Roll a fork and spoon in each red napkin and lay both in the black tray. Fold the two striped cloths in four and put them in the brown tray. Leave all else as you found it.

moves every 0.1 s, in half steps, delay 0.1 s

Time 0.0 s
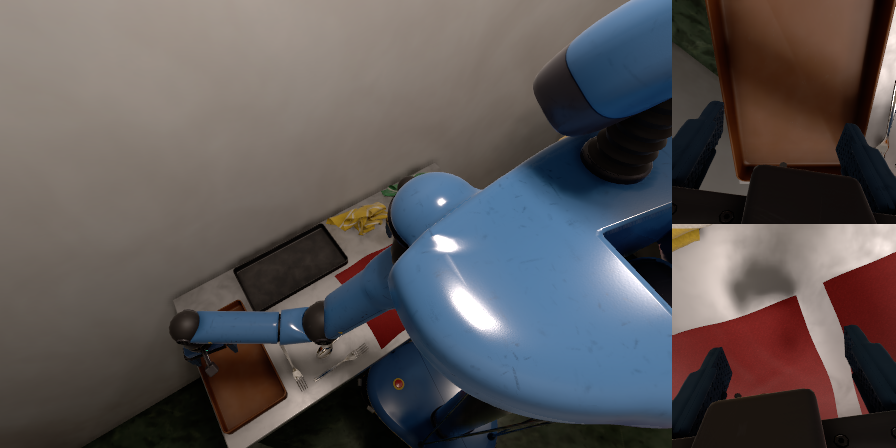C555 R548779436500600500594500535094e610720386 L404765324500600500594500535094e484711327

hold
B499497506
B498488521
B496478538
B495472549
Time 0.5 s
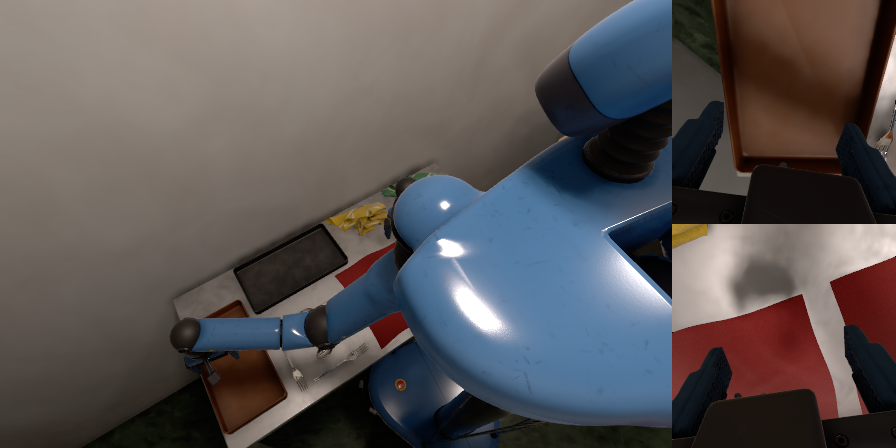C555 R546779435500600500593500538094e610720387 L406766319500600500593500538094e486711325

B494471551
B495475545
B497484530
hold
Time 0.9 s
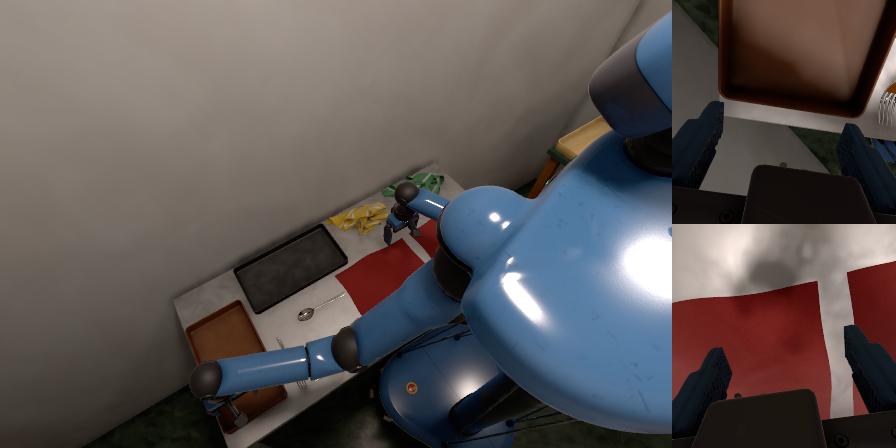C555 R545779430500600500586500551094e614720391 L423765295500600500586500551094e500711312

hold
hold
hold
hold
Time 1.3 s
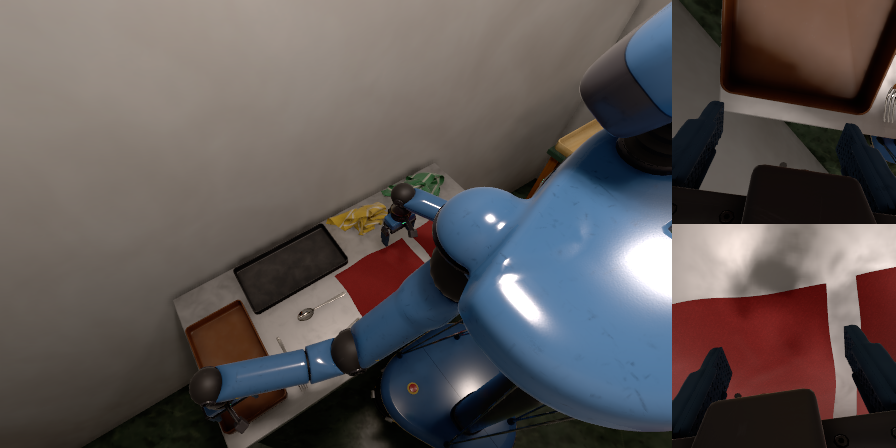C555 R542779429500600500585500553094e614720392 L423766292500600500585500553094e502711310

hold
hold
hold
hold
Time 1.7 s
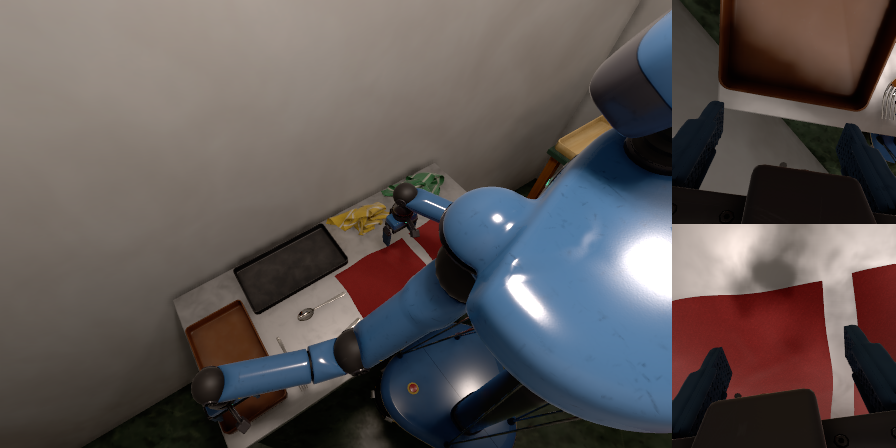C555 R544779429500600500585500553094e614720392 L425765292500600500585500553094e502711310

hold
R502500500500496500460 L504500504500504500460
R504498502500492500460 L511500513500508500460
R506500504500488500460 L519504525500512500460
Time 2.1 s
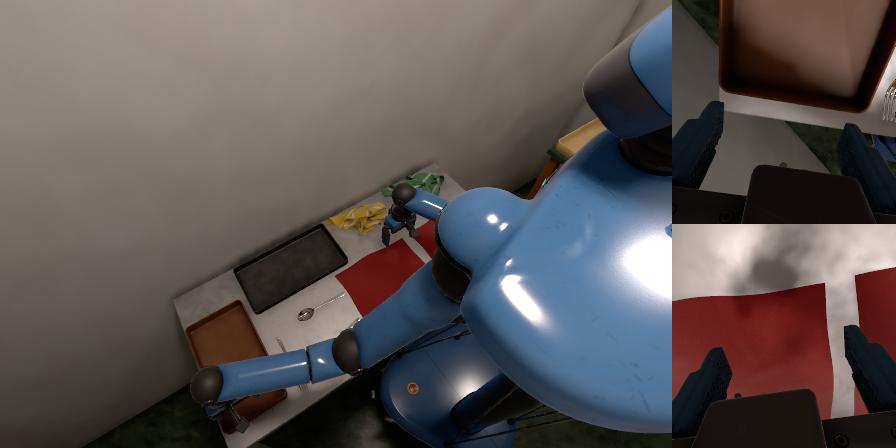C555 R543779429500600500584500554094e614720392 L424766293500600500586500551092e502711310

R508500506500482500500 L522506535500518500460
R508502508500474500460 L527510548500526500462
R508500508500468500465 L533514556500532500500
R510500509500466500500 L537514560500534500500
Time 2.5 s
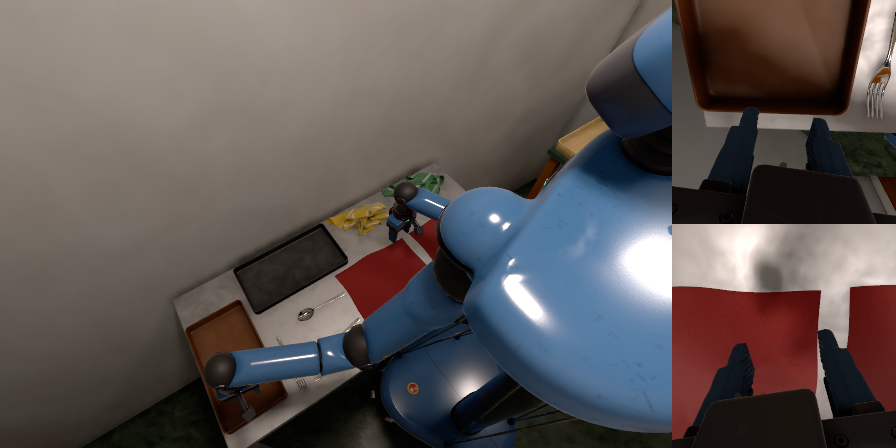C555 R544779431500600500574500567054e614720392 L430767302500600500593500536034e507715314

R511500511500466500500 L539512560500534500500
R511502511500466500500 L540514562500536500500
R510502509500464500500 L540514562502536500500
R509500511500464500500 L539514562502534500500
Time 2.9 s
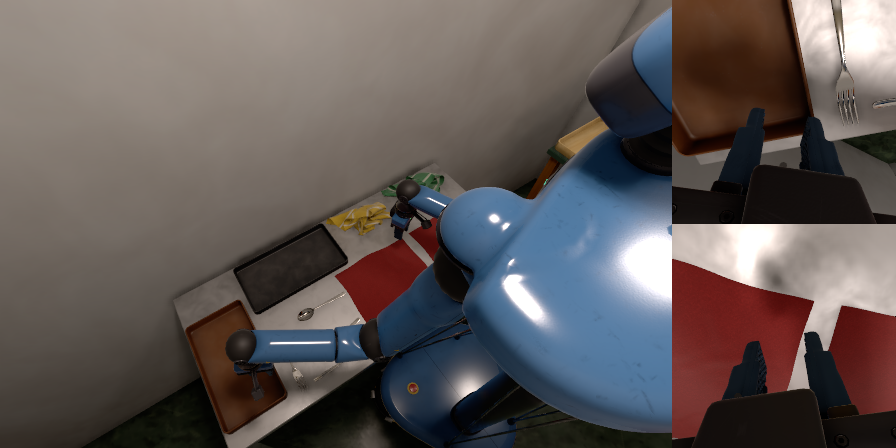C555 R547780433500600500553500585034e615720393 L438771315500600500600500509032e517719319

R509500511500466500500 L537514562500534498500
R510502509500466500500 L539514562500536498500
R510502509500466500500 L539514562500536500500
R511500511500466500500 L539514562500534500500
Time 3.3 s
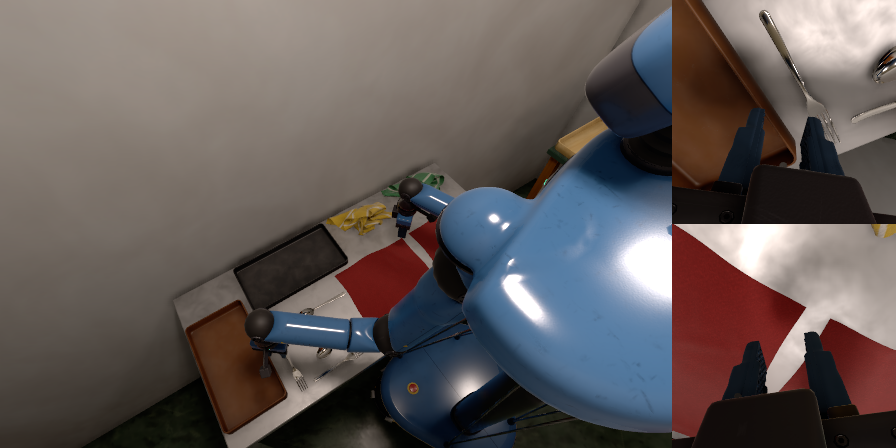C555 R549780435500600500528500596034e616720393 L447774329500600500598500482032e525722323

R511500511502464500500 L539514562502534500500
R509502511502464500500 L539514560502536500500
R509502511500466500500 L539514562500536500500
R510500509500466500500 L539514562500534500500
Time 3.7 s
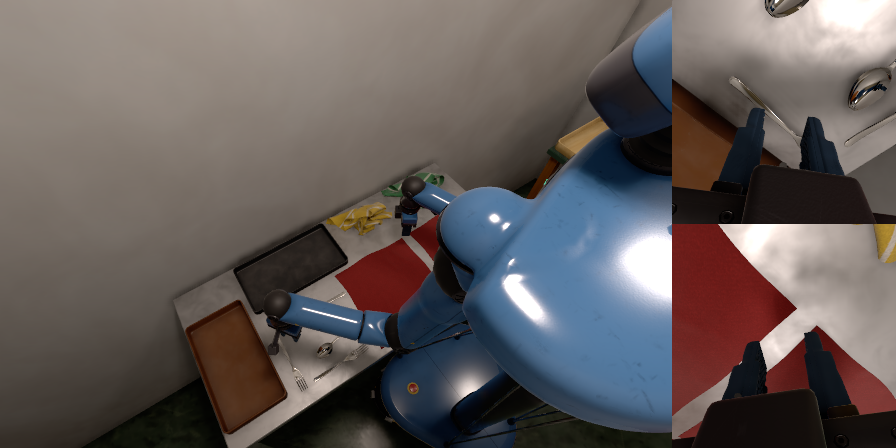C555 R551780438500600500501500600034e618721393 L455777343500600500590500456032e532723325

R510500509500464500500 L537514562502534500500
R509500511500466500500 L539514562502536498500
R509500511500466500500 L539512562500536498500
R509502511500466500500 L537512560500534500500
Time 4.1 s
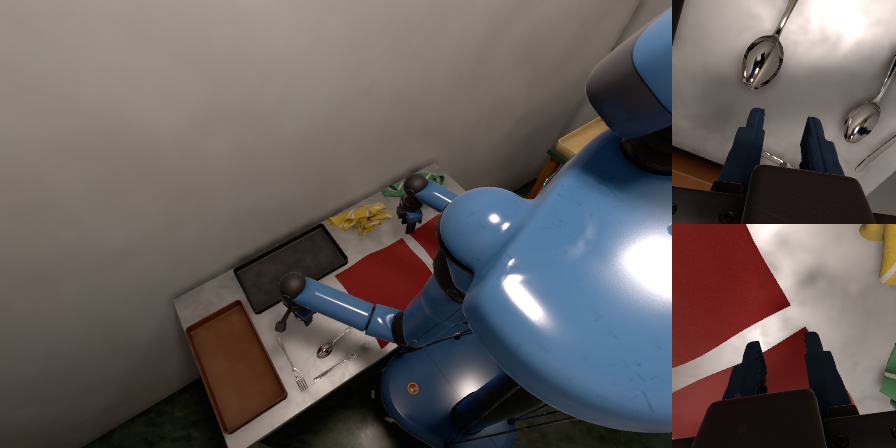C555 R553781440500600500475500597034e618721394 L464780357500600500575500433032e537724326

R510502509500468500500 L535514556502532500500
R508500508500472500500 L531512548502528500500
R506500506500478500500 L526508540500522500500
R504500504500484500500 L516504527500514500500
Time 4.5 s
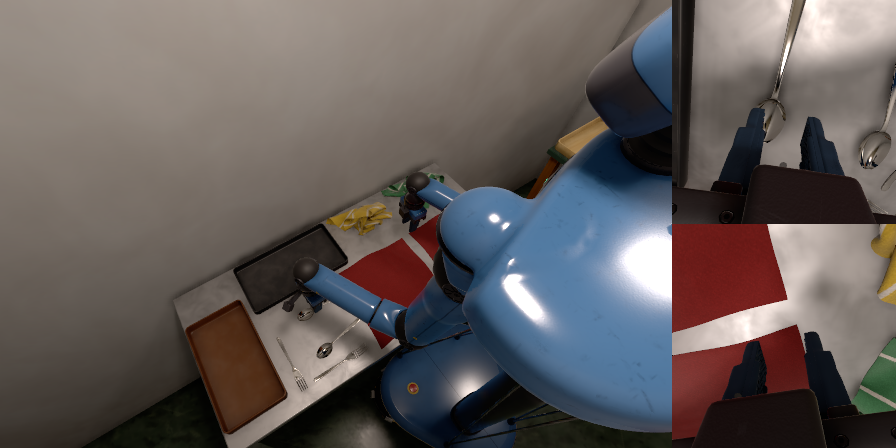C555 R555781442500600500453500588034e619721394 L471783369500600500557500418032e539724327

R504500502500490500500 L509502517502508500500
L504502508502504498500
hold
L500498500500500500500
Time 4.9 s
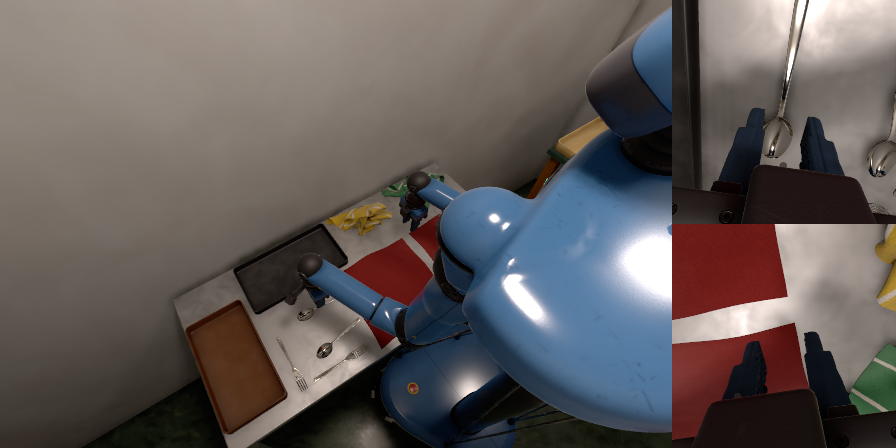C555 R555781442500600500447500585034e619721394 L473784372500600500552500415032e539724328

hold
L502500498
L500504498
L500508500
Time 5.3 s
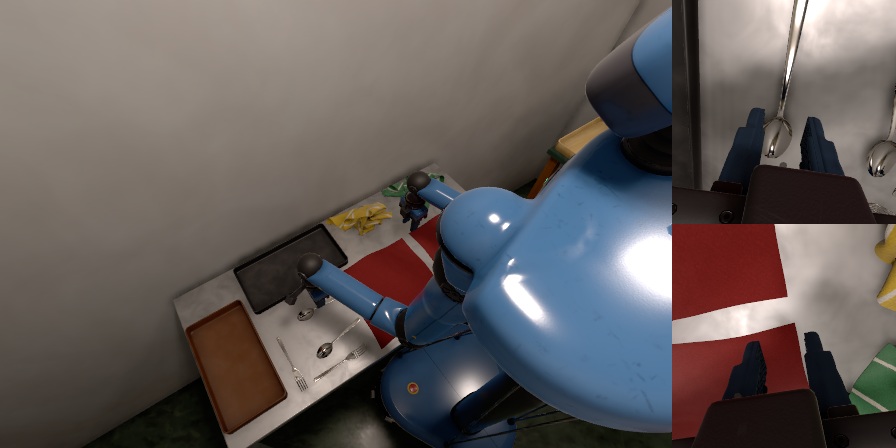C555 R555781442500600500448500585034e619721394 L473784372500600500552500415032e539724328

L500516500
L502522500
L502530502
L502536502
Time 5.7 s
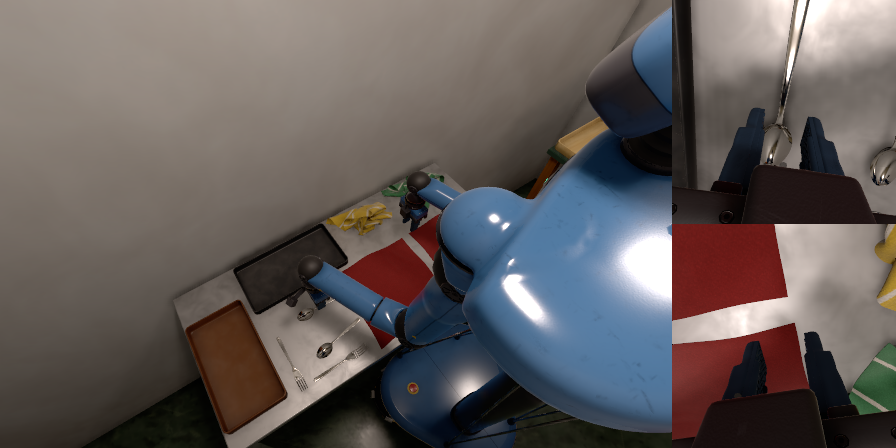C555 R555781442500600500448500585034e619721394 L473788372500600500552500415032e539724328

L502538500
L502536500
L502532500
L502526500
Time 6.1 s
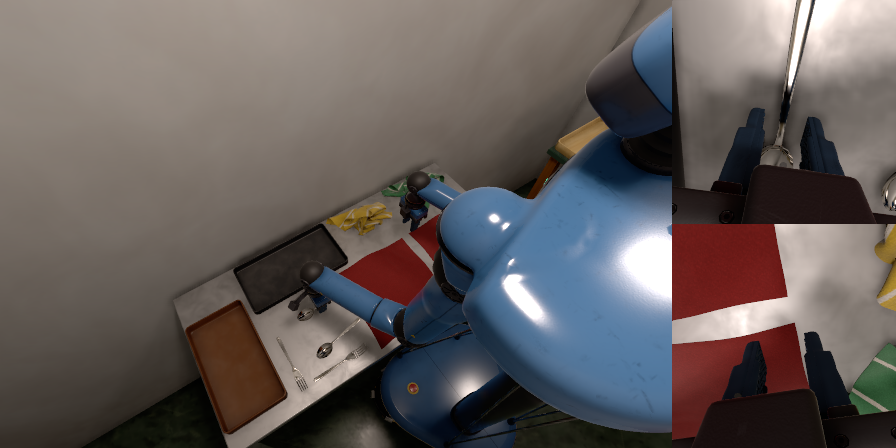C555 R555781442500600500448500585034e619721394 L473796373500600500552500415032e539724328

L502516500
L500510500
hold
hold
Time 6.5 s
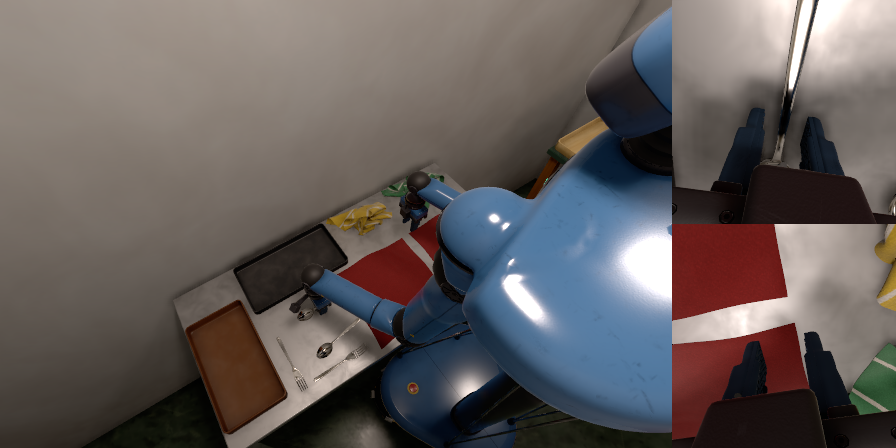C555 R555781442500600500448500585034e619721394 L474800373500600500552500415032e538724329

hold
hold
L502500500500500500468
hold
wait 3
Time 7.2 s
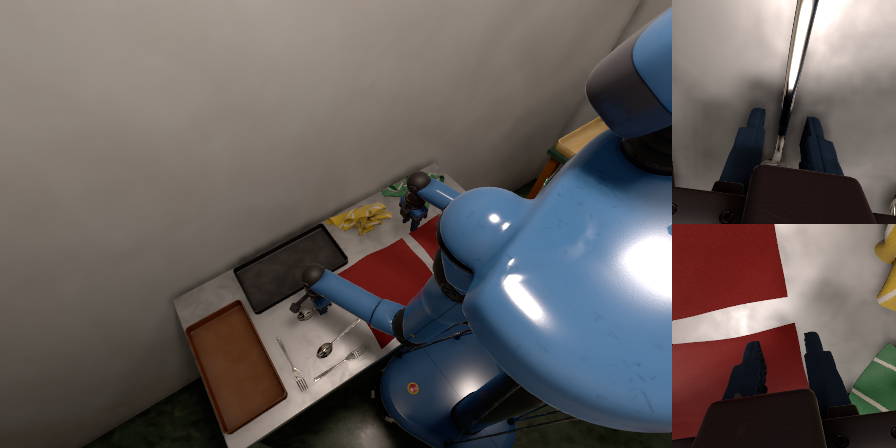C555 R555781442500600500448500585034e619721394 L474800373500600500552500415024e538724329

hold
hold
hold
L500494500
L502486502
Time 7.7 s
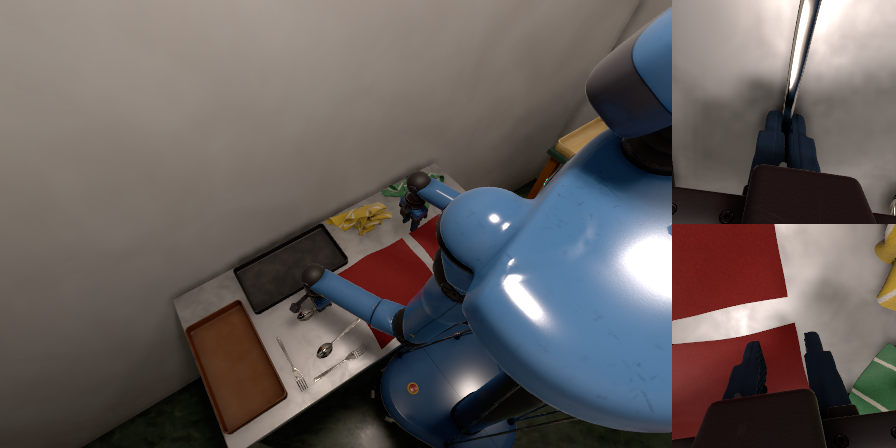C555 R555781442500600500448500585034e619721394 L474800373500600500552500415006e538724329

L506476502
L512470505
L523466511
L535468518
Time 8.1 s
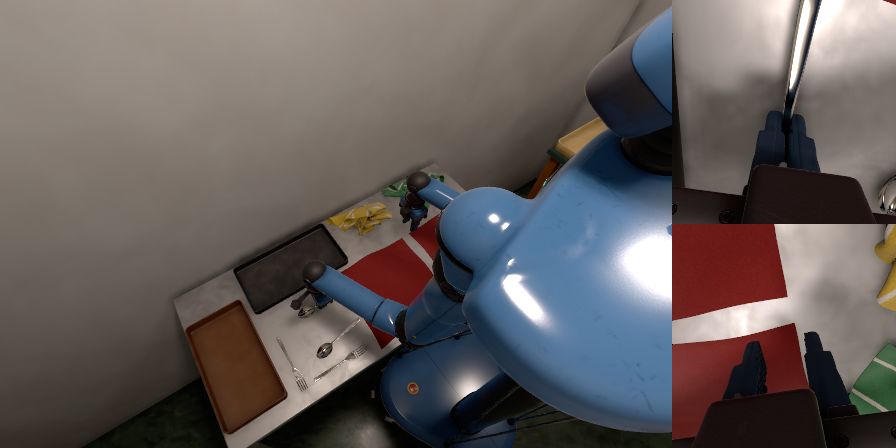C555 R555781442500600500448500585034e619721394 L476794374500600500553500415006e540724328

L551476523
L564484530
L574492534
L582498537
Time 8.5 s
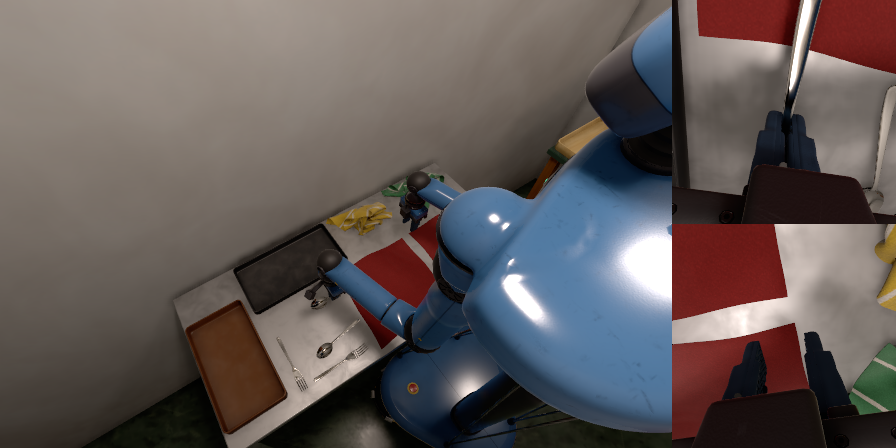C555 R555781442500600500448500585034e619721394 L486790379500600500552500415006e545725325

L584500539
L584500539
L584500539
L584500539
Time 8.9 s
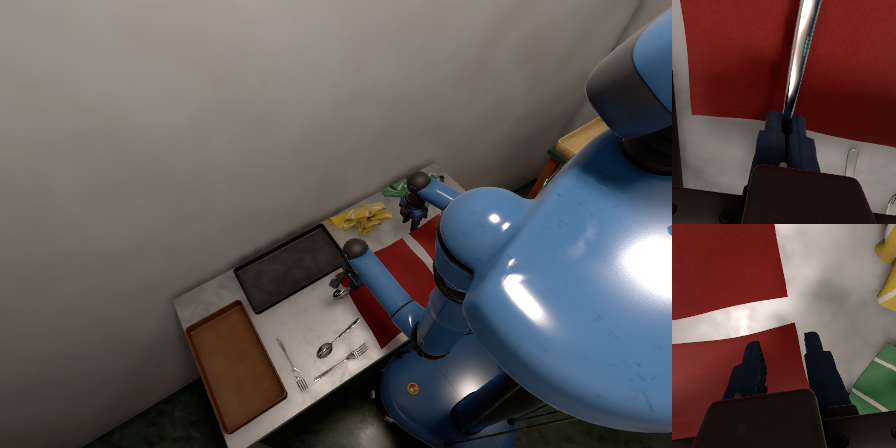C555 R555781442500600500448500585034e619721394 L506790388499600500552500415006e549725321

L580502537
L574506534
L560512530
L547516523
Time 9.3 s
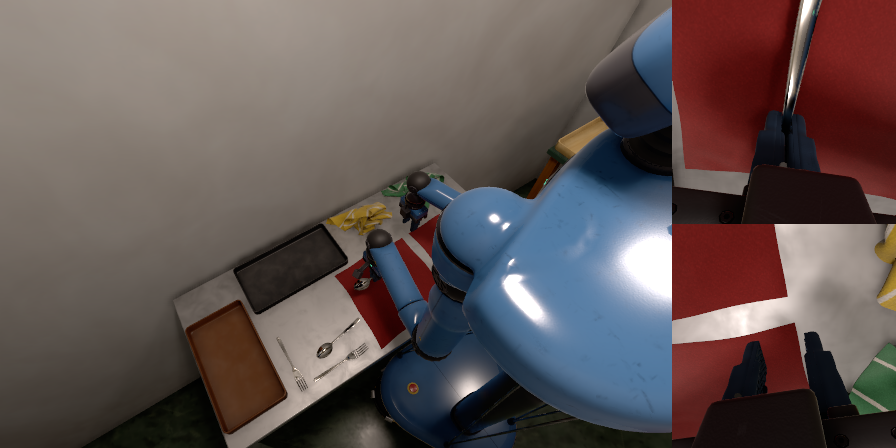C555 R555781442500600500448500585034e619721394 L522790395499600500552500415006e549725320

L531522516
L518528509
L508526506
L504522502
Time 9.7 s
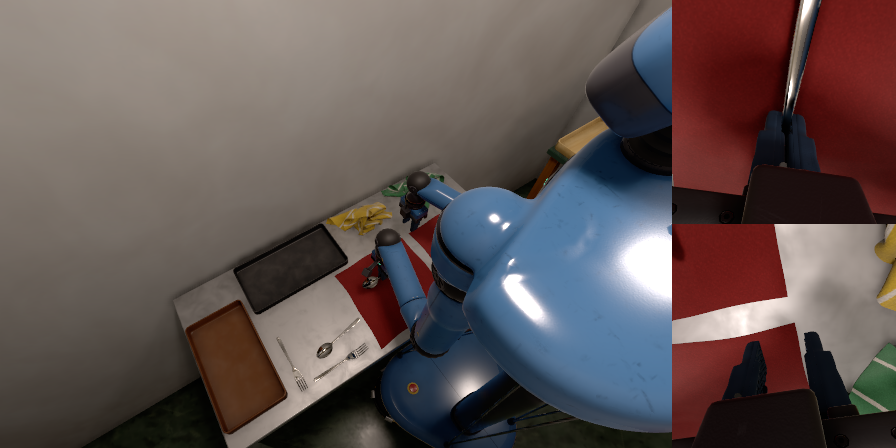C555 R555781442500600500448500585034e619721394 L529796399500600500552500415006e549725322

L502516500
L502508500
hold
L500500500
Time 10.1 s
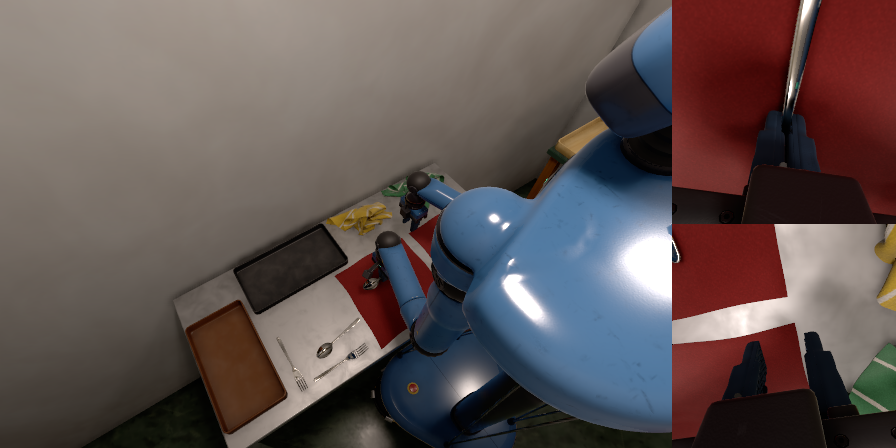C555 R555781442500600500448500585034e619721394 L530799399500600500552500415006e549725323

L500500500
hold
L500500500500500500520
hold
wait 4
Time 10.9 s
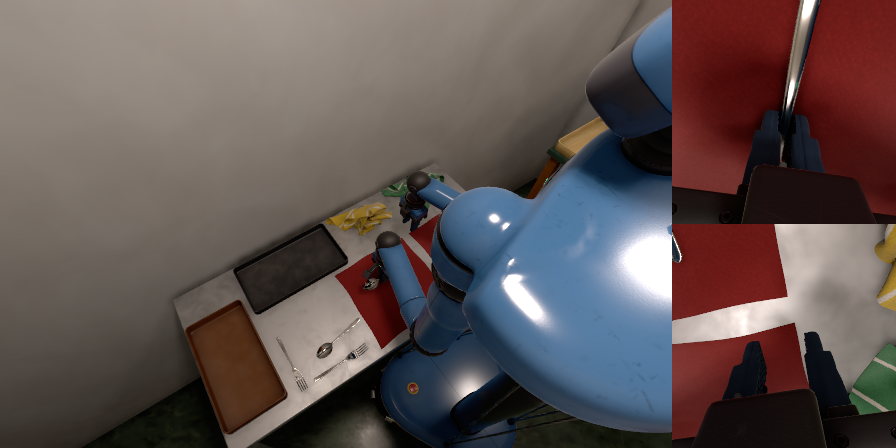C555 R555781442500600500448500585034e619721394 L530799399500600500552500415018e549725323

hold
hold
L500492500
L500486498
L498476498
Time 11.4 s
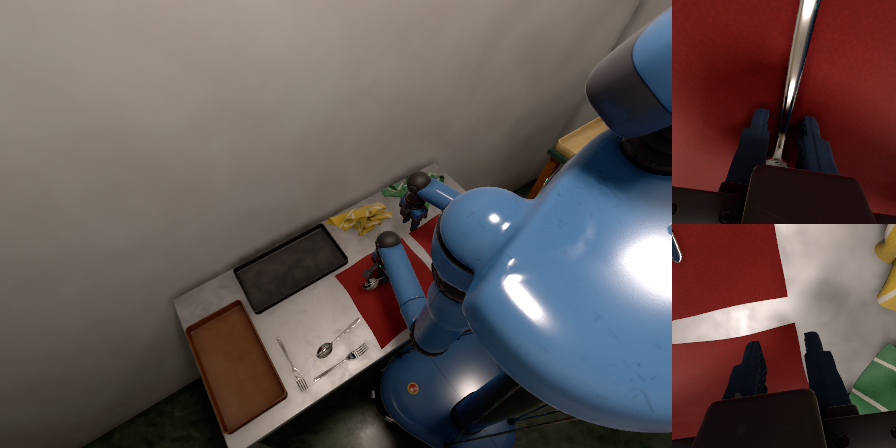C555 R555781442500600500448500585034e619721394 L530799399500600500552500415026e549725323

L494466496
L487462489500494500500
L479462481500488500500
L468468470500482500500
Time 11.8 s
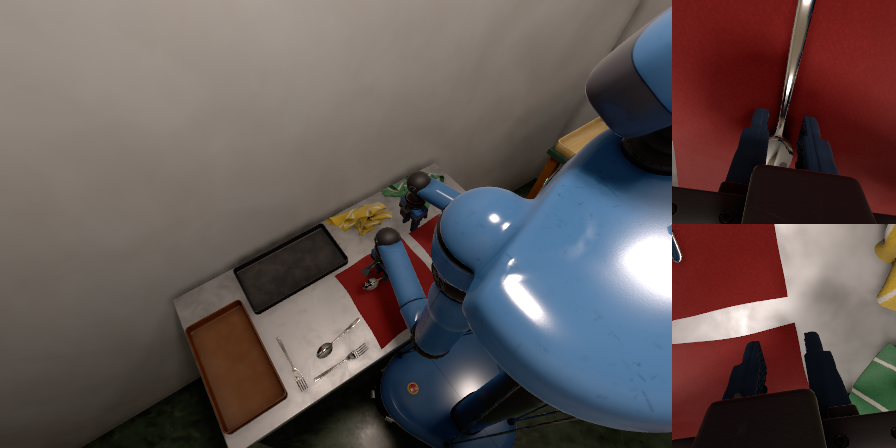C555 R555781442500600500448500585034e619721394 L529793399500600500553500415026e549725321

L456478461500476500500
L447488453498470500500
L441492449498466502500
L439494446500466502500
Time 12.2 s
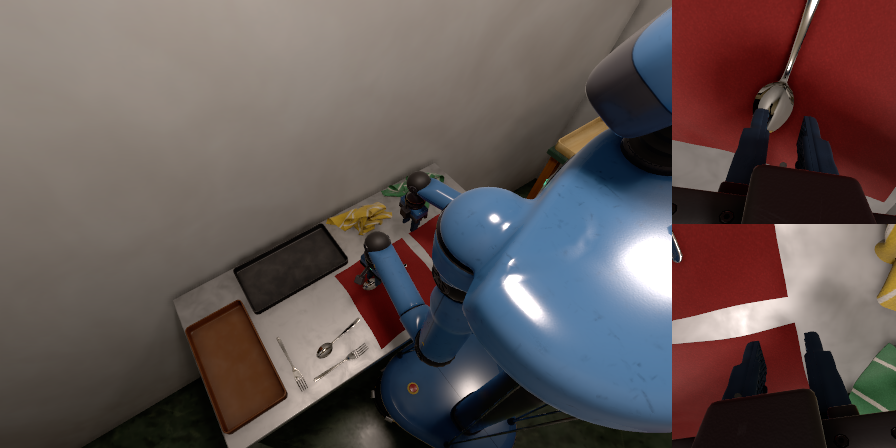C555 R555781442500600500448500585034e619721394 L521787391500600500566500425026e551725317

L439496446500466500500
L439496446500464500500
L439496444498464502500
L437496444498466502500
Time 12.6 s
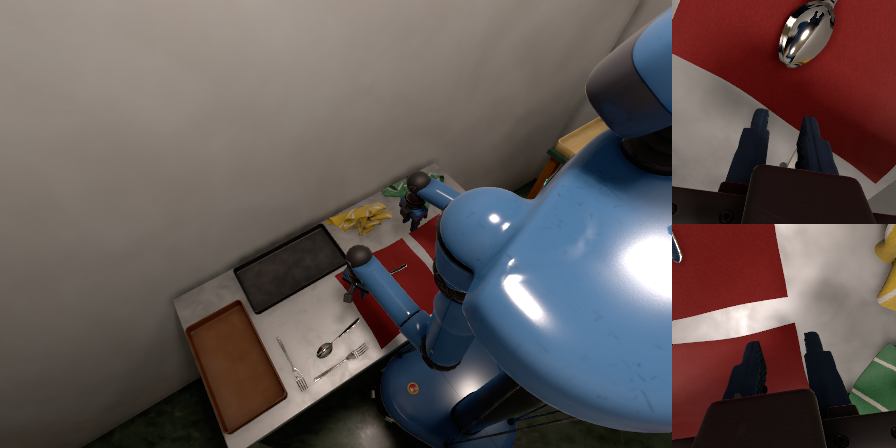C555 R555781442500600500448500585034e619721394 L505785378501600501585500448026e554725315

L437496446500464502500
L437496446500464502500
L437496446498464502500
L437494446498464500500
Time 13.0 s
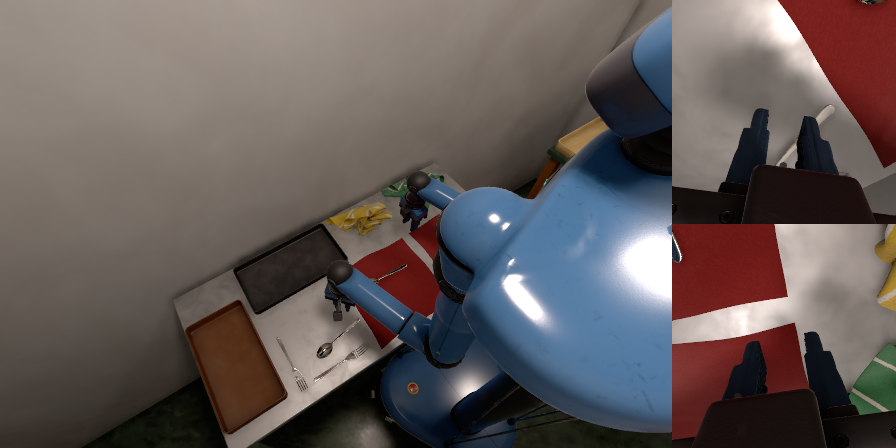C555 R555781442500600500448500585034e619721394 L492785366500600501596500473026e555725317

L437494446498466500500
L437496446498466502500
L437496446500464502500
L437496446500464500500
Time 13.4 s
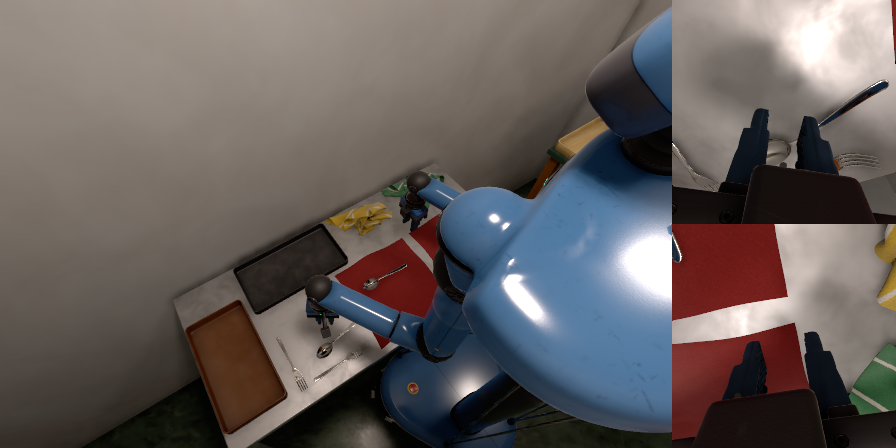C555 R555781442500600500448500585034e619721394 L478784354500600500600500499026e551725321

L437496446498464500500
L439498446498466502500
L443500447498468502500
L447504449500468500500
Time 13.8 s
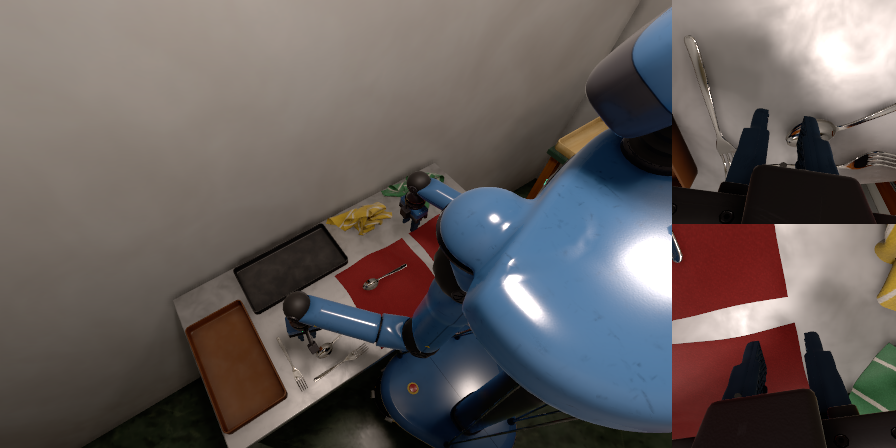C555 R555781442500600500448500585034e619721394 L466783343500600500597499524026e542725323

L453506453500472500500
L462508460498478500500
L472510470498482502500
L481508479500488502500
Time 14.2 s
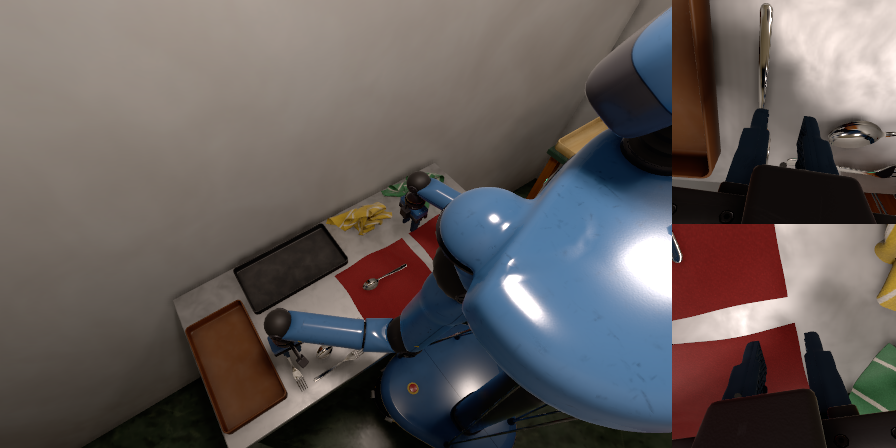C555 R555781442500600500448500585034e619721394 L454784331501600500589499546026e533724323

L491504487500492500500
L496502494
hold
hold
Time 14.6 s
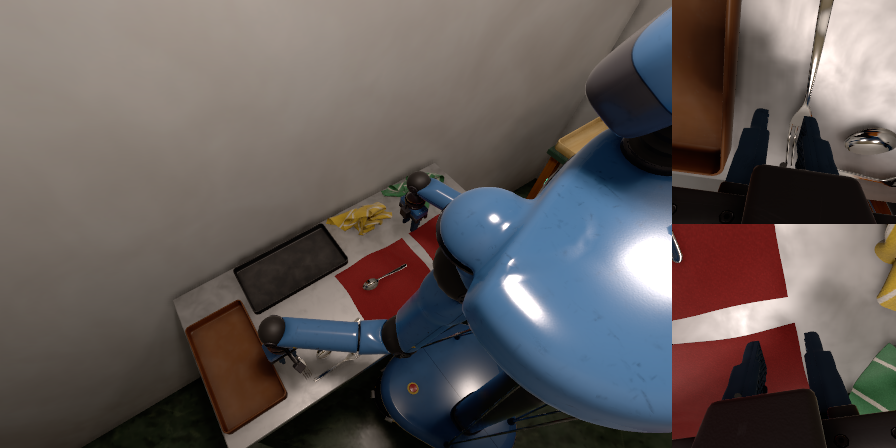C555 R555781442500600500448500585034e619721394 L451786328500600500585500552026e531723323

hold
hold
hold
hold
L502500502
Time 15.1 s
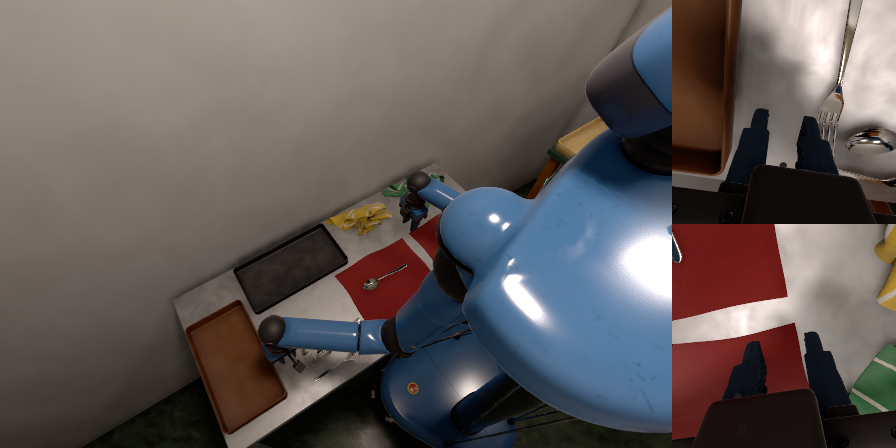C555 R555781442500600500448500585034e619721394 L451786328500600500585500552026e531723323

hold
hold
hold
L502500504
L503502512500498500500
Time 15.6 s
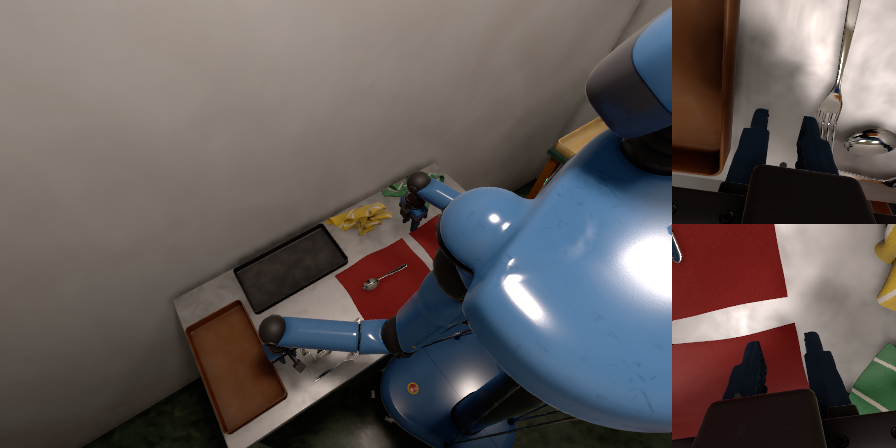C555 R555781442500600500448500585034e619721394 L451786328500600500585500552026e531723323

L507506522500496500500
L508510533500496500500
L512512543500494500500
L513516547500492500500
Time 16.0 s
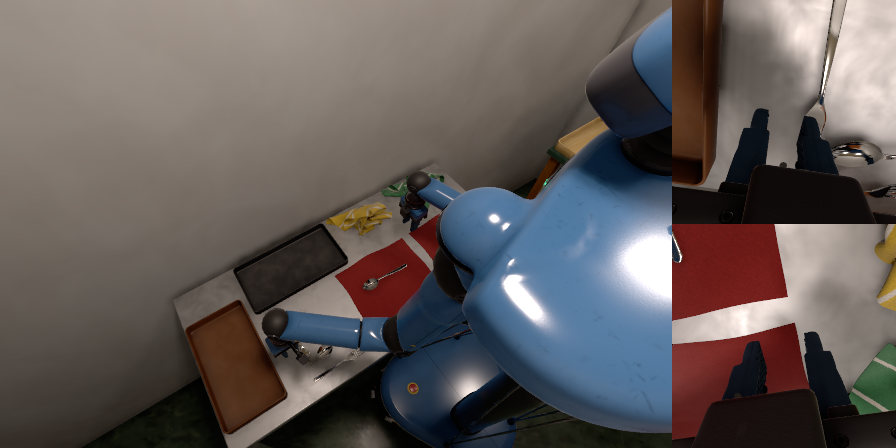C555 R555781442500600500448500585034e619721394 L452787333500600500584500554026e532723324

L512520543500494500500
L508524535500496500500
L505528524502496500500
L503530514
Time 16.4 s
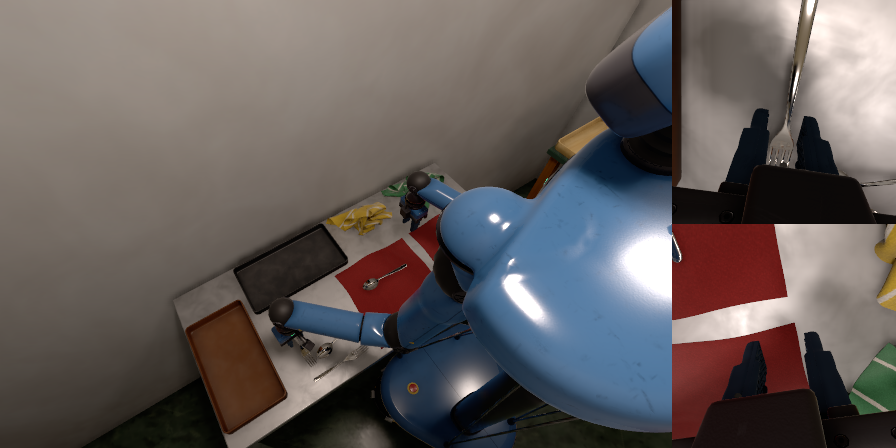C555 R555781442500600500448500585034e619721394 L455793343500600499581500558026e532723325

L502526506
L502522502
L500516500
L500510498
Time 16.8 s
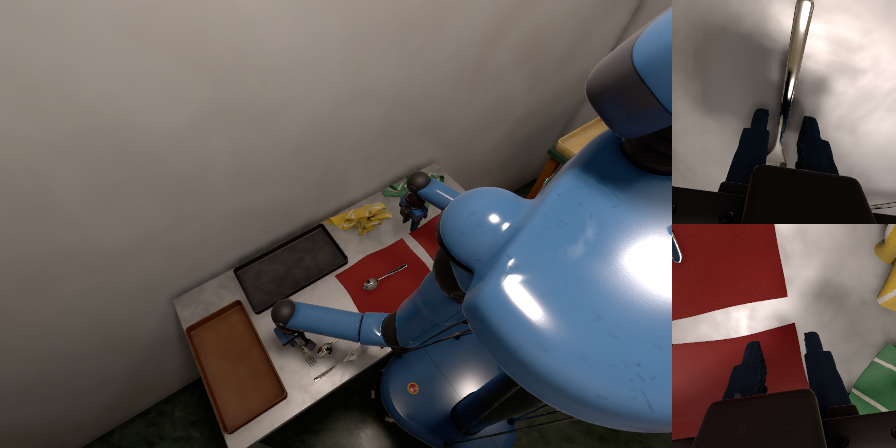C555 R555781442500600500448500585034e619721394 L455798344500600500581500559026e531723326

hold
hold
hold
L500500500500500500474
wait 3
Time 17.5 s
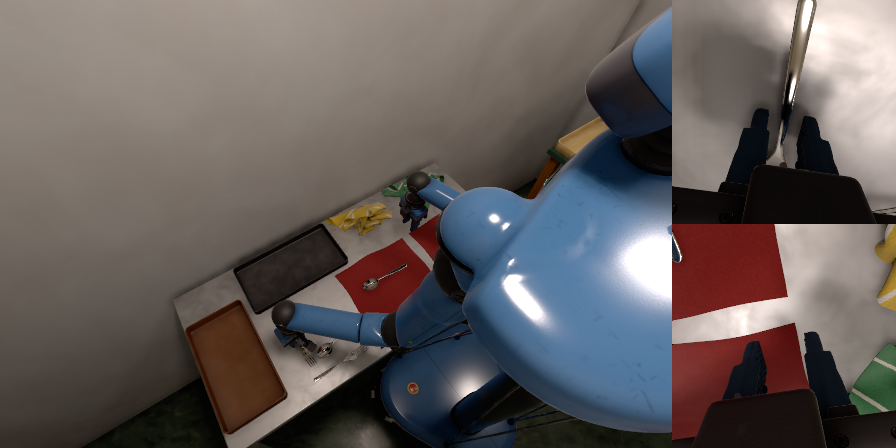C555 R555781442500600500448500585034e619721394 L455799344500600500581500559026e531723326

hold
hold
hold
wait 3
L502492500
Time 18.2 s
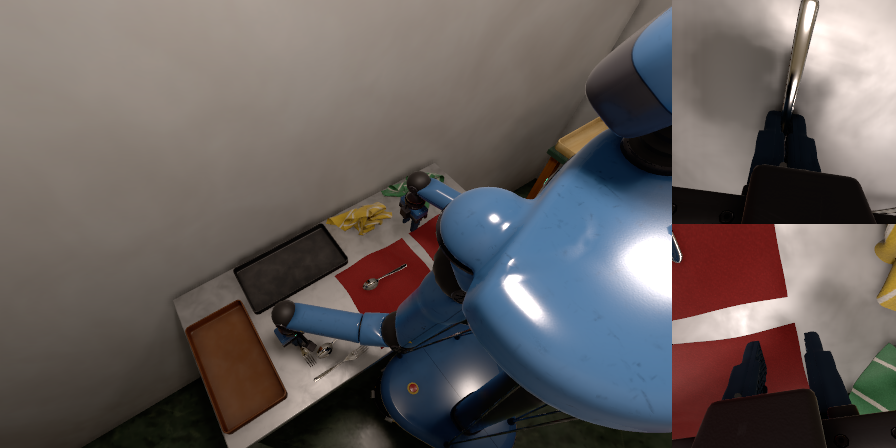C555 R555781442500600500448500585034e619721394 L455799344500600500581500559007e531723326

L502484502
L502476502
L506466504
L514462509498506500500
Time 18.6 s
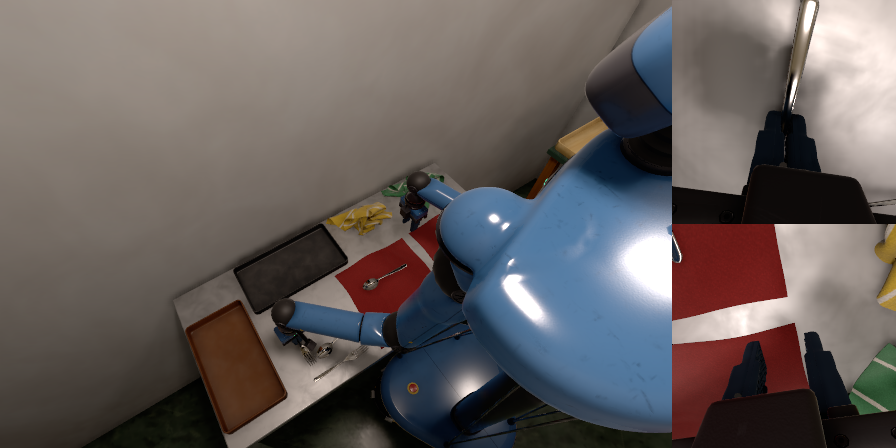C555 R555781442500600500448500585034e619721394 L455796344500600500581500559007e532723326

L519462515498512500500
L529468522500518500500
L538478528500522500500
L546488535500528500500
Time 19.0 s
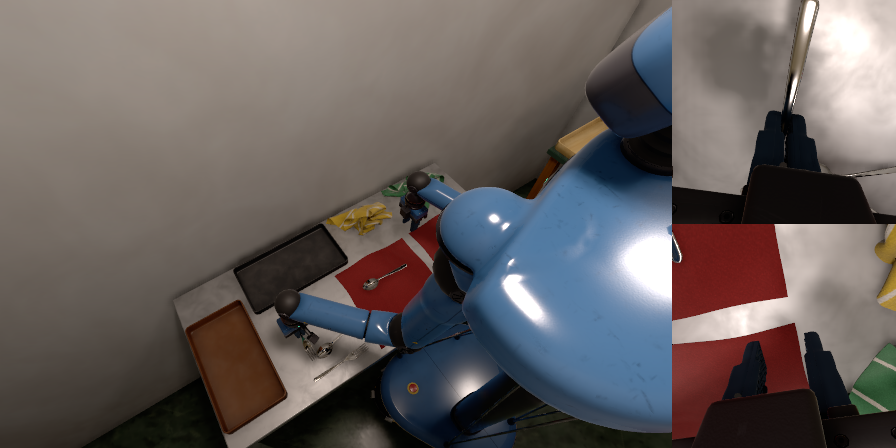C555 R555781442500600500448500585034e619721394 L460788348500600500586500552007e536724325

L552496537500534498500
L554498539502536498500
L554498539502534500500
L556500539500534500500
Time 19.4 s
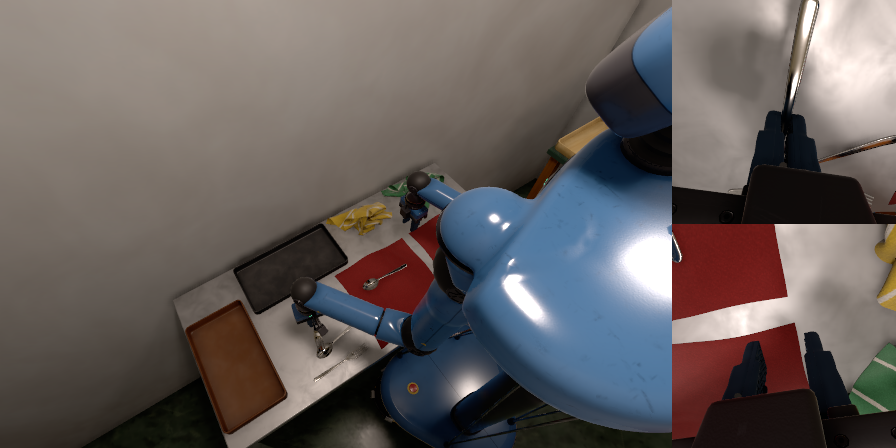C555 R555781442500600500448500585034e619721394 L469787355500600499594500533007e544725324

L556500539500536500500
L554498539500536498500
L554498539500534498500
L554498539502534500500
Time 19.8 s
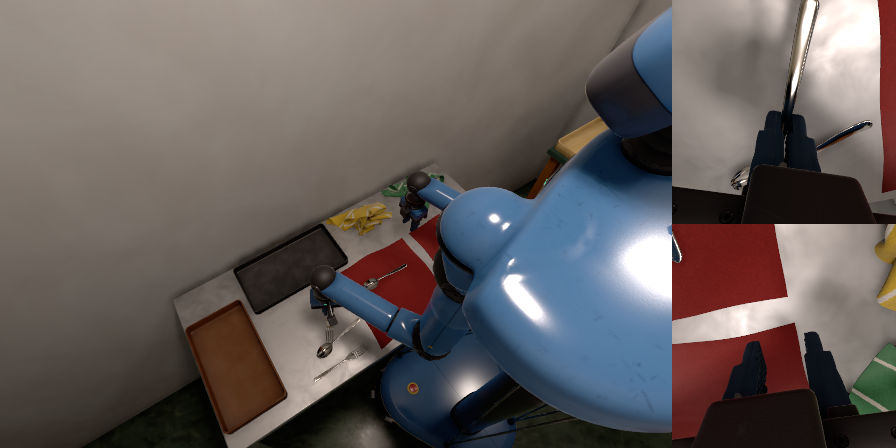C555 R555781442500600500448500585034e619721394 L483787365500600499600500503007e550725321

L554500539502536500500
L556500539500536498500
L556498539500534498500
L554498539500534500500
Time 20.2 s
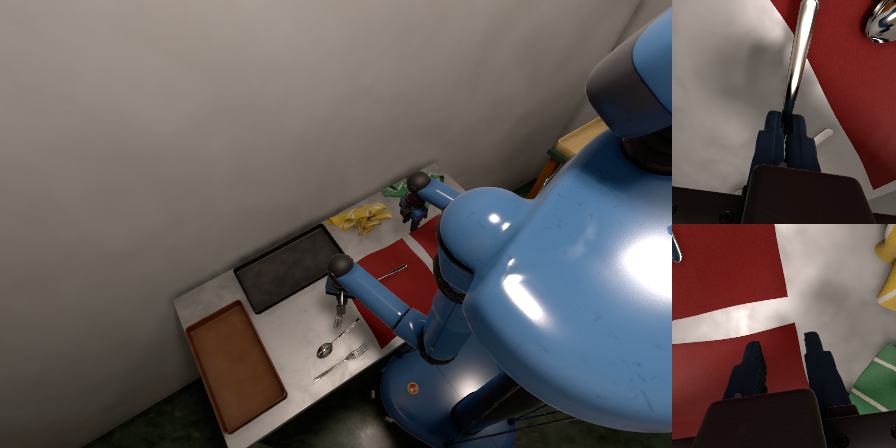C555 R555781442500600500448500585034e619721394 L495786374500600500597500476007e552725318

L554498539500536500500
L554498541502536498500
L554498541502534498500
L554498539500534498500
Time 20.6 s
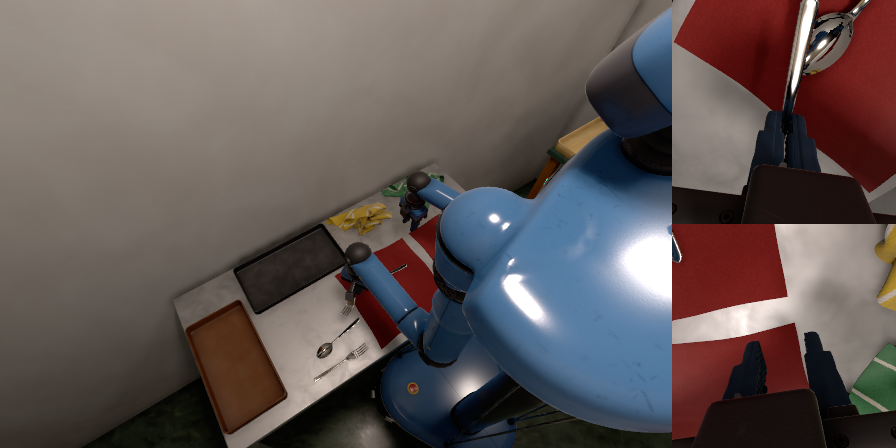C555 R555781442500600500448500585034e619721394 L507786383499600500587500450007e552725317

L556498539500536498500
L554500539500534500500
L552500539500534500500
L548502535502530498500
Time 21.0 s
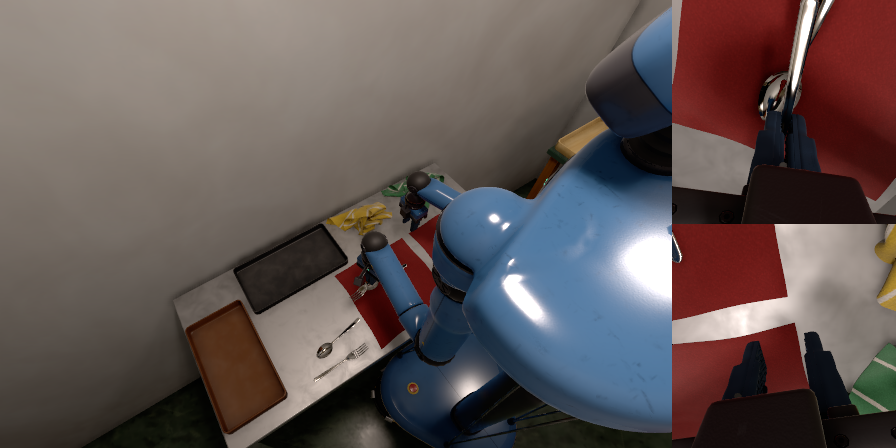C555 R555781442500600500448500585034e619721394 L519786391499600499571500429007e550725318

L542508530502526498500
L533514522500520500500
L523518517500512500500
L513526511500506500500
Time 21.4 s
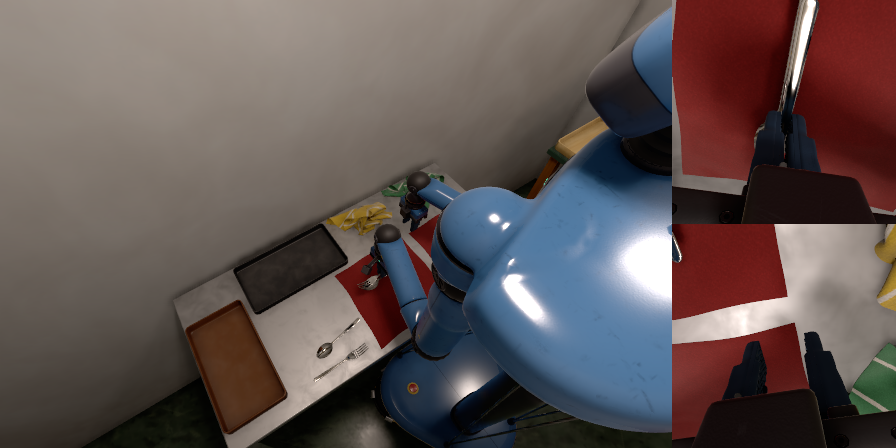C555 R555781442500600500448500585034e619721394 L529788398500600500555500416007e549725321

L508528506
L506526502
L504520500
L502514500
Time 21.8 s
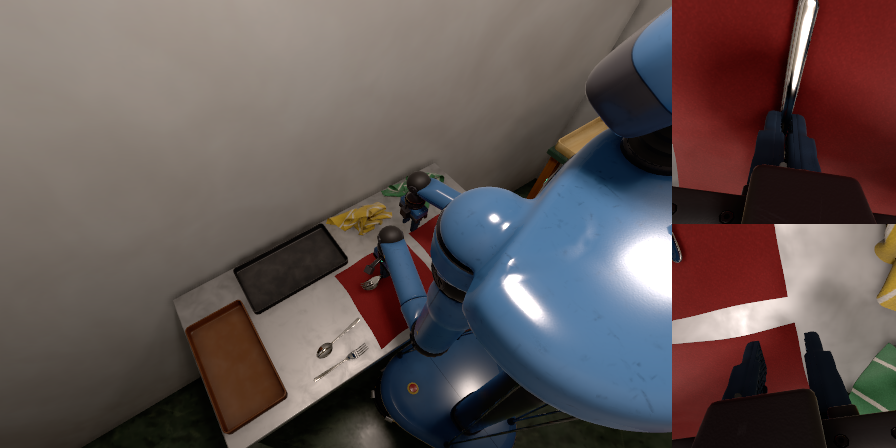C555 R555781442500600500448500585034e619721394 L531794400500600500552500415007e549725323

L502508502
hold
hold
hold
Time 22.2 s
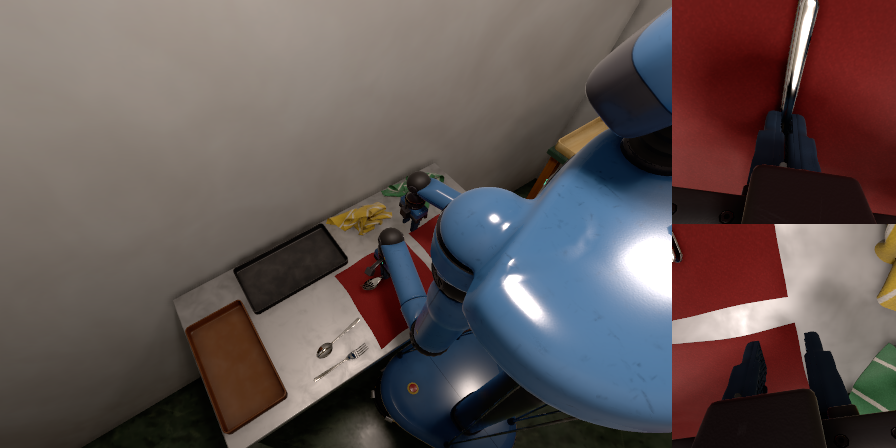C555 R555781442500600500448500585034e619721394 L531796400500600500552500415007e549725323

L500502500500500500523
hold
L500502500
hold
hold
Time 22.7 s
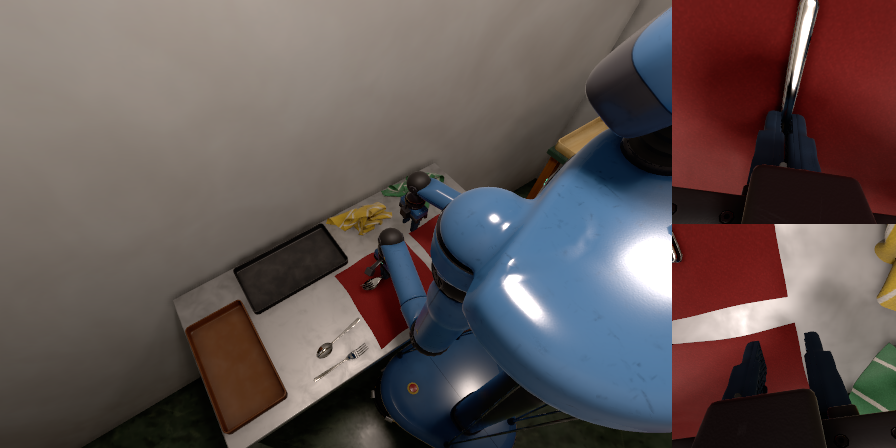C555 R555781442500600500448500585034e619721394 L531797400500600500552500415007e549725323

hold
hold
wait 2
R498500498 L500492498500500500503
R498502498 L498486500
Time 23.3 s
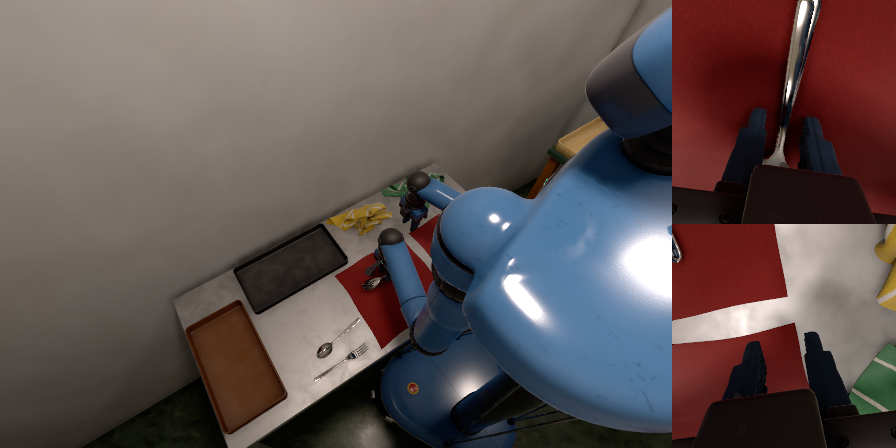C555 R555781442500600500448500585034e619721394 L531797400500600500552500415030e549725323

R496506496 L494478500
R492508492 L490472501
R489510487 L476470501
R485512485 L460474502
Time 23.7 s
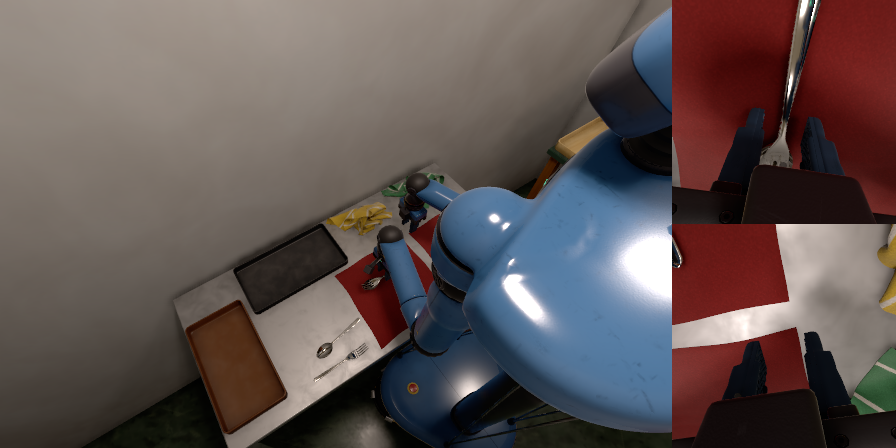C555 R554782441500600500448500585034e619721394 L530792400500600500552500415033e549725323

R481514483 L444482505
R479516479 L430492506
R477516477 L422500504
R477518477 L418506505
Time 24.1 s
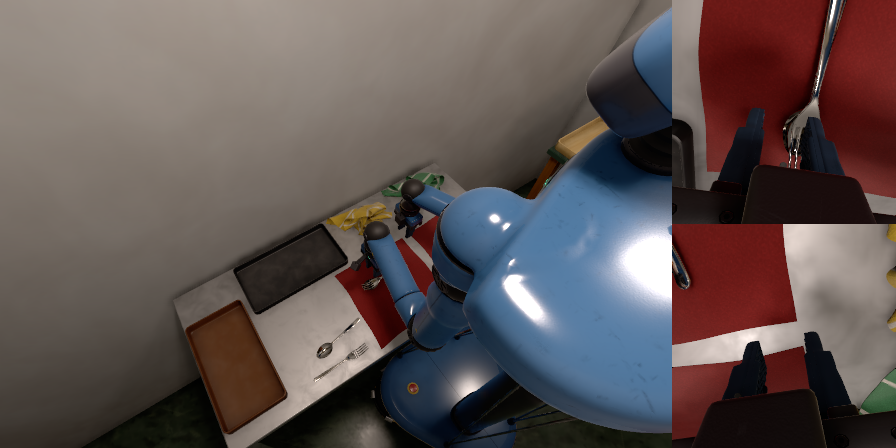C555 R550785437500600500448500585034e617720394 L518788401500600500552500415033e547725327

R479520479 L426512504
R483524481 L436514502
R487528485 L452520503
R491530489 L468526502
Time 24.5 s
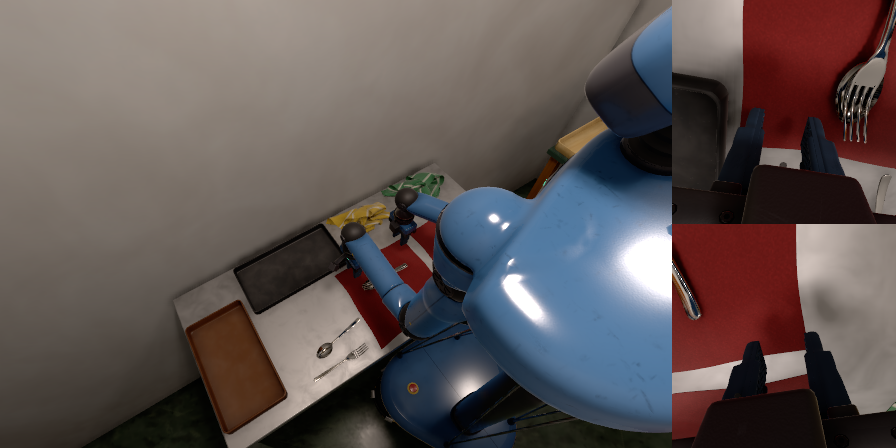C555 R546790433500600500448500585034e614720393 L502791402500600500552500415033e542724333

R496530496 L484530501
R500530498 L494530500
R500526500 L500526500
R500520500 L500520500
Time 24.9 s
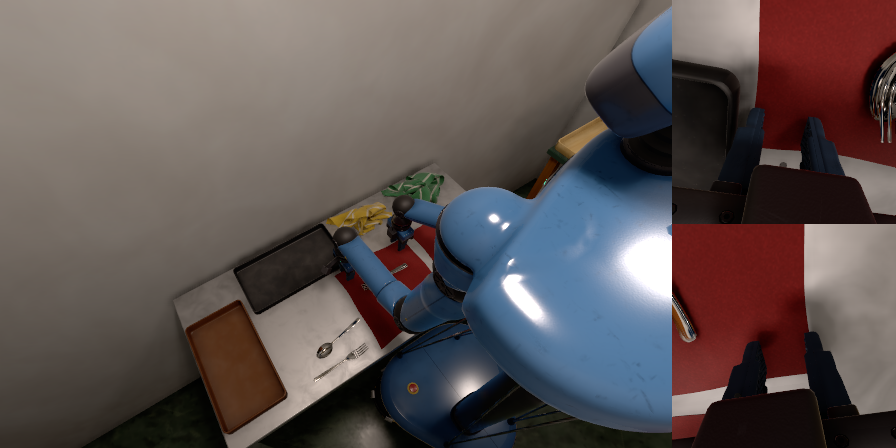C555 R545797431500600500448500585034e612719394 L497797402500600500552500415033e540723336

R500514500 L500512500
R500510500 L500508500
L500506500
R502506498500500500497
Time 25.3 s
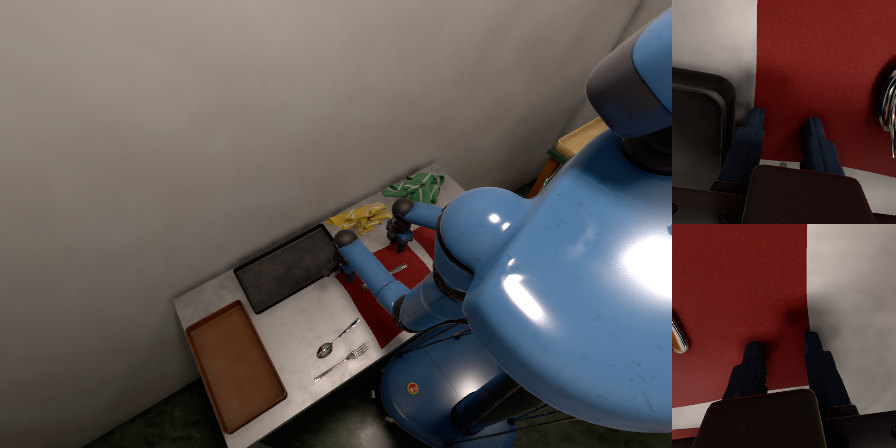C555 R544800431500600500448500585034e611719394 L497800402500600500552500415033e539723337

hold
R502506500500500498500
R502506500500500498509
hold
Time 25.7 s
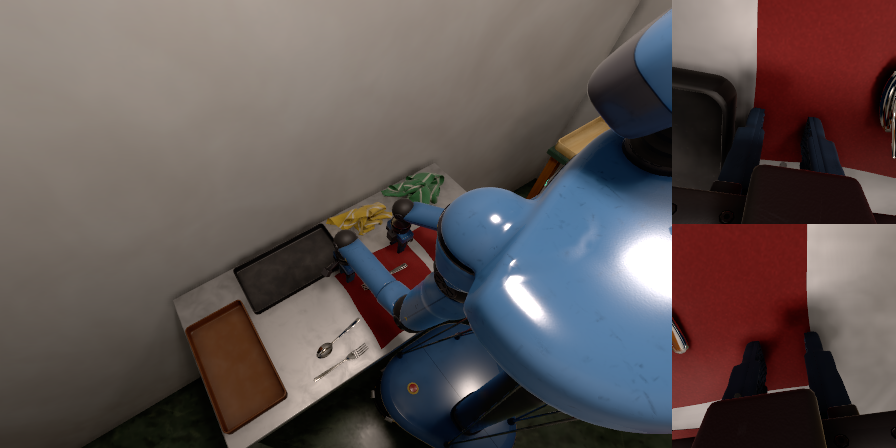C555 R544800431500600500448500585031e611718394 L497800402499600500552500415033e539723337

hold
hold
hold
hold
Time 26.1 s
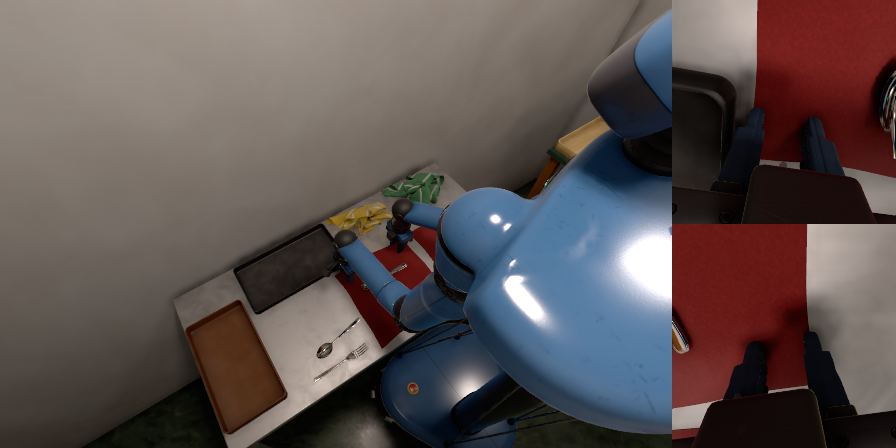C555 R544800431500600500448500585032e611718394 L497800402499600500552500415033e539723337

hold
R502504498500500500497 L502504498500500498497
R502504496 L502502496
R504504496 L502502494
R506504494 L504502494500500500497
R506504494500500500497 L504502494
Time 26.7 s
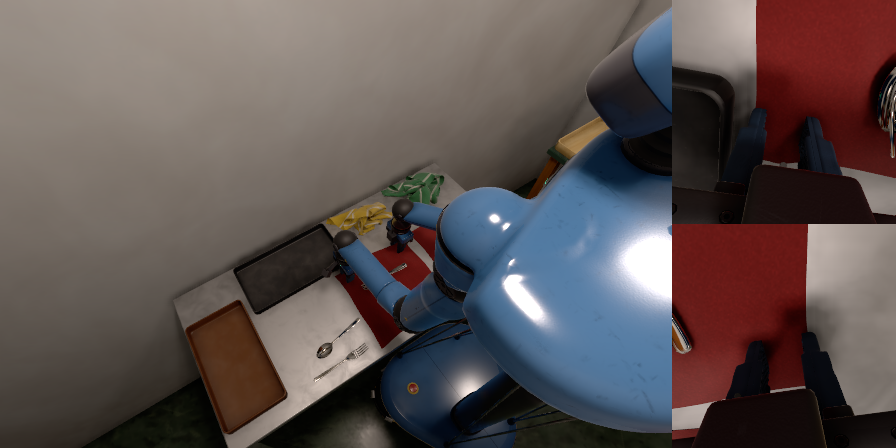C555 R545800431500600500448500585029e612719394 L497800402500600500552500415030e539723336

R504504494 L504502494498500500497
R504504494500500498497 L504502494
R504504494 L502502494500500500497
R504504494500500500497 L502502494
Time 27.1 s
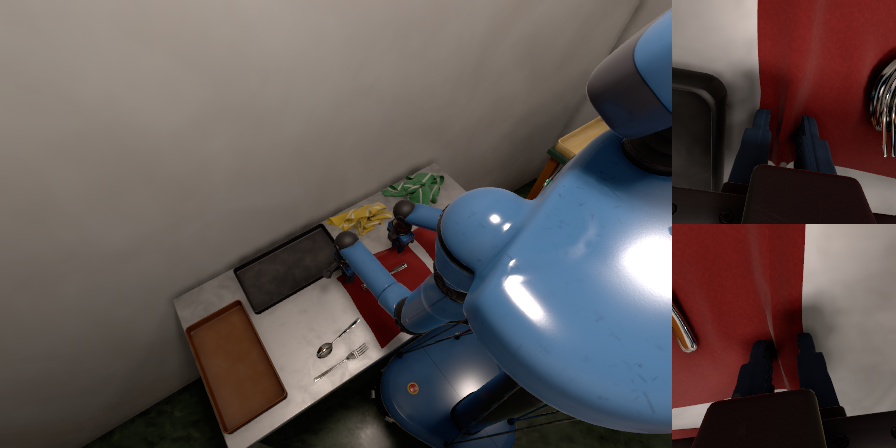C555 R545800430500600500448499585023e613719393 L498800401500600500552500415024e540723336

R506504492 L504502494500500500497
R506504494498500500497
R504504494 L502502496500500500497
R502504498500500498497
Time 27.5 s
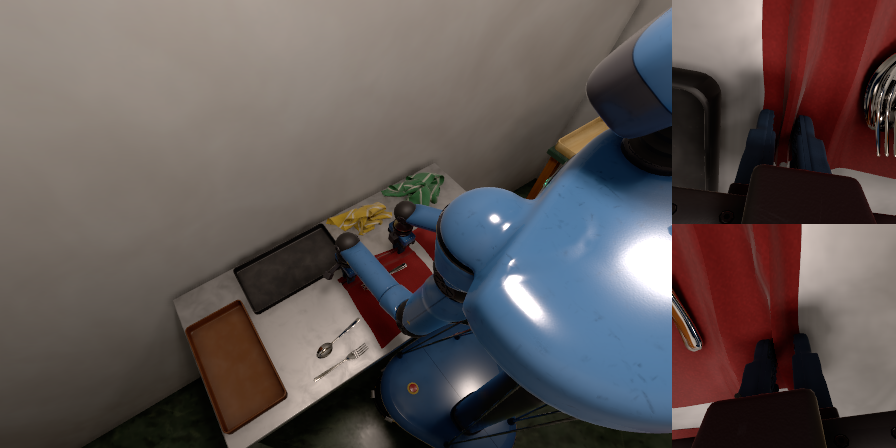C555 R546800429499600500447500585017e614720393 L498800400499600500552501415018e541724334

L500502498498500498497
R502504498500500500497
L500502500500500500497
R502504498500500500497
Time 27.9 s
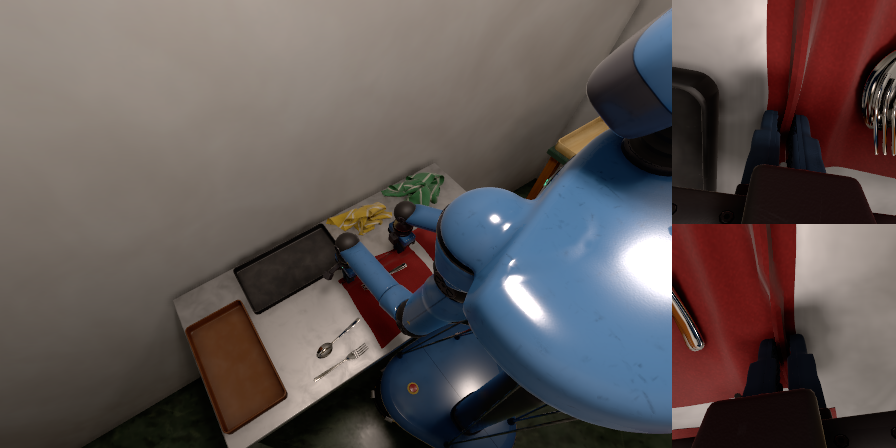C555 R546800429500600500447499585012e614720392 L499800400500600500552500415012e541724334

L500502500500500500497
R502504498500500498497
hold
hold
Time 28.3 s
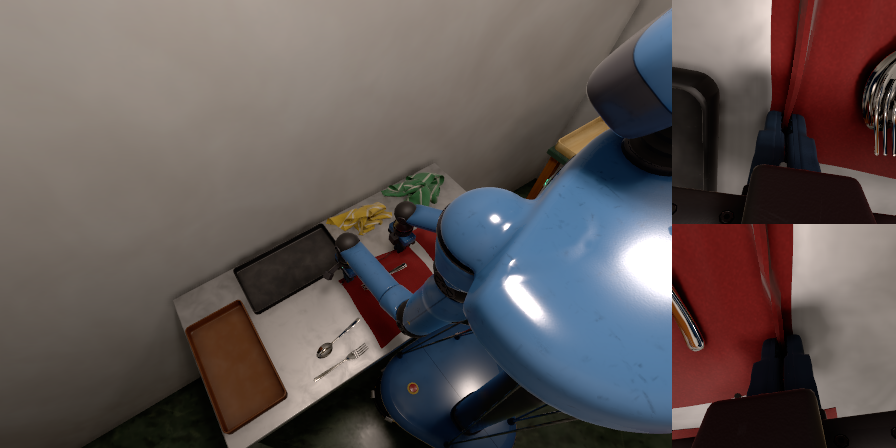C555 R546800429500600501447499585007e614720392 L499800400500600500552500415006e541724334

R502504500498500500500 L500502500500500500497
hold
L500502500500500500504
hold
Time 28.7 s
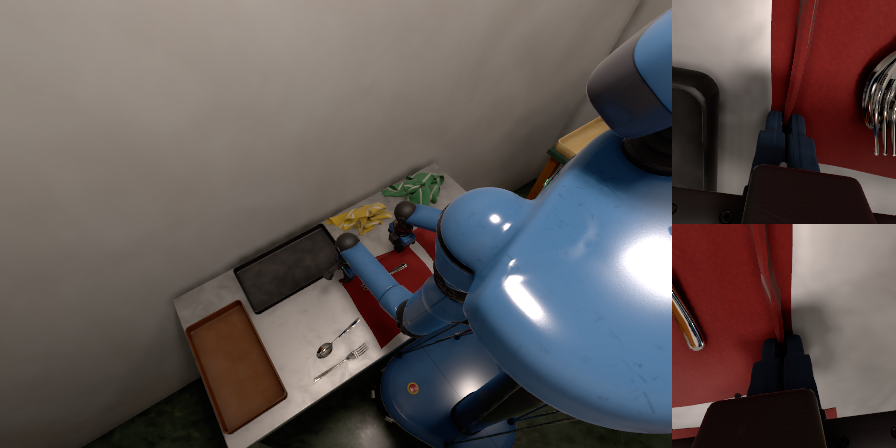C555 R546800429500600500447500585007e614720393 L499800400500600500552500415006e541724334

R502500498 L500500500
R502498498502500500500 L502498498
R502492498504500502500 L502492498504500502500
R502486496506500504500 L502486496506500504504
R504480494510500507500 L502480494510500507504
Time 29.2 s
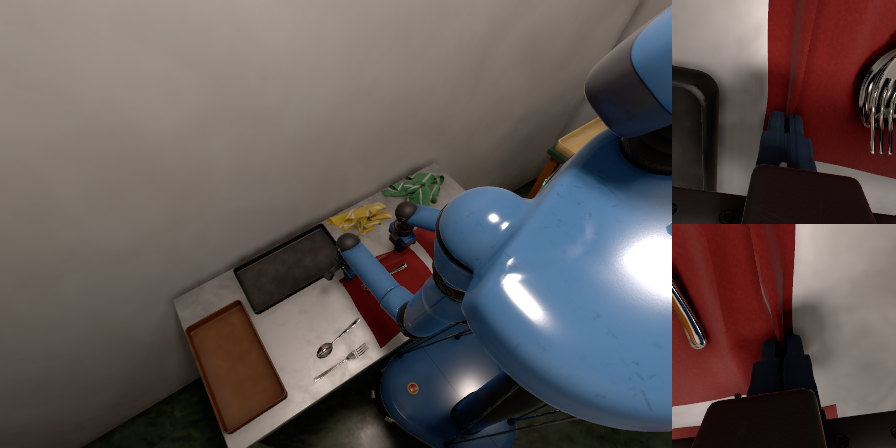C555 R546800429499600501448498585007e615720392 L499800400499600501552502415002e542724333

R506476492514500507500 L505476490514500509500
R509476488518500509500 L507472488517500511500
R509476484521500513500 L509472486521500513500
R511476483523500513500 L509476484523500513500
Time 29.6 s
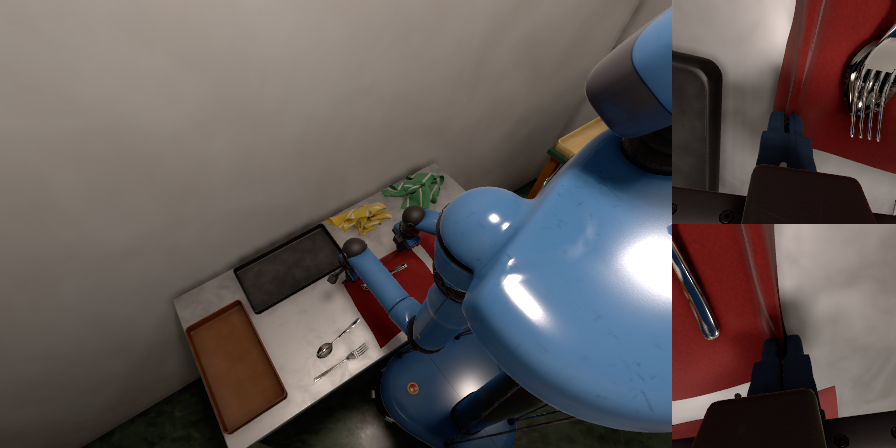C555 R548794426492599513448484584007e623723387 L500794397492599513552516416002e547725325

R513478481523500513500 L511478483523500515500
R513484479523500515497 L511482481523500515500
R515490477523500515500 L513486479525500515500
R515496475523500513500 L513492477525500513500
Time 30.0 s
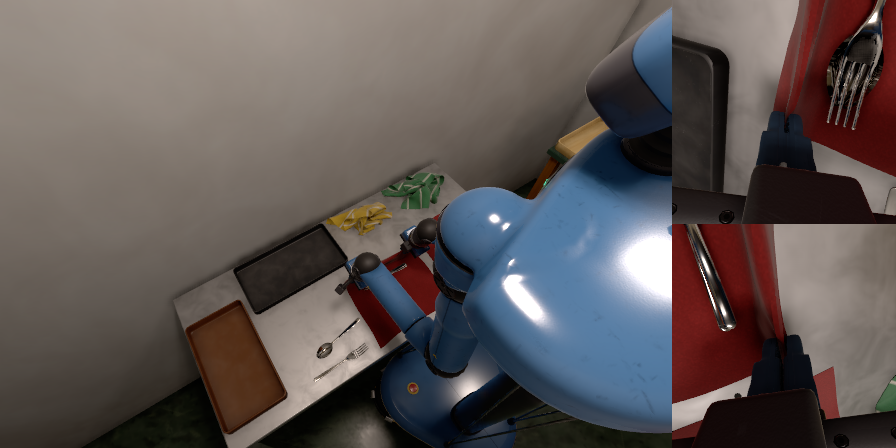C555 R550790422481593531451464579002e635725380 L503789393481593530549536420002e556724311

R515498475523500513500 L513498477523500513500
R513504477521500513500 L513504477521500513500
R513510479519500513497 L513506479519500513500
R513512479517500511500 L511510483517500511500
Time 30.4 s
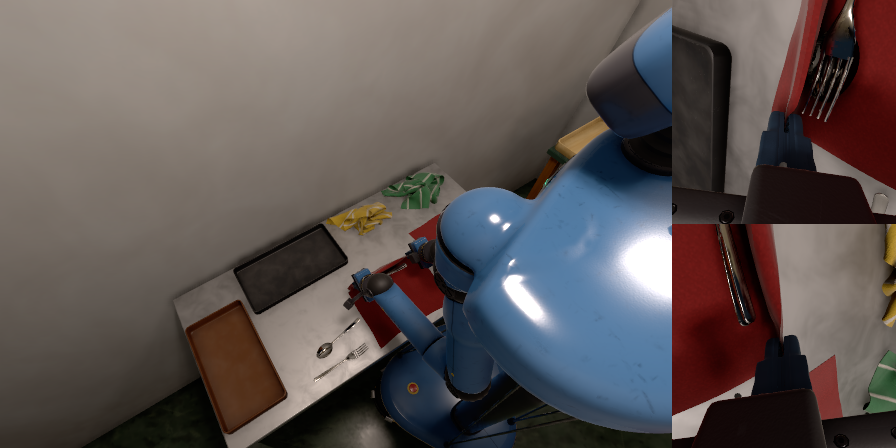C555 R553790417473585544455448573002e646725377 L505789389473585544545552427002e565721298

R511514481516500509500 L511512485515500511500
R511516483514500509504 L509512484516500509500
R509516484514500509500 L509512486514500509500
R509514486512500507500 L507512488512500507500
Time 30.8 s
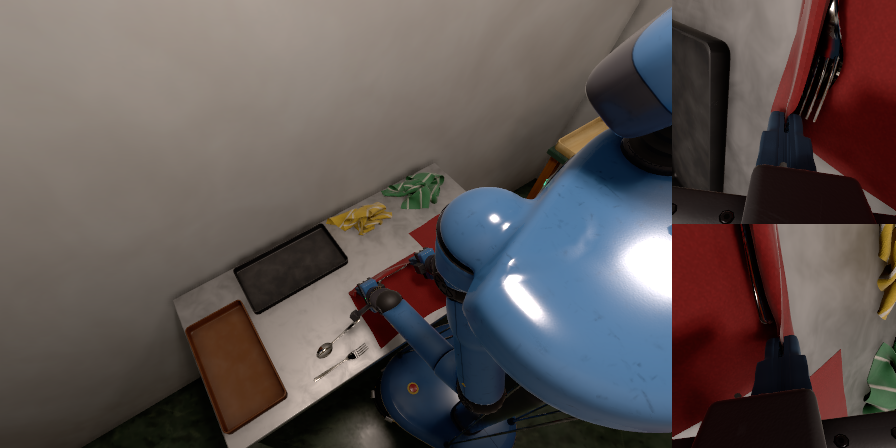C555 R556793413467577555460436566002e652724378 L508791385466577555540564435002e570717291

R507510490508498506500 L505510490510500505500
R504506494506498504500 L502506492506500504500
R502504496 L502504496
R502502498502502500500 L500504500500500500500
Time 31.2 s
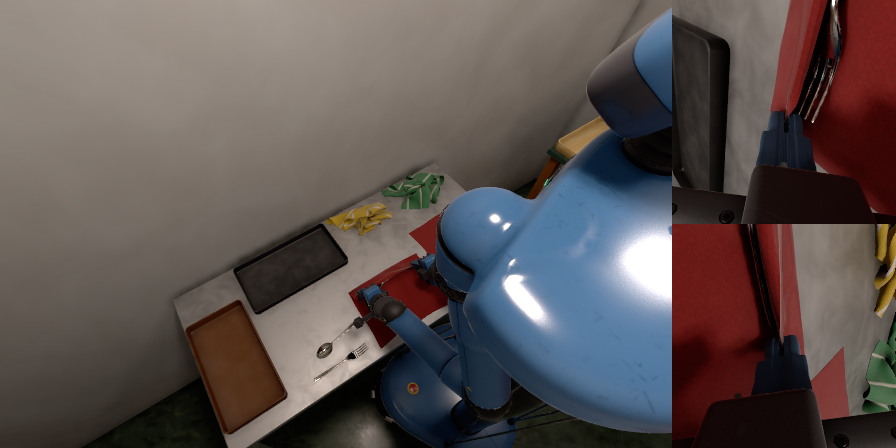C555 R558795410463571560463430560002e654724379 L509793383463571560537571439002e572716289

R500500500
L500500500
R500500500
hold
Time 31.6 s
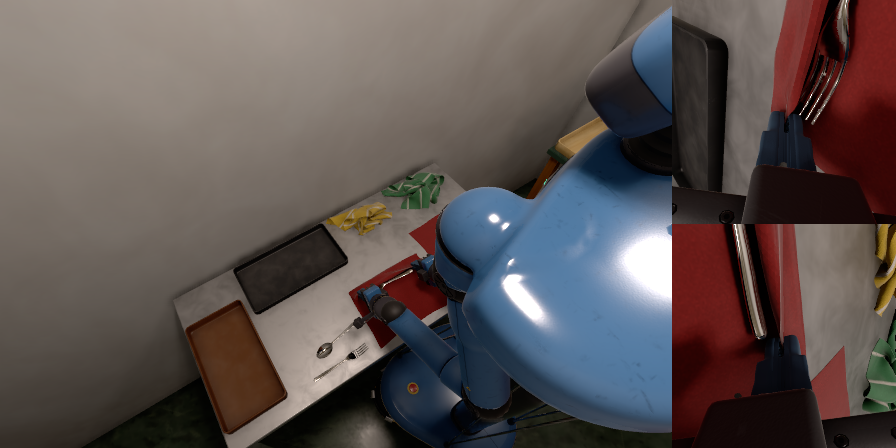C555 R557795410463571560463429560002e653724379 L509793383463571560537571440002e572716289

hold
hold
hold
hold
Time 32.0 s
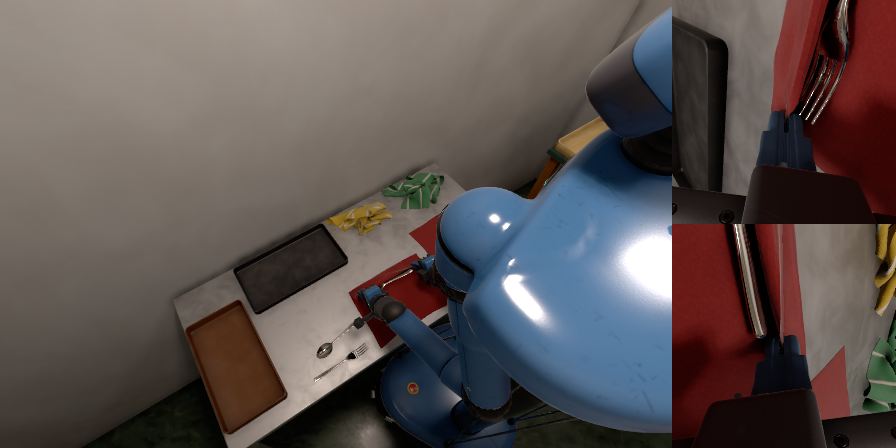C555 R558795410463571560463429560002e653724379 L509793383463571560537571440002e572716289

hold
hold
hold
hold
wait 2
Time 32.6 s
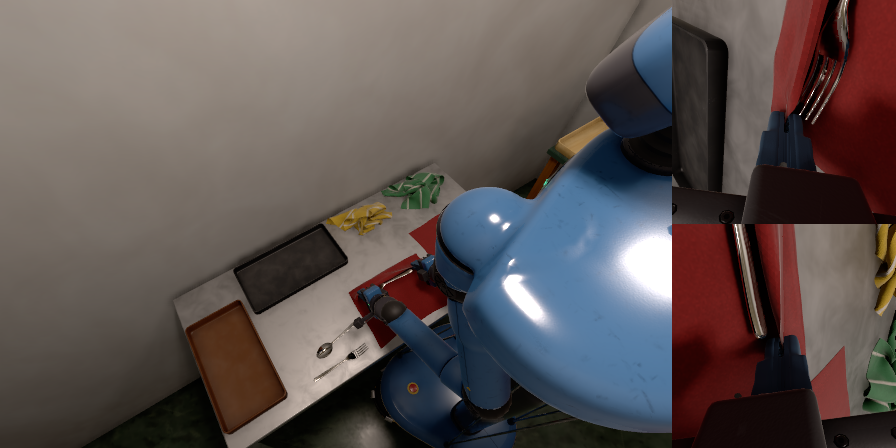C555 R558795410463571560463429560002e653724379 L509793383463571560537571440002e572716289

hold
hold
hold
hold
hold
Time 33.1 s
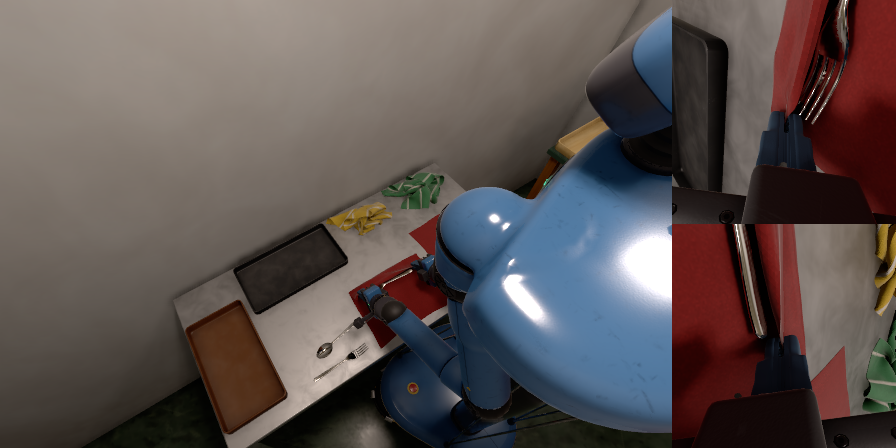C555 R558795410463571560463429560002e653724379 L509793383463571560537571440002e572716289

hold
hold
hold
hold
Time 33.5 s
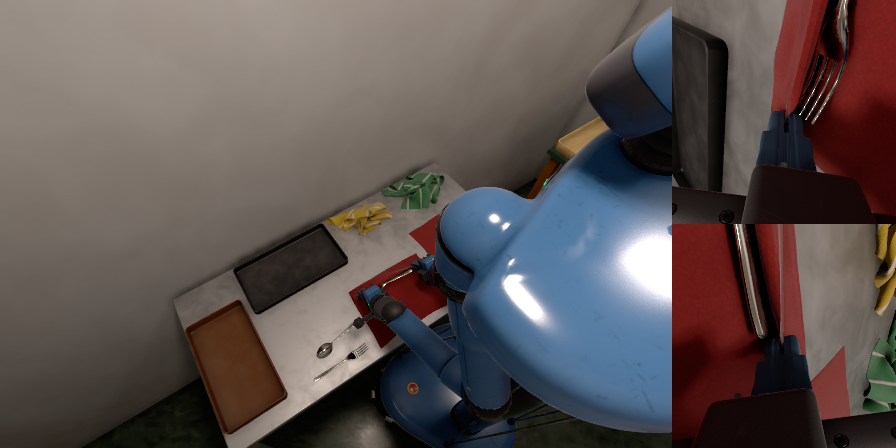C555 R558795410463571560463429560002e653724379 L509793383463571560537571440002e572716289

hold
hold
hold
hold
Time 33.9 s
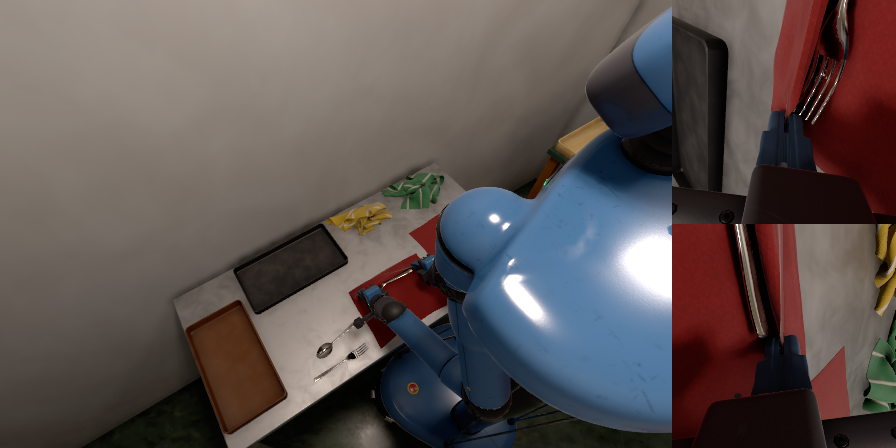C555 R558795410463571560463429560002e653724379 L509793383463571560537571440002e572716289

hold
hold
hold
hold
hold
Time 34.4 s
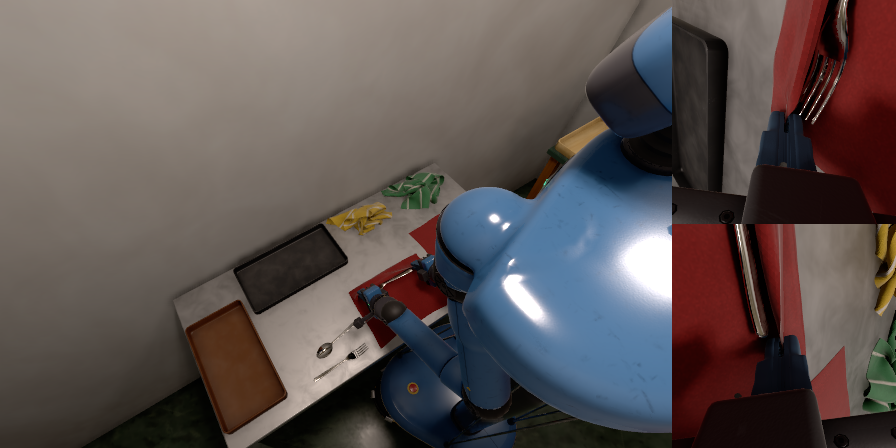C555 R558795410463571560463429560002e653724379 L509793383463571560537571440002e572716289

hold
hold
hold
hold
hold
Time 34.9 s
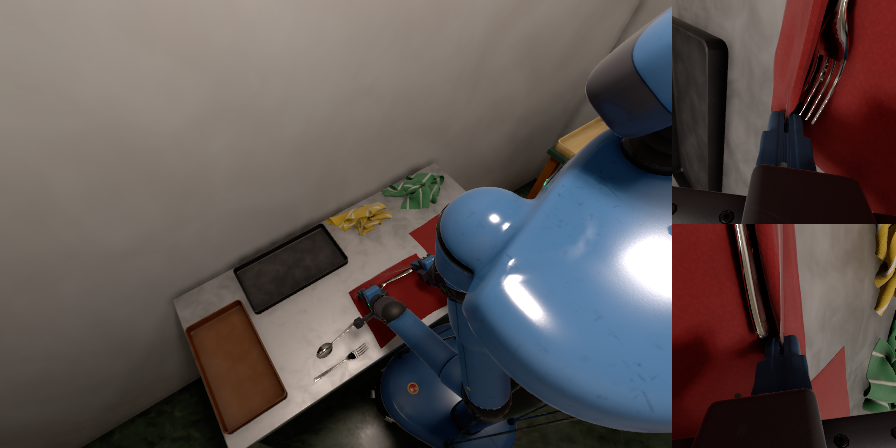C555 R558795410463571560463429560002e653724379 L509793383463571560537571440002e572716289

hold
hold
hold
hold
hold
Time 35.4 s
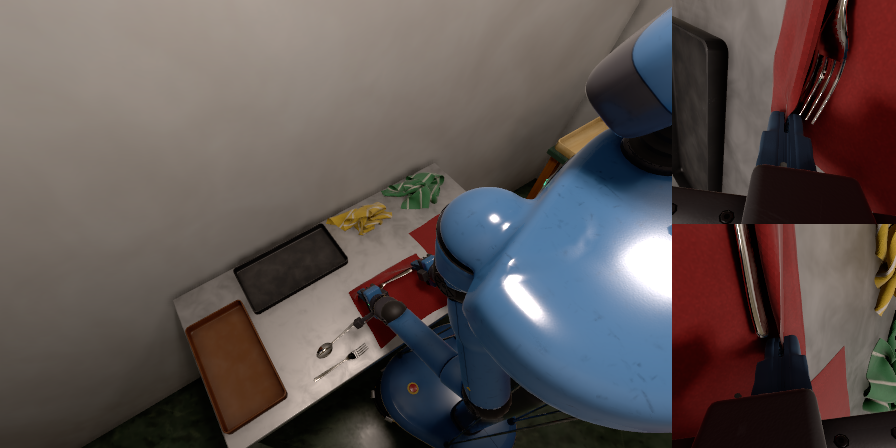C555 R558795410463571560463429560002e653724379 L509793383463571560537571440002e572716289

hold
hold
hold
hold
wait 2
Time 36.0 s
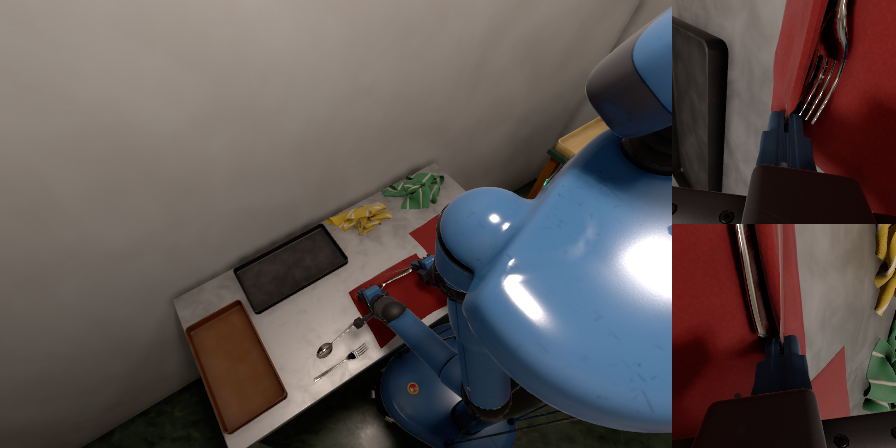C555 R558795410463571560463429560002e653724379 L509793383463571560537571440002e572716289

hold
hold
hold
hold
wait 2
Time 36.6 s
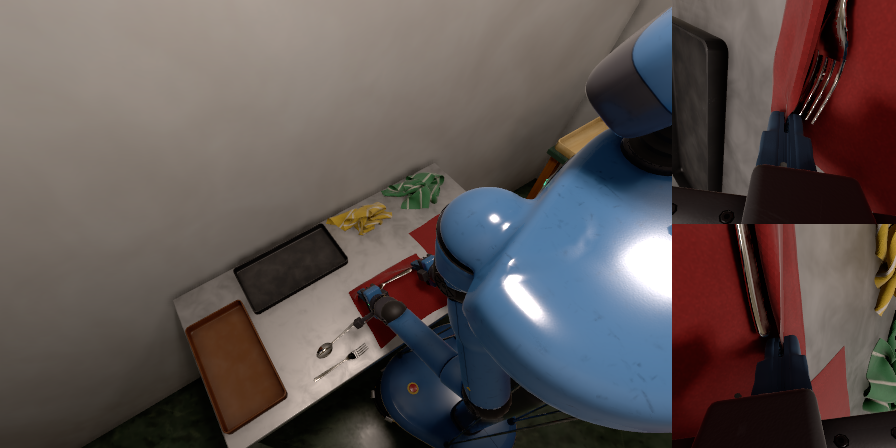C555 R558795410463571560463429560002e653724379 L509793383463571560537571440002e572716289

R502500498 L500500498
R502500494502500500500 L502500494502500502500
R502500496 L504500492504500502500
L507500490504500502500
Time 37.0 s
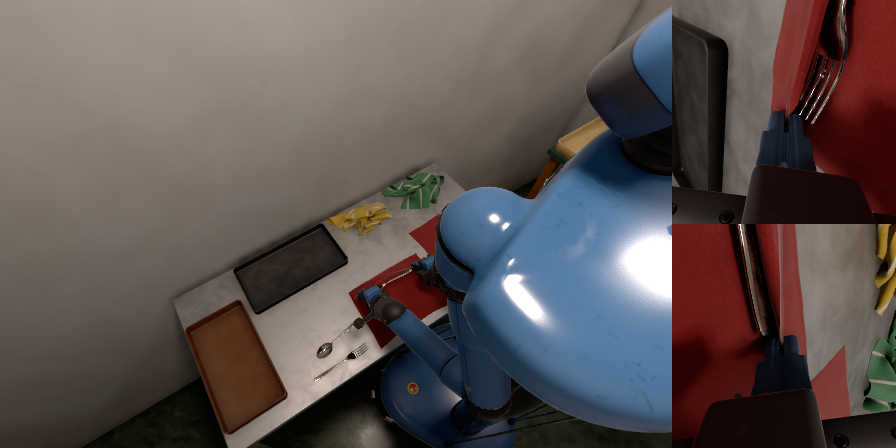C555 R558795410463570561463429560002e653724379 L509793383463571560537571440002e572716289

L504500492
hold
hold
hold
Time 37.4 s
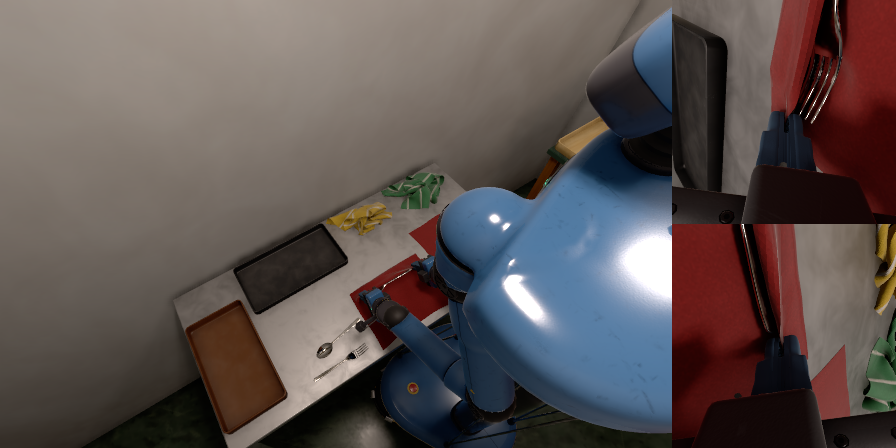C555 R558796409463570561463429560002e653724379 L510793381462569562536573441002e573715287

R500500500500500500516 L500498500500500500516
hold
hold
hold
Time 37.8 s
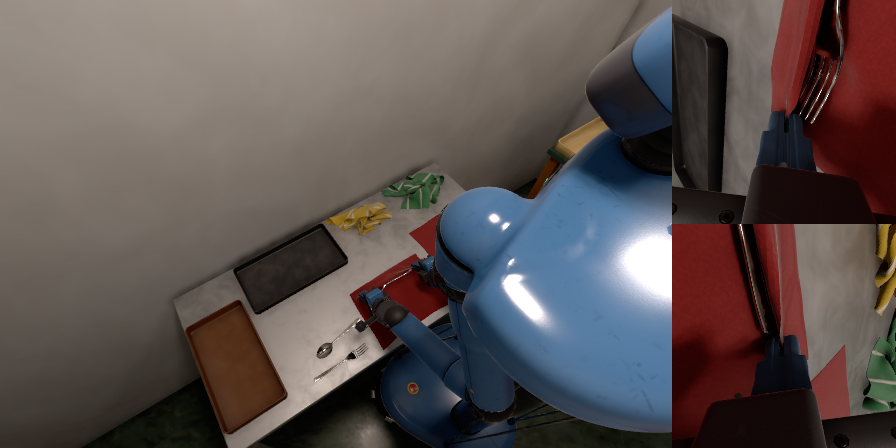C555 R558796410463570561463429560002e653724379 L510793381462569562536572441002e573715287

hold
hold
hold
hold
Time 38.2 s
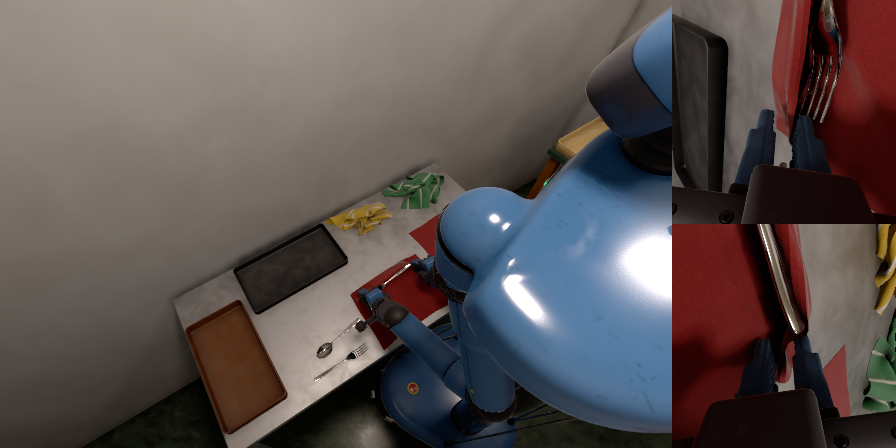C555 R558796410463570561463429560018e653724379 L510793381462569562536573441018e573715287

hold
hold
hold
hold
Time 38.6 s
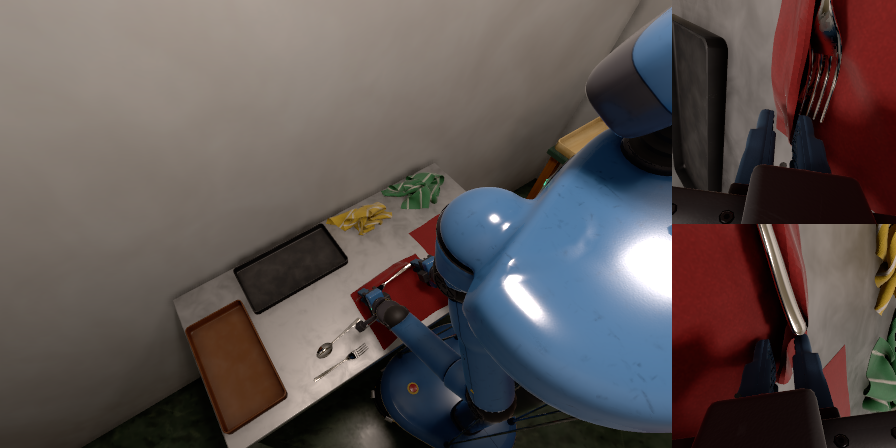C555 R558796410463570561463429560018e653724379 L510793381462569562536572441018e573715287

hold
hold
hold
hold
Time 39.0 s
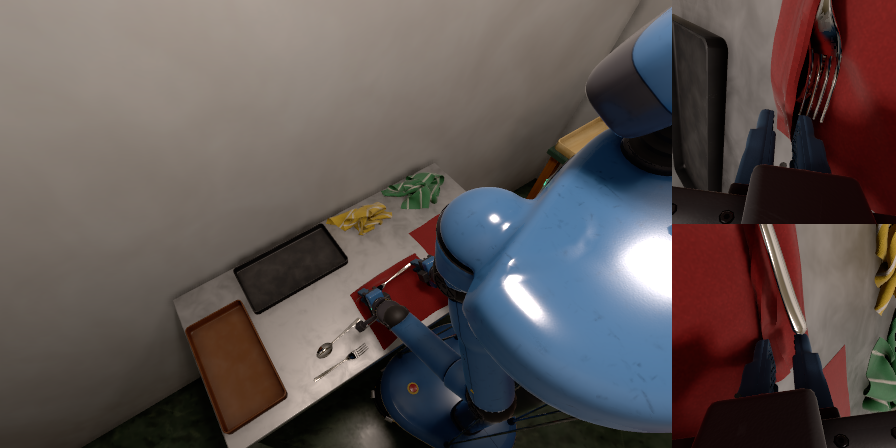C555 R558796410463570561463429560018e653724379 L510793381462569562536572441018e573715287

L500498498
L502498496
L502498496
L502498498
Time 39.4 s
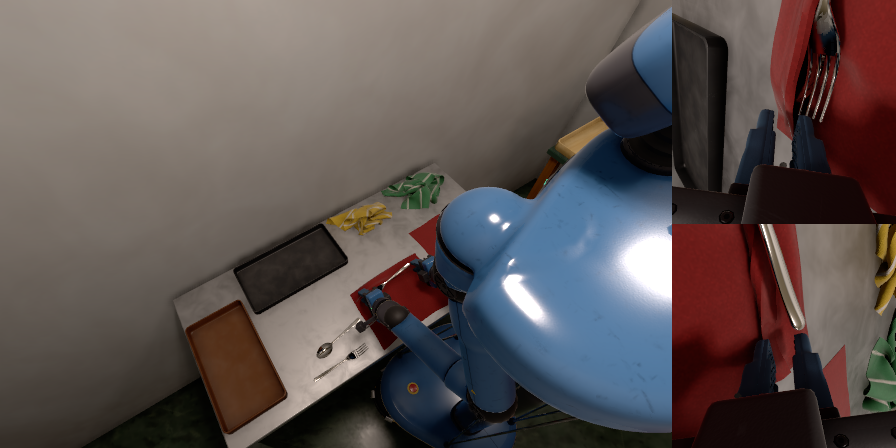C555 R558796410463570561463429560018e653724379 L510793381462569562536572441018e574715287

hold
hold
hold
hold
L498500502
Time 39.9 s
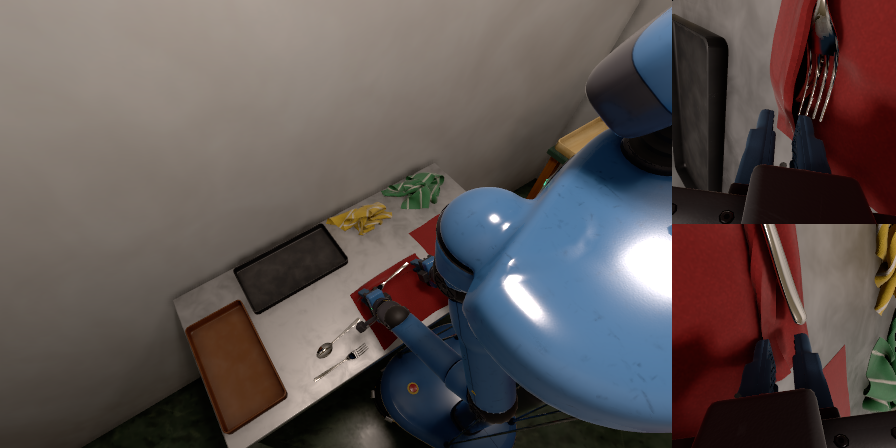C555 R558796410463570561463429560018e653724379 L511793380462569562536573441018e574714287

hold
L498500504
L498500506
L498500506
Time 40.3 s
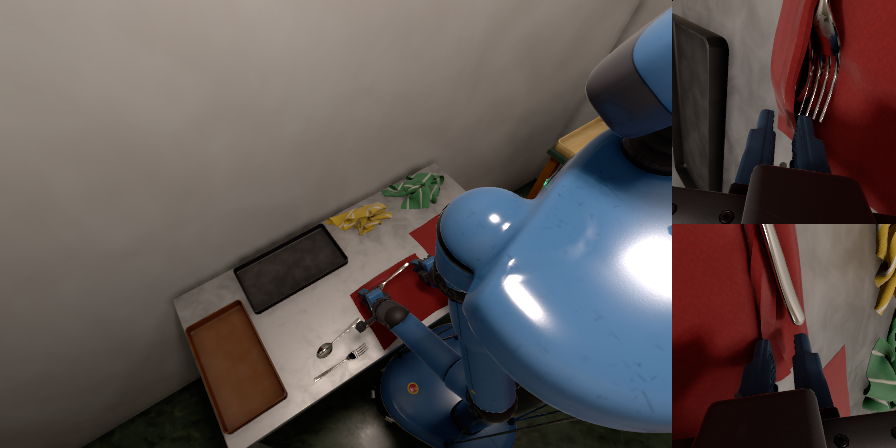C555 R558796409463570561463429560018e653724379 L510793381462569562536572441018e573715287

L496500504
L496498504
L498498504
hold
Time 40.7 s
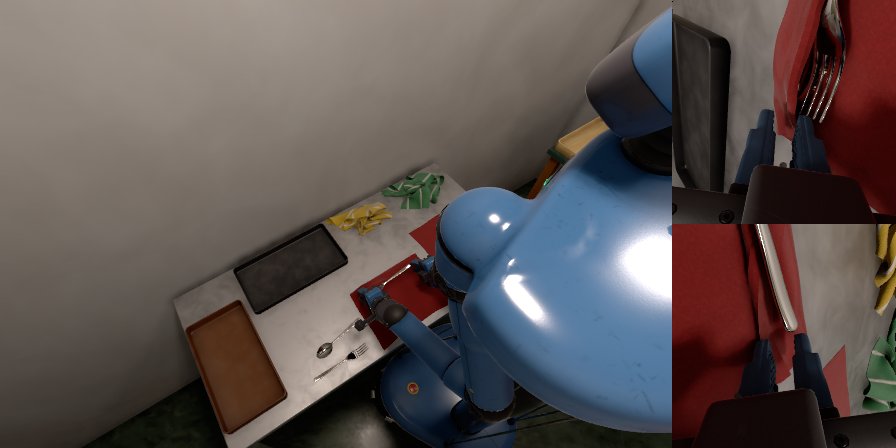C555 R558796409463570561463429560018e653724379 L510793382462569562536572441018e573715288

hold
hold
L500500502
hold
L498500504
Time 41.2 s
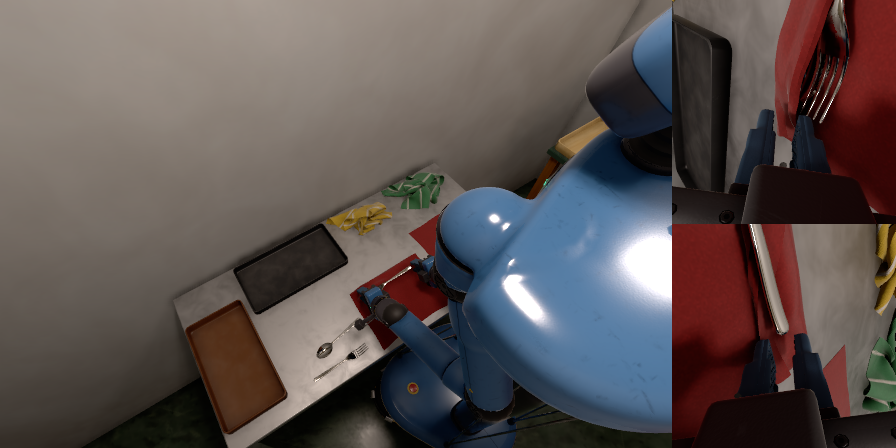C555 R558796409463570561463429560018e653724379 L509793382462569562536572441018e573715288

L496500504
L496500504
L498500506
L498500506
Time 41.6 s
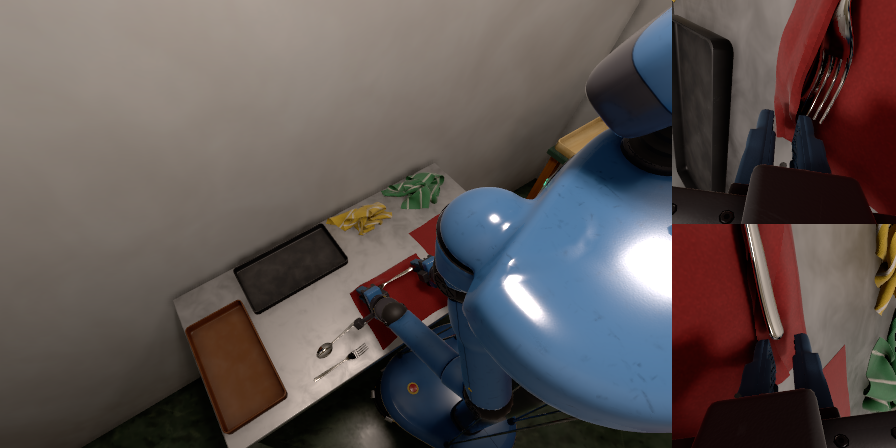C555 R558796409463570561463429560018e653724379 L509793383462569562536572441018e572716289

L496500504
L496500504
hold
L500500502
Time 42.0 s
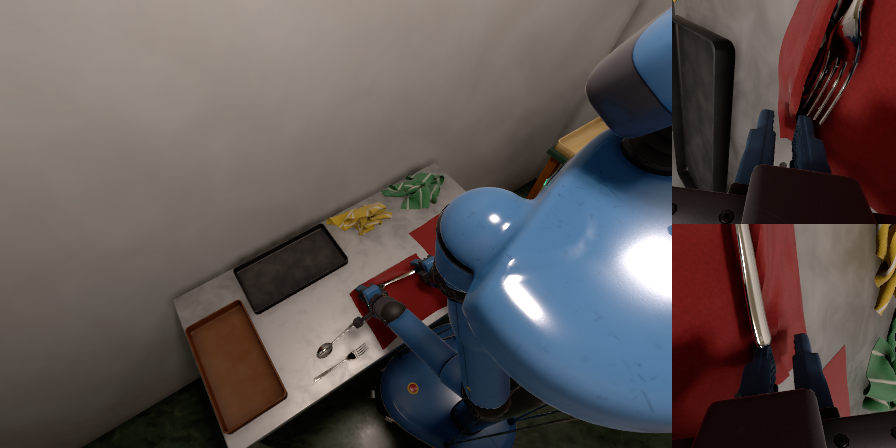C555 R558796409463570561463429560018e653724379 L508793384462569562536572441018e572716289

hold
hold
hold
R500498500
R500496500498500500500 L500498500
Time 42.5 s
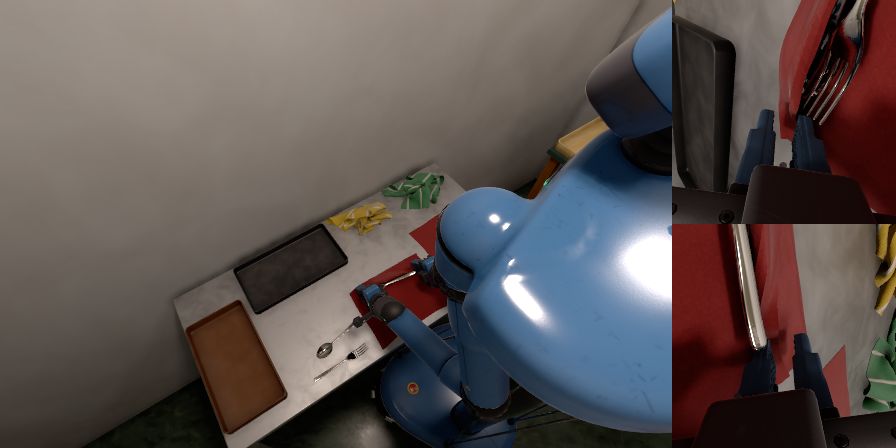C555 R558796409463570561463429560018e653724379 L508793384462569562536572441018e571716289

R502494498 L500494500498500498500
R502494498498500498500 L500490498496500498500
R502492500496500498500 L500488498494500498500
R502488502494500498500 L500488498492500496500
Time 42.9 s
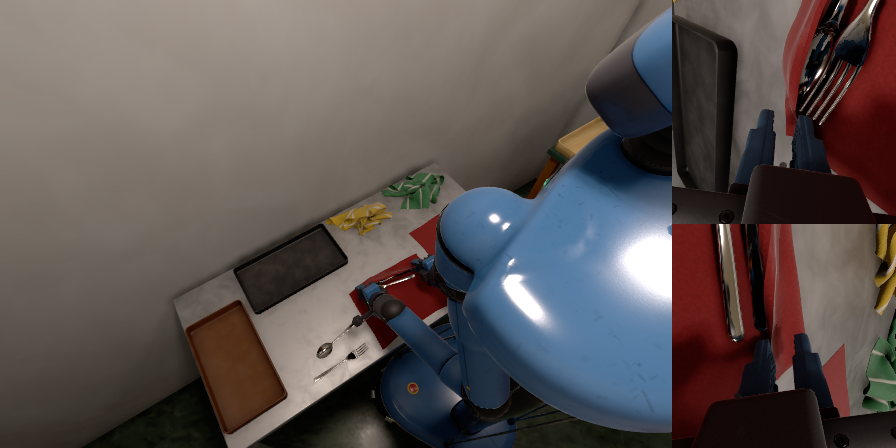C555 R558794409464571560463430561018e654724379 L508791384463571560537571440018e572716289

R502490502490500493500 L498490500490500493500
R502492500488500491500 L496492498486500491500
R502492500484500491500 L494494498483500489500
R504494502479500489500 L494496498479500487500
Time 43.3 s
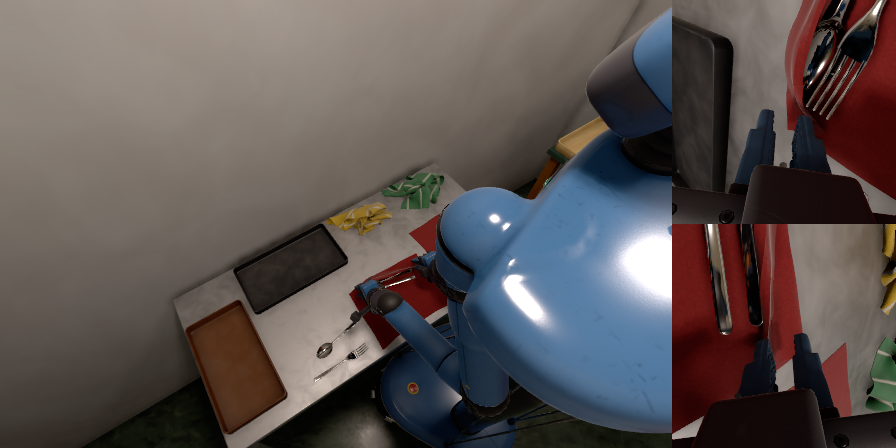C555 R559792409467578554459437566018e655724378 L508789384467578554541563434018e571717290

R504498502475500485500 L494500496477500485500
R504500502473500482500 L494504496473500484500
R502498502473500484500 L494506496471500484500
R502498502473500484500 L492504496473500482500
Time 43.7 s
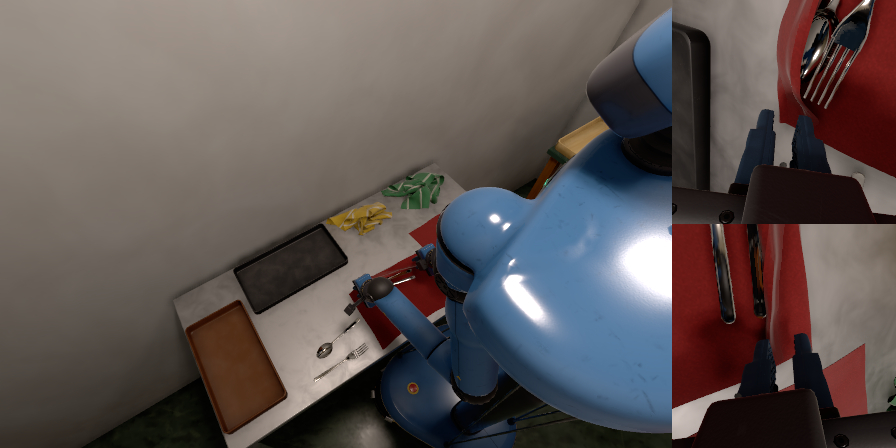C555 R559792410477590537453456577018e652724377 L506789383477590538547545424018e567720297

R504500502473500482500 L494506496473500482500
R504502502473500482500 L496506498471500482500
R502504502473500482500 L498508500473500482500
R500506500475500483500 L498508500475500485500
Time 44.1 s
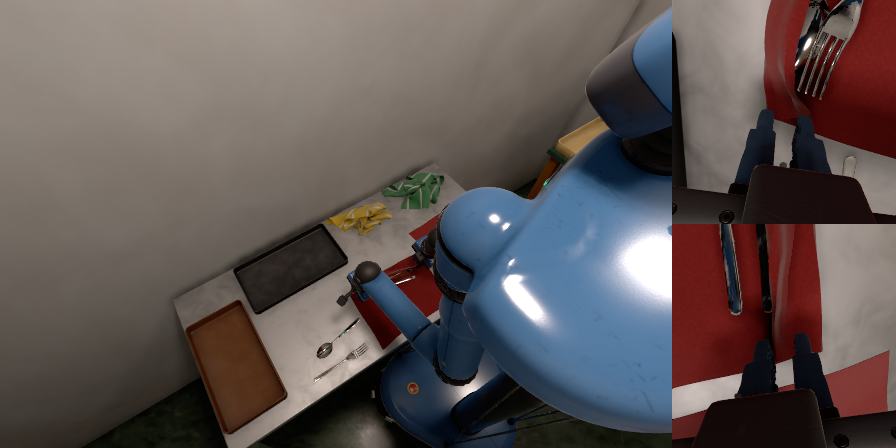C555 R560792410489598518449479583018e644725377 L505791382489598518551521417018e560723306

R500506500479500487500 L498508498477500487500
R500504500483500489500 L500506498481500489500
R500502500488500493500 L502504500486500493500
R500502500492500496500 L502502500492500496500
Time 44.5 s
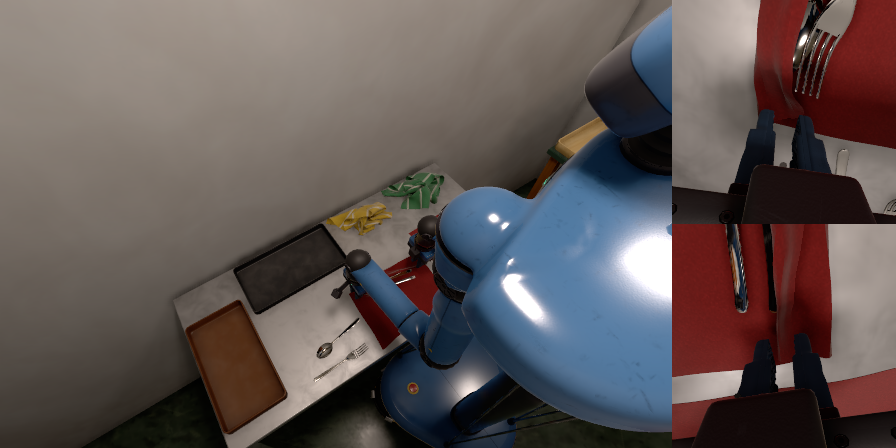C555 R560793410498600502447497585018e636725380 L505793382499600502552503415018e553725316

L500502500
hold
hold
hold
R500500498500500500505 L502500500500500500513
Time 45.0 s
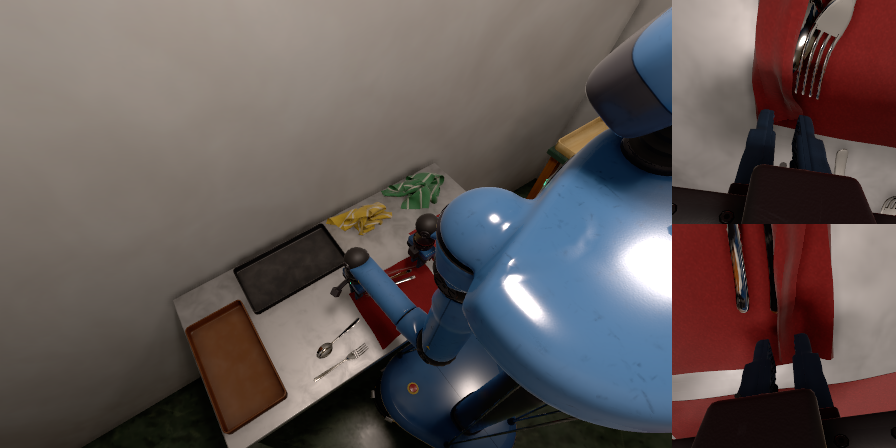C555 R560793410500600500447500585018e634725381 L505793382500600500552500415018e552725318

R502502498 L504502498
R502506496 L504506496
R502508494 L506508496
R500508494 L508508498
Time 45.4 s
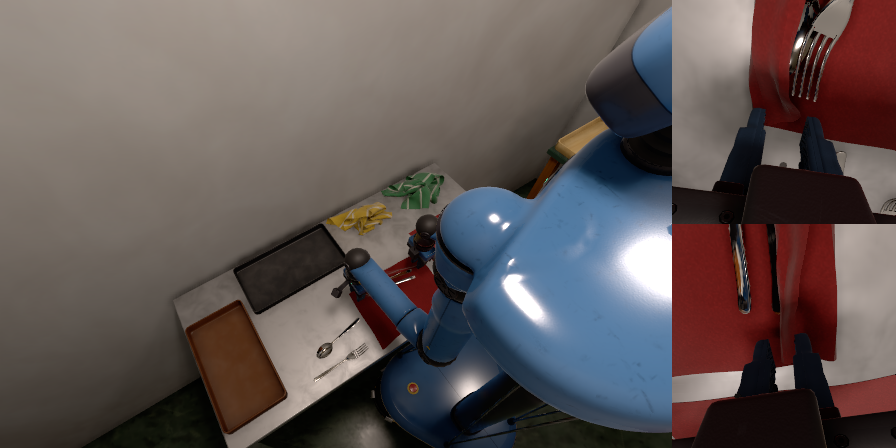C555 R560794410500600500447500585023e634725381 L506794381500600500552500415031e552725317

R500508496 L506510498
R500510496 L504510498
R502510498 L502510498
R500510500 L500512500
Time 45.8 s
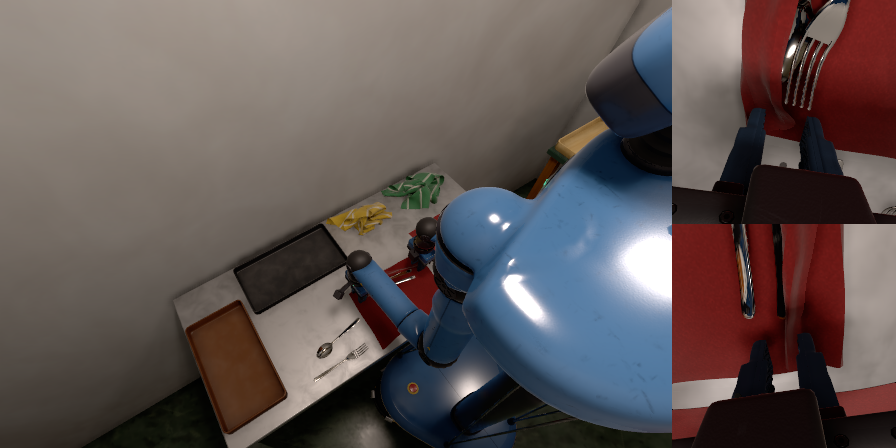C555 R560797409500600500447500585023e634725381 L507796381500600500552500415031e553725317

R500512500 L500512500
R500510500 L500510500
R500510500 L500510500
R500506500 L500508500
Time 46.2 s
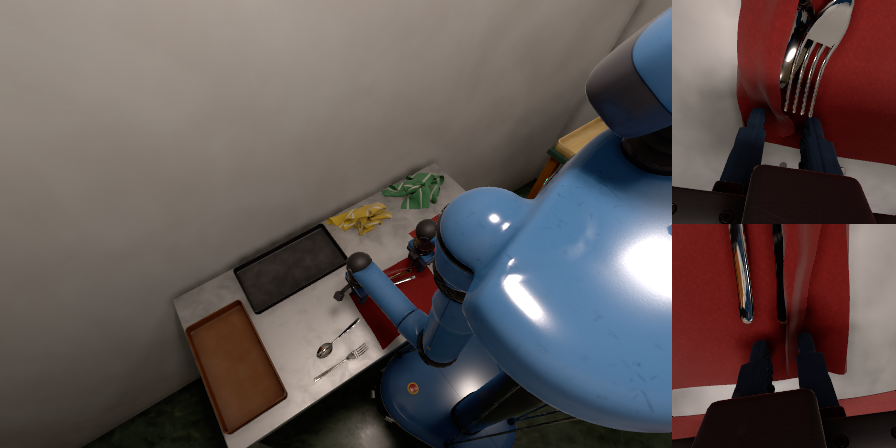C555 R561799409500600500447500585023e634725381 L507799381500600500552500415031e552725317

R500504500 L500504500
L500502500
hold
hold
R500500500500500500497 L500500500500500500497
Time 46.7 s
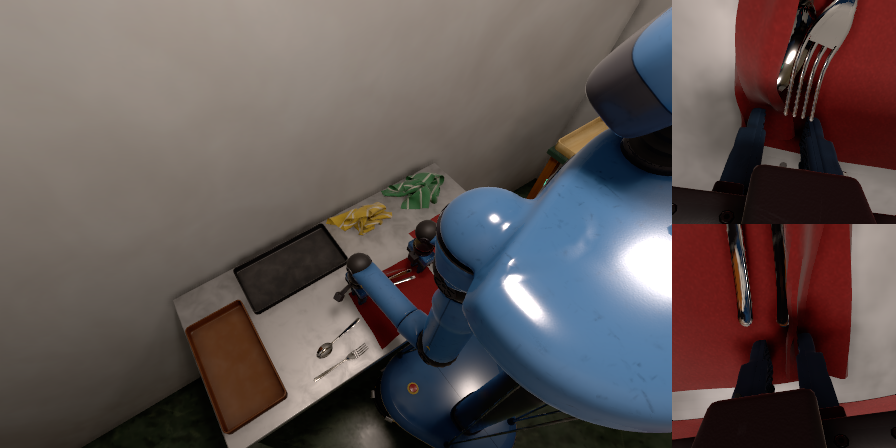C555 R561800409500600500447500585023e634725381 L507800381500600500552500415031e552725317

hold
hold
L500500500500500500497
R500500498500500500497 L500500500500500500497
hold
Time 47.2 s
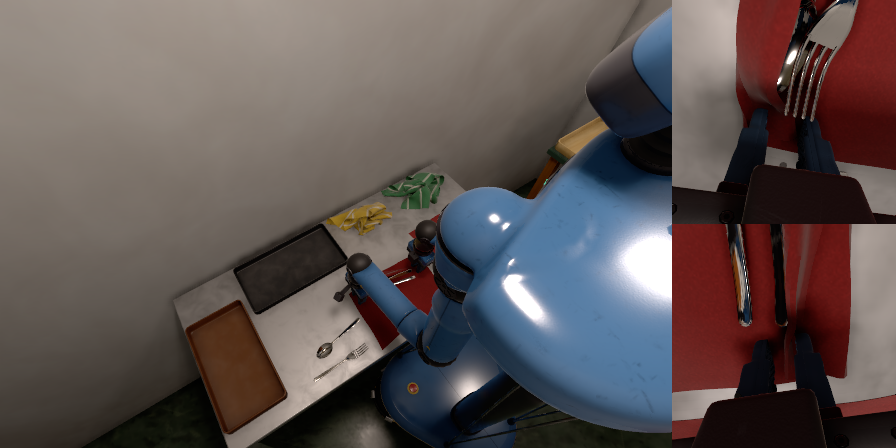C555 R560800409500600500447500585017e634725381 L507800381500600500552500415025e552725317

R500500500500500500497 L500500500500500500497
hold
R500500500500500500497 L500500498500500500497
hold
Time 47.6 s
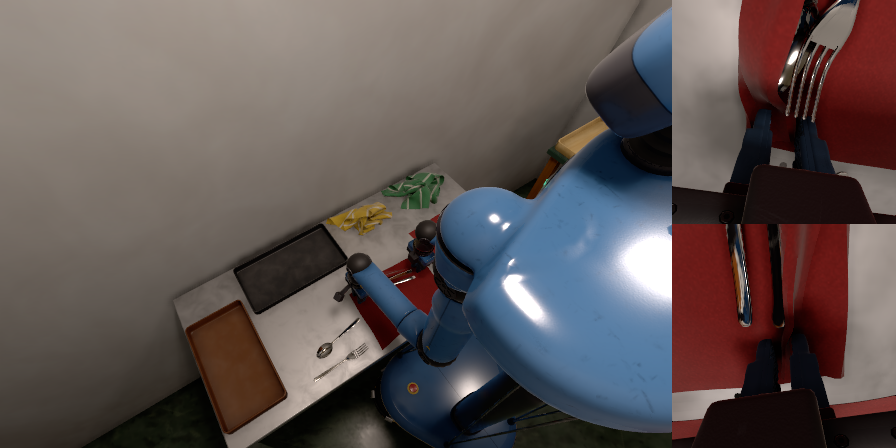C555 R560800409499600500447500585011e634725381 L507800381500600500552500415019e552725317

R500500500500500500497 L500500500500500500497
hold
R500500500500500500497 L500500500500500500497
hold
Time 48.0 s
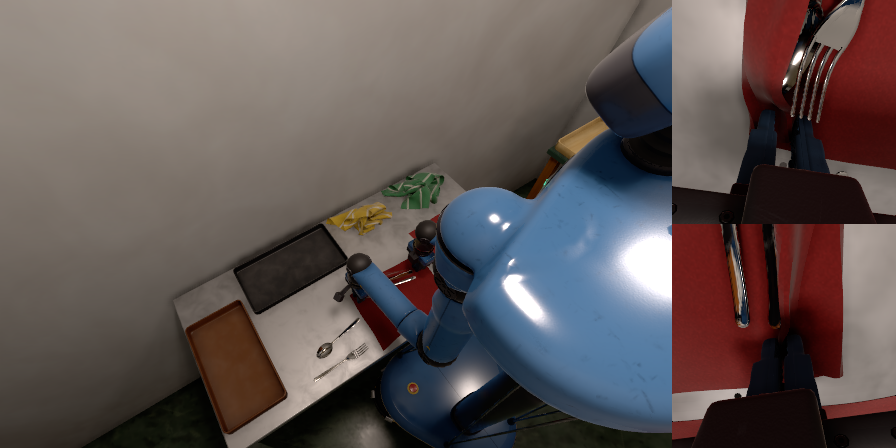C555 R560800409499600500447500585007e634725381 L507800381500600500552500415016e552725317

L500500500500500500497
hold
L500500500500500500497
hold
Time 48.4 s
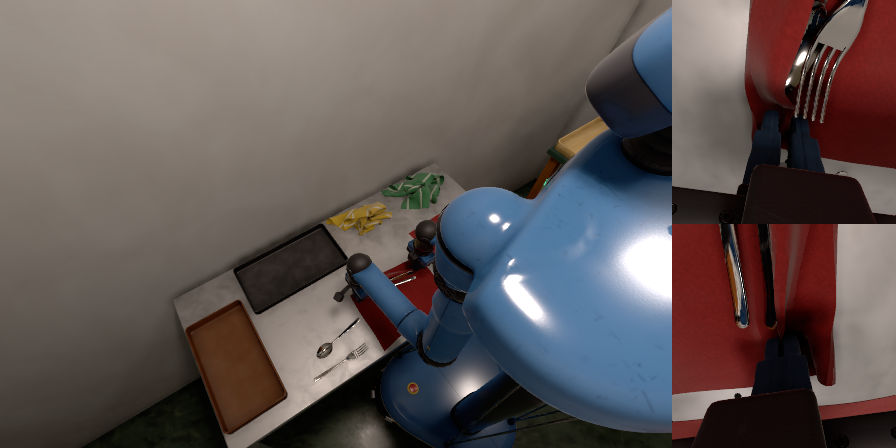C555 R560800409499600500448500585002e634725381 L507800381500600500552500415011e552725317

L500500500500500500497
hold
hold
R502500498 L502500498
L502500496
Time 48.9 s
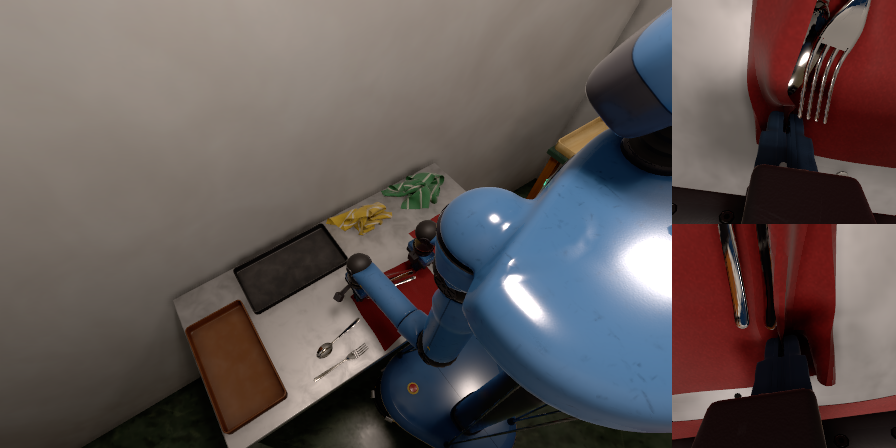C555 R560800409499600500448500585002e634725381 L507800381500600500552500415003e552725317

L502500496500500500507
L502500496
R502502498 L502500496
hold
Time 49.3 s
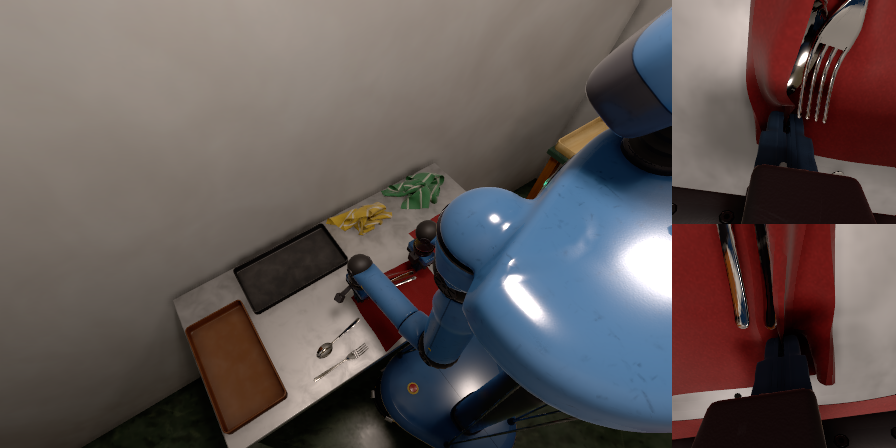C555 R561800409499600500448500585002e634725381 L508800380500600500552500415004e553725316

L502500496
R502500498
L502500496
L502500496
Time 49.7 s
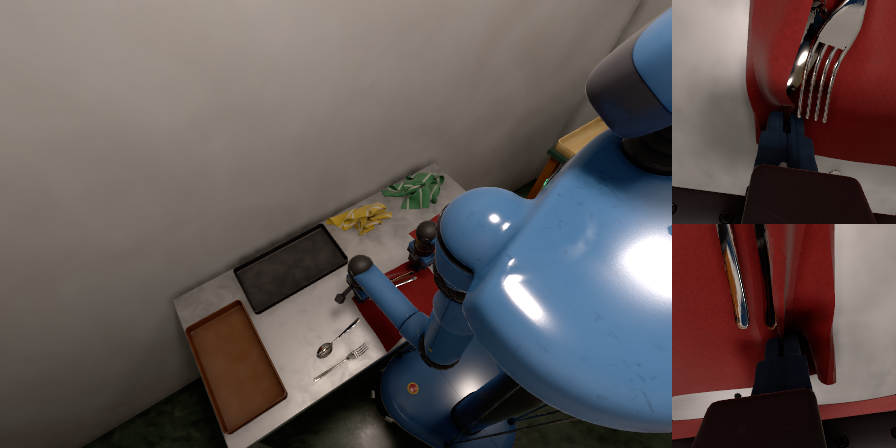C555 R561800408499600500448500585002e634725380 L508800380500600500552500415004e553725316

R500502498 L502500496
L502500496
R502500498 L502500496
R502500498 L502500496
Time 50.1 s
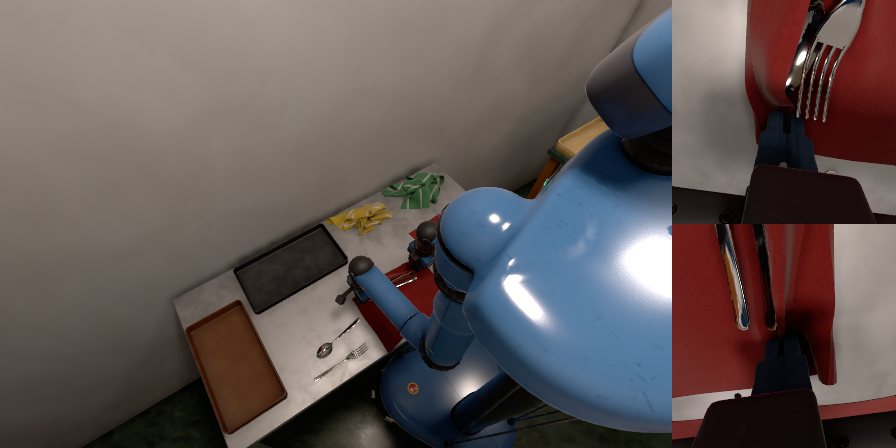C555 R561800408499600500448500585002e634725380 L508800379500600500552500415004e554725315

hold
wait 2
R500500500500500500497 L500500502500500500504
hold
L500498500
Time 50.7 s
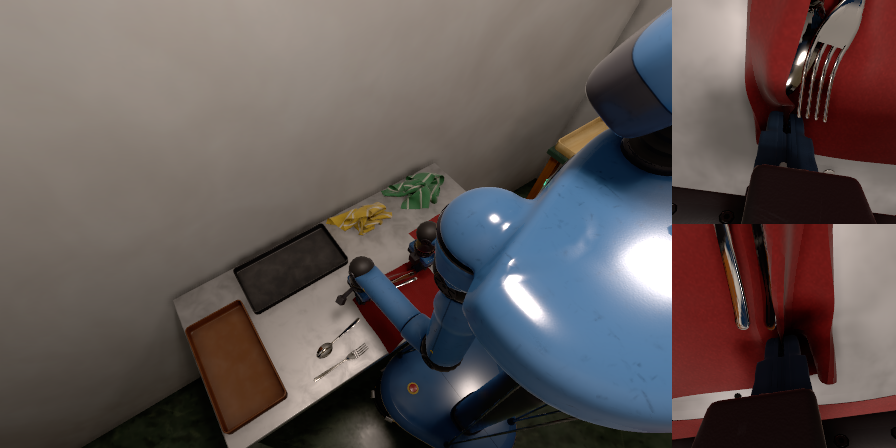C555 R561800408499600500448500585002e635725380 L509800378500600500552500415004e554725315

R500496500500500500504 L500494500
R500490502 L500490500
R500486502 L498486502
R500482500 L500482502
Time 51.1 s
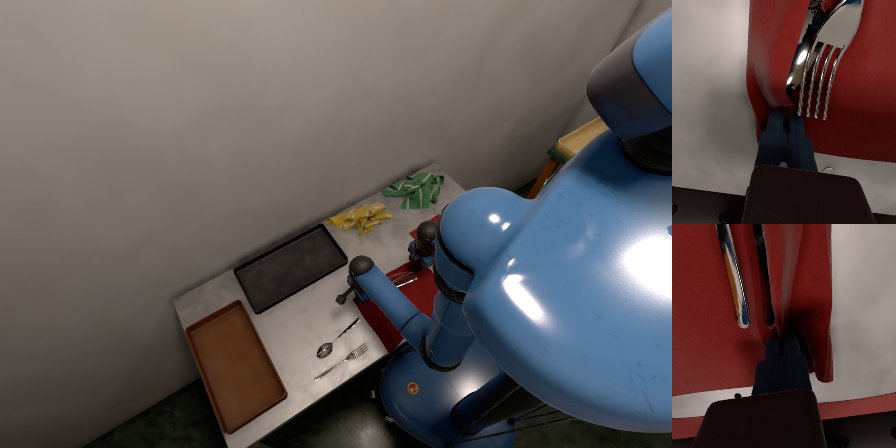C555 R561799408499600500448500585002e635725380 L509799379500600500552500415003e554725314

R500480500 L500480500
R500478498504500500500 L502480498502500502500
R502478494506500502500 L502478496506500504500
R505482490508500504500 L504480492508500504500
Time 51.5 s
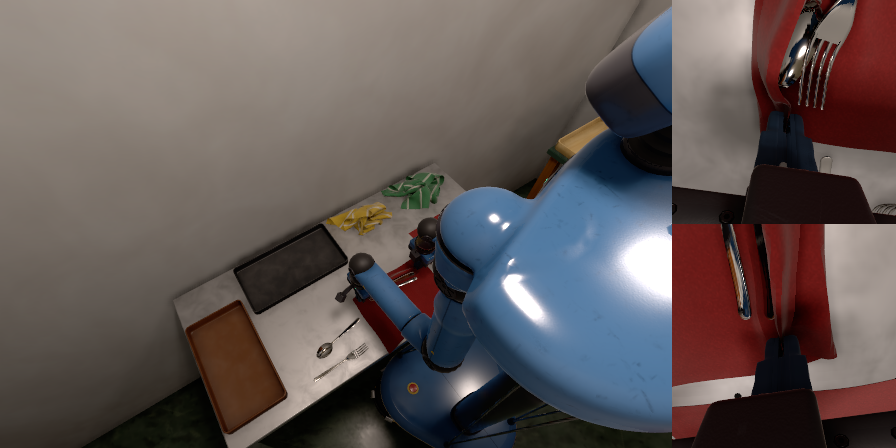C555 R561795408499600500448499585002e636725380 L508795379500600501552501415003e555724313

R507486488510500507500 L509484488510500505500
R507492486510500507500 L511490489510500507500
R507496484512500507500 L511494487512500507500
R507500484512500509500 L511498485514500507500
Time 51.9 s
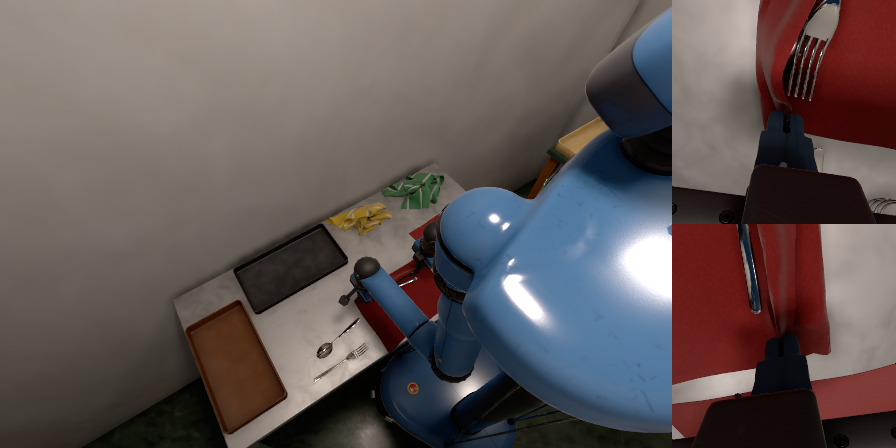C555 R562791405495600508448491585002e641725378 L510791377495600508552509415003e559723307

R509504484512500509500 L511502483514500509500
R509508484512500507500 L509506484512500509500
R509510486512500507500 L509508486510500507500
R507512488510500507500 L509510488510500507500
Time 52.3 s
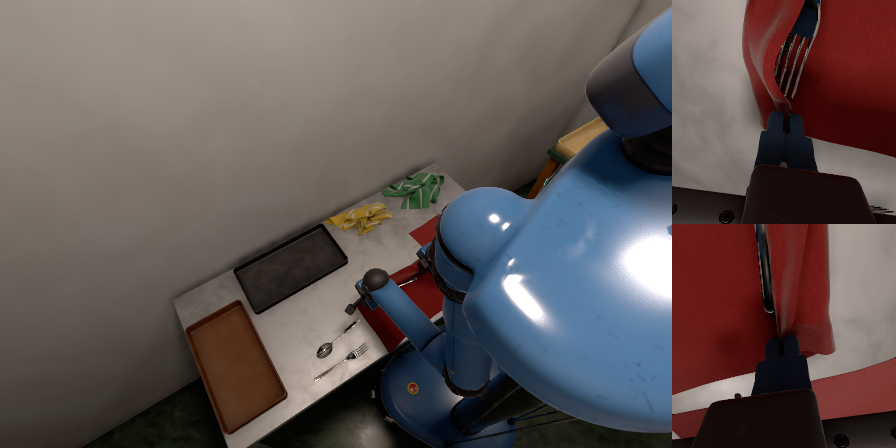C555 R564792402490598516449481584002e648725377 L512791374490598516551519416003e565721299

R507514490508500506500 L507512488510500507500
R506512492508500504500 L505512488508500504500
R504510492506500504500 L505508490508500504500
R502508494504500504500 L504506494
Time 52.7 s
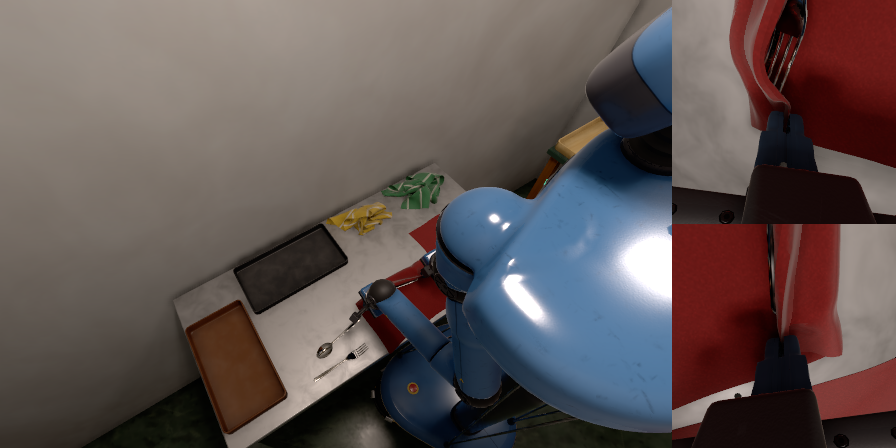C555 R566795400485596524450472582002e653724377 L514794371485596524550528418003e569719295

R502504496504500502500 L502504498502500502500
R502502498 L502502498
hold
hold
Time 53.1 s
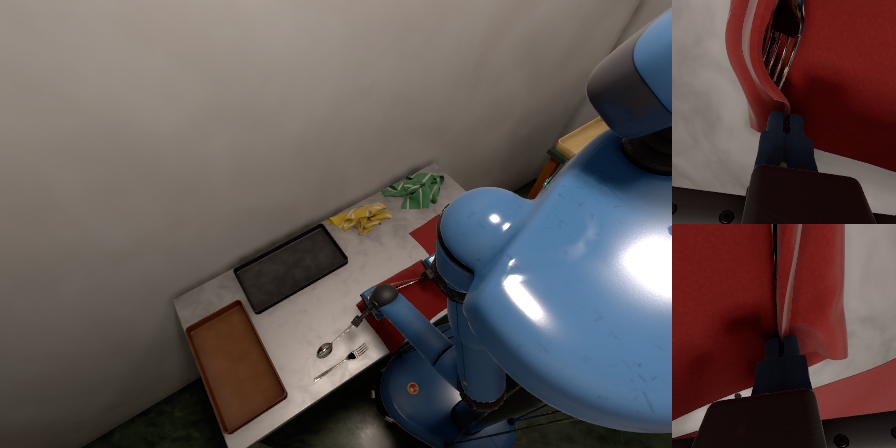C555 R566796399483595526450469581002e654724377 L515795370484595526550531419003e570718293

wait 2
R500500498 L500500498
R502500496 L502500494
R504500494 L504500492
R504500492 L506500492
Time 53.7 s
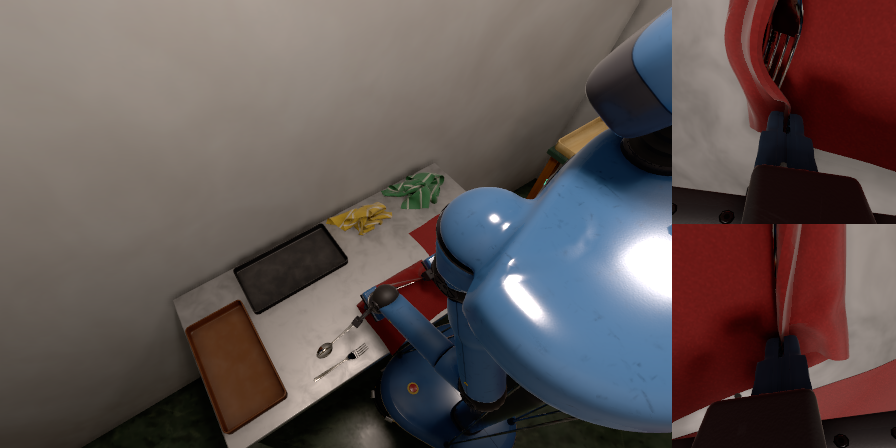C555 R566796398483595526450469581002e654724377 L515795369484595526550531419003e571717292

R504498492 L507500490
R504498494 L505500490
R502500494 L504500492
R502500496 L504500494
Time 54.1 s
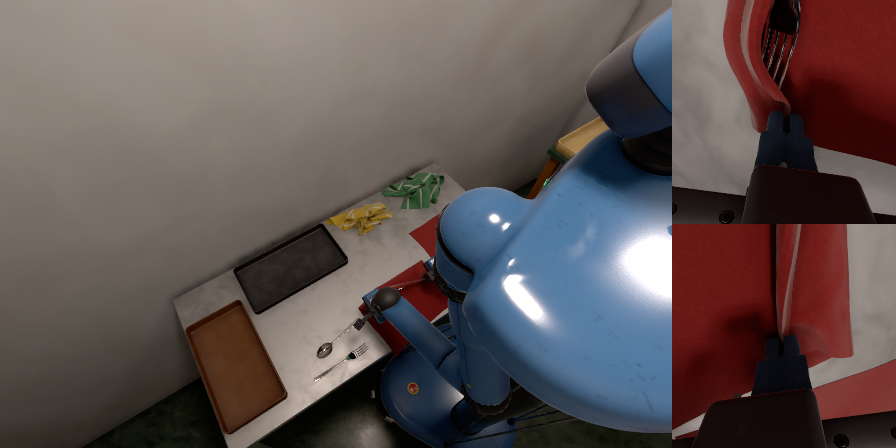C555 R567796397483595526450469581002e655724377 L516795367483595526550531419003e572717291

R502500498 L502500496
hold
hold
R500500500500500500512 L500498500500500500511
hold
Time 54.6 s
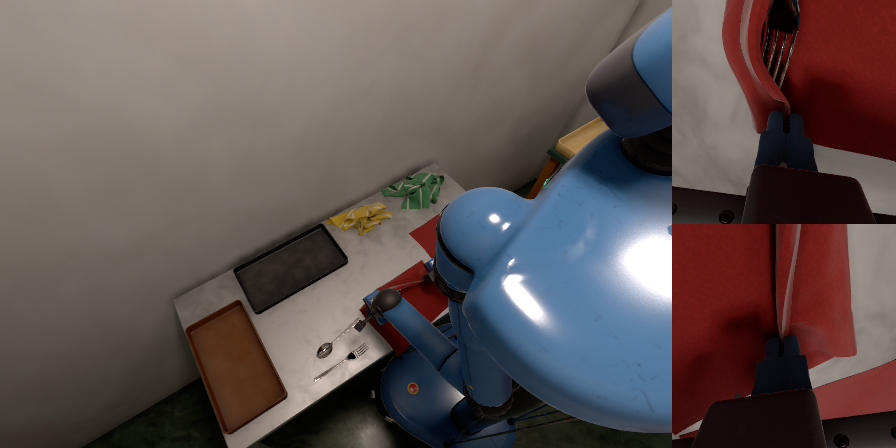C555 R568796396483595526450469581002e656724377 L517795366484595526550531419003e573716290

hold
hold
hold
hold
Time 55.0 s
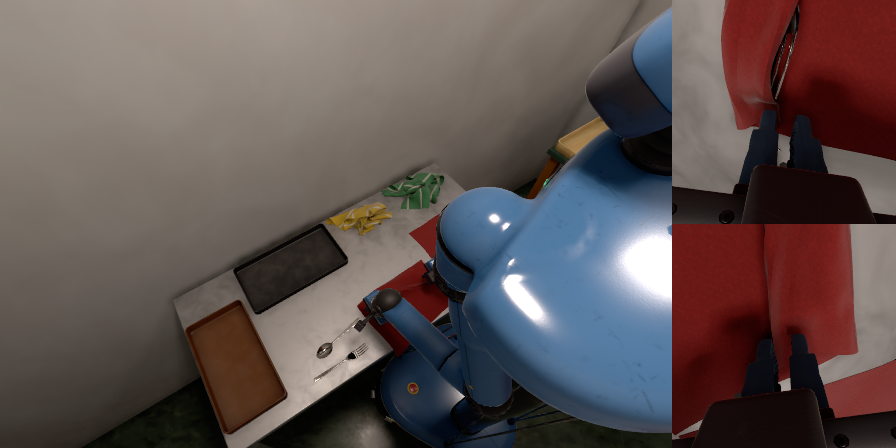C555 R568796396483595526450469581014e656724377 L517795366484595526550531419014e573716290

hold
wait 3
R500496500498500498500 L500498500
R500494498 L500496500498500498500
R500488498494500498500 L500490498494500496500
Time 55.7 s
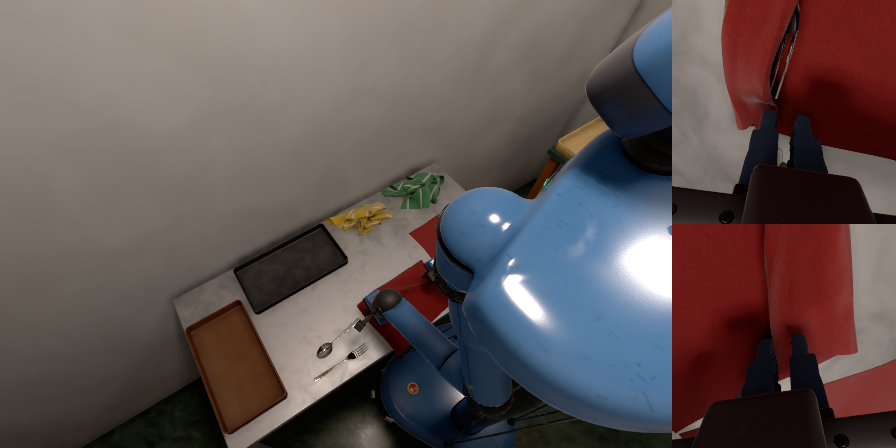C555 R568796396484595526450470581014e655724377 L517795366483595526550531419014e573716290

R502484498490500495500 L498486498492500496500
R504482496488500493500 L496486500488500493500
R506484492488500491500 L494488502486500491500
R511486487486500491500 L490492505483500489500
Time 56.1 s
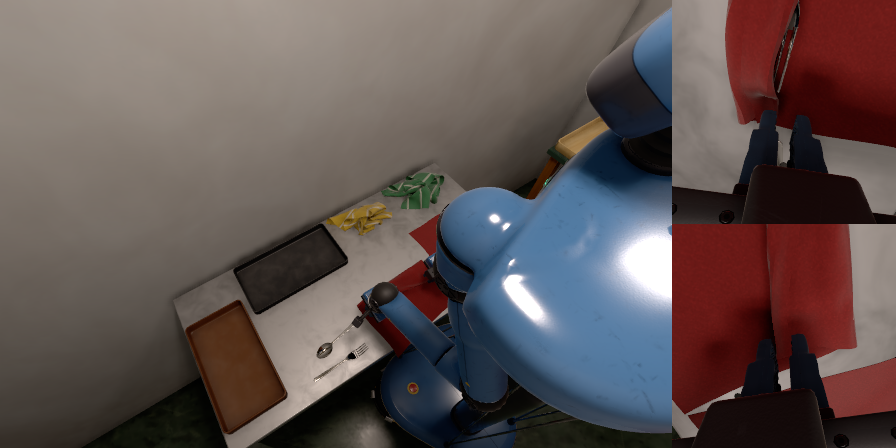C555 R568793395488597519449478583014e655724377 L516792366488597519551522417014e571717293

R513488479485500489500 L486498507481500489500
R517492475485500489500 L483506509483500489500
R518494473484500491500 L485510509483500489500
R520496471488500493500 L490514507486500491500
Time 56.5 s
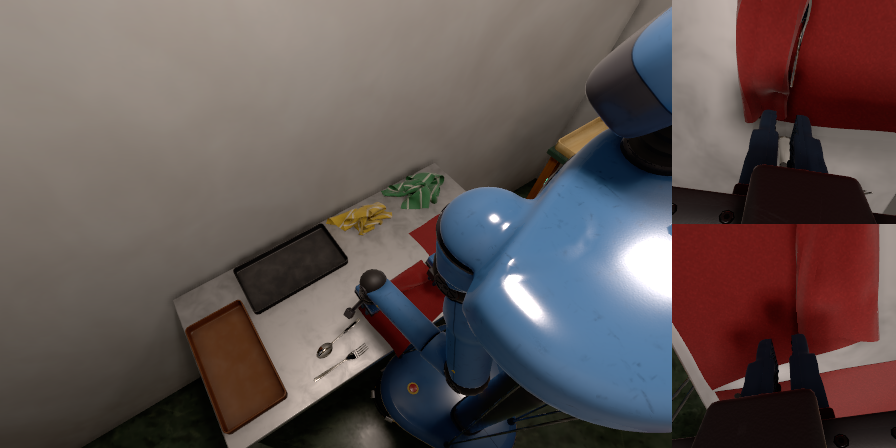C555 R572790391495600507448491585014e653724377 L513792368497600506552507415014e565721301

R520498471490500495500 L494516506492500496500
R520500473494500496500 L498520502496500498500
R517502475496500498500 L500522500
R515502477496500498500 L500520500
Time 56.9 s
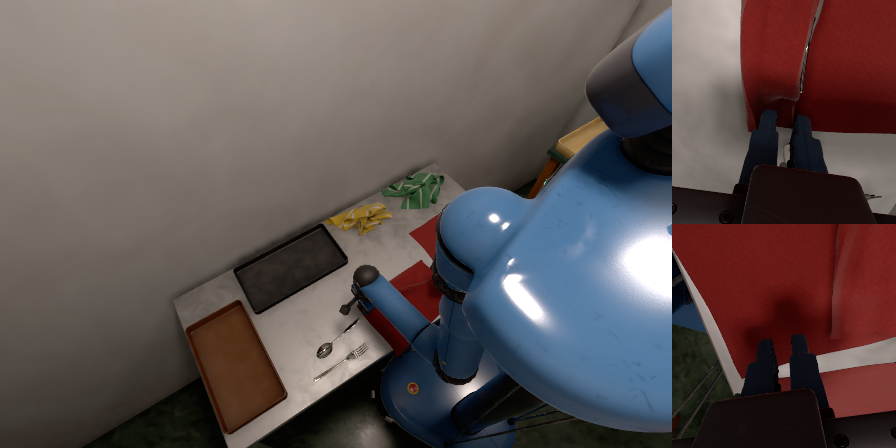C555 R575790385499600502448498585014e655724377 L512796369500600500552500415014e561723307

R513502481 L500516500
R509504486 L500512500
R507504490 L500510500
L500506500
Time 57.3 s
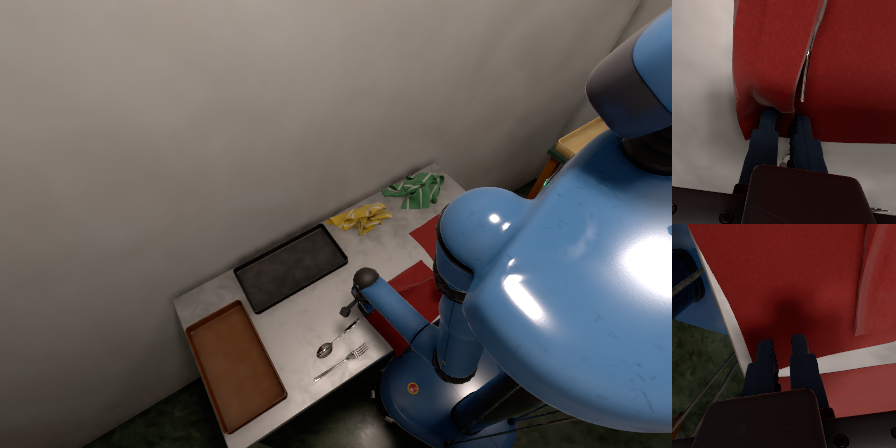C555 R578791381500600500448500585014e658723377 L512800369500600500552500415014e560723307

R502500496
L500504500
hold
hold
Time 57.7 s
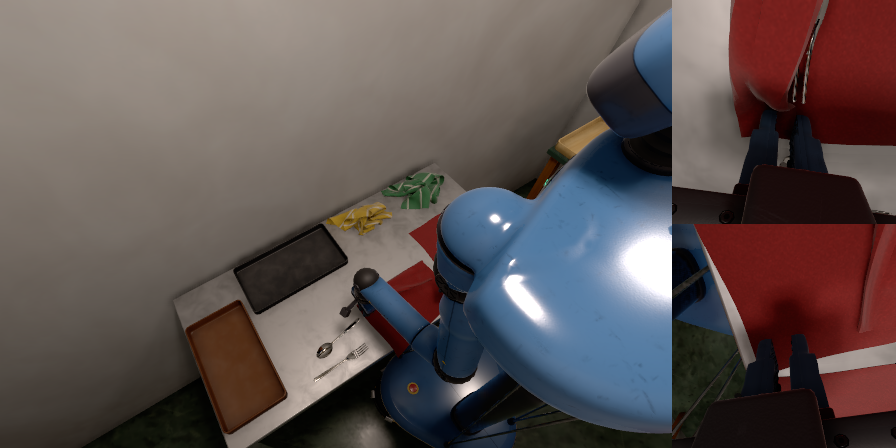C555 R579791380500600500448500585014e658723377 L512800369500600500552500415014e560723308

L498502502
L498502504
L496504508
L493502512
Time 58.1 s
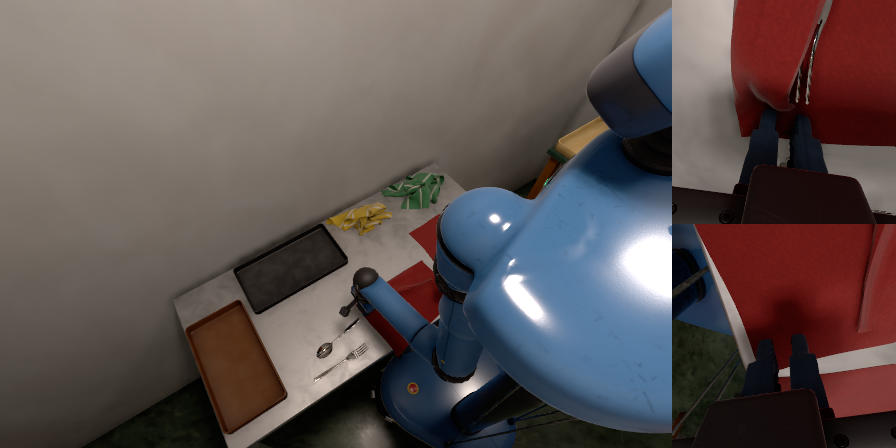C555 R579791380500600500448500585014e658723377 L511800370500600500552500415014e560723308

L491502514
L491502514
L491502516
L491502516
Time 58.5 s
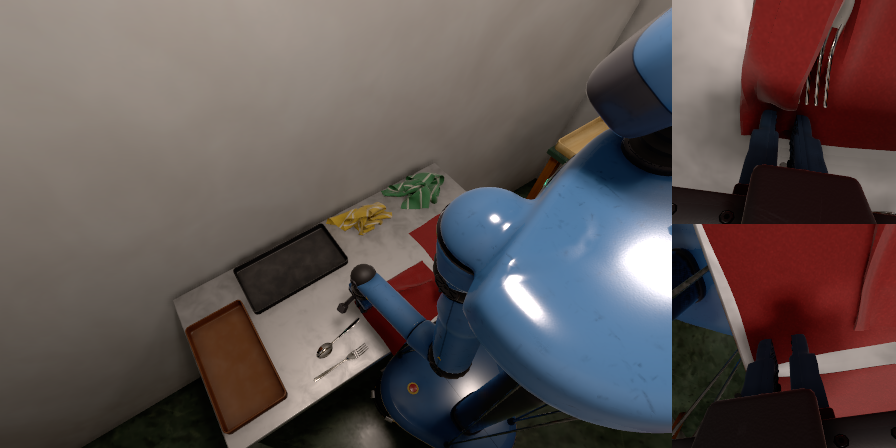C555 R579791380500600500448500585014e658723377 L509800373500600500552500415014e558724310

L491502514
L491502514
L491502514
L493502514
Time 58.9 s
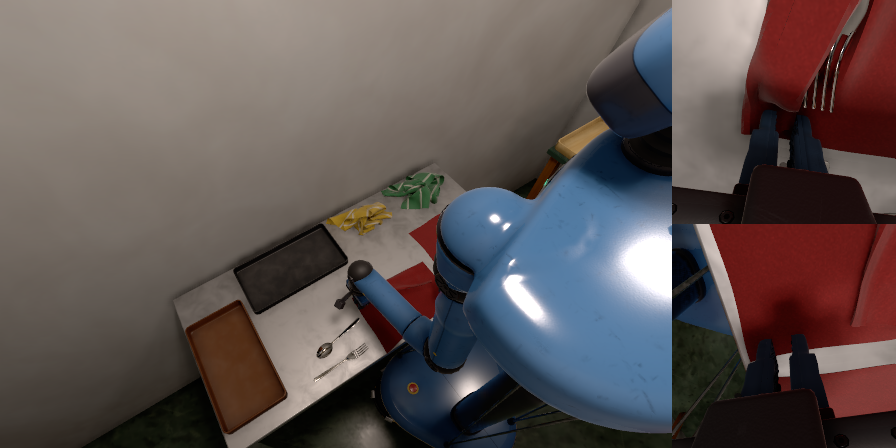C555 R579791380500600500448500585014e658723377 L508800375500600500552500415014e555724313

L495502510
L496502506
L498502504
hold
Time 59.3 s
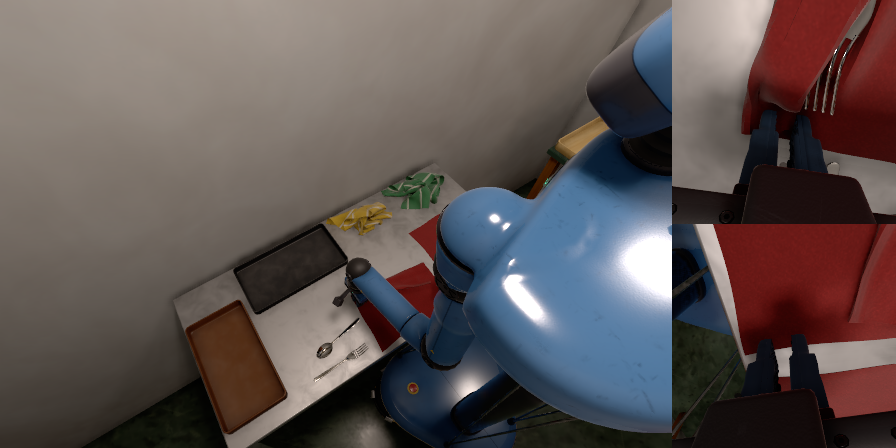C555 R579791380500600500448500585014e658723377 L506800377500600500552500415014e554725315

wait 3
L500500500
L500496500
L500488498
L500480498
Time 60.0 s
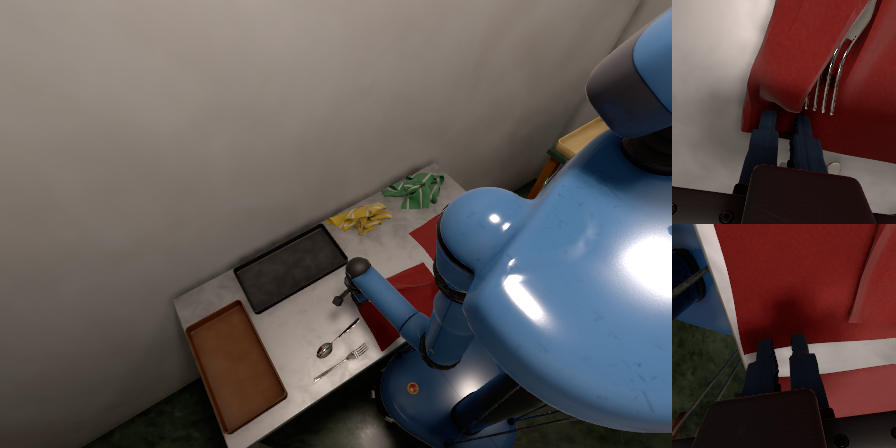C555 R579791380500600500448500585014e658723377 L506800378500600500552500415014e554725315

L500474498
L500470498
L506470492
L513474485
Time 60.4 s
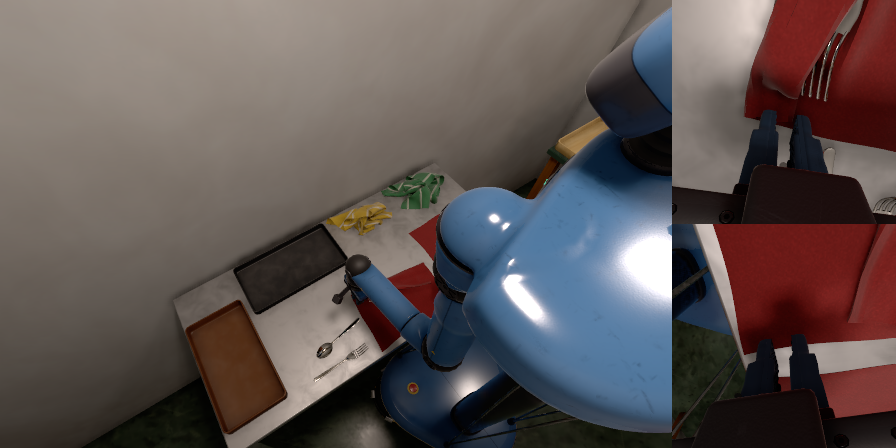C555 R579791380500600500448500585014e658723377 L506794377500600500552500415014e555725314

L524480473
L532486464
L541492452
L547496445
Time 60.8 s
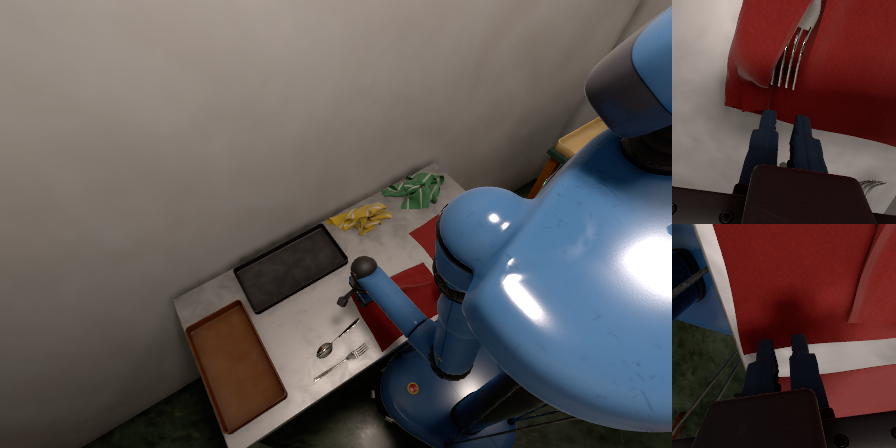C555 R579791380500600500448500585014e658723377 L511790372500600500552500415014e559723308

L551498443
L551500445
L547502447
L541504452
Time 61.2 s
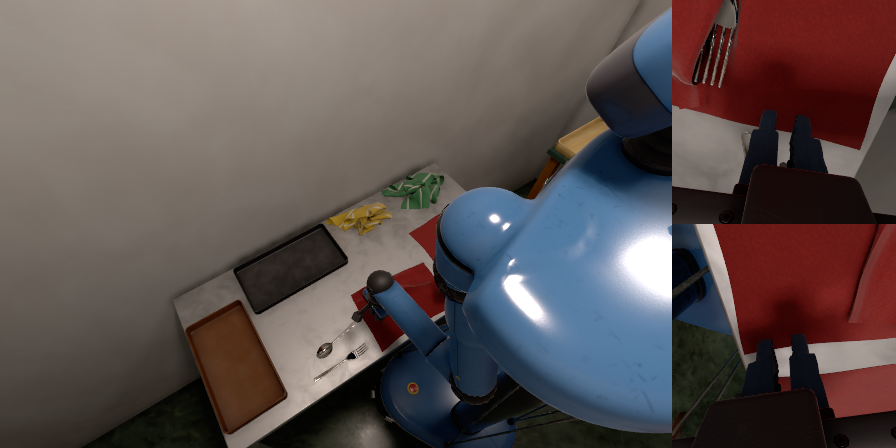C555 R579791380500600500448500585014e658723377 L521789361500600500552500415014e568719295

L532506462
L524508473
L515506483
L509504490
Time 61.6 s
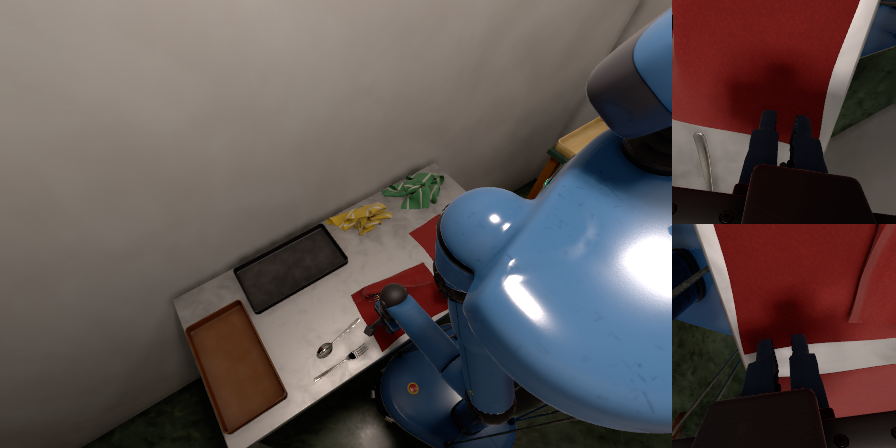C555 R579791380500600500448500585014e658723377 L529790351500600500552500415014e573714286

hold
hold
hold
B496500500
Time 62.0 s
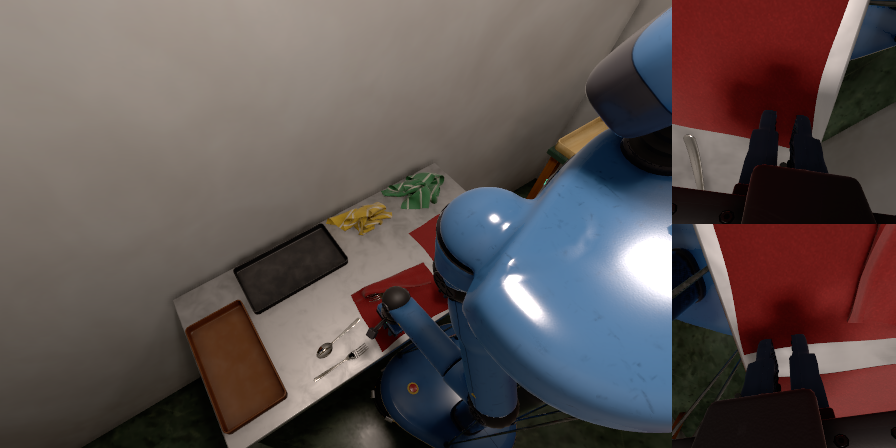C555 R579791380500600500448500585014e658723377 L531791350500600500552500415014e573714285

B488500500
B481500500
B484500500
hold
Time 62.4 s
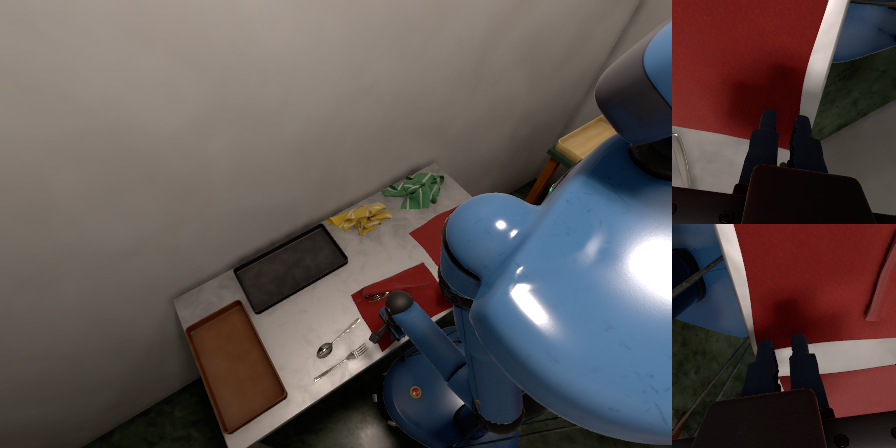C555 R582791376500600500448500585014e661723374 L533791345500600500552500415014e576714281

hold
hold
R494506508498500500509 L493506510498500500509 B500500500
R496506500 L494506502
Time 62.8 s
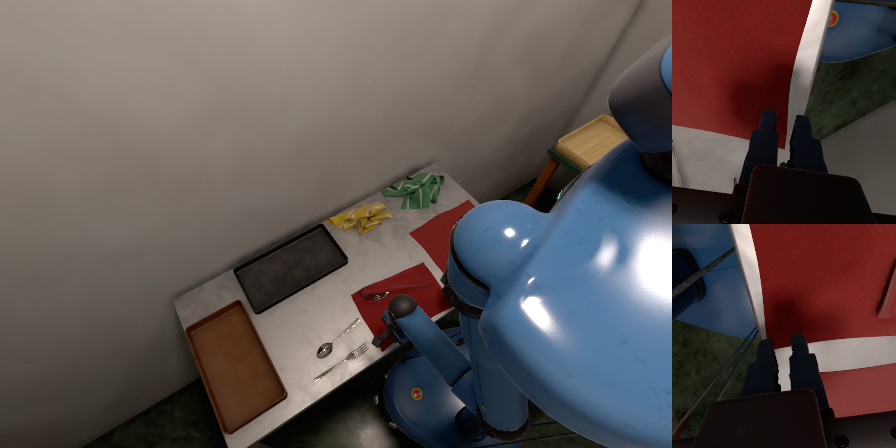C555 R582791375500600500448500585014e662723372 L534791344500600500552500415014e577714279

R498508494 L494510494
R494514494 L490514493
R490520497500500498500 L484520501500500498500
R488524501 L480522507498500498500
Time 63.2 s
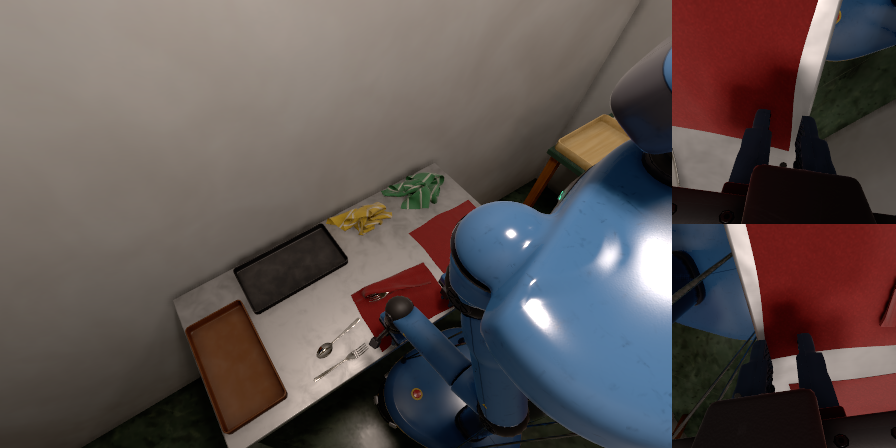C555 R581794374499600500448500585023e660724372 L532794344500600500552500415023e577714281

R488522503 L482522507
R492518502498500500500 L488520501
R496516498 L496514500
R500514498 L500512498
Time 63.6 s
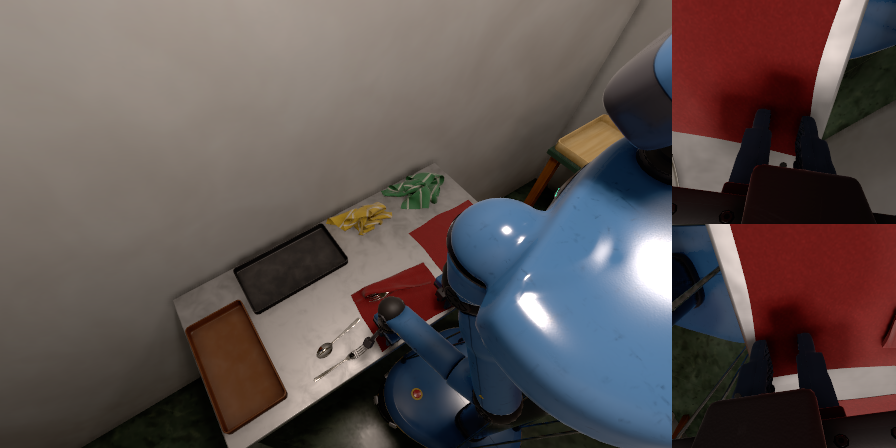C555 R579799374500600499448501585023e657724372 L528799345501600499552499415023e577716286

R500510498 L500510498
R500508500 L500508500
R498506502 L500506502
L500506500
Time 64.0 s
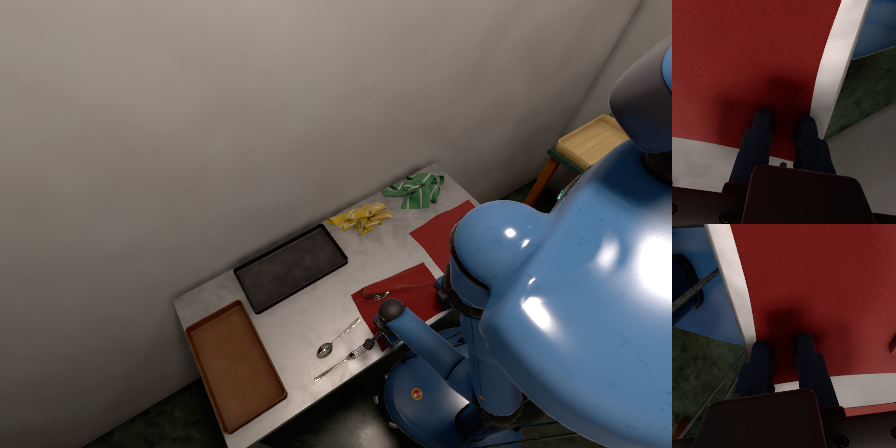C555 R579800374500600499448501585023e656724372 L528800345500600500552499415023e577717287

hold
hold
R502502500 L500504498
R502500500 L500500498
R504496496502500500500 L502496496
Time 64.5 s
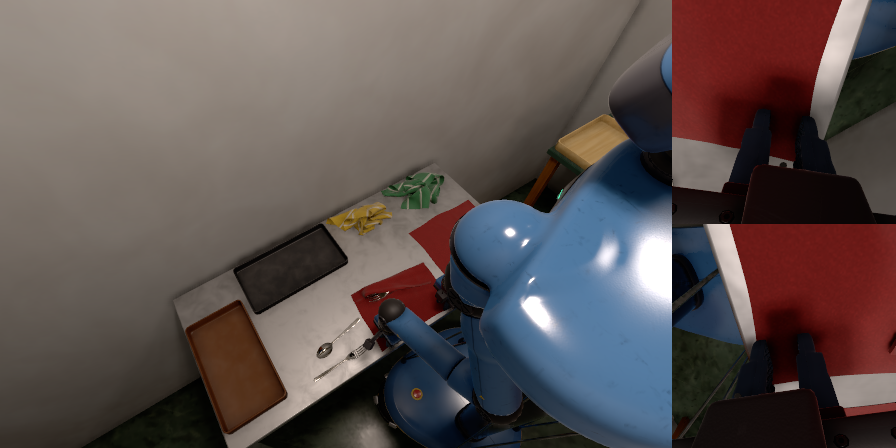C555 R579800374500600499448501585023e656724372 L528800345500600500552500415023e577717287

R504494494 L504496492
R504500492 L504500492
R504506494 L502504496
R502506498 L502506498
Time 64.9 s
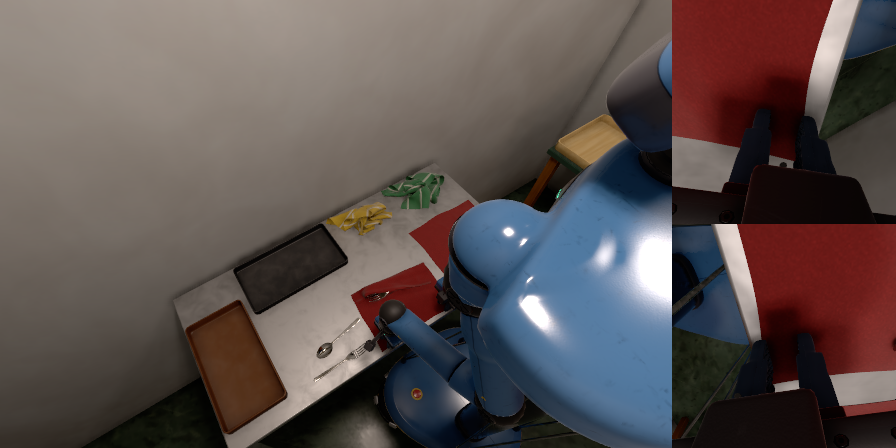C555 R579800373500600500448500585023e657724372 L529800343500600499552499415023e578716286

R500506500 L500506498
L500506498500500500500
hold
hold
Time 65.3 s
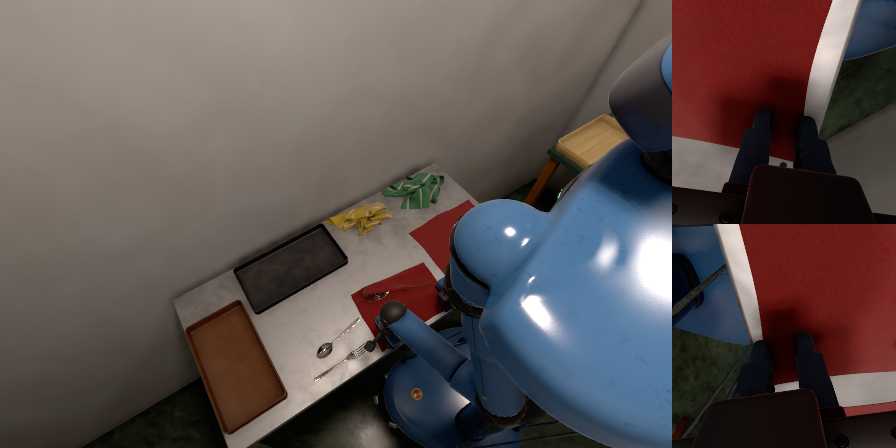C555 R579800373500600500448500585023e657724372 L529800343500600500552500415023e578716286

R502506500500500500497 L500506498500500500497
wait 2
R502506500500500498497
R500506500500500498497 L500506500500500500497
hold
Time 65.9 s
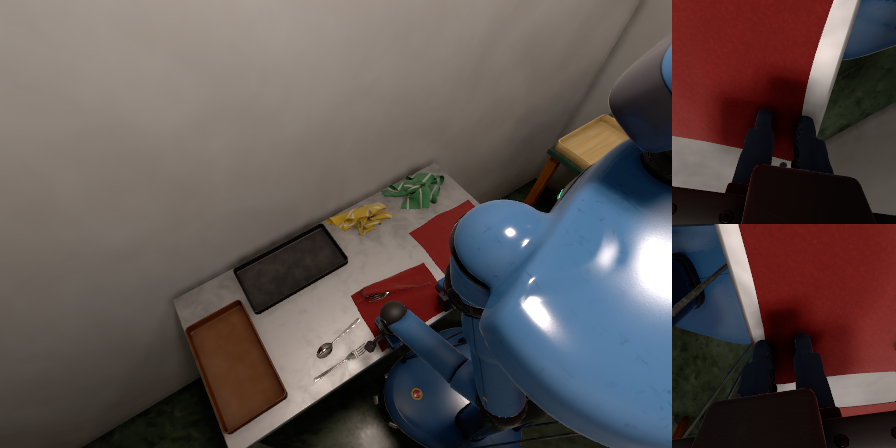C555 R580800373500600500448500585019e657724372 L529800343500600500552500415020e578716286

R500506502500500500497 L500506500500500500497
hold
R502506502500500500497 L500506500500500500497
hold
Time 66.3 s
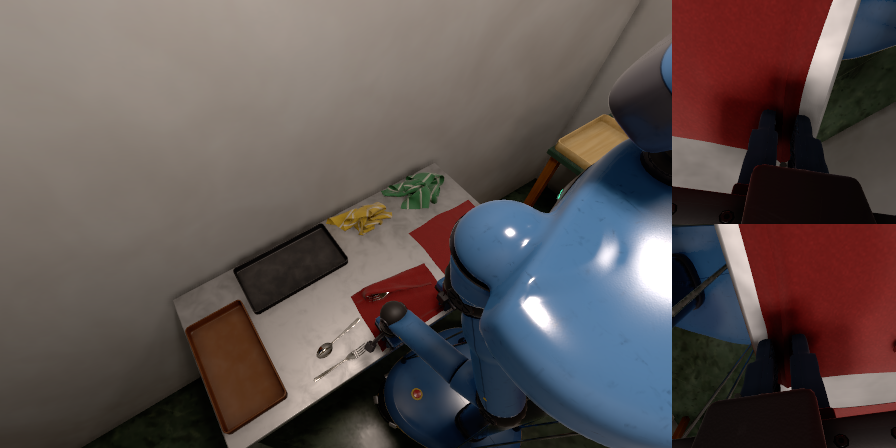C555 R579800373500600500448500585015e657724372 L529800343500600500552500415015e578716286

R502506500500500500497 L500506500500500498497
hold
R502506502500500498497 L500506500498500500497
hold
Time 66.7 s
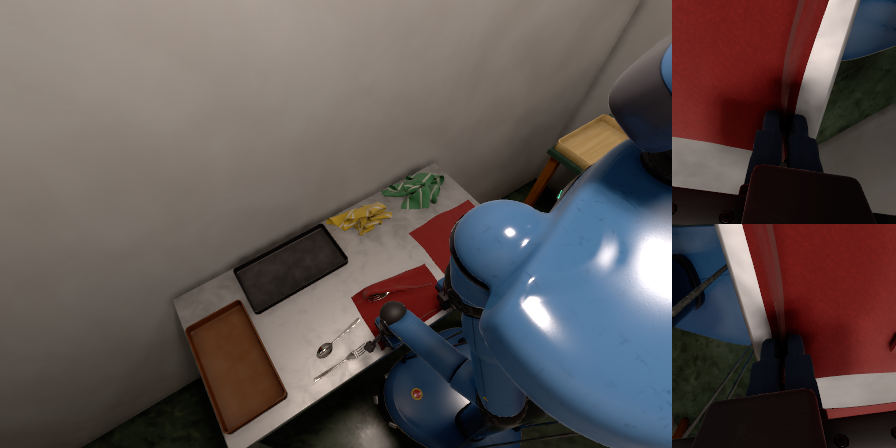C555 R580800373500600500448500585003e657724372 L529800343500600500552500415004e578716286

R500506500502500500497 L500506500500500500497
hold
R500506502 L500506500
R500506504500500500507 L498506502
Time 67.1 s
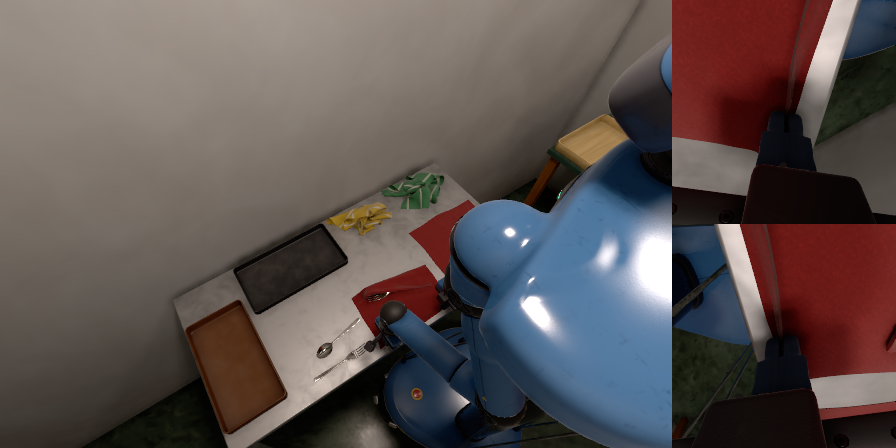C555 R579800373500600501448499585002e657724372 L529800343500600500552500415002e578716286

R500506504 L498506504
R500506506 L498506504500500500507
R498506506 L498506504
R498506506 L498506504
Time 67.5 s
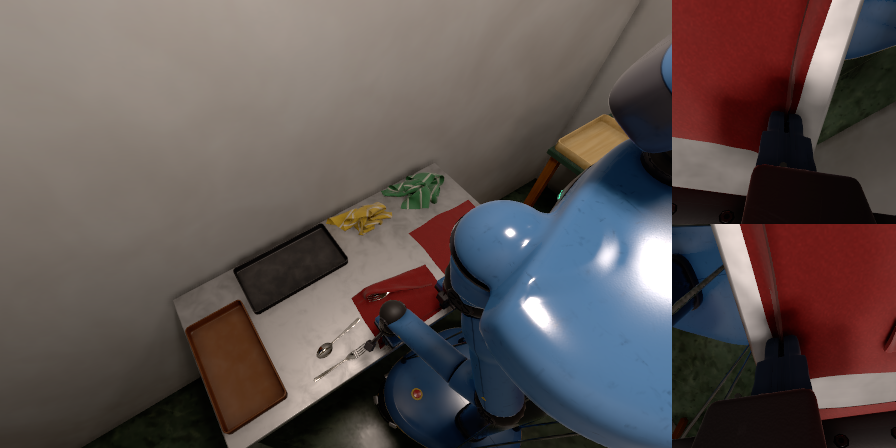C555 R579800373500600500448500585002e657724372 L529800344500600500552500415002e578716286

L496506504
R498506504 L496506504
R498506506 L498506504
R498506506 L498506504
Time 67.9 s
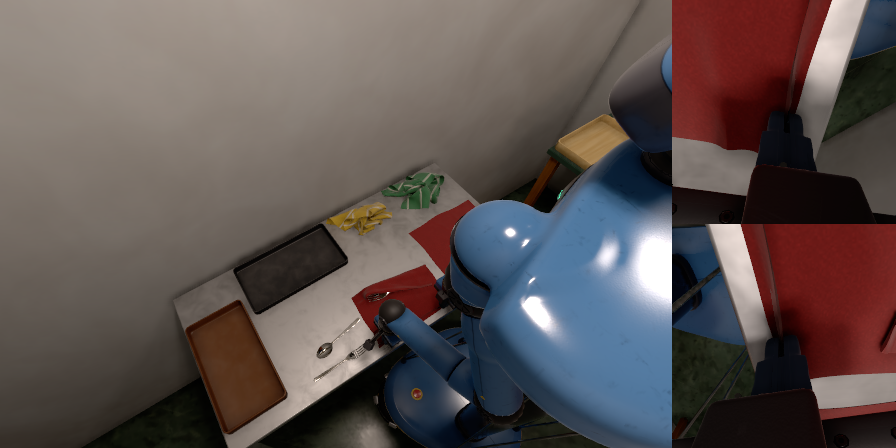C555 R579800374500600500448500585002e657724372 L528800344500600500552500415002e577717287

R498506506 L498506504
L498506504
R500506504 L498506504
hold
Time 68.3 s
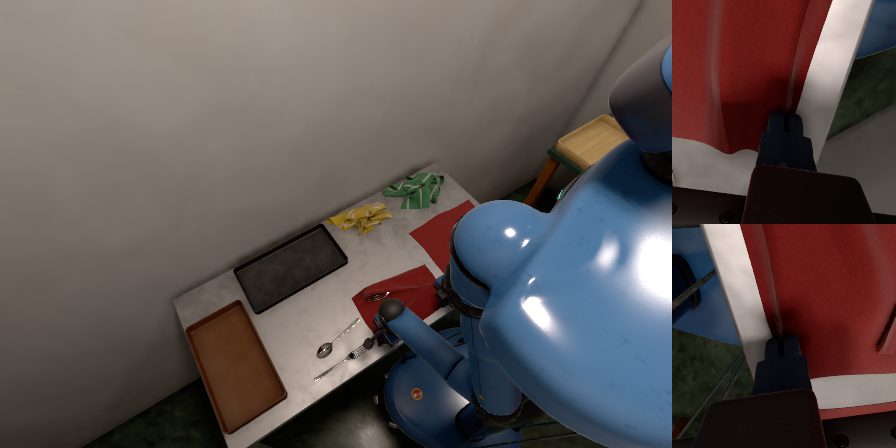C555 R578800374500600500448500585002e656724372 L528800345500600500552500415002e577717287

hold
hold
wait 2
R500506502500500498504 L498506500500500500504
hold
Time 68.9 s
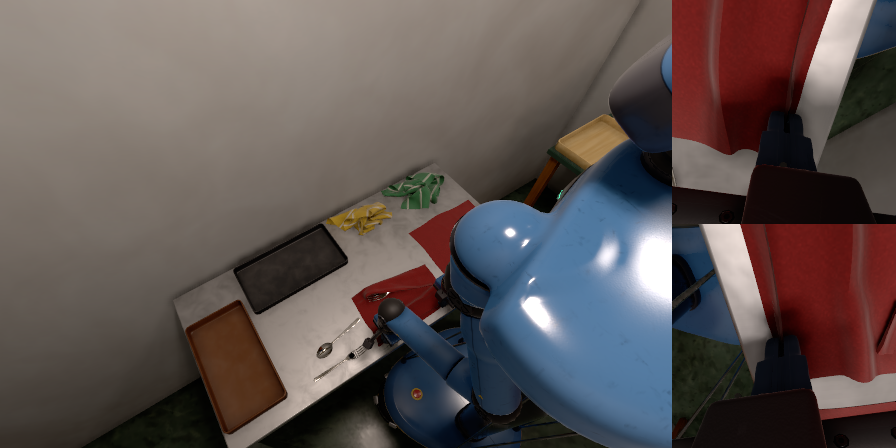C555 R578800374500600500448500585002e656724372 L528800345500600500552500415002e576717287

R500502504 L498502502
R498498504 L498496504
R498488506 L496486506
R496478508 L496476508
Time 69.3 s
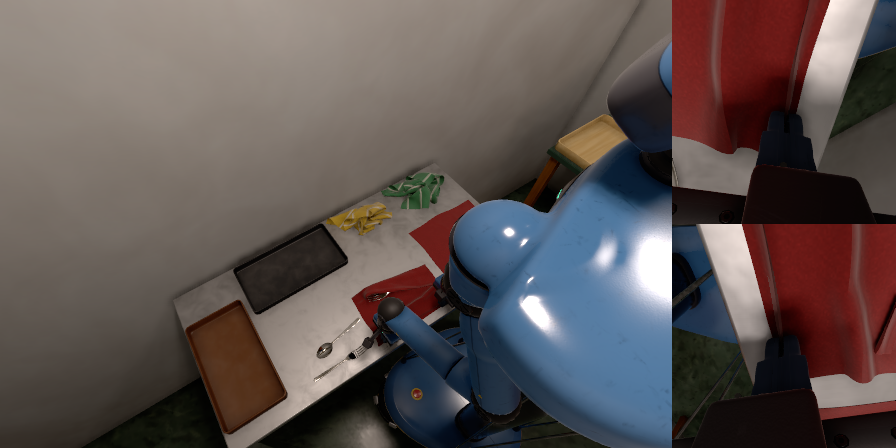C555 R578800375501600500448500585002e656724372 L528800346500600500552500415002e576717287

R495470510498500500500 L495468510
R493462514 L491460516498500498500
R489460519498500498500 L487456521496500498500
R487460523496500496500 L485456525494500498500
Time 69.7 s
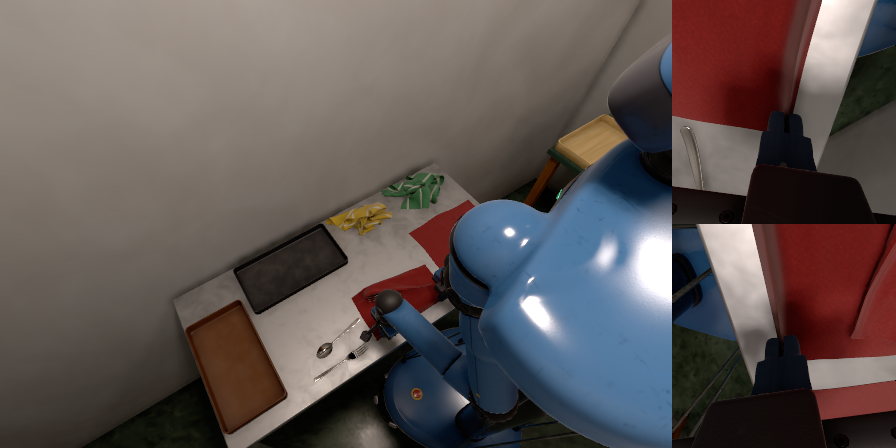C555 R577793378500600499448501585002e656724372 L526792349501600499552499415002e575718288

R484460527494500496500 L482458529492500496500
R480460531492500496500 L478460535492500496500
R480464535490500493500 L478462539490500493500
R478470539490500493500 L476466541490500493500
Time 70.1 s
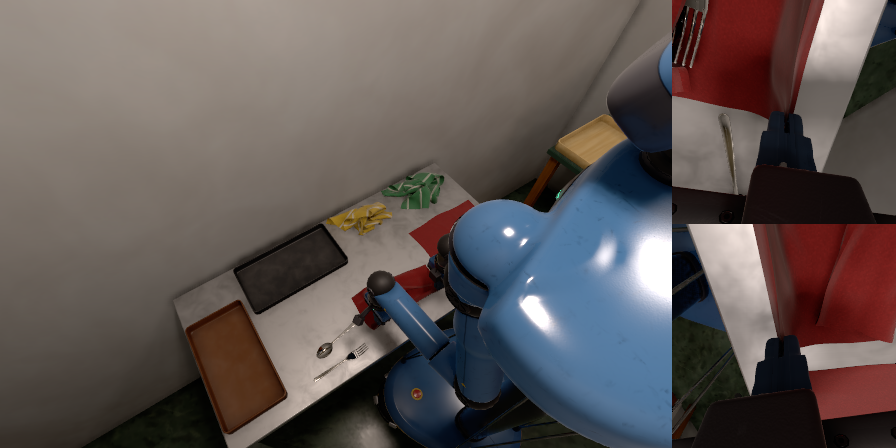C555 R573784384503600494448507585002e650725371 L522782355504600494552493415002e569721294

R476476541490500493500 L474474543490500493500
R475480545490500491500 L473482547488500493500
R473488547490500491500 L471488548488500493500
R473494547490500493500 L471494546488500493500
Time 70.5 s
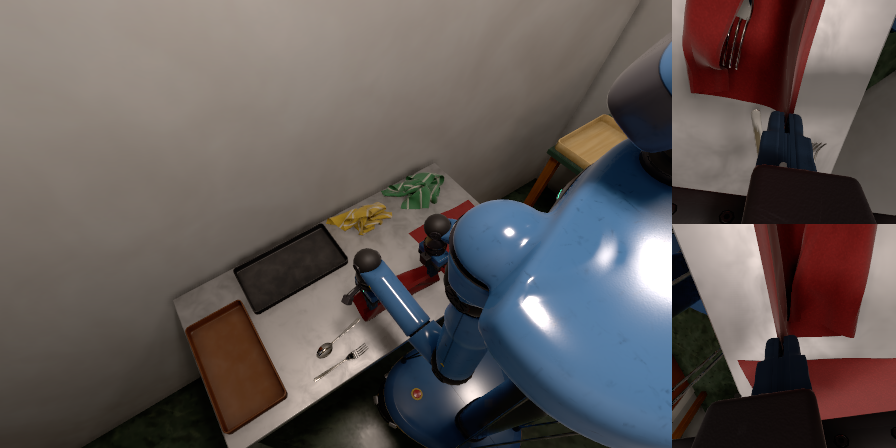C555 R567778393509599486448517584002e639725374 L516777365509599485551483416002e559724307

R475500545490500493500 L473500545488500493500
R476506543490500493500 L473504545490500493500
R476510541490500493500 L476510543490500493500
R478514539490500493500 L478516539490500495500
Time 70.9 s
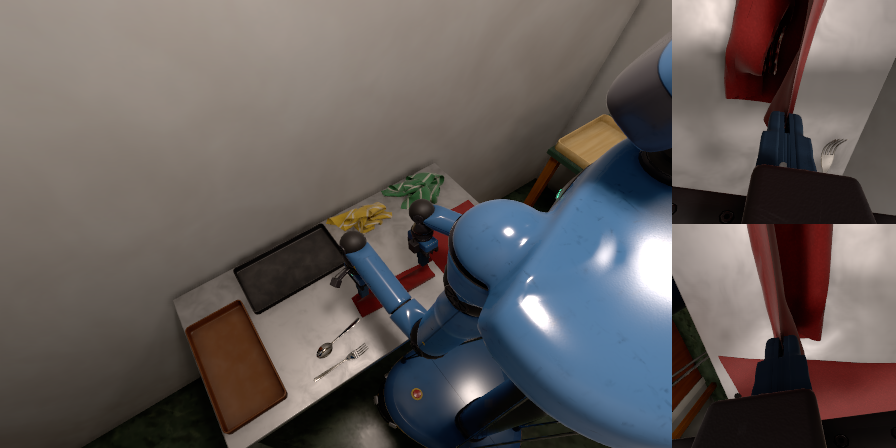C555 R562779403514596478449526582002e627723381 L510778375514596477550473418002e548725322

R480520535490500493500 L478520535490500495500
R482522531490500493500 L480524531490500493500
R482526527492500496500 L485526525492500496500
R485528525492500496500 L487528521492500496500
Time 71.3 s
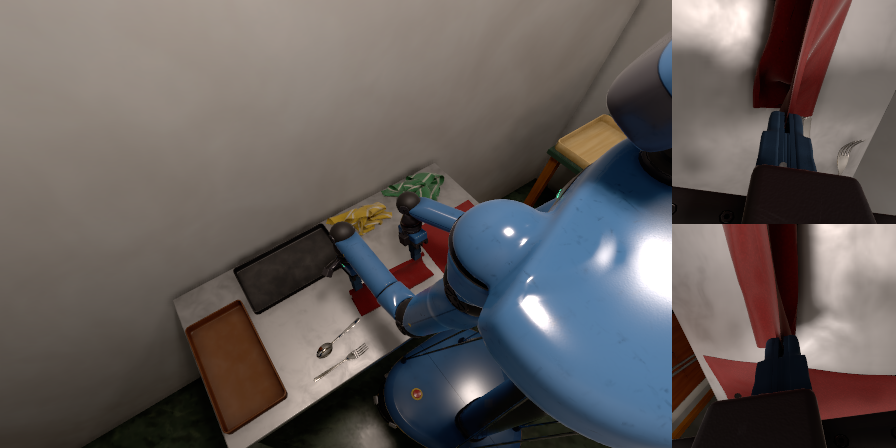C555 R557784411519594470451535580002e616719388 L506783383519593469549464420002e540722334

R489528519494500496500 L489530519492500496500
R491528518494500496500 L491530516494500496500
R493528514494500496500 L493530512494500498500
R493528512494500498500 L493530510494500498500
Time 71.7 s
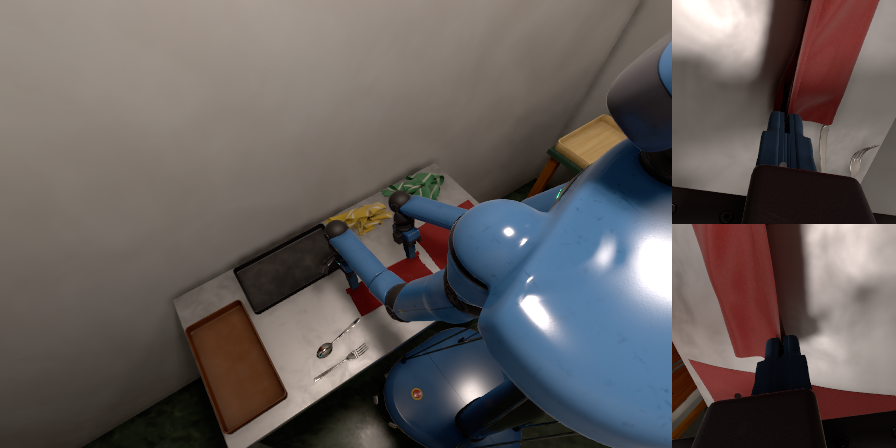C555 R554790415522591465452542577002e607714395 L503789387522591464547458423002e535719342

R494528508496500498500 L496528508496500498500
R496524506496500498500 L498526504496500498500
R498520502496500498500 L498522502496500498500
R500516502 L498516502
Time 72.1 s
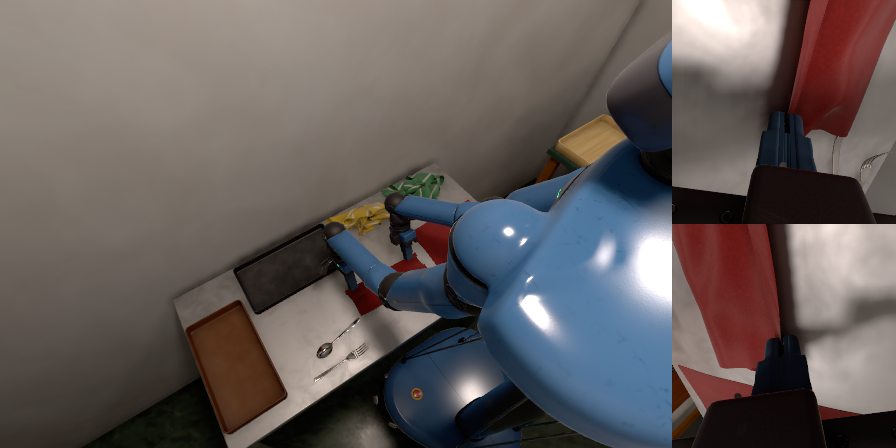C555 R553796417524589461453546576002e600708401 L502796388524589460546454425002e531716349

R500510502 L500510500
R500506500500500500500 L500506500500500500500
hold
R502500500
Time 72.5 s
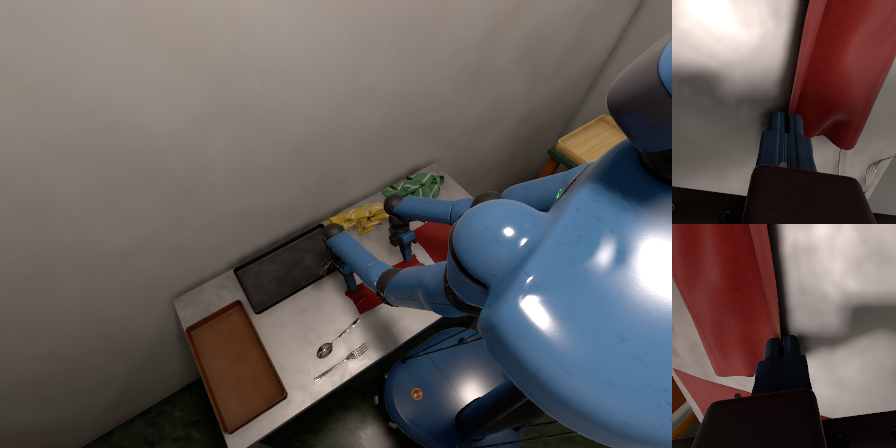C555 R553799417525589461454546575002e597705403 L502798388524588460546453425002e529715351

hold
hold
hold
R500500500498500500500
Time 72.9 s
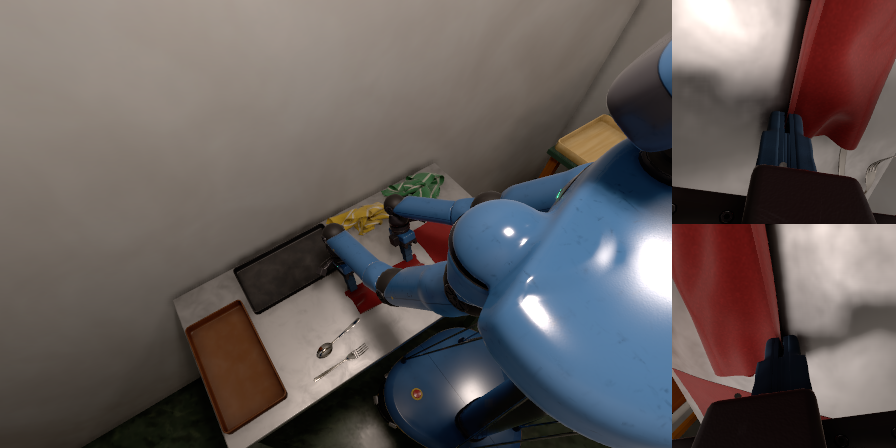C555 R553799417525589461454546575002e597705403 L502798388525588460546453425002e529715351

L500500498
hold
L498500500
hold
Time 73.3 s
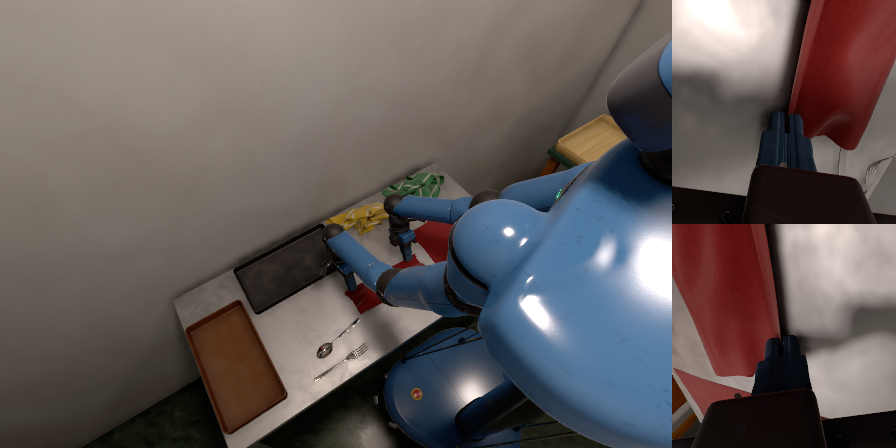C555 R553799417525588460454547575002e596704404 L502798388525588460546453425002e529715351

hold
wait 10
R500498502502500500500 L500500500
R498500504 L498500504
R496500508504500502500 L496500508504500502500
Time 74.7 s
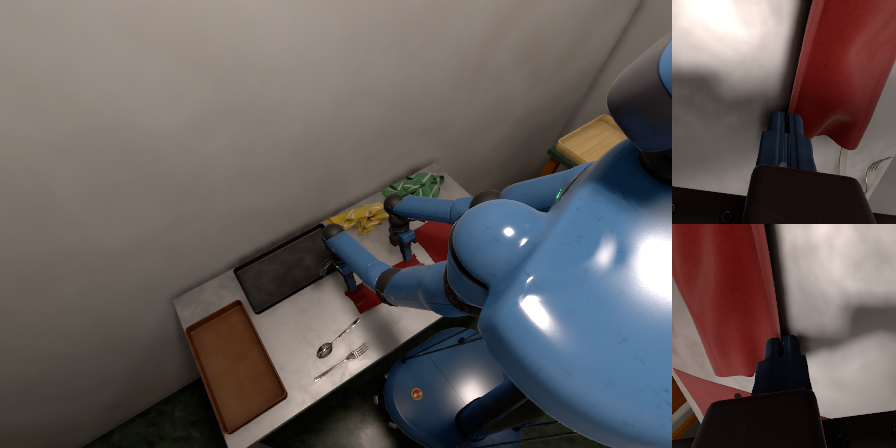C555 R553799417524589460454546575002e596705403 L502798388525588460546453425002e529714351

R493498514506500502500 L491500512506500504500
R493500514506500502500 L491500514506500504500
R491500514506500504500 L491500514506500504500
R493500514508500504500 L491500512508500504500
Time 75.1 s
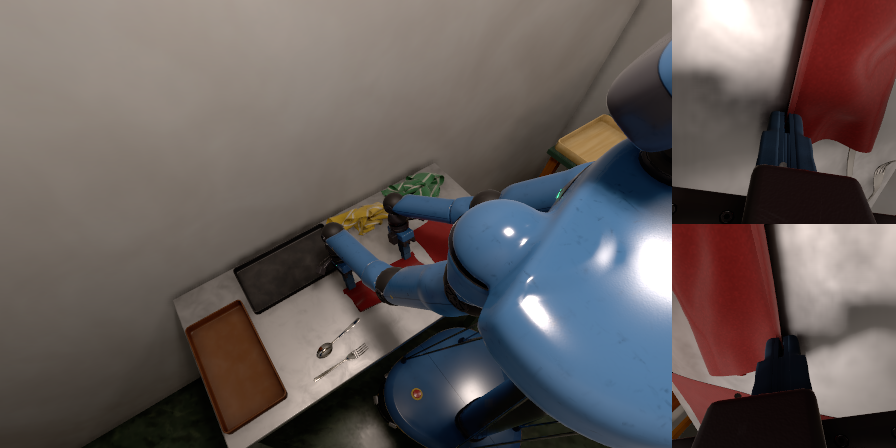C555 R552799420523590464453543577002e596704404 L501798391523590463547457423002e528714351

R493500514508500504500 L493500512506500504500
R493500510 L496500508504500502500
R498500506502500500500 L496498506504500502500
R498498502502500500500
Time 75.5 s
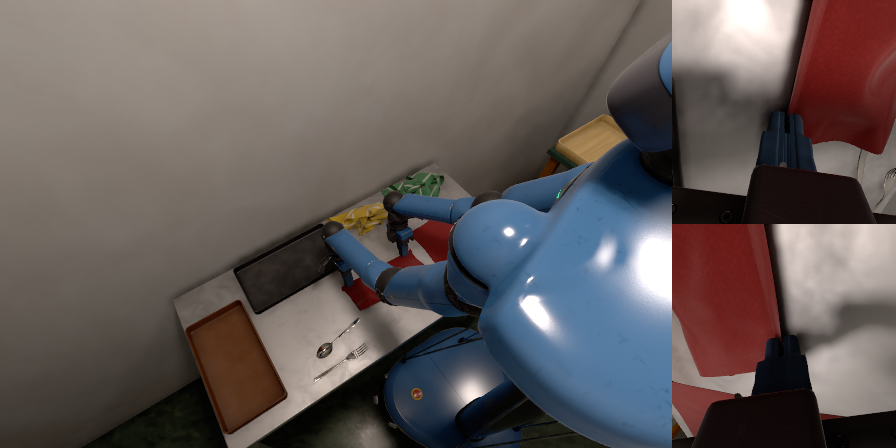C555 R550799422520592468452538579002e596705404 L499798393520592467548461422002e529714351

R500498500
hold
hold
hold
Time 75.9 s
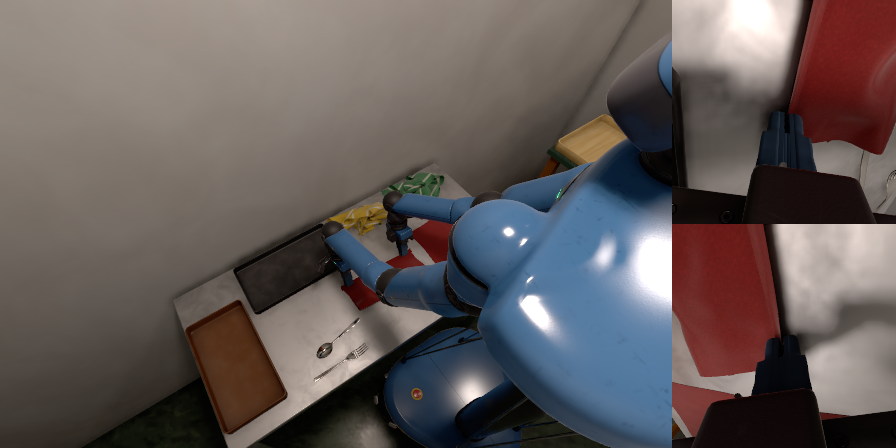C555 R550798423520593468452537579002e597705403 L499798394520593468549462421002e529715351

hold
hold
hold
hold
R500500500500500500512 L500500500500500500512
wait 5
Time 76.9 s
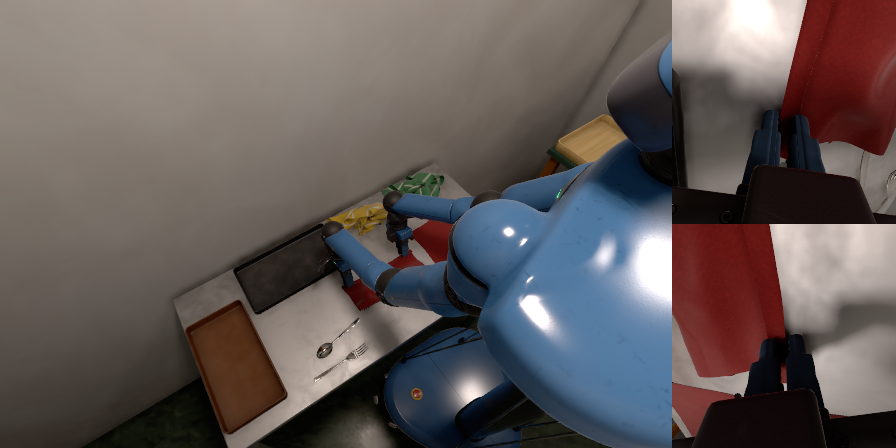C555 R550799423520593468452538579010e597705403 L499798394520593468549462421011e529715351

hold
hold
hold
hold
hold
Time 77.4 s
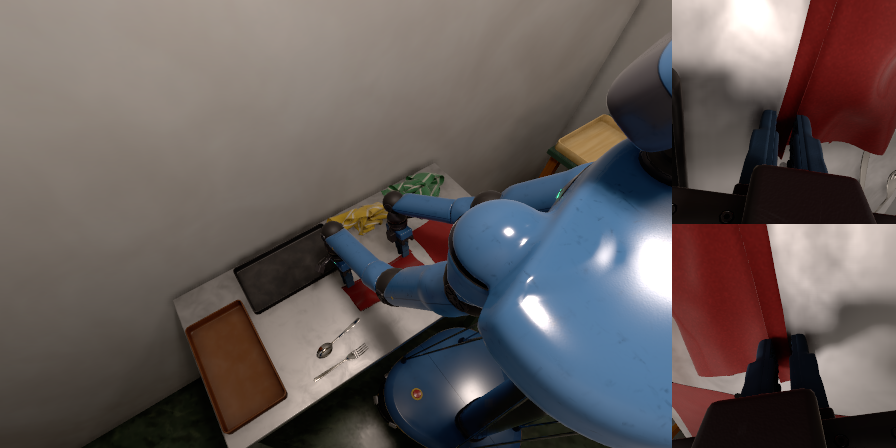C555 R550799423520593468452538579014e597705403 L499798394520593468549462421014e529715351

R500496500 L500498500
R500494502 L500494500
R500490502502500502500 L498488502502500502500
R498486504504500502500 L498484504504500502500
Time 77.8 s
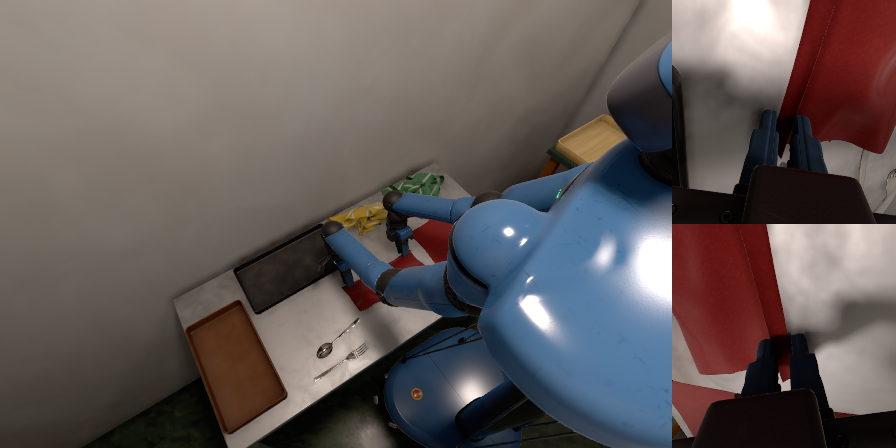C555 R550798423520593468452537579014e597705403 L499798394520593468549462421014e529715351

R498480506506500502500 L498480506506500502500
R500474508506500504500 L498476506506500504500
R507470512508500504500 L506472504508500504500
R517466517510500507500 L514466501510500507500
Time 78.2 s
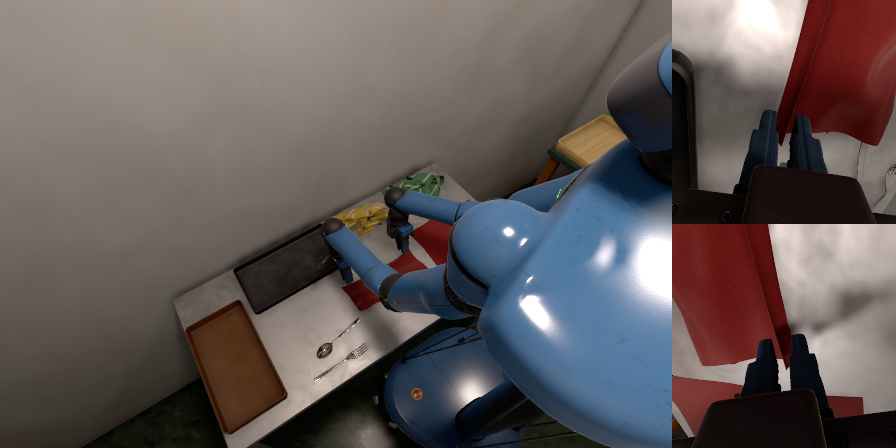C555 R549793425517595473451532581014e601709400 L498793395517595472550467420014e531716348

R529464520512500507500 L524462497512500509500
R539460524514500509500 L534460494514500509500
R548458531516500509500 L543458492516500509500
R556458533516500509500 L547458491516500509500
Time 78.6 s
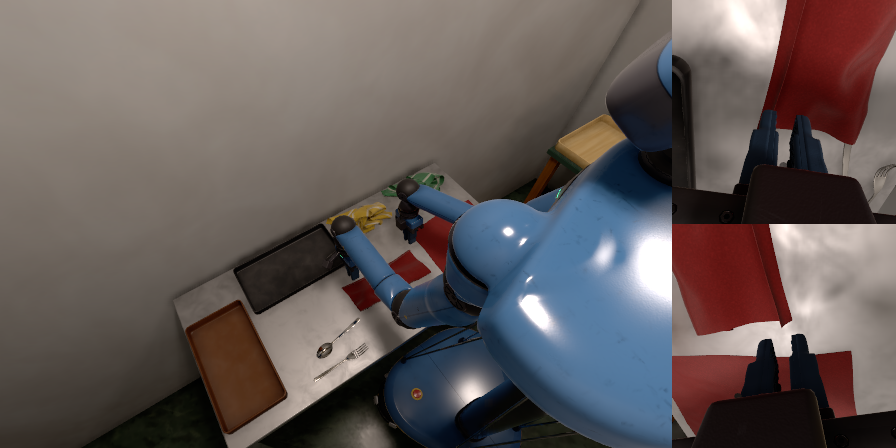C555 R556784430511598482449521583014e612716395 L504784395511598482552479417014e538721339

R560460537516500509500 L551462491514500507500
R562464542514500507500 L555466491512500507500
R566470544510500505500 L556472493512500507500
R569474546508500504500 L558476493510500505500
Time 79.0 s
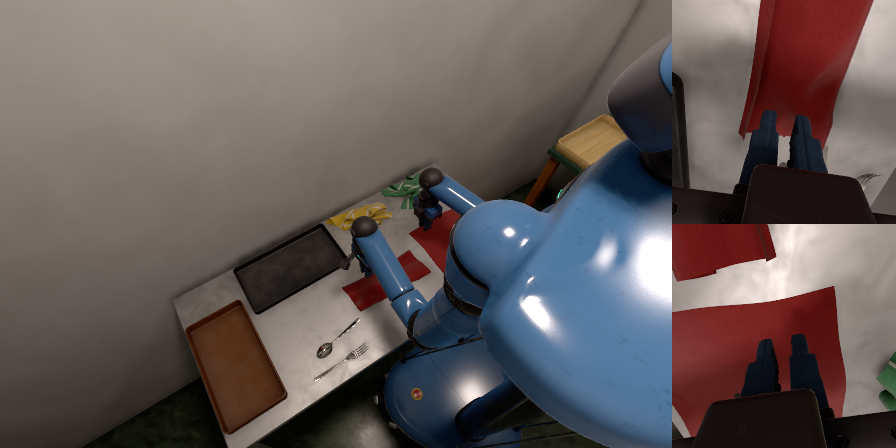C555 R569776438504600493448508585014e625721389 L516776393504600492553491415014e547724327

R569478546508500504500 L558480493506500502500
R568480544508500502500 L556484495506500502500
R558482539506500502500 L550486497506500502500
R546486531504500502500 L540488496504500502500
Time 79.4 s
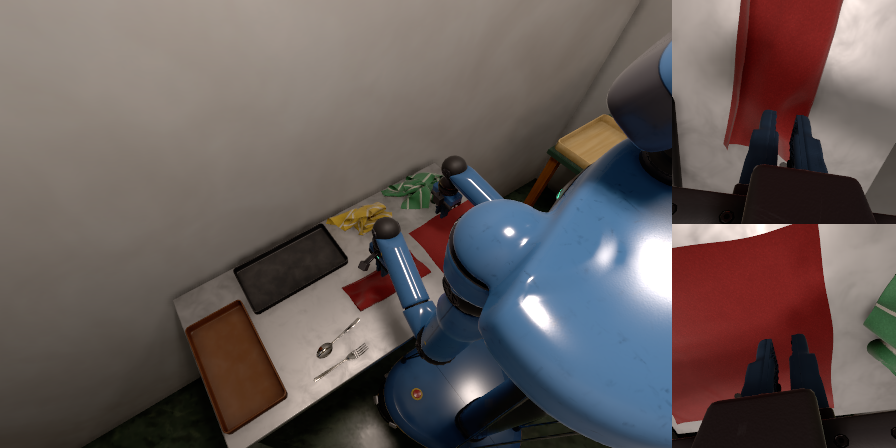C555 R584771448501600498448502585014e632723387 L528772391501600498553498415014e552725318

R531492520 L526492497
R517494513502500498500 L514496499
R508496506 L506498498
hold
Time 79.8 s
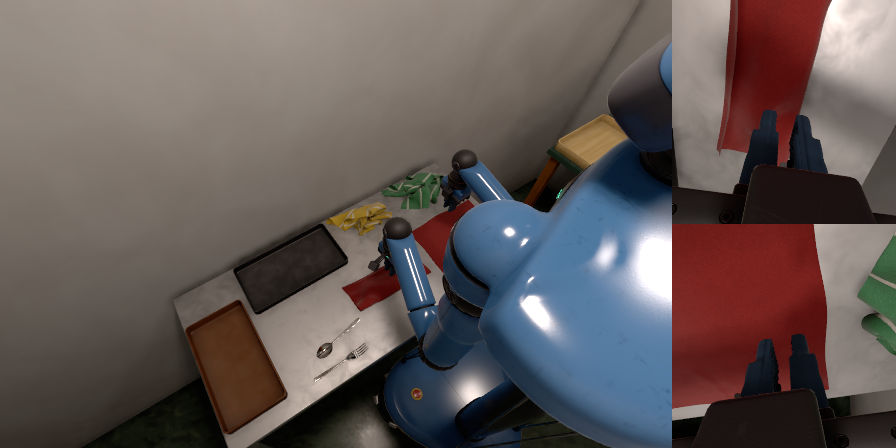C555 R590769453500600500448500585014e634723387 L533770391500600499553499415014e553725315

hold
R500502500
R500510500e500510500 L500510500e500510498
R500524500e500526500 L500526500e500526498
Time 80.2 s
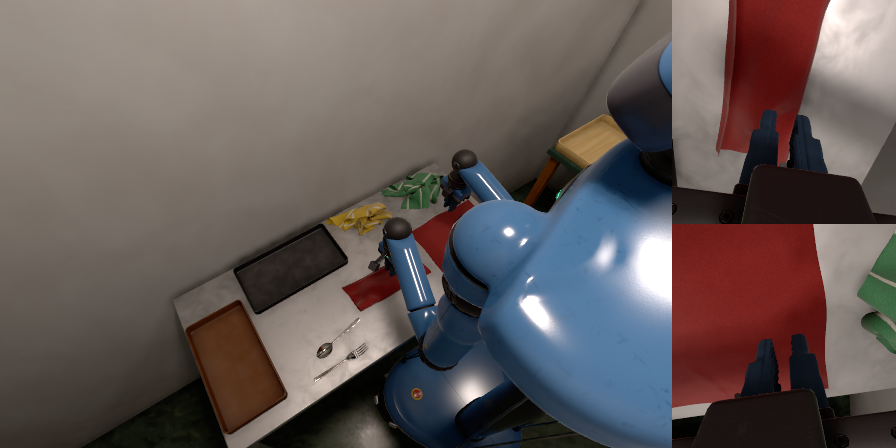C555 R590769453501600500448500585014e634723387 L533770391500600499553499415014e553725315

R500540500e502538498 L500540500e500538498
R500550500e502542498 L500548502e500540498
R500548500e502540498 L500548502e500540496
R500542500e502540498 L500542500e500540496
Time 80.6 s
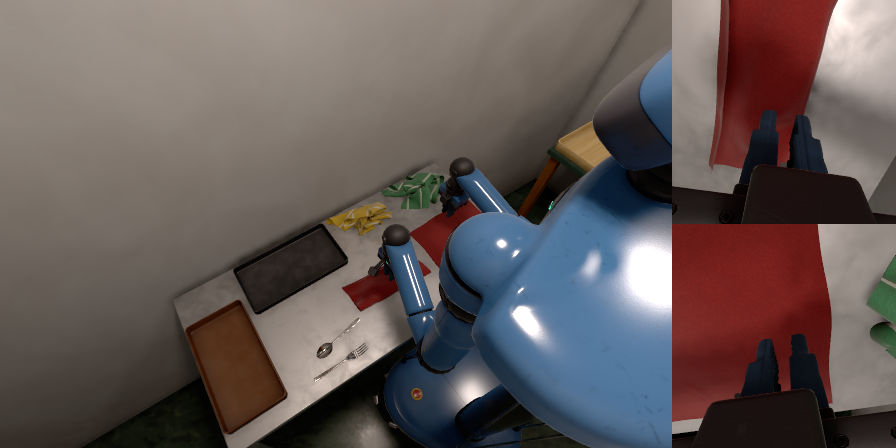C555 R591779453501600500448500585014e634730387 L533780391500600499553499415014e553732315

R500538500e500540500 L500538498e500540498
R500530500e500540500 L500530498e500540498
R500514500e500530500 L500514500e500530500
hold
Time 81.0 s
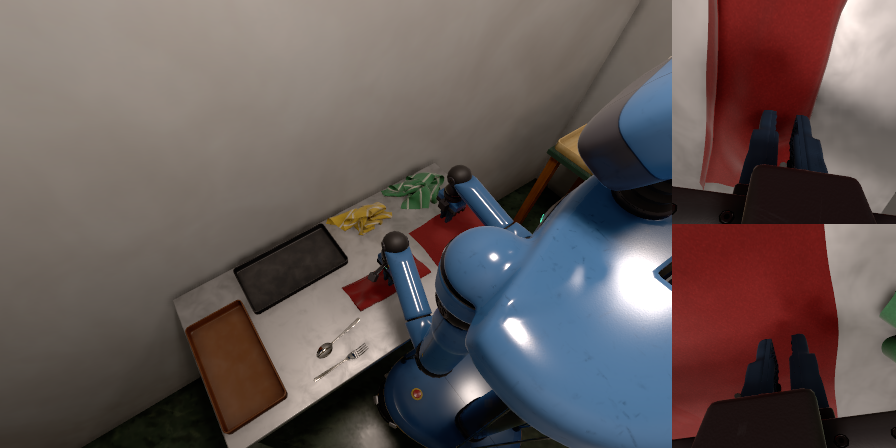C555 R591786453501600500448500585014e634739387 L533788391500600499553499415014e553741315

hold
hold
hold
L502502500500500500540
L502502500502500500540
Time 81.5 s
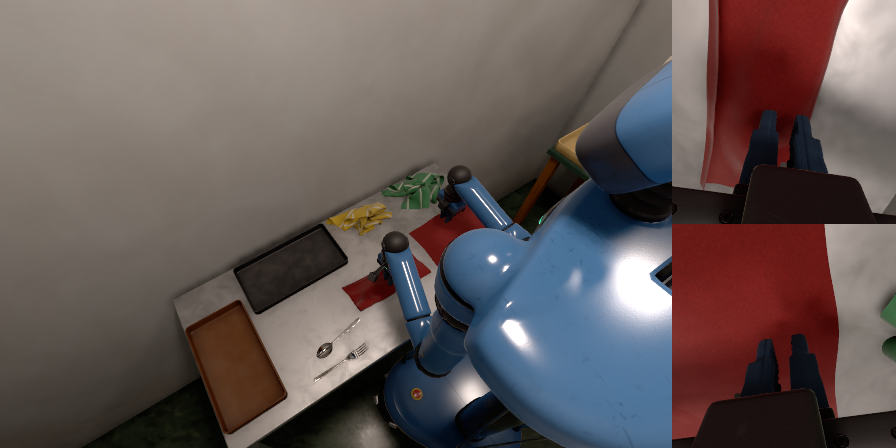C555 R591786453501600500448500585014e634741387 L533787391500600499553499415014e553742315

L502504498502502500540
L502506498500502500540
L502508498500500500540
L502508498500500500532
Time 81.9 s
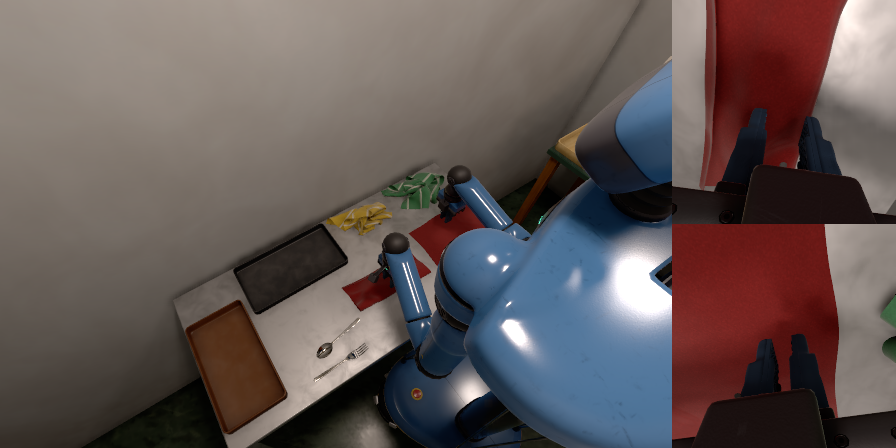C555 R591786453501600500448500585014e634741387 L534788391500600500552500415036e553742314

L502512498500500500500
L502516500
L500520500
L500524498
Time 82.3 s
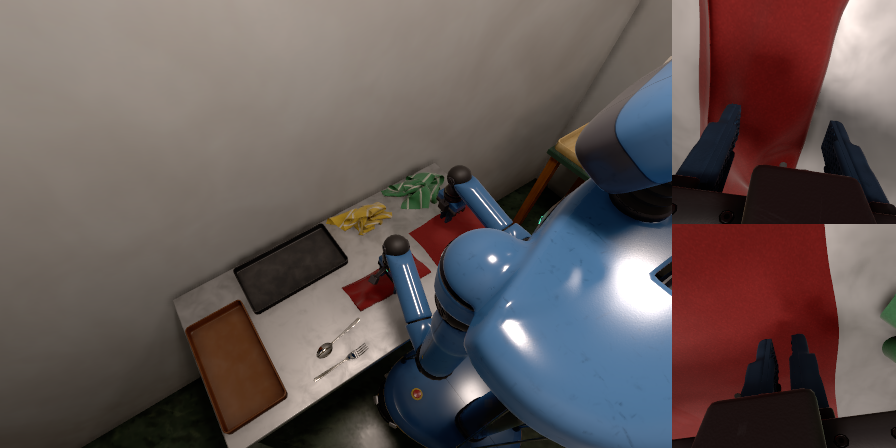C555 R591786453501600500448500585014e634741387 L534791391500600500552500415068e553742314

L500526498
L500524500
L500522500
L500518500
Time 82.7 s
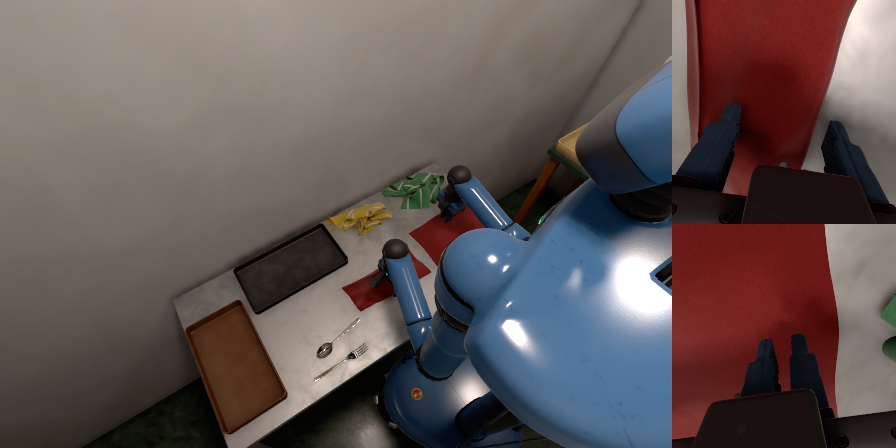C555 R591786453501600500448500585014e634741387 L534797390500600500552500415068e553742313

L500512500
L500508500
hold
hold
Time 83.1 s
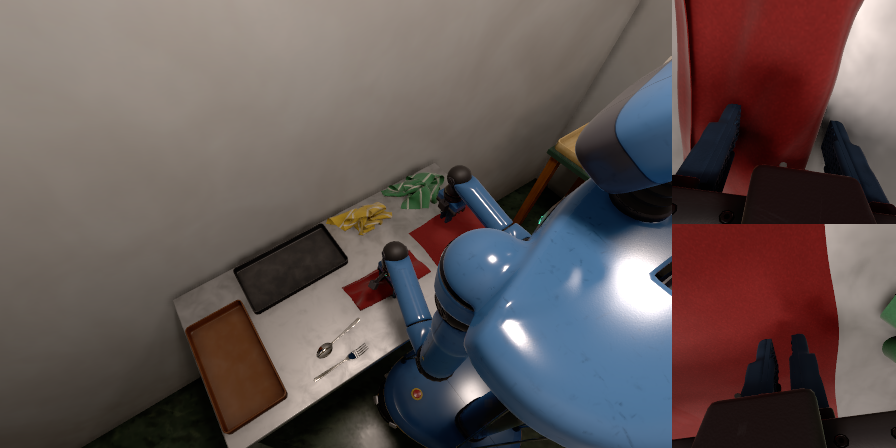C555 R591786453501600500448500585014e634741387 L534800390500600500552500415068e553742313

hold
L500500500500500500497
hold
hold
L500500500500500500497
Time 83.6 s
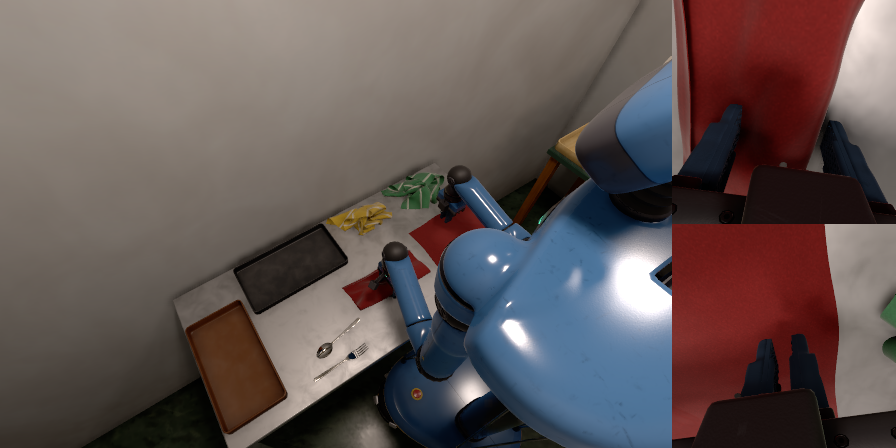C555 R591786453501600500448500585014e634741387 L534800390500600500552500415065e553742313

hold
L500500500500500500497
hold
L500498500500500500497
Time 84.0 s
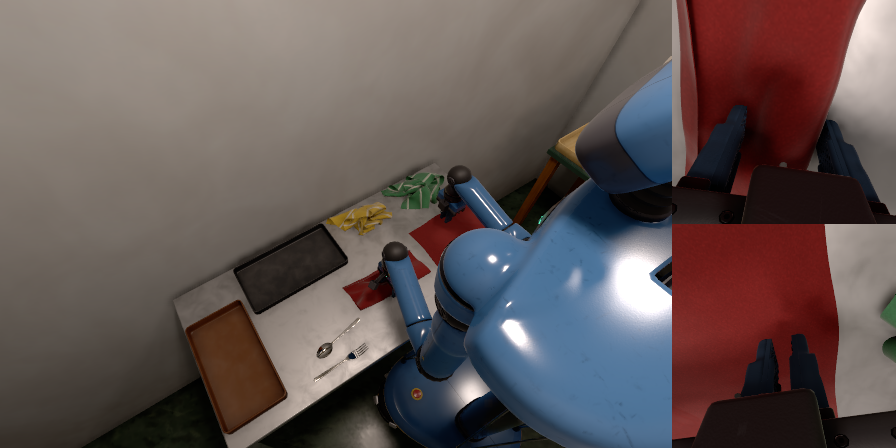C555 R591786453501600500448500585014e634741387 L534800390500600500552500415059e553742313

hold
L500500500500500500497
hold
L500500500500500500497
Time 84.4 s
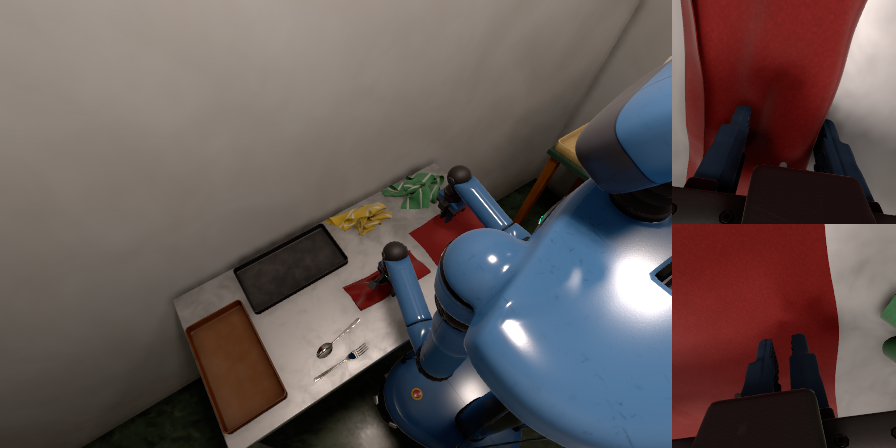C555 R591786453501600500448500585014e634741387 L534800390500600500552500415053e553742313

hold
L502500500500500500497
hold
L500500500500500500497
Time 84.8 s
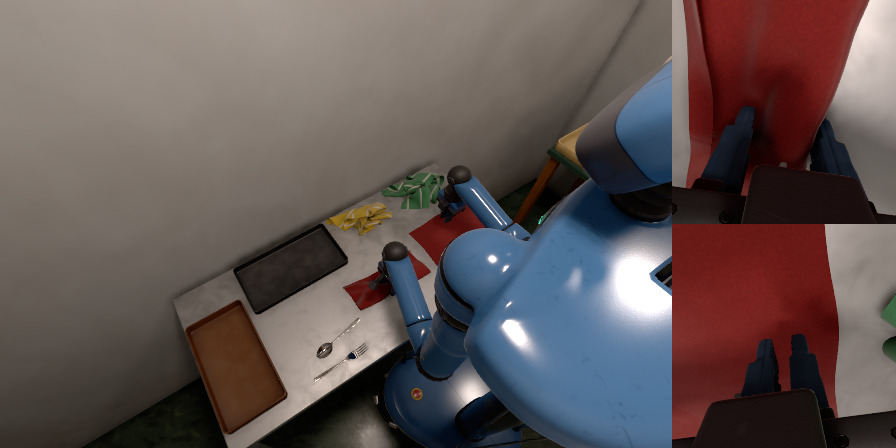C555 R591786453501600500448500585014e634741387 L534800391500600500552500415048e553742313

hold
L500500500500500500497
hold
L500500500500500500497
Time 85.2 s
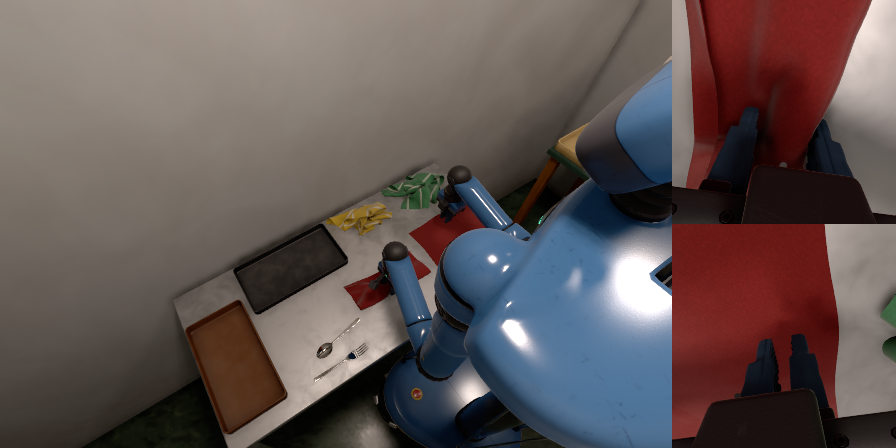C555 R591786453501600500448500585014e634741387 L534800391500600500552500415042e553742313

hold
L500500500500500500497
hold
L500498500500500500497
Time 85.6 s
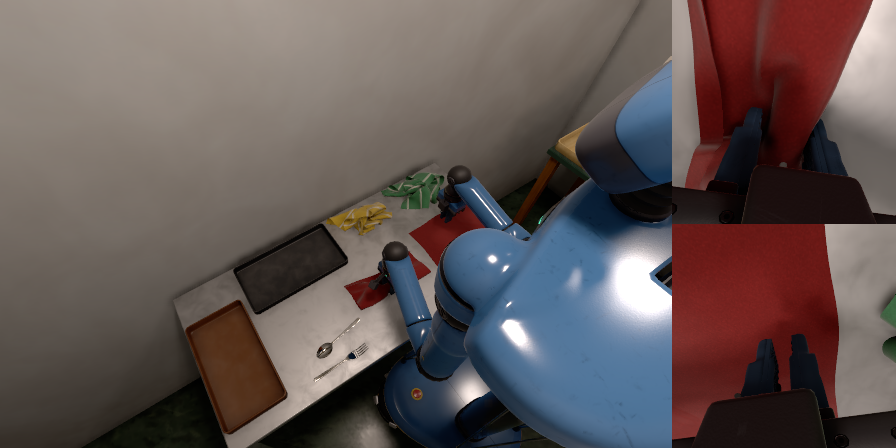C555 R591786453501600500448500585014e634741387 L534800391500600500552500415036e553742313

hold
L500500500500500500497
hold
L500500500500500500497
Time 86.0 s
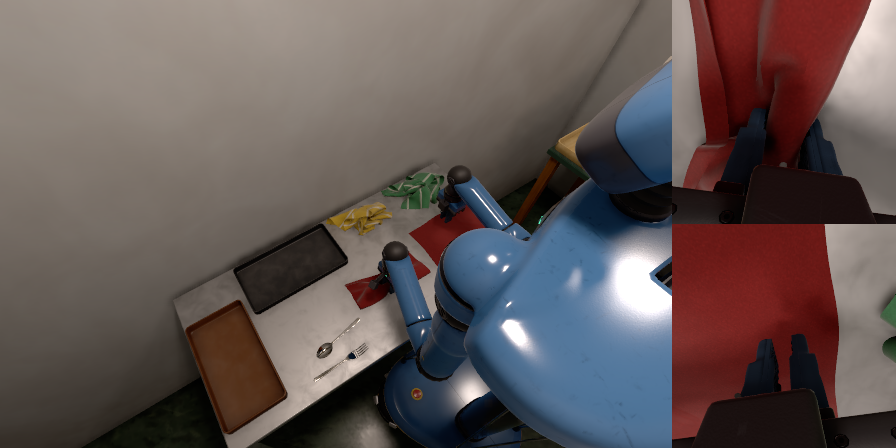C555 R591786453501600500448500585014e634741387 L534800391500600500552500415030e553742313

hold
L500500498500500500497
hold
L500500500500500500497
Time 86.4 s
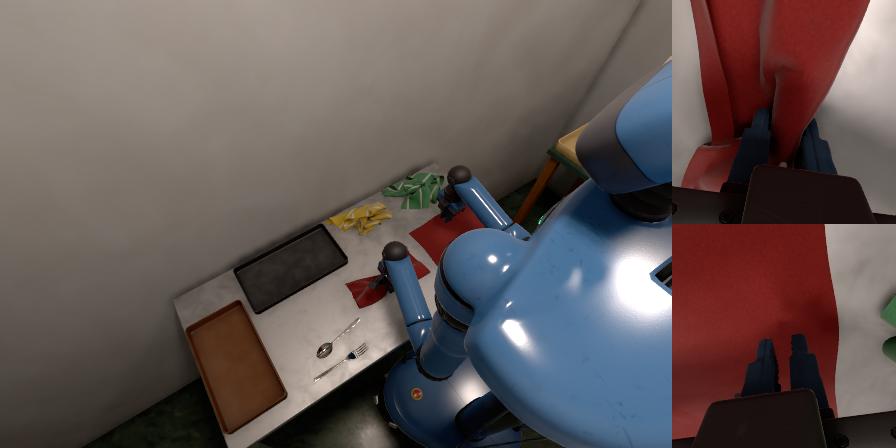C555 R591786453501600500448500585014e634741387 L534800391500600500552500415024e553742313

hold
L500500500500500500497
hold
L500500500500500500497
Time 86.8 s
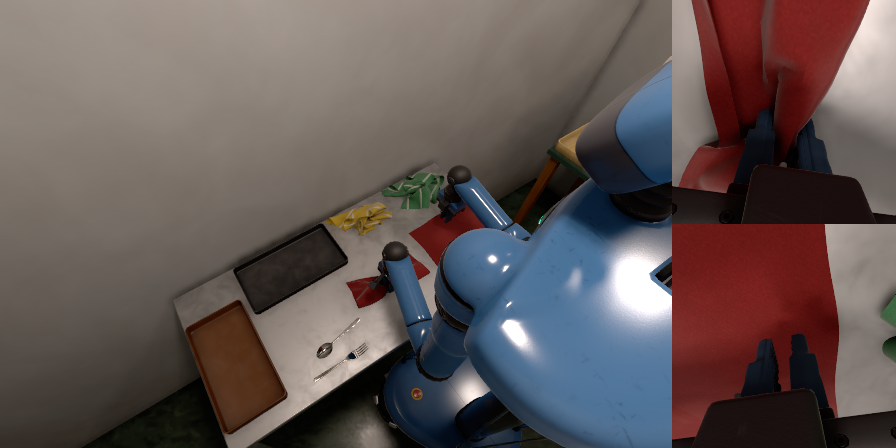C555 R591786453501600500448500585014e634741387 L534800391500600500552500415019e553742313

hold
L500500500500500500497
hold
L500500500500500500497
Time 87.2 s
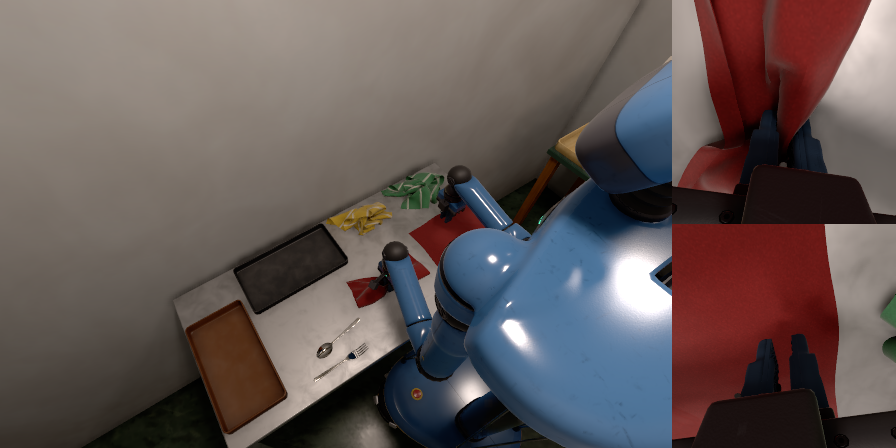C555 R591786453501600500448500585014e634741387 L534800391500600500552500415013e553742313

hold
L500500500500500500497
hold
hold
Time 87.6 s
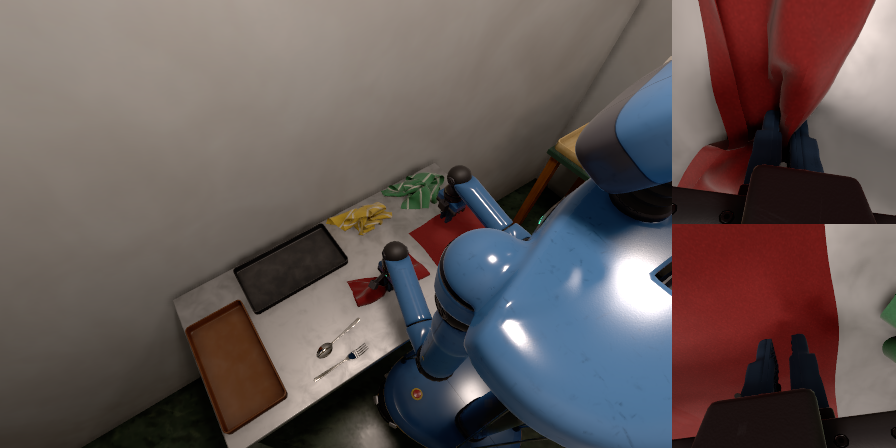C555 R591786453501600500448500585014e634741387 L534800391500600500552500415009e553742313

hold
L500502498
hold
L502500498
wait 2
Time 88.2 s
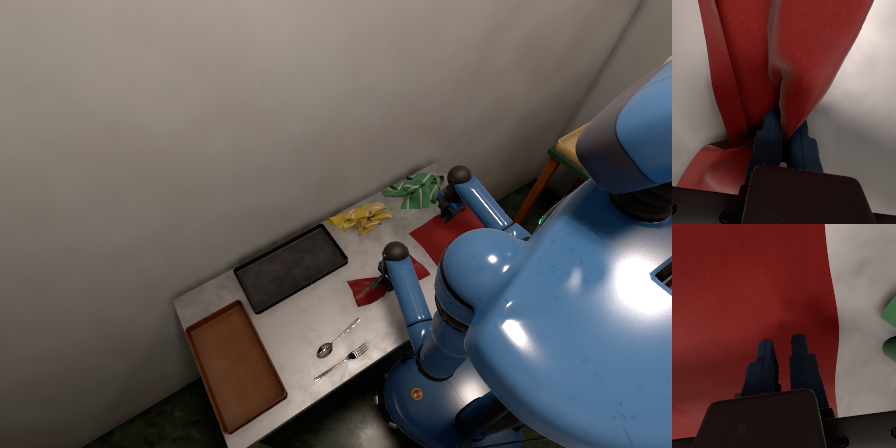C555 R591786453501600500448500585014e634741387 L534800390500600500552500415009e553742313

L500502498
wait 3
L500500498
hold
L502502498500500500497
L502502498500500500507
hold
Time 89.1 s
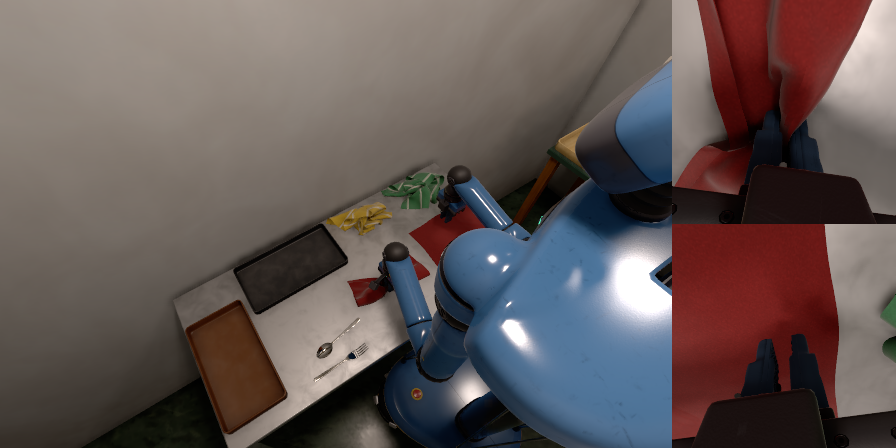C555 R591786453501600500448500585014e634741387 L535800390500600500552500415009e553742312

L500500498500500500507
hold
hold
hold
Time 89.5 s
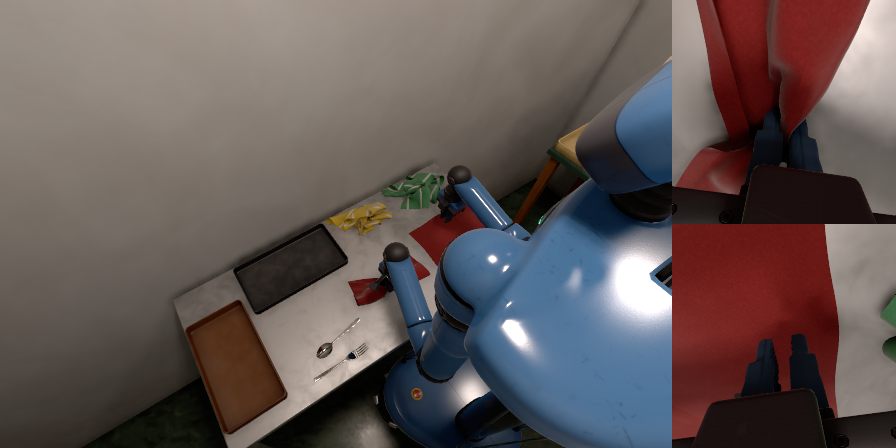C555 R591786453501600500448500585014e634741387 L535800390500600500552500415009e553742312

hold
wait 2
L500502500500500500490
hold
hold
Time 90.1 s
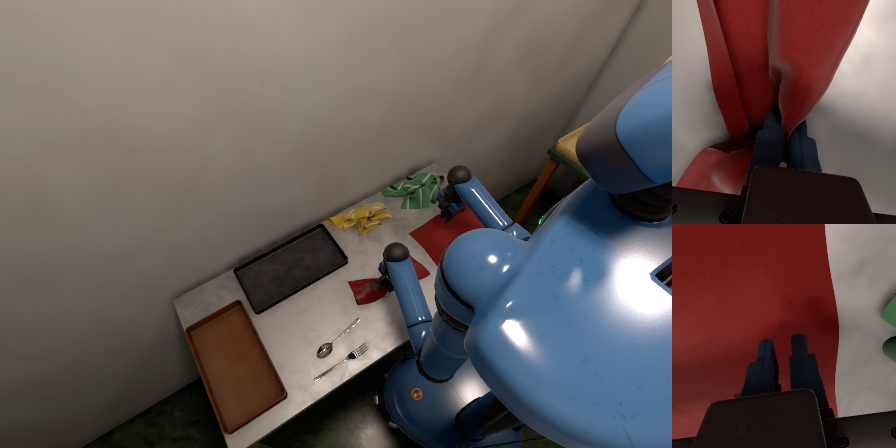C555 R591786453501600500448500585014e634741387 L535800390500600500552500415008e553742312

hold
L500498500
L500496500
L500492500
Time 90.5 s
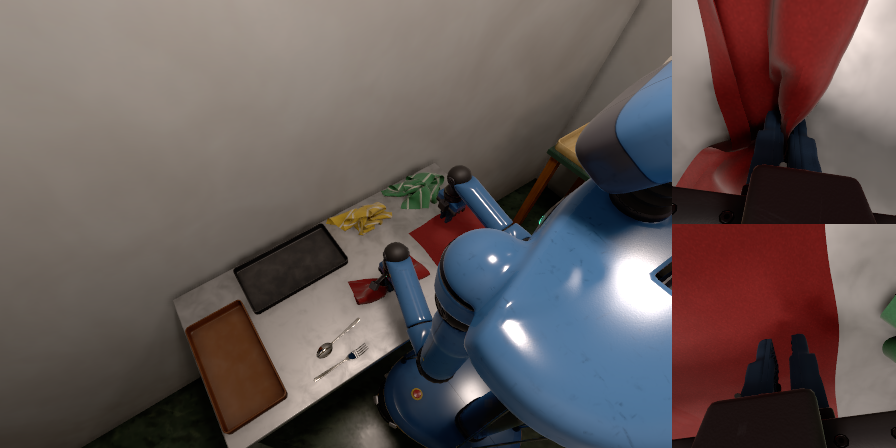C555 R591786453501600500448500585014e634741387 L535800390500600500552500415007e553742312

L500486500
L500480500
L498474502
L496470504
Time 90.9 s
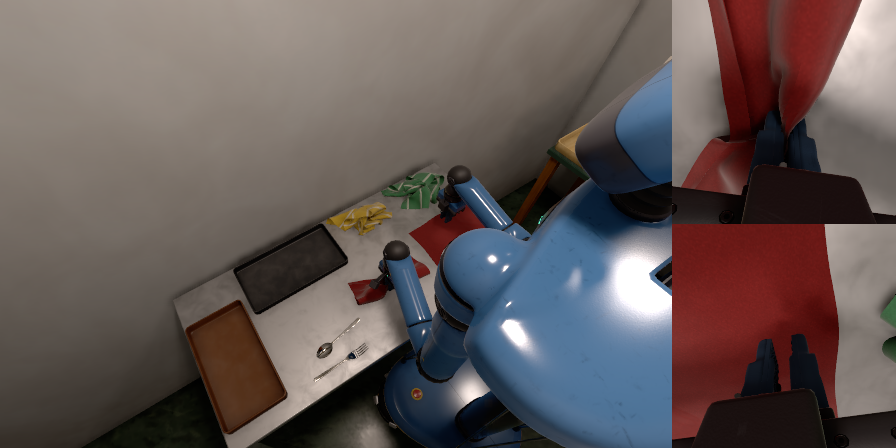C555 R591786453501600500448500585014e634741387 L535796390500600500552500415007e553742312

L494470504
L492468506
L492466506
L490466505
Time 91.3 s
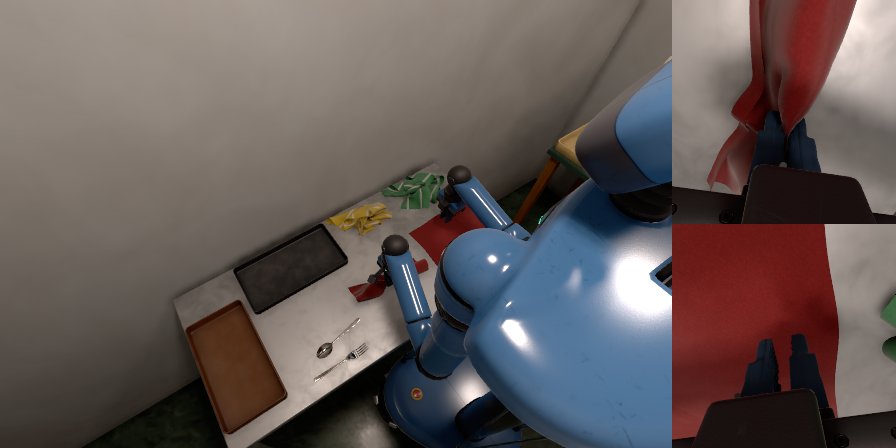C555 R590786453501600500448500585014e634741387 L533789391500600501552501415007e553742314

L488464505
L488464505
L490466505
L492472506
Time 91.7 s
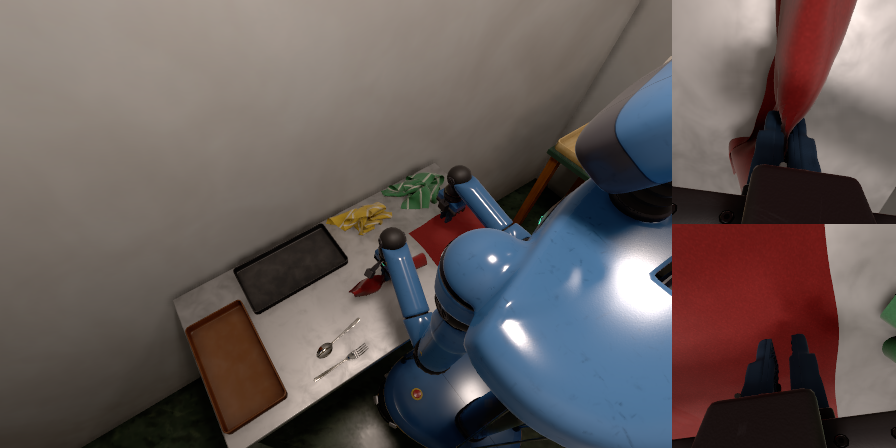C555 R591786453501600500448500585014e634741387 L531783392500600501552501415007e552742317

L494478504
L494484502
L496490502
hold
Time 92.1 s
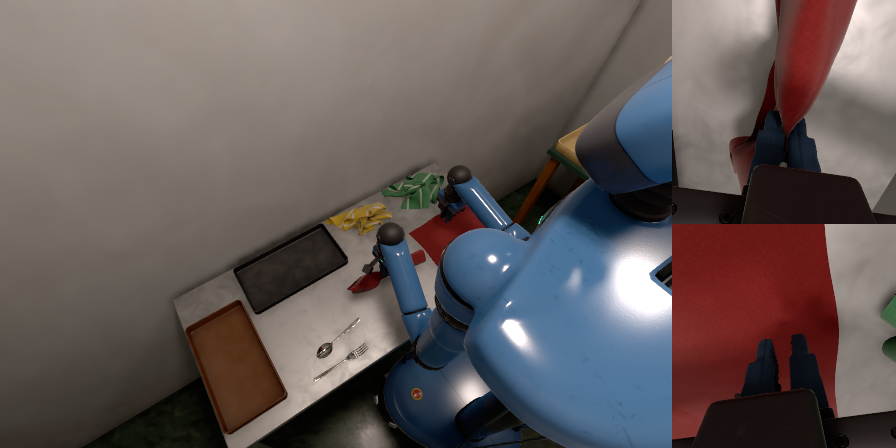C555 R591786453501600500448500585014e634741387 L529777393500600500552500415007e551742319

L500498500
hold
hold
hold
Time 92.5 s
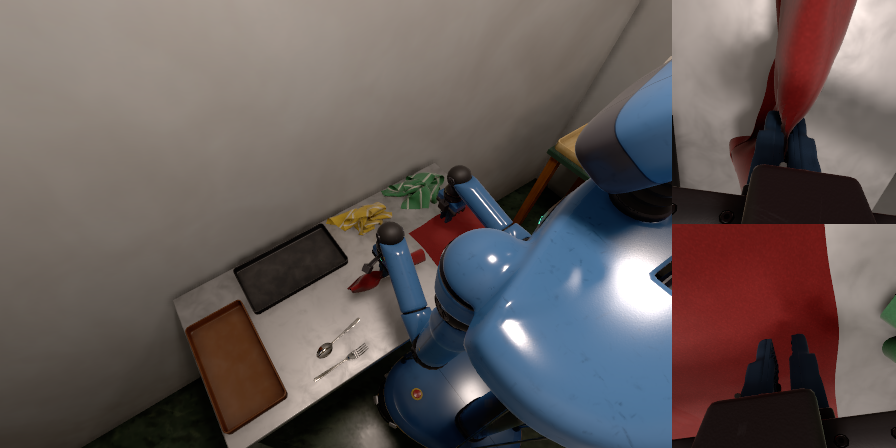C555 R591786453501600500448500585014e634741387 L529777393500600500552500415007e551742320

hold
hold
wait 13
L494498498
L486496495
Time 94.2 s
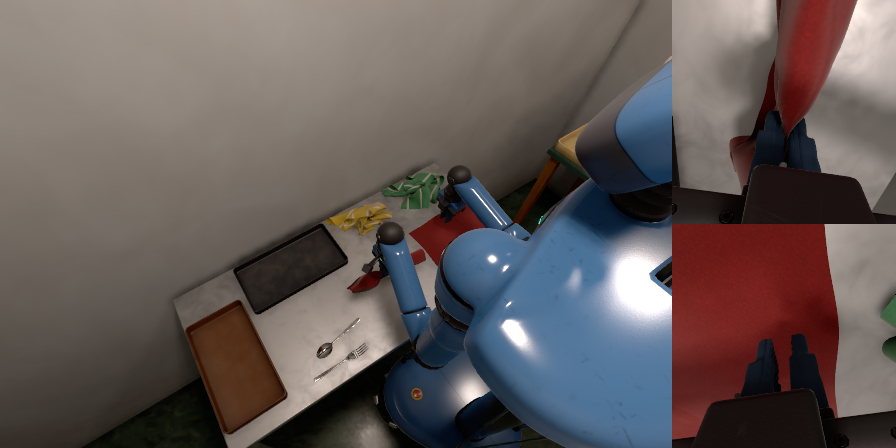C555 R591786453501600500448500585014e634741387 L529777393500600500552500415007e551742320

L472492494502500500500
L460490492502500502500
L449488489502500502500
L439486486502500502500
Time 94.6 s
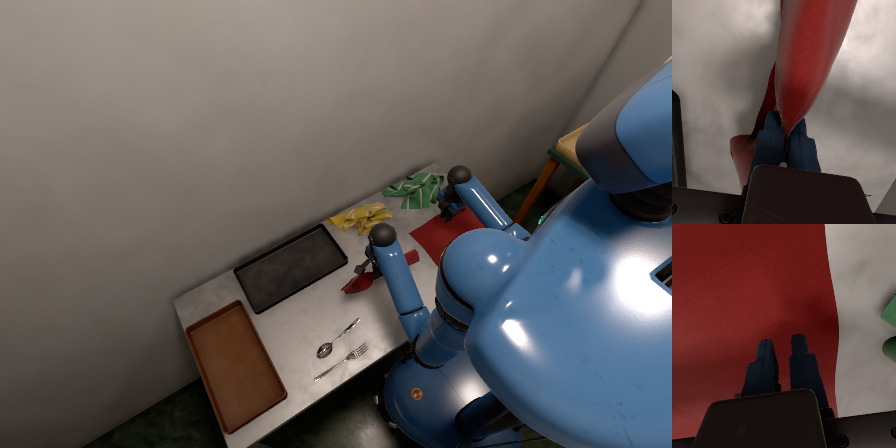C555 R591786453501600500448500585014e634741387 L522776391500600502552502415007e551742320

L433484484502500502500
L429484484502500504500
L427488482502500504500
L427492480502500502500
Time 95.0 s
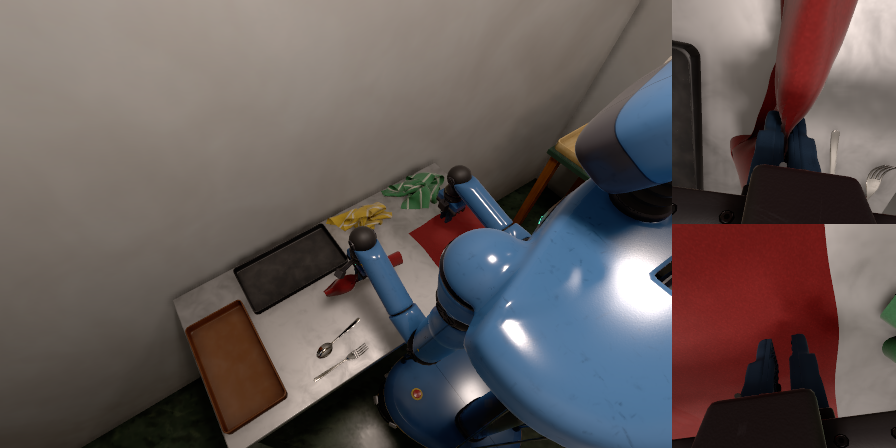C555 R591786453501600500448500585014e634741387 L507773388498600503552504415007e548742322

L425494478
L423498476
L421502473
L422506469
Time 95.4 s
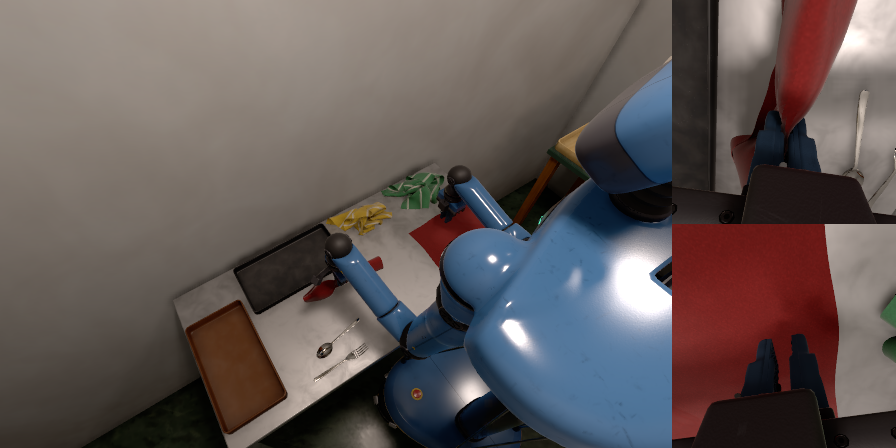C555 R591786453501600500448500585014e634741387 L490772383498600504552504415007e543741326

L424508470
L429512474498500500500
L441520481
L451526489496500500500
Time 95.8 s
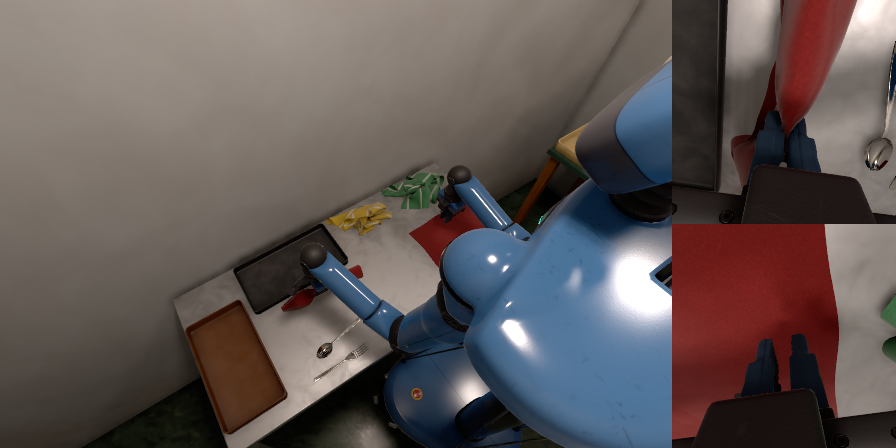C555 R590786453501600500448500585014e634741387 L473775376499600504552504415007e536740328

L462528498
L474528505496500500500
L479526513
L483522519
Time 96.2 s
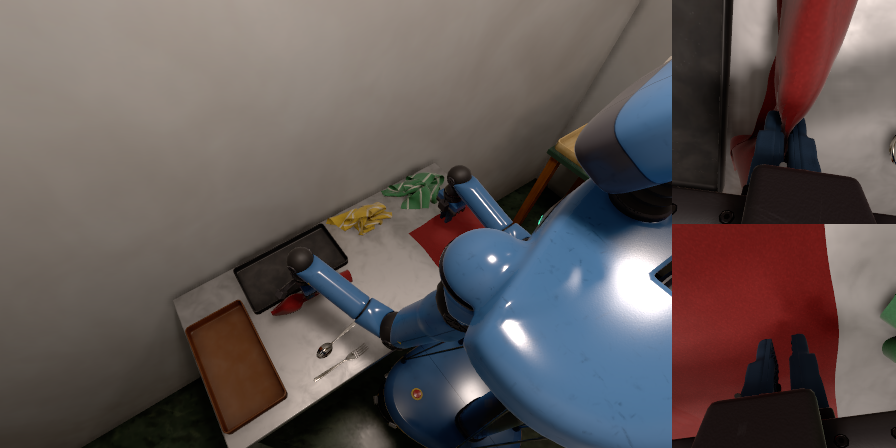C555 R590786453501600500448500585014e634741387 L466781376500600501552501415007e531739331

L485514521500500500500
L487508523
L487506525
L485506525
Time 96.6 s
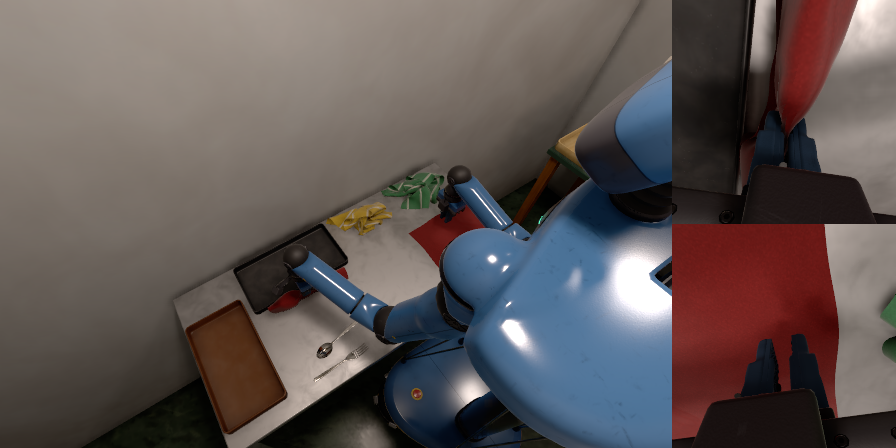C555 R590786453501600500448500585014e634741387 L462785381500600500552500414007e527737334

L485506525
L487506523
L487506523
L487506523502500502500
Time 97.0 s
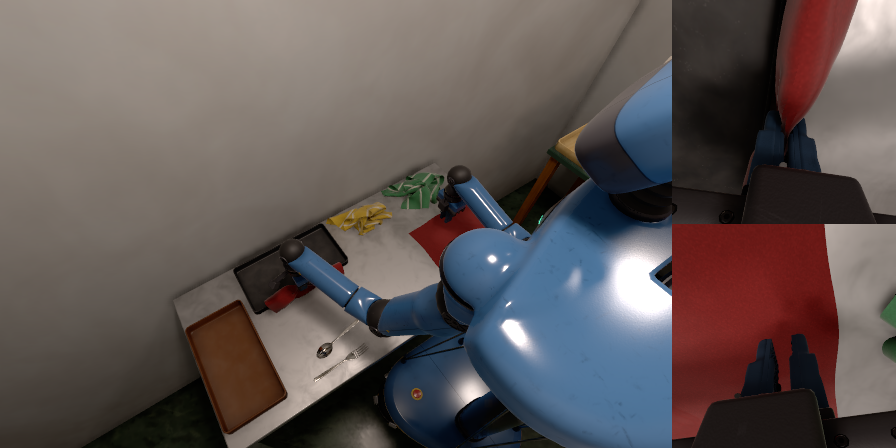C555 R590786453501600500448500585014e634741387 L459787387500600500552500414007e523735338

L487506521
L487508521502500502500
L487506521504500502500
L487506521504500502500
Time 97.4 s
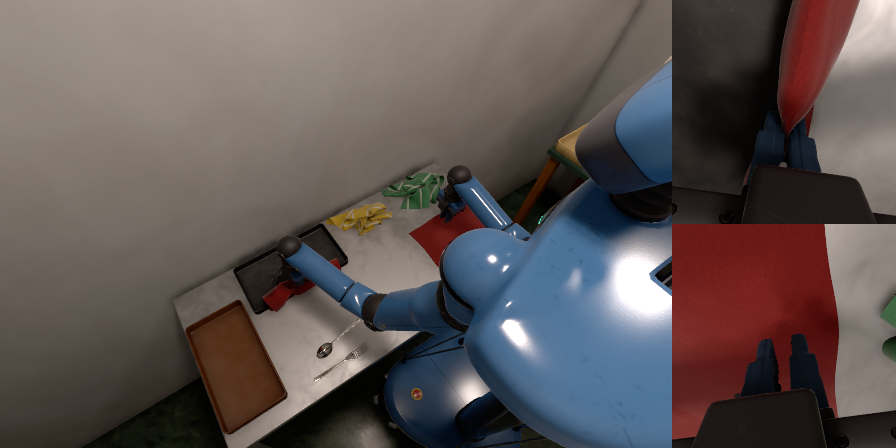C555 R590786453501600500448500585014e634741387 L455788392499600502552502414007e520732341

L489508521504500502500
L489506521504500502500
L487506519504500502500
L487508519506500504500
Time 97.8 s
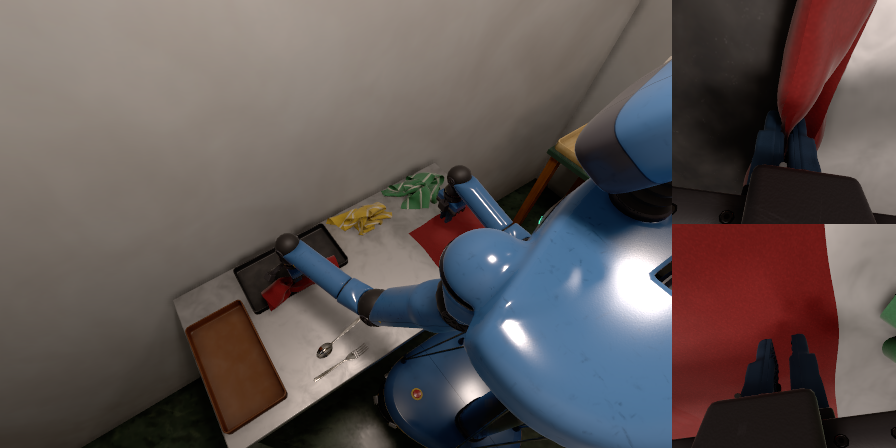C555 R590786453501600500448500585014e634741387 L453790397498600504552505415007e517731344

L487508519506500504500
L489508519506500504500
L489508519506500504500
L489508517506500502500
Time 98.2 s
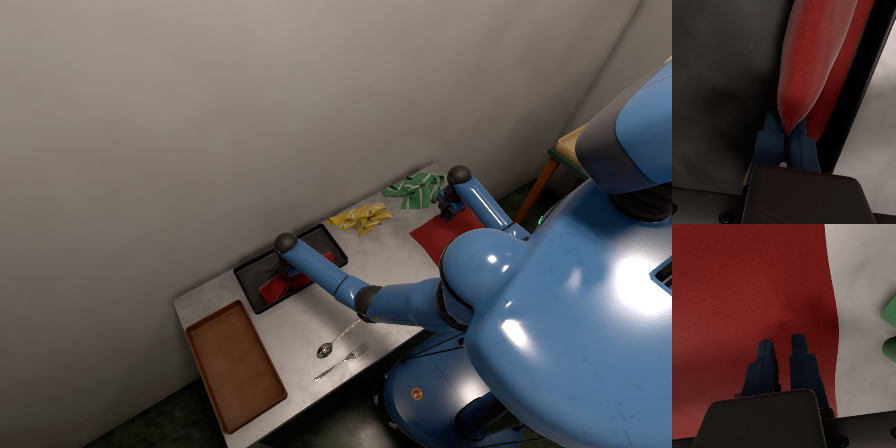C555 R590786453501600500448500585014e634741387 L450792400495600508551509415007e515729346

L489506515506500502500
L491504514
L496504508502500502500
L498502504
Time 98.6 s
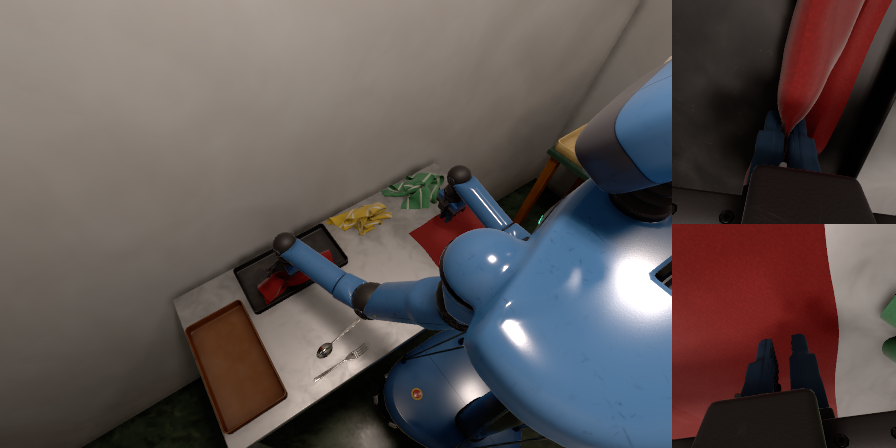C555 R590786453501600500448500585014e634741387 L448794404493599512551513415007e514728347

L500500502
hold
hold
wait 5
L498498502502500502500
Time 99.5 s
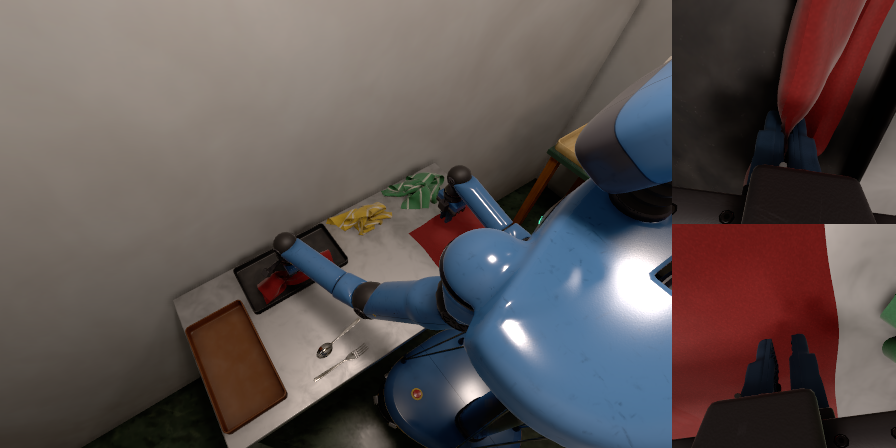C555 R590786453501600500448500585014e634741387 L448794405493599512551514415007e513727348

L496500506504500502500
L493500510506500504500
L491500514510500505500
L489500519512500507500
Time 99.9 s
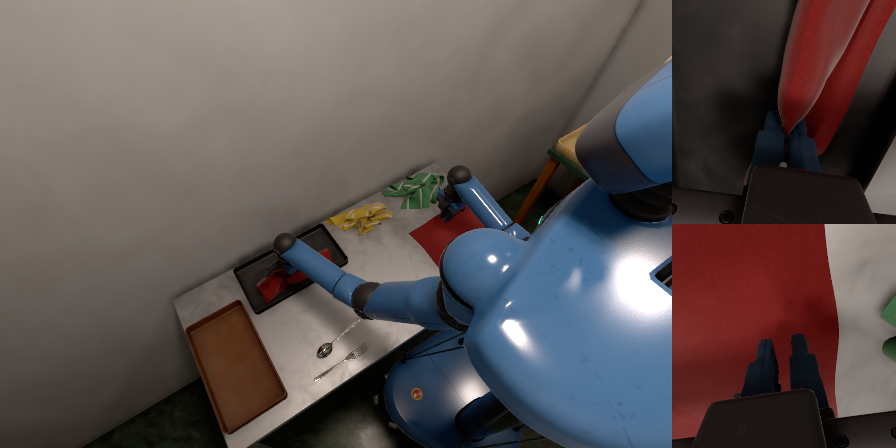C555 R590786453501600500448500585014e634741387 L446795406491598515551518416007e514727347

L487502523514498509500
L487502525515500511500
L485502525517500511500
L485500525519500511500
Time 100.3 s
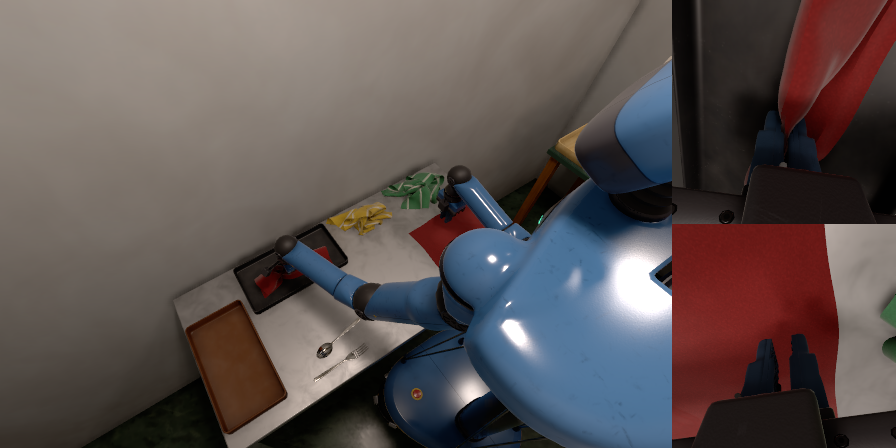C555 R590786453501600500448500585014e634741387 L443795412484595526549530418007e514728347

L485502523521500513500
L485502523523500515500
L487500523525500515500
L489500523529500518500
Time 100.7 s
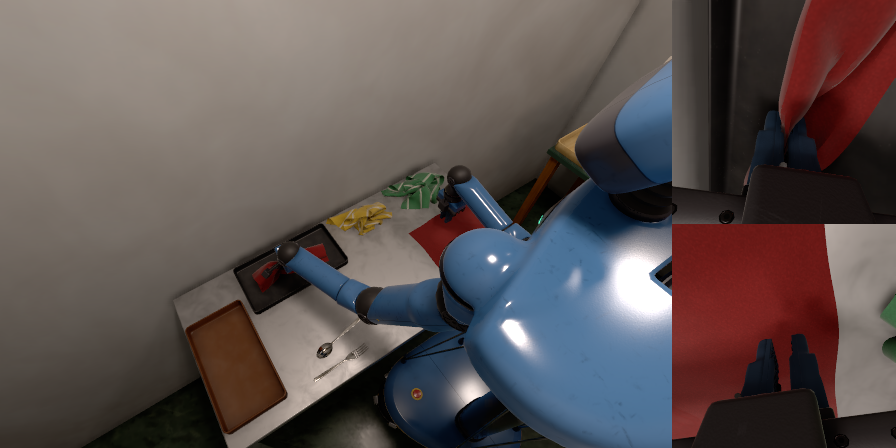C555 R590786453501600500448500585014e634741387 L440796416476589539546545424007e516730345

L487500521529500518500
L489502515523500515500
L491500514519500511500
L495500510514500509500
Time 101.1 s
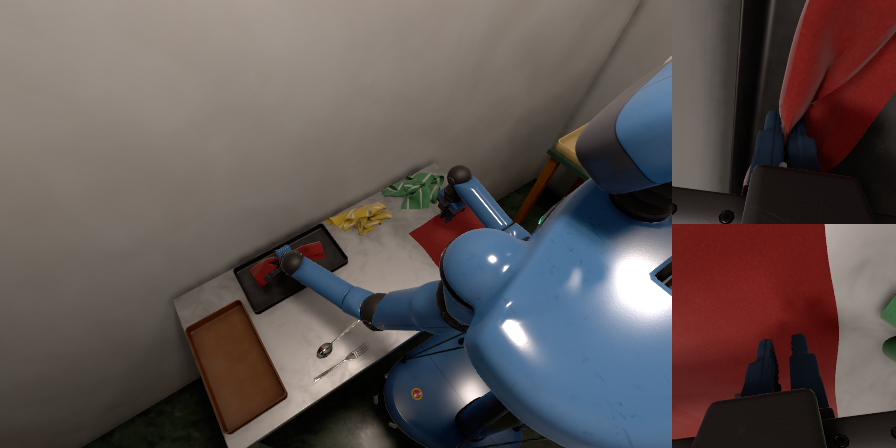C555 R591786453501600500448500585014e634741387 L437796421466575556539566436007e519732342

L496500504508500506500
L498500502504500502500
hold
hold
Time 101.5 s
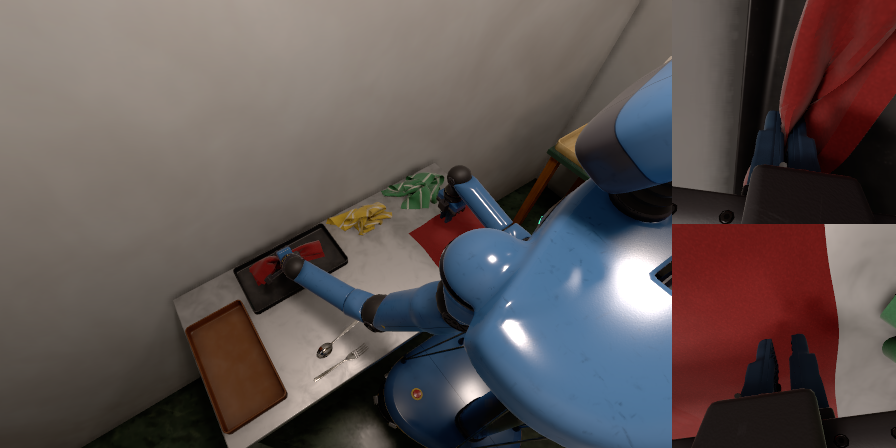C555 R590786453501600500448500585014e634741387 L436797422463571560537571439007e519733341

hold
hold
L500498500500500500517
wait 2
L502500500
hold
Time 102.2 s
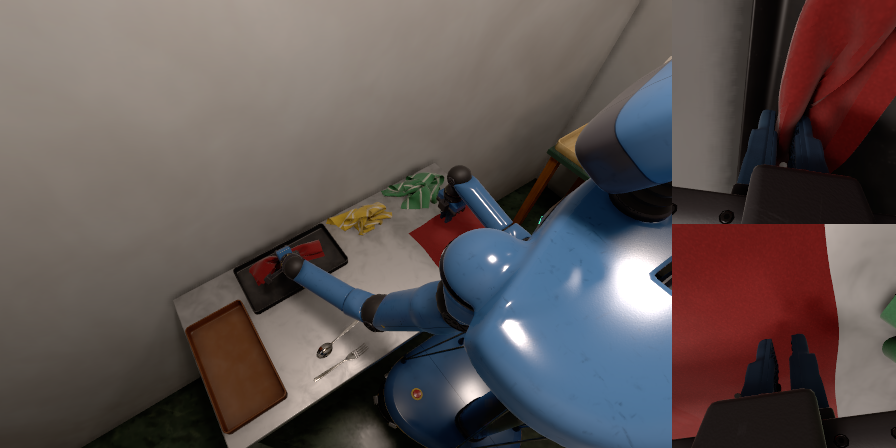C555 R591786453501600500448500585014e634741387 L436796423463570561536571440022e519732341

L504508496
hold
L504506496
L504504496
L504502496
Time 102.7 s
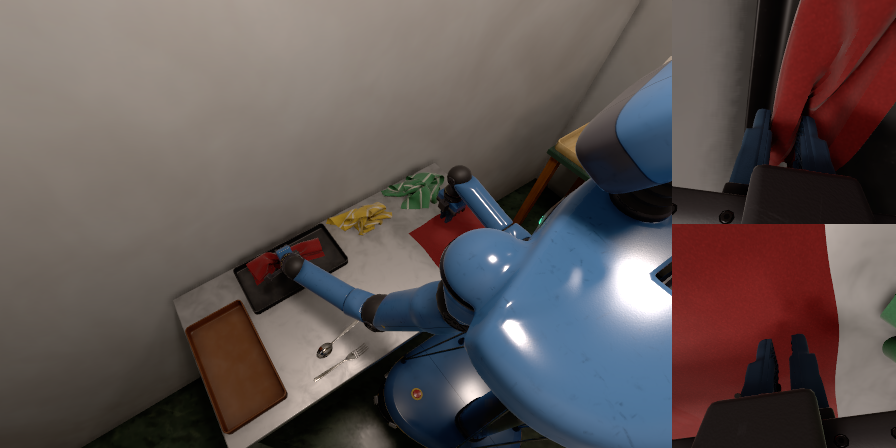C555 R591786453501600500448500585014e634741387 L436795423463570561536571440023e519732341

L502500498
L502500498
hold
hold
hold
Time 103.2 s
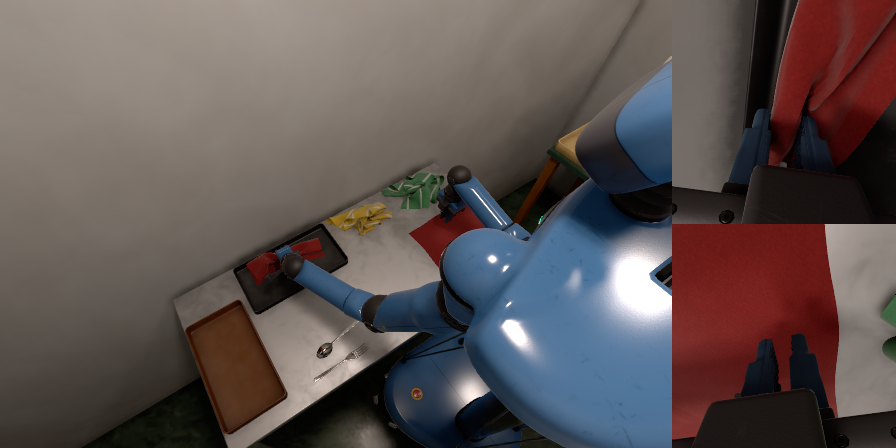C555 R591786453501600500448500585014e634741387 L436795423463571560537571440023e520733341

hold
L502498498
L502496496
L504490492
L507486490
L507484486
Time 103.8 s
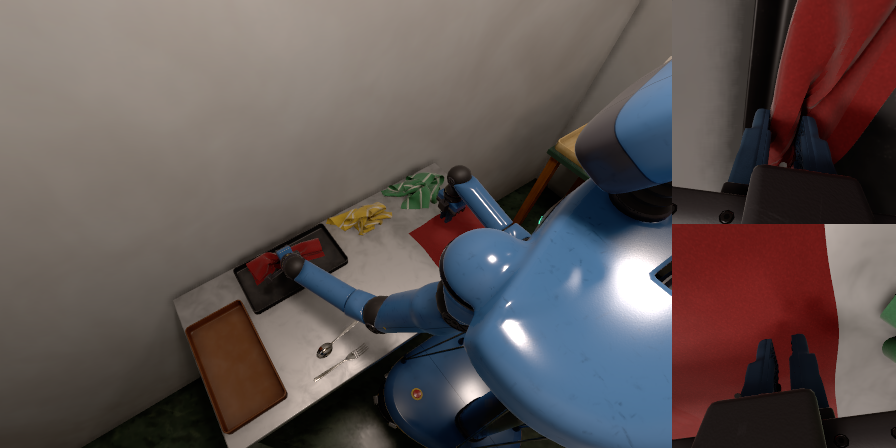C555 R590786453501600500448500585014e634741387 L437794422463571560537571440024e521733340

L509480484
L511478485
L511478483
L513478479498500498500
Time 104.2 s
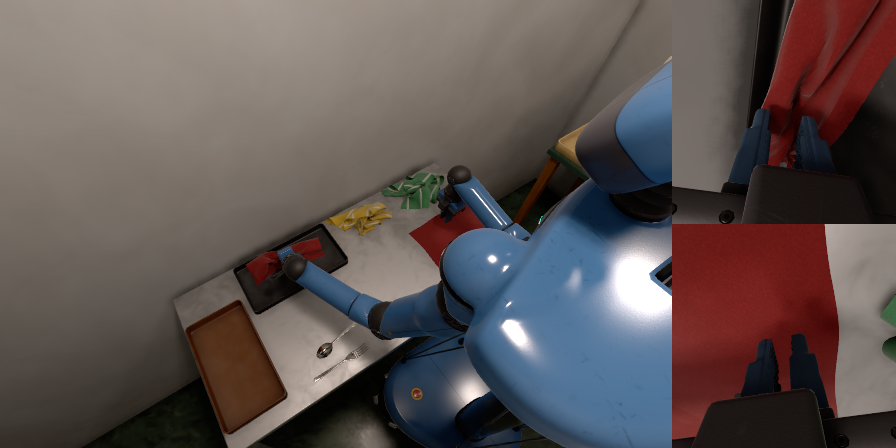C555 R590786453501600500448500585014e634741387 L439790418463571560537571440024e524736336

L518478471494500496500
L524476463490498493500
L531476456487498489500
L535476446481496485500
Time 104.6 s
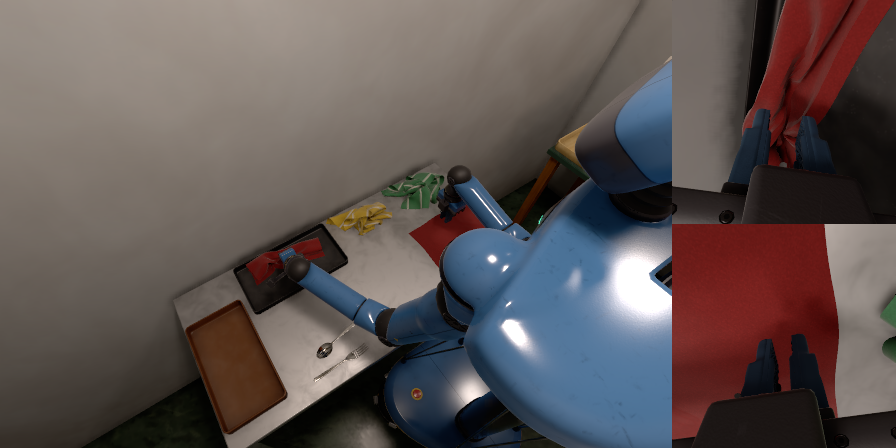C555 R590786453501600500448500585014e634741387 L443785412465574557539567437024e529738332

L539474440477496483500
L546476435475496481500
L546478433473496480500
L546482431475496481500
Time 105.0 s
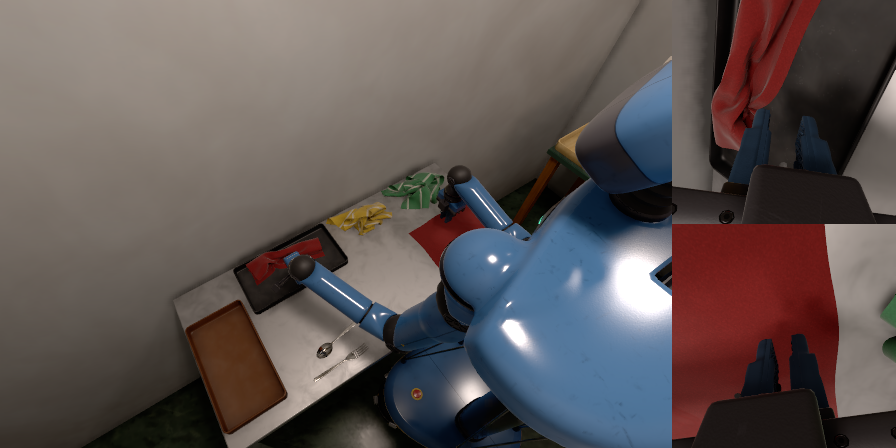C555 R591786453501600500448500585014e634741387 L451780401472585546547553430024e533739329

L548488431477494483500
L548494427479494485500
L550500425481494485500
L550504423481494485500
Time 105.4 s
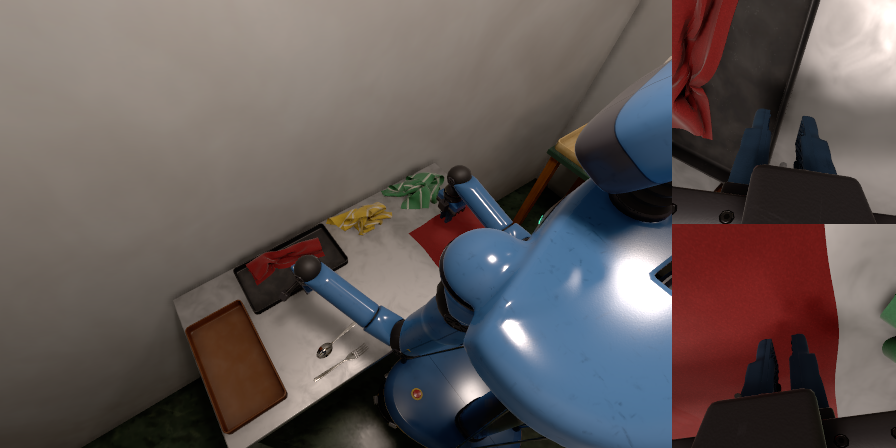C555 R590786453501600500448500585014e634741387 L463777383483595527557531424024e537741326

L550508423483494487500
L552508423483492487500
L552508423483492487500
L548512427483494489500
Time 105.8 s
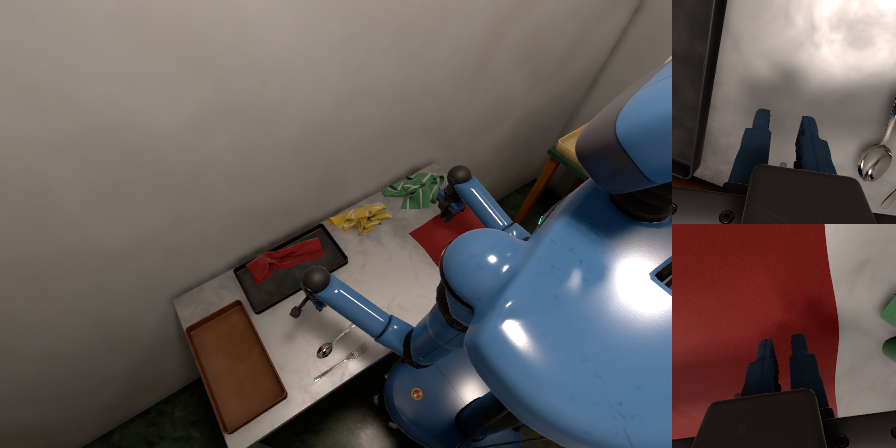C555 R590786453501600500448500585014e634741387 L474778366492599514563516424024e545742320

L546516433484496491500
L539518440488496493500
L533520452492496494500
L524522465
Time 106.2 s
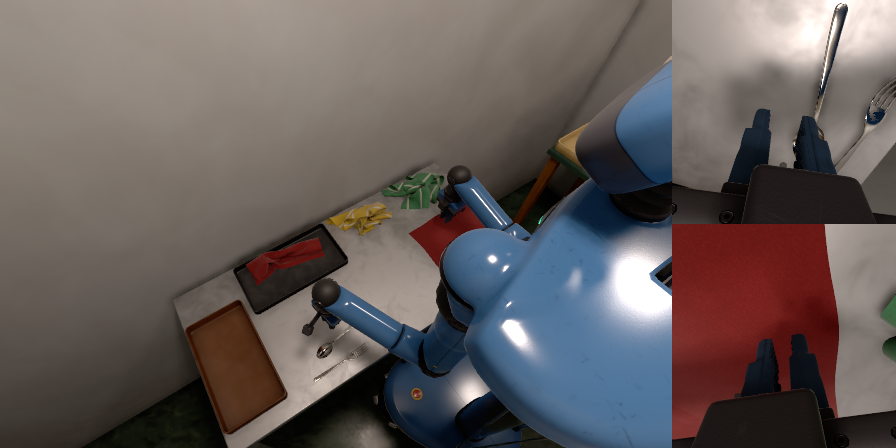C555 R591786453501600500448500585014e634741387 L484781351498600503567503426024e554742315

L515522477
L509516484498500500500
L504510492
hold
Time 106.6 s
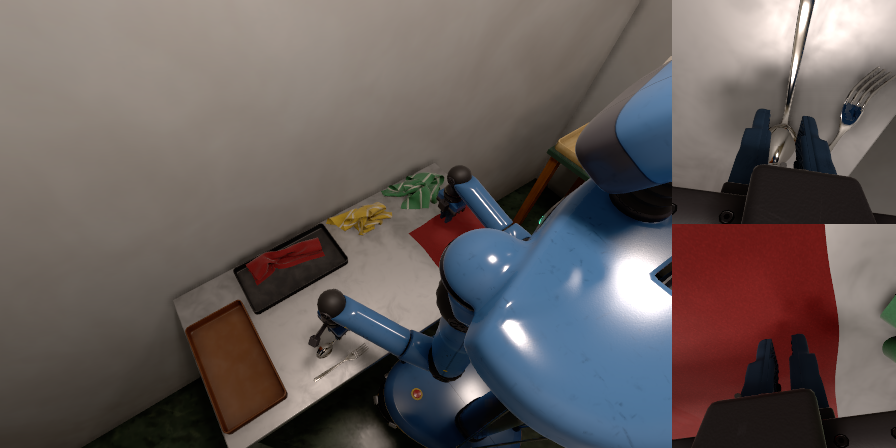C555 R591786453501600500448500585014e634741387 L488785346500600501568501426024e559742313

hold
hold
R498500492500500500540 L500500498
R497502480500500502540 L500502498
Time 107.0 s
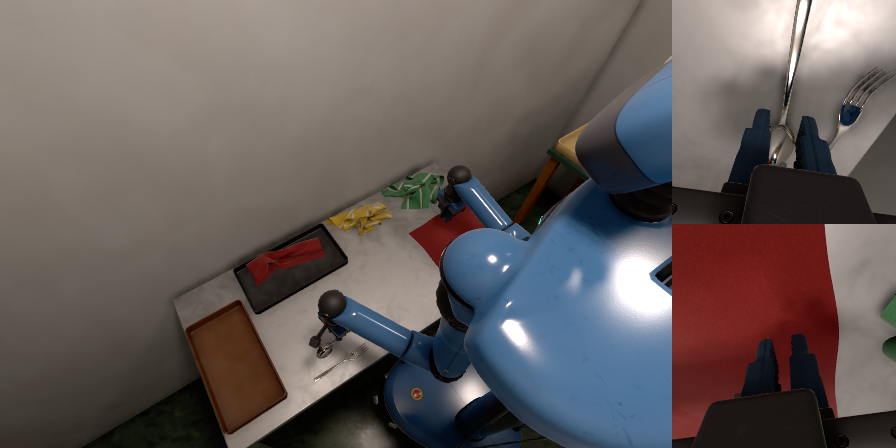C555 R591786453501600500448500585014e634741387 L488786345500600501568501426024e560742313

R492504465500500502540 L502506500
R489506451500500500540 L502508500
R486508437500498500540 L500510498
R484508429500498500539 L500512498
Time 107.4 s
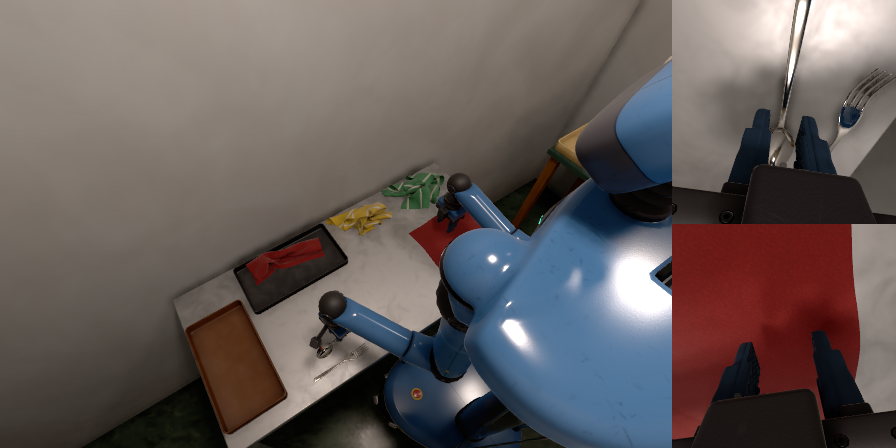C555 R589788444500600500448500585052e637742383 L488788345500600501568500426024e560742312

R484510427 L500512500
R484510427 L502512500
R484512431 L500514500500498500500
R485514439 L500514500
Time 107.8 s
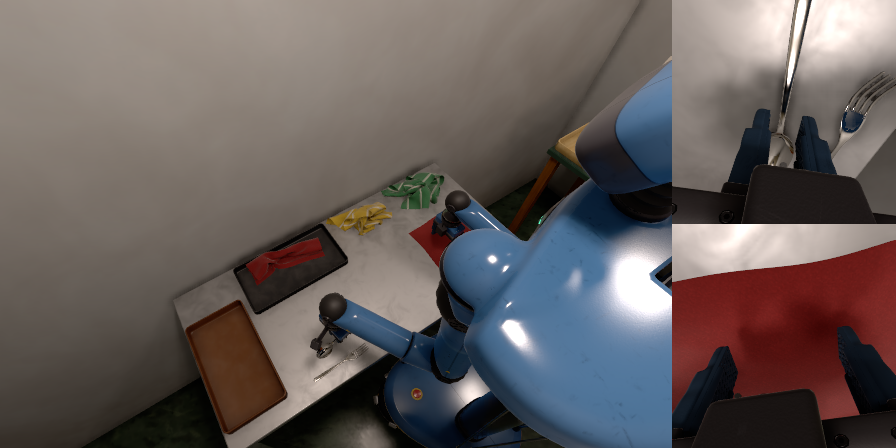C555 R585789429500600501447500585084e642742374 L489790345500600501568500426024e561742312

R489516453 L500516500
R492520467 L502520498
R497526482 L500522500
R498528494 L500520500
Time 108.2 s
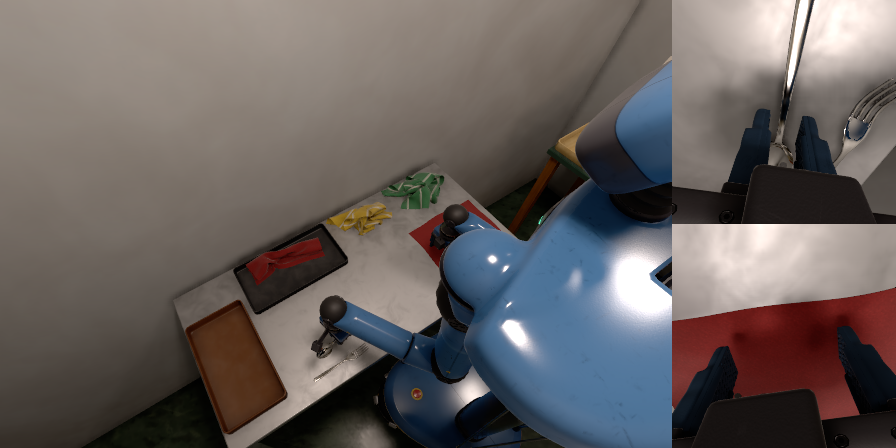C555 R583794418500600500447500585084e646742371 L489795345500600501568500427024e561742312

R500526500 L500518500
R500522500 L500516500
R500516500 L500514500
R500510500 L500510500
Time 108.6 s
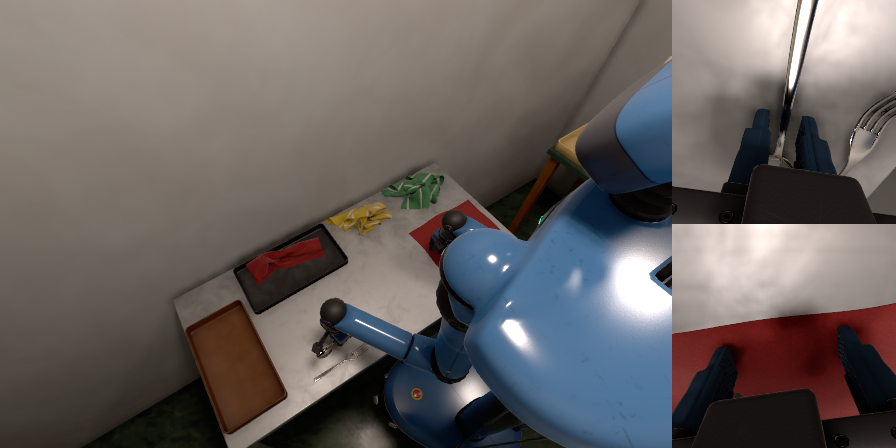C555 R583800418500600500447500585084e647742370 L488799345500600501568500427024e561742312

R500506500
R500504500 L500502500
hold
hold
hold
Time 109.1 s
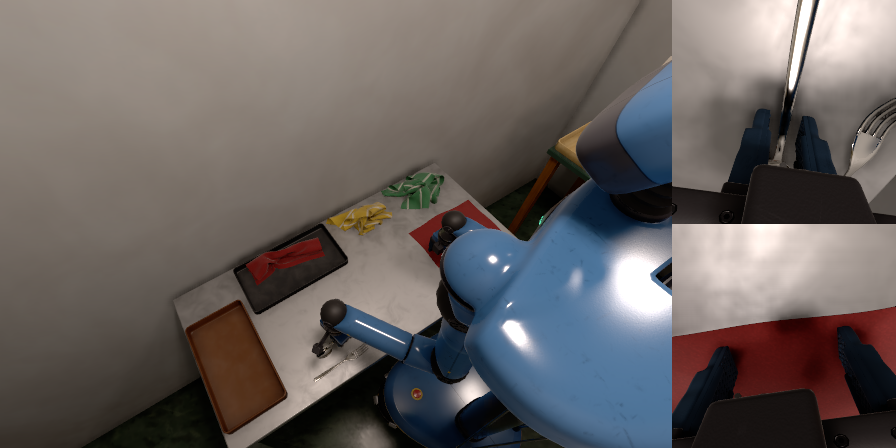C555 R583800418500600500447500585084e647742371 L489800345500600501568501427024e561742312

R496504498 L500500500500500500476
R490504495
R482504493
R475504489
R467504484
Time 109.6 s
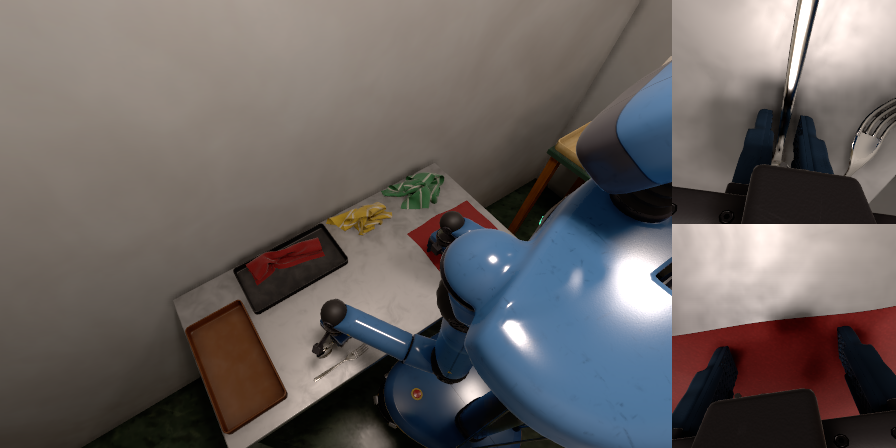C555 R580800417500600500447500585084e646742371 L489800345500600501568501427013e561742312

R461504482
R457504482
R453504479
R451504479
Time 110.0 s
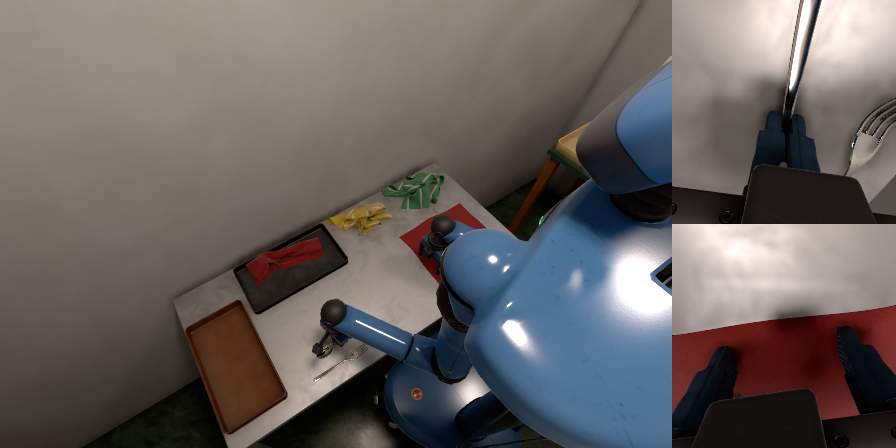C555 R572800413500600500447500585084e642742374 L489800345500600501568501427006e561742312

R451502479
R451504479
R449504477
R447504475
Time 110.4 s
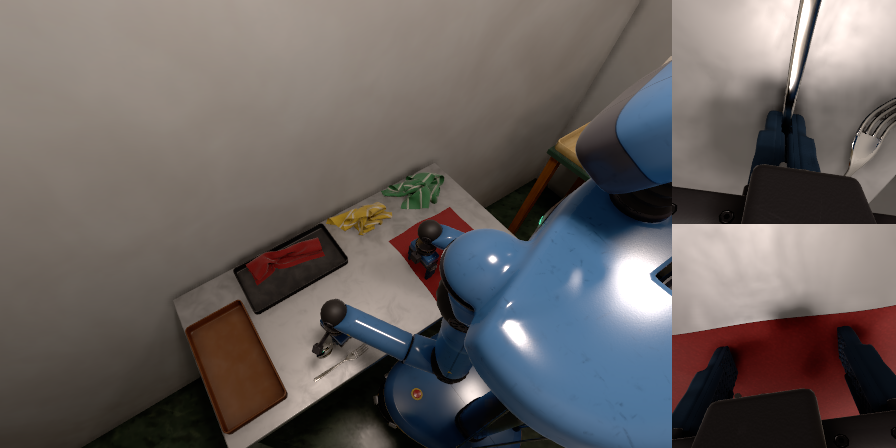C555 R562800409500600500447500585084e635742377 L489800345500600501568501427006e561742312

R447504475
R447502477 L500498500
R447502477 L500494500
R447504477 L500490502
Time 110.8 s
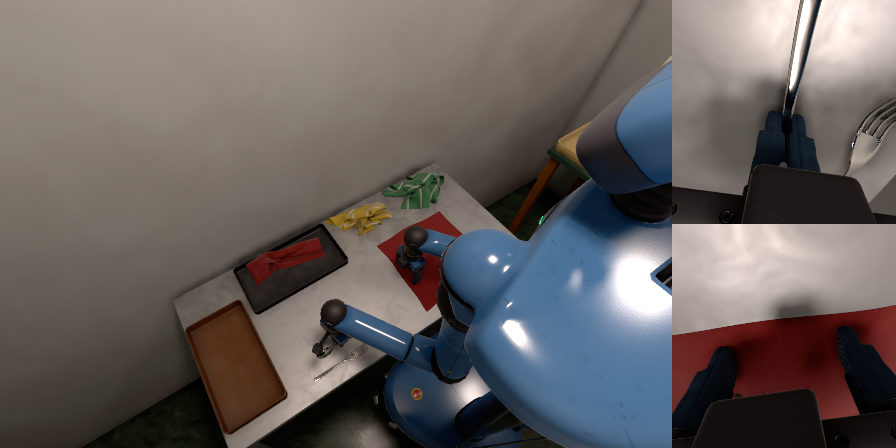C555 R550800404500600500447500585084e626740379 L489800345500600501568501427006e562742312

R451502479 L502486502
R453502479 L502480502
R453502479 L502476500
R455502479 L500474502
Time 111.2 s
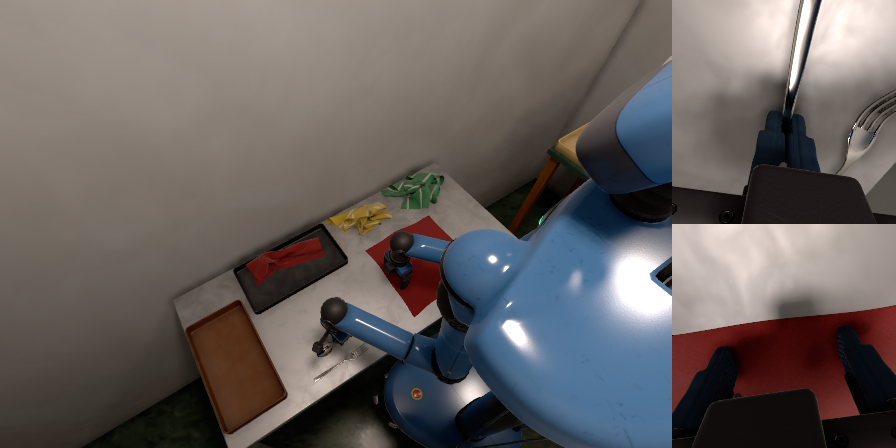C555 R540800400500600500447500585084e616738380 L489797345500600501568501427006e562742312

R457502482 L500476502
R465504484 L500480502
R471504486 L500482502
R480502491 L500488502
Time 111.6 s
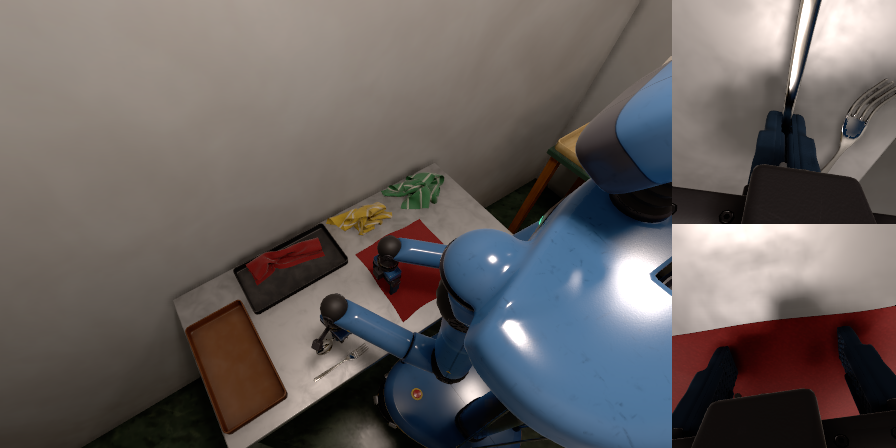C555 R530800395500600500447500585084e608735380 L489792345500600501568501427006e561742312

R488502495 L500492500
L500496500
hold
hold
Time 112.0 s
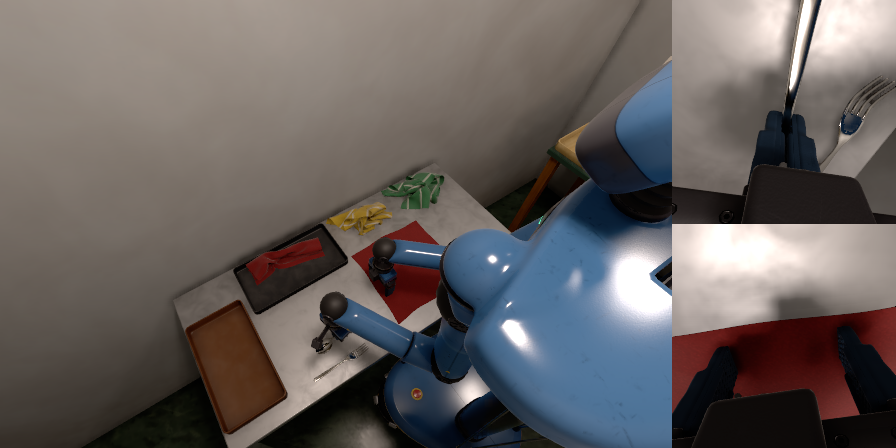C555 R527800394500600500447500585084e605733380 L489790346500600501568501427006e561742312

R500498500500500500493 L500498502
R502492502 L502498504
R504482506 L505496510500502500500
R509476513 L511496517
R519472525500500500493 L520494527500504500500
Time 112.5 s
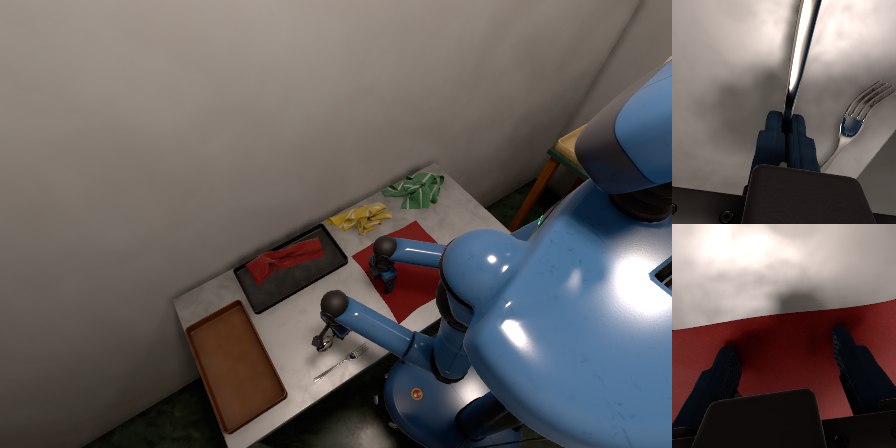C555 R527799394500600500447500585077e606734380 L490789347500600501568500427006e561742312

R528470538 L530494538500504500500
R537472552500500500493 L537496550500504500500
R546476565 L545498559500506500500
R552480571500500500493 L550498563500508498500
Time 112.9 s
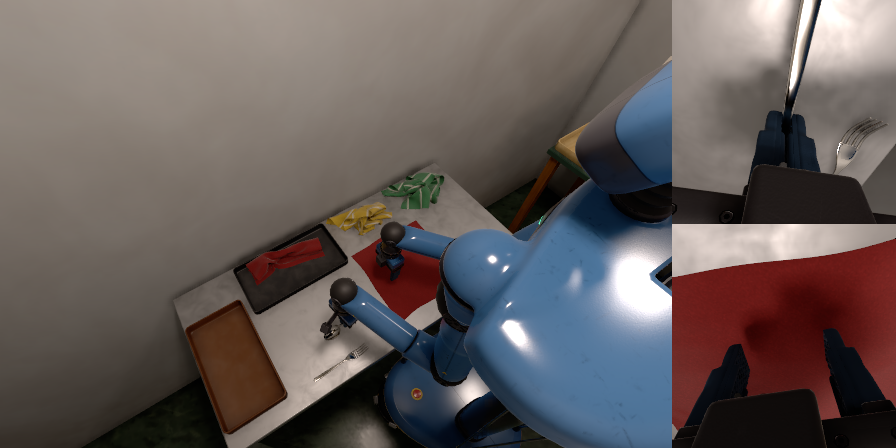C555 R534792405500600500447500585063e610735382 L497788357499600500565500424006e561742310

R556484573 L554498565502508498500
R556484575500500500493 L554498567502506500500
R556484575 L552498569502506500500
R556482575502500498493 L552500569500506498500
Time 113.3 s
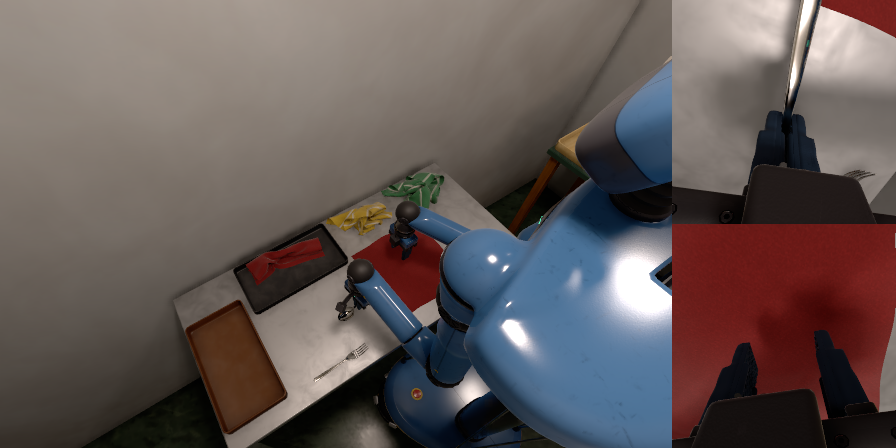C555 R546788421499600499447500585049e617737385 L509788371499600500561501421006e558742309

R554484575 L554500567500506498500
R550488569500500498493 L556500565502506498500
R546488565 L558500563502506498500
R539490558502500500493 L558500563500506500500
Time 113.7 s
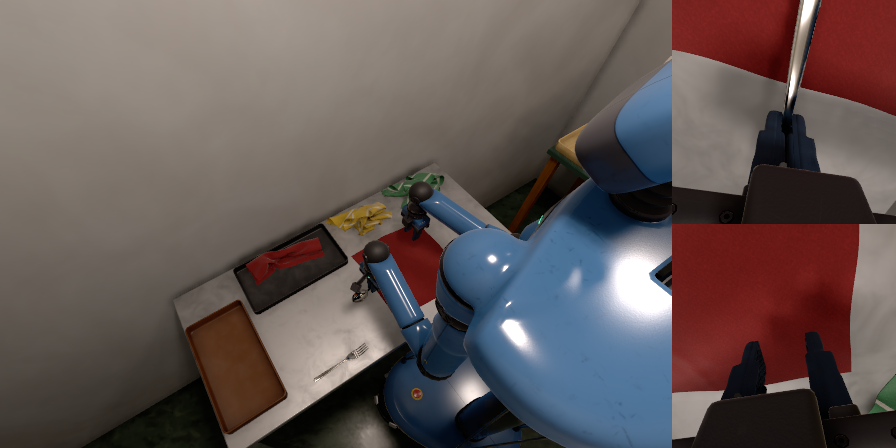C555 R558785437500600500447500585035e621738389 L521788386500600500557500418006e554742313

R533494554 L561502562500506500500
R529498550500500500495 L563502562
R527500546 L563504560502504498500
R524500541 L561506556
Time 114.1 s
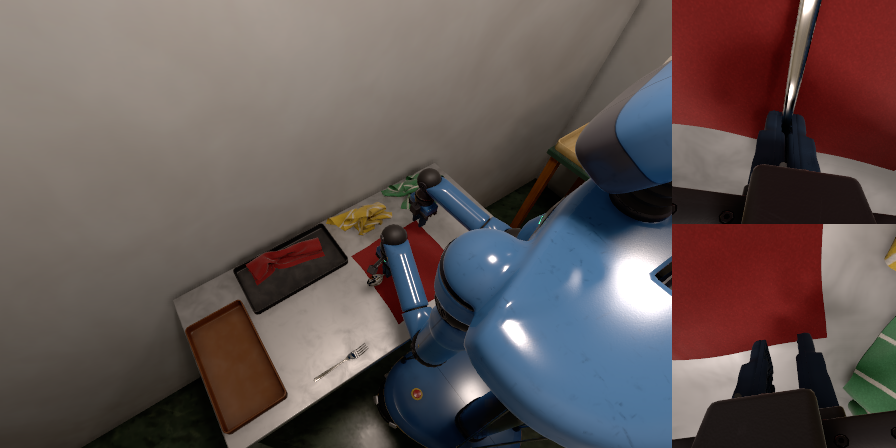C555 R565784449499600500447500585023e622737393 L534789400499600500554501416006e551742321

R522500539 L559506553500502498500
R520500533 L550512545500502500500
R514500527 L538518534500502500500
R509500519 L527524522
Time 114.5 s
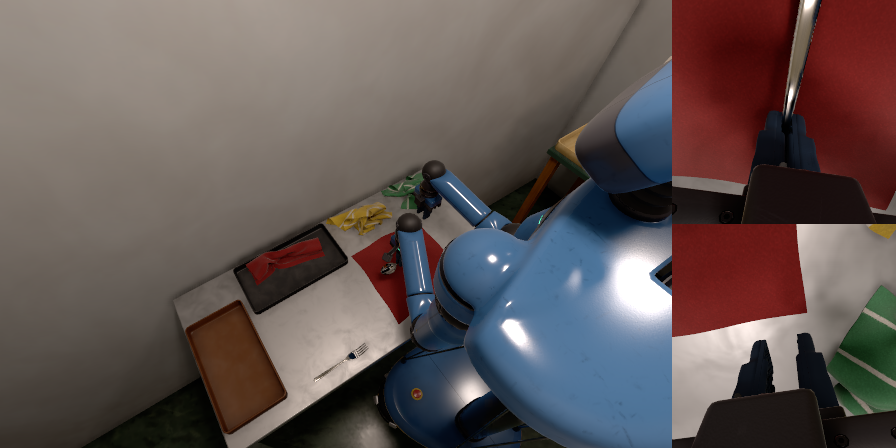C555 R570784456500600500447500585023e622736397 L545791410500600500553500415006e551741330

R505500510 L515528513
R504500504 L508526506
R502500502 L504522502
L502516500502502500500
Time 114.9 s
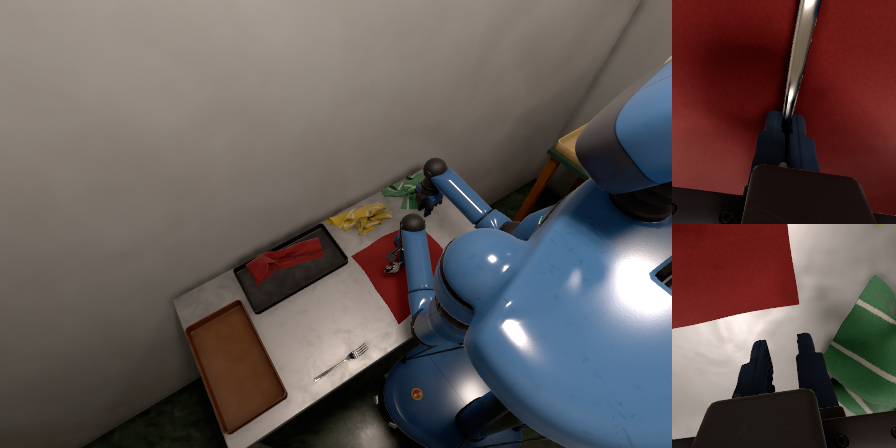C555 R571784459500600500447500585023e622736399 L549797413500600500553500415006e552741333

L502508500
L502504500500500500500
hold
hold
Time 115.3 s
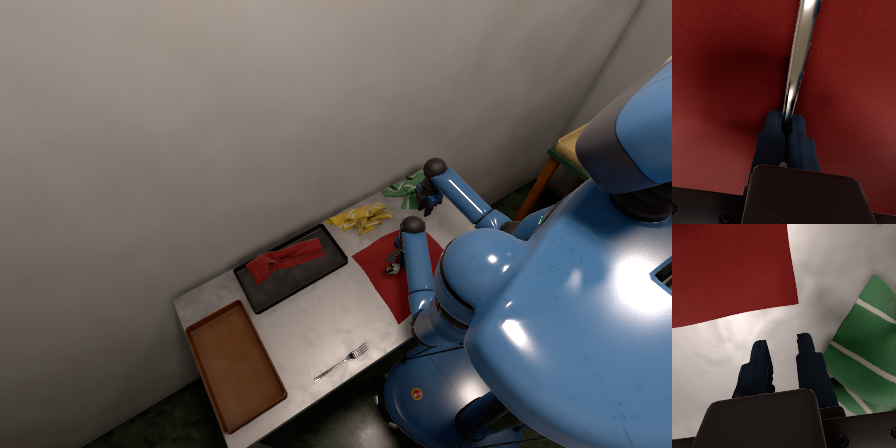C555 R571784459500600500447500585023e622736399 L550799414500600501552500415006e552741333

hold
L500498500500500500520
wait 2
R500500500
hold
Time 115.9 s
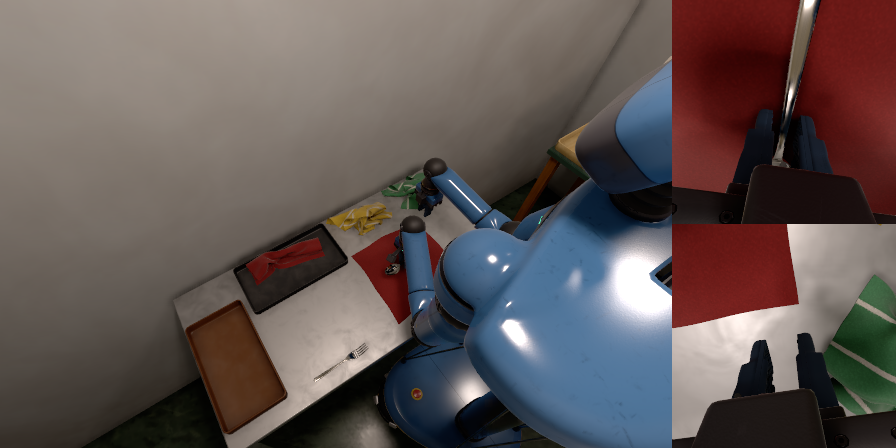C555 R571784459500600500447500585023e622736399 L550799414500600500552500415020e552741333

hold
hold
hold
L498494498500498500500
L498486498500496500500
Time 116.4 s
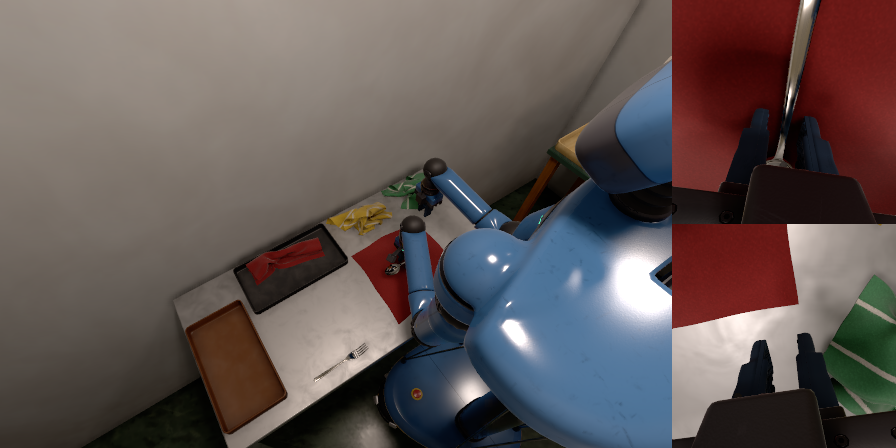C555 R571784459500600500447500585023e622736399 L550799414500600500552500415026e552741333

L496476496500492500500
L492468492500488500500
L487466487500484500500
L481468481500478500500
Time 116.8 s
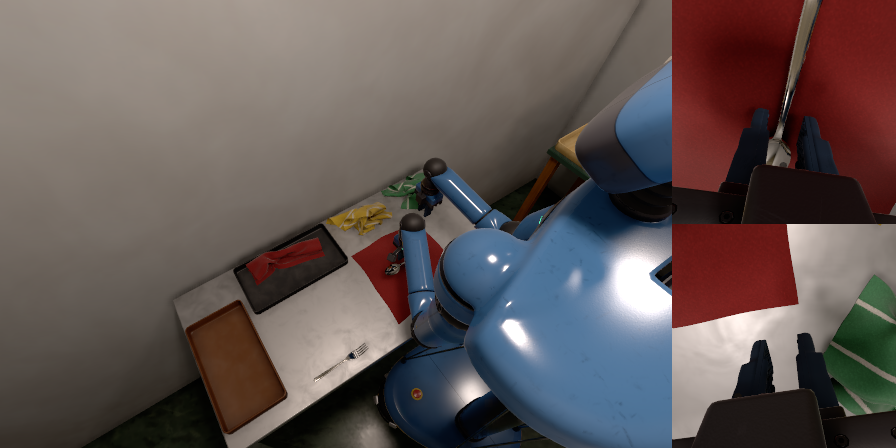C555 R571784459500600500447500585023e622736399 L548793412500600501558500419026e552741332

L475474475500472498500
L472482470500468498500
L470490468500466498500
L468496466500466498500
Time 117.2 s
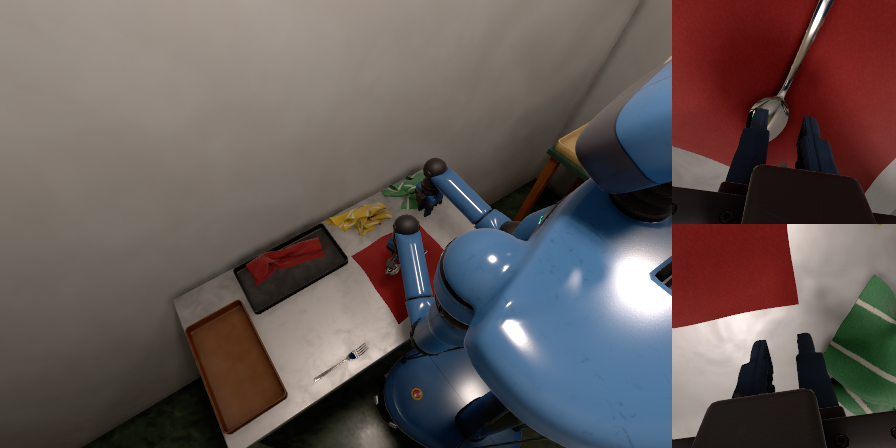C555 R571784459500600500447500585023e622736399 L543788406501600501575500434026e551742328

L466498466500466498500
L464500464500464500500
L466500464500464500500
L466498464500464498500
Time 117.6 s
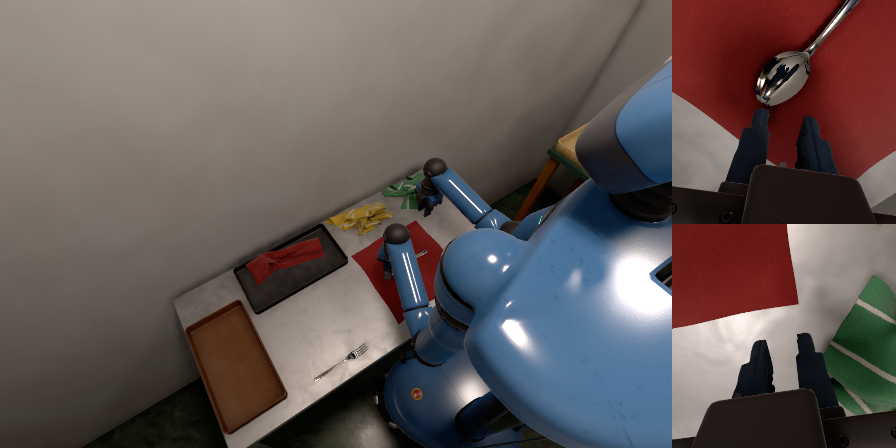C555 R571784459500600500447500585023e622736399 L535788399502600502590499456026e551742321

L466498466498464498500
L466498466498466498500
L466500464500466498500
L466498464500464498500
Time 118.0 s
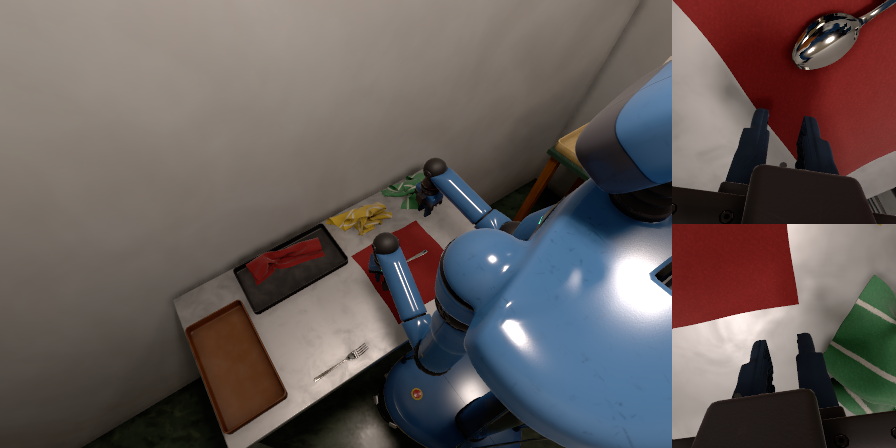C555 R571784459500600500447500585023e622736399 L528788391504600502598497482026e552742316

L466498464498464498500
L466498464498464498500
L466498466500464498500
L466498466500466498500
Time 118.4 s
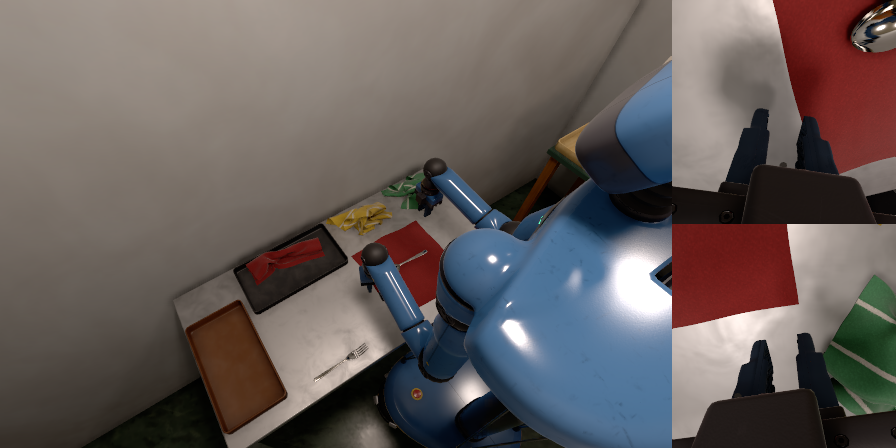C555 R571784459500600500447500585023e622736399 L520787383505600503599495510026e554742312

L466498466498466498500
L464498466498464498500
L464500464498464498500
L466500464498466498500
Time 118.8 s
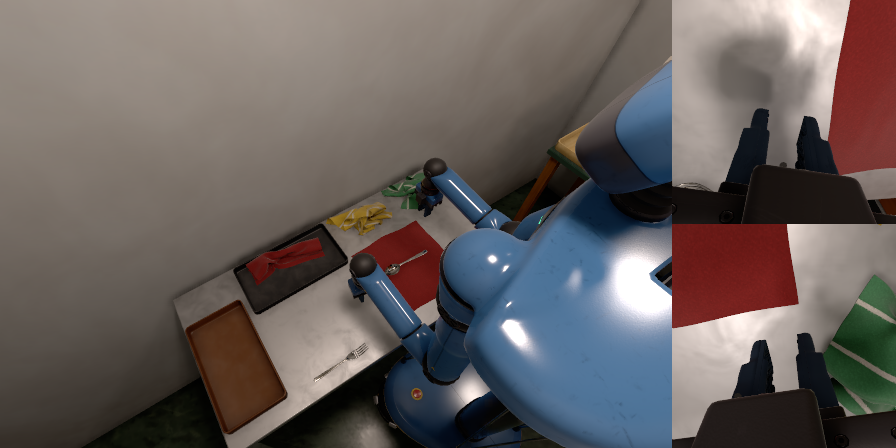C555 R571784459500600500447500585023e622736399 L512787375506600505593493537026e557742310

L466498464498466498500
L466498464496464498500
L468498464496464496500
L468498466498464496500
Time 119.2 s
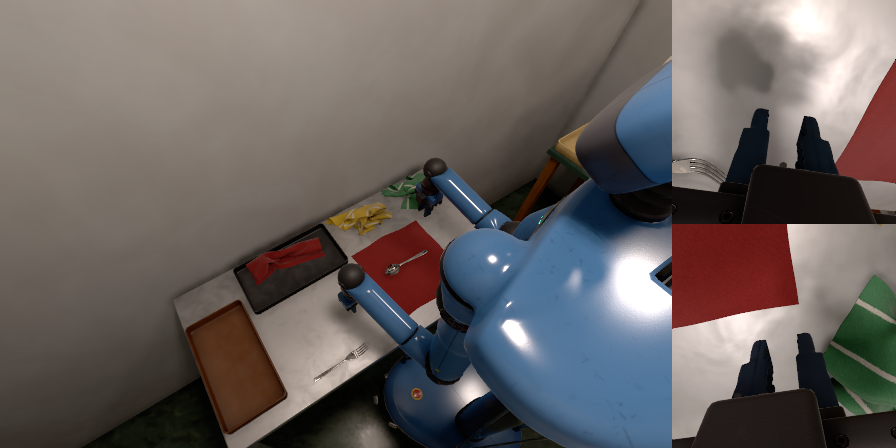C555 R571784459500600500447500585023e622736399 L505787368507600505581491558026e558742311

L470498466498464498500
L474500464498466498500
L480500463496466498500
L484500463496464496500
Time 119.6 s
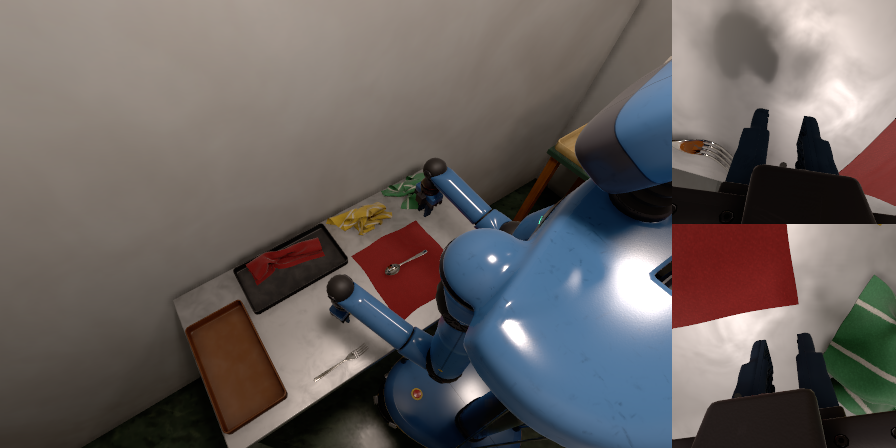C555 R571784459500600500447500585023e622736399 L499787360509599506562490578026e558742312

L488502465496464496500
L490502463496466496500
L490502463498466496500
L492502463498464498500
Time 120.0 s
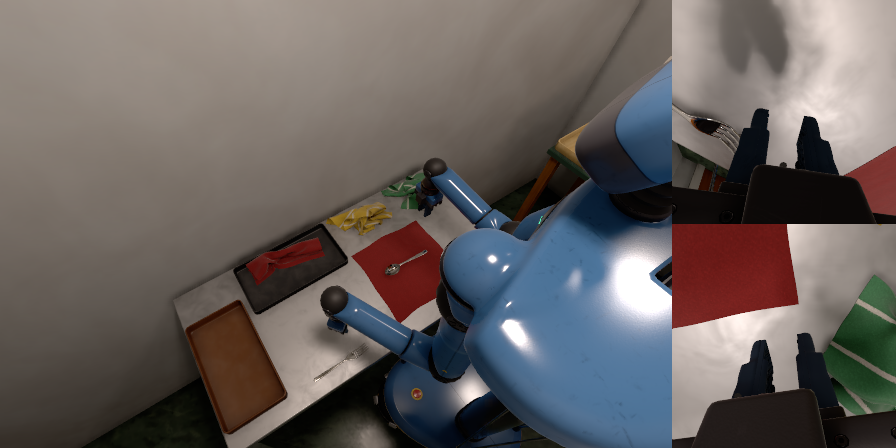C555 R571784459500600500447500585023e622736399 L495787351511599506535490593026e559742312

L492502463496464498500
L490502463496466496500
L490502463496466496500
L492502465496464496500
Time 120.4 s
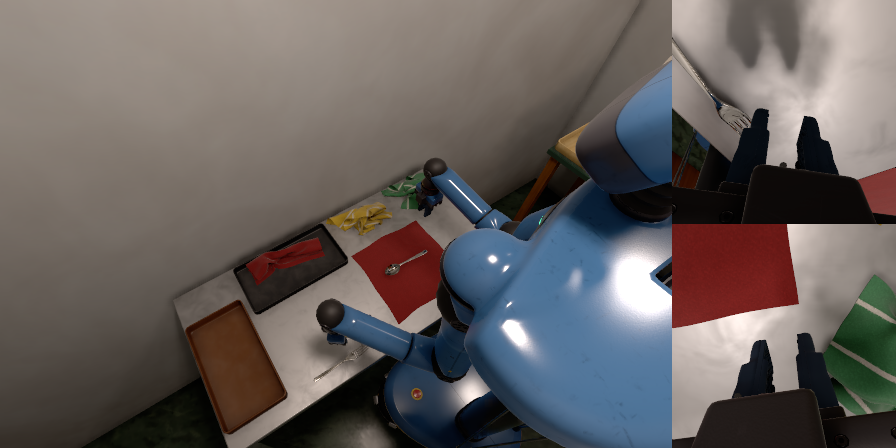C555 R571784459500600500447500585023e622736399 L494788344512599508512491599026e561742313

L492502465496464496500
L492502463494466496500
L492500463494466494500
L492502463496466496500
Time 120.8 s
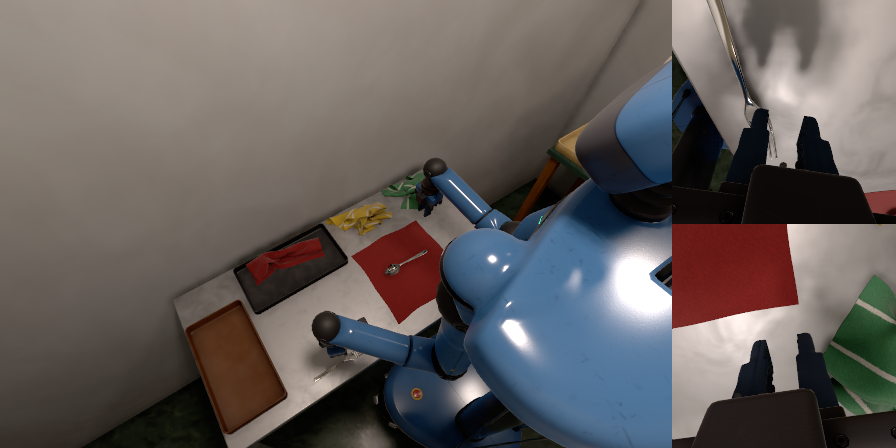C555 R571784459500600500447500585023e622736399 L492788336513599508484494599026e561742314

L492508465496468496500
L494512470496470496500
L495510476496474498500
L499510482496480498500
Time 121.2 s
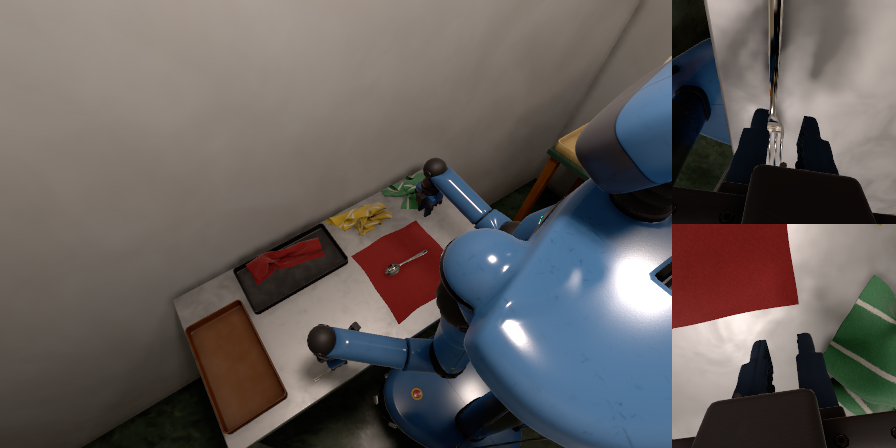C555 R571784459500600500447500585023e622736399 L490790328515599509457498590026e561742315

L501510488498488498500
L498508492498492500500
hold
hold
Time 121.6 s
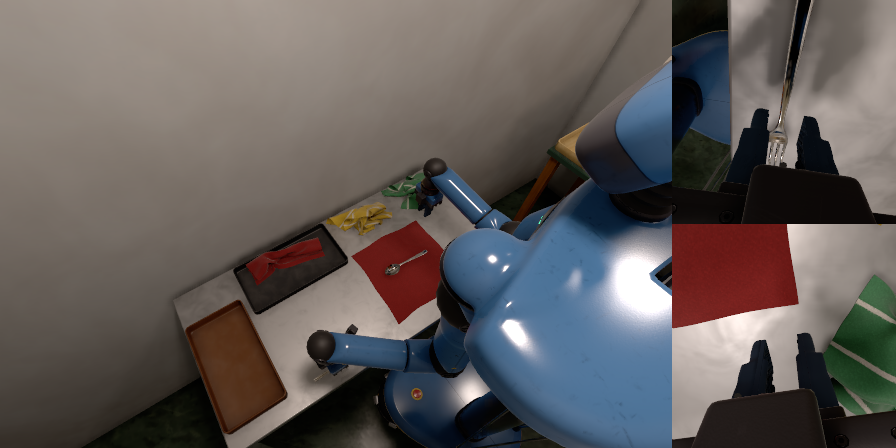C555 R571784459500600500447500585023e622736399 L490792325515599509449500586026e561742315

hold
L502502500
L502506500
L500510500
L500514500
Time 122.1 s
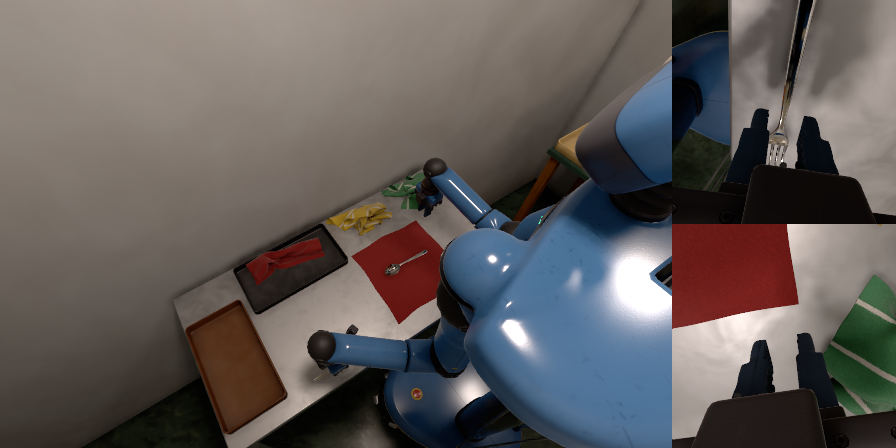C555 R571784459500600500447500585023e622736399 L490793325515599509449500586026e561742315

L500518500
L500520500
L500520500500498500500
L500516500
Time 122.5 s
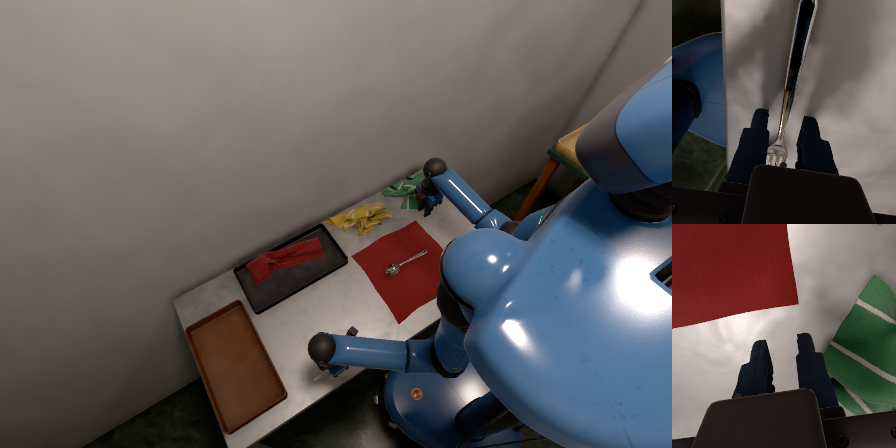C555 R571784459500600500447500585023e622736399 L490797325515599509449500586026e561742315

L500512500
L500506500
L500502500
hold
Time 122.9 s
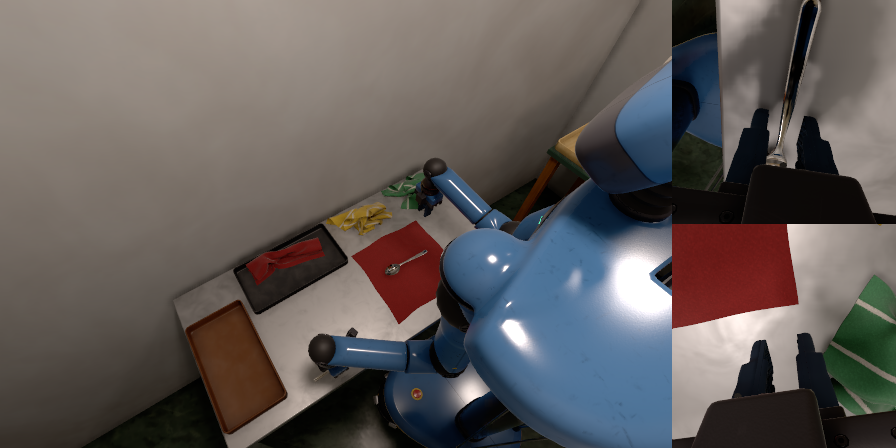C555 R571784459500600500447500585023e622736399 L490799326515599509449500586026e561742315

hold
L500500500500500500474
hold
hold
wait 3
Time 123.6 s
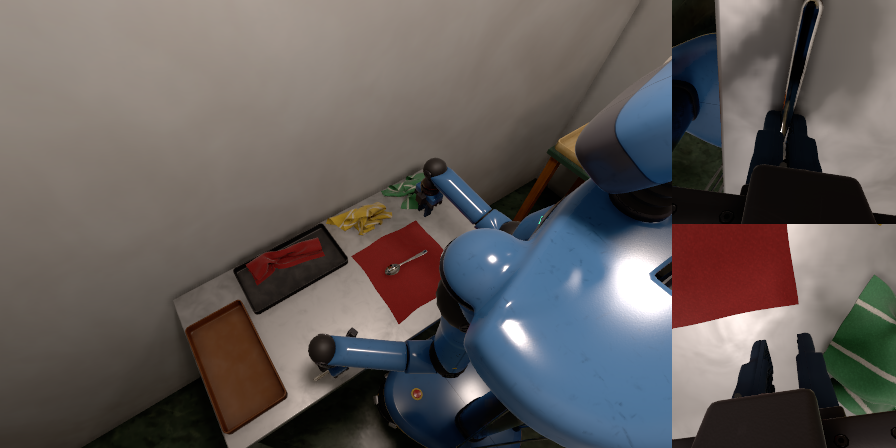C555 R571784459500600500447500585023e622736399 L490800326515599509449500586007e561742315

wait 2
L500494500500502500500
L500488502
L500480504500504500500
L502474508502508500500
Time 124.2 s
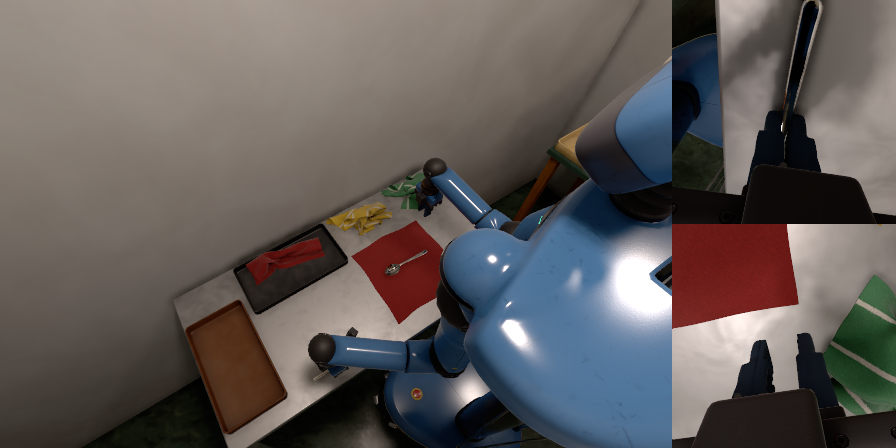C555 R571784459500600500447500585023e622736399 L490798326515599509449500586007e561742315

L503470512502512502500
L503470516502516502500
L505476522502522502500
L506484528504528504500
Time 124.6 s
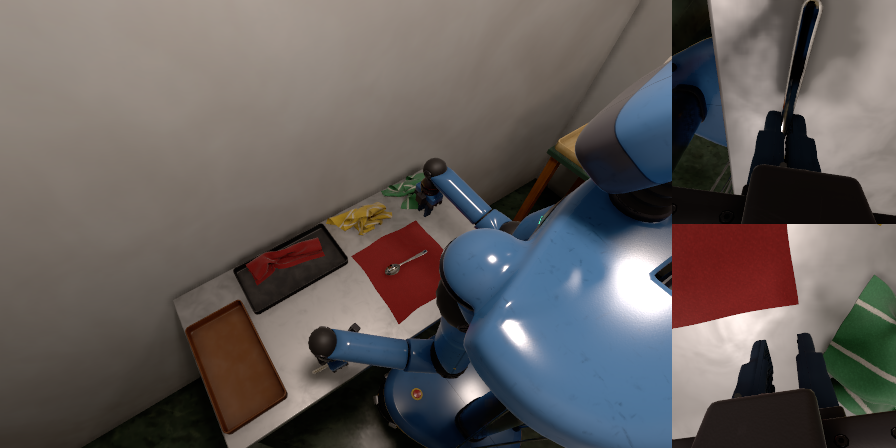C555 R571784459500600500447500585023e622736399 L490792328514599508457499590007e561742315

L508490531504532504500
L508494533504534504500
L508494535504534506500
L508496535504534506500
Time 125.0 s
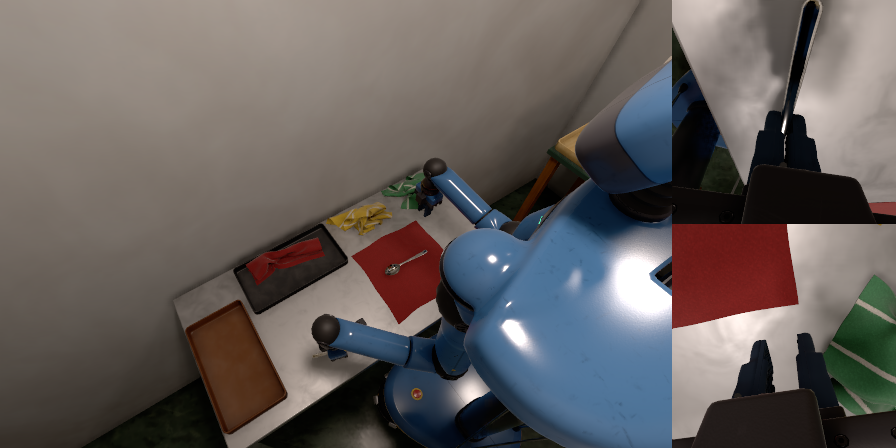C555 R571784459500600500447500585023e622736399 L492790334513599507477496597007e562742314

L508496535504534504500
L508496535504534504500
L508496535502534504500
L510496535502534504500
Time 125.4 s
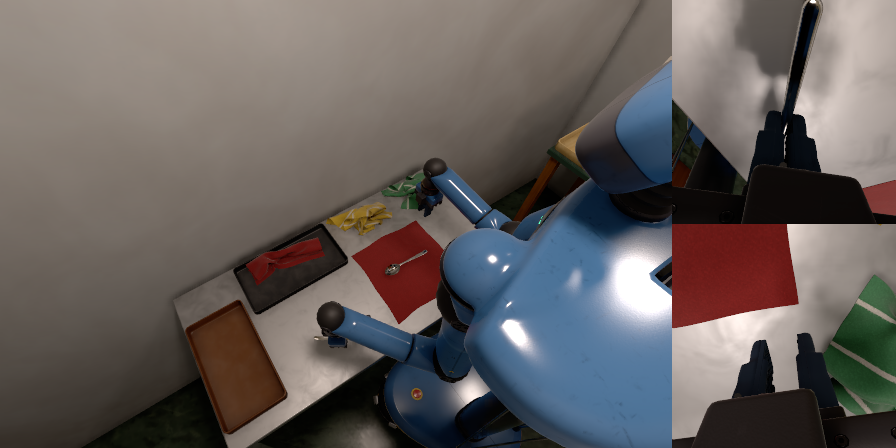C555 R571784459500600500447500585023e622736399 L494789343510599506507493600007e562742312

L508496535502536504500
L508496535502536504500
L508496535502534504500
L508496535502534504500
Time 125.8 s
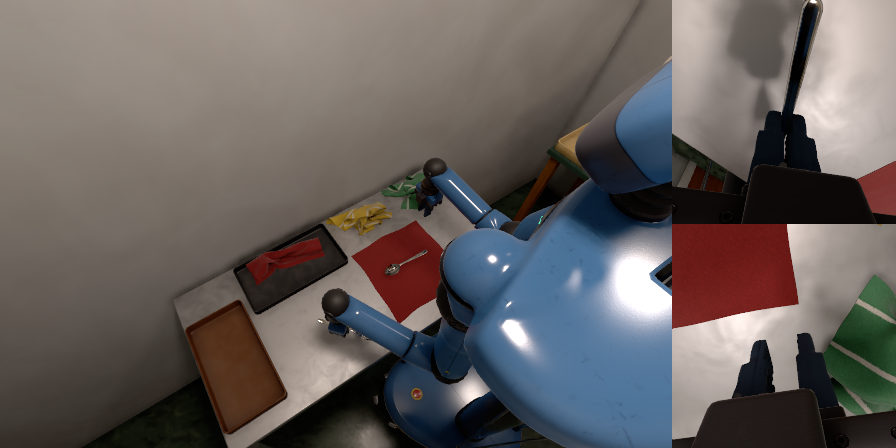C555 R571784459500600500447500585023e622736399 L496788351508600504534493594007e561742312

L510496535502534504500
L512496535502534504500
L518496535502534504500
L522498533502534504500
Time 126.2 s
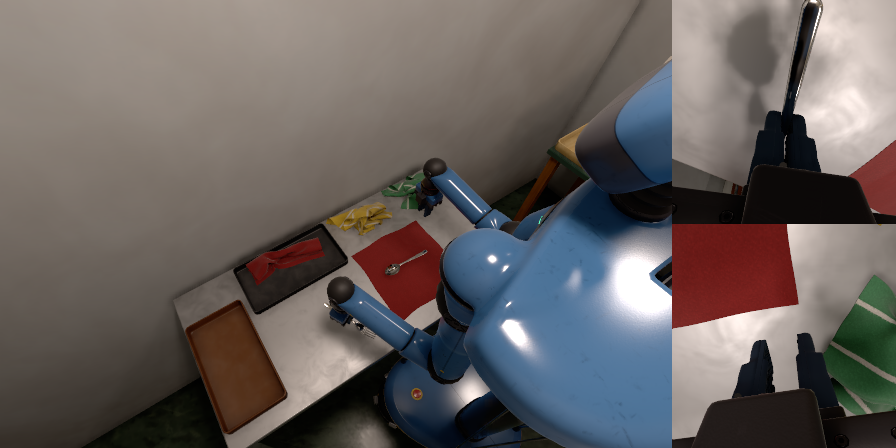C555 R571784459500600500447500585023e622736399 L498787359506600503558494582007e559742311

L526498532500536504500
L530498532500536504500
L532500534500534504500
L532500534500534504500
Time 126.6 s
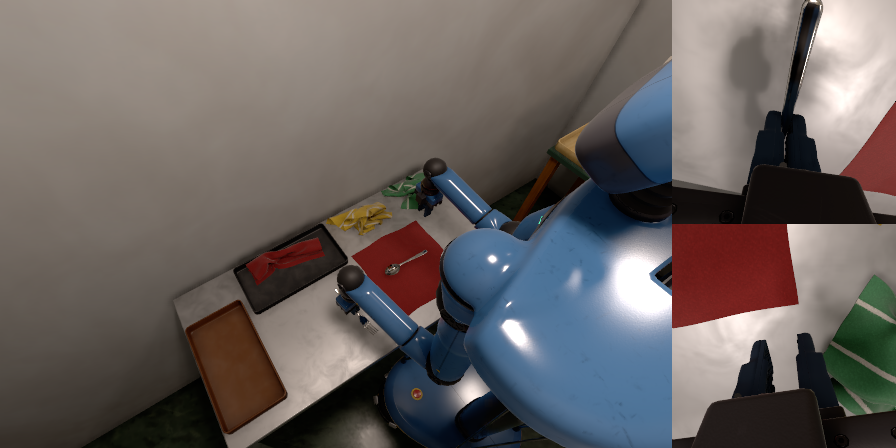C555 R571784459500600500447500585023e622736399 L503787366503600502578497563007e558742310

L530498532500534504500
L530498532498534502500
L532500534498534502500
L534500534498536504500
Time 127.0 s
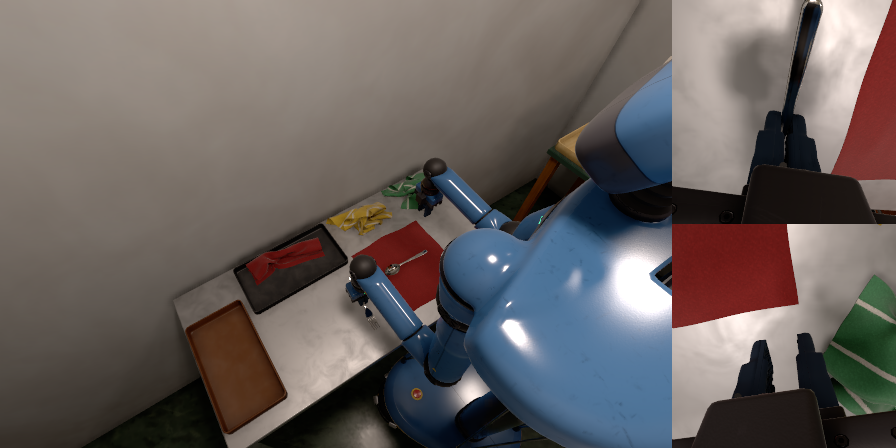C555 R571784459500600500447500585023e622736399 L510787373500600500592500540007e557742310

L532500532498536504500
L532498532498534502500
L532498534498534502500
L532500534498534502500
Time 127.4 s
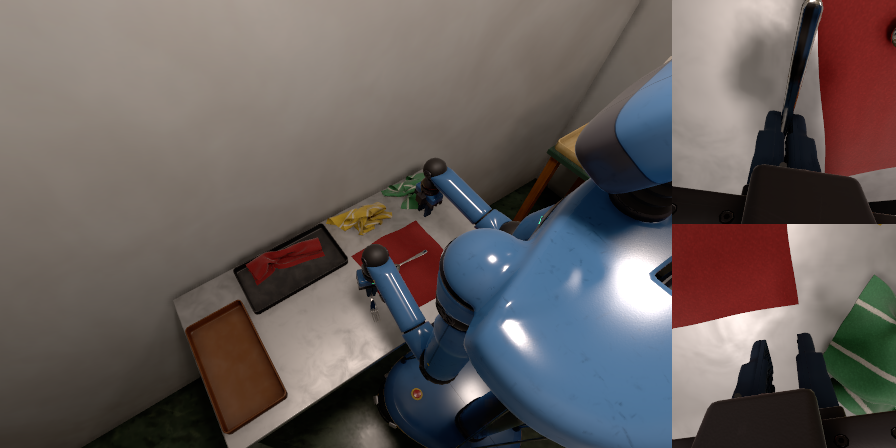C555 R571784459500600500447500585023e622736399 L518787381497600499599503514007e555742311

L532500532496534502500
L532498532496536502500
L532498532496536502500
L532500534496534502500
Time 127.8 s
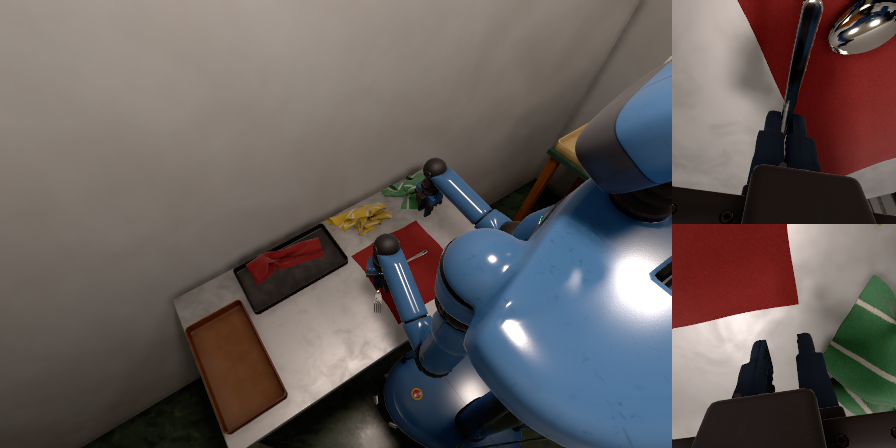C555 R571784459500600500447500585023e622736399 L524787387495600497599505490007e553742315

L532500534496534502500
L532498532496534502500
L532498532496534502500
L532500534496534502500
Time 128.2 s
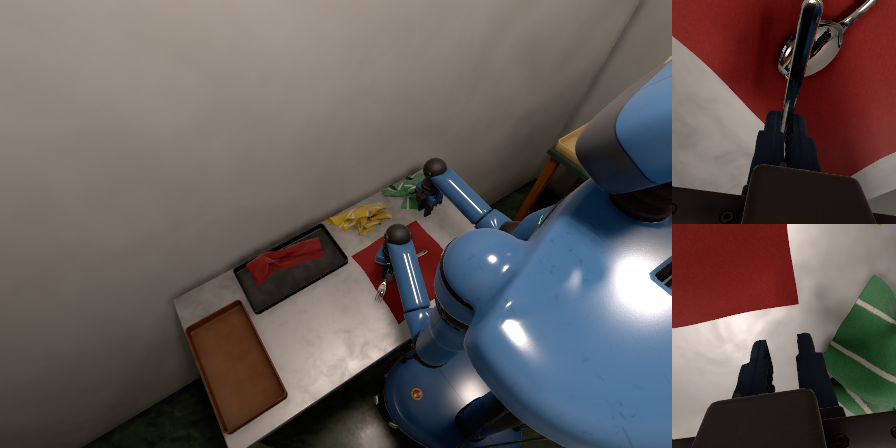C555 R571784459500600500447500585023e622736399 L532787396491600495592506461007e552742321

L532500532494534502500
L532498532494534502500
L532498532494534502500
L532500532494534500500
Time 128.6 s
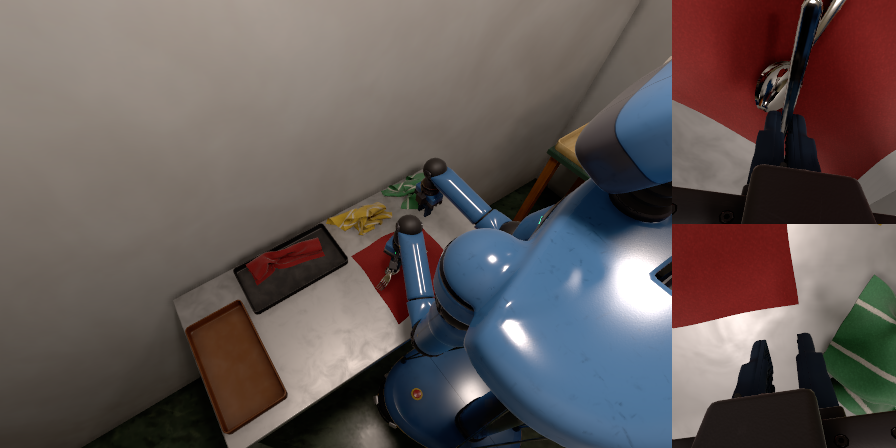C555 R571784459500600500447500585023e622736399 L538787402489599493580505440007e552742328

L530504532494532500500
L528508528494528500500
L523512521496524500500
L519518517498518500500
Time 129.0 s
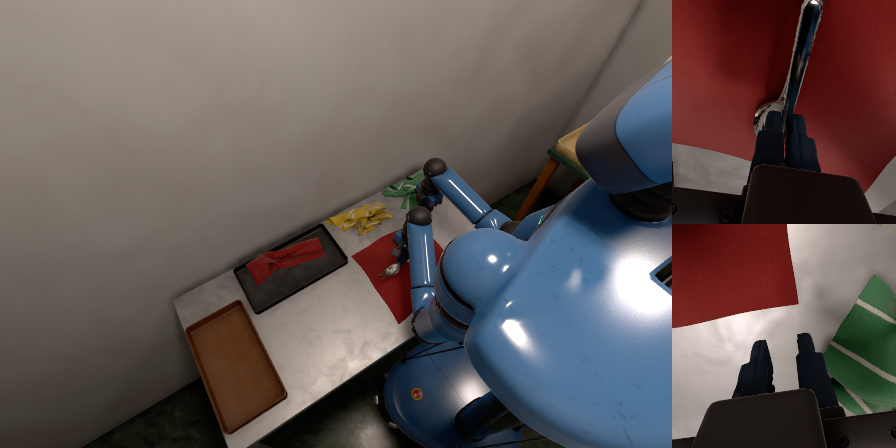C555 R571784459500600500447500585023e622736399 L546788410486599491561502421007e553740336

L513524513498510500500
L510526507500506500500
L504522504
L502518500500502500500
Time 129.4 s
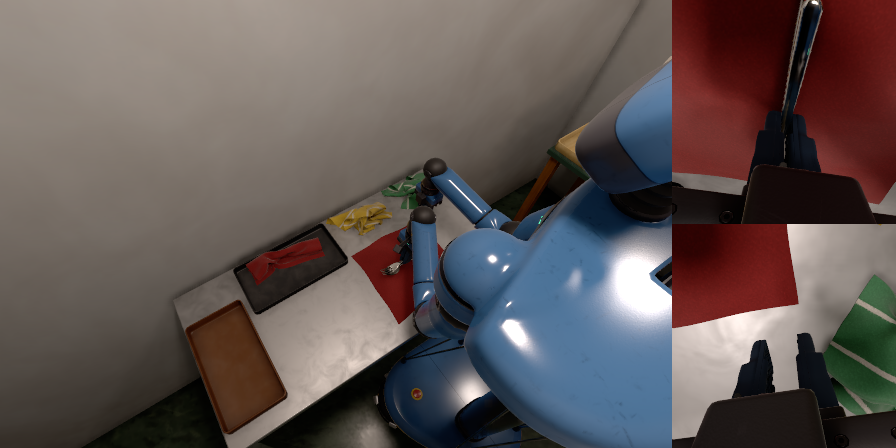C555 R571784459500600500447500585023e622736399 L549793413485599491553500415007e554740338

L500510500
L500506500
hold
hold
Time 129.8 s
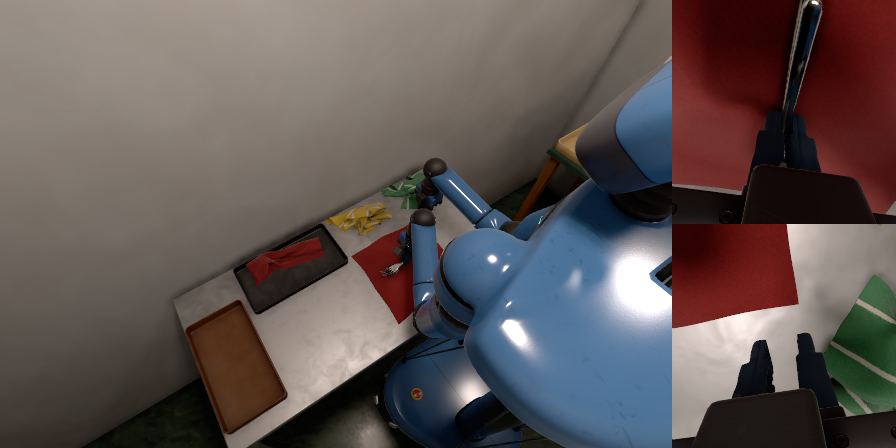C555 R571784459500600500447500585023e622736399 L549796413485599491552500414007e554740338

hold
L500502500500500500516
hold
hold
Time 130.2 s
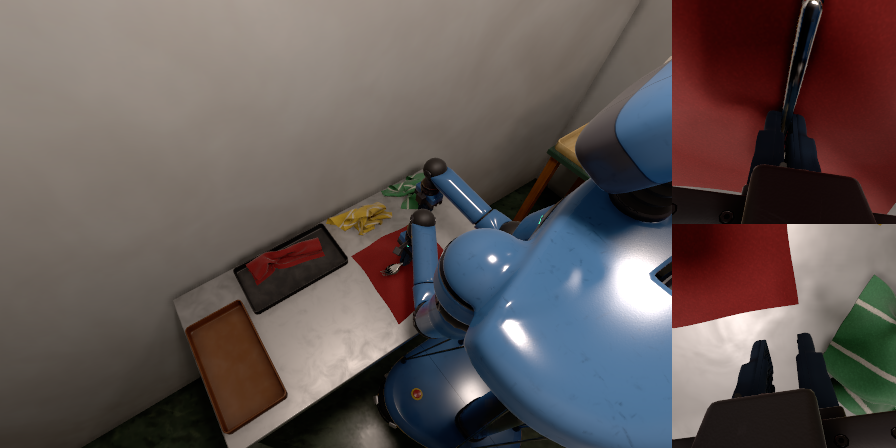C555 R571784459500600500447500585023e622736399 L549797413485599491552500414007e554740338

L500502498
hold
hold
L500498500
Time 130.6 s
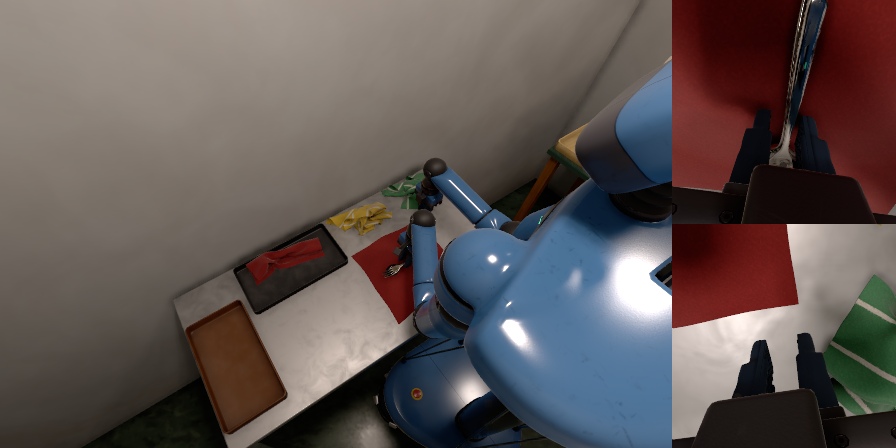C555 R571784459500600500447500585023e622736399 L549797413485599491552500414023e554740338

hold
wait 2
L500494500
L500488500500500498500
R498500498 L500480502
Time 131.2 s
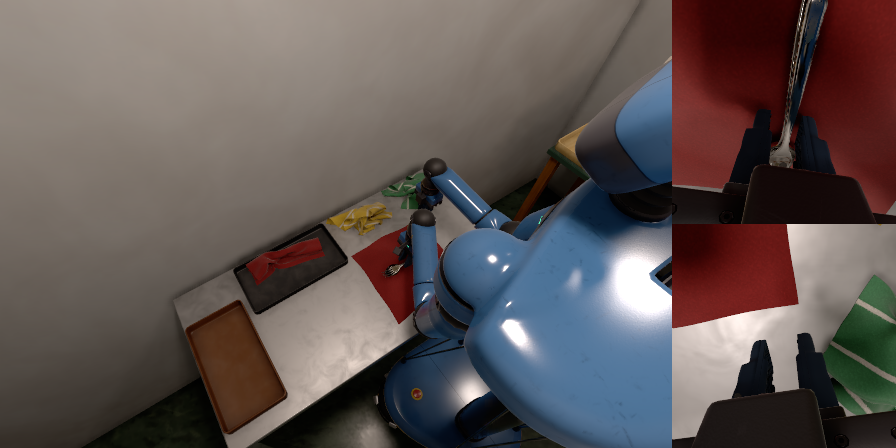C555 R571784459500600500447500585023e622736399 L549796413485599491552500414023e554740338

R496502498 L496474502502500498500
R494504496 L484470505504500496500
R492504494 L472472506502500494500
R488506493 L455478511502500494500
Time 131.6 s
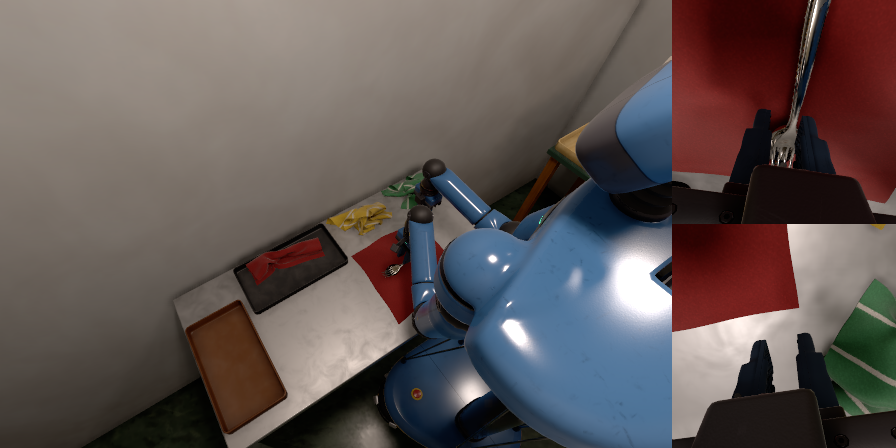C555 R570785459500600500447500585023e622736399 L547790414488599493552501414023e553740338

R486508493 L441488515504500494500
R484510493 L429496516504500494500
R484510493 L421502516504500494500
R484510491 L417504517504500492500
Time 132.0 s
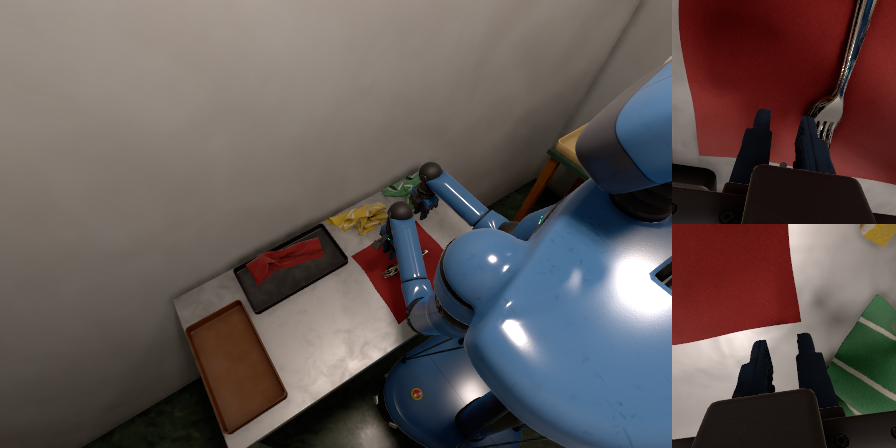C555 R567787457500600500447500585023e621736398 L533788417493600496552500414023e550739340

R484510491 L419504517504500494500
R484512491 L425508516504500494500
R486516493 L433512514
R490520495 L447518511502500496500
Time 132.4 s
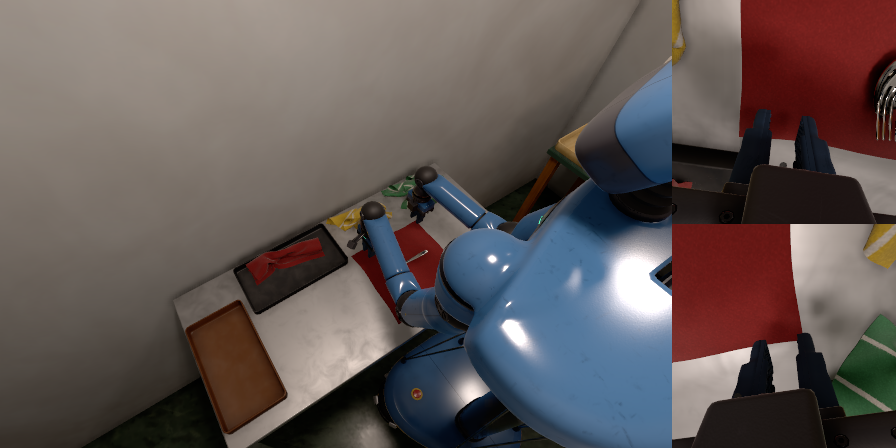C555 R564789456500600500447500585023e620735398 L517790420498600499552500414023e543737345

R494526496 L463524508
R496530496 L480528505
R498530498 L492530502502500500500
R500526500 L496526500
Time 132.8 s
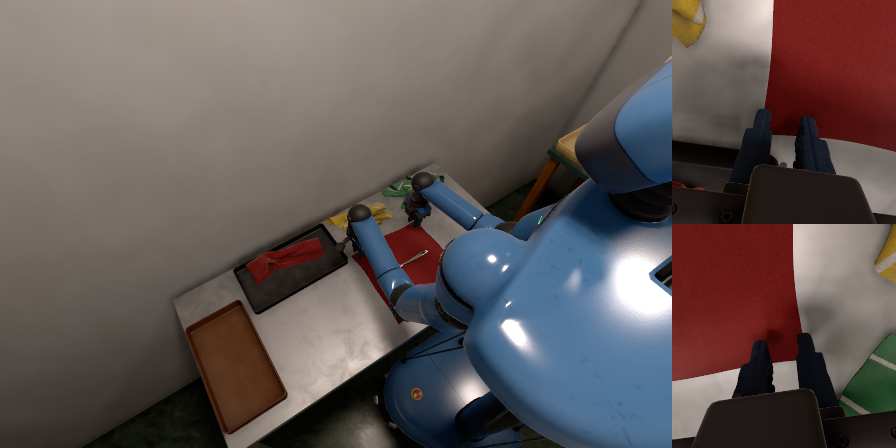C555 R562795455500600500447500585023e619735398 L509795422500600500552500414023e539735349

R502522500 L500520500
R502516500 L502514500
R500510500 L500510500
R500506500 L500506500
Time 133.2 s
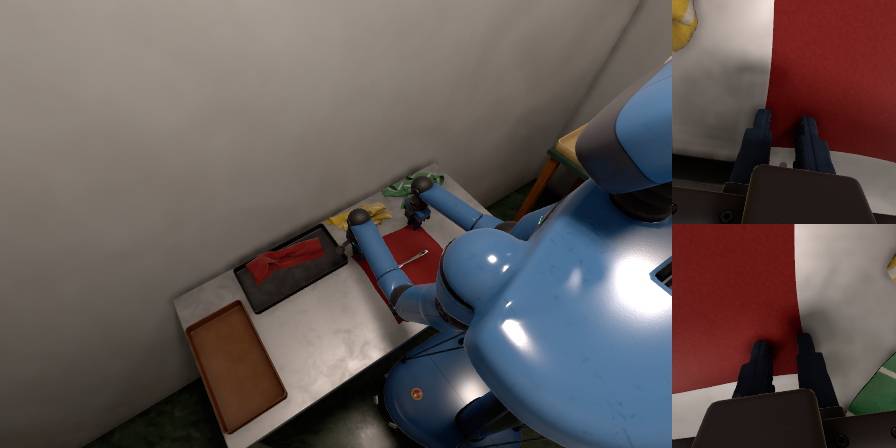C555 R562800455500600500447500585023e619735398 L508800422500600500552500414023e539735349

L500502500
hold
R500504500
hold
hold
R500504500500500500497 L500504500500500500497
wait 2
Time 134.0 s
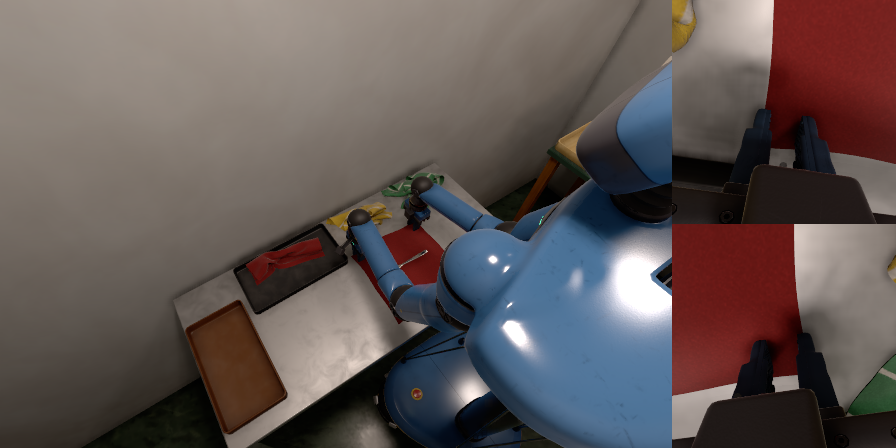C555 R562800455500600500447500585023e619735398 L508800422500600501552501414023e539735349

hold
R500504500500500500497 L500504500500500500497
hold
R502504498500500500497 L500504500500500500497
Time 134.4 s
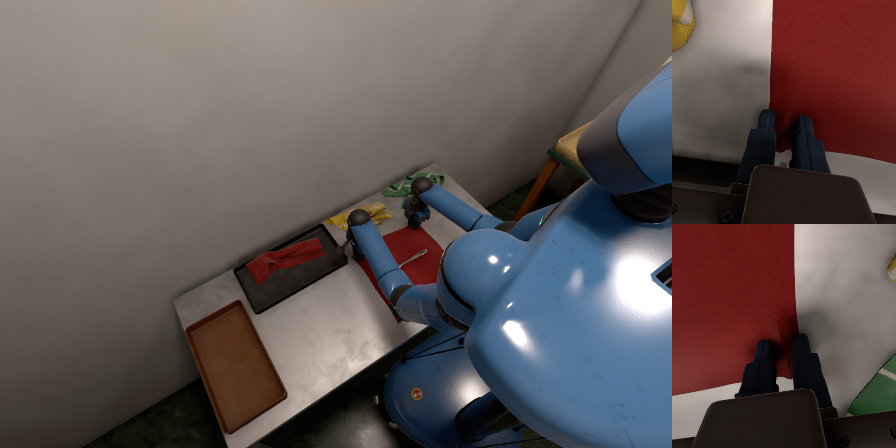C555 R562800455500600500447500585017e619735398 L508800422500600501552501414017e539735349

hold
R500504500500500500497 L500504500500500500497
hold
R500504500500500500497 L500504500500500500497
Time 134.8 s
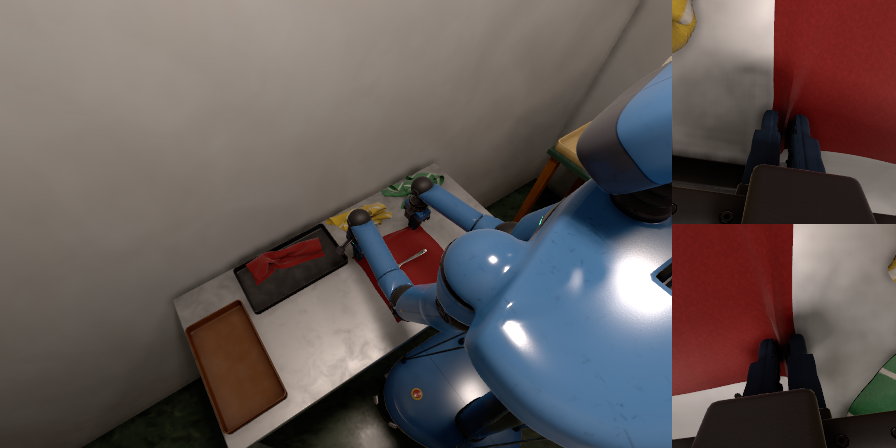C555 R562800455499600501447499585011e619735398 L508800423500600501552501414012e539735349

hold
R500504500498500500497 L500504500500500498497
hold
hold
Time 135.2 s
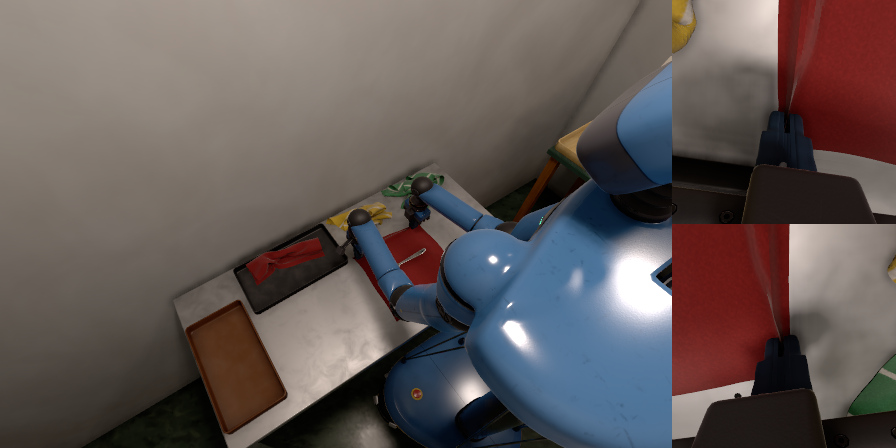C555 R562800455499600500447499585002e619735398 L508800423500600501552501414002e539735349

hold
R502504498 L500504498
R504504496 L502504496
R504504494 L502504494
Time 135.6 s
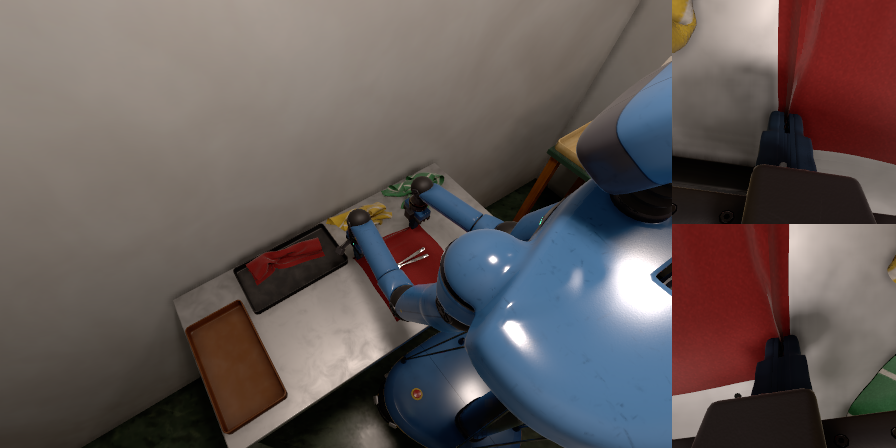C555 R562800455499600500447500585002e619735398 L508800422500600501552501414002e539735349

R504504494 L504504494
R504504494 L504504492
R504504494 L504504492
R504504494 L504504492
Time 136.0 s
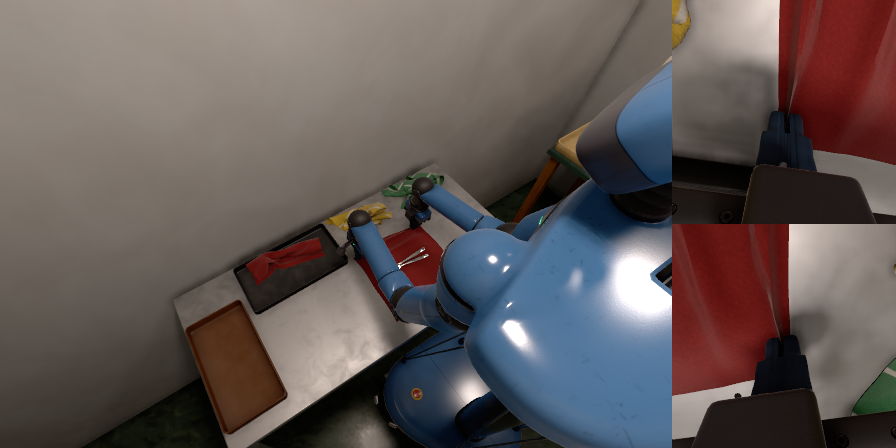C555 R563800454499600500447500585002e620735397 L509800422500600501552501414002e539736348

R504504494
R504504494 L502504494
hold
hold
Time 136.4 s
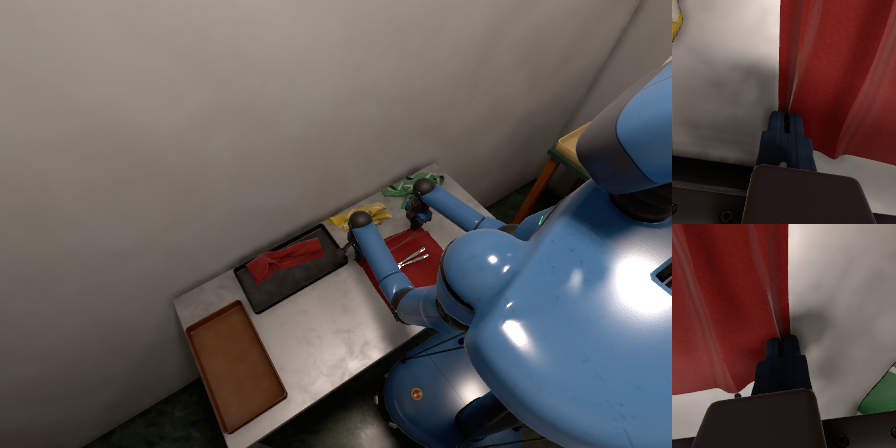C555 R563800453499600500447500585002e620736396 L509800421500600501552501414002e540736346

hold
R500504498500500498497 L500504498498498500497
L500502498
R502500498 L502500498500500500500
R502496498500500500504 L502496498500500500504
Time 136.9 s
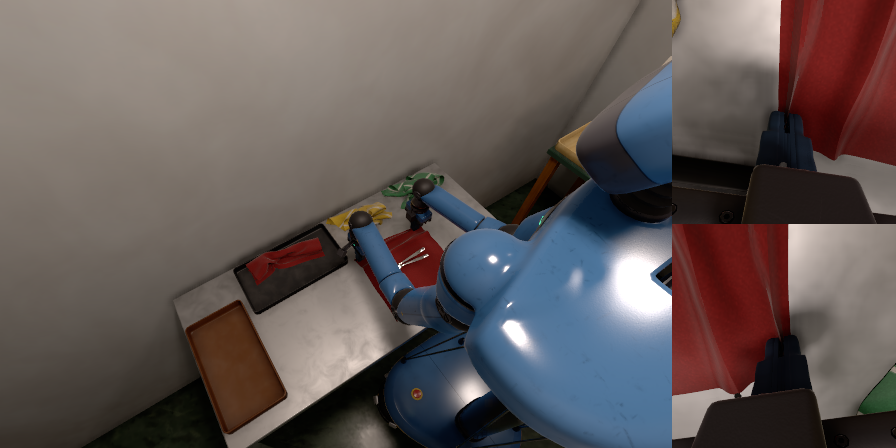C555 R563800453500600500447500585002e620736396 L509800420500600500552500415002e540736347

R504488496502500502500 L502488496502500500500
R504480492 L502480494
R507472490502500502500 L505472490502500502500
R507468488504500502500 L507468488504500504500
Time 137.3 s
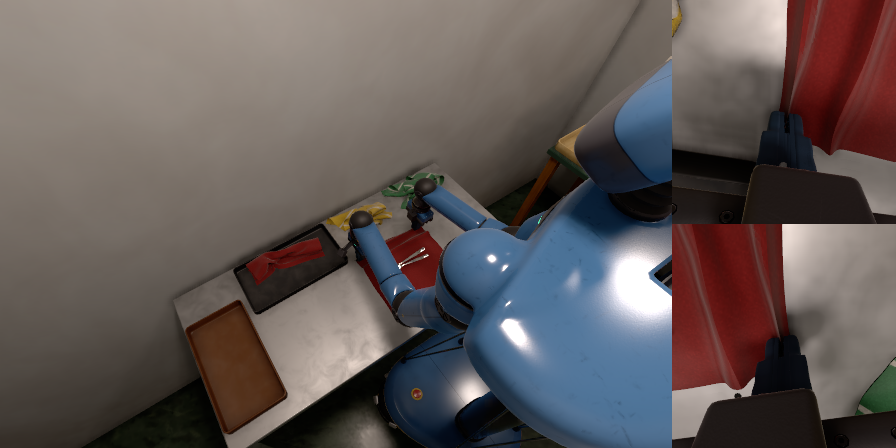C555 R564799452499600501447499585002e622737395 L510799420500600501552501415002e541737345

R511466483506500502500 L511466485506500504500
R513464479506500502500 L513466481506500502500
R516466473506500504500 L515466477506500504500
R518468469508500504500 L518466471508500504500
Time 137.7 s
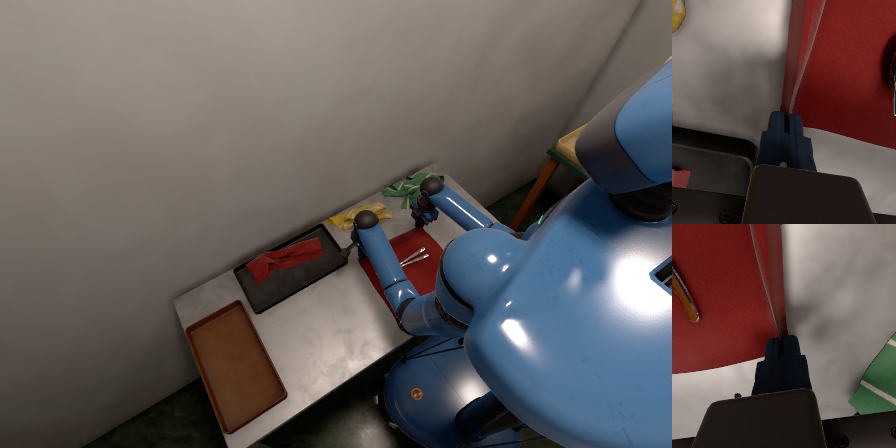C555 R566790448497600505447494585002e626739390 L512790416497600506552506415002e543739339

R520470467510500505500 L520470469510500505500
R522474463510500505500 L522476465510500507500
R522482459510500507500 L522482463510500507500
R524488459510500507500 L524486463510500507500
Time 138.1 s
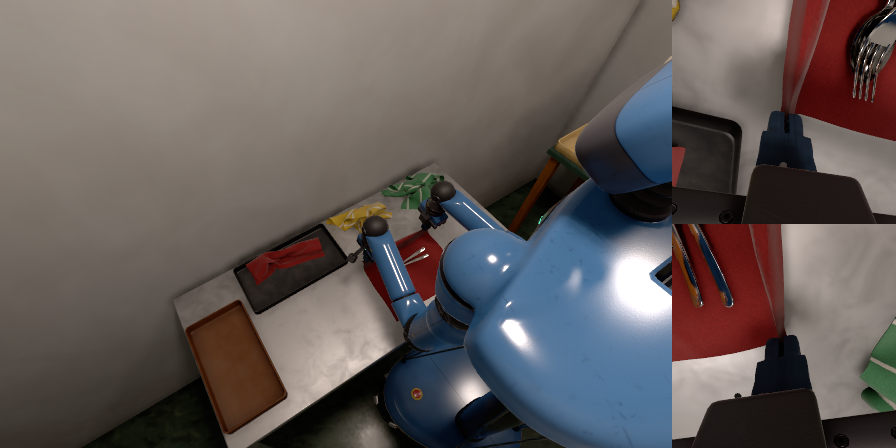C555 R571784441493599512448486584002e634741382 L516784410493599512552514416002e548741329

R524496461510500507500 L524494463510500507500
R522502461510500507500 L522500465510500507500
R522508463510500507500 L520506467510500505500
R522514465510500505500 L518512469508500504500
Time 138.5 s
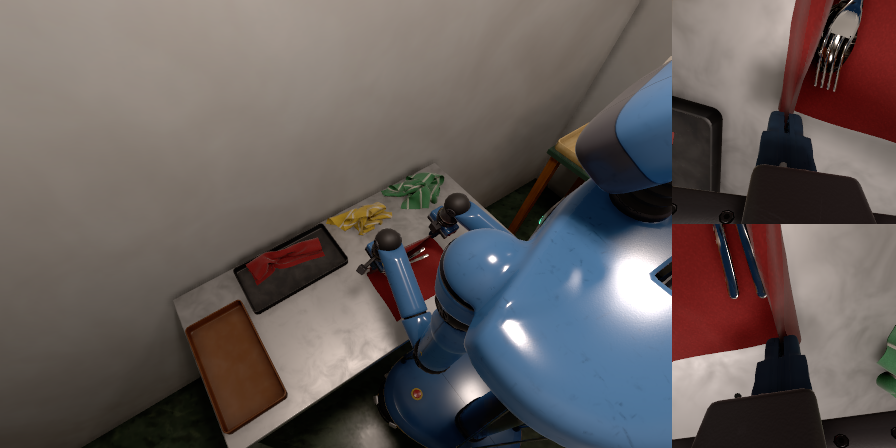C555 R576782432488597520449477583002e645743372 L521782401488597520551523417002e553743316

R520520467508500504500 L518518471508500504500
R518522469508500506500 L515520475510500505500
R516522473508500506500 L513520477508500504500
R513522475508500504500 L511520481508500504500
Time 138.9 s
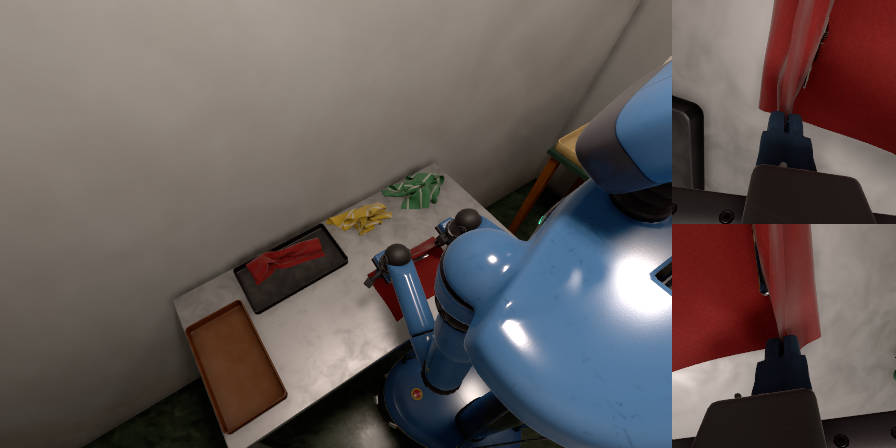C555 R580786424484595526450469581002e656741365 L525786395484595526550531419002e556742304

R511524477506500504500 L511522485508500504500
R511524481506500504500 L509524486506502504500
R509524482506500504500 L507524488506502504500
R509524484506500502500 L507524490506500504500
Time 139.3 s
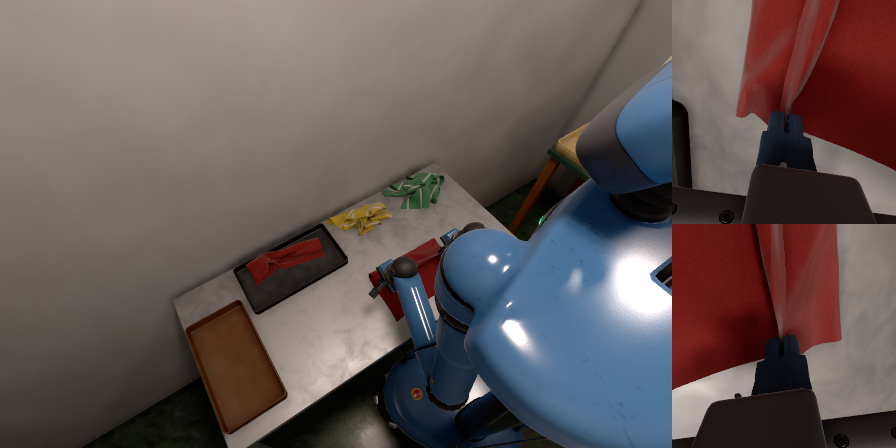C555 R583792419481593531451463579002e664740361 L528790391481593531548536420002e557740295

R507520488506500502500 L505522490506500502500
R507518490504500502500 L502520492506500502500
R504514492504500502500 L502516494
R502510496 L502512498502500502500
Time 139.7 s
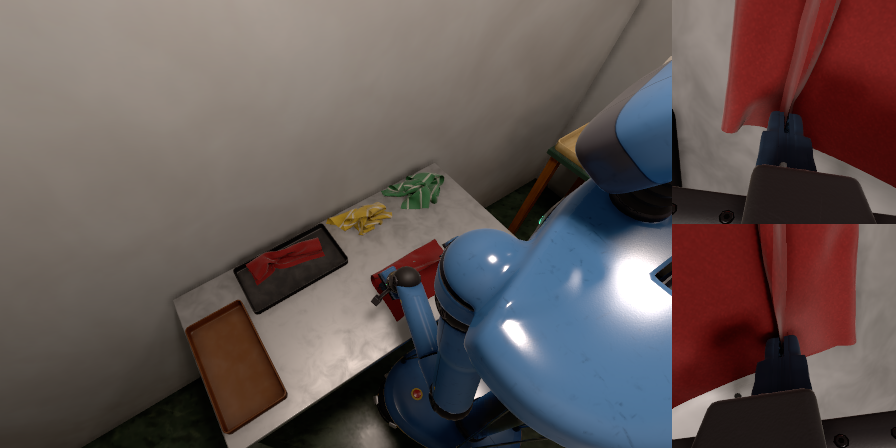C555 R585796417479591535452459578002e668738360 L529795389479591535547541422002e558739291

R502508498502500502500 L502508500502500502500
R502506498 L500506500
hold
hold
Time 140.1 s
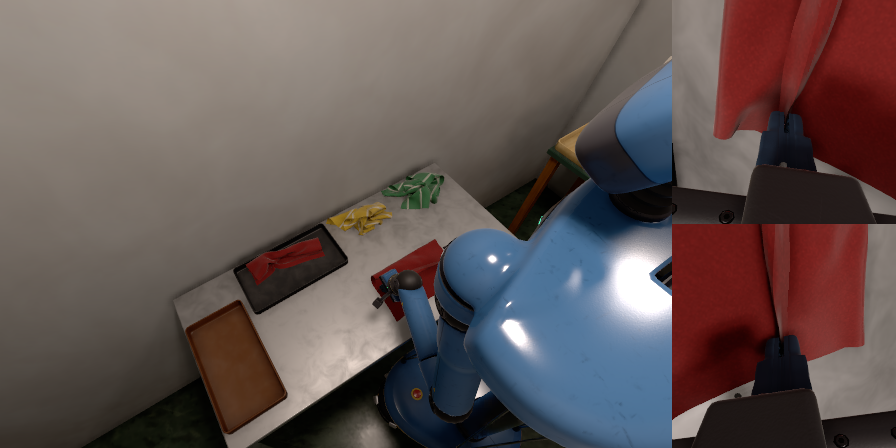C555 R585798416478591536452458577002e670738360 L529797389478591536547542423002e558738290

hold
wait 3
R500498500500500500512 L502500500500500500512
hold
R500500500
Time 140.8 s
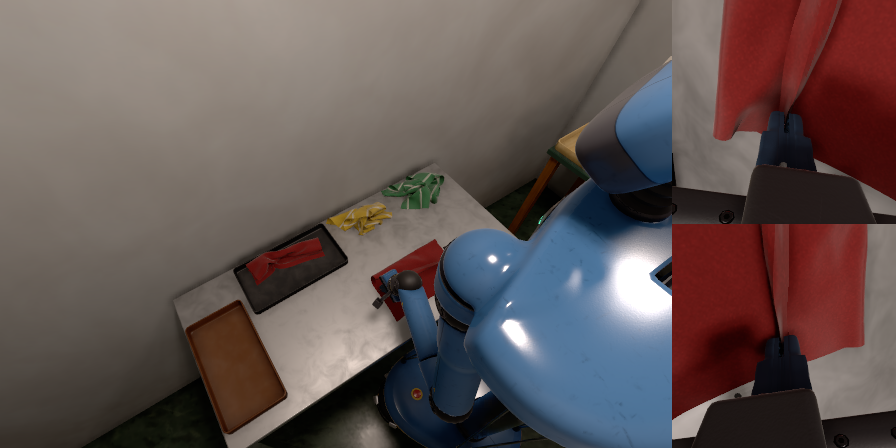C555 R585798416478591536452458577002e670738360 L529798389478591536547542423002e558738290

hold
hold
hold
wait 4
R500498500500500500509 L500496500500500500509
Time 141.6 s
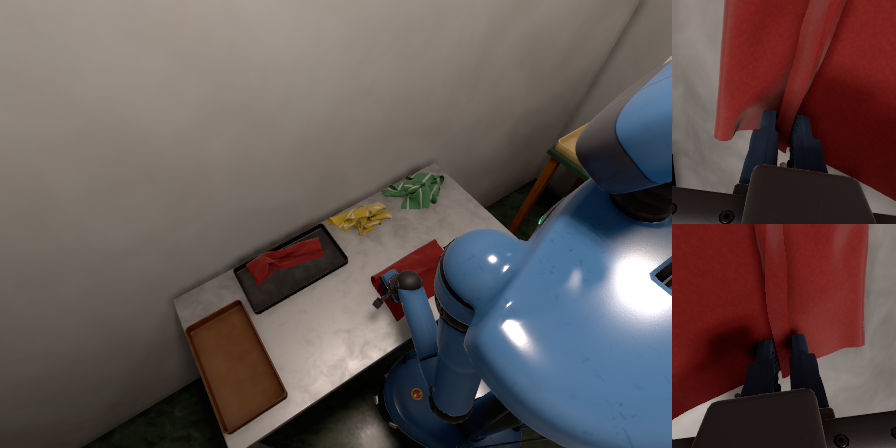C555 R585798416478591536452458577014e670738360 L529798389478591536547542423014e558738290

R500494498498500498500 L500492498498500498500
R502488496496500498500 L500490496496500498500
R502484496494500496500 L502486496494500496500
R504482496490500493500 L504480494490500495500
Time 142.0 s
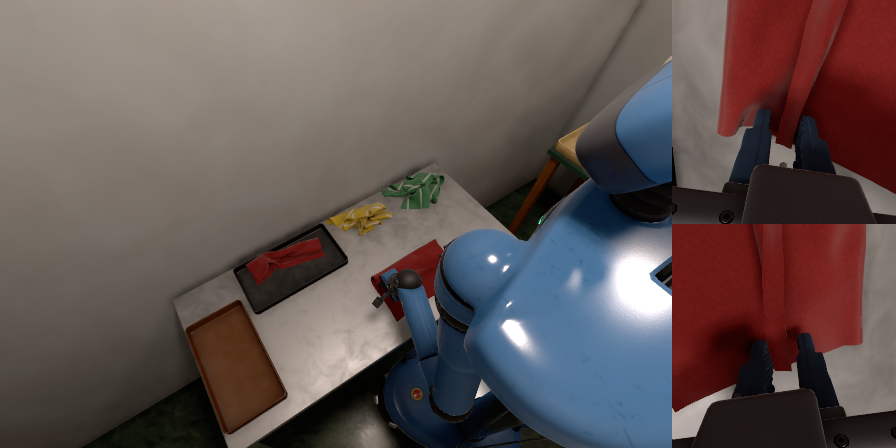C555 R586797415479592534452460578023e670738360 L529796388479592535548540422023e558739290

R504478492488500493500 L504478492488500493500
R507480486486500493500 L509480484486500491500
R509484480484500491500 L515484475484500491500
R515488475483500489500 L520488465483500489500
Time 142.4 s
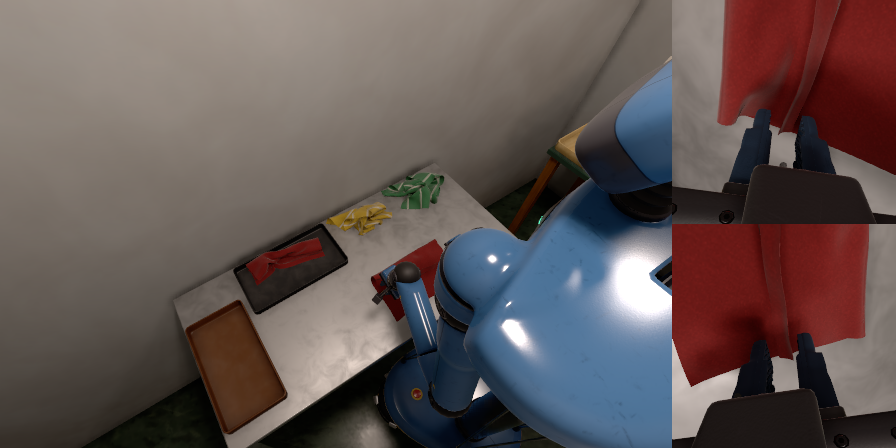C555 R587792413484595526450470581023e667739360 L531792386484595526550530419023e558739292

R518492469481500487500 L524492457481500489500
R518498463481500487500 L527496453481500489500
R520500463481500489500 L527502451481500489500
R520504467483500489500 L525506455483500489500
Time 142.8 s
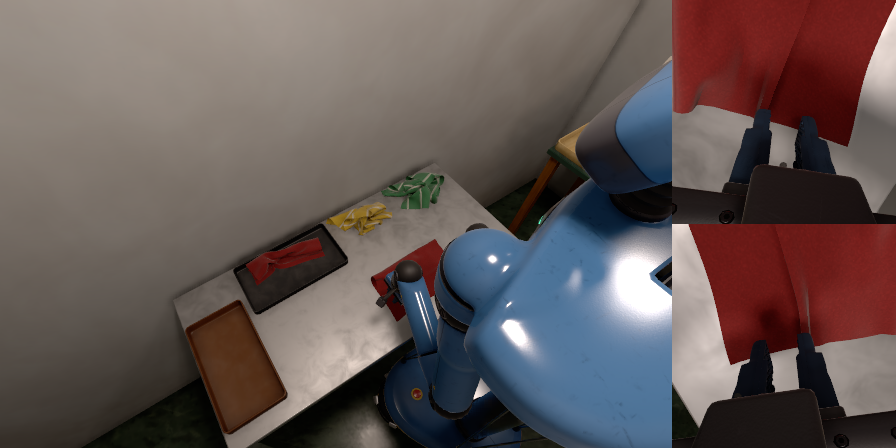C555 R591791406493599512448486584023e665739361 L536790376493599512551514415023e558739292

R516508471484500491500 L522510461484500491500
R511512477488500493500 L518512471488500493500
R509512484492500496500 L511512479492500494500
R507508490 L507510486
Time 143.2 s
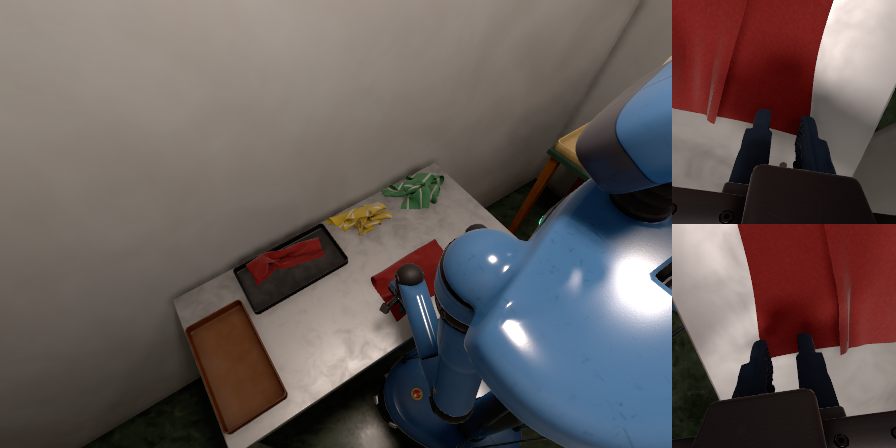C555 R594793400499600502447498585023e665739361 L541793368499600502552502415023e558738289

R504506494498500498500 L504508494498500500500
L502504498498500500500
hold
hold
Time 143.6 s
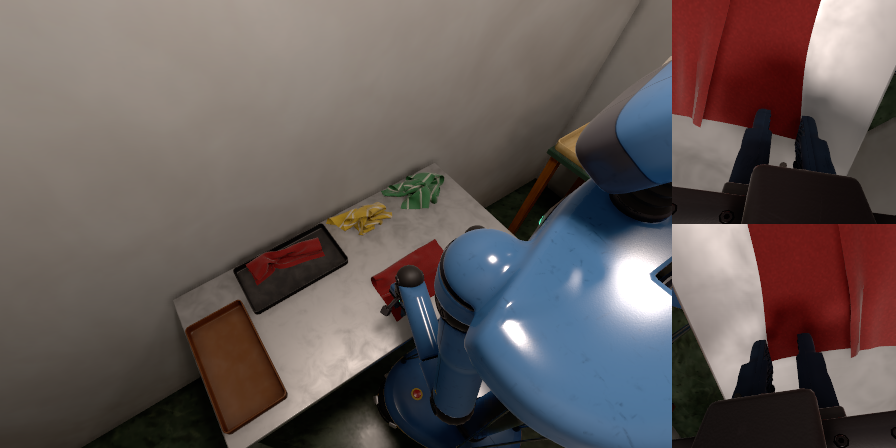C555 R595794399500600500447500585023e665739361 L542794367500600500552500415023e558738289

hold
R500504500 L500504500
R500508498 L500508500
R500516498 L502514498
R502520498 L502520498
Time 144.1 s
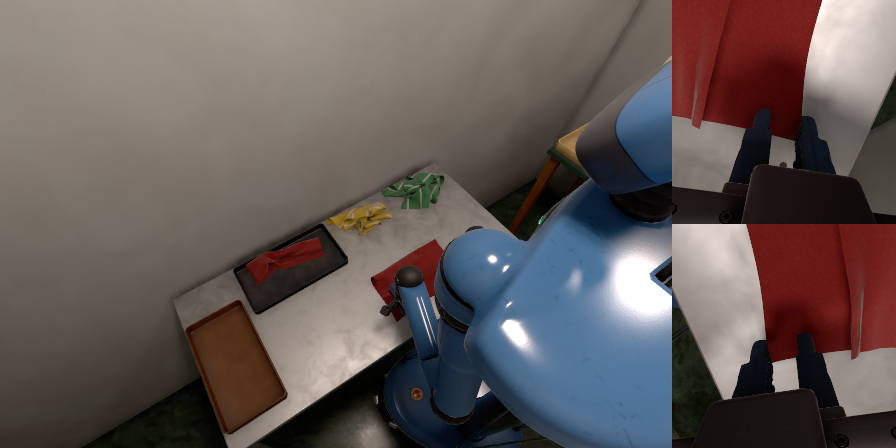C555 R595795399500600500447500585023e665739361 L542795367500600500552500415023e558738289

R502520498 L500520500
R500516500 L500516500
R500512500 L500512500
R500510500 L500510500
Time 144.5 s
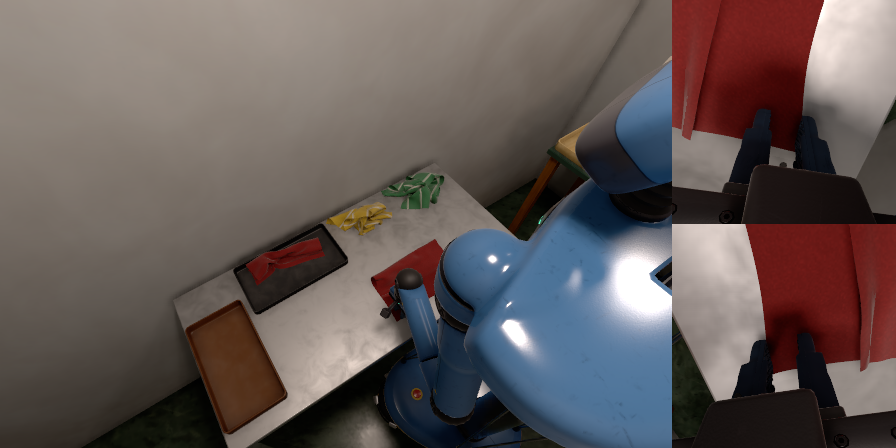C555 R595799399500600500447500585023e666739361 L542799367500600500552500415023e558738289

L500506498
R500504500 L500502500
R500504500
hold
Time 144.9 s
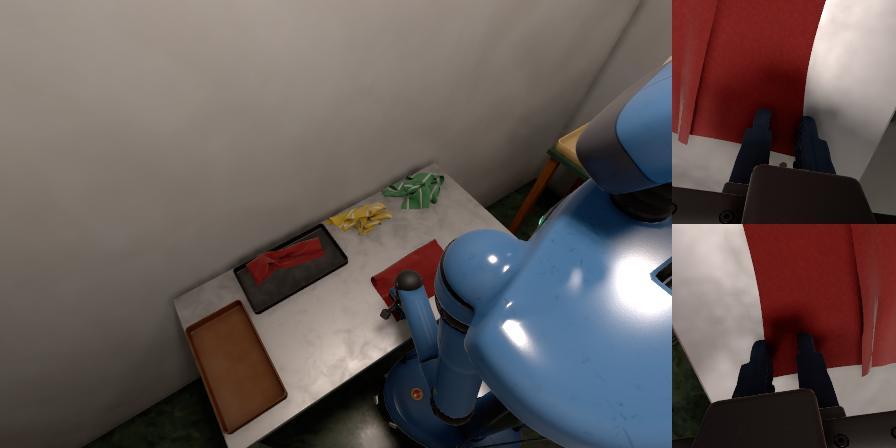C555 R595800399500600500447500585023e666739361 L542800367500600500552500415023e558738289

hold
R500504500500500500497 L500502500500500500497
hold
hold
L500502500500500500497
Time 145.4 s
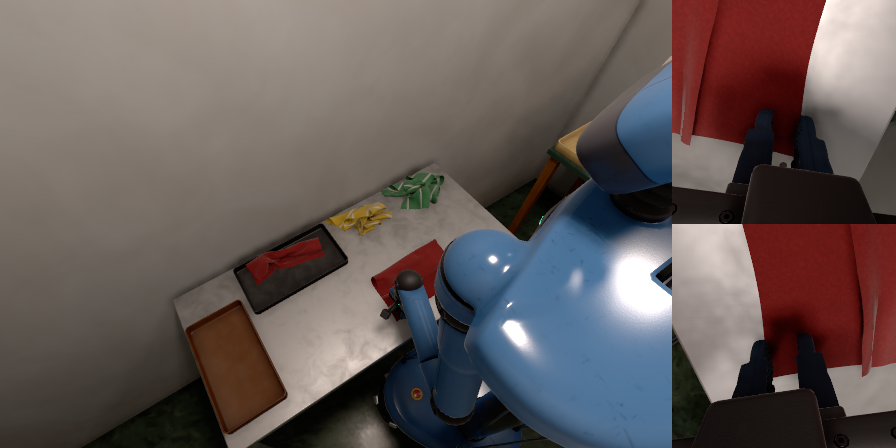C555 R595800399500600500447500585021e665739361 L542800367500600500552500415020e558738289

R500504500500500500497
L500502500500500500497
R502504500500500500497
L500502500500500500497
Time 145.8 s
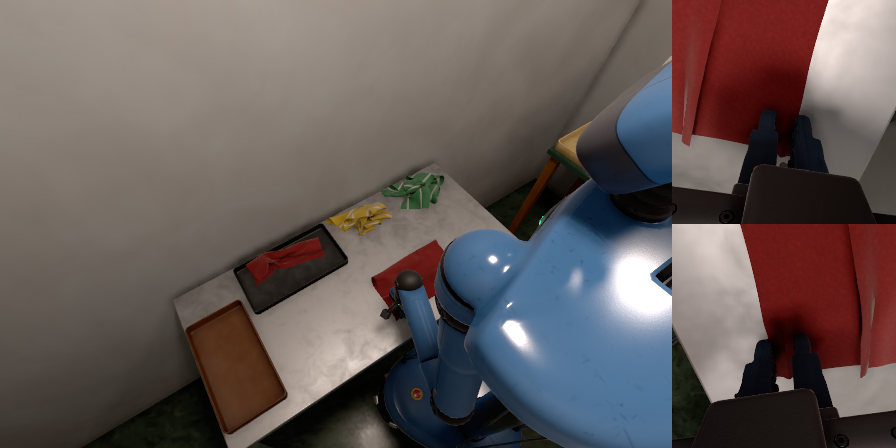C555 R595800399500600500447500585015e666739361 L542800367500600500552500415015e558738289

R500504500500500500497
L500502500500500500497
R500504500500500500497
L498502500500500500497
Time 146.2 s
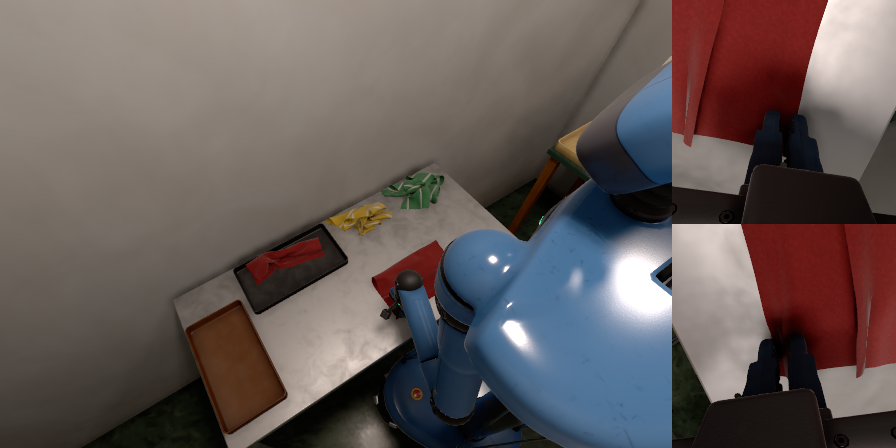C555 R595800399500600500447500585008e666739361 L542800367500600500552500415009e558738289

R502504500500500500497
L500504500500500500497
hold
hold
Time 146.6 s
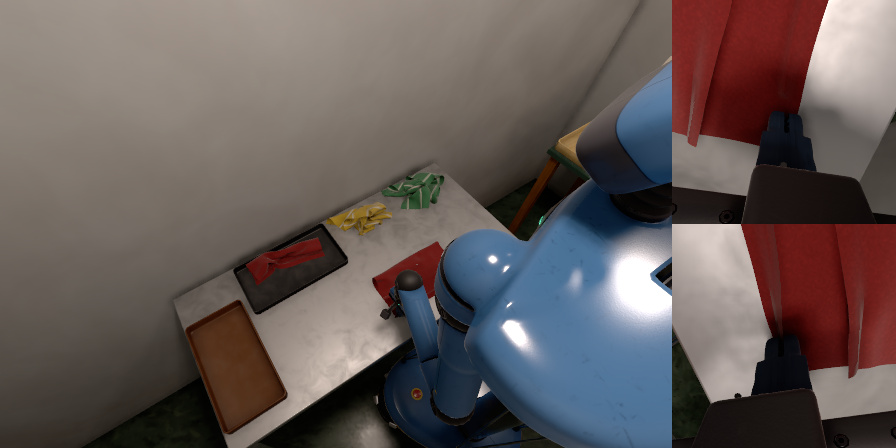C555 R595800399499600500447499585002e666739361 L542800367500600501552501415002e558738288

R502504500500500498497
L498504500
R500504502 L498504502500500500507
R500504504500500500507 L498504504
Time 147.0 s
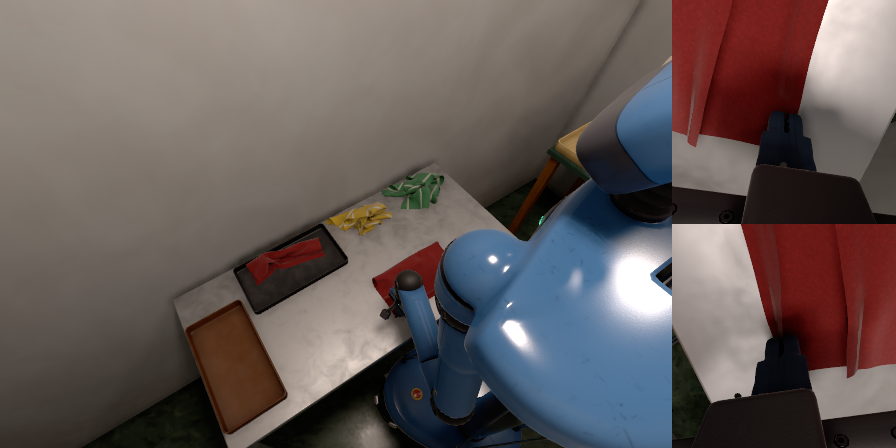C555 R595800399500600500447500585002e666739361 L542800367500600501552501415002e558738289

R498504506 L496504504
R498504506 L496504504
R498504506 L496504506
hold
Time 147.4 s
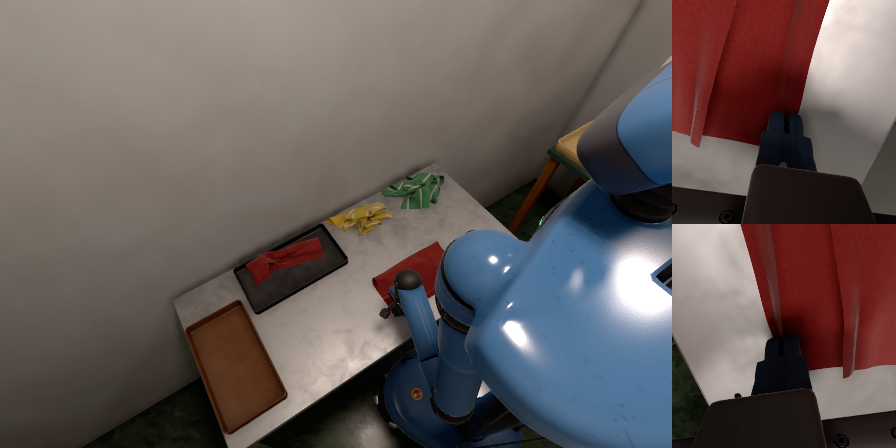C555 R594800399500600500447499585002e665739361 L541800368500600501552501415002e558738289

hold
hold
hold
hold
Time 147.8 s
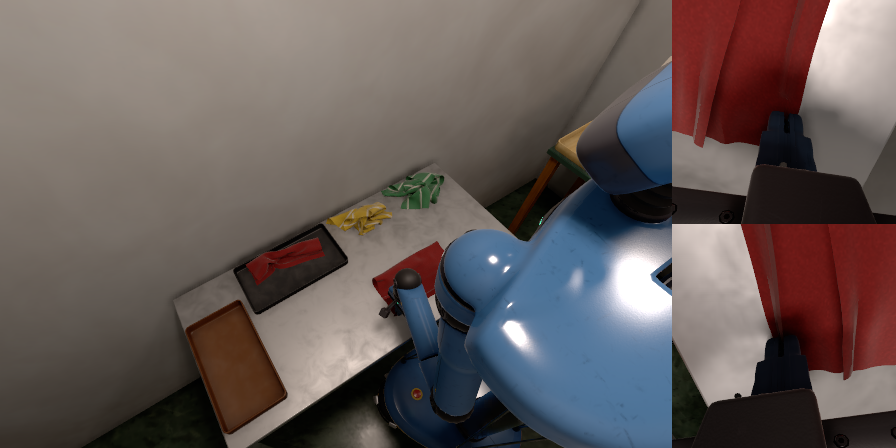C555 R594800400500600500447499585002e665740361 L541800368500600501552501415002e558739290

R500504502500500500504 L500504500500500500504
L500502500
R500500502 L498498502
R500494504 L498494502
R498484504 L498484504
R498474506 L496474506
R495464510 L493466510
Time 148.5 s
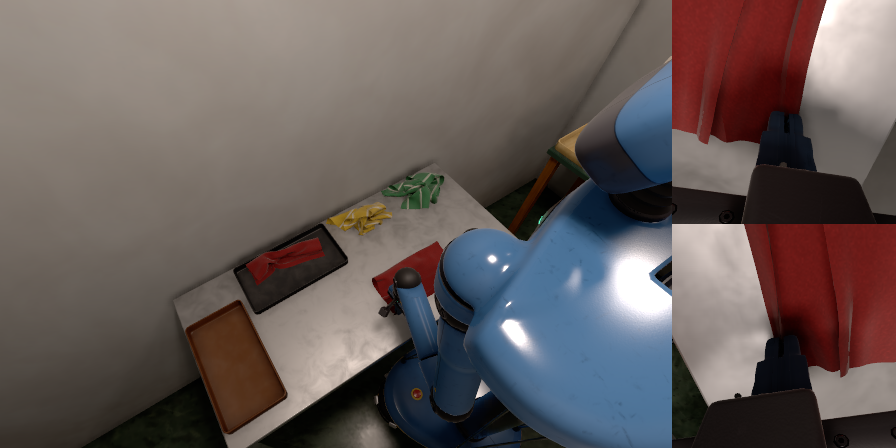C555 R594799400500600500447500585002e664740361 L541799368500600501552501415002e558739290

R491458516 L491460514
R487456521 L489458519
R482454529 L485458525
R480458537502500500500 L480460533500500502500
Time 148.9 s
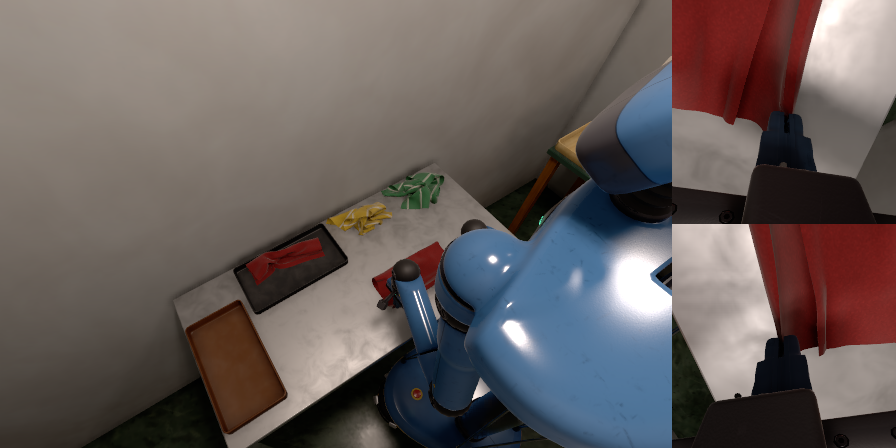C555 R593791403499600500447499585002e661741363 L539791371500600501552501415002e558740294

R476464543 L478466537502500502500
R473470547 L478472541
R471476548 L476478543
R469486550 L473488545498500500500
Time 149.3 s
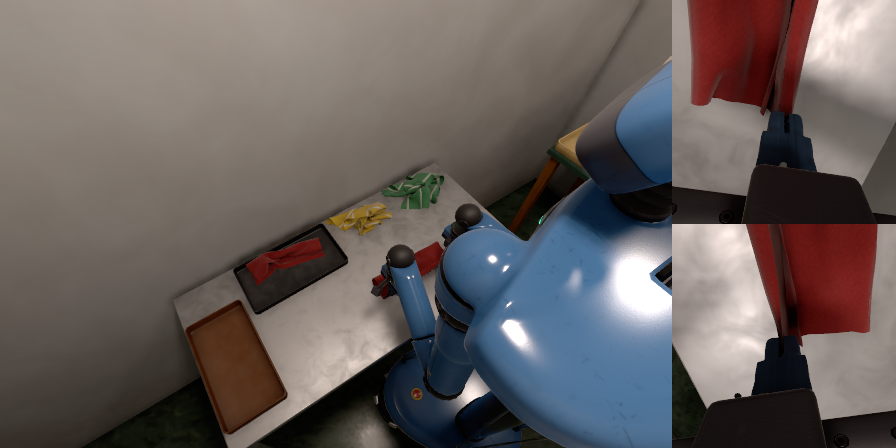C555 R587782412499600501447499585002e651742368 L534782380499600502552502415002e556742304

R469494550498502498500 L473496545496500498500
R471502548496502498500 L474502543496500498500
R471508546496500498500 L476506543496500498500
R474514543494498496500 L478512539494500496500
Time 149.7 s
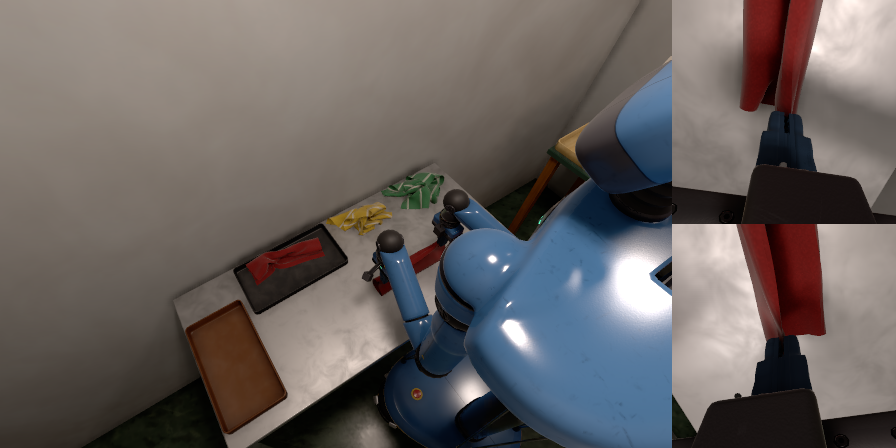C555 R580780423500600499448501585002e640742376 L528781389501600500552499415002e552742316

R478518539492500494500 L478518535490500495500
R480522535490500493500 L480522531490500495500
R480524531490500495500 L482522527490500493500
R484526527490500495500 L487524523490500493500
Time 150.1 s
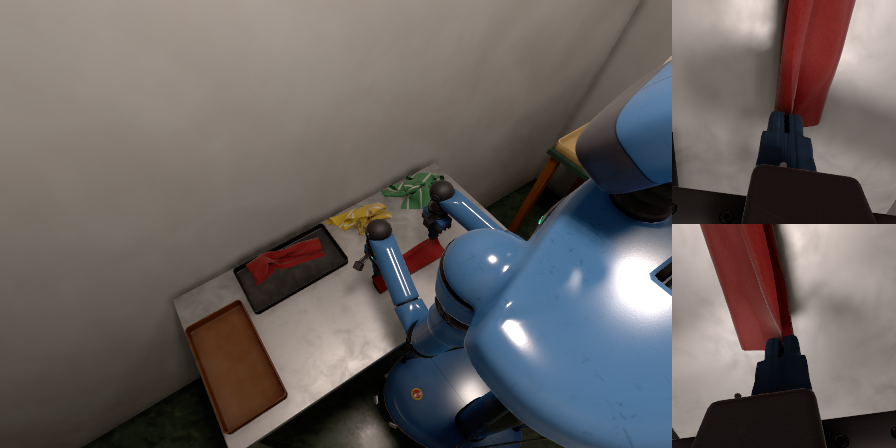C555 R575784432505600493447509585002e631741384 L524785397504600493552492415002e548742328

R487528521490500493500 L489526519488500493500
R489530517488500491500 L491526516488500493500
R491528516488500491500 L491526512488500493500
R493526514488500493500 L493526510488500493500
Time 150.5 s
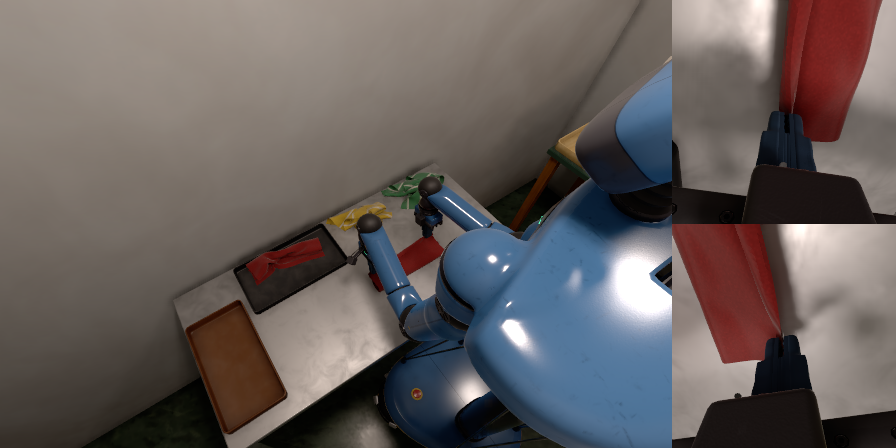C555 R571791437510598484448519583002e624738392 L521791402510598484551481416002e544740337

R493526510488500493500 L496524508488500493500
R496522506490500493500 L496520506490500493500
R498516504492500496500 L498516504492500496500
R500510502494500498500 L500510500494500498500
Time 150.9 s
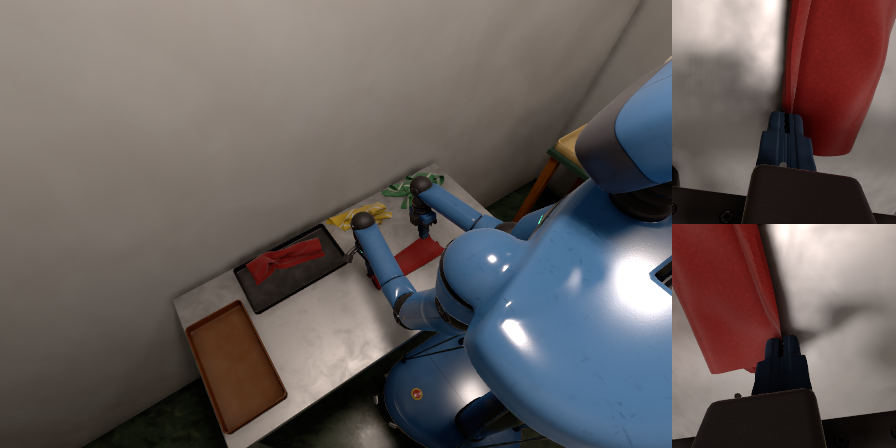C555 R570797440516596476450529581002e618735398 L520796404516596476550471418002e541737344

R500506500 L500506500496500498500
hold
hold
hold
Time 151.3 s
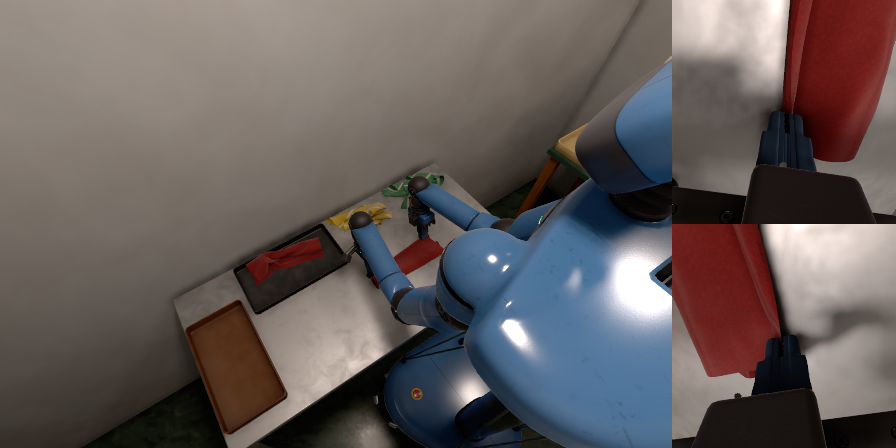C555 R570798440517595473450532581002e617734400 L520798404517595473549468419002e540736347

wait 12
R500500500498500500500
hold
hold
R500500502
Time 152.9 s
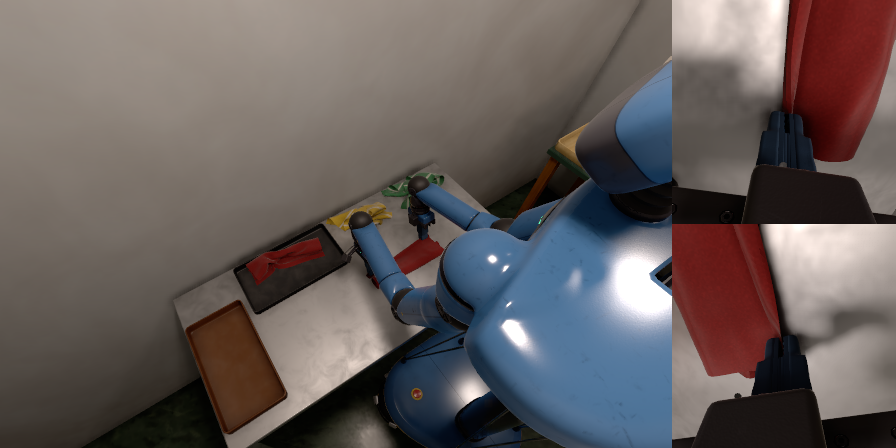C555 R570798440517595472450532580002e616734400 L520798404517595473549468419002e540736346

R498500504 L498500502
R496498508 L496500504
R493500510 L496500508
R493500512 L496500508
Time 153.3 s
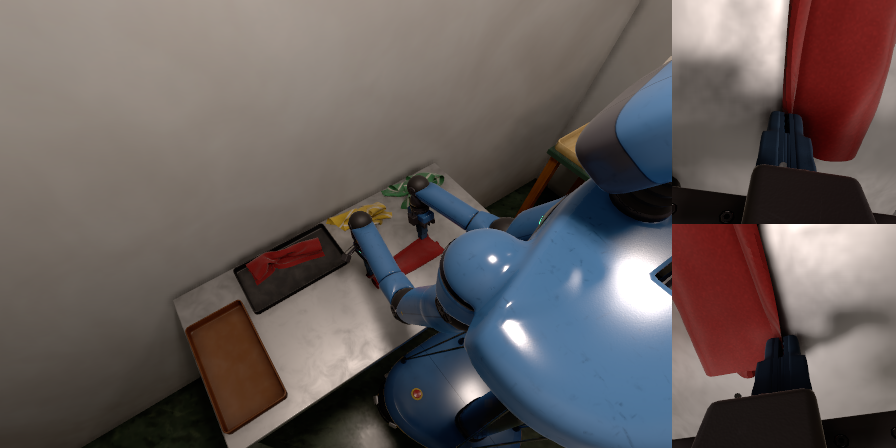C555 R569798441517595472450532580002e616733401 L519798405517595473549468419002e540736347

R493500514 L496500508
R493500512 L494500508
R491498512 L494500508
R491498512 L496500508
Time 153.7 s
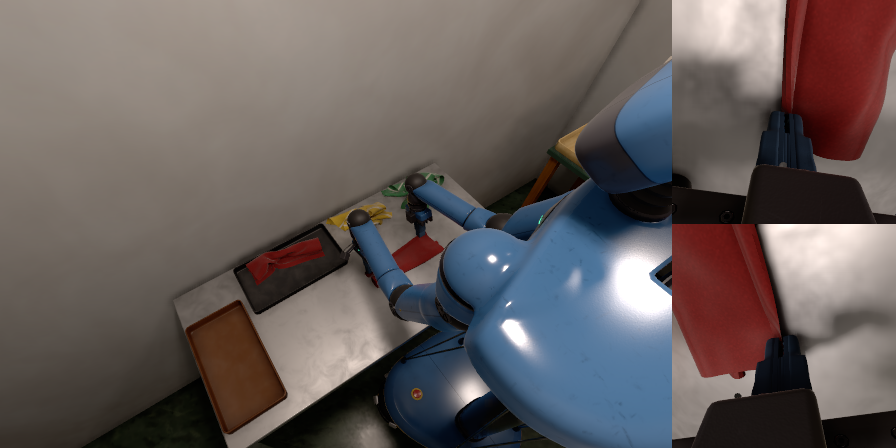C555 R568799443517595472450533580002e614731404 L518798406517595472549467419002e539735349

R493500512 L496500508
R495500510 L496500506
R496500506 L498500504
hold
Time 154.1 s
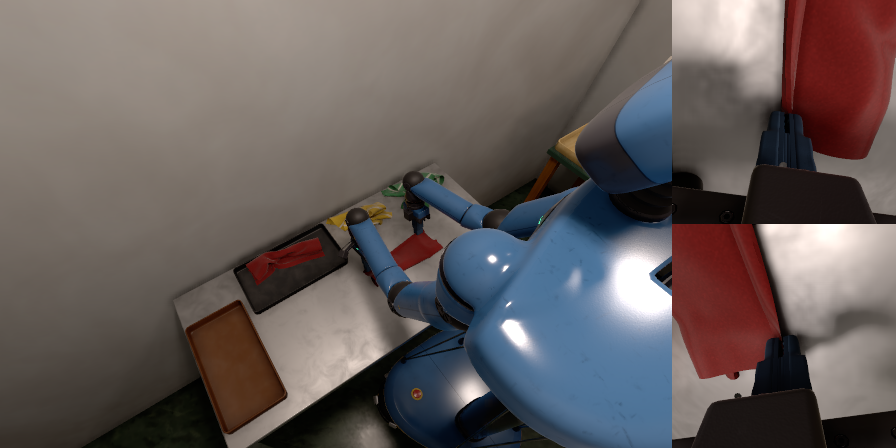C555 R566798446517595472450532580002e611729406 L517798408517595473549468419002e538734351

L500498500
hold
hold
R500500500500500500512 L500500500500500500512
hold
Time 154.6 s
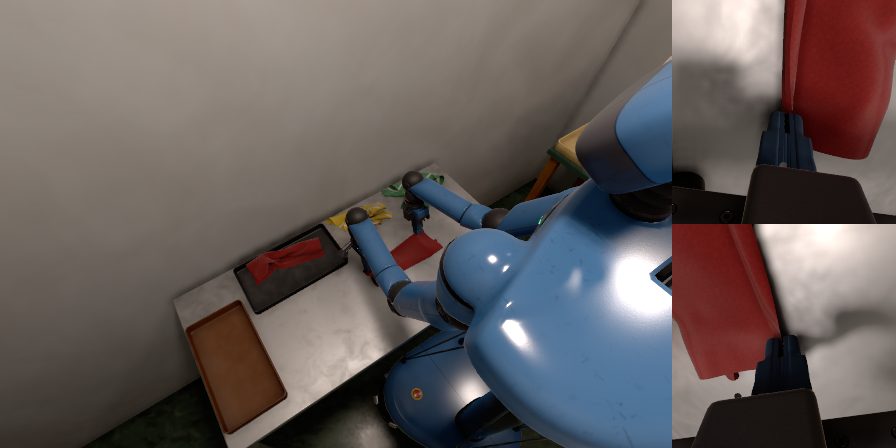C555 R566799446517595472450532580002e611729406 L517798408517595473549468419002e538734351

hold
hold
hold
hold
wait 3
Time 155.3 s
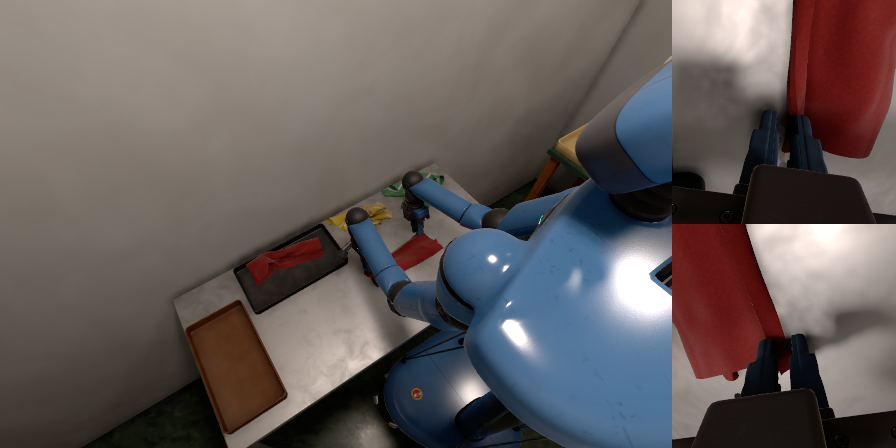C555 R566799446517595472450532580014e611729406 L517798408517595473549468419014e538734351

hold
R500496500 L500496500
R500492502502500500500 L500494500502500502500
R500488504504500500500 L498488502
R498484502504500502500 L498484504504500502500
R496478504506500504500 L496478506506500504500
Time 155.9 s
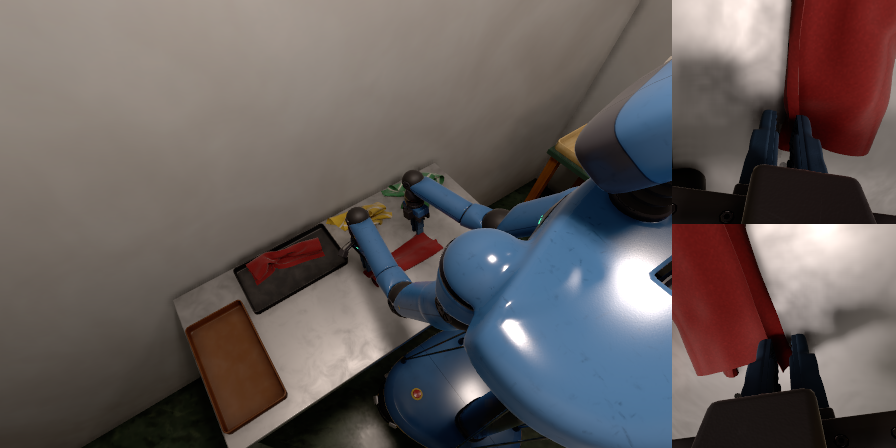C555 R566797447516595474450531581014e611730406 L517797409516595473549469419014e538734351

R494474504508500504500 L494474506508500504500
R492468502512500507500 L492470506512500507500
R488466497514500509500 L488466505516500509500
R482464495517500511500 L486464505517500511500
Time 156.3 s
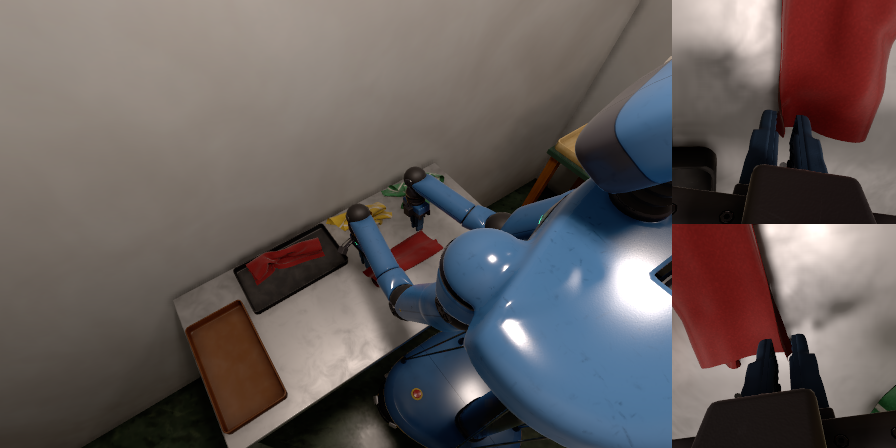C555 R564792447513597478449525582014e614732403 L515792410514597478550475417014e539735348

R480464493521500513500 L484464505519500511500
R482468491519500511500 L484468507519500511500
R484474491516500509500 L486476505517500511500
R488482495512500507500 L488484503512500509500
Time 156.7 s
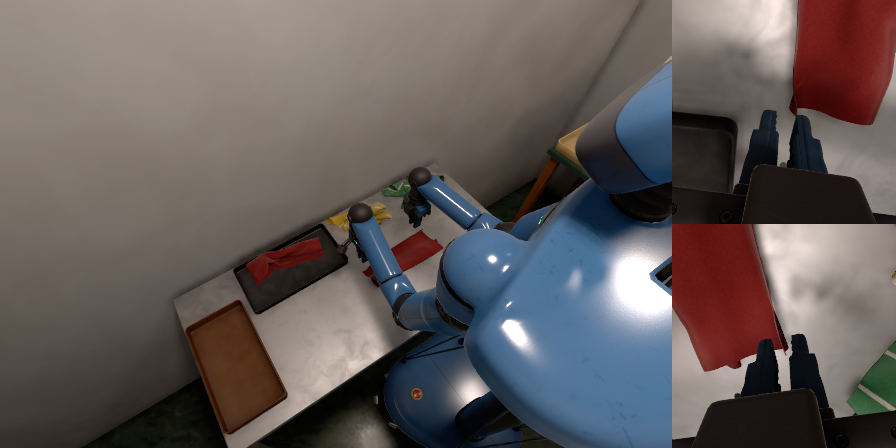C555 R560784446504600494447507585014e617735397 L512784411504600494552493415014e541738343

R494490498508500504500 L494490502506500504500
L498494502
R498498500
hold
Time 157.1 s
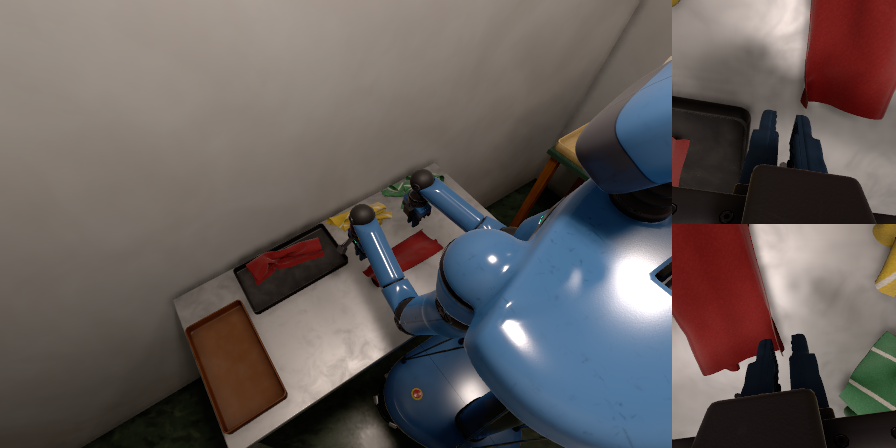C555 R559781445500600500447500585014e619736394 L510781412500600500552500415014e542738340

R500500500
hold
B501505500
B501515500
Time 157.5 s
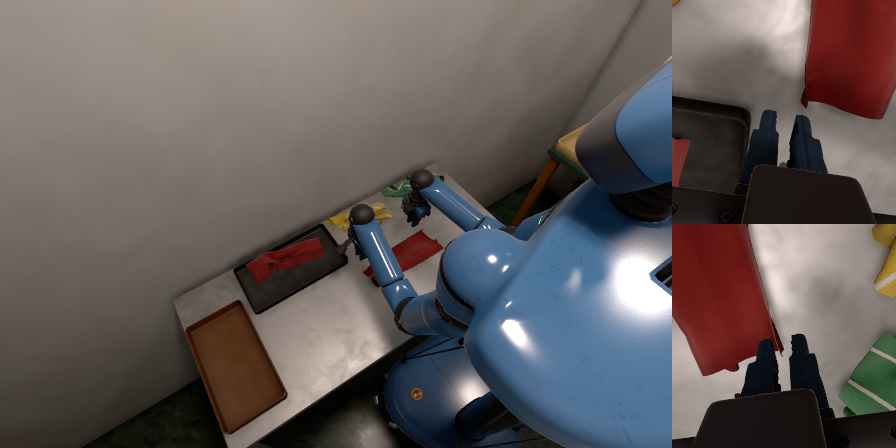C555 R558781445500600500447500585014e618736394 L510781412500600500552500415014e542738340

B502526500
B503535500
B505543500
B505550500
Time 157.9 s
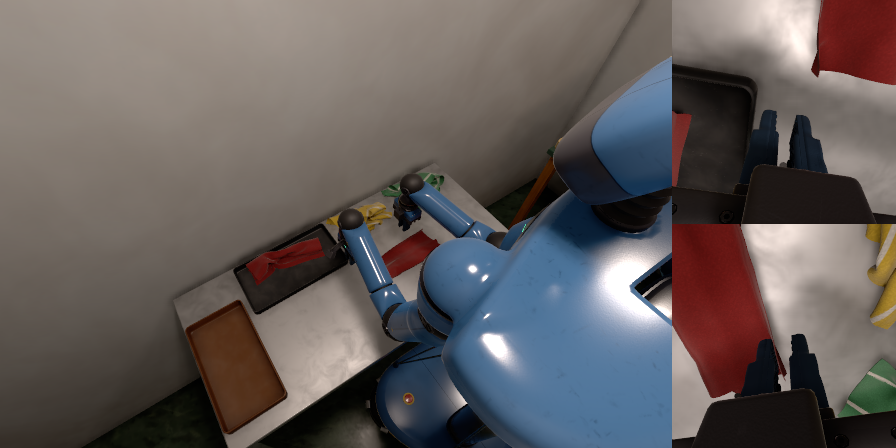C555 R550781441500600500447500585014e609736390 L501781408500600500552500415014e532738336

B505555500
B506558500
L500498498502500500500 B506560500
B506561500
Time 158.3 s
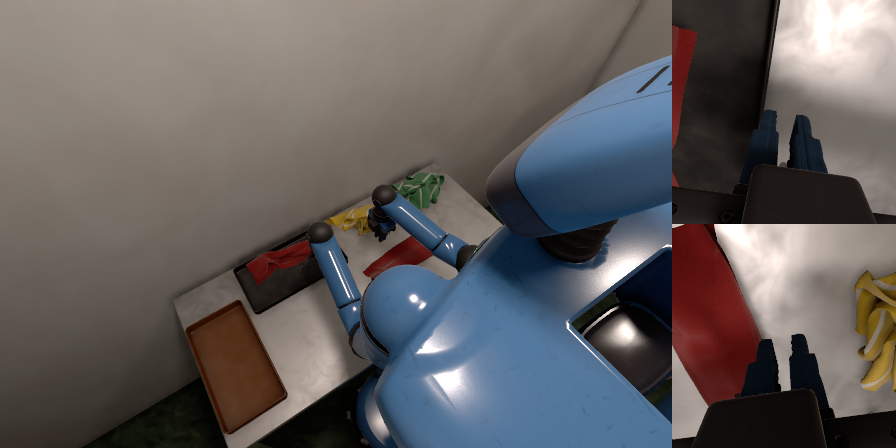C555 R528781430500600500447500585014e588736379 L479781397500600500552500415014e511738325

B506559500
B506555500
B505549500
B504542500
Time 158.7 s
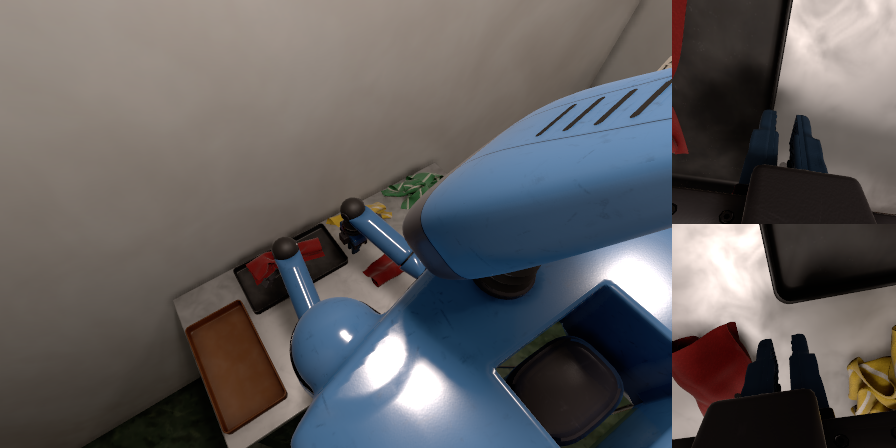C555 R501781417500600500447500585014e564736368 L452781384500600501552500415014e487739313

L504498502 B503534500
B502525500
B501515500
hold
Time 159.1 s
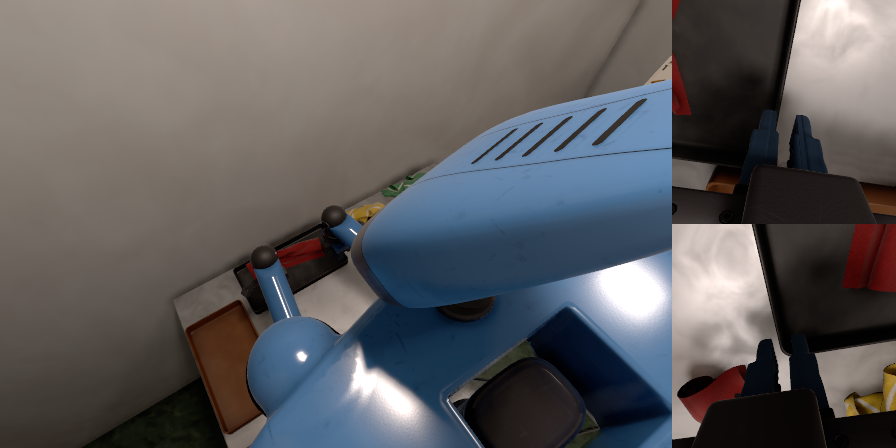C555 R489781411501600500447500585014e550736361 L441781378500600501552500415014e473739307

hold
hold
hold
hold
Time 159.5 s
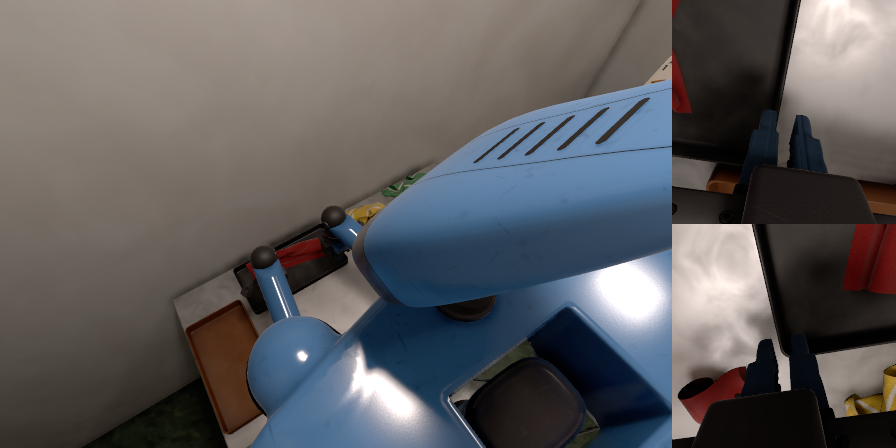C555 R489781411500600500447500585014e549736360 L440781378500600501552501415014e472739306

hold
hold
hold
hold
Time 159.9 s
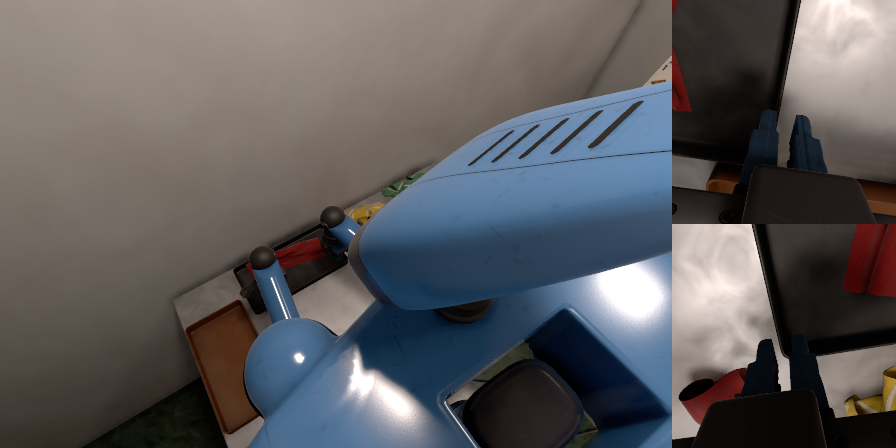C555 R488781411500600500447500585014e549736360 L440781378500600501552501415014e472739306

R498500504500500500520 L496500506500500500520
R492502508502502502500 L489502511502500500500
R483506513504504502500 L479506519504500502500
R477508517504504502500 L470508528504500504500
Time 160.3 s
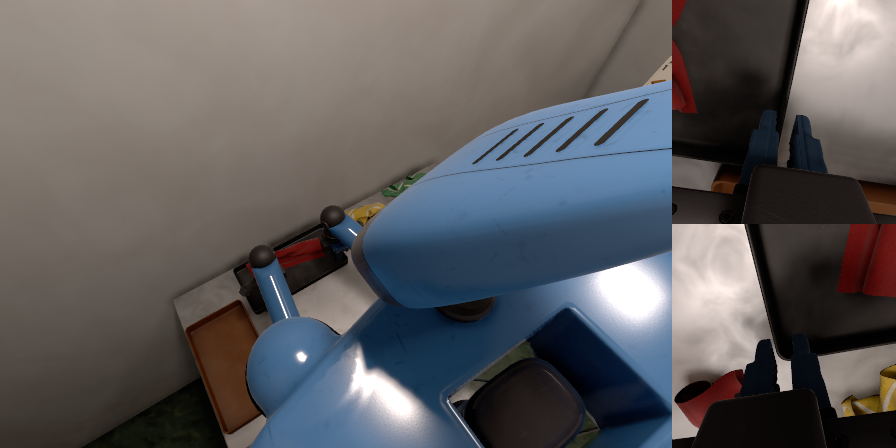C555 R488781412499600501448499585016e548736360 L439781379500600501552501415014e471738307

R469510524506504504500 L462510540506500504500
R464512532508506504500 L455512548508500504500
R462514534508508504500 L451514551508500504500
R460514532508508506500 L451514551510500505500
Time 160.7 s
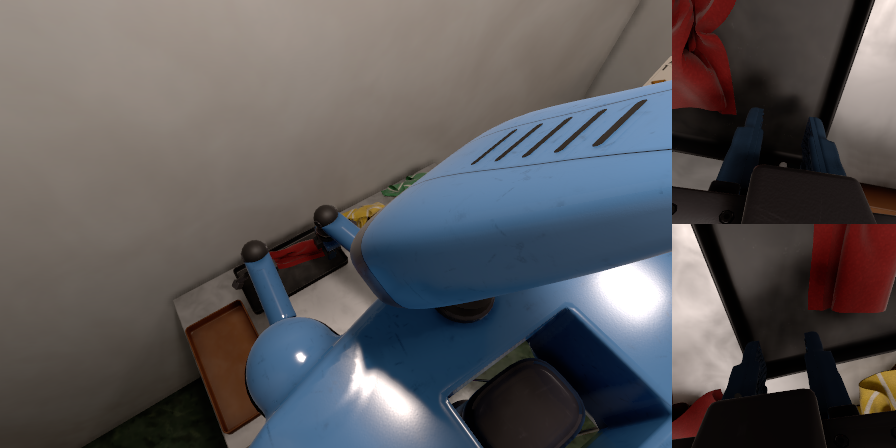C555 R480784418497600506452493587034e544734363 L430784389497600506552507415034e467736313

R462516530508506506500 L455516548508500504500
R470520526508504504500 L462520540506500504500
R479524519506504502500 L470524530506500504500
R483526515 L481526521
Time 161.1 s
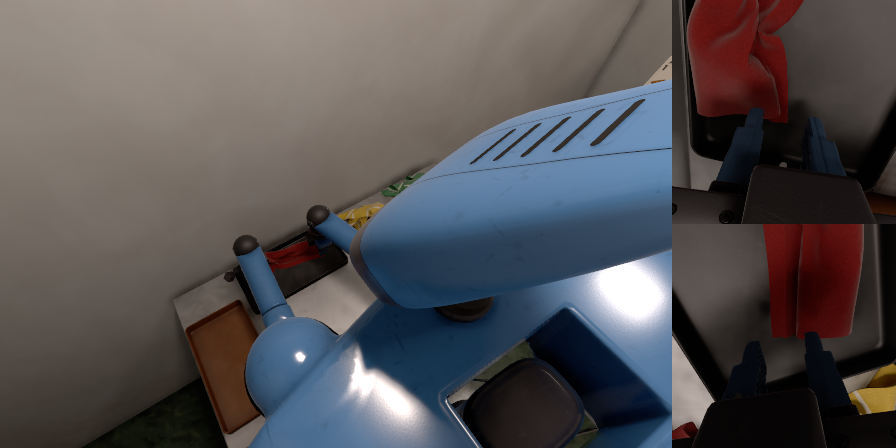C555 R473789424494599511456487589034e539730367 L420788399494599511552512415034e462731321

R489528509502502502500 L489526513504500502500
R496526506 L494526508
R500522502 L498524504
R500518502 L500518502
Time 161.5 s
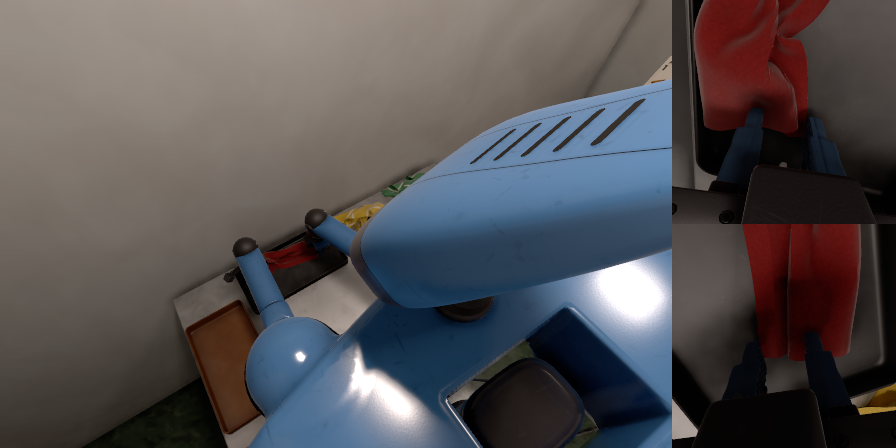C555 R471795426493599512457486589034e537728369 L418795401493599513551514415034e460729324

R500514502 L500514502
R500510500 L500510502
R498508500 L500508500
R500506500 L500506498
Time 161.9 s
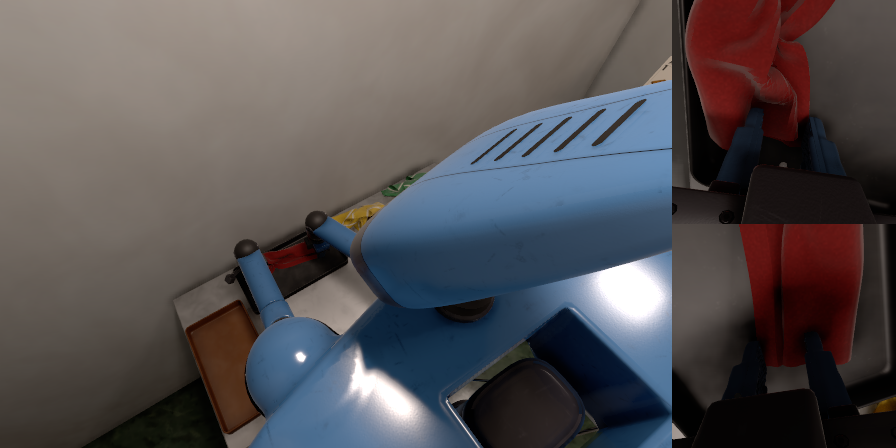C555 R471798427493599512457486589034e536728370 L417798402493599513551515416034e460728325

R500504500 L500504500
hold
L500500500
hold
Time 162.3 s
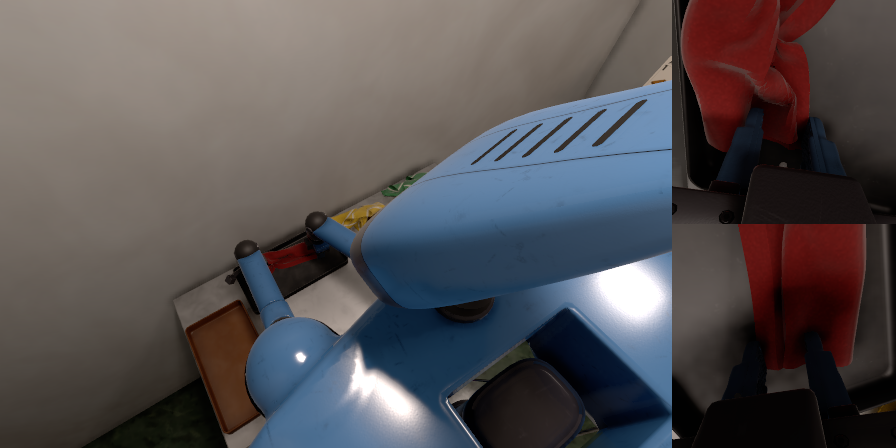C555 R471799427493599512457486589034e536727370 L417799402493599513551515416034e459728325

hold
R500502500500500500497 L500500500500500500497
hold
R500504498 L502502498
R502504496 L502502496
R502504496500500502497 L504502494
R502504496 L504502494
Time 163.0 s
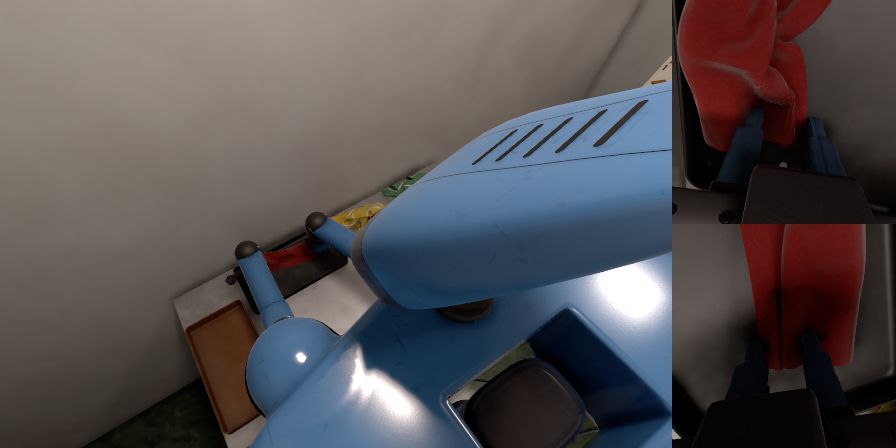C555 R471799426493599512457486589028e536728370 L418799401493599513551515416034e460728324

R502504496500500500497 L504502494
R502504494 L502502494498500500497
R502504496500500500497 L502502494
R502504496 L502502494500500500497
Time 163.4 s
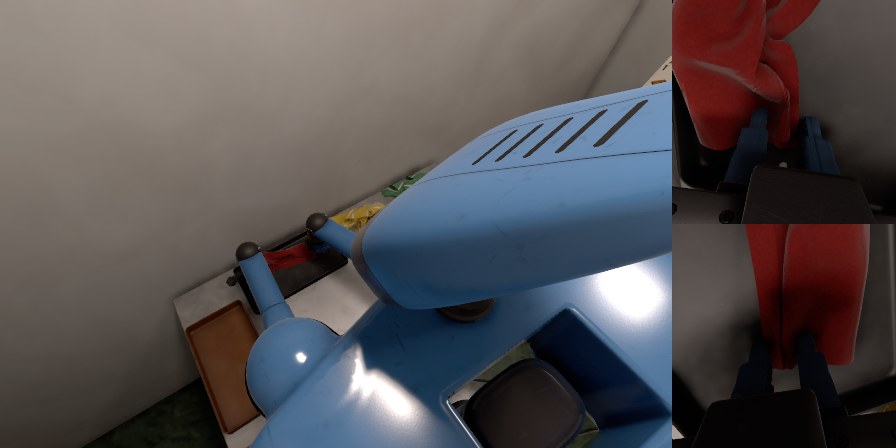C555 R471799426493599512457486589022e537728369 L419799400493599512551514415027e460729323

R502504496500500500497 L504502494
R502504494 L502502496500500500497
R502504496500500500497 L502502496
R500504498 L500502498500500500497
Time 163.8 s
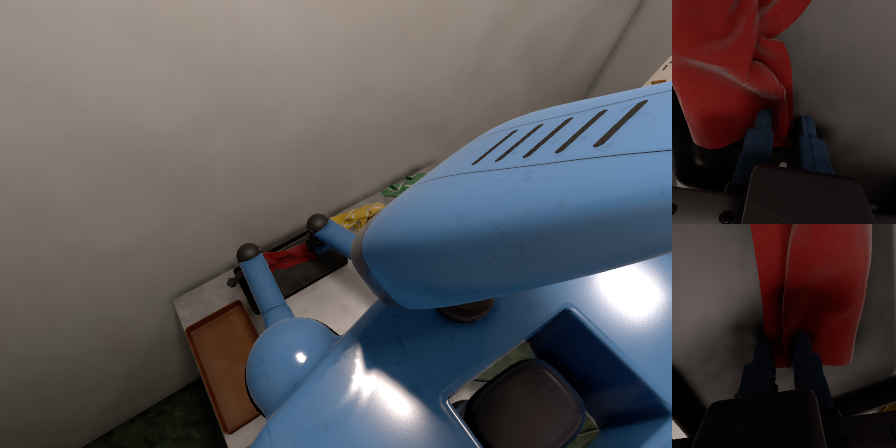C555 R471799425493599513457485589018e537729368 L419799399492599512551515415021e461730322

R500504500500500500497
L500502502500500500497
R500504500500500500497
L498500502500500500497
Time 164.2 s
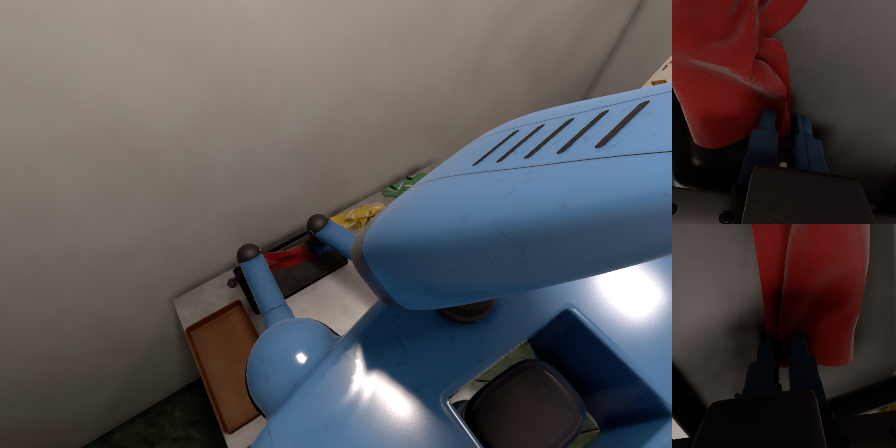C555 R471799425493599513457485589011e537729368 L419799399493599512551514415015e461730322

R500504500498500500497
L500500502500500500497
R500504500500500500497
L500500500500500500497
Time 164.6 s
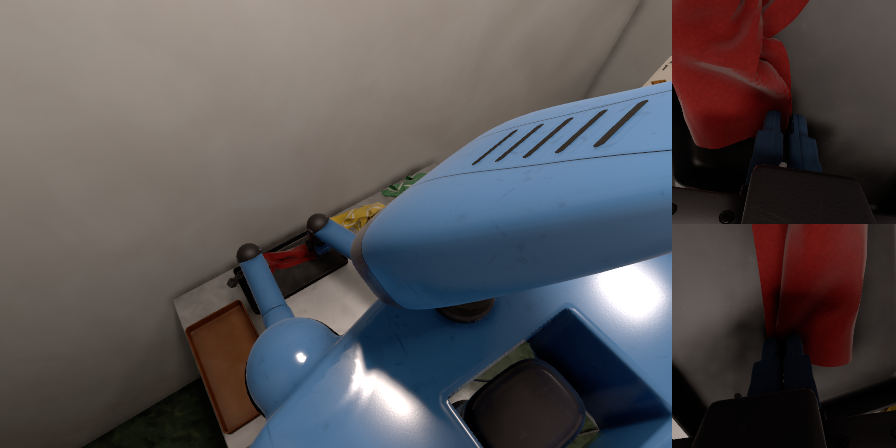C555 R471799425492599512457486589004e537729368 L419799399493599512551514415008e461730322

hold
R504506500
hold
R502506500500500498507
R502506502500498498500 L498502502
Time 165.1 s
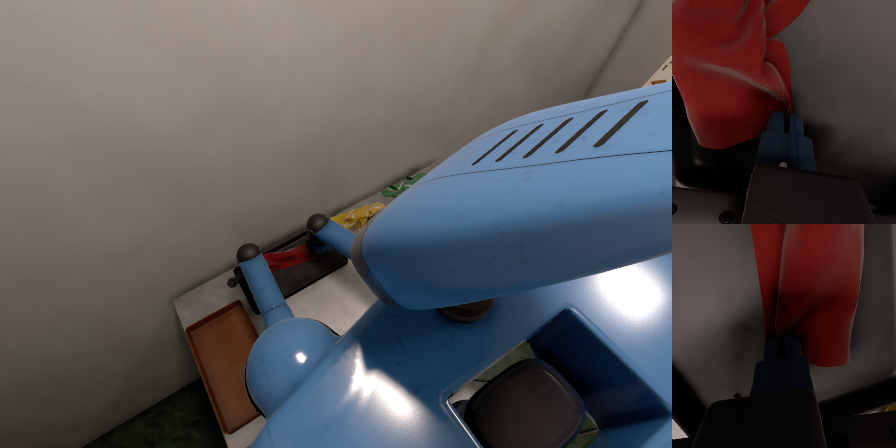C555 R471799425492599512457485589003e537729368 L419799399493599512551515415003e461730322

R500506506 L496502504
R497504512500498498500 L494502508
R495504514500498498500 L493502510
R495506516500496498500 L493502512
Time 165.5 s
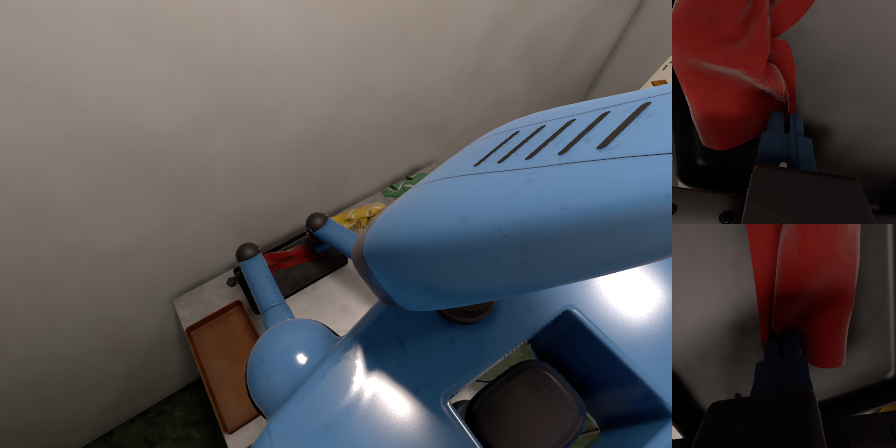C555 R470799426492599512456486588002e536728369 L418799400493599512551514415002e460729323

R497506516500496498507 L493502512
R495506516 L491502512
R495506516500498500500 L491502512
R495504518500496500500 L493502512
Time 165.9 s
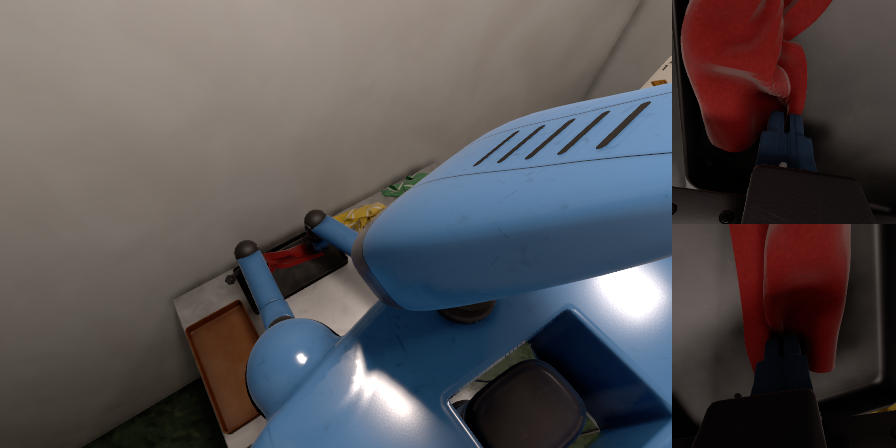C555 R469799429493599512454486587003e534726372 L417799402493599512551514415002e459728325

R495504518500496498500 L493502512
R493504516500496498500 L491502512
R493504516 L491502512
R495504516502496500500 L491502512
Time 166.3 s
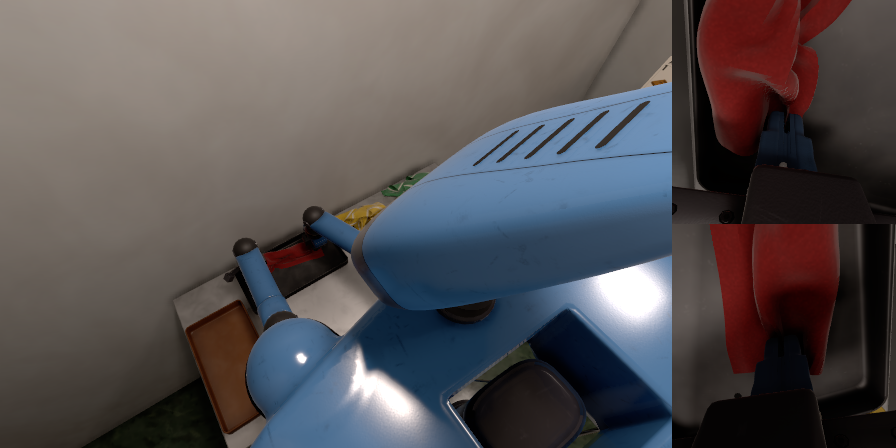C555 R468799432493599511451487586003e531723375 L416799404493599512551514415002e458726328

R493504516 L491502512
R493504516500496498500 L493502510
R495504514 L496502508
R497504510 L496502508
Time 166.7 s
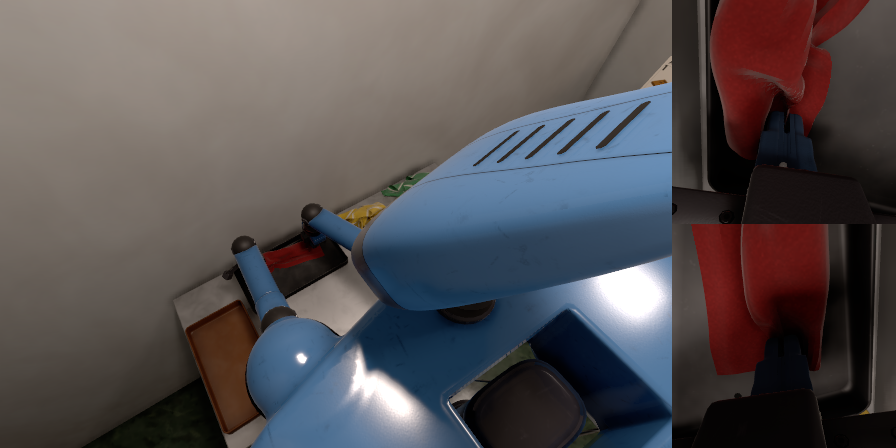C555 R467799435493599512449486585003e529720378 L414799406493599512551514415002e456724330

R500504506 L496502506500500498500
R500504504
L498502502500500500497
hold
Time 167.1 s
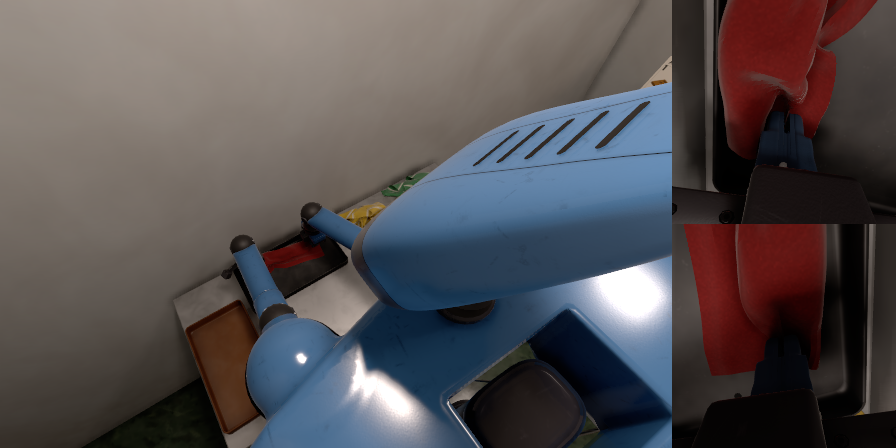C555 R466799436493599512448486584003e528718379 L414799406494599512551514415002e455722332

hold
L500502500500500500507
hold
hold
R500504502500500500510 L500502502500500500510
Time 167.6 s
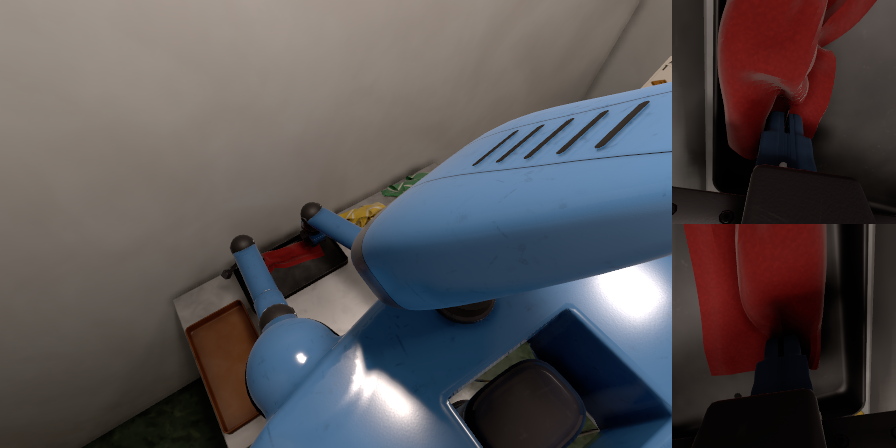C555 R466799436493599512448486584003e528718379 L414799406493599512551514415002e455723331

R500504502500500500508 L500502502500500500509
L500502500
hold
hold
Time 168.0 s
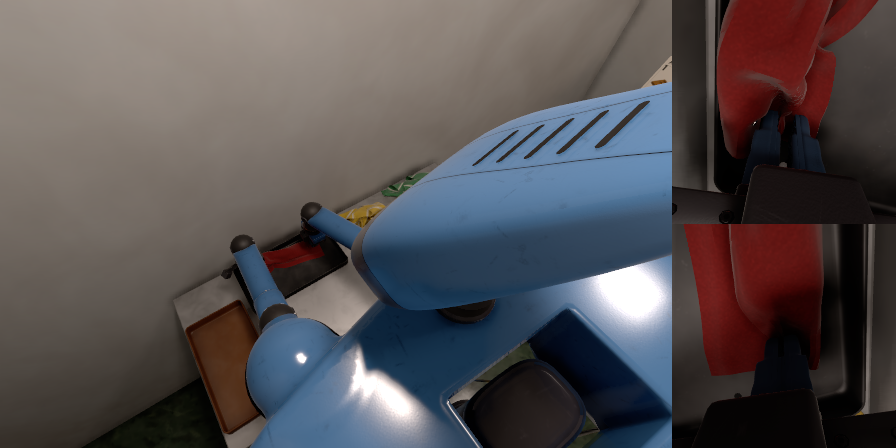C555 R466799436493599512448486584003e528718379 L414799407493599512551514415011e455723331

hold
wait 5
R502502500 L500500500
R502498500 L500496500
R502494498 L502490500
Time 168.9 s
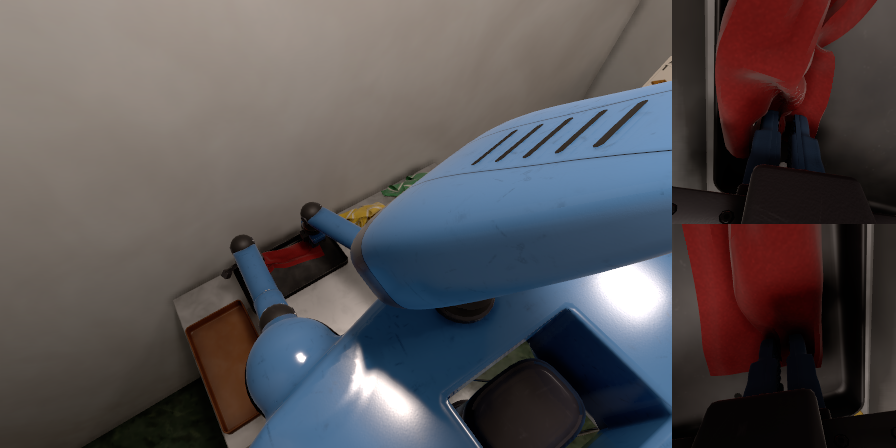C555 R466799436493599512448486584010e528718379 L414799407493599512551514415011e455723331

R502488498 L502482498
R502482496 L504478496
R502478496 L504474496
R502480494 L508474498498500500500
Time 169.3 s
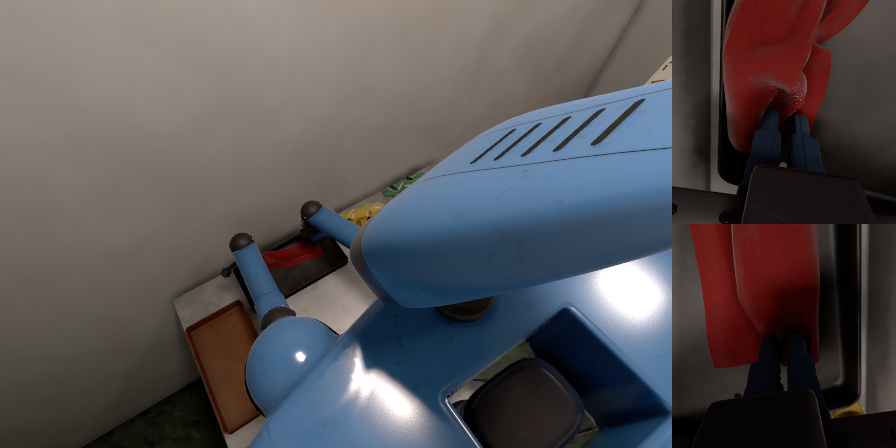C555 R466796436493599512448486584011e529720378 L414795406493599512551514415011e456724330

R504482492498502500500 L514478503496502500500
R505486490496504500500 L522484505496504500500
R507492488496504500500 L530490508496508500500
R507496484494506498500 L537496510494510498500
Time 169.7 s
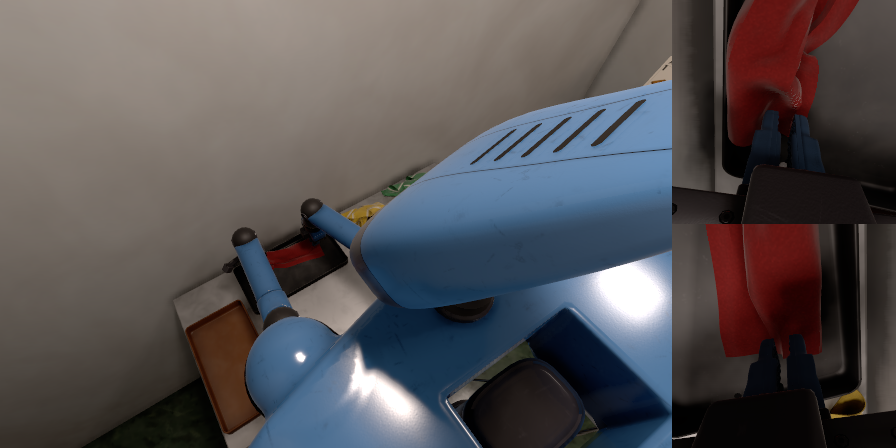C555 R467792434493599510450488586011e531722376 L418791407494599510549512414011e458724330

R507496482492508496500 L543498512492512498500
R509498482492508496500 L547500513492512498500
R509500480494508498500 L547502515494512496500
R509500480494510498500 L547502515494512496500
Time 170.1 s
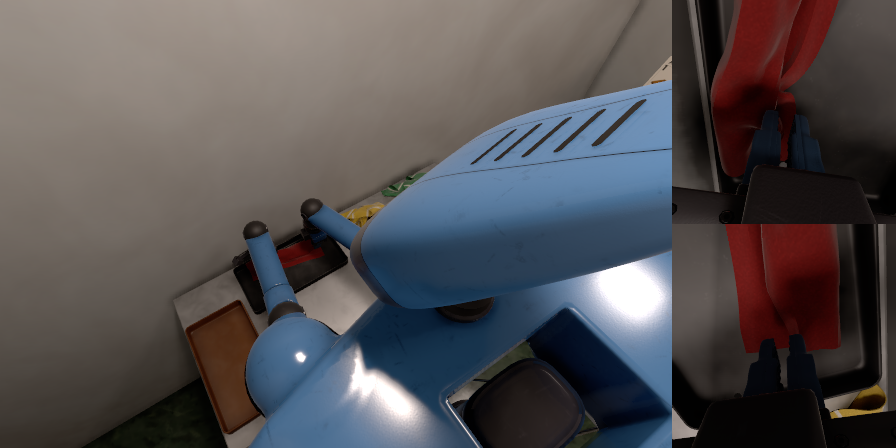C555 R469792431496600506454493588011e531722376 L426790409496600506543507410011e461723333

R507500482494508496500 L545500513494512496500
R507500484494506496500 L537500510494510498500
R507500488494506498500 L529500510496508498500
R504500492 L522500507496506498500
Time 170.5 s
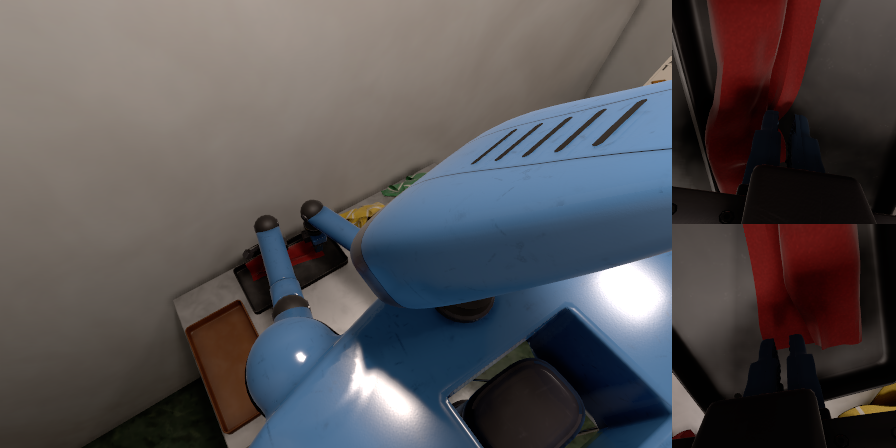C555 R471792427499600501460498592011e532723375 L437791413499600501534501406011e463721337

R502500494498502500500 L514500503
hold
hold
hold
hold
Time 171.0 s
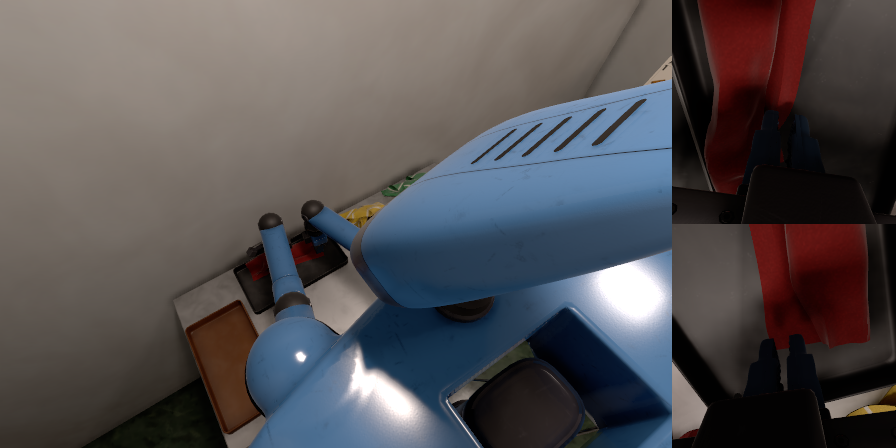C555 R471792426499600500461500592011e532724374 L439791413500600500532500405011e464720338

hold
R500500500500500500513 L500496498
R498500500 L498490494
R496502498 L497482488500496500500
R494504498 L495476480500494500500
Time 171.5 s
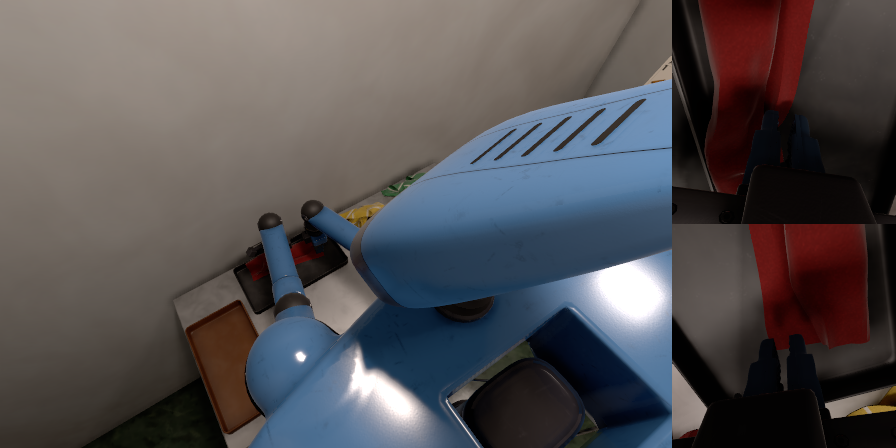C555 R471792426499600500461500592011e532723374 L439790413500600500532500405011e464721337

R494506498 L492472467500494500500
R492506498 L489470453500492500500
R492508496 L485472439500492500500
R494508496 L484476429500492500500
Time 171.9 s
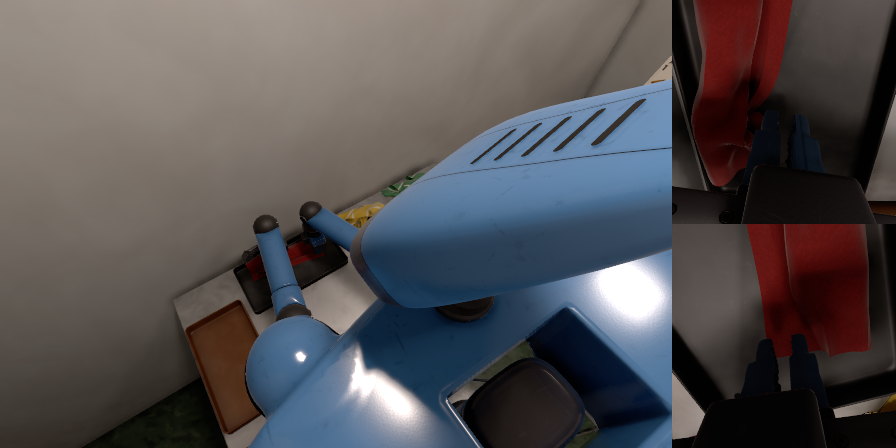C555 R470794425499600500461500592021e531722375 L437784406499600500537500407011e465726330

R494506498 L482480421498492498500
R494506498 L481482415498492498500
R494508498 L479482413498490500500
R494508498 L481484413498492500500
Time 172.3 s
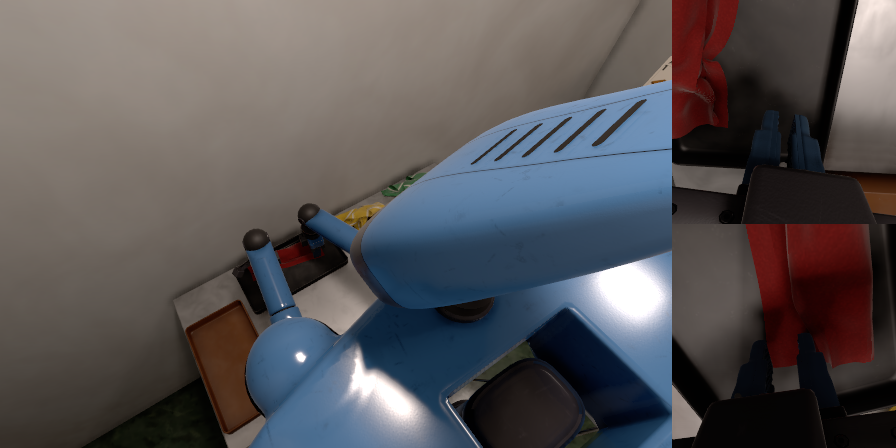C555 R468795425499600500461500592024e529721375 L433779389500600500543500410011e466734317

R494508498 L481486415500492500500
R496508498 L481486415500492500500
R498508498 L481490415498494500500
R498506498 L481494419498496500500
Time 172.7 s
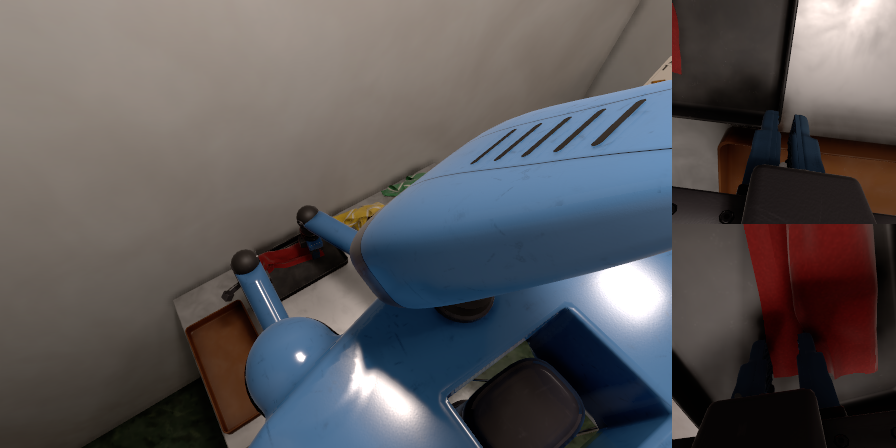C555 R467797424499600500461500592024e528720376 L430776372500600501548501412011e469739304

R498506500 L480498421498496500500
R498506500 L482500425
R500506500 L484502437500498502500
R502506500 L487502451500498502500
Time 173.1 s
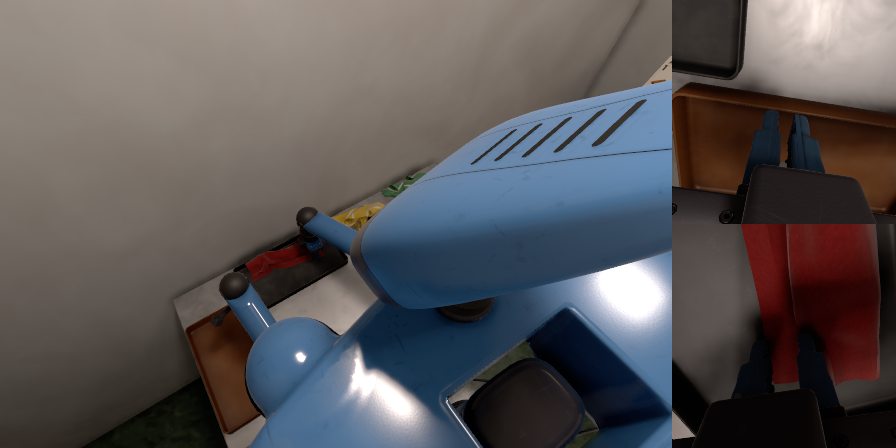C555 R467799424499600500461500592024e527720376 L425775352500600500551500414011e473741294

R502504500 L492500467
L495500480
L496500492500498500500
L498502498
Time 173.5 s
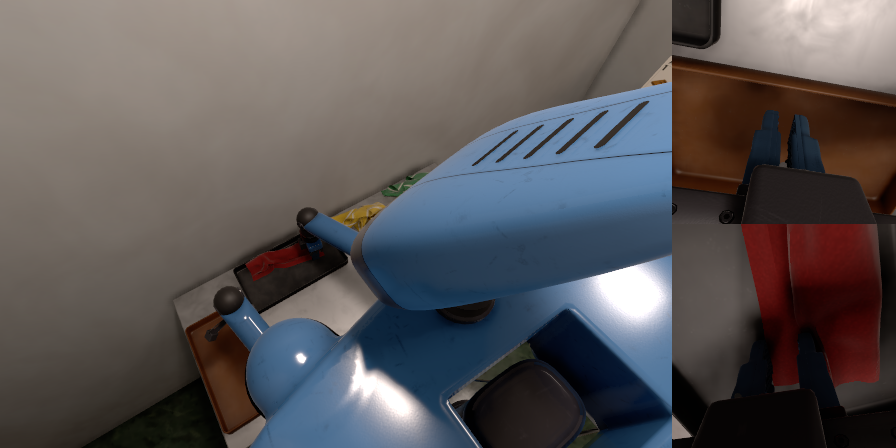C555 R467799424499600500461500592024e527719376 L423775344499600500552501415011e475742289

hold
hold
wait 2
R502506500500500498497
hold
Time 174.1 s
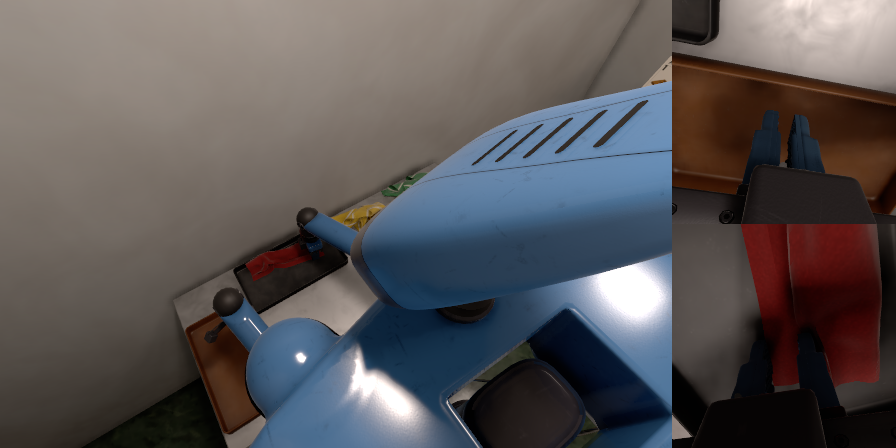C555 R466799424499600500461500592024e527720376 L423775344500600500553501415011e476742289

hold
hold
R502504498498500500497
hold
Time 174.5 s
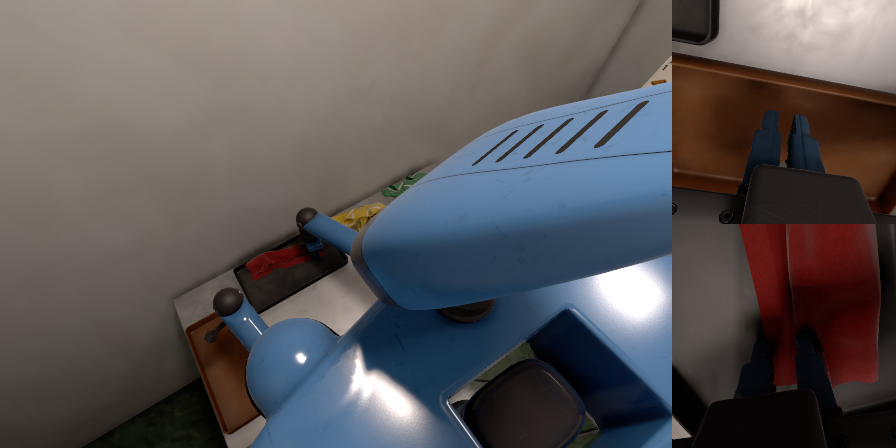C555 R466799424499600500461499592021e527719376 L423775344500600500553501415011e476742289

R502506498500500500497
hold
R502504498498500498497
R502504498498500498500
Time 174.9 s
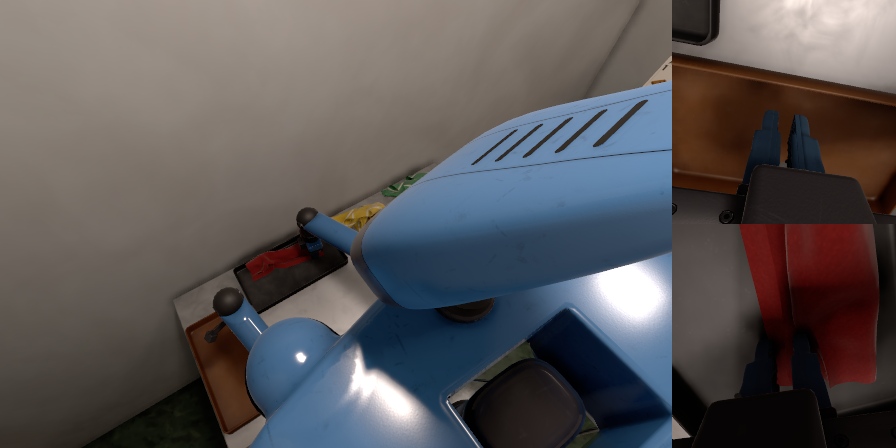C555 R466799424499600500461499592016e527720376 L423775344500600500553501415011e476742289

R502506498500500500497
hold
R502504496498500498497
R502504496498500498500
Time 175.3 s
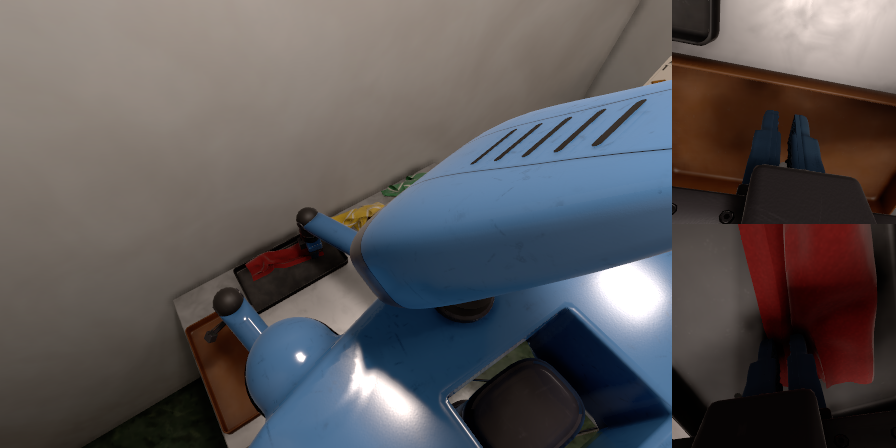C555 R466799424499600501461499592011e527720376 L423775344500600500553501415011e476742289

R502506498500500500497
hold
hold
hold
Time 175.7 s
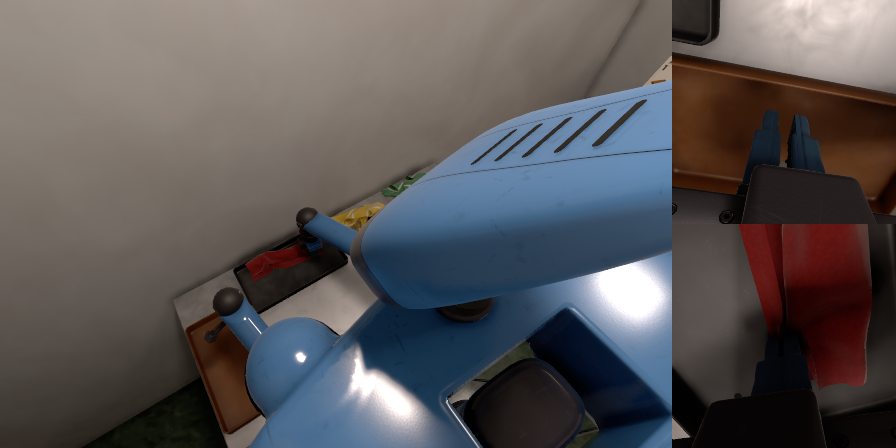C555 R466799424499600501462499592002e527719376 L423775344500600500553501415011e476742289

hold
R502506498
R502506500
hold
R502506502
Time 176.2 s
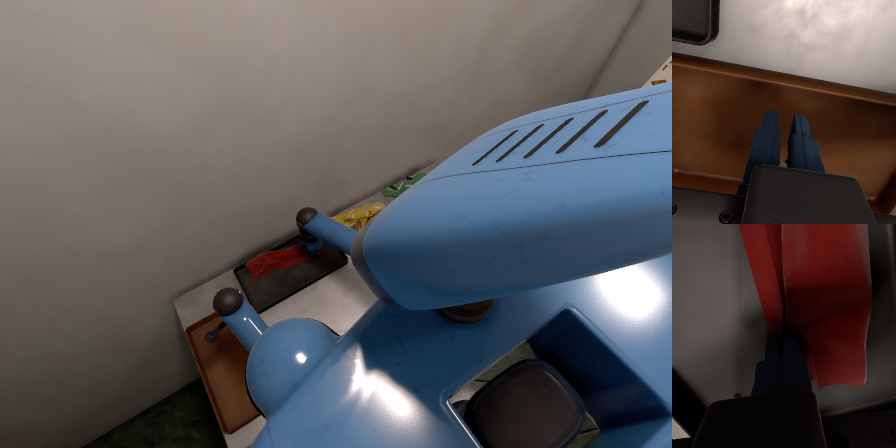C555 R466799424499600500462499592002e527719376 L423775343499600500553501415011e476742289

R500506504
hold
R500506504
R500506506 L500500502
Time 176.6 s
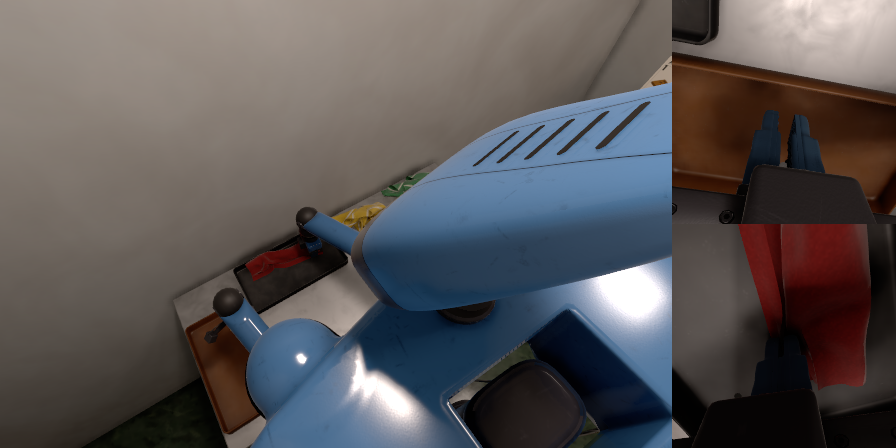C555 R466799425499600500461500592002e526718377 L423775343499600500553501415011e476742289

hold
R500506506
hold
R500506504
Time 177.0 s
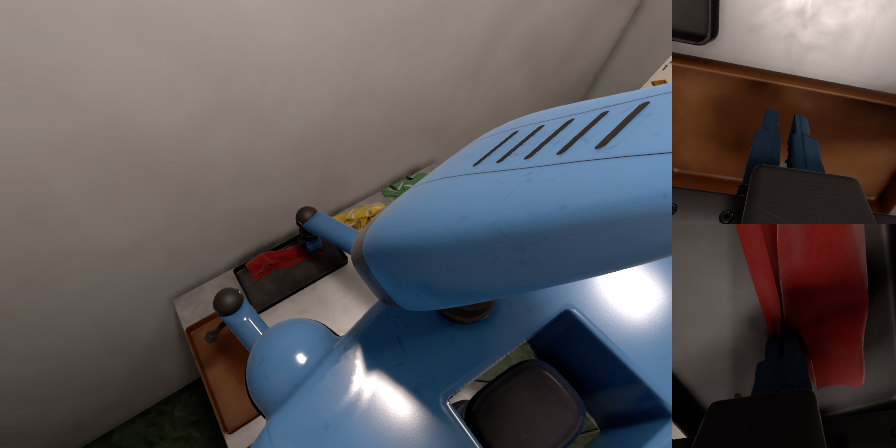C555 R466799425499600500461500592002e526718377 L423775343499600500553501415011e476742289

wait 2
R500504504500500500497
R500502504
R500498504
R500494502502500500504
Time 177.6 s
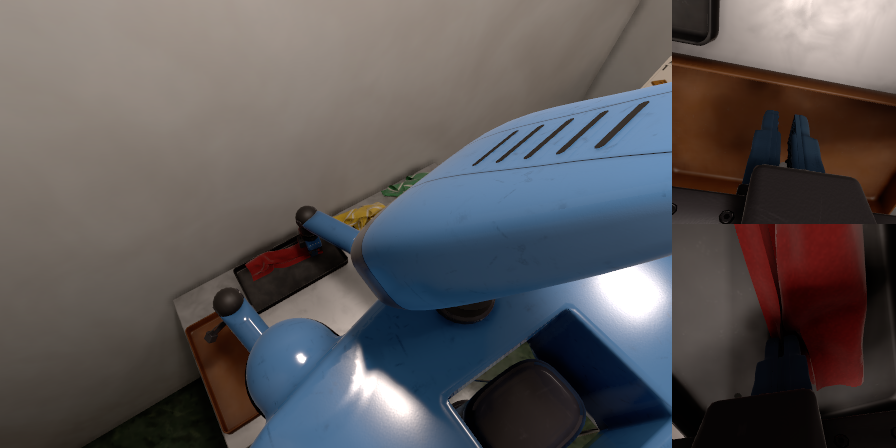C555 R466799426499600500461500592002e526717378 L423775344500600500553501415011e476742289

R498488502
R498484500502500502500
R498484502504500502500
R498486504504500502500
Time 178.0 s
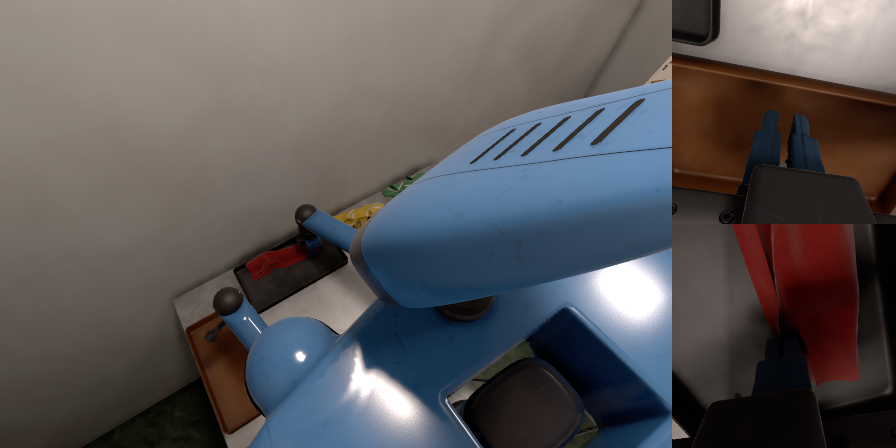C555 R465797426498600501461498592002e527718377 L423775344500600500553501415011e476742289

R496488506504500502500
R496490508504500502500
R495492510506500502500
R495492512506500502500
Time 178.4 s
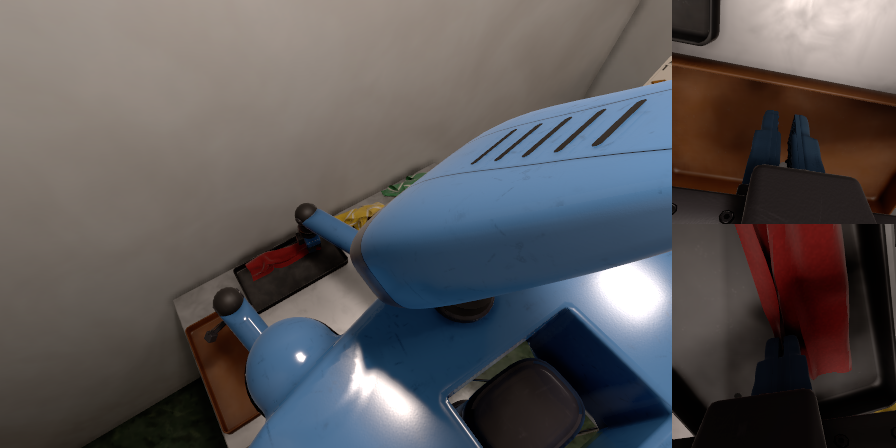C555 R464794427497600504461495592002e528720376 L423775344500600500553501415011e476742289

R493494512506500504500
R491494514506500504500
R493498514506500504500
R493500514506500504500
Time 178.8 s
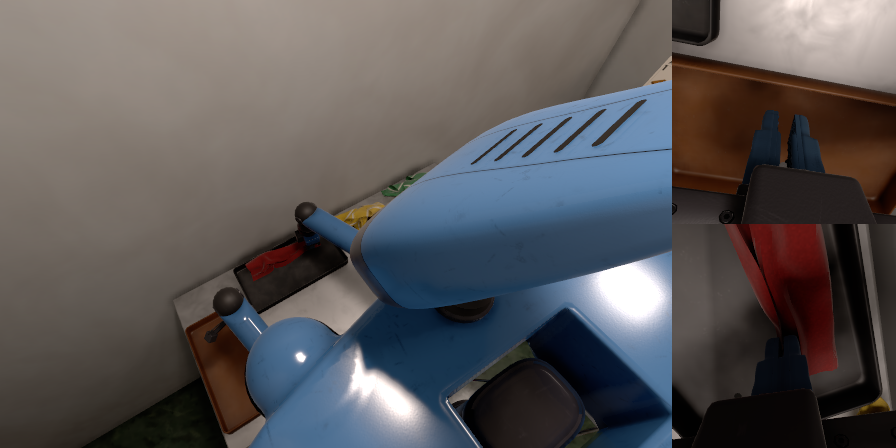C555 R463793430494599509462490592002e528720376 L423775344500600500553501415011e476742289

R493504512506500502500
R493504512506500502500
R493504510506500504500
R495504510
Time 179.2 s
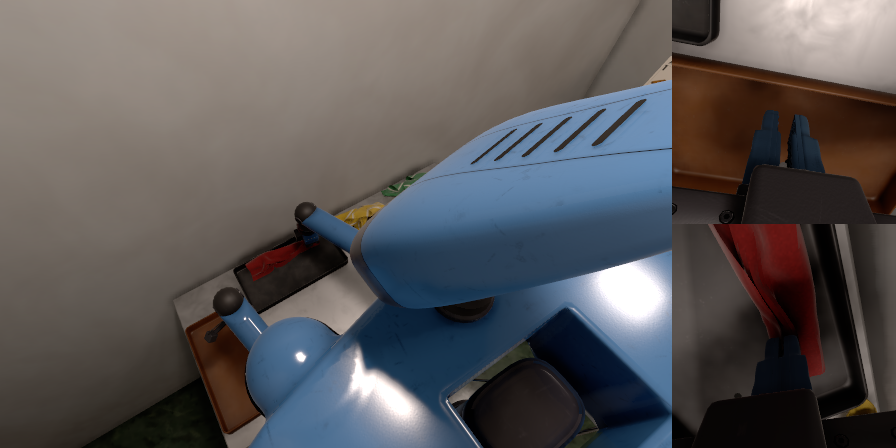C555 R461794433492599513462485591002e527719376 L423775344500600500553501415011e476742289

R497504510504500502500
R498504508
R498502504502500502500
R498500502
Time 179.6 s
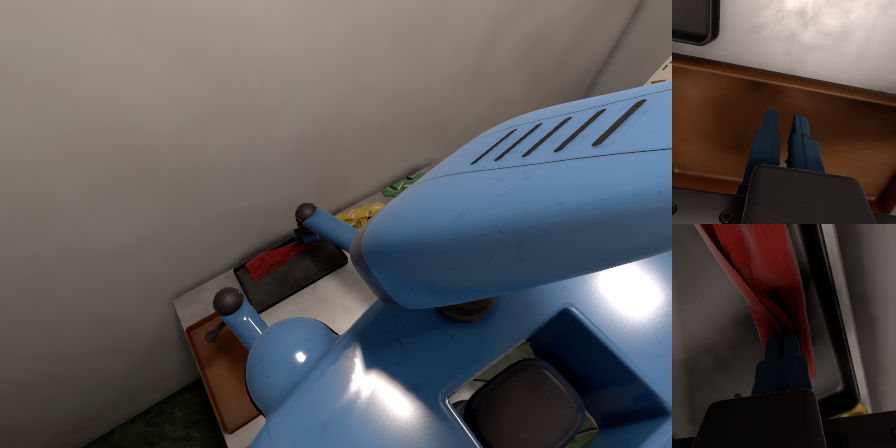C555 R461795435490598515462482591002e527719377 L423775344500600500553501415011e476742289

R498500500502500500500
hold
R500500500
hold
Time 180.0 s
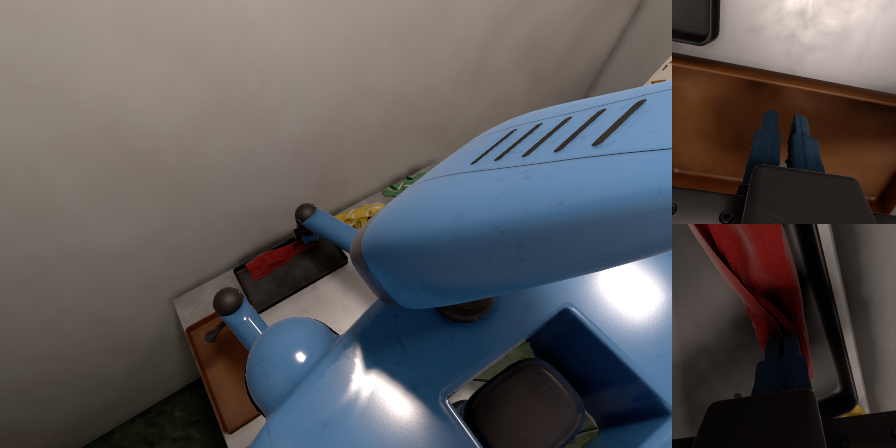C555 R460795435490598516462481591002e527719377 L423775344500600500553501415011e476742289

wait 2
R500500502
R498502504502500502500
R496502506506500504500
R498504506506500504500
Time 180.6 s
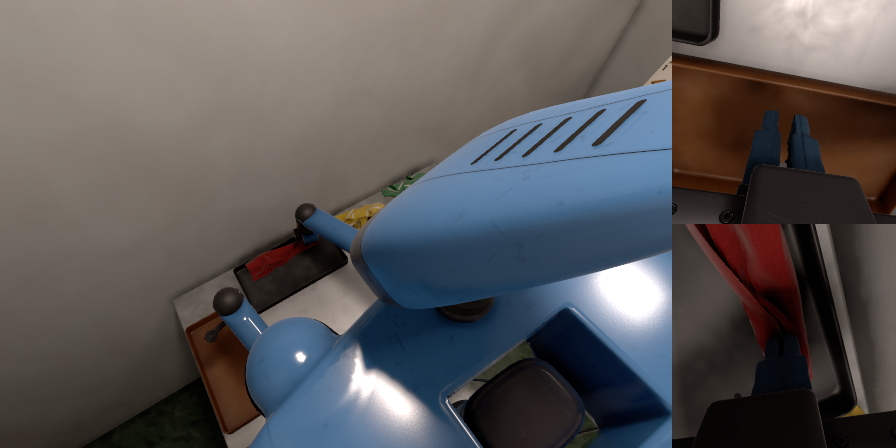C555 R460795436489598517462480591002e527719377 L423775344500600500553501415011e476742289

R498506506506500504500
R498506506506500502500
R498504504506500502500
R496502504
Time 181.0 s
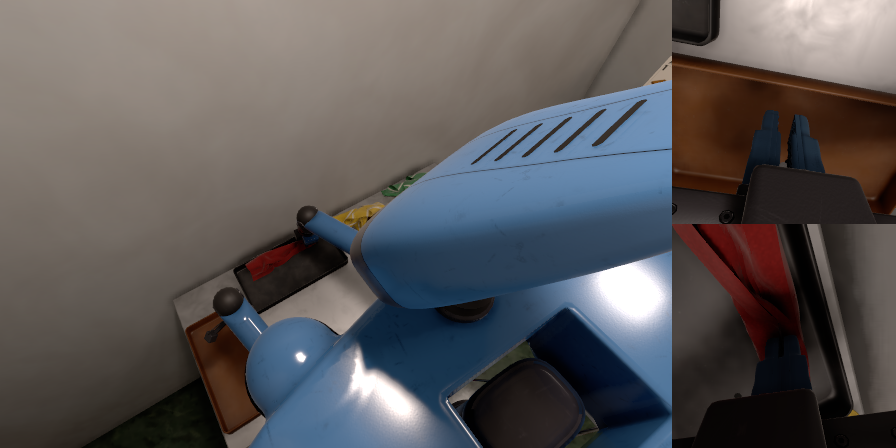C555 R459796437486597521463475590002e528720376 L423775344500600500553501415011e476742289

R498502502502500502500
hold
hold
hold
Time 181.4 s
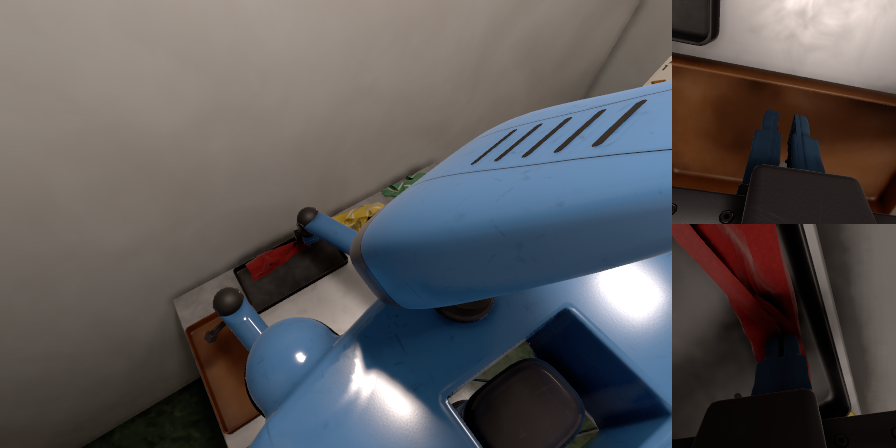C555 R459797438485596523463473589002e528720376 L423775344500600500553501415011e476742289

R500500500500500500511
hold
hold
hold
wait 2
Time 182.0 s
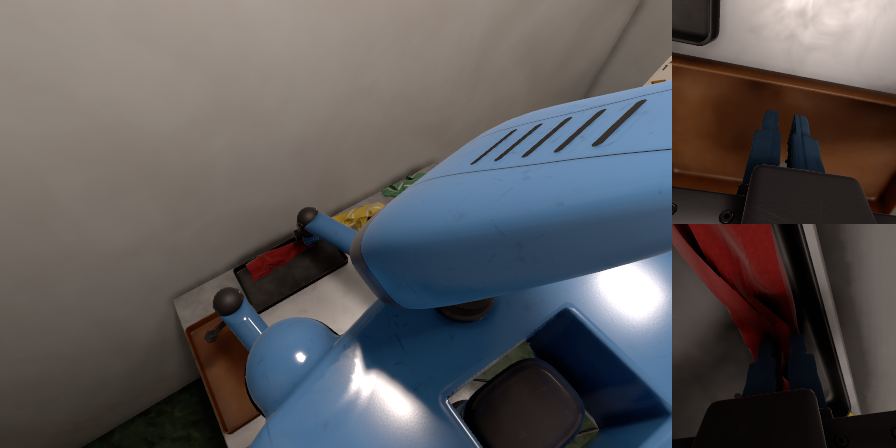C555 R459797438485596523463473589013e528720376 L423775344500600500553501415011e476742289

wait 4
R500498500
R500496500
R500492498
R502486498
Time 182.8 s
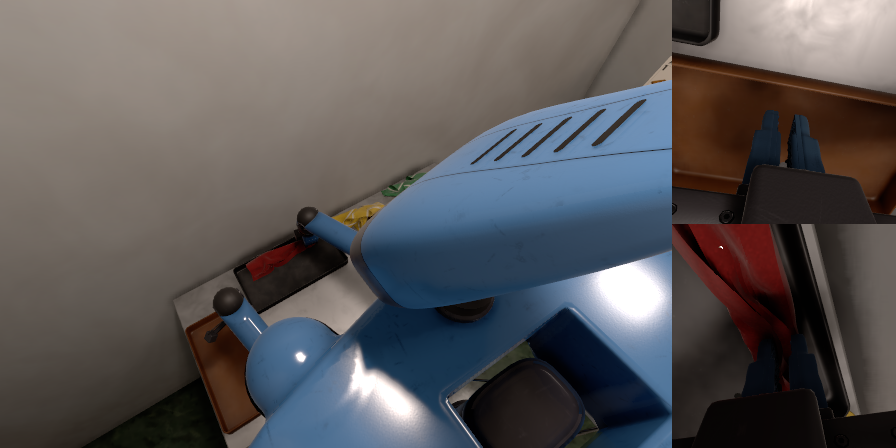C555 R459796438485596523463473589013e528720376 L423775344500600500553501415011e476742289

R502482498
R502482498498500498500
R502482496
R500480498
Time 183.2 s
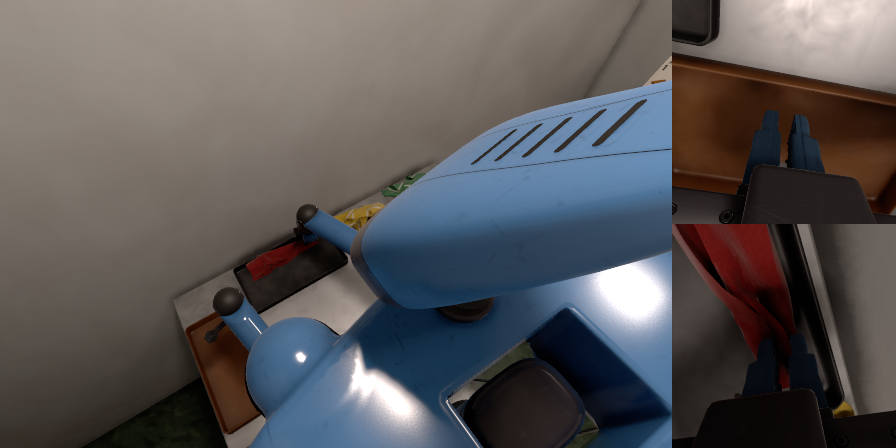C555 R459792437486596522463474589013e529721375 L423775344500600500553501415011e476742289

R500482498
R502486498
R502490500
R500494500
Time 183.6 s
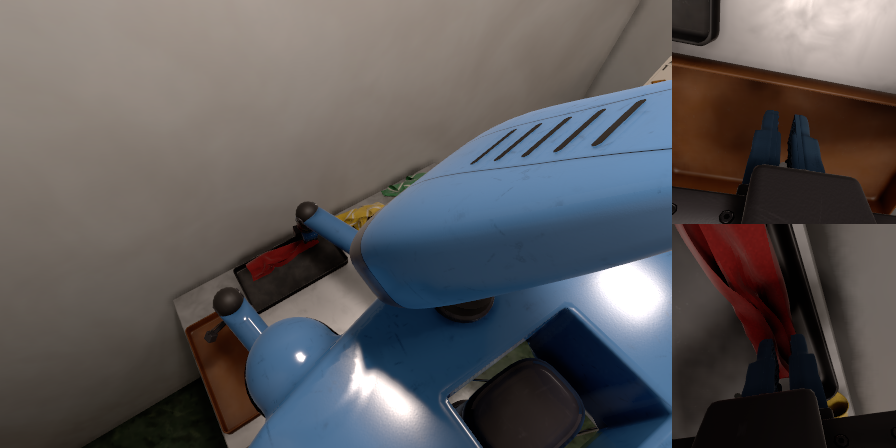C555 R459789437486596522463474589013e530722374 L423775344500600500553501415011e476742289

hold
hold
hold
R506496498498500500540
R512492495498500498540
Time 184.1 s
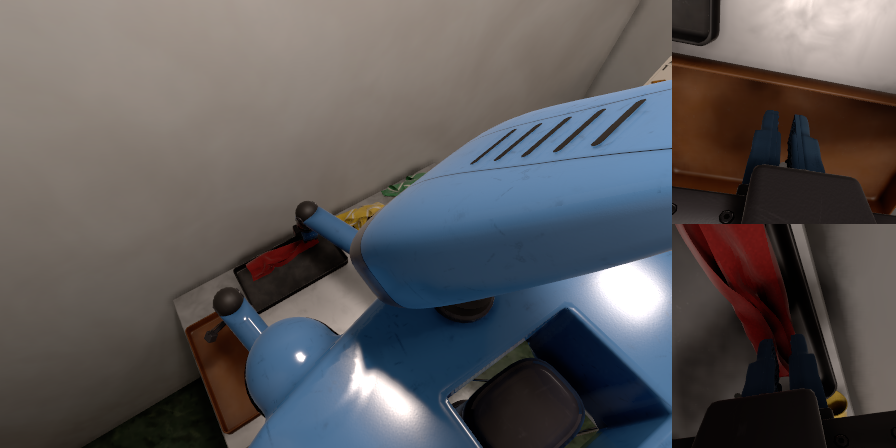C555 R459789437486597522463474589013e530722374 L423775344500600500553501415011e476742289

R523488491498498498540
R533486488496498498540
R543482484494498496540
R553478481492496494526
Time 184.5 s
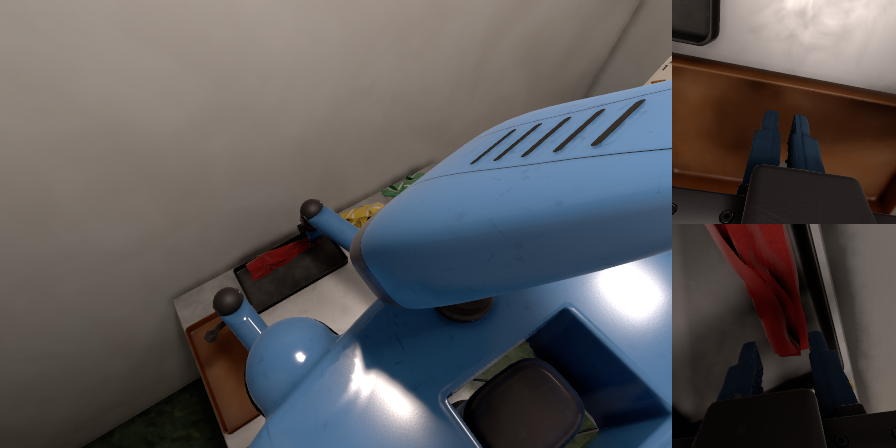C555 R465786435487597519462477589047e533725372 L423775344500600500553501415011e476742289

R561480479492496494500
R565484480492496496500
R569490480492496496500
R575494478494496494500
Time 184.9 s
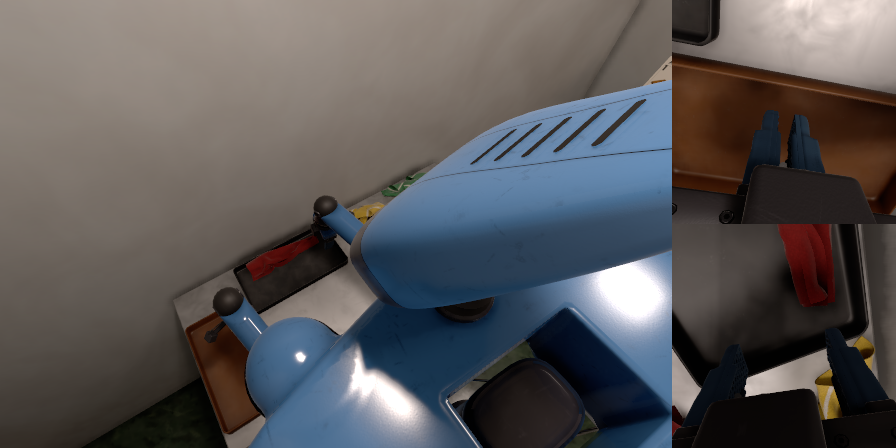C555 R479781430490599514458483589066e542731368 L423775344500600500553501415011e476742289

R579498477494496494500
R579500477494496496500
R579500479492496496500
R579500479492494496500
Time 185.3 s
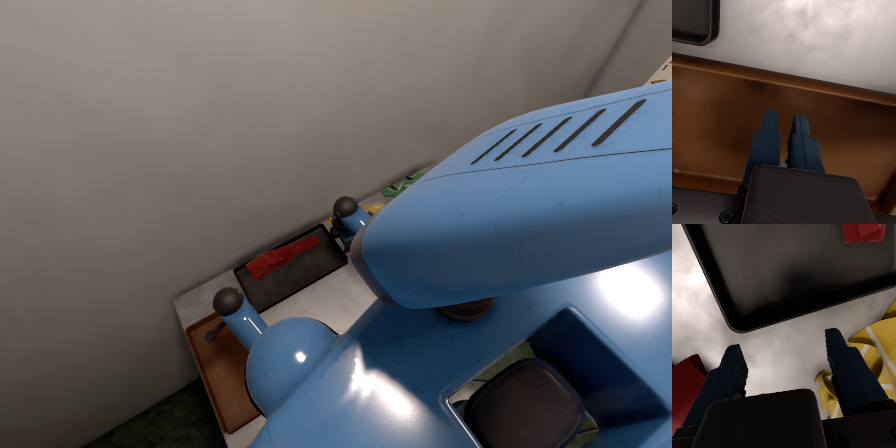C555 R494781426493599510455488588066e552736362 L423775344500600500553501415011e476742289

R579500479494494494500
R579500479494496494500
R579502479494496496500
R579502479494496496500
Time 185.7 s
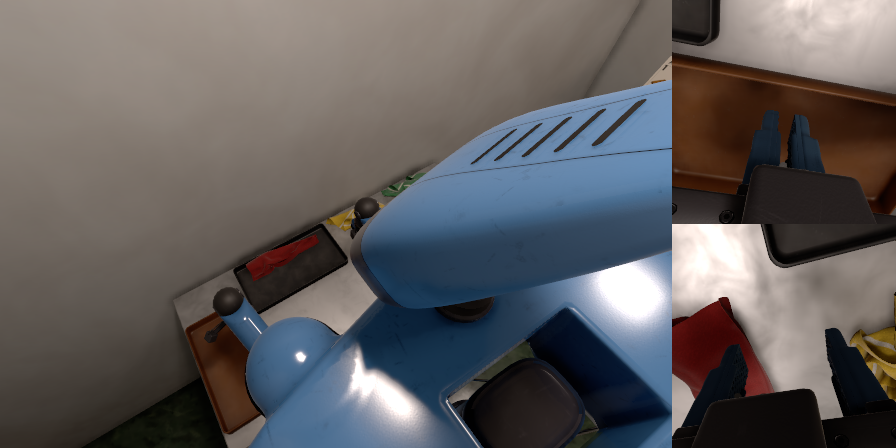C555 R514781421497600504451494587066e561740356 L423775344500600500553501415011e476742289

R575502480494496496500
R571504482494496496500
R563510484
R557512487498498498500
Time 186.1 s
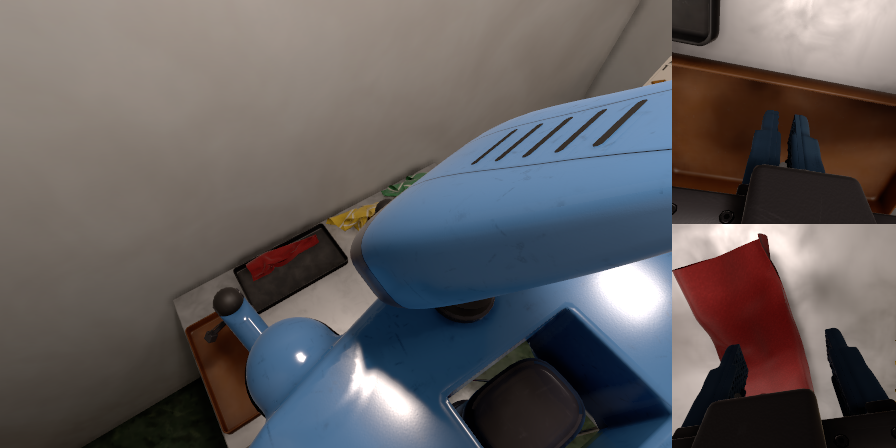C555 R530782416499600500448499585066e568742349 L423775344500600500553501415011e476742289

R553514489
R549516491
R544518493
R543516492
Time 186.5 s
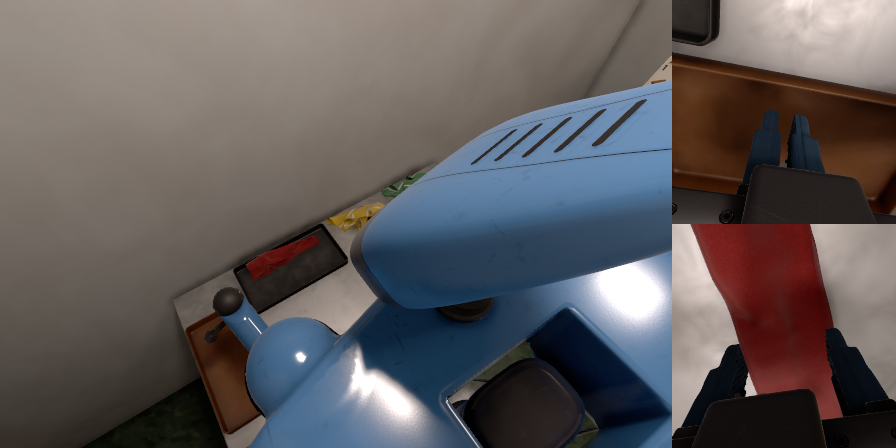C555 R540785414499600500447500585066e573742343 L423775344500600500553501415011e476742289

R537514492
R528510494
R518506497
R512504499
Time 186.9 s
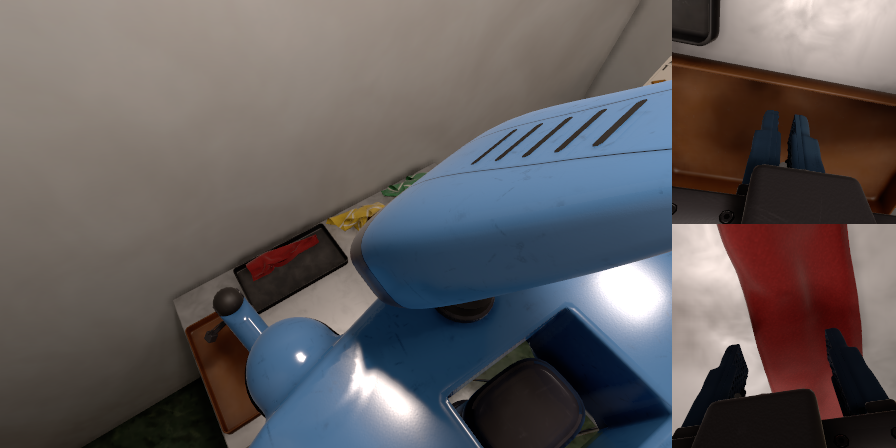C555 R549788413499600500447500585066e575742338 L423775344500600500553501415011e476742289

hold
hold
R500500500
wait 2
R500502500
R500504500
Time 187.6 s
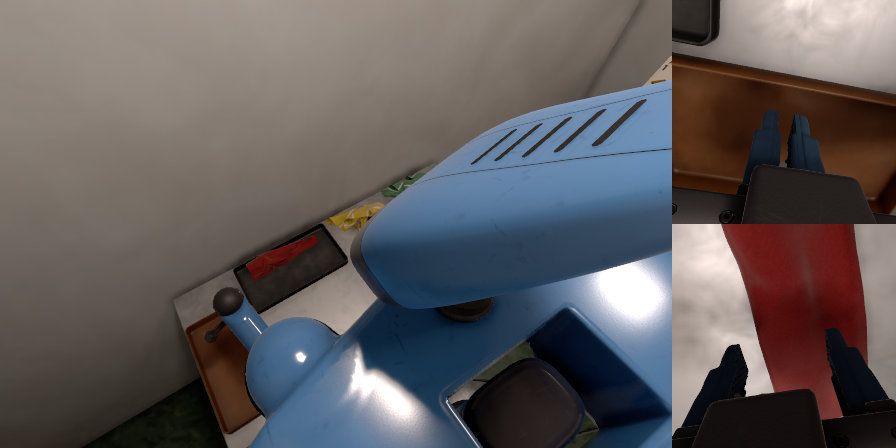C555 R550789412499600500447500585066e575742338 L423775344500600500553501415011e476742289

R500510500
R500514500
R500518498
R500522498
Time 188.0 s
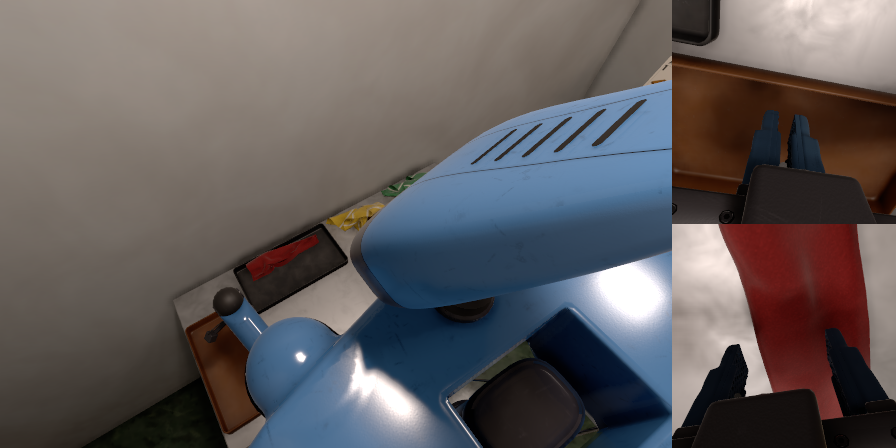C555 R550791413499600500447500585066e575742337 L423775344500600500553501415011e476742289

R500522500
R500520500
R500518500
R500516500
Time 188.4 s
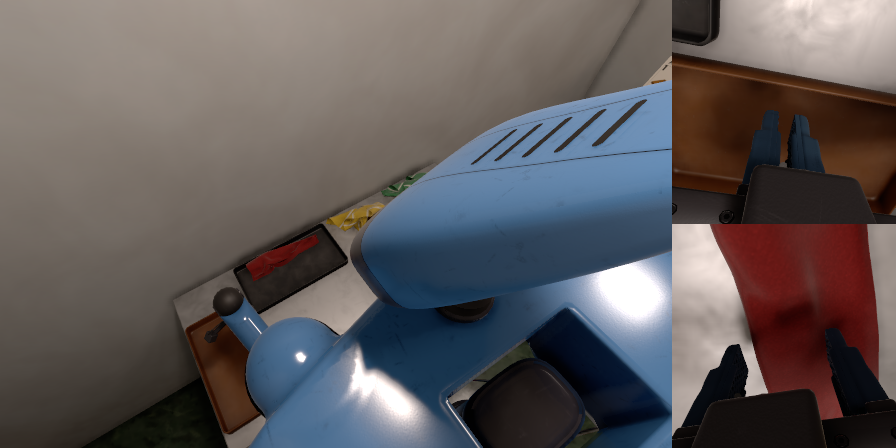C555 R550795412499600500447500585066e575742337 L423775344500600500553501415011e476742289

R500514500
R500512500
R500510500
R502508500
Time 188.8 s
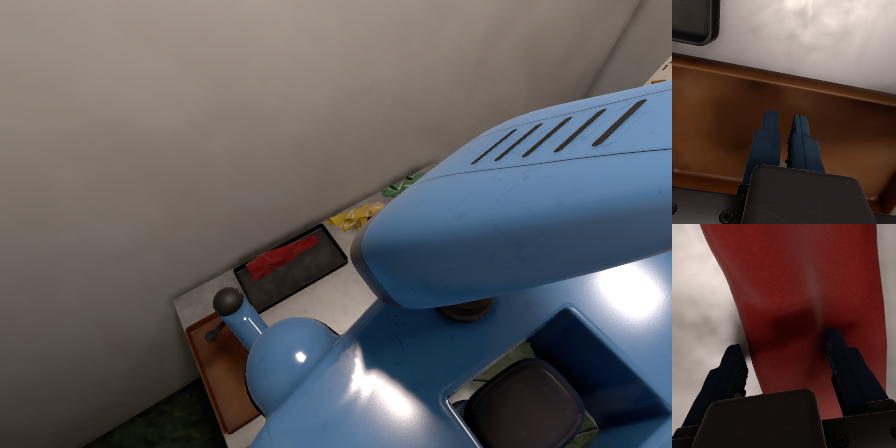C555 R550799413499600500447500585066e575742337 L423775344500600500553501415011e476742289

hold
R500502500
hold
hold
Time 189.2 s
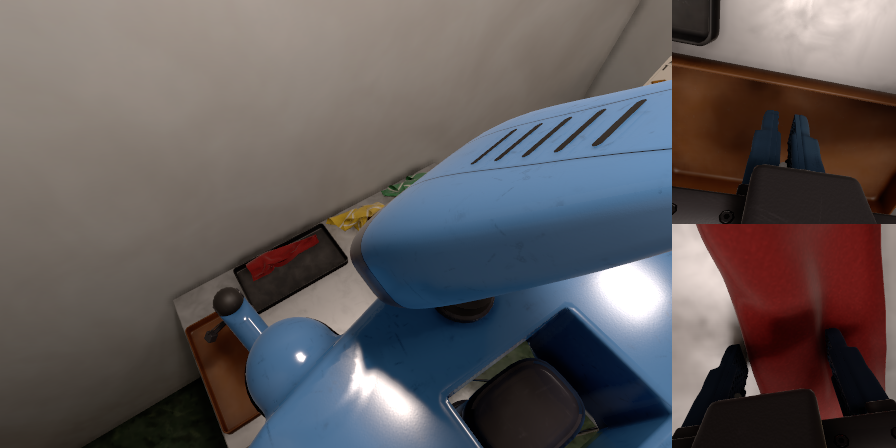C555 R550800413499600500447500585066e575742337 L423775344500600500553501415011e476742289

hold
R500500500500500500497
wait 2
R500498500500500500497
R500498498500500500497
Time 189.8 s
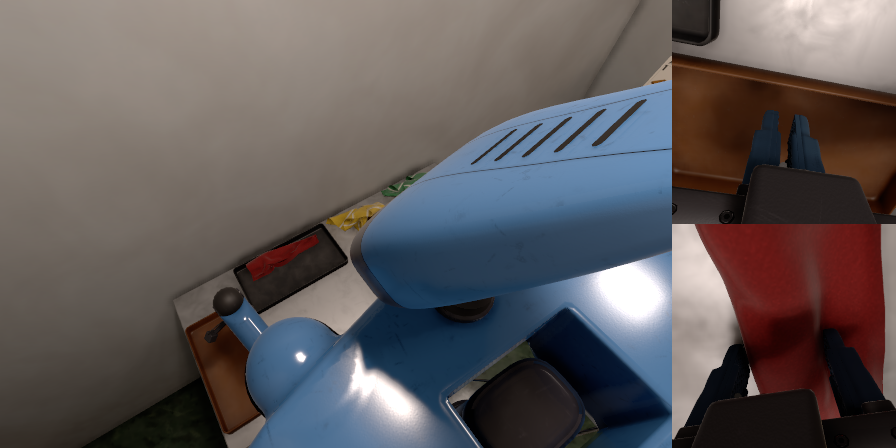C555 R550800413499600500447500585063e575742337 L423775344500600500553501415011e476742289

R500500500500500500497
R500500500500500500497
R500500500500500500497
R500500500500500500497
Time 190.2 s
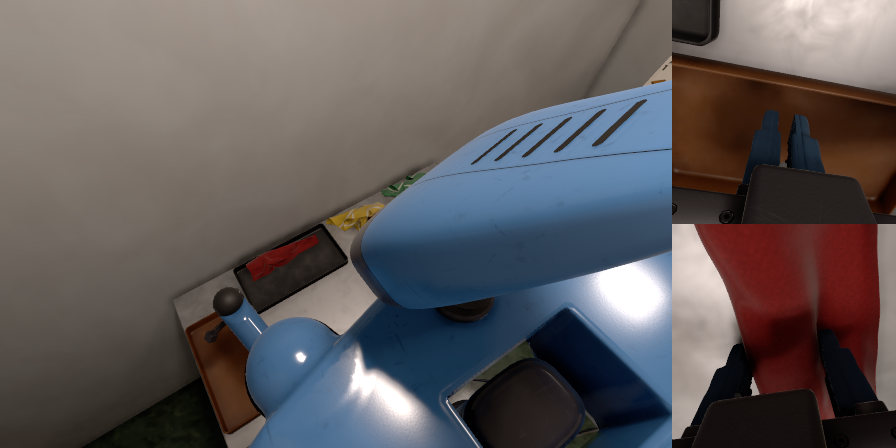C555 R550800413499600500447500585057e575742337 L423775344500600500553501415011e476742289

R500500500500500500497
R500498500500500500497
R500500500500500500497
R500500500500500500497
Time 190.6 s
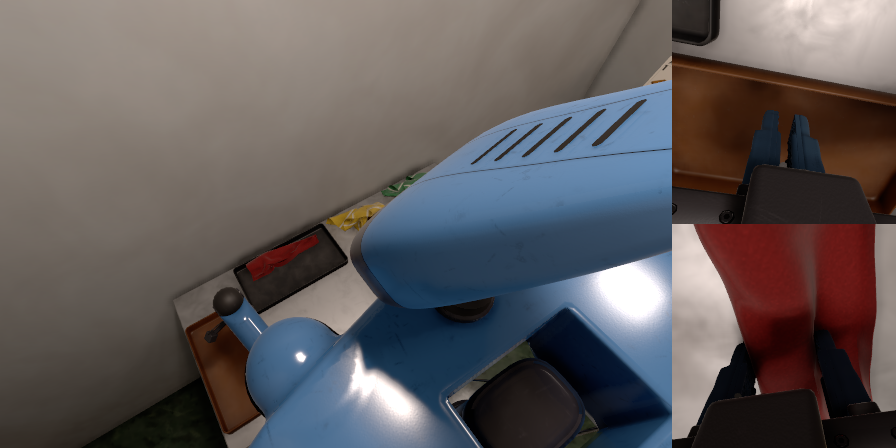C555 R550800412499600500447500585051e575742337 L423775344500600500553501415011e476742289

R500500500500500500497
R500498500500500500497
R500498500500500500497
R500500500500500500497
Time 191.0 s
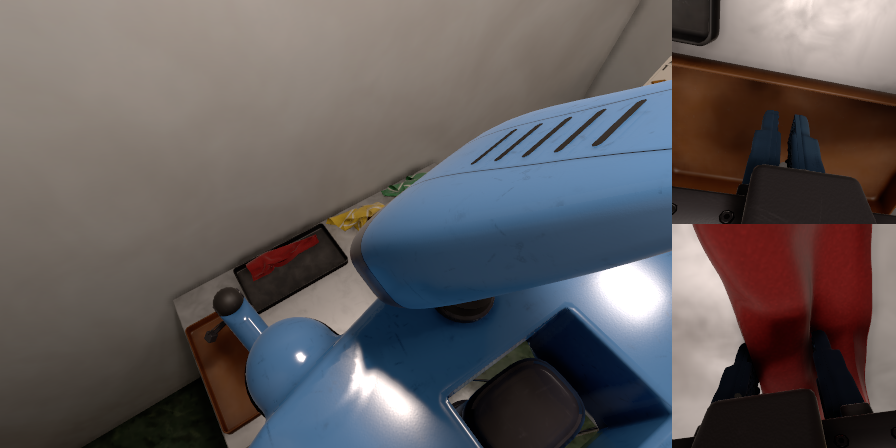C555 R550800413500600500447500585045e575742337 L423775344500600500553501415011e476742289

R500500500500500500497
R500500498500500500497
R500500500500500500497
R500500500500500500497
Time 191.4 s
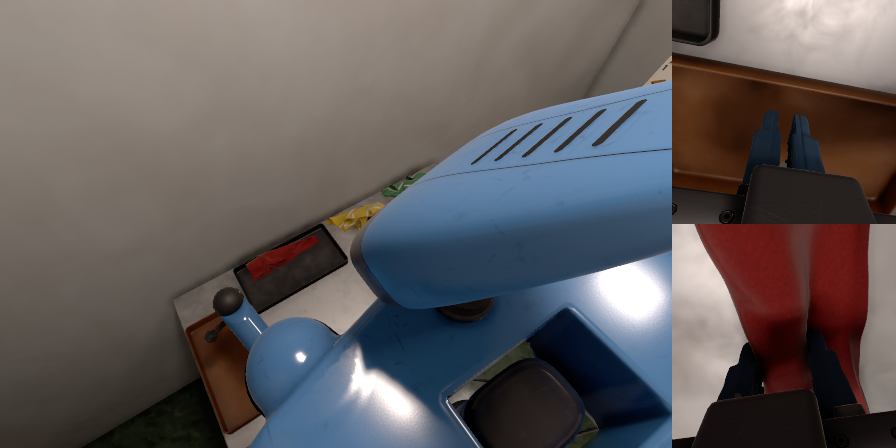C555 R550800412500600500447500585039e575742337 L423775344500600500553501415011e476742289

R500500500500500500497
R500500500500500500497
R500500500500500500497
R500498500500500500497
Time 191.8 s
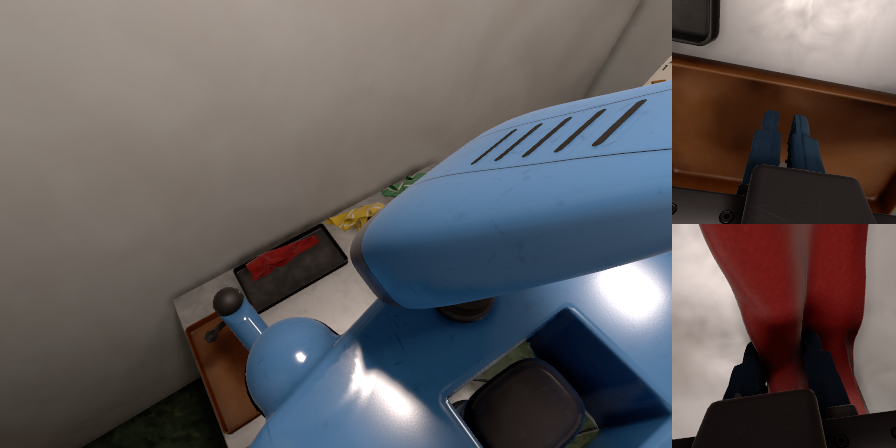C555 R550800412500600500447500585033e575742337 L423775344500600500553501415011e476742289

R500498500500500500497
R500500500500500500497
R500500500500500500497
R500500500500500500497
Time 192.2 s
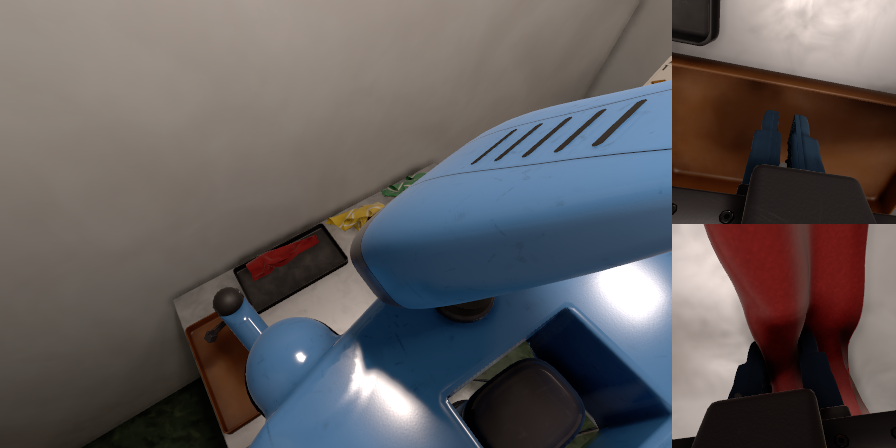C555 R550800413500600500447500585027e575742337 L423775344500600500553501415011e476742289

R502500500500500500497
R502500500500500500497
R500500498500500500497
R500500498500500500497
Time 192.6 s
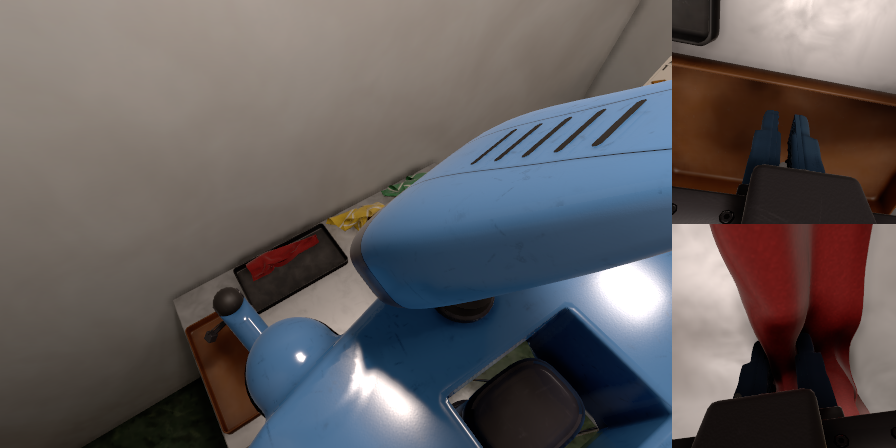C555 R550800413500600500447500585021e575742337 L423775344500600500553501415011e476742289

R500500500500500500497
hold
R500500500500500500497
hold
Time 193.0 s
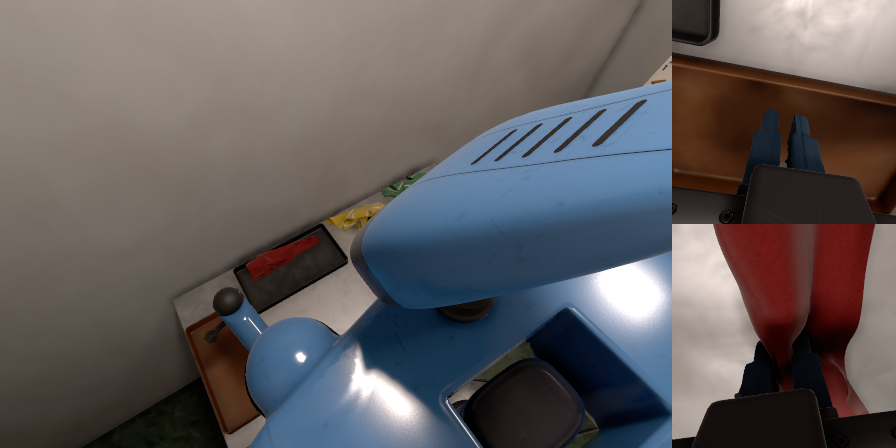C555 R550800412500600500447500585017e575742337 L423775344500600500553501415011e476742289

R500500500500500500497
hold
R500500500500500500497
hold
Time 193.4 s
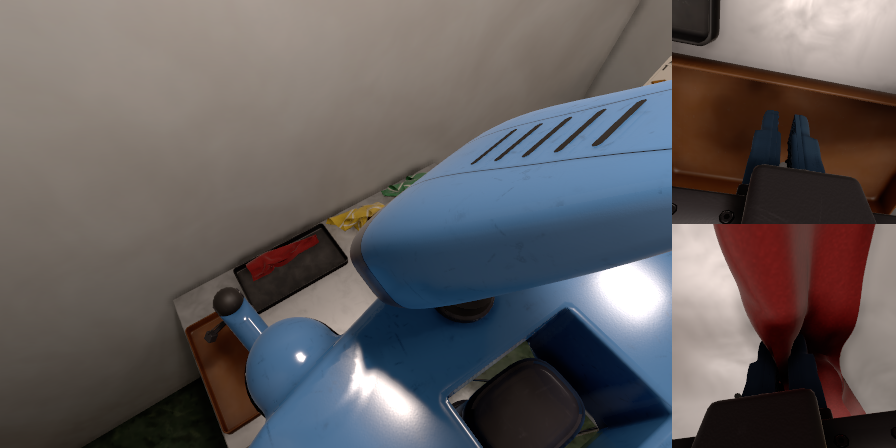C555 R550800412500600500447500585012e575742337 L423775344500600500553501415011e476742289

hold
hold
R500500500500500500497
R500500500500500500507
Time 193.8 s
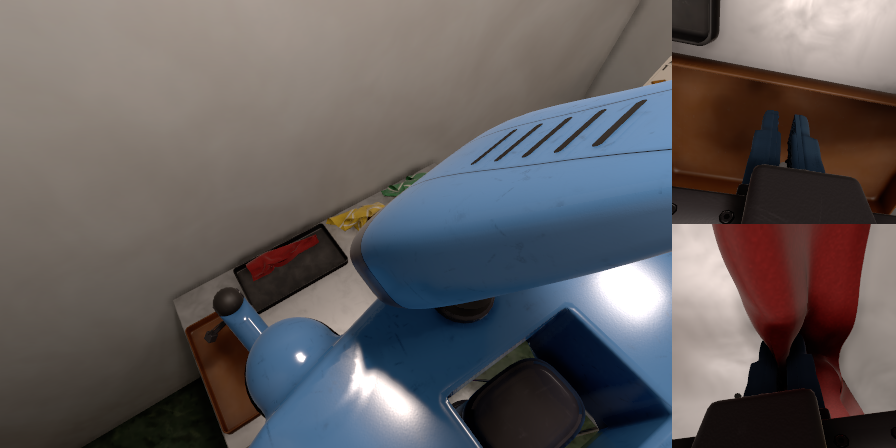C555 R550800412500600500447500585010e575742337 L423775344500600500553501415011e476742289

R500500498500500500507
hold
R500502500
hold
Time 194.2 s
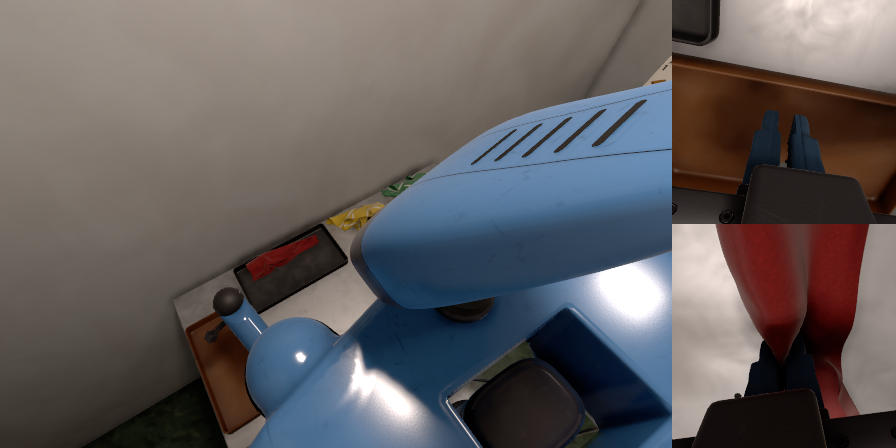C555 R550800412499600500447500585010e575742337 L423775344500600500553501415011e476742289

hold
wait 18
R502502500500500500490
hold
hold
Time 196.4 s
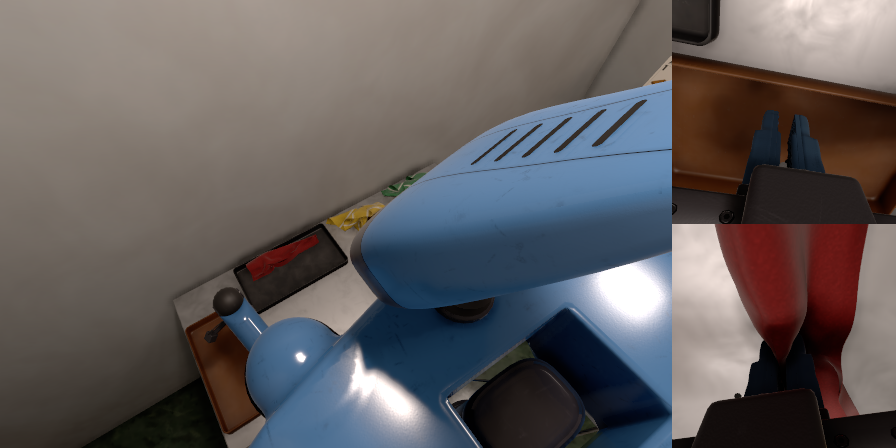C555 R550800413499600500447500585010e575742337 L423775344500600500553501415011e476742289

hold
R500502498
hold
hold
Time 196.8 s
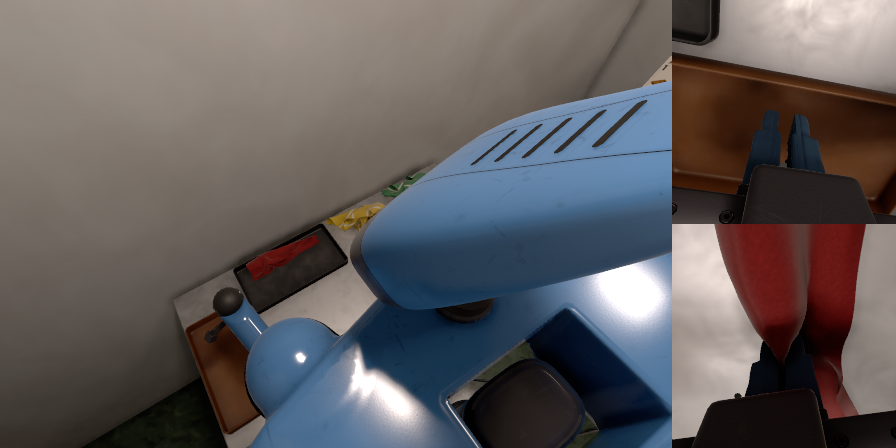C555 R550800413499600500447500585009e575742337 L423775344500600500553501415011e476742289

hold
R500502498
R500498498
R500494500
R500490500
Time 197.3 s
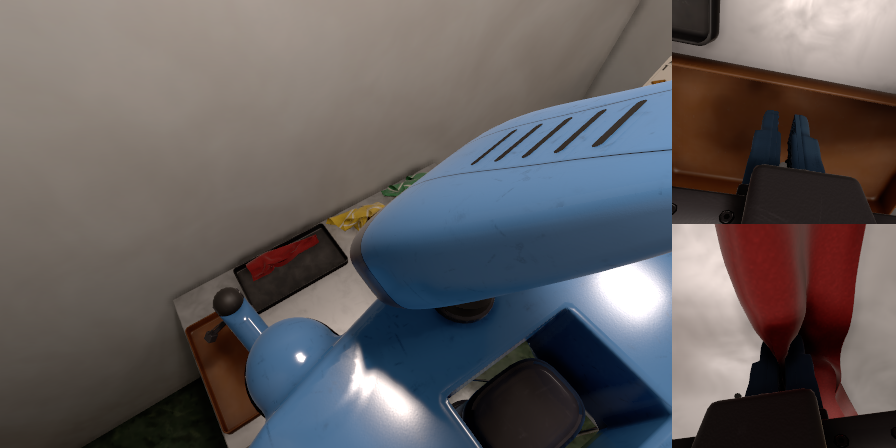C555 R550799412499600500447500585009e575742337 L423775344500600500553501415011e476742289

R500484500
R500480500
R500476500
R500476500
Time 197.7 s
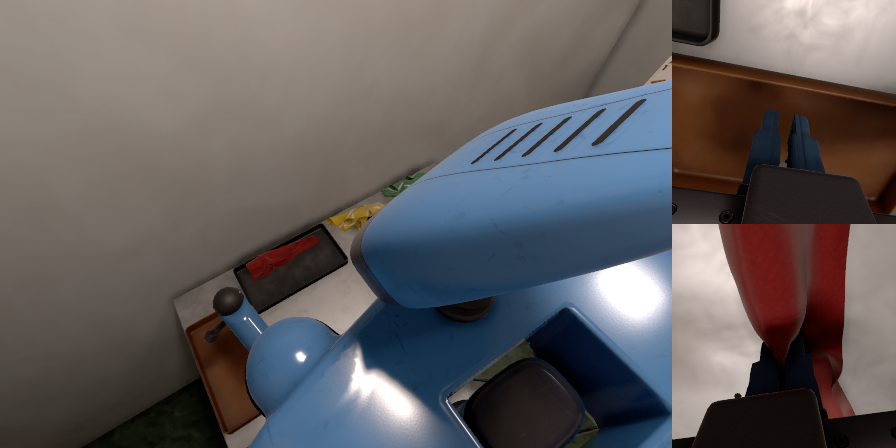C555 R550797412499600500447500585008e575743337 L423775344500600500553501415011e476742289

R500478500
R500478500
R500478500
R498478498
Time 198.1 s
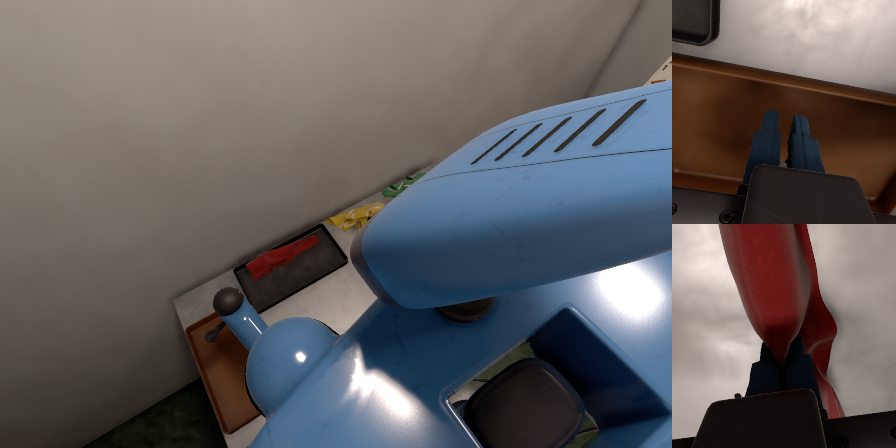C555 R550792412499600500447500585008e575742337 L423775344500600500553501415011e476742289

R492478496
R484480495
R478482493
R474482491
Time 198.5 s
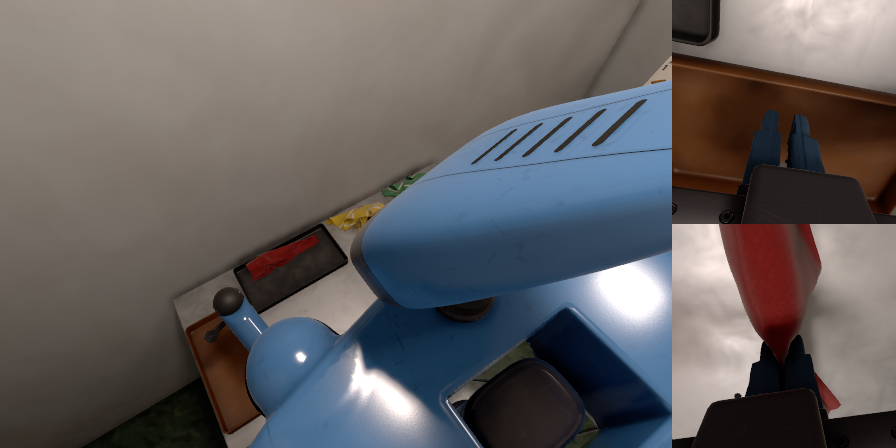C555 R548787412500600500447500585008e575742338 L423775344500600500553501415011e476742289

R471482490
R467482488
R465484486
R465486486
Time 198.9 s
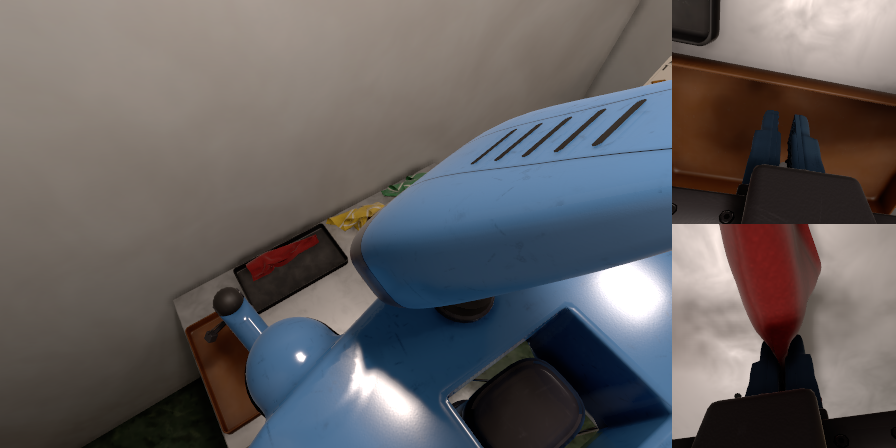C555 R542783409500600500447500585008e574742339 L423775344500600500553501415011e476742289

R465490486
R463492484
R459494482
R459498482
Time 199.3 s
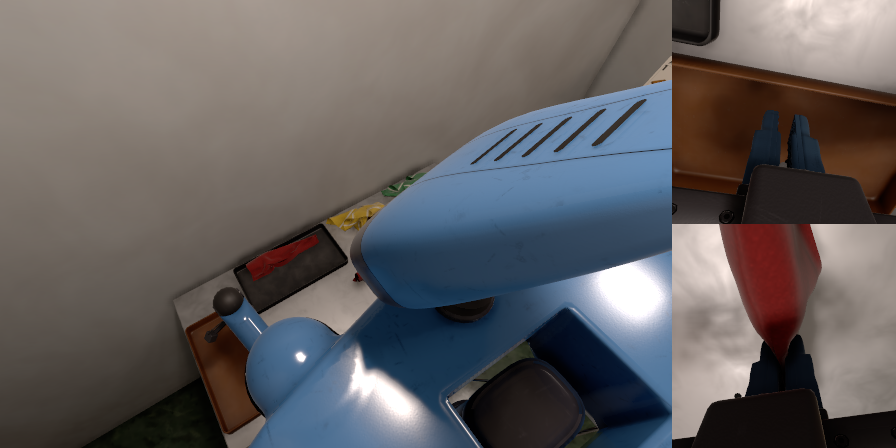C555 R534781406500600500447500585008e574742340 L423775344500600500553501415011e476742289

R459500482
R457500482
R457500482
R457500480
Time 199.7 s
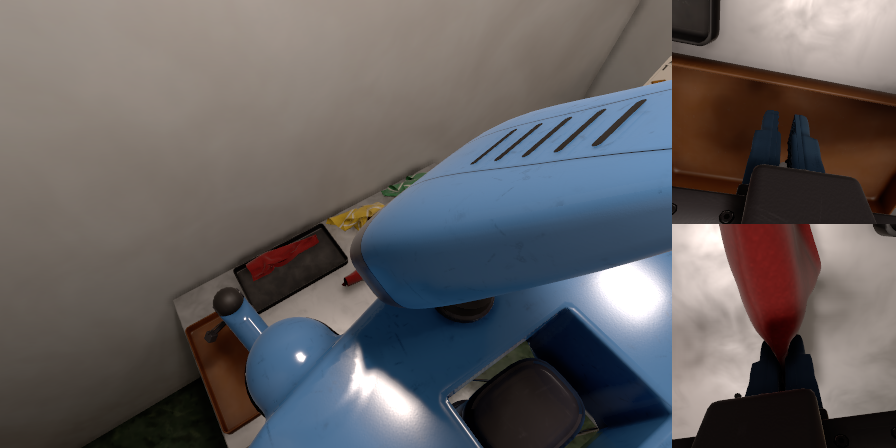C555 R524781402500600500447500585008e572742341 L423775344500600500553501415011e476742289

R457498480
R457498482
R457500482
R457500480
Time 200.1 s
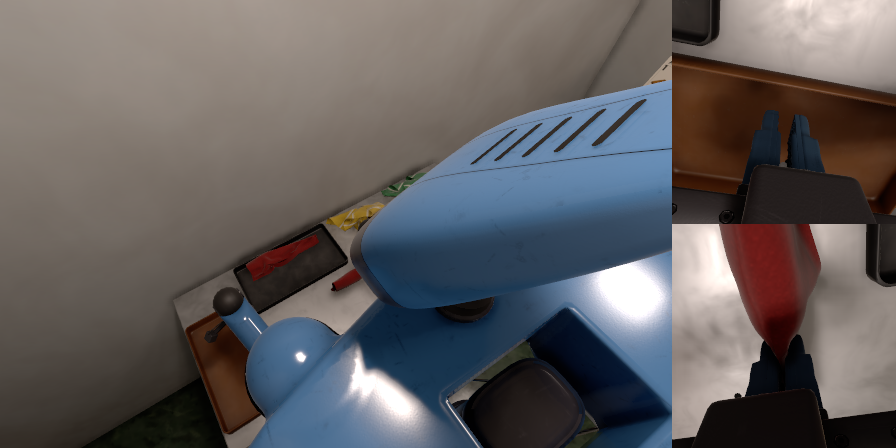C555 R515781398500600500447500585008e570742343 L423775344500600500553501415011e476742289

R457500480
R457500480
R457500480
R457498482
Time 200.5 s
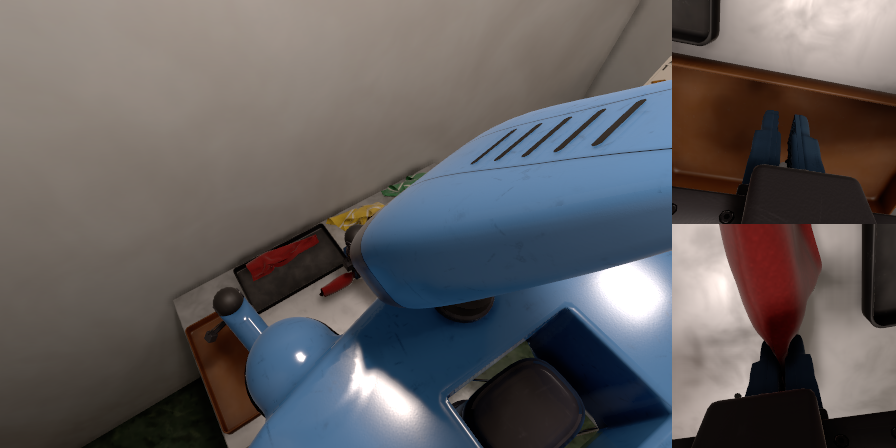C555 R505781393500600500447500585008e566742345 L423775344500600500553501415011e476742289

R457500482
R455500481
R457500480
R457498480
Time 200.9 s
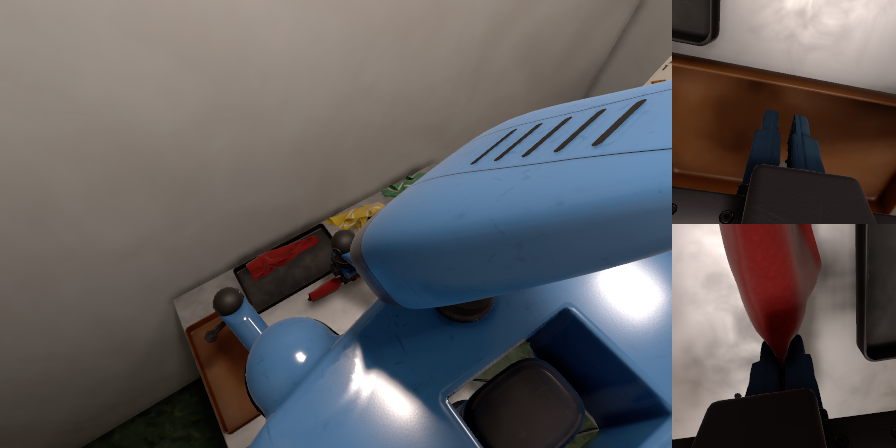C555 R495782389500600500447500585008e561741347 L423775344500600500553501415011e476742289

R457498480
R457500482
R457500482
R457500480
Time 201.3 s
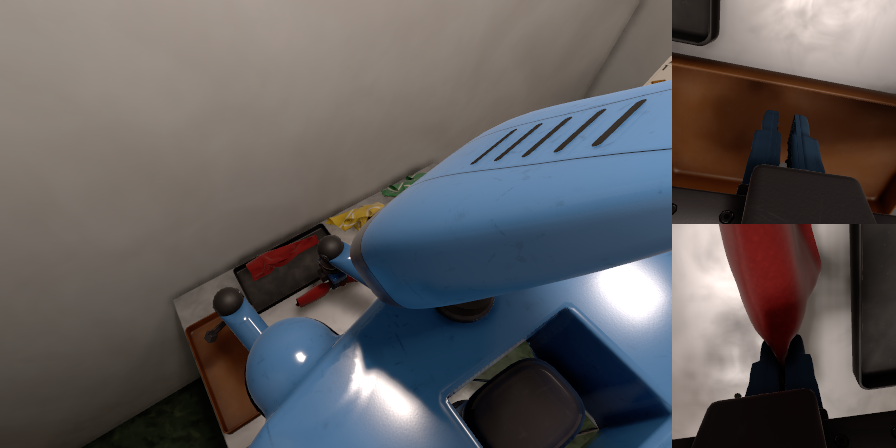C555 R487782385500600500447500585008e555740348 L423775344500600500553501415011e476742289

R457500480
R457498482
R459498482
R461500482
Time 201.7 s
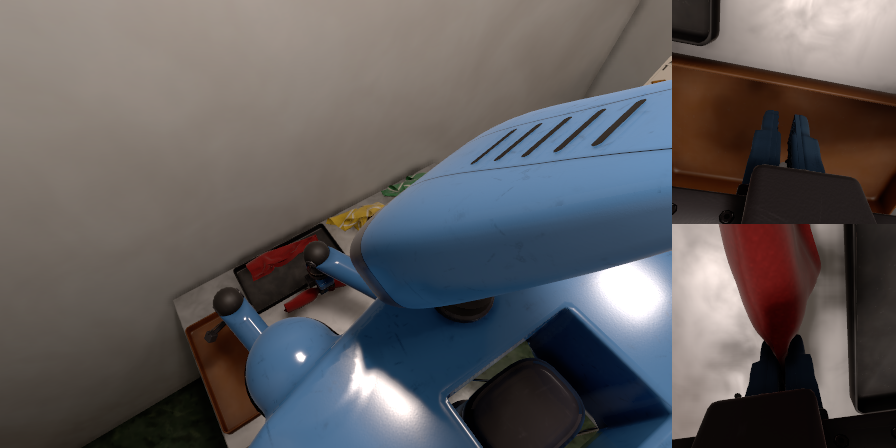C555 R476782380500600500447500585008e548738349 L423775344500600500553501415011e476742289

R467500484
R473498488
R480498491
R488500493
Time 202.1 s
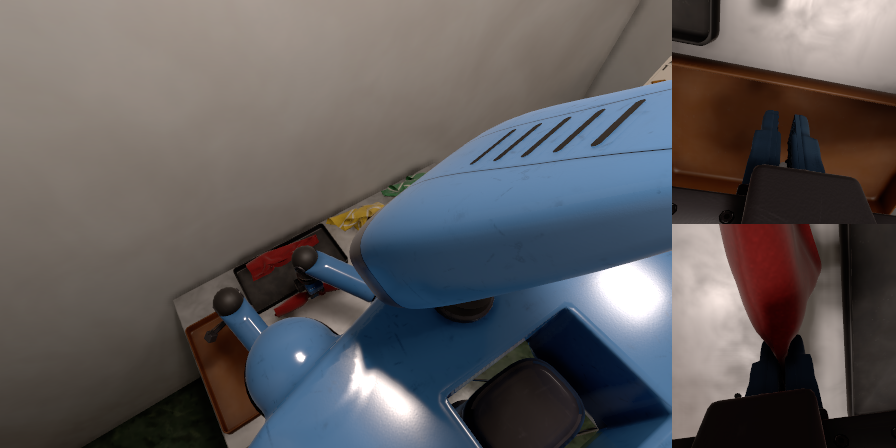C555 R468782377500600500447500585008e543736350 L423775344500600500553501415011e476742289

hold
hold
hold
hold
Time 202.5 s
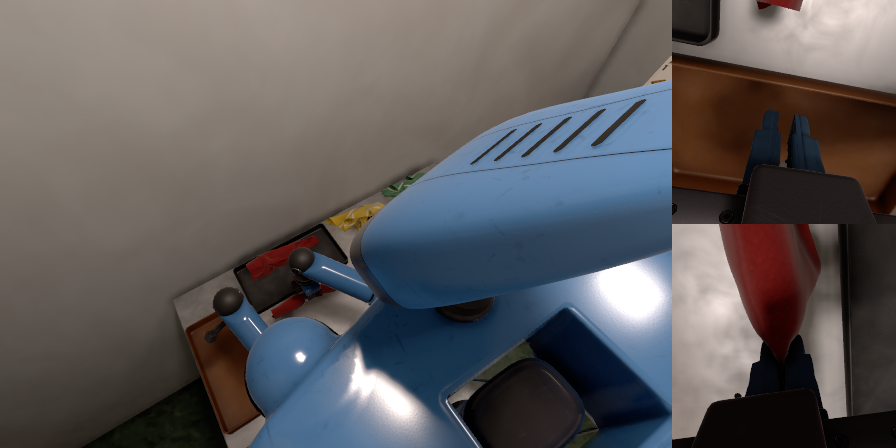C555 R467782376500600500447500585008e542736350 L423775344500600500553501415011e476742289

R500498500
hold
hold
hold
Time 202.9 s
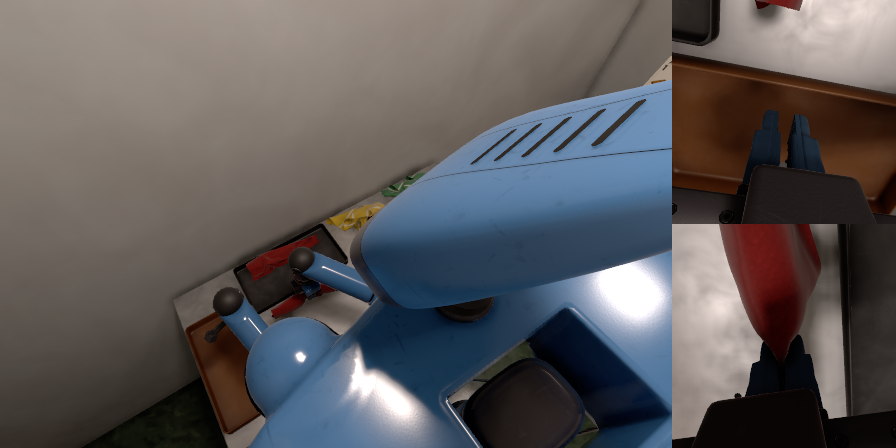C555 R467782376500600500447500585008e542736350 L423775344500600500553501415011e476742289

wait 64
R500498502
R498500504
R496500508
R493500514
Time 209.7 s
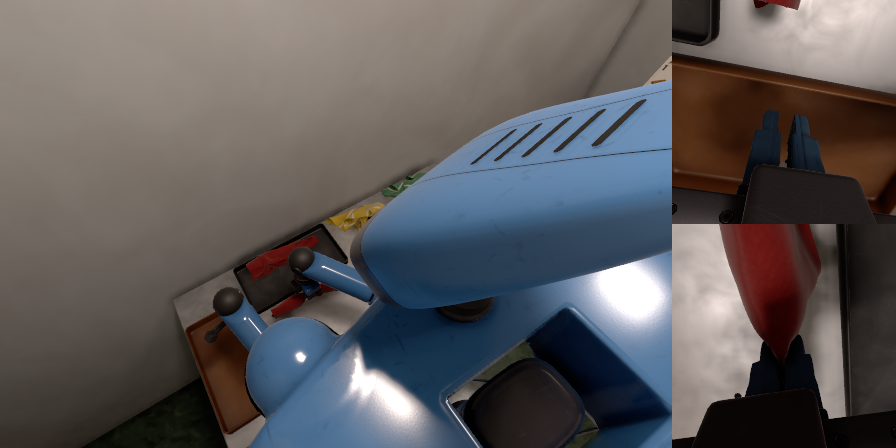C555 R467782376500600500447500585008e541735350 L423775344500600500553501415011e476742289

R491502518
R489504519
R489502521
R489502521
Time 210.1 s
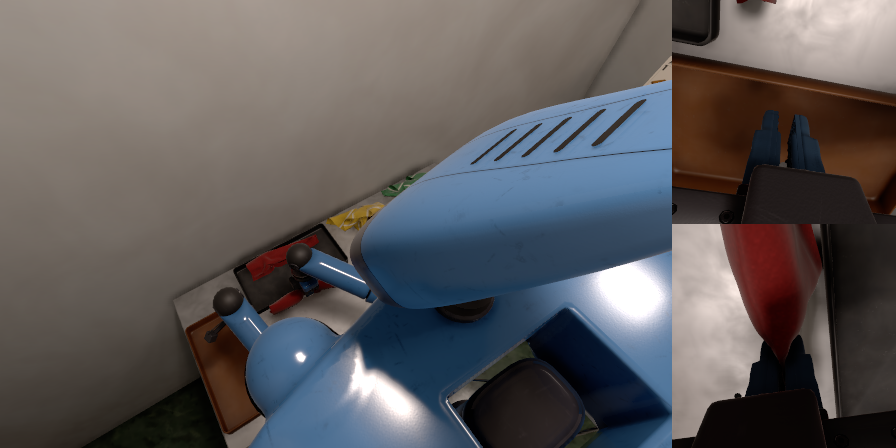C555 R465783380500600500447500585008e539734352 L423775344500600500553501415011e476742289

R489504521
R487502521
R487502521
R489504521
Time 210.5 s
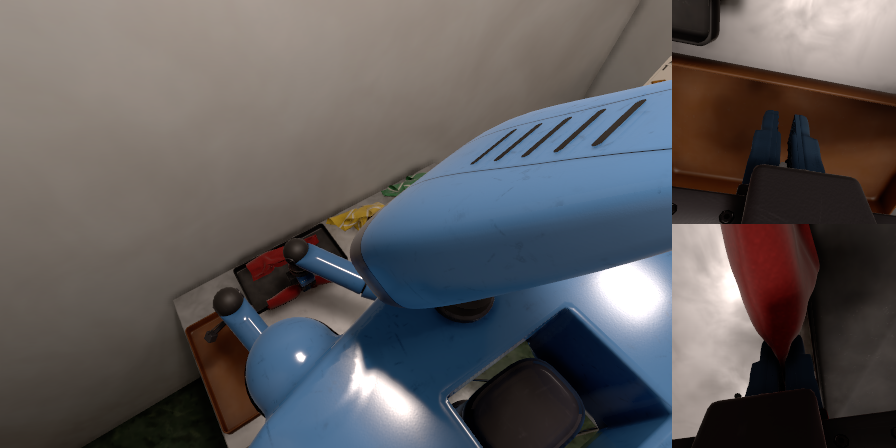C555 R462784385500600500447500585008e535732355 L423775344500600500553501415011e476742289

R489502521
R489502519
R489504519
R489504517502500502500
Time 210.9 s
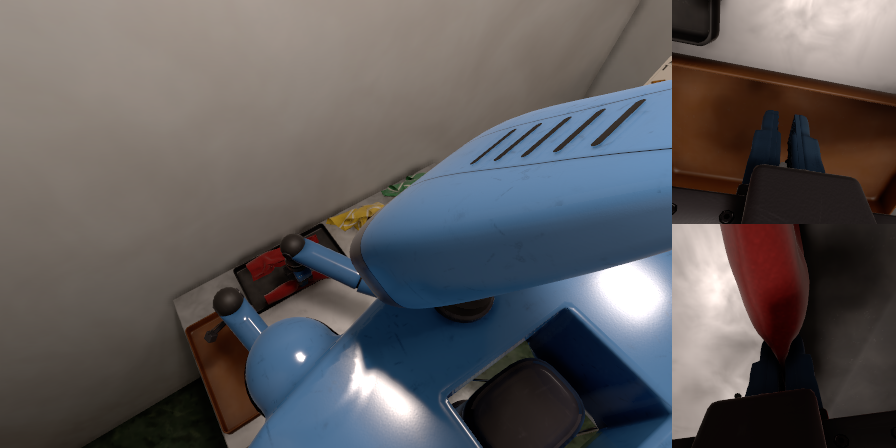C555 R459785390500600500447500585008e532730357 L423775344500600500553501415011e476742289

R489504517
R489504517
R489504517502500500500
R491506516
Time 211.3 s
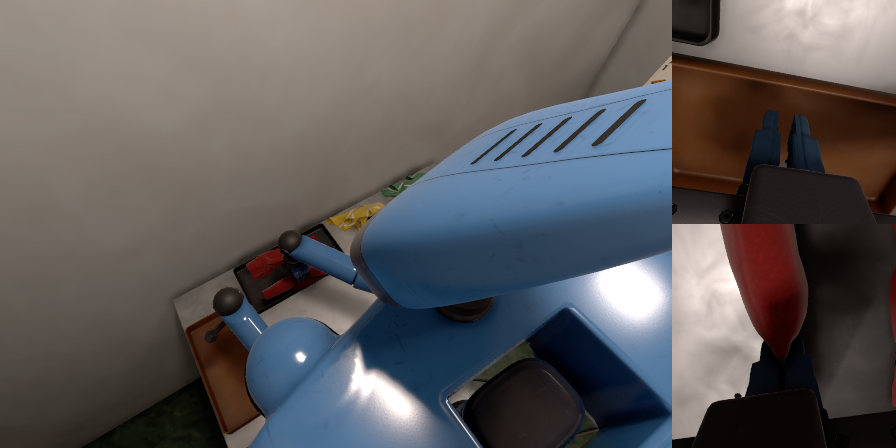C555 R456786394499600500447499585008e530728359 L423775344500600500553501415011e476742289

R491506516502500502500
R491506516
R491508514502500502500
R493508512
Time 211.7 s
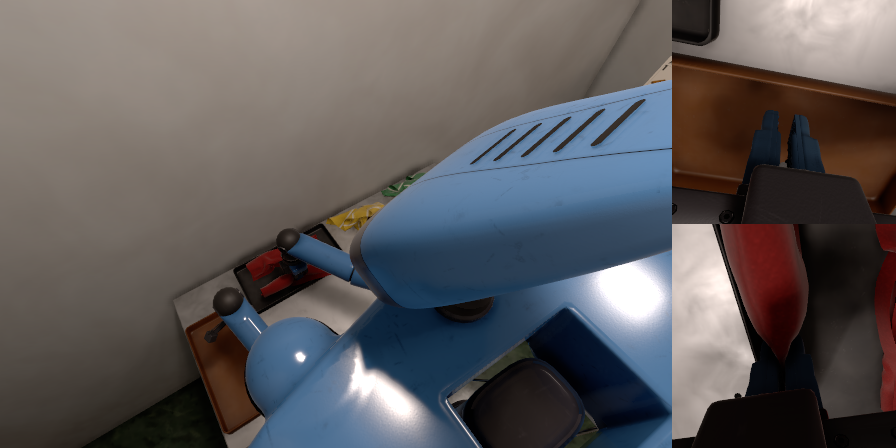C555 R454788397498600501447498585008e527726361 L423775344500600500553501415011e476742289

R493508510502500502500
R493508510504500502500
R493510512
R493510512
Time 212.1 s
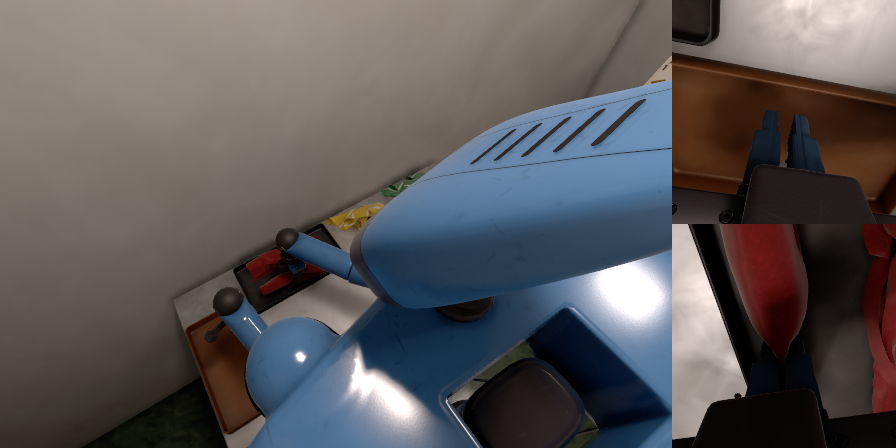C555 R453790400497600503447496585008e526725362 L423775344500600500553501415011e476742289

R493510512502500502500
R493510510504500502500
R493508510
R495508510502500502500
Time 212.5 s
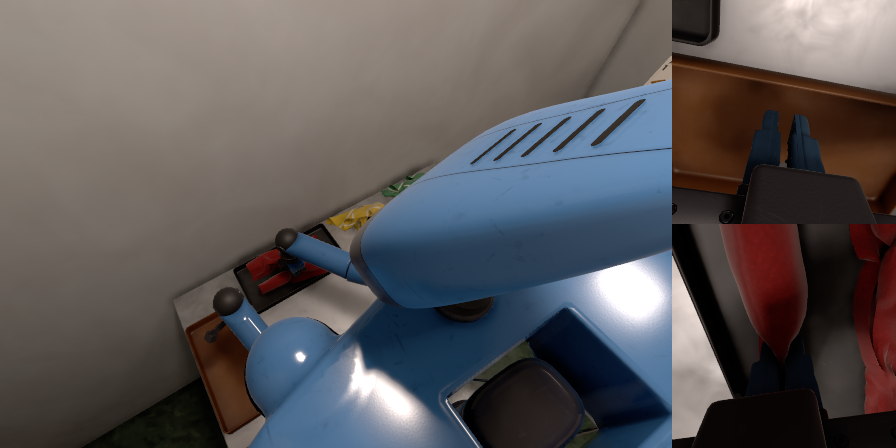C555 R451793402496600505447494585008e524723364 L423775344500600500553501415011e476742289

R495508510
R496508508502500502500
R494508508
R496508508502500500500
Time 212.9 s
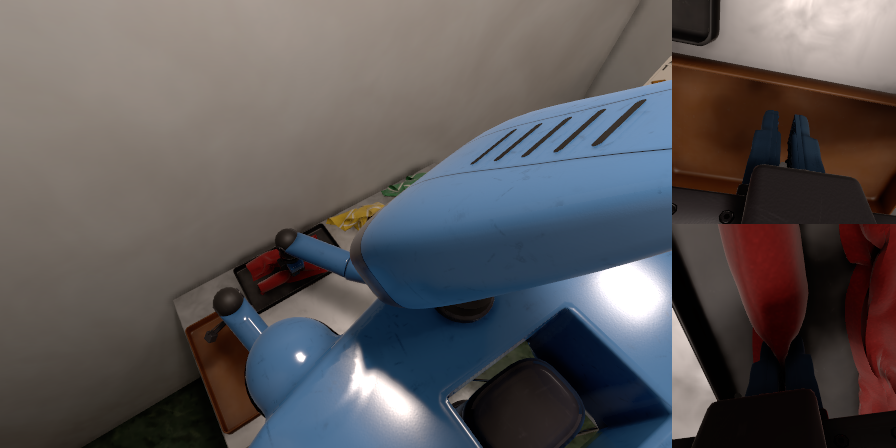C555 R450795404495600506447492585008e523722365 L423775344500600500553501415011e476742289

R496508508
R496508506502500502500
R496506506
R500504504502500500500
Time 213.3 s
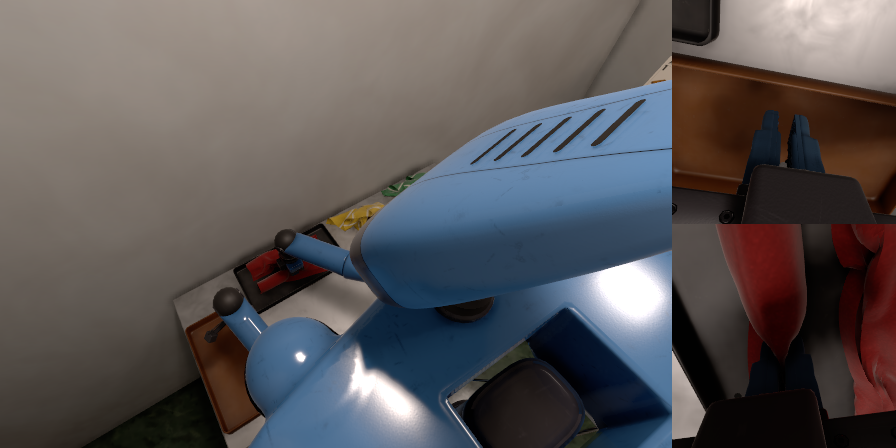C555 R449797406494600508447491585008e521720366 L423775344500600500553501415011e476742289

R500502504
hold
R498500500
hold
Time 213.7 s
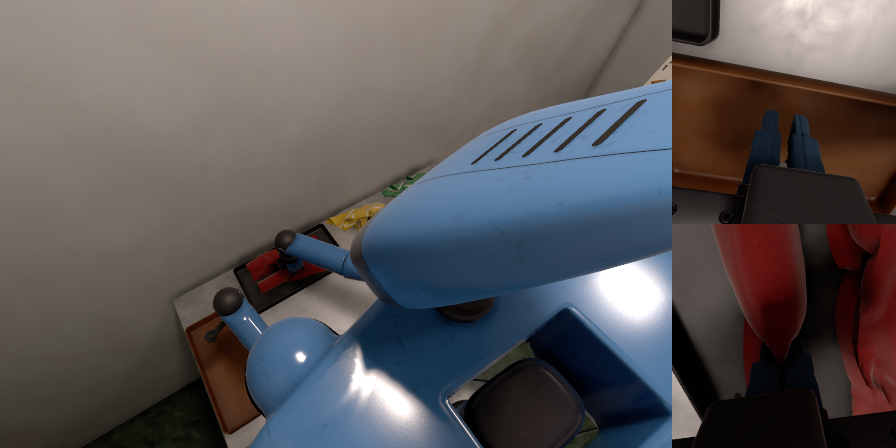C555 R449798407494599508447490584008e521719366 L423775344500600500553501415011e476742289

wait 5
R502500500
hold
R502500498
R502502496498500500500
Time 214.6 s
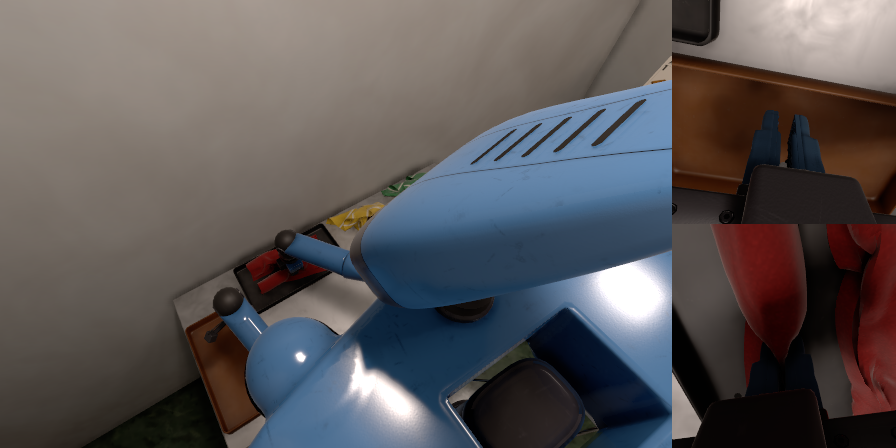C555 R449798407494599508447490585008e521719366 L423775344500600500553501415011e476742289

hold
R502502498498500498500
R502502496498500498500
R500502498498500498500
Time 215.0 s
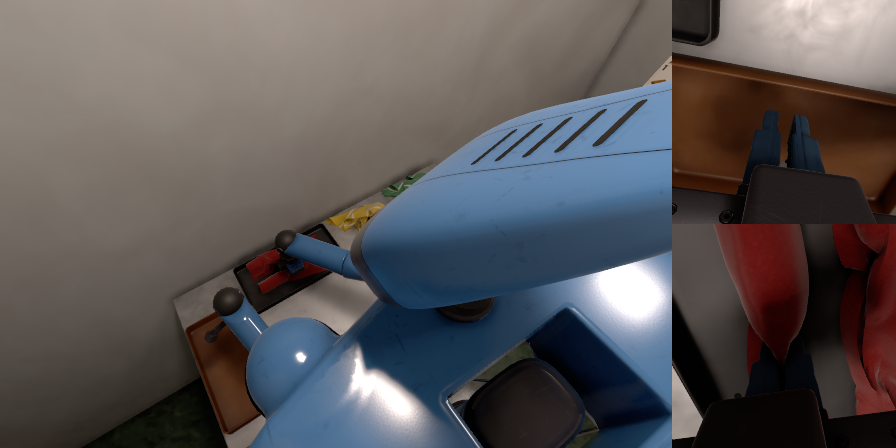C555 R449798406495600507447492585008e520719366 L423775344500600500553501415011e476742289

R500502498
R502502498498500500500
hold
hold
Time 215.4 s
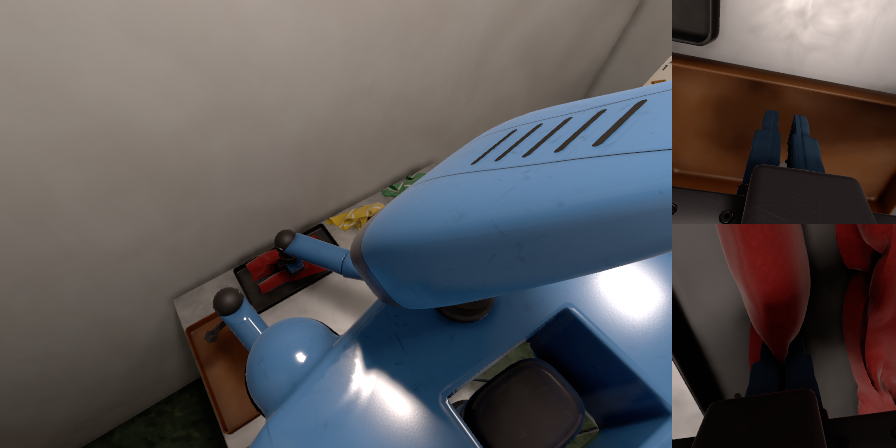C555 R449798406496600506447493585008e520719367 L423775344500600500553501415011e476742289

hold
hold
R500502500500500500519
hold
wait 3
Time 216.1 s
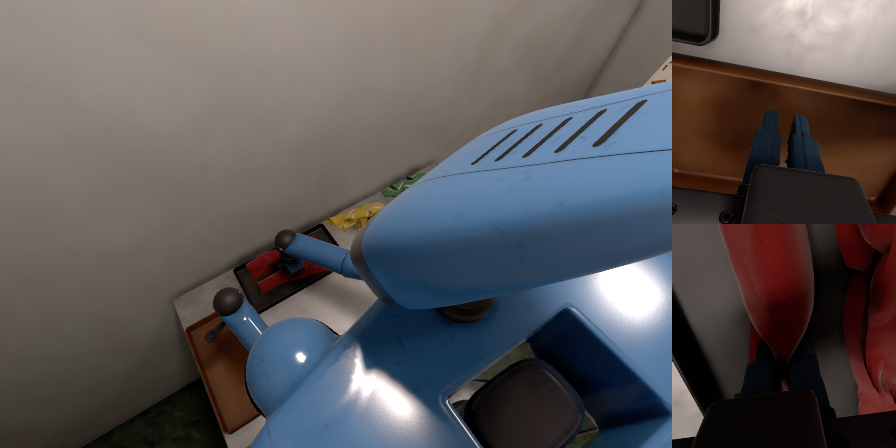C555 R449799406496600506447493585022e520719367 L423775344500600500553501415011e476742289

hold
hold
hold
hold
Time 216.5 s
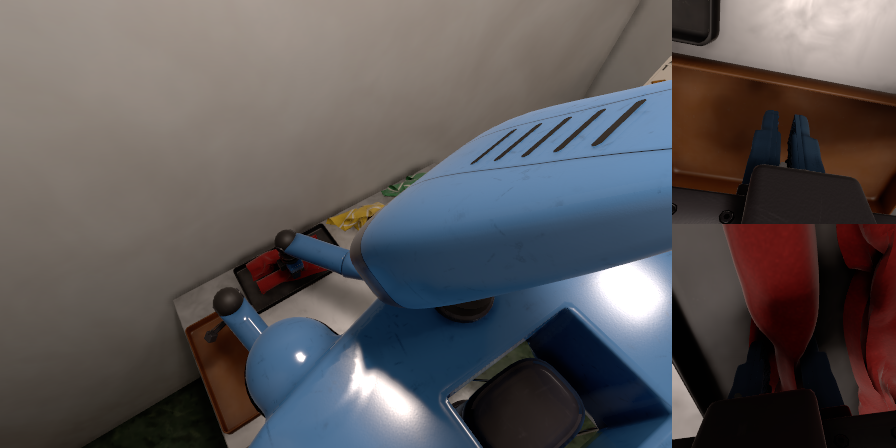C555 R449799406496600506447493585027e520718367 L423775344500600500553501415011e476742289

hold
hold
hold
hold
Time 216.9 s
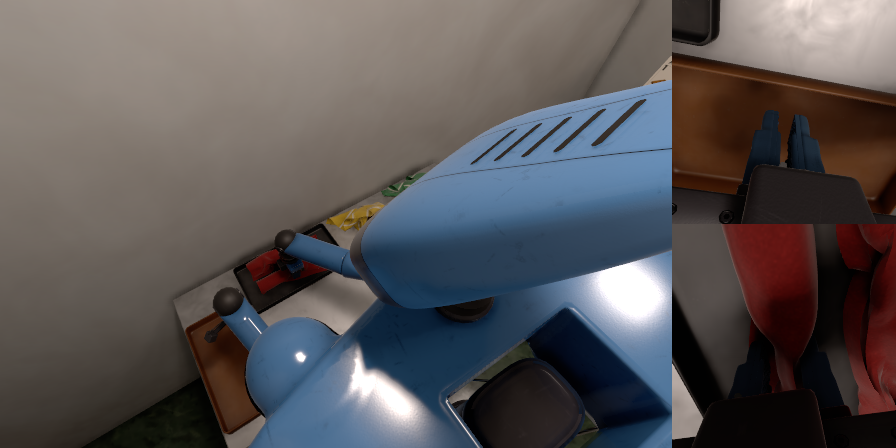C555 R449799406496600506447493585027e520718367 L423775344500600500553501415011e476742289

hold
hold
hold
hold
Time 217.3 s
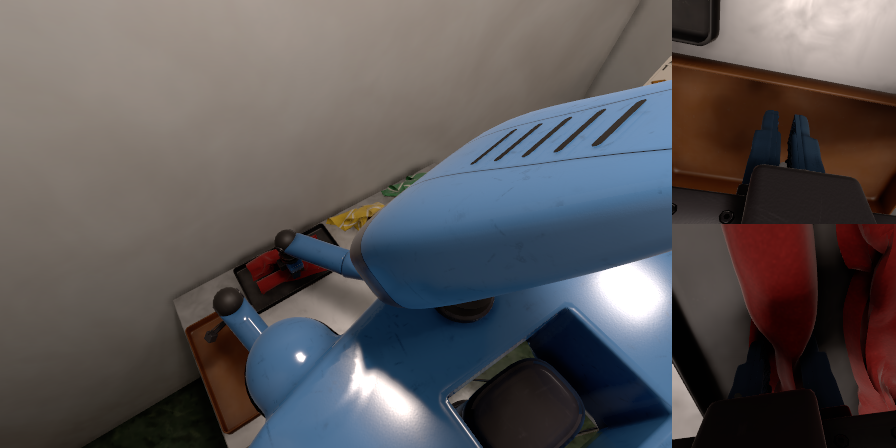C555 R449799406496600506447493585027e520718367 L423775344500600500553501415011e476742289

hold
hold
hold
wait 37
R500498498
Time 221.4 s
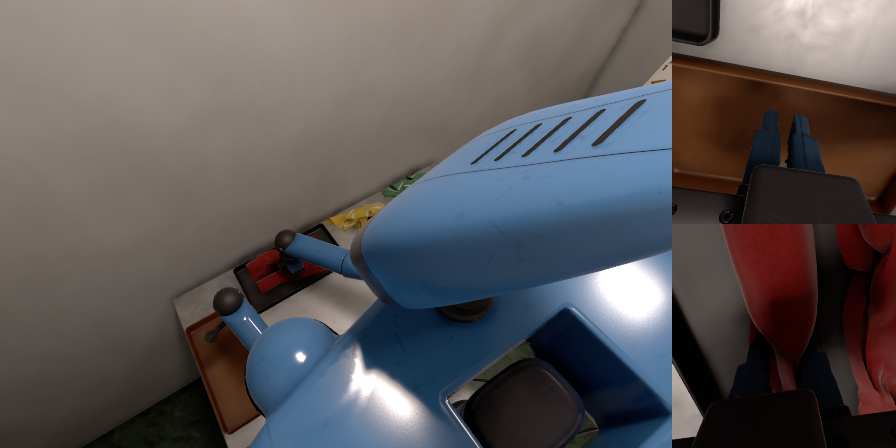C555 R449799406496600506447493585027e520718367 L423775344500600500553501415011e476742289

R500494498
R500490500
R502486500
R502482500
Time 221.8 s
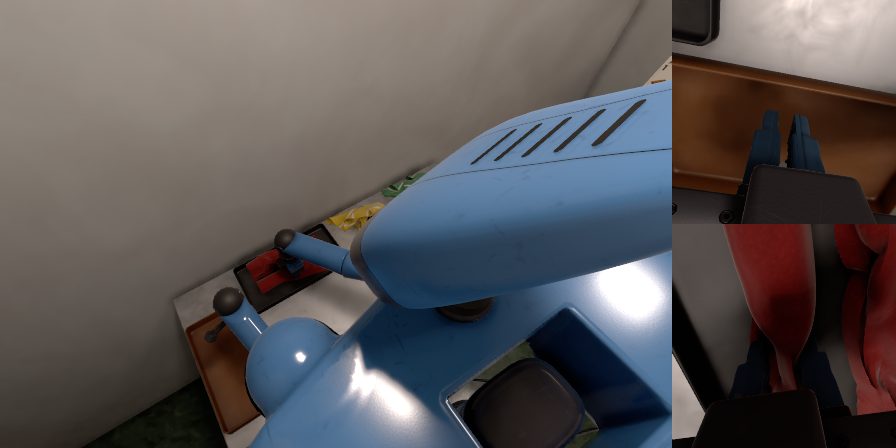C555 R449797406496600506447493585027e520719367 L423775344500600500553501415011e476742289

R502478498
R500476498
R500476498
R500474500
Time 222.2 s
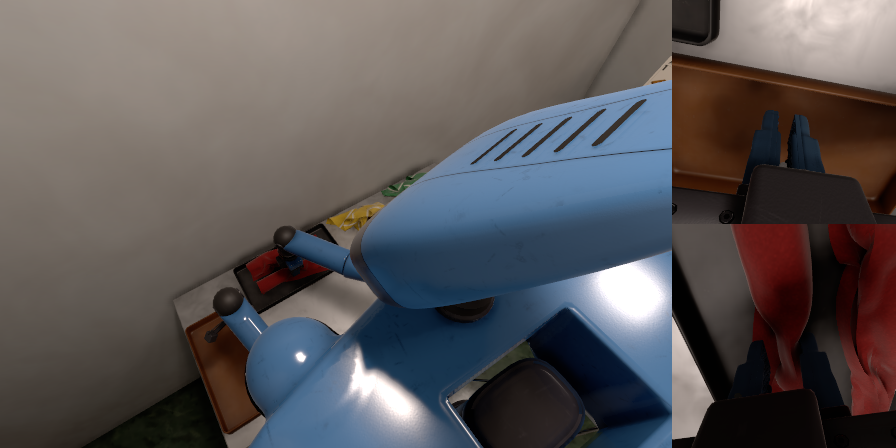C555 R449792405496600506447493585027e522720366 L423775344500600500553501415011e476742289

R504474500
R510476503
R520480503
R532484508
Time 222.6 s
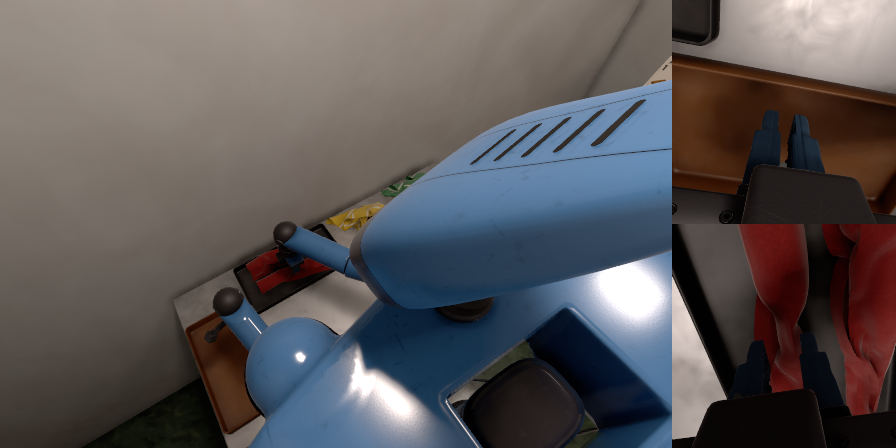C555 R450787406496600506447493585027e523722365 L423775344500600500553501415011e476742289

R541486510
R551488515
R559490517
R563492518
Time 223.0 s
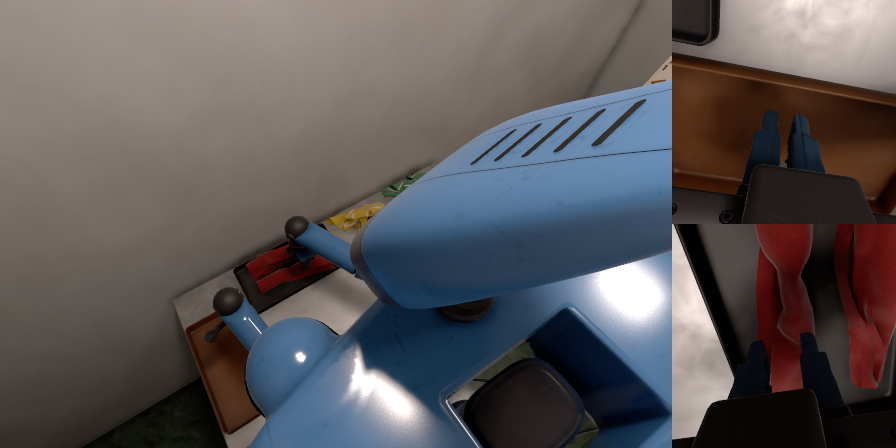C555 R461784408495600506447493585027e531727364 L423775344500600500553501415011e476742289

R563492516
R563490516
R563490518
R563492518
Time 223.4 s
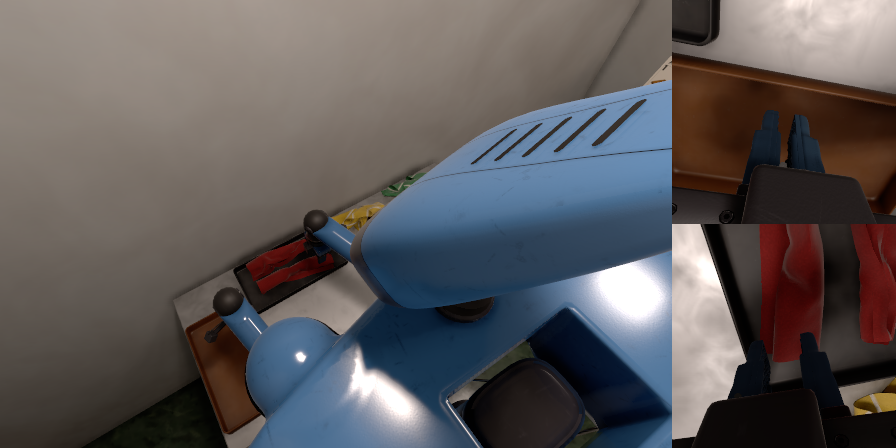C555 R475782412495600506447493585027e541732362 L423775344500600500553501415011e476742289

R563492518
R561490518
R559492515
R549494515
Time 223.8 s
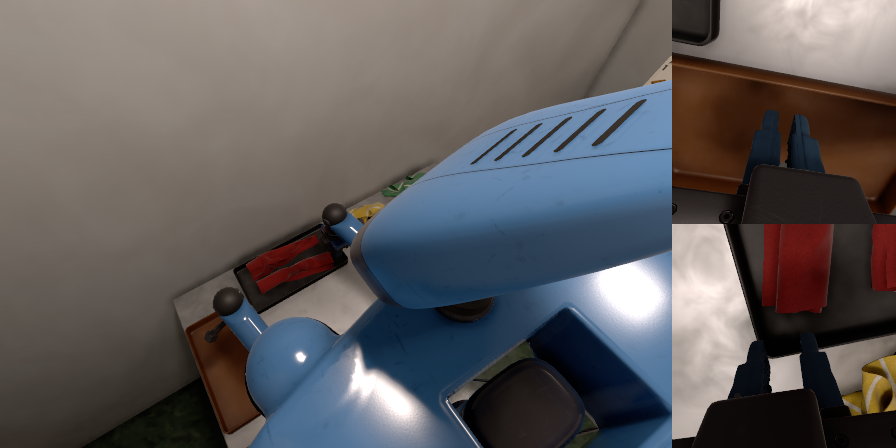C555 R488780416495600506447493585027e549736361 L423775344500600500553501415011e476742289

R539494512
R528494508
R516498503
R508498502
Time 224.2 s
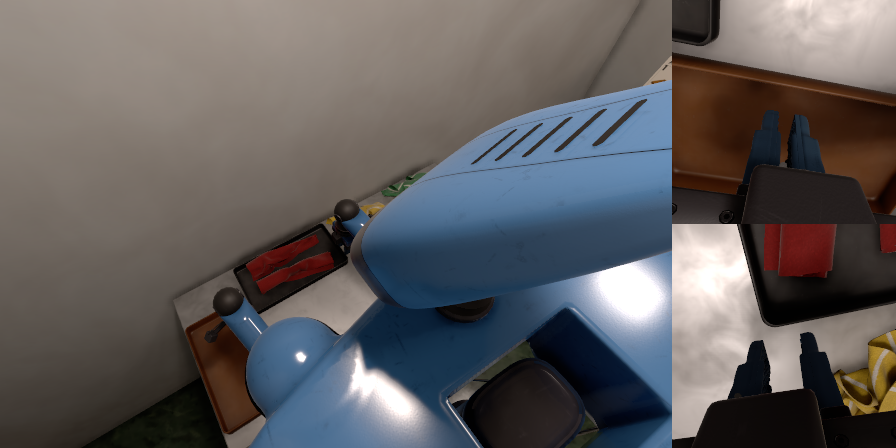C555 R496779418495600506447493585027e554737360 L423775344500600500553501415011e476742289

hold
hold
hold
B500498500
B500491500
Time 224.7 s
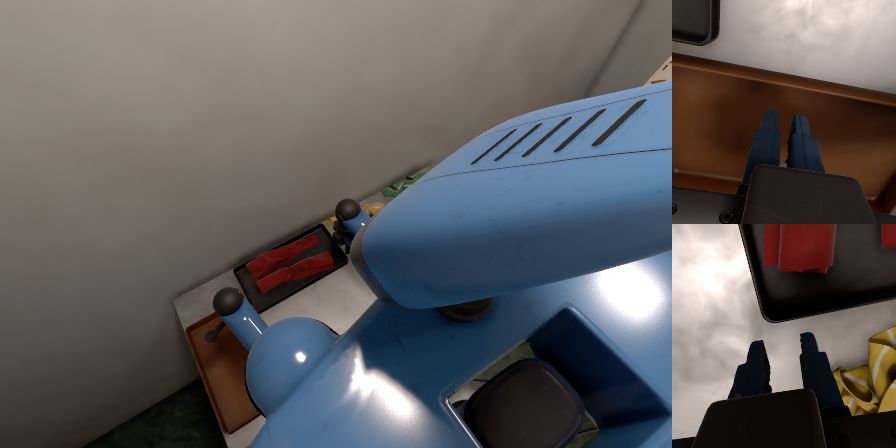C555 R497779419496600506447493585027e554738359 L423775344500600500553501415011e476742289

B500482500
B500472500
B500463500
B500455500
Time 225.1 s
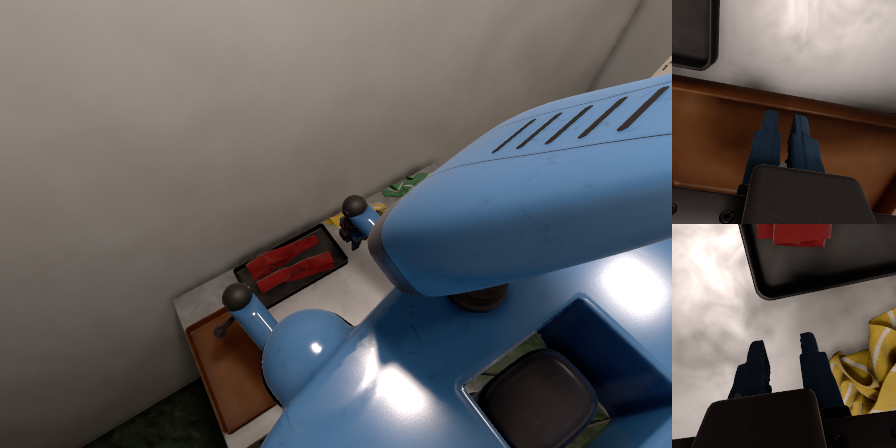C555 R504778423496600506447493585027e560738363 L430775348500600501553501415011e482742293

B500450500
B500445500
B500442499
B500441499
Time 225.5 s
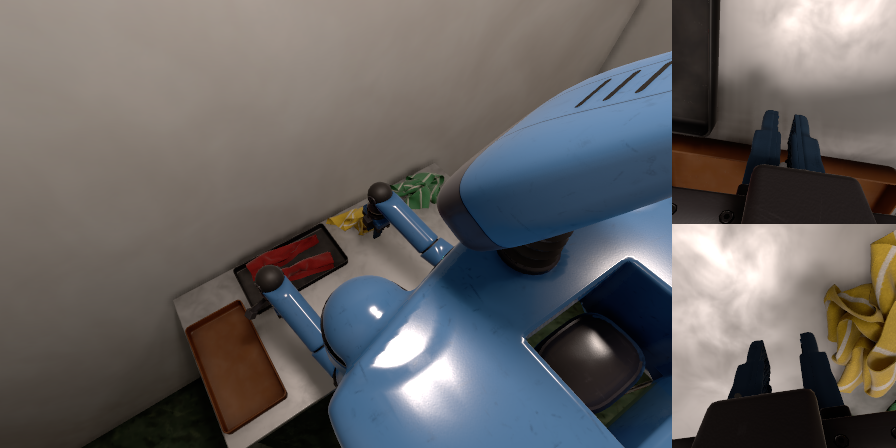C555 R525778436496600506447493585027e579738375 L450775361500600500553501415011e501742304

B500441500
B500443500
B500446500
B500451500
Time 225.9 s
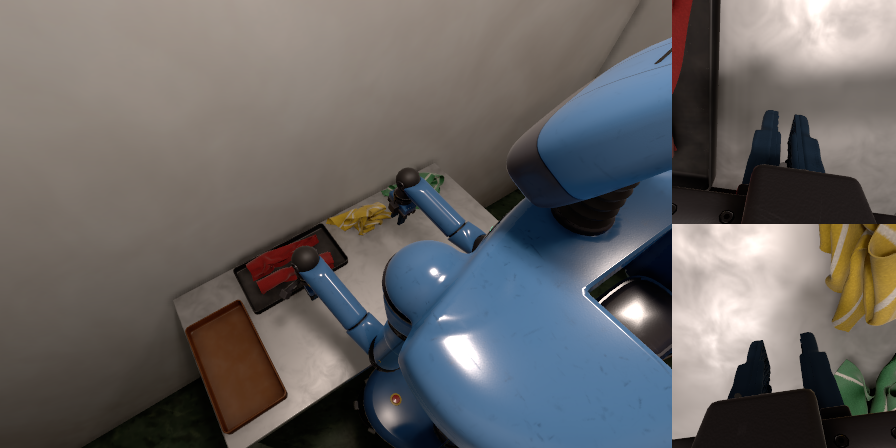C555 R545779448496600506448493585027e601738388 L470775373499600500553501415011e523742318

B500458500
B500466500
B500474500
B500483500
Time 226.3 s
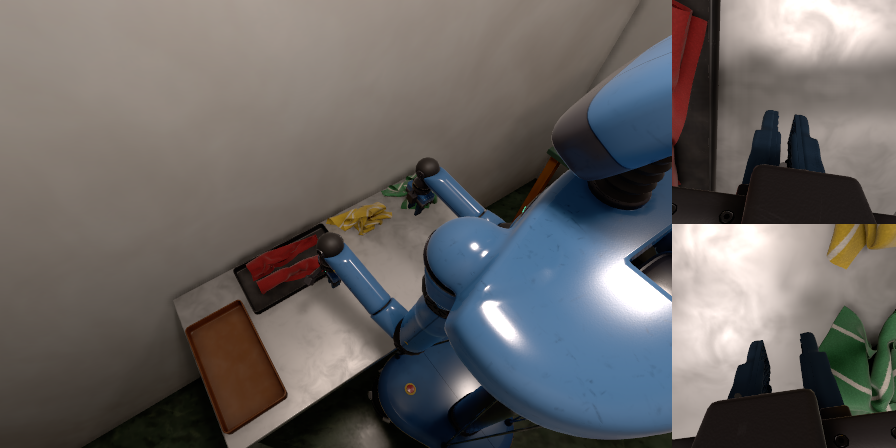C555 R562779459495600505448493585027e617738398 L488775384499600500553501415011e539742328

hold
hold
hold
hold
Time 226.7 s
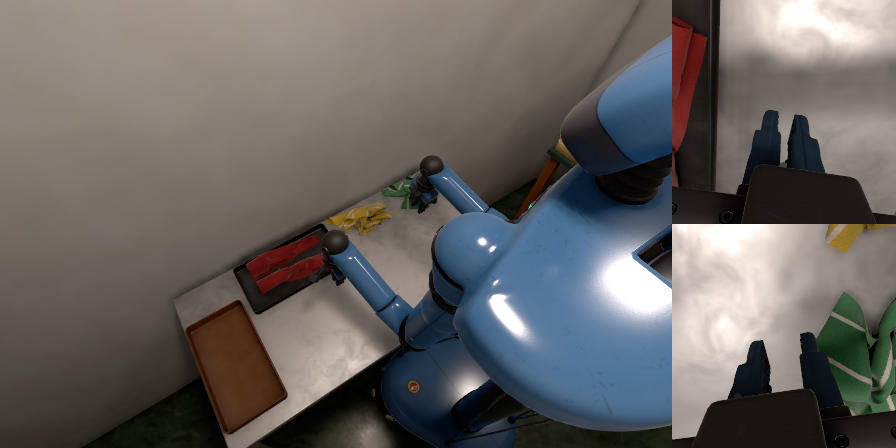C555 R565779460495600505448493585027e621738401 L490775385499600500553501415011e543742330

hold
hold
R502500500
hold
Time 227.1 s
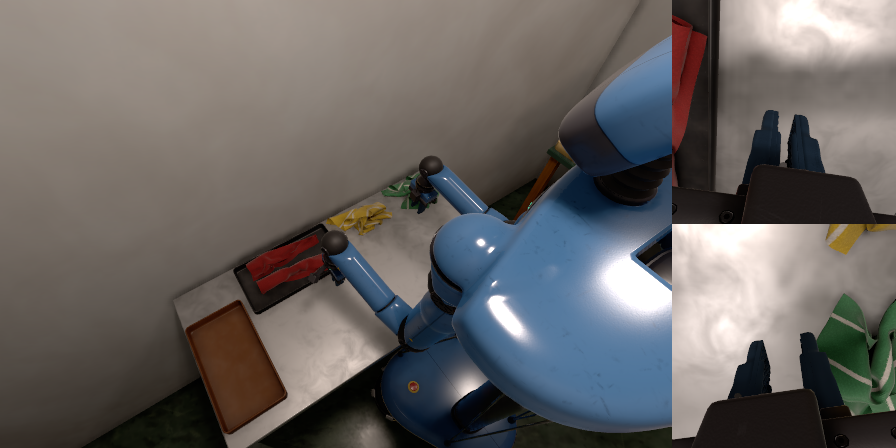C555 R564779460496600506448493585027e621738401 L490775385499600500553501415011e543742330

hold
R496500500500502500496
R496500502500506500500
R494500504498512500500
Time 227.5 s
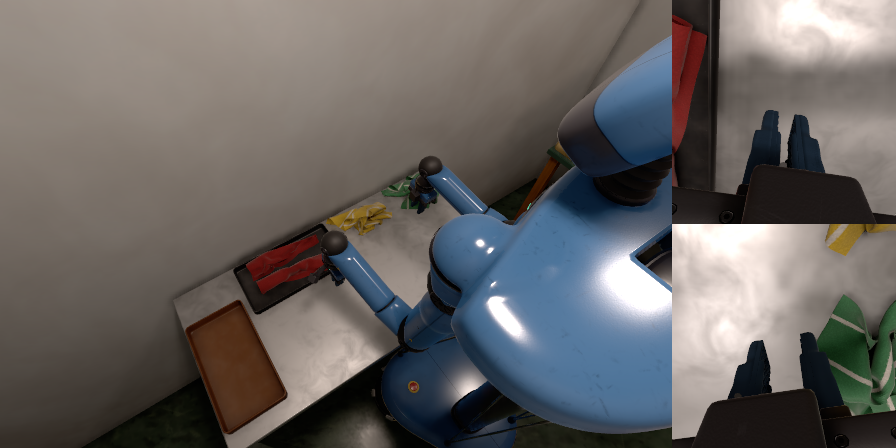C555 R564779460496600506449493586027e621738401 L490775385500600500553501415011e543742330

R490502505498518502500
R484504507498524502500
R482504507496530502500
R480502507496532502500
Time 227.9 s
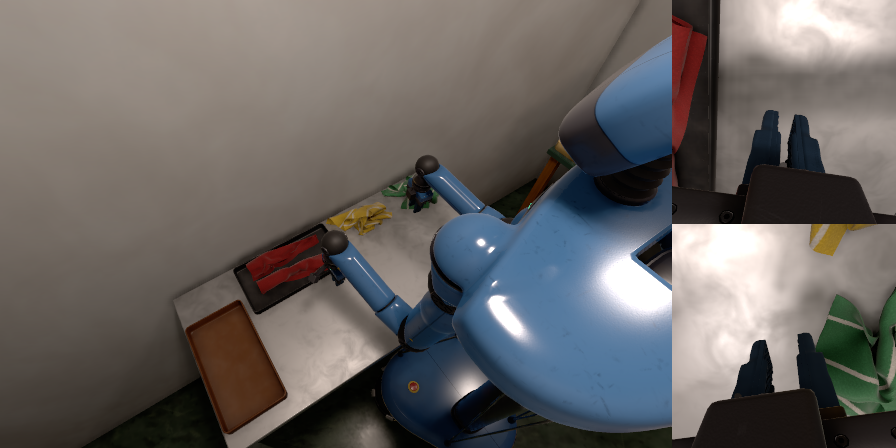C555 R561779461496600504463494593023e619737402 L490775385499600500553501415011e543742330

R480502507498532500500
R480504507498532500500
R477504509496532502500
R478504507496532502500
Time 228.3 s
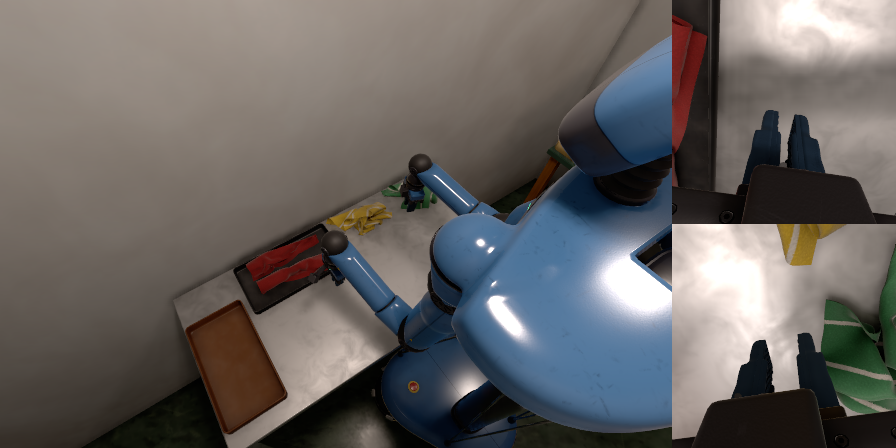C555 R556780463496600503487497599023e615735405 L490775385500600500553501415011e543742330

R479502509498532502500
R479504509498532500500
R480504507496532500500
R480504507496532500500
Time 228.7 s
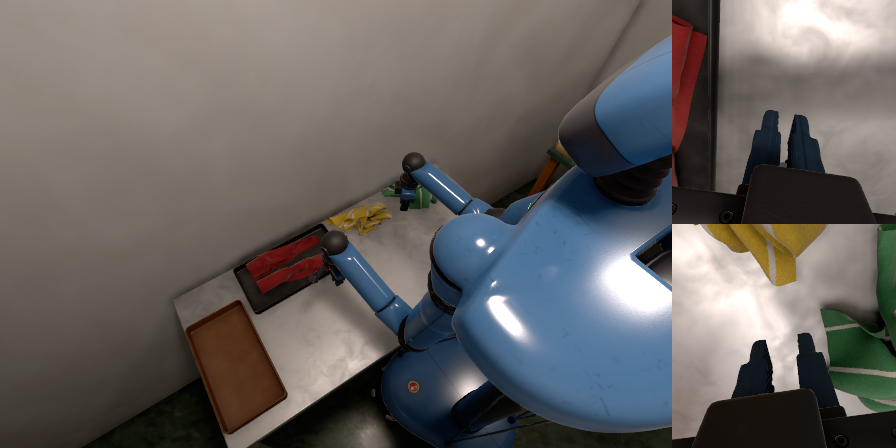C555 R551781465497600501512499599023e611732409 L490775385500600500553501415011e543742330

R479504509498530502500
R482508507498528502500
R482512507496528500500
R482516507496526500500
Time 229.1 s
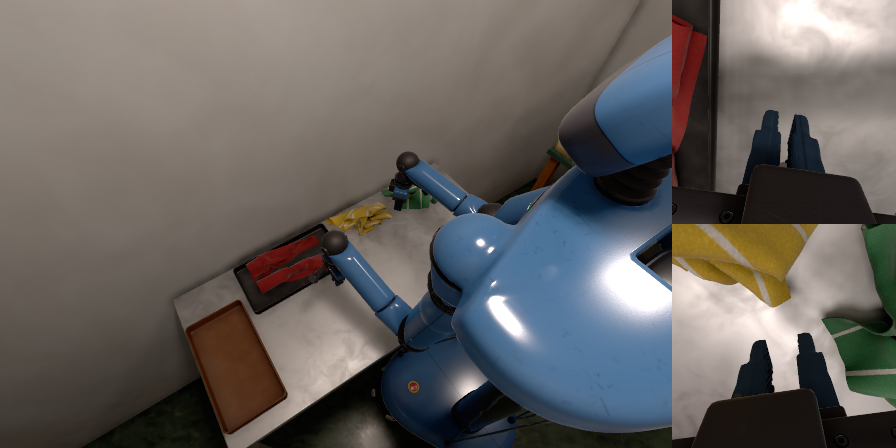C555 R548783466496600500532501595023e608730411 L490775385500600500553501415011e543742330

R484520505498524500500
R486520505498522502500
R488520505498520502500
R490516505498516500500
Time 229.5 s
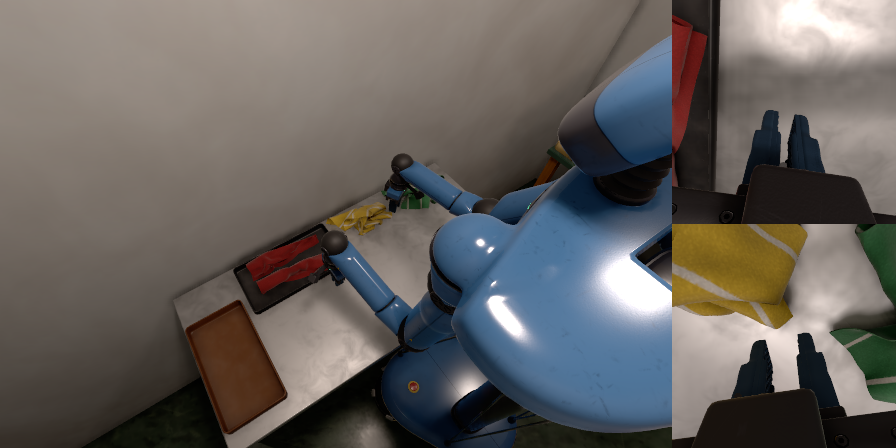C555 R543788468496600498551504586023e605727414 L490775385500600500553501415011e543742330

R490514503498512500500
R494508502500510500500
R496504502500506500500
hold
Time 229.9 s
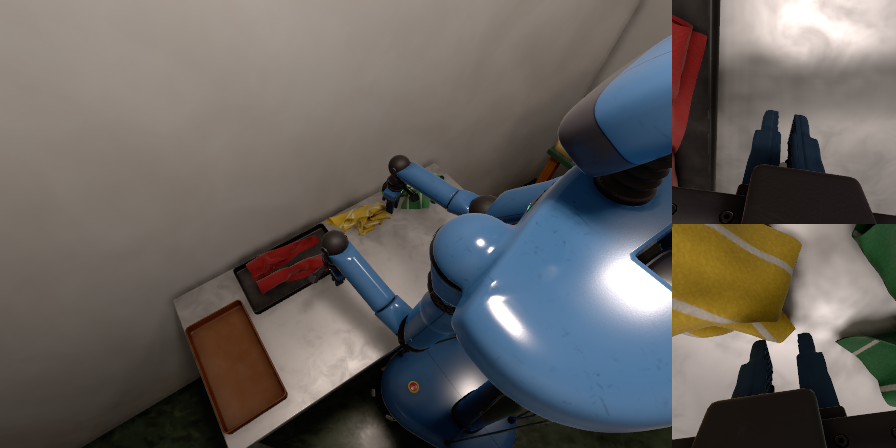C555 R542790468496600497559505581023e603725416 L490775385500600500553501415011e543742330

R500500500
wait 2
R500502500
R500504500500502500500
R500508500
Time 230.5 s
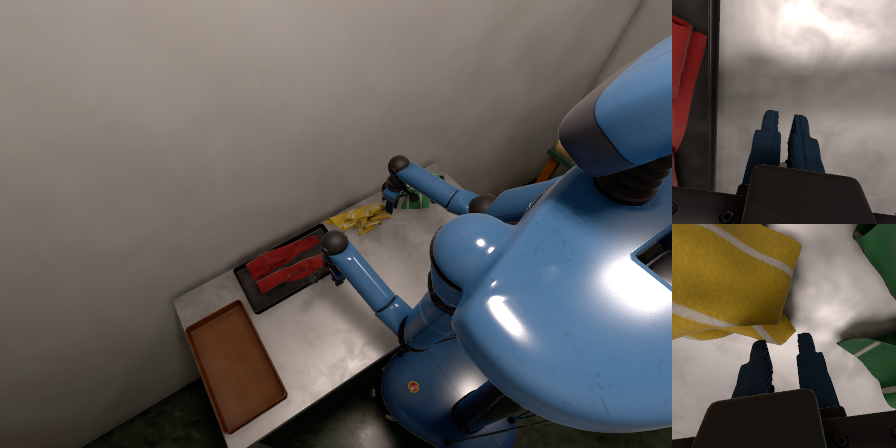C555 R541791469496600497559505580023e602725416 L490775385500600500553501415011e543742330

R502512500500502500500
R502516500
R500518500500504500500
R500518500
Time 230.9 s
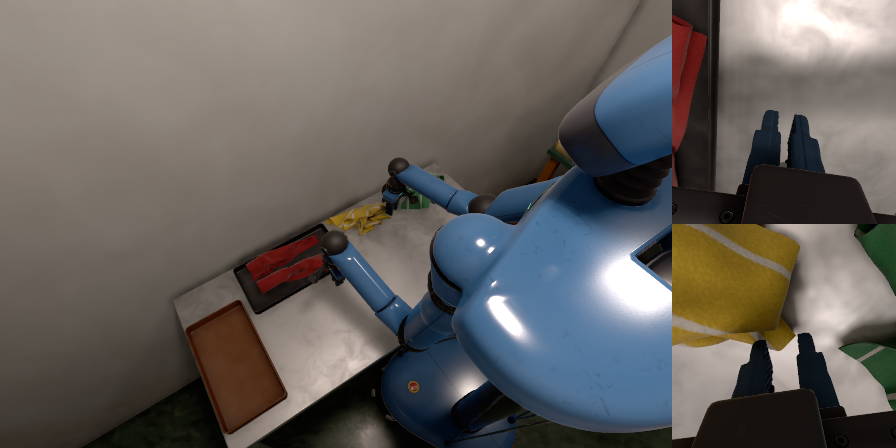C555 R542794469496600497560505579023e602725416 L490775385500600500553501415011e543742330

R500518500
R500516500502502500500
R500514500
R502512500
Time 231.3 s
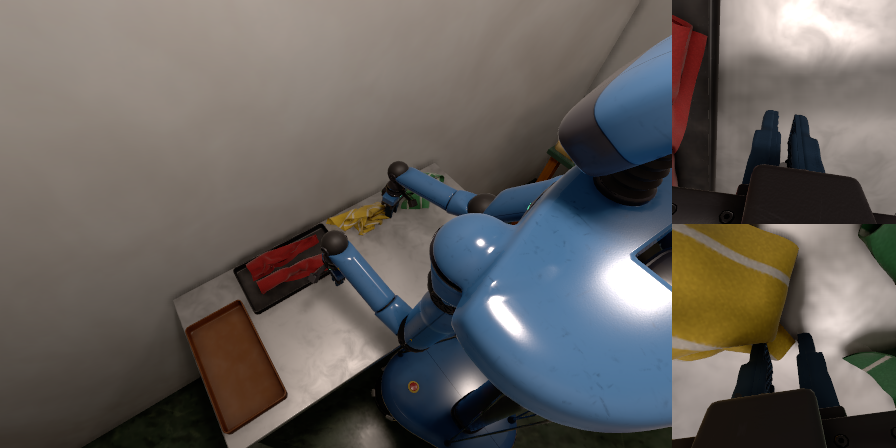C555 R541798469496600498562504578023e602724417 L490775385500600500553501415011e543742330

R500510500
R500508500
R500506500
R500504500
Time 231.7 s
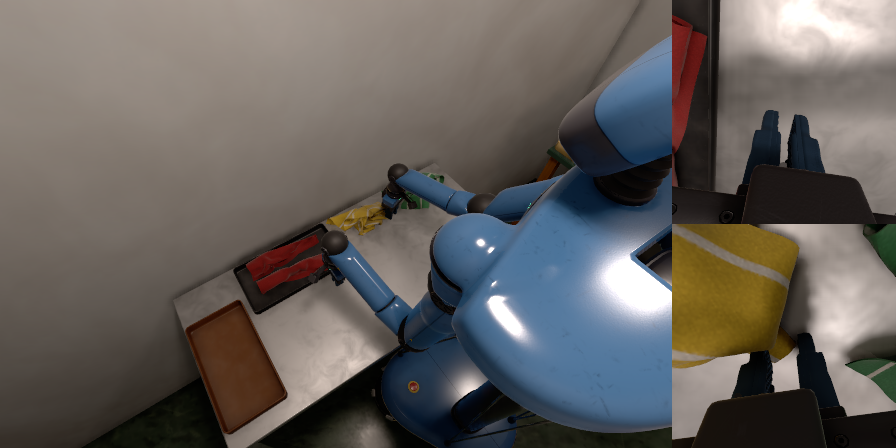C555 R542800469496600498562504578023e601724417 L490775385500600500553501415011e543742330

R500504500
hold
hold
R500504500500500500497
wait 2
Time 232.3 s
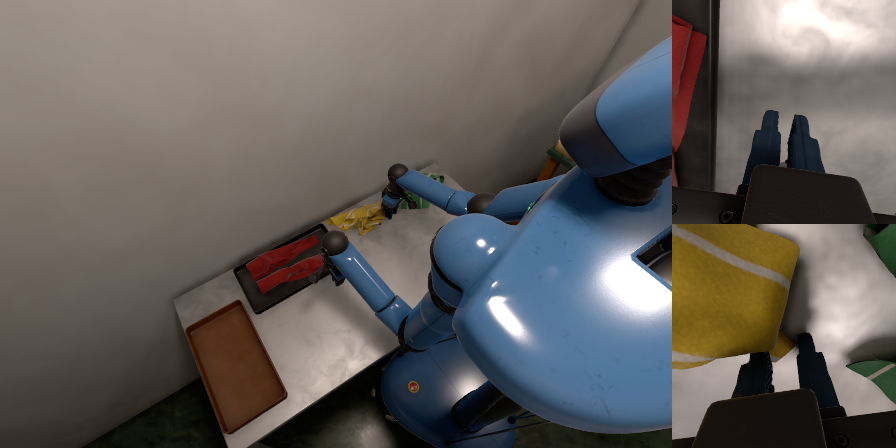C555 R542800469496600498562504578023e601724417 L490775385500600500553501415011e543742330

R502504500500500500497
hold
R502504500500500500497
hold
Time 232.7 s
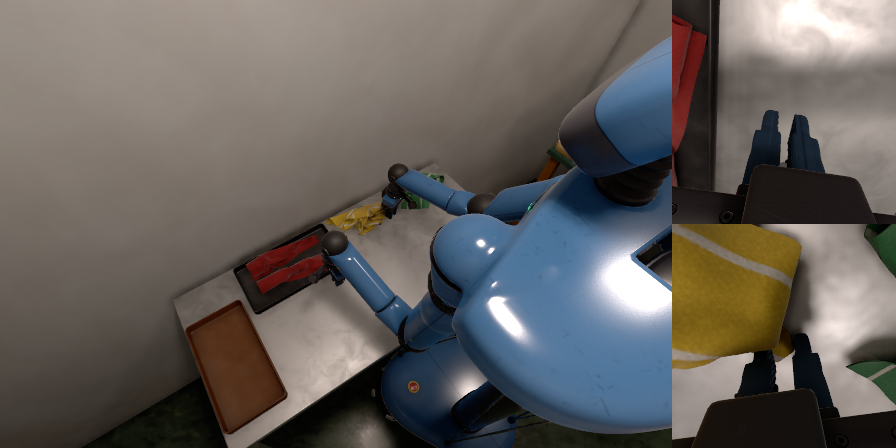C555 R541800469495600498562505578018e601724417 L490775385500600500553501415011e543742330

R502504500500500498497
hold
R502504500500500500497
hold
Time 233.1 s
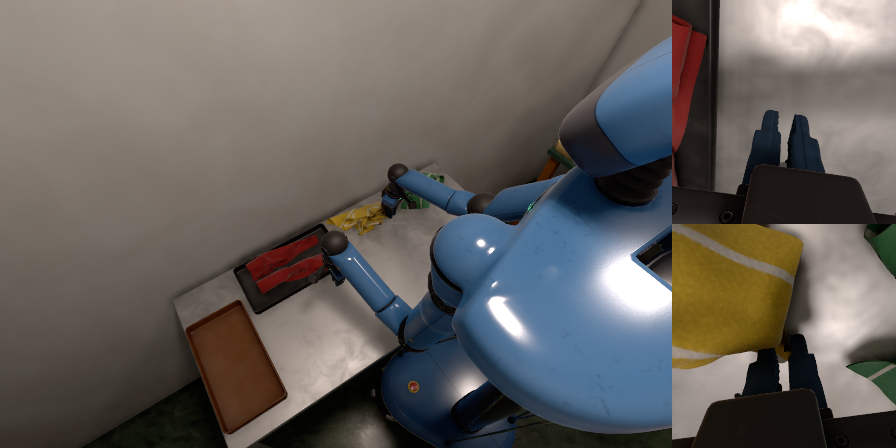C555 R541800469495600498562505578013e601724417 L490775385500600500553501415011e543742330

R502504500500500500497
hold
R502504498500500498497
hold
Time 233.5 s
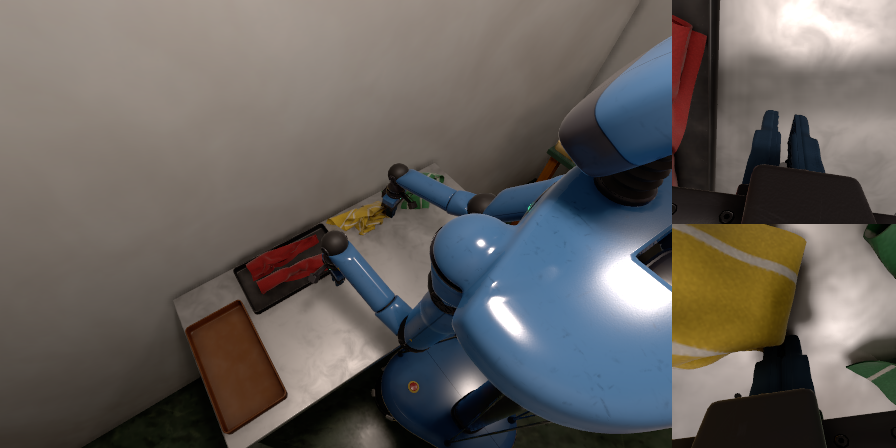C555 R541800469495600498562505578004e601724417 L490775385500600500553501415011e543742330

hold
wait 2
R502504500498500500507
hold
hold
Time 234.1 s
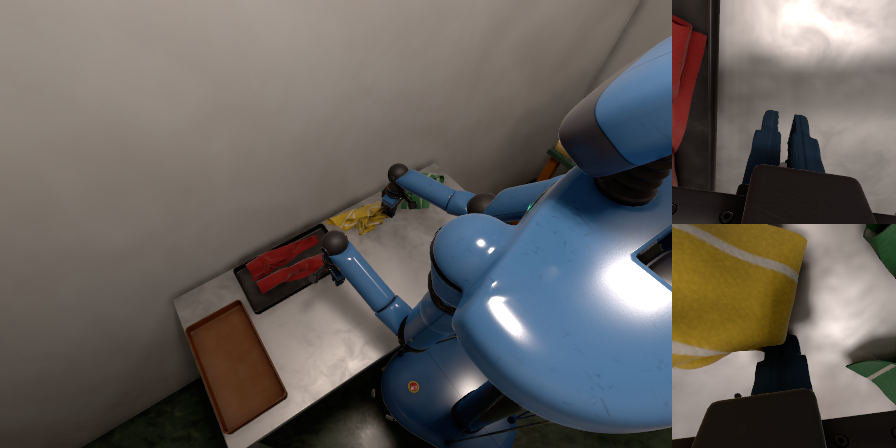C555 R541800469495600498562505578002e601724417 L490775385500600500553501415011e543742330

hold
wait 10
R502502498500500500492
R502498498
R502492500502500500500
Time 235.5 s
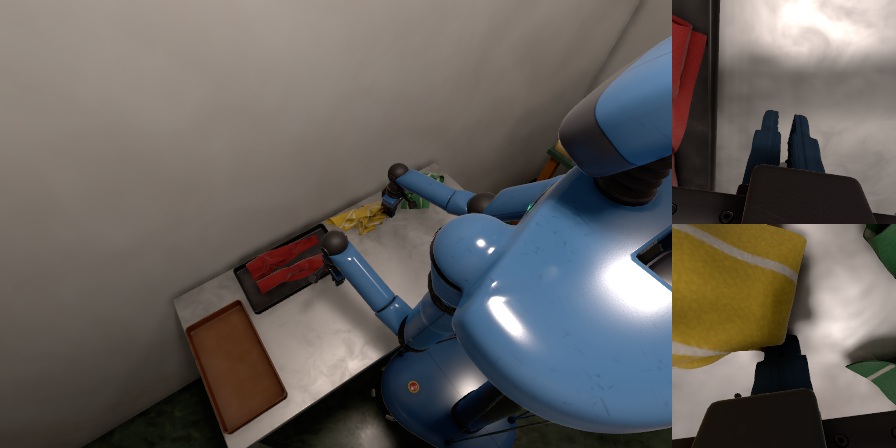C555 R541800469495600497562505578003e601724417 L490775385500600500553501415011e543742330

R500484500
R500476498502500500500
R500472498502500502500
R498470498504500502500
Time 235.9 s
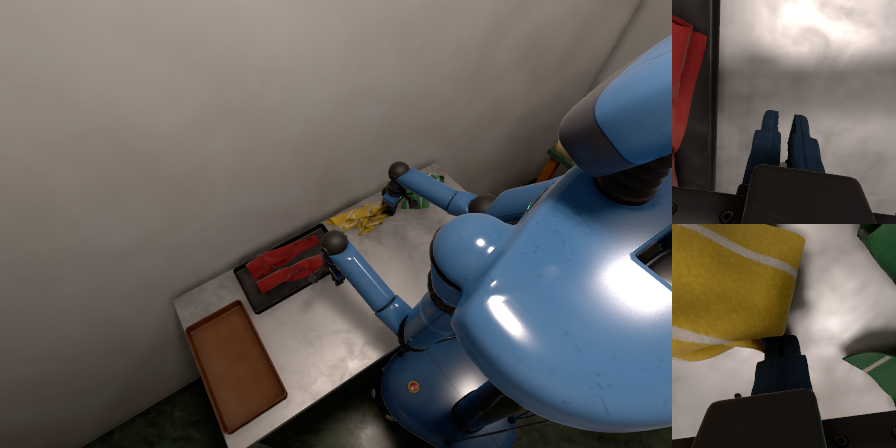C555 R542797469495600499562504578002e602725416 L490775385500600500553500415011e543742330

R498470500
R500470498502500502500
R500470498504500502500
R500468498504500502500
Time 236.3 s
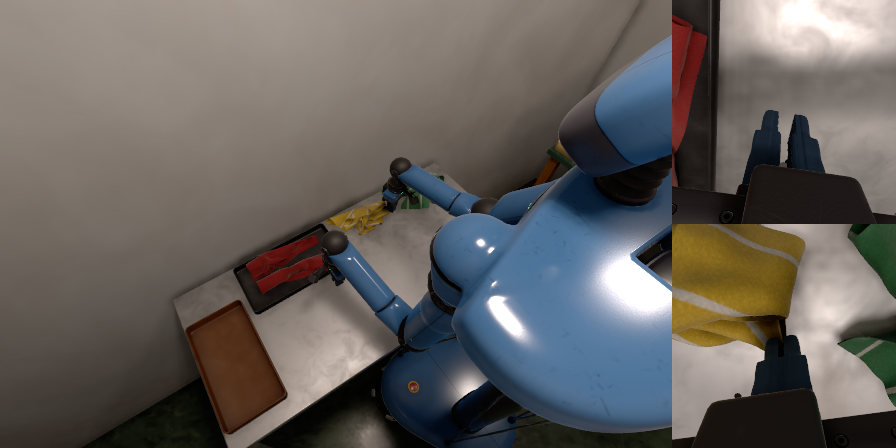C555 R541791469493600501562503578002e604727414 L490775385500600500553501415011e543742330

R498464496506500504500
R498460494508500506500
R498456494512500509500
R496452494513500513500
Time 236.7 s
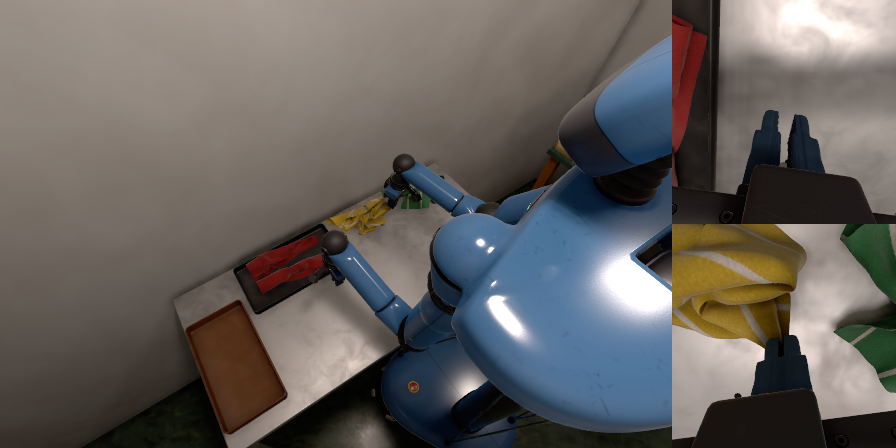C555 R541783468490599505562502579002e607729411 L490775385500600500553501415011e543742330

R496448492515500515500
R499446490517500515500
R497444488519498515500
R497444488519498515500
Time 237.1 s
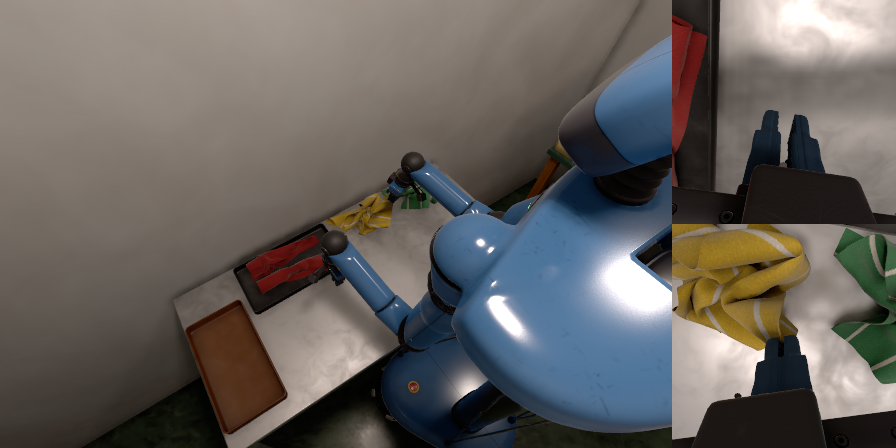C555 R540772466480597516562500579002e612733405 L490775385500600500553500415011e543742330

R497444490519498517500
R497444490519498517500
R497444490517498515500
R495444488517498515500
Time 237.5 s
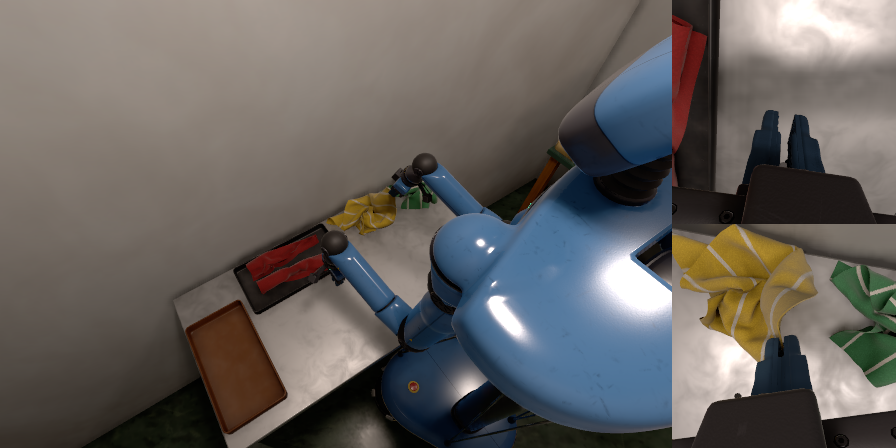C555 R540758463467589531561495579002e617737399 L490775385500600500553501415011e543742330

R495444488519498515500
R495442486519498515500
R493442484517498513500
R493442486517498513500
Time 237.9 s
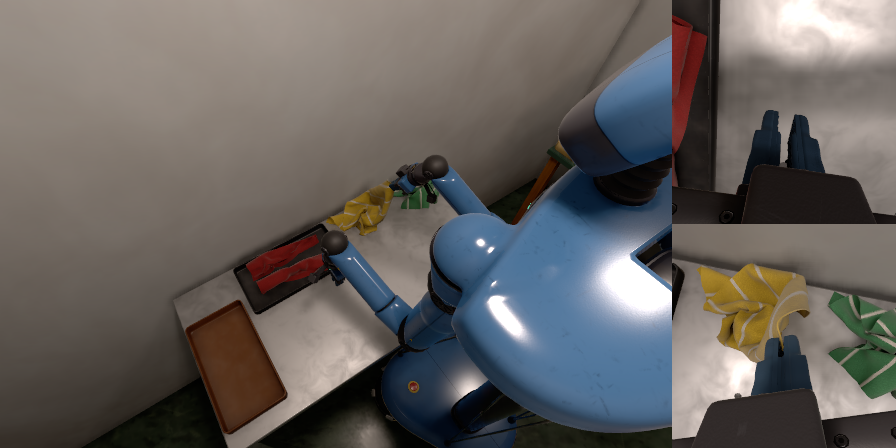C555 R539745460456580542560491579002e620739395 L490775385500600500553501415011e543742330

R493442484517498513500
R493442484517498515500
R493442484517498515500
R493442484517498513500
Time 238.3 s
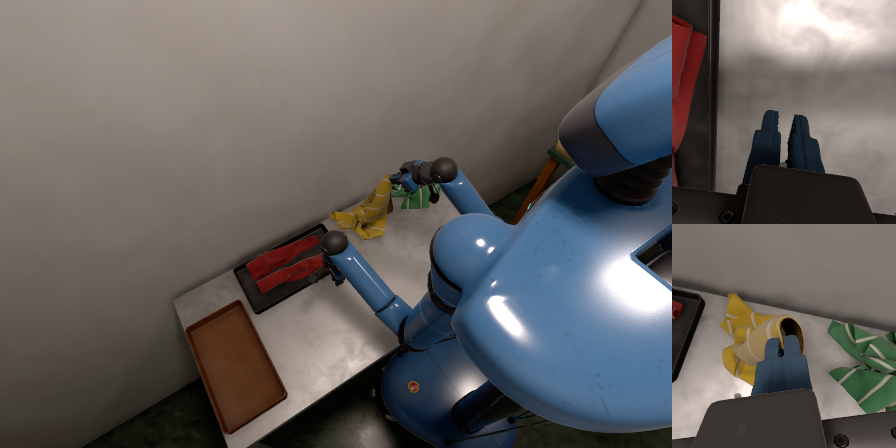C555 R537732457448569551560487579002e622739392 L490775385500600500553501415011e543742330

R493442484517498513500
R493442484517498513500
R493442486517498511500
R491444485515498511500
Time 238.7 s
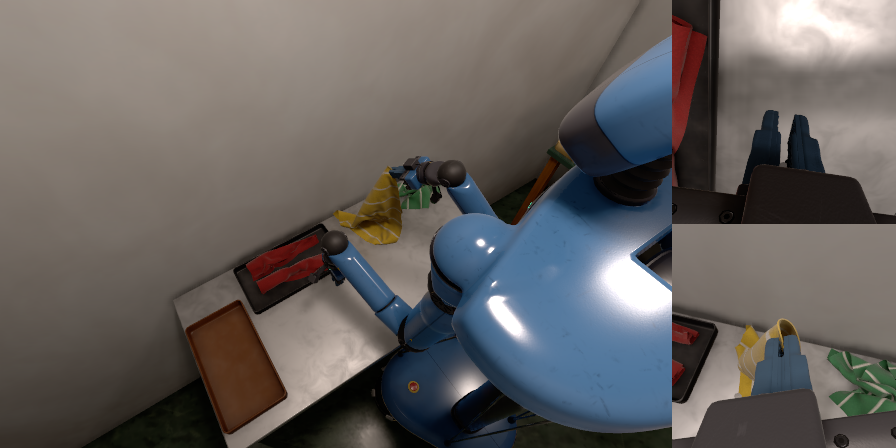C555 R536720453441556558561483578002e623740390 L490775385500600500553501415011e543742330

R491446485513498511500
R493448488514498509500
R493450488514498509500
R491450487512498509500
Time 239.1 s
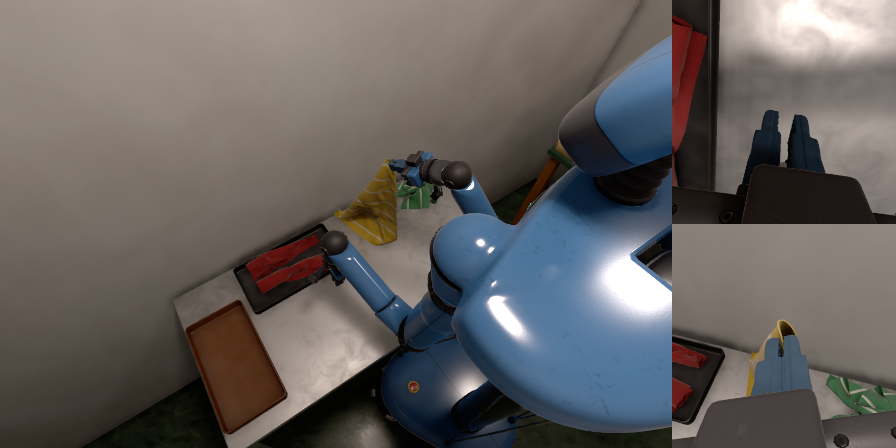C555 R534709450437546562561480577002e621739389 L490775385500600500553501415011e543742330

R491450485512498509500
R493450486512498509500
R493452488512498507500
R495460490512498507500
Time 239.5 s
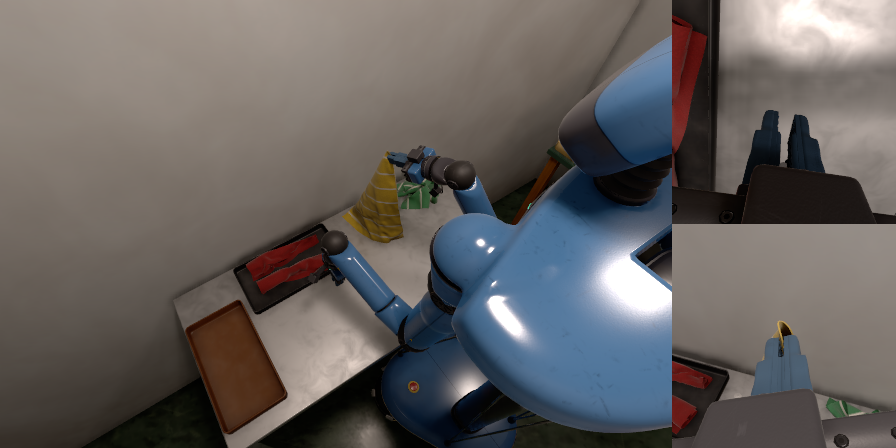C555 R532697447433534565561476576002e618739389 L490775385500600500553501415011e543742330

R494468492510500507500
R496478496506500504500
R498486498
R500494498
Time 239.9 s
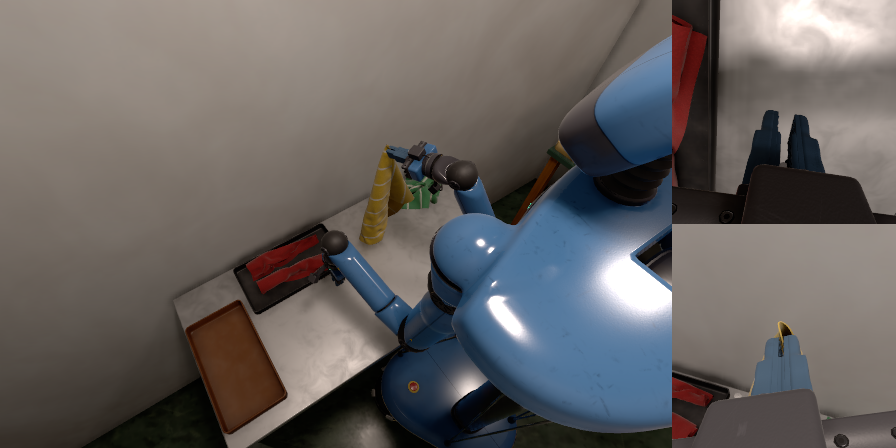C555 R531690445431527567562474574002e615738389 L490775385500600500553501415011e543742330

hold
R500498500502500500500
hold
hold
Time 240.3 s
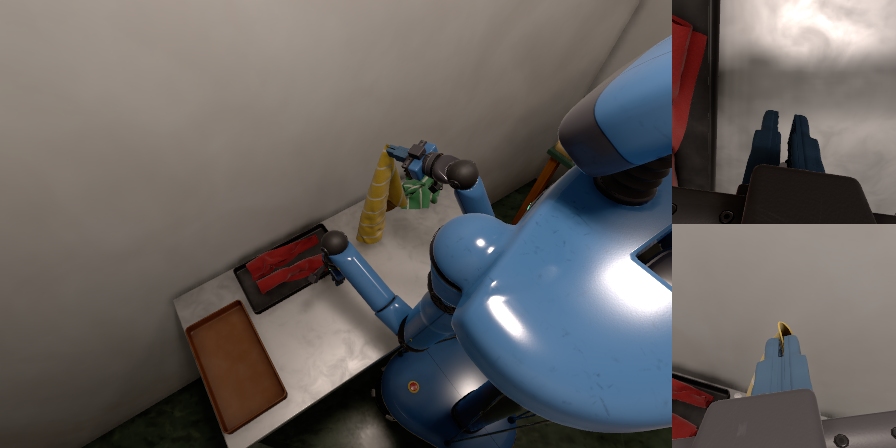C555 R531688445431527567562474574002e615738390 L490775385500600500553501415011e543742330

hold
hold
hold
hold
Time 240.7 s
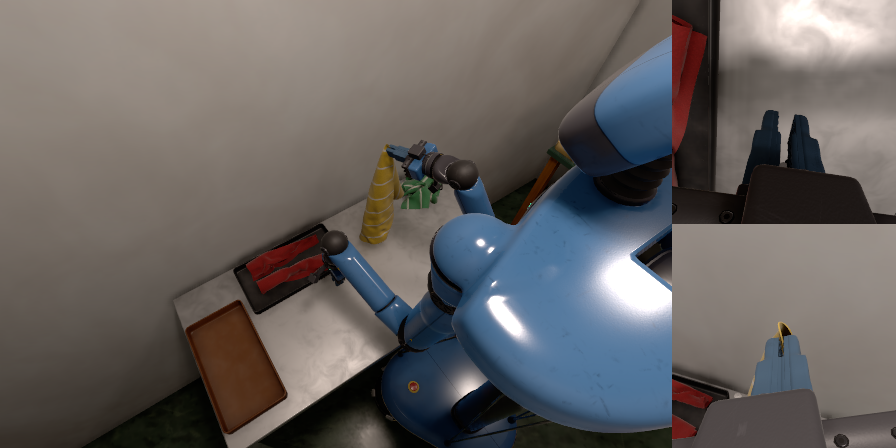C555 R531688445431526567562473574002e615738389 L490775385500600500553501415011e543742330

hold
hold
hold
hold
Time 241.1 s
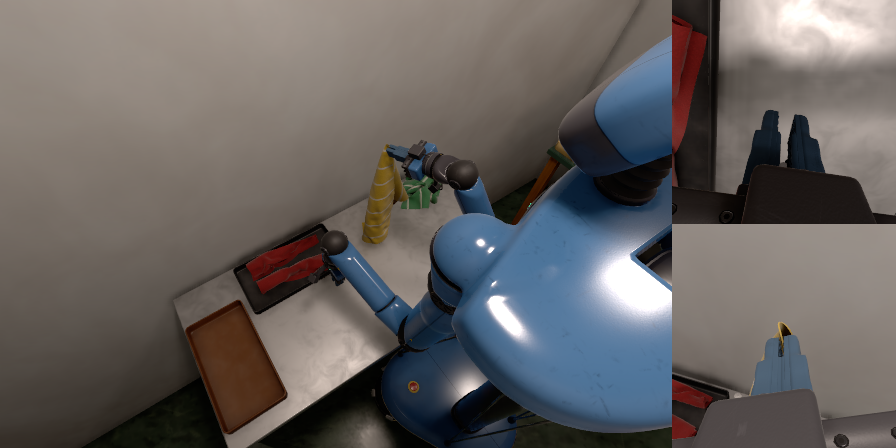C555 R531688445431526567562473574002e615738390 L490775385500600500553501415011e543742330

hold
hold
hold
hold
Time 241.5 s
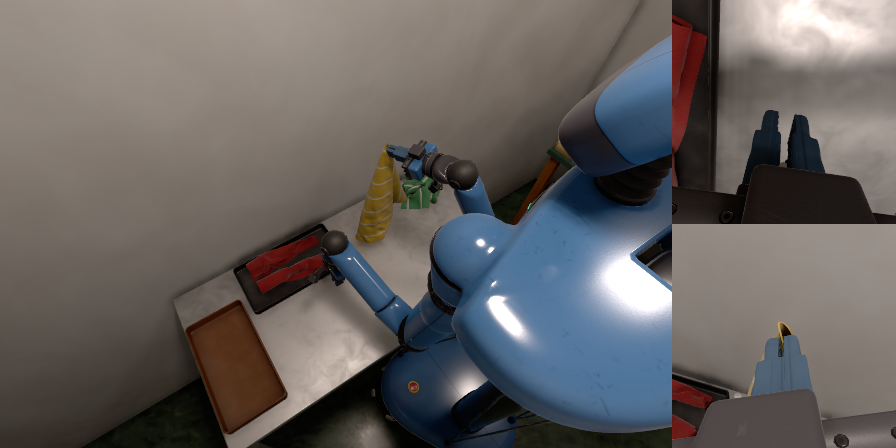C555 R531688445431526567562473574002e615738390 L490775385500600500553501415011e543742330

hold
hold
hold
hold
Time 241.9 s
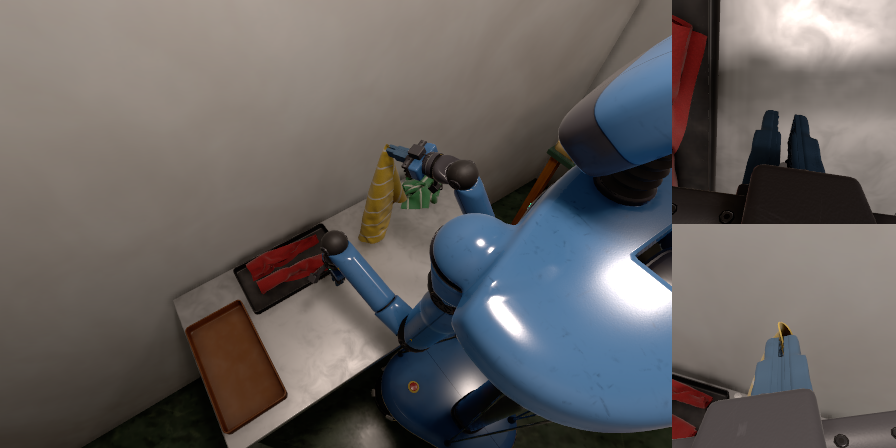C555 R531688445431526567562473574002e615738390 L490775385500600500553501415011e543742330

hold
hold
hold
hold
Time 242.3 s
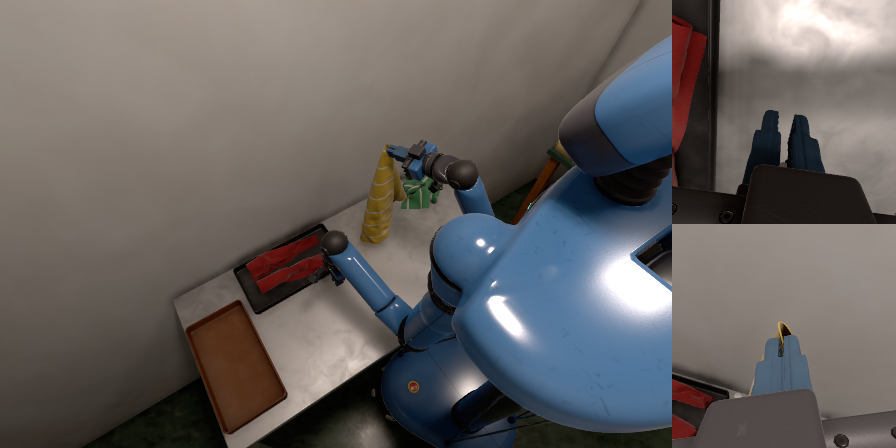C555 R531688445431526567562473574002e615738390 L490775385500600500553501415011e543742330

hold
hold
hold
hold
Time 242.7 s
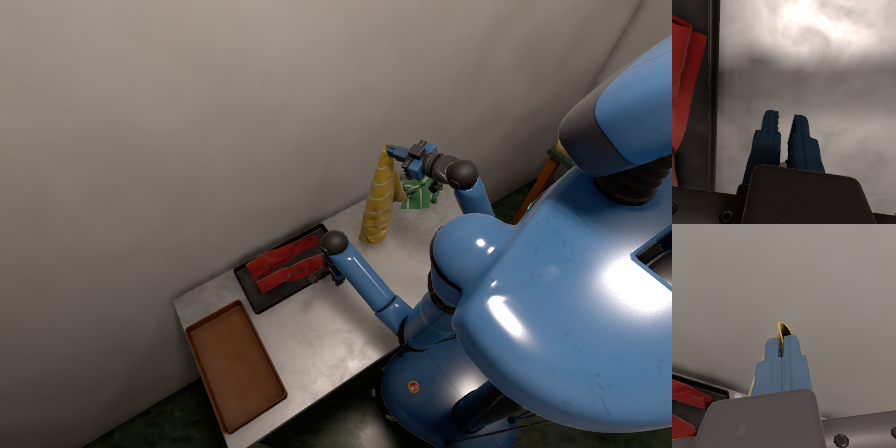C555 R531688445431526567562473574002e615738390 L490775385500600500553501415011e543742330

hold
hold
hold
hold
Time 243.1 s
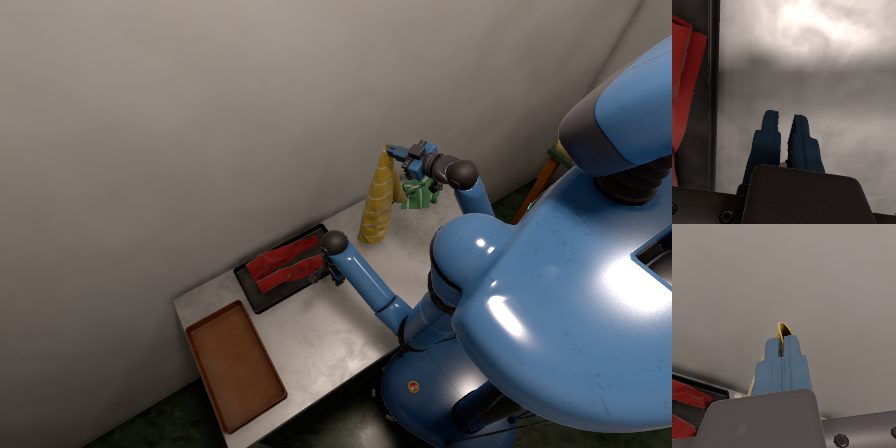C555 R531688445431526567562473574002e615738390 L490775385500600500553501415011e543742330

L500500500500500500540
L504498502502498500540
L506496502506494500540
L512496505510490501540
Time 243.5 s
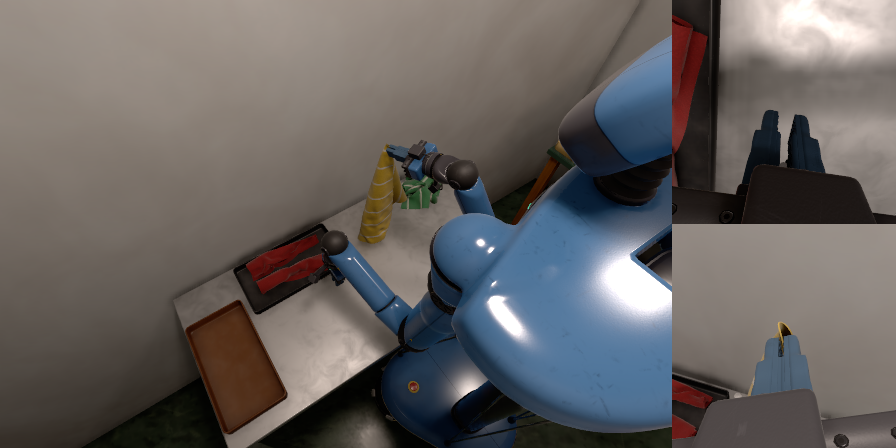C555 R531688445431526567562473574002e615738390 L490775385500600501553501415018e543742330

L518494509512486501538
L523492513518482501500
L525490513522478499500
L527490516524478497500
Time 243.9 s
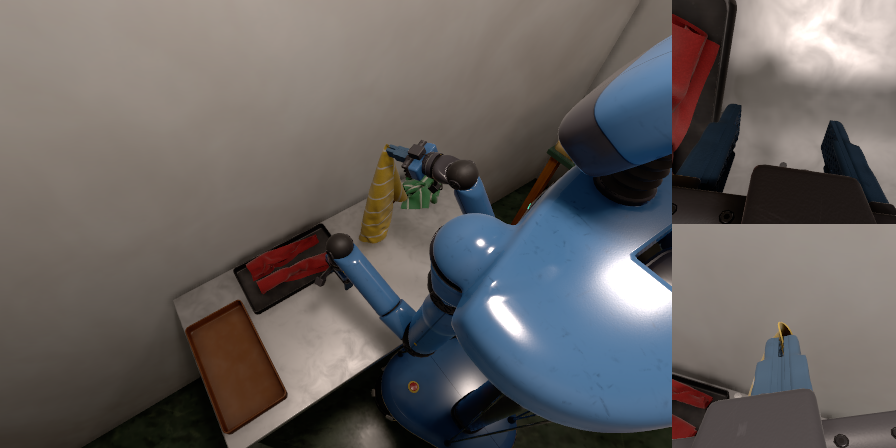C555 R531688445431526567562473574002e615738390 L494774387498599511562510422070e546742326

L529490516524478497500
L531490516524478495500
L531490516524478495500
L529488518524478493500
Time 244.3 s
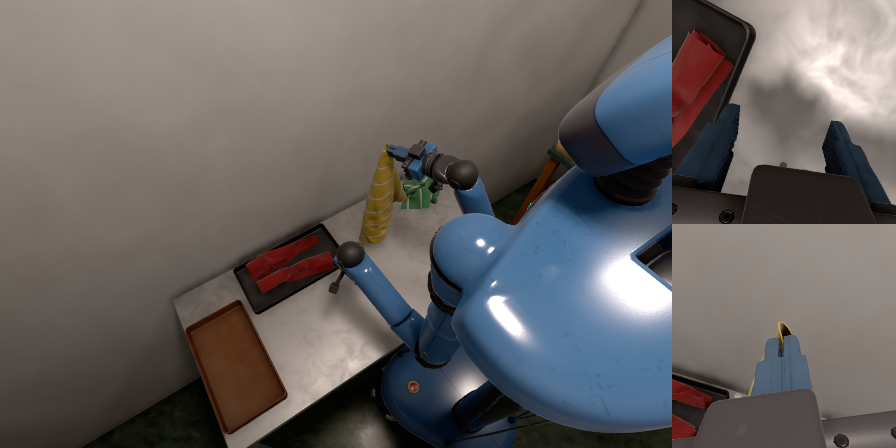C555 R531688445431526567562473574002e615738390 L500772391497596528574521437070e553742319

L529488518524480493500
L529490516524482493500
L531490516525482491500
L531490518525482489500
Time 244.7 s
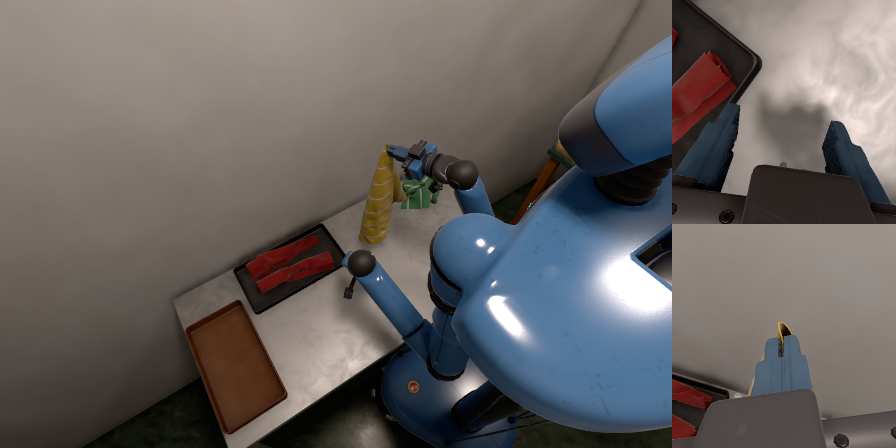C555 R531688445431526567562473574002e615738390 L506769395496589545584527454070e560741312

L531490520525482489500
L535490522525484487500
L537488524523486487500
L537488526523486487500
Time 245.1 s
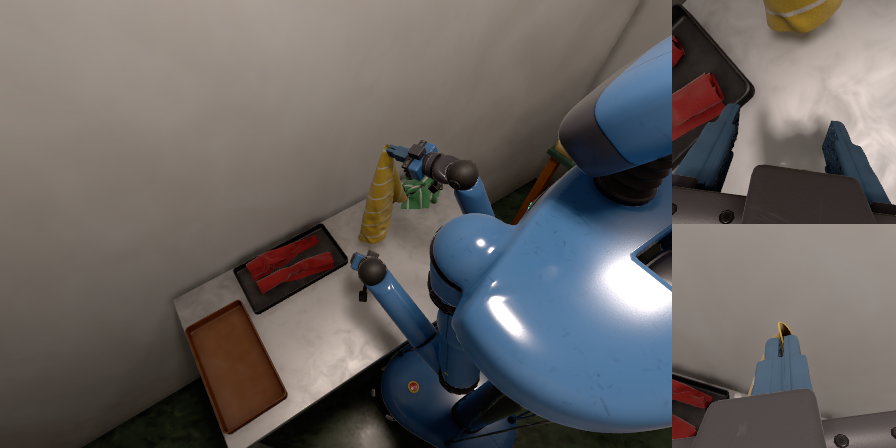C555 R531688445431526567562473574002e615738390 L513767398495581558591527469070e566739304

L536490528523486485500
L539490526523488485500
L539490526523488485500
L539490526521490483500
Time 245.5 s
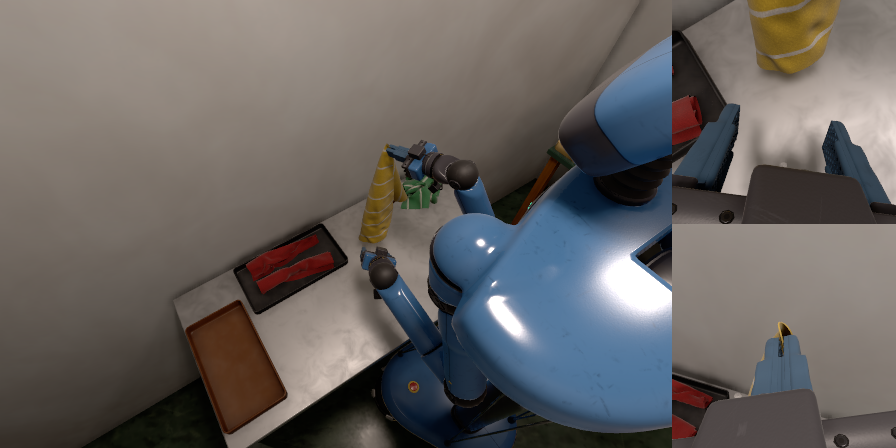C555 R531688445431526567562473574002e615738390 L521765405496570571596521484070e567737296

L539490526521492483500
L536490528521492483500
L535490526519492483500
L531490522517494485500
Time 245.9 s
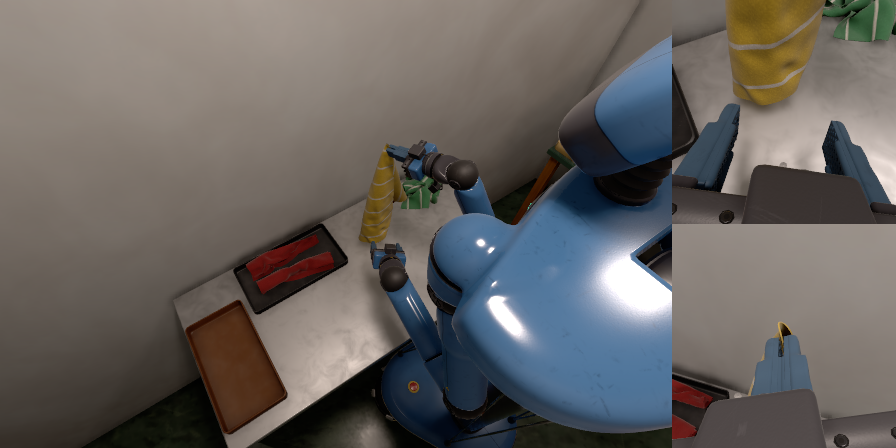C555 R531688445431526567562473574002e615738390 L530763411499557582599510495070e565735291

L525492515513496489500
L517494511508498492500
L510496507506500496500
L506498504
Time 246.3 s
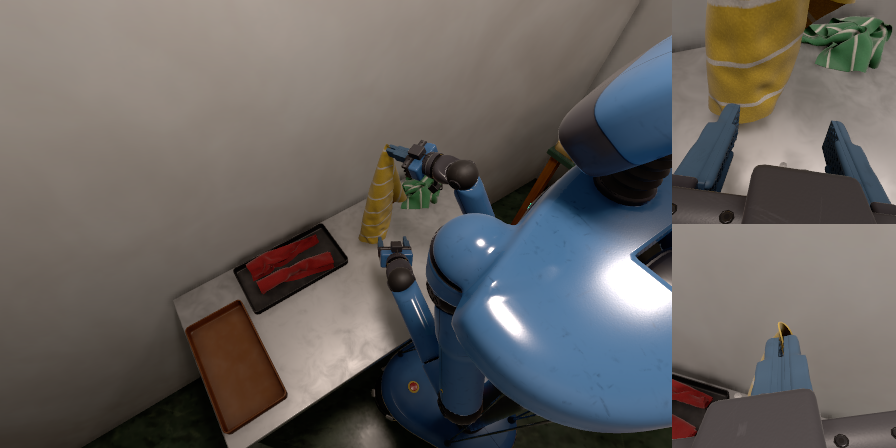C555 R531688445431526567562473574002e615738390 L536761415500548587600501499070e562735288

hold
hold
hold
R500498498498500502500 L498500500500500500492
R500494498498500504500 L498500498502502500500
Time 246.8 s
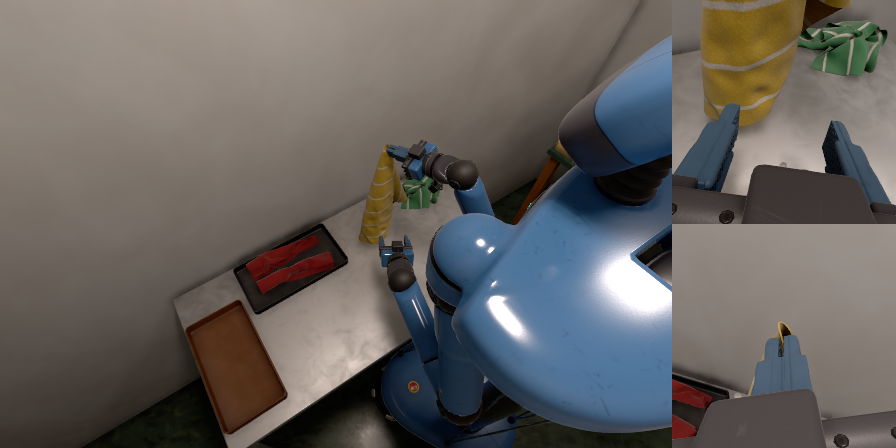C555 R531688445431526567562473574002e615738390 L536761416501547588600500499070e561735288

R500488500496502506500
R502482500494504508500 L500498498504504498500
R500476500491504512500 L500498498504506498492
R500472500489506513500 L500500496504506498500
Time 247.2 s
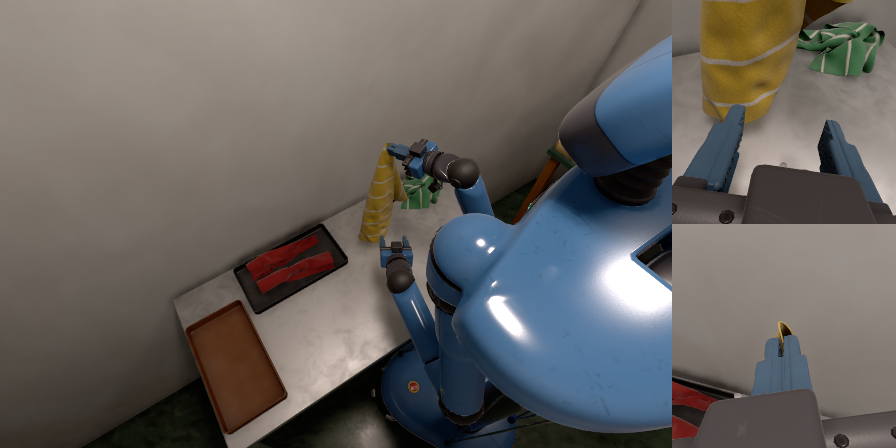C555 R531687445431526567563478574002e613737390 L536761416502546589600500498062e563735288

R500470500489506513500 L500500496506506500492
R500468500489506515500 L498498496506506500500
R500470500489506515500 L498498496504506498500
R500468500489506515500 L500498496506506498500
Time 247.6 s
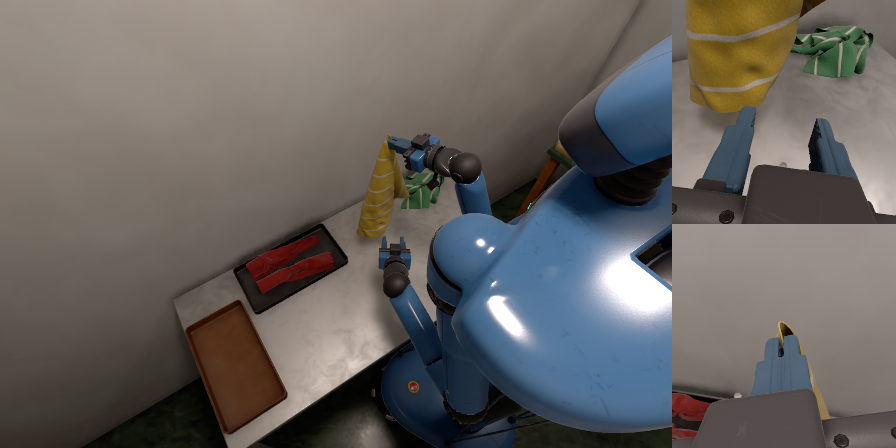C555 R531680445431524568568492573002e608735392 L536761415507542591600500493046e566734289

R500468500489506515500 L500498496506508500500
R500468500489506515500 L500498496506508500500
R502470500487504515500 L498498498506506500497
R500470500487504515500 L498500496506506498497
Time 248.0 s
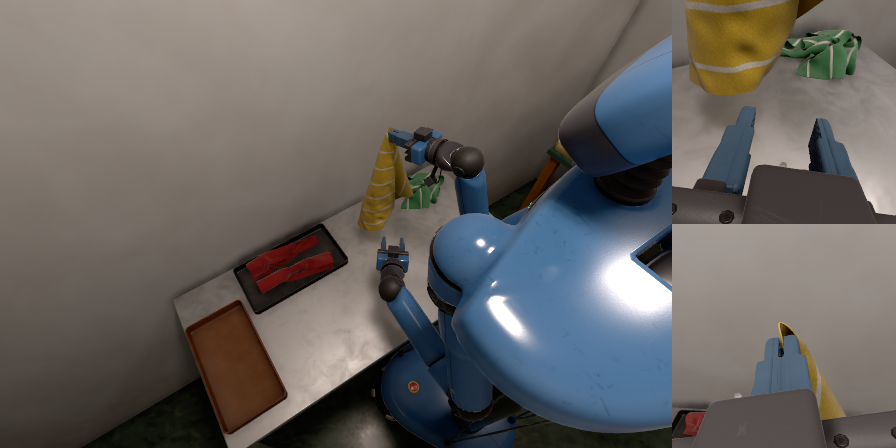C555 R531674445431522569571505570002e603733393 L536760414511539592599500488046e568734290

R500468500489506515500 L500498496508506498497
R502466500489506517500 L498496498510506499500
R502464498487504519500 L496494498512506497500
R502464500487504517500 L496494498516504495500
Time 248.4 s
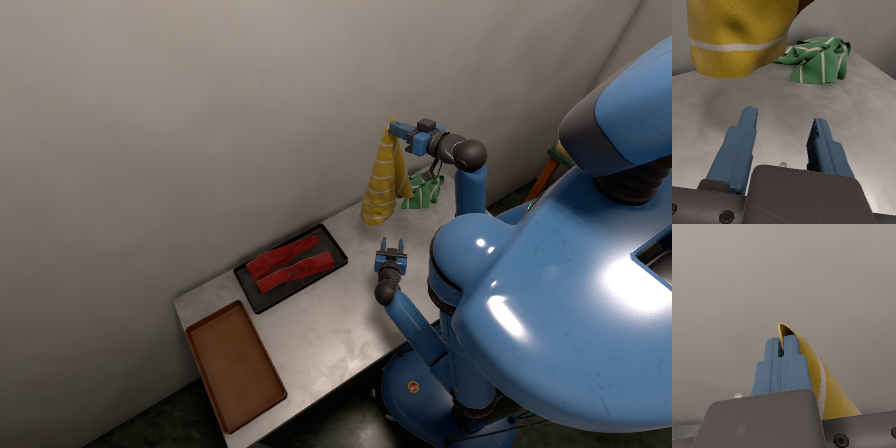C555 R531666445431520570572522565002e597729395 L535760413517532593598500483043e571735292

R502464500487506519500 L496492500518504493500
R502464500487506519500 L496492500520504493500
R502462498487504519500 L496492498520506493500
R502460498487504521500 L496492498518508493500
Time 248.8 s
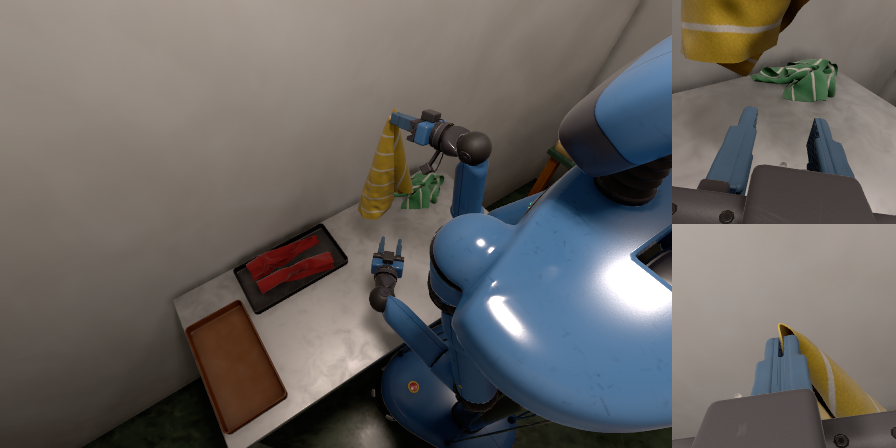C555 R531658445431517570570539559002e591725397 L535758413521518596598498479043e572735295

R502462500487504521500 L494492500518508495500
R502462500487504519500 L494492500520508495500
R502462500487504519500 L496492498518508495500
R502462498487504521500 L496490498518508495500
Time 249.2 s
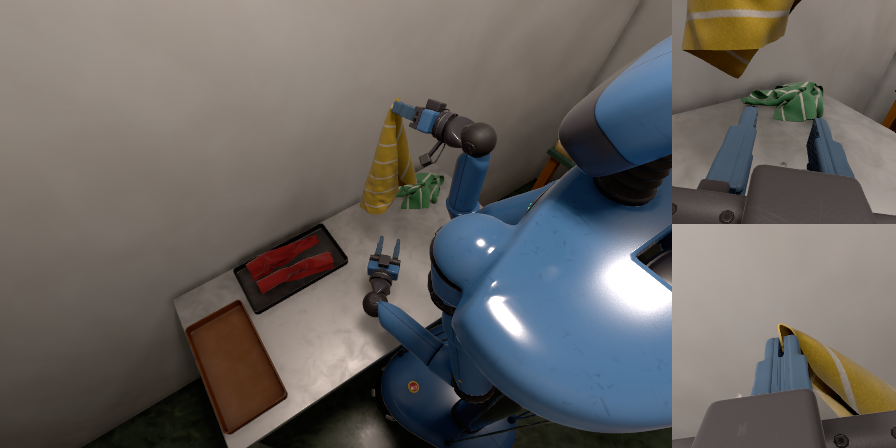C555 R532649445431514571565555552002e585720399 L533757413527503596596497473043e572737300

R502462498487504521500 L496490500518510497500
R502462498487504519500 L496492500516512497500
R502462500487504519500 L496490500514510497500
R502462500489502519500 L494490502514506497500
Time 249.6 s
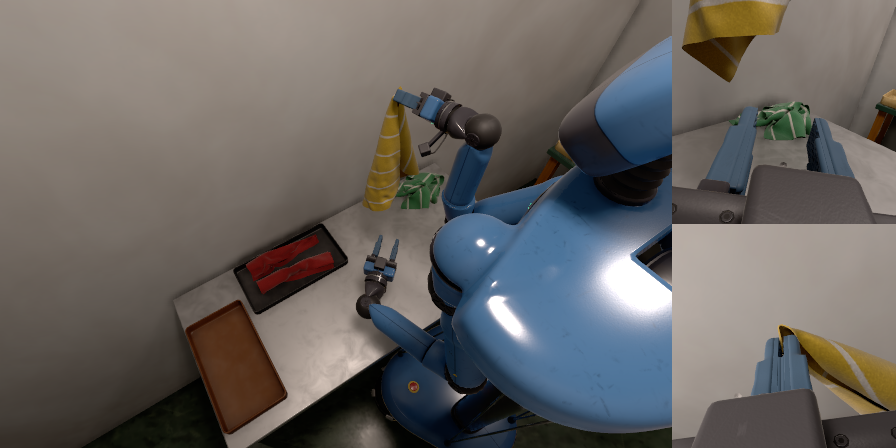C555 R532641445431511572557570544002e579714400 L533755412534489593594499465043e569739305

R504462500491502518500 L496488502516504497500
R504462500491502518500 L496484504516500495500
R504462498491502518500 L496482506516498493500
R502462498491502516500 L496482504518496493500
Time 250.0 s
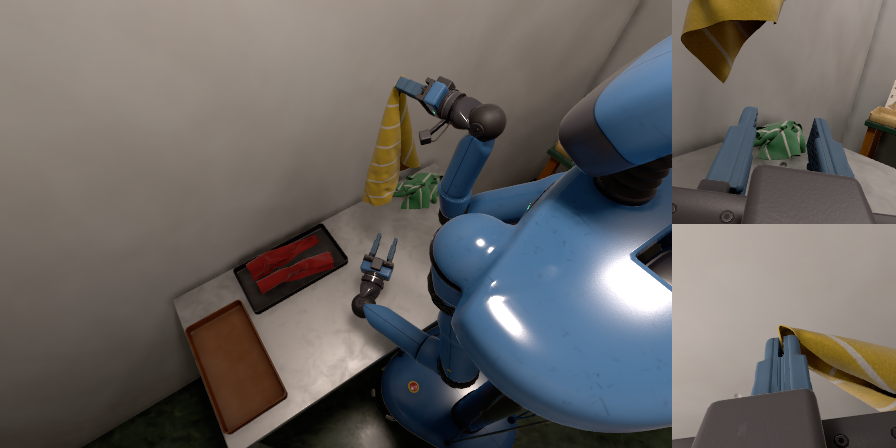C555 R533633445431507572547580537002e574709402 L531752413536477590593500463043e566740308

R502462498493500514500 L496480504520496493500
R502462498493500514500 L496480506518498493500
R502462500493500516500 L496480508519498491500
R502462500493500516500 L496480506521498491500
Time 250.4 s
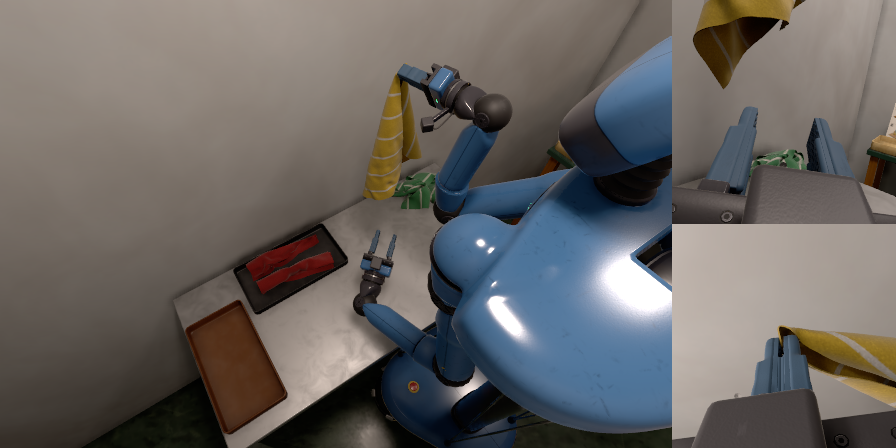C555 R533625444431504572538587531002e570702403 L530748414533462587594500465043e563741310

R504462500493500516500 L496480506521500491500
R504464498493500516500 L496480506521502491500
R502464498493500514500 L496480506520502493500
R502466498493500514500 L494482506520502493500
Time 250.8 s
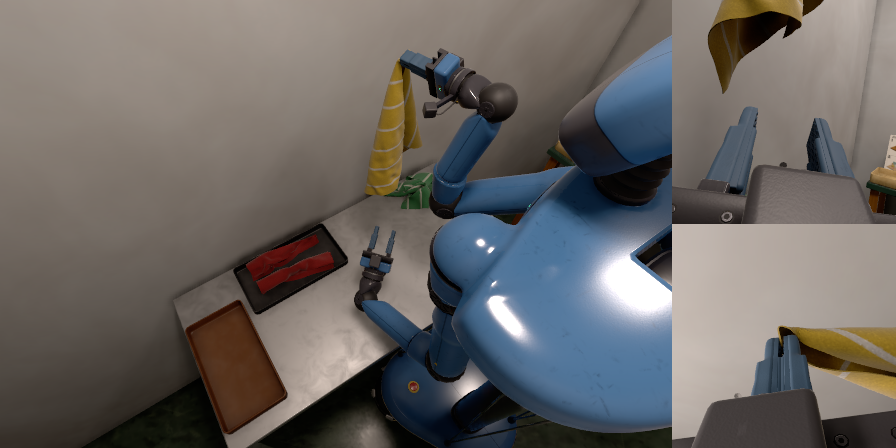C555 R534617444431500572528592527002e566696405 L529744415529449581594499465043e558741313

R502470500493500512500 L496484504518504493500
R502476500495500510500 L498488504514504495500
R502484500498500506500 L500492502510502497500
R502490498498500504500 L500494500506502498500
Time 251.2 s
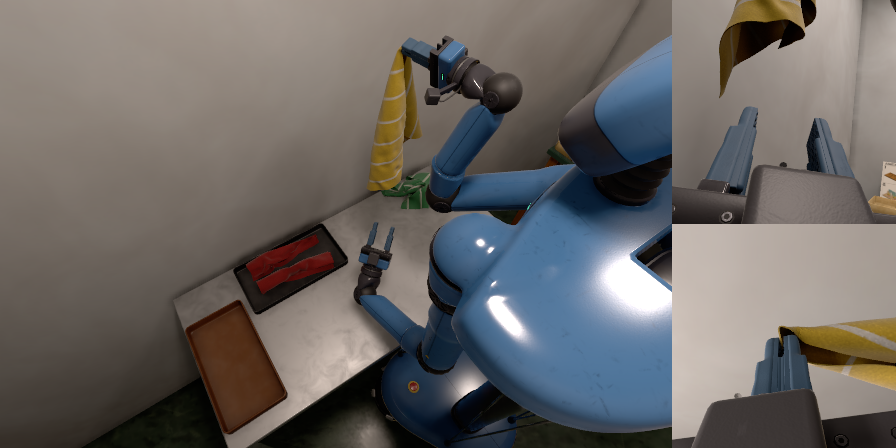C555 R534610444431497573519596521002e564691405 L528740416528435571593500463043e554742317

R502494498
L500498500
hold
hold
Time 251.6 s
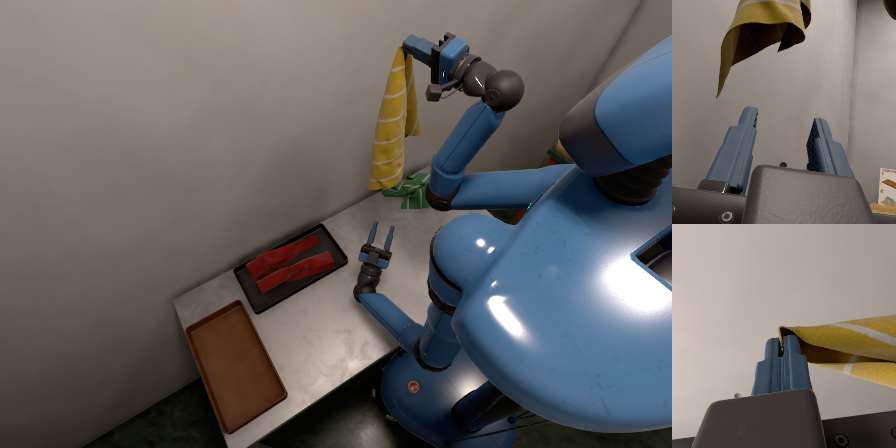C555 R534609444431497573517596520002e563689405 L528739417528433569592500462043e553742318

hold
hold
hold
hold
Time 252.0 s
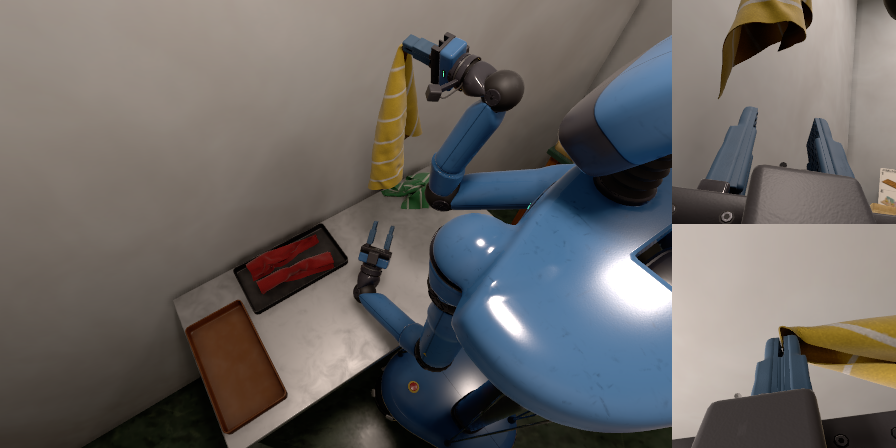C555 R534609444431497573517596520002e563689405 L528739417528433569592500462043e553742318

hold
hold
hold
hold
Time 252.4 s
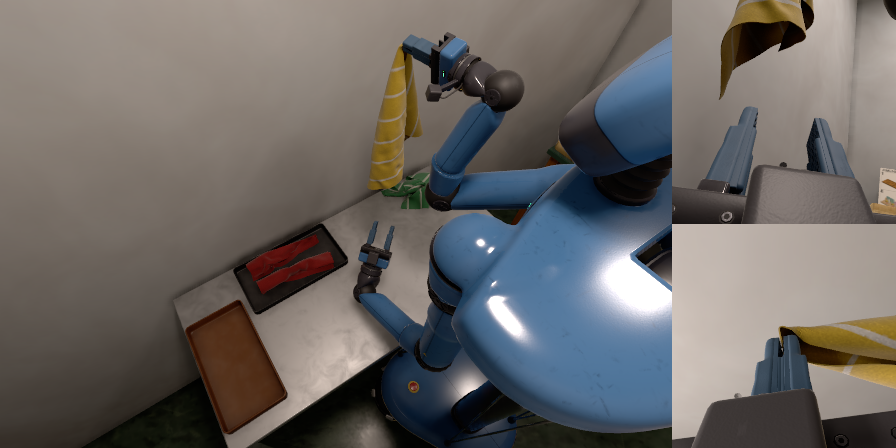C555 R534609444431497573517596520002e563689405 L528739417528433569592500462043e553742318

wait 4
L502496502
L502494506
L504488508502498500500
L505482512504496498500
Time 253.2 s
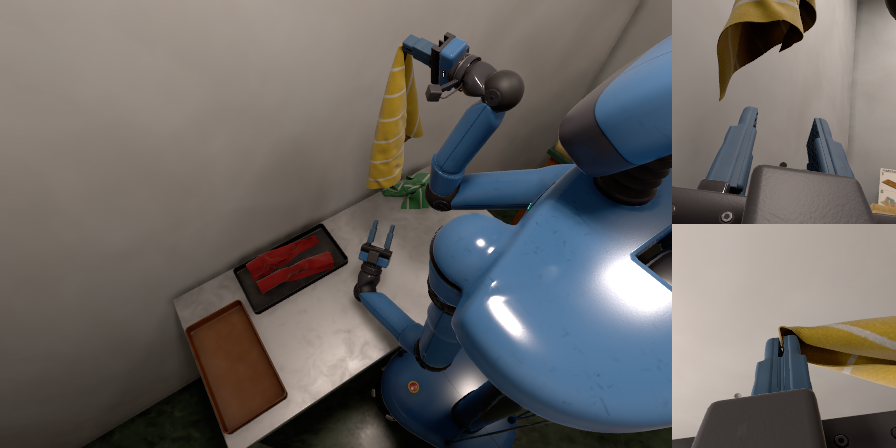C555 R534609444431497573517596520002e563689405 L528738417528433569593500462043e553742318

L507478516504496498500
L507474520504496498500
L509472523504496500500
L509470523504496498500
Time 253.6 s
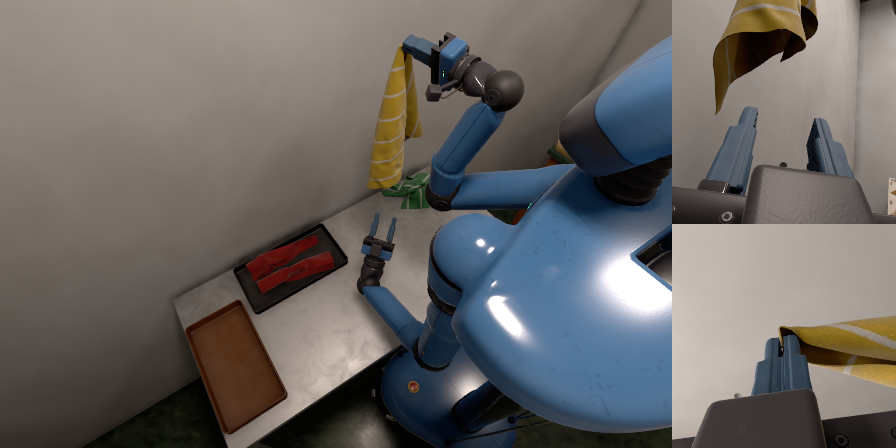C555 R534609444431497573517596520002e563689405 L530734421525431567594500465043e552742319

L509470523506494498500
L509470523506494498500
L509470523504496498500
L509470523504496498500
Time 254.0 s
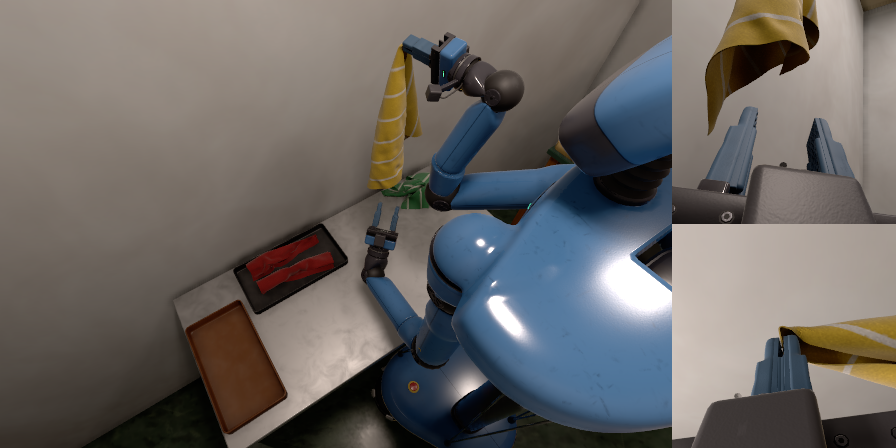C555 R534609444431497573517596520002e563689405 L532727427522427565595500469043e551742320

L509470523506496498500
L509470523506494498500
L509470525504494498500
L509470525504496498500
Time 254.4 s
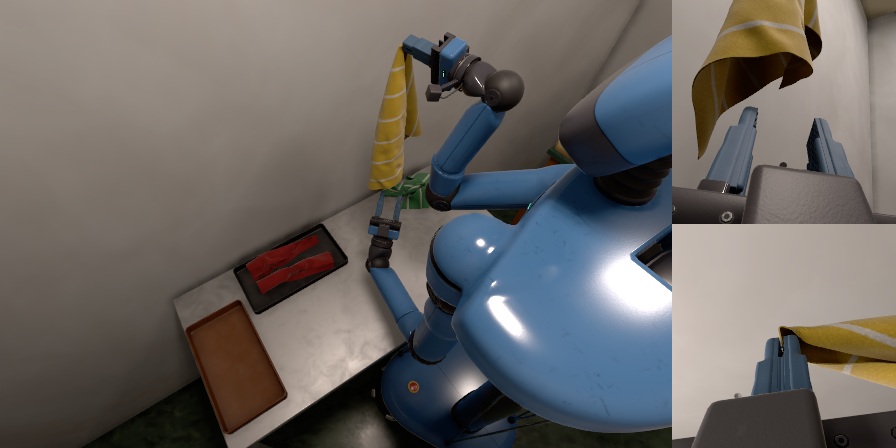C555 R534609444431497573517596520002e563689405 L534720432518424563596500472043e550742323

L509470523504496498500
L509472521504496500500
L507476516504496500500
L505480514502496498500
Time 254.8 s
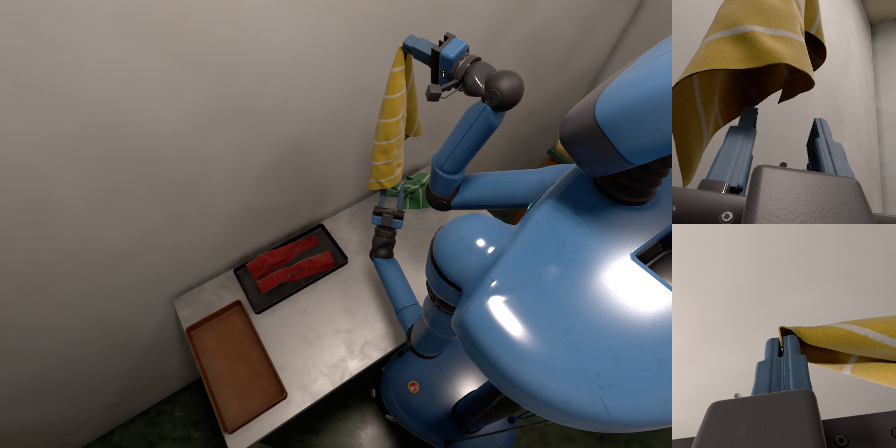C555 R534609444431497573517596520002e563689405 L535714437516422561597501475043e549742326

L503486510502498498500
L504492506
hold
hold
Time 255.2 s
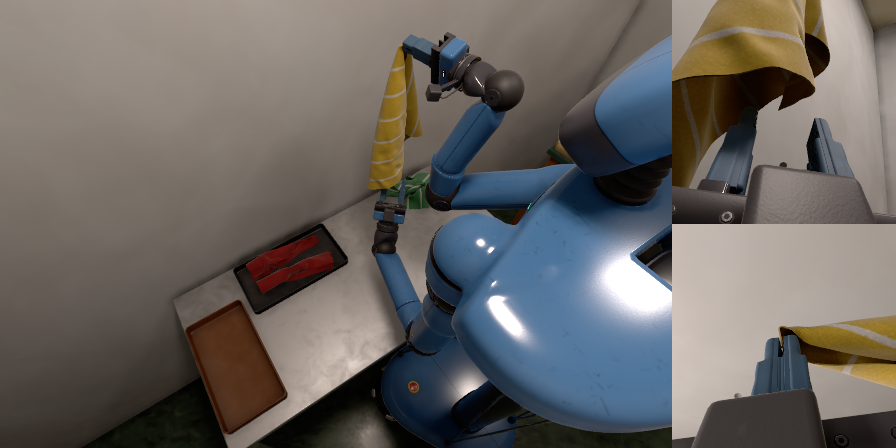C555 R534609444431497573517596520002e563689405 L536711439514421560597500477043e548742328

hold
L500498500
L502496502
L502492504
L504490508
L503488510
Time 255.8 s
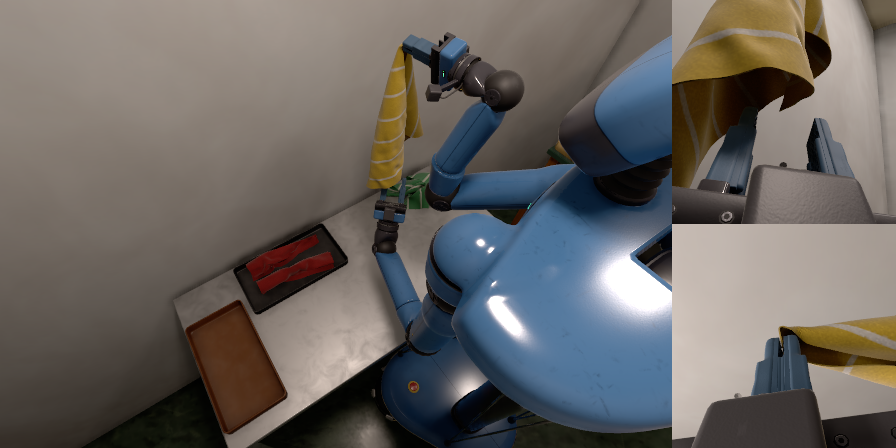C555 R534609444431497573517596520002e563689405 L536710440514421560597500477043e548742328

L503486510
L505484512
L505484512
L505484512
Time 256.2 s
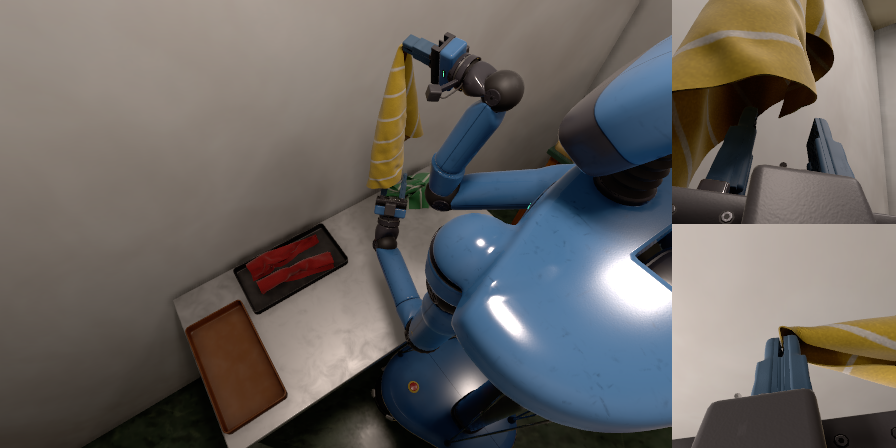C555 R534609444431497573517596520002e563689405 L537707442514421560597500477043e548742330

L505484514
L505484514
L503484512
L503484512
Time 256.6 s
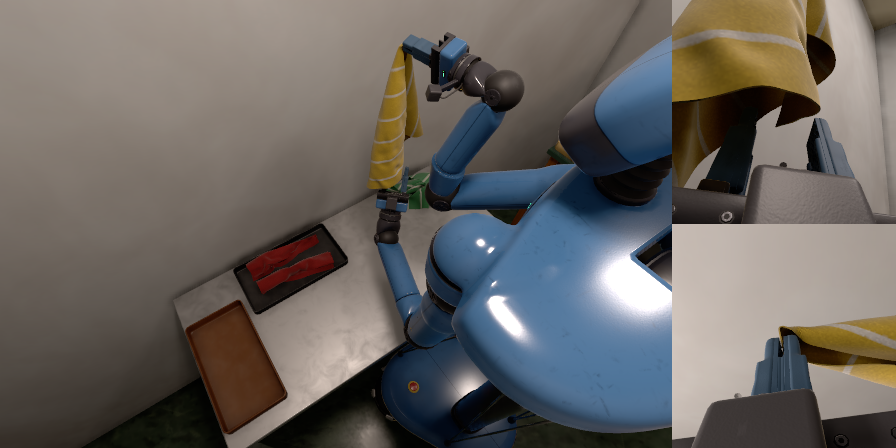C555 R534609444431497573517596520002e563689405 L538704445514421560597500477043e548742333

L505484512
L503486510
L504490508
L504494504
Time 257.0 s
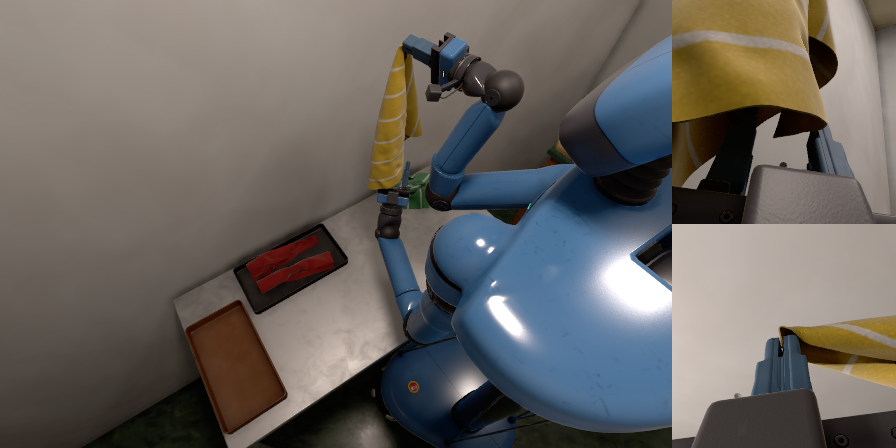C555 R534609444431497573517596520002e563689405 L539701448514421560597500477043e547742335

L502496502
hold
hold
hold
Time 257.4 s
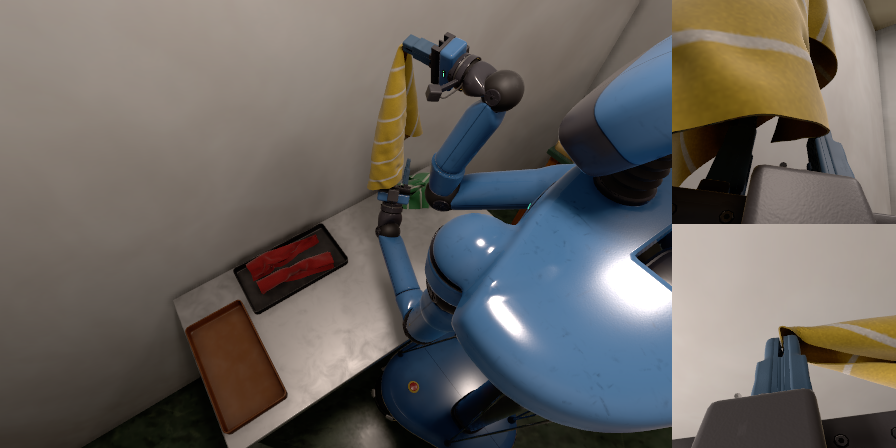C555 R534609444431497573517596520002e563689405 L539700449514421560597500477043e547742335

L500500500500500500492
hold
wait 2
L500498500500500500492
hold
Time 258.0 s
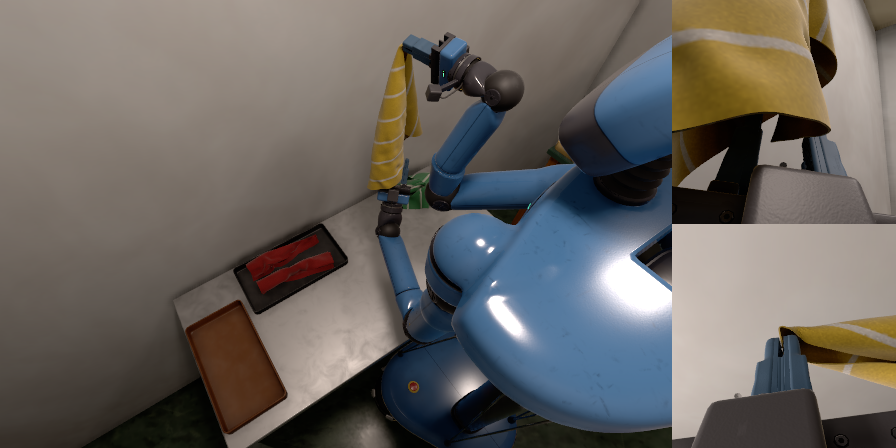C555 R534609444431497573517596520002e563689405 L539700449514421560597500477035e547742335

L500500500500500500492
hold
L500500500500500500492
hold
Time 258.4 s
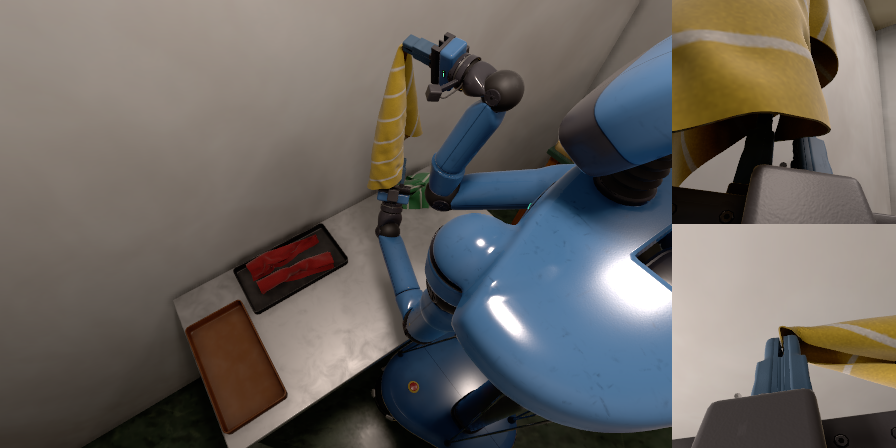C555 R534609444431497573517596520002e563689405 L539700449514421560597500477019e547742335

L500498498500500500496
hold
L502500500500500500497
hold
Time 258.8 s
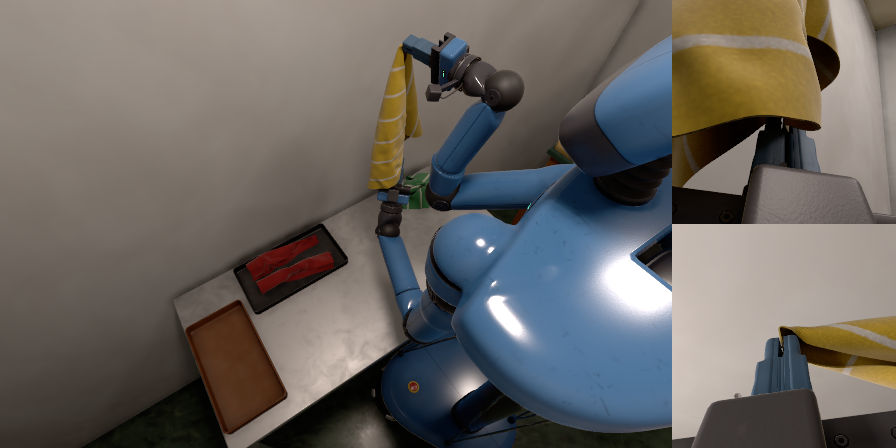C555 R534609444431497573517596520002e563689405 L539700449514421560597500477005e547742335

hold
hold
hold
hold
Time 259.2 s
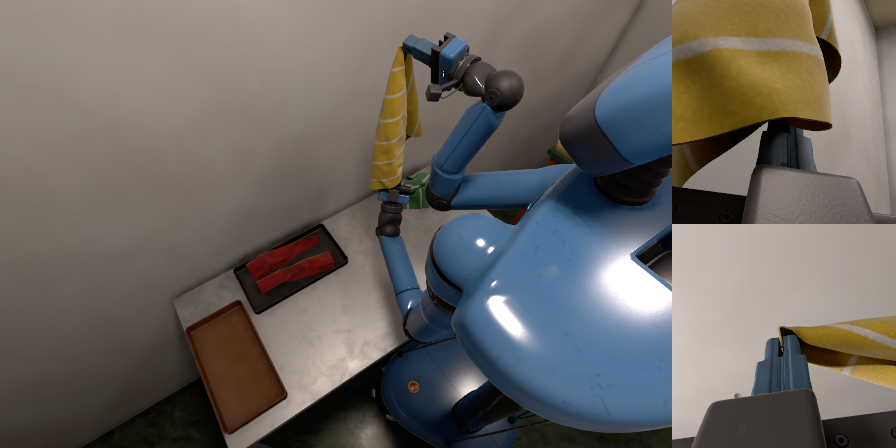C555 R534609444431497573517596520002e563689405 L539700449514421560597500476002e547742335

L500500500500500500497
hold
hold
L500498498
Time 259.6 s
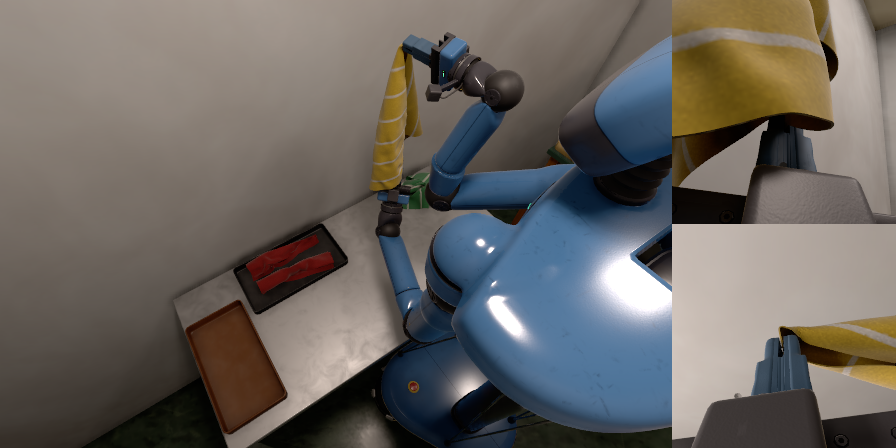C555 R534609444431497573517596520002e563689405 L539700449514421560597500476002e547742335

hold
hold
L500500500
hold
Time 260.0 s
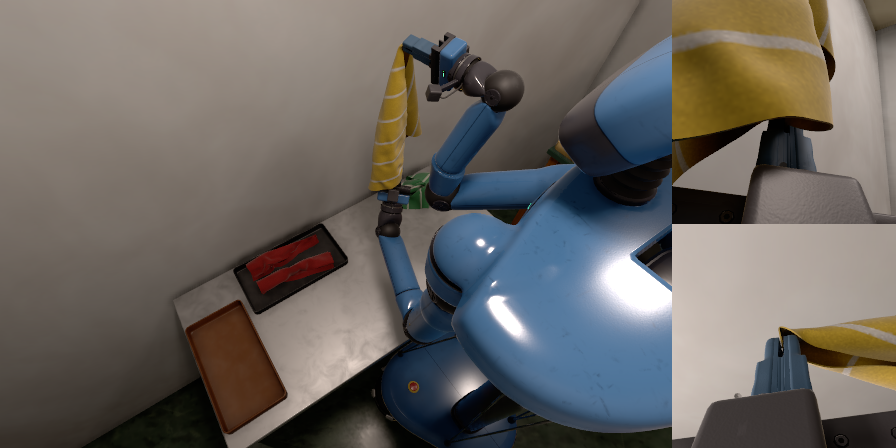C555 R534609444431497573517596520002e563689405 L539700449514421560597500476002e547742335

hold
hold
hold
hold
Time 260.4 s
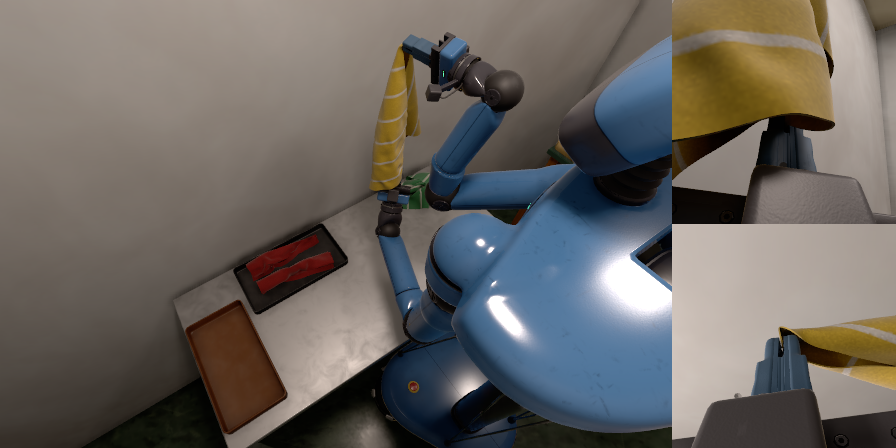C555 R534609444431497573517596520002e563689405 L539700449514421560597500476002e547742335

hold
hold
hold
hold
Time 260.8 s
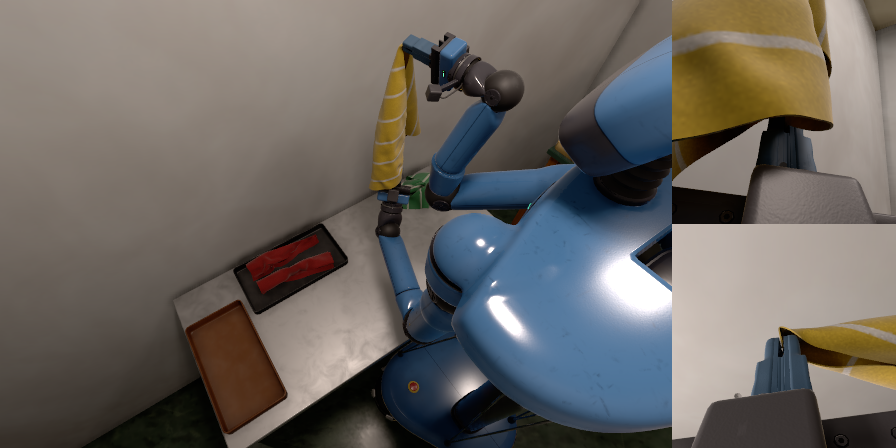C555 R534609444431497573517596520002e563689405 L539700449514421560597500476002e547742335

hold
hold
hold
hold
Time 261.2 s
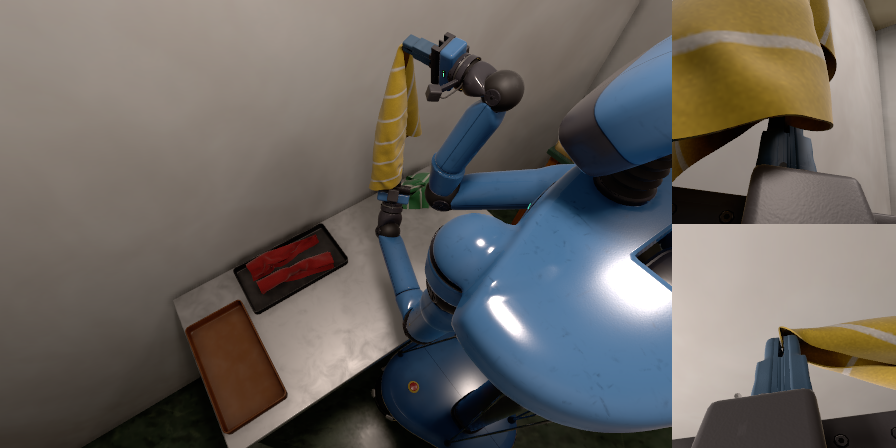C555 R534609444431497573517596520002e563689405 L539700449514421560597500476002e547742335

hold
hold
hold
hold
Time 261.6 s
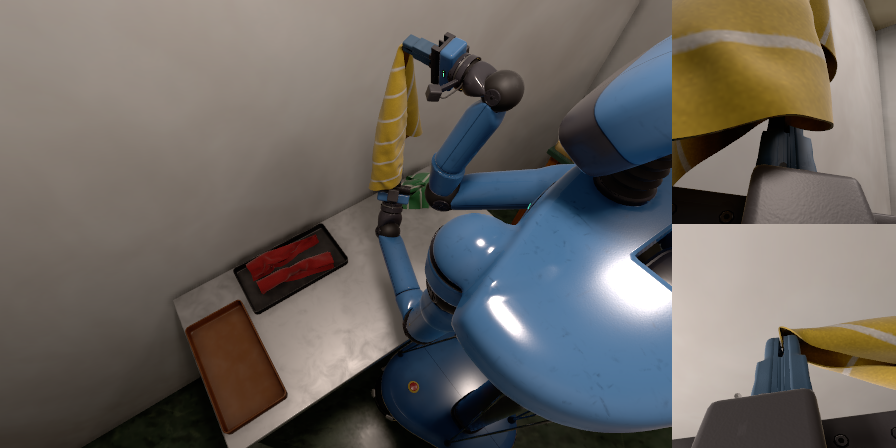C555 R534609444431497573517596520002e563689405 L539700449514421560597500476002e547742335

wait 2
R500500502 L500498500498502498500
R500500506 L500498498496506496500
R501500510498500502500 L502500498494512492500
R503500512 L502498496493518488500
R505500516496498502500 L502498496491524485500
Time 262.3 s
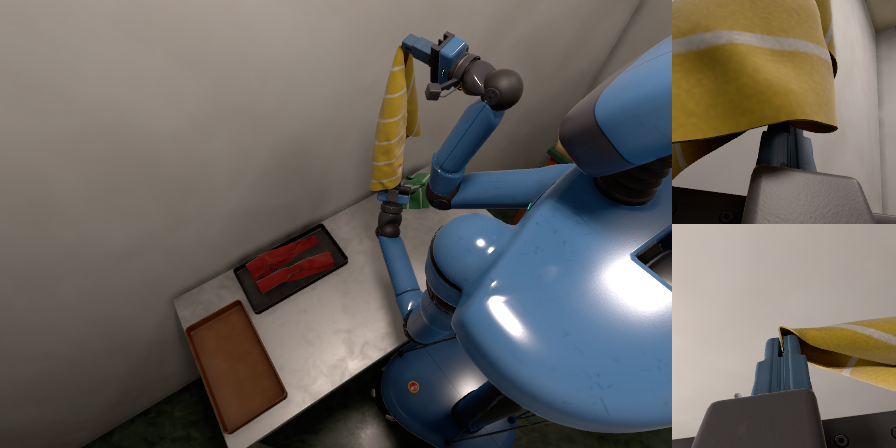C555 R534609446431497573517597520002e564689407 L539700449514422561596496472002e547742334

R505500520 L500498496489526483500
R505502520496500500500 L500498496489528481500
R505504520 L500498494489528481500
R505504518498498502500 L500498494489528481500
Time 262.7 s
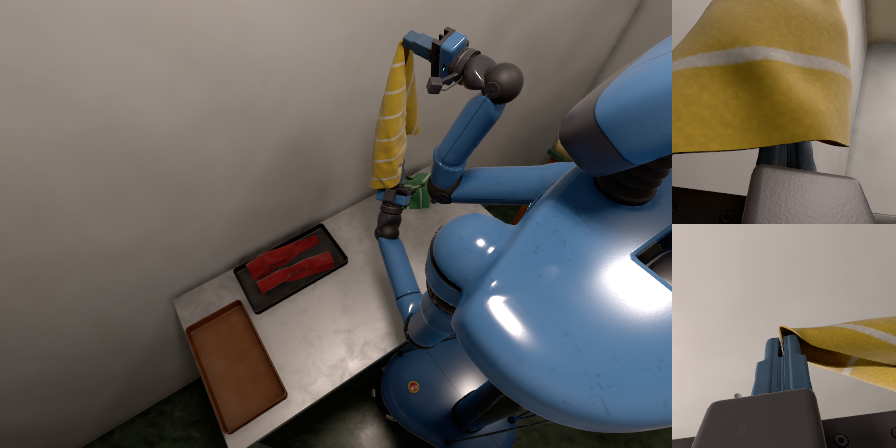C555 R535609450431499572516597517002e565689412 L540699448517425564587481455002e548742332

R505504518496498502500 L500498494489528481500
R507504518 L500498494489528483500
R507504518498500500500 L498498494489528483500
R505506516496500502500 L498500494489526481500
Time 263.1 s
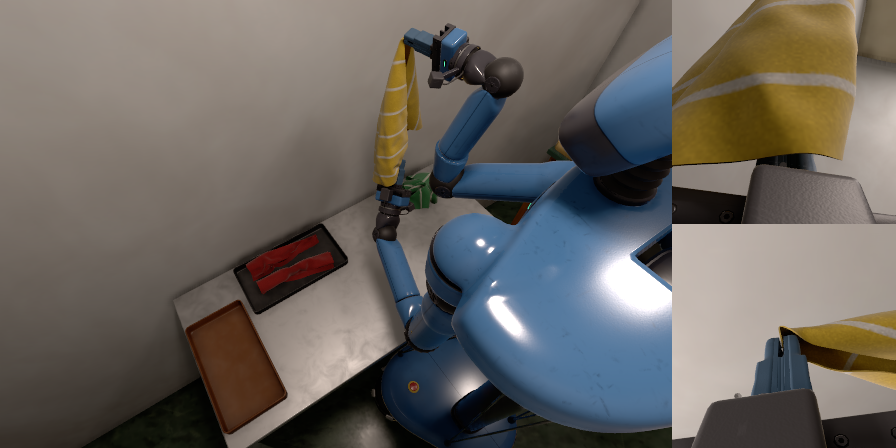C555 R536610454430500572515598515002e568689417 L540699446521428566572465440002e548742330

R507508516496500502500 L498500494489526481500
R507508514496498500500 L498498494487528481500
R507508514 L496498494487528481500
R509506515496498502500 L496500494485526481500
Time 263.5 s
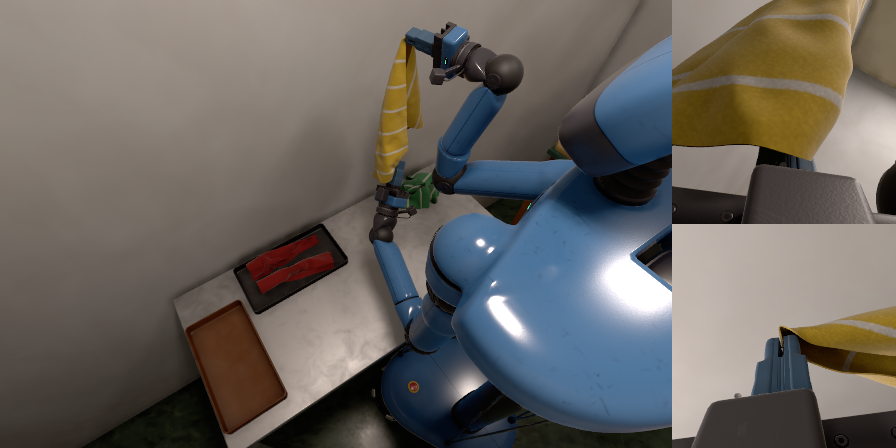C555 R537612458430502571515598513002e570690421 L539699445525431568552450431002e548742329

R509506515 L498500492485526481500
R509508513498498500500 L496498492485526481500
R511508511496498500500 L496498494483524481500
R511508511 L496500494481524481500
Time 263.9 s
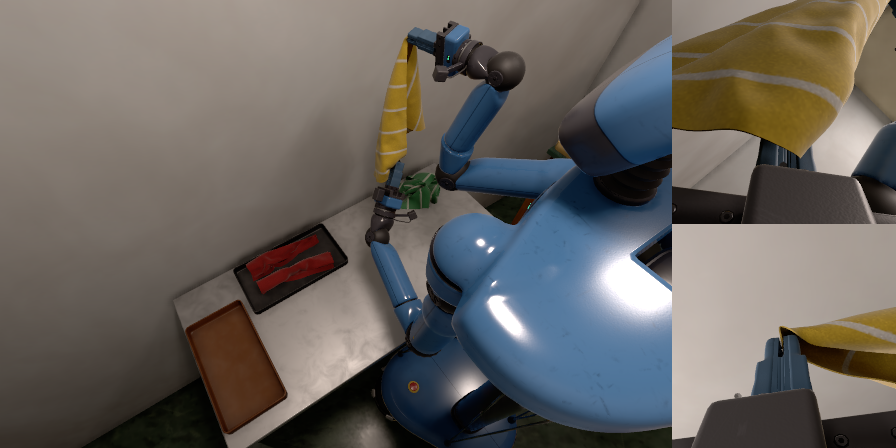C555 R539614461429503570515598511002e573691425 L538699444529435570529436429002e548742327

R511510511498500502500 L496500492479524479500
R511512511496498502500 L495500490479524479500
R512512509 L491500489477524481500
R513514511496498502500 L489502489475524481500
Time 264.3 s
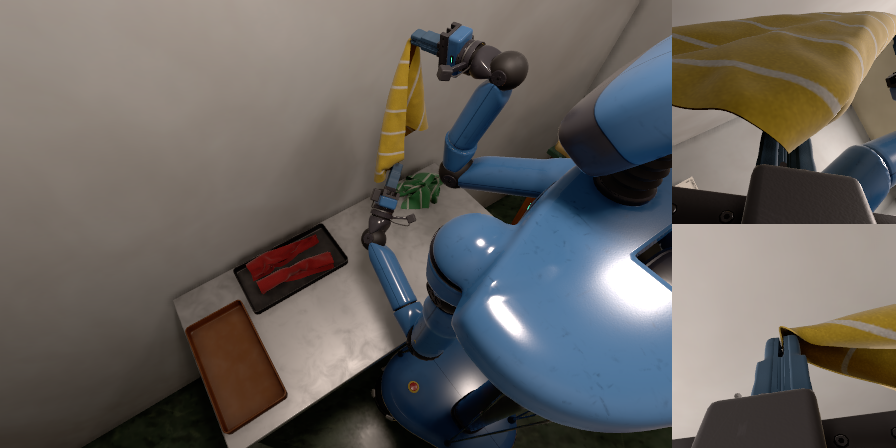C555 R541616463428504570514599509002e577693428 L537699442532441574509424435002e549742325

R513516511496498502500 L487502487475522481500
R513518511496496500500 L487504485475520481500
R513520511496496500500 L485504483473520482500
R513520511496498502500 L483504483473520482500
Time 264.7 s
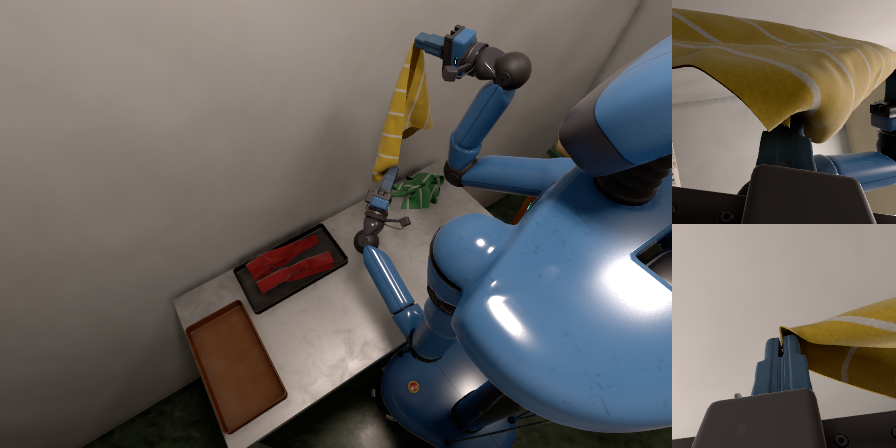C555 R544620466427506568513599506002e581696431 L534700439538451578484413453002e549742324

R513522511496498502500 L483504485473520482500
R514524509496496500500 L481504485471518484500
R514524509496496500500 L479504485471518484500
R514526509494496500500 L481504483473516484500
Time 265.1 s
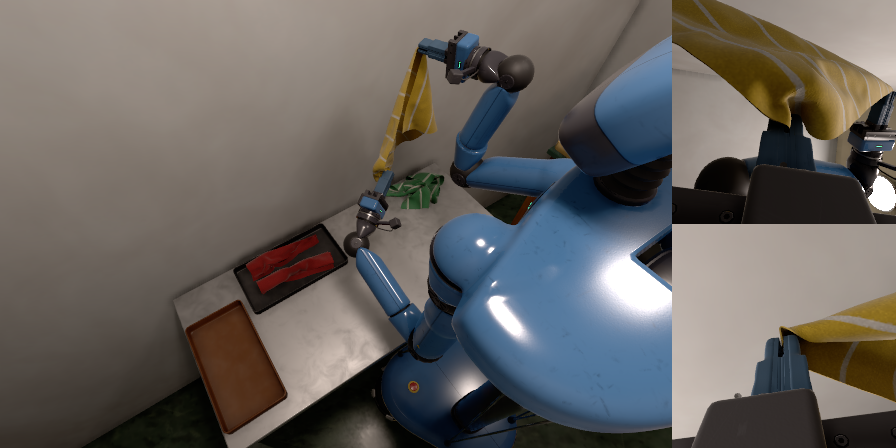C555 R548625468425507566512599503002e587700434 L530701435544463582468408476002e549742324

R514526509494496500500 L481506485473516486500
R514528509494498500500 L481506485473514488500
R512528509494498500500 L481506485473514488500
R512528509492496500500 L481506487473512490500
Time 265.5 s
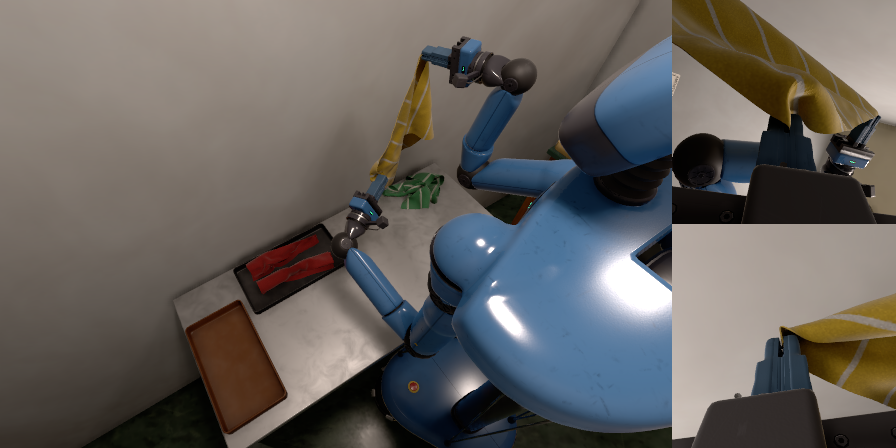C555 R550630470424510564513599500002e593705435 L526702432550474582457410497002e546742327

R512528507492496500500 L481506489472512492500
R514532507492496500500 L481506489474510493500
R512534507490496499500 L481508489476508495500
R512536505490496499500 L481508489478508497500
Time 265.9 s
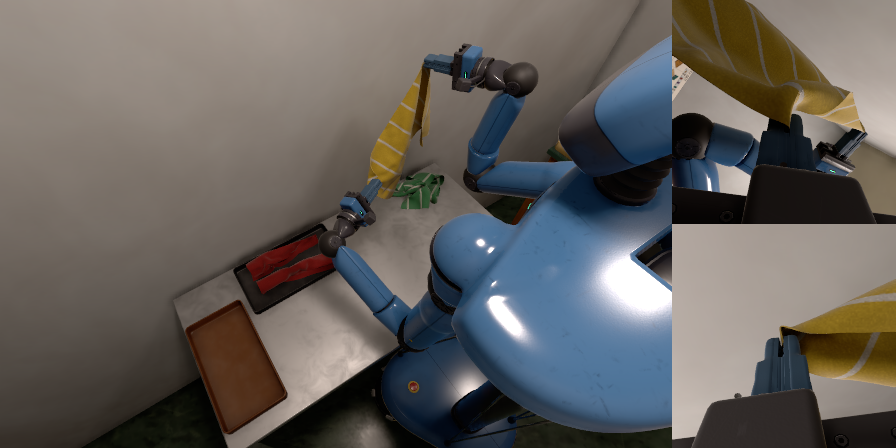C555 R553637472422514561513599494002e599709436 L522704429556487582452415520002e542742331

R512540503490496499500 L481508489478506497500
R512544503490496497500 L481510489478506499500
R512544503490496497500 L479510489478506501500
R512546503488496497500 L478510491480504501500
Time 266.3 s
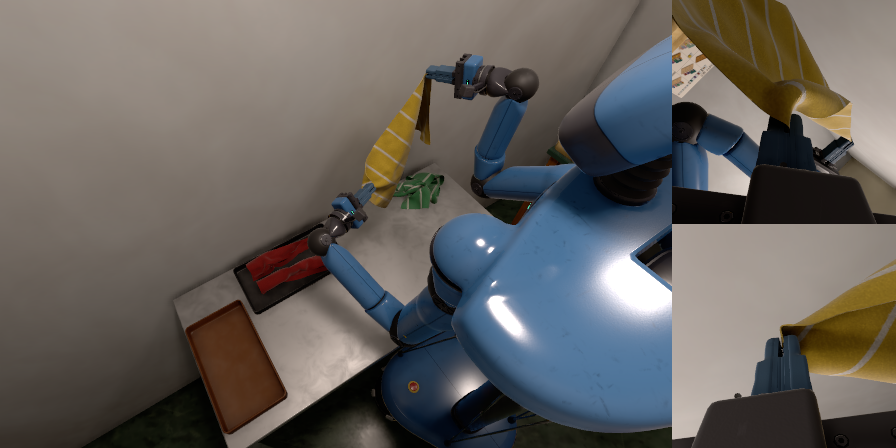C555 R556647473420520557514598487002e606715434 L517706427561501579451422539002e536741334

R514548503488498497500 L478512491482502501500
R514550501488498497500 L478512491484502501500
R514550499488496497500 L478512491484502503500
R512552499488496497500 L478512491484502503500
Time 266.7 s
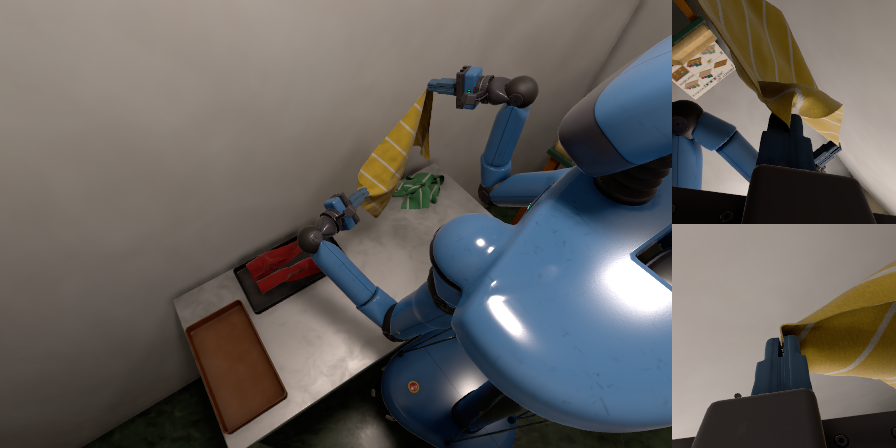C555 R558658473419526553517596478002e612721430 L512709424563513577452428551002e531740337

R512552499488496497500 L480512491486500503500
R512552499488496497500 L482512491488500505500
R514552499488496495500 L484510491488500505500
R514552499488498495500 L484510493488500505500
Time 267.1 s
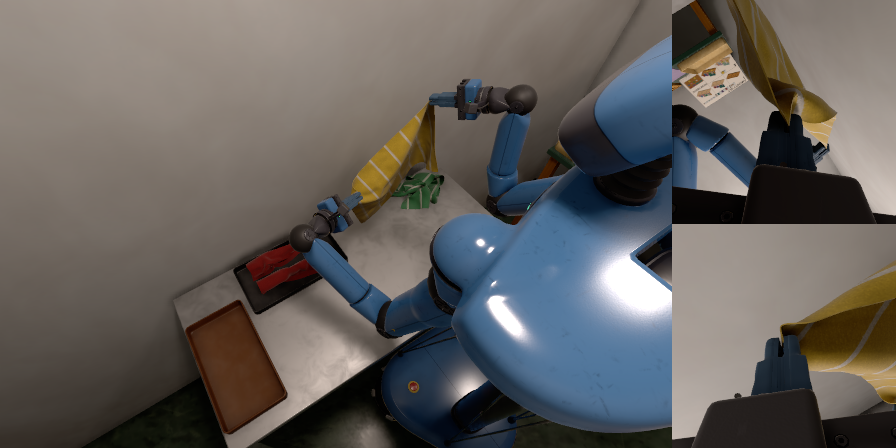C555 R561669473418532548519594470002e619727425 L508712422563523575455433558002e527738339

R512552497488498495500 L486510493490500503500
R512550497488498495500 L490510493492500504500
R512548497488498497500 L490508493492500504500
R514550497488498497500 L490506493494500504500
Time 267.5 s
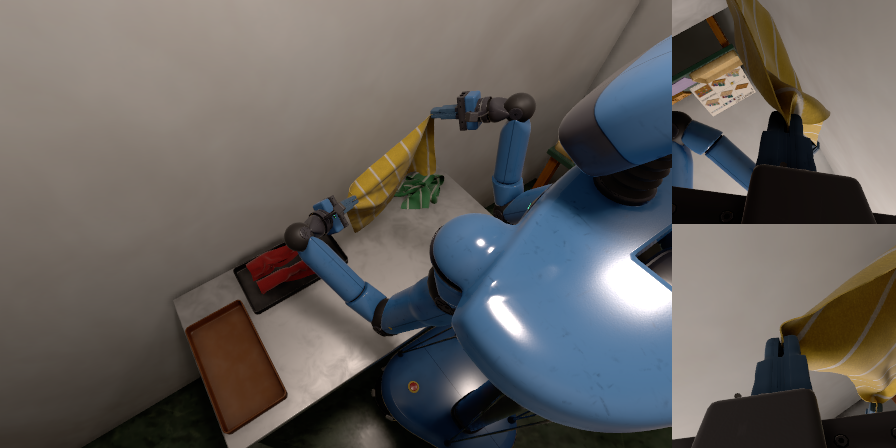C555 R564681473419539543523590463002e624732419 L504714421562530573456436564002e525737340

R516550495490496495500 L490506493494498504500
R517548491490496495500 L492508494496498504500
R517548489488498495500 L494506494496500504500
R517550489490498495500 L494506496496500504500
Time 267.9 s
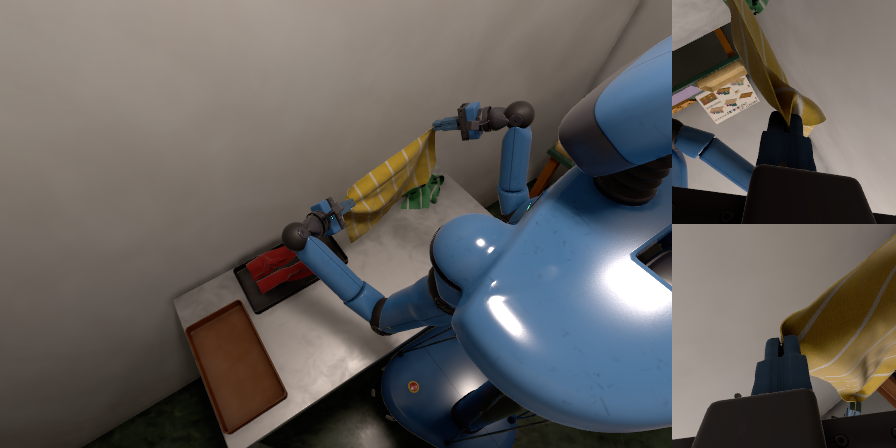C555 R567690472419544539526586457002e629735413 L503715420560535572457438566002e524737340

R517550489490498495500 L492506496496498504500
R517550487490498495500 L492508496
R517550485490498493500 L494506496498498502500
R519552485490498493500 L496506496498498504500
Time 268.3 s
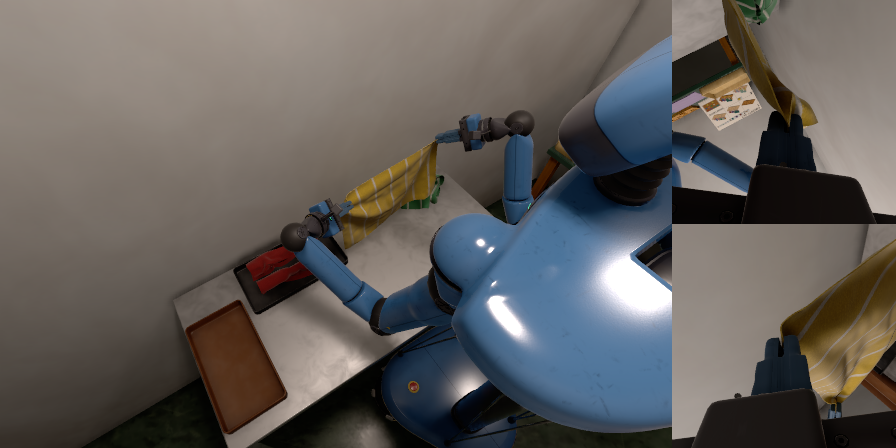C555 R570702470420549534529582451002e633738405 L501717419559538571458439567002e523737340

R519550485490498495500 L498504496498498504500
R517546485490498495500 L498504496
R515540487492498496500 L498504496498500502500
R511528491494500498500 L498502498498500502500
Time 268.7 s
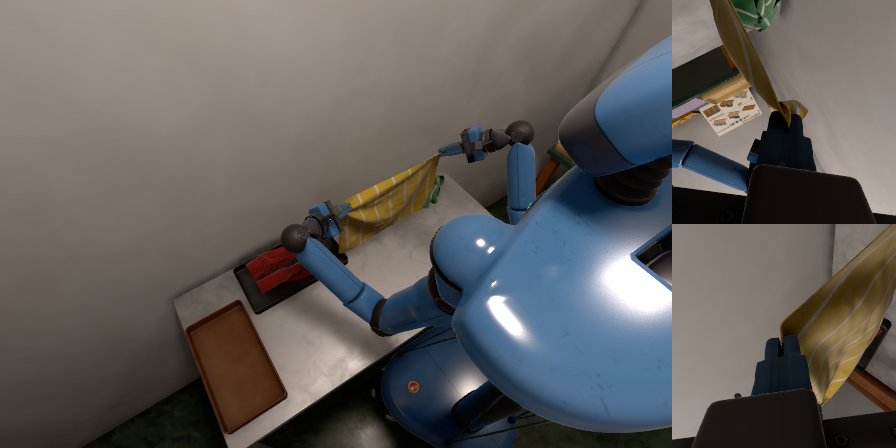C555 R575714466421555528534576445002e636741397 L500718418557541572459439568002e524737340

R506516494496500500500 L500500500498500502500
L500500500
hold
hold
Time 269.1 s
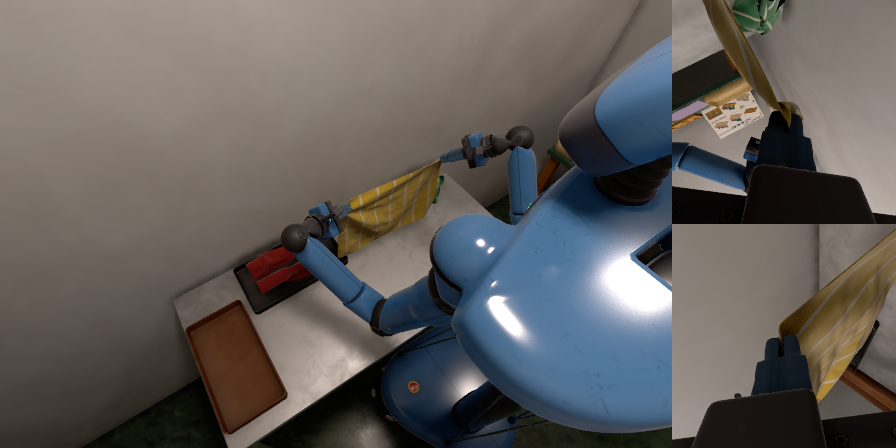C555 R576718464422557526535574443002e638741394 L500719418557542571460439568002e524737340

hold
hold
hold
hold
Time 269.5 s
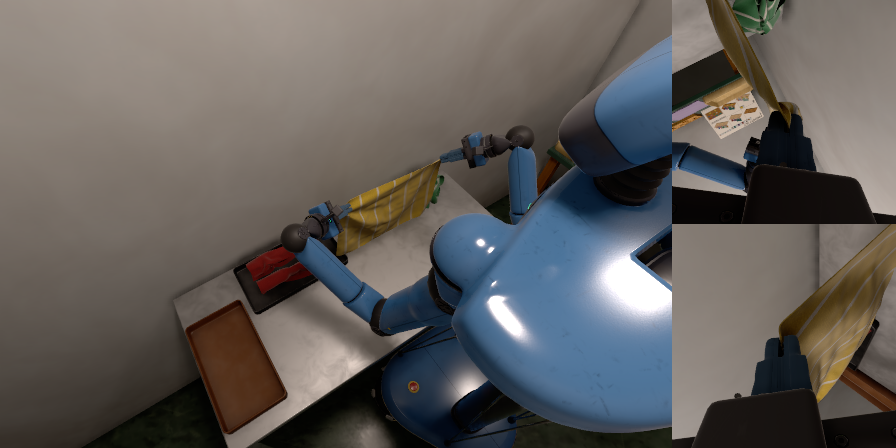C555 R576718464422557526535574443002e638741394 L500719418557542571460439568002e524737340

hold
hold
hold
hold
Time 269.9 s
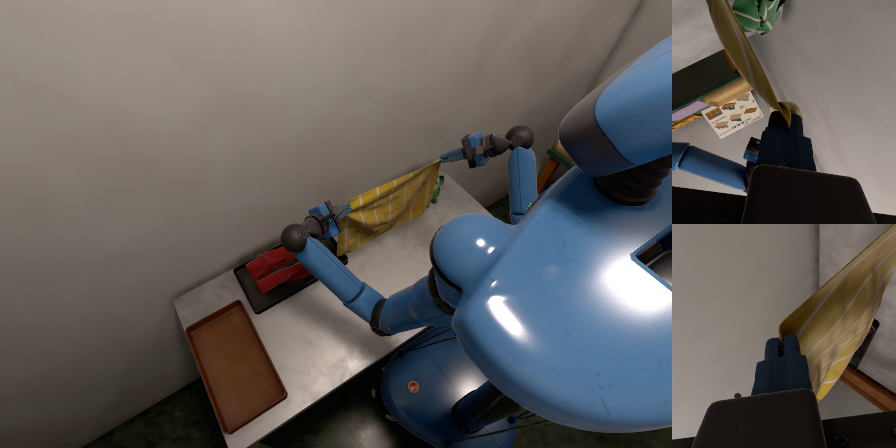C555 R576718464422557526535574443002e638741394 L500719418557542571460439568002e524737340

hold
hold
hold
hold
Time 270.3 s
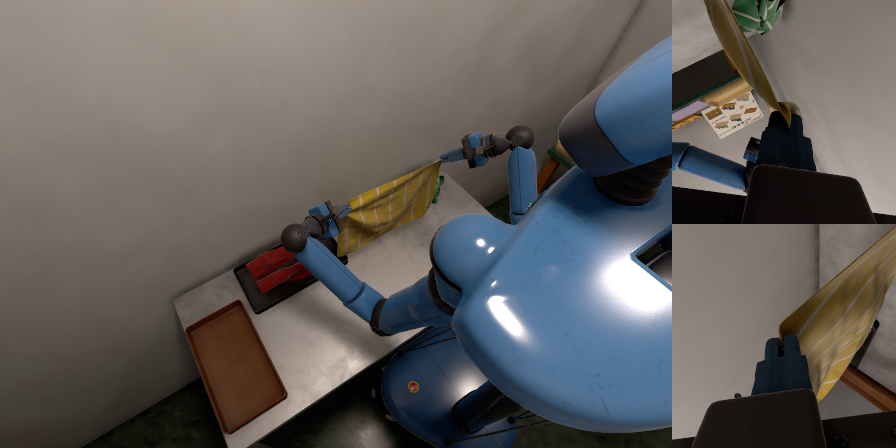C555 R576718464422557526535574443002e638741394 L500719418557542571460439568002e524737340

hold
hold
hold
hold
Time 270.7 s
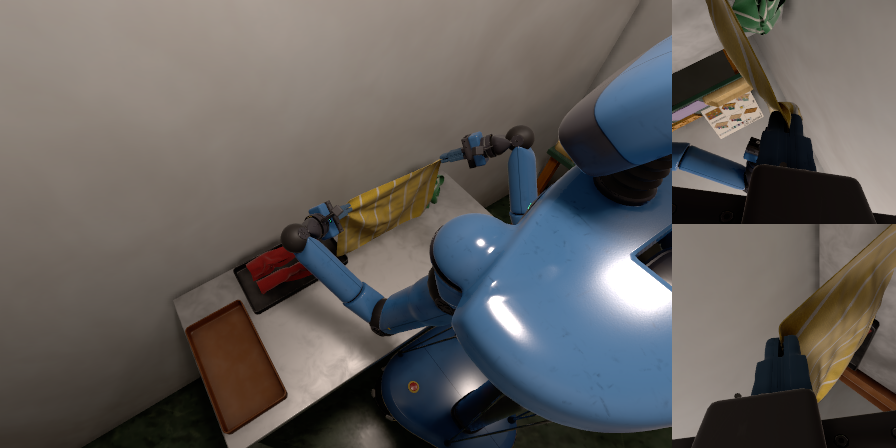C555 R576718464422557526535574443002e638741394 L500719418557542571460439568002e524737340

hold
hold
hold
hold
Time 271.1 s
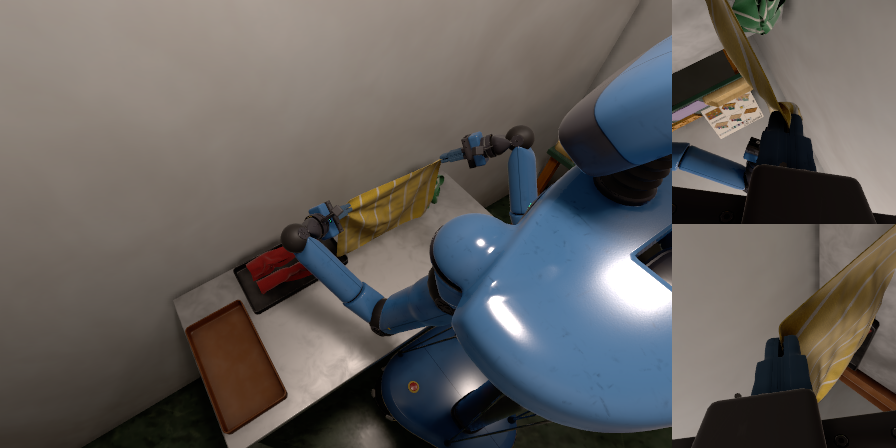C555 R576718464422557526535574443002e638741394 L500719418557542571460439568002e524737340

hold
R500500502 L498500502 B499500500
R498500506 L498500506 B497500500
R496500508 L496500508 B495500500
R493498510 L493498510 B493500500
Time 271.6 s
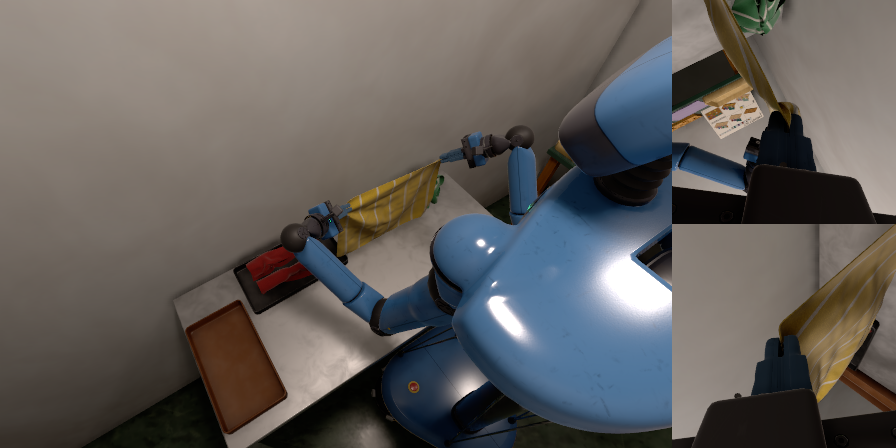C555 R576719465422557526535574443002e638741394 L500719418557542571460439568002e524737340

R491498514 L491498514 B491500500
R491498518 L489498517 B489500500
R489498519 L487498519 B488500500
R487500523 L487500521 B487500500
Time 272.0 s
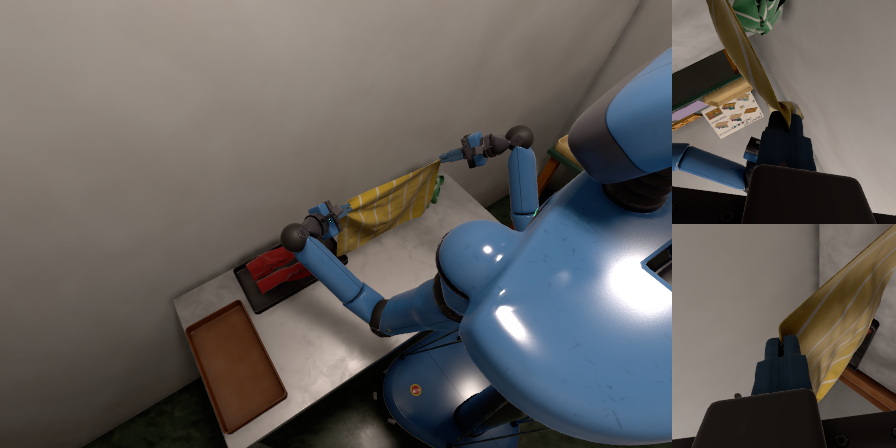C555 R576719465422557526535574443002e639740394 L500719418557542571460439568002e523736338

R485500525 L485500523 B486500500
R485498525 L485498525 B485500500
R487498525 L485498525 B484500500
R487500525 L485500525 B484500500
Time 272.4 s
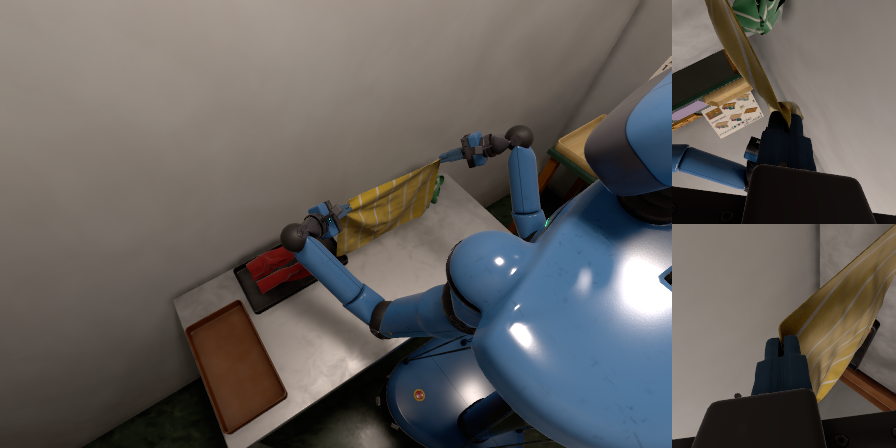C555 R576719465422557526535574443002e640739393 L500719418557542571460439568002e523734336

R487498523 L485500523 B485500501
R485498523 L485498523 B485500501
R485500525 L485500523 B486500500
R487500523 L487500521 B487500500
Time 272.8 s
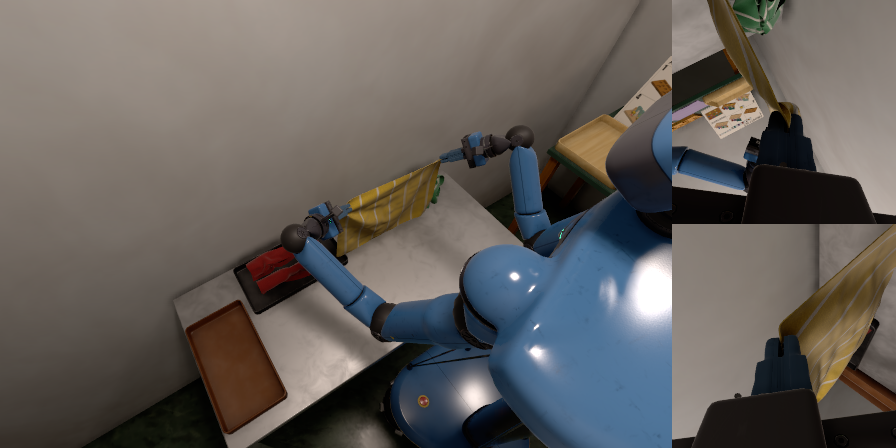C555 R576718464422557526535574443002e641738392 L500719417557542571460439568002e524731334

R489498519 L489500519 B489500500
R491500516 L489498517 B490500500
R493500514 L489498515 B491500500
R493500512 L491500512 B493500500
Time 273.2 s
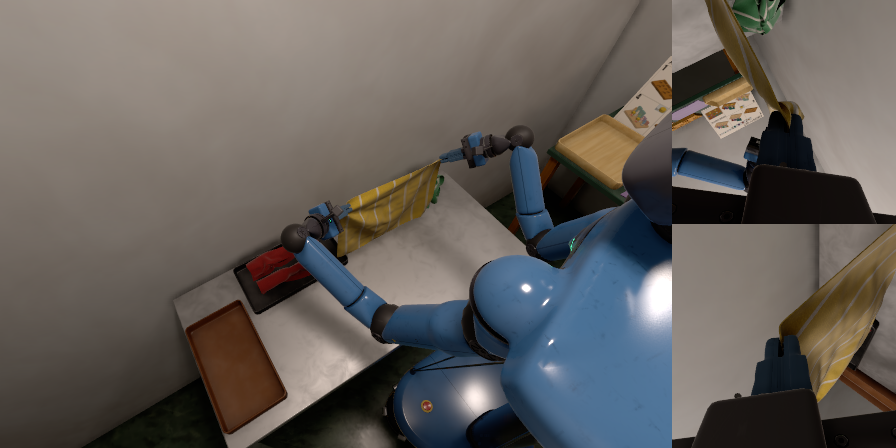C555 R576719464422557526535574443002e642736391 L500719418557542571460439568002e524729332

R496498508 L496500506 B496500500
R498500506 L498500504 B498500500
hold
hold
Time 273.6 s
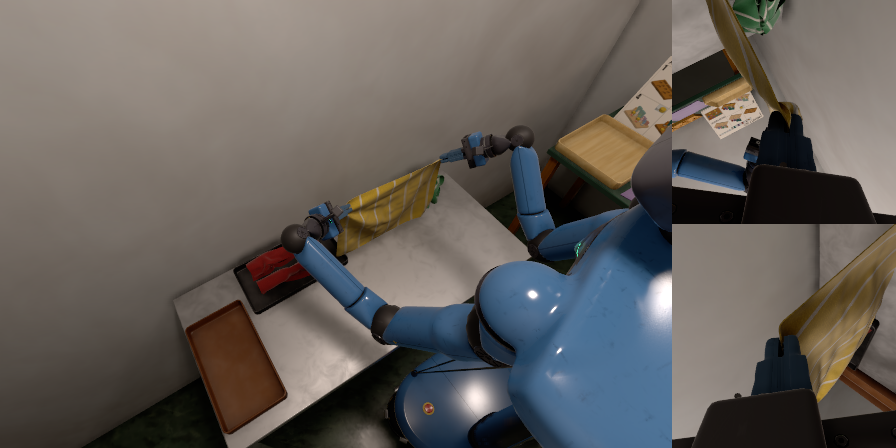C555 R576718464422557526535574443002e643736391 L500719417556542571459439568002e524728332

hold
hold
hold
hold
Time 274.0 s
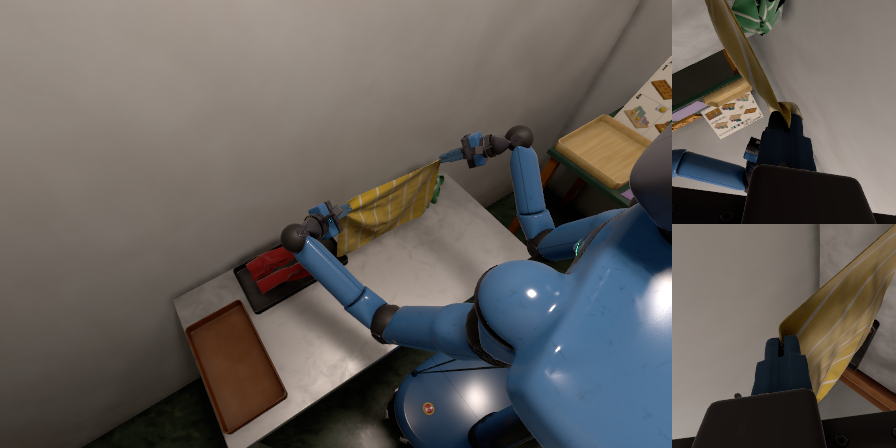C555 R576719465422557526535574443002e643736391 L500719418556542571459439568002e524728332

hold
hold
hold
hold
hold
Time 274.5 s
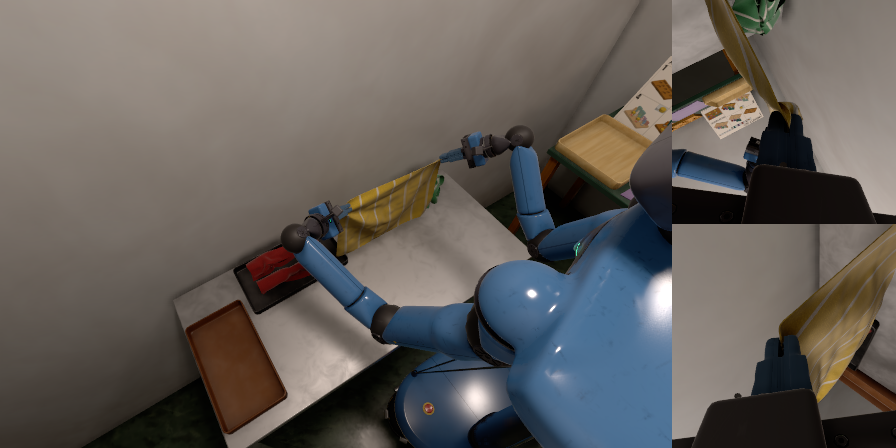C555 R576719465422557526535574443002e643736391 L500719418556542571459439568002e524728332

hold
hold
hold
hold
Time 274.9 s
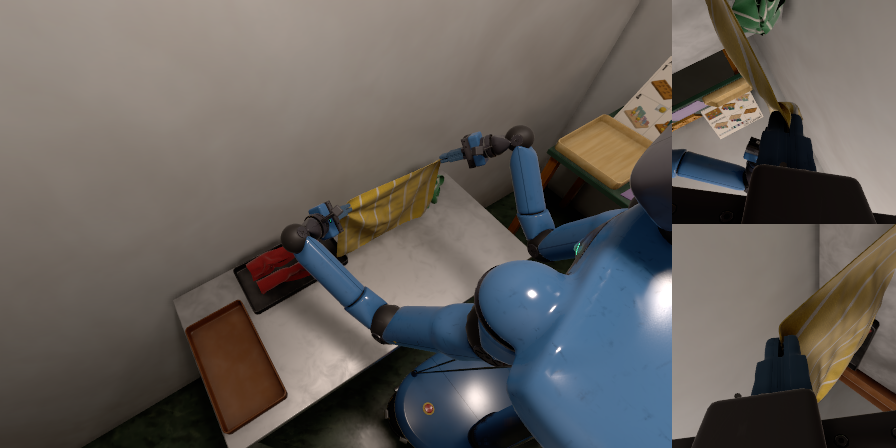C555 R576719465422557526535574443002e643736391 L500719418556542571459439568002e524728332

R500502502 L500502502
R502506502498500500500 L502506502
R504512504 L502512504
R506518508496500498500 L504516506500502500500
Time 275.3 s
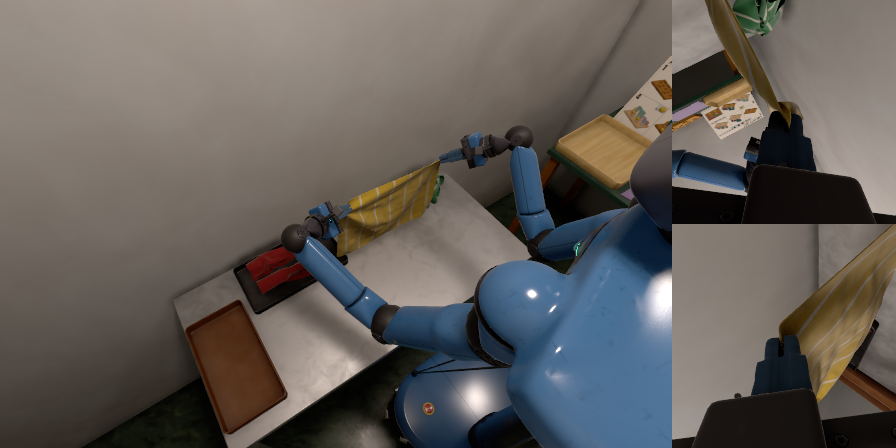C555 R576720465422557525535574442002e643736391 L500720418556542571459439568002e524728332

R507522510494500498500 L504520508
R508522508494500498500 L504522508500502502500
R508524506496498498500 L504524504
R508524506496498496500 L504522502500502500500
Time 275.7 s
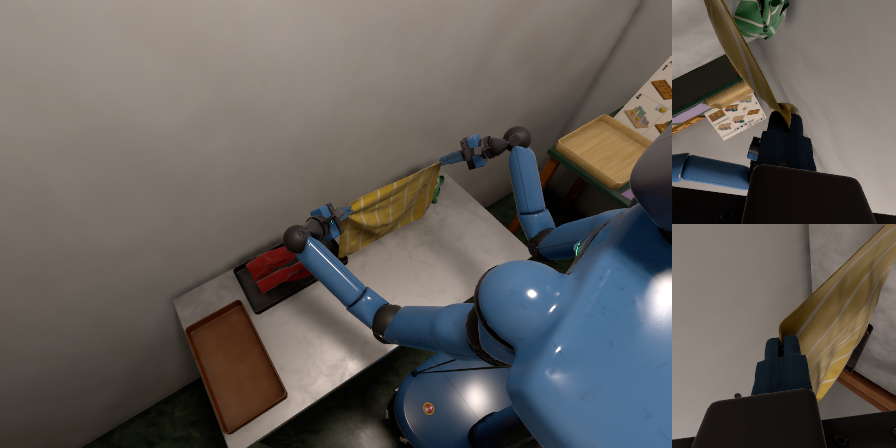C555 R577724467423559523536571440002e644736391 L501724420557542570461439569002e525729332

R506522504494500496500 L504522502
R506520502494500498500 L502522502500502500500
R504522500494500498500 L502522500
R504522498494500498500 L502520498498502500500
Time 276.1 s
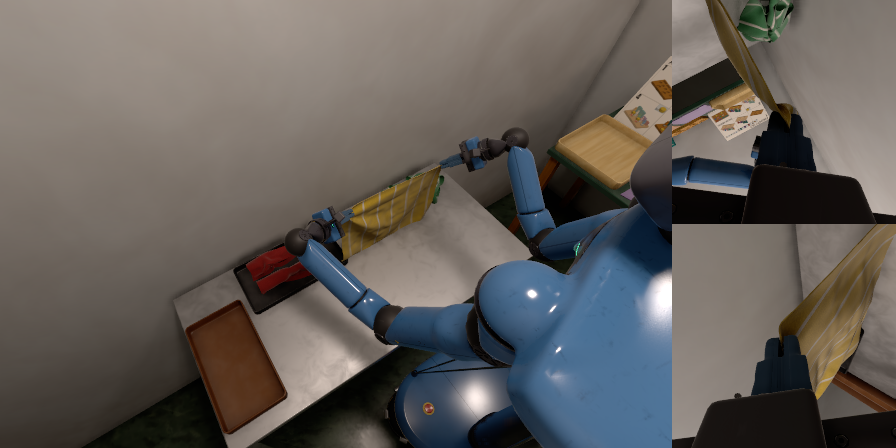C555 R579729468424561520538568438002e644736391 L502729420559542569462439569002e526729332

R506520492494500498500 L505518490
R511518485494500498500 L509518484496500498500
R513518479494500498500 L513518479496500498500
R515516475494498498500 L516516473496500498500
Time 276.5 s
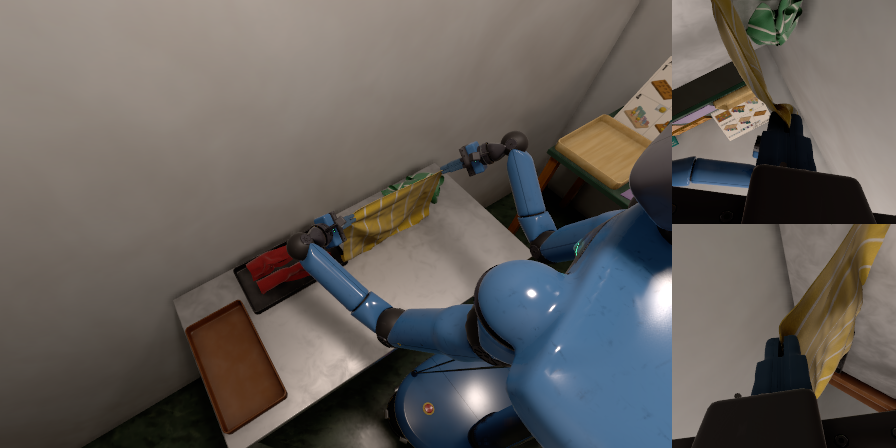C555 R580734466425563517539565435002e645736390 L503734419559543568462441571002e528731330

R518516473494498498500 L516518471496500498500
R518518473494500496500 L516518473494500498500
R515518475494500496500 L515518475494500496500
R515518477494500498500 L515518477494500496500
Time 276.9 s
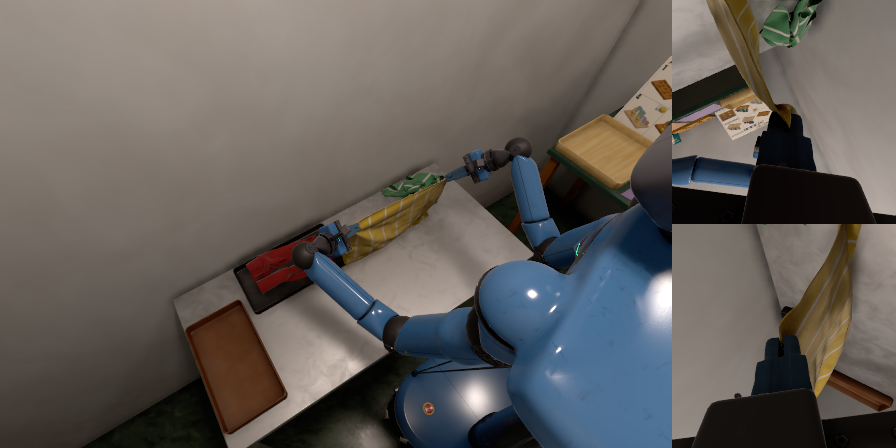C555 R584738460426566514541560432002e647738385 L507738412560544567460444573002e532733326

R513518477494500498500 L513518477494500496500
R513520477494500498500 L513518477494498496500
R515518479494500498500 L513518477494498496500
R515518477494500498500 L513520477494498496500
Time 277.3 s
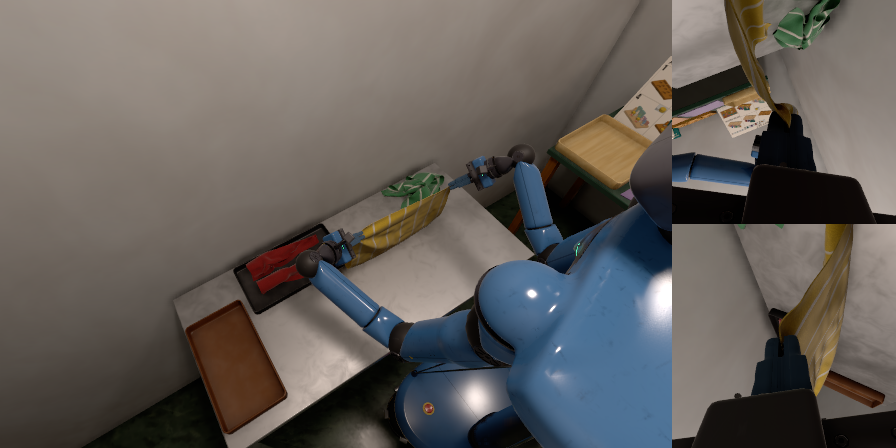C555 R587743455427568511542557429002e648740381 L510743407561544566457448574002e535736323

R513518477494500498500 L513520477494498496500
R513520477494500498500 L513520475494498496500
R515520477492500498500 L513520475494496496500
R515520477492500498500 L515520477494496496500
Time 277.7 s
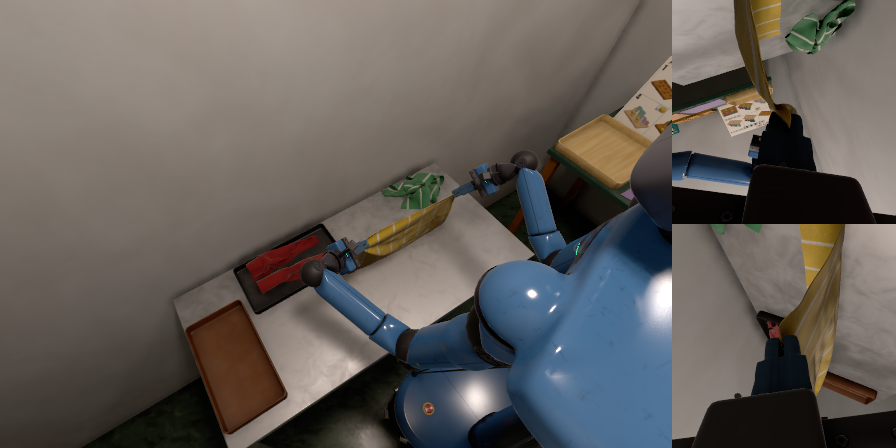C555 R590747450428569508543553427002e650741376 L512747403561545565455453576002e539738319

R515522475494500498500 L515520477494496496500
R515524475494500498500 L516524473494496496500
R518524473492502496500 L516524473494498496500
R518524473492502496500 L516524473494498496500
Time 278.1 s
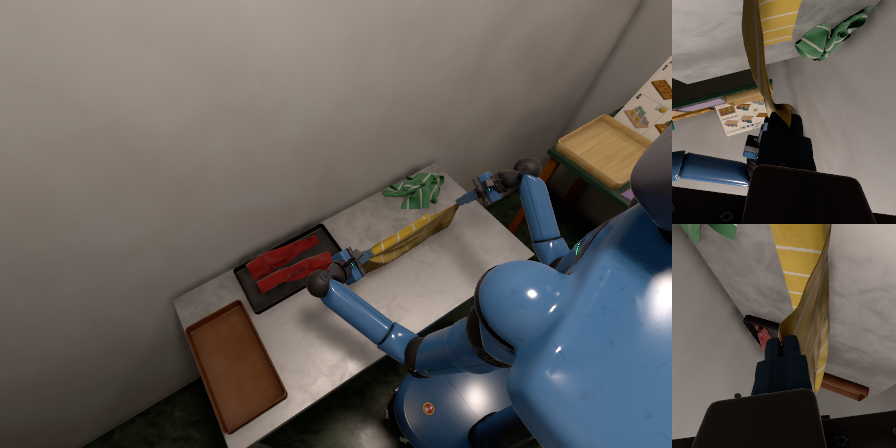C555 R593752444430571504544548424002e652742371 L516752396561546565450458576002e545740314

R516526473494502496500 L516526473492496496500
R515524475494502498500 L515526475494496496500
R517524475494502498500 L515524475494496496500
R515524477494500496500 L515522475494496496500
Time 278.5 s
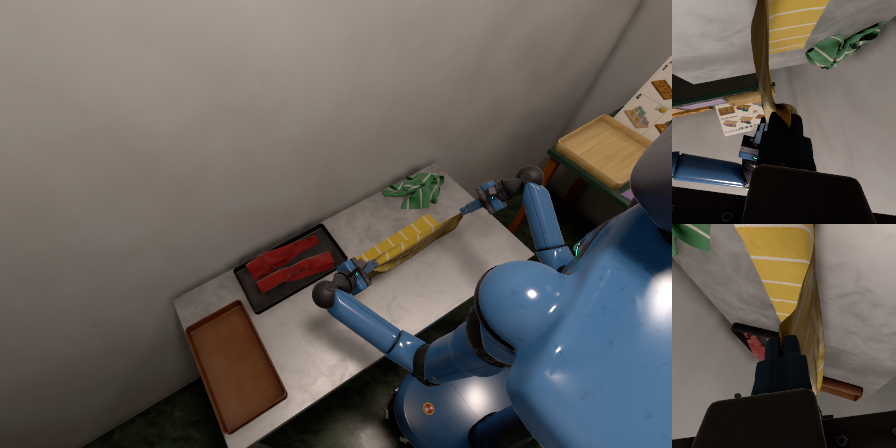C555 R597758438431573502544543421002e653742365 L520758391561546565447463576002e550741310

R513522479494500496500 L513522477494498496500
R513520479494502498500 L511522479494498496500
R513520479494502498500 L511520481494496498500
R511520481494502498500 L511518481494496498500
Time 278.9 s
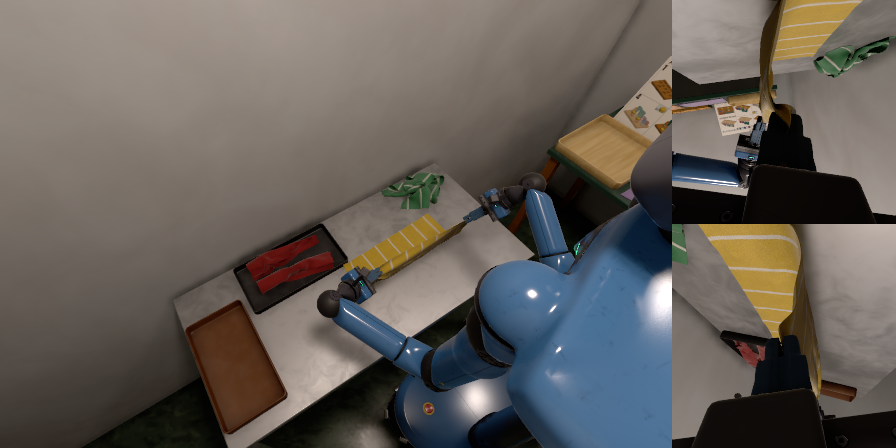C555 R600763433433574499544539419002e654742360 L523763386561547564444468577002e554742307

R511520481494502498500 L511518481494498498500
R513518483496502498500 L511518481494498496500
R511516483496500498500 L511518483494496496500
R511516485496500498500 L511518485494496498500
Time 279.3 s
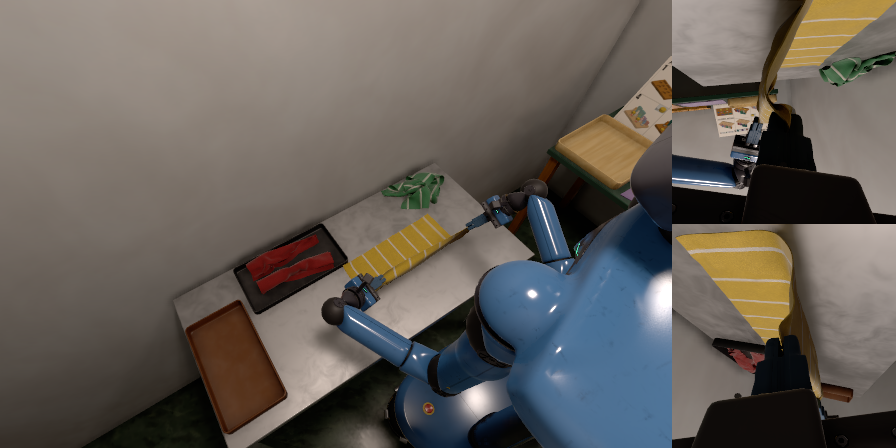C555 R603767429434575497544535417002e655742355 L525767382561548563441473576002e558742304

R511516485494502498500 L509518484494498498500
R509516484494502498500 L509516484496498498500
R507514486496500498500 L507514486496496498500
R507512490498500498500 L507510488496496498500
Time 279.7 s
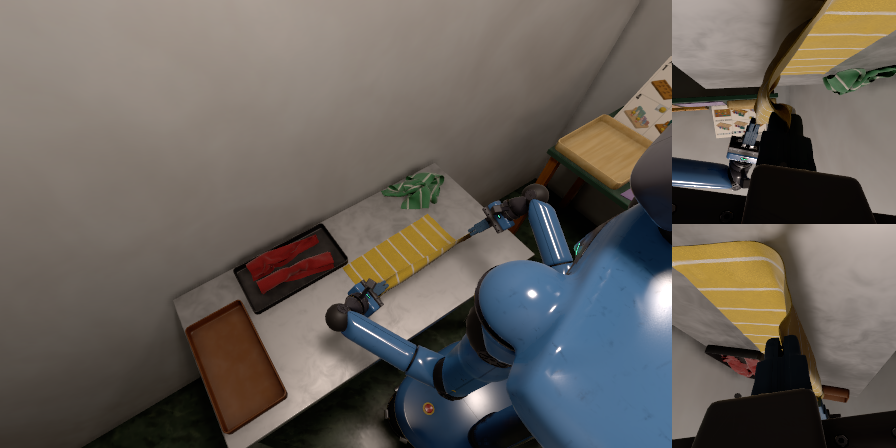C555 R604770426435576495543531416002e656742352 L527771379560549563440476576002e562742302

R506508494498502498500 L504506492
R504504496 L502504496498500500500
hold
hold
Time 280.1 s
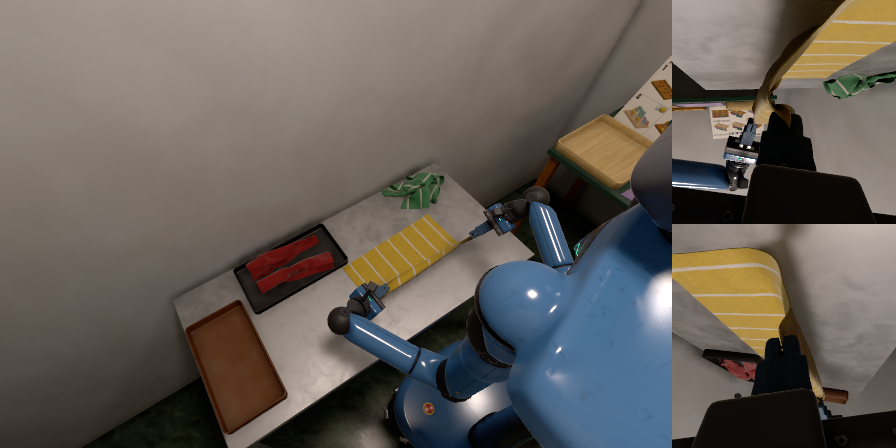C555 R606772425436577494543530415002e656742350 L528772377559550563438479575002e563742301

R500500500
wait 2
R500498498 L500498496
R502496494 L500498494
R505494490 L501496490
R505490486 L501492484498500498500
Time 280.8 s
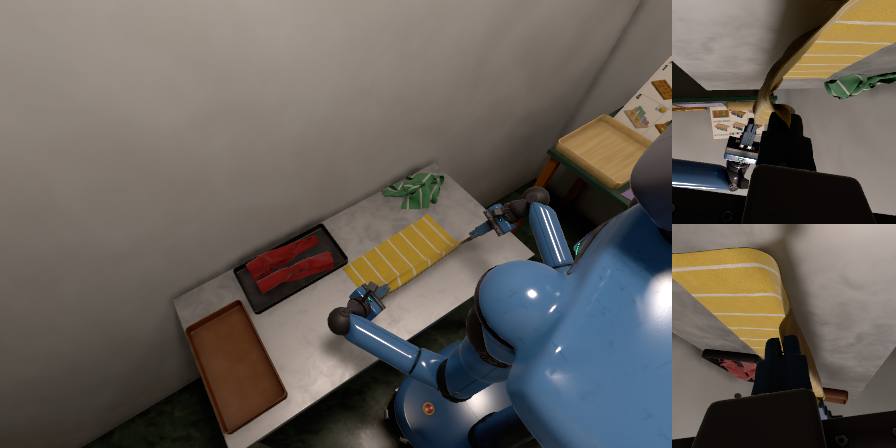C555 R606772424436577494543530415002e656742350 L528772376560550563438479576002e564742301

R503486486 L503490482
R503488486498500500500 L503490484
R503488488 L501492486500498500500
R502490492 L499492488
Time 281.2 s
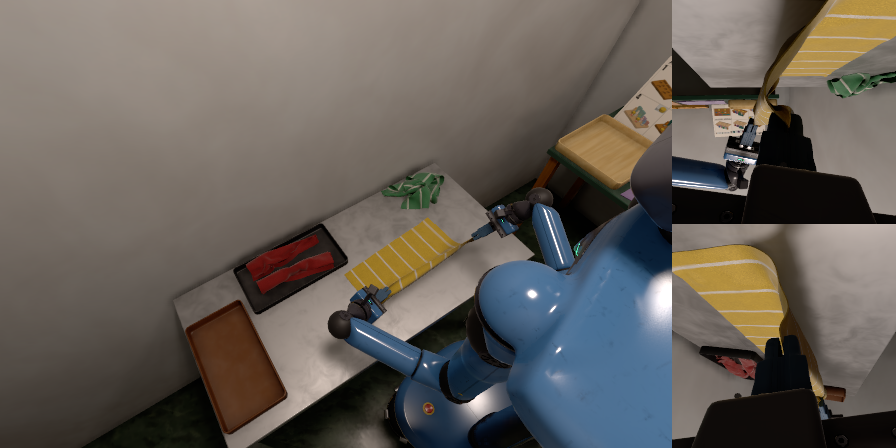C555 R606770421436577494543529415002e656742347 L529770373560550563438480576002e565742301

R500492494 L499494490498500498500
R500492496500502500500 L498494494496500498500
R500496498498502500500 L496496498496498498500
R498498500498502500500
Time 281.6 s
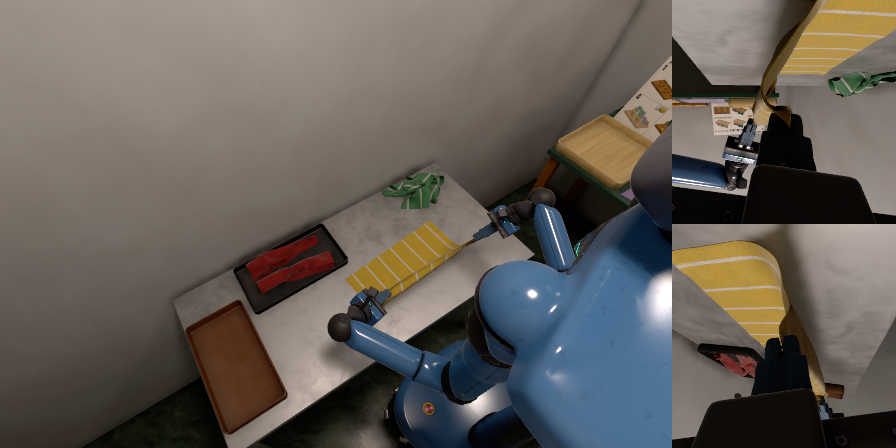C555 R606768419436577494543529415002e657742346 L529769371560550563437481575002e566742300

R496498504498504498500 L496500502496496498500
R495498510496504498500 L494498506494494498500
R493500514496504498500 L491498510494494496500
R489500515496504498500 L491500514492494496500
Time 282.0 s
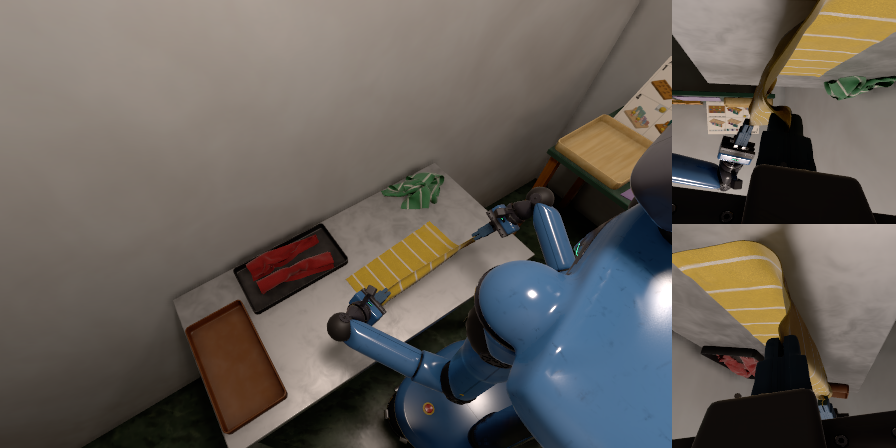C555 R606768420437577494541527413002e657742348 L528769371559550563435484574002e566742300

R487500519496506498500 L489500515492494496500
R487500521494506498500 L487500515490492495500
R487500521494506496500 L487500517490492493500
R487498523494508496500 L487500519490490493500
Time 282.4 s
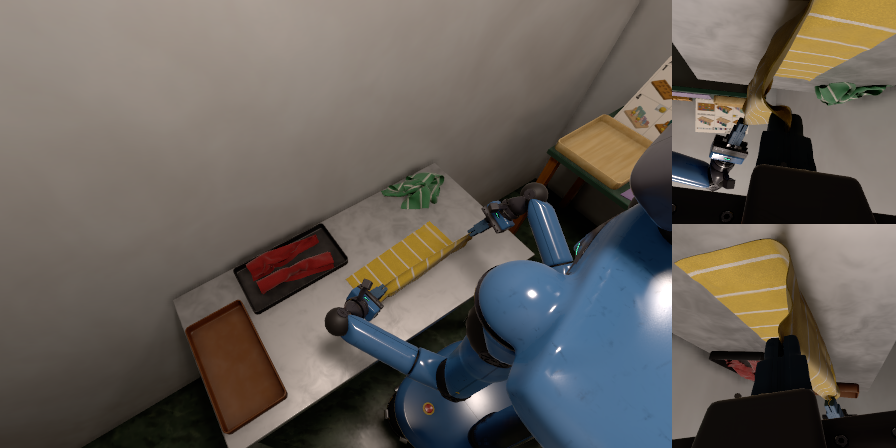C555 R603768424438578493538523410002e656742353 L526769375558552563430492571002e563743302

R487500523492508496500 L487498517488488493500
R489500521492508496500 L489498515488488493500
R489500519492508494500 L489500515488488491500
R489502517492508494500 L487502515486486491500
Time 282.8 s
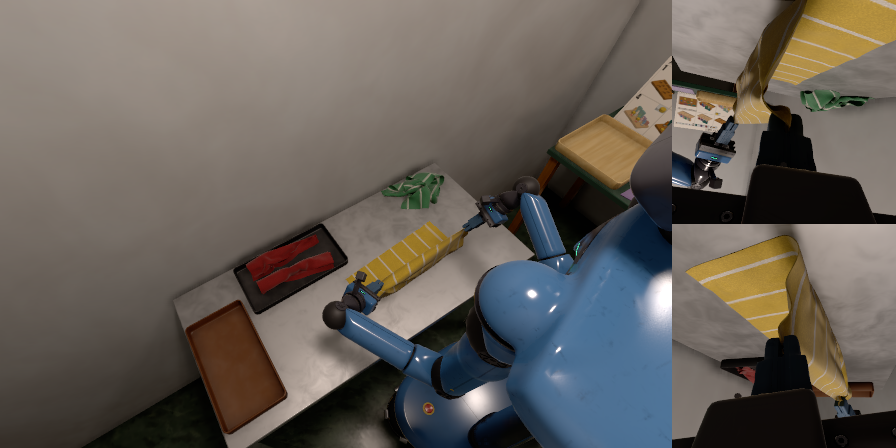C555 R600768429440580492534516407002e654742359 L523769379556554563425501566002e560742303

R487504519492510494500 L487504515486484491500
R487506519492510494500 L487506517486484491500
R487508519492510492500 L485508517487484489500
R487512519490510491500 L485510517485484489500
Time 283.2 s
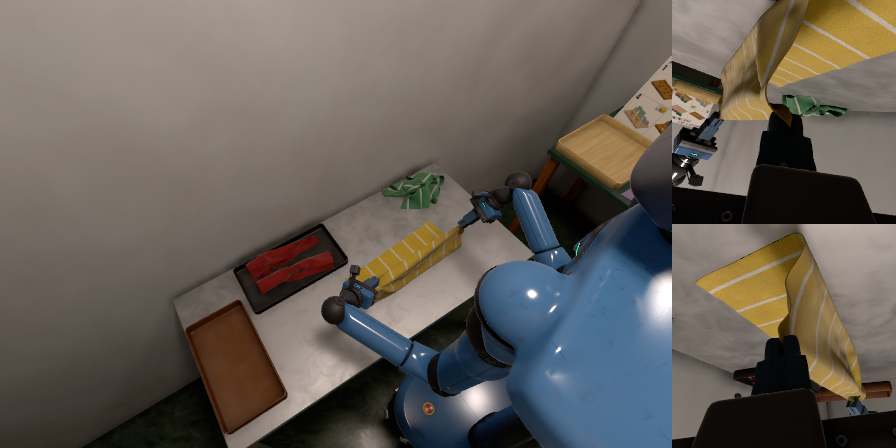C555 R597769433444582491528509404002e653742365 L520770383553557563418513556002e558742305

R487512519490510491500 L487512517485482489500
R489512519492510492500 L487512517487482489500
R489514519492510492500 L485514515487482489500
R487514519492510492500 L487514515485480489500
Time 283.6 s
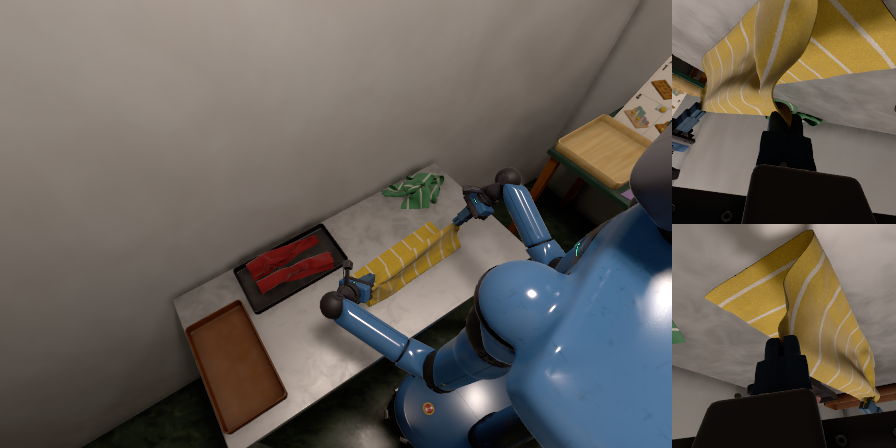C555 R594772438449585490521501402002e650742371 L517772387549559564413527543002e556742306

R489514517492508492500 L487514515485480489500
R489514515492508492500 L487514515487482489500
R489514515492510492500 L489514515489482489500
R491514516492510492500 L489514513486480491500
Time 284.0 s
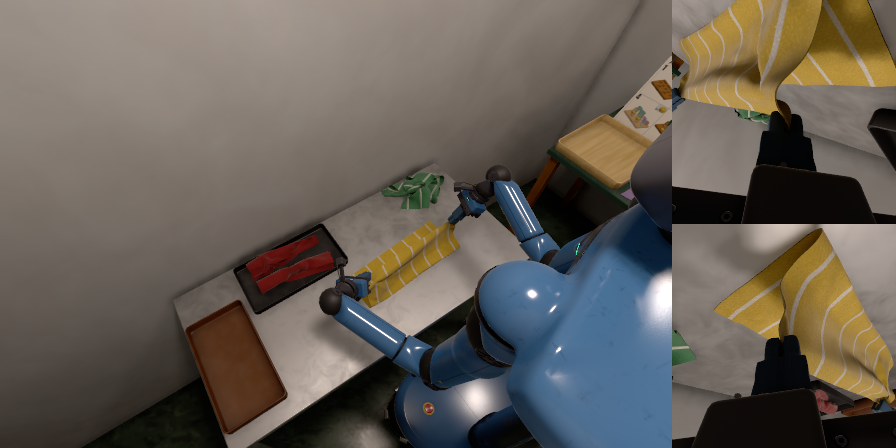C555 R591776441453588487514493401002e647740376 L514776390546562564411538526002e554742308

R491514514494508494500 L489514511486480491500
R491514514494508494500 L489514511489482489500
R491516512494508492500 L489516511489482489500
R491518512496508492500 L491518512489482489500
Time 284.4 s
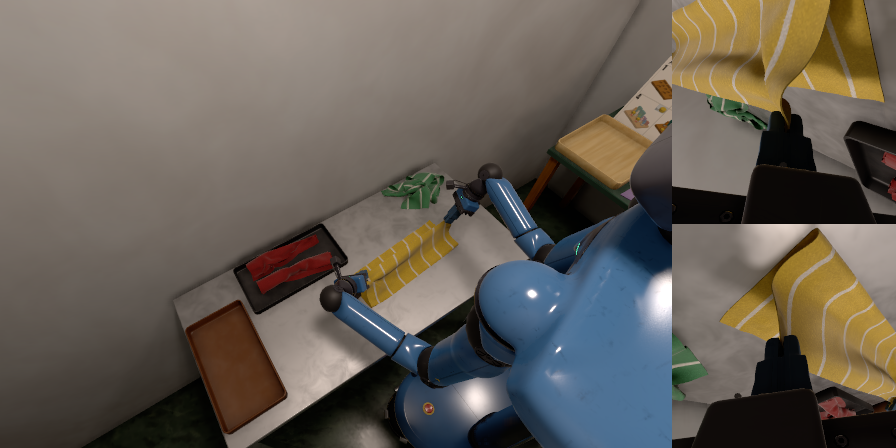C555 R589779445458589486507487401002e645739381 L512779393541565564412547509002e553742309

R491518512496508494500 L491518512491482489500
R491518512494508494500 L491518512490482491500
R493518510494508494500 L491518512488482491500
R493518510496508494500 L491518510489482489500
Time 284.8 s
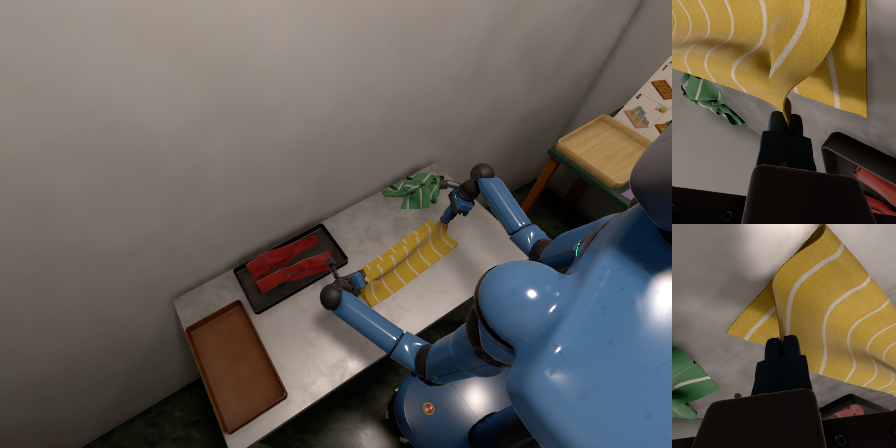C555 R587783447462591484500483401002e643738384 L510783396538567564416554493002e552741310

R494518508496506494500 L494518508490484491500
R496514508496506494500 L494516508492486494500
R498510504498504496500 L496512506494490494500
R498506502498502498500 L498506502496494496500
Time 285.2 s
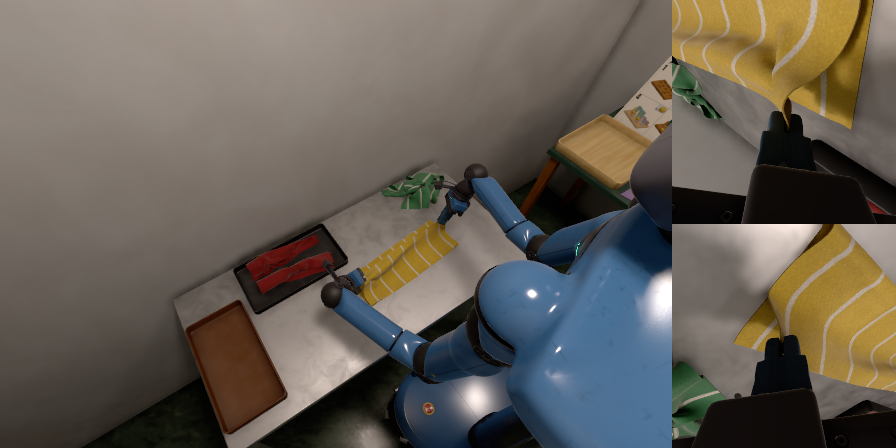C555 R585787449465592483494480402002e641737387 L508787398535569564422559479002e551741311

L500502500
R500500500
hold
hold
R500502502500502500500 L500502500500498500500
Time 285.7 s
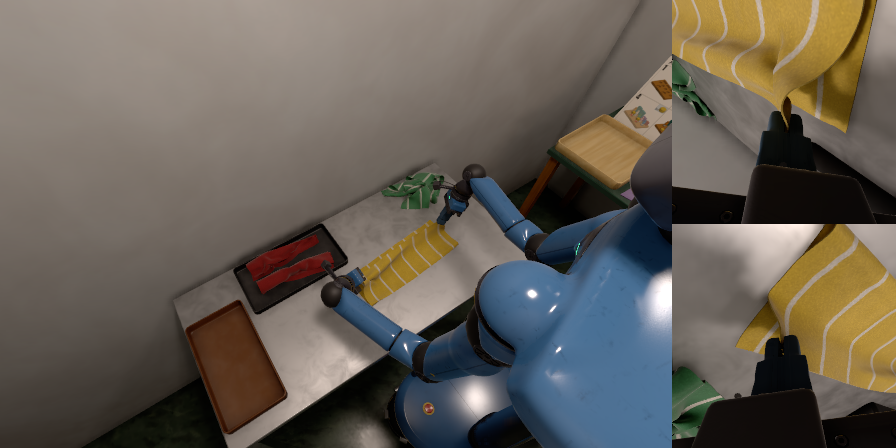C555 R585788450466593483493479402002e640736388 L508788399534569563423560476002e550741312

R498504504 L498504502498496498500
R494506506498502498500 L496506502498494496500
R492510508 L494508504498490494500
R491514510498502498500 L492512506496486494500
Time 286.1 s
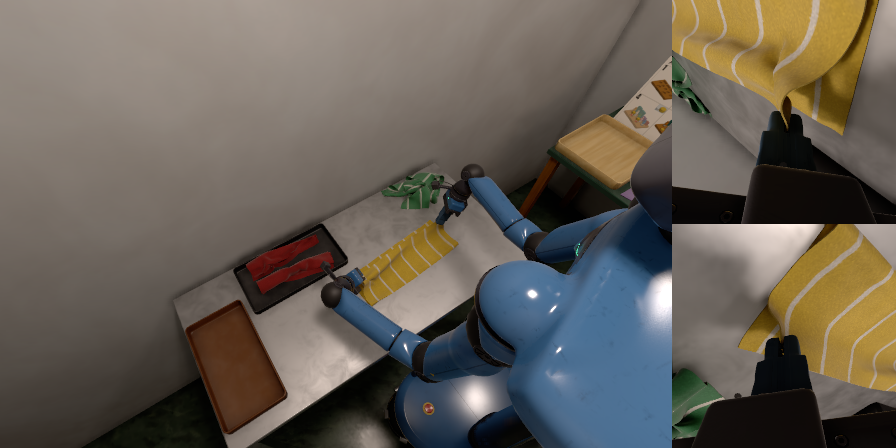C555 R584789450467593483492479403002e640736389 L508789399534569564425561474002e550741312

R489514509496504498500 L490514505494486494500
R489514509 L490514503496486492500
R491516510498502498500 L492514504496486492500
R491516510496502498500 L494514504496486494500
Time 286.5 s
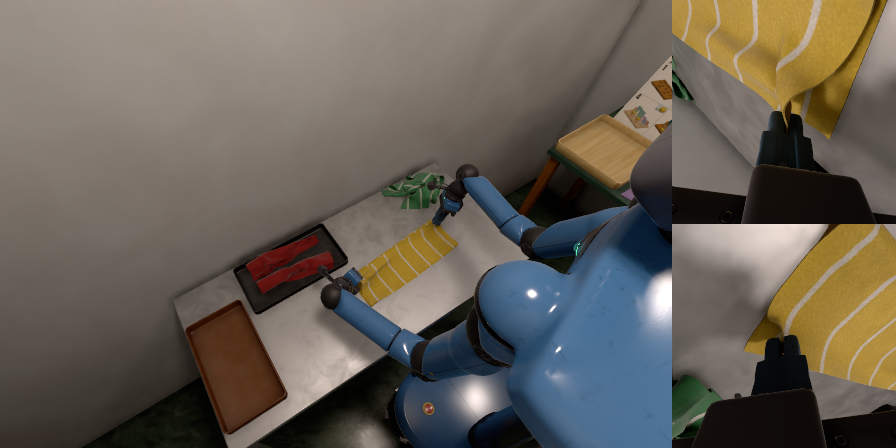C555 R582793453468593481490477403002e637734392 L505793400531569565433564463002e549741312

R492514508 L492512504496488496500
R492514508498500500500 L492512502498490494500
R492514508498500498500 L494512502498490494500
R492512506498500498500 L494510502498490496500
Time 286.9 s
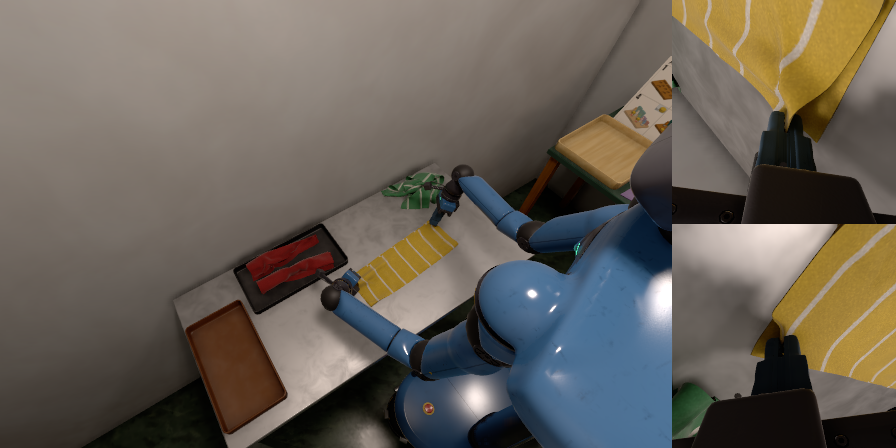C555 R580796455469593479489474404002e635732396 L504796401528569567439566456002e549741313

R494510504 L496508502498492496500
R498508502 L498506500498494496500
R498504502 L498504500498496498500
hold
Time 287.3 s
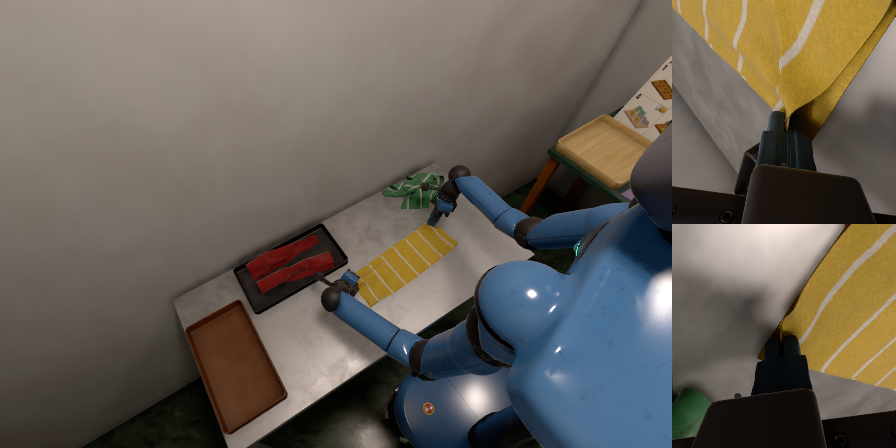C555 R579798455469593478489474404002e634730398 L503798401526569567444568452002e549741313

R500502500 L500500500
hold
R500502500498500500500
hold
hold
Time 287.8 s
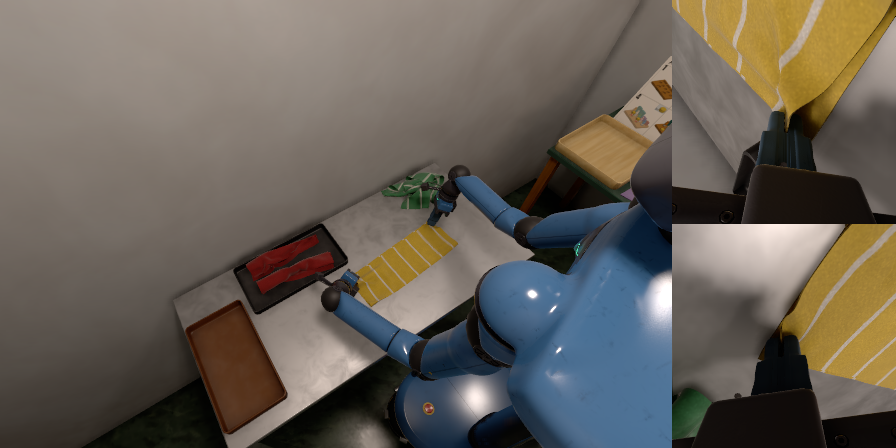C555 R579799456469593478489473404002e633730399 L503798401526570567444567452002e549741313

R498502500 L498500500
R496502500 L496498500
R494502500 L494498500
R492502500 L494496498
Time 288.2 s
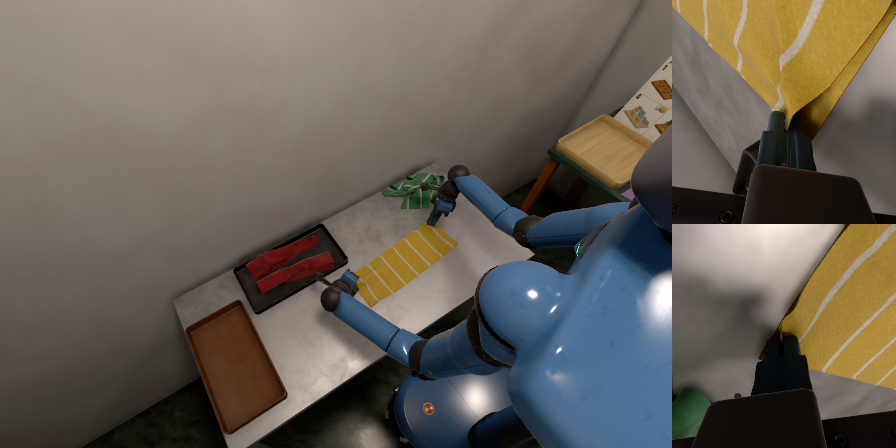C555 R578799456469593477489473404002e633730399 L502797401526570567444567452002e548741313

R492500500 L496496498
L496498500
R498502498
hold
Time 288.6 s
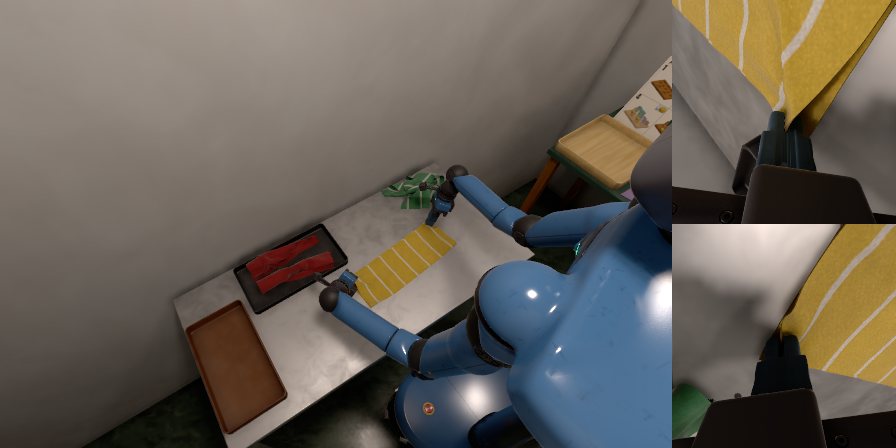C555 R577798456469593478489473404002e632729400 L501797401526570567444567452002e548741313

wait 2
R500502500500500500511 L500498500500500500511
hold
L500500500
hold
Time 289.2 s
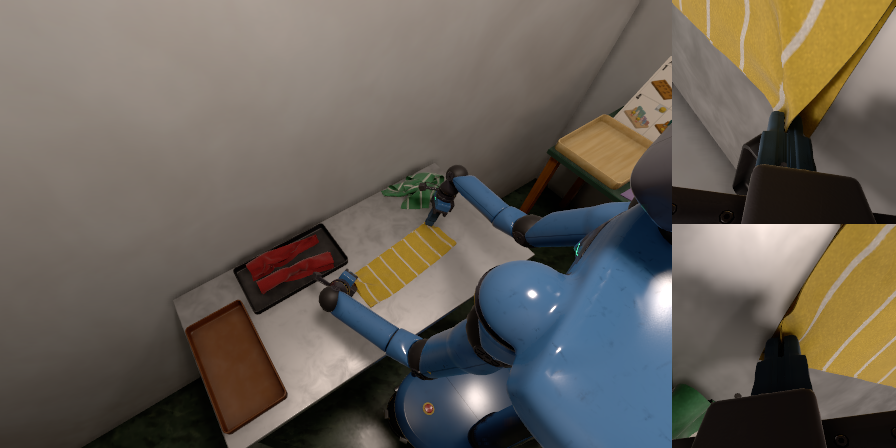C555 R577799456469593478489473404002e632729400 L501797401526570567444567452002e548740313

hold
hold
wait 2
R502500500 L498500498
R502498500 L496498494
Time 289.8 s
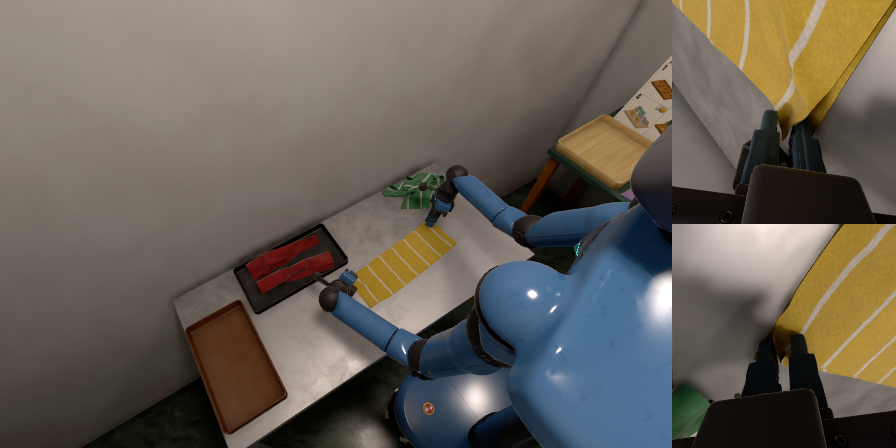C555 R577799455469593478489473404013e632729400 L501797401526569567444567452012e548740313

R502496502500502498500 L491494489
R502492502 L489490487502502500500
R502486502498502498500 L489484483
R504482504498504498500 L489482481
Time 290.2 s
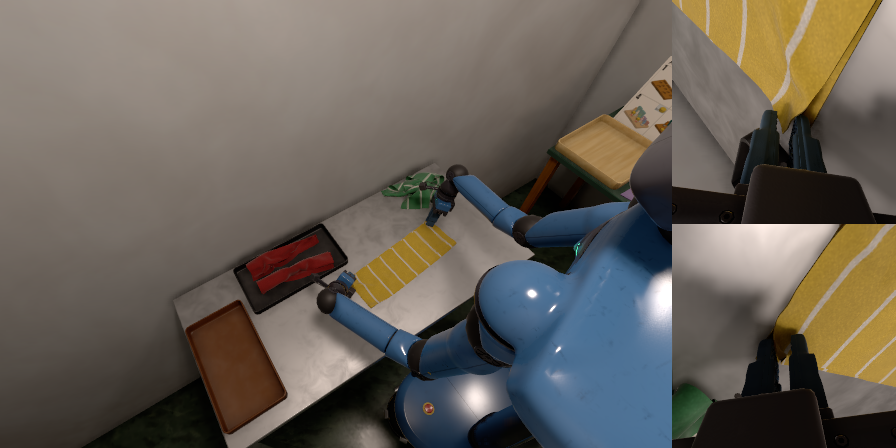C555 R577798456470593478488473404013e632730399 L499796399527569567444568453013e547741313

R506480504 L491480481502500502500
R508480502500500498500 L497478482502502504500
R508478504504496498500 L501476484500506506500
R508476504508492498500 L503476486500508508500
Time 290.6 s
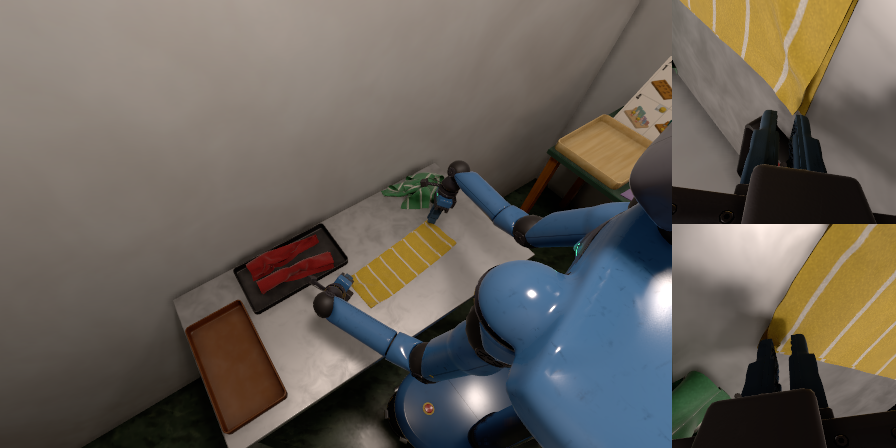C555 R578794457471593478486473405013e633730400 L498792395526569568443568454013e549741311

R508474504512488497500 L507474486501512514500
R508470504516484497500 L511470487501516518500
R510466505518482499500 L515468489499518520500
R514464503520478499500 L515466489499518522500
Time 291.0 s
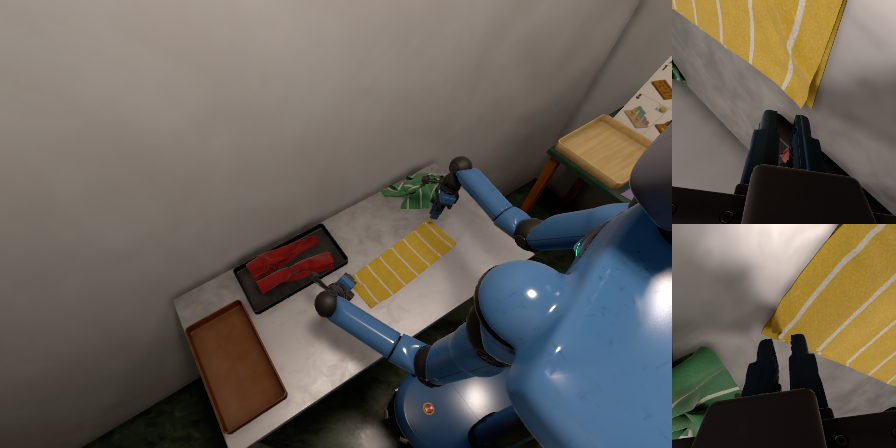C555 R580788458474595484494482402013e634731397 L499785391525571565432561459013e551741309

R514466505520480497500 L515466489499518522500
R512470503516482497500 L517470491499516518500
R506476502510488499500 L512478497499510512500
R504486502506494498500 L508488498500506508500
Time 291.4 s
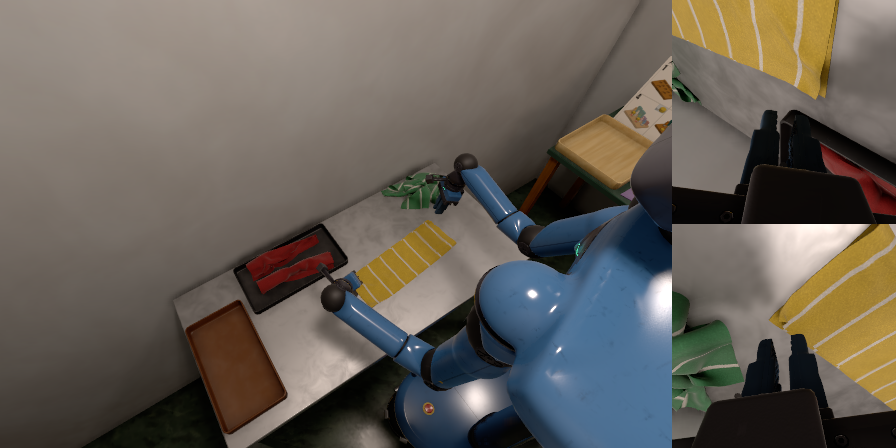C555 R583781459477597494507495400013e635733393 L502779389522575562419550468013e555742307

R502494502502496500500
R500500500
R500500500500500500500
hold
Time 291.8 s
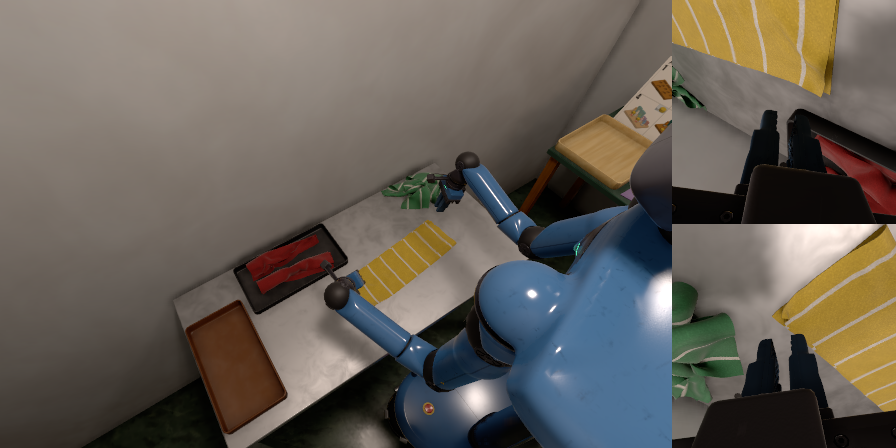C555 R584779459478597496512499401013e636734392 L503777389520577561416545471013e556742307

L500498500500500500539
L502498500500504502500
L504500502500508504500
L510500505500514508500
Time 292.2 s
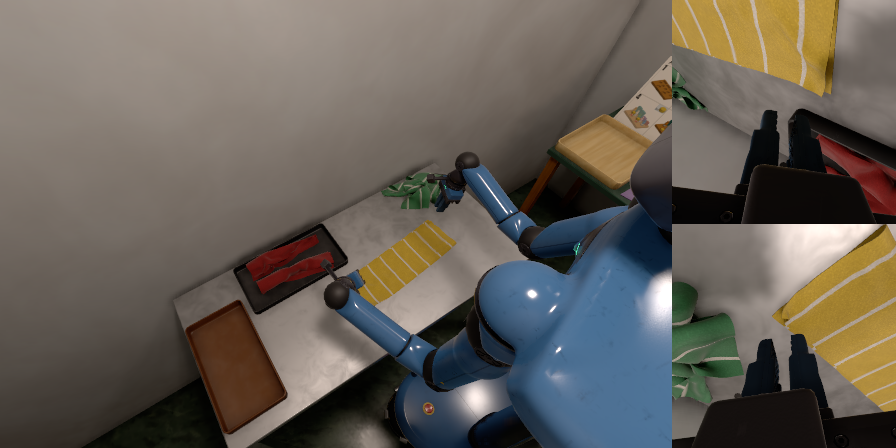C555 R584779459478597496512499401013e635734392 L504776389521577560415544473013e556742307

L514500507499518512500
L516500509497524516500
L518500509497528518500
L519500511497528518500
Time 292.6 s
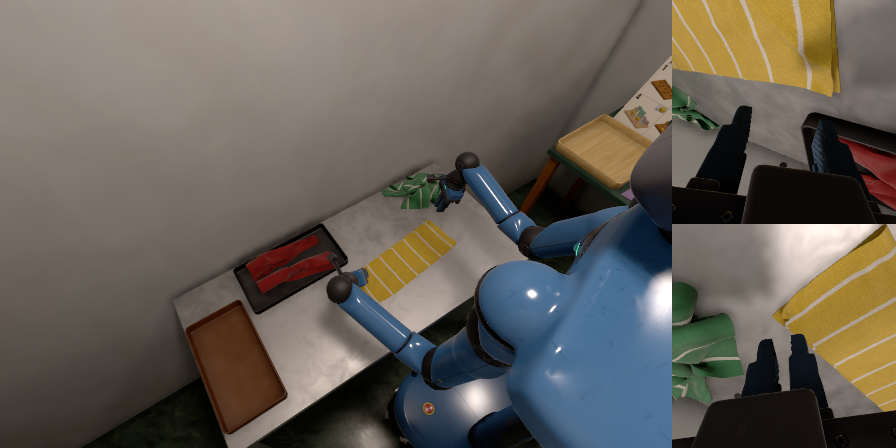C555 R584779459478597496512499401013e635734392 L507776391522580556407535486052e555742308

L519500511497528518500
L518500509497528520500
L517500511499528520500
L517500511499528518500
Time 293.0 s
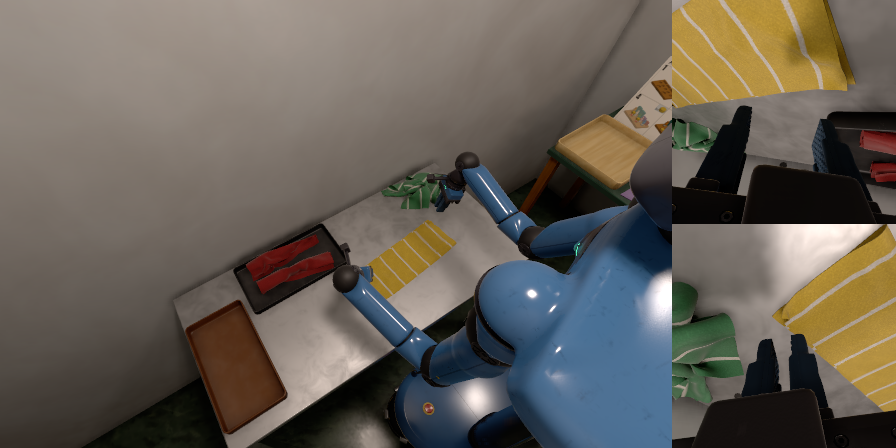C555 R584779459478597496512499401013e635734392 L510777393521584550403523504052e555742309

L518500509497528518500
L520500509497528520500
L519502511497528520500
L518502509497528518500
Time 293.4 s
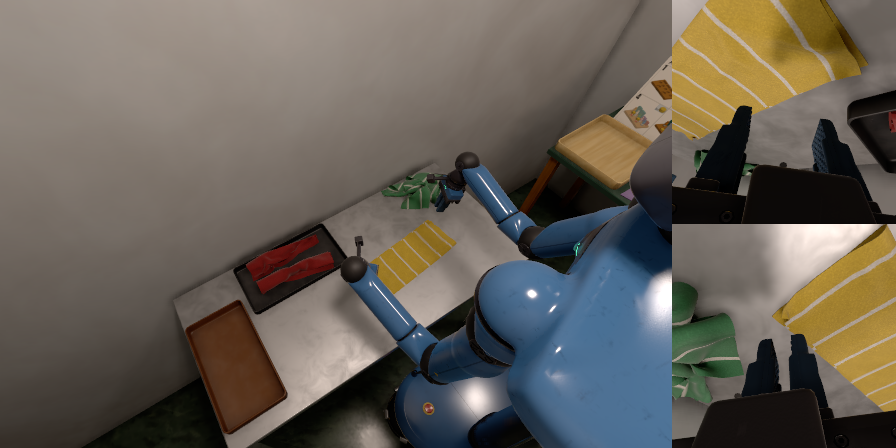C555 R584779459478597496512499401013e635734392 L515777396518588543404506527052e555742311

L518502509497528518500
L517502511497528518500
L517502511497528518500
L518502509497528516500
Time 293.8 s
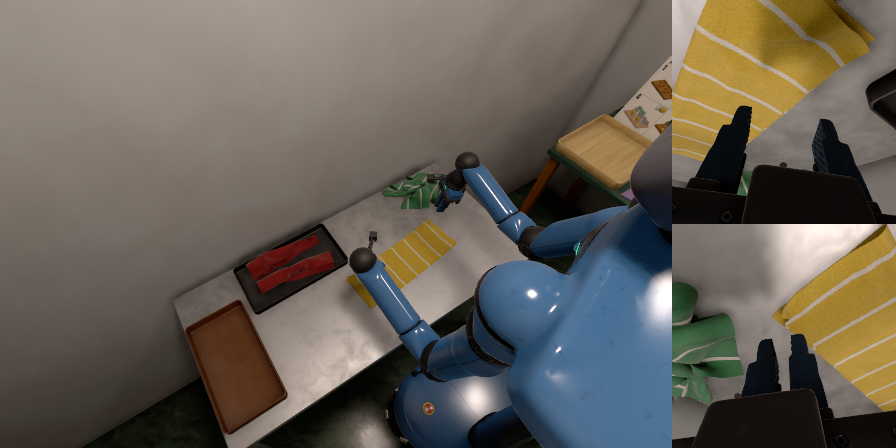C555 R584779459478597496512499401013e635734392 L519778398514592537412494548052e555742312

L518500509499528516500
L517502511499528516500
L518502509497528516500
L518502509497528514500
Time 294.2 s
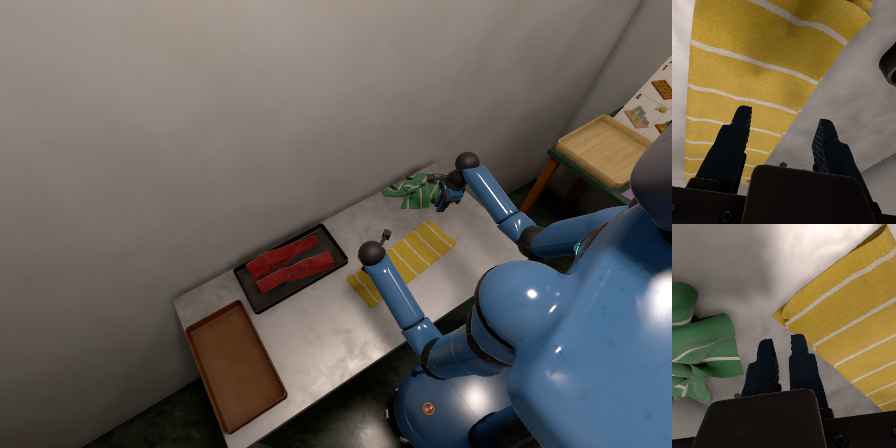C555 R584779459478597496512499401013e635734392 L522778400511593534424486564052e556741313

L517502511497530514500
L516502509497530514500
L518502509497530512500
L518504509497530510500
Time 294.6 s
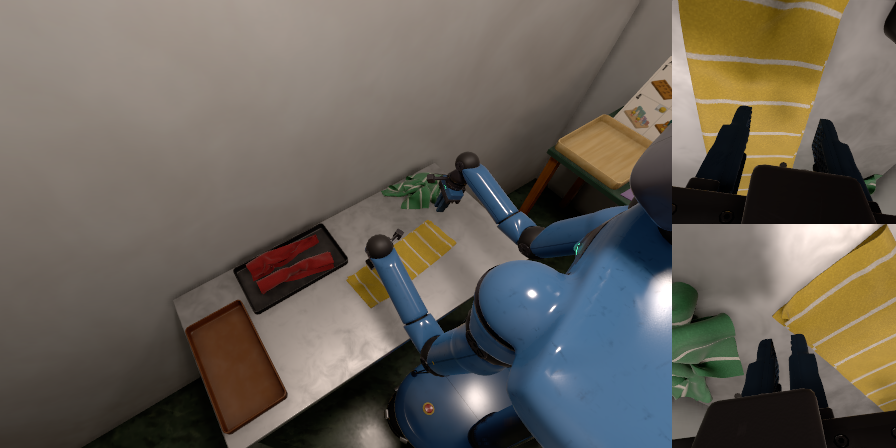C555 R584779459478597496512499401013e635734392 L526779402507595529445480581052e556741315

L518504509497528510500
L518504509497530510500
L515504511498530508500
L515504511496530508500
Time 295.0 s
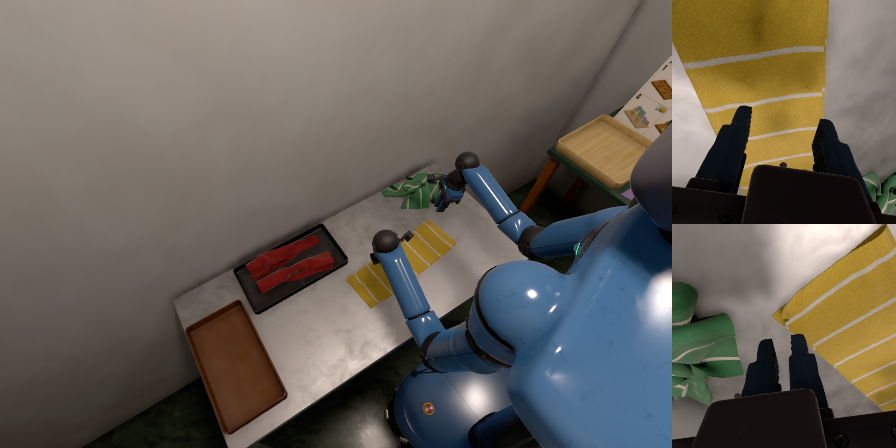C555 R584779459478597496512499401013e635734392 L530780404506596526464478591052e556741317

L516506509496530508500
L518508509496530508500
L516508509496530506500
L516508509496530506500
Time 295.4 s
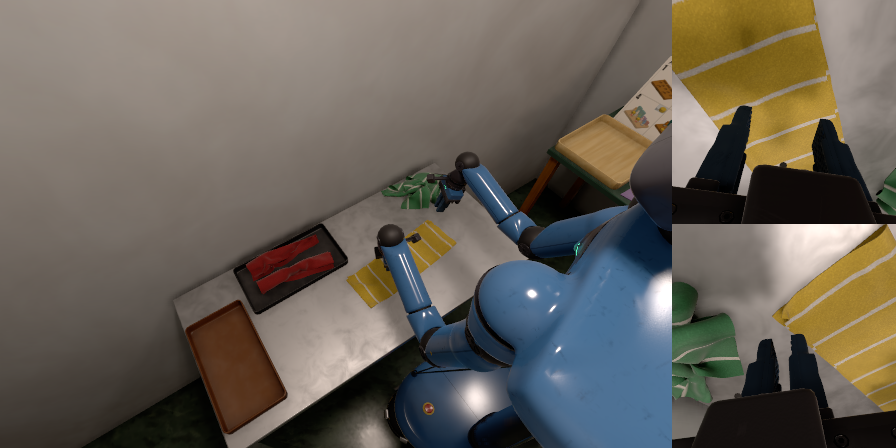C555 R584779459478597496512499401013e635734392 L534781407506598520490480598052e556740320

L518508509496530506500
L516508509496530504500
L516508509496532504500
L516510509496532506500
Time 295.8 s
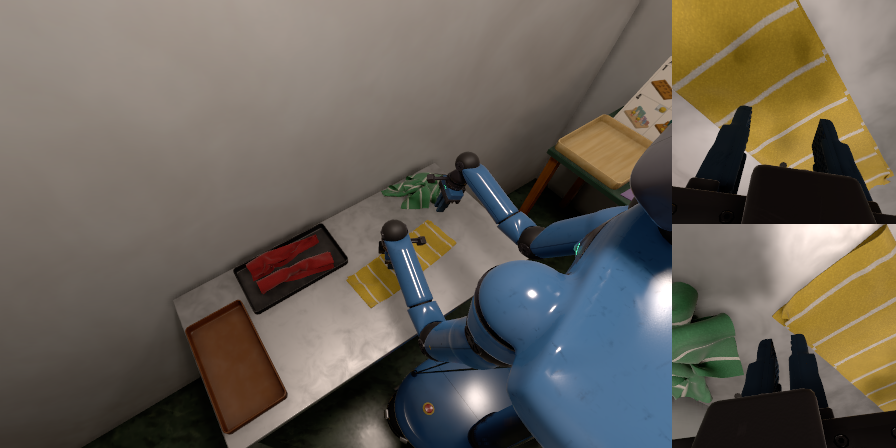C555 R584779459478597496512499401013e635734392 L537783409507599516514484598052e556740324

L516512509496530506500
L516510509494530504500
L516510509494530504500
L516512509496530504500
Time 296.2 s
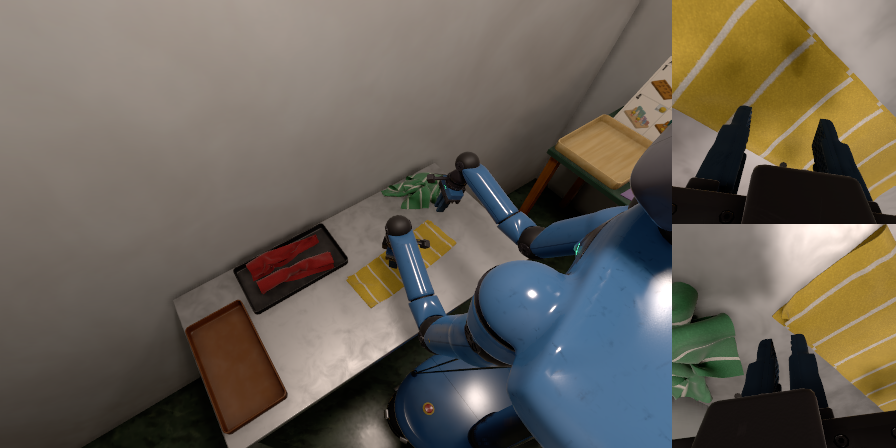C555 R584779459478597496512499401013e635734392 L541786411506599510538489592052e556738328

L516512509496530504500
L516512509496530504500
L516512509496532506500
L516512509496532506500
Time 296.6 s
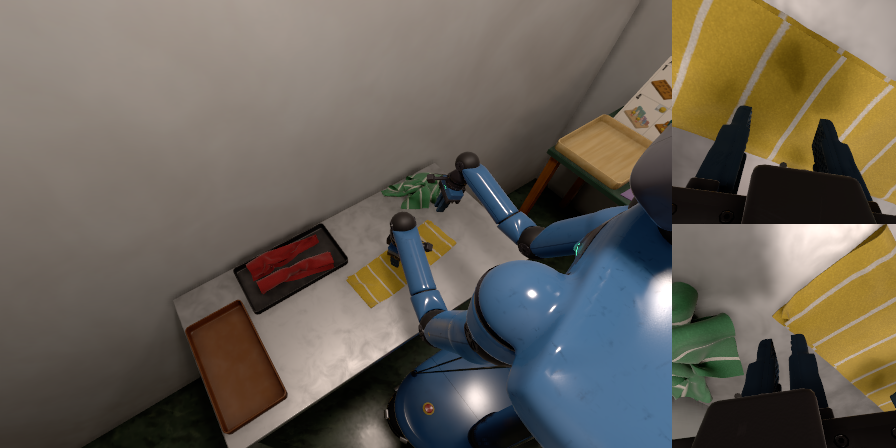C555 R584779459478597496512499401013e635734392 L544789413504600505559493581052e557737331

L516512509496530504500
L514512507496526504500
L512510507496522504500
L508506504498516504500
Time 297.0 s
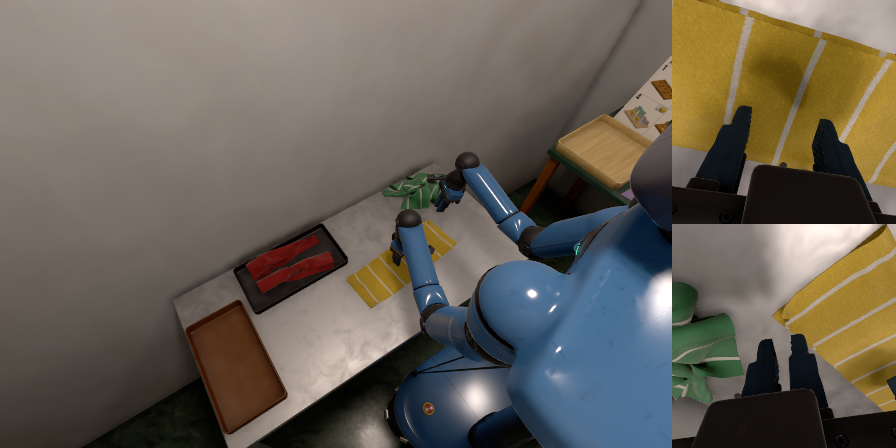C555 R584779459478597496512499401013e635734392 L547792415501600501575498566052e558736335

L504504502500510502500
hold
L502500500500502500500
hold
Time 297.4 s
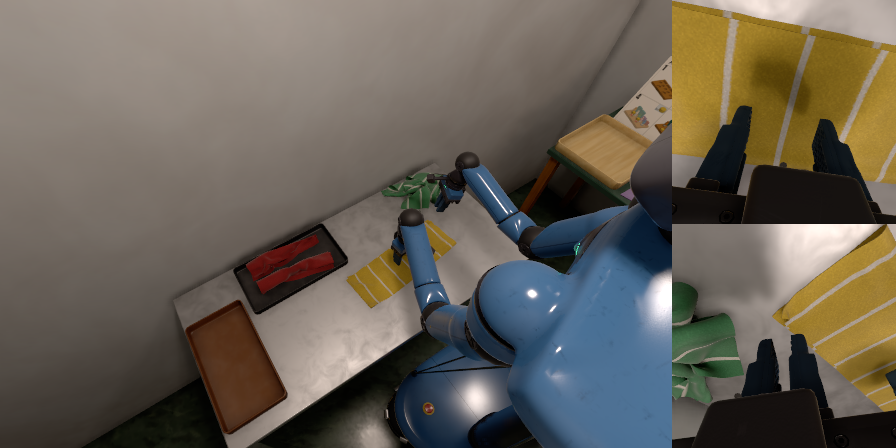C555 R584779459478597496512499401013e635734392 L548793416500600500579500561052e558736336

hold
L500502500
L500504498
L500508498
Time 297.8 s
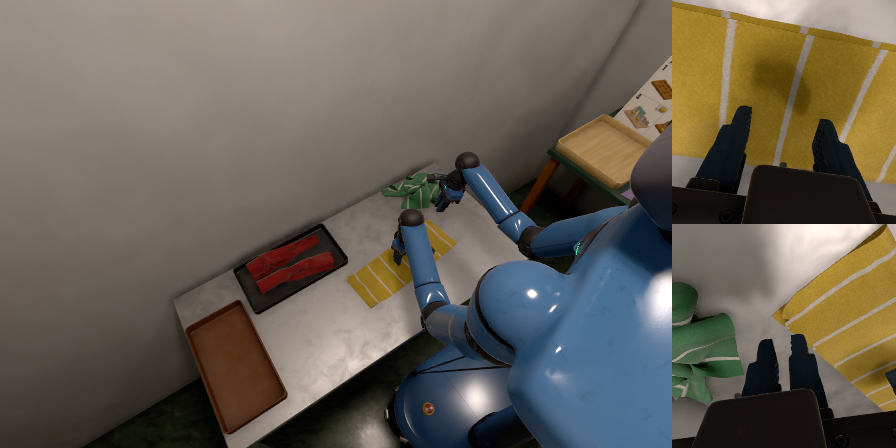C555 R584779459478597496512499401013e635734392 L548793416500600500580500561052e558736336

L500512500
L500516500
L500518500
L500518500
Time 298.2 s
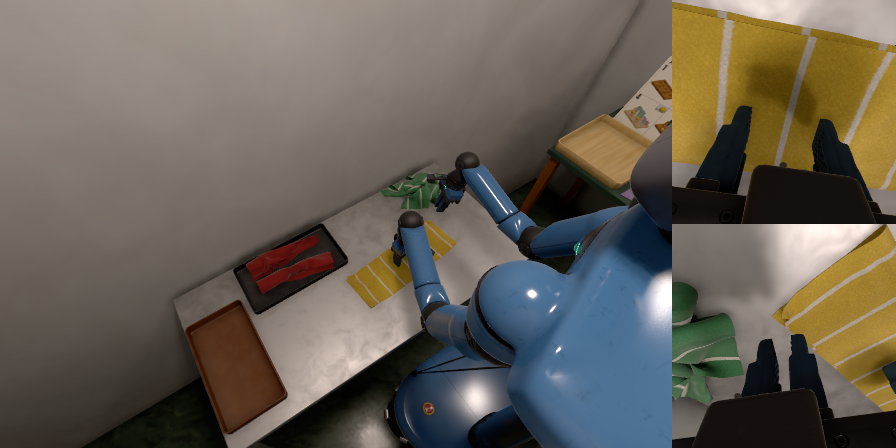C555 R584779459478597496512499401013e635734392 L548796415500600500580500561052e558736336

L500516500
L500512500
L500510500
L500508498
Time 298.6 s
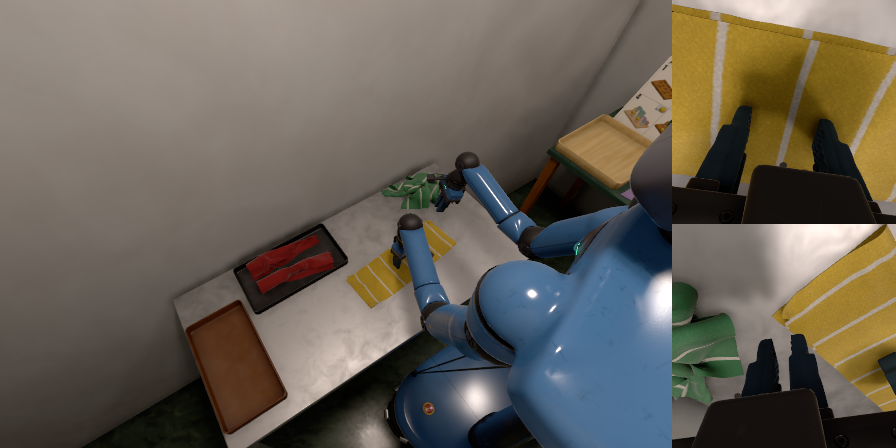C555 R584779459478597496512499401013e635734392 L548800416500600500580500561052e558736336

L500506500
hold
L500506498
hold
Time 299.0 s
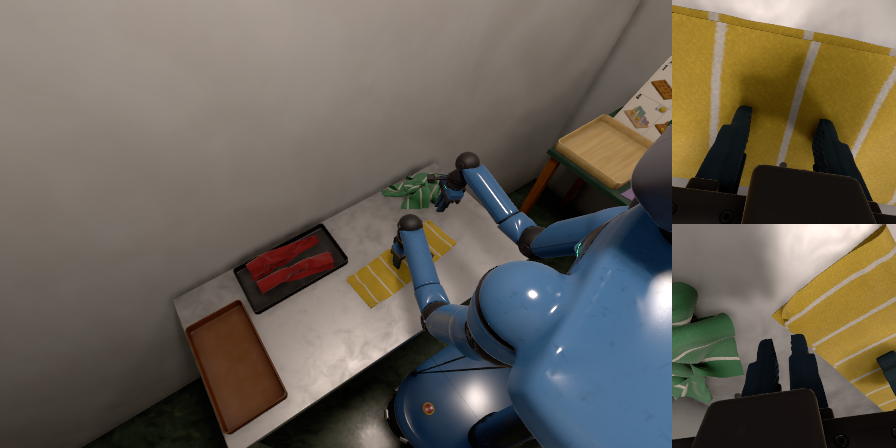C555 R584778459478597496512499401013e635734392 L548800416500600500580500561052e558735336

hold
L500506498498500500497
hold
hold
hold
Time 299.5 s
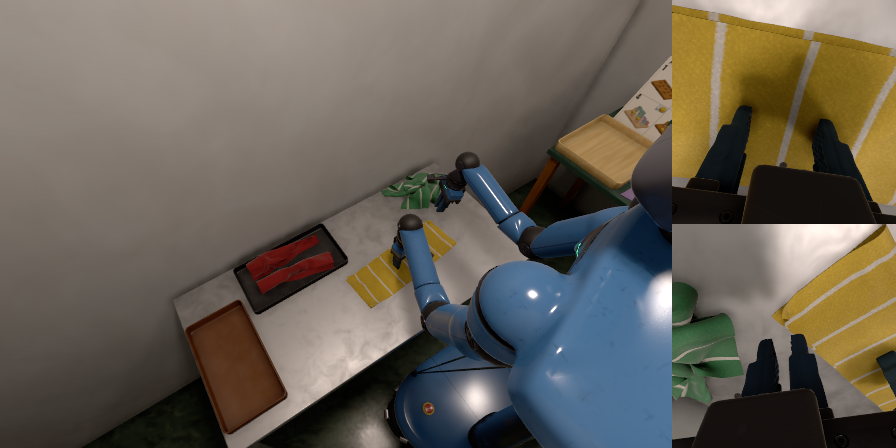C555 R584779459478597496512499401013e635734392 L548800416500600500580500561052e558735337

hold
L500506498500500500497
hold
L500506498500500500497
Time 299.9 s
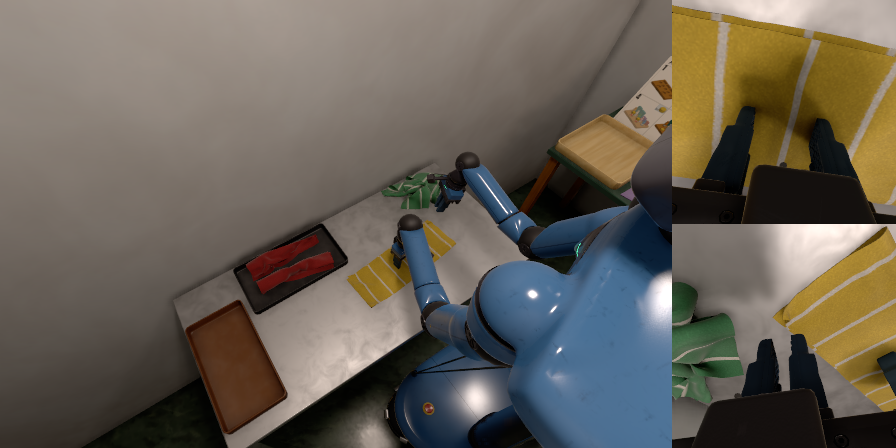C555 R584778459478597496512499401013e635734392 L548800416500600500580500561047e558735337

hold
L500506498500500500497
hold
L500506498498500500497
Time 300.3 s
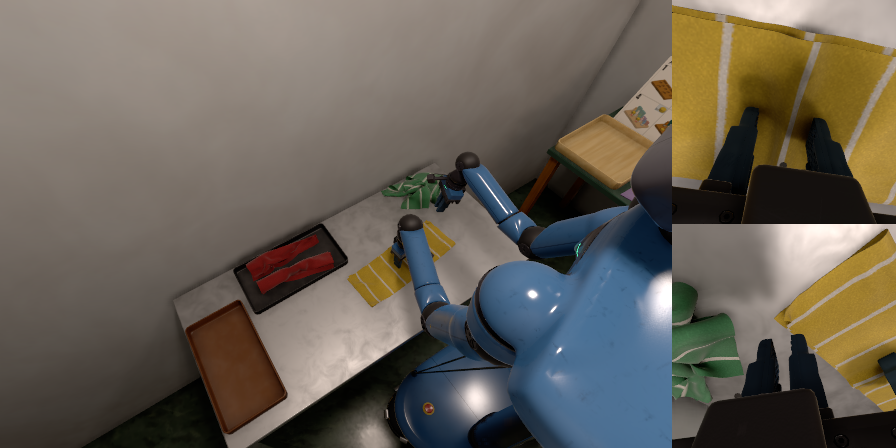C555 R584778459478597496512499401013e635734392 L548800416500600501580500561041e558736336

hold
L500506498500500500497
hold
L500506498500500500497
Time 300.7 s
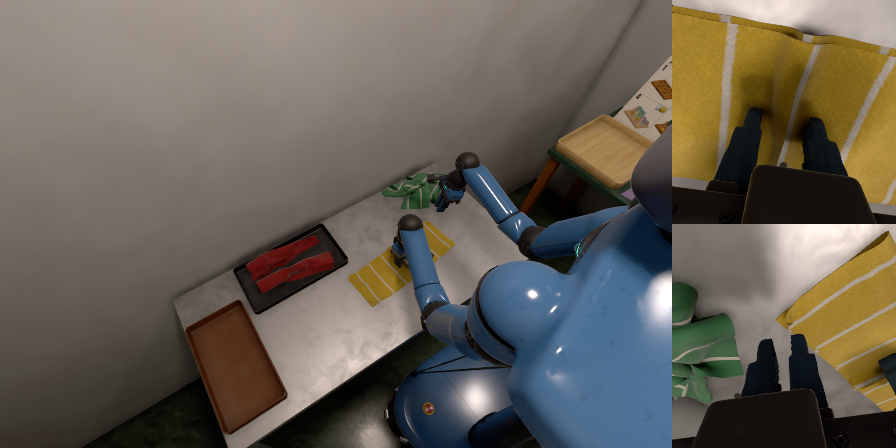C555 R584778459478597496512499401013e635734392 L548800416500600500580500561036e558736336

hold
L500506498498500500497
hold
L500506498500500500497
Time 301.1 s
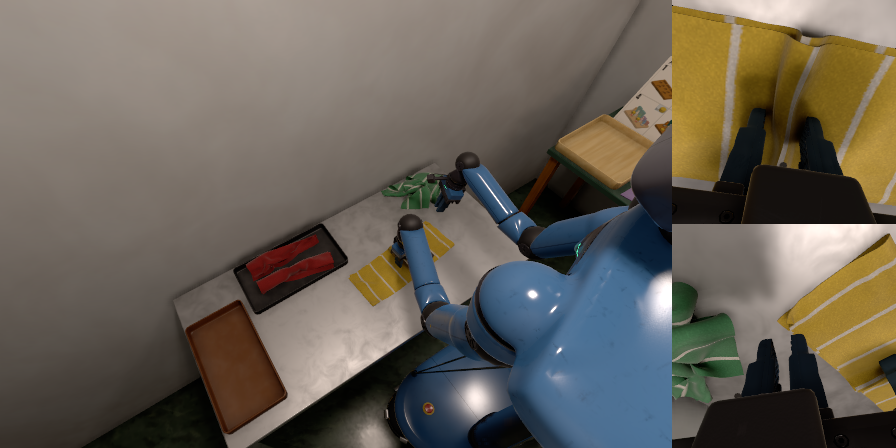C555 R584778459478597496512499401013e635734392 L548800416500600500580500561031e558735337

hold
L500506498500500500497
hold
L500506498498500500497
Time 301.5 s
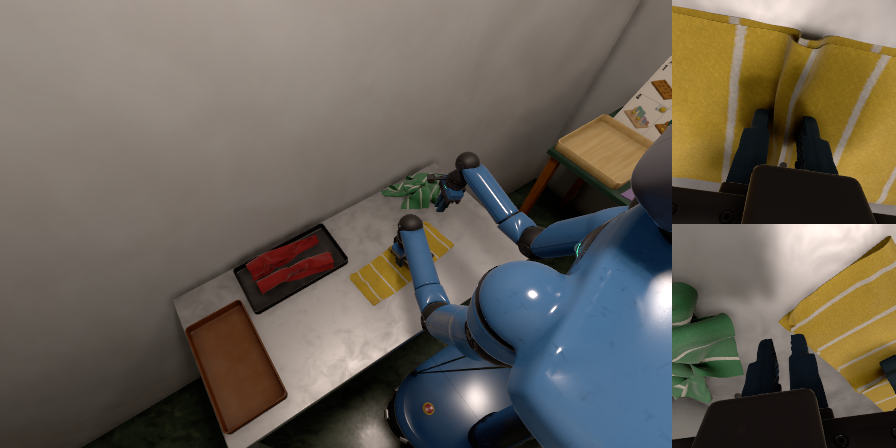C555 R584778459478597496512499401013e635734392 L548800416500600501580500561025e558736336

hold
L500506498500500500497
hold
L500506498500500500497
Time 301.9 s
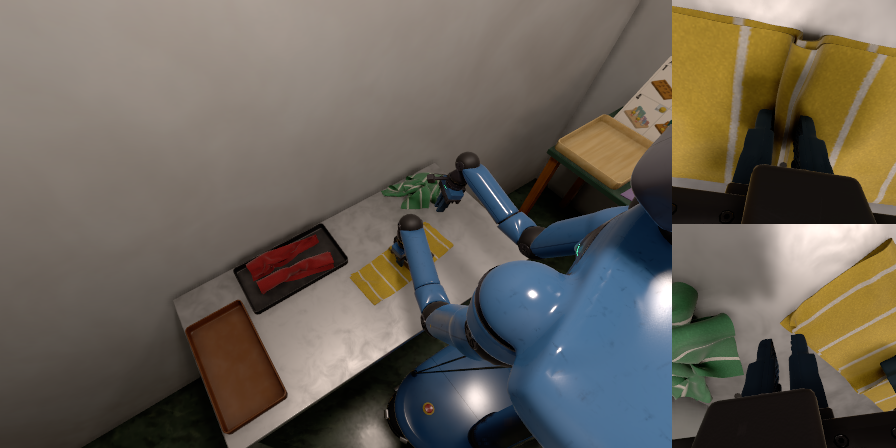C555 R584778459478597496512499401013e635734392 L548800416500600500580500561020e558735337

hold
L500506498498500500497
hold
L500506498500500500497
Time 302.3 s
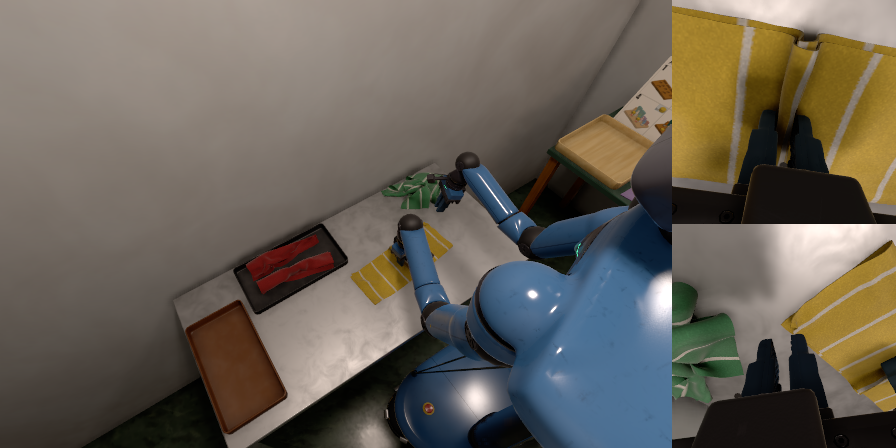C555 R584778459478597496512499401013e635734392 L548800416500600500580500561015e558735337

hold
L498506498500500500497
hold
L500506498498500500497
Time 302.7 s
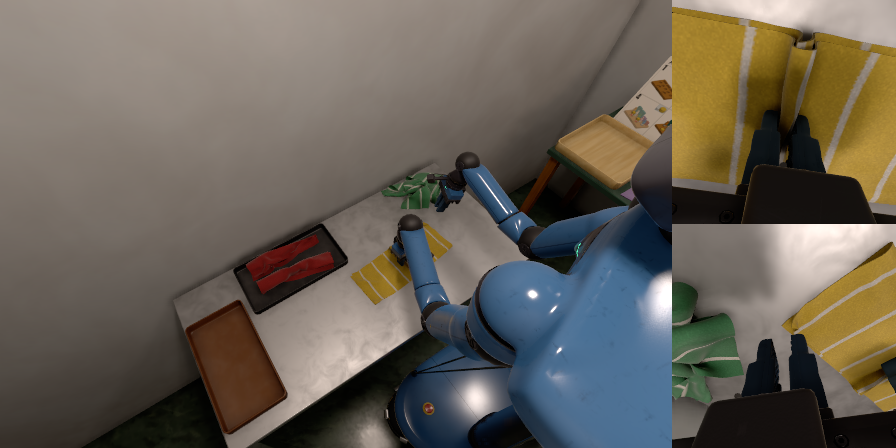C555 R584778459478597496512499401013e635734392 L548800416500600501580500561012e558736336

hold
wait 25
L500506498500500500495
L500506498500500500495
L500506498498500500495
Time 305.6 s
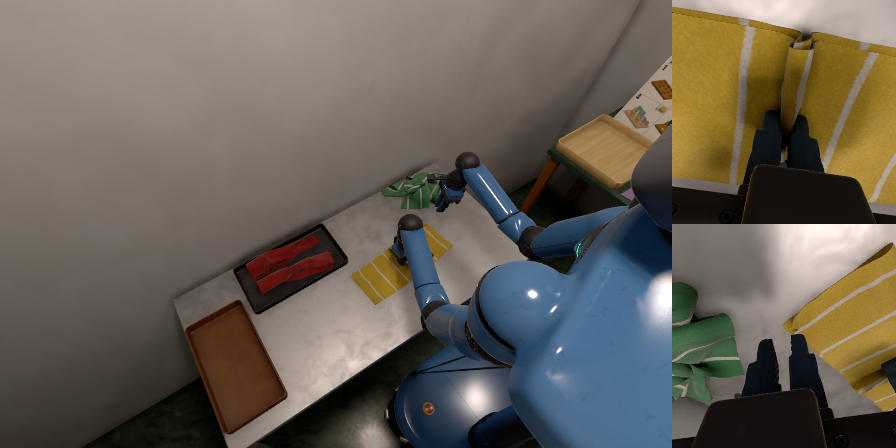C555 R584778459478597496512499401013e635734392 L548800416500600500580500561010e558735337

hold
L498508496
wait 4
L500504496
L500502496
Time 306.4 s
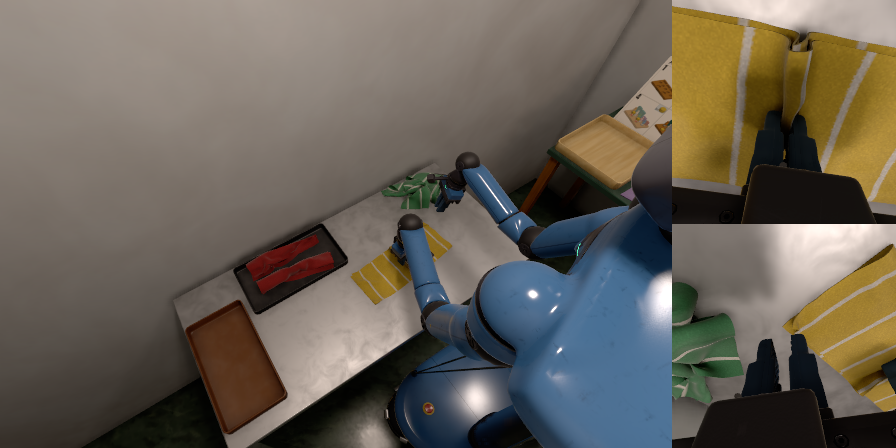C555 R584778459478597496512499401013e635734392 L548800416500600500580500561007e558735337

L500496498
L500486498
L500478500
L498474500
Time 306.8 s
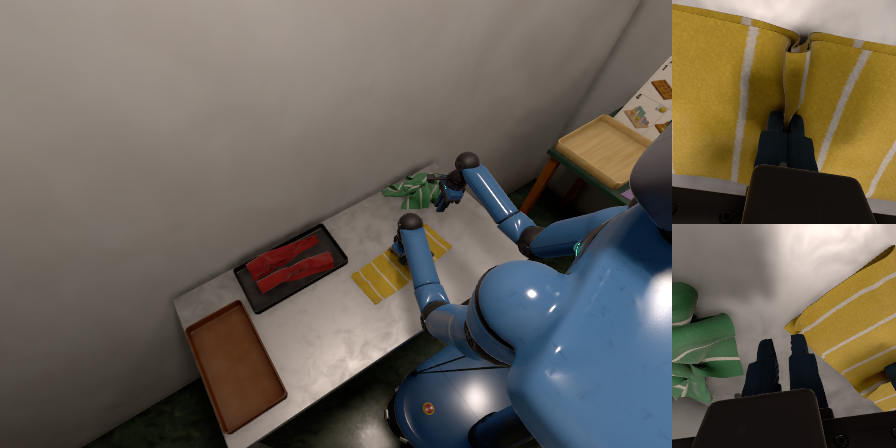C555 R584779459478597496512499401013e635734392 L548798416500600500580500561004e558736336

L498472500
L500472502
L500470502
L500470502
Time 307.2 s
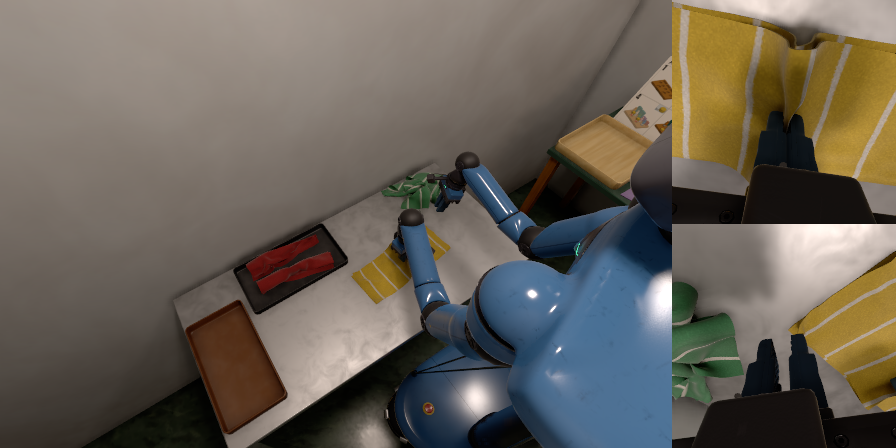C555 R584778459478597496512499401013e635734392 L548793416500600500580500561004e558735337

L498470502
L498468502
L498466502
L500464504502500500500
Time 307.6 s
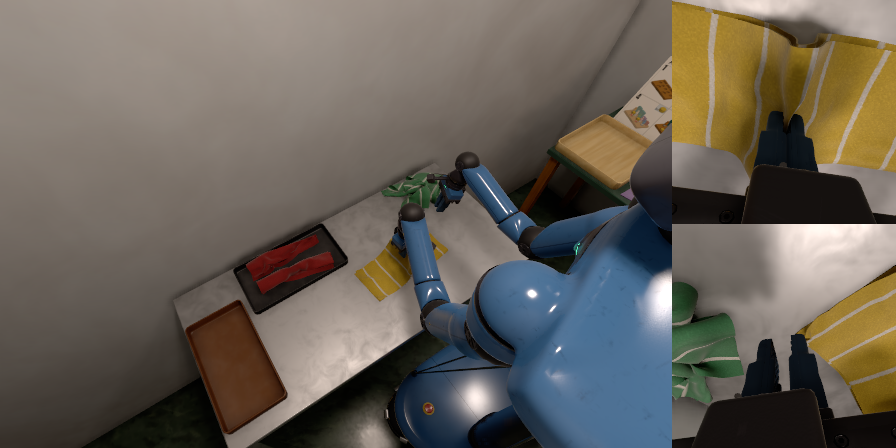C555 R584779459478597496512499401013e635734392 L548786416500600500580500561004e558735337

L500464506
L498462506
L498462506500498498500
L498462506502498498500
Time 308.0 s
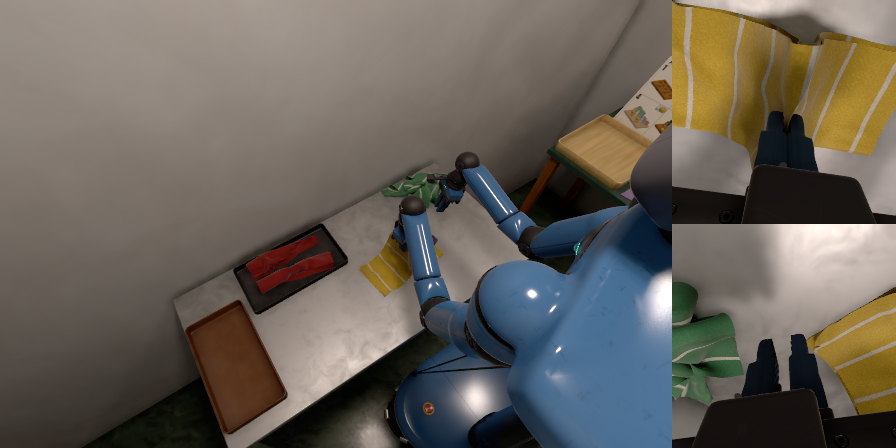C555 R584779459478597496512499401013e635734392 L547778417500600501580500561004e558734339

L496464506502496498500
L496464506502496498500
L498466506504494496500
L498470508504492496500
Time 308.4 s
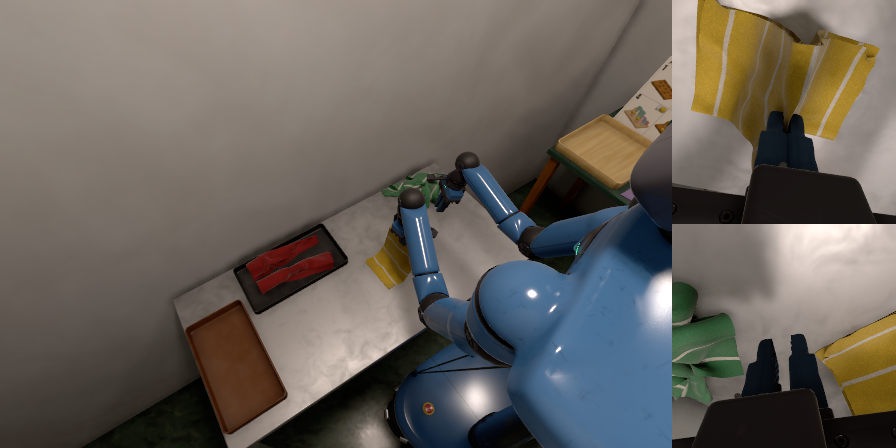C555 R584779459478597496512499401013e635734392 L546769419501600502578498563004e557733341

L496472508504492494500
L496470508506490494500
L494470508506488494500
L494472508506486492500
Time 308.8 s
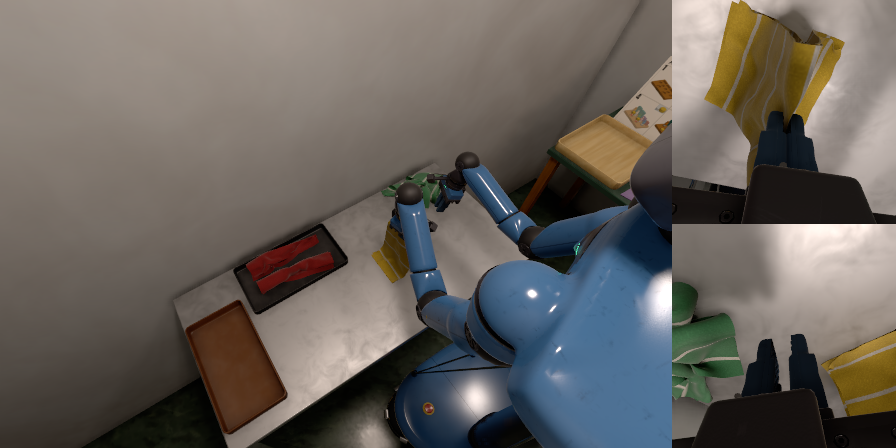C555 R584779459478597496512499401013e635734392 L546764420505600506574493567004e556732343

L494474506506486492500
L494474506508486492500
L494476506508484494500
L494478506508482494500
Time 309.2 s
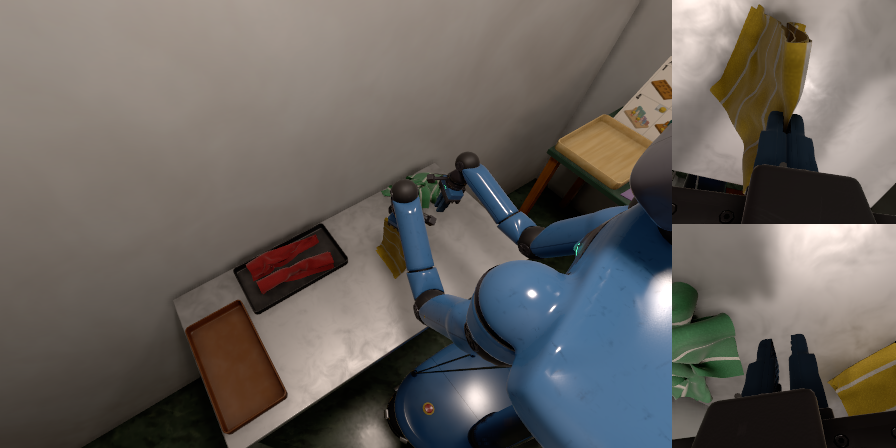C555 R584779459478597496512499401013e635734392 L544757422509599513565484574004e554732343

L494480506508480492500
L494480504508480492500
L494480502506480494500
L492482502506480496500
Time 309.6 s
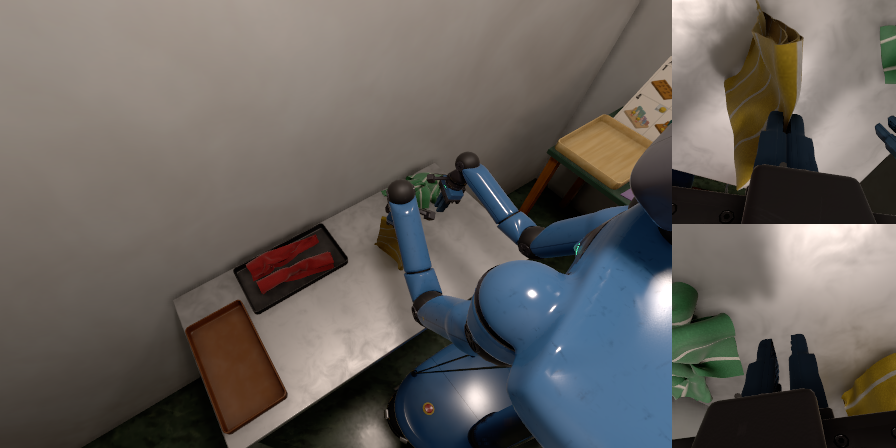C555 R584779459478597496512499401013e635734392 L543753423512597520554477581004e553732342

L490484499508480496500
L486484497508478496500
L484482495506478498500
L482484493506478498500
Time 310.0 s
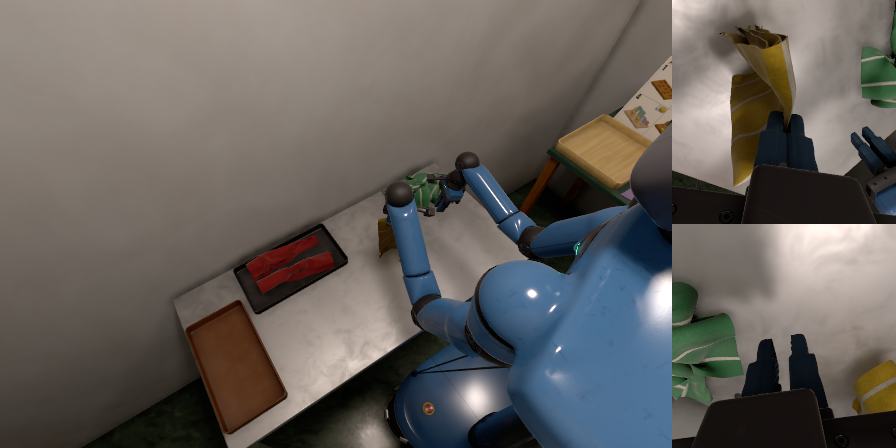C555 R584779459478597496512499401013e635734392 L541749423511596527540471587004e552733340

L480486493506478498500
L478486491506478498500
L478486491504478498500
L476488491504478500500
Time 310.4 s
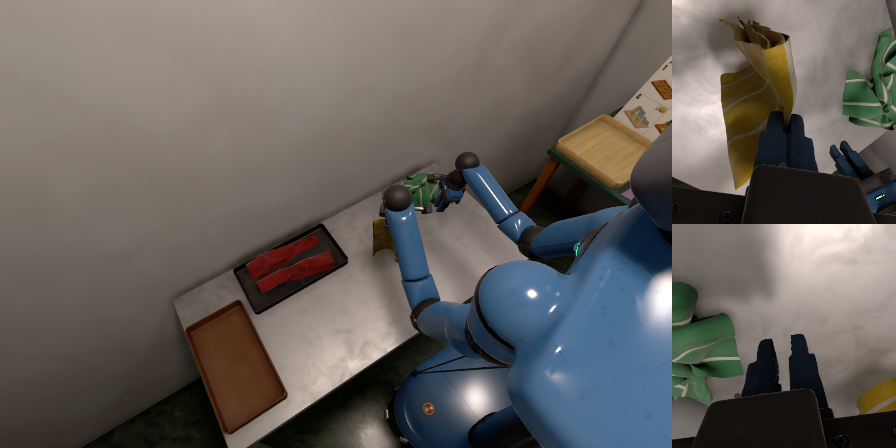C555 R584779459478597496512499401013e635734392 L537746422507594533524466591004e552734338

L476490491504478500500
L479492489504478500500
L477492489504478500500
L477494489504478500500
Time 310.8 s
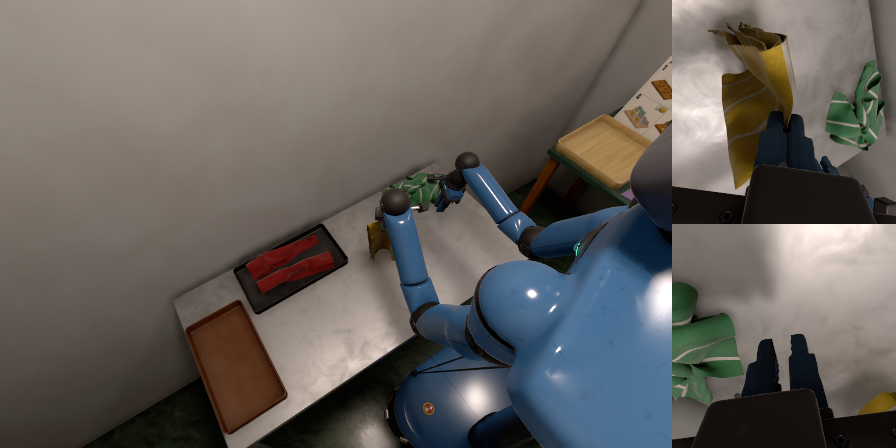C555 R584779459478597496512499401013e635734392 L531743419501593537506463593004e551735336

L477494489504480500500
L475494489504480500500
L473496486504480500500
L473496484502480500500
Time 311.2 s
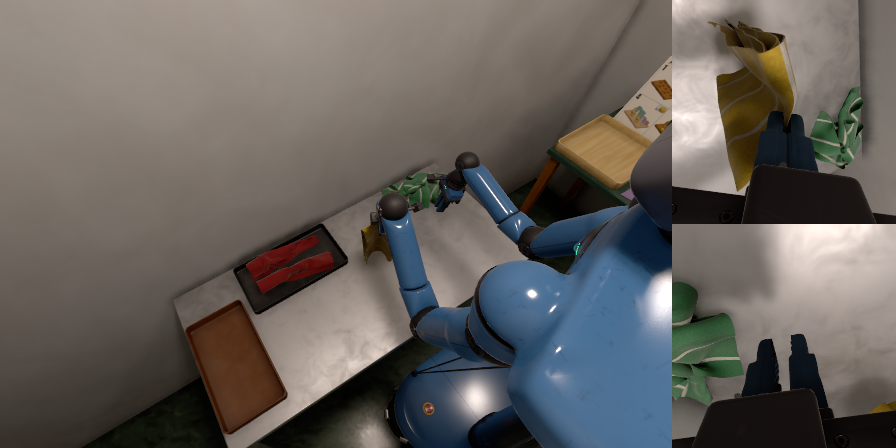C555 R584779459478597496512499401013e635734392 L525742417495592540491460591004e551736334

L471494484502480500500
L471494484502482500500
L469496484502482500500
L467496484502482502500
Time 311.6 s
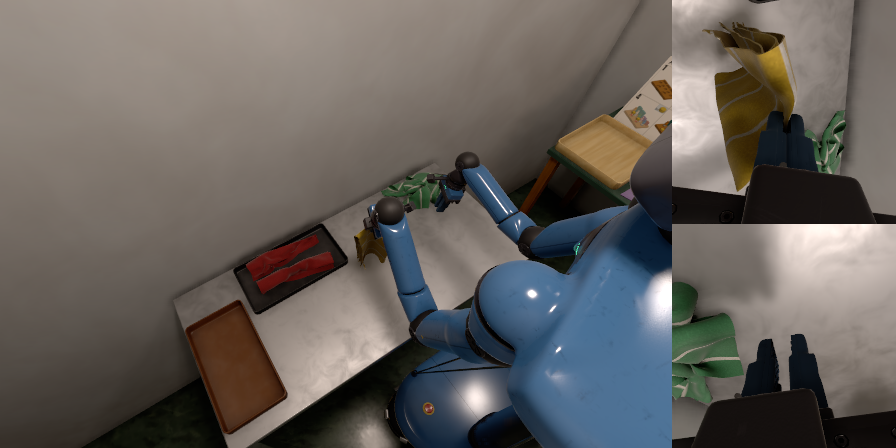C555 R584779459478597496512499401013e635734392 L519741413489591540478458588004e550737332

L467496482504482502500
L467498480504480500500
L465498480502480500500
L463498480502482500500
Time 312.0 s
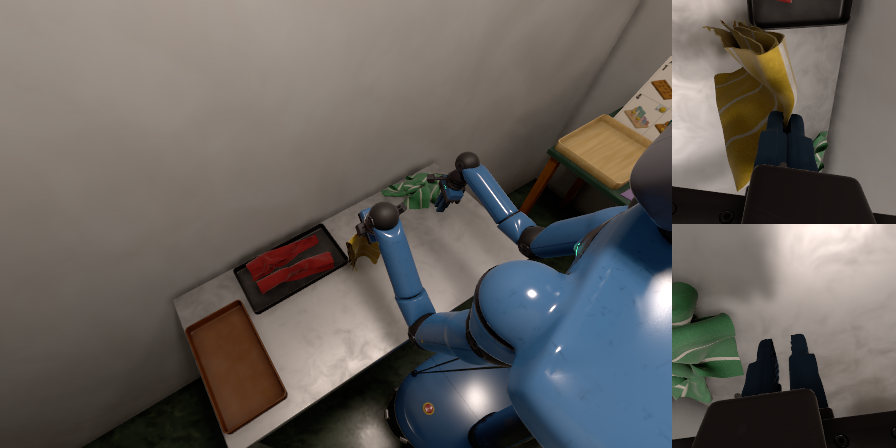C555 R584779459478597496512499401013e635734392 L513740410483590541468456584004e549737329

L467498482502484500500
L471498484502486500500
L481498489500490500500
L488500491500494502500
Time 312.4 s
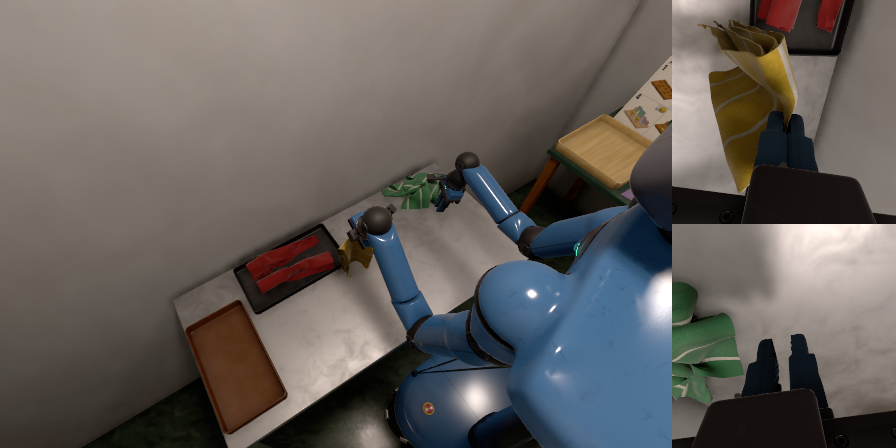C555 R584779459478597496512499401013e635734392 L504740406478589539456455577004e548737328

L494500496
hold
hold
hold
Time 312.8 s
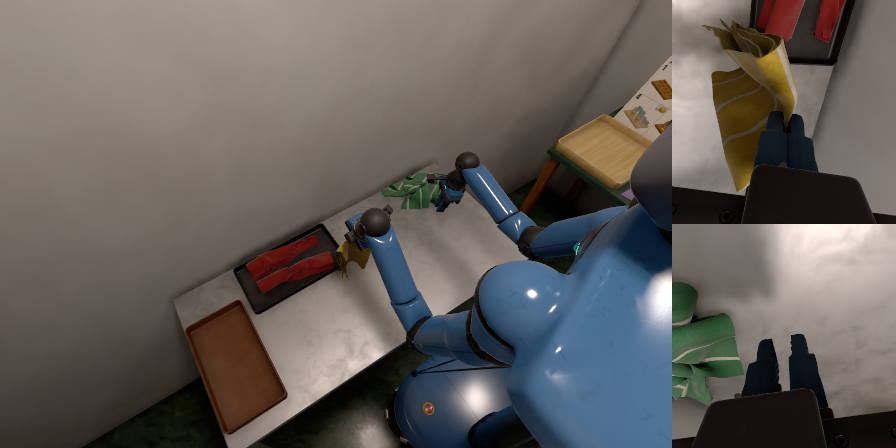C555 R584779459478597496512499401013e635734392 L502740405476589539454454576004e548737328

hold
hold
hold
hold
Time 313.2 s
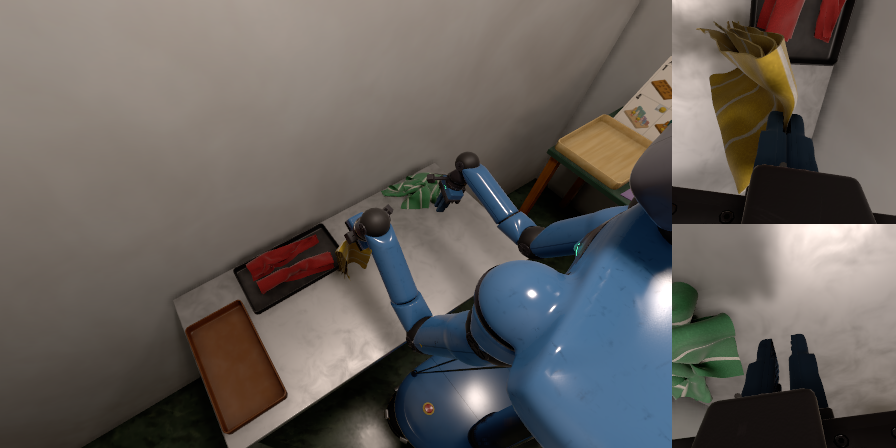C555 R584779459478597496512499401013e635734392 L502740405476589539454455576004e548737328

hold
hold
hold
hold
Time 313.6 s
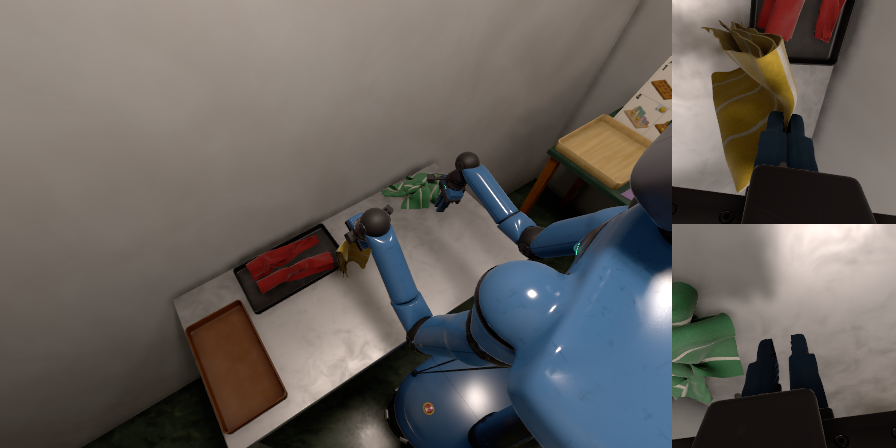C555 R584779459478597496512499401013e635734392 L503740405476589539454454576004e548737328

hold
hold
hold
hold
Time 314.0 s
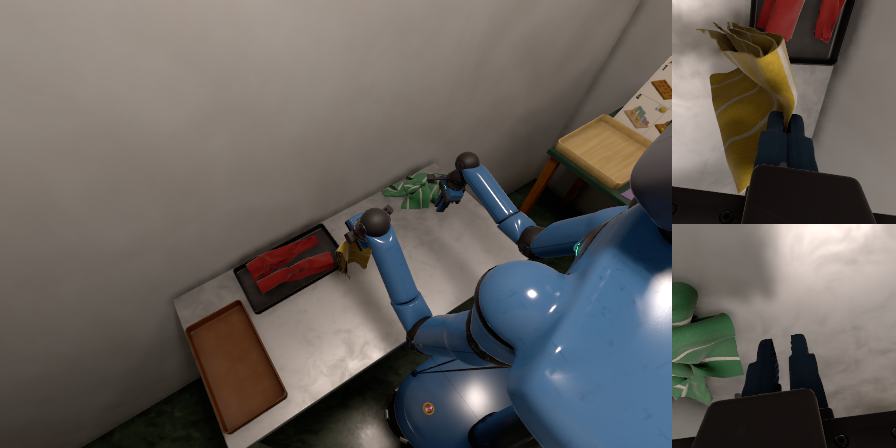C555 R584779459478597496512499401013e635734392 L503740405476589539454454576004e548737328

hold
hold
hold
hold
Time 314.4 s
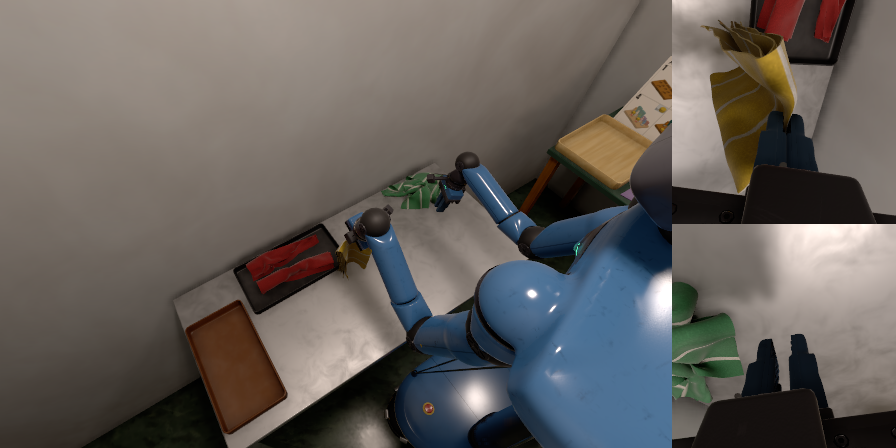C555 R584779459478597496512499401013e635734392 L503740405476589539454454576004e548737328

hold
hold
hold
hold
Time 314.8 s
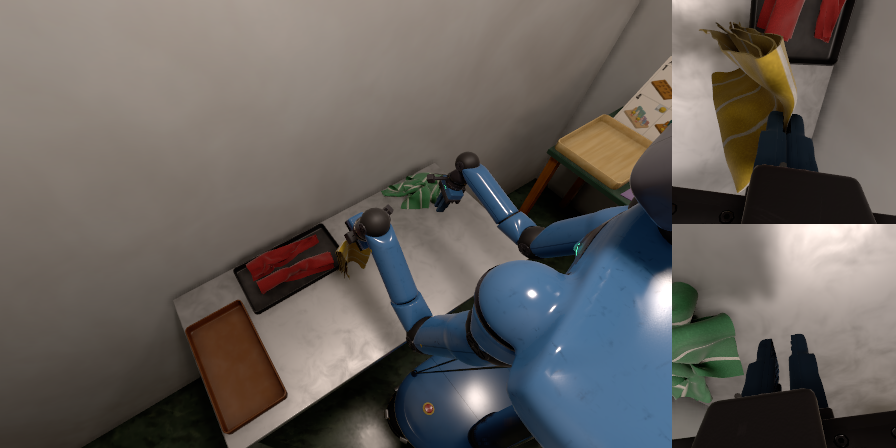C555 R584779459478597496512499401013e635734392 L503740405476589539454454576004e548737328

L496498494
L491498487
L483498479500498500500
L476498469
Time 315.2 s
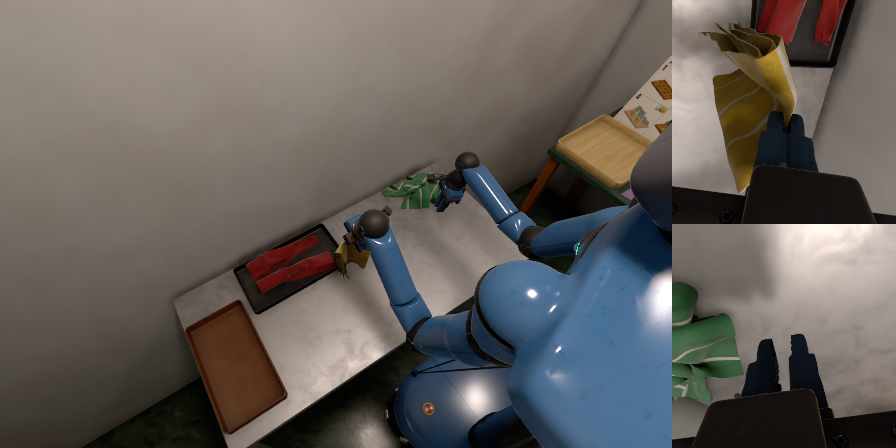C555 R584779459478597496512499401013e635734392 L501740403476589539454454576004e548738327

L468498460
L467498454500500502500
L467498452500498504500
L469498452
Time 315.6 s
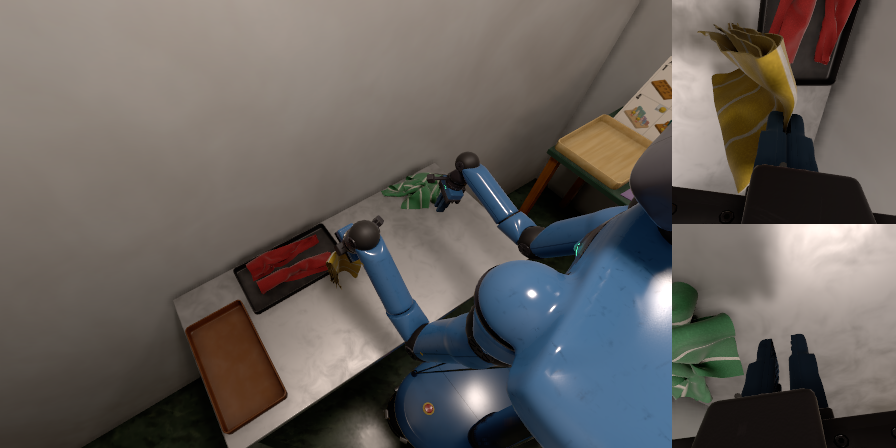C555 R584779459478597496512499401013e635734392 L494739394475589539454454576004e547738323

L471498452
L471498452500498502500
L473498452498498504500
L473498452
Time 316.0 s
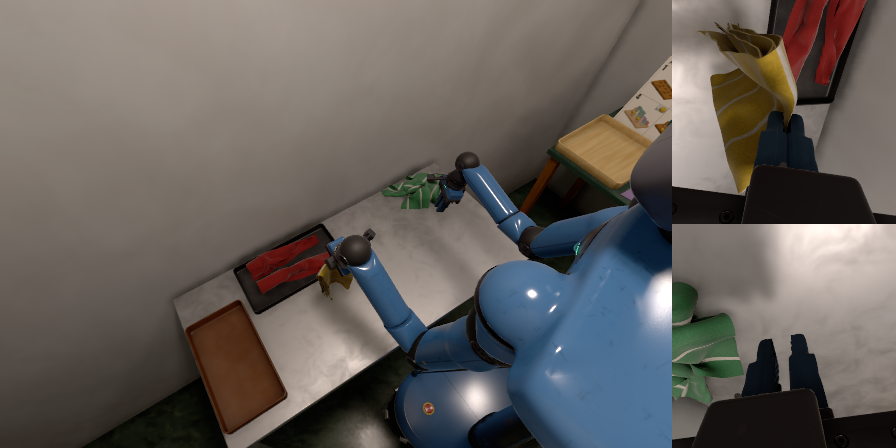C555 R584779459478597496512499401013e635734392 L488739384473588538454453575004e546739319

L475498452
L477498453500498502500
L479498451500498504500
L481498451
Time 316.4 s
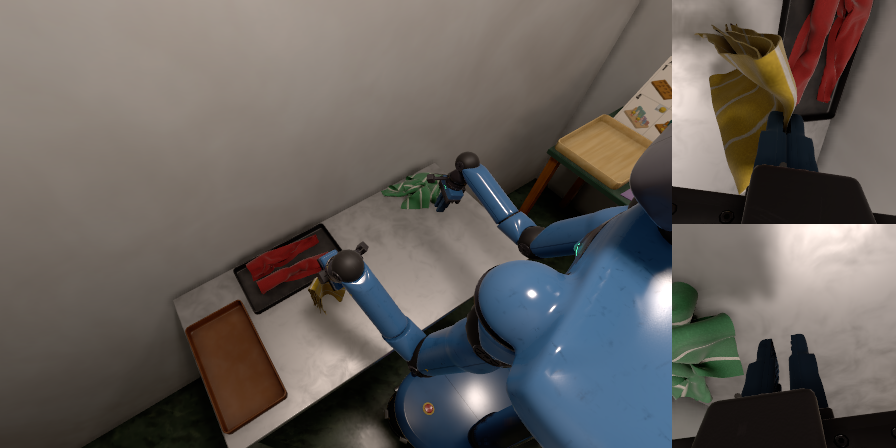C555 R584779459478597496512499401013e635734392 L483739374472588538454453575004e546740315

L483498451498498502500
L483498451
L483500449
L485500449498498502500
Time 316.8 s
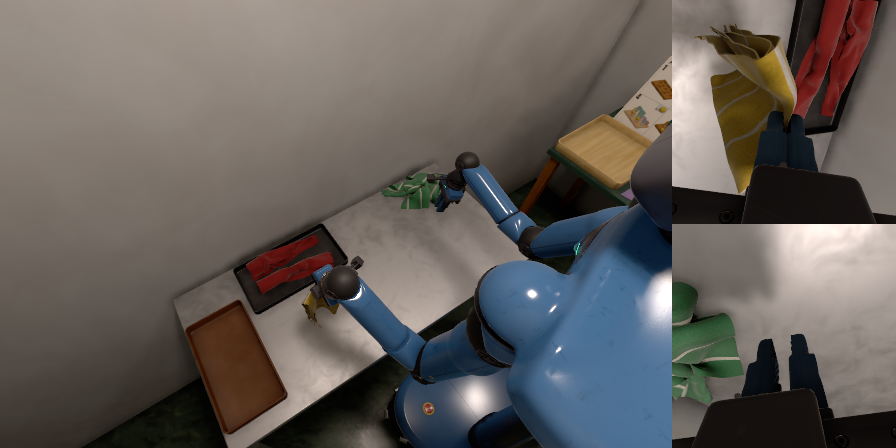C555 R584779459478597496512499401013e635734392 L478739362470588537454453575004e547741311

L489498449
L489498447498498502500
L489498445
L491498447498500502500
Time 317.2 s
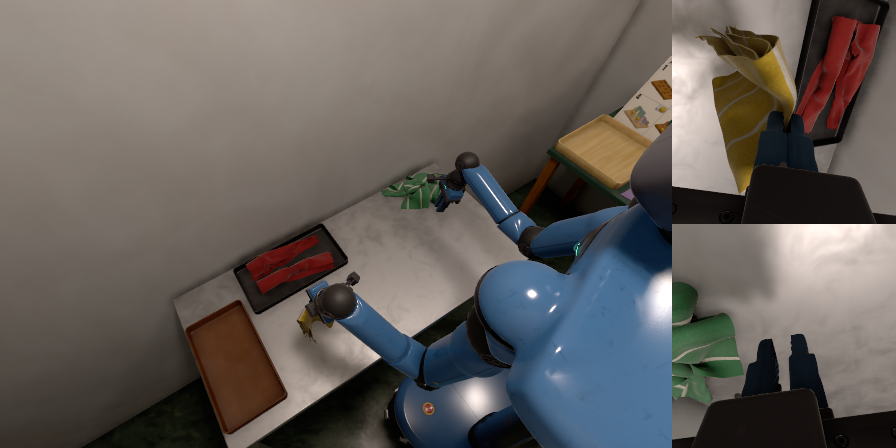C555 R584779459478597496512499401013e635734392 L475739350468588535454453575004e548741308

L495500454
L496500460500498502500
L498500472
L499498482
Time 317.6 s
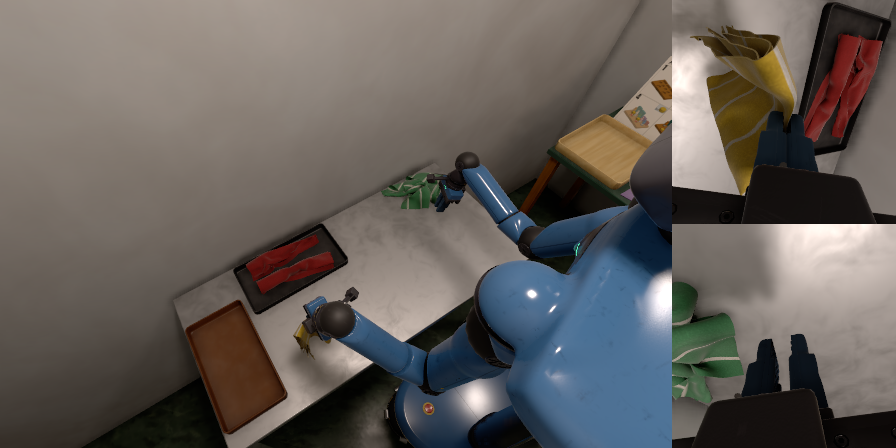C555 R584779459478597496512499401013e635734392 L474738340467588535454453575004e550742305

L498498492498500500500
hold
hold
hold
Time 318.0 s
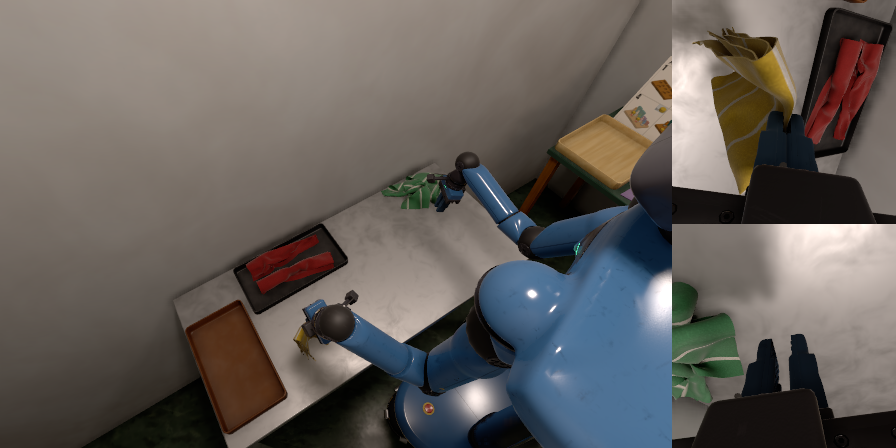C555 R584779459478597496512499401013e635734392 L474738339467588534454453575004e550742305

hold
B501503500
B503511500
B506523500
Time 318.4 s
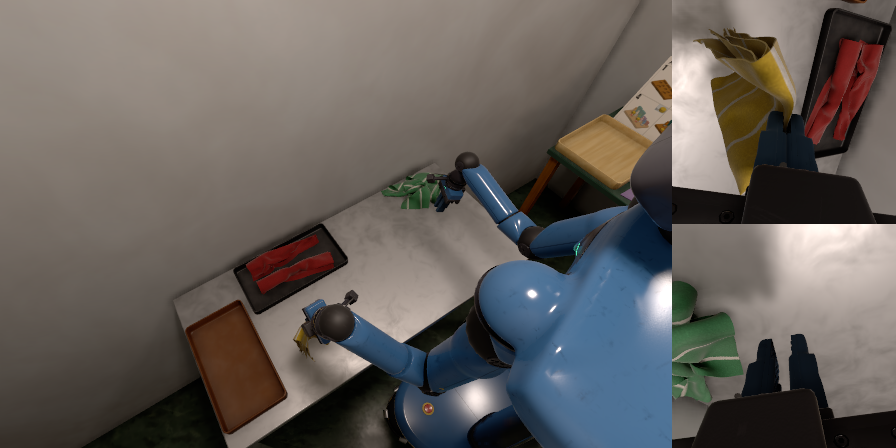C555 R583779459477597496512499401013e635734392 L473738338467588534454453575004e549742305

B510535500
B513545500
B515553500
B516558500
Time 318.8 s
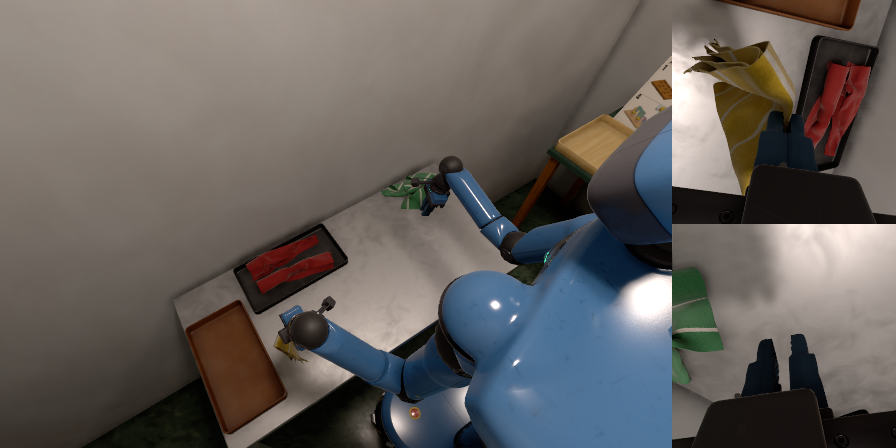C555 R566779454477597496512499401013e621734388 L457738334467588534454453575004e535742301

B517560500
B517558500
B516555500
B514550500
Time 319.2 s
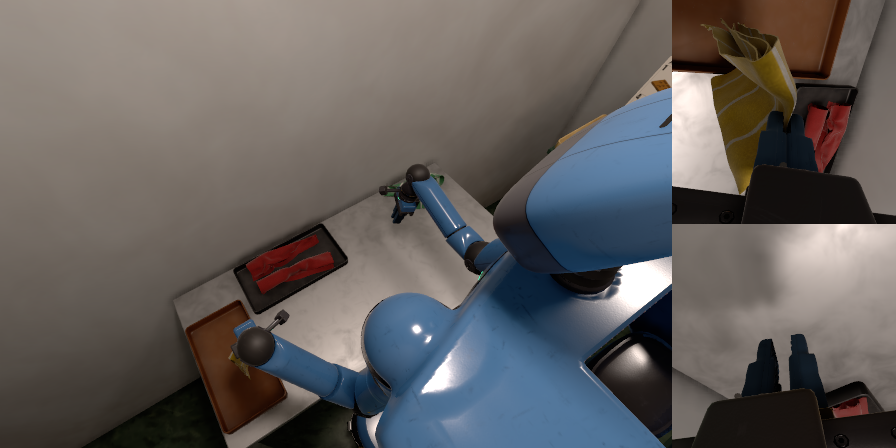C555 R539778446478597496512499401013e595734381 L430738326467588534454453575004e509742293

B512542500
B509533500
B506521500
B503509500
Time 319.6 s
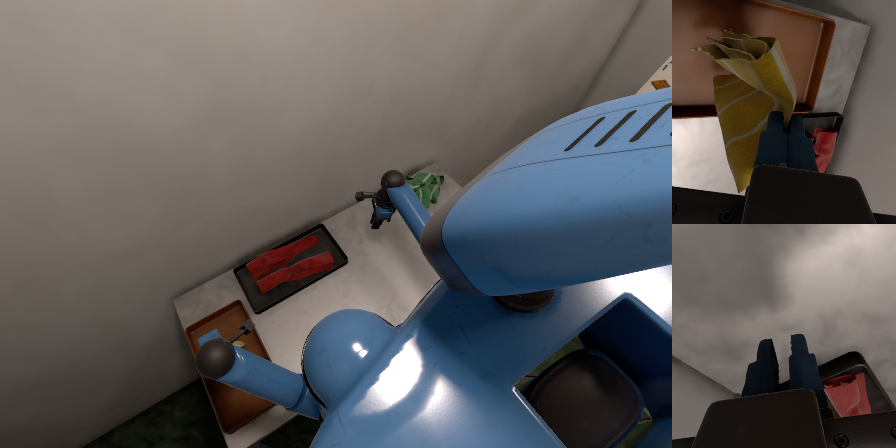C555 R523779442478598496512499401013e575734375 L413739321467588534454453575004e490741288

L510494503500500502500
hold
hold
hold
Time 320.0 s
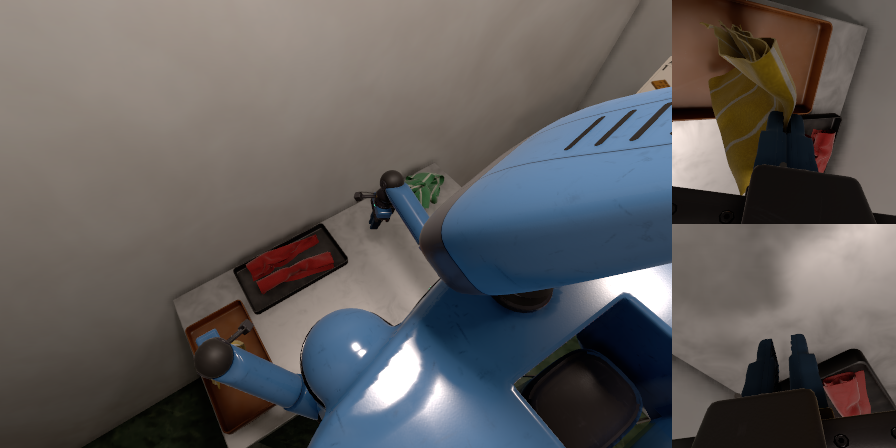C555 R522779442478597496512499401013e573734375 L412738321467588534454453575004e488742287

hold
hold
hold
hold
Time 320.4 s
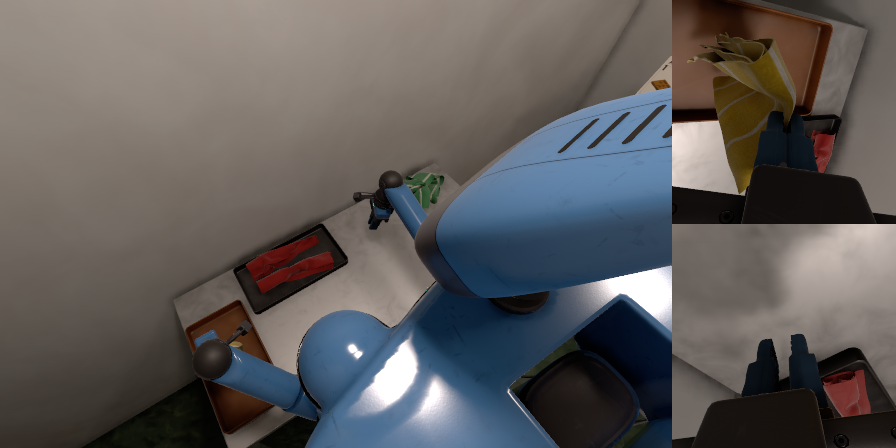C555 R521779441478597496512499401013e573734375 L411739321467588534454453575004e488742287

hold
hold
hold
hold
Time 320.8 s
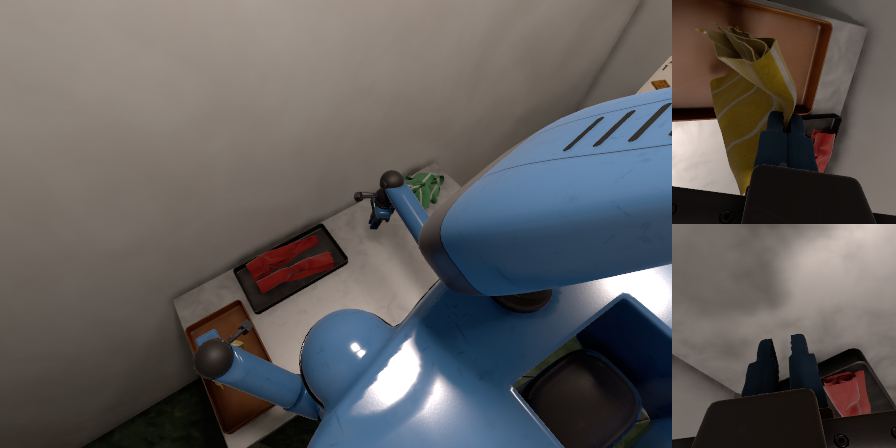C555 R521779441478597496512499401013e573734375 L412738321467588534454453575004e488742287

hold
hold
hold
hold
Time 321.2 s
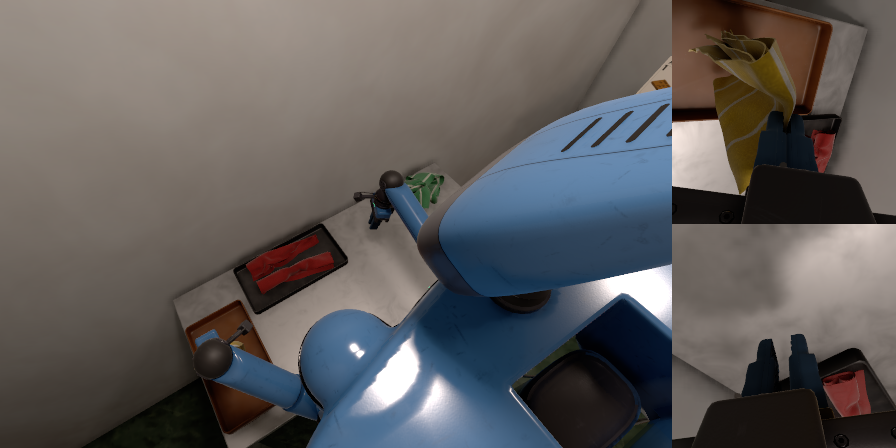C555 R521779441478597496512499401013e573734375 L411738321467588534454453575004e488742287

hold
hold
hold
hold
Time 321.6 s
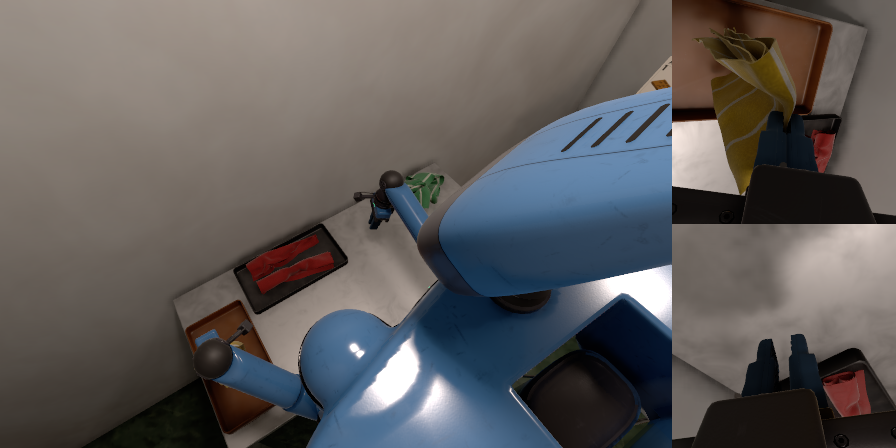C555 R521779441478597496512499401013e573734375 L411738321467588534454453575004e488742287

hold
hold
hold
hold
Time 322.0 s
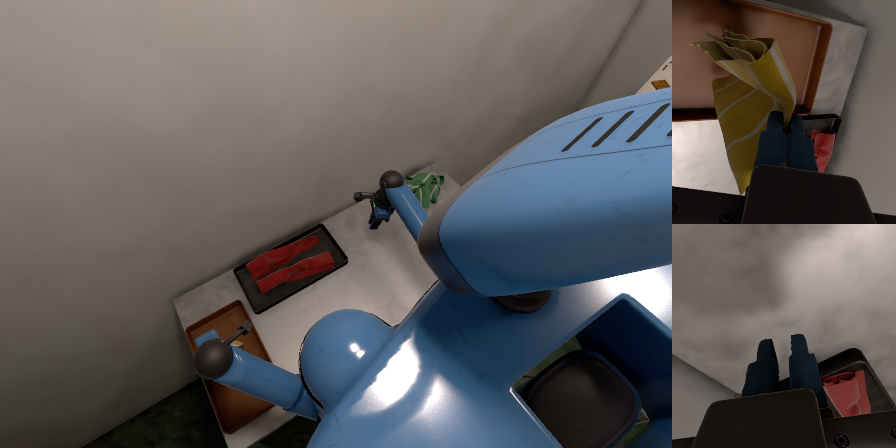C555 R521779441478597496512499401013e573734375 L412738321467588534454453575004e488742287

hold
hold
hold
hold
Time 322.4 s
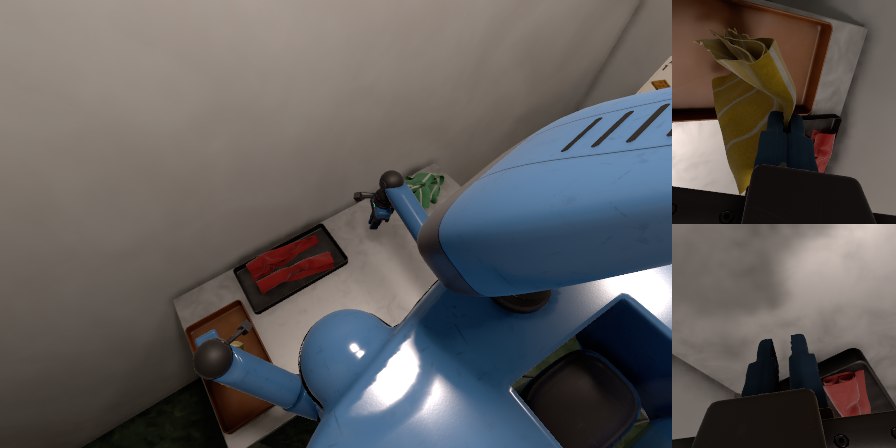C555 R521779441478597496512499401013e573734375 L412738321467588534454453575004e488742287

hold
hold
hold
hold
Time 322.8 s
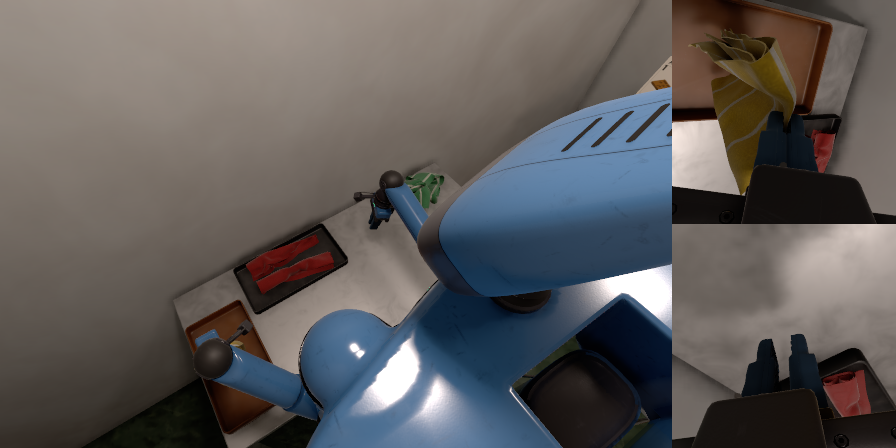C555 R521779441478597496512499401013e573734375 L412738321467588534454453575004e488742287

hold
hold
hold
hold
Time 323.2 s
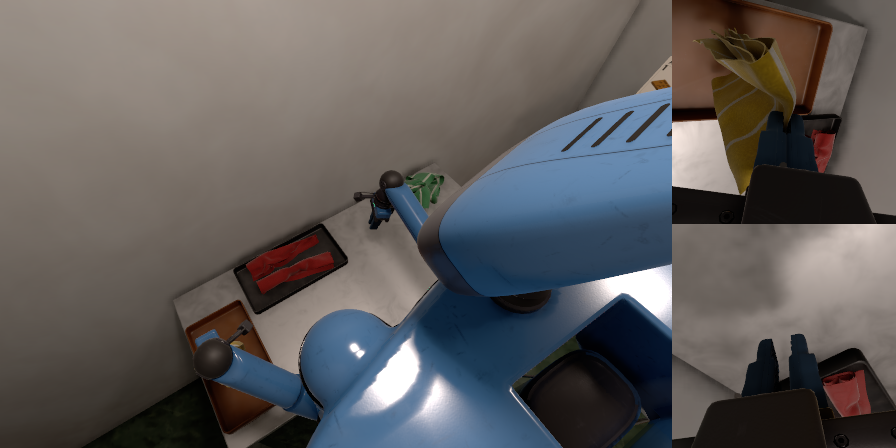C555 R521779441478597496512499401013e573734375 L412738321467588534454453575004e488742287

hold
hold
hold
hold
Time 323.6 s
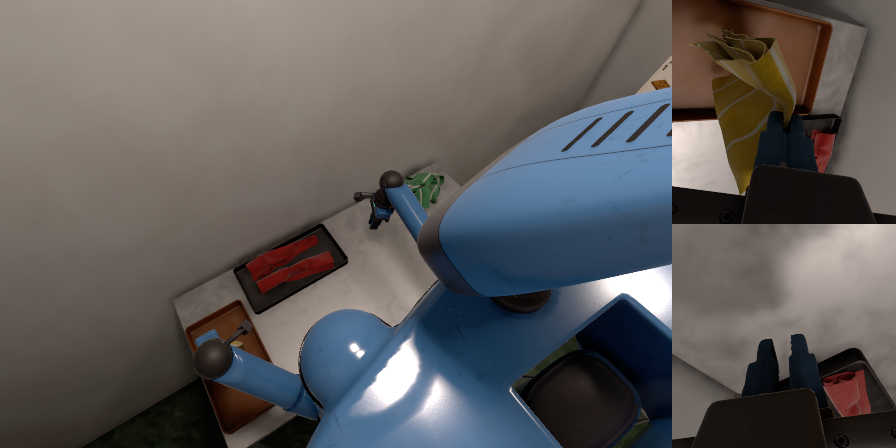C555 R521779441478597496512499401013e573734375 L412738321467588534454453575004e488742287

hold
hold
hold
hold
hold
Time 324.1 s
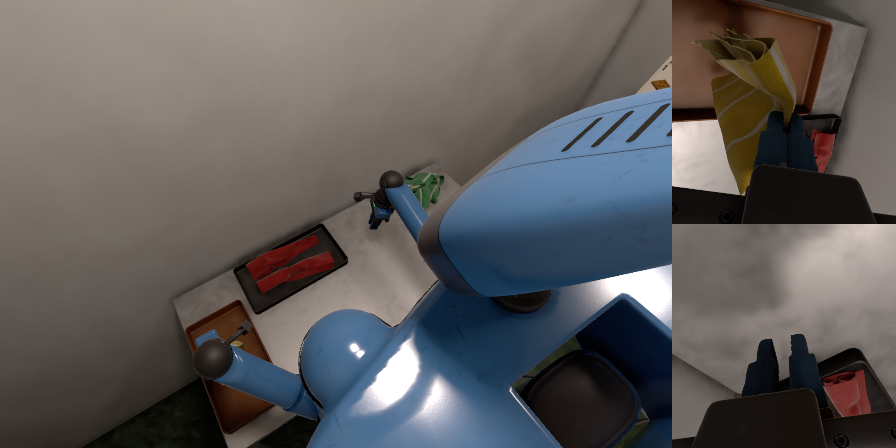C555 R521779441478597496512499401013e573734375 L412738321467588534454453575004e488742287

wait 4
L502500496
L504502492
L509506486
L513510481498500500500
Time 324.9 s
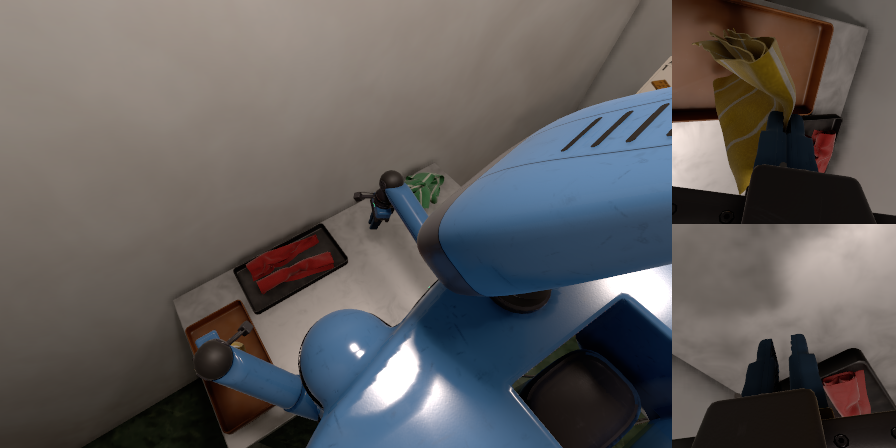C555 R521779441478597496512499401013e573734375 L412739320467588534454453575004e488742287

L515512475
L515514475
L513514477498498500500
L511514479
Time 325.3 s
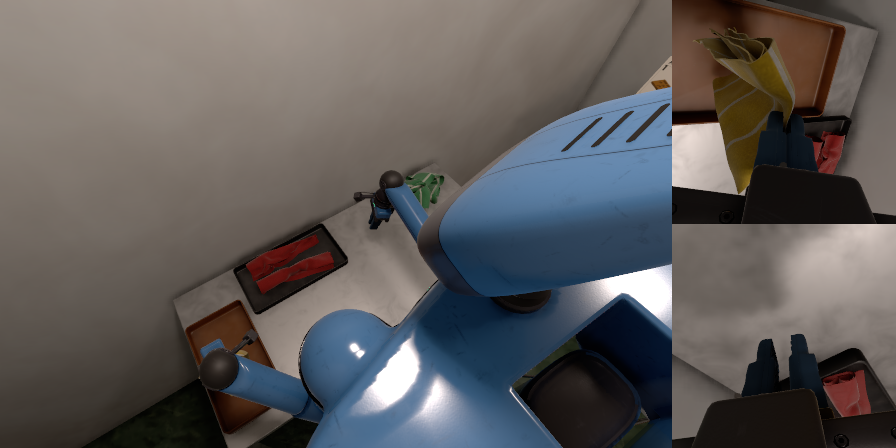C555 R521779441478597496512499401013e573734375 L415741315467588534454454576004e494742285

L511514483
L509514484498500500500
L507514488
L504516492498498500500
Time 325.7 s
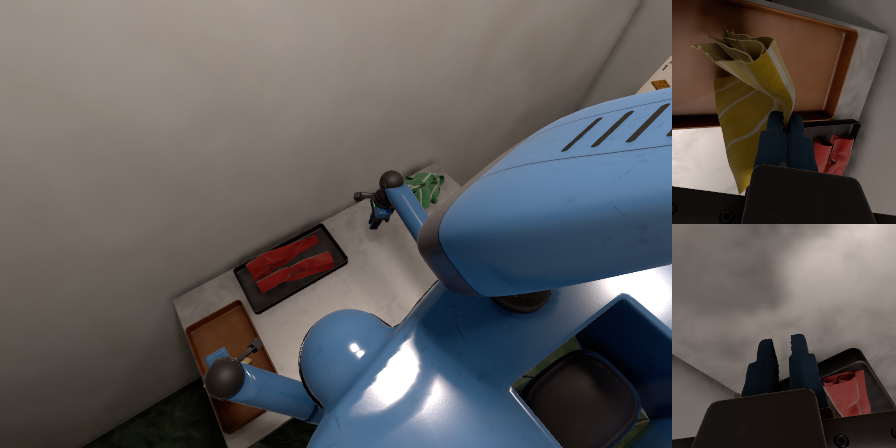C555 R521779441478597496512499401013e573734375 L417744312467588532453455576004e499742284

L502516496496498498500
L502514500496500498500
L500514502496502498500
L498516502496502496500
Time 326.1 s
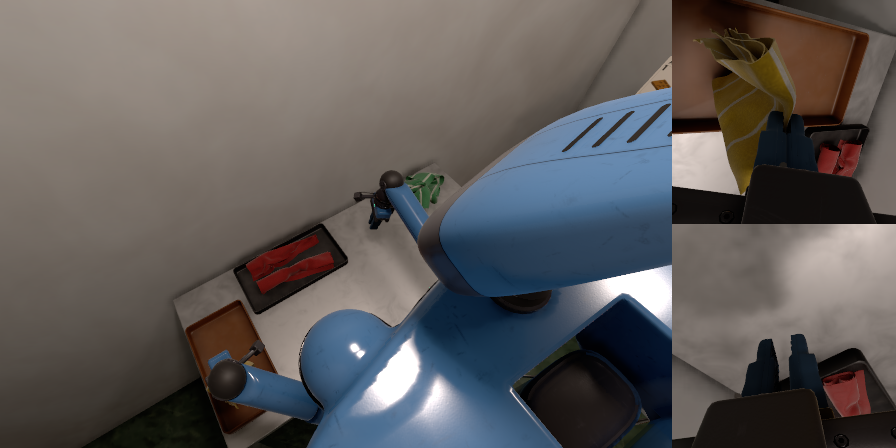C555 R521779441478597496512499401013e573734375 L418748310467590530453457577004e501742284

L498514502496500496500
L498514504496500496500
L496512506498500496500
L496512508496500496500
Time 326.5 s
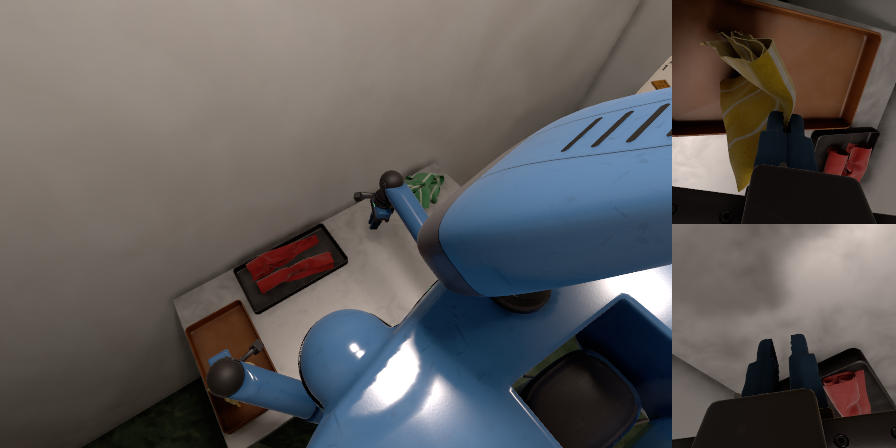C555 R521779441478597496512499401013e573734375 L418751311470591528452460578004e500742284

L493510512496502496500
L491508516496502496500
L489508517496500496500
L489510519496500496500
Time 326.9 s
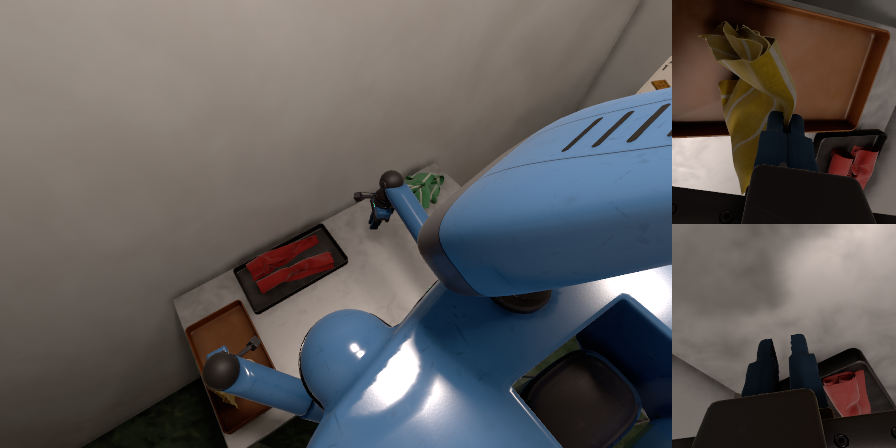C555 R521779441478597496512499401013e573734375 L416754314474593525451464580004e497742285

L489510521496500494500
L487508521496500494500
L487510519496502496500
L489510519496502496500
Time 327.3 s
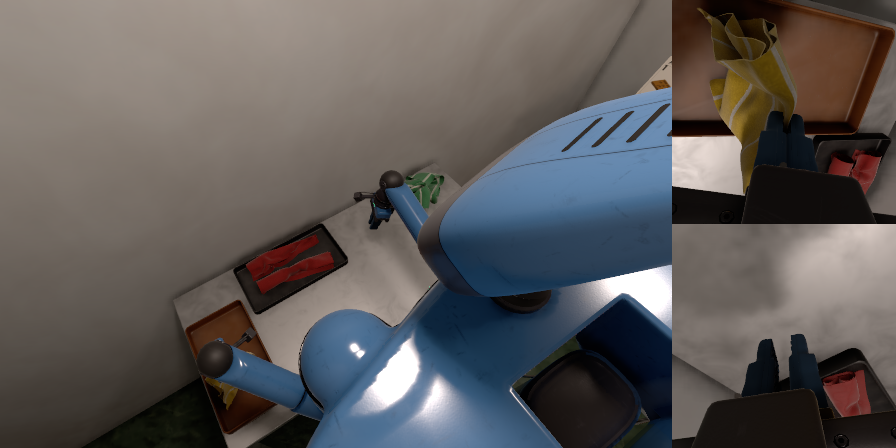C555 R521779441478597496512499401013e573734375 L414756318477595523450468581004e492742287

L491512520496500496500
L489512517496500496500
L489514517496500496500
L489514517494500496500
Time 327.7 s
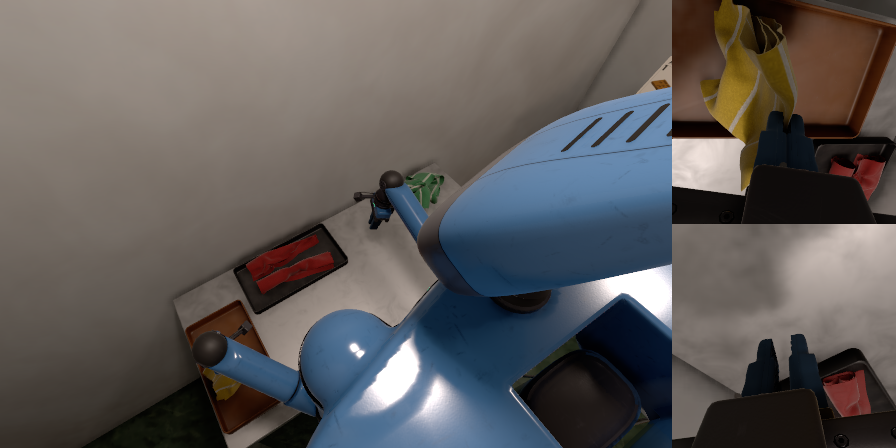C555 R521779441478597496512499401013e573734375 L411759322481596520449473582004e488742288

L489514517494500496500
L489516517496500494500
L489516517496500494500
L489516517496502496500
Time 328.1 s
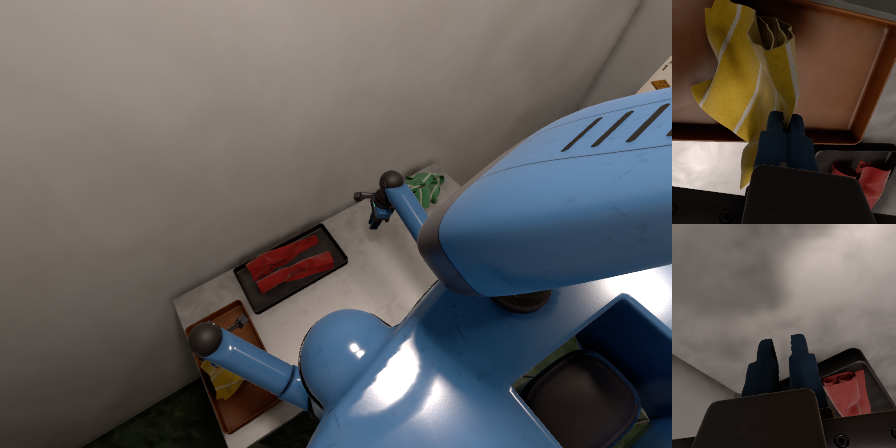C555 R521779441478597496512499401013e573734375 L408763326485598516448479583004e484741291

L489516517496502496500
L491518518496500496500
L491516516496500496500
L491514514496500496500
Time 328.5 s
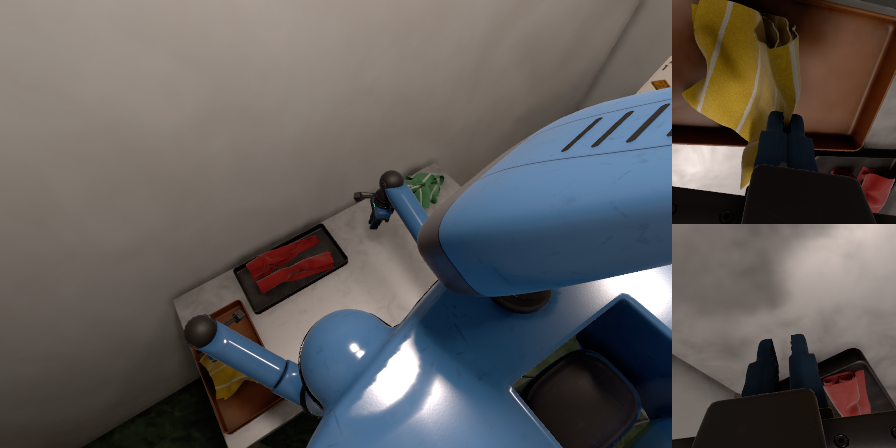C555 R521779441478597496512499401013e573734375 L406766330488598513449483584004e480740293

L493510510
L498506506
L500502502500500500500
hold
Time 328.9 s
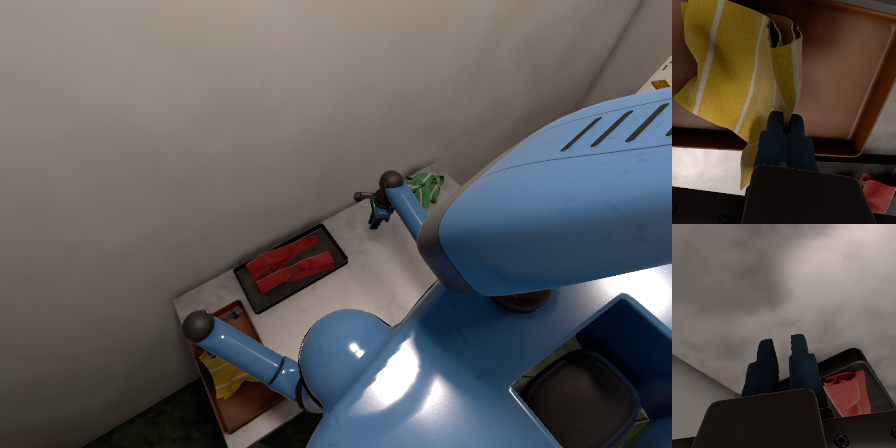C555 R521779441478597496512499401013e573734375 L404769333491599511448486584004e478739295

L500498500
hold
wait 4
L498500502
L498504504498500498500
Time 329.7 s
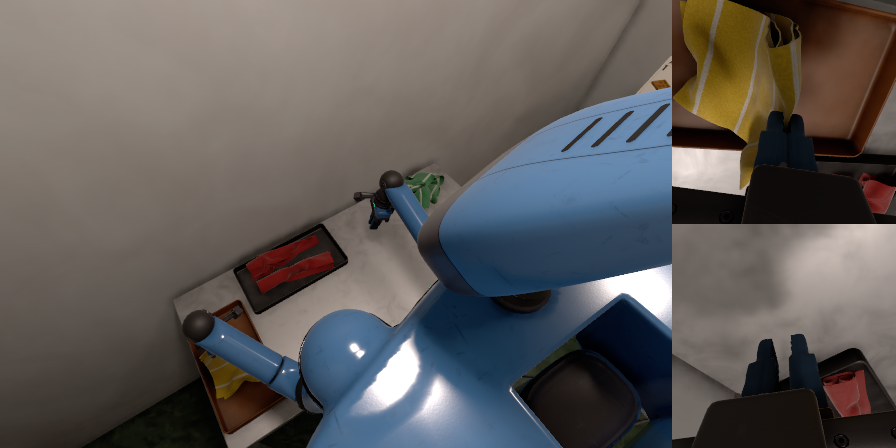C555 R521779441478597496512499401013e573734375 L404769333491599511448486584004e478739295

L495510510
L493514514498500498500
L489516515498500498500
L489516517498500498500
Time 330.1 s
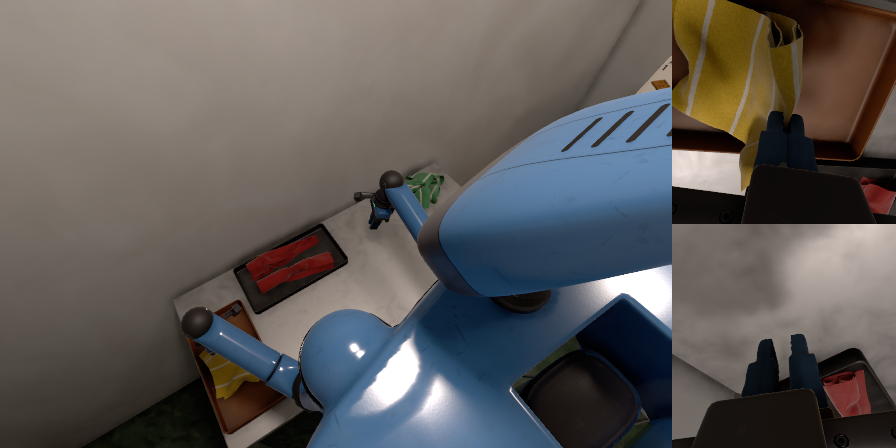C555 R521779441478597496512499401013e573734375 L403772335493599510448488584004e476738296

L489518519496500498500
L489518519496500498500
L489518519498500498500
L489518517498500498500
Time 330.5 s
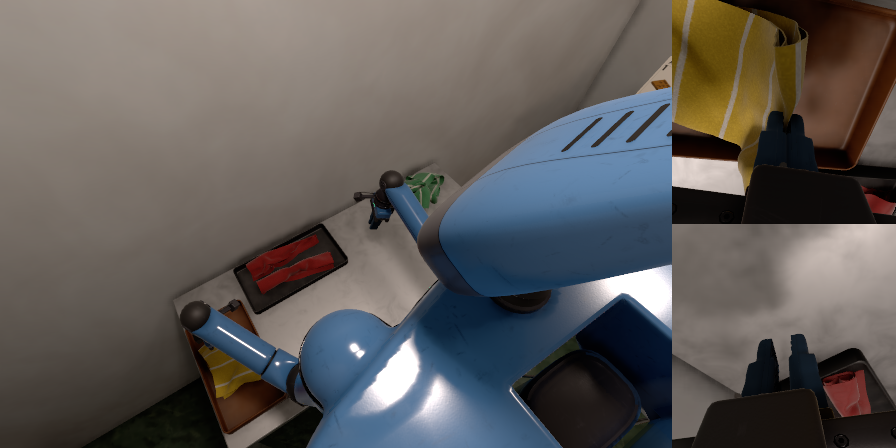C555 R521779441478597496512499401013e573734375 L400776340494600507448491585004e472737299

L489518517498500498500
L489516517498500498500
L491518518498500498500
L489516517498500498500
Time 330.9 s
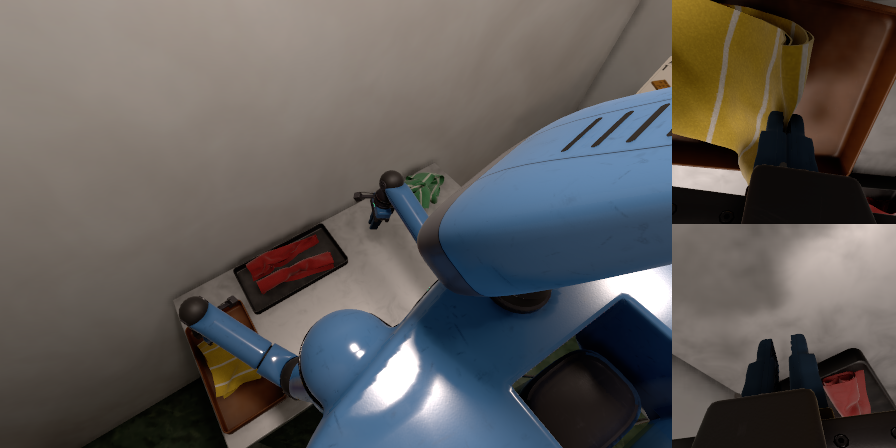C555 R521779441478597496512499401013e573734375 L398780343496600506448493585004e469735302

L489516517498500498500
L489518517498500498500
L489518517498500500500
L489516517498500500500
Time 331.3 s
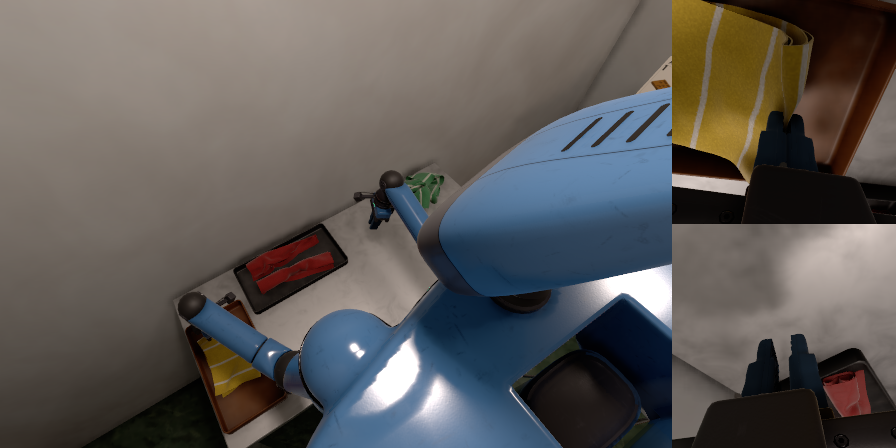C555 R521779441478597496512499401013e573734375 L395785348498600504447496585004e465733305

L491516518498500500500
L491516516498500498500
L491516516498500498500
L491516516496500498500
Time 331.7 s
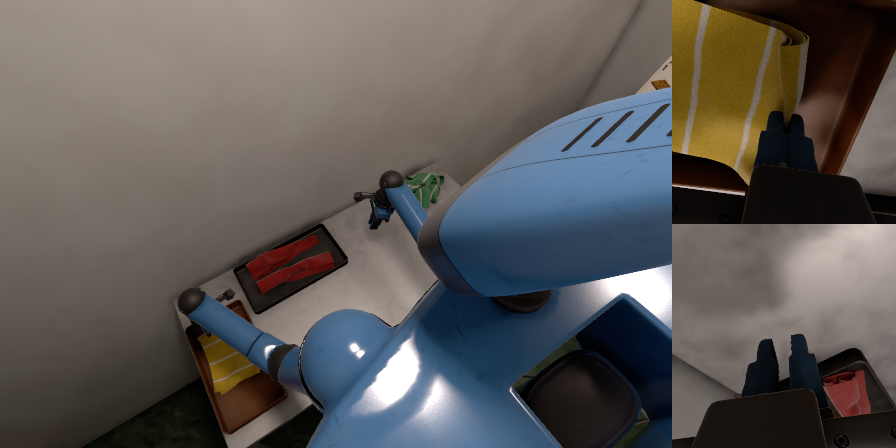C555 R521779441478597496512499401013e573734375 L393788351499600502447498585004e462730308

L491514516
L491512514496500498500
L491512512494500498500
L493512512494500498500
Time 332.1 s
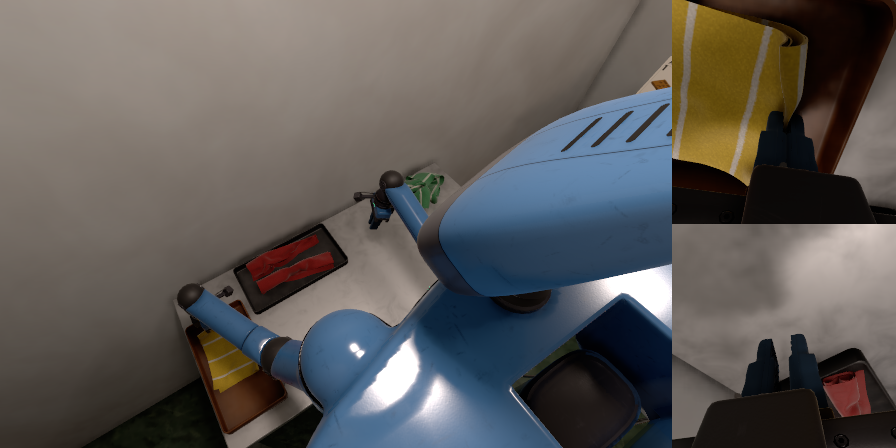C555 R521779441478597496512499401013e573734375 L391791354501600499447501585004e458727312

L495512510494500498500
L493512510496500498500
L496510508496500496500
L496506508496500498500
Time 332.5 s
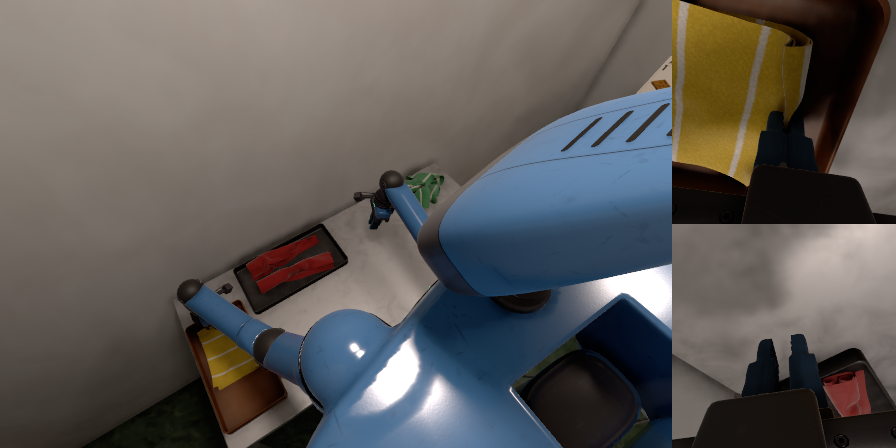C555 R521779441478597496512499401013e573734375 L389795357503600495447506585004e454723316

L498504506
L500502502498500498500
hold
hold
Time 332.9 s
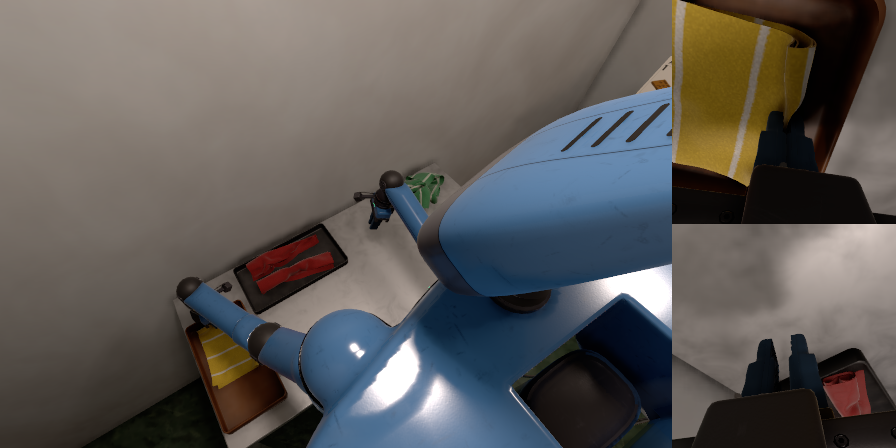C555 R521779441478597496512499401013e573734375 L389796358505600492448509585004e451720318

L500502500
hold
hold
L500498500500500500513
hold
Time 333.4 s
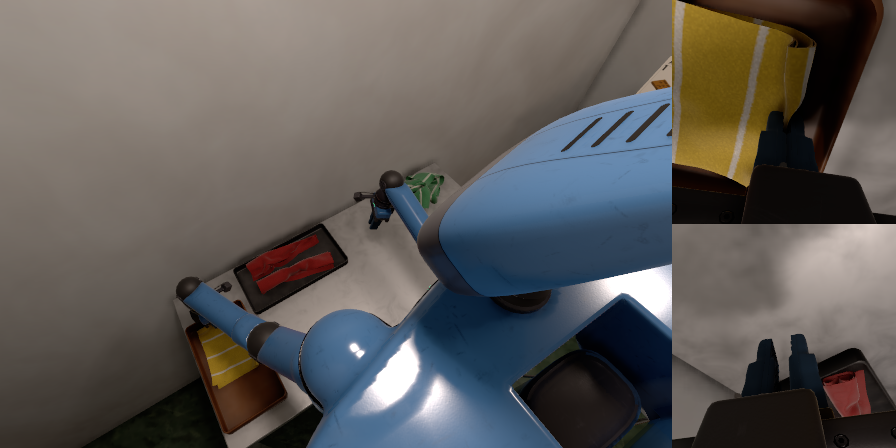C555 R521779441478597496512499401013e573734375 L389796358505600493448509585004e450719318

hold
hold
hold
hold
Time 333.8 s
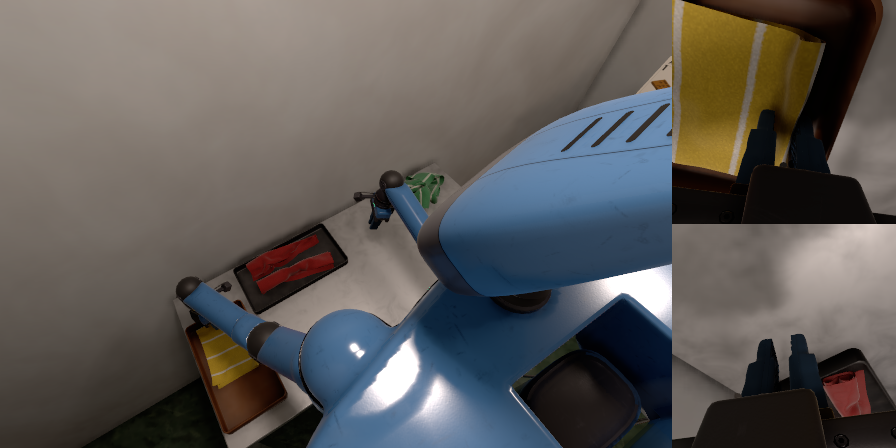C555 R521779441478597496512499401013e573734375 L389796358505600492448509585017e450719318

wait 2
L500498500
L500494500
L500492502502500502500
L500490502
L498488504
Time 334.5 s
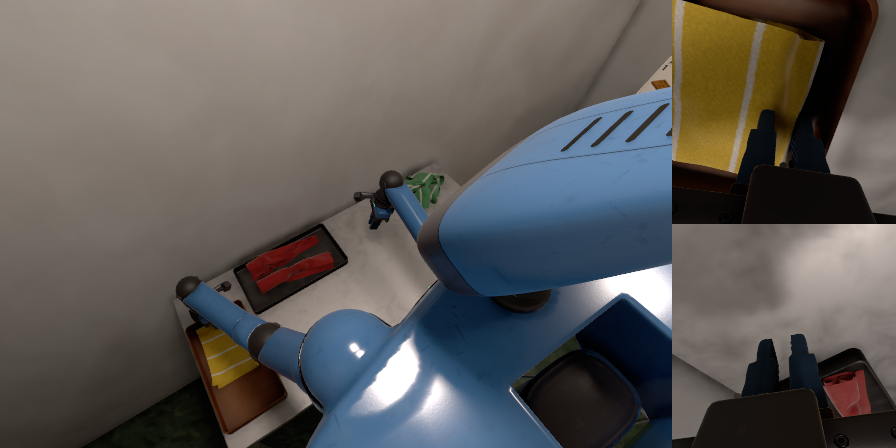C555 R521779441478597496512499401013e573734375 L389795358504600493448508585017e451720318

L496488506502500500500
L498490506502500502500
L498490504502500502500
L496488506504500502500
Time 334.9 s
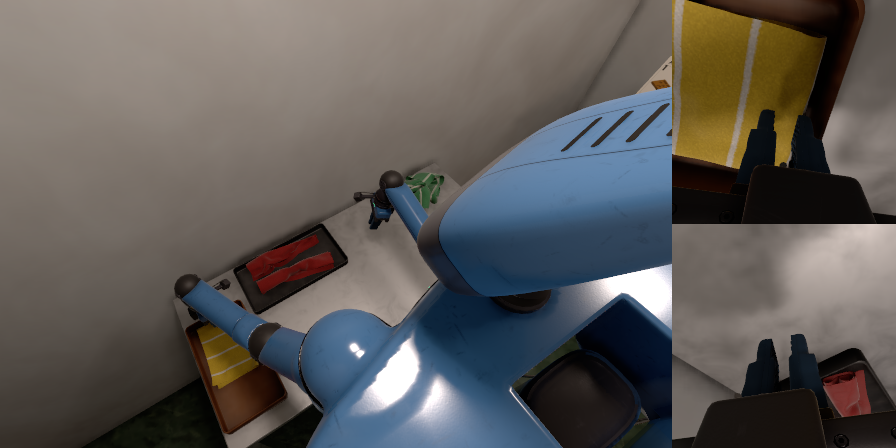C555 R521779441478597496512499401013e573734375 L388792359503600494448507585017e451720318

L496486508506500502500
L496486506506500502500
L498482504506500504500
L498478506508500504500
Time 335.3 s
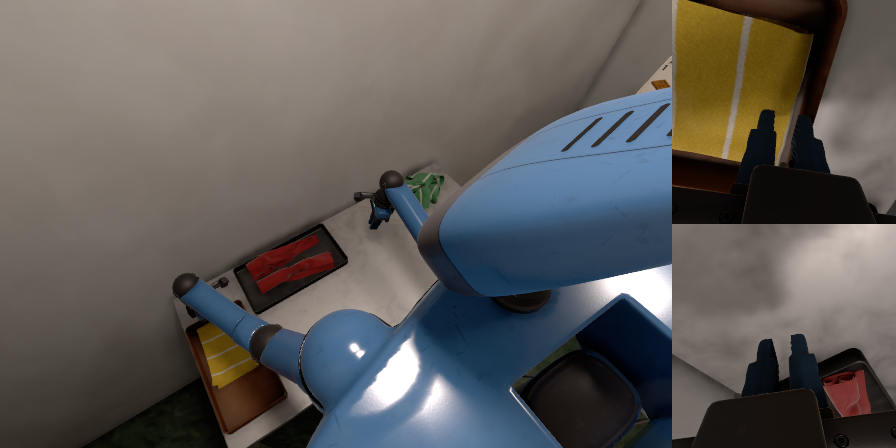C555 R521779441478597496512499401013e573734375 L387790361502600498447503585017e452721317

L500474506510500505500
L500470506510500507500
L504472504508500506500
L506472504508502504500
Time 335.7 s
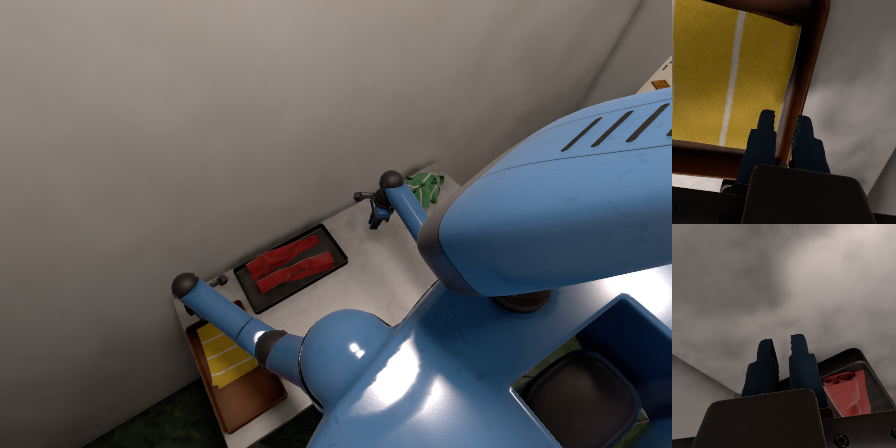C555 R521779441478597496512499401013e573734375 L387783362497600505448494585017e455724315

L512474503508506504500
L518476501508508506500
L526478499506508506500
L534478500506510504500
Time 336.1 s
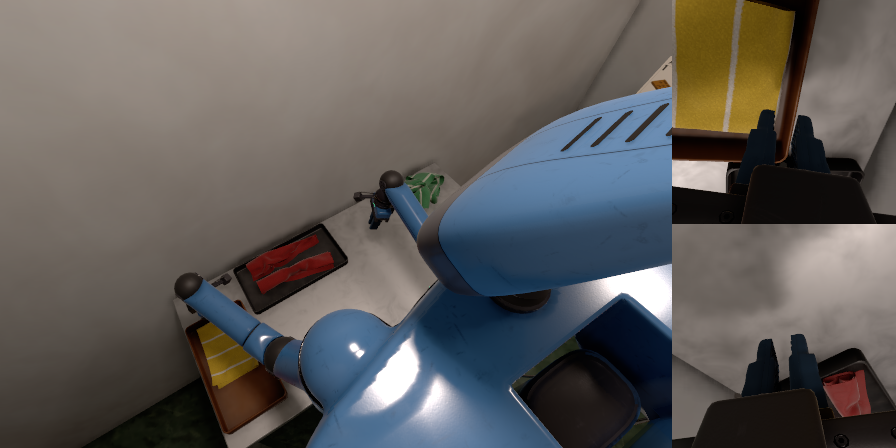C555 R521779441478597496512499401013e573734375 L390778363493599511452487587017e459728312

L542478500506512504500
L546480501504512504500
L546484499504512504500
L542486498504510504500
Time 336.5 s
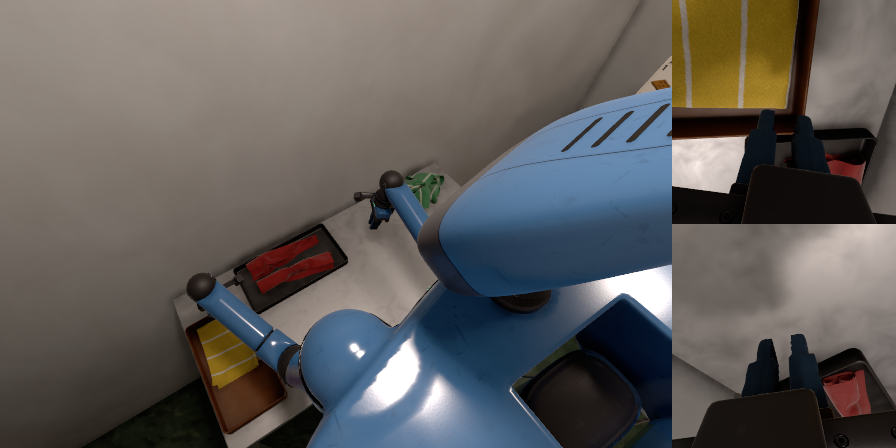C555 R521779441478597496512499401013e573734375 L399773363490598515460482590017e467733308

L530490498
L518496499502502500500
L508498500
L502500500500502500500
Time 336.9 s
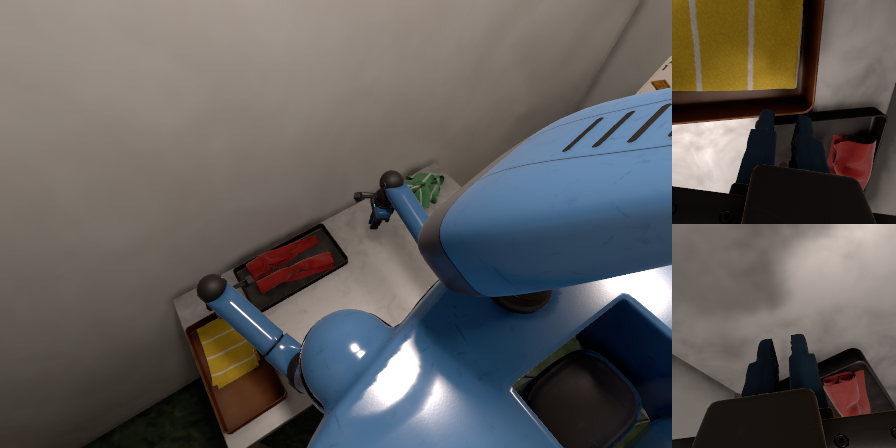C555 R521779441478597496512499401013e573734375 L405771362489598518464479591017e473736305

hold
hold
hold
B500495500
B499486500
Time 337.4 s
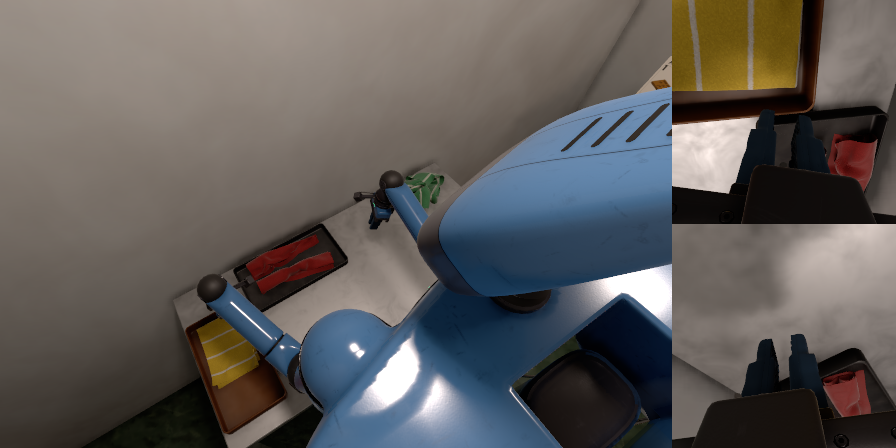C555 R521779441478597496512499401013e573734375 L405771362489598518465479591017e473736305

B497475500
B496466500
B496458500
B496451499
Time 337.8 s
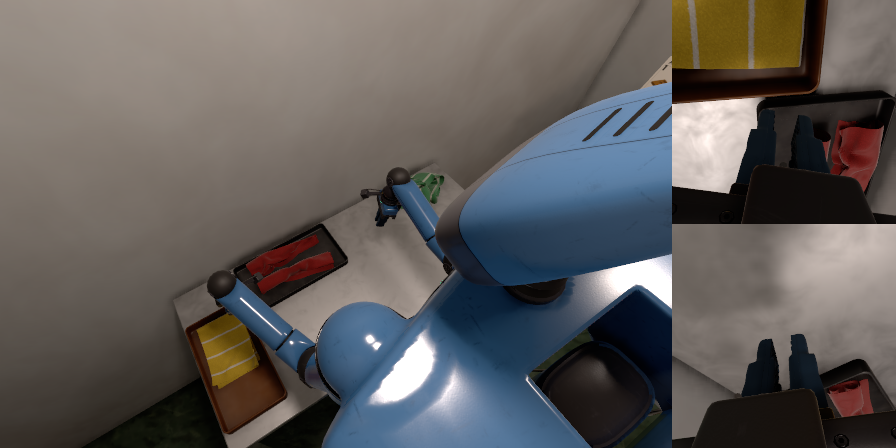C555 R527778444478598496512499401013e582734379 L411772365490598518465479591017e482736310

B495447499
B495444500
B495444500
B495445500
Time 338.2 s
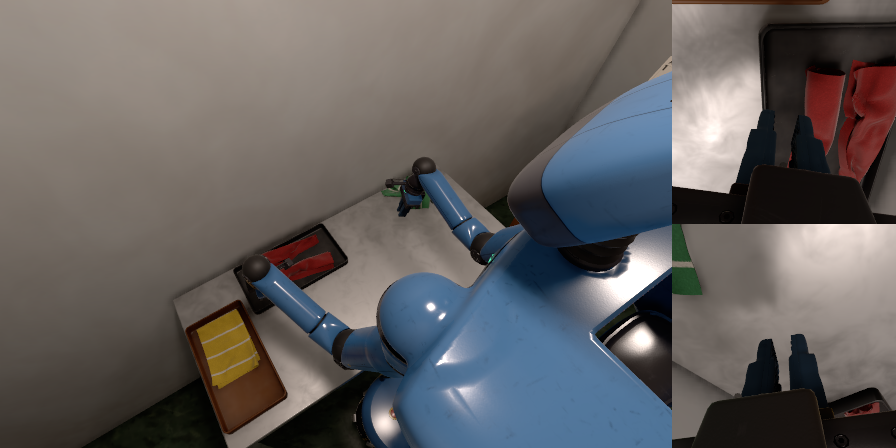C555 R548779455478597496512499401013e603734389 L432771376489598518465479591017e503736320

B495448500
B495452500
B496458499
B497466499
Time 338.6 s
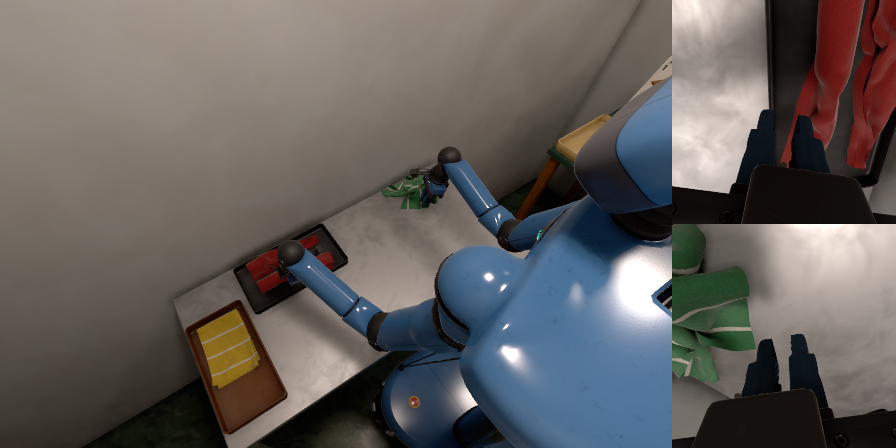C555 R573779467478597496512499401013e624734400 L457771388489598518465479591017e524736330

B498476500
B499486500
hold
hold
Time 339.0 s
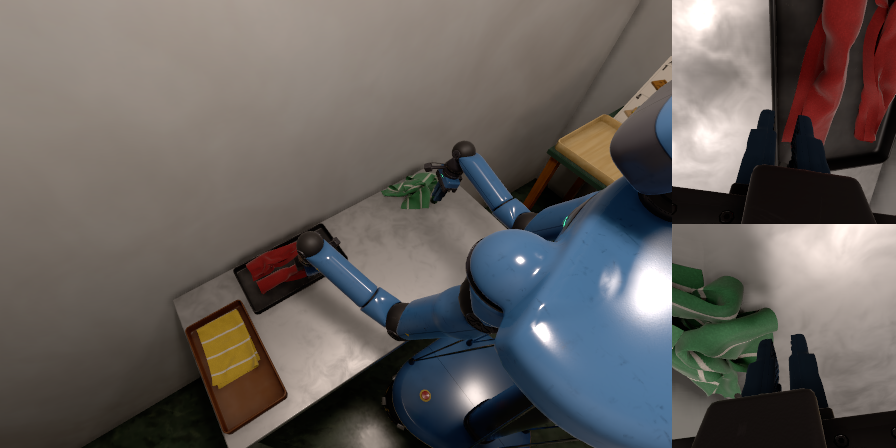C555 R583779472477597496512499401013e634734405 L467771393489598518465479591017e534736336

hold
hold
hold
R502500500500496500511
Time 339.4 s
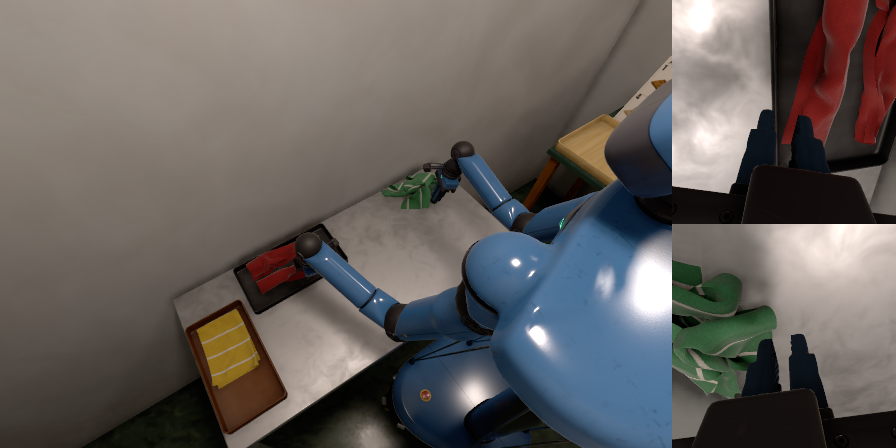C555 R582778471478597496512499401013e634734405 L466772393489598518465479591017e534736336

R496500500502492500500
R490500499504486498500
R486498497504478496500
R484498497506472496500
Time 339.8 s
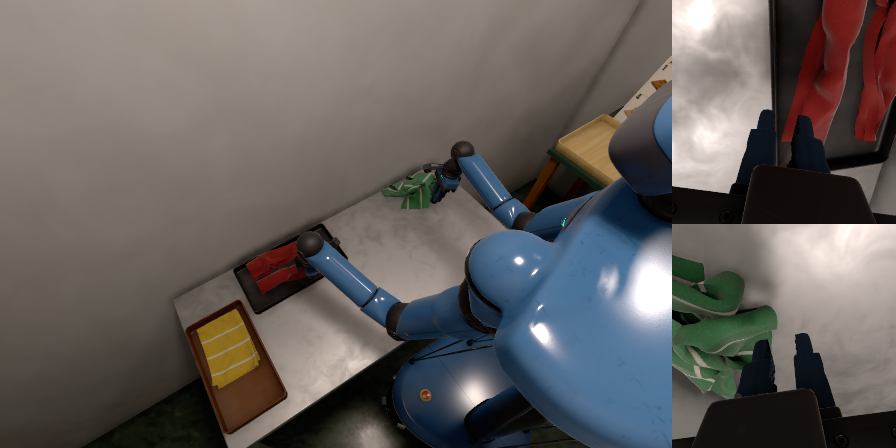C555 R582779472478597496516500401020e634733405 L467771393489598518465479591017e534736336

R484500499506468498500
R484500501506468498500
R484500501508468496500
R484502499508466496500
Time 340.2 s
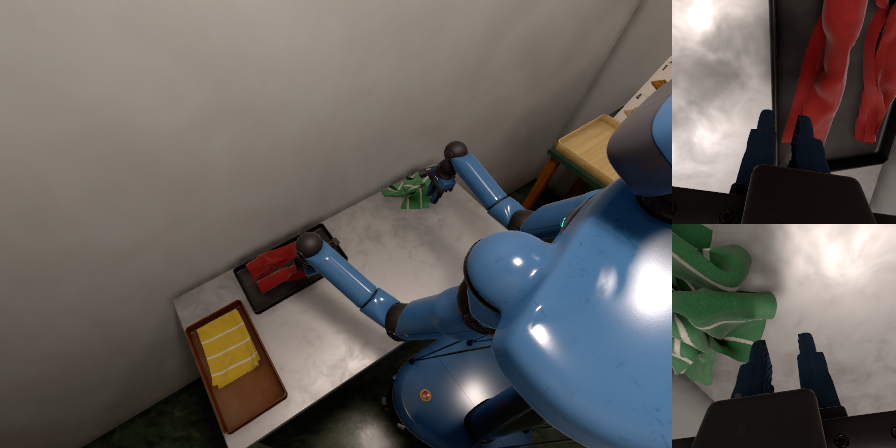C555 R578779471481598496540504409024e631732407 L467771393489598518465479591017e534736336

R482502499506466496500
R482500499506468496500
R484500499508468498500
R486502499506468498500
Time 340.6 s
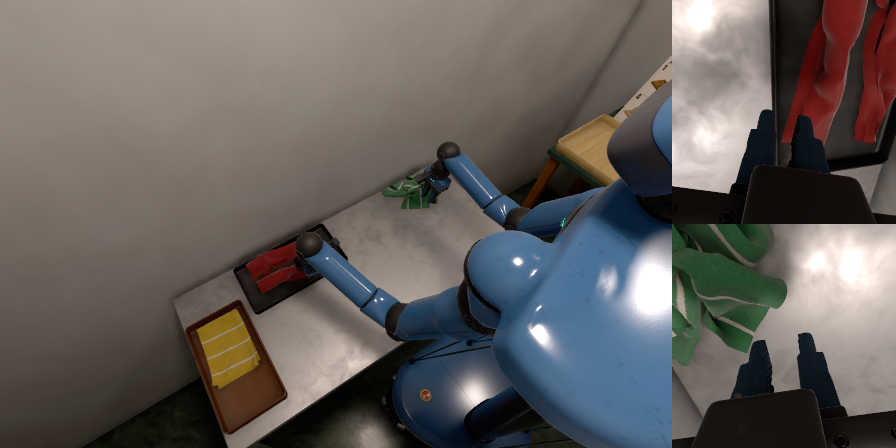C555 R575779471485599497560507420024e628731408 L467771393489598518465479591017e534736336

R484502501506468496500
R484500501506468496500
R484500501506466496500
R486502501506466498500
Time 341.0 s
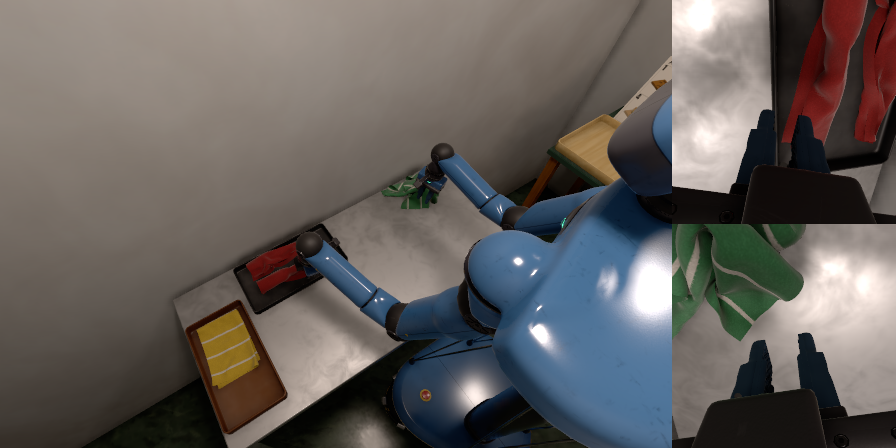C555 R571780471488599499580509441024e626730408 L467771393489598518465479591017e534736336

R486502501504468498500
R486502501504468496500
R486502503504468496500
R486506501504466496500
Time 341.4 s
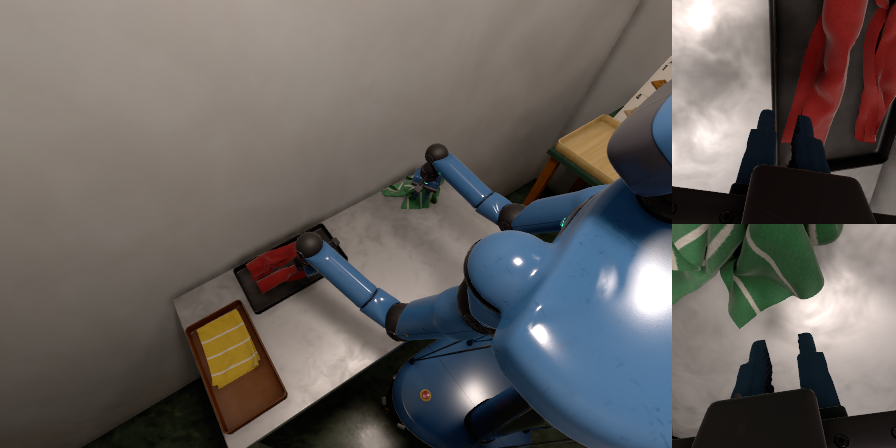C555 R568780472490599500591509461024e623728410 L467771393489598518465479591017e534736336

R486506503502466496500
R486506503502468496500
R486508503502468496500
R486508503502466496500
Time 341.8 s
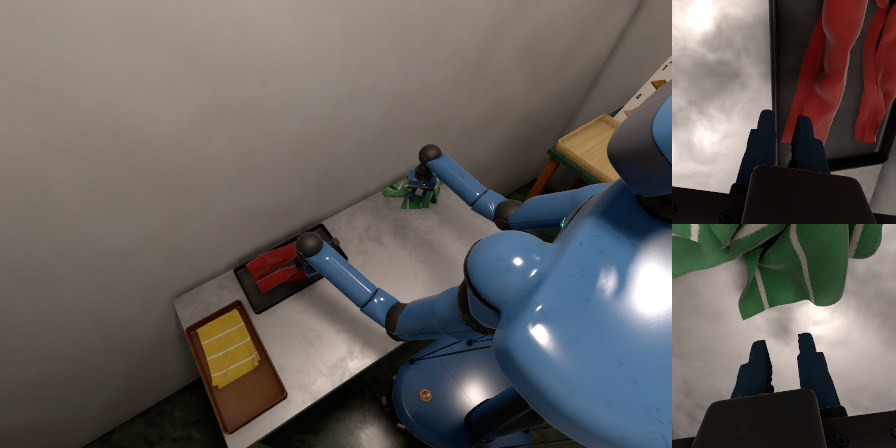C555 R565781472493600500599507486024e620726411 L467771393489598518465479591017e534736336

R486508503502466496500
R486510501502466496500
R486510503502466496500
R488512503500468494500
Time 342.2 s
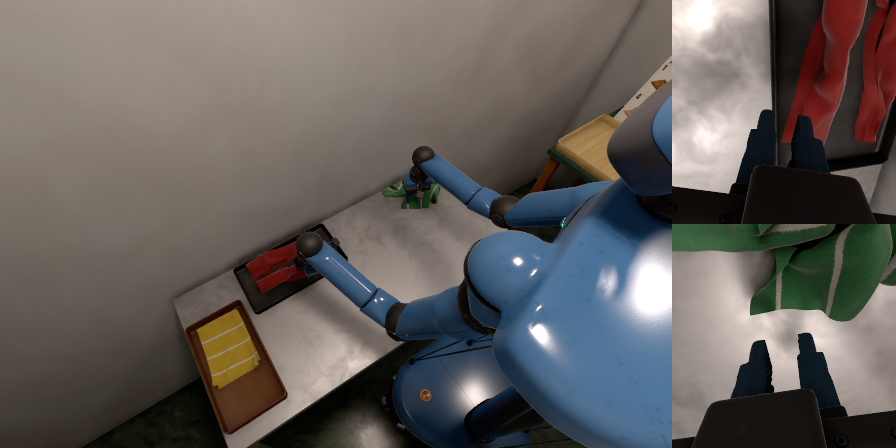C555 R561784473496600500599504515024e616723413 L467771393489598518465479591017e534736336

R488512505500468494500
R488514505502466496500
R488514503502466496500
R488514503500466496500
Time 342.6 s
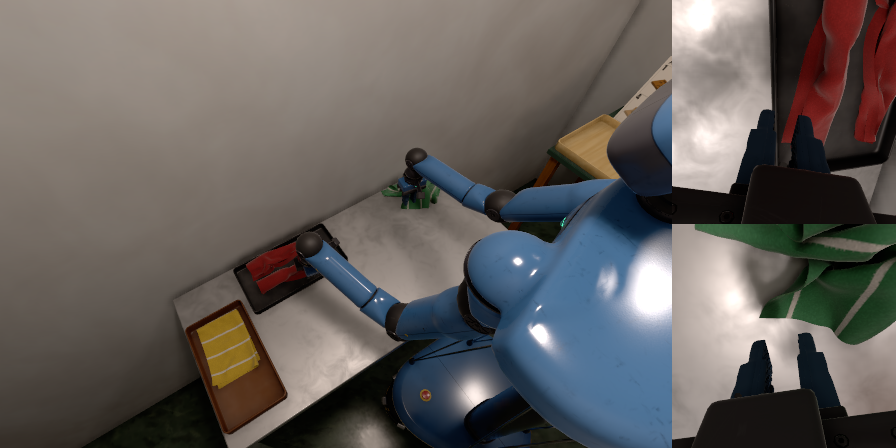C555 R558787474500600500592500540024e612719416 L467771393489598518465479591017e534736336

R488512505500468496500
R490514505502470496500
R490512505502474496500
R492508502502482498500
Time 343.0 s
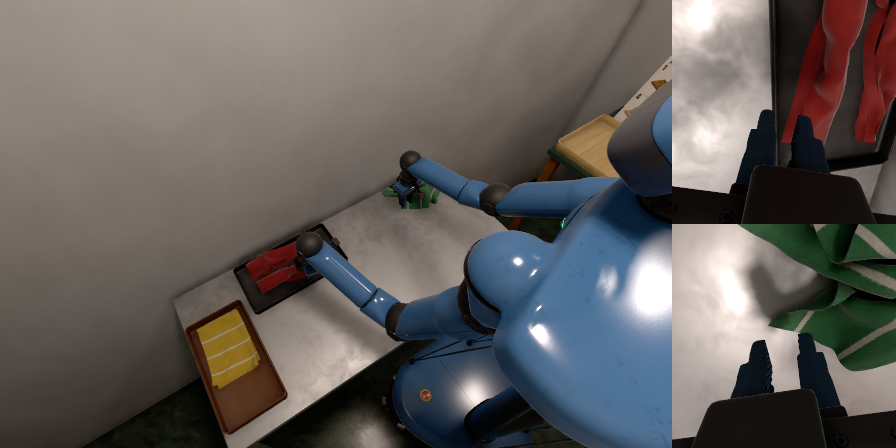C555 R555790475503600502579496562024e608715418 L467771393489598518465479591017e534736336

R496502502502490500500
R500502500500496500500
hold
hold
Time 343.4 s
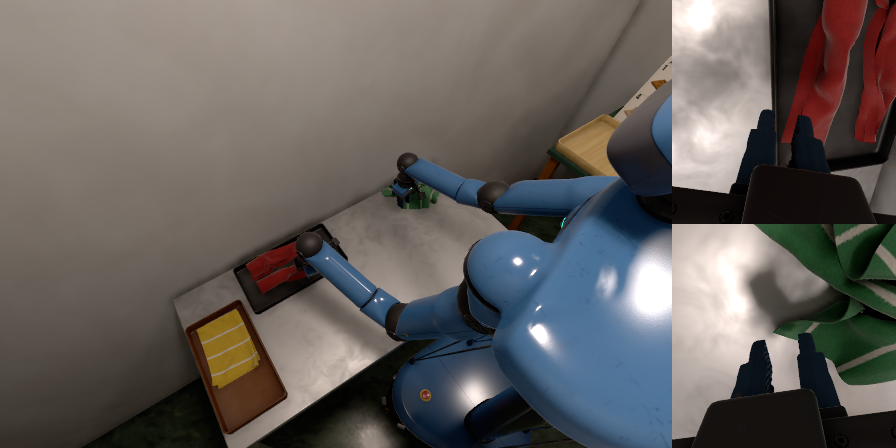C555 R554792476504600503572495569024e606713419 L467771393489598518465479591017e534736336

hold
R500500500
R500504500
R500506502502500502500
R500510502504498502500
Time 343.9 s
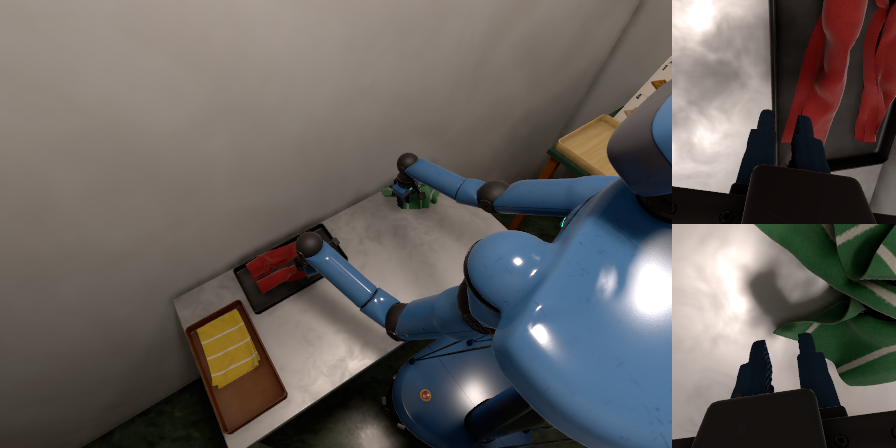C555 R554792476504600503573495569024e606712419 L467771393489598518465479591017e534736336

R500514502504498502500
R498518502504498504500
R498518502504498504500
R500516500
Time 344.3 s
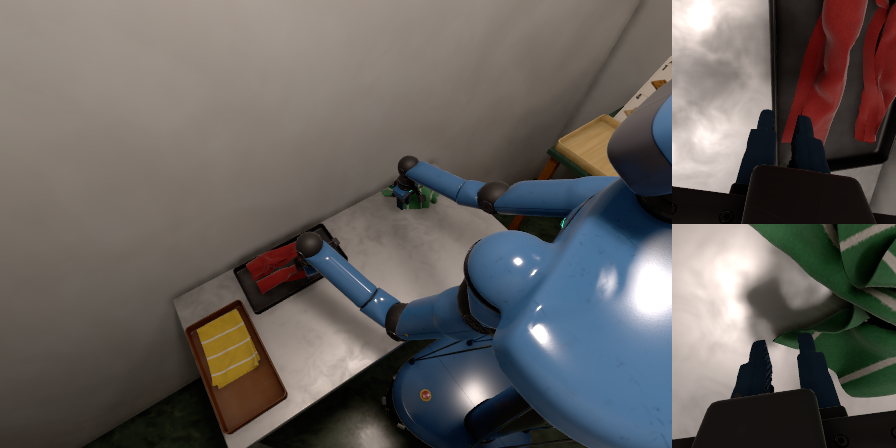C555 R554795476502600505572495569024e607713419 L467771393489598518465479591017e534736336

R500514502504500502500
R500512502
R500512500
R500508500
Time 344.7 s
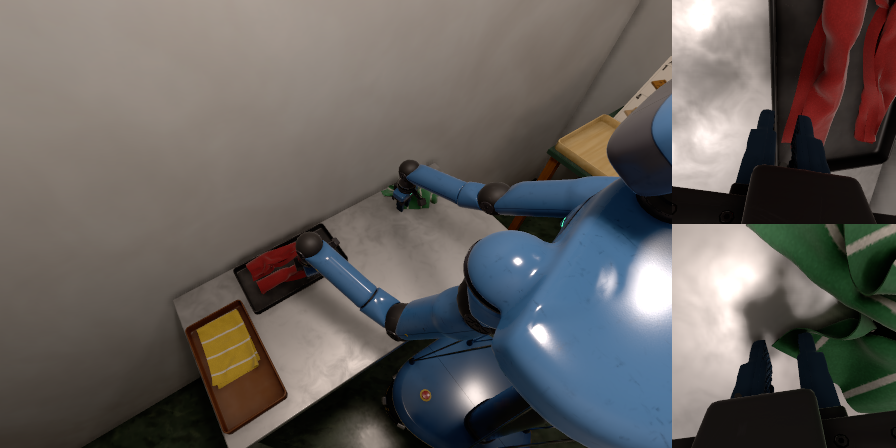C555 R554799477500600508572494570024e607713418 L467771393489598518465479591017e534736336

R500508498
R500506500
hold
R500504500502500502500
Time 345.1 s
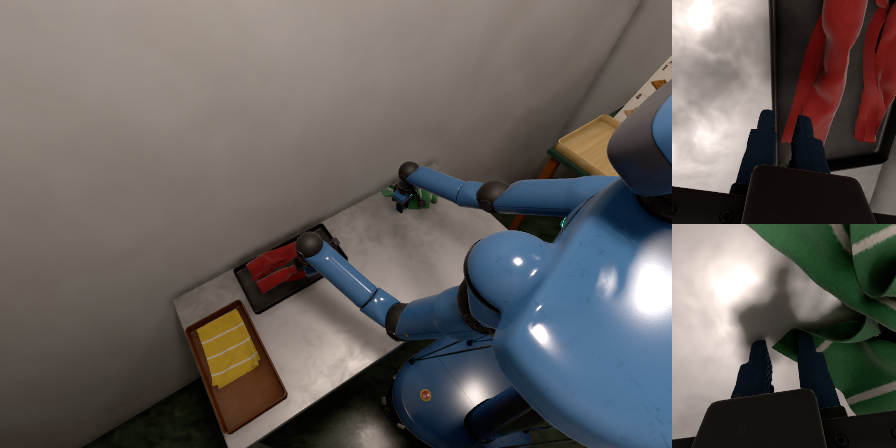C555 R554800476500600508572494570024e606712419 L467771393489598518465479591017e534736336

hold
hold
R500504500500500500497
hold
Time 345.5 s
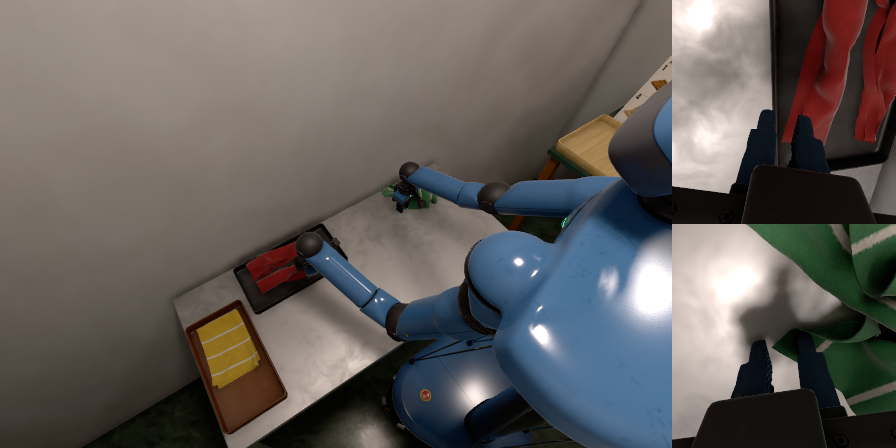C555 R554800476499600508572495570024e607713419 L467771393489598518465479591017e534736336

hold
R502504502500500498497
hold
R502504502502500500497
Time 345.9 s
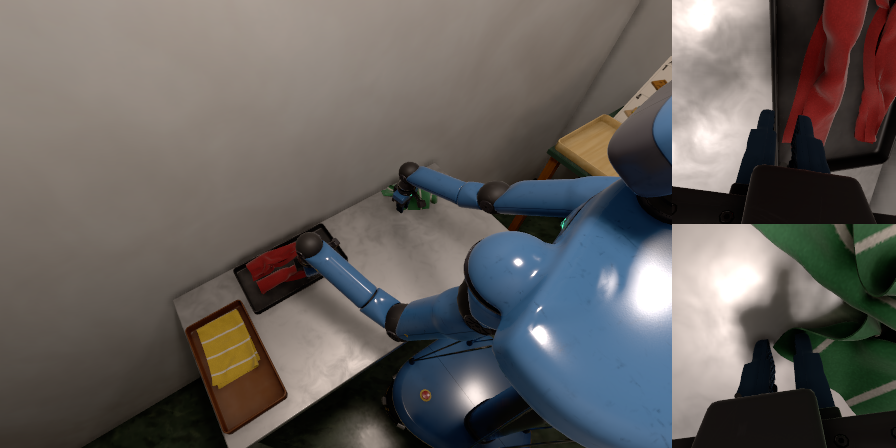C555 R554800476500600508571495570019e606712419 L467771393489598518465479591017e534736336

hold
R502504502500500500497
hold
R502504500500500500497
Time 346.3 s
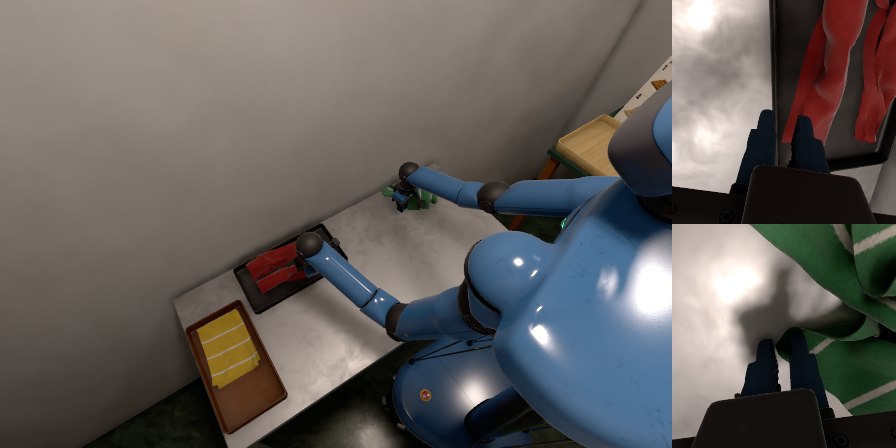C555 R554800476500600508571495570014e606712419 L467771393489598518465479591017e534736336

hold
R500504500500500500497
hold
R500504498500500500497
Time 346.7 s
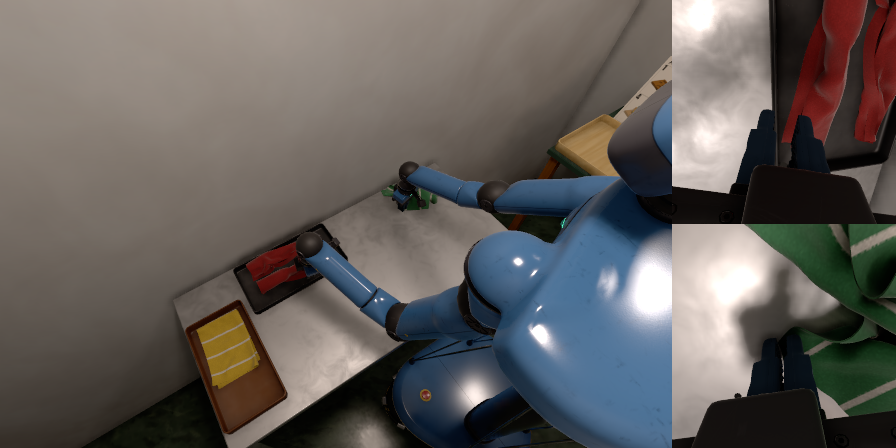C555 R554800477500600508572495570007e606712419 L467771393489598518465479591017e534736336

hold
hold
R502504498
hold
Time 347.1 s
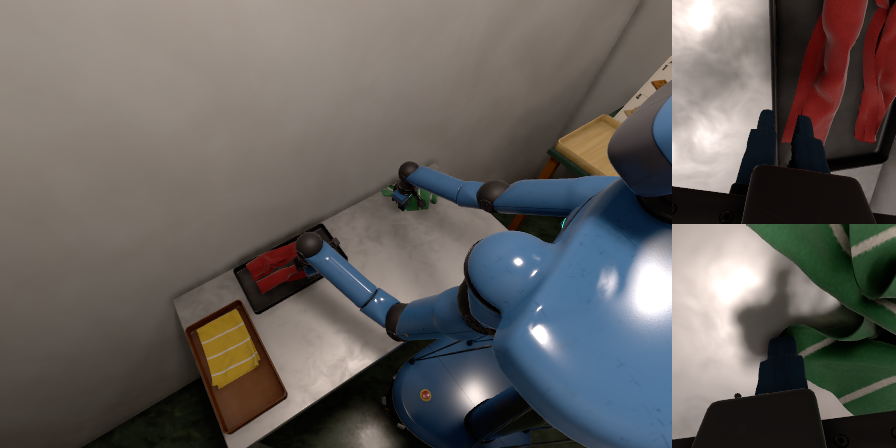C555 R554800477500600508571495570000e606712419 L467771393489598518465479591017e534736336

hold
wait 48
R502502498
R502500498
R500498500
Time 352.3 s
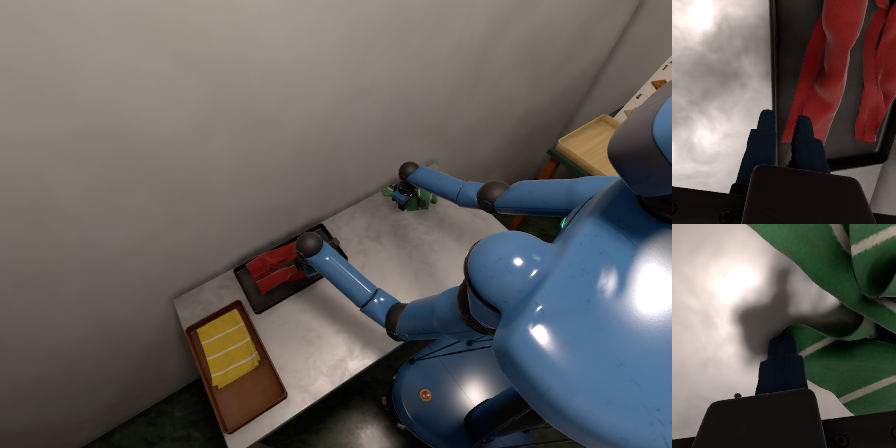C555 R554800477500600508571495570000e606713419 L467771393489598518465479591017e534736336

R500496500
R500492500
hold
R502494498498500500500
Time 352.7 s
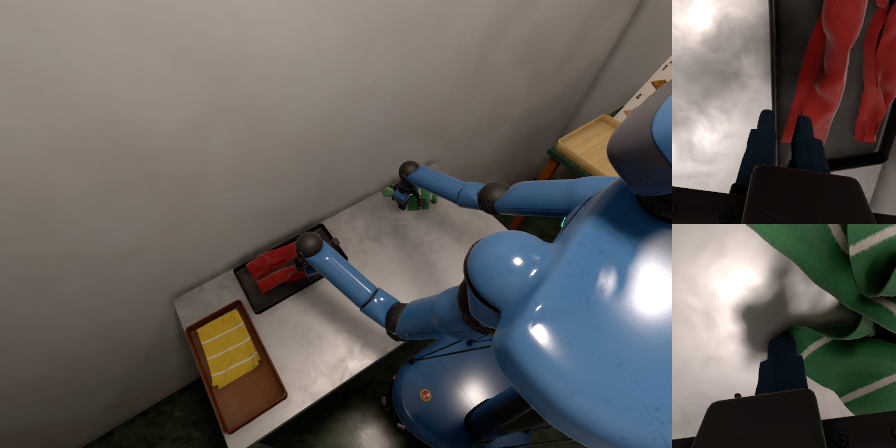C555 R554799477500600508572495570000e607713418 L467771393489598518465479591017e534736336

hold
hold
R500498500
hold
hold
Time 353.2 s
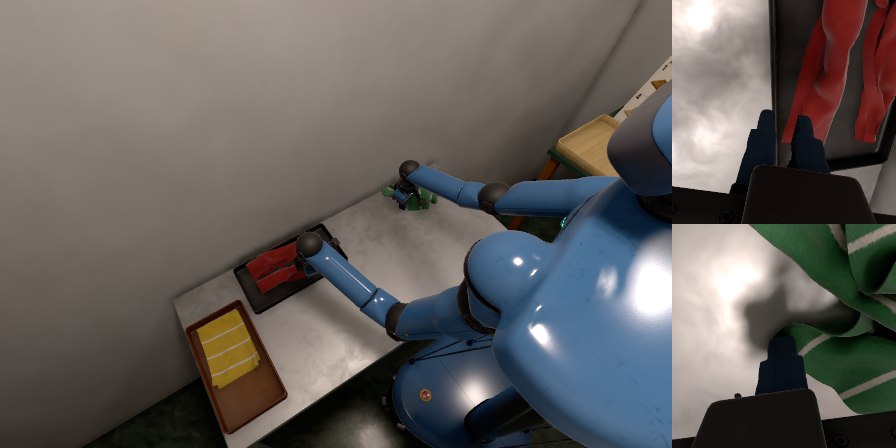C555 R554799476500600507572495570000e607714418 L467771393489598518465479591017e534736336

R500500500
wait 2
R500498500500500500530
hold
R500496500
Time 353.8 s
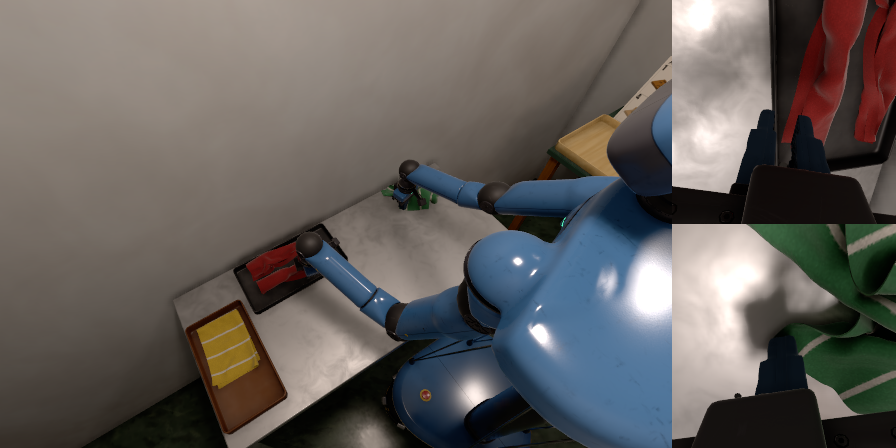C555 R554799477500600507571495570000e607713419 L467771393489598518465479591017e534736336

R502494500
R502492498
R502490498498500502500
R500490500
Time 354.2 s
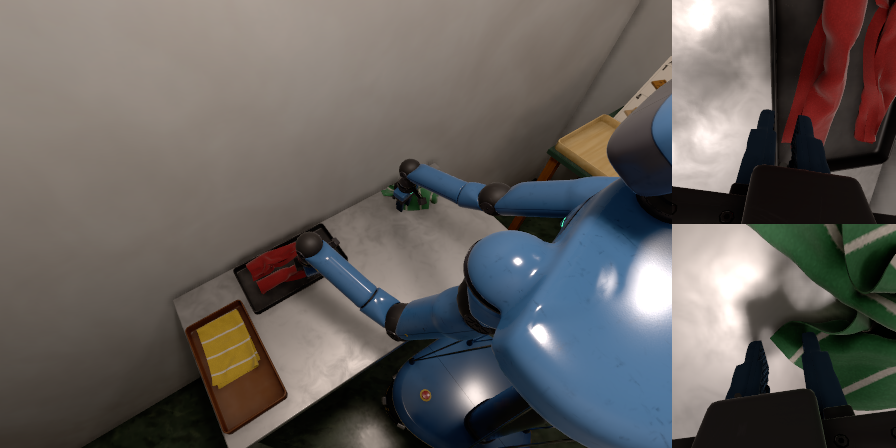C555 R554797477500600507572495570030e607714418 L467771393489598518465479591017e534736336

R502492500
hold
R500498500498500500500
hold
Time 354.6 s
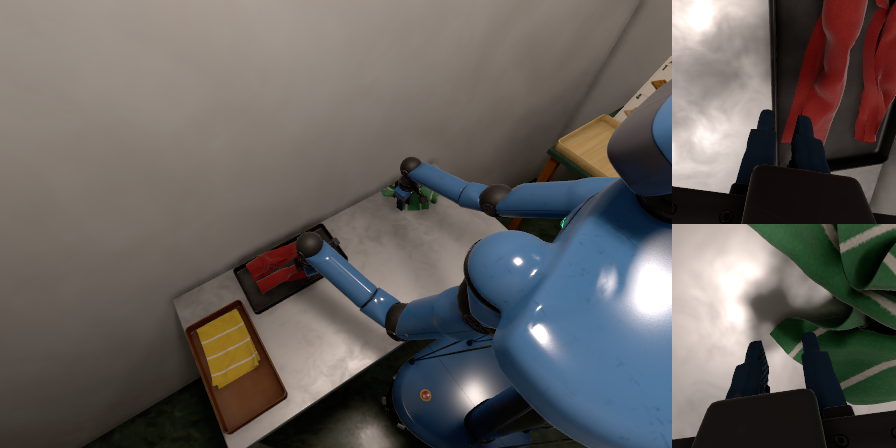C555 R554796477499600506572496570030e608715418 L467771393489598518465479591017e534736336

hold
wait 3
R500498498
hold
hold
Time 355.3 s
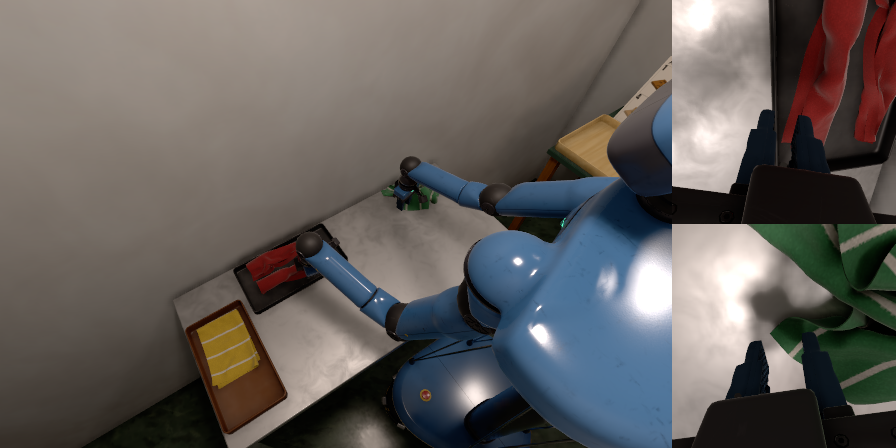C555 R554795477499600505572497570030e608715418 L467771393489598518465479591017e534736336

hold
R500500500500500500497
R500500502500502500500
R502502504500506502500
R504504504500510502500
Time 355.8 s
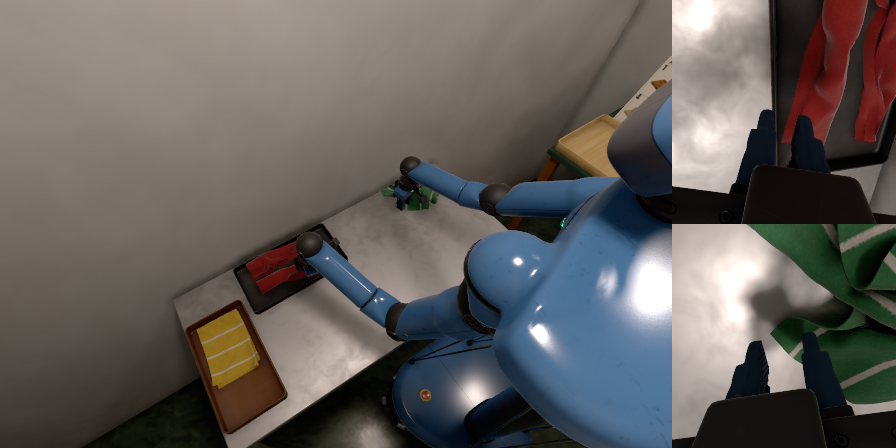C555 R554796477499600505572497569028e608715418 L467771393489598518465479591017e534736336

R506504506498514502500
R506504508498514502500
R506506506498512500500
R506508506500512500500
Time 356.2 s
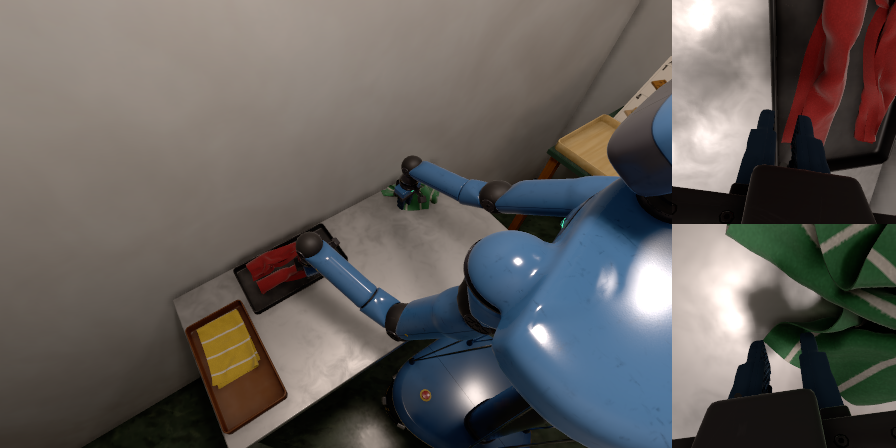C555 R555797478498600504579499562027e608713420 L467771393489598518465479591017e534736336

R504508504500510502500
R504508502
R502508502500502500500
R500508500
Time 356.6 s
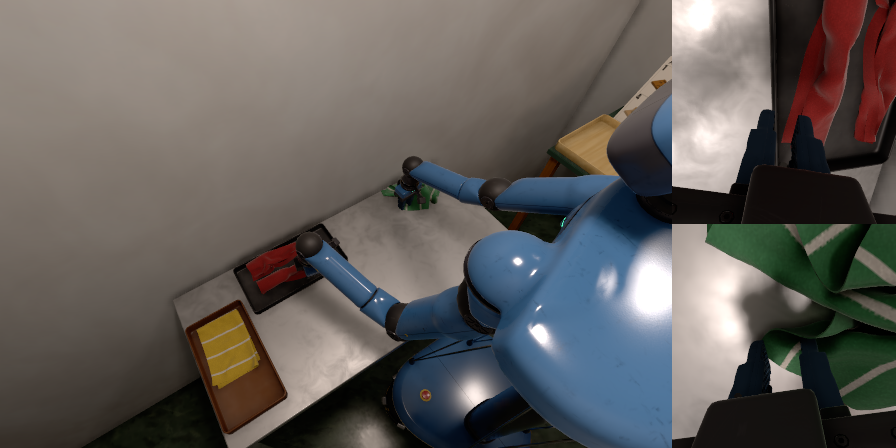C555 R556799479498600504582500557027e608712421 L467771393489598518465479591017e534736336

R500508498
R500506500500500500497
R500502500500500500509
R500504500
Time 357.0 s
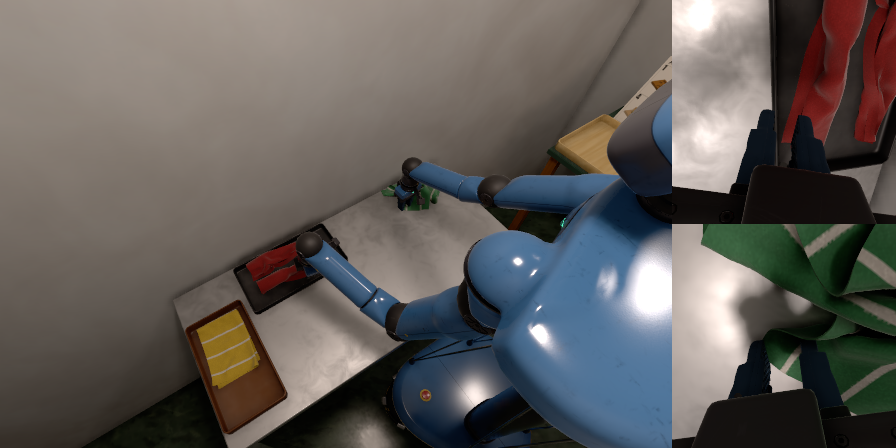C555 R556800479498600504582500557027e607710422 L467771393489598518465479591017e534736336

hold
hold
hold
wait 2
R502504498500500500497
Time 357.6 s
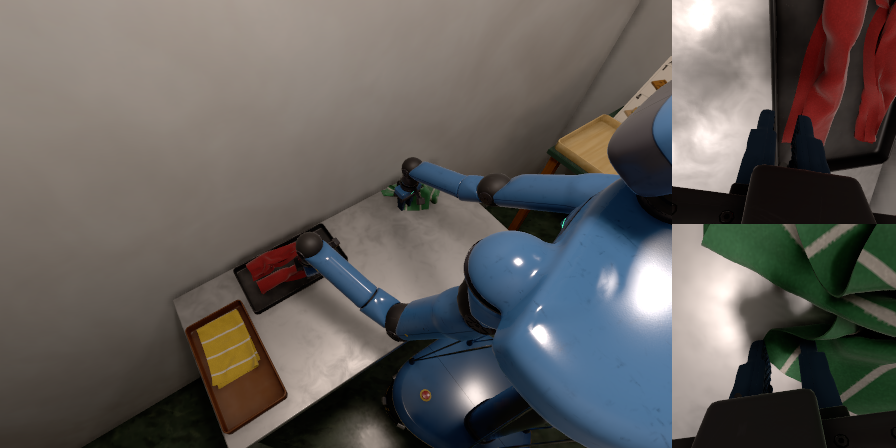C555 R556800479498600504582500557026e606709423 L467771393489598518465479591017e534736336

hold
hold
hold
R500504498500500500497
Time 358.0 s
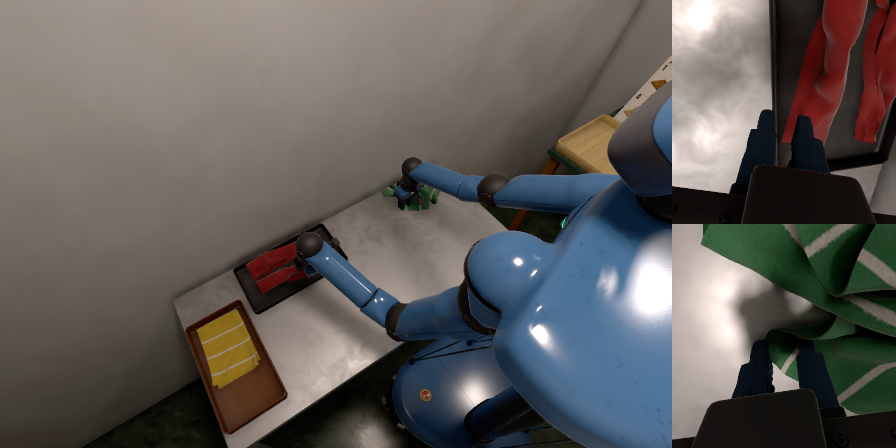C555 R556800479498600504582499557023e606710423 L467771393489598518465479591017e534736336

hold
R502504498500500500497
hold
R502504498500500500497
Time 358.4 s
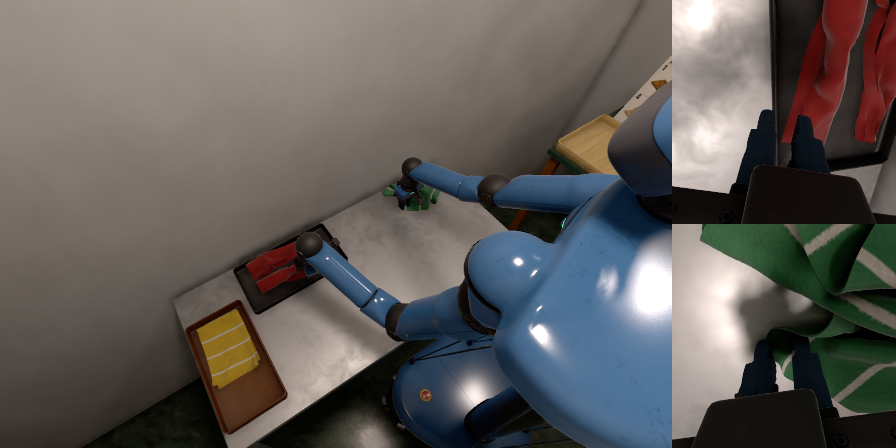C555 R556800479498600504582499557017e606710423 L467771393489598518465479591017e534736336

hold
R500504500500500500497
hold
R502504498500500500497
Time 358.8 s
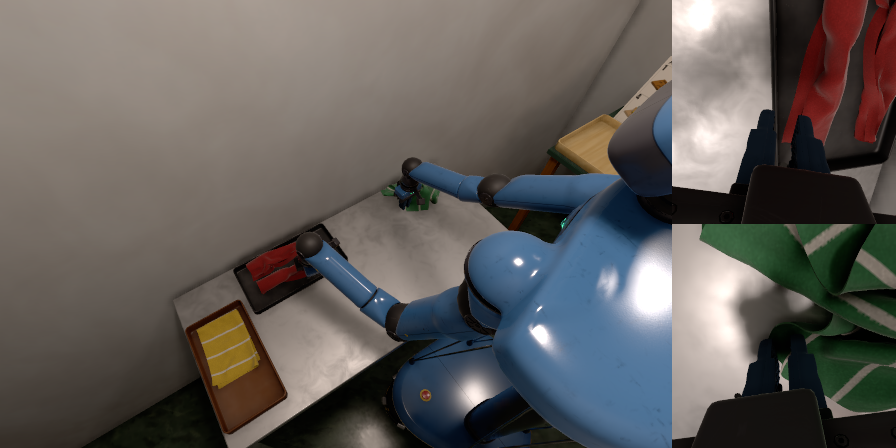C555 R556800479498600504582499557012e606710423 L467771393489598518465479591017e534736336

R502504498
R502504498500500500497
hold
R502504500500500500497
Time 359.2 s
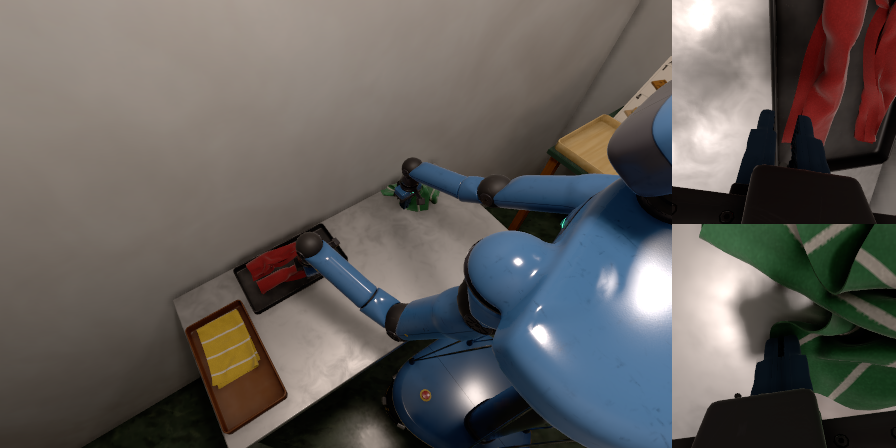C555 R556800479498600504582499557003e606710422 L467771393489598518465479591017e534736336

hold
hold
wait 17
R500502498
hold
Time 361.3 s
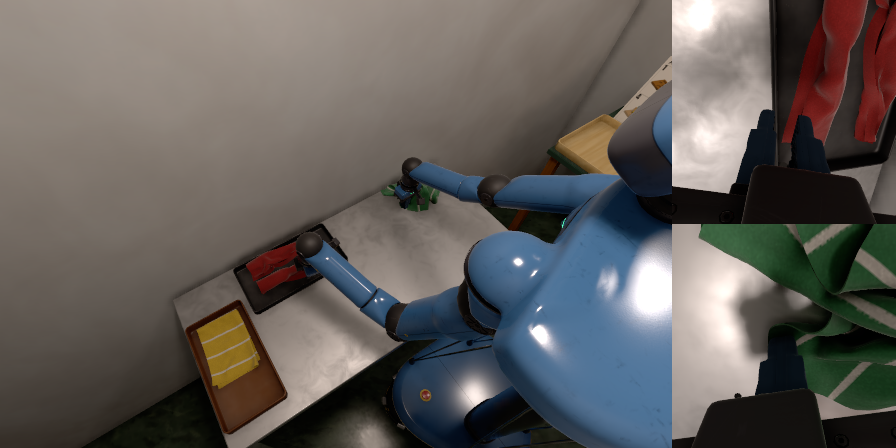C555 R556800479498600504583499556000e606710423 L467771393489598518465479591017e534736336

R502500500
R502496500
R500494500
R500492500
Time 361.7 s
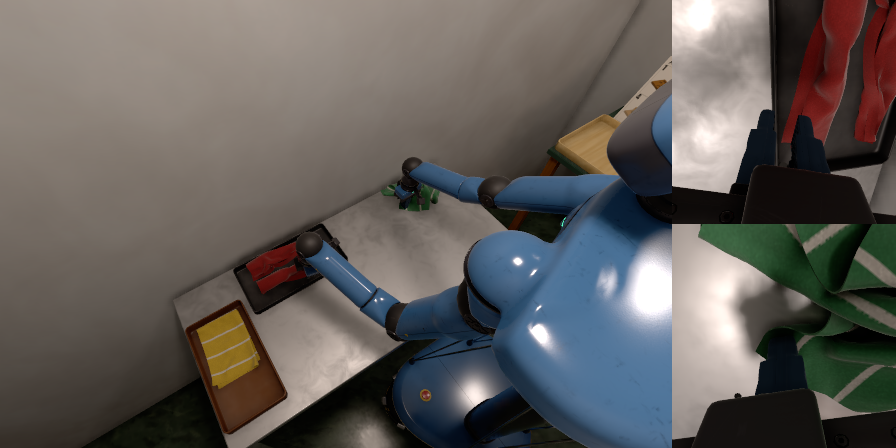C555 R556800479498600504583499556000e607711422 L467771393489598518465479591017e534736336

R500492498
R500492498
R500494500
hold
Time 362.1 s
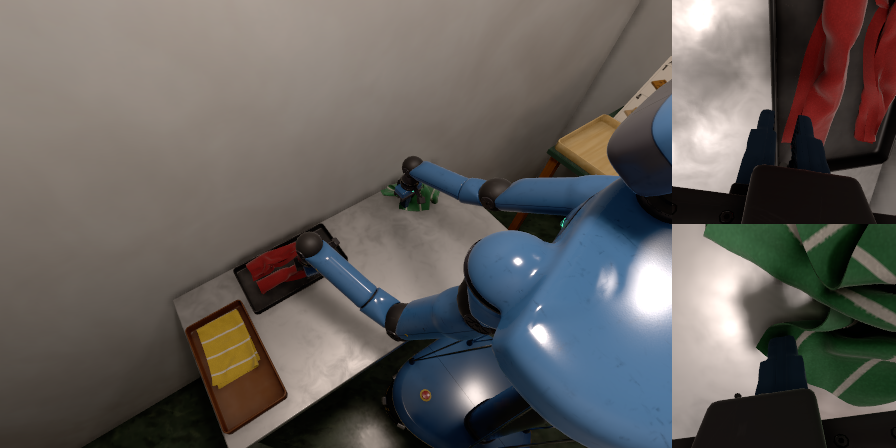C555 R556798479498600504582499557000e608712421 L467771393489598518465479591017e534736336

R500498500
R500498500
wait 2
R500498500500498500526
R500496500500494500500
R500492500498488500500
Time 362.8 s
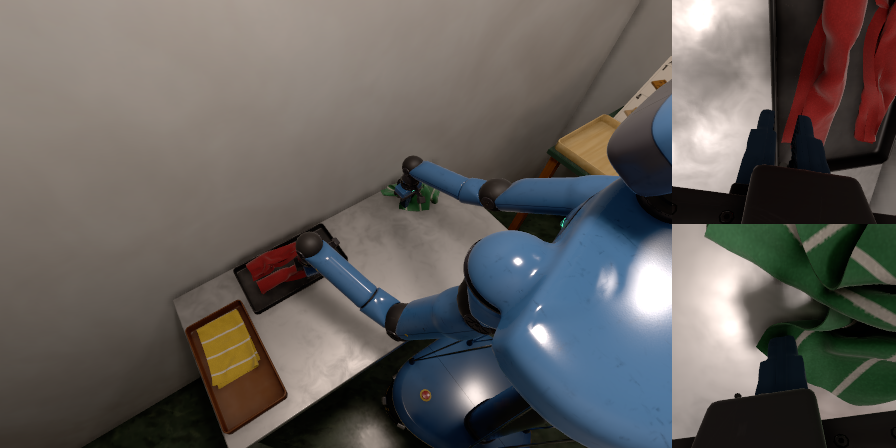C555 R556798479498600504582499557000e608712421 L467771393489598518465479591017e534736336

R502492498498484498500
R500490498500480498500
R500488498500476500500
R500488498500476500500
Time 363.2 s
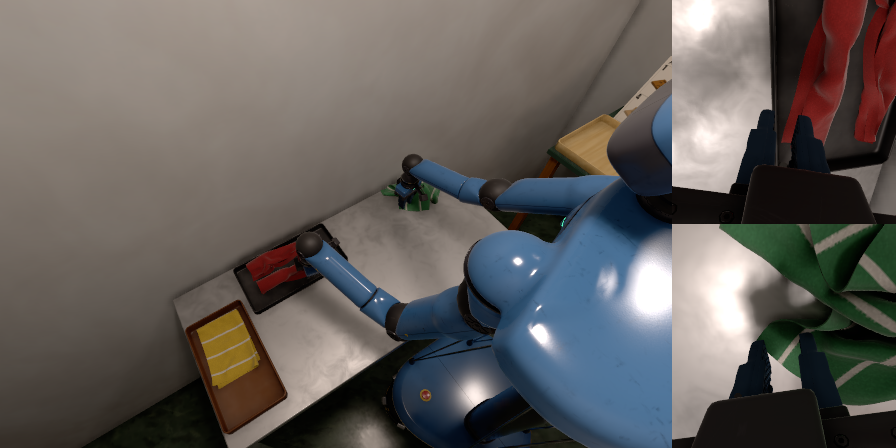C555 R556796479498600503575499566026e608713421 L467771393489598518465479591017e534736336

R502490498500476498500
R500490498500476498500
R500490498500476498500
R500492498498474498500
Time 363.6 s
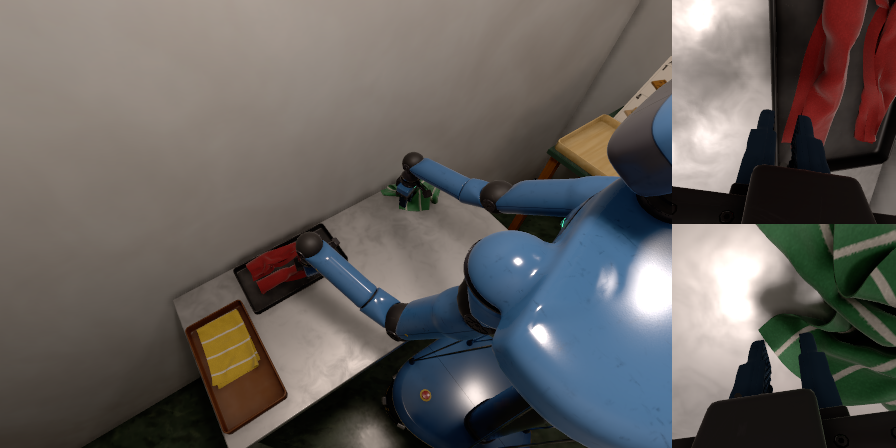C555 R556794479498600503561499579026e609714420 L467771393489598518465479591017e534736336

R500492498498474500500
R500490500500474500500
R502492498500474498500
R500492498498472498500
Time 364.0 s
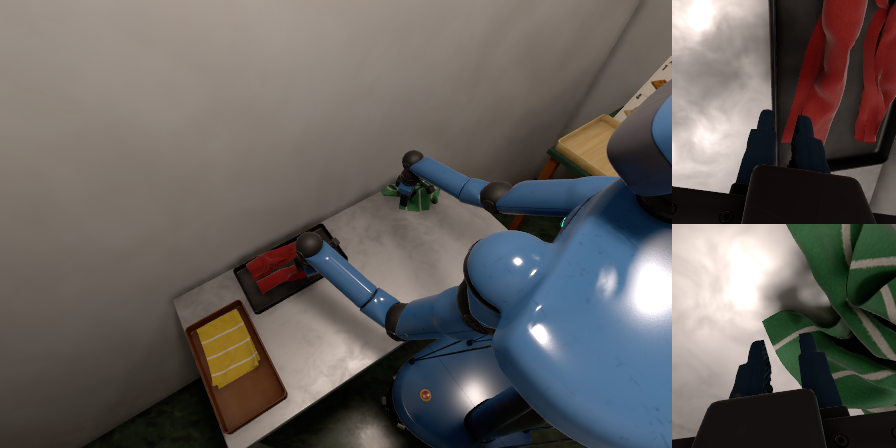C555 R556792478499600502544499590026e609714420 L467771393489598518465479591017e534736336

R500494498498472500500
R500494500498472500500
R500494500498472498500
R500494500500476498500
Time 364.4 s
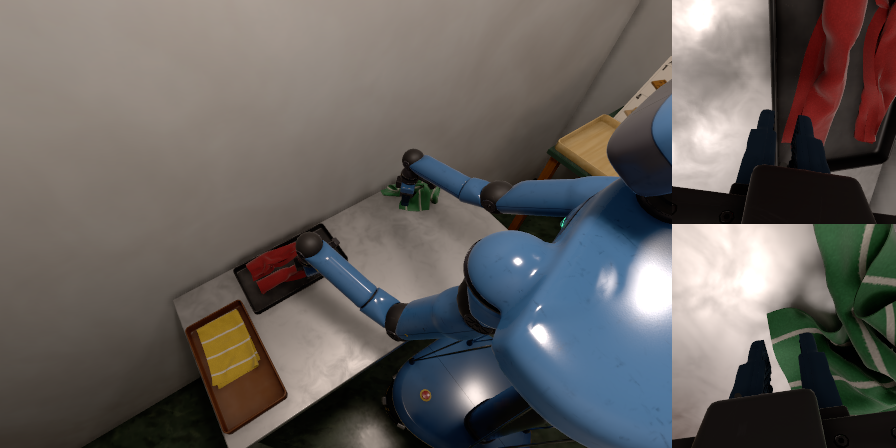C555 R556791478499600501524500597026e609714420 L467771393489598518465479591017e534736336

R500498498500480500500
R500498498500486500500
R502498498500492500500
R502500498500496500500
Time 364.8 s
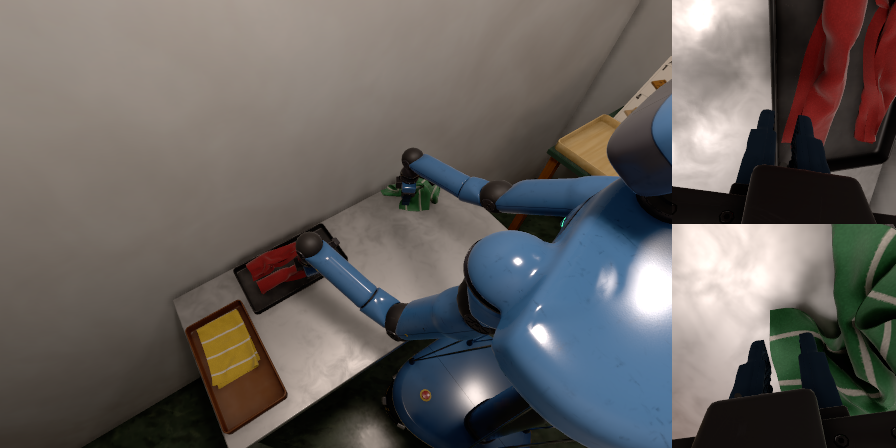C555 R556790478500600500508500600026e609714420 L467771393489598518465479591017e534736336

hold
hold
R500500500500502500503
R500502502500504500500
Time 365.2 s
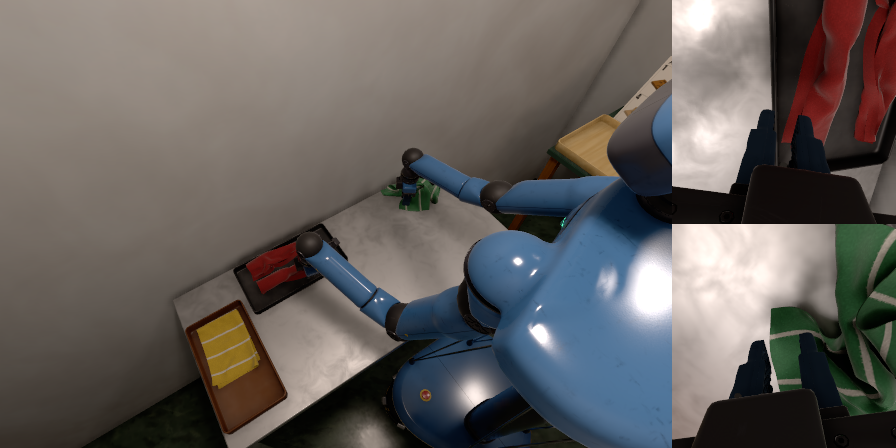C555 R556790478500600500506500600026e609714420 L467771393489598518465479591017e534736336

R500506502500506502500
R500510502500510502500
R502516502500514502500
R502516504502516502500
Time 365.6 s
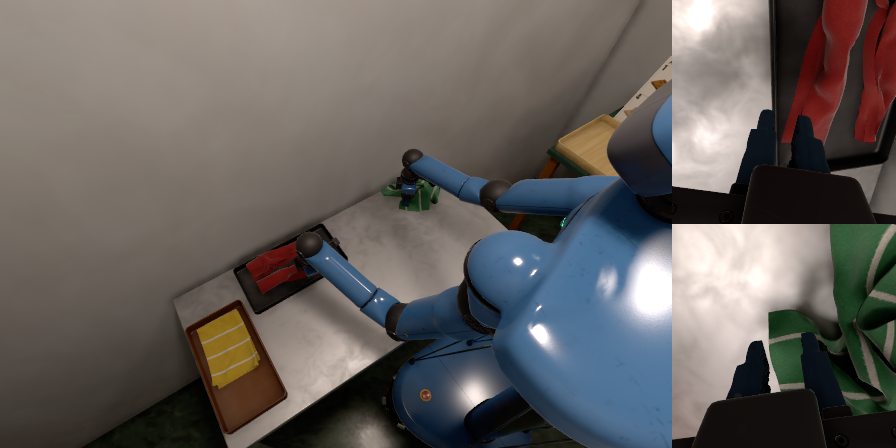C555 R556791478499600500511500599029e609713421 L467771393489598518465479591017e534736336

R500518504502516504500
R500518504500516504500
R502516504500514502500
R502514504502512502500
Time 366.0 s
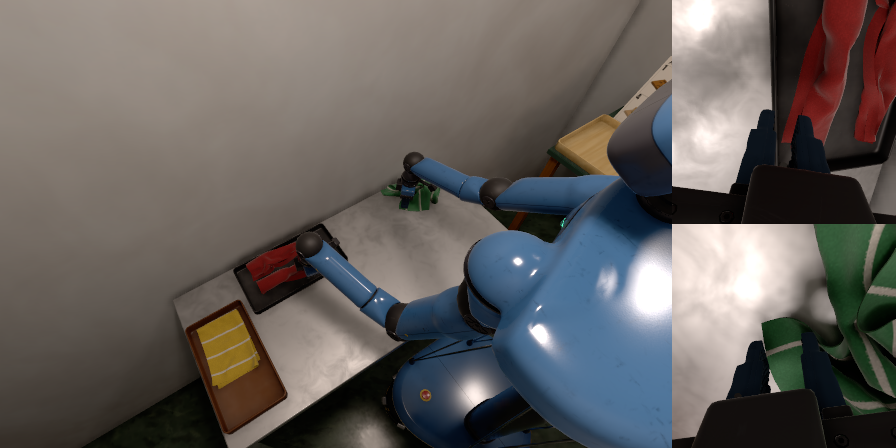C555 R556796479497600501525500597029e609712422 L467771393489598518465479591017e534736336

R500514502502508502500
R500512500500504502500
R500510500
R502510500
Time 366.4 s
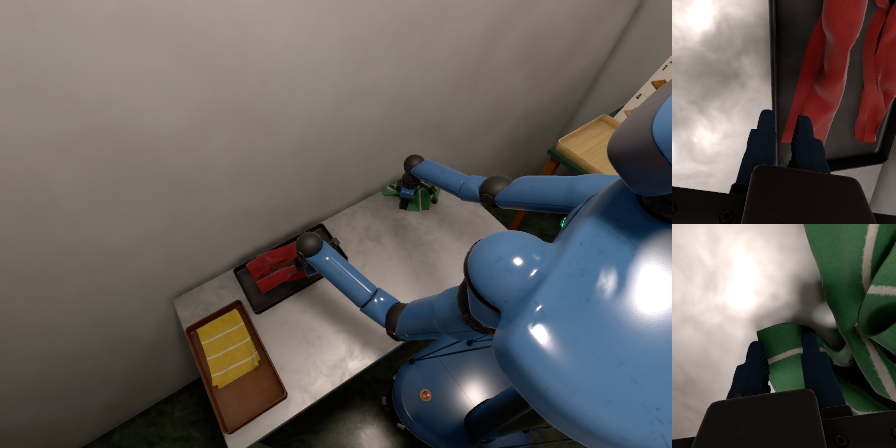C555 R556799480496600502530500595029e608711423 L467771393489598518465479591017e534736336

R500508500
R500504500
R500504500
hold
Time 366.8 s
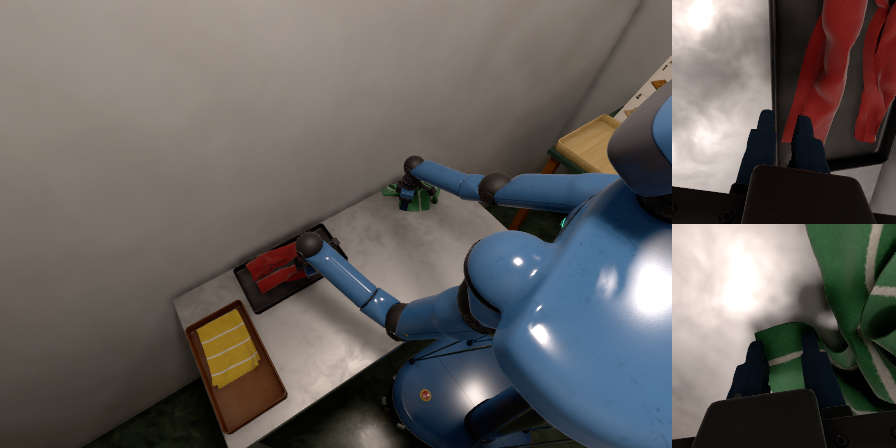C555 R556800480495600502530500595029e607709424 L467771393489598518465479591017e534736336

hold
hold
R500504498500500500497
hold
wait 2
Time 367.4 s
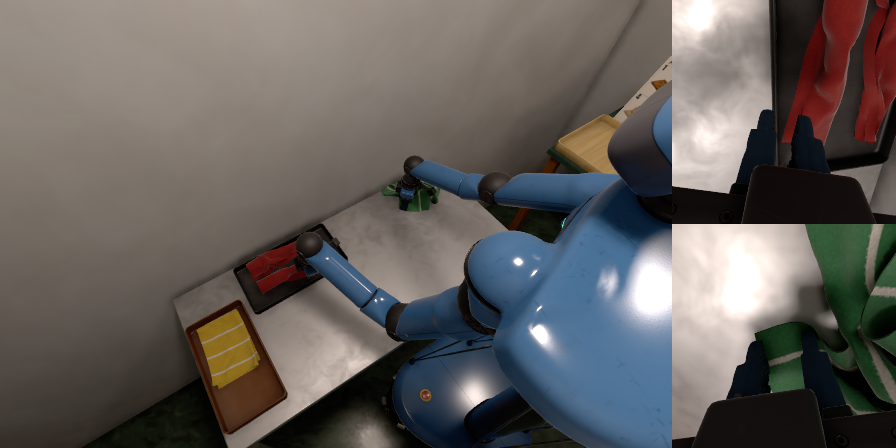C555 R556800480495600502530500595029e607709424 L467771393489598518465479591017e534736336

R502504500500500502497
hold
R502504498500500500497
hold
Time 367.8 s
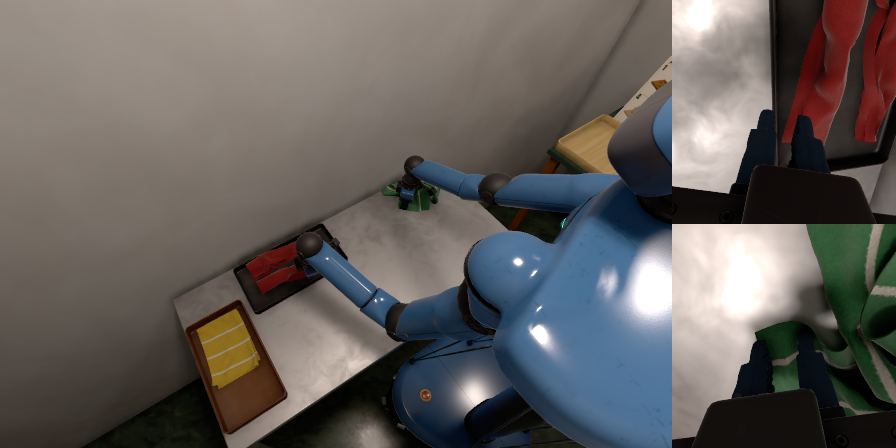C555 R556800480495600501530500595023e607709424 L467771393489598518465479591017e534736336

R500504498500500500497
hold
R502504500500500500497
hold
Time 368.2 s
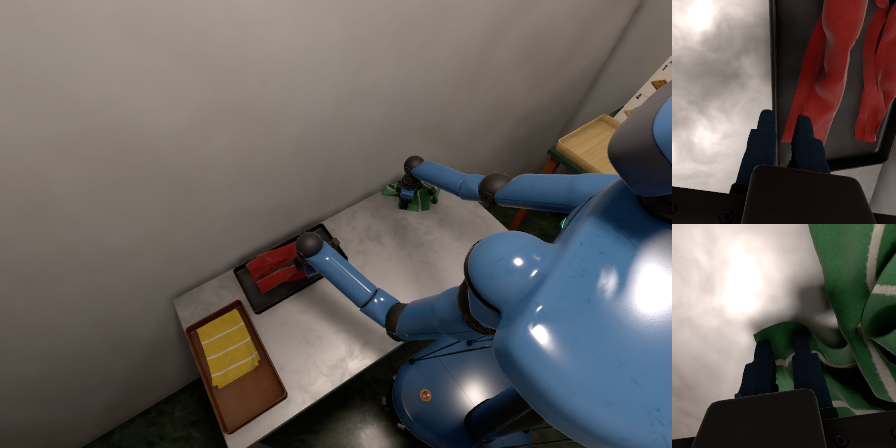C555 R556800480495600502530500595017e607709424 L467771393489598518465479591017e534736336

R502504498500500500497
R500504498
R500504498500500500497
hold
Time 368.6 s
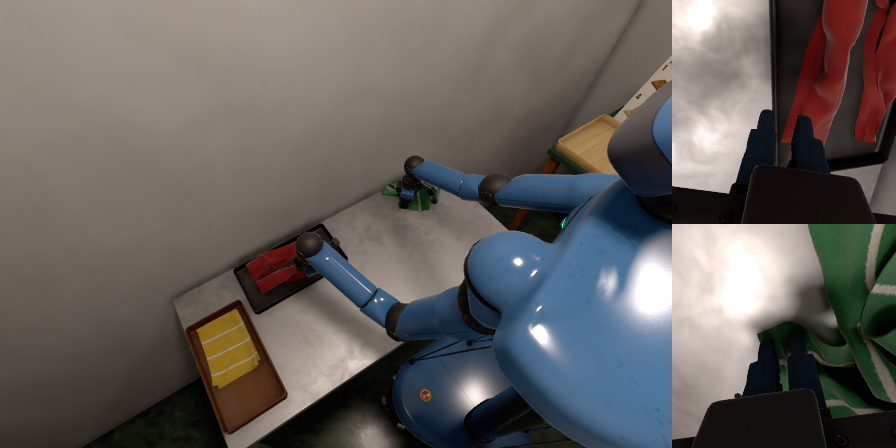C555 R556800480495600502530500595012e607710424 L467771393489598518465479591017e534736336

R502504498500500500497
hold
hold
hold
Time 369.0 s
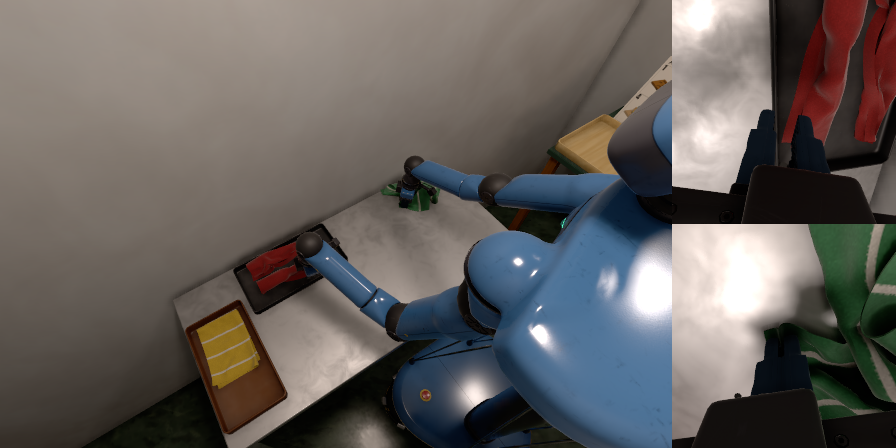C555 R556800480495600502530500595003e607710424 L467771393489598518465479591017e534736336

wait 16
R502502498500500500497 L500500500500502500527
R502498498
R500490500 L502500500502504502500
R500482500502502500500 L504498500504508502500
R502476498 L506498498506510502500
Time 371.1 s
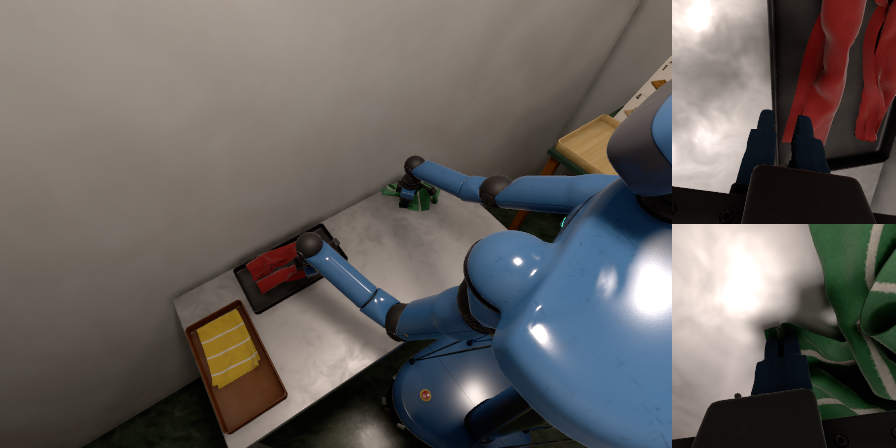C555 R556800480495600502530500595002e608711423 L467771393489598518466479592017e534736335

R502472496 L508500498506510502500
R500470498 L510500501504510502500
R500470500 L510500501504510502500
R502470498502502500500 L510500501506512502500
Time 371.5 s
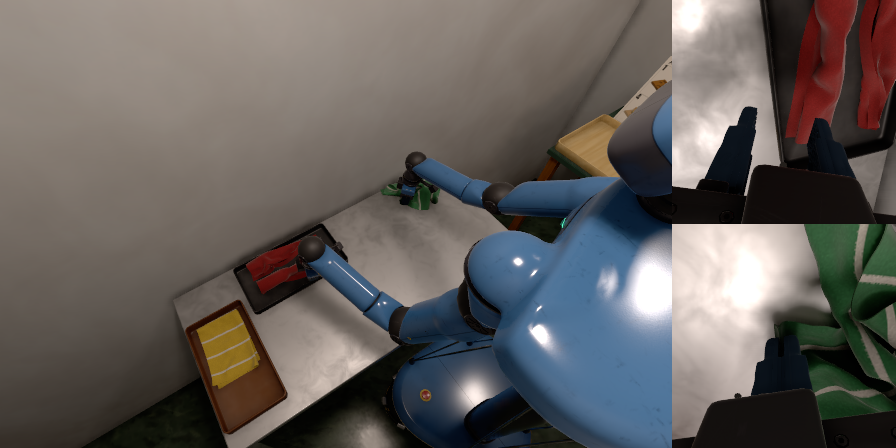C555 R556794479495600503531499595002e611716419 L468771393489597523473475593044e536737333

R502468498 L512500501506512502500
R500464498502502502500 L512498501506512502500
R500464498504504502500 L514500501506512502500
R502464498506506504500 L514500501508514502500
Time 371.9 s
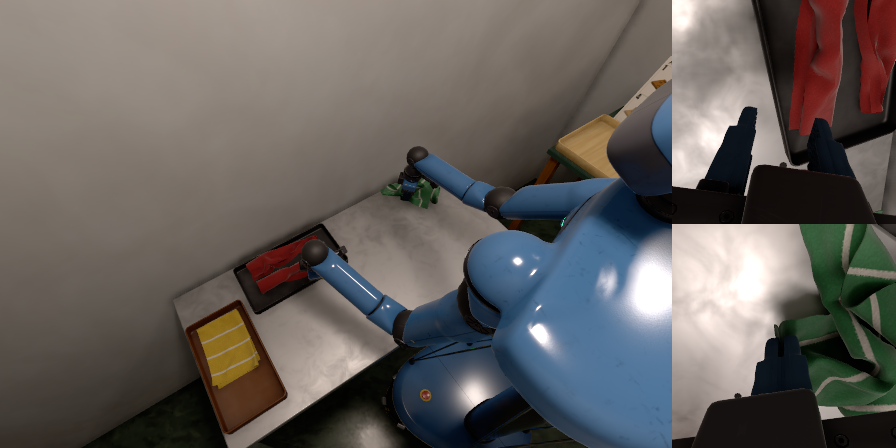C555 R556787479494600504532498595002e613719417 L470771393489596527482471594044e539738331

R502464496506508506500 L514498501510514503500
R500460496507508510500 L516498501510514501500
R500460494507510510500 L518498501510516501500
R502458494509512513500 L522496501512518501500
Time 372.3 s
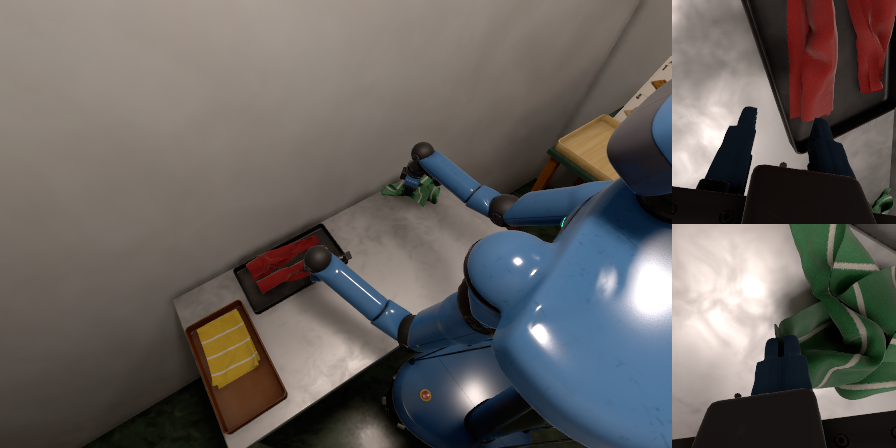C555 R557778479489599510537495593002e616723413 L474771394491593536494464593044e542739329

R500456492511514515500 L524496503514518501500
R500454492511514517500 L524494503514518503500
R503452490511514519500 L526496501514520501500
R503452490511516521500 L528494504516520501500
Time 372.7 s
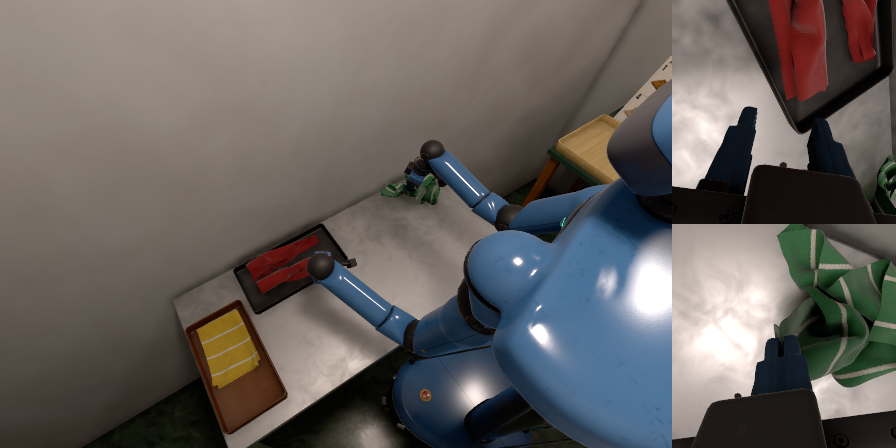C555 R557768477479596519547492588002e621728407 L479770394496589545507455589044e546740325

R501452488511518521500 L530492504516520503500
R501450488511518521500 L530492504516520503500
R501450488513516523500 L530494504518522503500
R501450488513516523500 L530494506520522503500
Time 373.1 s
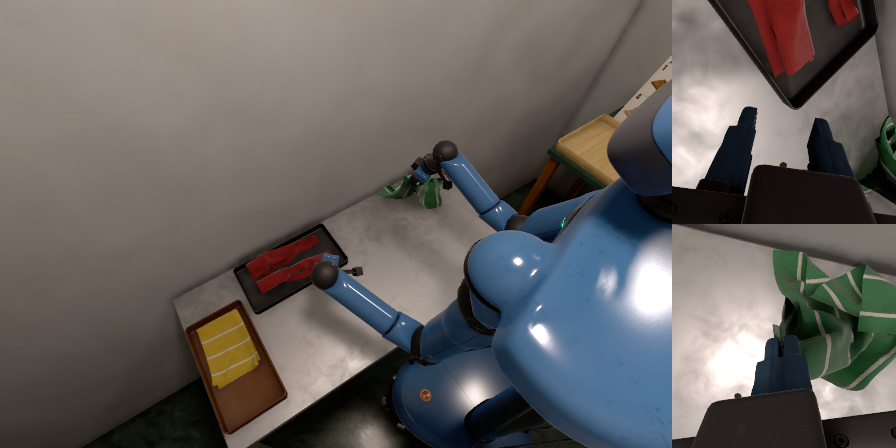C555 R557757475468590531559494580002e626733401 L485769395502583556522445581044e550741322

R499448488511518523500 L530492506520522505500
R499446488509518525500 L528492506520522507500
R499448488509516525500 L528494506520522507500
R499448486509514525500 L532494506520522507500
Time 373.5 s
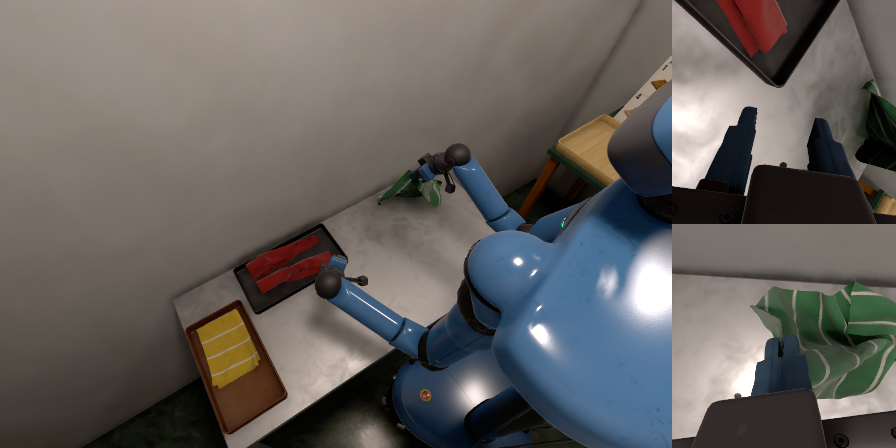C555 R557745472457580543570499571002e631736395 L492767396509574567537435567044e554742319

R497444484509514525500 L532492508522522509500
R497442480507514524500 L532492508524522509500
R495442480505512524500 L534492508524522509500
R493442480505510522500 L534492508521520511500
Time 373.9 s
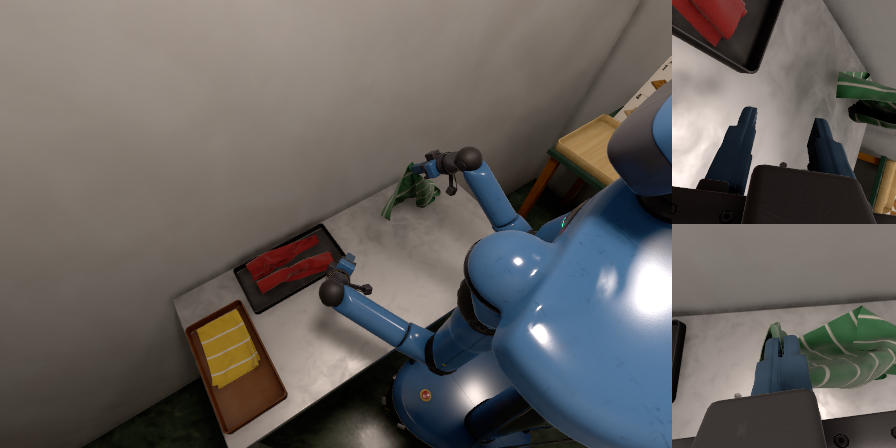C555 R557733468449568552577509563002e634738391 L499766398517563576552429548044e558742316

R493440480503512524500 L533492510523520511500
R493440480503512524500 L533492510523520511500
R493442480503510524500 L532492508523518511500
R493442478501508522500 L532492508525516513500
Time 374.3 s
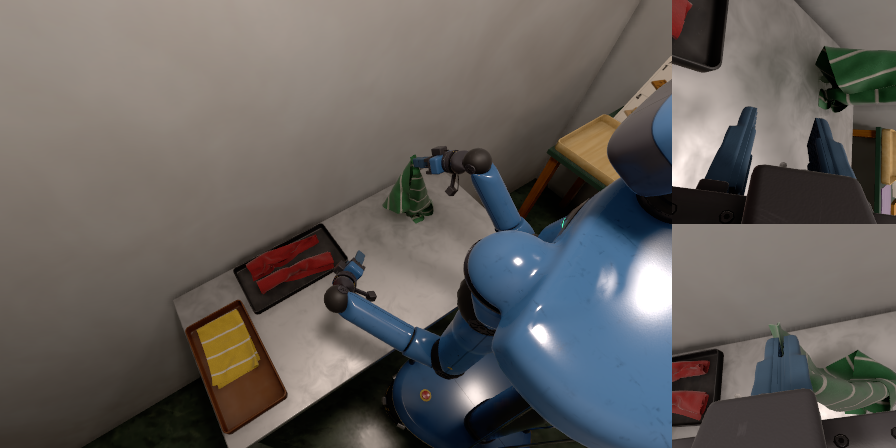C555 R555720463442557559579522557002e634739388 L506764400524551582564428526044e562742314

R493440480501508522500 L530492508525516513500
R493442482501508522500 L528490508523516511500
R493444482499508522500 L526490505523516511500
R491444481499508522500 L524492505525514513500
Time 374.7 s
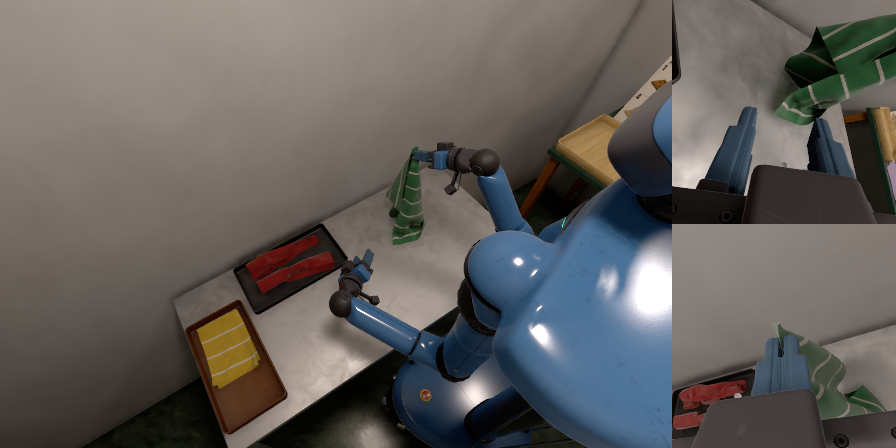C555 R554707459438546563578535552002e633739388 L513762402531538587573432504044e565742313

R493444484499508522500 L522492505525512511500
R493446484497506522500 L522490505523512511500
R493446484497506520500 L522490503523510511500
R493446484497506520500 L520490503523510511500
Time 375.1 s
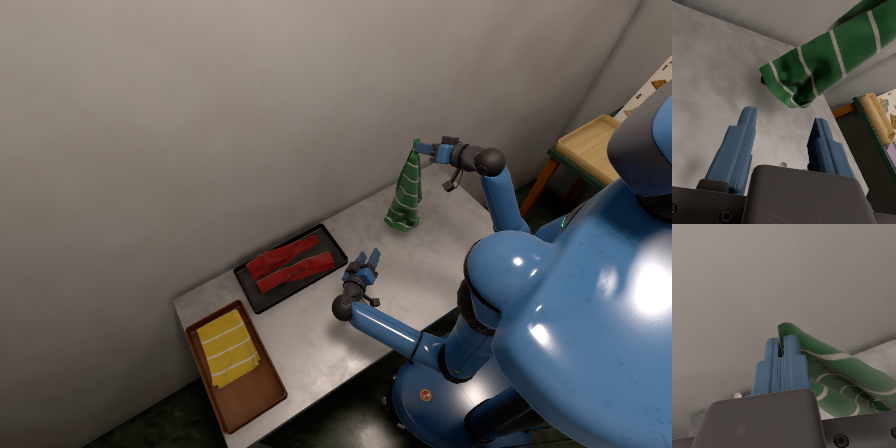C555 R552695455434536566574549546002e629738388 L518760403537524590579440484044e566742312

R493448484495506520500 L520490503523508511500
R493448484495506518500 L520490503524508509500
R491446483495506518500 L518490503524506507500
R493448486495504518500 L516490505524504507500
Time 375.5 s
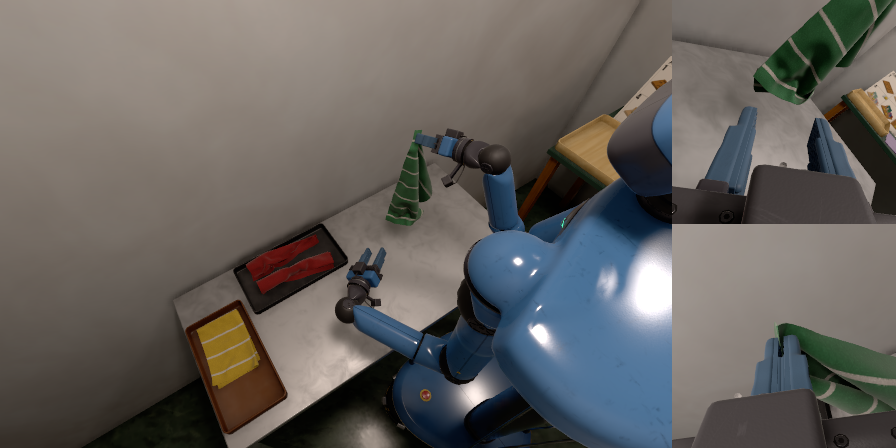C555 R551683451433529568568561541002e624735390 L522758404541511590582451469044e567742311

R493448486495504518500 L518490503524504507500
R493446486495504518500 L518488503524504507500
R493446486495504518500 L516488505524502507500
R495446488493504516500 L514488505524500505500
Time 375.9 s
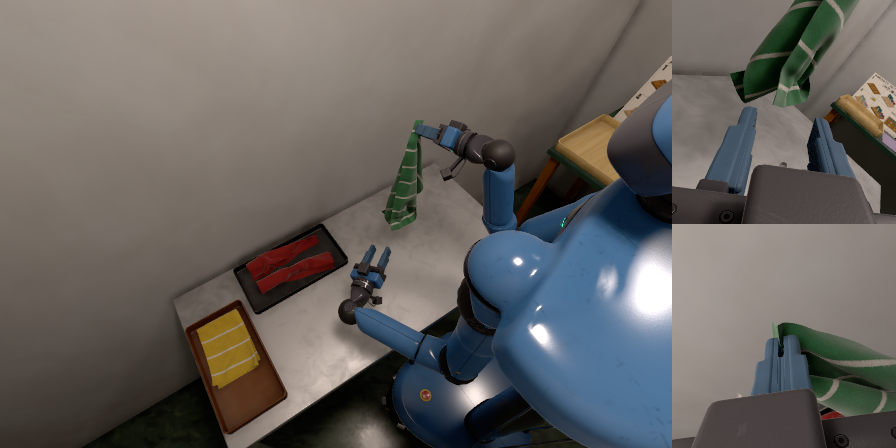C555 R549673448432523569561570537002e616732392 L526756405543499590583461460044e567742311

R495444490493502516500 L514488505522500505500
R495444490495502516500 L514488507522498505500
R496444492495502516500 L514488507522498503500
R496442492495502516500 L514488507522496501500
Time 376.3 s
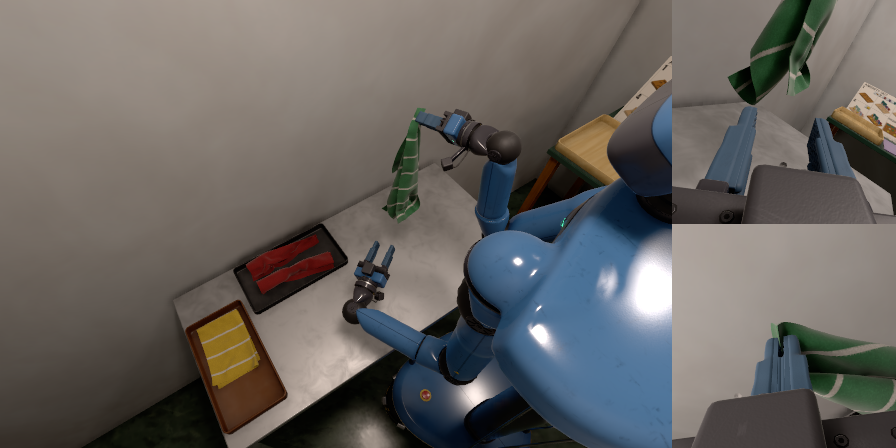C555 R548659446431518570552580531002e607726395 L529753406544483588585474453044e567742311

R496442492495502516500 L512486507522496501500
R496440492495502516500 L512486507520496501500
R496440492495502516500 L512484507520494499500
R496440494495502516500 L514484507520494499500
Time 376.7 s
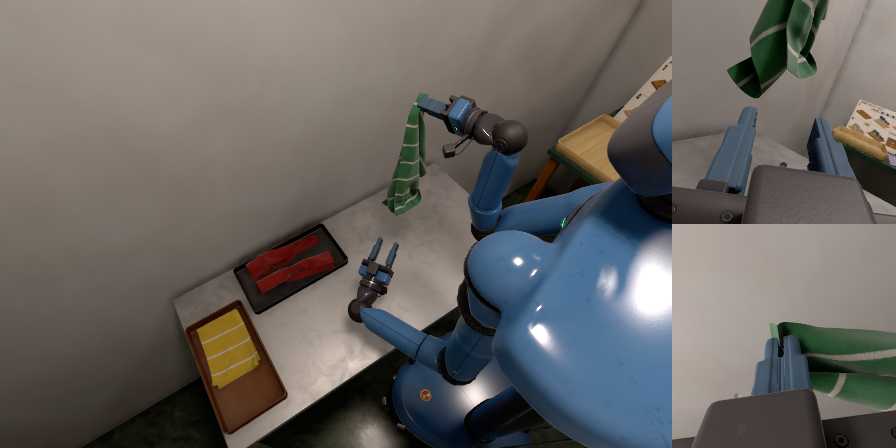C555 R547646444430512571542586527002e598718398 L532751408542470586586483452044e567742310

R498440494495502514500 L512484507520494499500
R498438494497502514500 L510484507520494497500
R496438494497502516500 L512484507520492497500
R496438494495500516500 L512484505520492499500
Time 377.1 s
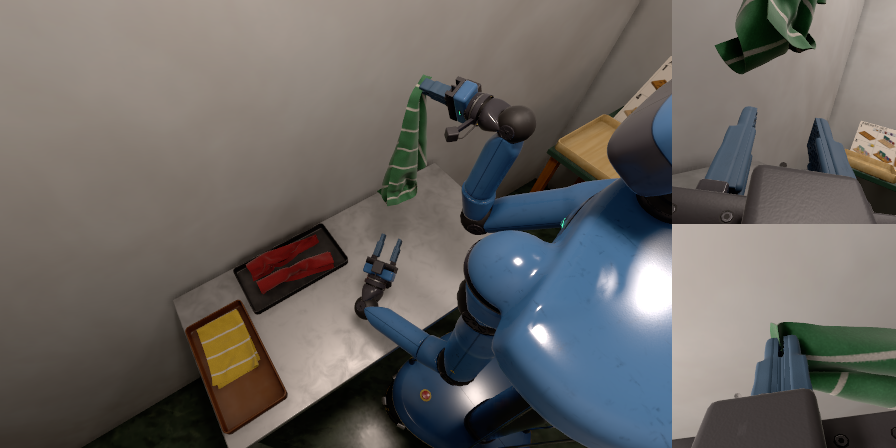C555 R546634443430507571534591524002e589709400 L534748409538458582588489454044e566742310

R498438494495500514500 L510482505520494499500
R500438494497502514500 L510482507520494497500
R498438496497502516500 L510482507520492499500
R498442498495502514500 L510484505518494499500
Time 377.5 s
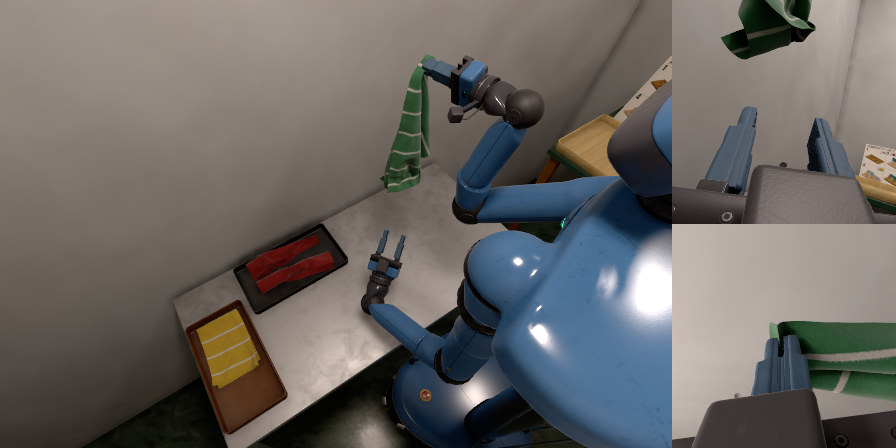C555 R546619441430501572523595520002e581698401 L537743411532443576591495458044e564742311

R500450498495500512500 L508486502516496499500
R500464498498500508500 L506488502512496499500
R500478500500500506500 L504492502506498500500
L502498500502500500500
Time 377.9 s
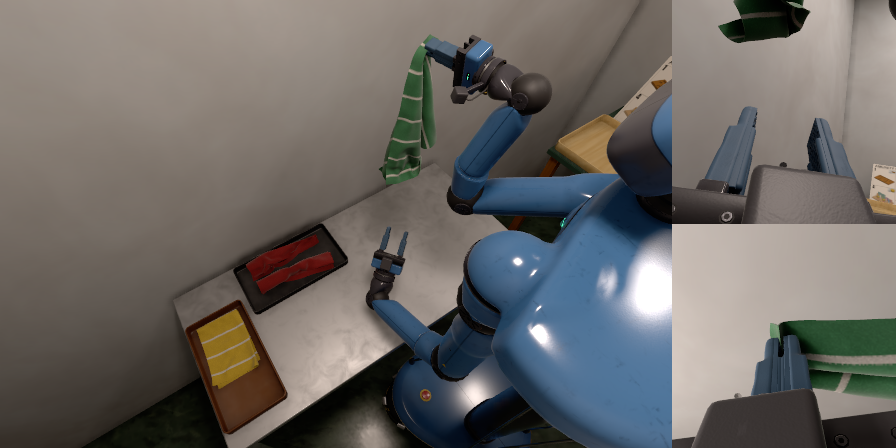C555 R545608441431498572515597517002e577689402 L538740412528434570592499462044e563742313

R502496500
hold
hold
hold
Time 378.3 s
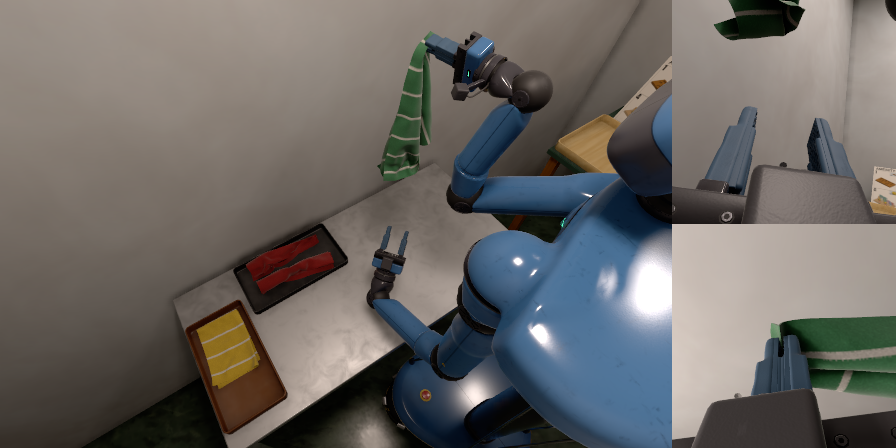C555 R545607441431497572513598517002e576688402 L539740412528433569592500462044e563742313

hold
hold
hold
hold
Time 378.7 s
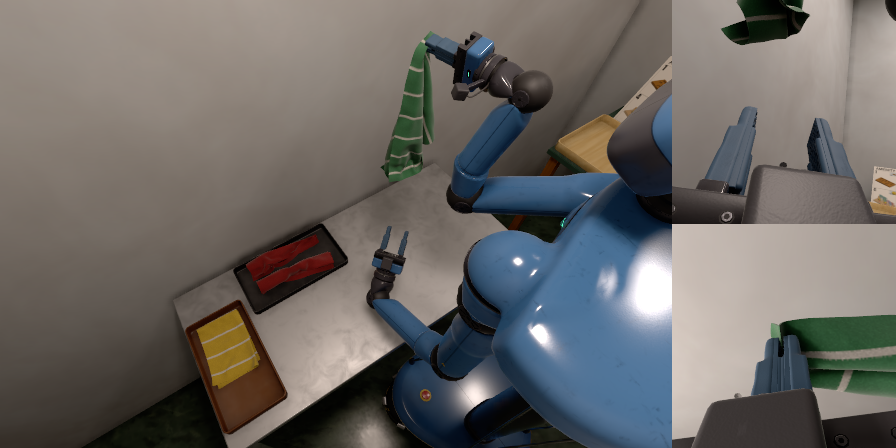C555 R545607441431497572513598517002e576688402 L539740412528433569592500462044e563742313

hold
hold
hold
hold
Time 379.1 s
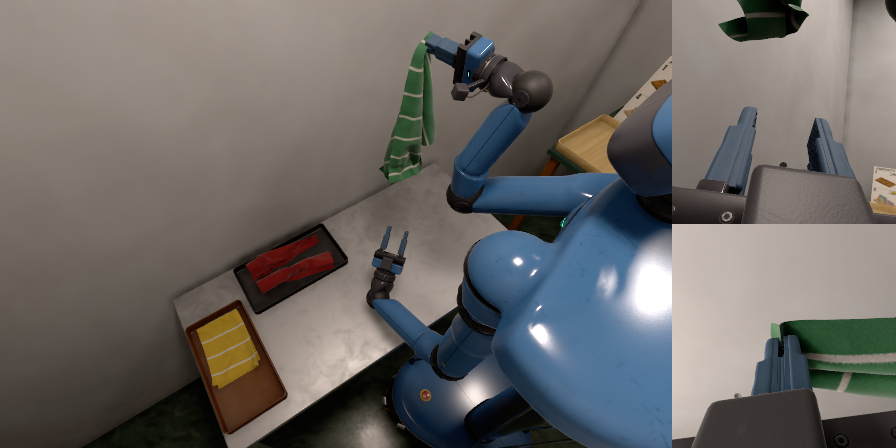C555 R545607441431497572513598517002e576688402 L539740412528433569592500462044e563742313

hold
hold
hold
hold
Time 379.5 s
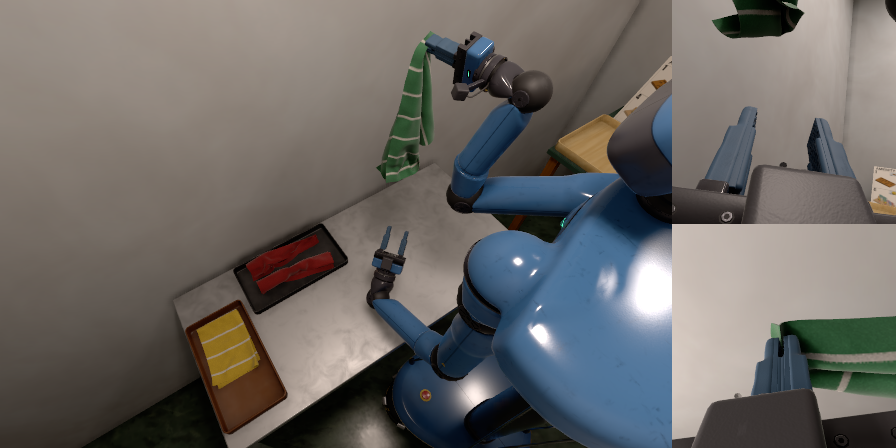C555 R545607441431497572513598517002e576688402 L539740412528433569592500462044e563742313

hold
hold
hold
hold
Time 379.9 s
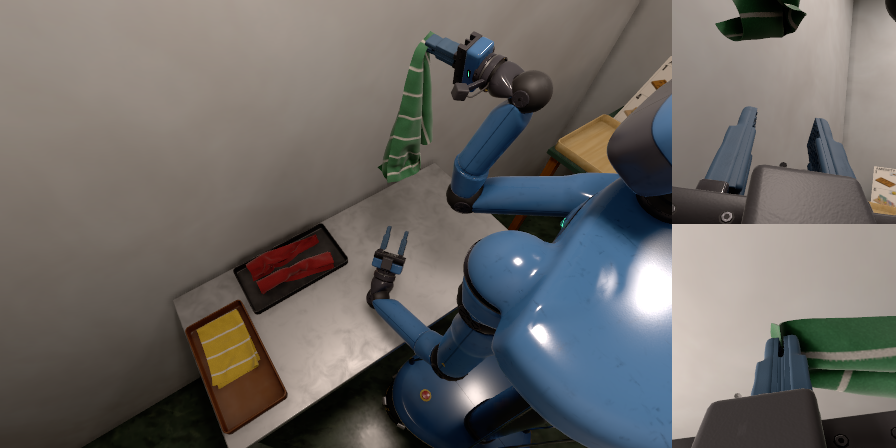C555 R545607441431497572513598517002e576688402 L539740412528433569592500462044e563742313

hold
hold
hold
hold
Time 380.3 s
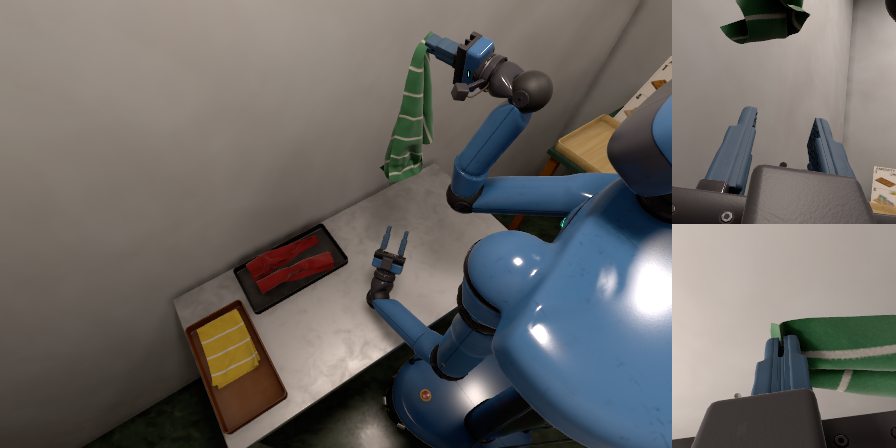C555 R545607441431497572513598517002e576688402 L539740412528433569592500462044e563742313

hold
hold
hold
hold
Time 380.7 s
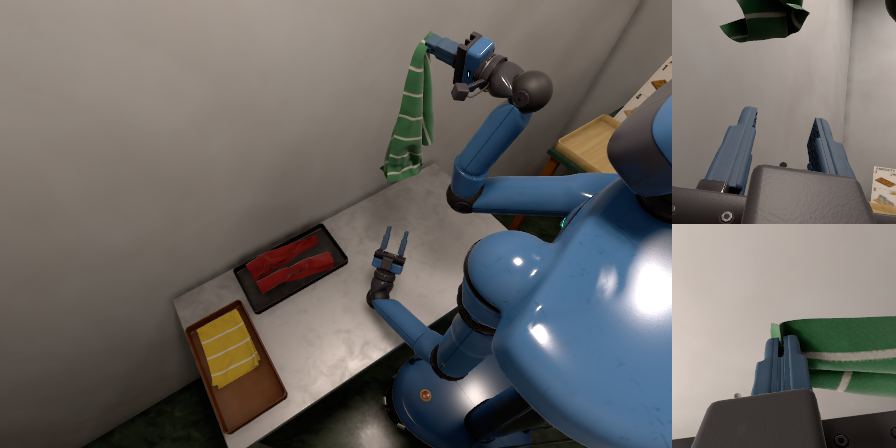C555 R545607441431497572513598517002e576688402 L539740412528433569592500462044e563742313

hold
hold
hold
hold
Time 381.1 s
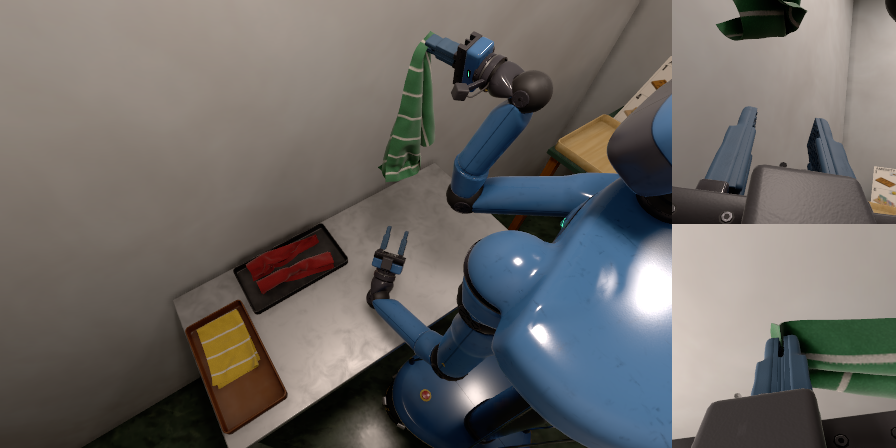C555 R545607441431497572513598517002e576688402 L539740412528433569592500462044e563742313

hold
hold
hold
hold
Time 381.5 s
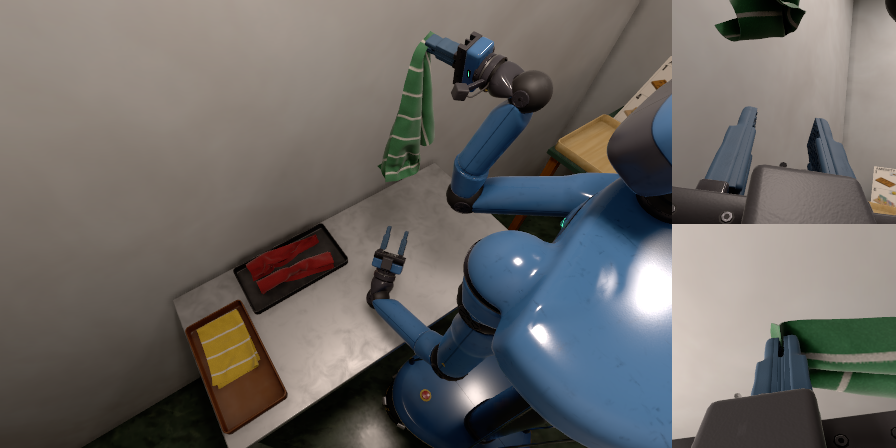C555 R545607441431497572513598517002e576688402 L539740412528433569592500462044e563742313

hold
hold
hold
hold
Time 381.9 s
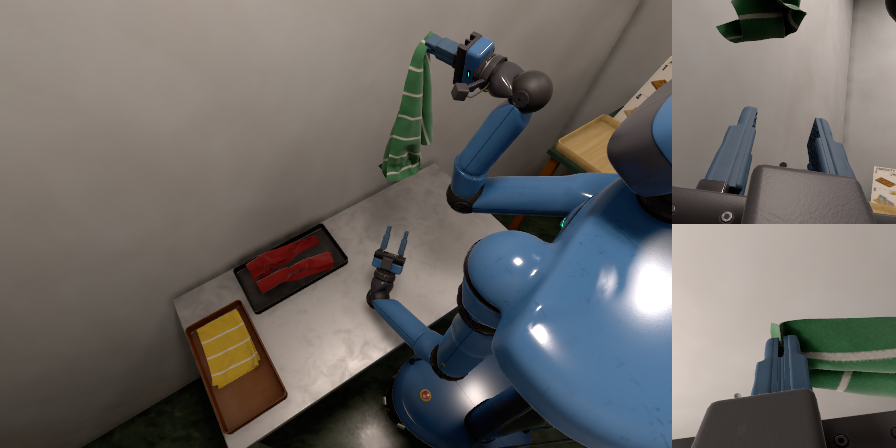C555 R545607441431497572513598517002e576688402 L539740412528433569592500462044e563742313

hold
hold
hold
hold
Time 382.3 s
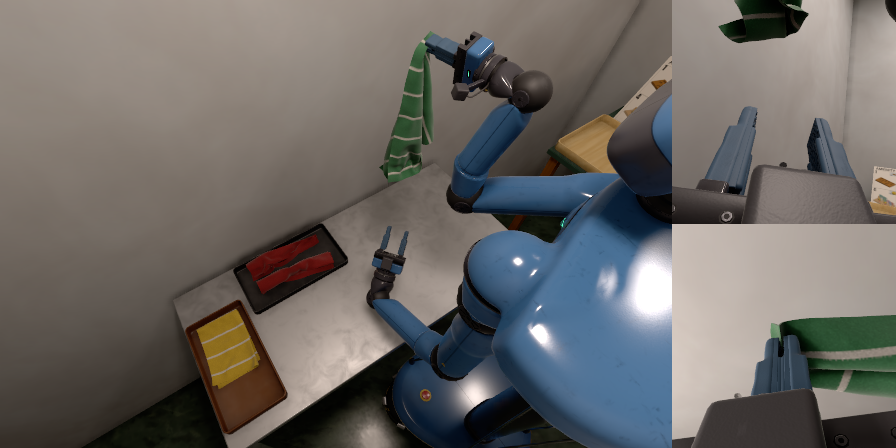C555 R545607441431497572513598517002e576688402 L539740412528433569592500462044e563742313

hold
hold
hold
hold
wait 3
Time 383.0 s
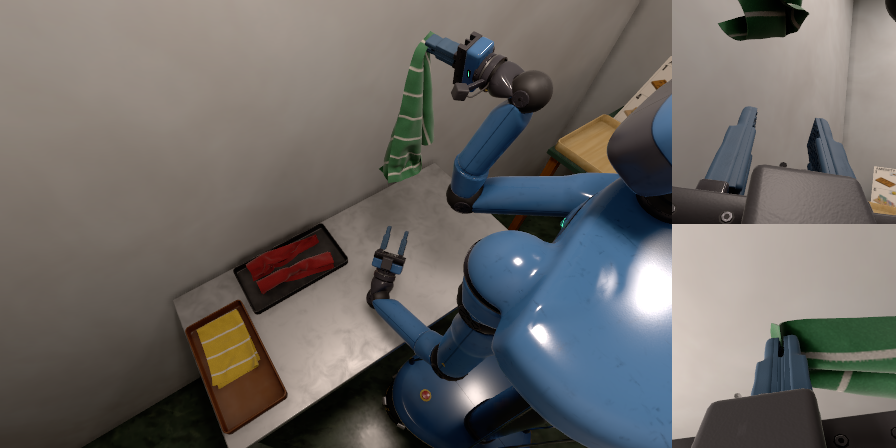C555 R545607441431497572513598517002e576688402 L539740412528433569592500462044e563742313

hold
hold
hold
hold
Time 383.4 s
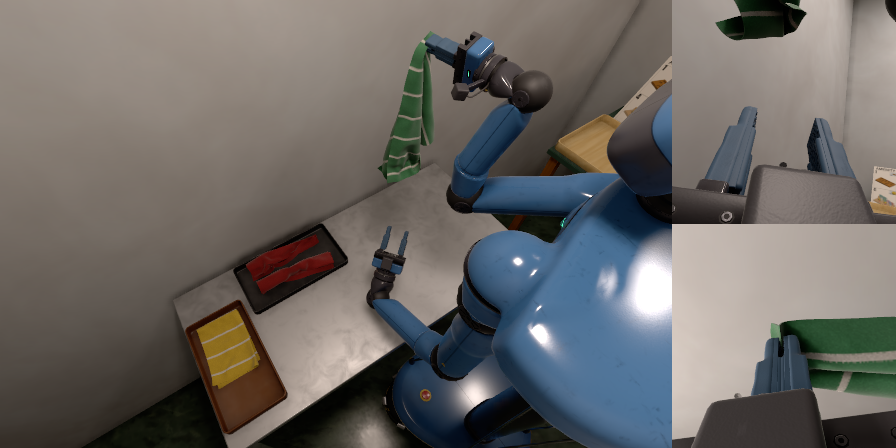C555 R545607441431497572513598517002e576688402 L539740412528433569592500462044e563742313

hold
hold
hold
hold
L498494500
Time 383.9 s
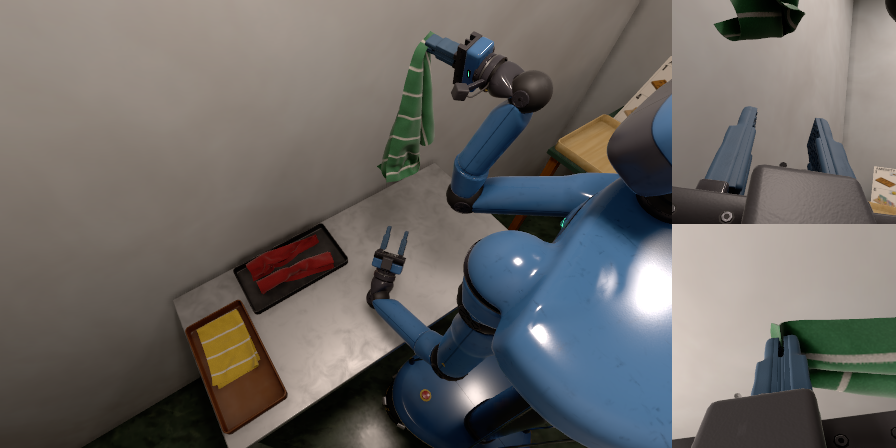C555 R545607441431497572513598517002e576688402 L539740412528433569592500462044e563742313

L494490500500504500500
L486484497498508502500
L480478497498510502500
L476472499498512502500
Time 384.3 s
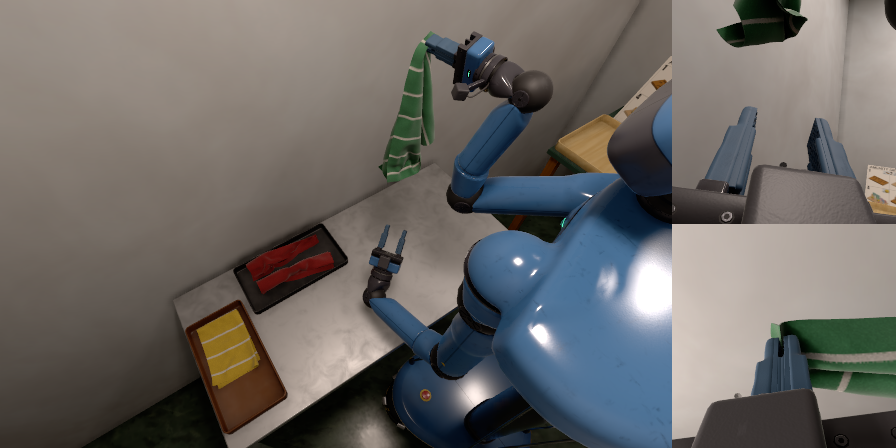C555 R545607441431497572513598517002e576688402 L536737411531434568591500458044e562742314

L474468501496514502500
L476466499496514502500
L478466499496514502500
L478466503496514502500
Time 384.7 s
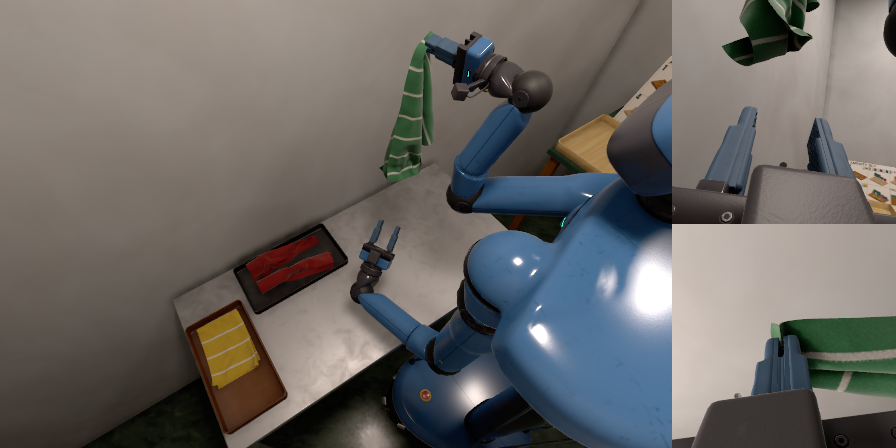C555 R545607441431497572513598517002e576688402 L531731411539437567586500449044e560742316

L482466503498514502500
L486466505498514504500
L488466507496514504500
L490464507496516504500
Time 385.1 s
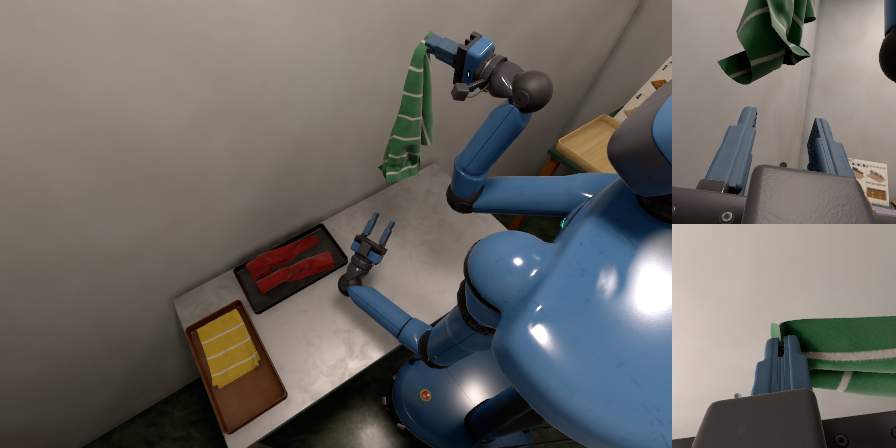C555 R545607441431497572513598517002e576688402 L527723412548439563580500440044e556742320

L491464510496516504500
L491466510496516504500
L493466510496516504500
L493464510496516504500
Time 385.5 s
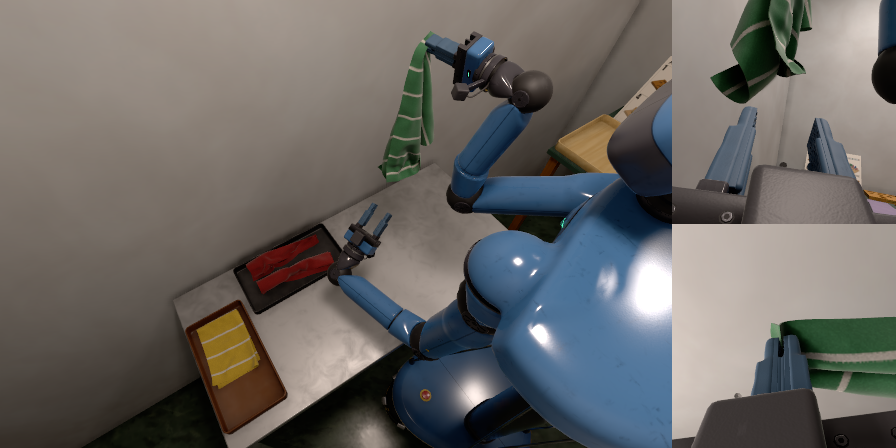C555 R545607441431497572513598517002e576688402 L525715414557443559572500430044e550741325

L493464510498516506500
L493464510496516506500
L493466512496516504500
L493468510498514504500
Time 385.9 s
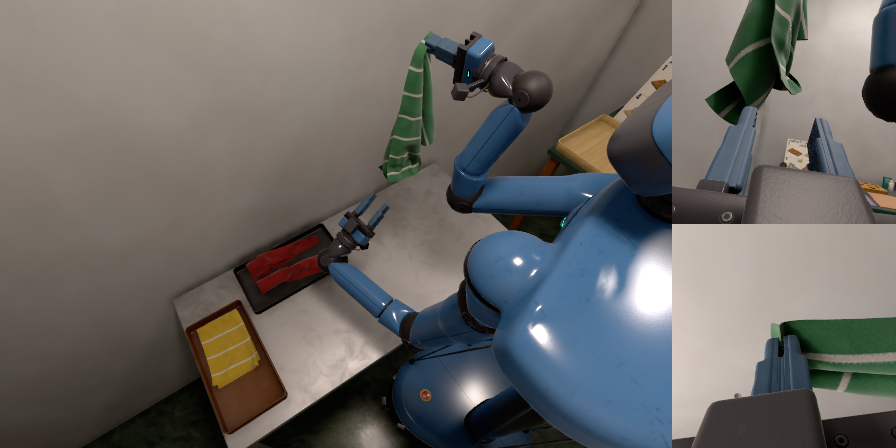C555 R545607441431497572513598517002e576688402 L524709416565447554564500423044e544739331

L494472508498512504500
L496480506498508504500
L498488504498504502500
L500494500
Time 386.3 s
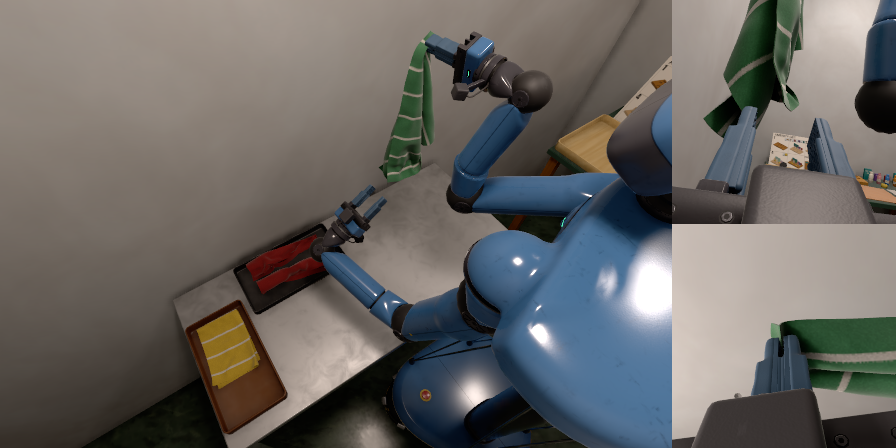C555 R545607441431497572513598517002e576688402 L522702418572450548556500417044e539737336

L502498498500502500500
hold
hold
hold
L502498502
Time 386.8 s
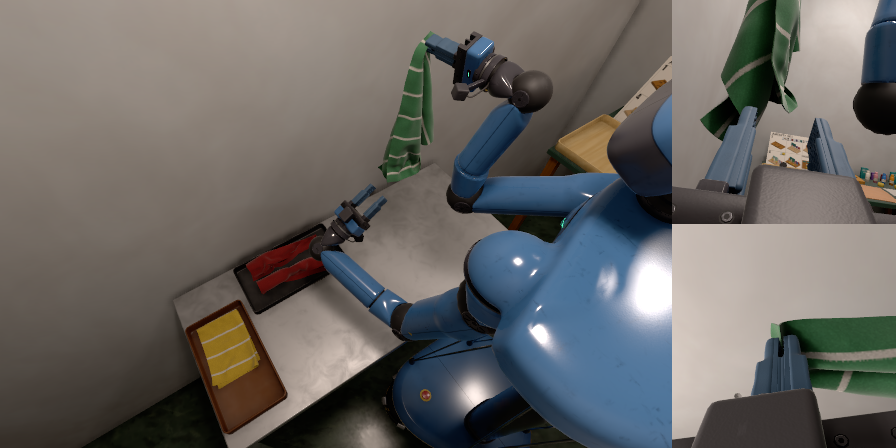C555 R545607441431497572513598517002e576688402 L522702418572450548555500417044e538737336

L506496504
L510490507
L514486509
L517484511
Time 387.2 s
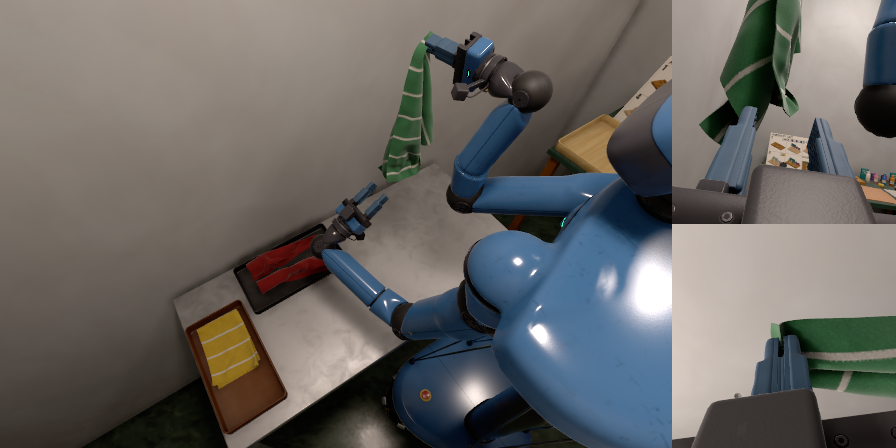C555 R545607441431497572513598517002e576688402 L523701419572450548555500417044e539737336

L521484513
L521482513
L521482513
L517484513
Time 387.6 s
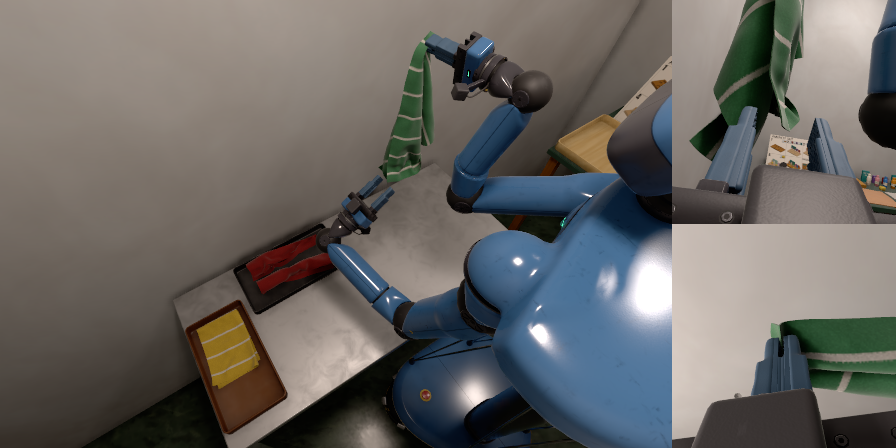C555 R545607441431497572513598517002e576688402 L528697423572450548555500417044e540737337

L515486511
L512490507
L506494502
hold
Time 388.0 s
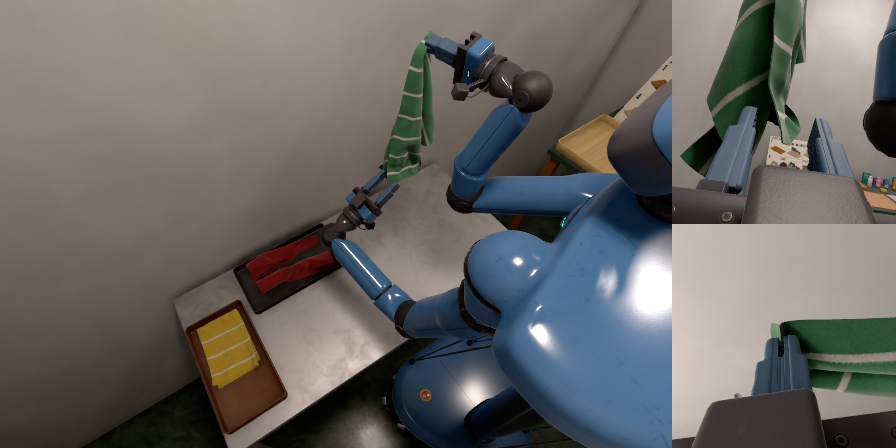C555 R545607441431497572513598517002e576688402 L531694425572450548555500417044e541737338

L500498500
hold
hold
L502500500500500500492
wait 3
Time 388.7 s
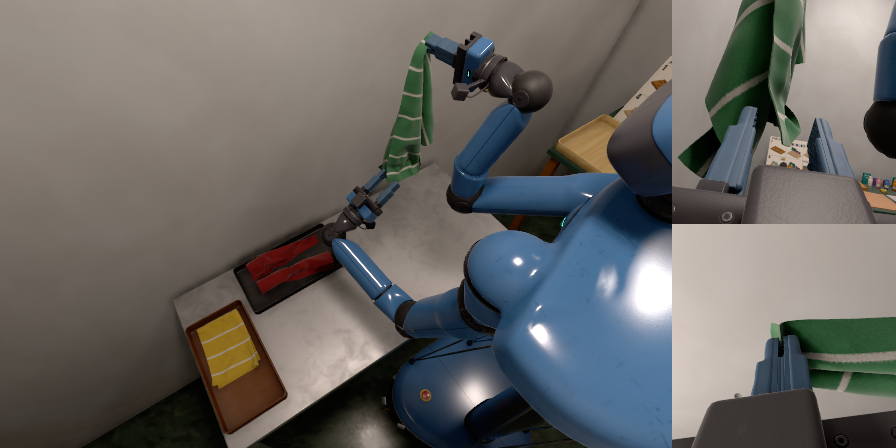C555 R545607441431497572513598517002e576688402 L531694425572450548555500417044e541737338

L500498500500500500492
hold
L500500500500500500492
hold
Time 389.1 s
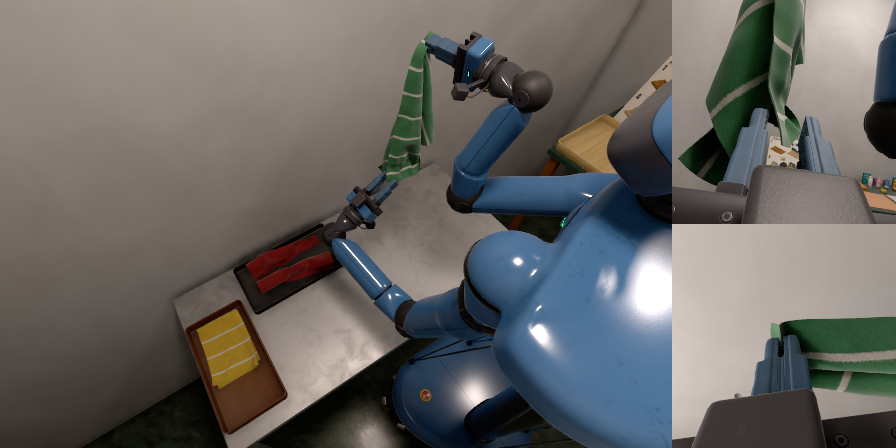C555 R545607441431497572513598517002e576688402 L531694425572450548555500417028e541737338

L500500498500500500492
hold
L500498500500500500495
hold
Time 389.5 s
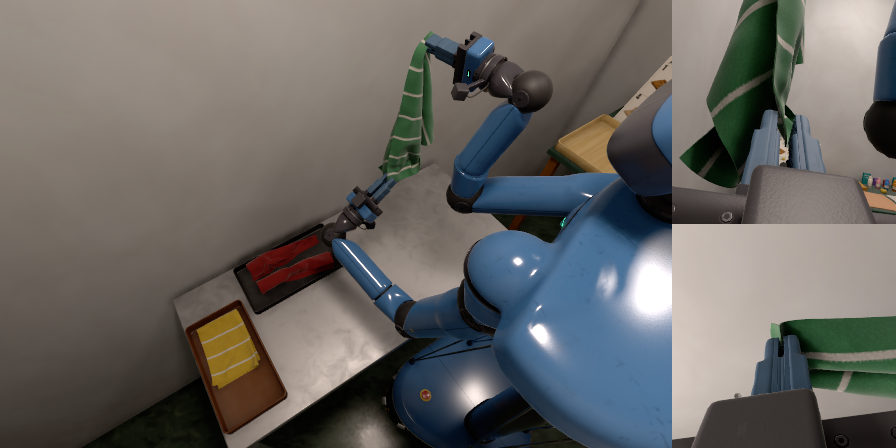C555 R545607441431497572513598517002e576688402 L531694425572450548555500417012e541737338

L500500500500500500497
hold
hold
hold
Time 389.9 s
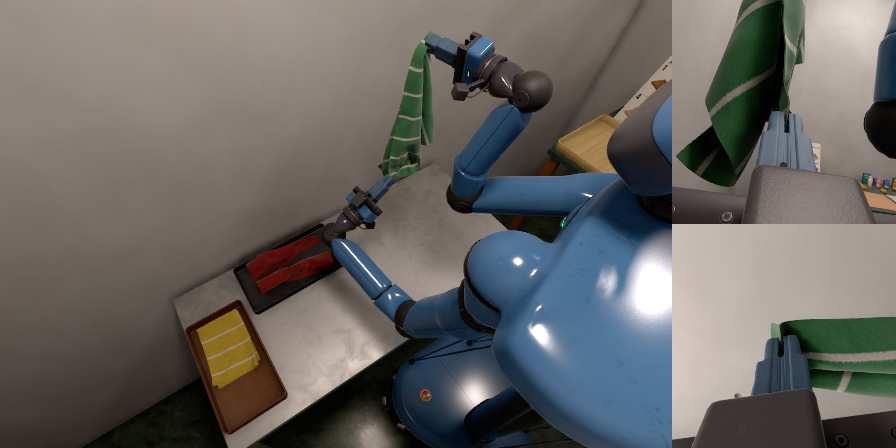C555 R545607441431497572513598517002e576688402 L531694425572450548555500417002e541737338

hold
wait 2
R502500500
R502502502 L498498500500498502500
R504502506498500500500 L496500498498496504500
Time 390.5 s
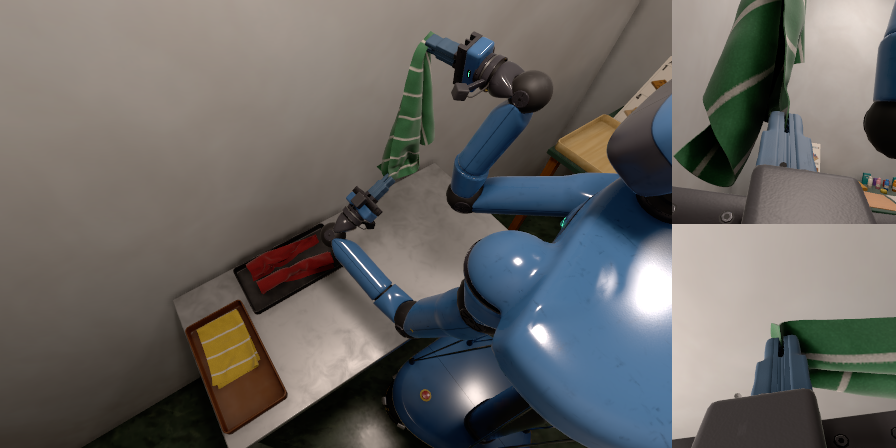C555 R545607441431497572513598517002e576688403 L531694425572450548555500417002e541737338

R505504510 L492502498498496506500
R507506512496500500500 L490502499498496508500
R507510514496498502500 L490502501496496508500
R507512516496498502500 L488504499496496508500
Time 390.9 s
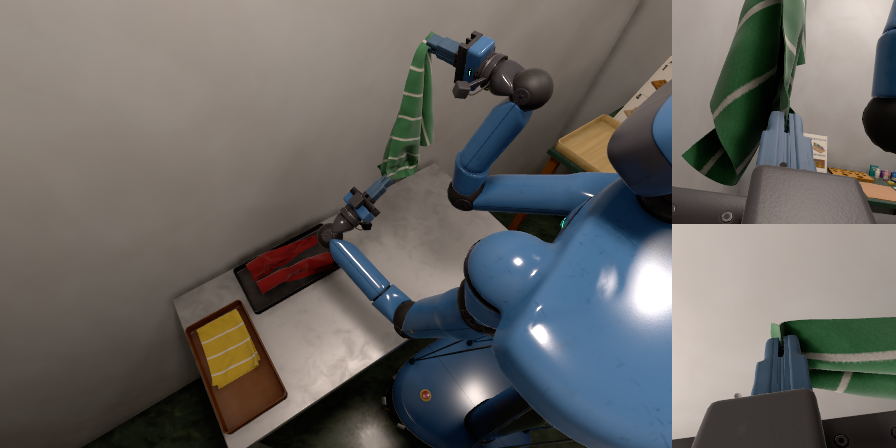C555 R547608443431498572513598515002e578689405 L529695425573455551558501418002e540737337

R509514517 L488504499498494508500
R509516517496500500500 L490502499498494508500
R509516515496498500500 L490502499496496508500
R511516515496498502500 L488504497495496510500
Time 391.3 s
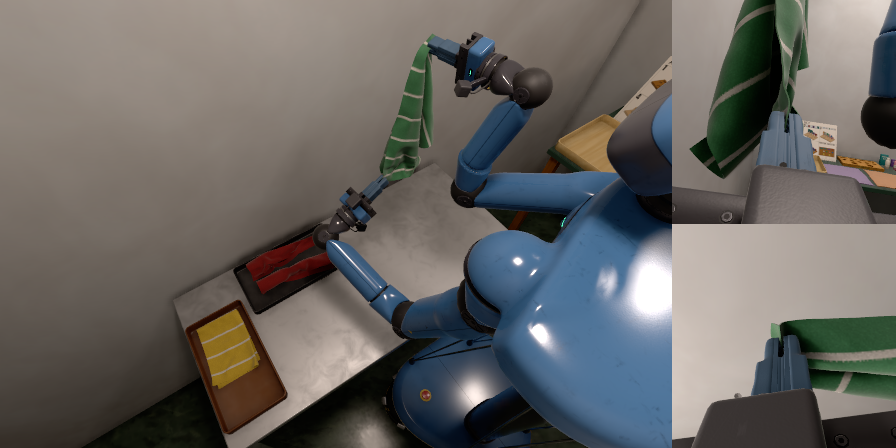C555 R548612447430500572513598512002e581691409 L527696425573460555561503421002e539737337

R511518517 L488504499495494510500
R509520517496500500500 L488504501496494508500
R509520517496498500500 L488504501496494508500
R511522517496498500500 L486504499496494508500
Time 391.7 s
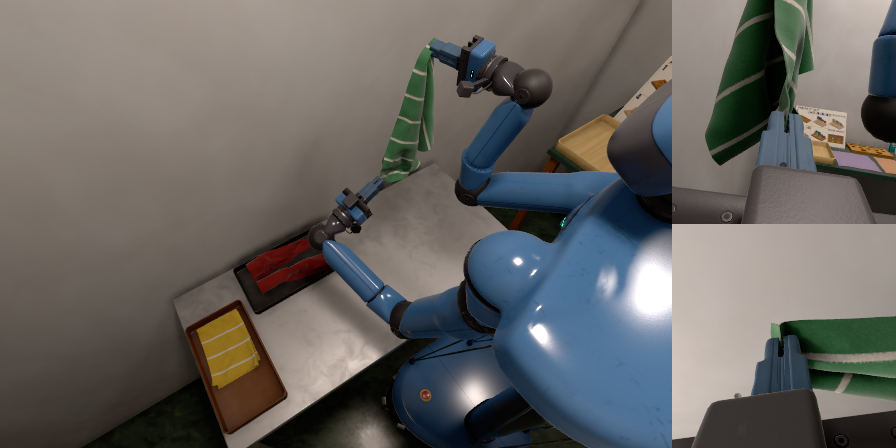C555 R550616451430502571512599510002e585694413 L524697425574467559564504423002e537736337

R511522517496498502500 L486504499496492508500
R511522517494498502500 L488504501493492510500
R513526517494500500500 L488504501493492510500
R513528517494500500500 L486506501493492510500
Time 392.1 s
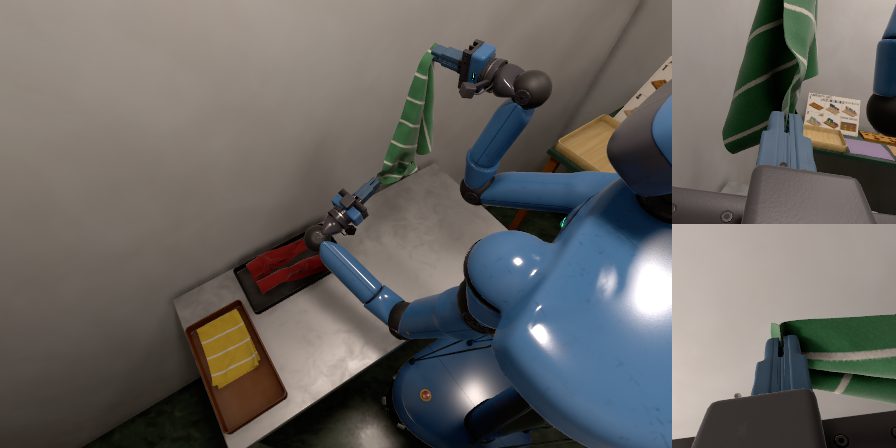C555 R553622455429504570511599506002e590698416 L521698425572475565568505427002e536736337

R513530519494498500500 L486506499494490508500
R513534519492498500500 L486506499492490508500
R513536521492498498500 L486506501491490510500
R515538521492498498500 L484506503491488510500
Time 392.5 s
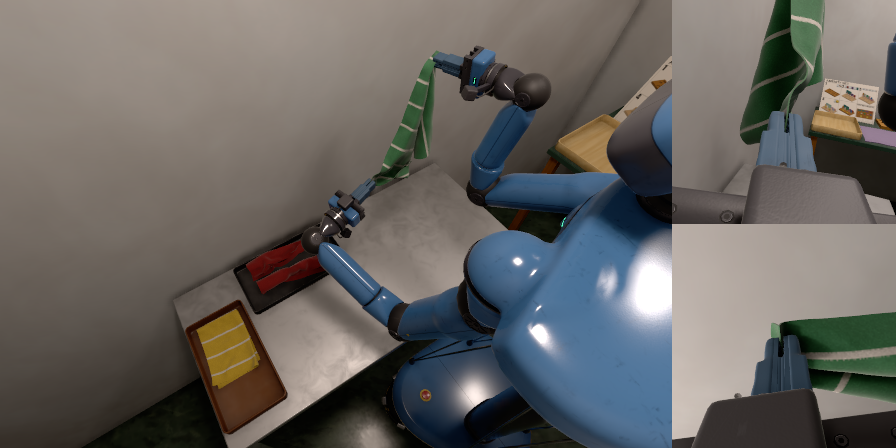C555 R556629459428508569512599501002e596703419 L517699425569484571572505431002e536736336

R515542521492498500500 L484508503491488510500
R515544519492500500500 L484508501491490512500
R515546519490500497500 L486508501491490512500
R515546519490498497500 L486508501491490512500
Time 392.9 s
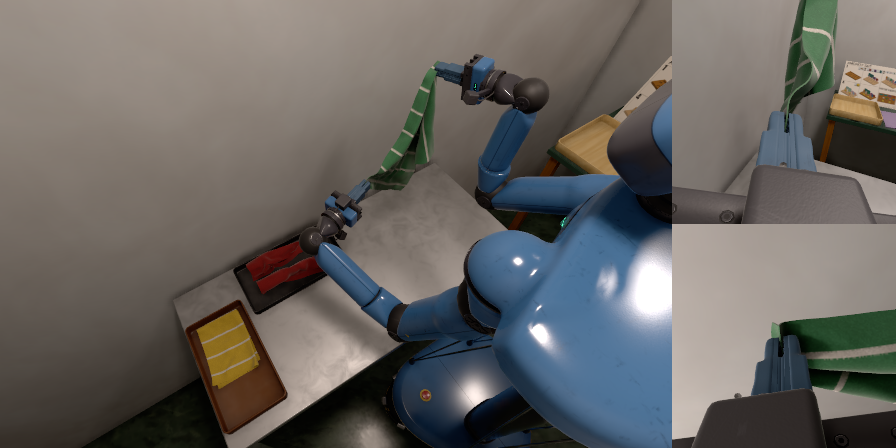C555 R559638464427513568513599495002e604710420 L514701425563494577577507437002e535736335

R517548521490500497500 L484508503491490514500
R517548519490500497500 L486506503491490516500
R515548517490500497500 L488508503493490516500
R515548515490500497500 L488510503493490516500
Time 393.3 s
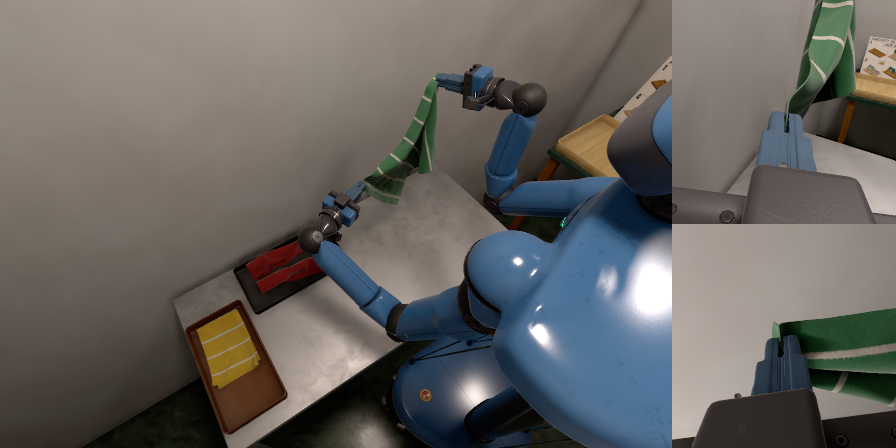C555 R562649468427519566515598488002e612716420 L511703426557506582581512443002e534736335

R515550513490500495500 L488510503493490516500
R515548511490500495500 L490508503495492518500
R515546511490502495500 L494508504495494520500
R516548509490502495500 L494508504495494522500
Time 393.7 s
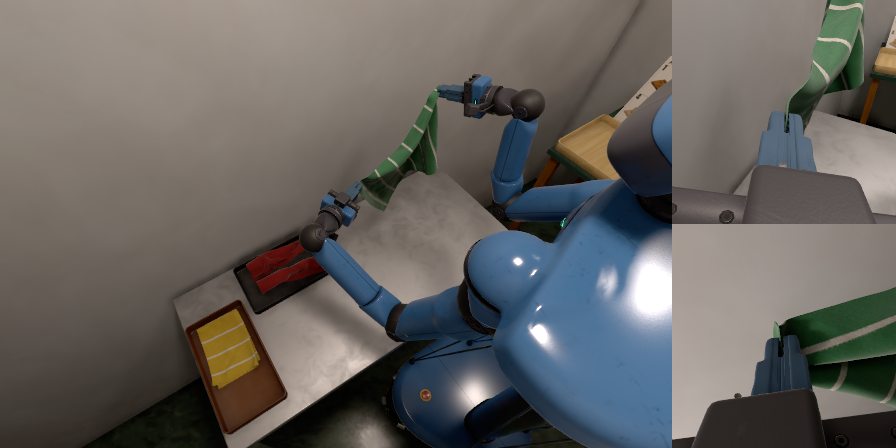C555 R565659471428525565518597482002e619721418 L508705427551515585583519447002e534736335

R516548509490502495500 L494508504497496522500
R516546509488502495500 L494508504497498522500
R514548507488500495500 L494508504497498524500
R514548509490502493500 L494508504497498526500
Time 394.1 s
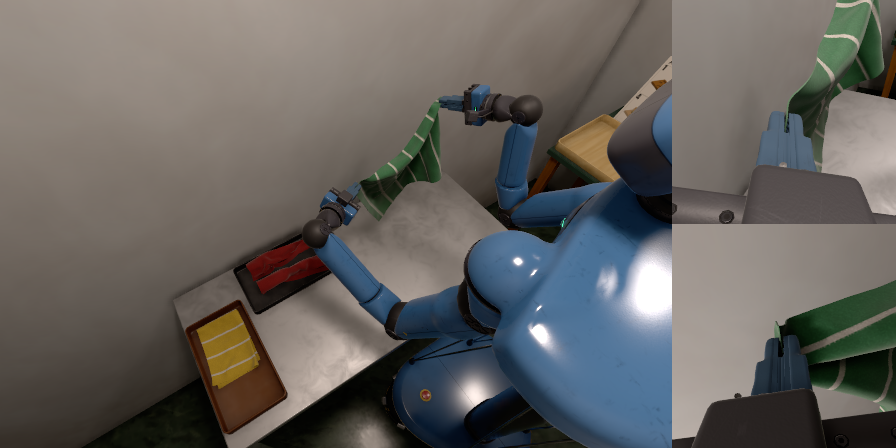C555 R568670473430533563521594474002e624726414 L507707428545526585580530449002e533735336

R516550509490502493500 L496508504499498526500
R516550507488502493500 L496508504499500526500
R514550507488502493500 L494508504498500528500
R514550507490504493500 L494508504498500528500
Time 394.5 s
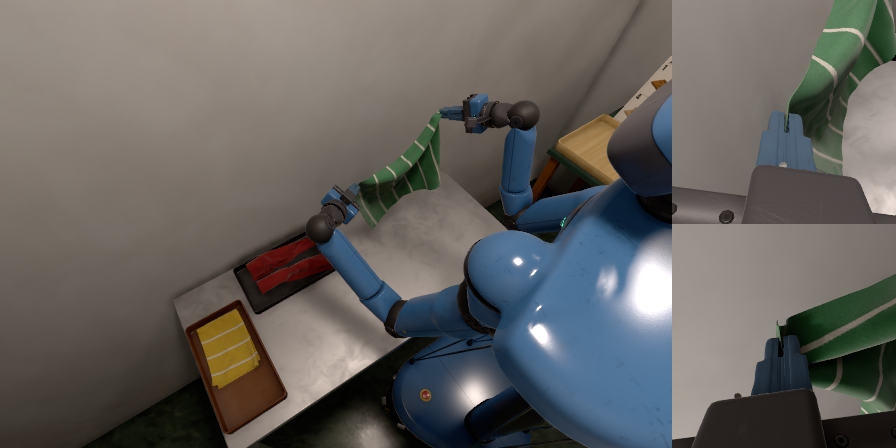C555 R572682475433542561525590465002e629729411 L505709429537537585572547448002e533735338

R514552507490504493500 L496510504498500528500
R514552505488502493500 L496510504498502528500
R514552505488502493500 L496510502498502528500
R514554505490504493500 L496508502498502528500
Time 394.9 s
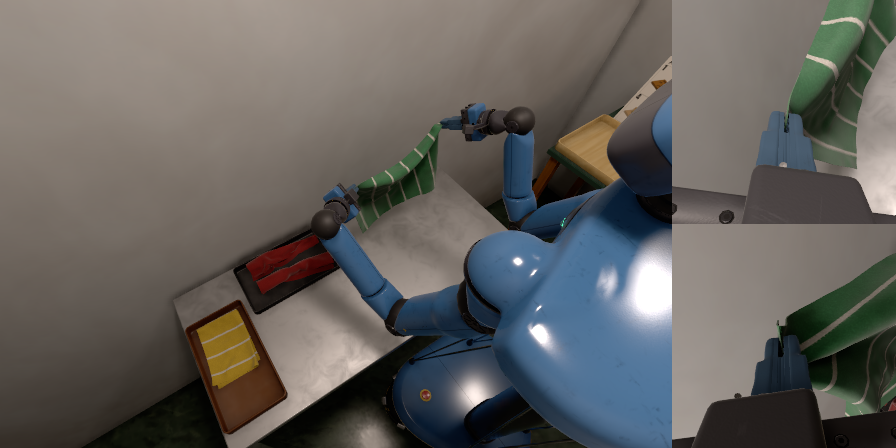C555 R574692476436549559528586458002e632732407 L504711430530544585561559447002e534735339

R514554505490504493500 L498508504498500528500
R512554505488502493500 L498510504498500528500
R512552505488502493500 L496510504498502528500
R512548503490502493500 L498508504499502526500
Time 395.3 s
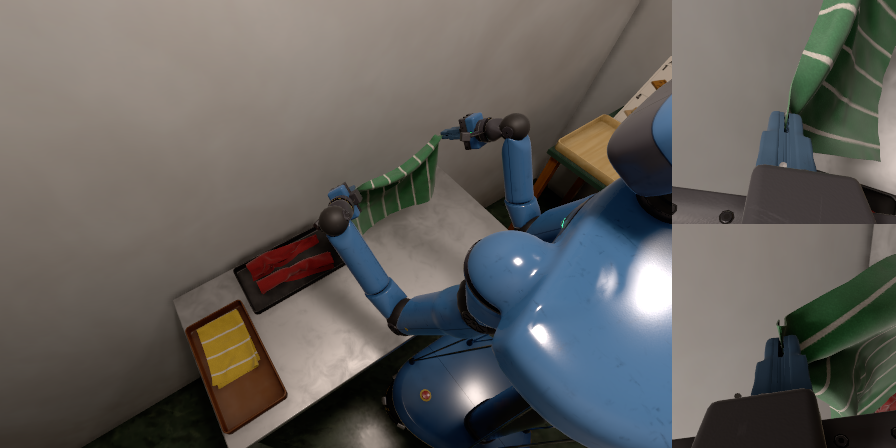C555 R577706478440558555532580450002e636735403 L503714430519551584545571446002e536735339

R510540503492502496500 L498506502499500522500
R506530500494502498500 L498504500499500514500
R504518500496502498500 L500502500500500508500
L500502500
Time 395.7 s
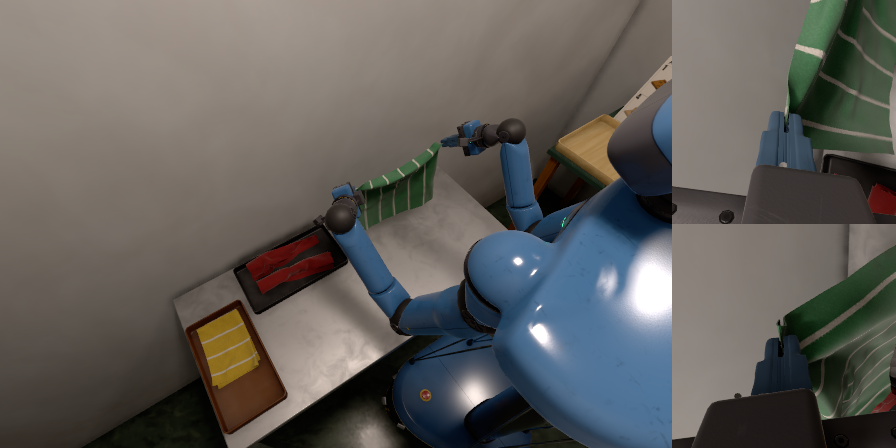C555 R579714478443563553533577445002e638736400 L503715431512554583534576445002e537736339

hold
hold
hold
hold
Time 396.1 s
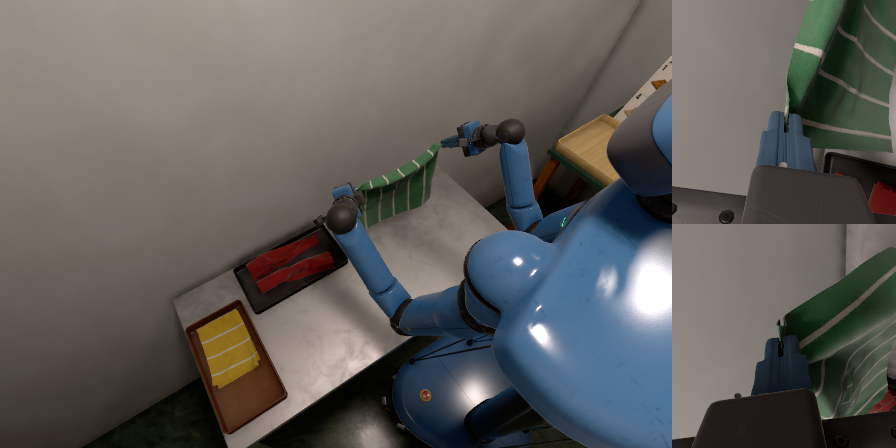C555 R579715478443563553534576445002e638736400 L503715431512555583534576445002e538736339

hold
hold
hold
hold
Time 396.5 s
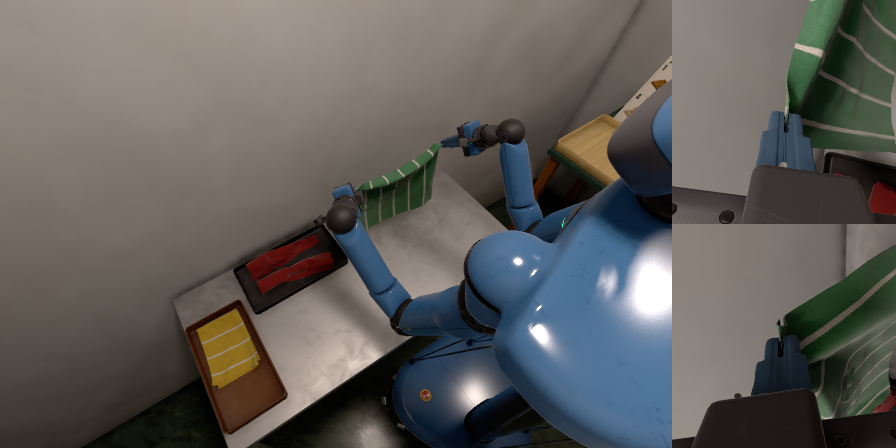C555 R579715478443563553534576445002e638736400 L503715431512555583534576445002e538736339

hold
hold
hold
R500504502 L498502502
R498508506 L496508506
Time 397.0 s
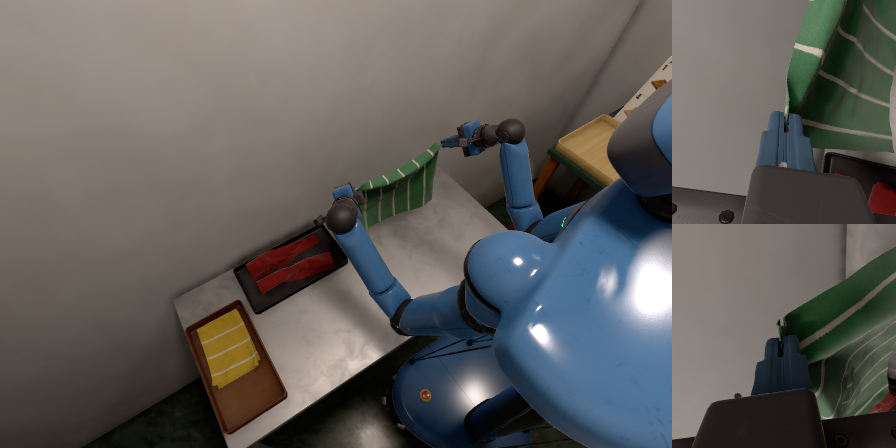C555 R579715478443563553534576445002e638736400 L503715431512555583534576445002e538736339

R495516514498500498500 L493514512496498500500
R495522518496500496500 L489522515494498500500
R495528520494502496500 L487528515494498498500
R495530520494502494500 L489528513494498498500
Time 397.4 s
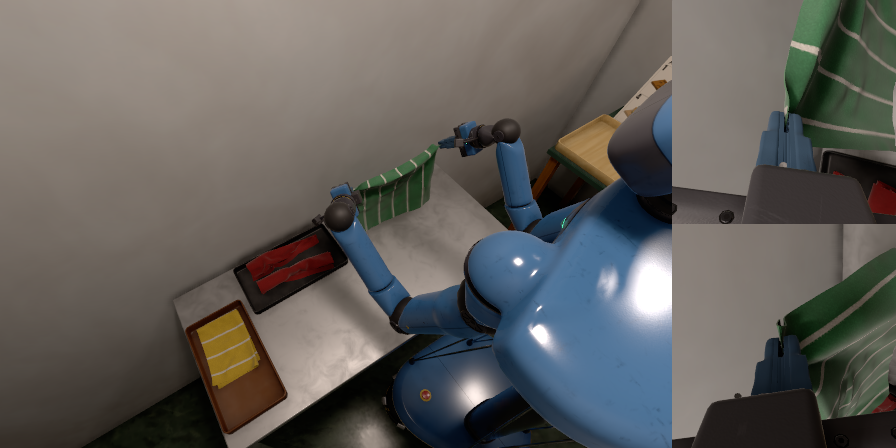C555 R578719481445565552535574443002e638736400 L501719434511557581535574443002e537735340

R497530514494502494500 L489526511492498498500
R499528510494502496500 L492526508492498498500
R500526508494502496500 L496526504492500498500
R502524506494502494500 L498526502492500498500
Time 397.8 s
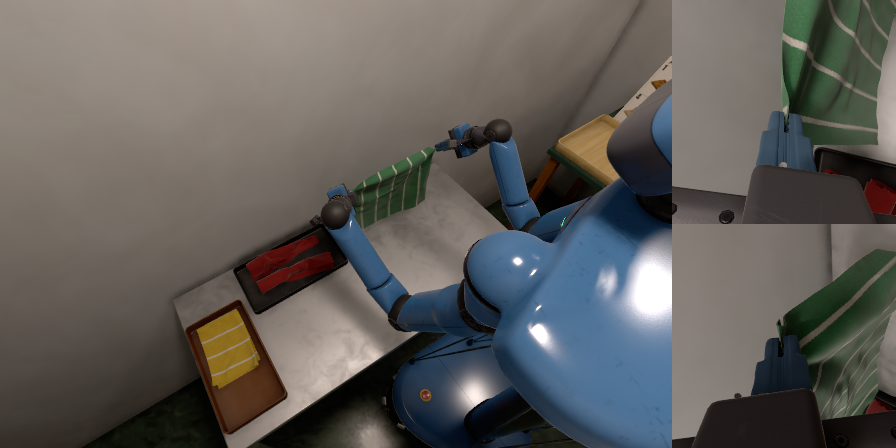C555 R577726485448570549537570439002e637736401 L499726436512561578537570440002e537735342

R502524502494500494500 L498524500492498498500
R502524498494500496500 L500522498494498498500
R504522492492502496500 L504522492494500496500
R509518484492502496500 L509520484492500496500
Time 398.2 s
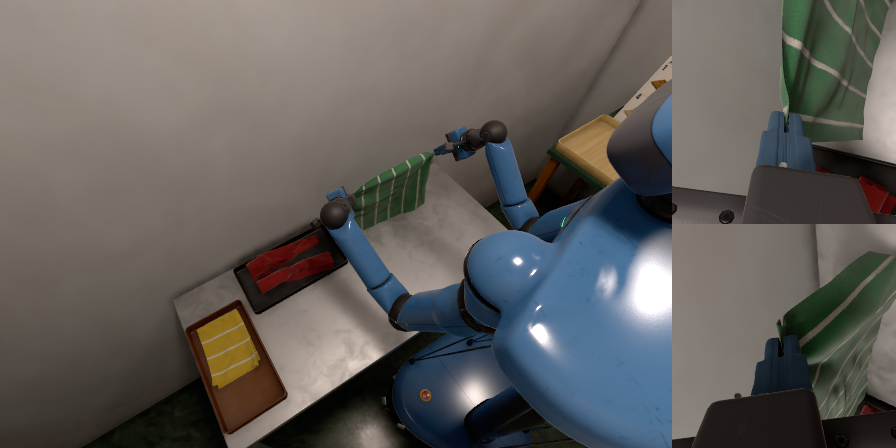C555 R578731485451574546539566436002e637736402 L499731436513565575539566436002e537735342

R513518479494500496500 L511518479492500498500
R515518475494500496500 L515516475494500498500
R518518473494502494500 L518518473494500496500
R518518473494502494500 L518518473494500496500
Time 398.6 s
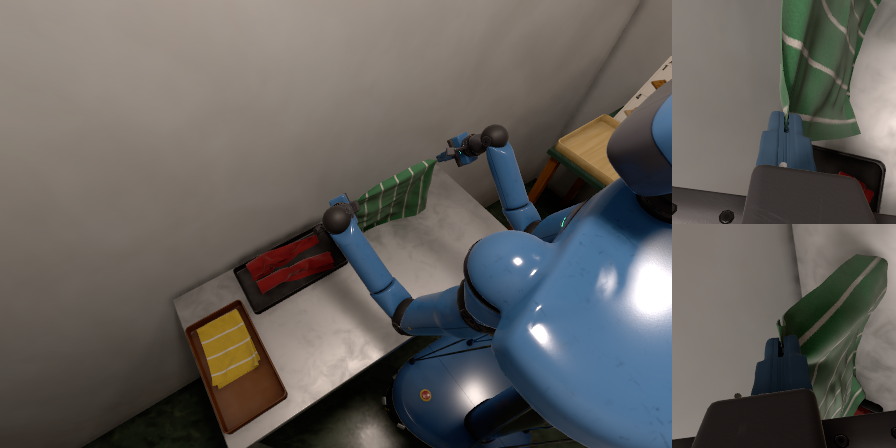C555 R580735481454577543541562433002e638737399 L501735432514568572541562433002e539736339

R515518475494500496500 L515518475494500496500
R513518479494500496500 L513518479494500496500
R513518479494500496500 L513518479494502496500
R513518479494500496500 L513518479494502498500
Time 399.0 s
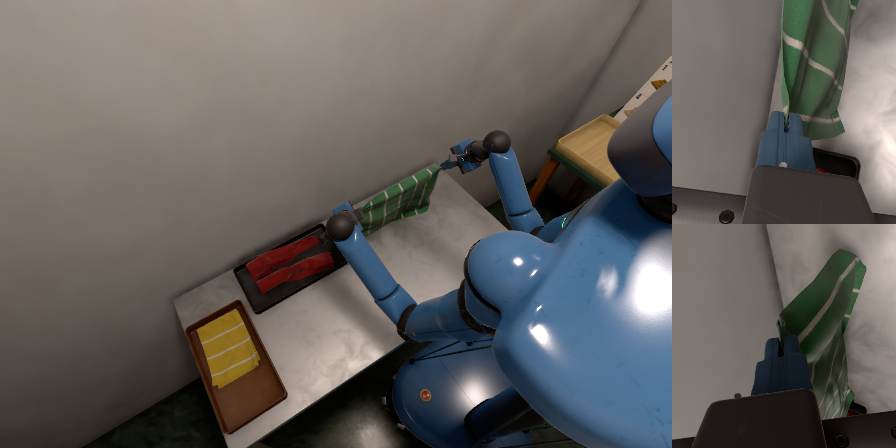C555 R584740475458581540543557430002e640738395 L505739426517571569543558431002e542738336

R513518479 L513518479494500498500
R513518477496500498500 L513518477494500498500
R513518477494500496500 L513518477494500498500
R513518477494502496500 L513518477496500498500
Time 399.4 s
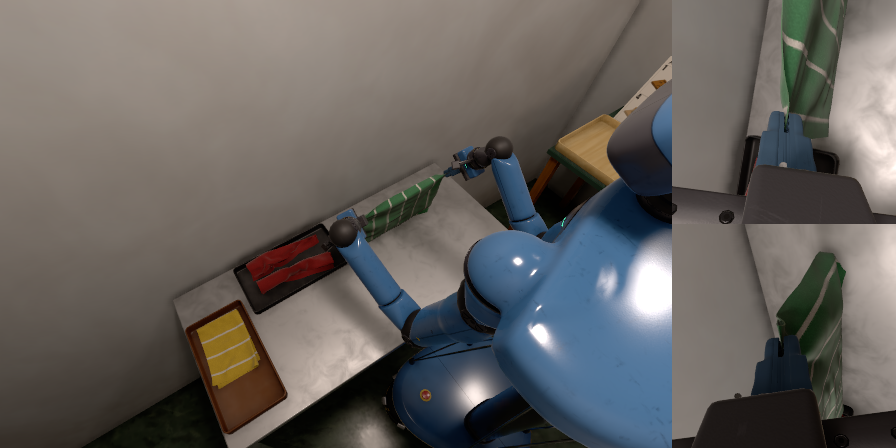C555 R587744470460584537544554428002e642740391 L508744421518573566544554428002e545739332

R513518479496502496500 L513520477496500496500
R513518479496500496500 L513518479494500496500
R513518479494500498500 L513518479494500498500
R513520479494500498500 L513518479496500498500
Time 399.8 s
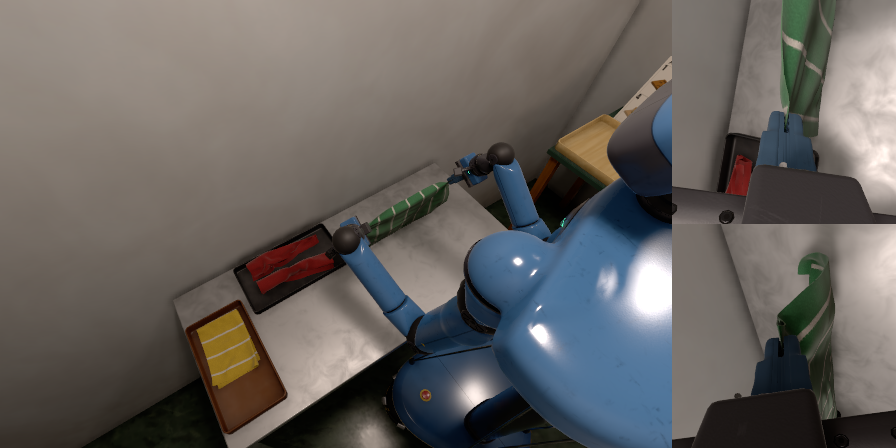C555 R589747466462586535545550426002e644741387 L510747417520575564545550426002e548740329

R515520477496500496500 L513520479494500498500
R513520477496500496500 L513520479494500498500
R513522479494500496500 L513520479494500496500
R513522479494500496500 L513522477494500496500
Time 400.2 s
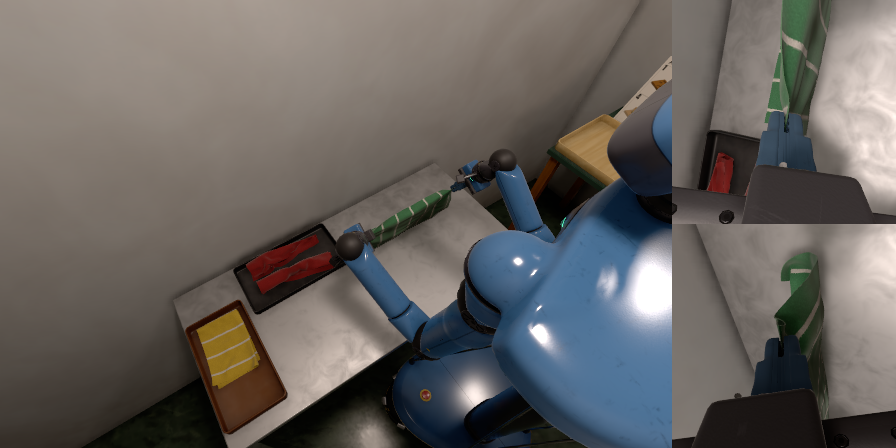C555 R593753460465588532547546424002e647742382 L514752412521577560546546424002e551741325

R513522479 L513522479494500498500
R513522479496500498500 L513522479496500498500
R513520479494502496500 L513522479496500498500
R513520479494502496500 L513522479494500498500
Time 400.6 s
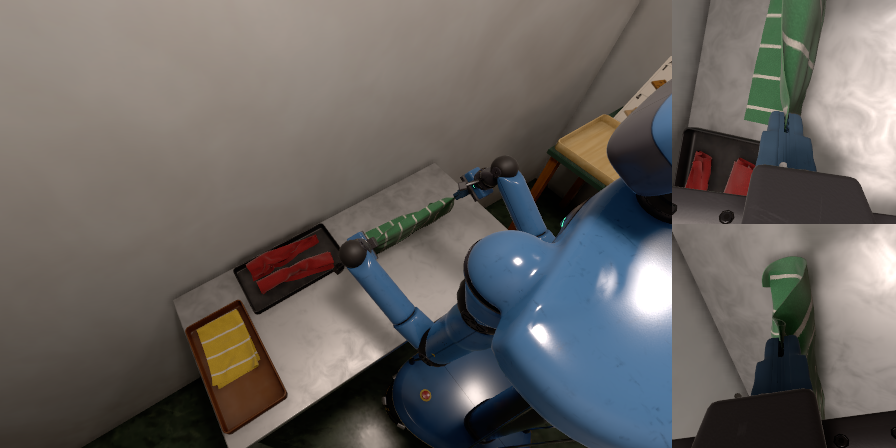C555 R596758456467590529548542423002e650742378 L517757407523578558547543423002e555742321

R513520479496500496500 L511520479494500498500
R511520481496500496500 L511520481494500496500
R511518483496500496500 L511520481494500496500
R511518481494500496500 L511518481496500498500
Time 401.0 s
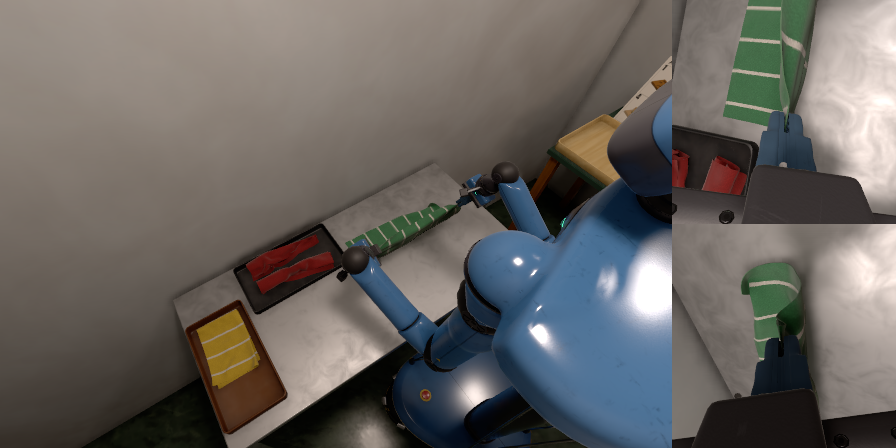C555 R598762451470592526548538421002e652742374 L519762403525580554549538421002e558742318

R511518483 L511516483496500498500
R511518483496500498500 L511516483496500498500
R511518483496500498500 L509518482494500498500
R511516485496500496500 L509516484494500498500
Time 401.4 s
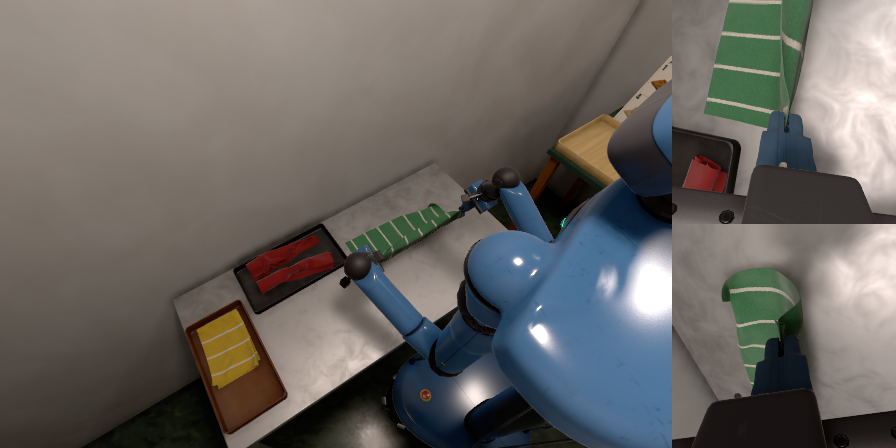C555 R601766447472593523549534420002e654742370 L522766399527581552549535420002e561742315

R509516484496500496500 L511516485496500498500
R509516484496500496500 L511516485496500498500
R509514484496500498500 L509514484496500498500
R509514484496500498500 L509514484496500498500
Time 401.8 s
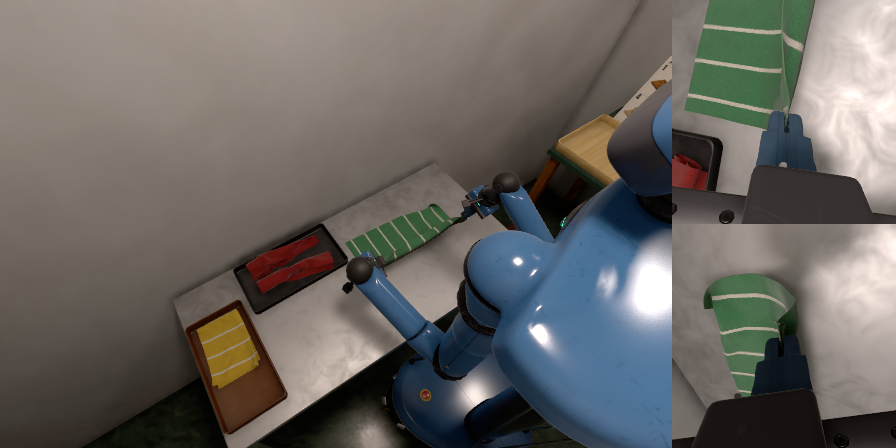C555 R603770444475595520550531419002e655742368 L524770395528582549550531419002e563742313

R509512486496502498500 L507514486496500498500
R507510490496502498500 L505510490496500498500
R504508494498500498500 L504506492
R502504496498500498500 L502504496498500498500
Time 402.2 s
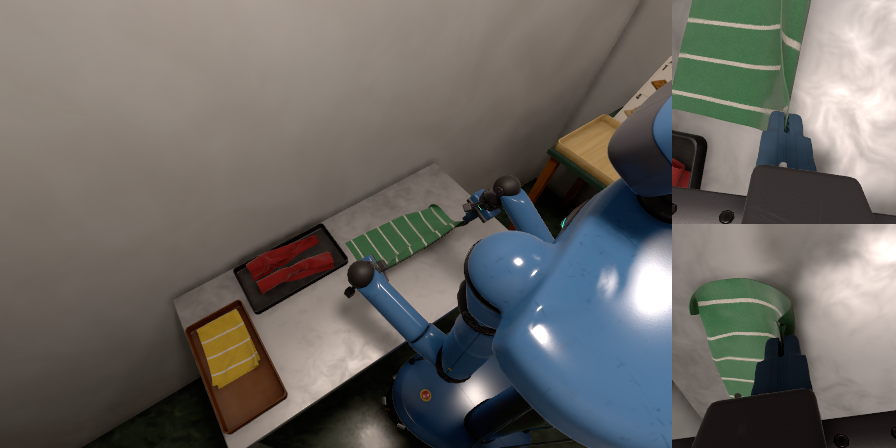C555 R605772441476595518550528418002e657742366 L525772393530583547550528418002e564742312

R502502498 L502502498
hold
L500500500
R500498500
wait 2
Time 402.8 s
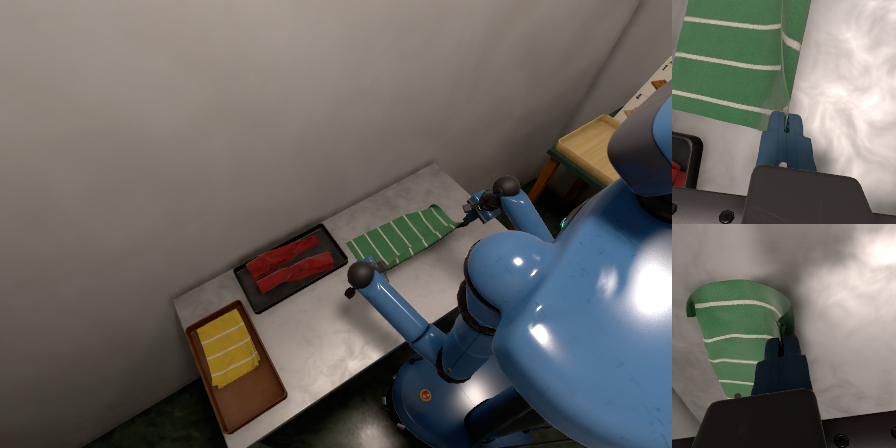C555 R605773441477596518550527418002e657742365 L526773392530583547550528418002e565742312

R500498498 L500496498
R502494496502500500500 L502494496502500502500
R504488494 L502488494
R504482492504500502500 L504482492502500502500
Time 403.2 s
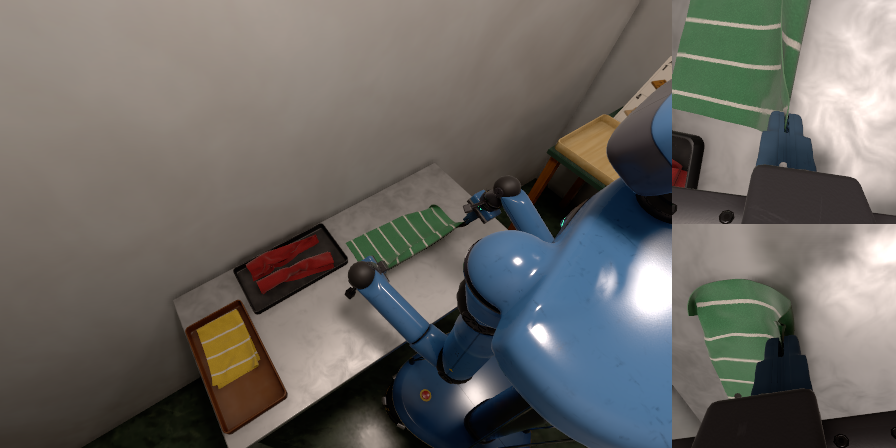C555 R605772440477596518550528418002e657742365 L526772392530583547550529418002e565742311

R505480490504500504500 L505478490504500502500
R505478488504500502500 L505474488506500502500
R505476488504500502500 L505474488506500502500
R505478490504500502500 L507478490504500502500
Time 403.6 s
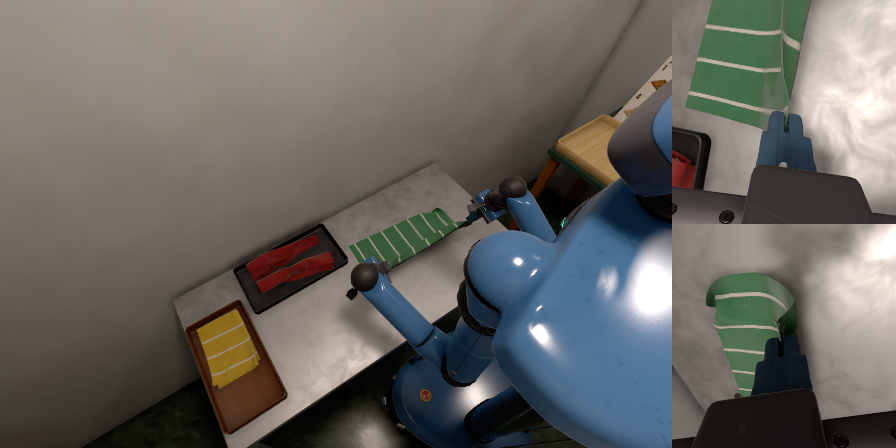C555 R606767438475594521549532419002e658742362 L527767389528582550550532420002e567742310

R504486492504500502500 L504484492
R502492494 L500490496
R500494498 L500496498
hold
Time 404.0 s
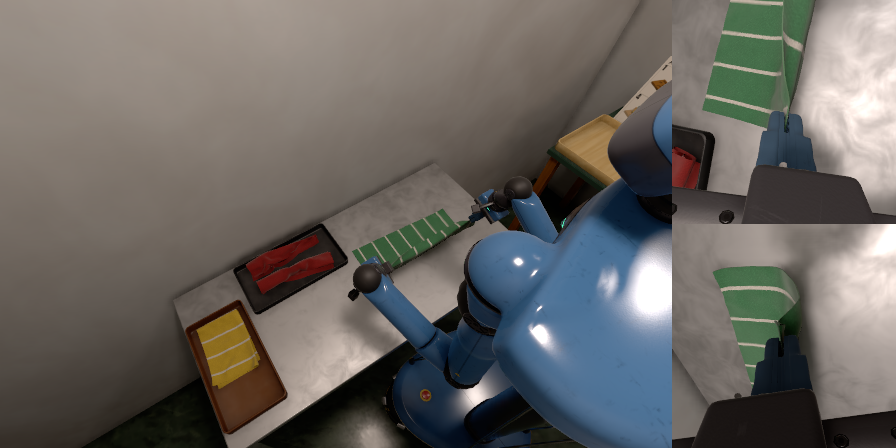C555 R607765437474594524549534420002e660742360 L527764388527581551550534420002e569742308

hold
hold
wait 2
R502504498 L500502500
R504508494498500500500 L500504500
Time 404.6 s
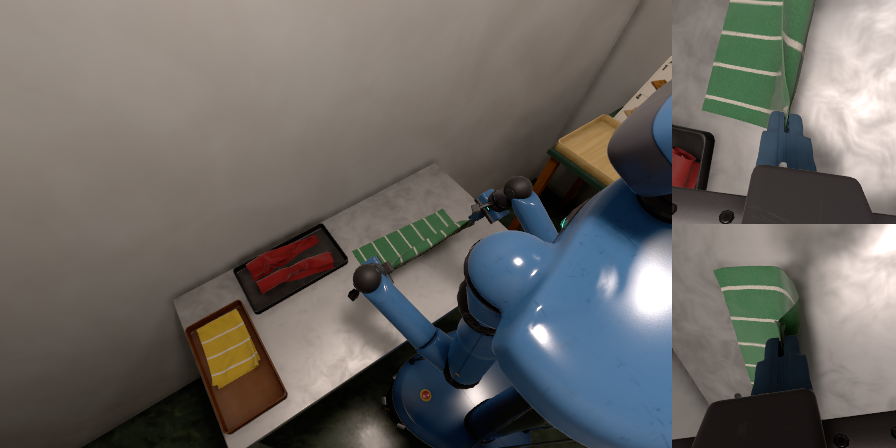C555 R607764437474594523549534420002e660742360 L527764388527581551550534420002e569742308

R507514488496500498500 L500508498
R509522482496502496500 L500512496498500502500
R511526481496504496500 L500514496496500502500
R511526483496504498500 L500516498496500500500
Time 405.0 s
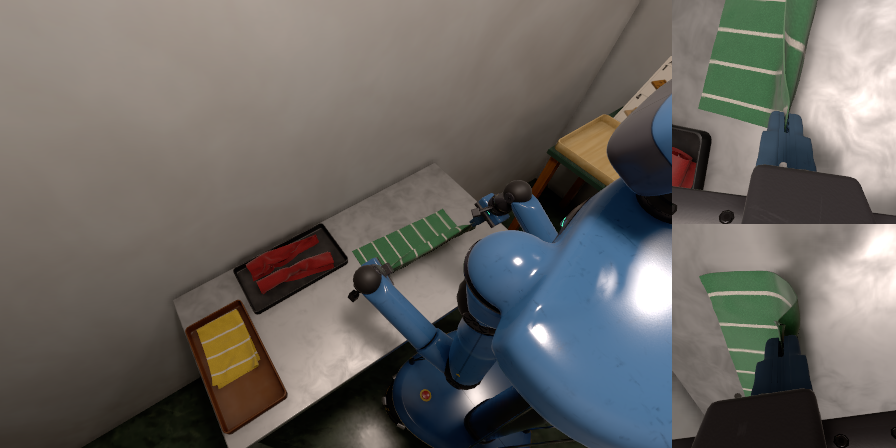C555 R608769434476595521549531418002e661741358 L527766388527582550549533419002e569742308

R507524486494502498500 L498514500496500500500
R505520490494502496500 L498510500494498500500
R502512494494502496500 L500506500494498500500
R502506498494502496500 L500504500496498500500
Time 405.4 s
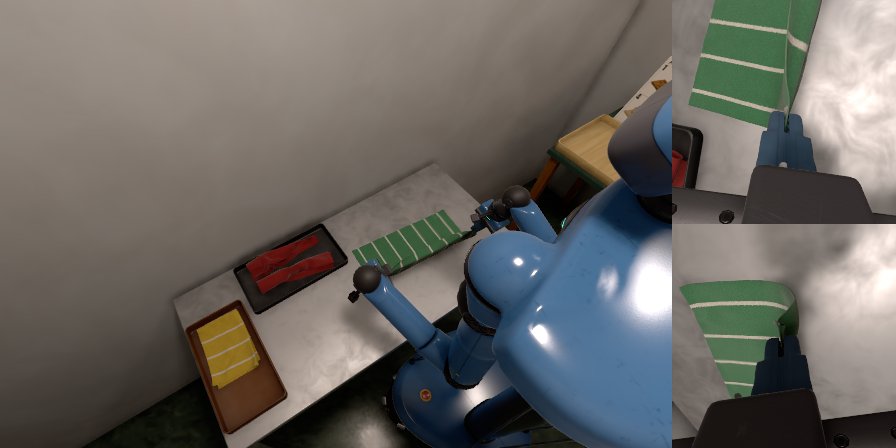C555 R610773431478596519548527417002e663741356 L527769387527584548550530419002e569742308

R500502504496502498500 L496500504496498500500
R498500508496502498500 L493500510494498500500
R495500512496502496500 L491500514494496500500
R491500516496502496500 L489500517494496498500
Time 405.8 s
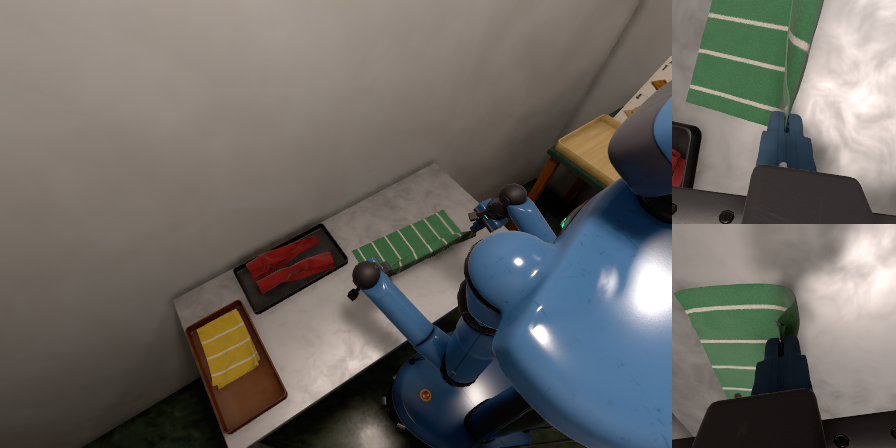C555 R610774432480597516547523415002e661741358 L527769389526585545551527418002e567742310

R491500518 L487498521494496498500
R491498520496500498500 L487500523494494498500
R489498519 L485500525494494500500
R489498521498500498500 L485498525492494500500
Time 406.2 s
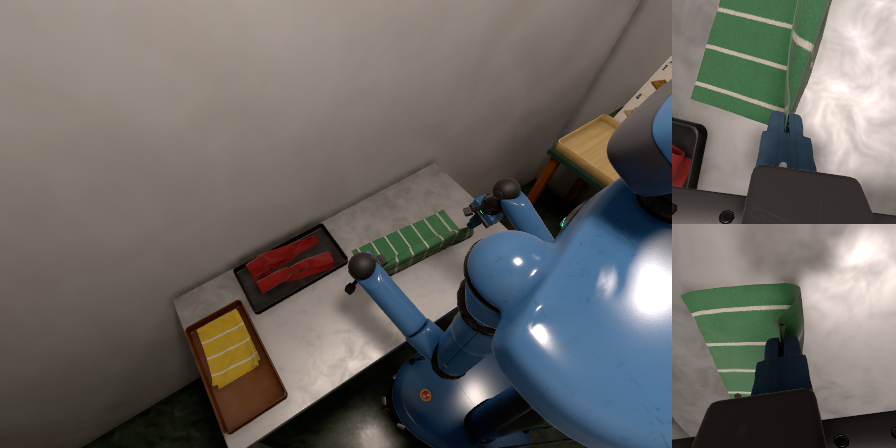C555 R607774436483598513547520414002e658742364 L524770394526587542555522420002e562742314

R491500522498502496500 L487498523492492500500
R491500522496502496500 L487500523492492500500
R489500519496500498500 L487500521492494500500
R491500518496500498500 L487500521490492499500
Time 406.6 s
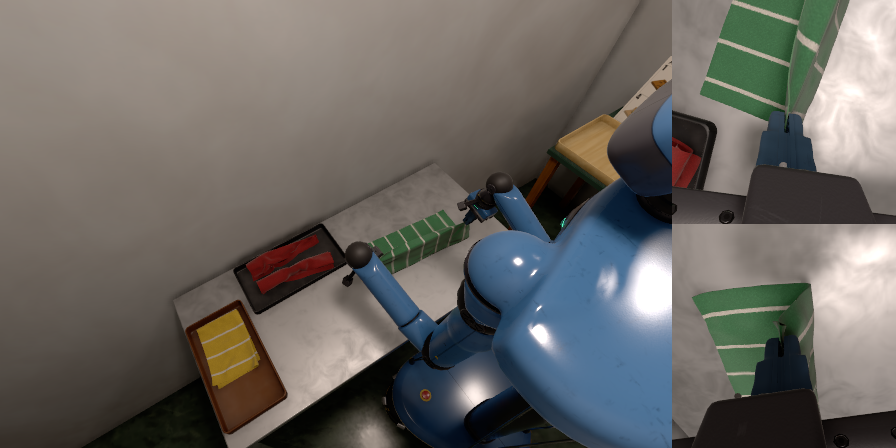C555 R605774441485598511547517413002e654742370 L520770399524589538559517421002e557742319

R491504518496500496500 L487504521490492499500
R491504520496502496500 L489508521490492499500
R491506520496502496500 L487510521490492499500
R491508520496500496500 L487510521490492499500
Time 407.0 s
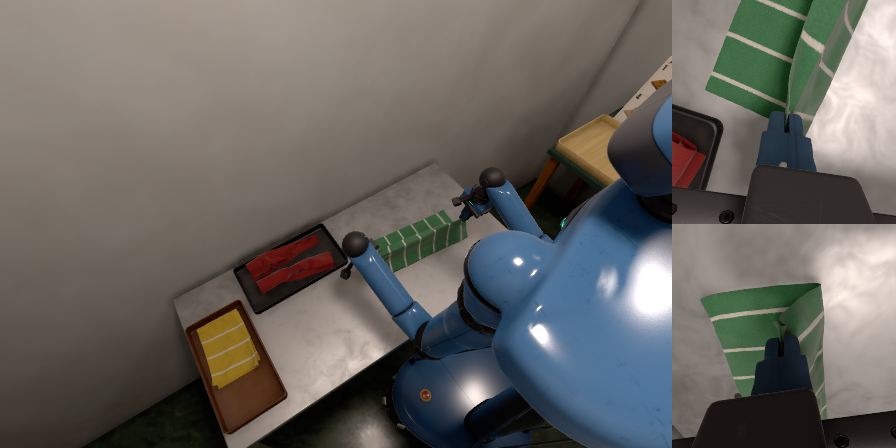C555 R603775444488599508547513413002e650742376 L518771403523592533564511424002e553741325

R491510520496500496500 L489512521488492499500
R491512520496502496500 L489514521488492501500
R491512520496502496500 L489516521488492501500
R491512520496500496500 L489516521488492501500
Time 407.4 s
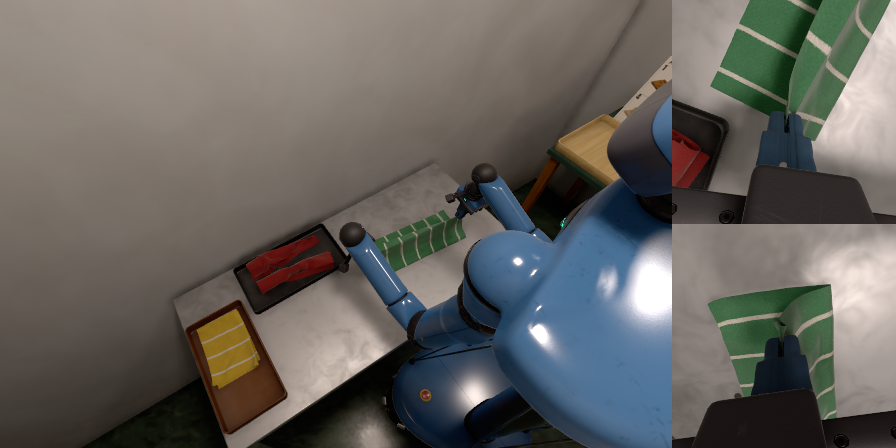C555 R601777449491599505547509412002e647742381 L515774408522594526568505427002e549740331

R493512518496500496500 L489514519490494501500
R493512516496502496500 L491516518490494499500
R493510516496502496500 L491514516488494499500
R495512512496500496500 L491514516488494501500
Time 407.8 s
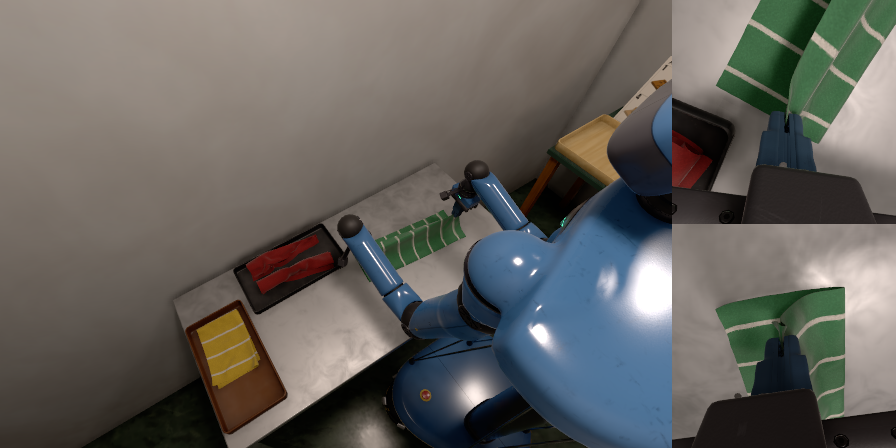C555 R599780453495600502546504411002e644741386 L513778413521596518572497431002e546738337

R495512512494500496500 L493514516490494501500
R495512512494500494500 L493514514490494499500
R495512512496500494500 L493516512490494499500
R495512510496502496500 L493516514490496499500
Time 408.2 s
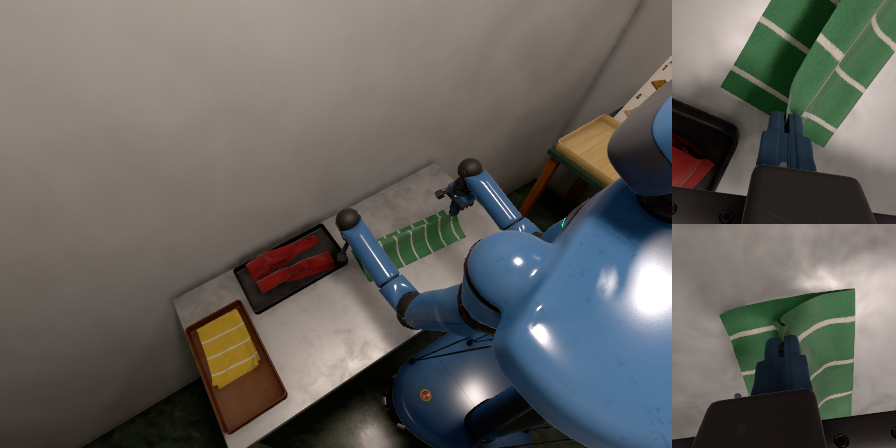C555 R597783456498600498546499411002e641739391 L512781416520597512575492434002e543736343

R495512510496502496500 L493516512490496499500
R495514510494500496500 L493516512490496499500
R498516508494500496500 L495518512490496499500
R498514508496502496500 L495518510490496499500
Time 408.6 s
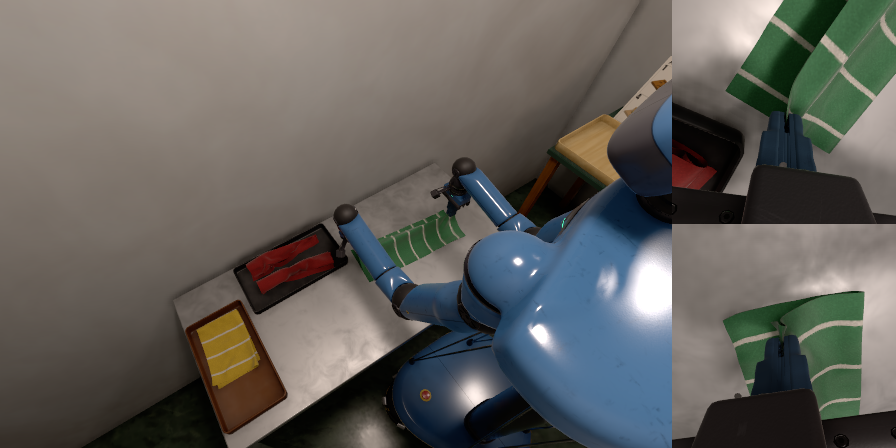C555 R596786458502600495545494411002e638738395 L510785419521598505577487437002e540733349

R498514508496502496500 L496516508492496500500
R498510506496500496500 L498514506492496500500
R500506504498500496500 L498510504
R500504502 L498504502498498500500
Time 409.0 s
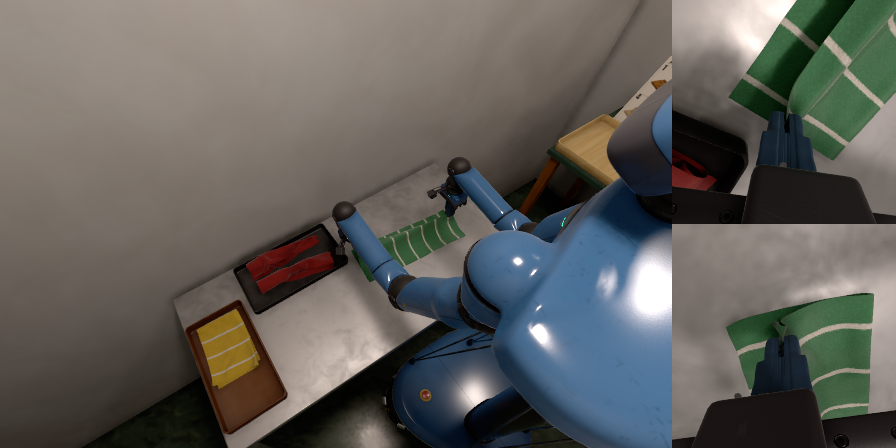C555 R596789460505599491544490411002e636737398 L509789421522598498579481441002e538730354

R500502500 L500500500
hold
hold
L498500500
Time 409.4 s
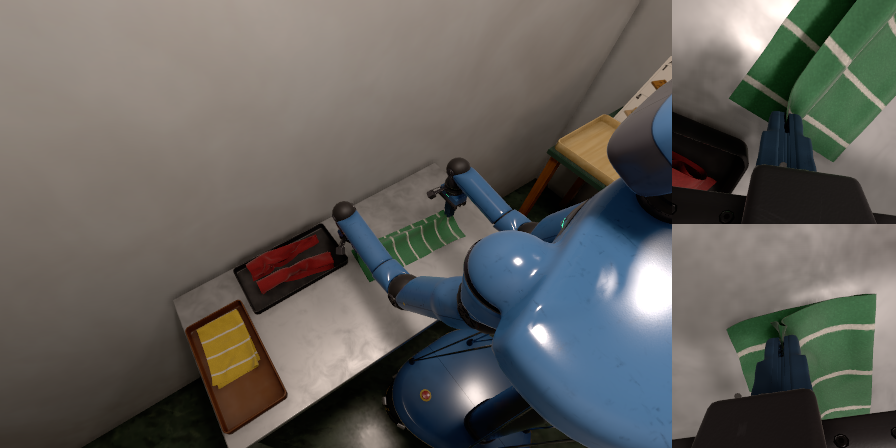C555 R596790460506599491544490411002e636737398 L509789421522598498579481442002e538730354

R500500500
hold
hold
R500502500498500500500 L500502500498500500500
R500504502 L498506504496500500500
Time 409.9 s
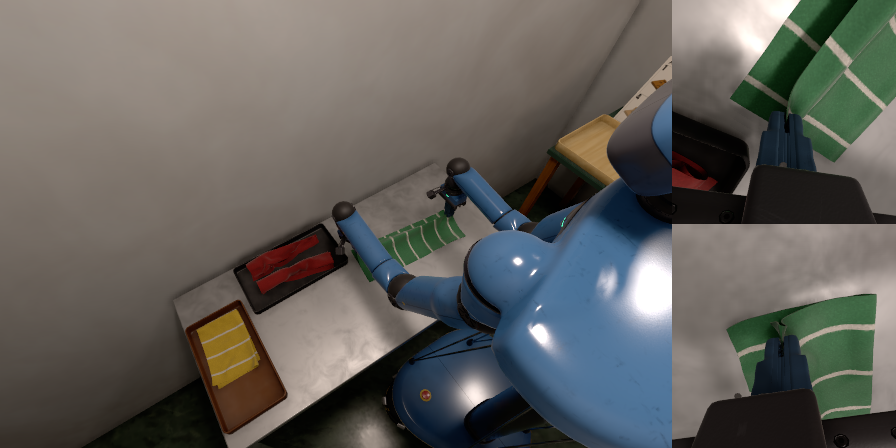C555 R595790460506599491544489411002e636737398 L509790422522598498579481442002e538730354

R498510504498502498500 L496512508494500498500
R498516506496502496500 L493518510494498498500
R498518506494502496500 L491520512492498498500
R498520506494502496500 L491520512492498500500
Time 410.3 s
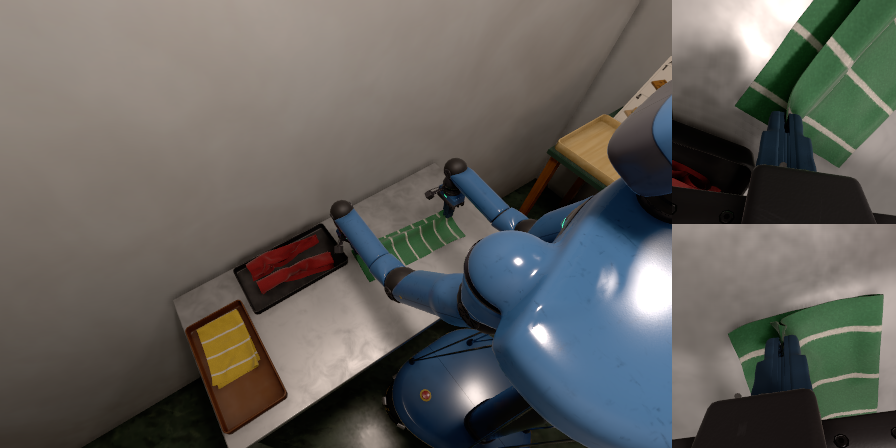C555 R595793461507599488543486411002e634736400 L508793423524597494579477443002e536727358

R498518506494500498500 L493518510492498500500
R498518504494500498500 L496518508494498500500
R500514504494500498500 L496514506496498500500
R500512504496500500500 L498510504496500502500
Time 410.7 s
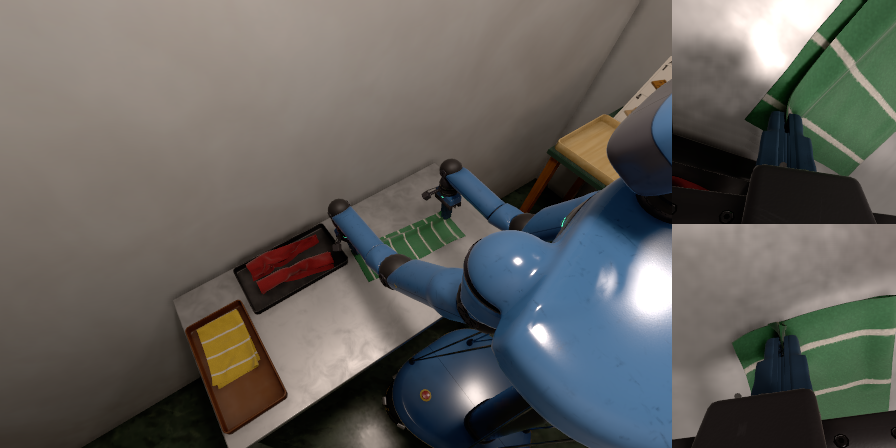C555 R594797462509598484542482411002e632733404 L507797425525596489580473446002e532721365

R500508504498500500500 L498506502
R500506502498500500500 L498502502498500500500
L498502500
hold
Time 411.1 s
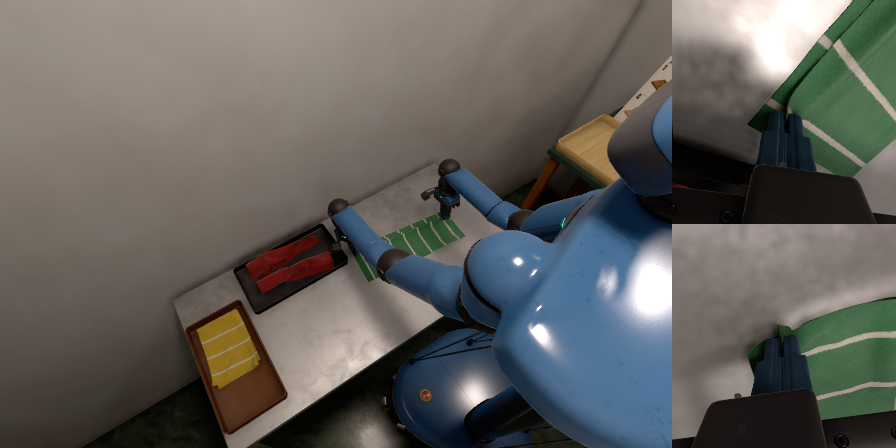C555 R594799463509598481542479412002e631732406 L507799426525596487580472446002e531719368

hold
hold
R502498498
R502494498
R502488498502500500500
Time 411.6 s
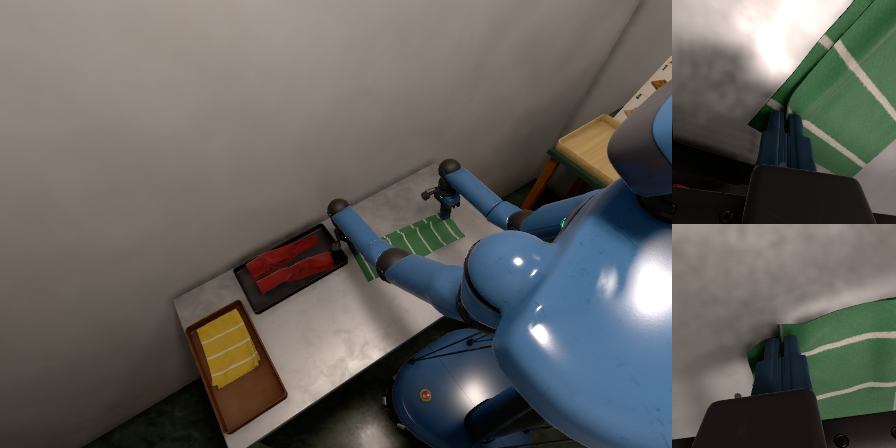C555 R594798462509598481542479412002e631732406 L506799426525596487580472446002e530718368

R502484498
R502482498502500500500
R502480500504500502500
R500486500
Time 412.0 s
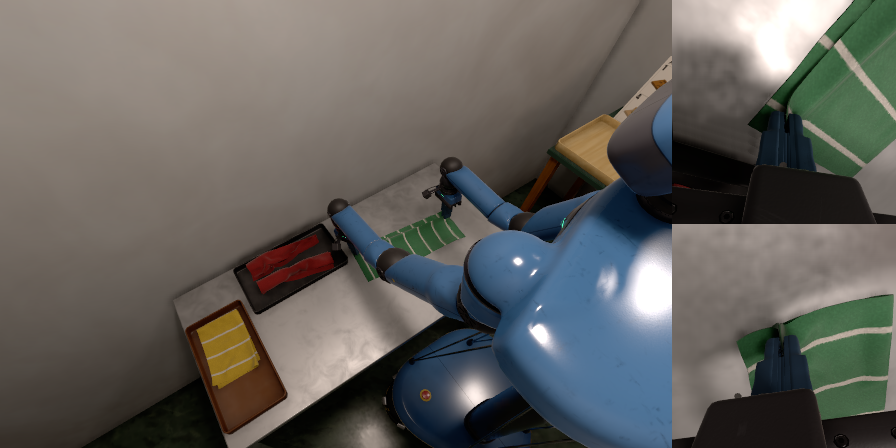C555 R594795462508598483542481411002e632733405 L506799426525596487580472446002e530718368

R500492500
R502496500
hold
hold
R500500500500500500532 L500500500500500502513
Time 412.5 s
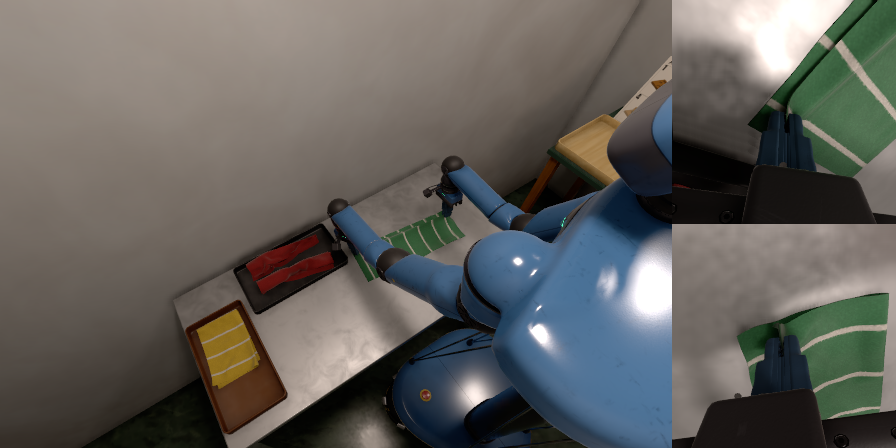C555 R594793462508598484543482411002e633734404 L506799426525596487580472446002e530718368

hold
L500500500500500500500
R502498500
L500498500
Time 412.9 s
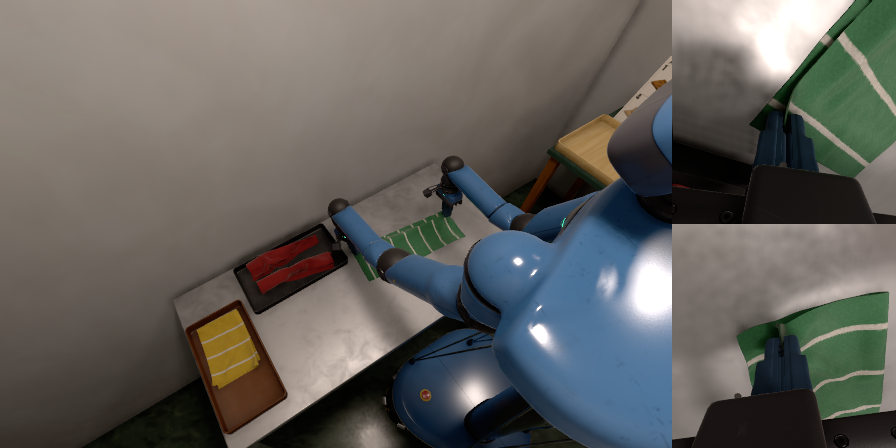C555 R594793462507598484543482411007e633734404 L506799426524596487580472447011e531718368

hold
hold
L500500498
hold
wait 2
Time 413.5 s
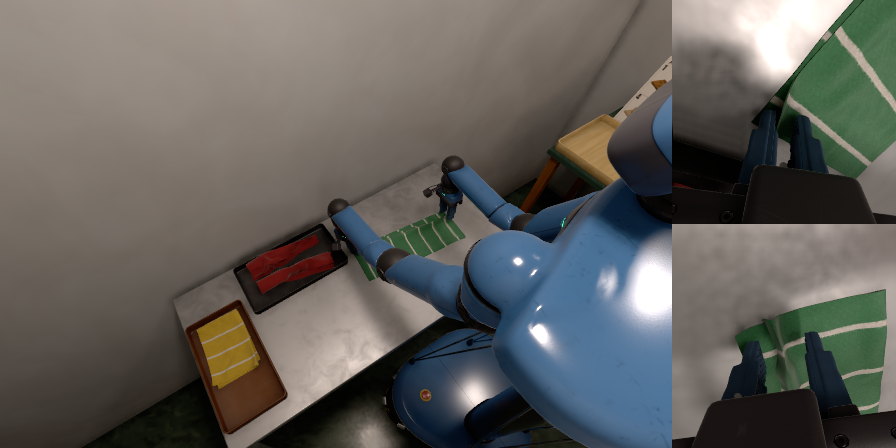C555 R594793462508598484543482411034e633734404 L506799426524596487580472447015e531719368

R500498500 L500498502
R500496502 L500496502
R498492502502500500500 L498492504
R498488502 L496490504502502500500
R498486504504500502500 L494484504
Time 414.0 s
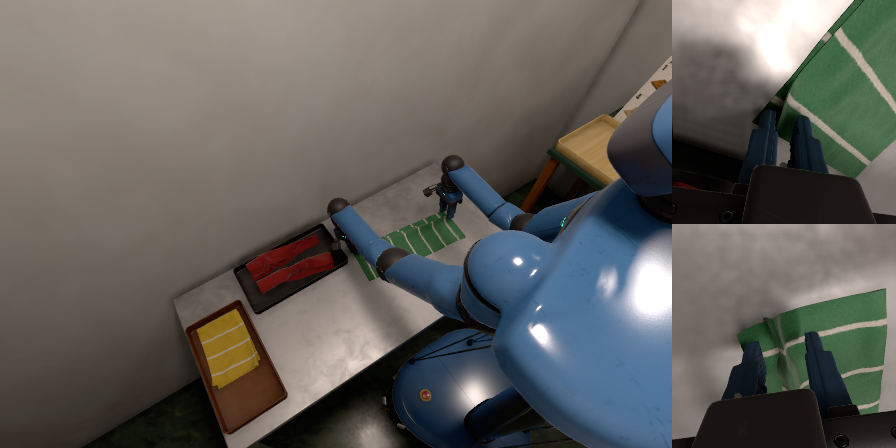C555 R594792462507599485543483411034e633734404 L506798427524596487580472447015e530718368

R498482504 L494482502502500500500
R500480502504500502500 L496478502504500502500
R500478502506500504500 L496478498504498504500
R504476504508500506500 L496474496504492506500
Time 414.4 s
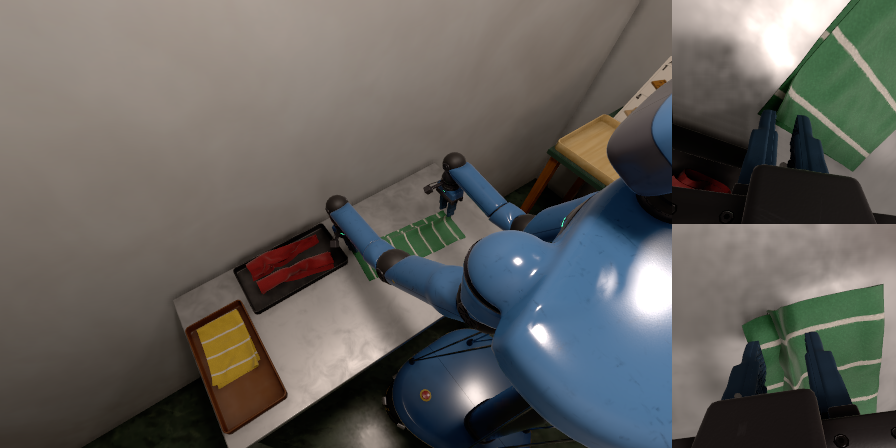C555 R594789463506599487543486411034e633734403 L505794427524597489580474445015e531719367

R508474504508500506500 L496470496506488508500
R514472507508500508500 L498468492507486512500
R516470509509500511500 L498464492507484512500
R518472509510500509500 L500464492507484510500
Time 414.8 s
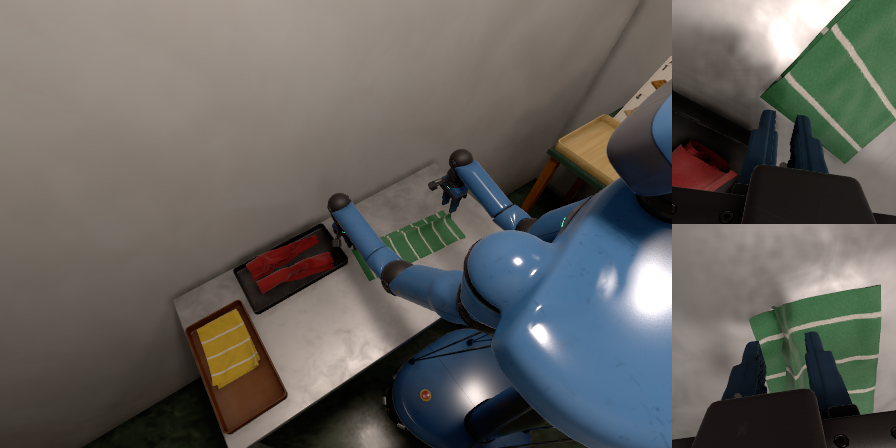C555 R595784464502600492543492410034e636736401 L504789427519598494584481450015e534725361

R518476509508502506500 L501470490507486510500
R512482509506500506500 L498478492504490508500
R508488506504500504500 L498486496502494504500
hold
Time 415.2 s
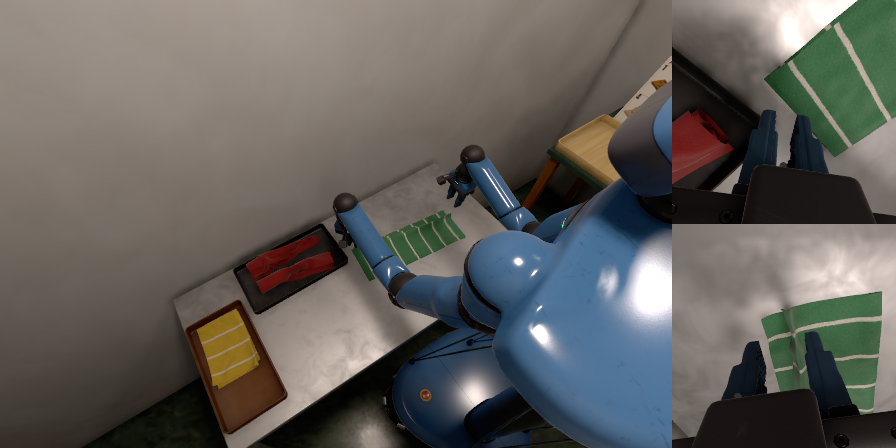C555 R599778466494600499543502410034e639737398 L504781424510600501591492460015e538730355

hold
L500498500
hold
R500500498500500500466 L502500500500500500537
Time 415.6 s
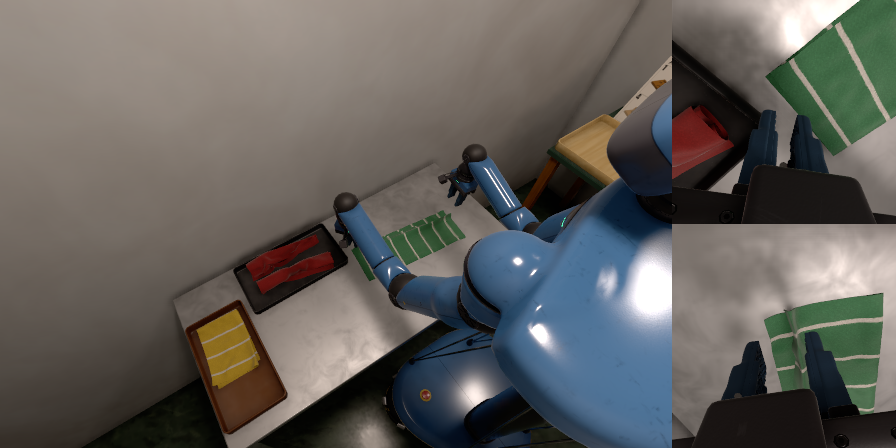C555 R599777467494600500543503410034e639737398 L504780424509600502592492461015e538730354

R500500498500496500500 L506500500500498500500
R498500500500492502500 L510500503500496500500
R494502498500486504500 L518500503500492502500
R490502497500478506500 L528500504500486502500
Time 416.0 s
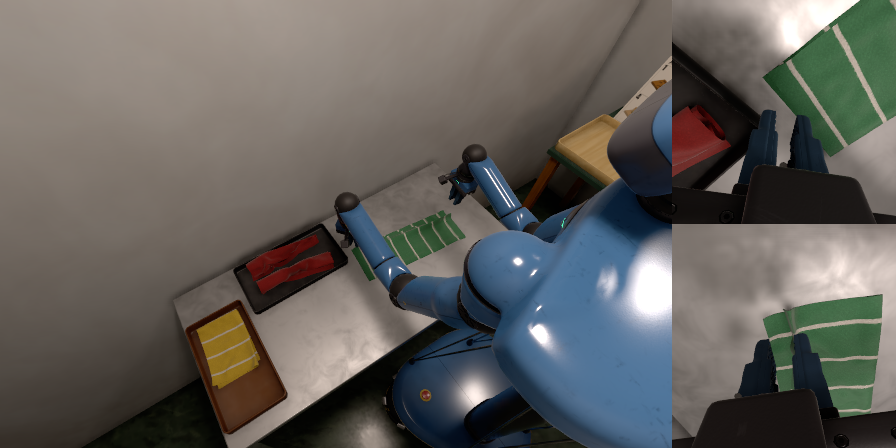C555 R599777467493600500545503411018e639737398 L505780424509600502592492462015e539730354

R488504495500472508500 L534500504498482502500
R486504495500470508500 L538502506498480504500
R484506493500470508500 L540504506500480504500
R484506493500468508500 L542504508500480502500
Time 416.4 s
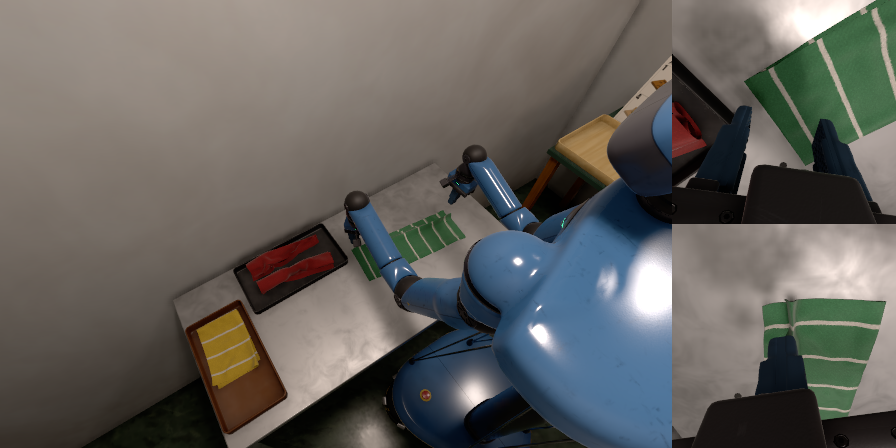C555 R596778466488599497562505422000e639737398 L512781426507600502596494474052e543732353

R484508493500468508500 L540504506498478502500
R482508495499468510500 L540504506498478502500
R482508493501468510500 L540506506500480502500
R484508493501468510500 L540506508500480502500
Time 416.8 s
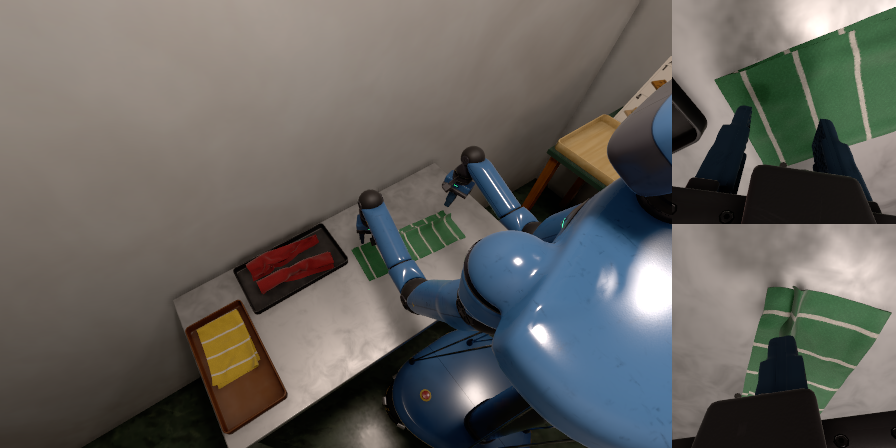C555 R592780465483598493579510439000e639737399 L521782427504600502599496490052e547733352

R482508491499468512500 L540506506498478502500
R480508493501468514500 L542506506498478502500
R480510493501468514500 L544508509500480502500
R480510491501468516500 L548510509500480502500
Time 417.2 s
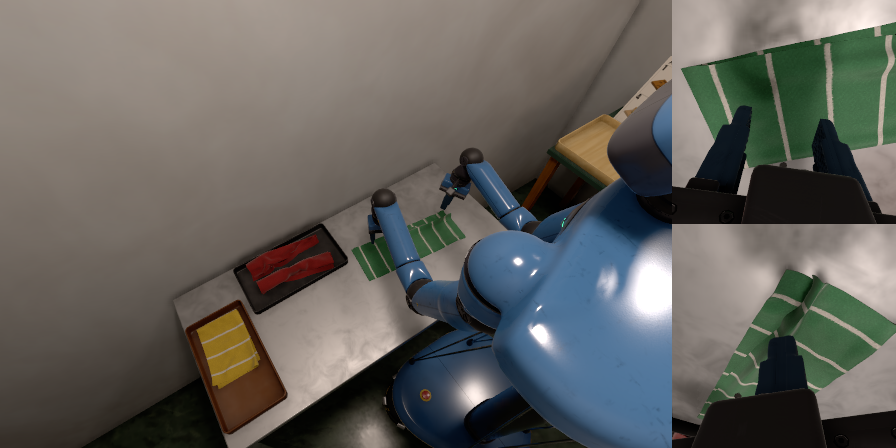C555 R588782463476596489590518461000e639737399 L530783429502600501600498507052e551734352

R478510491501468516500 L550512509500478500500
R479510489503468516500 L550512509498478500500
R477510489503468518500 L550514509498480500500
R477512489503470518500 L547514511500482502500
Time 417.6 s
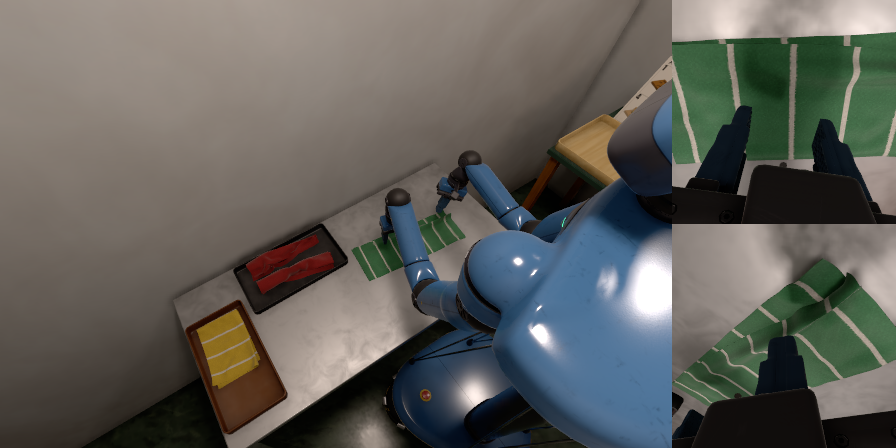C555 R584784461468593483594529484000e639737400 L541786431501600501597499523052e555734352

R478514491503472518500 L543516511500484502500
R478514491503474518500 L540516508500486500500
R478512491503474516500 L534516506500486500500
R479512489503476514500 L526516503500488500500
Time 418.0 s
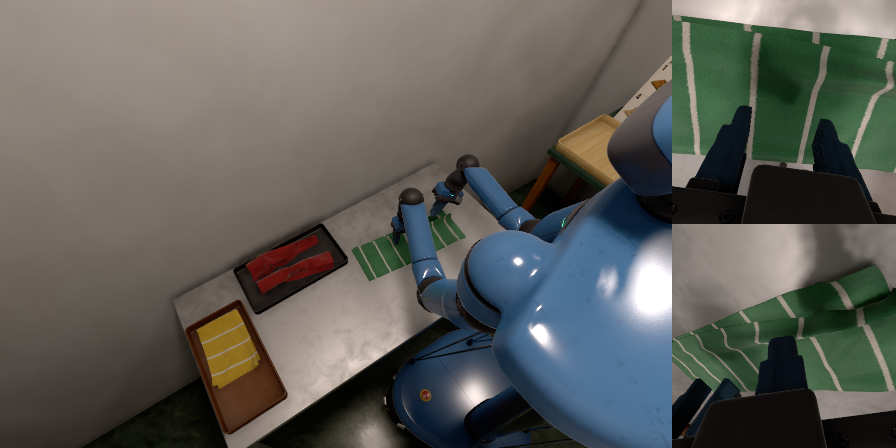C555 R579788458460589477590543506000e638736401 L550789433500600500593500536052e558734353

R481514489503478514500 L516516501500492500500
R482516491503480514500 L508516500500494500500
R484516491505484512500 L504518500
R484516491505486510500 L502520500
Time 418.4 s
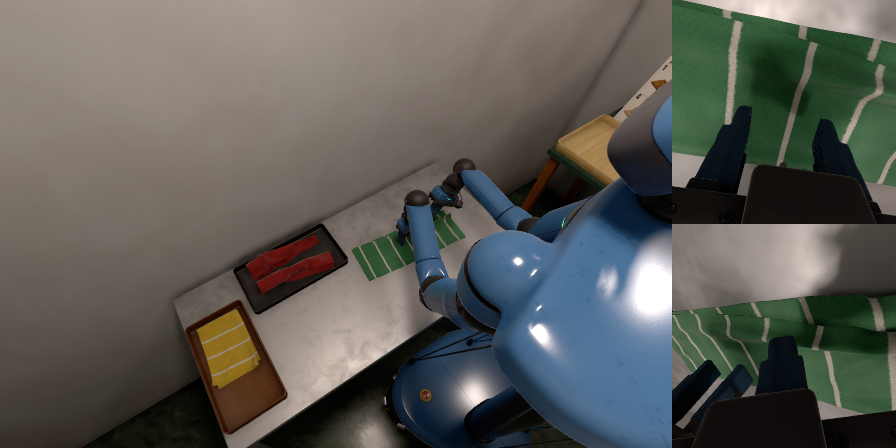C555 R574791456455584472583552522000e637735402 L554793434499600500591501542052e559734354

R484516491504490508500 L500520500
R486514491504492506500 L500518500
R490514493502494504500 L500514500
R494514496502496502500 L500512498500502498500
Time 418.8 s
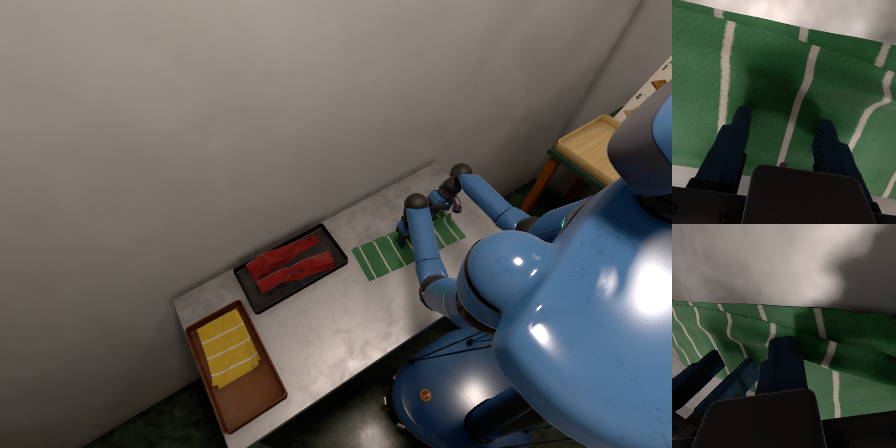C555 R571795454452582470577556531000e637735402 L555798434499600500590501543052e559733354

R496512498 L500510500
R498510498 L500510500500500500500
R498508500 L500506500
R498506500 L500504498
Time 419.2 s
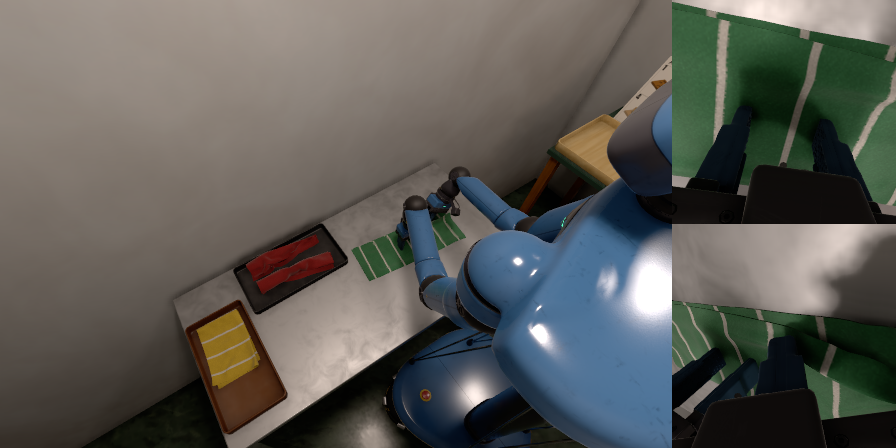C555 R570797454451582470576557533000e636735402 L555800434500600500591500542052e559733355

R500504500 L500506498
R500504500498502500500
hold
R500500500500500500500
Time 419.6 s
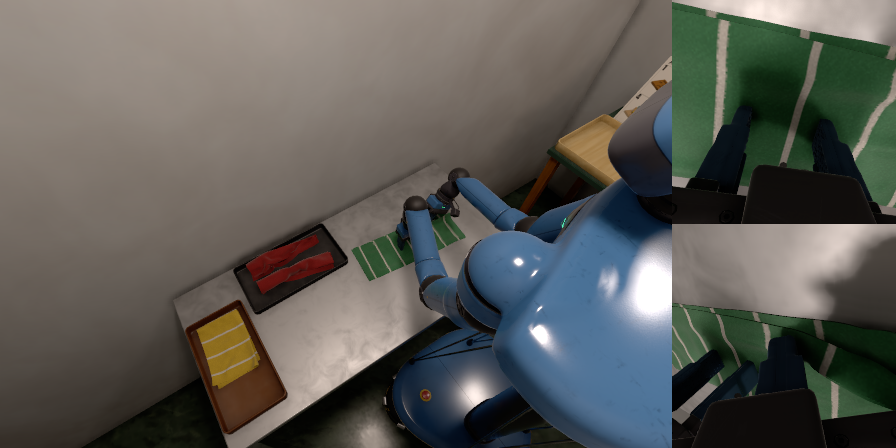C555 R570799454451582470576557532000e636735403 L555800434500600500591500542052e559733355

hold
hold
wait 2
R500502502
hold
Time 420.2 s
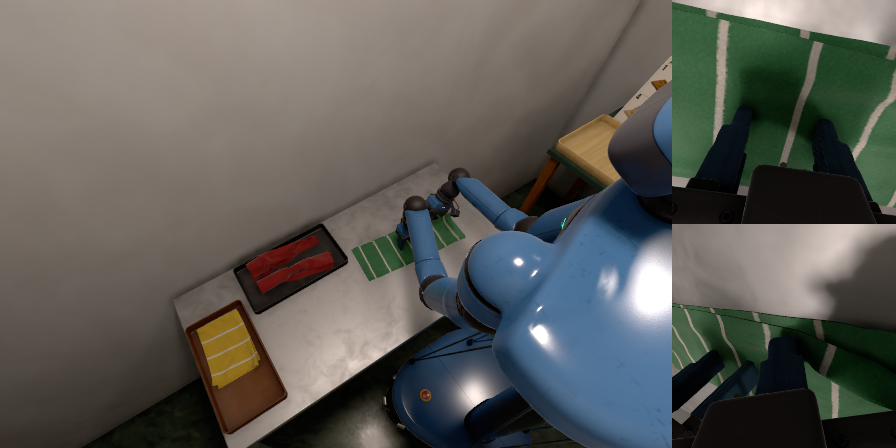C555 R570799454451582470576557532000e636735402 L555800434500600500591500542052e559733355

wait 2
R502502502
R504502502
R508502504
R512502505
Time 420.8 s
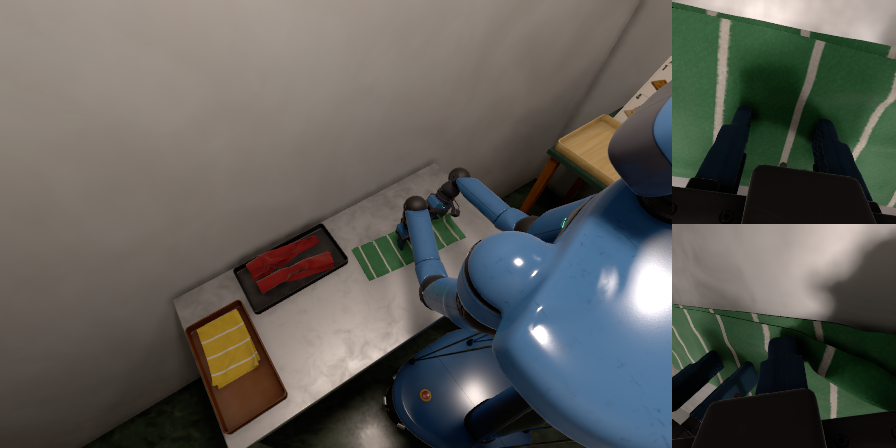C555 R570799454451582470576557532000e636735403 L555800434500600500591500542052e559733355

R514502507
R516502509
R516502509
R518502509
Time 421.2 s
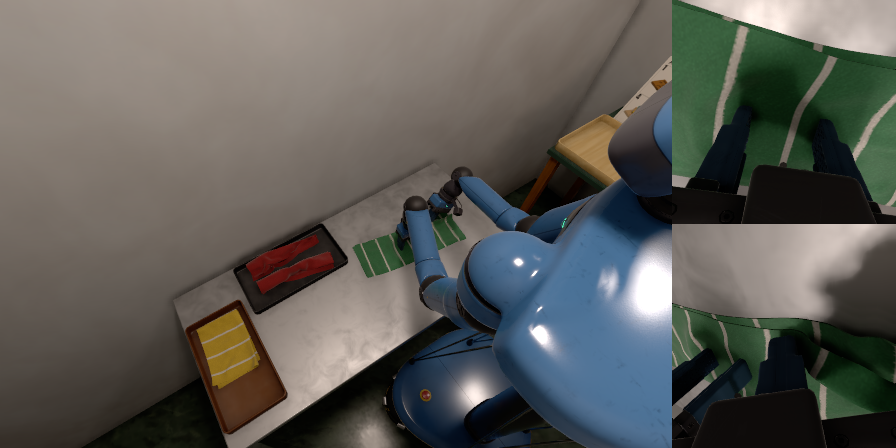C555 R573799455451582470575557532000e637735403 L555800434500600500591500542052e559733355

R518502509
R518502509
R518502509 L500506498
R517502511
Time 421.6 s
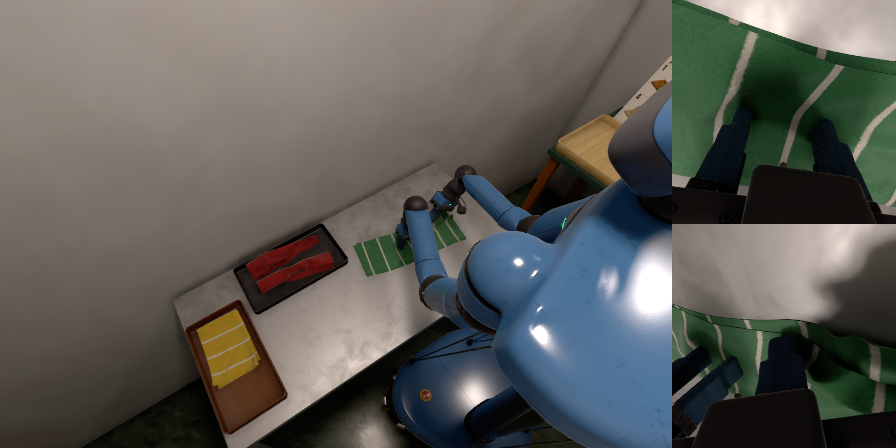C555 R576799457451582470575557532000e638735404 L555800434500600500591500542052e559733355

R518502509
R518502509
R518500509
R518500509
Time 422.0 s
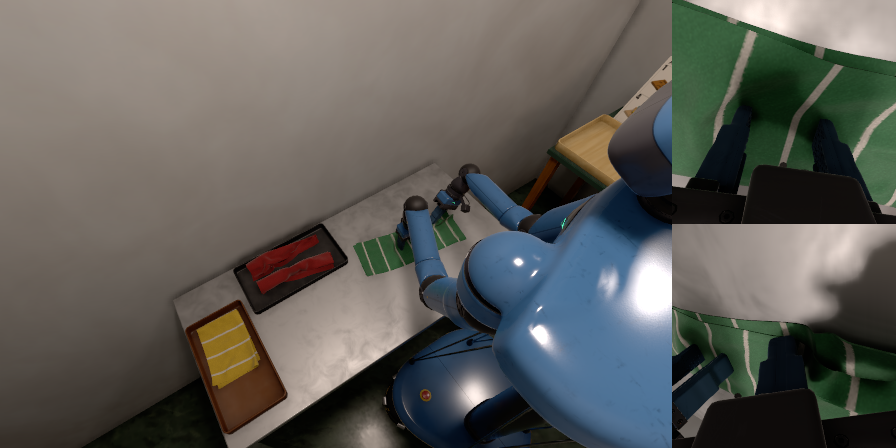C555 R580799459451582470575557532000e639735404 L555800434500600500591500542052e559733355

R516500509
R516500509
R516500509
R516500507
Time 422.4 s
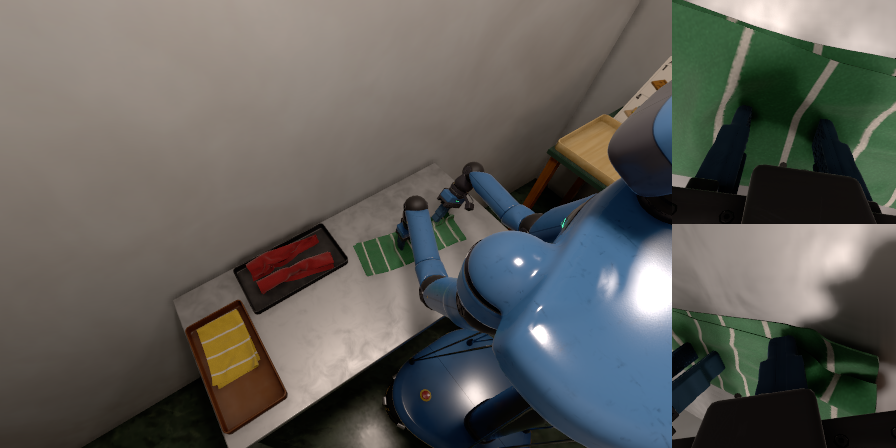C555 R583799460451582470576557532000e641735405 L555800434500600500591500542052e559733355

R516500507
R516502507
R516500507
R514500507
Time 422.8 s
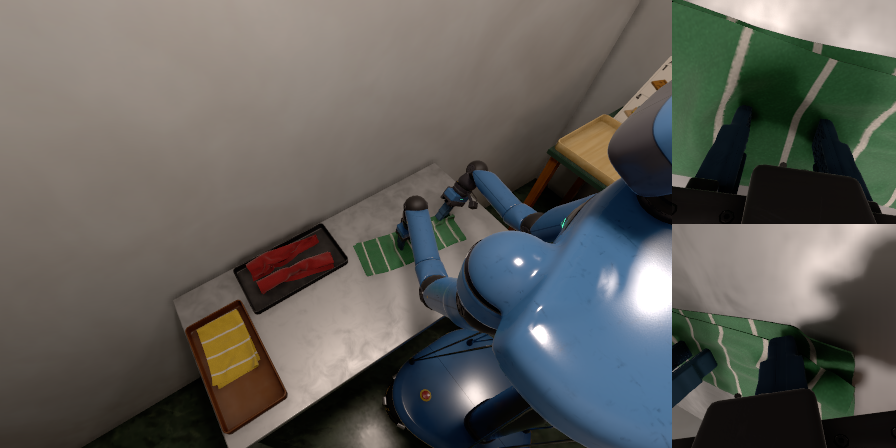C555 R588799462451582470576557532000e642735406 L555800434500600500591500542052e559733355

R516500509
R516500509
R516500509
R516500507
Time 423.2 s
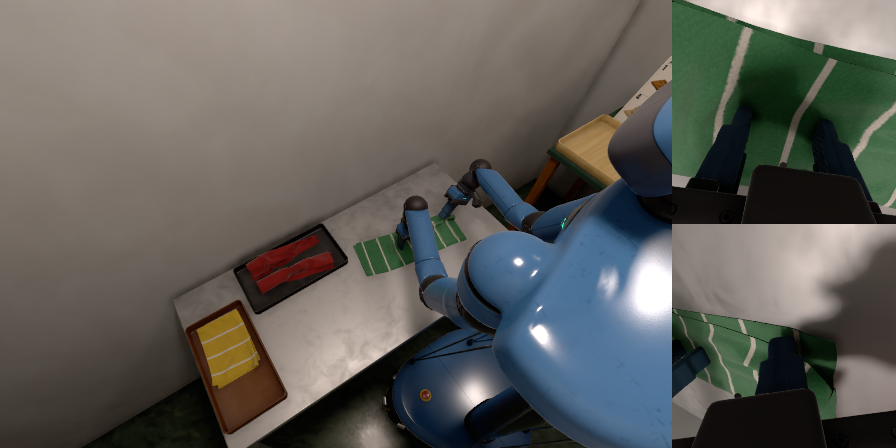C555 R591799464451582470576557532000e643735406 L555800434500600500591500542052e559733355

R516500507
R518500509
R518500509
R518500509
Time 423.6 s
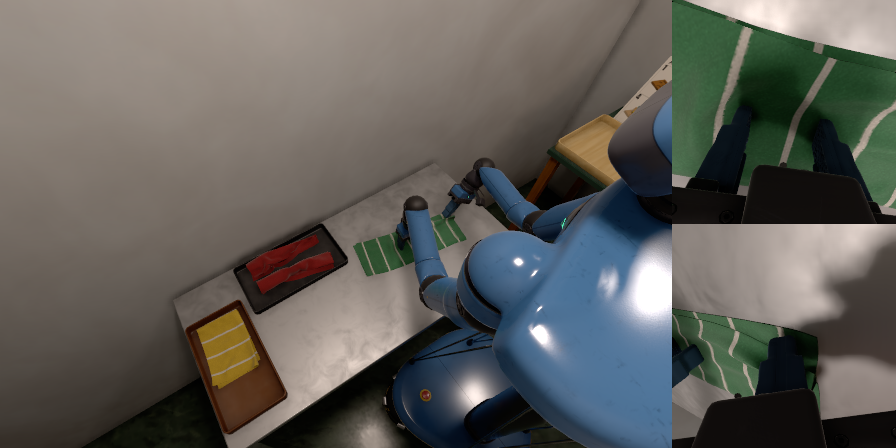C555 R595799465451582470576557532000e644734407 L555800434500600500591500542052e559733355

R519496511500500498500
R519492511
R519490511502500498500
R519488511502500496500
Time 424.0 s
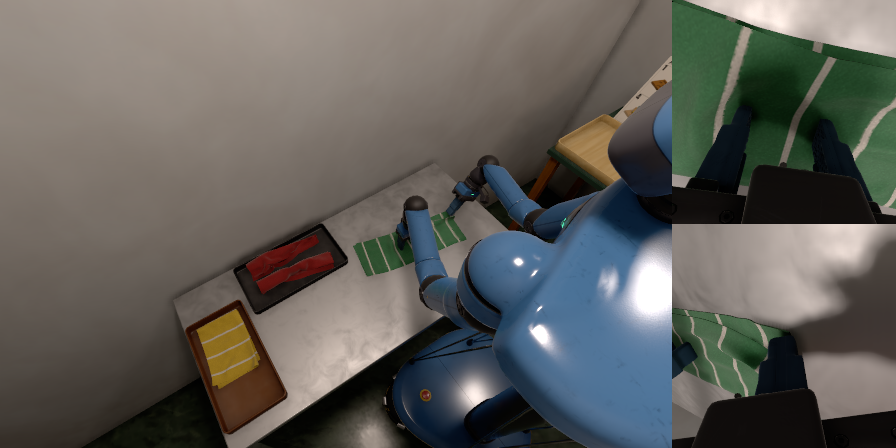C555 R599798468452582470576556532000e645734409 L555800434500600500591500542052e559733355

R520484509504500494500
R518480509506500492500
R518478505507500490500
R518474505509500490500
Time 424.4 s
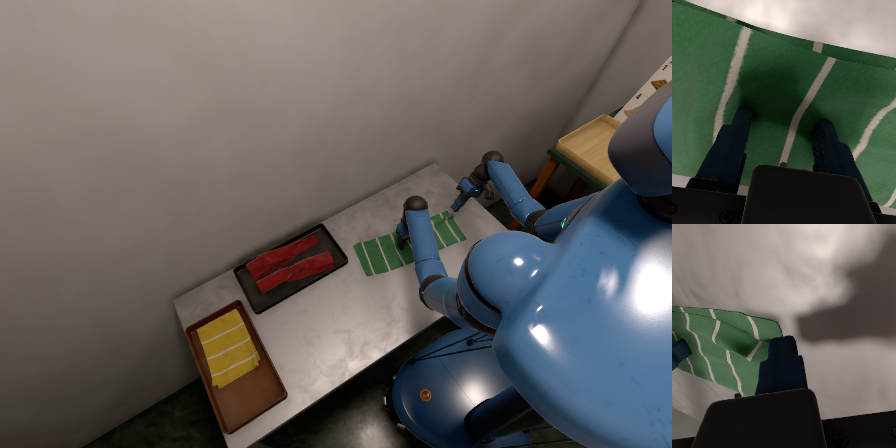C555 R603794470455585473578552534000e646734408 L555800434500600500591500542052e559733355

R520470503511500491500
R520468503511500491500
R516466503509500490500
R514470501508500492500
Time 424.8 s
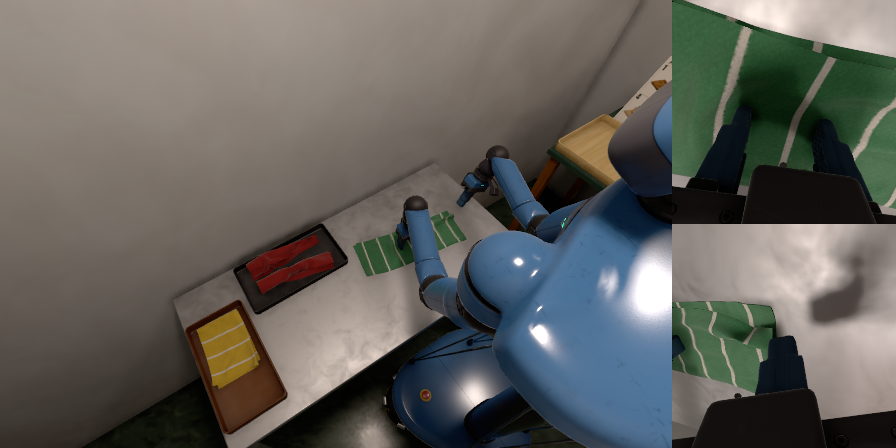C555 R607789470460589479581545537000e647736404 L555800434500600500591500542052e559733355

R510478501506500494500
R506486500502500496500
hold
hold
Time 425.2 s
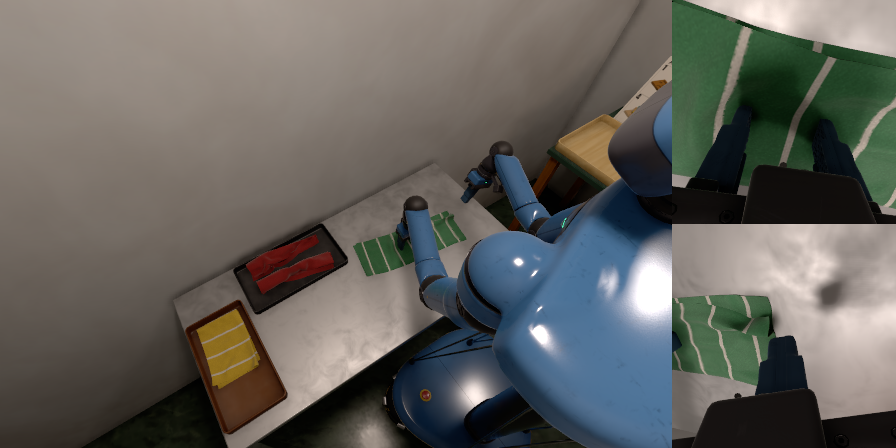C555 R610783471465592484584538539000e647737402 L555800434500600500591500542052e559733355

hold
R500500500500504498514
R498502500498506498500
R496504498496512496500
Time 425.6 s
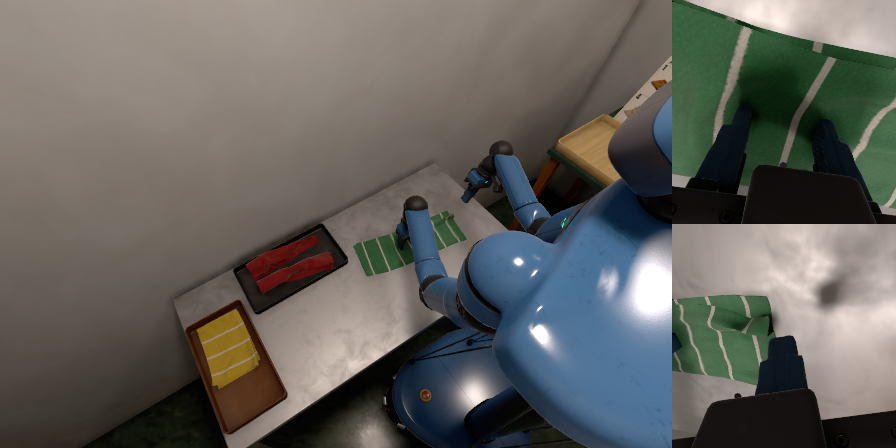C555 R610782470466593485585537538000e647737402 L555800434500600500591500542052e559733355

R496504498496518494500
R494504496494524492500
R492504494495528490500
R492506494495530488500
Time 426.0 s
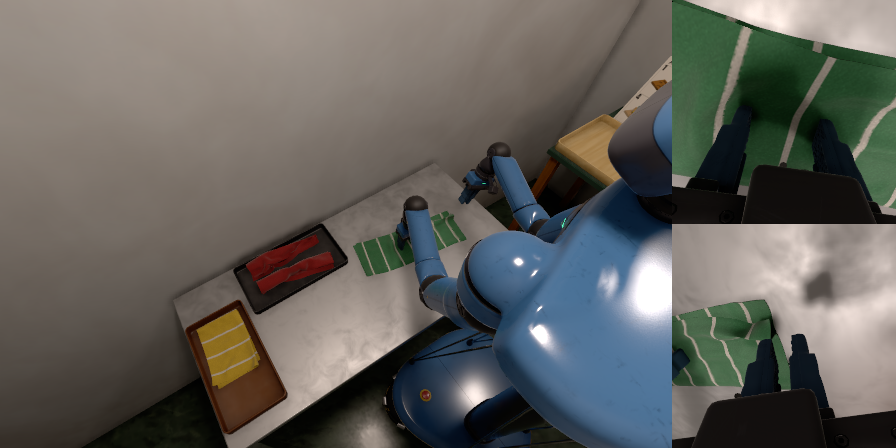C555 R609783470469594486591534523014e646737401 L555800434500600500591500542052e559733355

R492506494493530488500
R492506494493532490500
R490506493495532490500
R492506494495532490500
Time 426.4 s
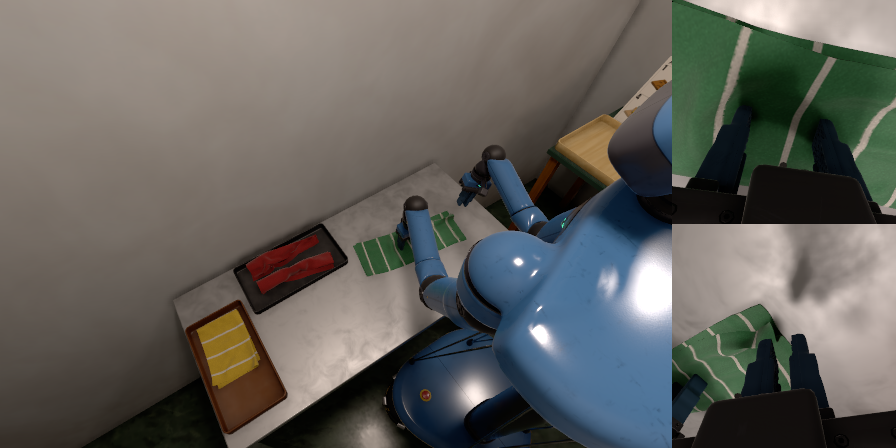C555 R607785468474596489597526498014e645738399 L555800434500600500591500542052e559733355

R492506494495532490500
R492508494497532490500
R490508493497532490500
R492506494497532490500
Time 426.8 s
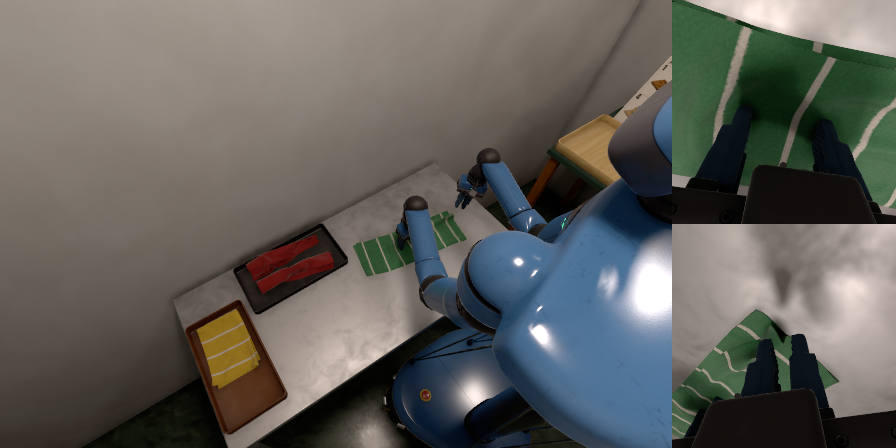C555 R606786466480598491595517474014e644738397 L555800434500600500591500542052e559733355

R492506496497534490500
R492506494499534490500
R492506494499532490500
R492506494499532490500
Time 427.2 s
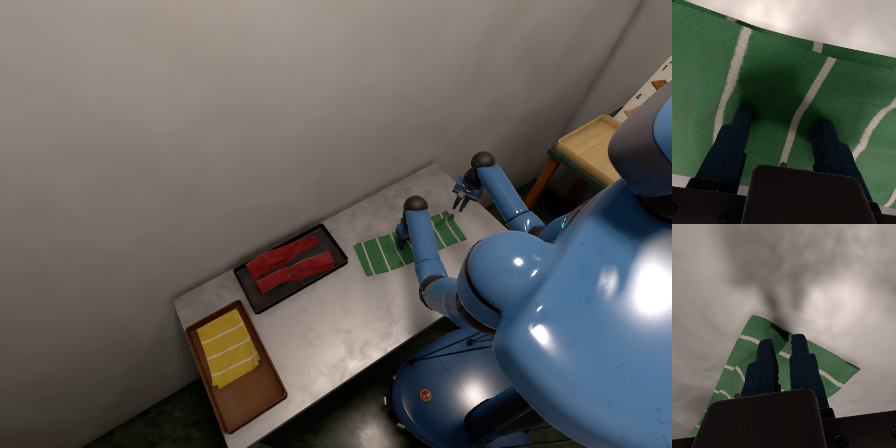C555 R604787465486599494586509450014e643738396 L555800434500600500591500542052e559733355

R490506495498532492500
R492506494500532492500
R492506494500534492500
R492506494500534492500
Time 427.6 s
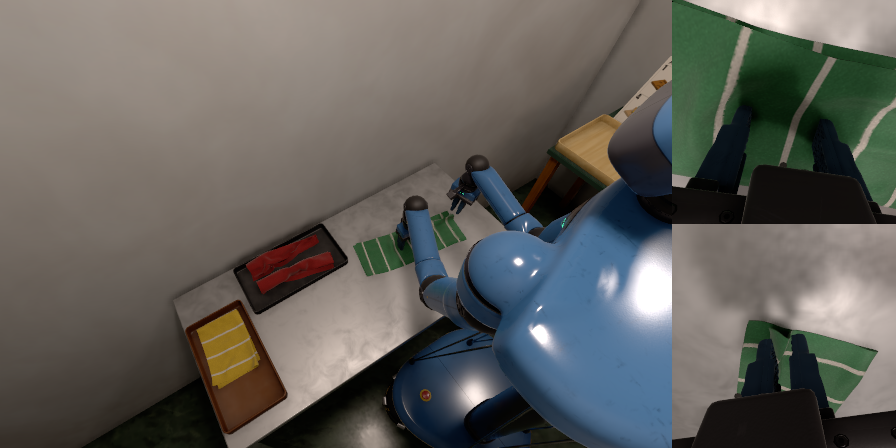C555 R602789464491600496571504430014e642739395 L555800434500600500591500542052e559733355

R492506494500532492500
R492508494500532492500
R492508494500532492500
R492508496502526494500
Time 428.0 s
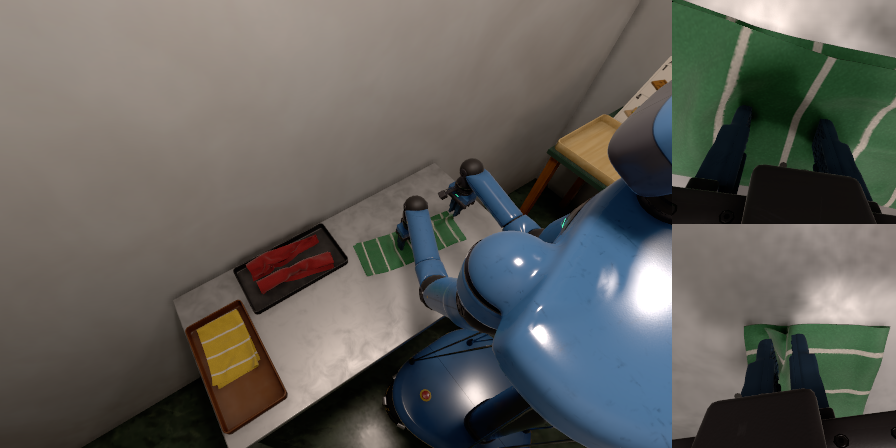C555 R601790462496600498554501416014e641739394 L555800434500600500591500542052e559733355

R492510496502520496500
R496512496500516496500
R498512498500510498500
R498514500
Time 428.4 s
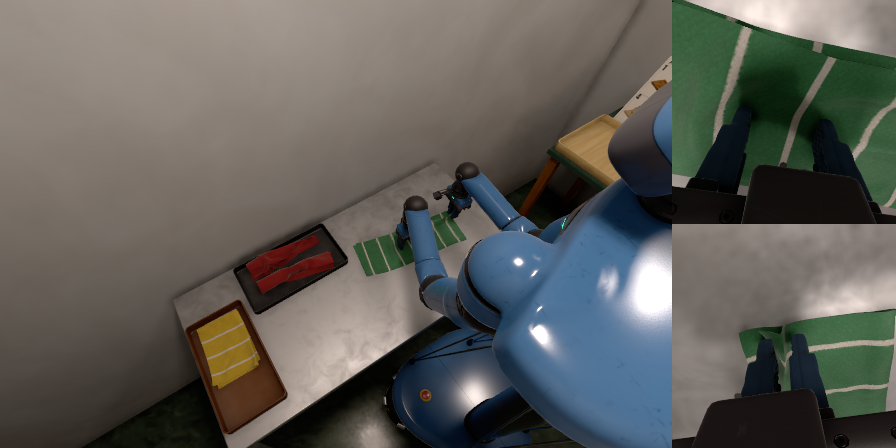C555 R599793461500600499538499407014e640739393 L555800434500600500591500542052e559733355

R498514500
R498512500
R498512500
R500512500
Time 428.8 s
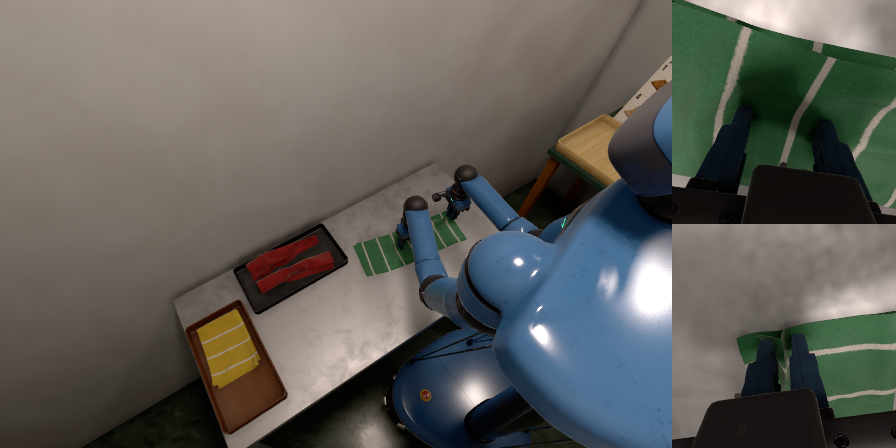C555 R599796461500600500537500407014e640739393 L555800434500600500591500542052e559733355

R500510500
R500510500
R500510500
R500510500
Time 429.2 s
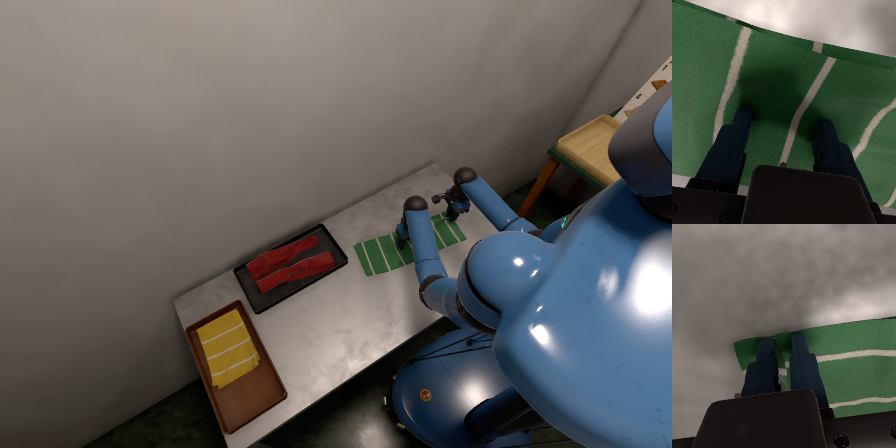C555 R599798461500600500537500407014e640739393 L555800434500600500591500542052e559733355

R500510500
R498510502
R498508502
hold
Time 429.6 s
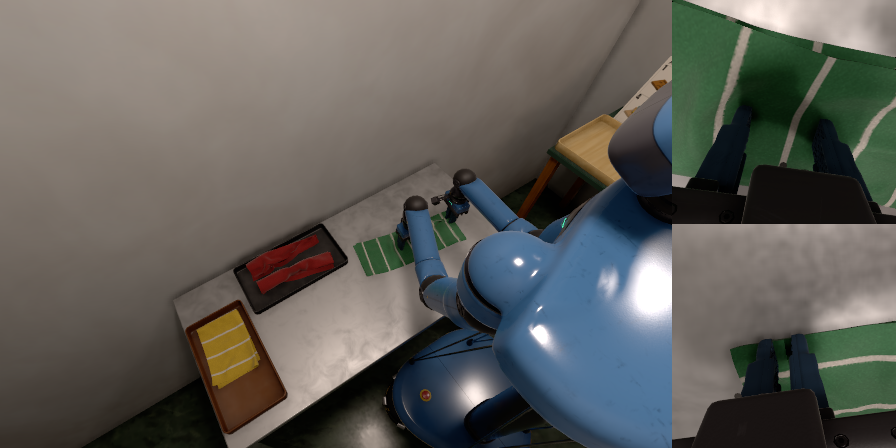C555 R599800461500600500537500407014e640739393 L555800434500600500591500542052e559733355

hold
R500506500
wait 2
R502506498504500500500
R502506498508500502500
hold
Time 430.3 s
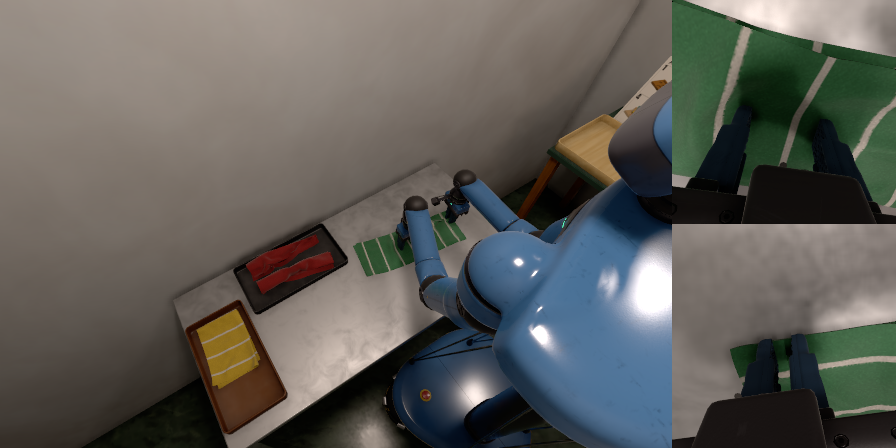C555 R599800461499600502537502407014e641739392 L555800434500600500591500542052e559733355

hold
hold
R498506504498500498521
R498506508496500498500
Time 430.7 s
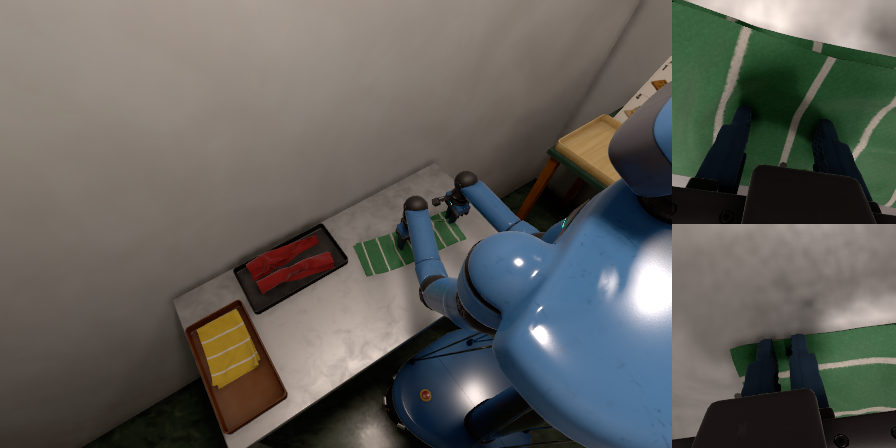C555 R599800461499600504537504407014e641739391 L555800434500600500591500542052e559733355

R497506512
R497506512498500500500
R498506506
hold
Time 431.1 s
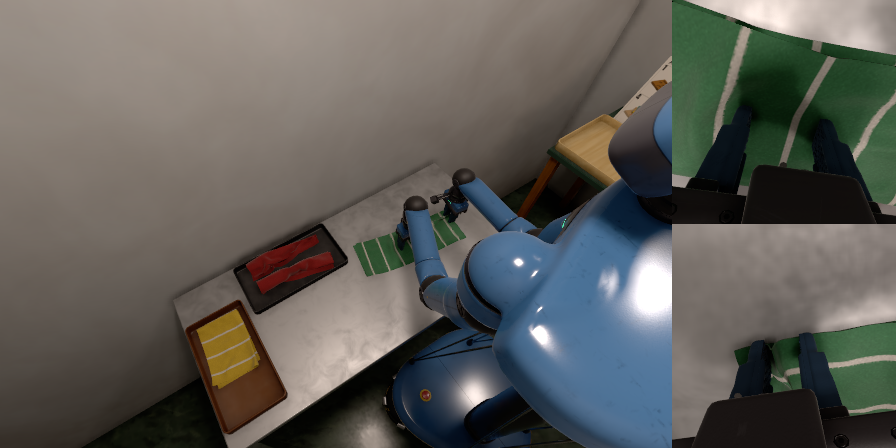C555 R598800463499600502537502407033e640739394 L555800434500600500591500542052e559733355

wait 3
R500504500
R500500500
R500496500
R500490500
R502482502
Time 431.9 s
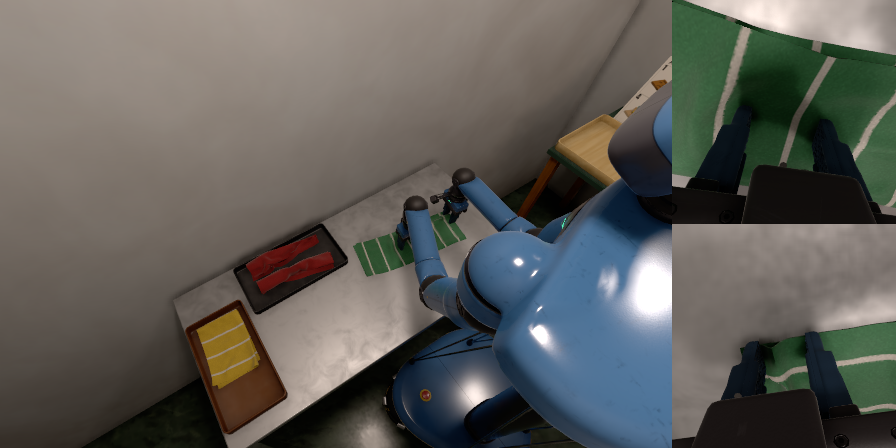C555 R598800463499600502537502407035e640738394 L555800434500600500591500542052e559733355

R504478502
R508476502500500502500
R514472503
R522468505498502504500
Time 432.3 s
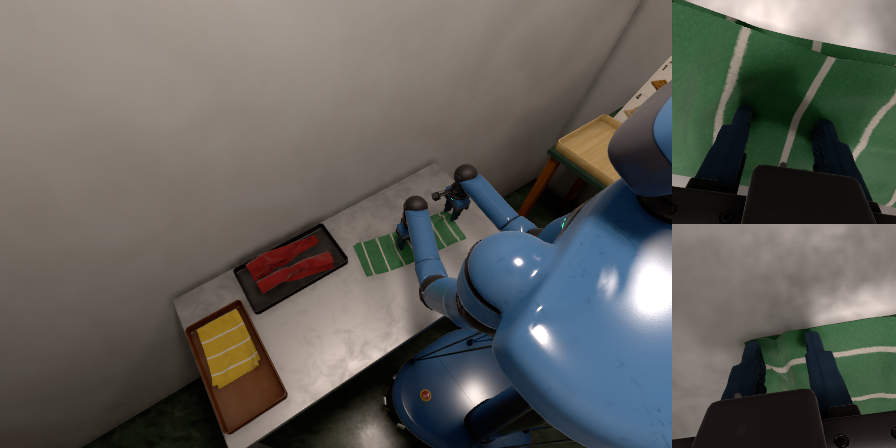C555 R599795464498600502537502407035e640739394 L555800434500600500591500542052e559733355

R526466505500500506500
R530466508500500506500
R532464508500500506500
R533462510500500506500
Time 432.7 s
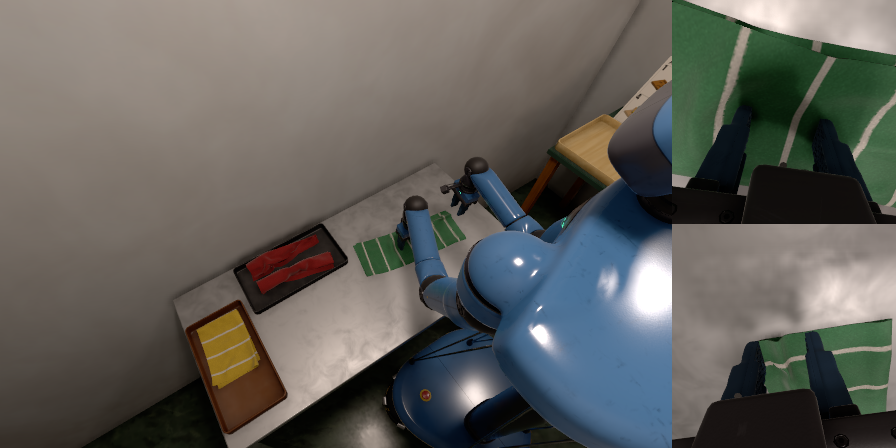C555 R605788465494600501537503407035e643739393 L555800434500600500591500542052e559733355

R532466508500500504500
R526472505500500504500
R522476505
R516484505500500502500
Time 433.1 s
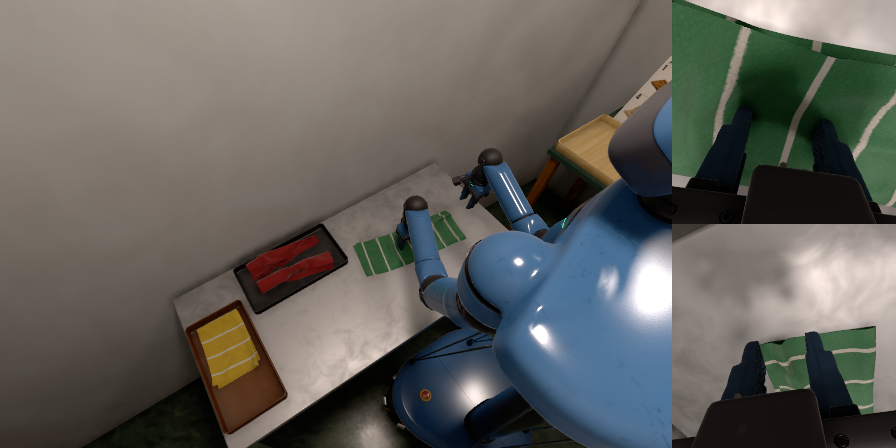C555 R611780466490600502537505407035e645739393 L555800434500600500591500542052e559733355

R508490502
hold
hold
R500500502
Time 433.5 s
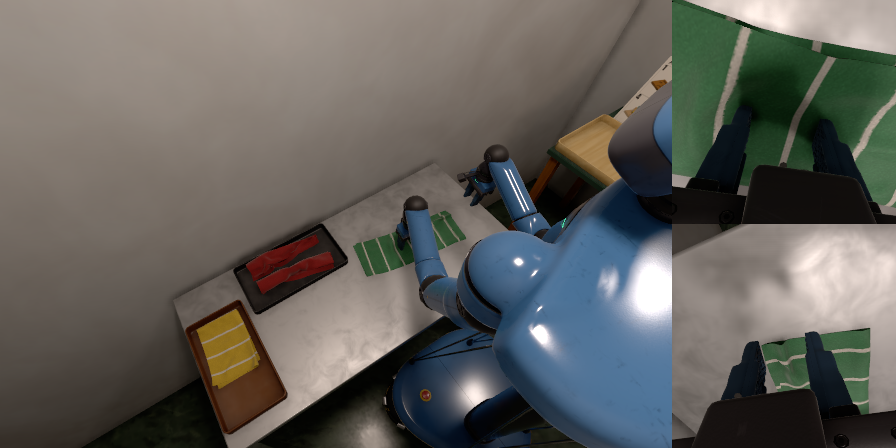C555 R614777467489599502537505407035e646739393 L555800434500600500591500542052e559733355

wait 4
L500504498
L500500498500502500500
L500496498
L500492500500504500500
L500488500
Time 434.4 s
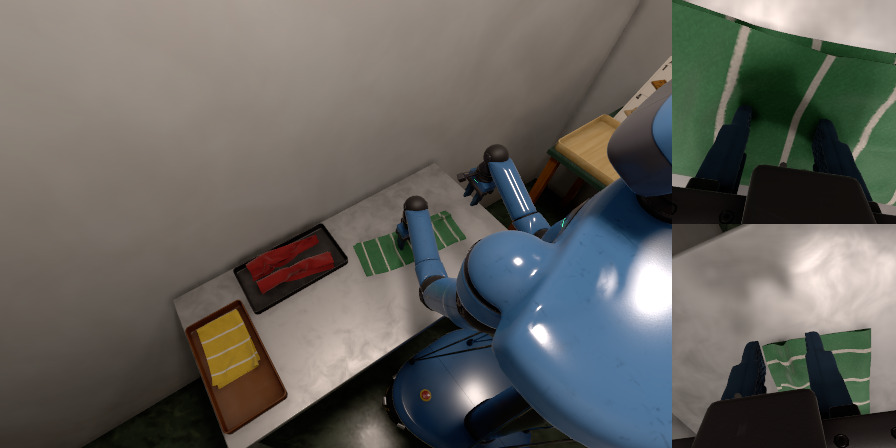C555 R614777467489599501537505407035e646739393 L555800434500600500591500541052e559733354

L500488500500502500500
L502490500500502500500
L500492500500502500500
L500496500500502500500
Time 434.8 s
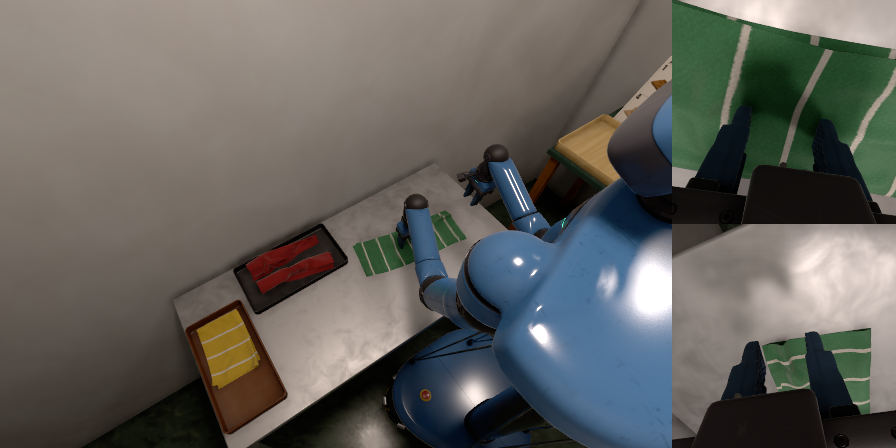C555 R614777467489599502537505407035e646739393 L555798434500600500592500539052e559733354

hold
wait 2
L502502498
L502506498
L502508498500502500500
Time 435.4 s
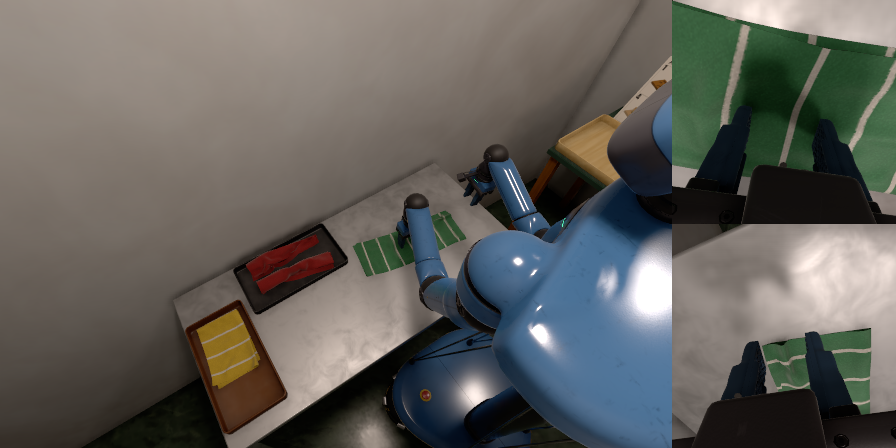C555 R614777467489599501537505407035e646739393 L555797434500600500592500538052e559733354

L504510500
L506510500
L504510500500502500500
L502508498
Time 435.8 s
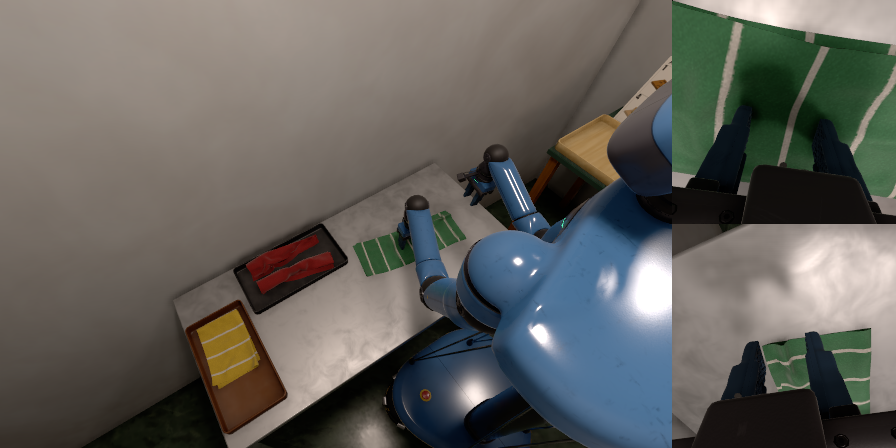C555 R614777467489599501537505407035e646739393 L556799434500600500593500538052e560733354

L502506498
L502506498
hold
hold
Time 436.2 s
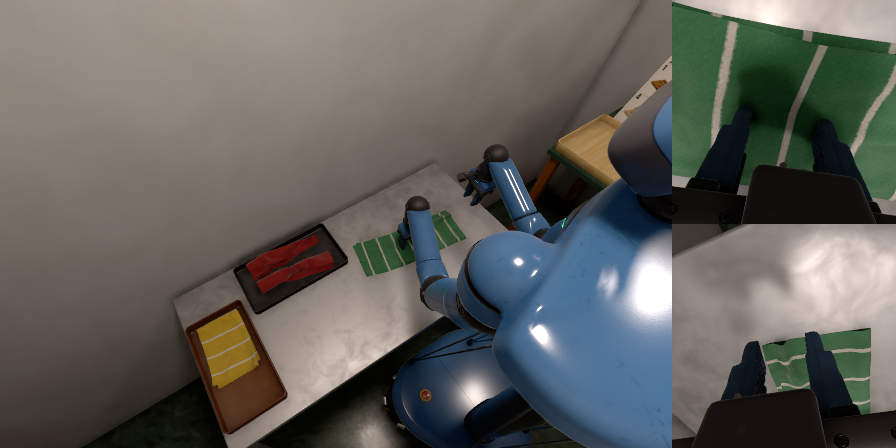C555 R614777467489599502537505407035e646739393 L556800434500600500593500537052e560733354

L500506498498500500497
hold
R500500500 L500506498500500500500
hold
L500506498500500500497
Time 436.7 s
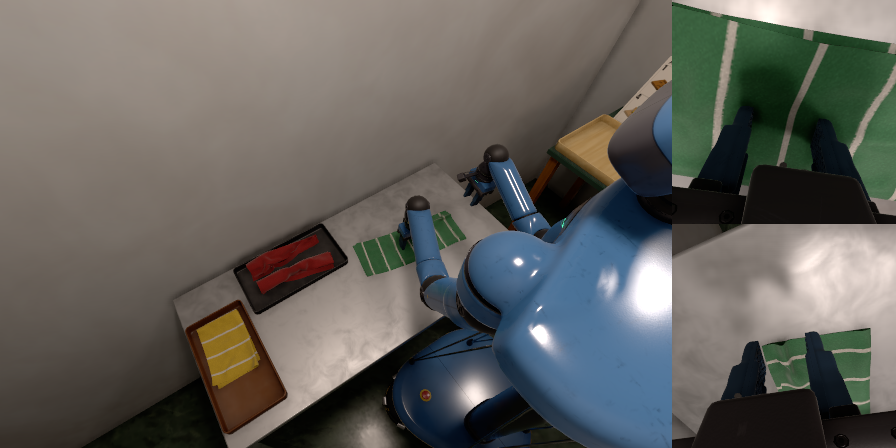C555 R614777467489599502537505407035e646739393 L556800434500600500593500537049e560733354

hold
L500506498498500500497
hold
L500506498500500500497
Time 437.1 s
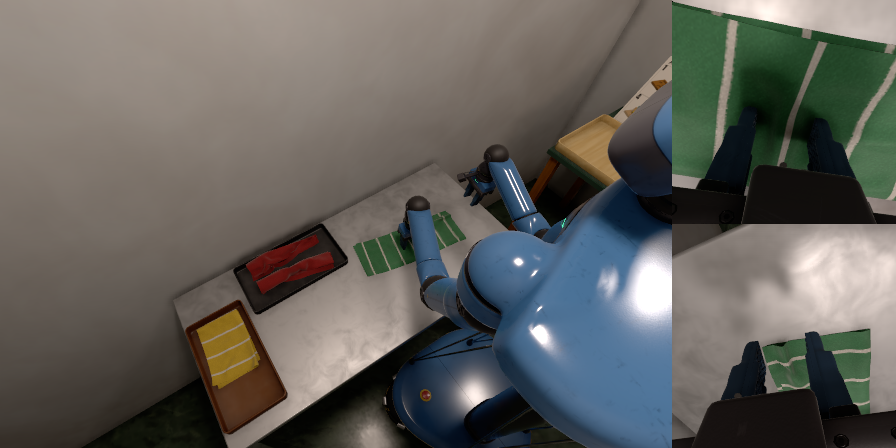C555 R614777467489599502537505407035e646739393 L556800434500600500593500537044e560733355

hold
L498506496500500500497
hold
L500506498498500500497
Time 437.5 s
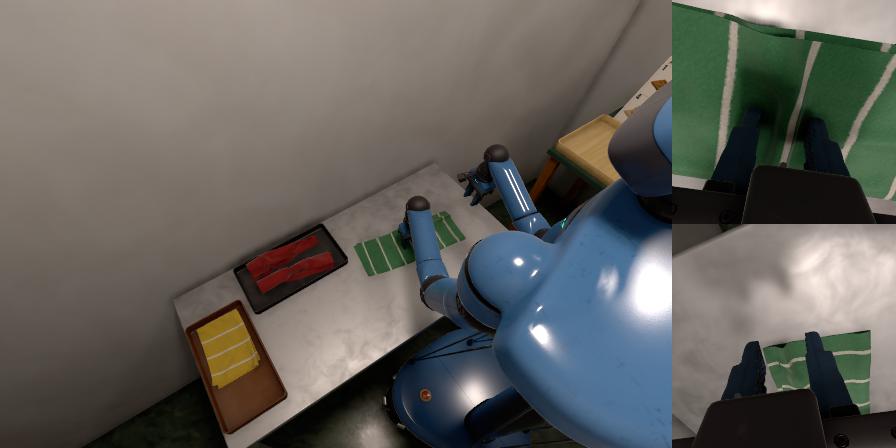C555 R614777467489599502537505407035e646739393 L556800434500600501593500537038e560733354

hold
L498506498500500500497
hold
L498506498500500500497
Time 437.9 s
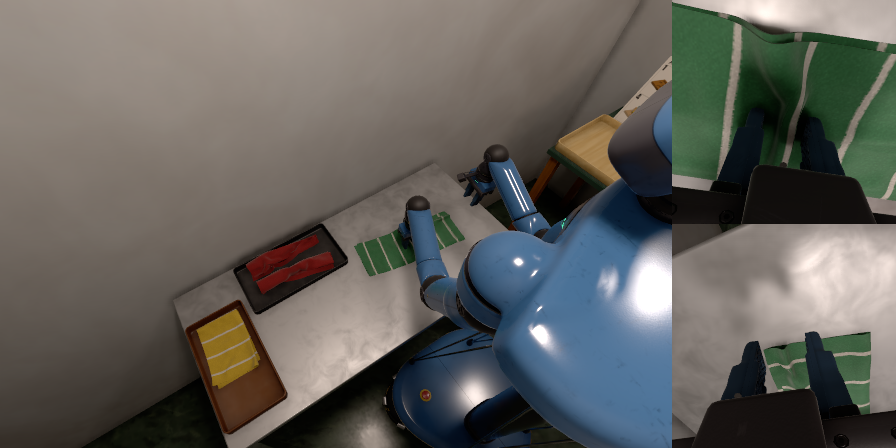C555 R614777467489599502537505407035e646739393 L556800434500600500593500537033e560733354

hold
L500506498498500500497
hold
L500506498500500500497
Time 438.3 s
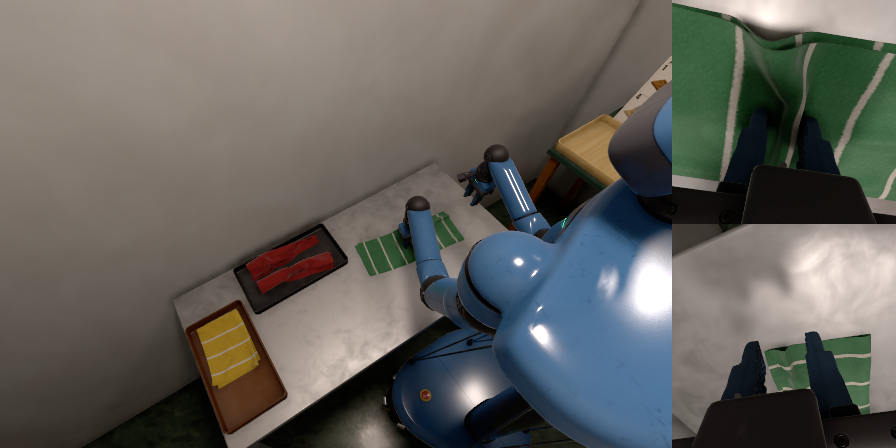C555 R614777467489599502537505407035e646739393 L556800434500600500593500536028e560733354

hold
L498506498500500500497
hold
L498506498498500500497
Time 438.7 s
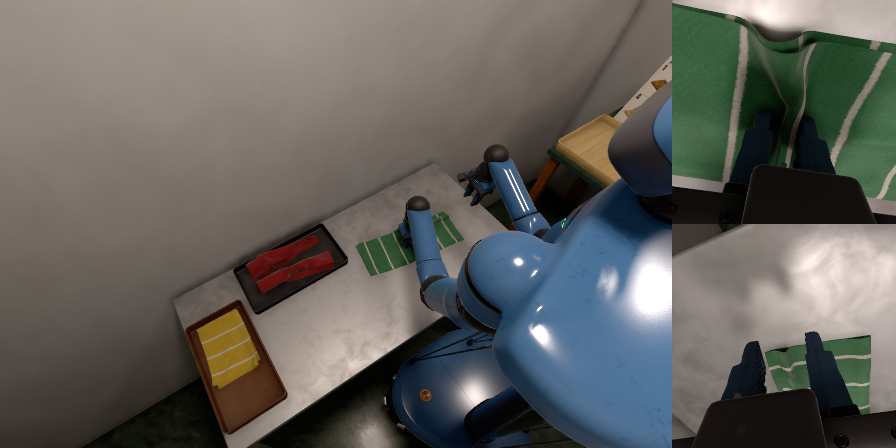C555 R614777467489599502537505407035e646739393 L556800434500600501593500536023e560733354

hold
L500506498500500500497
hold
L498506496500500500497
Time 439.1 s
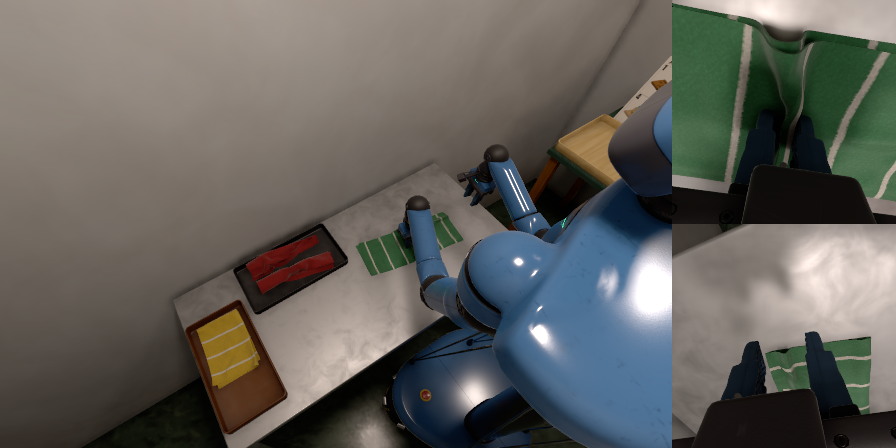C555 R614777467489599502537505407035e646739393 L556800434500600500593500536018e560733355

hold
L498506498498500500497
hold
L500506498500500500497
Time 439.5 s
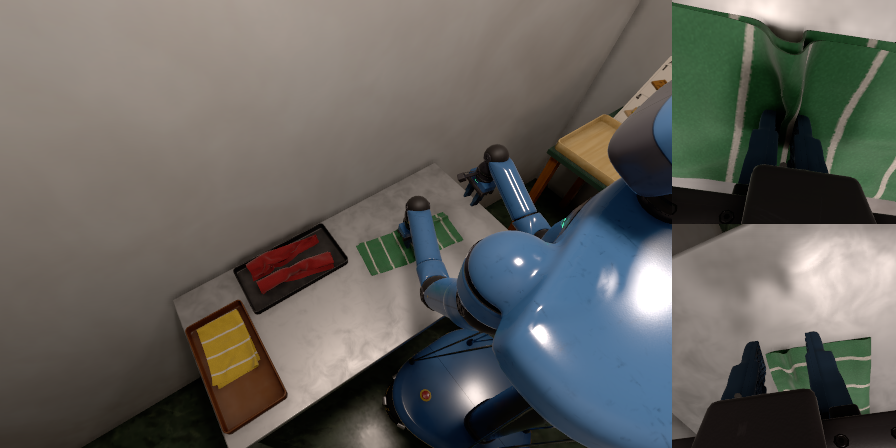C555 R614777467489599502537505407035e646739393 L556800434500600500593500536014e560733354

hold
L500506498500500500497
hold
L500506498498500500497
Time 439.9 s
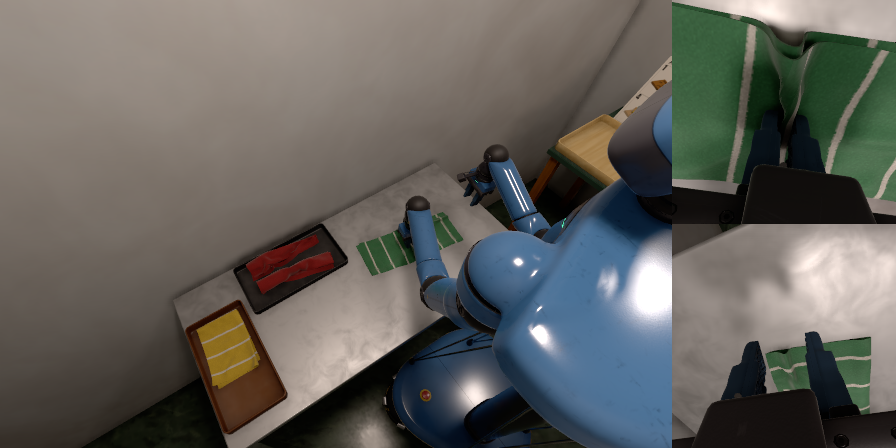C555 R614777467489599502537505407035e646739393 L556800434500600501593500536011e560733354

hold
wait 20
L500506498500500500495
L500506498500500500495
L500506498500500500495
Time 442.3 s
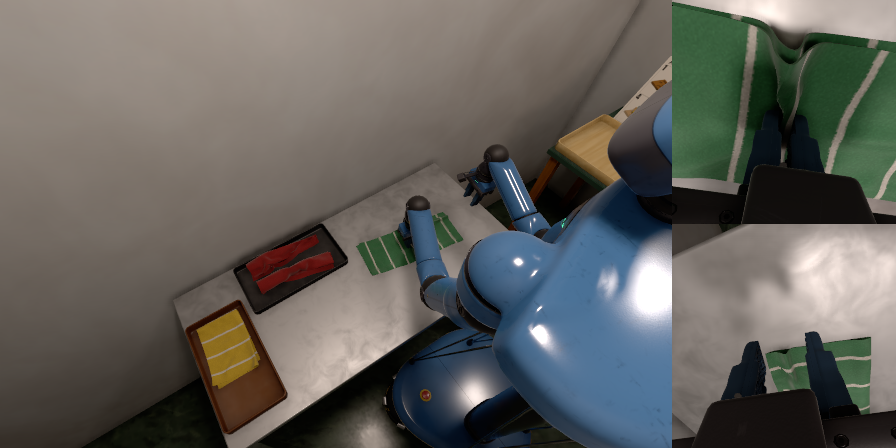C555 R614777467489599502537505407035e646739393 L556800434500600500593500536010e560733355

hold
L500506498500500498495
L500506498500500498495
L500508498498500500495
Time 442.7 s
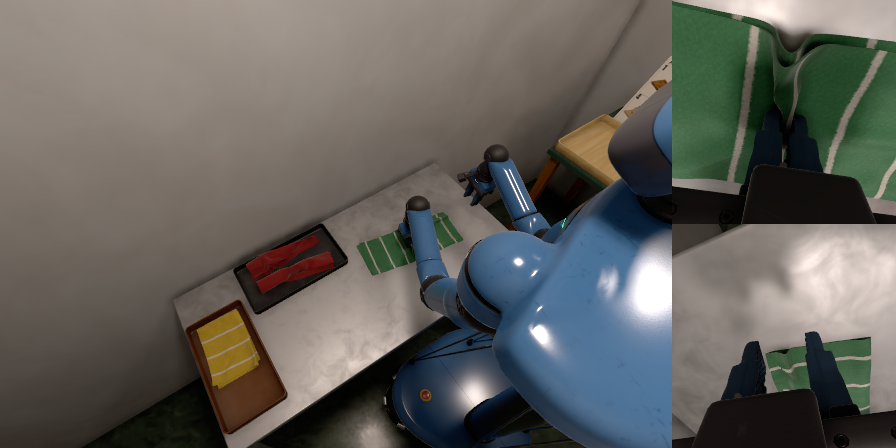C555 R614777467489599502537505407035e646739393 L556800434500600500593500536009e560733354

hold
hold
L500504498
L498500498
L498490498
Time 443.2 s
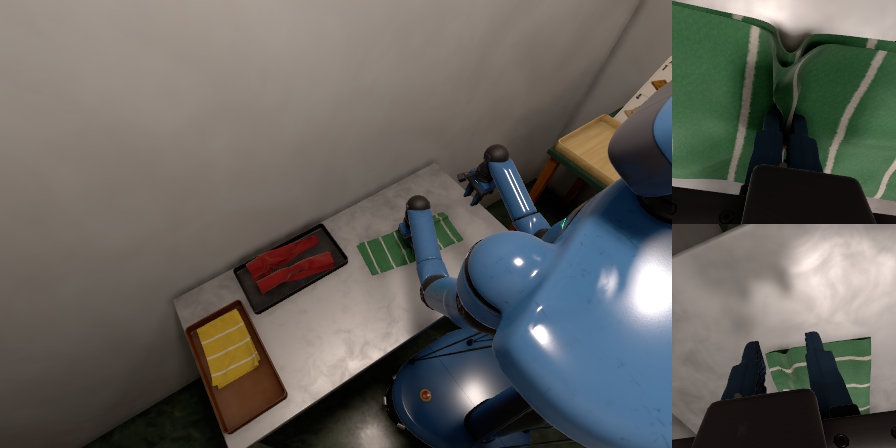C555 R614777467489599502537505407035e646739393 L556800434500600500593500536008e560733355

L498480498
L500472500
L500466500500498500500
L498464500
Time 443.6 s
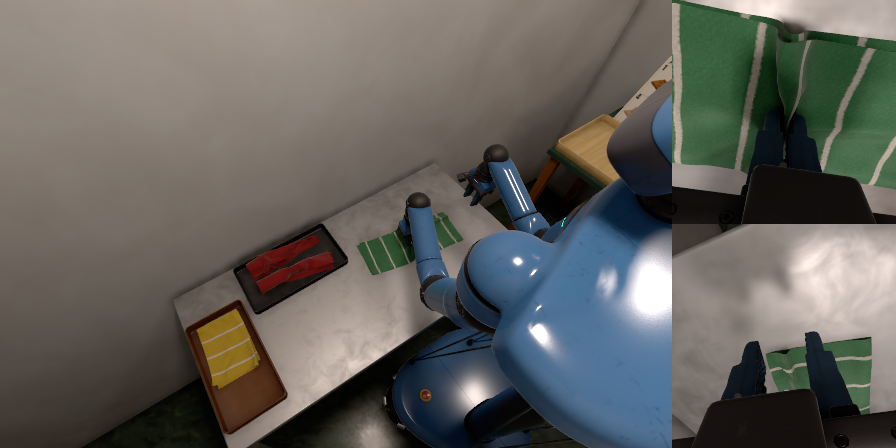C555 R614777467489599501537505407035e646739393 L556795434500600500593500536008e560733354

L498464502500500500500
L500462502
L500460502
L498458502
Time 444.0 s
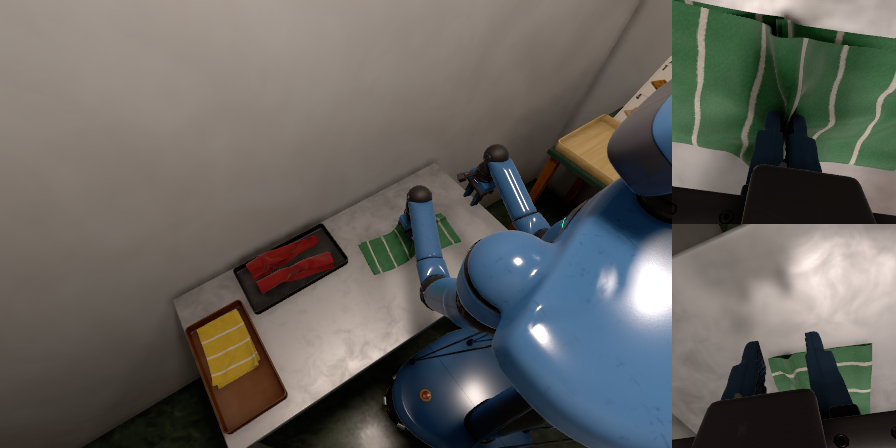C555 R614777467489599501537505407035e646739393 L556787434500600500593500537008e560733354

L498456504
L498452506502500500500
L498450508502500498500
L498452506502498498500
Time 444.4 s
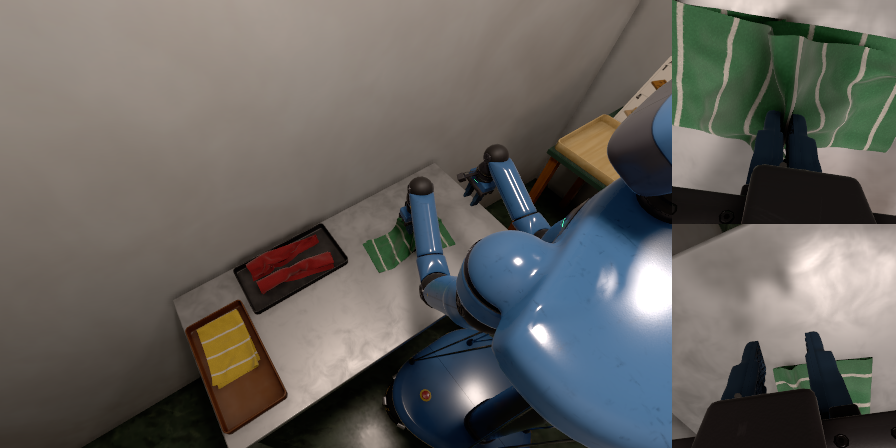C555 R614777467489599501537505407035e646739393 L555777435500600501593500537008e559733356

L498456506502496498500
L496460506504492496500
L496462506506490494500
L494462506506486492500
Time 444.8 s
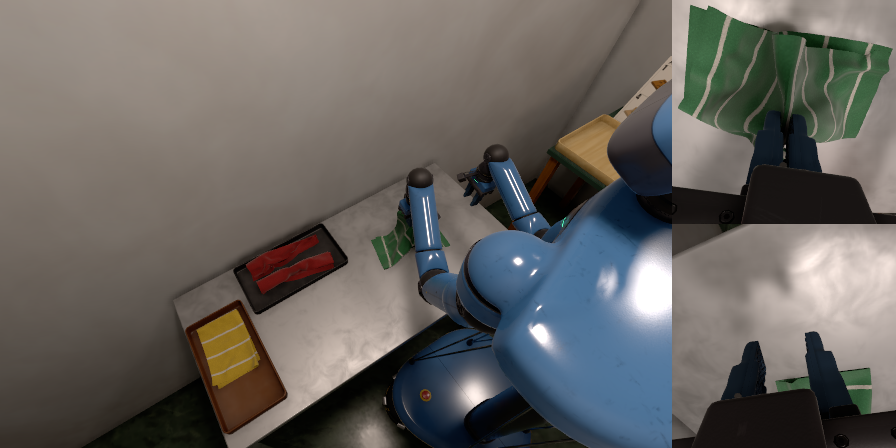C555 R614777467489599501537505407035e646739393 L555767437502600504591496541008e559732358

L494464506506482492500
L492466506508480492500
L492468506508480492500
L492470506509478490500
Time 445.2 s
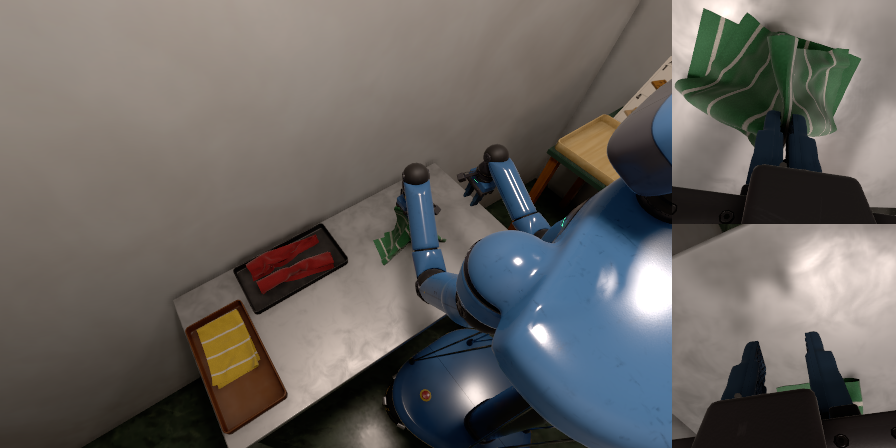C555 R614777467489599501537505407035e646739393 L553759438507599510584488552008e557731358

L492470504509476490500
L492474502509474490500
L492476500508474492500
L492478498508474492500
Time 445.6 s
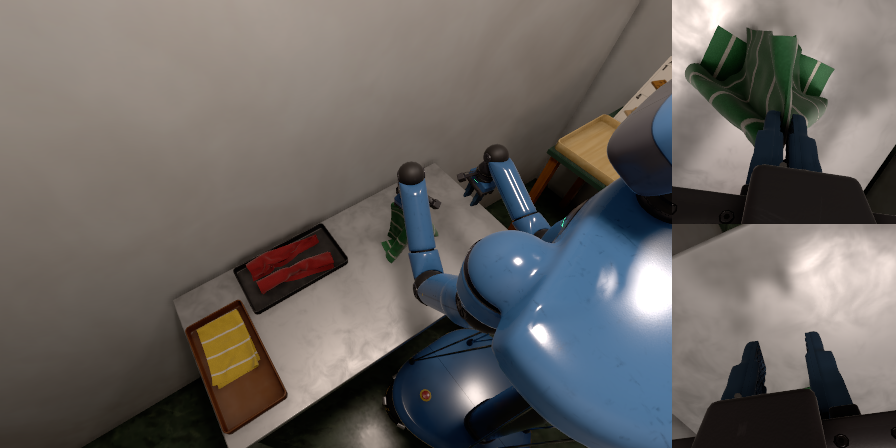C555 R614777467489599501537505407035e646739393 L551754439511598518574480565008e555732357

L492480496508472492500
L492482494508472494500
L490482491506474496500
L486484491506474496500
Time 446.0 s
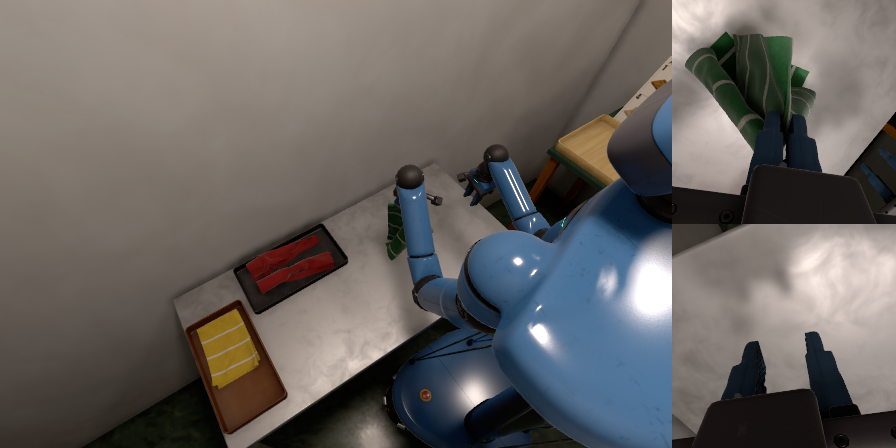C555 R614777467489599501537505407035e646739393 L550749438511596526557472577008e555733354

L484484491506474496500
L484484491506474496500
L483486489504474496500
L481488487504472498500
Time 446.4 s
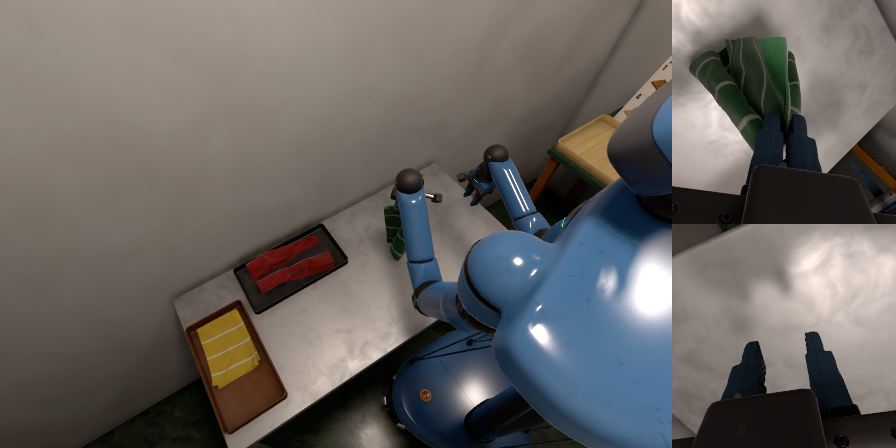C555 R614777467489599501537505407035e646739393 L546745435508594533538466586008e554735351

L481488487504472498500
L481488487504474498500
L479490487504474498500
L477492487504474498500
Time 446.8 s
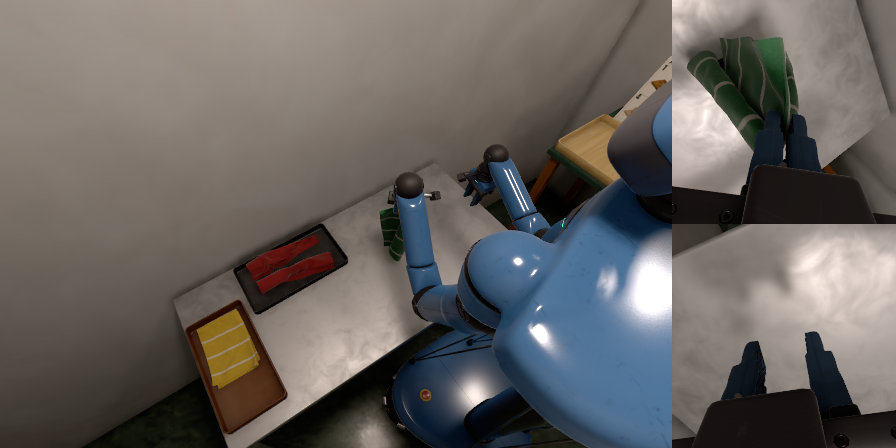C555 R614777467489599501537505407035e646739393 L541743433502593537518463591008e554736348

L477494485504476498500
L475494483504476500500
L473494478504474500500
L471494474502474498500
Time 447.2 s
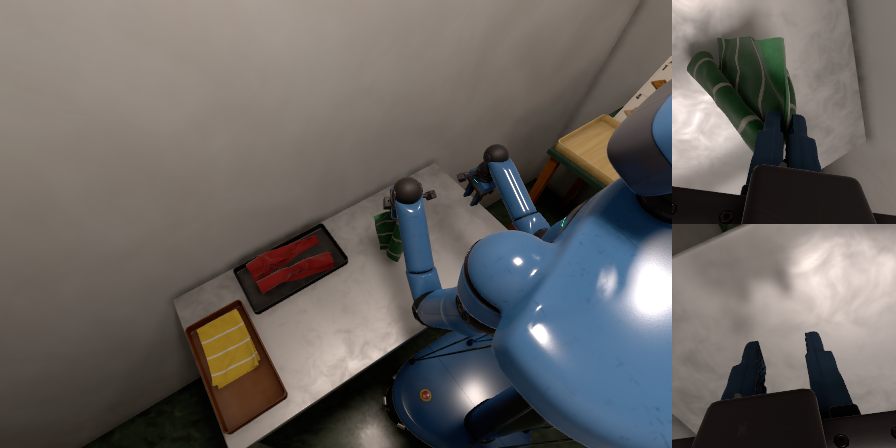C555 R614777467489599501537505407035e646739393 L536741429495592540500460592007e554737345

L470494472502474498500
L466496468504476500500
L464496466504476500500
L464496464504474498500
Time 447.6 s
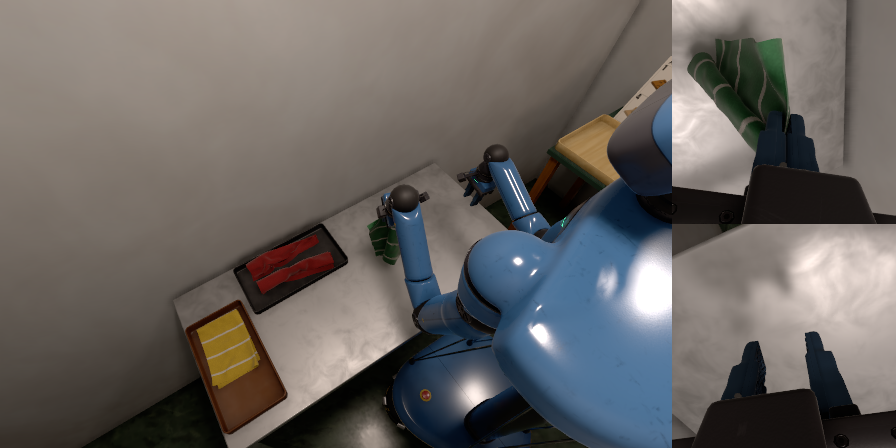C555 R614777467489599501537505407035e646739393 L529740422488591541482458589003e554738341

L462496460502474498500
L458496458502476500500
L460498458502476500500
L462498462502478498500
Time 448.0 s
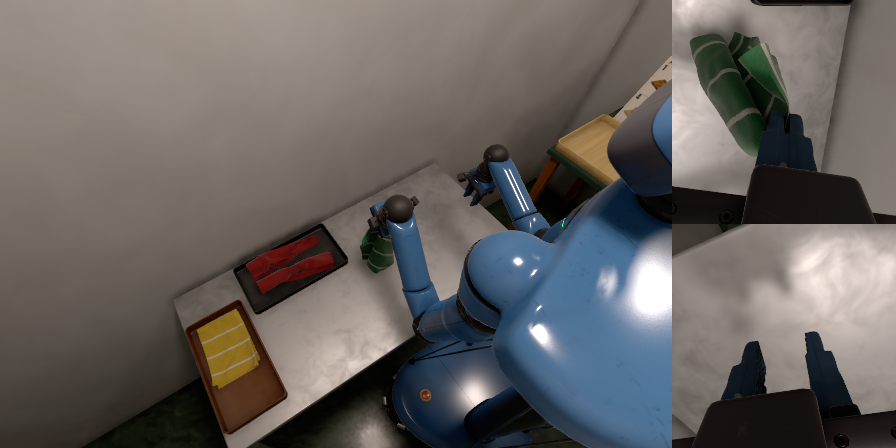C555 R614777467489599501537505407035e646739393 L520740413481590540465456583002e553740335

L466498466502480500500
L477500475502486500500
L487500485502492500500
L492500494
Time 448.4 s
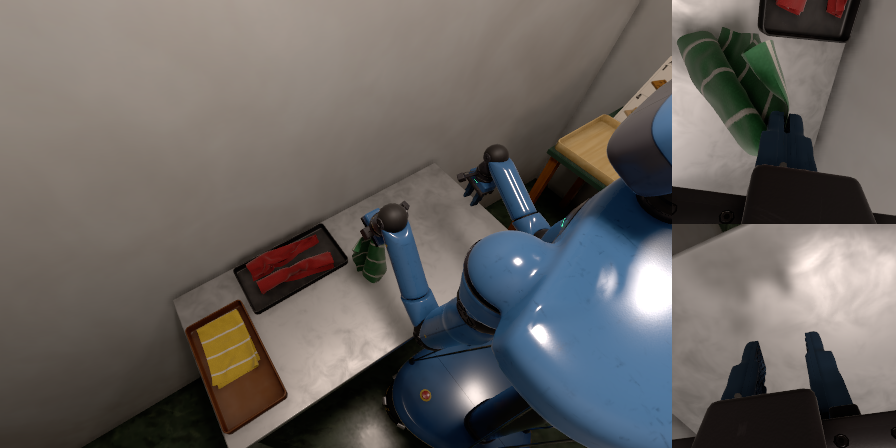C555 R614777467489599501537505407035e646739393 L514739407477589539454455577002e553741331

hold
hold
hold
hold
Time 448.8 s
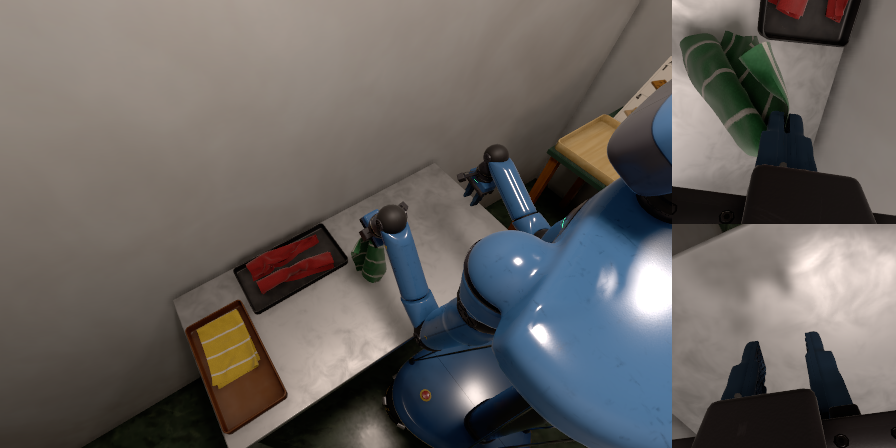C555 R614777467489599501537505407035e646739393 L513740407476589539454455576002e554741331

hold
hold
hold
hold
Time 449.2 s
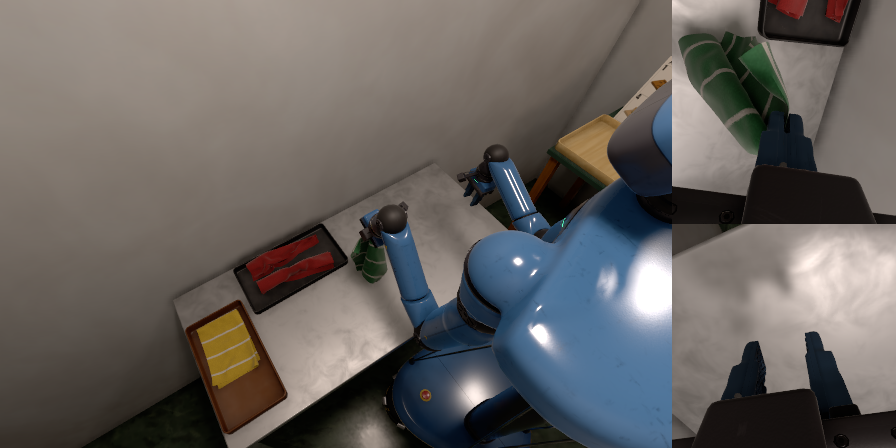C555 R614777467489599502537505407035e646739393 L513740407476589539454455576002e554741331

hold
hold
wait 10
R500498498500500502515 L500498500500502500500
R498498498498498504500 L502496500500504502500
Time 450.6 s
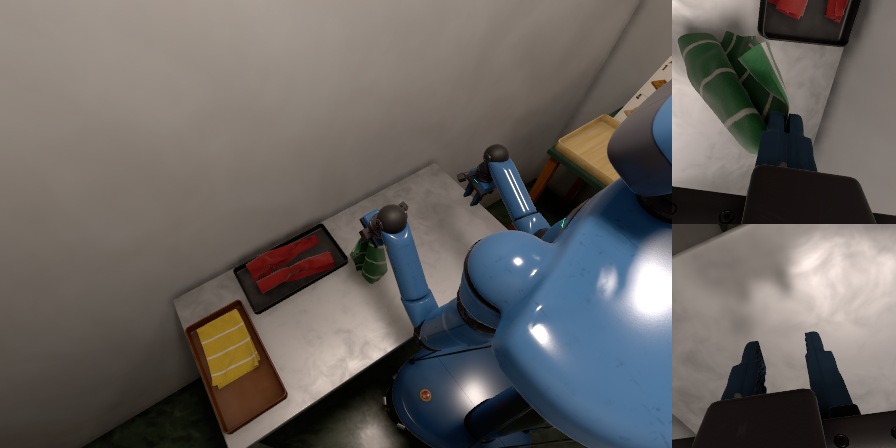C555 R614777467489599501537505407035e646739393 L513740407476589539454455576002e554741331

R496498496498498504500 L502496502500510506500
R494496496498498506500 L502496502498516508500
R490494491498498508500 L502494502497520510500
R490494491497498510500 L502492504499522512500
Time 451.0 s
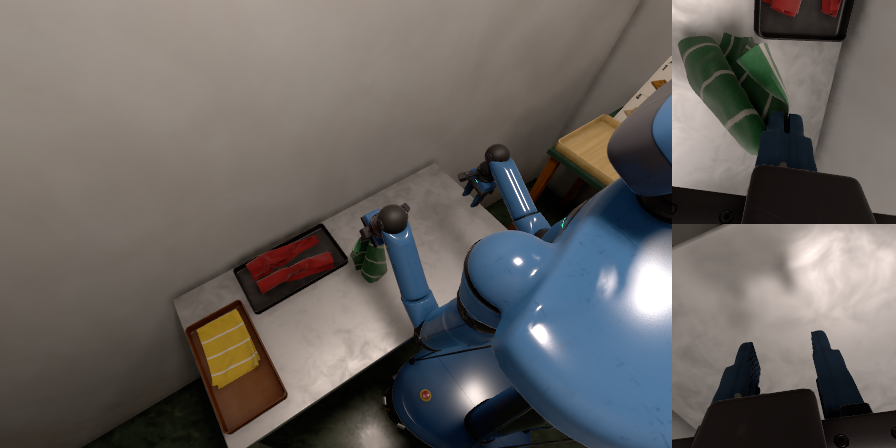C555 R613777466487599500537505407044e646739393 L513739407476589540460454579002e554741331

R490494491497498510500 L502492504499522512500
R490494491497498510500 L504492504497522510500
R489494489497498510500 L504492504497522510500
R489494489497496510500 L502492504497522512500
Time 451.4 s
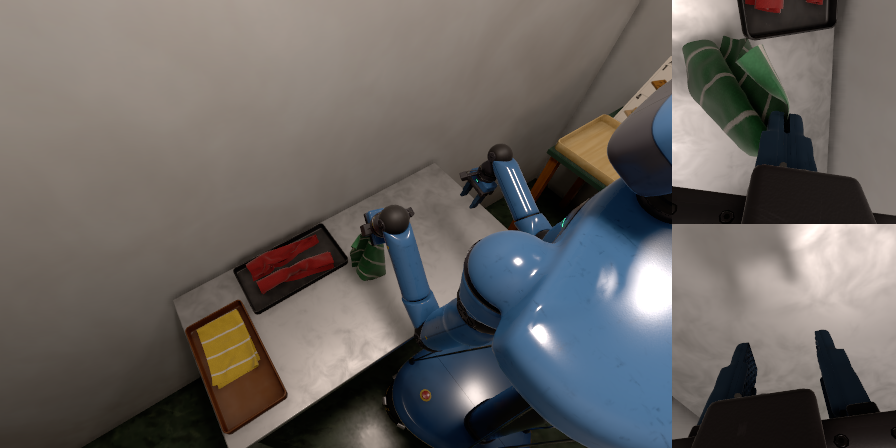C555 R611776465480598498538506408050e647740392 L514737408475587542477452585002e554741330

R489492489495496510500 L502494502497522512500
R489492489495498510500 L504494504499522512500
R487492489497498510500 L504494504499524512500
R487492489497496510500 L504494504497524512500
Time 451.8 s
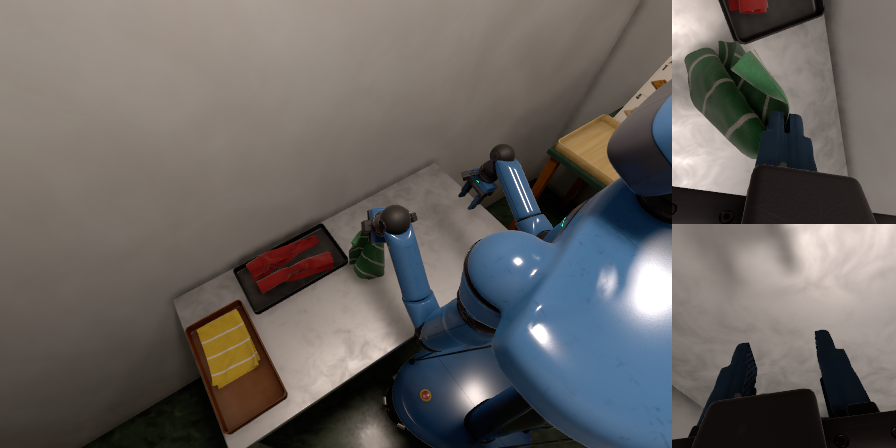C555 R608774462472596495540506409050e647740392 L514736409475586545496453588002e554741330

R487492489495496510500 L504494502497522512500
R487492489495498510500 L504494504497522512500
R487492489495498510500 L502494504497524512500
R487492487495496512500 L502494504497524514500
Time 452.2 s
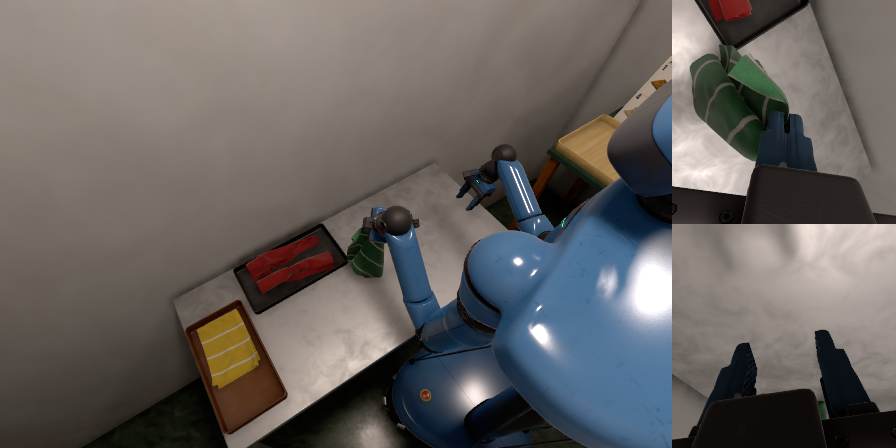C555 R605772460465593491542507409050e647740391 L515735410476584548519455588002e554741330

R485492485495496512500 L504496504497524514500
R485492485493498512500 L504496504495524514500
R485490485493498512500 L504496504495526514500
R485490485493496512500 L504496506495526514500
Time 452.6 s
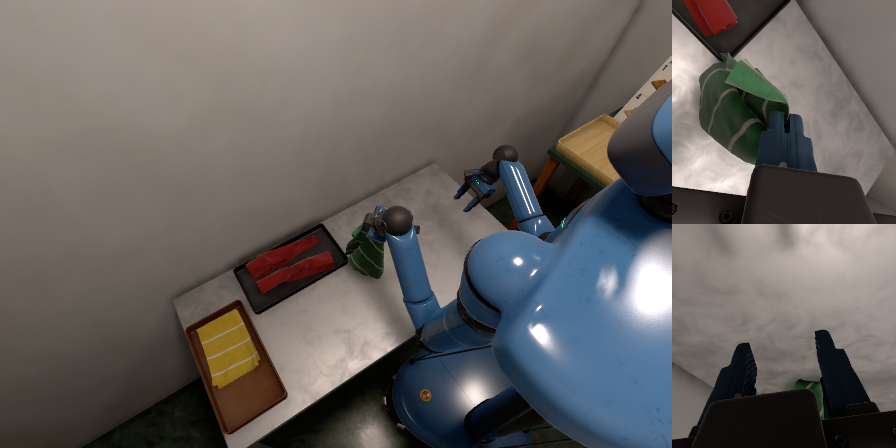C555 R602771457458590487543508410050e648740391 L516734411476583550537460584002e554741330

R483490483493496514500 L504496504495524516500
R483488483493496514500 L504494504497524516500
R483488483493496512500 L506494504497526516500
R481488483493496512500 L506496504495526516500
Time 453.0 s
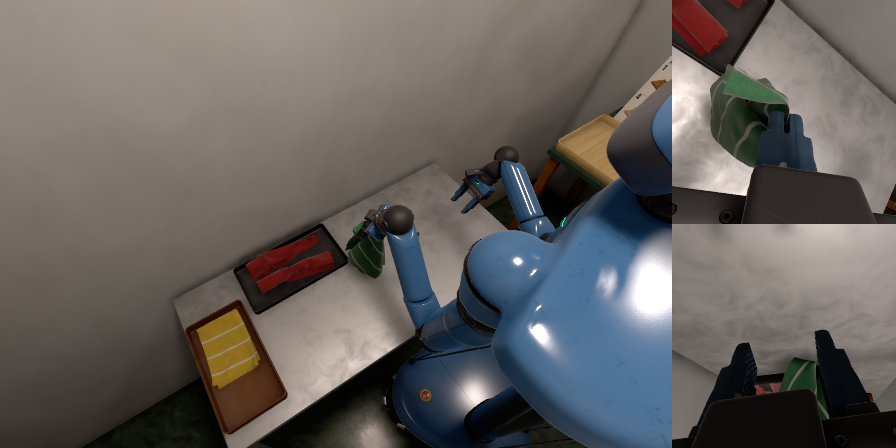C555 R598769454450585482545507411050e648740390 L517733412476582552557469576002e554741330

R481488483491498512500 L504496506495526516500
R481488483491498512500 L504496506495526516500
R481488483493496514500 L504496504495526516500
R481488483493496514500 L504496504495526516500
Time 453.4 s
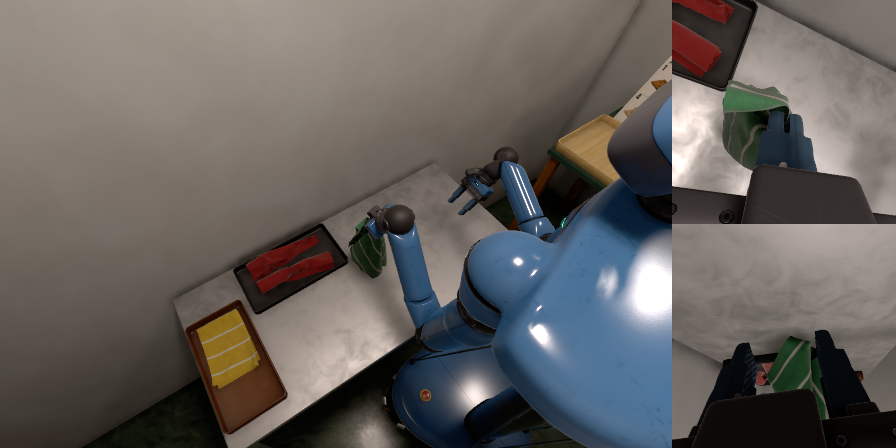C555 R594766449443578475546506412050e648740390 L518732413477581554576480562002e554741330

R483488485493498512500 L504496504493524516500
R483490485491498512500 L506498504493524516500
R483490485491496512500 L506498504495526518500
R483490485493496510500 L506498504495526518500
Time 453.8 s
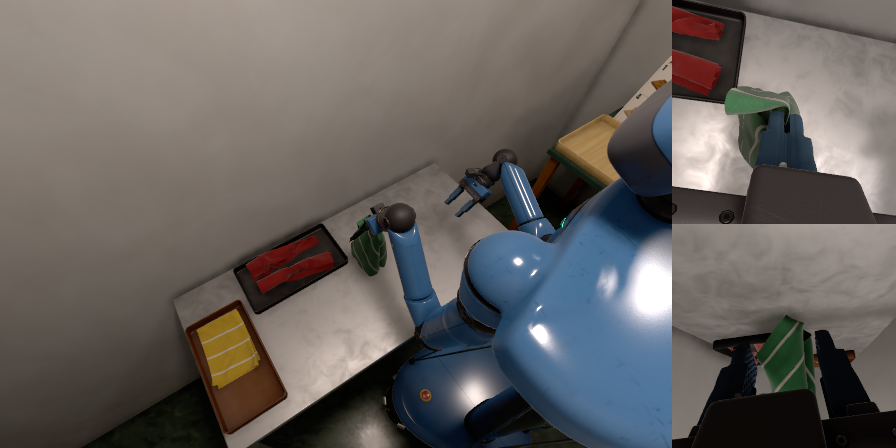C555 R590764446436571469548505412050e648741389 L519732414478581554588493546002e554741331

R483490485493498510500 L506498502495524516500
R485492487493498510500 L504500502495524516500
R485492487493498510500 L506500502495526516500
R485492487493498510500 L506500502493526516500
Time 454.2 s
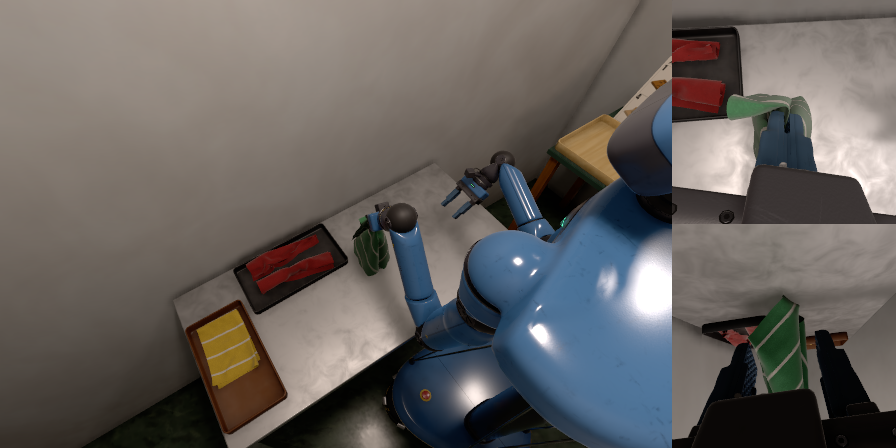C555 R586762443432564464550504413050e648741389 L520731415478580555596507528002e555741330

R487492487494498508500 L506498502493524516500
R487492487496498508500 L506498504495524516500
R487492487496500508500 L506500504495524516500
R487492487494500506500 L506500502495524516500
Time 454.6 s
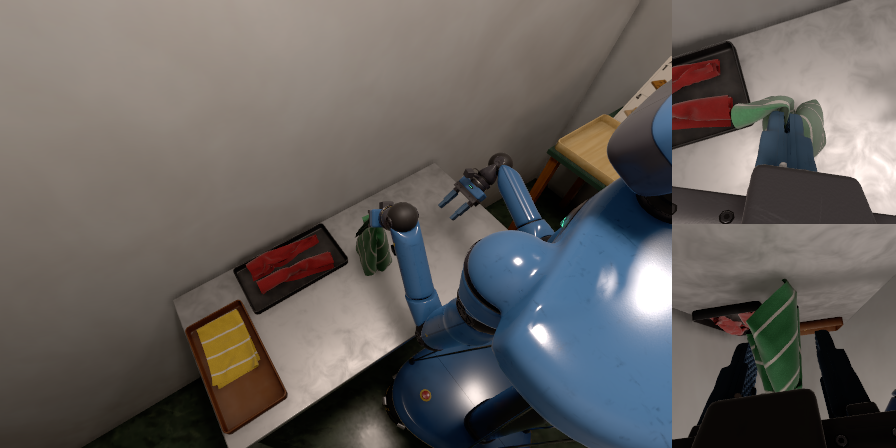C555 R583760440429558461551504414050e648741388 L521731416479580556598520509002e555741331

R487494489494498506500 L506500502495524516500
R487494489496498508500 L506500502495522516500
R487494489496500506500 L504500502495522516500
R487492489496500506500 L506498504495524516500
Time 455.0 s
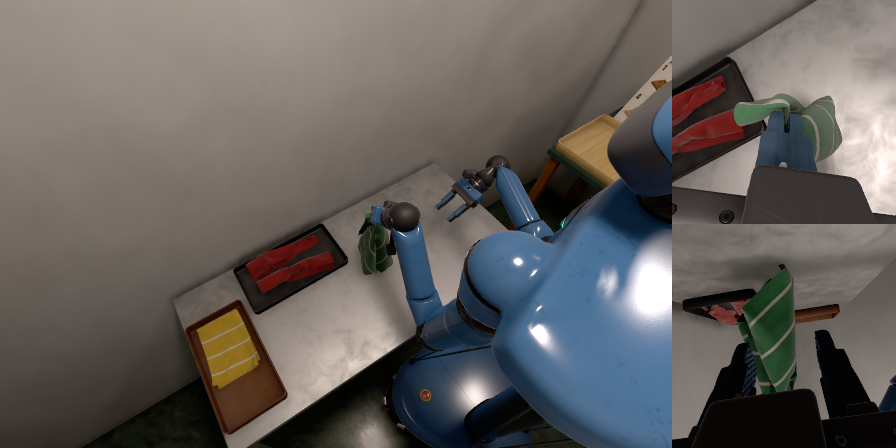C555 R580759438427553458551502414050e648741387 L522732416480580556595530492002e555741331

R487492489496498506500 L506498504495524516500
R489494489496498506500 L506498502495524516500
R489494489496500506500 L506500502495524516500
R489494489496500506500 L506500502493522516500
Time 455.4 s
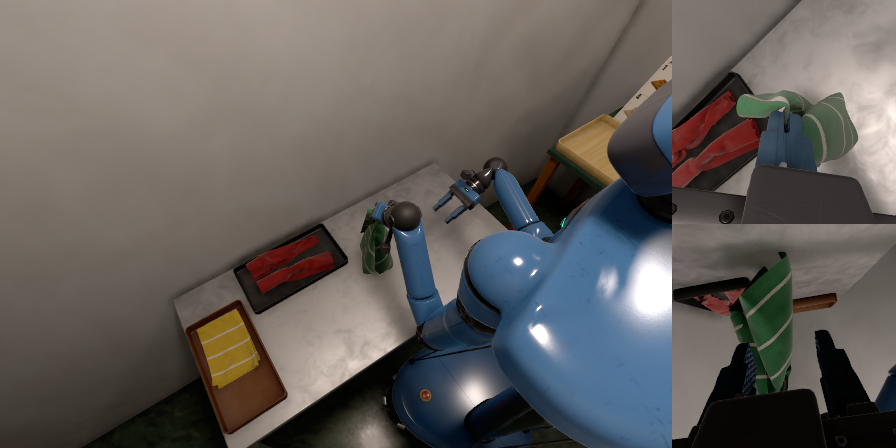C555 R577757435425548455552502414050e648741387 L523731417480580557588541474002e555741331

R488494491496500506500 L506500502493522516500
R488494491496500506500 L506498504495524516500
R489494489496498506500 L506500504495524516500
R488496491496498506500 L506500502495522514500
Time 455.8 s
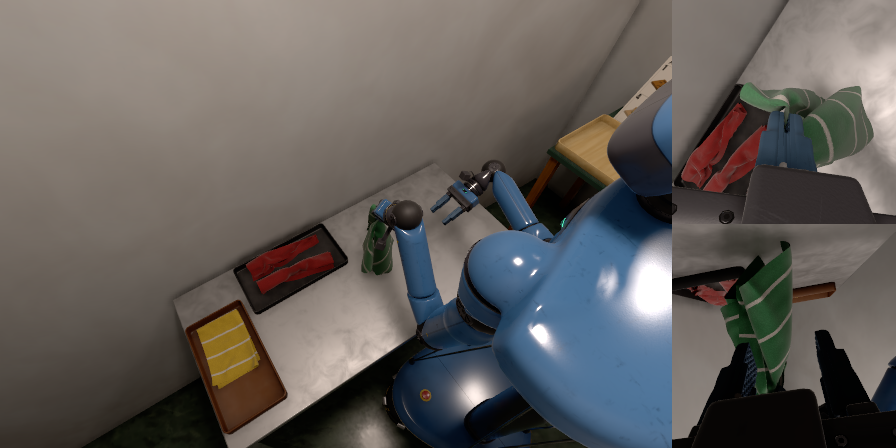C555 R574756433422543454552501414050e648741386 L525731418480580557574550455002e555741331

R490496493496500504500 L506498502495520514500
R492496494496500504500 L506498502495518512500
R494496496 L504500502498514508500
R496498498498500502500 L502500500500508504500
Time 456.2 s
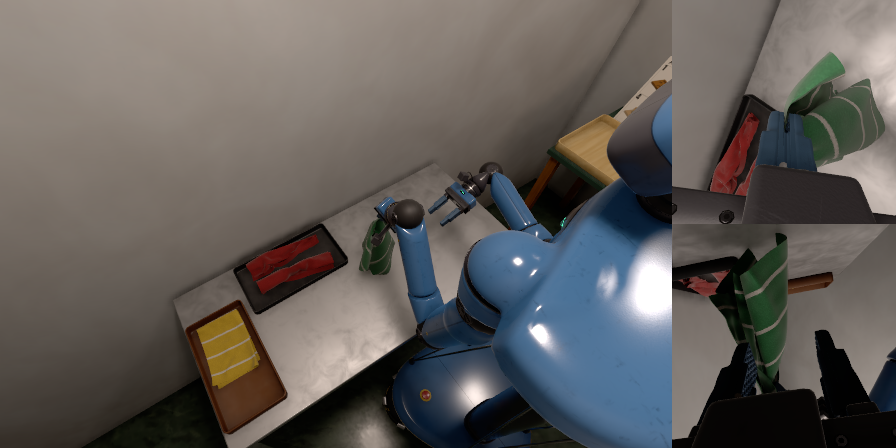C555 R572755431421539452552500415050e648741386 L526731419481580557561555442002e556741332

L500498500500504502500
L500498500
hold
hold
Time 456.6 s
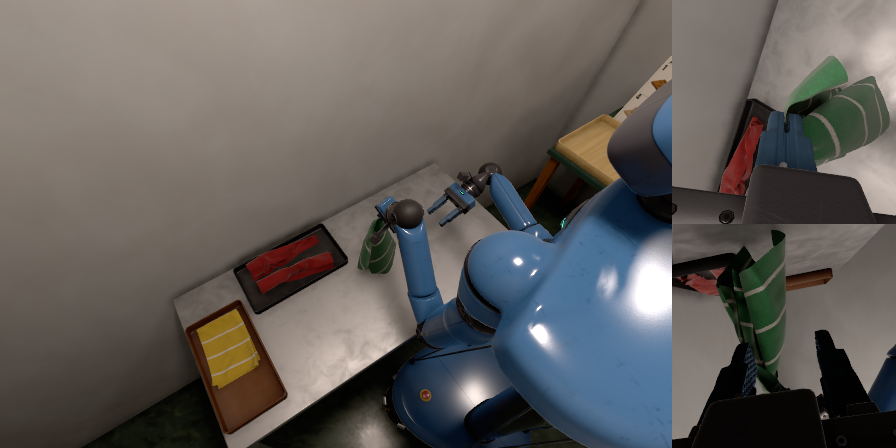C555 R571755431421538451552500415050e647741386 L526731419482580557557556440002e555741332

hold
hold
hold
hold
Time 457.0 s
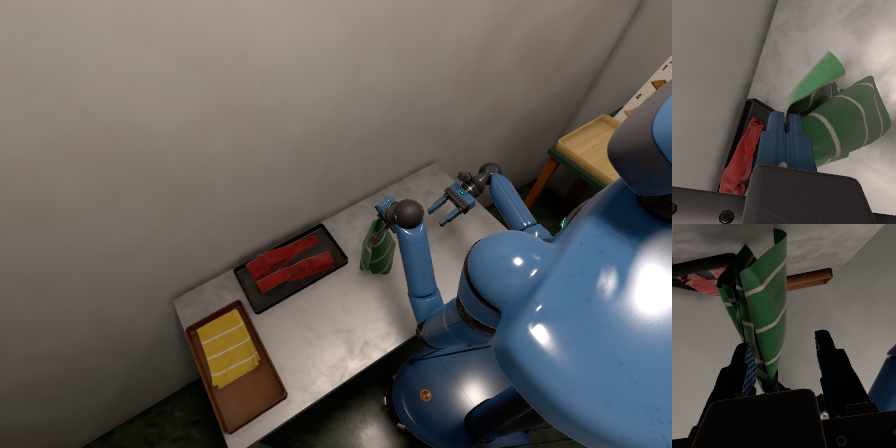C555 R571755431421538451552500415050e647741386 L526731419482580557557556440002e556741332

hold
hold
hold
hold
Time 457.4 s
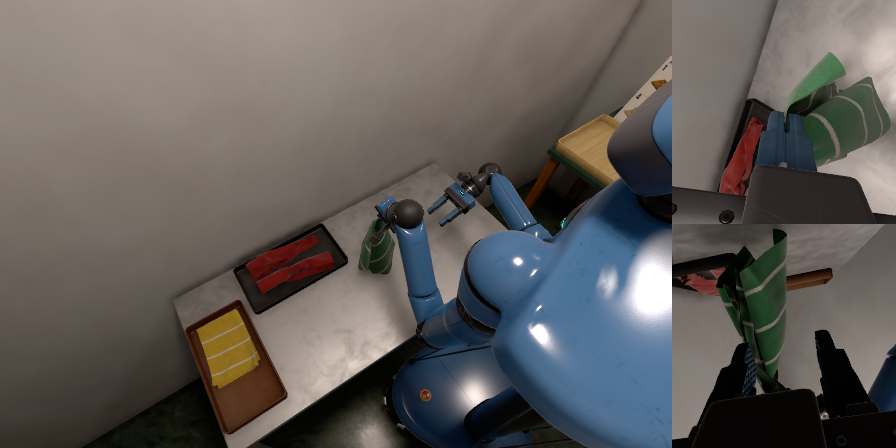C555 R571755431421538451552500415050e647741386 L526731419482580557557556440002e556741332

hold
hold
hold
hold
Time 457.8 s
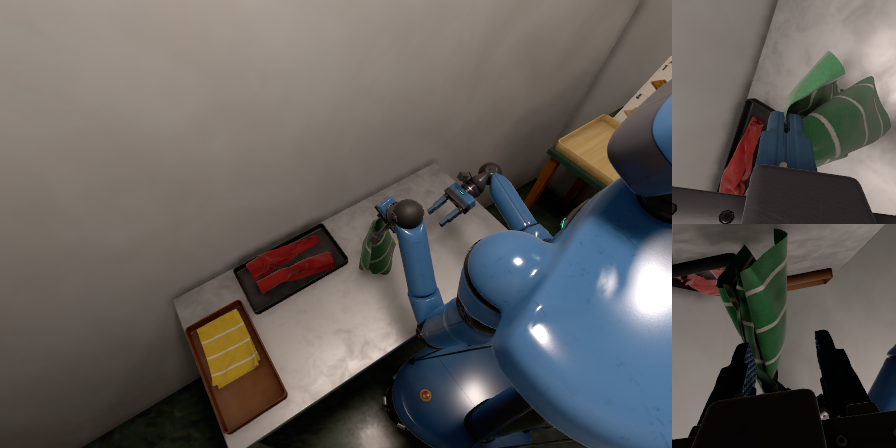C555 R571755431421538451552500415050e647741386 L526731419482580557557556440002e556741332

hold
hold
hold
hold
R496502502500500500478
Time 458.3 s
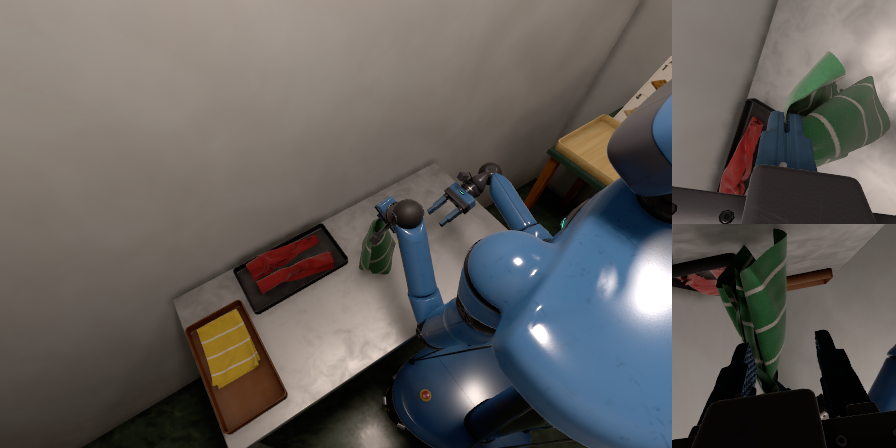C555 R571755431421538451552500415050e647741386 L526731419482580557557556440002e556741332

R490506503500500502500
R480512507
R471516512498500502500
R465520514498500504500
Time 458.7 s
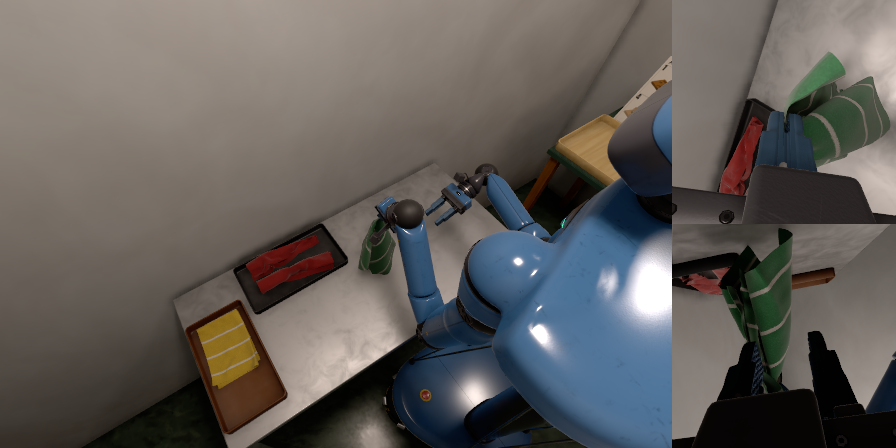C555 R569756432421537451552500415039e647741387 L526731419482580557557556440002e556741332

R461520514498500504500
R461522512498500504500
R461522510498502504500
R462520506498502504500
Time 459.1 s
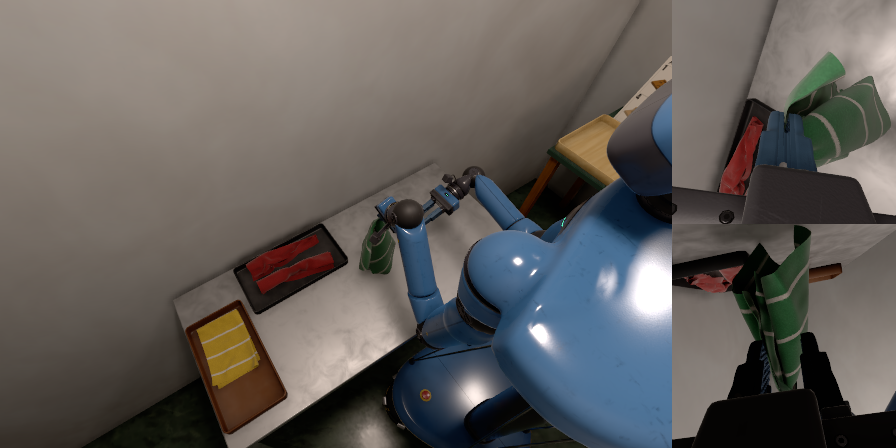C555 R561761435420533450553500415028e643739392 L526731419482580557557556440002e556741332

R464518506
R464518504500500502500
R464518502500500504500
R464518498498500504500
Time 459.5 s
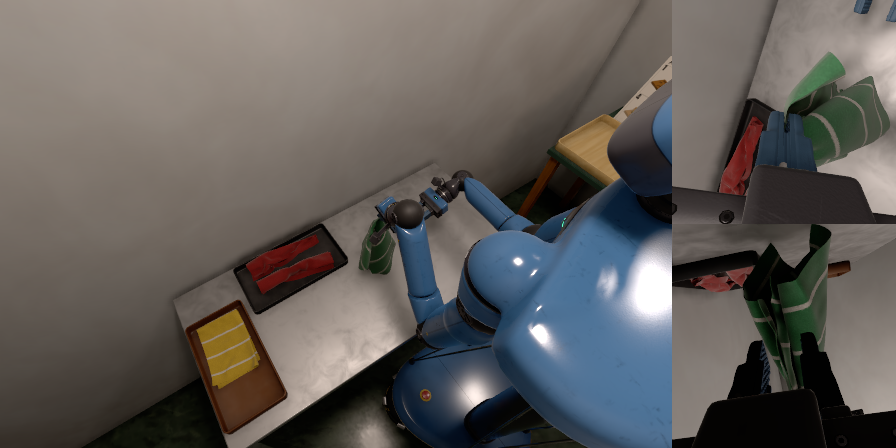C555 R551766436419530450553500415028e639738397 L526731419482580557557556440002e556741332

R464516498
R466516496498500502500
R466516496498502504500
R468514494
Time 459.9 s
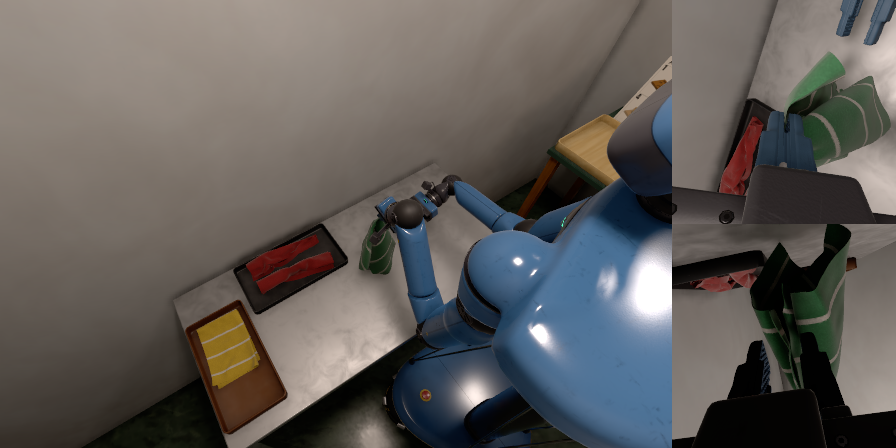C555 R544769436419528449553500415028e634736400 L526731419482580557557556440002e556741332

R474510495500500502500
R482508495
R490504495
R496500498
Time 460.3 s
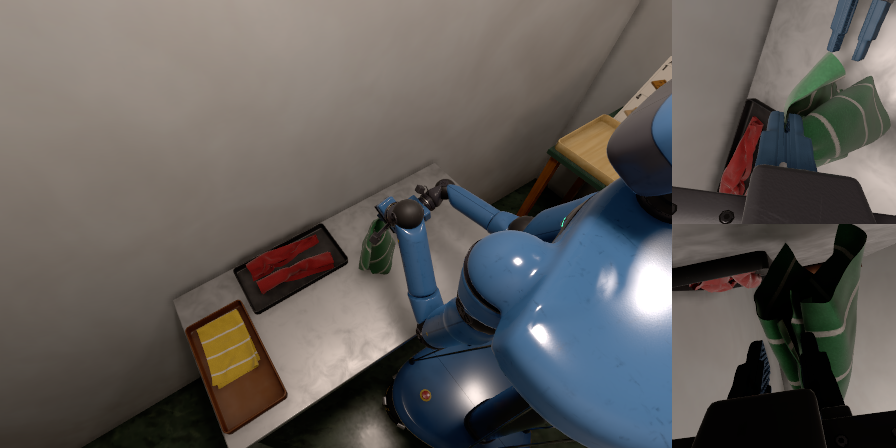C555 R538772434418526449553500415028e631734402 L526731419482580557557556440002e556741332

hold
hold
R498500500
R494502496
R486504491
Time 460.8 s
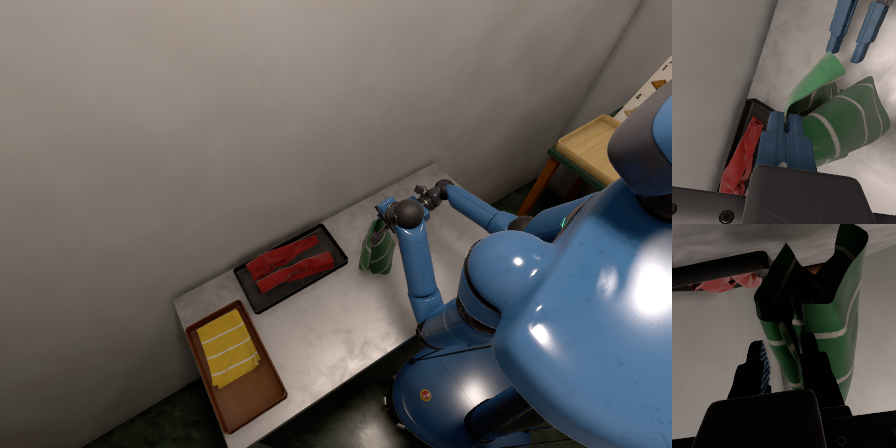C555 R537772434418526449553500415028e631734402 L526731419482580557557556440002e556741332

R483506489
R477506487
R475506485
R477506485
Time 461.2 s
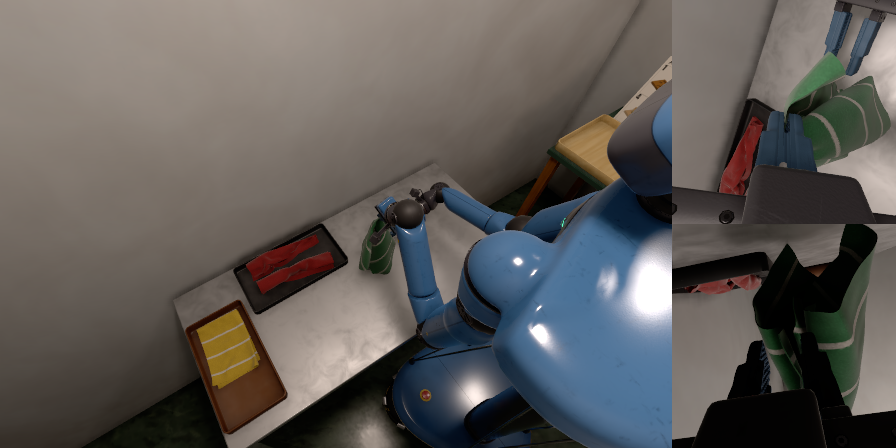C555 R533774431418526449553500415028e629733402 L526731419482580557557556440002e556741332

R481506487
R486504491
R492502494
R496500498
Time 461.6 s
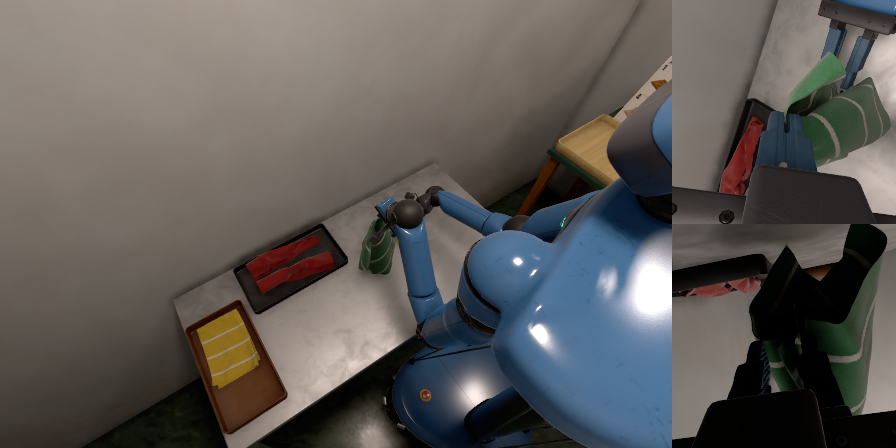C555 R529775429418526449553500415028e627733402 L526731419482580557557556440002e556741332

hold
hold
hold
R500498500500500500472
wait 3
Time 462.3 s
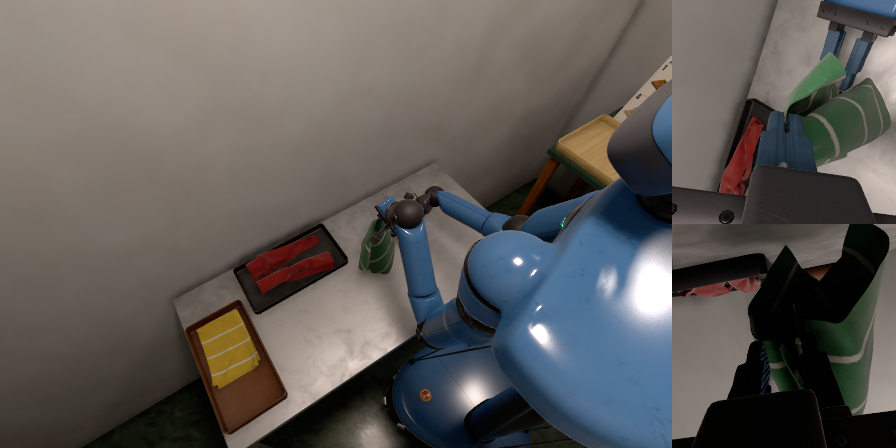C555 R529775429418526449553500415028e626733402 L526731419482580557557556440002e556741332

hold
hold
hold
hold
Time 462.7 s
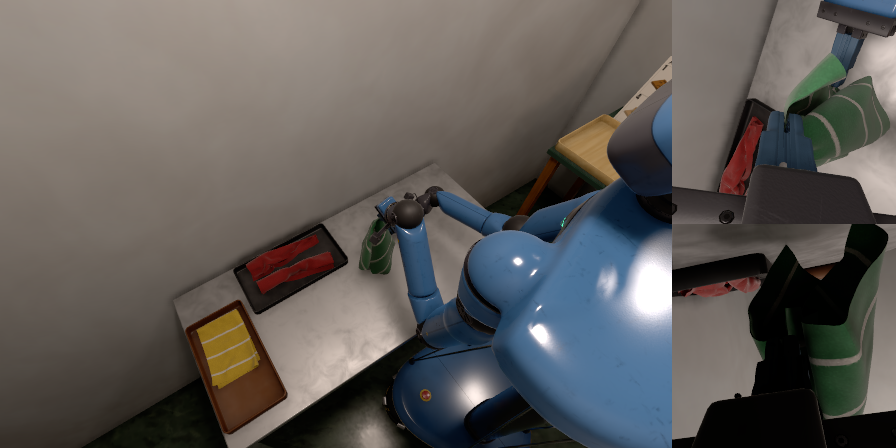C555 R529775429418526449553500415002e626733402 L526731419482580557557556440002e556741332

hold
hold
hold
hold
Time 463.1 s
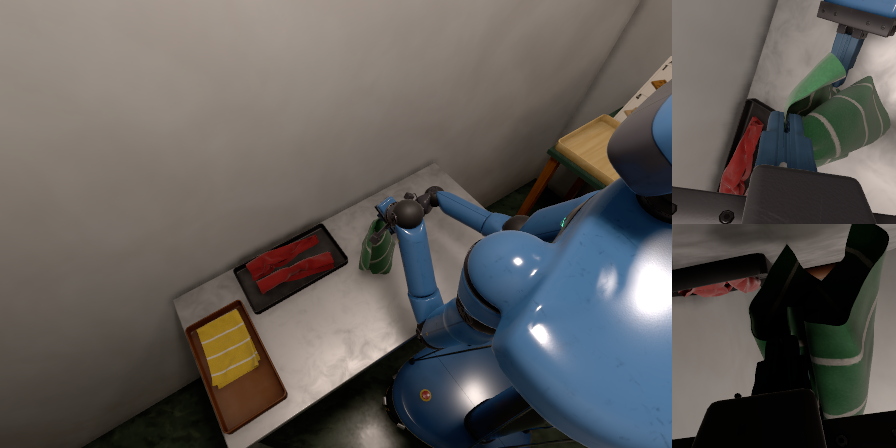C555 R529775429418526449553500415002e626733402 L526731419482580557557556440002e556741332

hold
R502500502 L500500500500502502500
R504500504502500498500 L500500500498504504500
R506498506506500498500 L500500500498506506500
R508496508508500496500 L498500502498510508500
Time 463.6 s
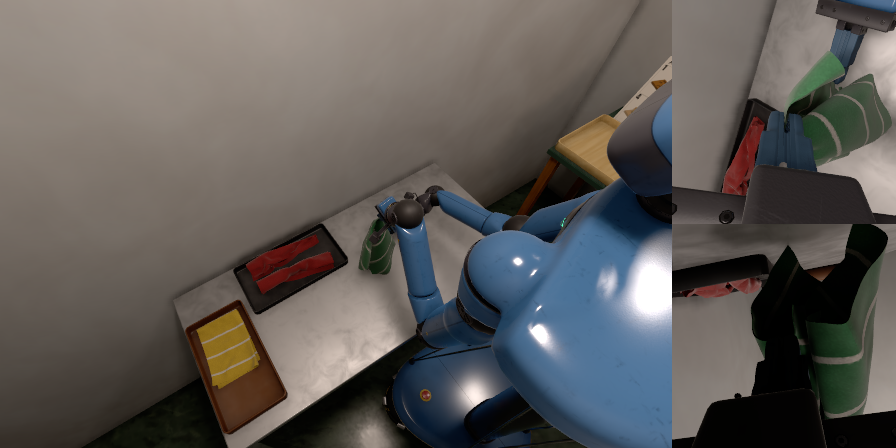C555 R529775429418527450553501415002e627733402 L526732419481580557555556438002e556741332

R509492511508502494500 L498500502495514510500
R511492513510502495500 L498498504495516512500
R513492513510500495500 L498500504495516512500
R513490515510500495500 L498500504495516512500
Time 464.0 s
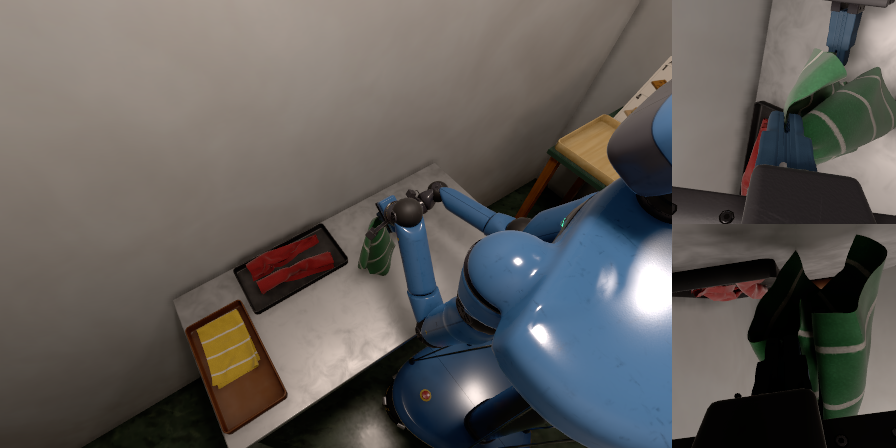C555 R531774432419533452552504415002e629734401 L526732420481580556545558432002e555740333

R513488515510500495500 L496500504495516512500
R515486515510500495500 L496500504495516512500
R515486513512500495500 L498500504495516512500
R517486511512502495500 L498500504495516512500
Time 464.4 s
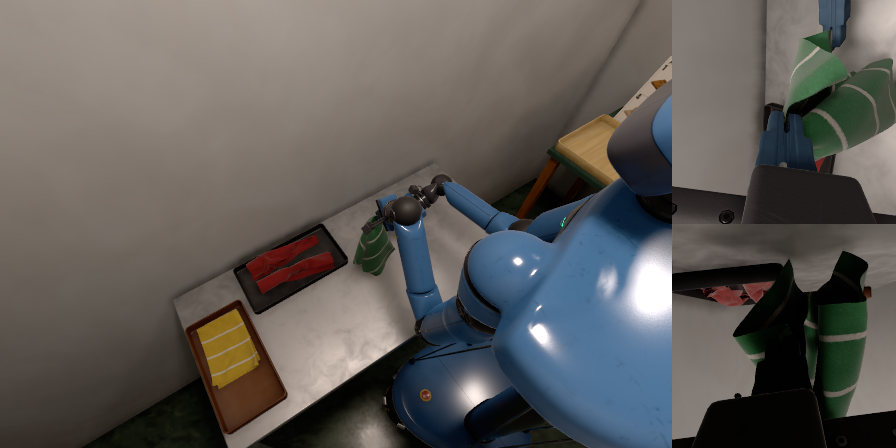C555 R535771435420541456552510415002e630735400 L525732421481581556529559424002e555740334

R517486511514502493500 L496500504493518514500
R517484511514502493500 L496500504493520514500
R519482511517502491500 L496500504493520514500
R523480513517502491500 L496500504493518514500
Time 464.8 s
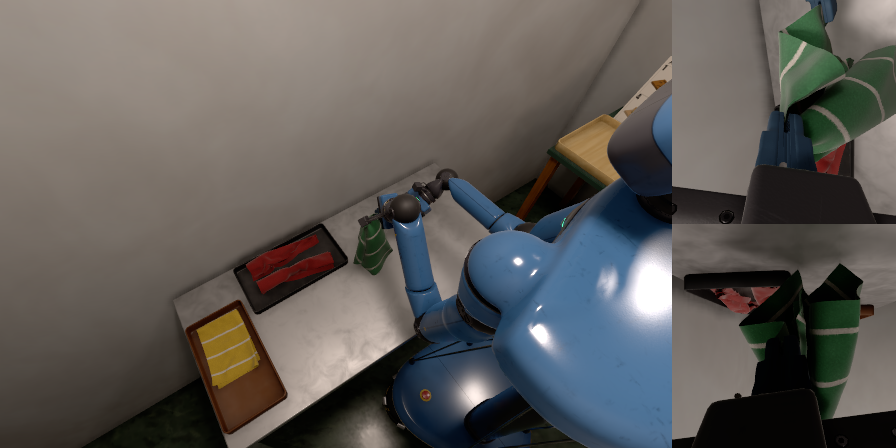C555 R539768438422550462551516416002e633736397 L524732422481582555512557419002e554740335

R523476515517504491500 L496500504493520516500
R523476513519504491500 L494500506493520516500
R523474513519504489500 L494500506493520516500
R523472513519504489500 L496500506493520514500
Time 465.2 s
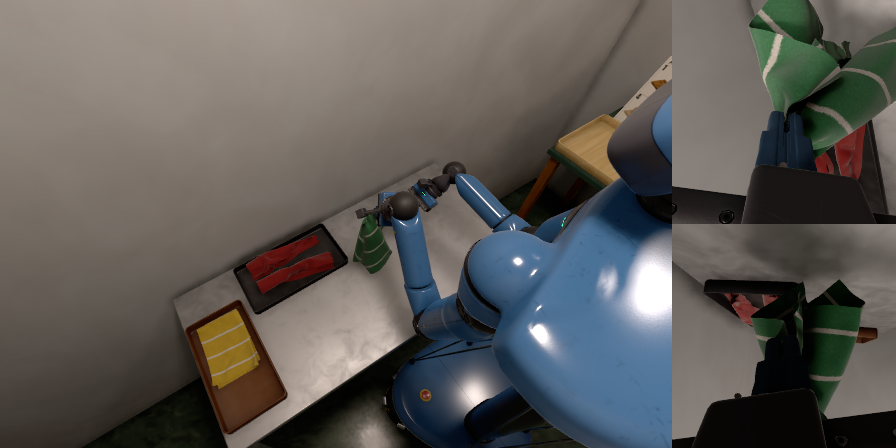C555 R544763441425560472551524417002e635737395 L522732423479582553493553415002e554739337

R521474513519504489500 L496500506495520514500
R519474511519506489500 L494500506495520514500
R516474509519506489500 L494500504493518514500
R514474507519506491500 L496498504493518514500
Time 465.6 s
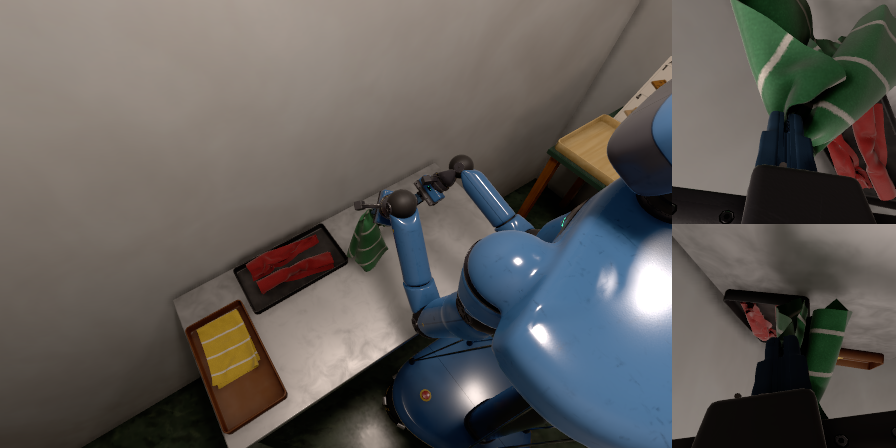C555 R548757444429569483550531419002e637738393 L521733424479582553476548416002e553739338

R514474507517506491500 L496500506495518512500
R512474507517506491500 L496500506495516510500
R512476505517508491500 L496500504493514510500
R512476503517508491500 L494500504493514510500
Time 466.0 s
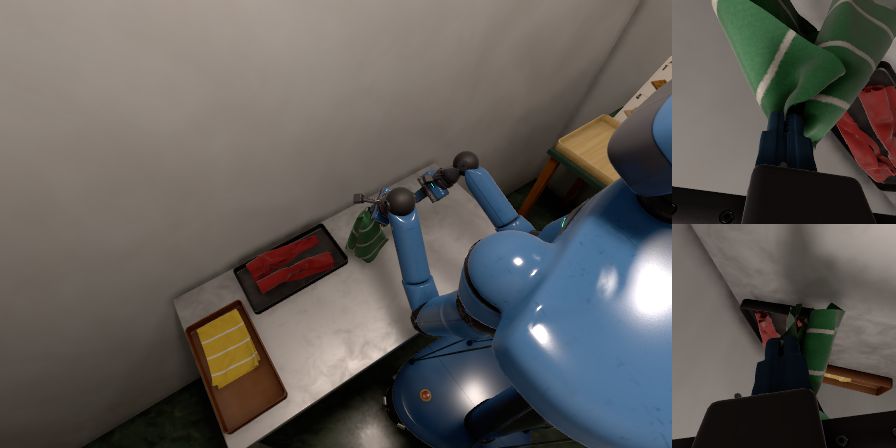C555 R551751446435576497548539421002e637739391 L520733425478583552460540418002e553739340

R512474501515506491500 L494500506495516510500
R512474501515508491500 L496500506497514510500
R510474501515508491500 L496500506495514510500
R510474499515508491500 L496500504496514508500
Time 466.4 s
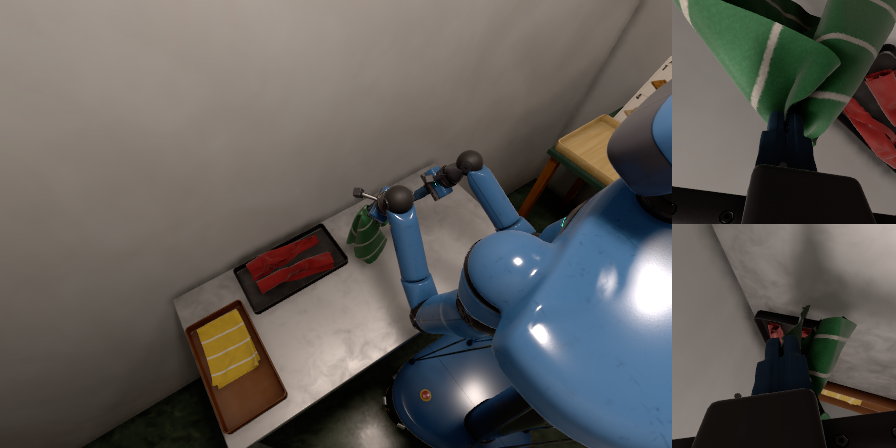C555 R554746446441580510546544423002e636739390 L519733427478583551448534422002e552738341

R510474501514508493500 L496498504496512508500
R508476498514508493500 L496500504496512508500
R506478496514506493500 L496500504496512508500
R506480496512506493500 L496500504498512508500
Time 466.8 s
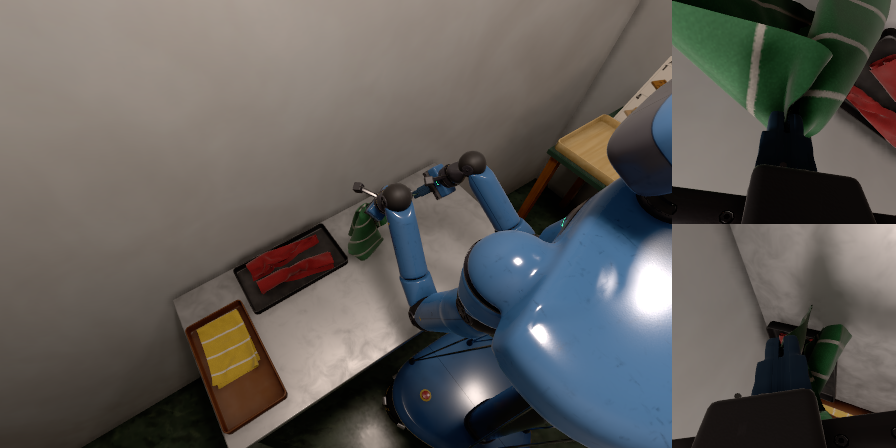C555 R556740446446581523545550426002e635739388 L518733428478584550438528427002e551738342

R504486498508504494500 L498500502498508506500
R502490498504502496500 L498500502
L498498502500502502500
L500498500
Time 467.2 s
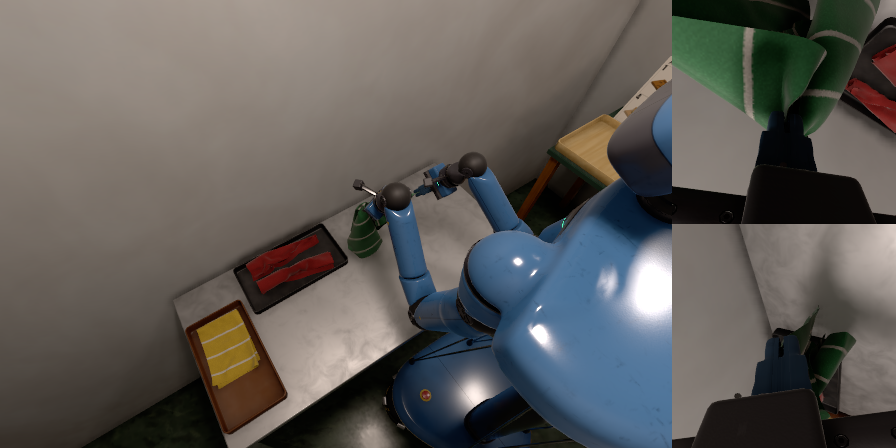C555 R557737445450582528545552427002e634739388 L517733428478584550434524429002e551737343

R500500500 L500498498500500500500
hold
L500500500
hold
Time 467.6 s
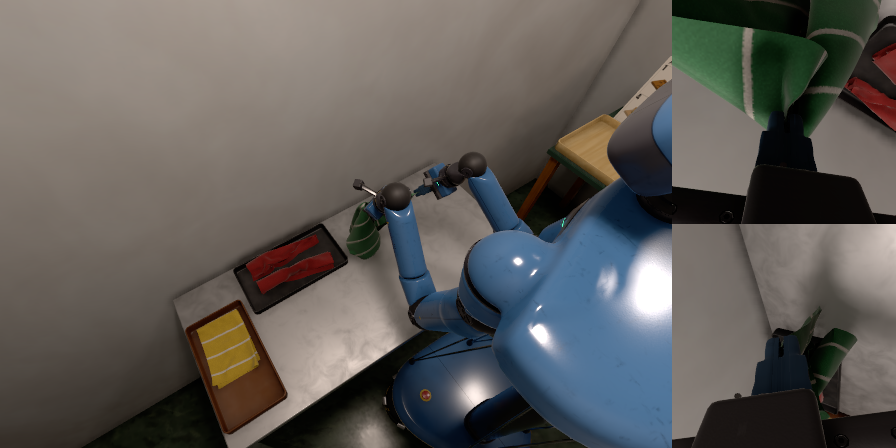C555 R557737445450582528545552427002e634739388 L517733428478584550433524430002e551737343

hold
hold
hold
hold
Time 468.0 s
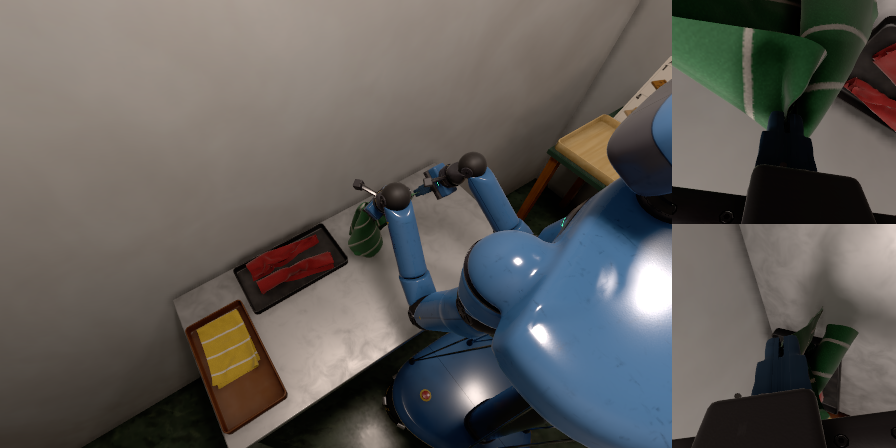C555 R557737445450582528545552427002e634739388 L517733428478584550433524430002e551737343

hold
hold
hold
hold
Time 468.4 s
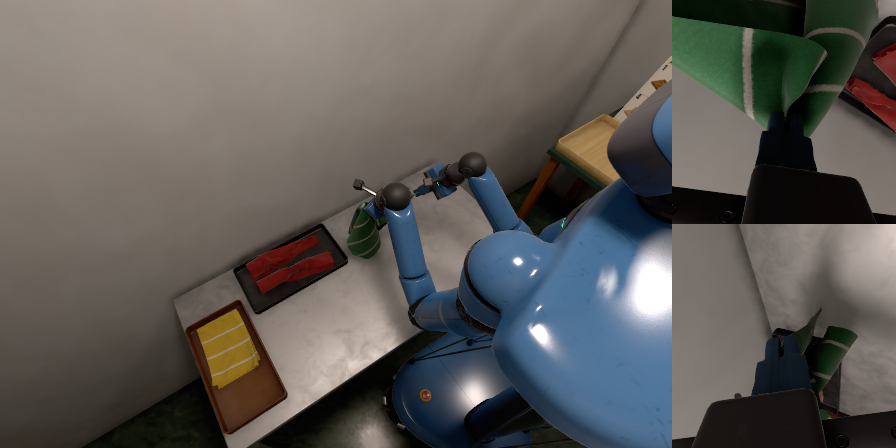C555 R557737445450582528545552427002e634739388 L517733428478584550433524430002e551737343

hold
hold
hold
hold
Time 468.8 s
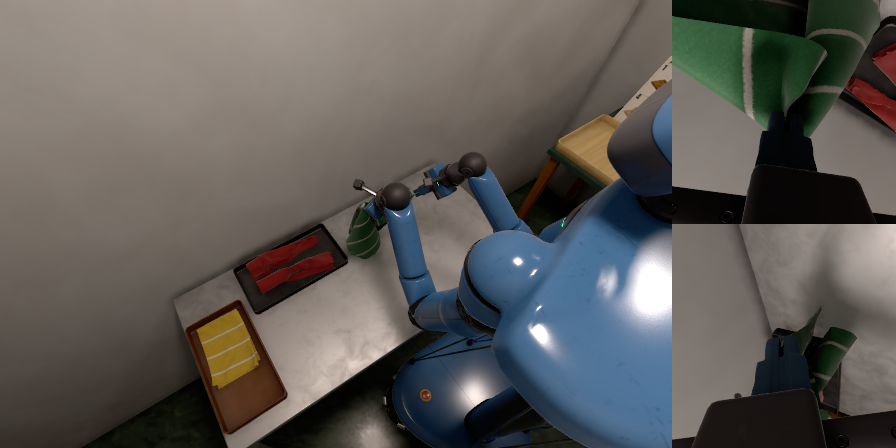C555 R557737445450582528545552427002e634739388 L517733428478584550433524430002e551737343

hold
hold
hold
hold
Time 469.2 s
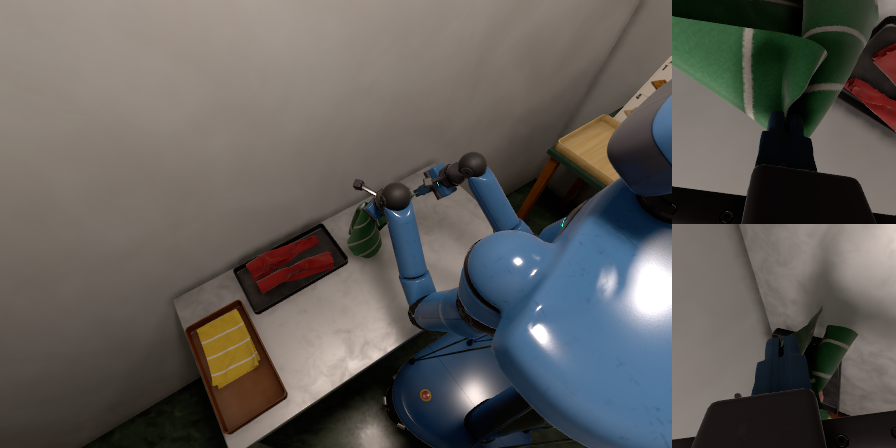C555 R557737445450582528545552427002e634739388 L517733428478584550433524430002e551737343

hold
hold
R500502500 L500502500
R502504498 L502504498498500500500
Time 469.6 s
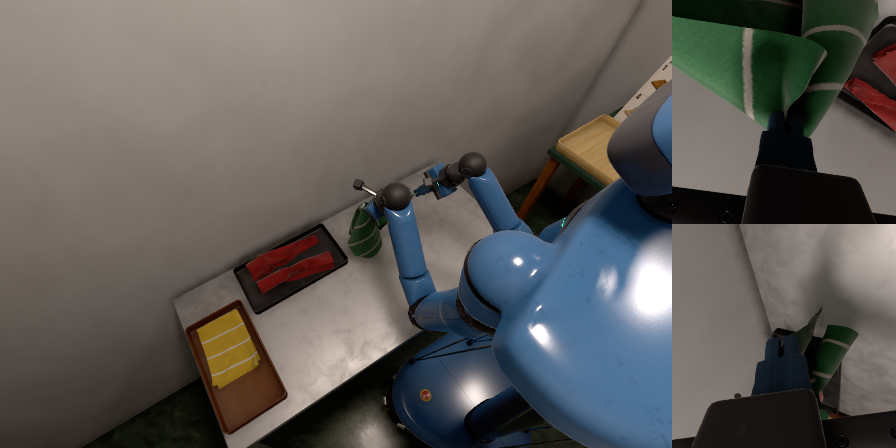C555 R557737445450582528545552427002e634739388 L517733428478584550433524430002e551737343

R504510498498502498500 L504510496496500498500
R506514496 L506516496496502498500
R508520494496502498500 L508522496496502498500
R512522495494502498500 L512526495496502496500
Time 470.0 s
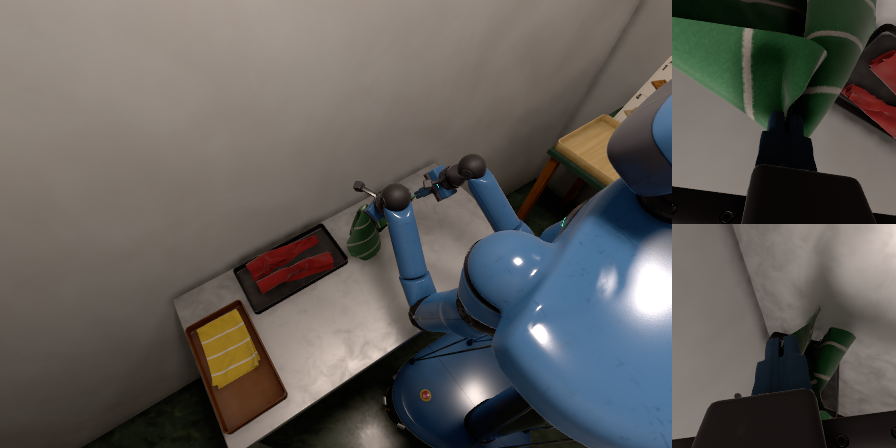C555 R558740445451583528545551426002e635739387 L518736428479585548433523430002e551738342

R514524495494504496500 L514528493494502496500
R516526495496504496500 L516530493494500498500
R516526493496502496500 L516530493494500496500
R518526493494502496500 L518530493494502496500
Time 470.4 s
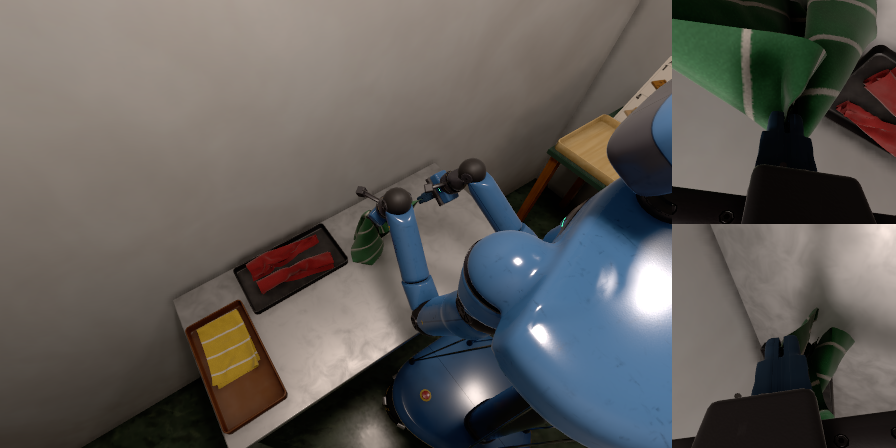C555 R560745444454585526544547424002e637740385 L521742427481587545433522429002e553739340

R521528491494504496500 L518532493494502496500
R521530491494504494500 L521532491492502496500
R523530491494502494500 L525534489492502494500
R527532490494502494500 L527538490492502494500
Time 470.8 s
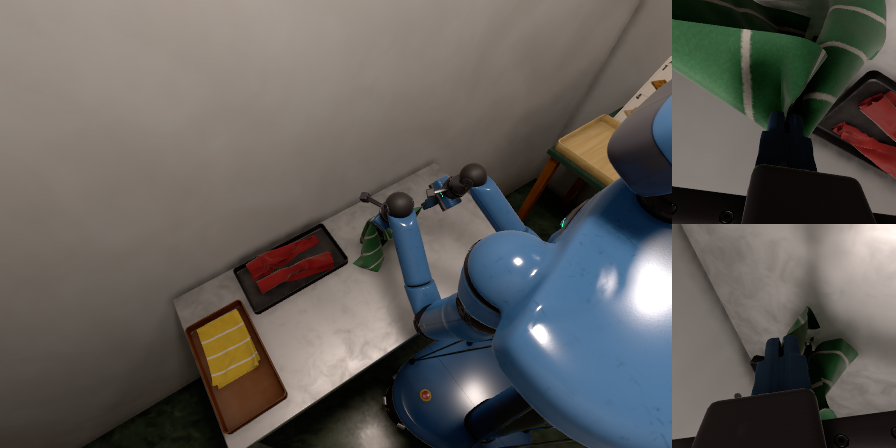C555 R565752442459588523544541420002e640741383 L526750425486590540433521429002e554739337

R531536490494504494500 L531540490492502494500
R533538488492504492500 L533540488490500493500
R535538486492502492500 L535542488490502493500
R539538486494502492500 L537544488490502493500
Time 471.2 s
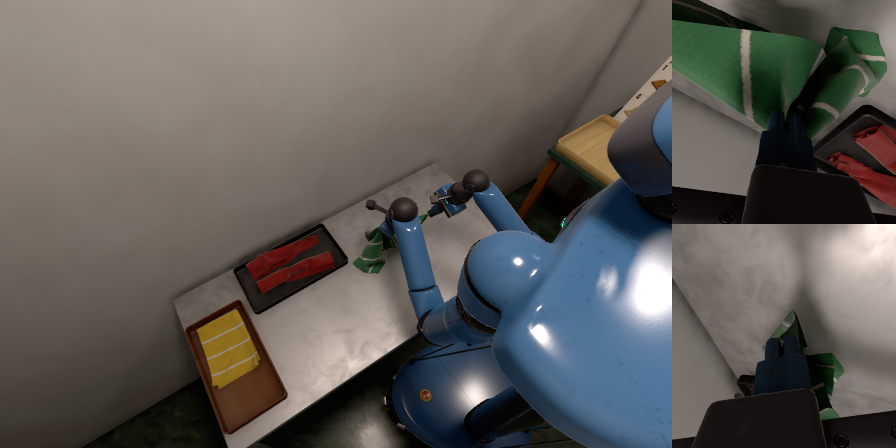C555 R571759440463591520544536418002e645742379 L532758423490593535433520428002e556740334

R539538486494504492500 L539544486490502493500
R539538486492504492500 L541542486490502493500
R541536486494504492500 L539540486490502493500
R541536486494504492500 L539538486490502493500
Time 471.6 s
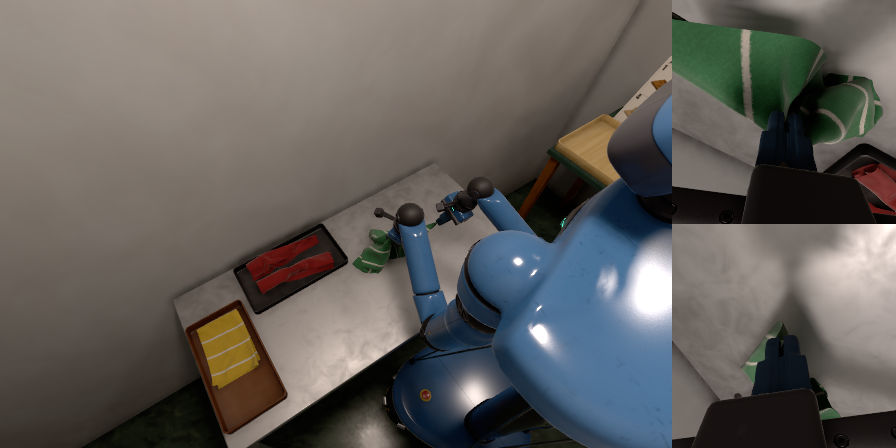C555 R581769436470594515544528415002e650742375 L542769420496596527433518428002e558741331

R539534486494504492500 L539538486488502495500
R537532486494504492500 L539536488488502495500
R537532486496504494500 L537534488490502495500
R537530486496504494500 L537532486490502495500
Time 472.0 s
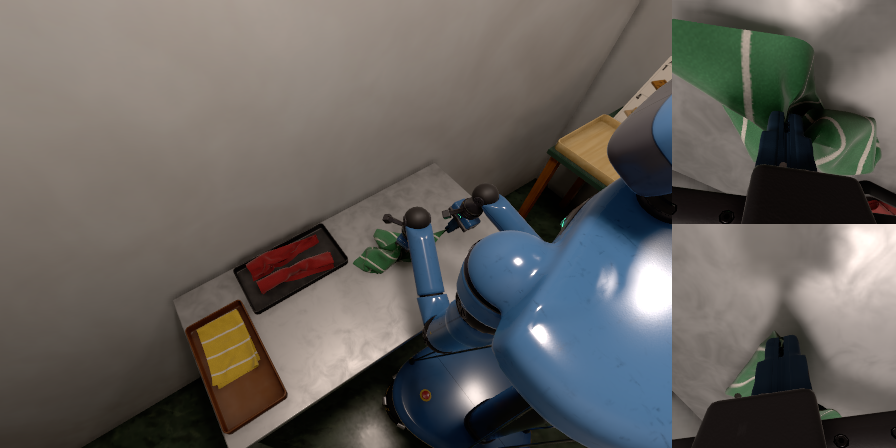C555 R589777433476596513543522413002e654742370 L550777417500598519433514427002e560741329

R539530484496504494500 L537532486490502497500
R539530486498504494500 L537532488492502498500
R539528486498504494500 L537530488492502498500
R539526486498504494500 L537528486492502500500
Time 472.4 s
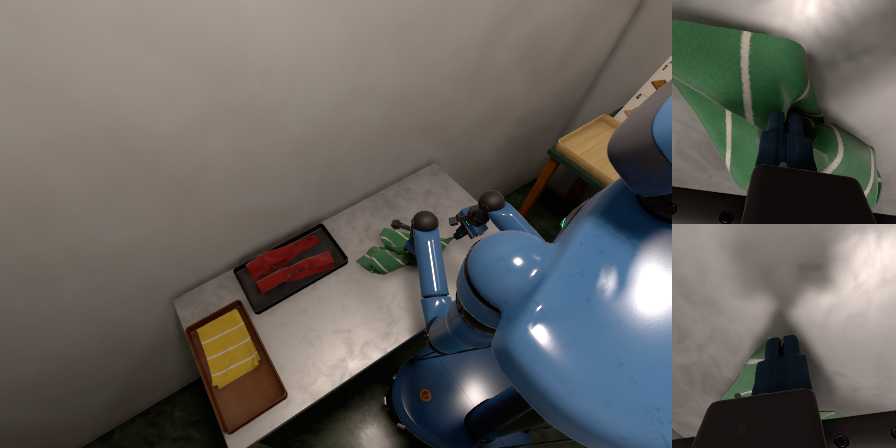C555 R598784430481598511541518411002e659742364 L558785414502599512432511427002e561741328

R537524488498504496500 L537524488492502500500
R535522486498504496500 L537522488492502500500
R535520486500504496500 L535520488494500500500
R533516488500502496500 L533518488496500500500
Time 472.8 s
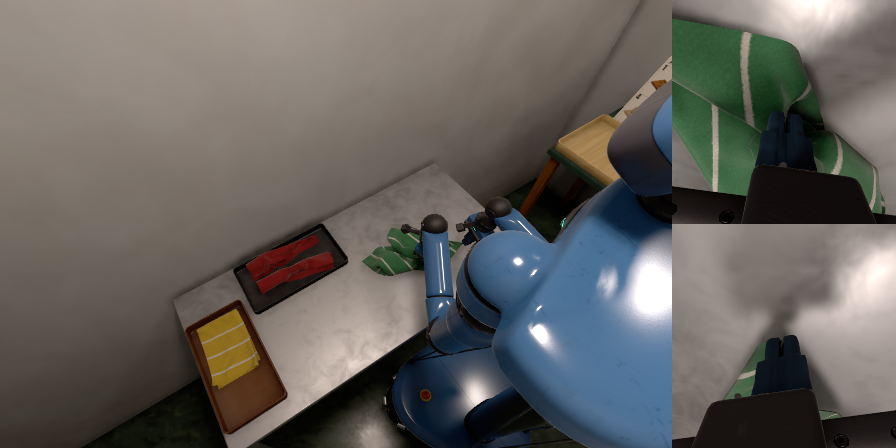C555 R606789427485598511539516409002e663741359 L567790411503600506431506428002e562741328

R533514488498502496500 L533514488496500500500
R531512488 L531514488496500502500
R531512490500502498500 L531514490496500502500
R531510490500504496500 L531512490
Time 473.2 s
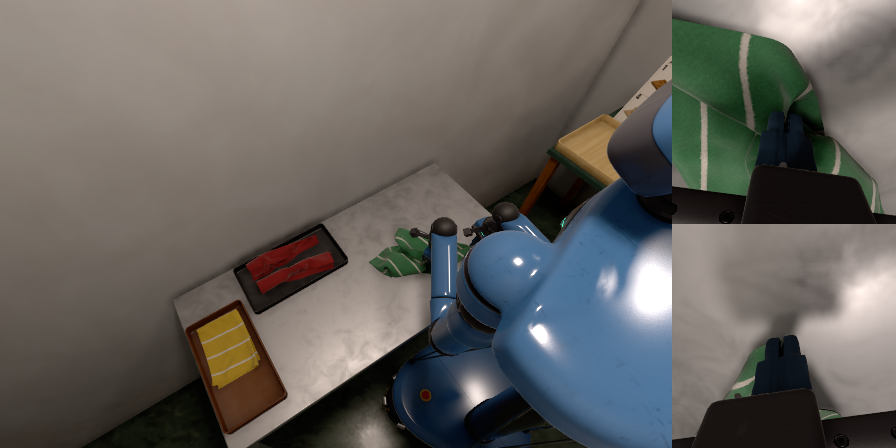C555 R613792425487599510538515409002e666740353 L574794409501600503431503428002e563742328

R531510488 L529510490498500500500
R529508490498502498500 L529508488496500502500
R525504491498502498500 L525506489
R520502493 L520504493
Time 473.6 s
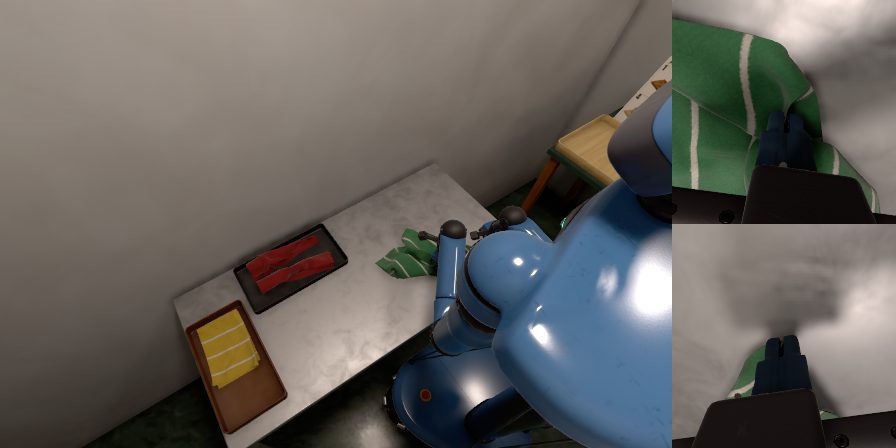C555 R620794422489599510537513408002e667739348 L580796406500600501431501427002e564742327

R514502495500502498500 L514502495498500500500
R508502496 L508500496
R504500498 L504500498
hold
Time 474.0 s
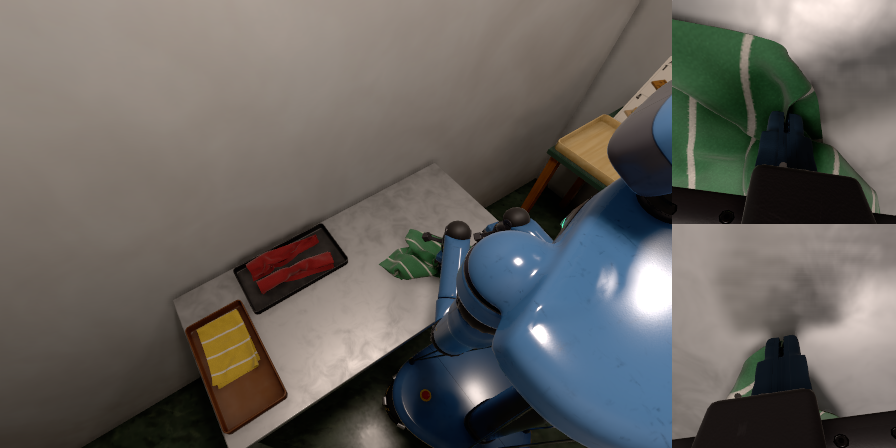C555 R622795421490599510536513408002e668738346 L583796405500600500431500427002e564742328

hold
L500500500500500500532
hold
hold
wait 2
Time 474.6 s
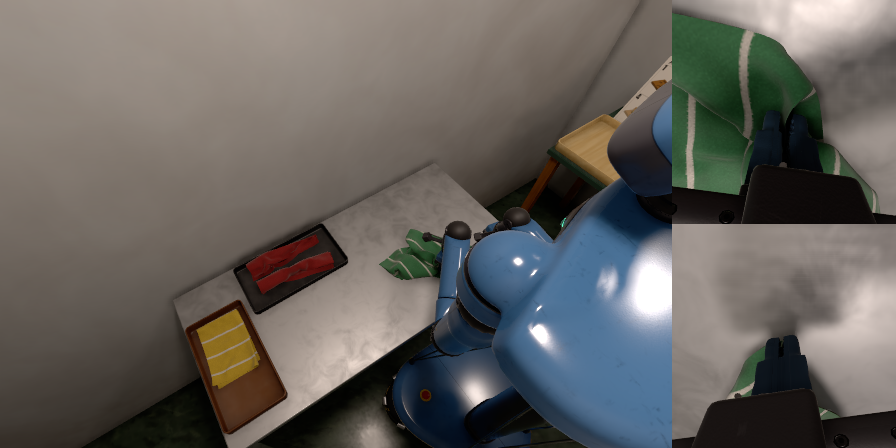C555 R623795421490599510536513408002e668738346 L583796405500600500431500427009e564742327

hold
hold
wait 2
L500498500500502500500
hold
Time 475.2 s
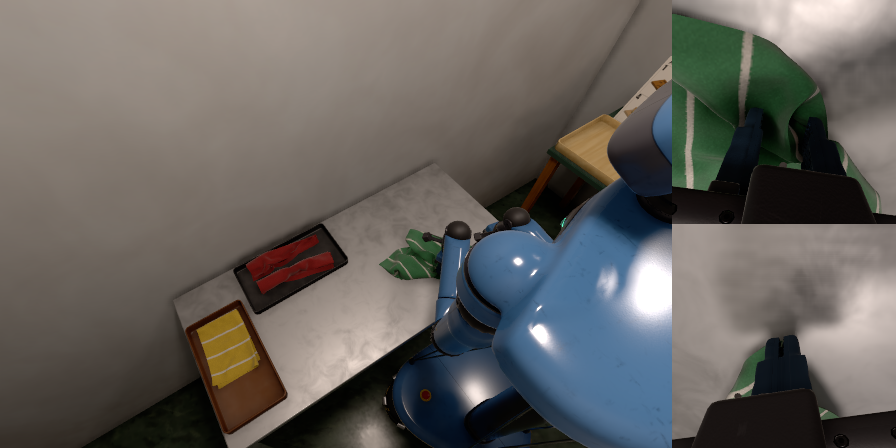C555 R623795421490599510536513408002e668738346 L583796405500600500431500427034e565742328

L500496500
L500496500
R500498500 L500496500500498500500
L500492500500496500500
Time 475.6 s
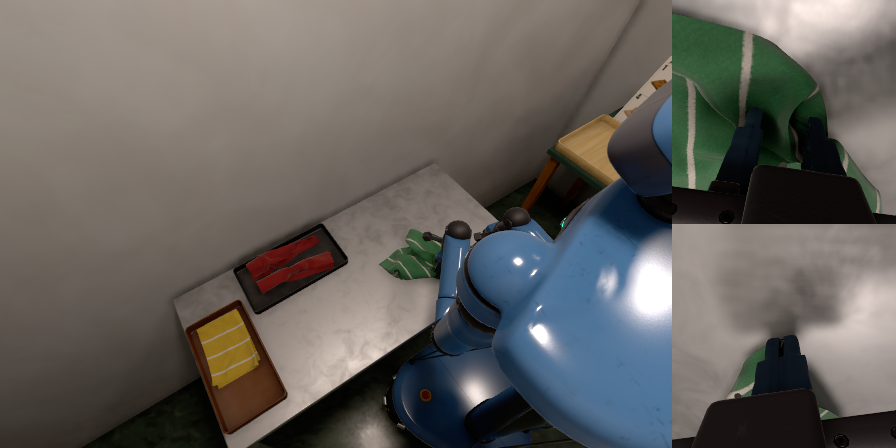C555 R623795421490599510536513408002e668738346 L583796405500600500431500428034e565742328

R498494502 L496486498502494500500
R498490502500498500500 L490478495504492500500
R496484502502498500500 L486470493506490498500
R496480504 L482462491508488498500
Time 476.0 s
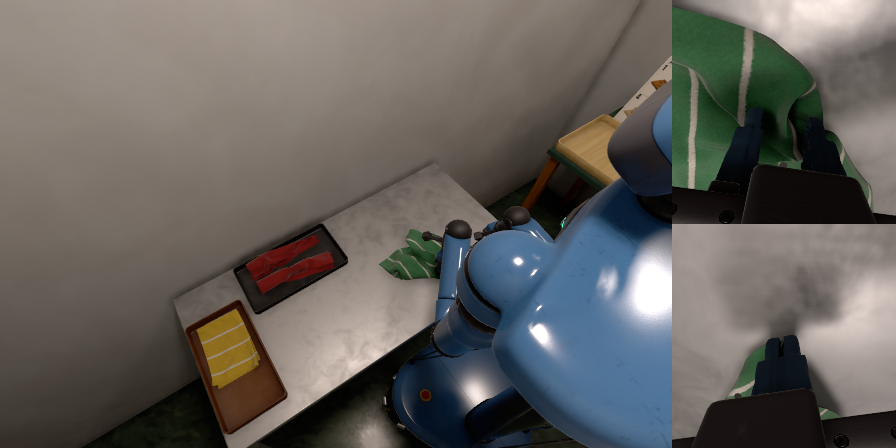C555 R622794422490599510536513408002e667738346 L582794405500600501433501426034e564742326

R494478506502498500500 L481458489508486498500
R494476508504496498500 L479456489508484498500
R494474508506496498500 L476458491508482498500
R492472508506496498500 L476464491508482496500
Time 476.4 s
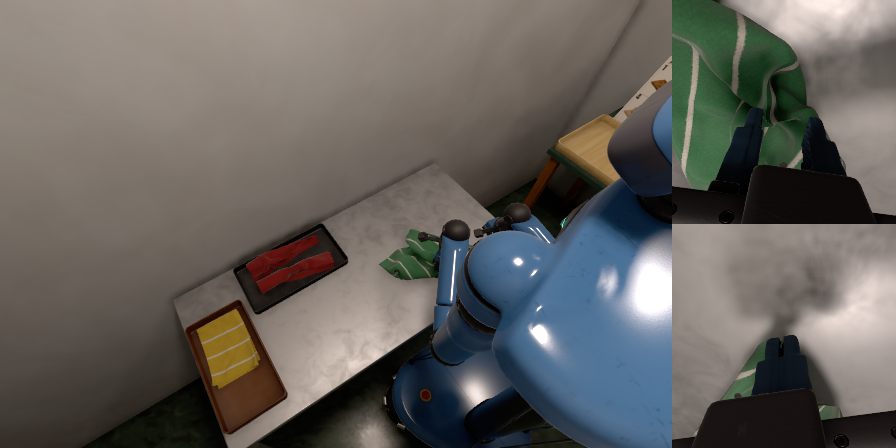C555 R621788423490599512538515409002e667738347 L578784403501600508442507419034e563742321

R492470508506496498500 L478470491508482496500
R492470508508496498500 L478476491508480496500
R489468511510494499500 L476480493510480495500
R485464513510494499500 L474482493510480495500
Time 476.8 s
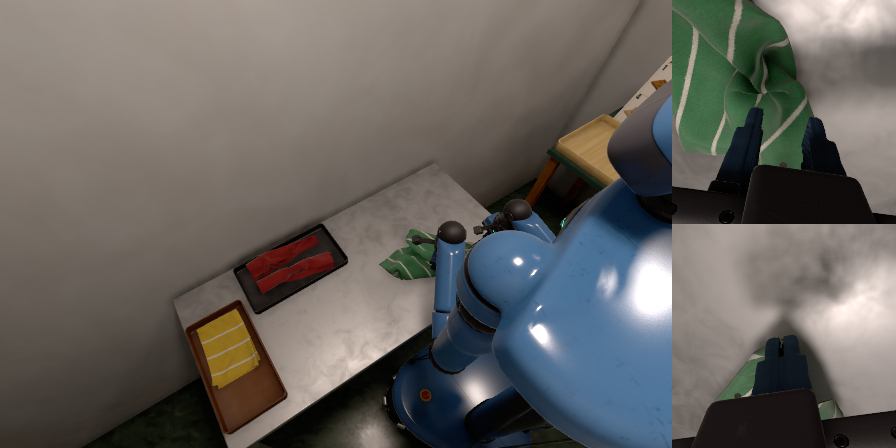C555 R619782425491598518541520411002e668739349 L573777401502599515455515412034e562742316

R483460515512494499500 L472482492508480494500
R483460515514492497500 L472482494510480493500
R483458517514492497500 L472484494510478493500
R481454519516492497500 L472486494511478491500
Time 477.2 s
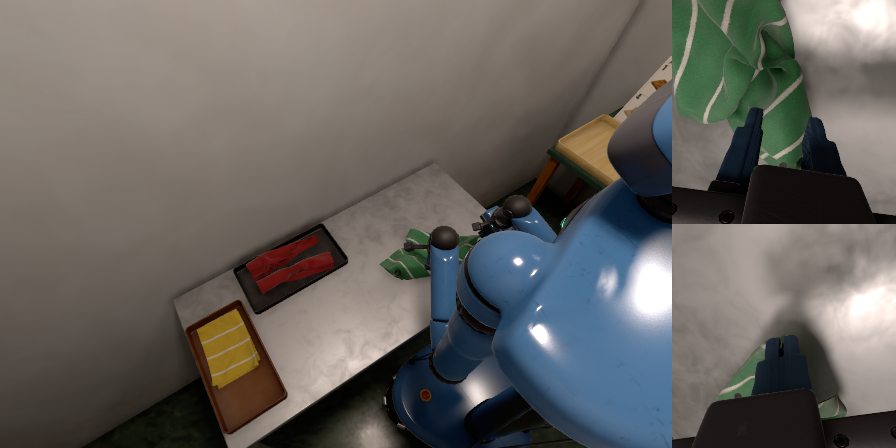C555 R616774428491596526547527416002e668739352 L567773399505597523470524408034e561742310

R479452521516492495500 L470486496511478491500
R477450521516492493500 L472486498511478491500
R477448521518490493500 L476490499509478488500
R479450521518490493500 L478492501509480486500
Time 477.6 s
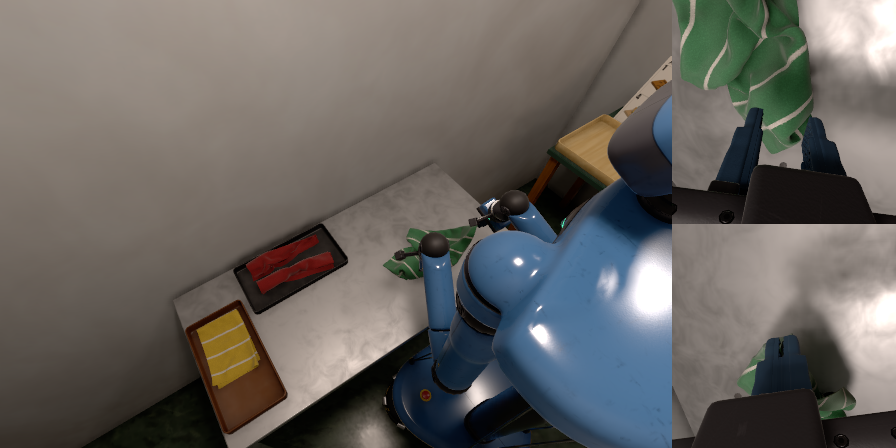C555 R612764432492593536552535422002e666741358 L561770398507595531486532406034e562742305

R479450521519492491500 L482492503511480487500
R477450521519492491500 L486492507511478487500
R477448523519492489500 L487494509511478485500
R477446523519492487500 L489496509511480485500
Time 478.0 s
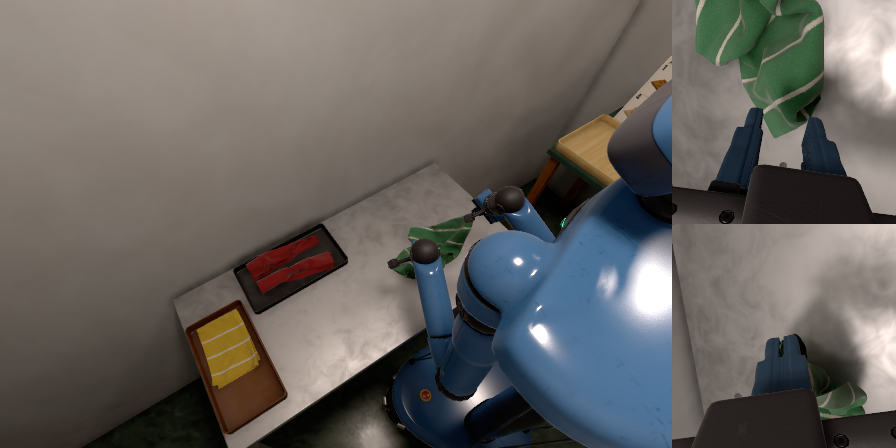C555 R606752437495587550560542432002e662742364 L556768399511591541508540409034e564741301

R473444522521492487500 L489496511511480483500
R473444524521492487500 L489496511509480482500
R472442526519492485500 L489498511509480482500
R470440526519492485500 L489498513509482480500
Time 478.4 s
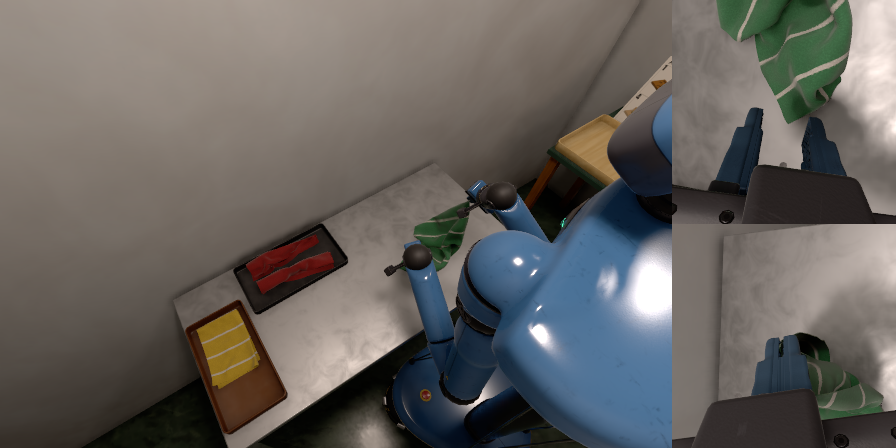C555 R600740442500578562568545443002e653743371 L554767401515585550527545415034e566741299

R470440526519494485500 L487496515509482480500
R470440526519494483500 L487496515509482480500
R471440524519494483500 L489498515509484480500
R473442524517496483500 L491498516509484480500
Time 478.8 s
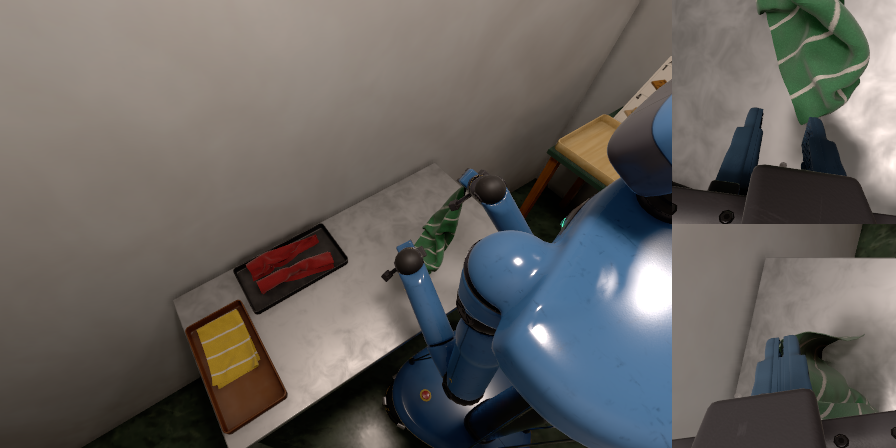C555 R595728447505570572576544452002e641741378 L551766404520580557543545422034e568741299

R475444525517496483500 L491498514507484480500
R477446523515496483500 L491498514507486480500
R477448519513496483500 L491498514507488480500
R479448517513496483500 L491500514505488480500
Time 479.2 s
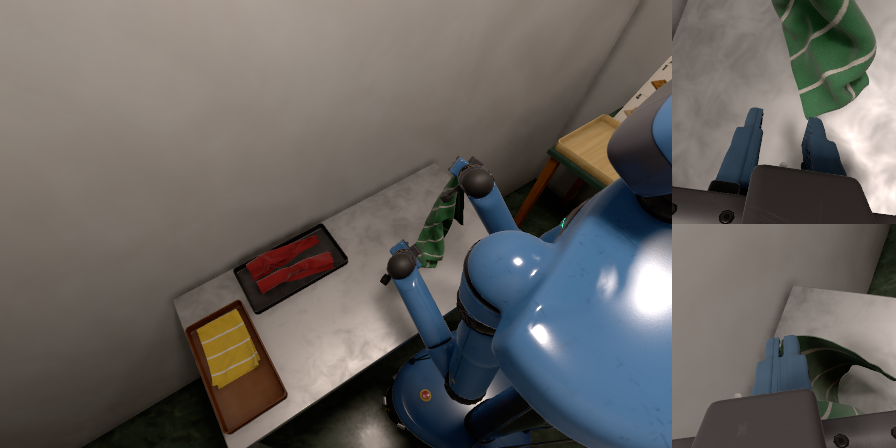C555 R588714453511558581584538461002e630739382 L549766408525572565561541432034e569741300

R481450517513498483500 L493498514505488480500
R481452517511498485500 L495498514503490480500
R481454517509498484500 L497500514503492482500
R483454517507498484500 L497500514503492482500
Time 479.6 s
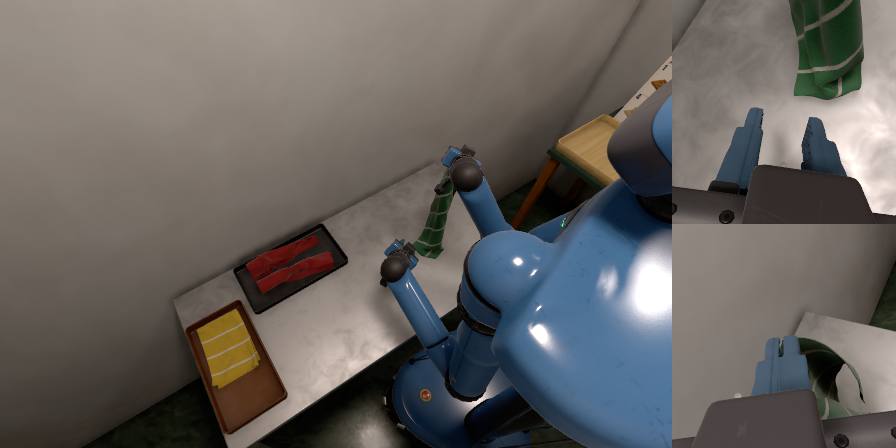C555 R583703457517548586589531465002e621735385 L547766411529565570572533439034e569741301

R483454515507500482500 L499500516503492482500
R483456513507500482500 L499500516501494482500
R483458513507500484500 L501500516501494482500
R485458513507500484500 L503500516501494482500
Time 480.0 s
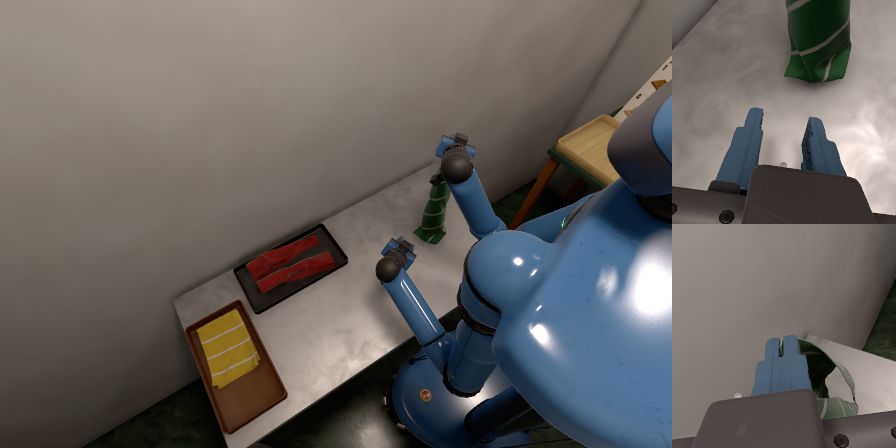C555 R580693460522541588592521467002e612731389 L547766415534560573579523444034e568742304

R485458513507500484500 L503498516501494482500
R487458513507500484500 L503500516501494482500
R487460511505500484500 L503502516501494482500
R487464509505500484500 L505500516501494484500
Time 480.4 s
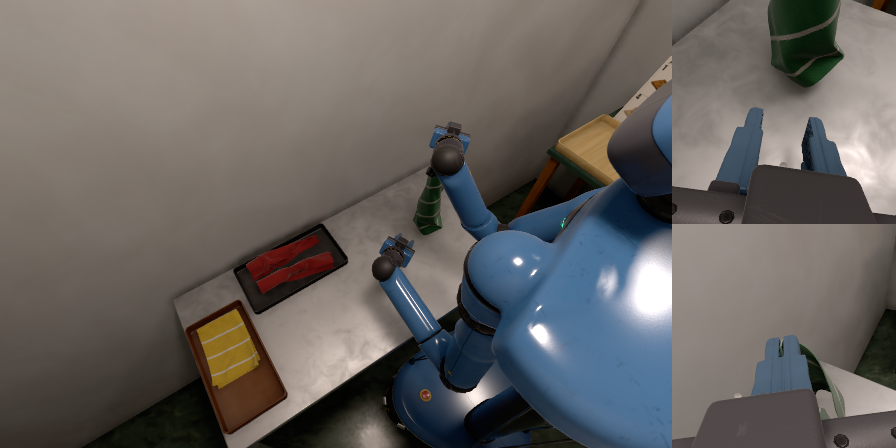C555 R576684464527534590594511468002e606726391 L548766418539554575584512448034e566742306

R490466507505500486500 L505500516501494484500
R492472506505500488500 L505500514503496486500
R496480504504500492500 L504500508503496490500
R498488502502498494500 L502500504
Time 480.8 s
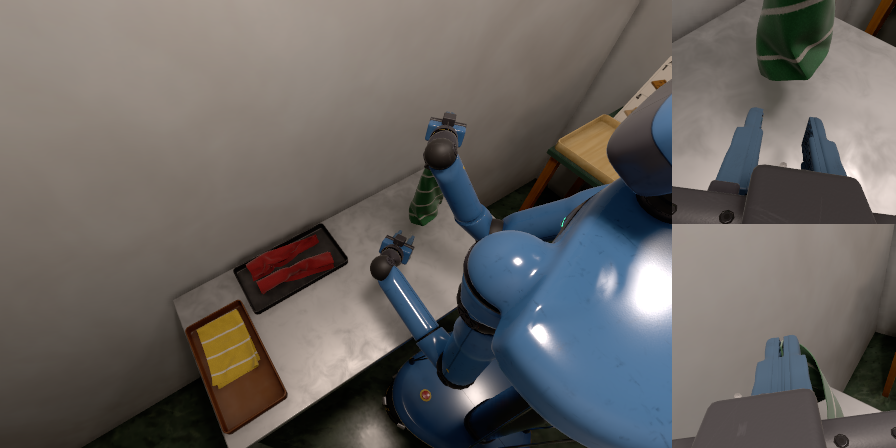C555 R574676465530528591595502468002e601723393 L549766422542548577587502451034e565742308

R500494502 L502500502500500498500
hold
hold
hold
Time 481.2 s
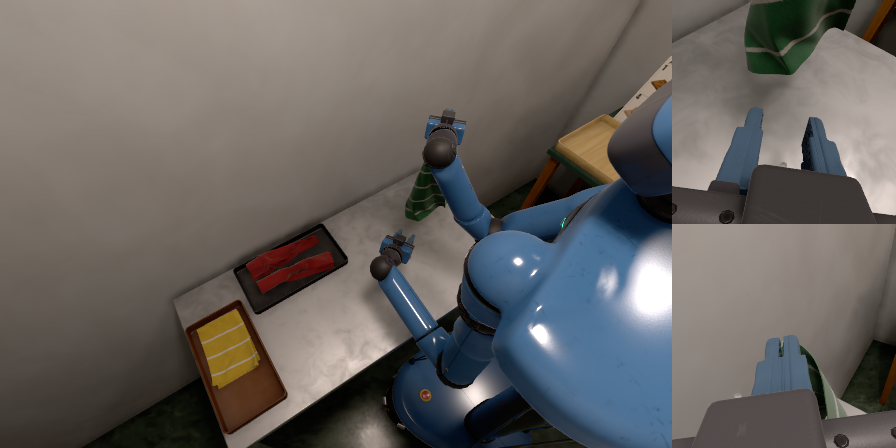C555 R573675466530526592595500469002e601723393 L549766423542547578588500452034e565742309

hold
hold
hold
hold
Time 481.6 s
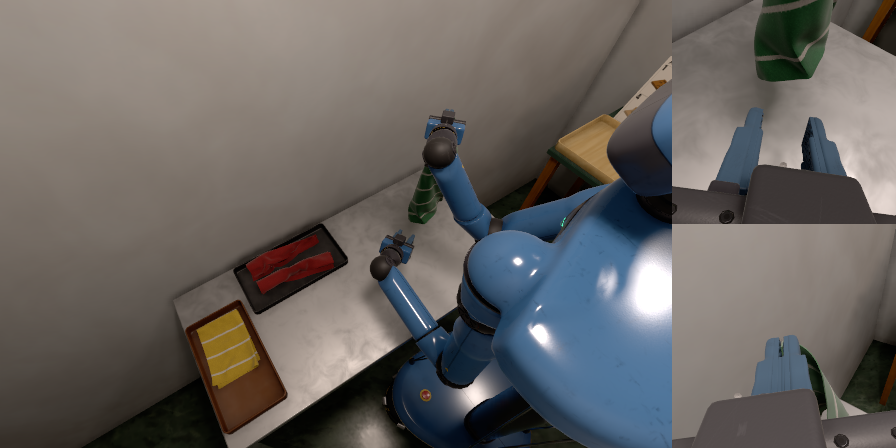C555 R573675466530526592595500469002e601723393 L549767423542547578588500452034e565742309

hold
hold
hold
hold
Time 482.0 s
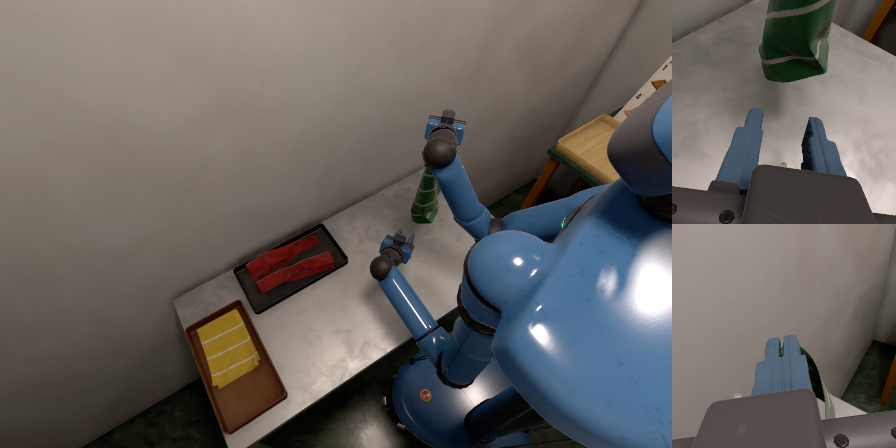C555 R574675466530526592595500469002e601723393 L549767423542547578588500452034e565742309

hold
hold
hold
hold
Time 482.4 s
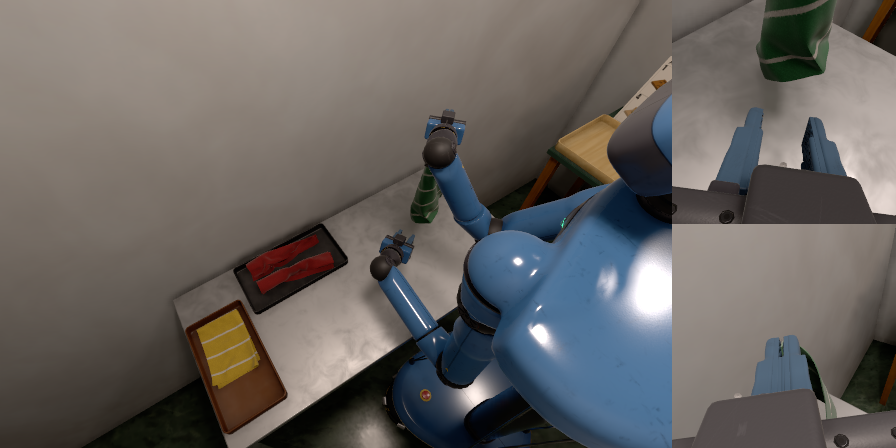C555 R573675466530526592595500469002e601723393 L549767423542547578588500452034e565742309

hold
hold
hold
hold
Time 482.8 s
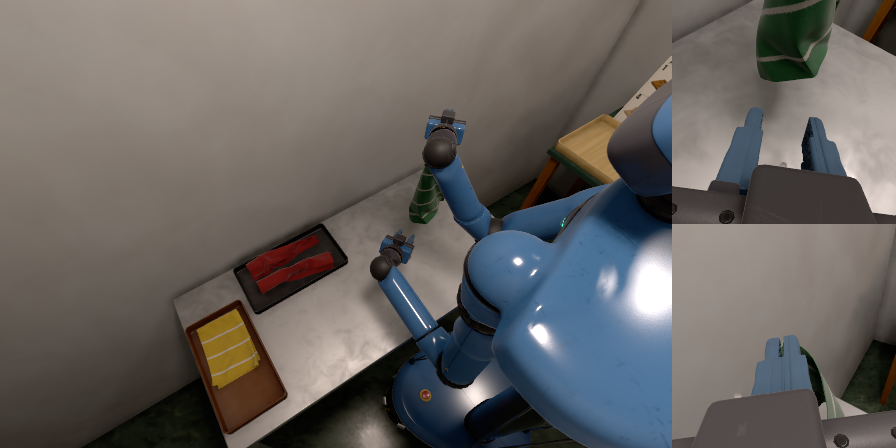C555 R573675466530526592595500469002e601723393 L549767423542547578588500452034e565742309

hold
hold
hold
hold
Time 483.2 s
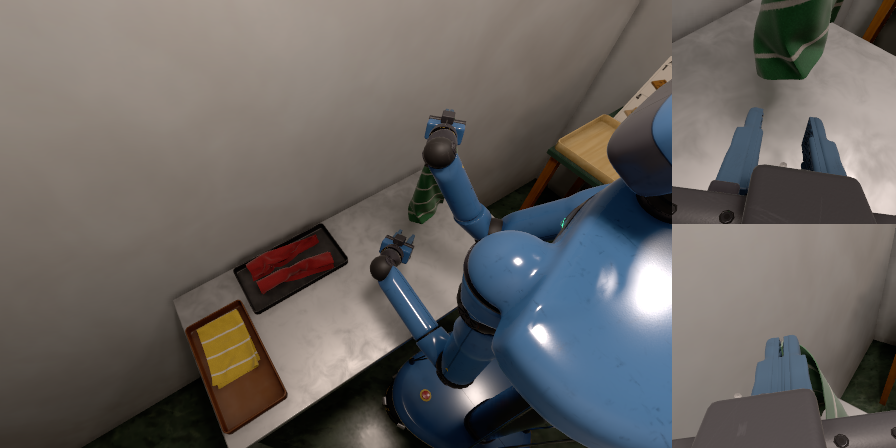C555 R573675466530526592595500469002e601723393 L549767423542547578588500452034e565742309

hold
hold
hold
hold
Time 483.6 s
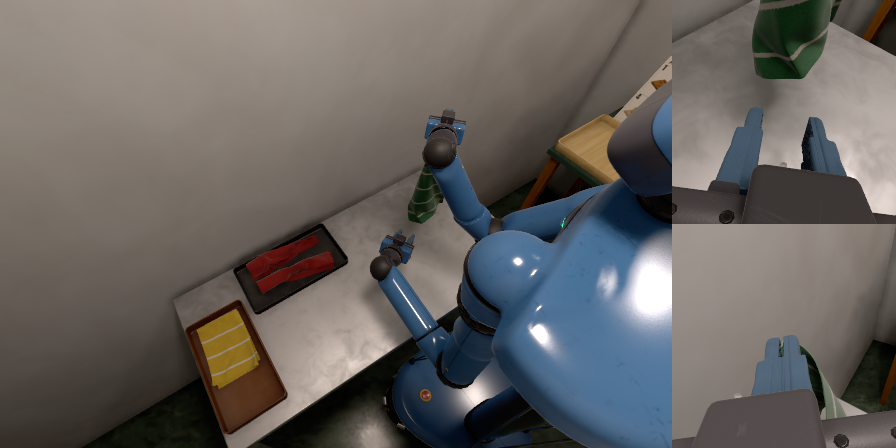C555 R573675466530526592595500469002e601723393 L549767423542547578588500452034e565742309

hold
hold
hold
hold
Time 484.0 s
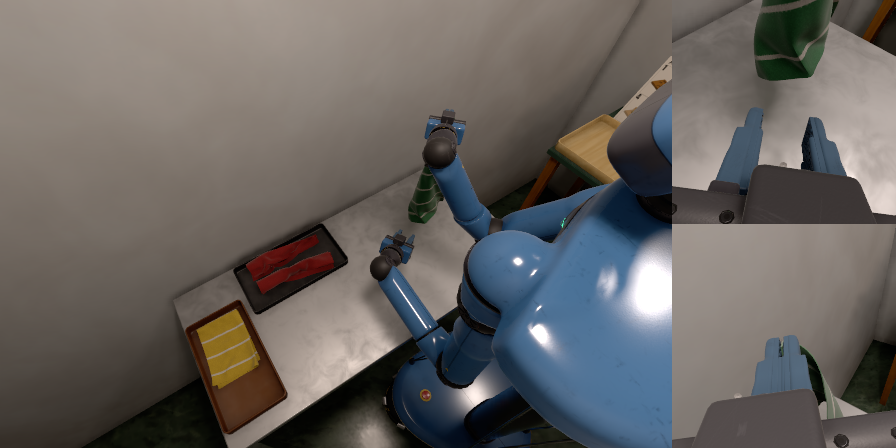C555 R573675466530526592595500469002e601723393 L549767423542547578588500452034e565742309

hold
hold
hold
hold
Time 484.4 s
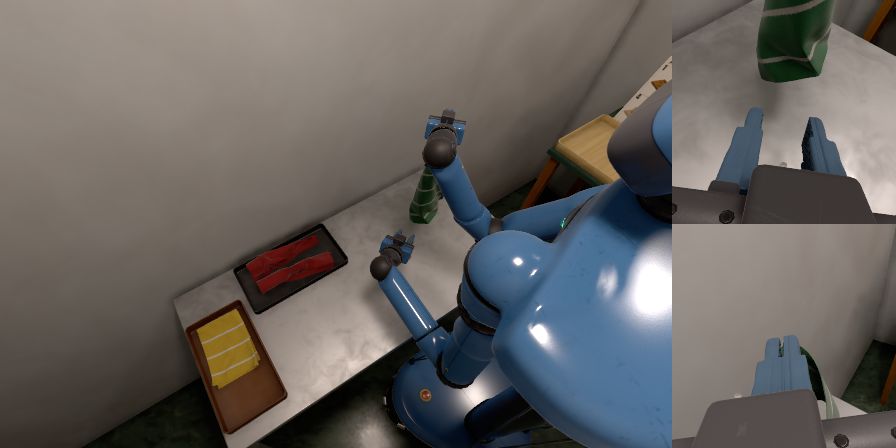C555 R573675466530526592595500469002e601723393 L549767423542547578588500452034e565742309

hold
hold
hold
hold
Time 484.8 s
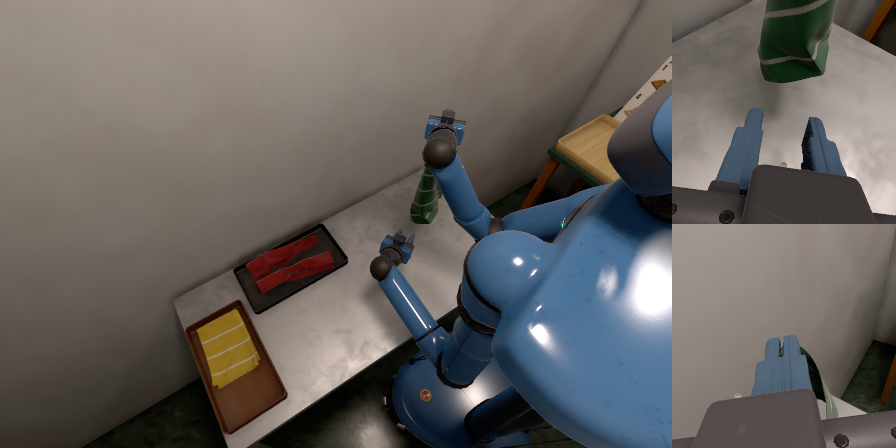C555 R573675466530526592595500469002e601723393 L549767423542547578588500452034e565742309

hold
hold
hold
hold
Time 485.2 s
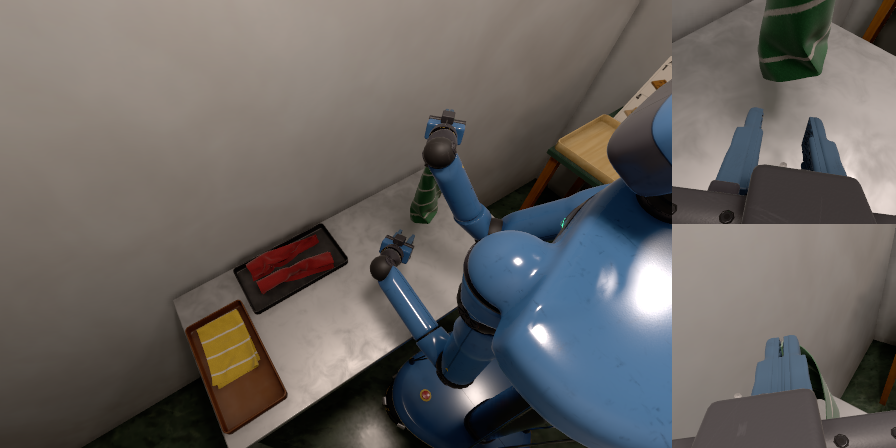C555 R573675466530526592595500469002e601723393 L549767423542547578588500452034e565742309

hold
hold
hold
hold
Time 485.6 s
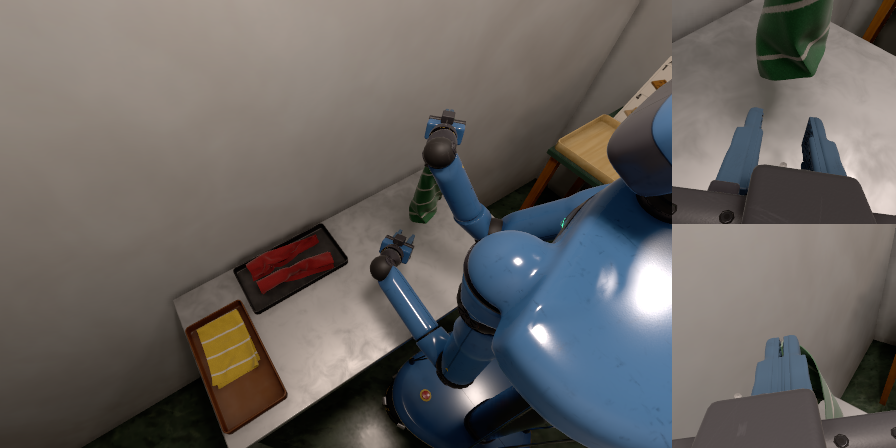C555 R573675466530526592595500469002e601723393 L549767423542547578588500452034e565742309

hold
hold
hold
hold
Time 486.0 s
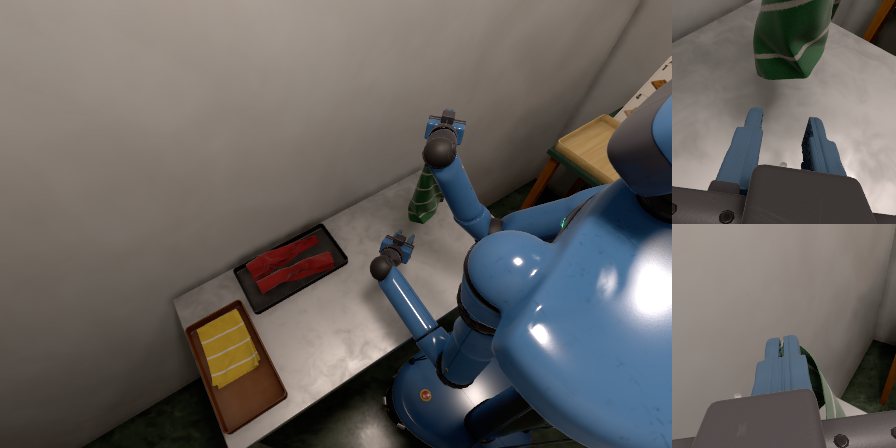C555 R573675466530526592595500469002e601723393 L549767423542547578588500452034e565742309

hold
hold
hold
hold
hold
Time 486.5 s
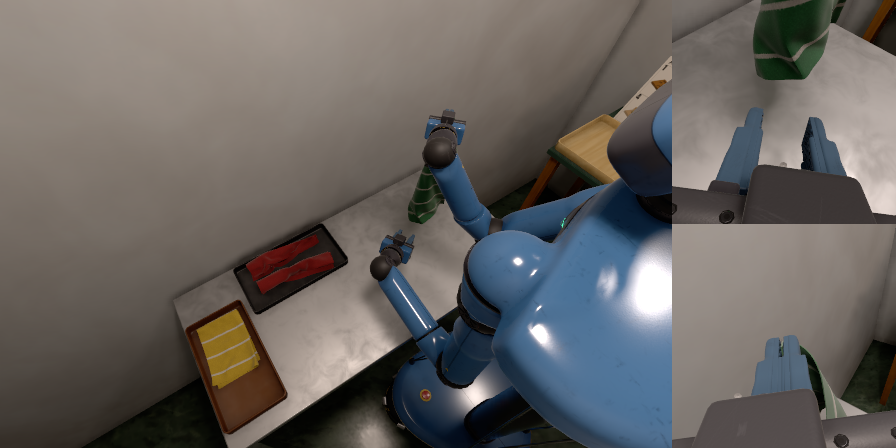C555 R573675466530526592595500469002e601723393 L549767423542547578588500452034e565742309

hold
hold
hold
hold
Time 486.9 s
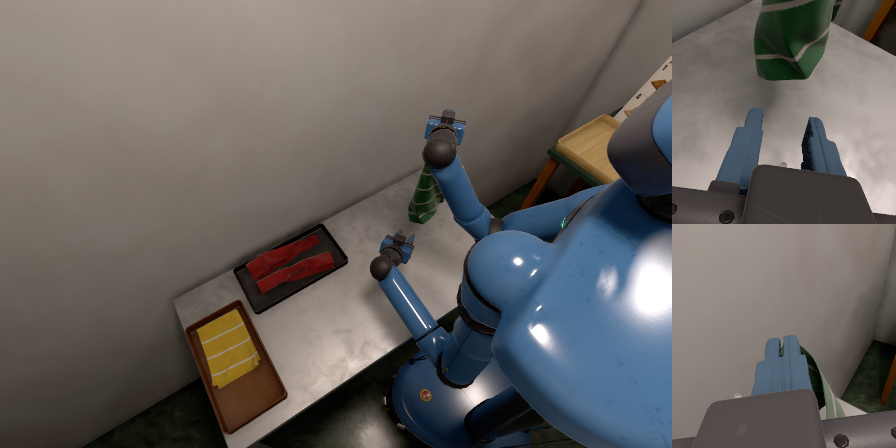C555 R573675466530526592595500469002e601723393 L549767423542547578588500452034e565742309

hold
hold
hold
hold
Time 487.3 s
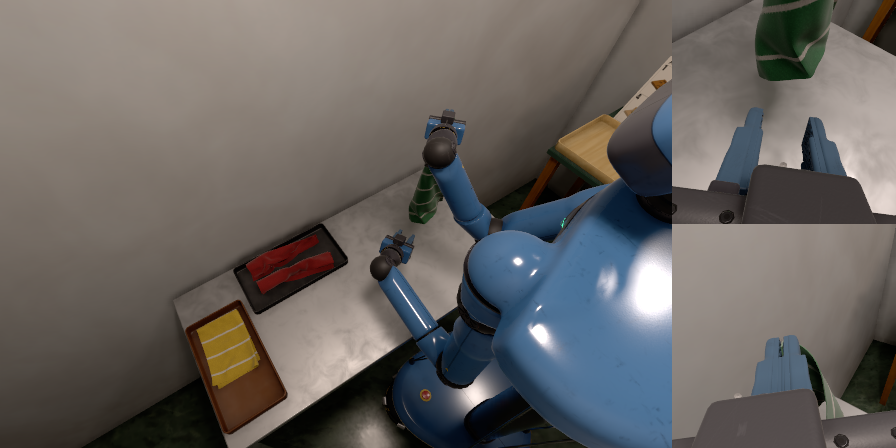C555 R573675466530526592595500469002e601723393 L549767423542547578588500452034e565742309

hold
hold
hold
hold
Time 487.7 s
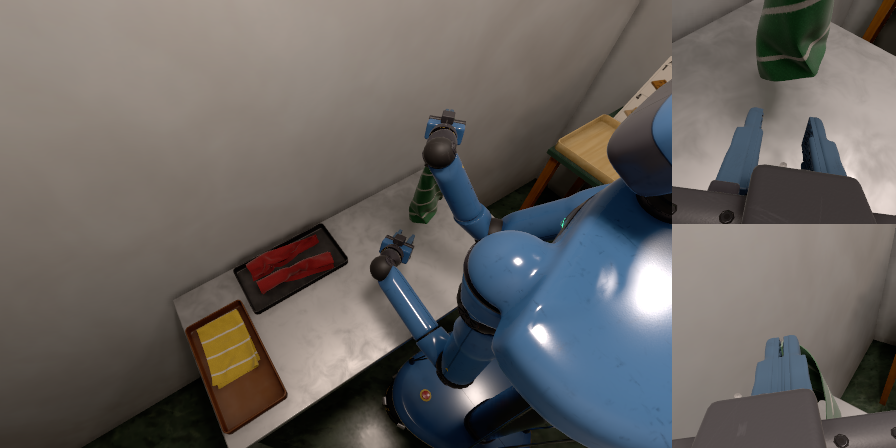C555 R573675466530526592595500469002e601723393 L549767423542547578588500452034e565742309

hold
hold
hold
R500498498500498500500
R498498500500496500500 L498498500
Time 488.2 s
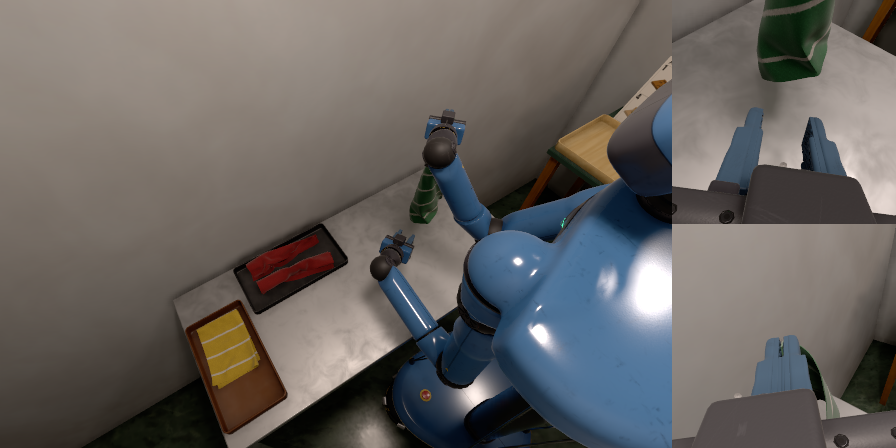C555 R573675466530526592595500469002e601723393 L549767423542547578588500452034e565742309

R494500500500490500500 L496498502
R492500500500484500500 L494498502500502500500
R492498500500480500500 L492496504
R490496499500478500500 L492496504502502498500
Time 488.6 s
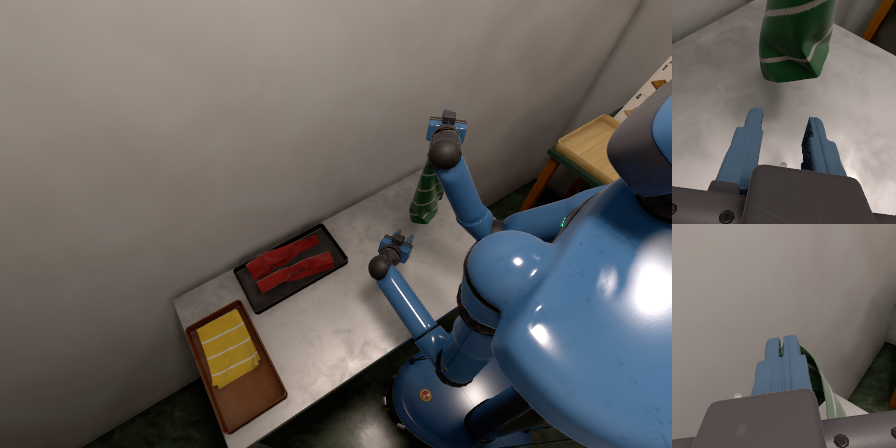C555 R572675466522526594597500478002e602724392 L548766423543547577587500451034e565742309

R490496497500478500500 L492496504502504498500
R492498498502478500500 L492496504
R492498498502478500500 L492498504500502500500
R492498498500476500500 L492498506502502500500
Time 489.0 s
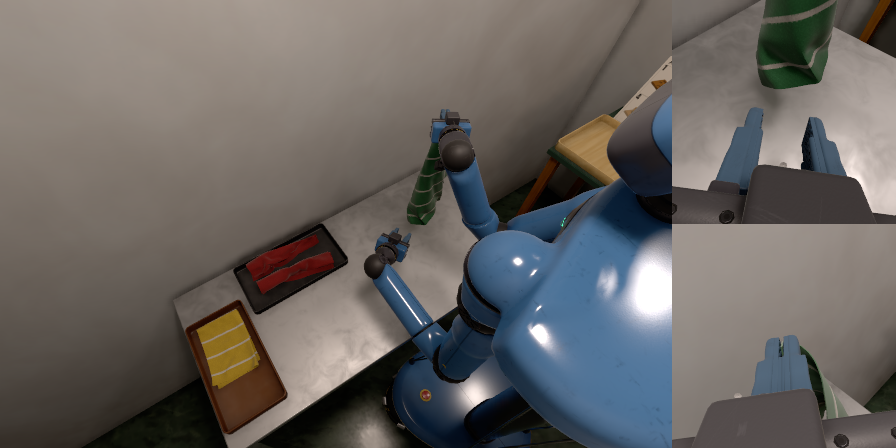C555 R570674465505526597600500494002e606726392 L546766424545546577586500450034e563742312

R490498497500476500500 L492496506502502498500
R490498497500478500500 L492496504502504498500
R492498498500478500500 L492496504
R492498498500478500500 L492498506500502500500
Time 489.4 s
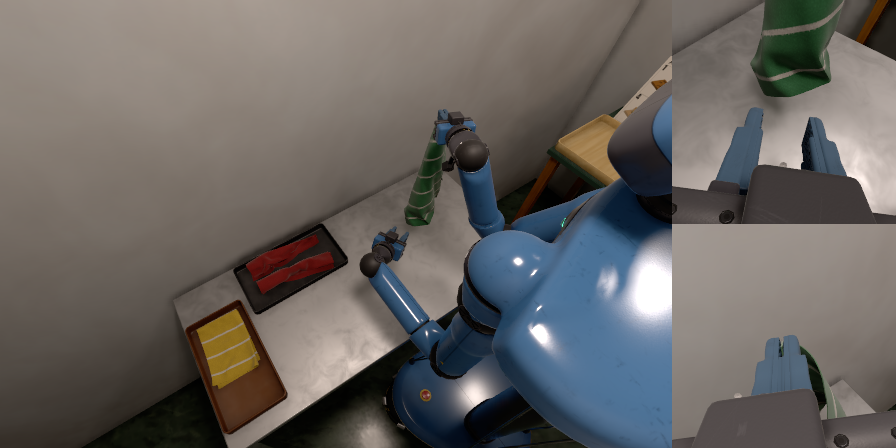C555 R568674465491526596600500510002e609728392 L544765425547544577585500448034e562742314

R492498496500476500500 L492496506500502500500
R492498496500476500500 L492496506502502500500
R494498496500478500500 L492498506502504500500
R492498496500478500500 L494498506
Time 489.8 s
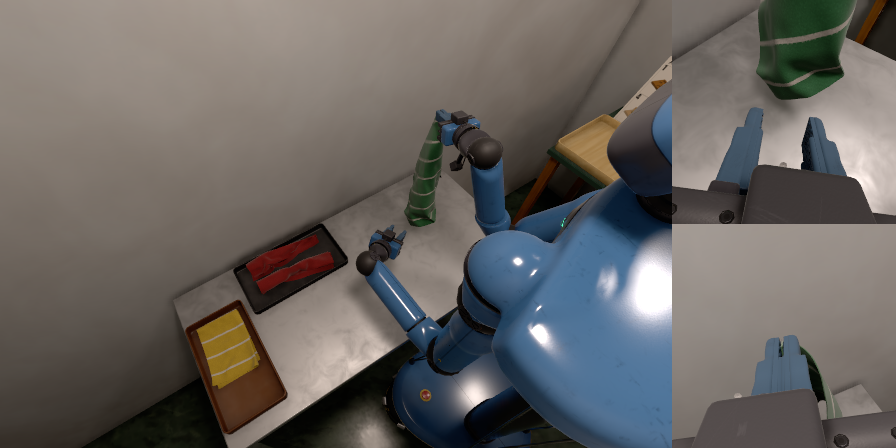C555 R566674464472526592596500529002e613730393 L542764426548544576584500446034e560742316

R492498498500478500500 L494496506500502498500
R492498496500476500500 L494496506500502498500
R494498496500476500500 L492496506502502500500
R494500496500478500500 L492496506502504500500
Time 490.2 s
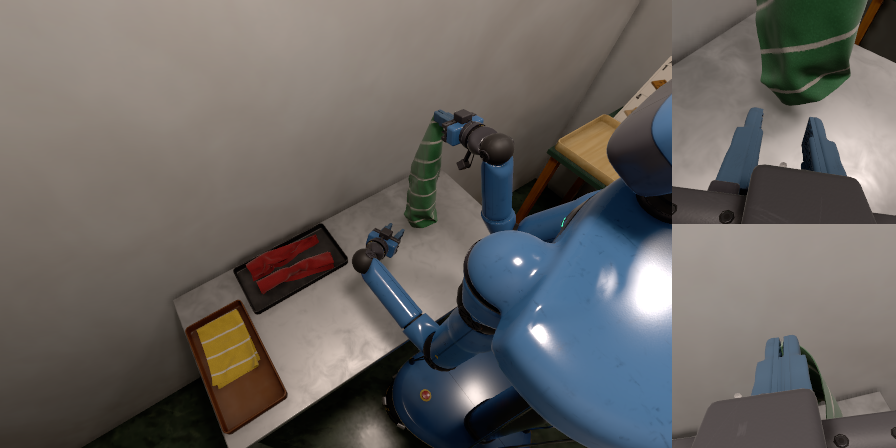C555 R564673463456526586589500546002e616731395 L540764427550543575583500444034e558742319

R494498496500478500500 L494496506
R492498496500478500500 L494496506500502498500
R492500494500476500500 L494498506500502498500
R494498494500476500500 L494498508502502500500
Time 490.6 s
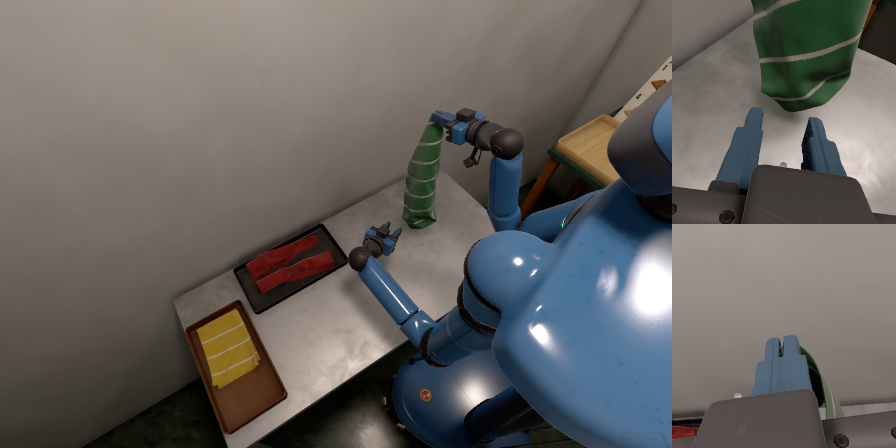C555 R563673462442526577580500560002e620732397 L539763429552542574582500443034e557742321

R496498494500478500500 L494496508502504500500
R496498494500478500500 L494496506
R494500492500476502500 L494496506500502500500
R494500492500476502500 L494496508502502498500
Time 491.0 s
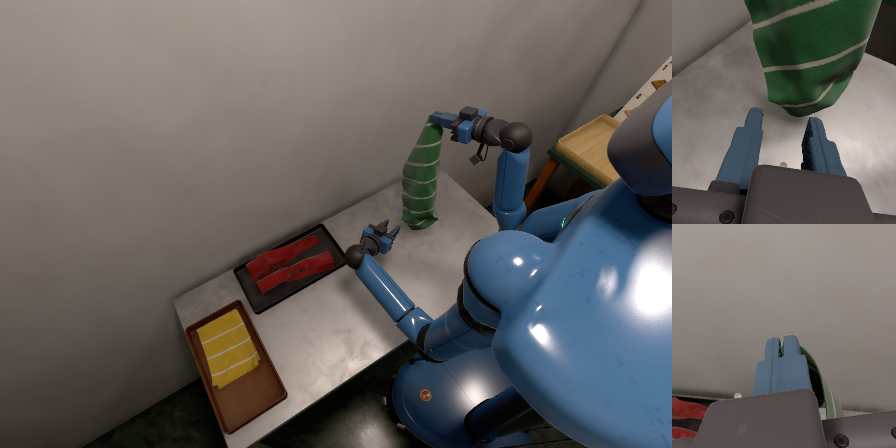C555 R562673461430526566568500573002e623732400 L537763430554541574581500441034e555742324

R496498492500478500500 L494496508502502498500
R496498492500478500500 L494498506500504500500
R497500490500476500500 L494496506500504500500
R497500490500476500500 L494496508
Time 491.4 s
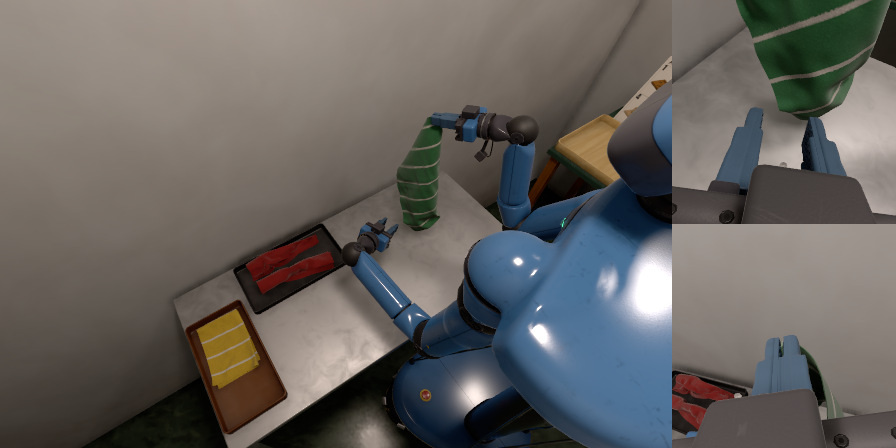C555 R561673459419526553555500584002e627732404 L536762432556540573579500439034e553741326

R499498490500478500500 L496498508502502498500
R499498490500478500500 L496496508
R497498490500476500500 L494496508502502500500
R497498490500476500500 L494496506500504500500
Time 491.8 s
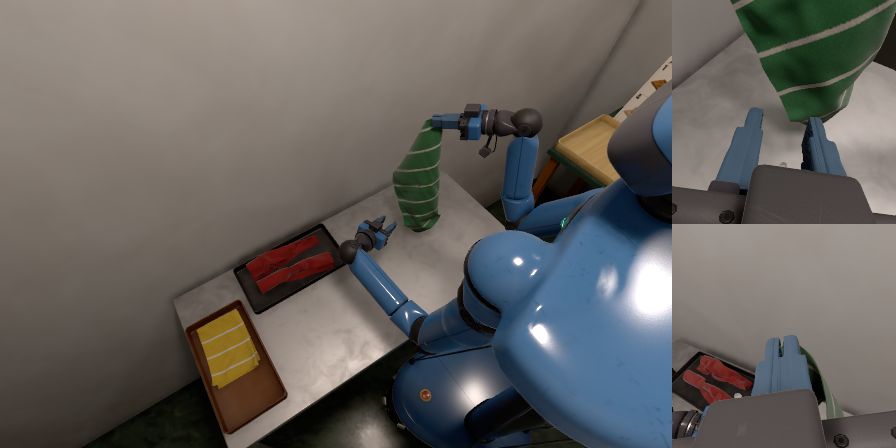C555 R560673456411526538539500592002e629731407 L535761434557539572578500438034e551741328

R499500488500478500500 L494496506
R499500488500478500500 L494496508502502498500
R499500490500480500500 L496498508502502498500
R498500492500482500500 L496498506500502500500
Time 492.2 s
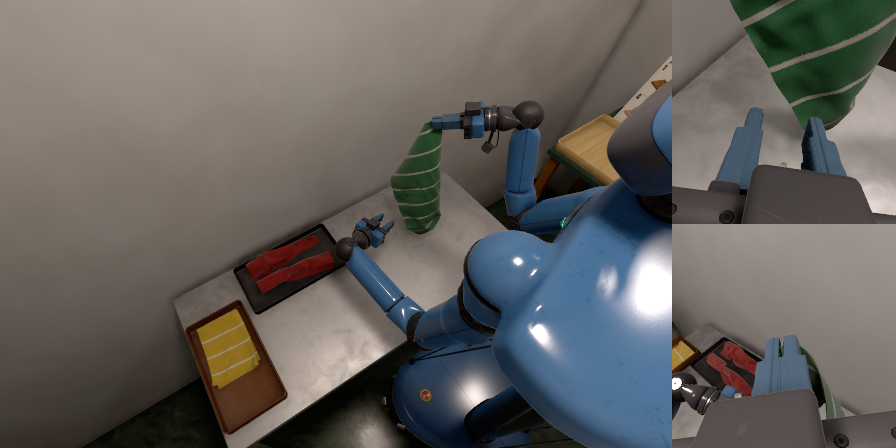C555 R560673454406526522523500597002e631730411 L533761435559537571577500436034e549740331

R500498494500488500500 L498498504
R500498496500492500500
L500498500
R500500498 L500498500
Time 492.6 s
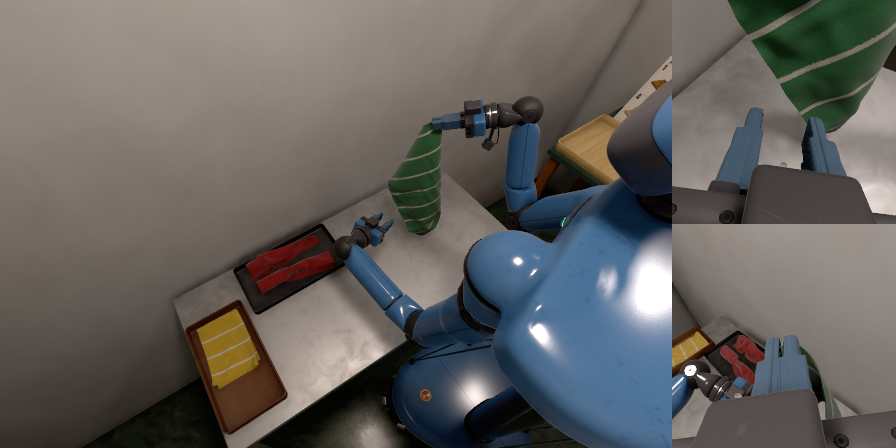C555 R560673453404526515515500599002e632729413 L533760436560538571576500435034e548740332

hold
hold
hold
hold
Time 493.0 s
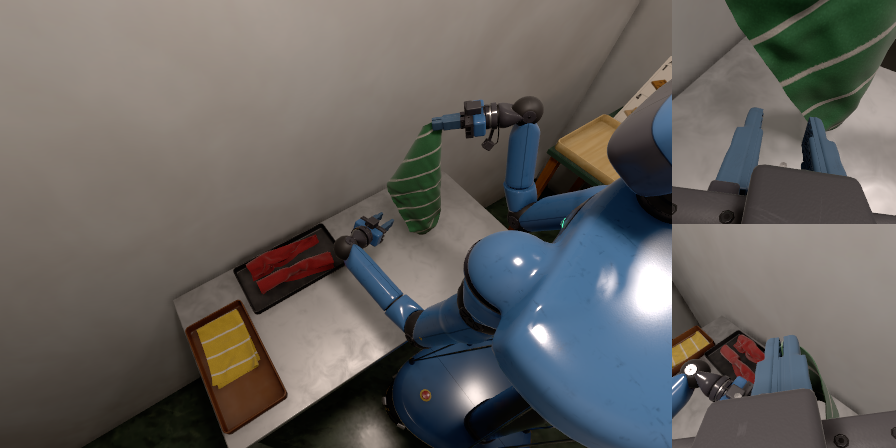C555 R559673453404526514515500599002e632729413 L533760436560538571576500435034e547740332

hold
hold
hold
hold
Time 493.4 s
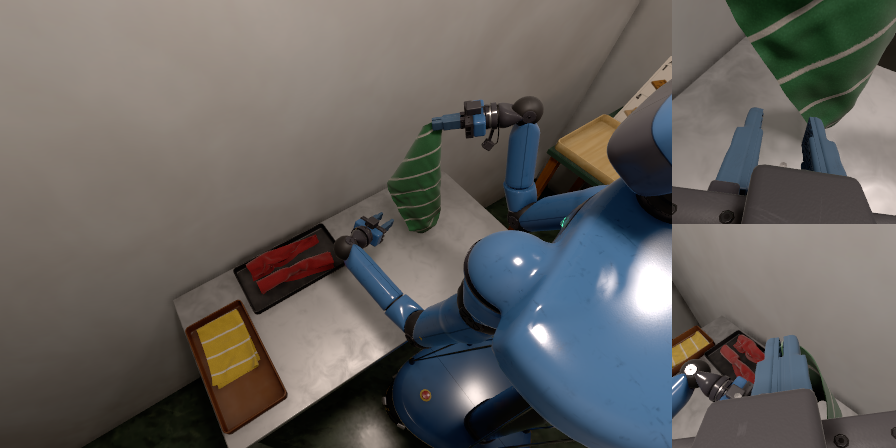C555 R559673453404526514515500599002e632729413 L533760436560538571576500435034e547740332

hold
hold
hold
hold
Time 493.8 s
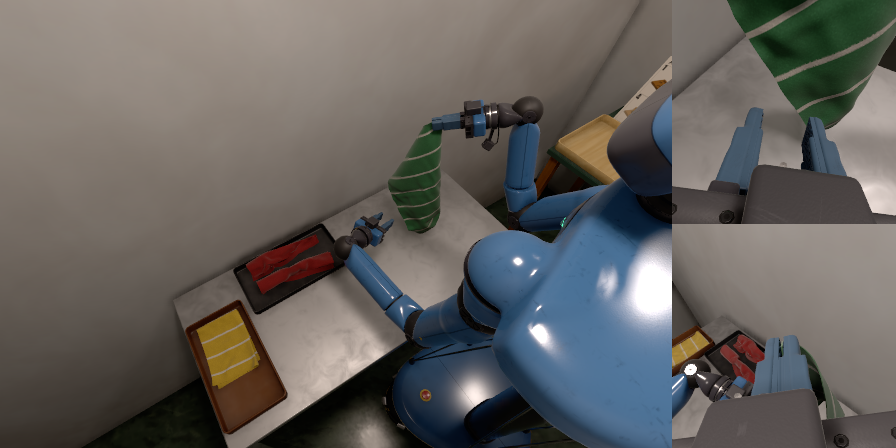C555 R559673453404526514515500599002e632729413 L533760436560538571576500435034e548740332

hold
hold
hold
hold
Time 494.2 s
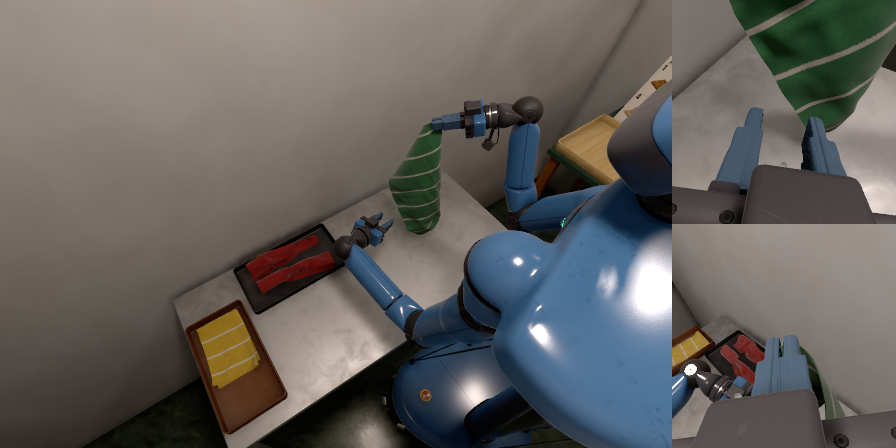C555 R559673453404526514515500599002e632729413 L533760436560538571576500435034e548740332

hold
hold
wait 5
R500498498500498500500 L500500500502502500500
R502498498500496500500
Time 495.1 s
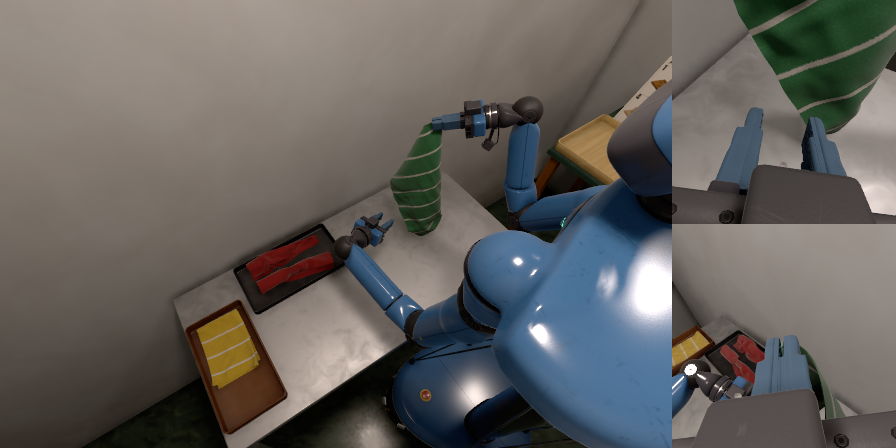C555 R559673453404526514515500599002e632729413 L533760436560538571576500435034e548740332

R502500496500494500500 L500500500500504498500
R502500494500490500500 L500502500502506496500
R504498492500488500500 L498504500502506496500
R504498492500486500500 L498504500502506498500
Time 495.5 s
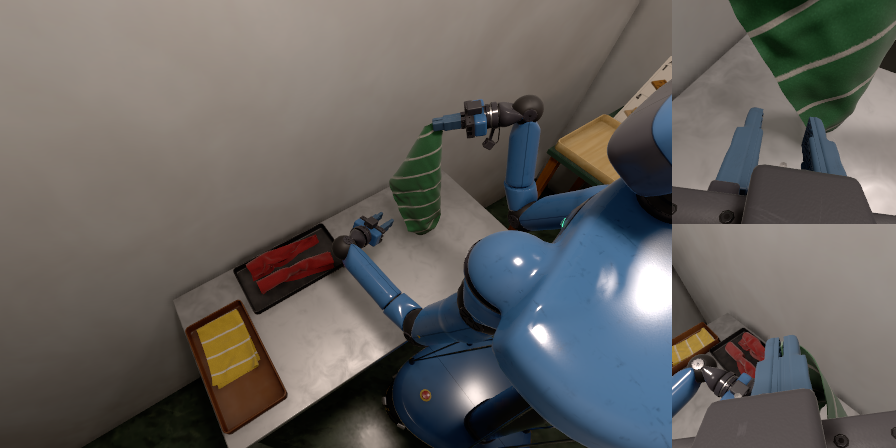C555 R560673452404526510510500599002e632729414 L532761436562536569574500433034e546739333

R504498492500484500500 L500502500502508498500
R504498492500486500500 L500502500502508496500
R504500492500486500500 L500504500502508496500
R505500490500484500500 L498504500504506498500
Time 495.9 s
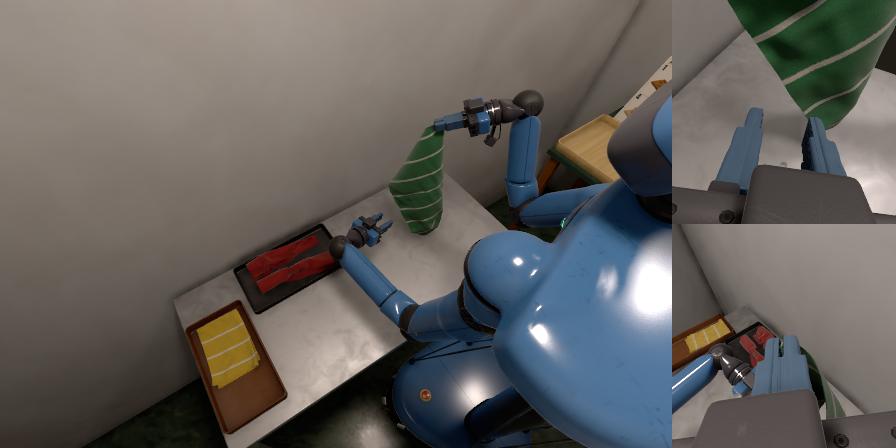C555 R561673450403526499499500600002e633728416 L532761436567533566571499429034e544738336

R505498490500486500500 L498504500502506498500
R504498492500486500500 L500504500502508496500
R504500492500486500500 L500502500502508496500
R504500492500486500500 L498502500502508498500
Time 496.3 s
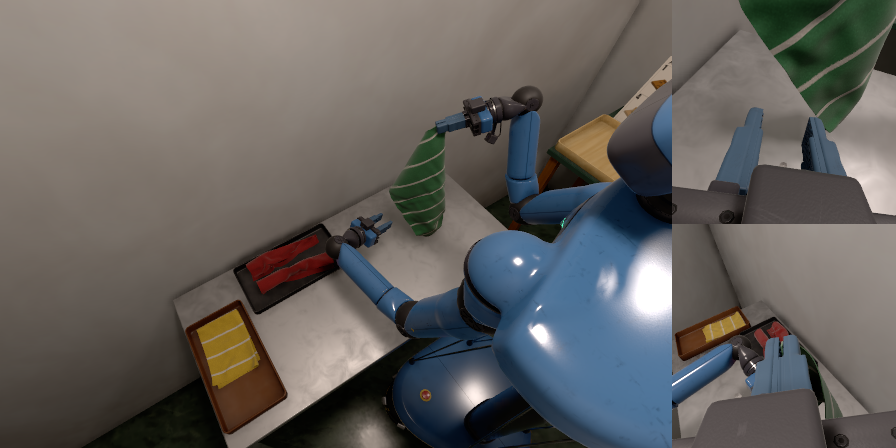C555 R562673448404526489488500599002e634727418 L532762436571530563566499425034e541737338

R505498490500484500500 L498504500502508498500
R505498490500484500500 L500504502504506496500
R504498492500486500500 L500504500502506496500
R504500492500486500500 L500504500502508496500
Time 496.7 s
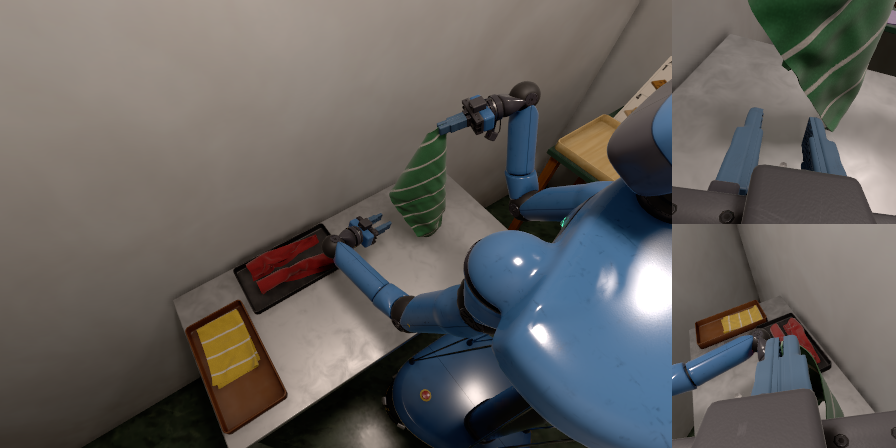C555 R563672447406526478477500597002e634725420 L532763437575527560562500422034e539736341

R505500490500486500500 L498502500502508498500
R505498490500486500500 L498502500502508498500
R504498492500486500500 L498502500502508496500
R504498492500486500500 L500504500502506496500
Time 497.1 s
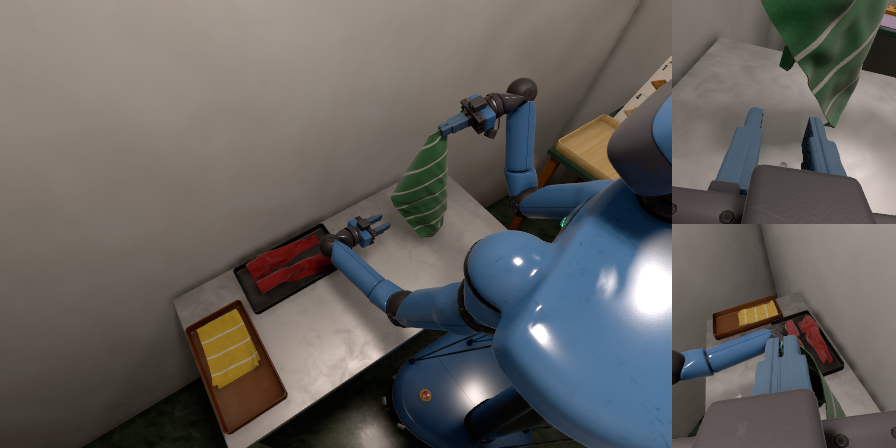C555 R564672445409526468467500594002e633724422 L531764437580524556557500418034e536734345

R504498492500486500500 L500504500502506498500
R504500492500488500500 L500502500502506498500
R502500494500492500500 L500502500502504498500
R500500496500496500500
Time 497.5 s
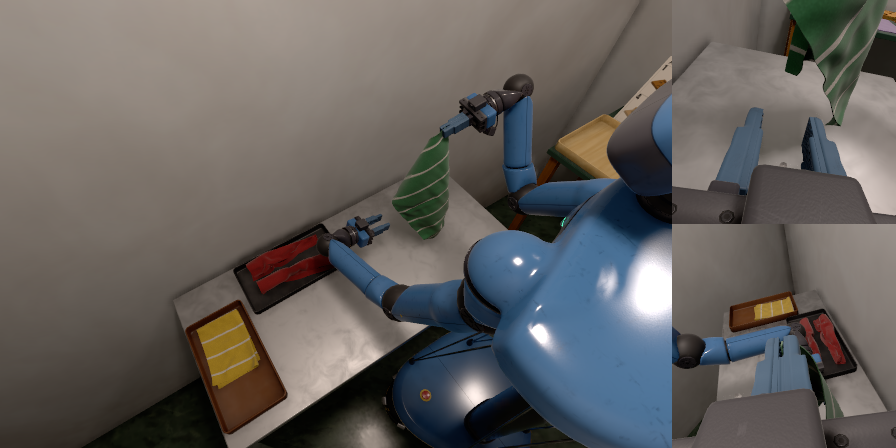C555 R565672443413526459457500590002e633722424 L531765437583521552553500415034e533731348

hold
hold
R502498500
hold
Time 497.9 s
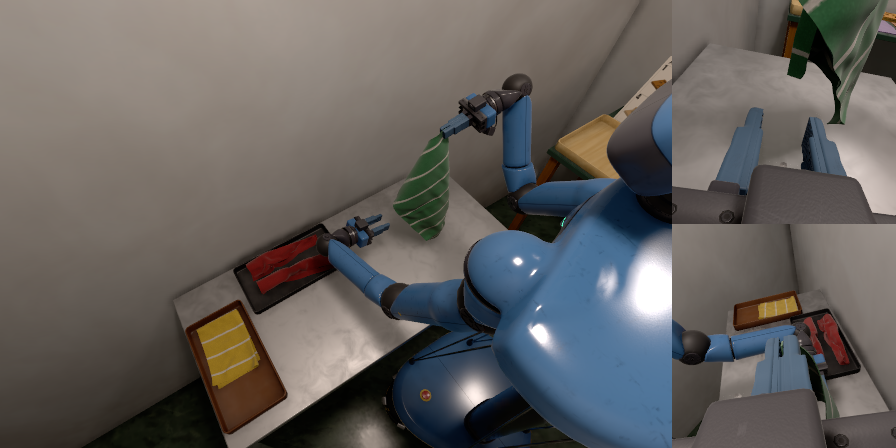C555 R565672443413526457456500590002e633722424 L531765437583521552553500415034e533731348

hold
hold
hold
hold
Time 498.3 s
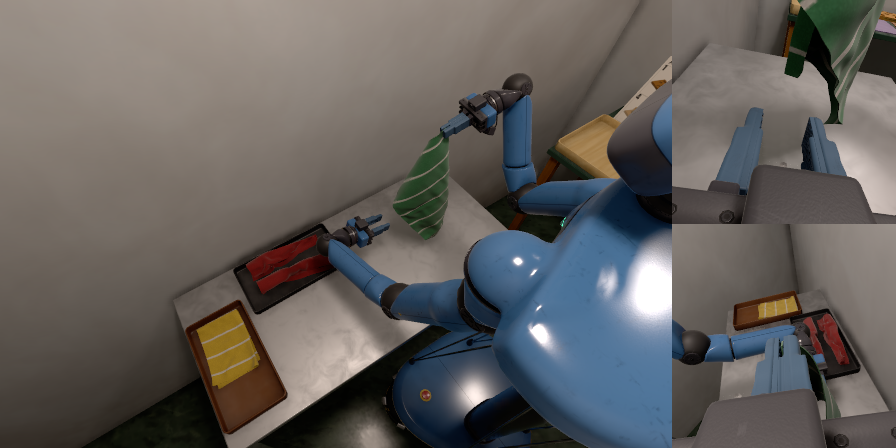C555 R565672443413526457456500590002e633722424 L531765437583521552553500415034e533731348

hold
hold
hold
hold
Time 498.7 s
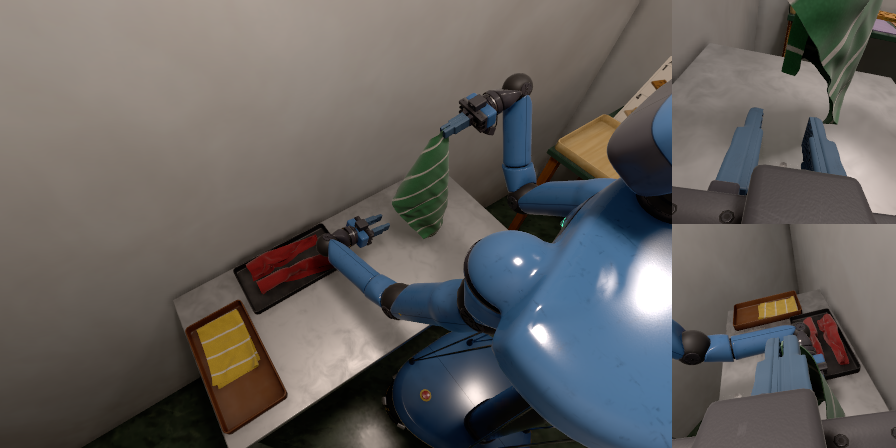C555 R565672443413526457456500590002e633722424 L531765437583521552553500415034e533731348

hold
hold
hold
hold
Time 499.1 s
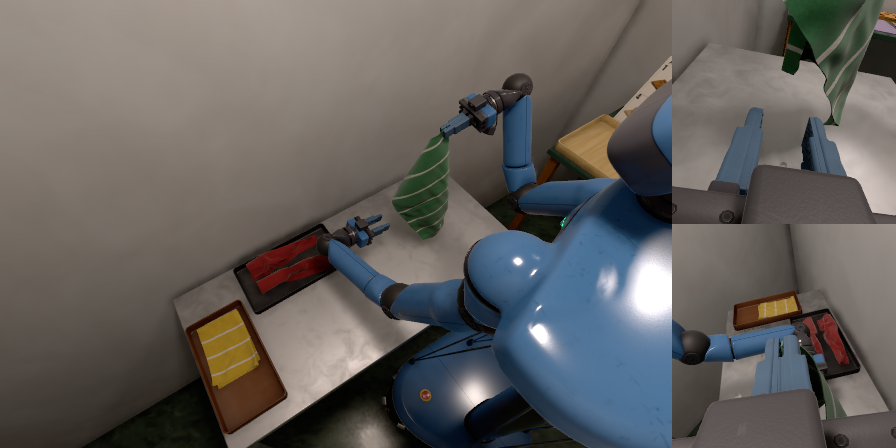C555 R565672443413526457456500590002e633722424 L531765437583521552553500415034e533731348

hold
hold
hold
hold
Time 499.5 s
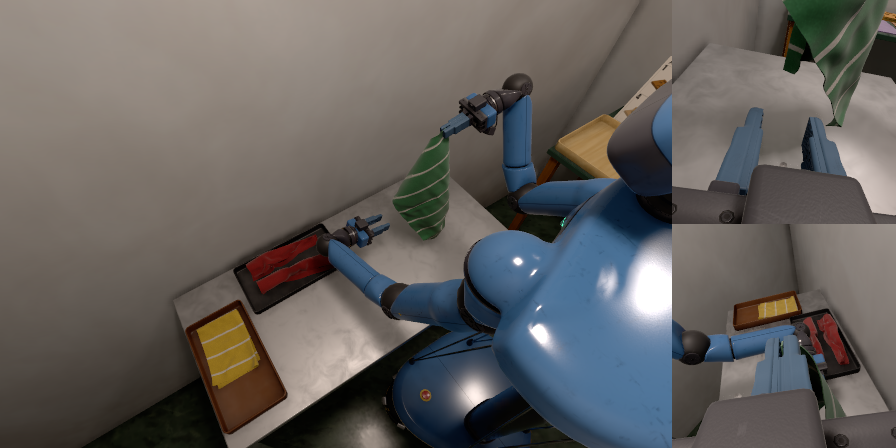C555 R565672443413526457456500590002e633722424 L531765437583521552553500415034e533731348

hold
hold
hold
hold
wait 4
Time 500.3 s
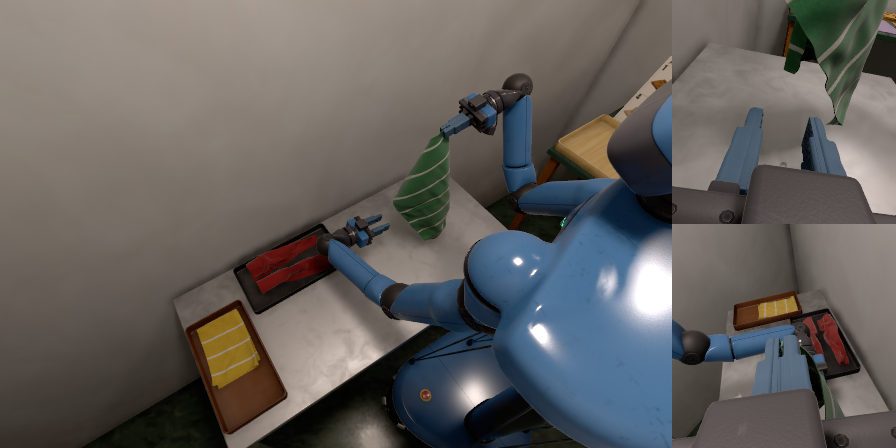C555 R565672443413526457456500590002e633722424 L531765437583521552553500415034e533731348

hold
hold
hold
hold
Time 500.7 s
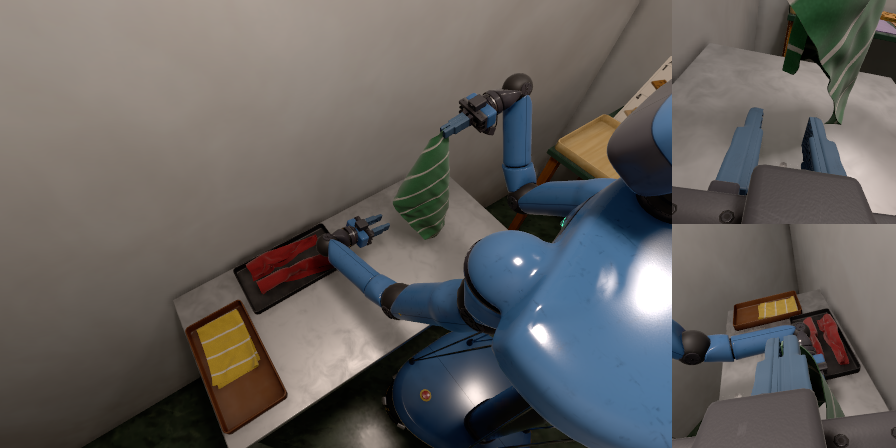C555 R565672443413526457456500590002e633722424 L531765437583521552553500415034e533731348

hold
hold
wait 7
L504500502
L510500505500502500500
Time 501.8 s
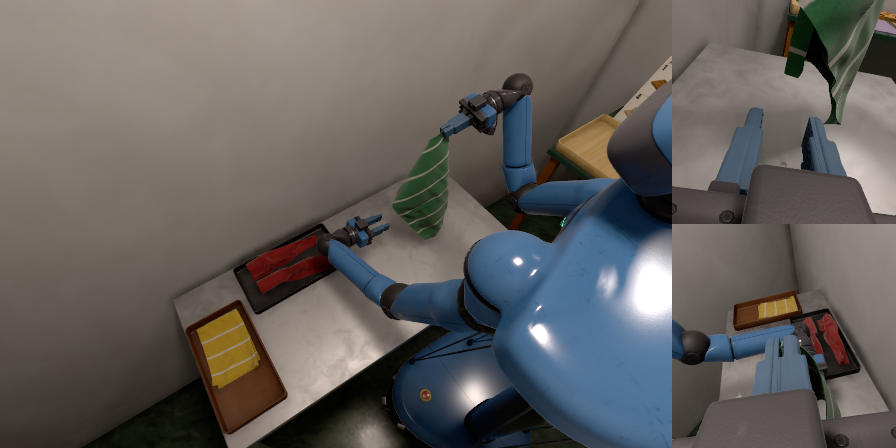C555 R565672443413526457456500590002e633722424 L531765437583521552553500415034e533731348

L518500507
L526498509
L531500514
L535498516500502500500
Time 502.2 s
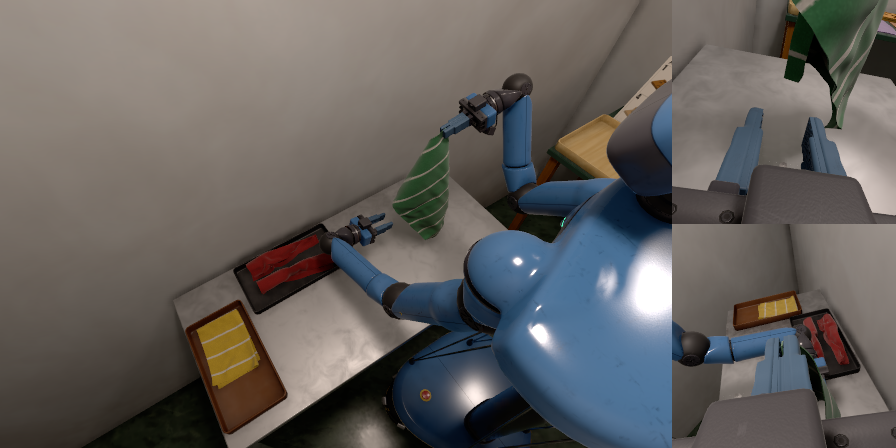C555 R565672443413526457456500590002e633722424 L534765438584521551552500415034e534731348

L535498516
L533500516
L531500516
L531498518
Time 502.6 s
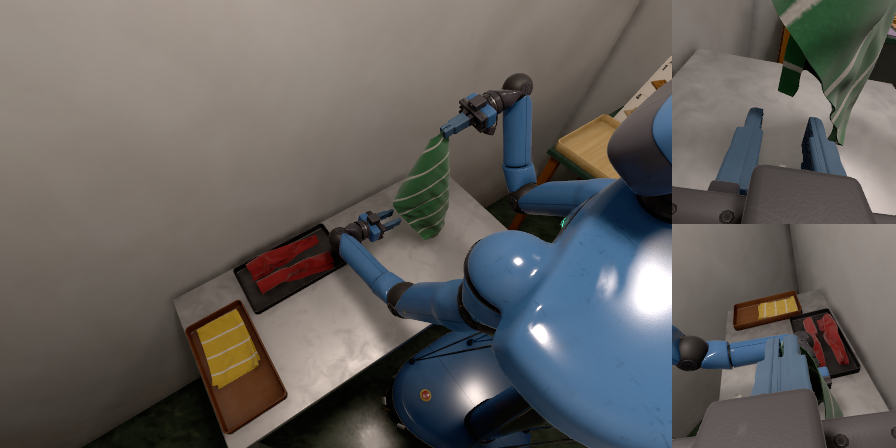C555 R565672443413526457456500590002e633722424 L542765442584521550551500414034e537732349

L529498518
L529500516
L529500516
L529500516
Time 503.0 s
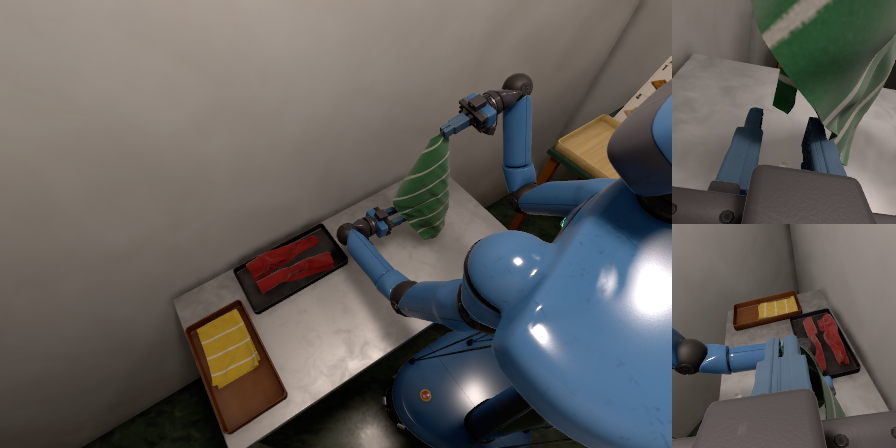C555 R565672443413526457456500590002e633722424 L549765446584521550551500414034e540732351

L527500516
L527500516
L523498513
L519498511
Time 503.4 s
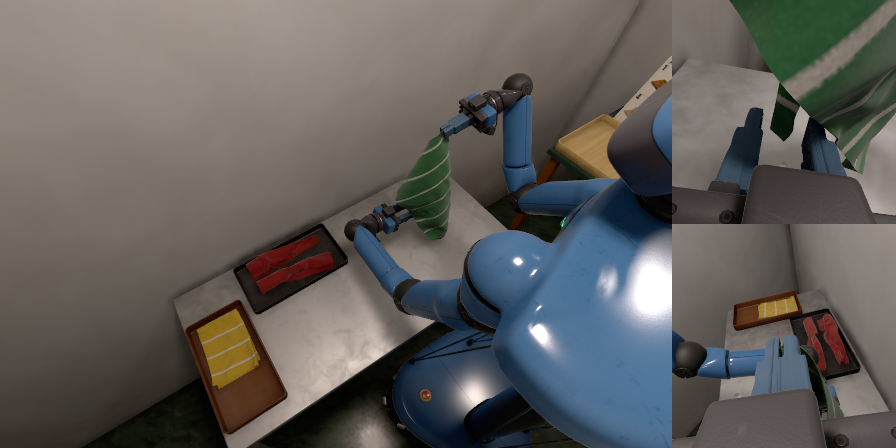C555 R565672443413526457456500590002e633722424 L555765450584521550551500414034e542732352

L514500507
L510500505
hold
hold
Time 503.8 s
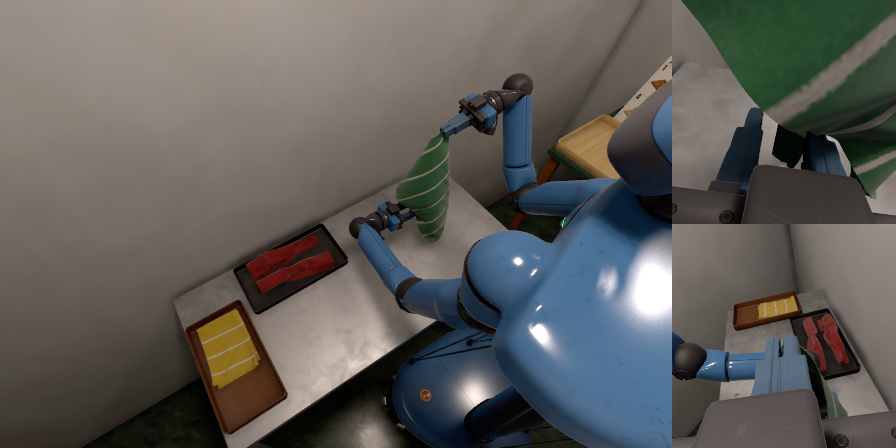C555 R565672443413526457456500590002e633722424 L559765451584521550551500414034e543732353

hold
hold
hold
hold
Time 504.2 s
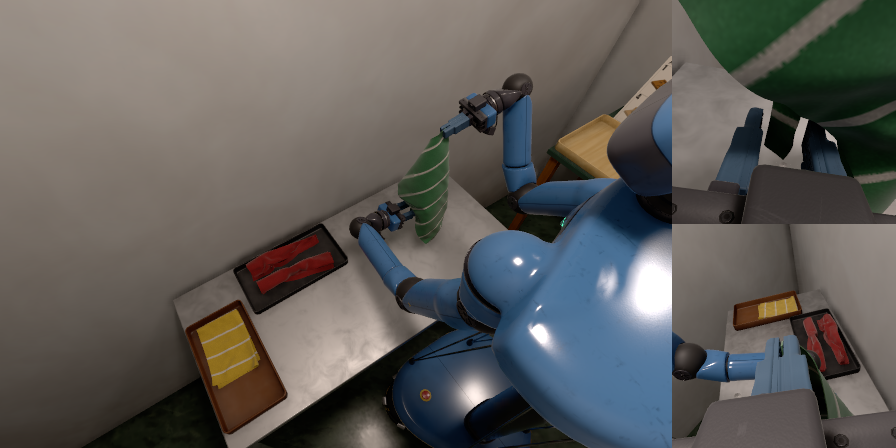C555 R565672443413526457456500590002e633722424 L559765452584521550551500414034e543732353

hold
hold
hold
hold
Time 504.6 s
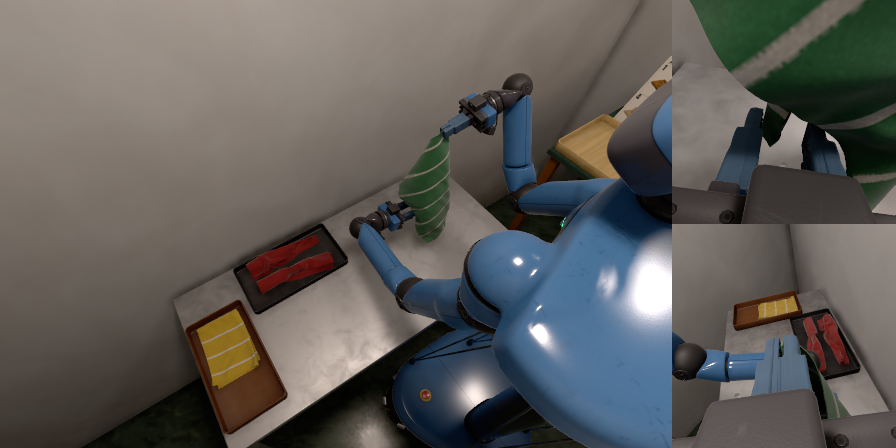C555 R565672443413526457456500590002e633722424 L559765452584521550551500414034e543732353

hold
hold
hold
hold
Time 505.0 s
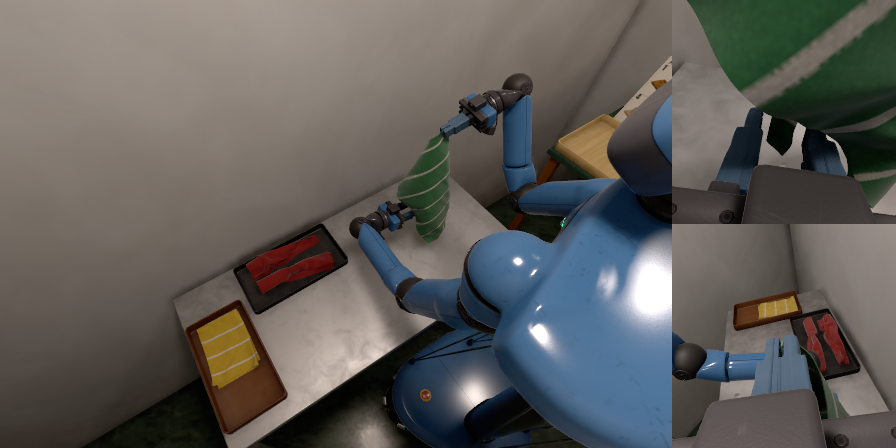C555 R565672443413526457456500590002e633722424 L559765452584521550551500414034e543732353

hold
hold
hold
hold
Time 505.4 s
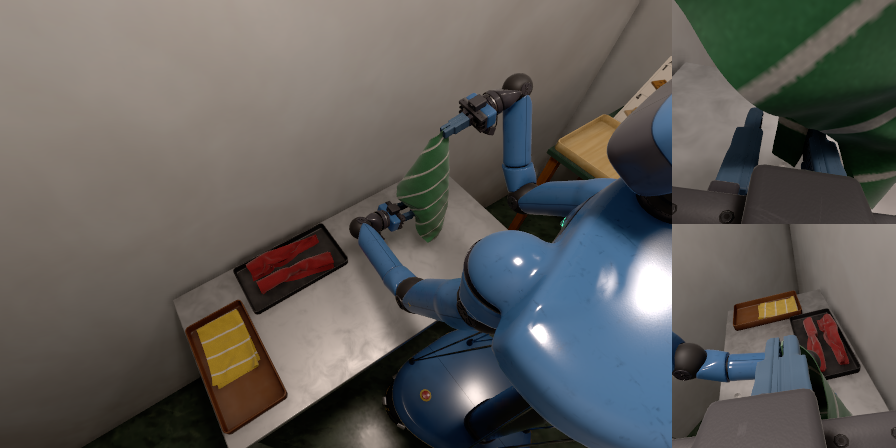C555 R565672443413526457456500590002e633722424 L559765452584521550551500414034e543732353

hold
hold
hold
hold
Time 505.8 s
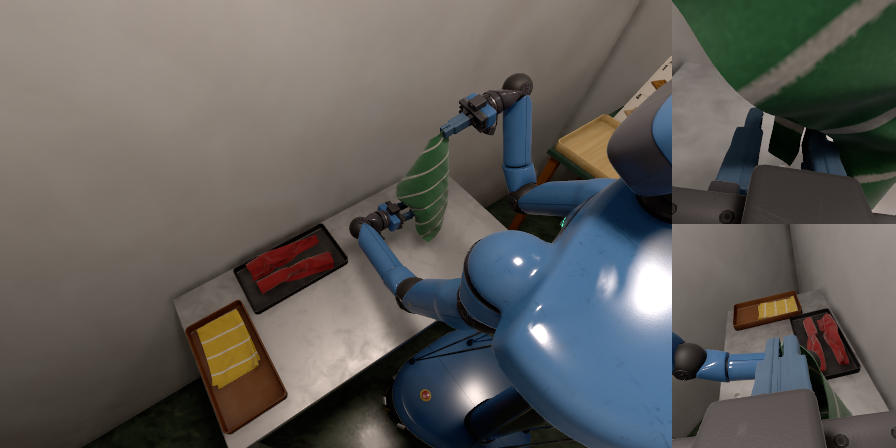C555 R565672443413526457456500590002e633722424 L559765452584521550551500414034e543732353

hold
hold
hold
hold
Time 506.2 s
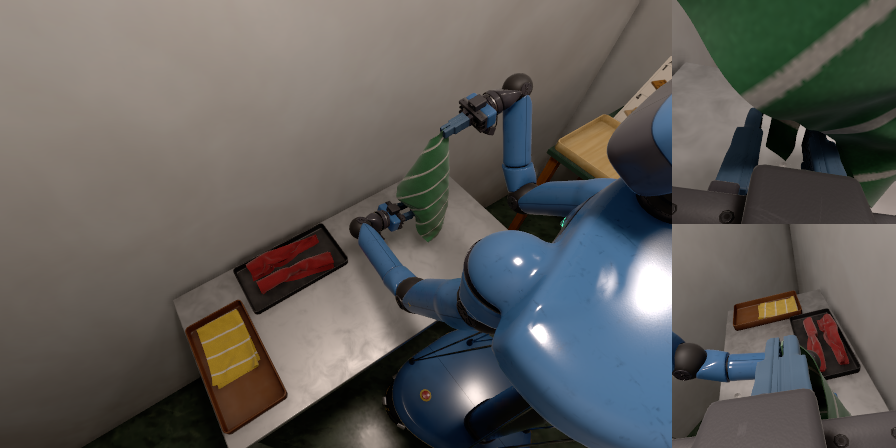C555 R565672443413526457456500590002e633722424 L559765452584521550551500414034e543732353

hold
hold
hold
hold
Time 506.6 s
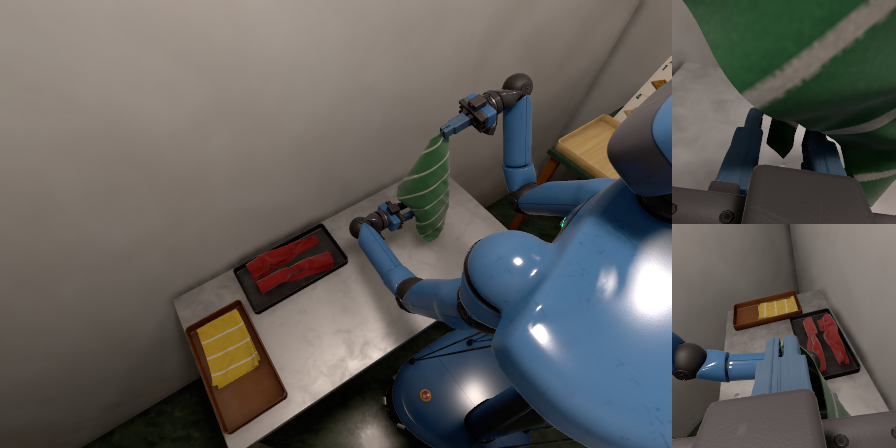C555 R565672443413526457456500590002e633722424 L559765452584521550551500414034e543732353

hold
hold
hold
hold
hold
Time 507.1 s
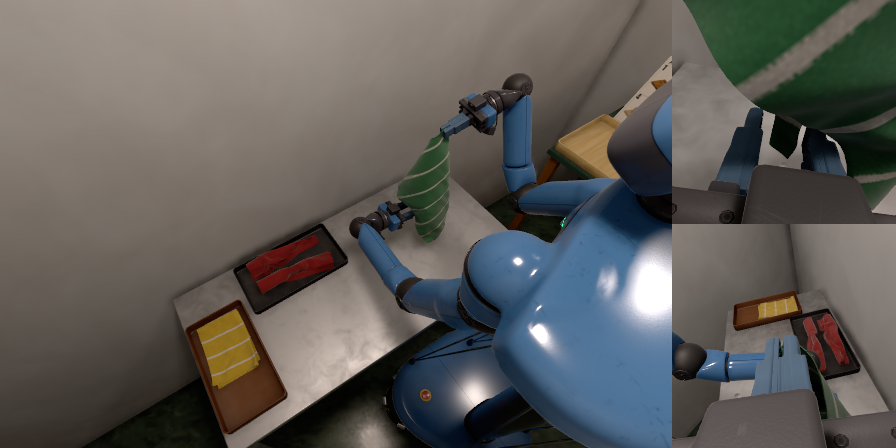C555 R565672443413526457456500590002e633722424 L559765452584521550551500414034e543732353

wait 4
L500498500500500500466
hold
hold
L500500498
hold
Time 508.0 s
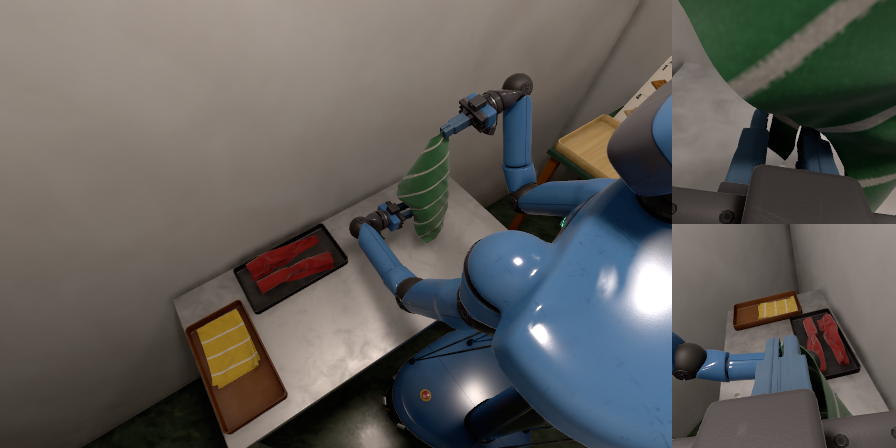C555 R565672443413526457456500590002e633722424 L559765452584521550551500414026e543732353

hold
hold
hold
hold
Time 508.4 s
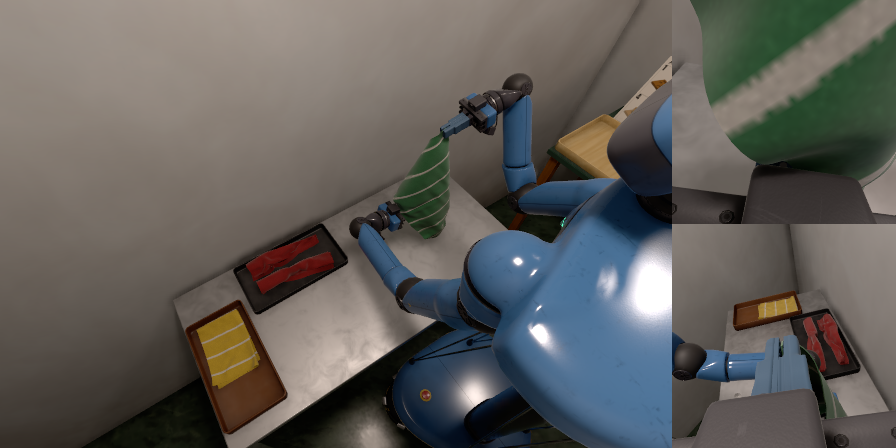C555 R565672443413526457456500590002e633722424 L559765452584521550551500414002e543732353

hold
hold
hold
hold
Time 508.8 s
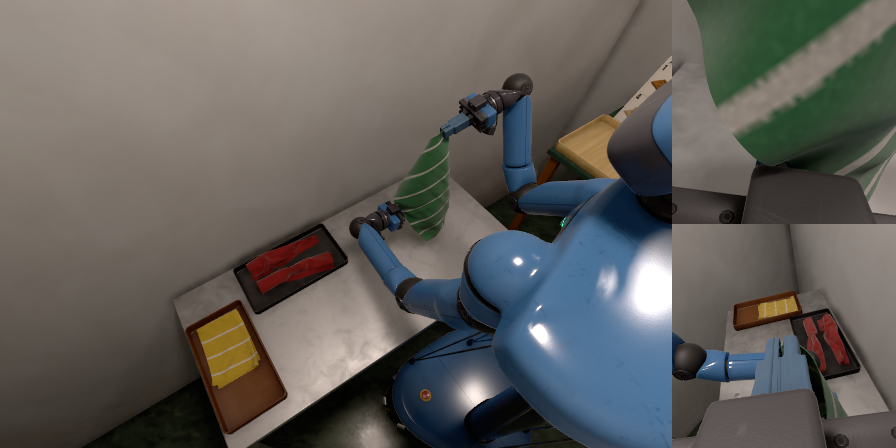C555 R565672443413526457456500590002e633722424 L559765452584521550551500414002e543732353

hold
hold
hold
hold
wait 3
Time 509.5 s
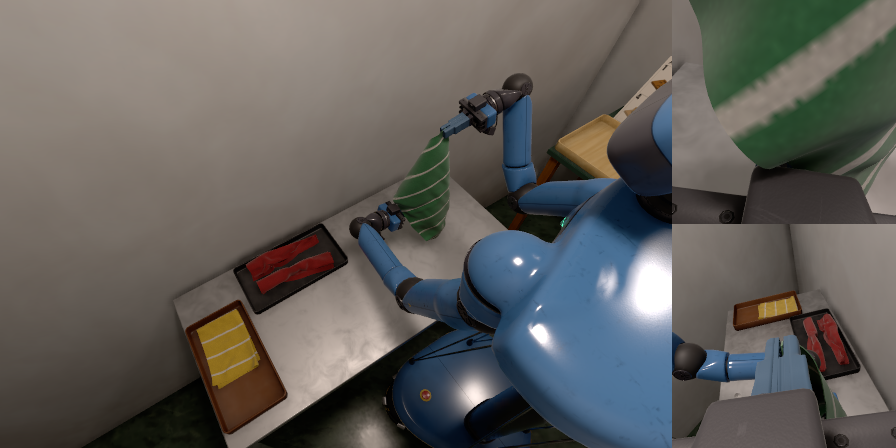C555 R565672443413526457456500590002e633722424 L559765452584521550551500414002e543732353

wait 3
R500500498502498500500 L500500502
R502502498506498500500 L498500506
R504504498514500501500 L493498510500500502500
R504506496520502503500 L489498513
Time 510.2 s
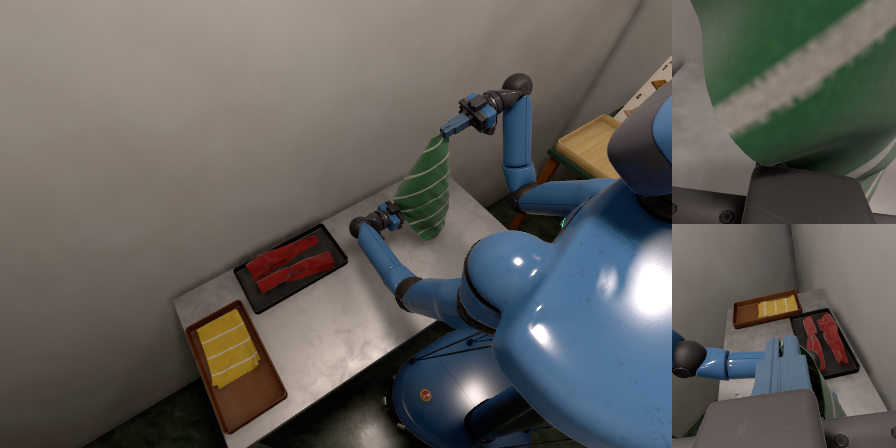C555 R565673443414527457455498589002e633722425 L559765452584521550551500414002e543732353

R506508496526500503500 L487498517498498502500
R508508496530500506500 L487498517
R508508496530502506500 L485496517500498502500
R508510498530502506500 L485496517500496502500
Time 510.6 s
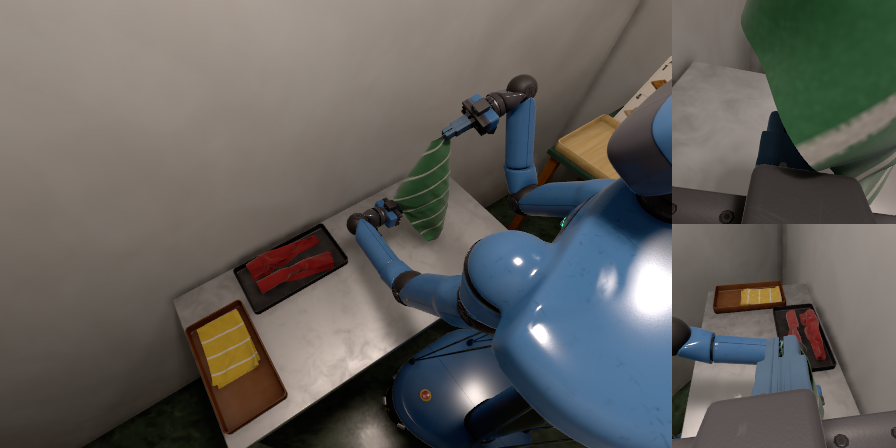C555 R566674442412531463456480588002e633723423 L556765456583522550552500414002e541729357

R508510498530500504500 L485496517498496502500
R508510498530500504500 L485496515
R508510498530502506500 L483496513498498500500
R508510500530502506500 L483496513498498502500
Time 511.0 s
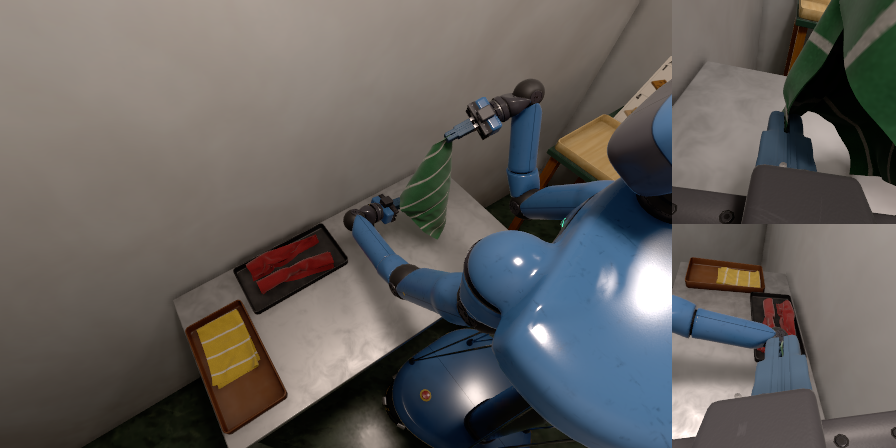C555 R568676442411535471458461582002e634725421 L553764459582523552554500416002e538727361

R508510500530500504500 L485496511498498502500
R508512500530500504500 L485494509500498502500
R508512500530500504500 L486494505500498502500
R508510500528500504500 L486494505498496504500
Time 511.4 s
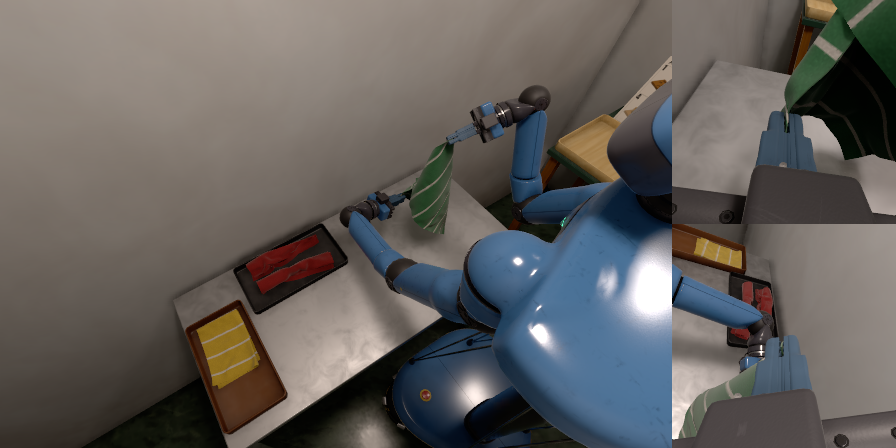C555 R569679442410537480460442571002e636728418 L549763462581525553555499416002e536724363

R510510503528500502500 L488494505498496504500
R510512503528500502500 L490494501500498504500
R508512502528500500500 L490492499500498506500
R508512504526500499500 L490494497498496506500
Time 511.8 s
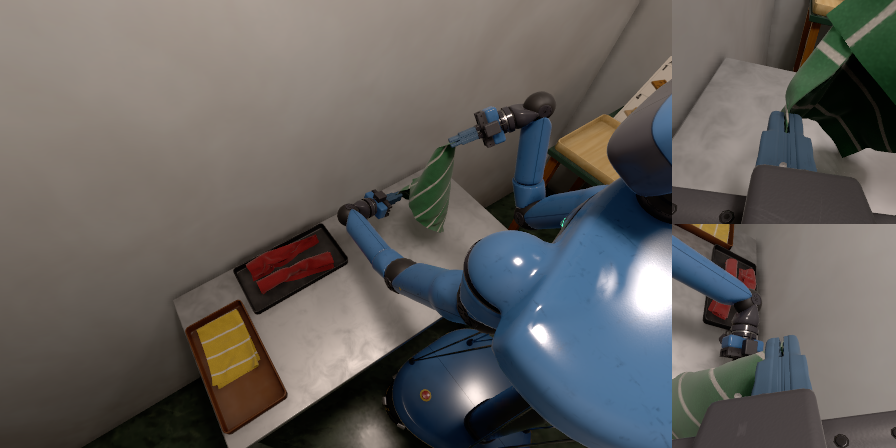C555 R572682443409539489462425554002e638730414 L546762463579528554557500418002e536724363

R508512504526500497500 L490494495500496506500
R510512505524500495500 L490492493500498508500
R510512505524500495500 L488492491500498508500
R510514507524500495500 L486492491499496510500
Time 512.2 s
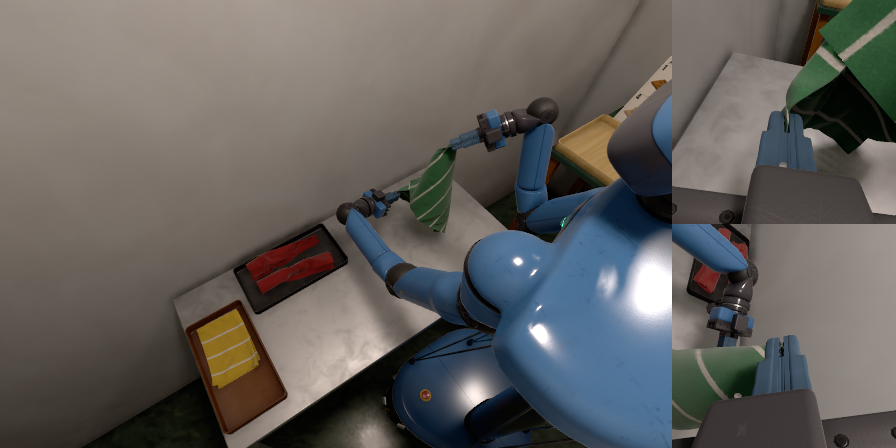C555 R573685444409542497460417539002e639731412 L544761462576532556558502419002e537726360

R510514507522500493500 L485490489499496510500
R510514507523498491500 L483490489499496512500
R510514507523498491500 L481490487497496512500
R510514509523500489500 L479488487499496512500
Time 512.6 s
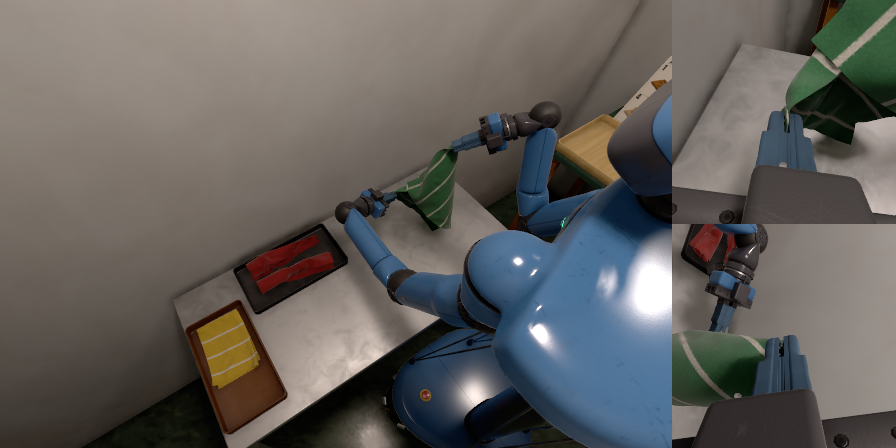C555 R575688445411546504457413525002e639733410 L541759460572538558560506420002e538729357

R510514509523500489500 L479488487499496512500
R512514509521500489500 L479488485499498514500
R512514509521500489500 L475486485499498514500
R511516511521500489500 L475486483499496514500
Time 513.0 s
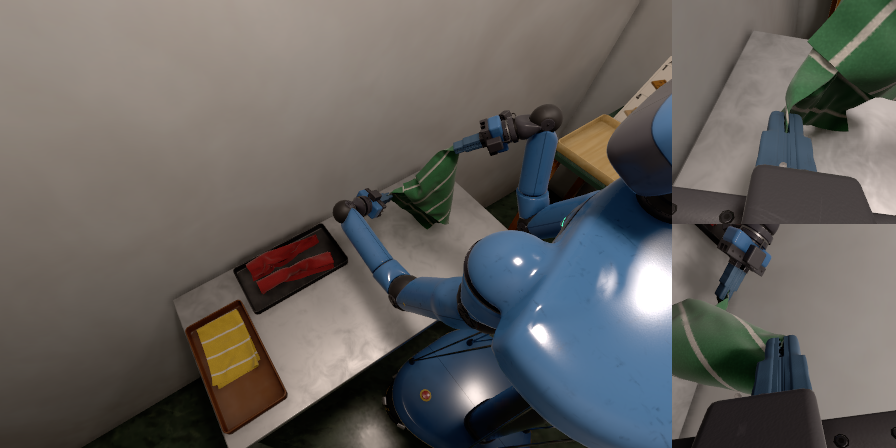C555 R578691447415552513449414508002e640733408 L536756457566546559562512422002e538730353

R511516511521500489500 L475486483499496514500
R511516511521500487500 L473486482499496514500
R511516513521500487500 L471484480499496514500
R511516513521500489500 L471484478499496514500
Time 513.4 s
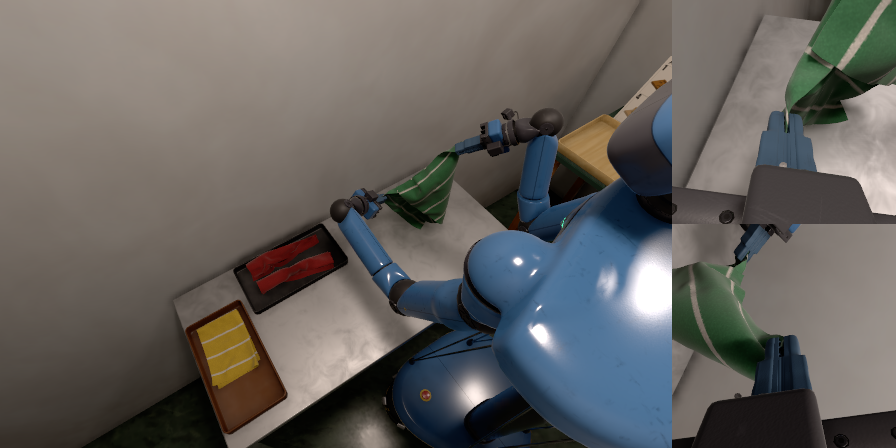C555 R580695450420556521442419495002e640734406 L530753453559553561562518424002e538732350

R513516513521500489500 L471484478499496514500
R513516513521500489500 L471484480499496514500
R511514513521500489500 L471484480499496512500
R509512511517500491500 L475486483499498510500
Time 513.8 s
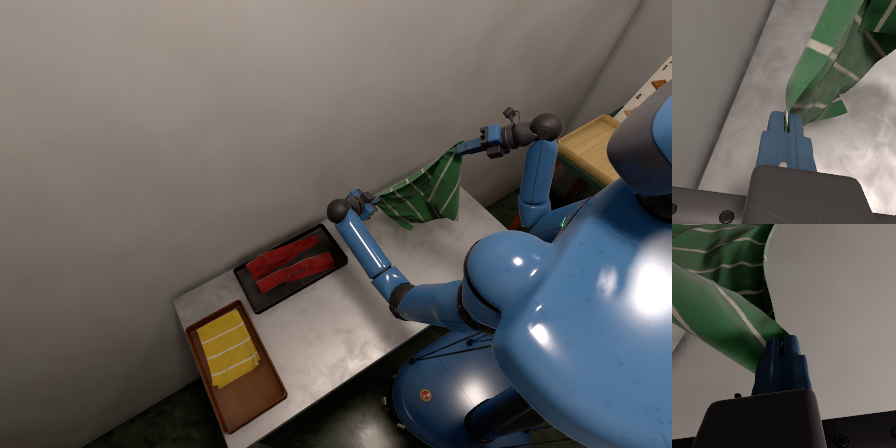C555 R583699453425559530435426482002e641736402 L523750448550560562562525426002e538733348

R506508508512500495500 L483492489500498506500
R504506504 L490494493500498504500
R502504502502500498500
R502500500502500500500
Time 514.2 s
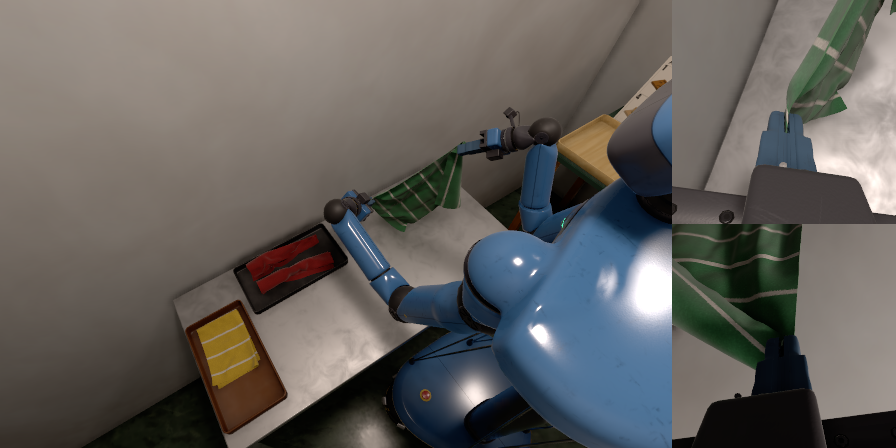C555 R584701455427559536432431475002e642737399 L519748445546562563562527427002e538733347

hold
hold
hold
hold
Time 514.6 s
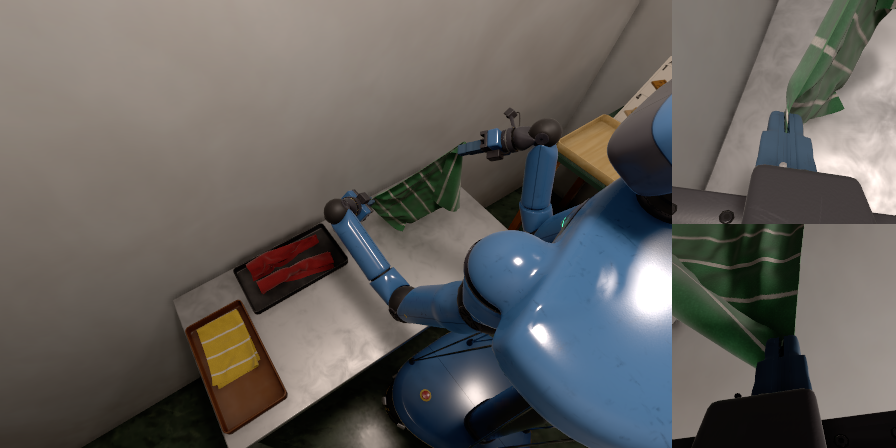C555 R585701455427558536432431475002e642737399 L519748445546563563562528427002e538733347

hold
hold
hold
hold
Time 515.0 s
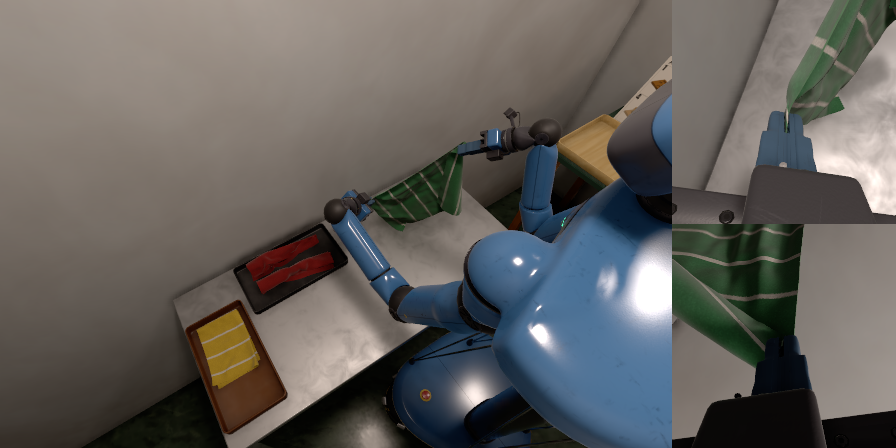C555 R585701455427558536432431475002e642737399 L519748445546563563562528427002e538733347

hold
hold
hold
hold
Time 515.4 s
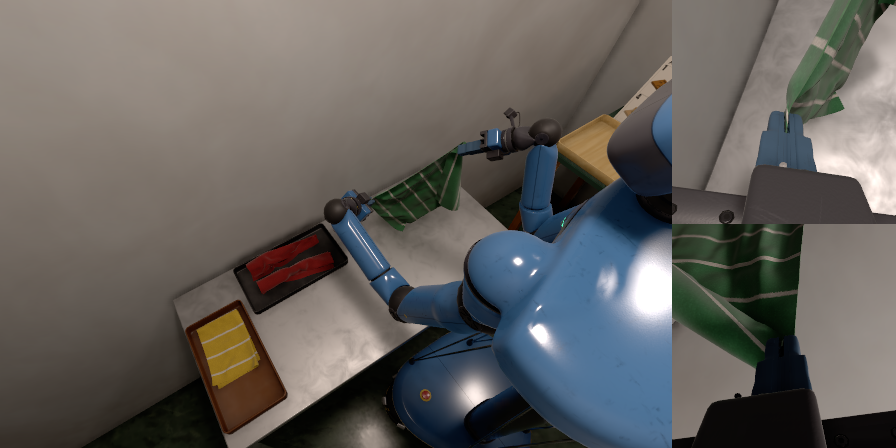C555 R585701455427558536432431475002e642737399 L519748445546563563562528427002e538733347

hold
hold
hold
hold
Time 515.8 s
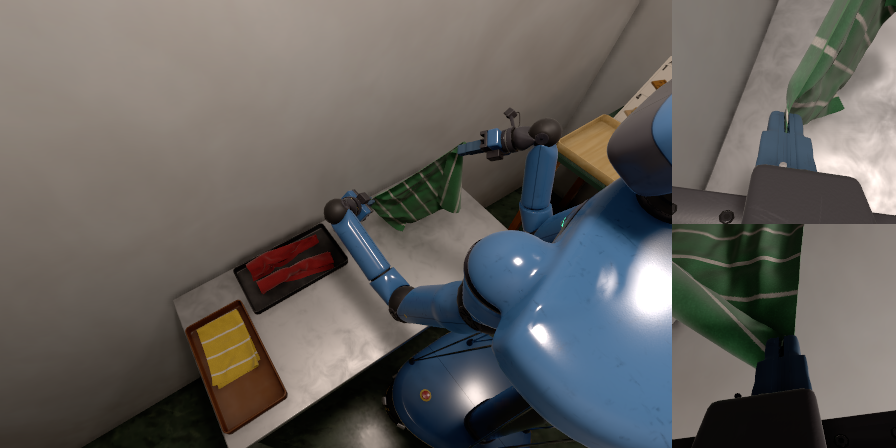C555 R585701455427558536432431475002e642737399 L519748445546563563562528427002e538733347

hold
hold
hold
hold
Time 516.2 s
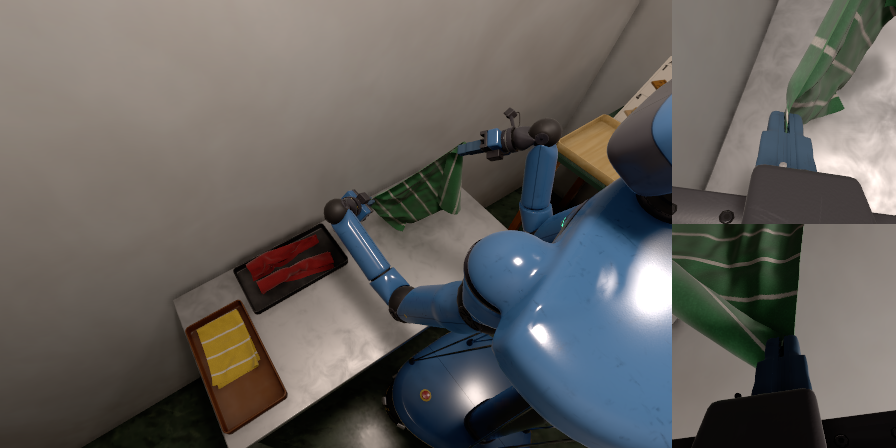C555 R585701455427558536432431475002e642737399 L519748445546563563562528427002e538733347

hold
hold
hold
hold
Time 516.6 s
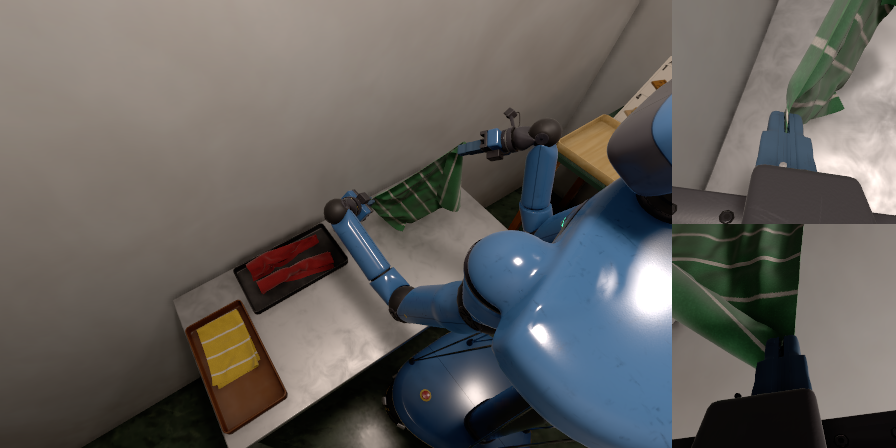C555 R585701455427558536432431475002e642737399 L519748445546563563562528427002e538733347

hold
hold
hold
hold
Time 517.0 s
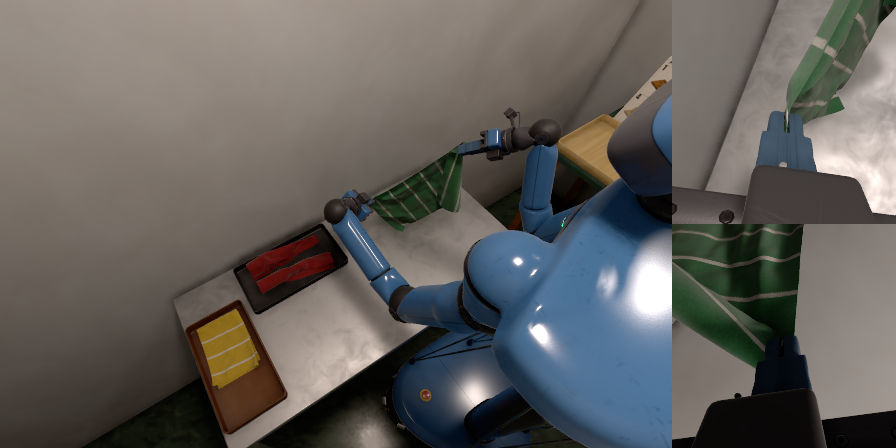C555 R585701455427558536432431475002e642737399 L519748445546563563562528427002e538733347

hold
hold
hold
hold
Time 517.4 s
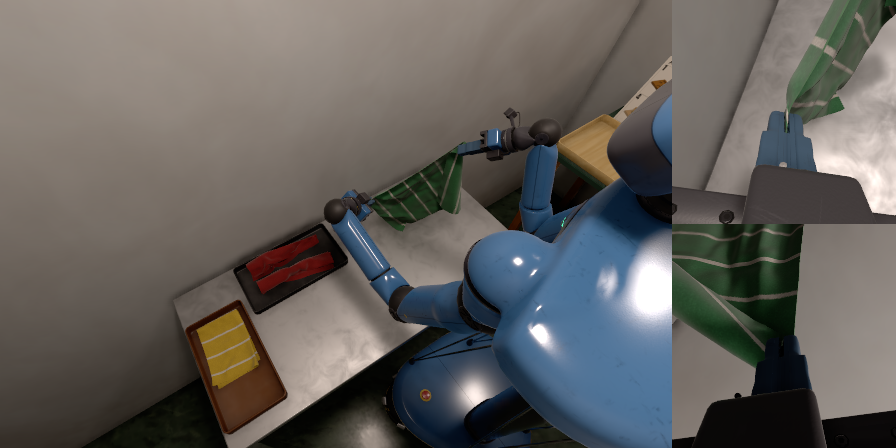C555 R585701455427558536432431475002e642737399 L519748445546563563562528427002e538733347

hold
R500502502500500498500 L498496496500500502500
R502504502502498496500 L496492492500500506500
R504506504506498492500 L497484484501498512500
R506510506507498488500 L495476478501496516500
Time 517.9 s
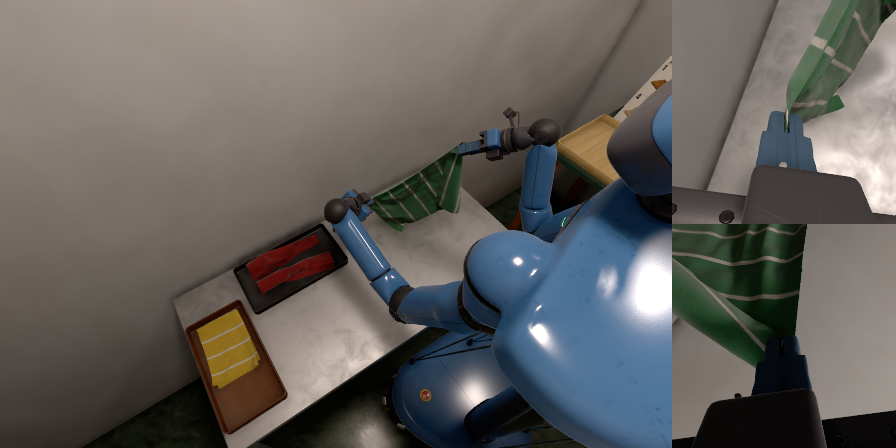C555 R585702455428559536431432474002e642737399 L518747444544564563562529427002e538733346

R506514508509498486500 L493470474501494520500
R507516510511498487500 L492466471501494522500
R507518510511498485500 L492466469501496522500
R505518510511498485500 L492466471501496522500
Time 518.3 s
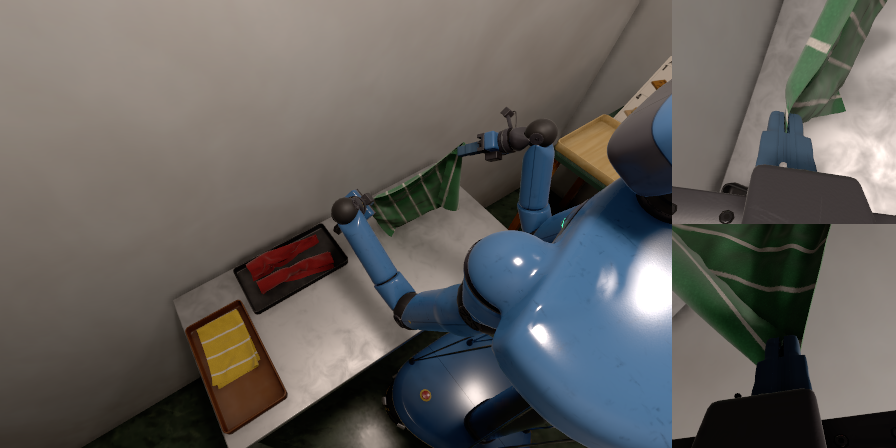C555 R586705458434564540425442468002e641737399 L517740438530570565559540430002e541735343

R505516510509498484500 L492468471501494522500
R507516510509498484500 L490466469501494524500
R507516510511496485500 L492466469501494524500
R505518510511496485500 L492466469501494522500
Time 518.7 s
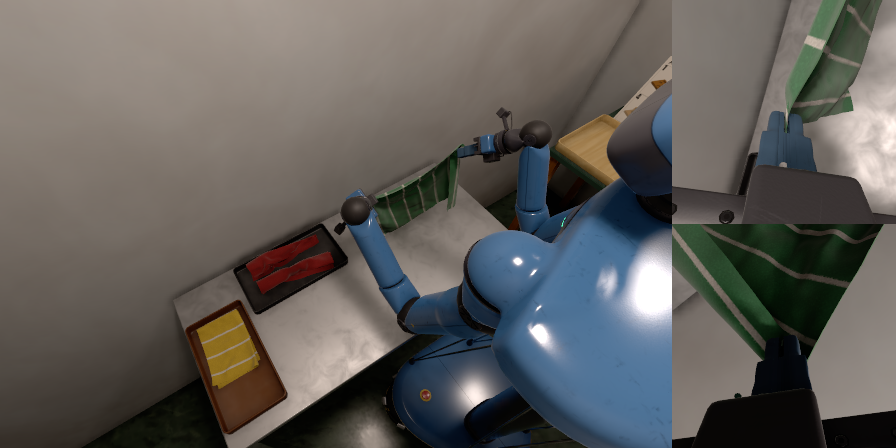C555 R587709460441568543419454462002e640737398 L514732431514573566554551433002e543737340

R505518510511498485500 L492466469501494522500
R507516510511498485500 L492466471499496522500
R507516510511498485500 L492468471499496524500
R505518510511498485500 L490468471501494524500
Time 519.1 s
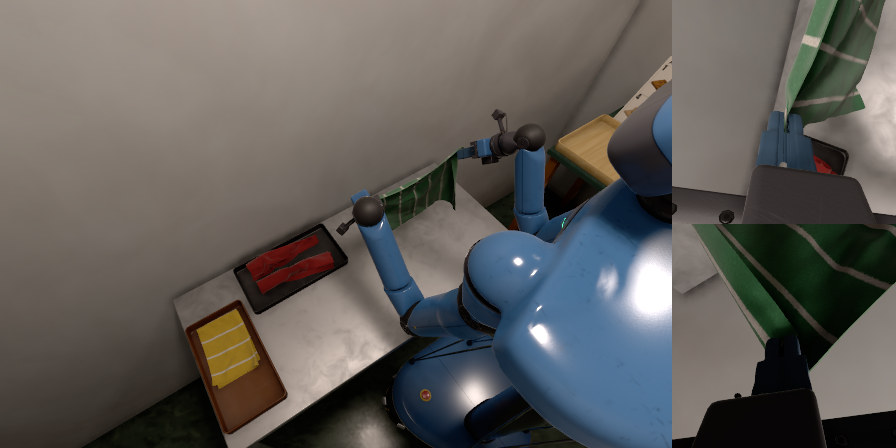C555 R589713463448571548416467457002e640738396 L513725425499575567547559434002e545738339

R506516508509498486500 L492470473501494520500
R506510506507498488500 L493474478501496516500
R504508506507498490500 L495482484501498512500
R504506504504500494500 L497488490500498508500
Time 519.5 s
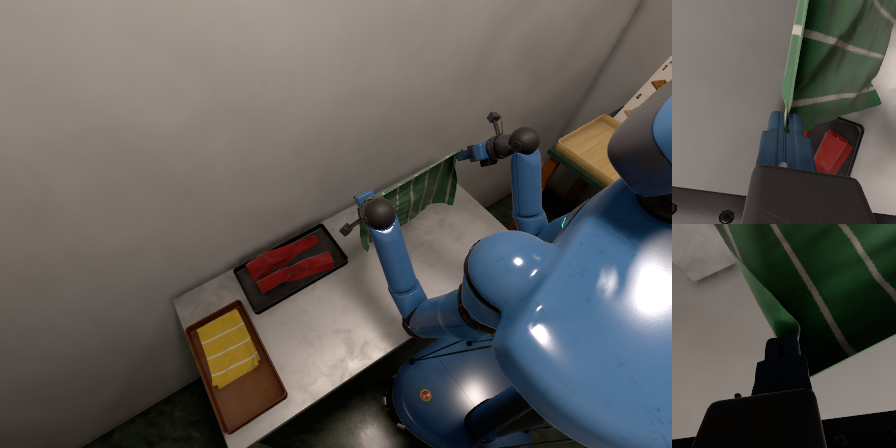C555 R590716464454573551414479454002e640738394 L511719419486573567540566437002e546738338

L496494496500498504500
hold
hold
L498500498
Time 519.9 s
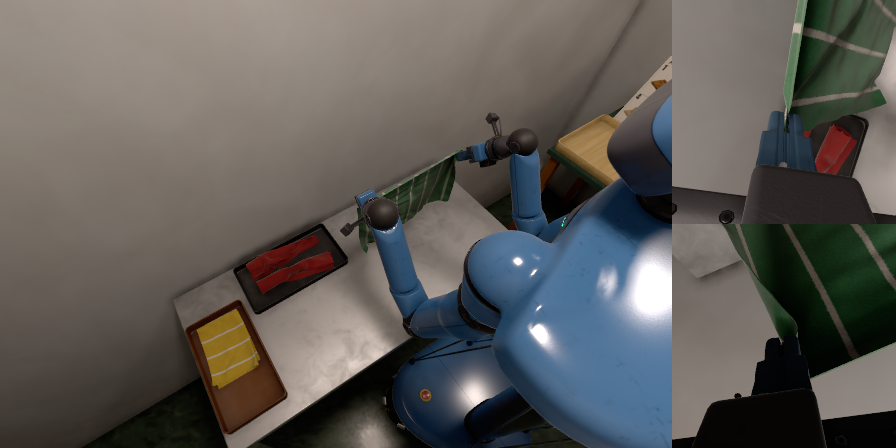C555 R590717465455573552414481453002e640739393 L511718418484573567539567437002e547738338

hold
hold
hold
hold
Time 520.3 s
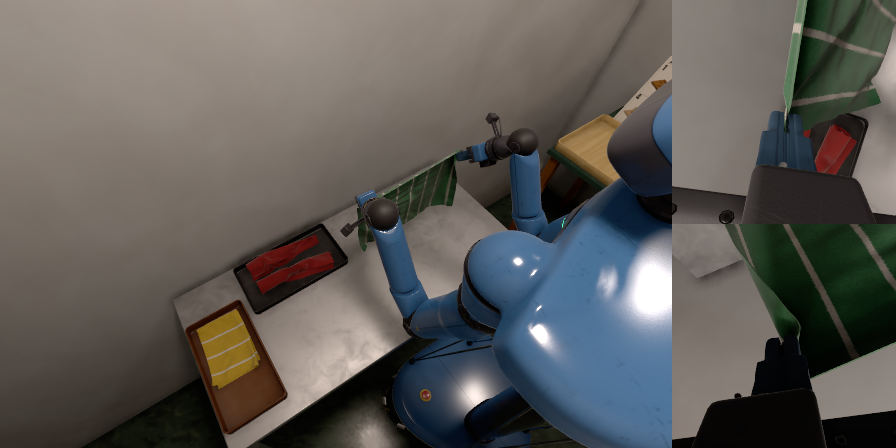C555 R590717464455573552414481453002e640739393 L511718418484572567539567437002e547738338

hold
hold
hold
hold
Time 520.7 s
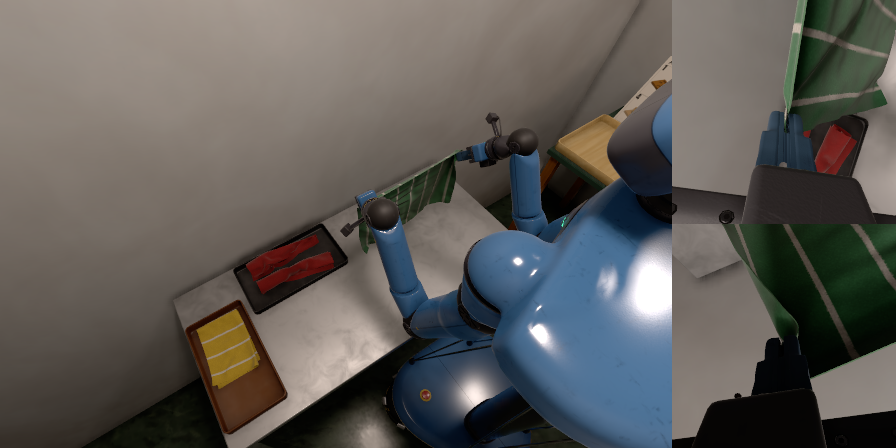C555 R590717465455573552414481453002e640739393 L511718418484573567539567437002e547738338

hold
hold
hold
hold
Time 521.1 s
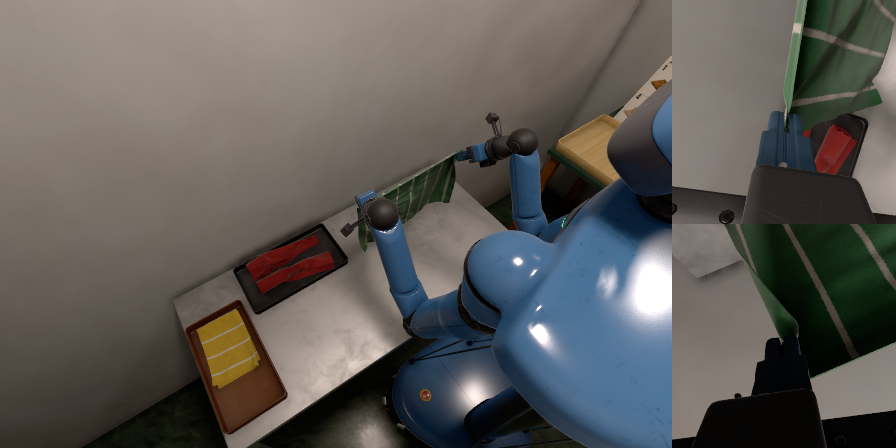C555 R590717465455573552414481453002e640739393 L511718418484573567539567437002e547738338

hold
hold
hold
hold
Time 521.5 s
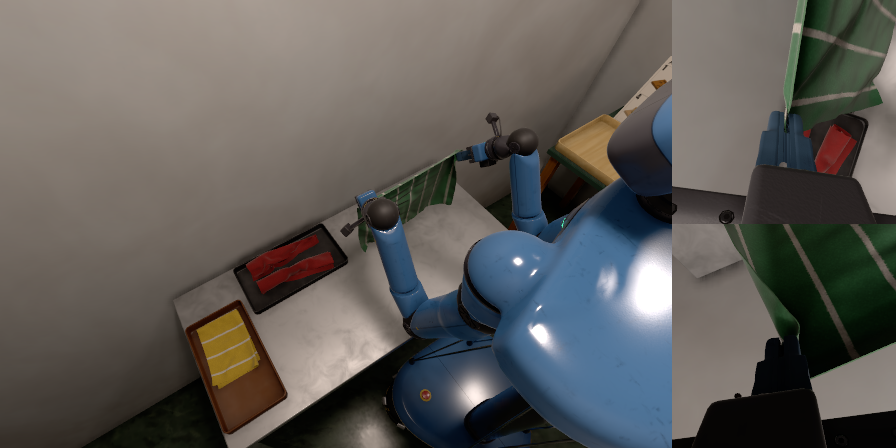C555 R590717464455573552414481453002e640739393 L511718418484573567539567437002e547738338

hold
hold
hold
hold
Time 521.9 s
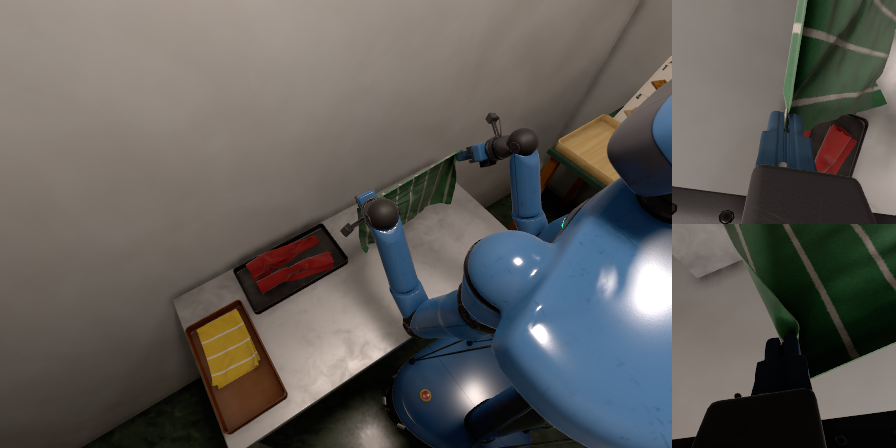C555 R590717465455573552414481453002e640739393 L511718418484573567539567437002e547738338

hold
hold
hold
hold
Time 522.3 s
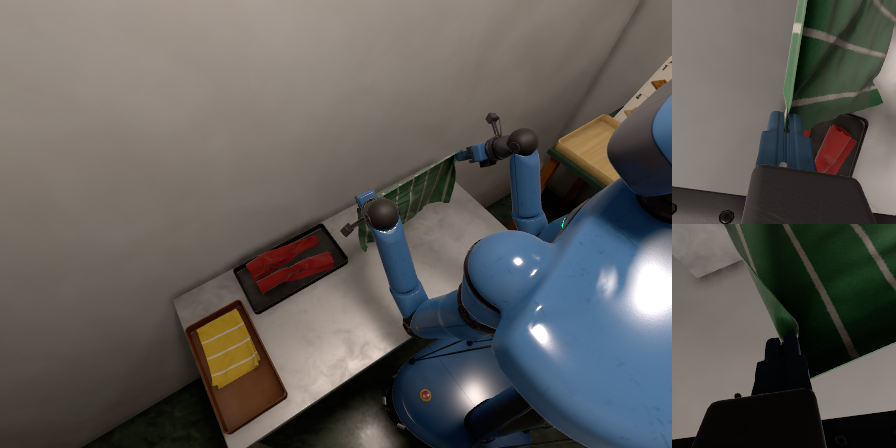C555 R590717465455573552414481453002e640739393 L511718418484573567539567437002e547738338

hold
R500500508 L496500506
R497502514498502498500 L493502514498498500500
R493504524 L489504523496498500500
R486504535496502496500 L486506533494498502500
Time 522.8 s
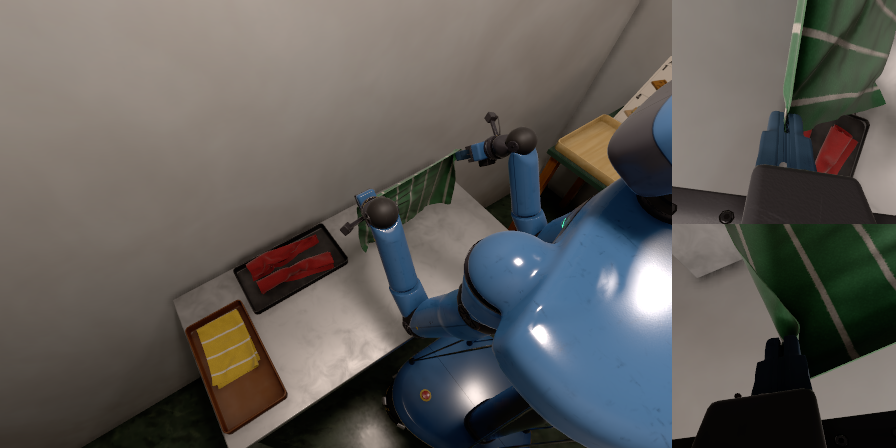C555 R589717466456573552414481453002e639738394 L511718420483573566539567437002e546738339

R486508541496502496500 L486506539494496502500
R486510541496502496500 L486508543492496500500
R486510539494502494500 L488510539492496500500
R488510535494502494500 L490510535492496502500
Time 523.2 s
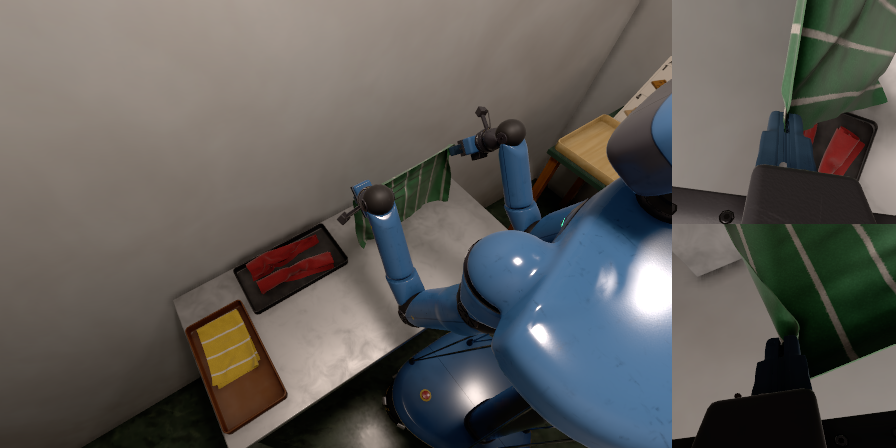C555 R586719474459576550413483454002e636736400 L508719428482576562540563434002e544735346

R488510527496502494500 L490512529494496502500
R491512524496502496500 L493512526494498500500
R493514518496502496500 L495512518492498500500
R497514512494500494500 L497512512492496500500
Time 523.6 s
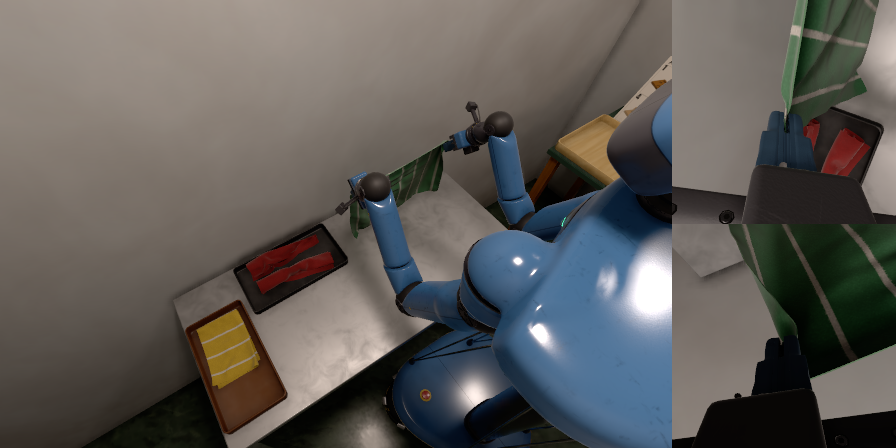C555 R583722481463580547411485456002e633733406 L506722435480580557542560432002e543733351

R498514506494500494500 L500514506492498500500
R500514502494502496500 L500514502494500498500
R502516496494500496500 L502516496494498498500
R507516490494500496500 L505516490494498498500
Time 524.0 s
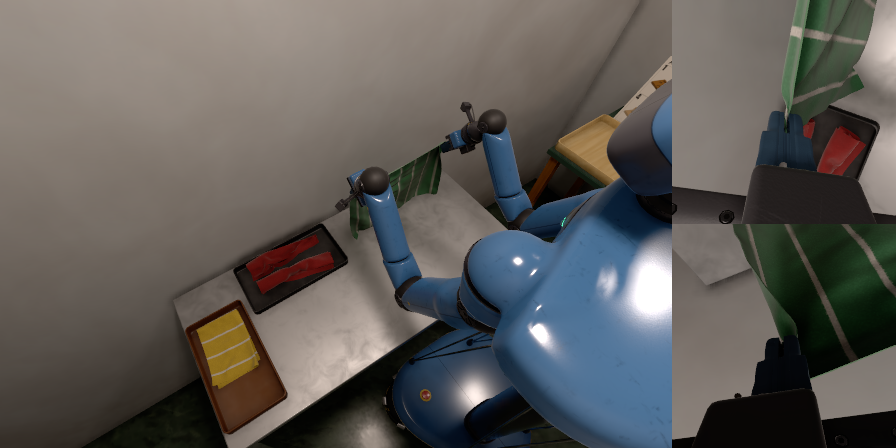C555 R582725482466583545411487457002e632732407 L505725437480583553543556429002e542731354

R509520484494500496500 L509518486492500498500
R511520483494500496500 L511520483492500496500
R513520481494500496500 L513522479494500496500
R513522477492500496500 L513522477494500496500
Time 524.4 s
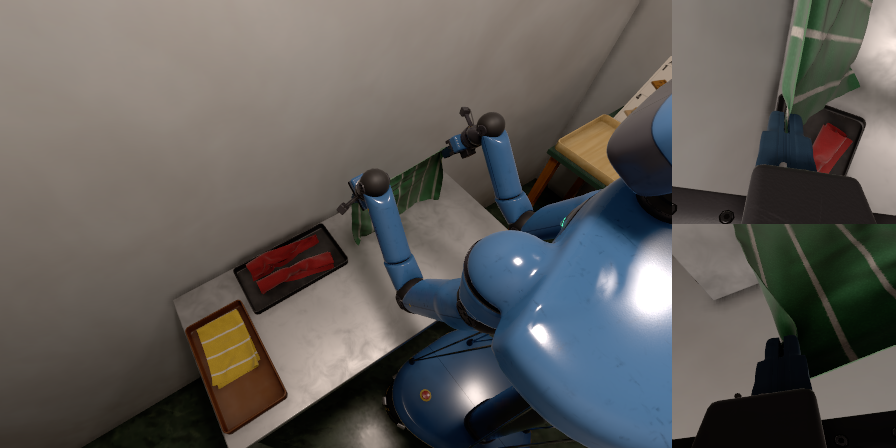C555 R584730480469586540410488458002e633733406 L507730434482586548545550426002e543732352

R515522475492500496500 L513522477494500496500
R515522475494500496500 L515522475492502496500
R515522477494500498500 L515522475492502496500
R515524475494500498500 L515522475494500496500
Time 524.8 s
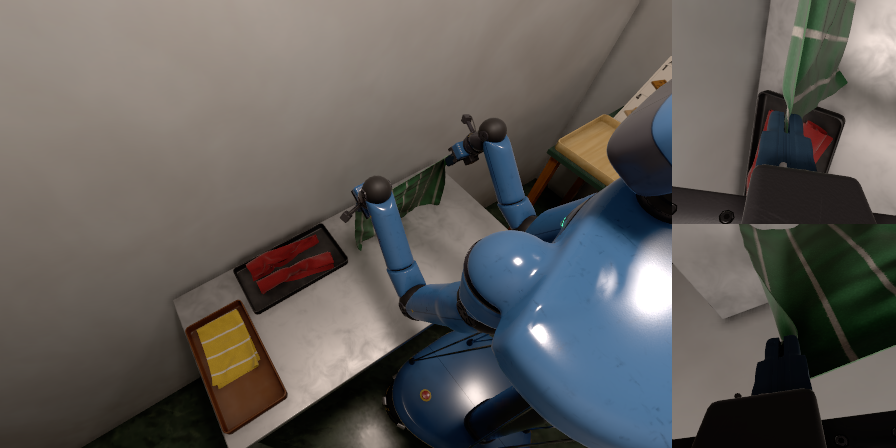C555 R587735475472589536410489458002e635735402 L510735429485589544546545424002e545734348

R515522475494500496500 L515524475494500496500
R515522475494500496500 L515522475494500496500
R515522475494500498500 L516524473494500496500
R518524471494500498500 L518524471496500496500
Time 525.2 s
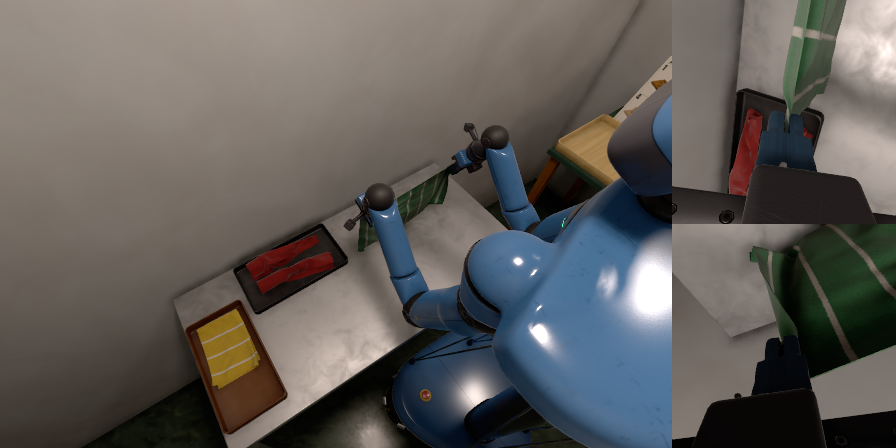C555 R591740469474591532410489459002e637737397 L513740423488591540548540422002e548737344

R518522469496500498500 L518522469496500498500
R520524469496500496500 L518522469494500498500
R520524469494500496500 L520524469494500498500
R520524467494500498500 L520524467496500498500
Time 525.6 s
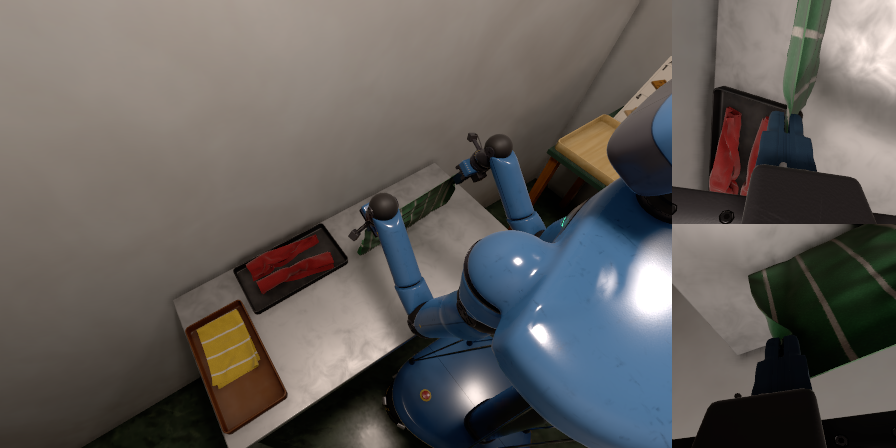C555 R595746463476593528409489459002e641739391 L517745417490593536549537421002e551739338

R520524467496500498500 L520524467496500496500
R520524467496500496500 L520524469494500496500
R520522469494500496500 L520524469494500498500
R518522471494500498500 L518524469494500498500
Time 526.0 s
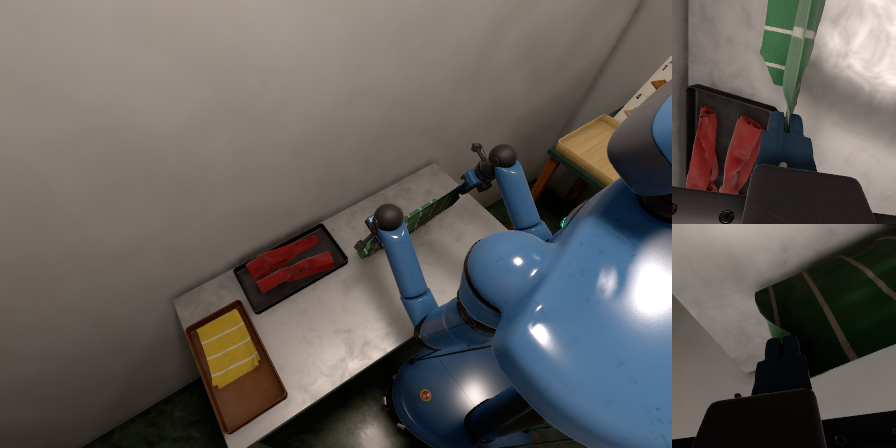C555 R599751455478594525409490459002e645741384 L522751410492594533550533420002e554741330

R518524473496500498500 L518522471494500498500
R518522473496500496500 L516522473494500498500
R515522475494500496500 L515522475496500498500
R515522475494500496500 L515520475496500496500
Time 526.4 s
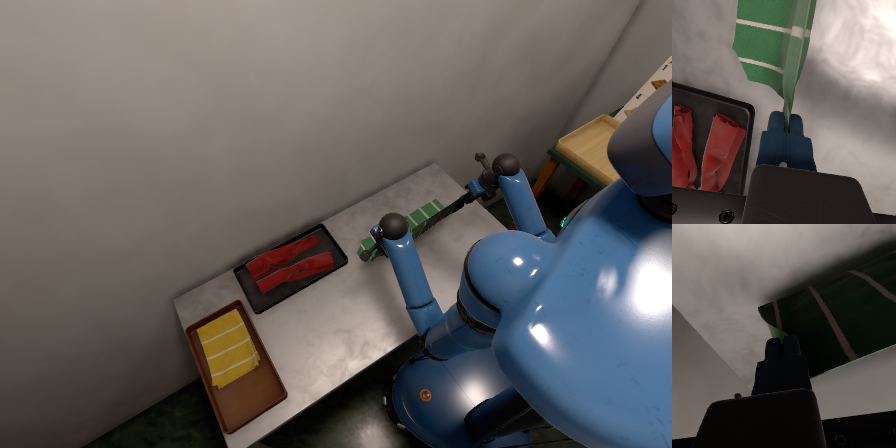C555 R602756450480595522409490460002e649742378 L525755404494595530550529418002e557742324

R515522475494500498500 L515522475494500496500
R513520475494500498500 L513522475494500496500
R513520477496500496500 L513520477494500498500
R515522477496500496500 L513520477494500498500
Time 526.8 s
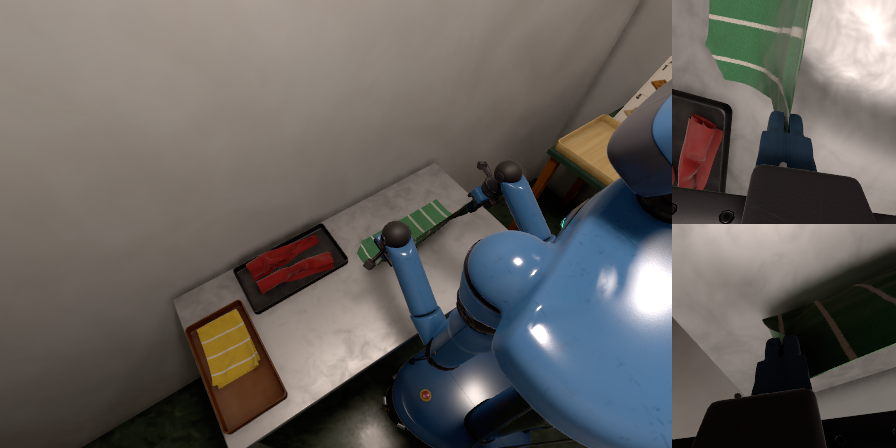C555 R606761444483597517409491460002e652742373 L529761398497596526551524417002e560742318

R515520477494500498500 L515520477494500496500
R513520477494500498500 L515520477494500496500
R513520479494500496500 L513520477494500498500
R513520479494502496500 L511520479494500498500
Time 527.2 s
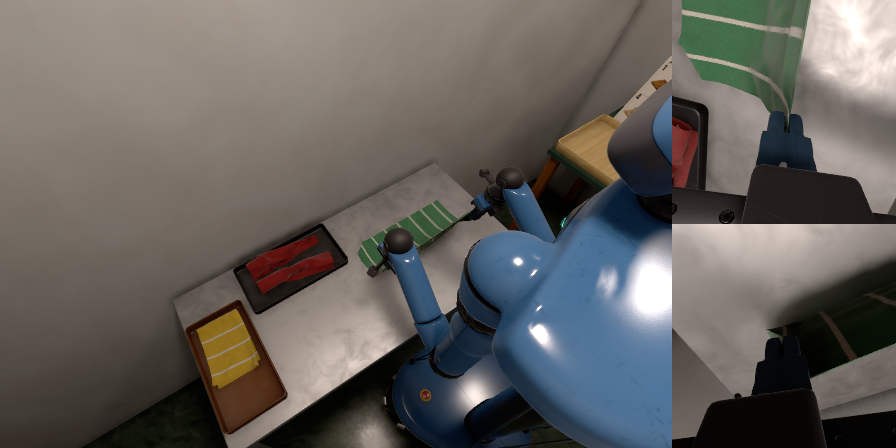C555 R609766438485598514409491460002e655742368 L532766393499598522552519417002e562742314

R511516483494500496500 L511518483494500496500
R509514484 L509514484
R507512488498500498500 L507510488496500498500
R504506494 L504506494
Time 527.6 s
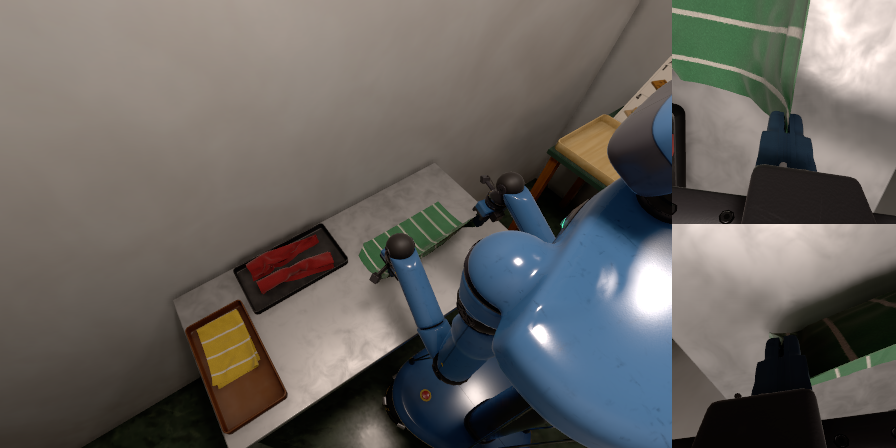C555 R611769435488599510408492461002e657742365 L535769389501598518552515416002e563742310

R502502498498500500500 L502502498
hold
hold
hold
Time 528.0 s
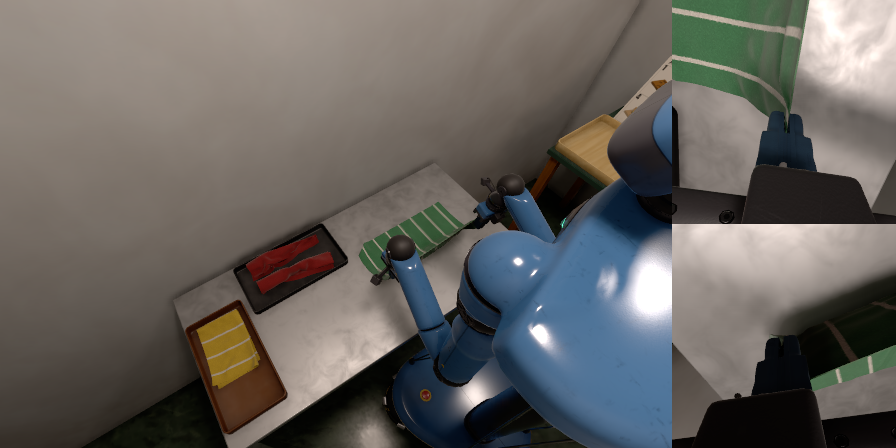C555 R612771434488599509408492461002e657742365 L535770388502599517552514416002e564742310

hold
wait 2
R498500504 L498500502
R496500508 L496500508
R491500516498502500500 L491500514
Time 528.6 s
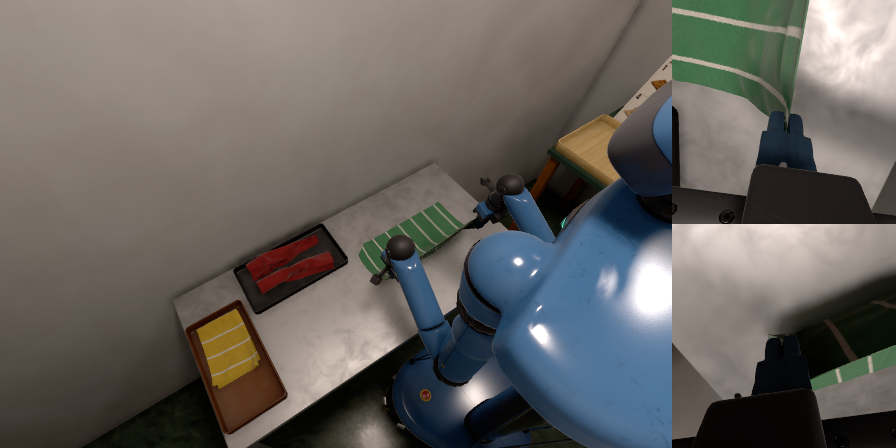C555 R612771434488599509408492461002e657742365 L535770388502598517552514416002e564742310

R485500523 L487500519498500500500
R482500529496500502500 L485500525496500500500
R480500533496500502500 L482500527
R480500533 L482500527498500500500
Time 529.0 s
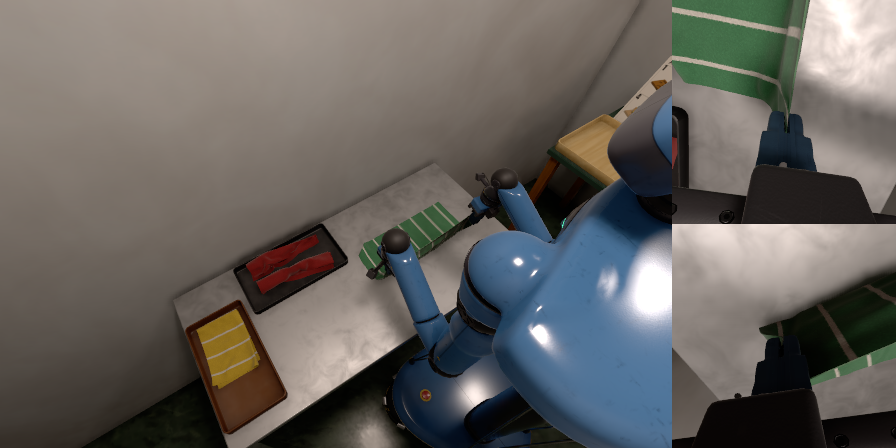C555 R609771439487599506408491462002e654742371 L532771393502599516552512415002e561742315

R480502531496500500500 L482500527498500500500
R480502531496502502500 L483500525496500500500
R480502531496502502500 L482500527496500500500
R482502531496500502500 L482502527496500498500
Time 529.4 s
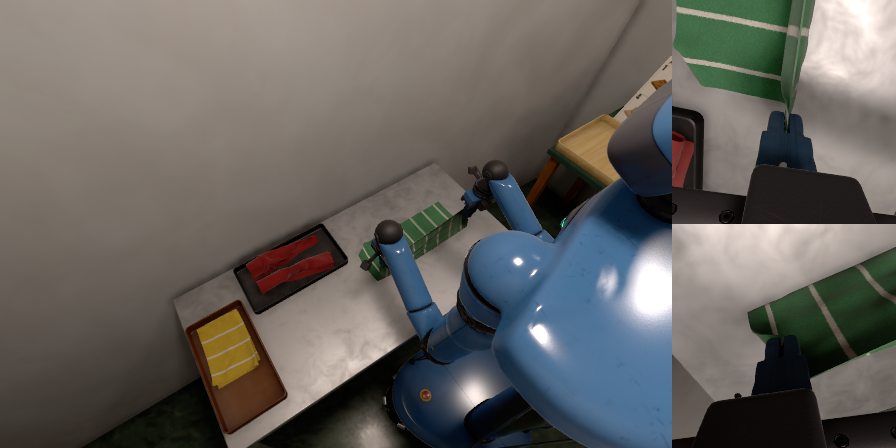C555 R604771447487599503408489463002e649742379 L528771399502599513552510415002e558742323

R482504529496500502500 L482504527496500498500
R482506529494502500500 L483506525494500498500
R482508529494502500500 L483508525494500498500
R482512529494502502500 L483512525494500496500
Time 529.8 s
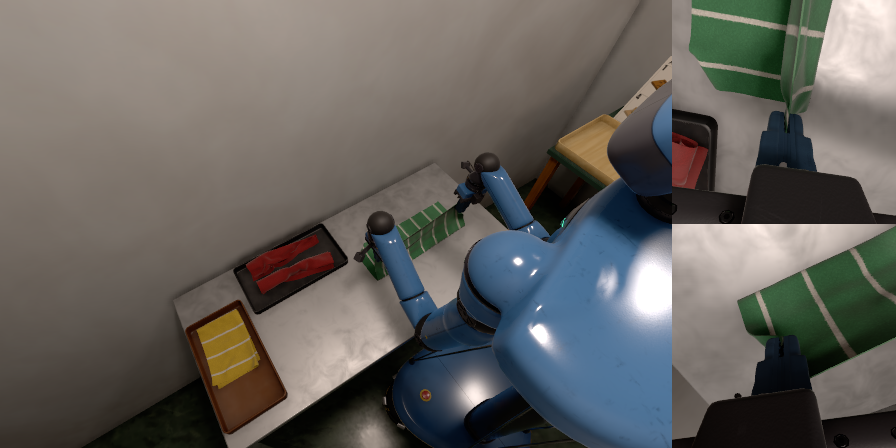C555 R600773453486599499408487464002e645741387 L524772405504599509552506415002e554741330

R484516527494502502500 L483514525492500496500
R484516527494502500500 L485516525492500496500
R485518525494504500500 L485518525492500496500
R485518525494504502500 L485518523490500493500
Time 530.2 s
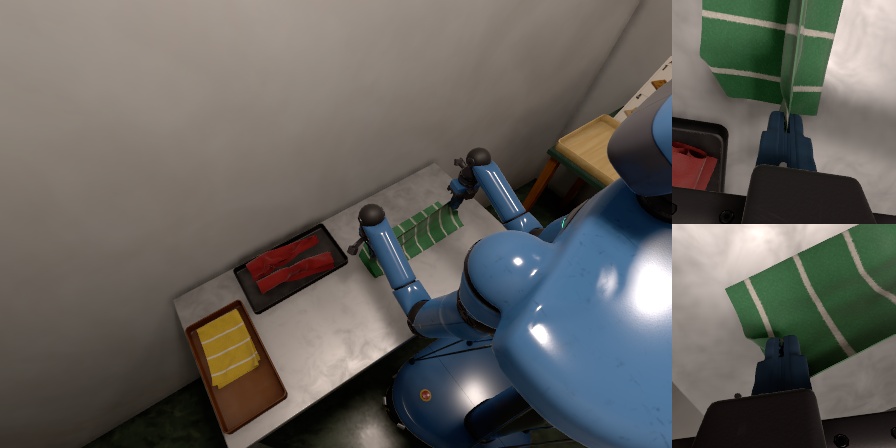C555 R596776459486599494407485466002e641739394 L521776411508600503552499415002e550739338

R485518525494502502500 L485518523490500493500
R485520525494502502500 L485520521490500493500
R485522525494504502500 L485522521490500493500
R485524525492504502500 L485524521488500493500
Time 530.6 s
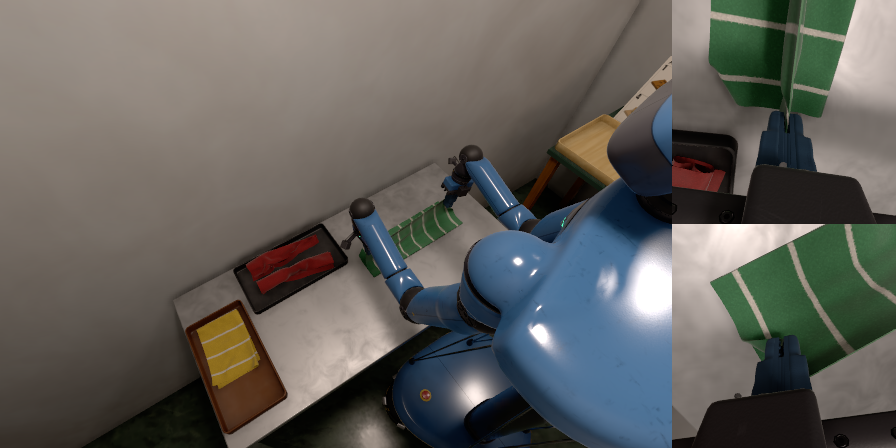C555 R592781465485598489407482468002e638736400 L517780416513599496552489415002e545735347

R487524523492504502500 L485524521488500495500
R487524521494502502500 L485526519490500495500
R489524521494502502500 L487526517490500493500
R491522518494504502500 L489522515490500493500
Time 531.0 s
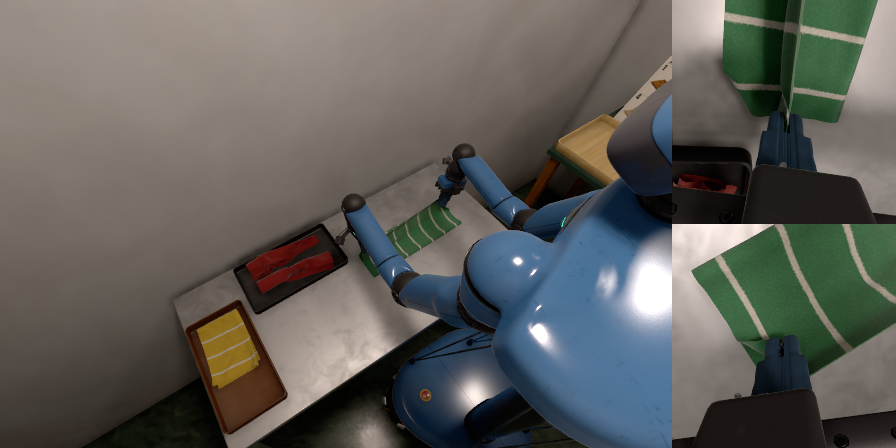C555 R589787470483597483407479471002e635733407 L514786420518597487551479416002e541730356

R493520516 L491520514492500496500
R493518514498502500500 L491520512492500498500
R495516512496502500500 L491518510492500498500
R495516510496502502500 L494516508494500498500
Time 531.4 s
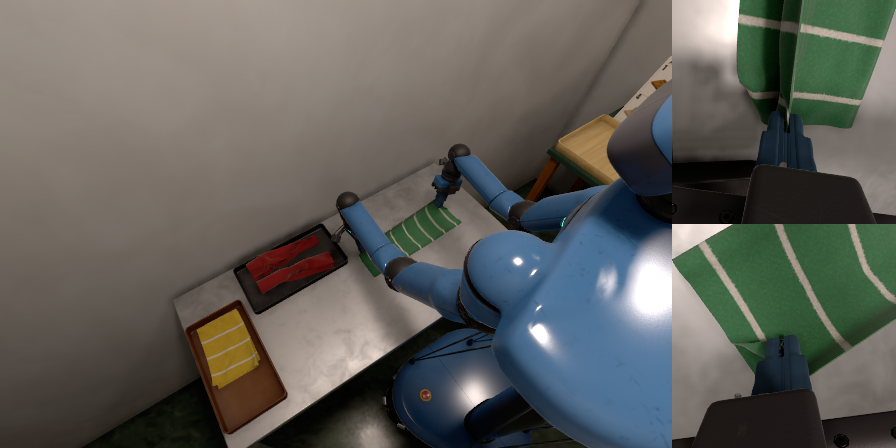C555 R587791473483596480406477474002e633730413 L512791424522596481550472418002e536724364

R495516510 L494516508496500498500
R498512508498502500500 L496514506496500498500
R500508504 L496510504496500498500
R500506504 L498506500496500498500
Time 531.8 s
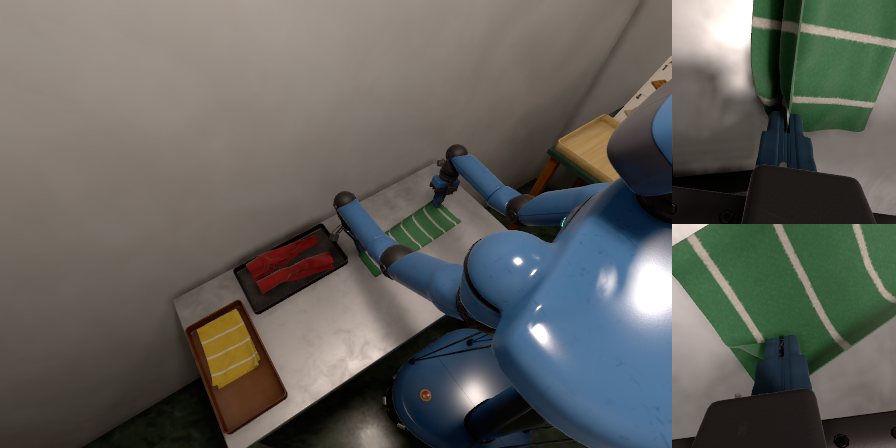C555 R586795475482596477406476475002e631727417 L511794425524594477549468419002e533718370

R500504502500502500500 L498504500
hold
hold
hold
R502500500 L498502498
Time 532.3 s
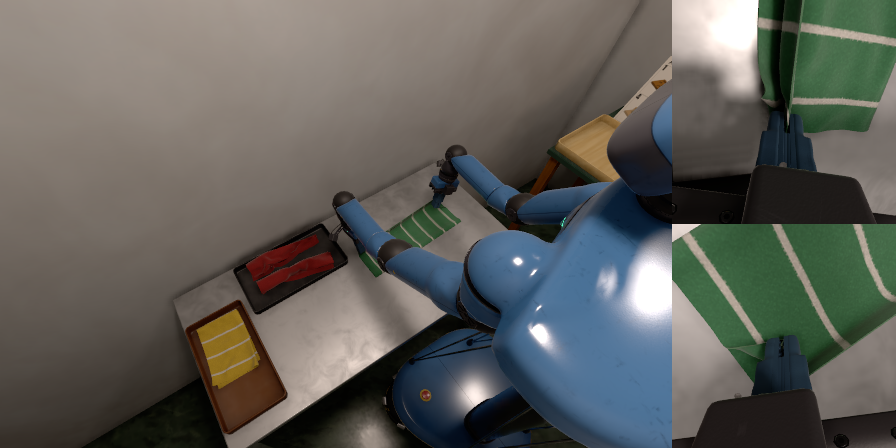C555 R586796475481596477406476476002e631726418 L511795426525594476549466420002e531715373

R502502500 L498504498498500500500
R500504502 L498506500
R500508502 L498508502498500500500
R502508502 L498510502496500498500
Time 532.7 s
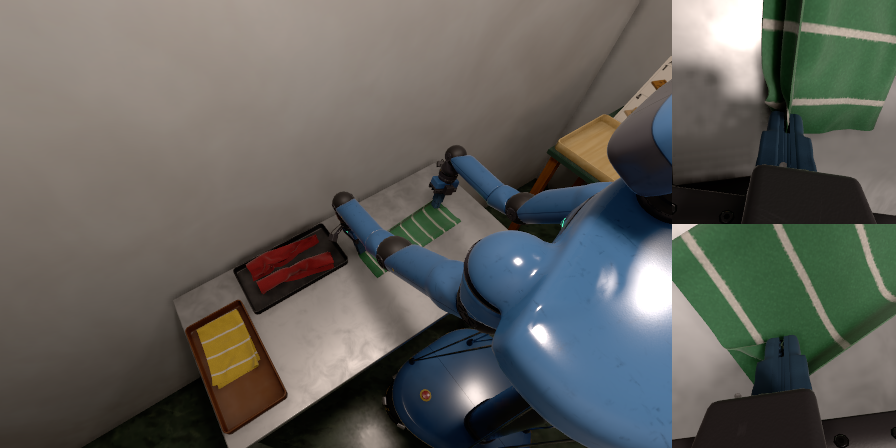C555 R586797475481596477406476476002e631726418 L511797426526593475549465420002e531713374

R502508502 L496508502
R500506502 L496504500498500500500
L498504498e486458527
Le489466521
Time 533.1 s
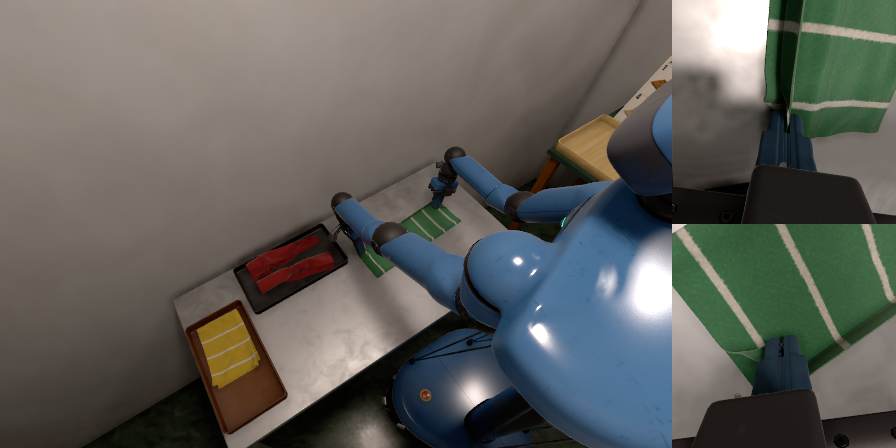C555 R585798476481595477406476476002e630725419 L511798426527592473549463421002e527705380

hold
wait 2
R502500500500500500514 L498500500500500500514
Le502514492
hold
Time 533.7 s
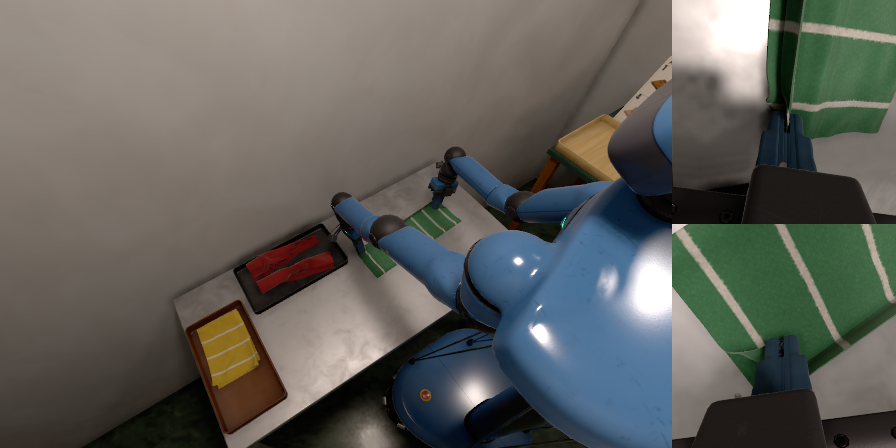C555 R585798475481595477406476476002e630725419 L511798426527592473549463421002e526701382

hold
R500498500 L500498500
R500498502
L500498502502500502500
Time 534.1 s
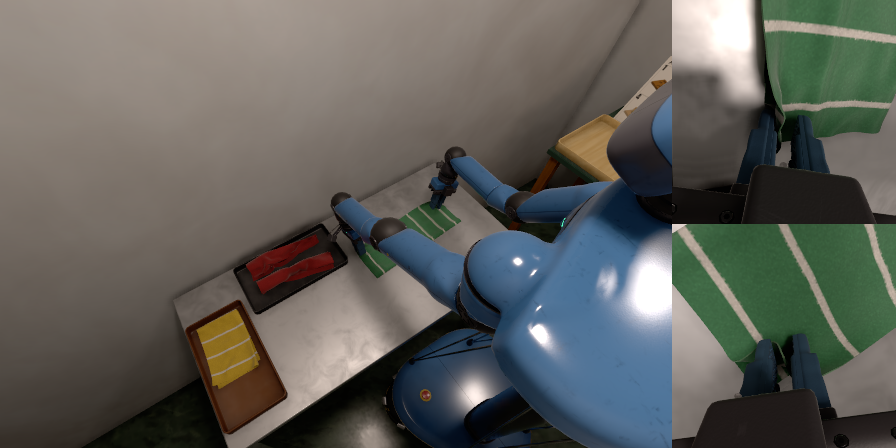C555 R586798476481596477406476476016e631726419 L510798426527592473549463421016e526703381

R502496502 L500496502506500504500
R502490504502502498500 L498490504508498504500
R504484506504504498500 L496482508508498506500
R506480508504506498500 L493476512510496509500
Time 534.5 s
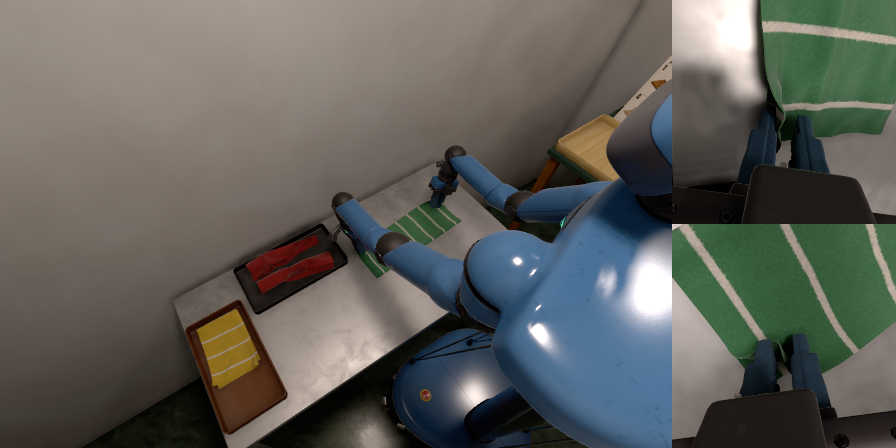C555 R586797477482596478406477476016e630725419 L510797427525594476550467420016e530712375

R507476510504506496500 L495474512512494509500
R507474510504506496500 L495474512512492509500
R509476511504506498500 L497478510512488509500
R512478509504508498500 L500482506510486509500
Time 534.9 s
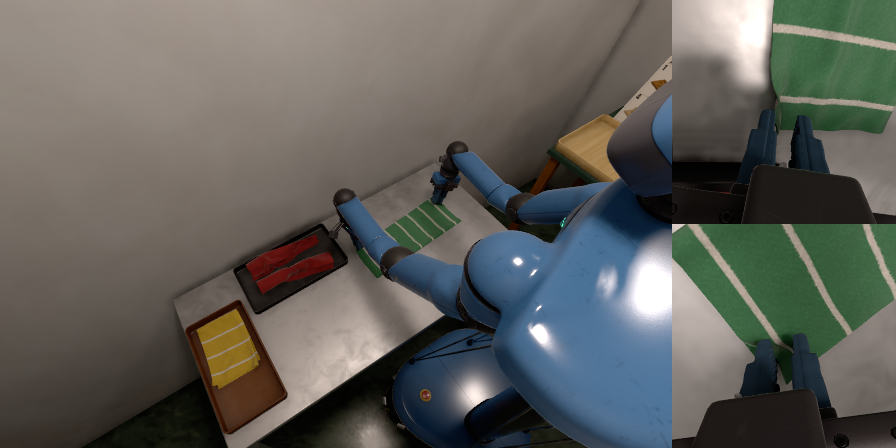C555 R587793479483597481404479480016e631727418 L509792429520597484554476420016e534719369

R512480505504508496500 L504484504508486508500
R514482503504506496500 L510486503508482508500
R514484501504506498500 L516490503506478506500
R518484499504508498500 L522490505504478506500
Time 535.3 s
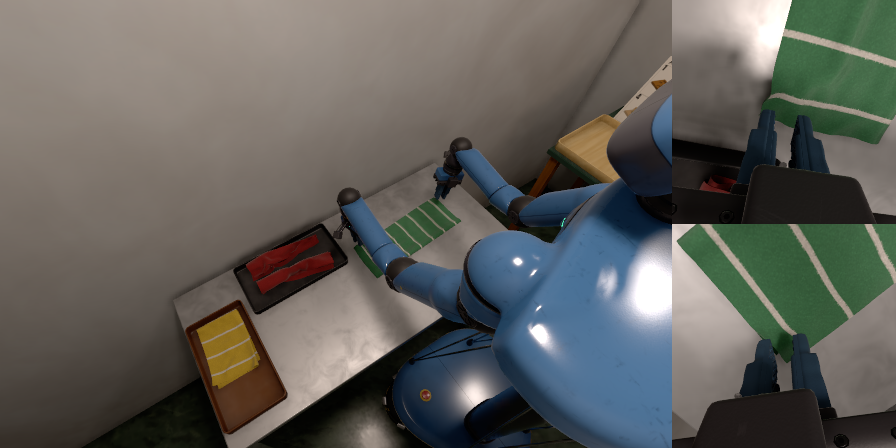C555 R589788480484598486403482484016e633728416 L509788431514599493564485425016e537725363

R520484497504508498500 L526490507502476506500
R520484497504506498500 L528490508500472506500
R520486493504506498500 L529490510500472504500
R520484493504506498500 L533492510500470504500
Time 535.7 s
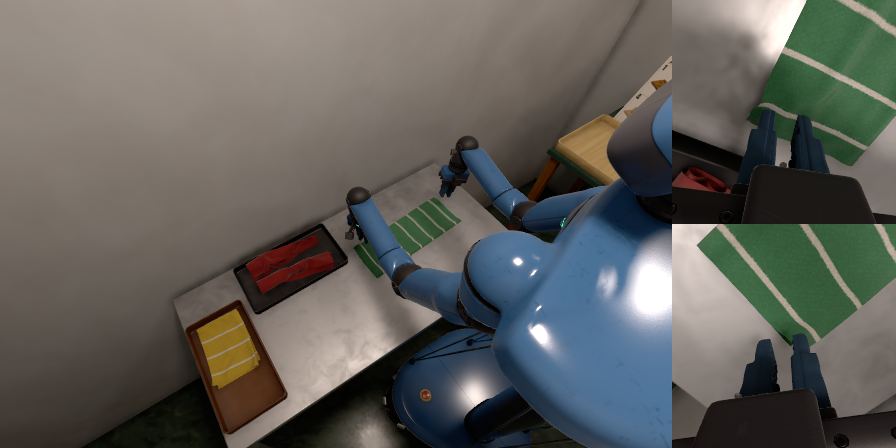C555 R593785480484598490402483489016e635731412 L514786432510599497578490438016e541728360

R522486493504506498500 L536494508500470504500
R522488493504508498500 L536494508500468502500
R522490493504508500500 L535494510500468502500
R522490493504506500500 L533498510498468502500
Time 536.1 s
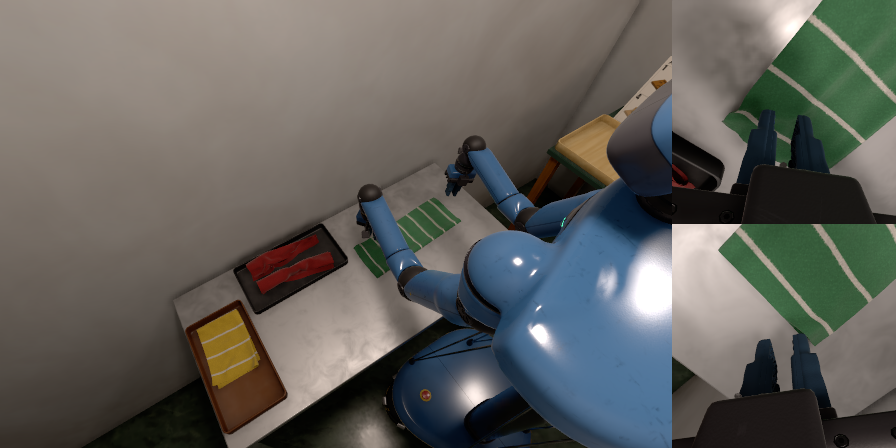C555 R599781478485599494401485494016e638733408 L522784434507600500592493461016e545729359

R522490493504506498500 L533500510498466502500
R522492493504508498500 L533500510498466502500
R521492491504508498500 L536502508500468502500
R523492491504506498500 L536502508500468502500
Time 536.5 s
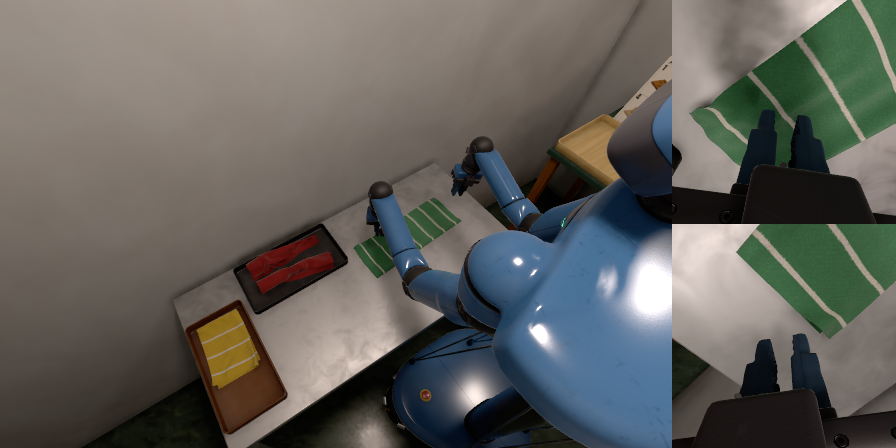C555 R604779477485599499401485499016e641735404 L530784437506600500599494486016e549729360

R523492491504506500500 L538504508498466502500
R523494489504508500500 L539506510498466502500
R525494491504508498500 L539506510500468502500
R525494489502508498500 L541508510500468502500
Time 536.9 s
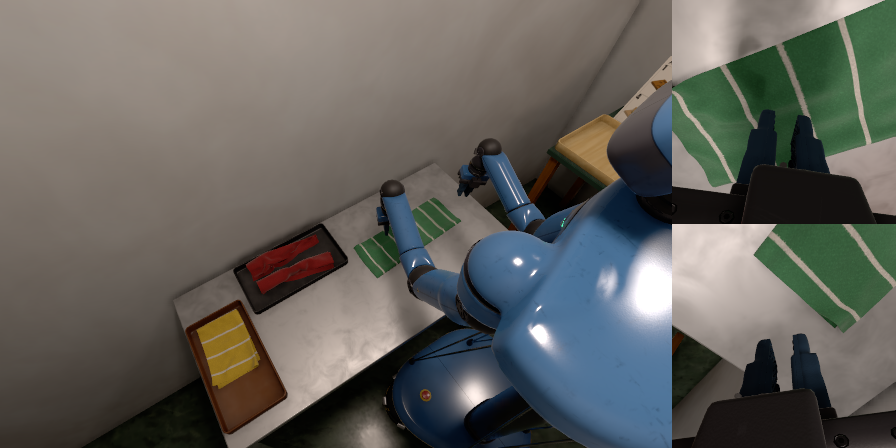C555 R608778475486599502401486503016e643737400 L537785438504600500600496508016e552730360

R525494489502508498500 L543510511500466504500
R525496487504506498500 L543512511500466504500
R525496487504506500500 L543512511500468502500
R523498489504506500500 L541512510500472502500
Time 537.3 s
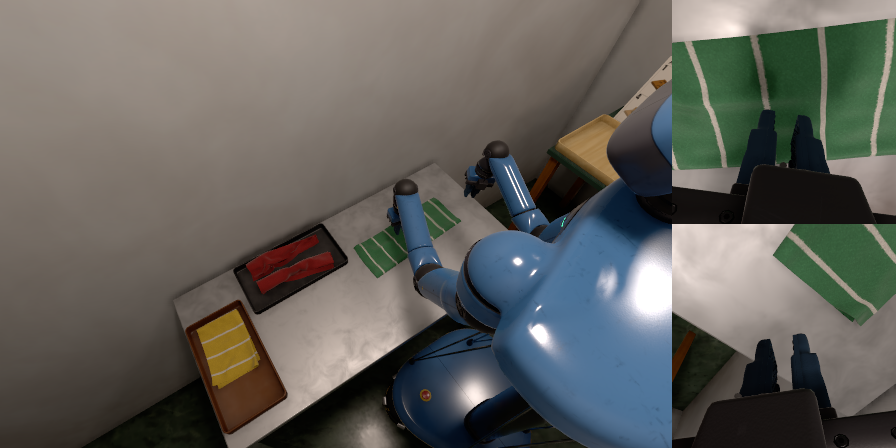C555 R614776473487599506401487509016e646739396 L548788441501600500593499537016e556729361

R521498491502506498500 L536510508500476502500
R514498493502504498500 L526508505500482500500
R508500494 L514504505500488500500
R502500496500502500500 L506502502
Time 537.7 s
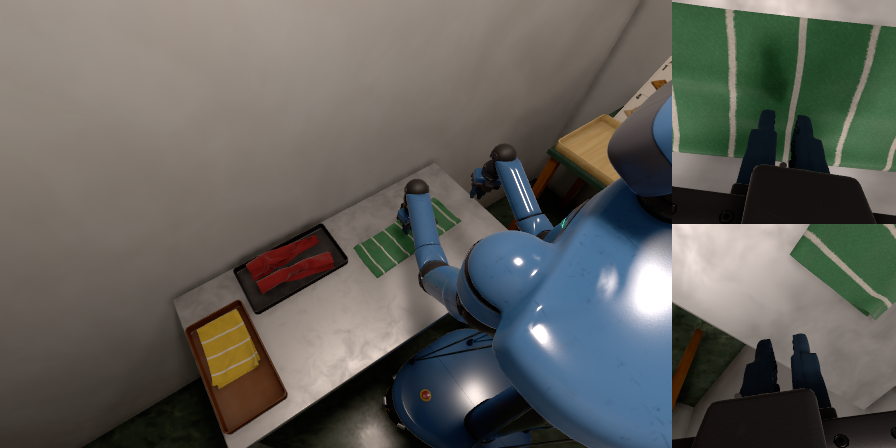C555 R619776471488599509402487513016e647740392 L556790443500600500585500553016e559729363

hold
hold
L500498498
hold
L500500500500500500540
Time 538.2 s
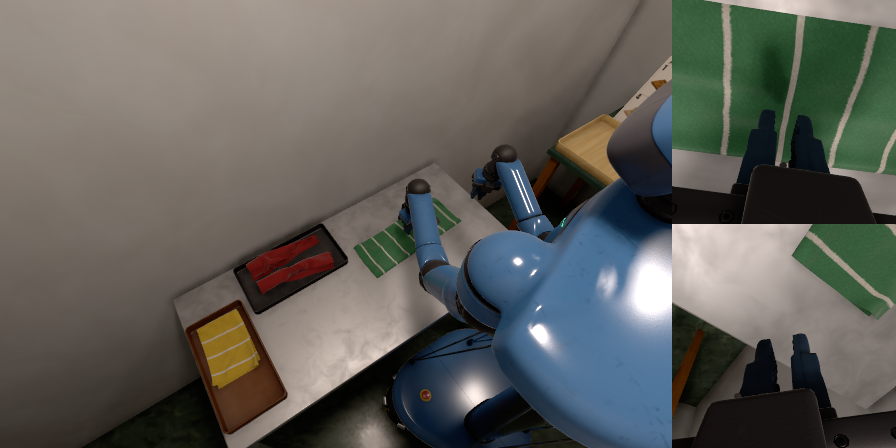C555 R619776470488599509402487514016e648740391 L556790443500600500583500555016e560728363

L500504500500500500540
L500506500500500500540
L500512500500500500540
L500518500500498500527
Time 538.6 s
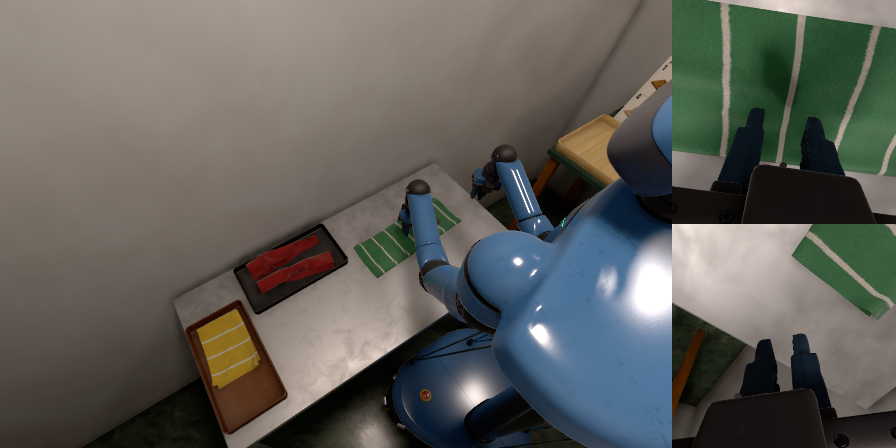C555 R619776470488599509402487514016e648740391 L556791443500600500583500555040e560728363

L500522500
L500522500
L502520500
L502516500500498500500
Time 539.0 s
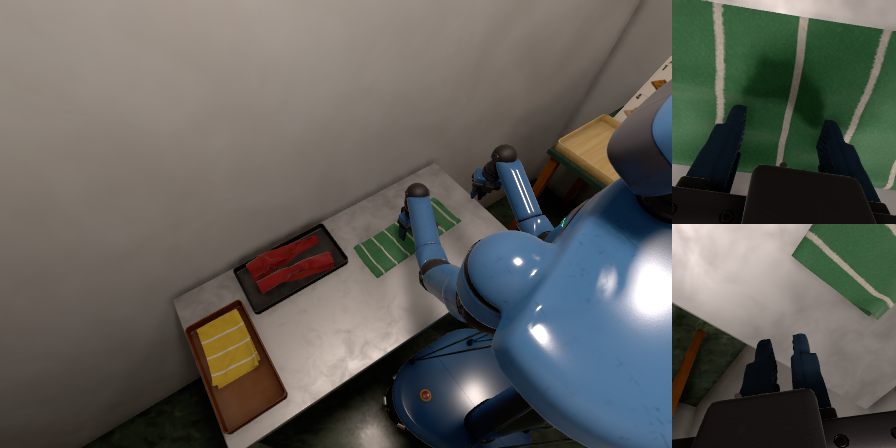C555 R619776470488599509402487514016e648740391 L556796443500600500583500556060e560728364

L500514500
L500512500
L500510500
L500508500
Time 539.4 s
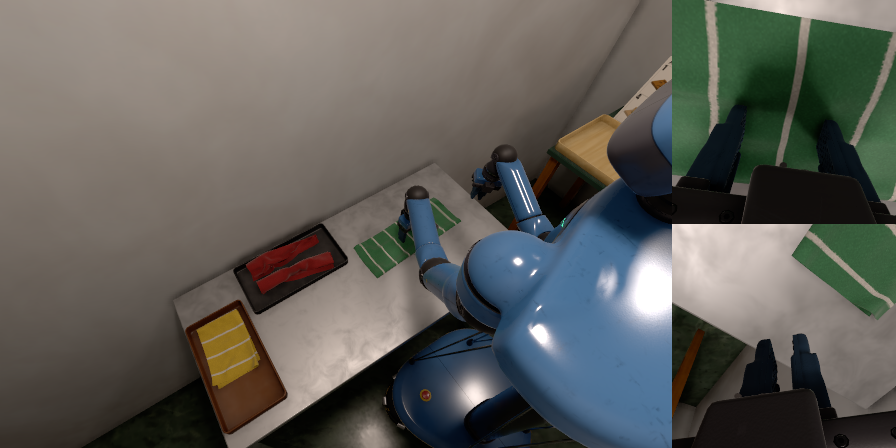C555 R619776470488599509402487514016e648740391 L557800443500600500582501557060e560727365

L500506500
L500506498
hold
R500500502 L500506498500500500500
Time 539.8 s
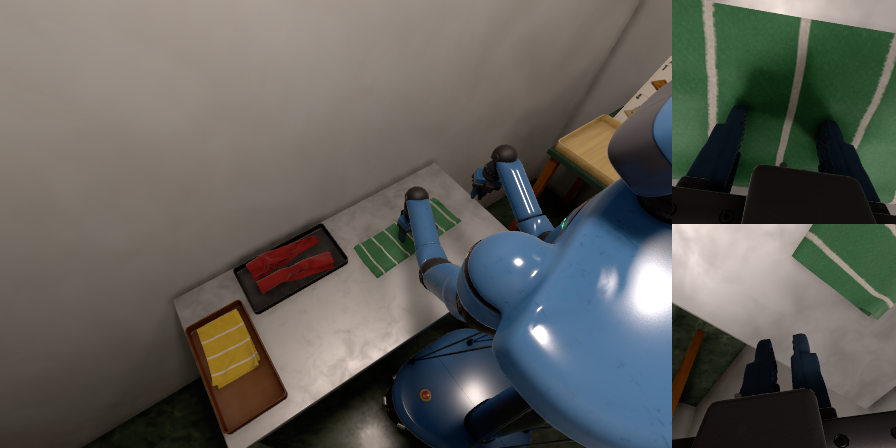C555 R619776470488599509402487514016e648740391 L557800444500600500582500557060e560727365

hold
hold
hold
L500506498500500500497
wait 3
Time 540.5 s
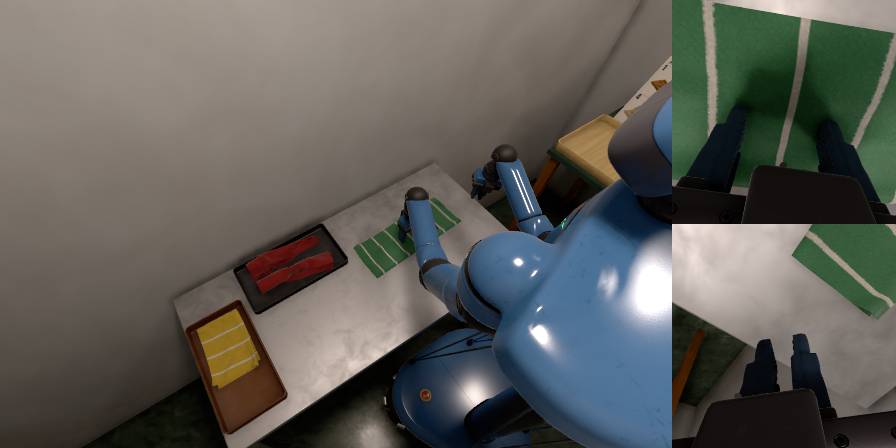C555 R619776470488599509402487514016e648740391 L557800444500600501582500557060e560728365

hold
L500506498498500500497
hold
L500506498500500500497
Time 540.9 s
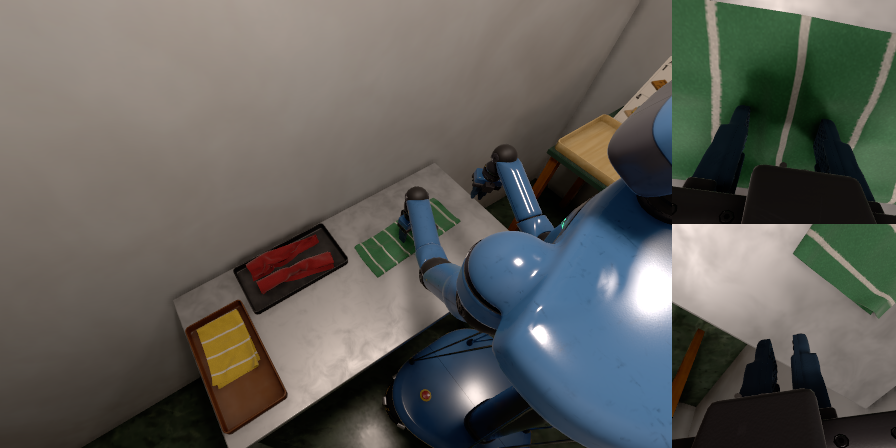C555 R619776470488599509402487514016e648740391 L557800444500600500582500557054e560727365

R500500500
L498506498500500500497
hold
L500506498498500500497
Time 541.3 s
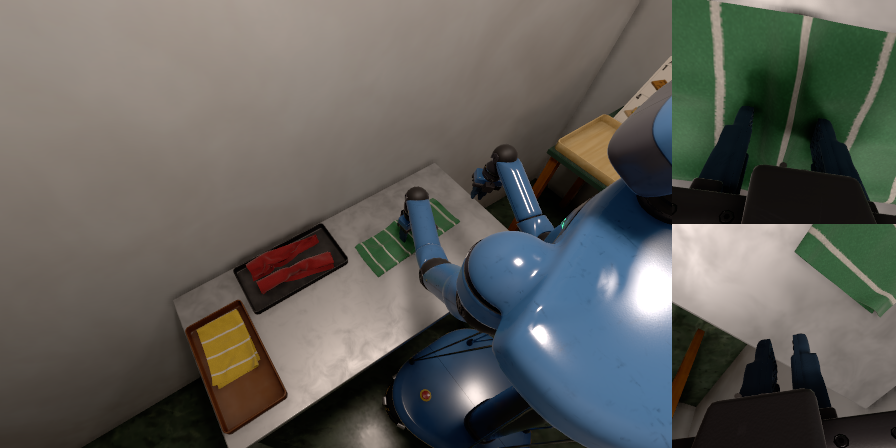C555 R619776470488599509402487514016e648740391 L557800444500600501582500557049e560728365

hold
L500506498500500500497
hold
L500506498500500500497
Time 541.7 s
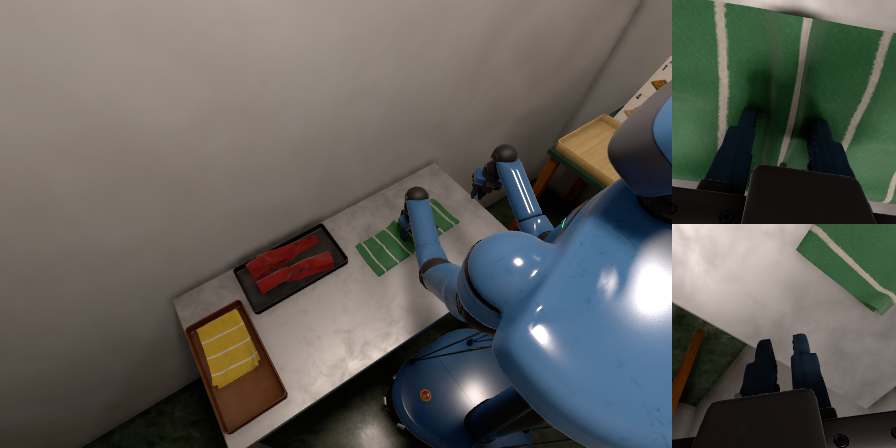C555 R619776470488599509402487514016e648740391 L557800444500600500582500557044e560727365

hold
L500506498498500500497
hold
L500506498500500500497
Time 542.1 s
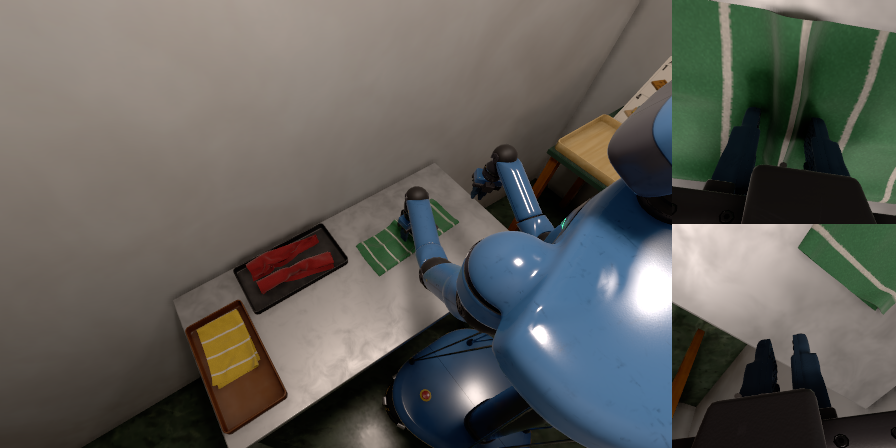C555 R619776470488599509402487514016e648740391 L557800444500600500582500557038e560727365

hold
L498506498500500500497
hold
L500506498498500500497
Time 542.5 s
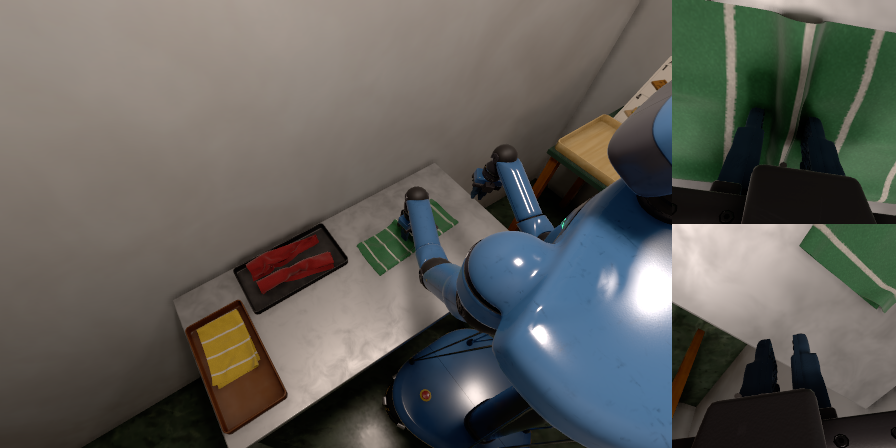C555 R619776470488599509402487514016e648740391 L557800444500600500582500557033e560727365

hold
L500506498500500500497
hold
L500506498500500500497
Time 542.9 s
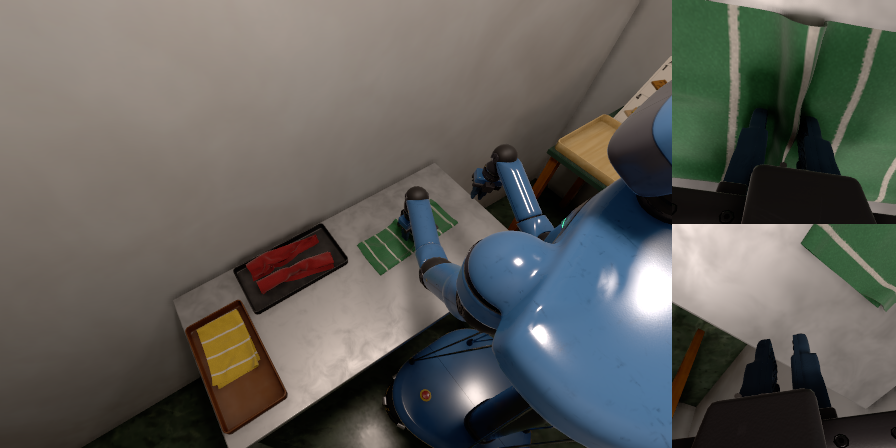C555 R619776470488599509402487514016e648740391 L557800444500600500582500557028e560727365

hold
L500506498500500500497
hold
L498506496498500500497
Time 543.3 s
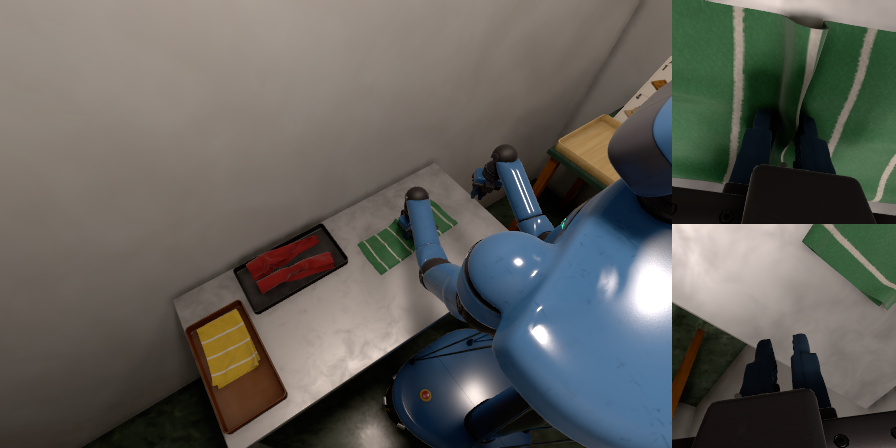C555 R619776470488599509402487514016e648740391 L557800444500600501582500557023e560727365

hold
L500506498500500500497
hold
L500506498500500500497
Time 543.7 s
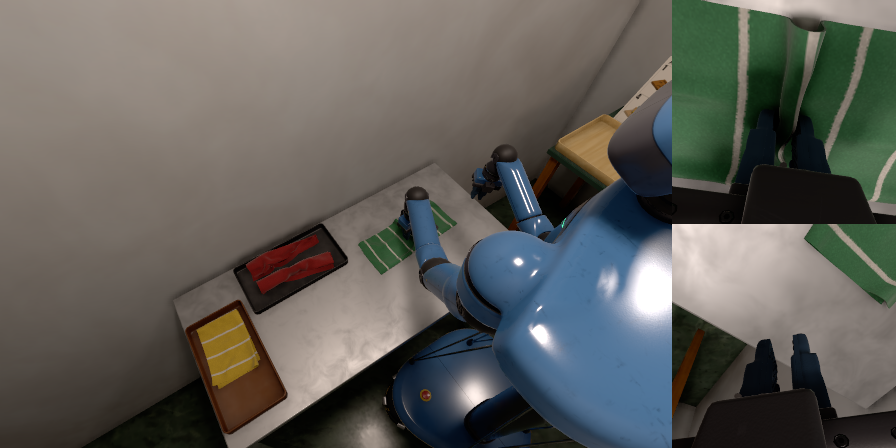C555 R619776470488599509402487514016e648740391 L557800444500600500582500557017e560727365

hold
L500506498498500500497
hold
L500506498500500500497
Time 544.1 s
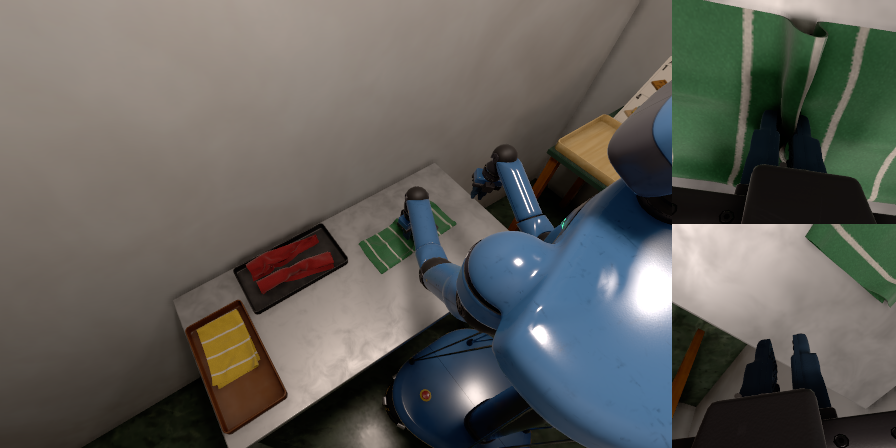C555 R619776470488599509402487514016e648740391 L557800444500600500582500557013e560727365

hold
L500506498500500500497
hold
L500506498498500500497
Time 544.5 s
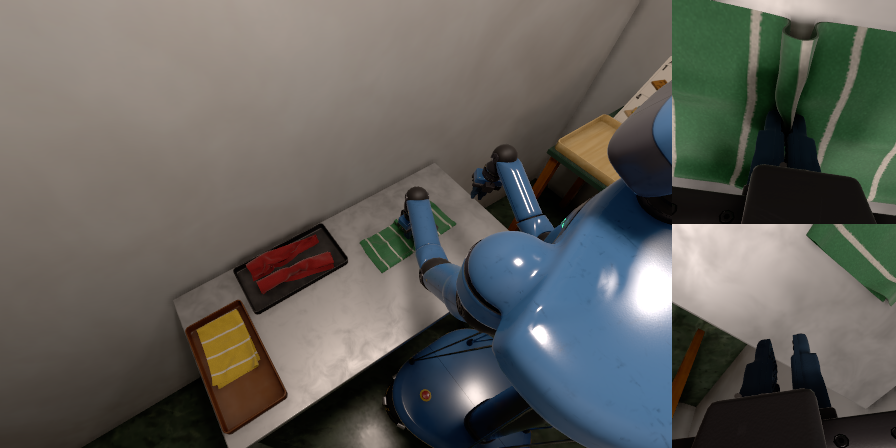C555 R619776470488599509402487514016e648740391 L557800444500600501582500557007e560727365

hold
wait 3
L498506498500500500507
hold
hold
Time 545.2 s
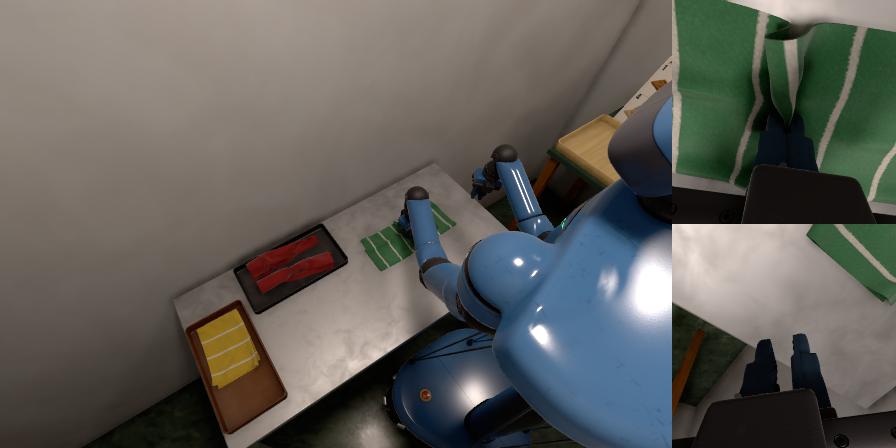C555 R619776470488599509402487514016e648740391 L557800444500600500582500557004e560727365

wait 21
L500506498500500500490
hold
hold
hold
hold
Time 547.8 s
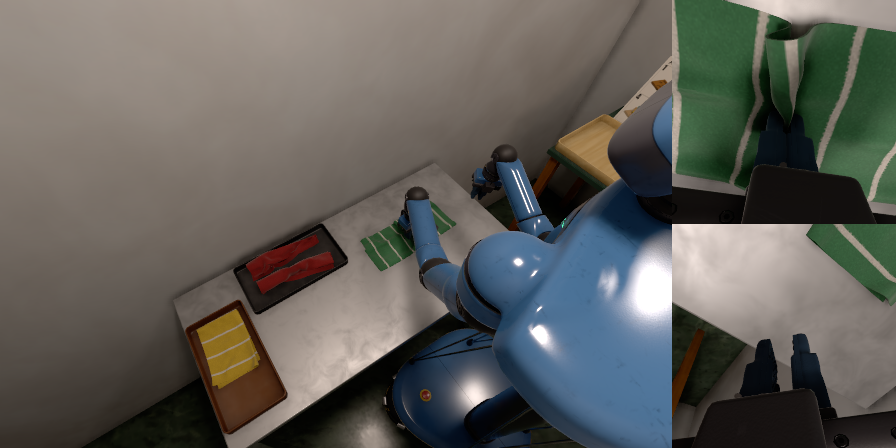C555 R619776470488599509402487514016e648740391 L557800444500600501582500557004e560727365

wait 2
L498502496
L498498496
L500490498
L500478500
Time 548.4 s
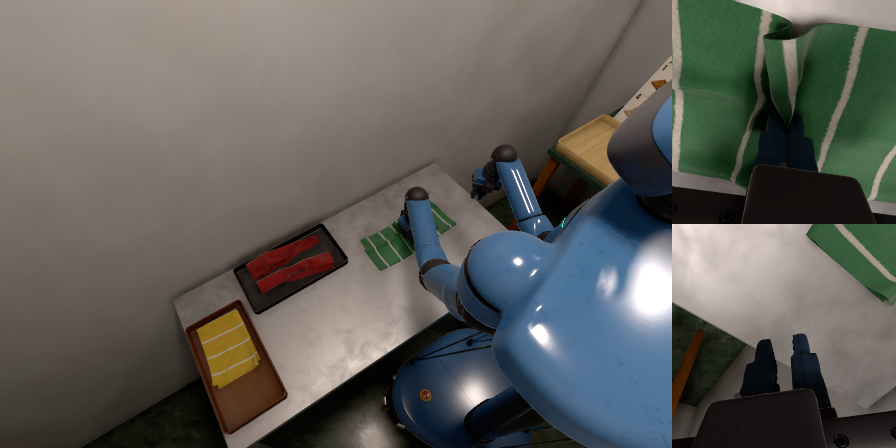C555 R619776470488599509402487514016e648740391 L556800443500600500582500557004e560728364

L500470500
L500468500
L500468500
L500468500
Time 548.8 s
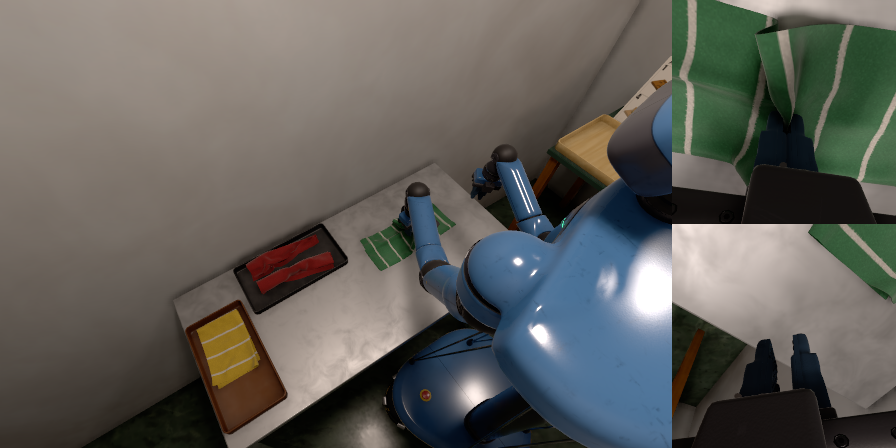C555 R619776470488599509402487514016e648740391 L556793443500600500582500557004e560728364

L500466500
L500466500
L500470500
L500476498
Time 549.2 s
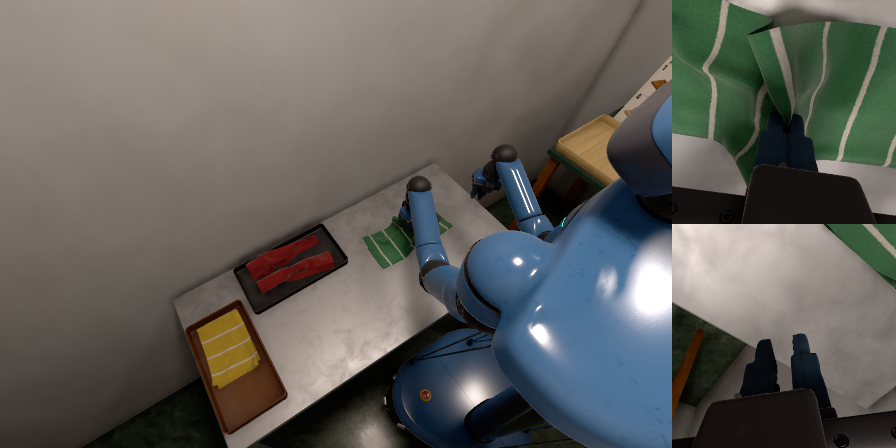C555 R619776470488599509402487514016e648740391 L556786443500600500582500557004e560729363

L500482500
L500490500
hold
L500498500
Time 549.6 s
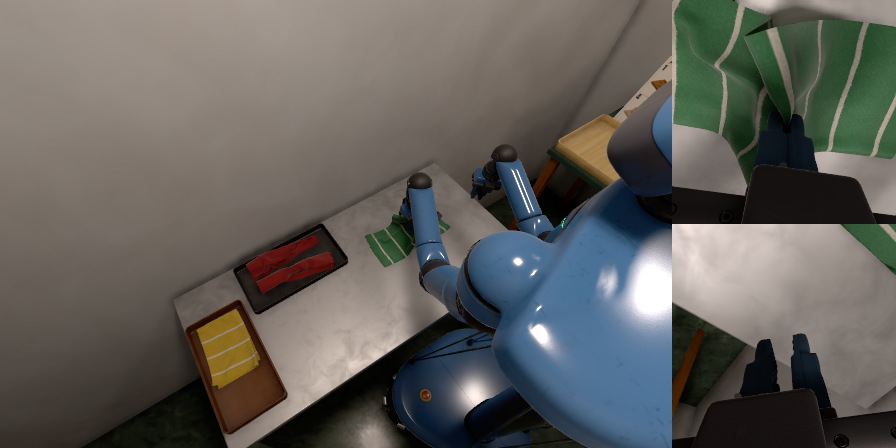C555 R619776470488599509402487514016e648740391 L556783443500600500582500557004e560728363

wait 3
L500496500
L500492500
L500486500500500498500
L500480498
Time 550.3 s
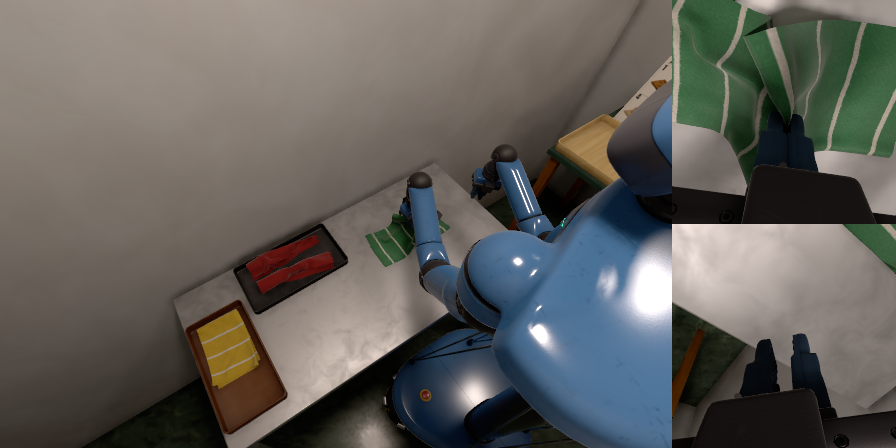C555 R619776470488599509402487514016e648740391 L556782444500600500582500557004e560728364

L500476500
L500472498502502500500
L500470500502502498500
L500472498502500498500
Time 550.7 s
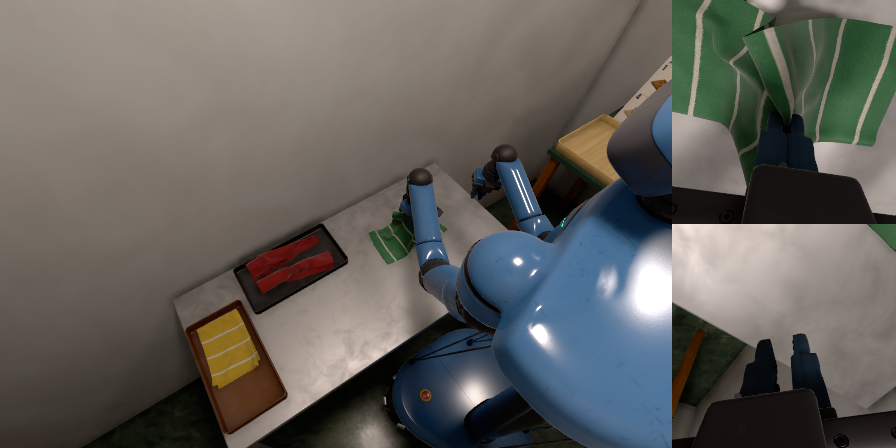C555 R619776470488599509402487514016e648740391 L556778443501600501582499557004e559728363

L500470500502498498500
L500470500502498498500
L500468500504496496500
L500468498504494494500
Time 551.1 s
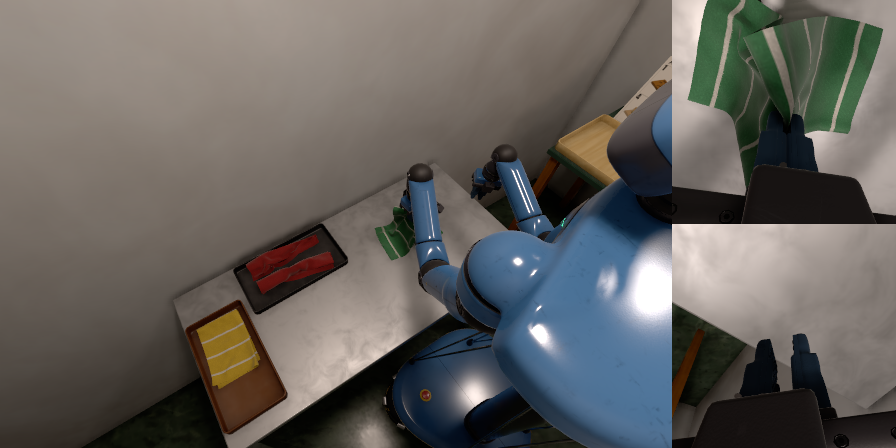C555 R619776470488599509402487514016e648740391 L556770443502600503582497557004e559728364

L498468498506492494500
L496468500506488492500
L494466500506486492500
L494466498508484492500
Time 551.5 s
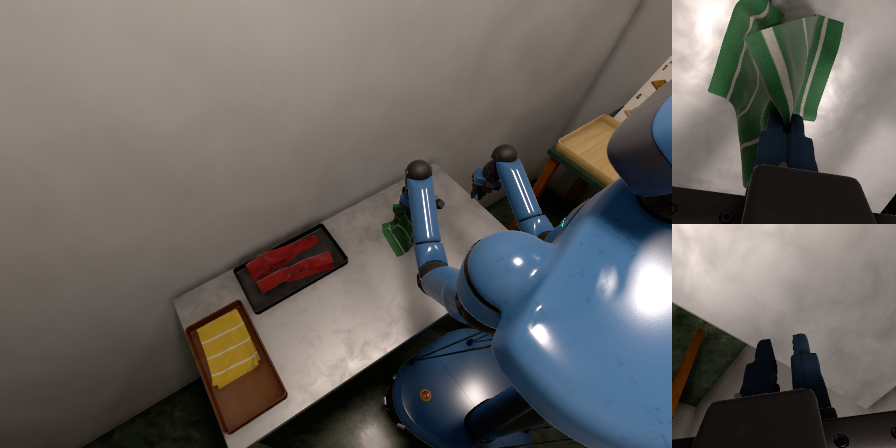C555 R619776470488599509402487514016e648740391 L556763443506599508578490562004e558729363

L494468496509482490500
L494468496509480490500
L494470498510480493500
L494474498510478493500
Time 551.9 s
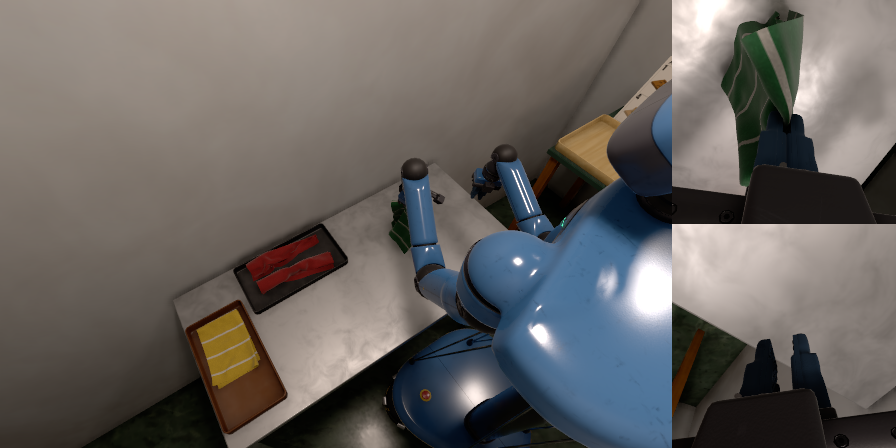C555 R619776470488599509402487514016e648740391 L555756443511598516568481571004e556730361

L492478496508478492500
L490480493508478494500
L488480493506476494500
L488482491506476494500
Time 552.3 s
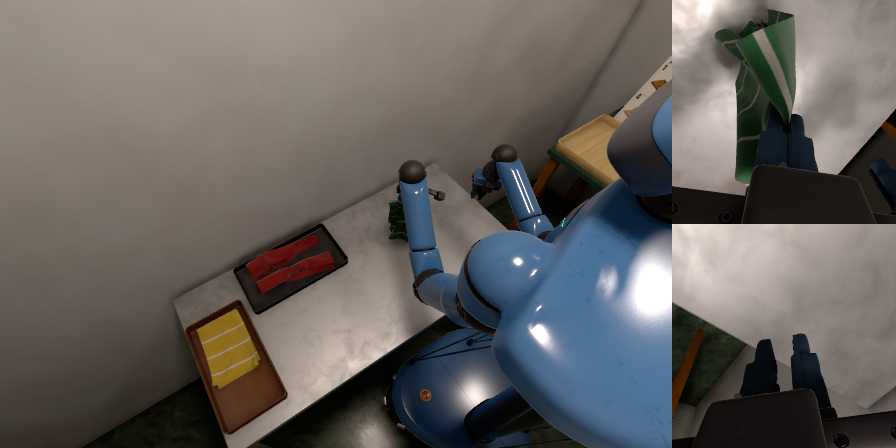C555 R619776470488599509402487514016e648740391 L553751442513596525554472579004e555732357

L487484489506476496500
L485484487506476498500
L483482487506476498500
L483484485504474498500
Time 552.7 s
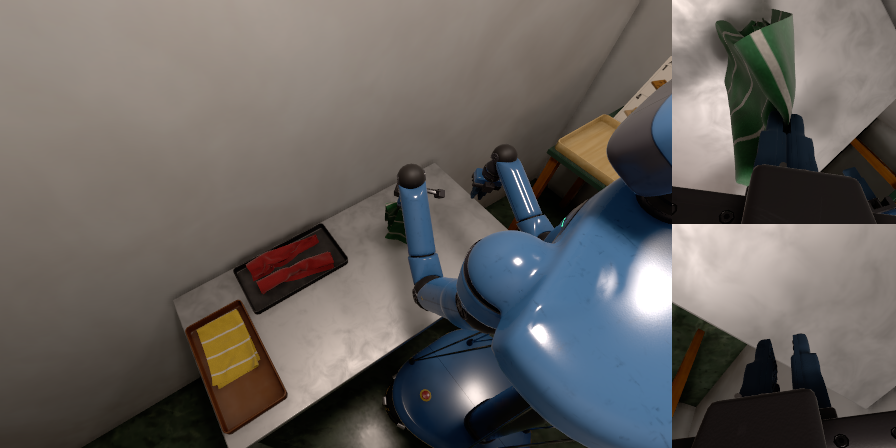C555 R619776470488599509402487514016e648740391 L550747440511595531540468586004e555733354

L481488485504474498500
L479488485504476500500
L479488483504476500500
L479490481502476500500
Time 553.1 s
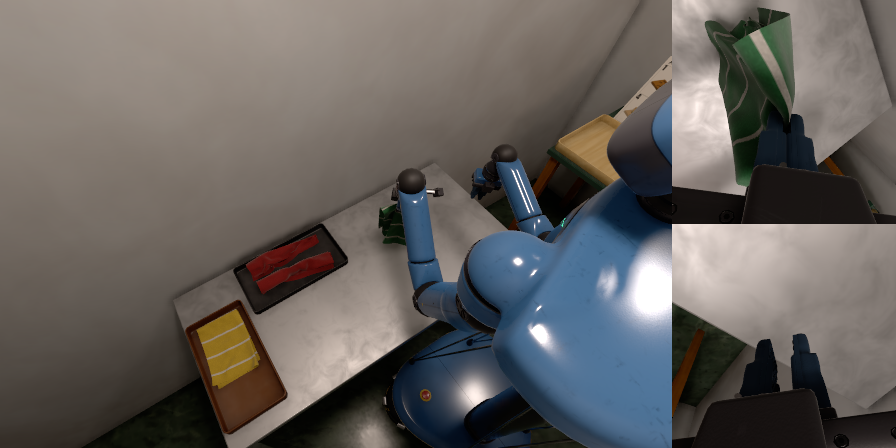C555 R619776470488599509402487514016e648740391 L546744437506593536522464591004e555735351

L477492481502476500500
L475494481504474500500
L473494478504474500500
L471494474504476500500
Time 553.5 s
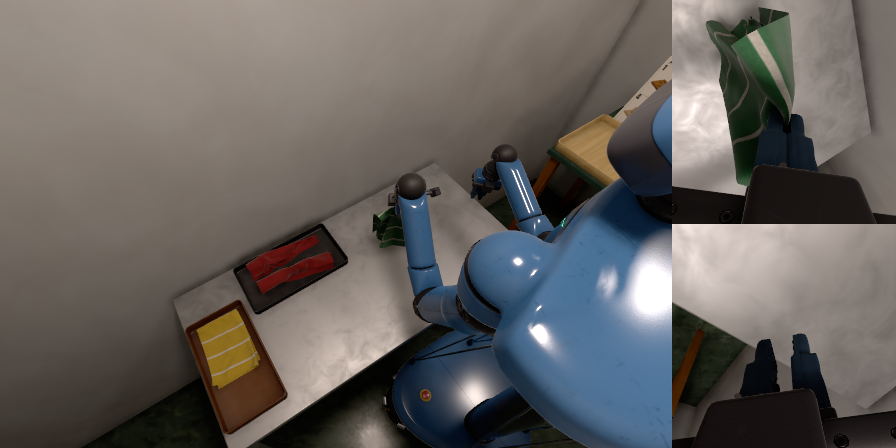C555 R619776470488599509402487514016e648740391 L540742432498592539502461592004e555736347

L470494472502476500500
L468494470502476498500
L464494466504476500500
L462496464504478500500
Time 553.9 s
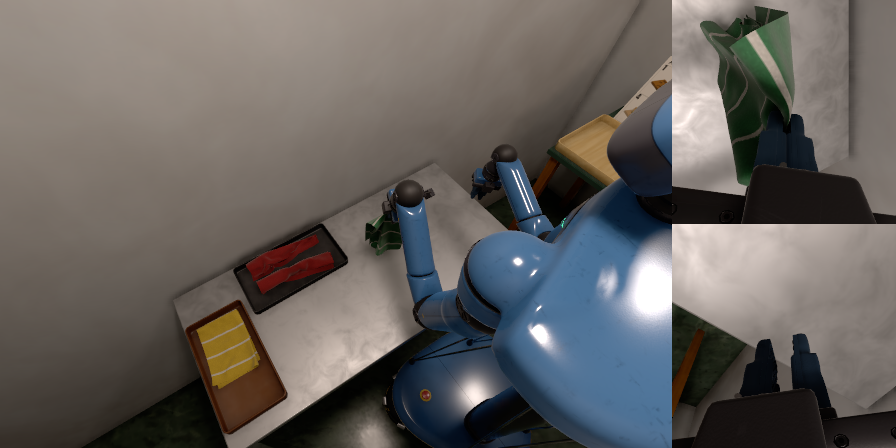C555 R619776470488599509402487514016e648740391 L534741426491591540485459590004e554738343

L460496462502478500500
L456496459502476500500
L454498457504476500500
L454498457504476500500
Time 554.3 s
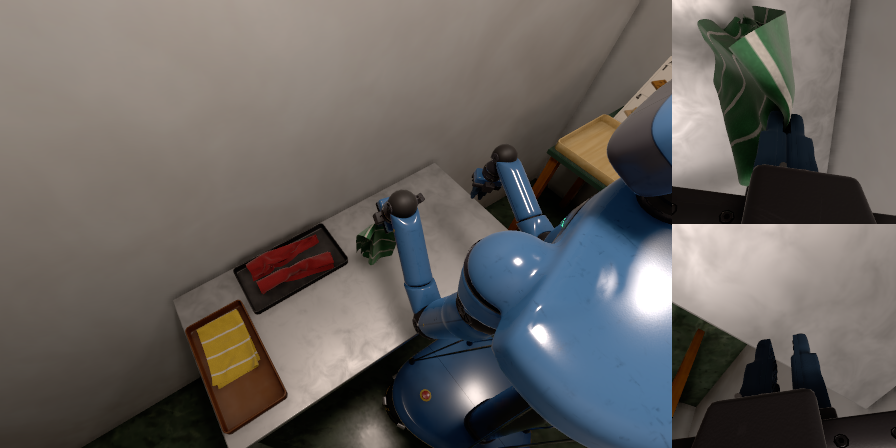C555 R619776470488599509402487514016e648740391 L524740417484590540470457585004e554739337

L458498460502478500500
L464498464502482500500
L475500475502488500500
L485500485500492500500
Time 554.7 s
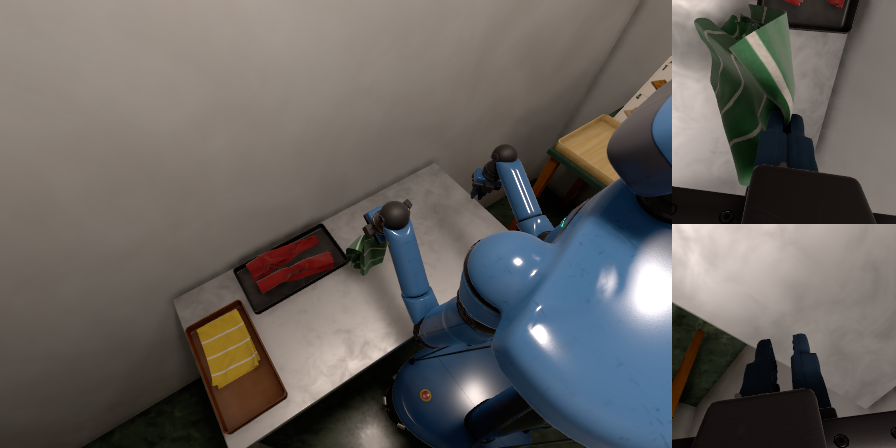C555 R619776470488599509402487514016e648740391 L516740409478589539457455579004e553741332

hold
L498498500
hold
hold
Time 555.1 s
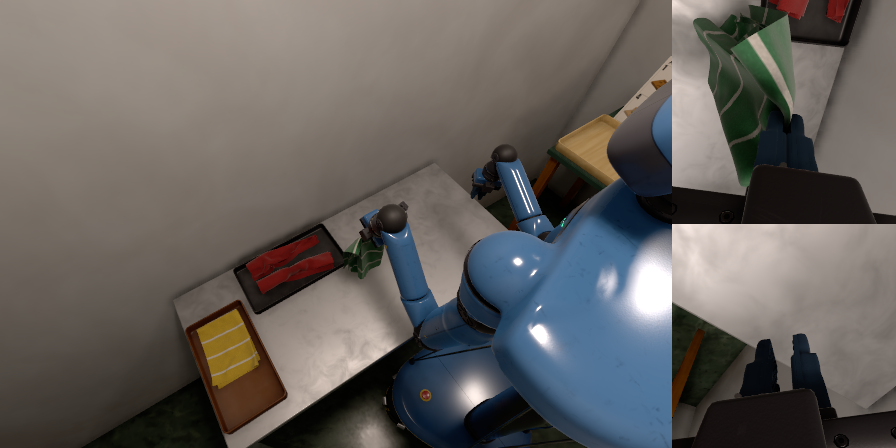C555 R619776470488599509402487514016e648740391 L513739407476589538454455576004e553741331

hold
hold
hold
hold
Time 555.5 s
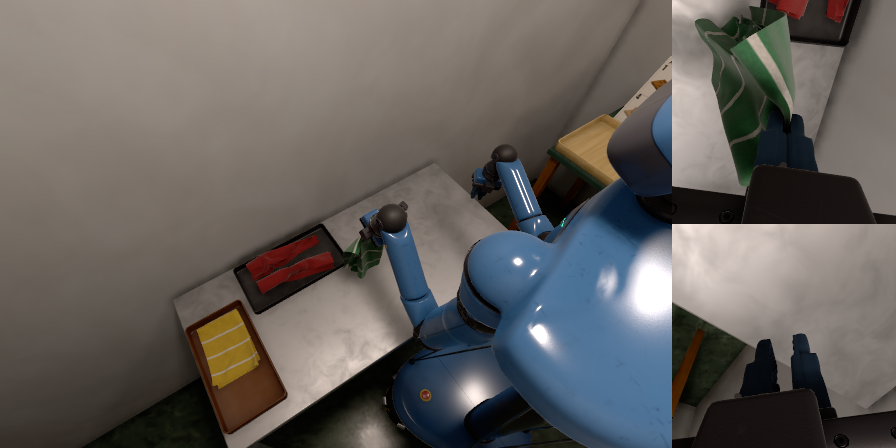C555 R619776470488599509402487514016e648740391 L513739407476589538454455576004e553741331

hold
hold
hold
hold
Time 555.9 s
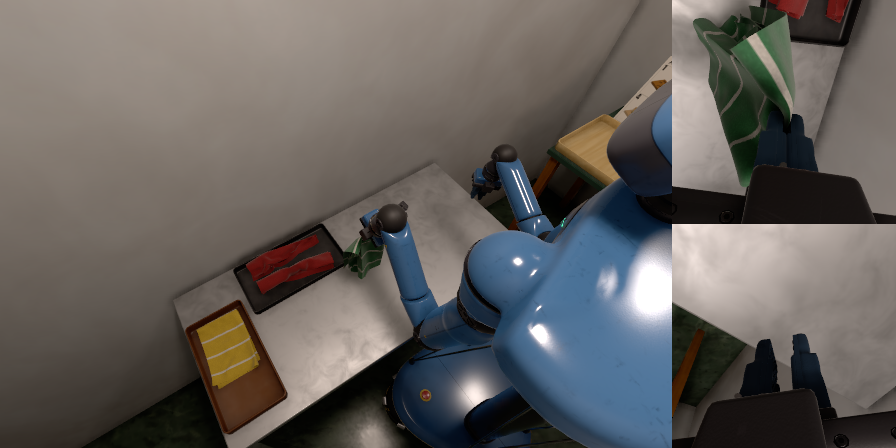C555 R619776470488599509402487514016e648740391 L513739407476589538454455576004e553741331

hold
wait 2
B499502500
B496508500
B492517500
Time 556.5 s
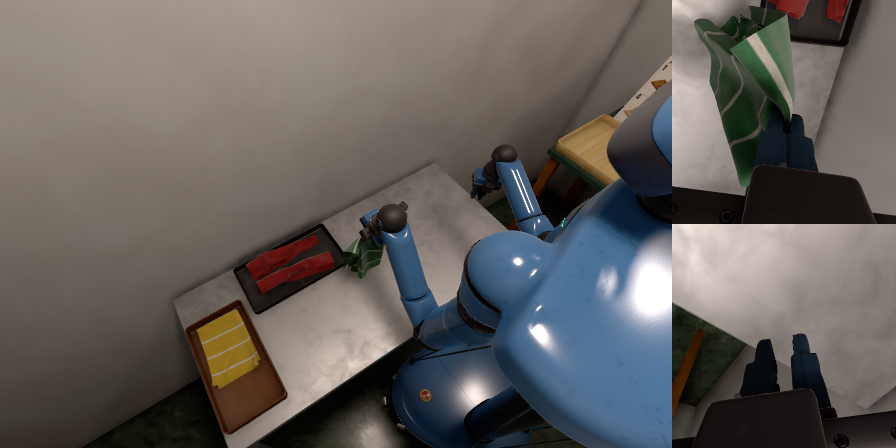C555 R619776470488599509402487514016e647740391 L513739407476589538454455576004e553741331

B488526500
B484533500
B481538499
B480542499
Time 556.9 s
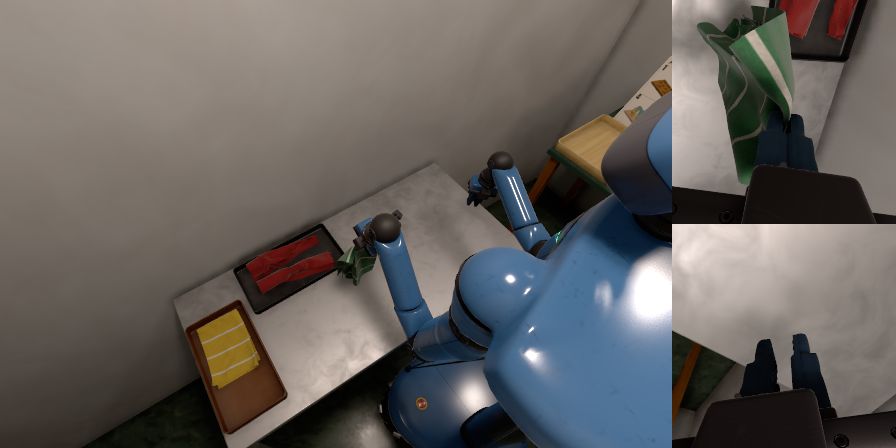C555 R613776461488599509402487514016e641740381 L507739397476589538454455576004e547741321

B479543499
B480541500
B481538500
B484534499
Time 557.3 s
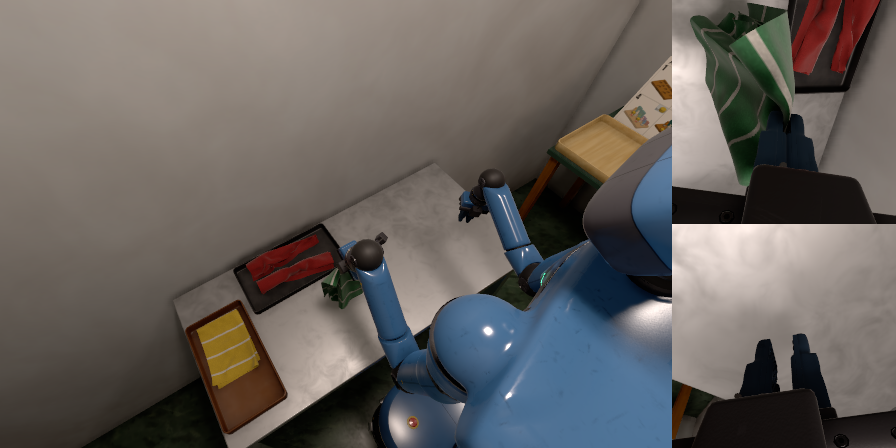C555 R602776443488599509402487514016e630740364 L496739379477589539454455576004e536741304

B487527499
L502500502 B491518500
B495509500
hold
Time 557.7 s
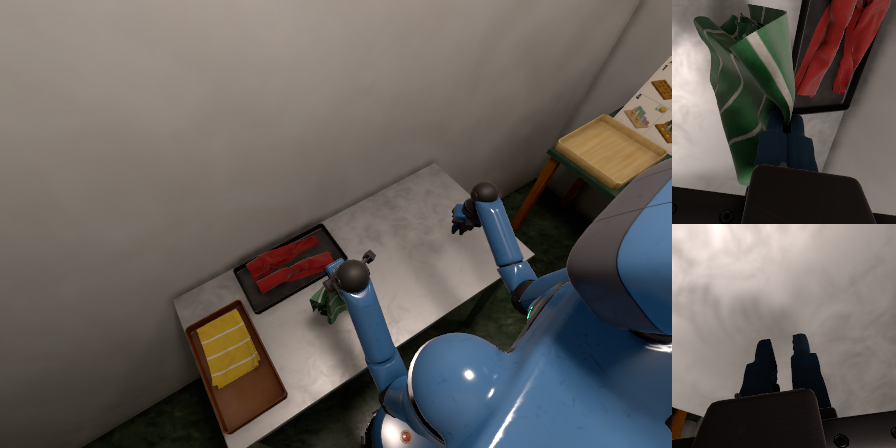C555 R594776431488599509402487514016e623740352 L488739367477589539454455576004e528741292

hold
hold
hold
hold
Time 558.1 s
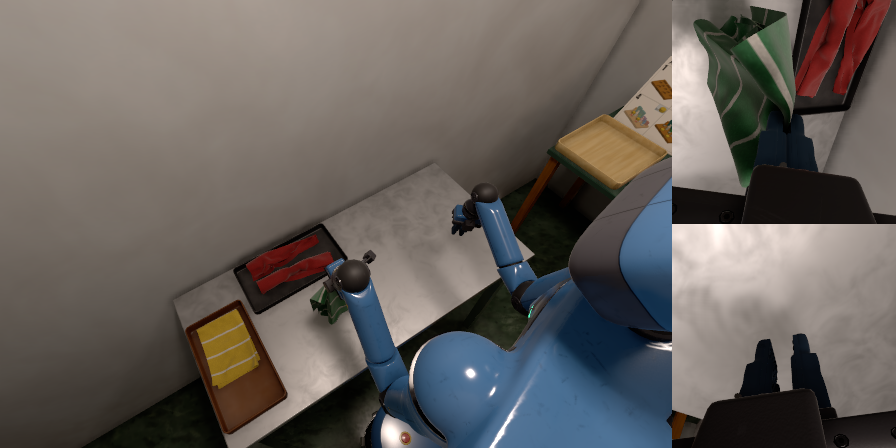C555 R595776431488599509402487515016e623740352 L489740368476589538454455577004e528741292

hold
hold
hold
hold
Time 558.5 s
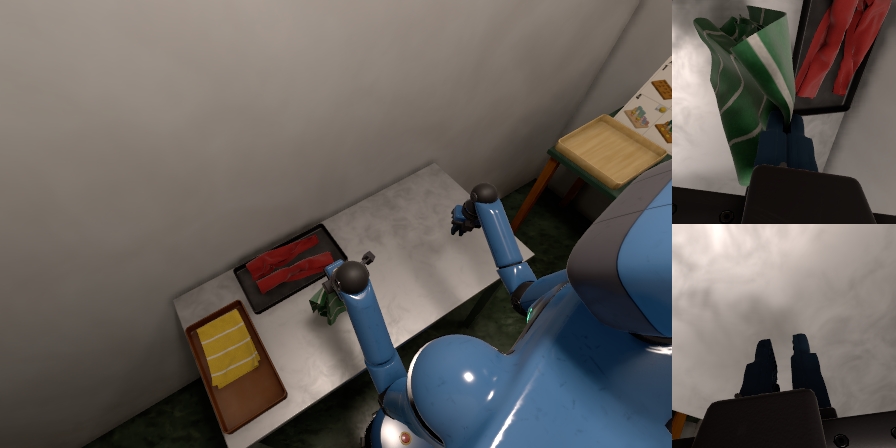C555 R594776431488599509402487514016e622740352 L488739367477589539454455576004e528741292

hold
hold
hold
hold
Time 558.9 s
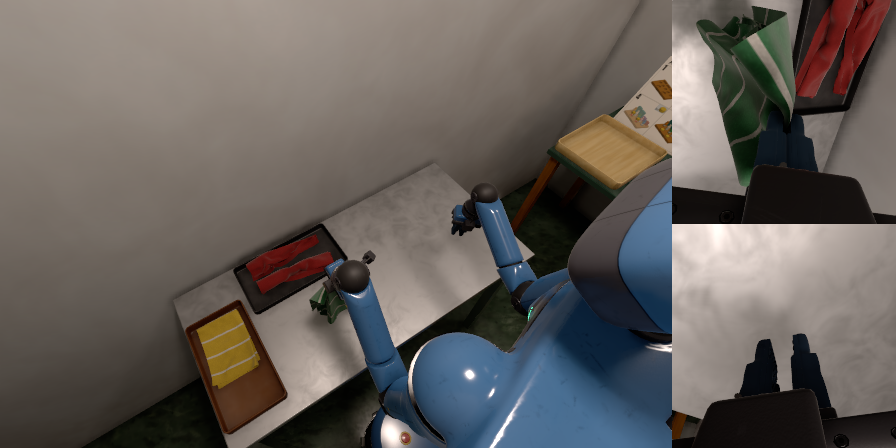C555 R594776431488599509402487515016e623740352 L488740368477589538454455576004e528741292

hold
hold
hold
hold
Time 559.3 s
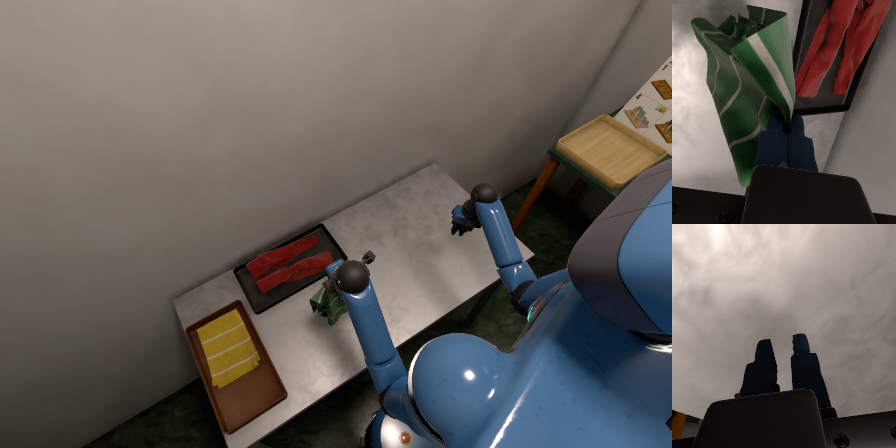C555 R594776431488599509402487514016e622740352 L488739368477589538454455576004e528741292

hold
hold
hold
hold
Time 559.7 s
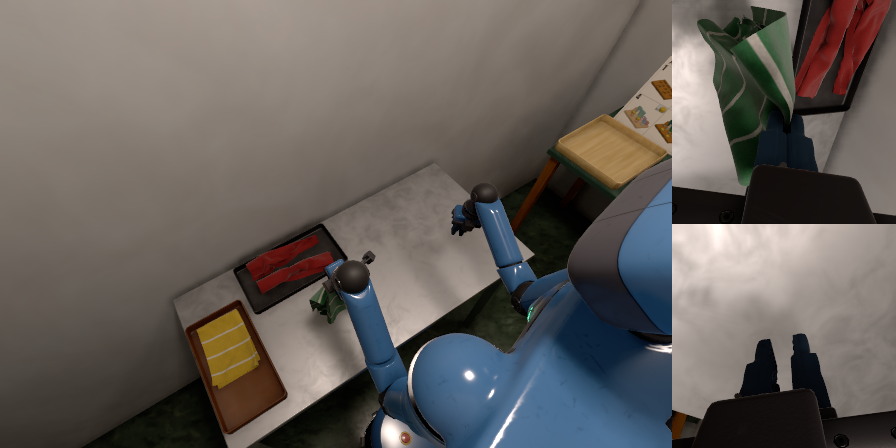C555 R594776431488599509402487514016e622740352 L488739367477589539454455576004e528741292

hold
hold
hold
hold
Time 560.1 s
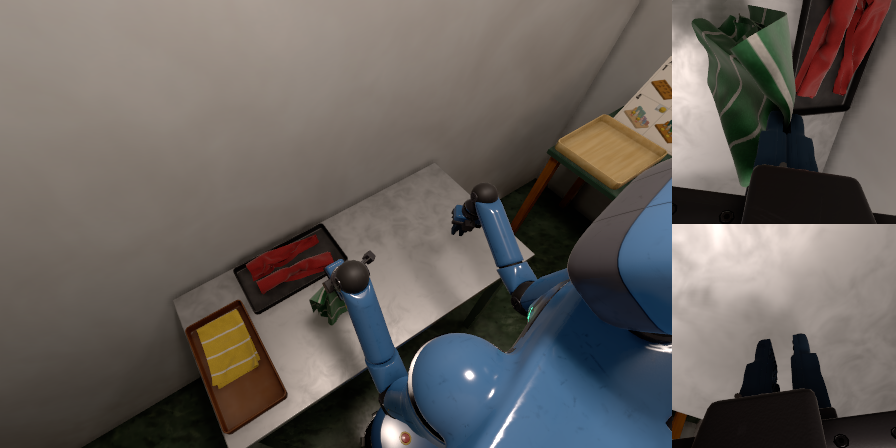C555 R594776431488599509402487514016e622740352 L488740367477589538454455576004e528741292

hold
hold
hold
hold
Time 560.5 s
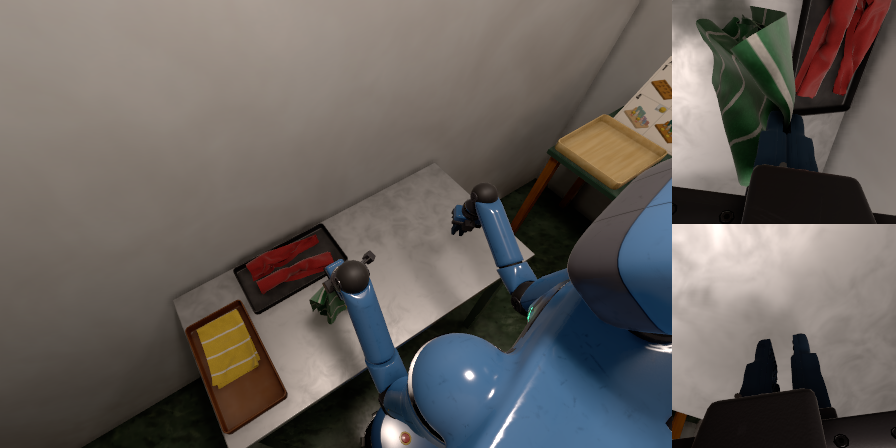C555 R594776431488599509402487514016e622740352 L488739367477589539454455576004e528741292

L496498494
L491498487
L483498477500498502500
L476496467502498504500
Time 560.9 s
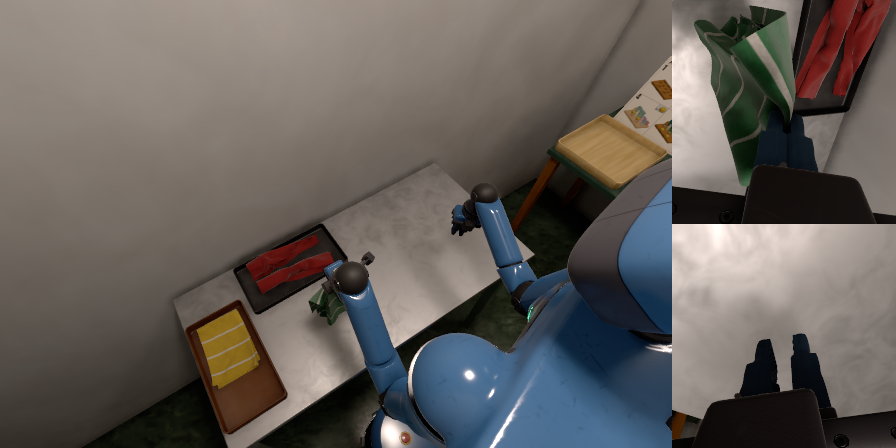C555 R594776431488599509402487514016e622740352 L487739366477589539454455576004e528741291

L470494456502498504500
L467494452500498504500
L467494450500498504500
L467494450502498504500
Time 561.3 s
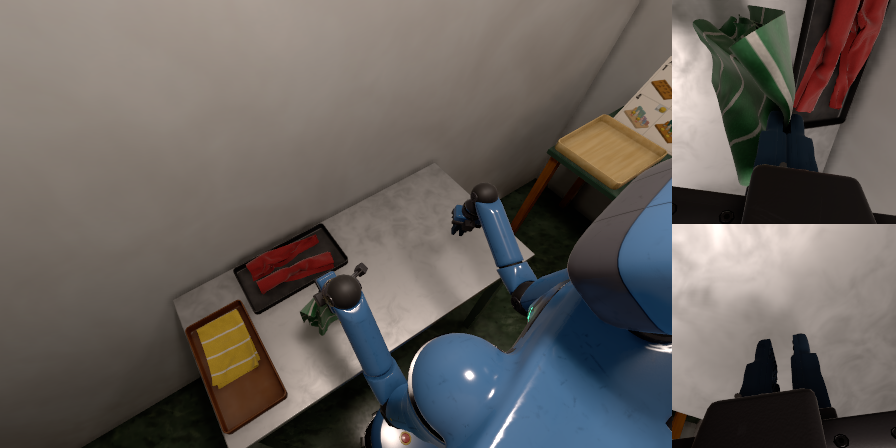C555 R594776431488599509402487514016e622740352 L481738357474588539454453576004e529742286

L467496450500496506500
L467496450500496506500
L469496450
L469496450502498504500
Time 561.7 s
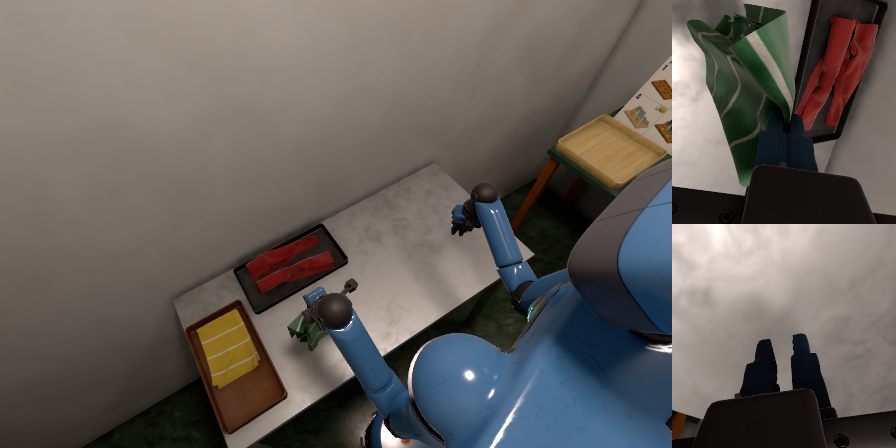C555 R594776431488599509402487515016e622740352 L474737346470587539455451574004e530742282

L469498452502498506500
L471498450
L473498450500496504500
L473500450500496504500
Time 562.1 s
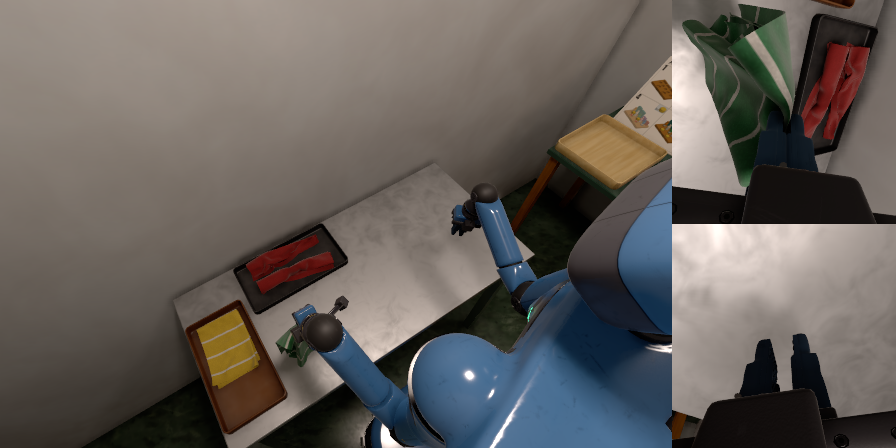C555 R594776431488599509402487514016e622740352 L467737335467586540456449574004e532742278

L471500448500498504500
L471500446502498504500
L473500446502498504500
L473500446502498504500
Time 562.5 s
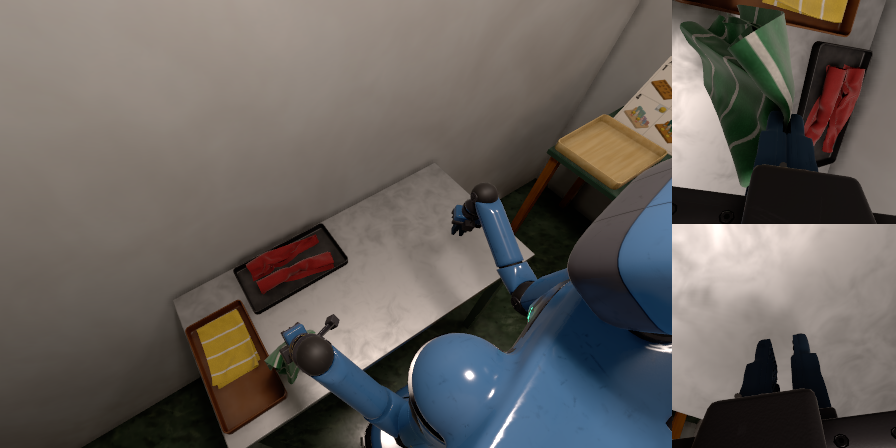C555 R594776431488599509402487514016e622740352 L460737324464584540456447572004e534743276

L473500446
L473500446500498502500
L475500448500498504500
L477500449
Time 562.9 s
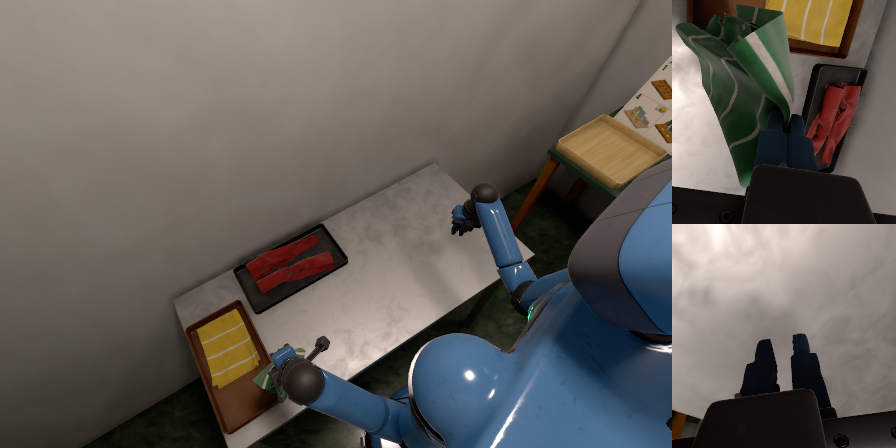C555 R594776431488599509402487514016e622740352 L455737312462583540456445571004e534743276

L479500449500498502500
L479500451500498502500
L481500455500498502500
L482500457
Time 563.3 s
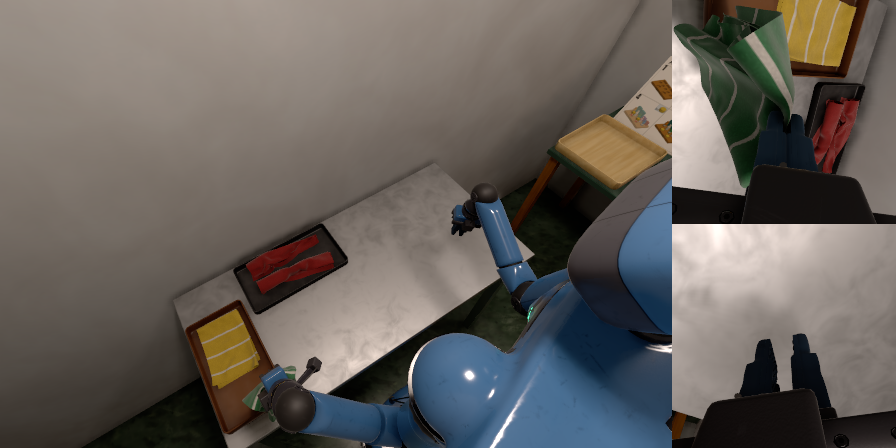C555 R594776431488599509402487514016e622740352 L450737300460582540457444571004e532743275

L484502457
L487504455
L487506455
L487508455
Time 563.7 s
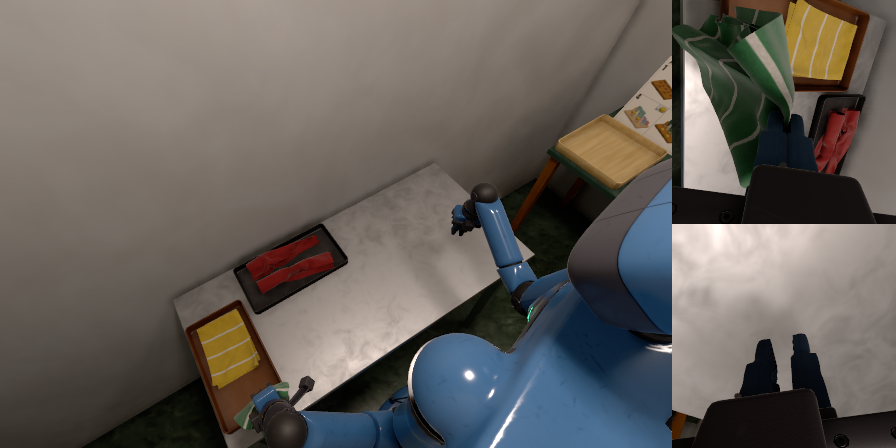C555 R594776431488599509402487514016e622740352 L446738291459582540457444571004e530742274

L488508459
L490508463498500500500
L492510469
L491510475498498498500
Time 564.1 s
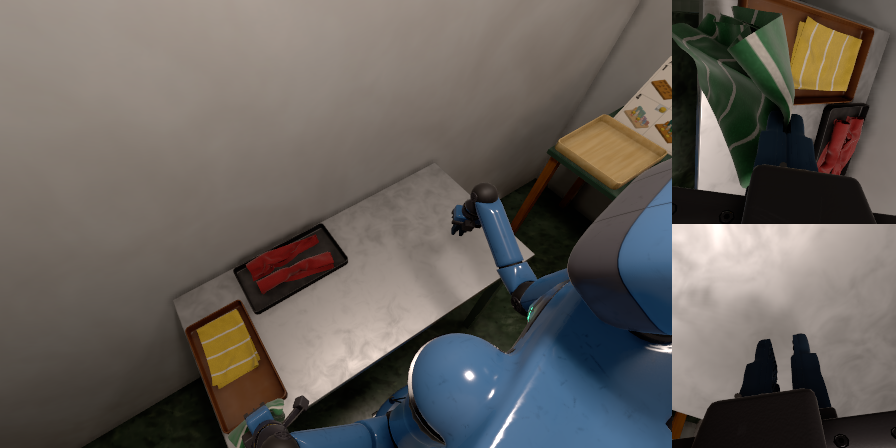C555 R594776431488599509402487514016e622740352 L443740281459582540457444571004e527742273

L493510486498498498500
L492510494498500498500
L494508496
L494508496498502498500
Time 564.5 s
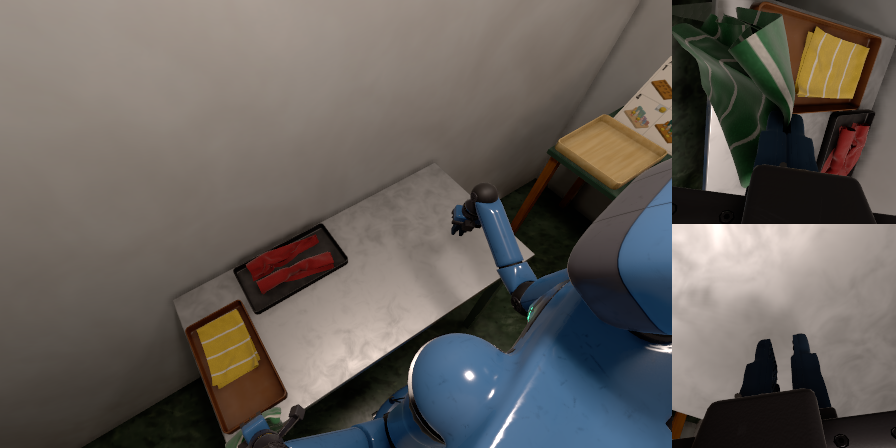C555 R594776431488599509402487514016e622740352 L442742278460583539456446571004e526742272

L494508498
L494508500498500498500
L496508502
L498508502498500498500
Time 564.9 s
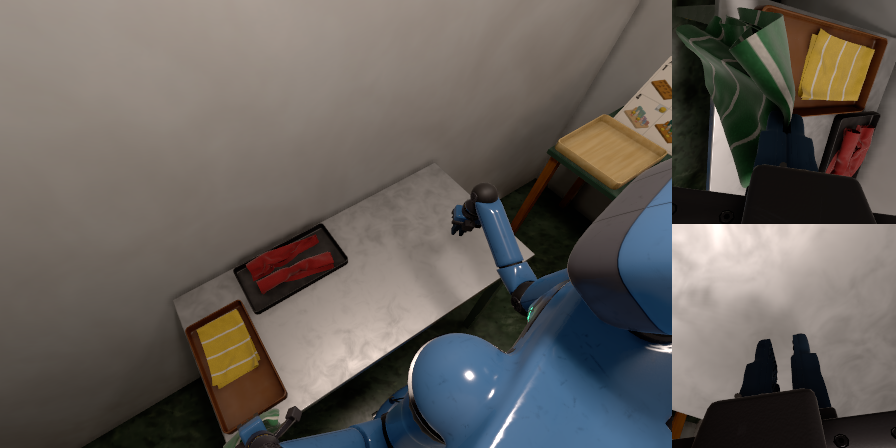C555 R594776431488599509402487514016e622740352 L440744277462584538456447572004e525742272

L500506502
hold
L500500500
hold
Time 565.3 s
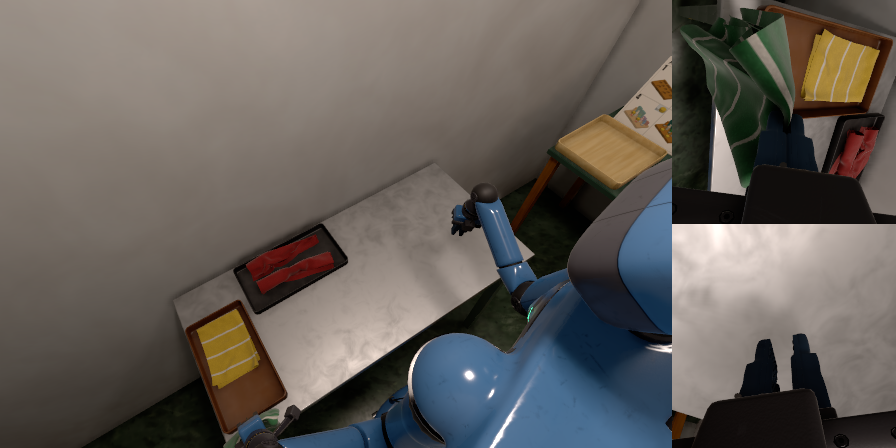C555 R594776431488599509402487514016e622740352 L440745278463585537455449573004e525742272

hold
hold
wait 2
L500500502
L500500506
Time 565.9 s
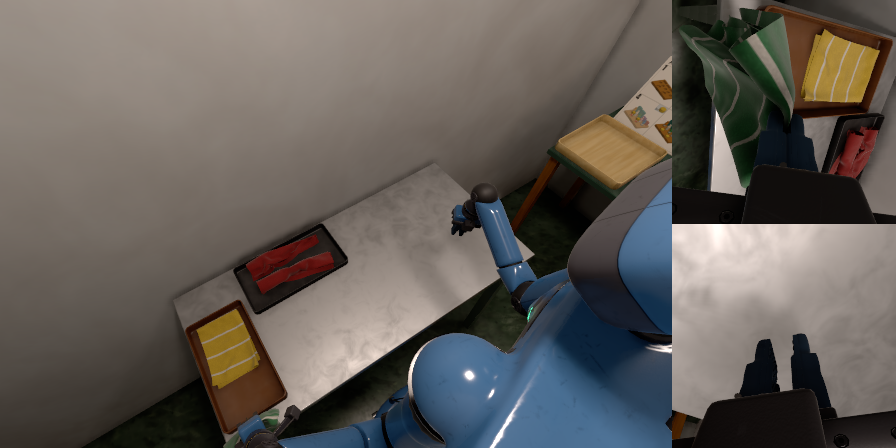C555 R594776431488599509402487514016e622740352 L440745278463585537455449573004e525742272

L499500510502502498500
L499500516
L497500520504500500500
L497500522504500500500
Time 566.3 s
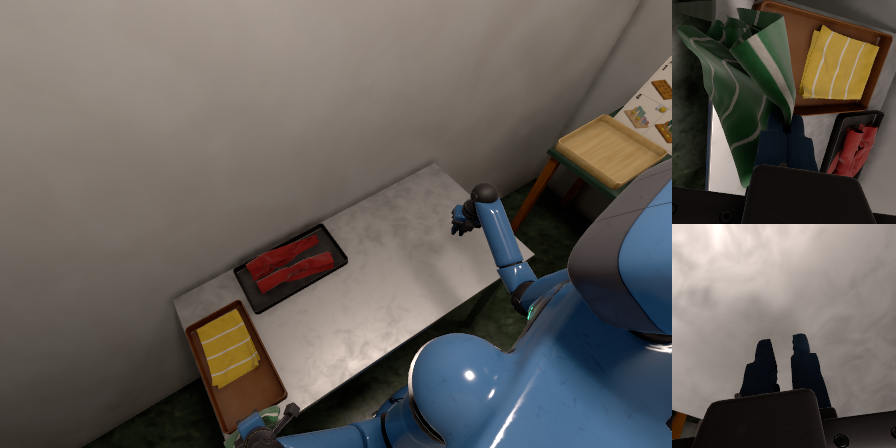C555 R594776431488599509402487514016e622740352 L440746279464585538455448573004e524742273

L497500522504502498500
L495500522
L495502522502502498500
L493504522502502498500
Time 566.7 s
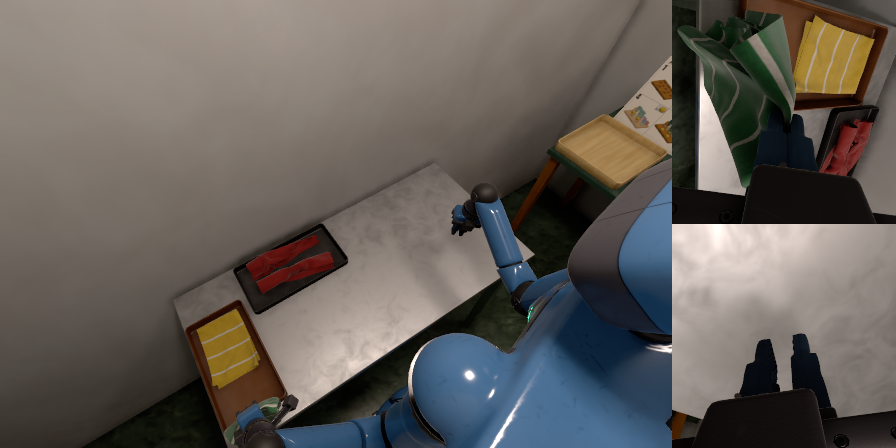C555 R594776431488599509402487514016e622740352 L439746285465584540456447572004e524742273

L491504522502502496500
L491504522500502496500
L489508521498502496500
L487514521498502494500
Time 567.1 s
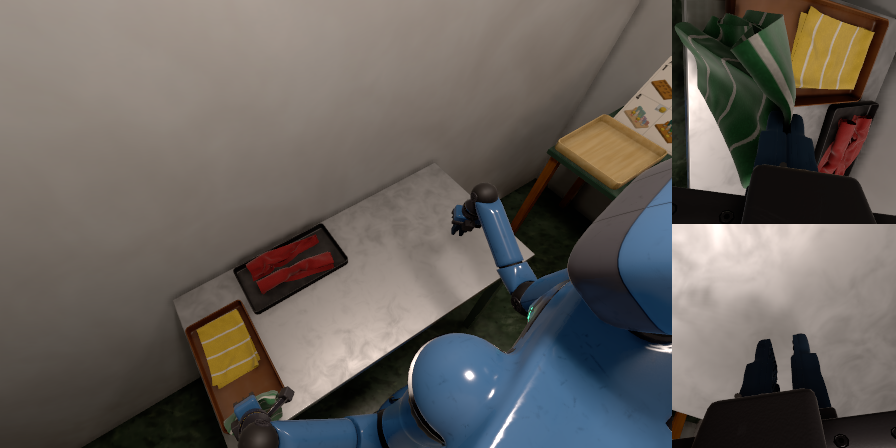C555 R594776431488599509402487514016e622740352 L437747290468585542455447573004e522741274

L487516521496502492500
L489518521496502492500
L489522523496504492500
L487522523494504492500
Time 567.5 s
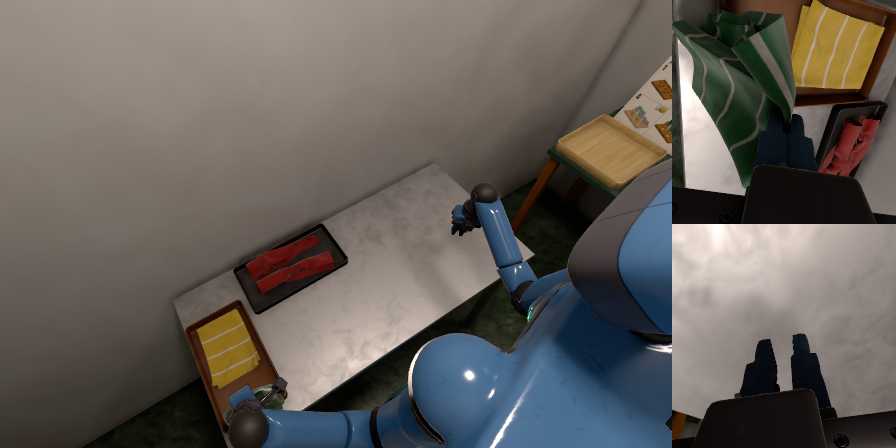C555 R594776431488599509402487514016e622740352 L434751295473588540454452574004e518741274

L487520521494502492500
L489520521494500492500
L487520521494500494500
L487520519492502494500
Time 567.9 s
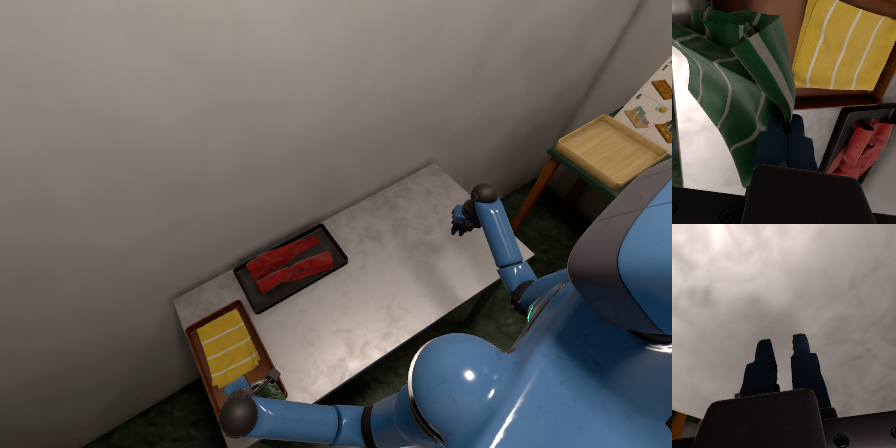C555 R594776431488599509402487514016e622740352 L431756300480591537452458577004e513740276

L487520519492502492500
L487520519492500492500
L487522519492500494500
L485522517492500494500
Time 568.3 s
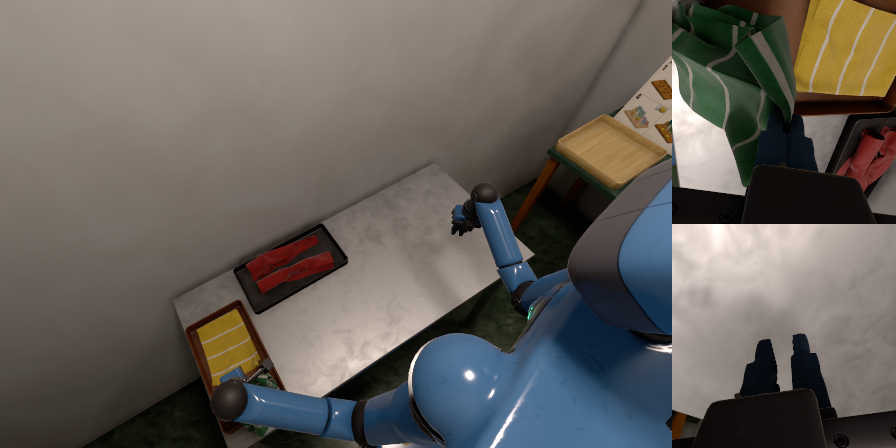C555 R594776431488599509402487514016e622740352 L428760304486594532451466580004e509738278

L485522517492500494500
L485522517492500494500
L487520515494500494500
L489518513494502496500
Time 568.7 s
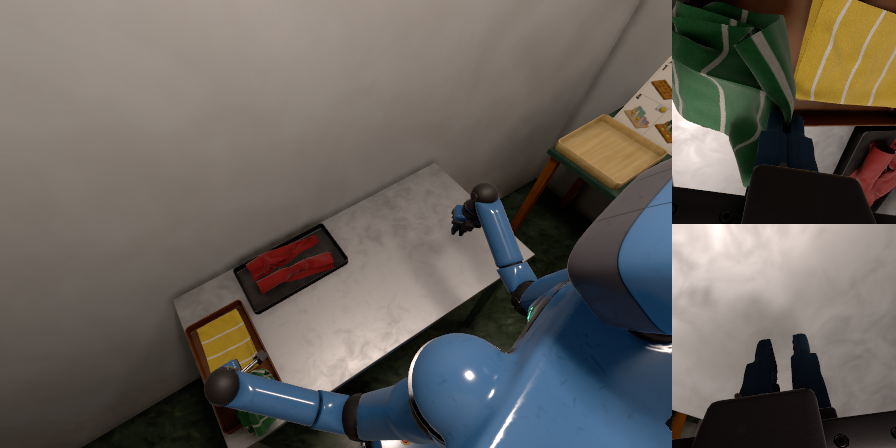C555 R594776431488599509402487514016e622740352 L424766308491596526449473582004e504737281

L491512510496502498500
L496508504498500498500
L498502502
hold
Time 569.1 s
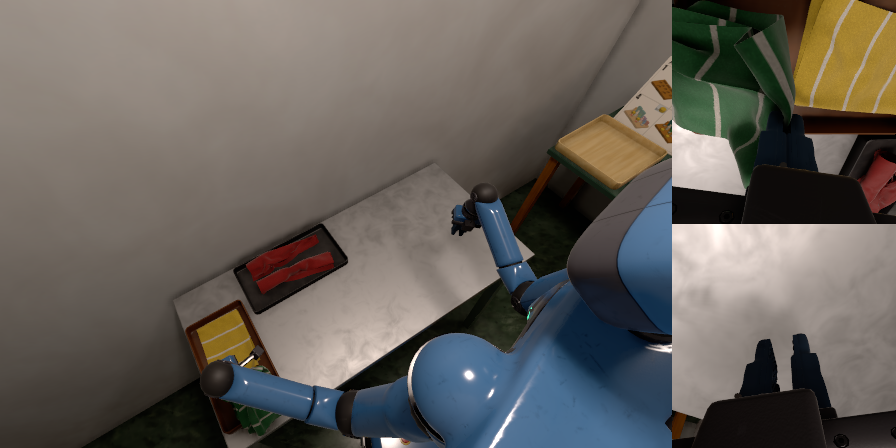C555 R594776431488599509402487514016e622740352 L423769311494597523449477583004e501735282

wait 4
L502500500
hold
hold
hold
L498502502498500498500
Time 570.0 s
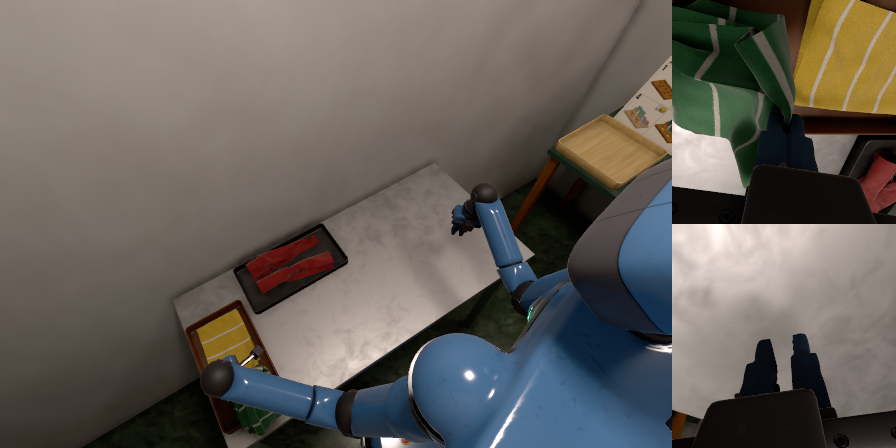C555 R594776431488599509402487514016e622740352 L423769311494597523449477583004e501735282

L494504506
L489508509496500500500
L485514511494500500500
L481518515492498498500
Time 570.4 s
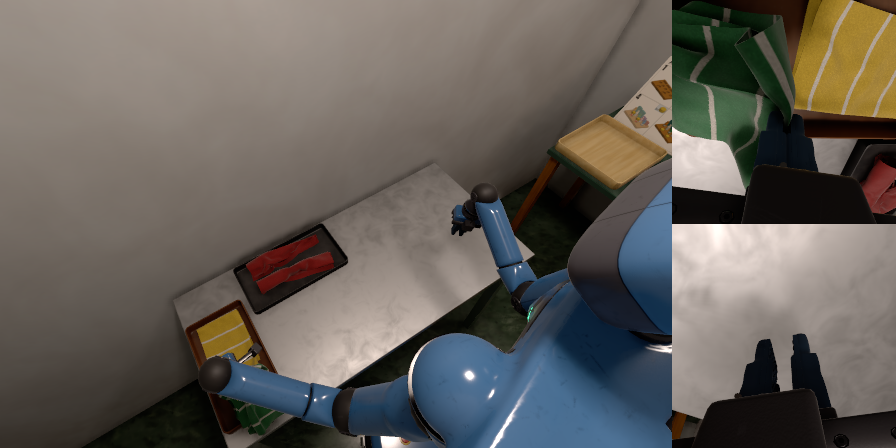C555 R594776431488599509402487514016e622740352 L421771312495598521449479584004e500735283

L479520517492498498500
L479520517492500500500
L479518517494500500500
L481518517494500498500
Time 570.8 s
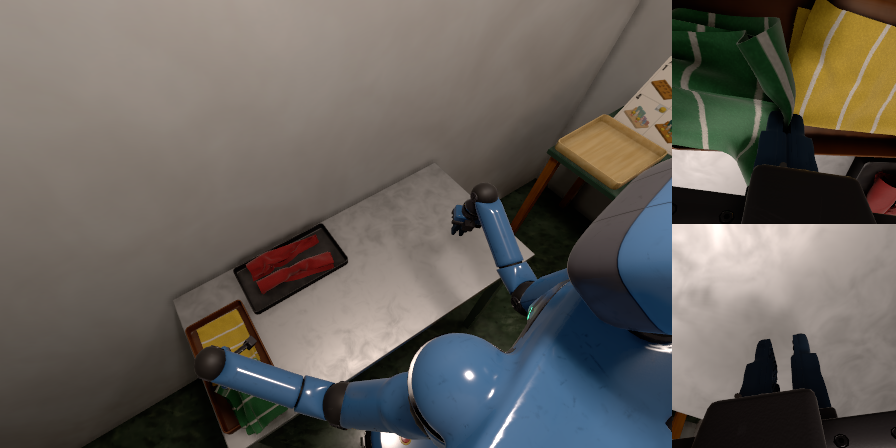C555 R594776431488599509402487514016e622740352 L416775316496599515448485584004e495732286

L481518519492500498500
L483518517492500500500
L483518517494500500500
L485518519494500500500
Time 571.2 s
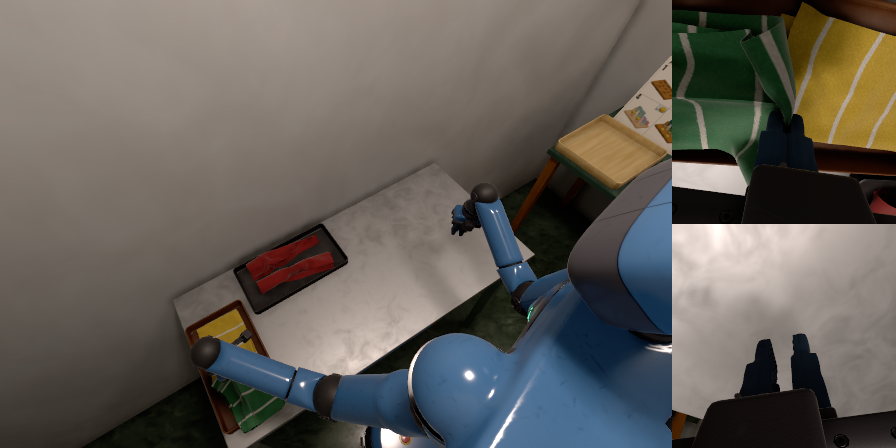C555 R594776431488599509402487514016e622740352 L412780320498599510448491585004e490729290

L485516517494498500500
L485516517494498500500
L485516517494500500500
L485514517
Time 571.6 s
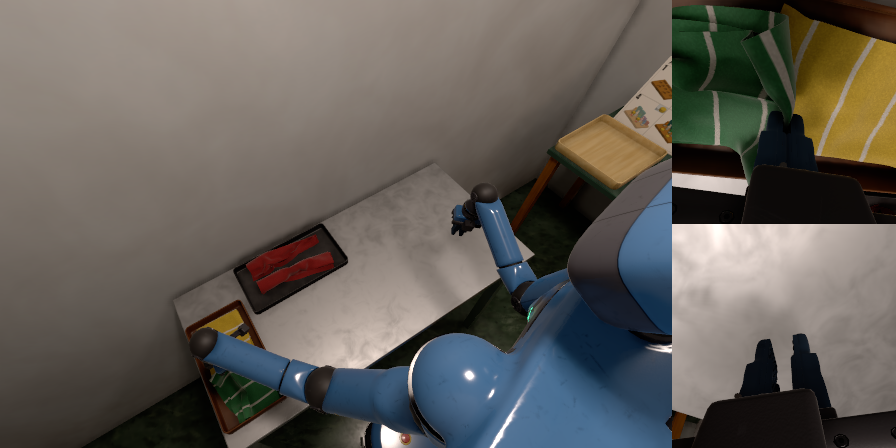C555 R594776431488599509402487514016e622740352 L409783323499600506447494585004e485725293

L487514515496500500500
L489512515494500500500
L491510514496500500500
L493512512496500498500
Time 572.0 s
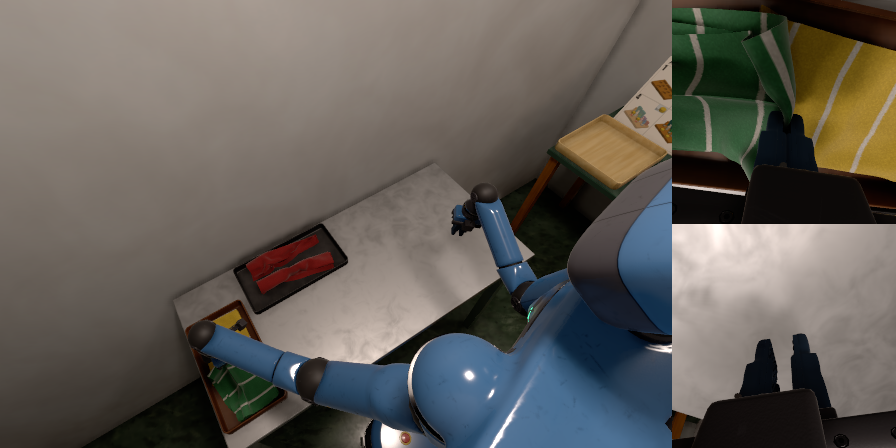C555 R594776431488599509402487515016e622740352 L406787328499600502448498585004e481721297

L493510512496500498500
L493508512496500498500
L493508512496500498500
L495508512
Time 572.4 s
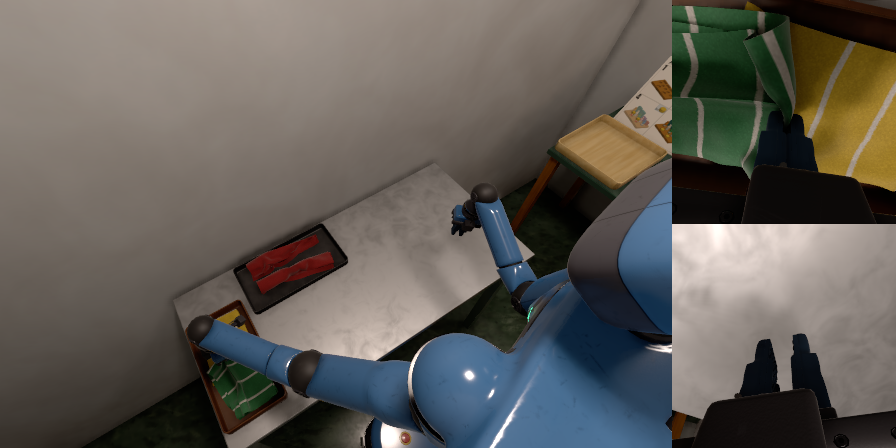C555 R594776431488599509402487514016e622740352 L404789330501600499448502585004e477716300

L495508510496500498500
L496506508
L498504506498500500500
L500502504498500500500
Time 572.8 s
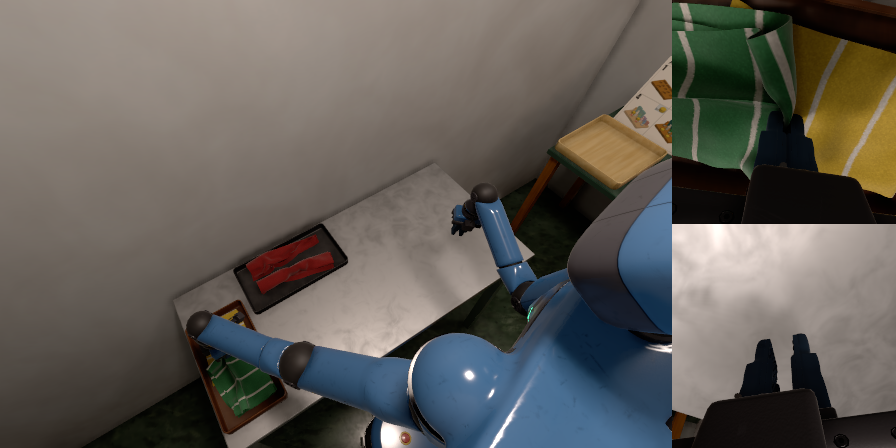C555 R594776431488599509402487514016e622740352 L403791332502600496448504585004e473710303

L500500504
hold
hold
hold
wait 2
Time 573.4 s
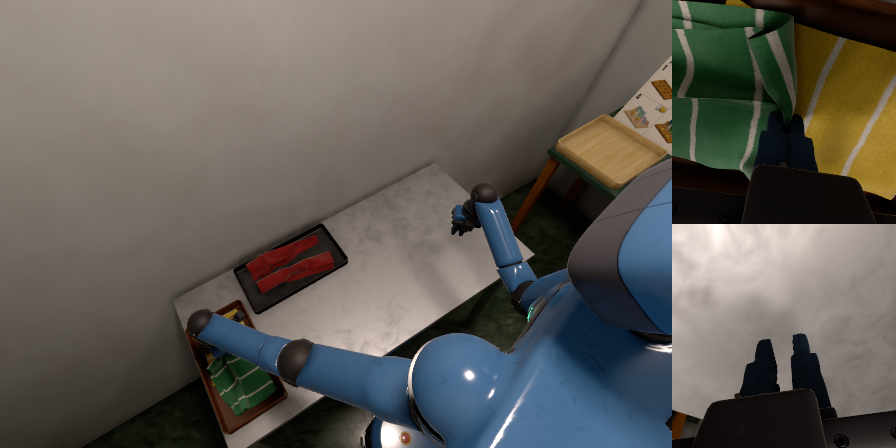C555 R594776431488599509402487514016e622740352 L403791333502600496448505585004e472709304

L500498500500500498540
hold
L500500500
hold
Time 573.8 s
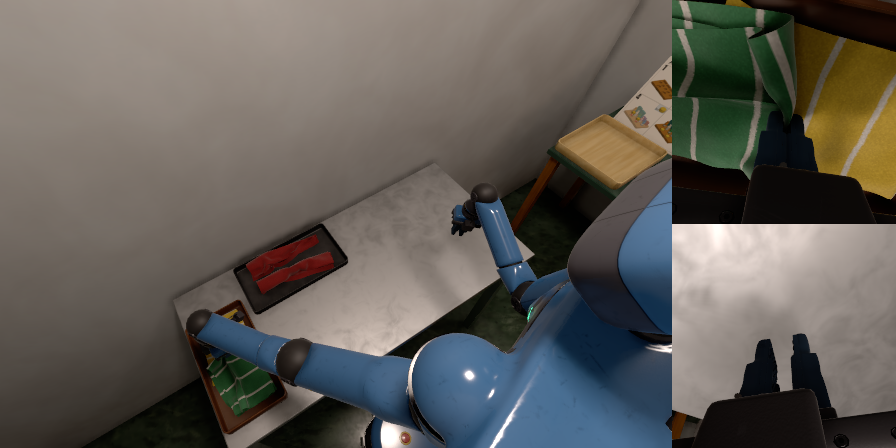C555 R594776431488599509402487514016e622740352 L403791333503600496448505585004e471708304

hold
hold
hold
hold
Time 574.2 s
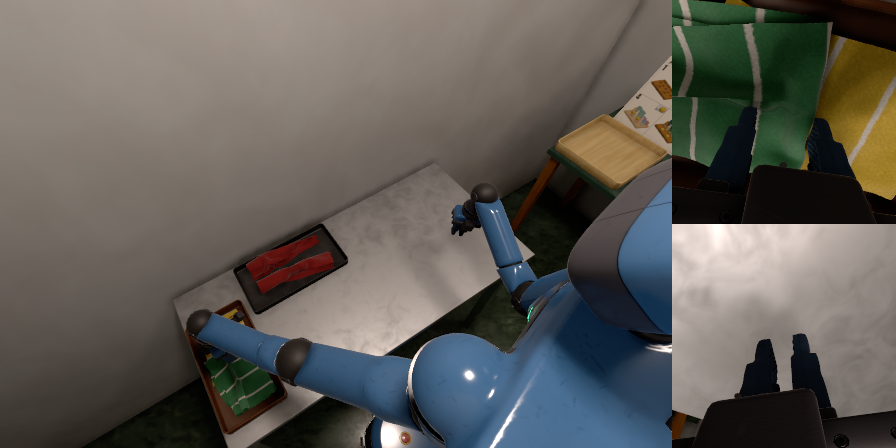C555 R594776431488599509402487514016e622740352 L403792333503600496448505585044e471708304

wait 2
L500500502
L498500504
L498500506
L498500508
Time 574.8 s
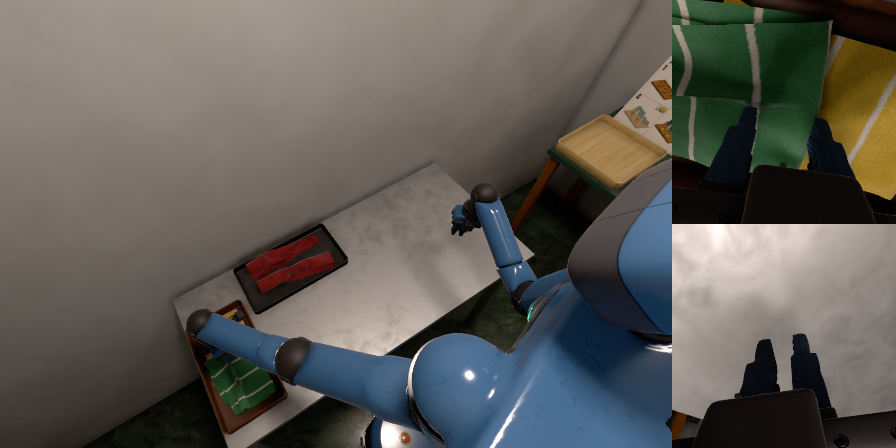C555 R594776431488599509402487514016e622740352 L403792333503600496448505585044e470707305

L497500510500500502500
L493498512502500502500
L493500512504500502500
L491498514506500504500
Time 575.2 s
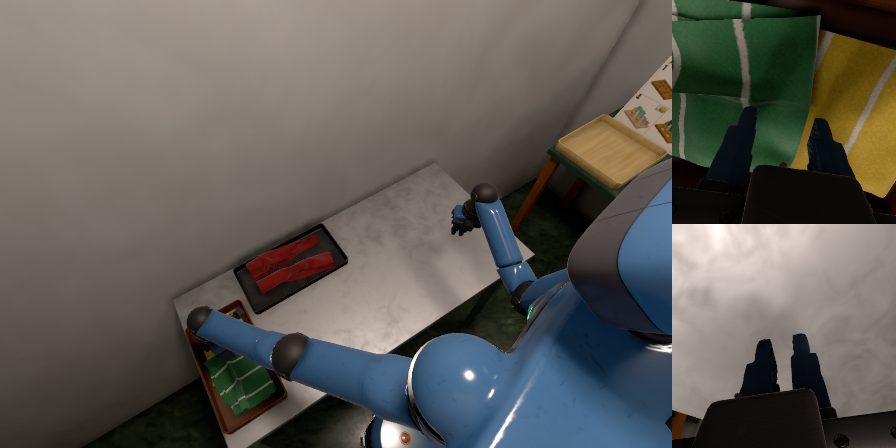C555 R594776431488599509402487514016e622740352 L402792335502600496448505585044e468704307

L491500514506500504500
L491498516506500502500
L491494518506500502500
L491492518508500504500
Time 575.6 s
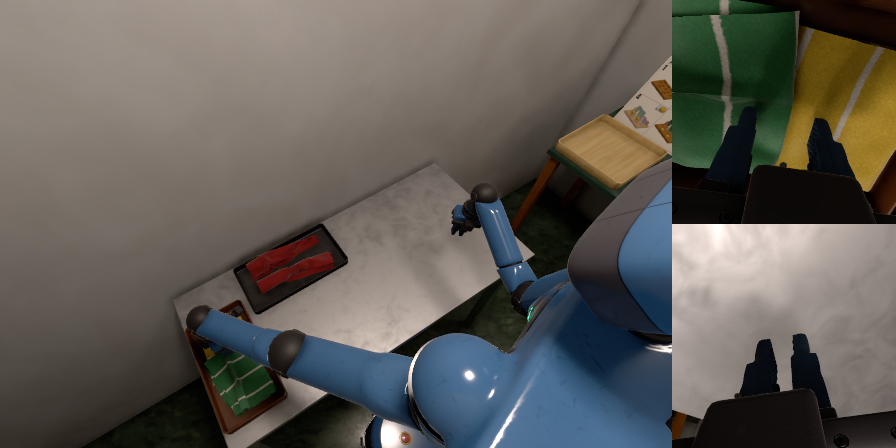C555 R594776431488599509402487514016e622740352 L400792338500600500448500585044e467701308

L493490516508500504500
L495488510506500504500
L500486506504500504500
L504482506504500504500
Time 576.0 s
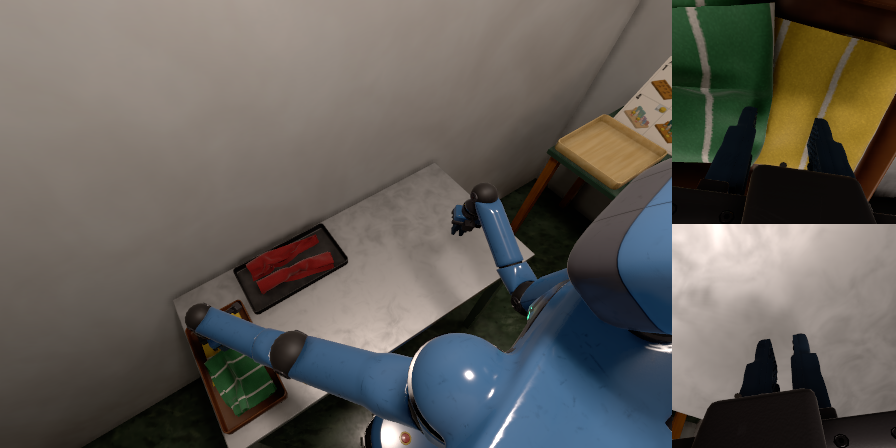C555 R594776431488599509402487515016e622740352 L399789342497600505448494585044e469704307

L506478504504500502500
L510472505504500502500
L512468505502500504500
L514466505502500504500
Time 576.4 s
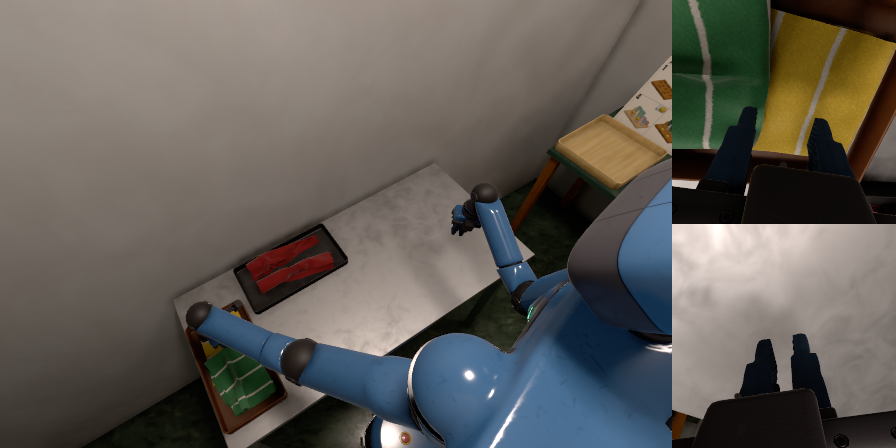C555 R594776431488599509402487514016e622740352 L400784343494599508448490585044e474712305

L516462505502500504500
L518462505502500504500
L516468503
L510476501
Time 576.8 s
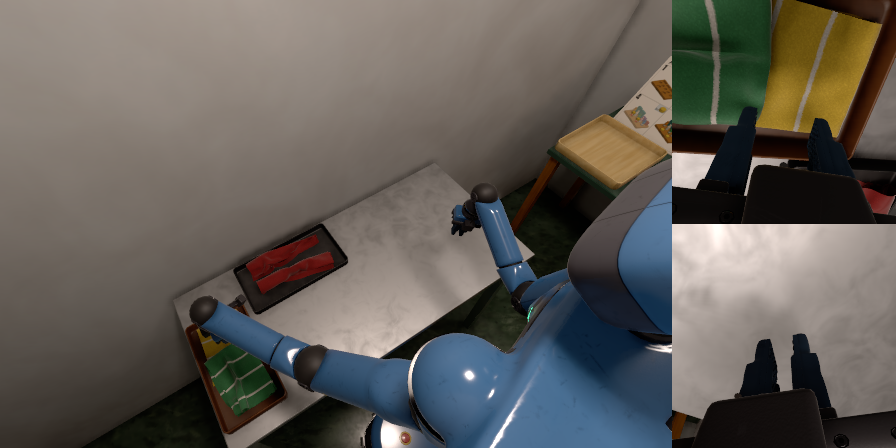C555 R594776431488599509402487514016e622740352 L403776344490599510448487585044e480718303

L506484500502500502500
hold
hold
hold
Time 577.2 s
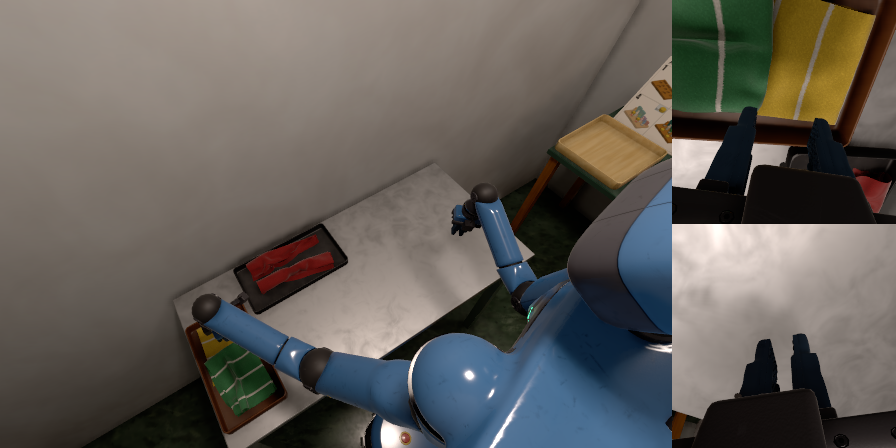C555 R594776431488599509402487514016e622740352 L405773344489599510448486584044e483720302

L500498496498504500492
L503498490498508500500
L505500482498516500500
L508502472496524502500
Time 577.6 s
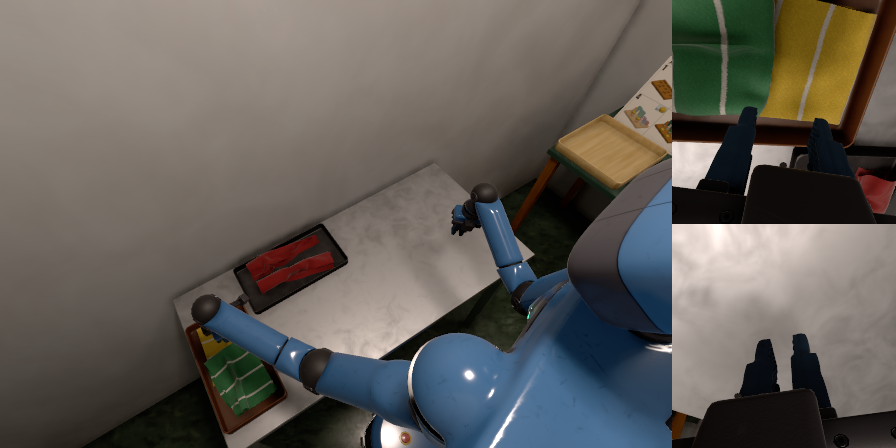C555 R594776431488599509402487514016e622740352 L405773343490599510452486587044e483720302

L508502466496530504500
L508504464494532504500
L508504464494534502500
L510504465494534502500
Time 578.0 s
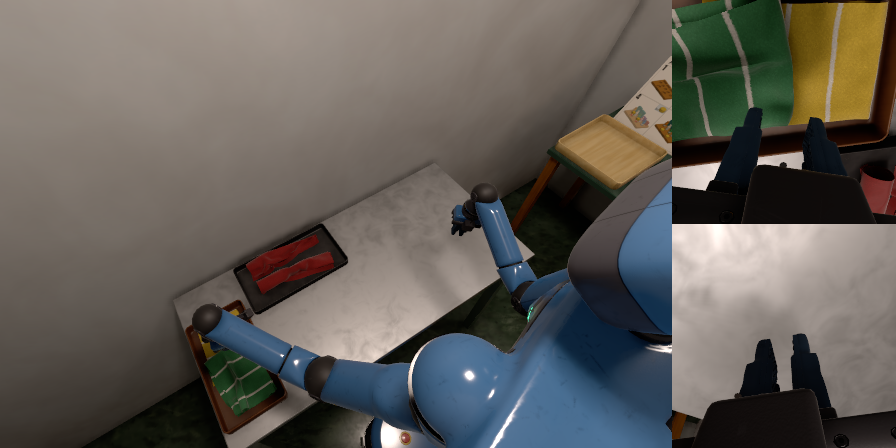C555 R594776431488599509402487514016e622740352 L407773336490599508474489596036e485723299

L510504465494534504500
L510506465494534504500
L508504466494534502500
L510506467494534500500
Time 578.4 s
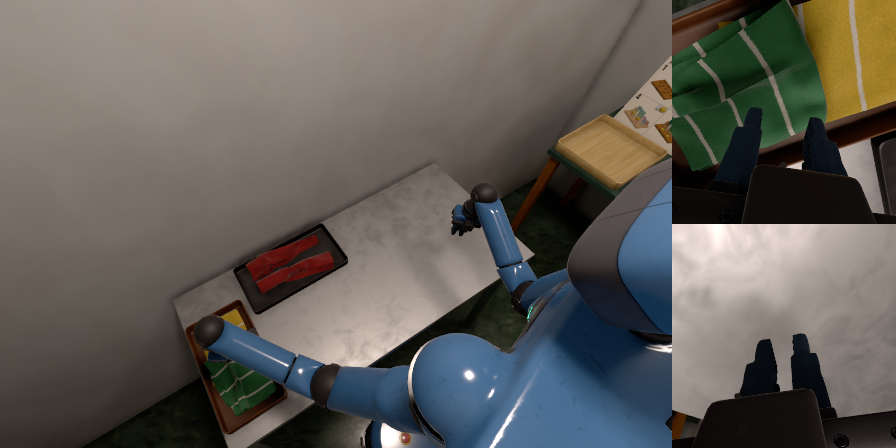C555 R594776431488599509402487514016e622740352 L409775328489599507501493600036e488727295

L508506468496534500500
L508506468496534500500
L510506471496534500500
L510508471496532500500
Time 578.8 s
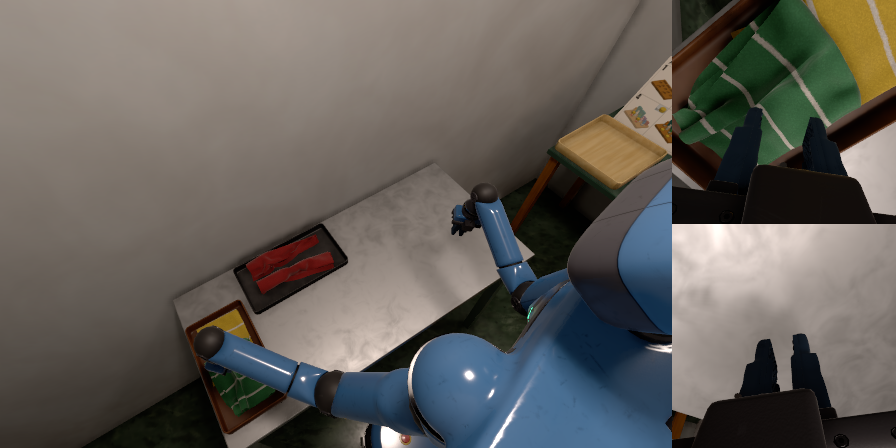C555 R594776431488599509402487514016e622740352 L411776322491599506524496597036e491729292

L508510470496532498500
L508510470494532498500
L508510470494532498500
L508510472496532496500
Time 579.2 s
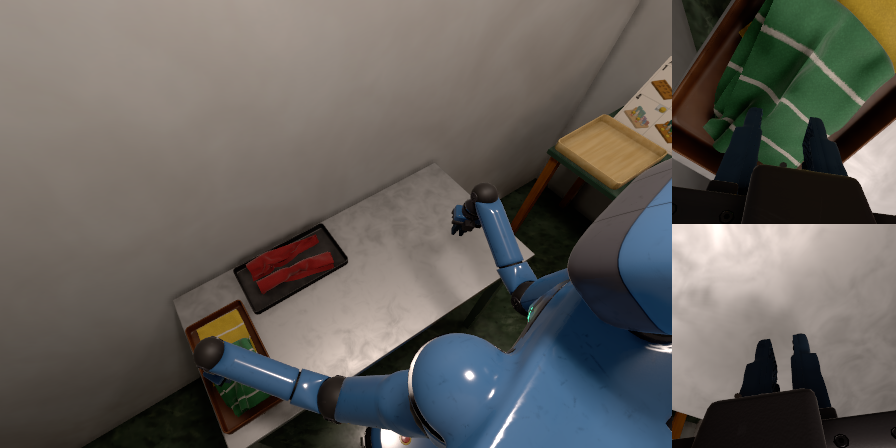C555 R594776431488599509402487514016e622740352 L413778314494600504550499587036e492730289

L508510472496532496500
L510510473496532498500
L510512473496532498500
L507512474496532496500
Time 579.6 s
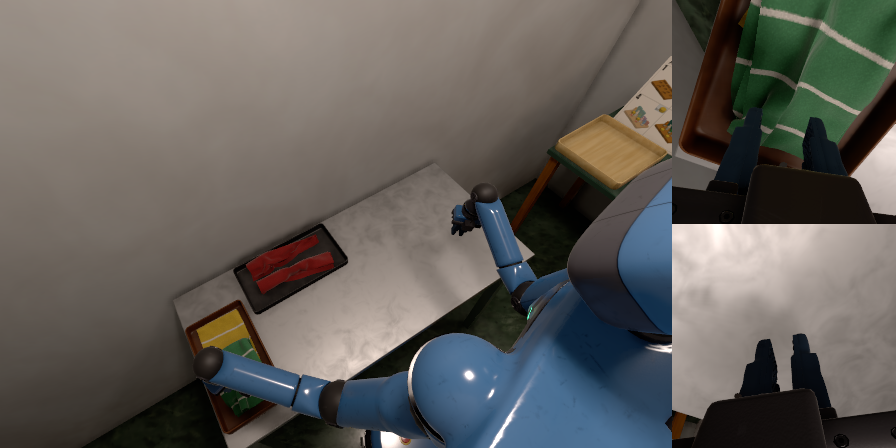C555 R594776431488599509402487514016e622740352 L415781308497600503570500571036e493731287

L507512478496530496500
L505510482496524498500
L505508486498516498500
L502504492498510500500
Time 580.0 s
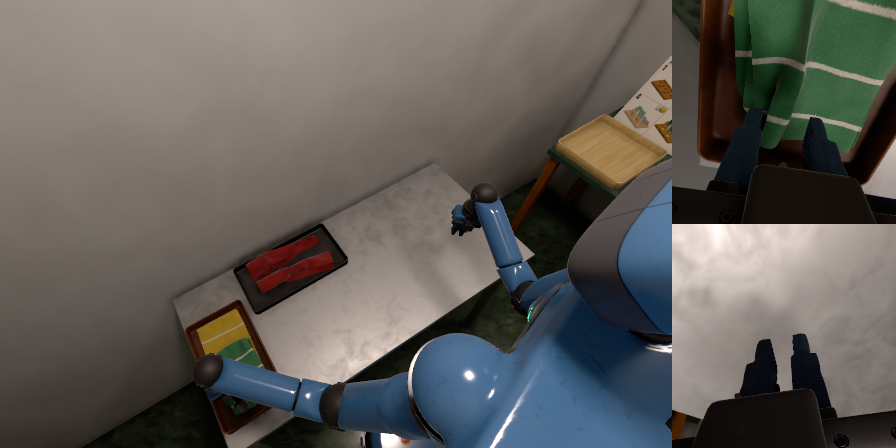C555 R594776431488599509402487514016e622740352 L416783304500600500583500555036e494731285

hold
L500498500500502500500
L500498500
hold
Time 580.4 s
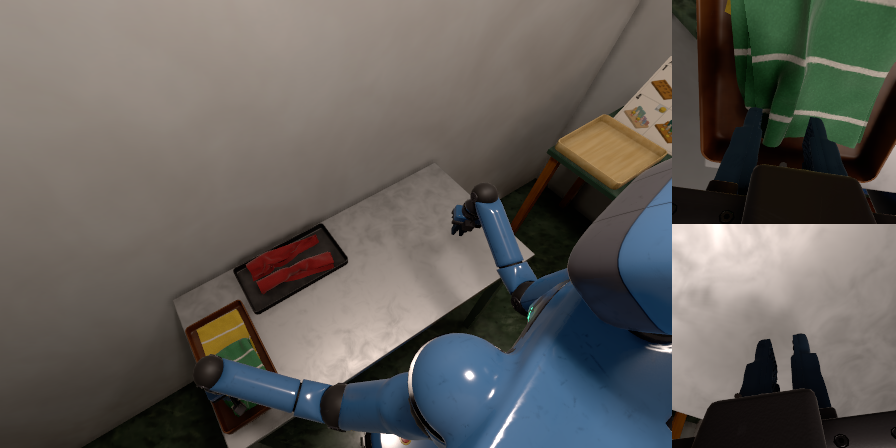C555 R594776431488599509402487514016e622740352 L416783303500600500585500552036e494732285

hold
L500504502
L500508506
L499512510
L497518514
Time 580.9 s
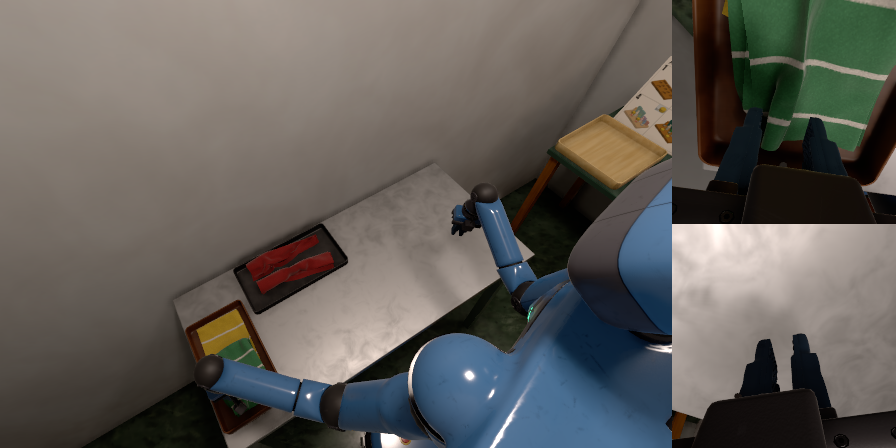C555 R594776431488599509402487514016e622740352 L416785304500600500585500552036e494731285

L497524516
L497526516
L497524514
L499522512
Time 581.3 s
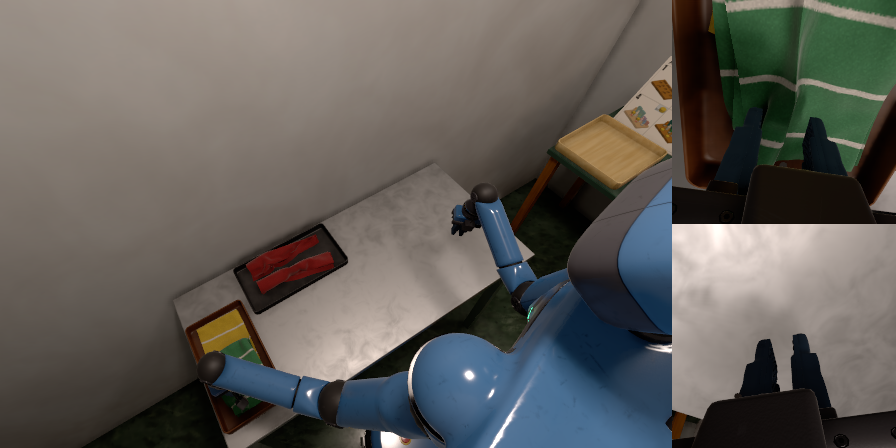C555 R594776431488599509402487514016e622740352 L415790307500600500585500552036e493731287

L500520508
L500518504
L500516502
L498516502
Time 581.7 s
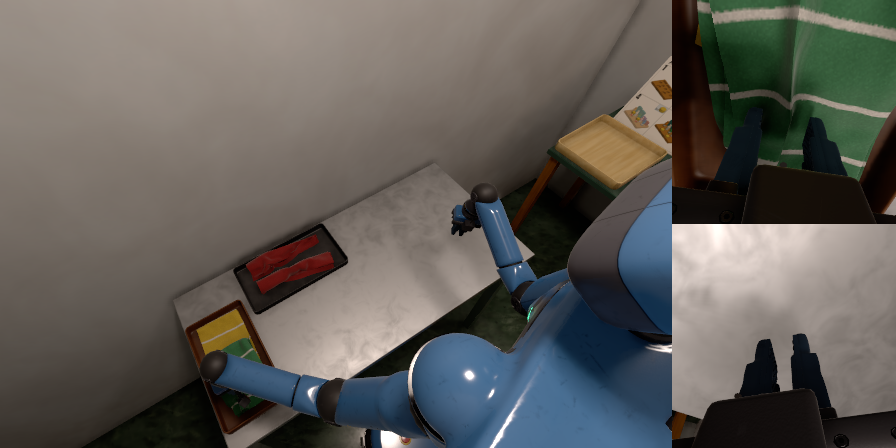C555 R594776431488599509402487514016e622740352 L415795309500600500585500552036e492730288

L498514502
L500512502
L502510500
L500508500
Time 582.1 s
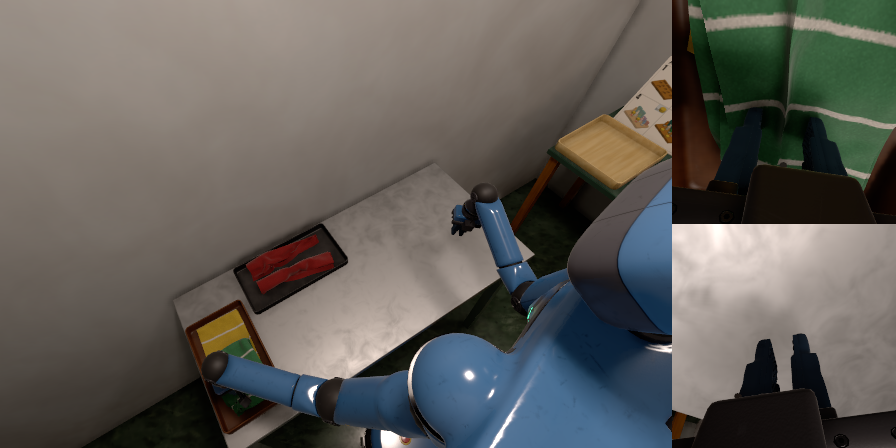C555 R594776431488599509402487514016e622740352 L415798309500600500585500552036e491730288

hold
L500502500
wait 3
L496502496500500500522
L492504494
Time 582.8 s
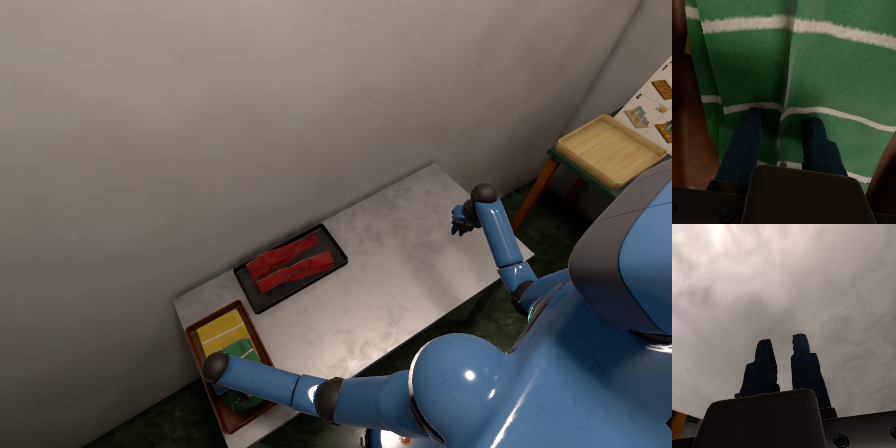C555 R594776431488599509402487514016e622740352 L415799309500600500585500552036e491730288

L488504493
L488502493
L492504494
hold
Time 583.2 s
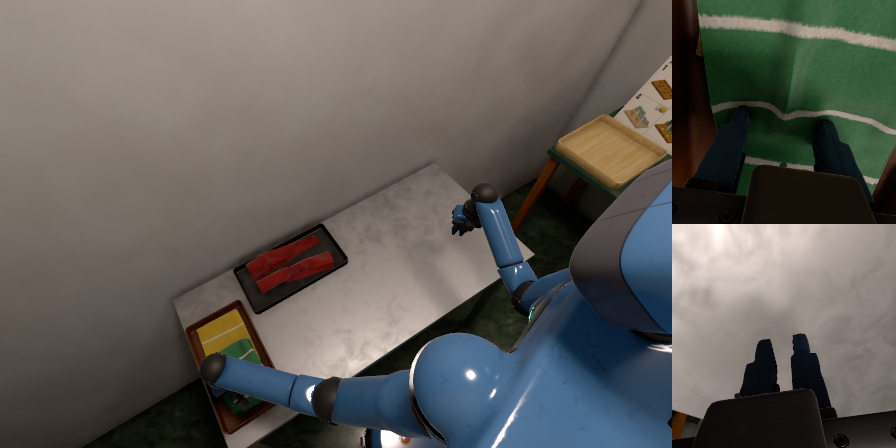C555 R595776431488599509402487515016e623740352 L413799308500600500585500552057e489729288

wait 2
L498502498
hold
L498498500
L500494500
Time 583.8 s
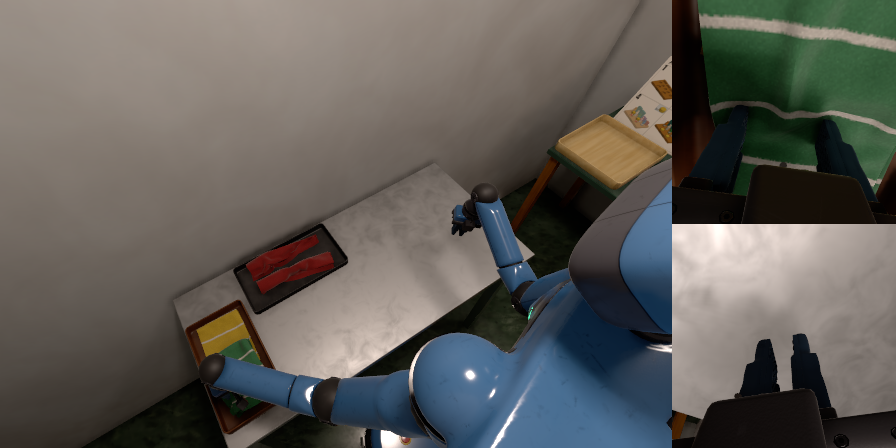C555 R594776431488599509402487514016e622740352 L413799308500600500585500552057e489729288

L500488500
L500480500
L500474500
L502474500
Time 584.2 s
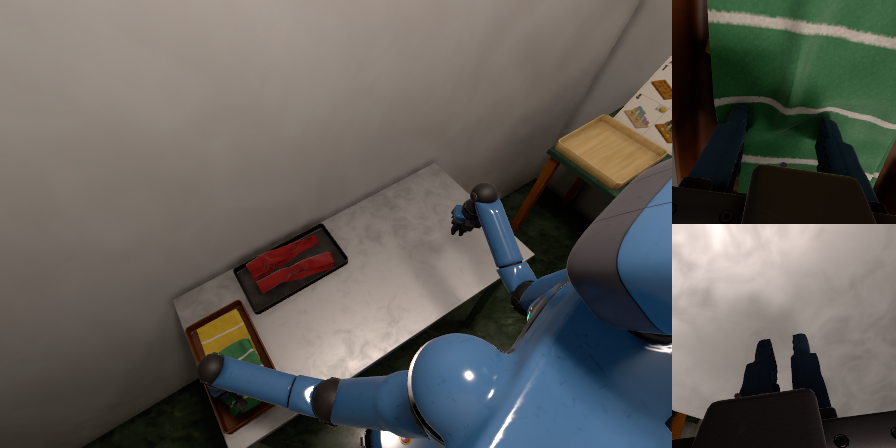C555 R594776431488599509402487514016e622740352 L413797308500600500585500552058e490729288

L504472500
L506468498500500502500
L508460496502500504500
L512456495502500504500
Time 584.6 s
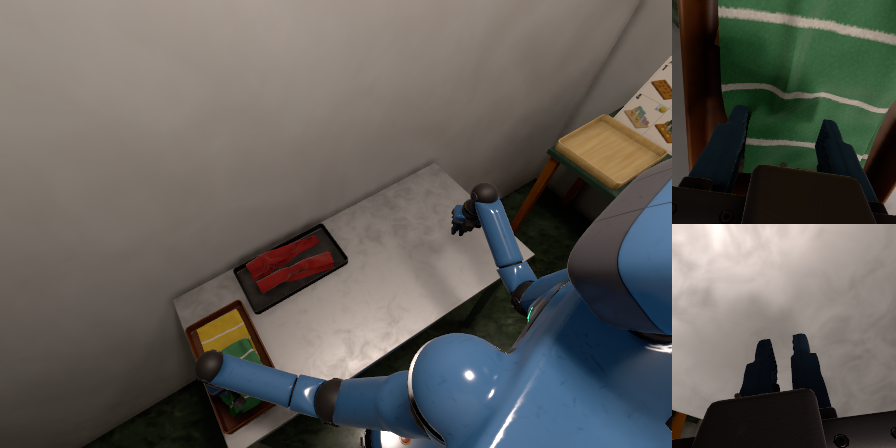C555 R594776431488599509402487514016e622740352 L413790308499600500585500552058e491730287

L512456493502500504500
L512462493
L508472494500500502500
L504482496
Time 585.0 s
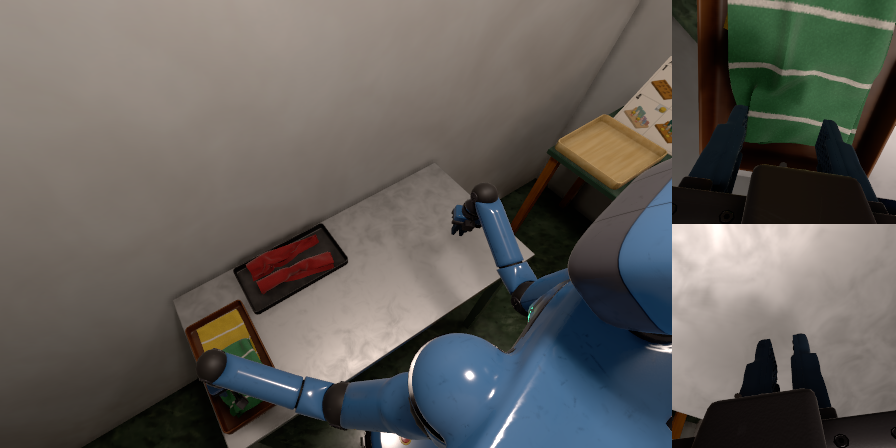C555 R594776431488599509402487514016e622740352 L416780307496600501585503552058e495732286

hold
L500498500
hold
hold
R500500500500500500540 L504498504500500500536
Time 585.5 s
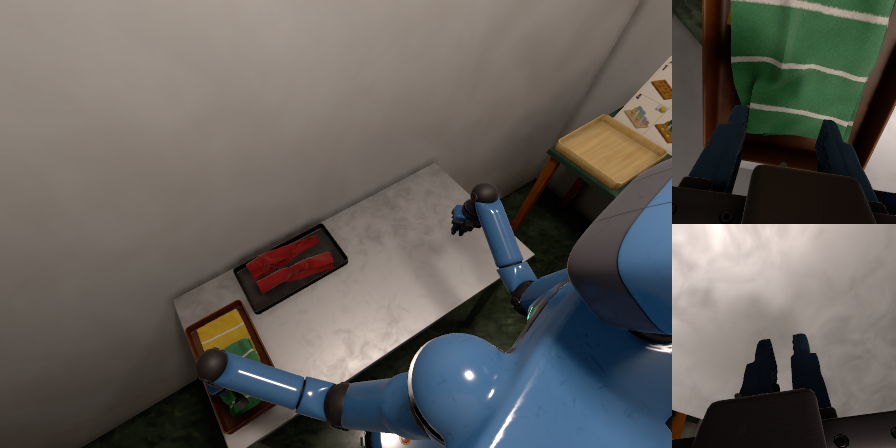C555 R594776431488599509402487514016e622740352 L417778306495600501585503552058e496732286

R500500500500500500540 L510496509502500502500
R500500500500500500540 L519492513502500504500
R500498500500500500540 L527488520502500506500
R502498500500500500540 L534486528504500506500
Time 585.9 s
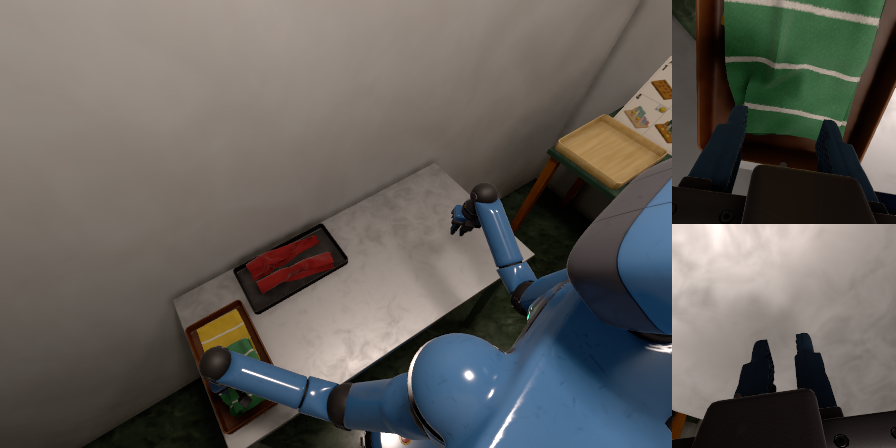C555 R594776431488599509402487514028e622740352 L419777308494600502585504552064e498734286

R502500500500500500540 L538486530506500506500
R500500500500500500538 L540488532506500506500
L540488532504498506500
L542488532504498506500
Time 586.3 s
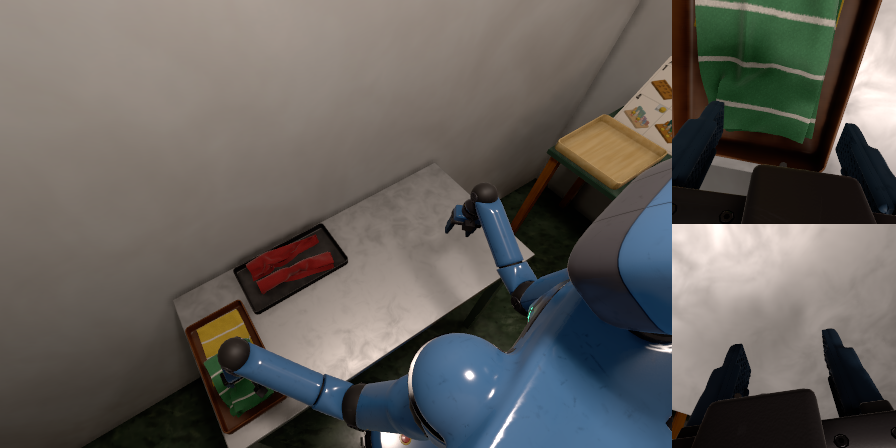C555 R594776431488599509402487515061e622740352 L426774314489599505585507553094e506737286

L542488534504500506500
L542488534504500506500
L544488533506500504500
L544488535506500502500
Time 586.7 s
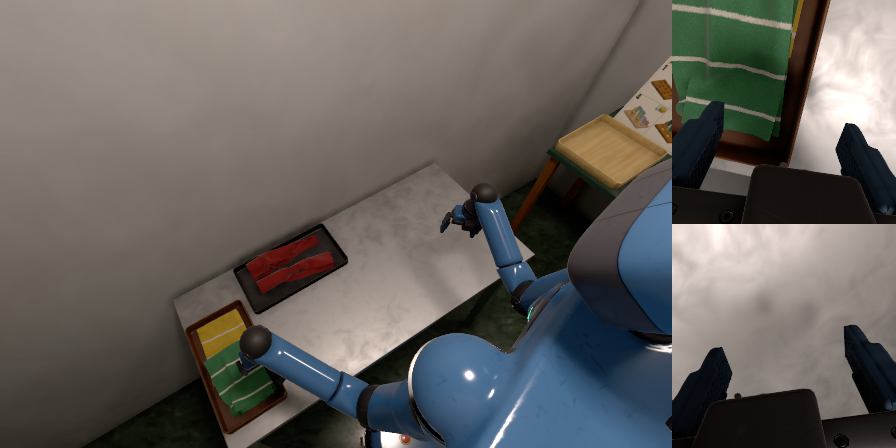C555 R594776431488599509402487514094e622740352 L436771322483598507584510554094e514739286

L546490535504500502500
L546492535504502500500
L546490537504502500500
L548490537504500498500
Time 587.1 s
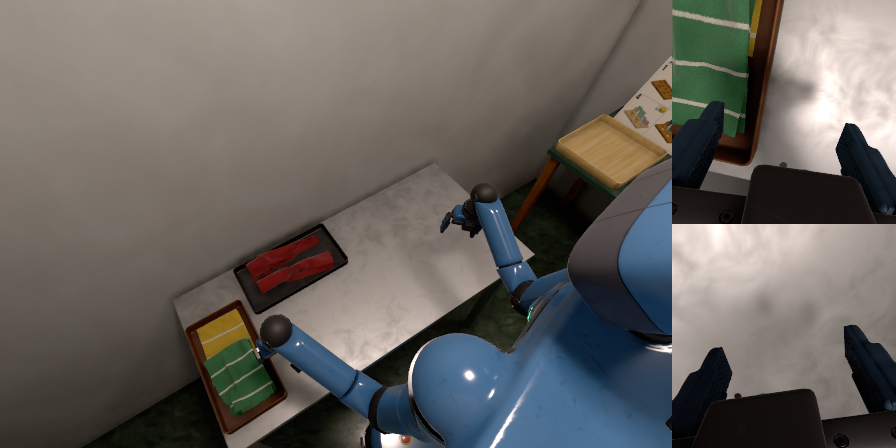C555 R594776431488599509402487514094e622740352 L446769330481598511584510554094e521741285

L548492537506500496500
L548492537506502496500
L550490537504502496500
L550492537504502496500
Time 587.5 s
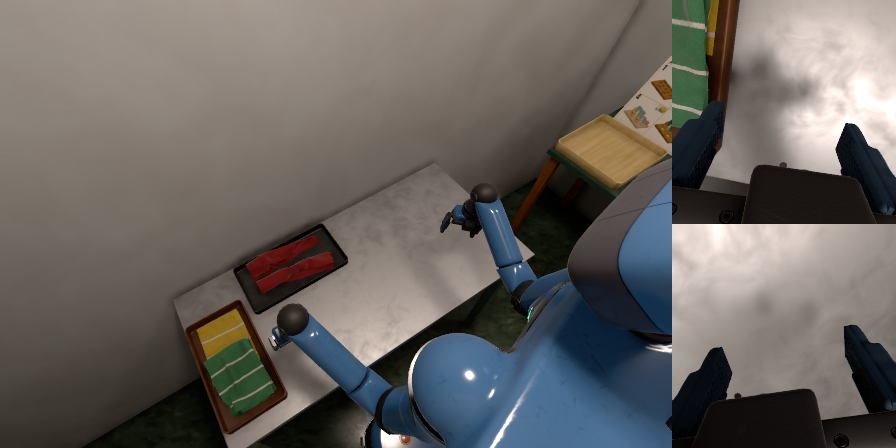C555 R594776431488599509402487514094e622740352 L457767338483597515584507554094e525741284

L550492539504502496500
L552492539504502496500
L550492539504500496500
L546494535504500496500
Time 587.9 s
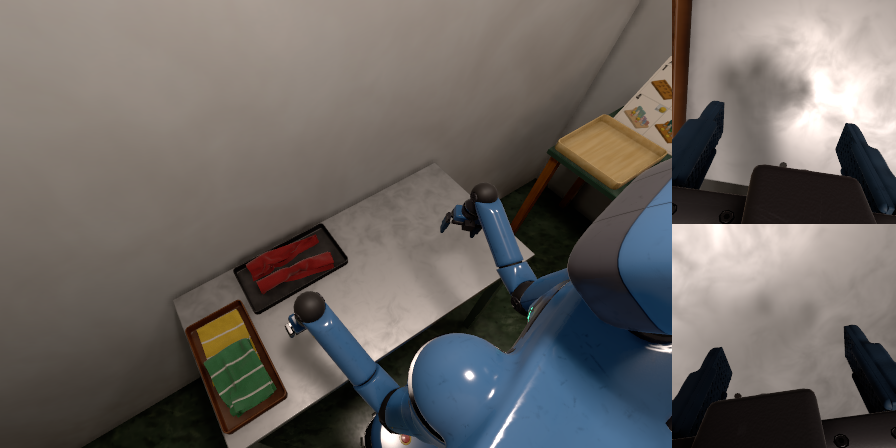C555 R594776431488599509402487514094e622740352 L468765347485597517585503553094e527742284

L540496530504502496500
L529498522
L517498513
L508498504502500500500
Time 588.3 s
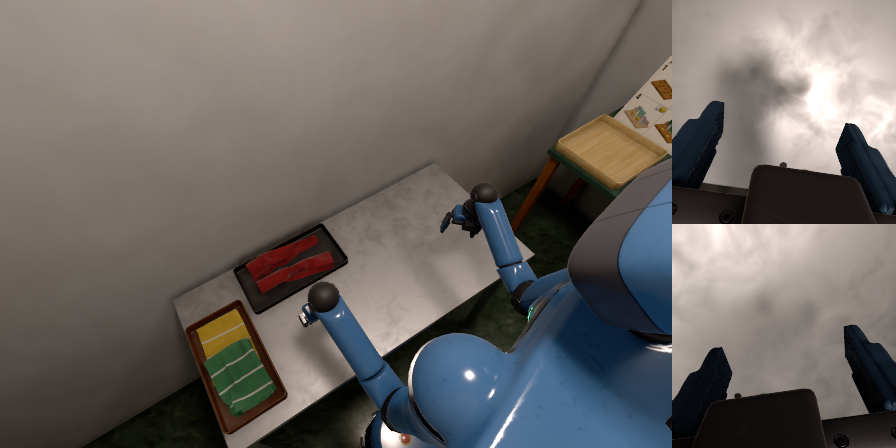C555 R594776431488599509402487514094e622740352 L477764354487597520585500552094e529742285

hold
hold
hold
hold
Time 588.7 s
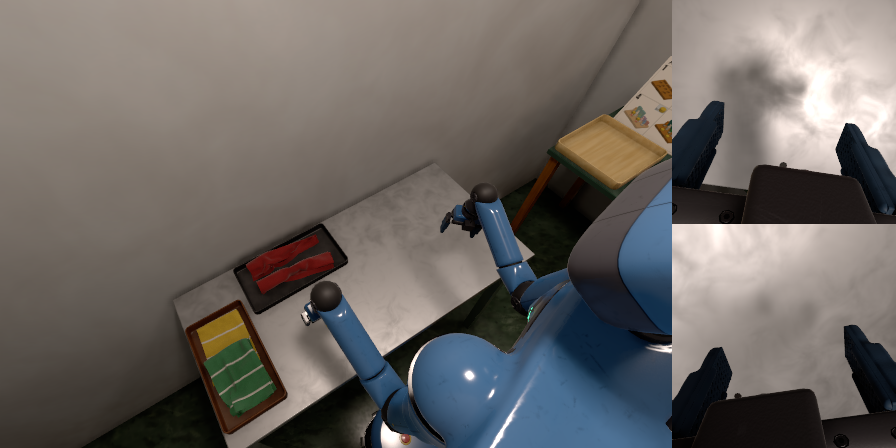C555 R594776431488599509402487514094e622740352 L478764354487597521585500552094e529742285

hold
R502500500
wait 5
R502498500
hold
hold
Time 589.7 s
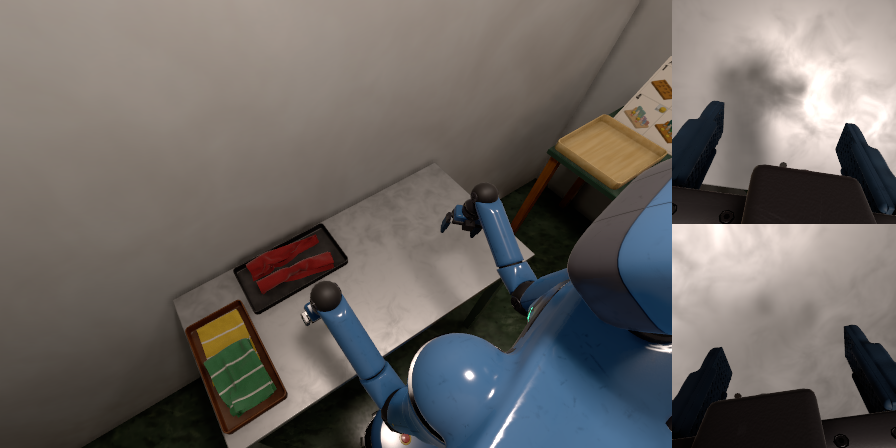C555 R595776431488599509402487514094e623740352 L478764354487597521585500552094e529742285

hold
hold
hold
hold
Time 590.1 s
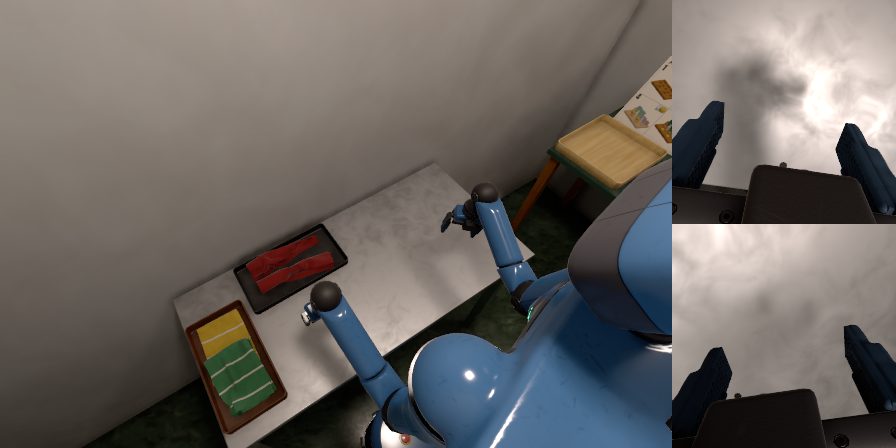C555 R595776431488599509402487514094e623740352 L478764354487597521585500552094e529742285

hold
hold
hold
hold
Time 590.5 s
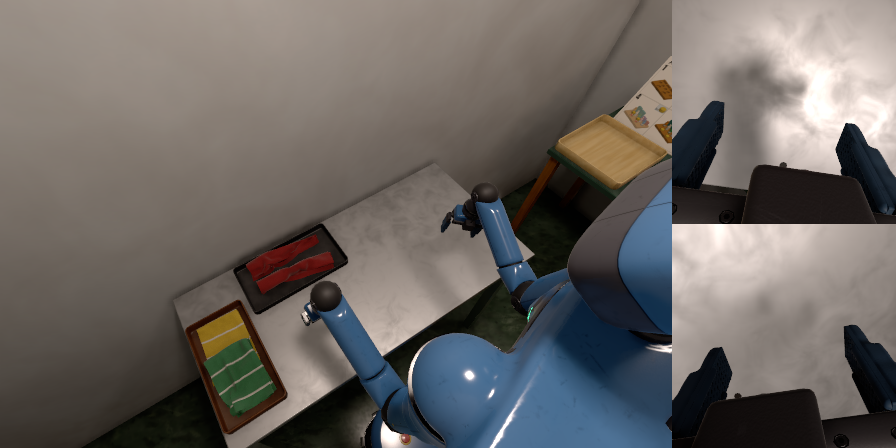C555 R595776431488599509402487514094e623740352 L478764354487597521585500552094e529742285

done
